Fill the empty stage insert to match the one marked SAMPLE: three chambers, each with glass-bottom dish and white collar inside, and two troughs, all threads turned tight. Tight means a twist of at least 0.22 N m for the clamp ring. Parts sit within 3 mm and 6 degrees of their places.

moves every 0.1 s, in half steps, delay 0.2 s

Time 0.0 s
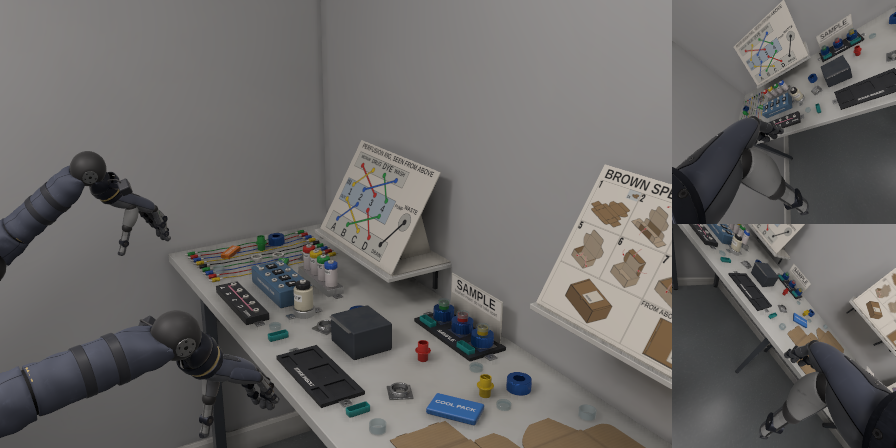C520 R454683522500600500566500575096t515488623i521606624m504606625r487607622l472604602e374645459 L389658655500600500433500425096t515512623i521394624m504394625r487393622l472396602e309658626

hold
R500498500 L500498500
R500492500e500494500 L500492500e500494500
R500486500e500486500 L500486500e498486501
R498480501e500478500 L498480501e499480503
R498474501e500472500 L498474501e499474503
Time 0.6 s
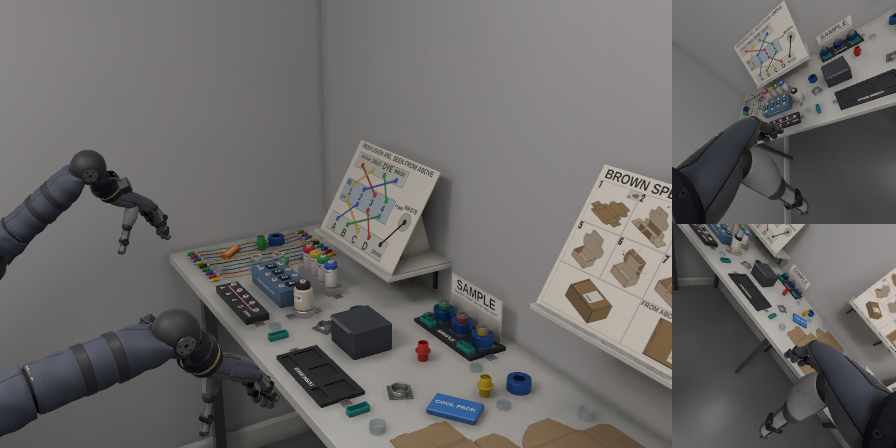C520 R454682522500600500566500575096t515488623i521606624m504606625r487607622l472604602e374645459 L389657655500600500433500425096t515512623i521394624m504394625r487393622l472396602e309658626

R500466500e500466500 L500468500e498466501
R500462500e500462500 L500460500e500460500
R499456498e500458500 L500454500e503458497
R499450498e499456503 L500450500e505456492
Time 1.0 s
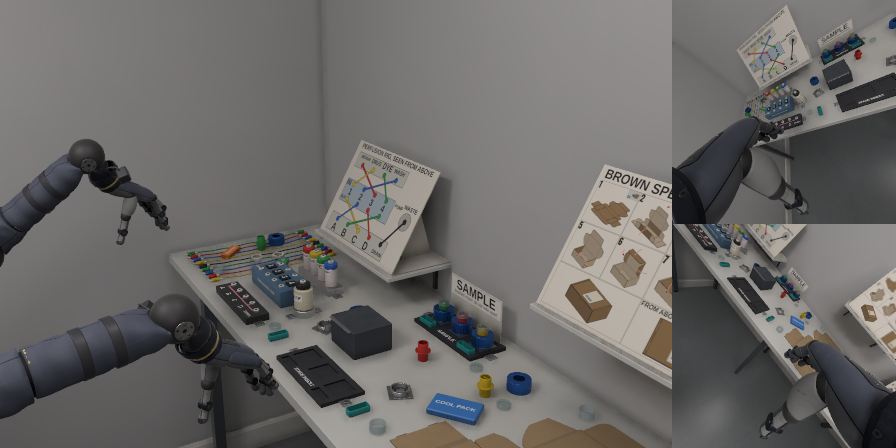C520 R454674522500600500567500575096t515488623i521606624m504606625r487607622l472604602e374637459 L389649655500600500433500425096t515512623i521394624m504394625r487393622l472396602e309649626

R498448501e499456503 L500448500e507454489
R499452503e501458502 L500452500e502454493
R500458500e500460500 L499460498e498458501
R500462500e500460500 L498462501e499462503
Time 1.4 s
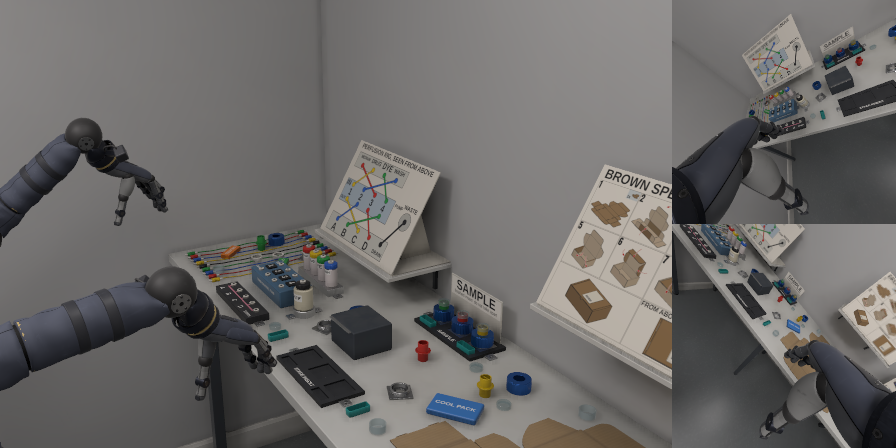C520 R453664522500600500566500575096t515488623i521606624m504606625r487607622l472604602e373629460 L389639655500600500433500425096t515512623i521394624m504394625r487393622l472396602e311642624

R500460500e500460500 L500460500e500462500
R500458500e500460500 L500460500e502460499
R500460500e500460500 L500462500e499460503
R500460500e500460500 L500460500e500460500
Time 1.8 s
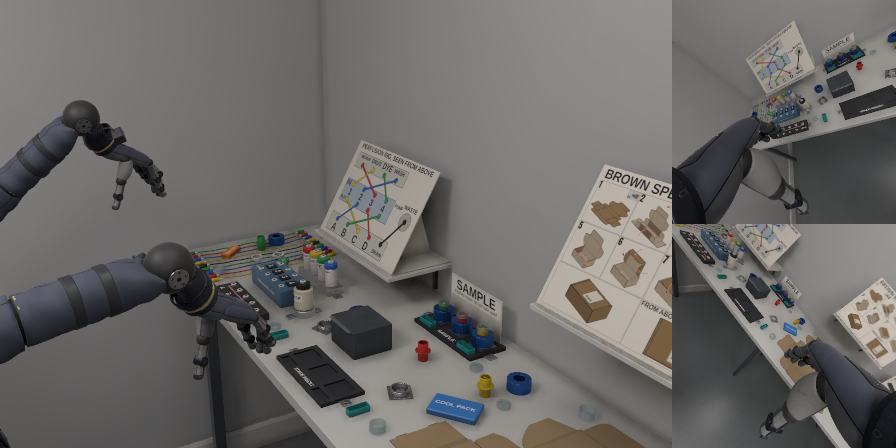C520 R454655522500600500567500575096t515488623i521606624m504606625r487607622l472604602e374620460 L389630655500600500433500425096t515512623i521394624m504394625r487393622l472396602e310632624

R500462500e500460500 L500460500e500460500
R500460500e500460500 L500458500e501460497
R498460501e500460500 L498460501e500460500
R498460501e500462500 L500460500e498460501
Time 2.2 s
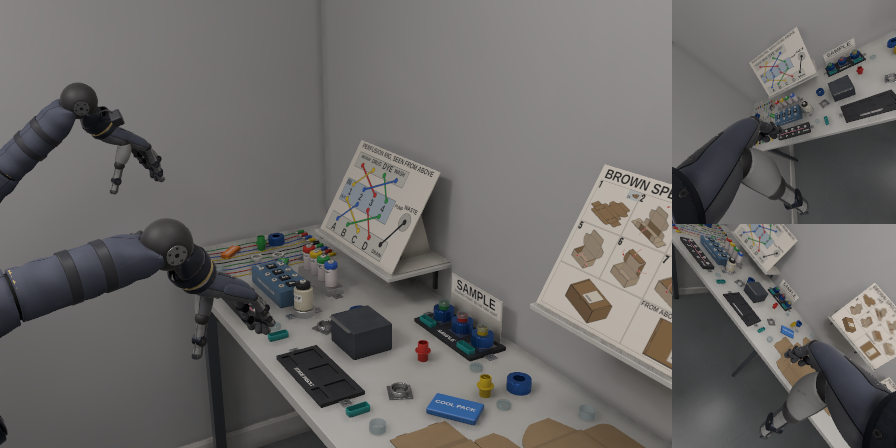C520 R454646522500600500566500575096t515488623i521606624m504606625r487607622l472604602e374611460 L389621655500600500433500425096t515512623i521394624m504394625r487393622l472396602e310623624

R500460500e499460498 L498462501e499460503
R500460500e500460500 L500462500e499462503
R500462500e500460500 L500462500e499462503
R500458500e500460500 L500458500e501460497
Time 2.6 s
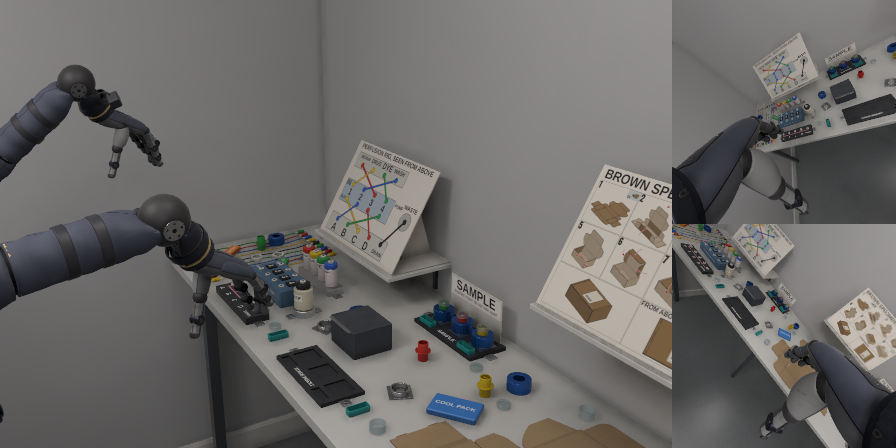C520 R454636522500600500566500575096t515488623i521606624m504606625r487607622l472604602e374600460 L389611655500600500433500425096t515512623i521394624m504394625r487393622l472396602e310612624

R499458498e500460500 L500458500e501460497
R497460499e499460498 L500460500e500460500
R498462501e499460498 L498462501e497460503
R501460502e500460500 L498458501e500460500
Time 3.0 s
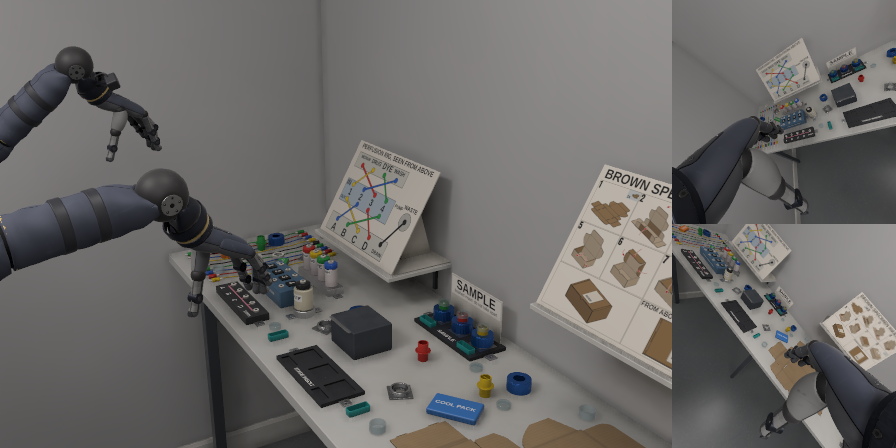C520 R454628522500600500566500575096t515488623i521606624m504606625r487607622l472604602e374593460 L389603655500600500433500425096t515512623i521394624m504394625r487393622l472396602e311606624

R500460500e500460500 L500458500e500460500
R500458500e500458500 L500460500e500460500
R500460500e500460500 L500462500e499460503
R500460500e500460500 L500460500e500460500
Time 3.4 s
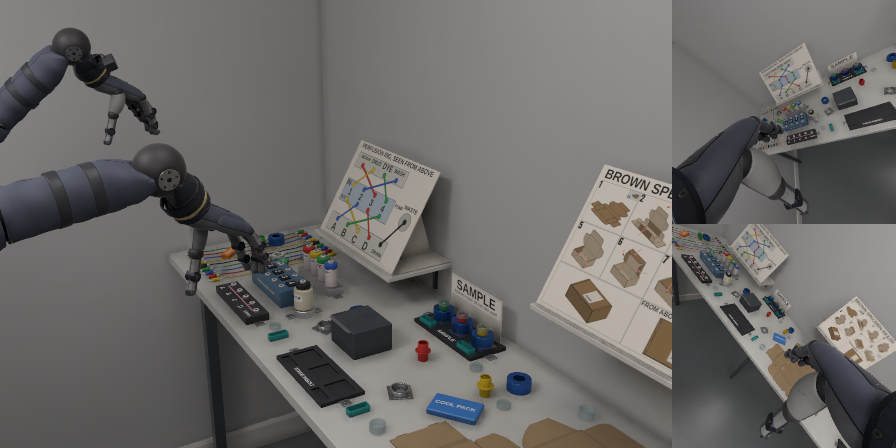C520 R454620522500600500566500575096t515488623i521606624m504606625r487607622l472604602e374584460 L389594655500600500433500425096t515512623i521394624m504394625r487393622l472396602e311597624

R498460501e500460500 L500458500e500460500
R498458501e500460500 L500458500e498458501
R500456500e500458500 L500458500e500458500
R500456500e500458500 L498456501e500458500
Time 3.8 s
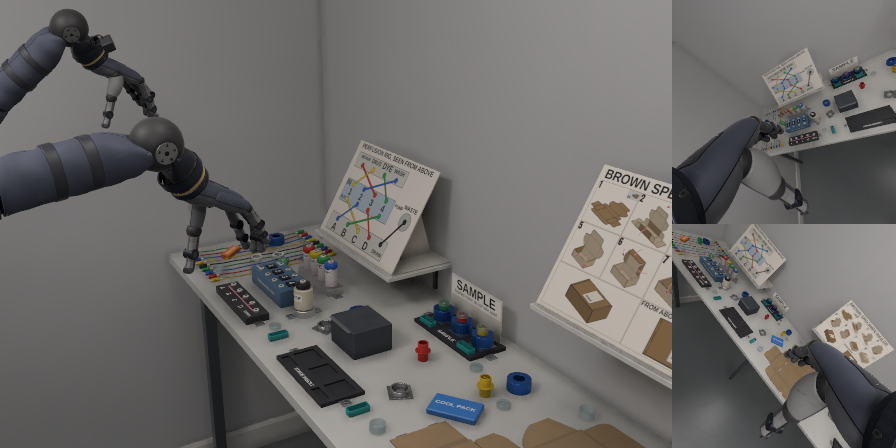C520 R454609522500600500566500575096t515488623i521606624m504606625r487607622l472604602e374573460 L389584655500600500433500425096t515512623i521394624m504394625r487393622l472396602e310585624

R500458500e500458500 L500458500e500458500
R500460500e500458500 L500460500e497460503
R500458500e500458500 L498458501e498458501
R498460501e500460500 L498460501e498460501
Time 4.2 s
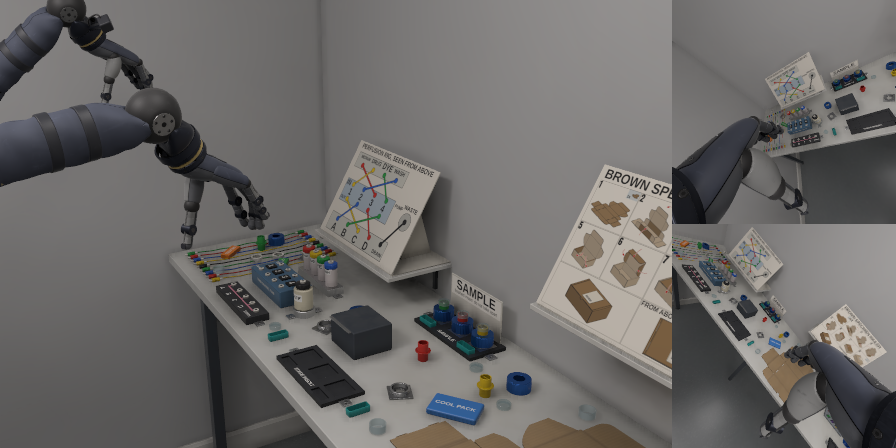C520 R454601522500600500567500575096t515488623i521606624m504606625r487607622l472604602e374566460 L389576655500600500433500425096t515512623i521394624m504394625r487393622l472396602e311578624

R498460501e498460501 L499460498e500460500
R499462498e500460500 L500462500e499462503
R499466498e501460497 L500466500e495462508
R500474500e500464496 L500474500e492468514
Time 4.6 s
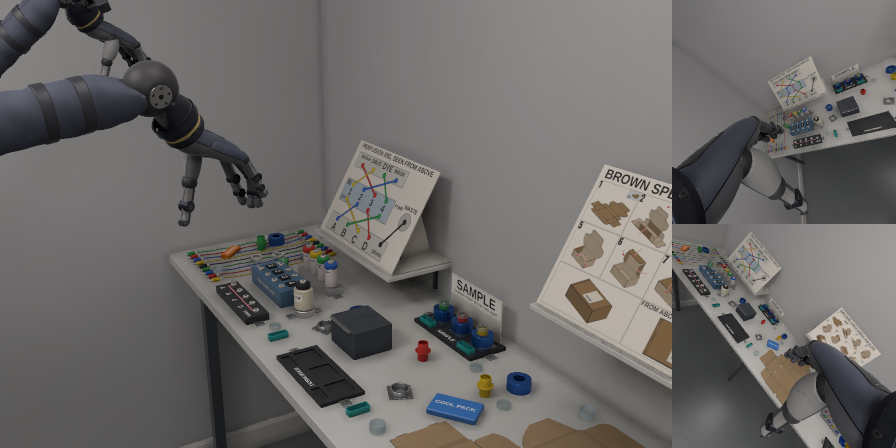C520 R454591522500600500567500575096t515488623i521606624m504606625r487607622l472604602e374555460 L389566655500600500433500425096t515512623i521394624m504394625r487393622l472396602e310567625

R500480500e501474497 L498480501e495478508
R500486500e500486500 L498486501e498486501
L500492500e501494497
hold
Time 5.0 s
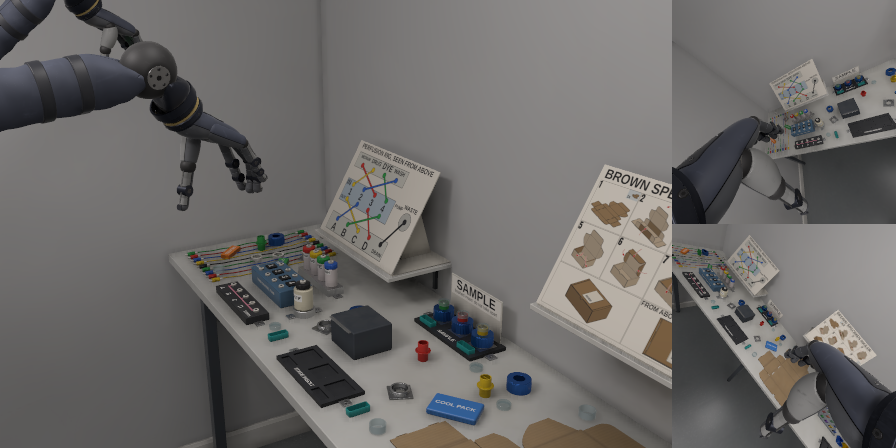C520 R454587522500600500566500575096t515488623i521606624m504606625r487607622l472604602e374549459 L389562655500600500433500425096t515512623i521394624m504394625r487393622l472396602e309562627

hold
hold
hold
hold
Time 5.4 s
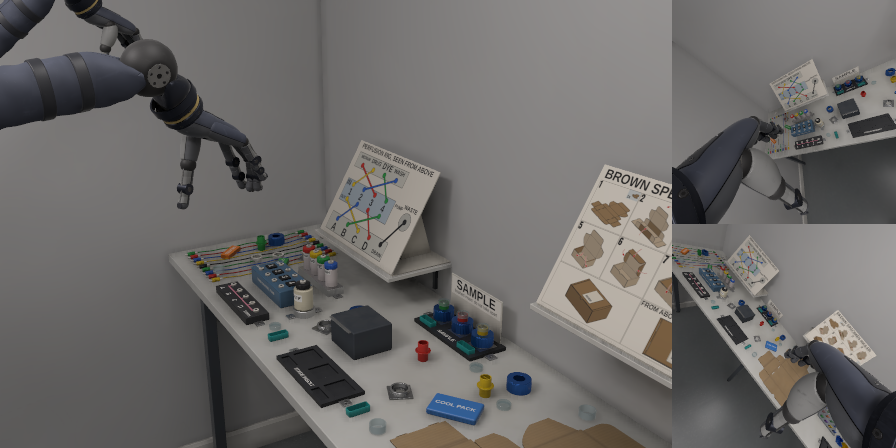C520 R454586522500600500566500575096t515488623i521606624m504606625r487607622l472604602e374549459 L389561655500600500433500425096t515512623i521394624m504394625r487393622l472396602e309562626

R498498501
Li501500500r500513502l500503502
Li502500500m501500500r500546492l502524507
Li502500500m502500500r502561468l506556494
Lr503549450l507561465
Lr502521455l504538454
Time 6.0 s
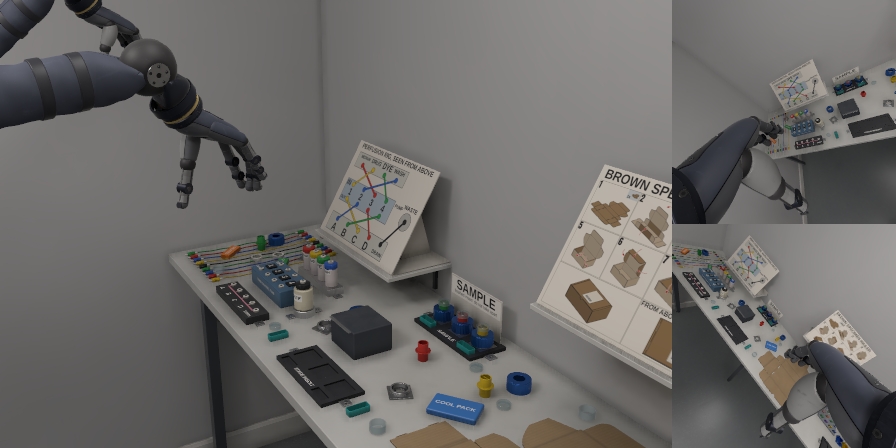C520 R454586522500600500567500575096t515488623i521606624m504606625r487607622l472604602e374549459 L389561655500600500433500425096t515512623i522395624m504394625r487412623l472403606e309561626

Lr501504476l501509465
Ll500499488
Lr500499497l500499496
Lr500500498l501500498
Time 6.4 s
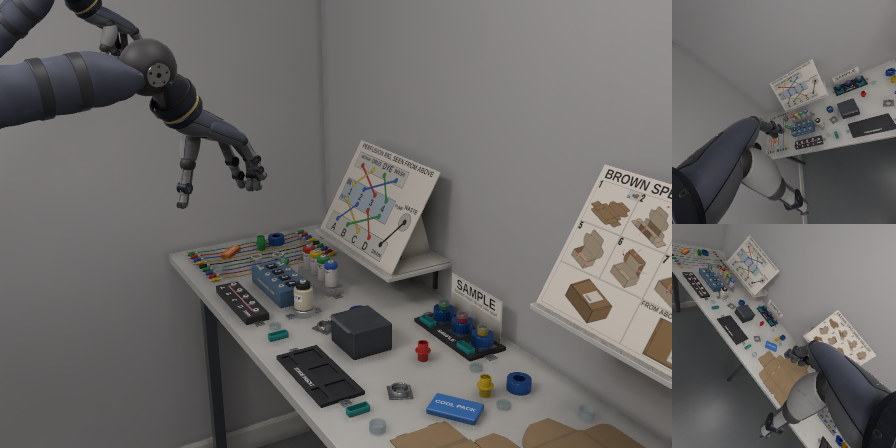C520 R454586522500600500566500575096t515488623i521606624m504606625r487607622l472604602e374549459 L389561655500600500433500425096t515512623i523394624m506394625r490460568l478462563e309561626

Ri501500500r500487501l500497502
Ri502500500m501500500r500460494l502476507 Ll501500498
Ri502500500m502500500r502439468l506444494
Rm502500500r503450451l507439465
Rr502476453l504463454
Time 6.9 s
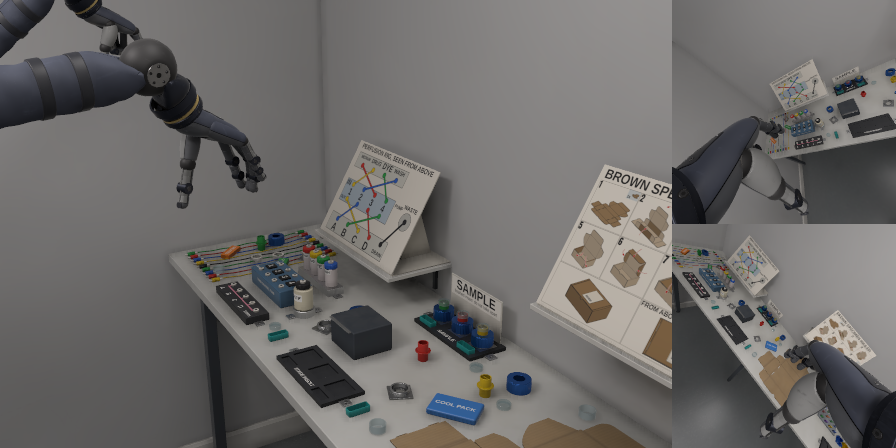C520 R454586522500600500567500575096t515488623i522605624m504606625r487577620l473588608e374549459 L389561655500600500433500425096t515512623i523394624m506394625r490460566l479461560e309561626

Rr501496474l501491465
Rr500500491l500500488
Rl501500498
Rr500500499l501500498 L500502500
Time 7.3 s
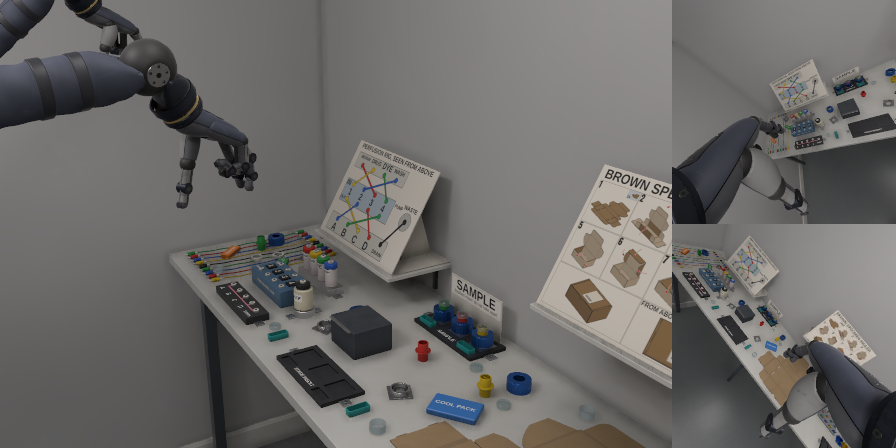C520 R454586522500600500567500575096t515488623i523606624m506606625r490540567l478538563e374549459 L389561655500600500433500425096t515512623i523394624m506394625r490460566l479461559e309561626

Rl500501497 L501512504498502501500
L503526507497504503500
L506542511498506505500
L508558516496506506500
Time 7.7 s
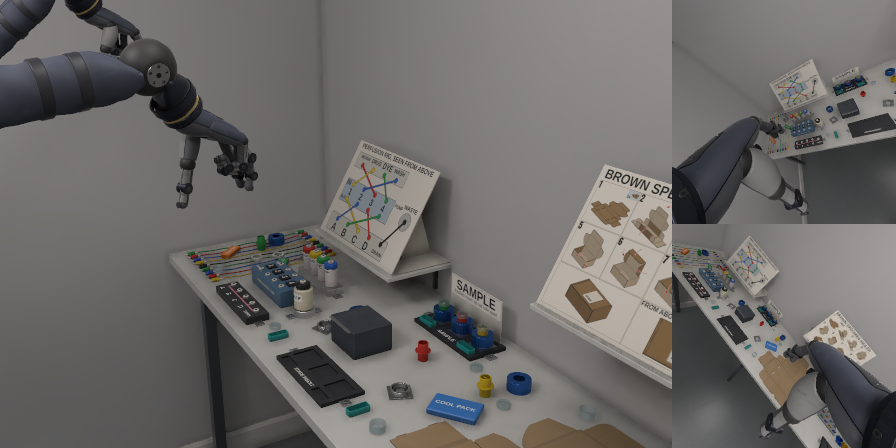C520 R454586521500600500566500575096t515488623i523606624m506606625r490540566l479538561e374549459 L389562655500600500433500426096t515512623i523394624m506394625r490460566l479461559e309562627

Rl501500500 L509570518493508505500e500548540
L506582517491510505500e499560548
L503592518491512505500e494568552
L498600518493512505500e491576555
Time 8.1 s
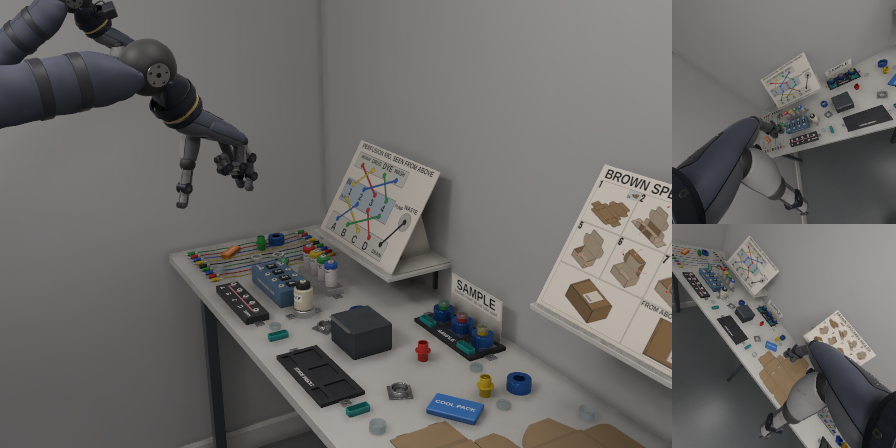C520 R454586521500600500567500575096t515488623i523606624m506606625r490540566l478539560e374549459 L391574657496600496429494429096t515512623i523394624m506394625r490460566l479461559e309569634

L493606515493512503500e486586554
L485608512492512501500e477592552
L476610511492512501500e467598547
L469608510493510498500e464604541
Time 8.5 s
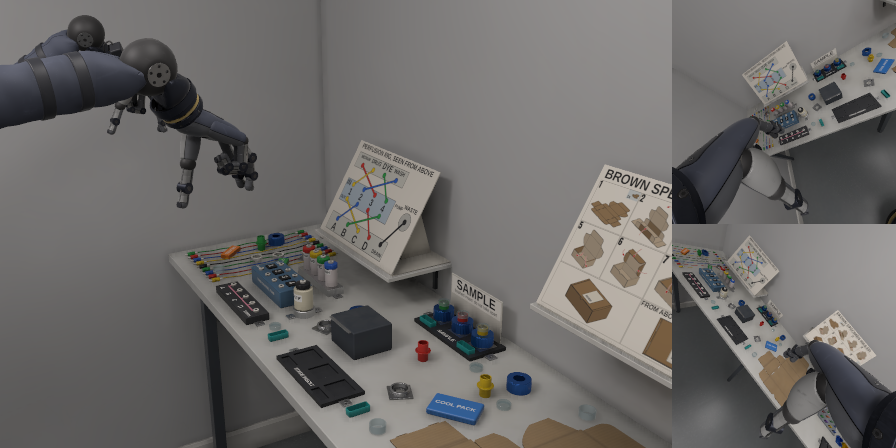C520 R454586522500600500567500575096t515488623i523606624m506606625r490540566l479539560e374549459 L390599661491599490423487438096t515512623i523394624m506394625r490460566l479461559e305592649

L462604508495506498500e457608533
Re500500500 L453600507497504497500e448606526
L446594505499504496500e441604518
L441586501500502496500e438596511
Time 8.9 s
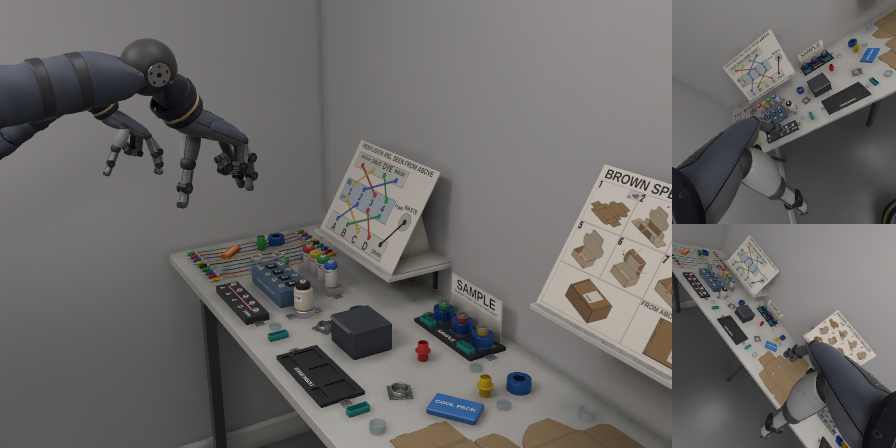C520 R454586522500600500566500575096t515488623i523606624m506606625r490540566l479539560e374549459 L383623663492599487419486443096t515512623i523394624m506394625r490460566l479461559e295615656

L435578499502500495500e433588504
L433570498504498494500e430582497
L434562495505498496500e433572491
L436554494506498498500e436560488
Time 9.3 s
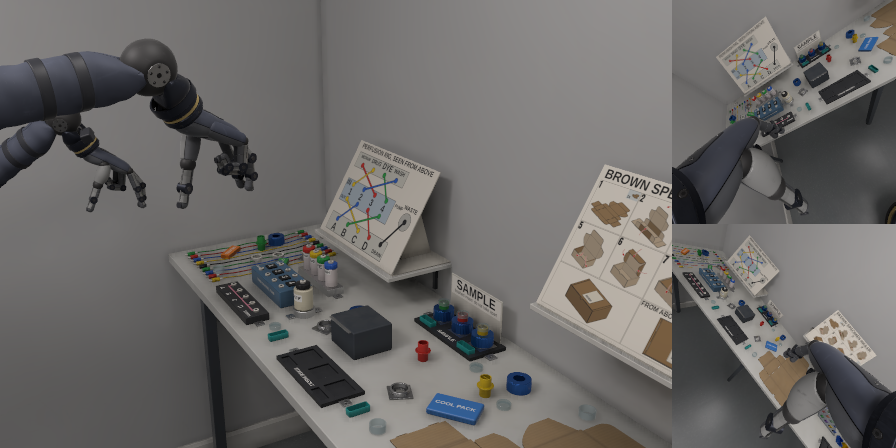C520 R454586522500600500566500575096t515488623i523606624m506606625r490540566l479539560e374549459 L369642664496599488418490444096t515512623i523394624m506394625r490460566l479461559e280635658

L440546493507498497500e439552485
L444536489508498499500e440544484
L449530489508498499500e449532485
R500500500 L456524491506498500500e456524487
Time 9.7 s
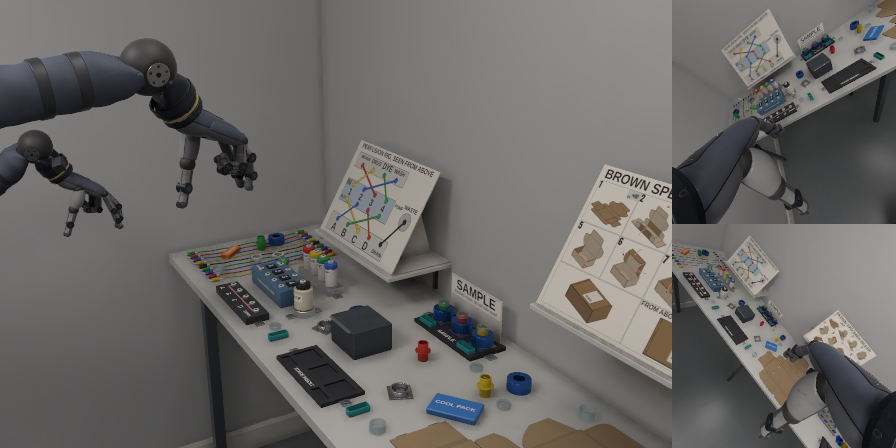C520 R454586522500600500566500575096t515488623i523606624m506606625r490540566l479539560e374549459 L355653663500600494419496442096t515512623i523394624m506394625r490460566l479461559e266647654

L465518492504498500500e465518488
L474512493504498500500e475512490
L483508494504500500500e483508494
hold
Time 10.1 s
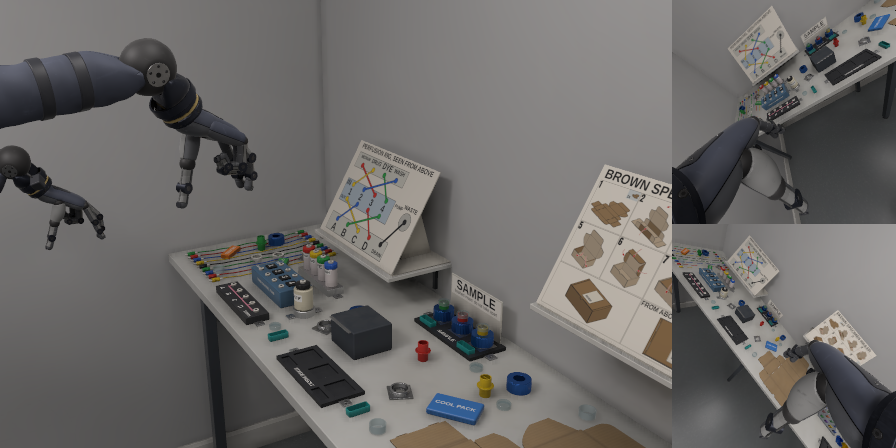C520 R453586522500600500566500575096t515488623i523606624m506606625r490540566l479539560e374549459 L346658661500600499420500440096t515512623i523394624m506394625r490460566l479461559e257652652

hold
L500500500
hold
hold
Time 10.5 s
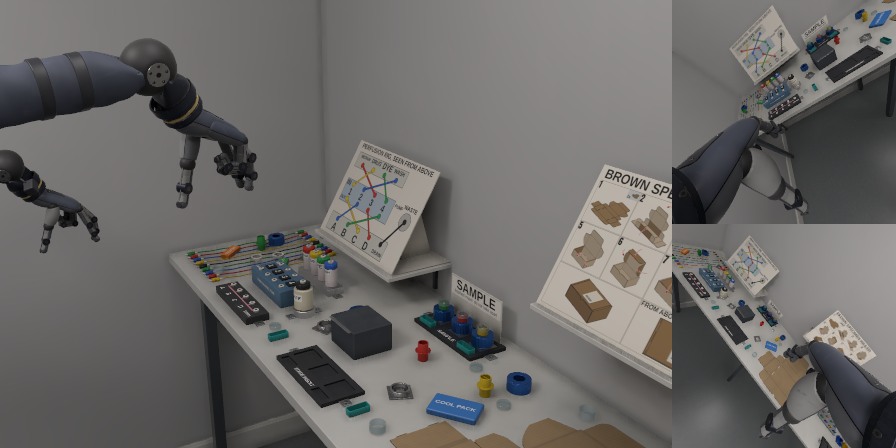C520 R454586522500600500566500575096t515488623i523606624m506606625r490540566l479539560e374549459 L345659660500600500420500440096t515512623i523394624m506394625r490460566l479461559e256652651

hold
R500504506502496499500
R503512518508492499500e511506496
R506522534515486499500e521512494
R508530548521480498500e531520490
R508534561529476498500e540528487
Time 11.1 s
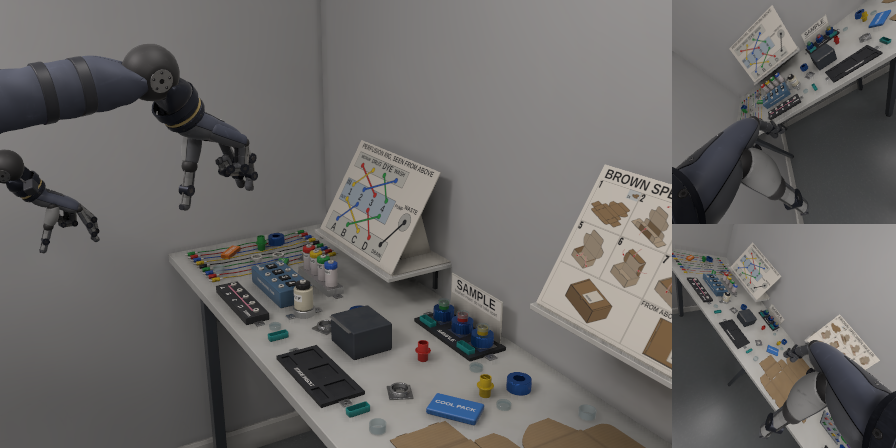C520 R454589526501600506562495579096t515488623i523606624m506606625r490540566l479539560e376550458 L345659660500600500420500440096t515512623i523394624m506394625r490460566l479461559e256652651

R509540569535474495500e547534484
R510542576540478493500e553542482
R511544579545484494500e557552482
R514548576547492495500e560562484
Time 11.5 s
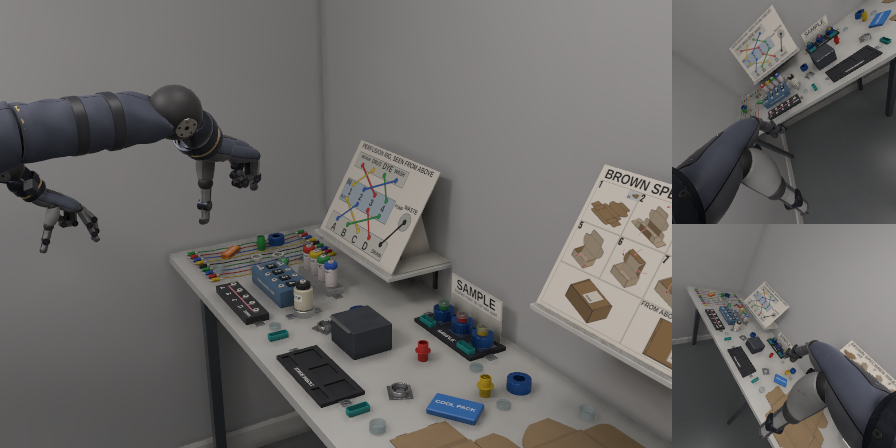C520 R456597542501595531546473584096t515488623i523606624m506606625r490540566l479539560e386557455 L345659660500600500420500440096t515512623i523394624m506394625r490460566l479461559e256652651

R518554570547500495500e562572483
R522564562542510497500e563580485
R522578552531520503500e560586488
R516598541520528507500e557596493
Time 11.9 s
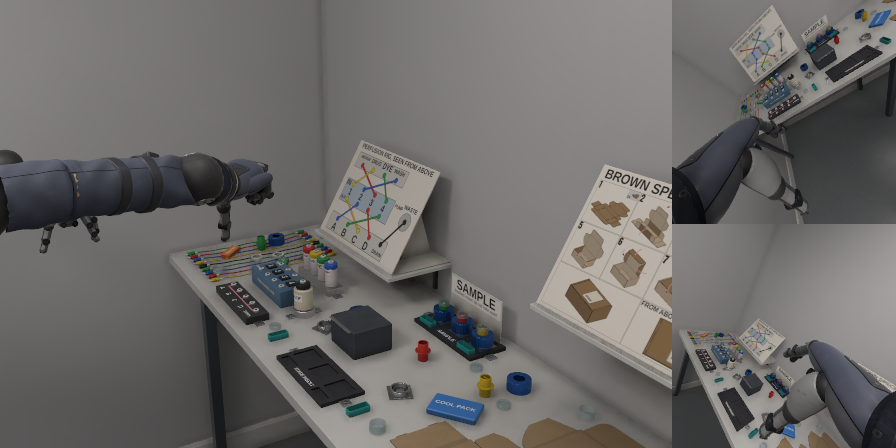C520 R460608559504580560544444571096t515488623i523606624m506606625r490540566l479539560e400572452 L345659660500600500420500440096t515512623i523394624m506394625r490460566l479461559e256652651

R508612531506530511500e549598494
R501616519492528507500
R493612509479522502500e532592499
R484604502470516499500e525584503
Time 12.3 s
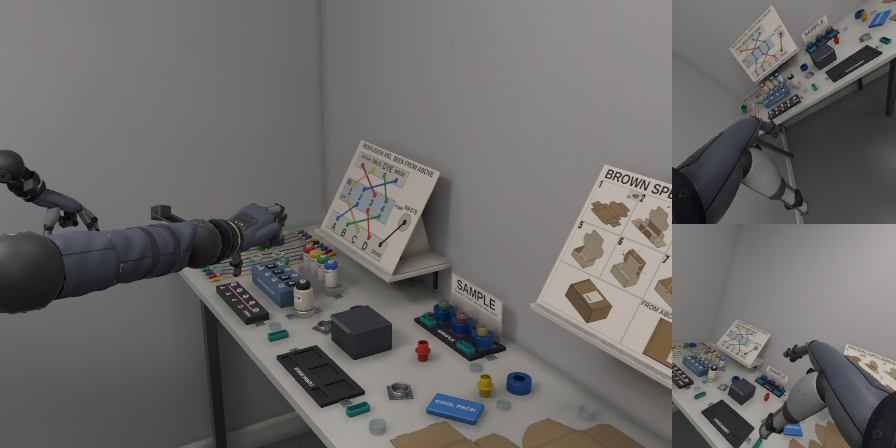C520 R463629566511575565559443557096t515488623i523606624m506606625r490540566l479539560e409588451 L345659660500600500420500440096t515512623i523394624m506394625r490460566l479461559e256652651

R471602496462510502500e519580506
R457598493459504505500e514576510
R445592491460496507500
R438584489460490509500
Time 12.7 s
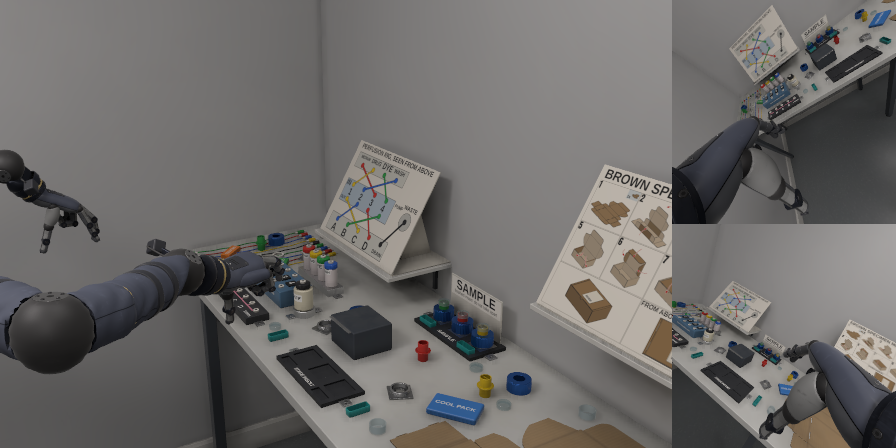C520 R457655565515590540567461564096t515488623i523606624m506606625r490540566l479539560e415611452 L345659660500600500420500440096t515512623i523394624m506394625r490460566l479461559e256652651

R434572489462484508500
R436558488467482508500
R439546487471482509500e502544512
R449534489477482507500e501540513
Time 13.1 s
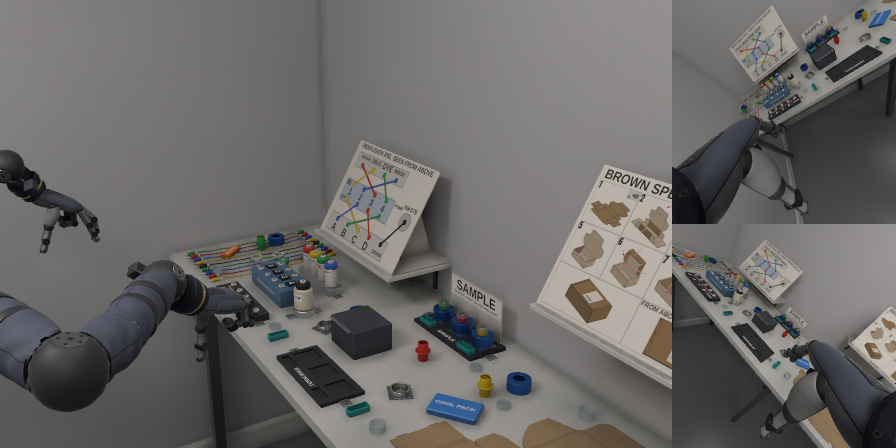C520 R442672562506599515561485578096t515488623i523606624m506606625r490540566l479539560e417624455 L345659660500600500420500440096t515512623i523394624m506394625r490460566l479461559e256652651

R460526492482484505500e500532511
R472516494489488504500
R483508496493494503500
R495502498
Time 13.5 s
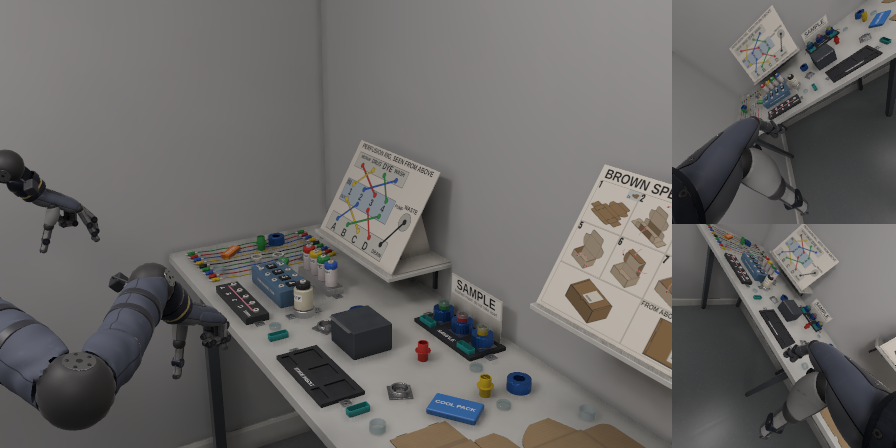C520 R433678559501600501551499586096t515488623i523606624m506606625r490540566l479539560e417631457 L345659660500600500420500440096t515512623i523394624m506394625r490460566l479461559e256652651

hold
hold
L504518483500502500500
L509538467500506500500
L512552453500510500500
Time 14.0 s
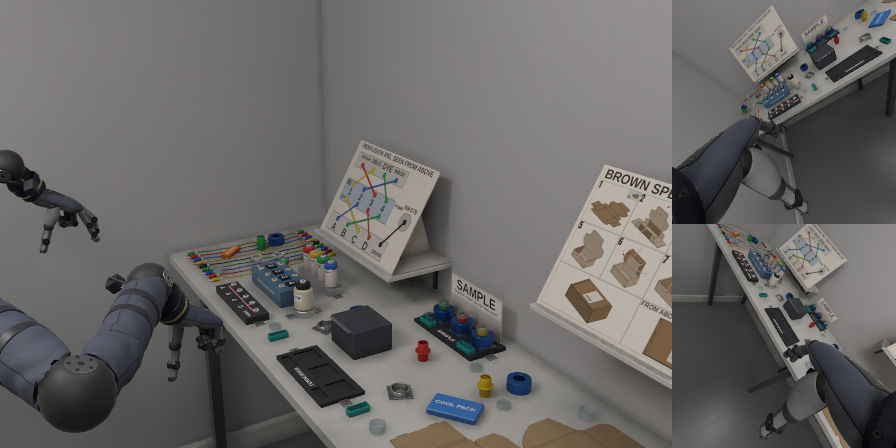C520 R432679559500600500551500586096t515488623i523606624m506606625r490540566l479539560e417632457 L345660659500600500419500441096t515512623i523394624m506394625r490460566l479461559e256653651

L514558447500512500500
L516566440500512500500
L519570437500512500500
L516566440500512500500
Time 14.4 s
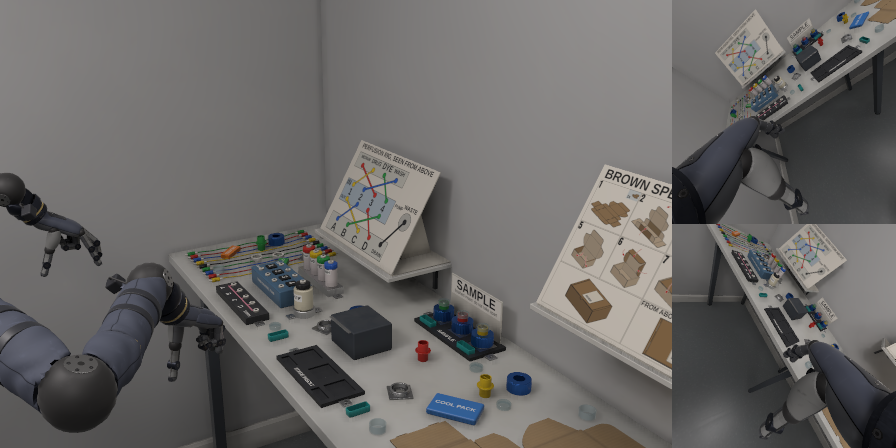C520 R432679559500600500551500586096t515488623i523606624m506606625r490540566l479539560e417632457 L348673648500600500415500448096t515512623i523394624m506394625r490460566l479461559e256660647

L512558448500512500500
L510546460500510500500
L509534469500508500500
L506520481
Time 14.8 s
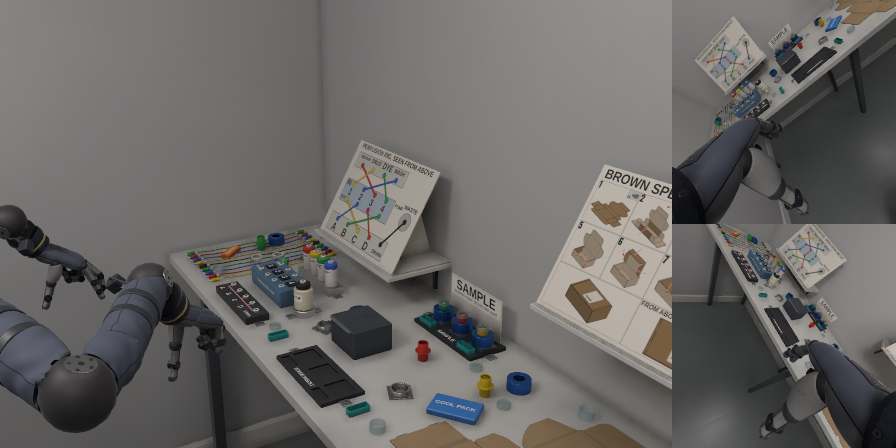C520 R432679559500600500551500586096t515488623i523606624m506606625r490540566l479539560e417632457 L351685637500600500411500455096t515512623i523394624m506394625r490460566l479461559e256666643

hold
hold
hold
B502500501
B506500504
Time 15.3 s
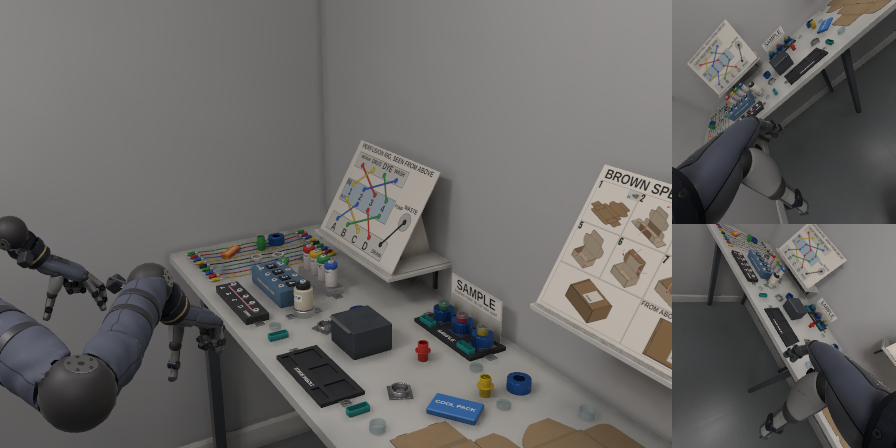C520 R432679559500600500551500586096t515488623i523606624m506606625r490540566l479539560e417632457 L352689634500600500410500457096t515512623i523394624m506394625r490460566l479461559e256668641

B513500508
B521500512
B528500516
B535501520
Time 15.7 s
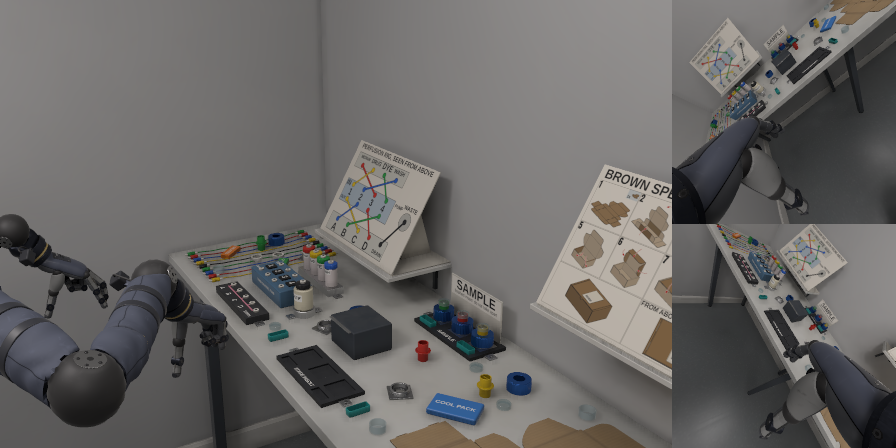C520 R434678563500600500549500587096t515488623i523606624m506606625r490540566l479539560e420632461 L353688637500600501410500456096t515512623i523394624m506394625r490460566l479461559e257668642

L500502504 B541501524
R500500504 B546501526
B551501529
B556502532
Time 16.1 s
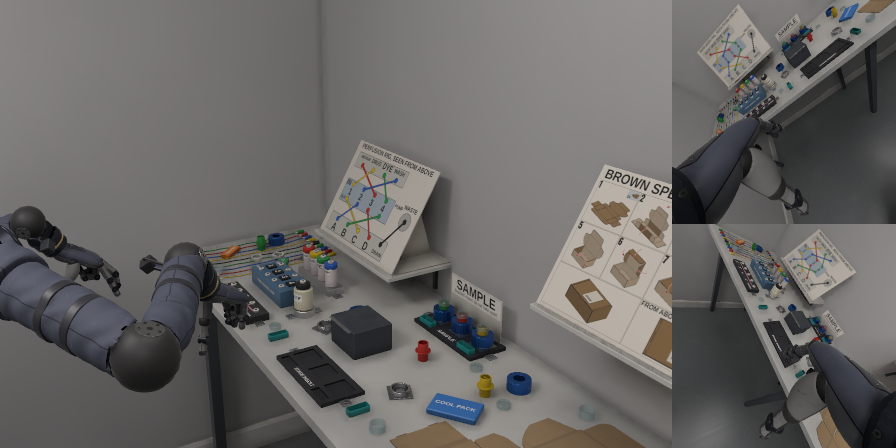C520 R443679589500600500543500590096t515488623i523606624m506606625r490540566l479539560e437632486 L356688656500600500414500449096t515512623i523394624m506394625r490460566l479461559e260668654

B560502535
B564502536
B567502537
B569503539
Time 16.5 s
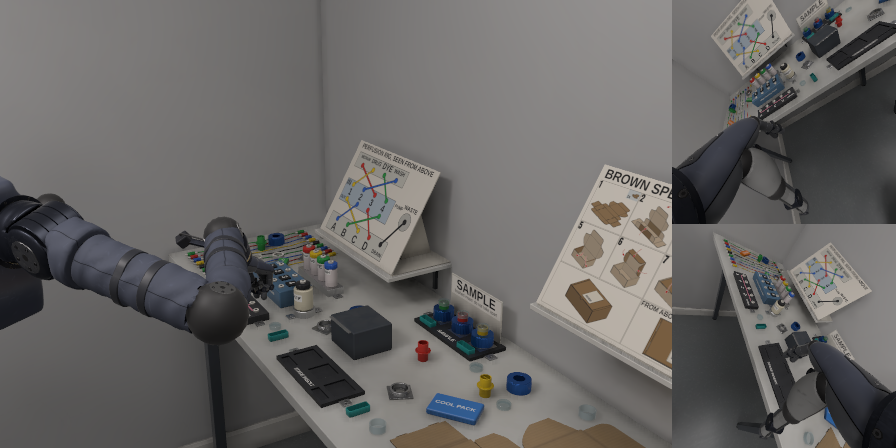C520 R453679625500600500533500594096t515488623i523606624m506606625r490540566l479539560e458632522 L359688682500600500420500440096t515512623i523394624m506394625r490460566l479461559e264668670

B570503540
B570503539
B570503538
B569503539
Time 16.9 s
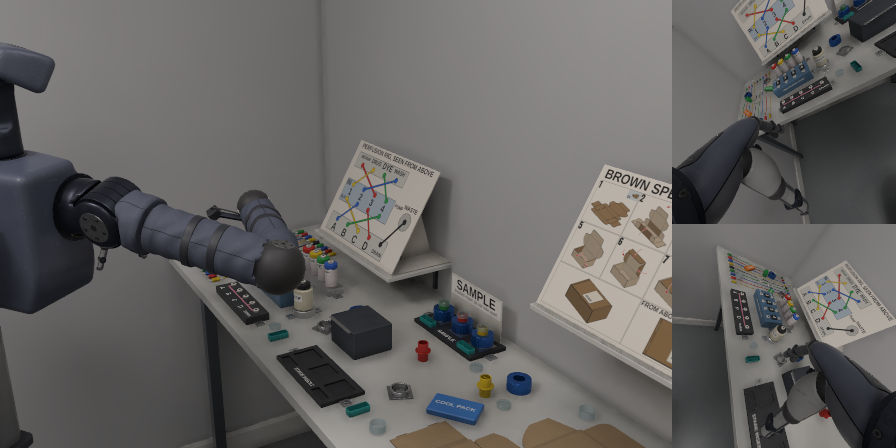C520 R459679668500600500521500598096t515488623i523606624m506606625r490540566l479539560e476632567 L359689713500600500428500431096t515512623i523394624m506394625r490460566l479461559e266668689

B568503537
B566502536
B563502534
B559502534
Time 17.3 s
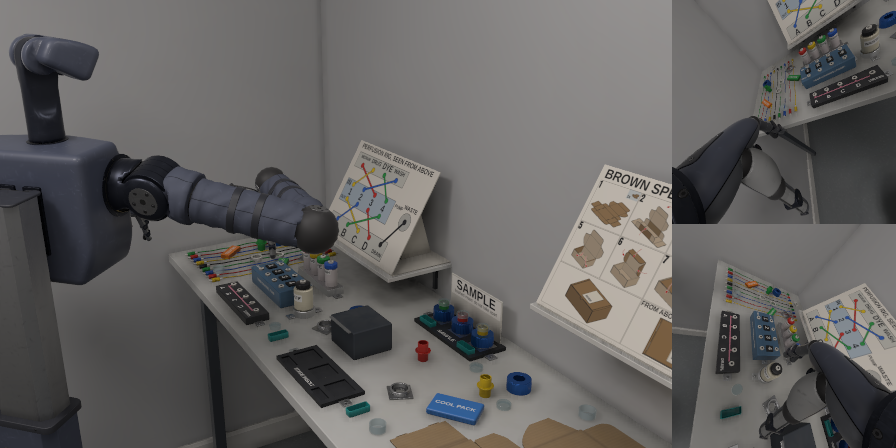C520 R460679710500600500509500600096t515488623i523606624m506606625r490540566l479539560e489632612 L355689743500600500437500423096t515512623i523394624m506394625r490460566l479461559e265668708

B555502532
B550502528
B544502524
B539501520
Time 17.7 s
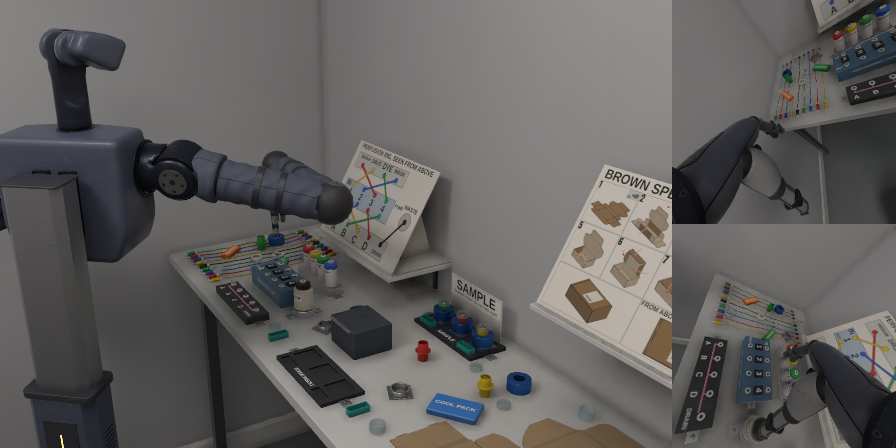C520 R456679745500600500499500600096t515488623i523606624m506606625r490540566l479539560e496632650 L349689767500600500445500417096t515512623i523394624m506394625r490460566l479461559e263668723

B533501517
R502498495 L501498497 B526501514
B519501511
L500498496 B512501506
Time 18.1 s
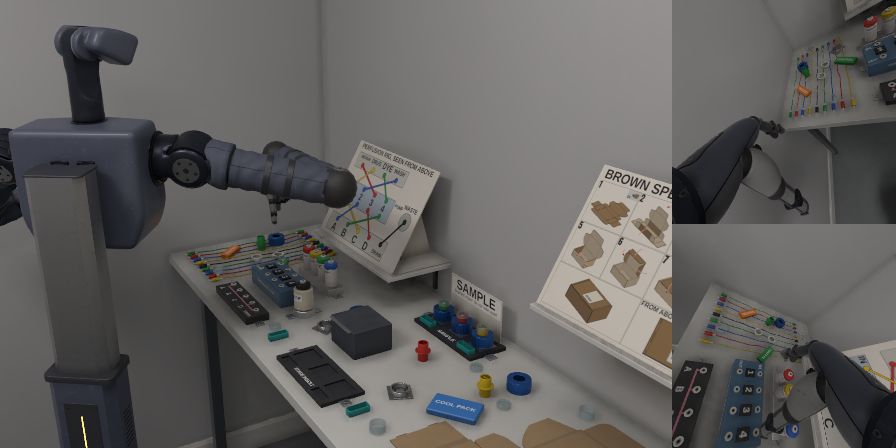C520 R453679764500600500494500600096t515488623i523606624m506606625r490540566l479539560e498632669 L345689780500600500449500414096t515512623i523394624m506394625r490460566l479461559e262668731

hold
B501501499
B500501494
R499500498 B501501488
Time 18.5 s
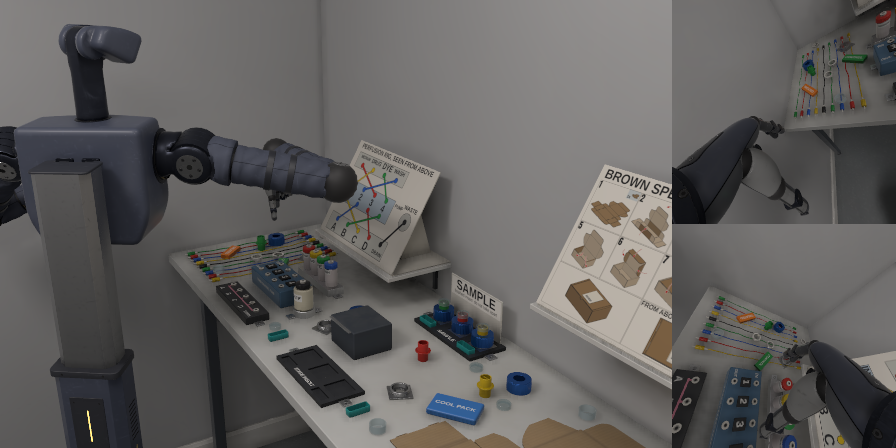C520 R453679769500600500493500600096t515488623i523606624m506606625r490540566l479539560e498632677 L344689785500600500450500413096t515512623i523394624m506394625r490460566l479461559e261668735

B502501481
B504501474
B505500467
R502500499 L502500499500502500500 B505500461
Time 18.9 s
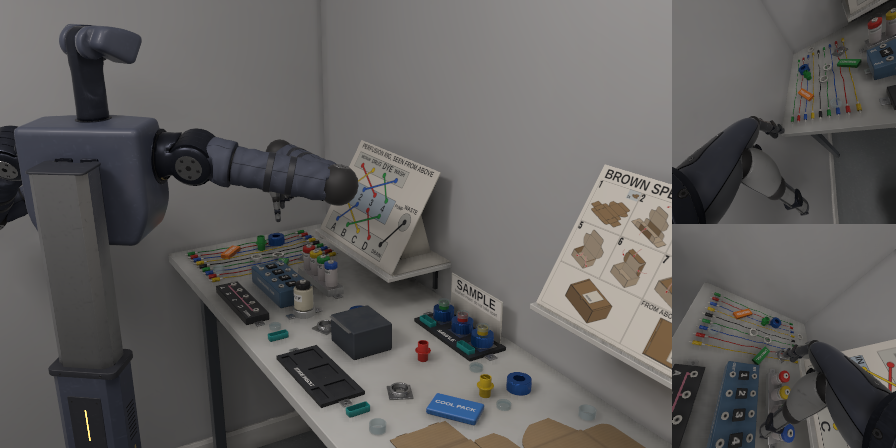C520 R458679764500600500498500600096t515488623i523606624m506606625r490540566l479539560e499631670 L351689786500600500446500416096t515512623i523394624m506394625r490460566l479461559e266668741

B505500455
R501500497 B506500450
R501500497 B507500446
B507500441
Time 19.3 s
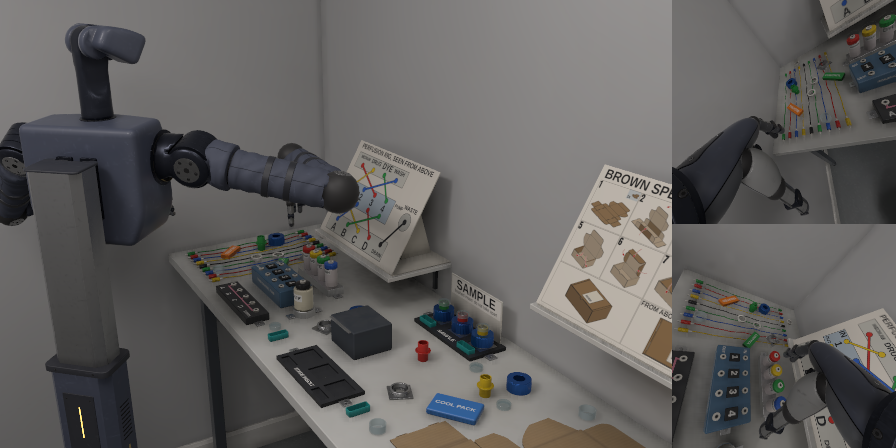C520 R469679754500600500509500600096t515488623i523606624m506606625r490540566l479539560e499631658 L365689788500600500436500423096t515512623i523394624m506394625r490460566l479461559e273668751

L502500499 B508500436
B508500432
B509500428
B509500424
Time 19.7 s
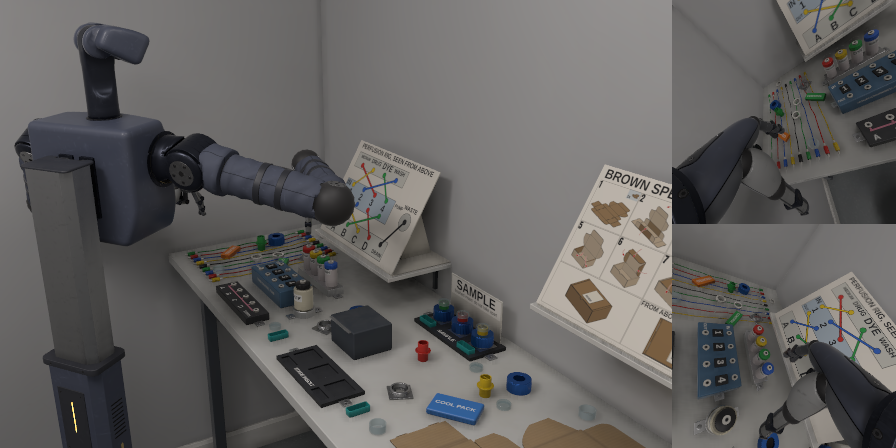C520 R484679736500600500527500596096t515488623i523606624m506606625r490540566l479539560e496631637 L388689788500600500423500436096t515512623i523394624m506394625r490460566l479461559e290668768

B510500421
R499500498 B510500418
B510500416
B510500414
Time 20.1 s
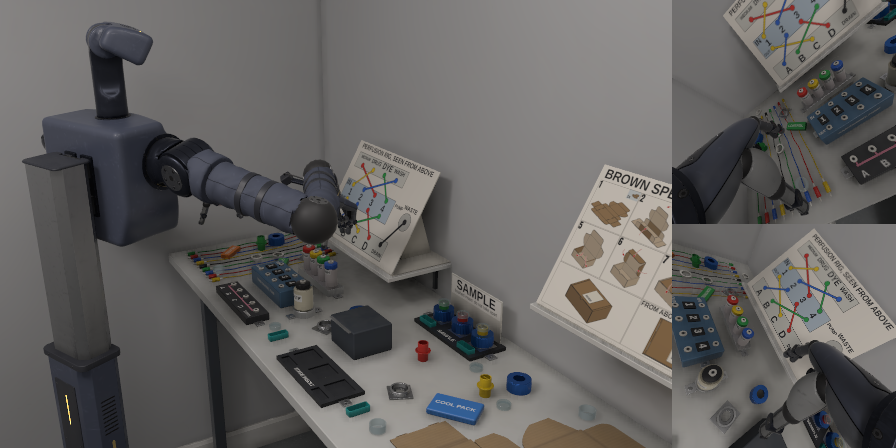C520 R499679706500600500551500586096t515488623i523606624m506606625r490540566l479539560e483631604 L419689781500600500409500458096t515512623i523394624m506394625r490460566l479461559e323668788

B511500413
B511500412
B511500412
L500500500 B511500412
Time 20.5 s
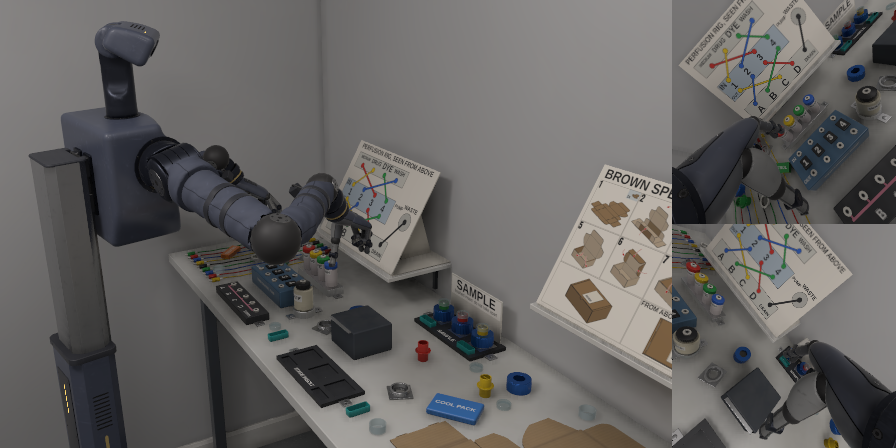C520 R505679678500600500569500573096t515488623i523606624m506606625r490540566l479539560e469630585 L444689769500600500402500479096t515512623i523394624m506394625r490460566l479461559e347668796

B511500413
B511500414
B511500416
B510500418
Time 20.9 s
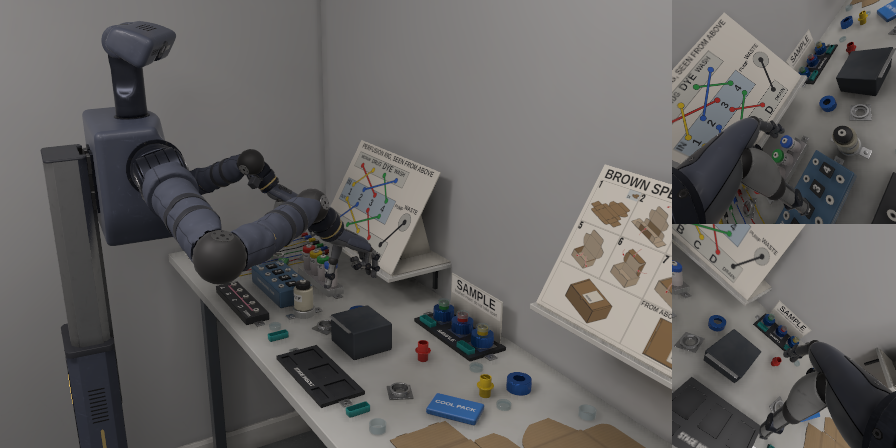C520 R503679641500600500587500550096t515488623i523606624m506606625r490540566l479539560e440630560 L471689745500600500400500508096t515512623i523394624m506394625r490460566l479461559e390668799

B510500420
B509500424
B509500427
B509500432
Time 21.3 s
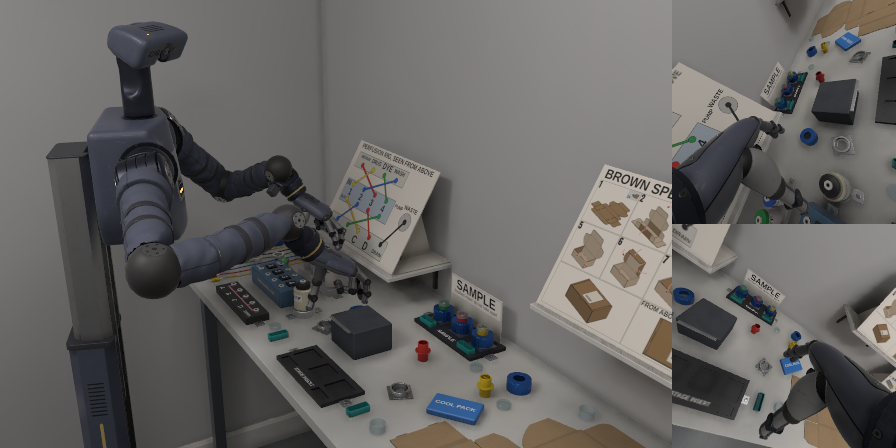C520 R494679612500600500596500528096t515488623i523606624m506606625r490540566l479539560e413630548 L487689721500600500405500531096t515512623i523394624m506394625r490460566l479461559e421668792

B508500436
B508500441
B507500447
R501498502 B506500452
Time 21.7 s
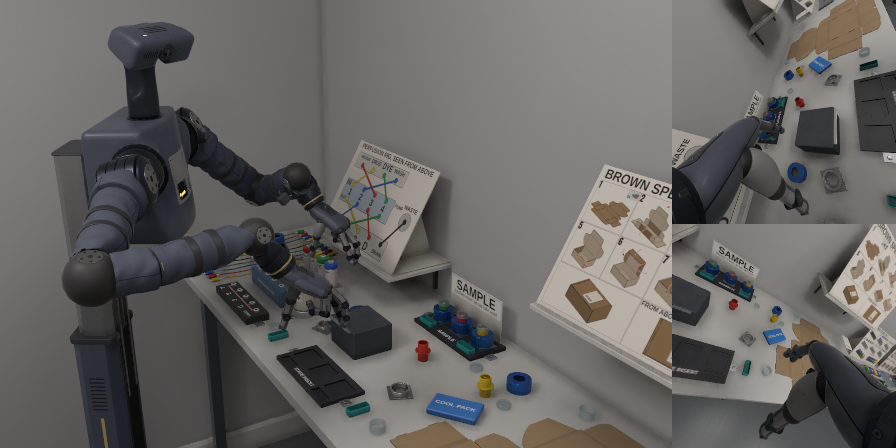C520 R483679593500600500599500512096t515488623i523606624m506606625r490540566l479539560e396630544 L495689701500600500412500547096t515512623i523394624m506394625r490460566l479461559e440668784

B506500457
L499498503 B505500463
B504500469
L501500502 B503500477
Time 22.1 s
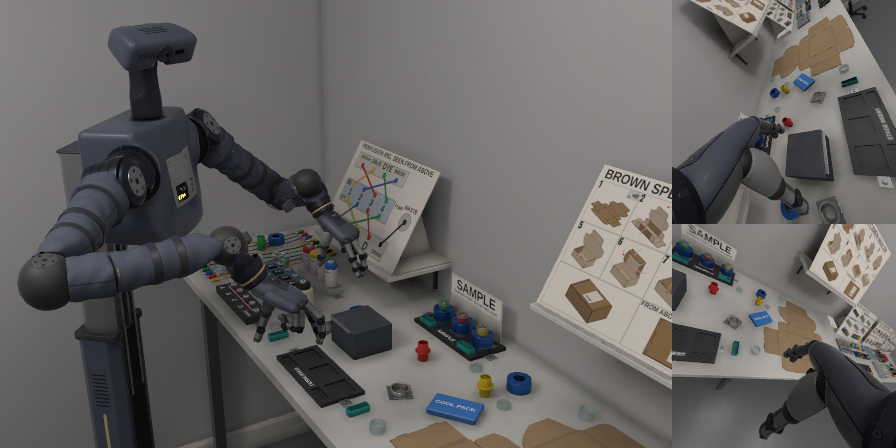C520 R471679577500600500600500496096t515488623i523606624m506606625r490540566l479539560e375631542 L499689683500600500420500560096t515512623i523394624m506394625r490460566l479461559e459668771

R501500502 B503501484
L499500503 B502501489
hold
L501500502
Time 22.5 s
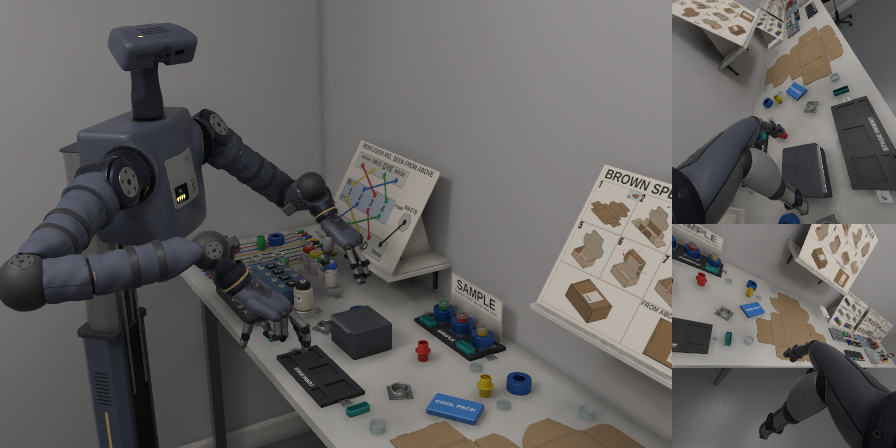C520 R466679572500600500600500491096t515488623i523606624m506606625r490540566l479539560e368631542 L500689676500600500423500564096t515512623i523394624m506394625r490460566l479461559e465668766

hold
hold
hold
hold
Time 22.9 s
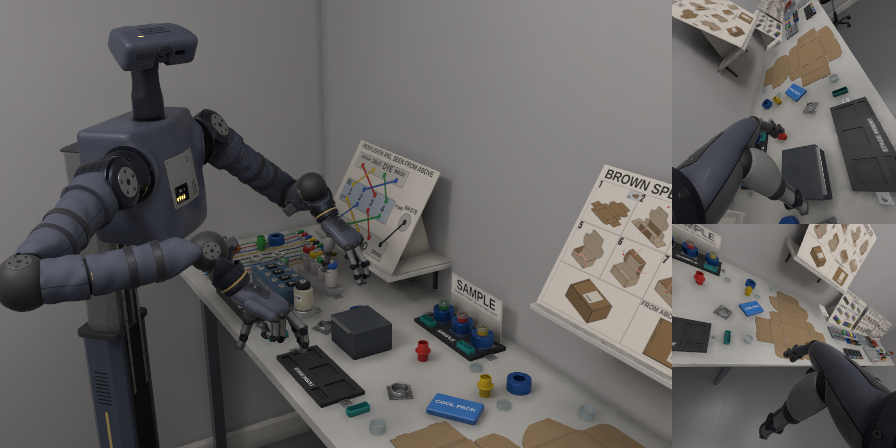C520 R466679572500600500600500490096t515488623i523606624m506606625r490540566l479539560e368631542 L500688676500600500423500564096t515512623i523394624m506394625r490460566l479461559e466668766

hold
hold
L479516508500504500500t500494501i500510501m500507500
L459532516500510500500t500488501i500515501m500512500
L442544522500516500500t500488501i501514500m500512500
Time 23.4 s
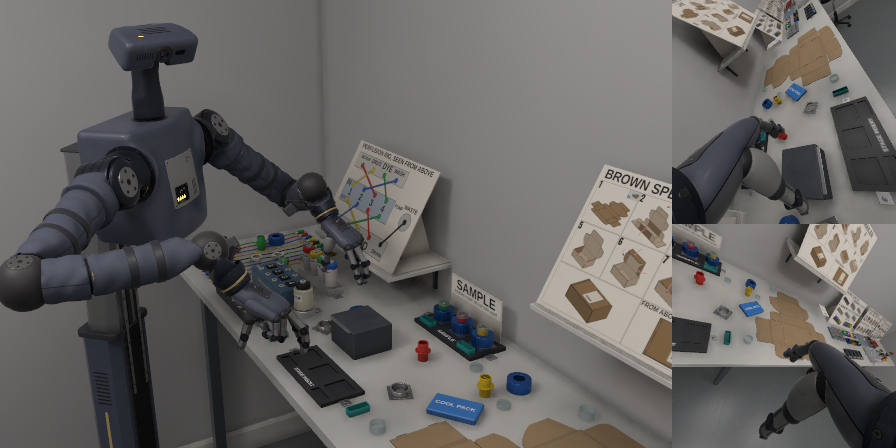C520 R466679572500600500600500491096t515488623i523606624m506606625r490540566l479539560e368631542 L500689676500600500424500564096t515512623i523395624m506394625r490460566l479461559e464668768

L433552526500518500500t500487500i501511500m500512500
L423560527500518500500t500488500i500512500m500512500
L417564529500518500500t500487500i500513500m500512500
L417564529498518501500t500488500i500512500m500512500
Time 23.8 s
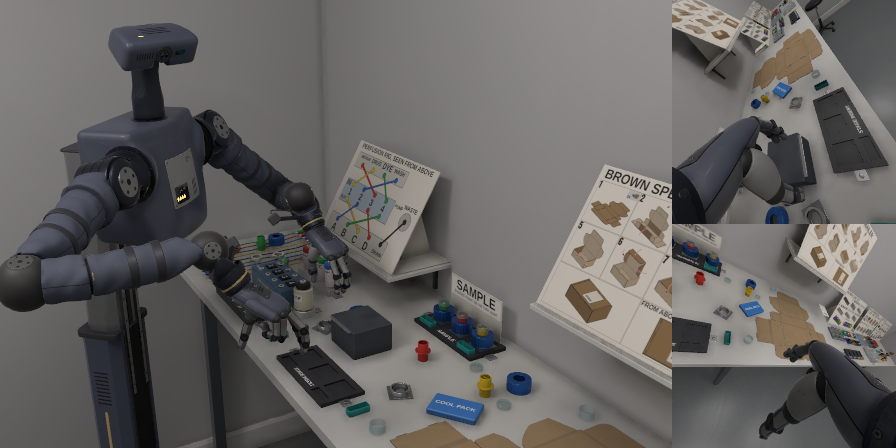C520 R466679572500600500600500491096t515488623i523606624m506606625r490540566l479539560e368631542 L486700681500600501432500573070t515496624i524413625m506410625r490460566l479461559e454669778

L419564529498520501500t500489500i500505500m500512500
L426558526500520500500t500491500i500505500m500507500
L436550522500518500500t500498500m500505500
L447540518500514500500t500497500i500503500m500503500
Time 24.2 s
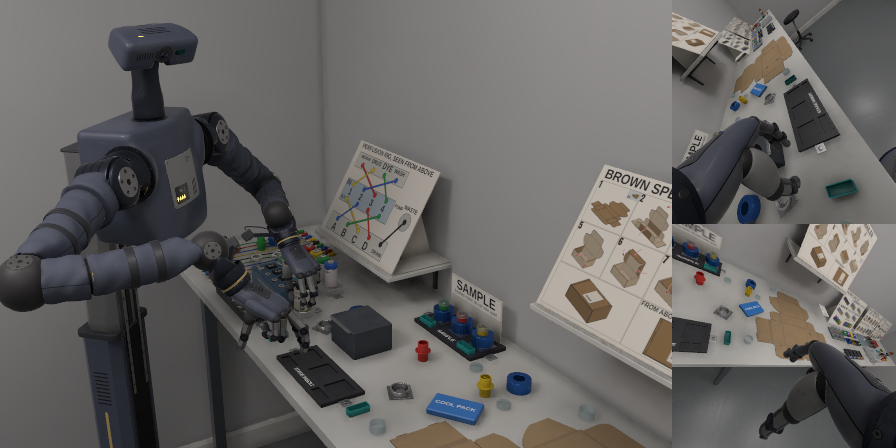C520 R466679572500600500600500491096t515488623i523606624m506606625r490540566l479539560e368631542 L468714688500600500443500582042t515482624i524426625m506425625r490460566l479461559e442665789

L461532515500512500500
L479518508t501488498i499506499m500506498r500499498l500499498
Lt500497500i500502500m500502500r500499500l500499500
L500500500t500501500i500499500m501499500r500500501l500500501
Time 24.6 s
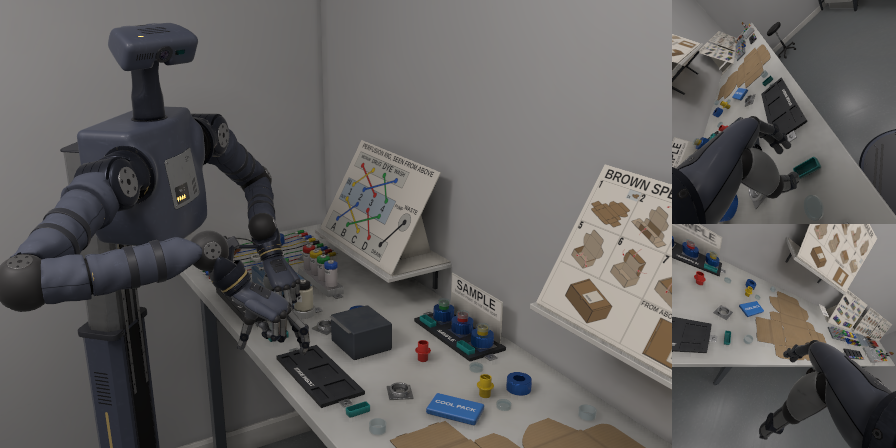C520 R466679572500600500600500491096t515488623i523606624m506606625r490540566l479539560e368631542 L458722692501600500452500588034t515478624i524429625m506429625r490460566l479461559e437663793

hold
L500502500
L500520500
L500540500
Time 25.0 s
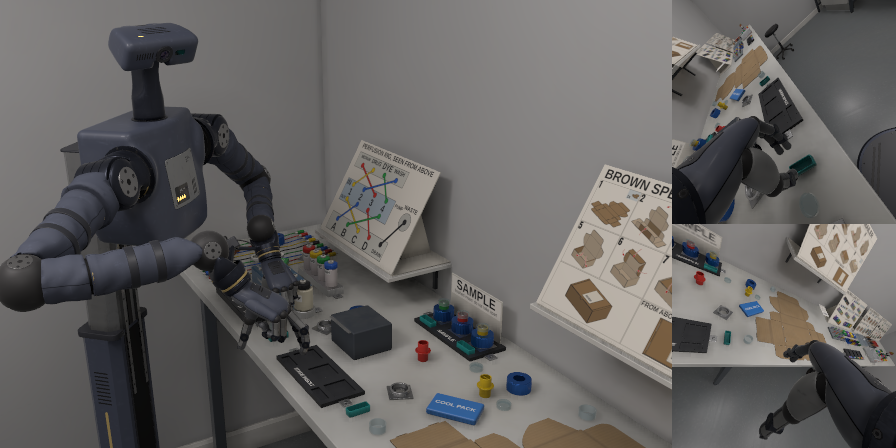C520 R467679572500600500600500491096t515488623i523606624m506606625r490540566l479539560e368631542 L457722692500600500452500588032t515477624i524430625m507429625r490460566l479461560e437663793

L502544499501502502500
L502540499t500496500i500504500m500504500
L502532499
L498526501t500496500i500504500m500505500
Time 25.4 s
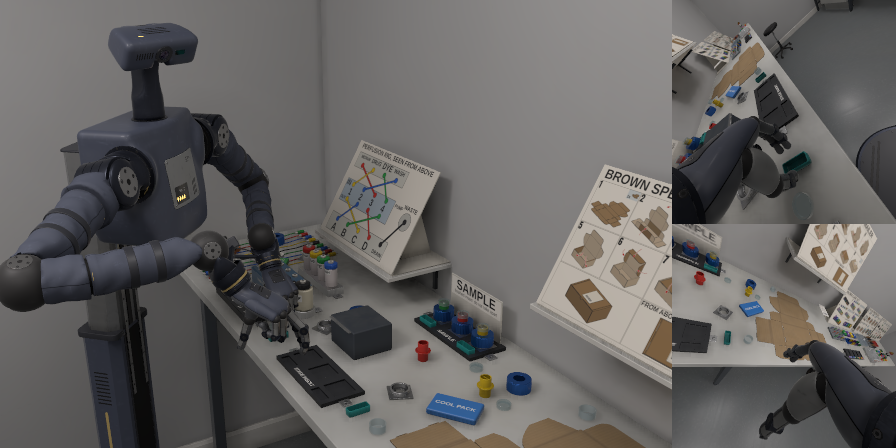C520 R466679572500600500600500491096t515488623i523606624m506606625r490540566l479539560e368631542 L458730692500600500453500588033t515477624i524429625m507429625r490460566l479461560e435666791

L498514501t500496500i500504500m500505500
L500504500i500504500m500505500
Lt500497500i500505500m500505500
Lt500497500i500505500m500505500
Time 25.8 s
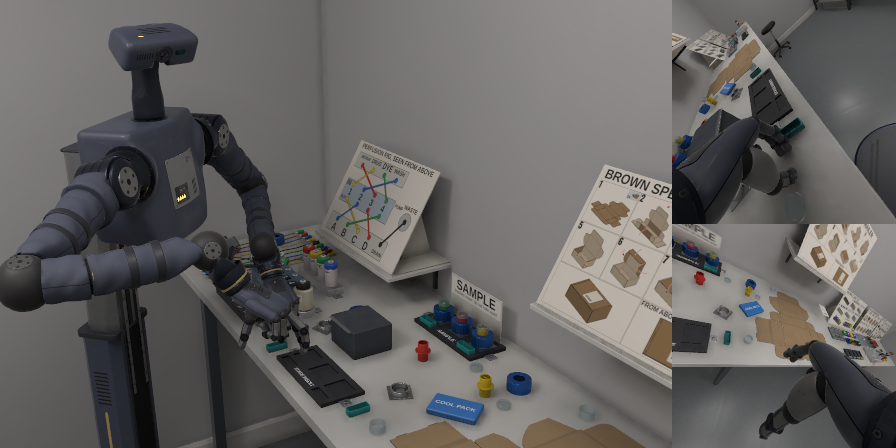C520 R466679572500600500600500491096t515488623i523606624m506606625r490540566l479539560e368631542 L458735692500600500453500588022t515472624i524435625m507436625r490460566l479461560e435667790

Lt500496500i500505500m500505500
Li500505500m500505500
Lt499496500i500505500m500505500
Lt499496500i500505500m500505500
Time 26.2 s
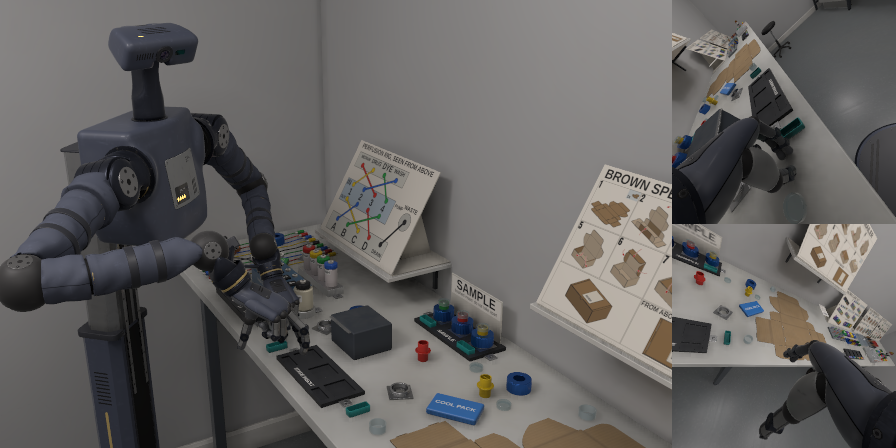C520 R467679572500600500600500491096t515488623i523606624m506606625r490540566l479539560e368631542 L458735692500600500453500588012t516468624i524441625m507442625r490460566l479461560e435667790

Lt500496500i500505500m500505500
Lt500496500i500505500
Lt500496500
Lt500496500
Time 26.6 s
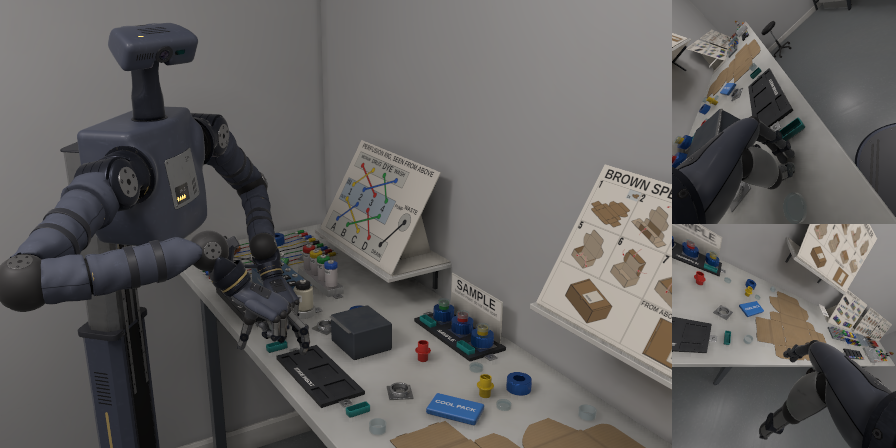C520 R466679572500600500600500491096t515488623i523606624m506606625r490540566l479539560e368631542 L458735692500600500453500588001t515463624i524447626m507448625r490460566l479461560e435667790

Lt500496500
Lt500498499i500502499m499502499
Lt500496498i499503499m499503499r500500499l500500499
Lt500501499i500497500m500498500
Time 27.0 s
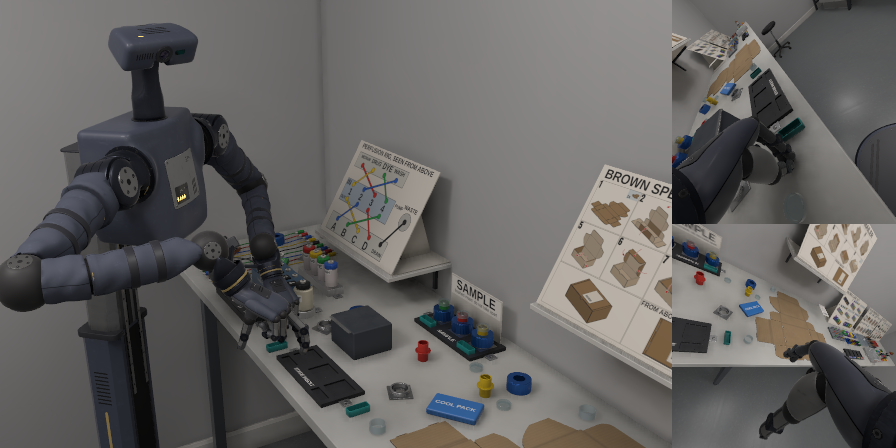C520 R466679572500600500600500491096t515488623i523606624m506606625r490540566l479539560e368631542 L458735692500600500453500588000t515460624i524449626m507449625r490460566l479461560e435667790

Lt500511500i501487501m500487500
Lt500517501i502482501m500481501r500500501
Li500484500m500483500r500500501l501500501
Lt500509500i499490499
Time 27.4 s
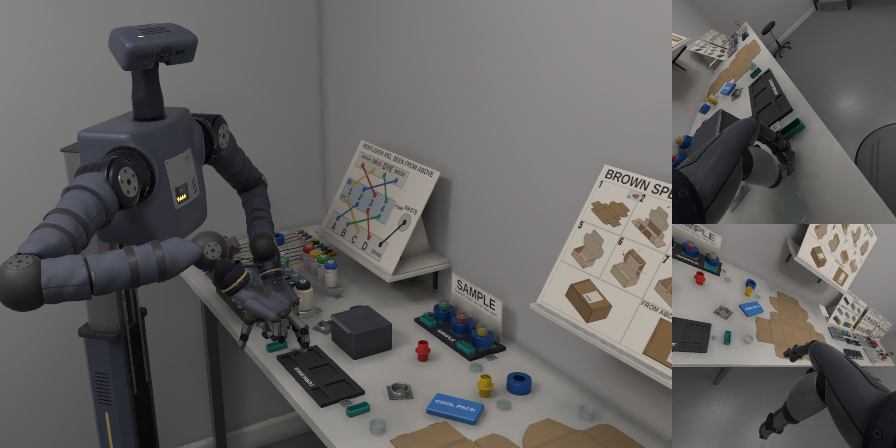C520 R466679572500600500600500491096t515488623i523606624m506606625r490540566l479539560e368631542 L458735692500600500453500588015t515468624i525439626m506438625r490460565l478461559e435667790

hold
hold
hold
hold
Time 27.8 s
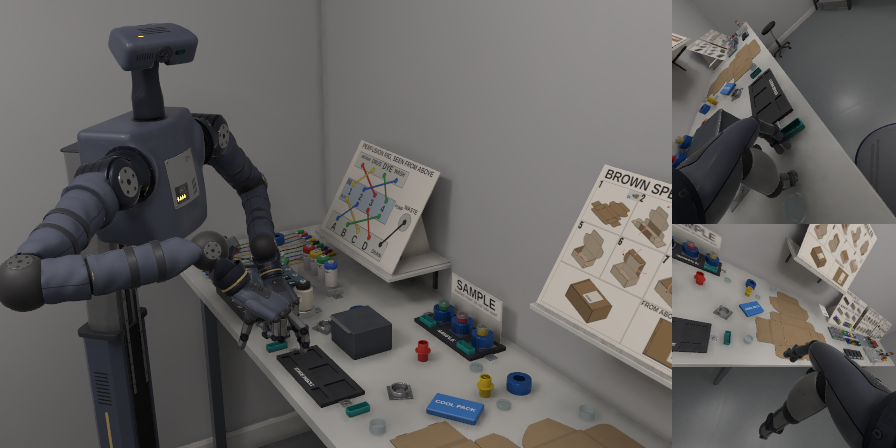C520 R466679572500600500600500491096t515488623i523606624m506606625r490540566l479539560e368631542 L458735692500600500453500588033t515477624i524429625m506429625r490460566l479461560e435667790

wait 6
L500498500
L500486500
L500470500
L500462500
L500458500e515484507
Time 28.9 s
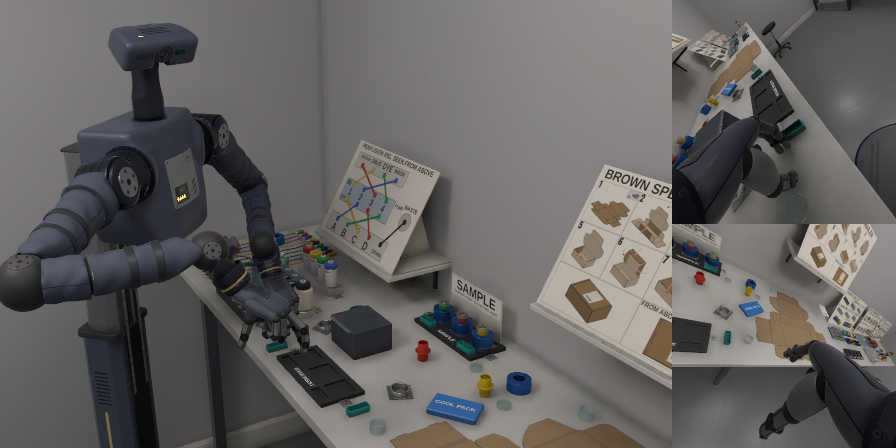C520 R466679572500600500600500491096t515488623i523606624m506606625r490540566l479539560e368631542 L458731692500600500453500588033t515477624i524429625m506429625r490460566l479461560e435666791

L500460500
L500466500
L500480500
hold
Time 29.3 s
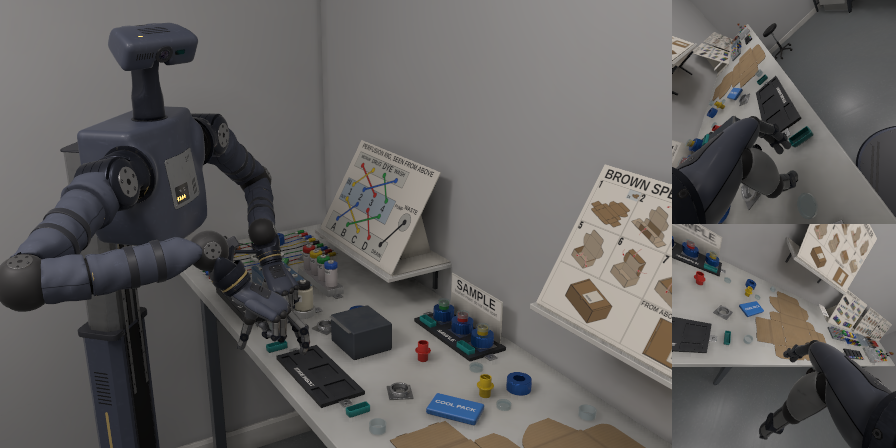C520 R467679572500600500600500491096t515488623i523606624m506606625r490540566l479539560e368631542 L458723691500600500453500588033t515477624i524429625m506429625r490460566l479461560e438663792

hold
hold
L501500470
L501500442500498500500
L500500434
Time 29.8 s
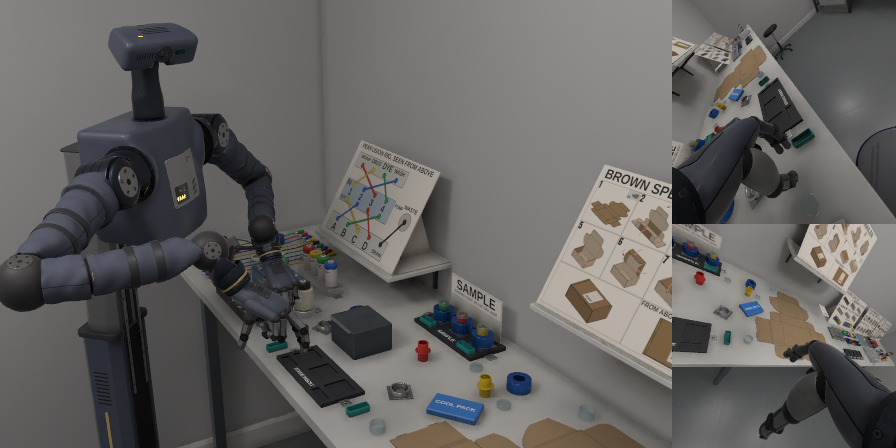C520 R466679572500600500600500491096t515488623i523606624m506606625r490540566l479539560e368631542 L458722691500600500453500588033t515477624i524429625m506429625r490460566l479461560e438665790

L499500442
L500500466
hold
L501500502
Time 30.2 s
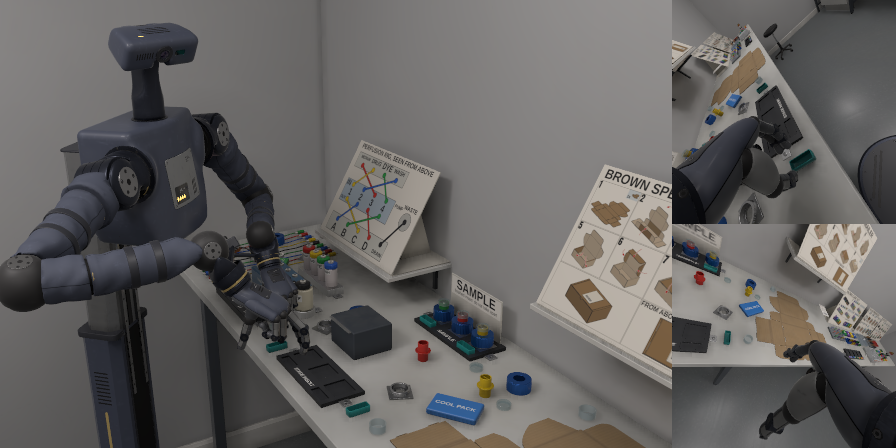C520 R466679572500600500600500491096t515488623i523606624m506606625r490540566l479539560e368631542 L458722678499600500452500588033t515477624i524429625m506429625r490460566l479461560e439676779

hold
L500502500
L500520500
L500538500
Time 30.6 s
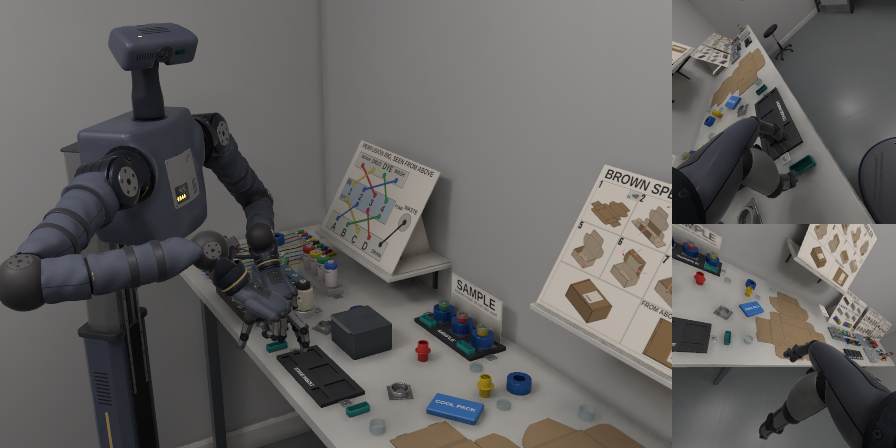C520 R466679572500600500600500491096t515488623i523606624m506606625r490540566l479539560e368631542 L458722677500600500452500588033t515477624i524429625m506429625r490460566l479461560e439676779

L499544503
L499540503499500498500t500496500i500503500m500504500
L500532500t500495500i500504500m500505500
L500526500i500504500
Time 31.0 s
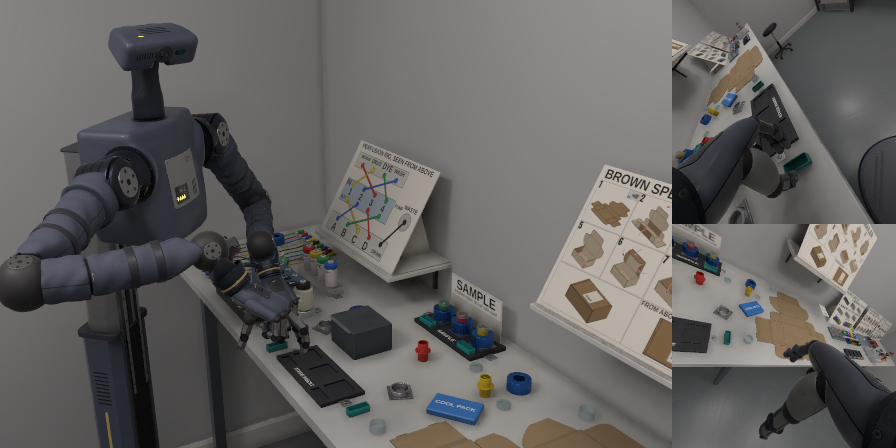C520 R466679572500600500600500491096t515488623i523606624m506606625r490540566l479539560e368631542 L458730678500600500452500588033t515477624i524429625m506429625r490460566l479461560e437677779

L500514500t500496500i500504500m500505500
L500504500t500497500i500504500m500505500
Lt500497500i500504500m500505500
Lt500497500i500504500m500505500
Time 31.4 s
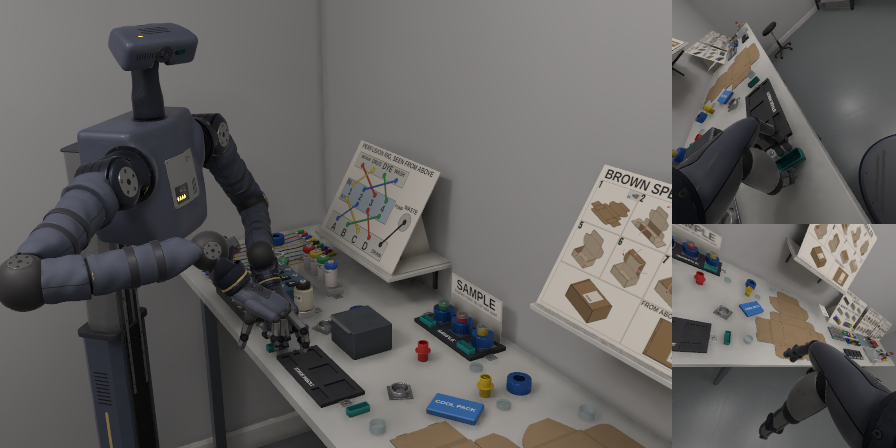C520 R466679572500600500600500491096t515488623i523606624m506606625r490540566l479539560e368631542 L458735678500600500452500588023t515472624i524434625m506434625r490460566l479461560e436678778

Lt500501500i500504500m500500499
Lt500499500i499500500m500501500
Lt500494499i500501500m500502499r500500499l500500499
Lt501488497i499503499m500505499r500500497l500500498
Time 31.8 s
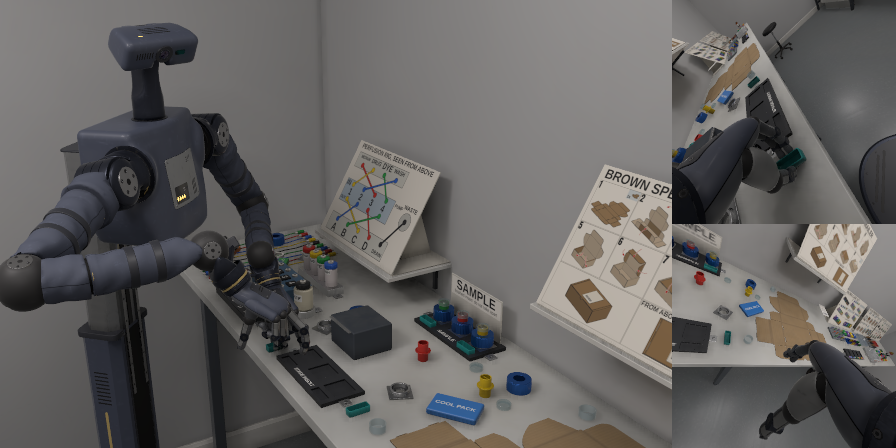C520 R466679572500600500600500491096t515488623i523606624m506606625r490540566l479539560e368631542 L458735678500600500452500588019t515472625i524438625m506438625r490460566l479461560e436678778

Lt501486496i499505498m500507497l501500497
Lt501488496i499506498r500500497
Lt501488497i499507498m499508497r500500497l501500497
Lr500500497
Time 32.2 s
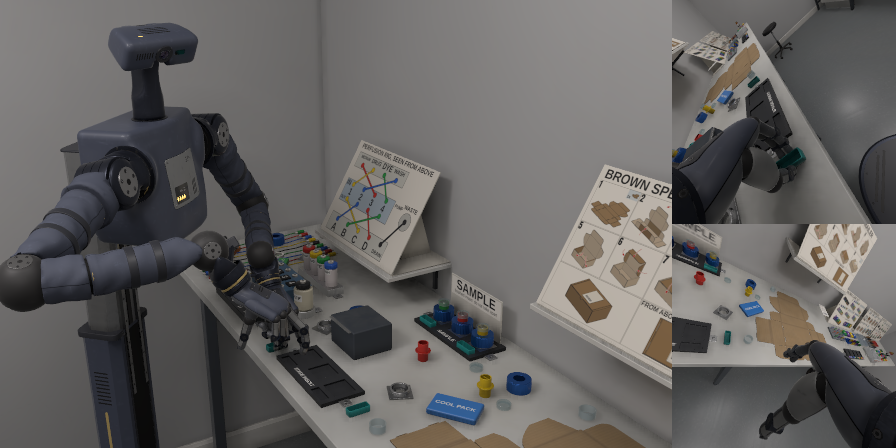C520 R466679572500600500600500491096t515488623i523606624m506606625r490540566l479539560e368631542 L458735678500600500452500588016t515469624i523438625m507439625r490460564l479461557e436678778

Lr500500497l500500498
Lt501487496i500506498r500500497l500500498
L500498500
L500490500r500499497l500499498
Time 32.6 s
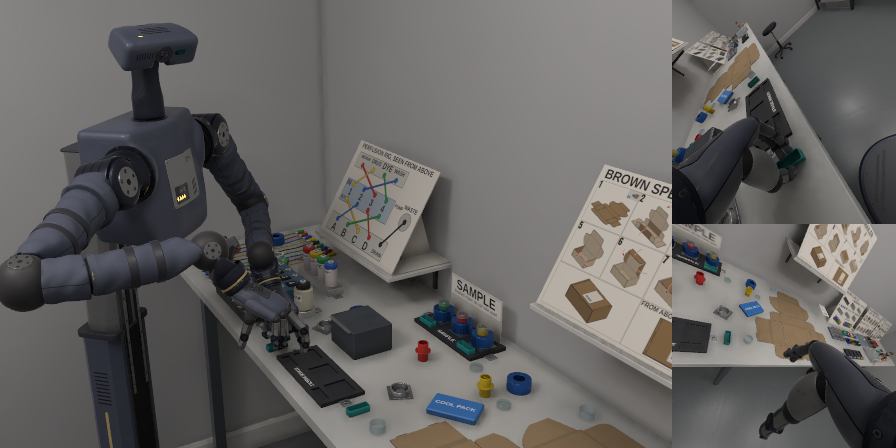C520 R466679572500600500600500491096t515488623i523606624m506606625r490540566l479539560e368631542 L458735678500600500452500588016t515470624i523439625m506440625r490460560l479461555e436678778

L500482500500502500500
L501476497500514500500
L502472495500530500500r499499499l500499499
L507472489500544500500
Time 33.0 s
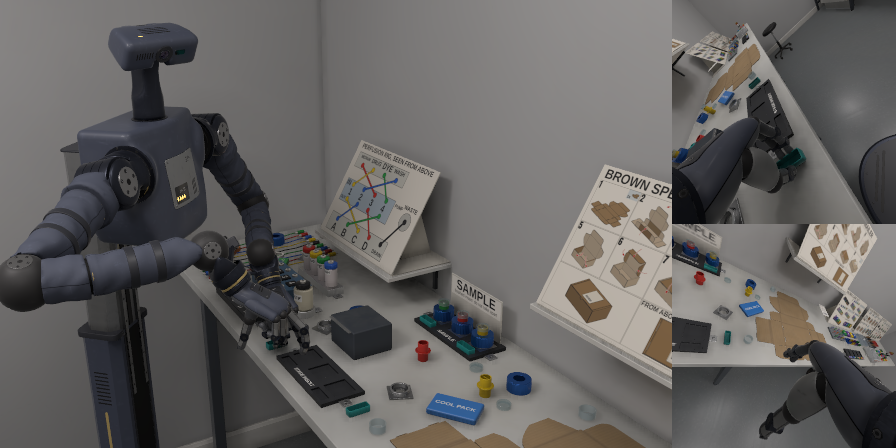C520 R466679572500600500600500491096t515488623i523606624m506606625r490540566l479539560e368631542 L458732678500600500454500589016t515469624i524439625m506440625r491460557l479460552e438676779

L509476484501554502500
L510482477501558502500r500498499l500499499
L515486471500558500500
L515490466498558501500
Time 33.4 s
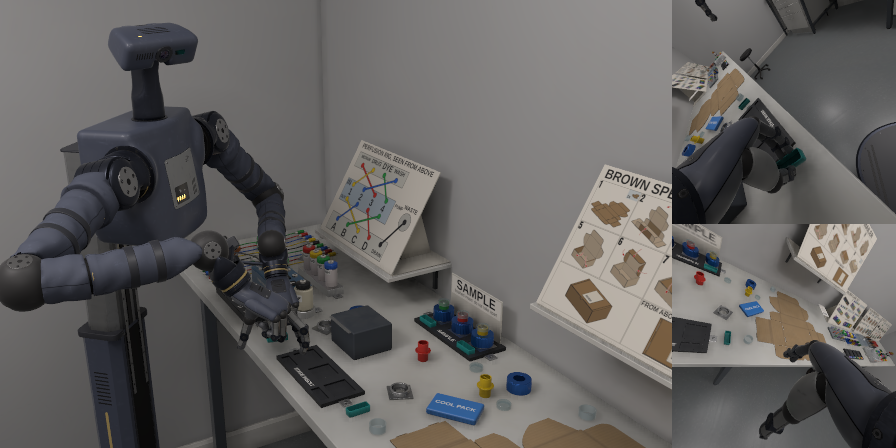C520 R466679572500600500600500491096t515488623i523606624m506606625r490540566l479539560e368631542 L459726675501600500487500599016t515469624i524439625m506440625r490459557l478459552e454670777

L515494466499558503500
L513498467501558502500
L512500470500558500500
L511502472500558500500
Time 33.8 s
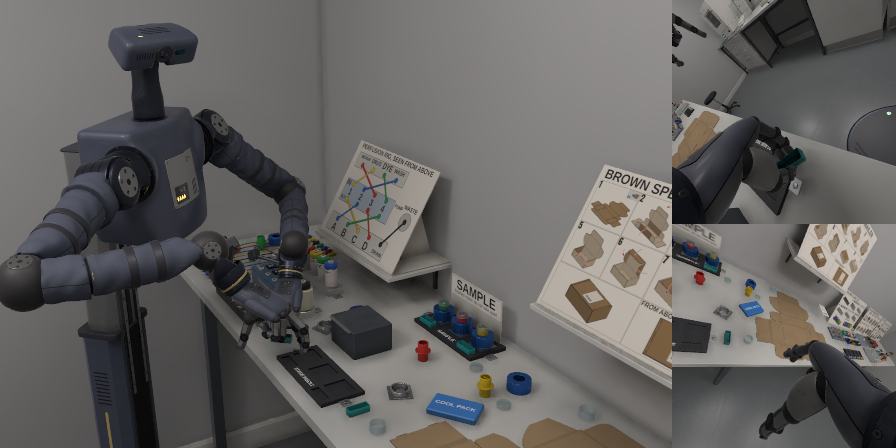C520 R466679572500600500600500491096t515488623i523606624m506606625r490540566l479539560e368631542 L463725668500600500531500595016t515469624i524439625m506440625r490457556l478458551e468665766

L510502475500558500500
L509502479500558500500
L510504481500556500500
L508504482500548500500
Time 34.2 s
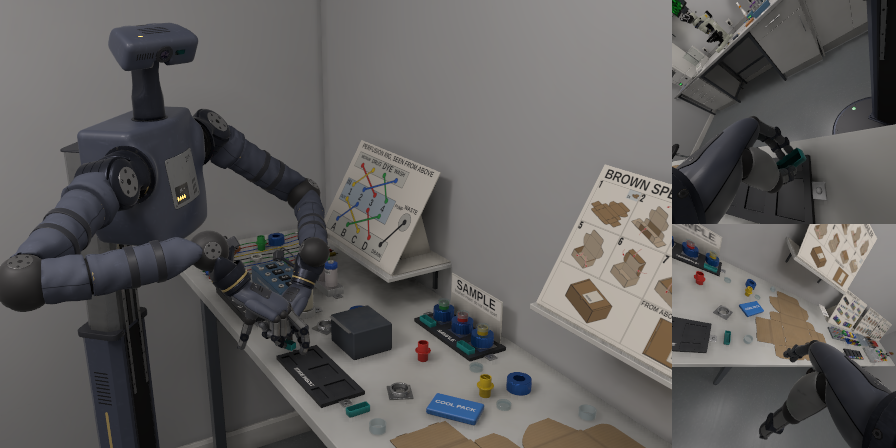C520 R466679572500600500600500491096t515488623i523606624m506606625r490540566l479539560e368631542 L465725662501600500569499572016t515469624i524439625m506440625r490457556l478458551e476664752

L505504485500538500500
L503502492500520500500
L501500497500506500500
hold
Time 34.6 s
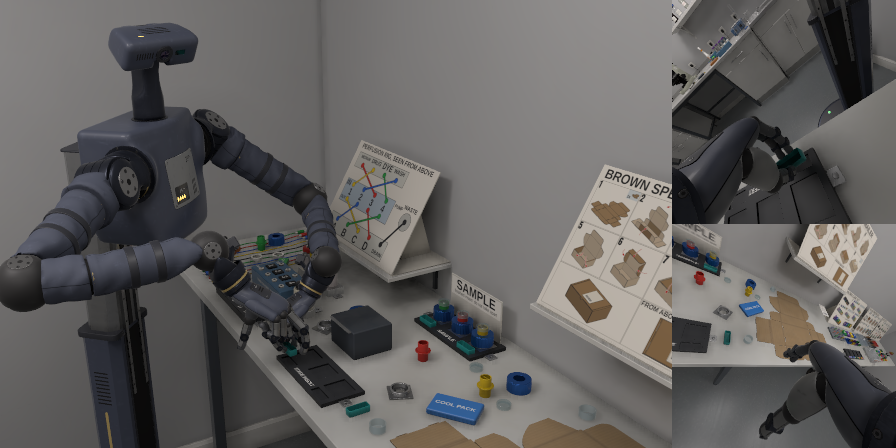C520 R467679572500600500600500491096t515488623i523606624m506606625r490540566l479539560e368631542 L467726658500600500588500547016t515469624i524439625m506440625r490457556l478458551e479664743

hold
L499520503510504498500
L499536503519508495500
L499530498515506494500
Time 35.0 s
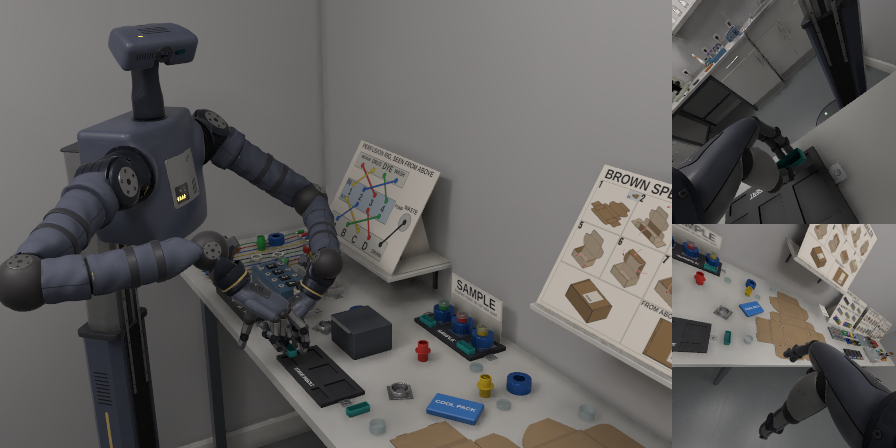C520 R466679572500600500600500491096t515488623i523606624m506606625r490540566l479539560e368631542 L467726658500600500590500545016t515469624i524439625m506440625r490457556l478458551e479664742

L499514498
L499506498
L496502495
L497502493494500502500
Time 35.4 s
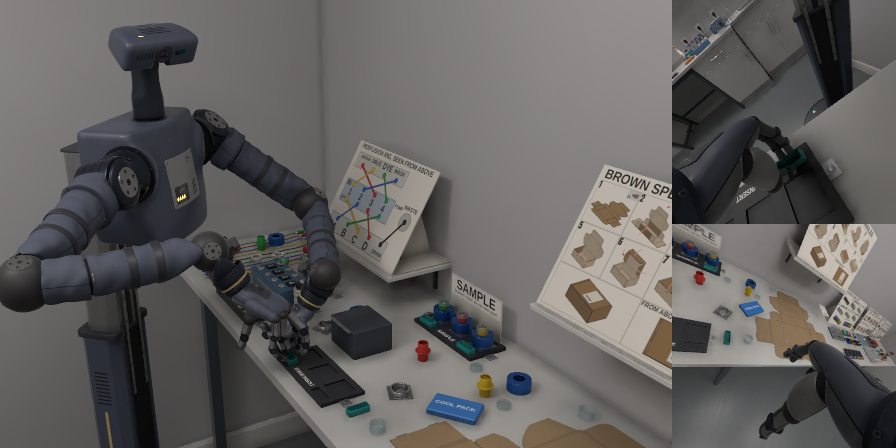C520 R466679572500600500600500491096t515488623i523606624m506606625r490540566l479539560e368631542 L467732658503599510591493541016t515469624i524439625m506440625r490457556l478458551e480665736

L498502494491500504500
L500502500489500504500
L500504506487500505500
L500506506
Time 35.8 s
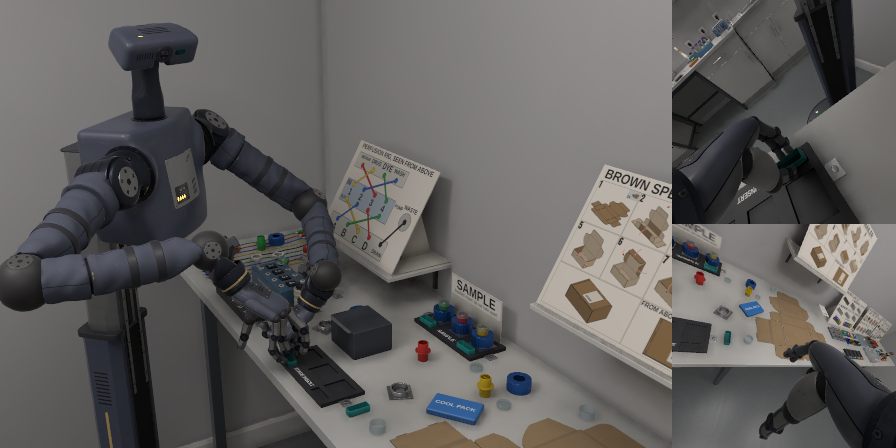C520 R467679572500600500600500491096t515488623i523606624m506606625r490540566l479539560e368631542 L466733657502600505591496541016t516470624i524439625m506440625r490457556l478458551e479666737

L500504506
hold
L501502502500500500500
hold
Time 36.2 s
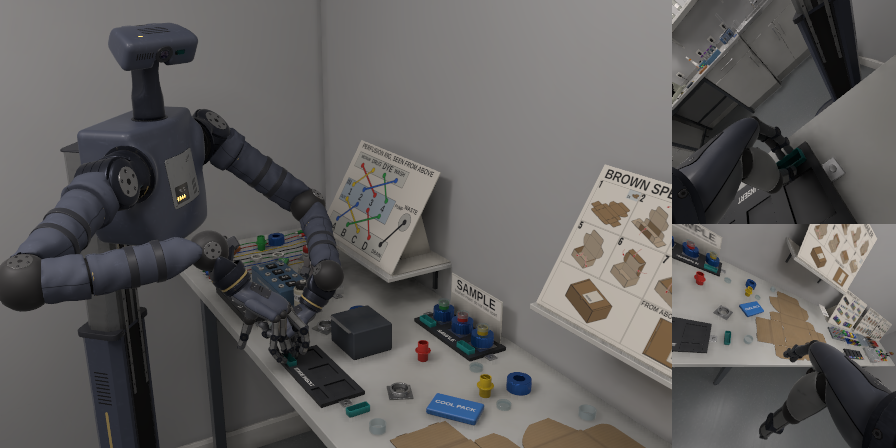C520 R466679572500600500600500491096t515488623i523606624m506606625r490540566l479539560e368631542 L467733658500600500591500541016t515470624i524439625m506440625r490457556l478458551e478666739

hold
Lt500490497i499504499m500504498
Lt500497499i500501499m500502499
Lt500501500i500499500m500499500
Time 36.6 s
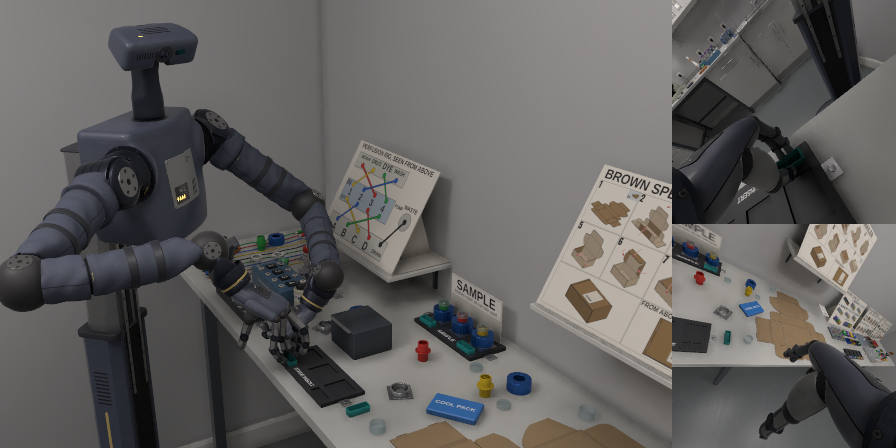C520 R466679572500600500600500491096t515488623i523606624m506606625r490540566l479539560e368631542 L467734658500600500591500541017t515471624i524438625m506440625r490457556l478458551e478666739

Lt500502500i500498500m500498500
Lt500503500i500497500m500497500
Lt500504500i500496500m500496500
Lt500504500i500496500m500494500r500500503l500501504
Lt500502500i500497500r500501504l500501503
Lr500502507l501502506
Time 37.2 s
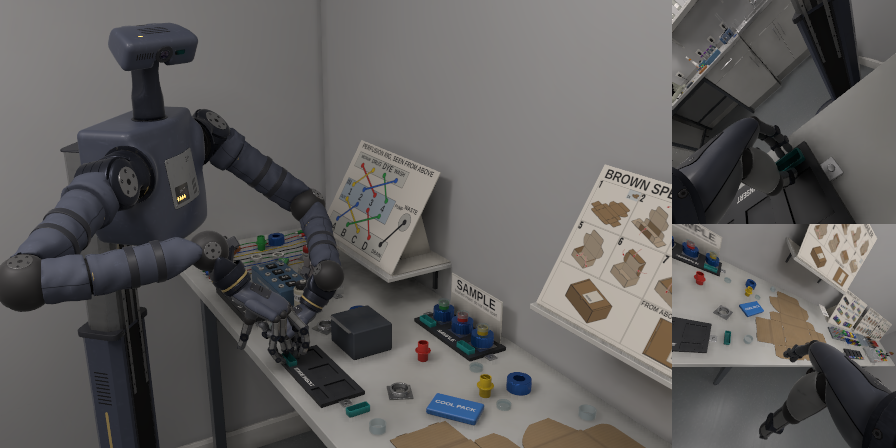C520 R466679572500600500600500491096t515488623i523606624m506606625r490540566l479539560e368631542 L467734658500600500591500541024t515474624i524435625m506436625r490457556l478458551e478666740

Li500499500l500501503
R500502504 Lr500500503l500500503
R504508526500496500500 Lt500499500r500500502l500500502
R510516554500492500500t500504501i500493501m500496500 L500496500r500500502
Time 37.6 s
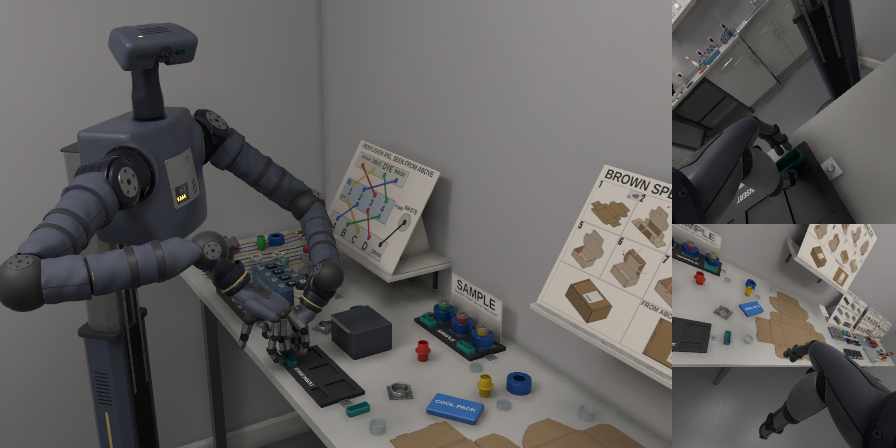C520 R466679572500600500600500491096t515488623i523606624m506606625r490540566l479539560e368631542 L467734658500600500591500541029t515476624i524432625m506432625r490459563l478460557e478666740

R514524576500488500500t500512501i500485501m500488500 L500480500e508488505
R515530591500484500500i501486501m500488500 L501462502r500501501l501500501e514480510
R515534601500484500500t500513500i501489500m500488500 L505444509500494500500r500501501
R516536609500484500500t500512500i500491500m500488500 L510426515500488500500
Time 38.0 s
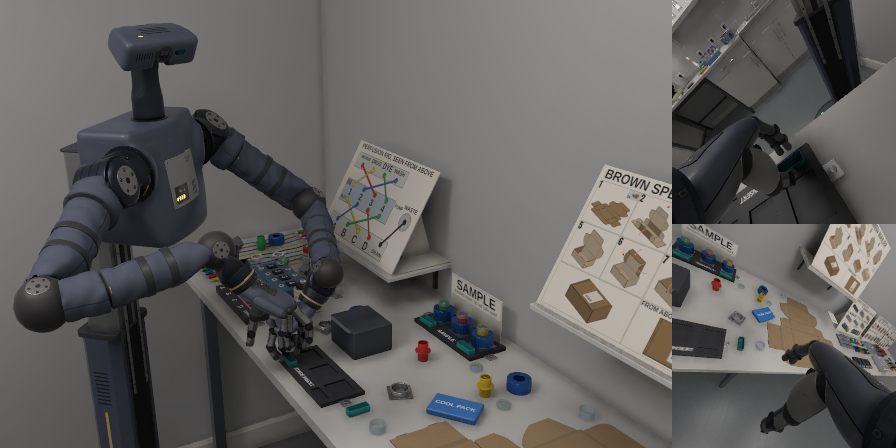C520 R469684588500600500600500500081t515498624i523592626m506596625r490540566l479539560e376647546 L467729658500600500591500541028t515475624i524432625m506432625r490459565l478461559e479664740

R517536613500484500500t500506500i500496500m500490500 L517410523500482500500
R518534615500484500500t500506500i500496500m500495500 L522400530500478500500
R518536615500484500500i500499500m500499500 L524394534500476500500
R517538613500484500500t500513499i499494499m500496499r500500498l500500498 L524394536501476502500e511448556
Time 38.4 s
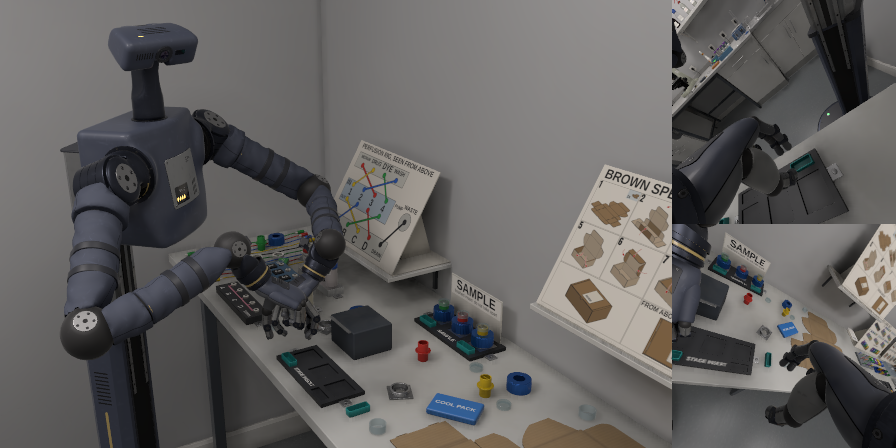C520 R473691609500600500599500510062t515507624i524585626m506585625r490540566l479539560e387661554 L469713662501600500586499551028t515475624i524432625m506432625r490460566l479460559e482659747

R517536611499484498500t500503500i500498500m500498500r500500501l500500499 L529396542501476502500
R517536611501484497500t500499500i500501500m500499500r500500501l500500501 L536402550500476500500
R517536613502484499500i500502500r500500501l500500501 L542414561500476500500
R517536613500484500500t500497500i500501500 L551426573501476502500
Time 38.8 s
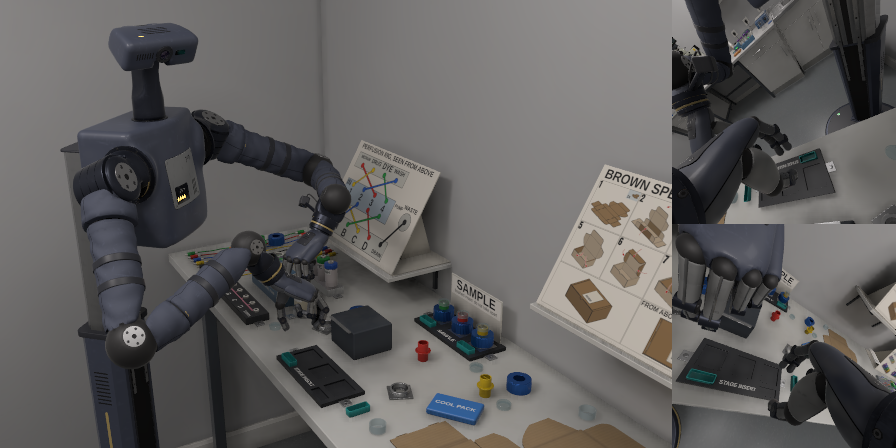C520 R477700637500600500597500524053t515514624i524582625m506582625r490540566l479539559e404678573 L477687672501600500574500567028t515475624i524432625m506432625r490460566l479460559e483645763

R517536613500484500500 L559444582501476502500
R517536613500484500500e543518574 L563462587500476500500
R517536613502484499500e541514574 L566478590500478500500
R517536611502484499500e538512578 L568488594500478500500
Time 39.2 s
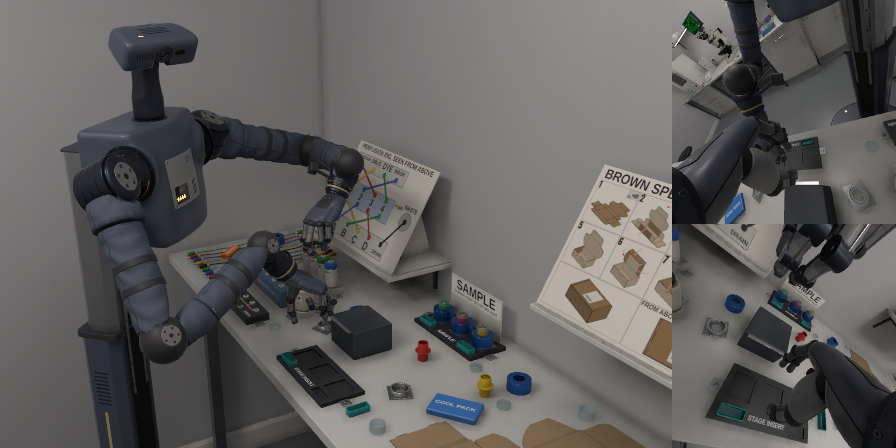C520 R481709663499600499593501536056t515511624i523583625m506582625r490540566l478539560e414684591 L489674690500600500560500580028t515475624i524432625m506432625r490460566l479460559e477636779

R516536609502484499500 L568496594500476500500
R517536607501484497500 L565500591502476499500
R515532597500484500500 L559502582502476499500e473478530
R513526585500484500500e536484555 L550504571500478500500e477480524
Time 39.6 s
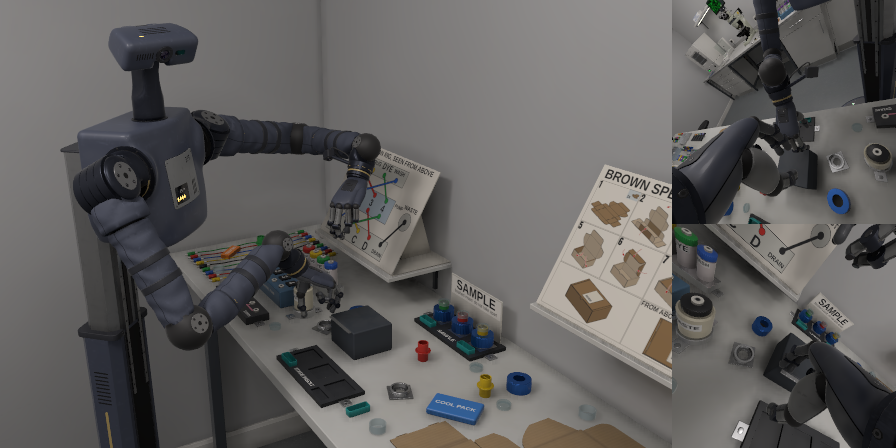C520 R485717687500600500588500547056t515511624i523583625m506582625r490540566l478539560e422685609 L504672711500600499545500589028t515475624i524432625m506432625r490460566l479460559e468631790

R511522569502486499500e541476534 L540506555500480500500
R508518550502490499500e536476523 L533508541502484499500
R506510526e521486509 L517504523
R500502506502498499500
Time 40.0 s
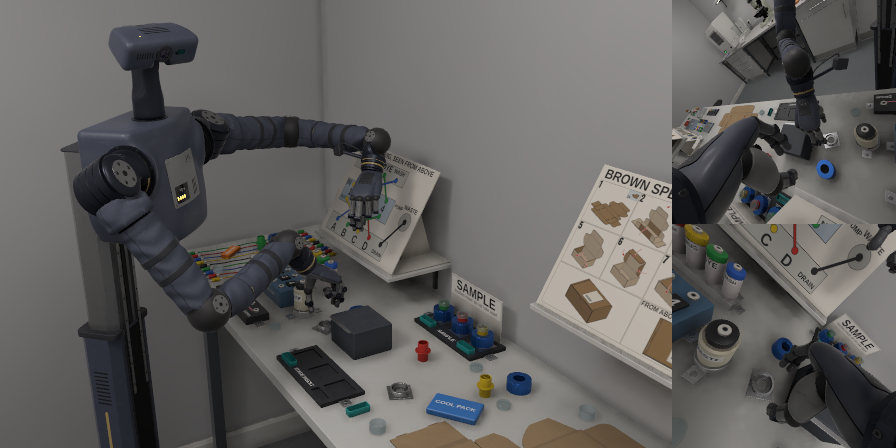C520 R488722702500600499583501556056t515511624i523583625m506582625r490540566l478539560e429682617 L513674723500600499532501595028t515475624i524432625m506432625r490460566l479460559e464628794

hold
L499500496500500500500
L499500498
hold
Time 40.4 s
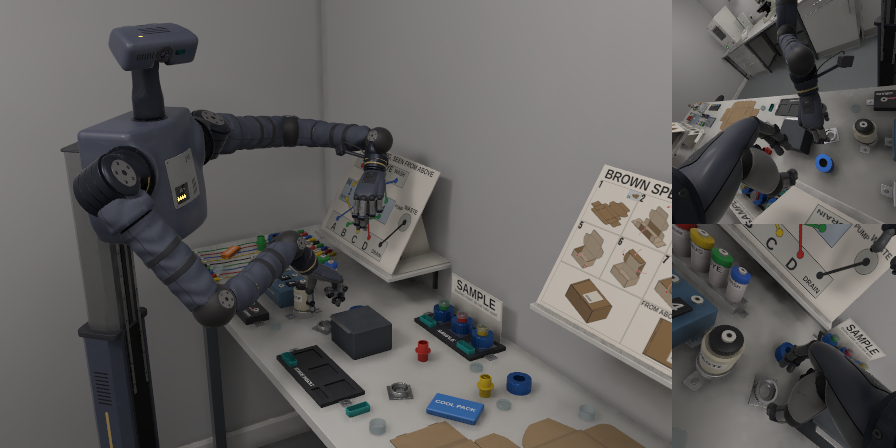C520 R488722704500600500582500557056t515511624i523583625m506582625r490540566l478539560e432680618 L515674725500600500530500595028t515475624i524432625m506432625r490460566l479460559e464628795

R500512500e503498497
R500530500e509494495
R501542497e512490491
R501542497e514488492
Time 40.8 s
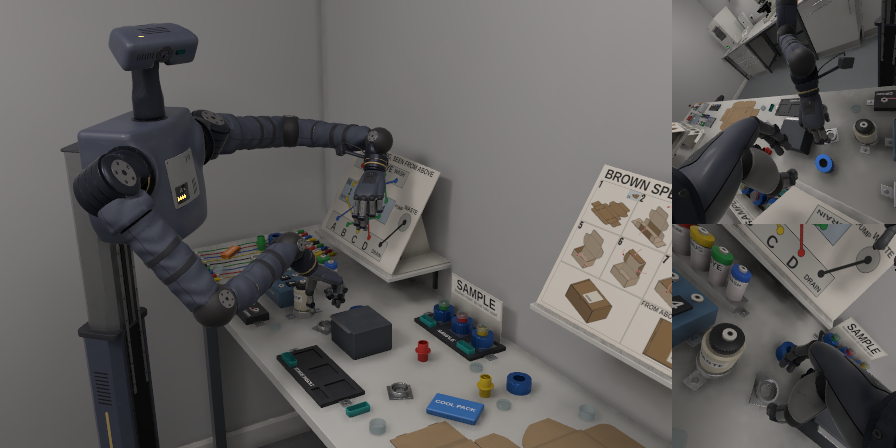C520 R488724704500600500582500557056t515511624i523583625m506582625r490540566l478539560e432680618 L515674725500600500530500595028t515475624i524432625m506432625r490460566l479460559e464628795

R501536497t500506500i500495500m500495500e511490496
R500530500e503498501
R500520500i500495500m500495500
R498510501t500504500i500495500m500495500
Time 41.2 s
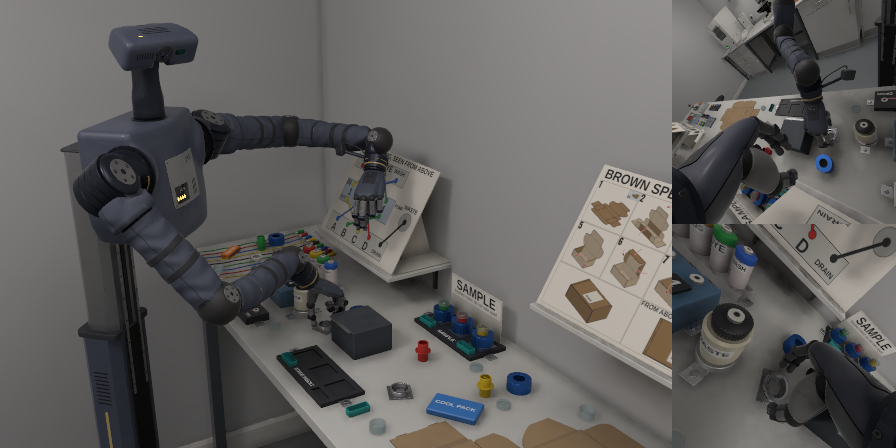C520 R488733704500600500582500557051t515514624i524580625m506580625r490540566l478539560e434678617 L515674725500600500530500595028t515475624i524432625m506432625r490460566l479460559e463628795

Rt500504500i500495500m500495500
Ri500495500m500495500
Rt500499500i500495500m500501500
Rt500502500i500499500m500499500
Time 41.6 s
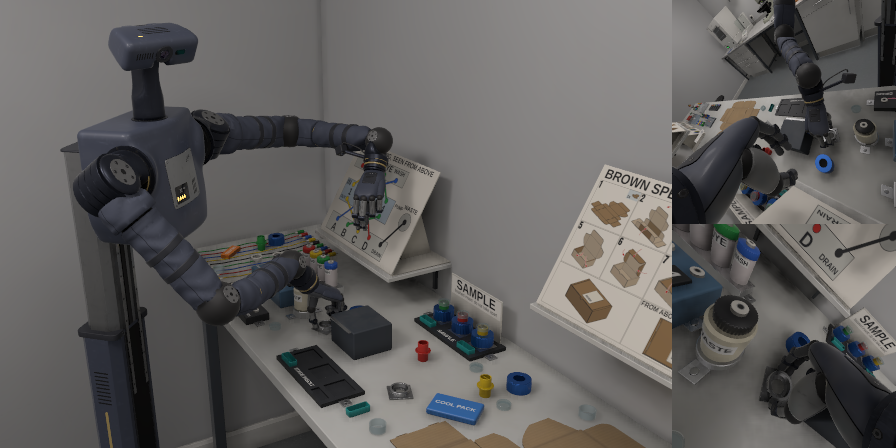C520 R488735704500600500582500557041t515518624i524574625m506574625r490540566l478539560e434678617 L515674725500600500530500595028t515475624i524432625m506432625r490460566l479460559e463628795

Rt500508499i500498499m500497499r500500498l500500499
Rt501514498i499496499m500494498r500500497l501500497
Rt501514498i499495499m500494498r500500497
Ri499493499m500493498r500500497l501501497
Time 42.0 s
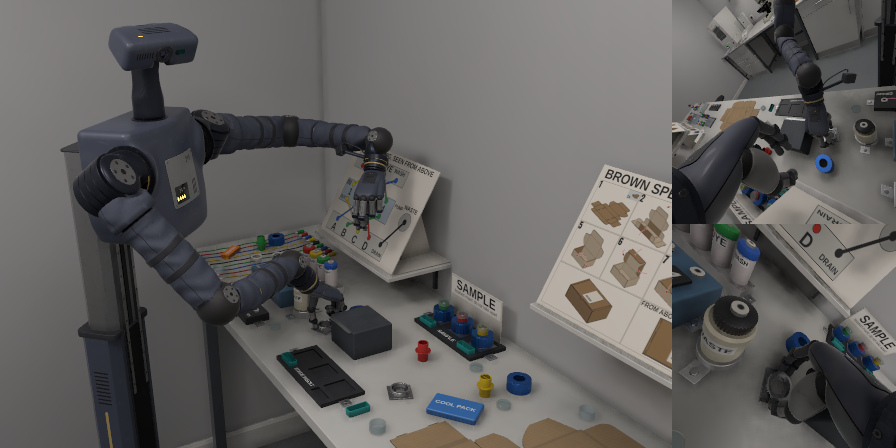C520 R488735704500600500582500557040t515519624i524573625m506574625r490540564l478539558e434678617 L515674725500600500530500595028t515475624i524432625m506432625r490460566l479460559e463628795

Rr500500497l501501497
Rr500500497
Rr500500497l500500498
hold
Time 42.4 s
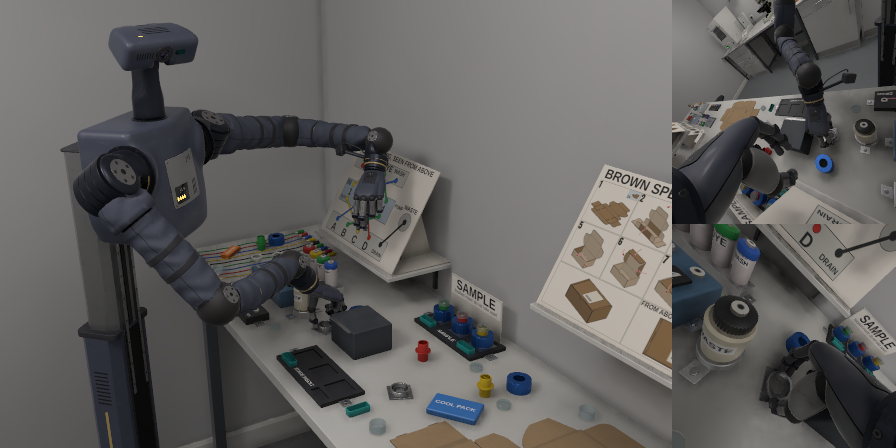C520 R488735704500600500582500557039t515519624i523573625m506574625r490540561l479540555e434678617 L515674725500600500530500595028t515475624i524432625m506432625r490460566l479460559e464628795

Rr500501497l500500498
R500494500 L490502514500490500500
R500484500e512490493 L473504540500474500500
R488472492500502500500r500501499l500501499e511490479 L457506566500460500500t500509500i500491500m500491500
R469462473500506500500e495500464 L444504583500450500500t500515500i500485500m500485500
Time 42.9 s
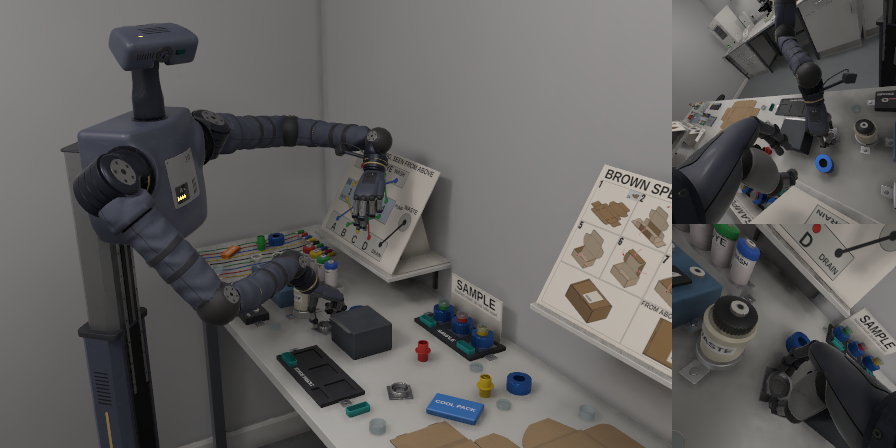C520 R488734704500600500582500557039t515519624i523572625m506574625r490541557l479540552e435678617 L513674727500600500524500597028t515475624i524432625m506432625r490460566l479460559e458625799

R448464453500510500500e475510445 L436500591500444500500t500513500
R433472436500514500500r499501499l500501499e462516433 L432494590500444500500i500493500
R428482418500516500500e452516424 L430490591500444500500
R435490407500516500500 L429486594500444500500
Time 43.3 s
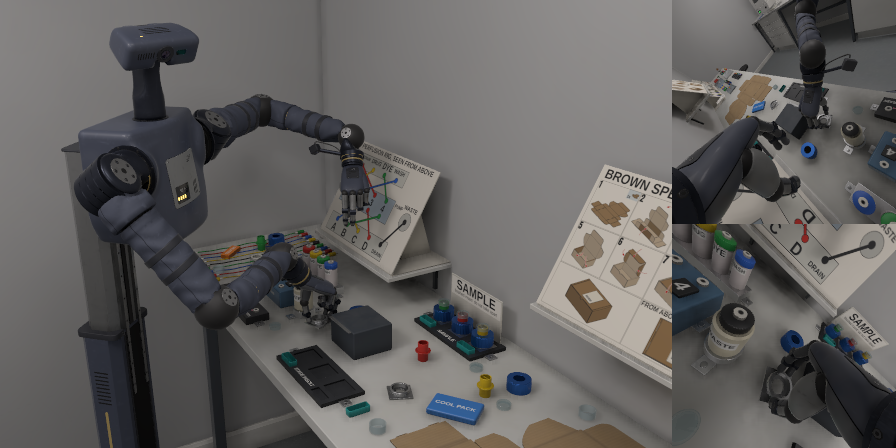C520 R480727697500600500585500552039t515519624i523572625m506574625r490542557l478541552e430679605 L501675746500600500485500599055t515488624i524418625m506418625r490460566l479460559e432606810

R462496399499516503500 L430486597500446500500
R500500393499516503500 L431490599500446500500
R533500395500516500500e479472427 L435500600500448500500
R553500403500516500500 L438512601501452502500
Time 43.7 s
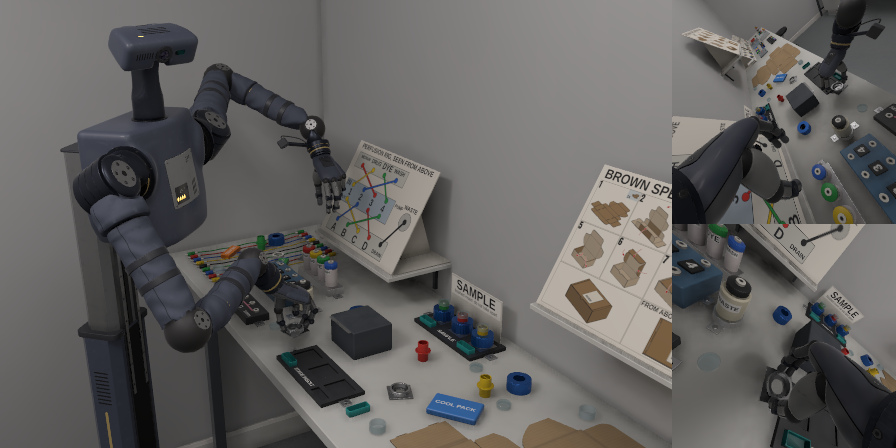C520 R469725679500600500591500543039t515519624i523572625m506574625r490542556l478542551e421681591 L487673764500600500450500587057t515489624i524417625m506417625r490460566l479460559e410591809

R561500413498516501500 L441526599501458502500
R557502425498516501500 L445538598501460502500
R548504441500514500500 L452550598503464501500
R538508453500512500500 L458562593502468499500
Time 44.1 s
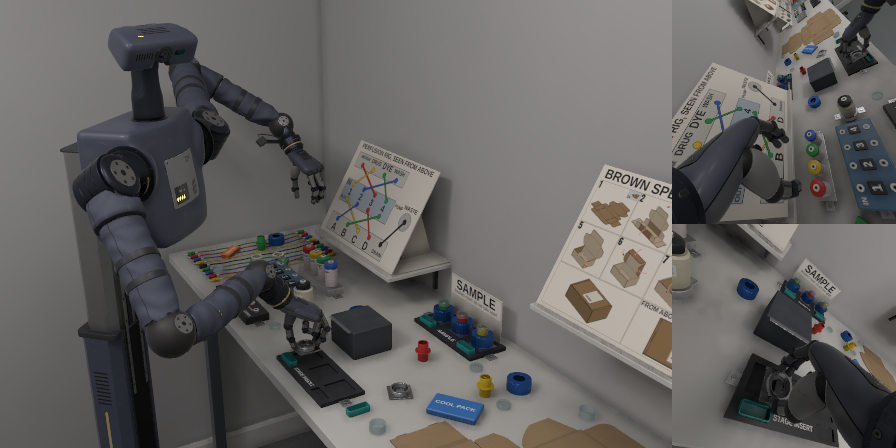C520 R480725655500600500596500530039t515519624i523572625m506574625r490542556l478542551e417674576 L472676789500600499420501559057t515489624i524417625m506417625r490460566l479460559e386587802

R524508467 L465572588500472500500
R510502488 L472580583501476502500
R504500499500502500500 L479586579503478501500
L485592574502478499500
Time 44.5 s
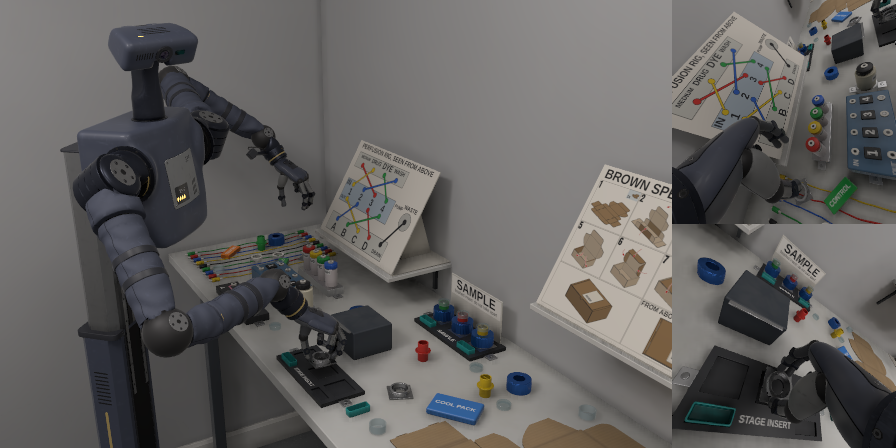C520 R487727646500600500597500523039t515519624i523572625m506574625r490542556l478542551e417672574 L463691809500600499408501539057t515489624i524417625m506417625r490460566l479460559e381598804

L497594565500480500500
L512594553501482502500
L528586534503482501500e531576509
L542568514502486499500e533566507
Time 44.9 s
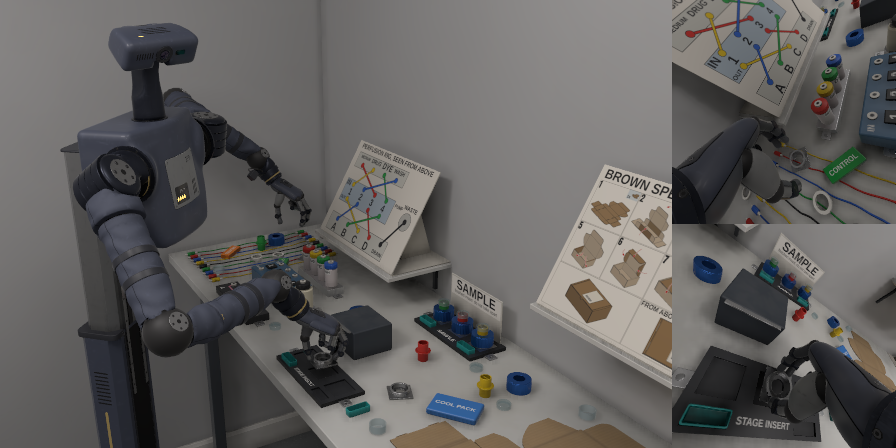C520 R488727646500600500598500522039t515519624i523572625m506574625r490542556l478542551e417672574 L461712825500600499403500523057t515489624i524417625m506417625r490460566l479460559e385616807

L545546496502490499500e540538510
Re505498496 L541526484503494501500
L528510485502496499500
L512504493
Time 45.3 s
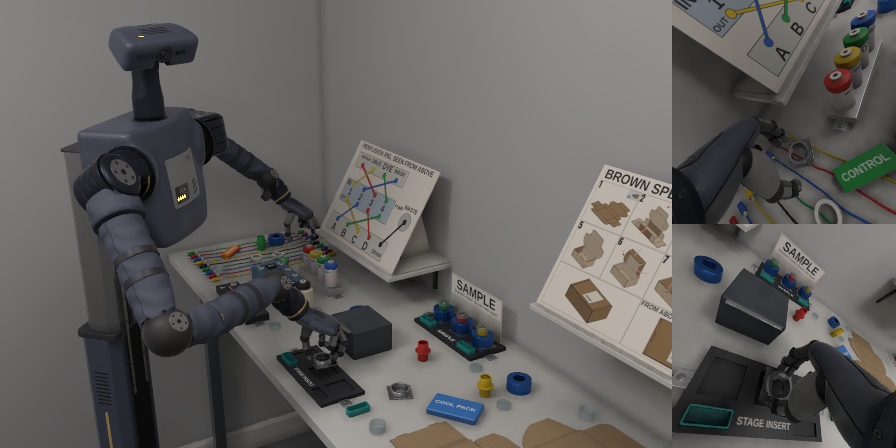C520 R488727646500600500598500522039t515519624i523572625m506574625r490542556l478542551e417673574 L469725828500600499401500514057t515489624i524417625m506417625r490460566l479460559e391625808

L501500497500500500500
hold
hold
R501518497502496512500
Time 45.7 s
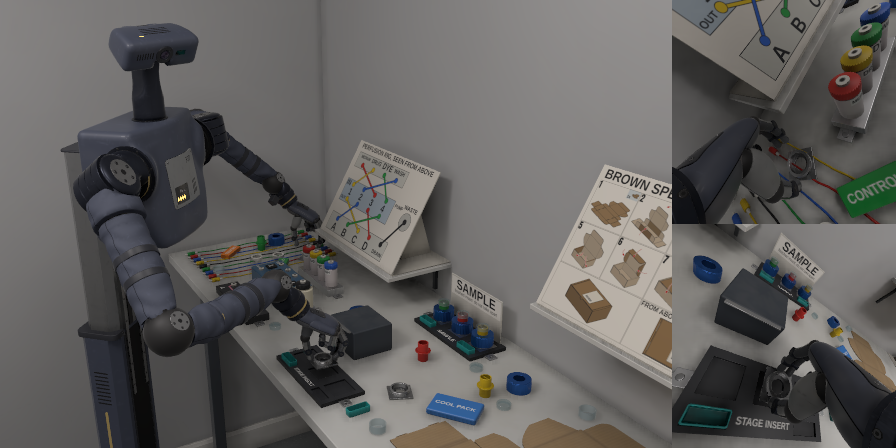C520 R488727646500600500598500522039t515519624i523572625m506574625r490542556l478542551e418672574 L473726826500600500401500513057t515489624i524417625m506417625r490460566l479460559e395625809

R501534497507496523500
R504528499506498517500
R502514499
R504504499
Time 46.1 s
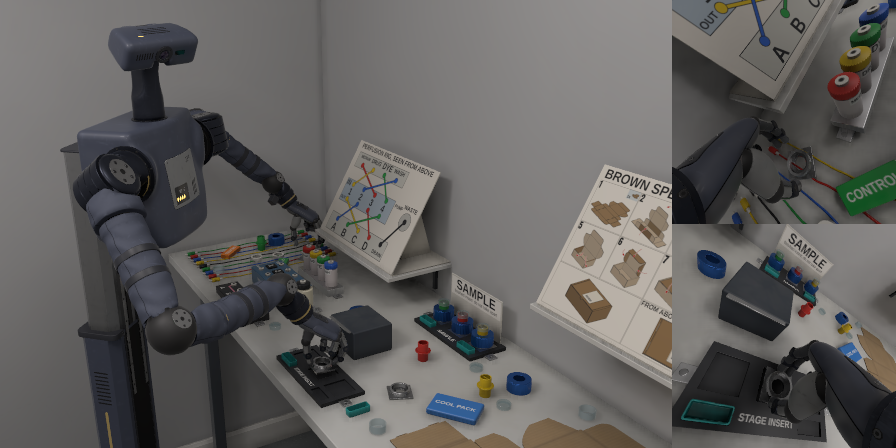C520 R487731646489599503597510524039t515519624i523572625m506574625r490542556l478542551e420671575 L472726825500600500401500513057t515489624i524417625m506417625r490460566l479460559e395625809

R506502498
R507500497499500496500
R507500497496500491500
R502502499496500484500
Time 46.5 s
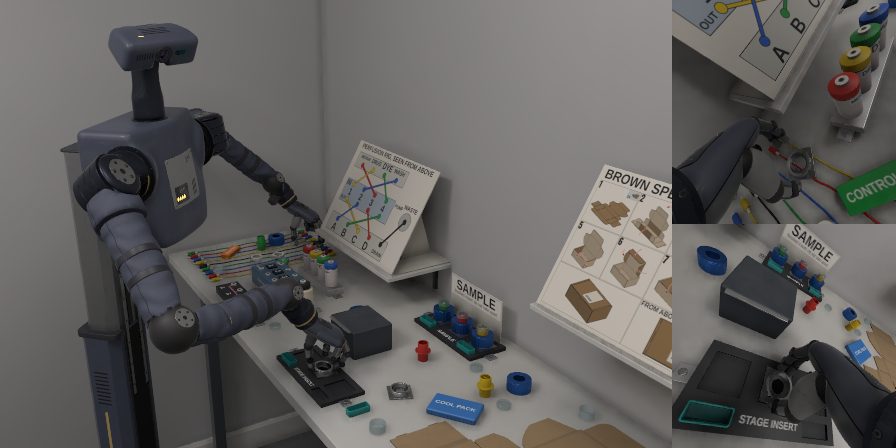C520 R488733646489599503596510524039t515519624i523572625m506574625r490542556l478542551e420671575 L472726826500600500401500513057t515489624i524417625m506417625r490460566l479460559e395625809

R496504500495500482500t500515497i500496499m500496499r500501500
R494504500496500489500
R494504502498500494500
R496504501
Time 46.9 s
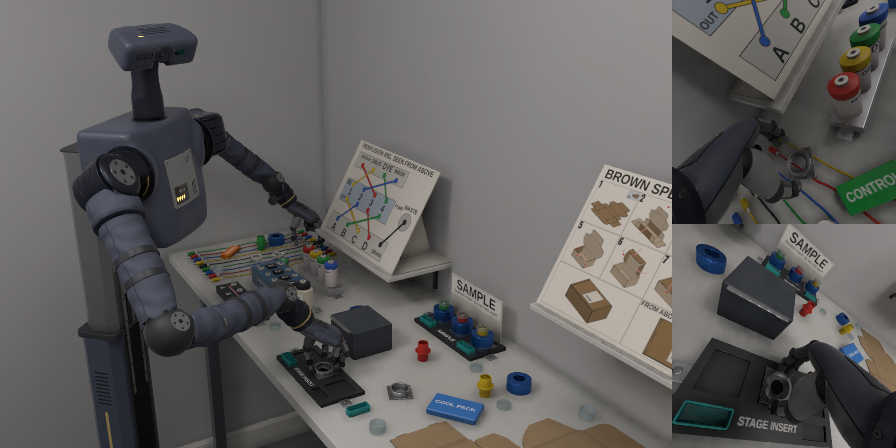C520 R488733646498600501597502524039t515518625i524571625m506572625r490542556l478542551e417673575 L472726826500600500401500513057t515489624i524417625m506417625r490460566l479460559e395625809

hold
R498502501
hold
Rt501510498i499495499m500495499 L500502500
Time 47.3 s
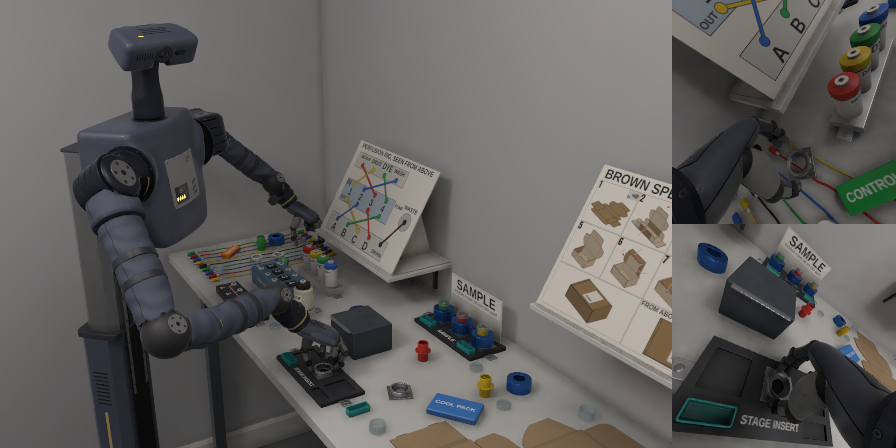C520 R488734646500600500597500524039t515520624i524572625m506574625r490543556l478542551e416674576 L472726826500600500401500513057t515489624i524417625m506417625r490460566l479460559e395625809

Rt500503500i500498500m500498500 L502514499
R500500500t500499500i500501500m500501500 L502526499
Rt500498500i500502500m500502500 L504530499
R500500500t500497500i500504500m500504500 L503528497t500495500i500505500m500504500e497534493
Rt500496500i500505500m500504500 L502522499t500494500m500505500e484544485
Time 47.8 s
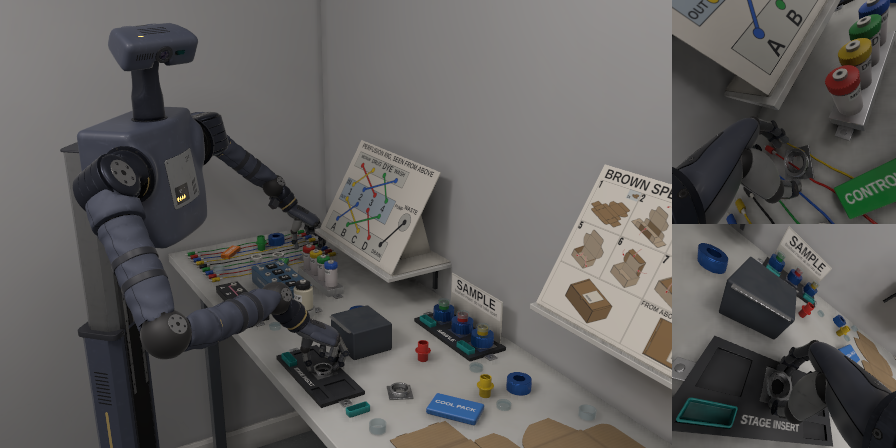C520 R488734646500600500597500524042t515518624i524574625m506575625r490543556l478542551e416674576 L473731825500600500401500513057t515489624i524417625m506417625r490460566l479460559e396629809

Rt500495500i500507500r500498503l500498504 L499516498i500505500m500505500e478548481
Rt500497500i500504500m500502500r500497504l500499503 L497510499t500496500i500505500m500505500e487530488
Rr500500505l501498506 Lt500496500i500505500m500505500e494510496
Rr500500503l501500503 Li500504500m500505500
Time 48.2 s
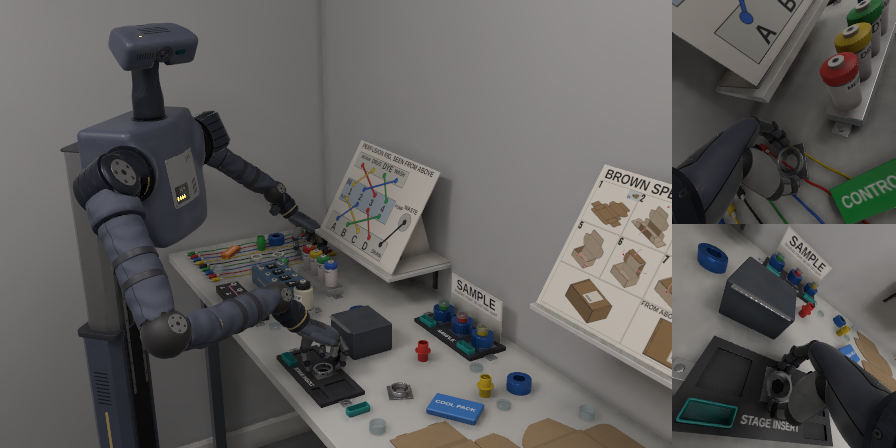C520 R488734646500600500597500524052t515513624i524580625m506579625r490541559l478540553e416674576 L473735825500600500401500513046t515483624i524423625m506423625r490460566l479460559e393638806

Rm501501500r500500502l500500503 Lt500496500i500499500m500505500
Rt500501500r500500502l500500502 Lt500498500i499500500m500501500
Rr500500502 Lt500493499i499503500m500502499r500500499l500500499
Rr500500502 Lt501488498i499506499m500504498r500500497l500500497
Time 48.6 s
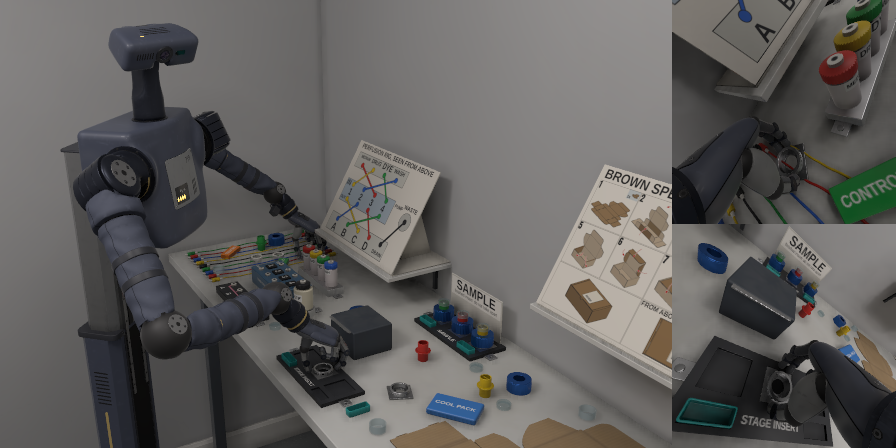C520 R488734646500600500597500524052t515513624i524580625m507580625r490541563l478540558e416674576 L473735825500600500401500513042t515482625i524425625m506426626r490460566l479460559e392638806

Rr500500502l501500501 Lt501487498i500506499m500506498
Lt501487498i500507499m500507499r500500497
Lr500500497l501499498
Rr500499501l500499501 Li499507499l501499498
Lm500506498r500500497l501499498
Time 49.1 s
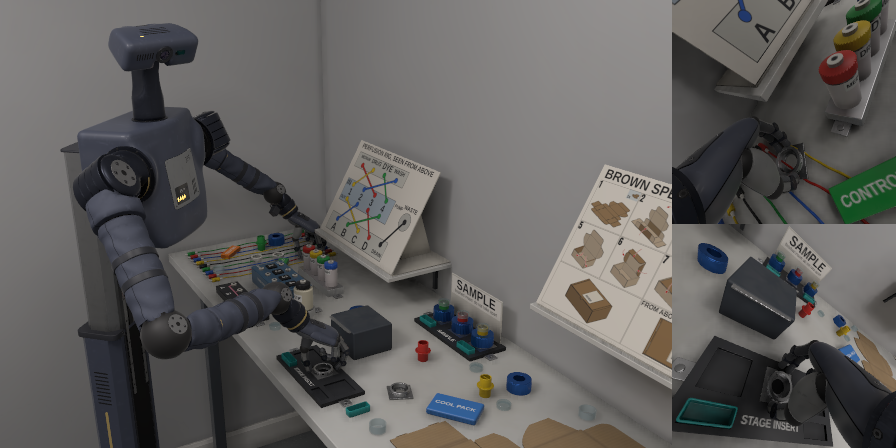C520 R488734646500600500597500524052t515513624i524580625m507580625r490541565l479540559e416674576 L473735825500600500401500513039t515481624i524426625m506427625r490460562l479460556e392638806

Lr500500497l500500498
hold
R500496500 L500498500r500499498l500500498
R500480500 L500490500
R502462495 L497482503500502500500
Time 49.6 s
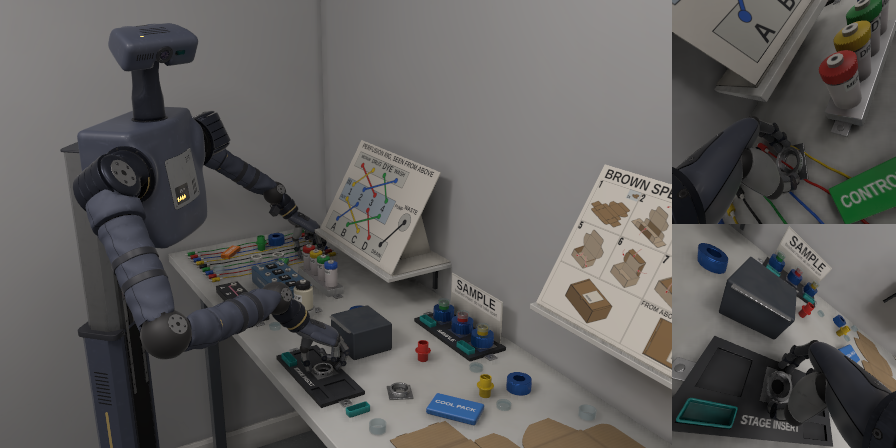C520 R488733646500600500597500524052t515513624i524580625m507580625r490540566l478539560e416674575 L473735825500600500401500513039t515481624i524426625m506427625r490460558l479460553e392638806

R512452476t501505500i499497500m499498500l501501499e510470475 L477478519500514500500r499499499l500499499
R525452452t500502500i499498500l501500500 L459472533500530500500
R537464424t500505500i499498500m500497500l500500499 L462442529500542500500
R547476405t500499500m500499500l500500501 L479410517500552500500r500499499
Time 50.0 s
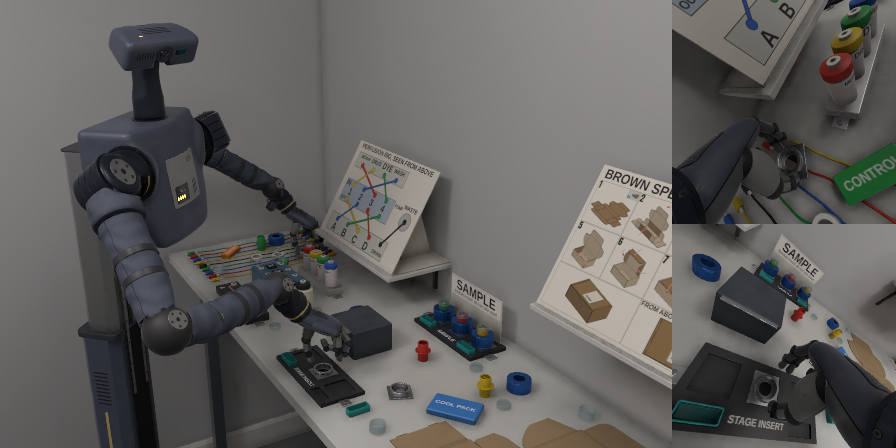C520 R491724641501600500597500524047t515516624i523578625m506579625r490540566l479539559e418668571 L468730829500600500403500524039t515481624i524427625m506427625r490459557l478459551e389638805

R556486393l500501500 L490390502500558500500
R559494390i501500500m500501500l501500500 L498384488500558500500
R557498391 L496394461498556501500
R554498394 L489410431498556501500
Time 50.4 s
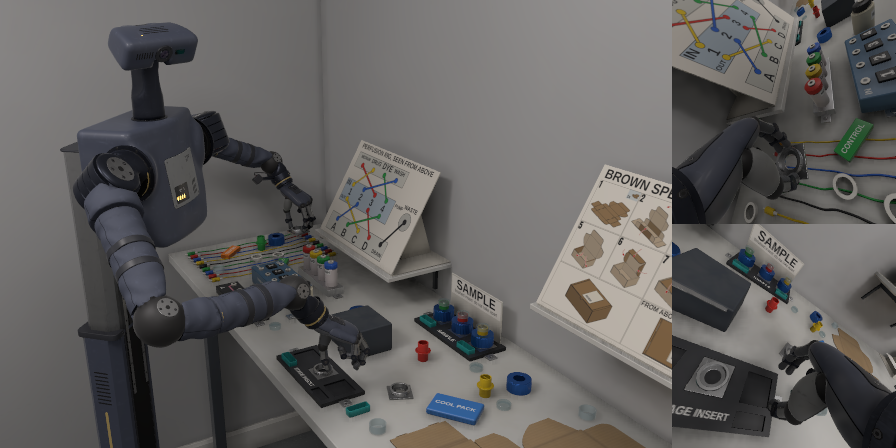C520 R502720619500600500597500525047t515516624i523578625m506578625r490540566l479539560e417659562 L465708830501600501421500561039t515481624i524427625m506427625r490458556l478458551e388630807

R548500402500500500500 L482434408501558502500
R543502415 L478458393501558502500
R536506431 L479478384498556501500
R528508449e515488501 L480488381498556501500
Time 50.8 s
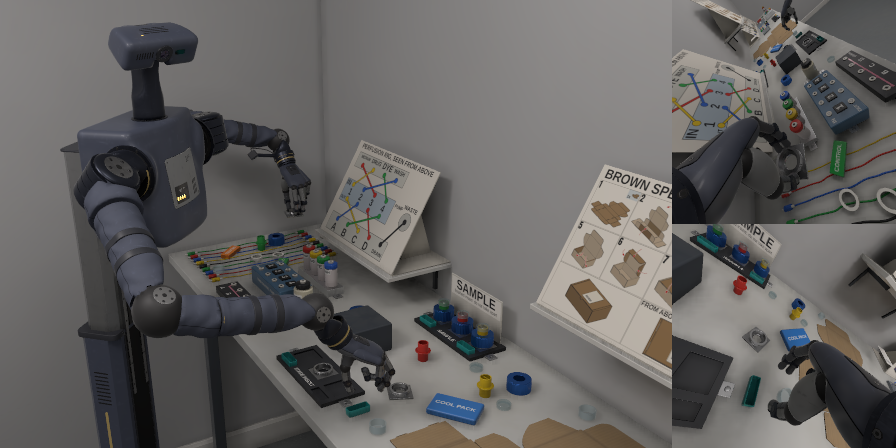C520 R513720597500600500597500525048t515515624i524578625m506578625r490540566l479539559e419653559 L461693812500600501455499589039t515481624i524427625m506427625r490458556l478458551e384622806

R515506473 L479496382498558501500
L479500382498558501500
L479500382498556501500
L478500380498556501500
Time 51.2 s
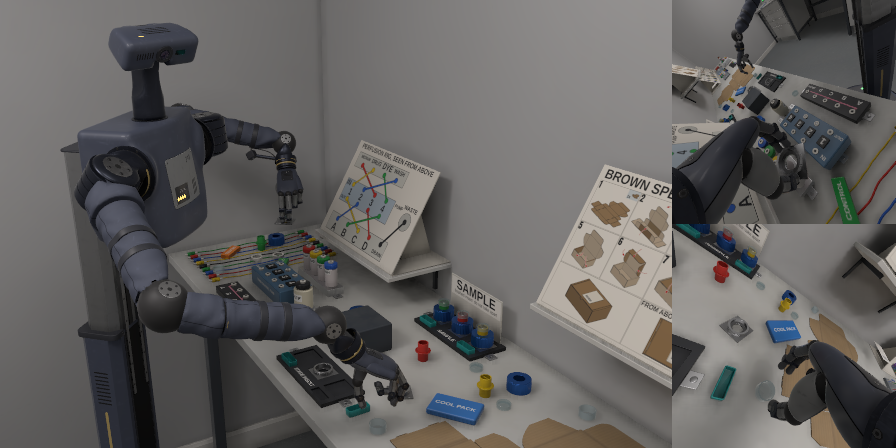C520 R517722590500600500597500525048t515515624i524578625m506578625r490540566l479539559e421651559 L457692786500600501497499600039t515481624i524427625m506427625r490458556l478458551e385620807

L482498379498556501500
L487498381499556503500e581502521
L493500381498556501500
L498500381498556501500
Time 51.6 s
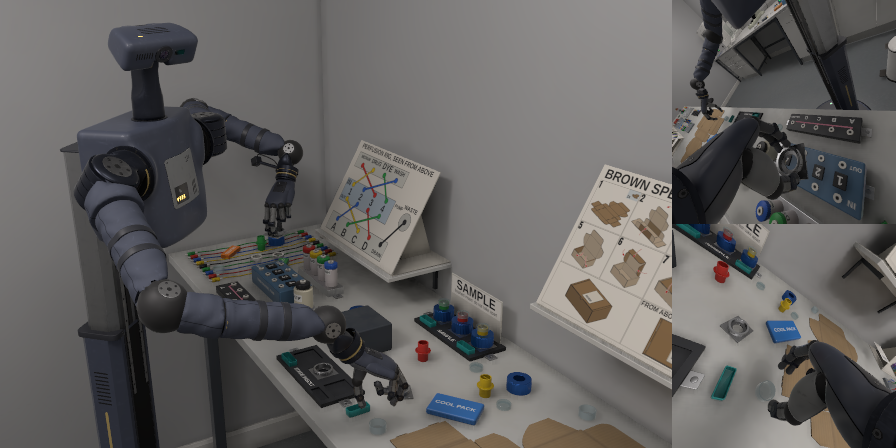C520 R517722590500600500597500525048t515515624i524578625m506578625r490540566l479539559e421651559 L453691760500600501539499592039t515481624i524427625m506427625r490458556l478458551e399618811

L502500382498556501500
L508500381500556500500
L518500384500556500500
L524504388498554501500
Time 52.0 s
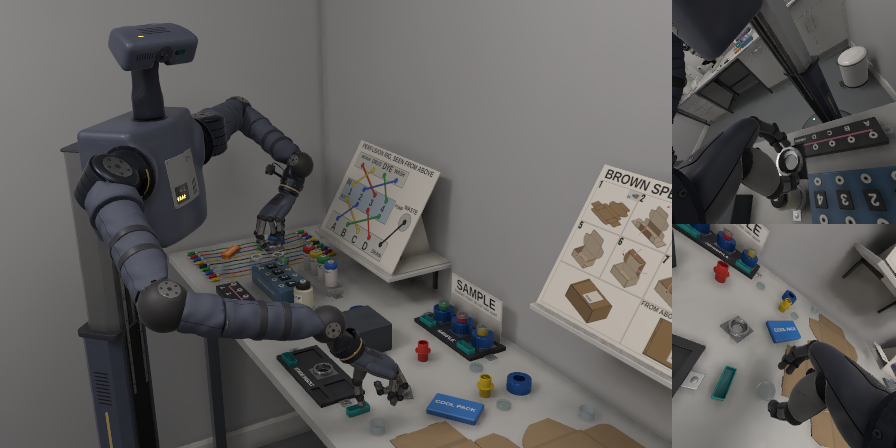C520 R517721590500600500597500525048t515515624i524578625m506578625r490540566l479539559e421651559 L453692734500600501575499566039t515481624i524427625m506427625r490458556l478458551e436617810

L531516390498554501500
L533528391498554501500
L534538393497556499500
L536546397497556499500
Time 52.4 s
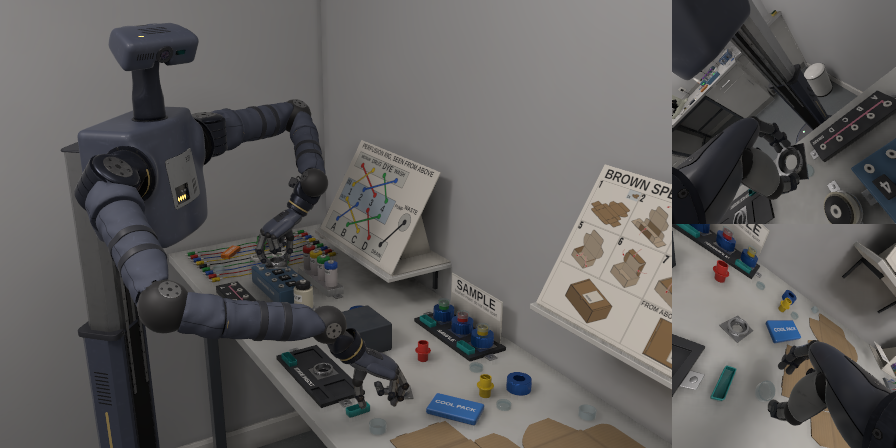C520 R517722590500600500597500525048t515515624i524578625m506578625r490540566l479539559e421651559 L459695709499600501595500530039t515481624i524427625m506427625r490458556l478458551e476618784

L537556400497556499500
L539560406499556498500
L539564410499556498500e532540349
L536566416500558500500e514542356
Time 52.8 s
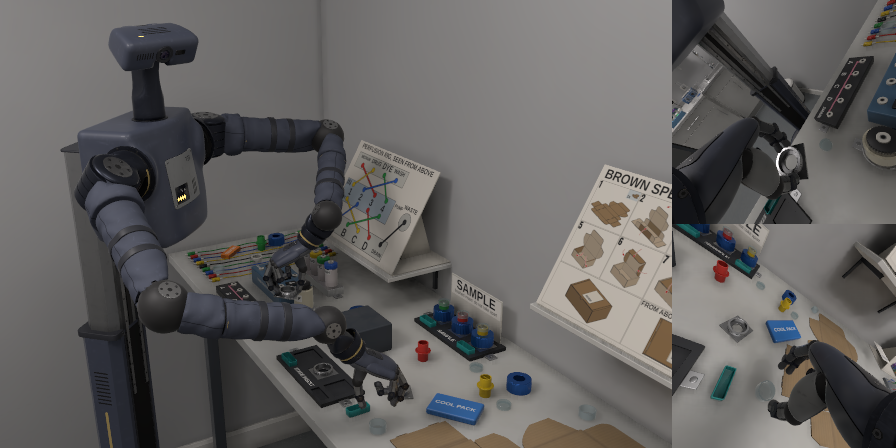C520 R517722590500600500597500525048t515515624i524578625m506578625r490540566l479539559e421651559 L467708687500600500599500487039t515481624i524427625m506427625r490458556l478458551e493627751

L534562425500558500500e499538368
L529554435499556498500e488532385
L524544446497548499500e483526404
L520536458497536499500
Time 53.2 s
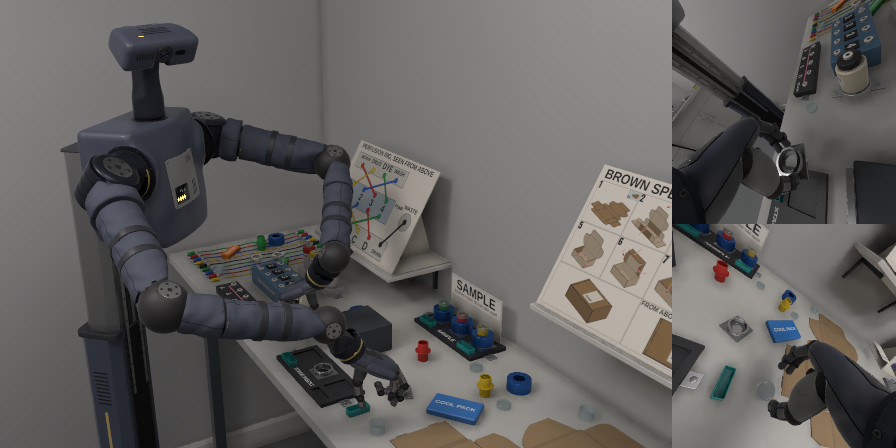C520 R517722590500600500597500525048t515515624i524578625m506578625r490540566l479539559e421651559 L475721670499600501584501446039t515481624i524427625m506427625r490458556l478458551e494636721

L513520478499520498500
L504506494499508498500
hold
hold
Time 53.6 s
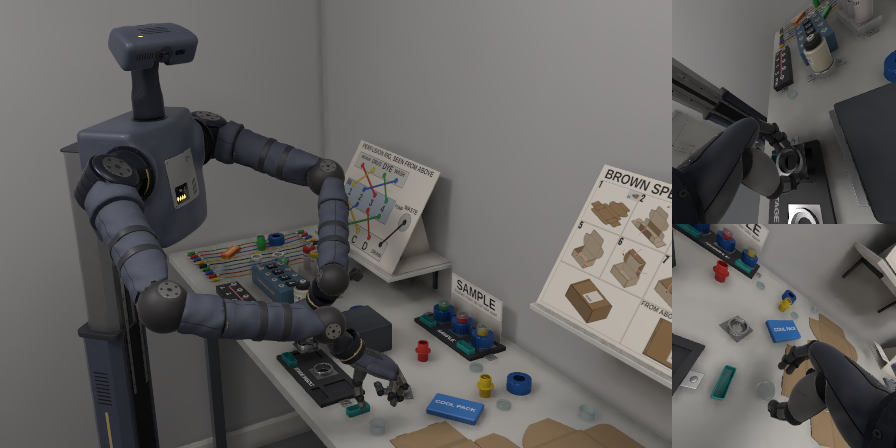C520 R517722590500600500597500525048t515515624i524578625m506578625r490540566l479539559e421651559 L478727664499600500573501432039t515481624i524427625m506427625r490458556l478458551e491639710

hold
hold
L501518502497498486500
L501534504493496475500
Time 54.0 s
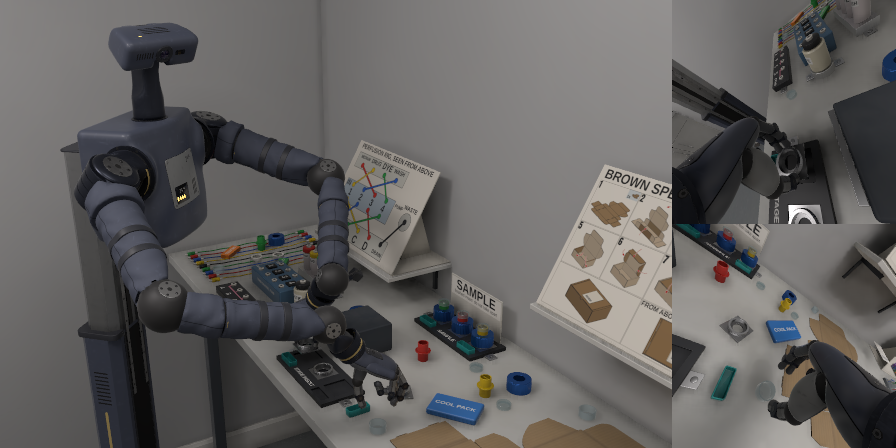C520 R517722590500600500597500525048t515515624i524578625m506578625r490540566l479539559e421651559 L478727664500600500573500432039t515481624i524427625m506427625r490458556l478458551e491639711

L499528503495498482500
L499514503
L494506502
L492502501
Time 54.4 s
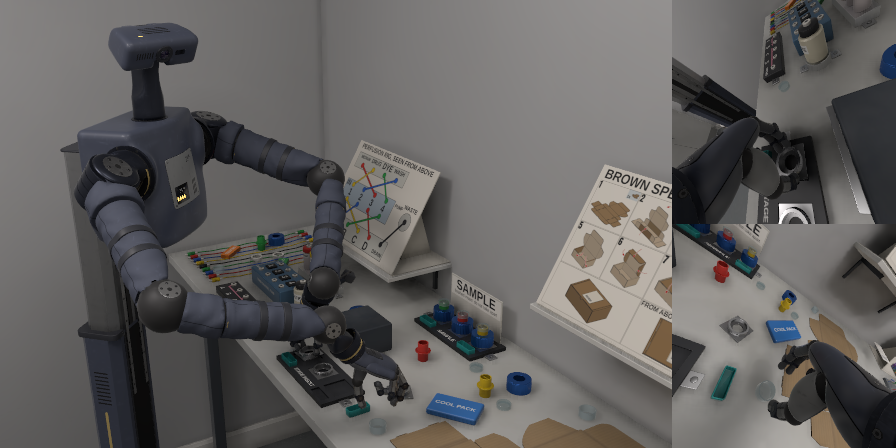C520 R517722590500600500597500525048t515515624i524578625m506578625r490540566l479539559e421651559 L478732665512599497573489433039t515481624i524427625m506427625r490458556l478458551e491640711

L491500504500500504500
L491500504502500510500
L497502503504498516500
L501504502506500517500i499504499m500503499r500499499
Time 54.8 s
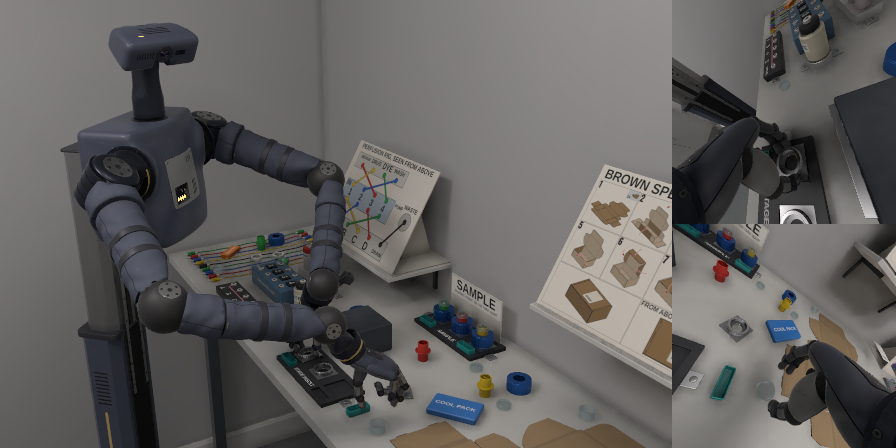C520 R517722590500600500597500525048t515515624i524578625m506578625r490540566l479539559e421651559 L477733665510599497574491433039t515482625i524428625m506428625r490458556l478458551e491640712

L504506500505500513500
L505506502502500506500
L503502503t501484497
hold
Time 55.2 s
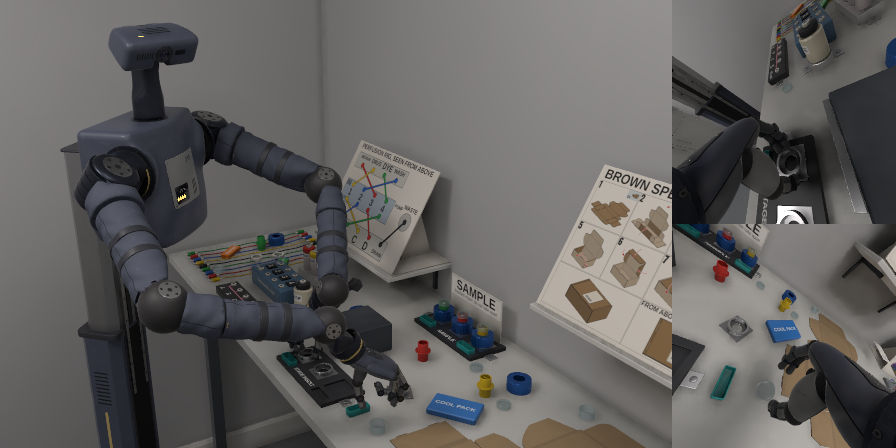C520 R517722590500600500597500525048t515515624i524578625m506578625r490540566l479539559e421651559 L478734664500600500574500433039t515482624i523427625m506428625r490457556l478458551e489644710

L501502502
Lt502486497
R500502500 Lt502490499i500504500m500504500
R500520500500492500500 Lt500497500i500502500m500501500
R501538502500482500500 L501500502t500501500i500499500m500499500
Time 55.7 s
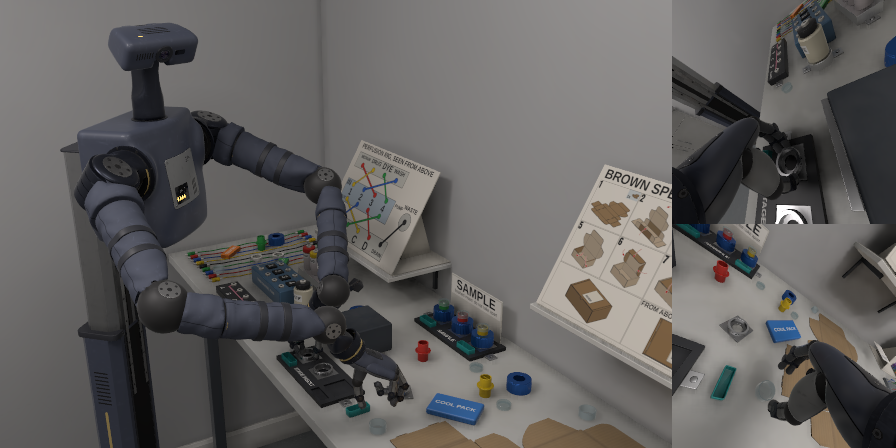C520 R517722590500600500597500525048t515515624i524578625m506578625r490540566l479539559e421651559 L478734664500600500574500433039t515481624i523427625m506427625r490457556l478458551e489644710

R501544502500476500500 L501500502t500502500i500498500m500498500
R500540500500478500500t500504500i500496500m500496500 Lt500503500i500496500m500496500
R500534500500488500500t500505500i500495500m500495500 Lt500504500i500495500m500496500
R500526500t500505500i500495500m500495500 Lm500496500r500502504l500500503
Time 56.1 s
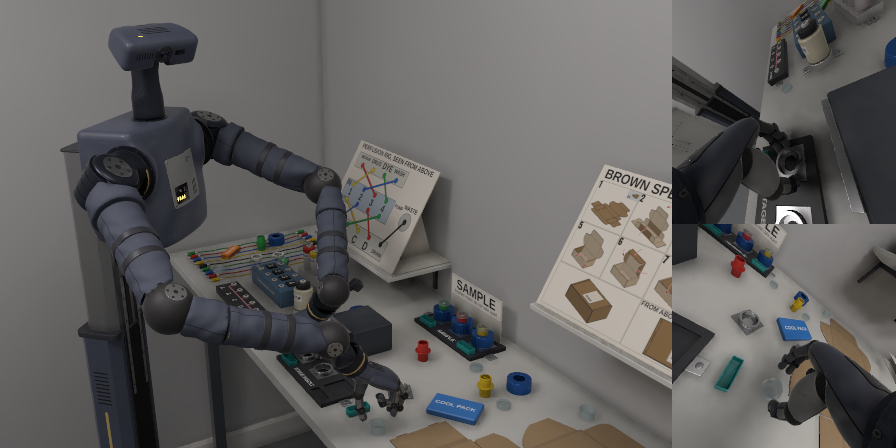C520 R517731590500600500592500539046t515516624i524577625m506578625r490540566l479539559e423654562 L478734664500600500574500433044t514484624i524425625m506425625r490457556l478458551e489644710

R500514500t500504500i500495500m500495500 Lt501503500i500497500m500497500r500501503l500501503
Rt500504500i500495500m500495500 Lt501501500r500502507l501502506
Rt500504500i500495500m500495500 Lt501500500r500501504
Rt500504500i500495500m500495500 Lt500499500l500500503
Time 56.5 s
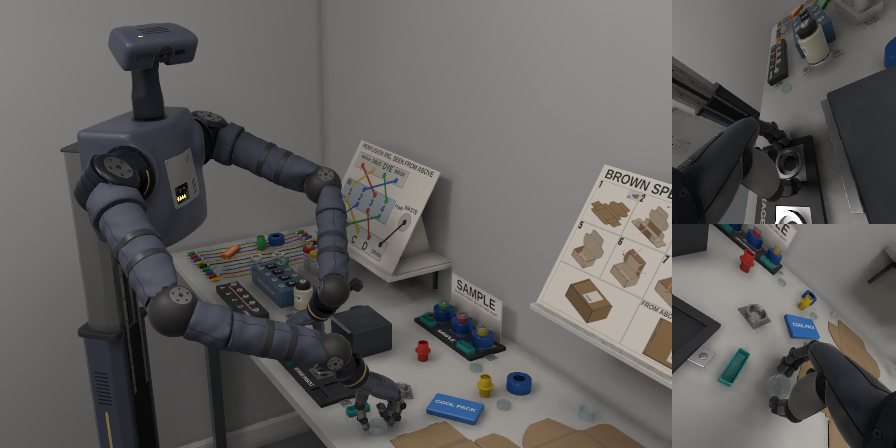C520 R517734590500600500591500541035t515521624i524571625m506572625r490540566l479539559e424656564 L478734665500600500574500433052t515487624i524421625m506421625r490459559l478459554e489644710

Rt500499500i500495500m500501500 Lr500500502l500500502
Rt500503499i499499499m500499499 Lr500500502
Rt501509498i499498499m500497498r500500498l500500498 Lr500500502
Rt501514497i499497498m500494498r500500497l500500497 Lr500500502l500500501
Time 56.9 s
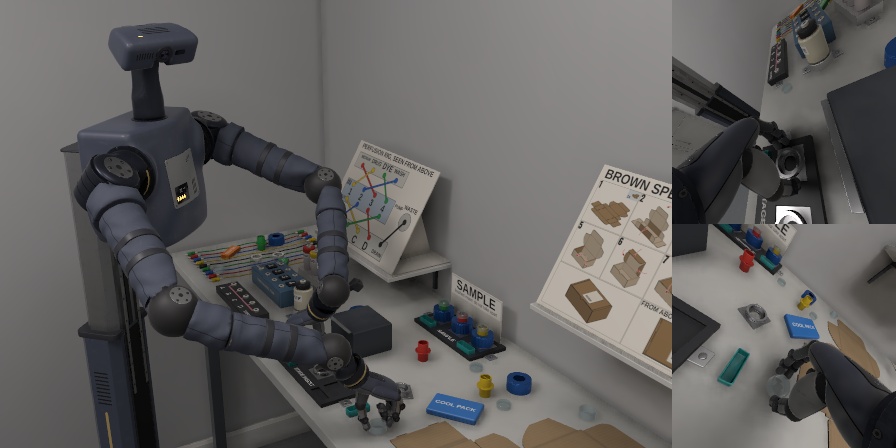C520 R517734590500600500591500540032t515521625i524567626m506569625r490540566l479539559e424656564 L478734664500600500574500433052t515487624i524420625m506420625r490460563l478460558e489644710

Rt501509498i499496499m500496499r500500497
Rr500500497l501500497 Ll500501501
Rt500508499r500500497
Ri500495499m500495499l501501498
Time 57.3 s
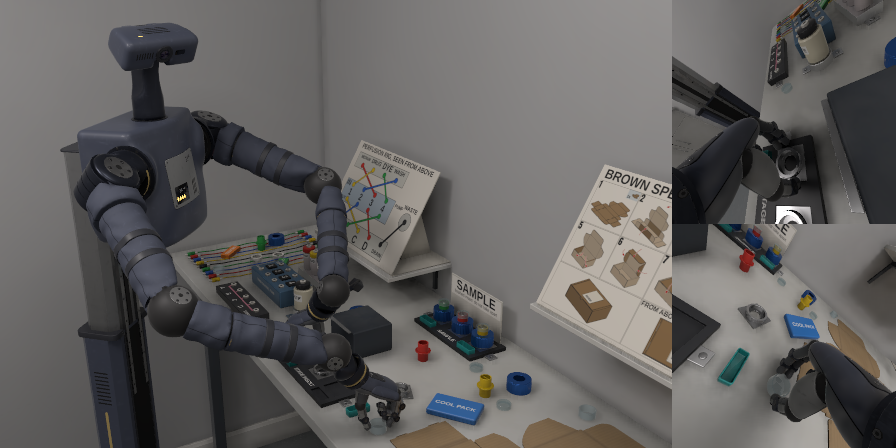C520 R517734590500600500591500540030t515524624i523568625m506569625r490540562l479539556e424656564 L478734664500600500574500433051t515487624i524420625m506420625r490460566l478461559e489644710

Rt500509499r500500497l500500498
Rl500500498
R498498501t500510498r500501497l500500498 L501496502
R500490500l500501498 L501480502e508482503
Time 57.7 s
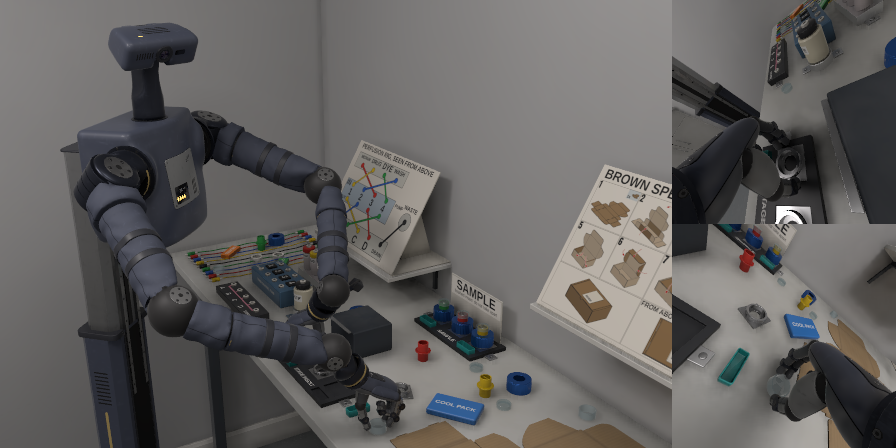C520 R517734590500600500591500540030t515523624i524568625m506569625r490540559l479539554e424656564 L478734664500600500574500433051t515487624i524420625m506420625r490460566l478461560e489644710

R498480505 L500462500500498500500e513470506
R488462524t501511497i499495499m500495498r500501499l500501499 L501452504500484500500
R475452546m500494498l500501499 L501448508500470500500
R464456574r499501499 L501442515500456500500
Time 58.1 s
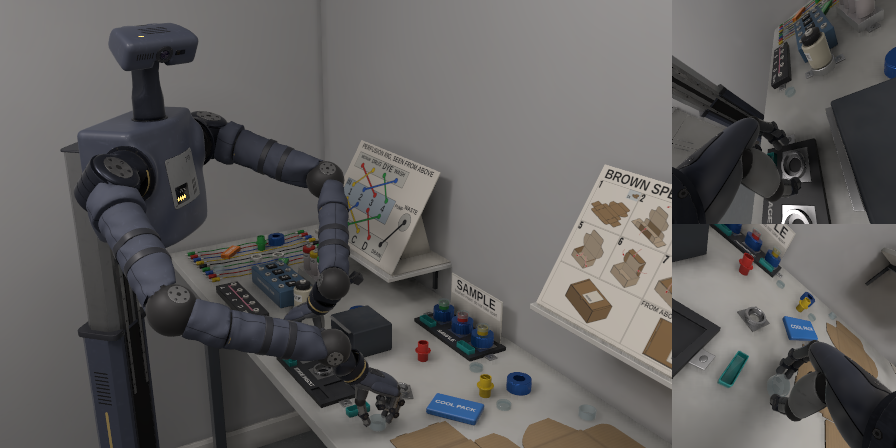C520 R516730592500600500591500540029t515524624i524568625m506569625r490541557l479540552e422654562 L478727665500600500578500437051t515487624i524420625m506420625r490460566l478461560e491639712

R452468598t501512498i499494499r499501499l500501499 L503436520500446500500
R445482609r499502499l500501500e489510500 L505430524500442500500e515460580
R443492609 L506426526500440500500e510456584
R443500609 L508426531499440503500e503456593
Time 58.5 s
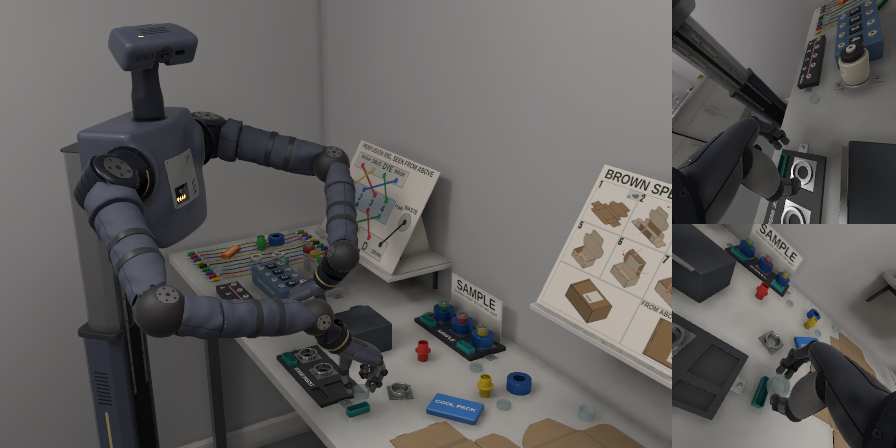C520 R507723608500600500591500540029t515524624i524568625m506569625r490542556l478542551e419654559 L479715668501600500594499465051t515487624i524420625m506420625r490460566l478461560e494634723

R444500607 L511430541499442503500
R450502598 L514440553500442500500
R456504587 L513454563500442500500
R465506571501498502500 L516468569500442500500e462478613
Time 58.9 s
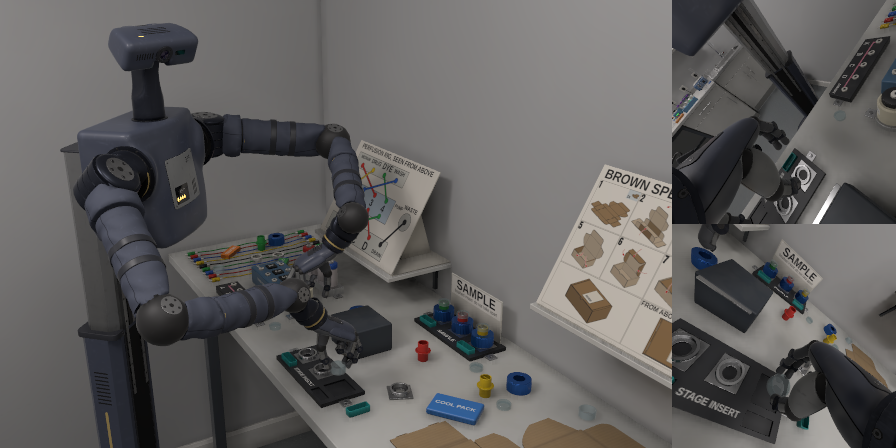C520 R494723635500600500592500540029t515524624i524568625m506569625r490543556l478542551e418662565 L481697678501600500599499516051t515487624i524420625m506420625r490460566l478461560e494622750

R473506553 L517482573501442502500e452480610
R485502527 L518494570501442502500e446488600
L516500565500442500500e441494591
L513502557500442500500e438494584
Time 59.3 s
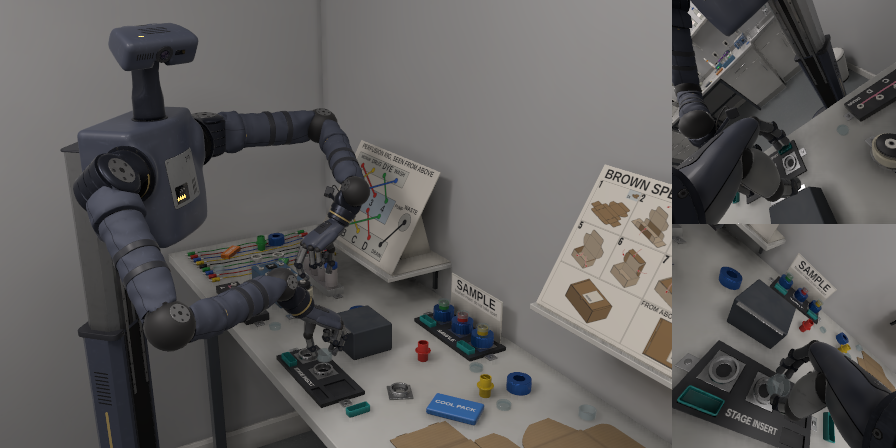C520 R488723647499600500591501541029t515524624i524568625m506569625r490543556l478542551e419667571 L485693693500600500582500558051t515487624i524420625m506420625r490460566l478461560e484618774

L510504550500444500500e441494570
L509506540500452500500
L507508529500462500500
L504506516500480500500
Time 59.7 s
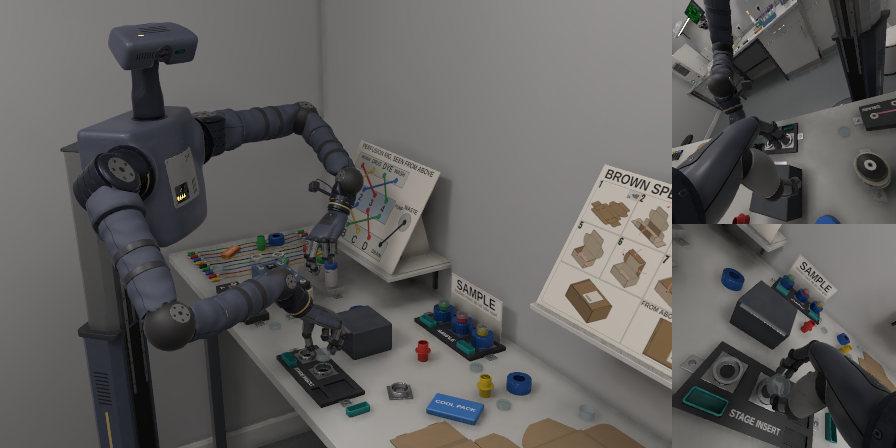C520 R488723647499600500591501541029t515524624i524568625m506569625r490543556l478542551e419667571 L488693704500600500551500586051t515487624i524420625m506420625r490460566l478461560e471617790

hold
hold
hold
L500498500
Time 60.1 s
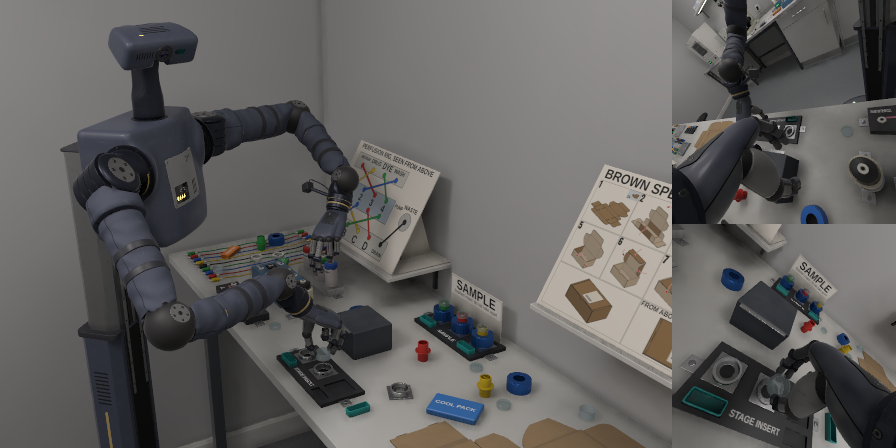C520 R488723646499600500591501541029t515524624i524568625m506569625r490543556l478542551e419667571 L488694706500600500543500590051t515487624i524420625m506420625r490460566l478461560e468617792

R500510500502500506500
R501530497506500517500
R500534496508500521500
R501522497
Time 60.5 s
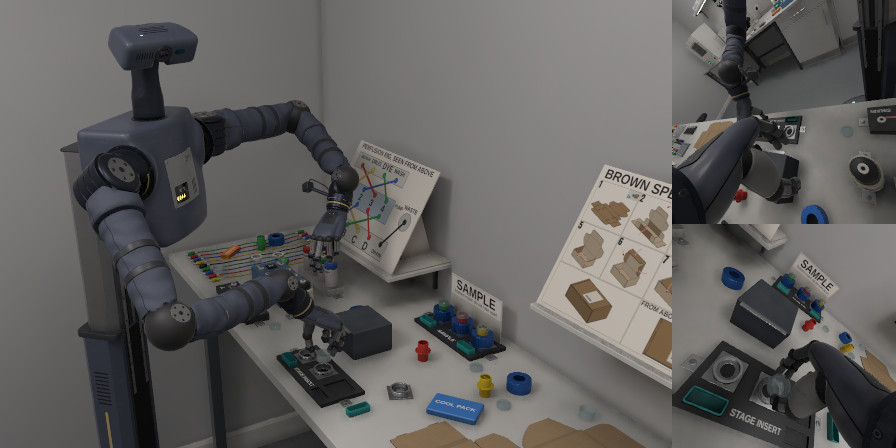C520 R488725646496600501591503541029t515524624i524568625m506569625r490543556l478542551e420667571 L488694707500600500543500590051t515487624i524420625m506420625r490460566l478461560e468617792

R502510499501500504500
R504504499
R506502498499500498500
R504500499500500494500
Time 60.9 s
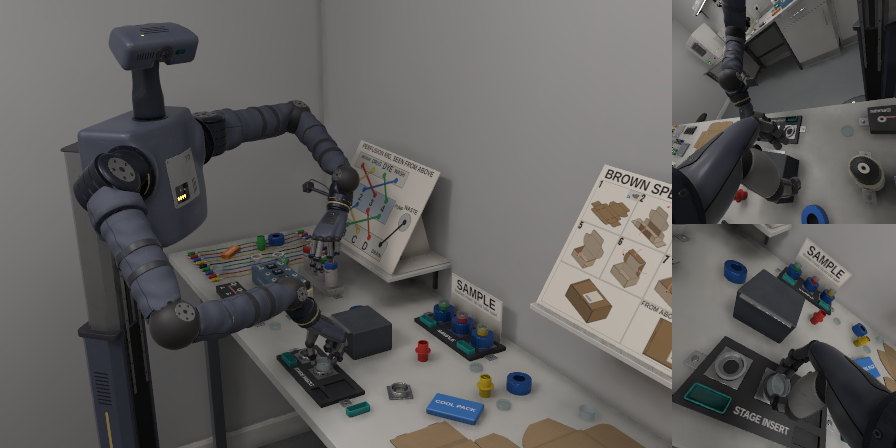C520 R488730646488599504591509541029t515524624i524568625m506569625r490543556l478542551e421667572 L488694706500600500543500590051t515487624i524420625m506420625r490460566l478461560e468617792

R502502499497500493500
R500504500496500489500
R496504501495500487500t499513497
R496504501495502487500
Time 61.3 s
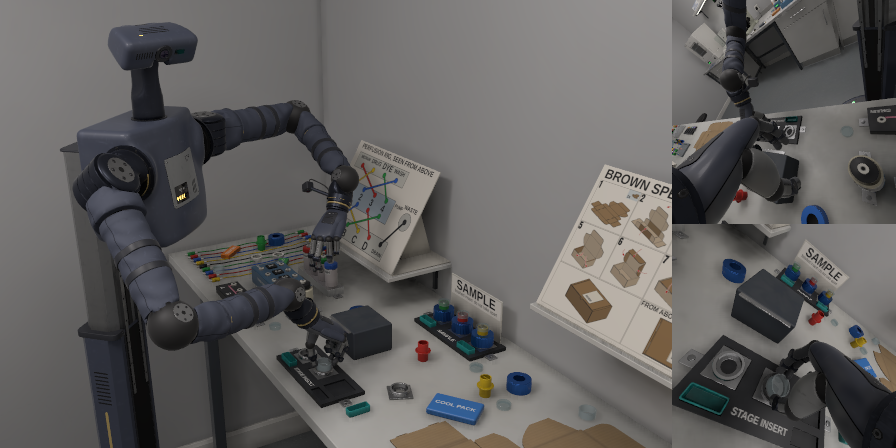C520 R489730646493600503591505541029t516523625i524567625m506568625r490543556l478542551e420668572 L488694706500600500543500590051t515487624i524420625m506420625r490460566l478461560e468617792

R496508501496500491500
R496510501
R497510499
hold
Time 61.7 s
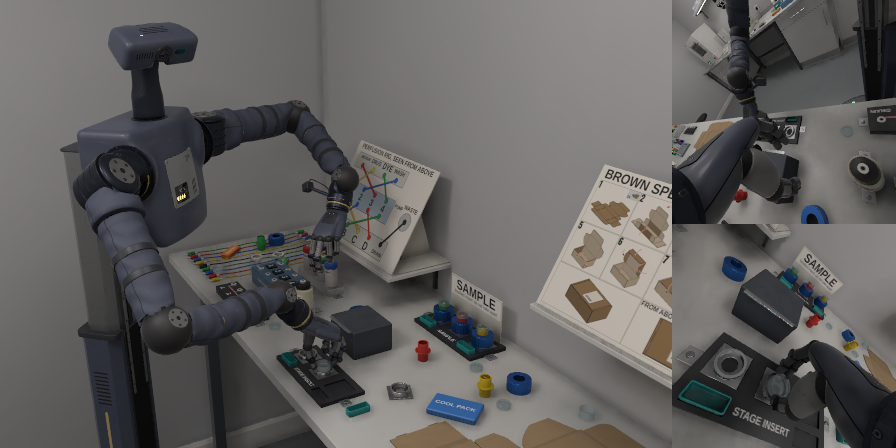C520 R488732646500600500591500541029t515523624i524567625m506568625r490543556l478542551e417670572 L488694707500600500543500590051t515487624i524420625m506420625r490460566l478461560e468617792

hold
hold
Le496514501
Le491524505
Le488534507
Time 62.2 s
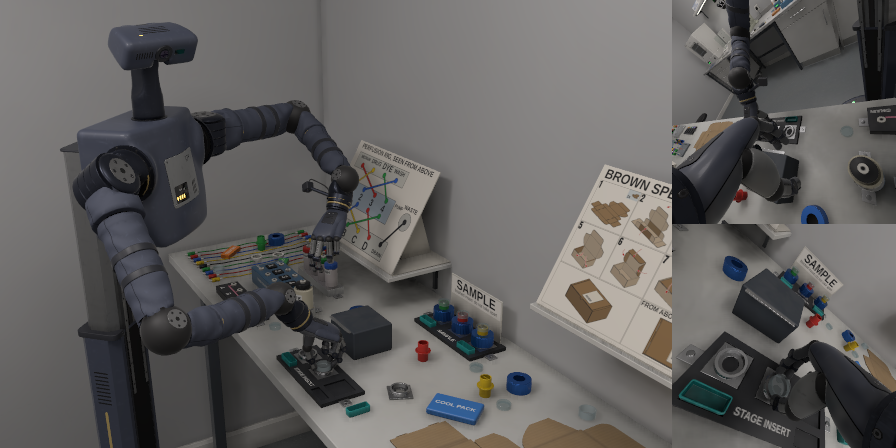C520 R488732646501600500591499541029t515523624i524567625m506568625r490543556l478542551e417670572 L488694707500600500543500590051t515487624i524420625m506420625r490460566l478461560e468617792

Le488532507
Le489532504
Le490532502
Le490530502
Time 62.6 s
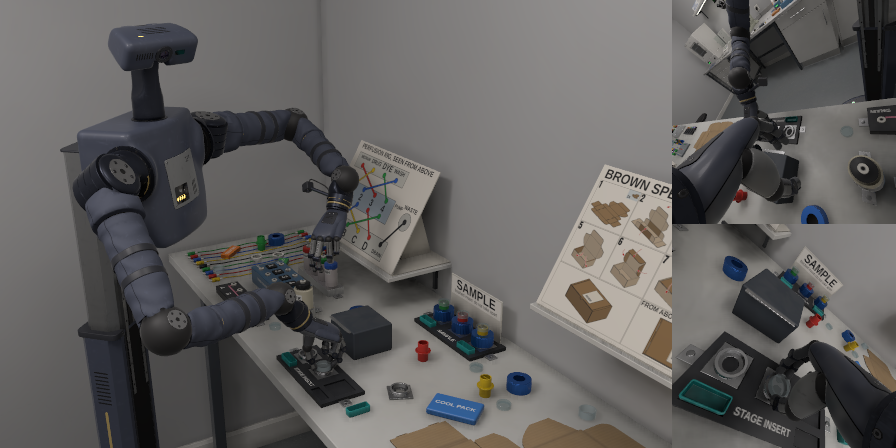C520 R488732646501600500591499541029t514523624i524567625m506568625r490543556l478542551e417670572 L488694707500600500543500590051t515487624i524420625m506420625r490460566l478461560e466625794

Le489532500
Le489532500
Rt501513497i500495499m499495499 Le489534498
Le487538499
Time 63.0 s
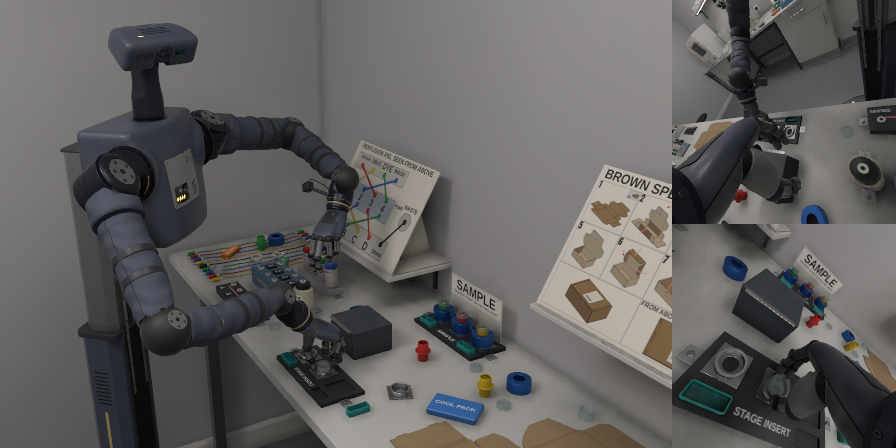C520 R488732646501600500591499541029t515523624i524567625m506568625r490543556l478542551e417670572 L488694706500600500543500590051t515487624i524420625m506420625r490460566l478461560e463632794

Le488538496
Le487540494
Le485542493
Le485546489
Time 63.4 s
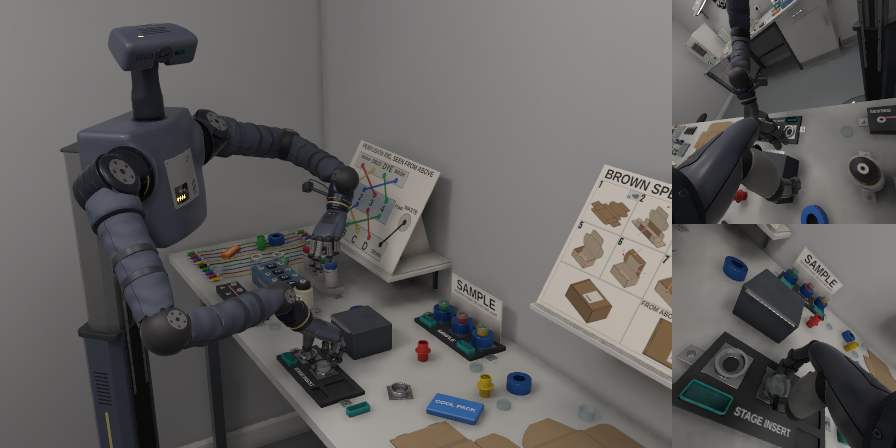C520 R488732646501600500591499541029t515524624i525567625m506568625r490543556l478542551e417671572 L488694707500600500543500590051t515487624i524420625m506420625r490460566l478461560e460641793

Le484548487
Le483552483
Le481556477
Le479558474
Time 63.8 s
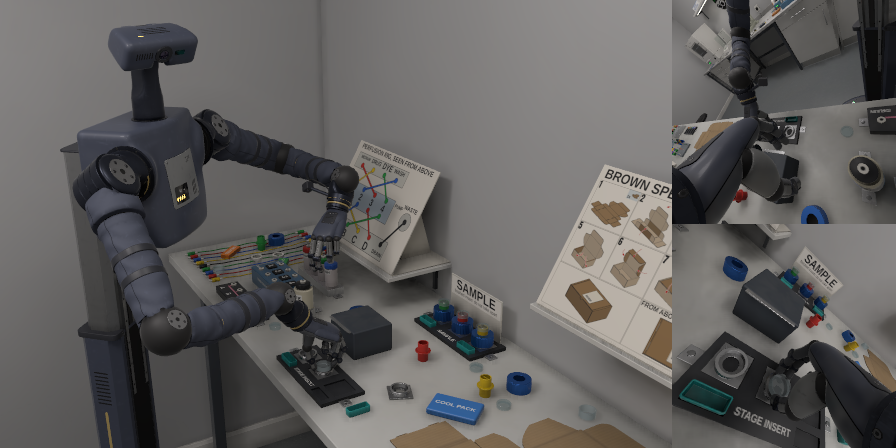C520 R488732646501600500591499541029t515524624i525567625m506568625r490543556l478542551e417671572 L488694707500600499543501590051t515487624i524420625m506420625r490460566l478461560e457649791

L502502499e484548474
Le492524486
hold
hold
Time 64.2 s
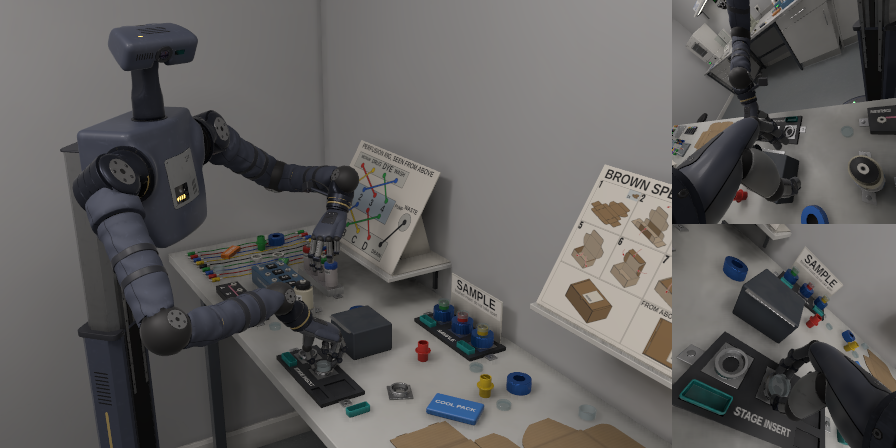C520 R488732646501600500591499541029t515524624i525567625m506568625r490543556l478542551e417670572 L488694706500600499543501590051t515487624i524420625m506420625r490460566l478461560e453661786

Rt501512497i499495499 L500496500502498499500
R499502498t501506499i499498500m500498500 L497472508502486499500
R499500498t500499500i500501500m500501500 L495450521500470500500
Rt500498500i500501500m500502500 L487448544498460501500
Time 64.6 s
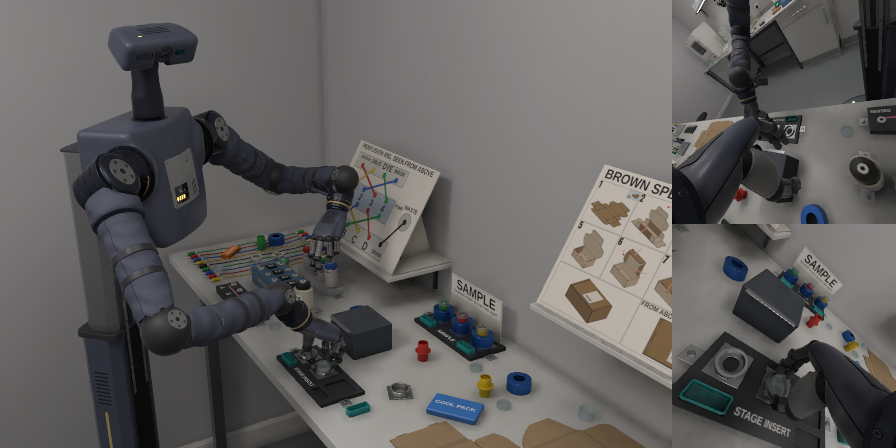C520 R488732646501600500591499541029t515524624i524567626m506568625r490543556l478542551e417670572 L488691707500600500539499592051t515487624i524420625m506420625r490460566l478461560e452660787

Rt499497500i500503500m500503500 L479456564498454501500t500499500
Rt500497500i500504500m500504500 L479468564500460500500e436392578
Rt500496500i500507500m500507501r500498502l500499502 L482482549500472500500e444426549
Rm500506501r500499504l500499503 L487490539500478500500e443492518
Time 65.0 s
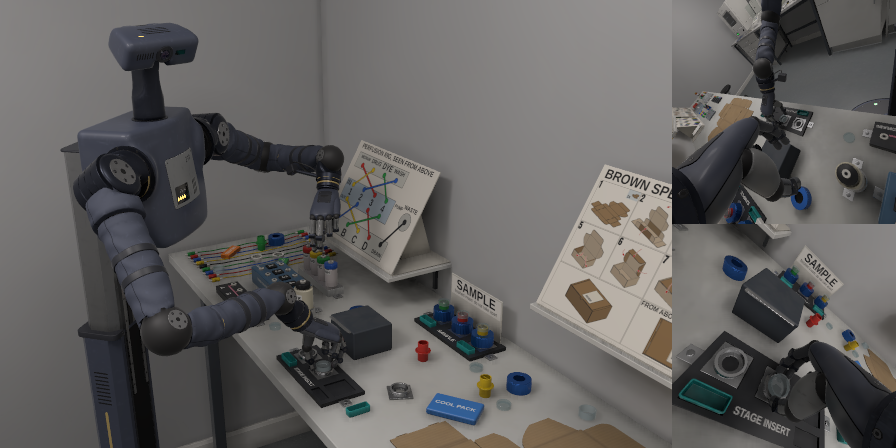C520 R488732646500600500591500541035t515520624i524571626m506571625r490543556l478542551e417670572 L485682719500600500509500600051t515486625i524420625m506420625r490460566l478461560e440642803

Rm500503501r501497504l501498505 L488492541500478500500e431544498
Ri499501500r500499506l501499503 L487492545500478500500e427562489
R499490503r500499503l501498504 L481494563502470499500e411568480
R499474503r500500502 L472496590503458501500e382568472
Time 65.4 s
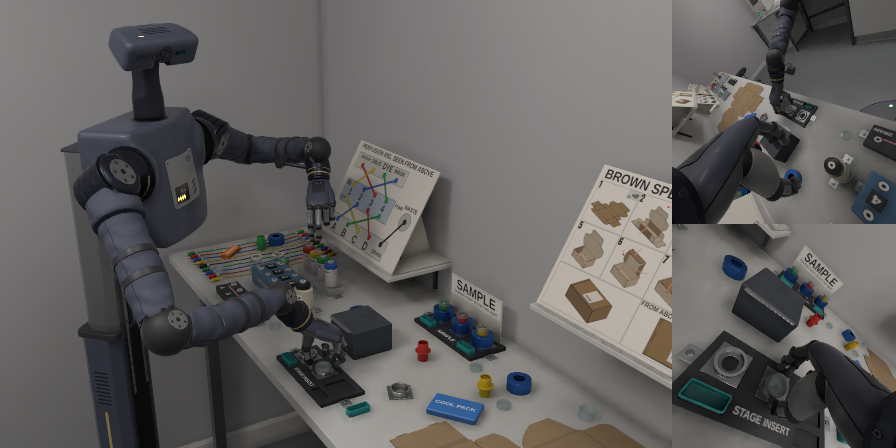C520 R488732646500600500591500541044t515517624i524576626m506576626r490540561l478540555e417670572 L482679728501600499492501600051t515486625i524420625m506420625r490460566l478461560e425647805

R497456493r500500502l501499503 L467498609501448502500e368556462
R494440479t500501500 L465498616503444501500
R491430459r500500502 L465500616503444501500
R485428439r500500502e480448441 L467500615503444501500
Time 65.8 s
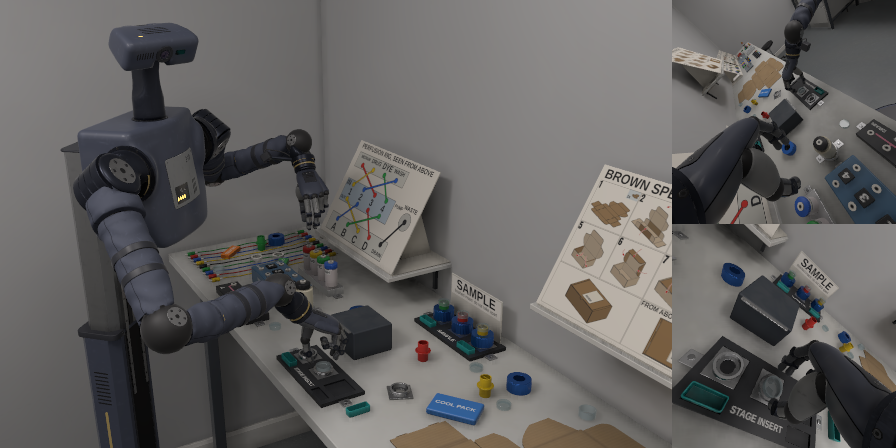C520 R487723644500600500591500541044t515517624i523576626m506576626r490540564l479539559e417667569 L475679751501600500456501590051t515486625i524420625m506420625r490460566l478461560e398659797

R481438417e464438433 L474502617503444501500
R478456402e444438431 L481502619500444500500
R475474394e432440438 L485500619500444500500
R474488392e428442446 L491500621503444501500
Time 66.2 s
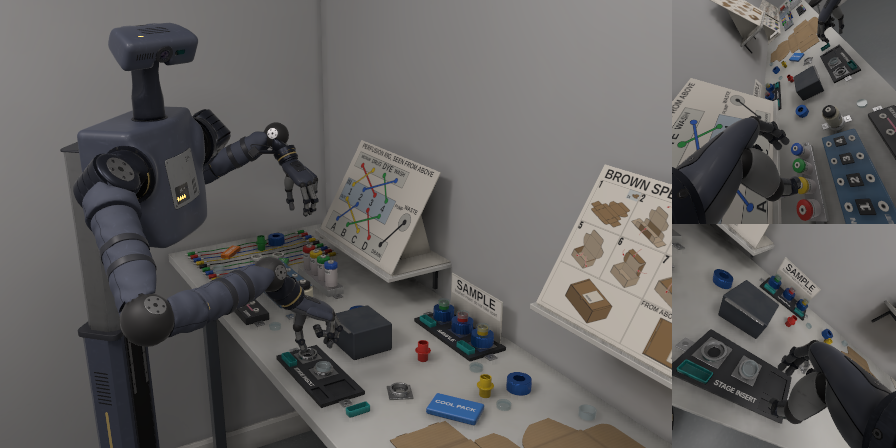C520 R484710630500600500591500541043t515518624i523576626m506576626r490540566l479539559e413658559 L470679773501600500426500567051t515486625i524420625m506420625r490460566l478461560e384662790

R476496398e432446457 L499502622502444499500
R478502410 L508502621500444500500
R484504425 L514502621500444500500
R488508440 L520502621500444500500
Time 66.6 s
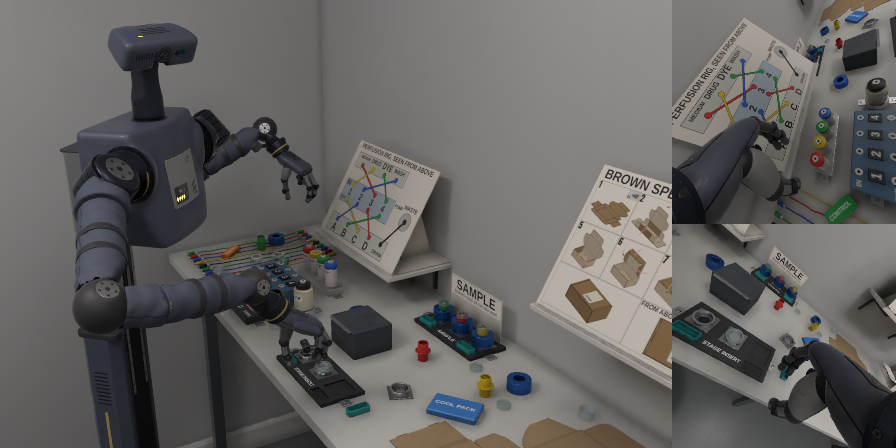C520 R477708604500600500591500541043t515518624i523576626m506576626r490540566l479539559e394643545 L468678803500600500403500525051t515486625i524420625m506420625r490460566l478461560e379662787

R491508460 L526502619500444500500
R495506482 L530502617502444499500
L530504617502444499500
L531508616500442500500
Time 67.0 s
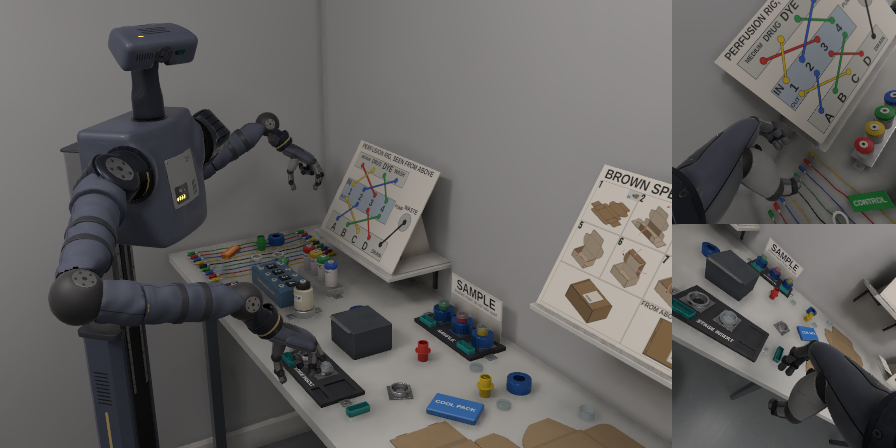C520 R475709595500600500591500541043t515518624i523576626m506576626r490540566l479539559e389639543 L473678830500600500402500482051t515486625i524420625m506420625r490460566l478461560e386661792

L531520616500442500500
L530534613503444501500
L528554601503444501500
L524576585502444499500
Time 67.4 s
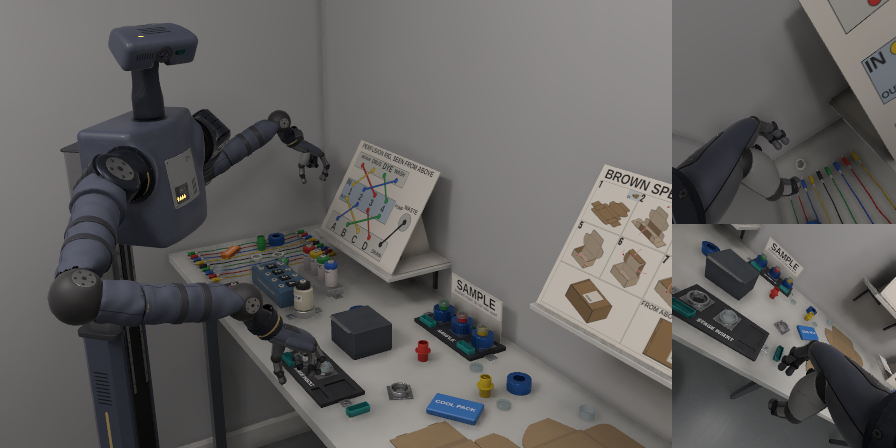C520 R475709595500600500591500541043t515518624i523576626m506576626r490540566l479539559e389639543 L479682855500600500418500443051t515486625i524420625m506420625r490460566l478461560e398658798

L519596568502444499500
L513608546503442501500
L510608526503442501500e546526485
L508600510502444499500
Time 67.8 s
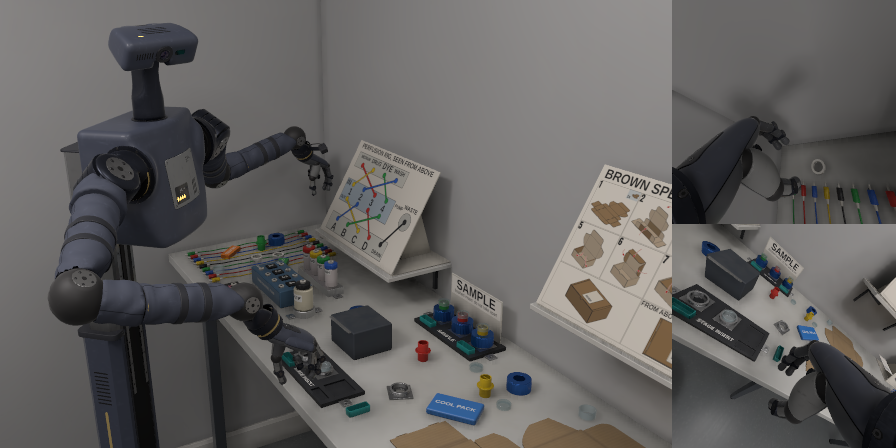C520 R475709595500600500591500541043t515518624i523576626m506576626r490540566l479539559e389639543 L483698870500600499445500417051t515486625i524420625m506420625r490460566l478461560e407659799

L505586502502450499500
L502570499502458499500
L502546499500472500500
L502520499
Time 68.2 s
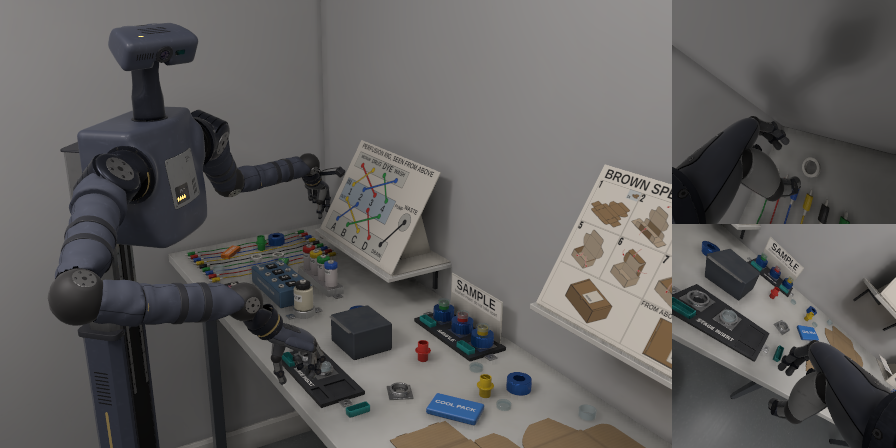C520 R475709595500600500591500541043t515518624i523576626m506576626r490540566l479539559e389639543 L484720873500600500486500401051t515486625i524420625m506420625r490460566l478461560e419666794

L500504500
hold
hold
L504520499
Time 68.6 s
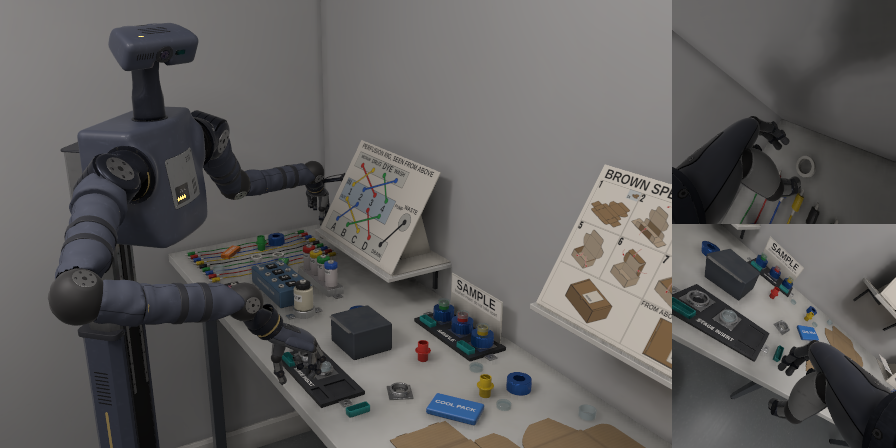C520 R475709595500600500591500541043t515518624i523576626m506576626r490540566l479539559e389639543 L484723872500600500490500400051t515486625i524420625m506420625r490460566l478461560e421666794

L506540500
L506546500
L504542500t500496500i500504500m500504500
L502534499t500495500i500505500m500505500
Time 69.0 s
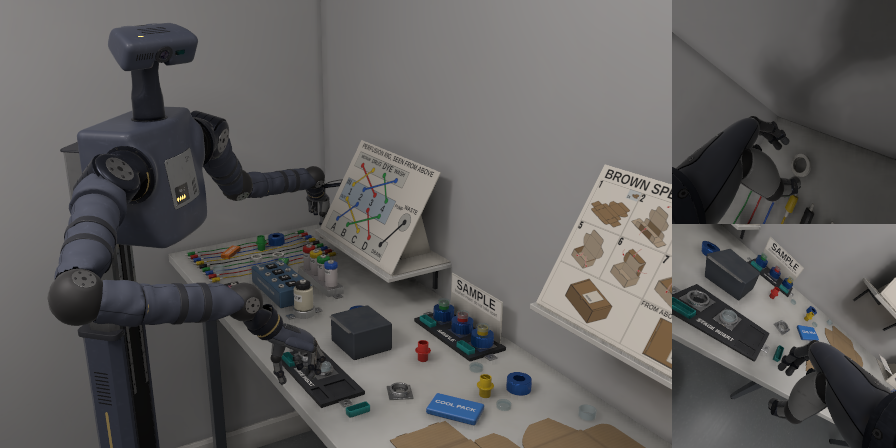C520 R475709595500600500591500541043t515518624i523576626m506576626r490540566l479539559e389639543 L485730872500600500490500400051t515486625i524420625m506420625r490460566l478461560e425667793

L501526497t500495500i500505500
L500514500t500496500i500505500m500505500
L500504500t500496500i500505500m500504500
Lt500496500i500505500m500505500
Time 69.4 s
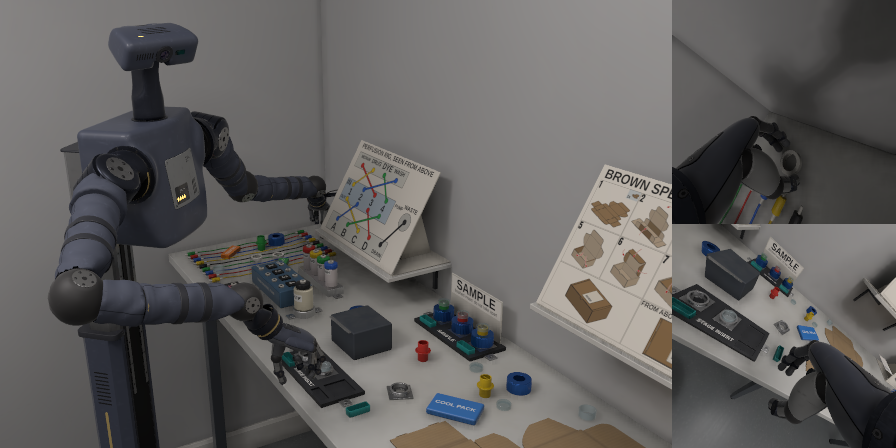C520 R475709595500600500591500541043t515518624i523576626m506576626r490540566l479539559e389639543 L485736872500600500490500400041t515481625i524425625m506425625r490460566l478461560e427668792

Lt500495500i500505500m500504500
Lt500499500i500505500m500504500
Lt500497499i500501500m500501500
Lt500491498i500502499m500502499r500500499l501499498
Lt501485497i499504499m500504499r500500497
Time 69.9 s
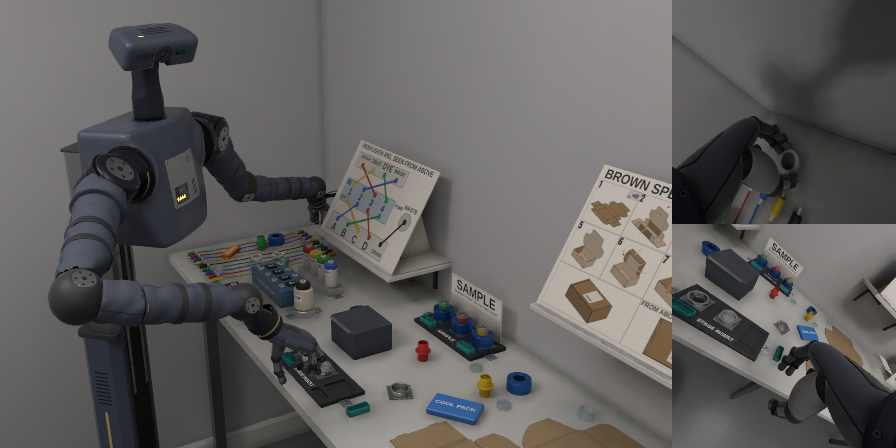C520 R475709595500600500591500541043t515518624i523576626m506576626r490540566l479539559e389639543 L485736872500600500490500400033t515479625i524431626m506431625r490460566l478461560e428668791

Li499506498m500505498l501499497
Li499507499m500507498r500500497
Lr500500497l500500498
Lt501487497r500500497l500500498
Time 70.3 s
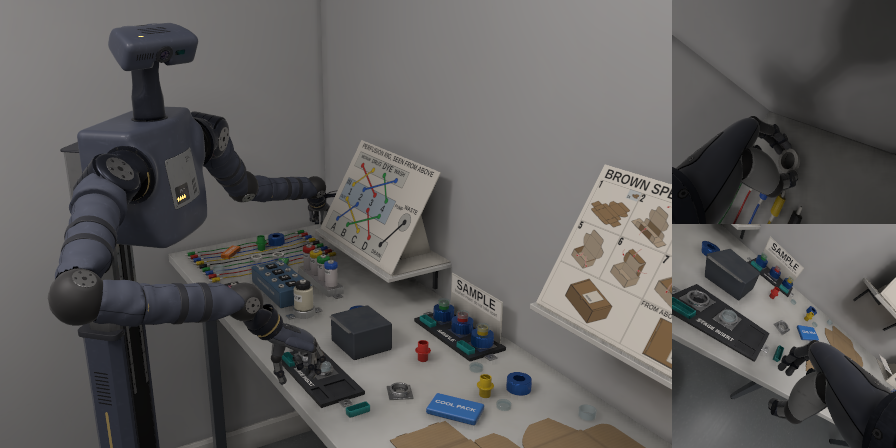C520 R475709595500600500591500541043t515518624i523576626m506576626r490540566l479539559e389639543 L485736872500600500490500400031t515476624i524430625m506430625r490460563l479460558e428668791

Li499507498r500500497l500500498
hold
L500498500r500499497l500499498
L500490500
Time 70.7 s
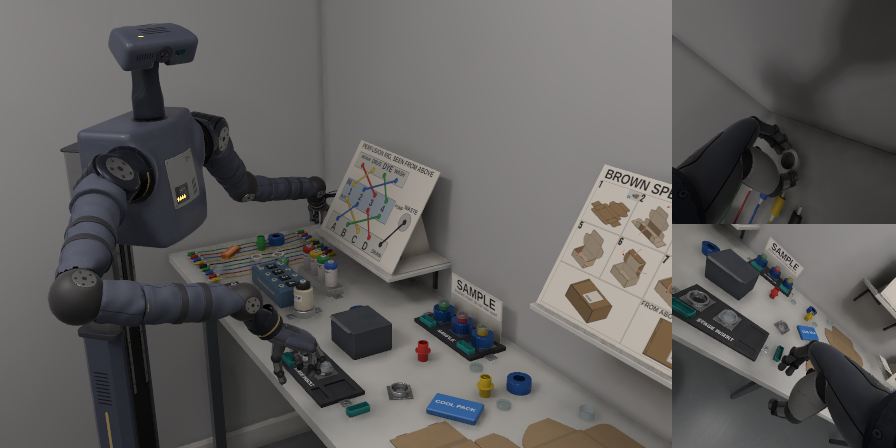C520 R475709595500600500591500541043t515518624i523576626m506576626r490540566l479539559e389639543 L485736872500600500490500400031t515476624i524431625m506430625r490460560l479460555e428668791

L497478499
L482460492500512500500r499499499l500499498
L463446482500528500500
L446442471500544500500
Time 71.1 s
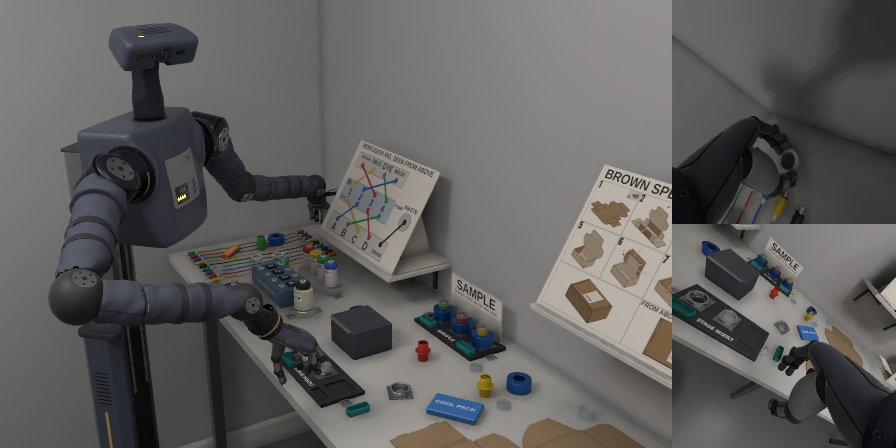C520 R476709595500600500591500541043t515518624i523576626m506576626r490540566l479539559e389639543 L485732872500600500489500401031t515476624i524431625m506430625r490459557l479459553e422668792

L434446461500554500500r500499499
L434452455500558500500e377474498
L437458453498560501500
L445460450498560501500
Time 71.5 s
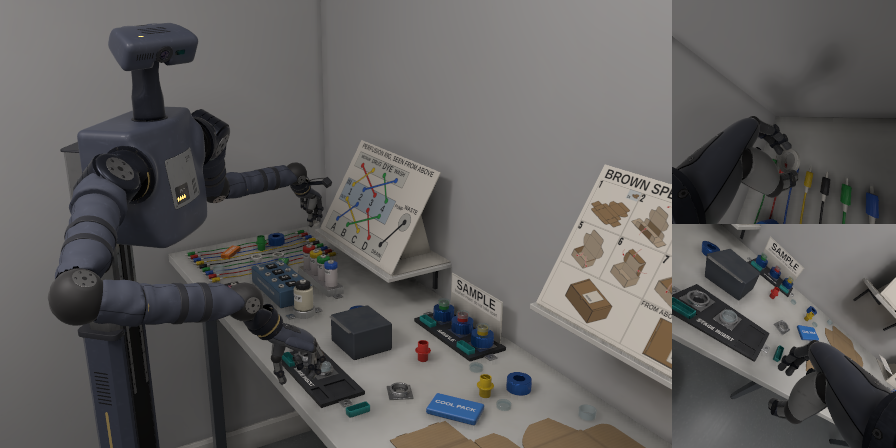C520 R475709595500600500591500541043t515518624i523576626m506576626r490540566l479539559e389639543 L472720865500600501456501410031t515476624i524431625m506430625r490458556l478458551e396666792

L450462446499560498500e420476481
L454464441499560498500e437494470
L460466434498560501500e455508466
L472466425498560501500e472516466
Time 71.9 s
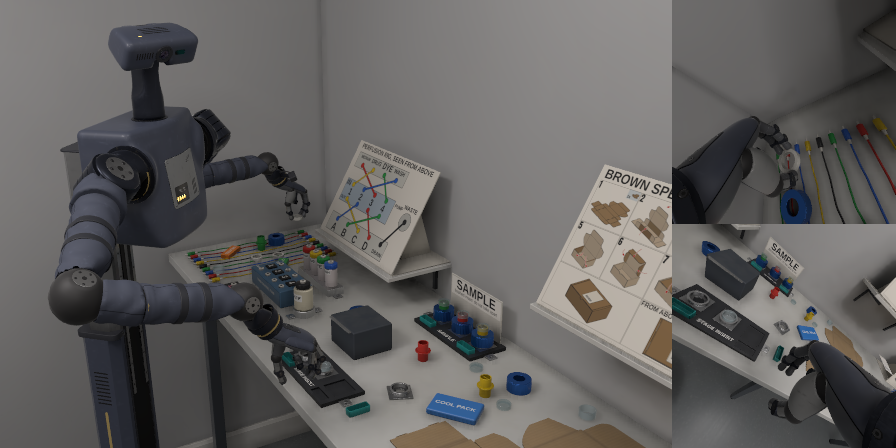C520 R475709595500600500591500541043t515518624i523576626m506576626r490540566l479539559e389639543 L462712855500600501424500435031t515476624i524431625m506430625r490458556l478458551e381660790

L483466417498560501500e478516470
L498466405498560501500e479506478
L511468393497558499500e492514479
L523470386497552499500e502518482
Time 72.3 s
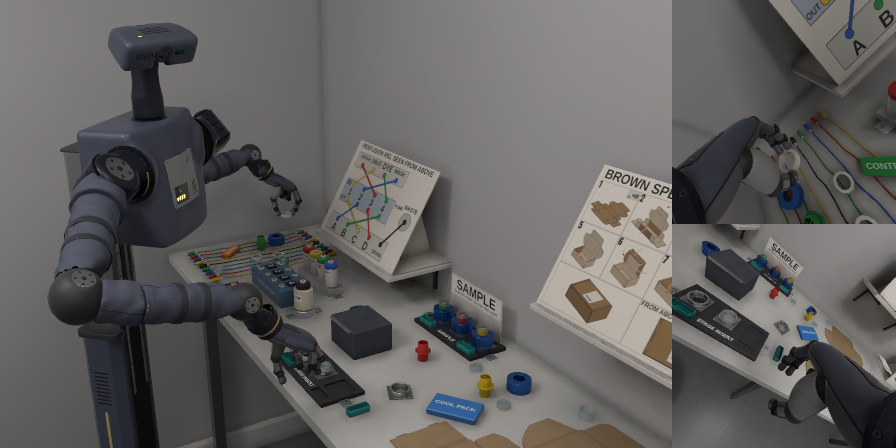C520 R475709595500600500591500541043t515518624i523576626m506576626r490540566l479539559e389639543 L455704839500600501403500475031t515476624i524431625m506430625r490458556l478458551e372663782

L535474384498544501500e503510492
L541480384498538501500
L546484384496532501500
L549486387496528501500
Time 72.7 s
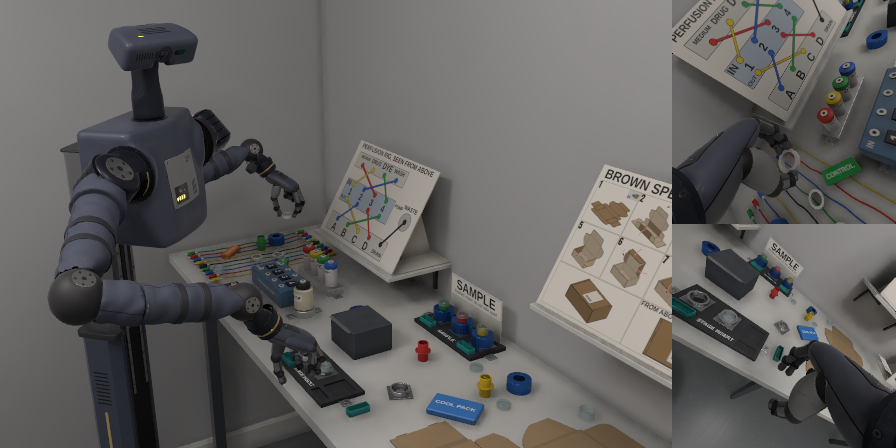C520 R475709595500600500591500541043t515518624i523576626m506576626r490540566l479539559e389639543 L460697811500600502401500517031t515476624i524431625m506430625r490458556l478458551e371665778

L550488389497524499500
L552490388497520499500
L551492386500518500500
L552494388500516500500
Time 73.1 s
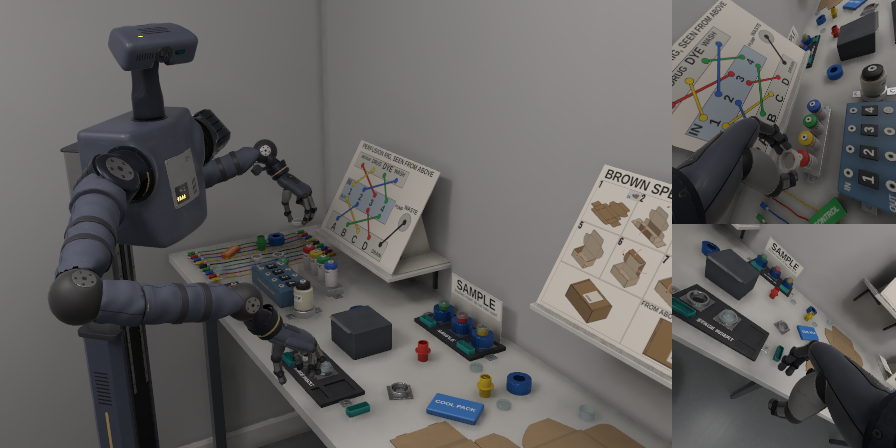C520 R475709595500600500591500541043t515518624i523576626m506576626r490540566l479539559e389639543 L469694789500600501406499535031t515476624i524431625m506430625r490458556l478458551e374666780

L552494388497512499500
L552496388497510499500e569510525
L550498389499510498500t502487498
L550500389500510500500
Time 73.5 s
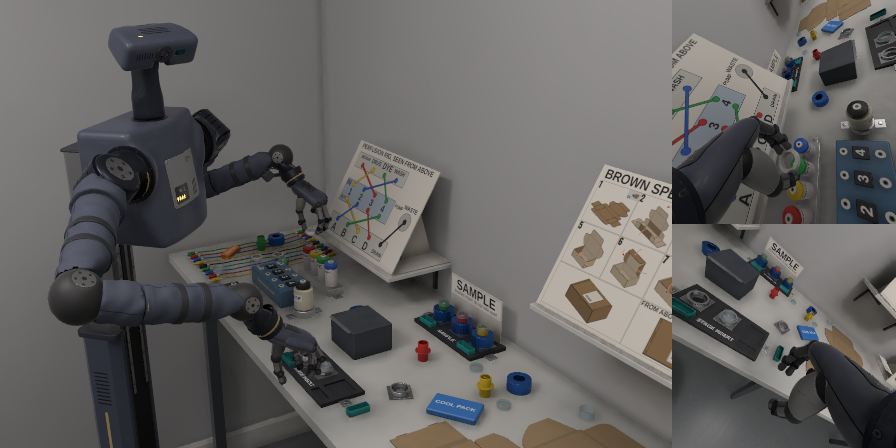C520 R475709595500600500591500541043t515518624i523576626m506576626r490540566l479539559e389639543 L480692764500600501411499546031t515476624i524431625m506430625r490458556l478458551e386669784

L549500387498508501500
L549502387497506499500e608528485
L549502387499504498500e608534468
L546504386500504500500e607536449
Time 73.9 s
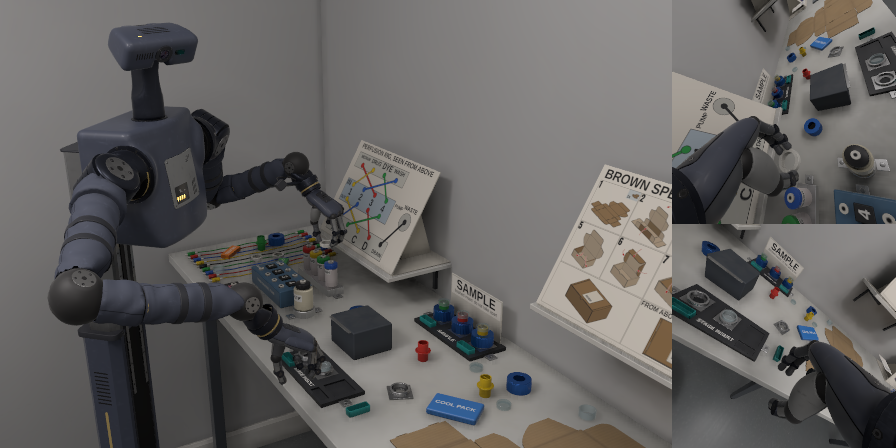C520 R475709595500600500591500541043t515518624i523576626m506576626r490540566l479539559e389639543 L492692736499600501415499553031t516477625i524431625m506431625r490458556l478458551e413674787

L544506385498504501500e598538433
L541510384497504499500e587538420
L539512383499504498500e575534410
L534514382499504498500
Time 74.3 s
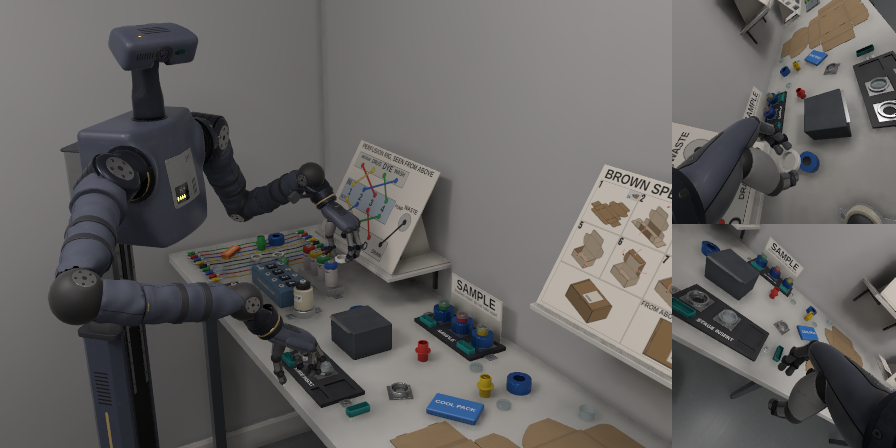C520 R475709595500600500591500541043t515518624i523576626m506576626r490540566l479539559e389639543 L502694711499600501417499556031t516477625i524431625m506431625r490458556l478458551e435682773

L531516384
L524522384498502501500
L517526382
L505534383
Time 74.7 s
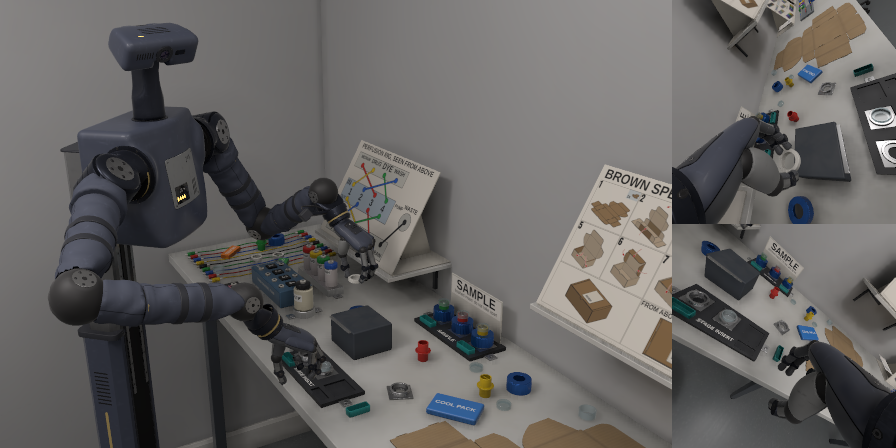C520 R475709595500600500591500541043t515518624i523576626m506576626r490540566l479539559e389639543 L510697685500600501418499557031t516477625i524431625m506431625r490458556l478458551e448687751

L491542386
L472550397499500498500e504504449
L453558411e509498479
L440560437e493504492
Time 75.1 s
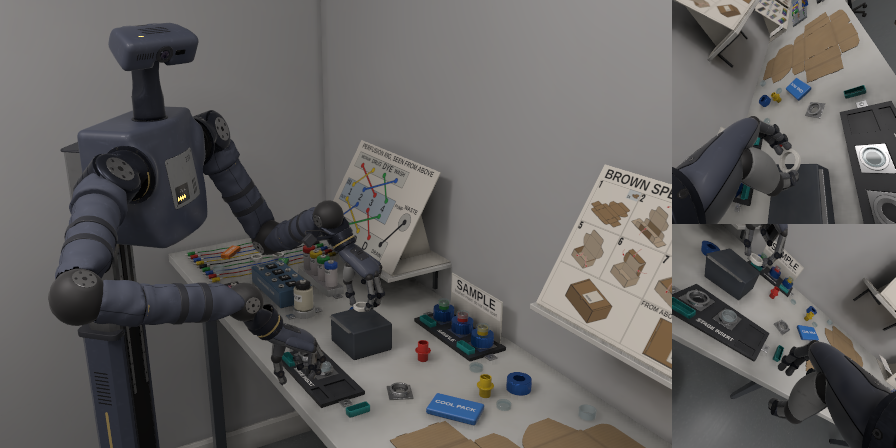C520 R475709595500600500591500541043t515518624i523576626m506576626r490540566l479539559e389639543 L510705659499600501419499558031t516477625i524431625m506431625r490458556l478458551e451688734

L434558461e485506506
L439546480e481508512
L448536494e474512510
L458526497
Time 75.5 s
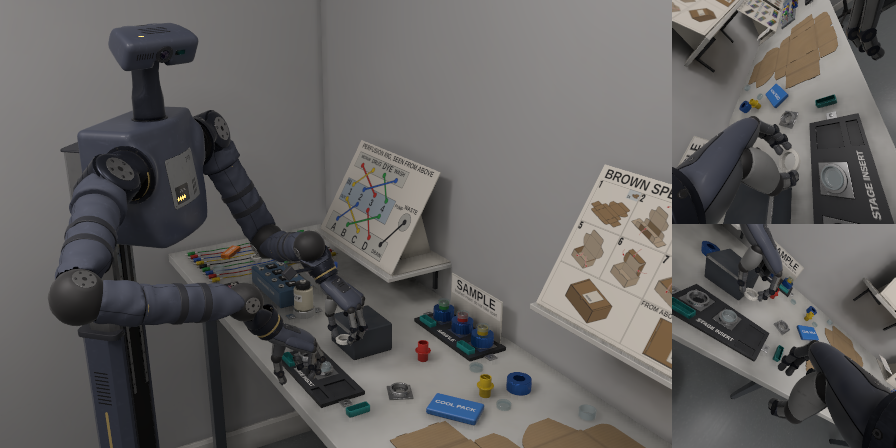C520 R475709595500600500591500541043t515518624i523576626m506576626r490540566l479539559e389639543 L497718646500600501418500558031t516477625i524431625m506431625r490458556l478458551e449689734

L468520499t500487497
L480512499
hold
hold
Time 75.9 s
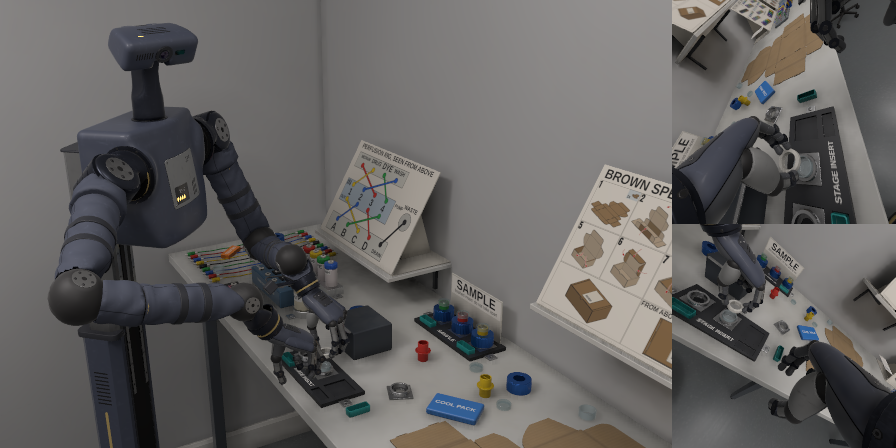C520 R475709595500600500591500541043t515518624i523576626m506576626r490540566l479539559e389639543 L489723646500600501418500558031t516477625i524431625m506431625r490458556l478458551e445691735

hold
L501518502
L501534502
L501530502
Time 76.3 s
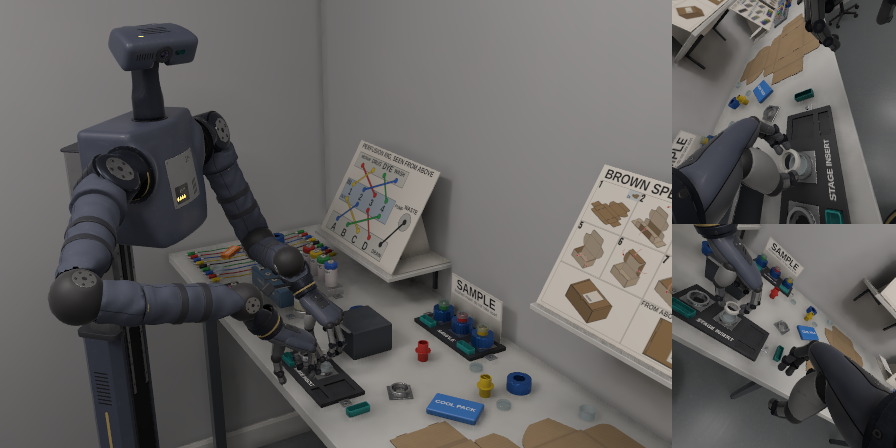C520 R475709595500600500591500541043t515518624i523576626m506576626r490540566l479539559e389639543 L488724646500600500418500558031t515477625i524431625m506431625r490458556l478458551e444691735

L500516500
L502506499
L504504499
L504504500
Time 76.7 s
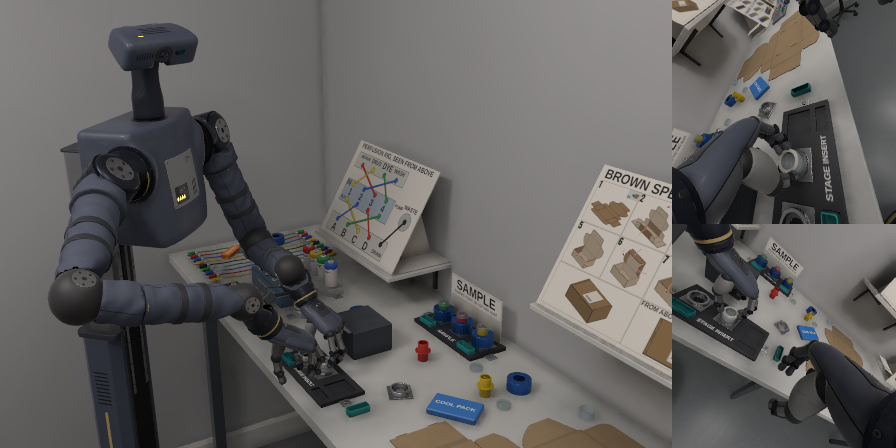C520 R475709595500600500591500541043t515518624i523576626m506576626r490540566l479539559e389639543 L488729646500600500418500558031t515477625i524431625m506431625r490458556l478458551e443692736

L501504504
L500504506
L496504506
L495504504
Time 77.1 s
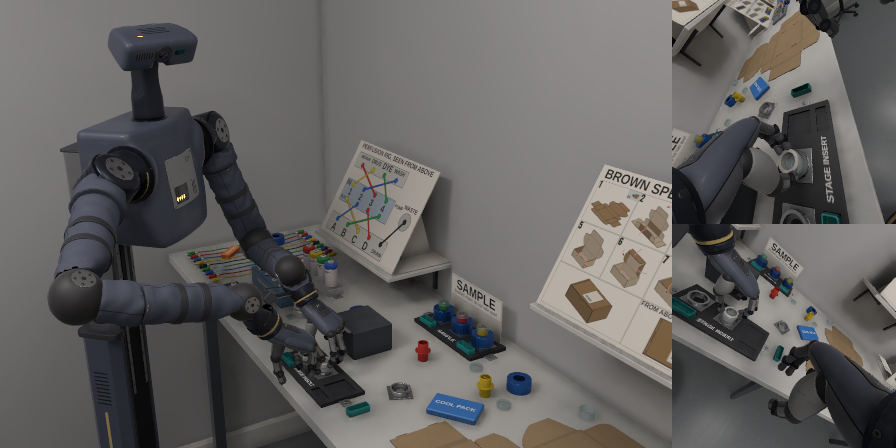C520 R475709595500600500591500541043t515518624i523576626m506576626r490540566l479539559e389639543 L489729646500600500419500558031t515477625i524432625m506431625r490458556l478458551e443692736

L494504500
L497504497
L498504494
L502504495
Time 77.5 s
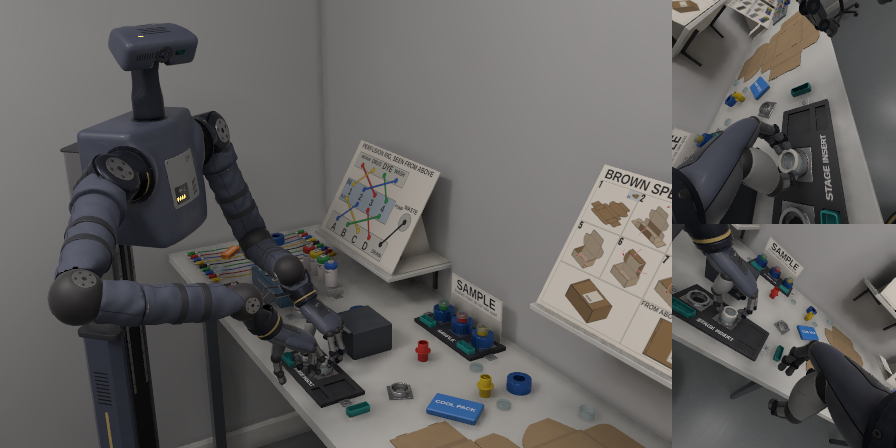C520 R475709595500600500591500541043t515518624i523576626m506576626r490540566l479539559e389639543 L488729646500600500418500558031t515477625i524432625m506431625r490458556l478458551e442692736

L506504498
L503504503
L501506504t502485497i499505500
L501506504
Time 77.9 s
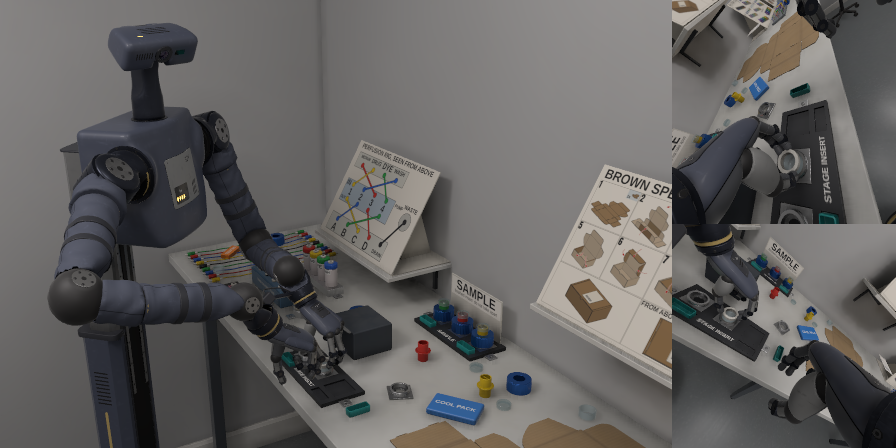C520 R475709595500600500591500541043t515518624i523576626m506576626r490540566l479539559e389639543 L488729645500600500418500558031t515478625i524432625m506432625r490458556l478458551e442692736

hold
hold
L501494502
L501482502
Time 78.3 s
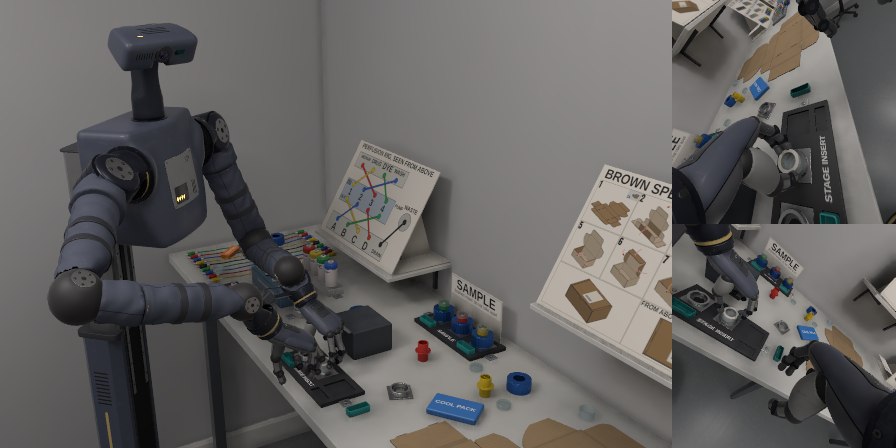C520 R475709595500600500591500541043t515518624i523576626m506576626r490540566l479539559e389639543 L488729646500600500419500558031t516477625i524432626m506431625r490458556l478458551e442692736

L501476502
L500478500
L500488500
hold
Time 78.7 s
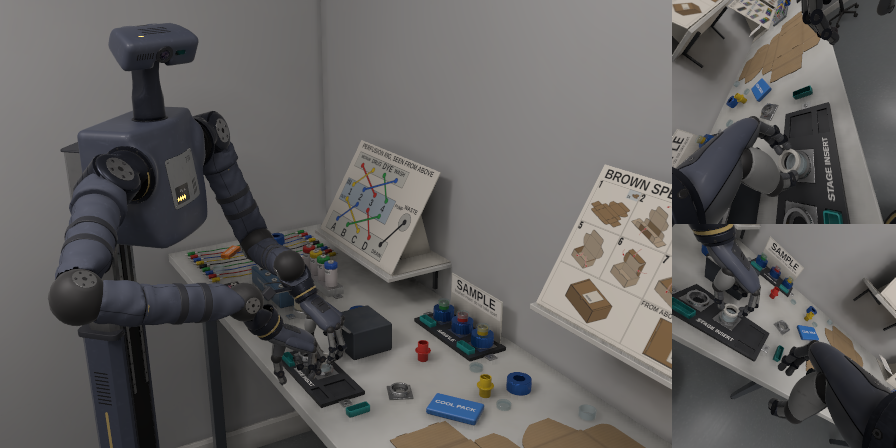C520 R475709595500600500591500541043t515518624i523576626m506576626r490540566l479539559e389639543 L488725646500600500418500558031t516477625i524431626m506431625r490458556l478458551e443692736

hold
L501512502
L501524502498500501500
L499524503
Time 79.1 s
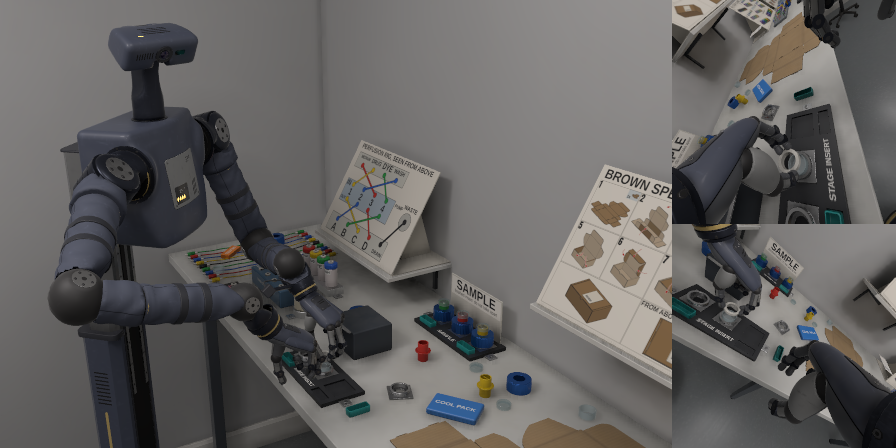C520 R475709595500600500591500541043t515518624i523576626m506576626r490540566l479539559e389639543 L488726646500600500418500558031t516477625i524431626m506431625r490458556l478458551e443692736

L501514502
L502506499
L503502497
L500502496t500486497i499506498
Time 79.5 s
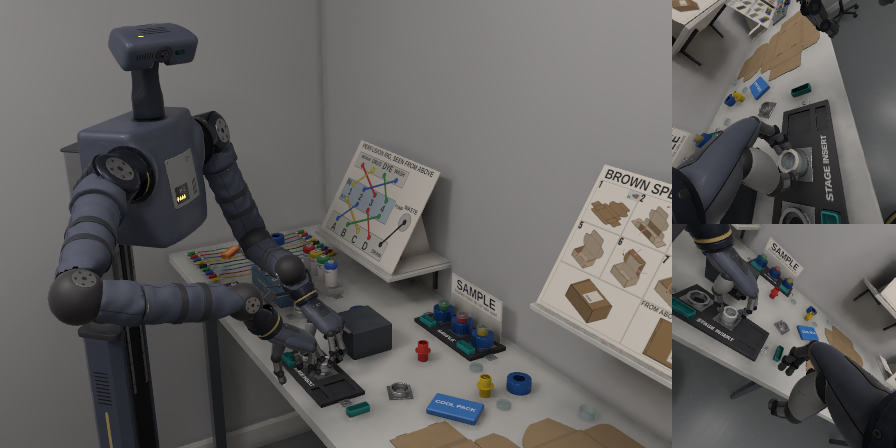C520 R475709595500600500591500541043t515518624i523576626m506576626r490540566l479539559e389639543 L488729646500600500419500558031t516477625i524431626m506431625r490458556l478458551e442692736

hold
L496504500
L494502502
L498502505
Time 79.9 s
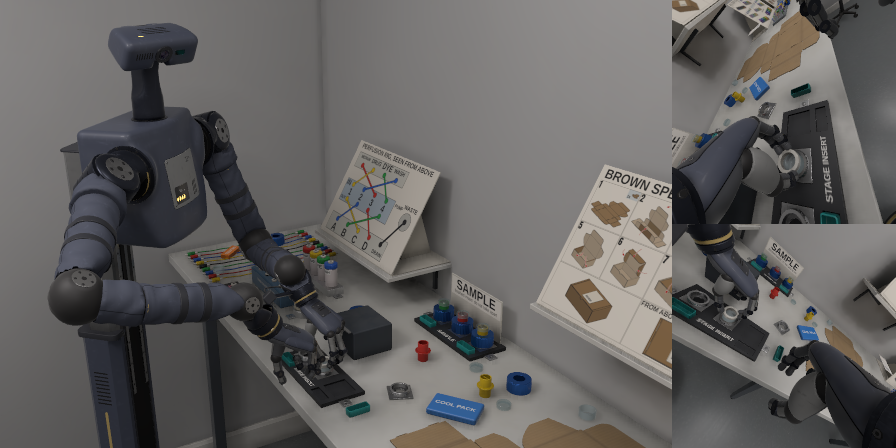C520 R475709595500600500591500541043t515518624i523576626m506576626r490540566l479539559e389639543 L488729646500600500418500558031t515477625i523431625m506431625r490458556l478458551e442692736

L500502506
L504502505
L506502504
L507502502
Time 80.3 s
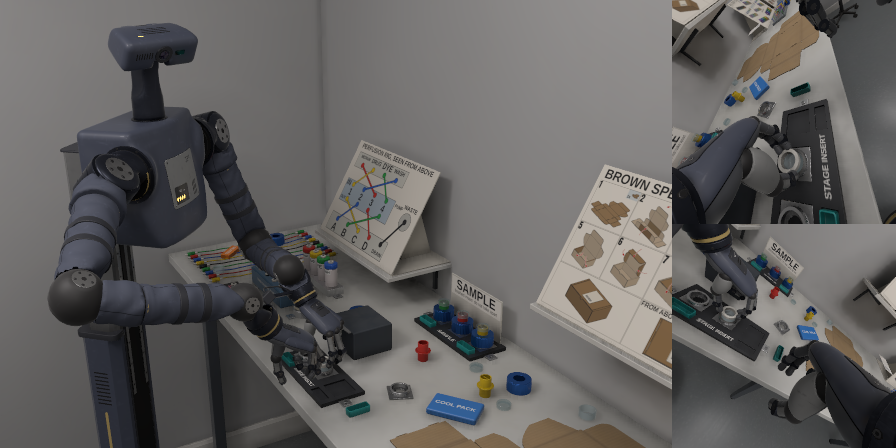C520 R475709595500600500591500541043t515518624i523576626m506576626r490540566l479539559e389639543 L488729646500600500419500558031t515477625i523431625m506431625r490458556l478458551e442692737

L506504498
hold
L500506500e505498502
hold
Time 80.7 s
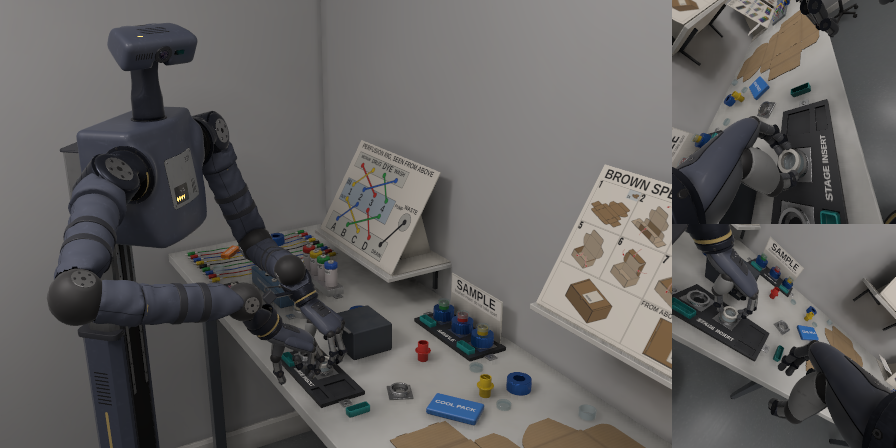C520 R475709595500600500591500541043t515518624i523576626m506576626r490540566l479539559e389639543 L488729646500600500419500558031t516477625i523431625m506431625r490458556l478458551e442692736

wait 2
L500502500
hold
L499502496
L496502495
L497502497498500501500
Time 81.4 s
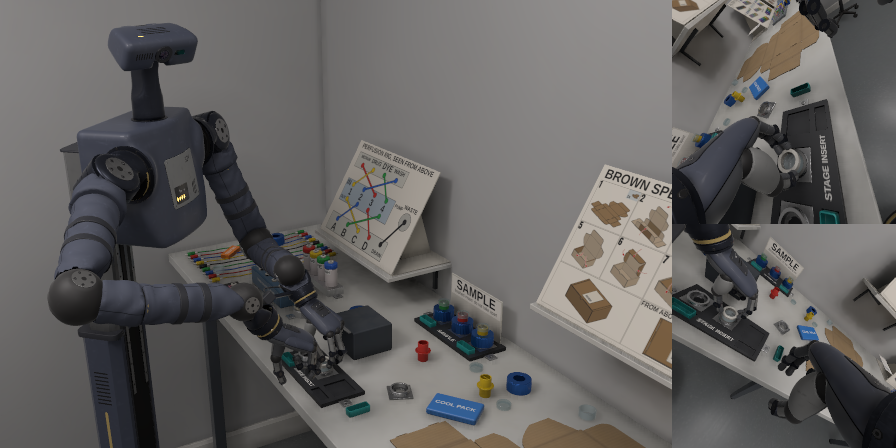C520 R475709595500600500591500541043t515518624i523576626m506576626r490540566l479539559e389639543 L488729646500600500418500558031t516477625i523431625m506431625r490458556l478458551e443692736

L499502498494500502500
L501502502491500505500
L501502504491500505500
L503502503
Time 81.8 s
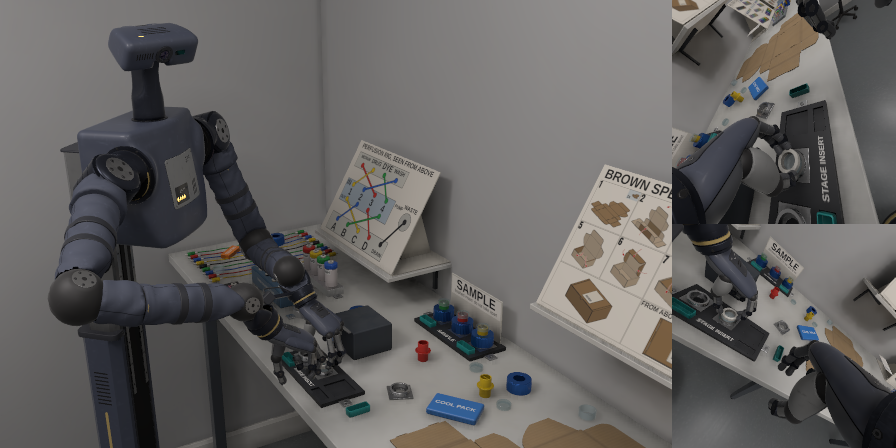C520 R475709595500600500591500541043t515518624i523576626m506576626r490540566l479539559e389639543 L488730645499600498418500558031t515477625i523431625m506431625r490458556l478458551e442692737

L503504503500500500500
hold
hold
hold
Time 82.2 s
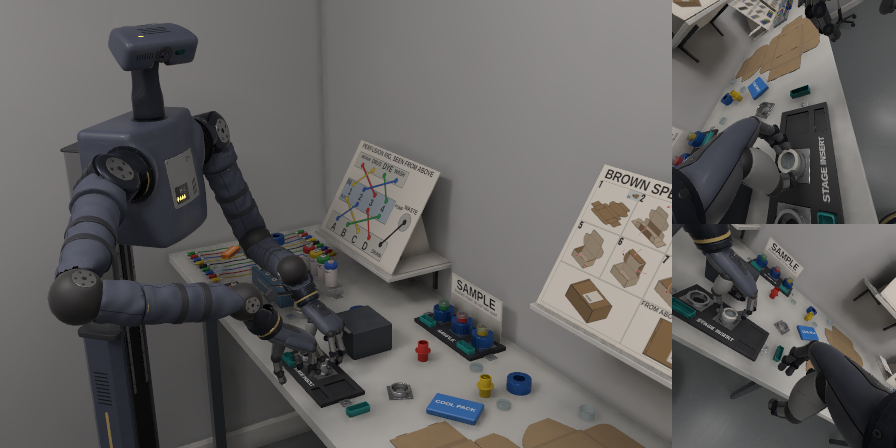C520 R475709595500600500591500541043t515518624i523576626m506576626r490540566l479539559e389639543 L488730646497600494418501558031t515477625i523431625m506431625r490458556l478458551e442692738

R512504504500514500500 L501502502t500490498i500505499m500504499
R523510509500530500500t500504500i500495500m501495500 L501500502t500497500i500502500m500501500
R530514512500542500500i500497499m501497499 Lt500501500i500499500m500499500
R535514512500550500500t500508499i500495499m500495499r500500498l500501499 Lt500502500i499498500m500498500
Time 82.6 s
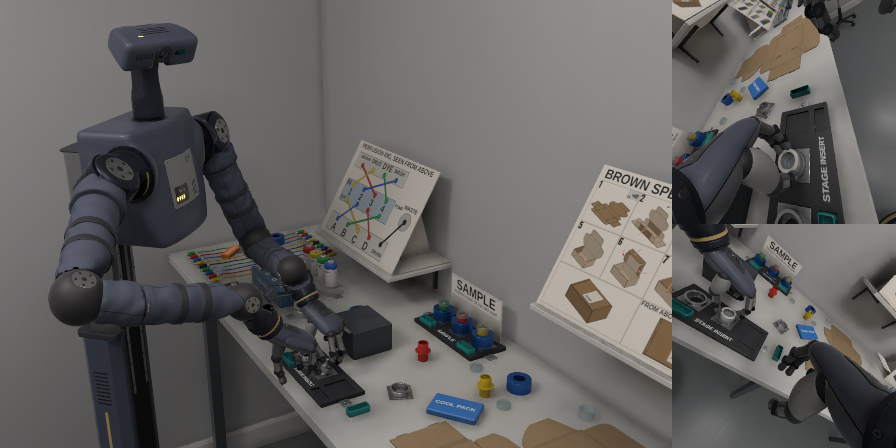C520 R477710596500600500594500534043t515518624i523576626m506576626r490540566l479539559e391642544 L488730646497600495418500558031t515477625i524431625m506431625r490458556l478458551e442692738

R537514514500554500500t500501500i500499500m500499500r500501500l500501500 Lt500503500i499496500m500497500
R542516516500556500500t500504499i500497500m500497499r500500499 L500498500t500504500i500496500m500496500
R547518516499556498500t500499500i500500501m500499500r500500501l500500501e555554543 L500484500t500504500i500496500m500496500r500500503l501502502
R548520518497554499500t500503500i500499500m500498500 L501466502t500502500r500501504l501503503
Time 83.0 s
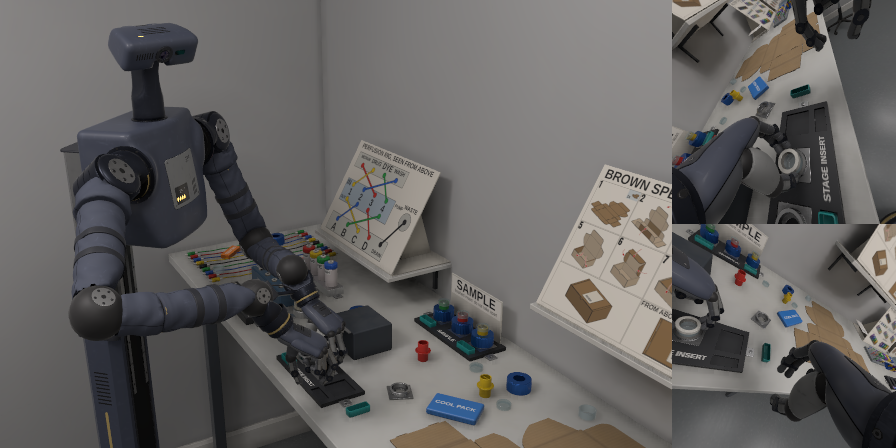C520 R485713598500600501600500497033t515524624i523571625m506572625r490540565l479539559e399654551 L488730646497600495418500558037t515480625i523428626m506428625r490458556l478458551e442692738

R548518518498554501500t500498501i500501500m500501501 L504448509502500499500r500500505l500502505
R545518517500554500500 L509436518r500500504
R542518516500554500500m500501500 L515430535502500499500r500500504l500500502
R537516514500554500500t500499500 L521432554504500499500r500500502l501500502
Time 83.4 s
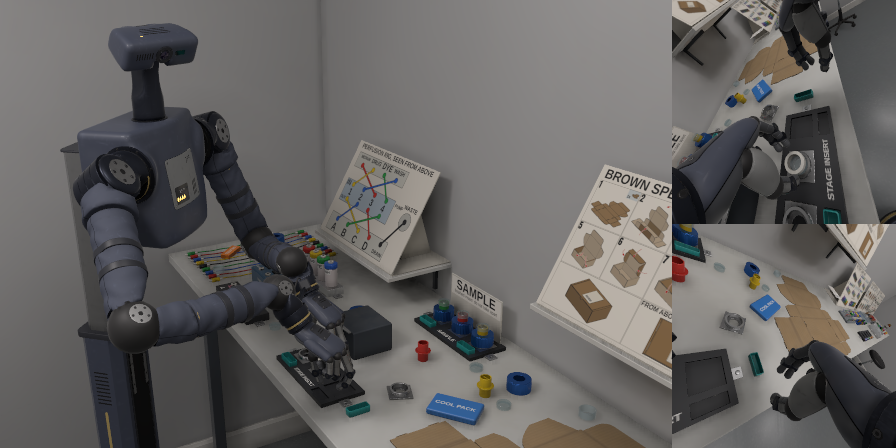C520 R495717602500600500590500456031t515524624i523571625m506570625r490540566l479539560e411665563 L489721647497600495418500558043t515483625i523425626m506424625r490458561l478461555e445691739

R533514513498554501500e552524564 L528450573504500499500r500500502
R528512513498552501500e551516562 L532472584504500499500l500500502
R526510512500544500500 L531490580504500499500r500501501l500500502
R521508509500534500500 L528498568r500501501
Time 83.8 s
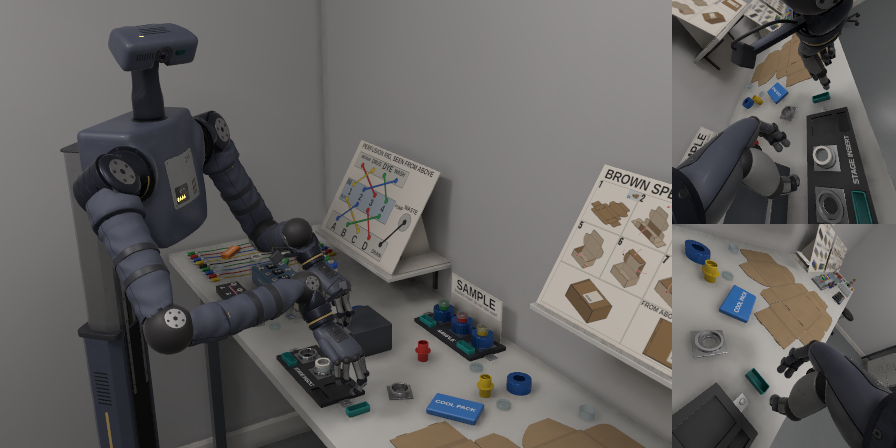C520 R503721605500600500564500423033t515523625i523571625m506571625r490540566l479539560e423670577 L494708660499600497418500558043t515483625i523425626m506424625r490458564l479461558e449687750

R511504502498518501500 L523504553502500499500
L516510541504500499500r500501501
R499500498 L509508522
hold
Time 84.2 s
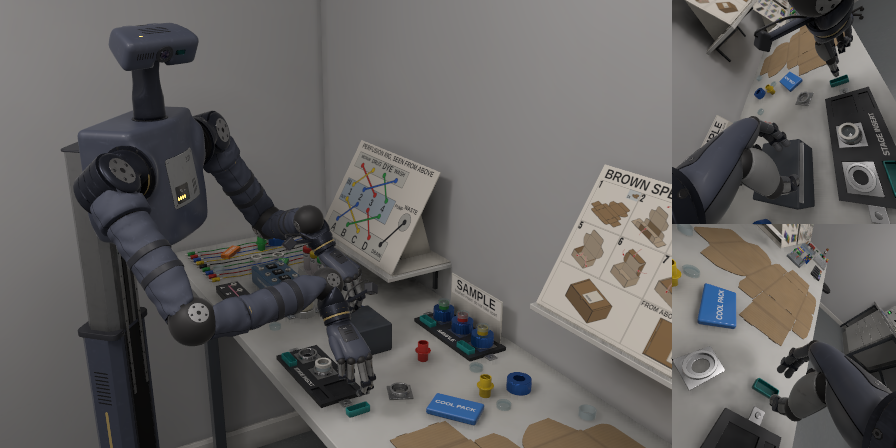C520 R507722606500600500547500412033t515523625i523571625m506571625r490540566l479539560e428672584 L499708674499600499418500558043t515483625i523425626m506424625r490459565l479461559e448684759

L500500500
hold
R500504500
R500520500
R500538500501502497500
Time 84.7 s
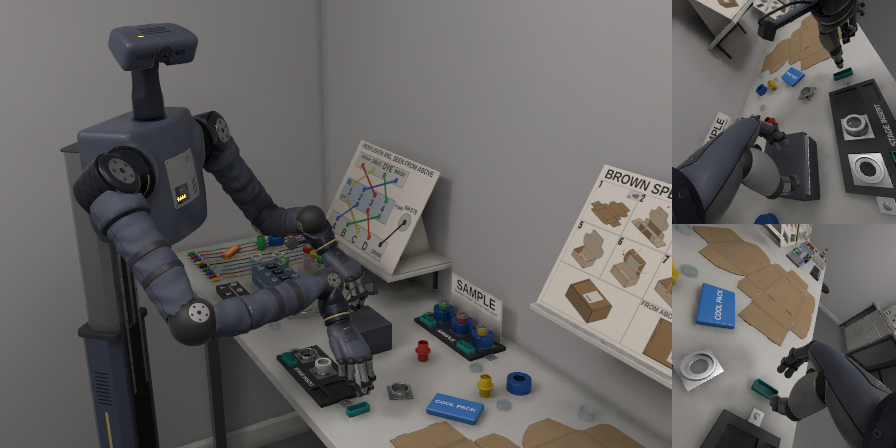C520 R507722606500600500547500412033t515523625i523571625m506571625r490540566l479539560e428672584 L500709677500600500418500558043t515483625i523425626m506424625r490460566l479461559e448683761

R500544500
R502540499500502500500t500505500i500496500m500496500
R500534500t500506500i500495500m500495500
R500526500m500495500
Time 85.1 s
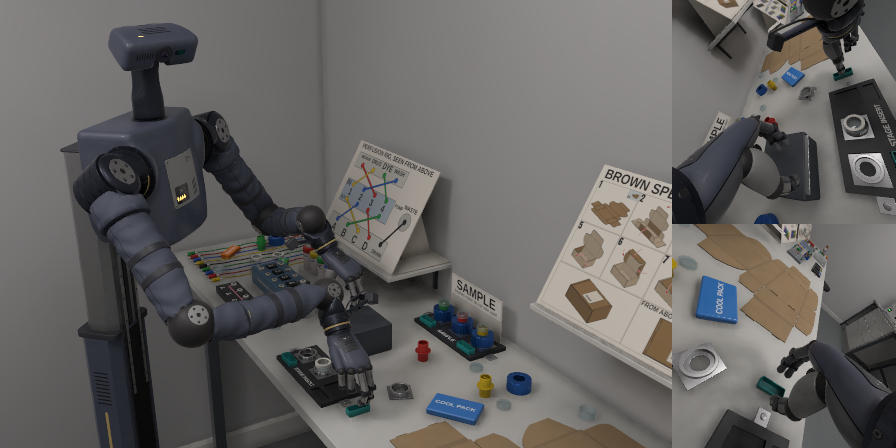C520 R507730606500600500546500411033t515523625i523571625m506571625r490540566l479539560e427674586 L500709677500600500418500558043t515483625i523425626m506424625r490460566l479461559e448683761

R500514500t500505500i500495500m500495500
Rt500504500i500495500m500495500
Rt500504500i500495500m500495500
Rt499500500i500495500m500498500
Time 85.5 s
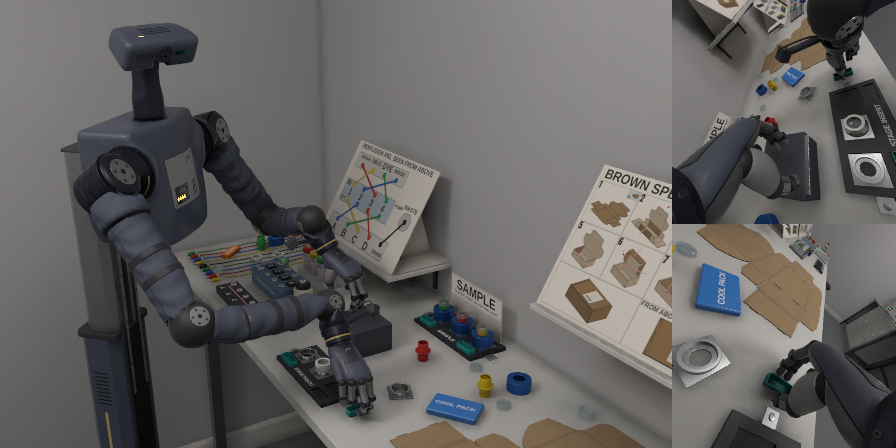C520 R507735606500600500546500411020t515530625i524565625m506564625r490540566l479539560e426675588 L500709677500600500418500558043t515483625i523425626m506424625r490460566l479461559e448683761

R500500500t500504498i500499499m500499499
Rt501510497i500498499m500497498r500500498l500500498
Rt502515496i499496499m500495498r500500497
Ri499494498l501500497
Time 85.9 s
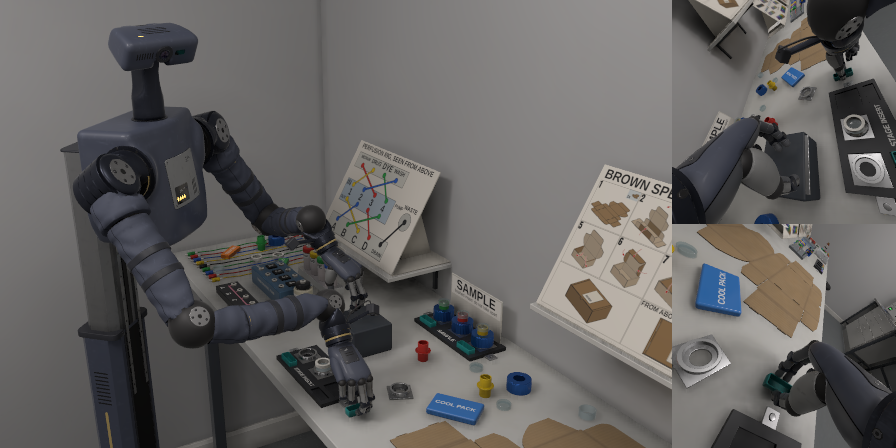C520 R507735606500600500546500411017t515530624i524562625m506563625r490540566l479539560e426675588 L500709677500600500418500558043t515483625i523425626m506424625r490460566l479461559e448683761

Ri499493498m499493498r500500497
Rm499493497r500500497l501501498
Rl501501498
Rr500500497l500500498
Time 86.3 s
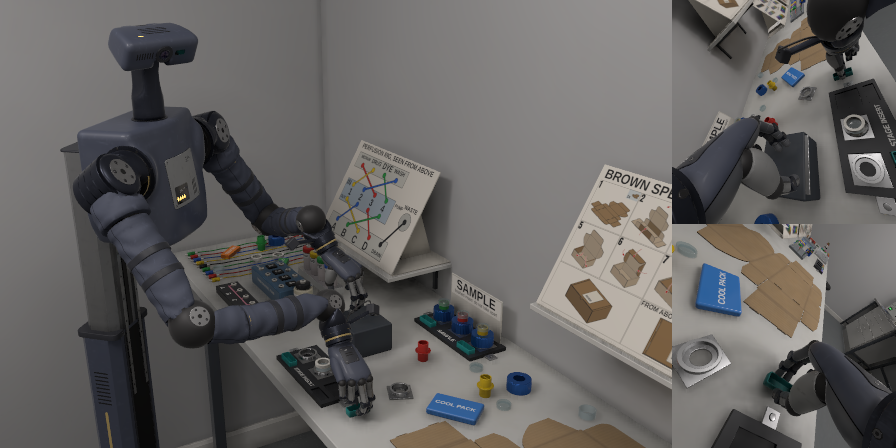C520 R507735606500600500546500411015t515532624i524563625m506562625r490540562l479539556e426675588 L500709677500600500418500558043t515483625i523425626m506424625r490460566l479461559e448683761

Rl500500498
hold
R500498500m500494498r500501498l500501498 L504500499t500498500i500501500
R500490500 L523500493t501494499i500503499m500502499
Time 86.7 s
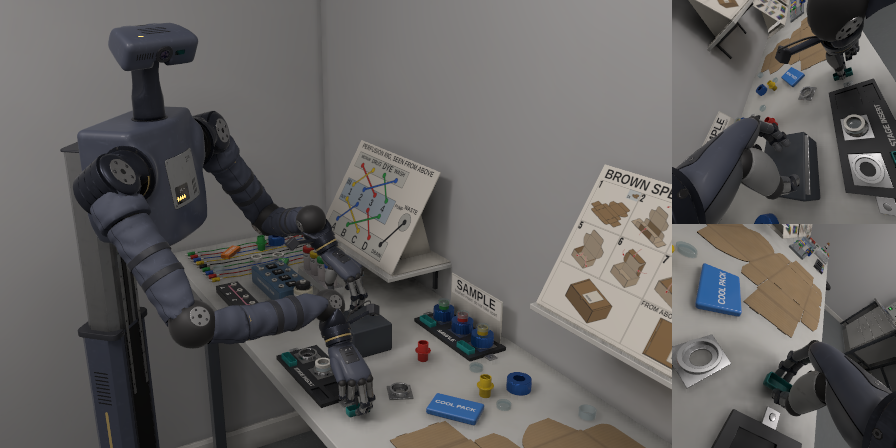C520 R507735606500600500546500411015t516532624i524562625m506562625r490540559l479540554e426675588 L500709677500600500418500558043t515483625i523425626m506424625r490460566l479461559e448683761

R500480500500498500500 L544500486t500497500i500502500m500502500
R498472501500484500500t501512496r499501499l500501499e496488474 L563500480t500495499i500502500m500503500
R495466504500470500500e489482459 L576502475t500501500i501500500m500501500
R489460506500458500500 L586504472
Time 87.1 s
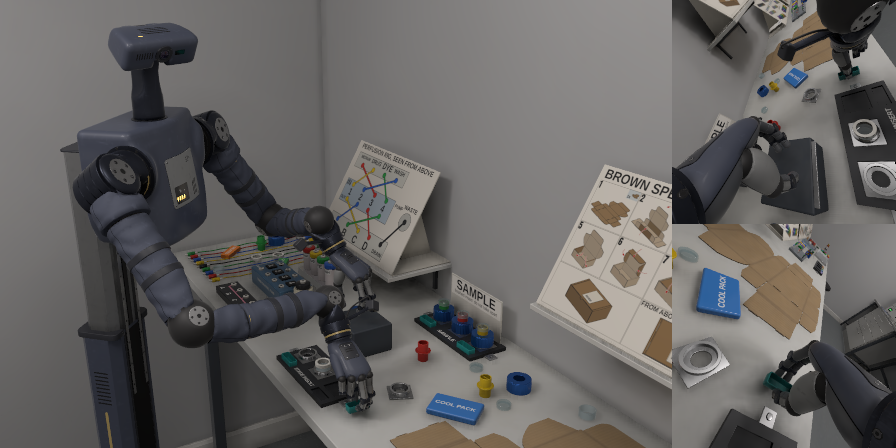C520 R507731607500600500550500413015t515532624i524562625m506562625r490541557l478541552e426674585 L509709674500600500418500558037t515478624i523427625m506426625r490460566l479461559e453682757

R483456511500448500500r500501499l500500499 L592508471
R476456516500442500500 L594510471
R472458521500442500500 L592514471
R463470527500442500500e469472447 L581518476
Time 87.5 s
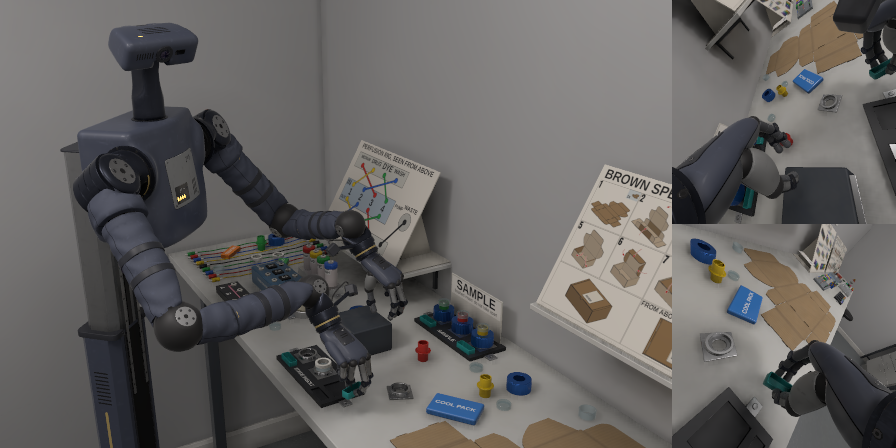C520 R504722609500600500579499438015t515532624i524562625m506562625r490542556l478542551e420669573 L529711667499600500419499558038t515479624i524427625m506427625r490460566l479461559e464679745

R456482532500442500500e469472452 L567520479
R456498532503444501500e468476461 L554520484
R460510530503444501500 L541518489
R465520526500444500500 L521512494
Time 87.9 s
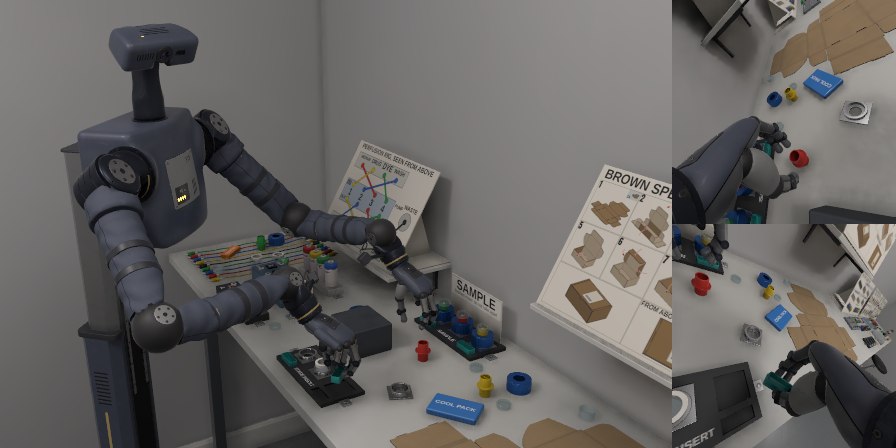C520 R495717615500600500598500478015t515532624i524562625m506562625r490542556l478542551e413663563 L545715663499600500418499558038t515479624i524427625m506427625r490460566l479461559e471674735

R472526521500444500500 L506504498
R477526517500442500500
R482524513500444500500
R486522509502454499500
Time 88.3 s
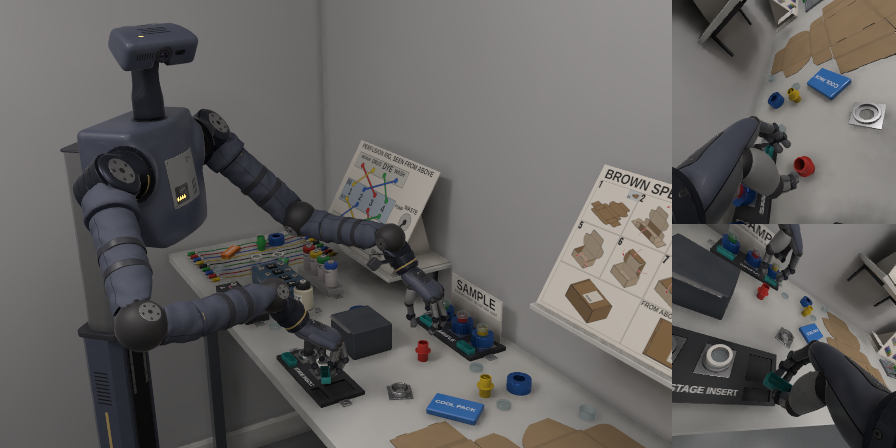C520 R489722620500600500599500516015t515532624i524562625m506562625r490542556l478542551e409661559 L548717662500600500418500558038t515479624i524427625m506427625r490460566l479461559e472673733

R490520508503464501500
R493512505501480502500
R498502501500494500500
R498500501
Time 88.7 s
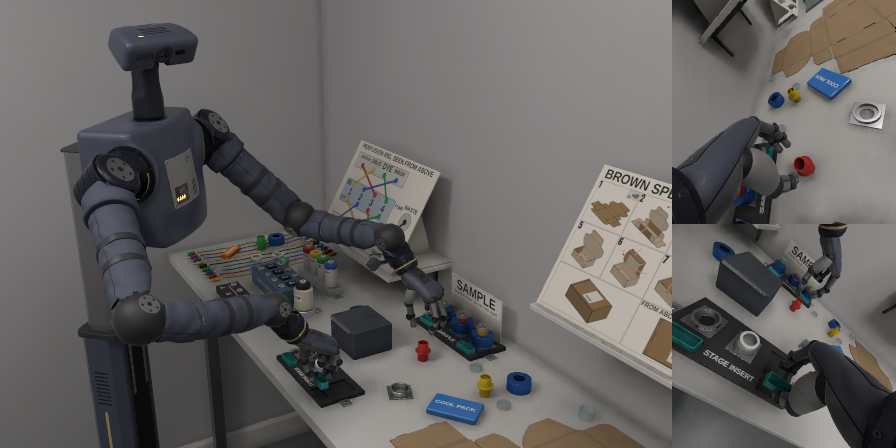C520 R486726622500600500588500547015t515532624i524562625m506562625r490542556l478542551e410656556 L548717662500600500418500558038t515479624i524427625m506427625r490460566l479461559e472673733

hold
hold
hold
R500520500502500512500e519492504
R499536498505500519500
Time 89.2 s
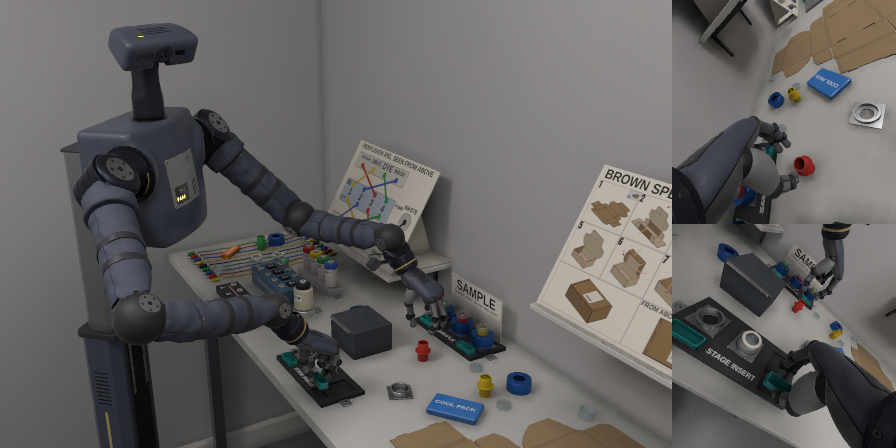C520 R486726622500600500588500547015t515532624i524562625m506562625r490542556l478542551e410656556 L548717662500600500418500558038t515479624i524427625m506427625r490460566l479461559e472673733

R504528499505500513500
R502514499
R504504499
R506502498
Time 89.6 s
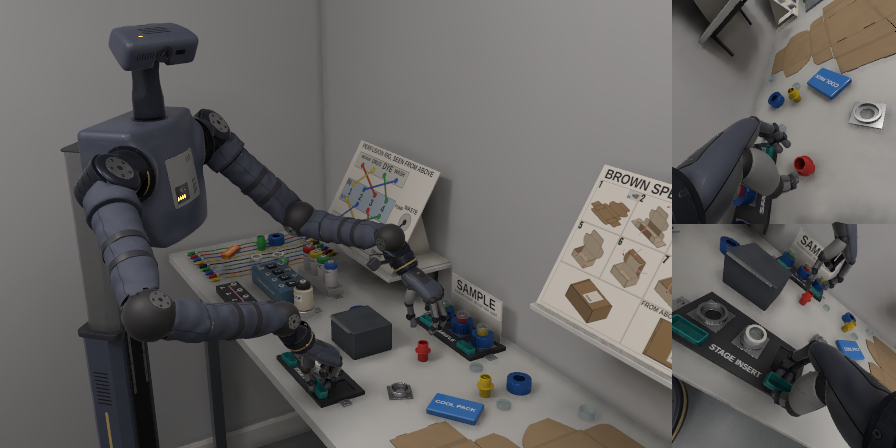C520 R486732622491600503588507547015t516532624i524562625m506562625r490542556l478542551e414655558 L548717662500600500418500558038t515479624i524427625m506427625r490460566l479461559e472673733

R506502498499500496500
R504502500497500493500
R500504500495500487500
R496504500494500485500
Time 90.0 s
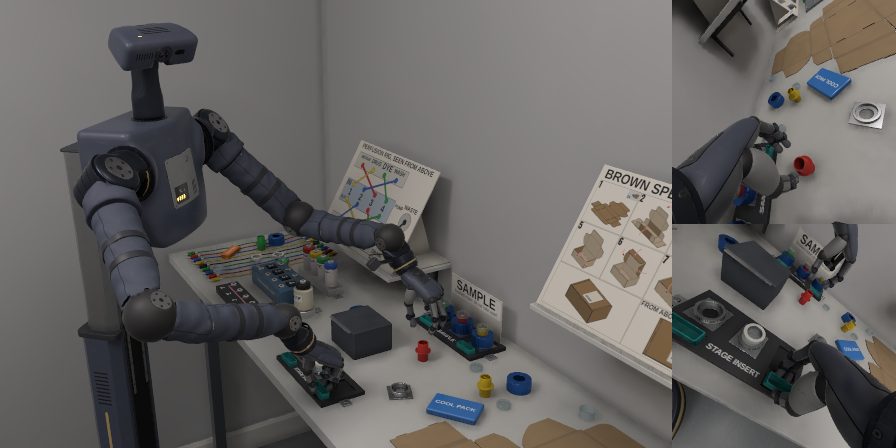C520 R487733622492600503588505548015t516532624i524562625m506562625r490542556l478542551e414655558 L548717662500600500418500558038t515479624i524427625m506427625r490460566l479461559e472673733

R496504501
R496506501
R496504501
hold
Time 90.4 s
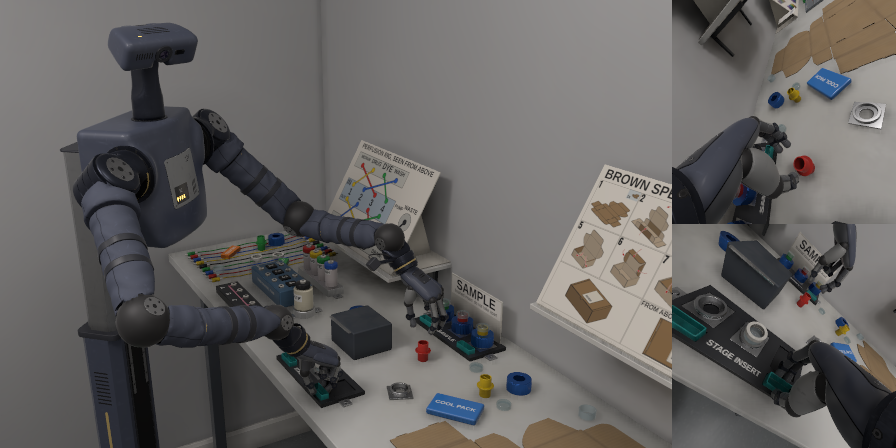C520 R486734622500600500588500548015t516531624i524562625m506561625r490542556l478542551e411658558 L548717662500600500418500558038t515479624i524427625m506427625r490460566l479461559e472673733

hold
R498502501500500500500
hold
Rt500510498i499496499m500496498 L500504500
Rt500503499i500499499m500499499 L500520500
Rt500499500i500501500m500501500 L502538499
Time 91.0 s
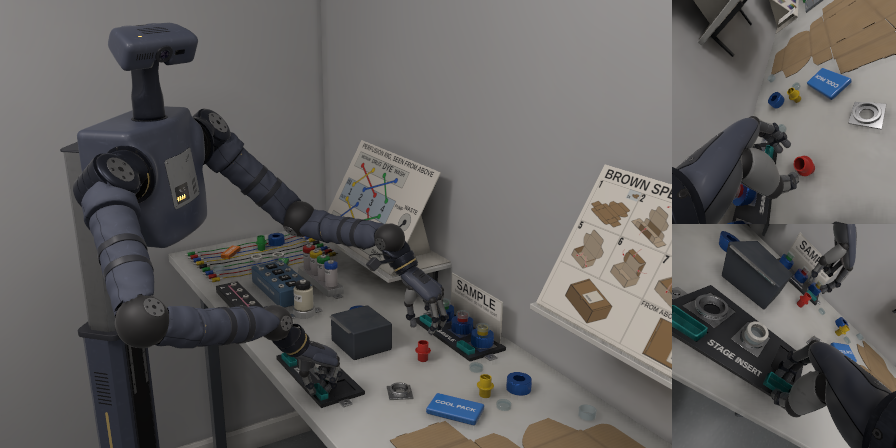C520 R486734622500600500588500547015t516531624i524562625m506561625r490542556l478542551e411658558 L548717662500600500418500558038t515479624i524427625m506427625r490460566l479461559e472673733

R499500498t500498500i500502500m500502500 L501544497
Rt500497500i500504500m500503500 L501540497t500496500i500503500m500503500
R500500500t500496500i500505500m500504500 L499532498t500495500i500504500m500504500
Ri500506500m500505500r500500503l501498504 L500526500i499504500m500504500
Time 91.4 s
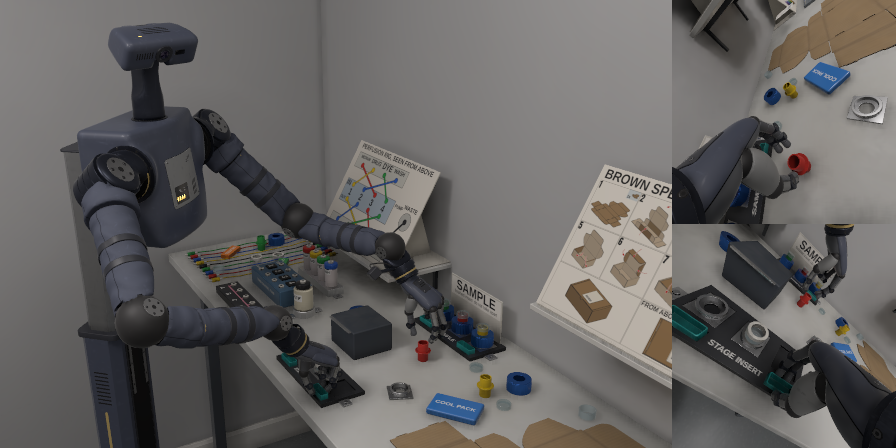C520 R486734622500600500588500547019t515529624i524563625m507563625r490542556l478542551e410658558 L548725662499600500418499558038t515479624i524427625m506427625r490460566l479461559e471675731

Ri500505501r500499504l500499503 L500514500t500496500i499504500m500504500
Rt500499500i500504500r500500505l501498506 L498504501t500496500i500504500m500504500
Rr500500504 Lt500496500i500504500m500504500
Ri500502500r500500504l500500503 L501500502t500496500i500504500m500504500
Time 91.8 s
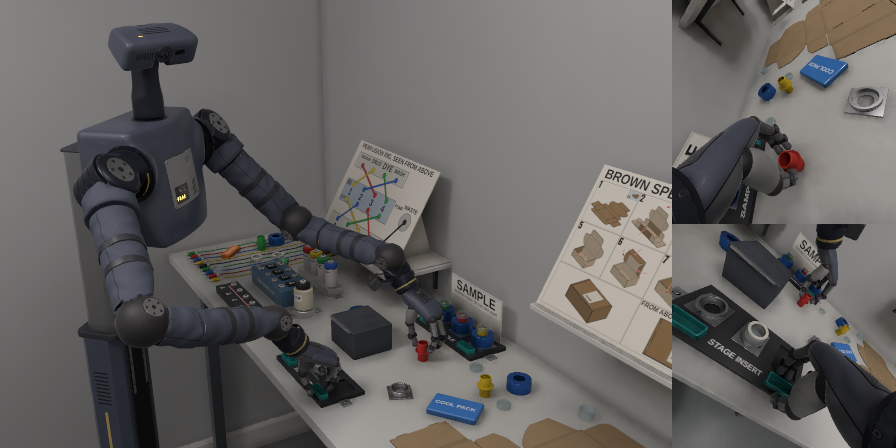C520 R486734622500600500588500547027t515526624i524568625m507568625r490542559l478540553e411658558 L548729661500600500418500558028t515474624i523432625m506431625r490460566l479461559e470675730

Ri500499500r500500502l500500502 Lt500496500i500504500m500504500
Rr500500502l500500502 Lt499500500i500499500m501500500
Lt500495498i500501499m500501499
Rr500499501 Lt501490497i499504499m500503499r500500497l500500498
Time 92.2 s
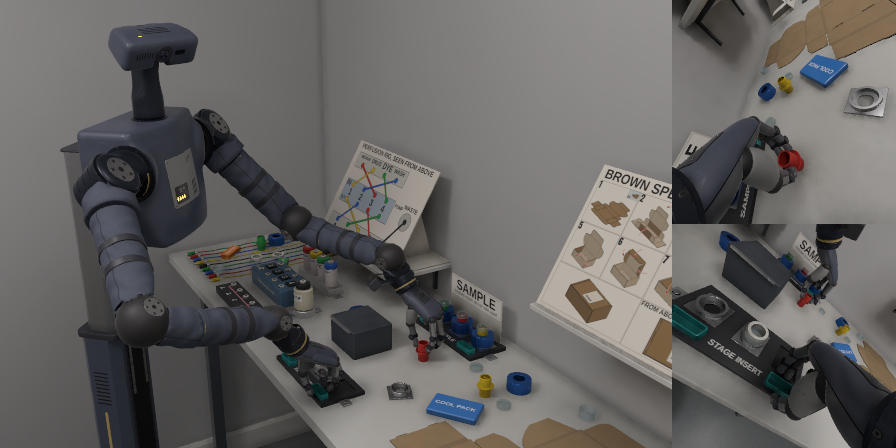C520 R486734622500600500588500548029t515525624i524570625m507569625r490542564l478539558e411658558 L548729661500600500418500558021t515472625i524436626m506436625r490460566l479461559e470675730

Rr500499501 Lt501487496i499506498m500506498l501500497
Lr500500497
Rr500499501 Lt501489497i499507498r500500497l501499497
Lr500500497
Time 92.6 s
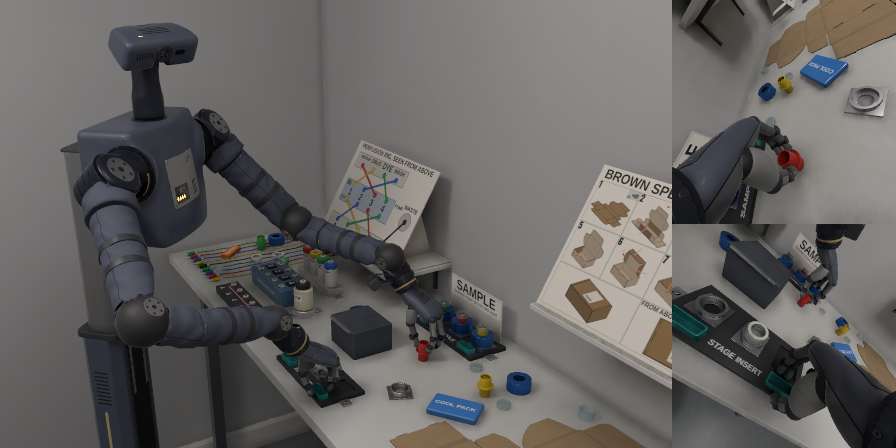C520 R486734622500600500588500548029t515525624i524569625m507569625r490541565l478539559e411658558 L548729661500600500418500558019t515469624i524435625m506436625r490460563l479461557e470675730

Lr500500497l500500498
Li499506499r500500497l500500498
R500498500 L500498500
R500482500 L500490500r500499498l500499498
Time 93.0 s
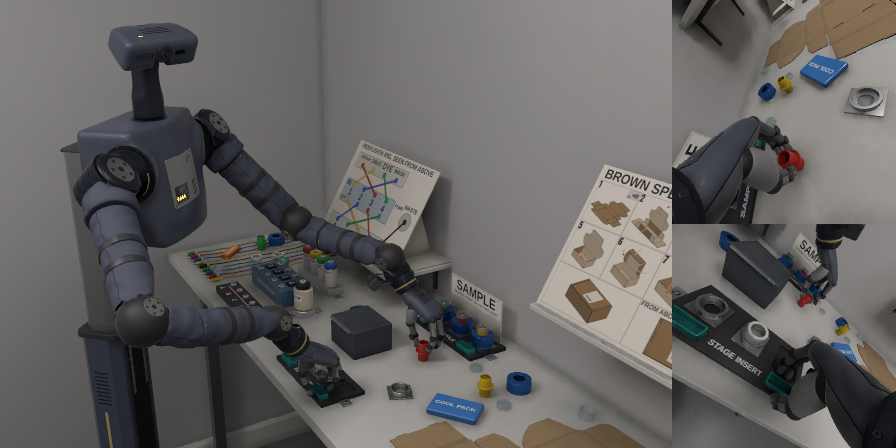C520 R486734622500600500588500548029t515525624i524569625m507569625r490540566l478539559e411658558 L548729661500600500418500558019t515470624i524436625m506436625r490460560l479460555e470675730

R499460498 L496478500
R498444494 L476460494499500498500
R495434487 L453446488r499499499l500499499e491508527
R488424475 L424446480
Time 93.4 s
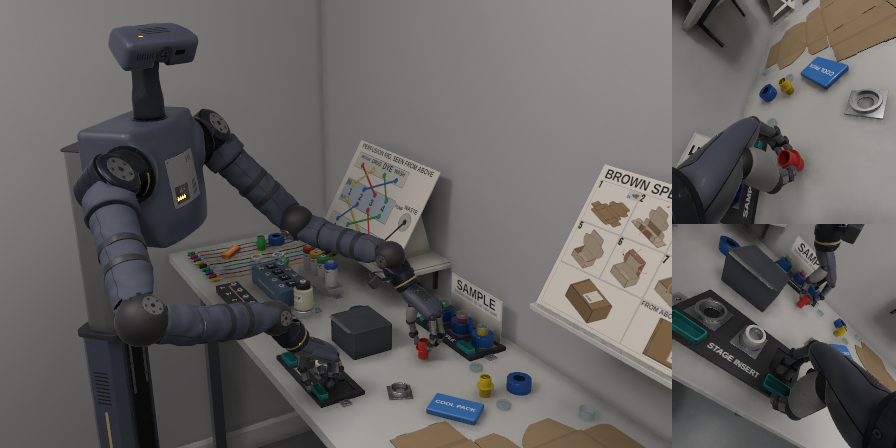C520 R486730622500600500588500547029t515525624i524569625m507569625r490540566l478539559e410656557 L548727661500600500418500558019t515470624i524436625m506436625r490459558l479460552e470675731

R483422461 L400456474
R476436443e461440459 L385474469500500500500m499506497r500499499
R472456427 L381486468
R472480425 L379496469500500500500
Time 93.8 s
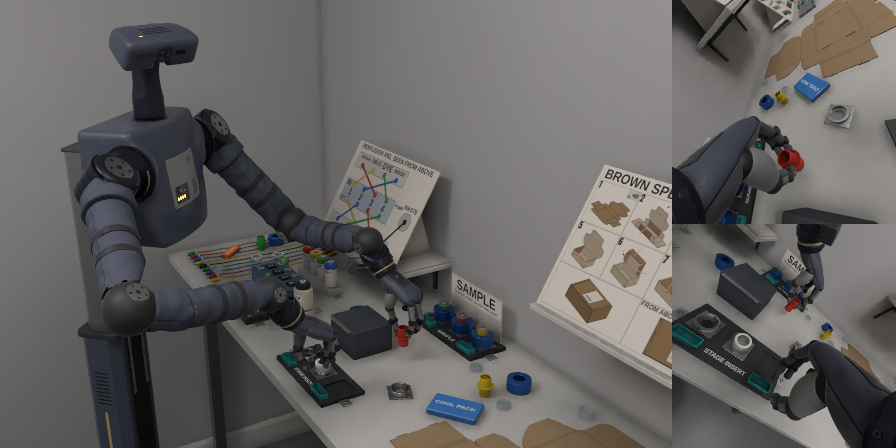C520 R483712615500600500588500548029t515525624i524569625m507569625r490540566l478539559e404644548 L529715657501600499418501558019t515470624i524436625m506436625r490458557l478459551e463681737

R474496433 L384502469
R479506446 L393506472500502500500
R484510459 L407506475
R491508478 L425506482500500500500
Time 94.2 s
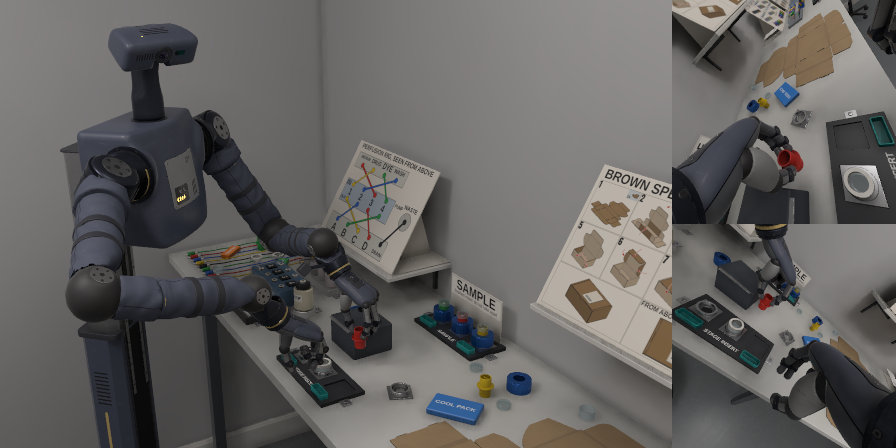C520 R477708599500600500588500547029t515525624i524569625m507569625r490540566l478539559e393636543 L503715650502600499418502558019t515470624i524436625m505436624r490458556l478459551e451688737

L444506487
R500502500500500500500 L469504492
R501500502 L490500497500500500500
L500500500
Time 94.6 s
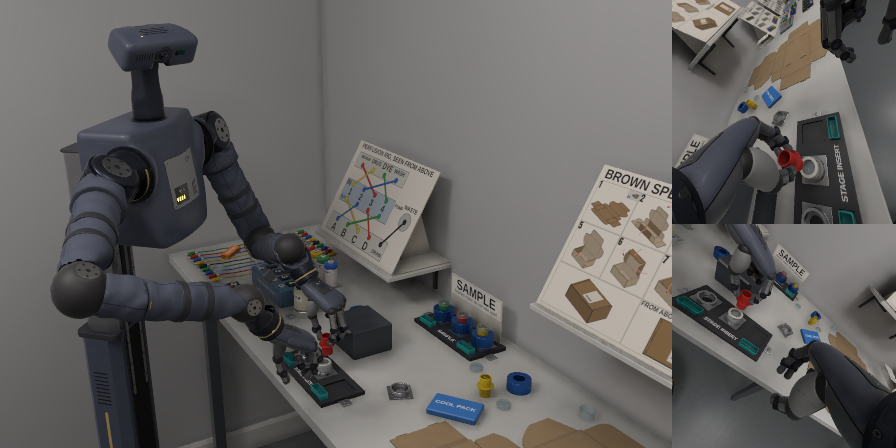C520 R475709595500600500588500548029t515525624i524569625m507569625r490540566l478539559e391635542 L489716647503600499418503558019t515470624i524436625m505436624r490458556l478459551e445691736

hold
L501502502501500502500
R500500500 L503506501497500510500
L507510502492500518500m500505499r500499499
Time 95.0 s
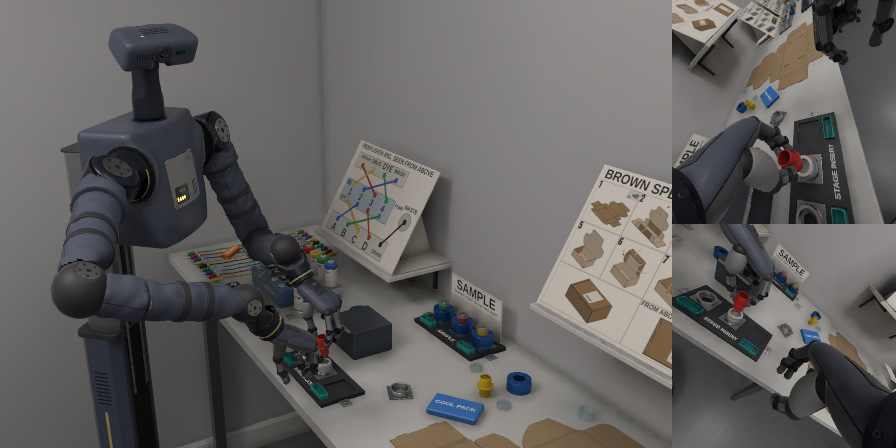C520 R475709595500600500588500547029t515525624i524569625m507569625r490540566l478539559e391635542 L487716646502600499418502558019t515470624i524436625m505436624r490458556l478459551e444691735

L509512501490500523500
L507512502491500523500
L504510500494500513500
L503510501498500505500
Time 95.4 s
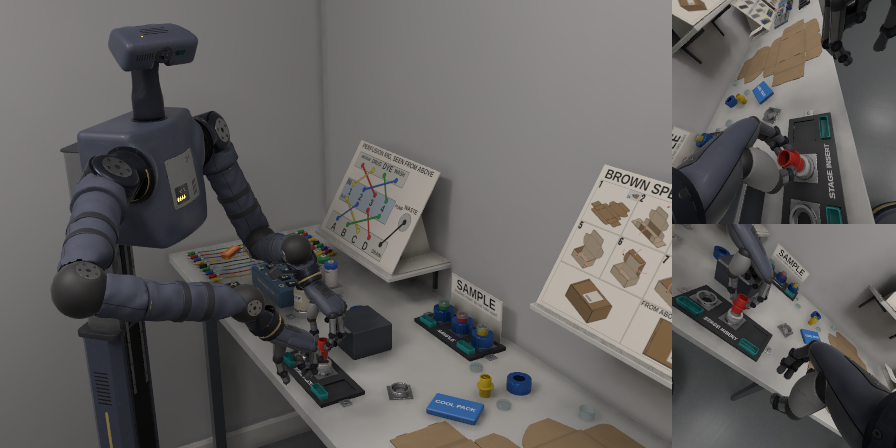C520 R476709595500600500588500547029t515525624i524569625m507569625r490540566l478539559e391635542 L488719646487599493419493558019t515470624i524436625m506436625r490457556l478459551e445691736

L500510500500500504500e506496504
L503510501498500507500
L507506502
L508504503
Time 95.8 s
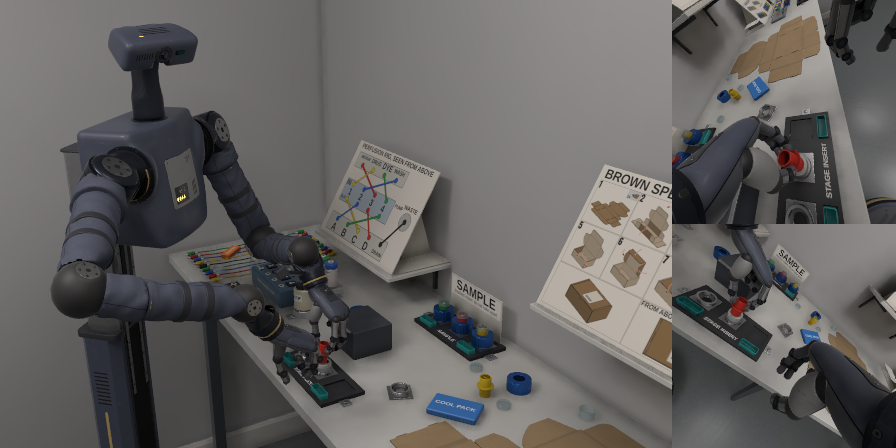C520 R475709595500600500588500547029t515525624i524569625m507569625r490540566l478539559e391635542 L489721646482598492419490558019t515470624i524436625m506436625r490457556l478459551e446690737

L505502502500500496500
L503500501503500490500
L497500499503500486500
L493502498502500484500
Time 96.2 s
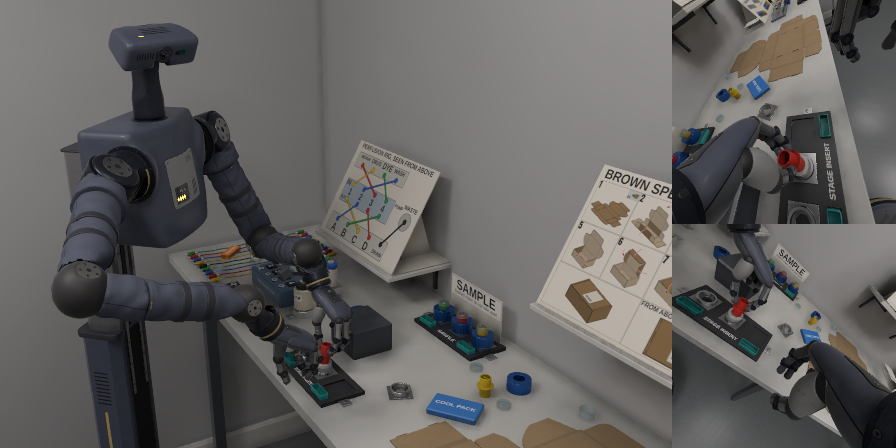C520 R476709595500600500588500547029t515525624i524569625m507569625r490540566l478539559e391635542 L490721647484598492419491558019t515470624i524436625m506436625r490457556l478459551e447690737

L489504500502500484500
L489504500503500486500
L491506499503500490500
L493506498500500496500
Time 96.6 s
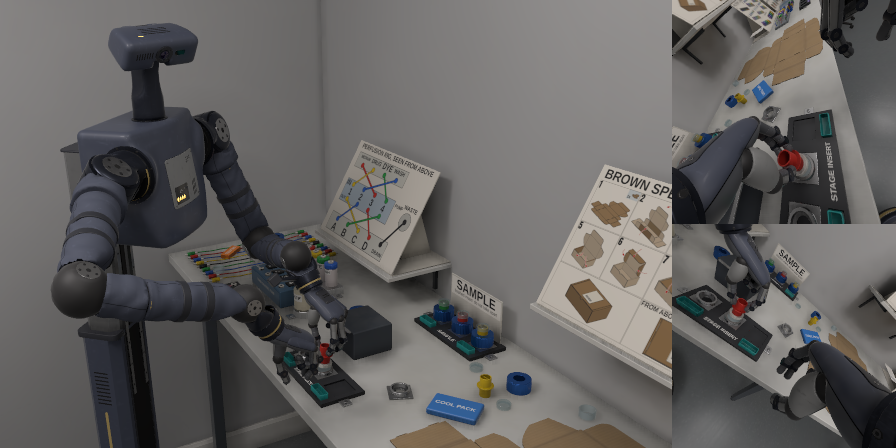C520 R475709595500600500588500548029t515525624i524569625m507569625r490540566l478539559e391635542 L489722646496600495418500558019t515470624i524436625m506436625r490457556l478459551e444691738

L497504499
hold
hold
Li499507498
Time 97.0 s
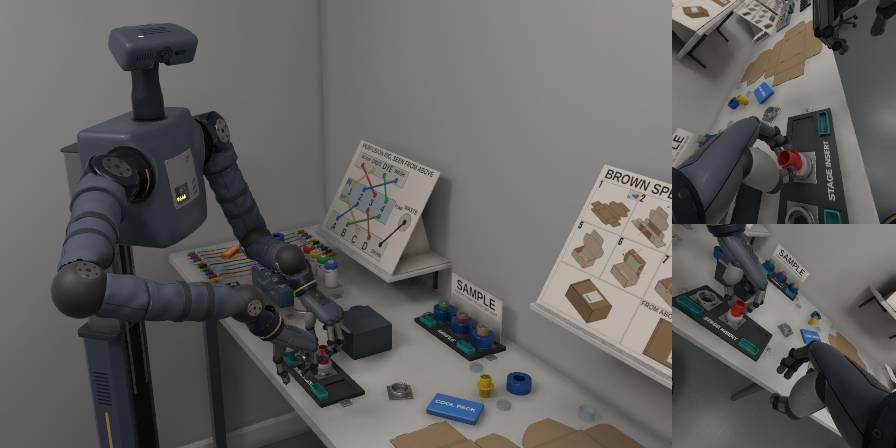C520 R476709595500600500588500548029t515525624i524569625m507569625r490540566l478539559e391635542 L488723646498600495418502558019t515470624i524436625m506436625r490457556l478459551e442692738

R503500503 L500500500
R522500513500494500500 L500508500
R543500524500488500500t500495500i500504500m500505500 L500518500
R561500532500484500500t500486500i500513500m500513500 L501520502
R575500540500480500500m500513500 L501516502t501492498i499505498m500504498
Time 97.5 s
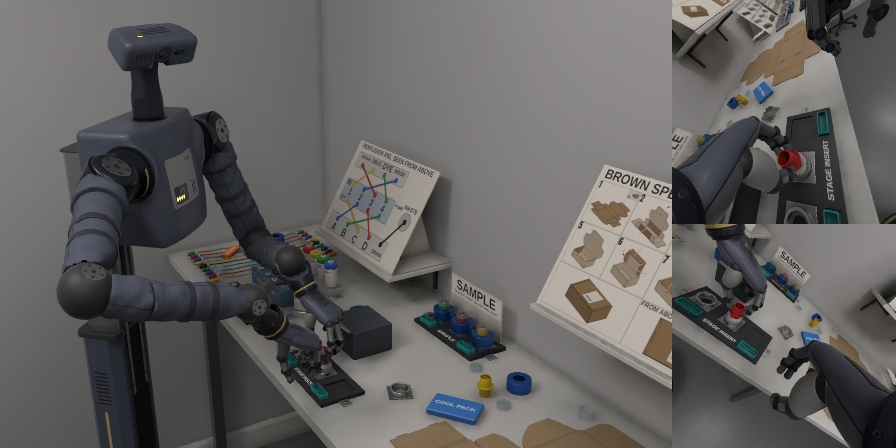C520 R480709598500600500586500551031t515524624i524570625m507570625r490540566l478539559e396637544 L488725646498600495418501558019t515470624i524436625m506436625r490457556l478459551e442692738

R584502545500478500500 L501510502t500497499i500502499m500501499
R591506549500478500500 Lt500501500i500499500m500499500
R595510552500478500500e598516555 Lt500502500i500498501m500497501
R595516552499478498500t500499500 Lt500503500i500496501m500496501
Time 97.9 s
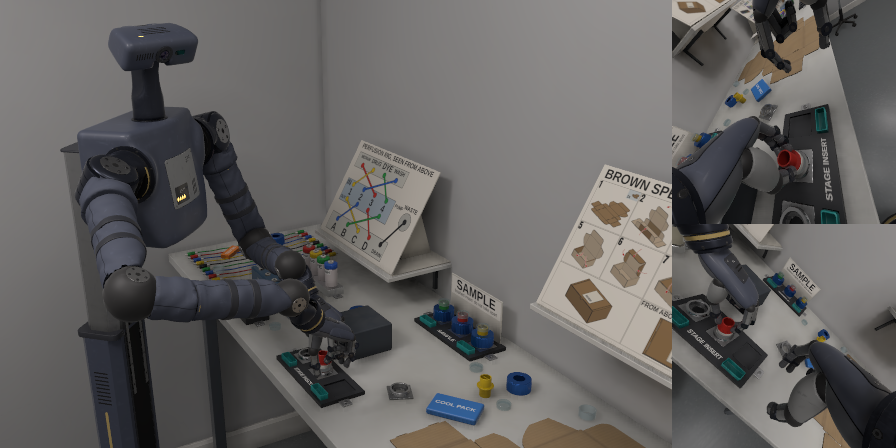C520 R496710606500600500578500563055t515512624i524582625m507582625r490540566l478539559e410640549 L488727646498600495418502558020t515471624i524436625m505436624r490457556l478459551e441692738

R591524549499478498500 Lt500504500i500496500m500495501
R586530546499480498500 L500496500t500504500i500496499m500493500r500502504l500501502
R575532540499480498500 L500474500t500503500r500501504l501502505
R563532532499478498500 L500450504499498498500i500498500m501497500r500502507l500501504
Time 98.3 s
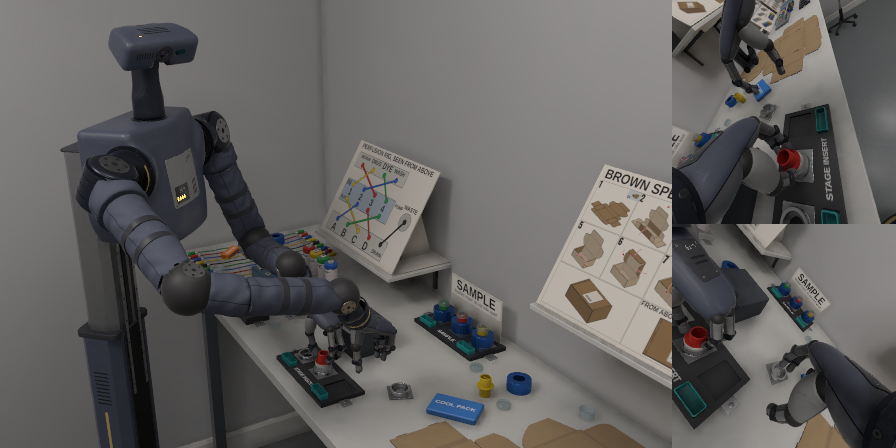C520 R516714617499600500566500575057t515511624i524582625m507583625r490540566l478539559e431645563 L488727646498600495418502558028t515474624i524431626m506433625r490457556l478459551e441692738

R548532525499482498500 L499448530500490500500m501500500
R534528517499488498500 L500458562500478500500r500500503l500500502
R518516508499494498500 L500470590502468499500t500501500r500500502
L500478607502462499500t500506500i500496500m500496500r500500502e468498561
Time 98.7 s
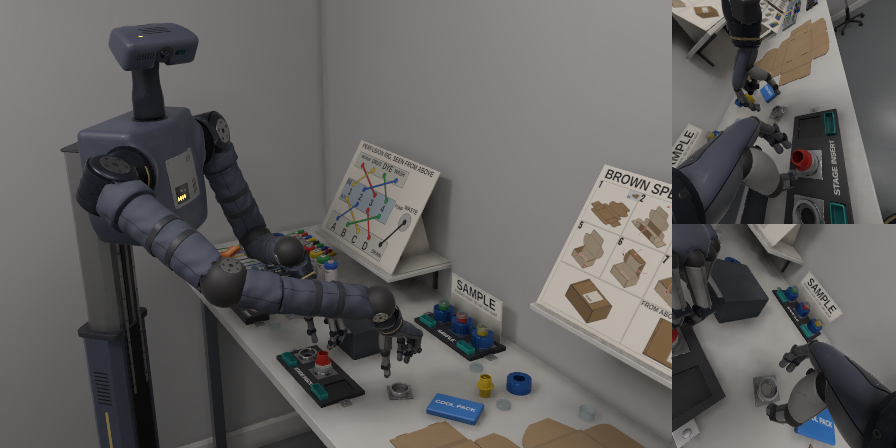C520 R530722624500600501553500585057t515511624i524582625m507583625r490540566l478539559e446651585 L488717653499600494414502551033t515476624i524429625m506429625r490459563l478460556e441692741

L499482616502458499500t500514500i500487500m500487500r500500502l500500502e464494567
L500484618503458501500t500516500i500485500m500485500r500500502
L499486620501458502500
L499488622500456500500l501500501
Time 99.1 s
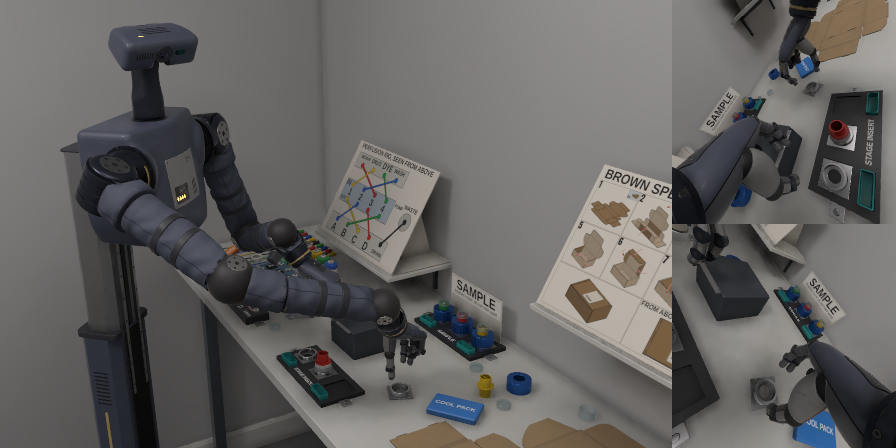C520 R531723625500600500553500585057t515511624i524582625m507583625r490540566l478539559e447651587 L488712678501600495403502522056t515488624i524418625m507418625r490459565l478460558e432691756

L497492621502456499500
L494494620503458501500e454472565
L492494621503458501500l500501501e454466565
L491496621503458501500e450466560
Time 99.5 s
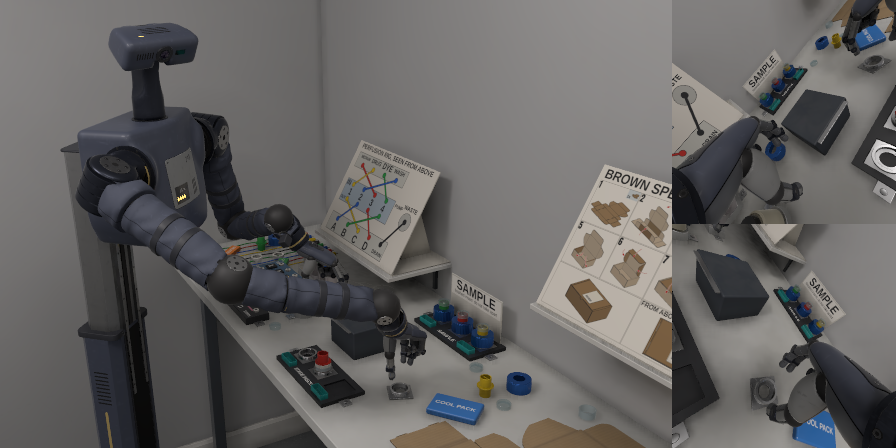C520 R531722625500600500553500585057t515511624i524582625m507583625r490540566l478539559e447651586 L488710705502600496401501490066t515494624i524413625m507413625r490459566l479460559e421686771

L488498620503458501500e445464553
L486500621503458501500e441460548
L484500620502458499500e438460541
L479500619502456499500e435462531
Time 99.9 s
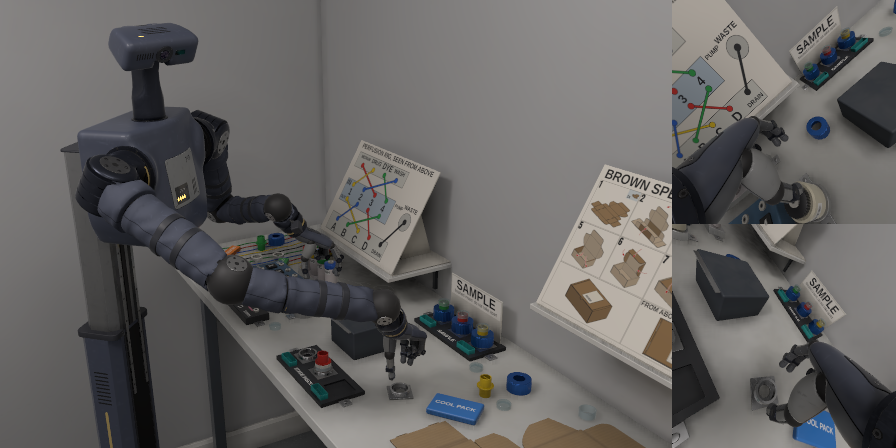C520 R531723625500600500553500585057t515511624i524582625m507583625r490540566l478539559e447651586 L485709732502600497409501459066t515494624i524413625m507413625r490459566l479461560e409677783

L475500621501456502500
L473502620501458502500
L469504616503458501500
L465502616503456501500e441476497
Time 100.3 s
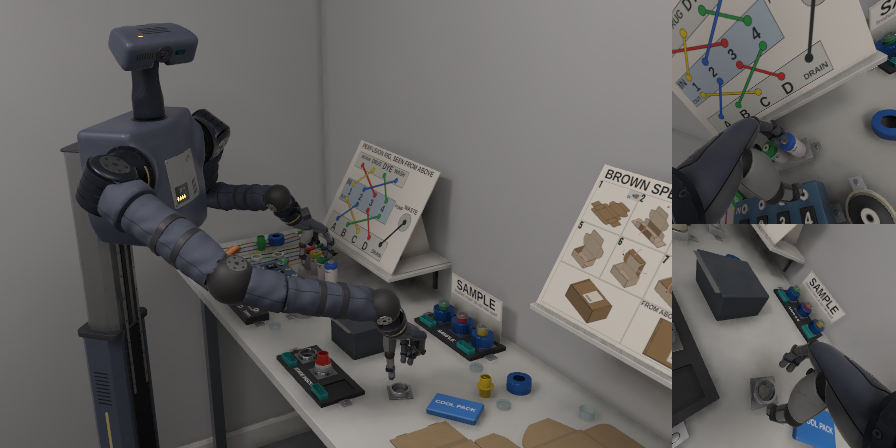C520 R531723625500600500553500585057t515511624i524582625m507583625r490540566l478539559e447651586 L480709758503600498427501432066t515494624i524413625m507413625r490459566l478461560e394669788

L461502617501456502500e447478495
L461502616501458502500e451484489
L458500614503458501500e458490486
L458500614503458501500e467492487
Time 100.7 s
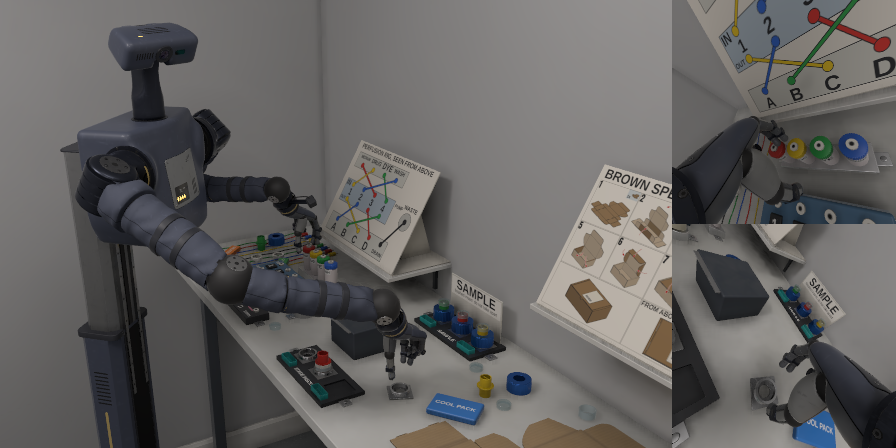C520 R531723625500600500553500585057t515511624i524582625m507583625r490540566l478539559e447651586 L472709784502600499452500412066t515494624i524413625m507413625r490459566l478461560e382664787

L457502613501458502500e477496490
L457500613500458500500e487498494
L455500613500456500500e495500498
L455500613501458502500e505500502
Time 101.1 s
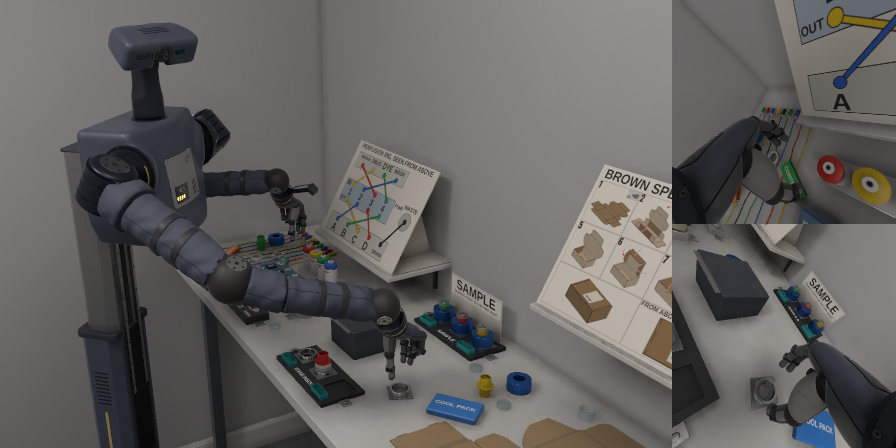C520 R531723625500600500553500585057t515511624i524582625m507583625r490540566l478539559e447651586 L464709806502600500479500402066t515494624i524413625m507413625r490459566l478461560e377663785

L457502613501458502500e514502508
L457502611503458501500e519502512
L458506610503458501500e527502515
L460514607501458502500e535502519
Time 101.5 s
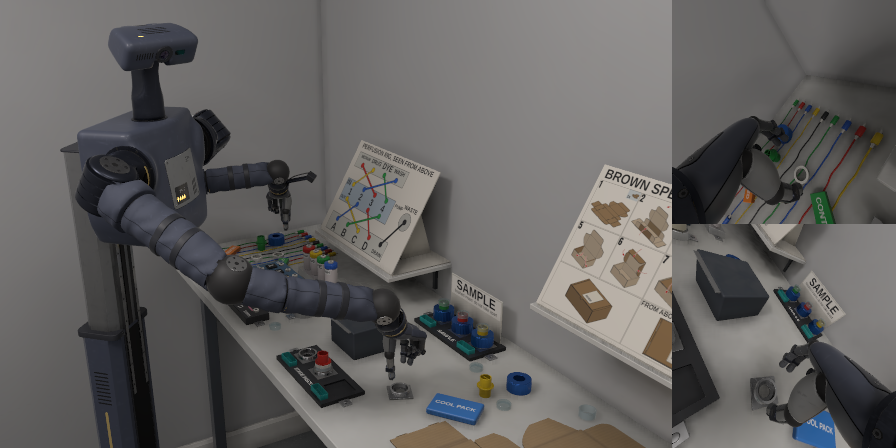C520 R531723625500600500553500585057t515511624i524582625m507583625r490540566l478539559e447651586 L454709832501600500512499401066t515494624i524413625m507413625r490459566l478461560e377663786

L465522595501458502500e544504520
L470530580501460502500e547506516
L480538555503466501500e543510511
L489540532503474501500
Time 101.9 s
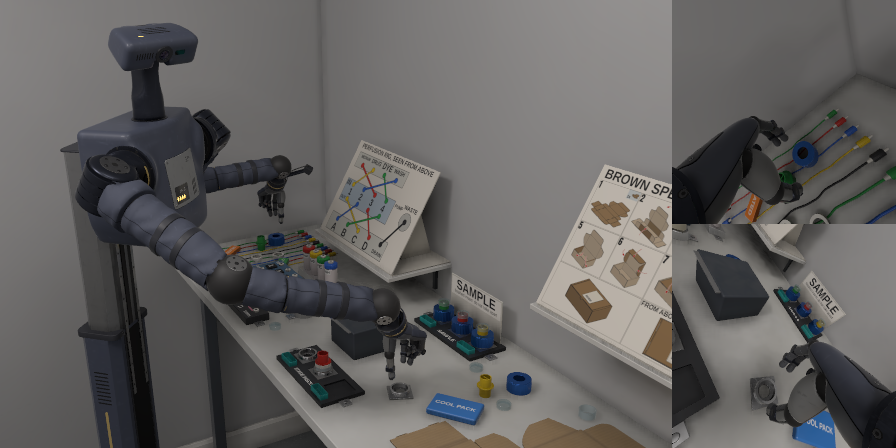C520 R531722625500600500553500585057t515511624i524582625m507583625r490540566l478539559e447651586 L445714856500600499546499411066t515494624i524413625m507413625r490459566l478461560e387664790

L495524515503486501500
hold
L499500498500500500500
hold
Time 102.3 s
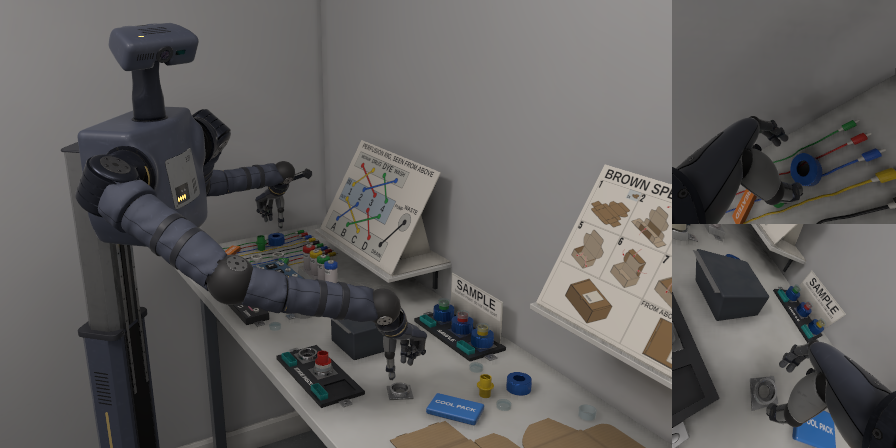C520 R531723625500600500553500585057t515511624i524582625m507583625r490540566l478539559e447651586 L443720860500600500557500418066t515494624i524413625m507413625r490459566l478461560e392665791

R500502500 L500500500
R501520502
R500538500
R499544498
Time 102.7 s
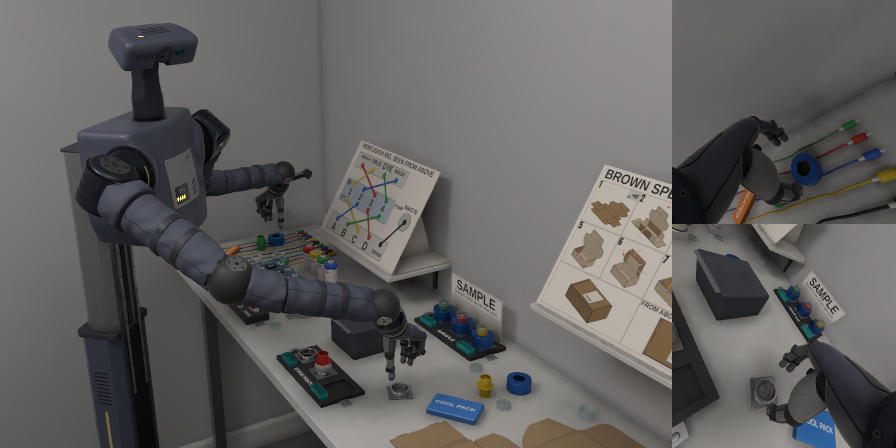C520 R531723625501600500553500585057t515511624i524582625m507583625r490540566l478539559e447651586 L443720860500600500557500418066t515494624i524413625m507413625r490459566l478461560e392665791

R500540500t500505500i500496500m500496500
R500534500i500495500m500495500
R500526500498498501500t500505500i500495500
R500514500t500504500i500495500m500495500
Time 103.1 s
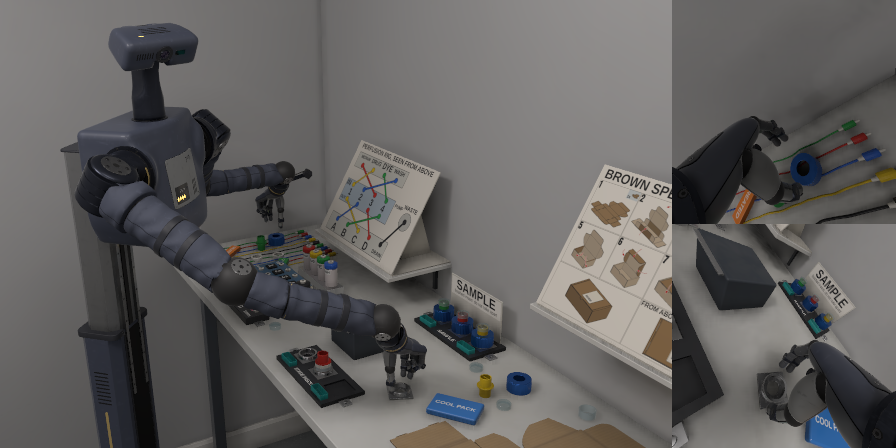C520 R531733625500600500553500585050t515514624i524579625m507580625r490540566l478539559e448656594 L443720860500600500557500418066t515494624i524413625m507413625r490459566l478461560e392665791

R500504500500500500500t500504500i500496500m500495500
Rt500504500i500496500m500495500
Rt500499500i500496500m500495500
Ri500496500m500501500
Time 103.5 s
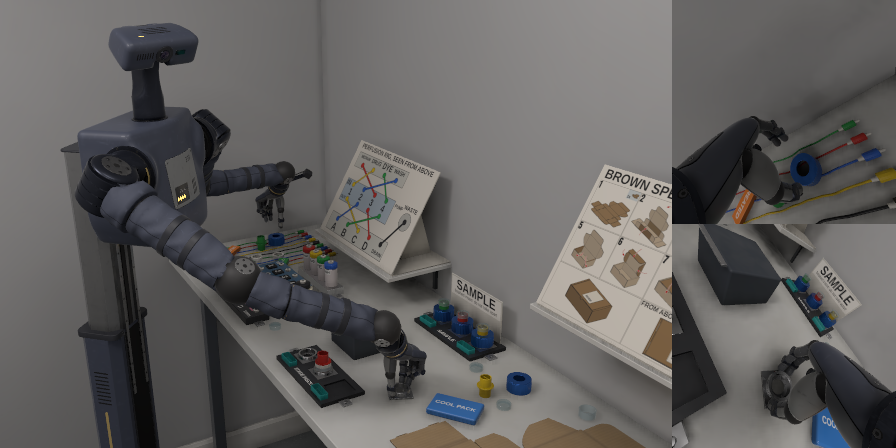C520 R531735625500600500552500585042t515518624i524574625m507575625r490540566l478539559e449656597 L443720860500600500556500417066t515494624i524413625m507413625r490459566l478461560e392665791

Rt500502500i500501500m500499500
Rt500509499i500501500m500498499r500500499
Rt501513498i499497499m499495498r500500497l501500497
Rt501514498i499494499m499493498
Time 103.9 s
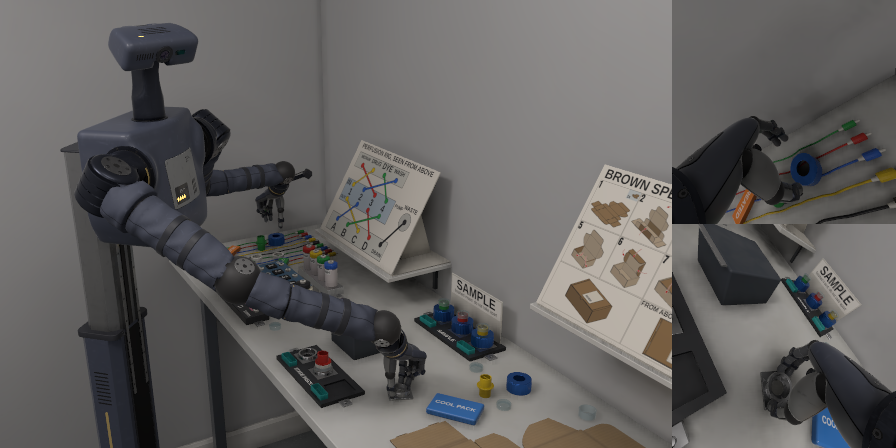C520 R531735625500600500552500585041t515517624i524573625m507574625r490540566l478539559e449656597 L443720860500600500557500417066t515494624i524413625m507413625r490459566l478461560e392665791

Rt501512498r500500497
Rt500512498i500494499m500492498r500500497l501501498
Rt500508499i500496500m500494499l501501498
Rr500500497l500500498
Rr500500497l500500498
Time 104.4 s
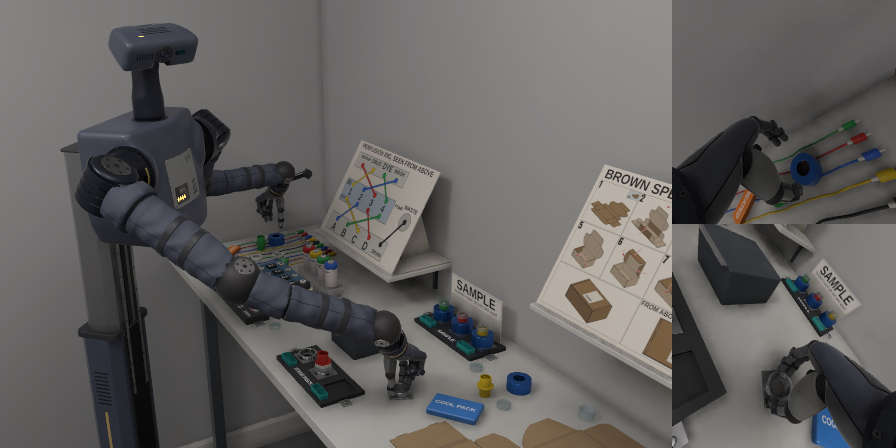C520 R531735625500600500552500585039t515519624i523572625m506573625r490540562l479540556e449656597 L443720860500600500557500417066t515494624i524413625m507413625r490459566l478461560e392665791

R500498500l500500498
R500490500
R497478499r500501498l500501498
R478462500500492500500e483484444
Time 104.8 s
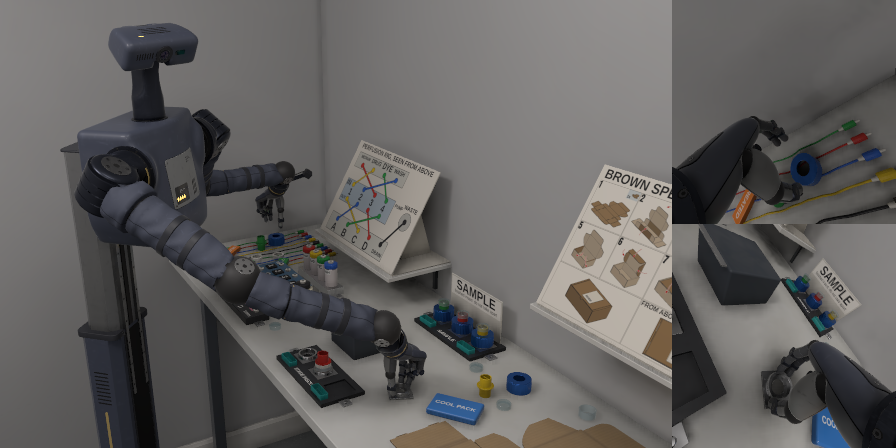C520 R531735625500600500552500585039t515519624i524572625m506573625r490540559l479540553e449656596 L443720860500600500557500417066t515494624i524413625m507413625r490459566l478461560e392665791

R454452503500482500500
R421462506500474500500t500510498r499501499l500501499
R398480509501468502500t500512498i499495499m500493498
R398494507501466502500t500513498r500502499
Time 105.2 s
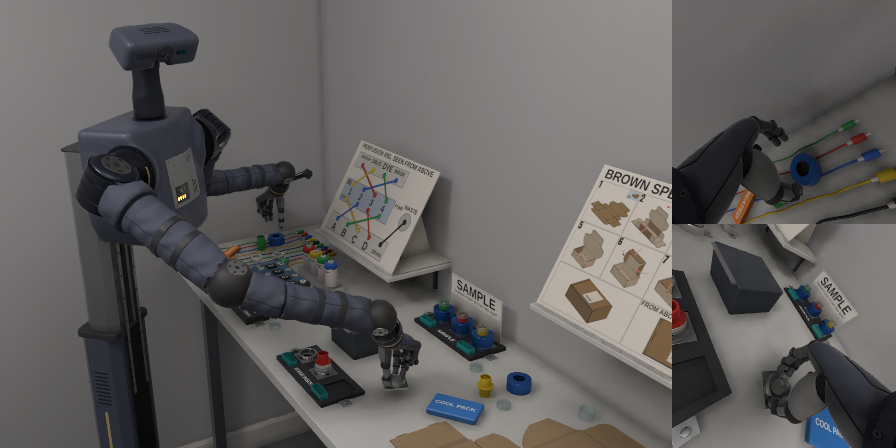C520 R524726626500600499544500590039t515519624i524572625m506573625r490541557l478541551e442653581 L443720860500600500557500418066t515494624i524413625m507413625r490459566l478461560e392665791

R409502509503466501500e460502455
R426506507503472501500e471500468
R443508507501478502500i500494499
R469506503
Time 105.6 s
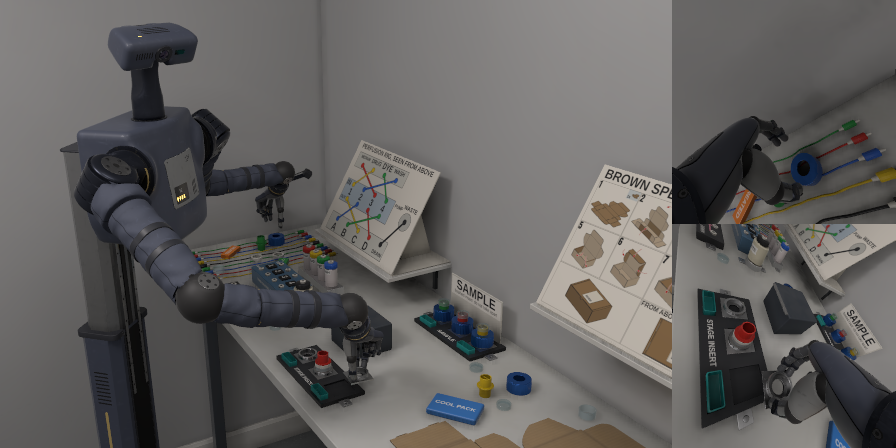C520 R503725627500600500521500598039t515519624i523572625m506573625r490543556l478542551e433654570 L443720860500600500557500418066t515494624i524413625m507413625r490459566l478461560e392665791

R491502499500496500500
R500498500
hold
R501502502499500503500
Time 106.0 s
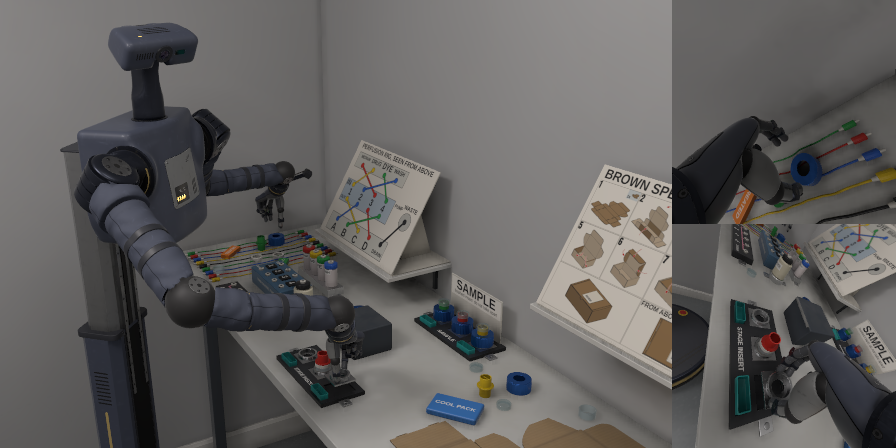C520 R497727628500600500513500599038t515519624i524572625m506573625r490543556l478542551e431654568 L443720860500600500557500417066t515494624i524413625m507413625r490459566l478461560e392665791

R501518502487500505500
R501532502477500507500
R501526502
R500516500494500502500
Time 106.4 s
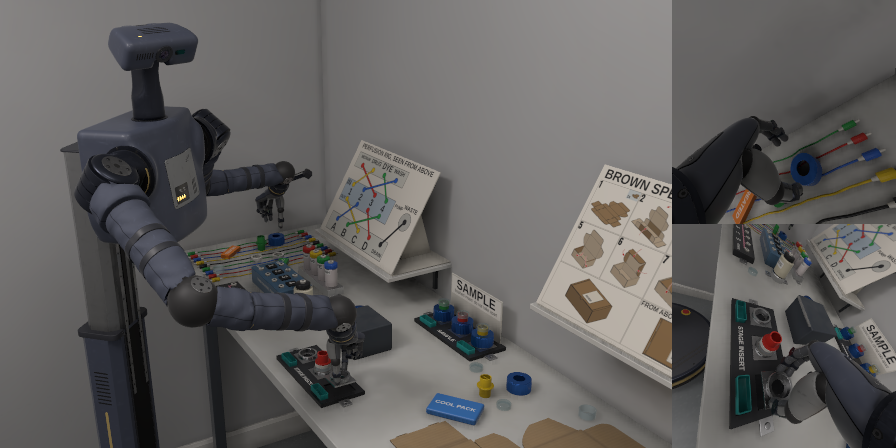C520 R497729628498600493513507599038t515519624i524572625m506573625r490543556l478542551e434654571 L443720860500600500557500417066t515494624i524413625m507413625r490459566l478461560e392665791

R500508504
R500502506
R503500507506500498500
R503500507509500496500
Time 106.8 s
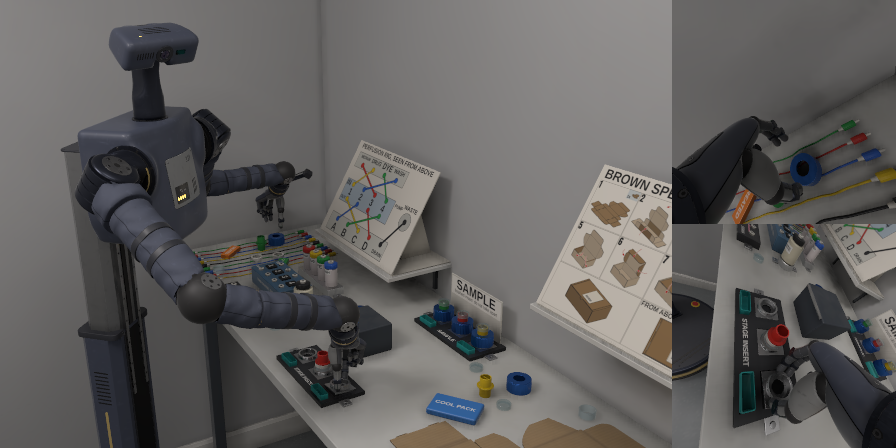C520 R497733628496599488513512598038t515519624i524572625m506573625r490543556l478542551e435655573 L443720860500600500557500417066t515494624i524413625m507413625r490459566l478461560e392665791

R501502502515500494500
R499504498517500494500i499497499
R499504496511500496500
R500504496
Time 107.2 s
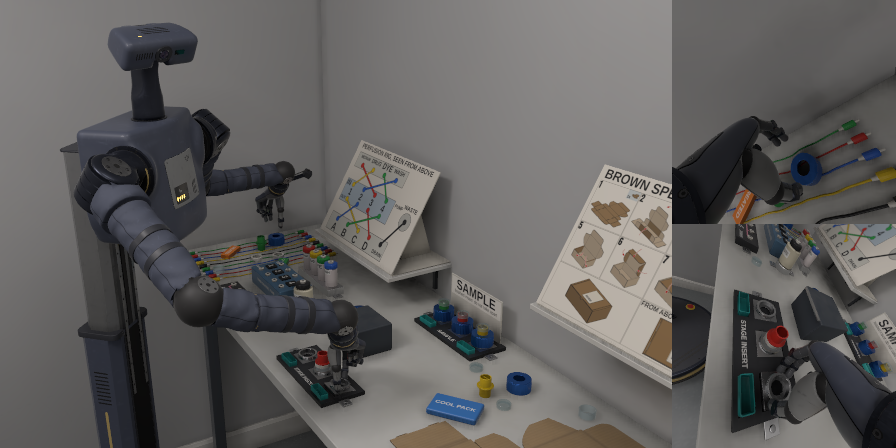C520 R497733629499600496513504599038t515517625i524570625m506571625r490543556l478542551e432657572 L443720860500600500556500417066t515494624i524413625m507413625r490459566l478461560e392665791

hold
R501502497
hold
hold
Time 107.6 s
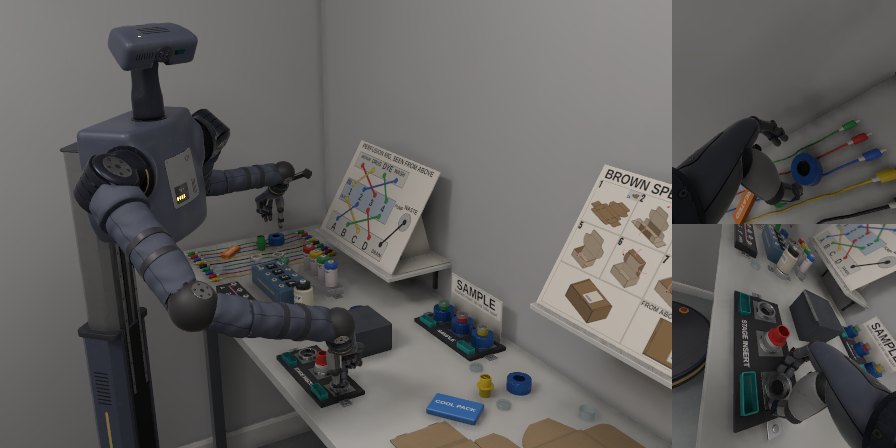C520 R497734628500600499513501599038t515518625i524571625m506572625r490543556l478542551e431658572 L443720860500600500557500418066t515494624i524413625m507413625r490459566l478461560e392665791

Rt499507499i500498500m500497500 L502512499500514500500
R502500499t500499500i500499500m500499500 L504526499500528500500
Rt500498500i500501500m500501500 L504530499500534500500
Rt500497500i500503500m500503500 L504526500500534500500
Rt500497500i500504500m500504500 L504524499500534500500
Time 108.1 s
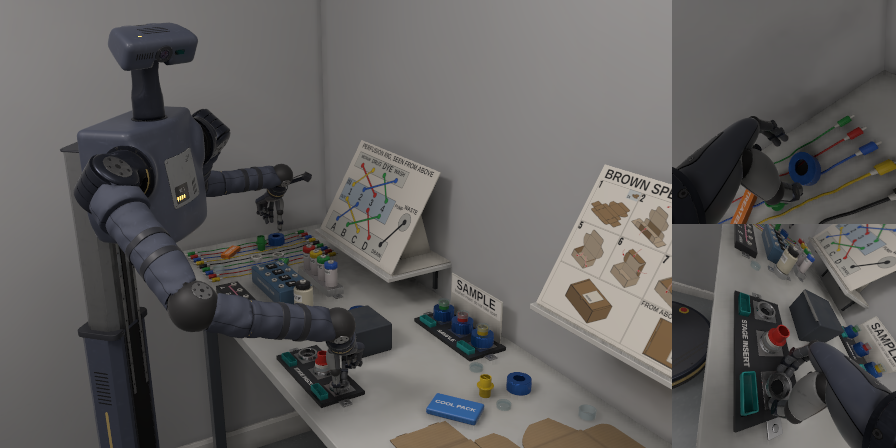C520 R497733628500600500513500599040t515518625i524572625m506573625r490543556l478542551e431658572 L443723860500600500548500412066t515494624i524413625m507413625r490459566l478461560e390665790

Rt500496500i500506500m500506500r500499502l500499501 L504524499500534500500
Rt500498500i500505500r500497503l501497503 L502522499501534497500
Ri500504500r500498506l500499504 L502520499501530497500t500494500i500504500m500504500e478488500
Rr500499504l500499503 L500516500500518500500t500493500i500505500m500505500e488490502
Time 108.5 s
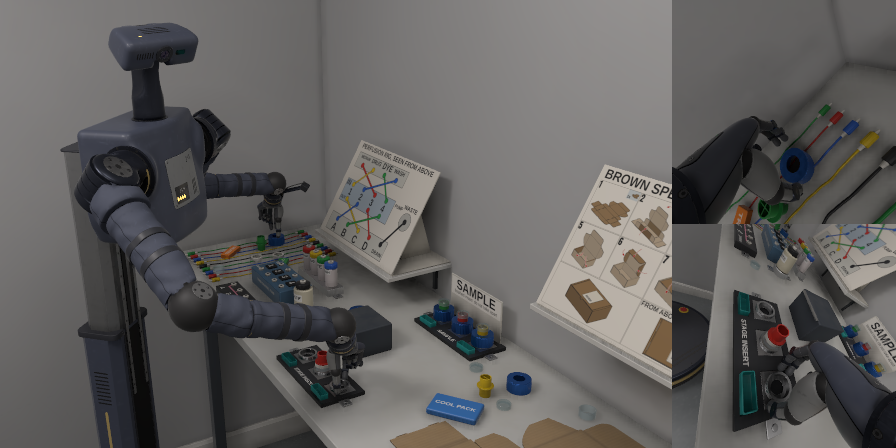C520 R497734628500600500513500599049t515513625i524577625m506578625r490542557l478541551e431658572 L445729860500600500520500402066t515494624i524413625m507413625r490459566l478461560e384664788

Rm500501500r500500503l500500506 L502512499i500505500
Rt500501500r500500502 L502506499500502500500t500495500i500505500m500505500
Rr500500502 L500502500t500501500i500505500m500505500
Rr500500502 L498500501i500505500m500505500
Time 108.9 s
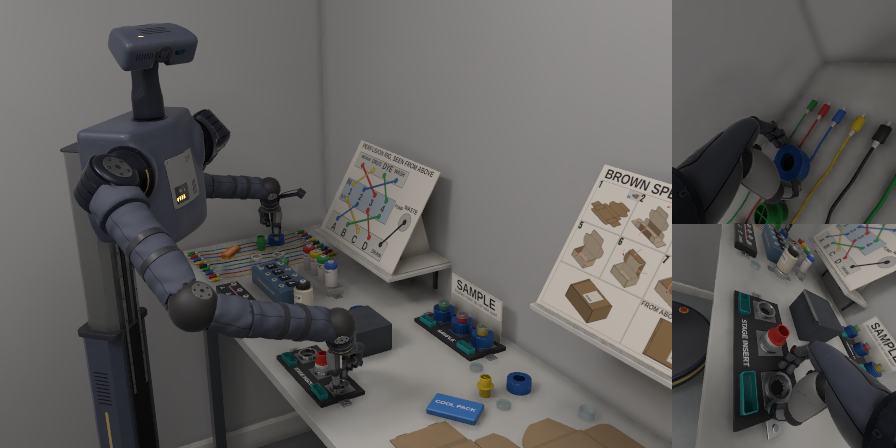C520 R497734628500600500513500599052t515513625i524580625m506580625r490540562l478539557e431658572 L445732860500600500508500400055t515488624i524418625m507418625r490459566l478461560e383663789

Rr500500502 Li500505500m500499500
Rr500500502 Li500505500
Lt500499500i499500500m500500501
Lt500491500i499502500m500505500r500500499l500499499
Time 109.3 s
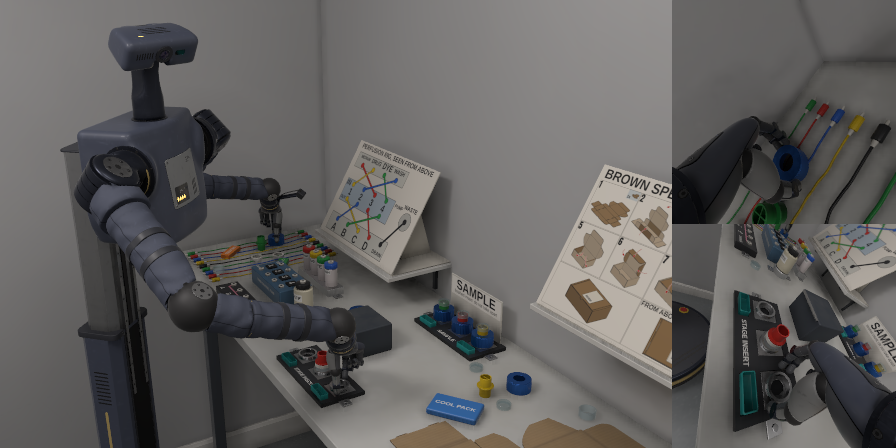C520 R497734628500600500513500599051t515513625i524580625m506580625r490540565l478540559e431658572 L445732860500600500508500400053t515490624i524424625m506421625r490459566l478461560e383663789

Lt501484499i499505499m500508499r500500497l501500497
Lt501481498i499509499m500509498l501500497
Li499509498r500500497l501499497
Lt501482497i499511498m499510497r500500497l501499497
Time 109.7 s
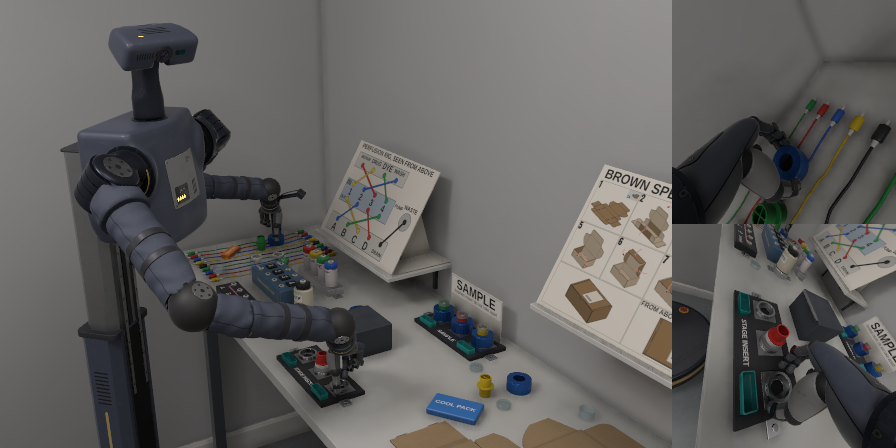C520 R497734628500600500513500599051t515513625i524580625m506580625r490540565l478540559e431658572 L445732860500600500508500400050t515487624i523424626m507422626r490459565l479461559e383663789

Lr500500497
Lm500509498r500500497l500500498
hold
R499496498 L500498500r500500497l500500498
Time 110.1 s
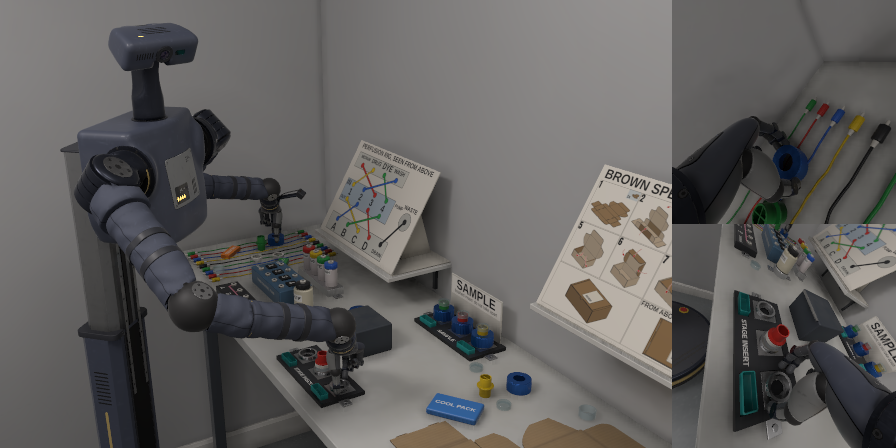C520 R497734628500600500513500599051t515513625i524580625m506580625r490540565l478540559e431658572 L445732860500600500508500400048t515487624i524425625m506423625r490459560l479460554e383663789

R499480498 L500490500
R499460498 L500476500
R493444488e495468470 L500450500500506500500t501482498r499499498l500499499
R485436472e484462459 L500426500500514500500e475480501
R475430452e469462452 L499404498500520500500e478498487
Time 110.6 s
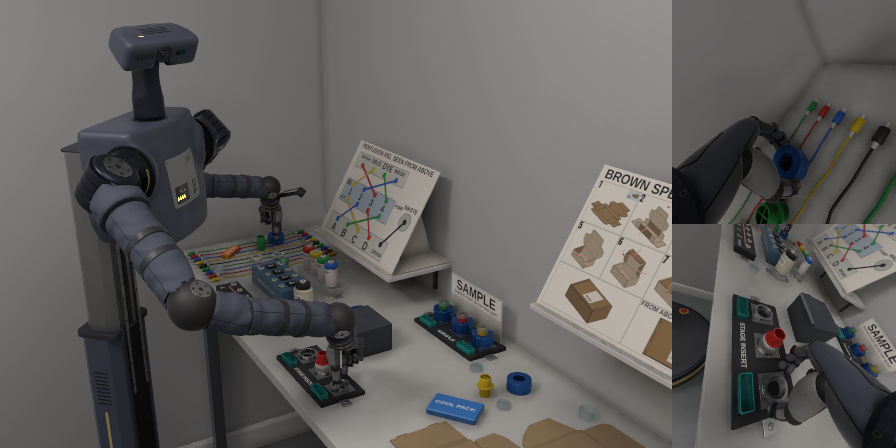C520 R497728628500600500513500599051t515514625i524580625m506580625r490540565l478540559e430654568 L445729860500600500507500400048t515487624i524425625m506423625r490460558l479460552e381661789

R469430435503500501500e456460446 L499390496500524500500r500498499l500499499e483508483
R460442417 L502382495500526500500e489508489
R454460406 L507384489500526500500e497502497
R452476403 L518394468500524500500e500500500
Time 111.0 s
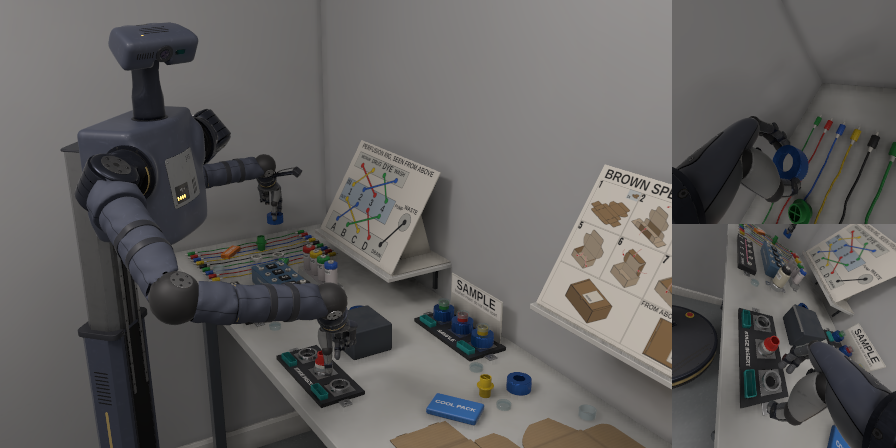C520 R491712616500600500513500599051t515514625i524580625m506580625r490540565l478540559e421645556 L445707860500600500491500400048t515487624i524425625m506423625r490458556l478459551e377661787

R450488401 L532408443498524501500e508506499
R450496401 L545432421498526501500e508508499
R452500403 L552454407500526500500e504502500
R458502411 L556474400500526500500e504502500
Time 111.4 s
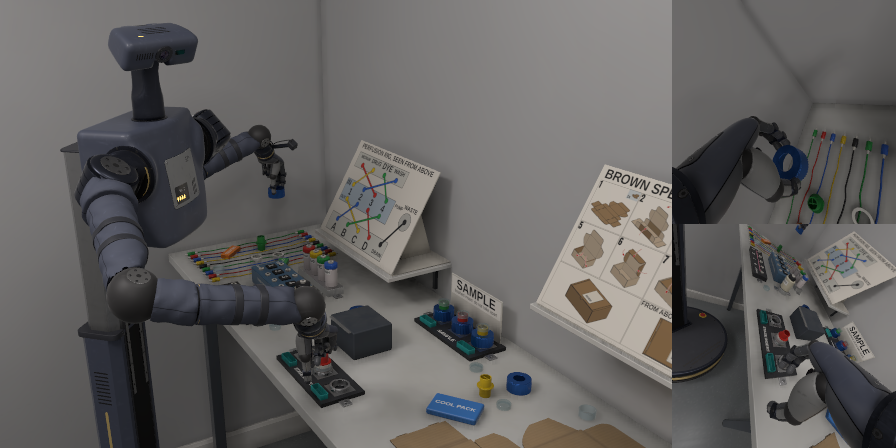C520 R480707594500600500513500599051t515514625i524580625m506580625r490540565l478540559e406640547 L450684851500600500472500404048t515487624i524425625m506423625r490457556l478458551e378662787

R463504424 L559486396498526501500e510504503
R469506441 L561496396498526501500e515506505
R479508457 L561500396497526499500e520506507
R489506476 L559502396497526499500
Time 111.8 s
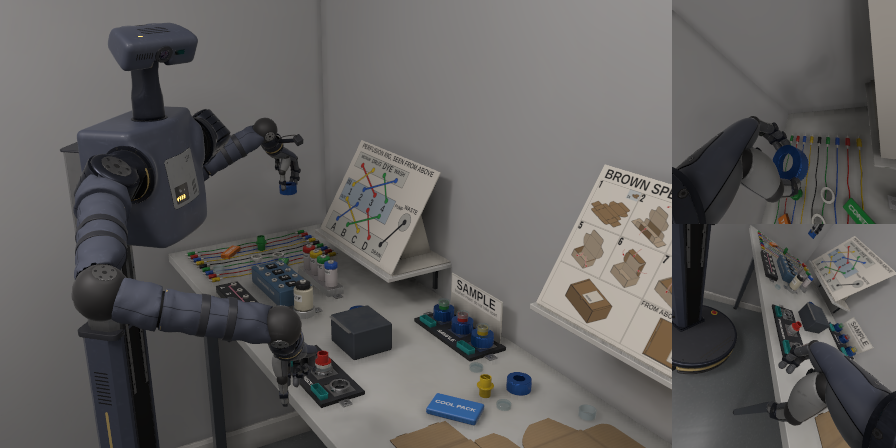C520 R470708576500600501513499599051t515514625i524580625m506580625r490540565l478540559e396636544 L462679828500600500454500411048t515487624i524425625m506423625r490457556l478458551e380663787

L561500396500526500500
L559500396500524500500e543498522
L559500396497524499500e547482533
R500500500 L559500396498526501500e557480538
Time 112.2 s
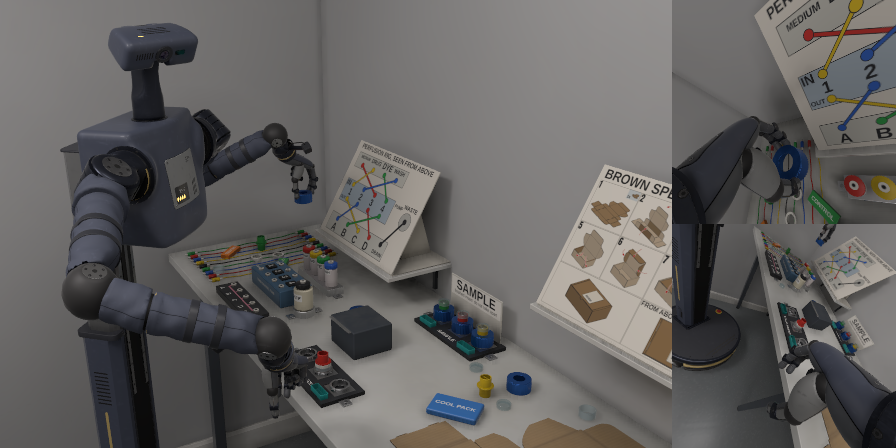C520 R468709571500600501513500599051t515514625i524580625m506580625r490540565l478540559e395636543 L475679805500600501437501422048t515487624i524425625m506423625r490457556l478458551e387664790

L556500395498526501500e570486533
L554500394497526499500e579488528
L549500392499526498500e586482525
L545498389500526500500e599474524
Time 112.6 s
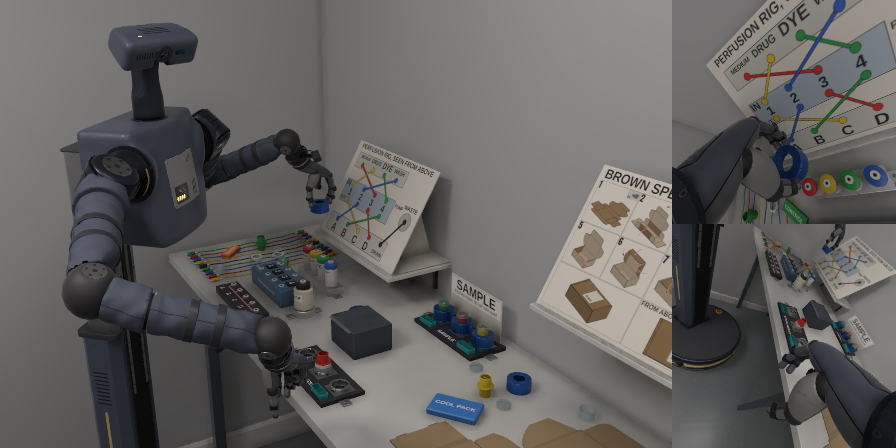C520 R468709571500600500513500599051t515514625i524580625m506580625r490540565l478540559e395636543 L488679781500600500423500436048t515487624i524425625m506423625r490457556l478458551e403660798

L541498388498526501500e606468520
L532498392497524499500
L524500395497524499500
L517498397498522501500
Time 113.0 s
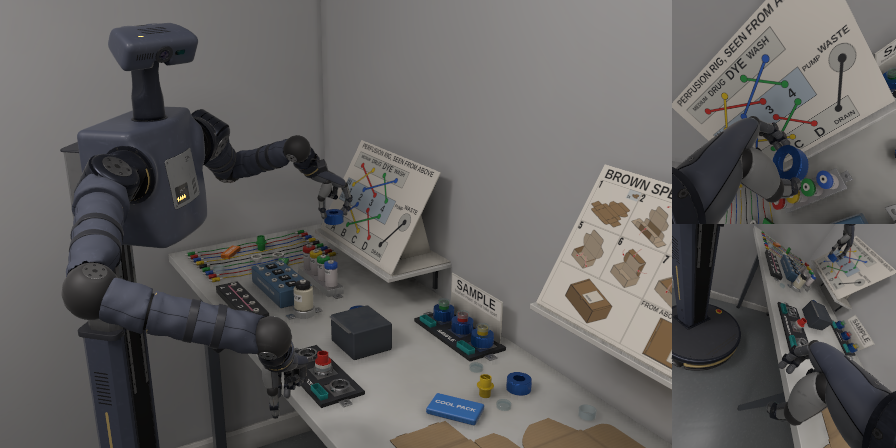C520 R468709571500600500513500599051t515514625i524580625m506580625r490540565l478540559e395636543 L497679757500600501412500452048t515487624i524425625m506423625r490457556l478458551e425653802

L512498397498522501500e588528456
L508500392497524499500e577560432
L503506385497526499500
L499512380498526501500t500481497
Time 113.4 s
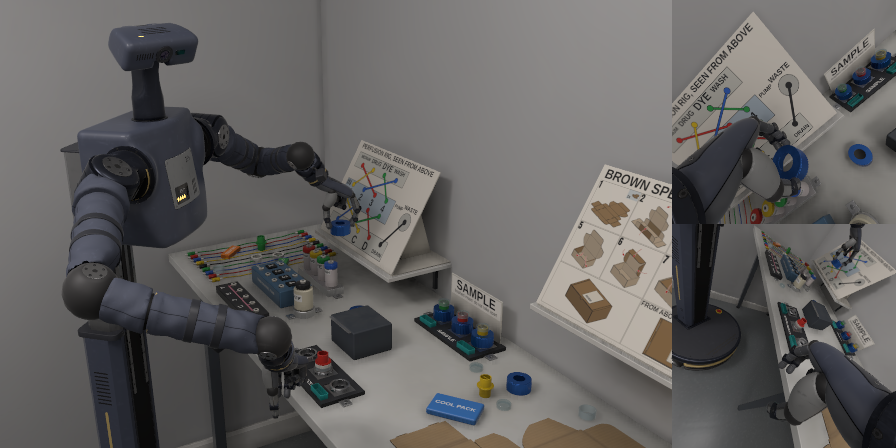C520 R468709571500600500513500599051t515514625i524580625m506580625r490540565l478540559e395636543 L500679734500600501405500468048t515487624i524425625m506423625r490457556l478458551e445657793

L495518380498526501500
L492524383500526500500
L487532387500526500500
L485538388498526501500
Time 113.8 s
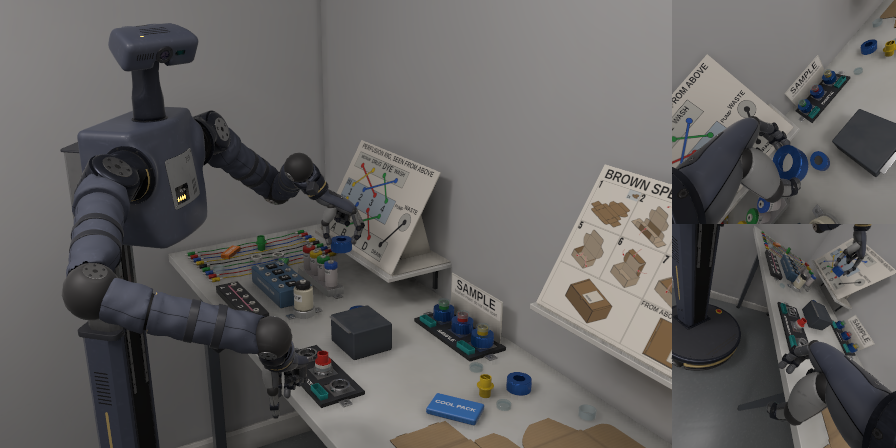C520 R468709571500600500513500599051t515514625i524580625m506580625r490540565l478540559e395636543 L500682711500600500401500485048t514487624i524425625m506423625r490457556l478458551e455668778

L482544391497524499500e514528430
L481550394497524499500
L480556396498526501500
L479558399500526500500
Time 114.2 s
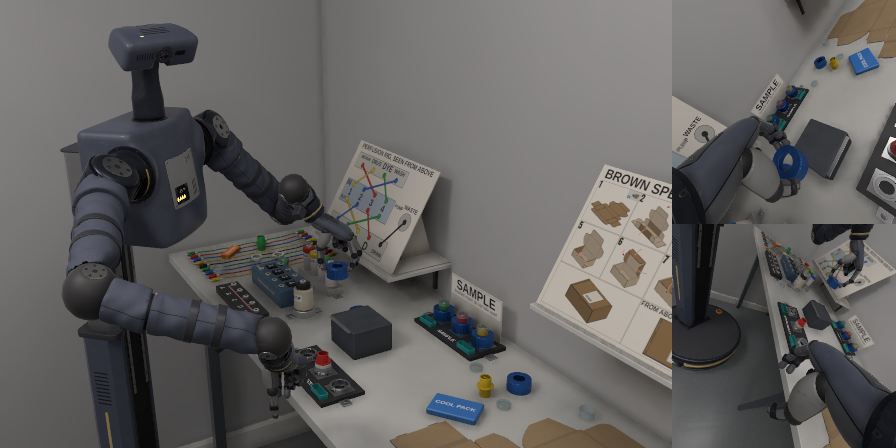C520 R468709571500600500513500599051t515514625i524580625m506580625r490540565l478540559e395636543 L497690686500600500400500504048t514487624i524425625m506423625r490457556l478458551e461676760

L478558402500526500500
L478554408498526501500
L481550417498524501500
L484542431497524499500
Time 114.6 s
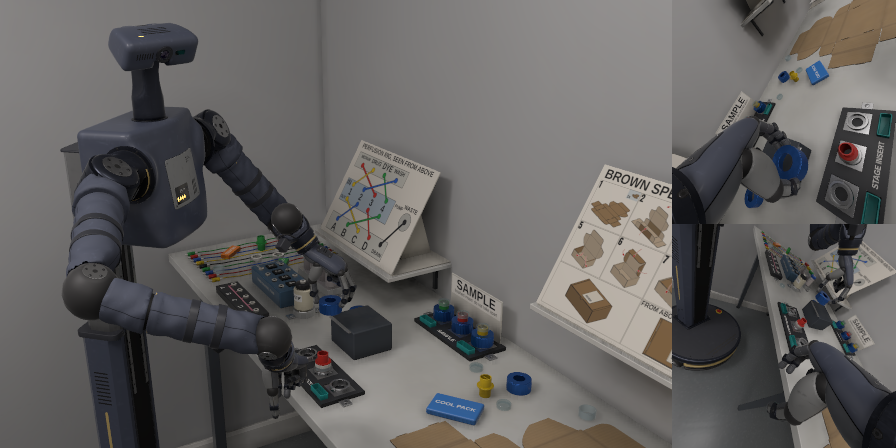C520 R468709571500600500513500599051t515514625i524580625m506580625r490540565l478540559e395636543 L492703663500600501403500524048t514487624i524425625m506423625r490457556l478458551e461681745

L488534445497520499500
L492524462498512501500
L495512482t502481497
hold
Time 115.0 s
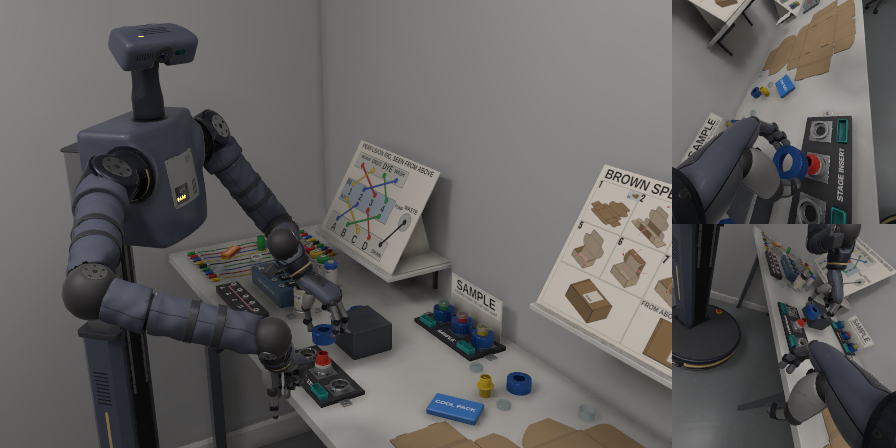C520 R468709571500600500513500599051t515514625i524580625m506580625r490540565l478540559e395636543 L488712647500600501409500541048t514487624i524425625m506423625r490457556l478458551e460683736

L501500502
hold
hold
L501518502
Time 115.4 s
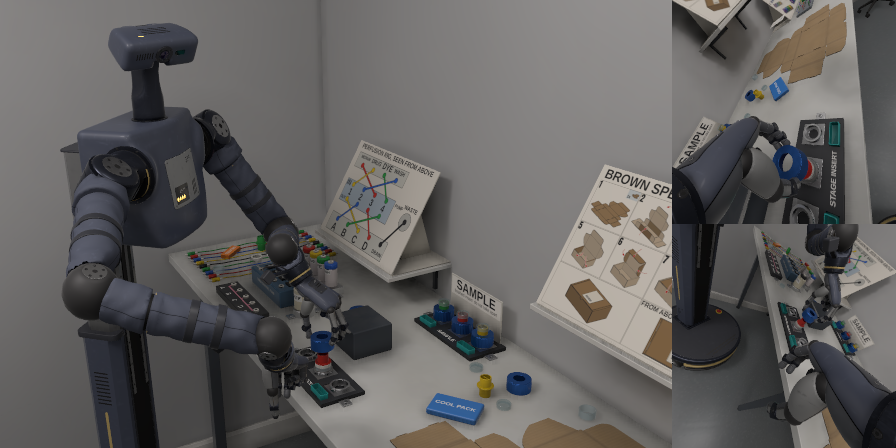C520 R468709571500600500513500599051t515514625i524580625m506580625r490540565l478540559e395636543 L488714645500600500409500543048t514487624i524425625m506423625r490457556l478458551e459684734

L503534503
L499536503503502490500
L496530500506502481500
L492524497507500478500
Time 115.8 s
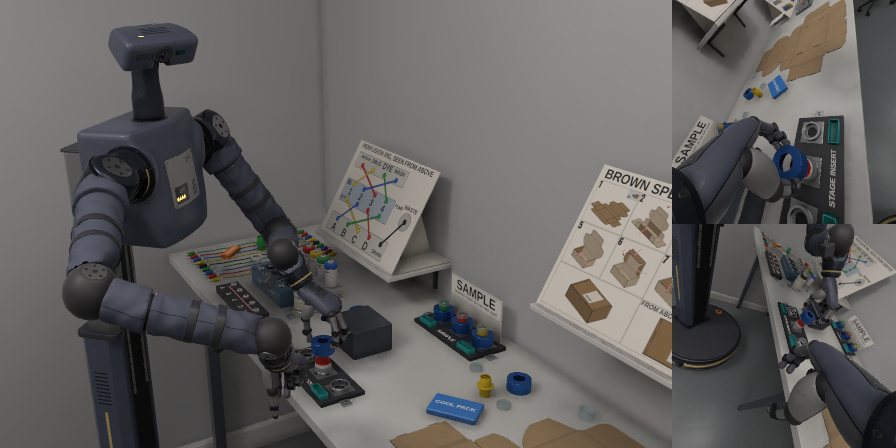C520 R468709571500600500513500599051t515514625i524580625m506580625r490540565l478540559e395636543 L488718645500600500409500542048t514487624i524425625m506423625r490457556l478458551e458684735

L492518497506500483500
L497512497503500490500
L502506499
L505504502
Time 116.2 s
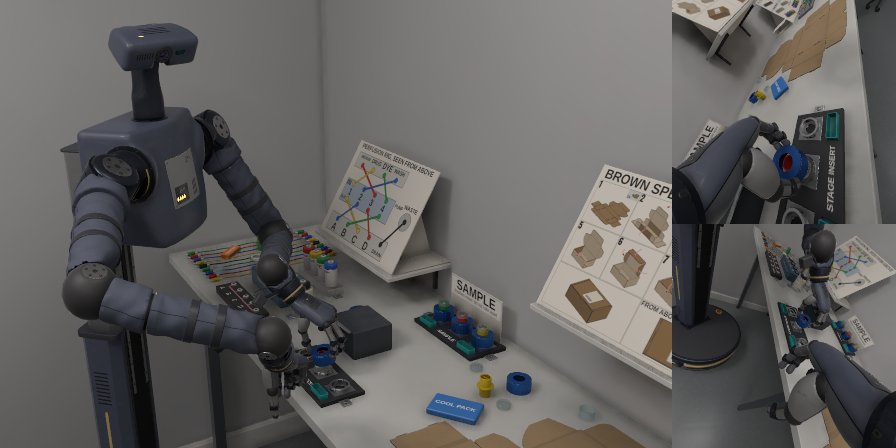C520 R468709571500600500513500599051t515514625i524580625m506580625r490540565l478540559e395636543 L487723645514599505411510543048t514487624i524425625m506423625r490457556l478458551e455686734

L506502504
L508500503499500503500
L508498503498500505500
L508500503497500510500
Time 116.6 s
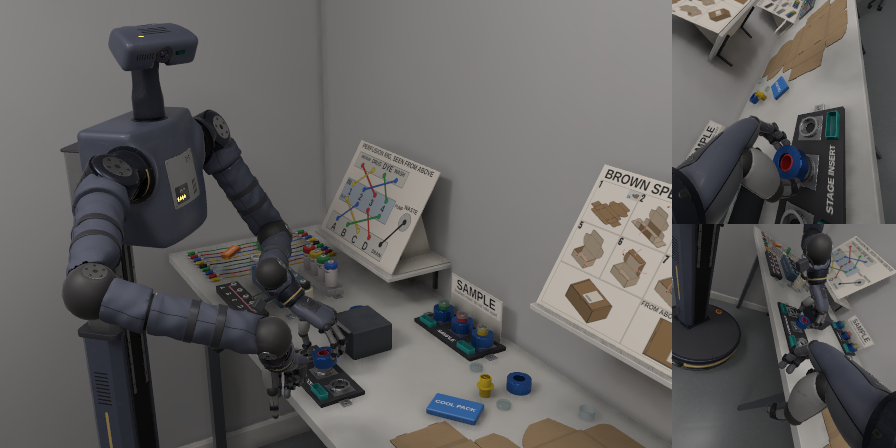C520 R468709571500600500513500599051t515514625i524580625m506580625r490540565l478540559e395636543 L488724645515599505411511543048t515487624i524425625m506423625r490457556l478458551e455686735

L505502502497500514500
L503504503495500515500
L503504501493500515500
L498506501495500510500
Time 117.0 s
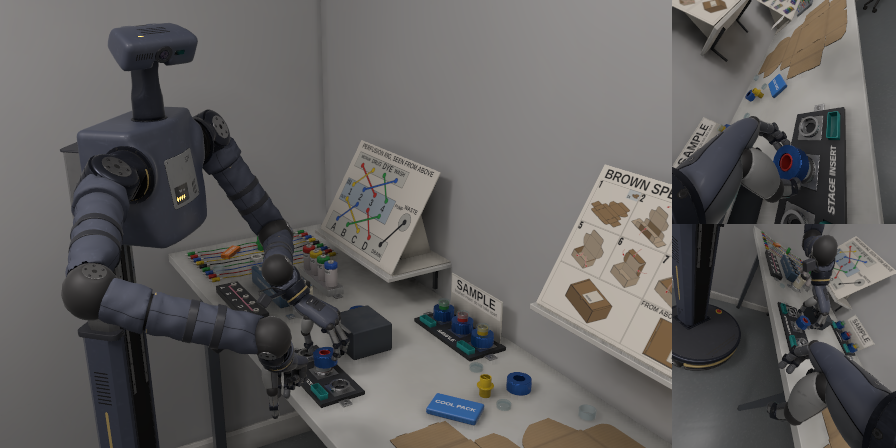C520 R468709571500600500513500599051t515514625i524580625m506580625r490540565l478540559e395636543 L489725645506600502410505543048t515487624i524425625m506423625r490457556l478458551e456685736

L496506500498500505500
L495504498
hold
hold
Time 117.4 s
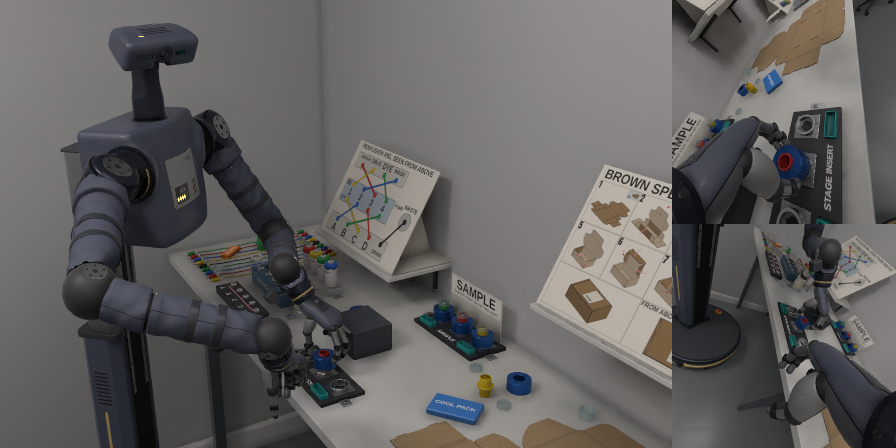C520 R468709571500600500513500599051t515514625i524580625m506580625r490540565l478540559e395636543 L489726645499600499410500543048t515487624i524425625m506423625r490457556l478458551e456686737

hold
L498506501
L498512501
L500512500
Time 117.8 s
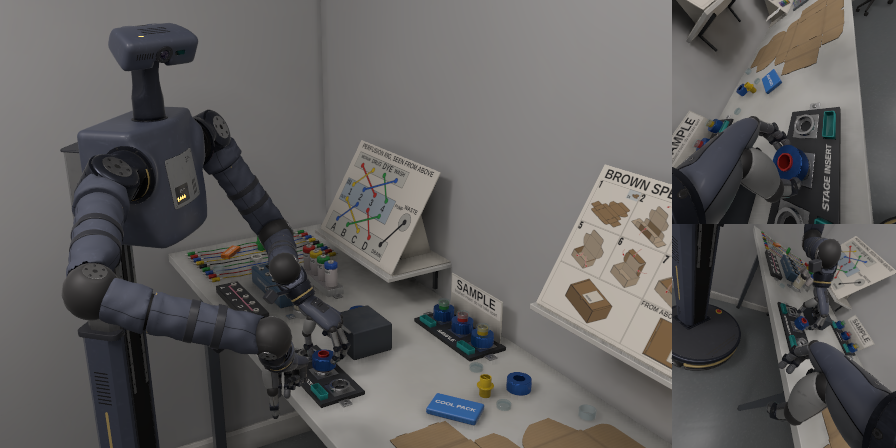C520 R468709571500600500513500599051t515514625i524580625m506580625r490540565l478540559e395636543 L488726645500600499410500543048t515487624i524425625m506423625r490457556l478458551e456686737

L500508500500502500500
L501504502500514500500i499509499m499507499
L501504502502526499500
L501504502502532499500e524482523
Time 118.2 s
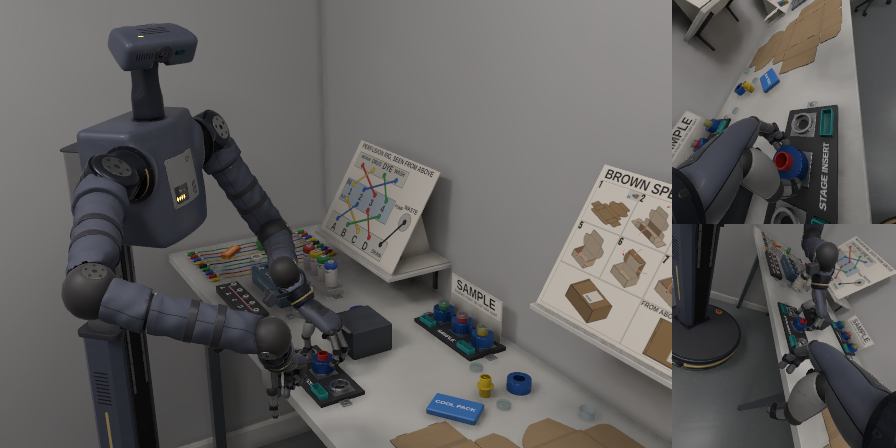C520 R468709571500600500513500599051t515514625i524580625m506580625r490540565l478540559e395636543 L488728645499600499412500547048t515487624i524425625m506423625r490457556l478458551e456685738

L501504502500534500500
L501504502500534500500
L501504502500538500500
L498506501500562500500
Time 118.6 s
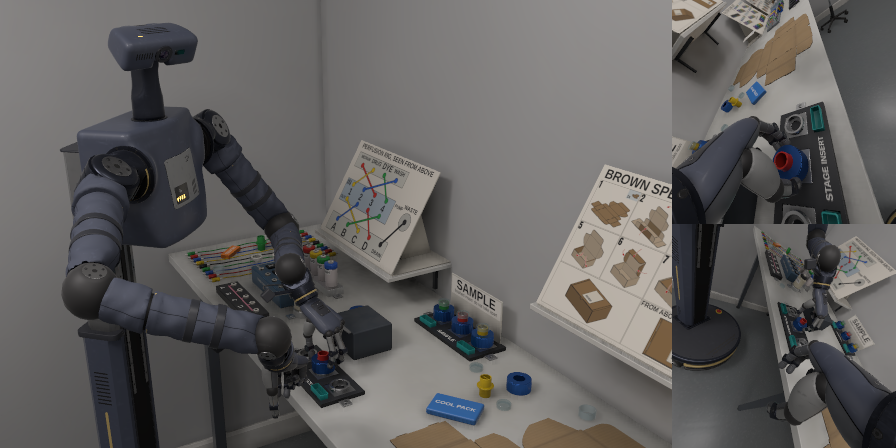C520 R468709571500600500513500599051t515514625i524580625m506580625r490540565l478540559e395636543 L488728645500600500424500565048t516487624i524425626m505423625r490457556l478458551e459683741

L498506501500586500500
L499506503501590502500
L499506503501586502500
L500504504501584502500
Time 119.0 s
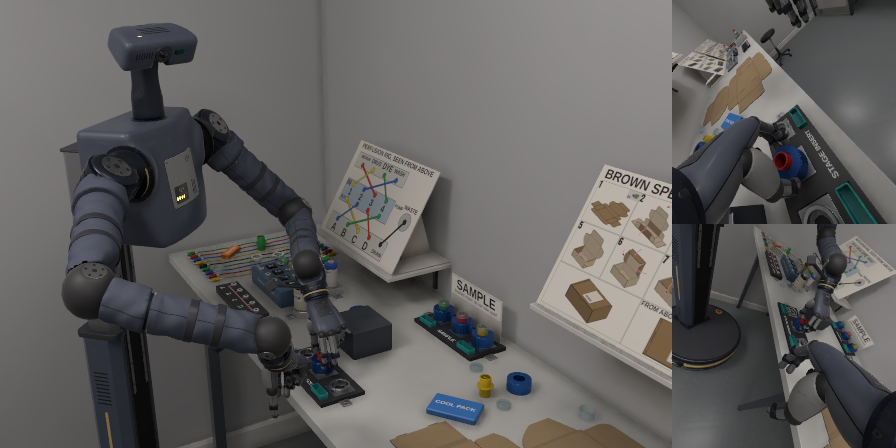C520 R468709571500600500513500599051t515514625i524580625m506580625r490540565l478540559e395636543 L487728645500600500473500596048t515487624i524425626m505423625r490457556l478458551e472670747

L500504504500582500500e549444471
L501506504500582500500
L501504504501586502500
L500504504501590502500t499482497
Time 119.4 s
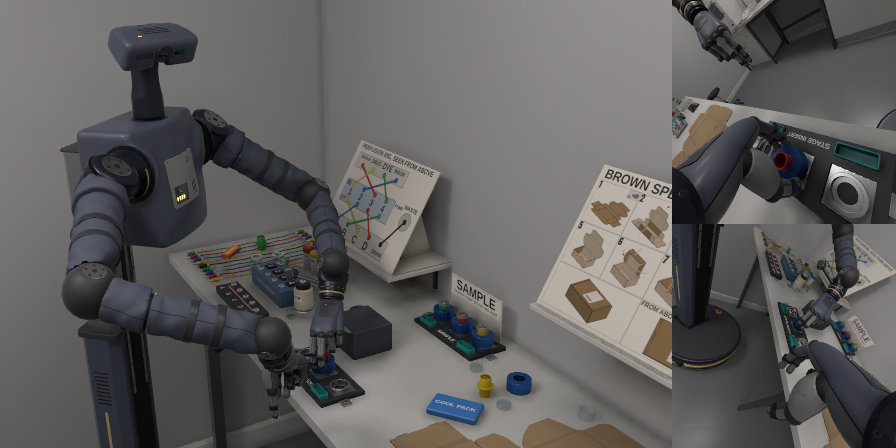C520 R468709571500600500513500599051t515514625i524580625m506580625r490540565l478540559e395636543 L487728645501600500535500594048t516487624i524425626m505423626r490457556l478458551e483659742

L501504504501594502500
L501504504500598500500
L501504504500600500500
L501504504502602499500e499476391
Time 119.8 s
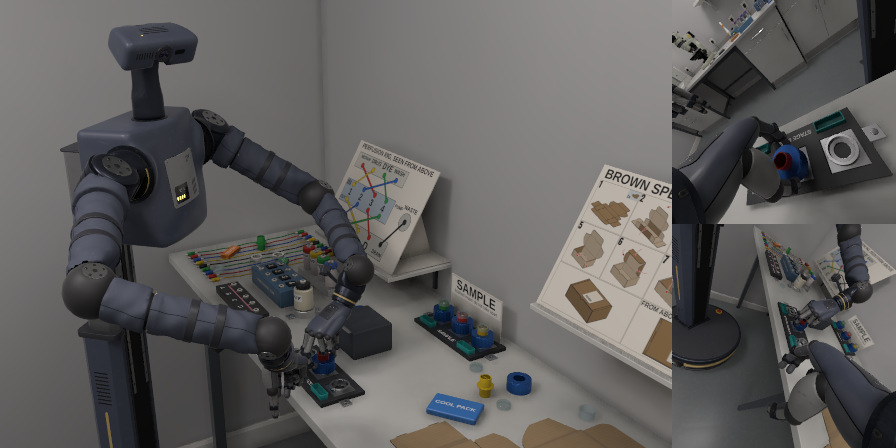C520 R468709571500600500513500599051t515514625i524580625m506580625r490540565l478540559e395636543 L487728646500600499587500549048t515486624i524425626m505423626r490457556l478458551e484657725

L501504502502602499500
L503504501502602499500
L503504501502602499500
L501502502502600499500
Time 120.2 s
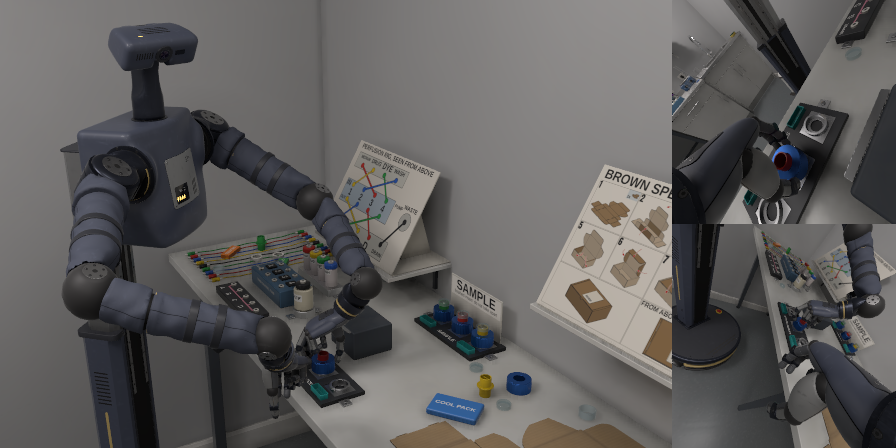C520 R468709571500600500513500599051t515514625i524580625m506580625r490540565l478540559e395636543 L488728646500600499597500475048t515486624i524425626m505423626r490457556l478458551e483653704

L503502501502600499500
L503504501502596499500
L503502501502564499500e488504485
L501502502
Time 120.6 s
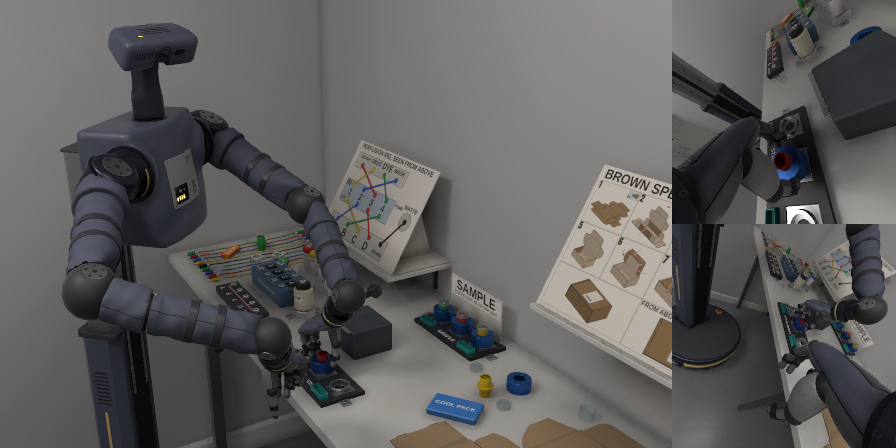C520 R468709571500600500513500599051t515514625i524580625m506580625r490540565l478540559e395636543 L488728646500600500555500416048t514487624i524425626m505423626r490457556l478458551e478650692

L501504502500504500500
hold
Lt500485499i499508499m501506499
L501502502t500494500i500503500m500502500
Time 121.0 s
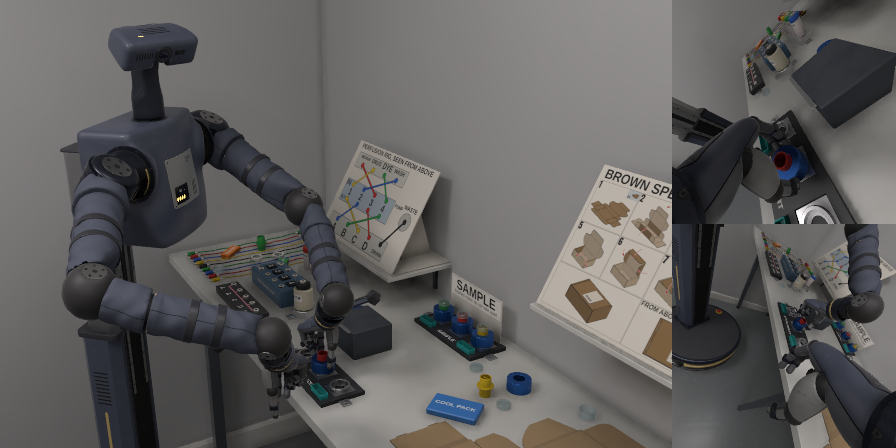C520 R468709571500600500513500599051t515514625i524580625m506580625r490540565l478540559e395636543 L488728646500600500546500411048t514487624i524425626m505423626r490457556l478458551e477651691

L501500502t500501500i500499500m500499500
L501500502t500502500i500498500m500498500
Lt500503500i500497500m500497500
Lt501504500i500496500m500496500
hold
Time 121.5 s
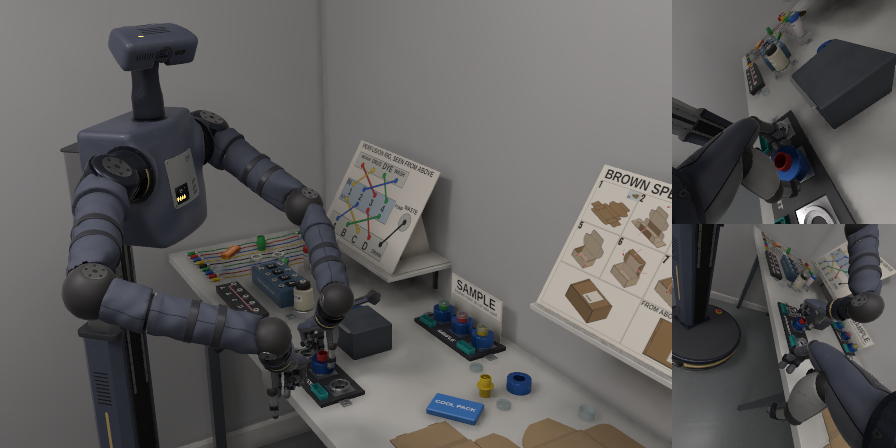C520 R468709571500600500513500599051t515514625i524580625m506580625r490540565l478540559e395636543 L488728647500600500546500411053t514489624i524423626m505420626r490457556l478458551e478651691

L498500501500488500500t501500500i500495500r500502503l500501503
L497500499500474500500t500498500m501499500r500503504
L497500499500468500500r500502506l501502506
L499498498500468500500t500498500
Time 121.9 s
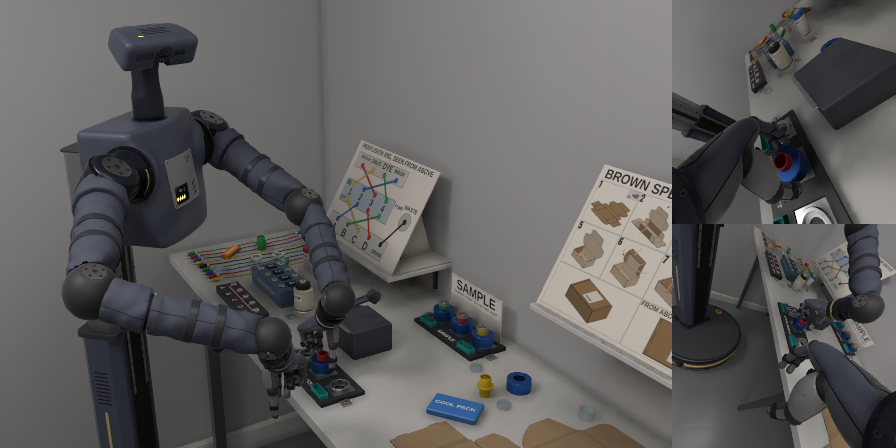C520 R468709571500600500513500599051t515514625i524580625m506580625r490540565l478540559e395636543 L488728647500600500554500416059t515491624i524417626m505417626r490459559l478459553e477652692

L499498498500468500500i500500499l500500503
L497500499500464500500r500500502l500500502
L497500499500442500500r500500502l500500502
L499500498498416501500r500500502e519512550
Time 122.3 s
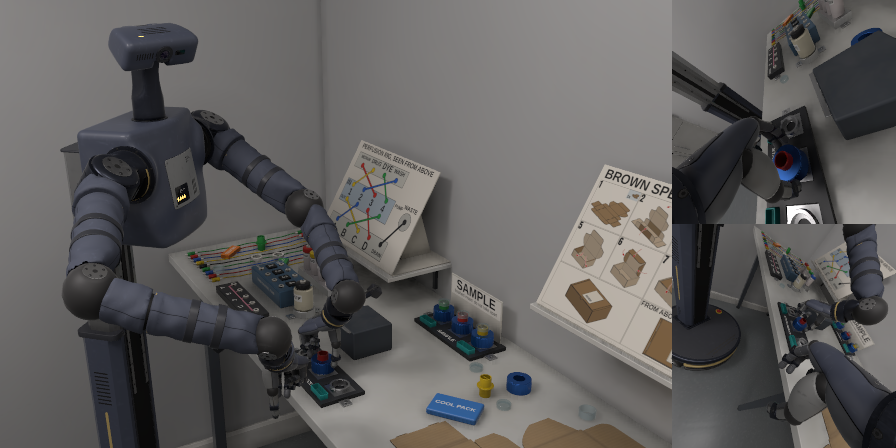C520 R468709571500600500513500599051t515514625i524580625m506580625r490540565l478540559e395636543 L488728646500600500571500430058t515490624i524417625m506417626r490460563l478460557e478652693

L500500500498404501500r500500502
L501498502500402500500
L501498502500402500500
L500500500499402498500e504526601
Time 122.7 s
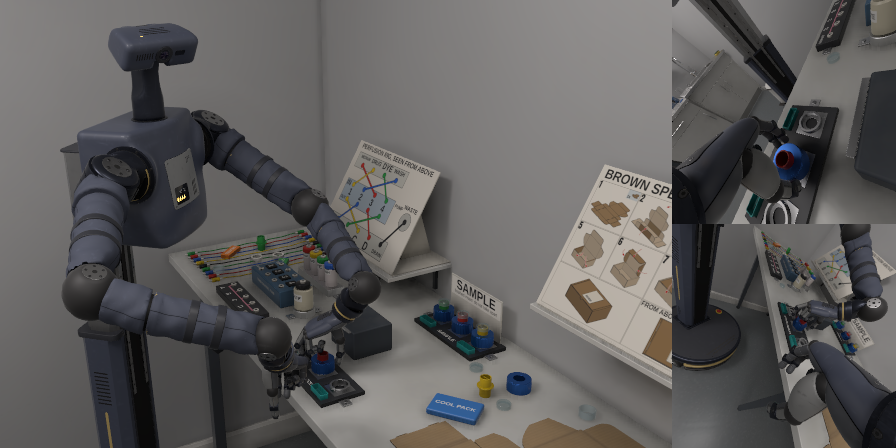C520 R468709571500600500513500599051t515514625i524580625m506580625r490540565l478540559e395636543 L488728646500600500600500495058t515489624i524417625m506417626r490460565l478460559e482657708

L500500500497402499500
L500500500498402501500
L500500500498402501500e486520593
L500500500499402498500
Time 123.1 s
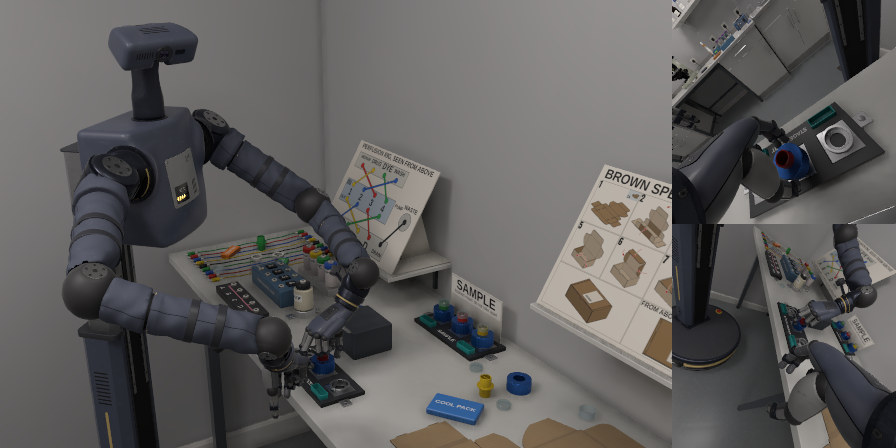C520 R468709571500600500513500599051t515514625i524580625m506580625r490540565l478540559e395636543 L488728646500600501576500565058t515489624i524417625m506417626r490460566l478460559e481663730

L498500501499406498500e473522570
L497500499498412501500
L499500498498414501500
L499500498499414498500e448546522
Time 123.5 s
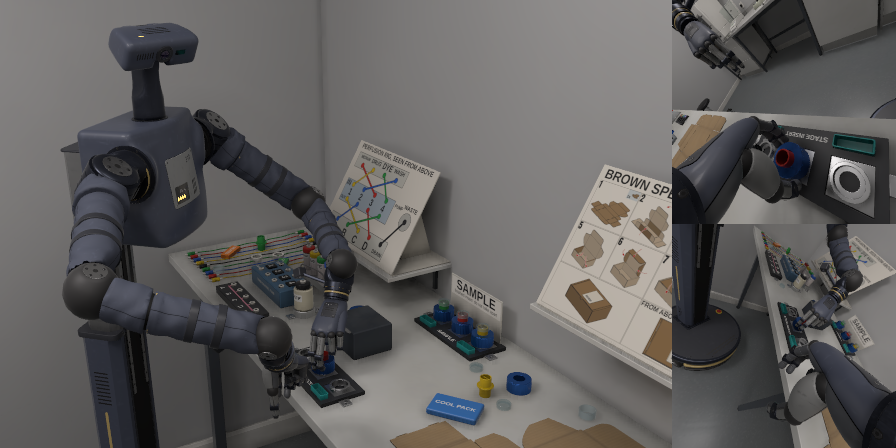C520 R468709571500600500513500599051t515514625i524580625m506580625r490540565l478540559e395636543 L488728646500600501523499597058t515489624i524417625m506417626r490460566l478460559e478666742

L500500500499412498500
L500500500500408500500
L500500500500402500500
L500500500502400499500
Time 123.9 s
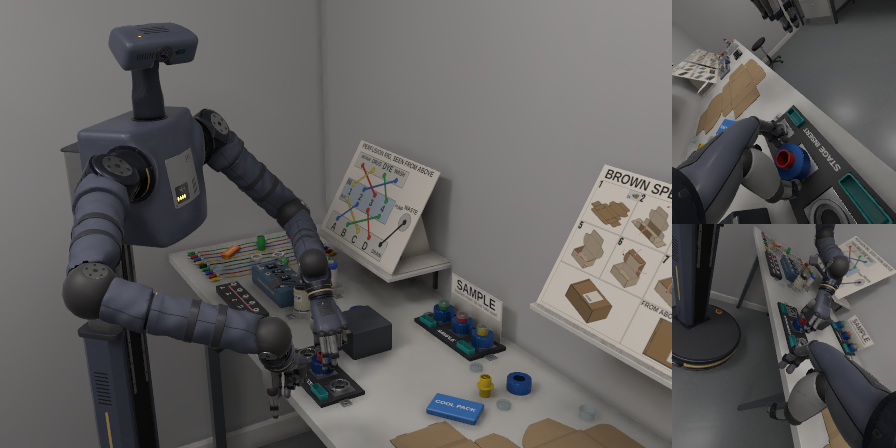C520 R468709571500600500513500599051t515514625i524580625m506580625r490540565l478540559e395636543 L488728646500600500458500591058t515489624i524417625m506417626r490460566l478460559e467675747

L500500500502400499500
L498500501502400499500e436540415
L498502501502400499500i500506500m500506499
L498502501502400499500
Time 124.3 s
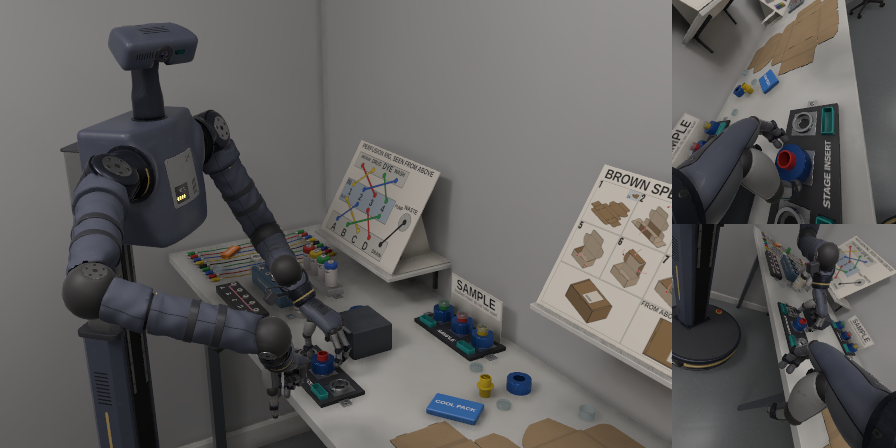C520 R468709571500600500513500599051t515514625i524580625m506580625r490540565l478540559e395636543 L488728646500600499404500529058t514490624i524417625m506417626r490460566l478460559e447690732

L497500499503416501500t501499500e476500415
L497500499504456500500i500505500m500505500
hold
Li500504500m500501500
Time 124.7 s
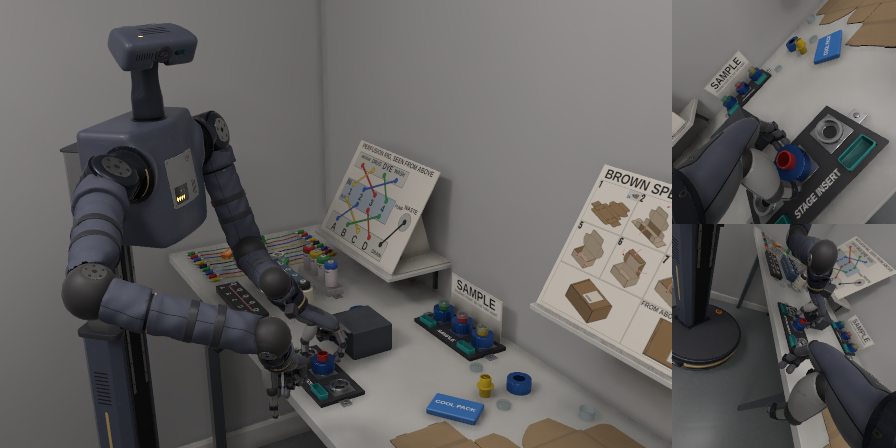C520 R468709571500600500513500599051t515514625i524580625m506580625r490540565l478540559e395636543 L488728646500600499404500472052t514490624i524423625m506423625r490460566l478460559e440692716

L498500501500500500500t501493500i499500500m500501500
Lt501486499i499503500m500504499r500500498l501500498
Lt501480498i499506499m500507498r500500497
Li499508499m500508498l501500497
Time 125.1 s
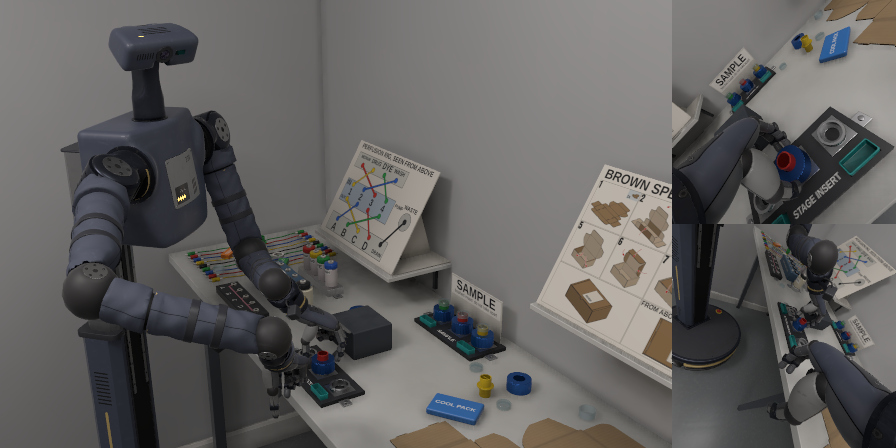C520 R468709571500600500513500599051t515514625i524580625m506580625r490540565l478540559e395636543 L488728646500600500404500472050t515489624i524424625m506424625r490460565l479460559e440692716

L500502500500516500500t501481498i499510499m500510498r500500497e516496520
L500504500500554500500r500500497l500500498
L500504500501586502500l500500498e549488588
L500506500501598502500r500500497l500500498
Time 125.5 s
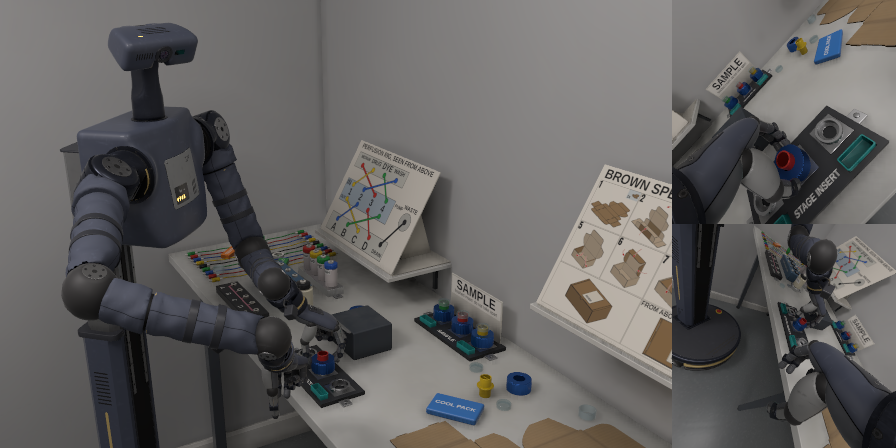C520 R468709571500600500513500599051t515514625i524580625m506580625r490540565l478540559e395636543 L488728646501600500401501490048t515488624i524425625m506425625r490460561l479460556e444691722

L500506500499600503500e545476590
L498506501498600501500r500499497l500499498
L498506501500600500500
L499506503501600502500
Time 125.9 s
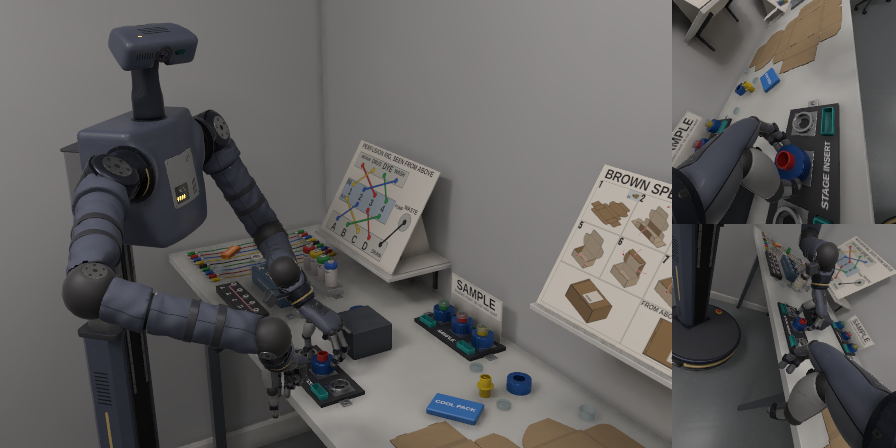C520 R468709571500600500513500599051t515514625i524580625m506580625r490540565l478540559e395636543 L488728645500600500420500560048t515488624i524425626m506425625r490460559l479460553e455685740

L499506503499598503500t500481497r500499499l500499498
L499506503499592503500
L500506504501588502500
L500506504500584500500t500482498r499499499
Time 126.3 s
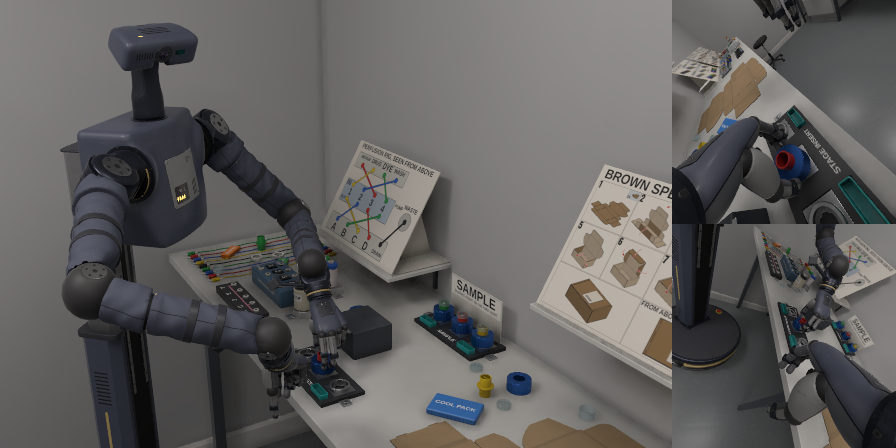C520 R468709571500600500513500599051t515514625i524580625m506580625r490540565l478540559e395636543 L488728645500600500481500598048t515488624i524425626m506425625r490459557l478459551e471672747

L501506504500582500500
L501506504501588502500
L501506504501596502500
L501504504501600502500
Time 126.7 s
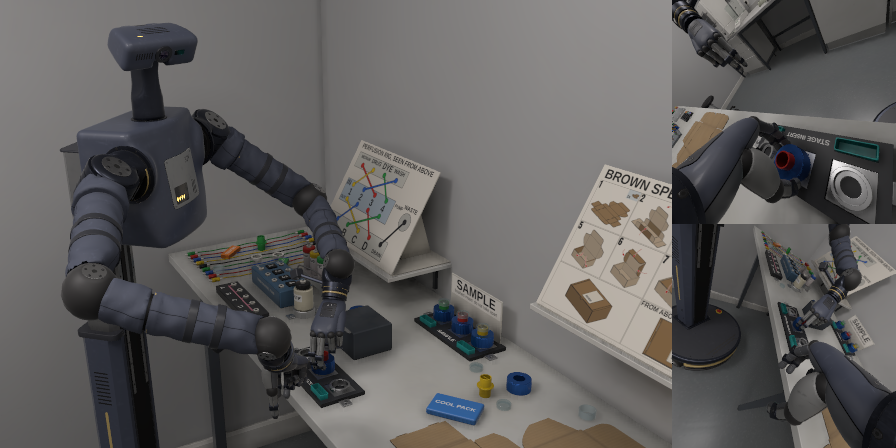C520 R468709571500600500513500599051t515514625i524580625m506580625r490540565l478540559e395636543 L488728645501600500536500593048t515488624i524424626m506424625r490458556l478458551e479664743

L501504504500600500500
L501504504500600500500
L501504504502600499500
L503504503502600499500
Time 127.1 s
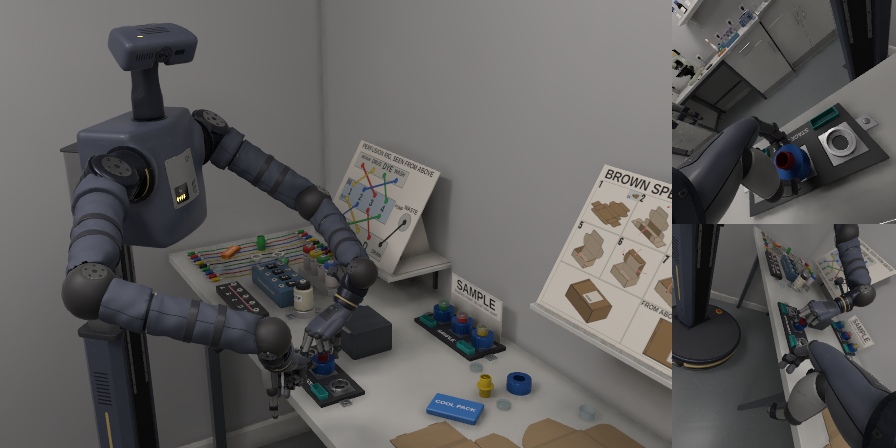C520 R468709571500600500513500599051t515514625i524580625m506580625r490540565l478540559e395636543 L487728645500600499593500536048t515487624i524424626m506424625r490458556l478458551e483659721

L503504503502600499500e489470397
L503504503502600499500
L503504503502600499500
L505504502502600499500
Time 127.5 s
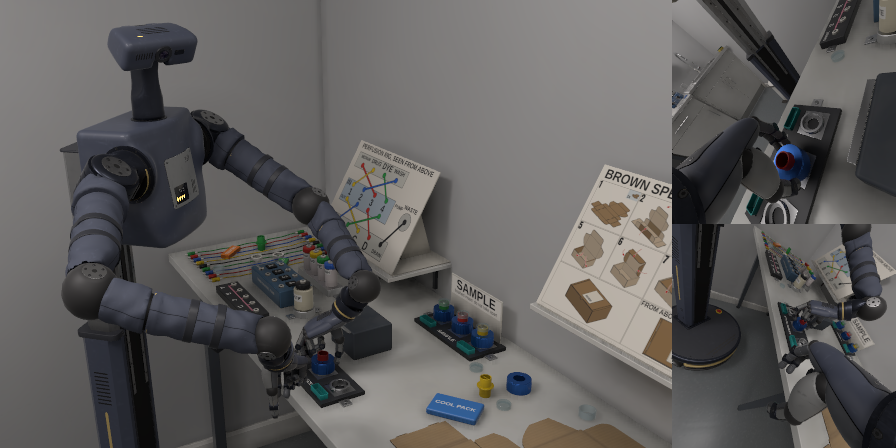C520 R468709571500600500513500599051t515514625i524580625m506580625r490540565l478540559e395636543 L487728646500600499593500462048t515488624i524424626m506424625r490458556l478458551e481654700

L504504500502600499500
L503502501502574499500e494484474
L503502501502534499500
hold
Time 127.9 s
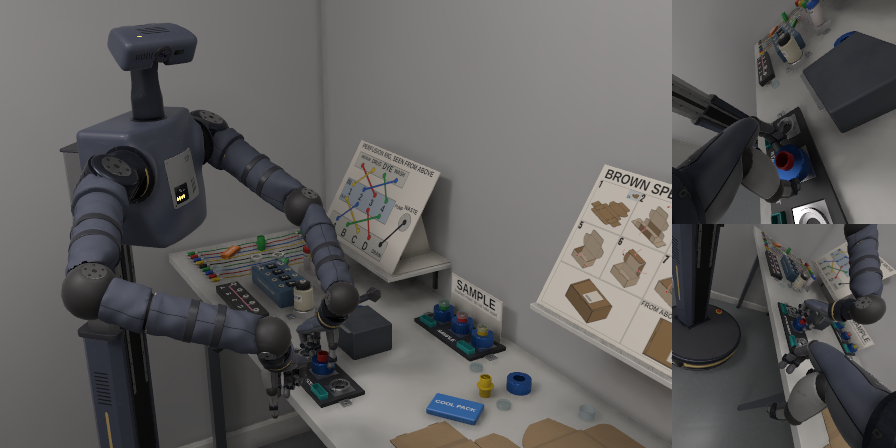C520 R468709571500600500513500599051t515514625i524580625m506580625r490540565l478540559e395636543 L487728646500600500552500415048t514488624i524424626m506424625r490458556l478458551e477651692

hold
Lt500483498r500499500
L502502499t500492499i500504499m500505499
L502500499t501500500i500499500m500499500r500501500
Lt501502500i500498500m500498500r500501500
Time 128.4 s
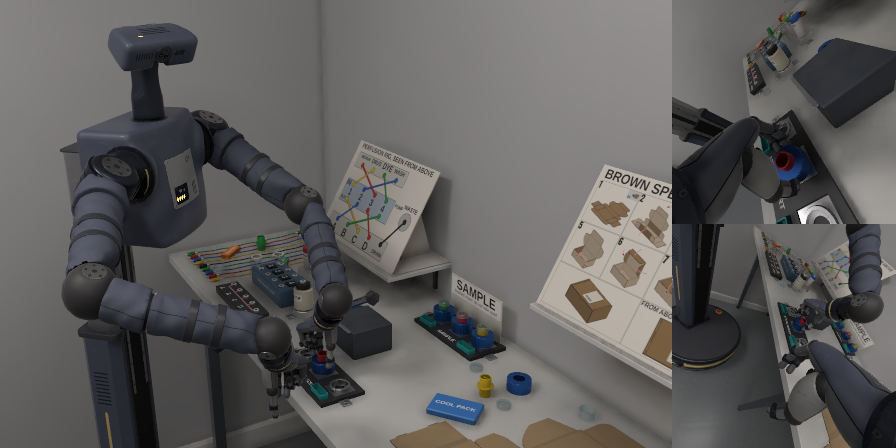C520 R468709571500600500513500599051t515514625i524580625m506580625r490540565l478540559e395636543 L487728646500600500545500411048t513488624i524425626m506424625r490458556l478458551e478650690

Lt500503500i500497500m500497500
Lt500504500i500496500m500497500
L500498500498494501500t500503500m500497500
L497498499498456501500t501499500i500495500m500496500r500500502l500501501
L497500499500414500500i500497500r500500504l500501503
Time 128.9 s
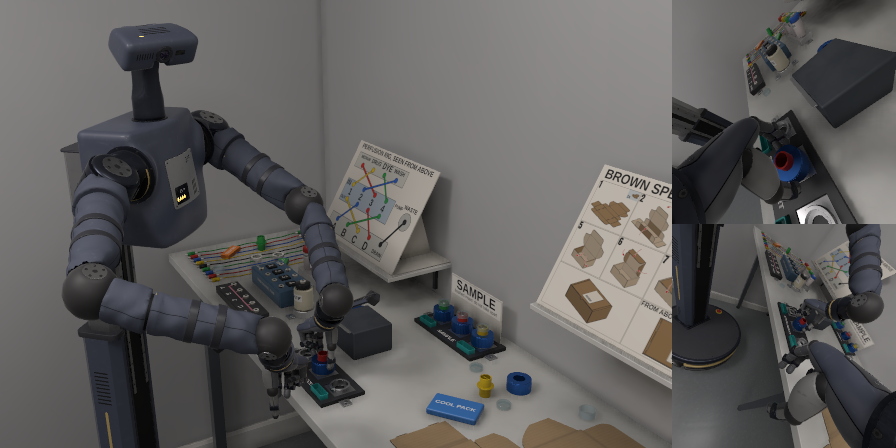C520 R468709571500600500513500599051t515514625i524580625m506580625r490540565l478540559e395636543 L488728646500600500546500411057t513492624i524420626m506420626r490458556l478458551e478650690

L498502501500396500500t501497500r500501503l501502506
L501502502500396500500r500501506e521518567
L501500502500396500500l500500502
L498500501500394500500r500500504l500500502
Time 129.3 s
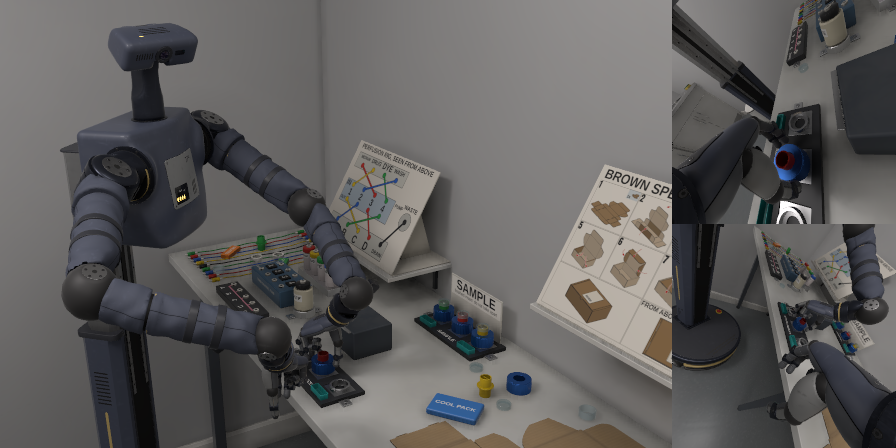C520 R468709571500600500513500599051t515514625i524580625m506580625r490540565l478540559e395636543 L488728646500600500594500465058t514490624i524417626m506417625r490459561l479461556e481654700

L499498498498394501500r500500502e512526609
L500498500497394499500r500500502l501501503
L500500500499394498500l500500502
L500500500498396501500
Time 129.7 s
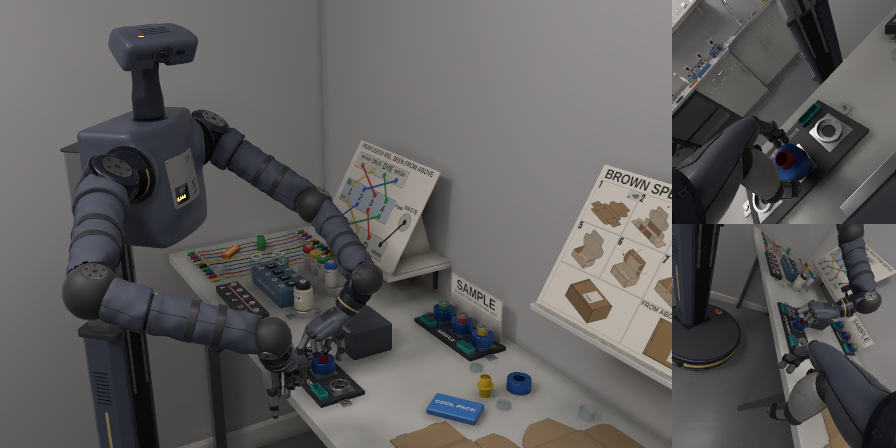C520 R468709571500600500513500599051t515514625i524580625m506580625r490540565l478540559e395636543 L488728646500600501590499544058t514490624i524417626m506417625r490460565l478461558e483659723

L498500501498402501500l500500501
L497500499497410499500
L497500499497414499500
L497500499500416500500e469526542
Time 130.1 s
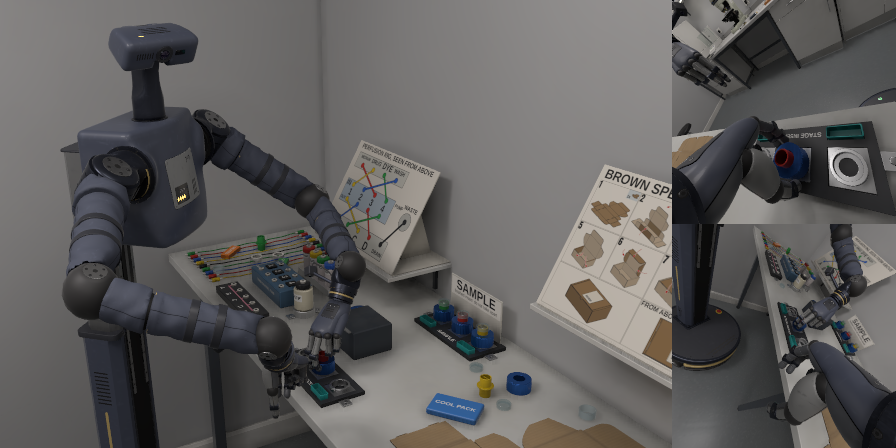C520 R468709571500600500513500599051t515514625i524580625m506580625r490540565l478540559e395636543 L488728646500600501536499593058t514490624i524417626m506417625r490460566l478461560e480664741

L497500499500418500500
L499500498500414500500
L500500500500406500500
L500498500499400498500
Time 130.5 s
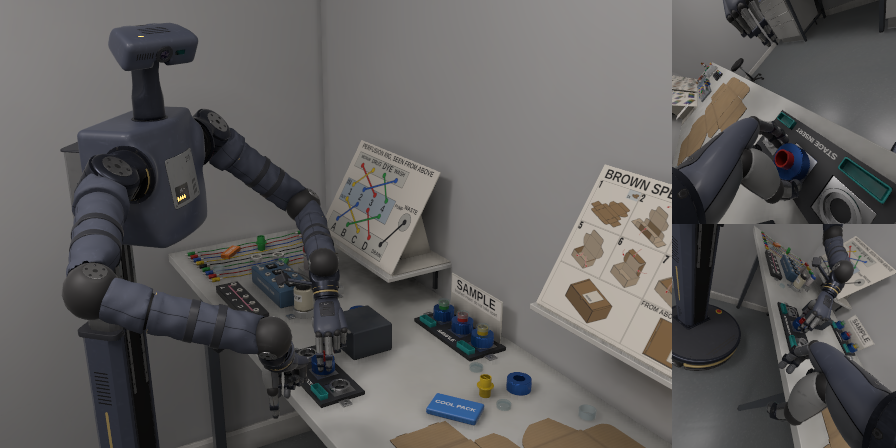C520 R468709571500600500513500599051t515514625i524580625m506580625r490540565l478540559e395636543 L488728646500600500481500598058t514490624i524417626m506417625r490460566l478461560e474669747

L500500500501394497500
L500500500502392499500
L500500500502394499500t501497500i500502500m500503500
L498502501502394499500t501494500i500505500m500505500e440532403
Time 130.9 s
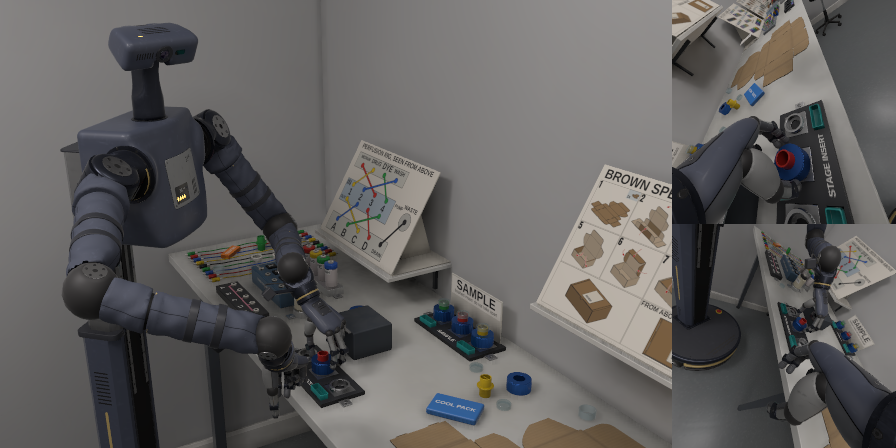C520 R468709571500600500513500599051t515514625i524580625m506580625r490540565l478540559e395636543 L488728646500600499413500549058t514490624i524417626m506417625r490460566l478461560e454686738

L498502501502396499500t501499501m500505500
L498500501502428499500i500505500m500505500
L497500499503472501500t501500500i500505500m500505500
Li500506500m500501500
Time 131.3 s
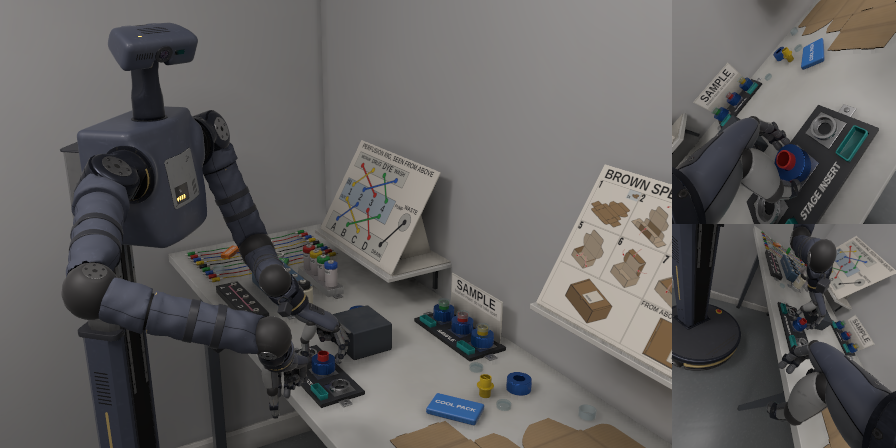C520 R468709571500600500513500599051t515514625i524580625m506580625r490540565l478540559e395636543 L488728646500600499401500485053t514489625i524422626m506422626r490460566l478461560e444691723

Lt501495499i500502499m500502499
Lt501488499i499503499m500504498r500500498l501499498
Lt501481498i499506499m500508498r500500497
L498500501i499508499l501500497
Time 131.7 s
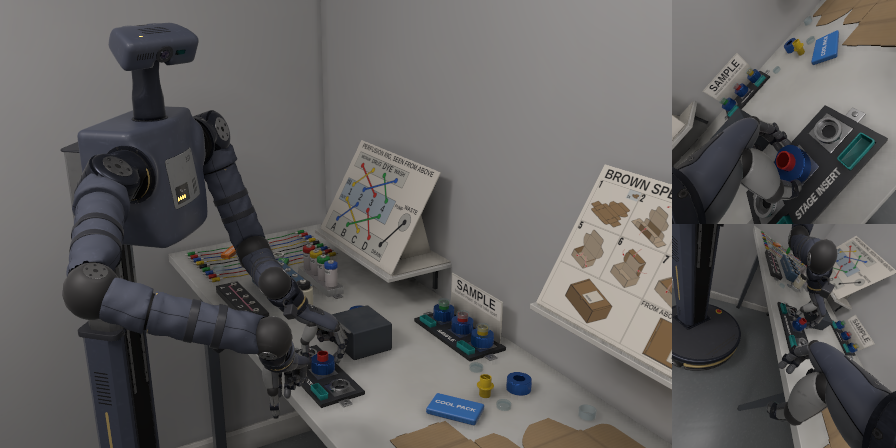C520 R468709571500600500513500599051t515514625i524580625m506580625r490540565l478540559e395636543 L488728646500600500402500479050t515489624i524424625m506424625r490460565l478461559e442691719

L500500500500502500500t501482498i499510499m500510498r500500497l501500497
L500502500500536500500r500500497
L500502500500578500500r500500497l500500498e541490581
L500504500500600500500r500500497l500500498
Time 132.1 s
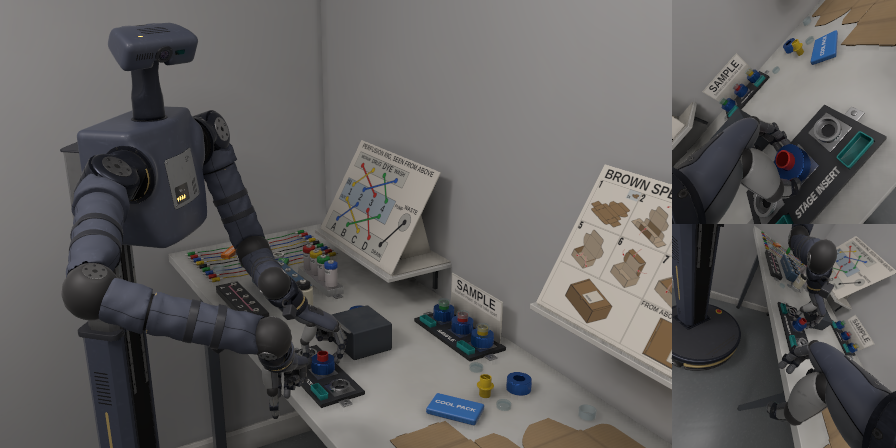C520 R468709571500600500513500599051t515514625i524580625m506580625r490540565l478540559e395636543 L488728646500600500400500490048t515487624i524425626m506424625r490460562l479460556e443691722

L500506500500606500500
L498506501501608502500r500499497l500499498
L498506501501608502500e578438571
L496506501499604503500
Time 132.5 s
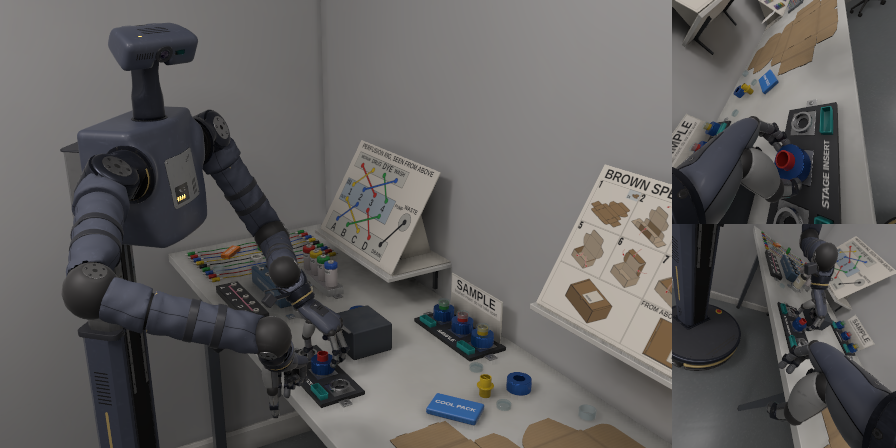C520 R468709571500600500513500599051t515514625i524580625m506580625r490540565l478540559e395636543 L488728645501600500417501555048t516487624i524425626m506425625r490460559l479460554e453687737

L497506503499598503500r500499499l500499498
L497506503501592502500
L499506503501586502500
L500506504501582502500r499499499
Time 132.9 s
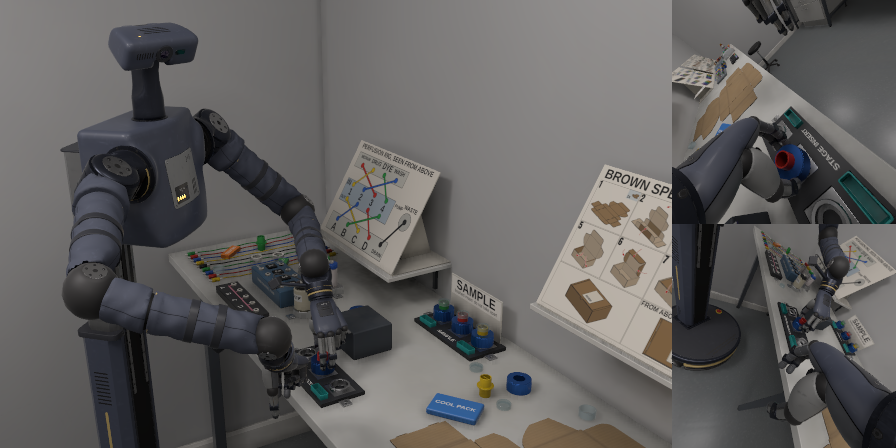C520 R468709571500600500513500599051t515514625i524580625m506580625r490540565l478540559e395636543 L488729645501600500487500599048t515487624i524425626m506425625r490458557l478459551e474669747

L501504504501584502500
L501504504501586502500
L500504504501590502500
L499504503502598499500
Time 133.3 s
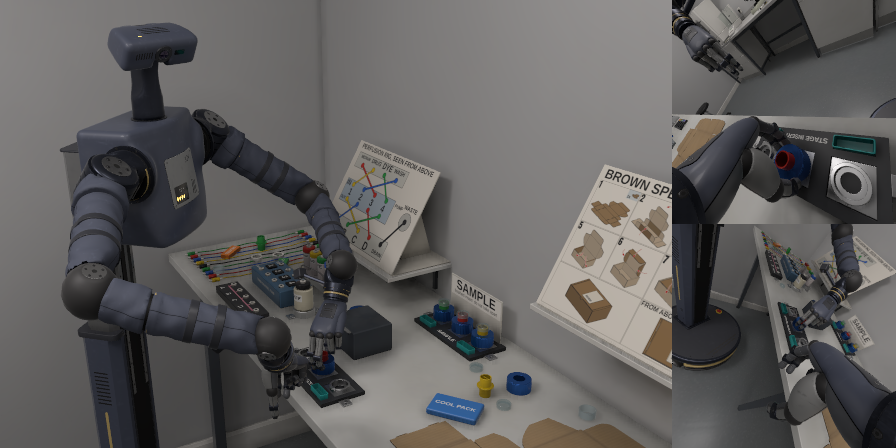C520 R468709571500600500513500599051t515514625i524580625m506580625r490540565l478540559e395636543 L488729645500600500549500587048t515487624i524424626m506425625r490458556l478459551e482661739

L499504503502606499500
L501504504503608501500
L501504504503608501500
L501504504502608499500
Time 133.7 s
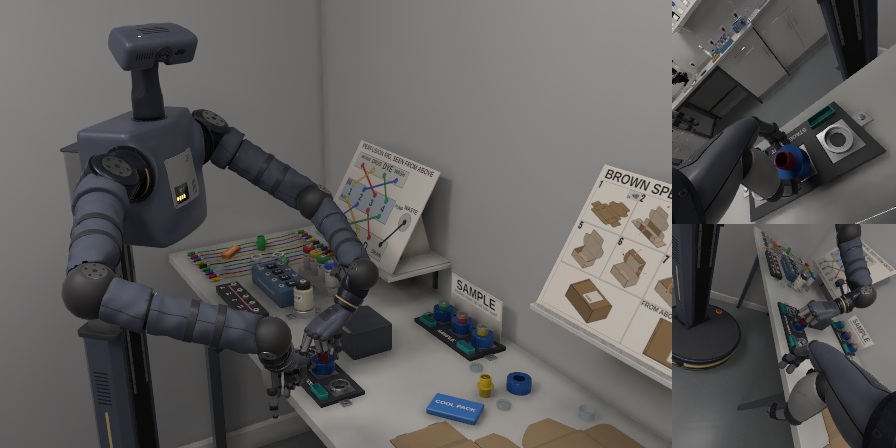C520 R468709571500600500513500599051t515514625i524580625m506580625r490540565l478540559e395636543 L487729645500600499592500538048t515487624i524424626m506424625r490458556l478459551e483659724

L501504504502606499500
L503504503502606499500t500482498i499510498e477474412
L503502501501608497500
L503502501501608497500
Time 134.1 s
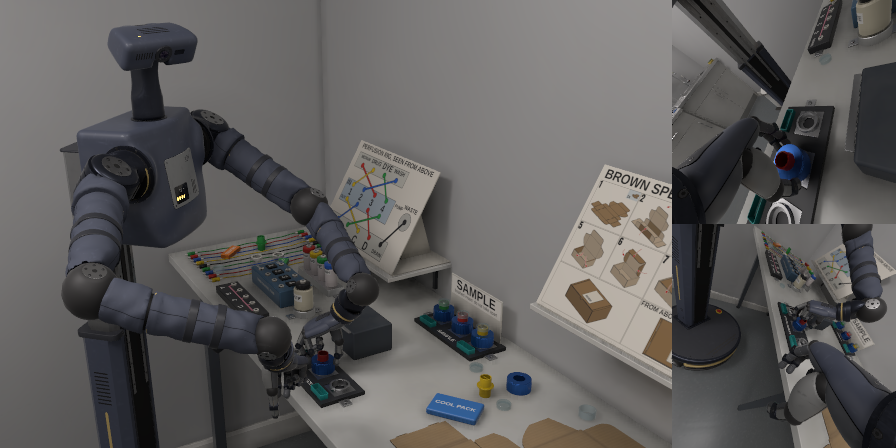C520 R468709571500600500513500599051t515514625i524580625m506580625r490540565l478540559e395636543 L487729646499600499587500451048t515487624i524425626m506424625r490458556l478459551e480653697

L503502501502584499500
L503502501502540499500e492504490
hold
hold
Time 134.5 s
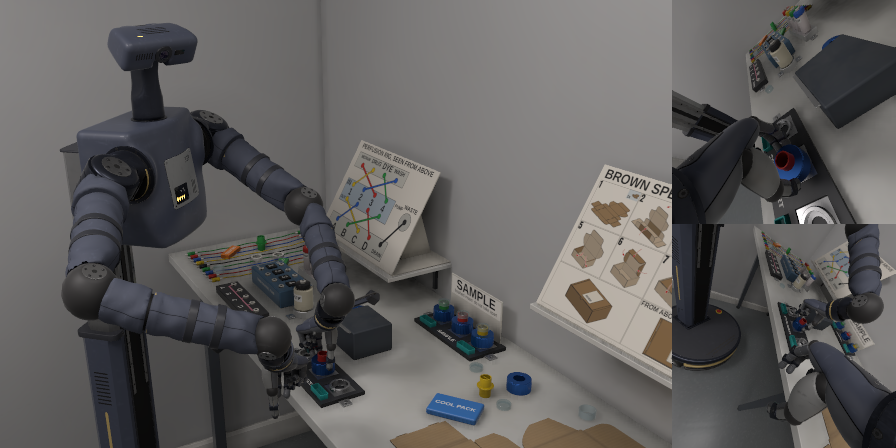C520 R468709571500600500513500599051t515514625i524580625m506580625r490540565l478540559e395636543 L487729646500600500546500411048t514488625i524425625m506425625r490458556l478459551e477651691

hold
L500500500t501490499i499504499m500505499
Lt501500500i500500501m500501500
L502498499t500502500i500499500m500498500
Lt500503500i500498500m500497500
L500500500t500503500i500496500m500496500
L500500500500494500500t500503500i500496500
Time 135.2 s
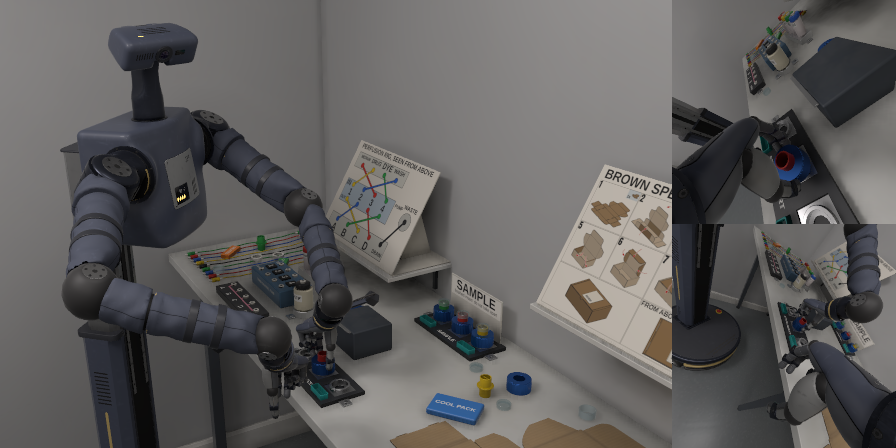C520 R468709571500600500513500599051t515514625i524580625m506580625r490540565l478540559e395636543 L487729646500600500545500411052t514490625i524423626m506423625r490458556l478459551e477651691

L498500501500456500500t501500500i500495500m500496500r500501502l500501501
L498500501500416500500t501498500r500501504l500501504
L500500500500400500500l500501503
L500500500500398500500r500501506l501501505e519518561
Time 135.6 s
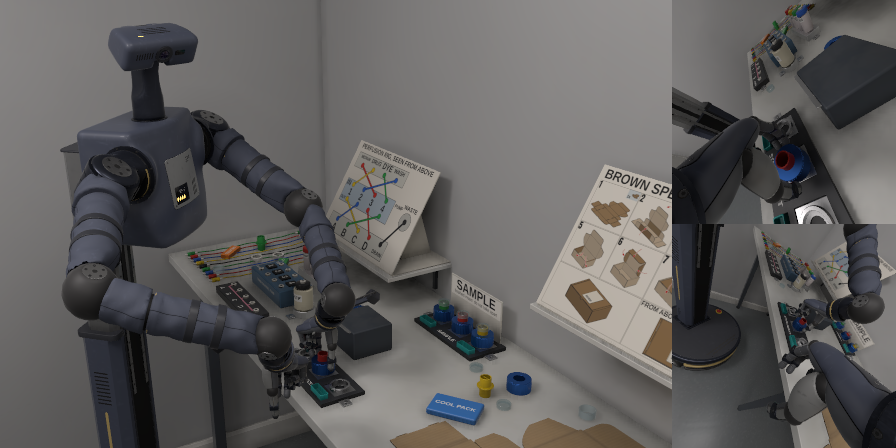C520 R468709571500600500513500599051t515514625i524580625m506580625r490540565l478540559e395636543 L487729646500600500565500424059t514492625i524418626m506418625r490458557l478459551e478653693

L500500500498398501500t500499500
L500500500498398501500t500499500r500501505l500500503
L500500500500398500500r500500502l500500502
L498500501499398498500r500500502e503528608
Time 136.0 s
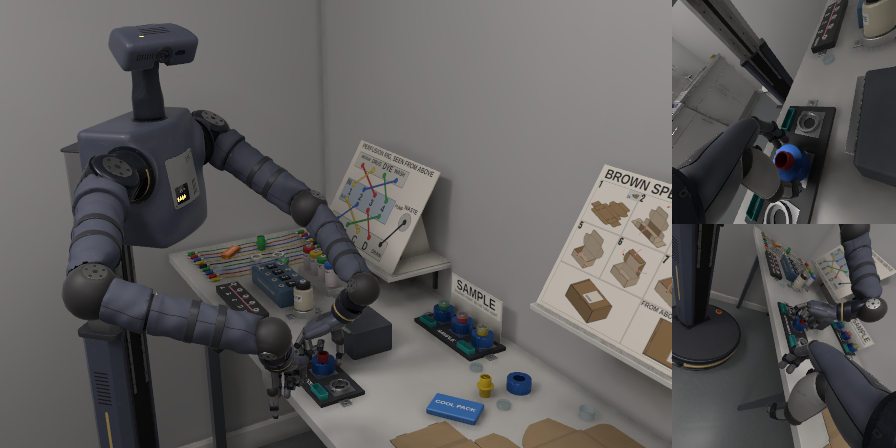C520 R468709571500600500513500599051t515514625i524580625m506580625r490540565l478540559e395636543 L487729646500600500600500492058t515490625i524417626m506417625r490460563l478460557e481659710

L498500501497396499500l501500501
L500500500498396501500l501500501
L500500500498400501500
L497500499499402498500
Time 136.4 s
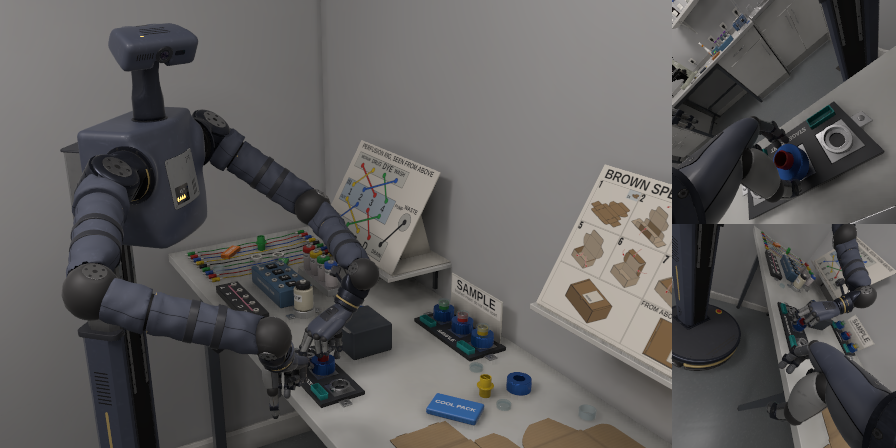C520 R468709571500600500513500599051t515514625i524580625m506580625r490540565l478540559e395636543 L488729646500600501582499557058t515490625i524417626m506417625r490460566l478460558e481663727

L497498499499406498500e466524562
L497498499497410499500
L497500499498410501500
L499500498500408500500
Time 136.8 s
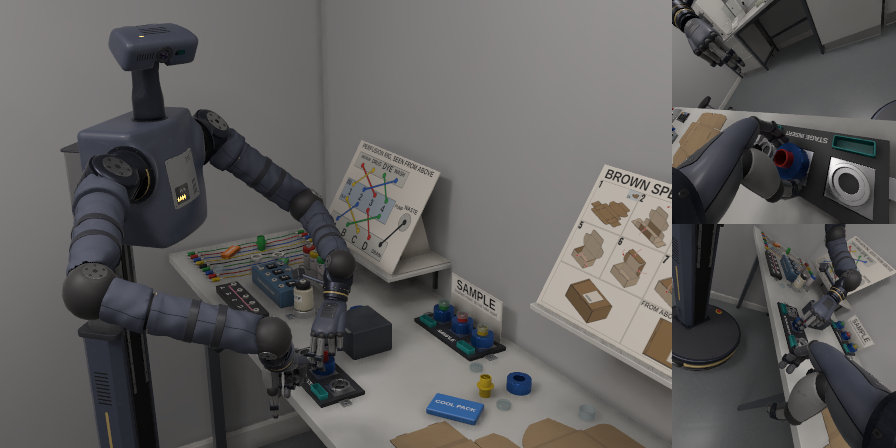C520 R468709571500600500513500599051t515514625i524580625m506580625r490540565l478540559e395636543 L488729646500600501513499599058t515490625i524417626m506417625r490460566l479460559e473670746

L499500498500404500500
L500500500499400498500
L500500500501396497500
L500500500502396499500
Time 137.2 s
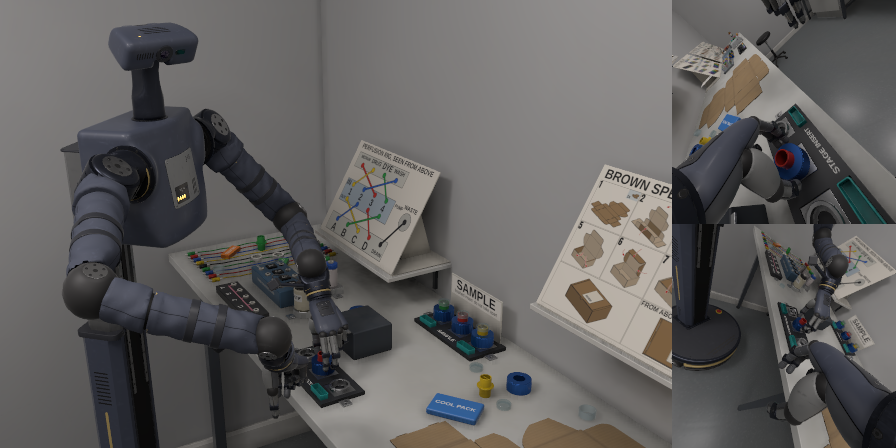C520 R468709571500600500513500599051t515514625i524580625m506580625r490540565l478540559e395636543 L488729646499600499445500583058t515490625i524417626m506417625r490460566l479460559e458683745

L498500501502396499500t500495500i500505500m500505500
L498502501502396499500
L497500499502416499500i500505500m500505500e457512414
L497500497504458499500t501501500i500505500m500505500
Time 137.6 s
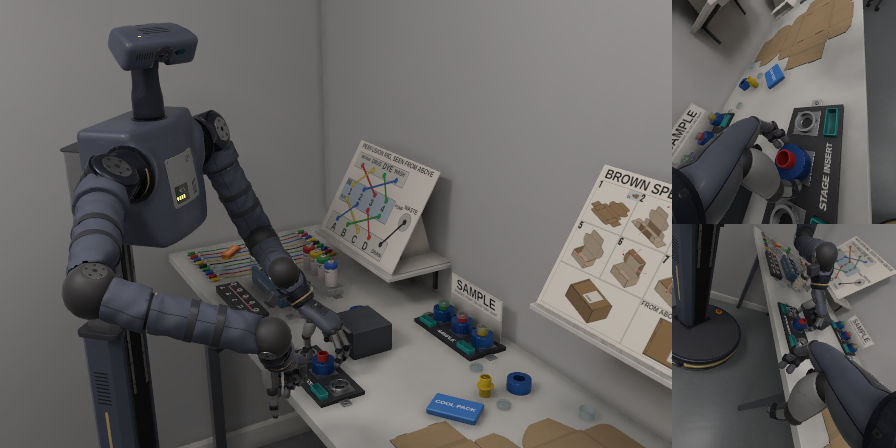C520 R468709571500600500513500599051t515514625i524580625m506580625r490540565l478540559e395636543 L488728646500600499402500519054t515488625i524420626m506420625r490460566l479460559e441692727

Lt501498500i499502500m500501500
L498500501501498502500t502490499i499504499m500503499r500500498l500500499
L498500501t502482498i499506499m500505498r500500497l500500497
Lt502480497i499507499m500507498
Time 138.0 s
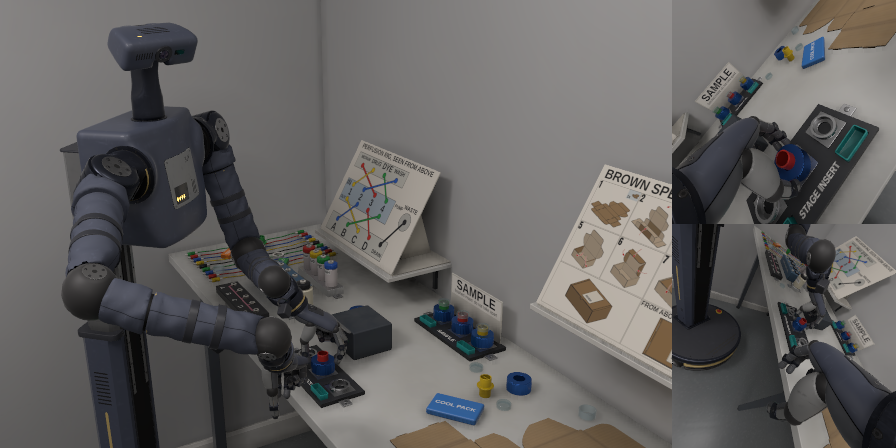C520 R468709571500600500513500599051t515514625i524580625m506580625r490540565l478540559e395636543 L488729646500600500400500490051t514489625i524423626m506423626r490460566l479460559e439693721

Lt502480497i499509499m500509498r500500497l501499498
Lt502481497r500500497l501499498
L500500500500520500500l501499498
L501502497500562500500r500500497l500500498
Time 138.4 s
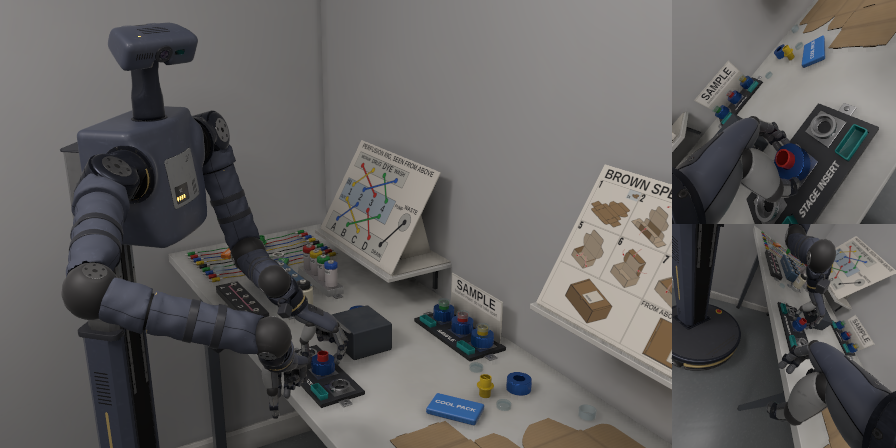C520 R468709571500600500513500599051t515514625i524580625m506580625r490540565l478540559e395636543 L488729646500600500401500490048t514486624i524423625m506423625r490460562l479460556e439693721

L501504497500592500500e553484589
L500504500500602500500r500499497l500500498
L499506498500604500500
L497506499501604502500
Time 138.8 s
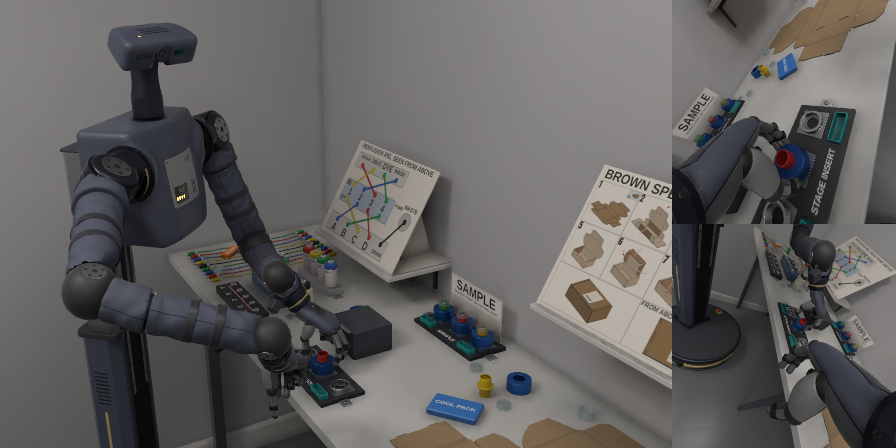C520 R468709571500600500513500599051t515514625i524580625m506580625r490540565l478540559e395636543 L488729646500600500405500530048t514486624i524423625m506423625r490460560l479459554e445691732

L497504499499602503500t501481497r500499498l500499498
L497504499499598503500
L496504501499594503500
L496504501501590502500r500498499
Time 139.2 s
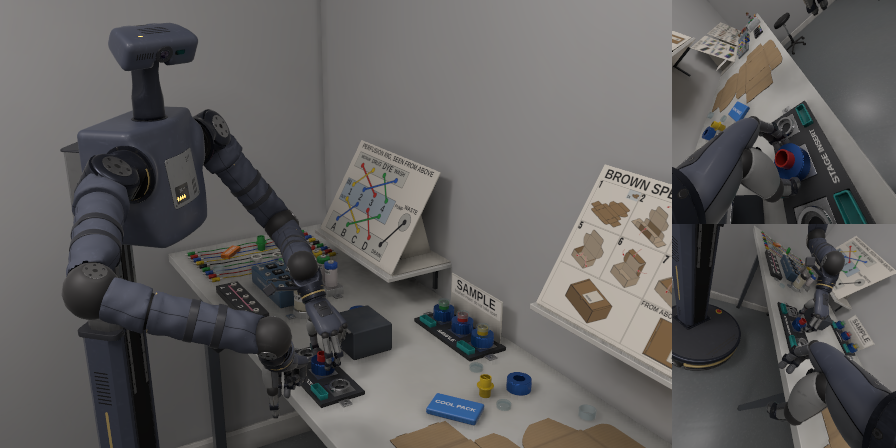C520 R468709571500600500513500599051t515514625i524580625m506580625r490540565l478540559e395636543 L488729645501600500462500593048t514486624i524423625m506423625r490459557l478459551e466677747

L496504501501588502500
L496504501501590502500e544460453
L496504501501592502500
L499504503501596502500
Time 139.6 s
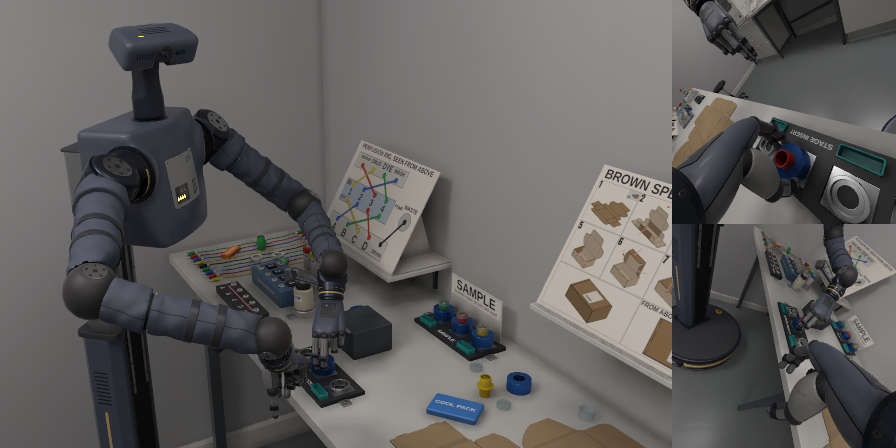C520 R468709571500600500513500599051t515514625i524580625m506580625r490540565l478540559e395636543 L488729645501600500521500598048t514486624i524423625m506423625r490457556l478458551e476667744

L497504503501602502500
L497504503502604499500
L497504503502604499500t500482497
L497504503503606501500
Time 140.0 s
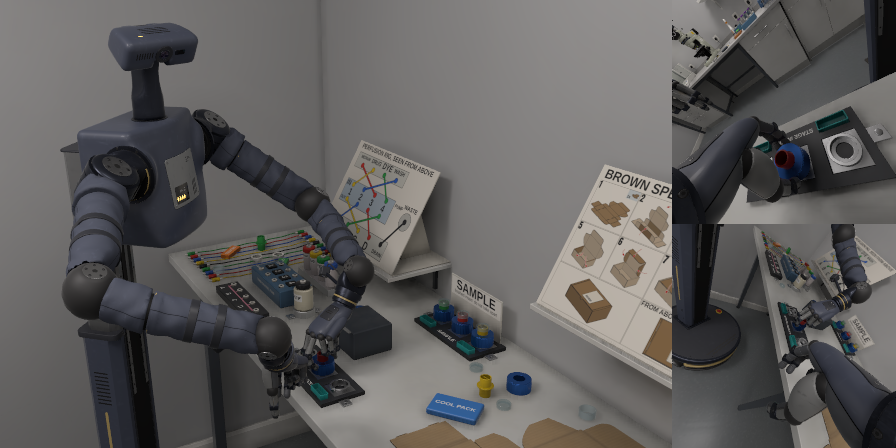C520 R468709571500600500513500599051t515514625i524580625m506580625r490540565l478540559e395636543 L487729645500600499586500551048t514486624i524423625m506423625r490457556l478458551e482661722

L500504504502606499500e491468392
L500502504502604499500
L500502504504604499500
L501502504503604497500
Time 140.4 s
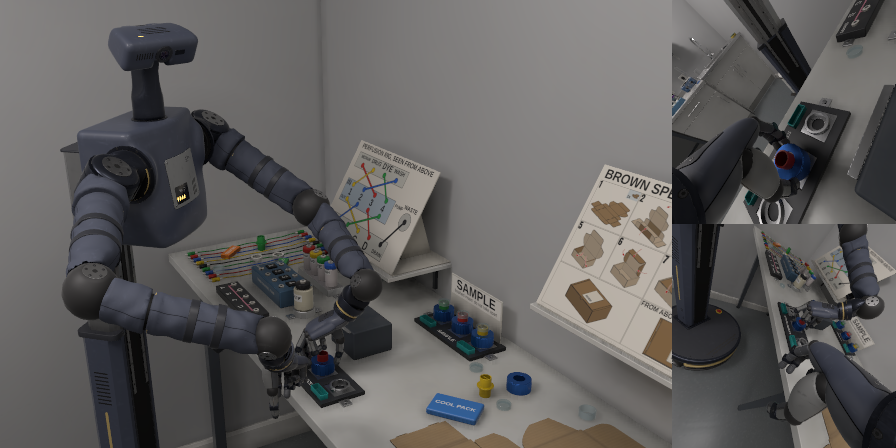C520 R468709571500600500513500599051t515514625i524580625m506580625r490540565l478540559e395636543 L487729646500600498597500474048t513486624i524423625m506423625r490457556l478458551e480655701

L501502504501604497500e487480456
L501502504502576499500
L501502502502534499500
hold
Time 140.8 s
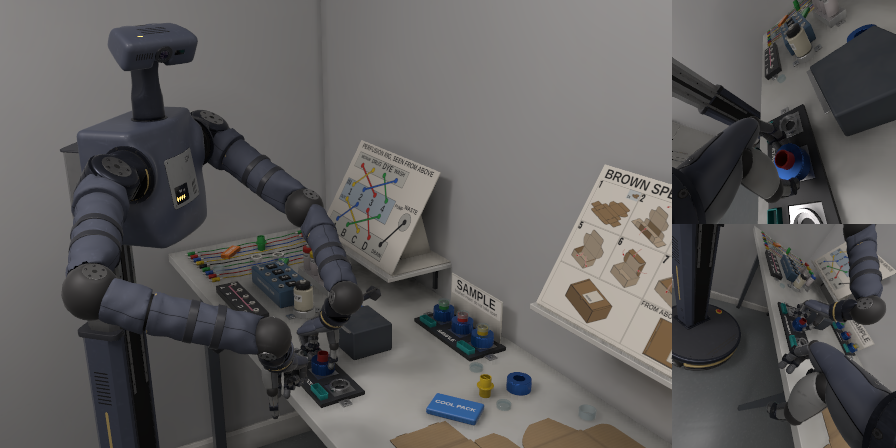C520 R468709571500600500513500599051t515514625i524580625m506580625r490540565l478540559e395636543 L487729646500600499552499415048t513486624i524423625m506423625r490457556l478458551e477651691

hold
L501500502t501487499i500506499m500506499
L501498502t500496500i500502500m500502500
Lt500501500i500499500m500499500
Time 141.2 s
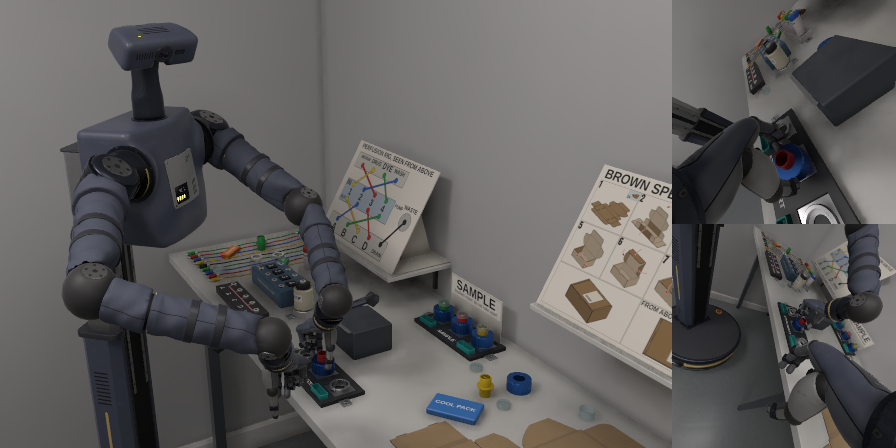C520 R468709571500600500513500599051t515514625i524580625m506580625r490540565l478540559e395636543 L487729646500600500545500411049t513487624i524423625m506423625r490457556l478458551e477651691

Lt500502500i500497500m500498500
Lt500503500i500496500m500496500
L500500500500494500500t500503500i500496500
L500500500500458500500
L497500499500420500500t501500500i500498500m500498500r500501502l500501501
L498500501500404500500t502498500r500502506l501502505
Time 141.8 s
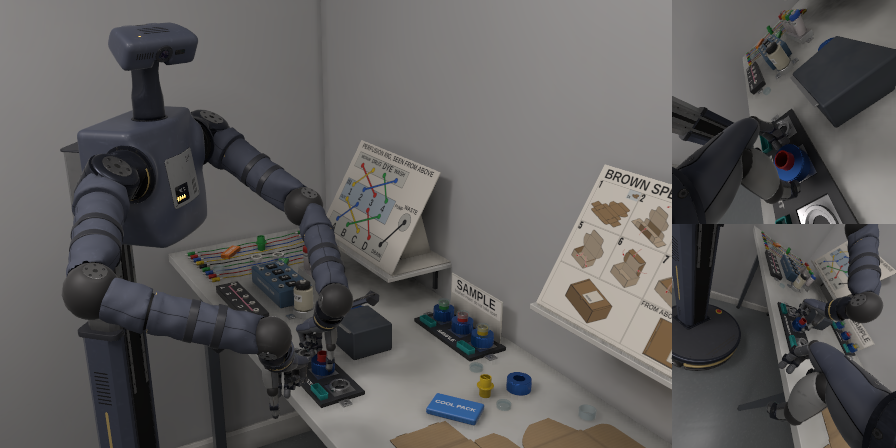C520 R468709571500600500513500599051t515514625i524580625m506580625r490540565l478540559e395636543 L487729646500600500551500414057t513491624i524419626m506419625r490457556l478458551e477651691

L500500500500402500500r500502504l500501504e520516559
L500500500500400500500r500502507l501501506
L499498498500400500500
L500500500498400501500r500501504l501501504
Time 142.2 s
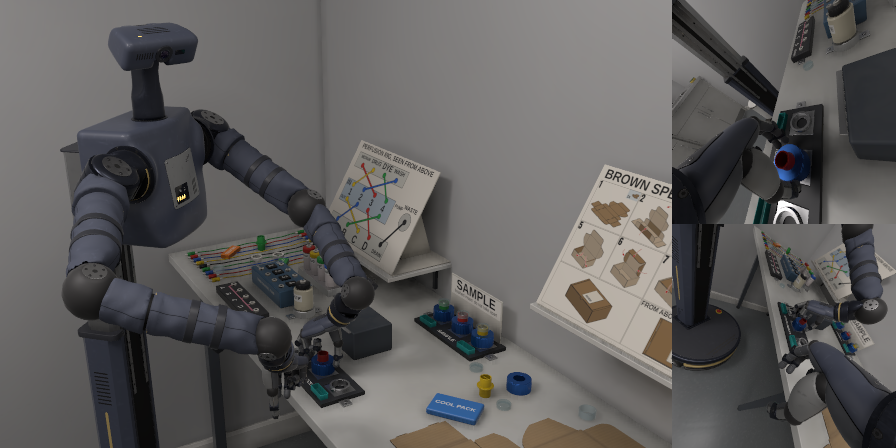C520 R468709571500600500513500599051t515514625i524580625m506580625r490540565l478540559e395636543 L487729646500600500595500469057t514490624i524417626m506418625r490459560l478460555e481655703

L500500500497400499500l500500502e506526607
L500500500498402501500r500500501l500500501
L500500500498402501500
L500500500499400498500
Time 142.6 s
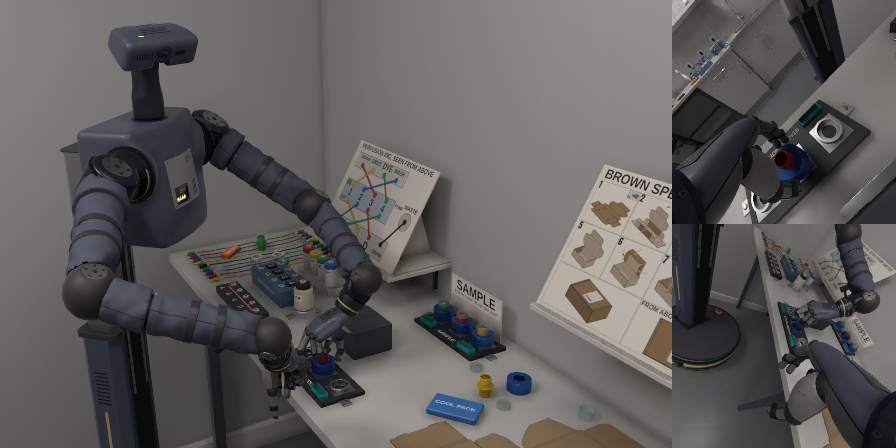C520 R468709571500600500513500599051t515514625i524580625m506580625r490540565l478540559e395636543 L487729646501600501593499536057t515490624i524417626m506418625r490460565l479461559e482660720

L497498499499400498500
L495498498498406501500e458538565
L497500499498408501500e439558547
L500502500499408498500
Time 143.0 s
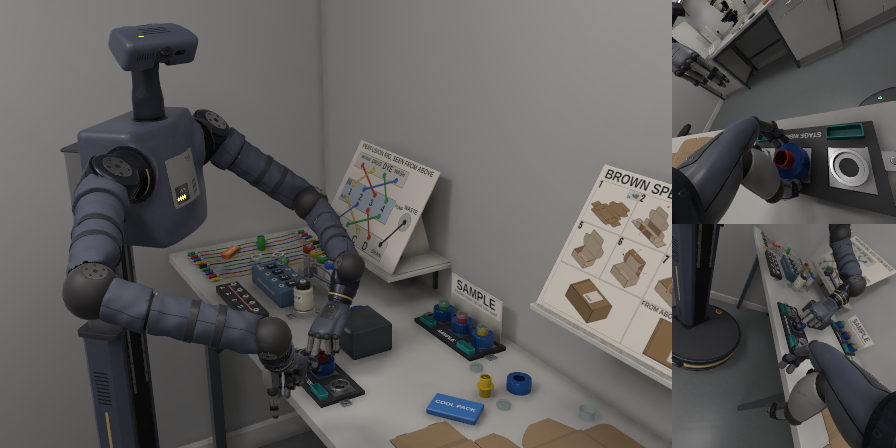C520 R468709571500600500513500599051t515514625i524580625m506580625r490540565l478540559e395636543 L488729646500600501535499594057t515490624i524417626m506418625r490460566l479461559e476667743

L500500500499410498500
L500500500499408498500
L499500498502402499500t500499500i500501500m500501500
L499500498502400499500t500494500i500505500m500505500
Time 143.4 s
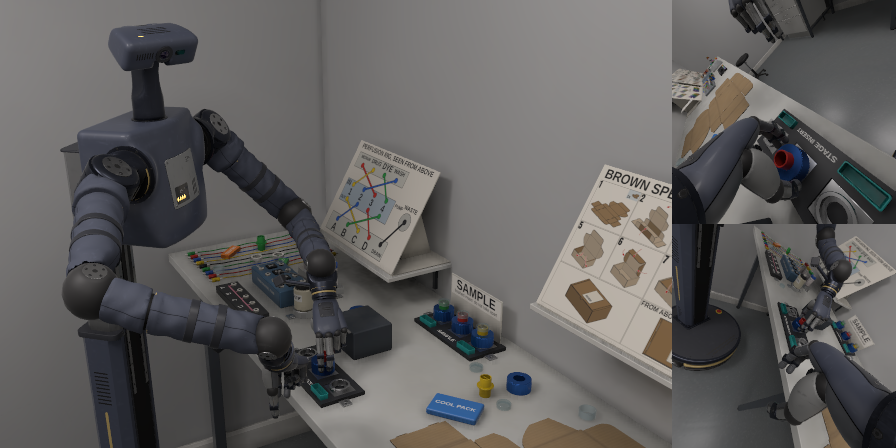C520 R468709571500600500513500599051t515514625i524580625m506580625r490540565l478540559e395636543 L488729646499600500475500597057t515490624i524417626m506418625r490460566l479461559e466676747

L500500500501400497500
L500500500501426497500t501500500i500505500m500505500
L500498500501466497500t501500500i500501500m501500500
L500500500502492499500t502489499i499505499m500504499r500500499l500500499
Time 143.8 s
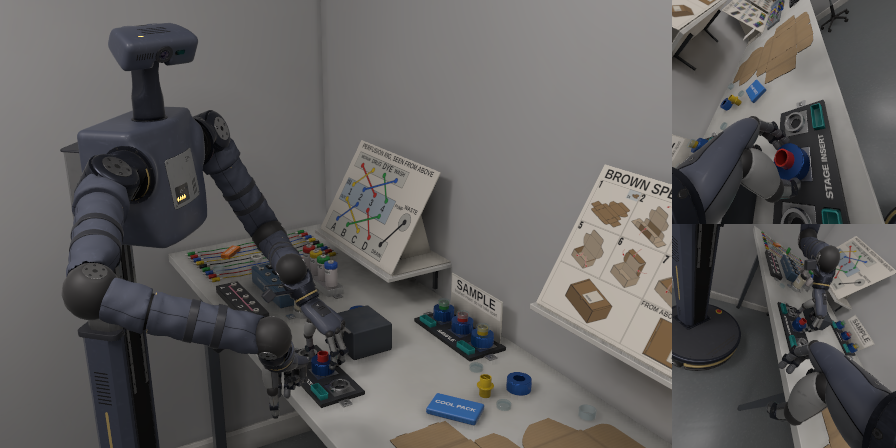C520 R468709571500600500513500599051t515514625i524580625m506580625r490540565l478540559e395636543 L488729646499600499412500548051t514487624i524421626m506421625r490460566l479461559e446690735

Lt502478497i499509499m500508498r500500497l500500497
Lt502472495i499512498m500512497
Lr500500497l501499497
Lt502473495i498514498m500513497r500500497l501499498
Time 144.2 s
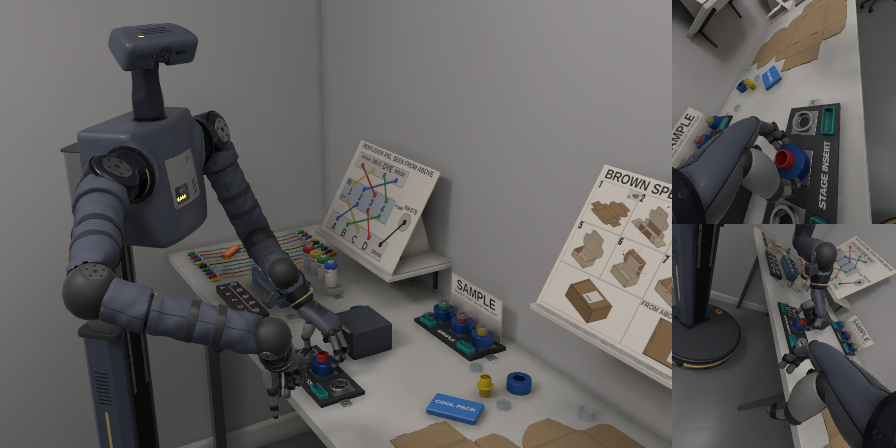C520 R468709571500600500513500599051t515514625i524580625m506580625r490540565l478540559e395636543 L488729646500600500409500541049t515486624i524422625m506423625r490460564l479461558e445691734

Lt502473494l501499498
L500502500500526500500r500500497l500500498
L500504500500566500500l500500498
L500504500500592500500r499499497l500500498
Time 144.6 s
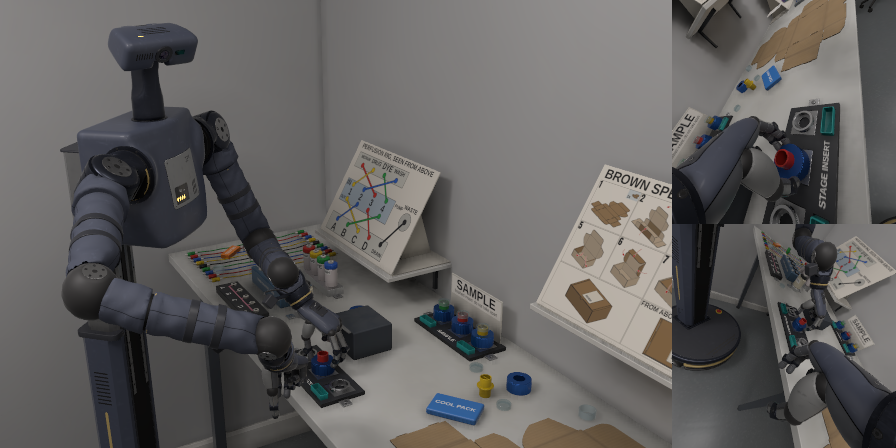C520 R468709571500600500513500599051t515514625i524580625m506580625r490540565l478540559e395636543 L488729646500600500410500544047t514485624i524423625m506423625r491460561l479460555e447690736

L500506500500598500500
L500506500500598500500l500499498
L498506501501596502500
L498506501499592503500r500499499l500499499
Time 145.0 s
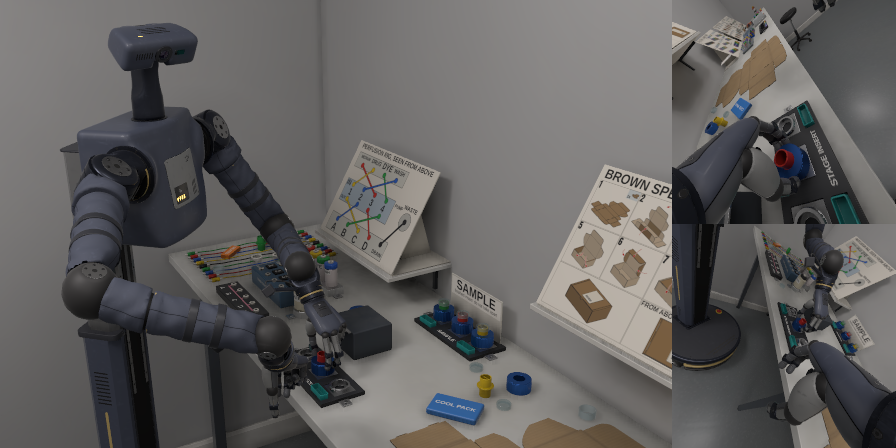C520 R468709571500600500513500599051t515514625i524580625m506580625r490540565l478540559e395636543 L488729645501600500457500590047t515485624i524423625m506423625r490459558l479460552e463679746

L498506501499590503500
L498506501501592502500
L498506501501596502500r500498499
L498504501500598500500
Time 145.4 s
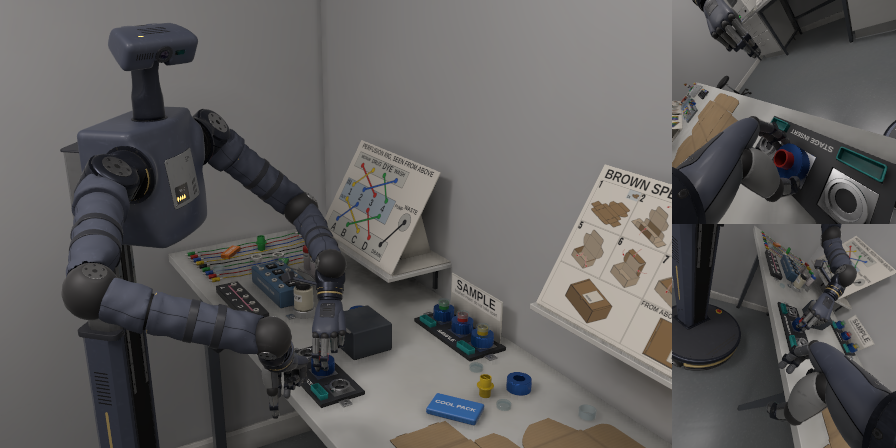C520 R468709571500600500513500599051t515514625i524580625m506580625r490540565l478540559e395636543 L488729645500600500525500597047t515485624i524423625m506423625r490459557l478458551e476668742

L498504501500600500500
L498506501501600502500
L499504503501600502500
L497504503502596499500
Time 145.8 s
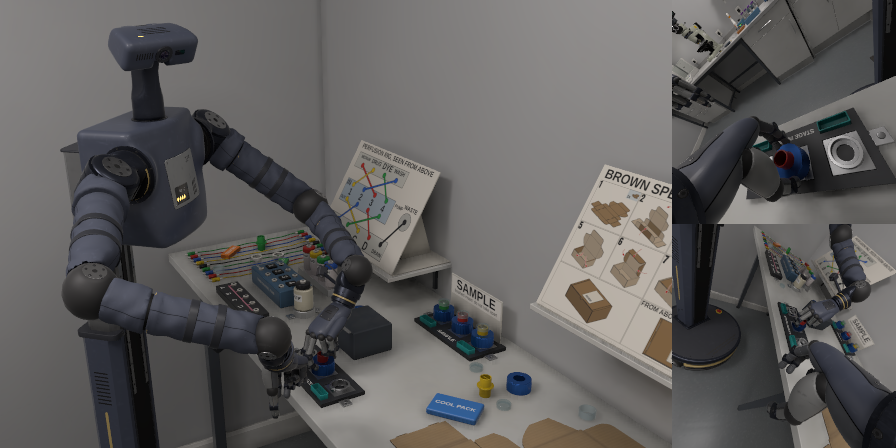C520 R468709571500600500513500599051t515514625i524580625m506580625r490540565l478540559e395636543 L488729645501600500578500563047t515485624i524423625m506423625r490457556l478458551e480664729

L497504503502586499500
L499504503503576501500t499473494
L499504503503568501500
L499504503502554499500t496473494
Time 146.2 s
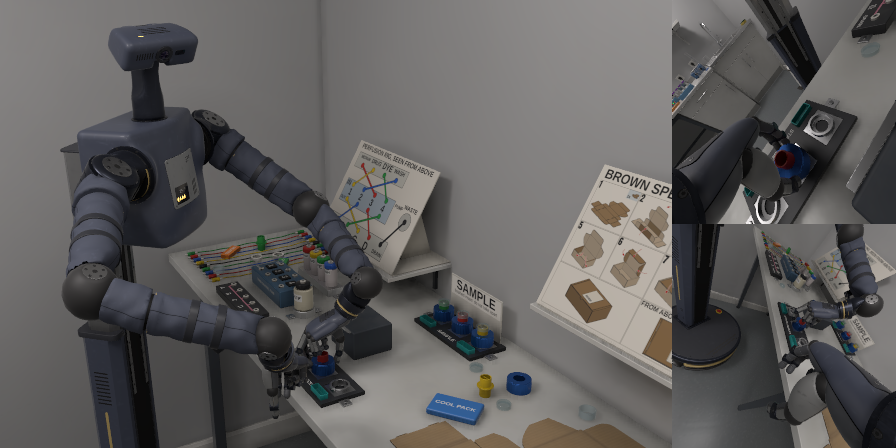C520 R468709571500600500513500599051t515514625i524580625m506580625r490540565l478540559e395636543 L487729645500600499600500491047t517485624i523422625m506424625r490457556l478458551e480658705

L500504504500528500500
L500504504500510500500t493473494
hold
Lt492473494i500514498m501511497
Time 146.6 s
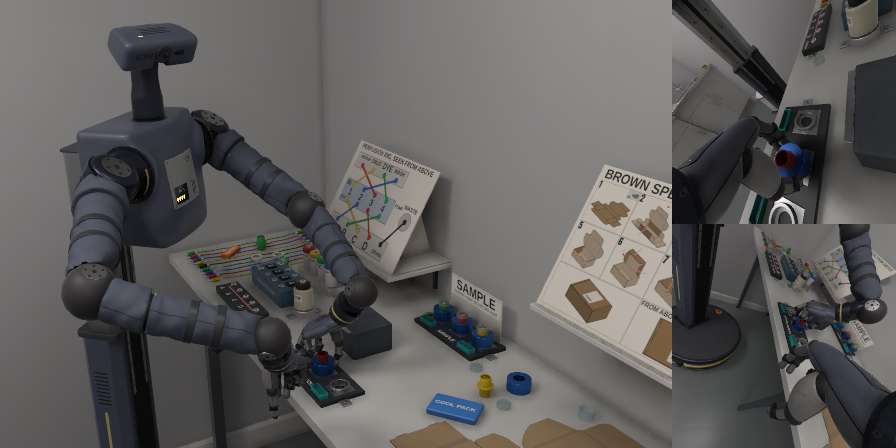C520 R468709571500600500513500599051t515514625i524580625m506580625r490540565l478540559e395636543 L487729645500600499593500462047t519485624i523422625m505424625r490457556l478458551e479656699

R502494506500504500500 L500502504t496483497i500508499m501507498
R506484521500518500500 L500500504t501497500i500501500m500501500
R511472534500532500500 L500498504t502501500i499499500m500499500
R513462544500544500500 Lt501502500i499497500m500497500
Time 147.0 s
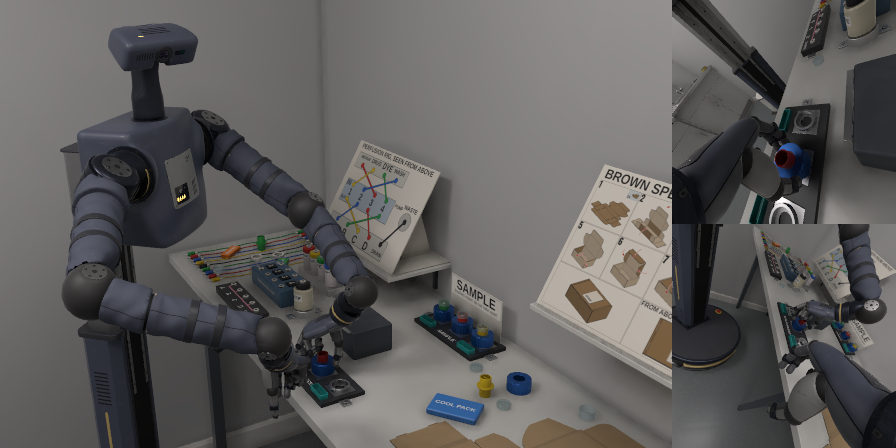C520 R469708572500600500516500599051t515514625i524580625m506580625r490540565l478540559e394636543 L487729645500600499593500462048t517486624i524422626m505424625r490457556l478458551e479656699

R514456553500552500500 Lt500503500i500496500m500496500
R515454556500556500500 Lt500505500i500494500m500493500r500501501l500501501
R517454556500556500500 L500496500t498504500i500496500m501494500r500501502l500500503
R515458550500554500500 L500484500t497501500i500498500r500502506l500501503
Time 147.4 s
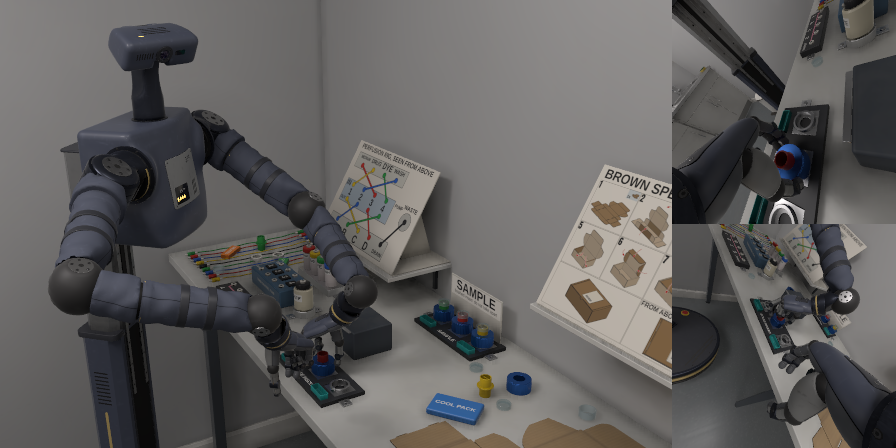C520 R472700582499600500549500587051t515514625i524580625m506580625r490540565l478540559e388631541 L487729646500600500592500461055t518489625i523419626m505420625r490457556l478458551e479656699

R513464544500552500500 L500468500m501499500r500501504l501502506e517482511
R510470537500544500500 L500456500i501500500r500501507e525470514
R508478527500532500500 L501444502500494500500l500500503e527466522
R505490513 L501432502500482500500r500501503l500500502e527470532
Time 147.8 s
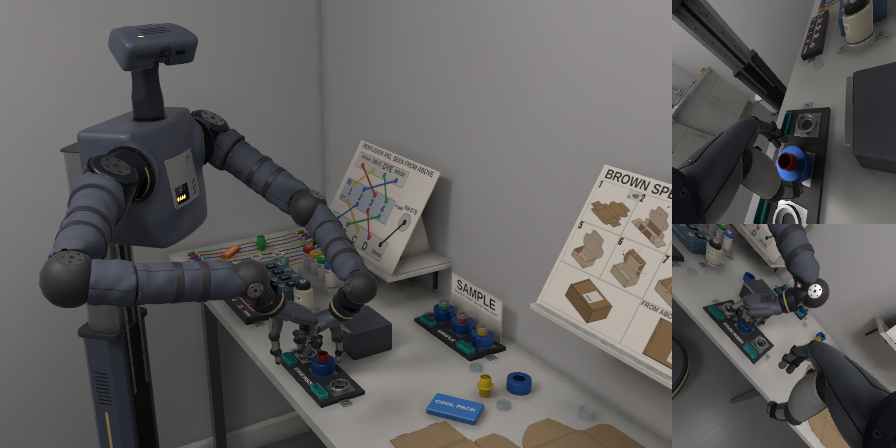C520 R475692592500600500576500565051t515514625i524580625m506580625r490540565l478540559e388629541 L487725646500600500592500461061t516492625i523416626m506415625r490459561l478460555e481654701

R501498504502504499500 L500420500500468500500r500500502
L500406500501456502500r500500501
L500394500501448502500
L500390500500446500500e525466559
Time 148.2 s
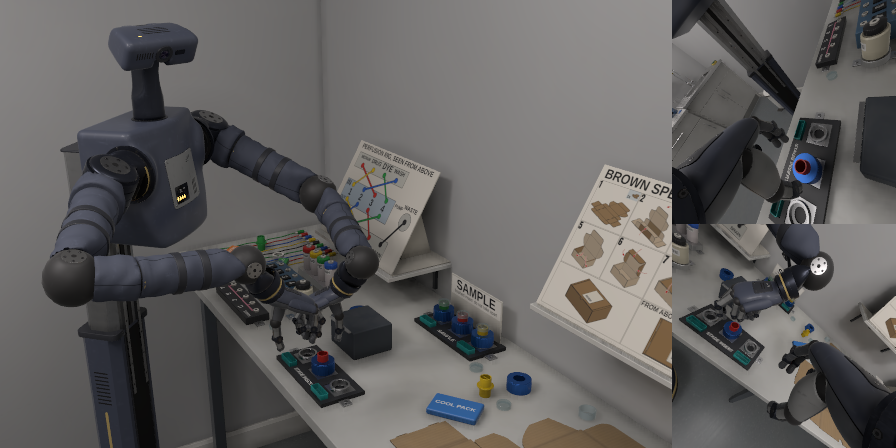C520 R476689595500600500585500553051t515514625i524580625m506580625r490540565l478540559e388629541 L487710646501600500596499474061t516491625i524416626m506416625r490460565l478461559e487647708

L499394503500446500500e522464558
L498406501501446502500e515470552
L500420500501450502500
L500436500500458500500
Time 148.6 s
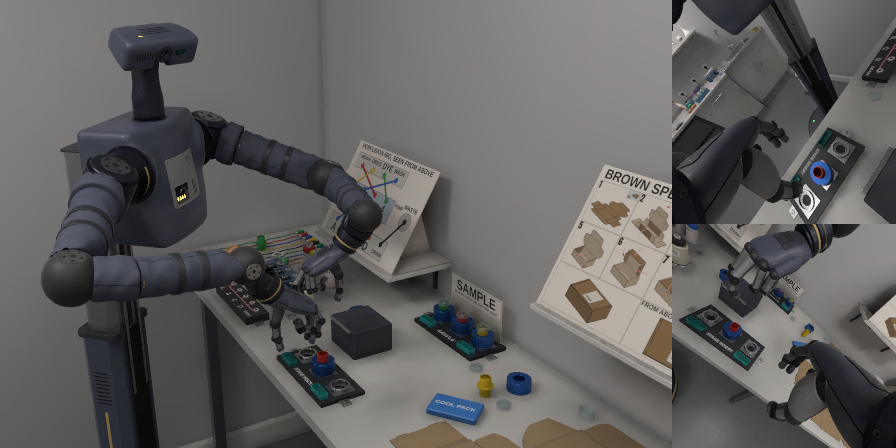C520 R476689595500600500585500553051t515514625i524580625m506580625r490540565l478540559e388629541 L487684646501600500598499519061t516491625i524416626m506416625r490460566l478461559e493639723

L500454500500470500500
L500478500499486503500
hold
L500502500500500500500
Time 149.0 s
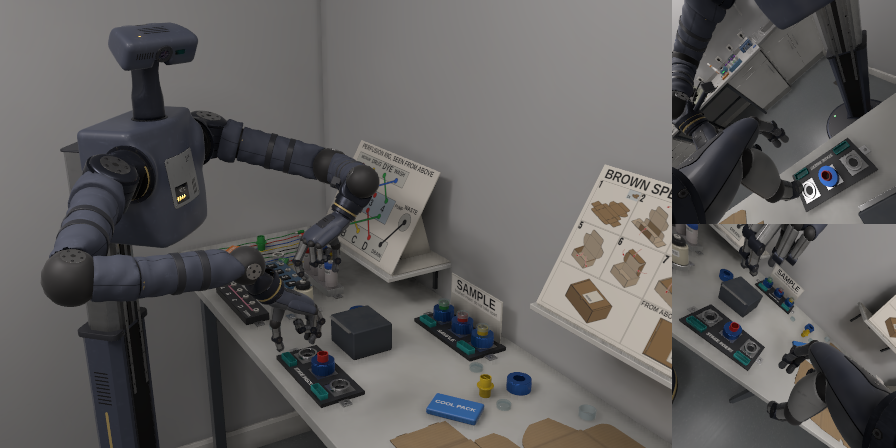C520 R476689595500600500585500553051t515514625i524580625m506580625r490540565l478540559e388629541 L487671646500600500589500545061t516491625i524416626m506416625r490460566l478461559e494636729

hold
hold
B501500498
B504500490
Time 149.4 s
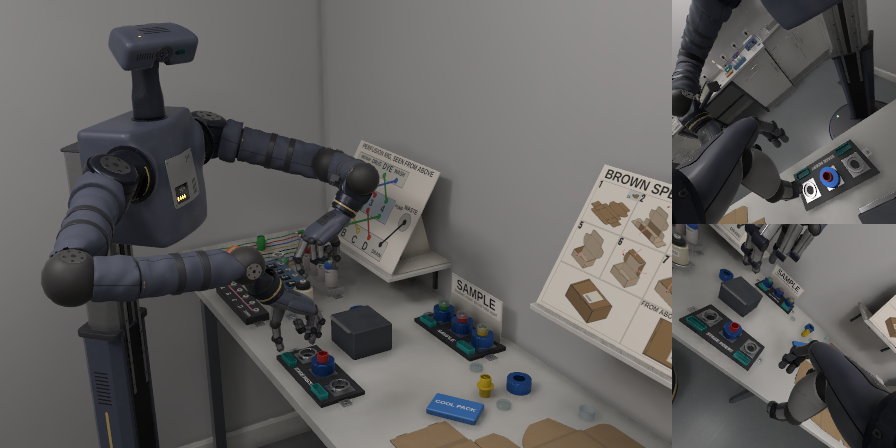C520 R476689595500600500585500553051t515514625i524580625m506580625r490540565l478540559e388629541 L487671646500600500589500545061t516491625i524416626m506416625r490460566l478461559e494636729

B508500476
R501500497 B513499459
L502502495 B518499445
R500502494 B522498434
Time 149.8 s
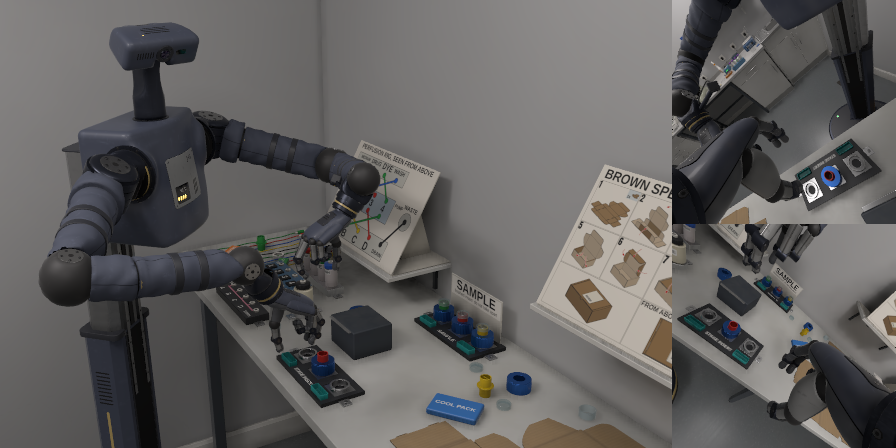C520 R475689592500600500587500550051t515514625i524580625m506580625r490540565l478540559e384629540 L488671642500600499591500542061t516491625i524416626m506416625r490460566l478461559e499636722

R499502496 L500500494 B525498424
B527497417
R497500499 B528497414
B528497415
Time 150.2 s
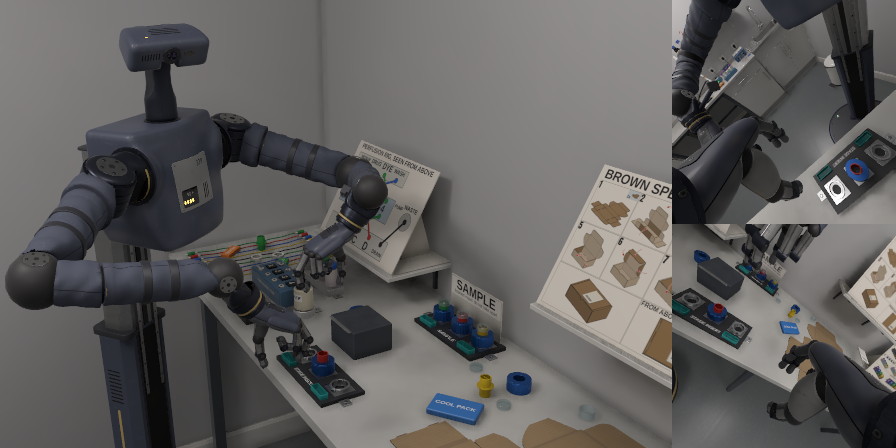C520 R467689573500600500594500534051t515514625i524580625m506580625r490540565l478540559e367629538 L489671620500600500597500526061t516491625i524416626m506416625r490460566l478461559e515636695

B527497420
B525497426
B522497436
B518497448
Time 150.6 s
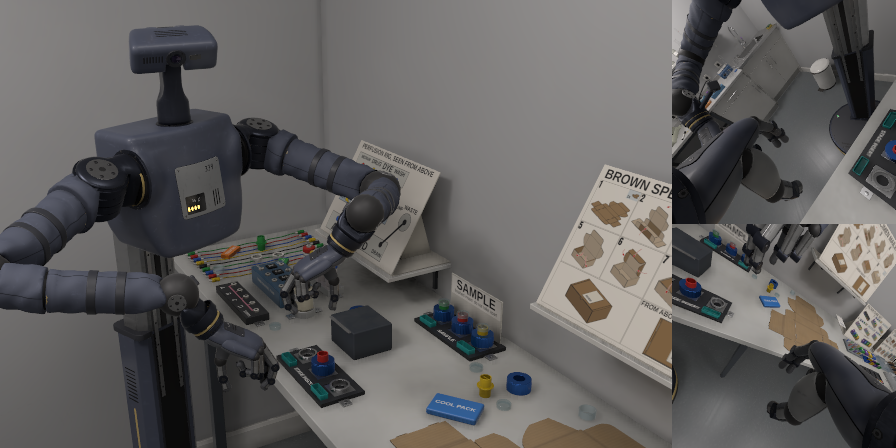C520 R451689551500600500599500512051t515514625i524580625m506580625r490540565l478540559e346629541 L483671592500600500600500503061t516491625i524416626m506416625r490460566l478461559e525636661

R501498504 L500498504 B514498462
B509498478
L502500506 B505498494
R504498505 B510498510
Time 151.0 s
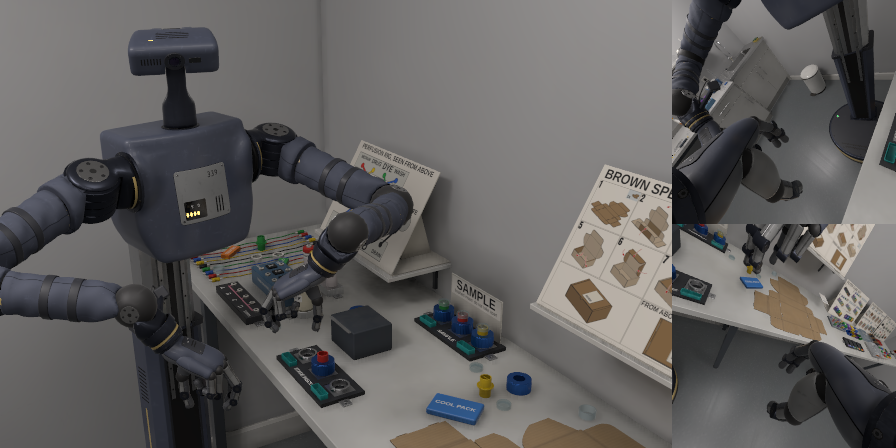C520 R439689541500600501600500497051t515514625i524580625m506580625r490540565l478540559e335629544 L476671576500600500599500488061t516491625i524416626m506416625r490460566l478461559e528636641

B523499528
L508502499 B537500544
R514506491 L516506492501498502500 B548501555
B554501560
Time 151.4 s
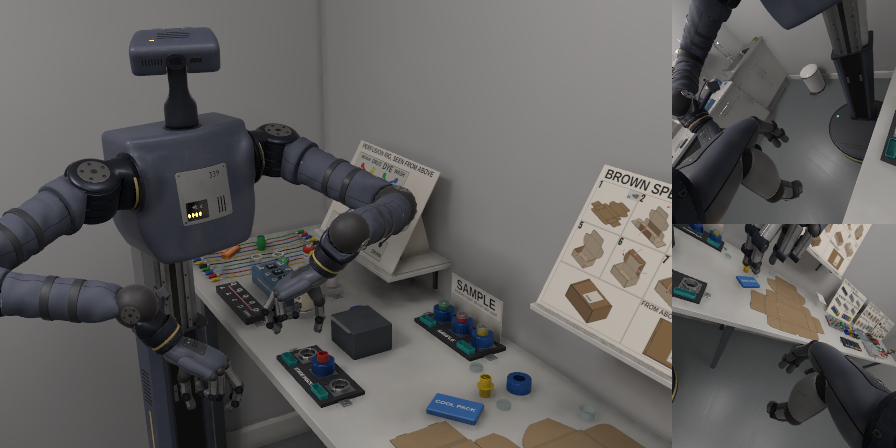C520 R447688538501600500600499502051t515514625i524580625m506580625r490540565l478540559e350629532 L483670576501600499600499493061t516491625i524416626m506416625r490460566l478461559e535636643

R508502499 B554502560
B549501557
B540501547
B528500534
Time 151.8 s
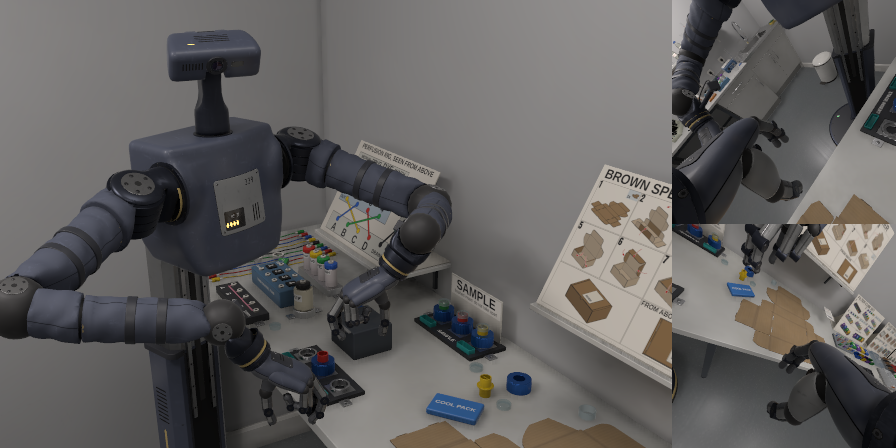C520 R483690529500600501599500517051t515514625i524580625m506580625r490540565l478540559e381629513 L513672572500600500600500509061t516491625i524416626m506416625r490460566l478461559e550636647

B513500519
B503500509
R488496502 L488496502 B499500509
R492496501 B499500517
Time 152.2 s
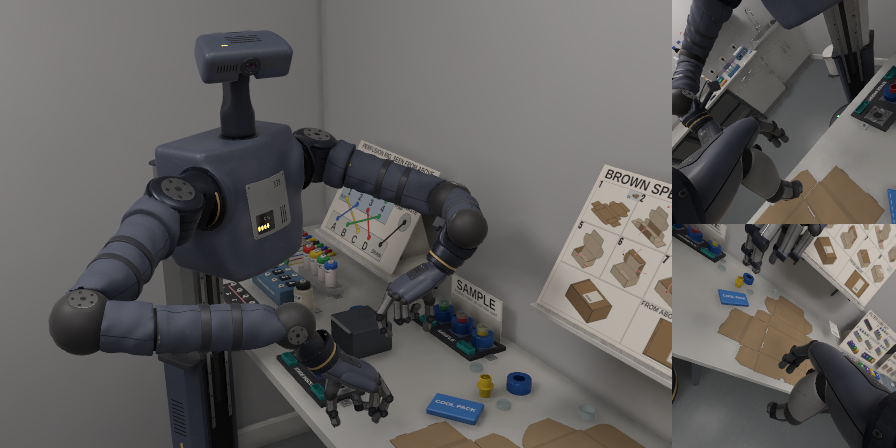C520 R505690529500600501596500527051t515514625i524580625m506580625r490540565l478540559e405629501 L531672574499600500598501519061t516491625i524416626m506416625r490460566l478461559e559636652

B499500527
R509502501 L509502501 B499499536
B499499544
B499499552
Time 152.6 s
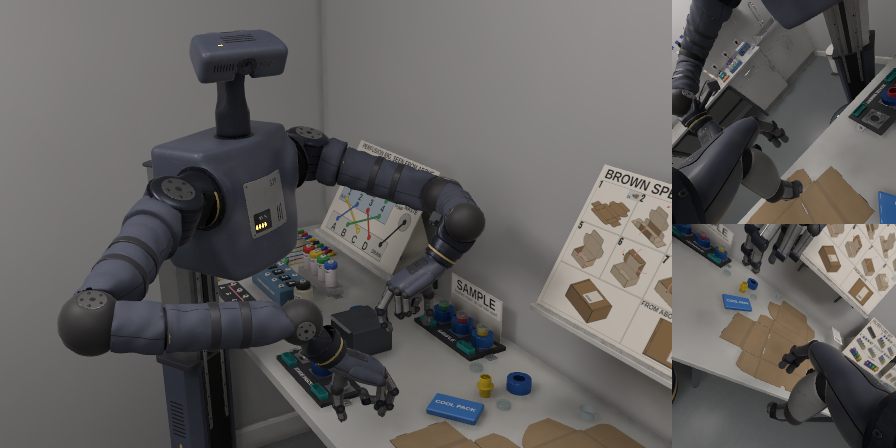C520 R510689534500600500594499534051t515514625i524580625m506580625r490540565l478540559e416629499 L532671581500600500597500526061t516491625i524416626m506416625r490460566l478461559e557636663

L497498503 B499499558
B499499564
R501500502 B499499569
B499499573
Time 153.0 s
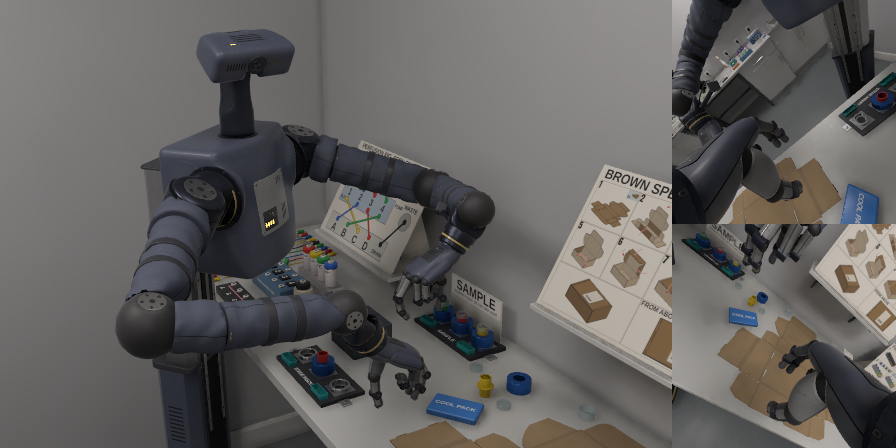C520 R525689546500600500588500547051t515514625i524580625m506580625r490540565l478540559e433629498 L540671595500600500592500539061t516491625i524416626m506416625r490460566l478461559e552636678

B498499576
R499498503 B498499579
L497498503 B499499580
B499499579
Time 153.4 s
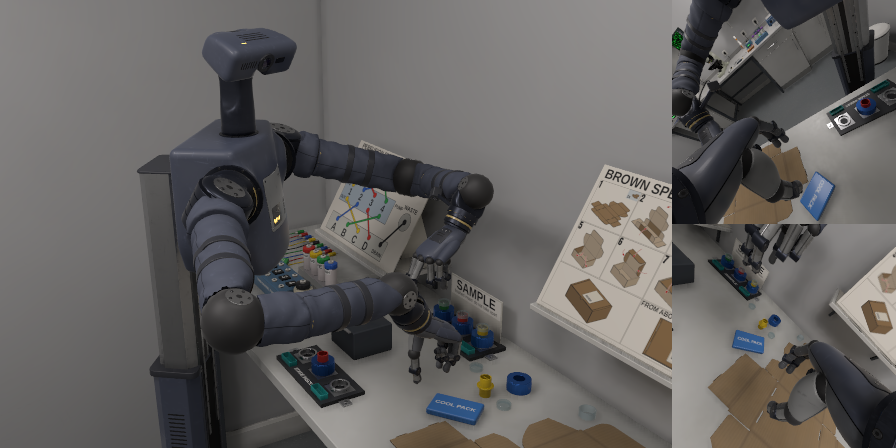C520 R544689571500600500574500568051t515514625i524580625m506580625r490540565l478540559e472629503 L546672623500600500579500561061t516491625i524416626m506416625r490460566l478461559e535636709

L500500500 B499499579
B499499577
B499499574
B499499570
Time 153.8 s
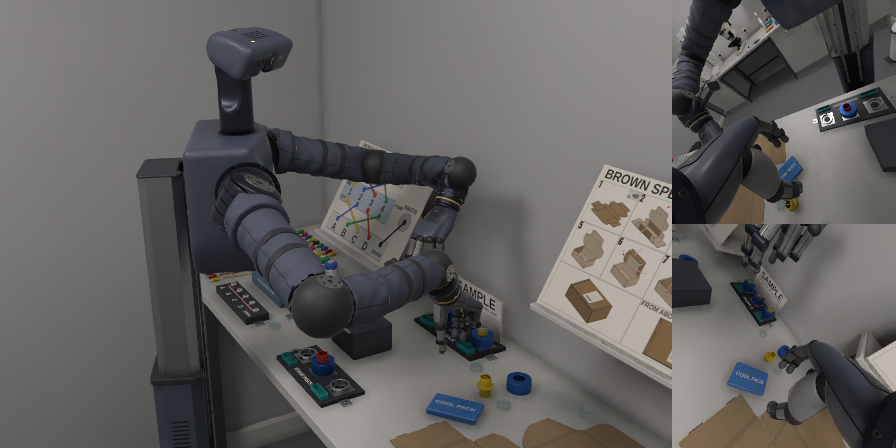C520 R555689596500600500558500582051t515514625i524580625m506580625r490540565l478540559e496629512 L546671647500600499564500577061t516491625i524416626m506416625r490460566l478461559e519636727

B499499566
B500499561
B500499554
R501500497 L501500497 B500499547
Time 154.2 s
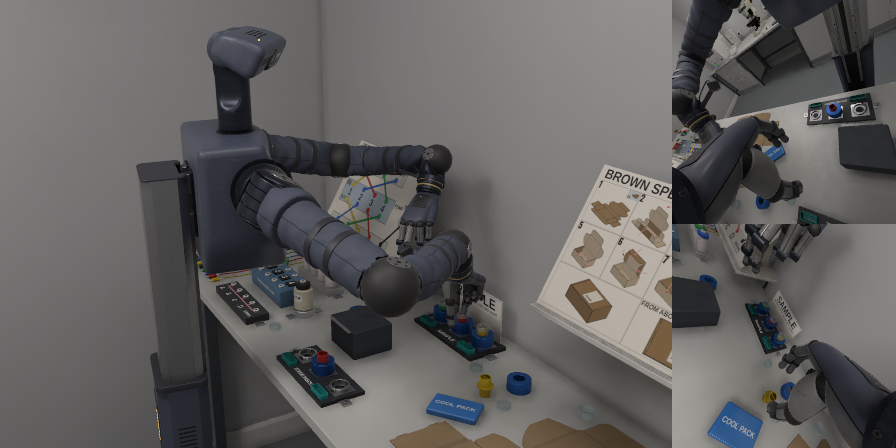C520 R561689627500600500536500593051t515514625i524580625m506580625r490540565l478540559e526629532 L539671674500600499543500590061t516491625i524416626m506416625r490460566l478461559e492636746

B500499540
B500499532
R499500498 B500499523
B500499514
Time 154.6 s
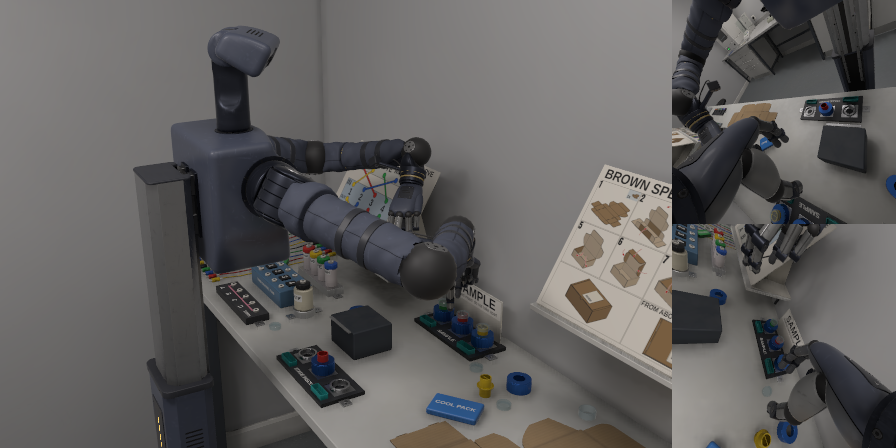C520 R561689644500600500523500597051t515514625i524580625m506580625r490540565l478540559e539629545 L533671688500600499531500595061t516491625i524416626m506416625r490460566l478461559e478636752

R500500496 L501500497
hold
hold
hold
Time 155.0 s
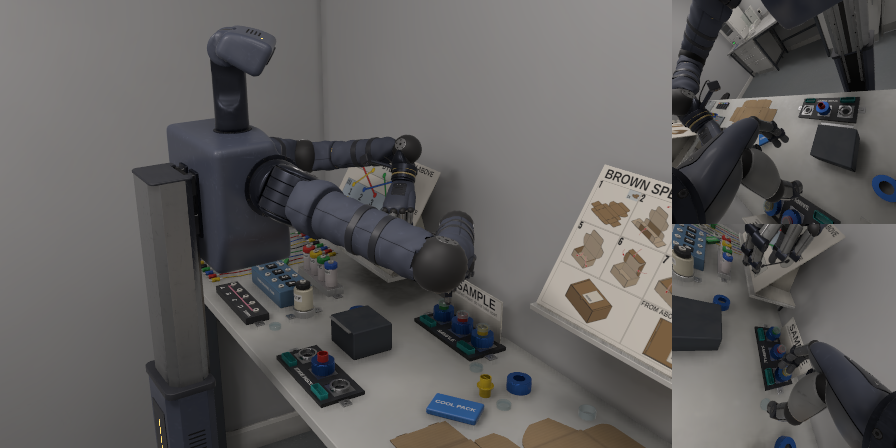C520 R560689648500600500519500598051t515514625i524580625m506580625r490540565l478540559e541629547 L531671691500600499527500596061t516491625i524416626m506416625r490460566l478461559e475636753

hold
hold
R527500503500504494500 L474498521500506500500t499498500i500501500m500501500 B500500500
R559500503499508487500 L448498543500510500500t500491500i499504500m500504500r500500498l500500499
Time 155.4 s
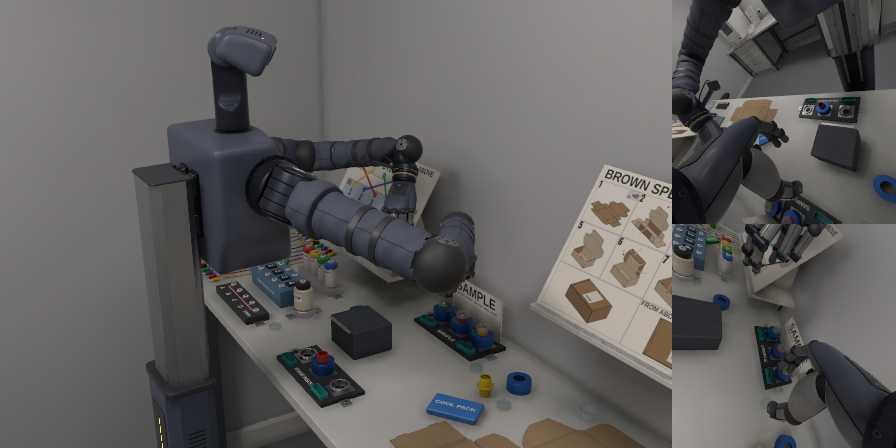C520 R561689648500600500519500598051t515514625i524580625m506580625r490540565l478540559e541629547 L531671691500600500527500596061t516491625i524416626m506416625r490460566l478461559e475636753

R579498504500512483500 L434508564t500496500i500504500m500505500r499500500l500500501
R591498502498516479500 L427518577500496500500t500496500i500505500m500505500r500500501
R603500491498518477500 L426528586500482500500t500493499i500504499m500504499r500500501l501500500e395508557
R608502474498516477500 L429534589500470500500t500499500i500502500m500501500l501500500e379502554
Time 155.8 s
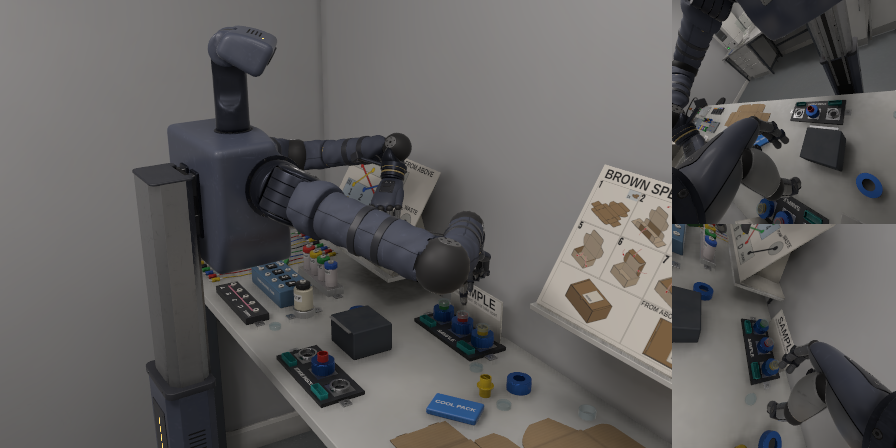C520 R572689648508600500525498597051t515514625i524580625m506580625r490540565l478540559e542630549 L522672699501600500531500595052t515486625i523419626m506419625r490460565l478461559e466637760

R597506446496516478500 L431540588499460503500t500493499i500504500m500504500r500500499l501500499e371502545
R580516423495518476500 L433544588499456503500t500503500i500499500m500500501r500501500l500500501e369498533
R556546417495518476500 L433546588500458500500i500499500r500501500e373492521
R537576422496516478500 L433546588502462499500r500500501e380484511
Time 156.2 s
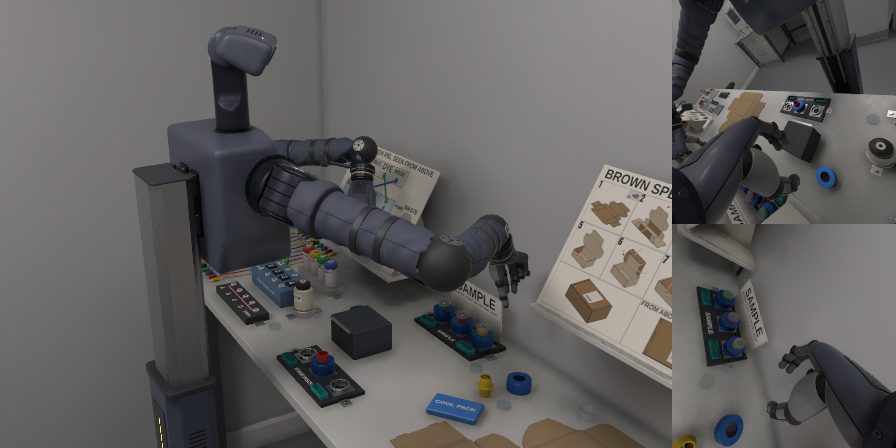C520 R598690640526597495538495592051t515514625i524580625m506580625r490540565l478540559e541630548 L505681721500600499506501600043t515481624i524424625m506423625r490460566l479461559e433639773

R524598433494516479500 L430546586501468502500r500499500e393476505
R518606440491516478500 L430544586500472500500
R519606443491516478500 L428542585500480500500l500500499
R524596444491516478500 L424538582500490500500
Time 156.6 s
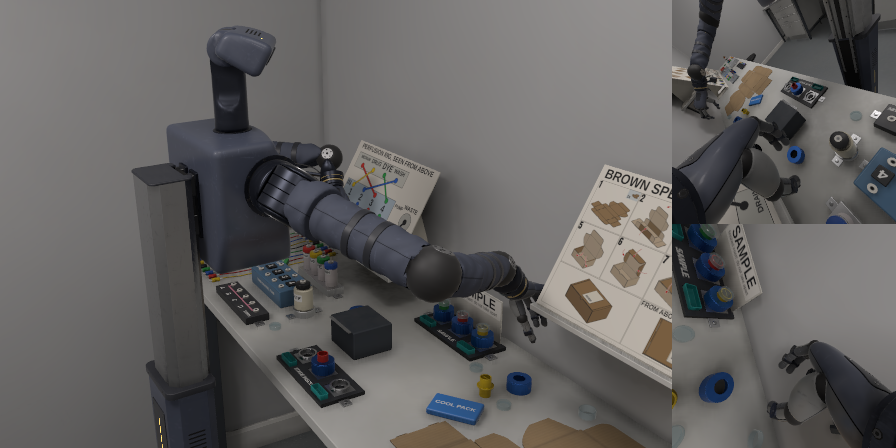C520 R605704624538592488547492588051t515514625i524580625m506580625r490540565l478540559e538633545 L491689738500600500481500598048t515484624i524422625m506422626r490460566l479461560e413635775

R540566442491516478500 L421536579
R554536445490516480500 L417536579501502502500
R553518454492514484500 L414534578501508502500
R543510467492512486500 L414532578500514500500
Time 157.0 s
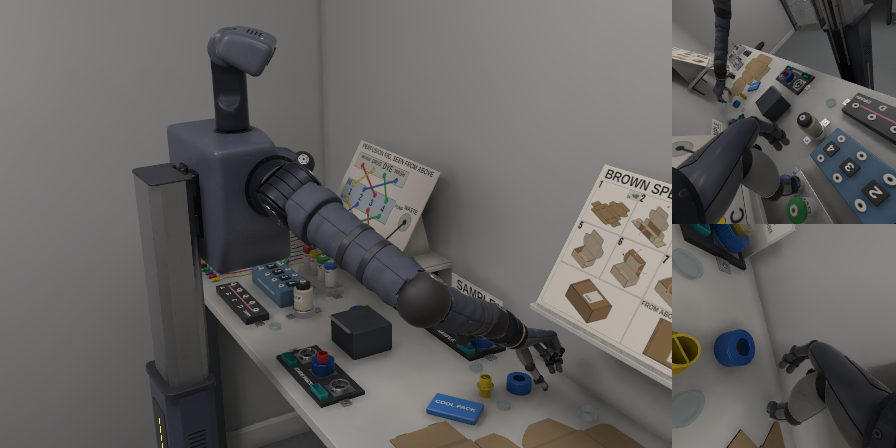C520 R612724611550583477556489582051t515514625i524580625m506580625r490540565l478540559e534646546 L475698757501600500472501596048t515485624i524422625m506422626r490459566l478461559e396629773

R523504483 L411530575500518500500
R509498495 L409530571501518502500
L407528570501518502500
L406528568500518500500
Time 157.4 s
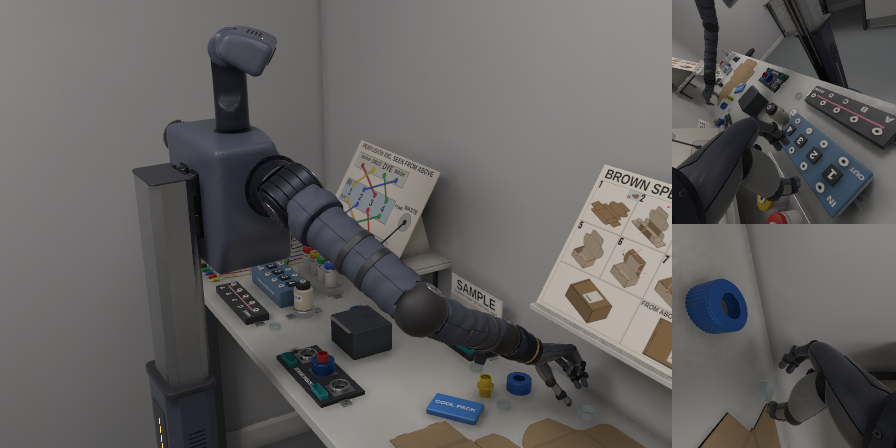C520 R621727603556577468562487578051t515514625i524580625m506580625r490540565l478540559e533650549 L453706776501600499482501598048t515485624i524422625m506422626r490459566l478461559e389624771

R498500501 L405530564502514499500
L402530559503510501500
R500500500 L402530552
L406528544501498502500
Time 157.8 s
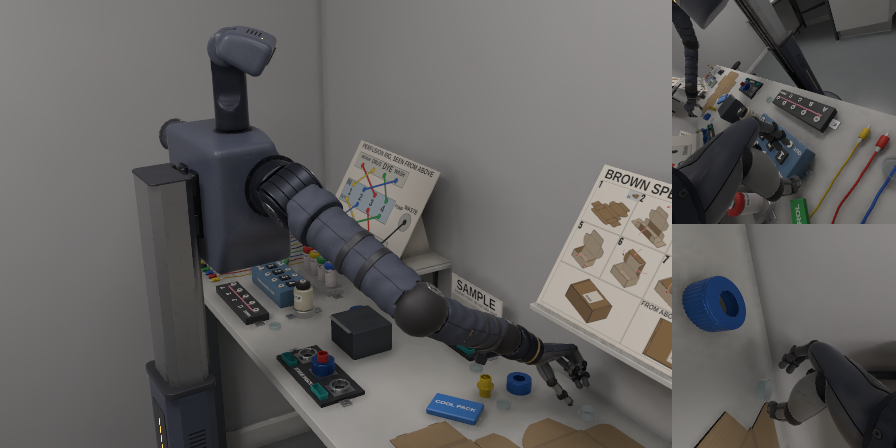C520 R621726603556577468562487578051t515514625i524580625m506580625r490540565l478540559e533650549 L432713791501600500493500600048t515485624i524422625m506422626r490459566l478461559e387624770

L416526532501488502500
L429524521500482500500
L442520511500478500500
L456516504503476501500
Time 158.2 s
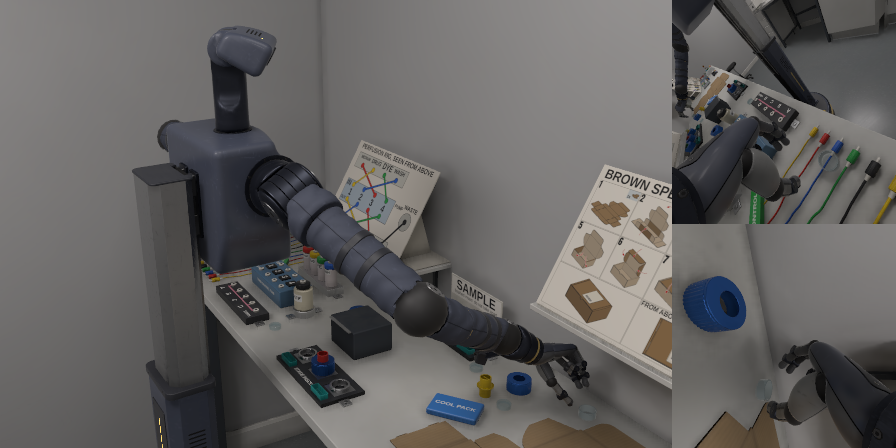C520 R621726603556577468562487578051t515514625i524580625m506580625r490540565l478540559e533650549 L414718799500600500490500600048t515485624i524422625m506422626r490459566l478461559e386625769

L477508500503484501500
hold
hold
hold
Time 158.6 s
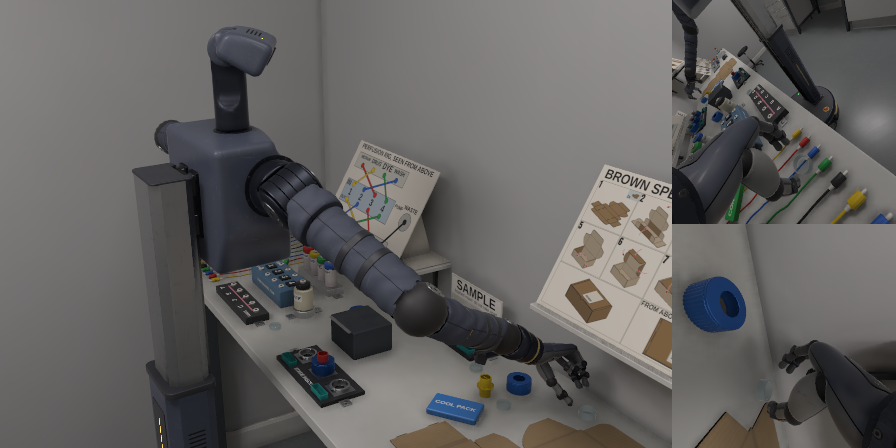C520 R621726603556577468562487578051t515514625i524580625m506580625r490540565l478540559e533650549 L404722801500600500475500597048t515485624i524422625m506422626r490459566l478461559e385624769

hold
L501520497500492500500
L501540497500482500500
L501546497498476501500
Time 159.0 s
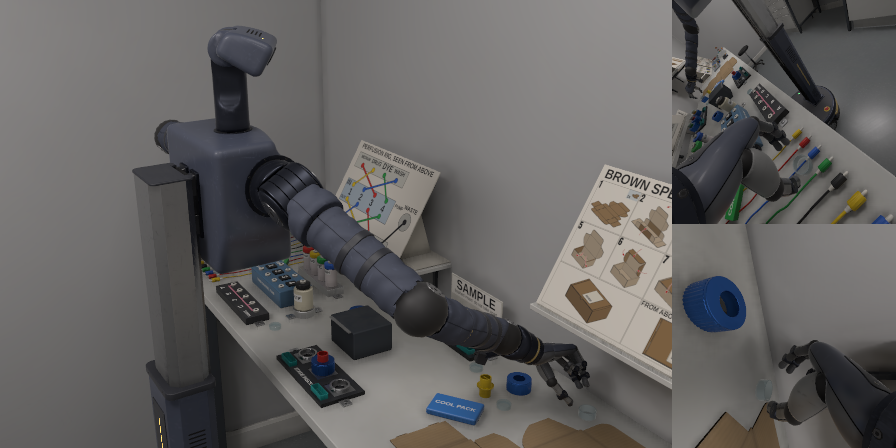C520 R622726603556577468562487578051t515514625i524580625m506580625r490540565l478540559e533650549 L404722801500600501474499597048t515485624i524422625m506422626r490459566l478461559e385625769

L499540498500478500500t500496500i500504500m500505500e514526503
L500534500500488500500t500495500i500505500
L502524499i500505500m500506500
L501514497t500496500i500505500m500506500
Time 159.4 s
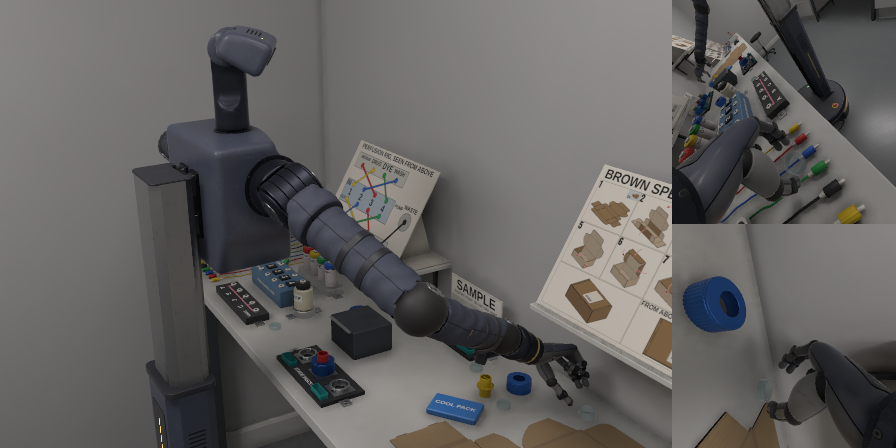C520 R622726603556577468562487578051t515514625i524580625m506580625r490540565l478540559e533650549 L404732800500600500460500592044t515483624i524424625m506425626r490459566l478461559e388632769

L500504500502500499500t500496500i500505500m500506500
Li500505500m500506500
Lt499500500i500505500m500506500
Lt499501500i500505500m500500499
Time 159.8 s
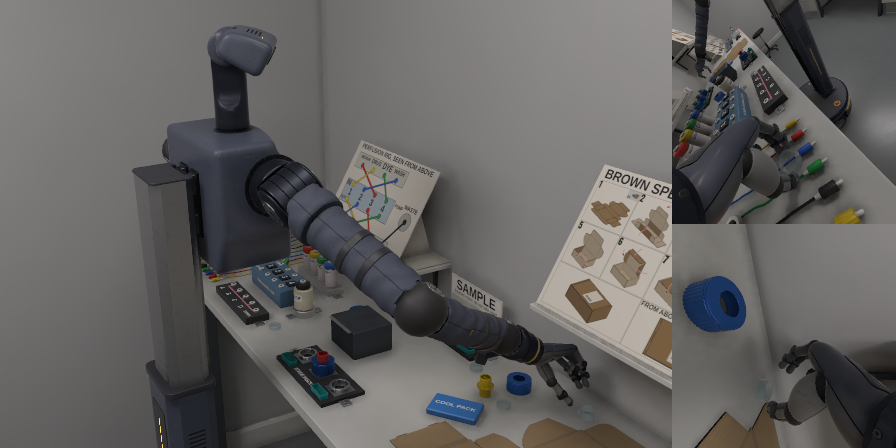C520 R622726603556577468562487578051t515514625i524580625m506580625r490540565l478540559e533650549 L404734800500600500459500591033t516479624i524430625m506432626r490459566l478461559e389634769

Lt500496500i500501500m500502499
Lt501489498i500501499m500503498r500500498l500500499
Lt501485497i499503499m500506498r500500497l501500497
Lt501490498m500505498r500500497
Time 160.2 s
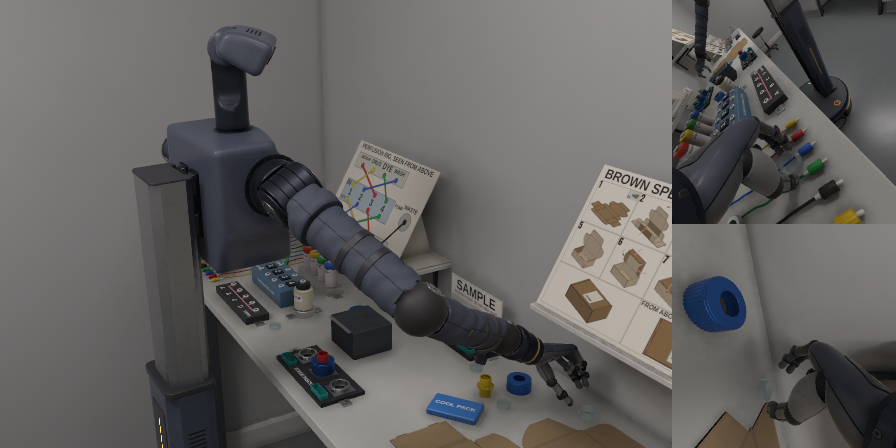C520 R621726603556577468562487578051t515514625i524580625m506580625r490540565l478540559e533650549 L404734800500600500459500591032t515480625i524433626m506433625r490459566l478461559e389633769

Li499505499m500507498r500500497l501499497
Lt501491498r500500497
Lr500500497l500500498
Lt500489498r500500497l500500498
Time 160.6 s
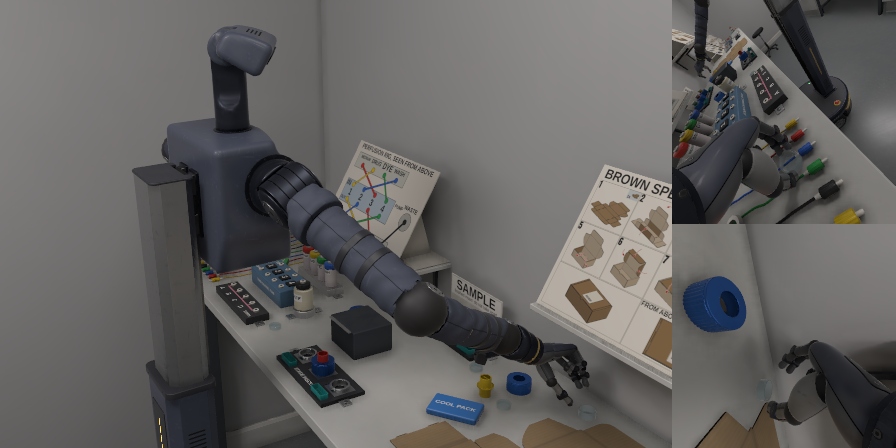C520 R621726603556577468562487578051t515514625i524580625m506580625r490540565l478540559e533650549 L404734800500600500459500591030t516477624i524432626m506433625r490460563l479460556e389633769

Li499505499l500500498
L500498500r500499497l500499498
L500490500l500499498
L503478501t501488498
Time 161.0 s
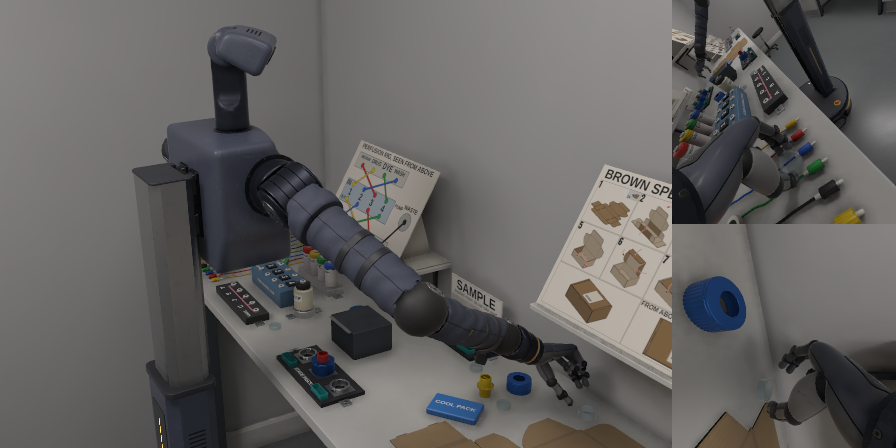C520 R621726603556577468562487578051t515514625i524580625m506580625r490540565l478540559e533650549 L404734800500600500459500591030t516478624i524432625m506434625r490460559l479460554e389634769

L516464513500508500500i500506499r499499499l500499499
L535454525500520500500l500499499
L563458532500536500500t500487498m500507498
L585466527498548501500i499506498r500499499
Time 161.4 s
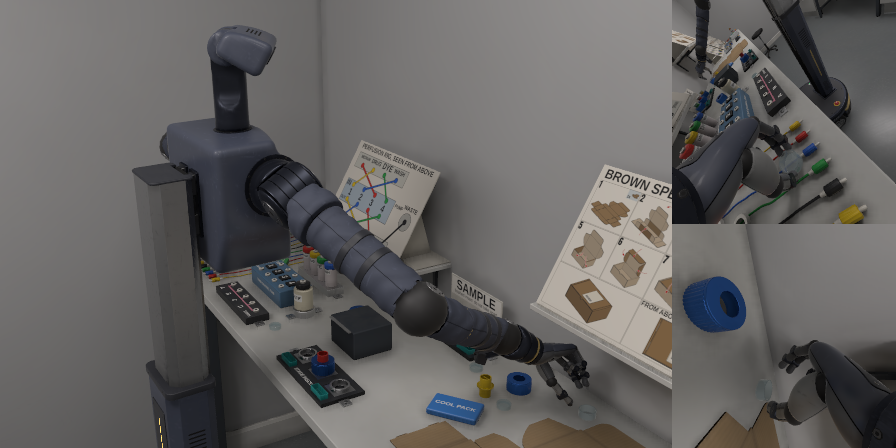C520 R621726603556577468562487578051t515514625i524580625m506580625r490540565l478540559e533650549 L407728802500600500464500593030t516478624i524433626m506434625r490458557l478459552e389630770

L596470506498552501500t501486497
L597472480500554500500r500499499
L586472444500548500500
L571472417500540500500
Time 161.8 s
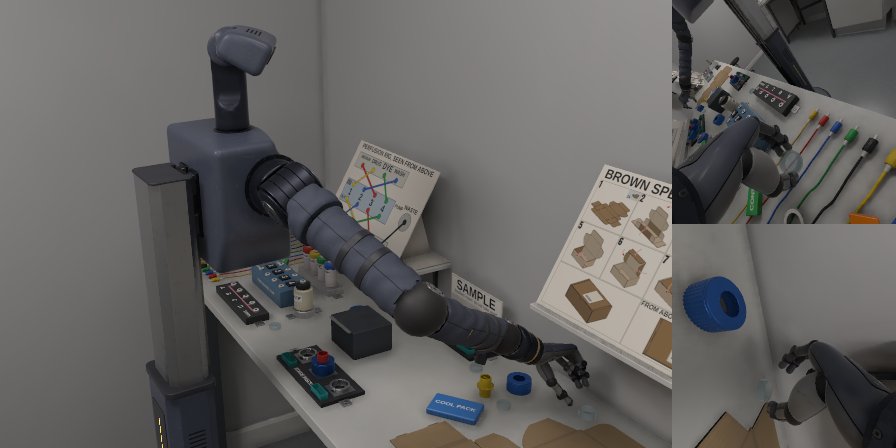C520 R622726603556577468562488578051t515514625i524580625m506580625r490540565l478540559e533650549 L426721805500600499499501600029t515478625i524433625m506434626r490457556l478458551e398633772

L555472402500532500500
L546472395500524500500
L540476391500520500500e485478499
L537478390497518499500
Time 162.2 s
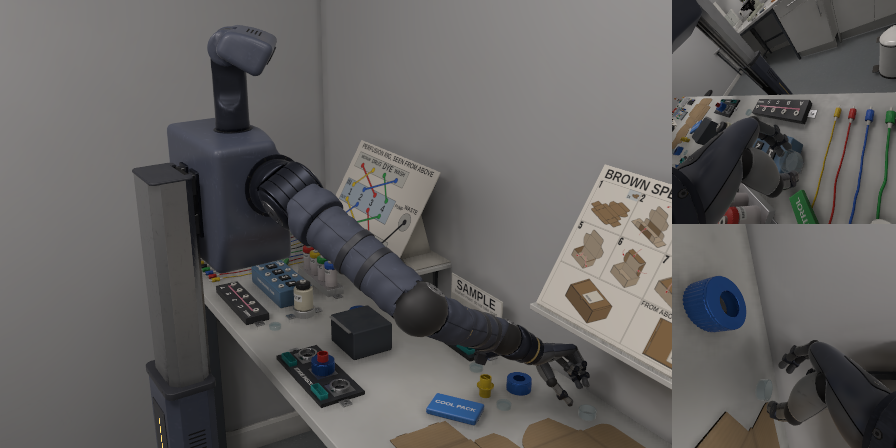C520 R621726603556577468562487578051t515514625i524580625m506580625r490540565l478540559e533650549 L441715787500600500528500596029t516477625i524433625m506434626r490457556l478458551e394629772

L533478389497514499500
L529478386497512499500
L527480385498510501500
L527482385498510501500
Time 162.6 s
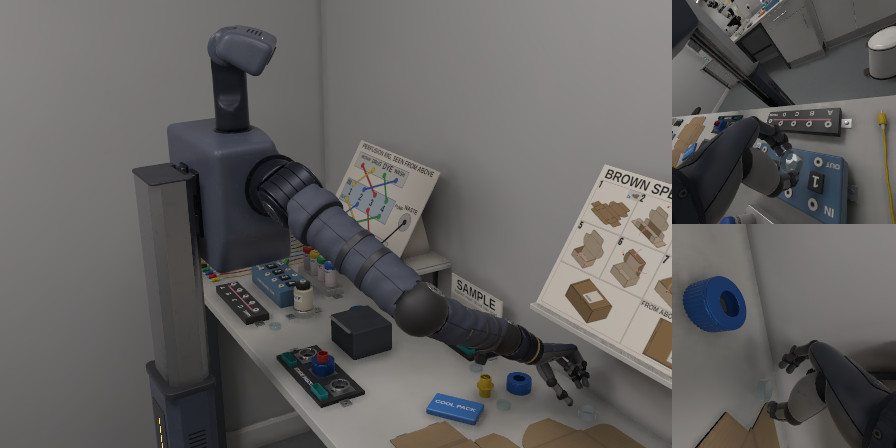C520 R622726603556577468562487578051t515514625i524580625m506580625r490540565l478540559e533650549 L448709763500600501540499592029t516477625i524433625m506434626r490457556l478458551e393627772

L528484387497508499500
L528486387497506499500e534524506
L525488386498506501500e545530506
L526490388
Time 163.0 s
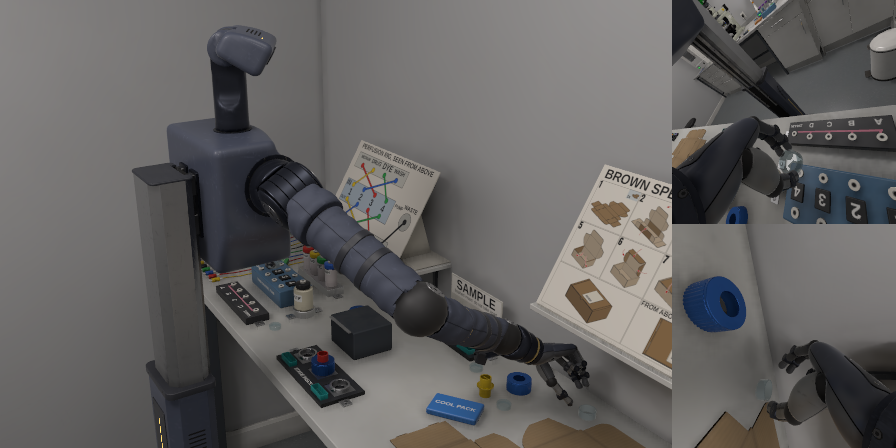C520 R622726603556577468562487578051t515514625i524580625m506580625r490540565l478540559e533650549 L454706737500600500547500588029t516477625i524433625m506434626r490457556l478458551e399632773

L528494387
L532498387
L535506388500496500500
L538516391500492500500
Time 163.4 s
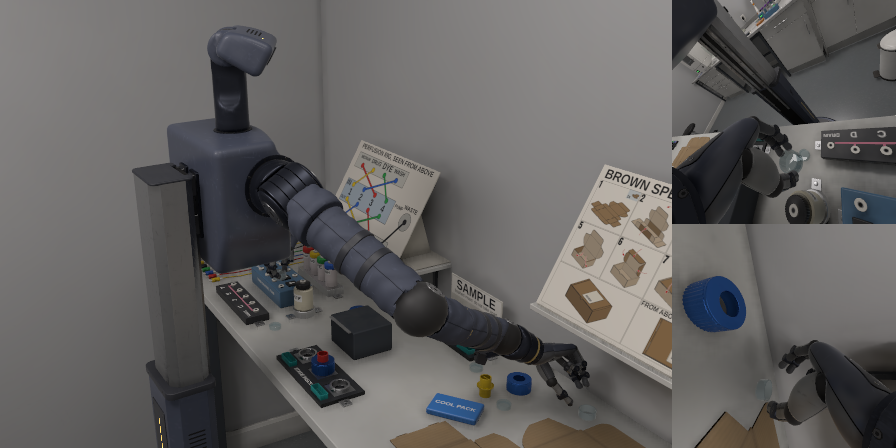C520 R621726603556577468562487578051t515514625i524580625m506580625r490540565l478540559e533650549 L459704715500600500549500587029t516477625i524433625m506434626r490457556l478458551e409639773

L544528397497486499500
L547540405499480498500e572560460
L546552414500474500500m500508497
L543558422499468498500
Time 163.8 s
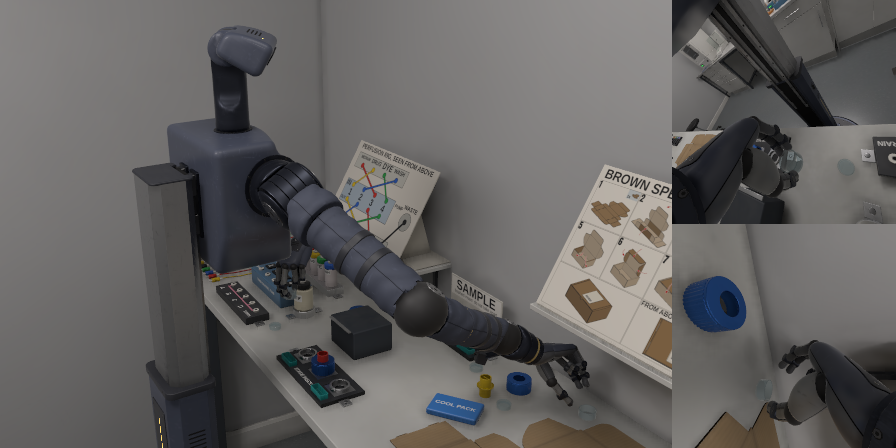C520 R622726603556577468562487578051t515514625i524580625m506580625r490540565l478540559e533650549 L468708691500600500544500590029t516477625i524433625m506434626r490457556l478458551e427654767

L531552430499468498500
L517542438499472498500
L508530448499476498500
L501518459499482498500
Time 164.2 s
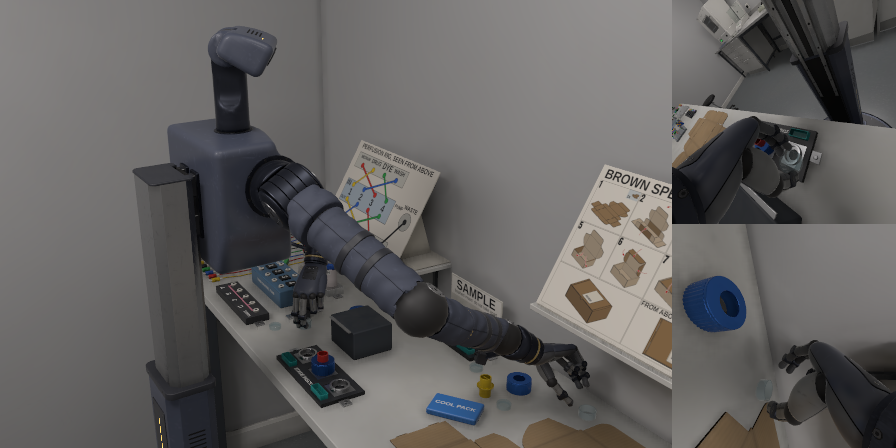C520 R622726603556577468562487578051t515514625i524580625m506580625r490540565l478540559e533650549 L477719673500600500523500597029t516477625i524433625m506434626r490457556l478458551e437666757

L500508478
L500502494500498500500
hold
hold
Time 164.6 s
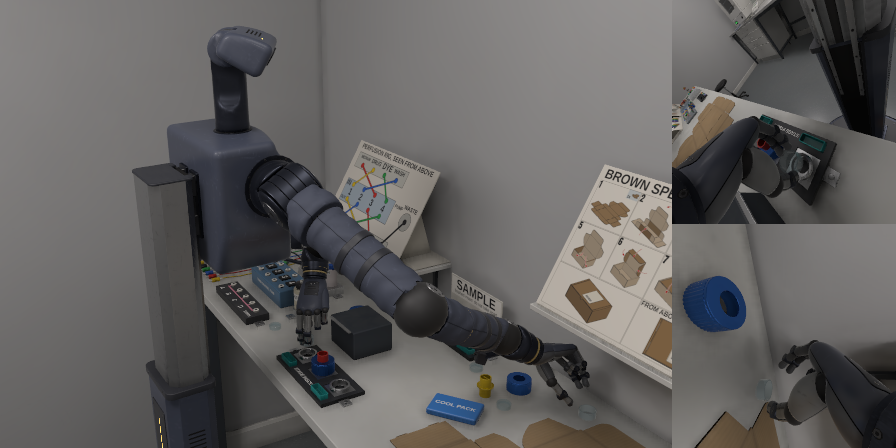C520 R621726603556577468562487578051t515514625i524580625m506580625r490540565l478540559e533650549 L478723664500600500510500599029t516477625i524433625m506434626r490457556l478458551e438672751

hold
hold
L500520500510500509500
L502538499519500516500
L504530499515500511500
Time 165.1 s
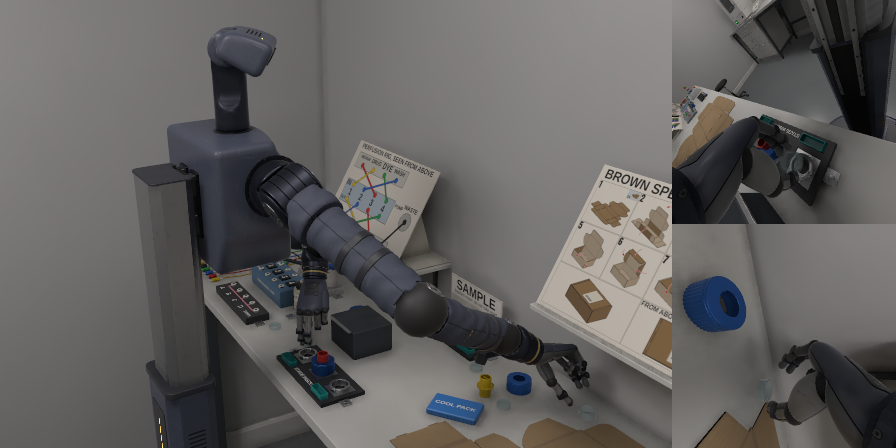C520 R621726603556577468562487578051t515514625i524580625m506580625r490540565l478540559e533650549 L478724664499600501510499599029t516477625i524433625m506434626r490457556l478458551e439673750

L502516499
L501506497
L502502495
L505502496497500499500
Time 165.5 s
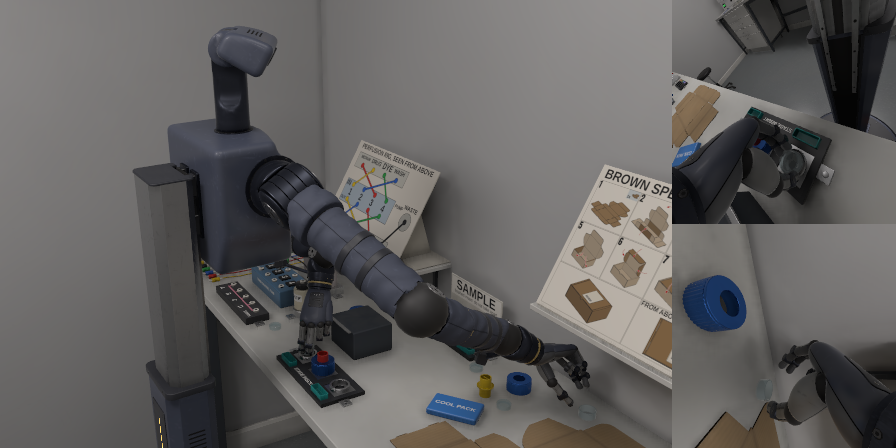C520 R622727603556577468562487578051t515514625i524580625m506580625r490540565l478540559e533650549 L478730664492599510511491599029t516477625i524433625m506434626r490457556l478458551e443675747

L503502497494500496500
L500500500493500492500
L497500503490500491500
L496504506490500491500
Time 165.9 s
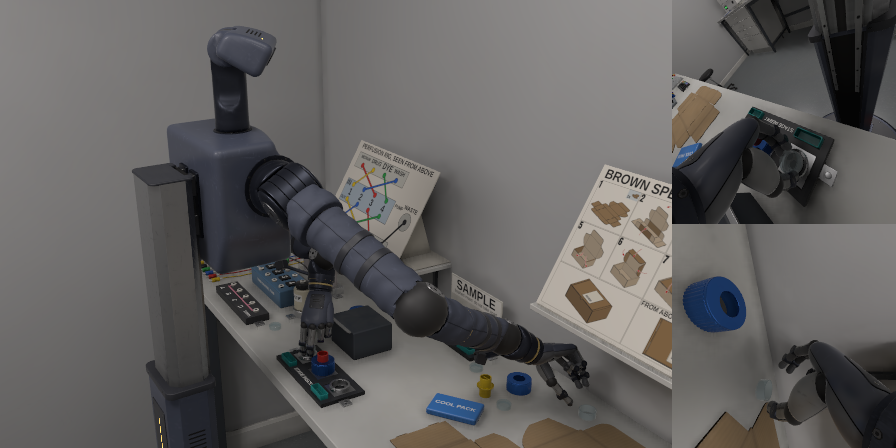C520 R622726603556577468562487578051t515514625i524580625m506580625r490540565l478540559e533650549 L479730663494600507510494599029t516478625i524433625m506434625r490457556l478458551e441675747

L496506506491500493500
L497510503
L497510503
L499506503
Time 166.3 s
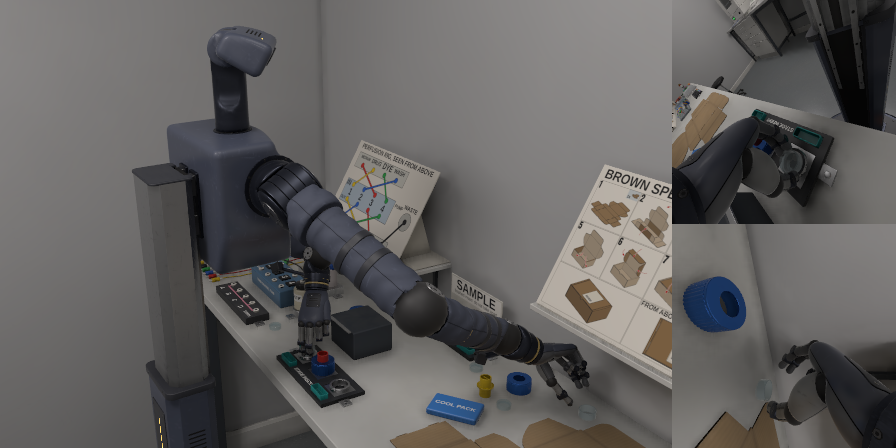C520 R621726603556577468562487578051t515514625i524580625m506580625r490540565l478540559e533650549 L478731664500600500510500599029t516478625i524433625m507434625r490457556l478458551e437674749

L499506503
hold
hold
R512514493 L499502503t501493499i499503500m500503499
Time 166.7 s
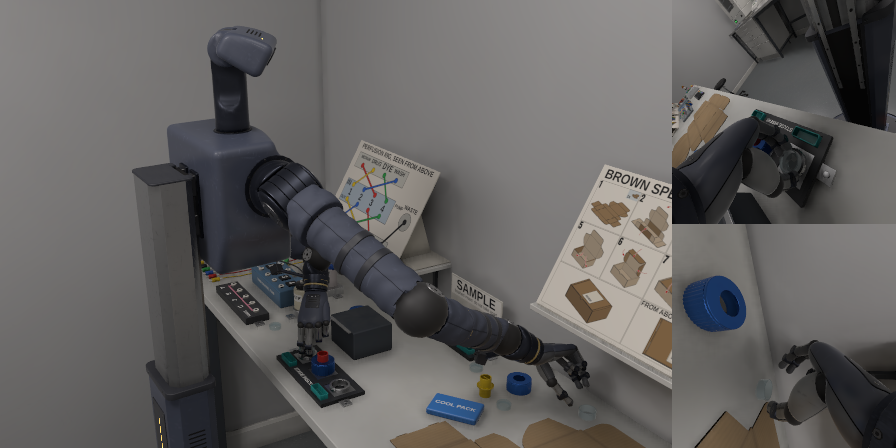C520 R621726603556577468562487578051t515514625i524580625m506580625r490540565l478540559e533650549 L478732663500600499510501599029t516478625i524433625m506435625r490457556l478458551e436674750

R524528484 L499500503t500501500i500500501m500501500
R530532482e506516521 Lt500502500i500499500m500499500
R526528484t500504500i500496500m500496500e506514521 Lt500502500i500497499m500497500
R515522490t500505500i500495500m500495500e502514516 Lt500503500i500496499m500496500
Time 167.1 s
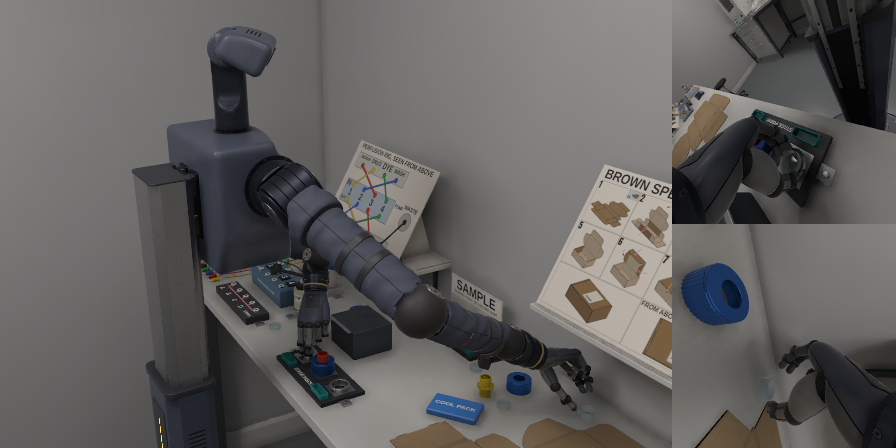C520 R625730601556577468562488578051t515514625i524580625m506580625r490540565l478540559e534653552 L478732664500600500510500599032t516479625i524432626m506434625r490457556l478458551e436674750

R503518497t500505500i500495500m500495500 Lt499504500i500494500m500491500r500501502l500501501
R498510501t500505500i500495500m500495500 Lt499502500m500491501r500503503l501503503
Rt500504500i500495500m500495500 Lt499500500m500491501r500502506l500501504
Rt500504500i500495500m500495500 Lm500498500r500501504l500501503
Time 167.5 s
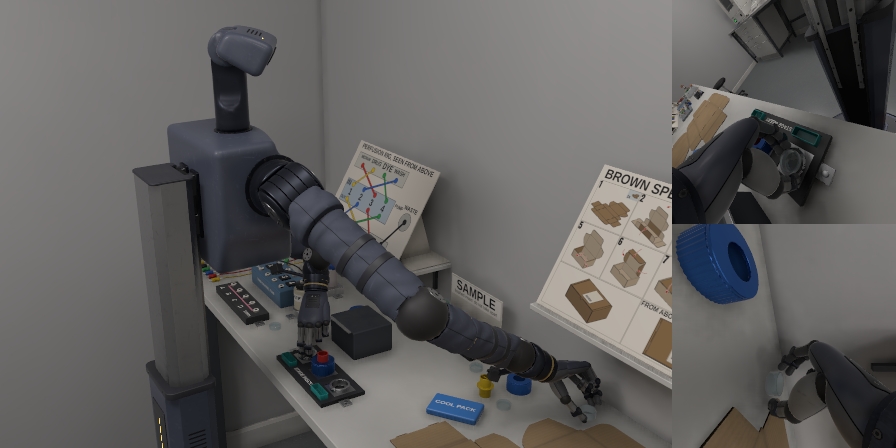C520 R628735599556577468562488578042t515518625i524575625m506575625r490540565l478540559e534656555 L478732664500600500510500599041t516483625i524427625m506428625r490458557l478459551e436674750

Rt500505500i500495500m500495500 Li500499500m500501500r500500503l500499504
Ri500495500m500495500 Lr500500502l501501504
Rt500500499i500501500m500495500 Lr500500502l501501504
Rt500503500i500499500m500499500 Lr500500502
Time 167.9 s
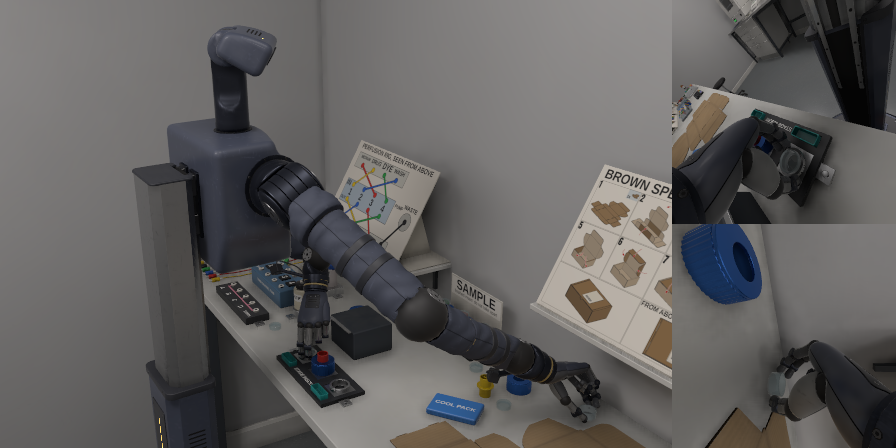C520 R628735599556577468562487578032t515522625i524570626m506569625r490540565l478540559e534656555 L478732664500600500510500599043t515482625i524425625m506424625r490460562l478460556e436674750

Rt500508498i499497499m500499499 Lr500500502
Rt501513498i499494499m500497499r500500497l501500497 Lr500500502
Rt500510498i499495499 Lr500500502
R500500500t501510498i499494499m500496498
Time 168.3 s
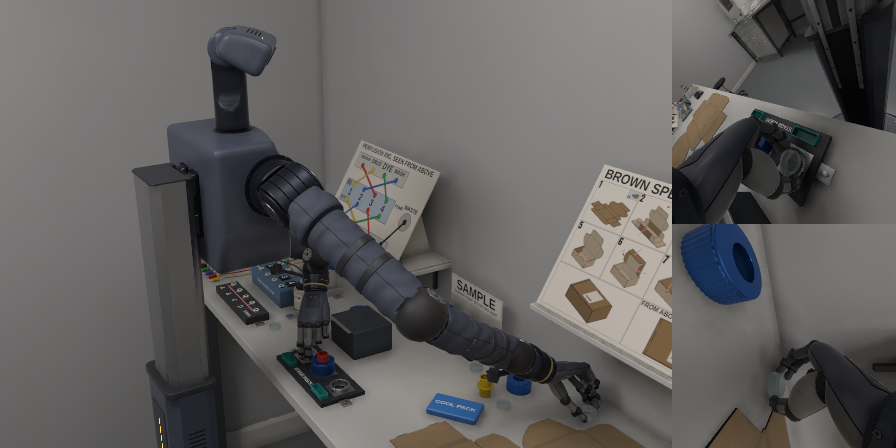C520 R628735599556577468562487578031t515522625i524569626m506568626r490540565l478540559e534656555 L478732664500600500510500599043t515482625i524425625m506425625r490460564l479461559e436674750

Rr500500497l500500498
Rl500500498
Rr500500497l500500498
R500498500r499500497l501501498
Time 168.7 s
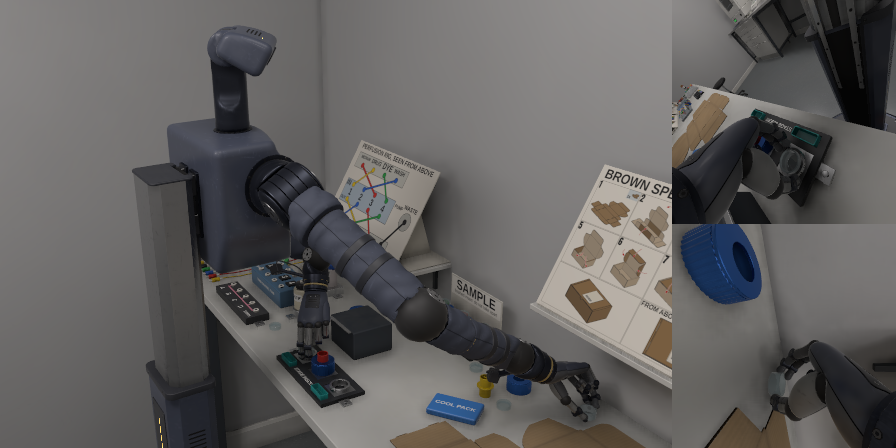C520 R628735599556577468562487578029t515524624i524569626m506567625r491540561l479540556e534656555 L478732664500600500510500599043t515482625i524425625m506425625r490460566l479461559e436674750

R500490500
R497482503m500498500r500501498l500501498
R475476514
R448476526
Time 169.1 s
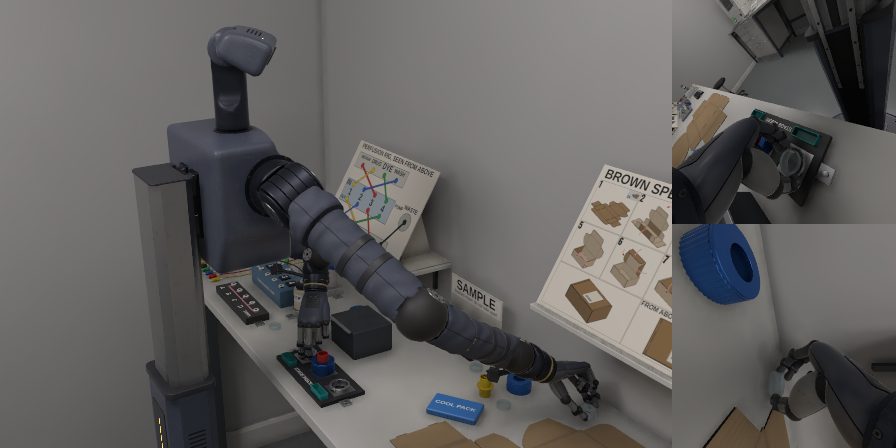C520 R628734599556577468562487578028t515524624i524570626m506566624r490540558l479541553e534654553 L478732664500600500510500599043t515482625i524425625m506425625r490460566l479461559e436674750

R434484534i499493498r499501499l500501498
R432496535
R441506531t502510498i499492498m500498500
R456512525t502511498r500501499
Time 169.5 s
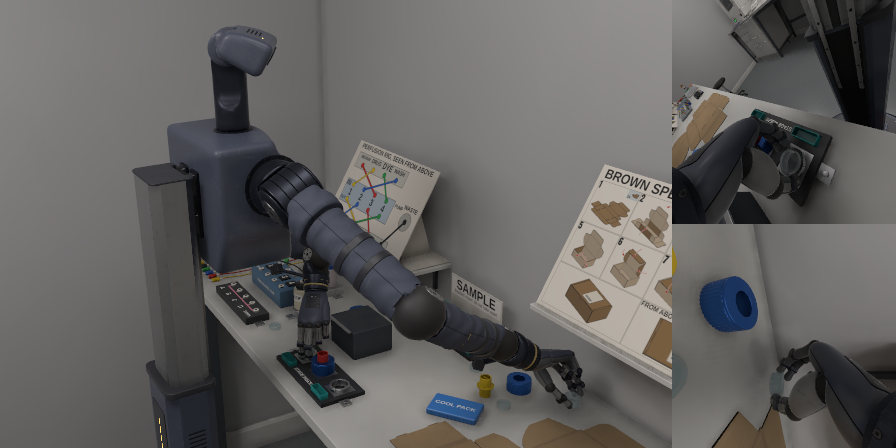C520 R616730605556577468562487578028t515524624i524570626m506566624r490541557l478542551e531653548 L478732664500600500510500599043t515482625i524425625m506425625r490460566l479461559e436674750

R477516513
R493520503m500498499r500502499
R498520501i499491498e504508509
R501514502t501509498i499493498r500501500
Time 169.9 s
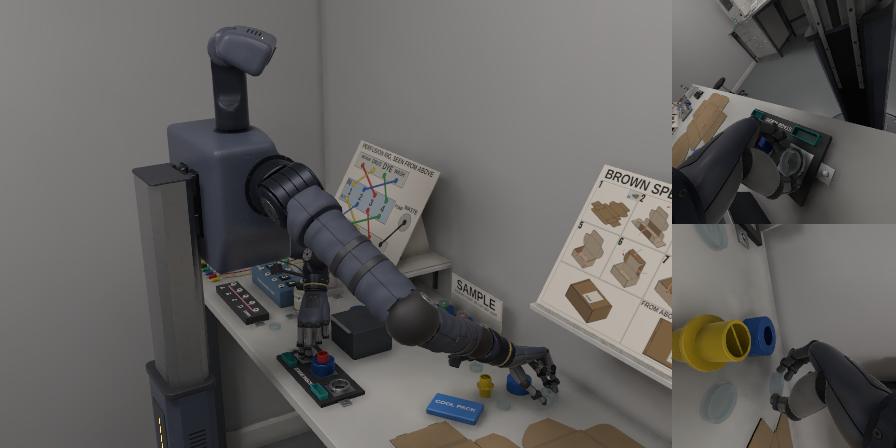C520 R609732609556577468562487578028t515525624i524570626m506566625r490542556l478542551e530655548 L478732664500600500510500599043t515482625i524425625m506425625r490460566l479461559e436674750

R502506499t500503500i500498500m500499500r500499500
Rt500499500i500501500m500501500
Rt500498500i500503500m500503501
Rt500497500i500503500m500504501
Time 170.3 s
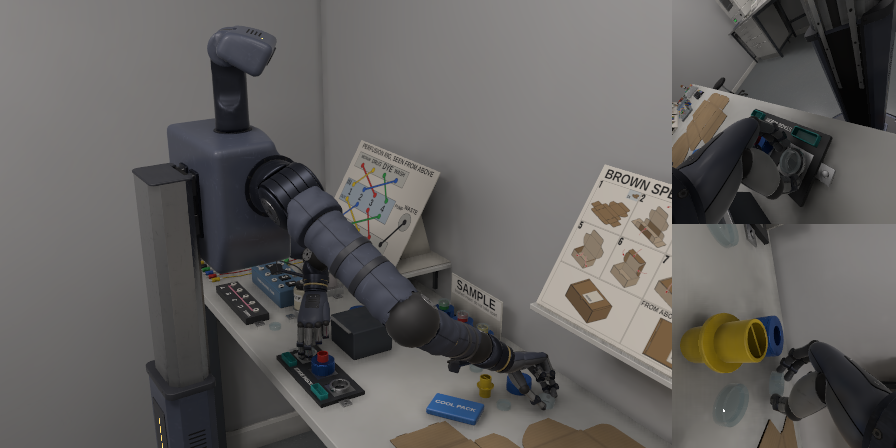C520 R608735609556576468562487578029t515524625i524570626m506565624r490543556l478542551e530656550 L478732664500600500510500599043t515482625i524425625m506425625r490460566l479461559e436674750

Rt500496500i500504500m500505501
Rt500494500i500506500m500511500r500500503l501498502
Rm501511500r500499503l501498505
Rm501509500r500498507l500499504
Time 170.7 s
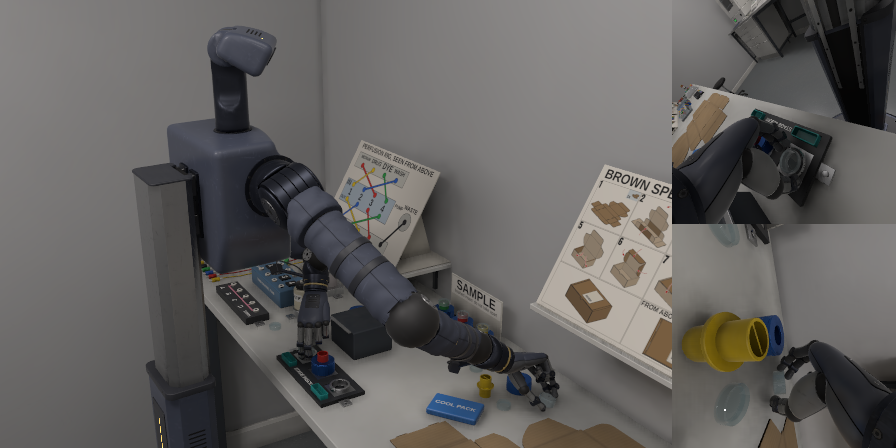C520 R609735609556577468562487578037t514520625i524575626m506570625r490542556l478542551e530656550 L478732664500600500510500599043t515482625i524425625m506425625r490460566l479461559e436674750

Ri499499500m500501500r500500504l500499506
Rm500498500r500500503
Ri500499500r500500502l501499504
Rr500500502
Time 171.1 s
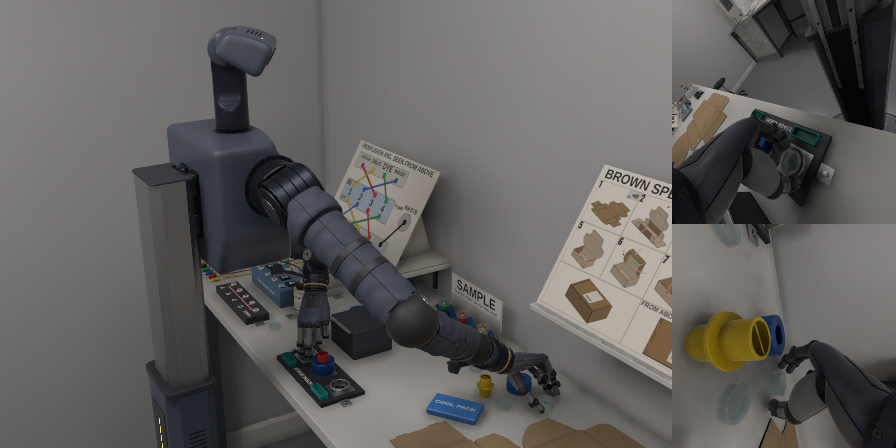C520 R608735609556577468562487578047t514516624i524578626m506579625r490541562l478539557e530656550 L478732664500600500510500599043t515482625i524425625m506425625r490460566l479461559e436674750

Rr500500502
Rr500500502
hold
Rr500499501
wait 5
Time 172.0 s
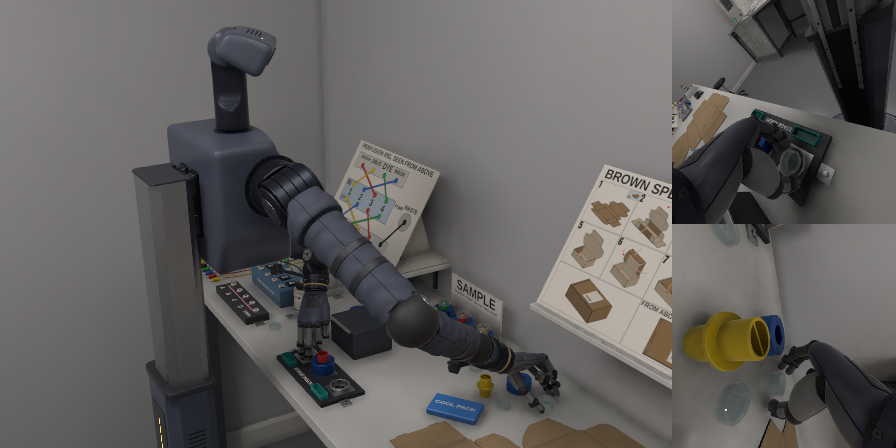C520 R609735609556577468562487578046t514516624i524577626m506578625r490540566l479539560e530656550 L478732664500600500510500599043t515482625i524425625m506425625r490460566l479461559e436674750

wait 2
R500482500 L500480500
R500464500500502500500 L500460504500498500500
R503466501504514505500 L506452526500486500500
R503476503509526512500t501499500i500501500m500501500 L511450551500470500500
R504482505513538518500 L518448575500456500500
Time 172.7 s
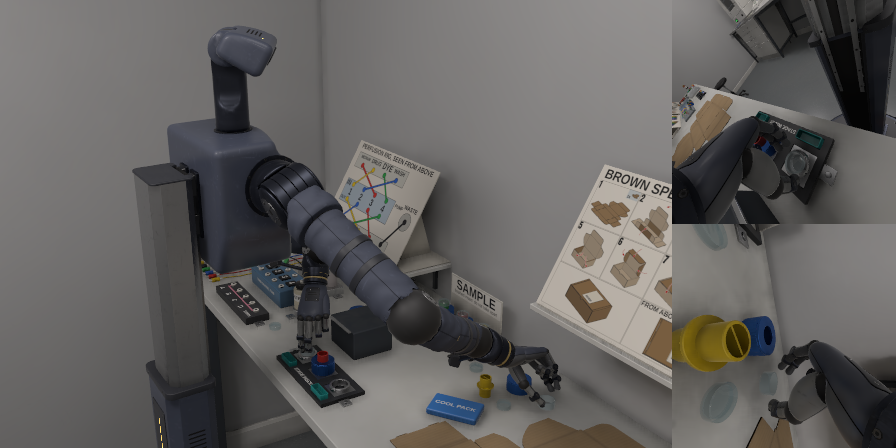C520 R609730609553578467565487575046t514516624i524577626m506578625r490540566l479539560e531653548 L479725666500600500506500600043t515482625i524425625m506425625r490460566l479461559e435672752

R503482503517548521500 L522450590500448500500t500503500i500496500m500496500
R504482500520550520500 L523452600500444500500
R504484500523550517500 L522454603500444500500
R505486496525552516500 L521458605500444500500
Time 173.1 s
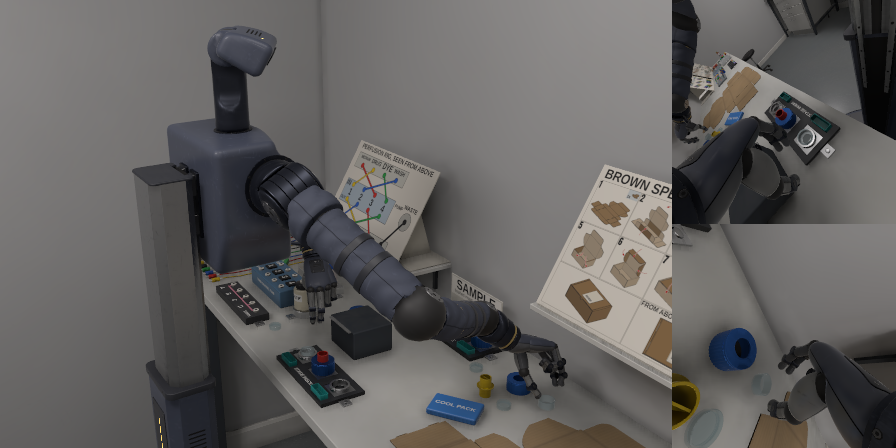C520 R609726609529589464588491547048t515515624i524578626m506579625r490540566l479539560e533654552 L483713685500600500468500595048t515484625i524422625m506422625r490460566l479461559e421661763

R505486496527552513500e511504517 L520462608500444500500
R506486498525550510500 L515468612500444500500
R504486499526550507500 L511474613500444500500
R500488496529550504500 L507482615500444500500
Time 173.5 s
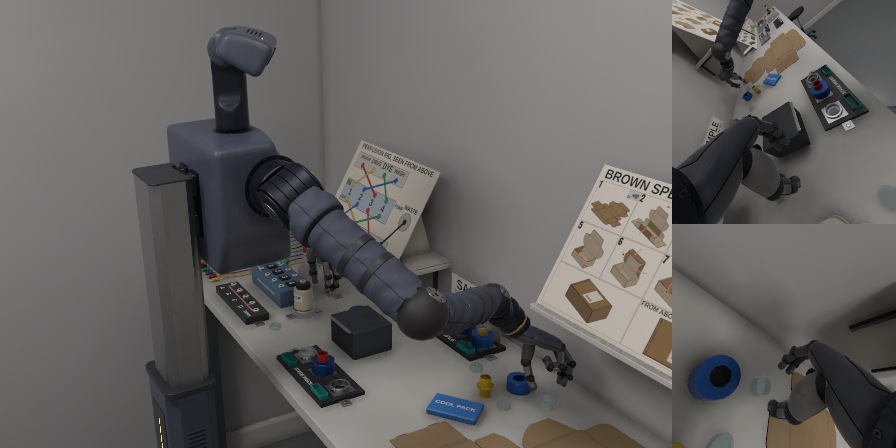C520 R609724609507597476600495508048t515515624i524578626m506579625r490540566l479539560e535655555 L488705709500600500431500573050t515485625i524421625m506421625r490460566l479461559e405647769

R500490494529550502500 L501488615502444499500
R500494496524542502500 L495494615502444499500
R501498497517532500500 L491498617500444500500
R500502500508518499500 L482500616500444500500
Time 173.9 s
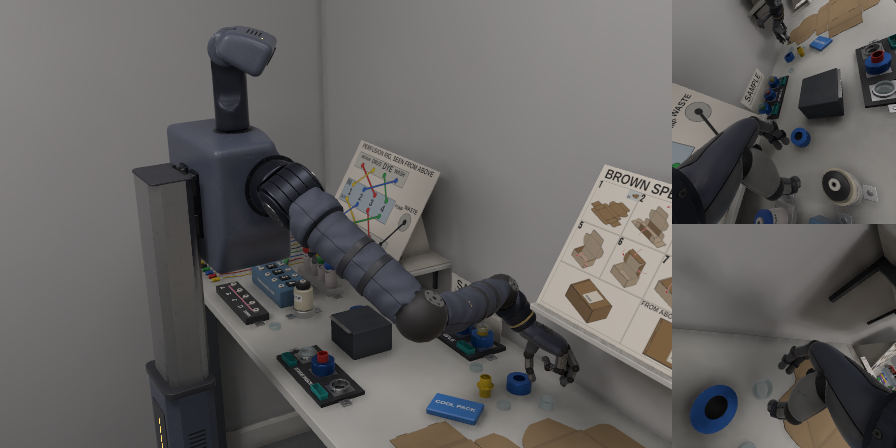C520 R609722609500600494597499475048t515515624i524578626m506579625r490540566l479539560e534657556 L488702732500600500409500542050t515485625i524421625m506421625r490460566l479461559e396637771

L475500614502444499500
L465500612502444499500
L456500609500444500500
L449502603500444500500
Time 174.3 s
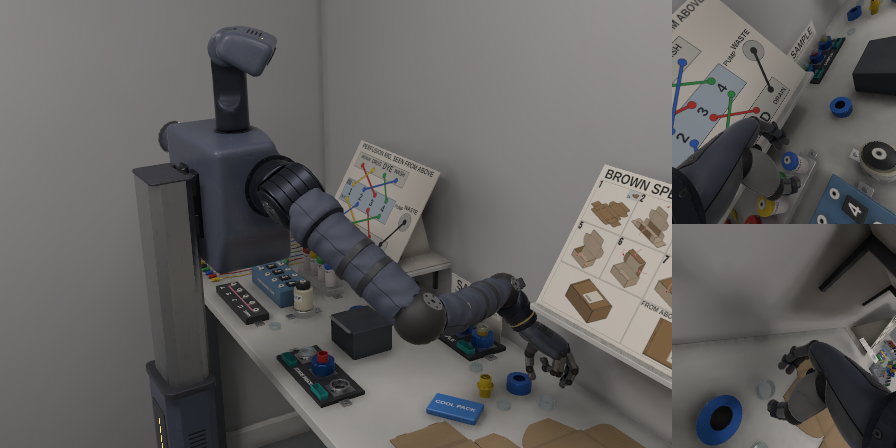C520 R609722609500600500593500464048t515515624i524578626m506579625r490540566l479539560e534659557 L484702758501600500400501500050t515485625i524421625m506421625r490460566l479461559e387626770

L444504600501444502500
L436512597501442502500
L431518595500442500500
L429524589500444500500
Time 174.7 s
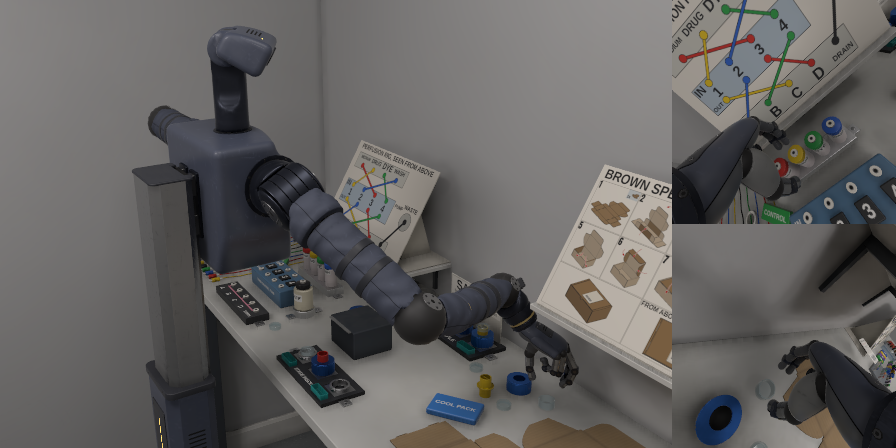C520 R609722609500600500593500464048t515515624i524578626m506579625r490540566l479539560e534659557 L470703783500600500412500453050t515485625i524421625m506421625r490460566l479461559e381612767

L428530585500444500500
L426536582500442500500
L425540580500442500500
L427542577501442502500
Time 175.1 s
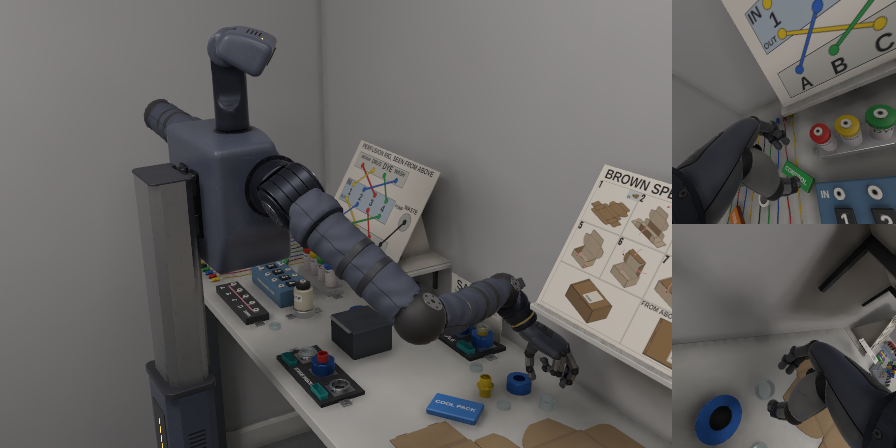C520 R609722609500600499593500464048t515515624i524578626m506579625r490540566l479539560e534659557 L454710803501600499440500420050t515485625i524421625m506421625r490460566l479461559e379610767

L427544573501444502500
L432540564500444500500
L441536552500444500500
L452530544501452502500
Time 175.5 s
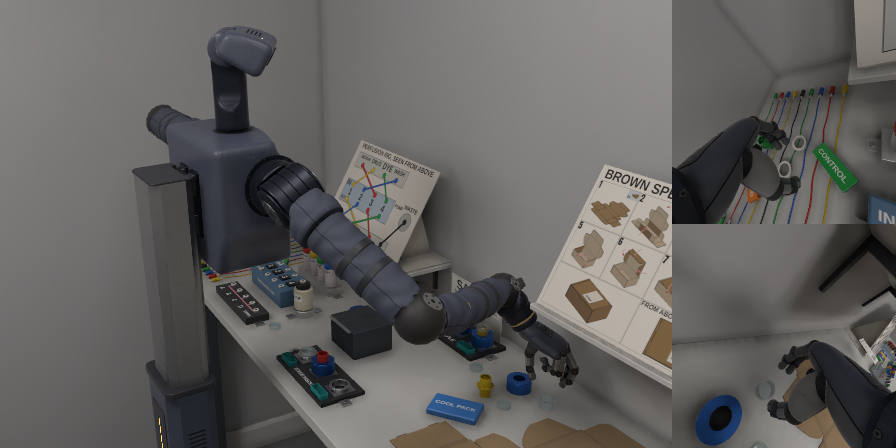C520 R609722609500600499593500464048t515515624i524578626m506579625r490540566l479539560e534659557 L440718817500600499474499403050t515485625i524421625m506421625r490460566l479461559e380614767

L463524533501464502500
L481512518501480502500
L493504505
hold
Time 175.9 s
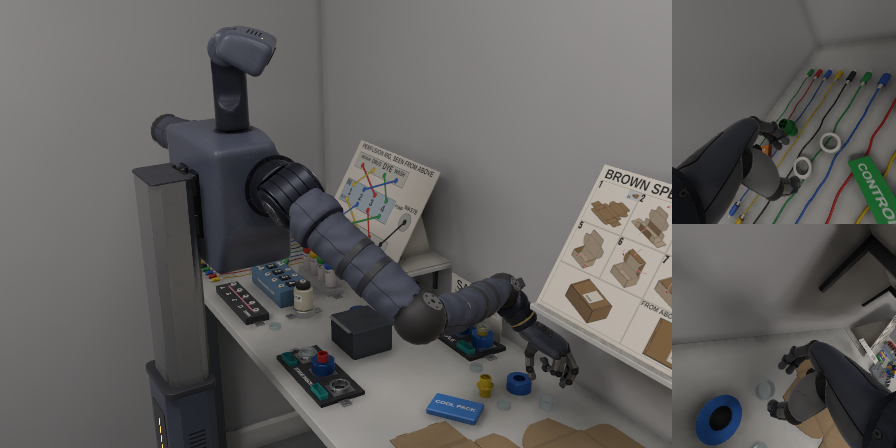C520 R609722609500600499593500464048t515515624i524578626m506579625r490540566l479539560e534659557 L430724826500600499507499400050t515485625i524421625m506421625r490460566l479461559e383621768

hold
R502520499502500499500
R502540499
R502544499
R502540499t500504500i500495500m500496500
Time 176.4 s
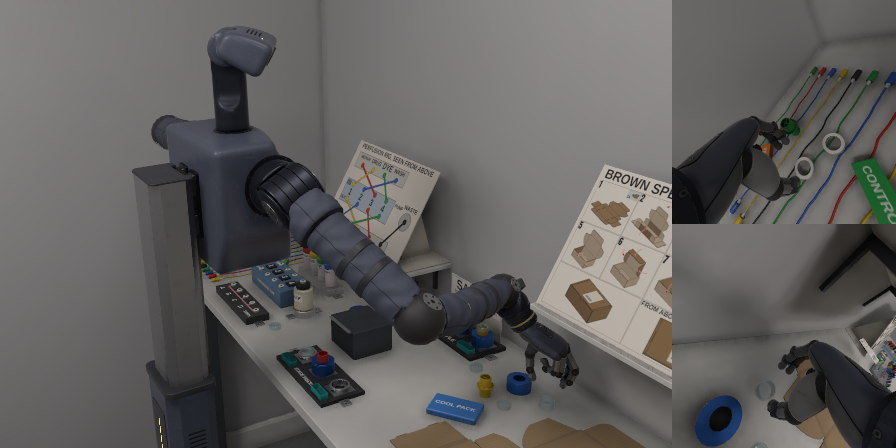C520 R609725609500600500593500464048t515515624i524578626m506579625r490540566l479539560e533660558 L430724826500600500508500400050t515485625i524421625m506421625r490460566l479461559e383621768

R502534499t500505500i500494500m500495500 L500498500
R500526500t500505500i500494500m500495500
R500514500t500505500i500494500m500495500
Rt500504500i500494500m500495500
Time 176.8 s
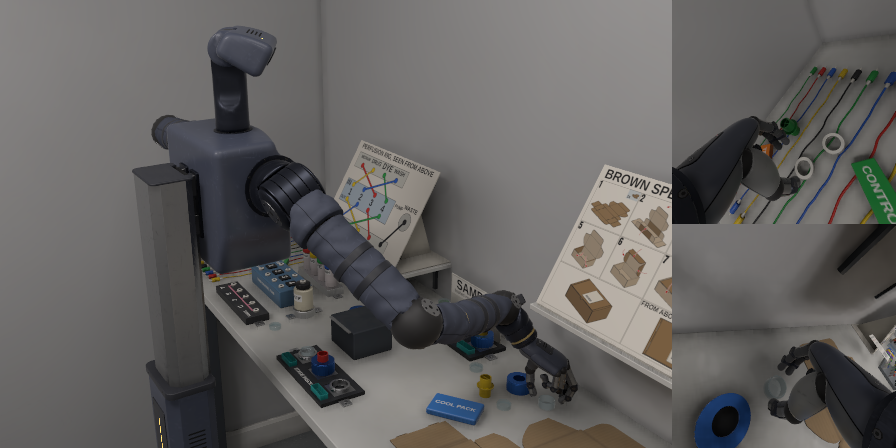C520 R610733609500600500593500464040t515519625i524573626m506575625r490540566l479539560e532663561 L430724826500600500507500400050t515485625i524421625m506421625r490460566l479461559e383621768

Rt500504500i500494500m500495500
Rt500501500m500495500
Rt500500499i500499499m500498500
Rt500506499i499496499
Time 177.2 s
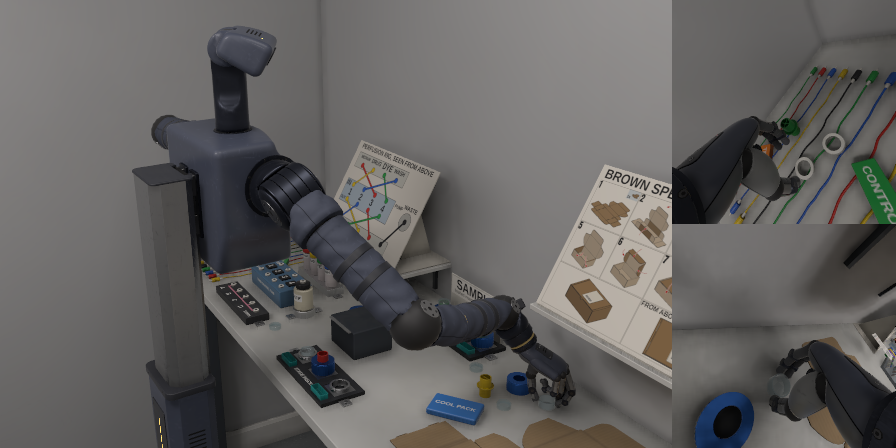C520 R610734609500600500593500464032t515522625i524568626m506570625r490540566l479539560e532664561 L430724826500600500507500400050t515485625i524421625m506421625r490460566l479461559e383621768

Rt501512498i499495499m500498499r500500497l500500498
Rt501516497i499493499m500495498l501500497
Rt501514497i499493498r500500497
Rt501514497i499491498m500493498r500500497l501501497
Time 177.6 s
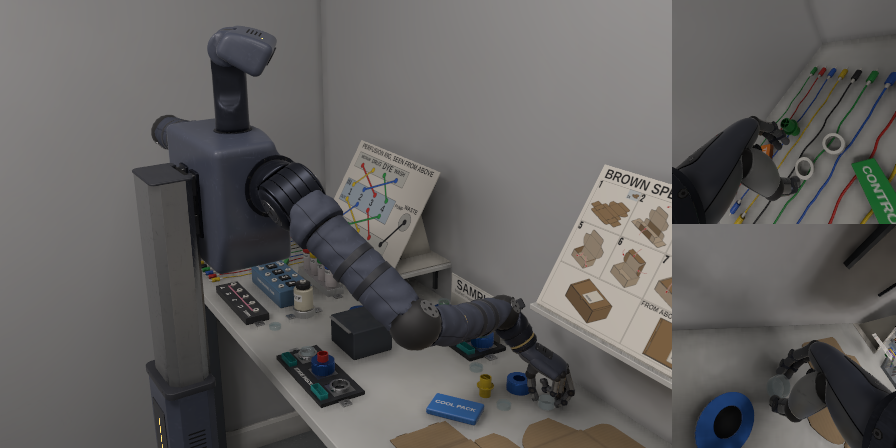C520 R610734609500600500593500464030t515523624i524567626m506569625r490540564l479539559e532664561 L430724826500600500507500400050t515485625i524421625m506421625r490460566l479461559e383621768

Rr500500497
Rr500500497l500500498
Rr500500497l500500498
hold
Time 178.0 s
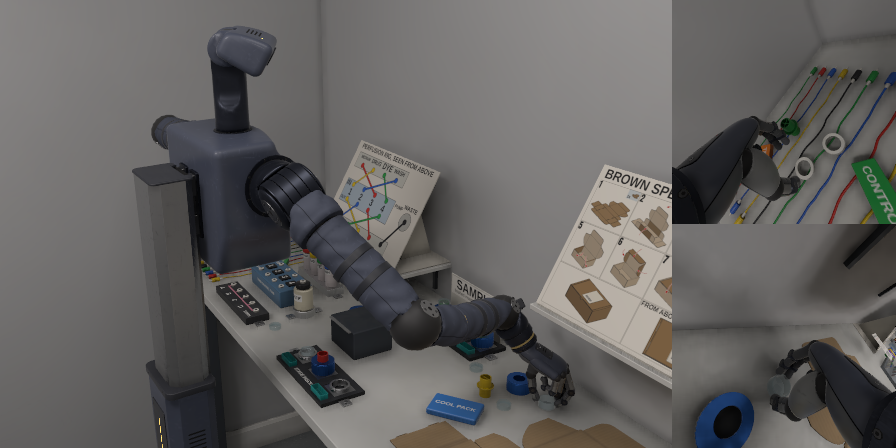C520 R610734609500600500593500464029t515523624i524566626m507568625r490540561l479540555e532664561 L430724826500600500507500400050t515485625i524421625m506421625r490460566l479461559e383621768

R500498500r500501498l500501498
R500490500e504490494
R496480500
R478476498r499501498l500501499
R457474495
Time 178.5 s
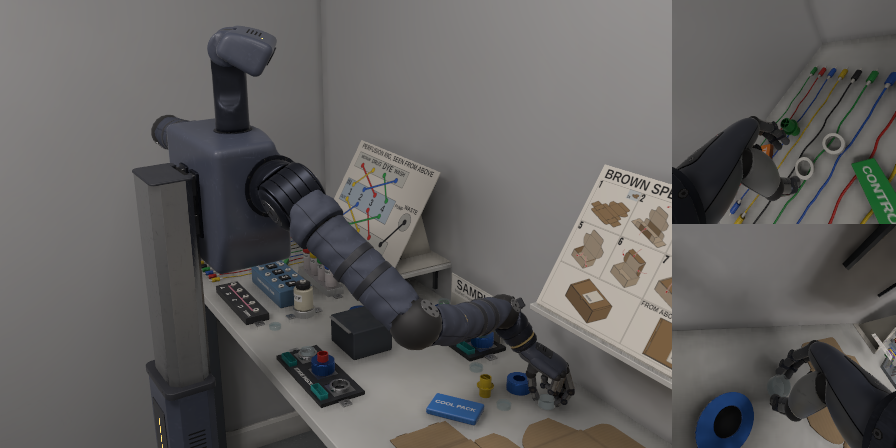C520 R610733609500600500593500464029t515523624i524566626m507568625r491541558l479540552e533662560 L430724826500600500507500400050t515485625i524421625m506421625r490460566l479461559e383621768

R440474493
R429476493500498500500r500502499l500501499
R422476491500486500500
R418476493500472500500
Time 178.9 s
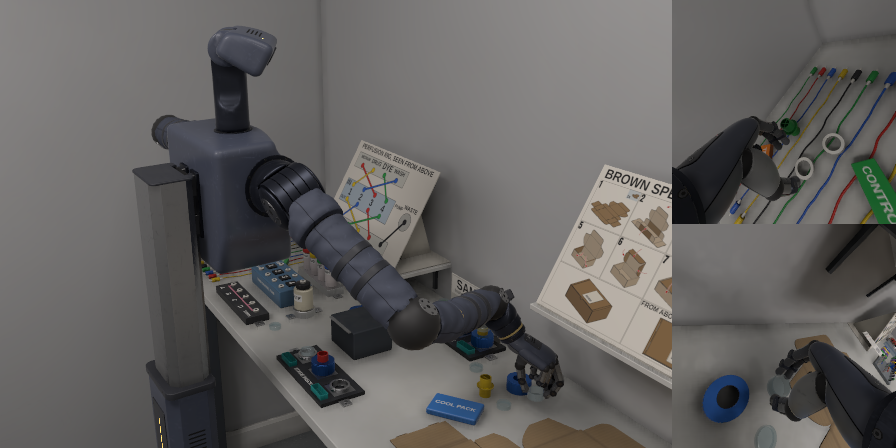C520 R599727608501600500593500464029t515523624i524566626m507568625r490541556l478541552e529659551 L430724826500600500507500400050t515485625i524421625m506421625r490460566l479461559e383621768

R416476500501458502500
R416478509501450502500
R419486524501446502500 L500500500
R422492538500444500500e496462478
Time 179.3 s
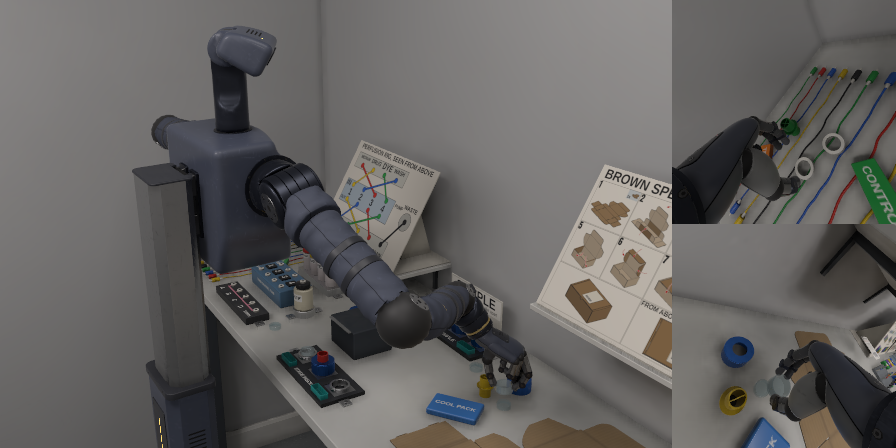C520 R581722608501600500599499488029t515523624i524566626m507568625r490543556l478542551e524647538 L430724826500600500507500400050t515485625i524421625m506421625r490460566l479461559e383621768

R426494547500444500500
R427498551501446502500
R428500553501446502500
R427500551500446500500
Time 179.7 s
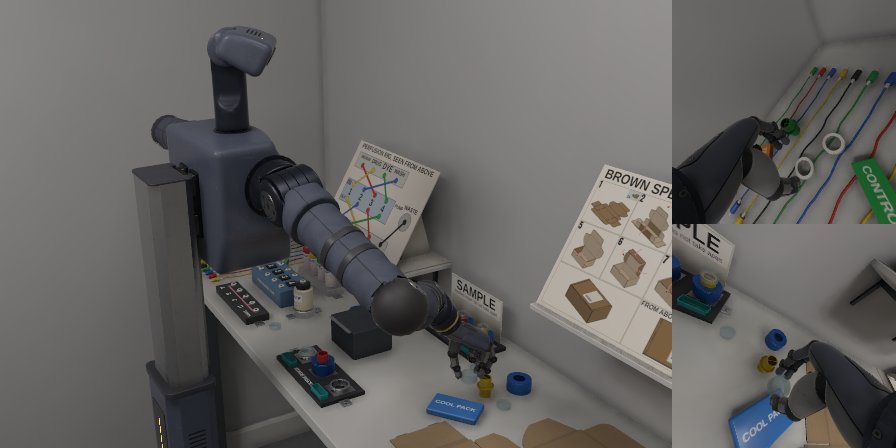C520 R564720617501600500595499530029t515523624i524566626m507568625r490543556l478542551e523642535 L430724826500600500507500400050t515485625i524421625m506421625r490460566l479461559e383621768

R425500550500446500500
R423500546500446500500
R421500541501446502500
R420500531501446502500
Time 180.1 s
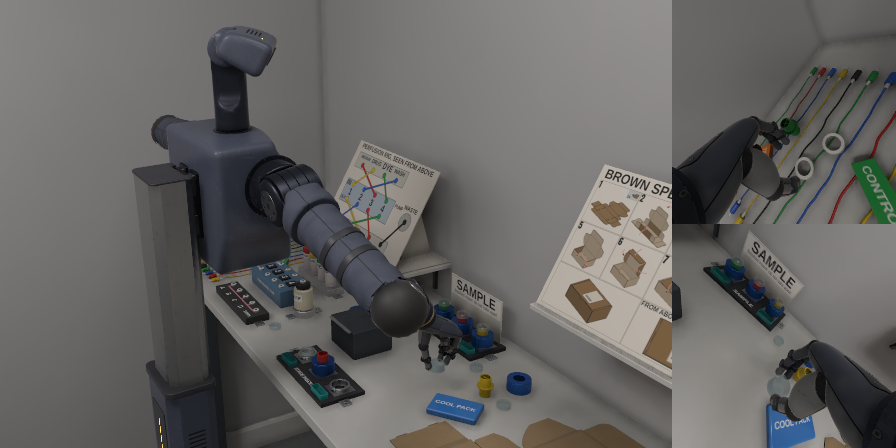C520 R547720628501600500575500566029t515523624i524566626m507568625r490543556l478542551e523644536 L430724826500600500507500400050t515485625i524421625m506421625r490460566l479461559e383621768

R415500518500446500500
R412502504500446500500
R412506495501444502500
R414508488501444502500
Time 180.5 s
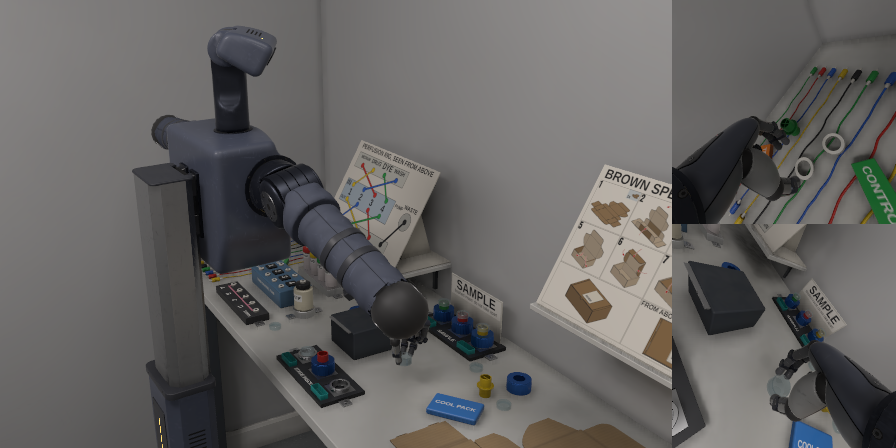C520 R529720634501600500542500591029t515523624i524566626m507568625r490543556l478542551e523643536 L430724826500600500507500400050t515485625i524421625m506421625r490460566l479461559e383621768

R420510486500446500500
R428510485500446500500
R436508484501446502500
R445508485501448502500t502514497
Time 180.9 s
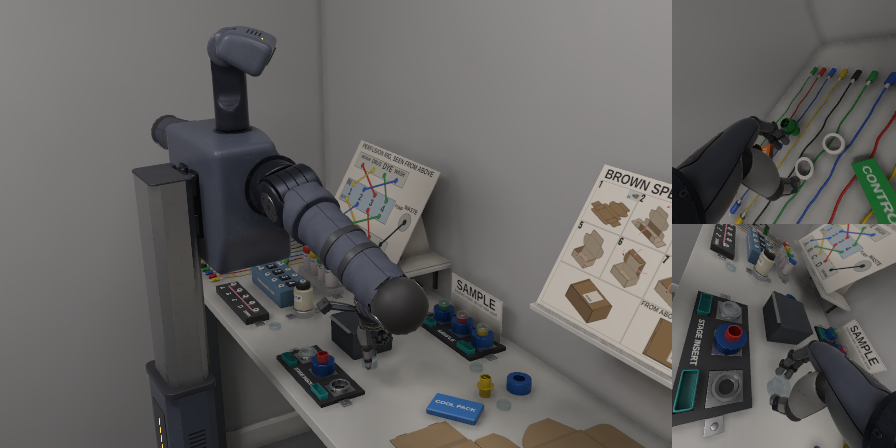C520 R510722631501600500501500600029t515523624i524566626m507568625r490543556l478542551e524641535 L430724826500600500507500400050t515485625i524421625m506421625r490460566l479461559e383621768

R455508487500454500500
R464506490500464500500
R479502495500480500500
hold
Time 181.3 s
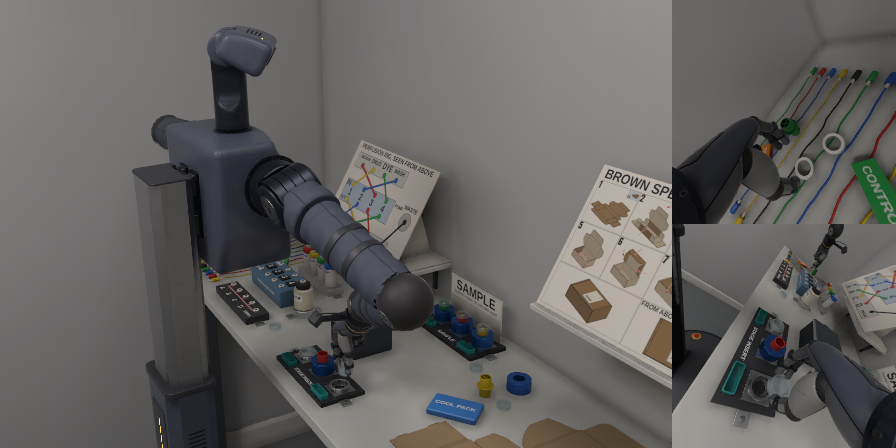C520 R498723628500600501464500593029t516523624i524566626m507568625r490543556l478542551e526641537 L430724826500600500507500400050t515485625i524421625m506421625r490460566l479461559e383621768

hold
hold
R502520499485500506500e516516520
R502536499476500509500
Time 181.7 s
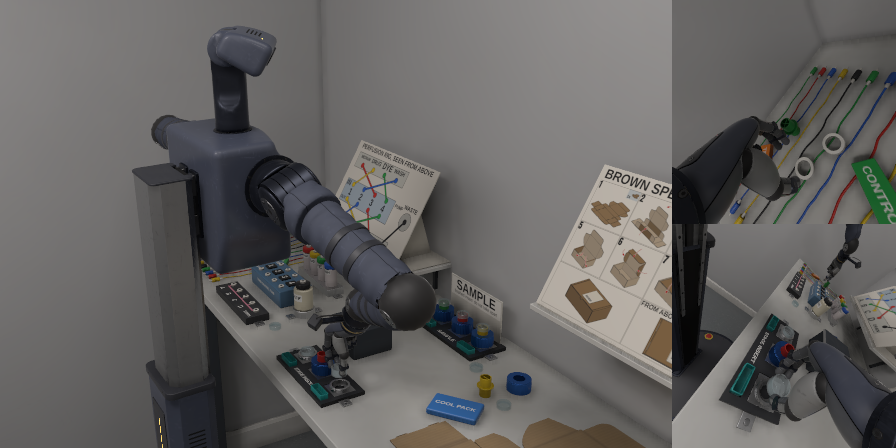C520 R497724628500600501459500591029t516523624i524566626m507568625r490543556l478542551e527641537 L430724826500600500507500400050t515485625i524421625m506421625r490460566l479461559e383621768

R503530501481500507500
R500516500
R501506502498500501500
R500502504
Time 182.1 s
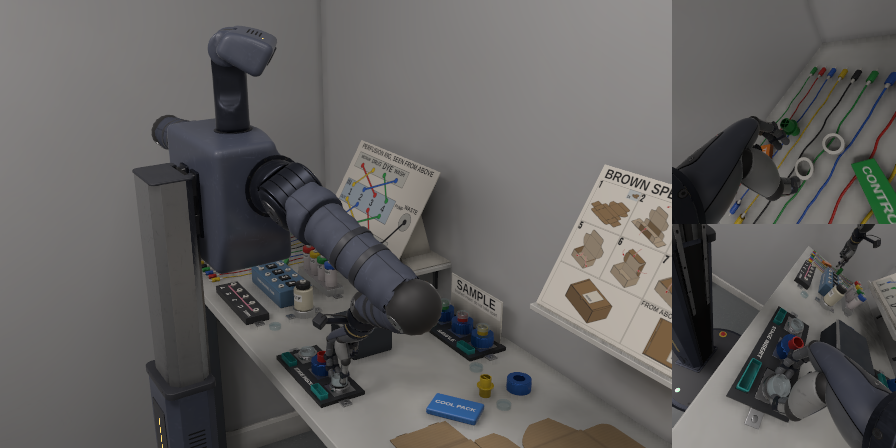C520 R497729628495599488459509591029t516523624i524566626m507568625r490543556l478542551e530646542 L430724827500600499507500400050t515485625i524421625m506421625r490460566l479461559e383621768

R502500506504500499500
R504502505507500497500
R500502500511500496500
R499504496513500495500
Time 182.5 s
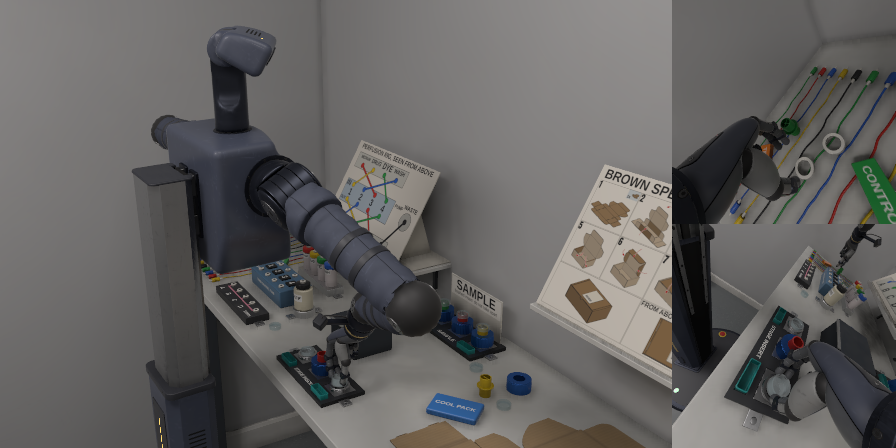C520 R497730629496599490459507591029t516523624i524566626m507568625r490543556l478542551e530647543 L430724826500600500507500400050t515485625i524421625m506421625r490460566l479461559e383621768

R498504494513500495500
R498506494509500496500
R498508494506500498500
R500510496
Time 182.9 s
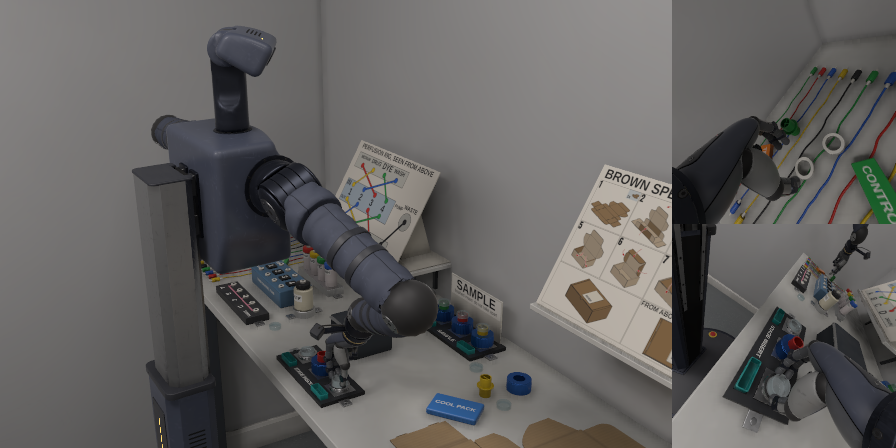C520 R497731628499600498459501591029t516523624i524566626m507568625r490543556l478542551e528645540 L430724826500600500507500400050t515485625i524421625m506421625r490460566l479461559e383621768

hold
hold
Rt500511498i499495499m499496499 L504520499
R501502497t500504500i500498500m500498500 L505538496
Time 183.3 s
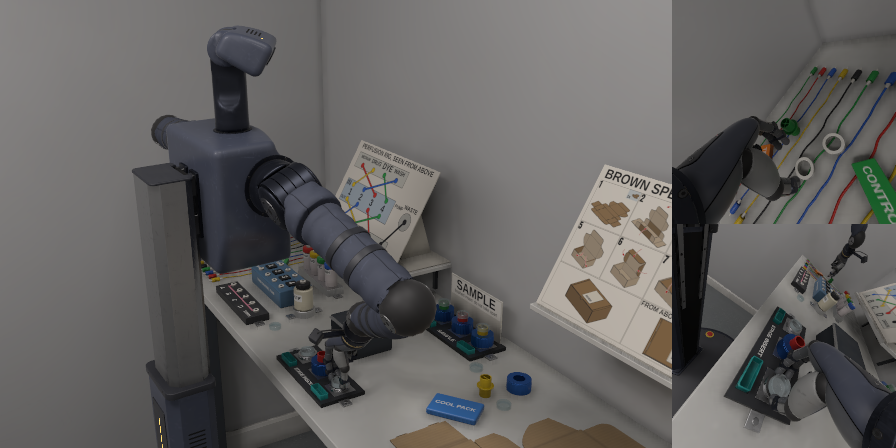C520 R497732628500600501459499591029t516523625i524566626m507567625r490543556l478542551e527645540 L430724826500600500507500400050t515485625i524421625m506421625r490460566l479461559e383621768

Rt500499500i500501500m500501500 L507544495502500499500
Rt500498500i500502500m500502500 L506540498t500495500i500504500m500504500
Rt500497500i500503500m500504500 L503532497t500494500i500505500m500505500
Rt500496500i500504500m500505501 L501524497t500494500i500505500m500505500
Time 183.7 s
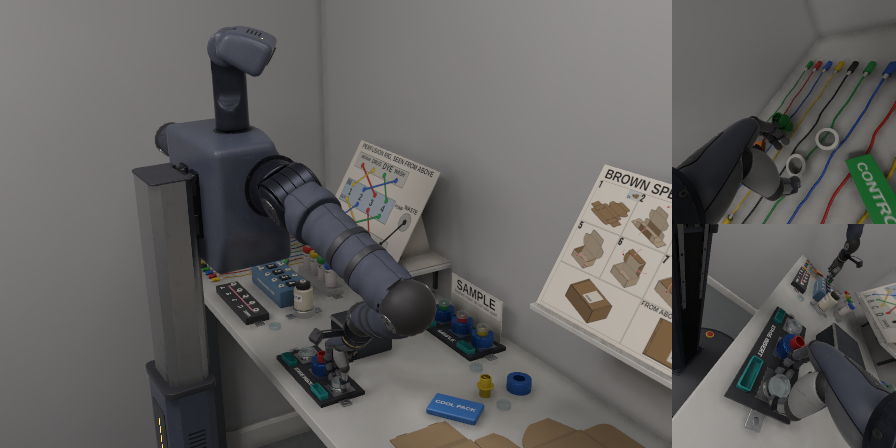C520 R497732628500600500459500591032t516521625i524567626m506568625r490543556l478542551e527645539 L431733826500600500507500400048t515484625i524421625m506421625r490460566l479461559e385628769

Ri500508500m500506501r500498504l500498504 L499514498t500495500i500505500m500505500
Rt499500499i499507499m500507501r500499504l500499503 Lt500495500i500505500m500505500
R498500501i499503499m500507501r500498507l501498505 Li500505500m500505500
Rl500500503 Lt500498500i500505500m500505500
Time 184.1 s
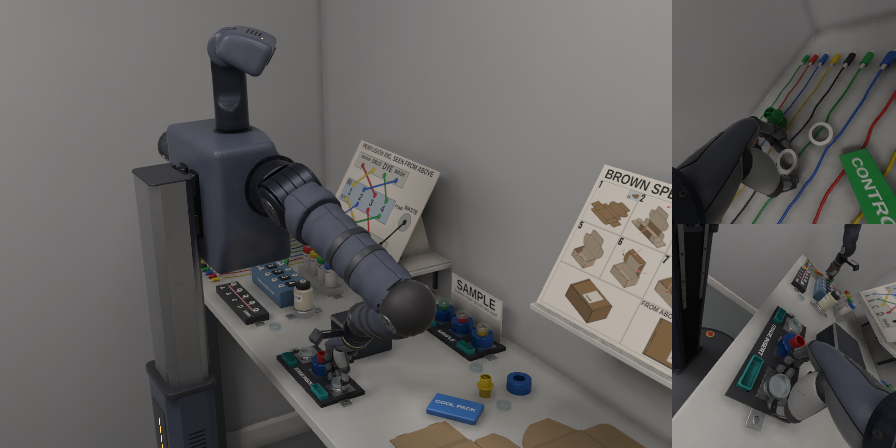C520 R497732627500600500459500591041t516518625i524575626m506572625r490542559l478541554e527645539 L431736825500600500507500400035t515478625i524428625m506428625r490460566l479461559e386631768

Ri500499500m500499500r500500504l500500503 Lt500497499i500501500m500501500
Rr500500502l500500502 Lt500492498i499502499m500502499r500500499l500500499
Rr500500502 Lt500486497i499504499m500504498r500500497l500500497
Rm500499500 Lt501485497i499506499m500506498l501500497
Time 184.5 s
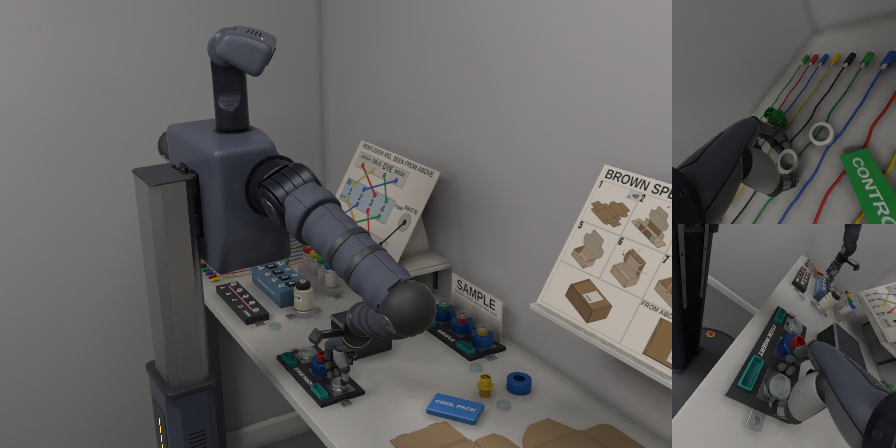C520 R497732628500600500459500591041t515519624i524575625m506575625r490541564l478540557e527645540 L431736825500600500507500400033t515478625i524430625m506430626r490460566l479461559e386631768

Rr500500502l501500501 Lr500500497
Lm500507498r500500497l501499497
Li499507498
Rl500499501 Lr500500497
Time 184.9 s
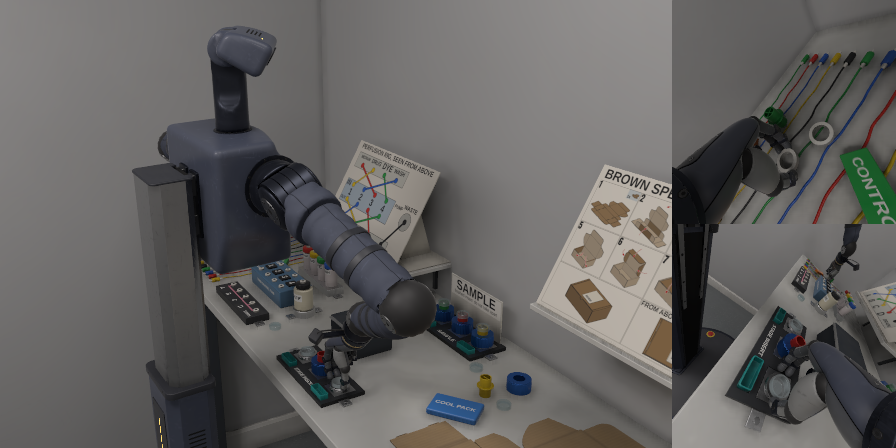C520 R497732628500600500459500591040t515519624i524574625m506575625r490541566l479540559e527645540 L431736825500600500507500400031t515476624i524430626m506430625r490460562l479461556e386631768

Lr500500497l500500498
hold
R500498500 L500498500
R500482500 L500490500i499506499r500499498l500499498
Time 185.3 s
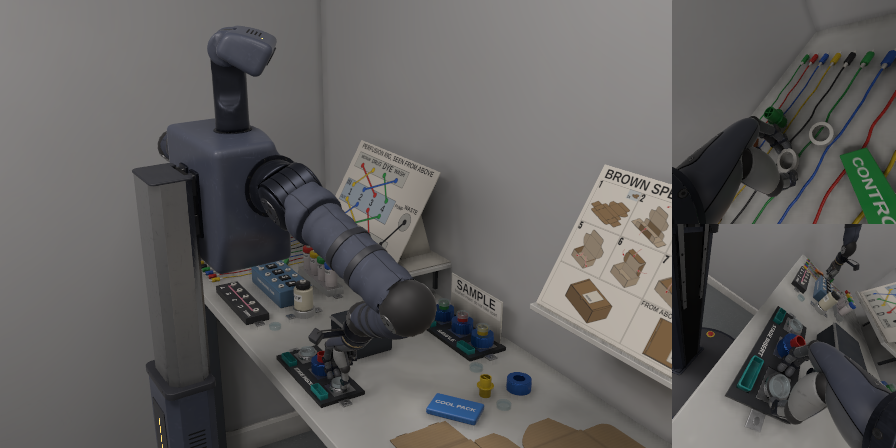C520 R497732628500600500459500591040t515519624i524574625m506574625r490541566l479539560e527645540 L431736825500600500507500400031t515476624i524430625m506430625r490460559l479460553e386631768

R504464500 L504480499500502500500
R528460506500492500500 L518462485500516500500
R554466514500484500500t500498500i500502500m500502500 L536448465500530500500r499499499l500499499
R578482520498476501500 L552440450500544500500
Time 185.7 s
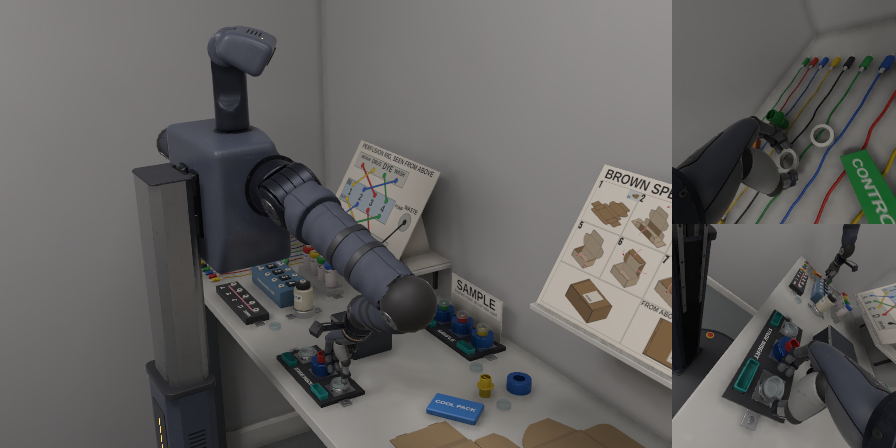C520 R499726628500600500457500590040t515519624i524574625m506574625r490541566l479539560e528641539 L433732824500600500502500400031t515476624i524430625m506430625r490459557l478459551e385627769

R597494523498470501500 L565438441500554500500
R608496530500468500500 L571440434500558500500t500487497r500498499
R608498532501468502500 L574442429498558501500
R606498532501468502500 L574444425498558501500
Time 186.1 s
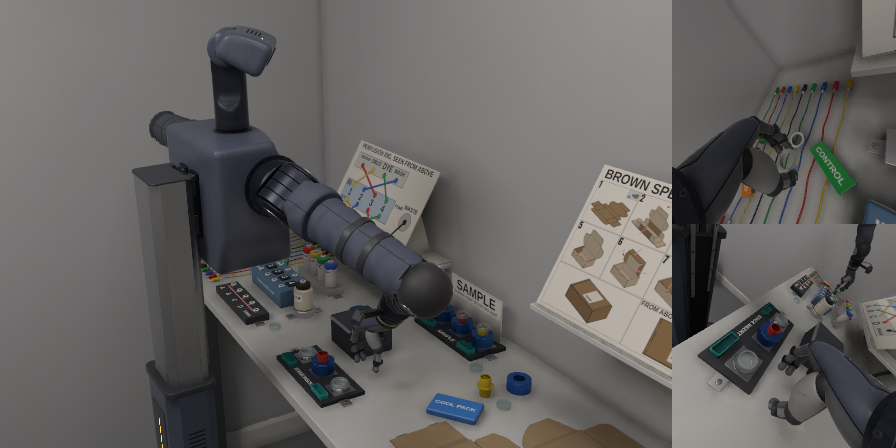C520 R520723633501600499439501579044t515518624i524576625m506576625r490541566l479539560e536639546 L446718811500600501465501406031t515476624i524430625m506430625r490458556l478458551e381616768

R608498532500470500500 L573448423499558498500
R609500529500470500500 L572456419499558498500
R609502529500468500500e535516576 L572462415497558499500
R608504530499468498500e535514585 L570472409498558501500
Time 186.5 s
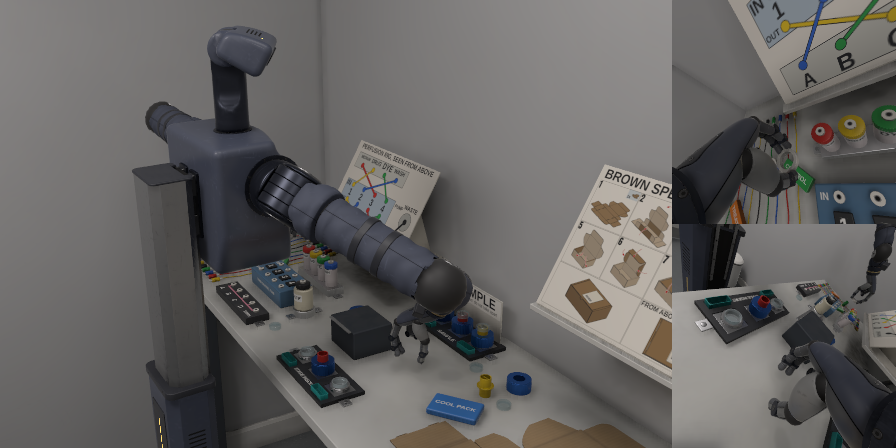C520 R544723640499600500422500563044t515518624i524576625m506576625r490541566l479539560e544644559 L462707794500600501428501431031t515476624i524430625m506430625r490457556l478458550e380611767

R603506529499468498500e530512591 L567480406500558500500
R593506525499468498500e527508593 L561490402500558500500
R581504521499470498500e520504591 L555496398500558500500
R564504516499474498500 L549498393499558498500
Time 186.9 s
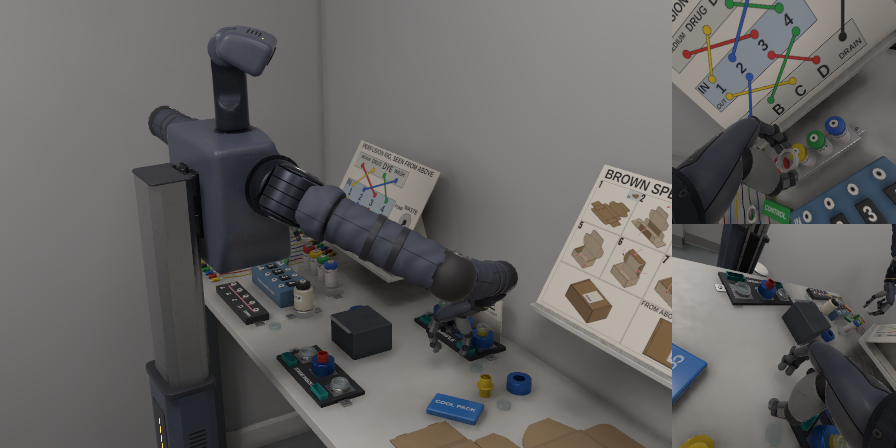C520 R564723646499600500410499545044t515518624i524576625m506576625r490541566l479539560e550646574 L476702776500600501407500463031t515476624i524430625m506430625r490457556l478458550e382614768

R549504511499480498500 L543498389497560499500e531546509
R527504505499490498500 L532500387500560500500
L525500386500558500500
L515502381500558500500
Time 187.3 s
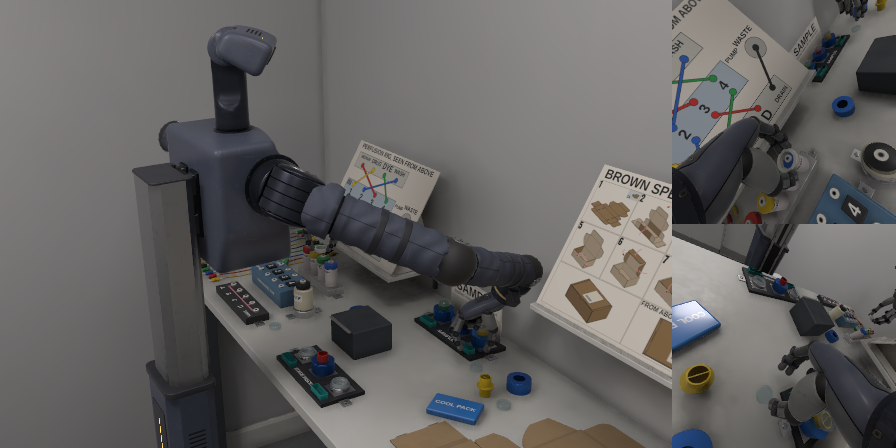C520 R577724649499600500404499528044t515518624i524576625m506576625r490541566l479539560e553647594 L487702749500600501401500513031t515476624i524430625m506430625r490457556l478458550e389628770

R499500498 L508502381500558500500
L500510382500558500500
L495516384498558501500
L489524387498558501500
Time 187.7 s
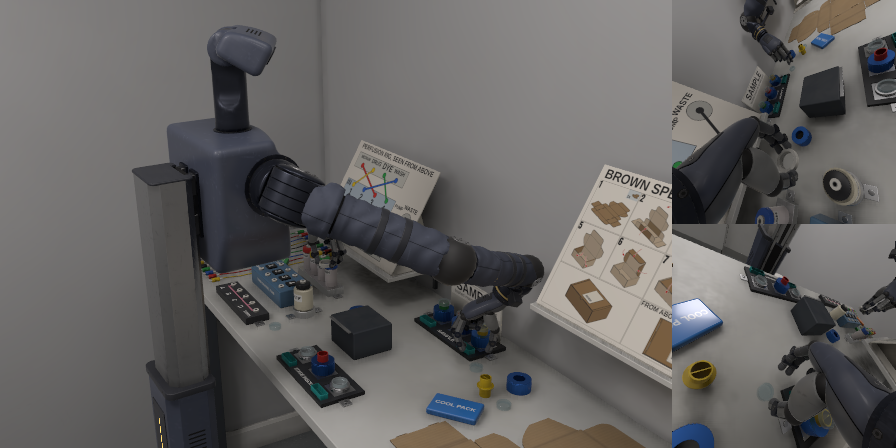C520 R577724649500600500404500528044t515518624i524576625m506576625r490541566l479539560e553647593 L489702726500600501414500550031t515476624i524430625m506430625r490457556l478458550e396637771

L486530385500558500500e566558488
L483534389500558500500
L480538392500558500500
L477542393498556501500
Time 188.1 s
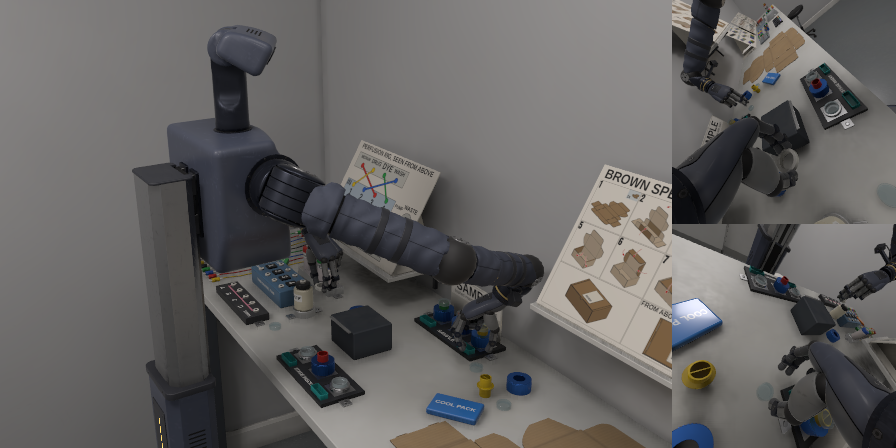C520 R577724649500600500404500528044t515518624i524576625m506576625r490541566l479539560e553647593 L486709697500600501449499586031t515476624i524430625m506430625r490457556l478458550e413653767

L476544398498556501500
L478540408500558500500
L481536422500556500500
L484528435500548500500
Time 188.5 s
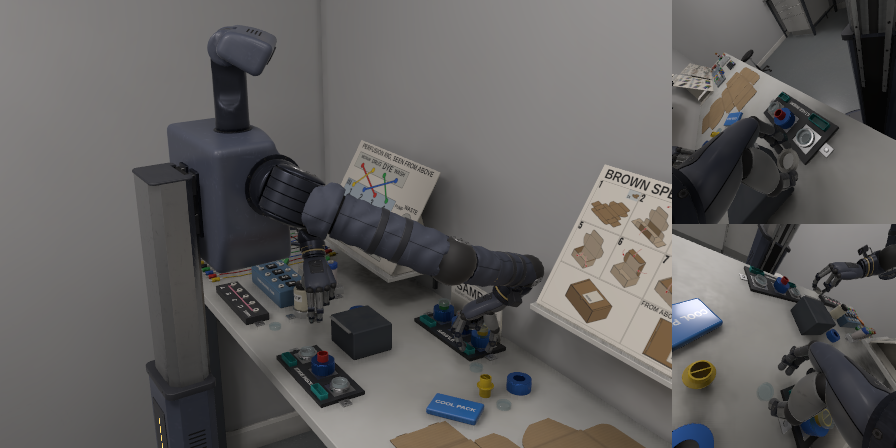C520 R577724649500600500404500528044t515518624i524576625m506576625r490541566l479539560e553647593 L480719675500600501491499600031t515476624i524430625m506430625r490457556l478458550e430666758

L488522451500536500500t502487497
L492512473498520501500
hold
hold
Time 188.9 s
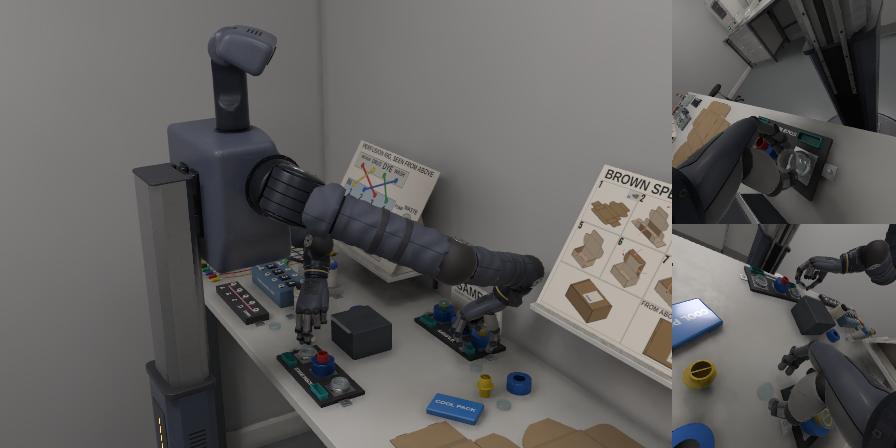C520 R577724649500600500404500528044t515518624i524576625m506576625r490541566l479539560e553647593 L478724664500600500519500598031t516476624i524430625m506430625r490457556l478458550e440671751

hold
L499520503
L500536504
L499530503
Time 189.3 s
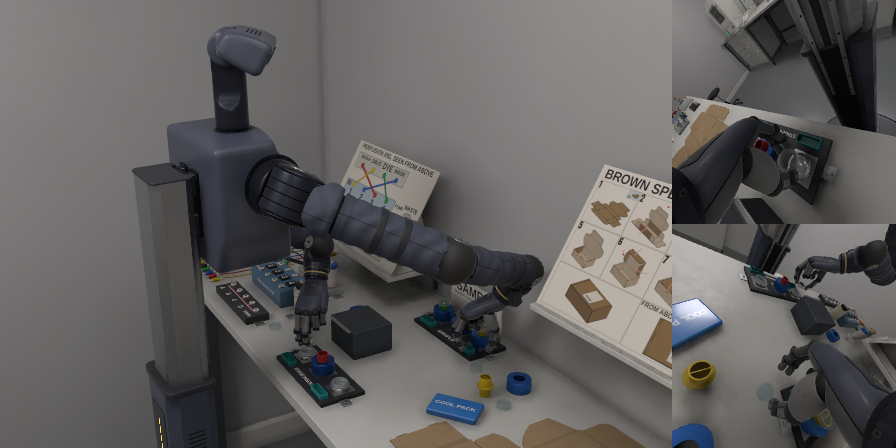C520 R577724649500600500404500528044t515518624i524576625m506576625r490541566l479539560e553647593 L478724664500600500519500598031t516476624i524430625m506430625r490457556l478458550e440671751

L501516502
L499506498
L499502496
L501502497t500487497
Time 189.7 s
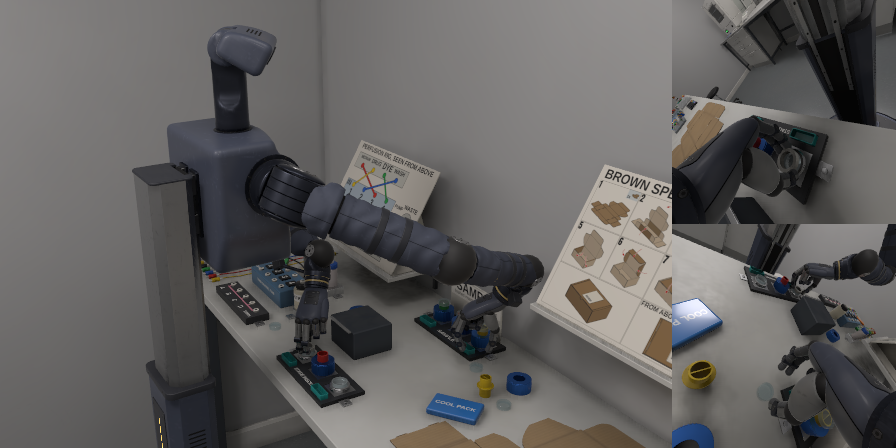C520 R577724649500600500404500528044t515518624i524576625m506576625r490541566l479539560e553647593 L478730664500600500519500598031t516476624i524430625m506430625r490457556l478458550e439672750

L504502499
L503502503
L502502506
L498502507
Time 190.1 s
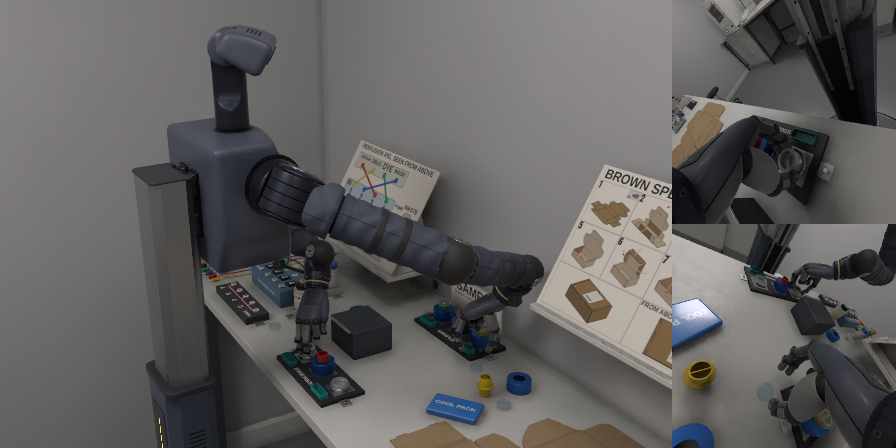C520 R577724649500600500404500528044t515518624i524576625m506576625r490541566l479539560e553647593 L478730664500600500519500598031t516476624i524430625m506430625r490457556l478458550e439673750

L496502506
L494502502
L494502500
L495502498
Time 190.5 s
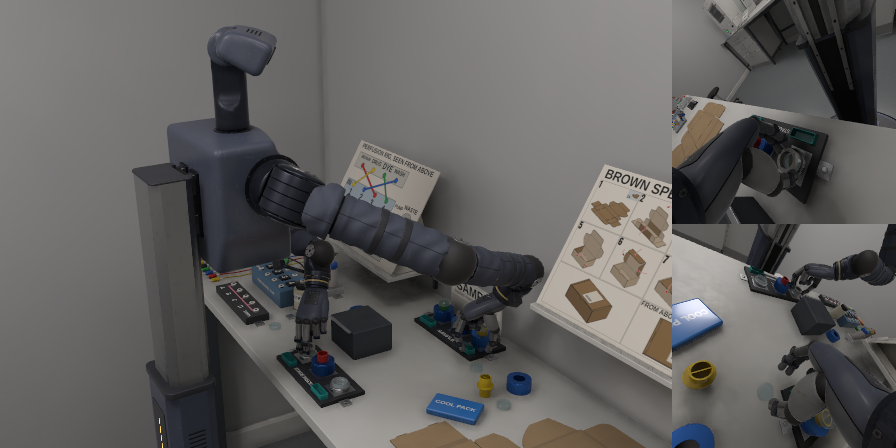C520 R577724649500600500404500528044t515518624i524576625m506576625r490541566l479539560e553647593 L478730665500600500519500598031t515475624i524430625m506429626r490457556l478458550e438672751

L497504497
L499504498
L501504502
hold
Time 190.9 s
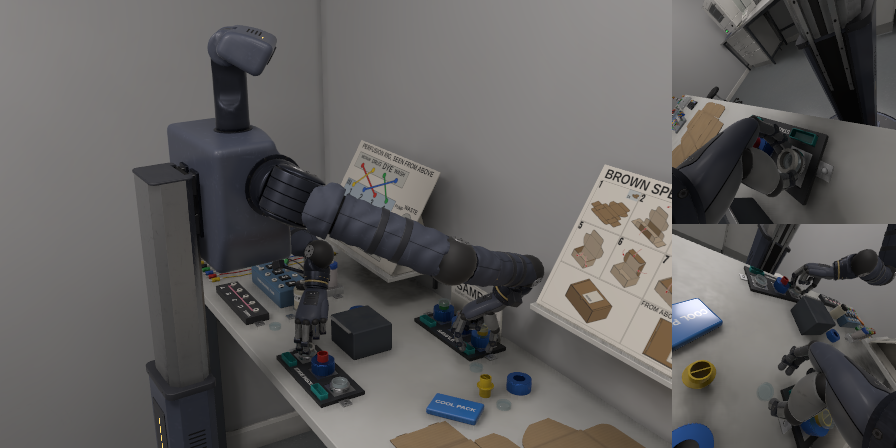C520 R577724649500600500404500528044t515518624i524576625m506576625r490541566l479539560e553647593 L477730664500600500519500598031t515476624i524430625m506429626r490457556l478458550e439673750

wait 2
L502502499
L503502497
L503502497
L503502497499500498500
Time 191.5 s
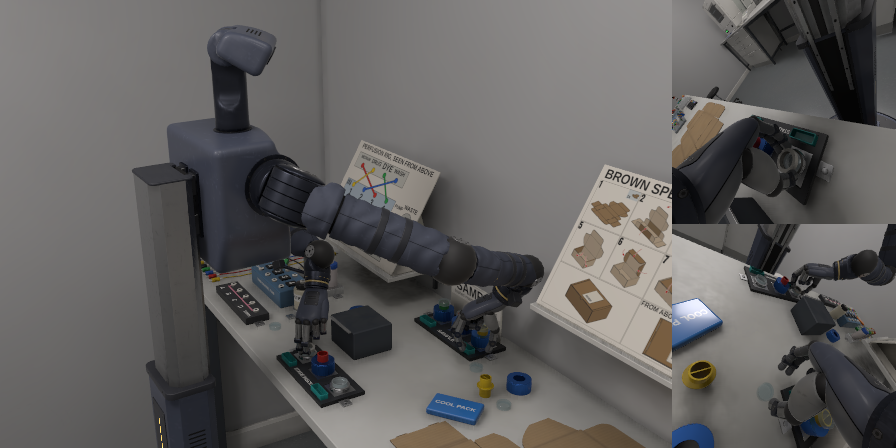C520 R577724649500600500404500528044t515518624i524576625m506576625r490541566l479539560e553647593 L478730664500600500519500598031t515476624i524430625m506430626r490457556l478458550e439673750

L502504499496500495500
L498502501493500494500
L496502501494500496500
L497502503
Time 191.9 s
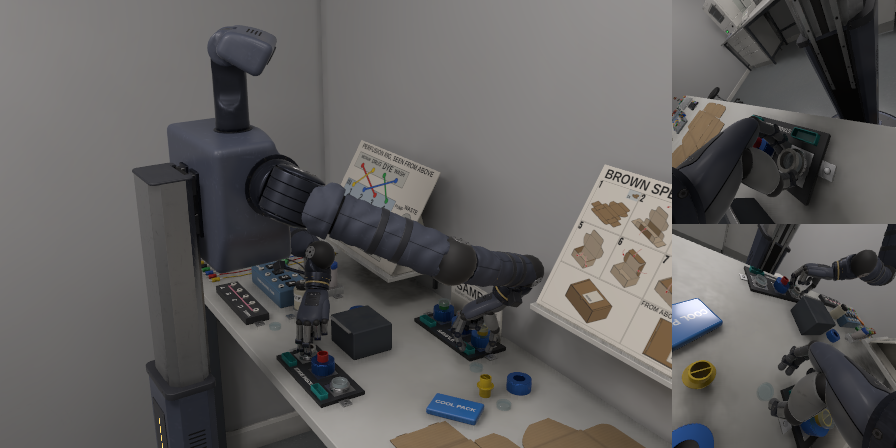C520 R577724649500600500404500528044t515518624i524576625m506576625r490541566l479539560e553647593 L478730664502600498519502598031t516476624i524430625m506430625r490457556l478458550e438673750

L497504503
hold
hold
R502520499 L499502503t501491498i499505499m500505498
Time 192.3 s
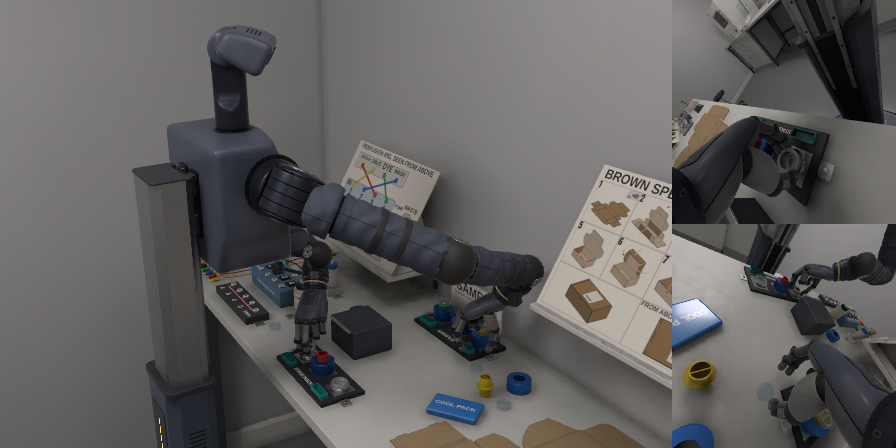C520 R577724649500600500404500528044t515518624i524576625m506576625r490541566l479539560e553647593 L478730664503600496519503598031t515476624i524430625m506430625r490457556l478458550e436672751

R502540499 Lt500497500i500502500m500502500
R501544497 Lt500501500i500499500m500499500
R502538499t500504500i500496500m500496500 Lt500502500i500498500m500498500
R502532499t500505500i500495500m500495500 Lt500503500i500496500m500497500
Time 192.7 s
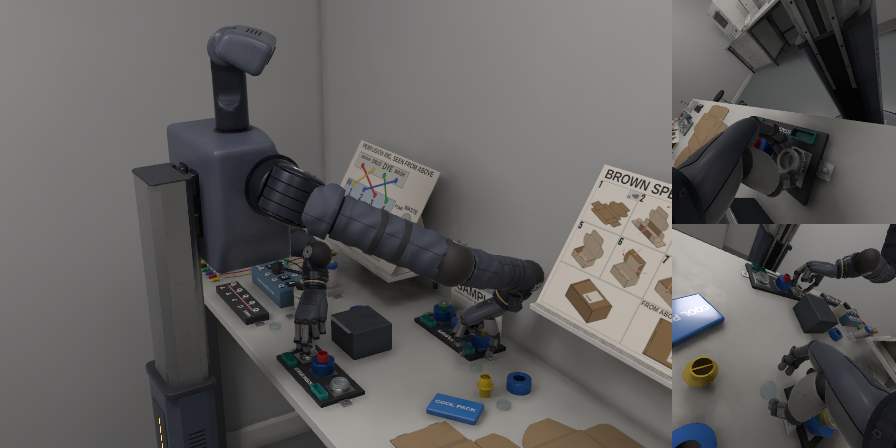C520 R577729649500600500404500528044t515518624i524576625m506576625r490541566l479539560e552649596 L478730664503600496519503598032t515476624i524430625m506429625r490457556l478458550e436672751

R500526500m500495500 L500500500t500504500i500496500m500496500
R499514498t500503500i500495500m500495500 Lt500504500i500496500m500496500r500502504l500501504
Rt500503500i500495500m500495500 Lm500498500l500501503
Rm500495500 Lr500502507l501502506
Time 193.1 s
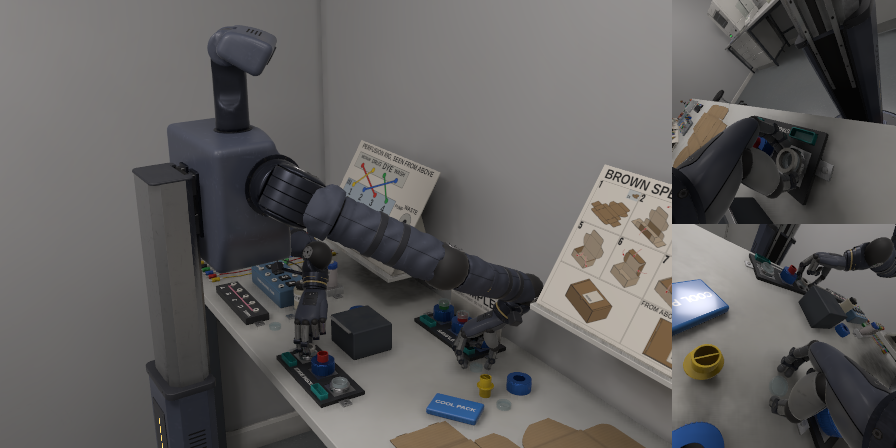C520 R578736649500600500404500528034t515522624i524572625m506571625r490541566l479539560e550653601 L478731664503600496519503598040t515480624i524426626m506425626r490457556l478458551e436672751

Rt500503500i500495500m500495500 Ll500500503
Rt500500501i500495500m500499500 Lr500500504l500500503
Rt500498500i500495500m500501500 Lr500500502l500500502
Rt500501500i500499500m500499500 Lr500500502
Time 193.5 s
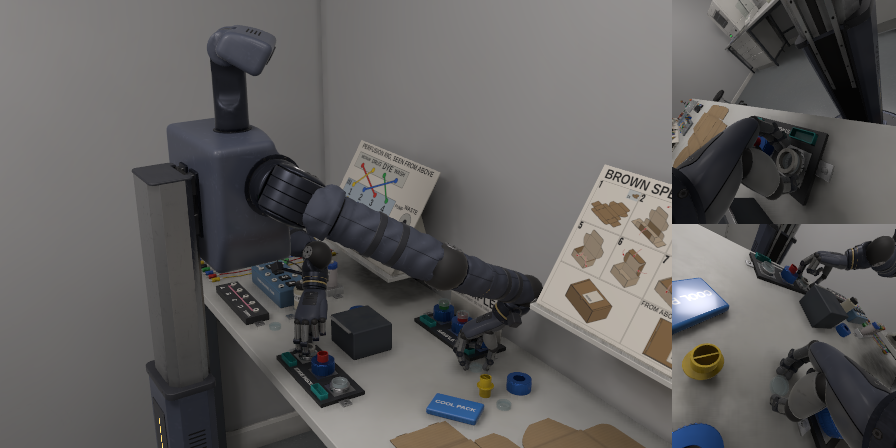C520 R577736649500600500404500528028t515523624i524567625m506567625r490541566l479539560e550653601 L478731664503600496519503598043t515482624i524424626m506424626r490460562l478460556e436672751

Rt500507499i499498499m500496499r500500499l500500499 Lr500500502
Rt501513497i499496498m500494498r500500497l501500497 Ll501500501
Rt501514497i499494498m500494498
Rr500500497l501501497
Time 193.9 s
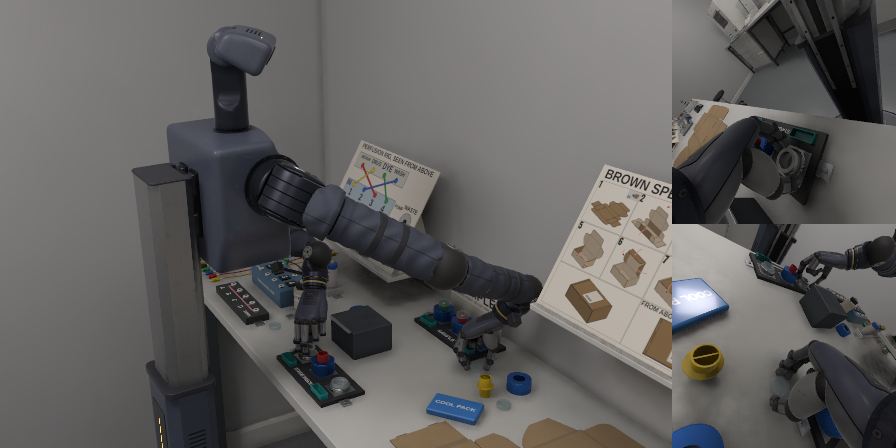C520 R577736649500600500404500528028t515523624i524565626m506566625r490541566l478539559e550653601 L478731664503600496519503598043t515482624i524424626m506424626r490460565l478460558e436672751

Rm500493498r500500497l501501497 Ll500501501
Rr500500497
Rr500500497l500500498
R500500500 L500496500
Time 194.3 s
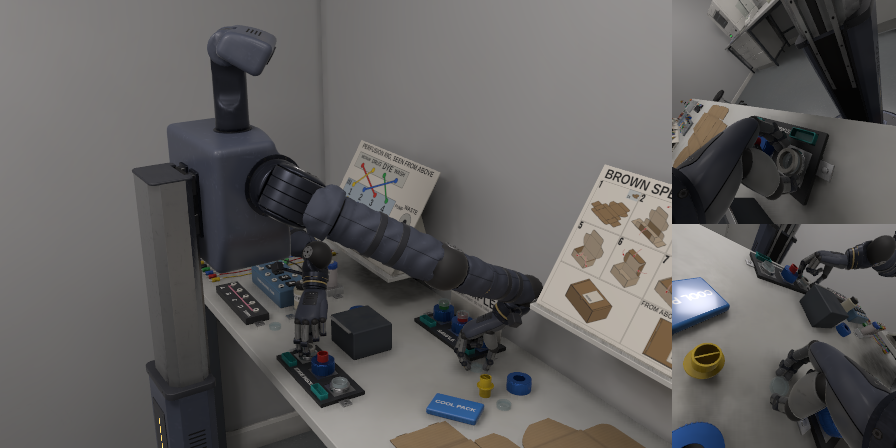C520 R578736648500600500404500528025t515525624i524564625m506565625r490541562l479540555e550653600 L478731664503600496519503598043t515482624i524424626m506424626r490459566l479461559e436672751

R500492500r500500497l500500498 L500480500
R497480499 L501462504500498500500
R483462500 L507452525500492500500
R461446500t501513497r499501498l500501499e512472436 L515450550501482502500
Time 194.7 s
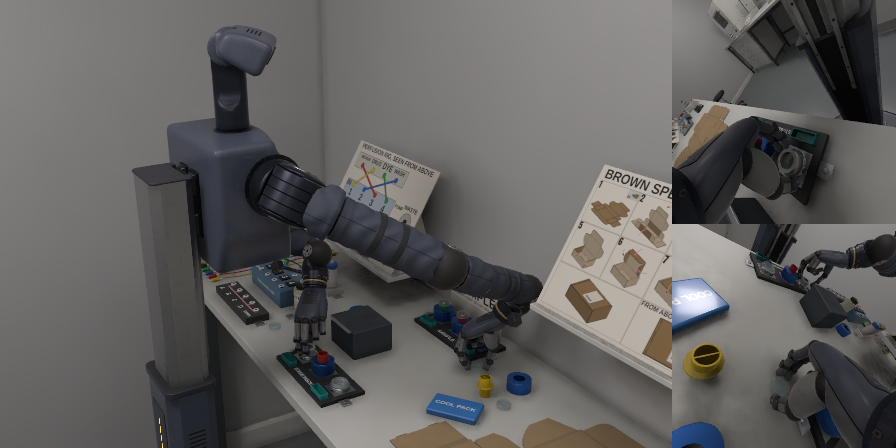C520 R578735648500600500404500528025t515525624i524564625m507565625r490540559l479540553e551652599 L478727664503600496519503598043t515482624i524424626m506424626r490459566l479461560e437671752

R437438498e509468424 L526450574501474502500
R418442497e501474423 L530452591500470500500t500504500i500497500m500497500
R402452497e495480431 L534452600500468500500
R394464497r500502499l500501499 L535454604501468502500t500503500
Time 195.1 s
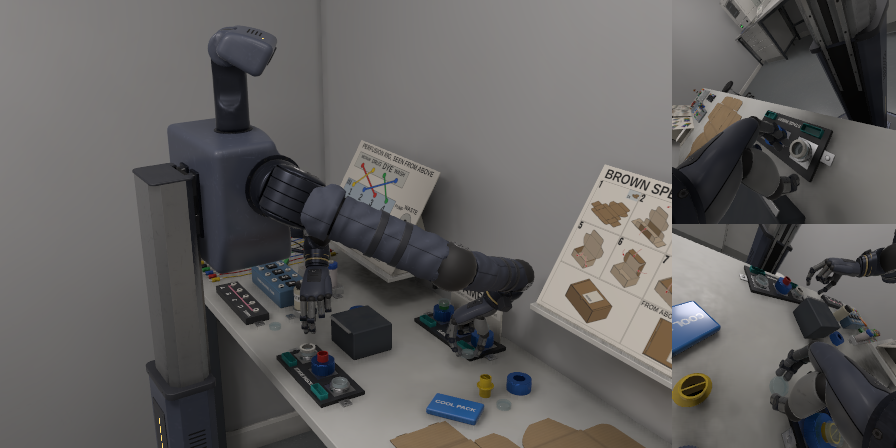C520 R567723648501600500404501528025t515525624i524564625m507565625r490541557l479541551e552646583 L482716677503600497504503600044t515482624i524424626m506424626r490459566l479461560e430662762

R390474497 L534460607503468501500
R389482495 L531466610503468501500
R387490496 L527470612500468500500
R386494498e493502481 L524476615500468500500
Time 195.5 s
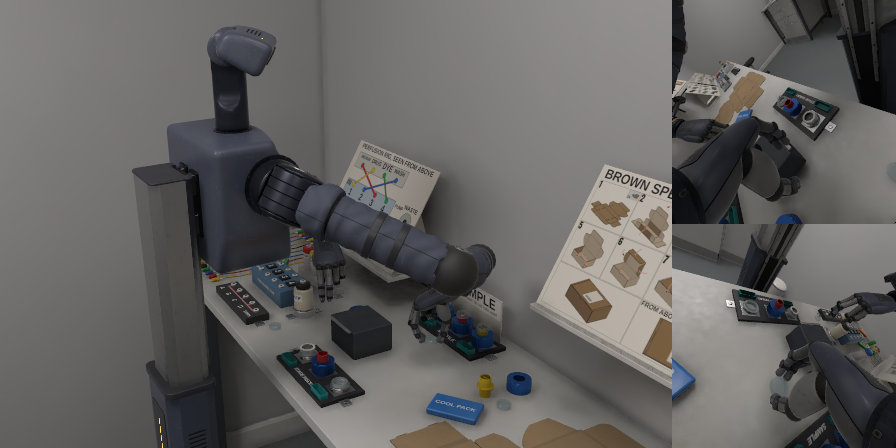C520 R547717648501600500404501528025t515525624i524564625m507565625r490543556l478542551e550644574 L489708698503600498482502598050t515486624i524421626m506421626r490459566l479461560e422653768

R385498497 L517484618501468502500
R388498498 L513490617501466502500
R390500497 L504494618502466499500
R393502496 L494498618502468499500e459462505
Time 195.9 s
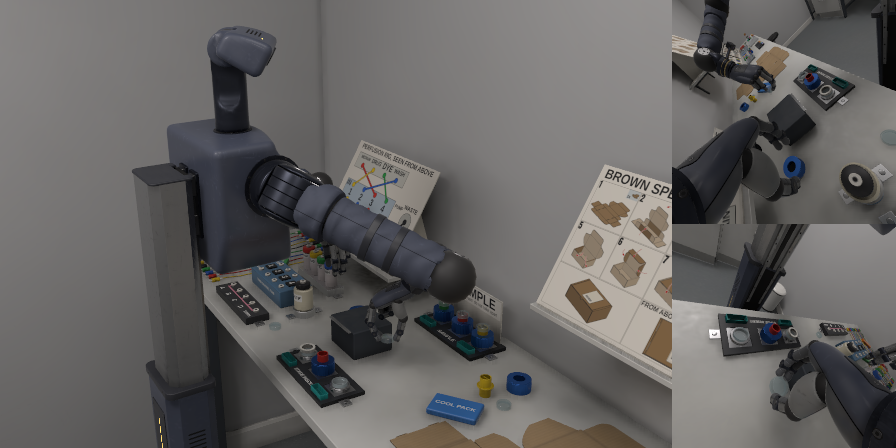C520 R519715647501600500404501528025t515525624i524564625m507565625r490543556l478542551e548646569 L495702726503600499455502589050t515486624i524421626m506421626r490459566l479461560e410642772

R404502496 L480502617501468502500
R416502498 L469502615501468502500
R431504498 L459500612500468500500
R448506498 L452500610500468500500
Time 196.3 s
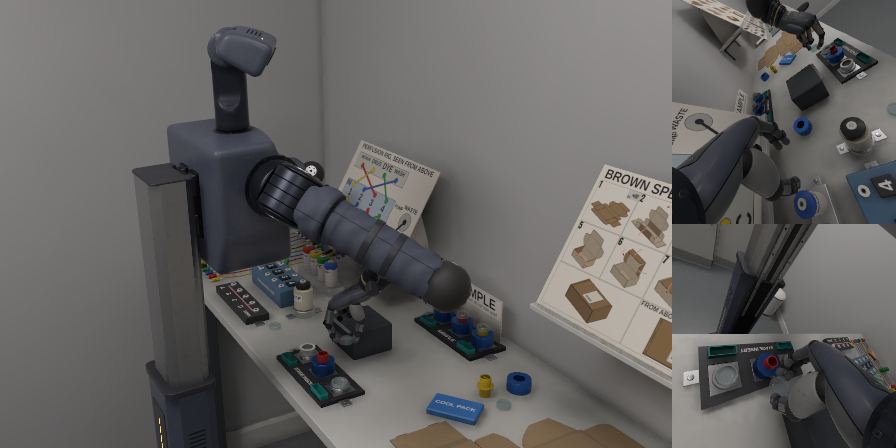C520 R496715646500600500404500528025t515525624i524564625m507565625r490543556l478542551e546652571 L492702753502600500434502575050t515486624i524421626m506421626r490459566l479461560e400634773

R472504500 L444500607501468502500
R491502499 L440500602501468502500
L438500601501466502500
L435500600501466502500
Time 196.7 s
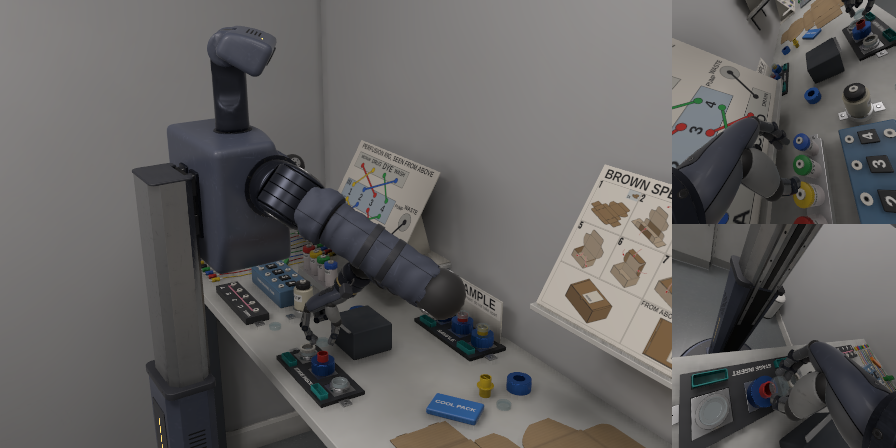C520 R487716646500600500404500528025t515525624i524564625m507565625r490543556l478542551e545655573 L481701777502600500418501557050t515486624i524421626m506421626r490459566l479461560e390626771

L435500600500468500500
L435502600500468500500
L435508600501468502500
L434516598501468502500
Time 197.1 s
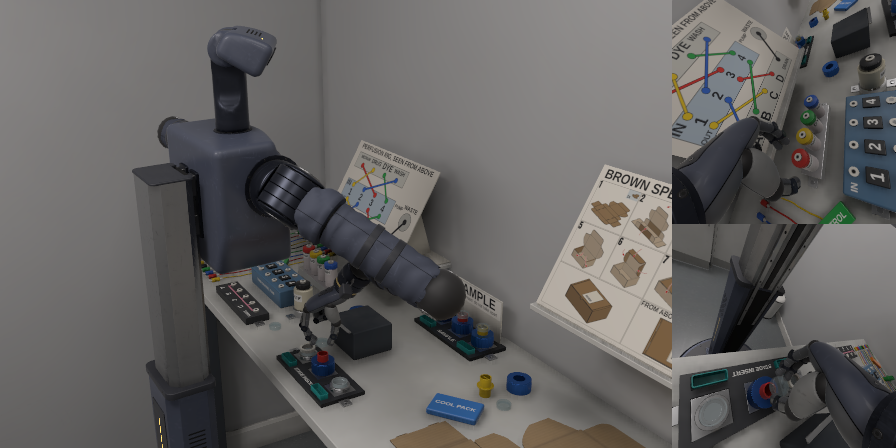C520 R487716646500600500404500528025t515525624i524564625m507565625r490543556l478542551e545655573 L467701800502600500406501534050t515486624i524421626m506421626r490459566l479461560e386621770

L439532592500468500500
L445548585501468502500
L458562565501468502500
L471570543501468502500e523536504
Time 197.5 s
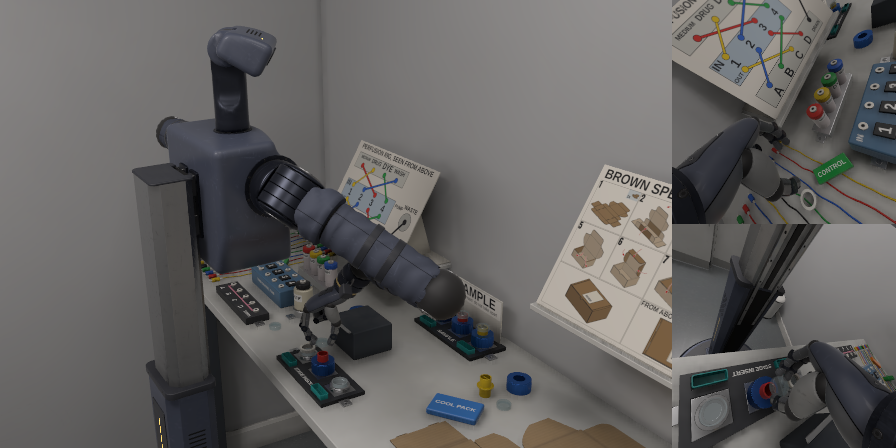C520 R487716646500600500404500528025t515525624i524564625m507565625r490543556l478542551e545655573 L454705818501600500401501513050t515486624i524421626m506421626r490459566l479461560e386623770

L484566525501472502500
L493552511503478501500
L496532501
L500510500500498500500
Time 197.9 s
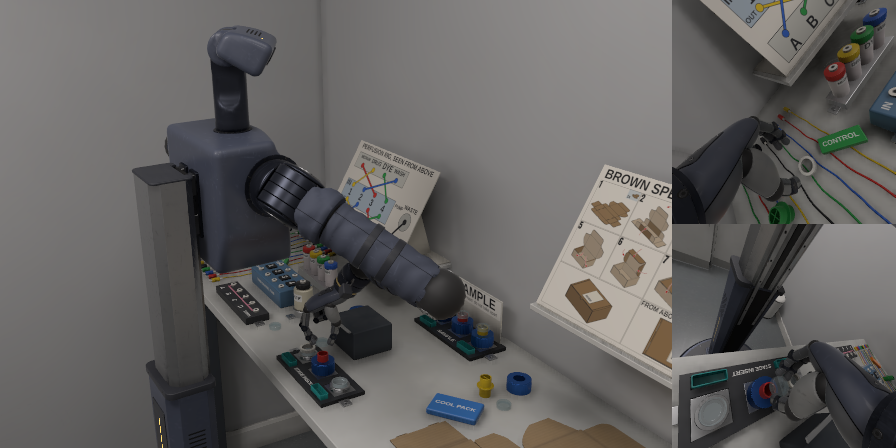C520 R487716646500600500404500528025t515525624i524564625m507565625r490543556l478542551e545655573 L447721830500600500401500487050t515486624i524421626m506421626r490459566l479461560e391633770

hold
hold
hold
hold
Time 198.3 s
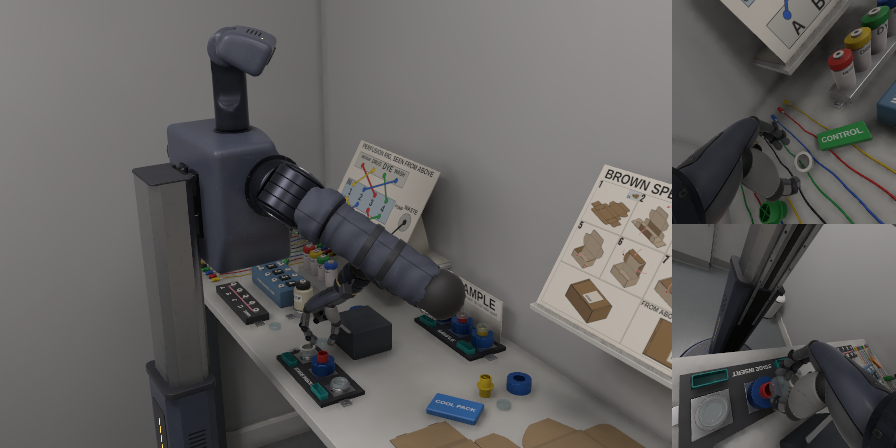C520 R487716646500600500404500528025t515525624i524564625m507565625r490543556l478542551e545655573 L447723830500600500401500484050t515486624i524421626m506421626r490459566l479461560e392634770

hold
L502498499
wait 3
R505516490514500508500
R508530482525500516500
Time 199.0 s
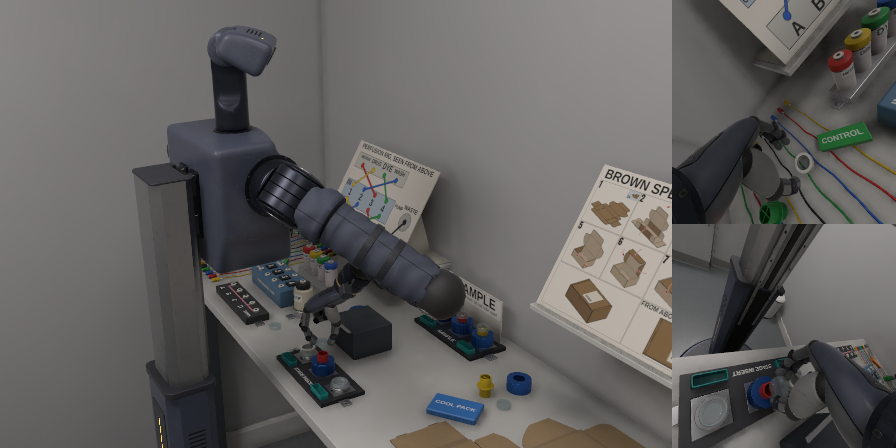C520 R487716646500600500404500528025t515525624i524564625m507565625r490543556l478542551e545655573 L447723830500600500401500484050t515486624i524421626m506421626r490459566l479461560e392634770

R506528483525500514500i500496499m499493497
R505518492518500508500
R501508502
R497502508
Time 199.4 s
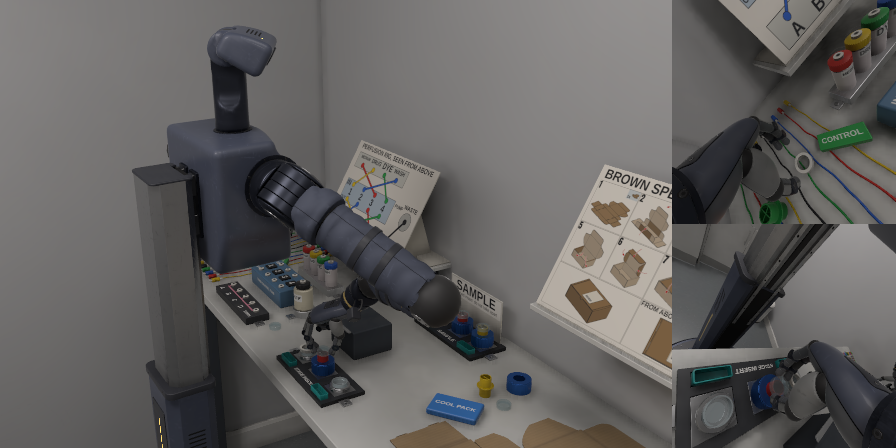C520 R488722644491598517405487527025t516525624i524564625m506565625r490543556l478542551e541653562 L447723830500600500401500484050t515486624i524421626m506421626r490459566l479461560e392634770

R493500511495500498500
R495500508490500495500
R496500506486500490500e515504535
R497502503481500490500
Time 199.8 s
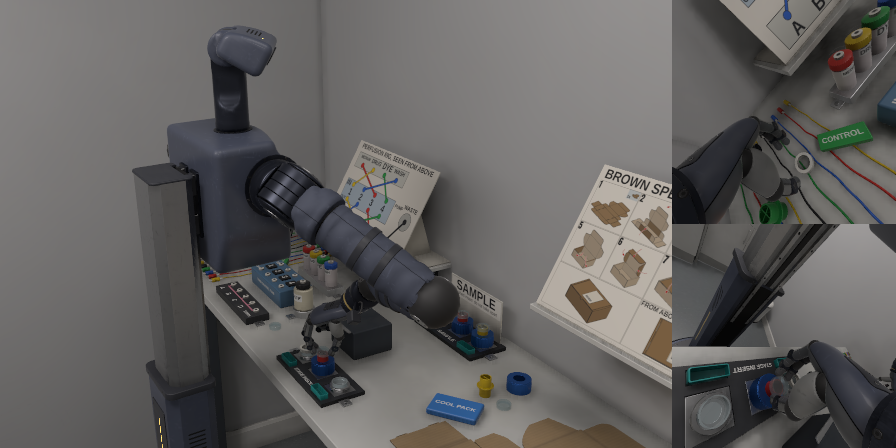C520 R487722646492599515404488527025t516525624i524564625m506565625r490543556l478542551e541654563 L447723830500600500401500484050t515486624i524421626m506421626r490459566l479461560e392634770

R498502505483500489500
R499504503486500492500
R500506500492500497500
R501506497
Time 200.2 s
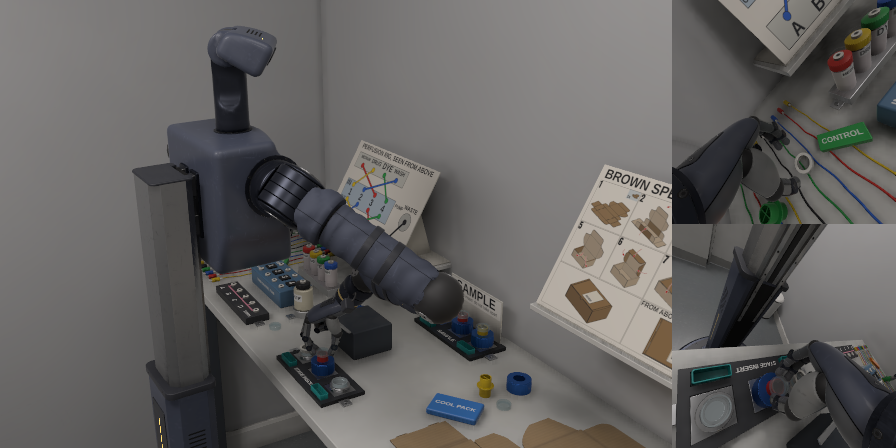C520 R487723646499600502404498528025t516525624i524564625m506565625r490543556l478542551e544656571 L447723830500600500401500484050t515486624i524421626m506421626r490459566l479461560e392634770

R501504497
hold
hold
hold
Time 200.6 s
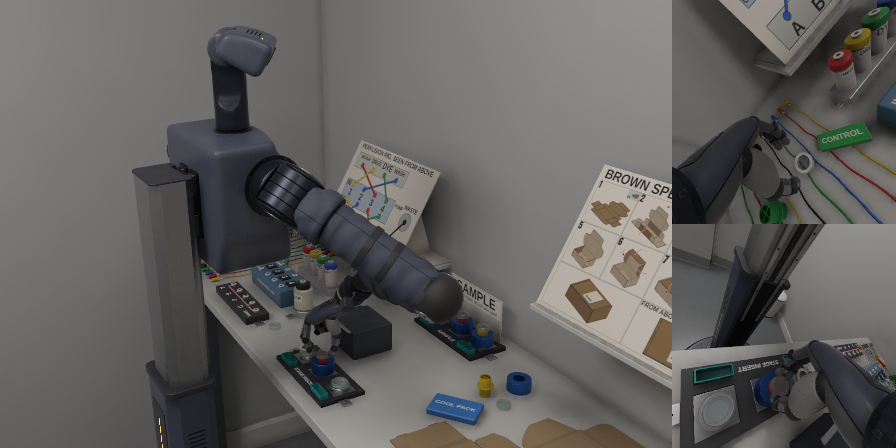C520 R487724646500600500404500528025t516525624i524564625m506565625r490543556l478542551e544656573 L447723830500600500401500484050t515486624i524421626m506421626r490459566l479461560e392634770

hold
Rt499513497m500494498 Le493512492
hold
Le492520490
Le491524488
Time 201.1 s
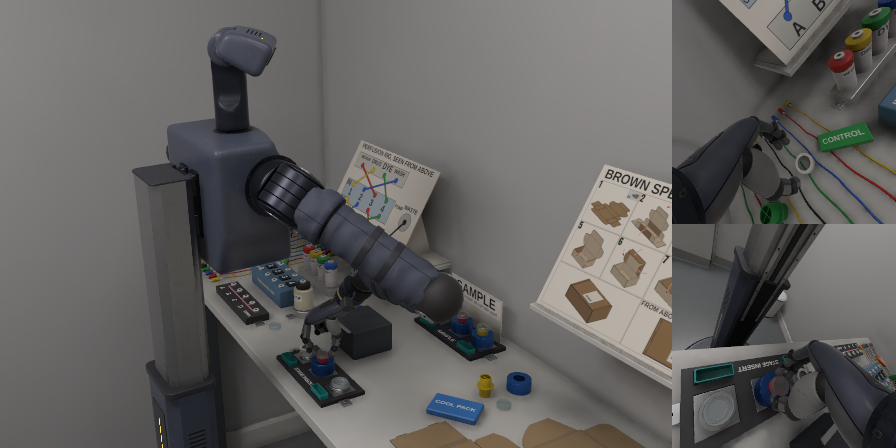C520 R487724646500600500404500528025t515525624i524564625m506565625r490543556l478542551e544656573 L447723830500600500401500484050t515486624i524421626m506421626r490459566l479461560e391636769

Le494524489
Le496522491
Le495526487
Le497530486
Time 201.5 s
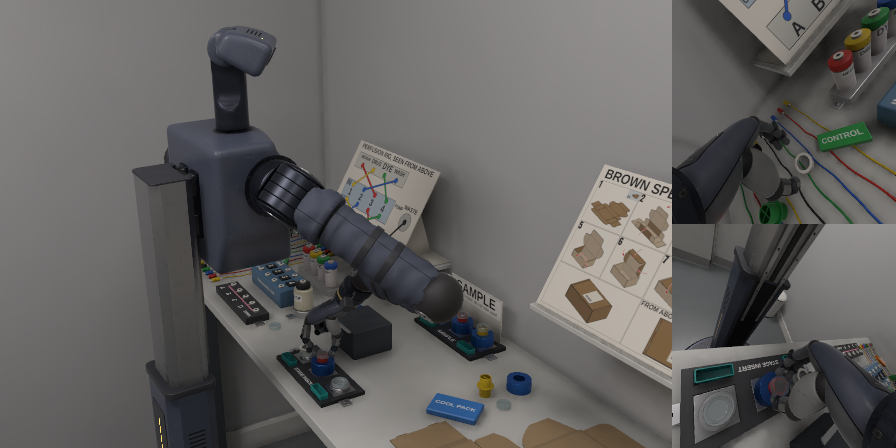C520 R487724646500600500404500528025t515525624i524564625m506565625r490543556l478542551e544656573 L447723830500600500401500484050t515486624i524421626m506421626r490459566l479461560e390641767

Le497528486
Le499528485
Le502532484
Le504534483
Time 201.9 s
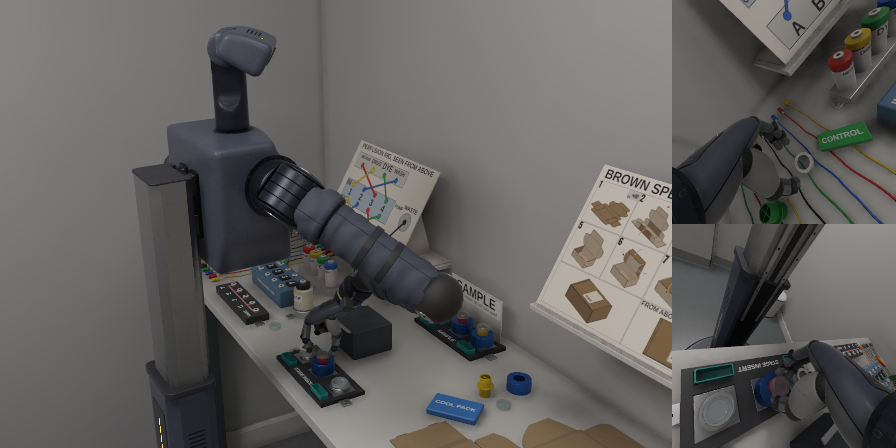C520 R487724646500600500404500528025t515525624i524564625m506565625r490543556l478542551e544656573 L447723830500600500401500484050t515486624i524421626m506421626r490459566l479461560e389647764

Le509536484
Le511534483
hold
hold
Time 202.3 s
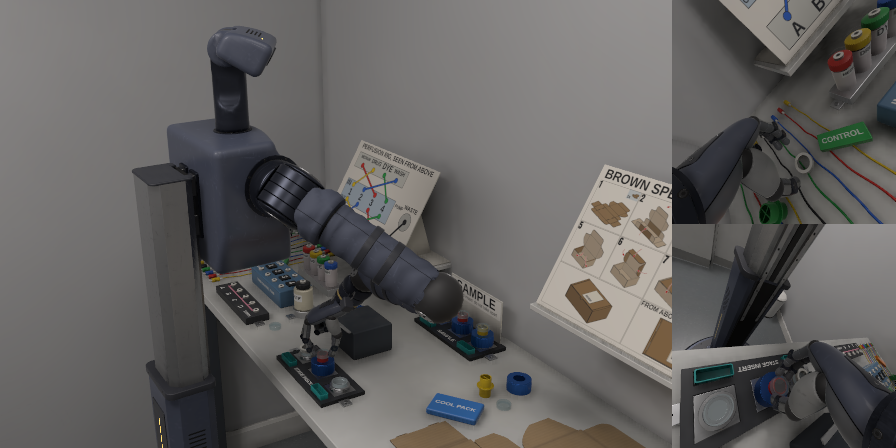C520 R487724646500600500404500528025t515525624i524564625m506565625r490543556l478542551e544656573 L447723830500600500401500484050t515486624i524421626m506421626r490459566l479461560e390653761

Rt501512497i499496499 L502502499
Rt500506499i499498500m500497499 L504520499
R500500500t500499500i500501500m500501500 L507538495
Rt500498500i500502500m500502500 L509544495
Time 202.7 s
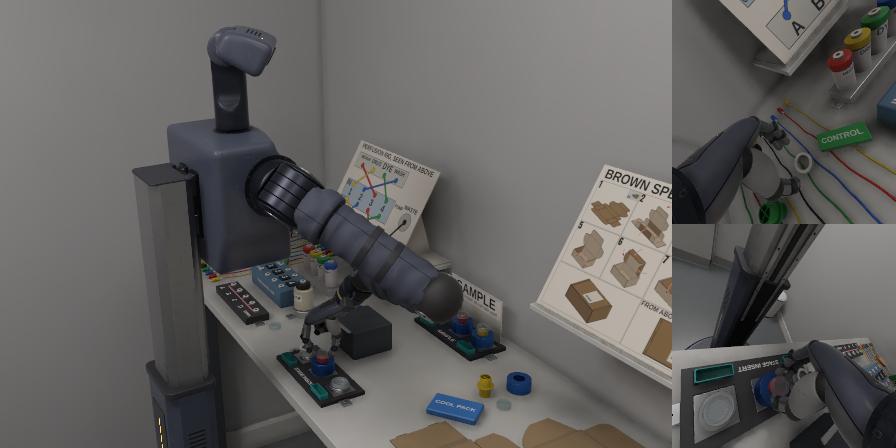C520 R487724645500600500404500528025t515525624i524565625m506566625r490543556l478542551e544656573 L447725830500600500401500484050t515486624i524421626m506421626r490459566l479461560e392656760

Rt500497500i500503500m500503500 L507542495t500495500i500504500m500505500
Rt500497500i500504500m500504500 L504534499t500494500i500505500m500506500
Rt500496500i500506500m500506500r500499502l500499502 L502526499i500505500m500506500
Rt500498500i500505500r500499504l500499503 L500514500t500495500i500506500m500506500
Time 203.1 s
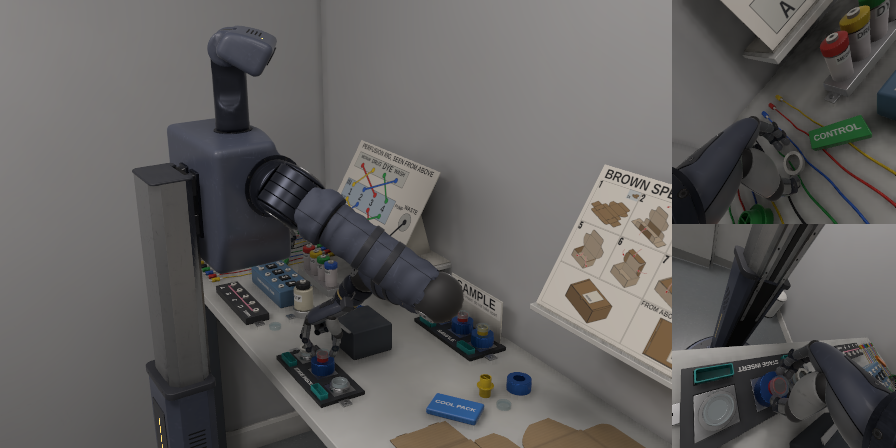C520 R487724646500600500404500528032t515522624i524568625m506569625r490543556l478542551e544656573 L449734829500600500401500484043t515482624i524424626m506425626r490459566l479461560e397661759

Ri500504500r500497505l501498506 Lt500496500i500506500m500506500
Rr500499506l501499503 Lt500496500i500506500m500506500
Rr500500504l500500502 Lt500501500i500506500m500501500
Rr500501503l500500502 L500500500t500496499i499502499m500502499
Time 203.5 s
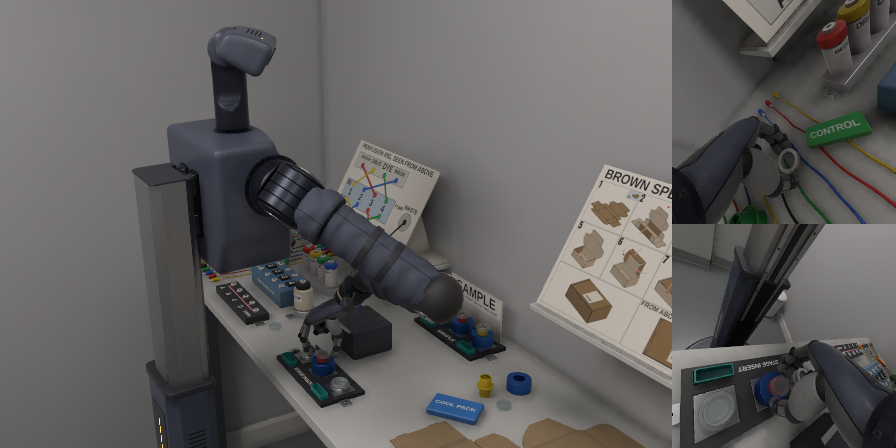C520 R487724646500600500404500528039t515520624i524573625m506574625r490540561l479540556e544656573 L449736829500600500401500484034t515479625i524430626m506431626r490459566l479461560e399661759

Rr500500502 Lt501490498i499503499m500504498r500500498l500500499
Rr500500502 Lt501486497i499503499m500506498r500500497l501500497
Rl500500502 Lt501489498m500505498
Rr500499501 Lt501491498r500500497l501499497
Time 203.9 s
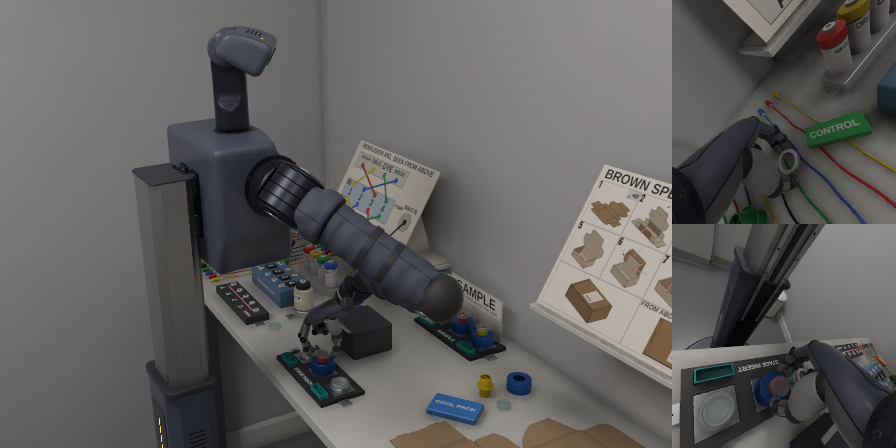C520 R487724646500600500404500528039t515520624i524574625m506574625r490541565l478540557e544656573 L449736829500600500401500484032t515478624i524431625m506431625r490459565l478461559e399661759

Lr500500497l501499497
Rl501499501
Lt500491499r500500497l500500498
hold
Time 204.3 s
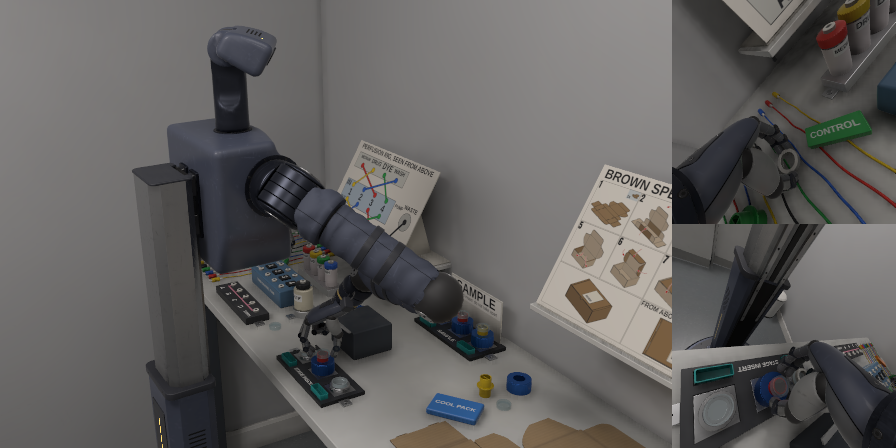C520 R487724646500600500404500528039t515520624i524574625m506574625r490540566l478540559e544656573 L449736829500600500401500484032t515478624i524431626m507431625r490460561l479460555e399661759

Lr500499497l500500498
R500496500 L500498500
R500480500 L500490500
R506466498500498500500 L501478497r500499498l500499499
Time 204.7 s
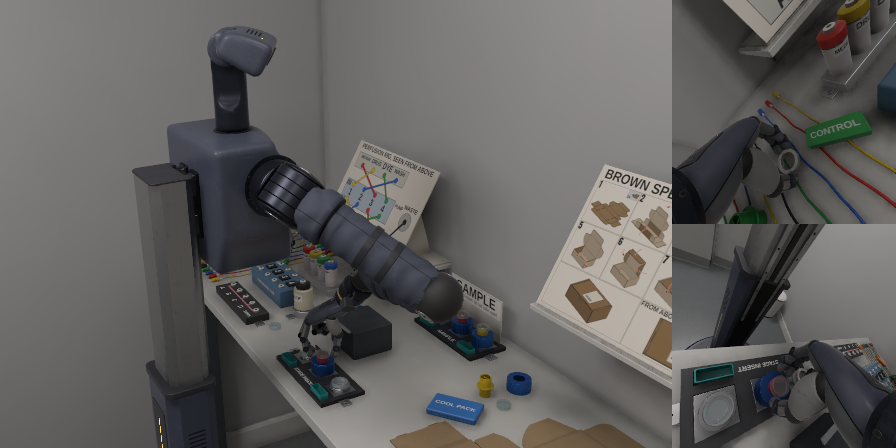C520 R487723646500600500404500528039t515520624i524574625m506574625r490540566l479539560e544656573 L449736829500600500401500484032t515478625i524431625m507431625r490459558l479460552e399661759

R534466489499486498500 L511458479502506499500
R566476481500472500500 L522442455500514500500
R593486475500460500500 L532432437500522500500t500490498r499499499l500499499
R611492471498450501500 L539428423500526500500t500488498i499505499
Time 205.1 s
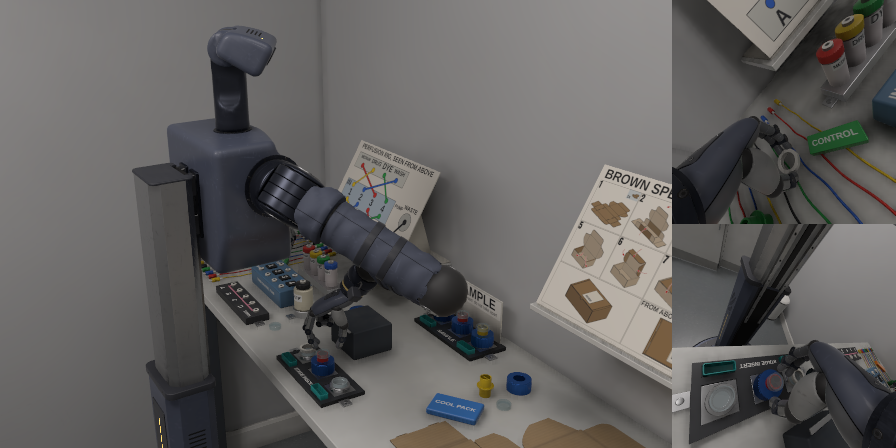C520 R495717644500600500401500517039t515520624i524574625m506574625r490540566l479539560e547650571 L451727824500600501401500489032t515478625i524431625m507431625r490458556l478459551e391658758

R617496470498446501500 L545428415498528501500t500487497m499506498
R619498470500446500500 L546428412498528501500i499506498
R621500469499446498500 L545430410497528499500t501487497
R623502468497446499500 L545434406499528498500
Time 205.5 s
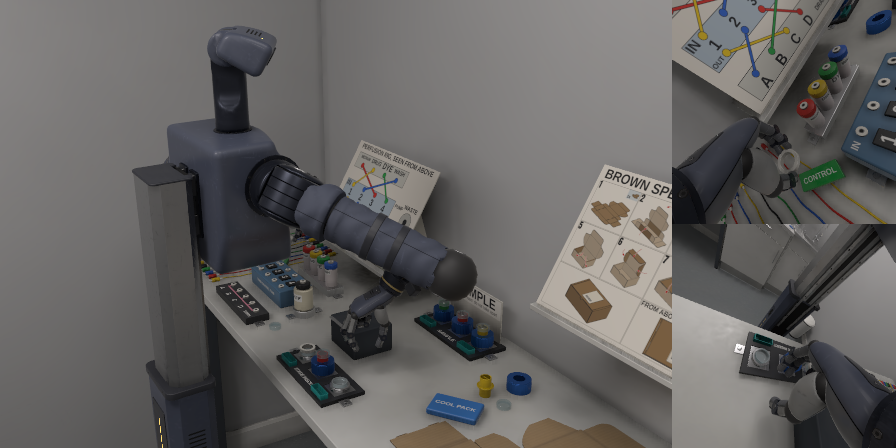C520 R520715637500600501402500478039t515520624i524574625m506574625r490540566l479539560e550643572 L461712806499600501401499510031t515477624i523431625m506431625r490457556l478458551e381651758

R623502468497454499500 L547440403500528500500
R621502469499464498500e513478517 L547446399498528501500e500476511
R620504467499480498500e511480513 L546454397497526499500e508480514
R618506468e508488514 L547464392497526499500
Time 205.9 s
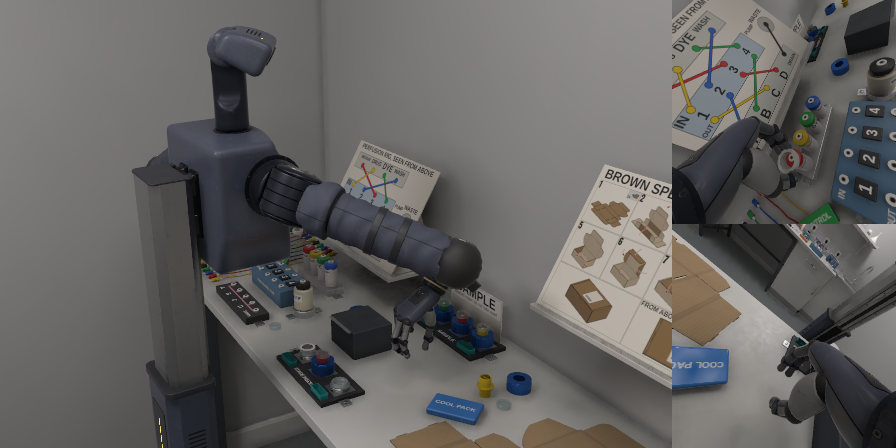C520 R546715630499600501415500447039t515520624i524574625m506574625r490540566l479539560e553639576 L471698784500600501405499531031t515477624i523432625m506431625r490457556l478458551e379645759

R607506472e506494517 L545474389497528499500
R593506475e505498519 L543482387500528500500
R578506479e506498521 L543492387500528500500
R558504484 L540498386497528499500
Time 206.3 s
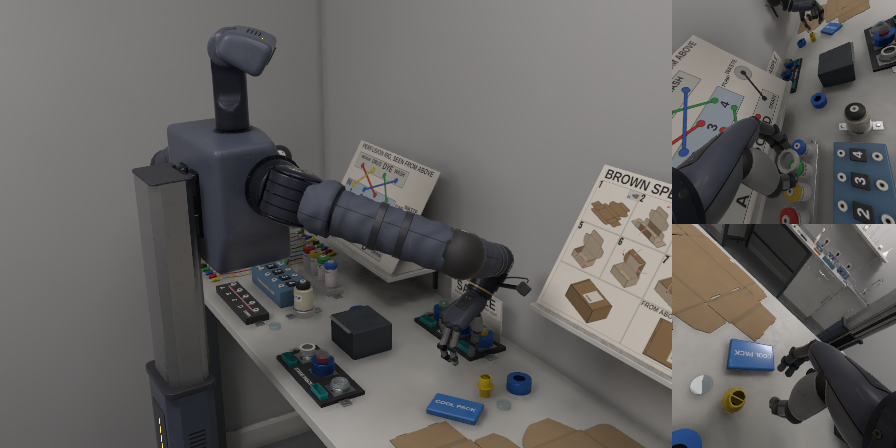C520 R570716623499600500417499445039t515520624i524574625m506574625r490540566l479539560e554637579 L480692760499600501413499550031t515477624i523432625m506431625r490457556l478458551e383644762

R531502492 L537500383497528499500t501489498i500505500m500506499
L534500382499528498500t501491498i500504499m500505499
L529500380500526500500i500504499
L527500379500526500500
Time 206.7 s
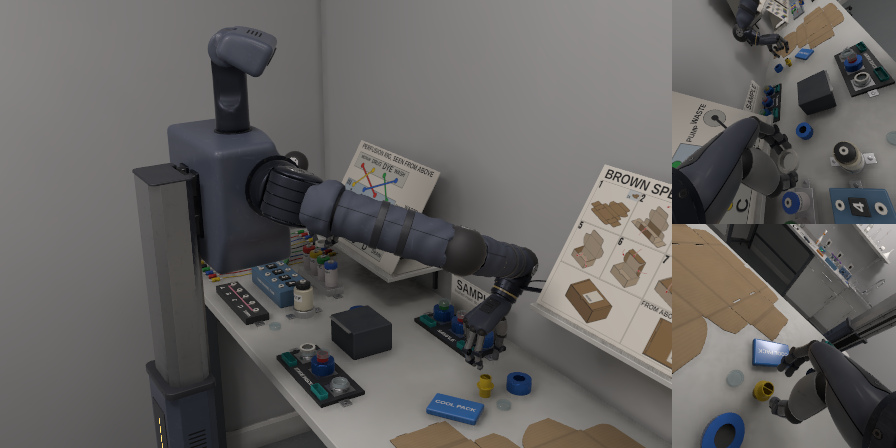C520 R578717621500600500417500444039t515520624i524574625m506574625r490540566l479539560e555637582 L489692734500600501426500568032t515477624i524431626m506431626r490457556l478458551e396656762

L525500379497528499500e579562472
L521500381498528501500e583560464
L518506380500528500500
L516512378499528498500
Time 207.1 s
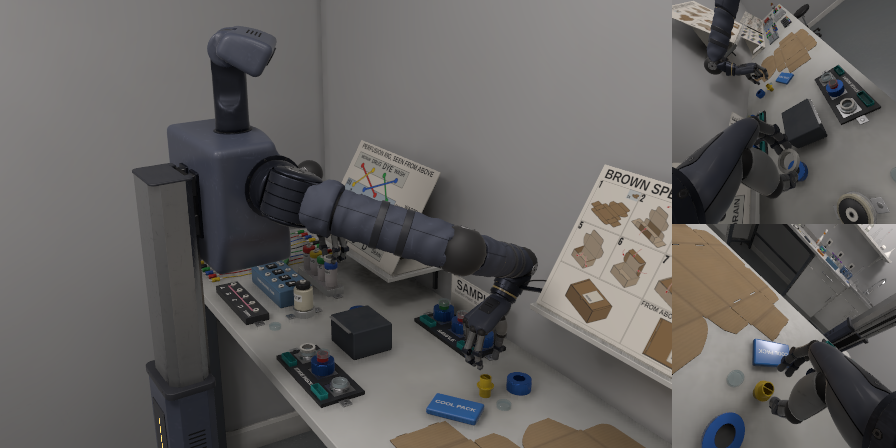C520 R578717621500600500417500444039t515520624i524574625m506574625r490540566l479539560e555637582 L494692707499600501442499581032t515478624i524431625m506431626r490457556l478458551e413669756

L512520380497526499500
L510528381498526501500t500489498i499505499m500506498
L507536384500528500500t501488498m500507498
L506544386500528500500t501487498i499506499
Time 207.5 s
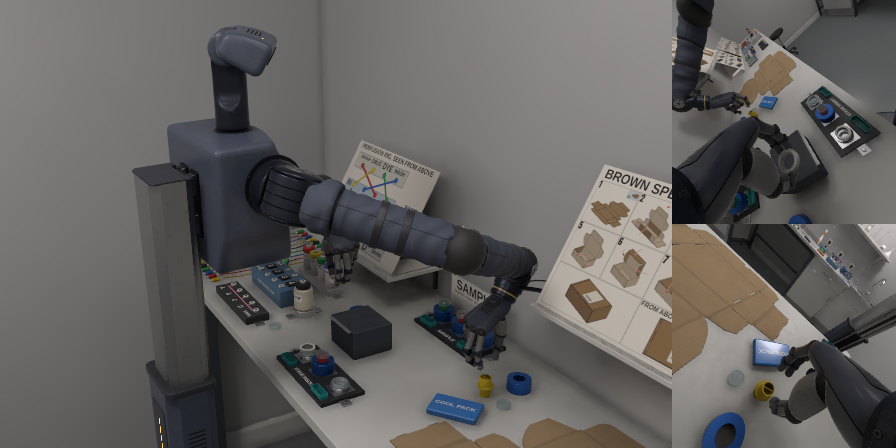C520 R578717621500600500417500444039t515520624i524574625m506574625r490540566l479539560e555637582 L497697680500600500460500592032t515478624i524431625m506431626r490457556l478458551e431679745

L505550389500526500500
L504554392499526498500e539530427
L501558395497528499500e534526427
L499558397498528501500e533518430
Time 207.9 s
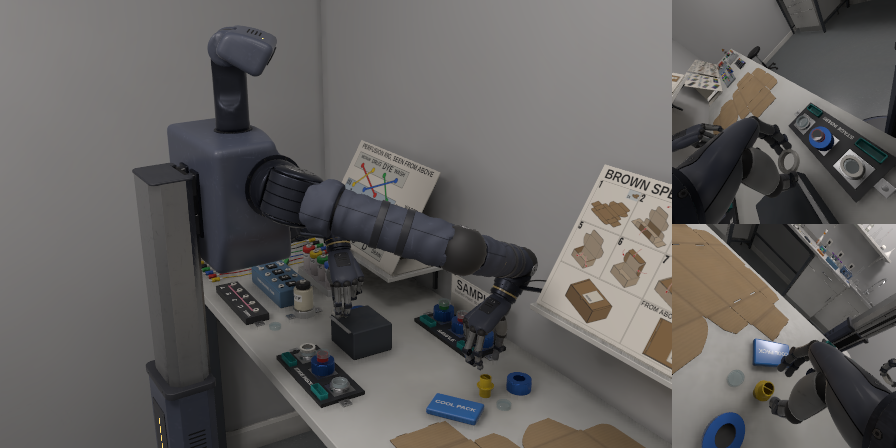C520 R578717621500600500417500444039t515520624i524574625m506574625r490540566l479539560e555637582 L498708655500600501481499598031t515477624i524432625m506431626r490457556l478458551e442686729

L501554408499526498500
L501548418499526498500
L499540434498522501500
L500530451498518501500
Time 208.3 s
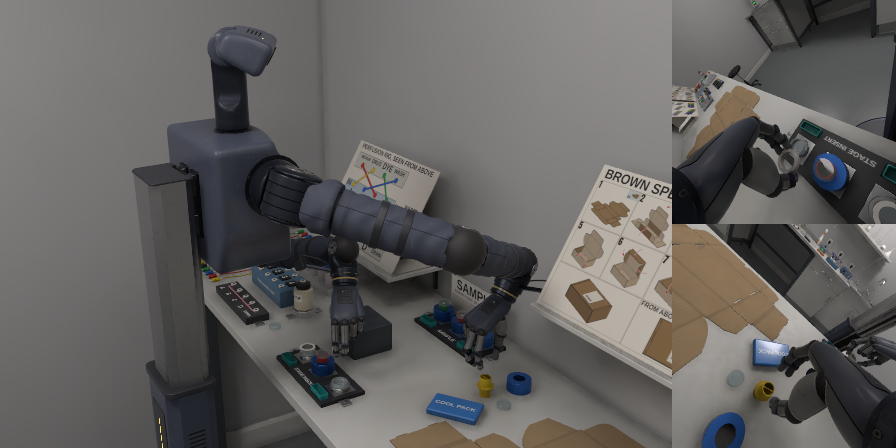C520 R578717621500600500417500444039t515520624i524574625m506574625r490540566l479539560e555637582 L498719636500600501499499600031t515477624i524431625m506431626r490457556l478458551e448689718

L500516472
L499504492499502498500t501489498i499505499m500506498
Lt500491498i499504499m500505498
hold
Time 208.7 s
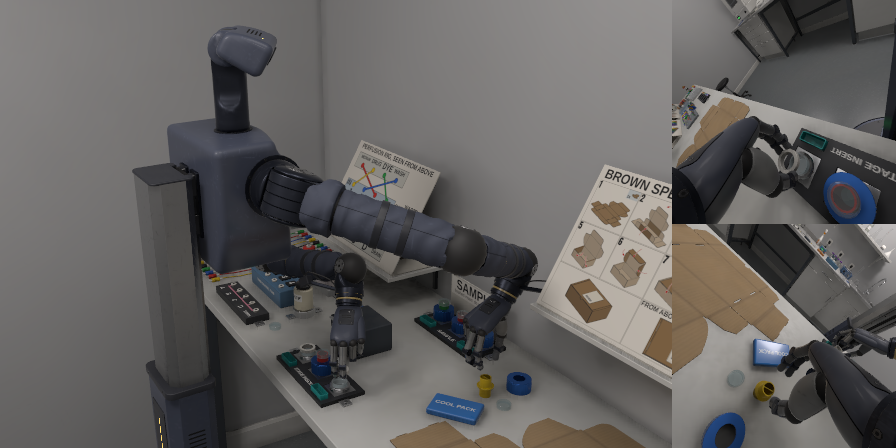C520 R578717621500600500417500444039t515520624i524574625m506574625r490540566l479539560e555637582 L498724627500600501510499599031t515477624i524431625m506431626r490457556l478458551e453689709

Li500504499
hold
L500508500504500505500
L497526503512500510500
L497530503513500512500
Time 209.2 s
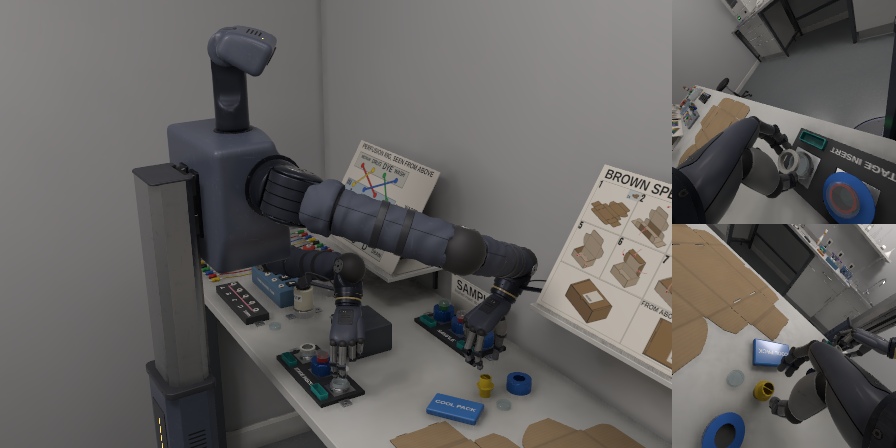C520 R578717621500600500417500444039t515520624i524574625m506574625r490540566l479539560e555637582 L498724627500600500510499599032t514478624i524432625m506431625r490457556l478458551e453689710

L498520501
L501508497
L503504497e509496501
L505504496t501489498e514492508
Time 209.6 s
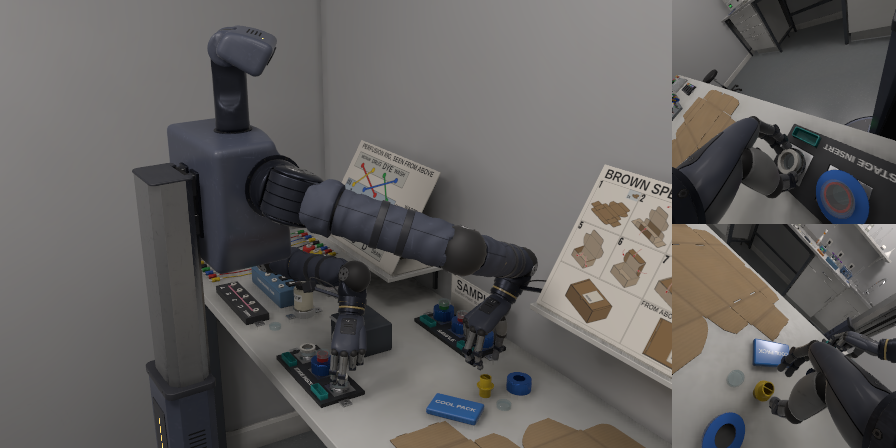C520 R578717621500600500417500444039t515520624i524574625m506574625r490540566l479539560e555637582 L497729628493599507510493599032t514478624i524432625m506432625r490457556l478458551e455688707

L504504494499500496500t502487497i499504499m500505499e512492510
L503502497495500493500i499505499e501498513
L501502502491500493500t501488498i499504499e487504516
L497504503489500493500t500487497i499505499
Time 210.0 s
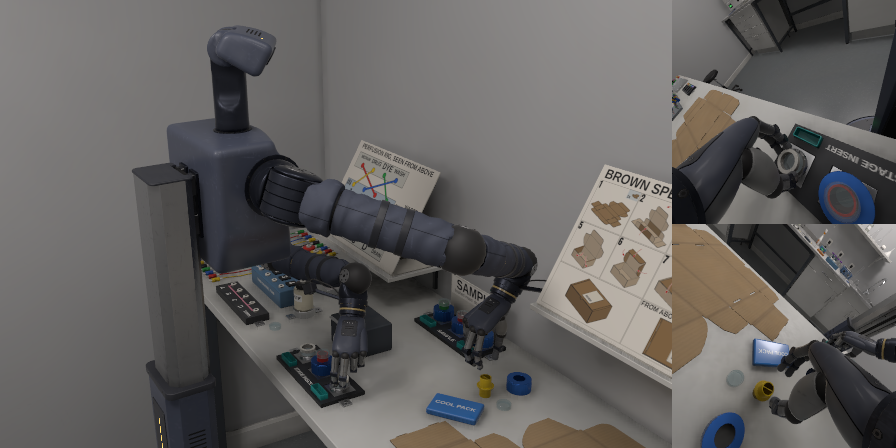C520 R578717621500600500417500444039t515520624i524574625m506574625r490540566l479539560e555637582 L498730627494600507510493599032t515478624i524432625m506431625r490457556l478458551e457687708

L496504506492500495500i499506499m500506498
L497504503
L499504503499500498500t500489498i499505499m500505499
Lt500488498m500506499
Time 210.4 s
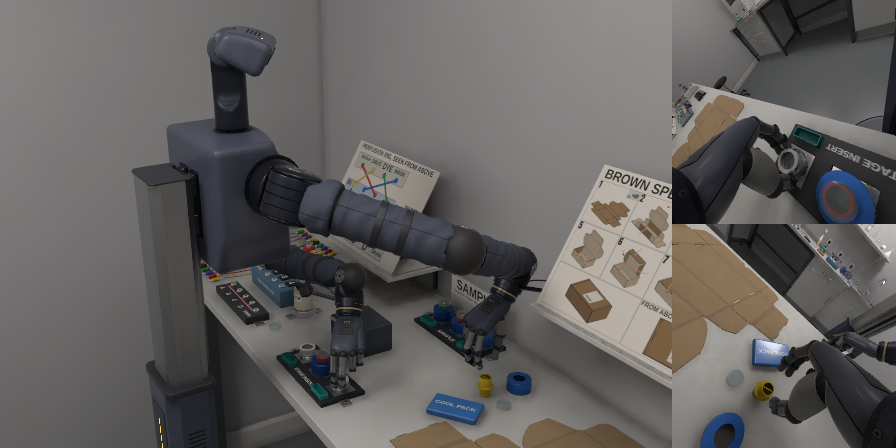C520 R578717621500600500417500444039t515520624i524574625m506574625r490540566l479539560e555637582 L498730627499600501510499599031t515478624i524431625m506431625r490457556l478458551e454688711

R500500500 Lt500487497m500506498
Li500506499
R500512500 Lt500493499i500503499m500503499
R502530499 L500502500t500501500i499500500m500500501
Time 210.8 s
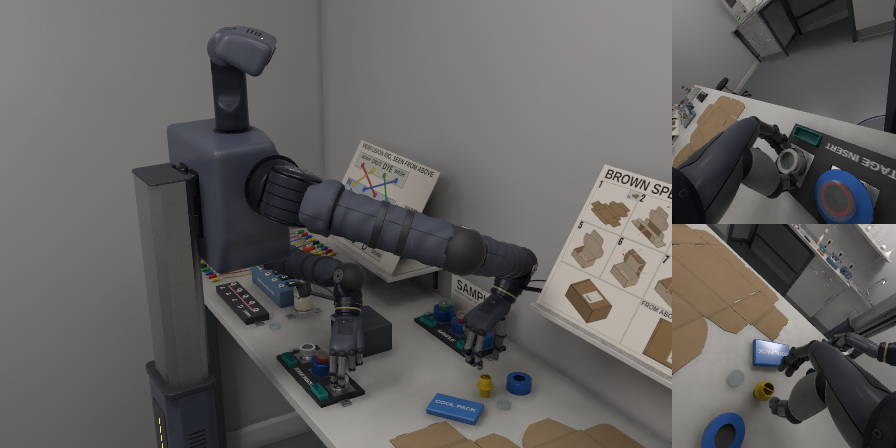C520 R578717621500600500417500444039t515520624i524574625m506574625r490540566l479539560e555637582 L498730628500600500510500599031t515478624i523431625m506431625r490457556l478458551e454688712

R501542497 Lt500502500i499498500m500499500
R501544497 Lt500503500i500497500m500497500
R501538497t500505500i500496500m501495500 Lt500503500i500496500m500496500
R499530498 Lt500504500i500495500m500494500r500501502l500501501
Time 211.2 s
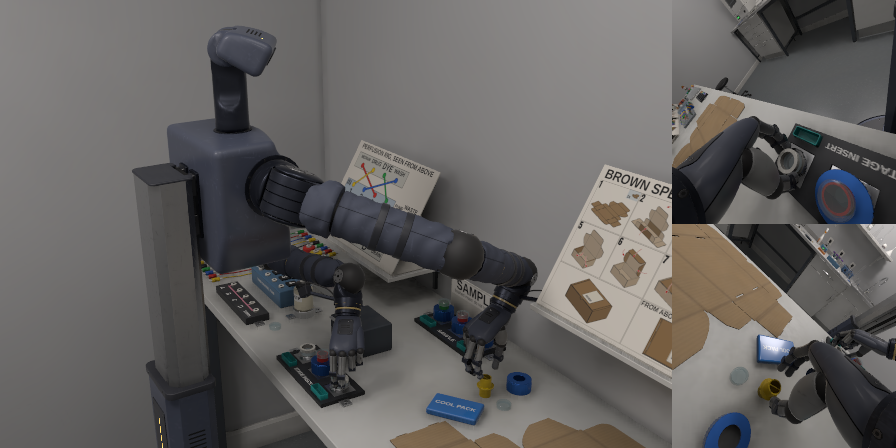C520 R578725621500600500417500444039t515520624i524574625m506574625r490540566l479539560e554641585 L498731628500600500510500599036t515480624i523429625m507429626r490457556l478458551e454688712

R500518500i500495500m500495500 Lt500502500i500496500r500502506l501502505
R498508501t500503500i500496500m500495500 Ll500501504
Rt500503500i500496500m500495500 Lr501502504l501502504
Rt500503500i500495500m500495500 Lr500500504l501501504
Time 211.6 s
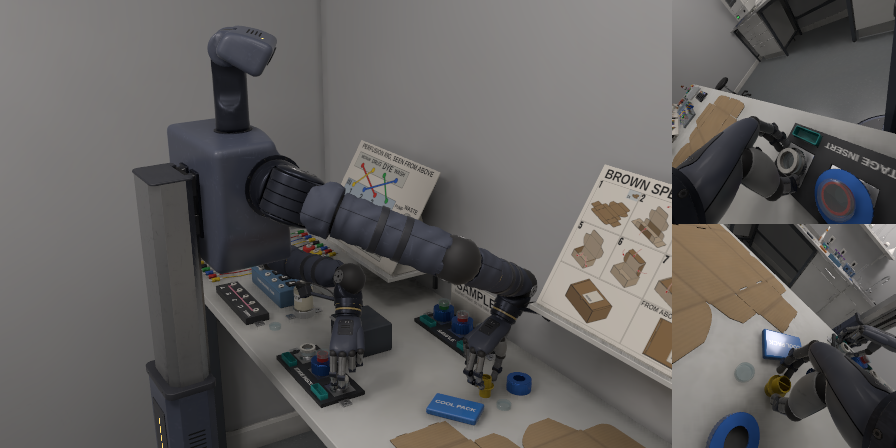C520 R578729621500600500417500444028t515525624i524568625m506568625r490540566l479539560e554643586 L498731628500600500510500599044t515483624i523424625m507424626r490459560l478460554e454688712

Rt500504500i500495500m500495500 Lr500500504l501501504
Rt500501500i500495500m500498500
Rt500499500i500495500m500501500 Lr500500502
Ri500495500
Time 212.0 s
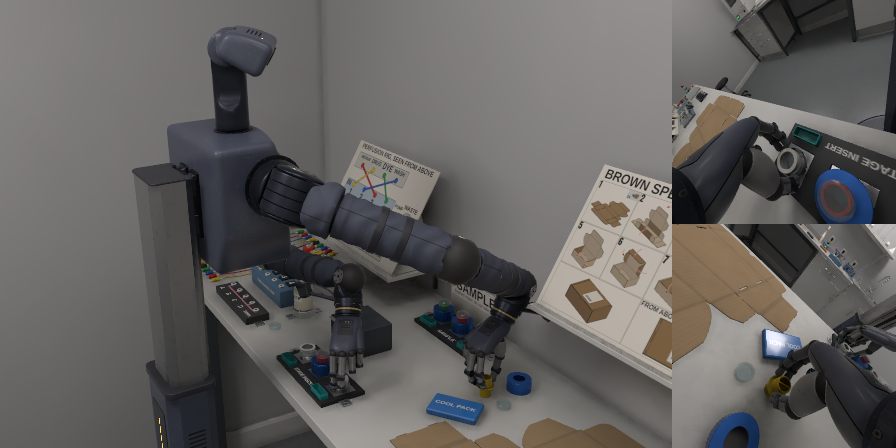C520 R578729621500600500417500444021t515527624i524563625m506563626r490540566l479539560e554643586 L498731628500600500510500599044t515483624i523424625m507423626r490460565l479461558e454688712

Ri500497500
Rt501506499i499499499m500497499
Rt501509498m500495498r500500497l500500498
Ri499499499m500496499
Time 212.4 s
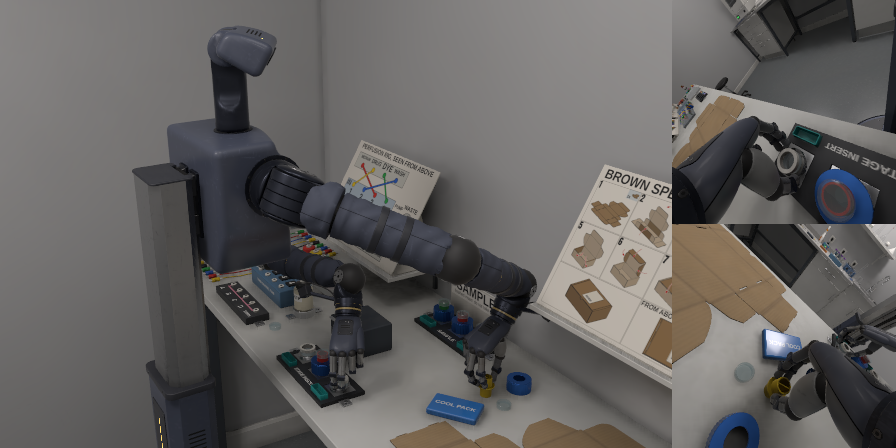C520 R578729621500600500417500444021t515525624i524560626m506564625r490540566l479539560e554643586 L498731628500600500510500599044t515483624i523424625m507423626r490460566l479461559e454688712

Ri499497499r500500497l501500497
Rt500507499i499496499m500496499r500500497
Rt500508498m499495498r500500497l501501497
Ri499495499r500500497
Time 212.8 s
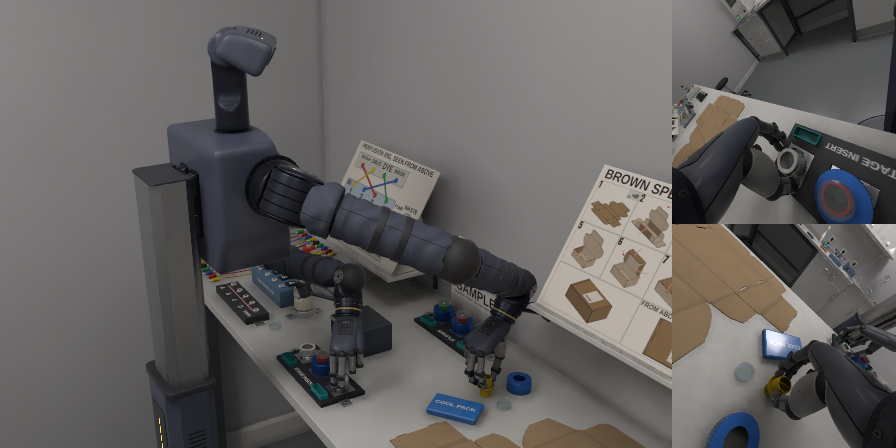C520 R578729621500600500417500444019t515528624i524561625m507563625r490540563l479539557e554643586 L498731628500600500510500599044t515483624i523424625m507423626r490460566l479461559e454688712

Rt501509498r500500497l500500498
Rr500501497l500500498 L498500501
hold
hold
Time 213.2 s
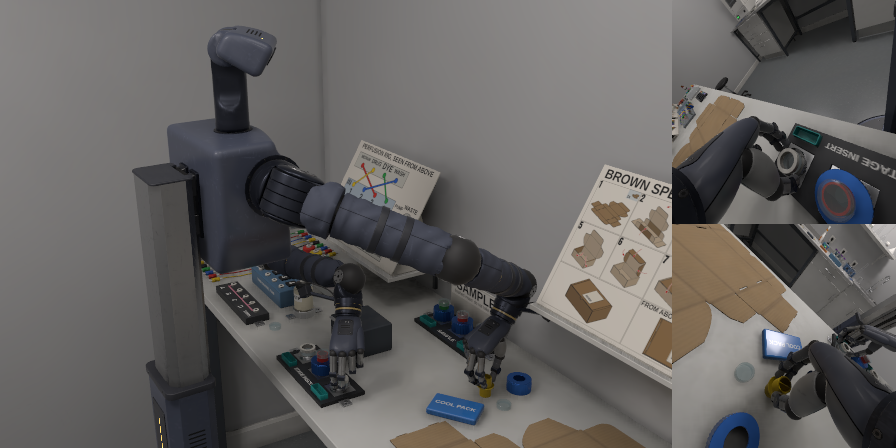C520 R578729621500600500417500444019t515528624i523560625m506563625r490540559l479540554e554643586 L498731628500600500510500599044t515483624i523424625m507423626r490460566l479461559e453688712

Rr500501499l500501498
hold
R500498500 L500496500
R500490500t500508499r499501499l500501499 L500480500
R496478501 L500462504500498500500
R477464502 L502448523500492500500
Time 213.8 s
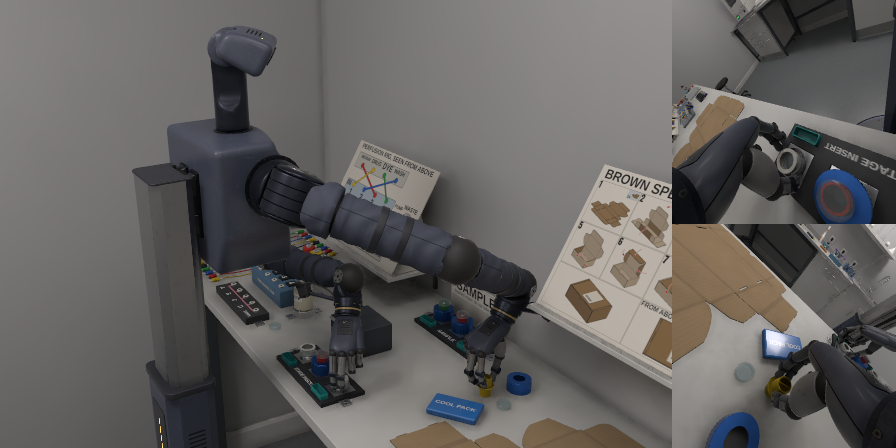C520 R578729621500600500417500444019t515528624i523560625m506563625r490541557l478541551e554643586 L497730628500600500510500599044t515483624i523424625m507423626r490460566l479461559e454688712

R455452504t500509498i500496499r500501499 L505442547500484500500
R427452506500502500500e499472453 L505438571500476500500
R407460508498504501500 L509434584500472500500
R394470508t501511497i499496498m500495498 L510432593500470500500
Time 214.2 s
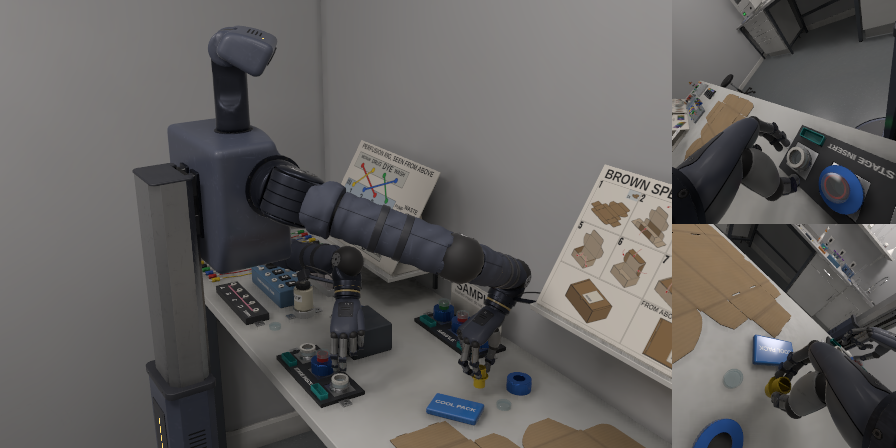C520 R571721621501600500417500445019t514527625i524560625m506563625r490542556l478541551e554638578 L498718635500600500501500600044t515483624i523424625m507423626r490460566l479461559e452686720

R390480510499504503500t501512497i499495498m500494498 L511432596501468502500t500497500i500503500m500503500
R388490509 L511432596501468502500t500496500i500502500m500503499
R386496509499504503500t501512497 L509434597501470502500t500497500i500502500m500503500
R386498509 L509438602500470500500t500496500i500502500m500502500
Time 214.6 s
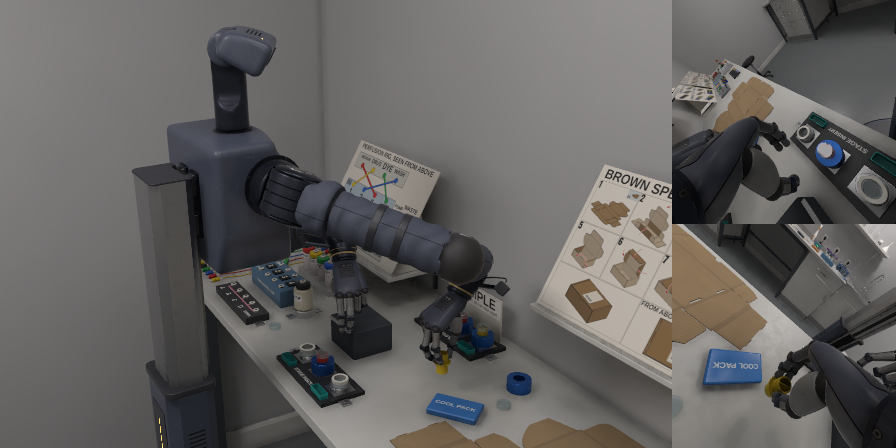C520 R551715623501600499416500446018t514528624i524560625m506563625r490543556l478542551e552637571 L500705653500600500480500598043t515482624i523425625m507424626r490460566l479461559e448683731

R386500509500504500500e496512501 L508442604500468500500t500501500i501500500m499500500
R388502509 L504448606501468502500t500501500m499500500
R392504509499502503500t501511497 L503454608503470501500t500501500i500499500m500499500
R402506507499504503500t501509498i499496499m500495498 L501462611502470499500m501500500e448468548
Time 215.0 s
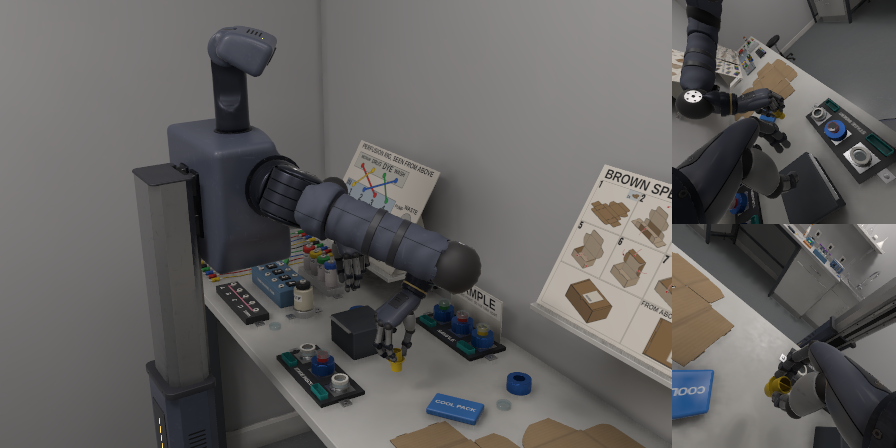C520 R523714625501600498414500449018t514528624i524560625m506563625r490543556l478542551e550641570 L502689678500600499455501589037t515479624i524427625m506427625r490460566l479461559e438675748

R417504506t501508498 L498468614500468500500
R433504504501502502500t501509497 L495476615501468502500
R448504505501502502500t501508498 L493484616501470502500
R471502502 L488494616500470500500
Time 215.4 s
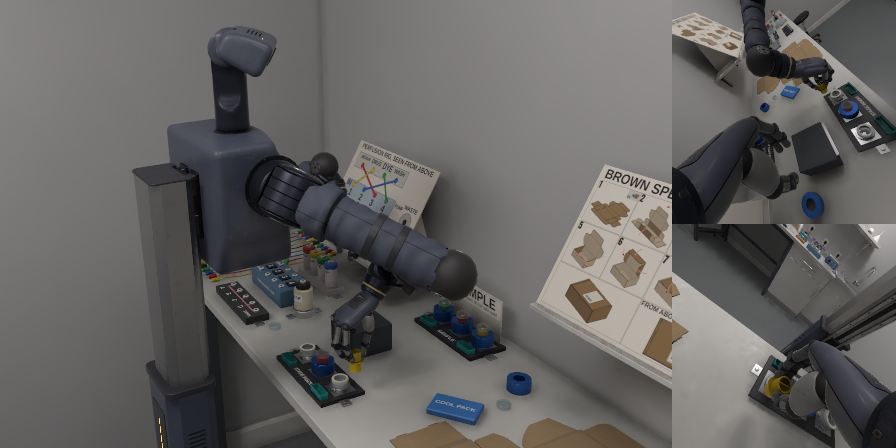C520 R504715627500600497413499450018t514528624i524560625m506563625r490543556l478542551e550646574 L503682700500600500437500578039t515480624i524426625m507426625r490460566l479461559e429669756

R492500501 L485498617500468500500
L480500617500468500500
L476500616502470499500e427460511
L471500614503470501500e432460507
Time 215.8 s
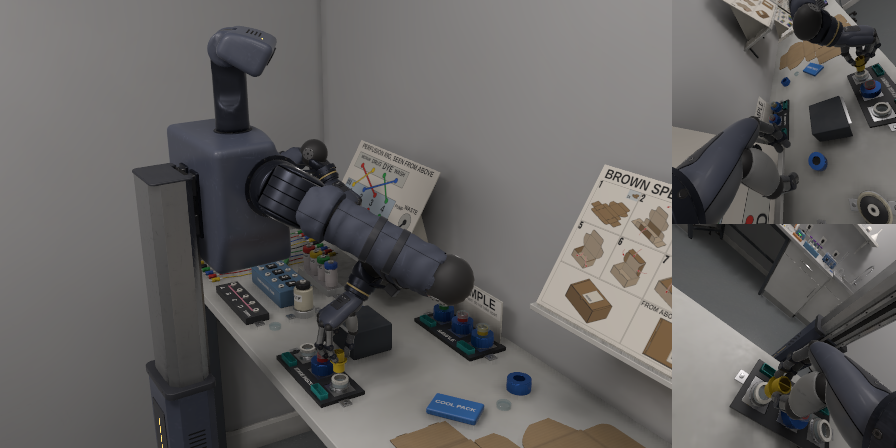C520 R497716627499600498413498451019t514527624i524560625m506563625r490543556l478542551e549649576 L500679729500600499418500558038t515480624i524426625m507427625r490460566l479461559e408658764

L466500613501468502500e431456505
L461500611500468500500e434452501
L457500611502470499500
L451502608502470499500
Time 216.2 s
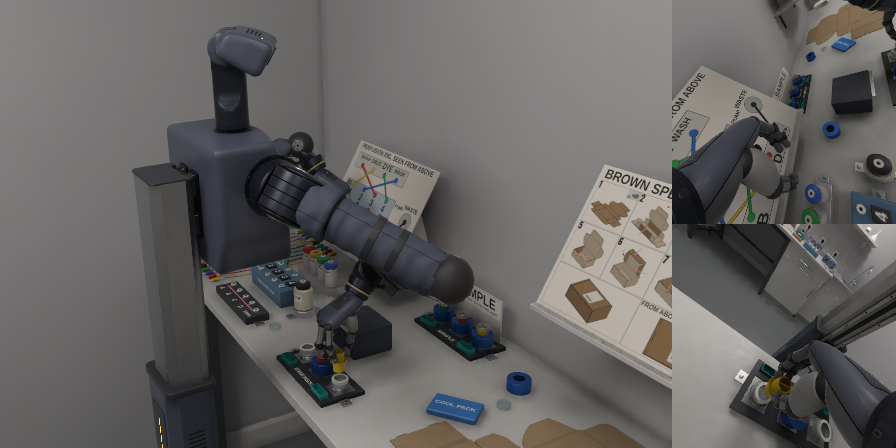C520 R497716627499600498413498451019t514527624i524560625m506563625r490543556l478542551e549649576 L494679752500600499408500539038t515480624i524426625m507427625r490460566l479461559e396651765

L448504605501468502500e453468490
L446508604501468502500e462490485
L442512601500470500500
L440522600500470500500
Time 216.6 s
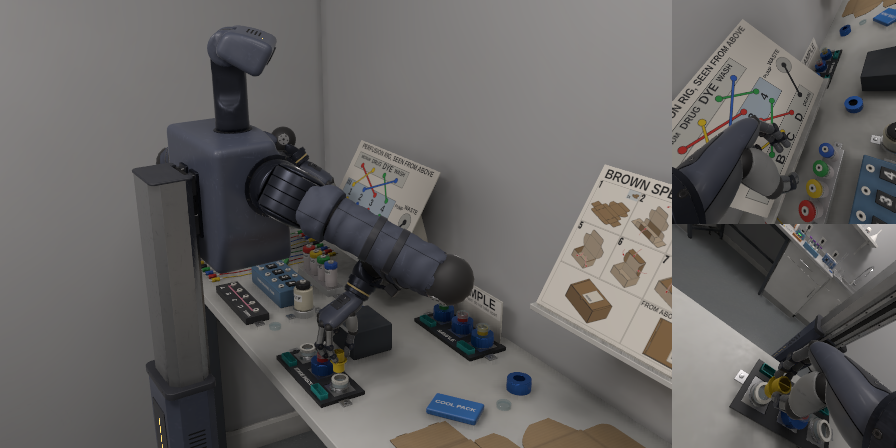C520 R497716627499600498413498451019t514527624i524560625m506563625r490543556l478542551e549649576 L482680779500600500401500513038t515480624i524426625m507427625r490460566l479461559e382641763

L438530596501468502500
L437538593501468502500
L436542591503468501500
L435548587503468501500
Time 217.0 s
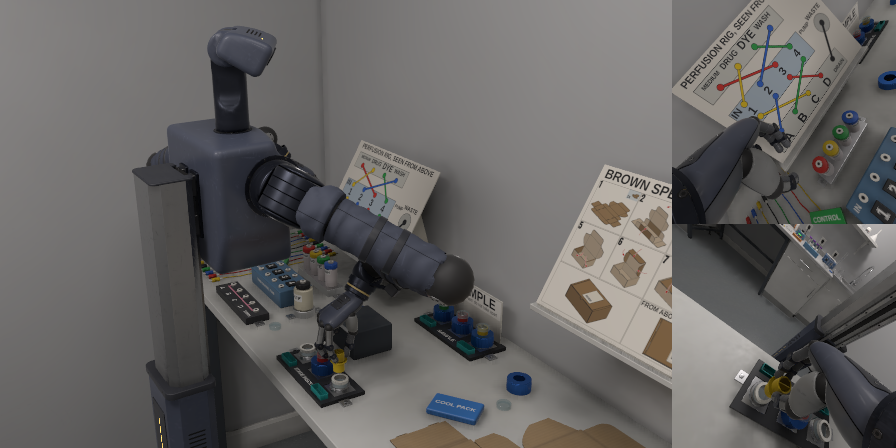C520 R497716627499600498413498451019t514527624i524560625m506563625r490543556l478542551e549649576 L469685801501600499401500489038t515480624i524426625m507427625r490460566l479461559e378645759

L435554582501470502500
L436560580501470502500
L436562578501468502500e508512499
L437562575500468500500e513512501
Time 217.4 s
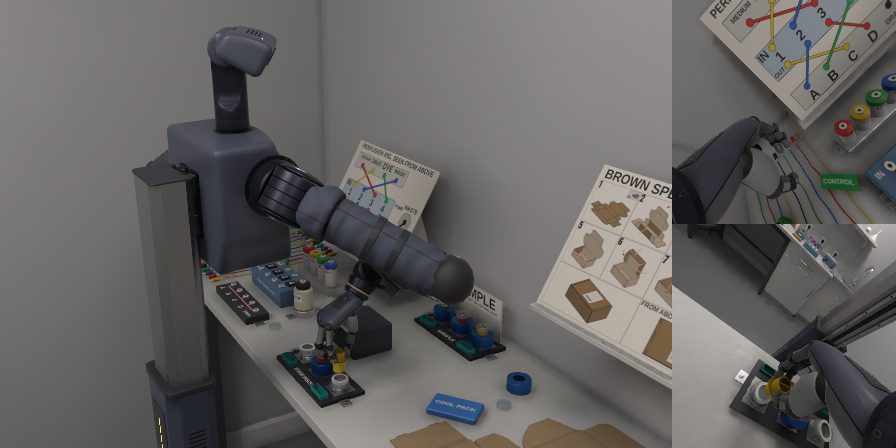C520 R497716627499600498413498451019t514527624i524560625m506563625r490543556l478542551e549649576 L454696821500600499406500466038t515480624i524426625m507427625r490460566l479461559e378649756

L439560575502468499500
L445556568503468501500
L454550558501470502500
L462540547501474502500
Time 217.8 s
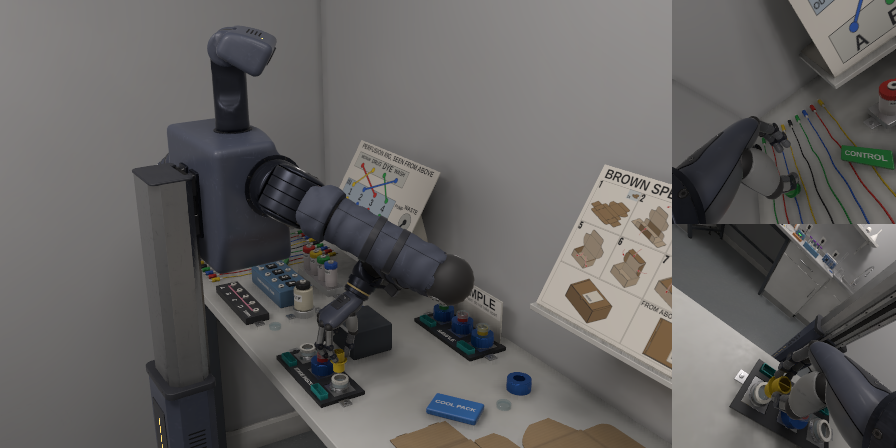C520 R497716627499600498413498451019t514527624i524560625m506563625r490543556l478542551e549649576 L440709838500600499417500444038t515480624i524426625m507427625r490460566l479461559e382652757

L471532537501480502500
L486518520502490499500
L496504506
hold
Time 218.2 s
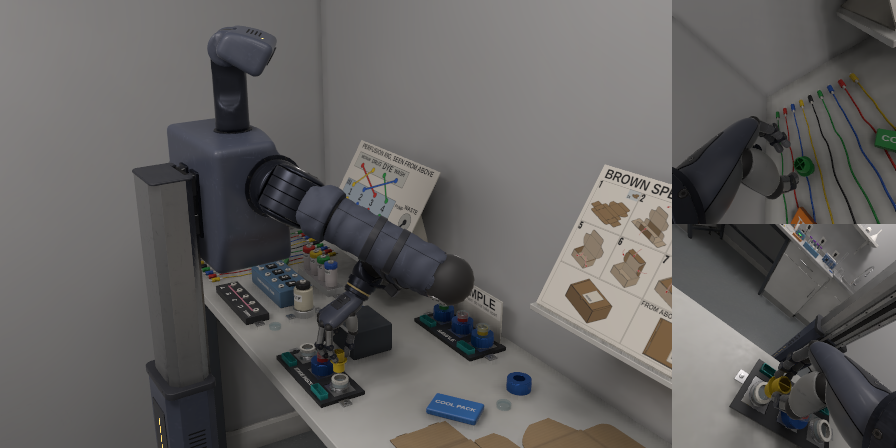C520 R497716627499600498413498451019t514527624i524560625m506563625r490543556l478542551e549649576 L432717847500600499428499431038t515480624i524426625m507427625r490460566l479461559e387654759

hold
hold
L502500499
hold
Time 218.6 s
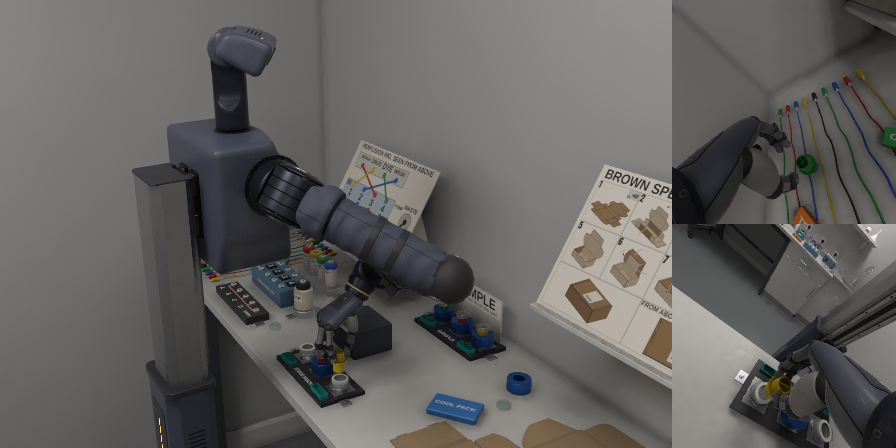C520 R497716627499600498413498451019t514527624i524560625m506563625r490543556l478542551e549649576 L431717848500600500428500430038t515480624i524426625m507427625r490460566l479461559e387655759

L502500499
hold
hold
R497506499497502493500
R497512499496504484500
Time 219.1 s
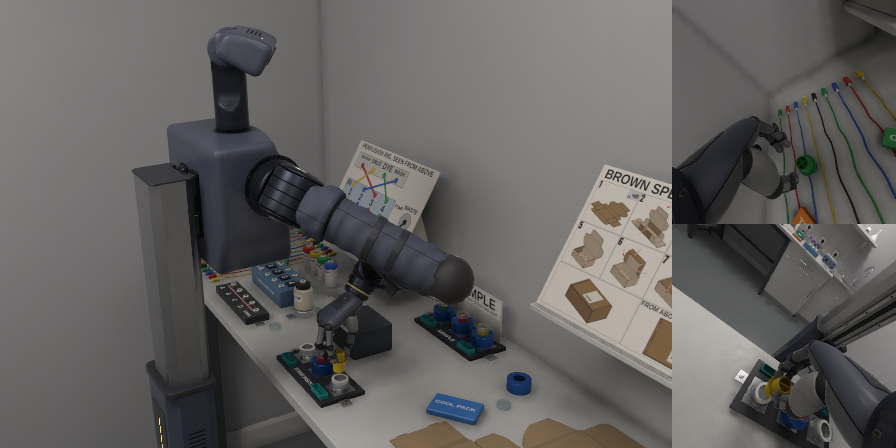C520 R497716627499600498413498451019t514527624i524560625m506563625r490543556l478542551e549649576 L432717848500600500428500430038t515480624i524426625m507427625r490460566l479461559e388655759

R497514499497506482500
R497512499496506484500
R497510499498502490500
R500508500
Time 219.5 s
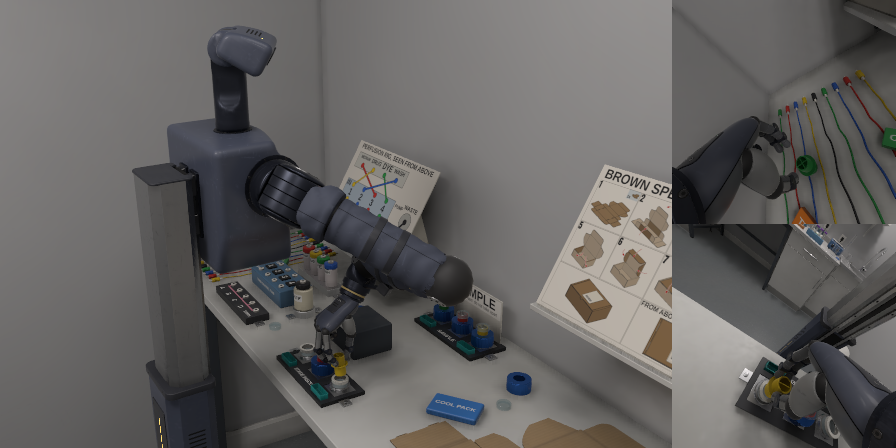C520 R497719627511599494411507454019t514527624i524560625m506563625r490543556l478542551e549651578 L432717848500600500428500430038t515480624i524426625m507427625r490460566l479461559e388655759

R498510501499500496500
R496510501497500493500
R494506502
R493502503
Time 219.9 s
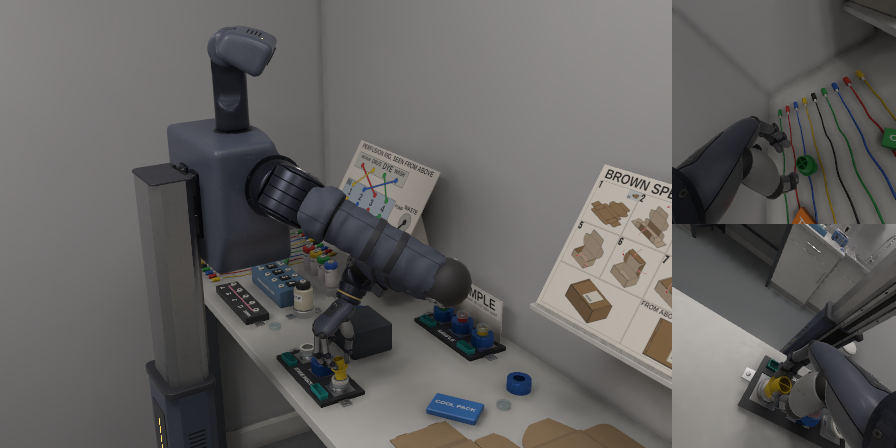C520 R497721627515599494412510454019t514527624i524560625m506563625r490543556l478542551e548652580 L432717847500600500428500430038t515480624i524426625m507427625r490460566l479461559e388655759

R494500500501500504500
R497500499504500509500
R504502499505500513500
R507502497504502516500
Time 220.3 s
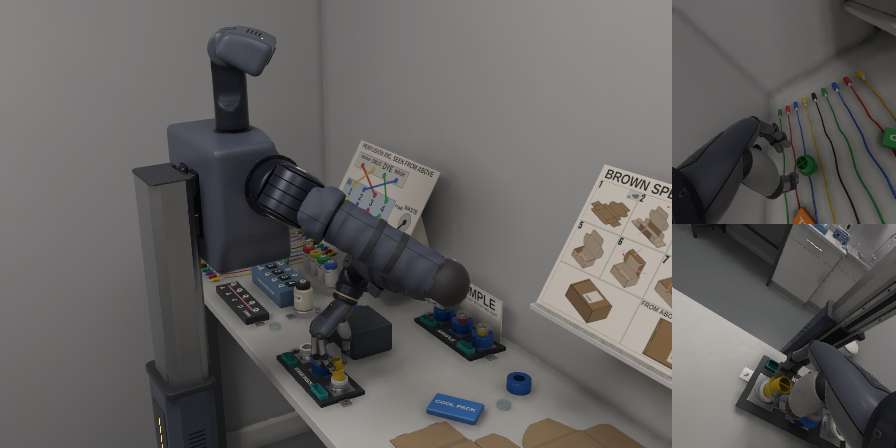C520 R495721628513599494412509454019t514527624i524560625m506563625r490543556l478542551e548653580 L432717848500600500428500430038t515480624i524426625m507427625r490460566l479461559e388655759

R509504496504500516500
R510506498506500515500
R507506497504500509500
R506506498501500504500
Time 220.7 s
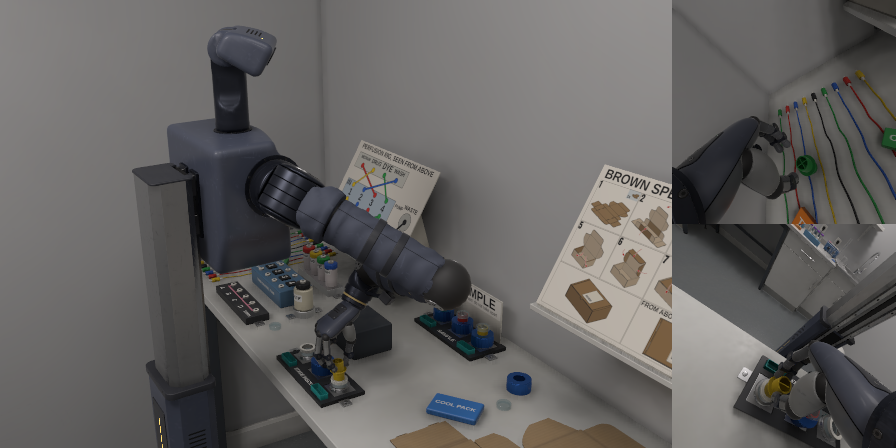C520 R497722627501600498411500455019t514527624i524560625m506563625r490543556l478542551e548651575 L432717848500600500428500430038t515480624i524426625m507427625r490460566l479461559e388655759

R504504499501500502500
hold
R500500500
hold
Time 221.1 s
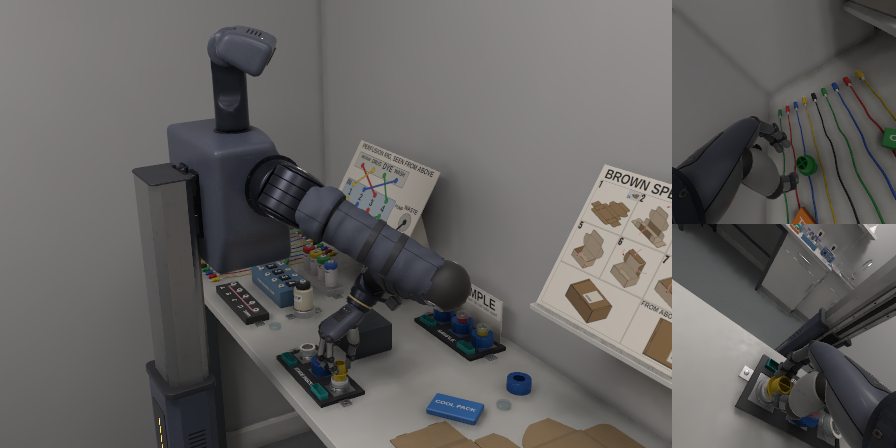C520 R498723627499600499411499455019t514527624i524560625m506563625r490543556l478542551e547651574 L432717848500600500428500430038t515480624i524426625m507427625r490460566l479461559e388655759

R500502500 L502504499
R500508500 L503520497
R500516500 L505538496
R500518500 L507542495
R500516500t501506499i499497499m500497499 L507538495t500496500i500504500m500504500
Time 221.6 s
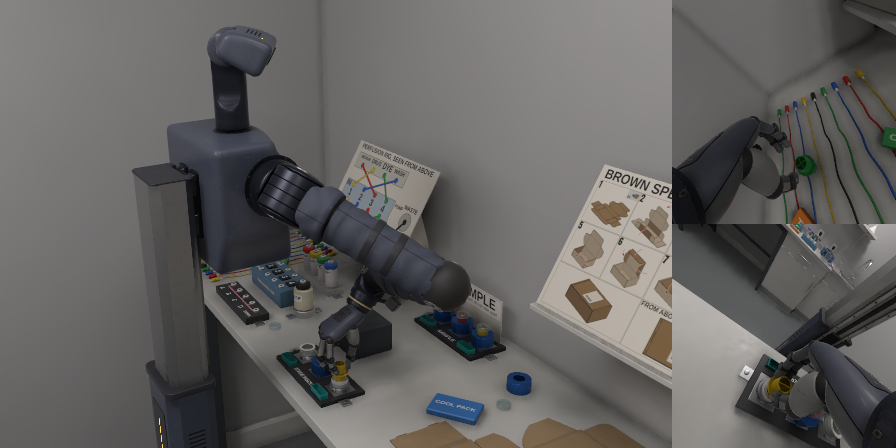C520 R498724627499600499411499455019t514527624i524560625m506563625r490543556l478542551e547651574 L432719847500600500428500430038t515480624i524426625m507427625r490460566l479461559e388656759

Rt500502500i500499500m500499500 L503534497i500505500m500505500
Rt500499500i500501500m500501500 L500526500t500496500i500505500m500505500
Rt500498500i500502500m500502500 L500514500t500496500i500505500m500505500
Rt500497500i500504500m500504500 Li500505500m500505500
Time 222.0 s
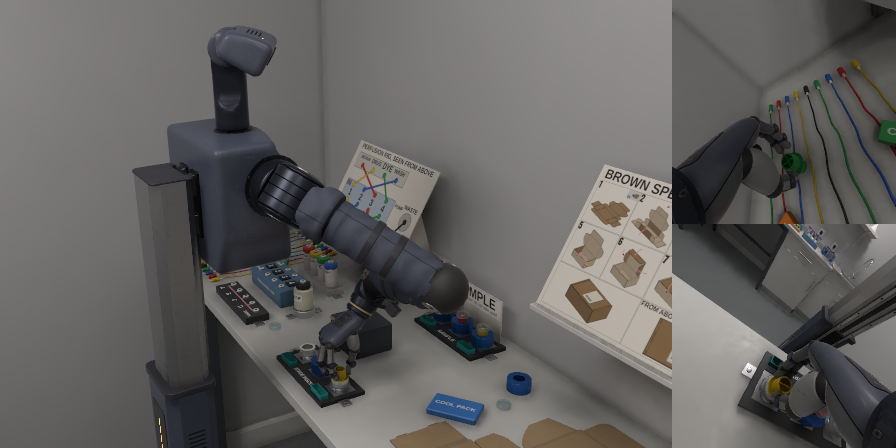C520 R498727627499600499411499455019t514527624i524560625m506563625r490543556l478542551e547653575 L433728846500600500428500430033t515477624i524429625m507430625r490460566l479461559e393659758

Rt500496500i500505500m500505500 Lt500496500i500505500m500505500
Ri500508500m500505500r500500503l500499504 Lt500501500i500505500m500501500
Rt501499500r500499504l500499503 Li500505500
Rm500502500r500498507l501498506 Li500505500
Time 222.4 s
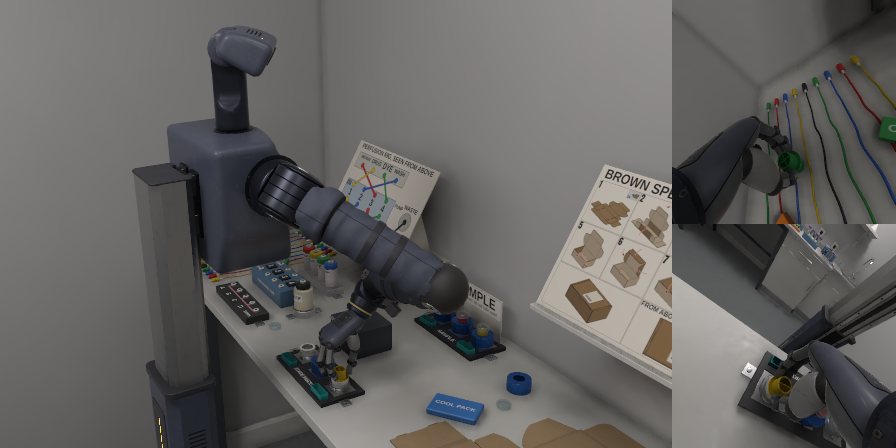C520 R498727627499600499411499455028t514523624i524565625m506568625r490543556l478541551e547653575 L433730847500600500428500430024t515474624i524436625m507434626r490460566l479461559e394660758

Rt501501500r500499504l500499503
Rr500501504 Lt501494499i500501499m499503499
Rr500500502l500500502 Lt501490498i499501499m499504498r500500497l500499498
Rr500500502 Lt501492499m500503499l501500497
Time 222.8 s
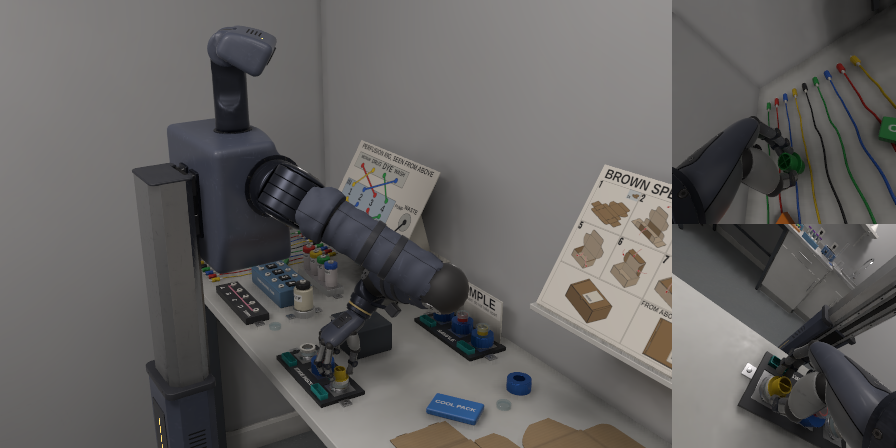C520 R498727627499600499411499455032t515523624i524570625m506570625r490541562l478539556e547653575 L433730847500600500428500430024t515476624i524440626m507435626r490460566l479461559e394660758

Li499504499m500502500r500500497l501500497
Rr500499501l501500502 Li499506498r500500497l501500498
Rr500499501 Lt500493498m500503499r500500497l500500498
Rr500499501 Lt501492498i499507498r500500497l500500498
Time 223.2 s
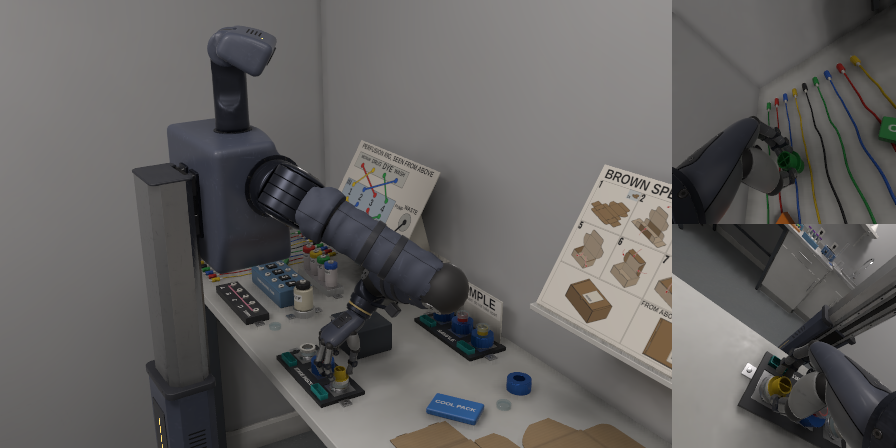C520 R498727627499600499411499455032t515523624i524570625m506570625r490541565l478539558e547653575 L433730847500600500428500430021t515473624i524438626m506437625r490460563l479461557e394660758

Li499506498r500500497l500499498
Ll500499498
Lr500499498l500499498
L498498501
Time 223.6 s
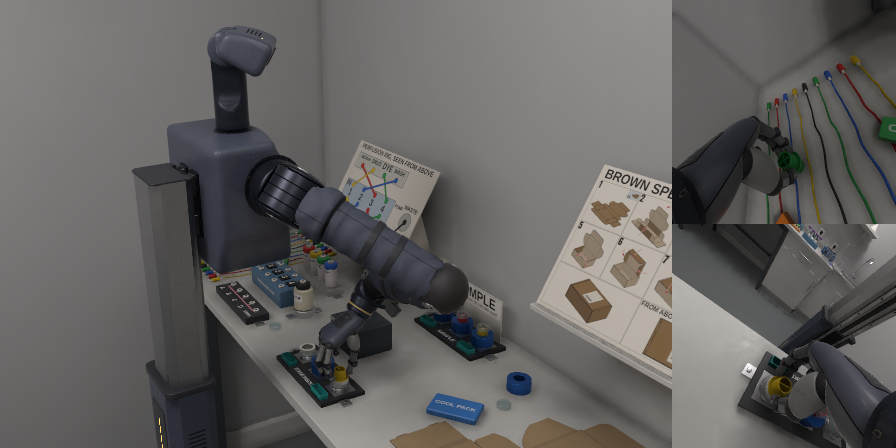C520 R498727627499600499411499455032t515523624i524570625m506570625r490540566l479539560e547653575 L433730847500600500428500430020t515473624i524438625m506438625r490460559l479460553e394660758

hold
Lr500499498l500499499
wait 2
R500482500 L501490497r499499499l500499499
R500462500500502500500 L501476497
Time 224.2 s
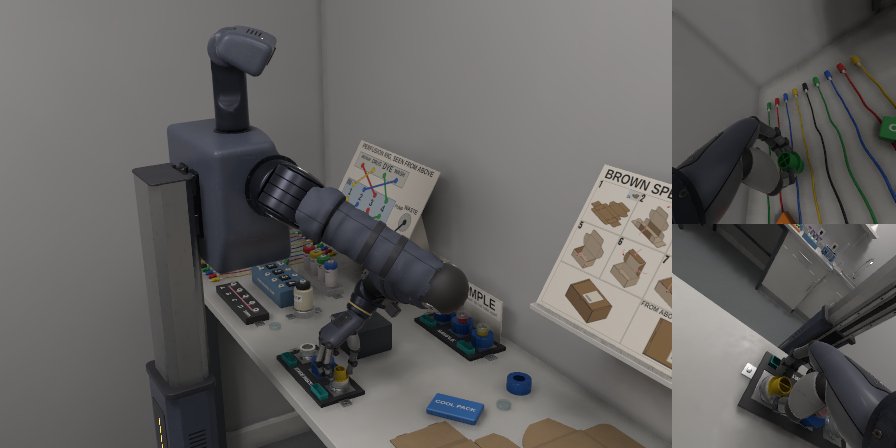C520 R498727627499600499411499455032t515523624i524570625m506570625r490540566l479539560e547653575 L433729847500600500428500430020t515473624i524438625m506438625r490458557l478459551e394660758

R504450500500512500500 L500450496500504500500
R511444500500526500500e507462467 L502428489500510500500
R519438499500538500500 L506406481500516500500
R528434500500544500500 L510392475500520500500t501491498r500499500
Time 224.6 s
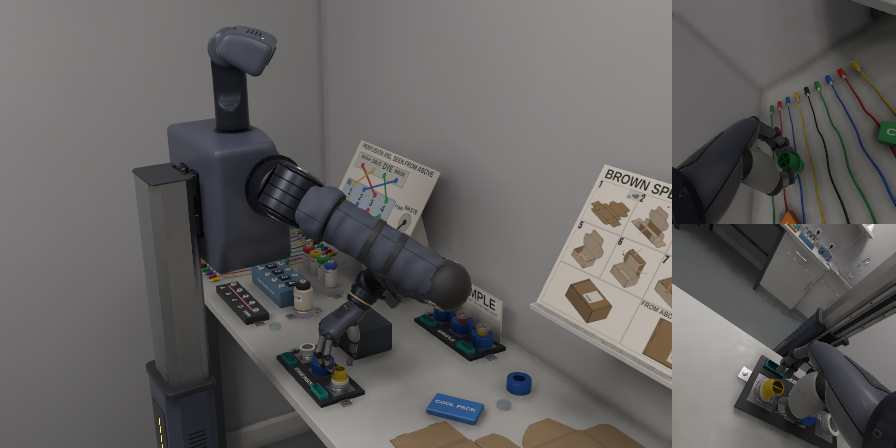C520 R498718627499600499408499461032t515523624i524570625m506570625r490540566l479539560e548647571 L433722846500600500427500432020t515473624i524438625m506438625r490458556l478458550e387656758

R543436501500548500500 L511386472499522498500t501490498i499507498m500503499
R558444501500548500500 L510386470499522498500t501489498i499508498m500504499
R568464504502548499500 L512386465499522498500t501488497m500504498
R570484503501548497500 L517392455499522498500
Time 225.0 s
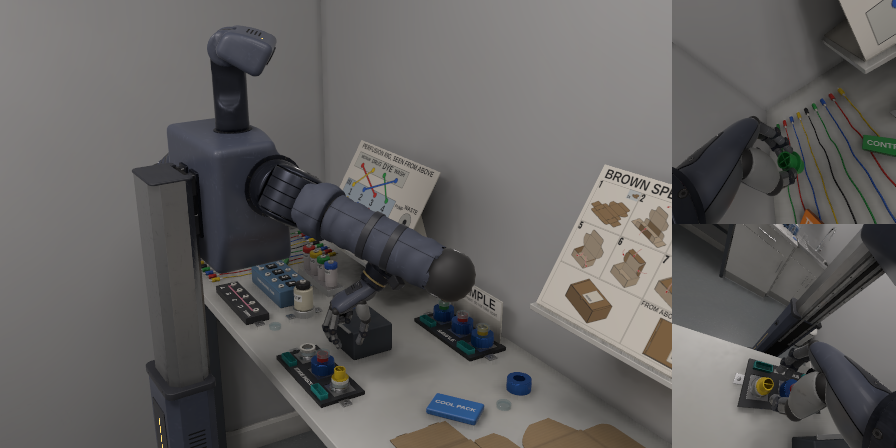C520 R506704627499600499400499494032t515523624i524570625m506570625r490540566l479539560e546637557 L435698840501600501417501444020t515473624i524438626m506438625r490457556l478458550e378647758

R565496503499550498500 L523406438499520498500
R558500501500548500500 L530422420497520499500
R547506499500540500500 L533448406497522499500e479510478
R534510500500530500500 L534474397499522498500
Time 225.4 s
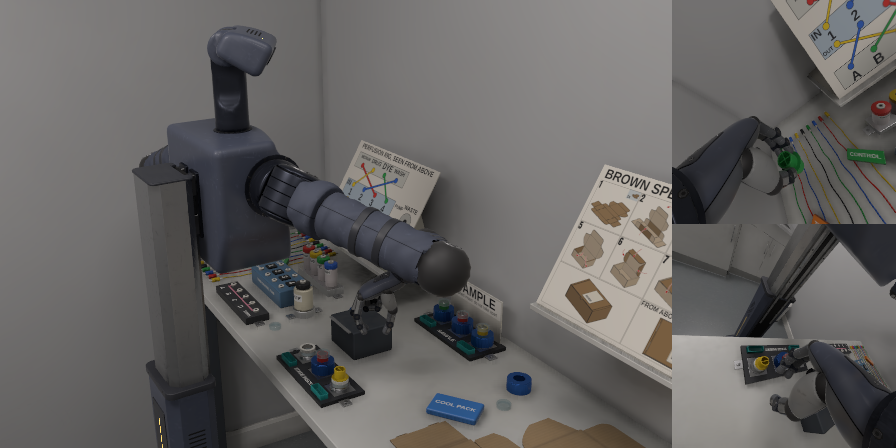C520 R521700628500600500405500531032t515523624i524570625m506570625r490540566l479539560e541631548 L440676829502600501409502458019t515472624i524439626m506438624r490457556l478458550e373644756

R518506502501516497500 L534492404499520498500
R505502502 L530502416497520499500
R500500500500500500500 L524508433497518499500
R500500500 L519510448497514499500
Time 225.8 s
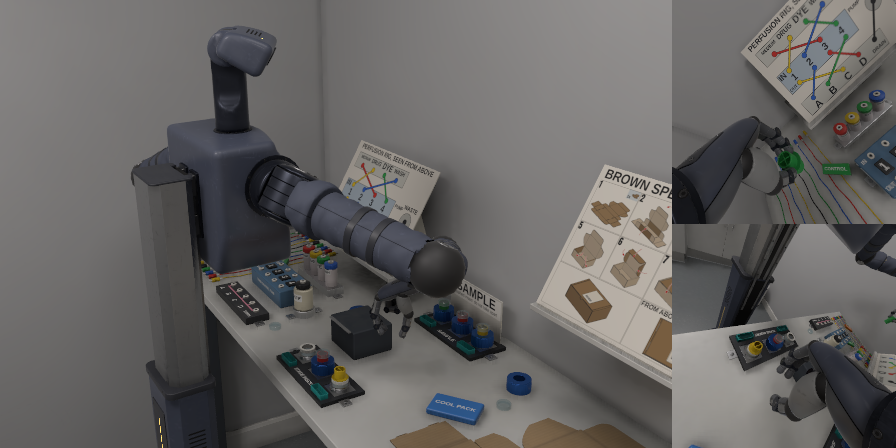C520 R527702628500600500413500549032t515523624i524570625m506570625r490540566l479539560e539630546 L447670807503600501404503473019t515472624i524439626m506438624r490457556l478458550e370649750

L510506470t502491498i499507498
Lt502493498i499506498m500503499
L500502500
hold
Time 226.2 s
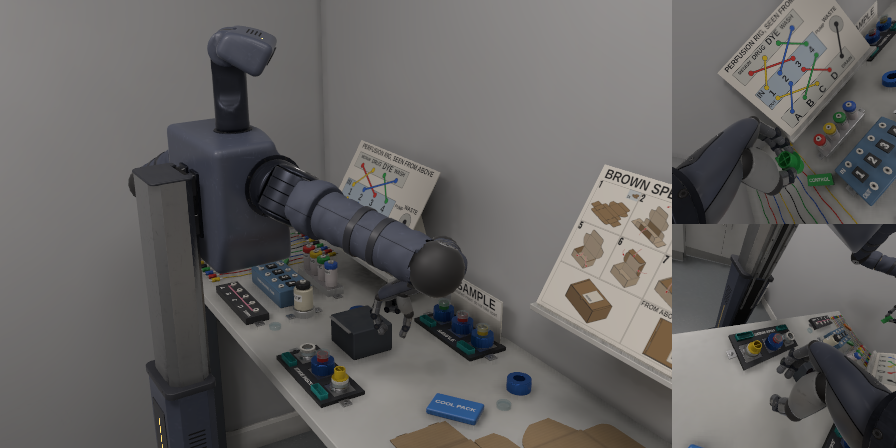C520 R527702628500600500413500548032t515523624i524570625m506570625r490540566l479539560e539630546 L450672798503600500402503481019t515472624i524439626m506438624r490457556l478458550e369651748

Li499505498
hold
B500500503
R500500500 B498500510
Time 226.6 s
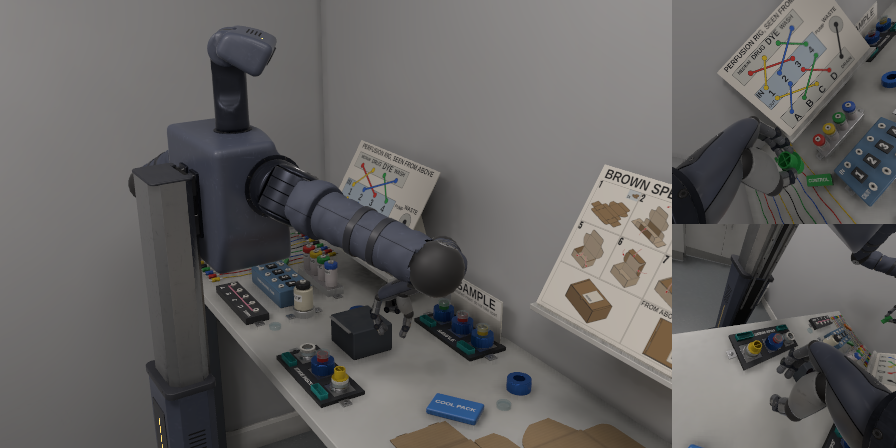C520 R527702628500600500412500548032t515523624i524570625m506570625r490540566l479539560e539630546 L450672798503600499402503481020t515473624i524439625m507438624r490457556l478458550e369651748

B496500521
B495500533
L494500500 B493500544
R499500503 B492500552
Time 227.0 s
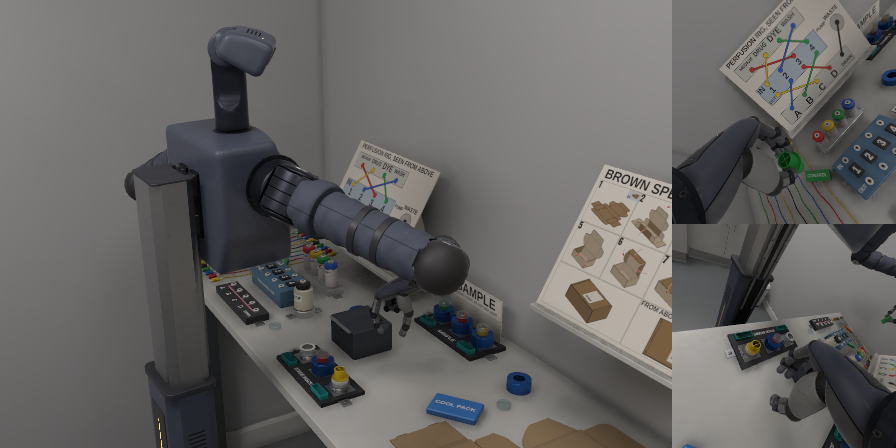C520 R527702631500600500411500546032t515523624i524570625m506570625r490540566l479539560e541630549 L445672798503600499403503478020t516473624i524439625m507438624r490457556l478458550e365651745

B490499560
B489499566
L497498499 B489499571
R497498499 B488499574
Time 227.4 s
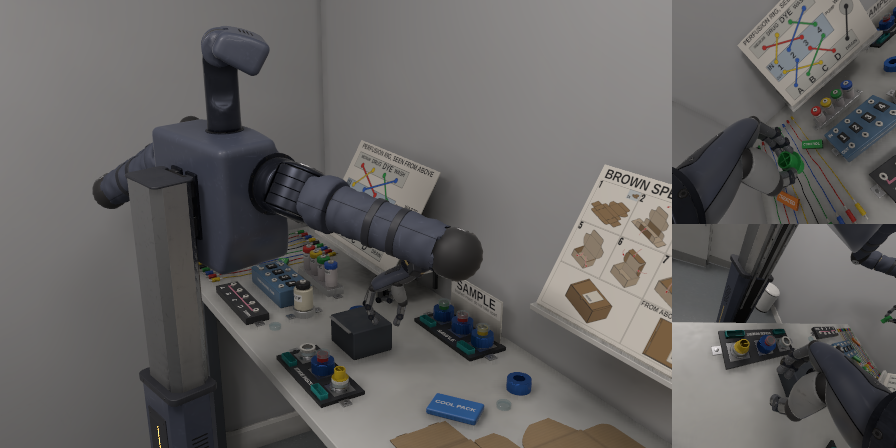C520 R523702646500600500404500529032t515523624i524570625m506570625r490540566l479539560e554630570 L412672795503600500408503460020t516473624i524439625m507438624r490457556l478458550e340651726

B487499577
B487499577
B488499575
B489499571
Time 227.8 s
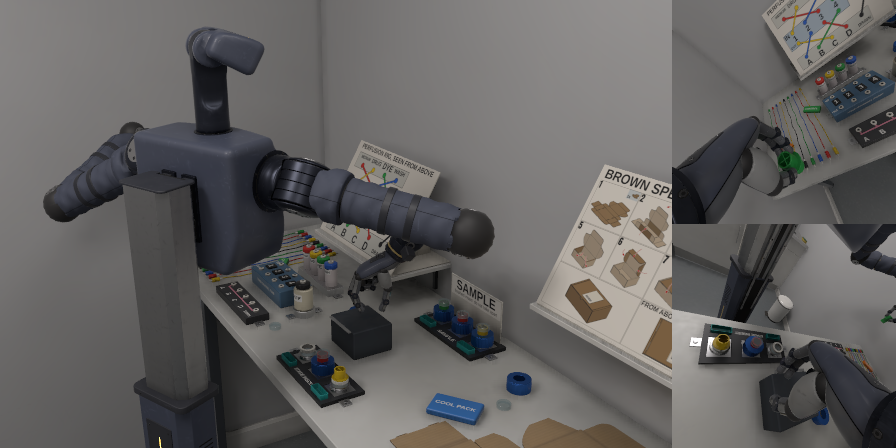C520 R514702663500600500400500506032t515523624i524570625m506570625r490540566l479539560e562630597 L371672782503600500420503440020t516473624i524439625m507438624r490457556l478458550e318651698

B489499567
B490499561
B492499553
R502500499 B493499544
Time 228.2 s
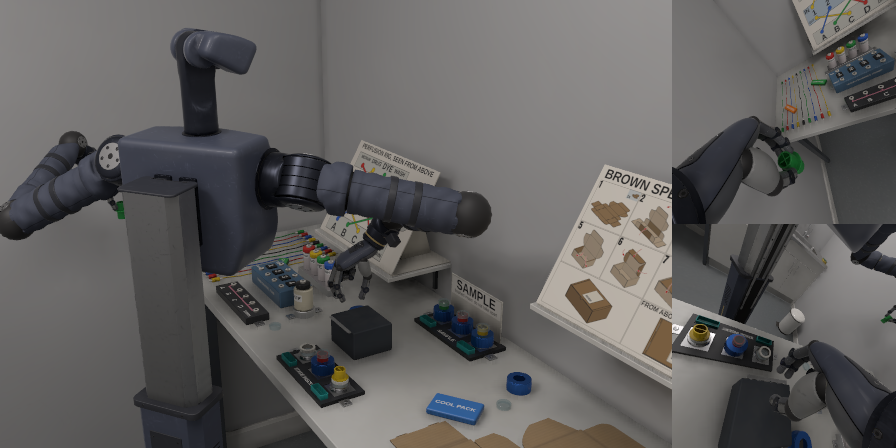C520 R504702675500600500401500487032t515523624i524570625m506570625r490540566l479539560e564630616 L341672765503600501433503426020t516473624i524439625m507438624r490457556l478458550e306652676

L503500501 B494499535
B496500524
L503500501 B498500513
R502500499 L506500504 B497500500
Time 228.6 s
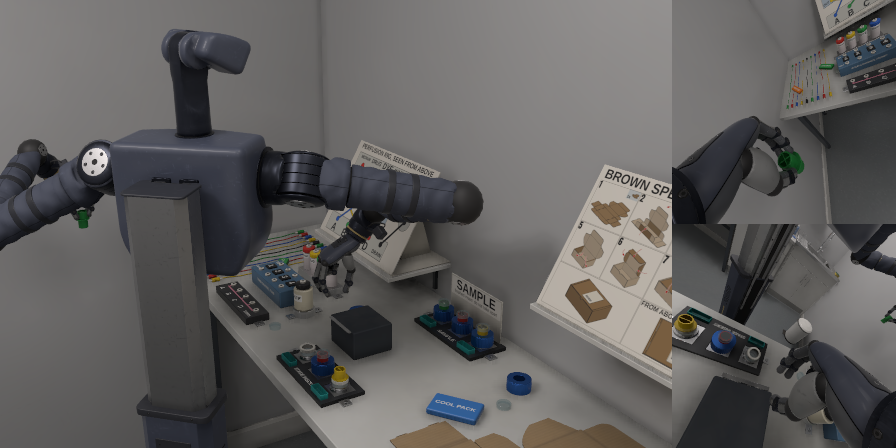C520 R495702683500600500404500472032t515523624i524570625m506570625r490540566l479539560e562630633 L321672748503600502444503417020t516473624i524439625m507438624r490457556l478458550e299652656

B487500485
L502498499 B473500468
R500498489 B460501451
R500496483 L499492485 B451503438
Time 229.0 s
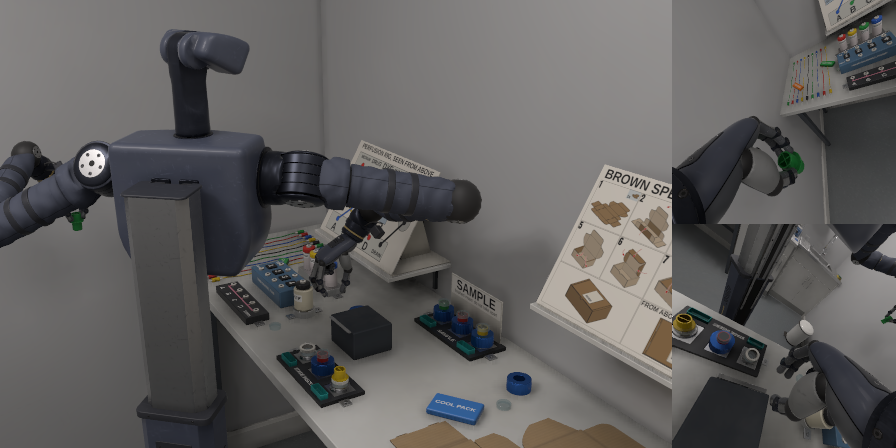C520 R494702682500600499404500472032t515523624i524570625m506570625r490540566l479539560e562630631 L320672747503600501445502417020t516473624i524439625m507438624r490457556l478458550e298651652

L501494491503502501500 B446503433
B445503435
B449503440
B458502449
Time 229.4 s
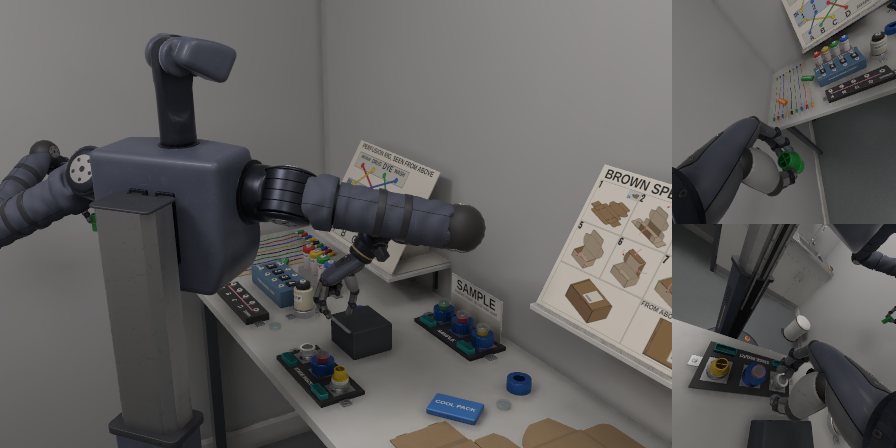C520 R497702643500600500400500491032t515523624i524570625m506570625r490540566l479539560e552630576 L339671740502600502429503430020t516473624i524439625m507438624r490457556l478458550e299651654

B471502464
L500502504 B485501481
hold
R504504511 L503506507
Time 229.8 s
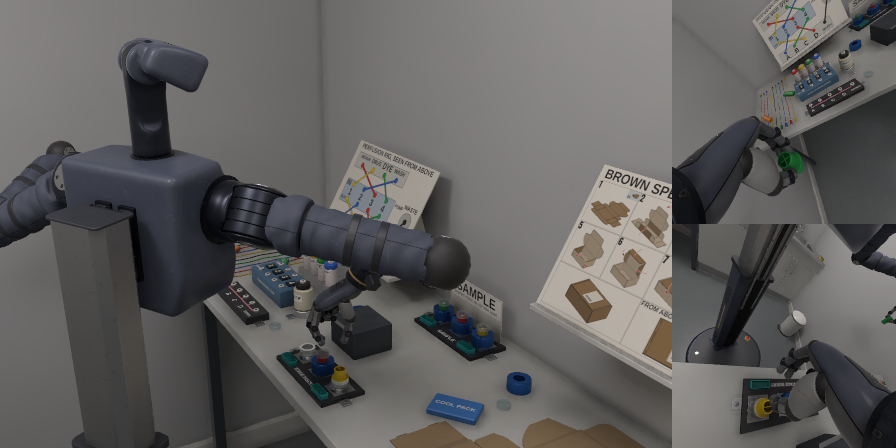C520 R494701617500600500400500504032t515523624i524570625m506570625r490540566l479539560e542630550 L350671735503600502420503440020t516473624i524439625m507438624r490457556l478458550e299651655

hold
L497500499499498498500
hold
L499496496500500500500
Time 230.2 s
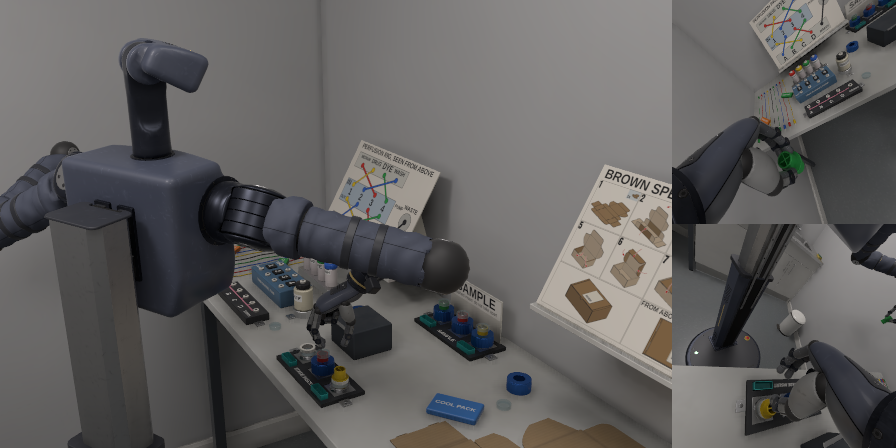C520 R494702618500600500400500505032t515523624i524570625m506570625r490540566l479539560e542630548 L351672736503600501420503440020t516473624i524439625m507438624r490457556l478458550e300652655

hold
R501500504
L501502502
hold
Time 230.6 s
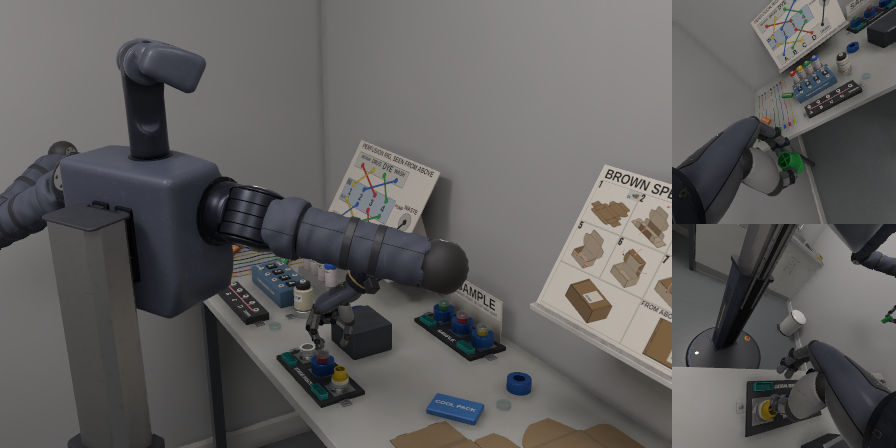C520 R494702617500600500400500505032t515523624i524570625m506570625r490540566l479539560e541630548 L350672735503600501420503440020t516473624i524439625m507438624r490457556l478458550e299651655

R501500515500504500500 L513504489
R508500544502512499500t500499500i500501500m500501500 L538512477500502500500
R513500572502518499500t500491500i500510500m500509500 L561520468500504500500
R516500592504524499500t500483500i500517500m500517500 L575526461500504500500
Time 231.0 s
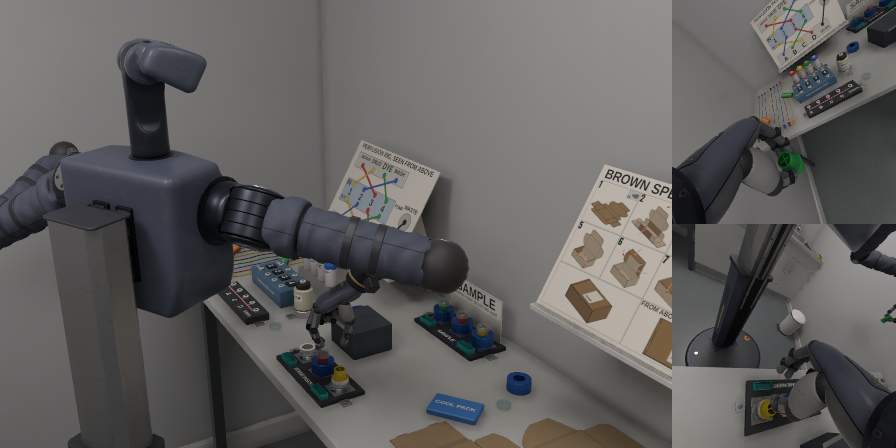C520 R494702620500600500400500507032t515523624i524570625m506570625r490540566l479539560e542632551 L352672734503600501420503440020t516473624i524439625m507438624r490457556l478458550e300652654

R519500606504528500500 L587530452500504500500
R519500612504528500500e501516575 L595532445500506500500
R520500619504528499500 L598532443500506500500
R518502621505528496500 L599532445499504498500t500490498i498506498
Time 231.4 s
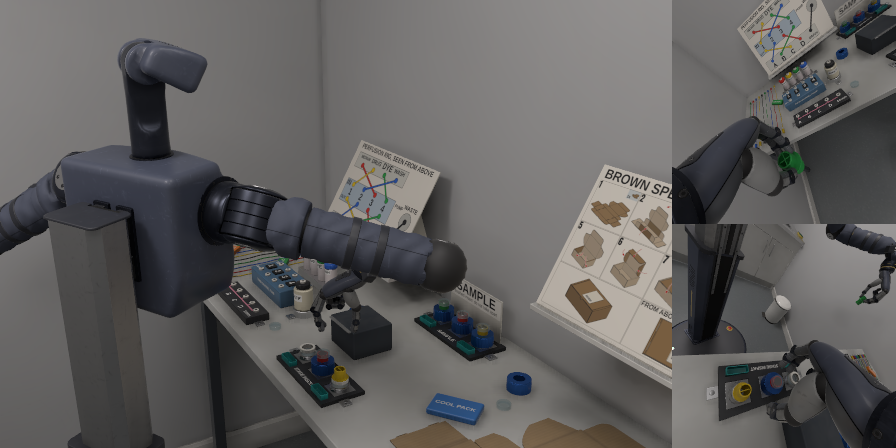C520 R498702641500600502403499526063t515508624i524586625m506586625r490540566l479539560e542636566 L370679724503600501418502443020t516473624i524439625m507438624r490457556l478458550e301654653

R518506621505528496500 L599534445499504498500t501489498i498507498m499504499
R520508621504528499500 L601534444501506497500t501488498
R520516621504526499500e475514586 L600534443501506497500t501488497
R520524619505526496500e469512587 L598534443500506500500m500504498e557552536
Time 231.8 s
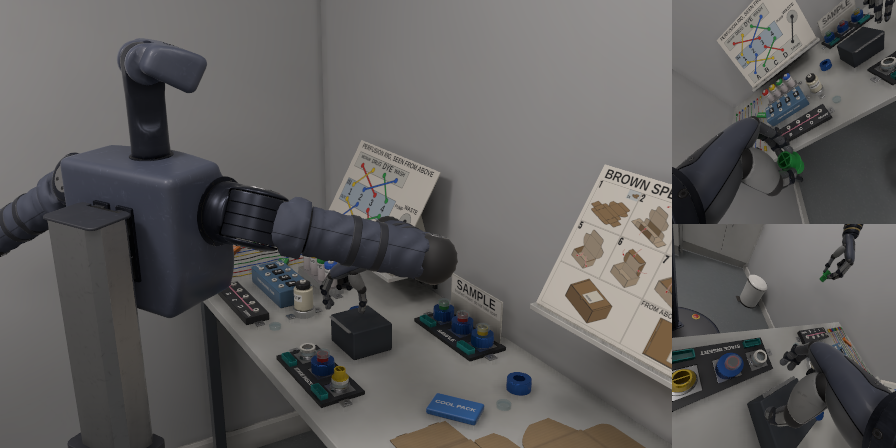C520 R503703668502600504411500546066t515506624i524587625m506587625r490540566l479539560e539640584 L392686712503600500416502446019t515473624i524439625m506438625r490457556l478458550e304655660

R518532615505528496500e462516585 L601534444t501489497e578576526
R519538612505528496500e453520584 L603534444499504498500e590584513
R518544602505528496500e449520579 L600534443499506498500e595580502
R514544589505528496500 L600534443500506500500
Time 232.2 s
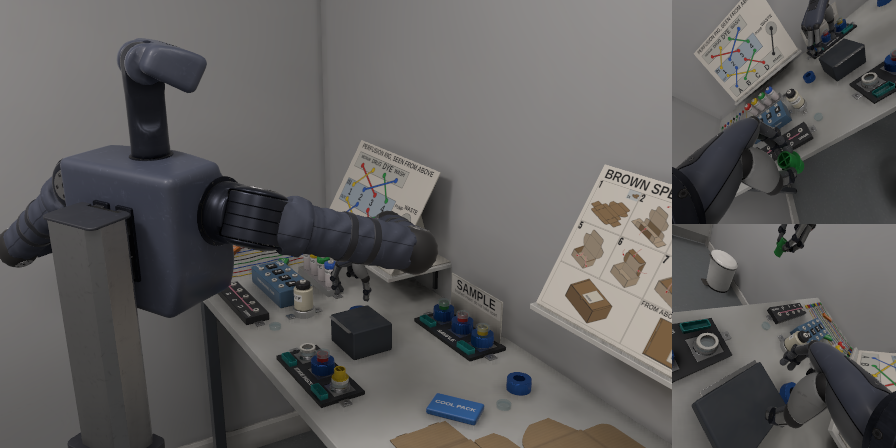C520 R507708694504600505422500563066t515506624i524587625m506587625r490540566l479539560e531644604 L414694699503600501414503449019t515472624i524439625m506439624r490457556l478458550e320670666

R512540570503524497500 L600534443500506500500t501493498i499506498m500502499
R510536554503520497500 L600534443500506500500
R506526534503514497500 L598534443500506500500t501491498m500503499
R502512512 L600534443501504497500t501490498i499507498
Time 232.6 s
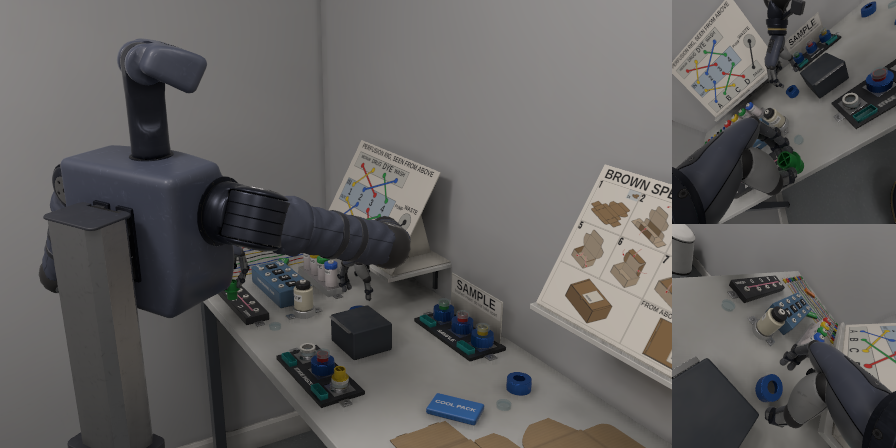C520 R510717712507600506436500577066t515506624i524587625m506587625r490540566l479539560e519648618 L437702687503600500412502453019t515473624i523439625m506438624r490457556l478458550e343685664

L599534441501504497500t501488498m500504499
L598532441500506500500
L590530449500506500500t501488497i499508497m500505498
L580526457499504498500e564502495
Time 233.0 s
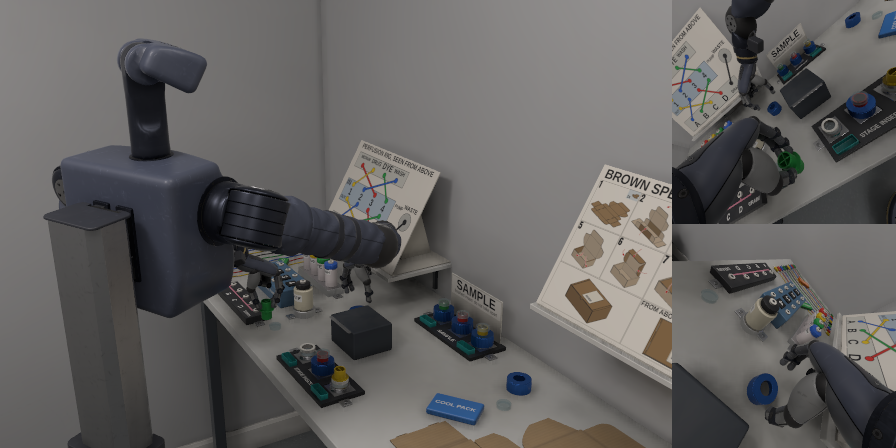C520 R511720715508599507439500580066t515506624i524587625m506587625r490540566l479539560e517648620 L459709674503600500410503456019t515472624i524439625m506438625r490457556l478458550e363692658

L566522464499504498500e550494509
L551518472e544496503
L533512481500502500500
L514504491t501490498i499507499m500504499
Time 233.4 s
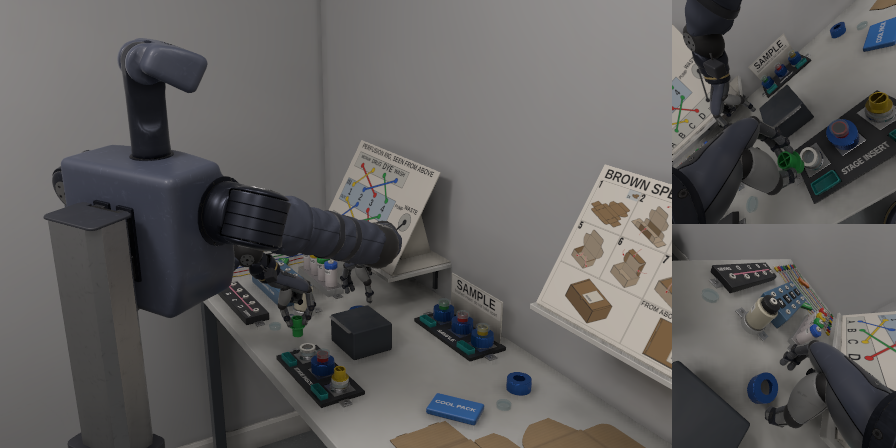C520 R511720715508599507439500580066t515506624i524587625m506587625r490540566l479539560e517648619 L476715665503600500409503459019t515473624i524439625m506439624r490457556l478458550e376691658

Lt501492498i499506499m500503499
hold
L498500501499500498500
Lt501491498
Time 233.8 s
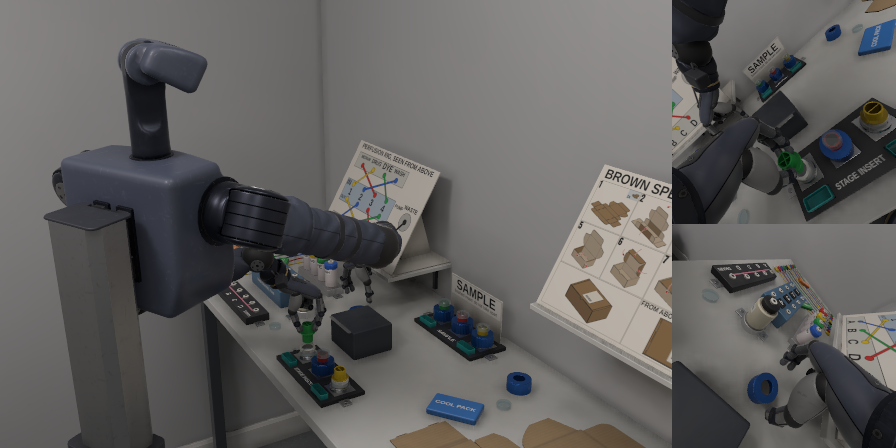C520 R511720715508599507439500580066t515506624i524587625m506587625r490540566l479539560e517648619 L479716662503600500408503460019t515473624i524439626m506439625r490457556l478458550e378692657

L501500502498500501500
L500506506490498502500
L501512513482496503500
L499514515480494503500
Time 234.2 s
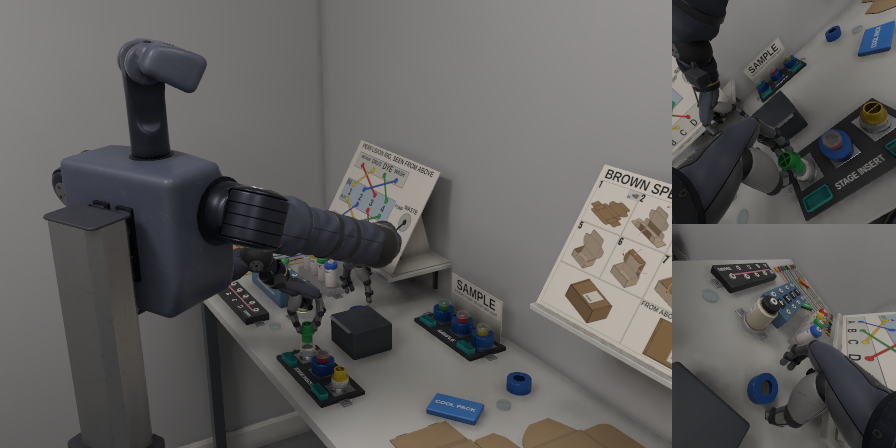C520 R511720715508599507439500580066t515506624i524587625m506587625r490540566l479539560e518648619 L479716663503600498408502460019t515473624i524440626m506439625r490457556l478458550e378691658

L501512513482494503500e503492518
L500510506488498502500e499490526
L499510503e497492520
L500510500494500502500
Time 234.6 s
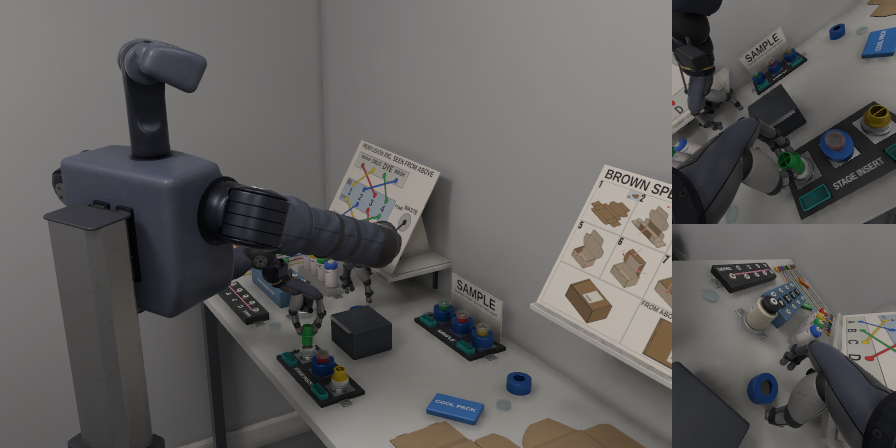C520 R511720715509599507439500580066t515506624i524587625m506587625r490540566l479539560e517648619 L479719665501599485410494457019t515473624i524440626m506439625r490457556l478458550e378690661

L501508504493500503500
L503504507
L503502507
L501500504504500499500
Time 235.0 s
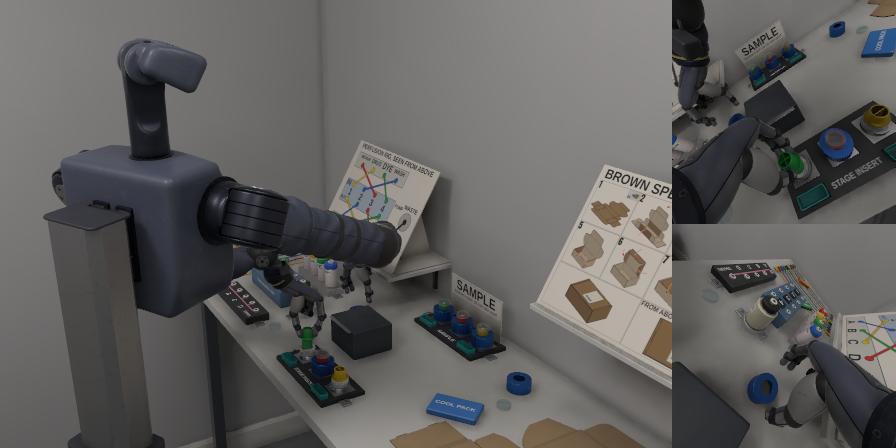C520 R511720715509599507439500580066t515506624i524587625m506587625r490540566l479539560e517648619 L479721666499598481410491457019t515473624i524440626m506439625r490457556l478458550e379689663

L501500502509500496500
L499502496513500495500
L497502493517500494500
L495504491517500494500
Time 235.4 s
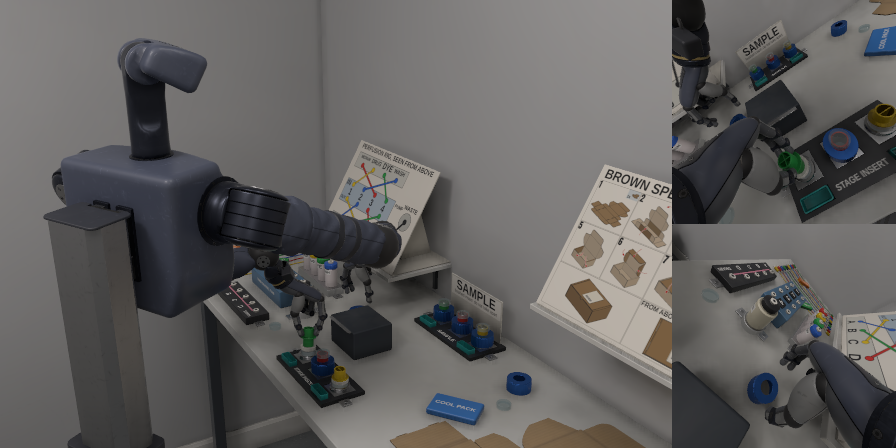C520 R511720715508599507439500580066t515506624i524587625m506587625r490540566l479539560e517648619 L479721667500599484410493457019t515473624i524440626m506439625r490457556l478458550e378689663

L494506489513500495500
L496506491509500496500t502491498
L500506494
L499504498
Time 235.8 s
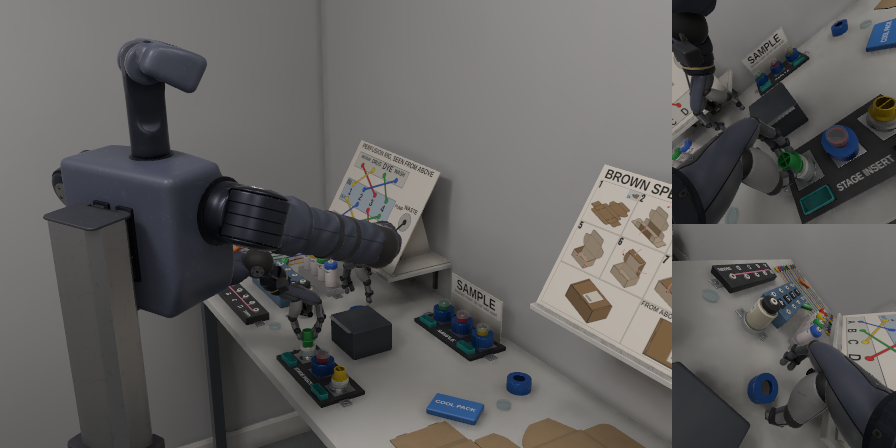C520 R511720715508599507439500580066t515506624i524587625m506587625r490540566l479539560e517648619 L478722665505600496410503457019t515473624i524440626m506439625r490457556l478458550e375691659

hold
hold
hold
hold
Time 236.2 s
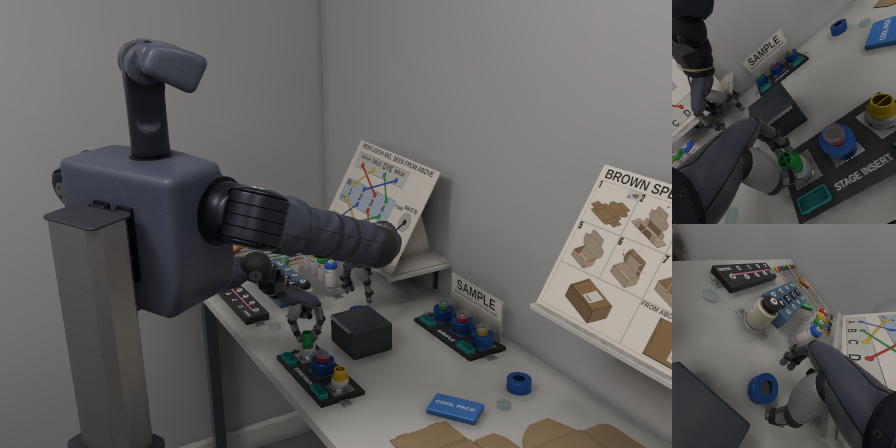C520 R511720715508599507439500580066t515506624i524587625m506587625r490540566l479539560e517648619 L478723665505600497410504457019t515473624i524439626m506439625r490457556l478458550e374691659

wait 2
R499520503 L498510501t502490498i498508497
R500540504 L498520501t502488497
R498546507 L498524501t501487497i498509497m500504499
R499542509t500505500i500496500m500496500 L501522502t501489498i499507498m500503499
R498534505t500506500i500495500m500495500 Lt501497499i500502499m500501499
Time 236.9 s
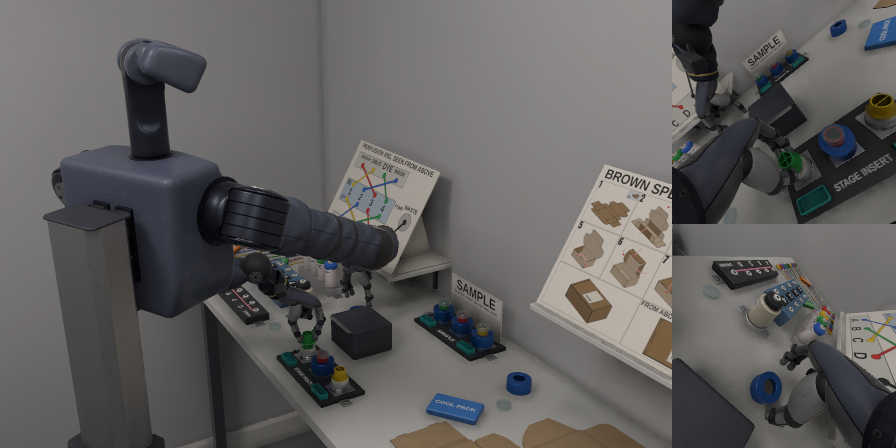C520 R511725715508599507439500580066t515506624i524587625m506587625r490540566l479539560e512652622 L478725664505600497410503457019t516473624i524440626m506439624r490457556l478458550e374691658

R498526501i500495500m500495500 Lt501501500i500499500m500499499
R500514500t500505500i500495500m500495500 Lt500502500i500498500m500498500
Rt500499500i500495500m500495500 Lt500504500i500497500m500497500
R500500500i500495500m500495500 Lt500505500i500496500m500496500
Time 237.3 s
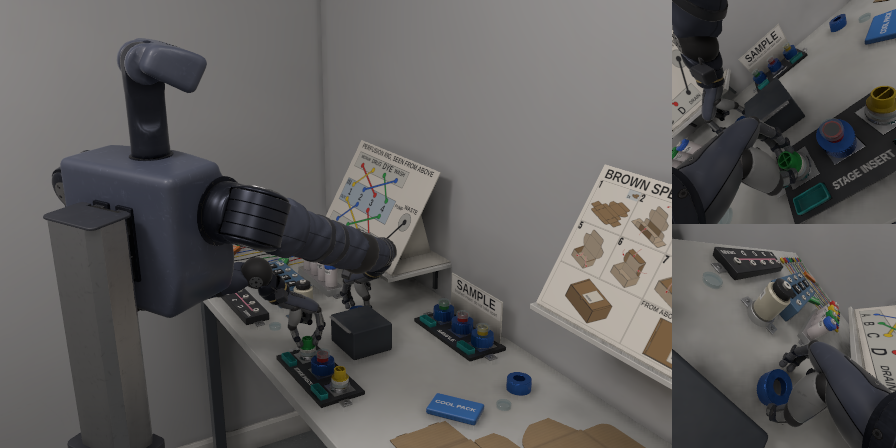C520 R510732716508599507439500580056t515511624i524582625m506582625r490540566l479539560e507654625 L478727665505600497410503457021t516474624i525438626m506438624r490457556l478458550e374692658

Ri500495500m500495500 Lt500506500i499491500m500493501r500502504l501502504
Ri500495500m500495500 Li499493500r500501503l500501503
Ri500495500m501495500 Lt499500500m500496501r500502507l501502506
Rt500506500i500499500m500499500 Lt499497500r500500504l500501503
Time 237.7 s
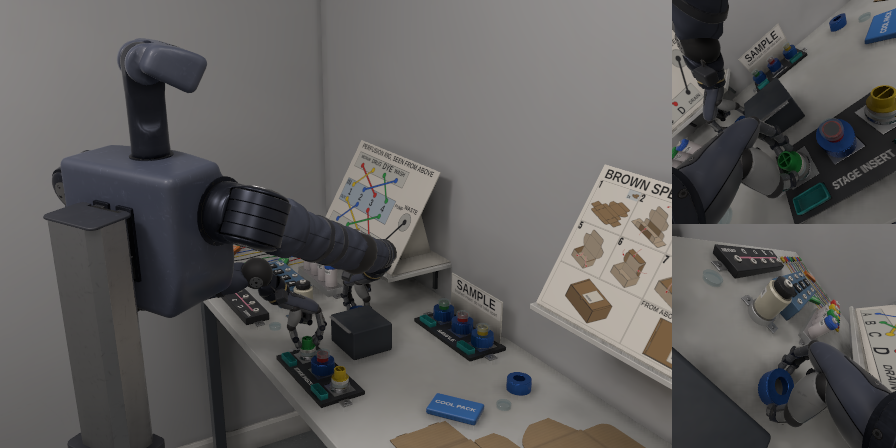C520 R510732717508599507439500580052t515509624i524576625m506576625r490540566l479539560e507654625 L478727665505600497410503457033t516480624i524432626m506432625r490458558l478459552e374692658

Rt501514499i499498499m500498499r500501498l500500498 Lm500499500r500500504
Rt501521498i499495499m500495498r500500497 Lt500498500r500500502l500500502
Ri499492499m500492498l501500497 Lr500500502
Rt501518497i499489498m500489497r500500497 Lr500500502
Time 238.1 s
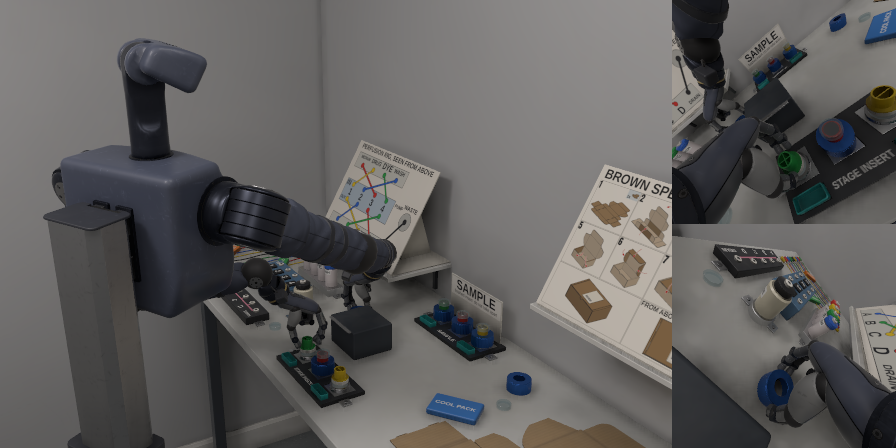C520 R510732716509599507439500580049t515511624i524576625m506576625r490541565l479539559e507654625 L478727665505600497410503457034t515478624i524429626m506430625r490459563l478461556e374692658

Rt501518498r500500497l501501498 Ll501500502
Rr500500497l500500498 Lr500501501
Rr500500497l500500498 Lr500501501
R500498500 L500498500
R500490500i499491499m500491498r500501497l500501498 L500482500
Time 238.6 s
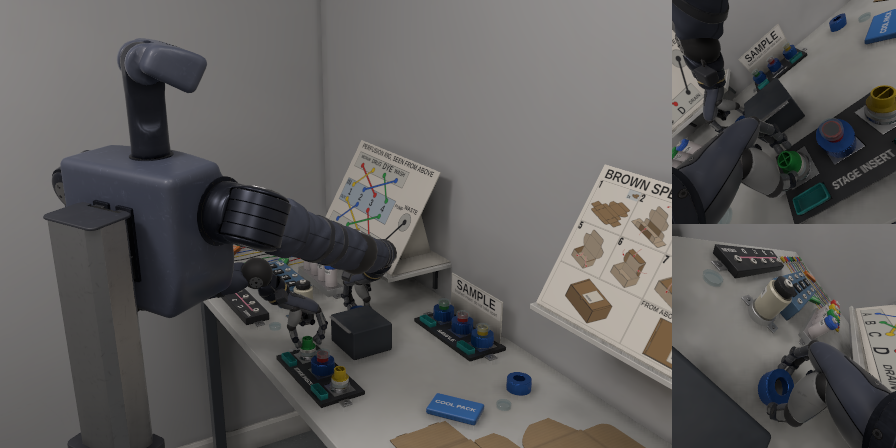C520 R510732716508599507439500580048t515512624i524575625m506575625r490540560l479540555e507654625 L478727665505600497410503457033t515477624i524429626m506430625r490459566l479461559e374692658

R499476498500498500500 L496462501
R493456488500486500500 L483446513501500502500
R485440472500472500500r499501499l500501498e556474468 L466440528
R473430452500460500500 L444444545501500502500
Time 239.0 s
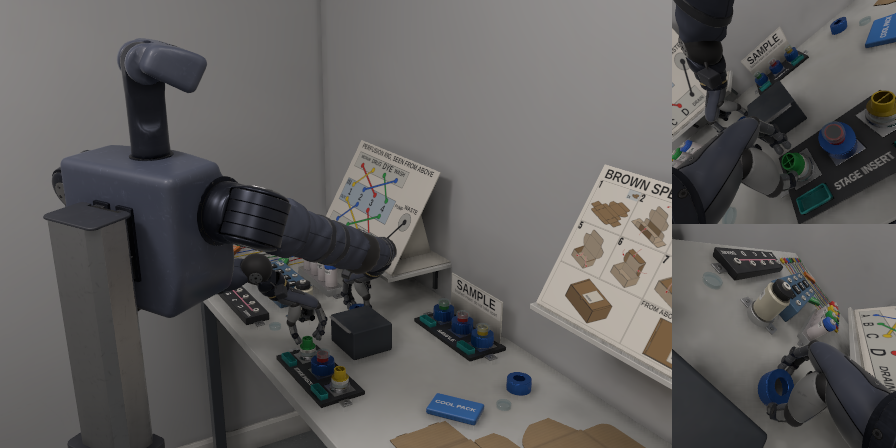C520 R510729716508599507438500578048t515512624i524575625m506575625r490541557l479541553e512652622 L478721665505600497410503457033t515477624i524429626m506430625r490460566l479461559e374691660

R463430437500450500500 L426452558501500502500e439478547
R454442423498444501500r500501499 L415464569501500502500e423470546
R446458414498444501500 L408478573501500504500e414466539
R442474404498444501500 L406490574
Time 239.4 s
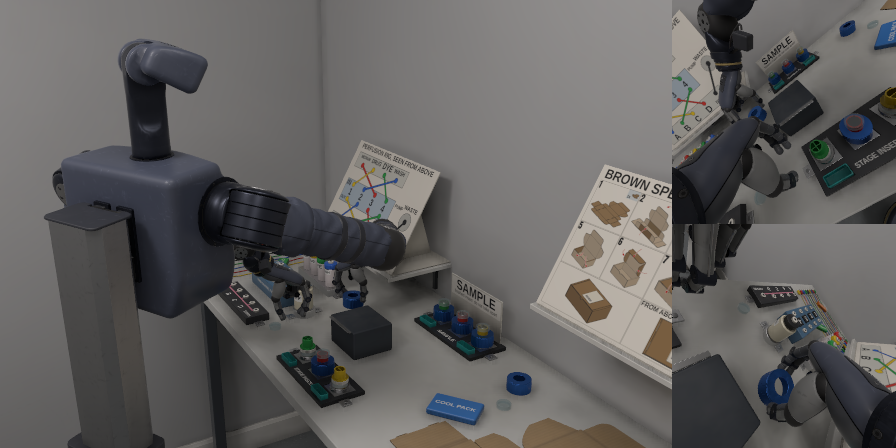C520 R503714705507599510416500554048t515512624i524575625m506575625r490542557l478541551e524647612 L464710676504600498410503457033t515477624i524429626m506430625r490460566l479461559e361686669

R441488401498444501500 L408496573501500502500
R441496402498444501500 L410502573
R444502408498444501500e513502473 L412504572501500502500
R450508419499444503500e508500486 L419504567501500504500
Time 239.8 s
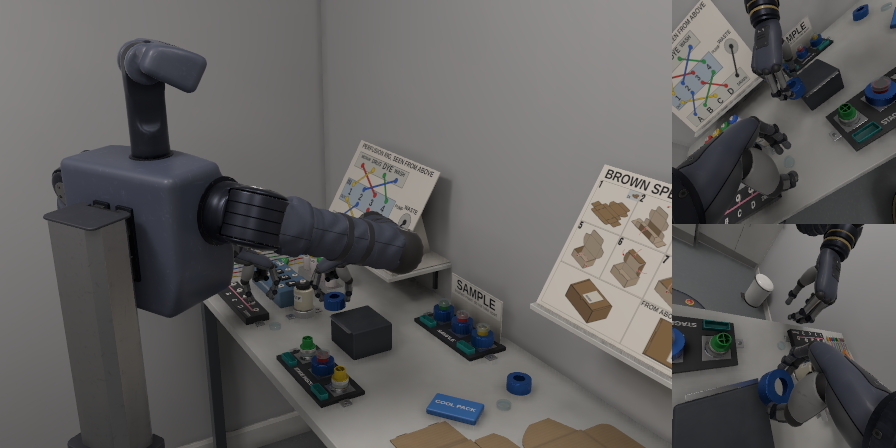C520 R491709684503599511401501515048t515512624i524575625m506575625r490542556l478541551e530646603 L444708693503600499410502457033t515477624i524429626m506430625r490460566l479461559e340677675

R457512431499446503500 L430504559
R467520446498454501500 L445506547501498502500
R477524462498464501500 L457506533
R488516481498480501500 L477502517503500501500
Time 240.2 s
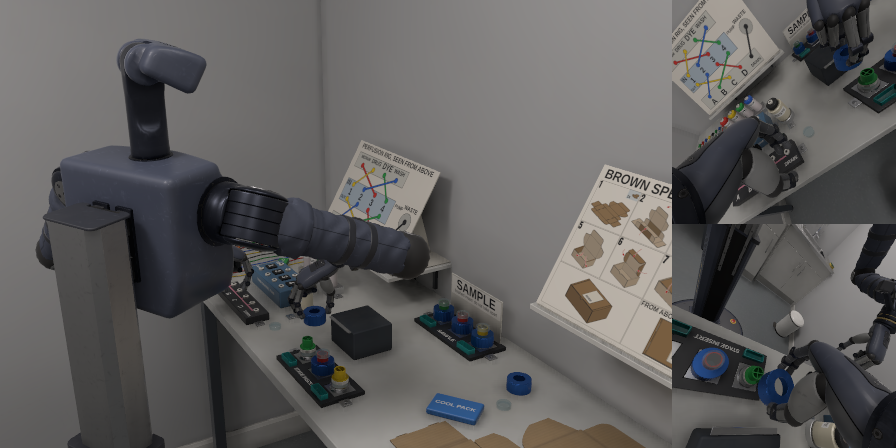C520 R480711667498599511403501474048t515512624i524575625m506575625r490542556l478541551e531647601 L427709707501600499410501457033t515477624i524429626m506430625r490460566l479461559e326667677

L494500507
R500500500
hold
L499500498
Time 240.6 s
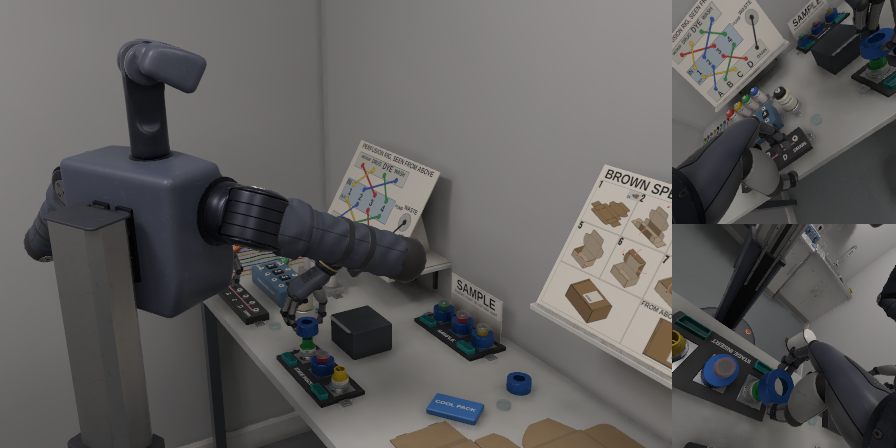C520 R478714664497599510408501462048t515512624i524575625m506575625r490542556l478541551e530649602 L422709711500600500410501456033t515477624i524429626m506430625r490460566l479461559e324665677

hold
R498510501
R498526501497500499500
R502536499500500504500
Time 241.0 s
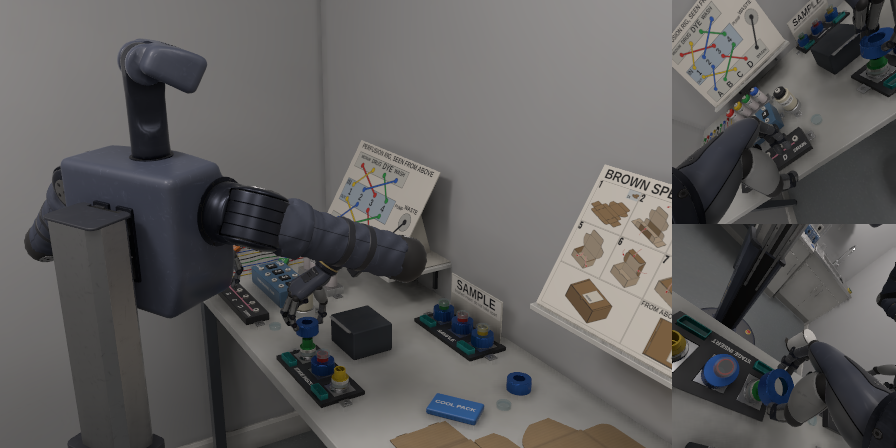C520 R478714664496599510407501462048t515512624i524575625m506575625r490542556l478541551e530649602 L422709710500600501410500456033t515477624i524429626m506430625r490460566l479461559e324665677

R506534498506500515500
R507526497510500520500
R507520495509500518500
R503516497505500513500
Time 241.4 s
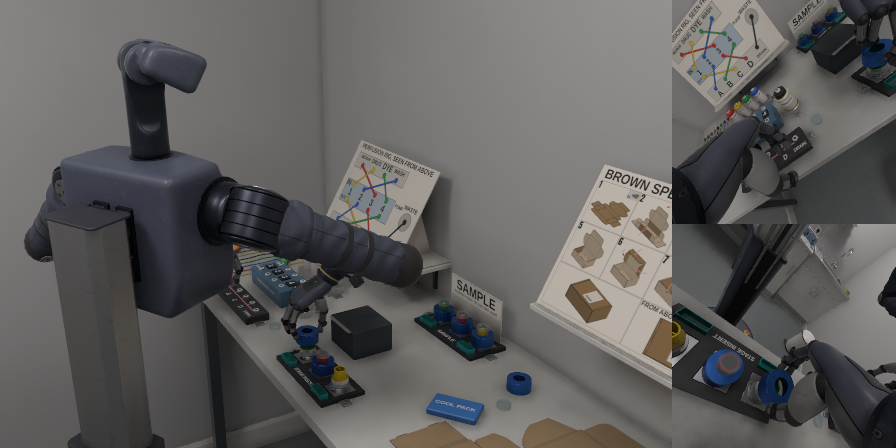C520 R478721664489599512408495462048t515512624i524575625m506575625r490542556l478541551e528654599 L422709711500600500410500456033t515477624i524429626m506430625r490460566l479461559e324665677

R500510500
R497504503501500502500
R494502502
R492500501499500498500
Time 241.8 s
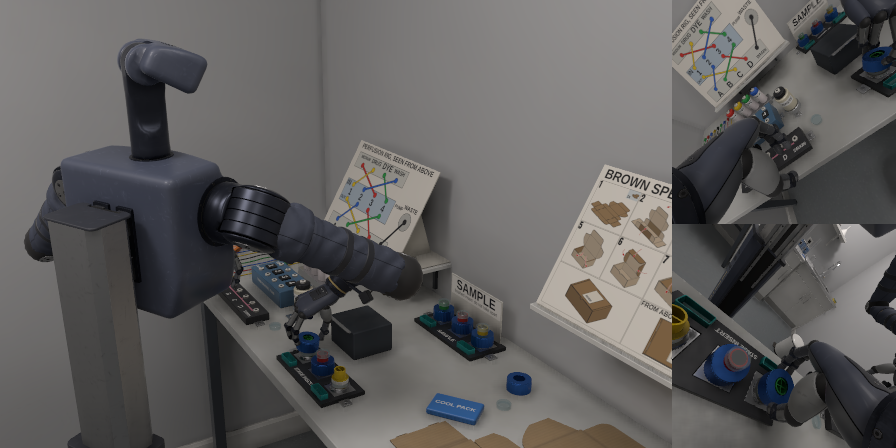C520 R478724664482597515408489462048t515512624i524575625m506575625r490542556l478541551e527656598 L422709710500600501410500456033t515477624i524429626m506430625r490460566l479461559e324665677

R493500503498500494500
R494500502497500493500
R496500501496500489500
R496502501494500485500e499484520
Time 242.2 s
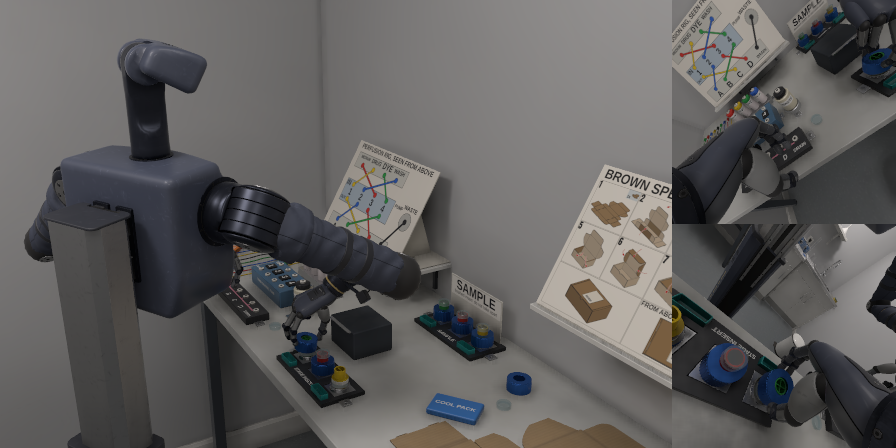C520 R477725664483598514408490462048t515512624i524575625m506575625r490542556l478541551e527656599 L423709710500600501410500456033t515477624i524429626m506430625r490460566l479461559e324665677

R496502501494500483500
R501504502495500487500 L500500500
R504508499497500493500
R506508498
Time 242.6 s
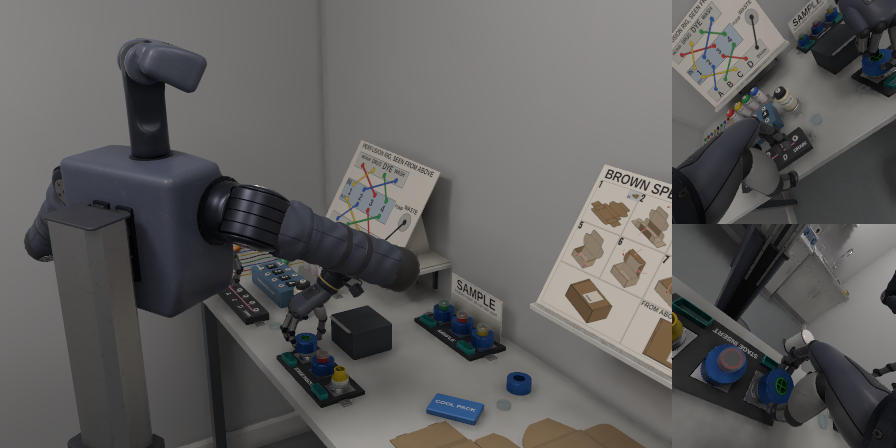C520 R477725664495599510408499462048t515512624i524575625m506575625r490542556l478541551e526653603 L422709710500600500410500456033t515477624i524429626m506430625r490460566l479461559e324665677

hold
hold
hold
hold
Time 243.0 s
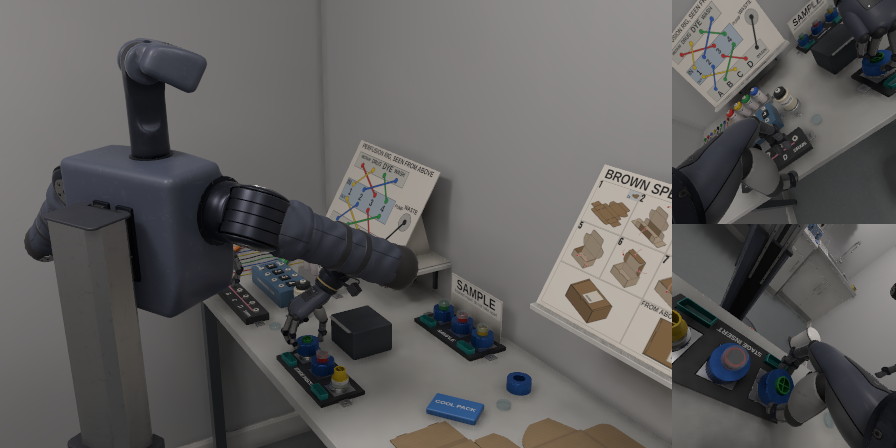C520 R478726664497600509408501462048t515512624i524575625m506575625r490542556l478541551e526654603 L423709710500600500410500456033t515477624i524429626m506430625r490460566l479461559e324665677

R500504500
R500510500
R500512500
R499508498500504500500t502519497i500491498m499491497r500501500
R499508498500516500500
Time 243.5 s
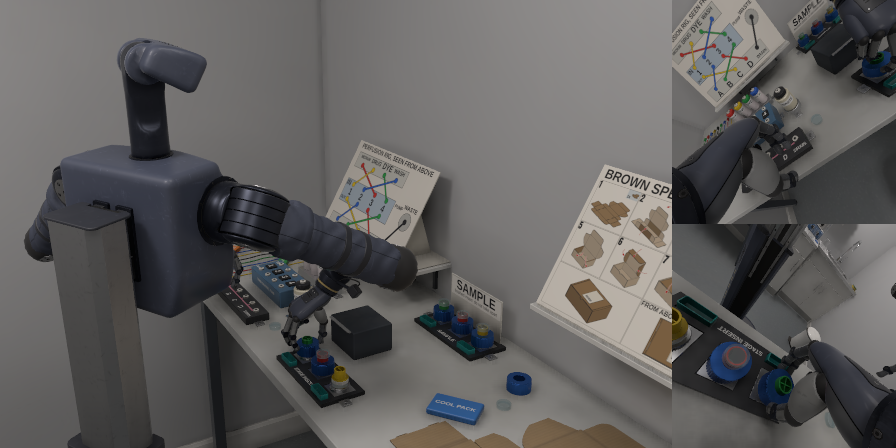C520 R478728664497600509408501462048t515512624i524575625m506575625r490542556l478541551e526654603 L423709710500600501410500456033t515477624i524429626m506430625r490460566l479461559e324665677

R499508498498530501500
R500504500500538500500
R501502502500538500500
R500502500500538500500
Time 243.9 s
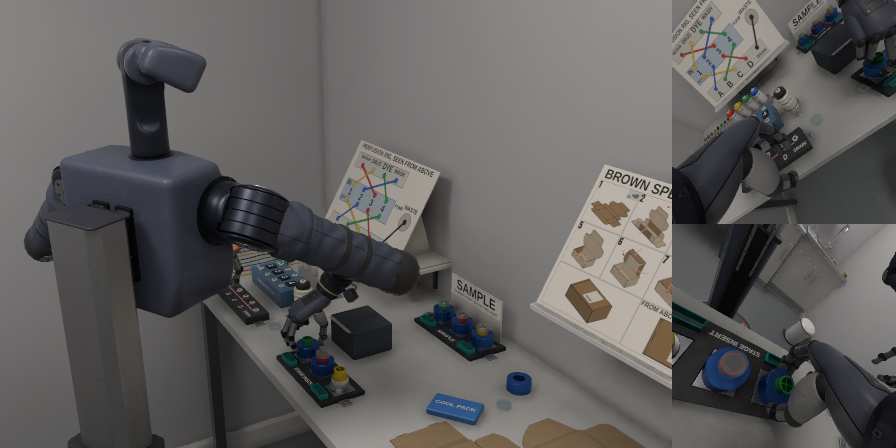C520 R477728664498600509403500477048t516512624i525575625m506575625r490543556l478541551e527655600 L422709710500600501410500456033t515477624i524429626m506430625r490460566l479461559e324665677

R501502502500540500500
R501502502500540500500e513496473
R501502502500538500500
R501502502500538500500
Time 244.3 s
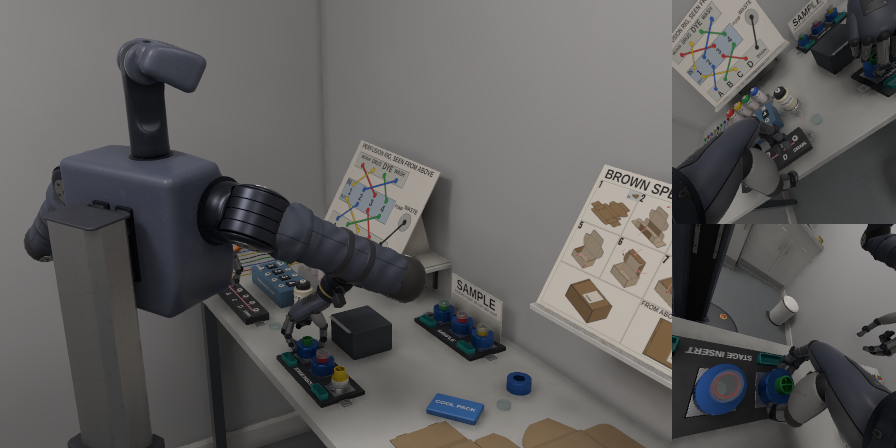C520 R477728664502600509400501510048t516512624i525575625m506575625r490543556l478541551e530655592 L422709710500600500410500456033t515477624i524429626m506430625r490460566l479461559e324665677

R500502500501538502500
R500502500501538502500
R501502502500536500500
R500500500500522500500
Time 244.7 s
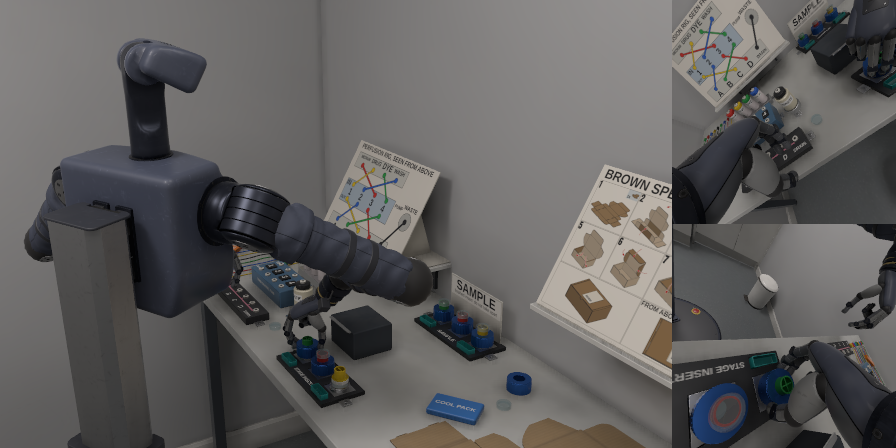C520 R477729664504600509406501535048t515512624i525575625m506575625r490543556l478541551e532655588 L422709710500600500410500456033t515477624i524429626m506430625r490460566l479461559e324665677

hold
hold
Rt501514499i499493499m500493499
Rt500505500i500498500m500498500
Rt500499500i500501500m500501500
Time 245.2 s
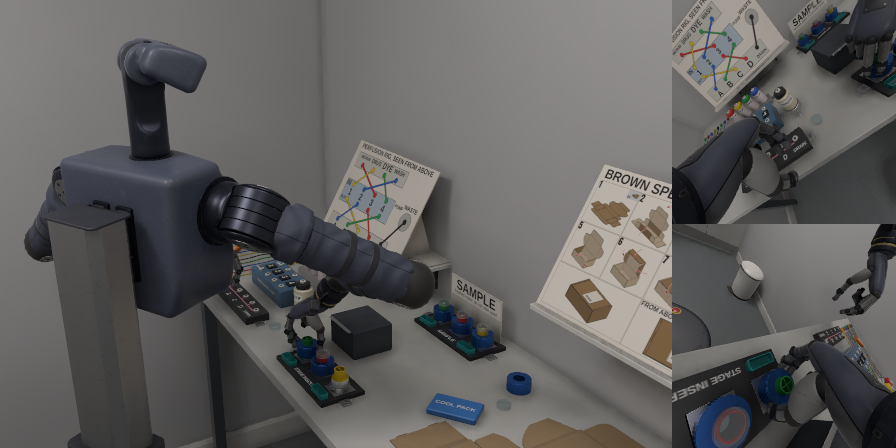C520 R477728664505600508412501547051t515510624i525576625m506576625r490543556l478541551e532655585 L422709710500600501410500456033t515477624i524429626m506430625r490460566l479461559e324665677

Rt500498500i500502500m500502500
Rt500497500i500503500m500503500
R500500500498500501500t500497500i500503500m500503500
R503498501491500505500t500498500i500503500m500503500
R503498503485500510500t500502500i499504500m500503500r500500503l501498503
R503498501488500507500m500503500r500499504l500498505
R500498500496494501500t500503500r500496505l500499504
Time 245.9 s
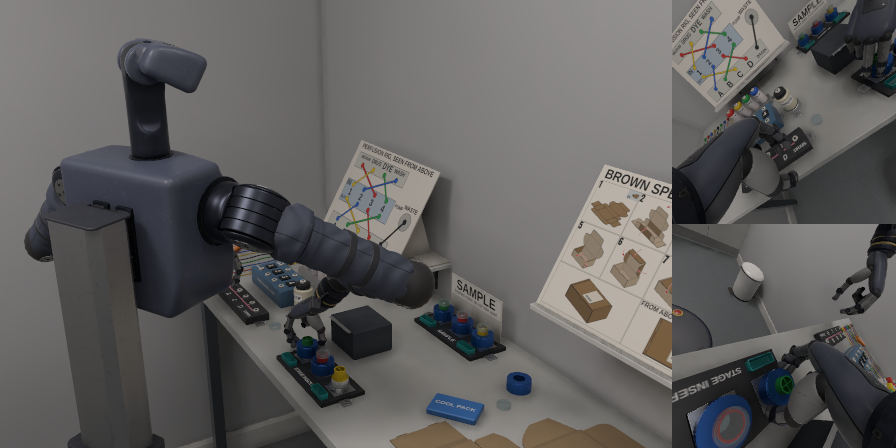C520 R478728664502600504412500547057t515508624i525580625m506580625r490543556l478541551e532655587 L423709710500600501410500456033t515477624i524429626m506430625r490460566l479461559e324665677

R500500500500462500500r500498505l500500502
R499500498500426500500r500500504l500500502
R500498500500408500500r500501503e473494575
R500500500500402500500r500500502
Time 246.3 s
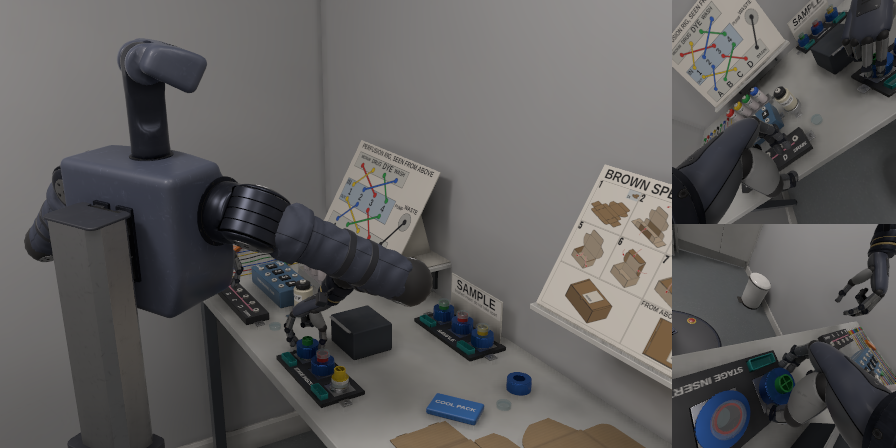C520 R478728664500600500404500528057t515510624i524582625m506582625r490540563l478540556e530656593 L423709710500600501410500456033t515477624i524429626m506430625r490460566l479461559e324665677

R500500500500402500500r500500502l501500502
R499500498499402498500r500499501
R502498499499402498500e451484581
R502500499499402498500t500504500i500497500m500497500l500500501
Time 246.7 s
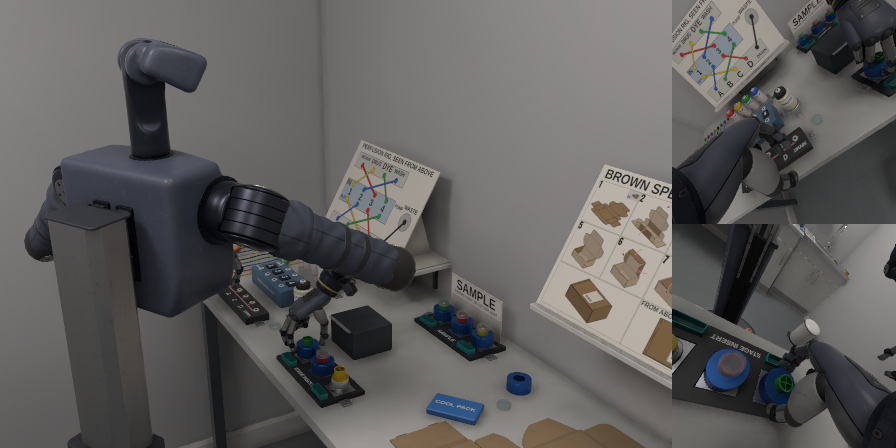C520 R478728664500600501410500456057t515511624i524582625m506582625r490541565l479539558e521654610 L423709711500600500410500456033t515477624i524429626m506430625r490460566l479461559e324665677

R502500499499402498500t500506500i500495500m500495500
R502500499499406498500i500495500e458482552
R502500499499440498500t500499500i500495500m501495500
R502500499499478498500t499504500i499498500m500499500
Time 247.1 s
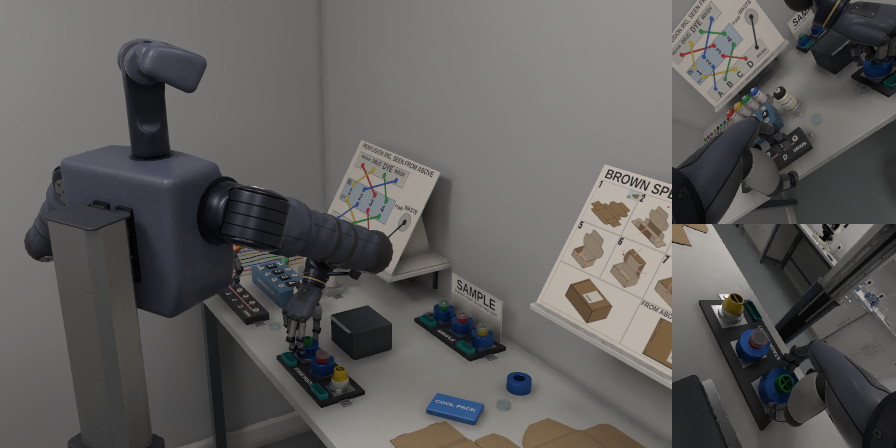C520 R478728664499600500463500407051t515513624i524579625m506579625r490540566l479539559e511650624 L423709710500600500410500456033t515477624i524429626m506430625r490460566l479461559e324665677

Rt500511499i499495499m500497499r500501498l500500499
Rt500518498i499493499m500494499r500500497l501500497
Rt501519497i499492499m500493498r500500497
Rt501519497i499491499m500492498r500500497
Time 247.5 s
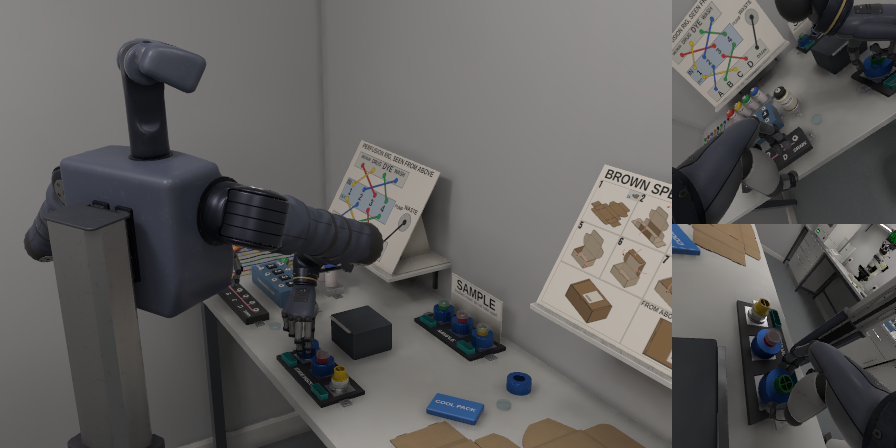C520 R478728664500600500481500402049t515514624i524578625m506578625r490540565l478539559e510650625 L423709710500600501410500456033t515477624i524429626m506430625r490460566l479461559e324665677

Ri499490499m500491498r500500497l500500498
R499500498500504500500r500500497l500500498
R499502498500538500500r500500497l500501498
R500504500500578500500
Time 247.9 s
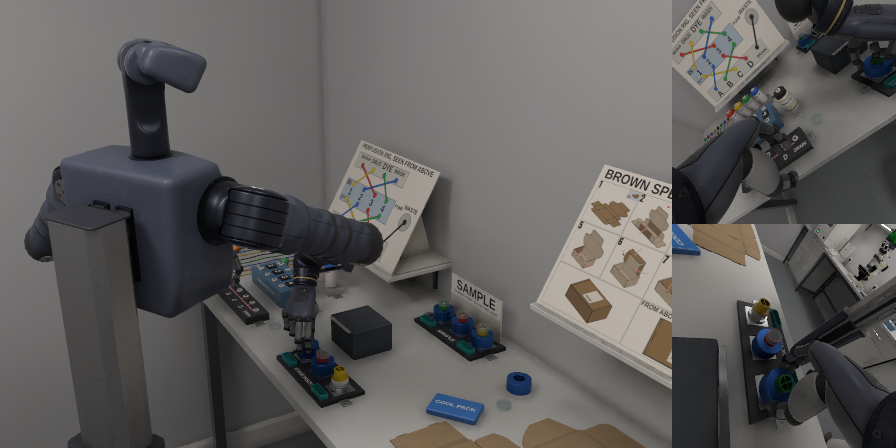C520 R478728664500600500481500402048t515515624i524578625m506578625r490540561l479539556e510650625 L422709711500600500410500456033t515477624i524429626m506430625r490460566l479461559e324665677

R500504500503598501500r500501498l500501498e546516446
R500506500503602501500
R498506501500602500500
R498506501500604500500r499501498l500501498e549514419
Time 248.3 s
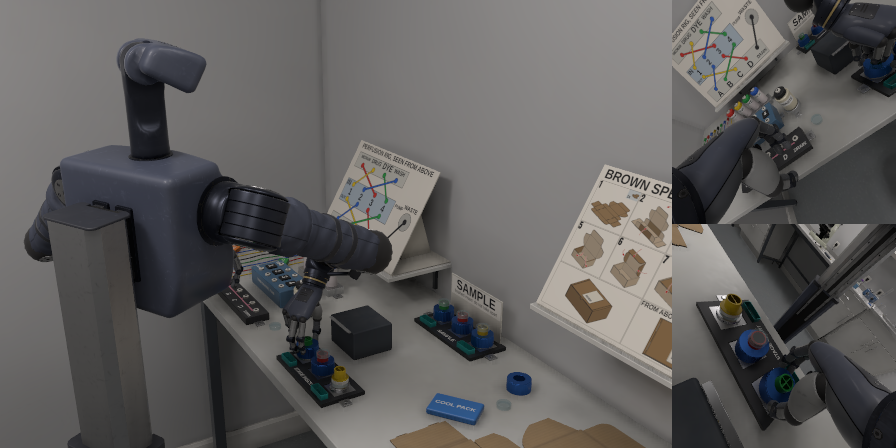C520 R478728664500600500430500429048t515515624i524578625m506578625r490541558l479541553e519653614 L422709710500600500410500456033t515477624i524429626m506430625r490460566l479461559e324665677

R499506503502604499500
R501504502502602499500
R501504502502598499500m500492499r500502499
R501506502501596502500
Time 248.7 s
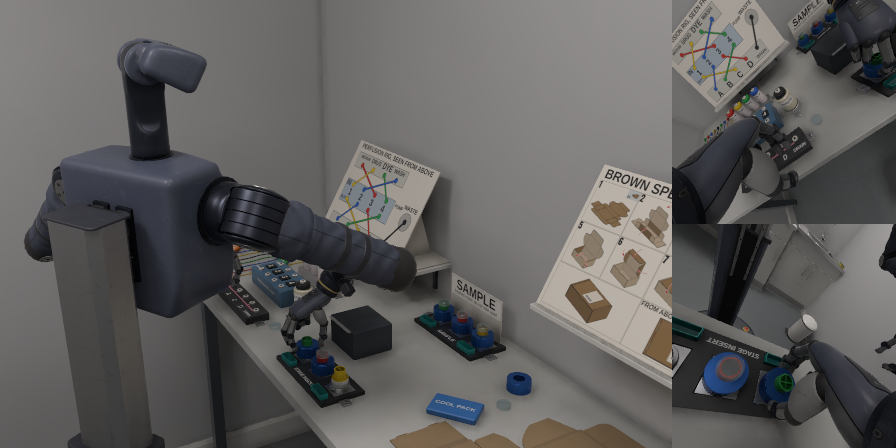C520 R478728664501600500400501499048t516515624i524577625m506577625r490541556l478542551e528655597 L422709710500600500410500456033t515477624i524429626m506430625r490460566l479461559e324665677

R501504502501590502500e509520428
R501504502502584499500e487546426
R501504502501584497500
R501504502499584498500e469554446
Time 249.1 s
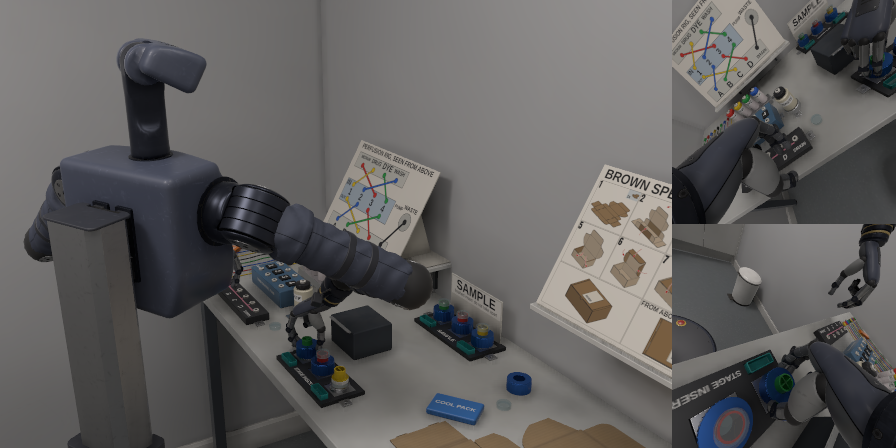C520 R478728664500600499422500563048t516514624i524577625m506577625r490543556l478542551e530660581 L422709710500600500410500456033t515477624i524429626m506430625r490460566l479461559e324665677

R501504502500584500500
R501504502502592499500
R501504502501600497500
R503504501499602498500
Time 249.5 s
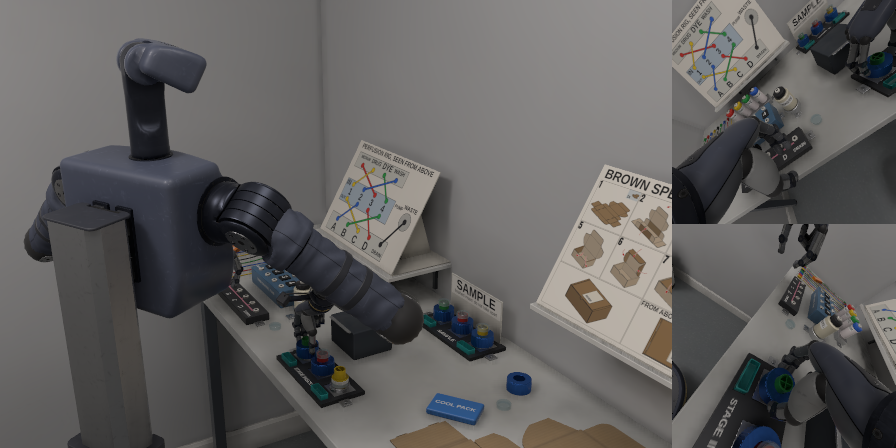C520 R478728664499600499467500594048t515514624i524577625m506577625r490543556l478542551e525669572 L422709710500600500410500456033t515477624i524429626m506430625r490460566l479461559e324665677

R503504501499604498500
R503504501499604498500e395560527
R503504501499604498500
R503502501499604498500
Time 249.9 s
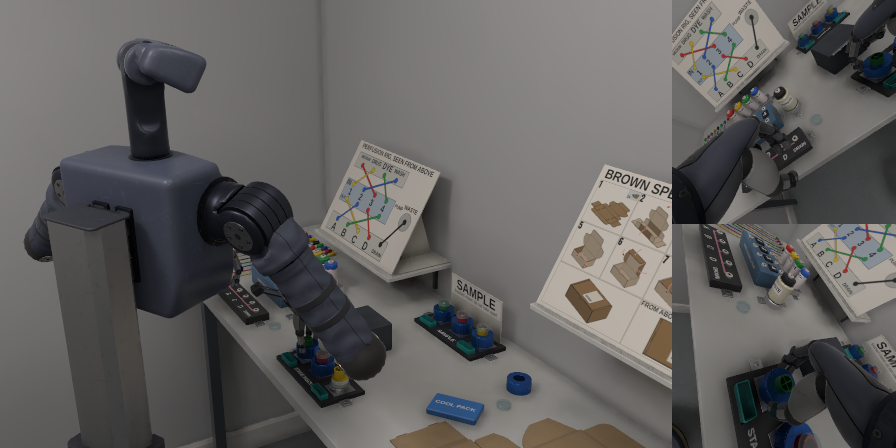C520 R478729664499600500550500586048t515514624i524577625m506577625r490543556l478542551e500688571 L422709710500600501410500456033t515477624i524429626m506430625r490460566l479461559e324665677

R502502499497600499500e401524559
R500504500497568499500
R500502500
R502502499499506498500
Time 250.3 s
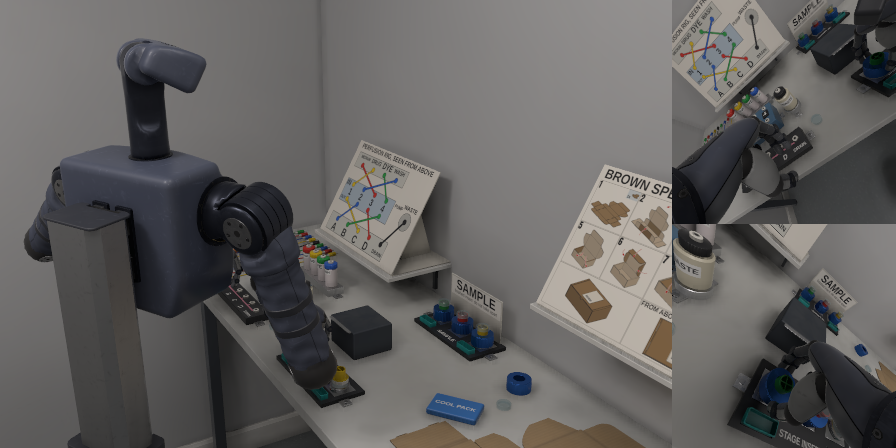C520 R478729664499600501593500536048t515514624i524577625m506577625r490543556l478542551e483693579 L422709710500600501410500456033t515477624i524429626m506430625r490460566l479461559e324665677

Rt504519497i499492499
hold
Rt502516498i499493499m500494498
Rt500507500i500497500m500497500
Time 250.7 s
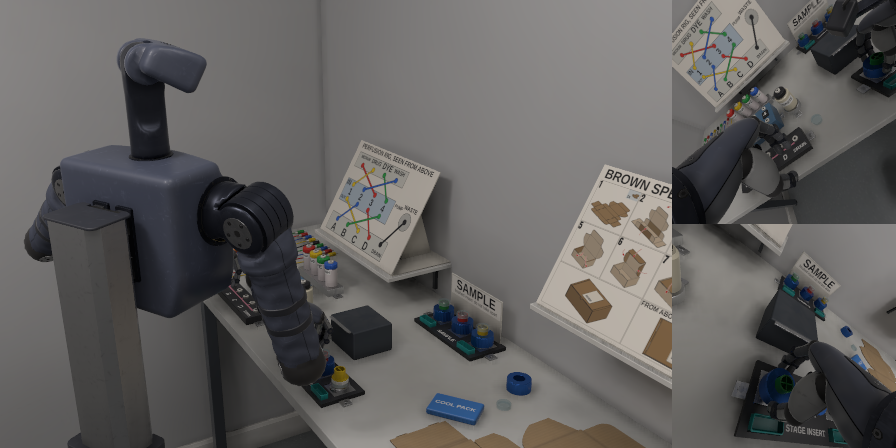C520 R478729664501600500597499525048t515514624i524577625m506577625r490543556l478542551e479694582 L422709710500600501410500456033t515477624i524429626m506430625r490460566l479461559e324665677

R502500499t499500500i500501500m500501500
Rt499498500i500502500m500502500
Rt499497500i500503500m500503500
Rt500497500i500503500m500504500
R500500500500496500500m500503500
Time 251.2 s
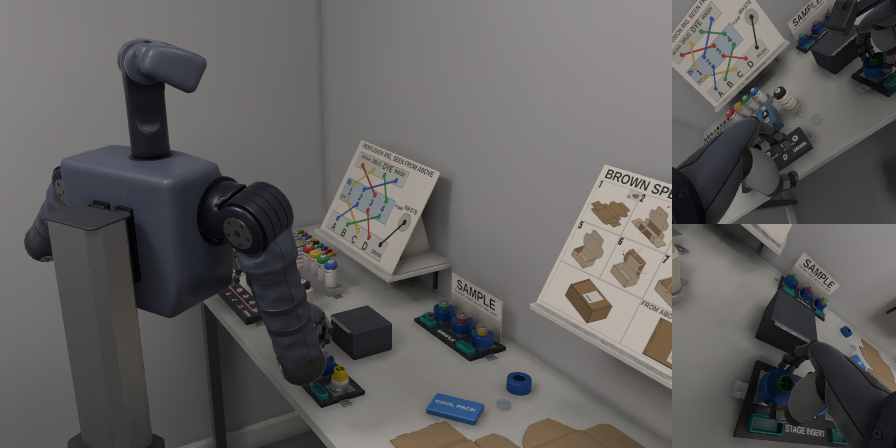C520 R479729664501600500597499525053t515511624i524579626m506579625r490543556l478542551e479694582 L422709710500600500410500456033t515477624i524429626m506430625r490460566l479461559e324665677

R499498503500464500500t500500499i500503500m500502500r500498502l500499502
R499498503501422502500t500501500i500502500m500501500r500499504l500499503
R500500500501400502500r500497505l501497504e603472446
R499500498500394500500t500501500r500499506l501499505
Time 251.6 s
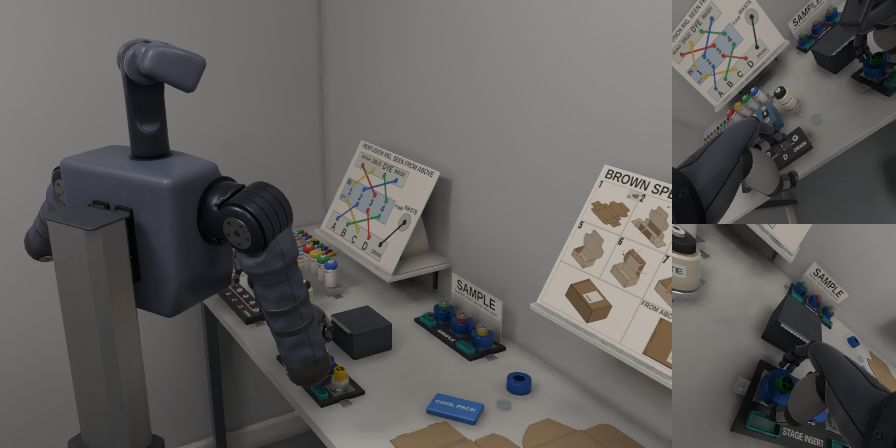C520 R478729665500600500590500543057t515510624i524582626m506582625r490542557l478541552e482694580 L422709711500600500410500456033t515477624i524429626m506430625r490460566l479461559e324665677

R499498498500394500500t500501500
R497498499501394502500r500500504l500500503e609434478
R498498501501394502500
R500500500501394502500r500500502l500500502
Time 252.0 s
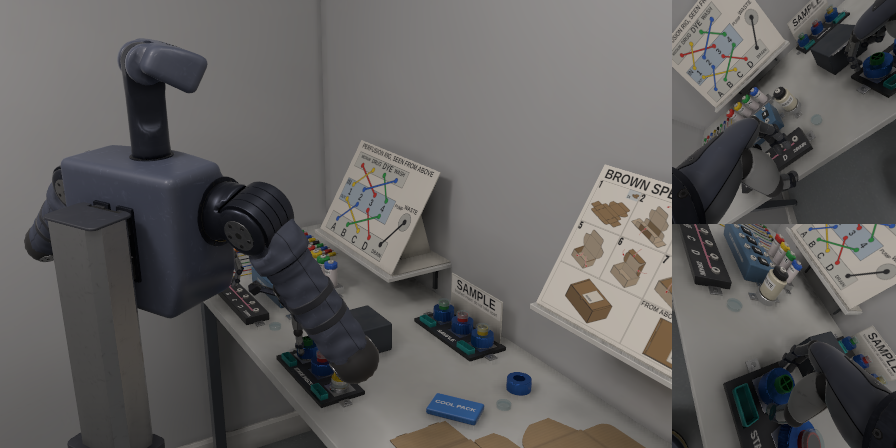C520 R478729664501600500522500597056t515511624i524583626m506582625r490540564l479540557e511682569 L423709710500600501410500456033t515477624i524429626m506430625r490460566l479461559e324665677

R500500500499402503500
R502498499499412503500r500500501
R502496499501416502500
R501498502501418502500e528446558
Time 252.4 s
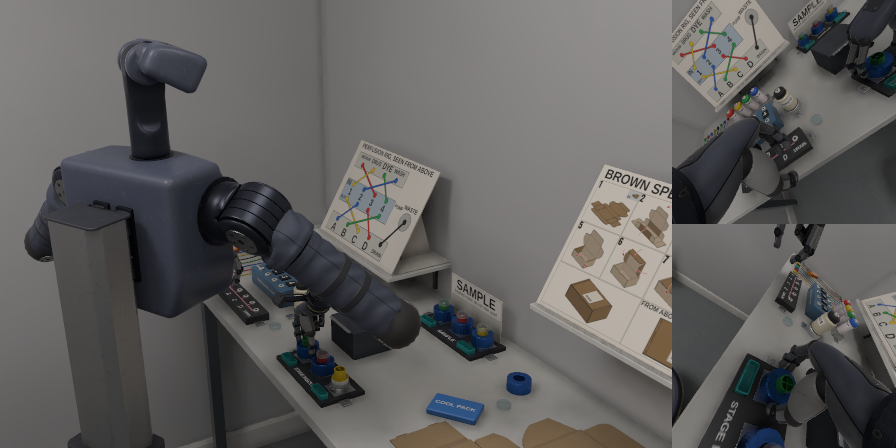C520 R478729664501600499458501591056t515511624i524583626m506582625r490540566l478539559e524669573 L423709710500600501410500456033t515477624i524429626m506430625r490460566l479461559e324665677

R501498502501418502500
R500498500501412502500
R500500500498404501500
R500498500498400501500
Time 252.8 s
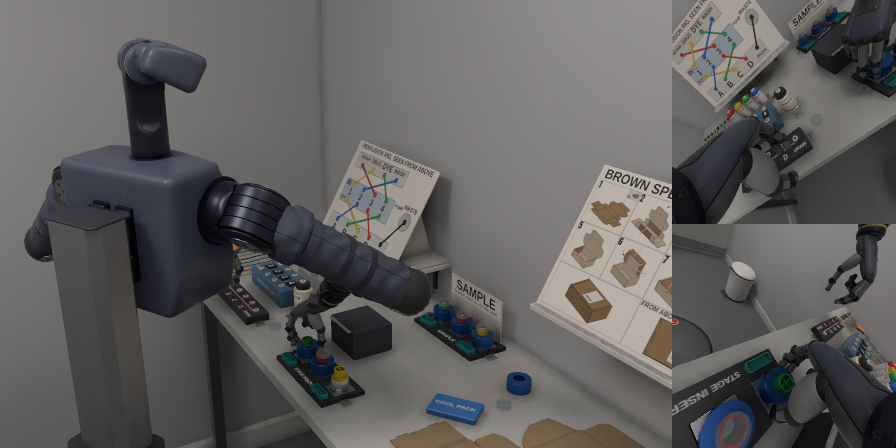C520 R478729664501600500408501540056t515511624i524583626m506582625r490540566l478540559e530658588 L423709710500600501410500456033t515477624i524429626m506430625r490460566l479461559e324665677

R498498501500396500500
R498500501500394500500
R500500500498394501500t500501500i500499500m500499500e451484591
R502498499499394498500t500505500i500495500m500495500
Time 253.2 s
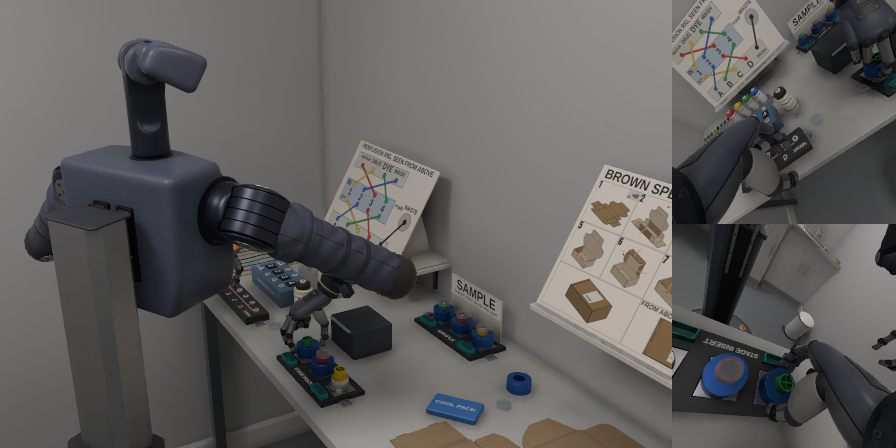C520 R478729664500600501404500473056t515511624i524583626m506582625r490540566l478540559e525657601 L423709710500600501410500456033t515477624i524429626m506430625r490460566l479461559e324665677

R502498499499394498500t500501500
R502500499499422498500i500495500m500495500
R500500500499466498500i500495500m501500500
Rt500506500i499497500m500498500
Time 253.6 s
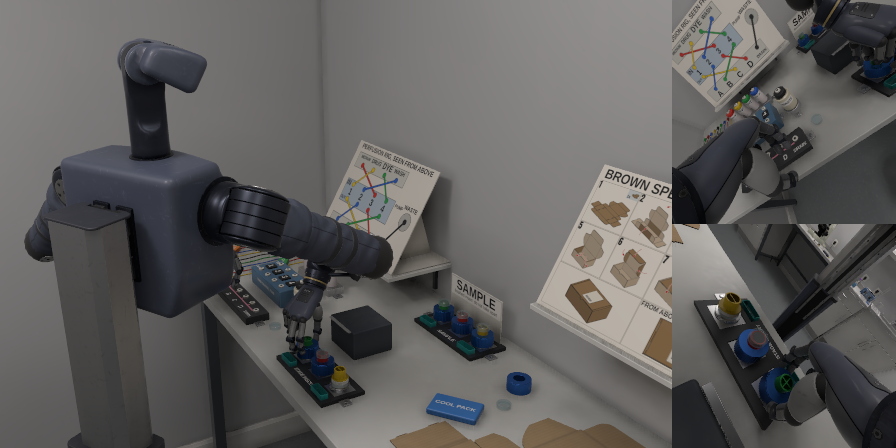C520 R478728664499600500454500411051t515512624i524579626m506578625r490540566l478540559e513654620 L422709711500600500410500456033t515477624i524429626m506430625r490460566l479461559e324665677

Rt500513499i499495499m500495499r500500497l501500498
Rt501519498i499492499m500492498
Ri499491499r500500497l501500497
Rt502518497i499489498m500490497r500500497
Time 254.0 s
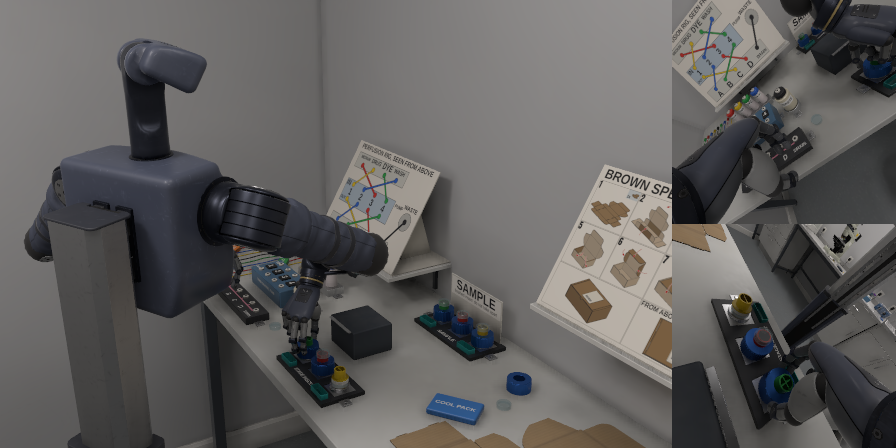C520 R478728664500600500456500410048t515514624i524578626m506577625r490540564l479540558e512654621 L423709710500600501410500456033t515477624i524429626m506430625r490460566l479461559e324665677

Rr500500497l500500498
R502500499500526500500m500491498r500500497l500500498e513498489
R500502500500568500500
R500504500500592500500r500501497l500501498
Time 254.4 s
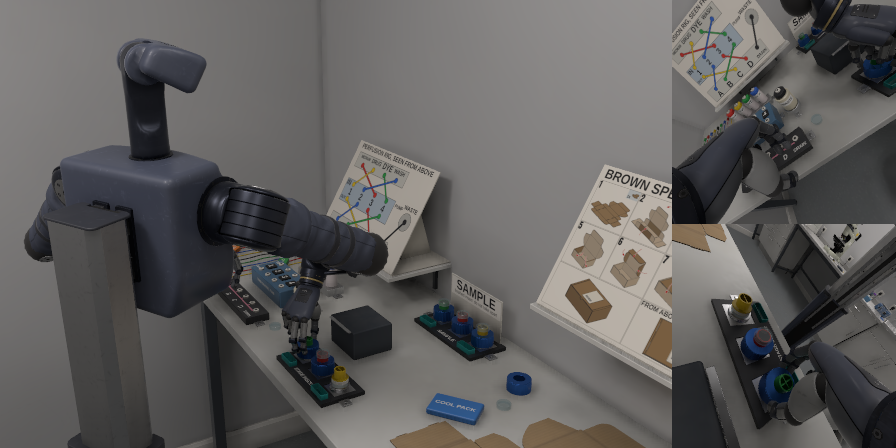C520 R478729664500600500454500411048t515514624i524577625m506577625r490540561l479540556e512654621 L422709710500600500410500456033t515477624i524429626m506430625r490460566l479461559e324665677

R500504500500600500500
R500504500500602500500i499490499r500501498l500501498e549514419
R500504500501602502500
R500504500503602501500r499501498l500501498
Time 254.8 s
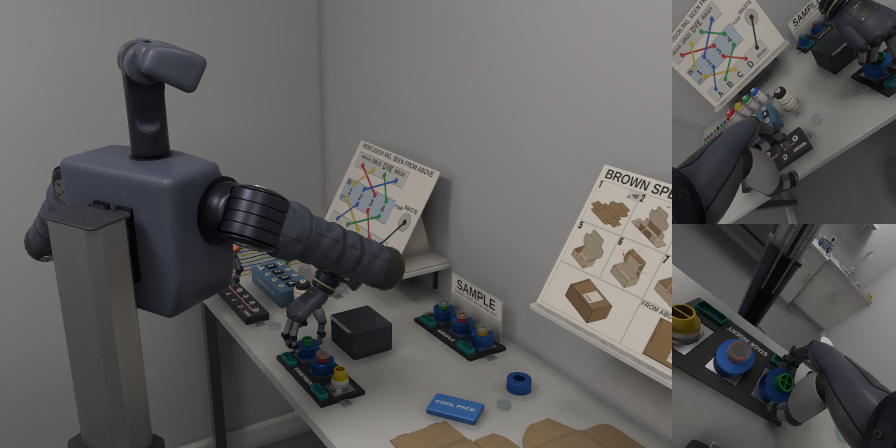C520 R478729664501600500408501460048t515514624i524577625m506577625r490541558l479541553e520656610 L423709710500600501410500456033t515477624i524429626m506430625r490460566l479461559e324665677

R500504500502602499500
R500504500500600500500
R500504500501594502500r500502499e506522425
R498504501501590502500e480550420
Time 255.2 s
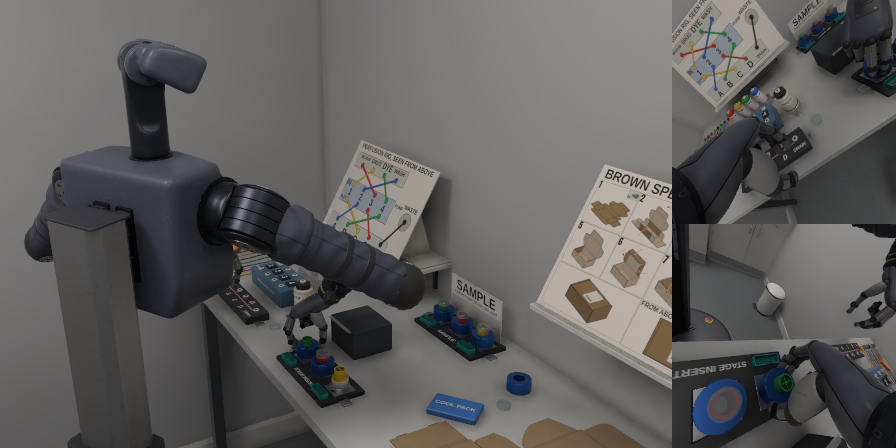C520 R478729664501600500410501543048t515514624i524577625m506577625r490542556l478542551e530658587 L422709710500600500410500456033t515477624i524429626m506430625r490460566l479461559e324665677

R500504500500588500500e467558429
R499504498500588500500
R500504500502592499500
R498504501502598499500
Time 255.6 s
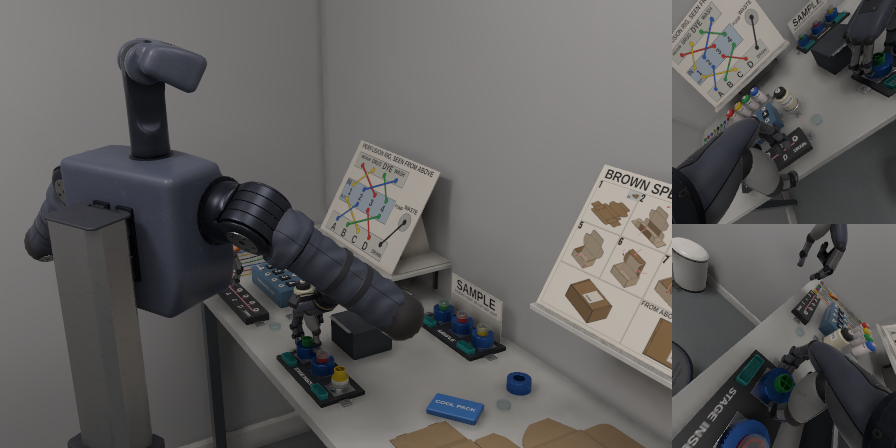C520 R478729664500600499449501586048t514514624i524577625m506576625r490543555l478542551e526666576 L423709710500600501410500456033t515477624i524429626m506430625r490460566l479461559e324665677

R500502500499602498500t504519497
R500502500499602498500
R501504502499602498500
R498502501500602500500
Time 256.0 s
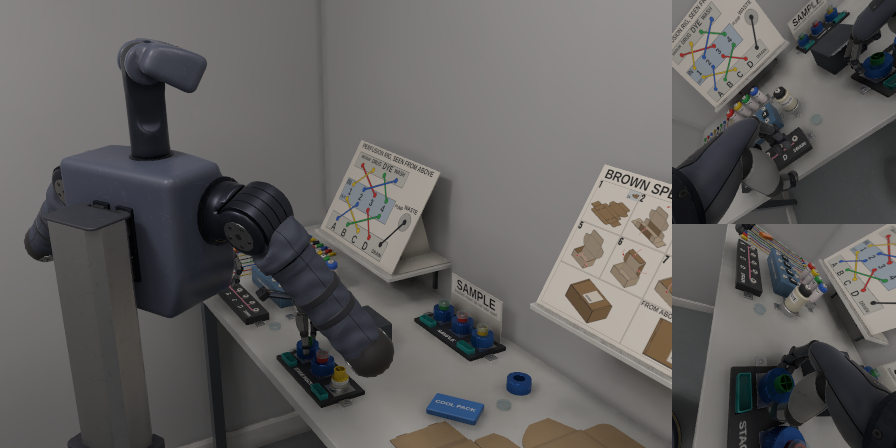C520 R478729664500600500529500596048t515513624i524576625m506576625r490543555l478542551e506685568 L423709710500600501410500456033t515477624i524429626m506430625r490460566l479461559e324665677

R498502501502602499500e390542542
R499502503499602498500
R501502502499602498500
R498502501499596498500e409506565
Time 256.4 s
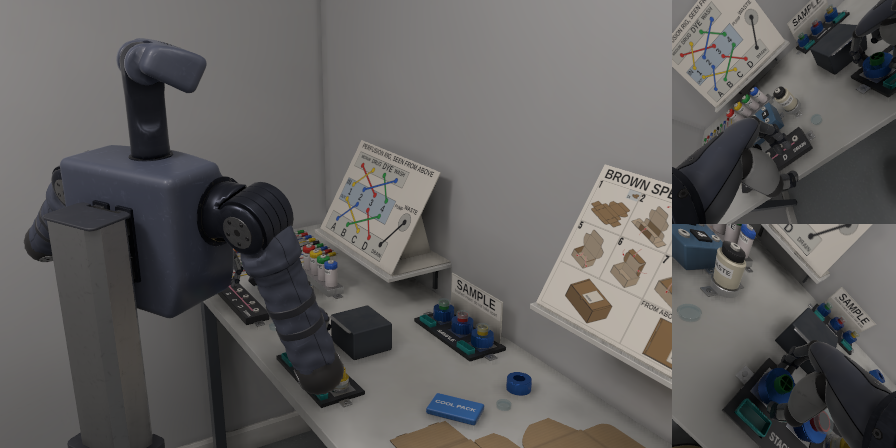C520 R479729664499600501582500557048t515513624i524576625m506576625r490543555l478542551e488693572 L423709710500600501410500456033t515477624i524429626m506430625r490460566l479461559e324665677

R498502501499560498500
hold
R501502502500504500500
hold
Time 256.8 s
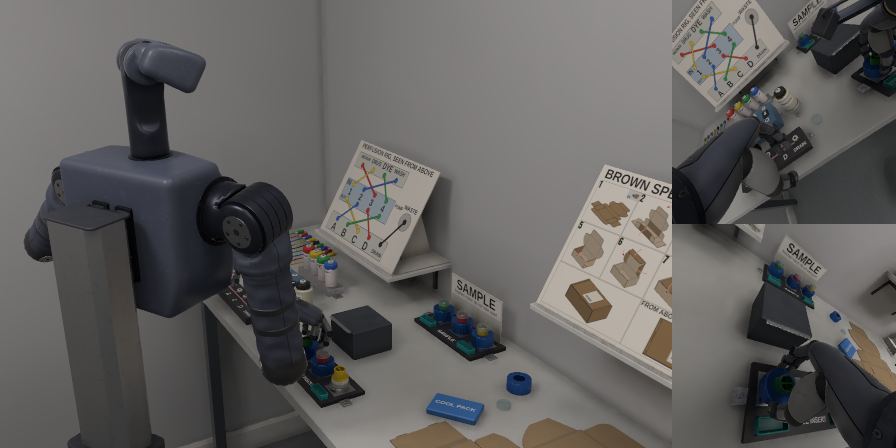C520 R479729664500600500600500506048t514514624i524576626m506576625r490543555l478542551e470695584 L422709710500600500410500456033t515477624i524429626m506430625r490460566l479461559e324665677

Rt503514499i499493499m500494499
R499500503t501505500i500498500m500498500
Rt500499500i500501500m500501500
Rt500498500i500502500m500502500
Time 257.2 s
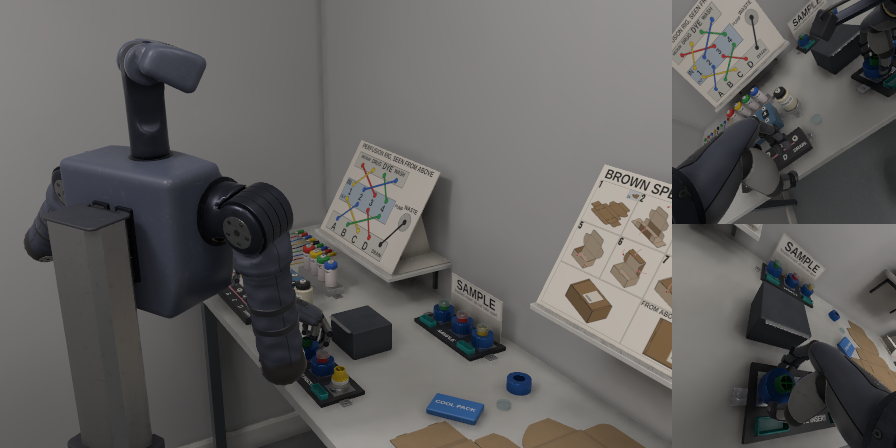C520 R479729664500600500600500505049t515513624i524577626m506577625r490543555l478542551e470695585 L422709710500600501410500456033t515477624i524429626m506430625r490460566l479461559e324665677

Rt500497500i500503500m500503500
Rt500497500i500503500m500503500
Ri500503500m500503500
Rt501500500i500503500r500499502l500499501
Rt500501500m500502500r500496504l501497503
Rr500499505l500499504
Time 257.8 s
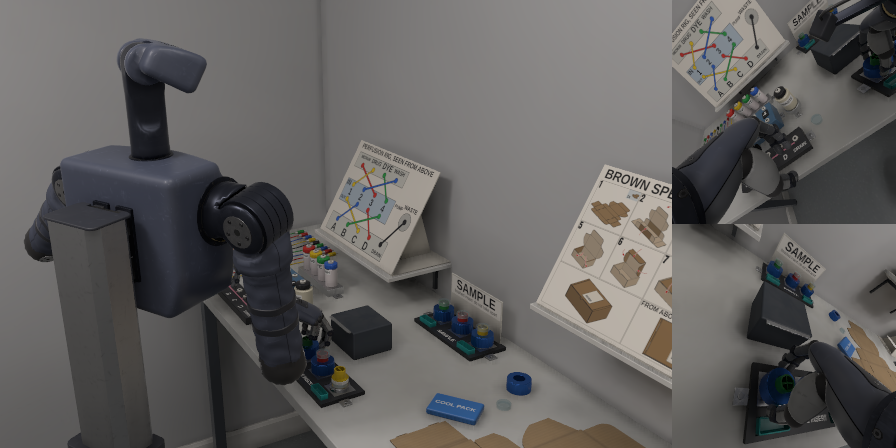C520 R478729664500600500600500505057t515509624i524582626m506581625r490543556l478542551e470695585 L422709710500600500410500456033t515477624i524429626m506430625r490460566l479461559e324665677

Rt500501500i499500500r500499503l500499503
Rr500500506l500500502
R500500500500494500500t500501500l500500503
R502500499500458500500r500500504
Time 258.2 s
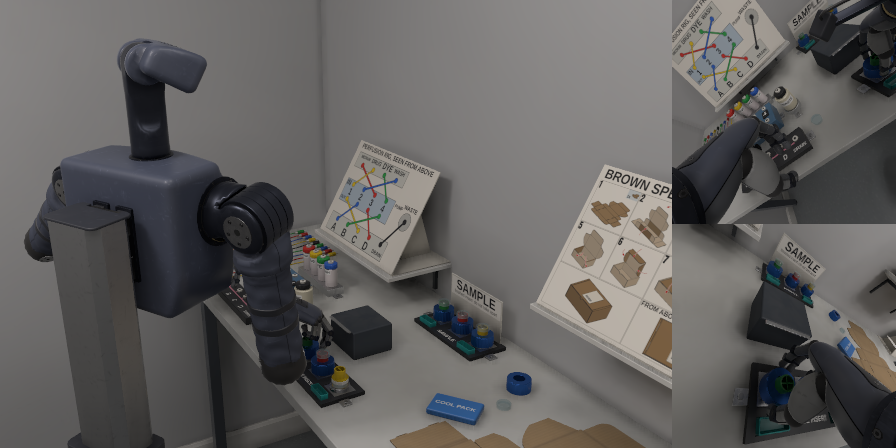C520 R478729664500600500600500505057t515510624i524583626m506583625r490541561l478540555e470695585 L422709710500600500410500456033t515477624i524429626m506430625r490460566l479461559e324665677

R502498499500420500500r500500502l500500502
R501498497500404500500l501500502e595488440
R499500498500402500500
R500500500501402502500
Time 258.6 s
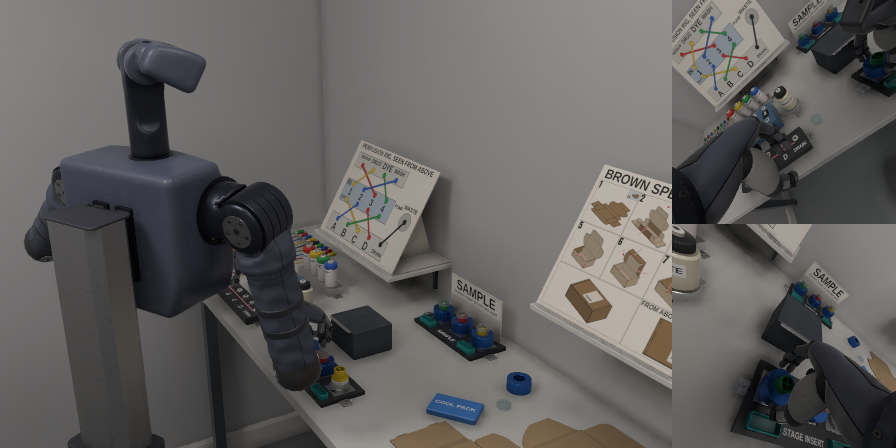C520 R478729665501600500590499544057t515511624i523583626m506583625r490540566l478540558e477695579 L422709711500600500410500456033t515477624i524429626m506430625r490460566l479461559e324665677

R498500501499400503500l500499501e611454464
R498500501500400500500
R500498500501402502500
R499498498501402502500
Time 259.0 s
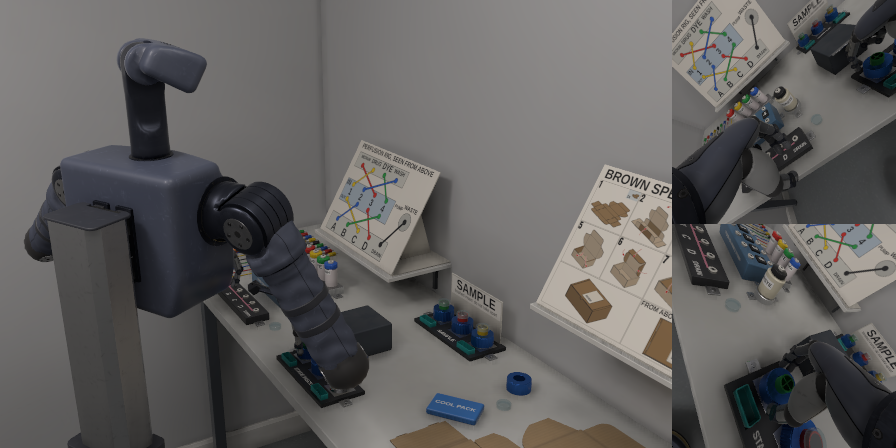C520 R478729665501600499535500594057t515511624i523583626m506583625r490540566l479539560e500688569 L422709710500600500410500456033t515477624i524429626m506430625r490460566l479461559e324665677

R502500499501402502500
R502500499499406503500
R503498501499412503500
R501498502501414502500
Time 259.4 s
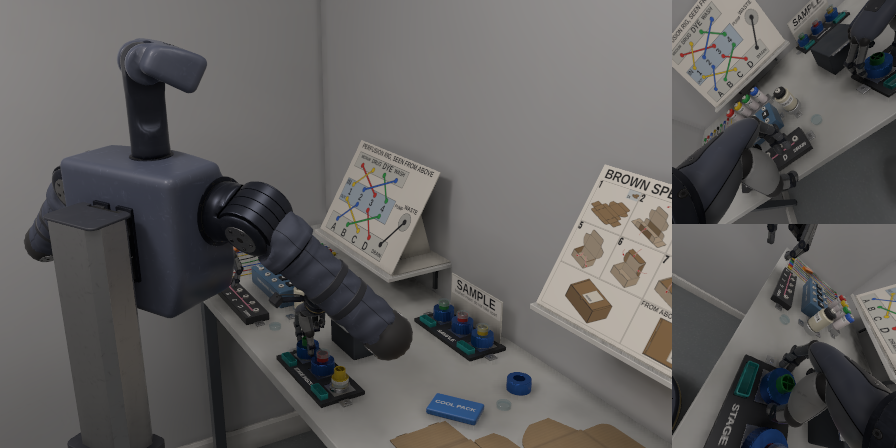C520 R478729664501600499455501589057t515511624i523583626m506583625r490540566l478539560e524670573 L423709710500600501410500456033t515477624i524429626m506430625r490460566l479461559e324665677

R500498500501414502500e519460561
R500498500501412502500
R502500499499408503500
R500500500498402501500
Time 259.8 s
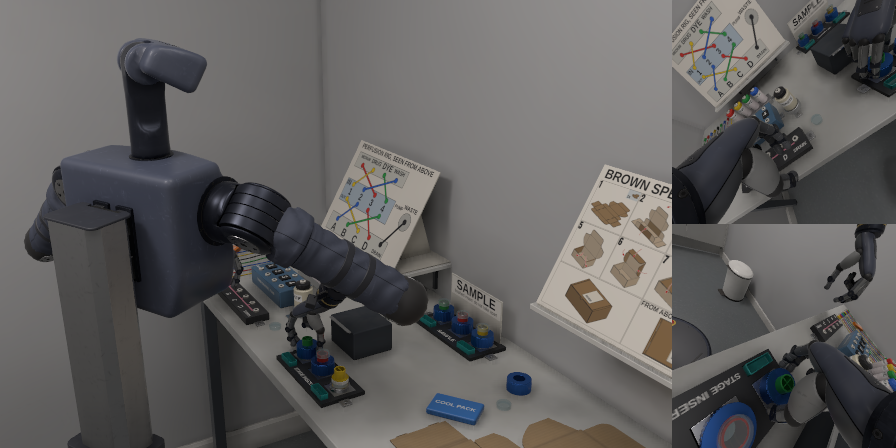C520 R478729664501600500414501550057t515511624i523583626m506583625r490540566l478539560e529662582 L423709710500600501410500456033t515477624i524429626m506430625r490460566l479461559e324665677

R500498500500400500500
R500498500500402500500
R500500500500402500500
R500500500499400498500t500505500i500495500m500495500e457480583
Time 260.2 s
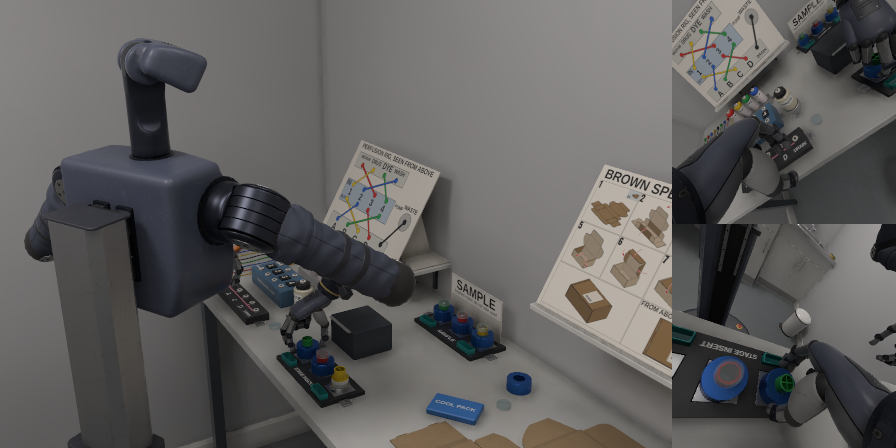C520 R478729664500600501405500470057t515511624i523583626m506583625r490540566l478539560e522659603 L423709710500600501410500456033t515477624i524429626m506430625r490460566l479461559e324665677

R502500499499400498500
R502500499499420498500t500501500i500495500m500495500
R500500500499460498500i500495500m500499500
Rt500503500i500499500m500499500
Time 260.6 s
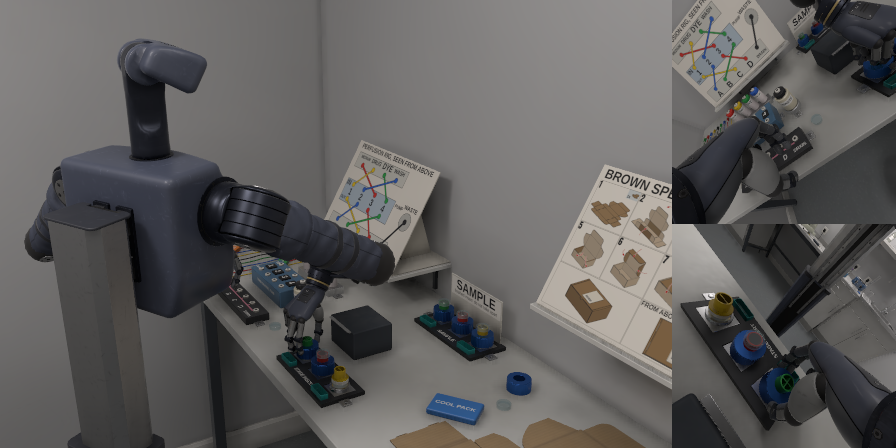C520 R478729664499600500446500416051t515513624i523579626m506579625r490540566l478539560e514656618 L422709711500600500410500456033t515477624i524429626m506430625r490460566l479461559e324665677

Rt500511499i500496499m500496499r500500499l501501498
Rt501517498i499494499m500493498r500500497
Rt501519498i499492499m500492498l501501497
Ri499491499m500490498r500500497
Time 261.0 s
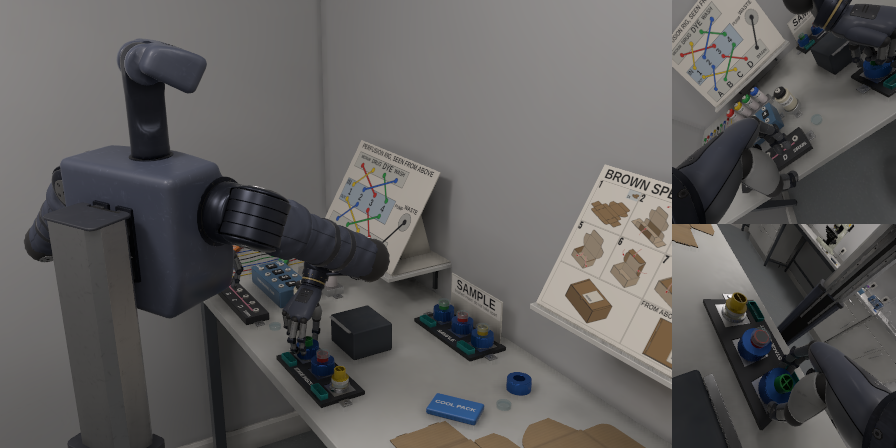C520 R478729664500600500450500413049t515514624i524578625m506578625r490540565l479539558e513656619 L423709710500600501410500456033t515477624i524429626m506430625r490460566l479461559e324665677

Ri499490499r500500497l500500498
R499500498500518500500t501518497r500500497l500500498
R499502498500558500500r500500497l500500498e526508467
R500504500500588500500
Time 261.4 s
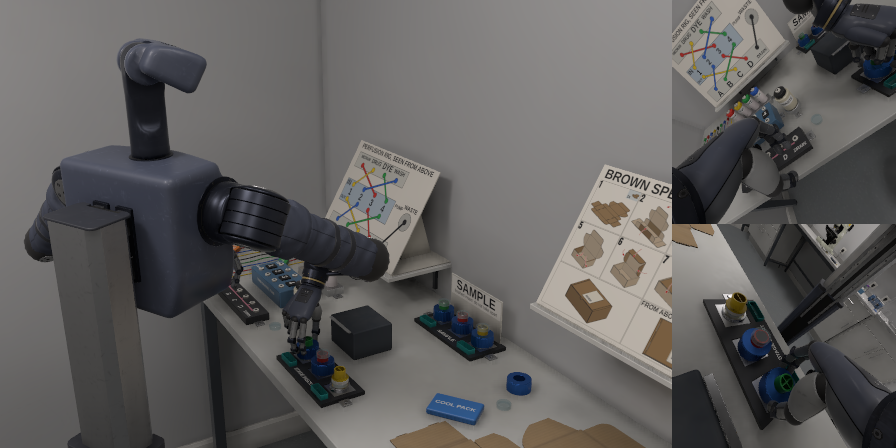C520 R478729664500600500448500414048t515514625i524577626m506578625r490540562l479540556e513656619 L422709710500600500410500456033t515477624i524429626m506430625r490460566l479461559e324665677

R500504500500598500500t502519497m500491498r500501497l500501498
R500506500500598500500
R500506500501598502500e541512416
R500504500500600500500r500501498l500501498
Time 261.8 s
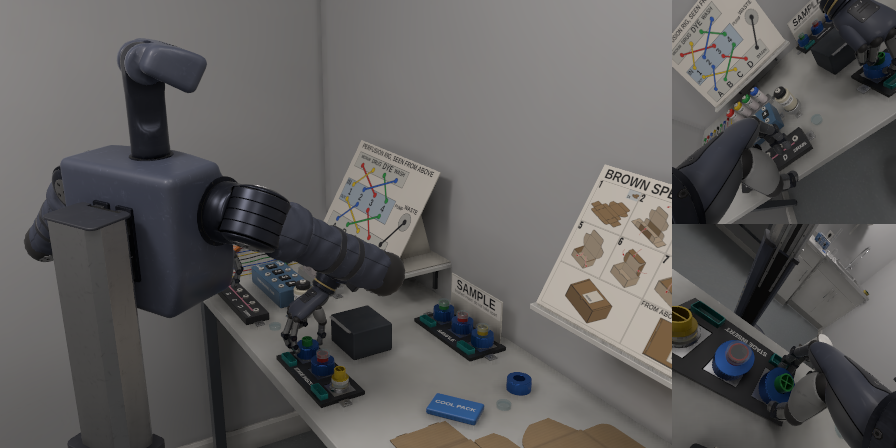C520 R478729664501600500407501463048t515514624i524577626m506577625r490541558l479540553e520659608 L423709710500600501410500456033t515477624i524429626m506430625r490460566l479461559e324665677

R500506500500600500500
R500506500502596499500
R500504500502590499500r499501499e503524424
R500504500501586502500e483542427
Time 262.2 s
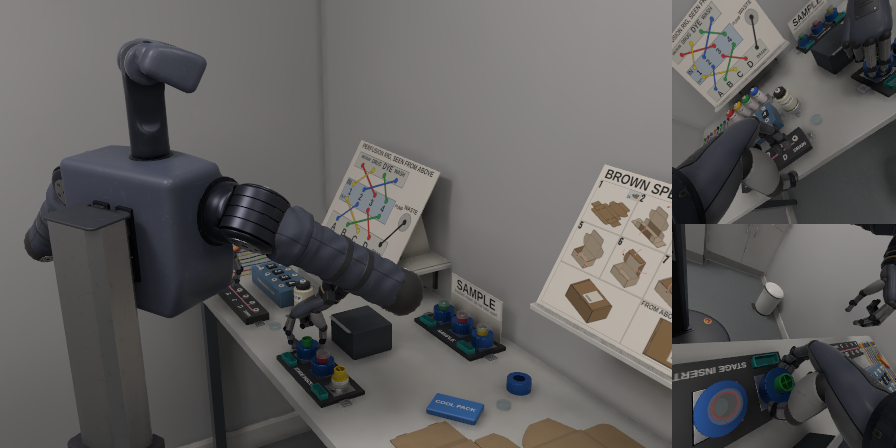C520 R478729664501600499410501544048t515514624i524577626m506577625r490542556l478542551e529661586 L422709710500600500410500456033t515477624i524429626m506430625r490460566l479461559e324665677

R500504500500586500500
R500504500501586497500
R500504500502590499500e443564451
R500504500500596500500
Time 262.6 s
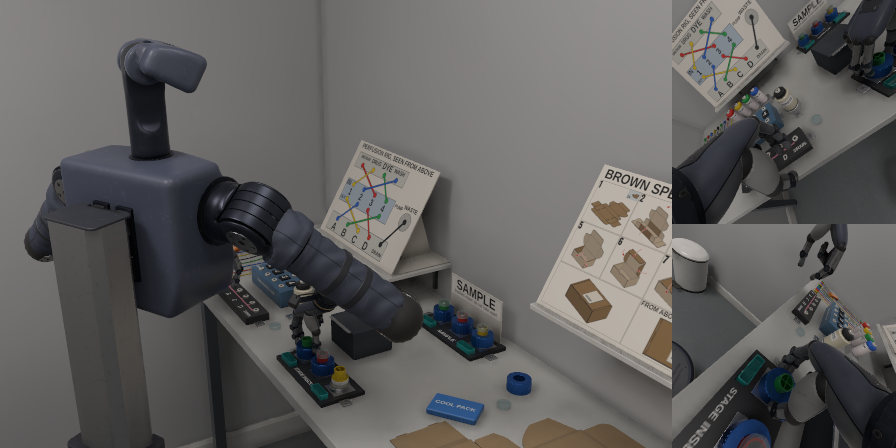C520 R478729664500600499456501590048t515514624i524577626m506577625r490542556l478542551e524670572 L422709710500600500410500456033t515477624i524429626m506430625r490460566l479461559e324665677

R501504502499600498500
R501504502501600497500t504519497r500501500
R501504502501600497500
R501504502499600498500e389550529
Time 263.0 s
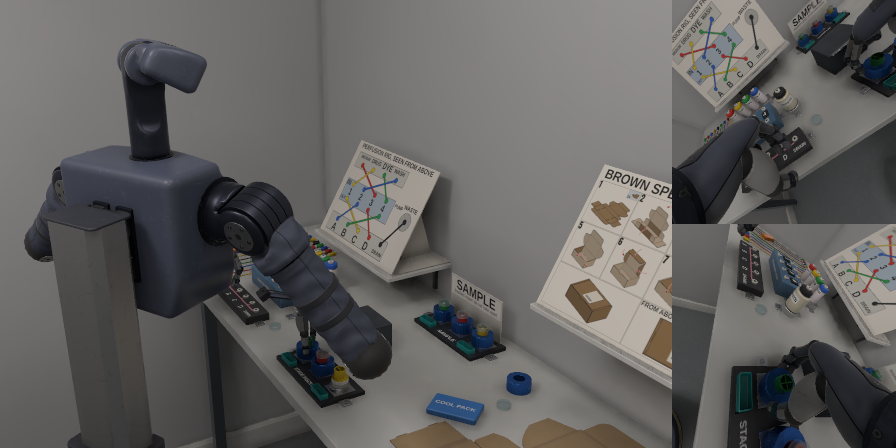C520 R478729664499600500518500598048t514514624i524577626m506577625r490542556l478542551e511682567 L423709710500600501410500456033t515477624i524429626m506430625r490460566l479461559e324665677

R501504502499600498500
R501504502499600498500
R500502500497600499500e398518563
R500502500497598499500
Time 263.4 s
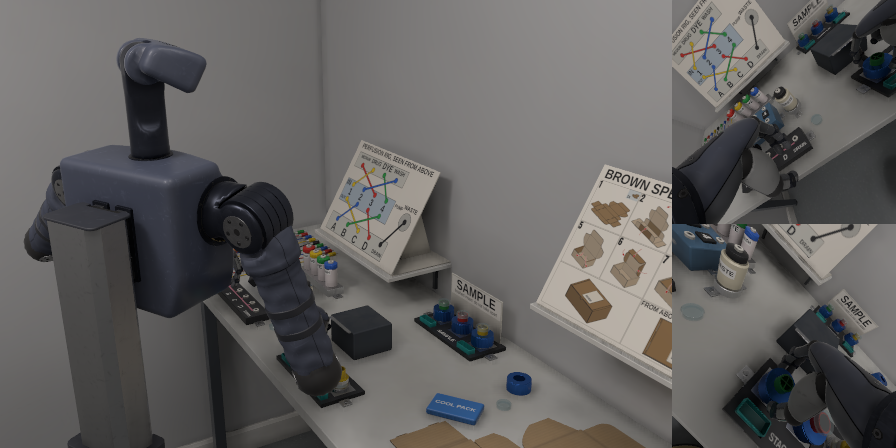C520 R479729664499600501581500559048t515514624i524576626m506577625r490543556l478542551e487693572 L422709710500600501410500456033t515477624i524429626m506430625r490460566l479461559e324665677

R500502500497566499500
R498502501499526498500
hold
R500502500
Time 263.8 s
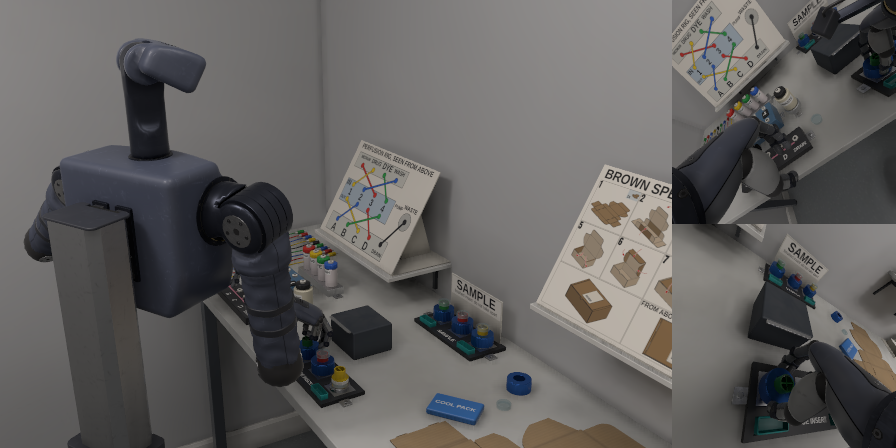C520 R478729664500600500600500505048t515514624i524577626m506577625r490543556l478542551e468695584 L422709710500600500410500456033t515477624i524429626m506430625r490460566l479461559e324665677

Rt502516498i499493499m500493499
Rt500507500i500497500m500497500
R501500502t499500500i500501500m500501500
Rt500498500i500502500m500502500
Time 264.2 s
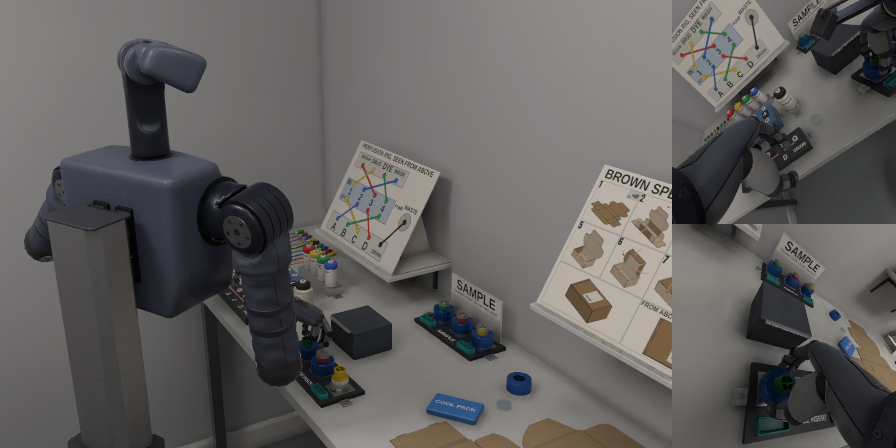C520 R478729664500600501600500505048t515514624i524577626m506577626r490543556l478542551e468695584 L422709710500600501410500456033t515477624i524429626m506430625r490460566l479461559e324665677

Rt500497500i500503500m500503500
R500500500t500497500i500504500m500504500
R500500500500498500500i500503500m500503500
R500500500500464500500t500500499i500503500r500498502l500499502
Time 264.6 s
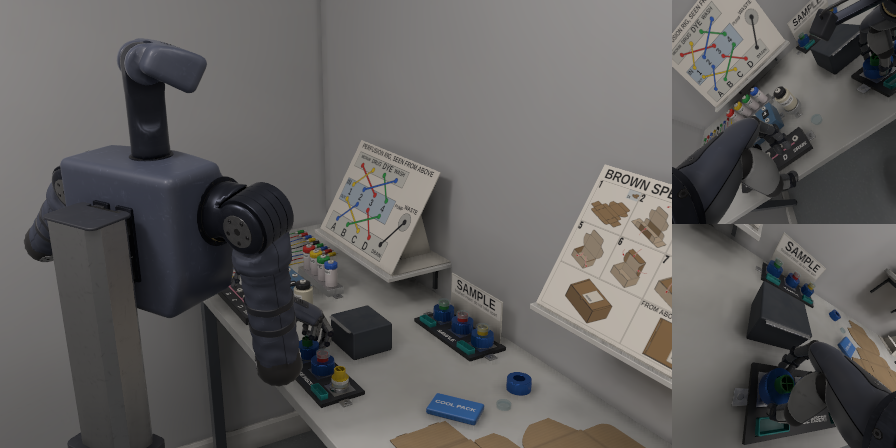C520 R479729664500600500600500505055t515510625i524580626m506581626r490543556l478542551e468695584 L422709710500600500410500456033t515477624i524429626m506430625r490460566l479461559e324665677

R498500501500422500500t500501500r500497504l501498503e576500447
R499498498500400500500i500501500r500498506l501498505
R501498497500394500500
R499500498500394500500t500501500r500500503e616464450
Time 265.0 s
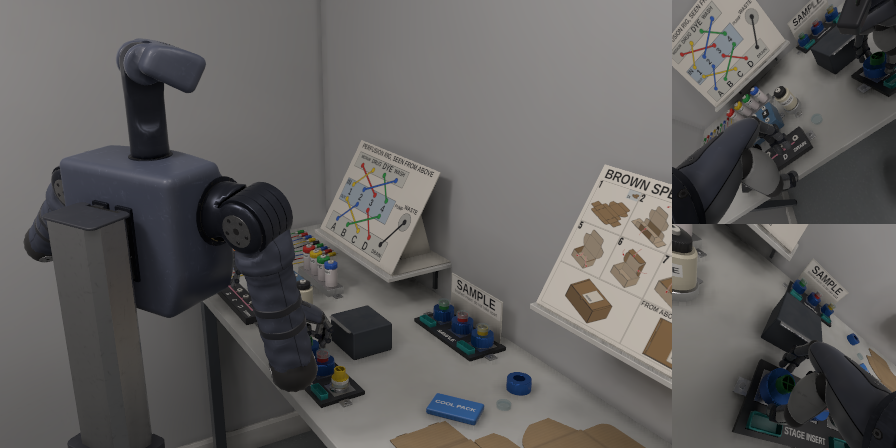C520 R478729665500600500586500551057t515510624i524583626m506582626r490540560l478540554e481695575 L422709710500600500410500456033t515477624i524429626m506430625r490460566l479461559e324665677

R498500501500394500500r500500502l500500502
R498498501501394502500r500500502
R498498501499394503500r500500502l500500502
R500500500499396503500r500500502
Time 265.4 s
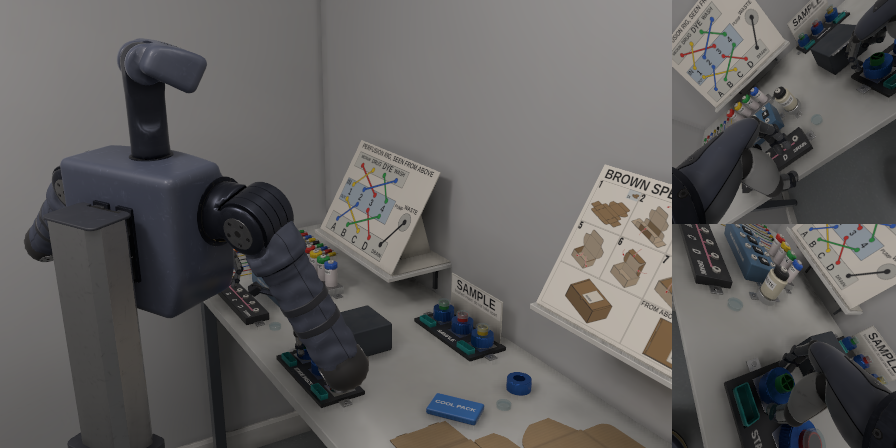C520 R478729664501600500522500597056t515511624i524583626m506582626r490540563l478539558e506685567 L422709710500600501410500456033t515477624i524429626m506430625r490460566l479461559e324665677

R500500500501400502500r500500502l501500501
R502498499501406502500l501500501
R502498499501410502500
R501498502501412502500e532448563
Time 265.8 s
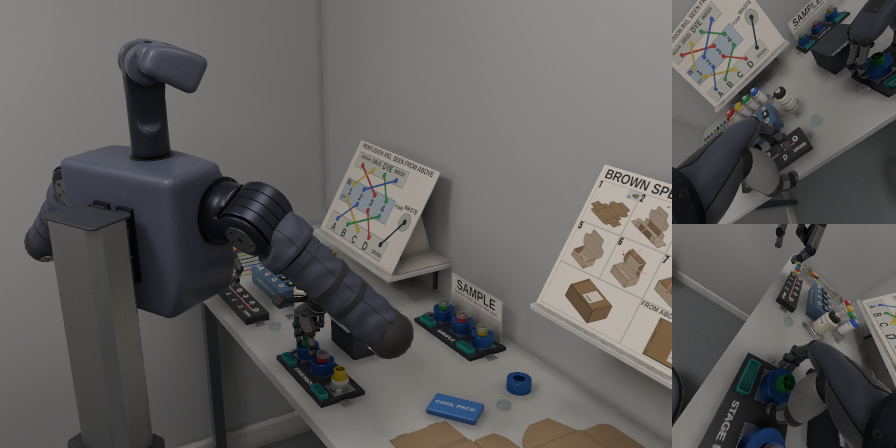C520 R478729664501600499449501586056t515511624i524583626m506582626r490540566l479539559e524669573 L423709710500600501410500456033t515477624i524429626m506430625r490460566l479461559e324665677

R501498502499410503500
R501498502499408503500
R498498501499402503500
R500498500500396500500
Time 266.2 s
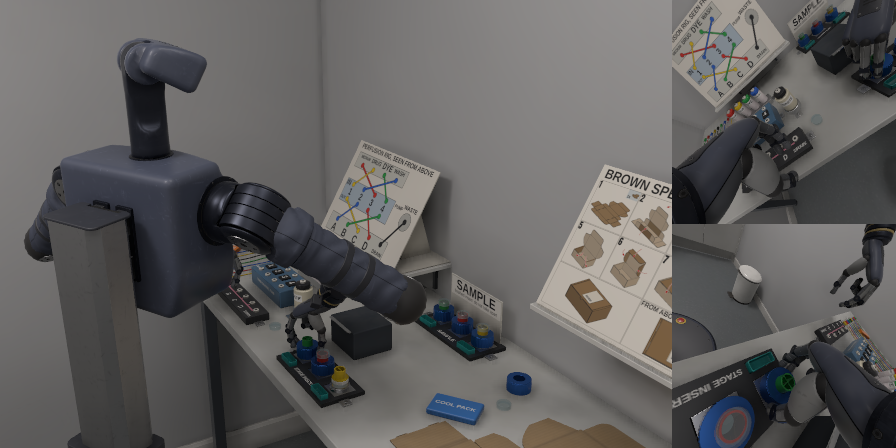C520 R478729664501600500406501535056t515511624i524583626m506582626r490540566l479539559e528662587 L423709710500600501410500456033t515477624i524429626m506430625r490460566l479461559e324665677

R500498500500394500500
R500500500500394500500t500503500i500497500m500496500
R500498500500394500500t500505500i500496500m500495500
R500498500497400499500t500501500i500496500m500495500e455476579
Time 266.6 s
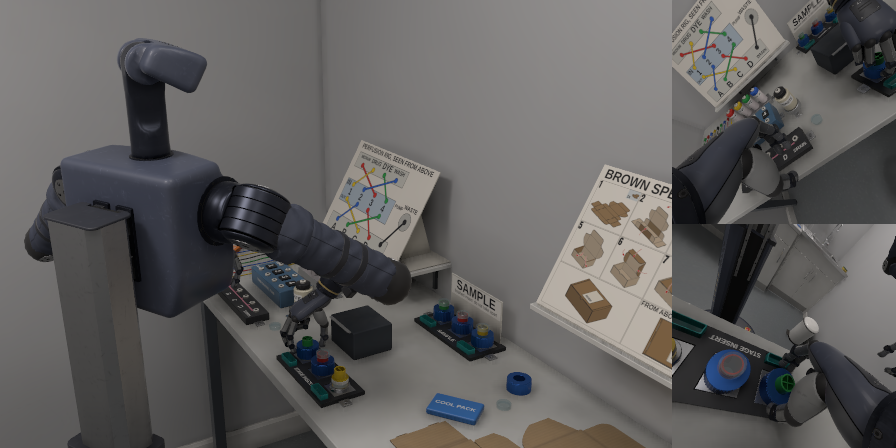C520 R478729664500600501410500457055t515511624i524582626m506581626r490540566l479539559e520660606 L423709710500600501410500456033t515477624i524429626m506430625r490460566l479461559e324665677

R500498500497436499500t500499500i500495500m500495500
R500500500499476498500i500495500m500500499
Ri500497500
Rt500508499m500497499
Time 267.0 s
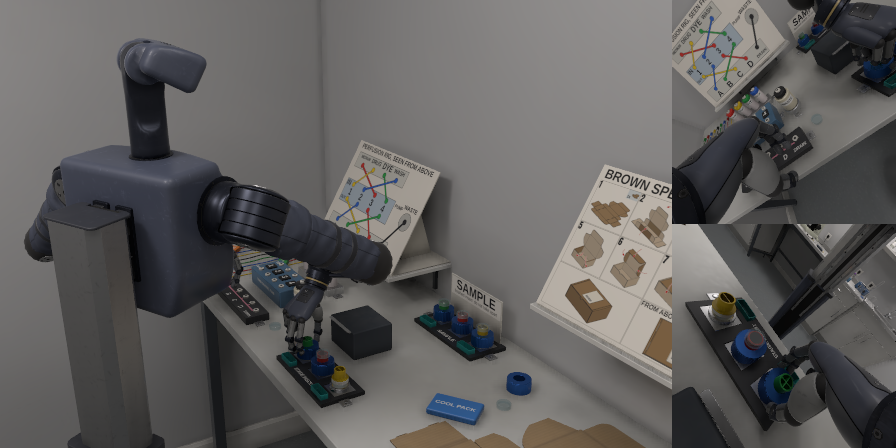C520 R478729664499600500440500420051t516511624i524577626m506577626r490540566l479539559e514657617 L422709711500600500410500456033t515477624i524429626m506430625r490460566l479461559e324665677

Rt500515499i499495499m500493499r500500497l500500498
Rt501520497i499492498m500491498
Rt501518498i499491498m500491498r500500497l501500497
R500500500500504500500t501518497i499490498m500490498r500500497
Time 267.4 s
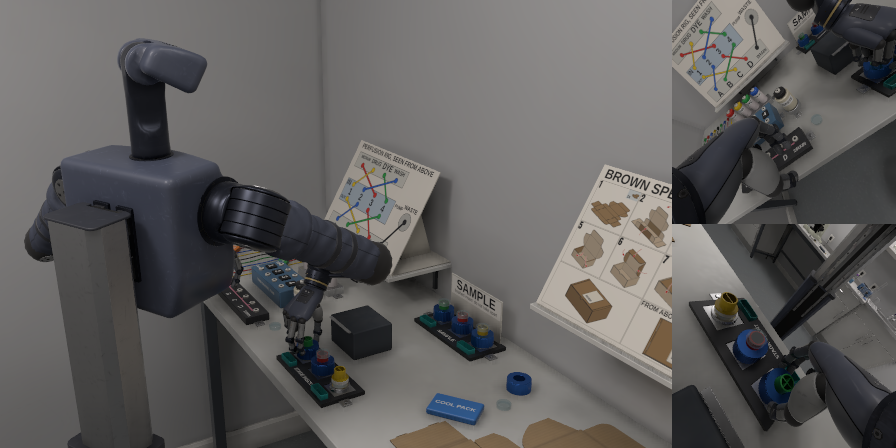C520 R478729664500600500440500420049t515513624i524577626m506577625r490540564l479539558e514657617 L423709710500600501410500456033t515477624i524429626m506430625r490460566l479461559e324665677

R500500500500540500500l501501498
R500502500500582500500r500500497l500500498
R500504500500600500500e544518423
R500504500500604500500i499491499r500501497l500500498
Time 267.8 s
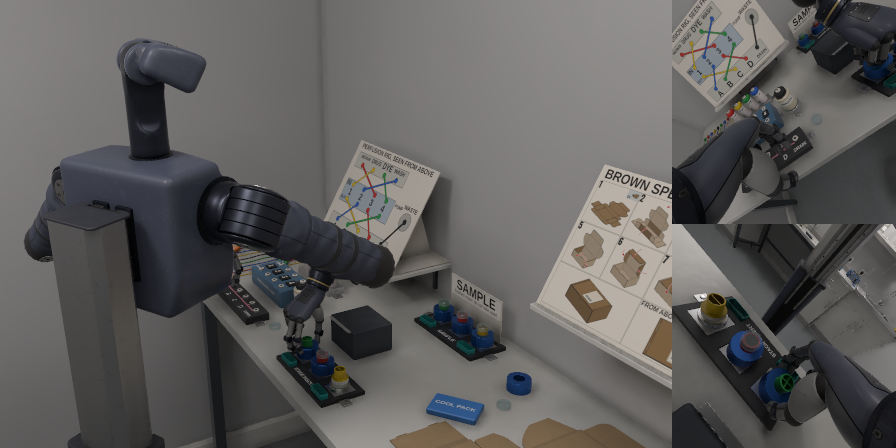C520 R478729664500600500425500434048t515514624i524576625m506577625r490540561l479540556e515657614 L422709711500600500410500456033t515477624i524429626m506430625r490460566l479461559e324665677

R500504500502606499500
R500504500502606499500r500501497l500501498
R501504502500604500500e527504415
R500504500500602500500e512516418
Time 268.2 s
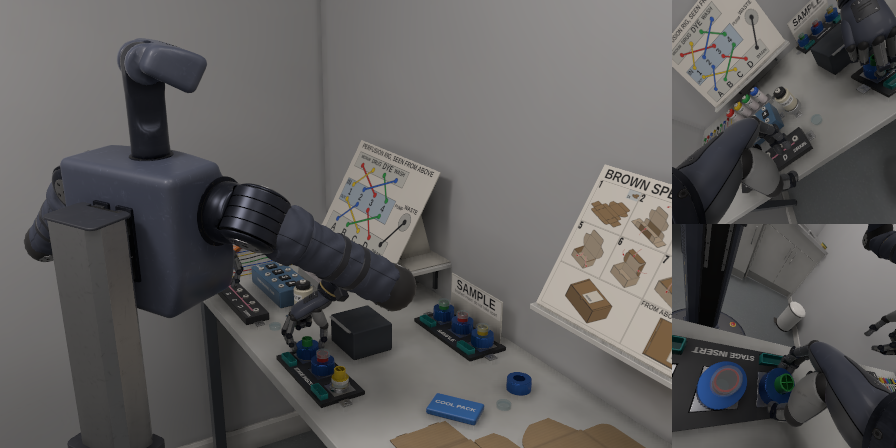C520 R478729664501600500402501518048t515513624i524576625m506577625r490541558l479540553e526662591 L422709710500600500410500456033t515477624i524429626m506430625r490460566l479461559e324665677

R500504500502596499500t502519498r499501499l500501499e488538419
R502504499502590499500
R500504500500590500500
R500504500500594500500e445562450
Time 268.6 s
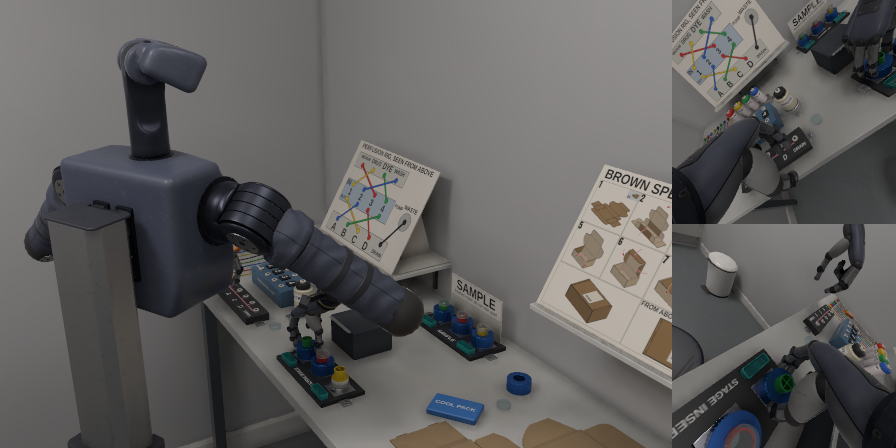C520 R478729664500600500439500579048t515513624i524576625m506577625r490542556l478541552e525668575 L423709710500600500410500456033t515477624i524429626m506430625r490460566l479461559e324665677

R500504500499596498500
R500504500499602498500
R500504500499606498500
R500504500499606498500
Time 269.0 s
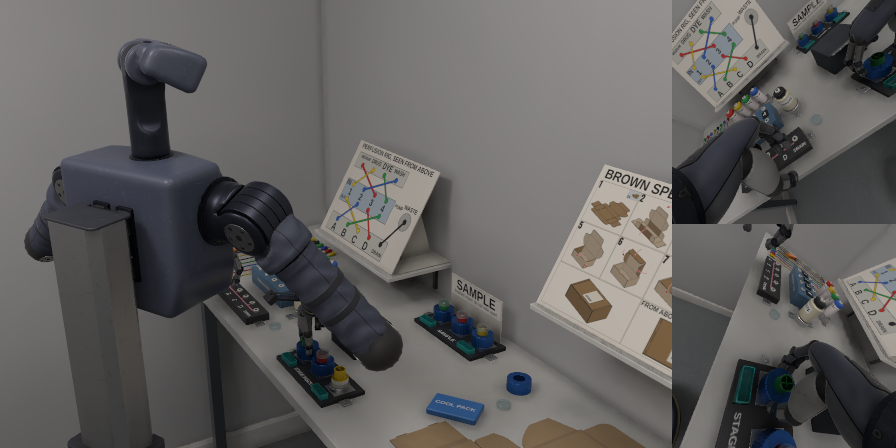C520 R478729664499600500507500600048t515513624i524576625m506576625r490542556l478541551e510682567 L423709710500600500410500456033t515477624i524429626m506430625r490460566l479461559e324665677

R500504500499606498500
R502504499499608498500e380540546
R500504500499608498500
R500504500497606497500
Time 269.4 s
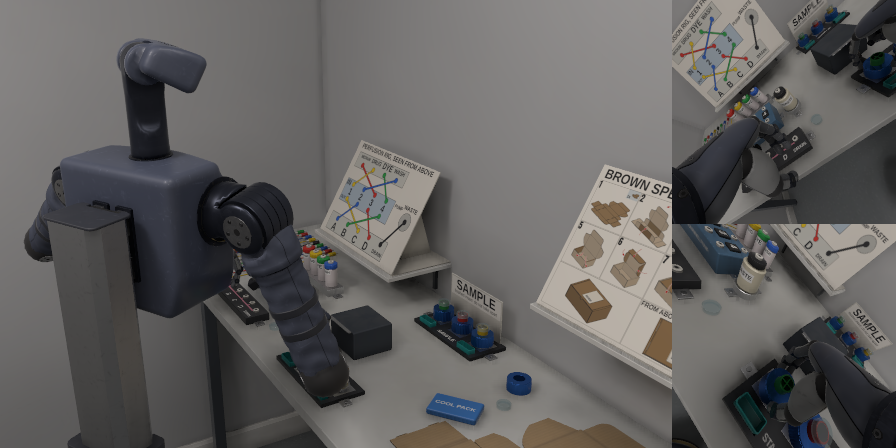C520 R479729664499600501577500564048t515513624i524576625m506576625r490542556l478541551e484694572 L422709710500600501410500456033t515477624i524429626m506430625r490460566l479461559e324665677

R499502498497592499500e412500568
R497502499497552499500
R498502501497516499500t504519497r500501499
hold
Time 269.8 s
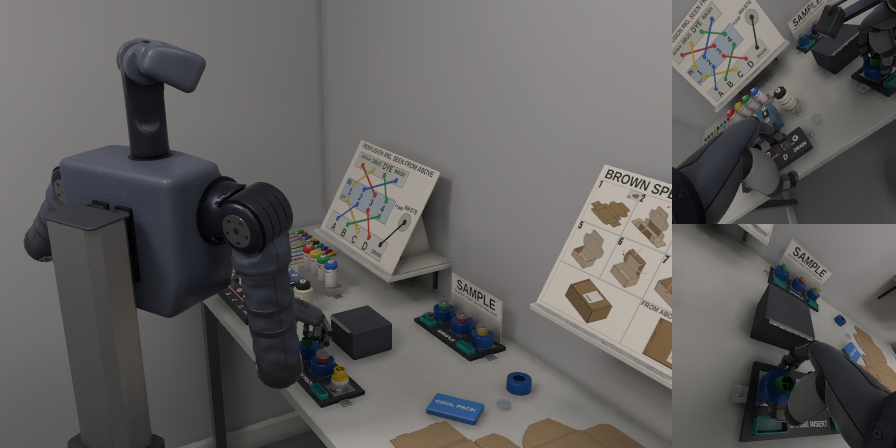C520 R479729664500600501600500506048t514513624i524576625m506576625r490542556l478541551e467695583 L422709711500600500410500456033t515477624i524429626m506430625r490460566l479461559e324665677

hold
Rt502513499i499495499m500494499
R499500503t499503500i500499500m500499500
Rt499499500i500501500m500501500
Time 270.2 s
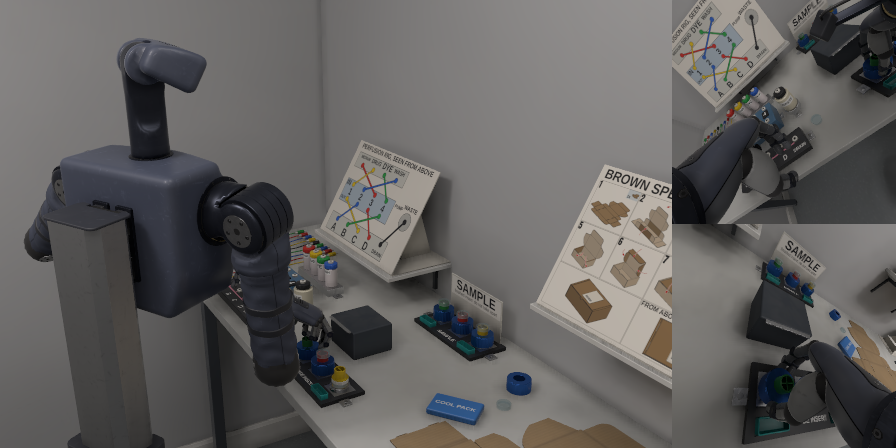C520 R479729664500600500600500505048t516513624i524576625m506576625r490543556l478541551e467695584 L422709710500600501410500456033t515477624i524429626m506430625r490460566l479461559e324665677

R500500500500500500500t499498500i500502500m500502500
Rt500497500i500503500m500503500
R500500500500492500500t500497500i500503500m500503500
R498500501500456500500
R500500500500418500500t500501500i500503500m500502500r500498504l500499502
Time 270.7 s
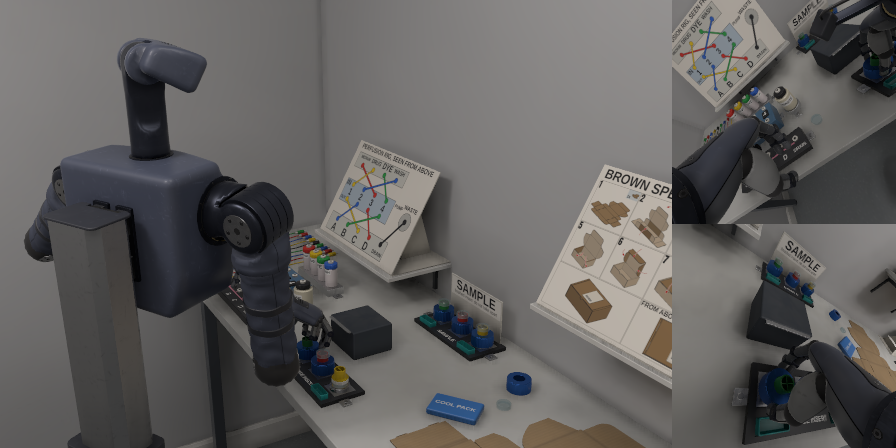C520 R479729664500600500600500505053t515510625i524579626m506579625r490543556l478541551e467695584 L423709710500600500410500456033t515477624i524429626m506430625r490460566l479461559e324665677

R502500499500402500500m500502500r500499504l501498505e599492439
R499500498500398500500t500502500r500498507l500499504
R498500501500398500500
R498498501501398502500r500500504l500500502e615454465
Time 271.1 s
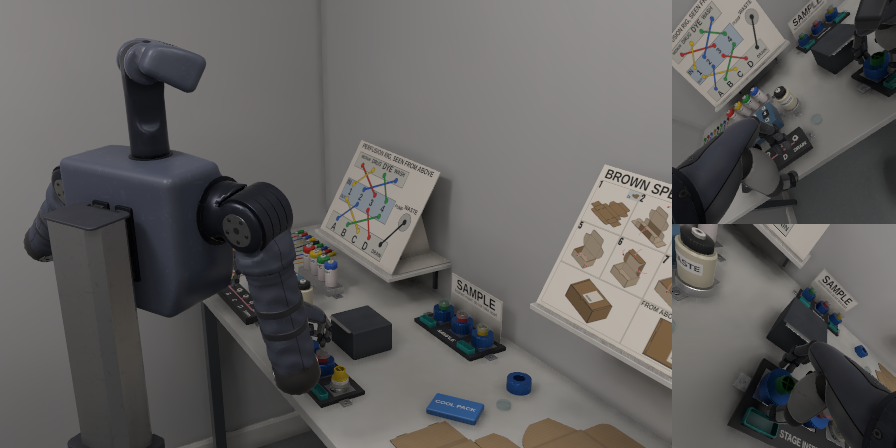C520 R479729664500600500579500562057t515510625i524582626m506582625r490541559l478540555e486693571 L422709710500600500410500456033t515477624i524429626m506430625r490460566l479461559e324665677

R498498501501398502500t500501500r500500502
R499500498501398502500r500500502l501500502
R499500498501396502500r500500502
R500498500501398502500l501500502
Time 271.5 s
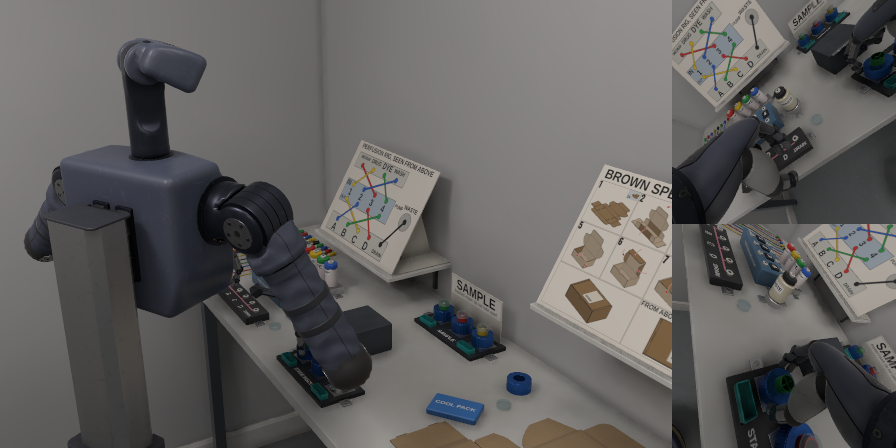C520 R478729665501600500513500599057t515511625i524582626m506582625r490540564l478540557e510682567 L422709710500600501410500456033t515477624i524429626m506430625r490460566l479461559e324665677

R503498501499404503500r500500501
R503498501499410503500
R501498502501412502500l500499501
R500500500501410502500
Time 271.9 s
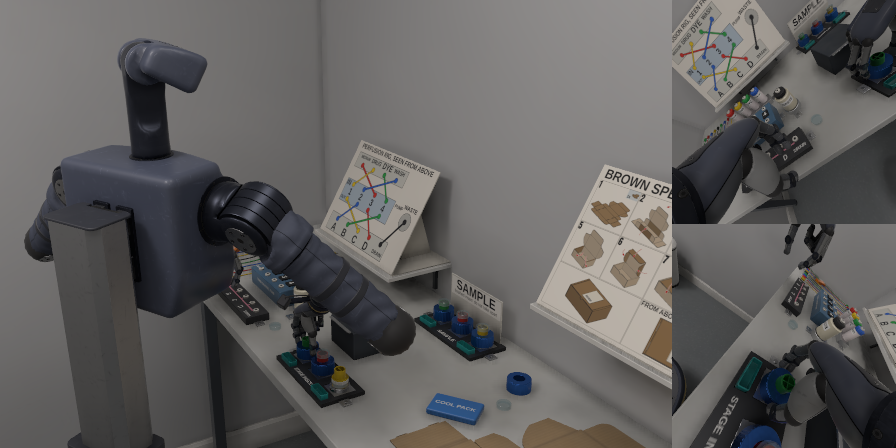C520 R478729664501600499442501581056t515511625i524582626m506582625r490540566l479540559e526667576 L423709710500600501410500456033t515477624i524429626m506430625r490460566l479461559e324665677

R500498500501408502500
R500498500498404501500
R500500500498400501500t500505500i500495500m500495500
R500500500500398500500e469482593
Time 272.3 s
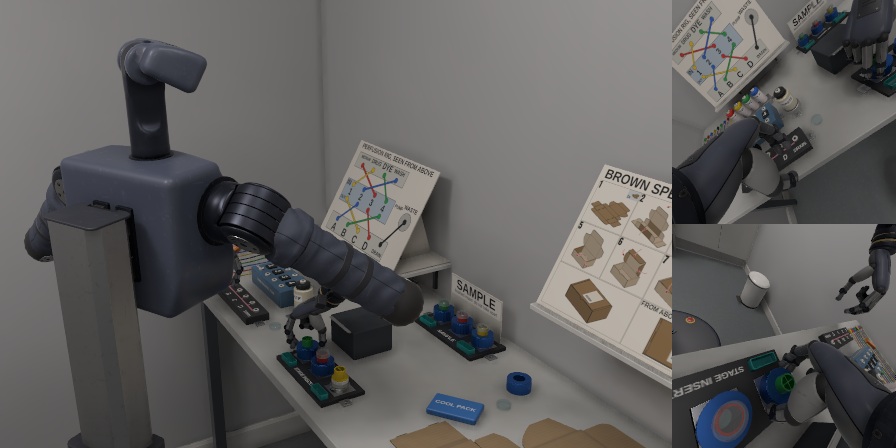C520 R478729664500600500406500535056t515511625i524582626m506582625r490540566l478539560e527663586 L423709710500600501410500456033t515477624i524429626m506430625r490460566l479461559e324665677

R500498500500416500500t499500500i500495500m500495500
R500498500500458500500t499499500i500498500m501500500
Rt500509499i499496499m500496499r500500499l501500499
Rt501520497i499492499m500493498r500500497l501500497
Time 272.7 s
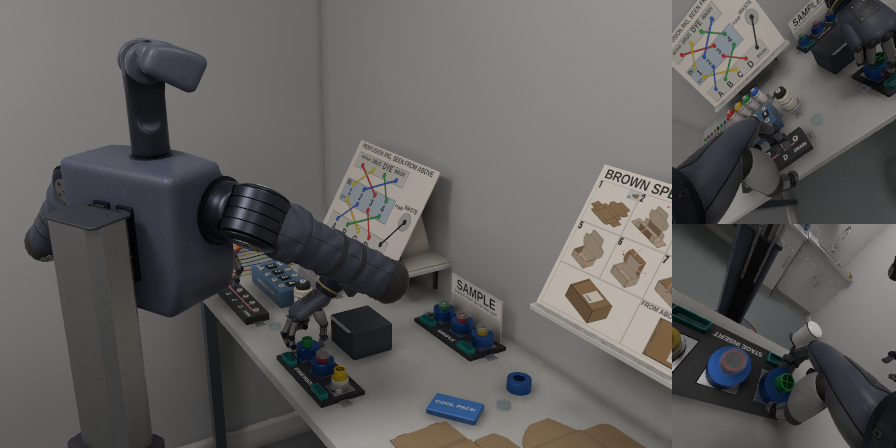C520 R478729664500600500408500461051t515512625i524578626m506578625r490540566l478539560e520660605 L422709711500600500410500456033t515477624i524429626m506430625r490460566l479461559e324665677

Rt502528494i499488498m499488497
Rr500500497l501500497
Rt503527495i499486498m500486497r500500497l501500497
hold
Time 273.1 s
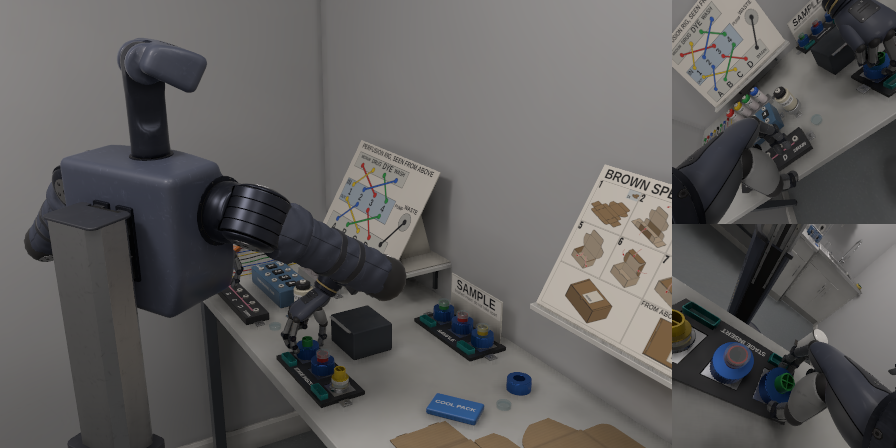C520 R478729664500600500408500461047t515515624i524577625m506578625r490540564l479539557e520660605 L423709710500600500410500456033t515477624i524429626m506430625r490460566l479461559e324665677

R500500500500518500500r500500497l500500498
R500502500500558500500t502527494r500500497l500500498
R500502500500588500500
R500504500500600500500r500501497l500501498
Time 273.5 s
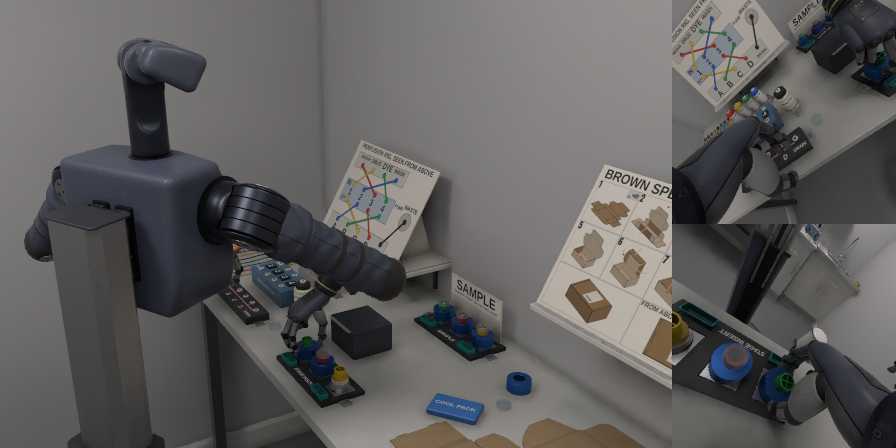C520 R478729664500600500404500471047t516515624i524577625m506577625r490540560l479539554e522661600 L422709711500600500410500456033t515477624i524429626m506430625r490460566l479461559e324665677

R500504500500600500500e527506419
R500504500500598500500
R498504501500596500500e492534422
R500504500502592499500r500501499l500501499e470552426
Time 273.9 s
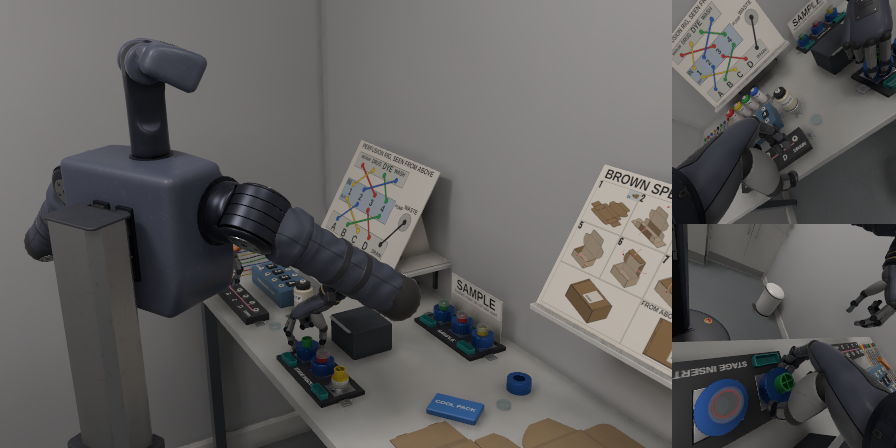C520 R478729664500600500406500535047t515515624i524577625m506577625r490541557l479540552e527663587 L423709710500600501410500456033t515477624i524429626m506430625r490460566l479461559e324665677

R500504500502590499500
R500504500500592500500
R498504501500598500500t504528494r499502499l500501500
R499502503499602498500
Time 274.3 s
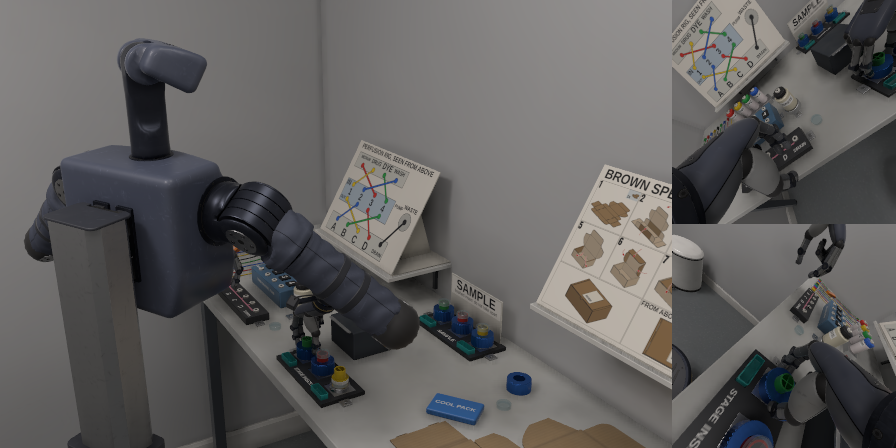C520 R478729664500600500459500591047t514514624i524576625m506577625r490542556l478541551e520674569 L423709710500600501410500456033t515477624i524429626m506430625r490460566l479461559e324665677

R501502502499600498500
R501502502499590498500
R501502502499580498500
R501502502499570498500
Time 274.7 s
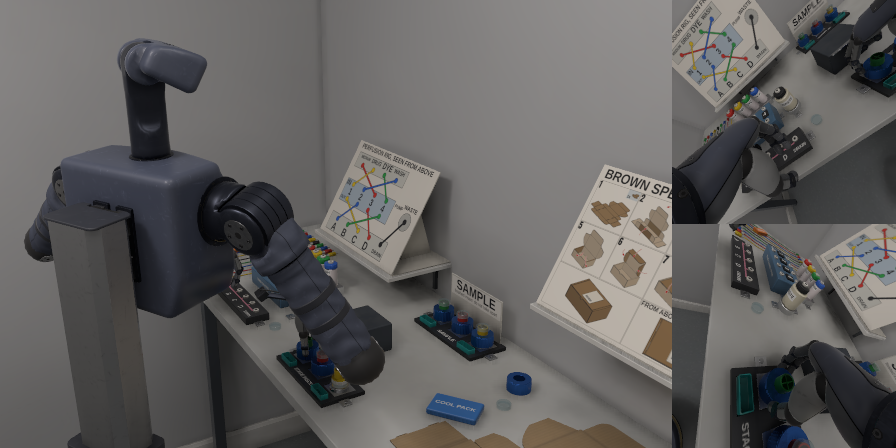C520 R478729664499600500531500595047t514514624i524576625m506577625r490543556l478542551e499688566 L422709710500600501410500456033t515477624i524429626m506430625r490460566l479461559e324665677

R500502500499558498500t507528494
R502502499499536498500
Rt511528494
hold
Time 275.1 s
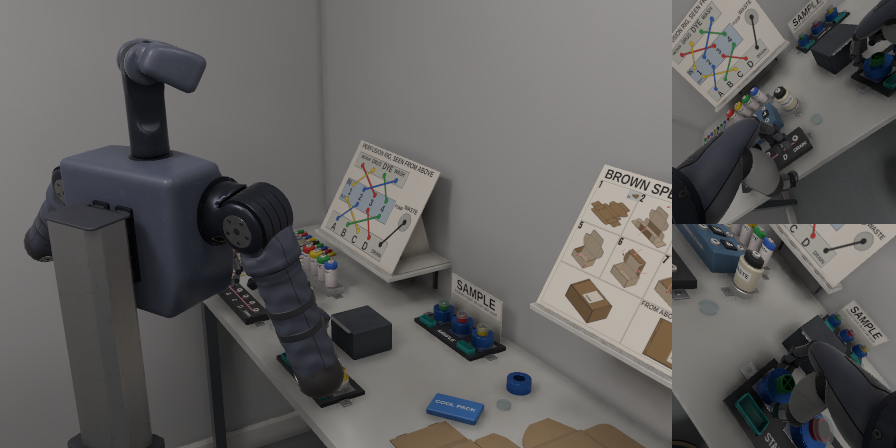C520 R478730664500600501571500571047t511515624i525576625m507577625r490543556l478542551e485694570 L422709710500600501410500456033t515477624i524429626m506430625r490460566l479461559e324665677

hold
R503502501500542500500t512528494m499487496
R503502501500576500500
R500502500500556500500
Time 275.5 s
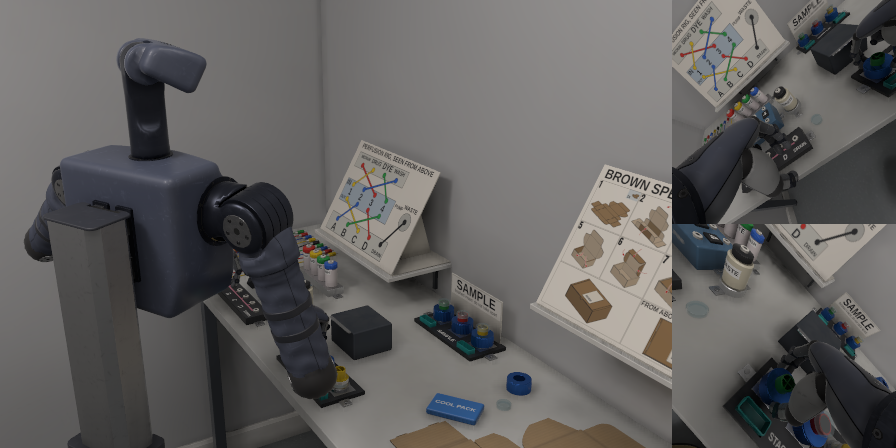C520 R478730664500600500575500566047t512514624i525575625m507576625r490543556l478542551e481695572 L423709710500600501410500456033t515477624i524429626m506430625r490460566l479461559e324665677

R500502500497522499500
Rt515528494i496487497
R502500499500504500500
Rt512522496i497490498m499490497e503500503
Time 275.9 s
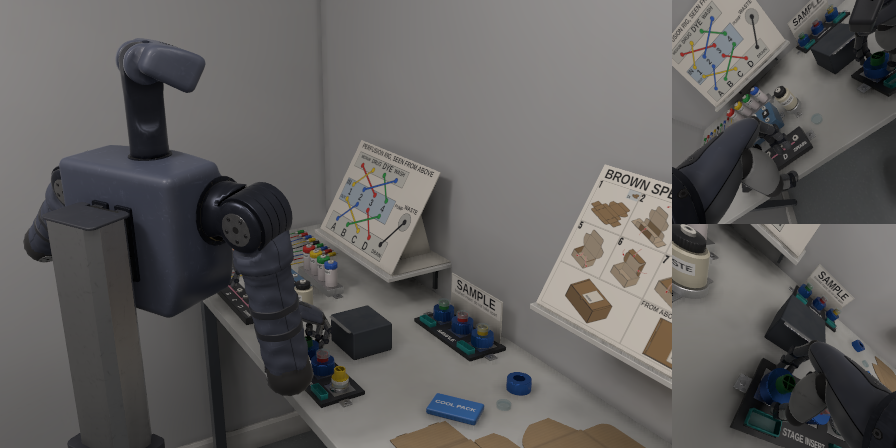C520 R478730664500600500592500540047t510515624i526575625m506577625r490543556l478542551e473696576 L422709711500600500410500456033t515477624i524429626m506430625r490460566l479461559e324665677

Rt504508500i499497500m500497500
Rt498499500i501500500m500501500
Rt499498500i501501500m500503500
R500500500t500498500i501503500m500504500
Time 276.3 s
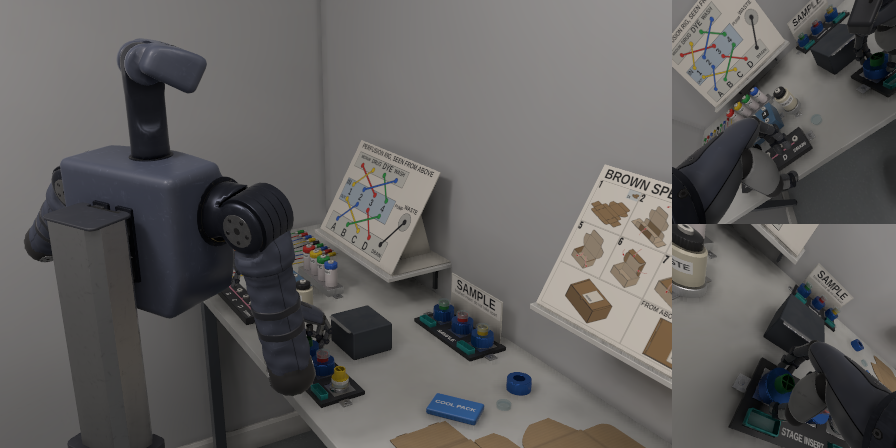C520 R478730664500600500592500540048t512514624i525576625m506577625r490543556l478542551e474696576 L422709710500600501410500456033t515477624i524429626m506430625r490460566l479461559e324665677

Rt501497500i500504500m500505500
Rt503496500i499507500m500504500r500498504l501498503
Rt504498500i498505500m500503500r500499503l500499503
Rr500498507l501498505
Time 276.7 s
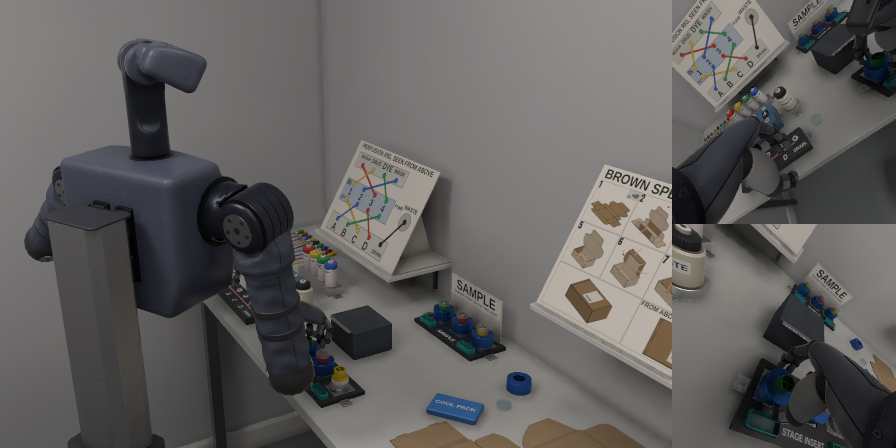C520 R478730664500600500592500539056t511510624i526580626m506582625r490543556l478542551e474696577 L423709710500600500410500456033t515477624i524429626m506430625r490460566l479461559e324665677

Rt502501500r500500504l500499503
Rr500500504
Rr500500502l500500502
Rr500500502
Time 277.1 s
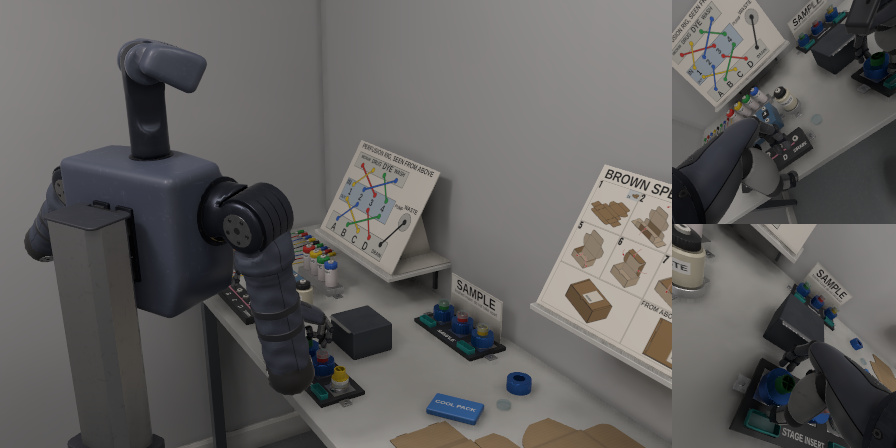C520 R478730664500600500592500539060t514509624i524584626m506584625r490541562l478539556e474696577 L422709710500600500410500456033t515477624i524429626m506430625r490460566l479461559e324665677

Rr500500502
R500498500l501500502
R500488500r500499501
R500474500r500499501
R500458500
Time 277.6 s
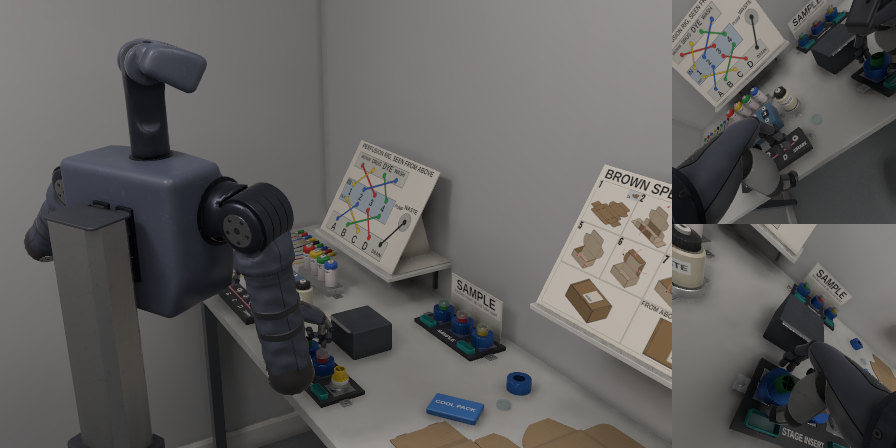C520 R478729664500600500592500539060t514509624i524584626m506584625r490541565l479539559e474696577 L422709710500600500410500456033t515477624i524429626m506430625r490460566l479461559e324665677

R504448494
R522462473
R541482446500498500500t501497500i500503500m500503500e536498448
R558494422500496500500e549494419
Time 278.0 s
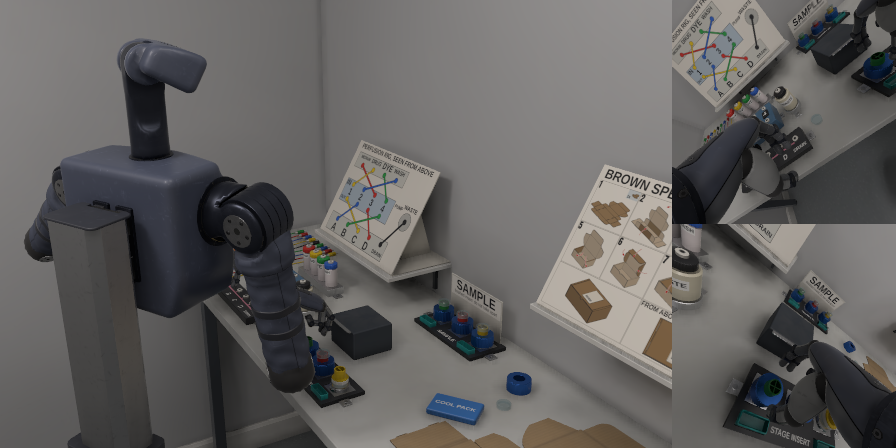C520 R479720663500600500592500539060t514509624i524584626m506584625r490540566l479539559e474695578 L422709711500600500410500456033t515477624i524429626m506430625r490460566l479461559e324665677

R568496410500496500500m500503500e553488403
R573498404500496500500t500499500e551478393
R573498404500496500500e551464386
R573500404500496500500e552450384
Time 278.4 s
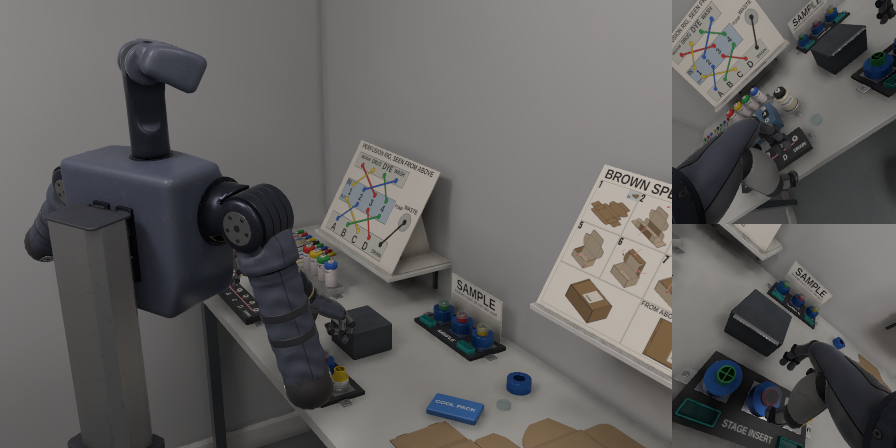C520 R495718643500600500591500541065t515507624i524587626m507587625r490540566l479539559e486693556 L423709710500600500410500456033t515477624i524429626m506430625r490460566l479461559e324665677

R576500407500496500500e554438388
R582500413e553428397
R592500422500496500500
R602500436
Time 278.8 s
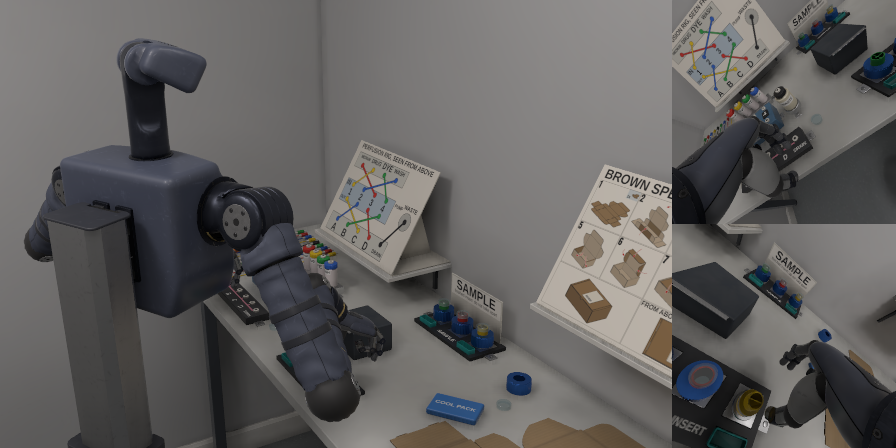C520 R512718622500600500590500544066t515506624i524587626m507587625r490540566l479539559e498679531 L422709710500600500410500456033t515477624i524429626m506430625r490460566l479461559e324665677

R608500452497496499500
R613500472497496499500e552432474
R620500489500496500500e552444495
R620500506e546464515
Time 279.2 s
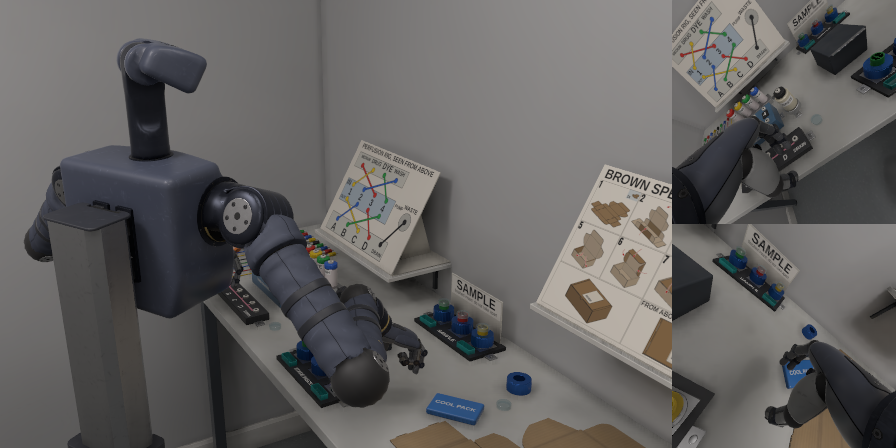C520 R535718611500600500588500547066t515506624i524587626m507587625r490540566l479539559e509662519 L422709710500600501410500456033t515477624i524429626m506430625r490460566l479461559e324665677

R619500519499496498500
R616500531499496498500
R616498535502496499500
R613500538502496499500
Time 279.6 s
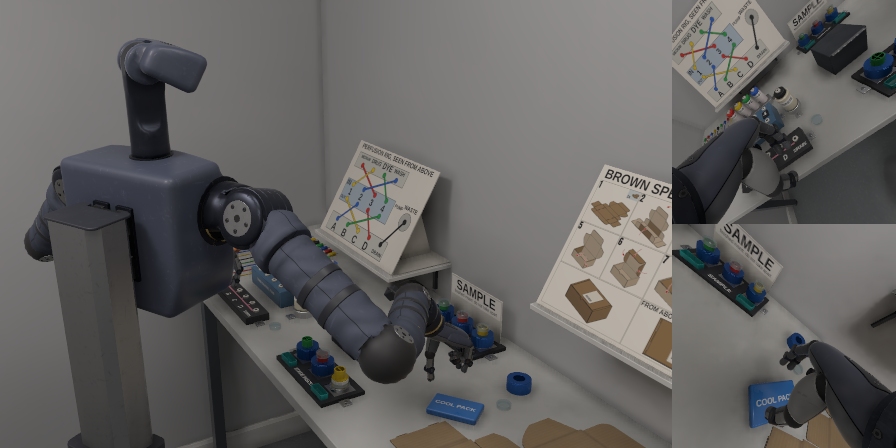C520 R562718615500600499587501550066t515506624i524587626m507587625r490540566l479539559e519657525 L423709710500600501410500456033t515477624i524429626m506430625r490460566l479461559e324665677

R610502537499496498500
R599502535499496498500
R587504531
R568508526500496500500
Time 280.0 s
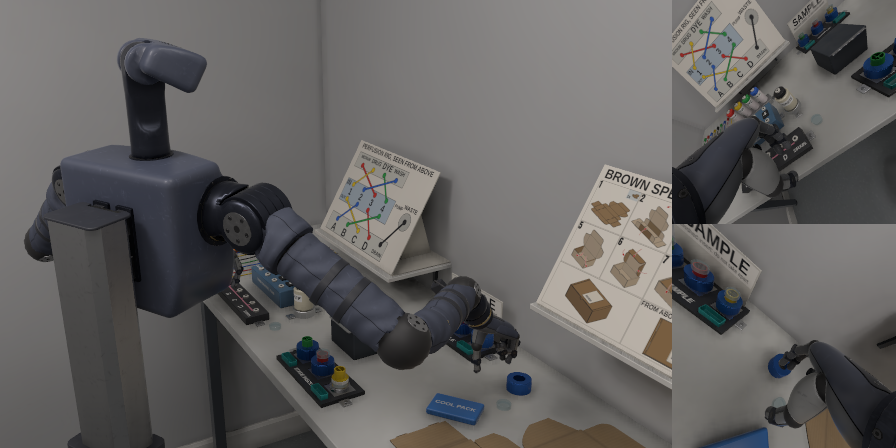C520 R586718622500600500585500552066t515506624i524587626m507587625r490540566l479539559e526659540 L423709710500600501410500456033t515477624i524429626m506430625r490460566l479461559e324665677

R550508519
R526506512
hold
R498500501
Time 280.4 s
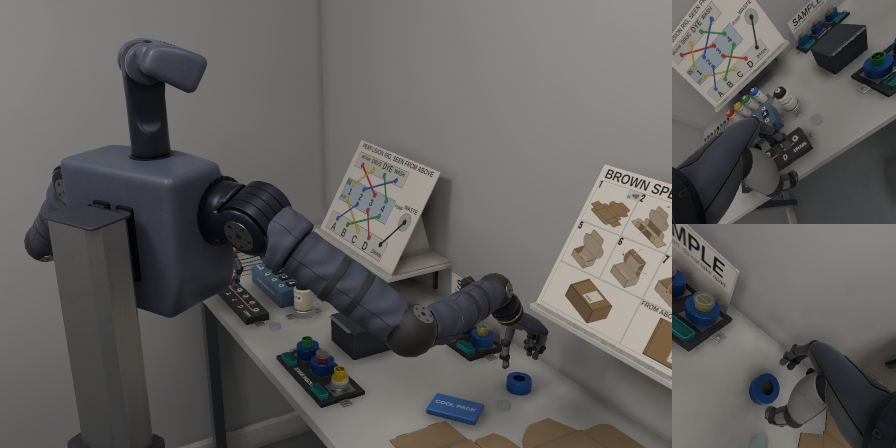C520 R598720627499600500584501554066t515506624i524587626m507587625r490540566l479539559e529660550 L423709710500600500410500456033t515477624i524429626m506430625r490460566l479461559e324665677

hold
R500504500
R500522500
R500538500
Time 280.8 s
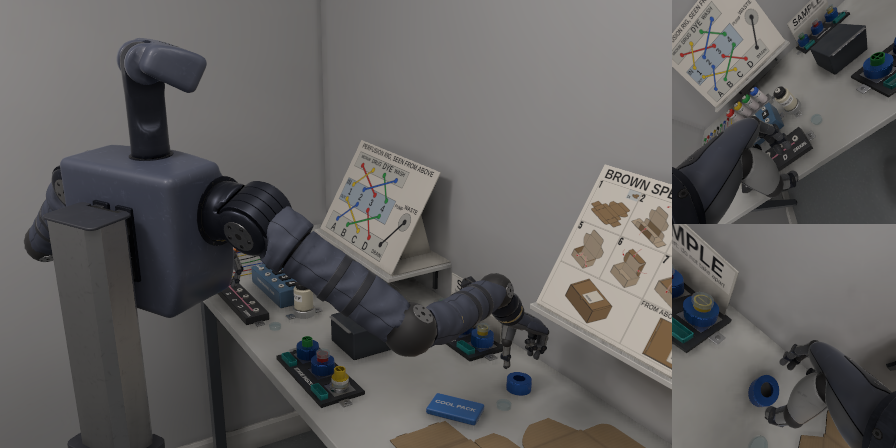C520 R598720627500600500584500554066t515506624i524587626m507587625r490540566l479539559e529661551 L422709710500600501410500456033t515477624i524429626m506430625r490460566l479461559e324665677

R500544500499500498500
R500540500501500497500t500505500i500496500m500496500
R498534501t500506500i500495500m500495500
R499526498m500495500
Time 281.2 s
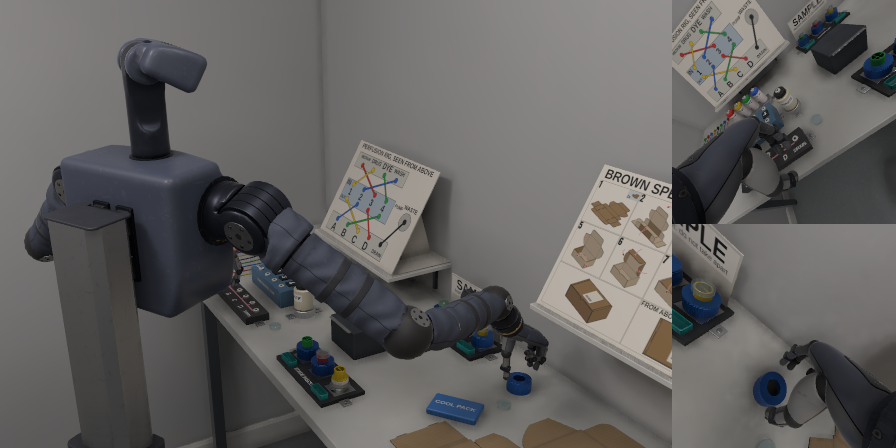C520 R598727627500600500584500554066t515506624i524587626m507587625r490540566l479539559e527663552 L423709710500600500410500456033t515477624i524429626m506430625r490460566l479461559e324665677

R500514500t500505500i500495500m500495500
Rt500504500i500495500m500495500
R500500500t500504500i500495500m500495500
Rt500499500i500495500m499500500
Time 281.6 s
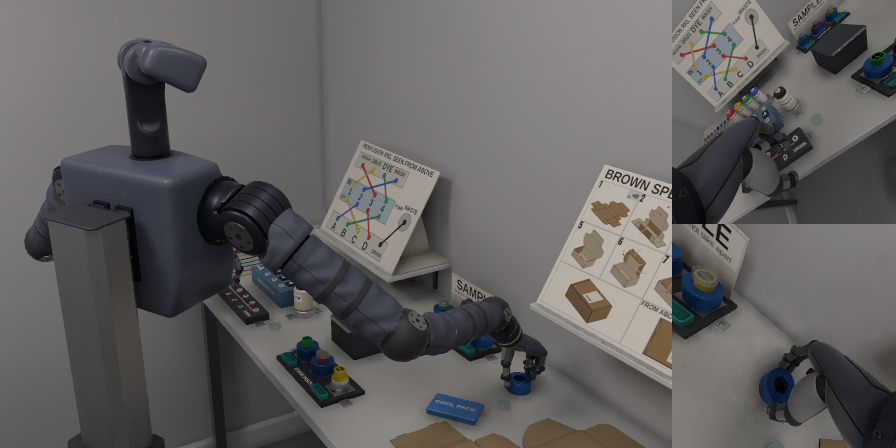C520 R598732627500600500584500554053t515513624i524580626m506581625r490540566l479539559e526665554 L423709710500600501410500456033t515477624i524429626m506430625r490460566l479461559e324665677

Rt500506500i499498500m500498500r500500499
Rt501513499i499496499m500495499r500500497l500500498
Rt501520497i499493499m500492498
Rt501517497i499492499r500500497l501500497
Rt501518497i499490499m500490498r500500497
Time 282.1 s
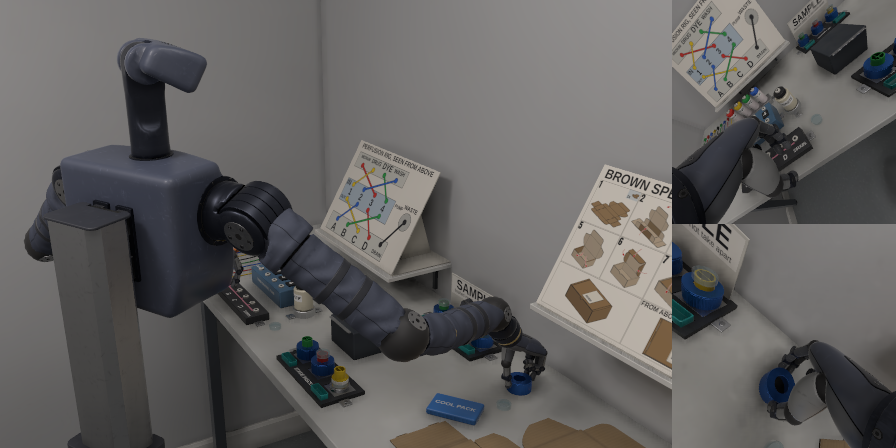C520 R598732627501600500584499554048t515515624i524578625m506579625r490540564l478539558e526665554 L423709710500600500410500456033t515477624i524429626m506430625r490460566l479461559e324665677

Rt501517497l501501498
Rr500500497l500500498
Rl500500498
Rr500501497l500500498
hold
R500498500r500501498l500501498 L504502499t500504500i500496500m500495500
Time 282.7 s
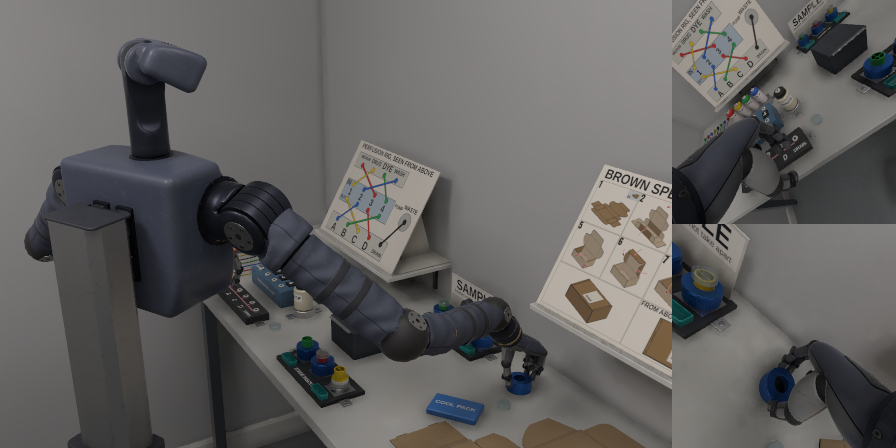C520 R598732627501600500584499554048t515515624i524578626m506578625r490541559l479540554e526665554 L423709710500600500410500456033t515477624i524429626m506430625r490460566l479461559e324665677

R500490500 L526512496t500505500i500495500m500494500
R496478500500498500500m500491498r500501498l500501498 L551524493
R477462500500494500500 L574534491
R453448501500488500500 L587540488
R425442501500482500500t500518497r499502499l500501500 L589540487500500500500
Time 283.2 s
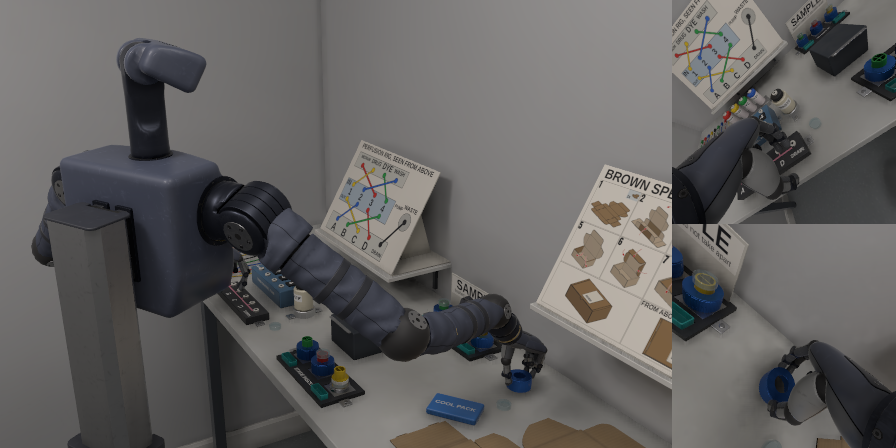C520 R597729627501600500584499555048t515515624i524578626m506578625r490541557l478541551e527664551 L430713709500600500410500456043t515482624i524424626m506424625r490460566l479461559e334672677

R403446498500476500500 L583536488
R389456500499474503500 L569530491
R380468501499474503500e498464445 L554524495
R377478502501474502500e497468452 L529514498
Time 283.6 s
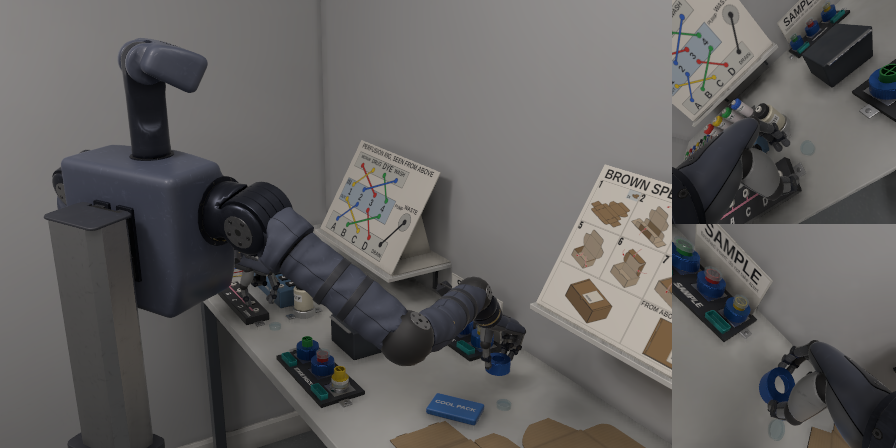C520 R583718627502600500576499565047t515515624i524578626m506578625r490543556l478542551e526659540 L448721707500600500410500457043t515482624i524424626m506424625r490460566l479461559e348679676

R376486500501474502500
R376492500498476501500
R374496501498476501500 L498500501
R376498500501474502500
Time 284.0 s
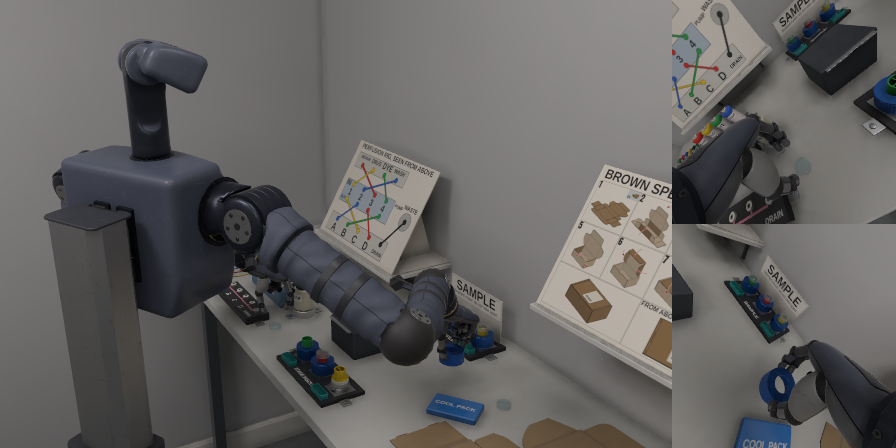C520 R556713627501600500562499578047t515515624i524578626m506578625r489543556l478542551e525653529 L455724706500600500410500456043t515482624i524424626m506424625r490460566l479461559e356682676

R378500499501474502500
R379502501501476502500
R381502502501476502500
R393502500498474501500
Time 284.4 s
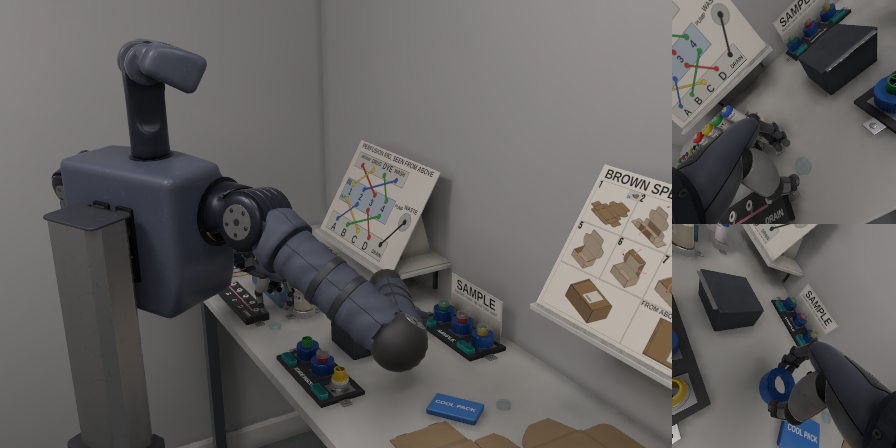C520 R525713627501600500544499590047t515515624i524578626m506578625r489543556l478542551e520656525 L455724706500600500410500456043t515482624i524424626m506424625r490460566l479461559e356682676

R408504501498474501500
R426506502500480500500
R442506501500486500500
R468504499501490502500
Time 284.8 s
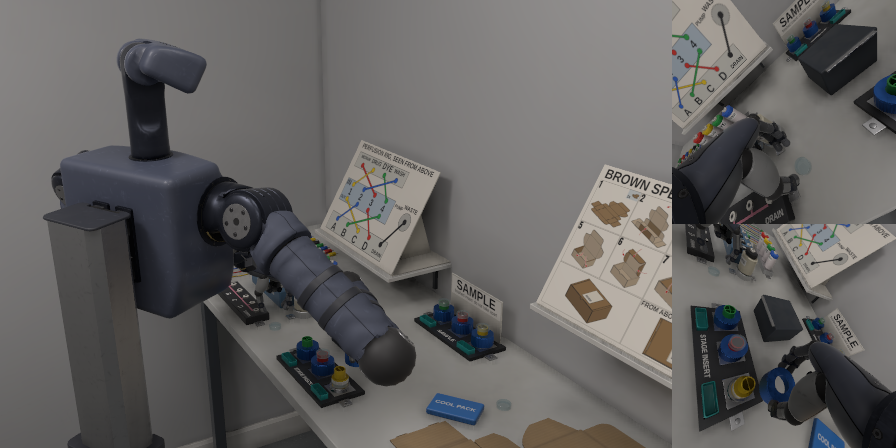C520 R503713628501600500527500596047t515515624i524578626m506578625r489543556l478542551e516662526 L455724706500600500410500456043t515482624i524424626m506424625r490460566l479461559e356682676

hold
Rt502518497
hold
hold
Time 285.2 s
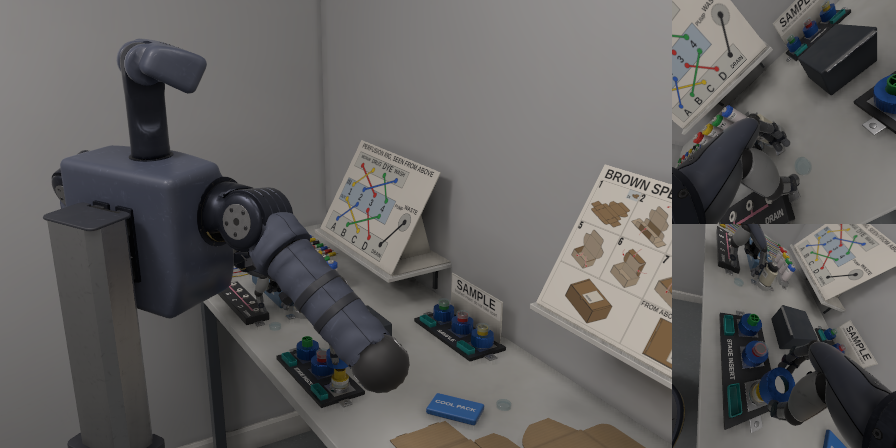C520 R497714628501600500521499598047t515515624i524578626m506578625r489543556l478542551e515663526 L455724706500600500410500456043t515482624i524424626m506424625r490460566l479461559e356682676

hold
R500516500
R501534502502500499500
R498536501507500491500
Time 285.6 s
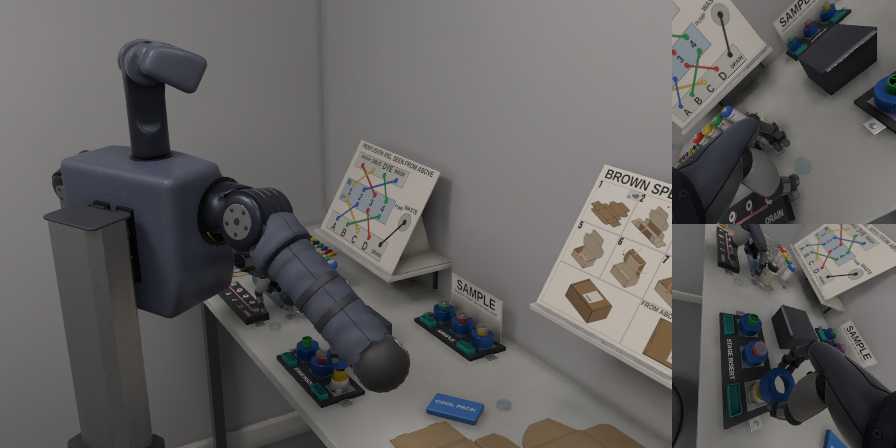C520 R497715628501600500521499598047t515515624i524578626m506578625r489543556l478542551e515663526 L455724706500600500410500456043t515482624i524424626m506424625r490460566l479461559e356682676

R495530498511500483500
R492524497513500482500
R492518497511500485500
R497512497507500491500
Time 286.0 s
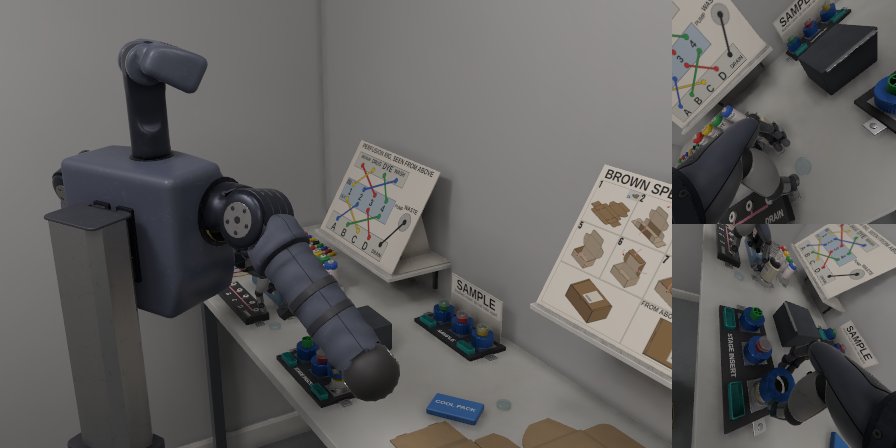C520 R497722628509599506521492598047t515515624i524578626m506578625r489543556l478542551e507668523 L455724706500600500410500456043t515482624i524424626m506424625r490460566l479461559e356682676

R502506499
R506504504
R507502506
R506500504496500501500
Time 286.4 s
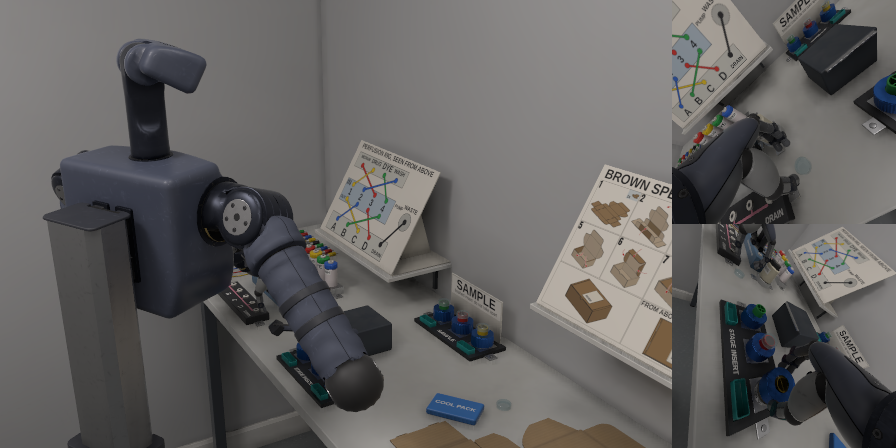C520 R497724628514598510520487597047t515515624i524578626m506578625r489543556l478542551e504669521 L455724706500600500410500456043t515482624i524424626m506424625r490460566l479461559e356682676

R506500504495500504500
R506502504495502508500 L500500500
R505502502492500514500
R503502501490500514500
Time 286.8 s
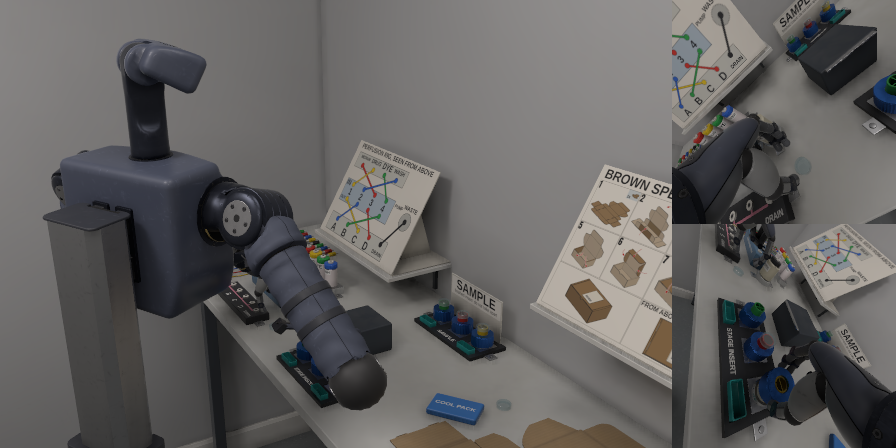C520 R498725628512599508521490597047t516515624i524578626m506578625r489543556l478542551e507669523 L455724706500600500410500456043t515482624i524424626m506424625r490460566l479461559e356682676

R503502501490500514500
R499506498
R496508495498500505500
hold
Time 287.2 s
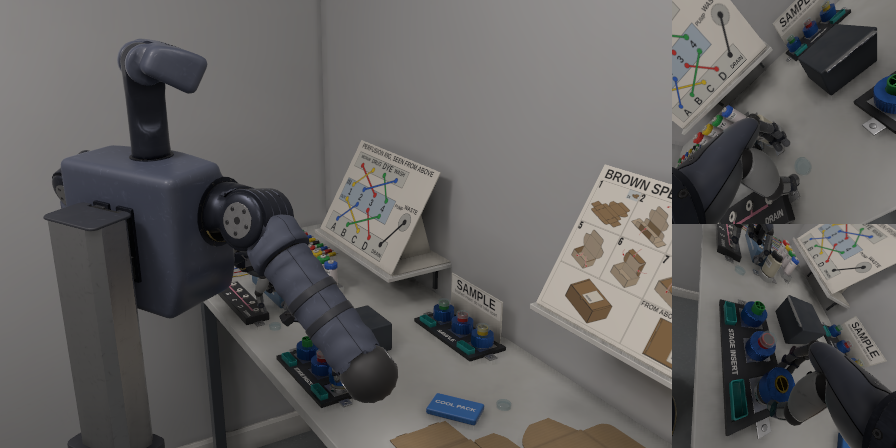C520 R498726628502600501521498598047t516515624i524578626m506578625r489543556l478542551e511667526 L455724706500600500410500456043t515482624i524424626m506424625r490460566l479461559e356682676

hold
hold
R498506501
R498510501
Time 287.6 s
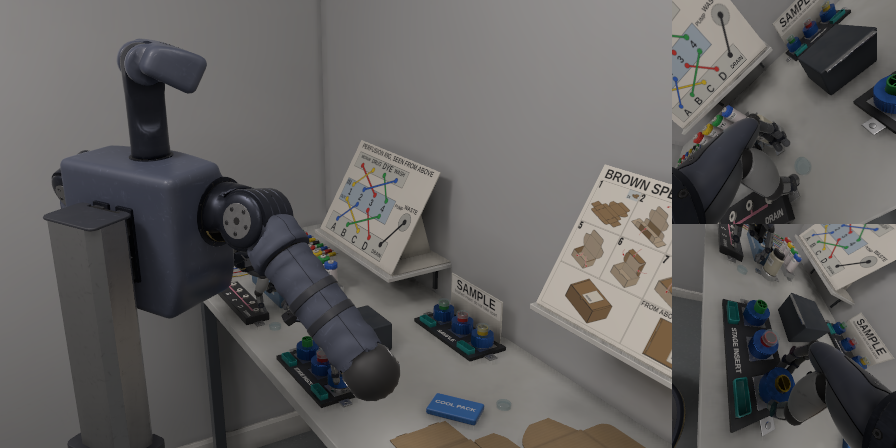C520 R498727628500600501521499598047t516515624i524578626m506578625r489543556l478542551e511667526 L455724706500600500410500456043t515482624i524424626m506424625r490460566l479461559e356682676

R500510500
R500508500500502500500t500518497
R500506500500514500500
R500504500500528500500
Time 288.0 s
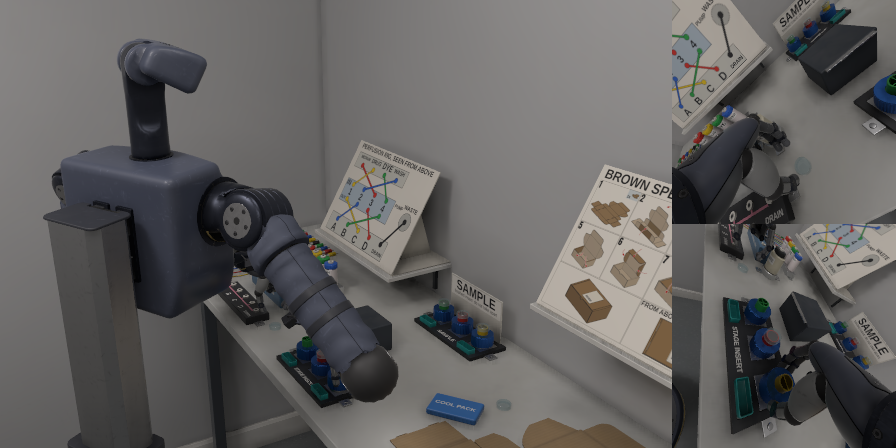C520 R497728628500600501522499598047t516515624i524577626m506578625r489543556l478542551e510668526 L455724706500600500410500456043t515482624i524424626m506424625r490460566l479461559e356682676

R502504499497536499500e453534501
R502504499497536499500
R500504500498536501500
R500502500498540501500
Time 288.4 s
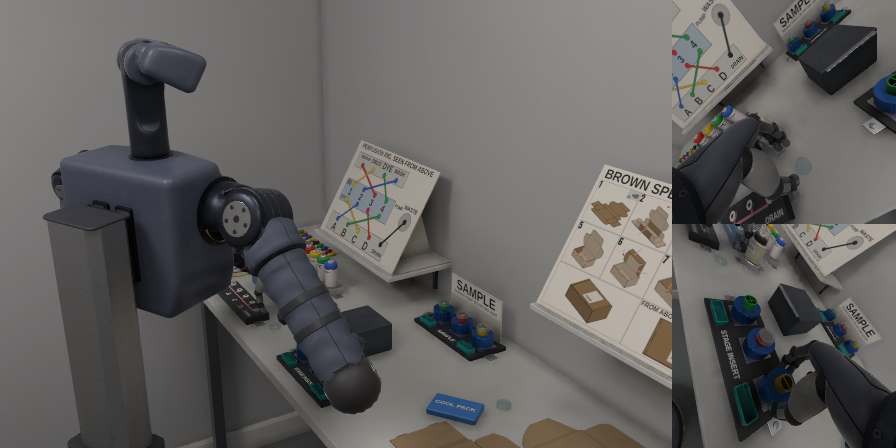C520 R497728628500600501541499591047t515515624i524577625m506578625r489543556l478542551e503673526 L455724706500600500410500456043t515482624i524424626m506424625r490460566l479461559e356681676

R500504500498564501500
R500504500498592501500e370574552
R500504500497604499500
R500504500497600499500e392550586
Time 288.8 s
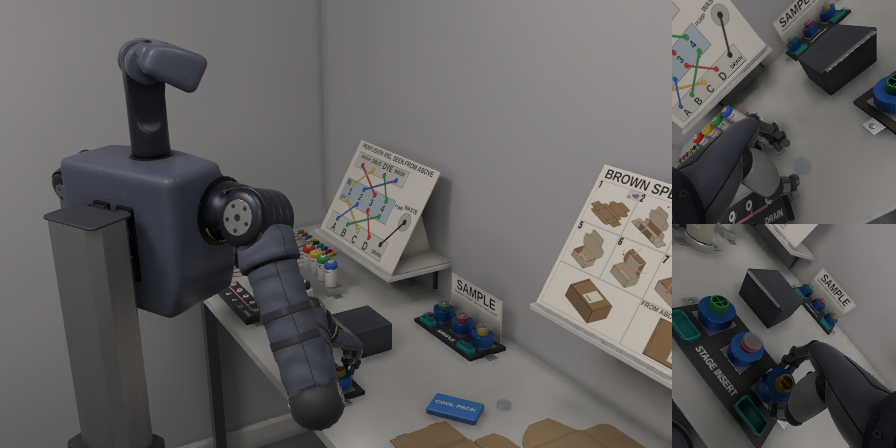C520 R497728628500600501574500567047t514515624i524577625m506577625r489543556l478542551e488682529 L455724706500600500410500456043t515482624i524424626m506424625r490460566l479461559e356681676

R500502500498562501500
R500502500498522501500
Rt504518498
hold
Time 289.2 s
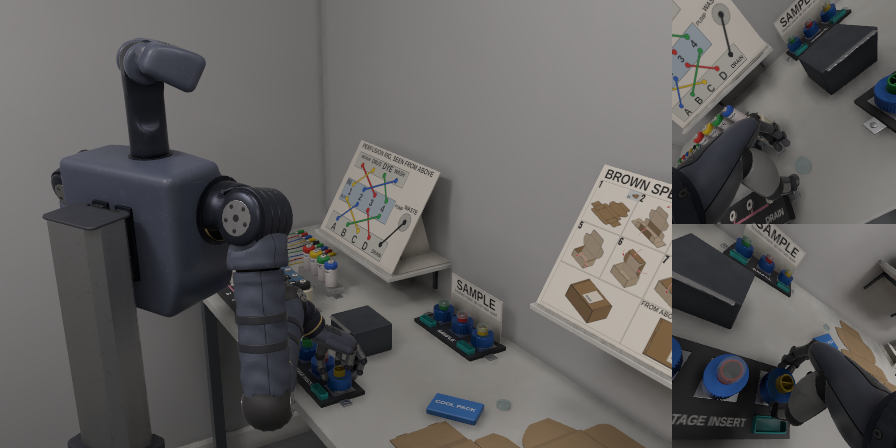C520 R497728628500600500599499516047t513515624i524577625m506578625r489543556l478542551e466693543 L455724707500600500410500456043t515482624i524424626m506424625r490460566l479461559e356681676

Rt502514498i499494499m500494499
Rt500505500i500498500m500498500
Rt499499500i500501500m500501500
Rt499498500i500502500m500502500
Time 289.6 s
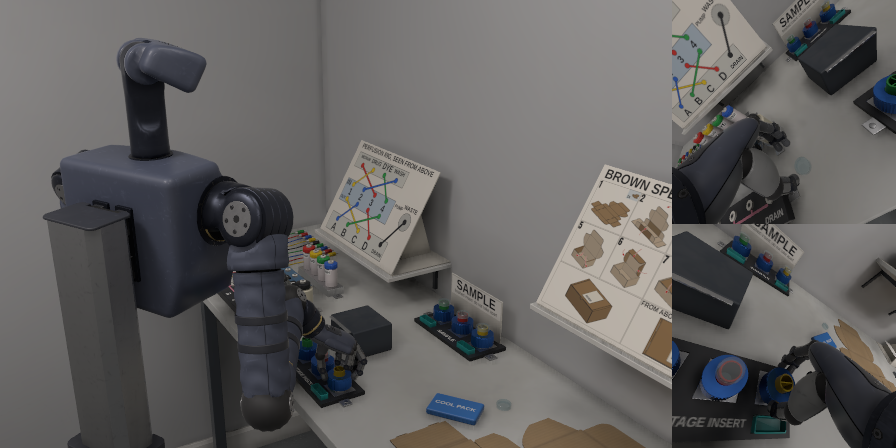C520 R497728628501600500599499516048t515515624i524577625m506578625r489543556l478542551e466693544 L455724706500600500410500456043t515482624i524424626m506424625r490460566l479461559e356681676

Rt499497500i500503500m500503500
R500500500t499497500i500503500m500504500
R500498500500494500500m500503500
R502498499500456500500t500499500i500502500m500501500r500498504l501498503e555482458
R503500501500416500500t501500500r500499503l500499503
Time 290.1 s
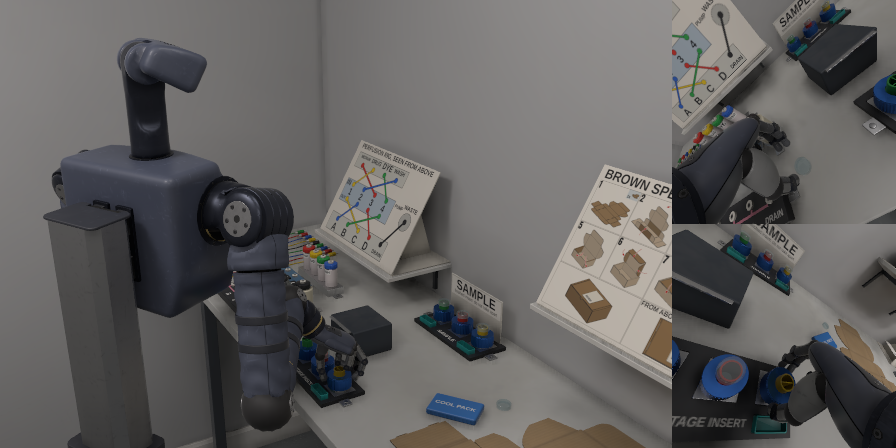C520 R497729628500600500599500516055t514511625i524580625m506581625r489543556l478542551e466693544 L455724706500600500410500456043t515482624i524424626m506424625r490460566l479461559e356681676

R502498499500398500500i499501500r500498507l500499504e631438422
R500498500501394502500r500499504
R498498501501394502500r500500504l501498504
R497498503501396502500r500500502
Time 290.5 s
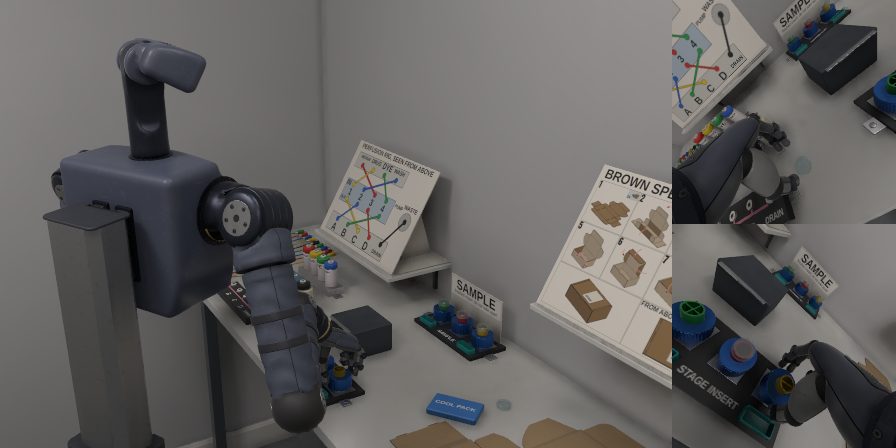C520 R497729628501600499571500570057t514510625i524582625m506582625r490541561l478541555e492681529 L455724706500600500410500456043t515482624i524424626m506424625r490460566l479461559e356681676

R496498501501396502500r500500502l501499503
R499498498501400502500r500500502
R503498497501410502500r500500502
R506498498501420502500r500499501
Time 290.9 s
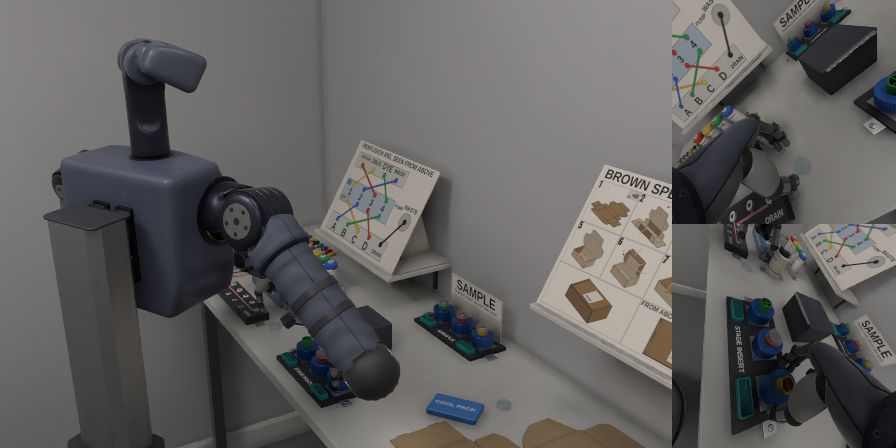C520 R496729628501600499500501600057t515510625i523582625m506582625r490541564l478539559e521660530 L455724706500600500410500456043t515482624i524424626m506424625r490460566l479461559e356681676

R504498499501426502500
R503498501501426502500
R501498502501424502500
R498498501501420502500
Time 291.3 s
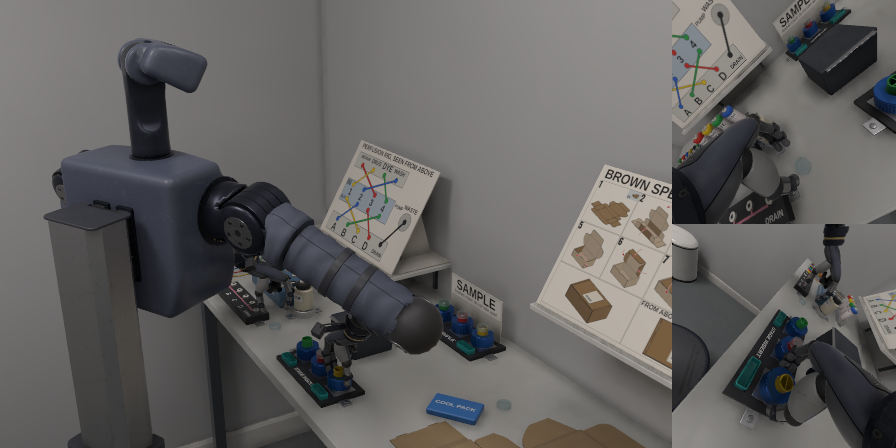C520 R497729628501600499443501582057t515510625i523582625m506582625r490540566l478539559e532650540 L455724706500600500410500456043t515482624i524424626m506424625r490460566l479461559e356681676

R497500499500410500500
R498500501500400500500
R500498500498396501500
R500498500498394501500e501518592
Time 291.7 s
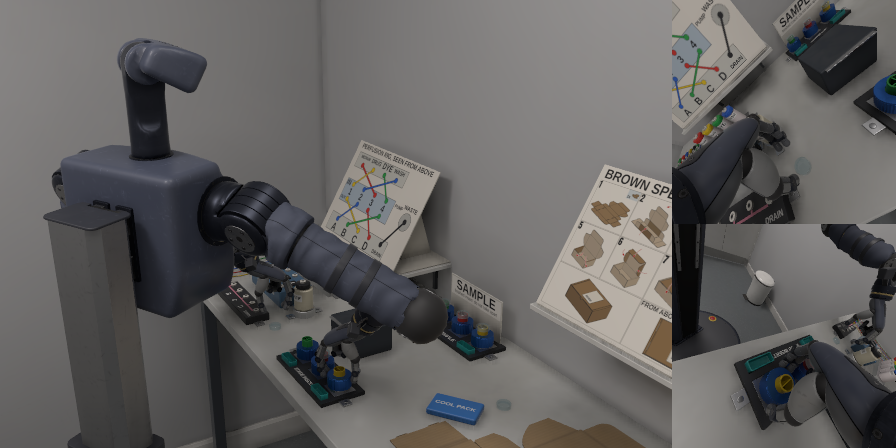C520 R497728628501600500408501540057t515510625i523582625m506582625r490540566l478539559e533653549 L455724706500600500410500456043t515482624i524424626m506424625r490460566l479461559e356681676

R500500500500394500500
R502500499499396498500e496506589
R502500499499396498500
R502500499499396498500
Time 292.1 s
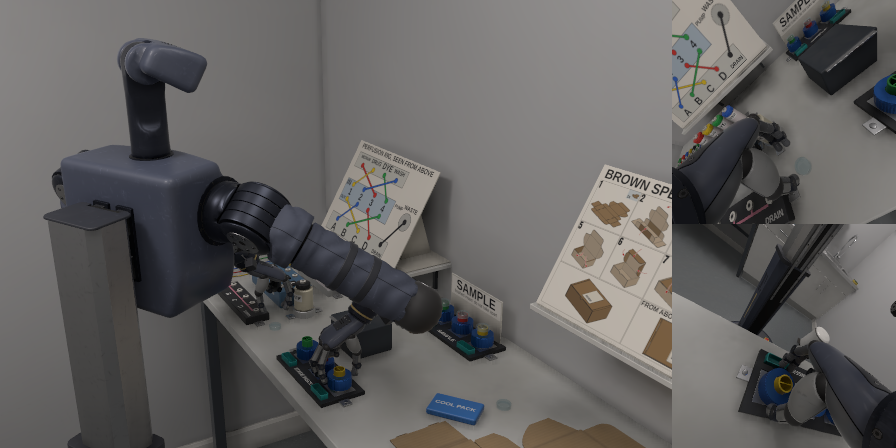C520 R497728628500600501412500453057t515510625i523582625m506582625r490540566l478539559e533658572 L455724706500600500410500456043t515482624i524424626m506424625r490460566l479461559e356682676

R502502499499396498500e490494570
R501500502499396498500e498472574
R501500502499394498500e506446583
R503500501499396498500t500505500i500495500m500495500e505434581
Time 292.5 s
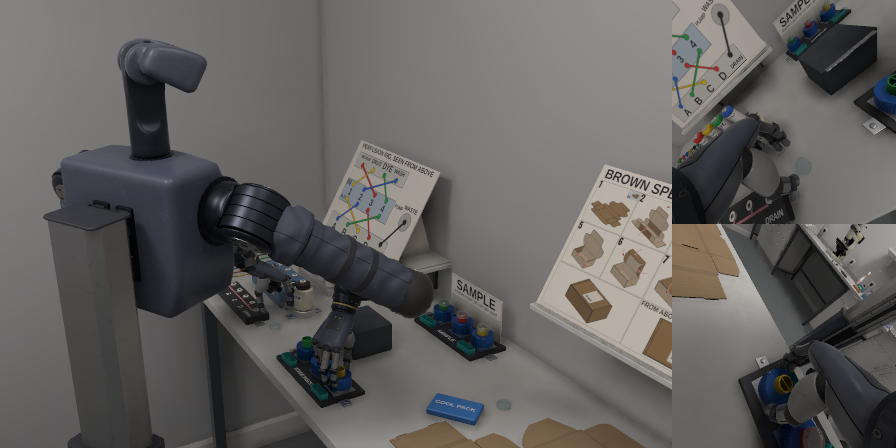C520 R497728627500600500462500407057t515510625i523582625m506582625r490540566l478539559e531657584 L455724706500600500410500456043t515482624i524424626m506424625r490460566l479461559e356682676

R504500499499398498500
R501500497498414501500i500495500m500495500
R499500498498454501500t500499500i500495500m501501500
Rt500503500i500499500m500499500
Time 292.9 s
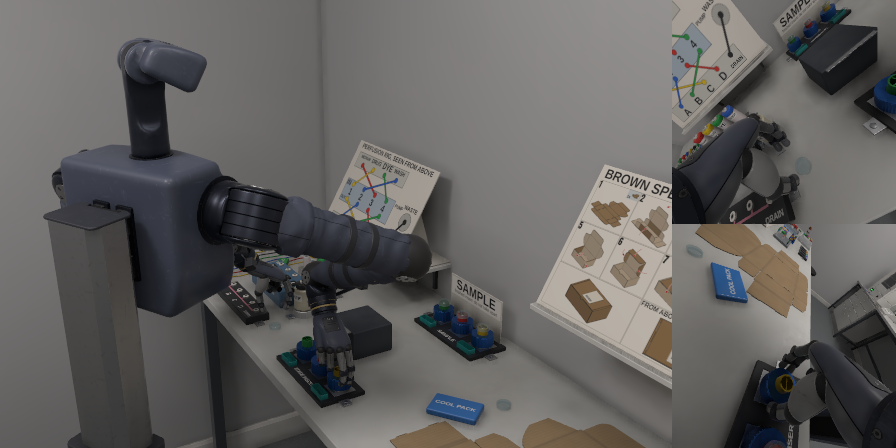C520 R498728628501600500548500412051t515513625i523579626m506579625r490540566l478539559e532646600 L455724707500600500410500456043t515482624i524424626m506424625r490460566l479461559e356681676

Rt500510499i500497499m500496499r500500498l501500499
R498500501500500500500t500518497i499494499m500492498r500500497l501500497
Rt500519497i499492499m500492498
Rt500519497i499491499m500491498r500500497l501500497
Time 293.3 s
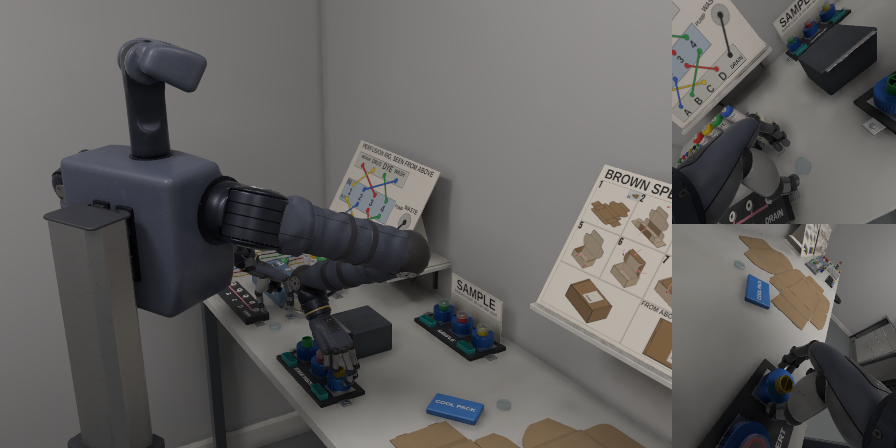C520 R498728628500600500558500419050t516512625i524578625m506578625r490540565l479539559e532646601 L455724706500600500410500456043t515482624i524424626m506424625r490460566l479461559e356681676

Rt500518497i499490499m500490498r500500497
R499500498500518500500l501501498
R499502498500558500500t499518497m500491498r500500497l500500498
R499504498502590499500
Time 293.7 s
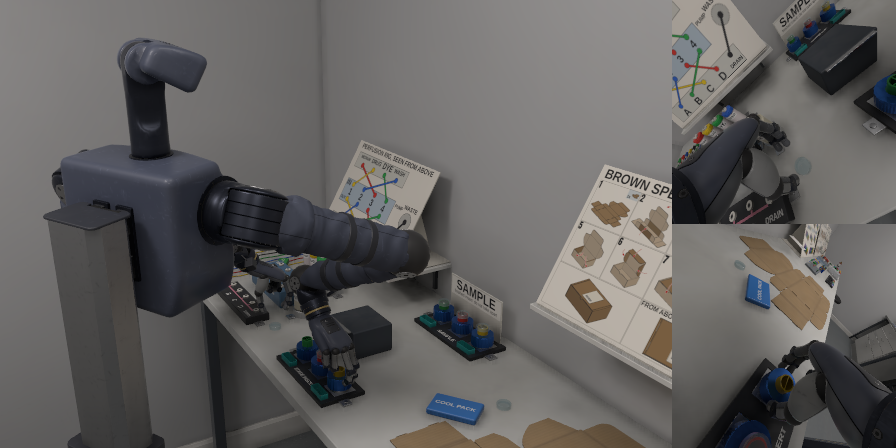C520 R498728628500600500557500418048t516514624i524577625m506578625r490540561l479539555e532646600 L455724706500600500410500456043t515482624i524424626m506424625r490460566l479461559e356681676

R497504499502602499500r500501497l500500498e512510463
R497504499501604502500
R497504499501604502500
R497504499502604499500t501518497r500501499l500501499
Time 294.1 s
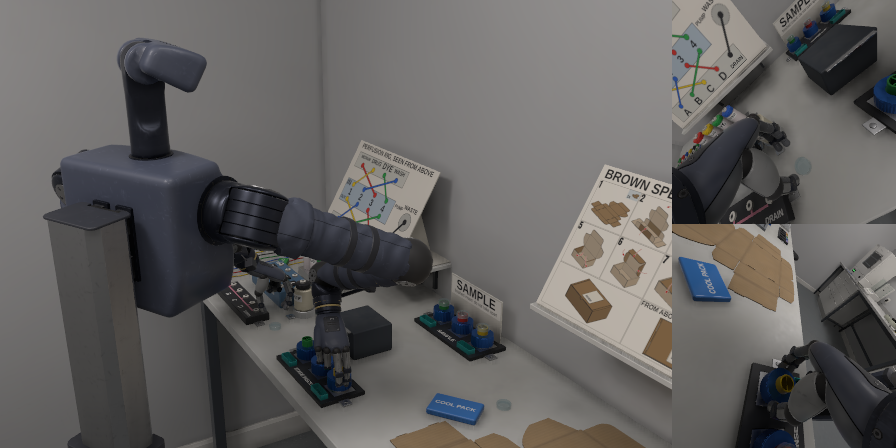C520 R498728628501600500494500400048t515514624i524577625m506578625r490540558l479539553e534649593 L455724706500600500410500456043t515482624i524424626m506424625r490460566l479461559e356682676

R496504501502606499500
R496504501503606501500e516496425
R499504503503604501500t501518497r500501499l500501499
R499504503502604499500
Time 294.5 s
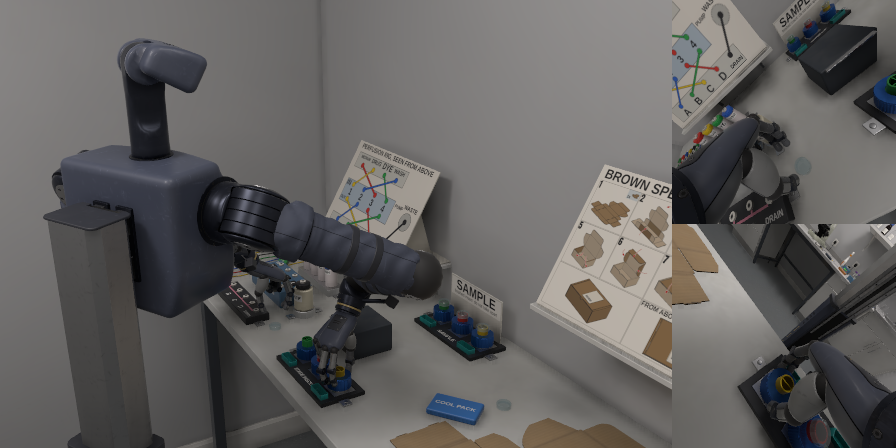C520 R497729627501600499424500435048t515514624i524577625m507578625r490541557l478540552e537649578 L455724706500600500410500456043t515482624i524424626m506424625r490460566l479461559e356682676

R500504504502606499500
R500504504502606499500e504478415
R501504504502604499500
R501504504502598499500
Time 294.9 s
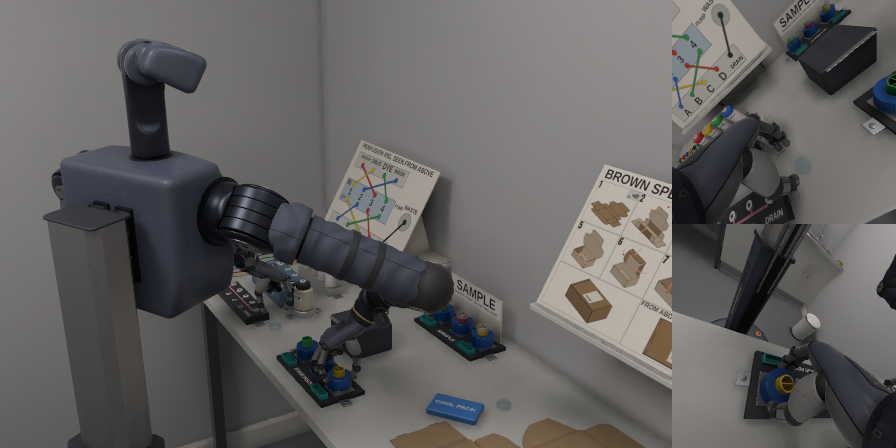C520 R497729627500600499400500509048t516514624i524577625m507577625r490542556l478541551e539646559 L455724706500600500410500456043t515482624i524424626m506424625r490460566l479461559e356682676

R501504504504586499500
R501504504502574499500e488500451
R501504504502568499500e479518450
R501504502501566497500e469532447
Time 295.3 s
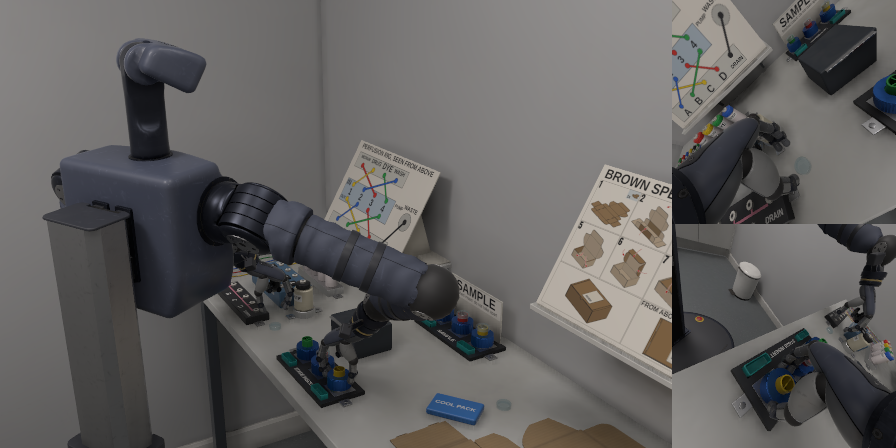C520 R497729628500600499425501566048t516514624i524577625m506577625r490542556l478541551e538642549 L455724706500600500410500456043t515482624i524424626m506424625r490460566l479461559e356682676

R501504502501566497500
R503504501499570498500e458546458
R503504501499578498500
R503504501501588497500
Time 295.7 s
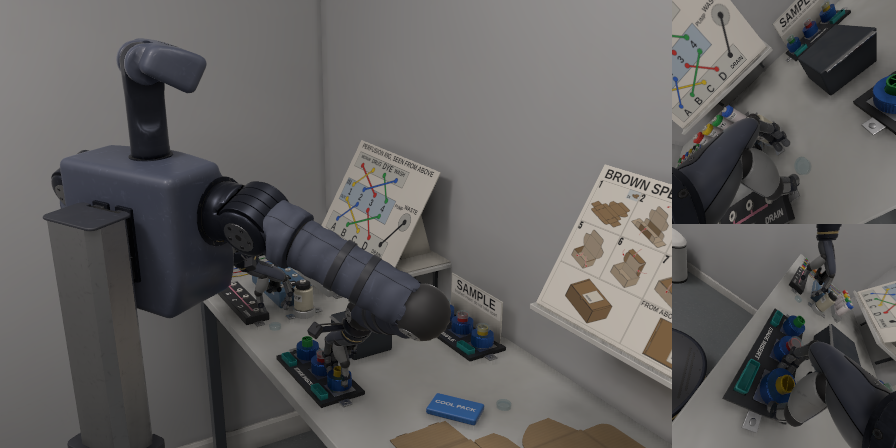C520 R497729628500600500466500594048t515514624i524576625m506577625r490542556l478541551e532648538 L455724706500600500410500456043t515482624i524424626m506424625r490460566l479461559e356682676

R503502501501596497500
R504502500501602497500
R504502500499606498500
R504502500499606498500
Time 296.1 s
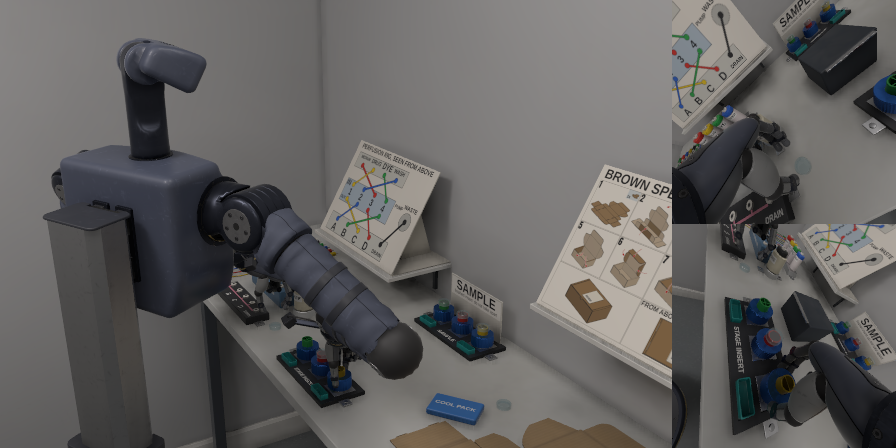C520 R497729628499600500539500592048t515514624i524576625m506577625r490542556l478541551e513669531 L455724706500600500410500456043t515482624i524424626m506424625r490460566l479461559e356682676

R504502500499606498500e381592554
R502502499499604498500
R502502499497570499500
R500502500497528499500t502519498i499492499r499501499
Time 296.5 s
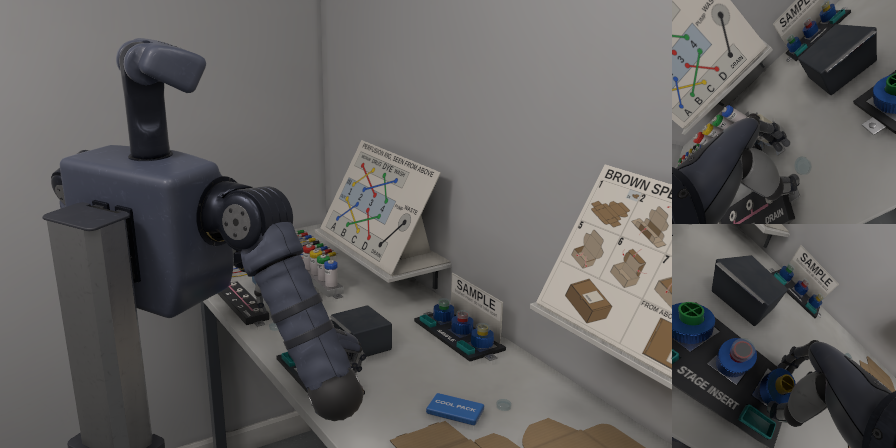C520 R498729628499600501589500545048t515513624i524576625m506577625r490542556l478541551e493684537 L455724706500600500410500456043t515482624i524424626m506424625r490460566l479461559e356682676

hold
hold
Rt502517498i499493499m500493499
Rt500507500i500497500m500497500
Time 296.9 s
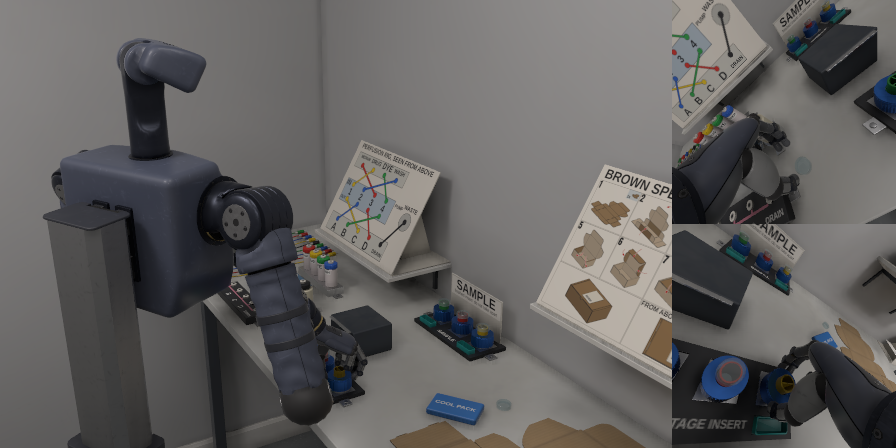C520 R498729628500600500599500515048t515513624i524576625m506577625r490543556l478541551e483691544 L455724706500600500410500456043t515482624i524424626m506424625r490460566l479461559e356681676

Rt499500500i500501500m500501500
Rt499498500i500502500m500502500
Rt500497500i500503500m500503500
R500500500t500497500i500503500m500504500
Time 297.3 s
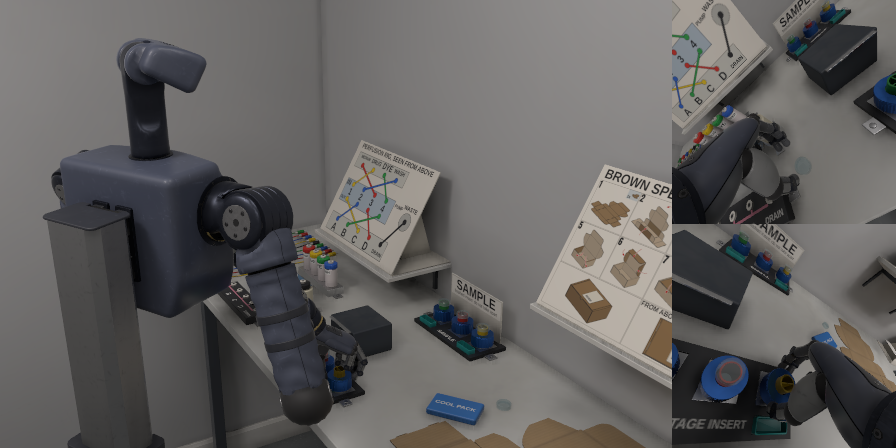C520 R498729628500600500599500515051t515512625i524577626m506578625r490543556l478541551e483691544 L455724706500600500410500456043t515482624i524424626m506424625r490460566l479461559e356682676

Ri500503500m500503500
Rt500499500i500503500r500499502l500499501
Rt500501500r500498506l501498505
Rr500499504l501499504
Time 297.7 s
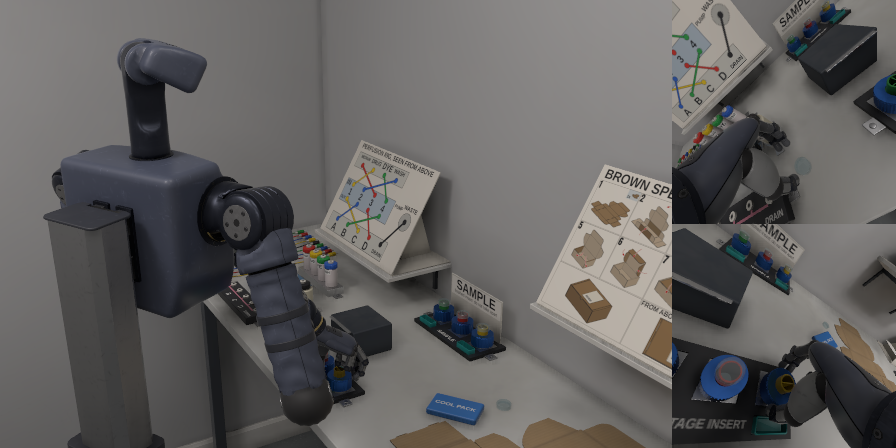C520 R498729628500600500599500515057t515509625i524581626m507582625r490543556l478541551e483691544 L455724706500600500410500456043t515482624i524424626m506424625r490460566l479461559e356682676

Rm500501500r501498504
Rt500501500r500499505l500499504
R500500500500496500500
R500498500500464500500l500499504e543478473
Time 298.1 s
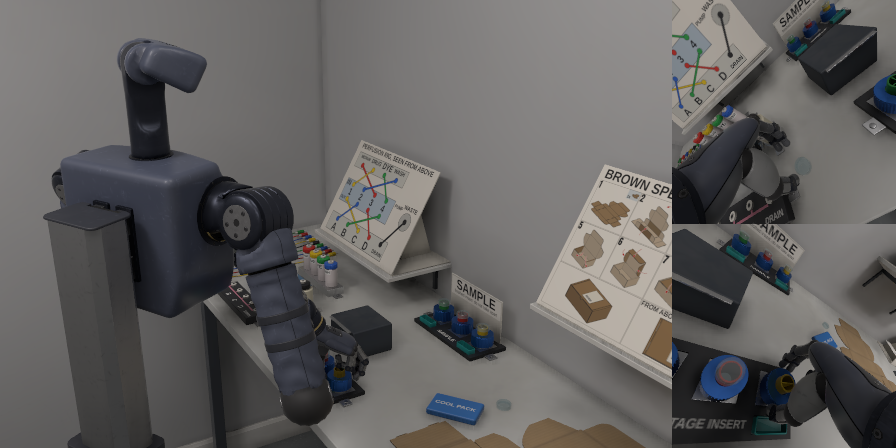C520 R498729628500600500599500515057t515510625i524582626m507582625r490541561l478540555e483691544 L455724706500600500410500456043t515482624i524424626m506424625r490460566l479461559e356682676

R500498500500424500500r500500502
R500500500500402500500
R500498500501398502500e618408451
R499498498501396502500
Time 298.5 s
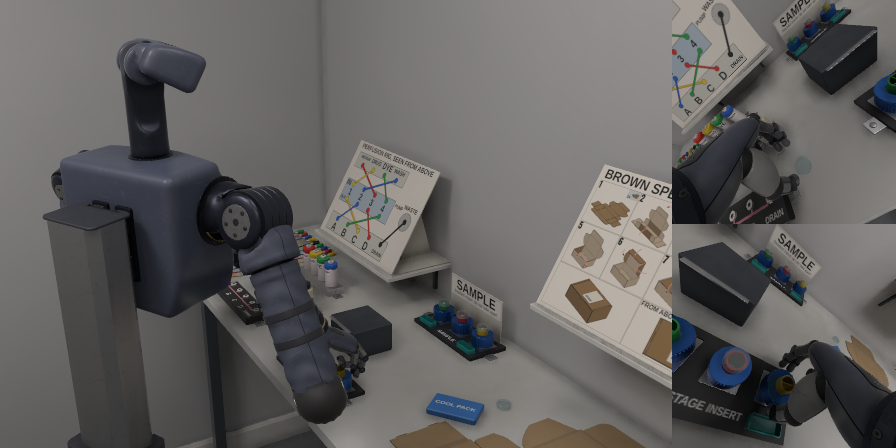C520 R498729628501600500586500551057t515510625i524582626m507583625r490540566l478539559e498681535 L455724706500600500410500456043t515482624i524424626m506424625r490460566l479461559e356682676

R498498501501396502500
R498500501501400502500
R497500499501404502500
R499498498501414502500
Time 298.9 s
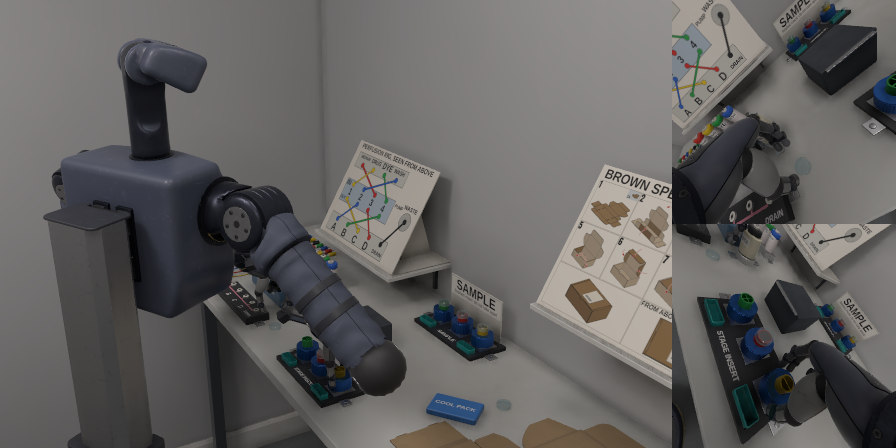C520 R497729628501600499525500597057t515510625i524582626m507583625r490540566l478539560e521660532 L455724706500600500410500456043t515482624i524424626m506424625r490460566l479461559e356682676

R504498499501426502500
R502498499500432500500
R500500500500432500500e538460550
R502500499501430502500e534464556
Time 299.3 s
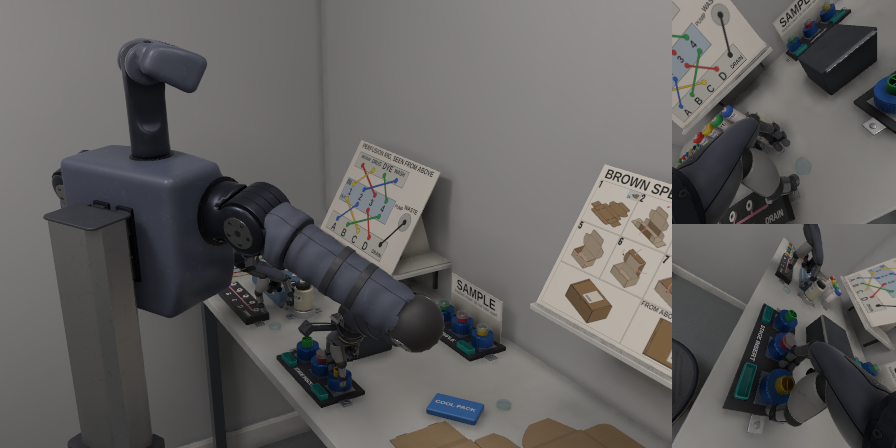C520 R497729628501600500470501595057t515510625i524582626m507583625r490540566l478539560e531649537 L455724706500600500410500456043t515482624i524424626m506424625r490460566l479461559e356682676

R504498500499430503500
R501498502498422501500
R497500499500410500500
R497500499501404502500
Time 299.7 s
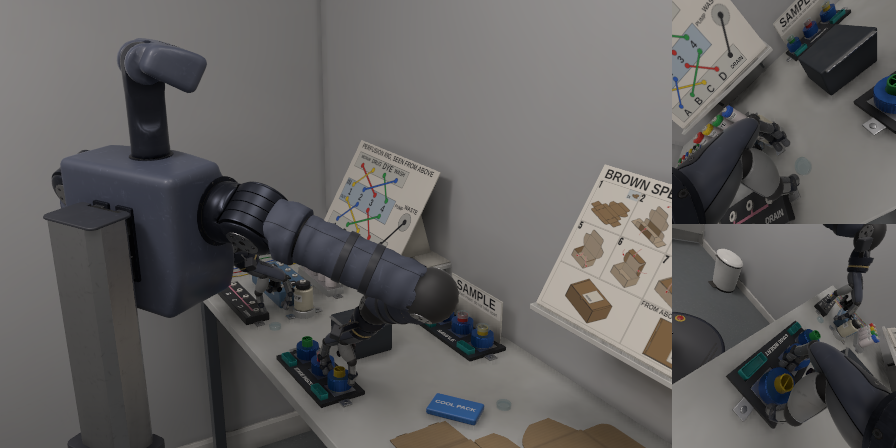C520 R497729628501600499421501562057t515510625i524582626m507583625r490540566l478539560e538644550 L455724706500600500410500456043t515482624i524424626m506424625r490460566l479461559e356681676

R498500501499400503500e501522581
R500498500500396500500
R500498500499396498500
R500500500499398498500
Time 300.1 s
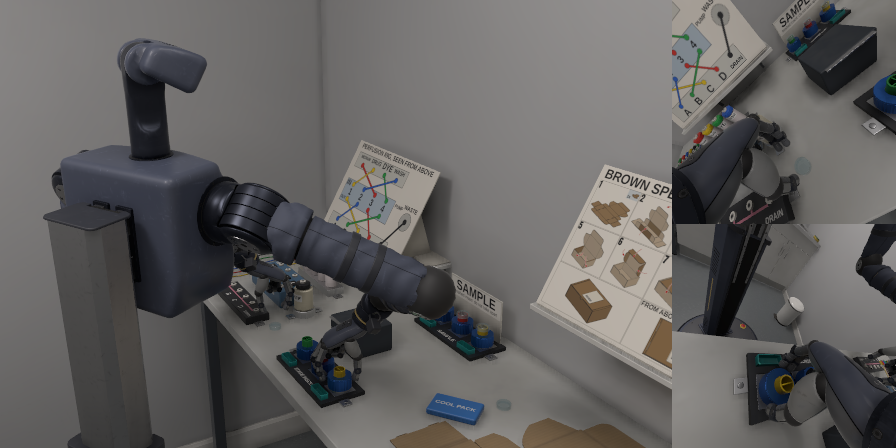C520 R497729628500600500400500492057t515510625i524582626m507583625r490540566l478539560e538649566 L455724706500600500410500456043t515482624i524424626m506424625r490460566l479461559e356682676

R502502499499398498500e487506584
R502502499499396498500
R503500501499396498500
R503500501499398498500t500505500i500495500m500495500
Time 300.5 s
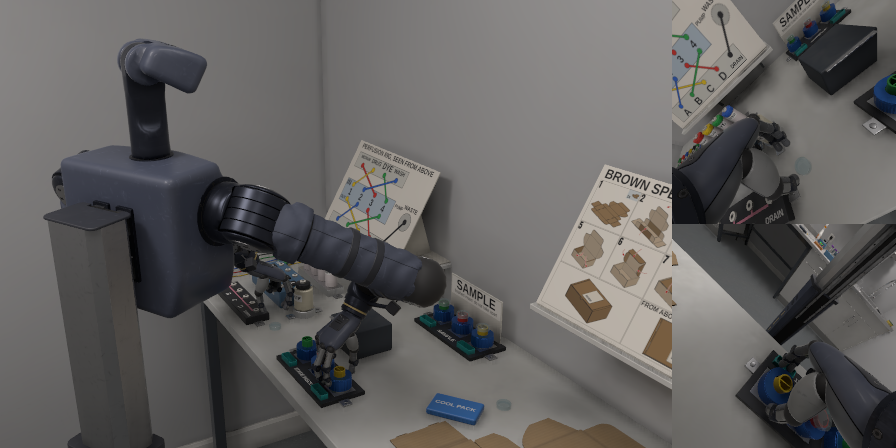C520 R497729628500600501435500424057t515510625i524582626m507583625r490540566l478539560e535650584 L455724706500600500410500456043t515482624i524424626m506424625r490460566l479461559e356682676

R502500499499398498500e485490557
R500500500499420498500i500495500m500495500
R500500500499462498500t500499500i500495500m500500501
Rt499502500i500498500m500499500
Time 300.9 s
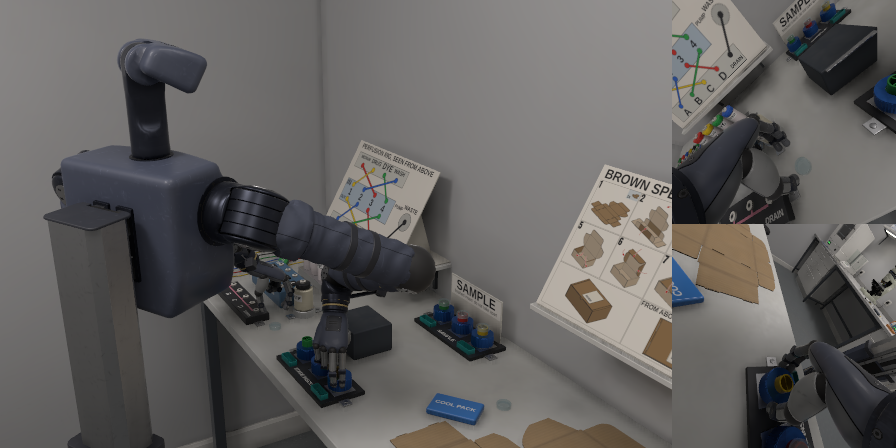C520 R497729628500600500498500400051t515513625i524579626m506580625r490540566l478539560e533650593 L455724706500600500410500456043t515482624i524424626m506424625r490460566l479461559e356682676

Rt500510499i499496499m500496499r500501498l501501498
Rt500517498i499493499m500492498r500500497
Rt501518497i499492499r500500497l501501497
Rt501519497i499491499m500491498r500500497
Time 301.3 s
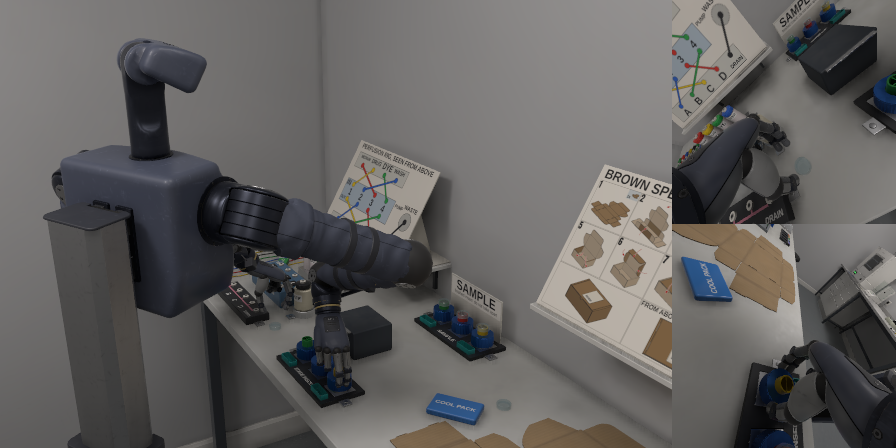C520 R498728628501600500515500401049t515513625i524577625m506578625r490540565l479539559e532649596 L455724706500600500410500456043t515482624i524424626m506424625r490460566l479461559e356682676

Ri499490498r500500497l501500498
R500500500500524500500r500500497l500500498
R497502499500564500500r500500497l500500498
R497504499500592500500
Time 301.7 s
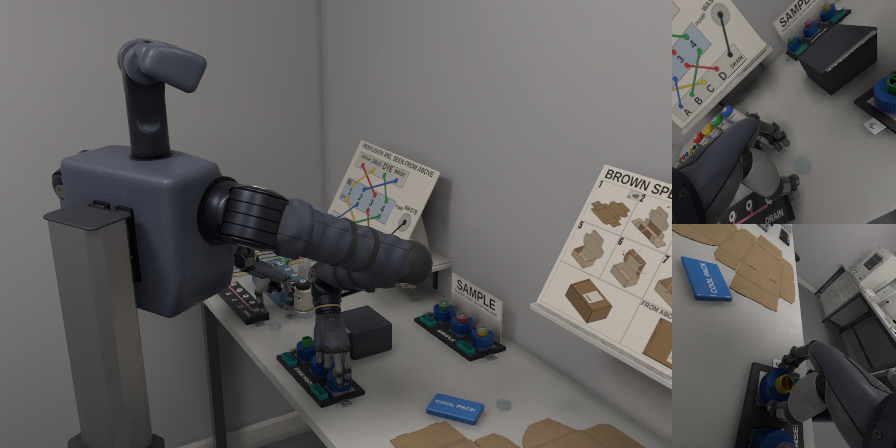C520 R498729628501600500515500401048t516515624i524577625m507578625r490540562l479540556e532649596 L455724706500600500410500456043t515482624i524424626m506424625r490460566l479461559e356682676

R497504499501602502500r500501497l500501498
R498504501503604501500e516502436
R498504501502604499500
R498504501500602500500m499491498r500501498l500501498
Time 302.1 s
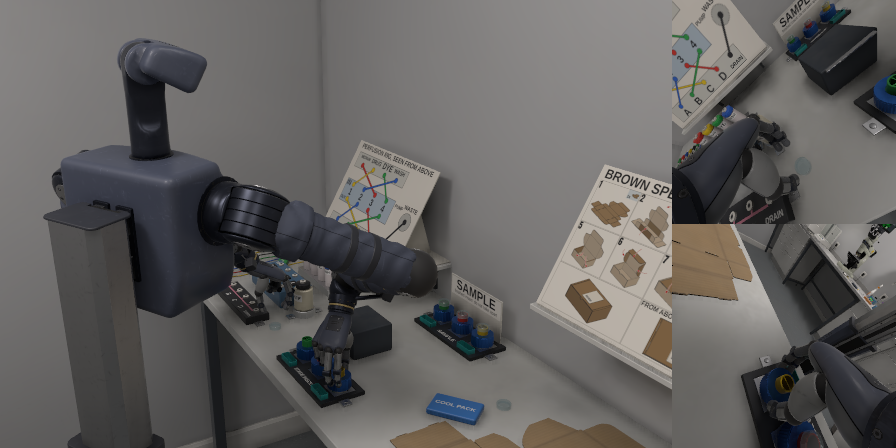C520 R497729627500600500455500411047t516515624i524577625m507578625r490540559l479540554e534651587 L455724706500600500410500456043t515482624i524424626m506424625r490460566l479461559e356682676

R499504503501602502500
R499504503502604499500e508486415
R499504503502604499500i499491499r499502499
R500504504502602499500
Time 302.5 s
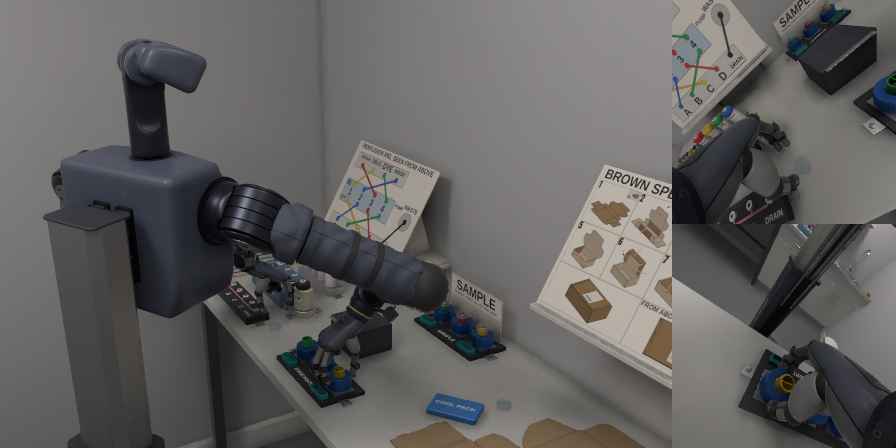C520 R497729627500600499405500469047t516515624i524577625m506578625r490542556l478542551e537650570 L455724706500600500410500456043t515482624i524424626m506424625r490460566l479461559e356682676

R501504504502602499500
R501504504502596499500
R501504504502582499500
R501504502502572499500e485504454
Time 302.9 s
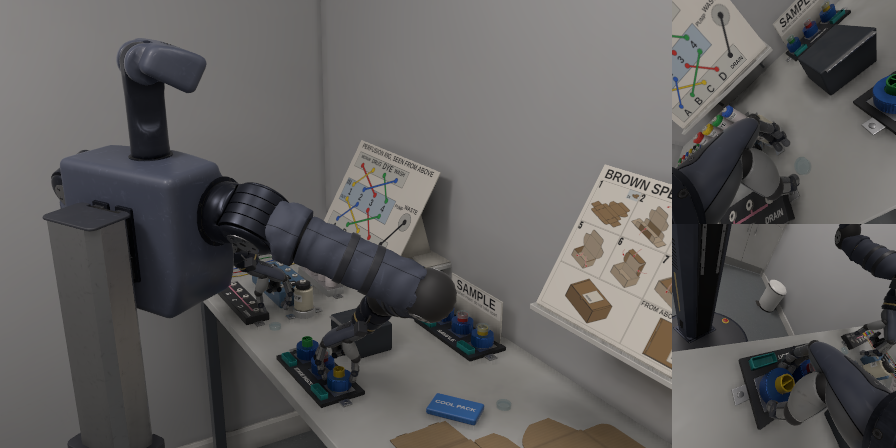C520 R497729628501600499415501553047t516514624i524577625m506578625r490543556l478542551e537644549 L455724706500600500410500456043t515482624i524424626m506424625r490460566l479461559e356681676

R501504502502568499500e472526449
R501504502502568499500
R501504502502568499500e460542457
R501504502501574497500
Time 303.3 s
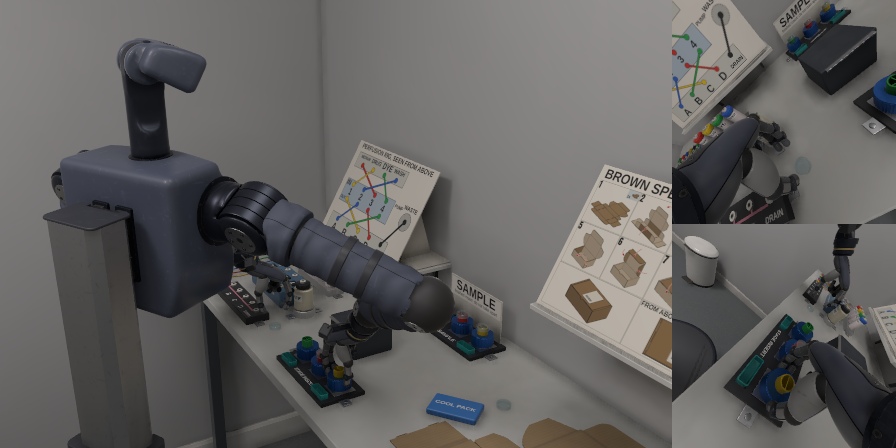C520 R497729628500600499456501590047t516514624i524576625m506577625r489543556l478542551e533647539 L455724706500600500410500456043t515482624i524424626m506424625r490460566l479461559e356682676

R501504502501584497500
R503504503501594497500
R503504503499600498500
R504502500499604498500
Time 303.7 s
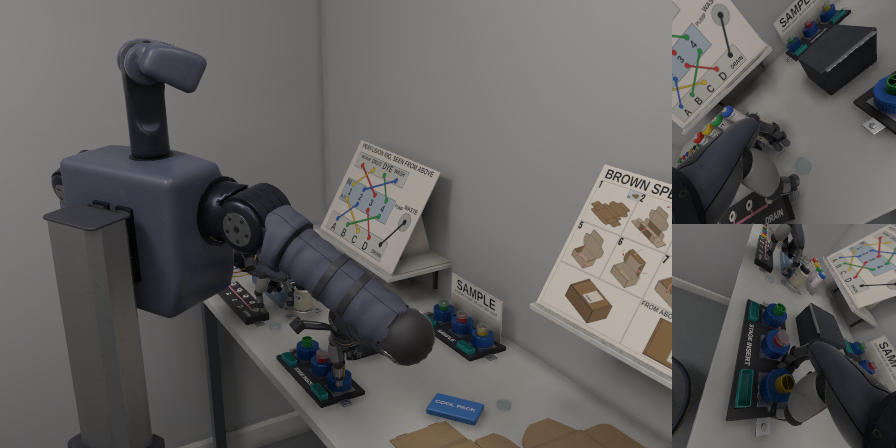C520 R497729628500600500505500600047t515514624i524576625m506577625r489543556l478542551e524657532 L455724706500600500410500456043t515482624i524424626m506424625r490460566l479461559e356682676

R504502500501604497500e383602525
R504502500499604496500
R502502499499604498500
R502502499499604498500e386566578
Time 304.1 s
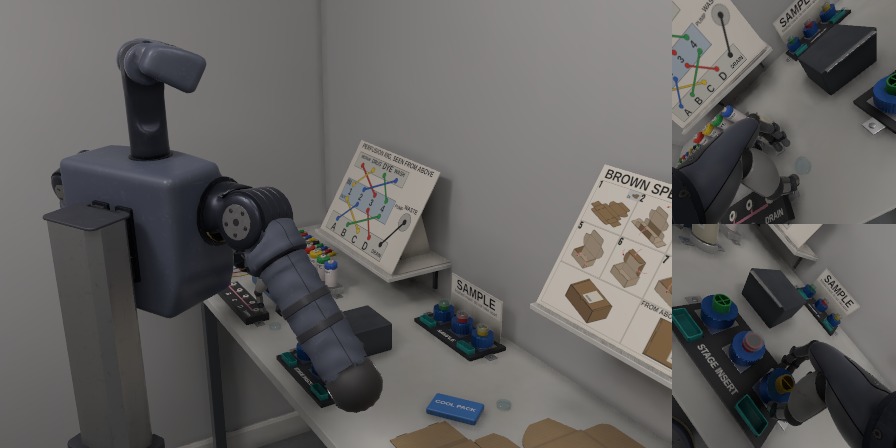C520 R497729628499600501579500561048t515514624i524576625m506577625r489543556l478542551e495683536 L455724706500600500410500456043t515482624i524424626m506424625r490460566l479461559e356682676

R502502499497604499500
R500502500497588499500
R500502500497548499500
hold
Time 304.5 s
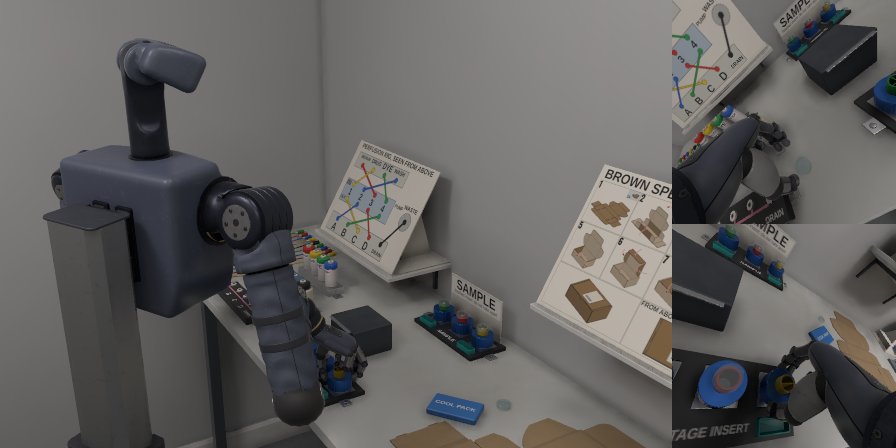C520 R498729628500600501600500497048t515514624i524576625m506577625r489543556l478542551e477693548 L455724706500600500410500456043t515482624i524424626m506424625r490460566l479461559e356681676

hold
Rt501516498i499493499m500493499
Rt500507500i500497500m500497500
Rt500499500i500501500m500501500
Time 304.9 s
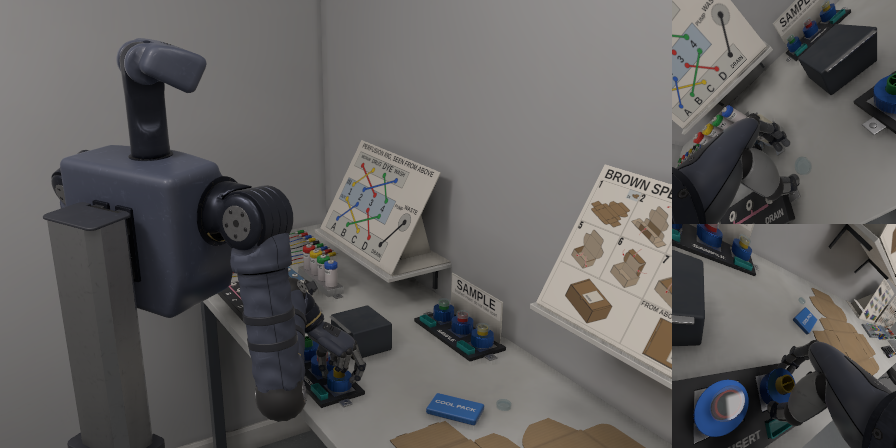C520 R498729628500600500597500476048t515514624i524576625m506577625r489543556l478542551e471695555 L455724706500600500410500456043t515482624i524424626m506424625r490460566l479461559e356682676

Rt500498500i500502500m500502500
Rt500497500i500503500m500503500
R500500500t500497500i500504500m500504500
Ri500503500m500503500
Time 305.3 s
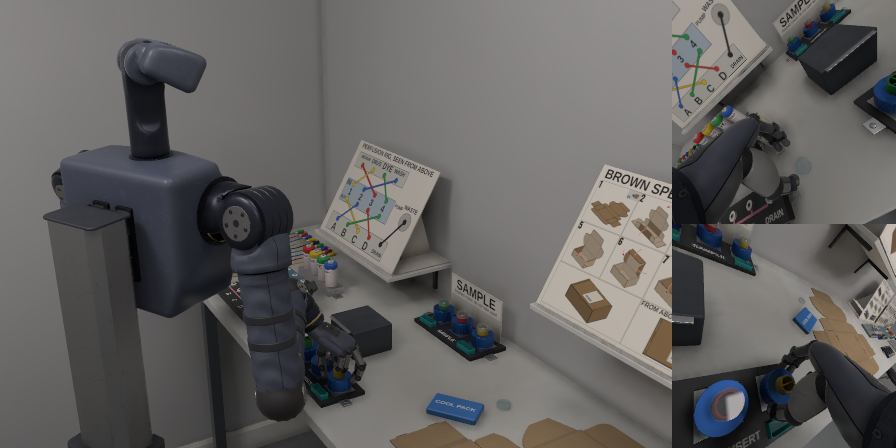C520 R498729628500600500597500476051t515512624i524577625m506579625r489543556l478542551e471695555 L455724706500600500410500456043t515482624i524424626m506424625r490460566l479461559e356682676

Rt500499500i500503500r500499502l500499501
Rt500501500r501496503l501497503
Rr500499505l500499504
Ri500501500r500499504l501499503
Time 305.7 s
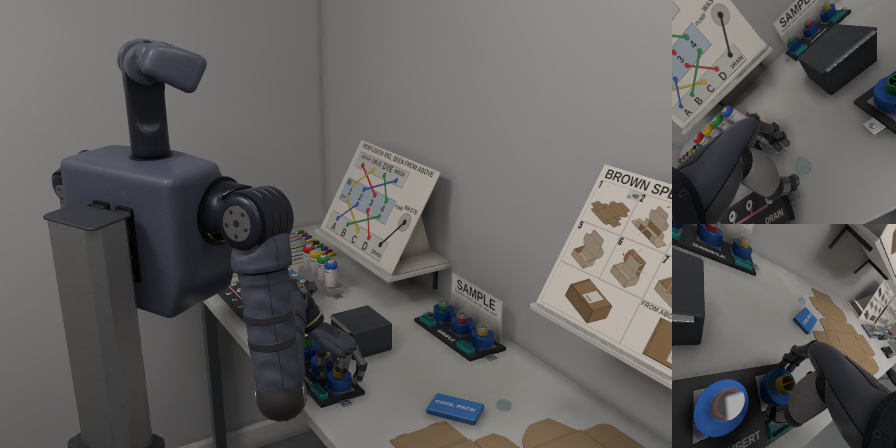C520 R498729628500600500597500476058t515509625i524582625m506582625r490541557l478540552e471695555 L455724706500600500410500456043t515482624i524424626m506424625r490460566l479461559e356682676

Rr500501505l500501504
R500498500502498499500r500499505l501499504
R500498500500466500500l501499504e513492467
R500500500500424500500r500500502
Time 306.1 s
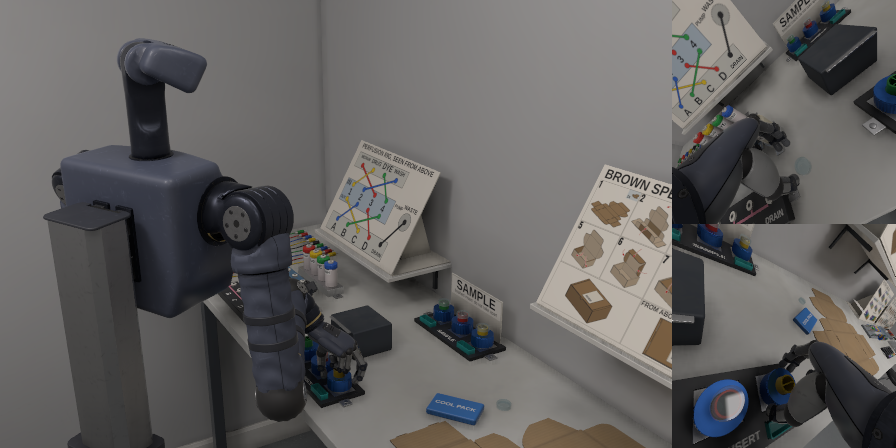C520 R498729628500600500597500476057t515510625i524583625m506582625r490541563l478540557e471695554 L455724706500600500410500456043t515482624i524424626m506424625r490460566l479461559e356682676

R500500500500404500500r500500501
R499498498500400500500
R500498500500400500500t500501500
R498500501501400502500
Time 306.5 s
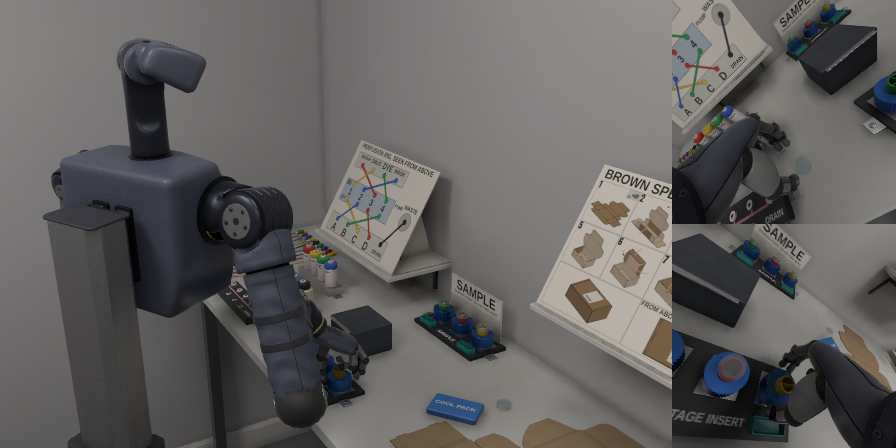C520 R498729628501600499591500541057t515510625i524583625m506582625r490540566l479539559e486688538 L455724706500600500410500456043t515482624i524424626m506424625r490460566l479461559e356681676

R496500501501398502500e626404461
R498498501501398502500
R500500500501400502500
R500500500501400502500
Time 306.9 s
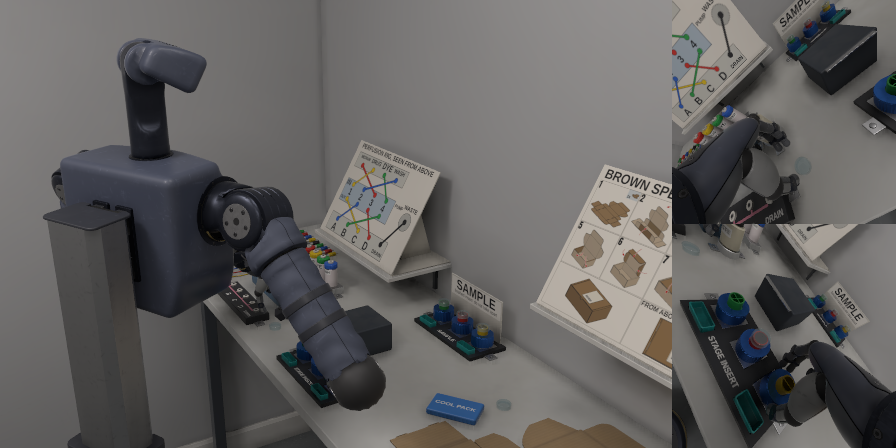C520 R497729628501600499546500589057t515510625i524583625m506582625r490540566l479539559e505674530 L455724706500600500410500456043t515482624i524424626m506424625r490460566l479461559e356682676

R502498499501410502500
R504498500501424502500
R502500499499430503500
R502500499501432502500
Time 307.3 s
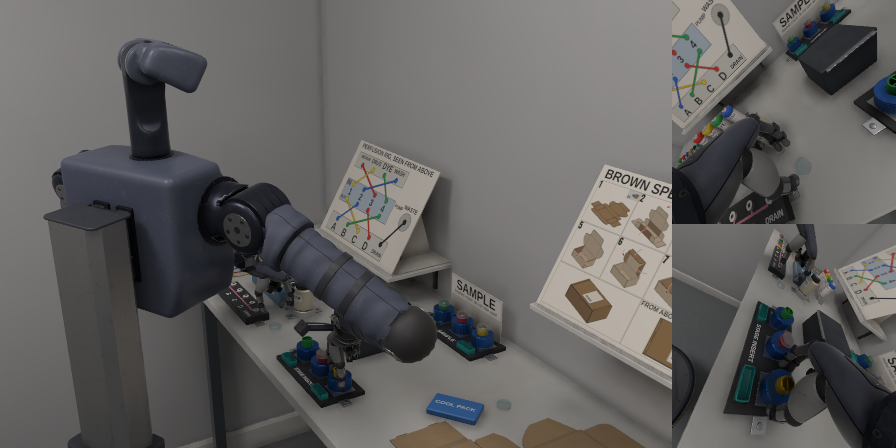C520 R497729628501600500470501595057t515510625i524583625m506582625r490540566l479539559e530651536 L455724706500600500410500456043t515482624i524424626m506424625r490460566l479461559e356682676

R503498501501434502500
R501498502500432500500
R498500501500422500500
R500500500498410501500
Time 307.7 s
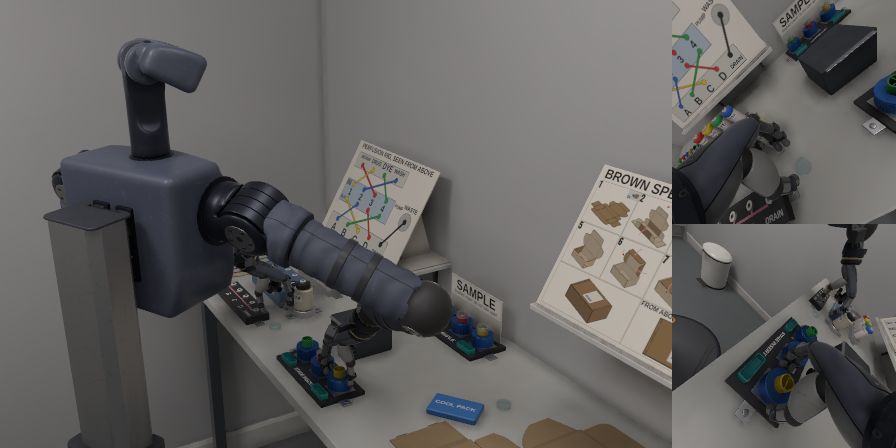C520 R497729628501600500427501568057t515511625i524583625m506582625r490540566l479539559e535647545 L455724706500600500410500456043t515482624i524424626m506424625r490460566l479461559e356682676

R500498500499402503500
R498498501501400502500
R500500500500400500500
R502500499499400498500
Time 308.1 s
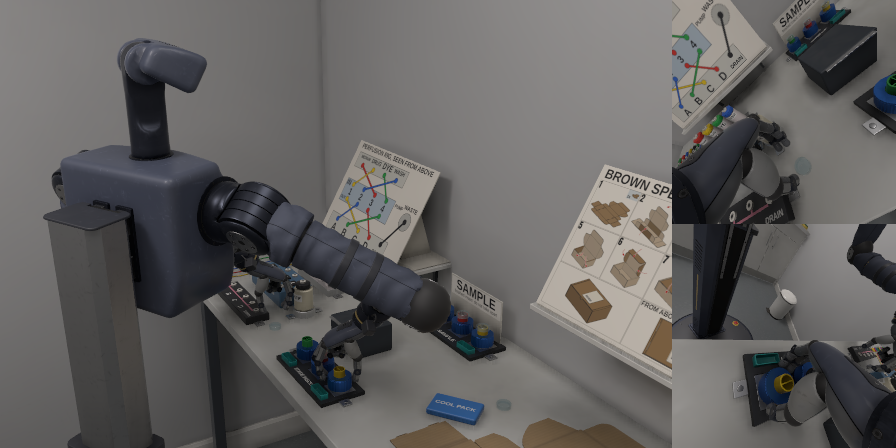C520 R497729628500600500401500513057t515511625i524583625m506582625r490540566l479539559e535651555 L455724706500600500410500456043t515482624i524424626m506424625r490460566l479461559e356682676

R500500500499398498500
R500500500497398499500e492502586
R502500499497400499500
R502500499499400498500t500502500i500497500m500498500e490494570
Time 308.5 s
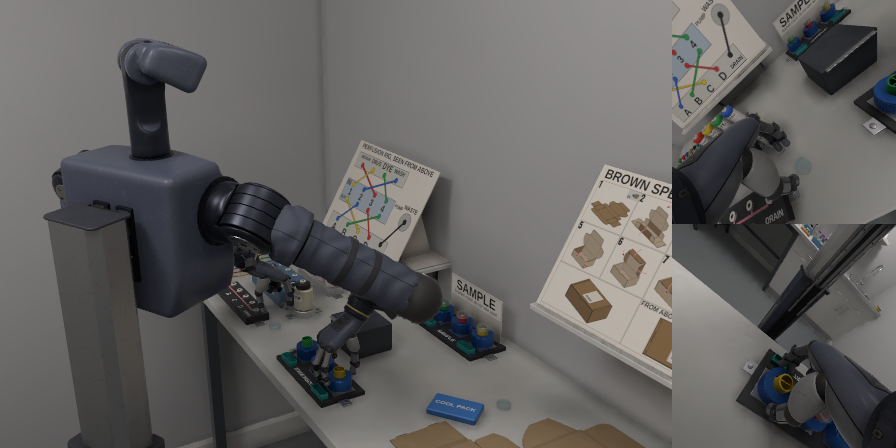C520 R497729628499600501420500441057t515511625i524583625m506582625r490540566l479539559e534656572 L455724706500600500410500456043t515482624i524424626m506424625r490460566l479461559e356681676

R502502499499400498500t500505500i500495500m500495500
R503500501499402498500i500495500e493480560
R500500500499434498500t500505500i500495500m500495500e498476546
R500500500499474498500t499501500i500499500m500499500
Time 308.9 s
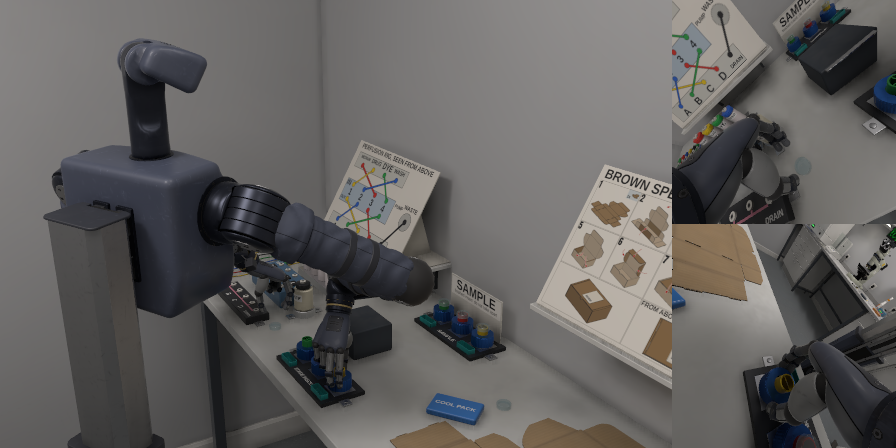C520 R497729628500600500492500400051t516513625i524579625m506579625r490540566l479539559e532653591 L455724706500600500410500456043t515482624i524424626m506424625r490460566l479461559e356682676

Rt500508499i499497500m500497499r500500499l500501499
Rt500514498i499494499m500494498r500500497l500500498
Rt500518497i499491499m500492498l501500497
Rr500500497l501501497
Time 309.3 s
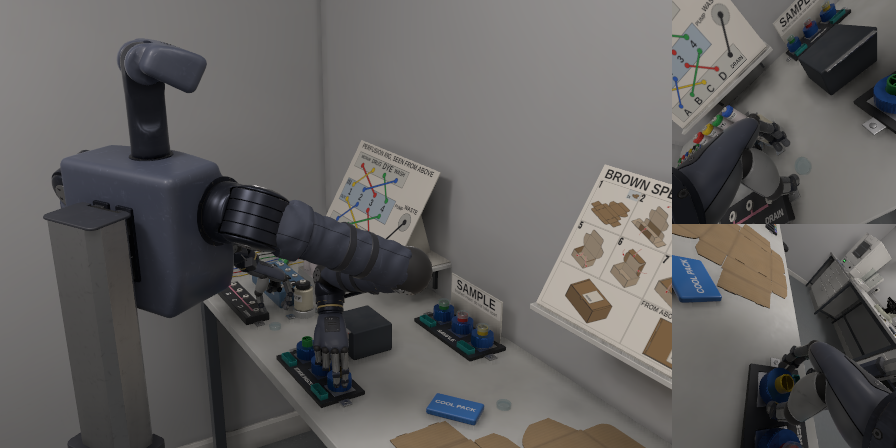C520 R497729628501600500504500400050t516514625i524578626m506579625r490540565l479539559e532651593 L455724706500600500410500456043t515482624i524424626m506424625r490460566l479461559e356682676

Rt501518497i499490499m500490498r500500497l501501497
R499500498500504500500r500500497
R499500498500534500500r500500497l500500498
R500502500502574499500
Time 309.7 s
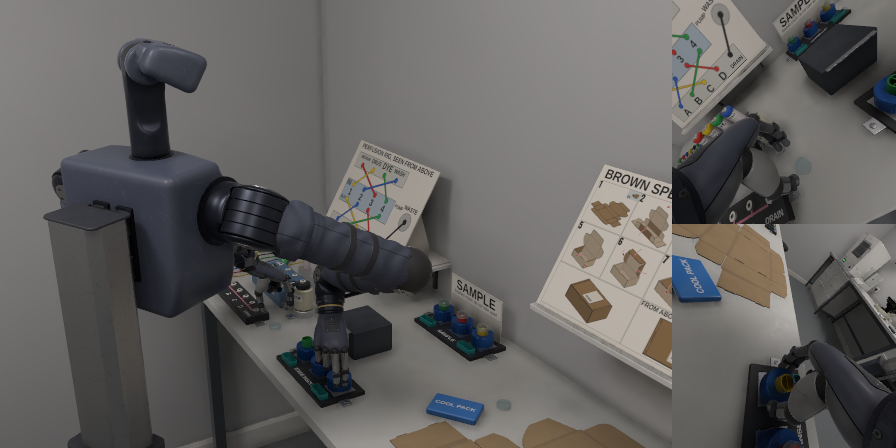C520 R497729628501600500503500400048t516515624i524577625m506578625r490540561l479540555e532652593 L455724706500600500410500456043t515482624i524424626m506424625r490460566l479461559e356682676

R498504501503596501500m500491498r500501497l500500498
R498504501501600502500
R498504501500600500500
R498504501502600499500t500518497r500501499l500501499
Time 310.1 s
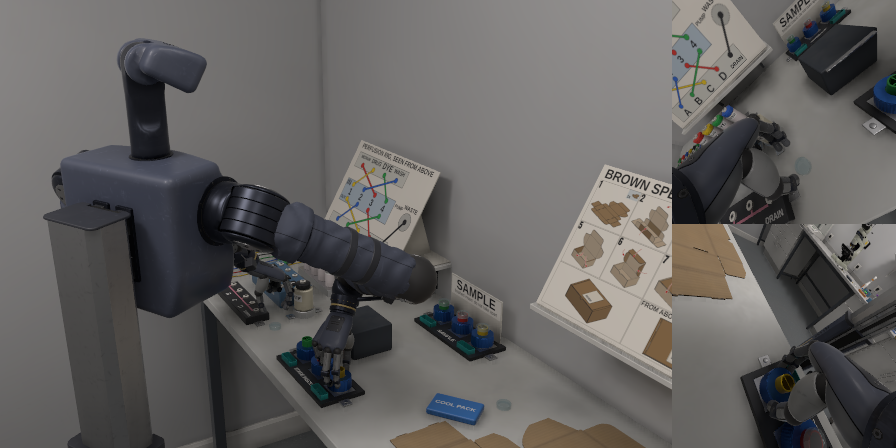C520 R497729628500600500449500414048t516515624i524577626m506578625r490541558l479540553e533653586 L455724706500600500410500456043t515482624i524424626m506424625r490460566l479461559e356682676

R498504501502600499500
R499504503502602499500
R499504503502602499500r499501499l500501499
R499504503503600501500
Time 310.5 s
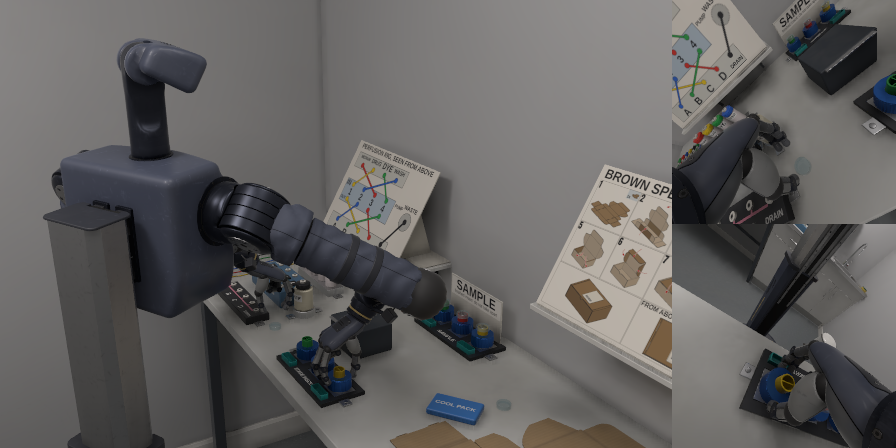C520 R497729628501600499404501473048t516514624i524577625m506578625r490542557l478541552e536653570 L455724706500600500410500456043t515482624i524424626m506424625r490460566l479461559e356682676

R499504503502600499500e501472425
R501504502501600497500
R501504502502592499500
R501504502502582499500e481504443
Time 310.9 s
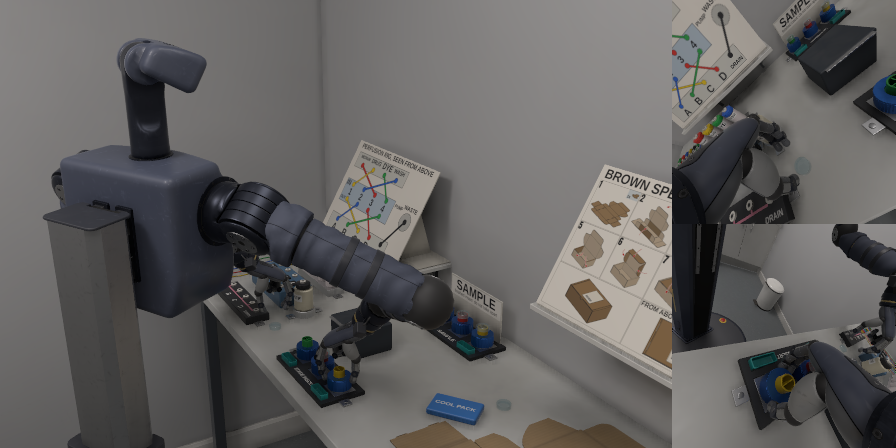C520 R497729628501600499417501556048t515514624i524577625m506577625r490542556l478542551e536647549 L455724706500600500410500456043t515482624i524424626m506424625r490460566l479461559e356681676

R501504502502576499500e465530441
R501504502502572499500e455544442
R501504502501572497500
R501504502499576498500
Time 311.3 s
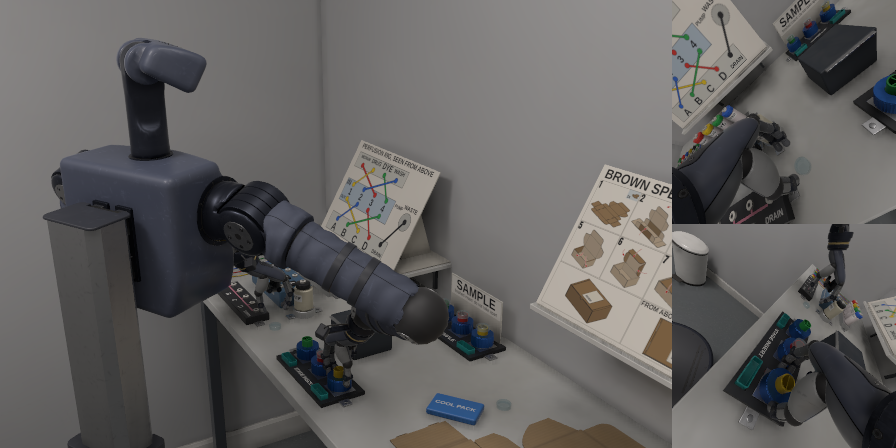C520 R497729628499600499462500592048t515514624i524576625m506577625r490542556l478542551e530651537 L455724706500600500410500456043t515482624i524424626m506424625r490460566l479461559e356682676

R501504504499588498500
R503504503501598497500e387600466
R504502500501602497500t503519498i499493499r500501499
R504502500499604498500
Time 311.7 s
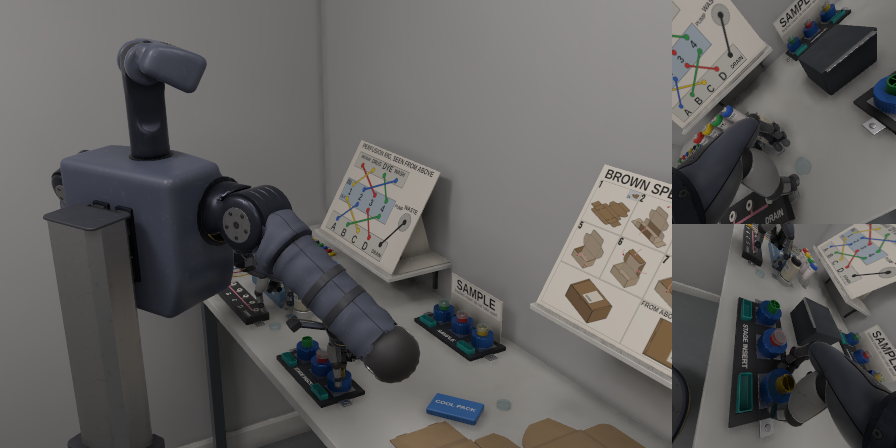C520 R497729628499600500525500597048t514513624i524576625m506577625r490542556l478542551e513667528 L455724706500600500410500456043t515482624i524424626m506424625r490460566l479461559e356681676

R503502501499602496500t503520497
R502502499499602496500e365582556
R502502499499602498500
R502502499499602498500e392552588
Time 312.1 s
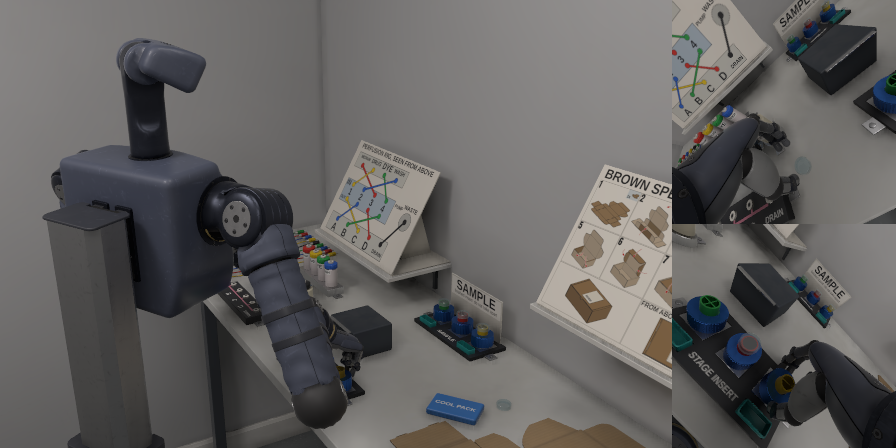C520 R497729628500600500586500551048t516514624i524576625m506577625r490543556l478542551e483687534 L455724706500600500410500456043t515482624i524424626m506424625r490460566l479461559e356682676

R502502499497602499500e414538599
R500502500497586499500
R500502500499546498500
R500502500500514500500
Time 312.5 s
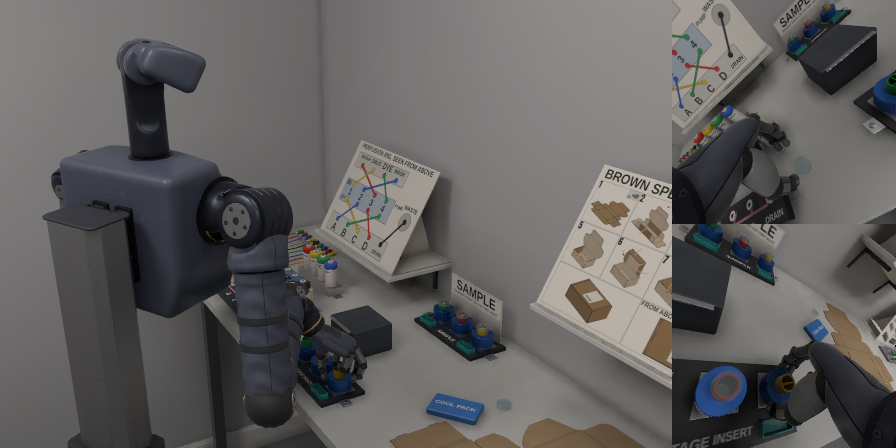C520 R498729628500600500599500488048t516514624i524576625m506577625r490543556l478542551e467694549 L455724706500600500410500456043t515482624i524424626m506424625r490460566l479461559e356682676

hold
hold
Rt500512499i500495499m500495499
Rt500502500i500499500m500499500
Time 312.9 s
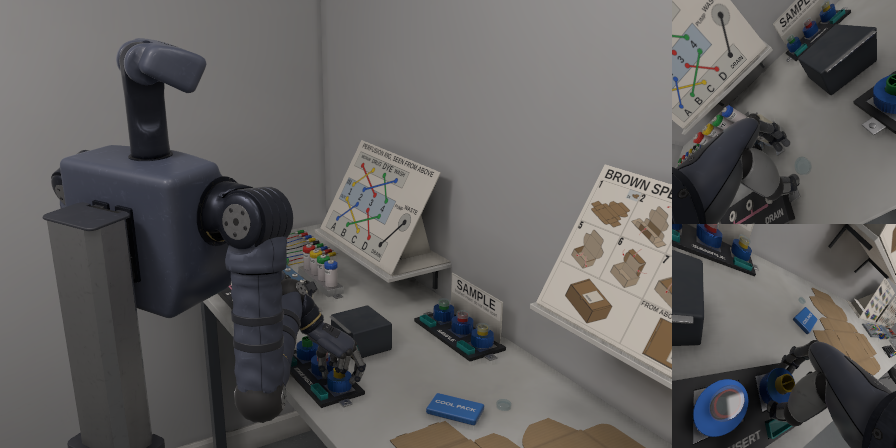C520 R498729628500600501597500476048t516514624i524576625m506577625r490543556l478542551e462696555 L455724706500600500410500456043t515482624i524424626m506424625r490460566l479461559e356682676

R500500500t500499500i500501500m500501500
Rt500498500i500503500m500503500
Rt500497500i500504500m500504500
hold
Rt500498500m500502500
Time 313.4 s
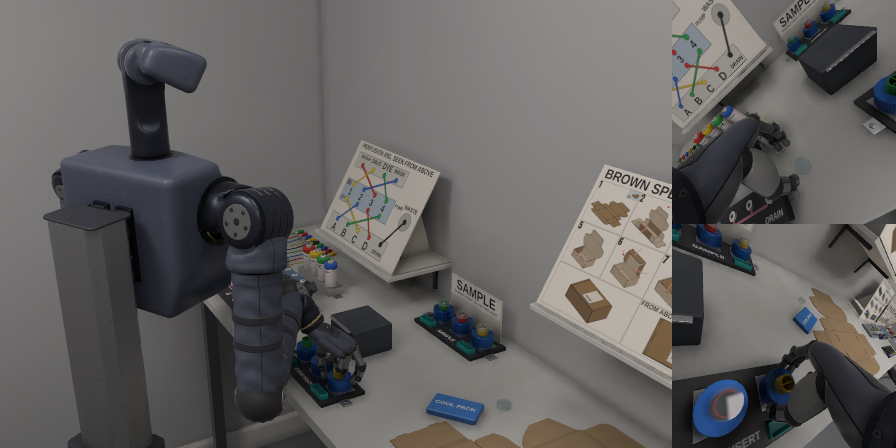C520 R498730628500600500597500476053t516511624i524579625m506579625r490543556l478542551e462696555 L455724706500600500410500456043t515482624i524424626m506424625r490460566l479461559e356682676

Rt499500500i500502500r500499502l500499501
Rt500501500m500501500r500498506l501498505
Rr500499505l500499504
Rt500501500r500499503l500499503
Rr500498504l501498503
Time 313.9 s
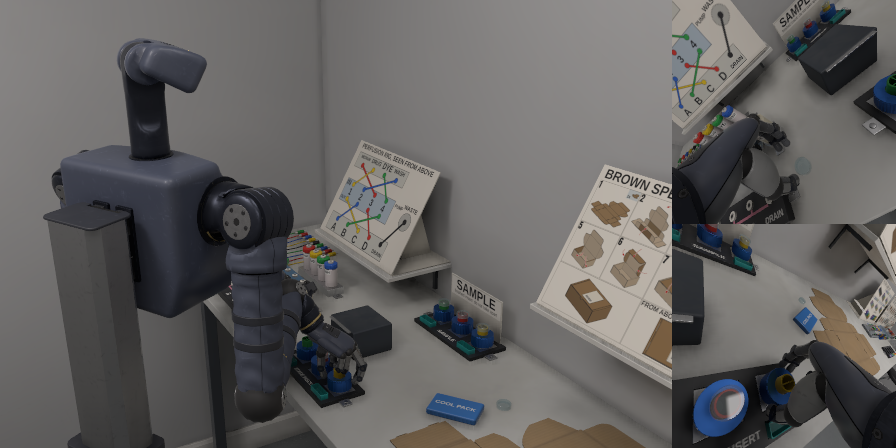C520 R498730628500600500597500476057t515510624i524582625m506582625r490541559l478540554e462696555 L455724706500600500410500456043t515482624i524424626m506424625r490460566l479461559e356682676

R500500500500484500500
R501500502500442500500l501499503e555486443
R503498501500408500500r500500502
R501498497500394500500l500501501
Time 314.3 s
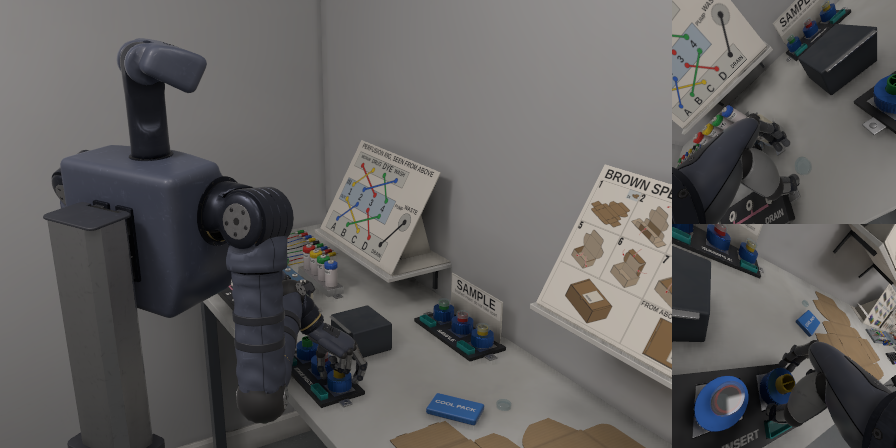C520 R498729628500600500600500495057t515510624i524582625m506582625r490539564l479538558e467695549 L455724707500600500410500456043t515482624i524424626m506424625r490460566l479461559e356682676

R499498498500392500500r500501501l500501501e626438414
R498500501500394500500r500501501
R499500503501394502500
R496500501501392502500
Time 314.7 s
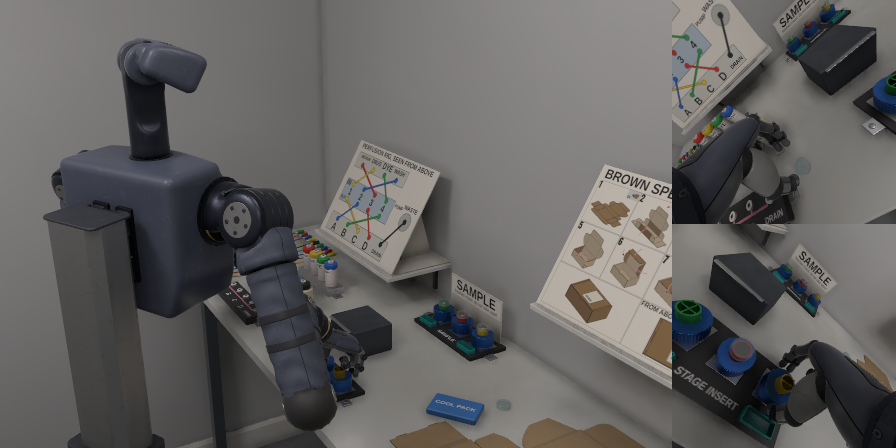C520 R498729628501600499573500568057t515510624i524582625m506582625r490540566l478539559e492682531 L455724706500600500410500456043t515482624i524424626m506424625r490460566l479461559e356682676

R498498501501394502500
R500498500501400502500
R502498499501408502500
R504498499501418502500
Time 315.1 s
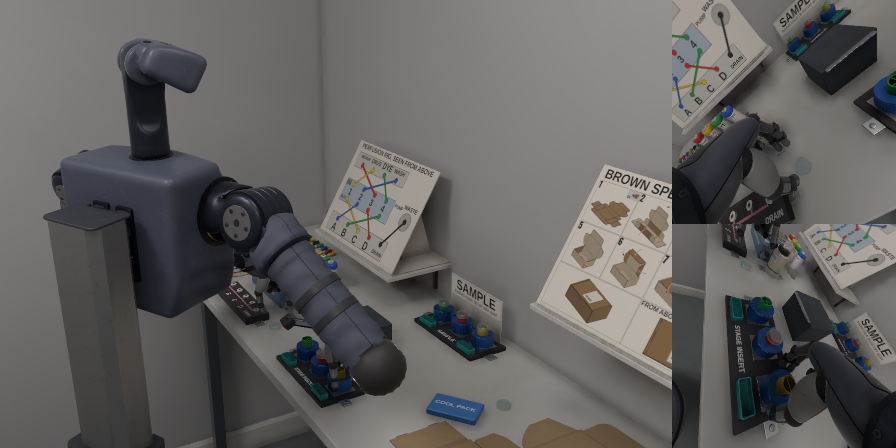C520 R497729628501600499502501600057t515510624i524582625m506582625r490540566l478539559e520661530 L455724706500600500410500456043t515482624i524424626m506424625r490460566l479461559e356682676

R504498499501426502500
R502498499501428502500e545456551
R503500501501428502500e539466558
R503500501500426500500
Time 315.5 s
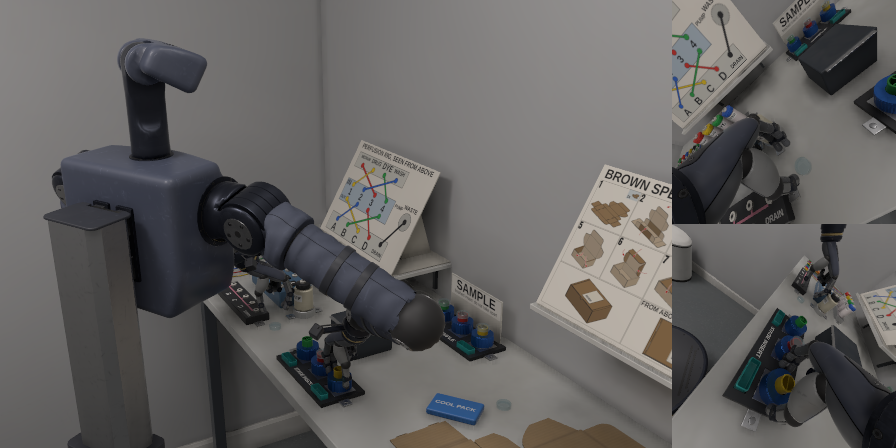C520 R497729628501600500446501584057t515510624i524582625m506582625r490540566l479539559e533648540 L455724706500600500410500456043t515482624i524424626m506424625r490460566l479461559e356682676

R501498502500420500500
R498498501499408503500
R498498501499398503500
R500500500500394500500e499524586
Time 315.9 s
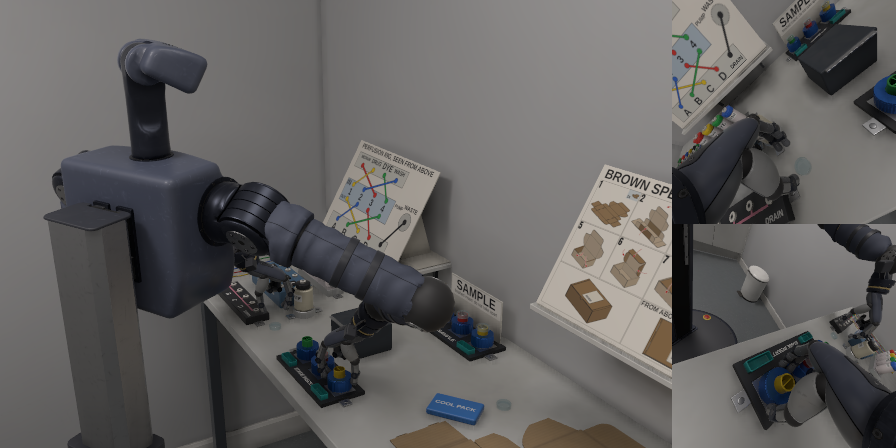C520 R497729628501600500407501537057t515510624i524582625m506582625r490540566l478539559e536649552 L455724706500600500410500456043t515482624i524424626m506424625r490460566l479461559e356682676

R502500499500394500500
R502500499499394498500
R500500500499394498500
R502500499499392498500e488504588
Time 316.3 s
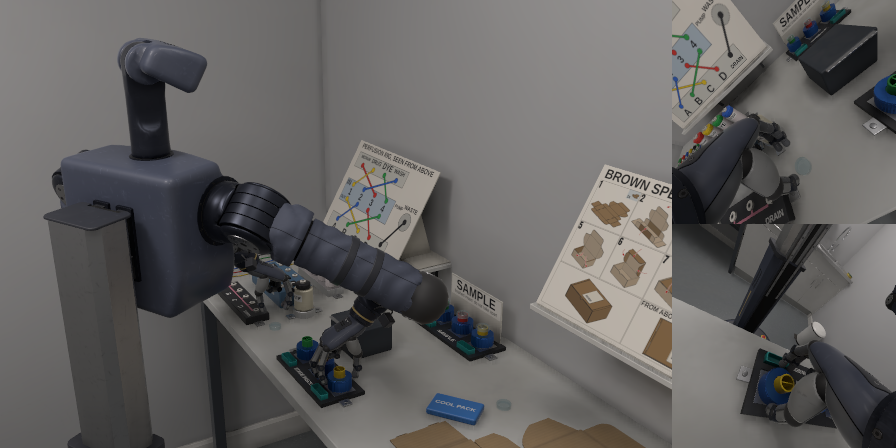C520 R497729628500600501409500458057t515510624i524582625m506582625r490540566l478539559e535654570 L455724706500600500410500456043t515482624i524424626m506424625r490460566l479461559e356681676

R503500501499392498500t500505500i500495500m500495500
R503500501499394498500
R503500501499408498500t500505500i500495500
R501500502499448498500t499500500i500495500m500501500
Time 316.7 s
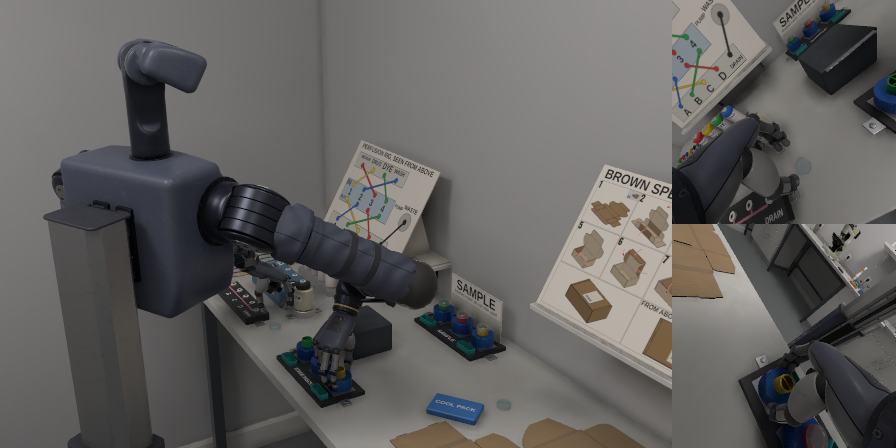C520 R497729628499600500468500405051t515513624i524579625m506579625r490540566l478539559e533654587 L455724706500600500410500456043t515482624i524424626m506424625r490460566l479461559e356682676

R500500500499484498500t500506500i499497500m500497500
Rt500516498i499492499m500492499r500500497l500501498
Rt501526495i499488498m500488497l501500497
Rt501527495i499488498r500500497l501501497
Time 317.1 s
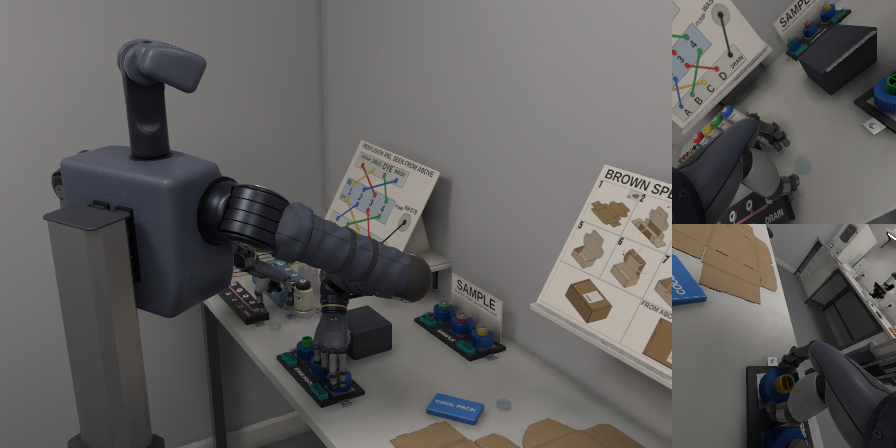C520 R497729628500600500491500400049t516514625i524577626m506578625r490540565l478539559e532654590 L455724706500600500410500456043t515482624i524424626m506424625r490460566l479461559e356682676

Rt501528494i499486498m500486497r500500497l501501498
Rt501527494r500500497l501500498
R500500500500514500500i498486497r500500497l500500498
R500502500500554500500r500500497l500500498
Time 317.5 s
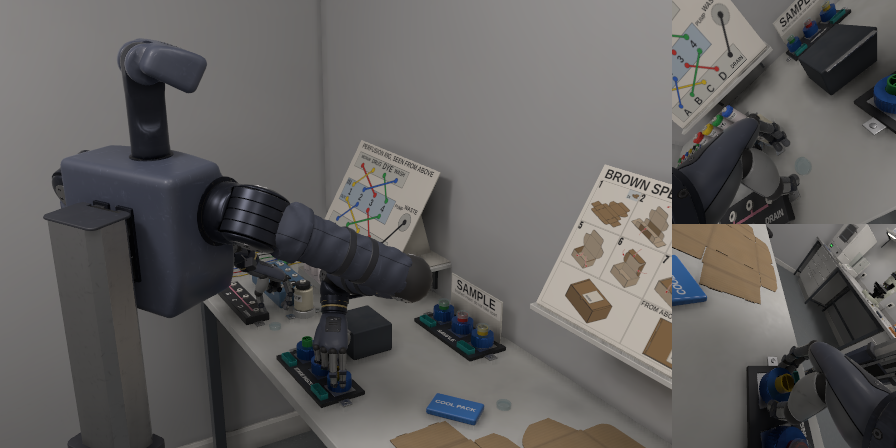C520 R497729628500600500490500400047t516515625i524577626m506578625r490540561l479540556e532654590 L455724706500600500410500456043t515482624i524424626m506424625r490460566l479461559e356682676

R498504501500590500500e512502453
R498504501502604499500t503527494m499486496r500501497l500501498
R498504501502608499500
R498504501500608500500
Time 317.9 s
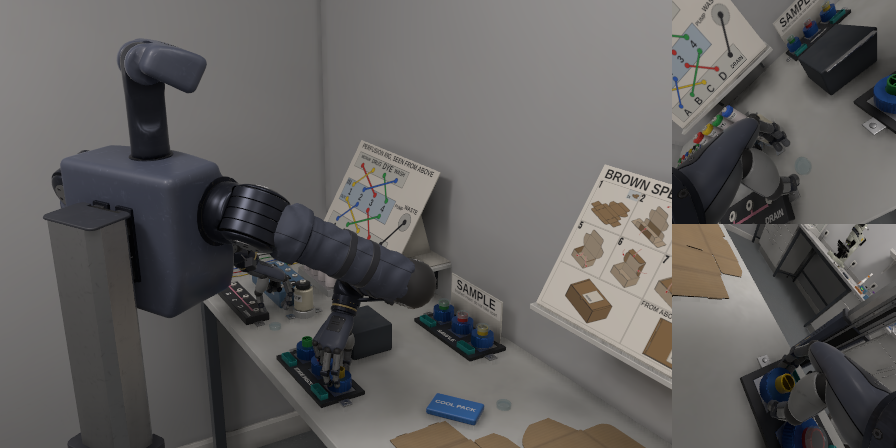C520 R497729628500600500446500416047t515515624i524577625m507578625r490540559l479540553e533655585 L455724706500600500410500456043t515482624i524424626m506424625r490460566l479461559e356682676

R499504503500608500500r500501499l500501499
R499504503502608499500e510480413
R499504503502608499500
R499504503503606501500t500527494i499486498m500487497r499501499l500500499
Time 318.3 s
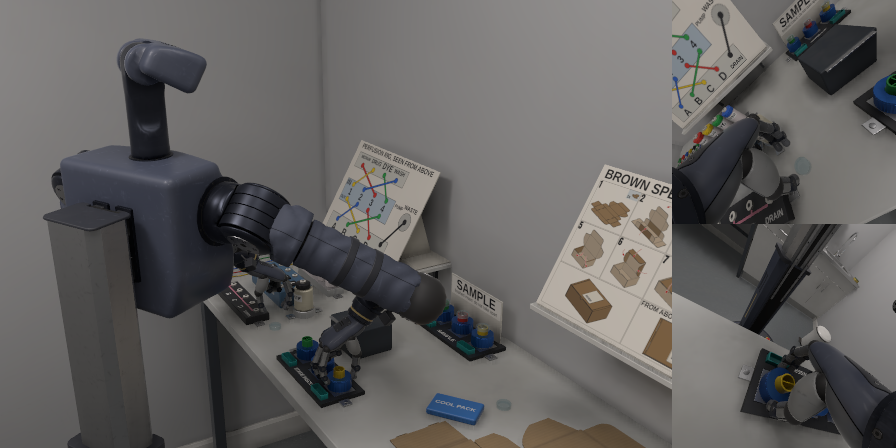C520 R497729628501600499402501482047t516515625i524577625m506577625r490542557l478542552e535654567 L455724706500600500410500456043t515482624i524424626m506424625r490460566l479461559e356682676

R501504502503602501500
R501504502502592499500
R501504502502582499500e489492449
R499504503502578499500e476514447
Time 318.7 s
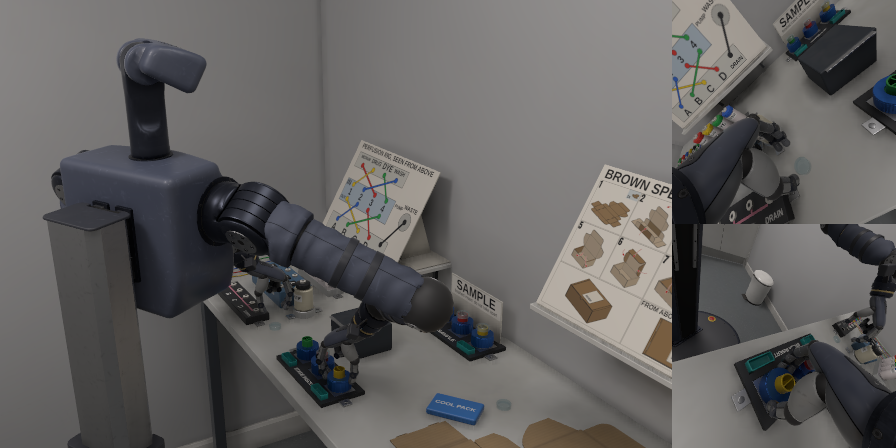C520 R497729628500600499418501557047t516515624i524577625m506577625r490542556l478542551e536648550 L455724706500600500410500456043t515482624i524424626m506424625r490460566l479461559e356682676

R499504503500576500500e460536445
R501504502500574500500
R501504502502578499500e441556452
R499504503501588497500
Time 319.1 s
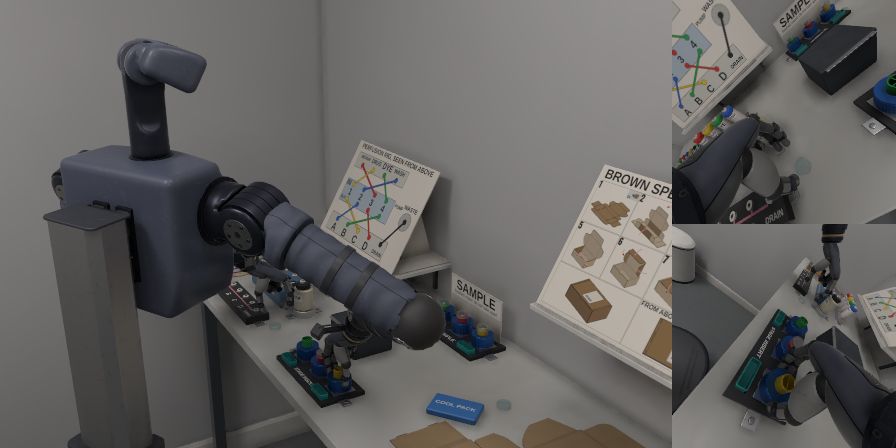C520 R497729628500600499469501595047t515514624i524576625m506577625r490543556l478542551e529652535 L455724706500600500410500456043t515482624i524424626m506424625r490460566l479461559e356681676

R501504502501592497500
R503504503502586499500t504528494i498488498m500488497r500501500
R504502500499578498500
R504502500499568498500
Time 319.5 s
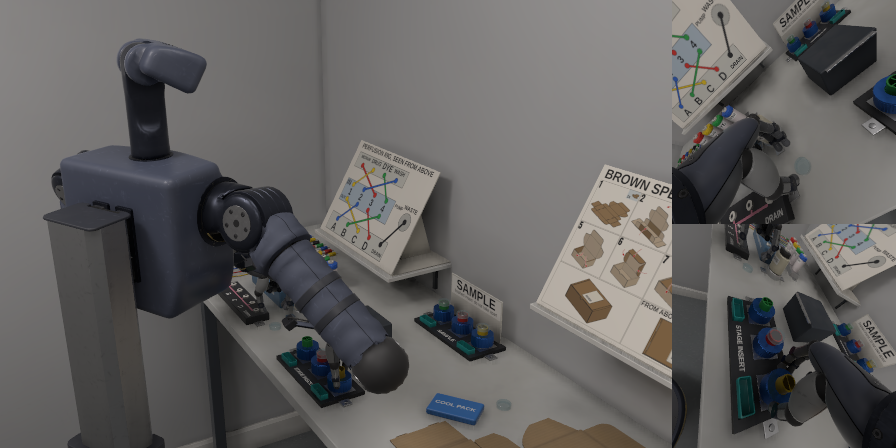C520 R497730628500600500533500594047t513514624i524575625m506577625r490543556l478542551e510669528 L455724706500600500410500456043t515482624i524424626m506424625r490460566l479461559e356682676

R503502501499552498500
R503502501499528498500t506529494m499488497
hold
hold
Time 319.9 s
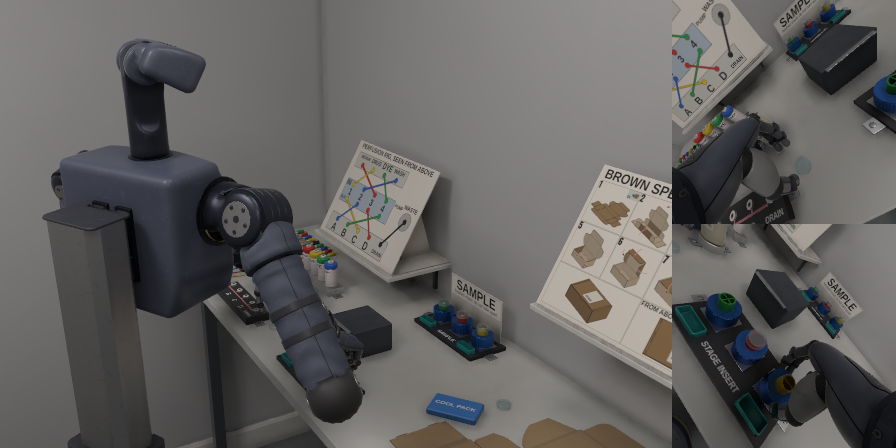C520 R497729628500600500565500576047t512514624i524575625m507577625r490543556l478542551e496679529 L455724706500600500410500456043t515482624i524424626m506424625r490460566l479461559e356682676

R504502500500544500500t508529494e448532522
R504502500500578500500
R502502499499558498500
hold
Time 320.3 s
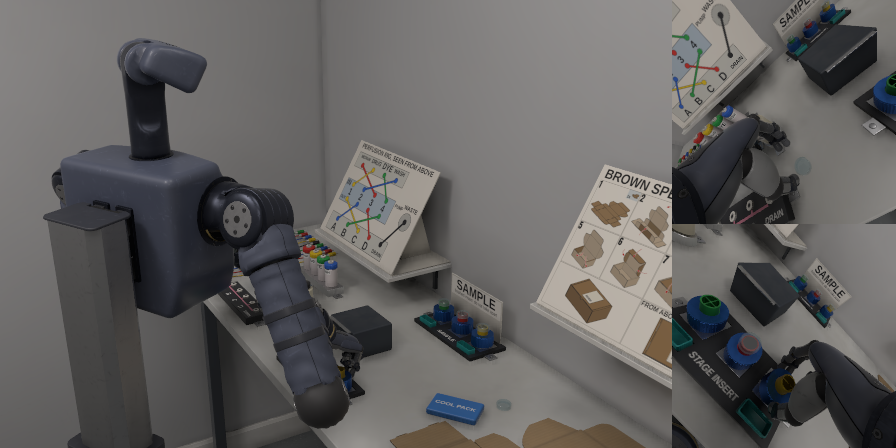C520 R497730628499600500584500554047t512514624i524575625m507577625r490543556l478542551e484686534 L455724706500600500410500456043t515482624i524424626m506424625r490460566l479461559e356681676

Rt512529494m498486497
R504502499500504500500
hold
R502502499500506500500t512529494m500488497
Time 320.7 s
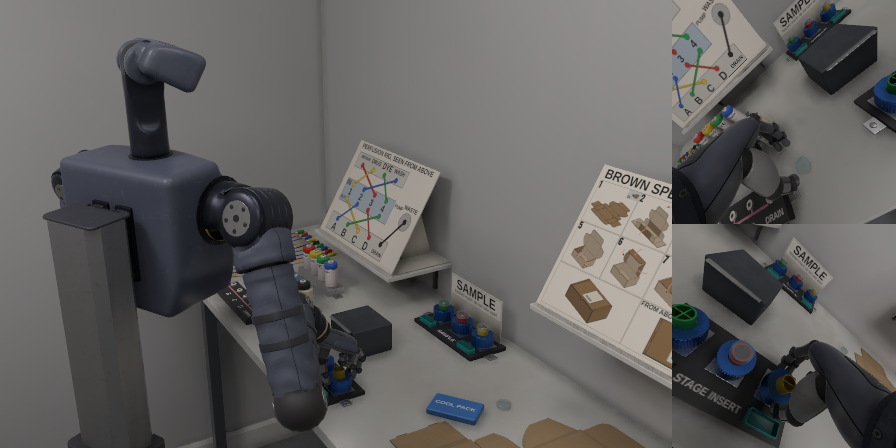C520 R497730628500600500588500547047t512514624i525575625m506577625r490543556l478542551e481688536 L455724706500600500410500456043t515482624i524424626m506424625r490460566l479461559e356681676

R503502501500520500500
R503502501500534500500
R502502499500526500500t513529493
R500502500500512500500
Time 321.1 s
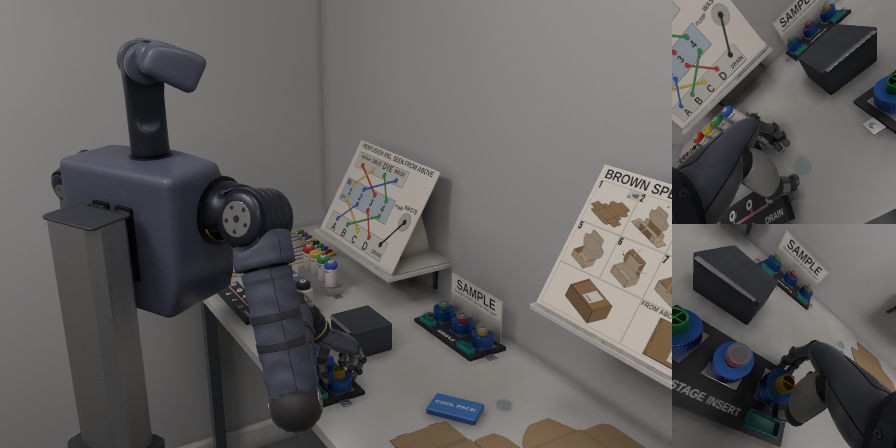C520 R497730628500600500592500539047t512514624i525575626m506576625r490543556l478542551e479689537 L455724706500600500410500456043t515482624i524424626m506424625r490460566l479461559e356681676

Rt515529493m499488496
hold
Rt512522496i497490498m499490497 L500504500
Rt504507500i499497500m500497500 L500520500
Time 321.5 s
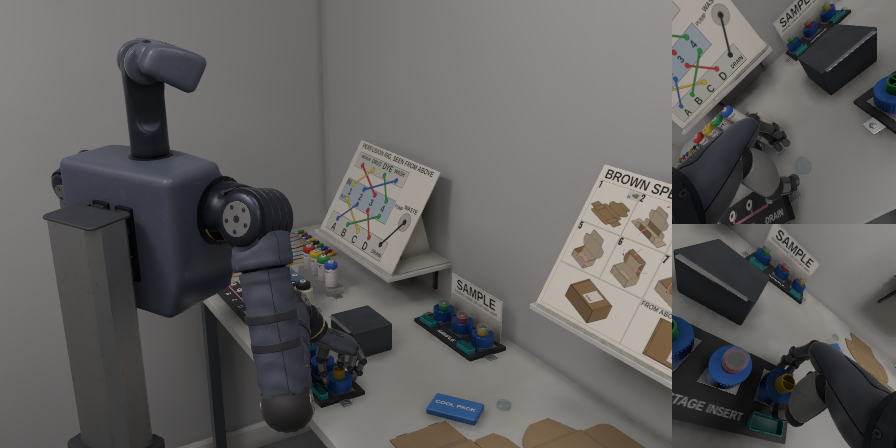C520 R497730628500600500595500532046t512515624i525575626m506577625r490543556l478542551e475690539 L455724706500600500410500456043t515482624i524424626m506424625r490460566l479461559e356681676

R503500501t499499500i500501500m501501500 L502538499
Rt499498500i500502500m501502500 L504544499
Rt500498500i500503500m500504500 L503540501t500494500i500505500m500504500
Rt501497500i500504500m500504500 L502534499i500506500
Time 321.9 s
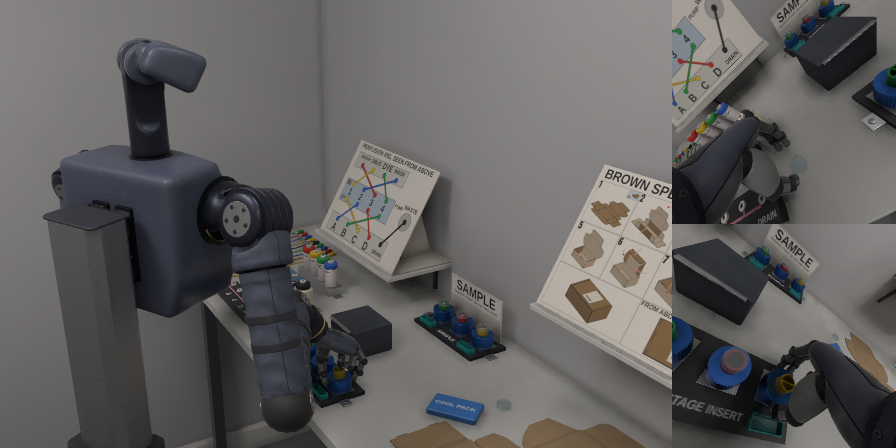C520 R498730628500600500595500532050t511512624i525577626m506578625r490543556l478542551e475691539 L455730706500600500410500456043t515482624i524424626m506424625r490460566l479461559e356682674

R498498501t502495500i499507500m500505500r500498503l501498504 L499526498t500494500i500506500m500504500
R498488501t503497500m500504500r500499503l500499503 L500514500t500495500i500506500m500504500
R500478500t503500500r500498506l501498506 Lt500496500i500506500m500504500
R500484500i499501500r500499503 Lt500495500i500506500m500504500
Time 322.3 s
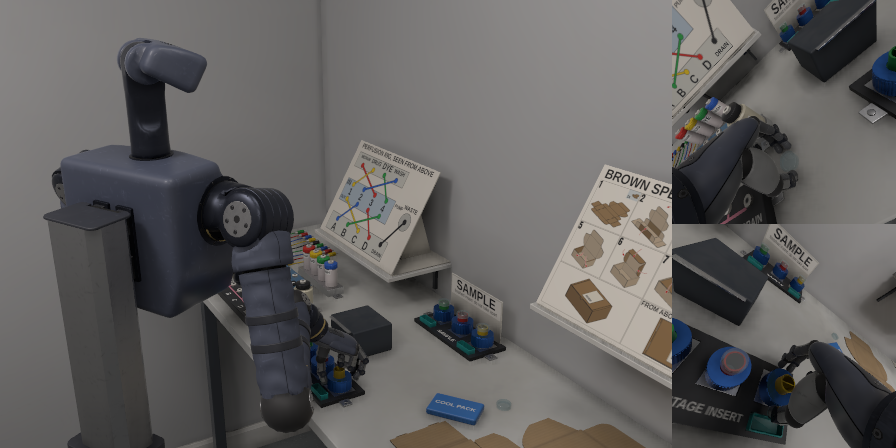C520 R497729628500600500595500531061t513507624i525583626m506583625r490542558l478540553e475691540 L455736706500600500410500456032t515477625i524431626m506429625r490460566l479461559e357684673

R501494502r500500502l500500502 Lt500499500i500501500m500504501
Rr500500502l500500502 Lm500504500
L498504501m500505500
Rr500500502 Lt500495499i500504499m500501499
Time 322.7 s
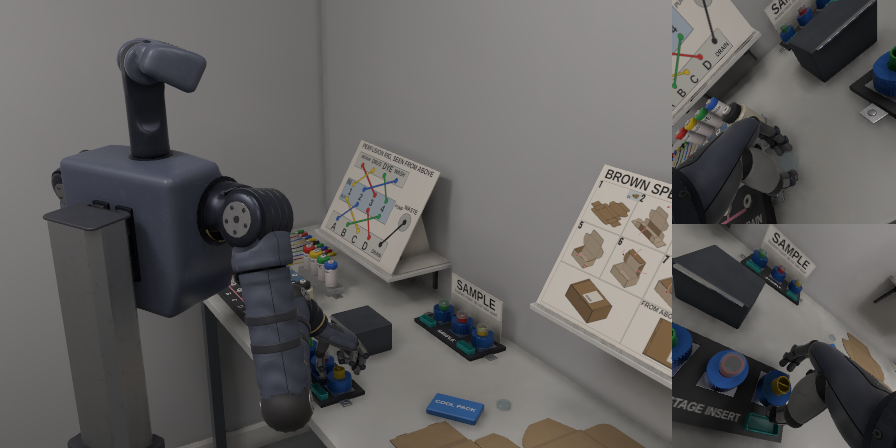C520 R498726628500600500595500531061t515509624i524585626m506584625r490541562l478540557e475691540 L456736706500600500410500456028t515476625i524433626m506433626r490460566l479461559e357684673

Rr500500502l501500502 Lt501490498i499506499m500503499r500500498l500500499
Lt501485497i499508498m500505498r500500497l500500497
Lt501484496i499508498m500506498l501500497
Rr500499501 Lr500500497
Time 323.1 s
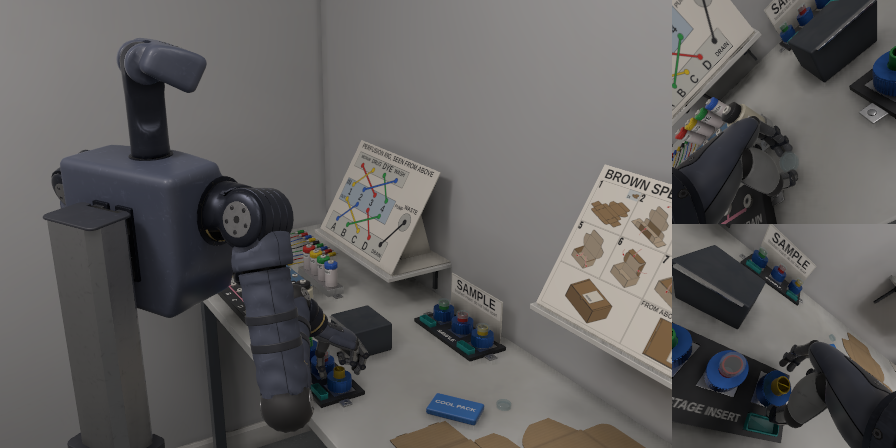C520 R498726628500600500595500531061t515509624i524585626m506584625r490541565l479539559e475691540 L455736706500600500410500457026t515475625i524435626m506434625r490460565l479461558e357684673

Lr500500497l501499498
Ll500500498
Lr500500497l500500498
R502496499 L500502500l500500498
R508474499500494500500e519498499 L500494500r500499497l500499498
R518450497500488500500t500505500i500497500m500496500e535494497 L499480498
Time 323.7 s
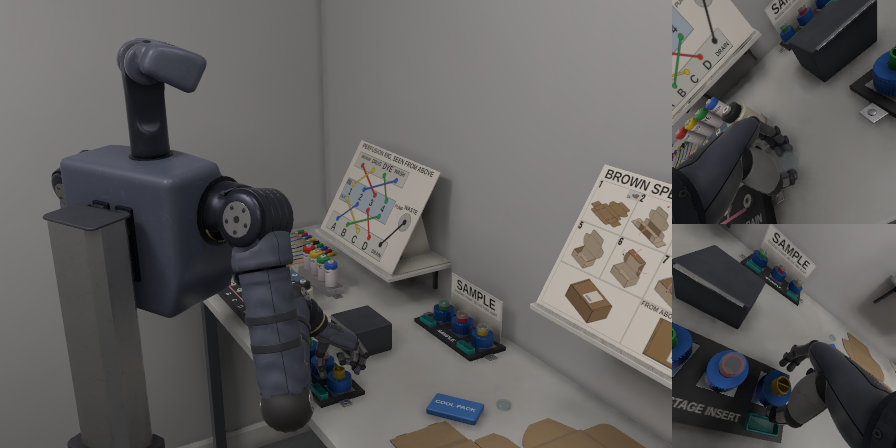C520 R498726628500600500595500531061t515509624i524585626m506584625r490540566l479539560e475691540 L455736706500600500410500456025t515474624i524435626m506434625r490460560l479460554e357684672

R542438493500484500500t500506500i500496500m500495500e551484489 L505456490r500499498l500499498
R567440485500480500500i500496500m500495500 L513438478
R592454478500478500500t500504500i500495500m500495500 L523430459
R608470476500478500500t500501500i500499500m500499500 L533430440r500499499l500499499
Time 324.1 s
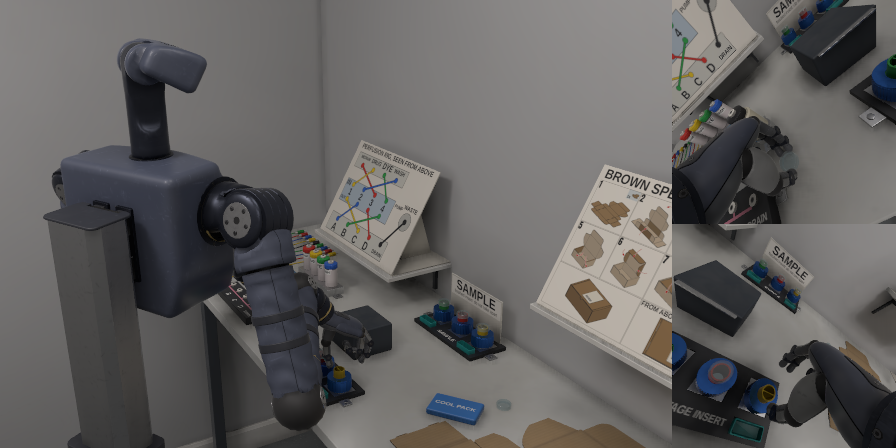C520 R502717627500600500593500538054t515512624i524582626m506581625r490540566l479539560e482689539 L456731705500600500410500456025t515474624i524435626m506434625r490459558l478459552e357683673

R617482475500478500500t500505500i500497500m500498500r500500499l500500499 L542446426
R619492474500478500500t500502500r500500501l500500499 L548464413
R619500474500478500500t500503500i500497500m500497500r500501500 L551480408r499499499
R617506475500478500500t500499500i500499500m501500500r500500501l500500501e556432466 L549492411
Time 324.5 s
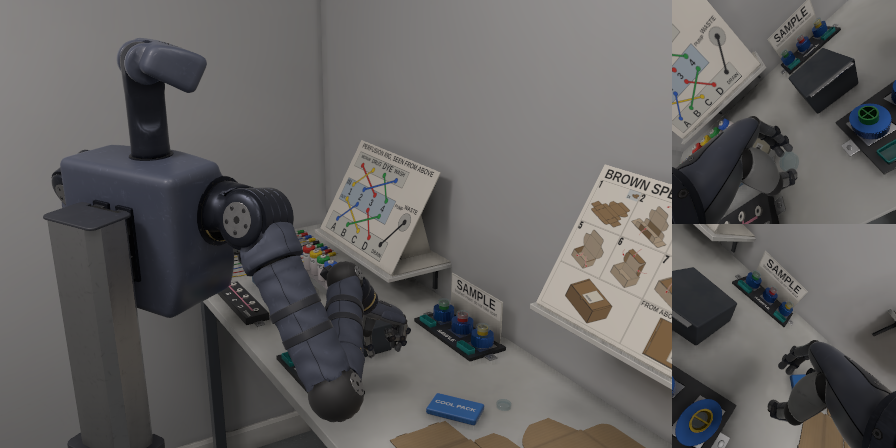C520 R525710622500600500585500553047t515516624i524579626m506578625r490540566l479539560e498678530 L462717693500600500410500456025t515474624i524435626m506434625r490458556l478458551e362685672

R616514477500478500500m501500500e553436476 L544500419
R616522477502478499500t500499500m500501500 L539504429498500501500
R613528476502478499500 L533506445e535508478
R607534478500478500500 L523508459
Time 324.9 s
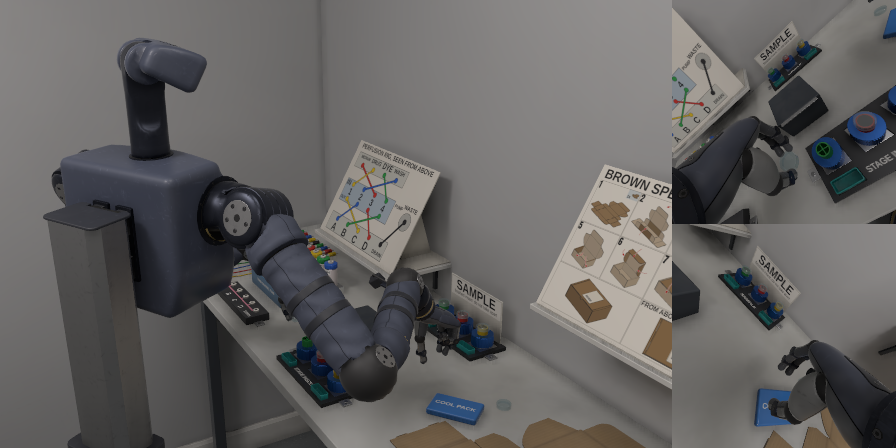C520 R551711617500600499574501567044t515517624i524576626m507576625r490540566l478539560e511664523 L473715674500600500410500456025t515474624i524435626m506434625r490458556l478458551e374689664

R595538481500478500500 L511506479
R582538484500480500500
R563534487502484499500
R546528491502486499500
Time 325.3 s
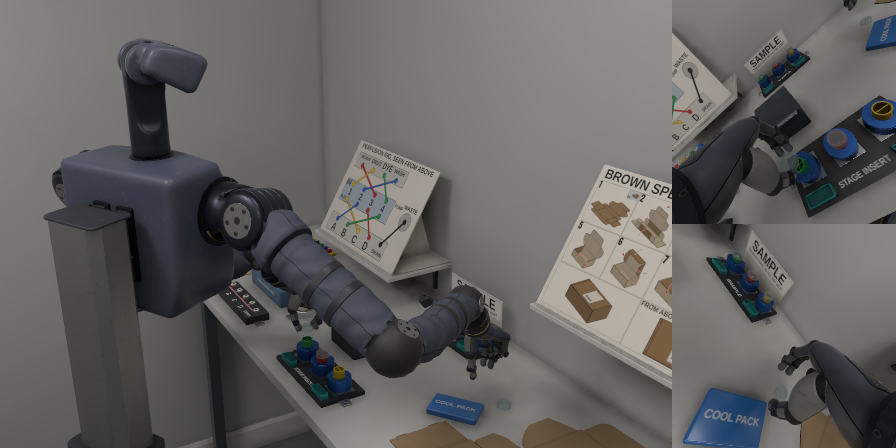C520 R575718612500600500562500579045t515517624i524576626m506577625r490540566l478539560e521654525 L478716664500600500410500456025t515474624i524435626m506434625r490458556l478458551e379690660

R522518496499492498500
R506506500
hold
hold
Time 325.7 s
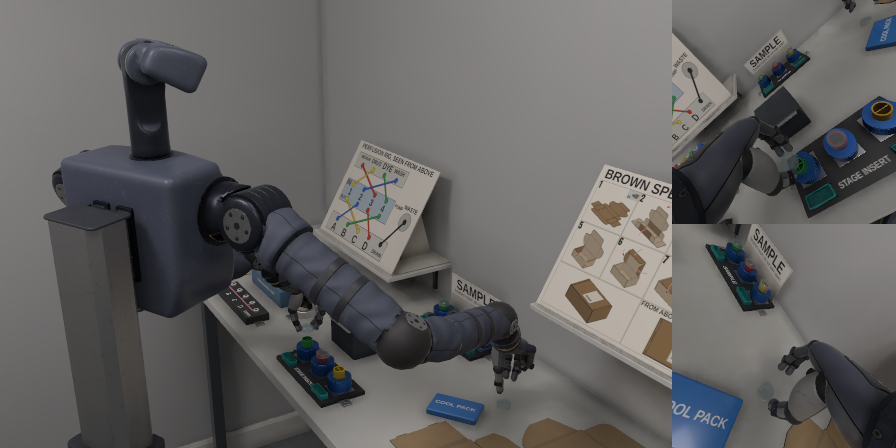C520 R586724610500600500554500584045t515517624i524576626m506577625r490540566l478539560e524655531 L478716664500600500410500456025t515474624i524435626m506434625r490458556l478458551e379690660

hold
hold
L497512493515500494500
L494520485529500491500
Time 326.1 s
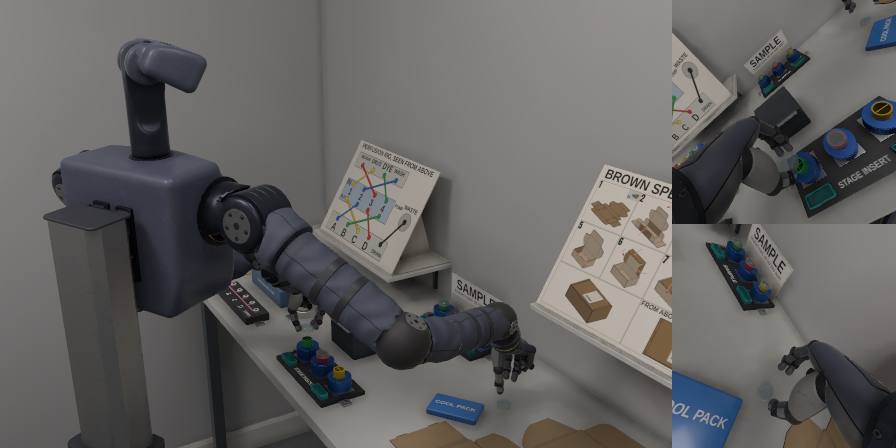C520 R586724610501600500554500584045t515517624i524576626m506577625r490540566l478539560e524655531 L478716664500600499410500456025t515474624i524435626m506434625r490458556l478458551e379690660

R497498499 L495520487521500492500
L500516494507500497500
L499514498507500497500
L499512498511500496500
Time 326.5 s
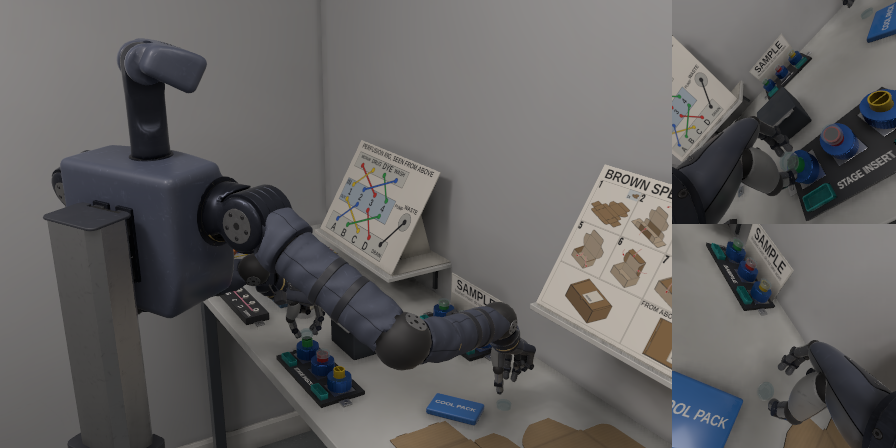C520 R586724610501600500554500584045t515517624i524576626m506577625r490540566l478539560e524655531 L478720663505599513410510457025t515474624i524435626m506434625r490458556l478458551e376692657

L501508502
L503502507
L502500510496500501500t502486497i498508498r500499500
L504500509489500504500
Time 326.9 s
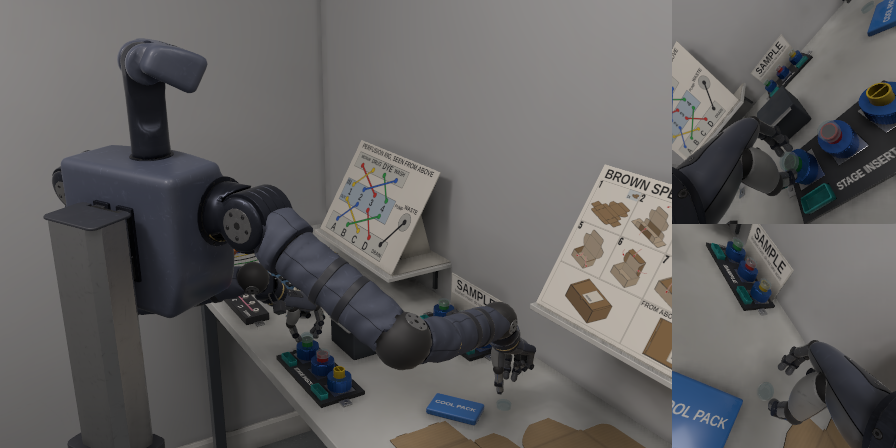C520 R586724610501600500554500584045t515517624i524576626m506577625r490540566l478539560e524655531 L478722663506598518411514457025t515474624i524435626m506434625r490458556l478458551e374692656

L504500509483500506500
L503502507481500505500
L500504506481500505500
L499504503485500506500
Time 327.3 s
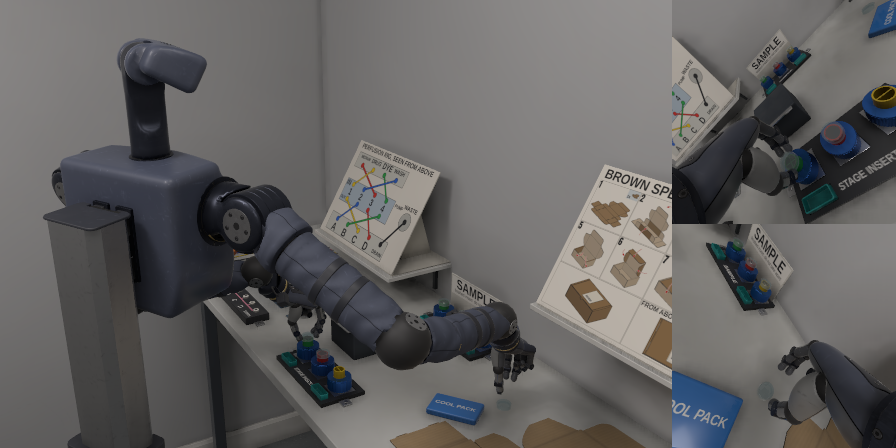C520 R586724610501600500554500584045t515517624i524576626m506577625r490540566l478539560e524655531 L479722664503600507410505456025t516475625i524435626m506435625r490457556l478458551e376692658

L500506500493500503500
L499506498
L499504498
hold
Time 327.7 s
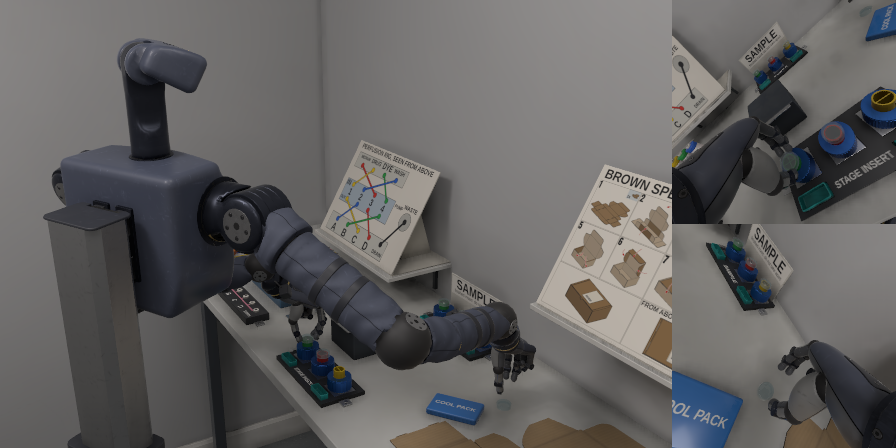C520 R586724610501600500554500584045t515517624i524576626m506577625r490540566l478539560e524655531 L478723664500600500410500456025t516475625i524435626m506435625r490457556l478458551e377691658

hold
R500520500 Lt500493499i500504499m500503499
R500540500 L500500500t501500500i500501500m500501500
R499546503 Lt500501500i500498500m500498500
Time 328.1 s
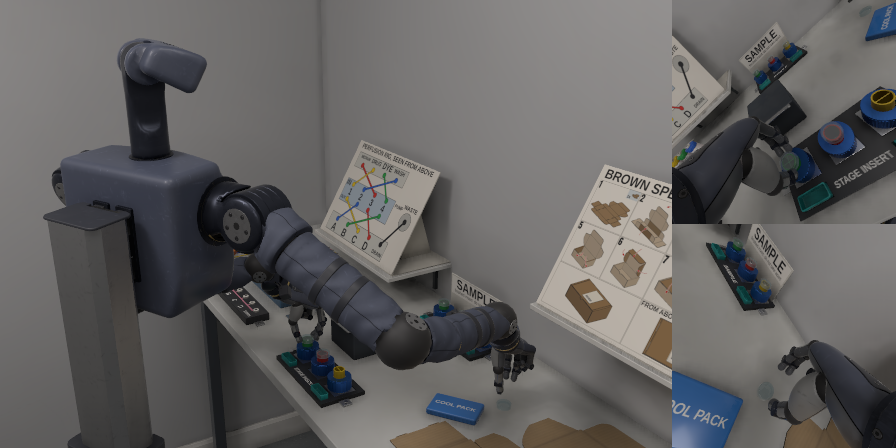C520 R586724610501600500554500584045t515517624i524576626m506577625r490540566l478539560e524655531 L478723664500600500410500456025t516475625i524435626m506435625r490457556l478458551e377691658

R499540503t500504500i500495500m500496500 Lt500502500i500497500m500497500
R500534500t500505500i500494500m500495500 Lt500503500i500496500m500496500
R500524500500500500500i500494500m500495500 Lt500505500i500494500m500495500r500501502l500501501
R497514499t500504500i500494500m500495500 Lt500502500r500500504l501502505
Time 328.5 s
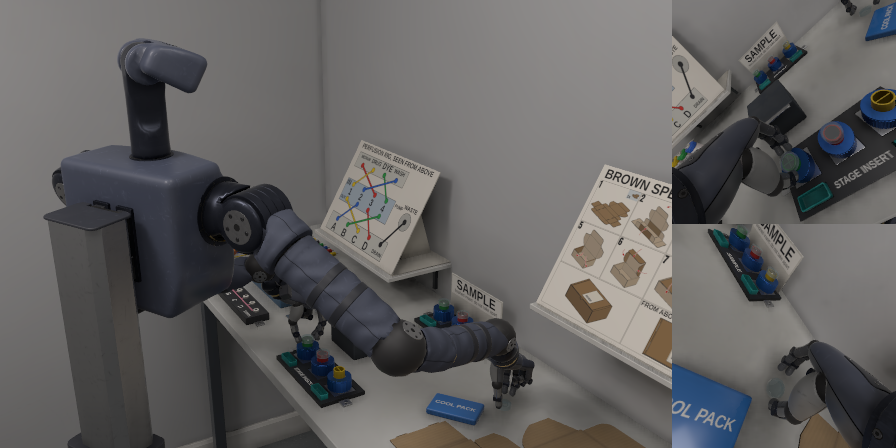C520 R586735610500600500554500584038t515520624i524573626m506574625r490540566l478539560e522661535 L478723664500600500410500456031t516478625i524432626m506432625r490457556l478458551e377691658

Rt500504500i500494500m500495500 Lr500501504l500501503
Ri500494500m500495500 Lt500499500r500503504l501502506
Rt500504500i500493499m500495500 Lr500502504
Rt500499500i500493499m500495500 Li500501500r500501504
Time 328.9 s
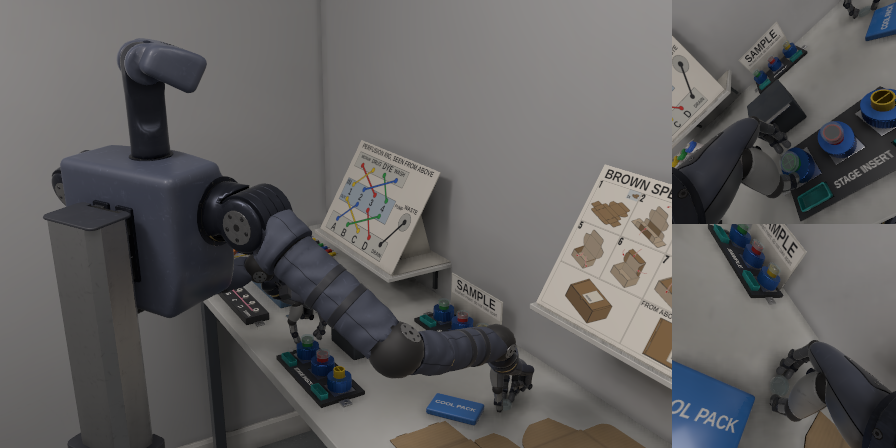C520 R586736610500600500554500584028t515524624i524567626m506568625r490540566l478539560e522662535 L478723664500600500410500456037t516480625i524427626m506428625r490459560l478460555e377691658

Rt500503499i500497499m500499499l501500499 Lr500499503l500500502
Rt501509498i499497499m500498498r500500498l501500498 Lr500500502
Rt501515497i499496499m500497498r500500497l501500497 Lr500500502
R500502500t501515497i499495499m500495499r500500497
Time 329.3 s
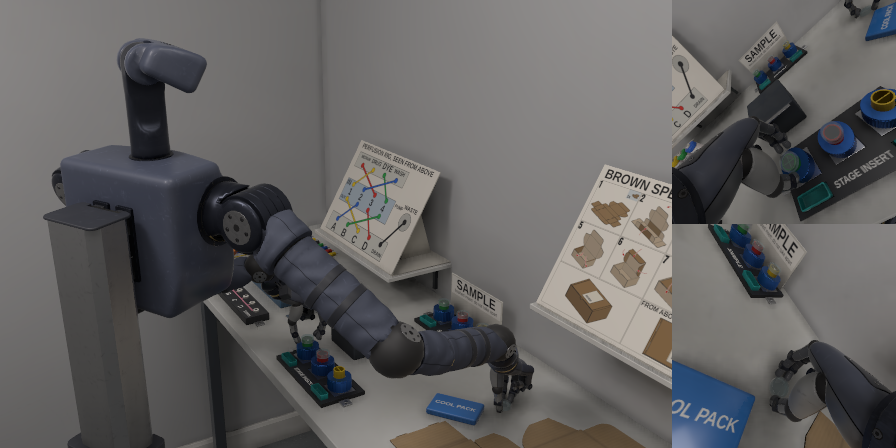C520 R586736610500600500553500584027t515523624i524564625m506566625r490540566l479539559e522662535 L478723664500600500410500456037t516479625i524428626m506428625r490459565l478461559e377691658

Ri499494498r500500497l501500497
Ri499493498m500494498r500500497 L500500500
Rr500500497l500500498
Rr500500497l500500498
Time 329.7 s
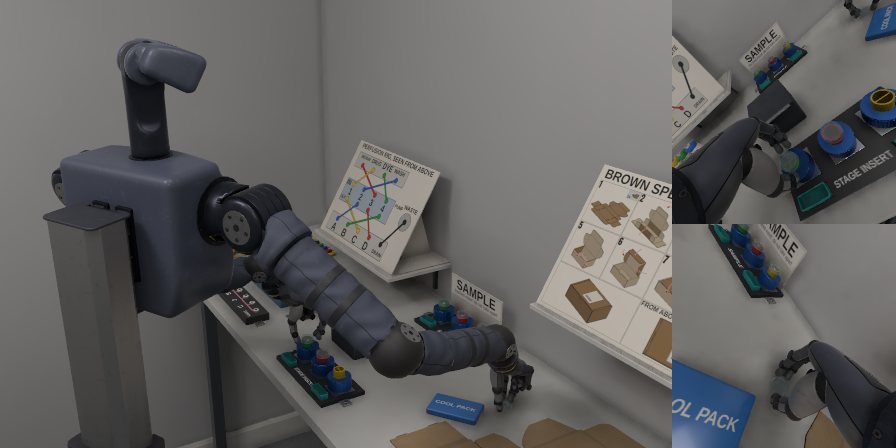C520 R586736610500600500553500585025t515525624i524564625m506566625r490540562l479539556e522662535 L478723664500600500410500456037t516479625i524428626m506428625r490459566l478461559e377691658

hold
Rr500501497l500501498 L500496500
R500492500 L500480500
R498480501 L497462503
R484460515500506500500r500501498l500501498 L484448515
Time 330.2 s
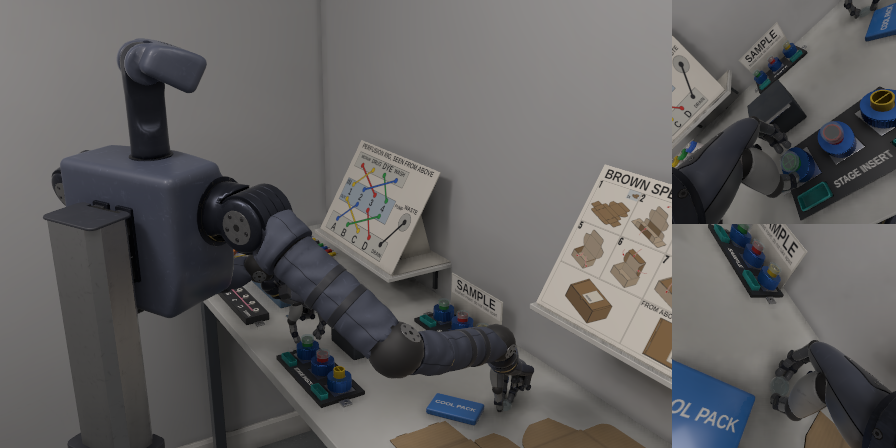C520 R586736610500600500553500584025t515525624i524564625m506566625r490540558l479540553e522662535 L478723664500600500410500456037t516479625i524428626m506428625r490459566l478461559e377691658

R464446529500512500500 L467442532e482486537
R444438545500518500500 L443450554
R430440557500522500500t502513497r499502499l500501500 L425466572498500501500
R419446563500526500500 L415482580
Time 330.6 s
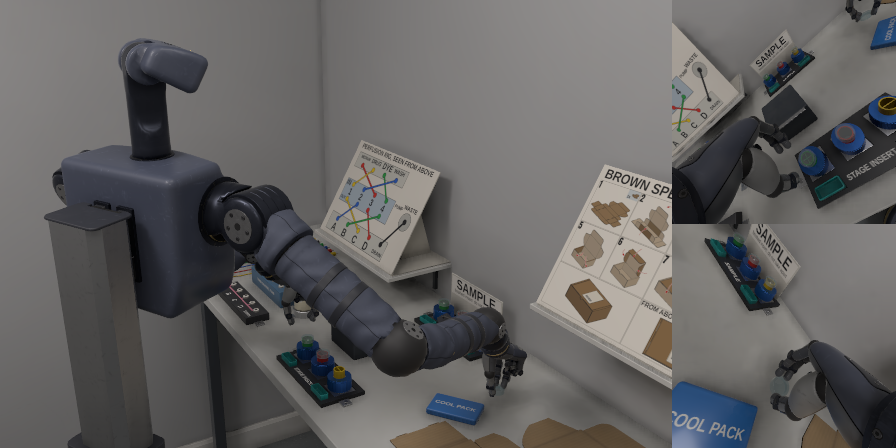C520 R579725615500600500560500580025t515525624i524564625m506566625r490541556l478541551e522659531 L471710671500600501410501456037t516479625i524428626m506428625r490459566l478461559e373689665

R411454564500526500500 L415494580
R404470556501526502500 L421502573
R396486548501526502500 L432506564
R388494532500524500500 L445506551
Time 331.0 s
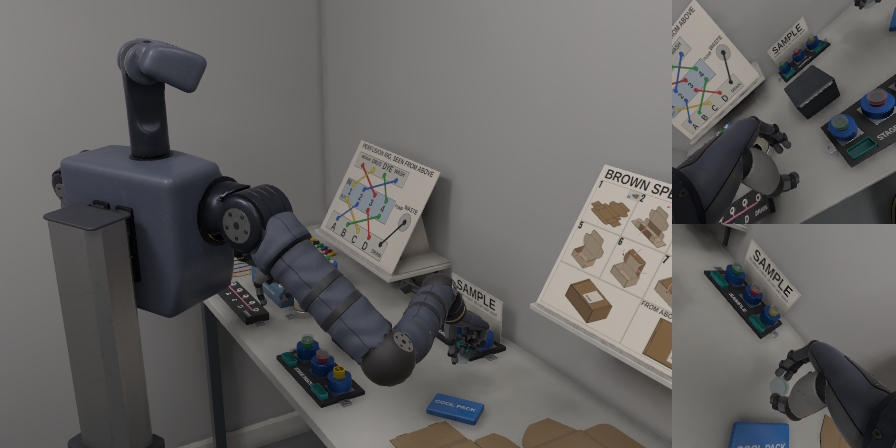C520 R559715629500600500575500567025t516525624i524564625m506566625r490543556l478542551e516668535 L453708688500600500410500456037t516479625i524428626m506428625r490459566l478461559e354683672

R384498516500524500500 L457506540
R382502500498524501500 L476502522
R383502491498524501500
R385502486500526500500
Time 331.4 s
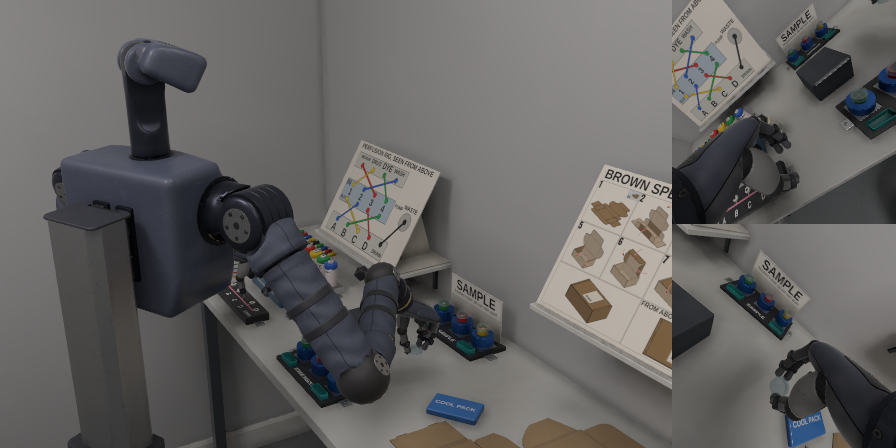C520 R537714634500600500585500553025t516525624i524564625m506566625r490543556l478542551e508677540 L444709697500600500410500456037t516479625i524428626m506428625r490459566l478461559e345679675

R388502483500524500500
R399502483498524501500
R411504485498524501500
R429508488498520501500
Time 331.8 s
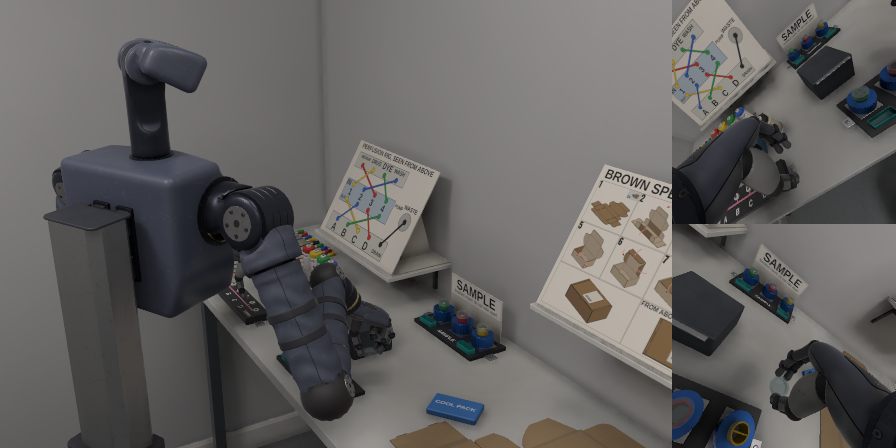C520 R510715630500600500594500534025t516525624i524564625m506566625r490543556l478542551e488689543 L444709697500600500410500456037t516479625i524428626m506428625r490459566l478461559e345679675

R447510490498514501500
R473506495500508500500
R491502499
hold
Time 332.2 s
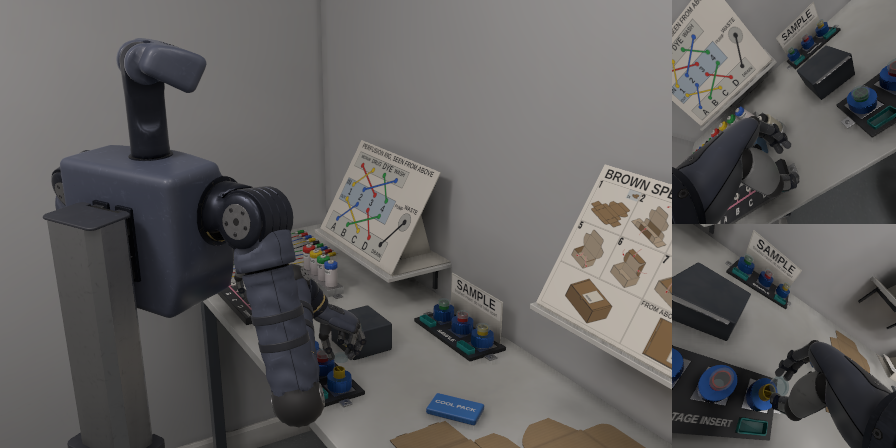C520 R498716628500600500597500523025t516525624i524564625m506566625r490543556l478542551e479692545 L444709697500600500410500456037t516479625i524428626m506428625r490459566l478461559e345679675

hold
R493518505491500488500
R486534509483500477500
R488528509485500478500e474510523
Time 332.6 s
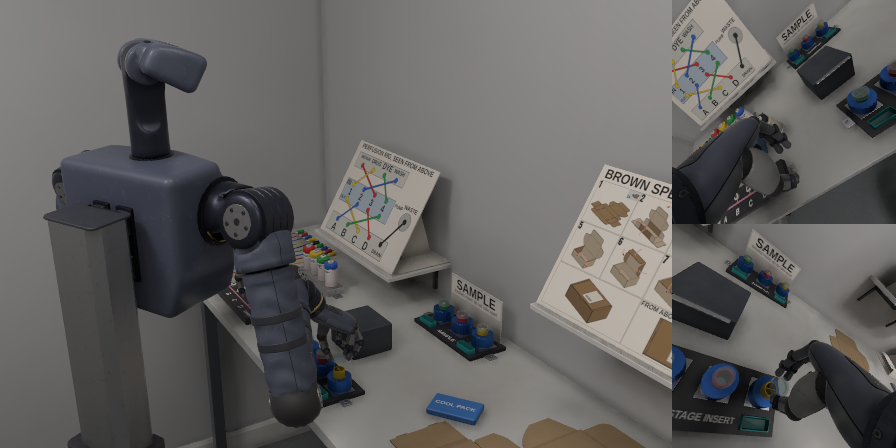C520 R498716628502600499598499522025t516525624i524564625m506566625r490543556l478542551e478692545 L444709697500600500410500456037t516479625i524428626m506428625r490459566l478461559e345679675

R495516504490500485500e470508511
R501508497495500491500e477504500
R507502495e485500493
R511502494504500505500e487498488
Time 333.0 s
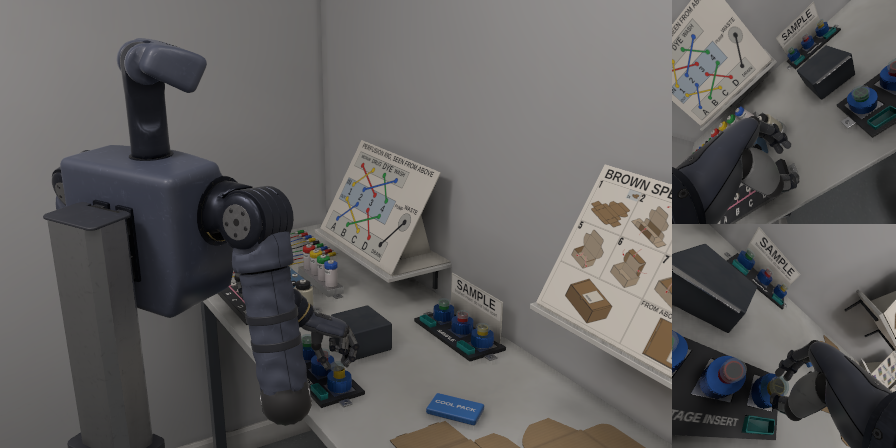C520 R496722629516598489596486523025t516525624i524564625m506566625r490543556l478542551e473694549 L444709697500600500410500456037t516479625i524428626m506428625r490459566l478461559e345679675

R509502495506498511500e485498484
R507500495509500514500
R505500496511500517500 L500500500
R503504497511500517500
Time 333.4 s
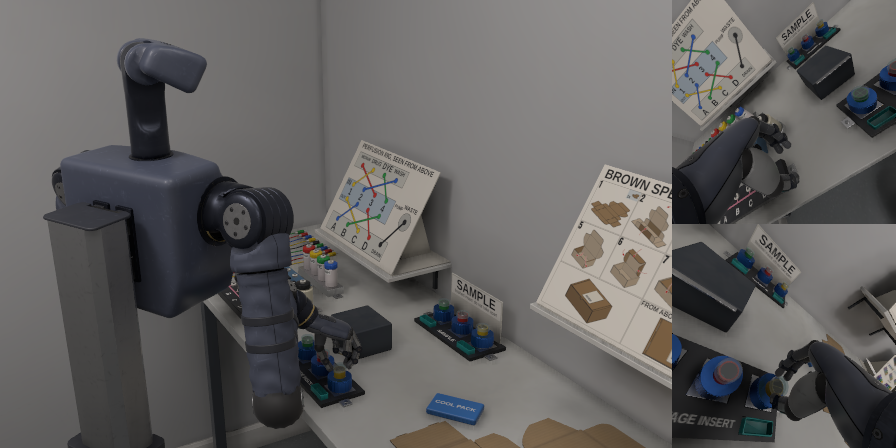C520 R498722628510599494597492522025t516525624i524564625m506566625r490543556l478542551e470694546 L444709697500600500410500456037t516479625i524428626m506428625r490459566l478461559e345679675

R502504499509500514500
R500506500505500507500
R498506501t500513497i498494498
hold
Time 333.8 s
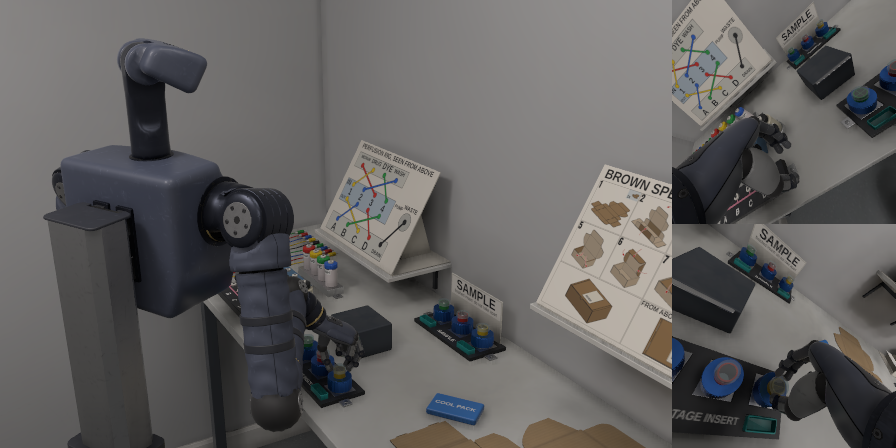C520 R498723628500600500597500522025t516525624i524564625m506566625r490543556l478542551e470693544 L444709697500600500410500456037t516479625i524428626m506428625r490459566l478461559e345679675

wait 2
Rt500510498i500495499m500496499
Rt500503500i500498500m500499500
R500500500t500499500i500501500m500501500
Rt500498500i499502500m500502500
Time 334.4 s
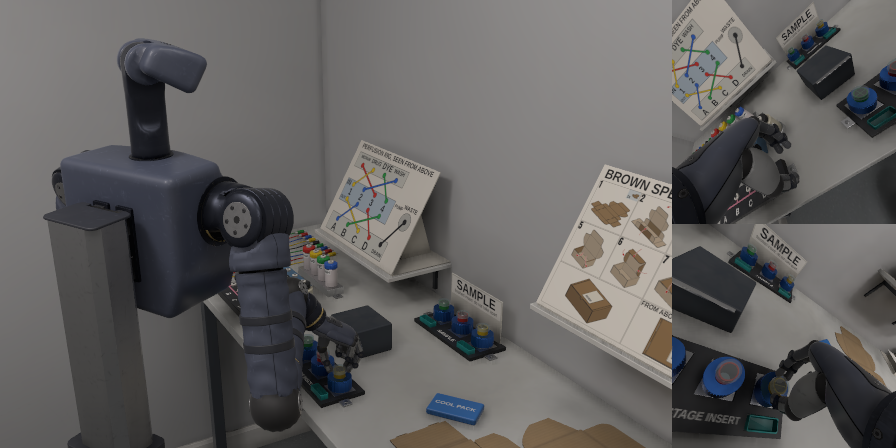C520 R497724628500600500597500522025t515525624i524564625m506566625r490543556l478542551e470693543 L444709697500600500410500456037t516479625i524428626m506428625r490459566l478461559e345679675

Rt500497500i499503500m500503500
Rt500496500i500504500m500504500
Ri500507500m500505500r500498504l501498503
Rt500499500r500499504l500499503
Ri500503500r500498507l500499504
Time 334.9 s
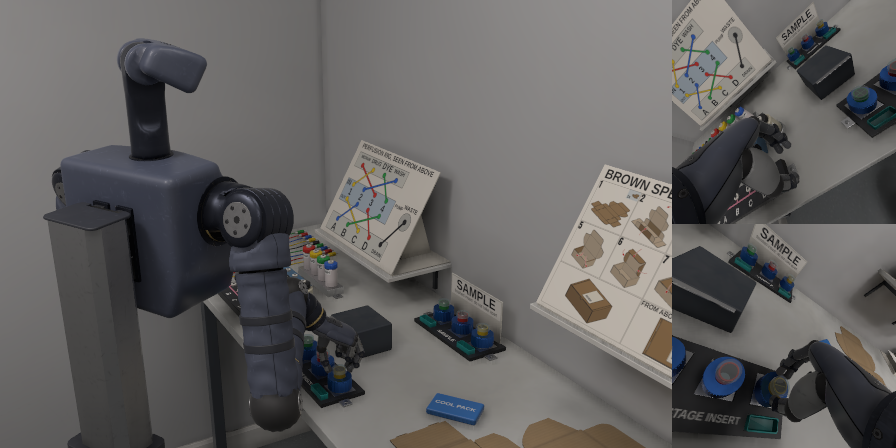C520 R497724628500600500597500522034t515521624i523569626m506570625r490543556l478542551e470693543 L444709697500600500410500456037t516479625i524428626m506428625r490459566l478461559e345679675

Rl500499502
Rr500500504l500500502
Rr500500502l501498503
Rr500500502
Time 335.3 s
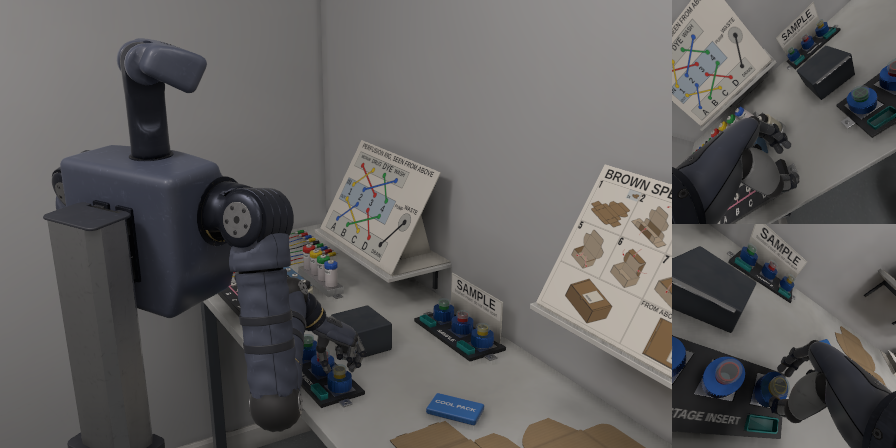C520 R497724628500600500597500522038t515520624i523573626m507573625r490540563l478540555e470693543 L444709697500600500410500456037t516479625i524428626m506428625r490459566l478461559e345679675

Rl501499503
R500496500r500500501
R500482500r500500501
R503462501
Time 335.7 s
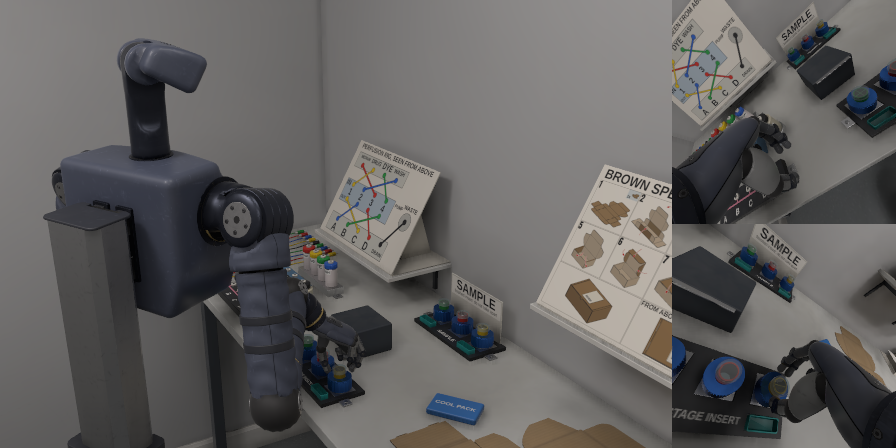C520 R497724628500600500597500522038t515520624i523573626m507573625r490540565l479538558e470693543 L444709697500600500410500456037t516479625i524428626m506428625r490459566l478461559e345679675

R511442502500494500500
R524428506500486500500e539500519
R545420511500478500500e562498528
R566420516498474501500e574494532
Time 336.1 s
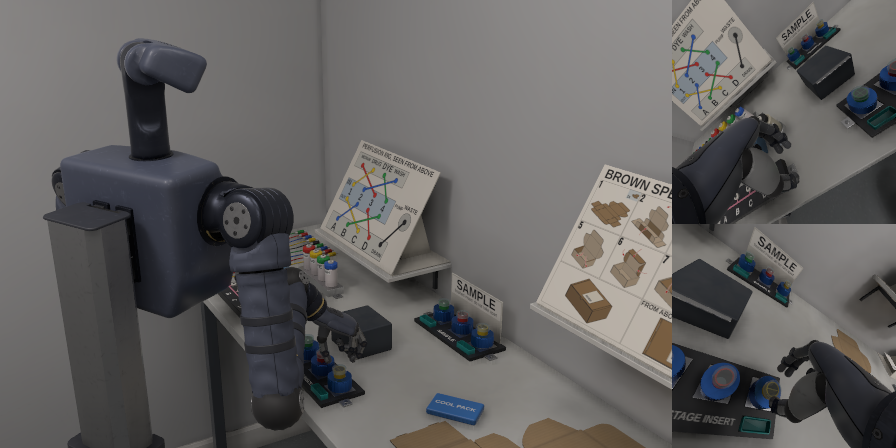C520 R499714628500600500597500526038t515520624i523573626m507573625r490540566l479539559e474693547 L444709697500600500410500456037t516479625i524428626m506428625r490459566l478461559e345679675

R589442520498472501500e578486526
R603466523500472500500e577478511
R600486522503474501500e568476498
R588496518503474501500
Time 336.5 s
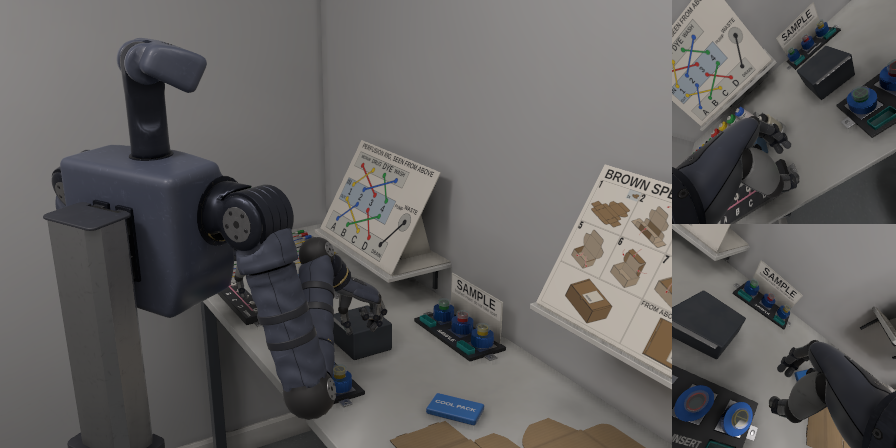C520 R515699632500600499590500544038t515520624i523573626m507573625r490540566l479539559e491690552 L444709697500600500410500456037t516479625i524428626m506428625r490459566l478461559e345679675

R570504514502478499500
R554510512500484500500
R528508506500490500500
hold
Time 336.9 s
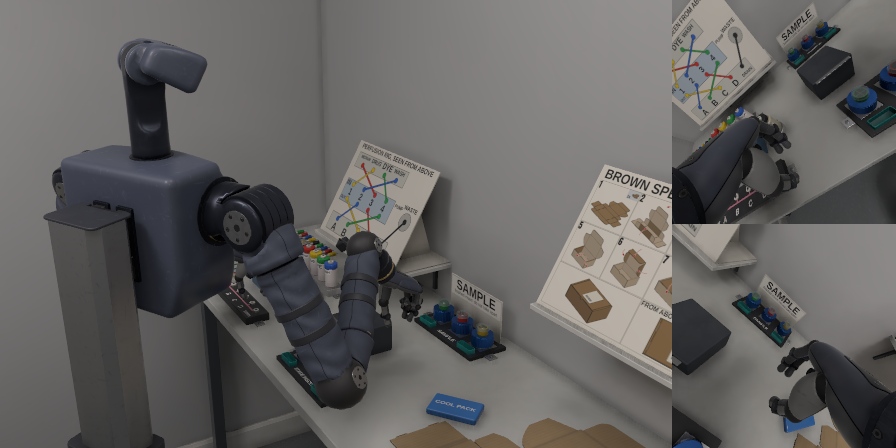C520 R532698636499600500581501558038t515520624i523573626m507573625r490540566l479539559e499686551 L444709697500600500410500456037t516479625i524428626m506428625r490459566l478461559e345679675

hold
hold
hold
hold
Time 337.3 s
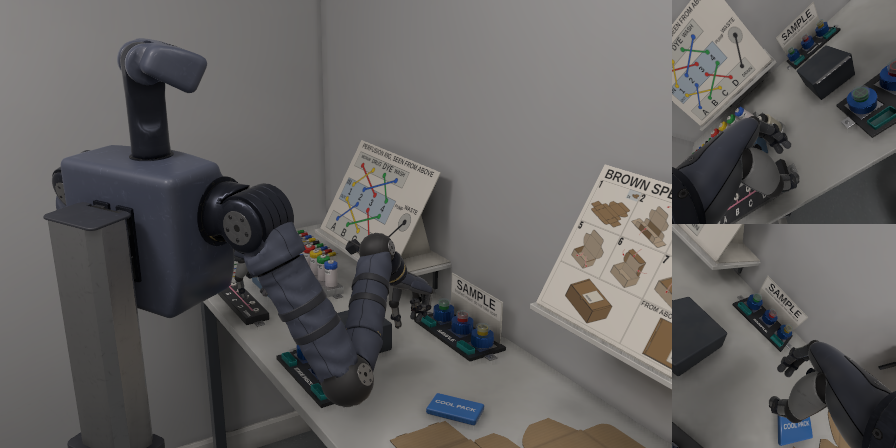C520 R536699636499600500578501562038t515520624i523573626m507573625r490540566l479539560e501685550 L444709697500600500410500456037t516479625i524428626m506428625r490459566l478461559e345679675

R501502502
hold
hold
hold
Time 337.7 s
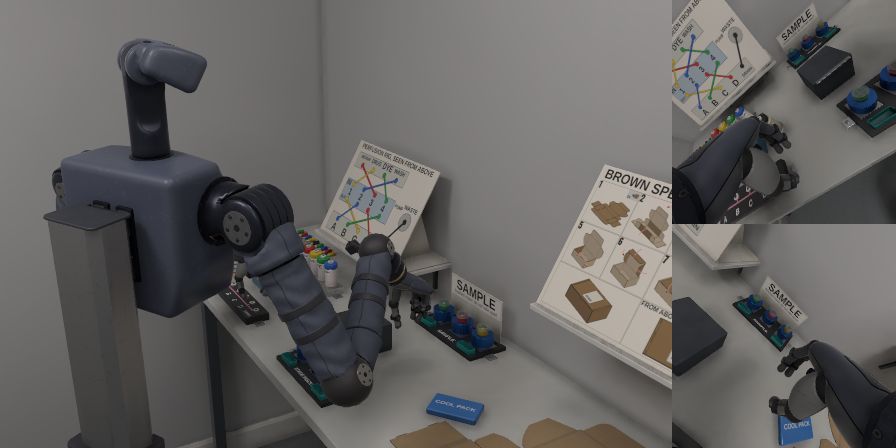C520 R536700637499600500578501562038t515520624i523573626m507573625r490540566l479539560e501685550 L444709697500600500410500456037t516479625i524428626m506428625r490459566l478461559e345679675

hold
hold
hold
hold
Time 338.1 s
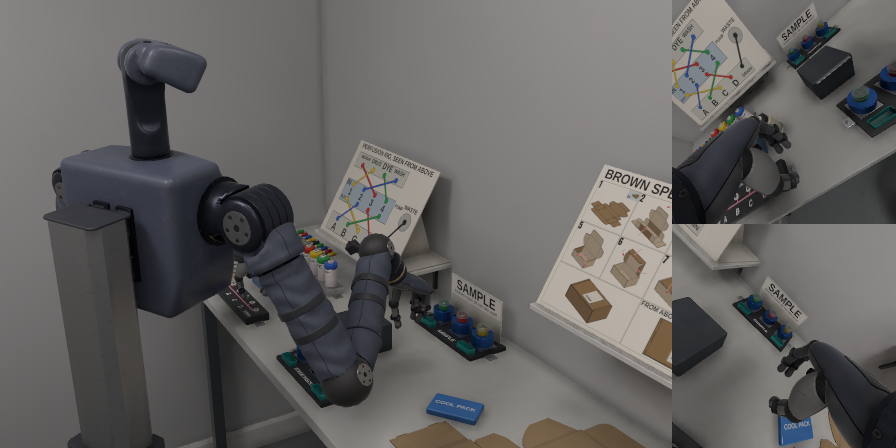C520 R536699637499600500578501562038t515520624i523573626m507573625r490540566l479539560e501685550 L444709697500600500410500456037t516479625i524428626m506428625r490459566l478461559e345679675

hold
hold
hold
hold
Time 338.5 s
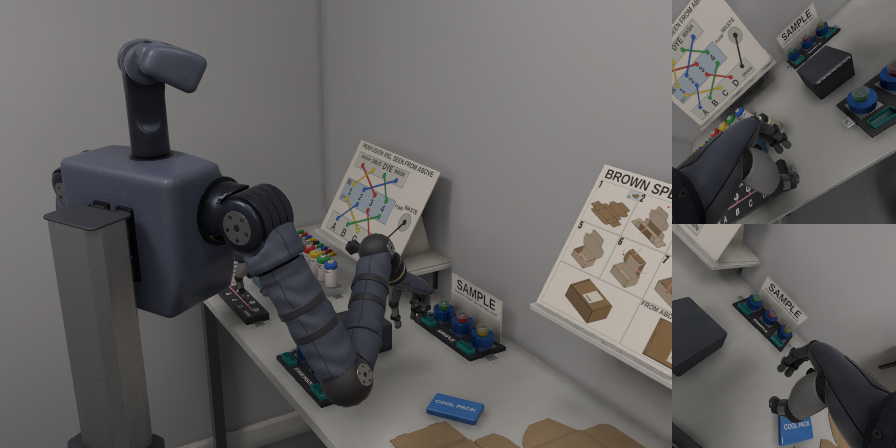C520 R536699637499600500578501562038t515520624i523573626m507573625r490540566l479539560e501685550 L444709697500600500410500456037t516479625i524428626m506428625r490459566l478461559e345679675

done
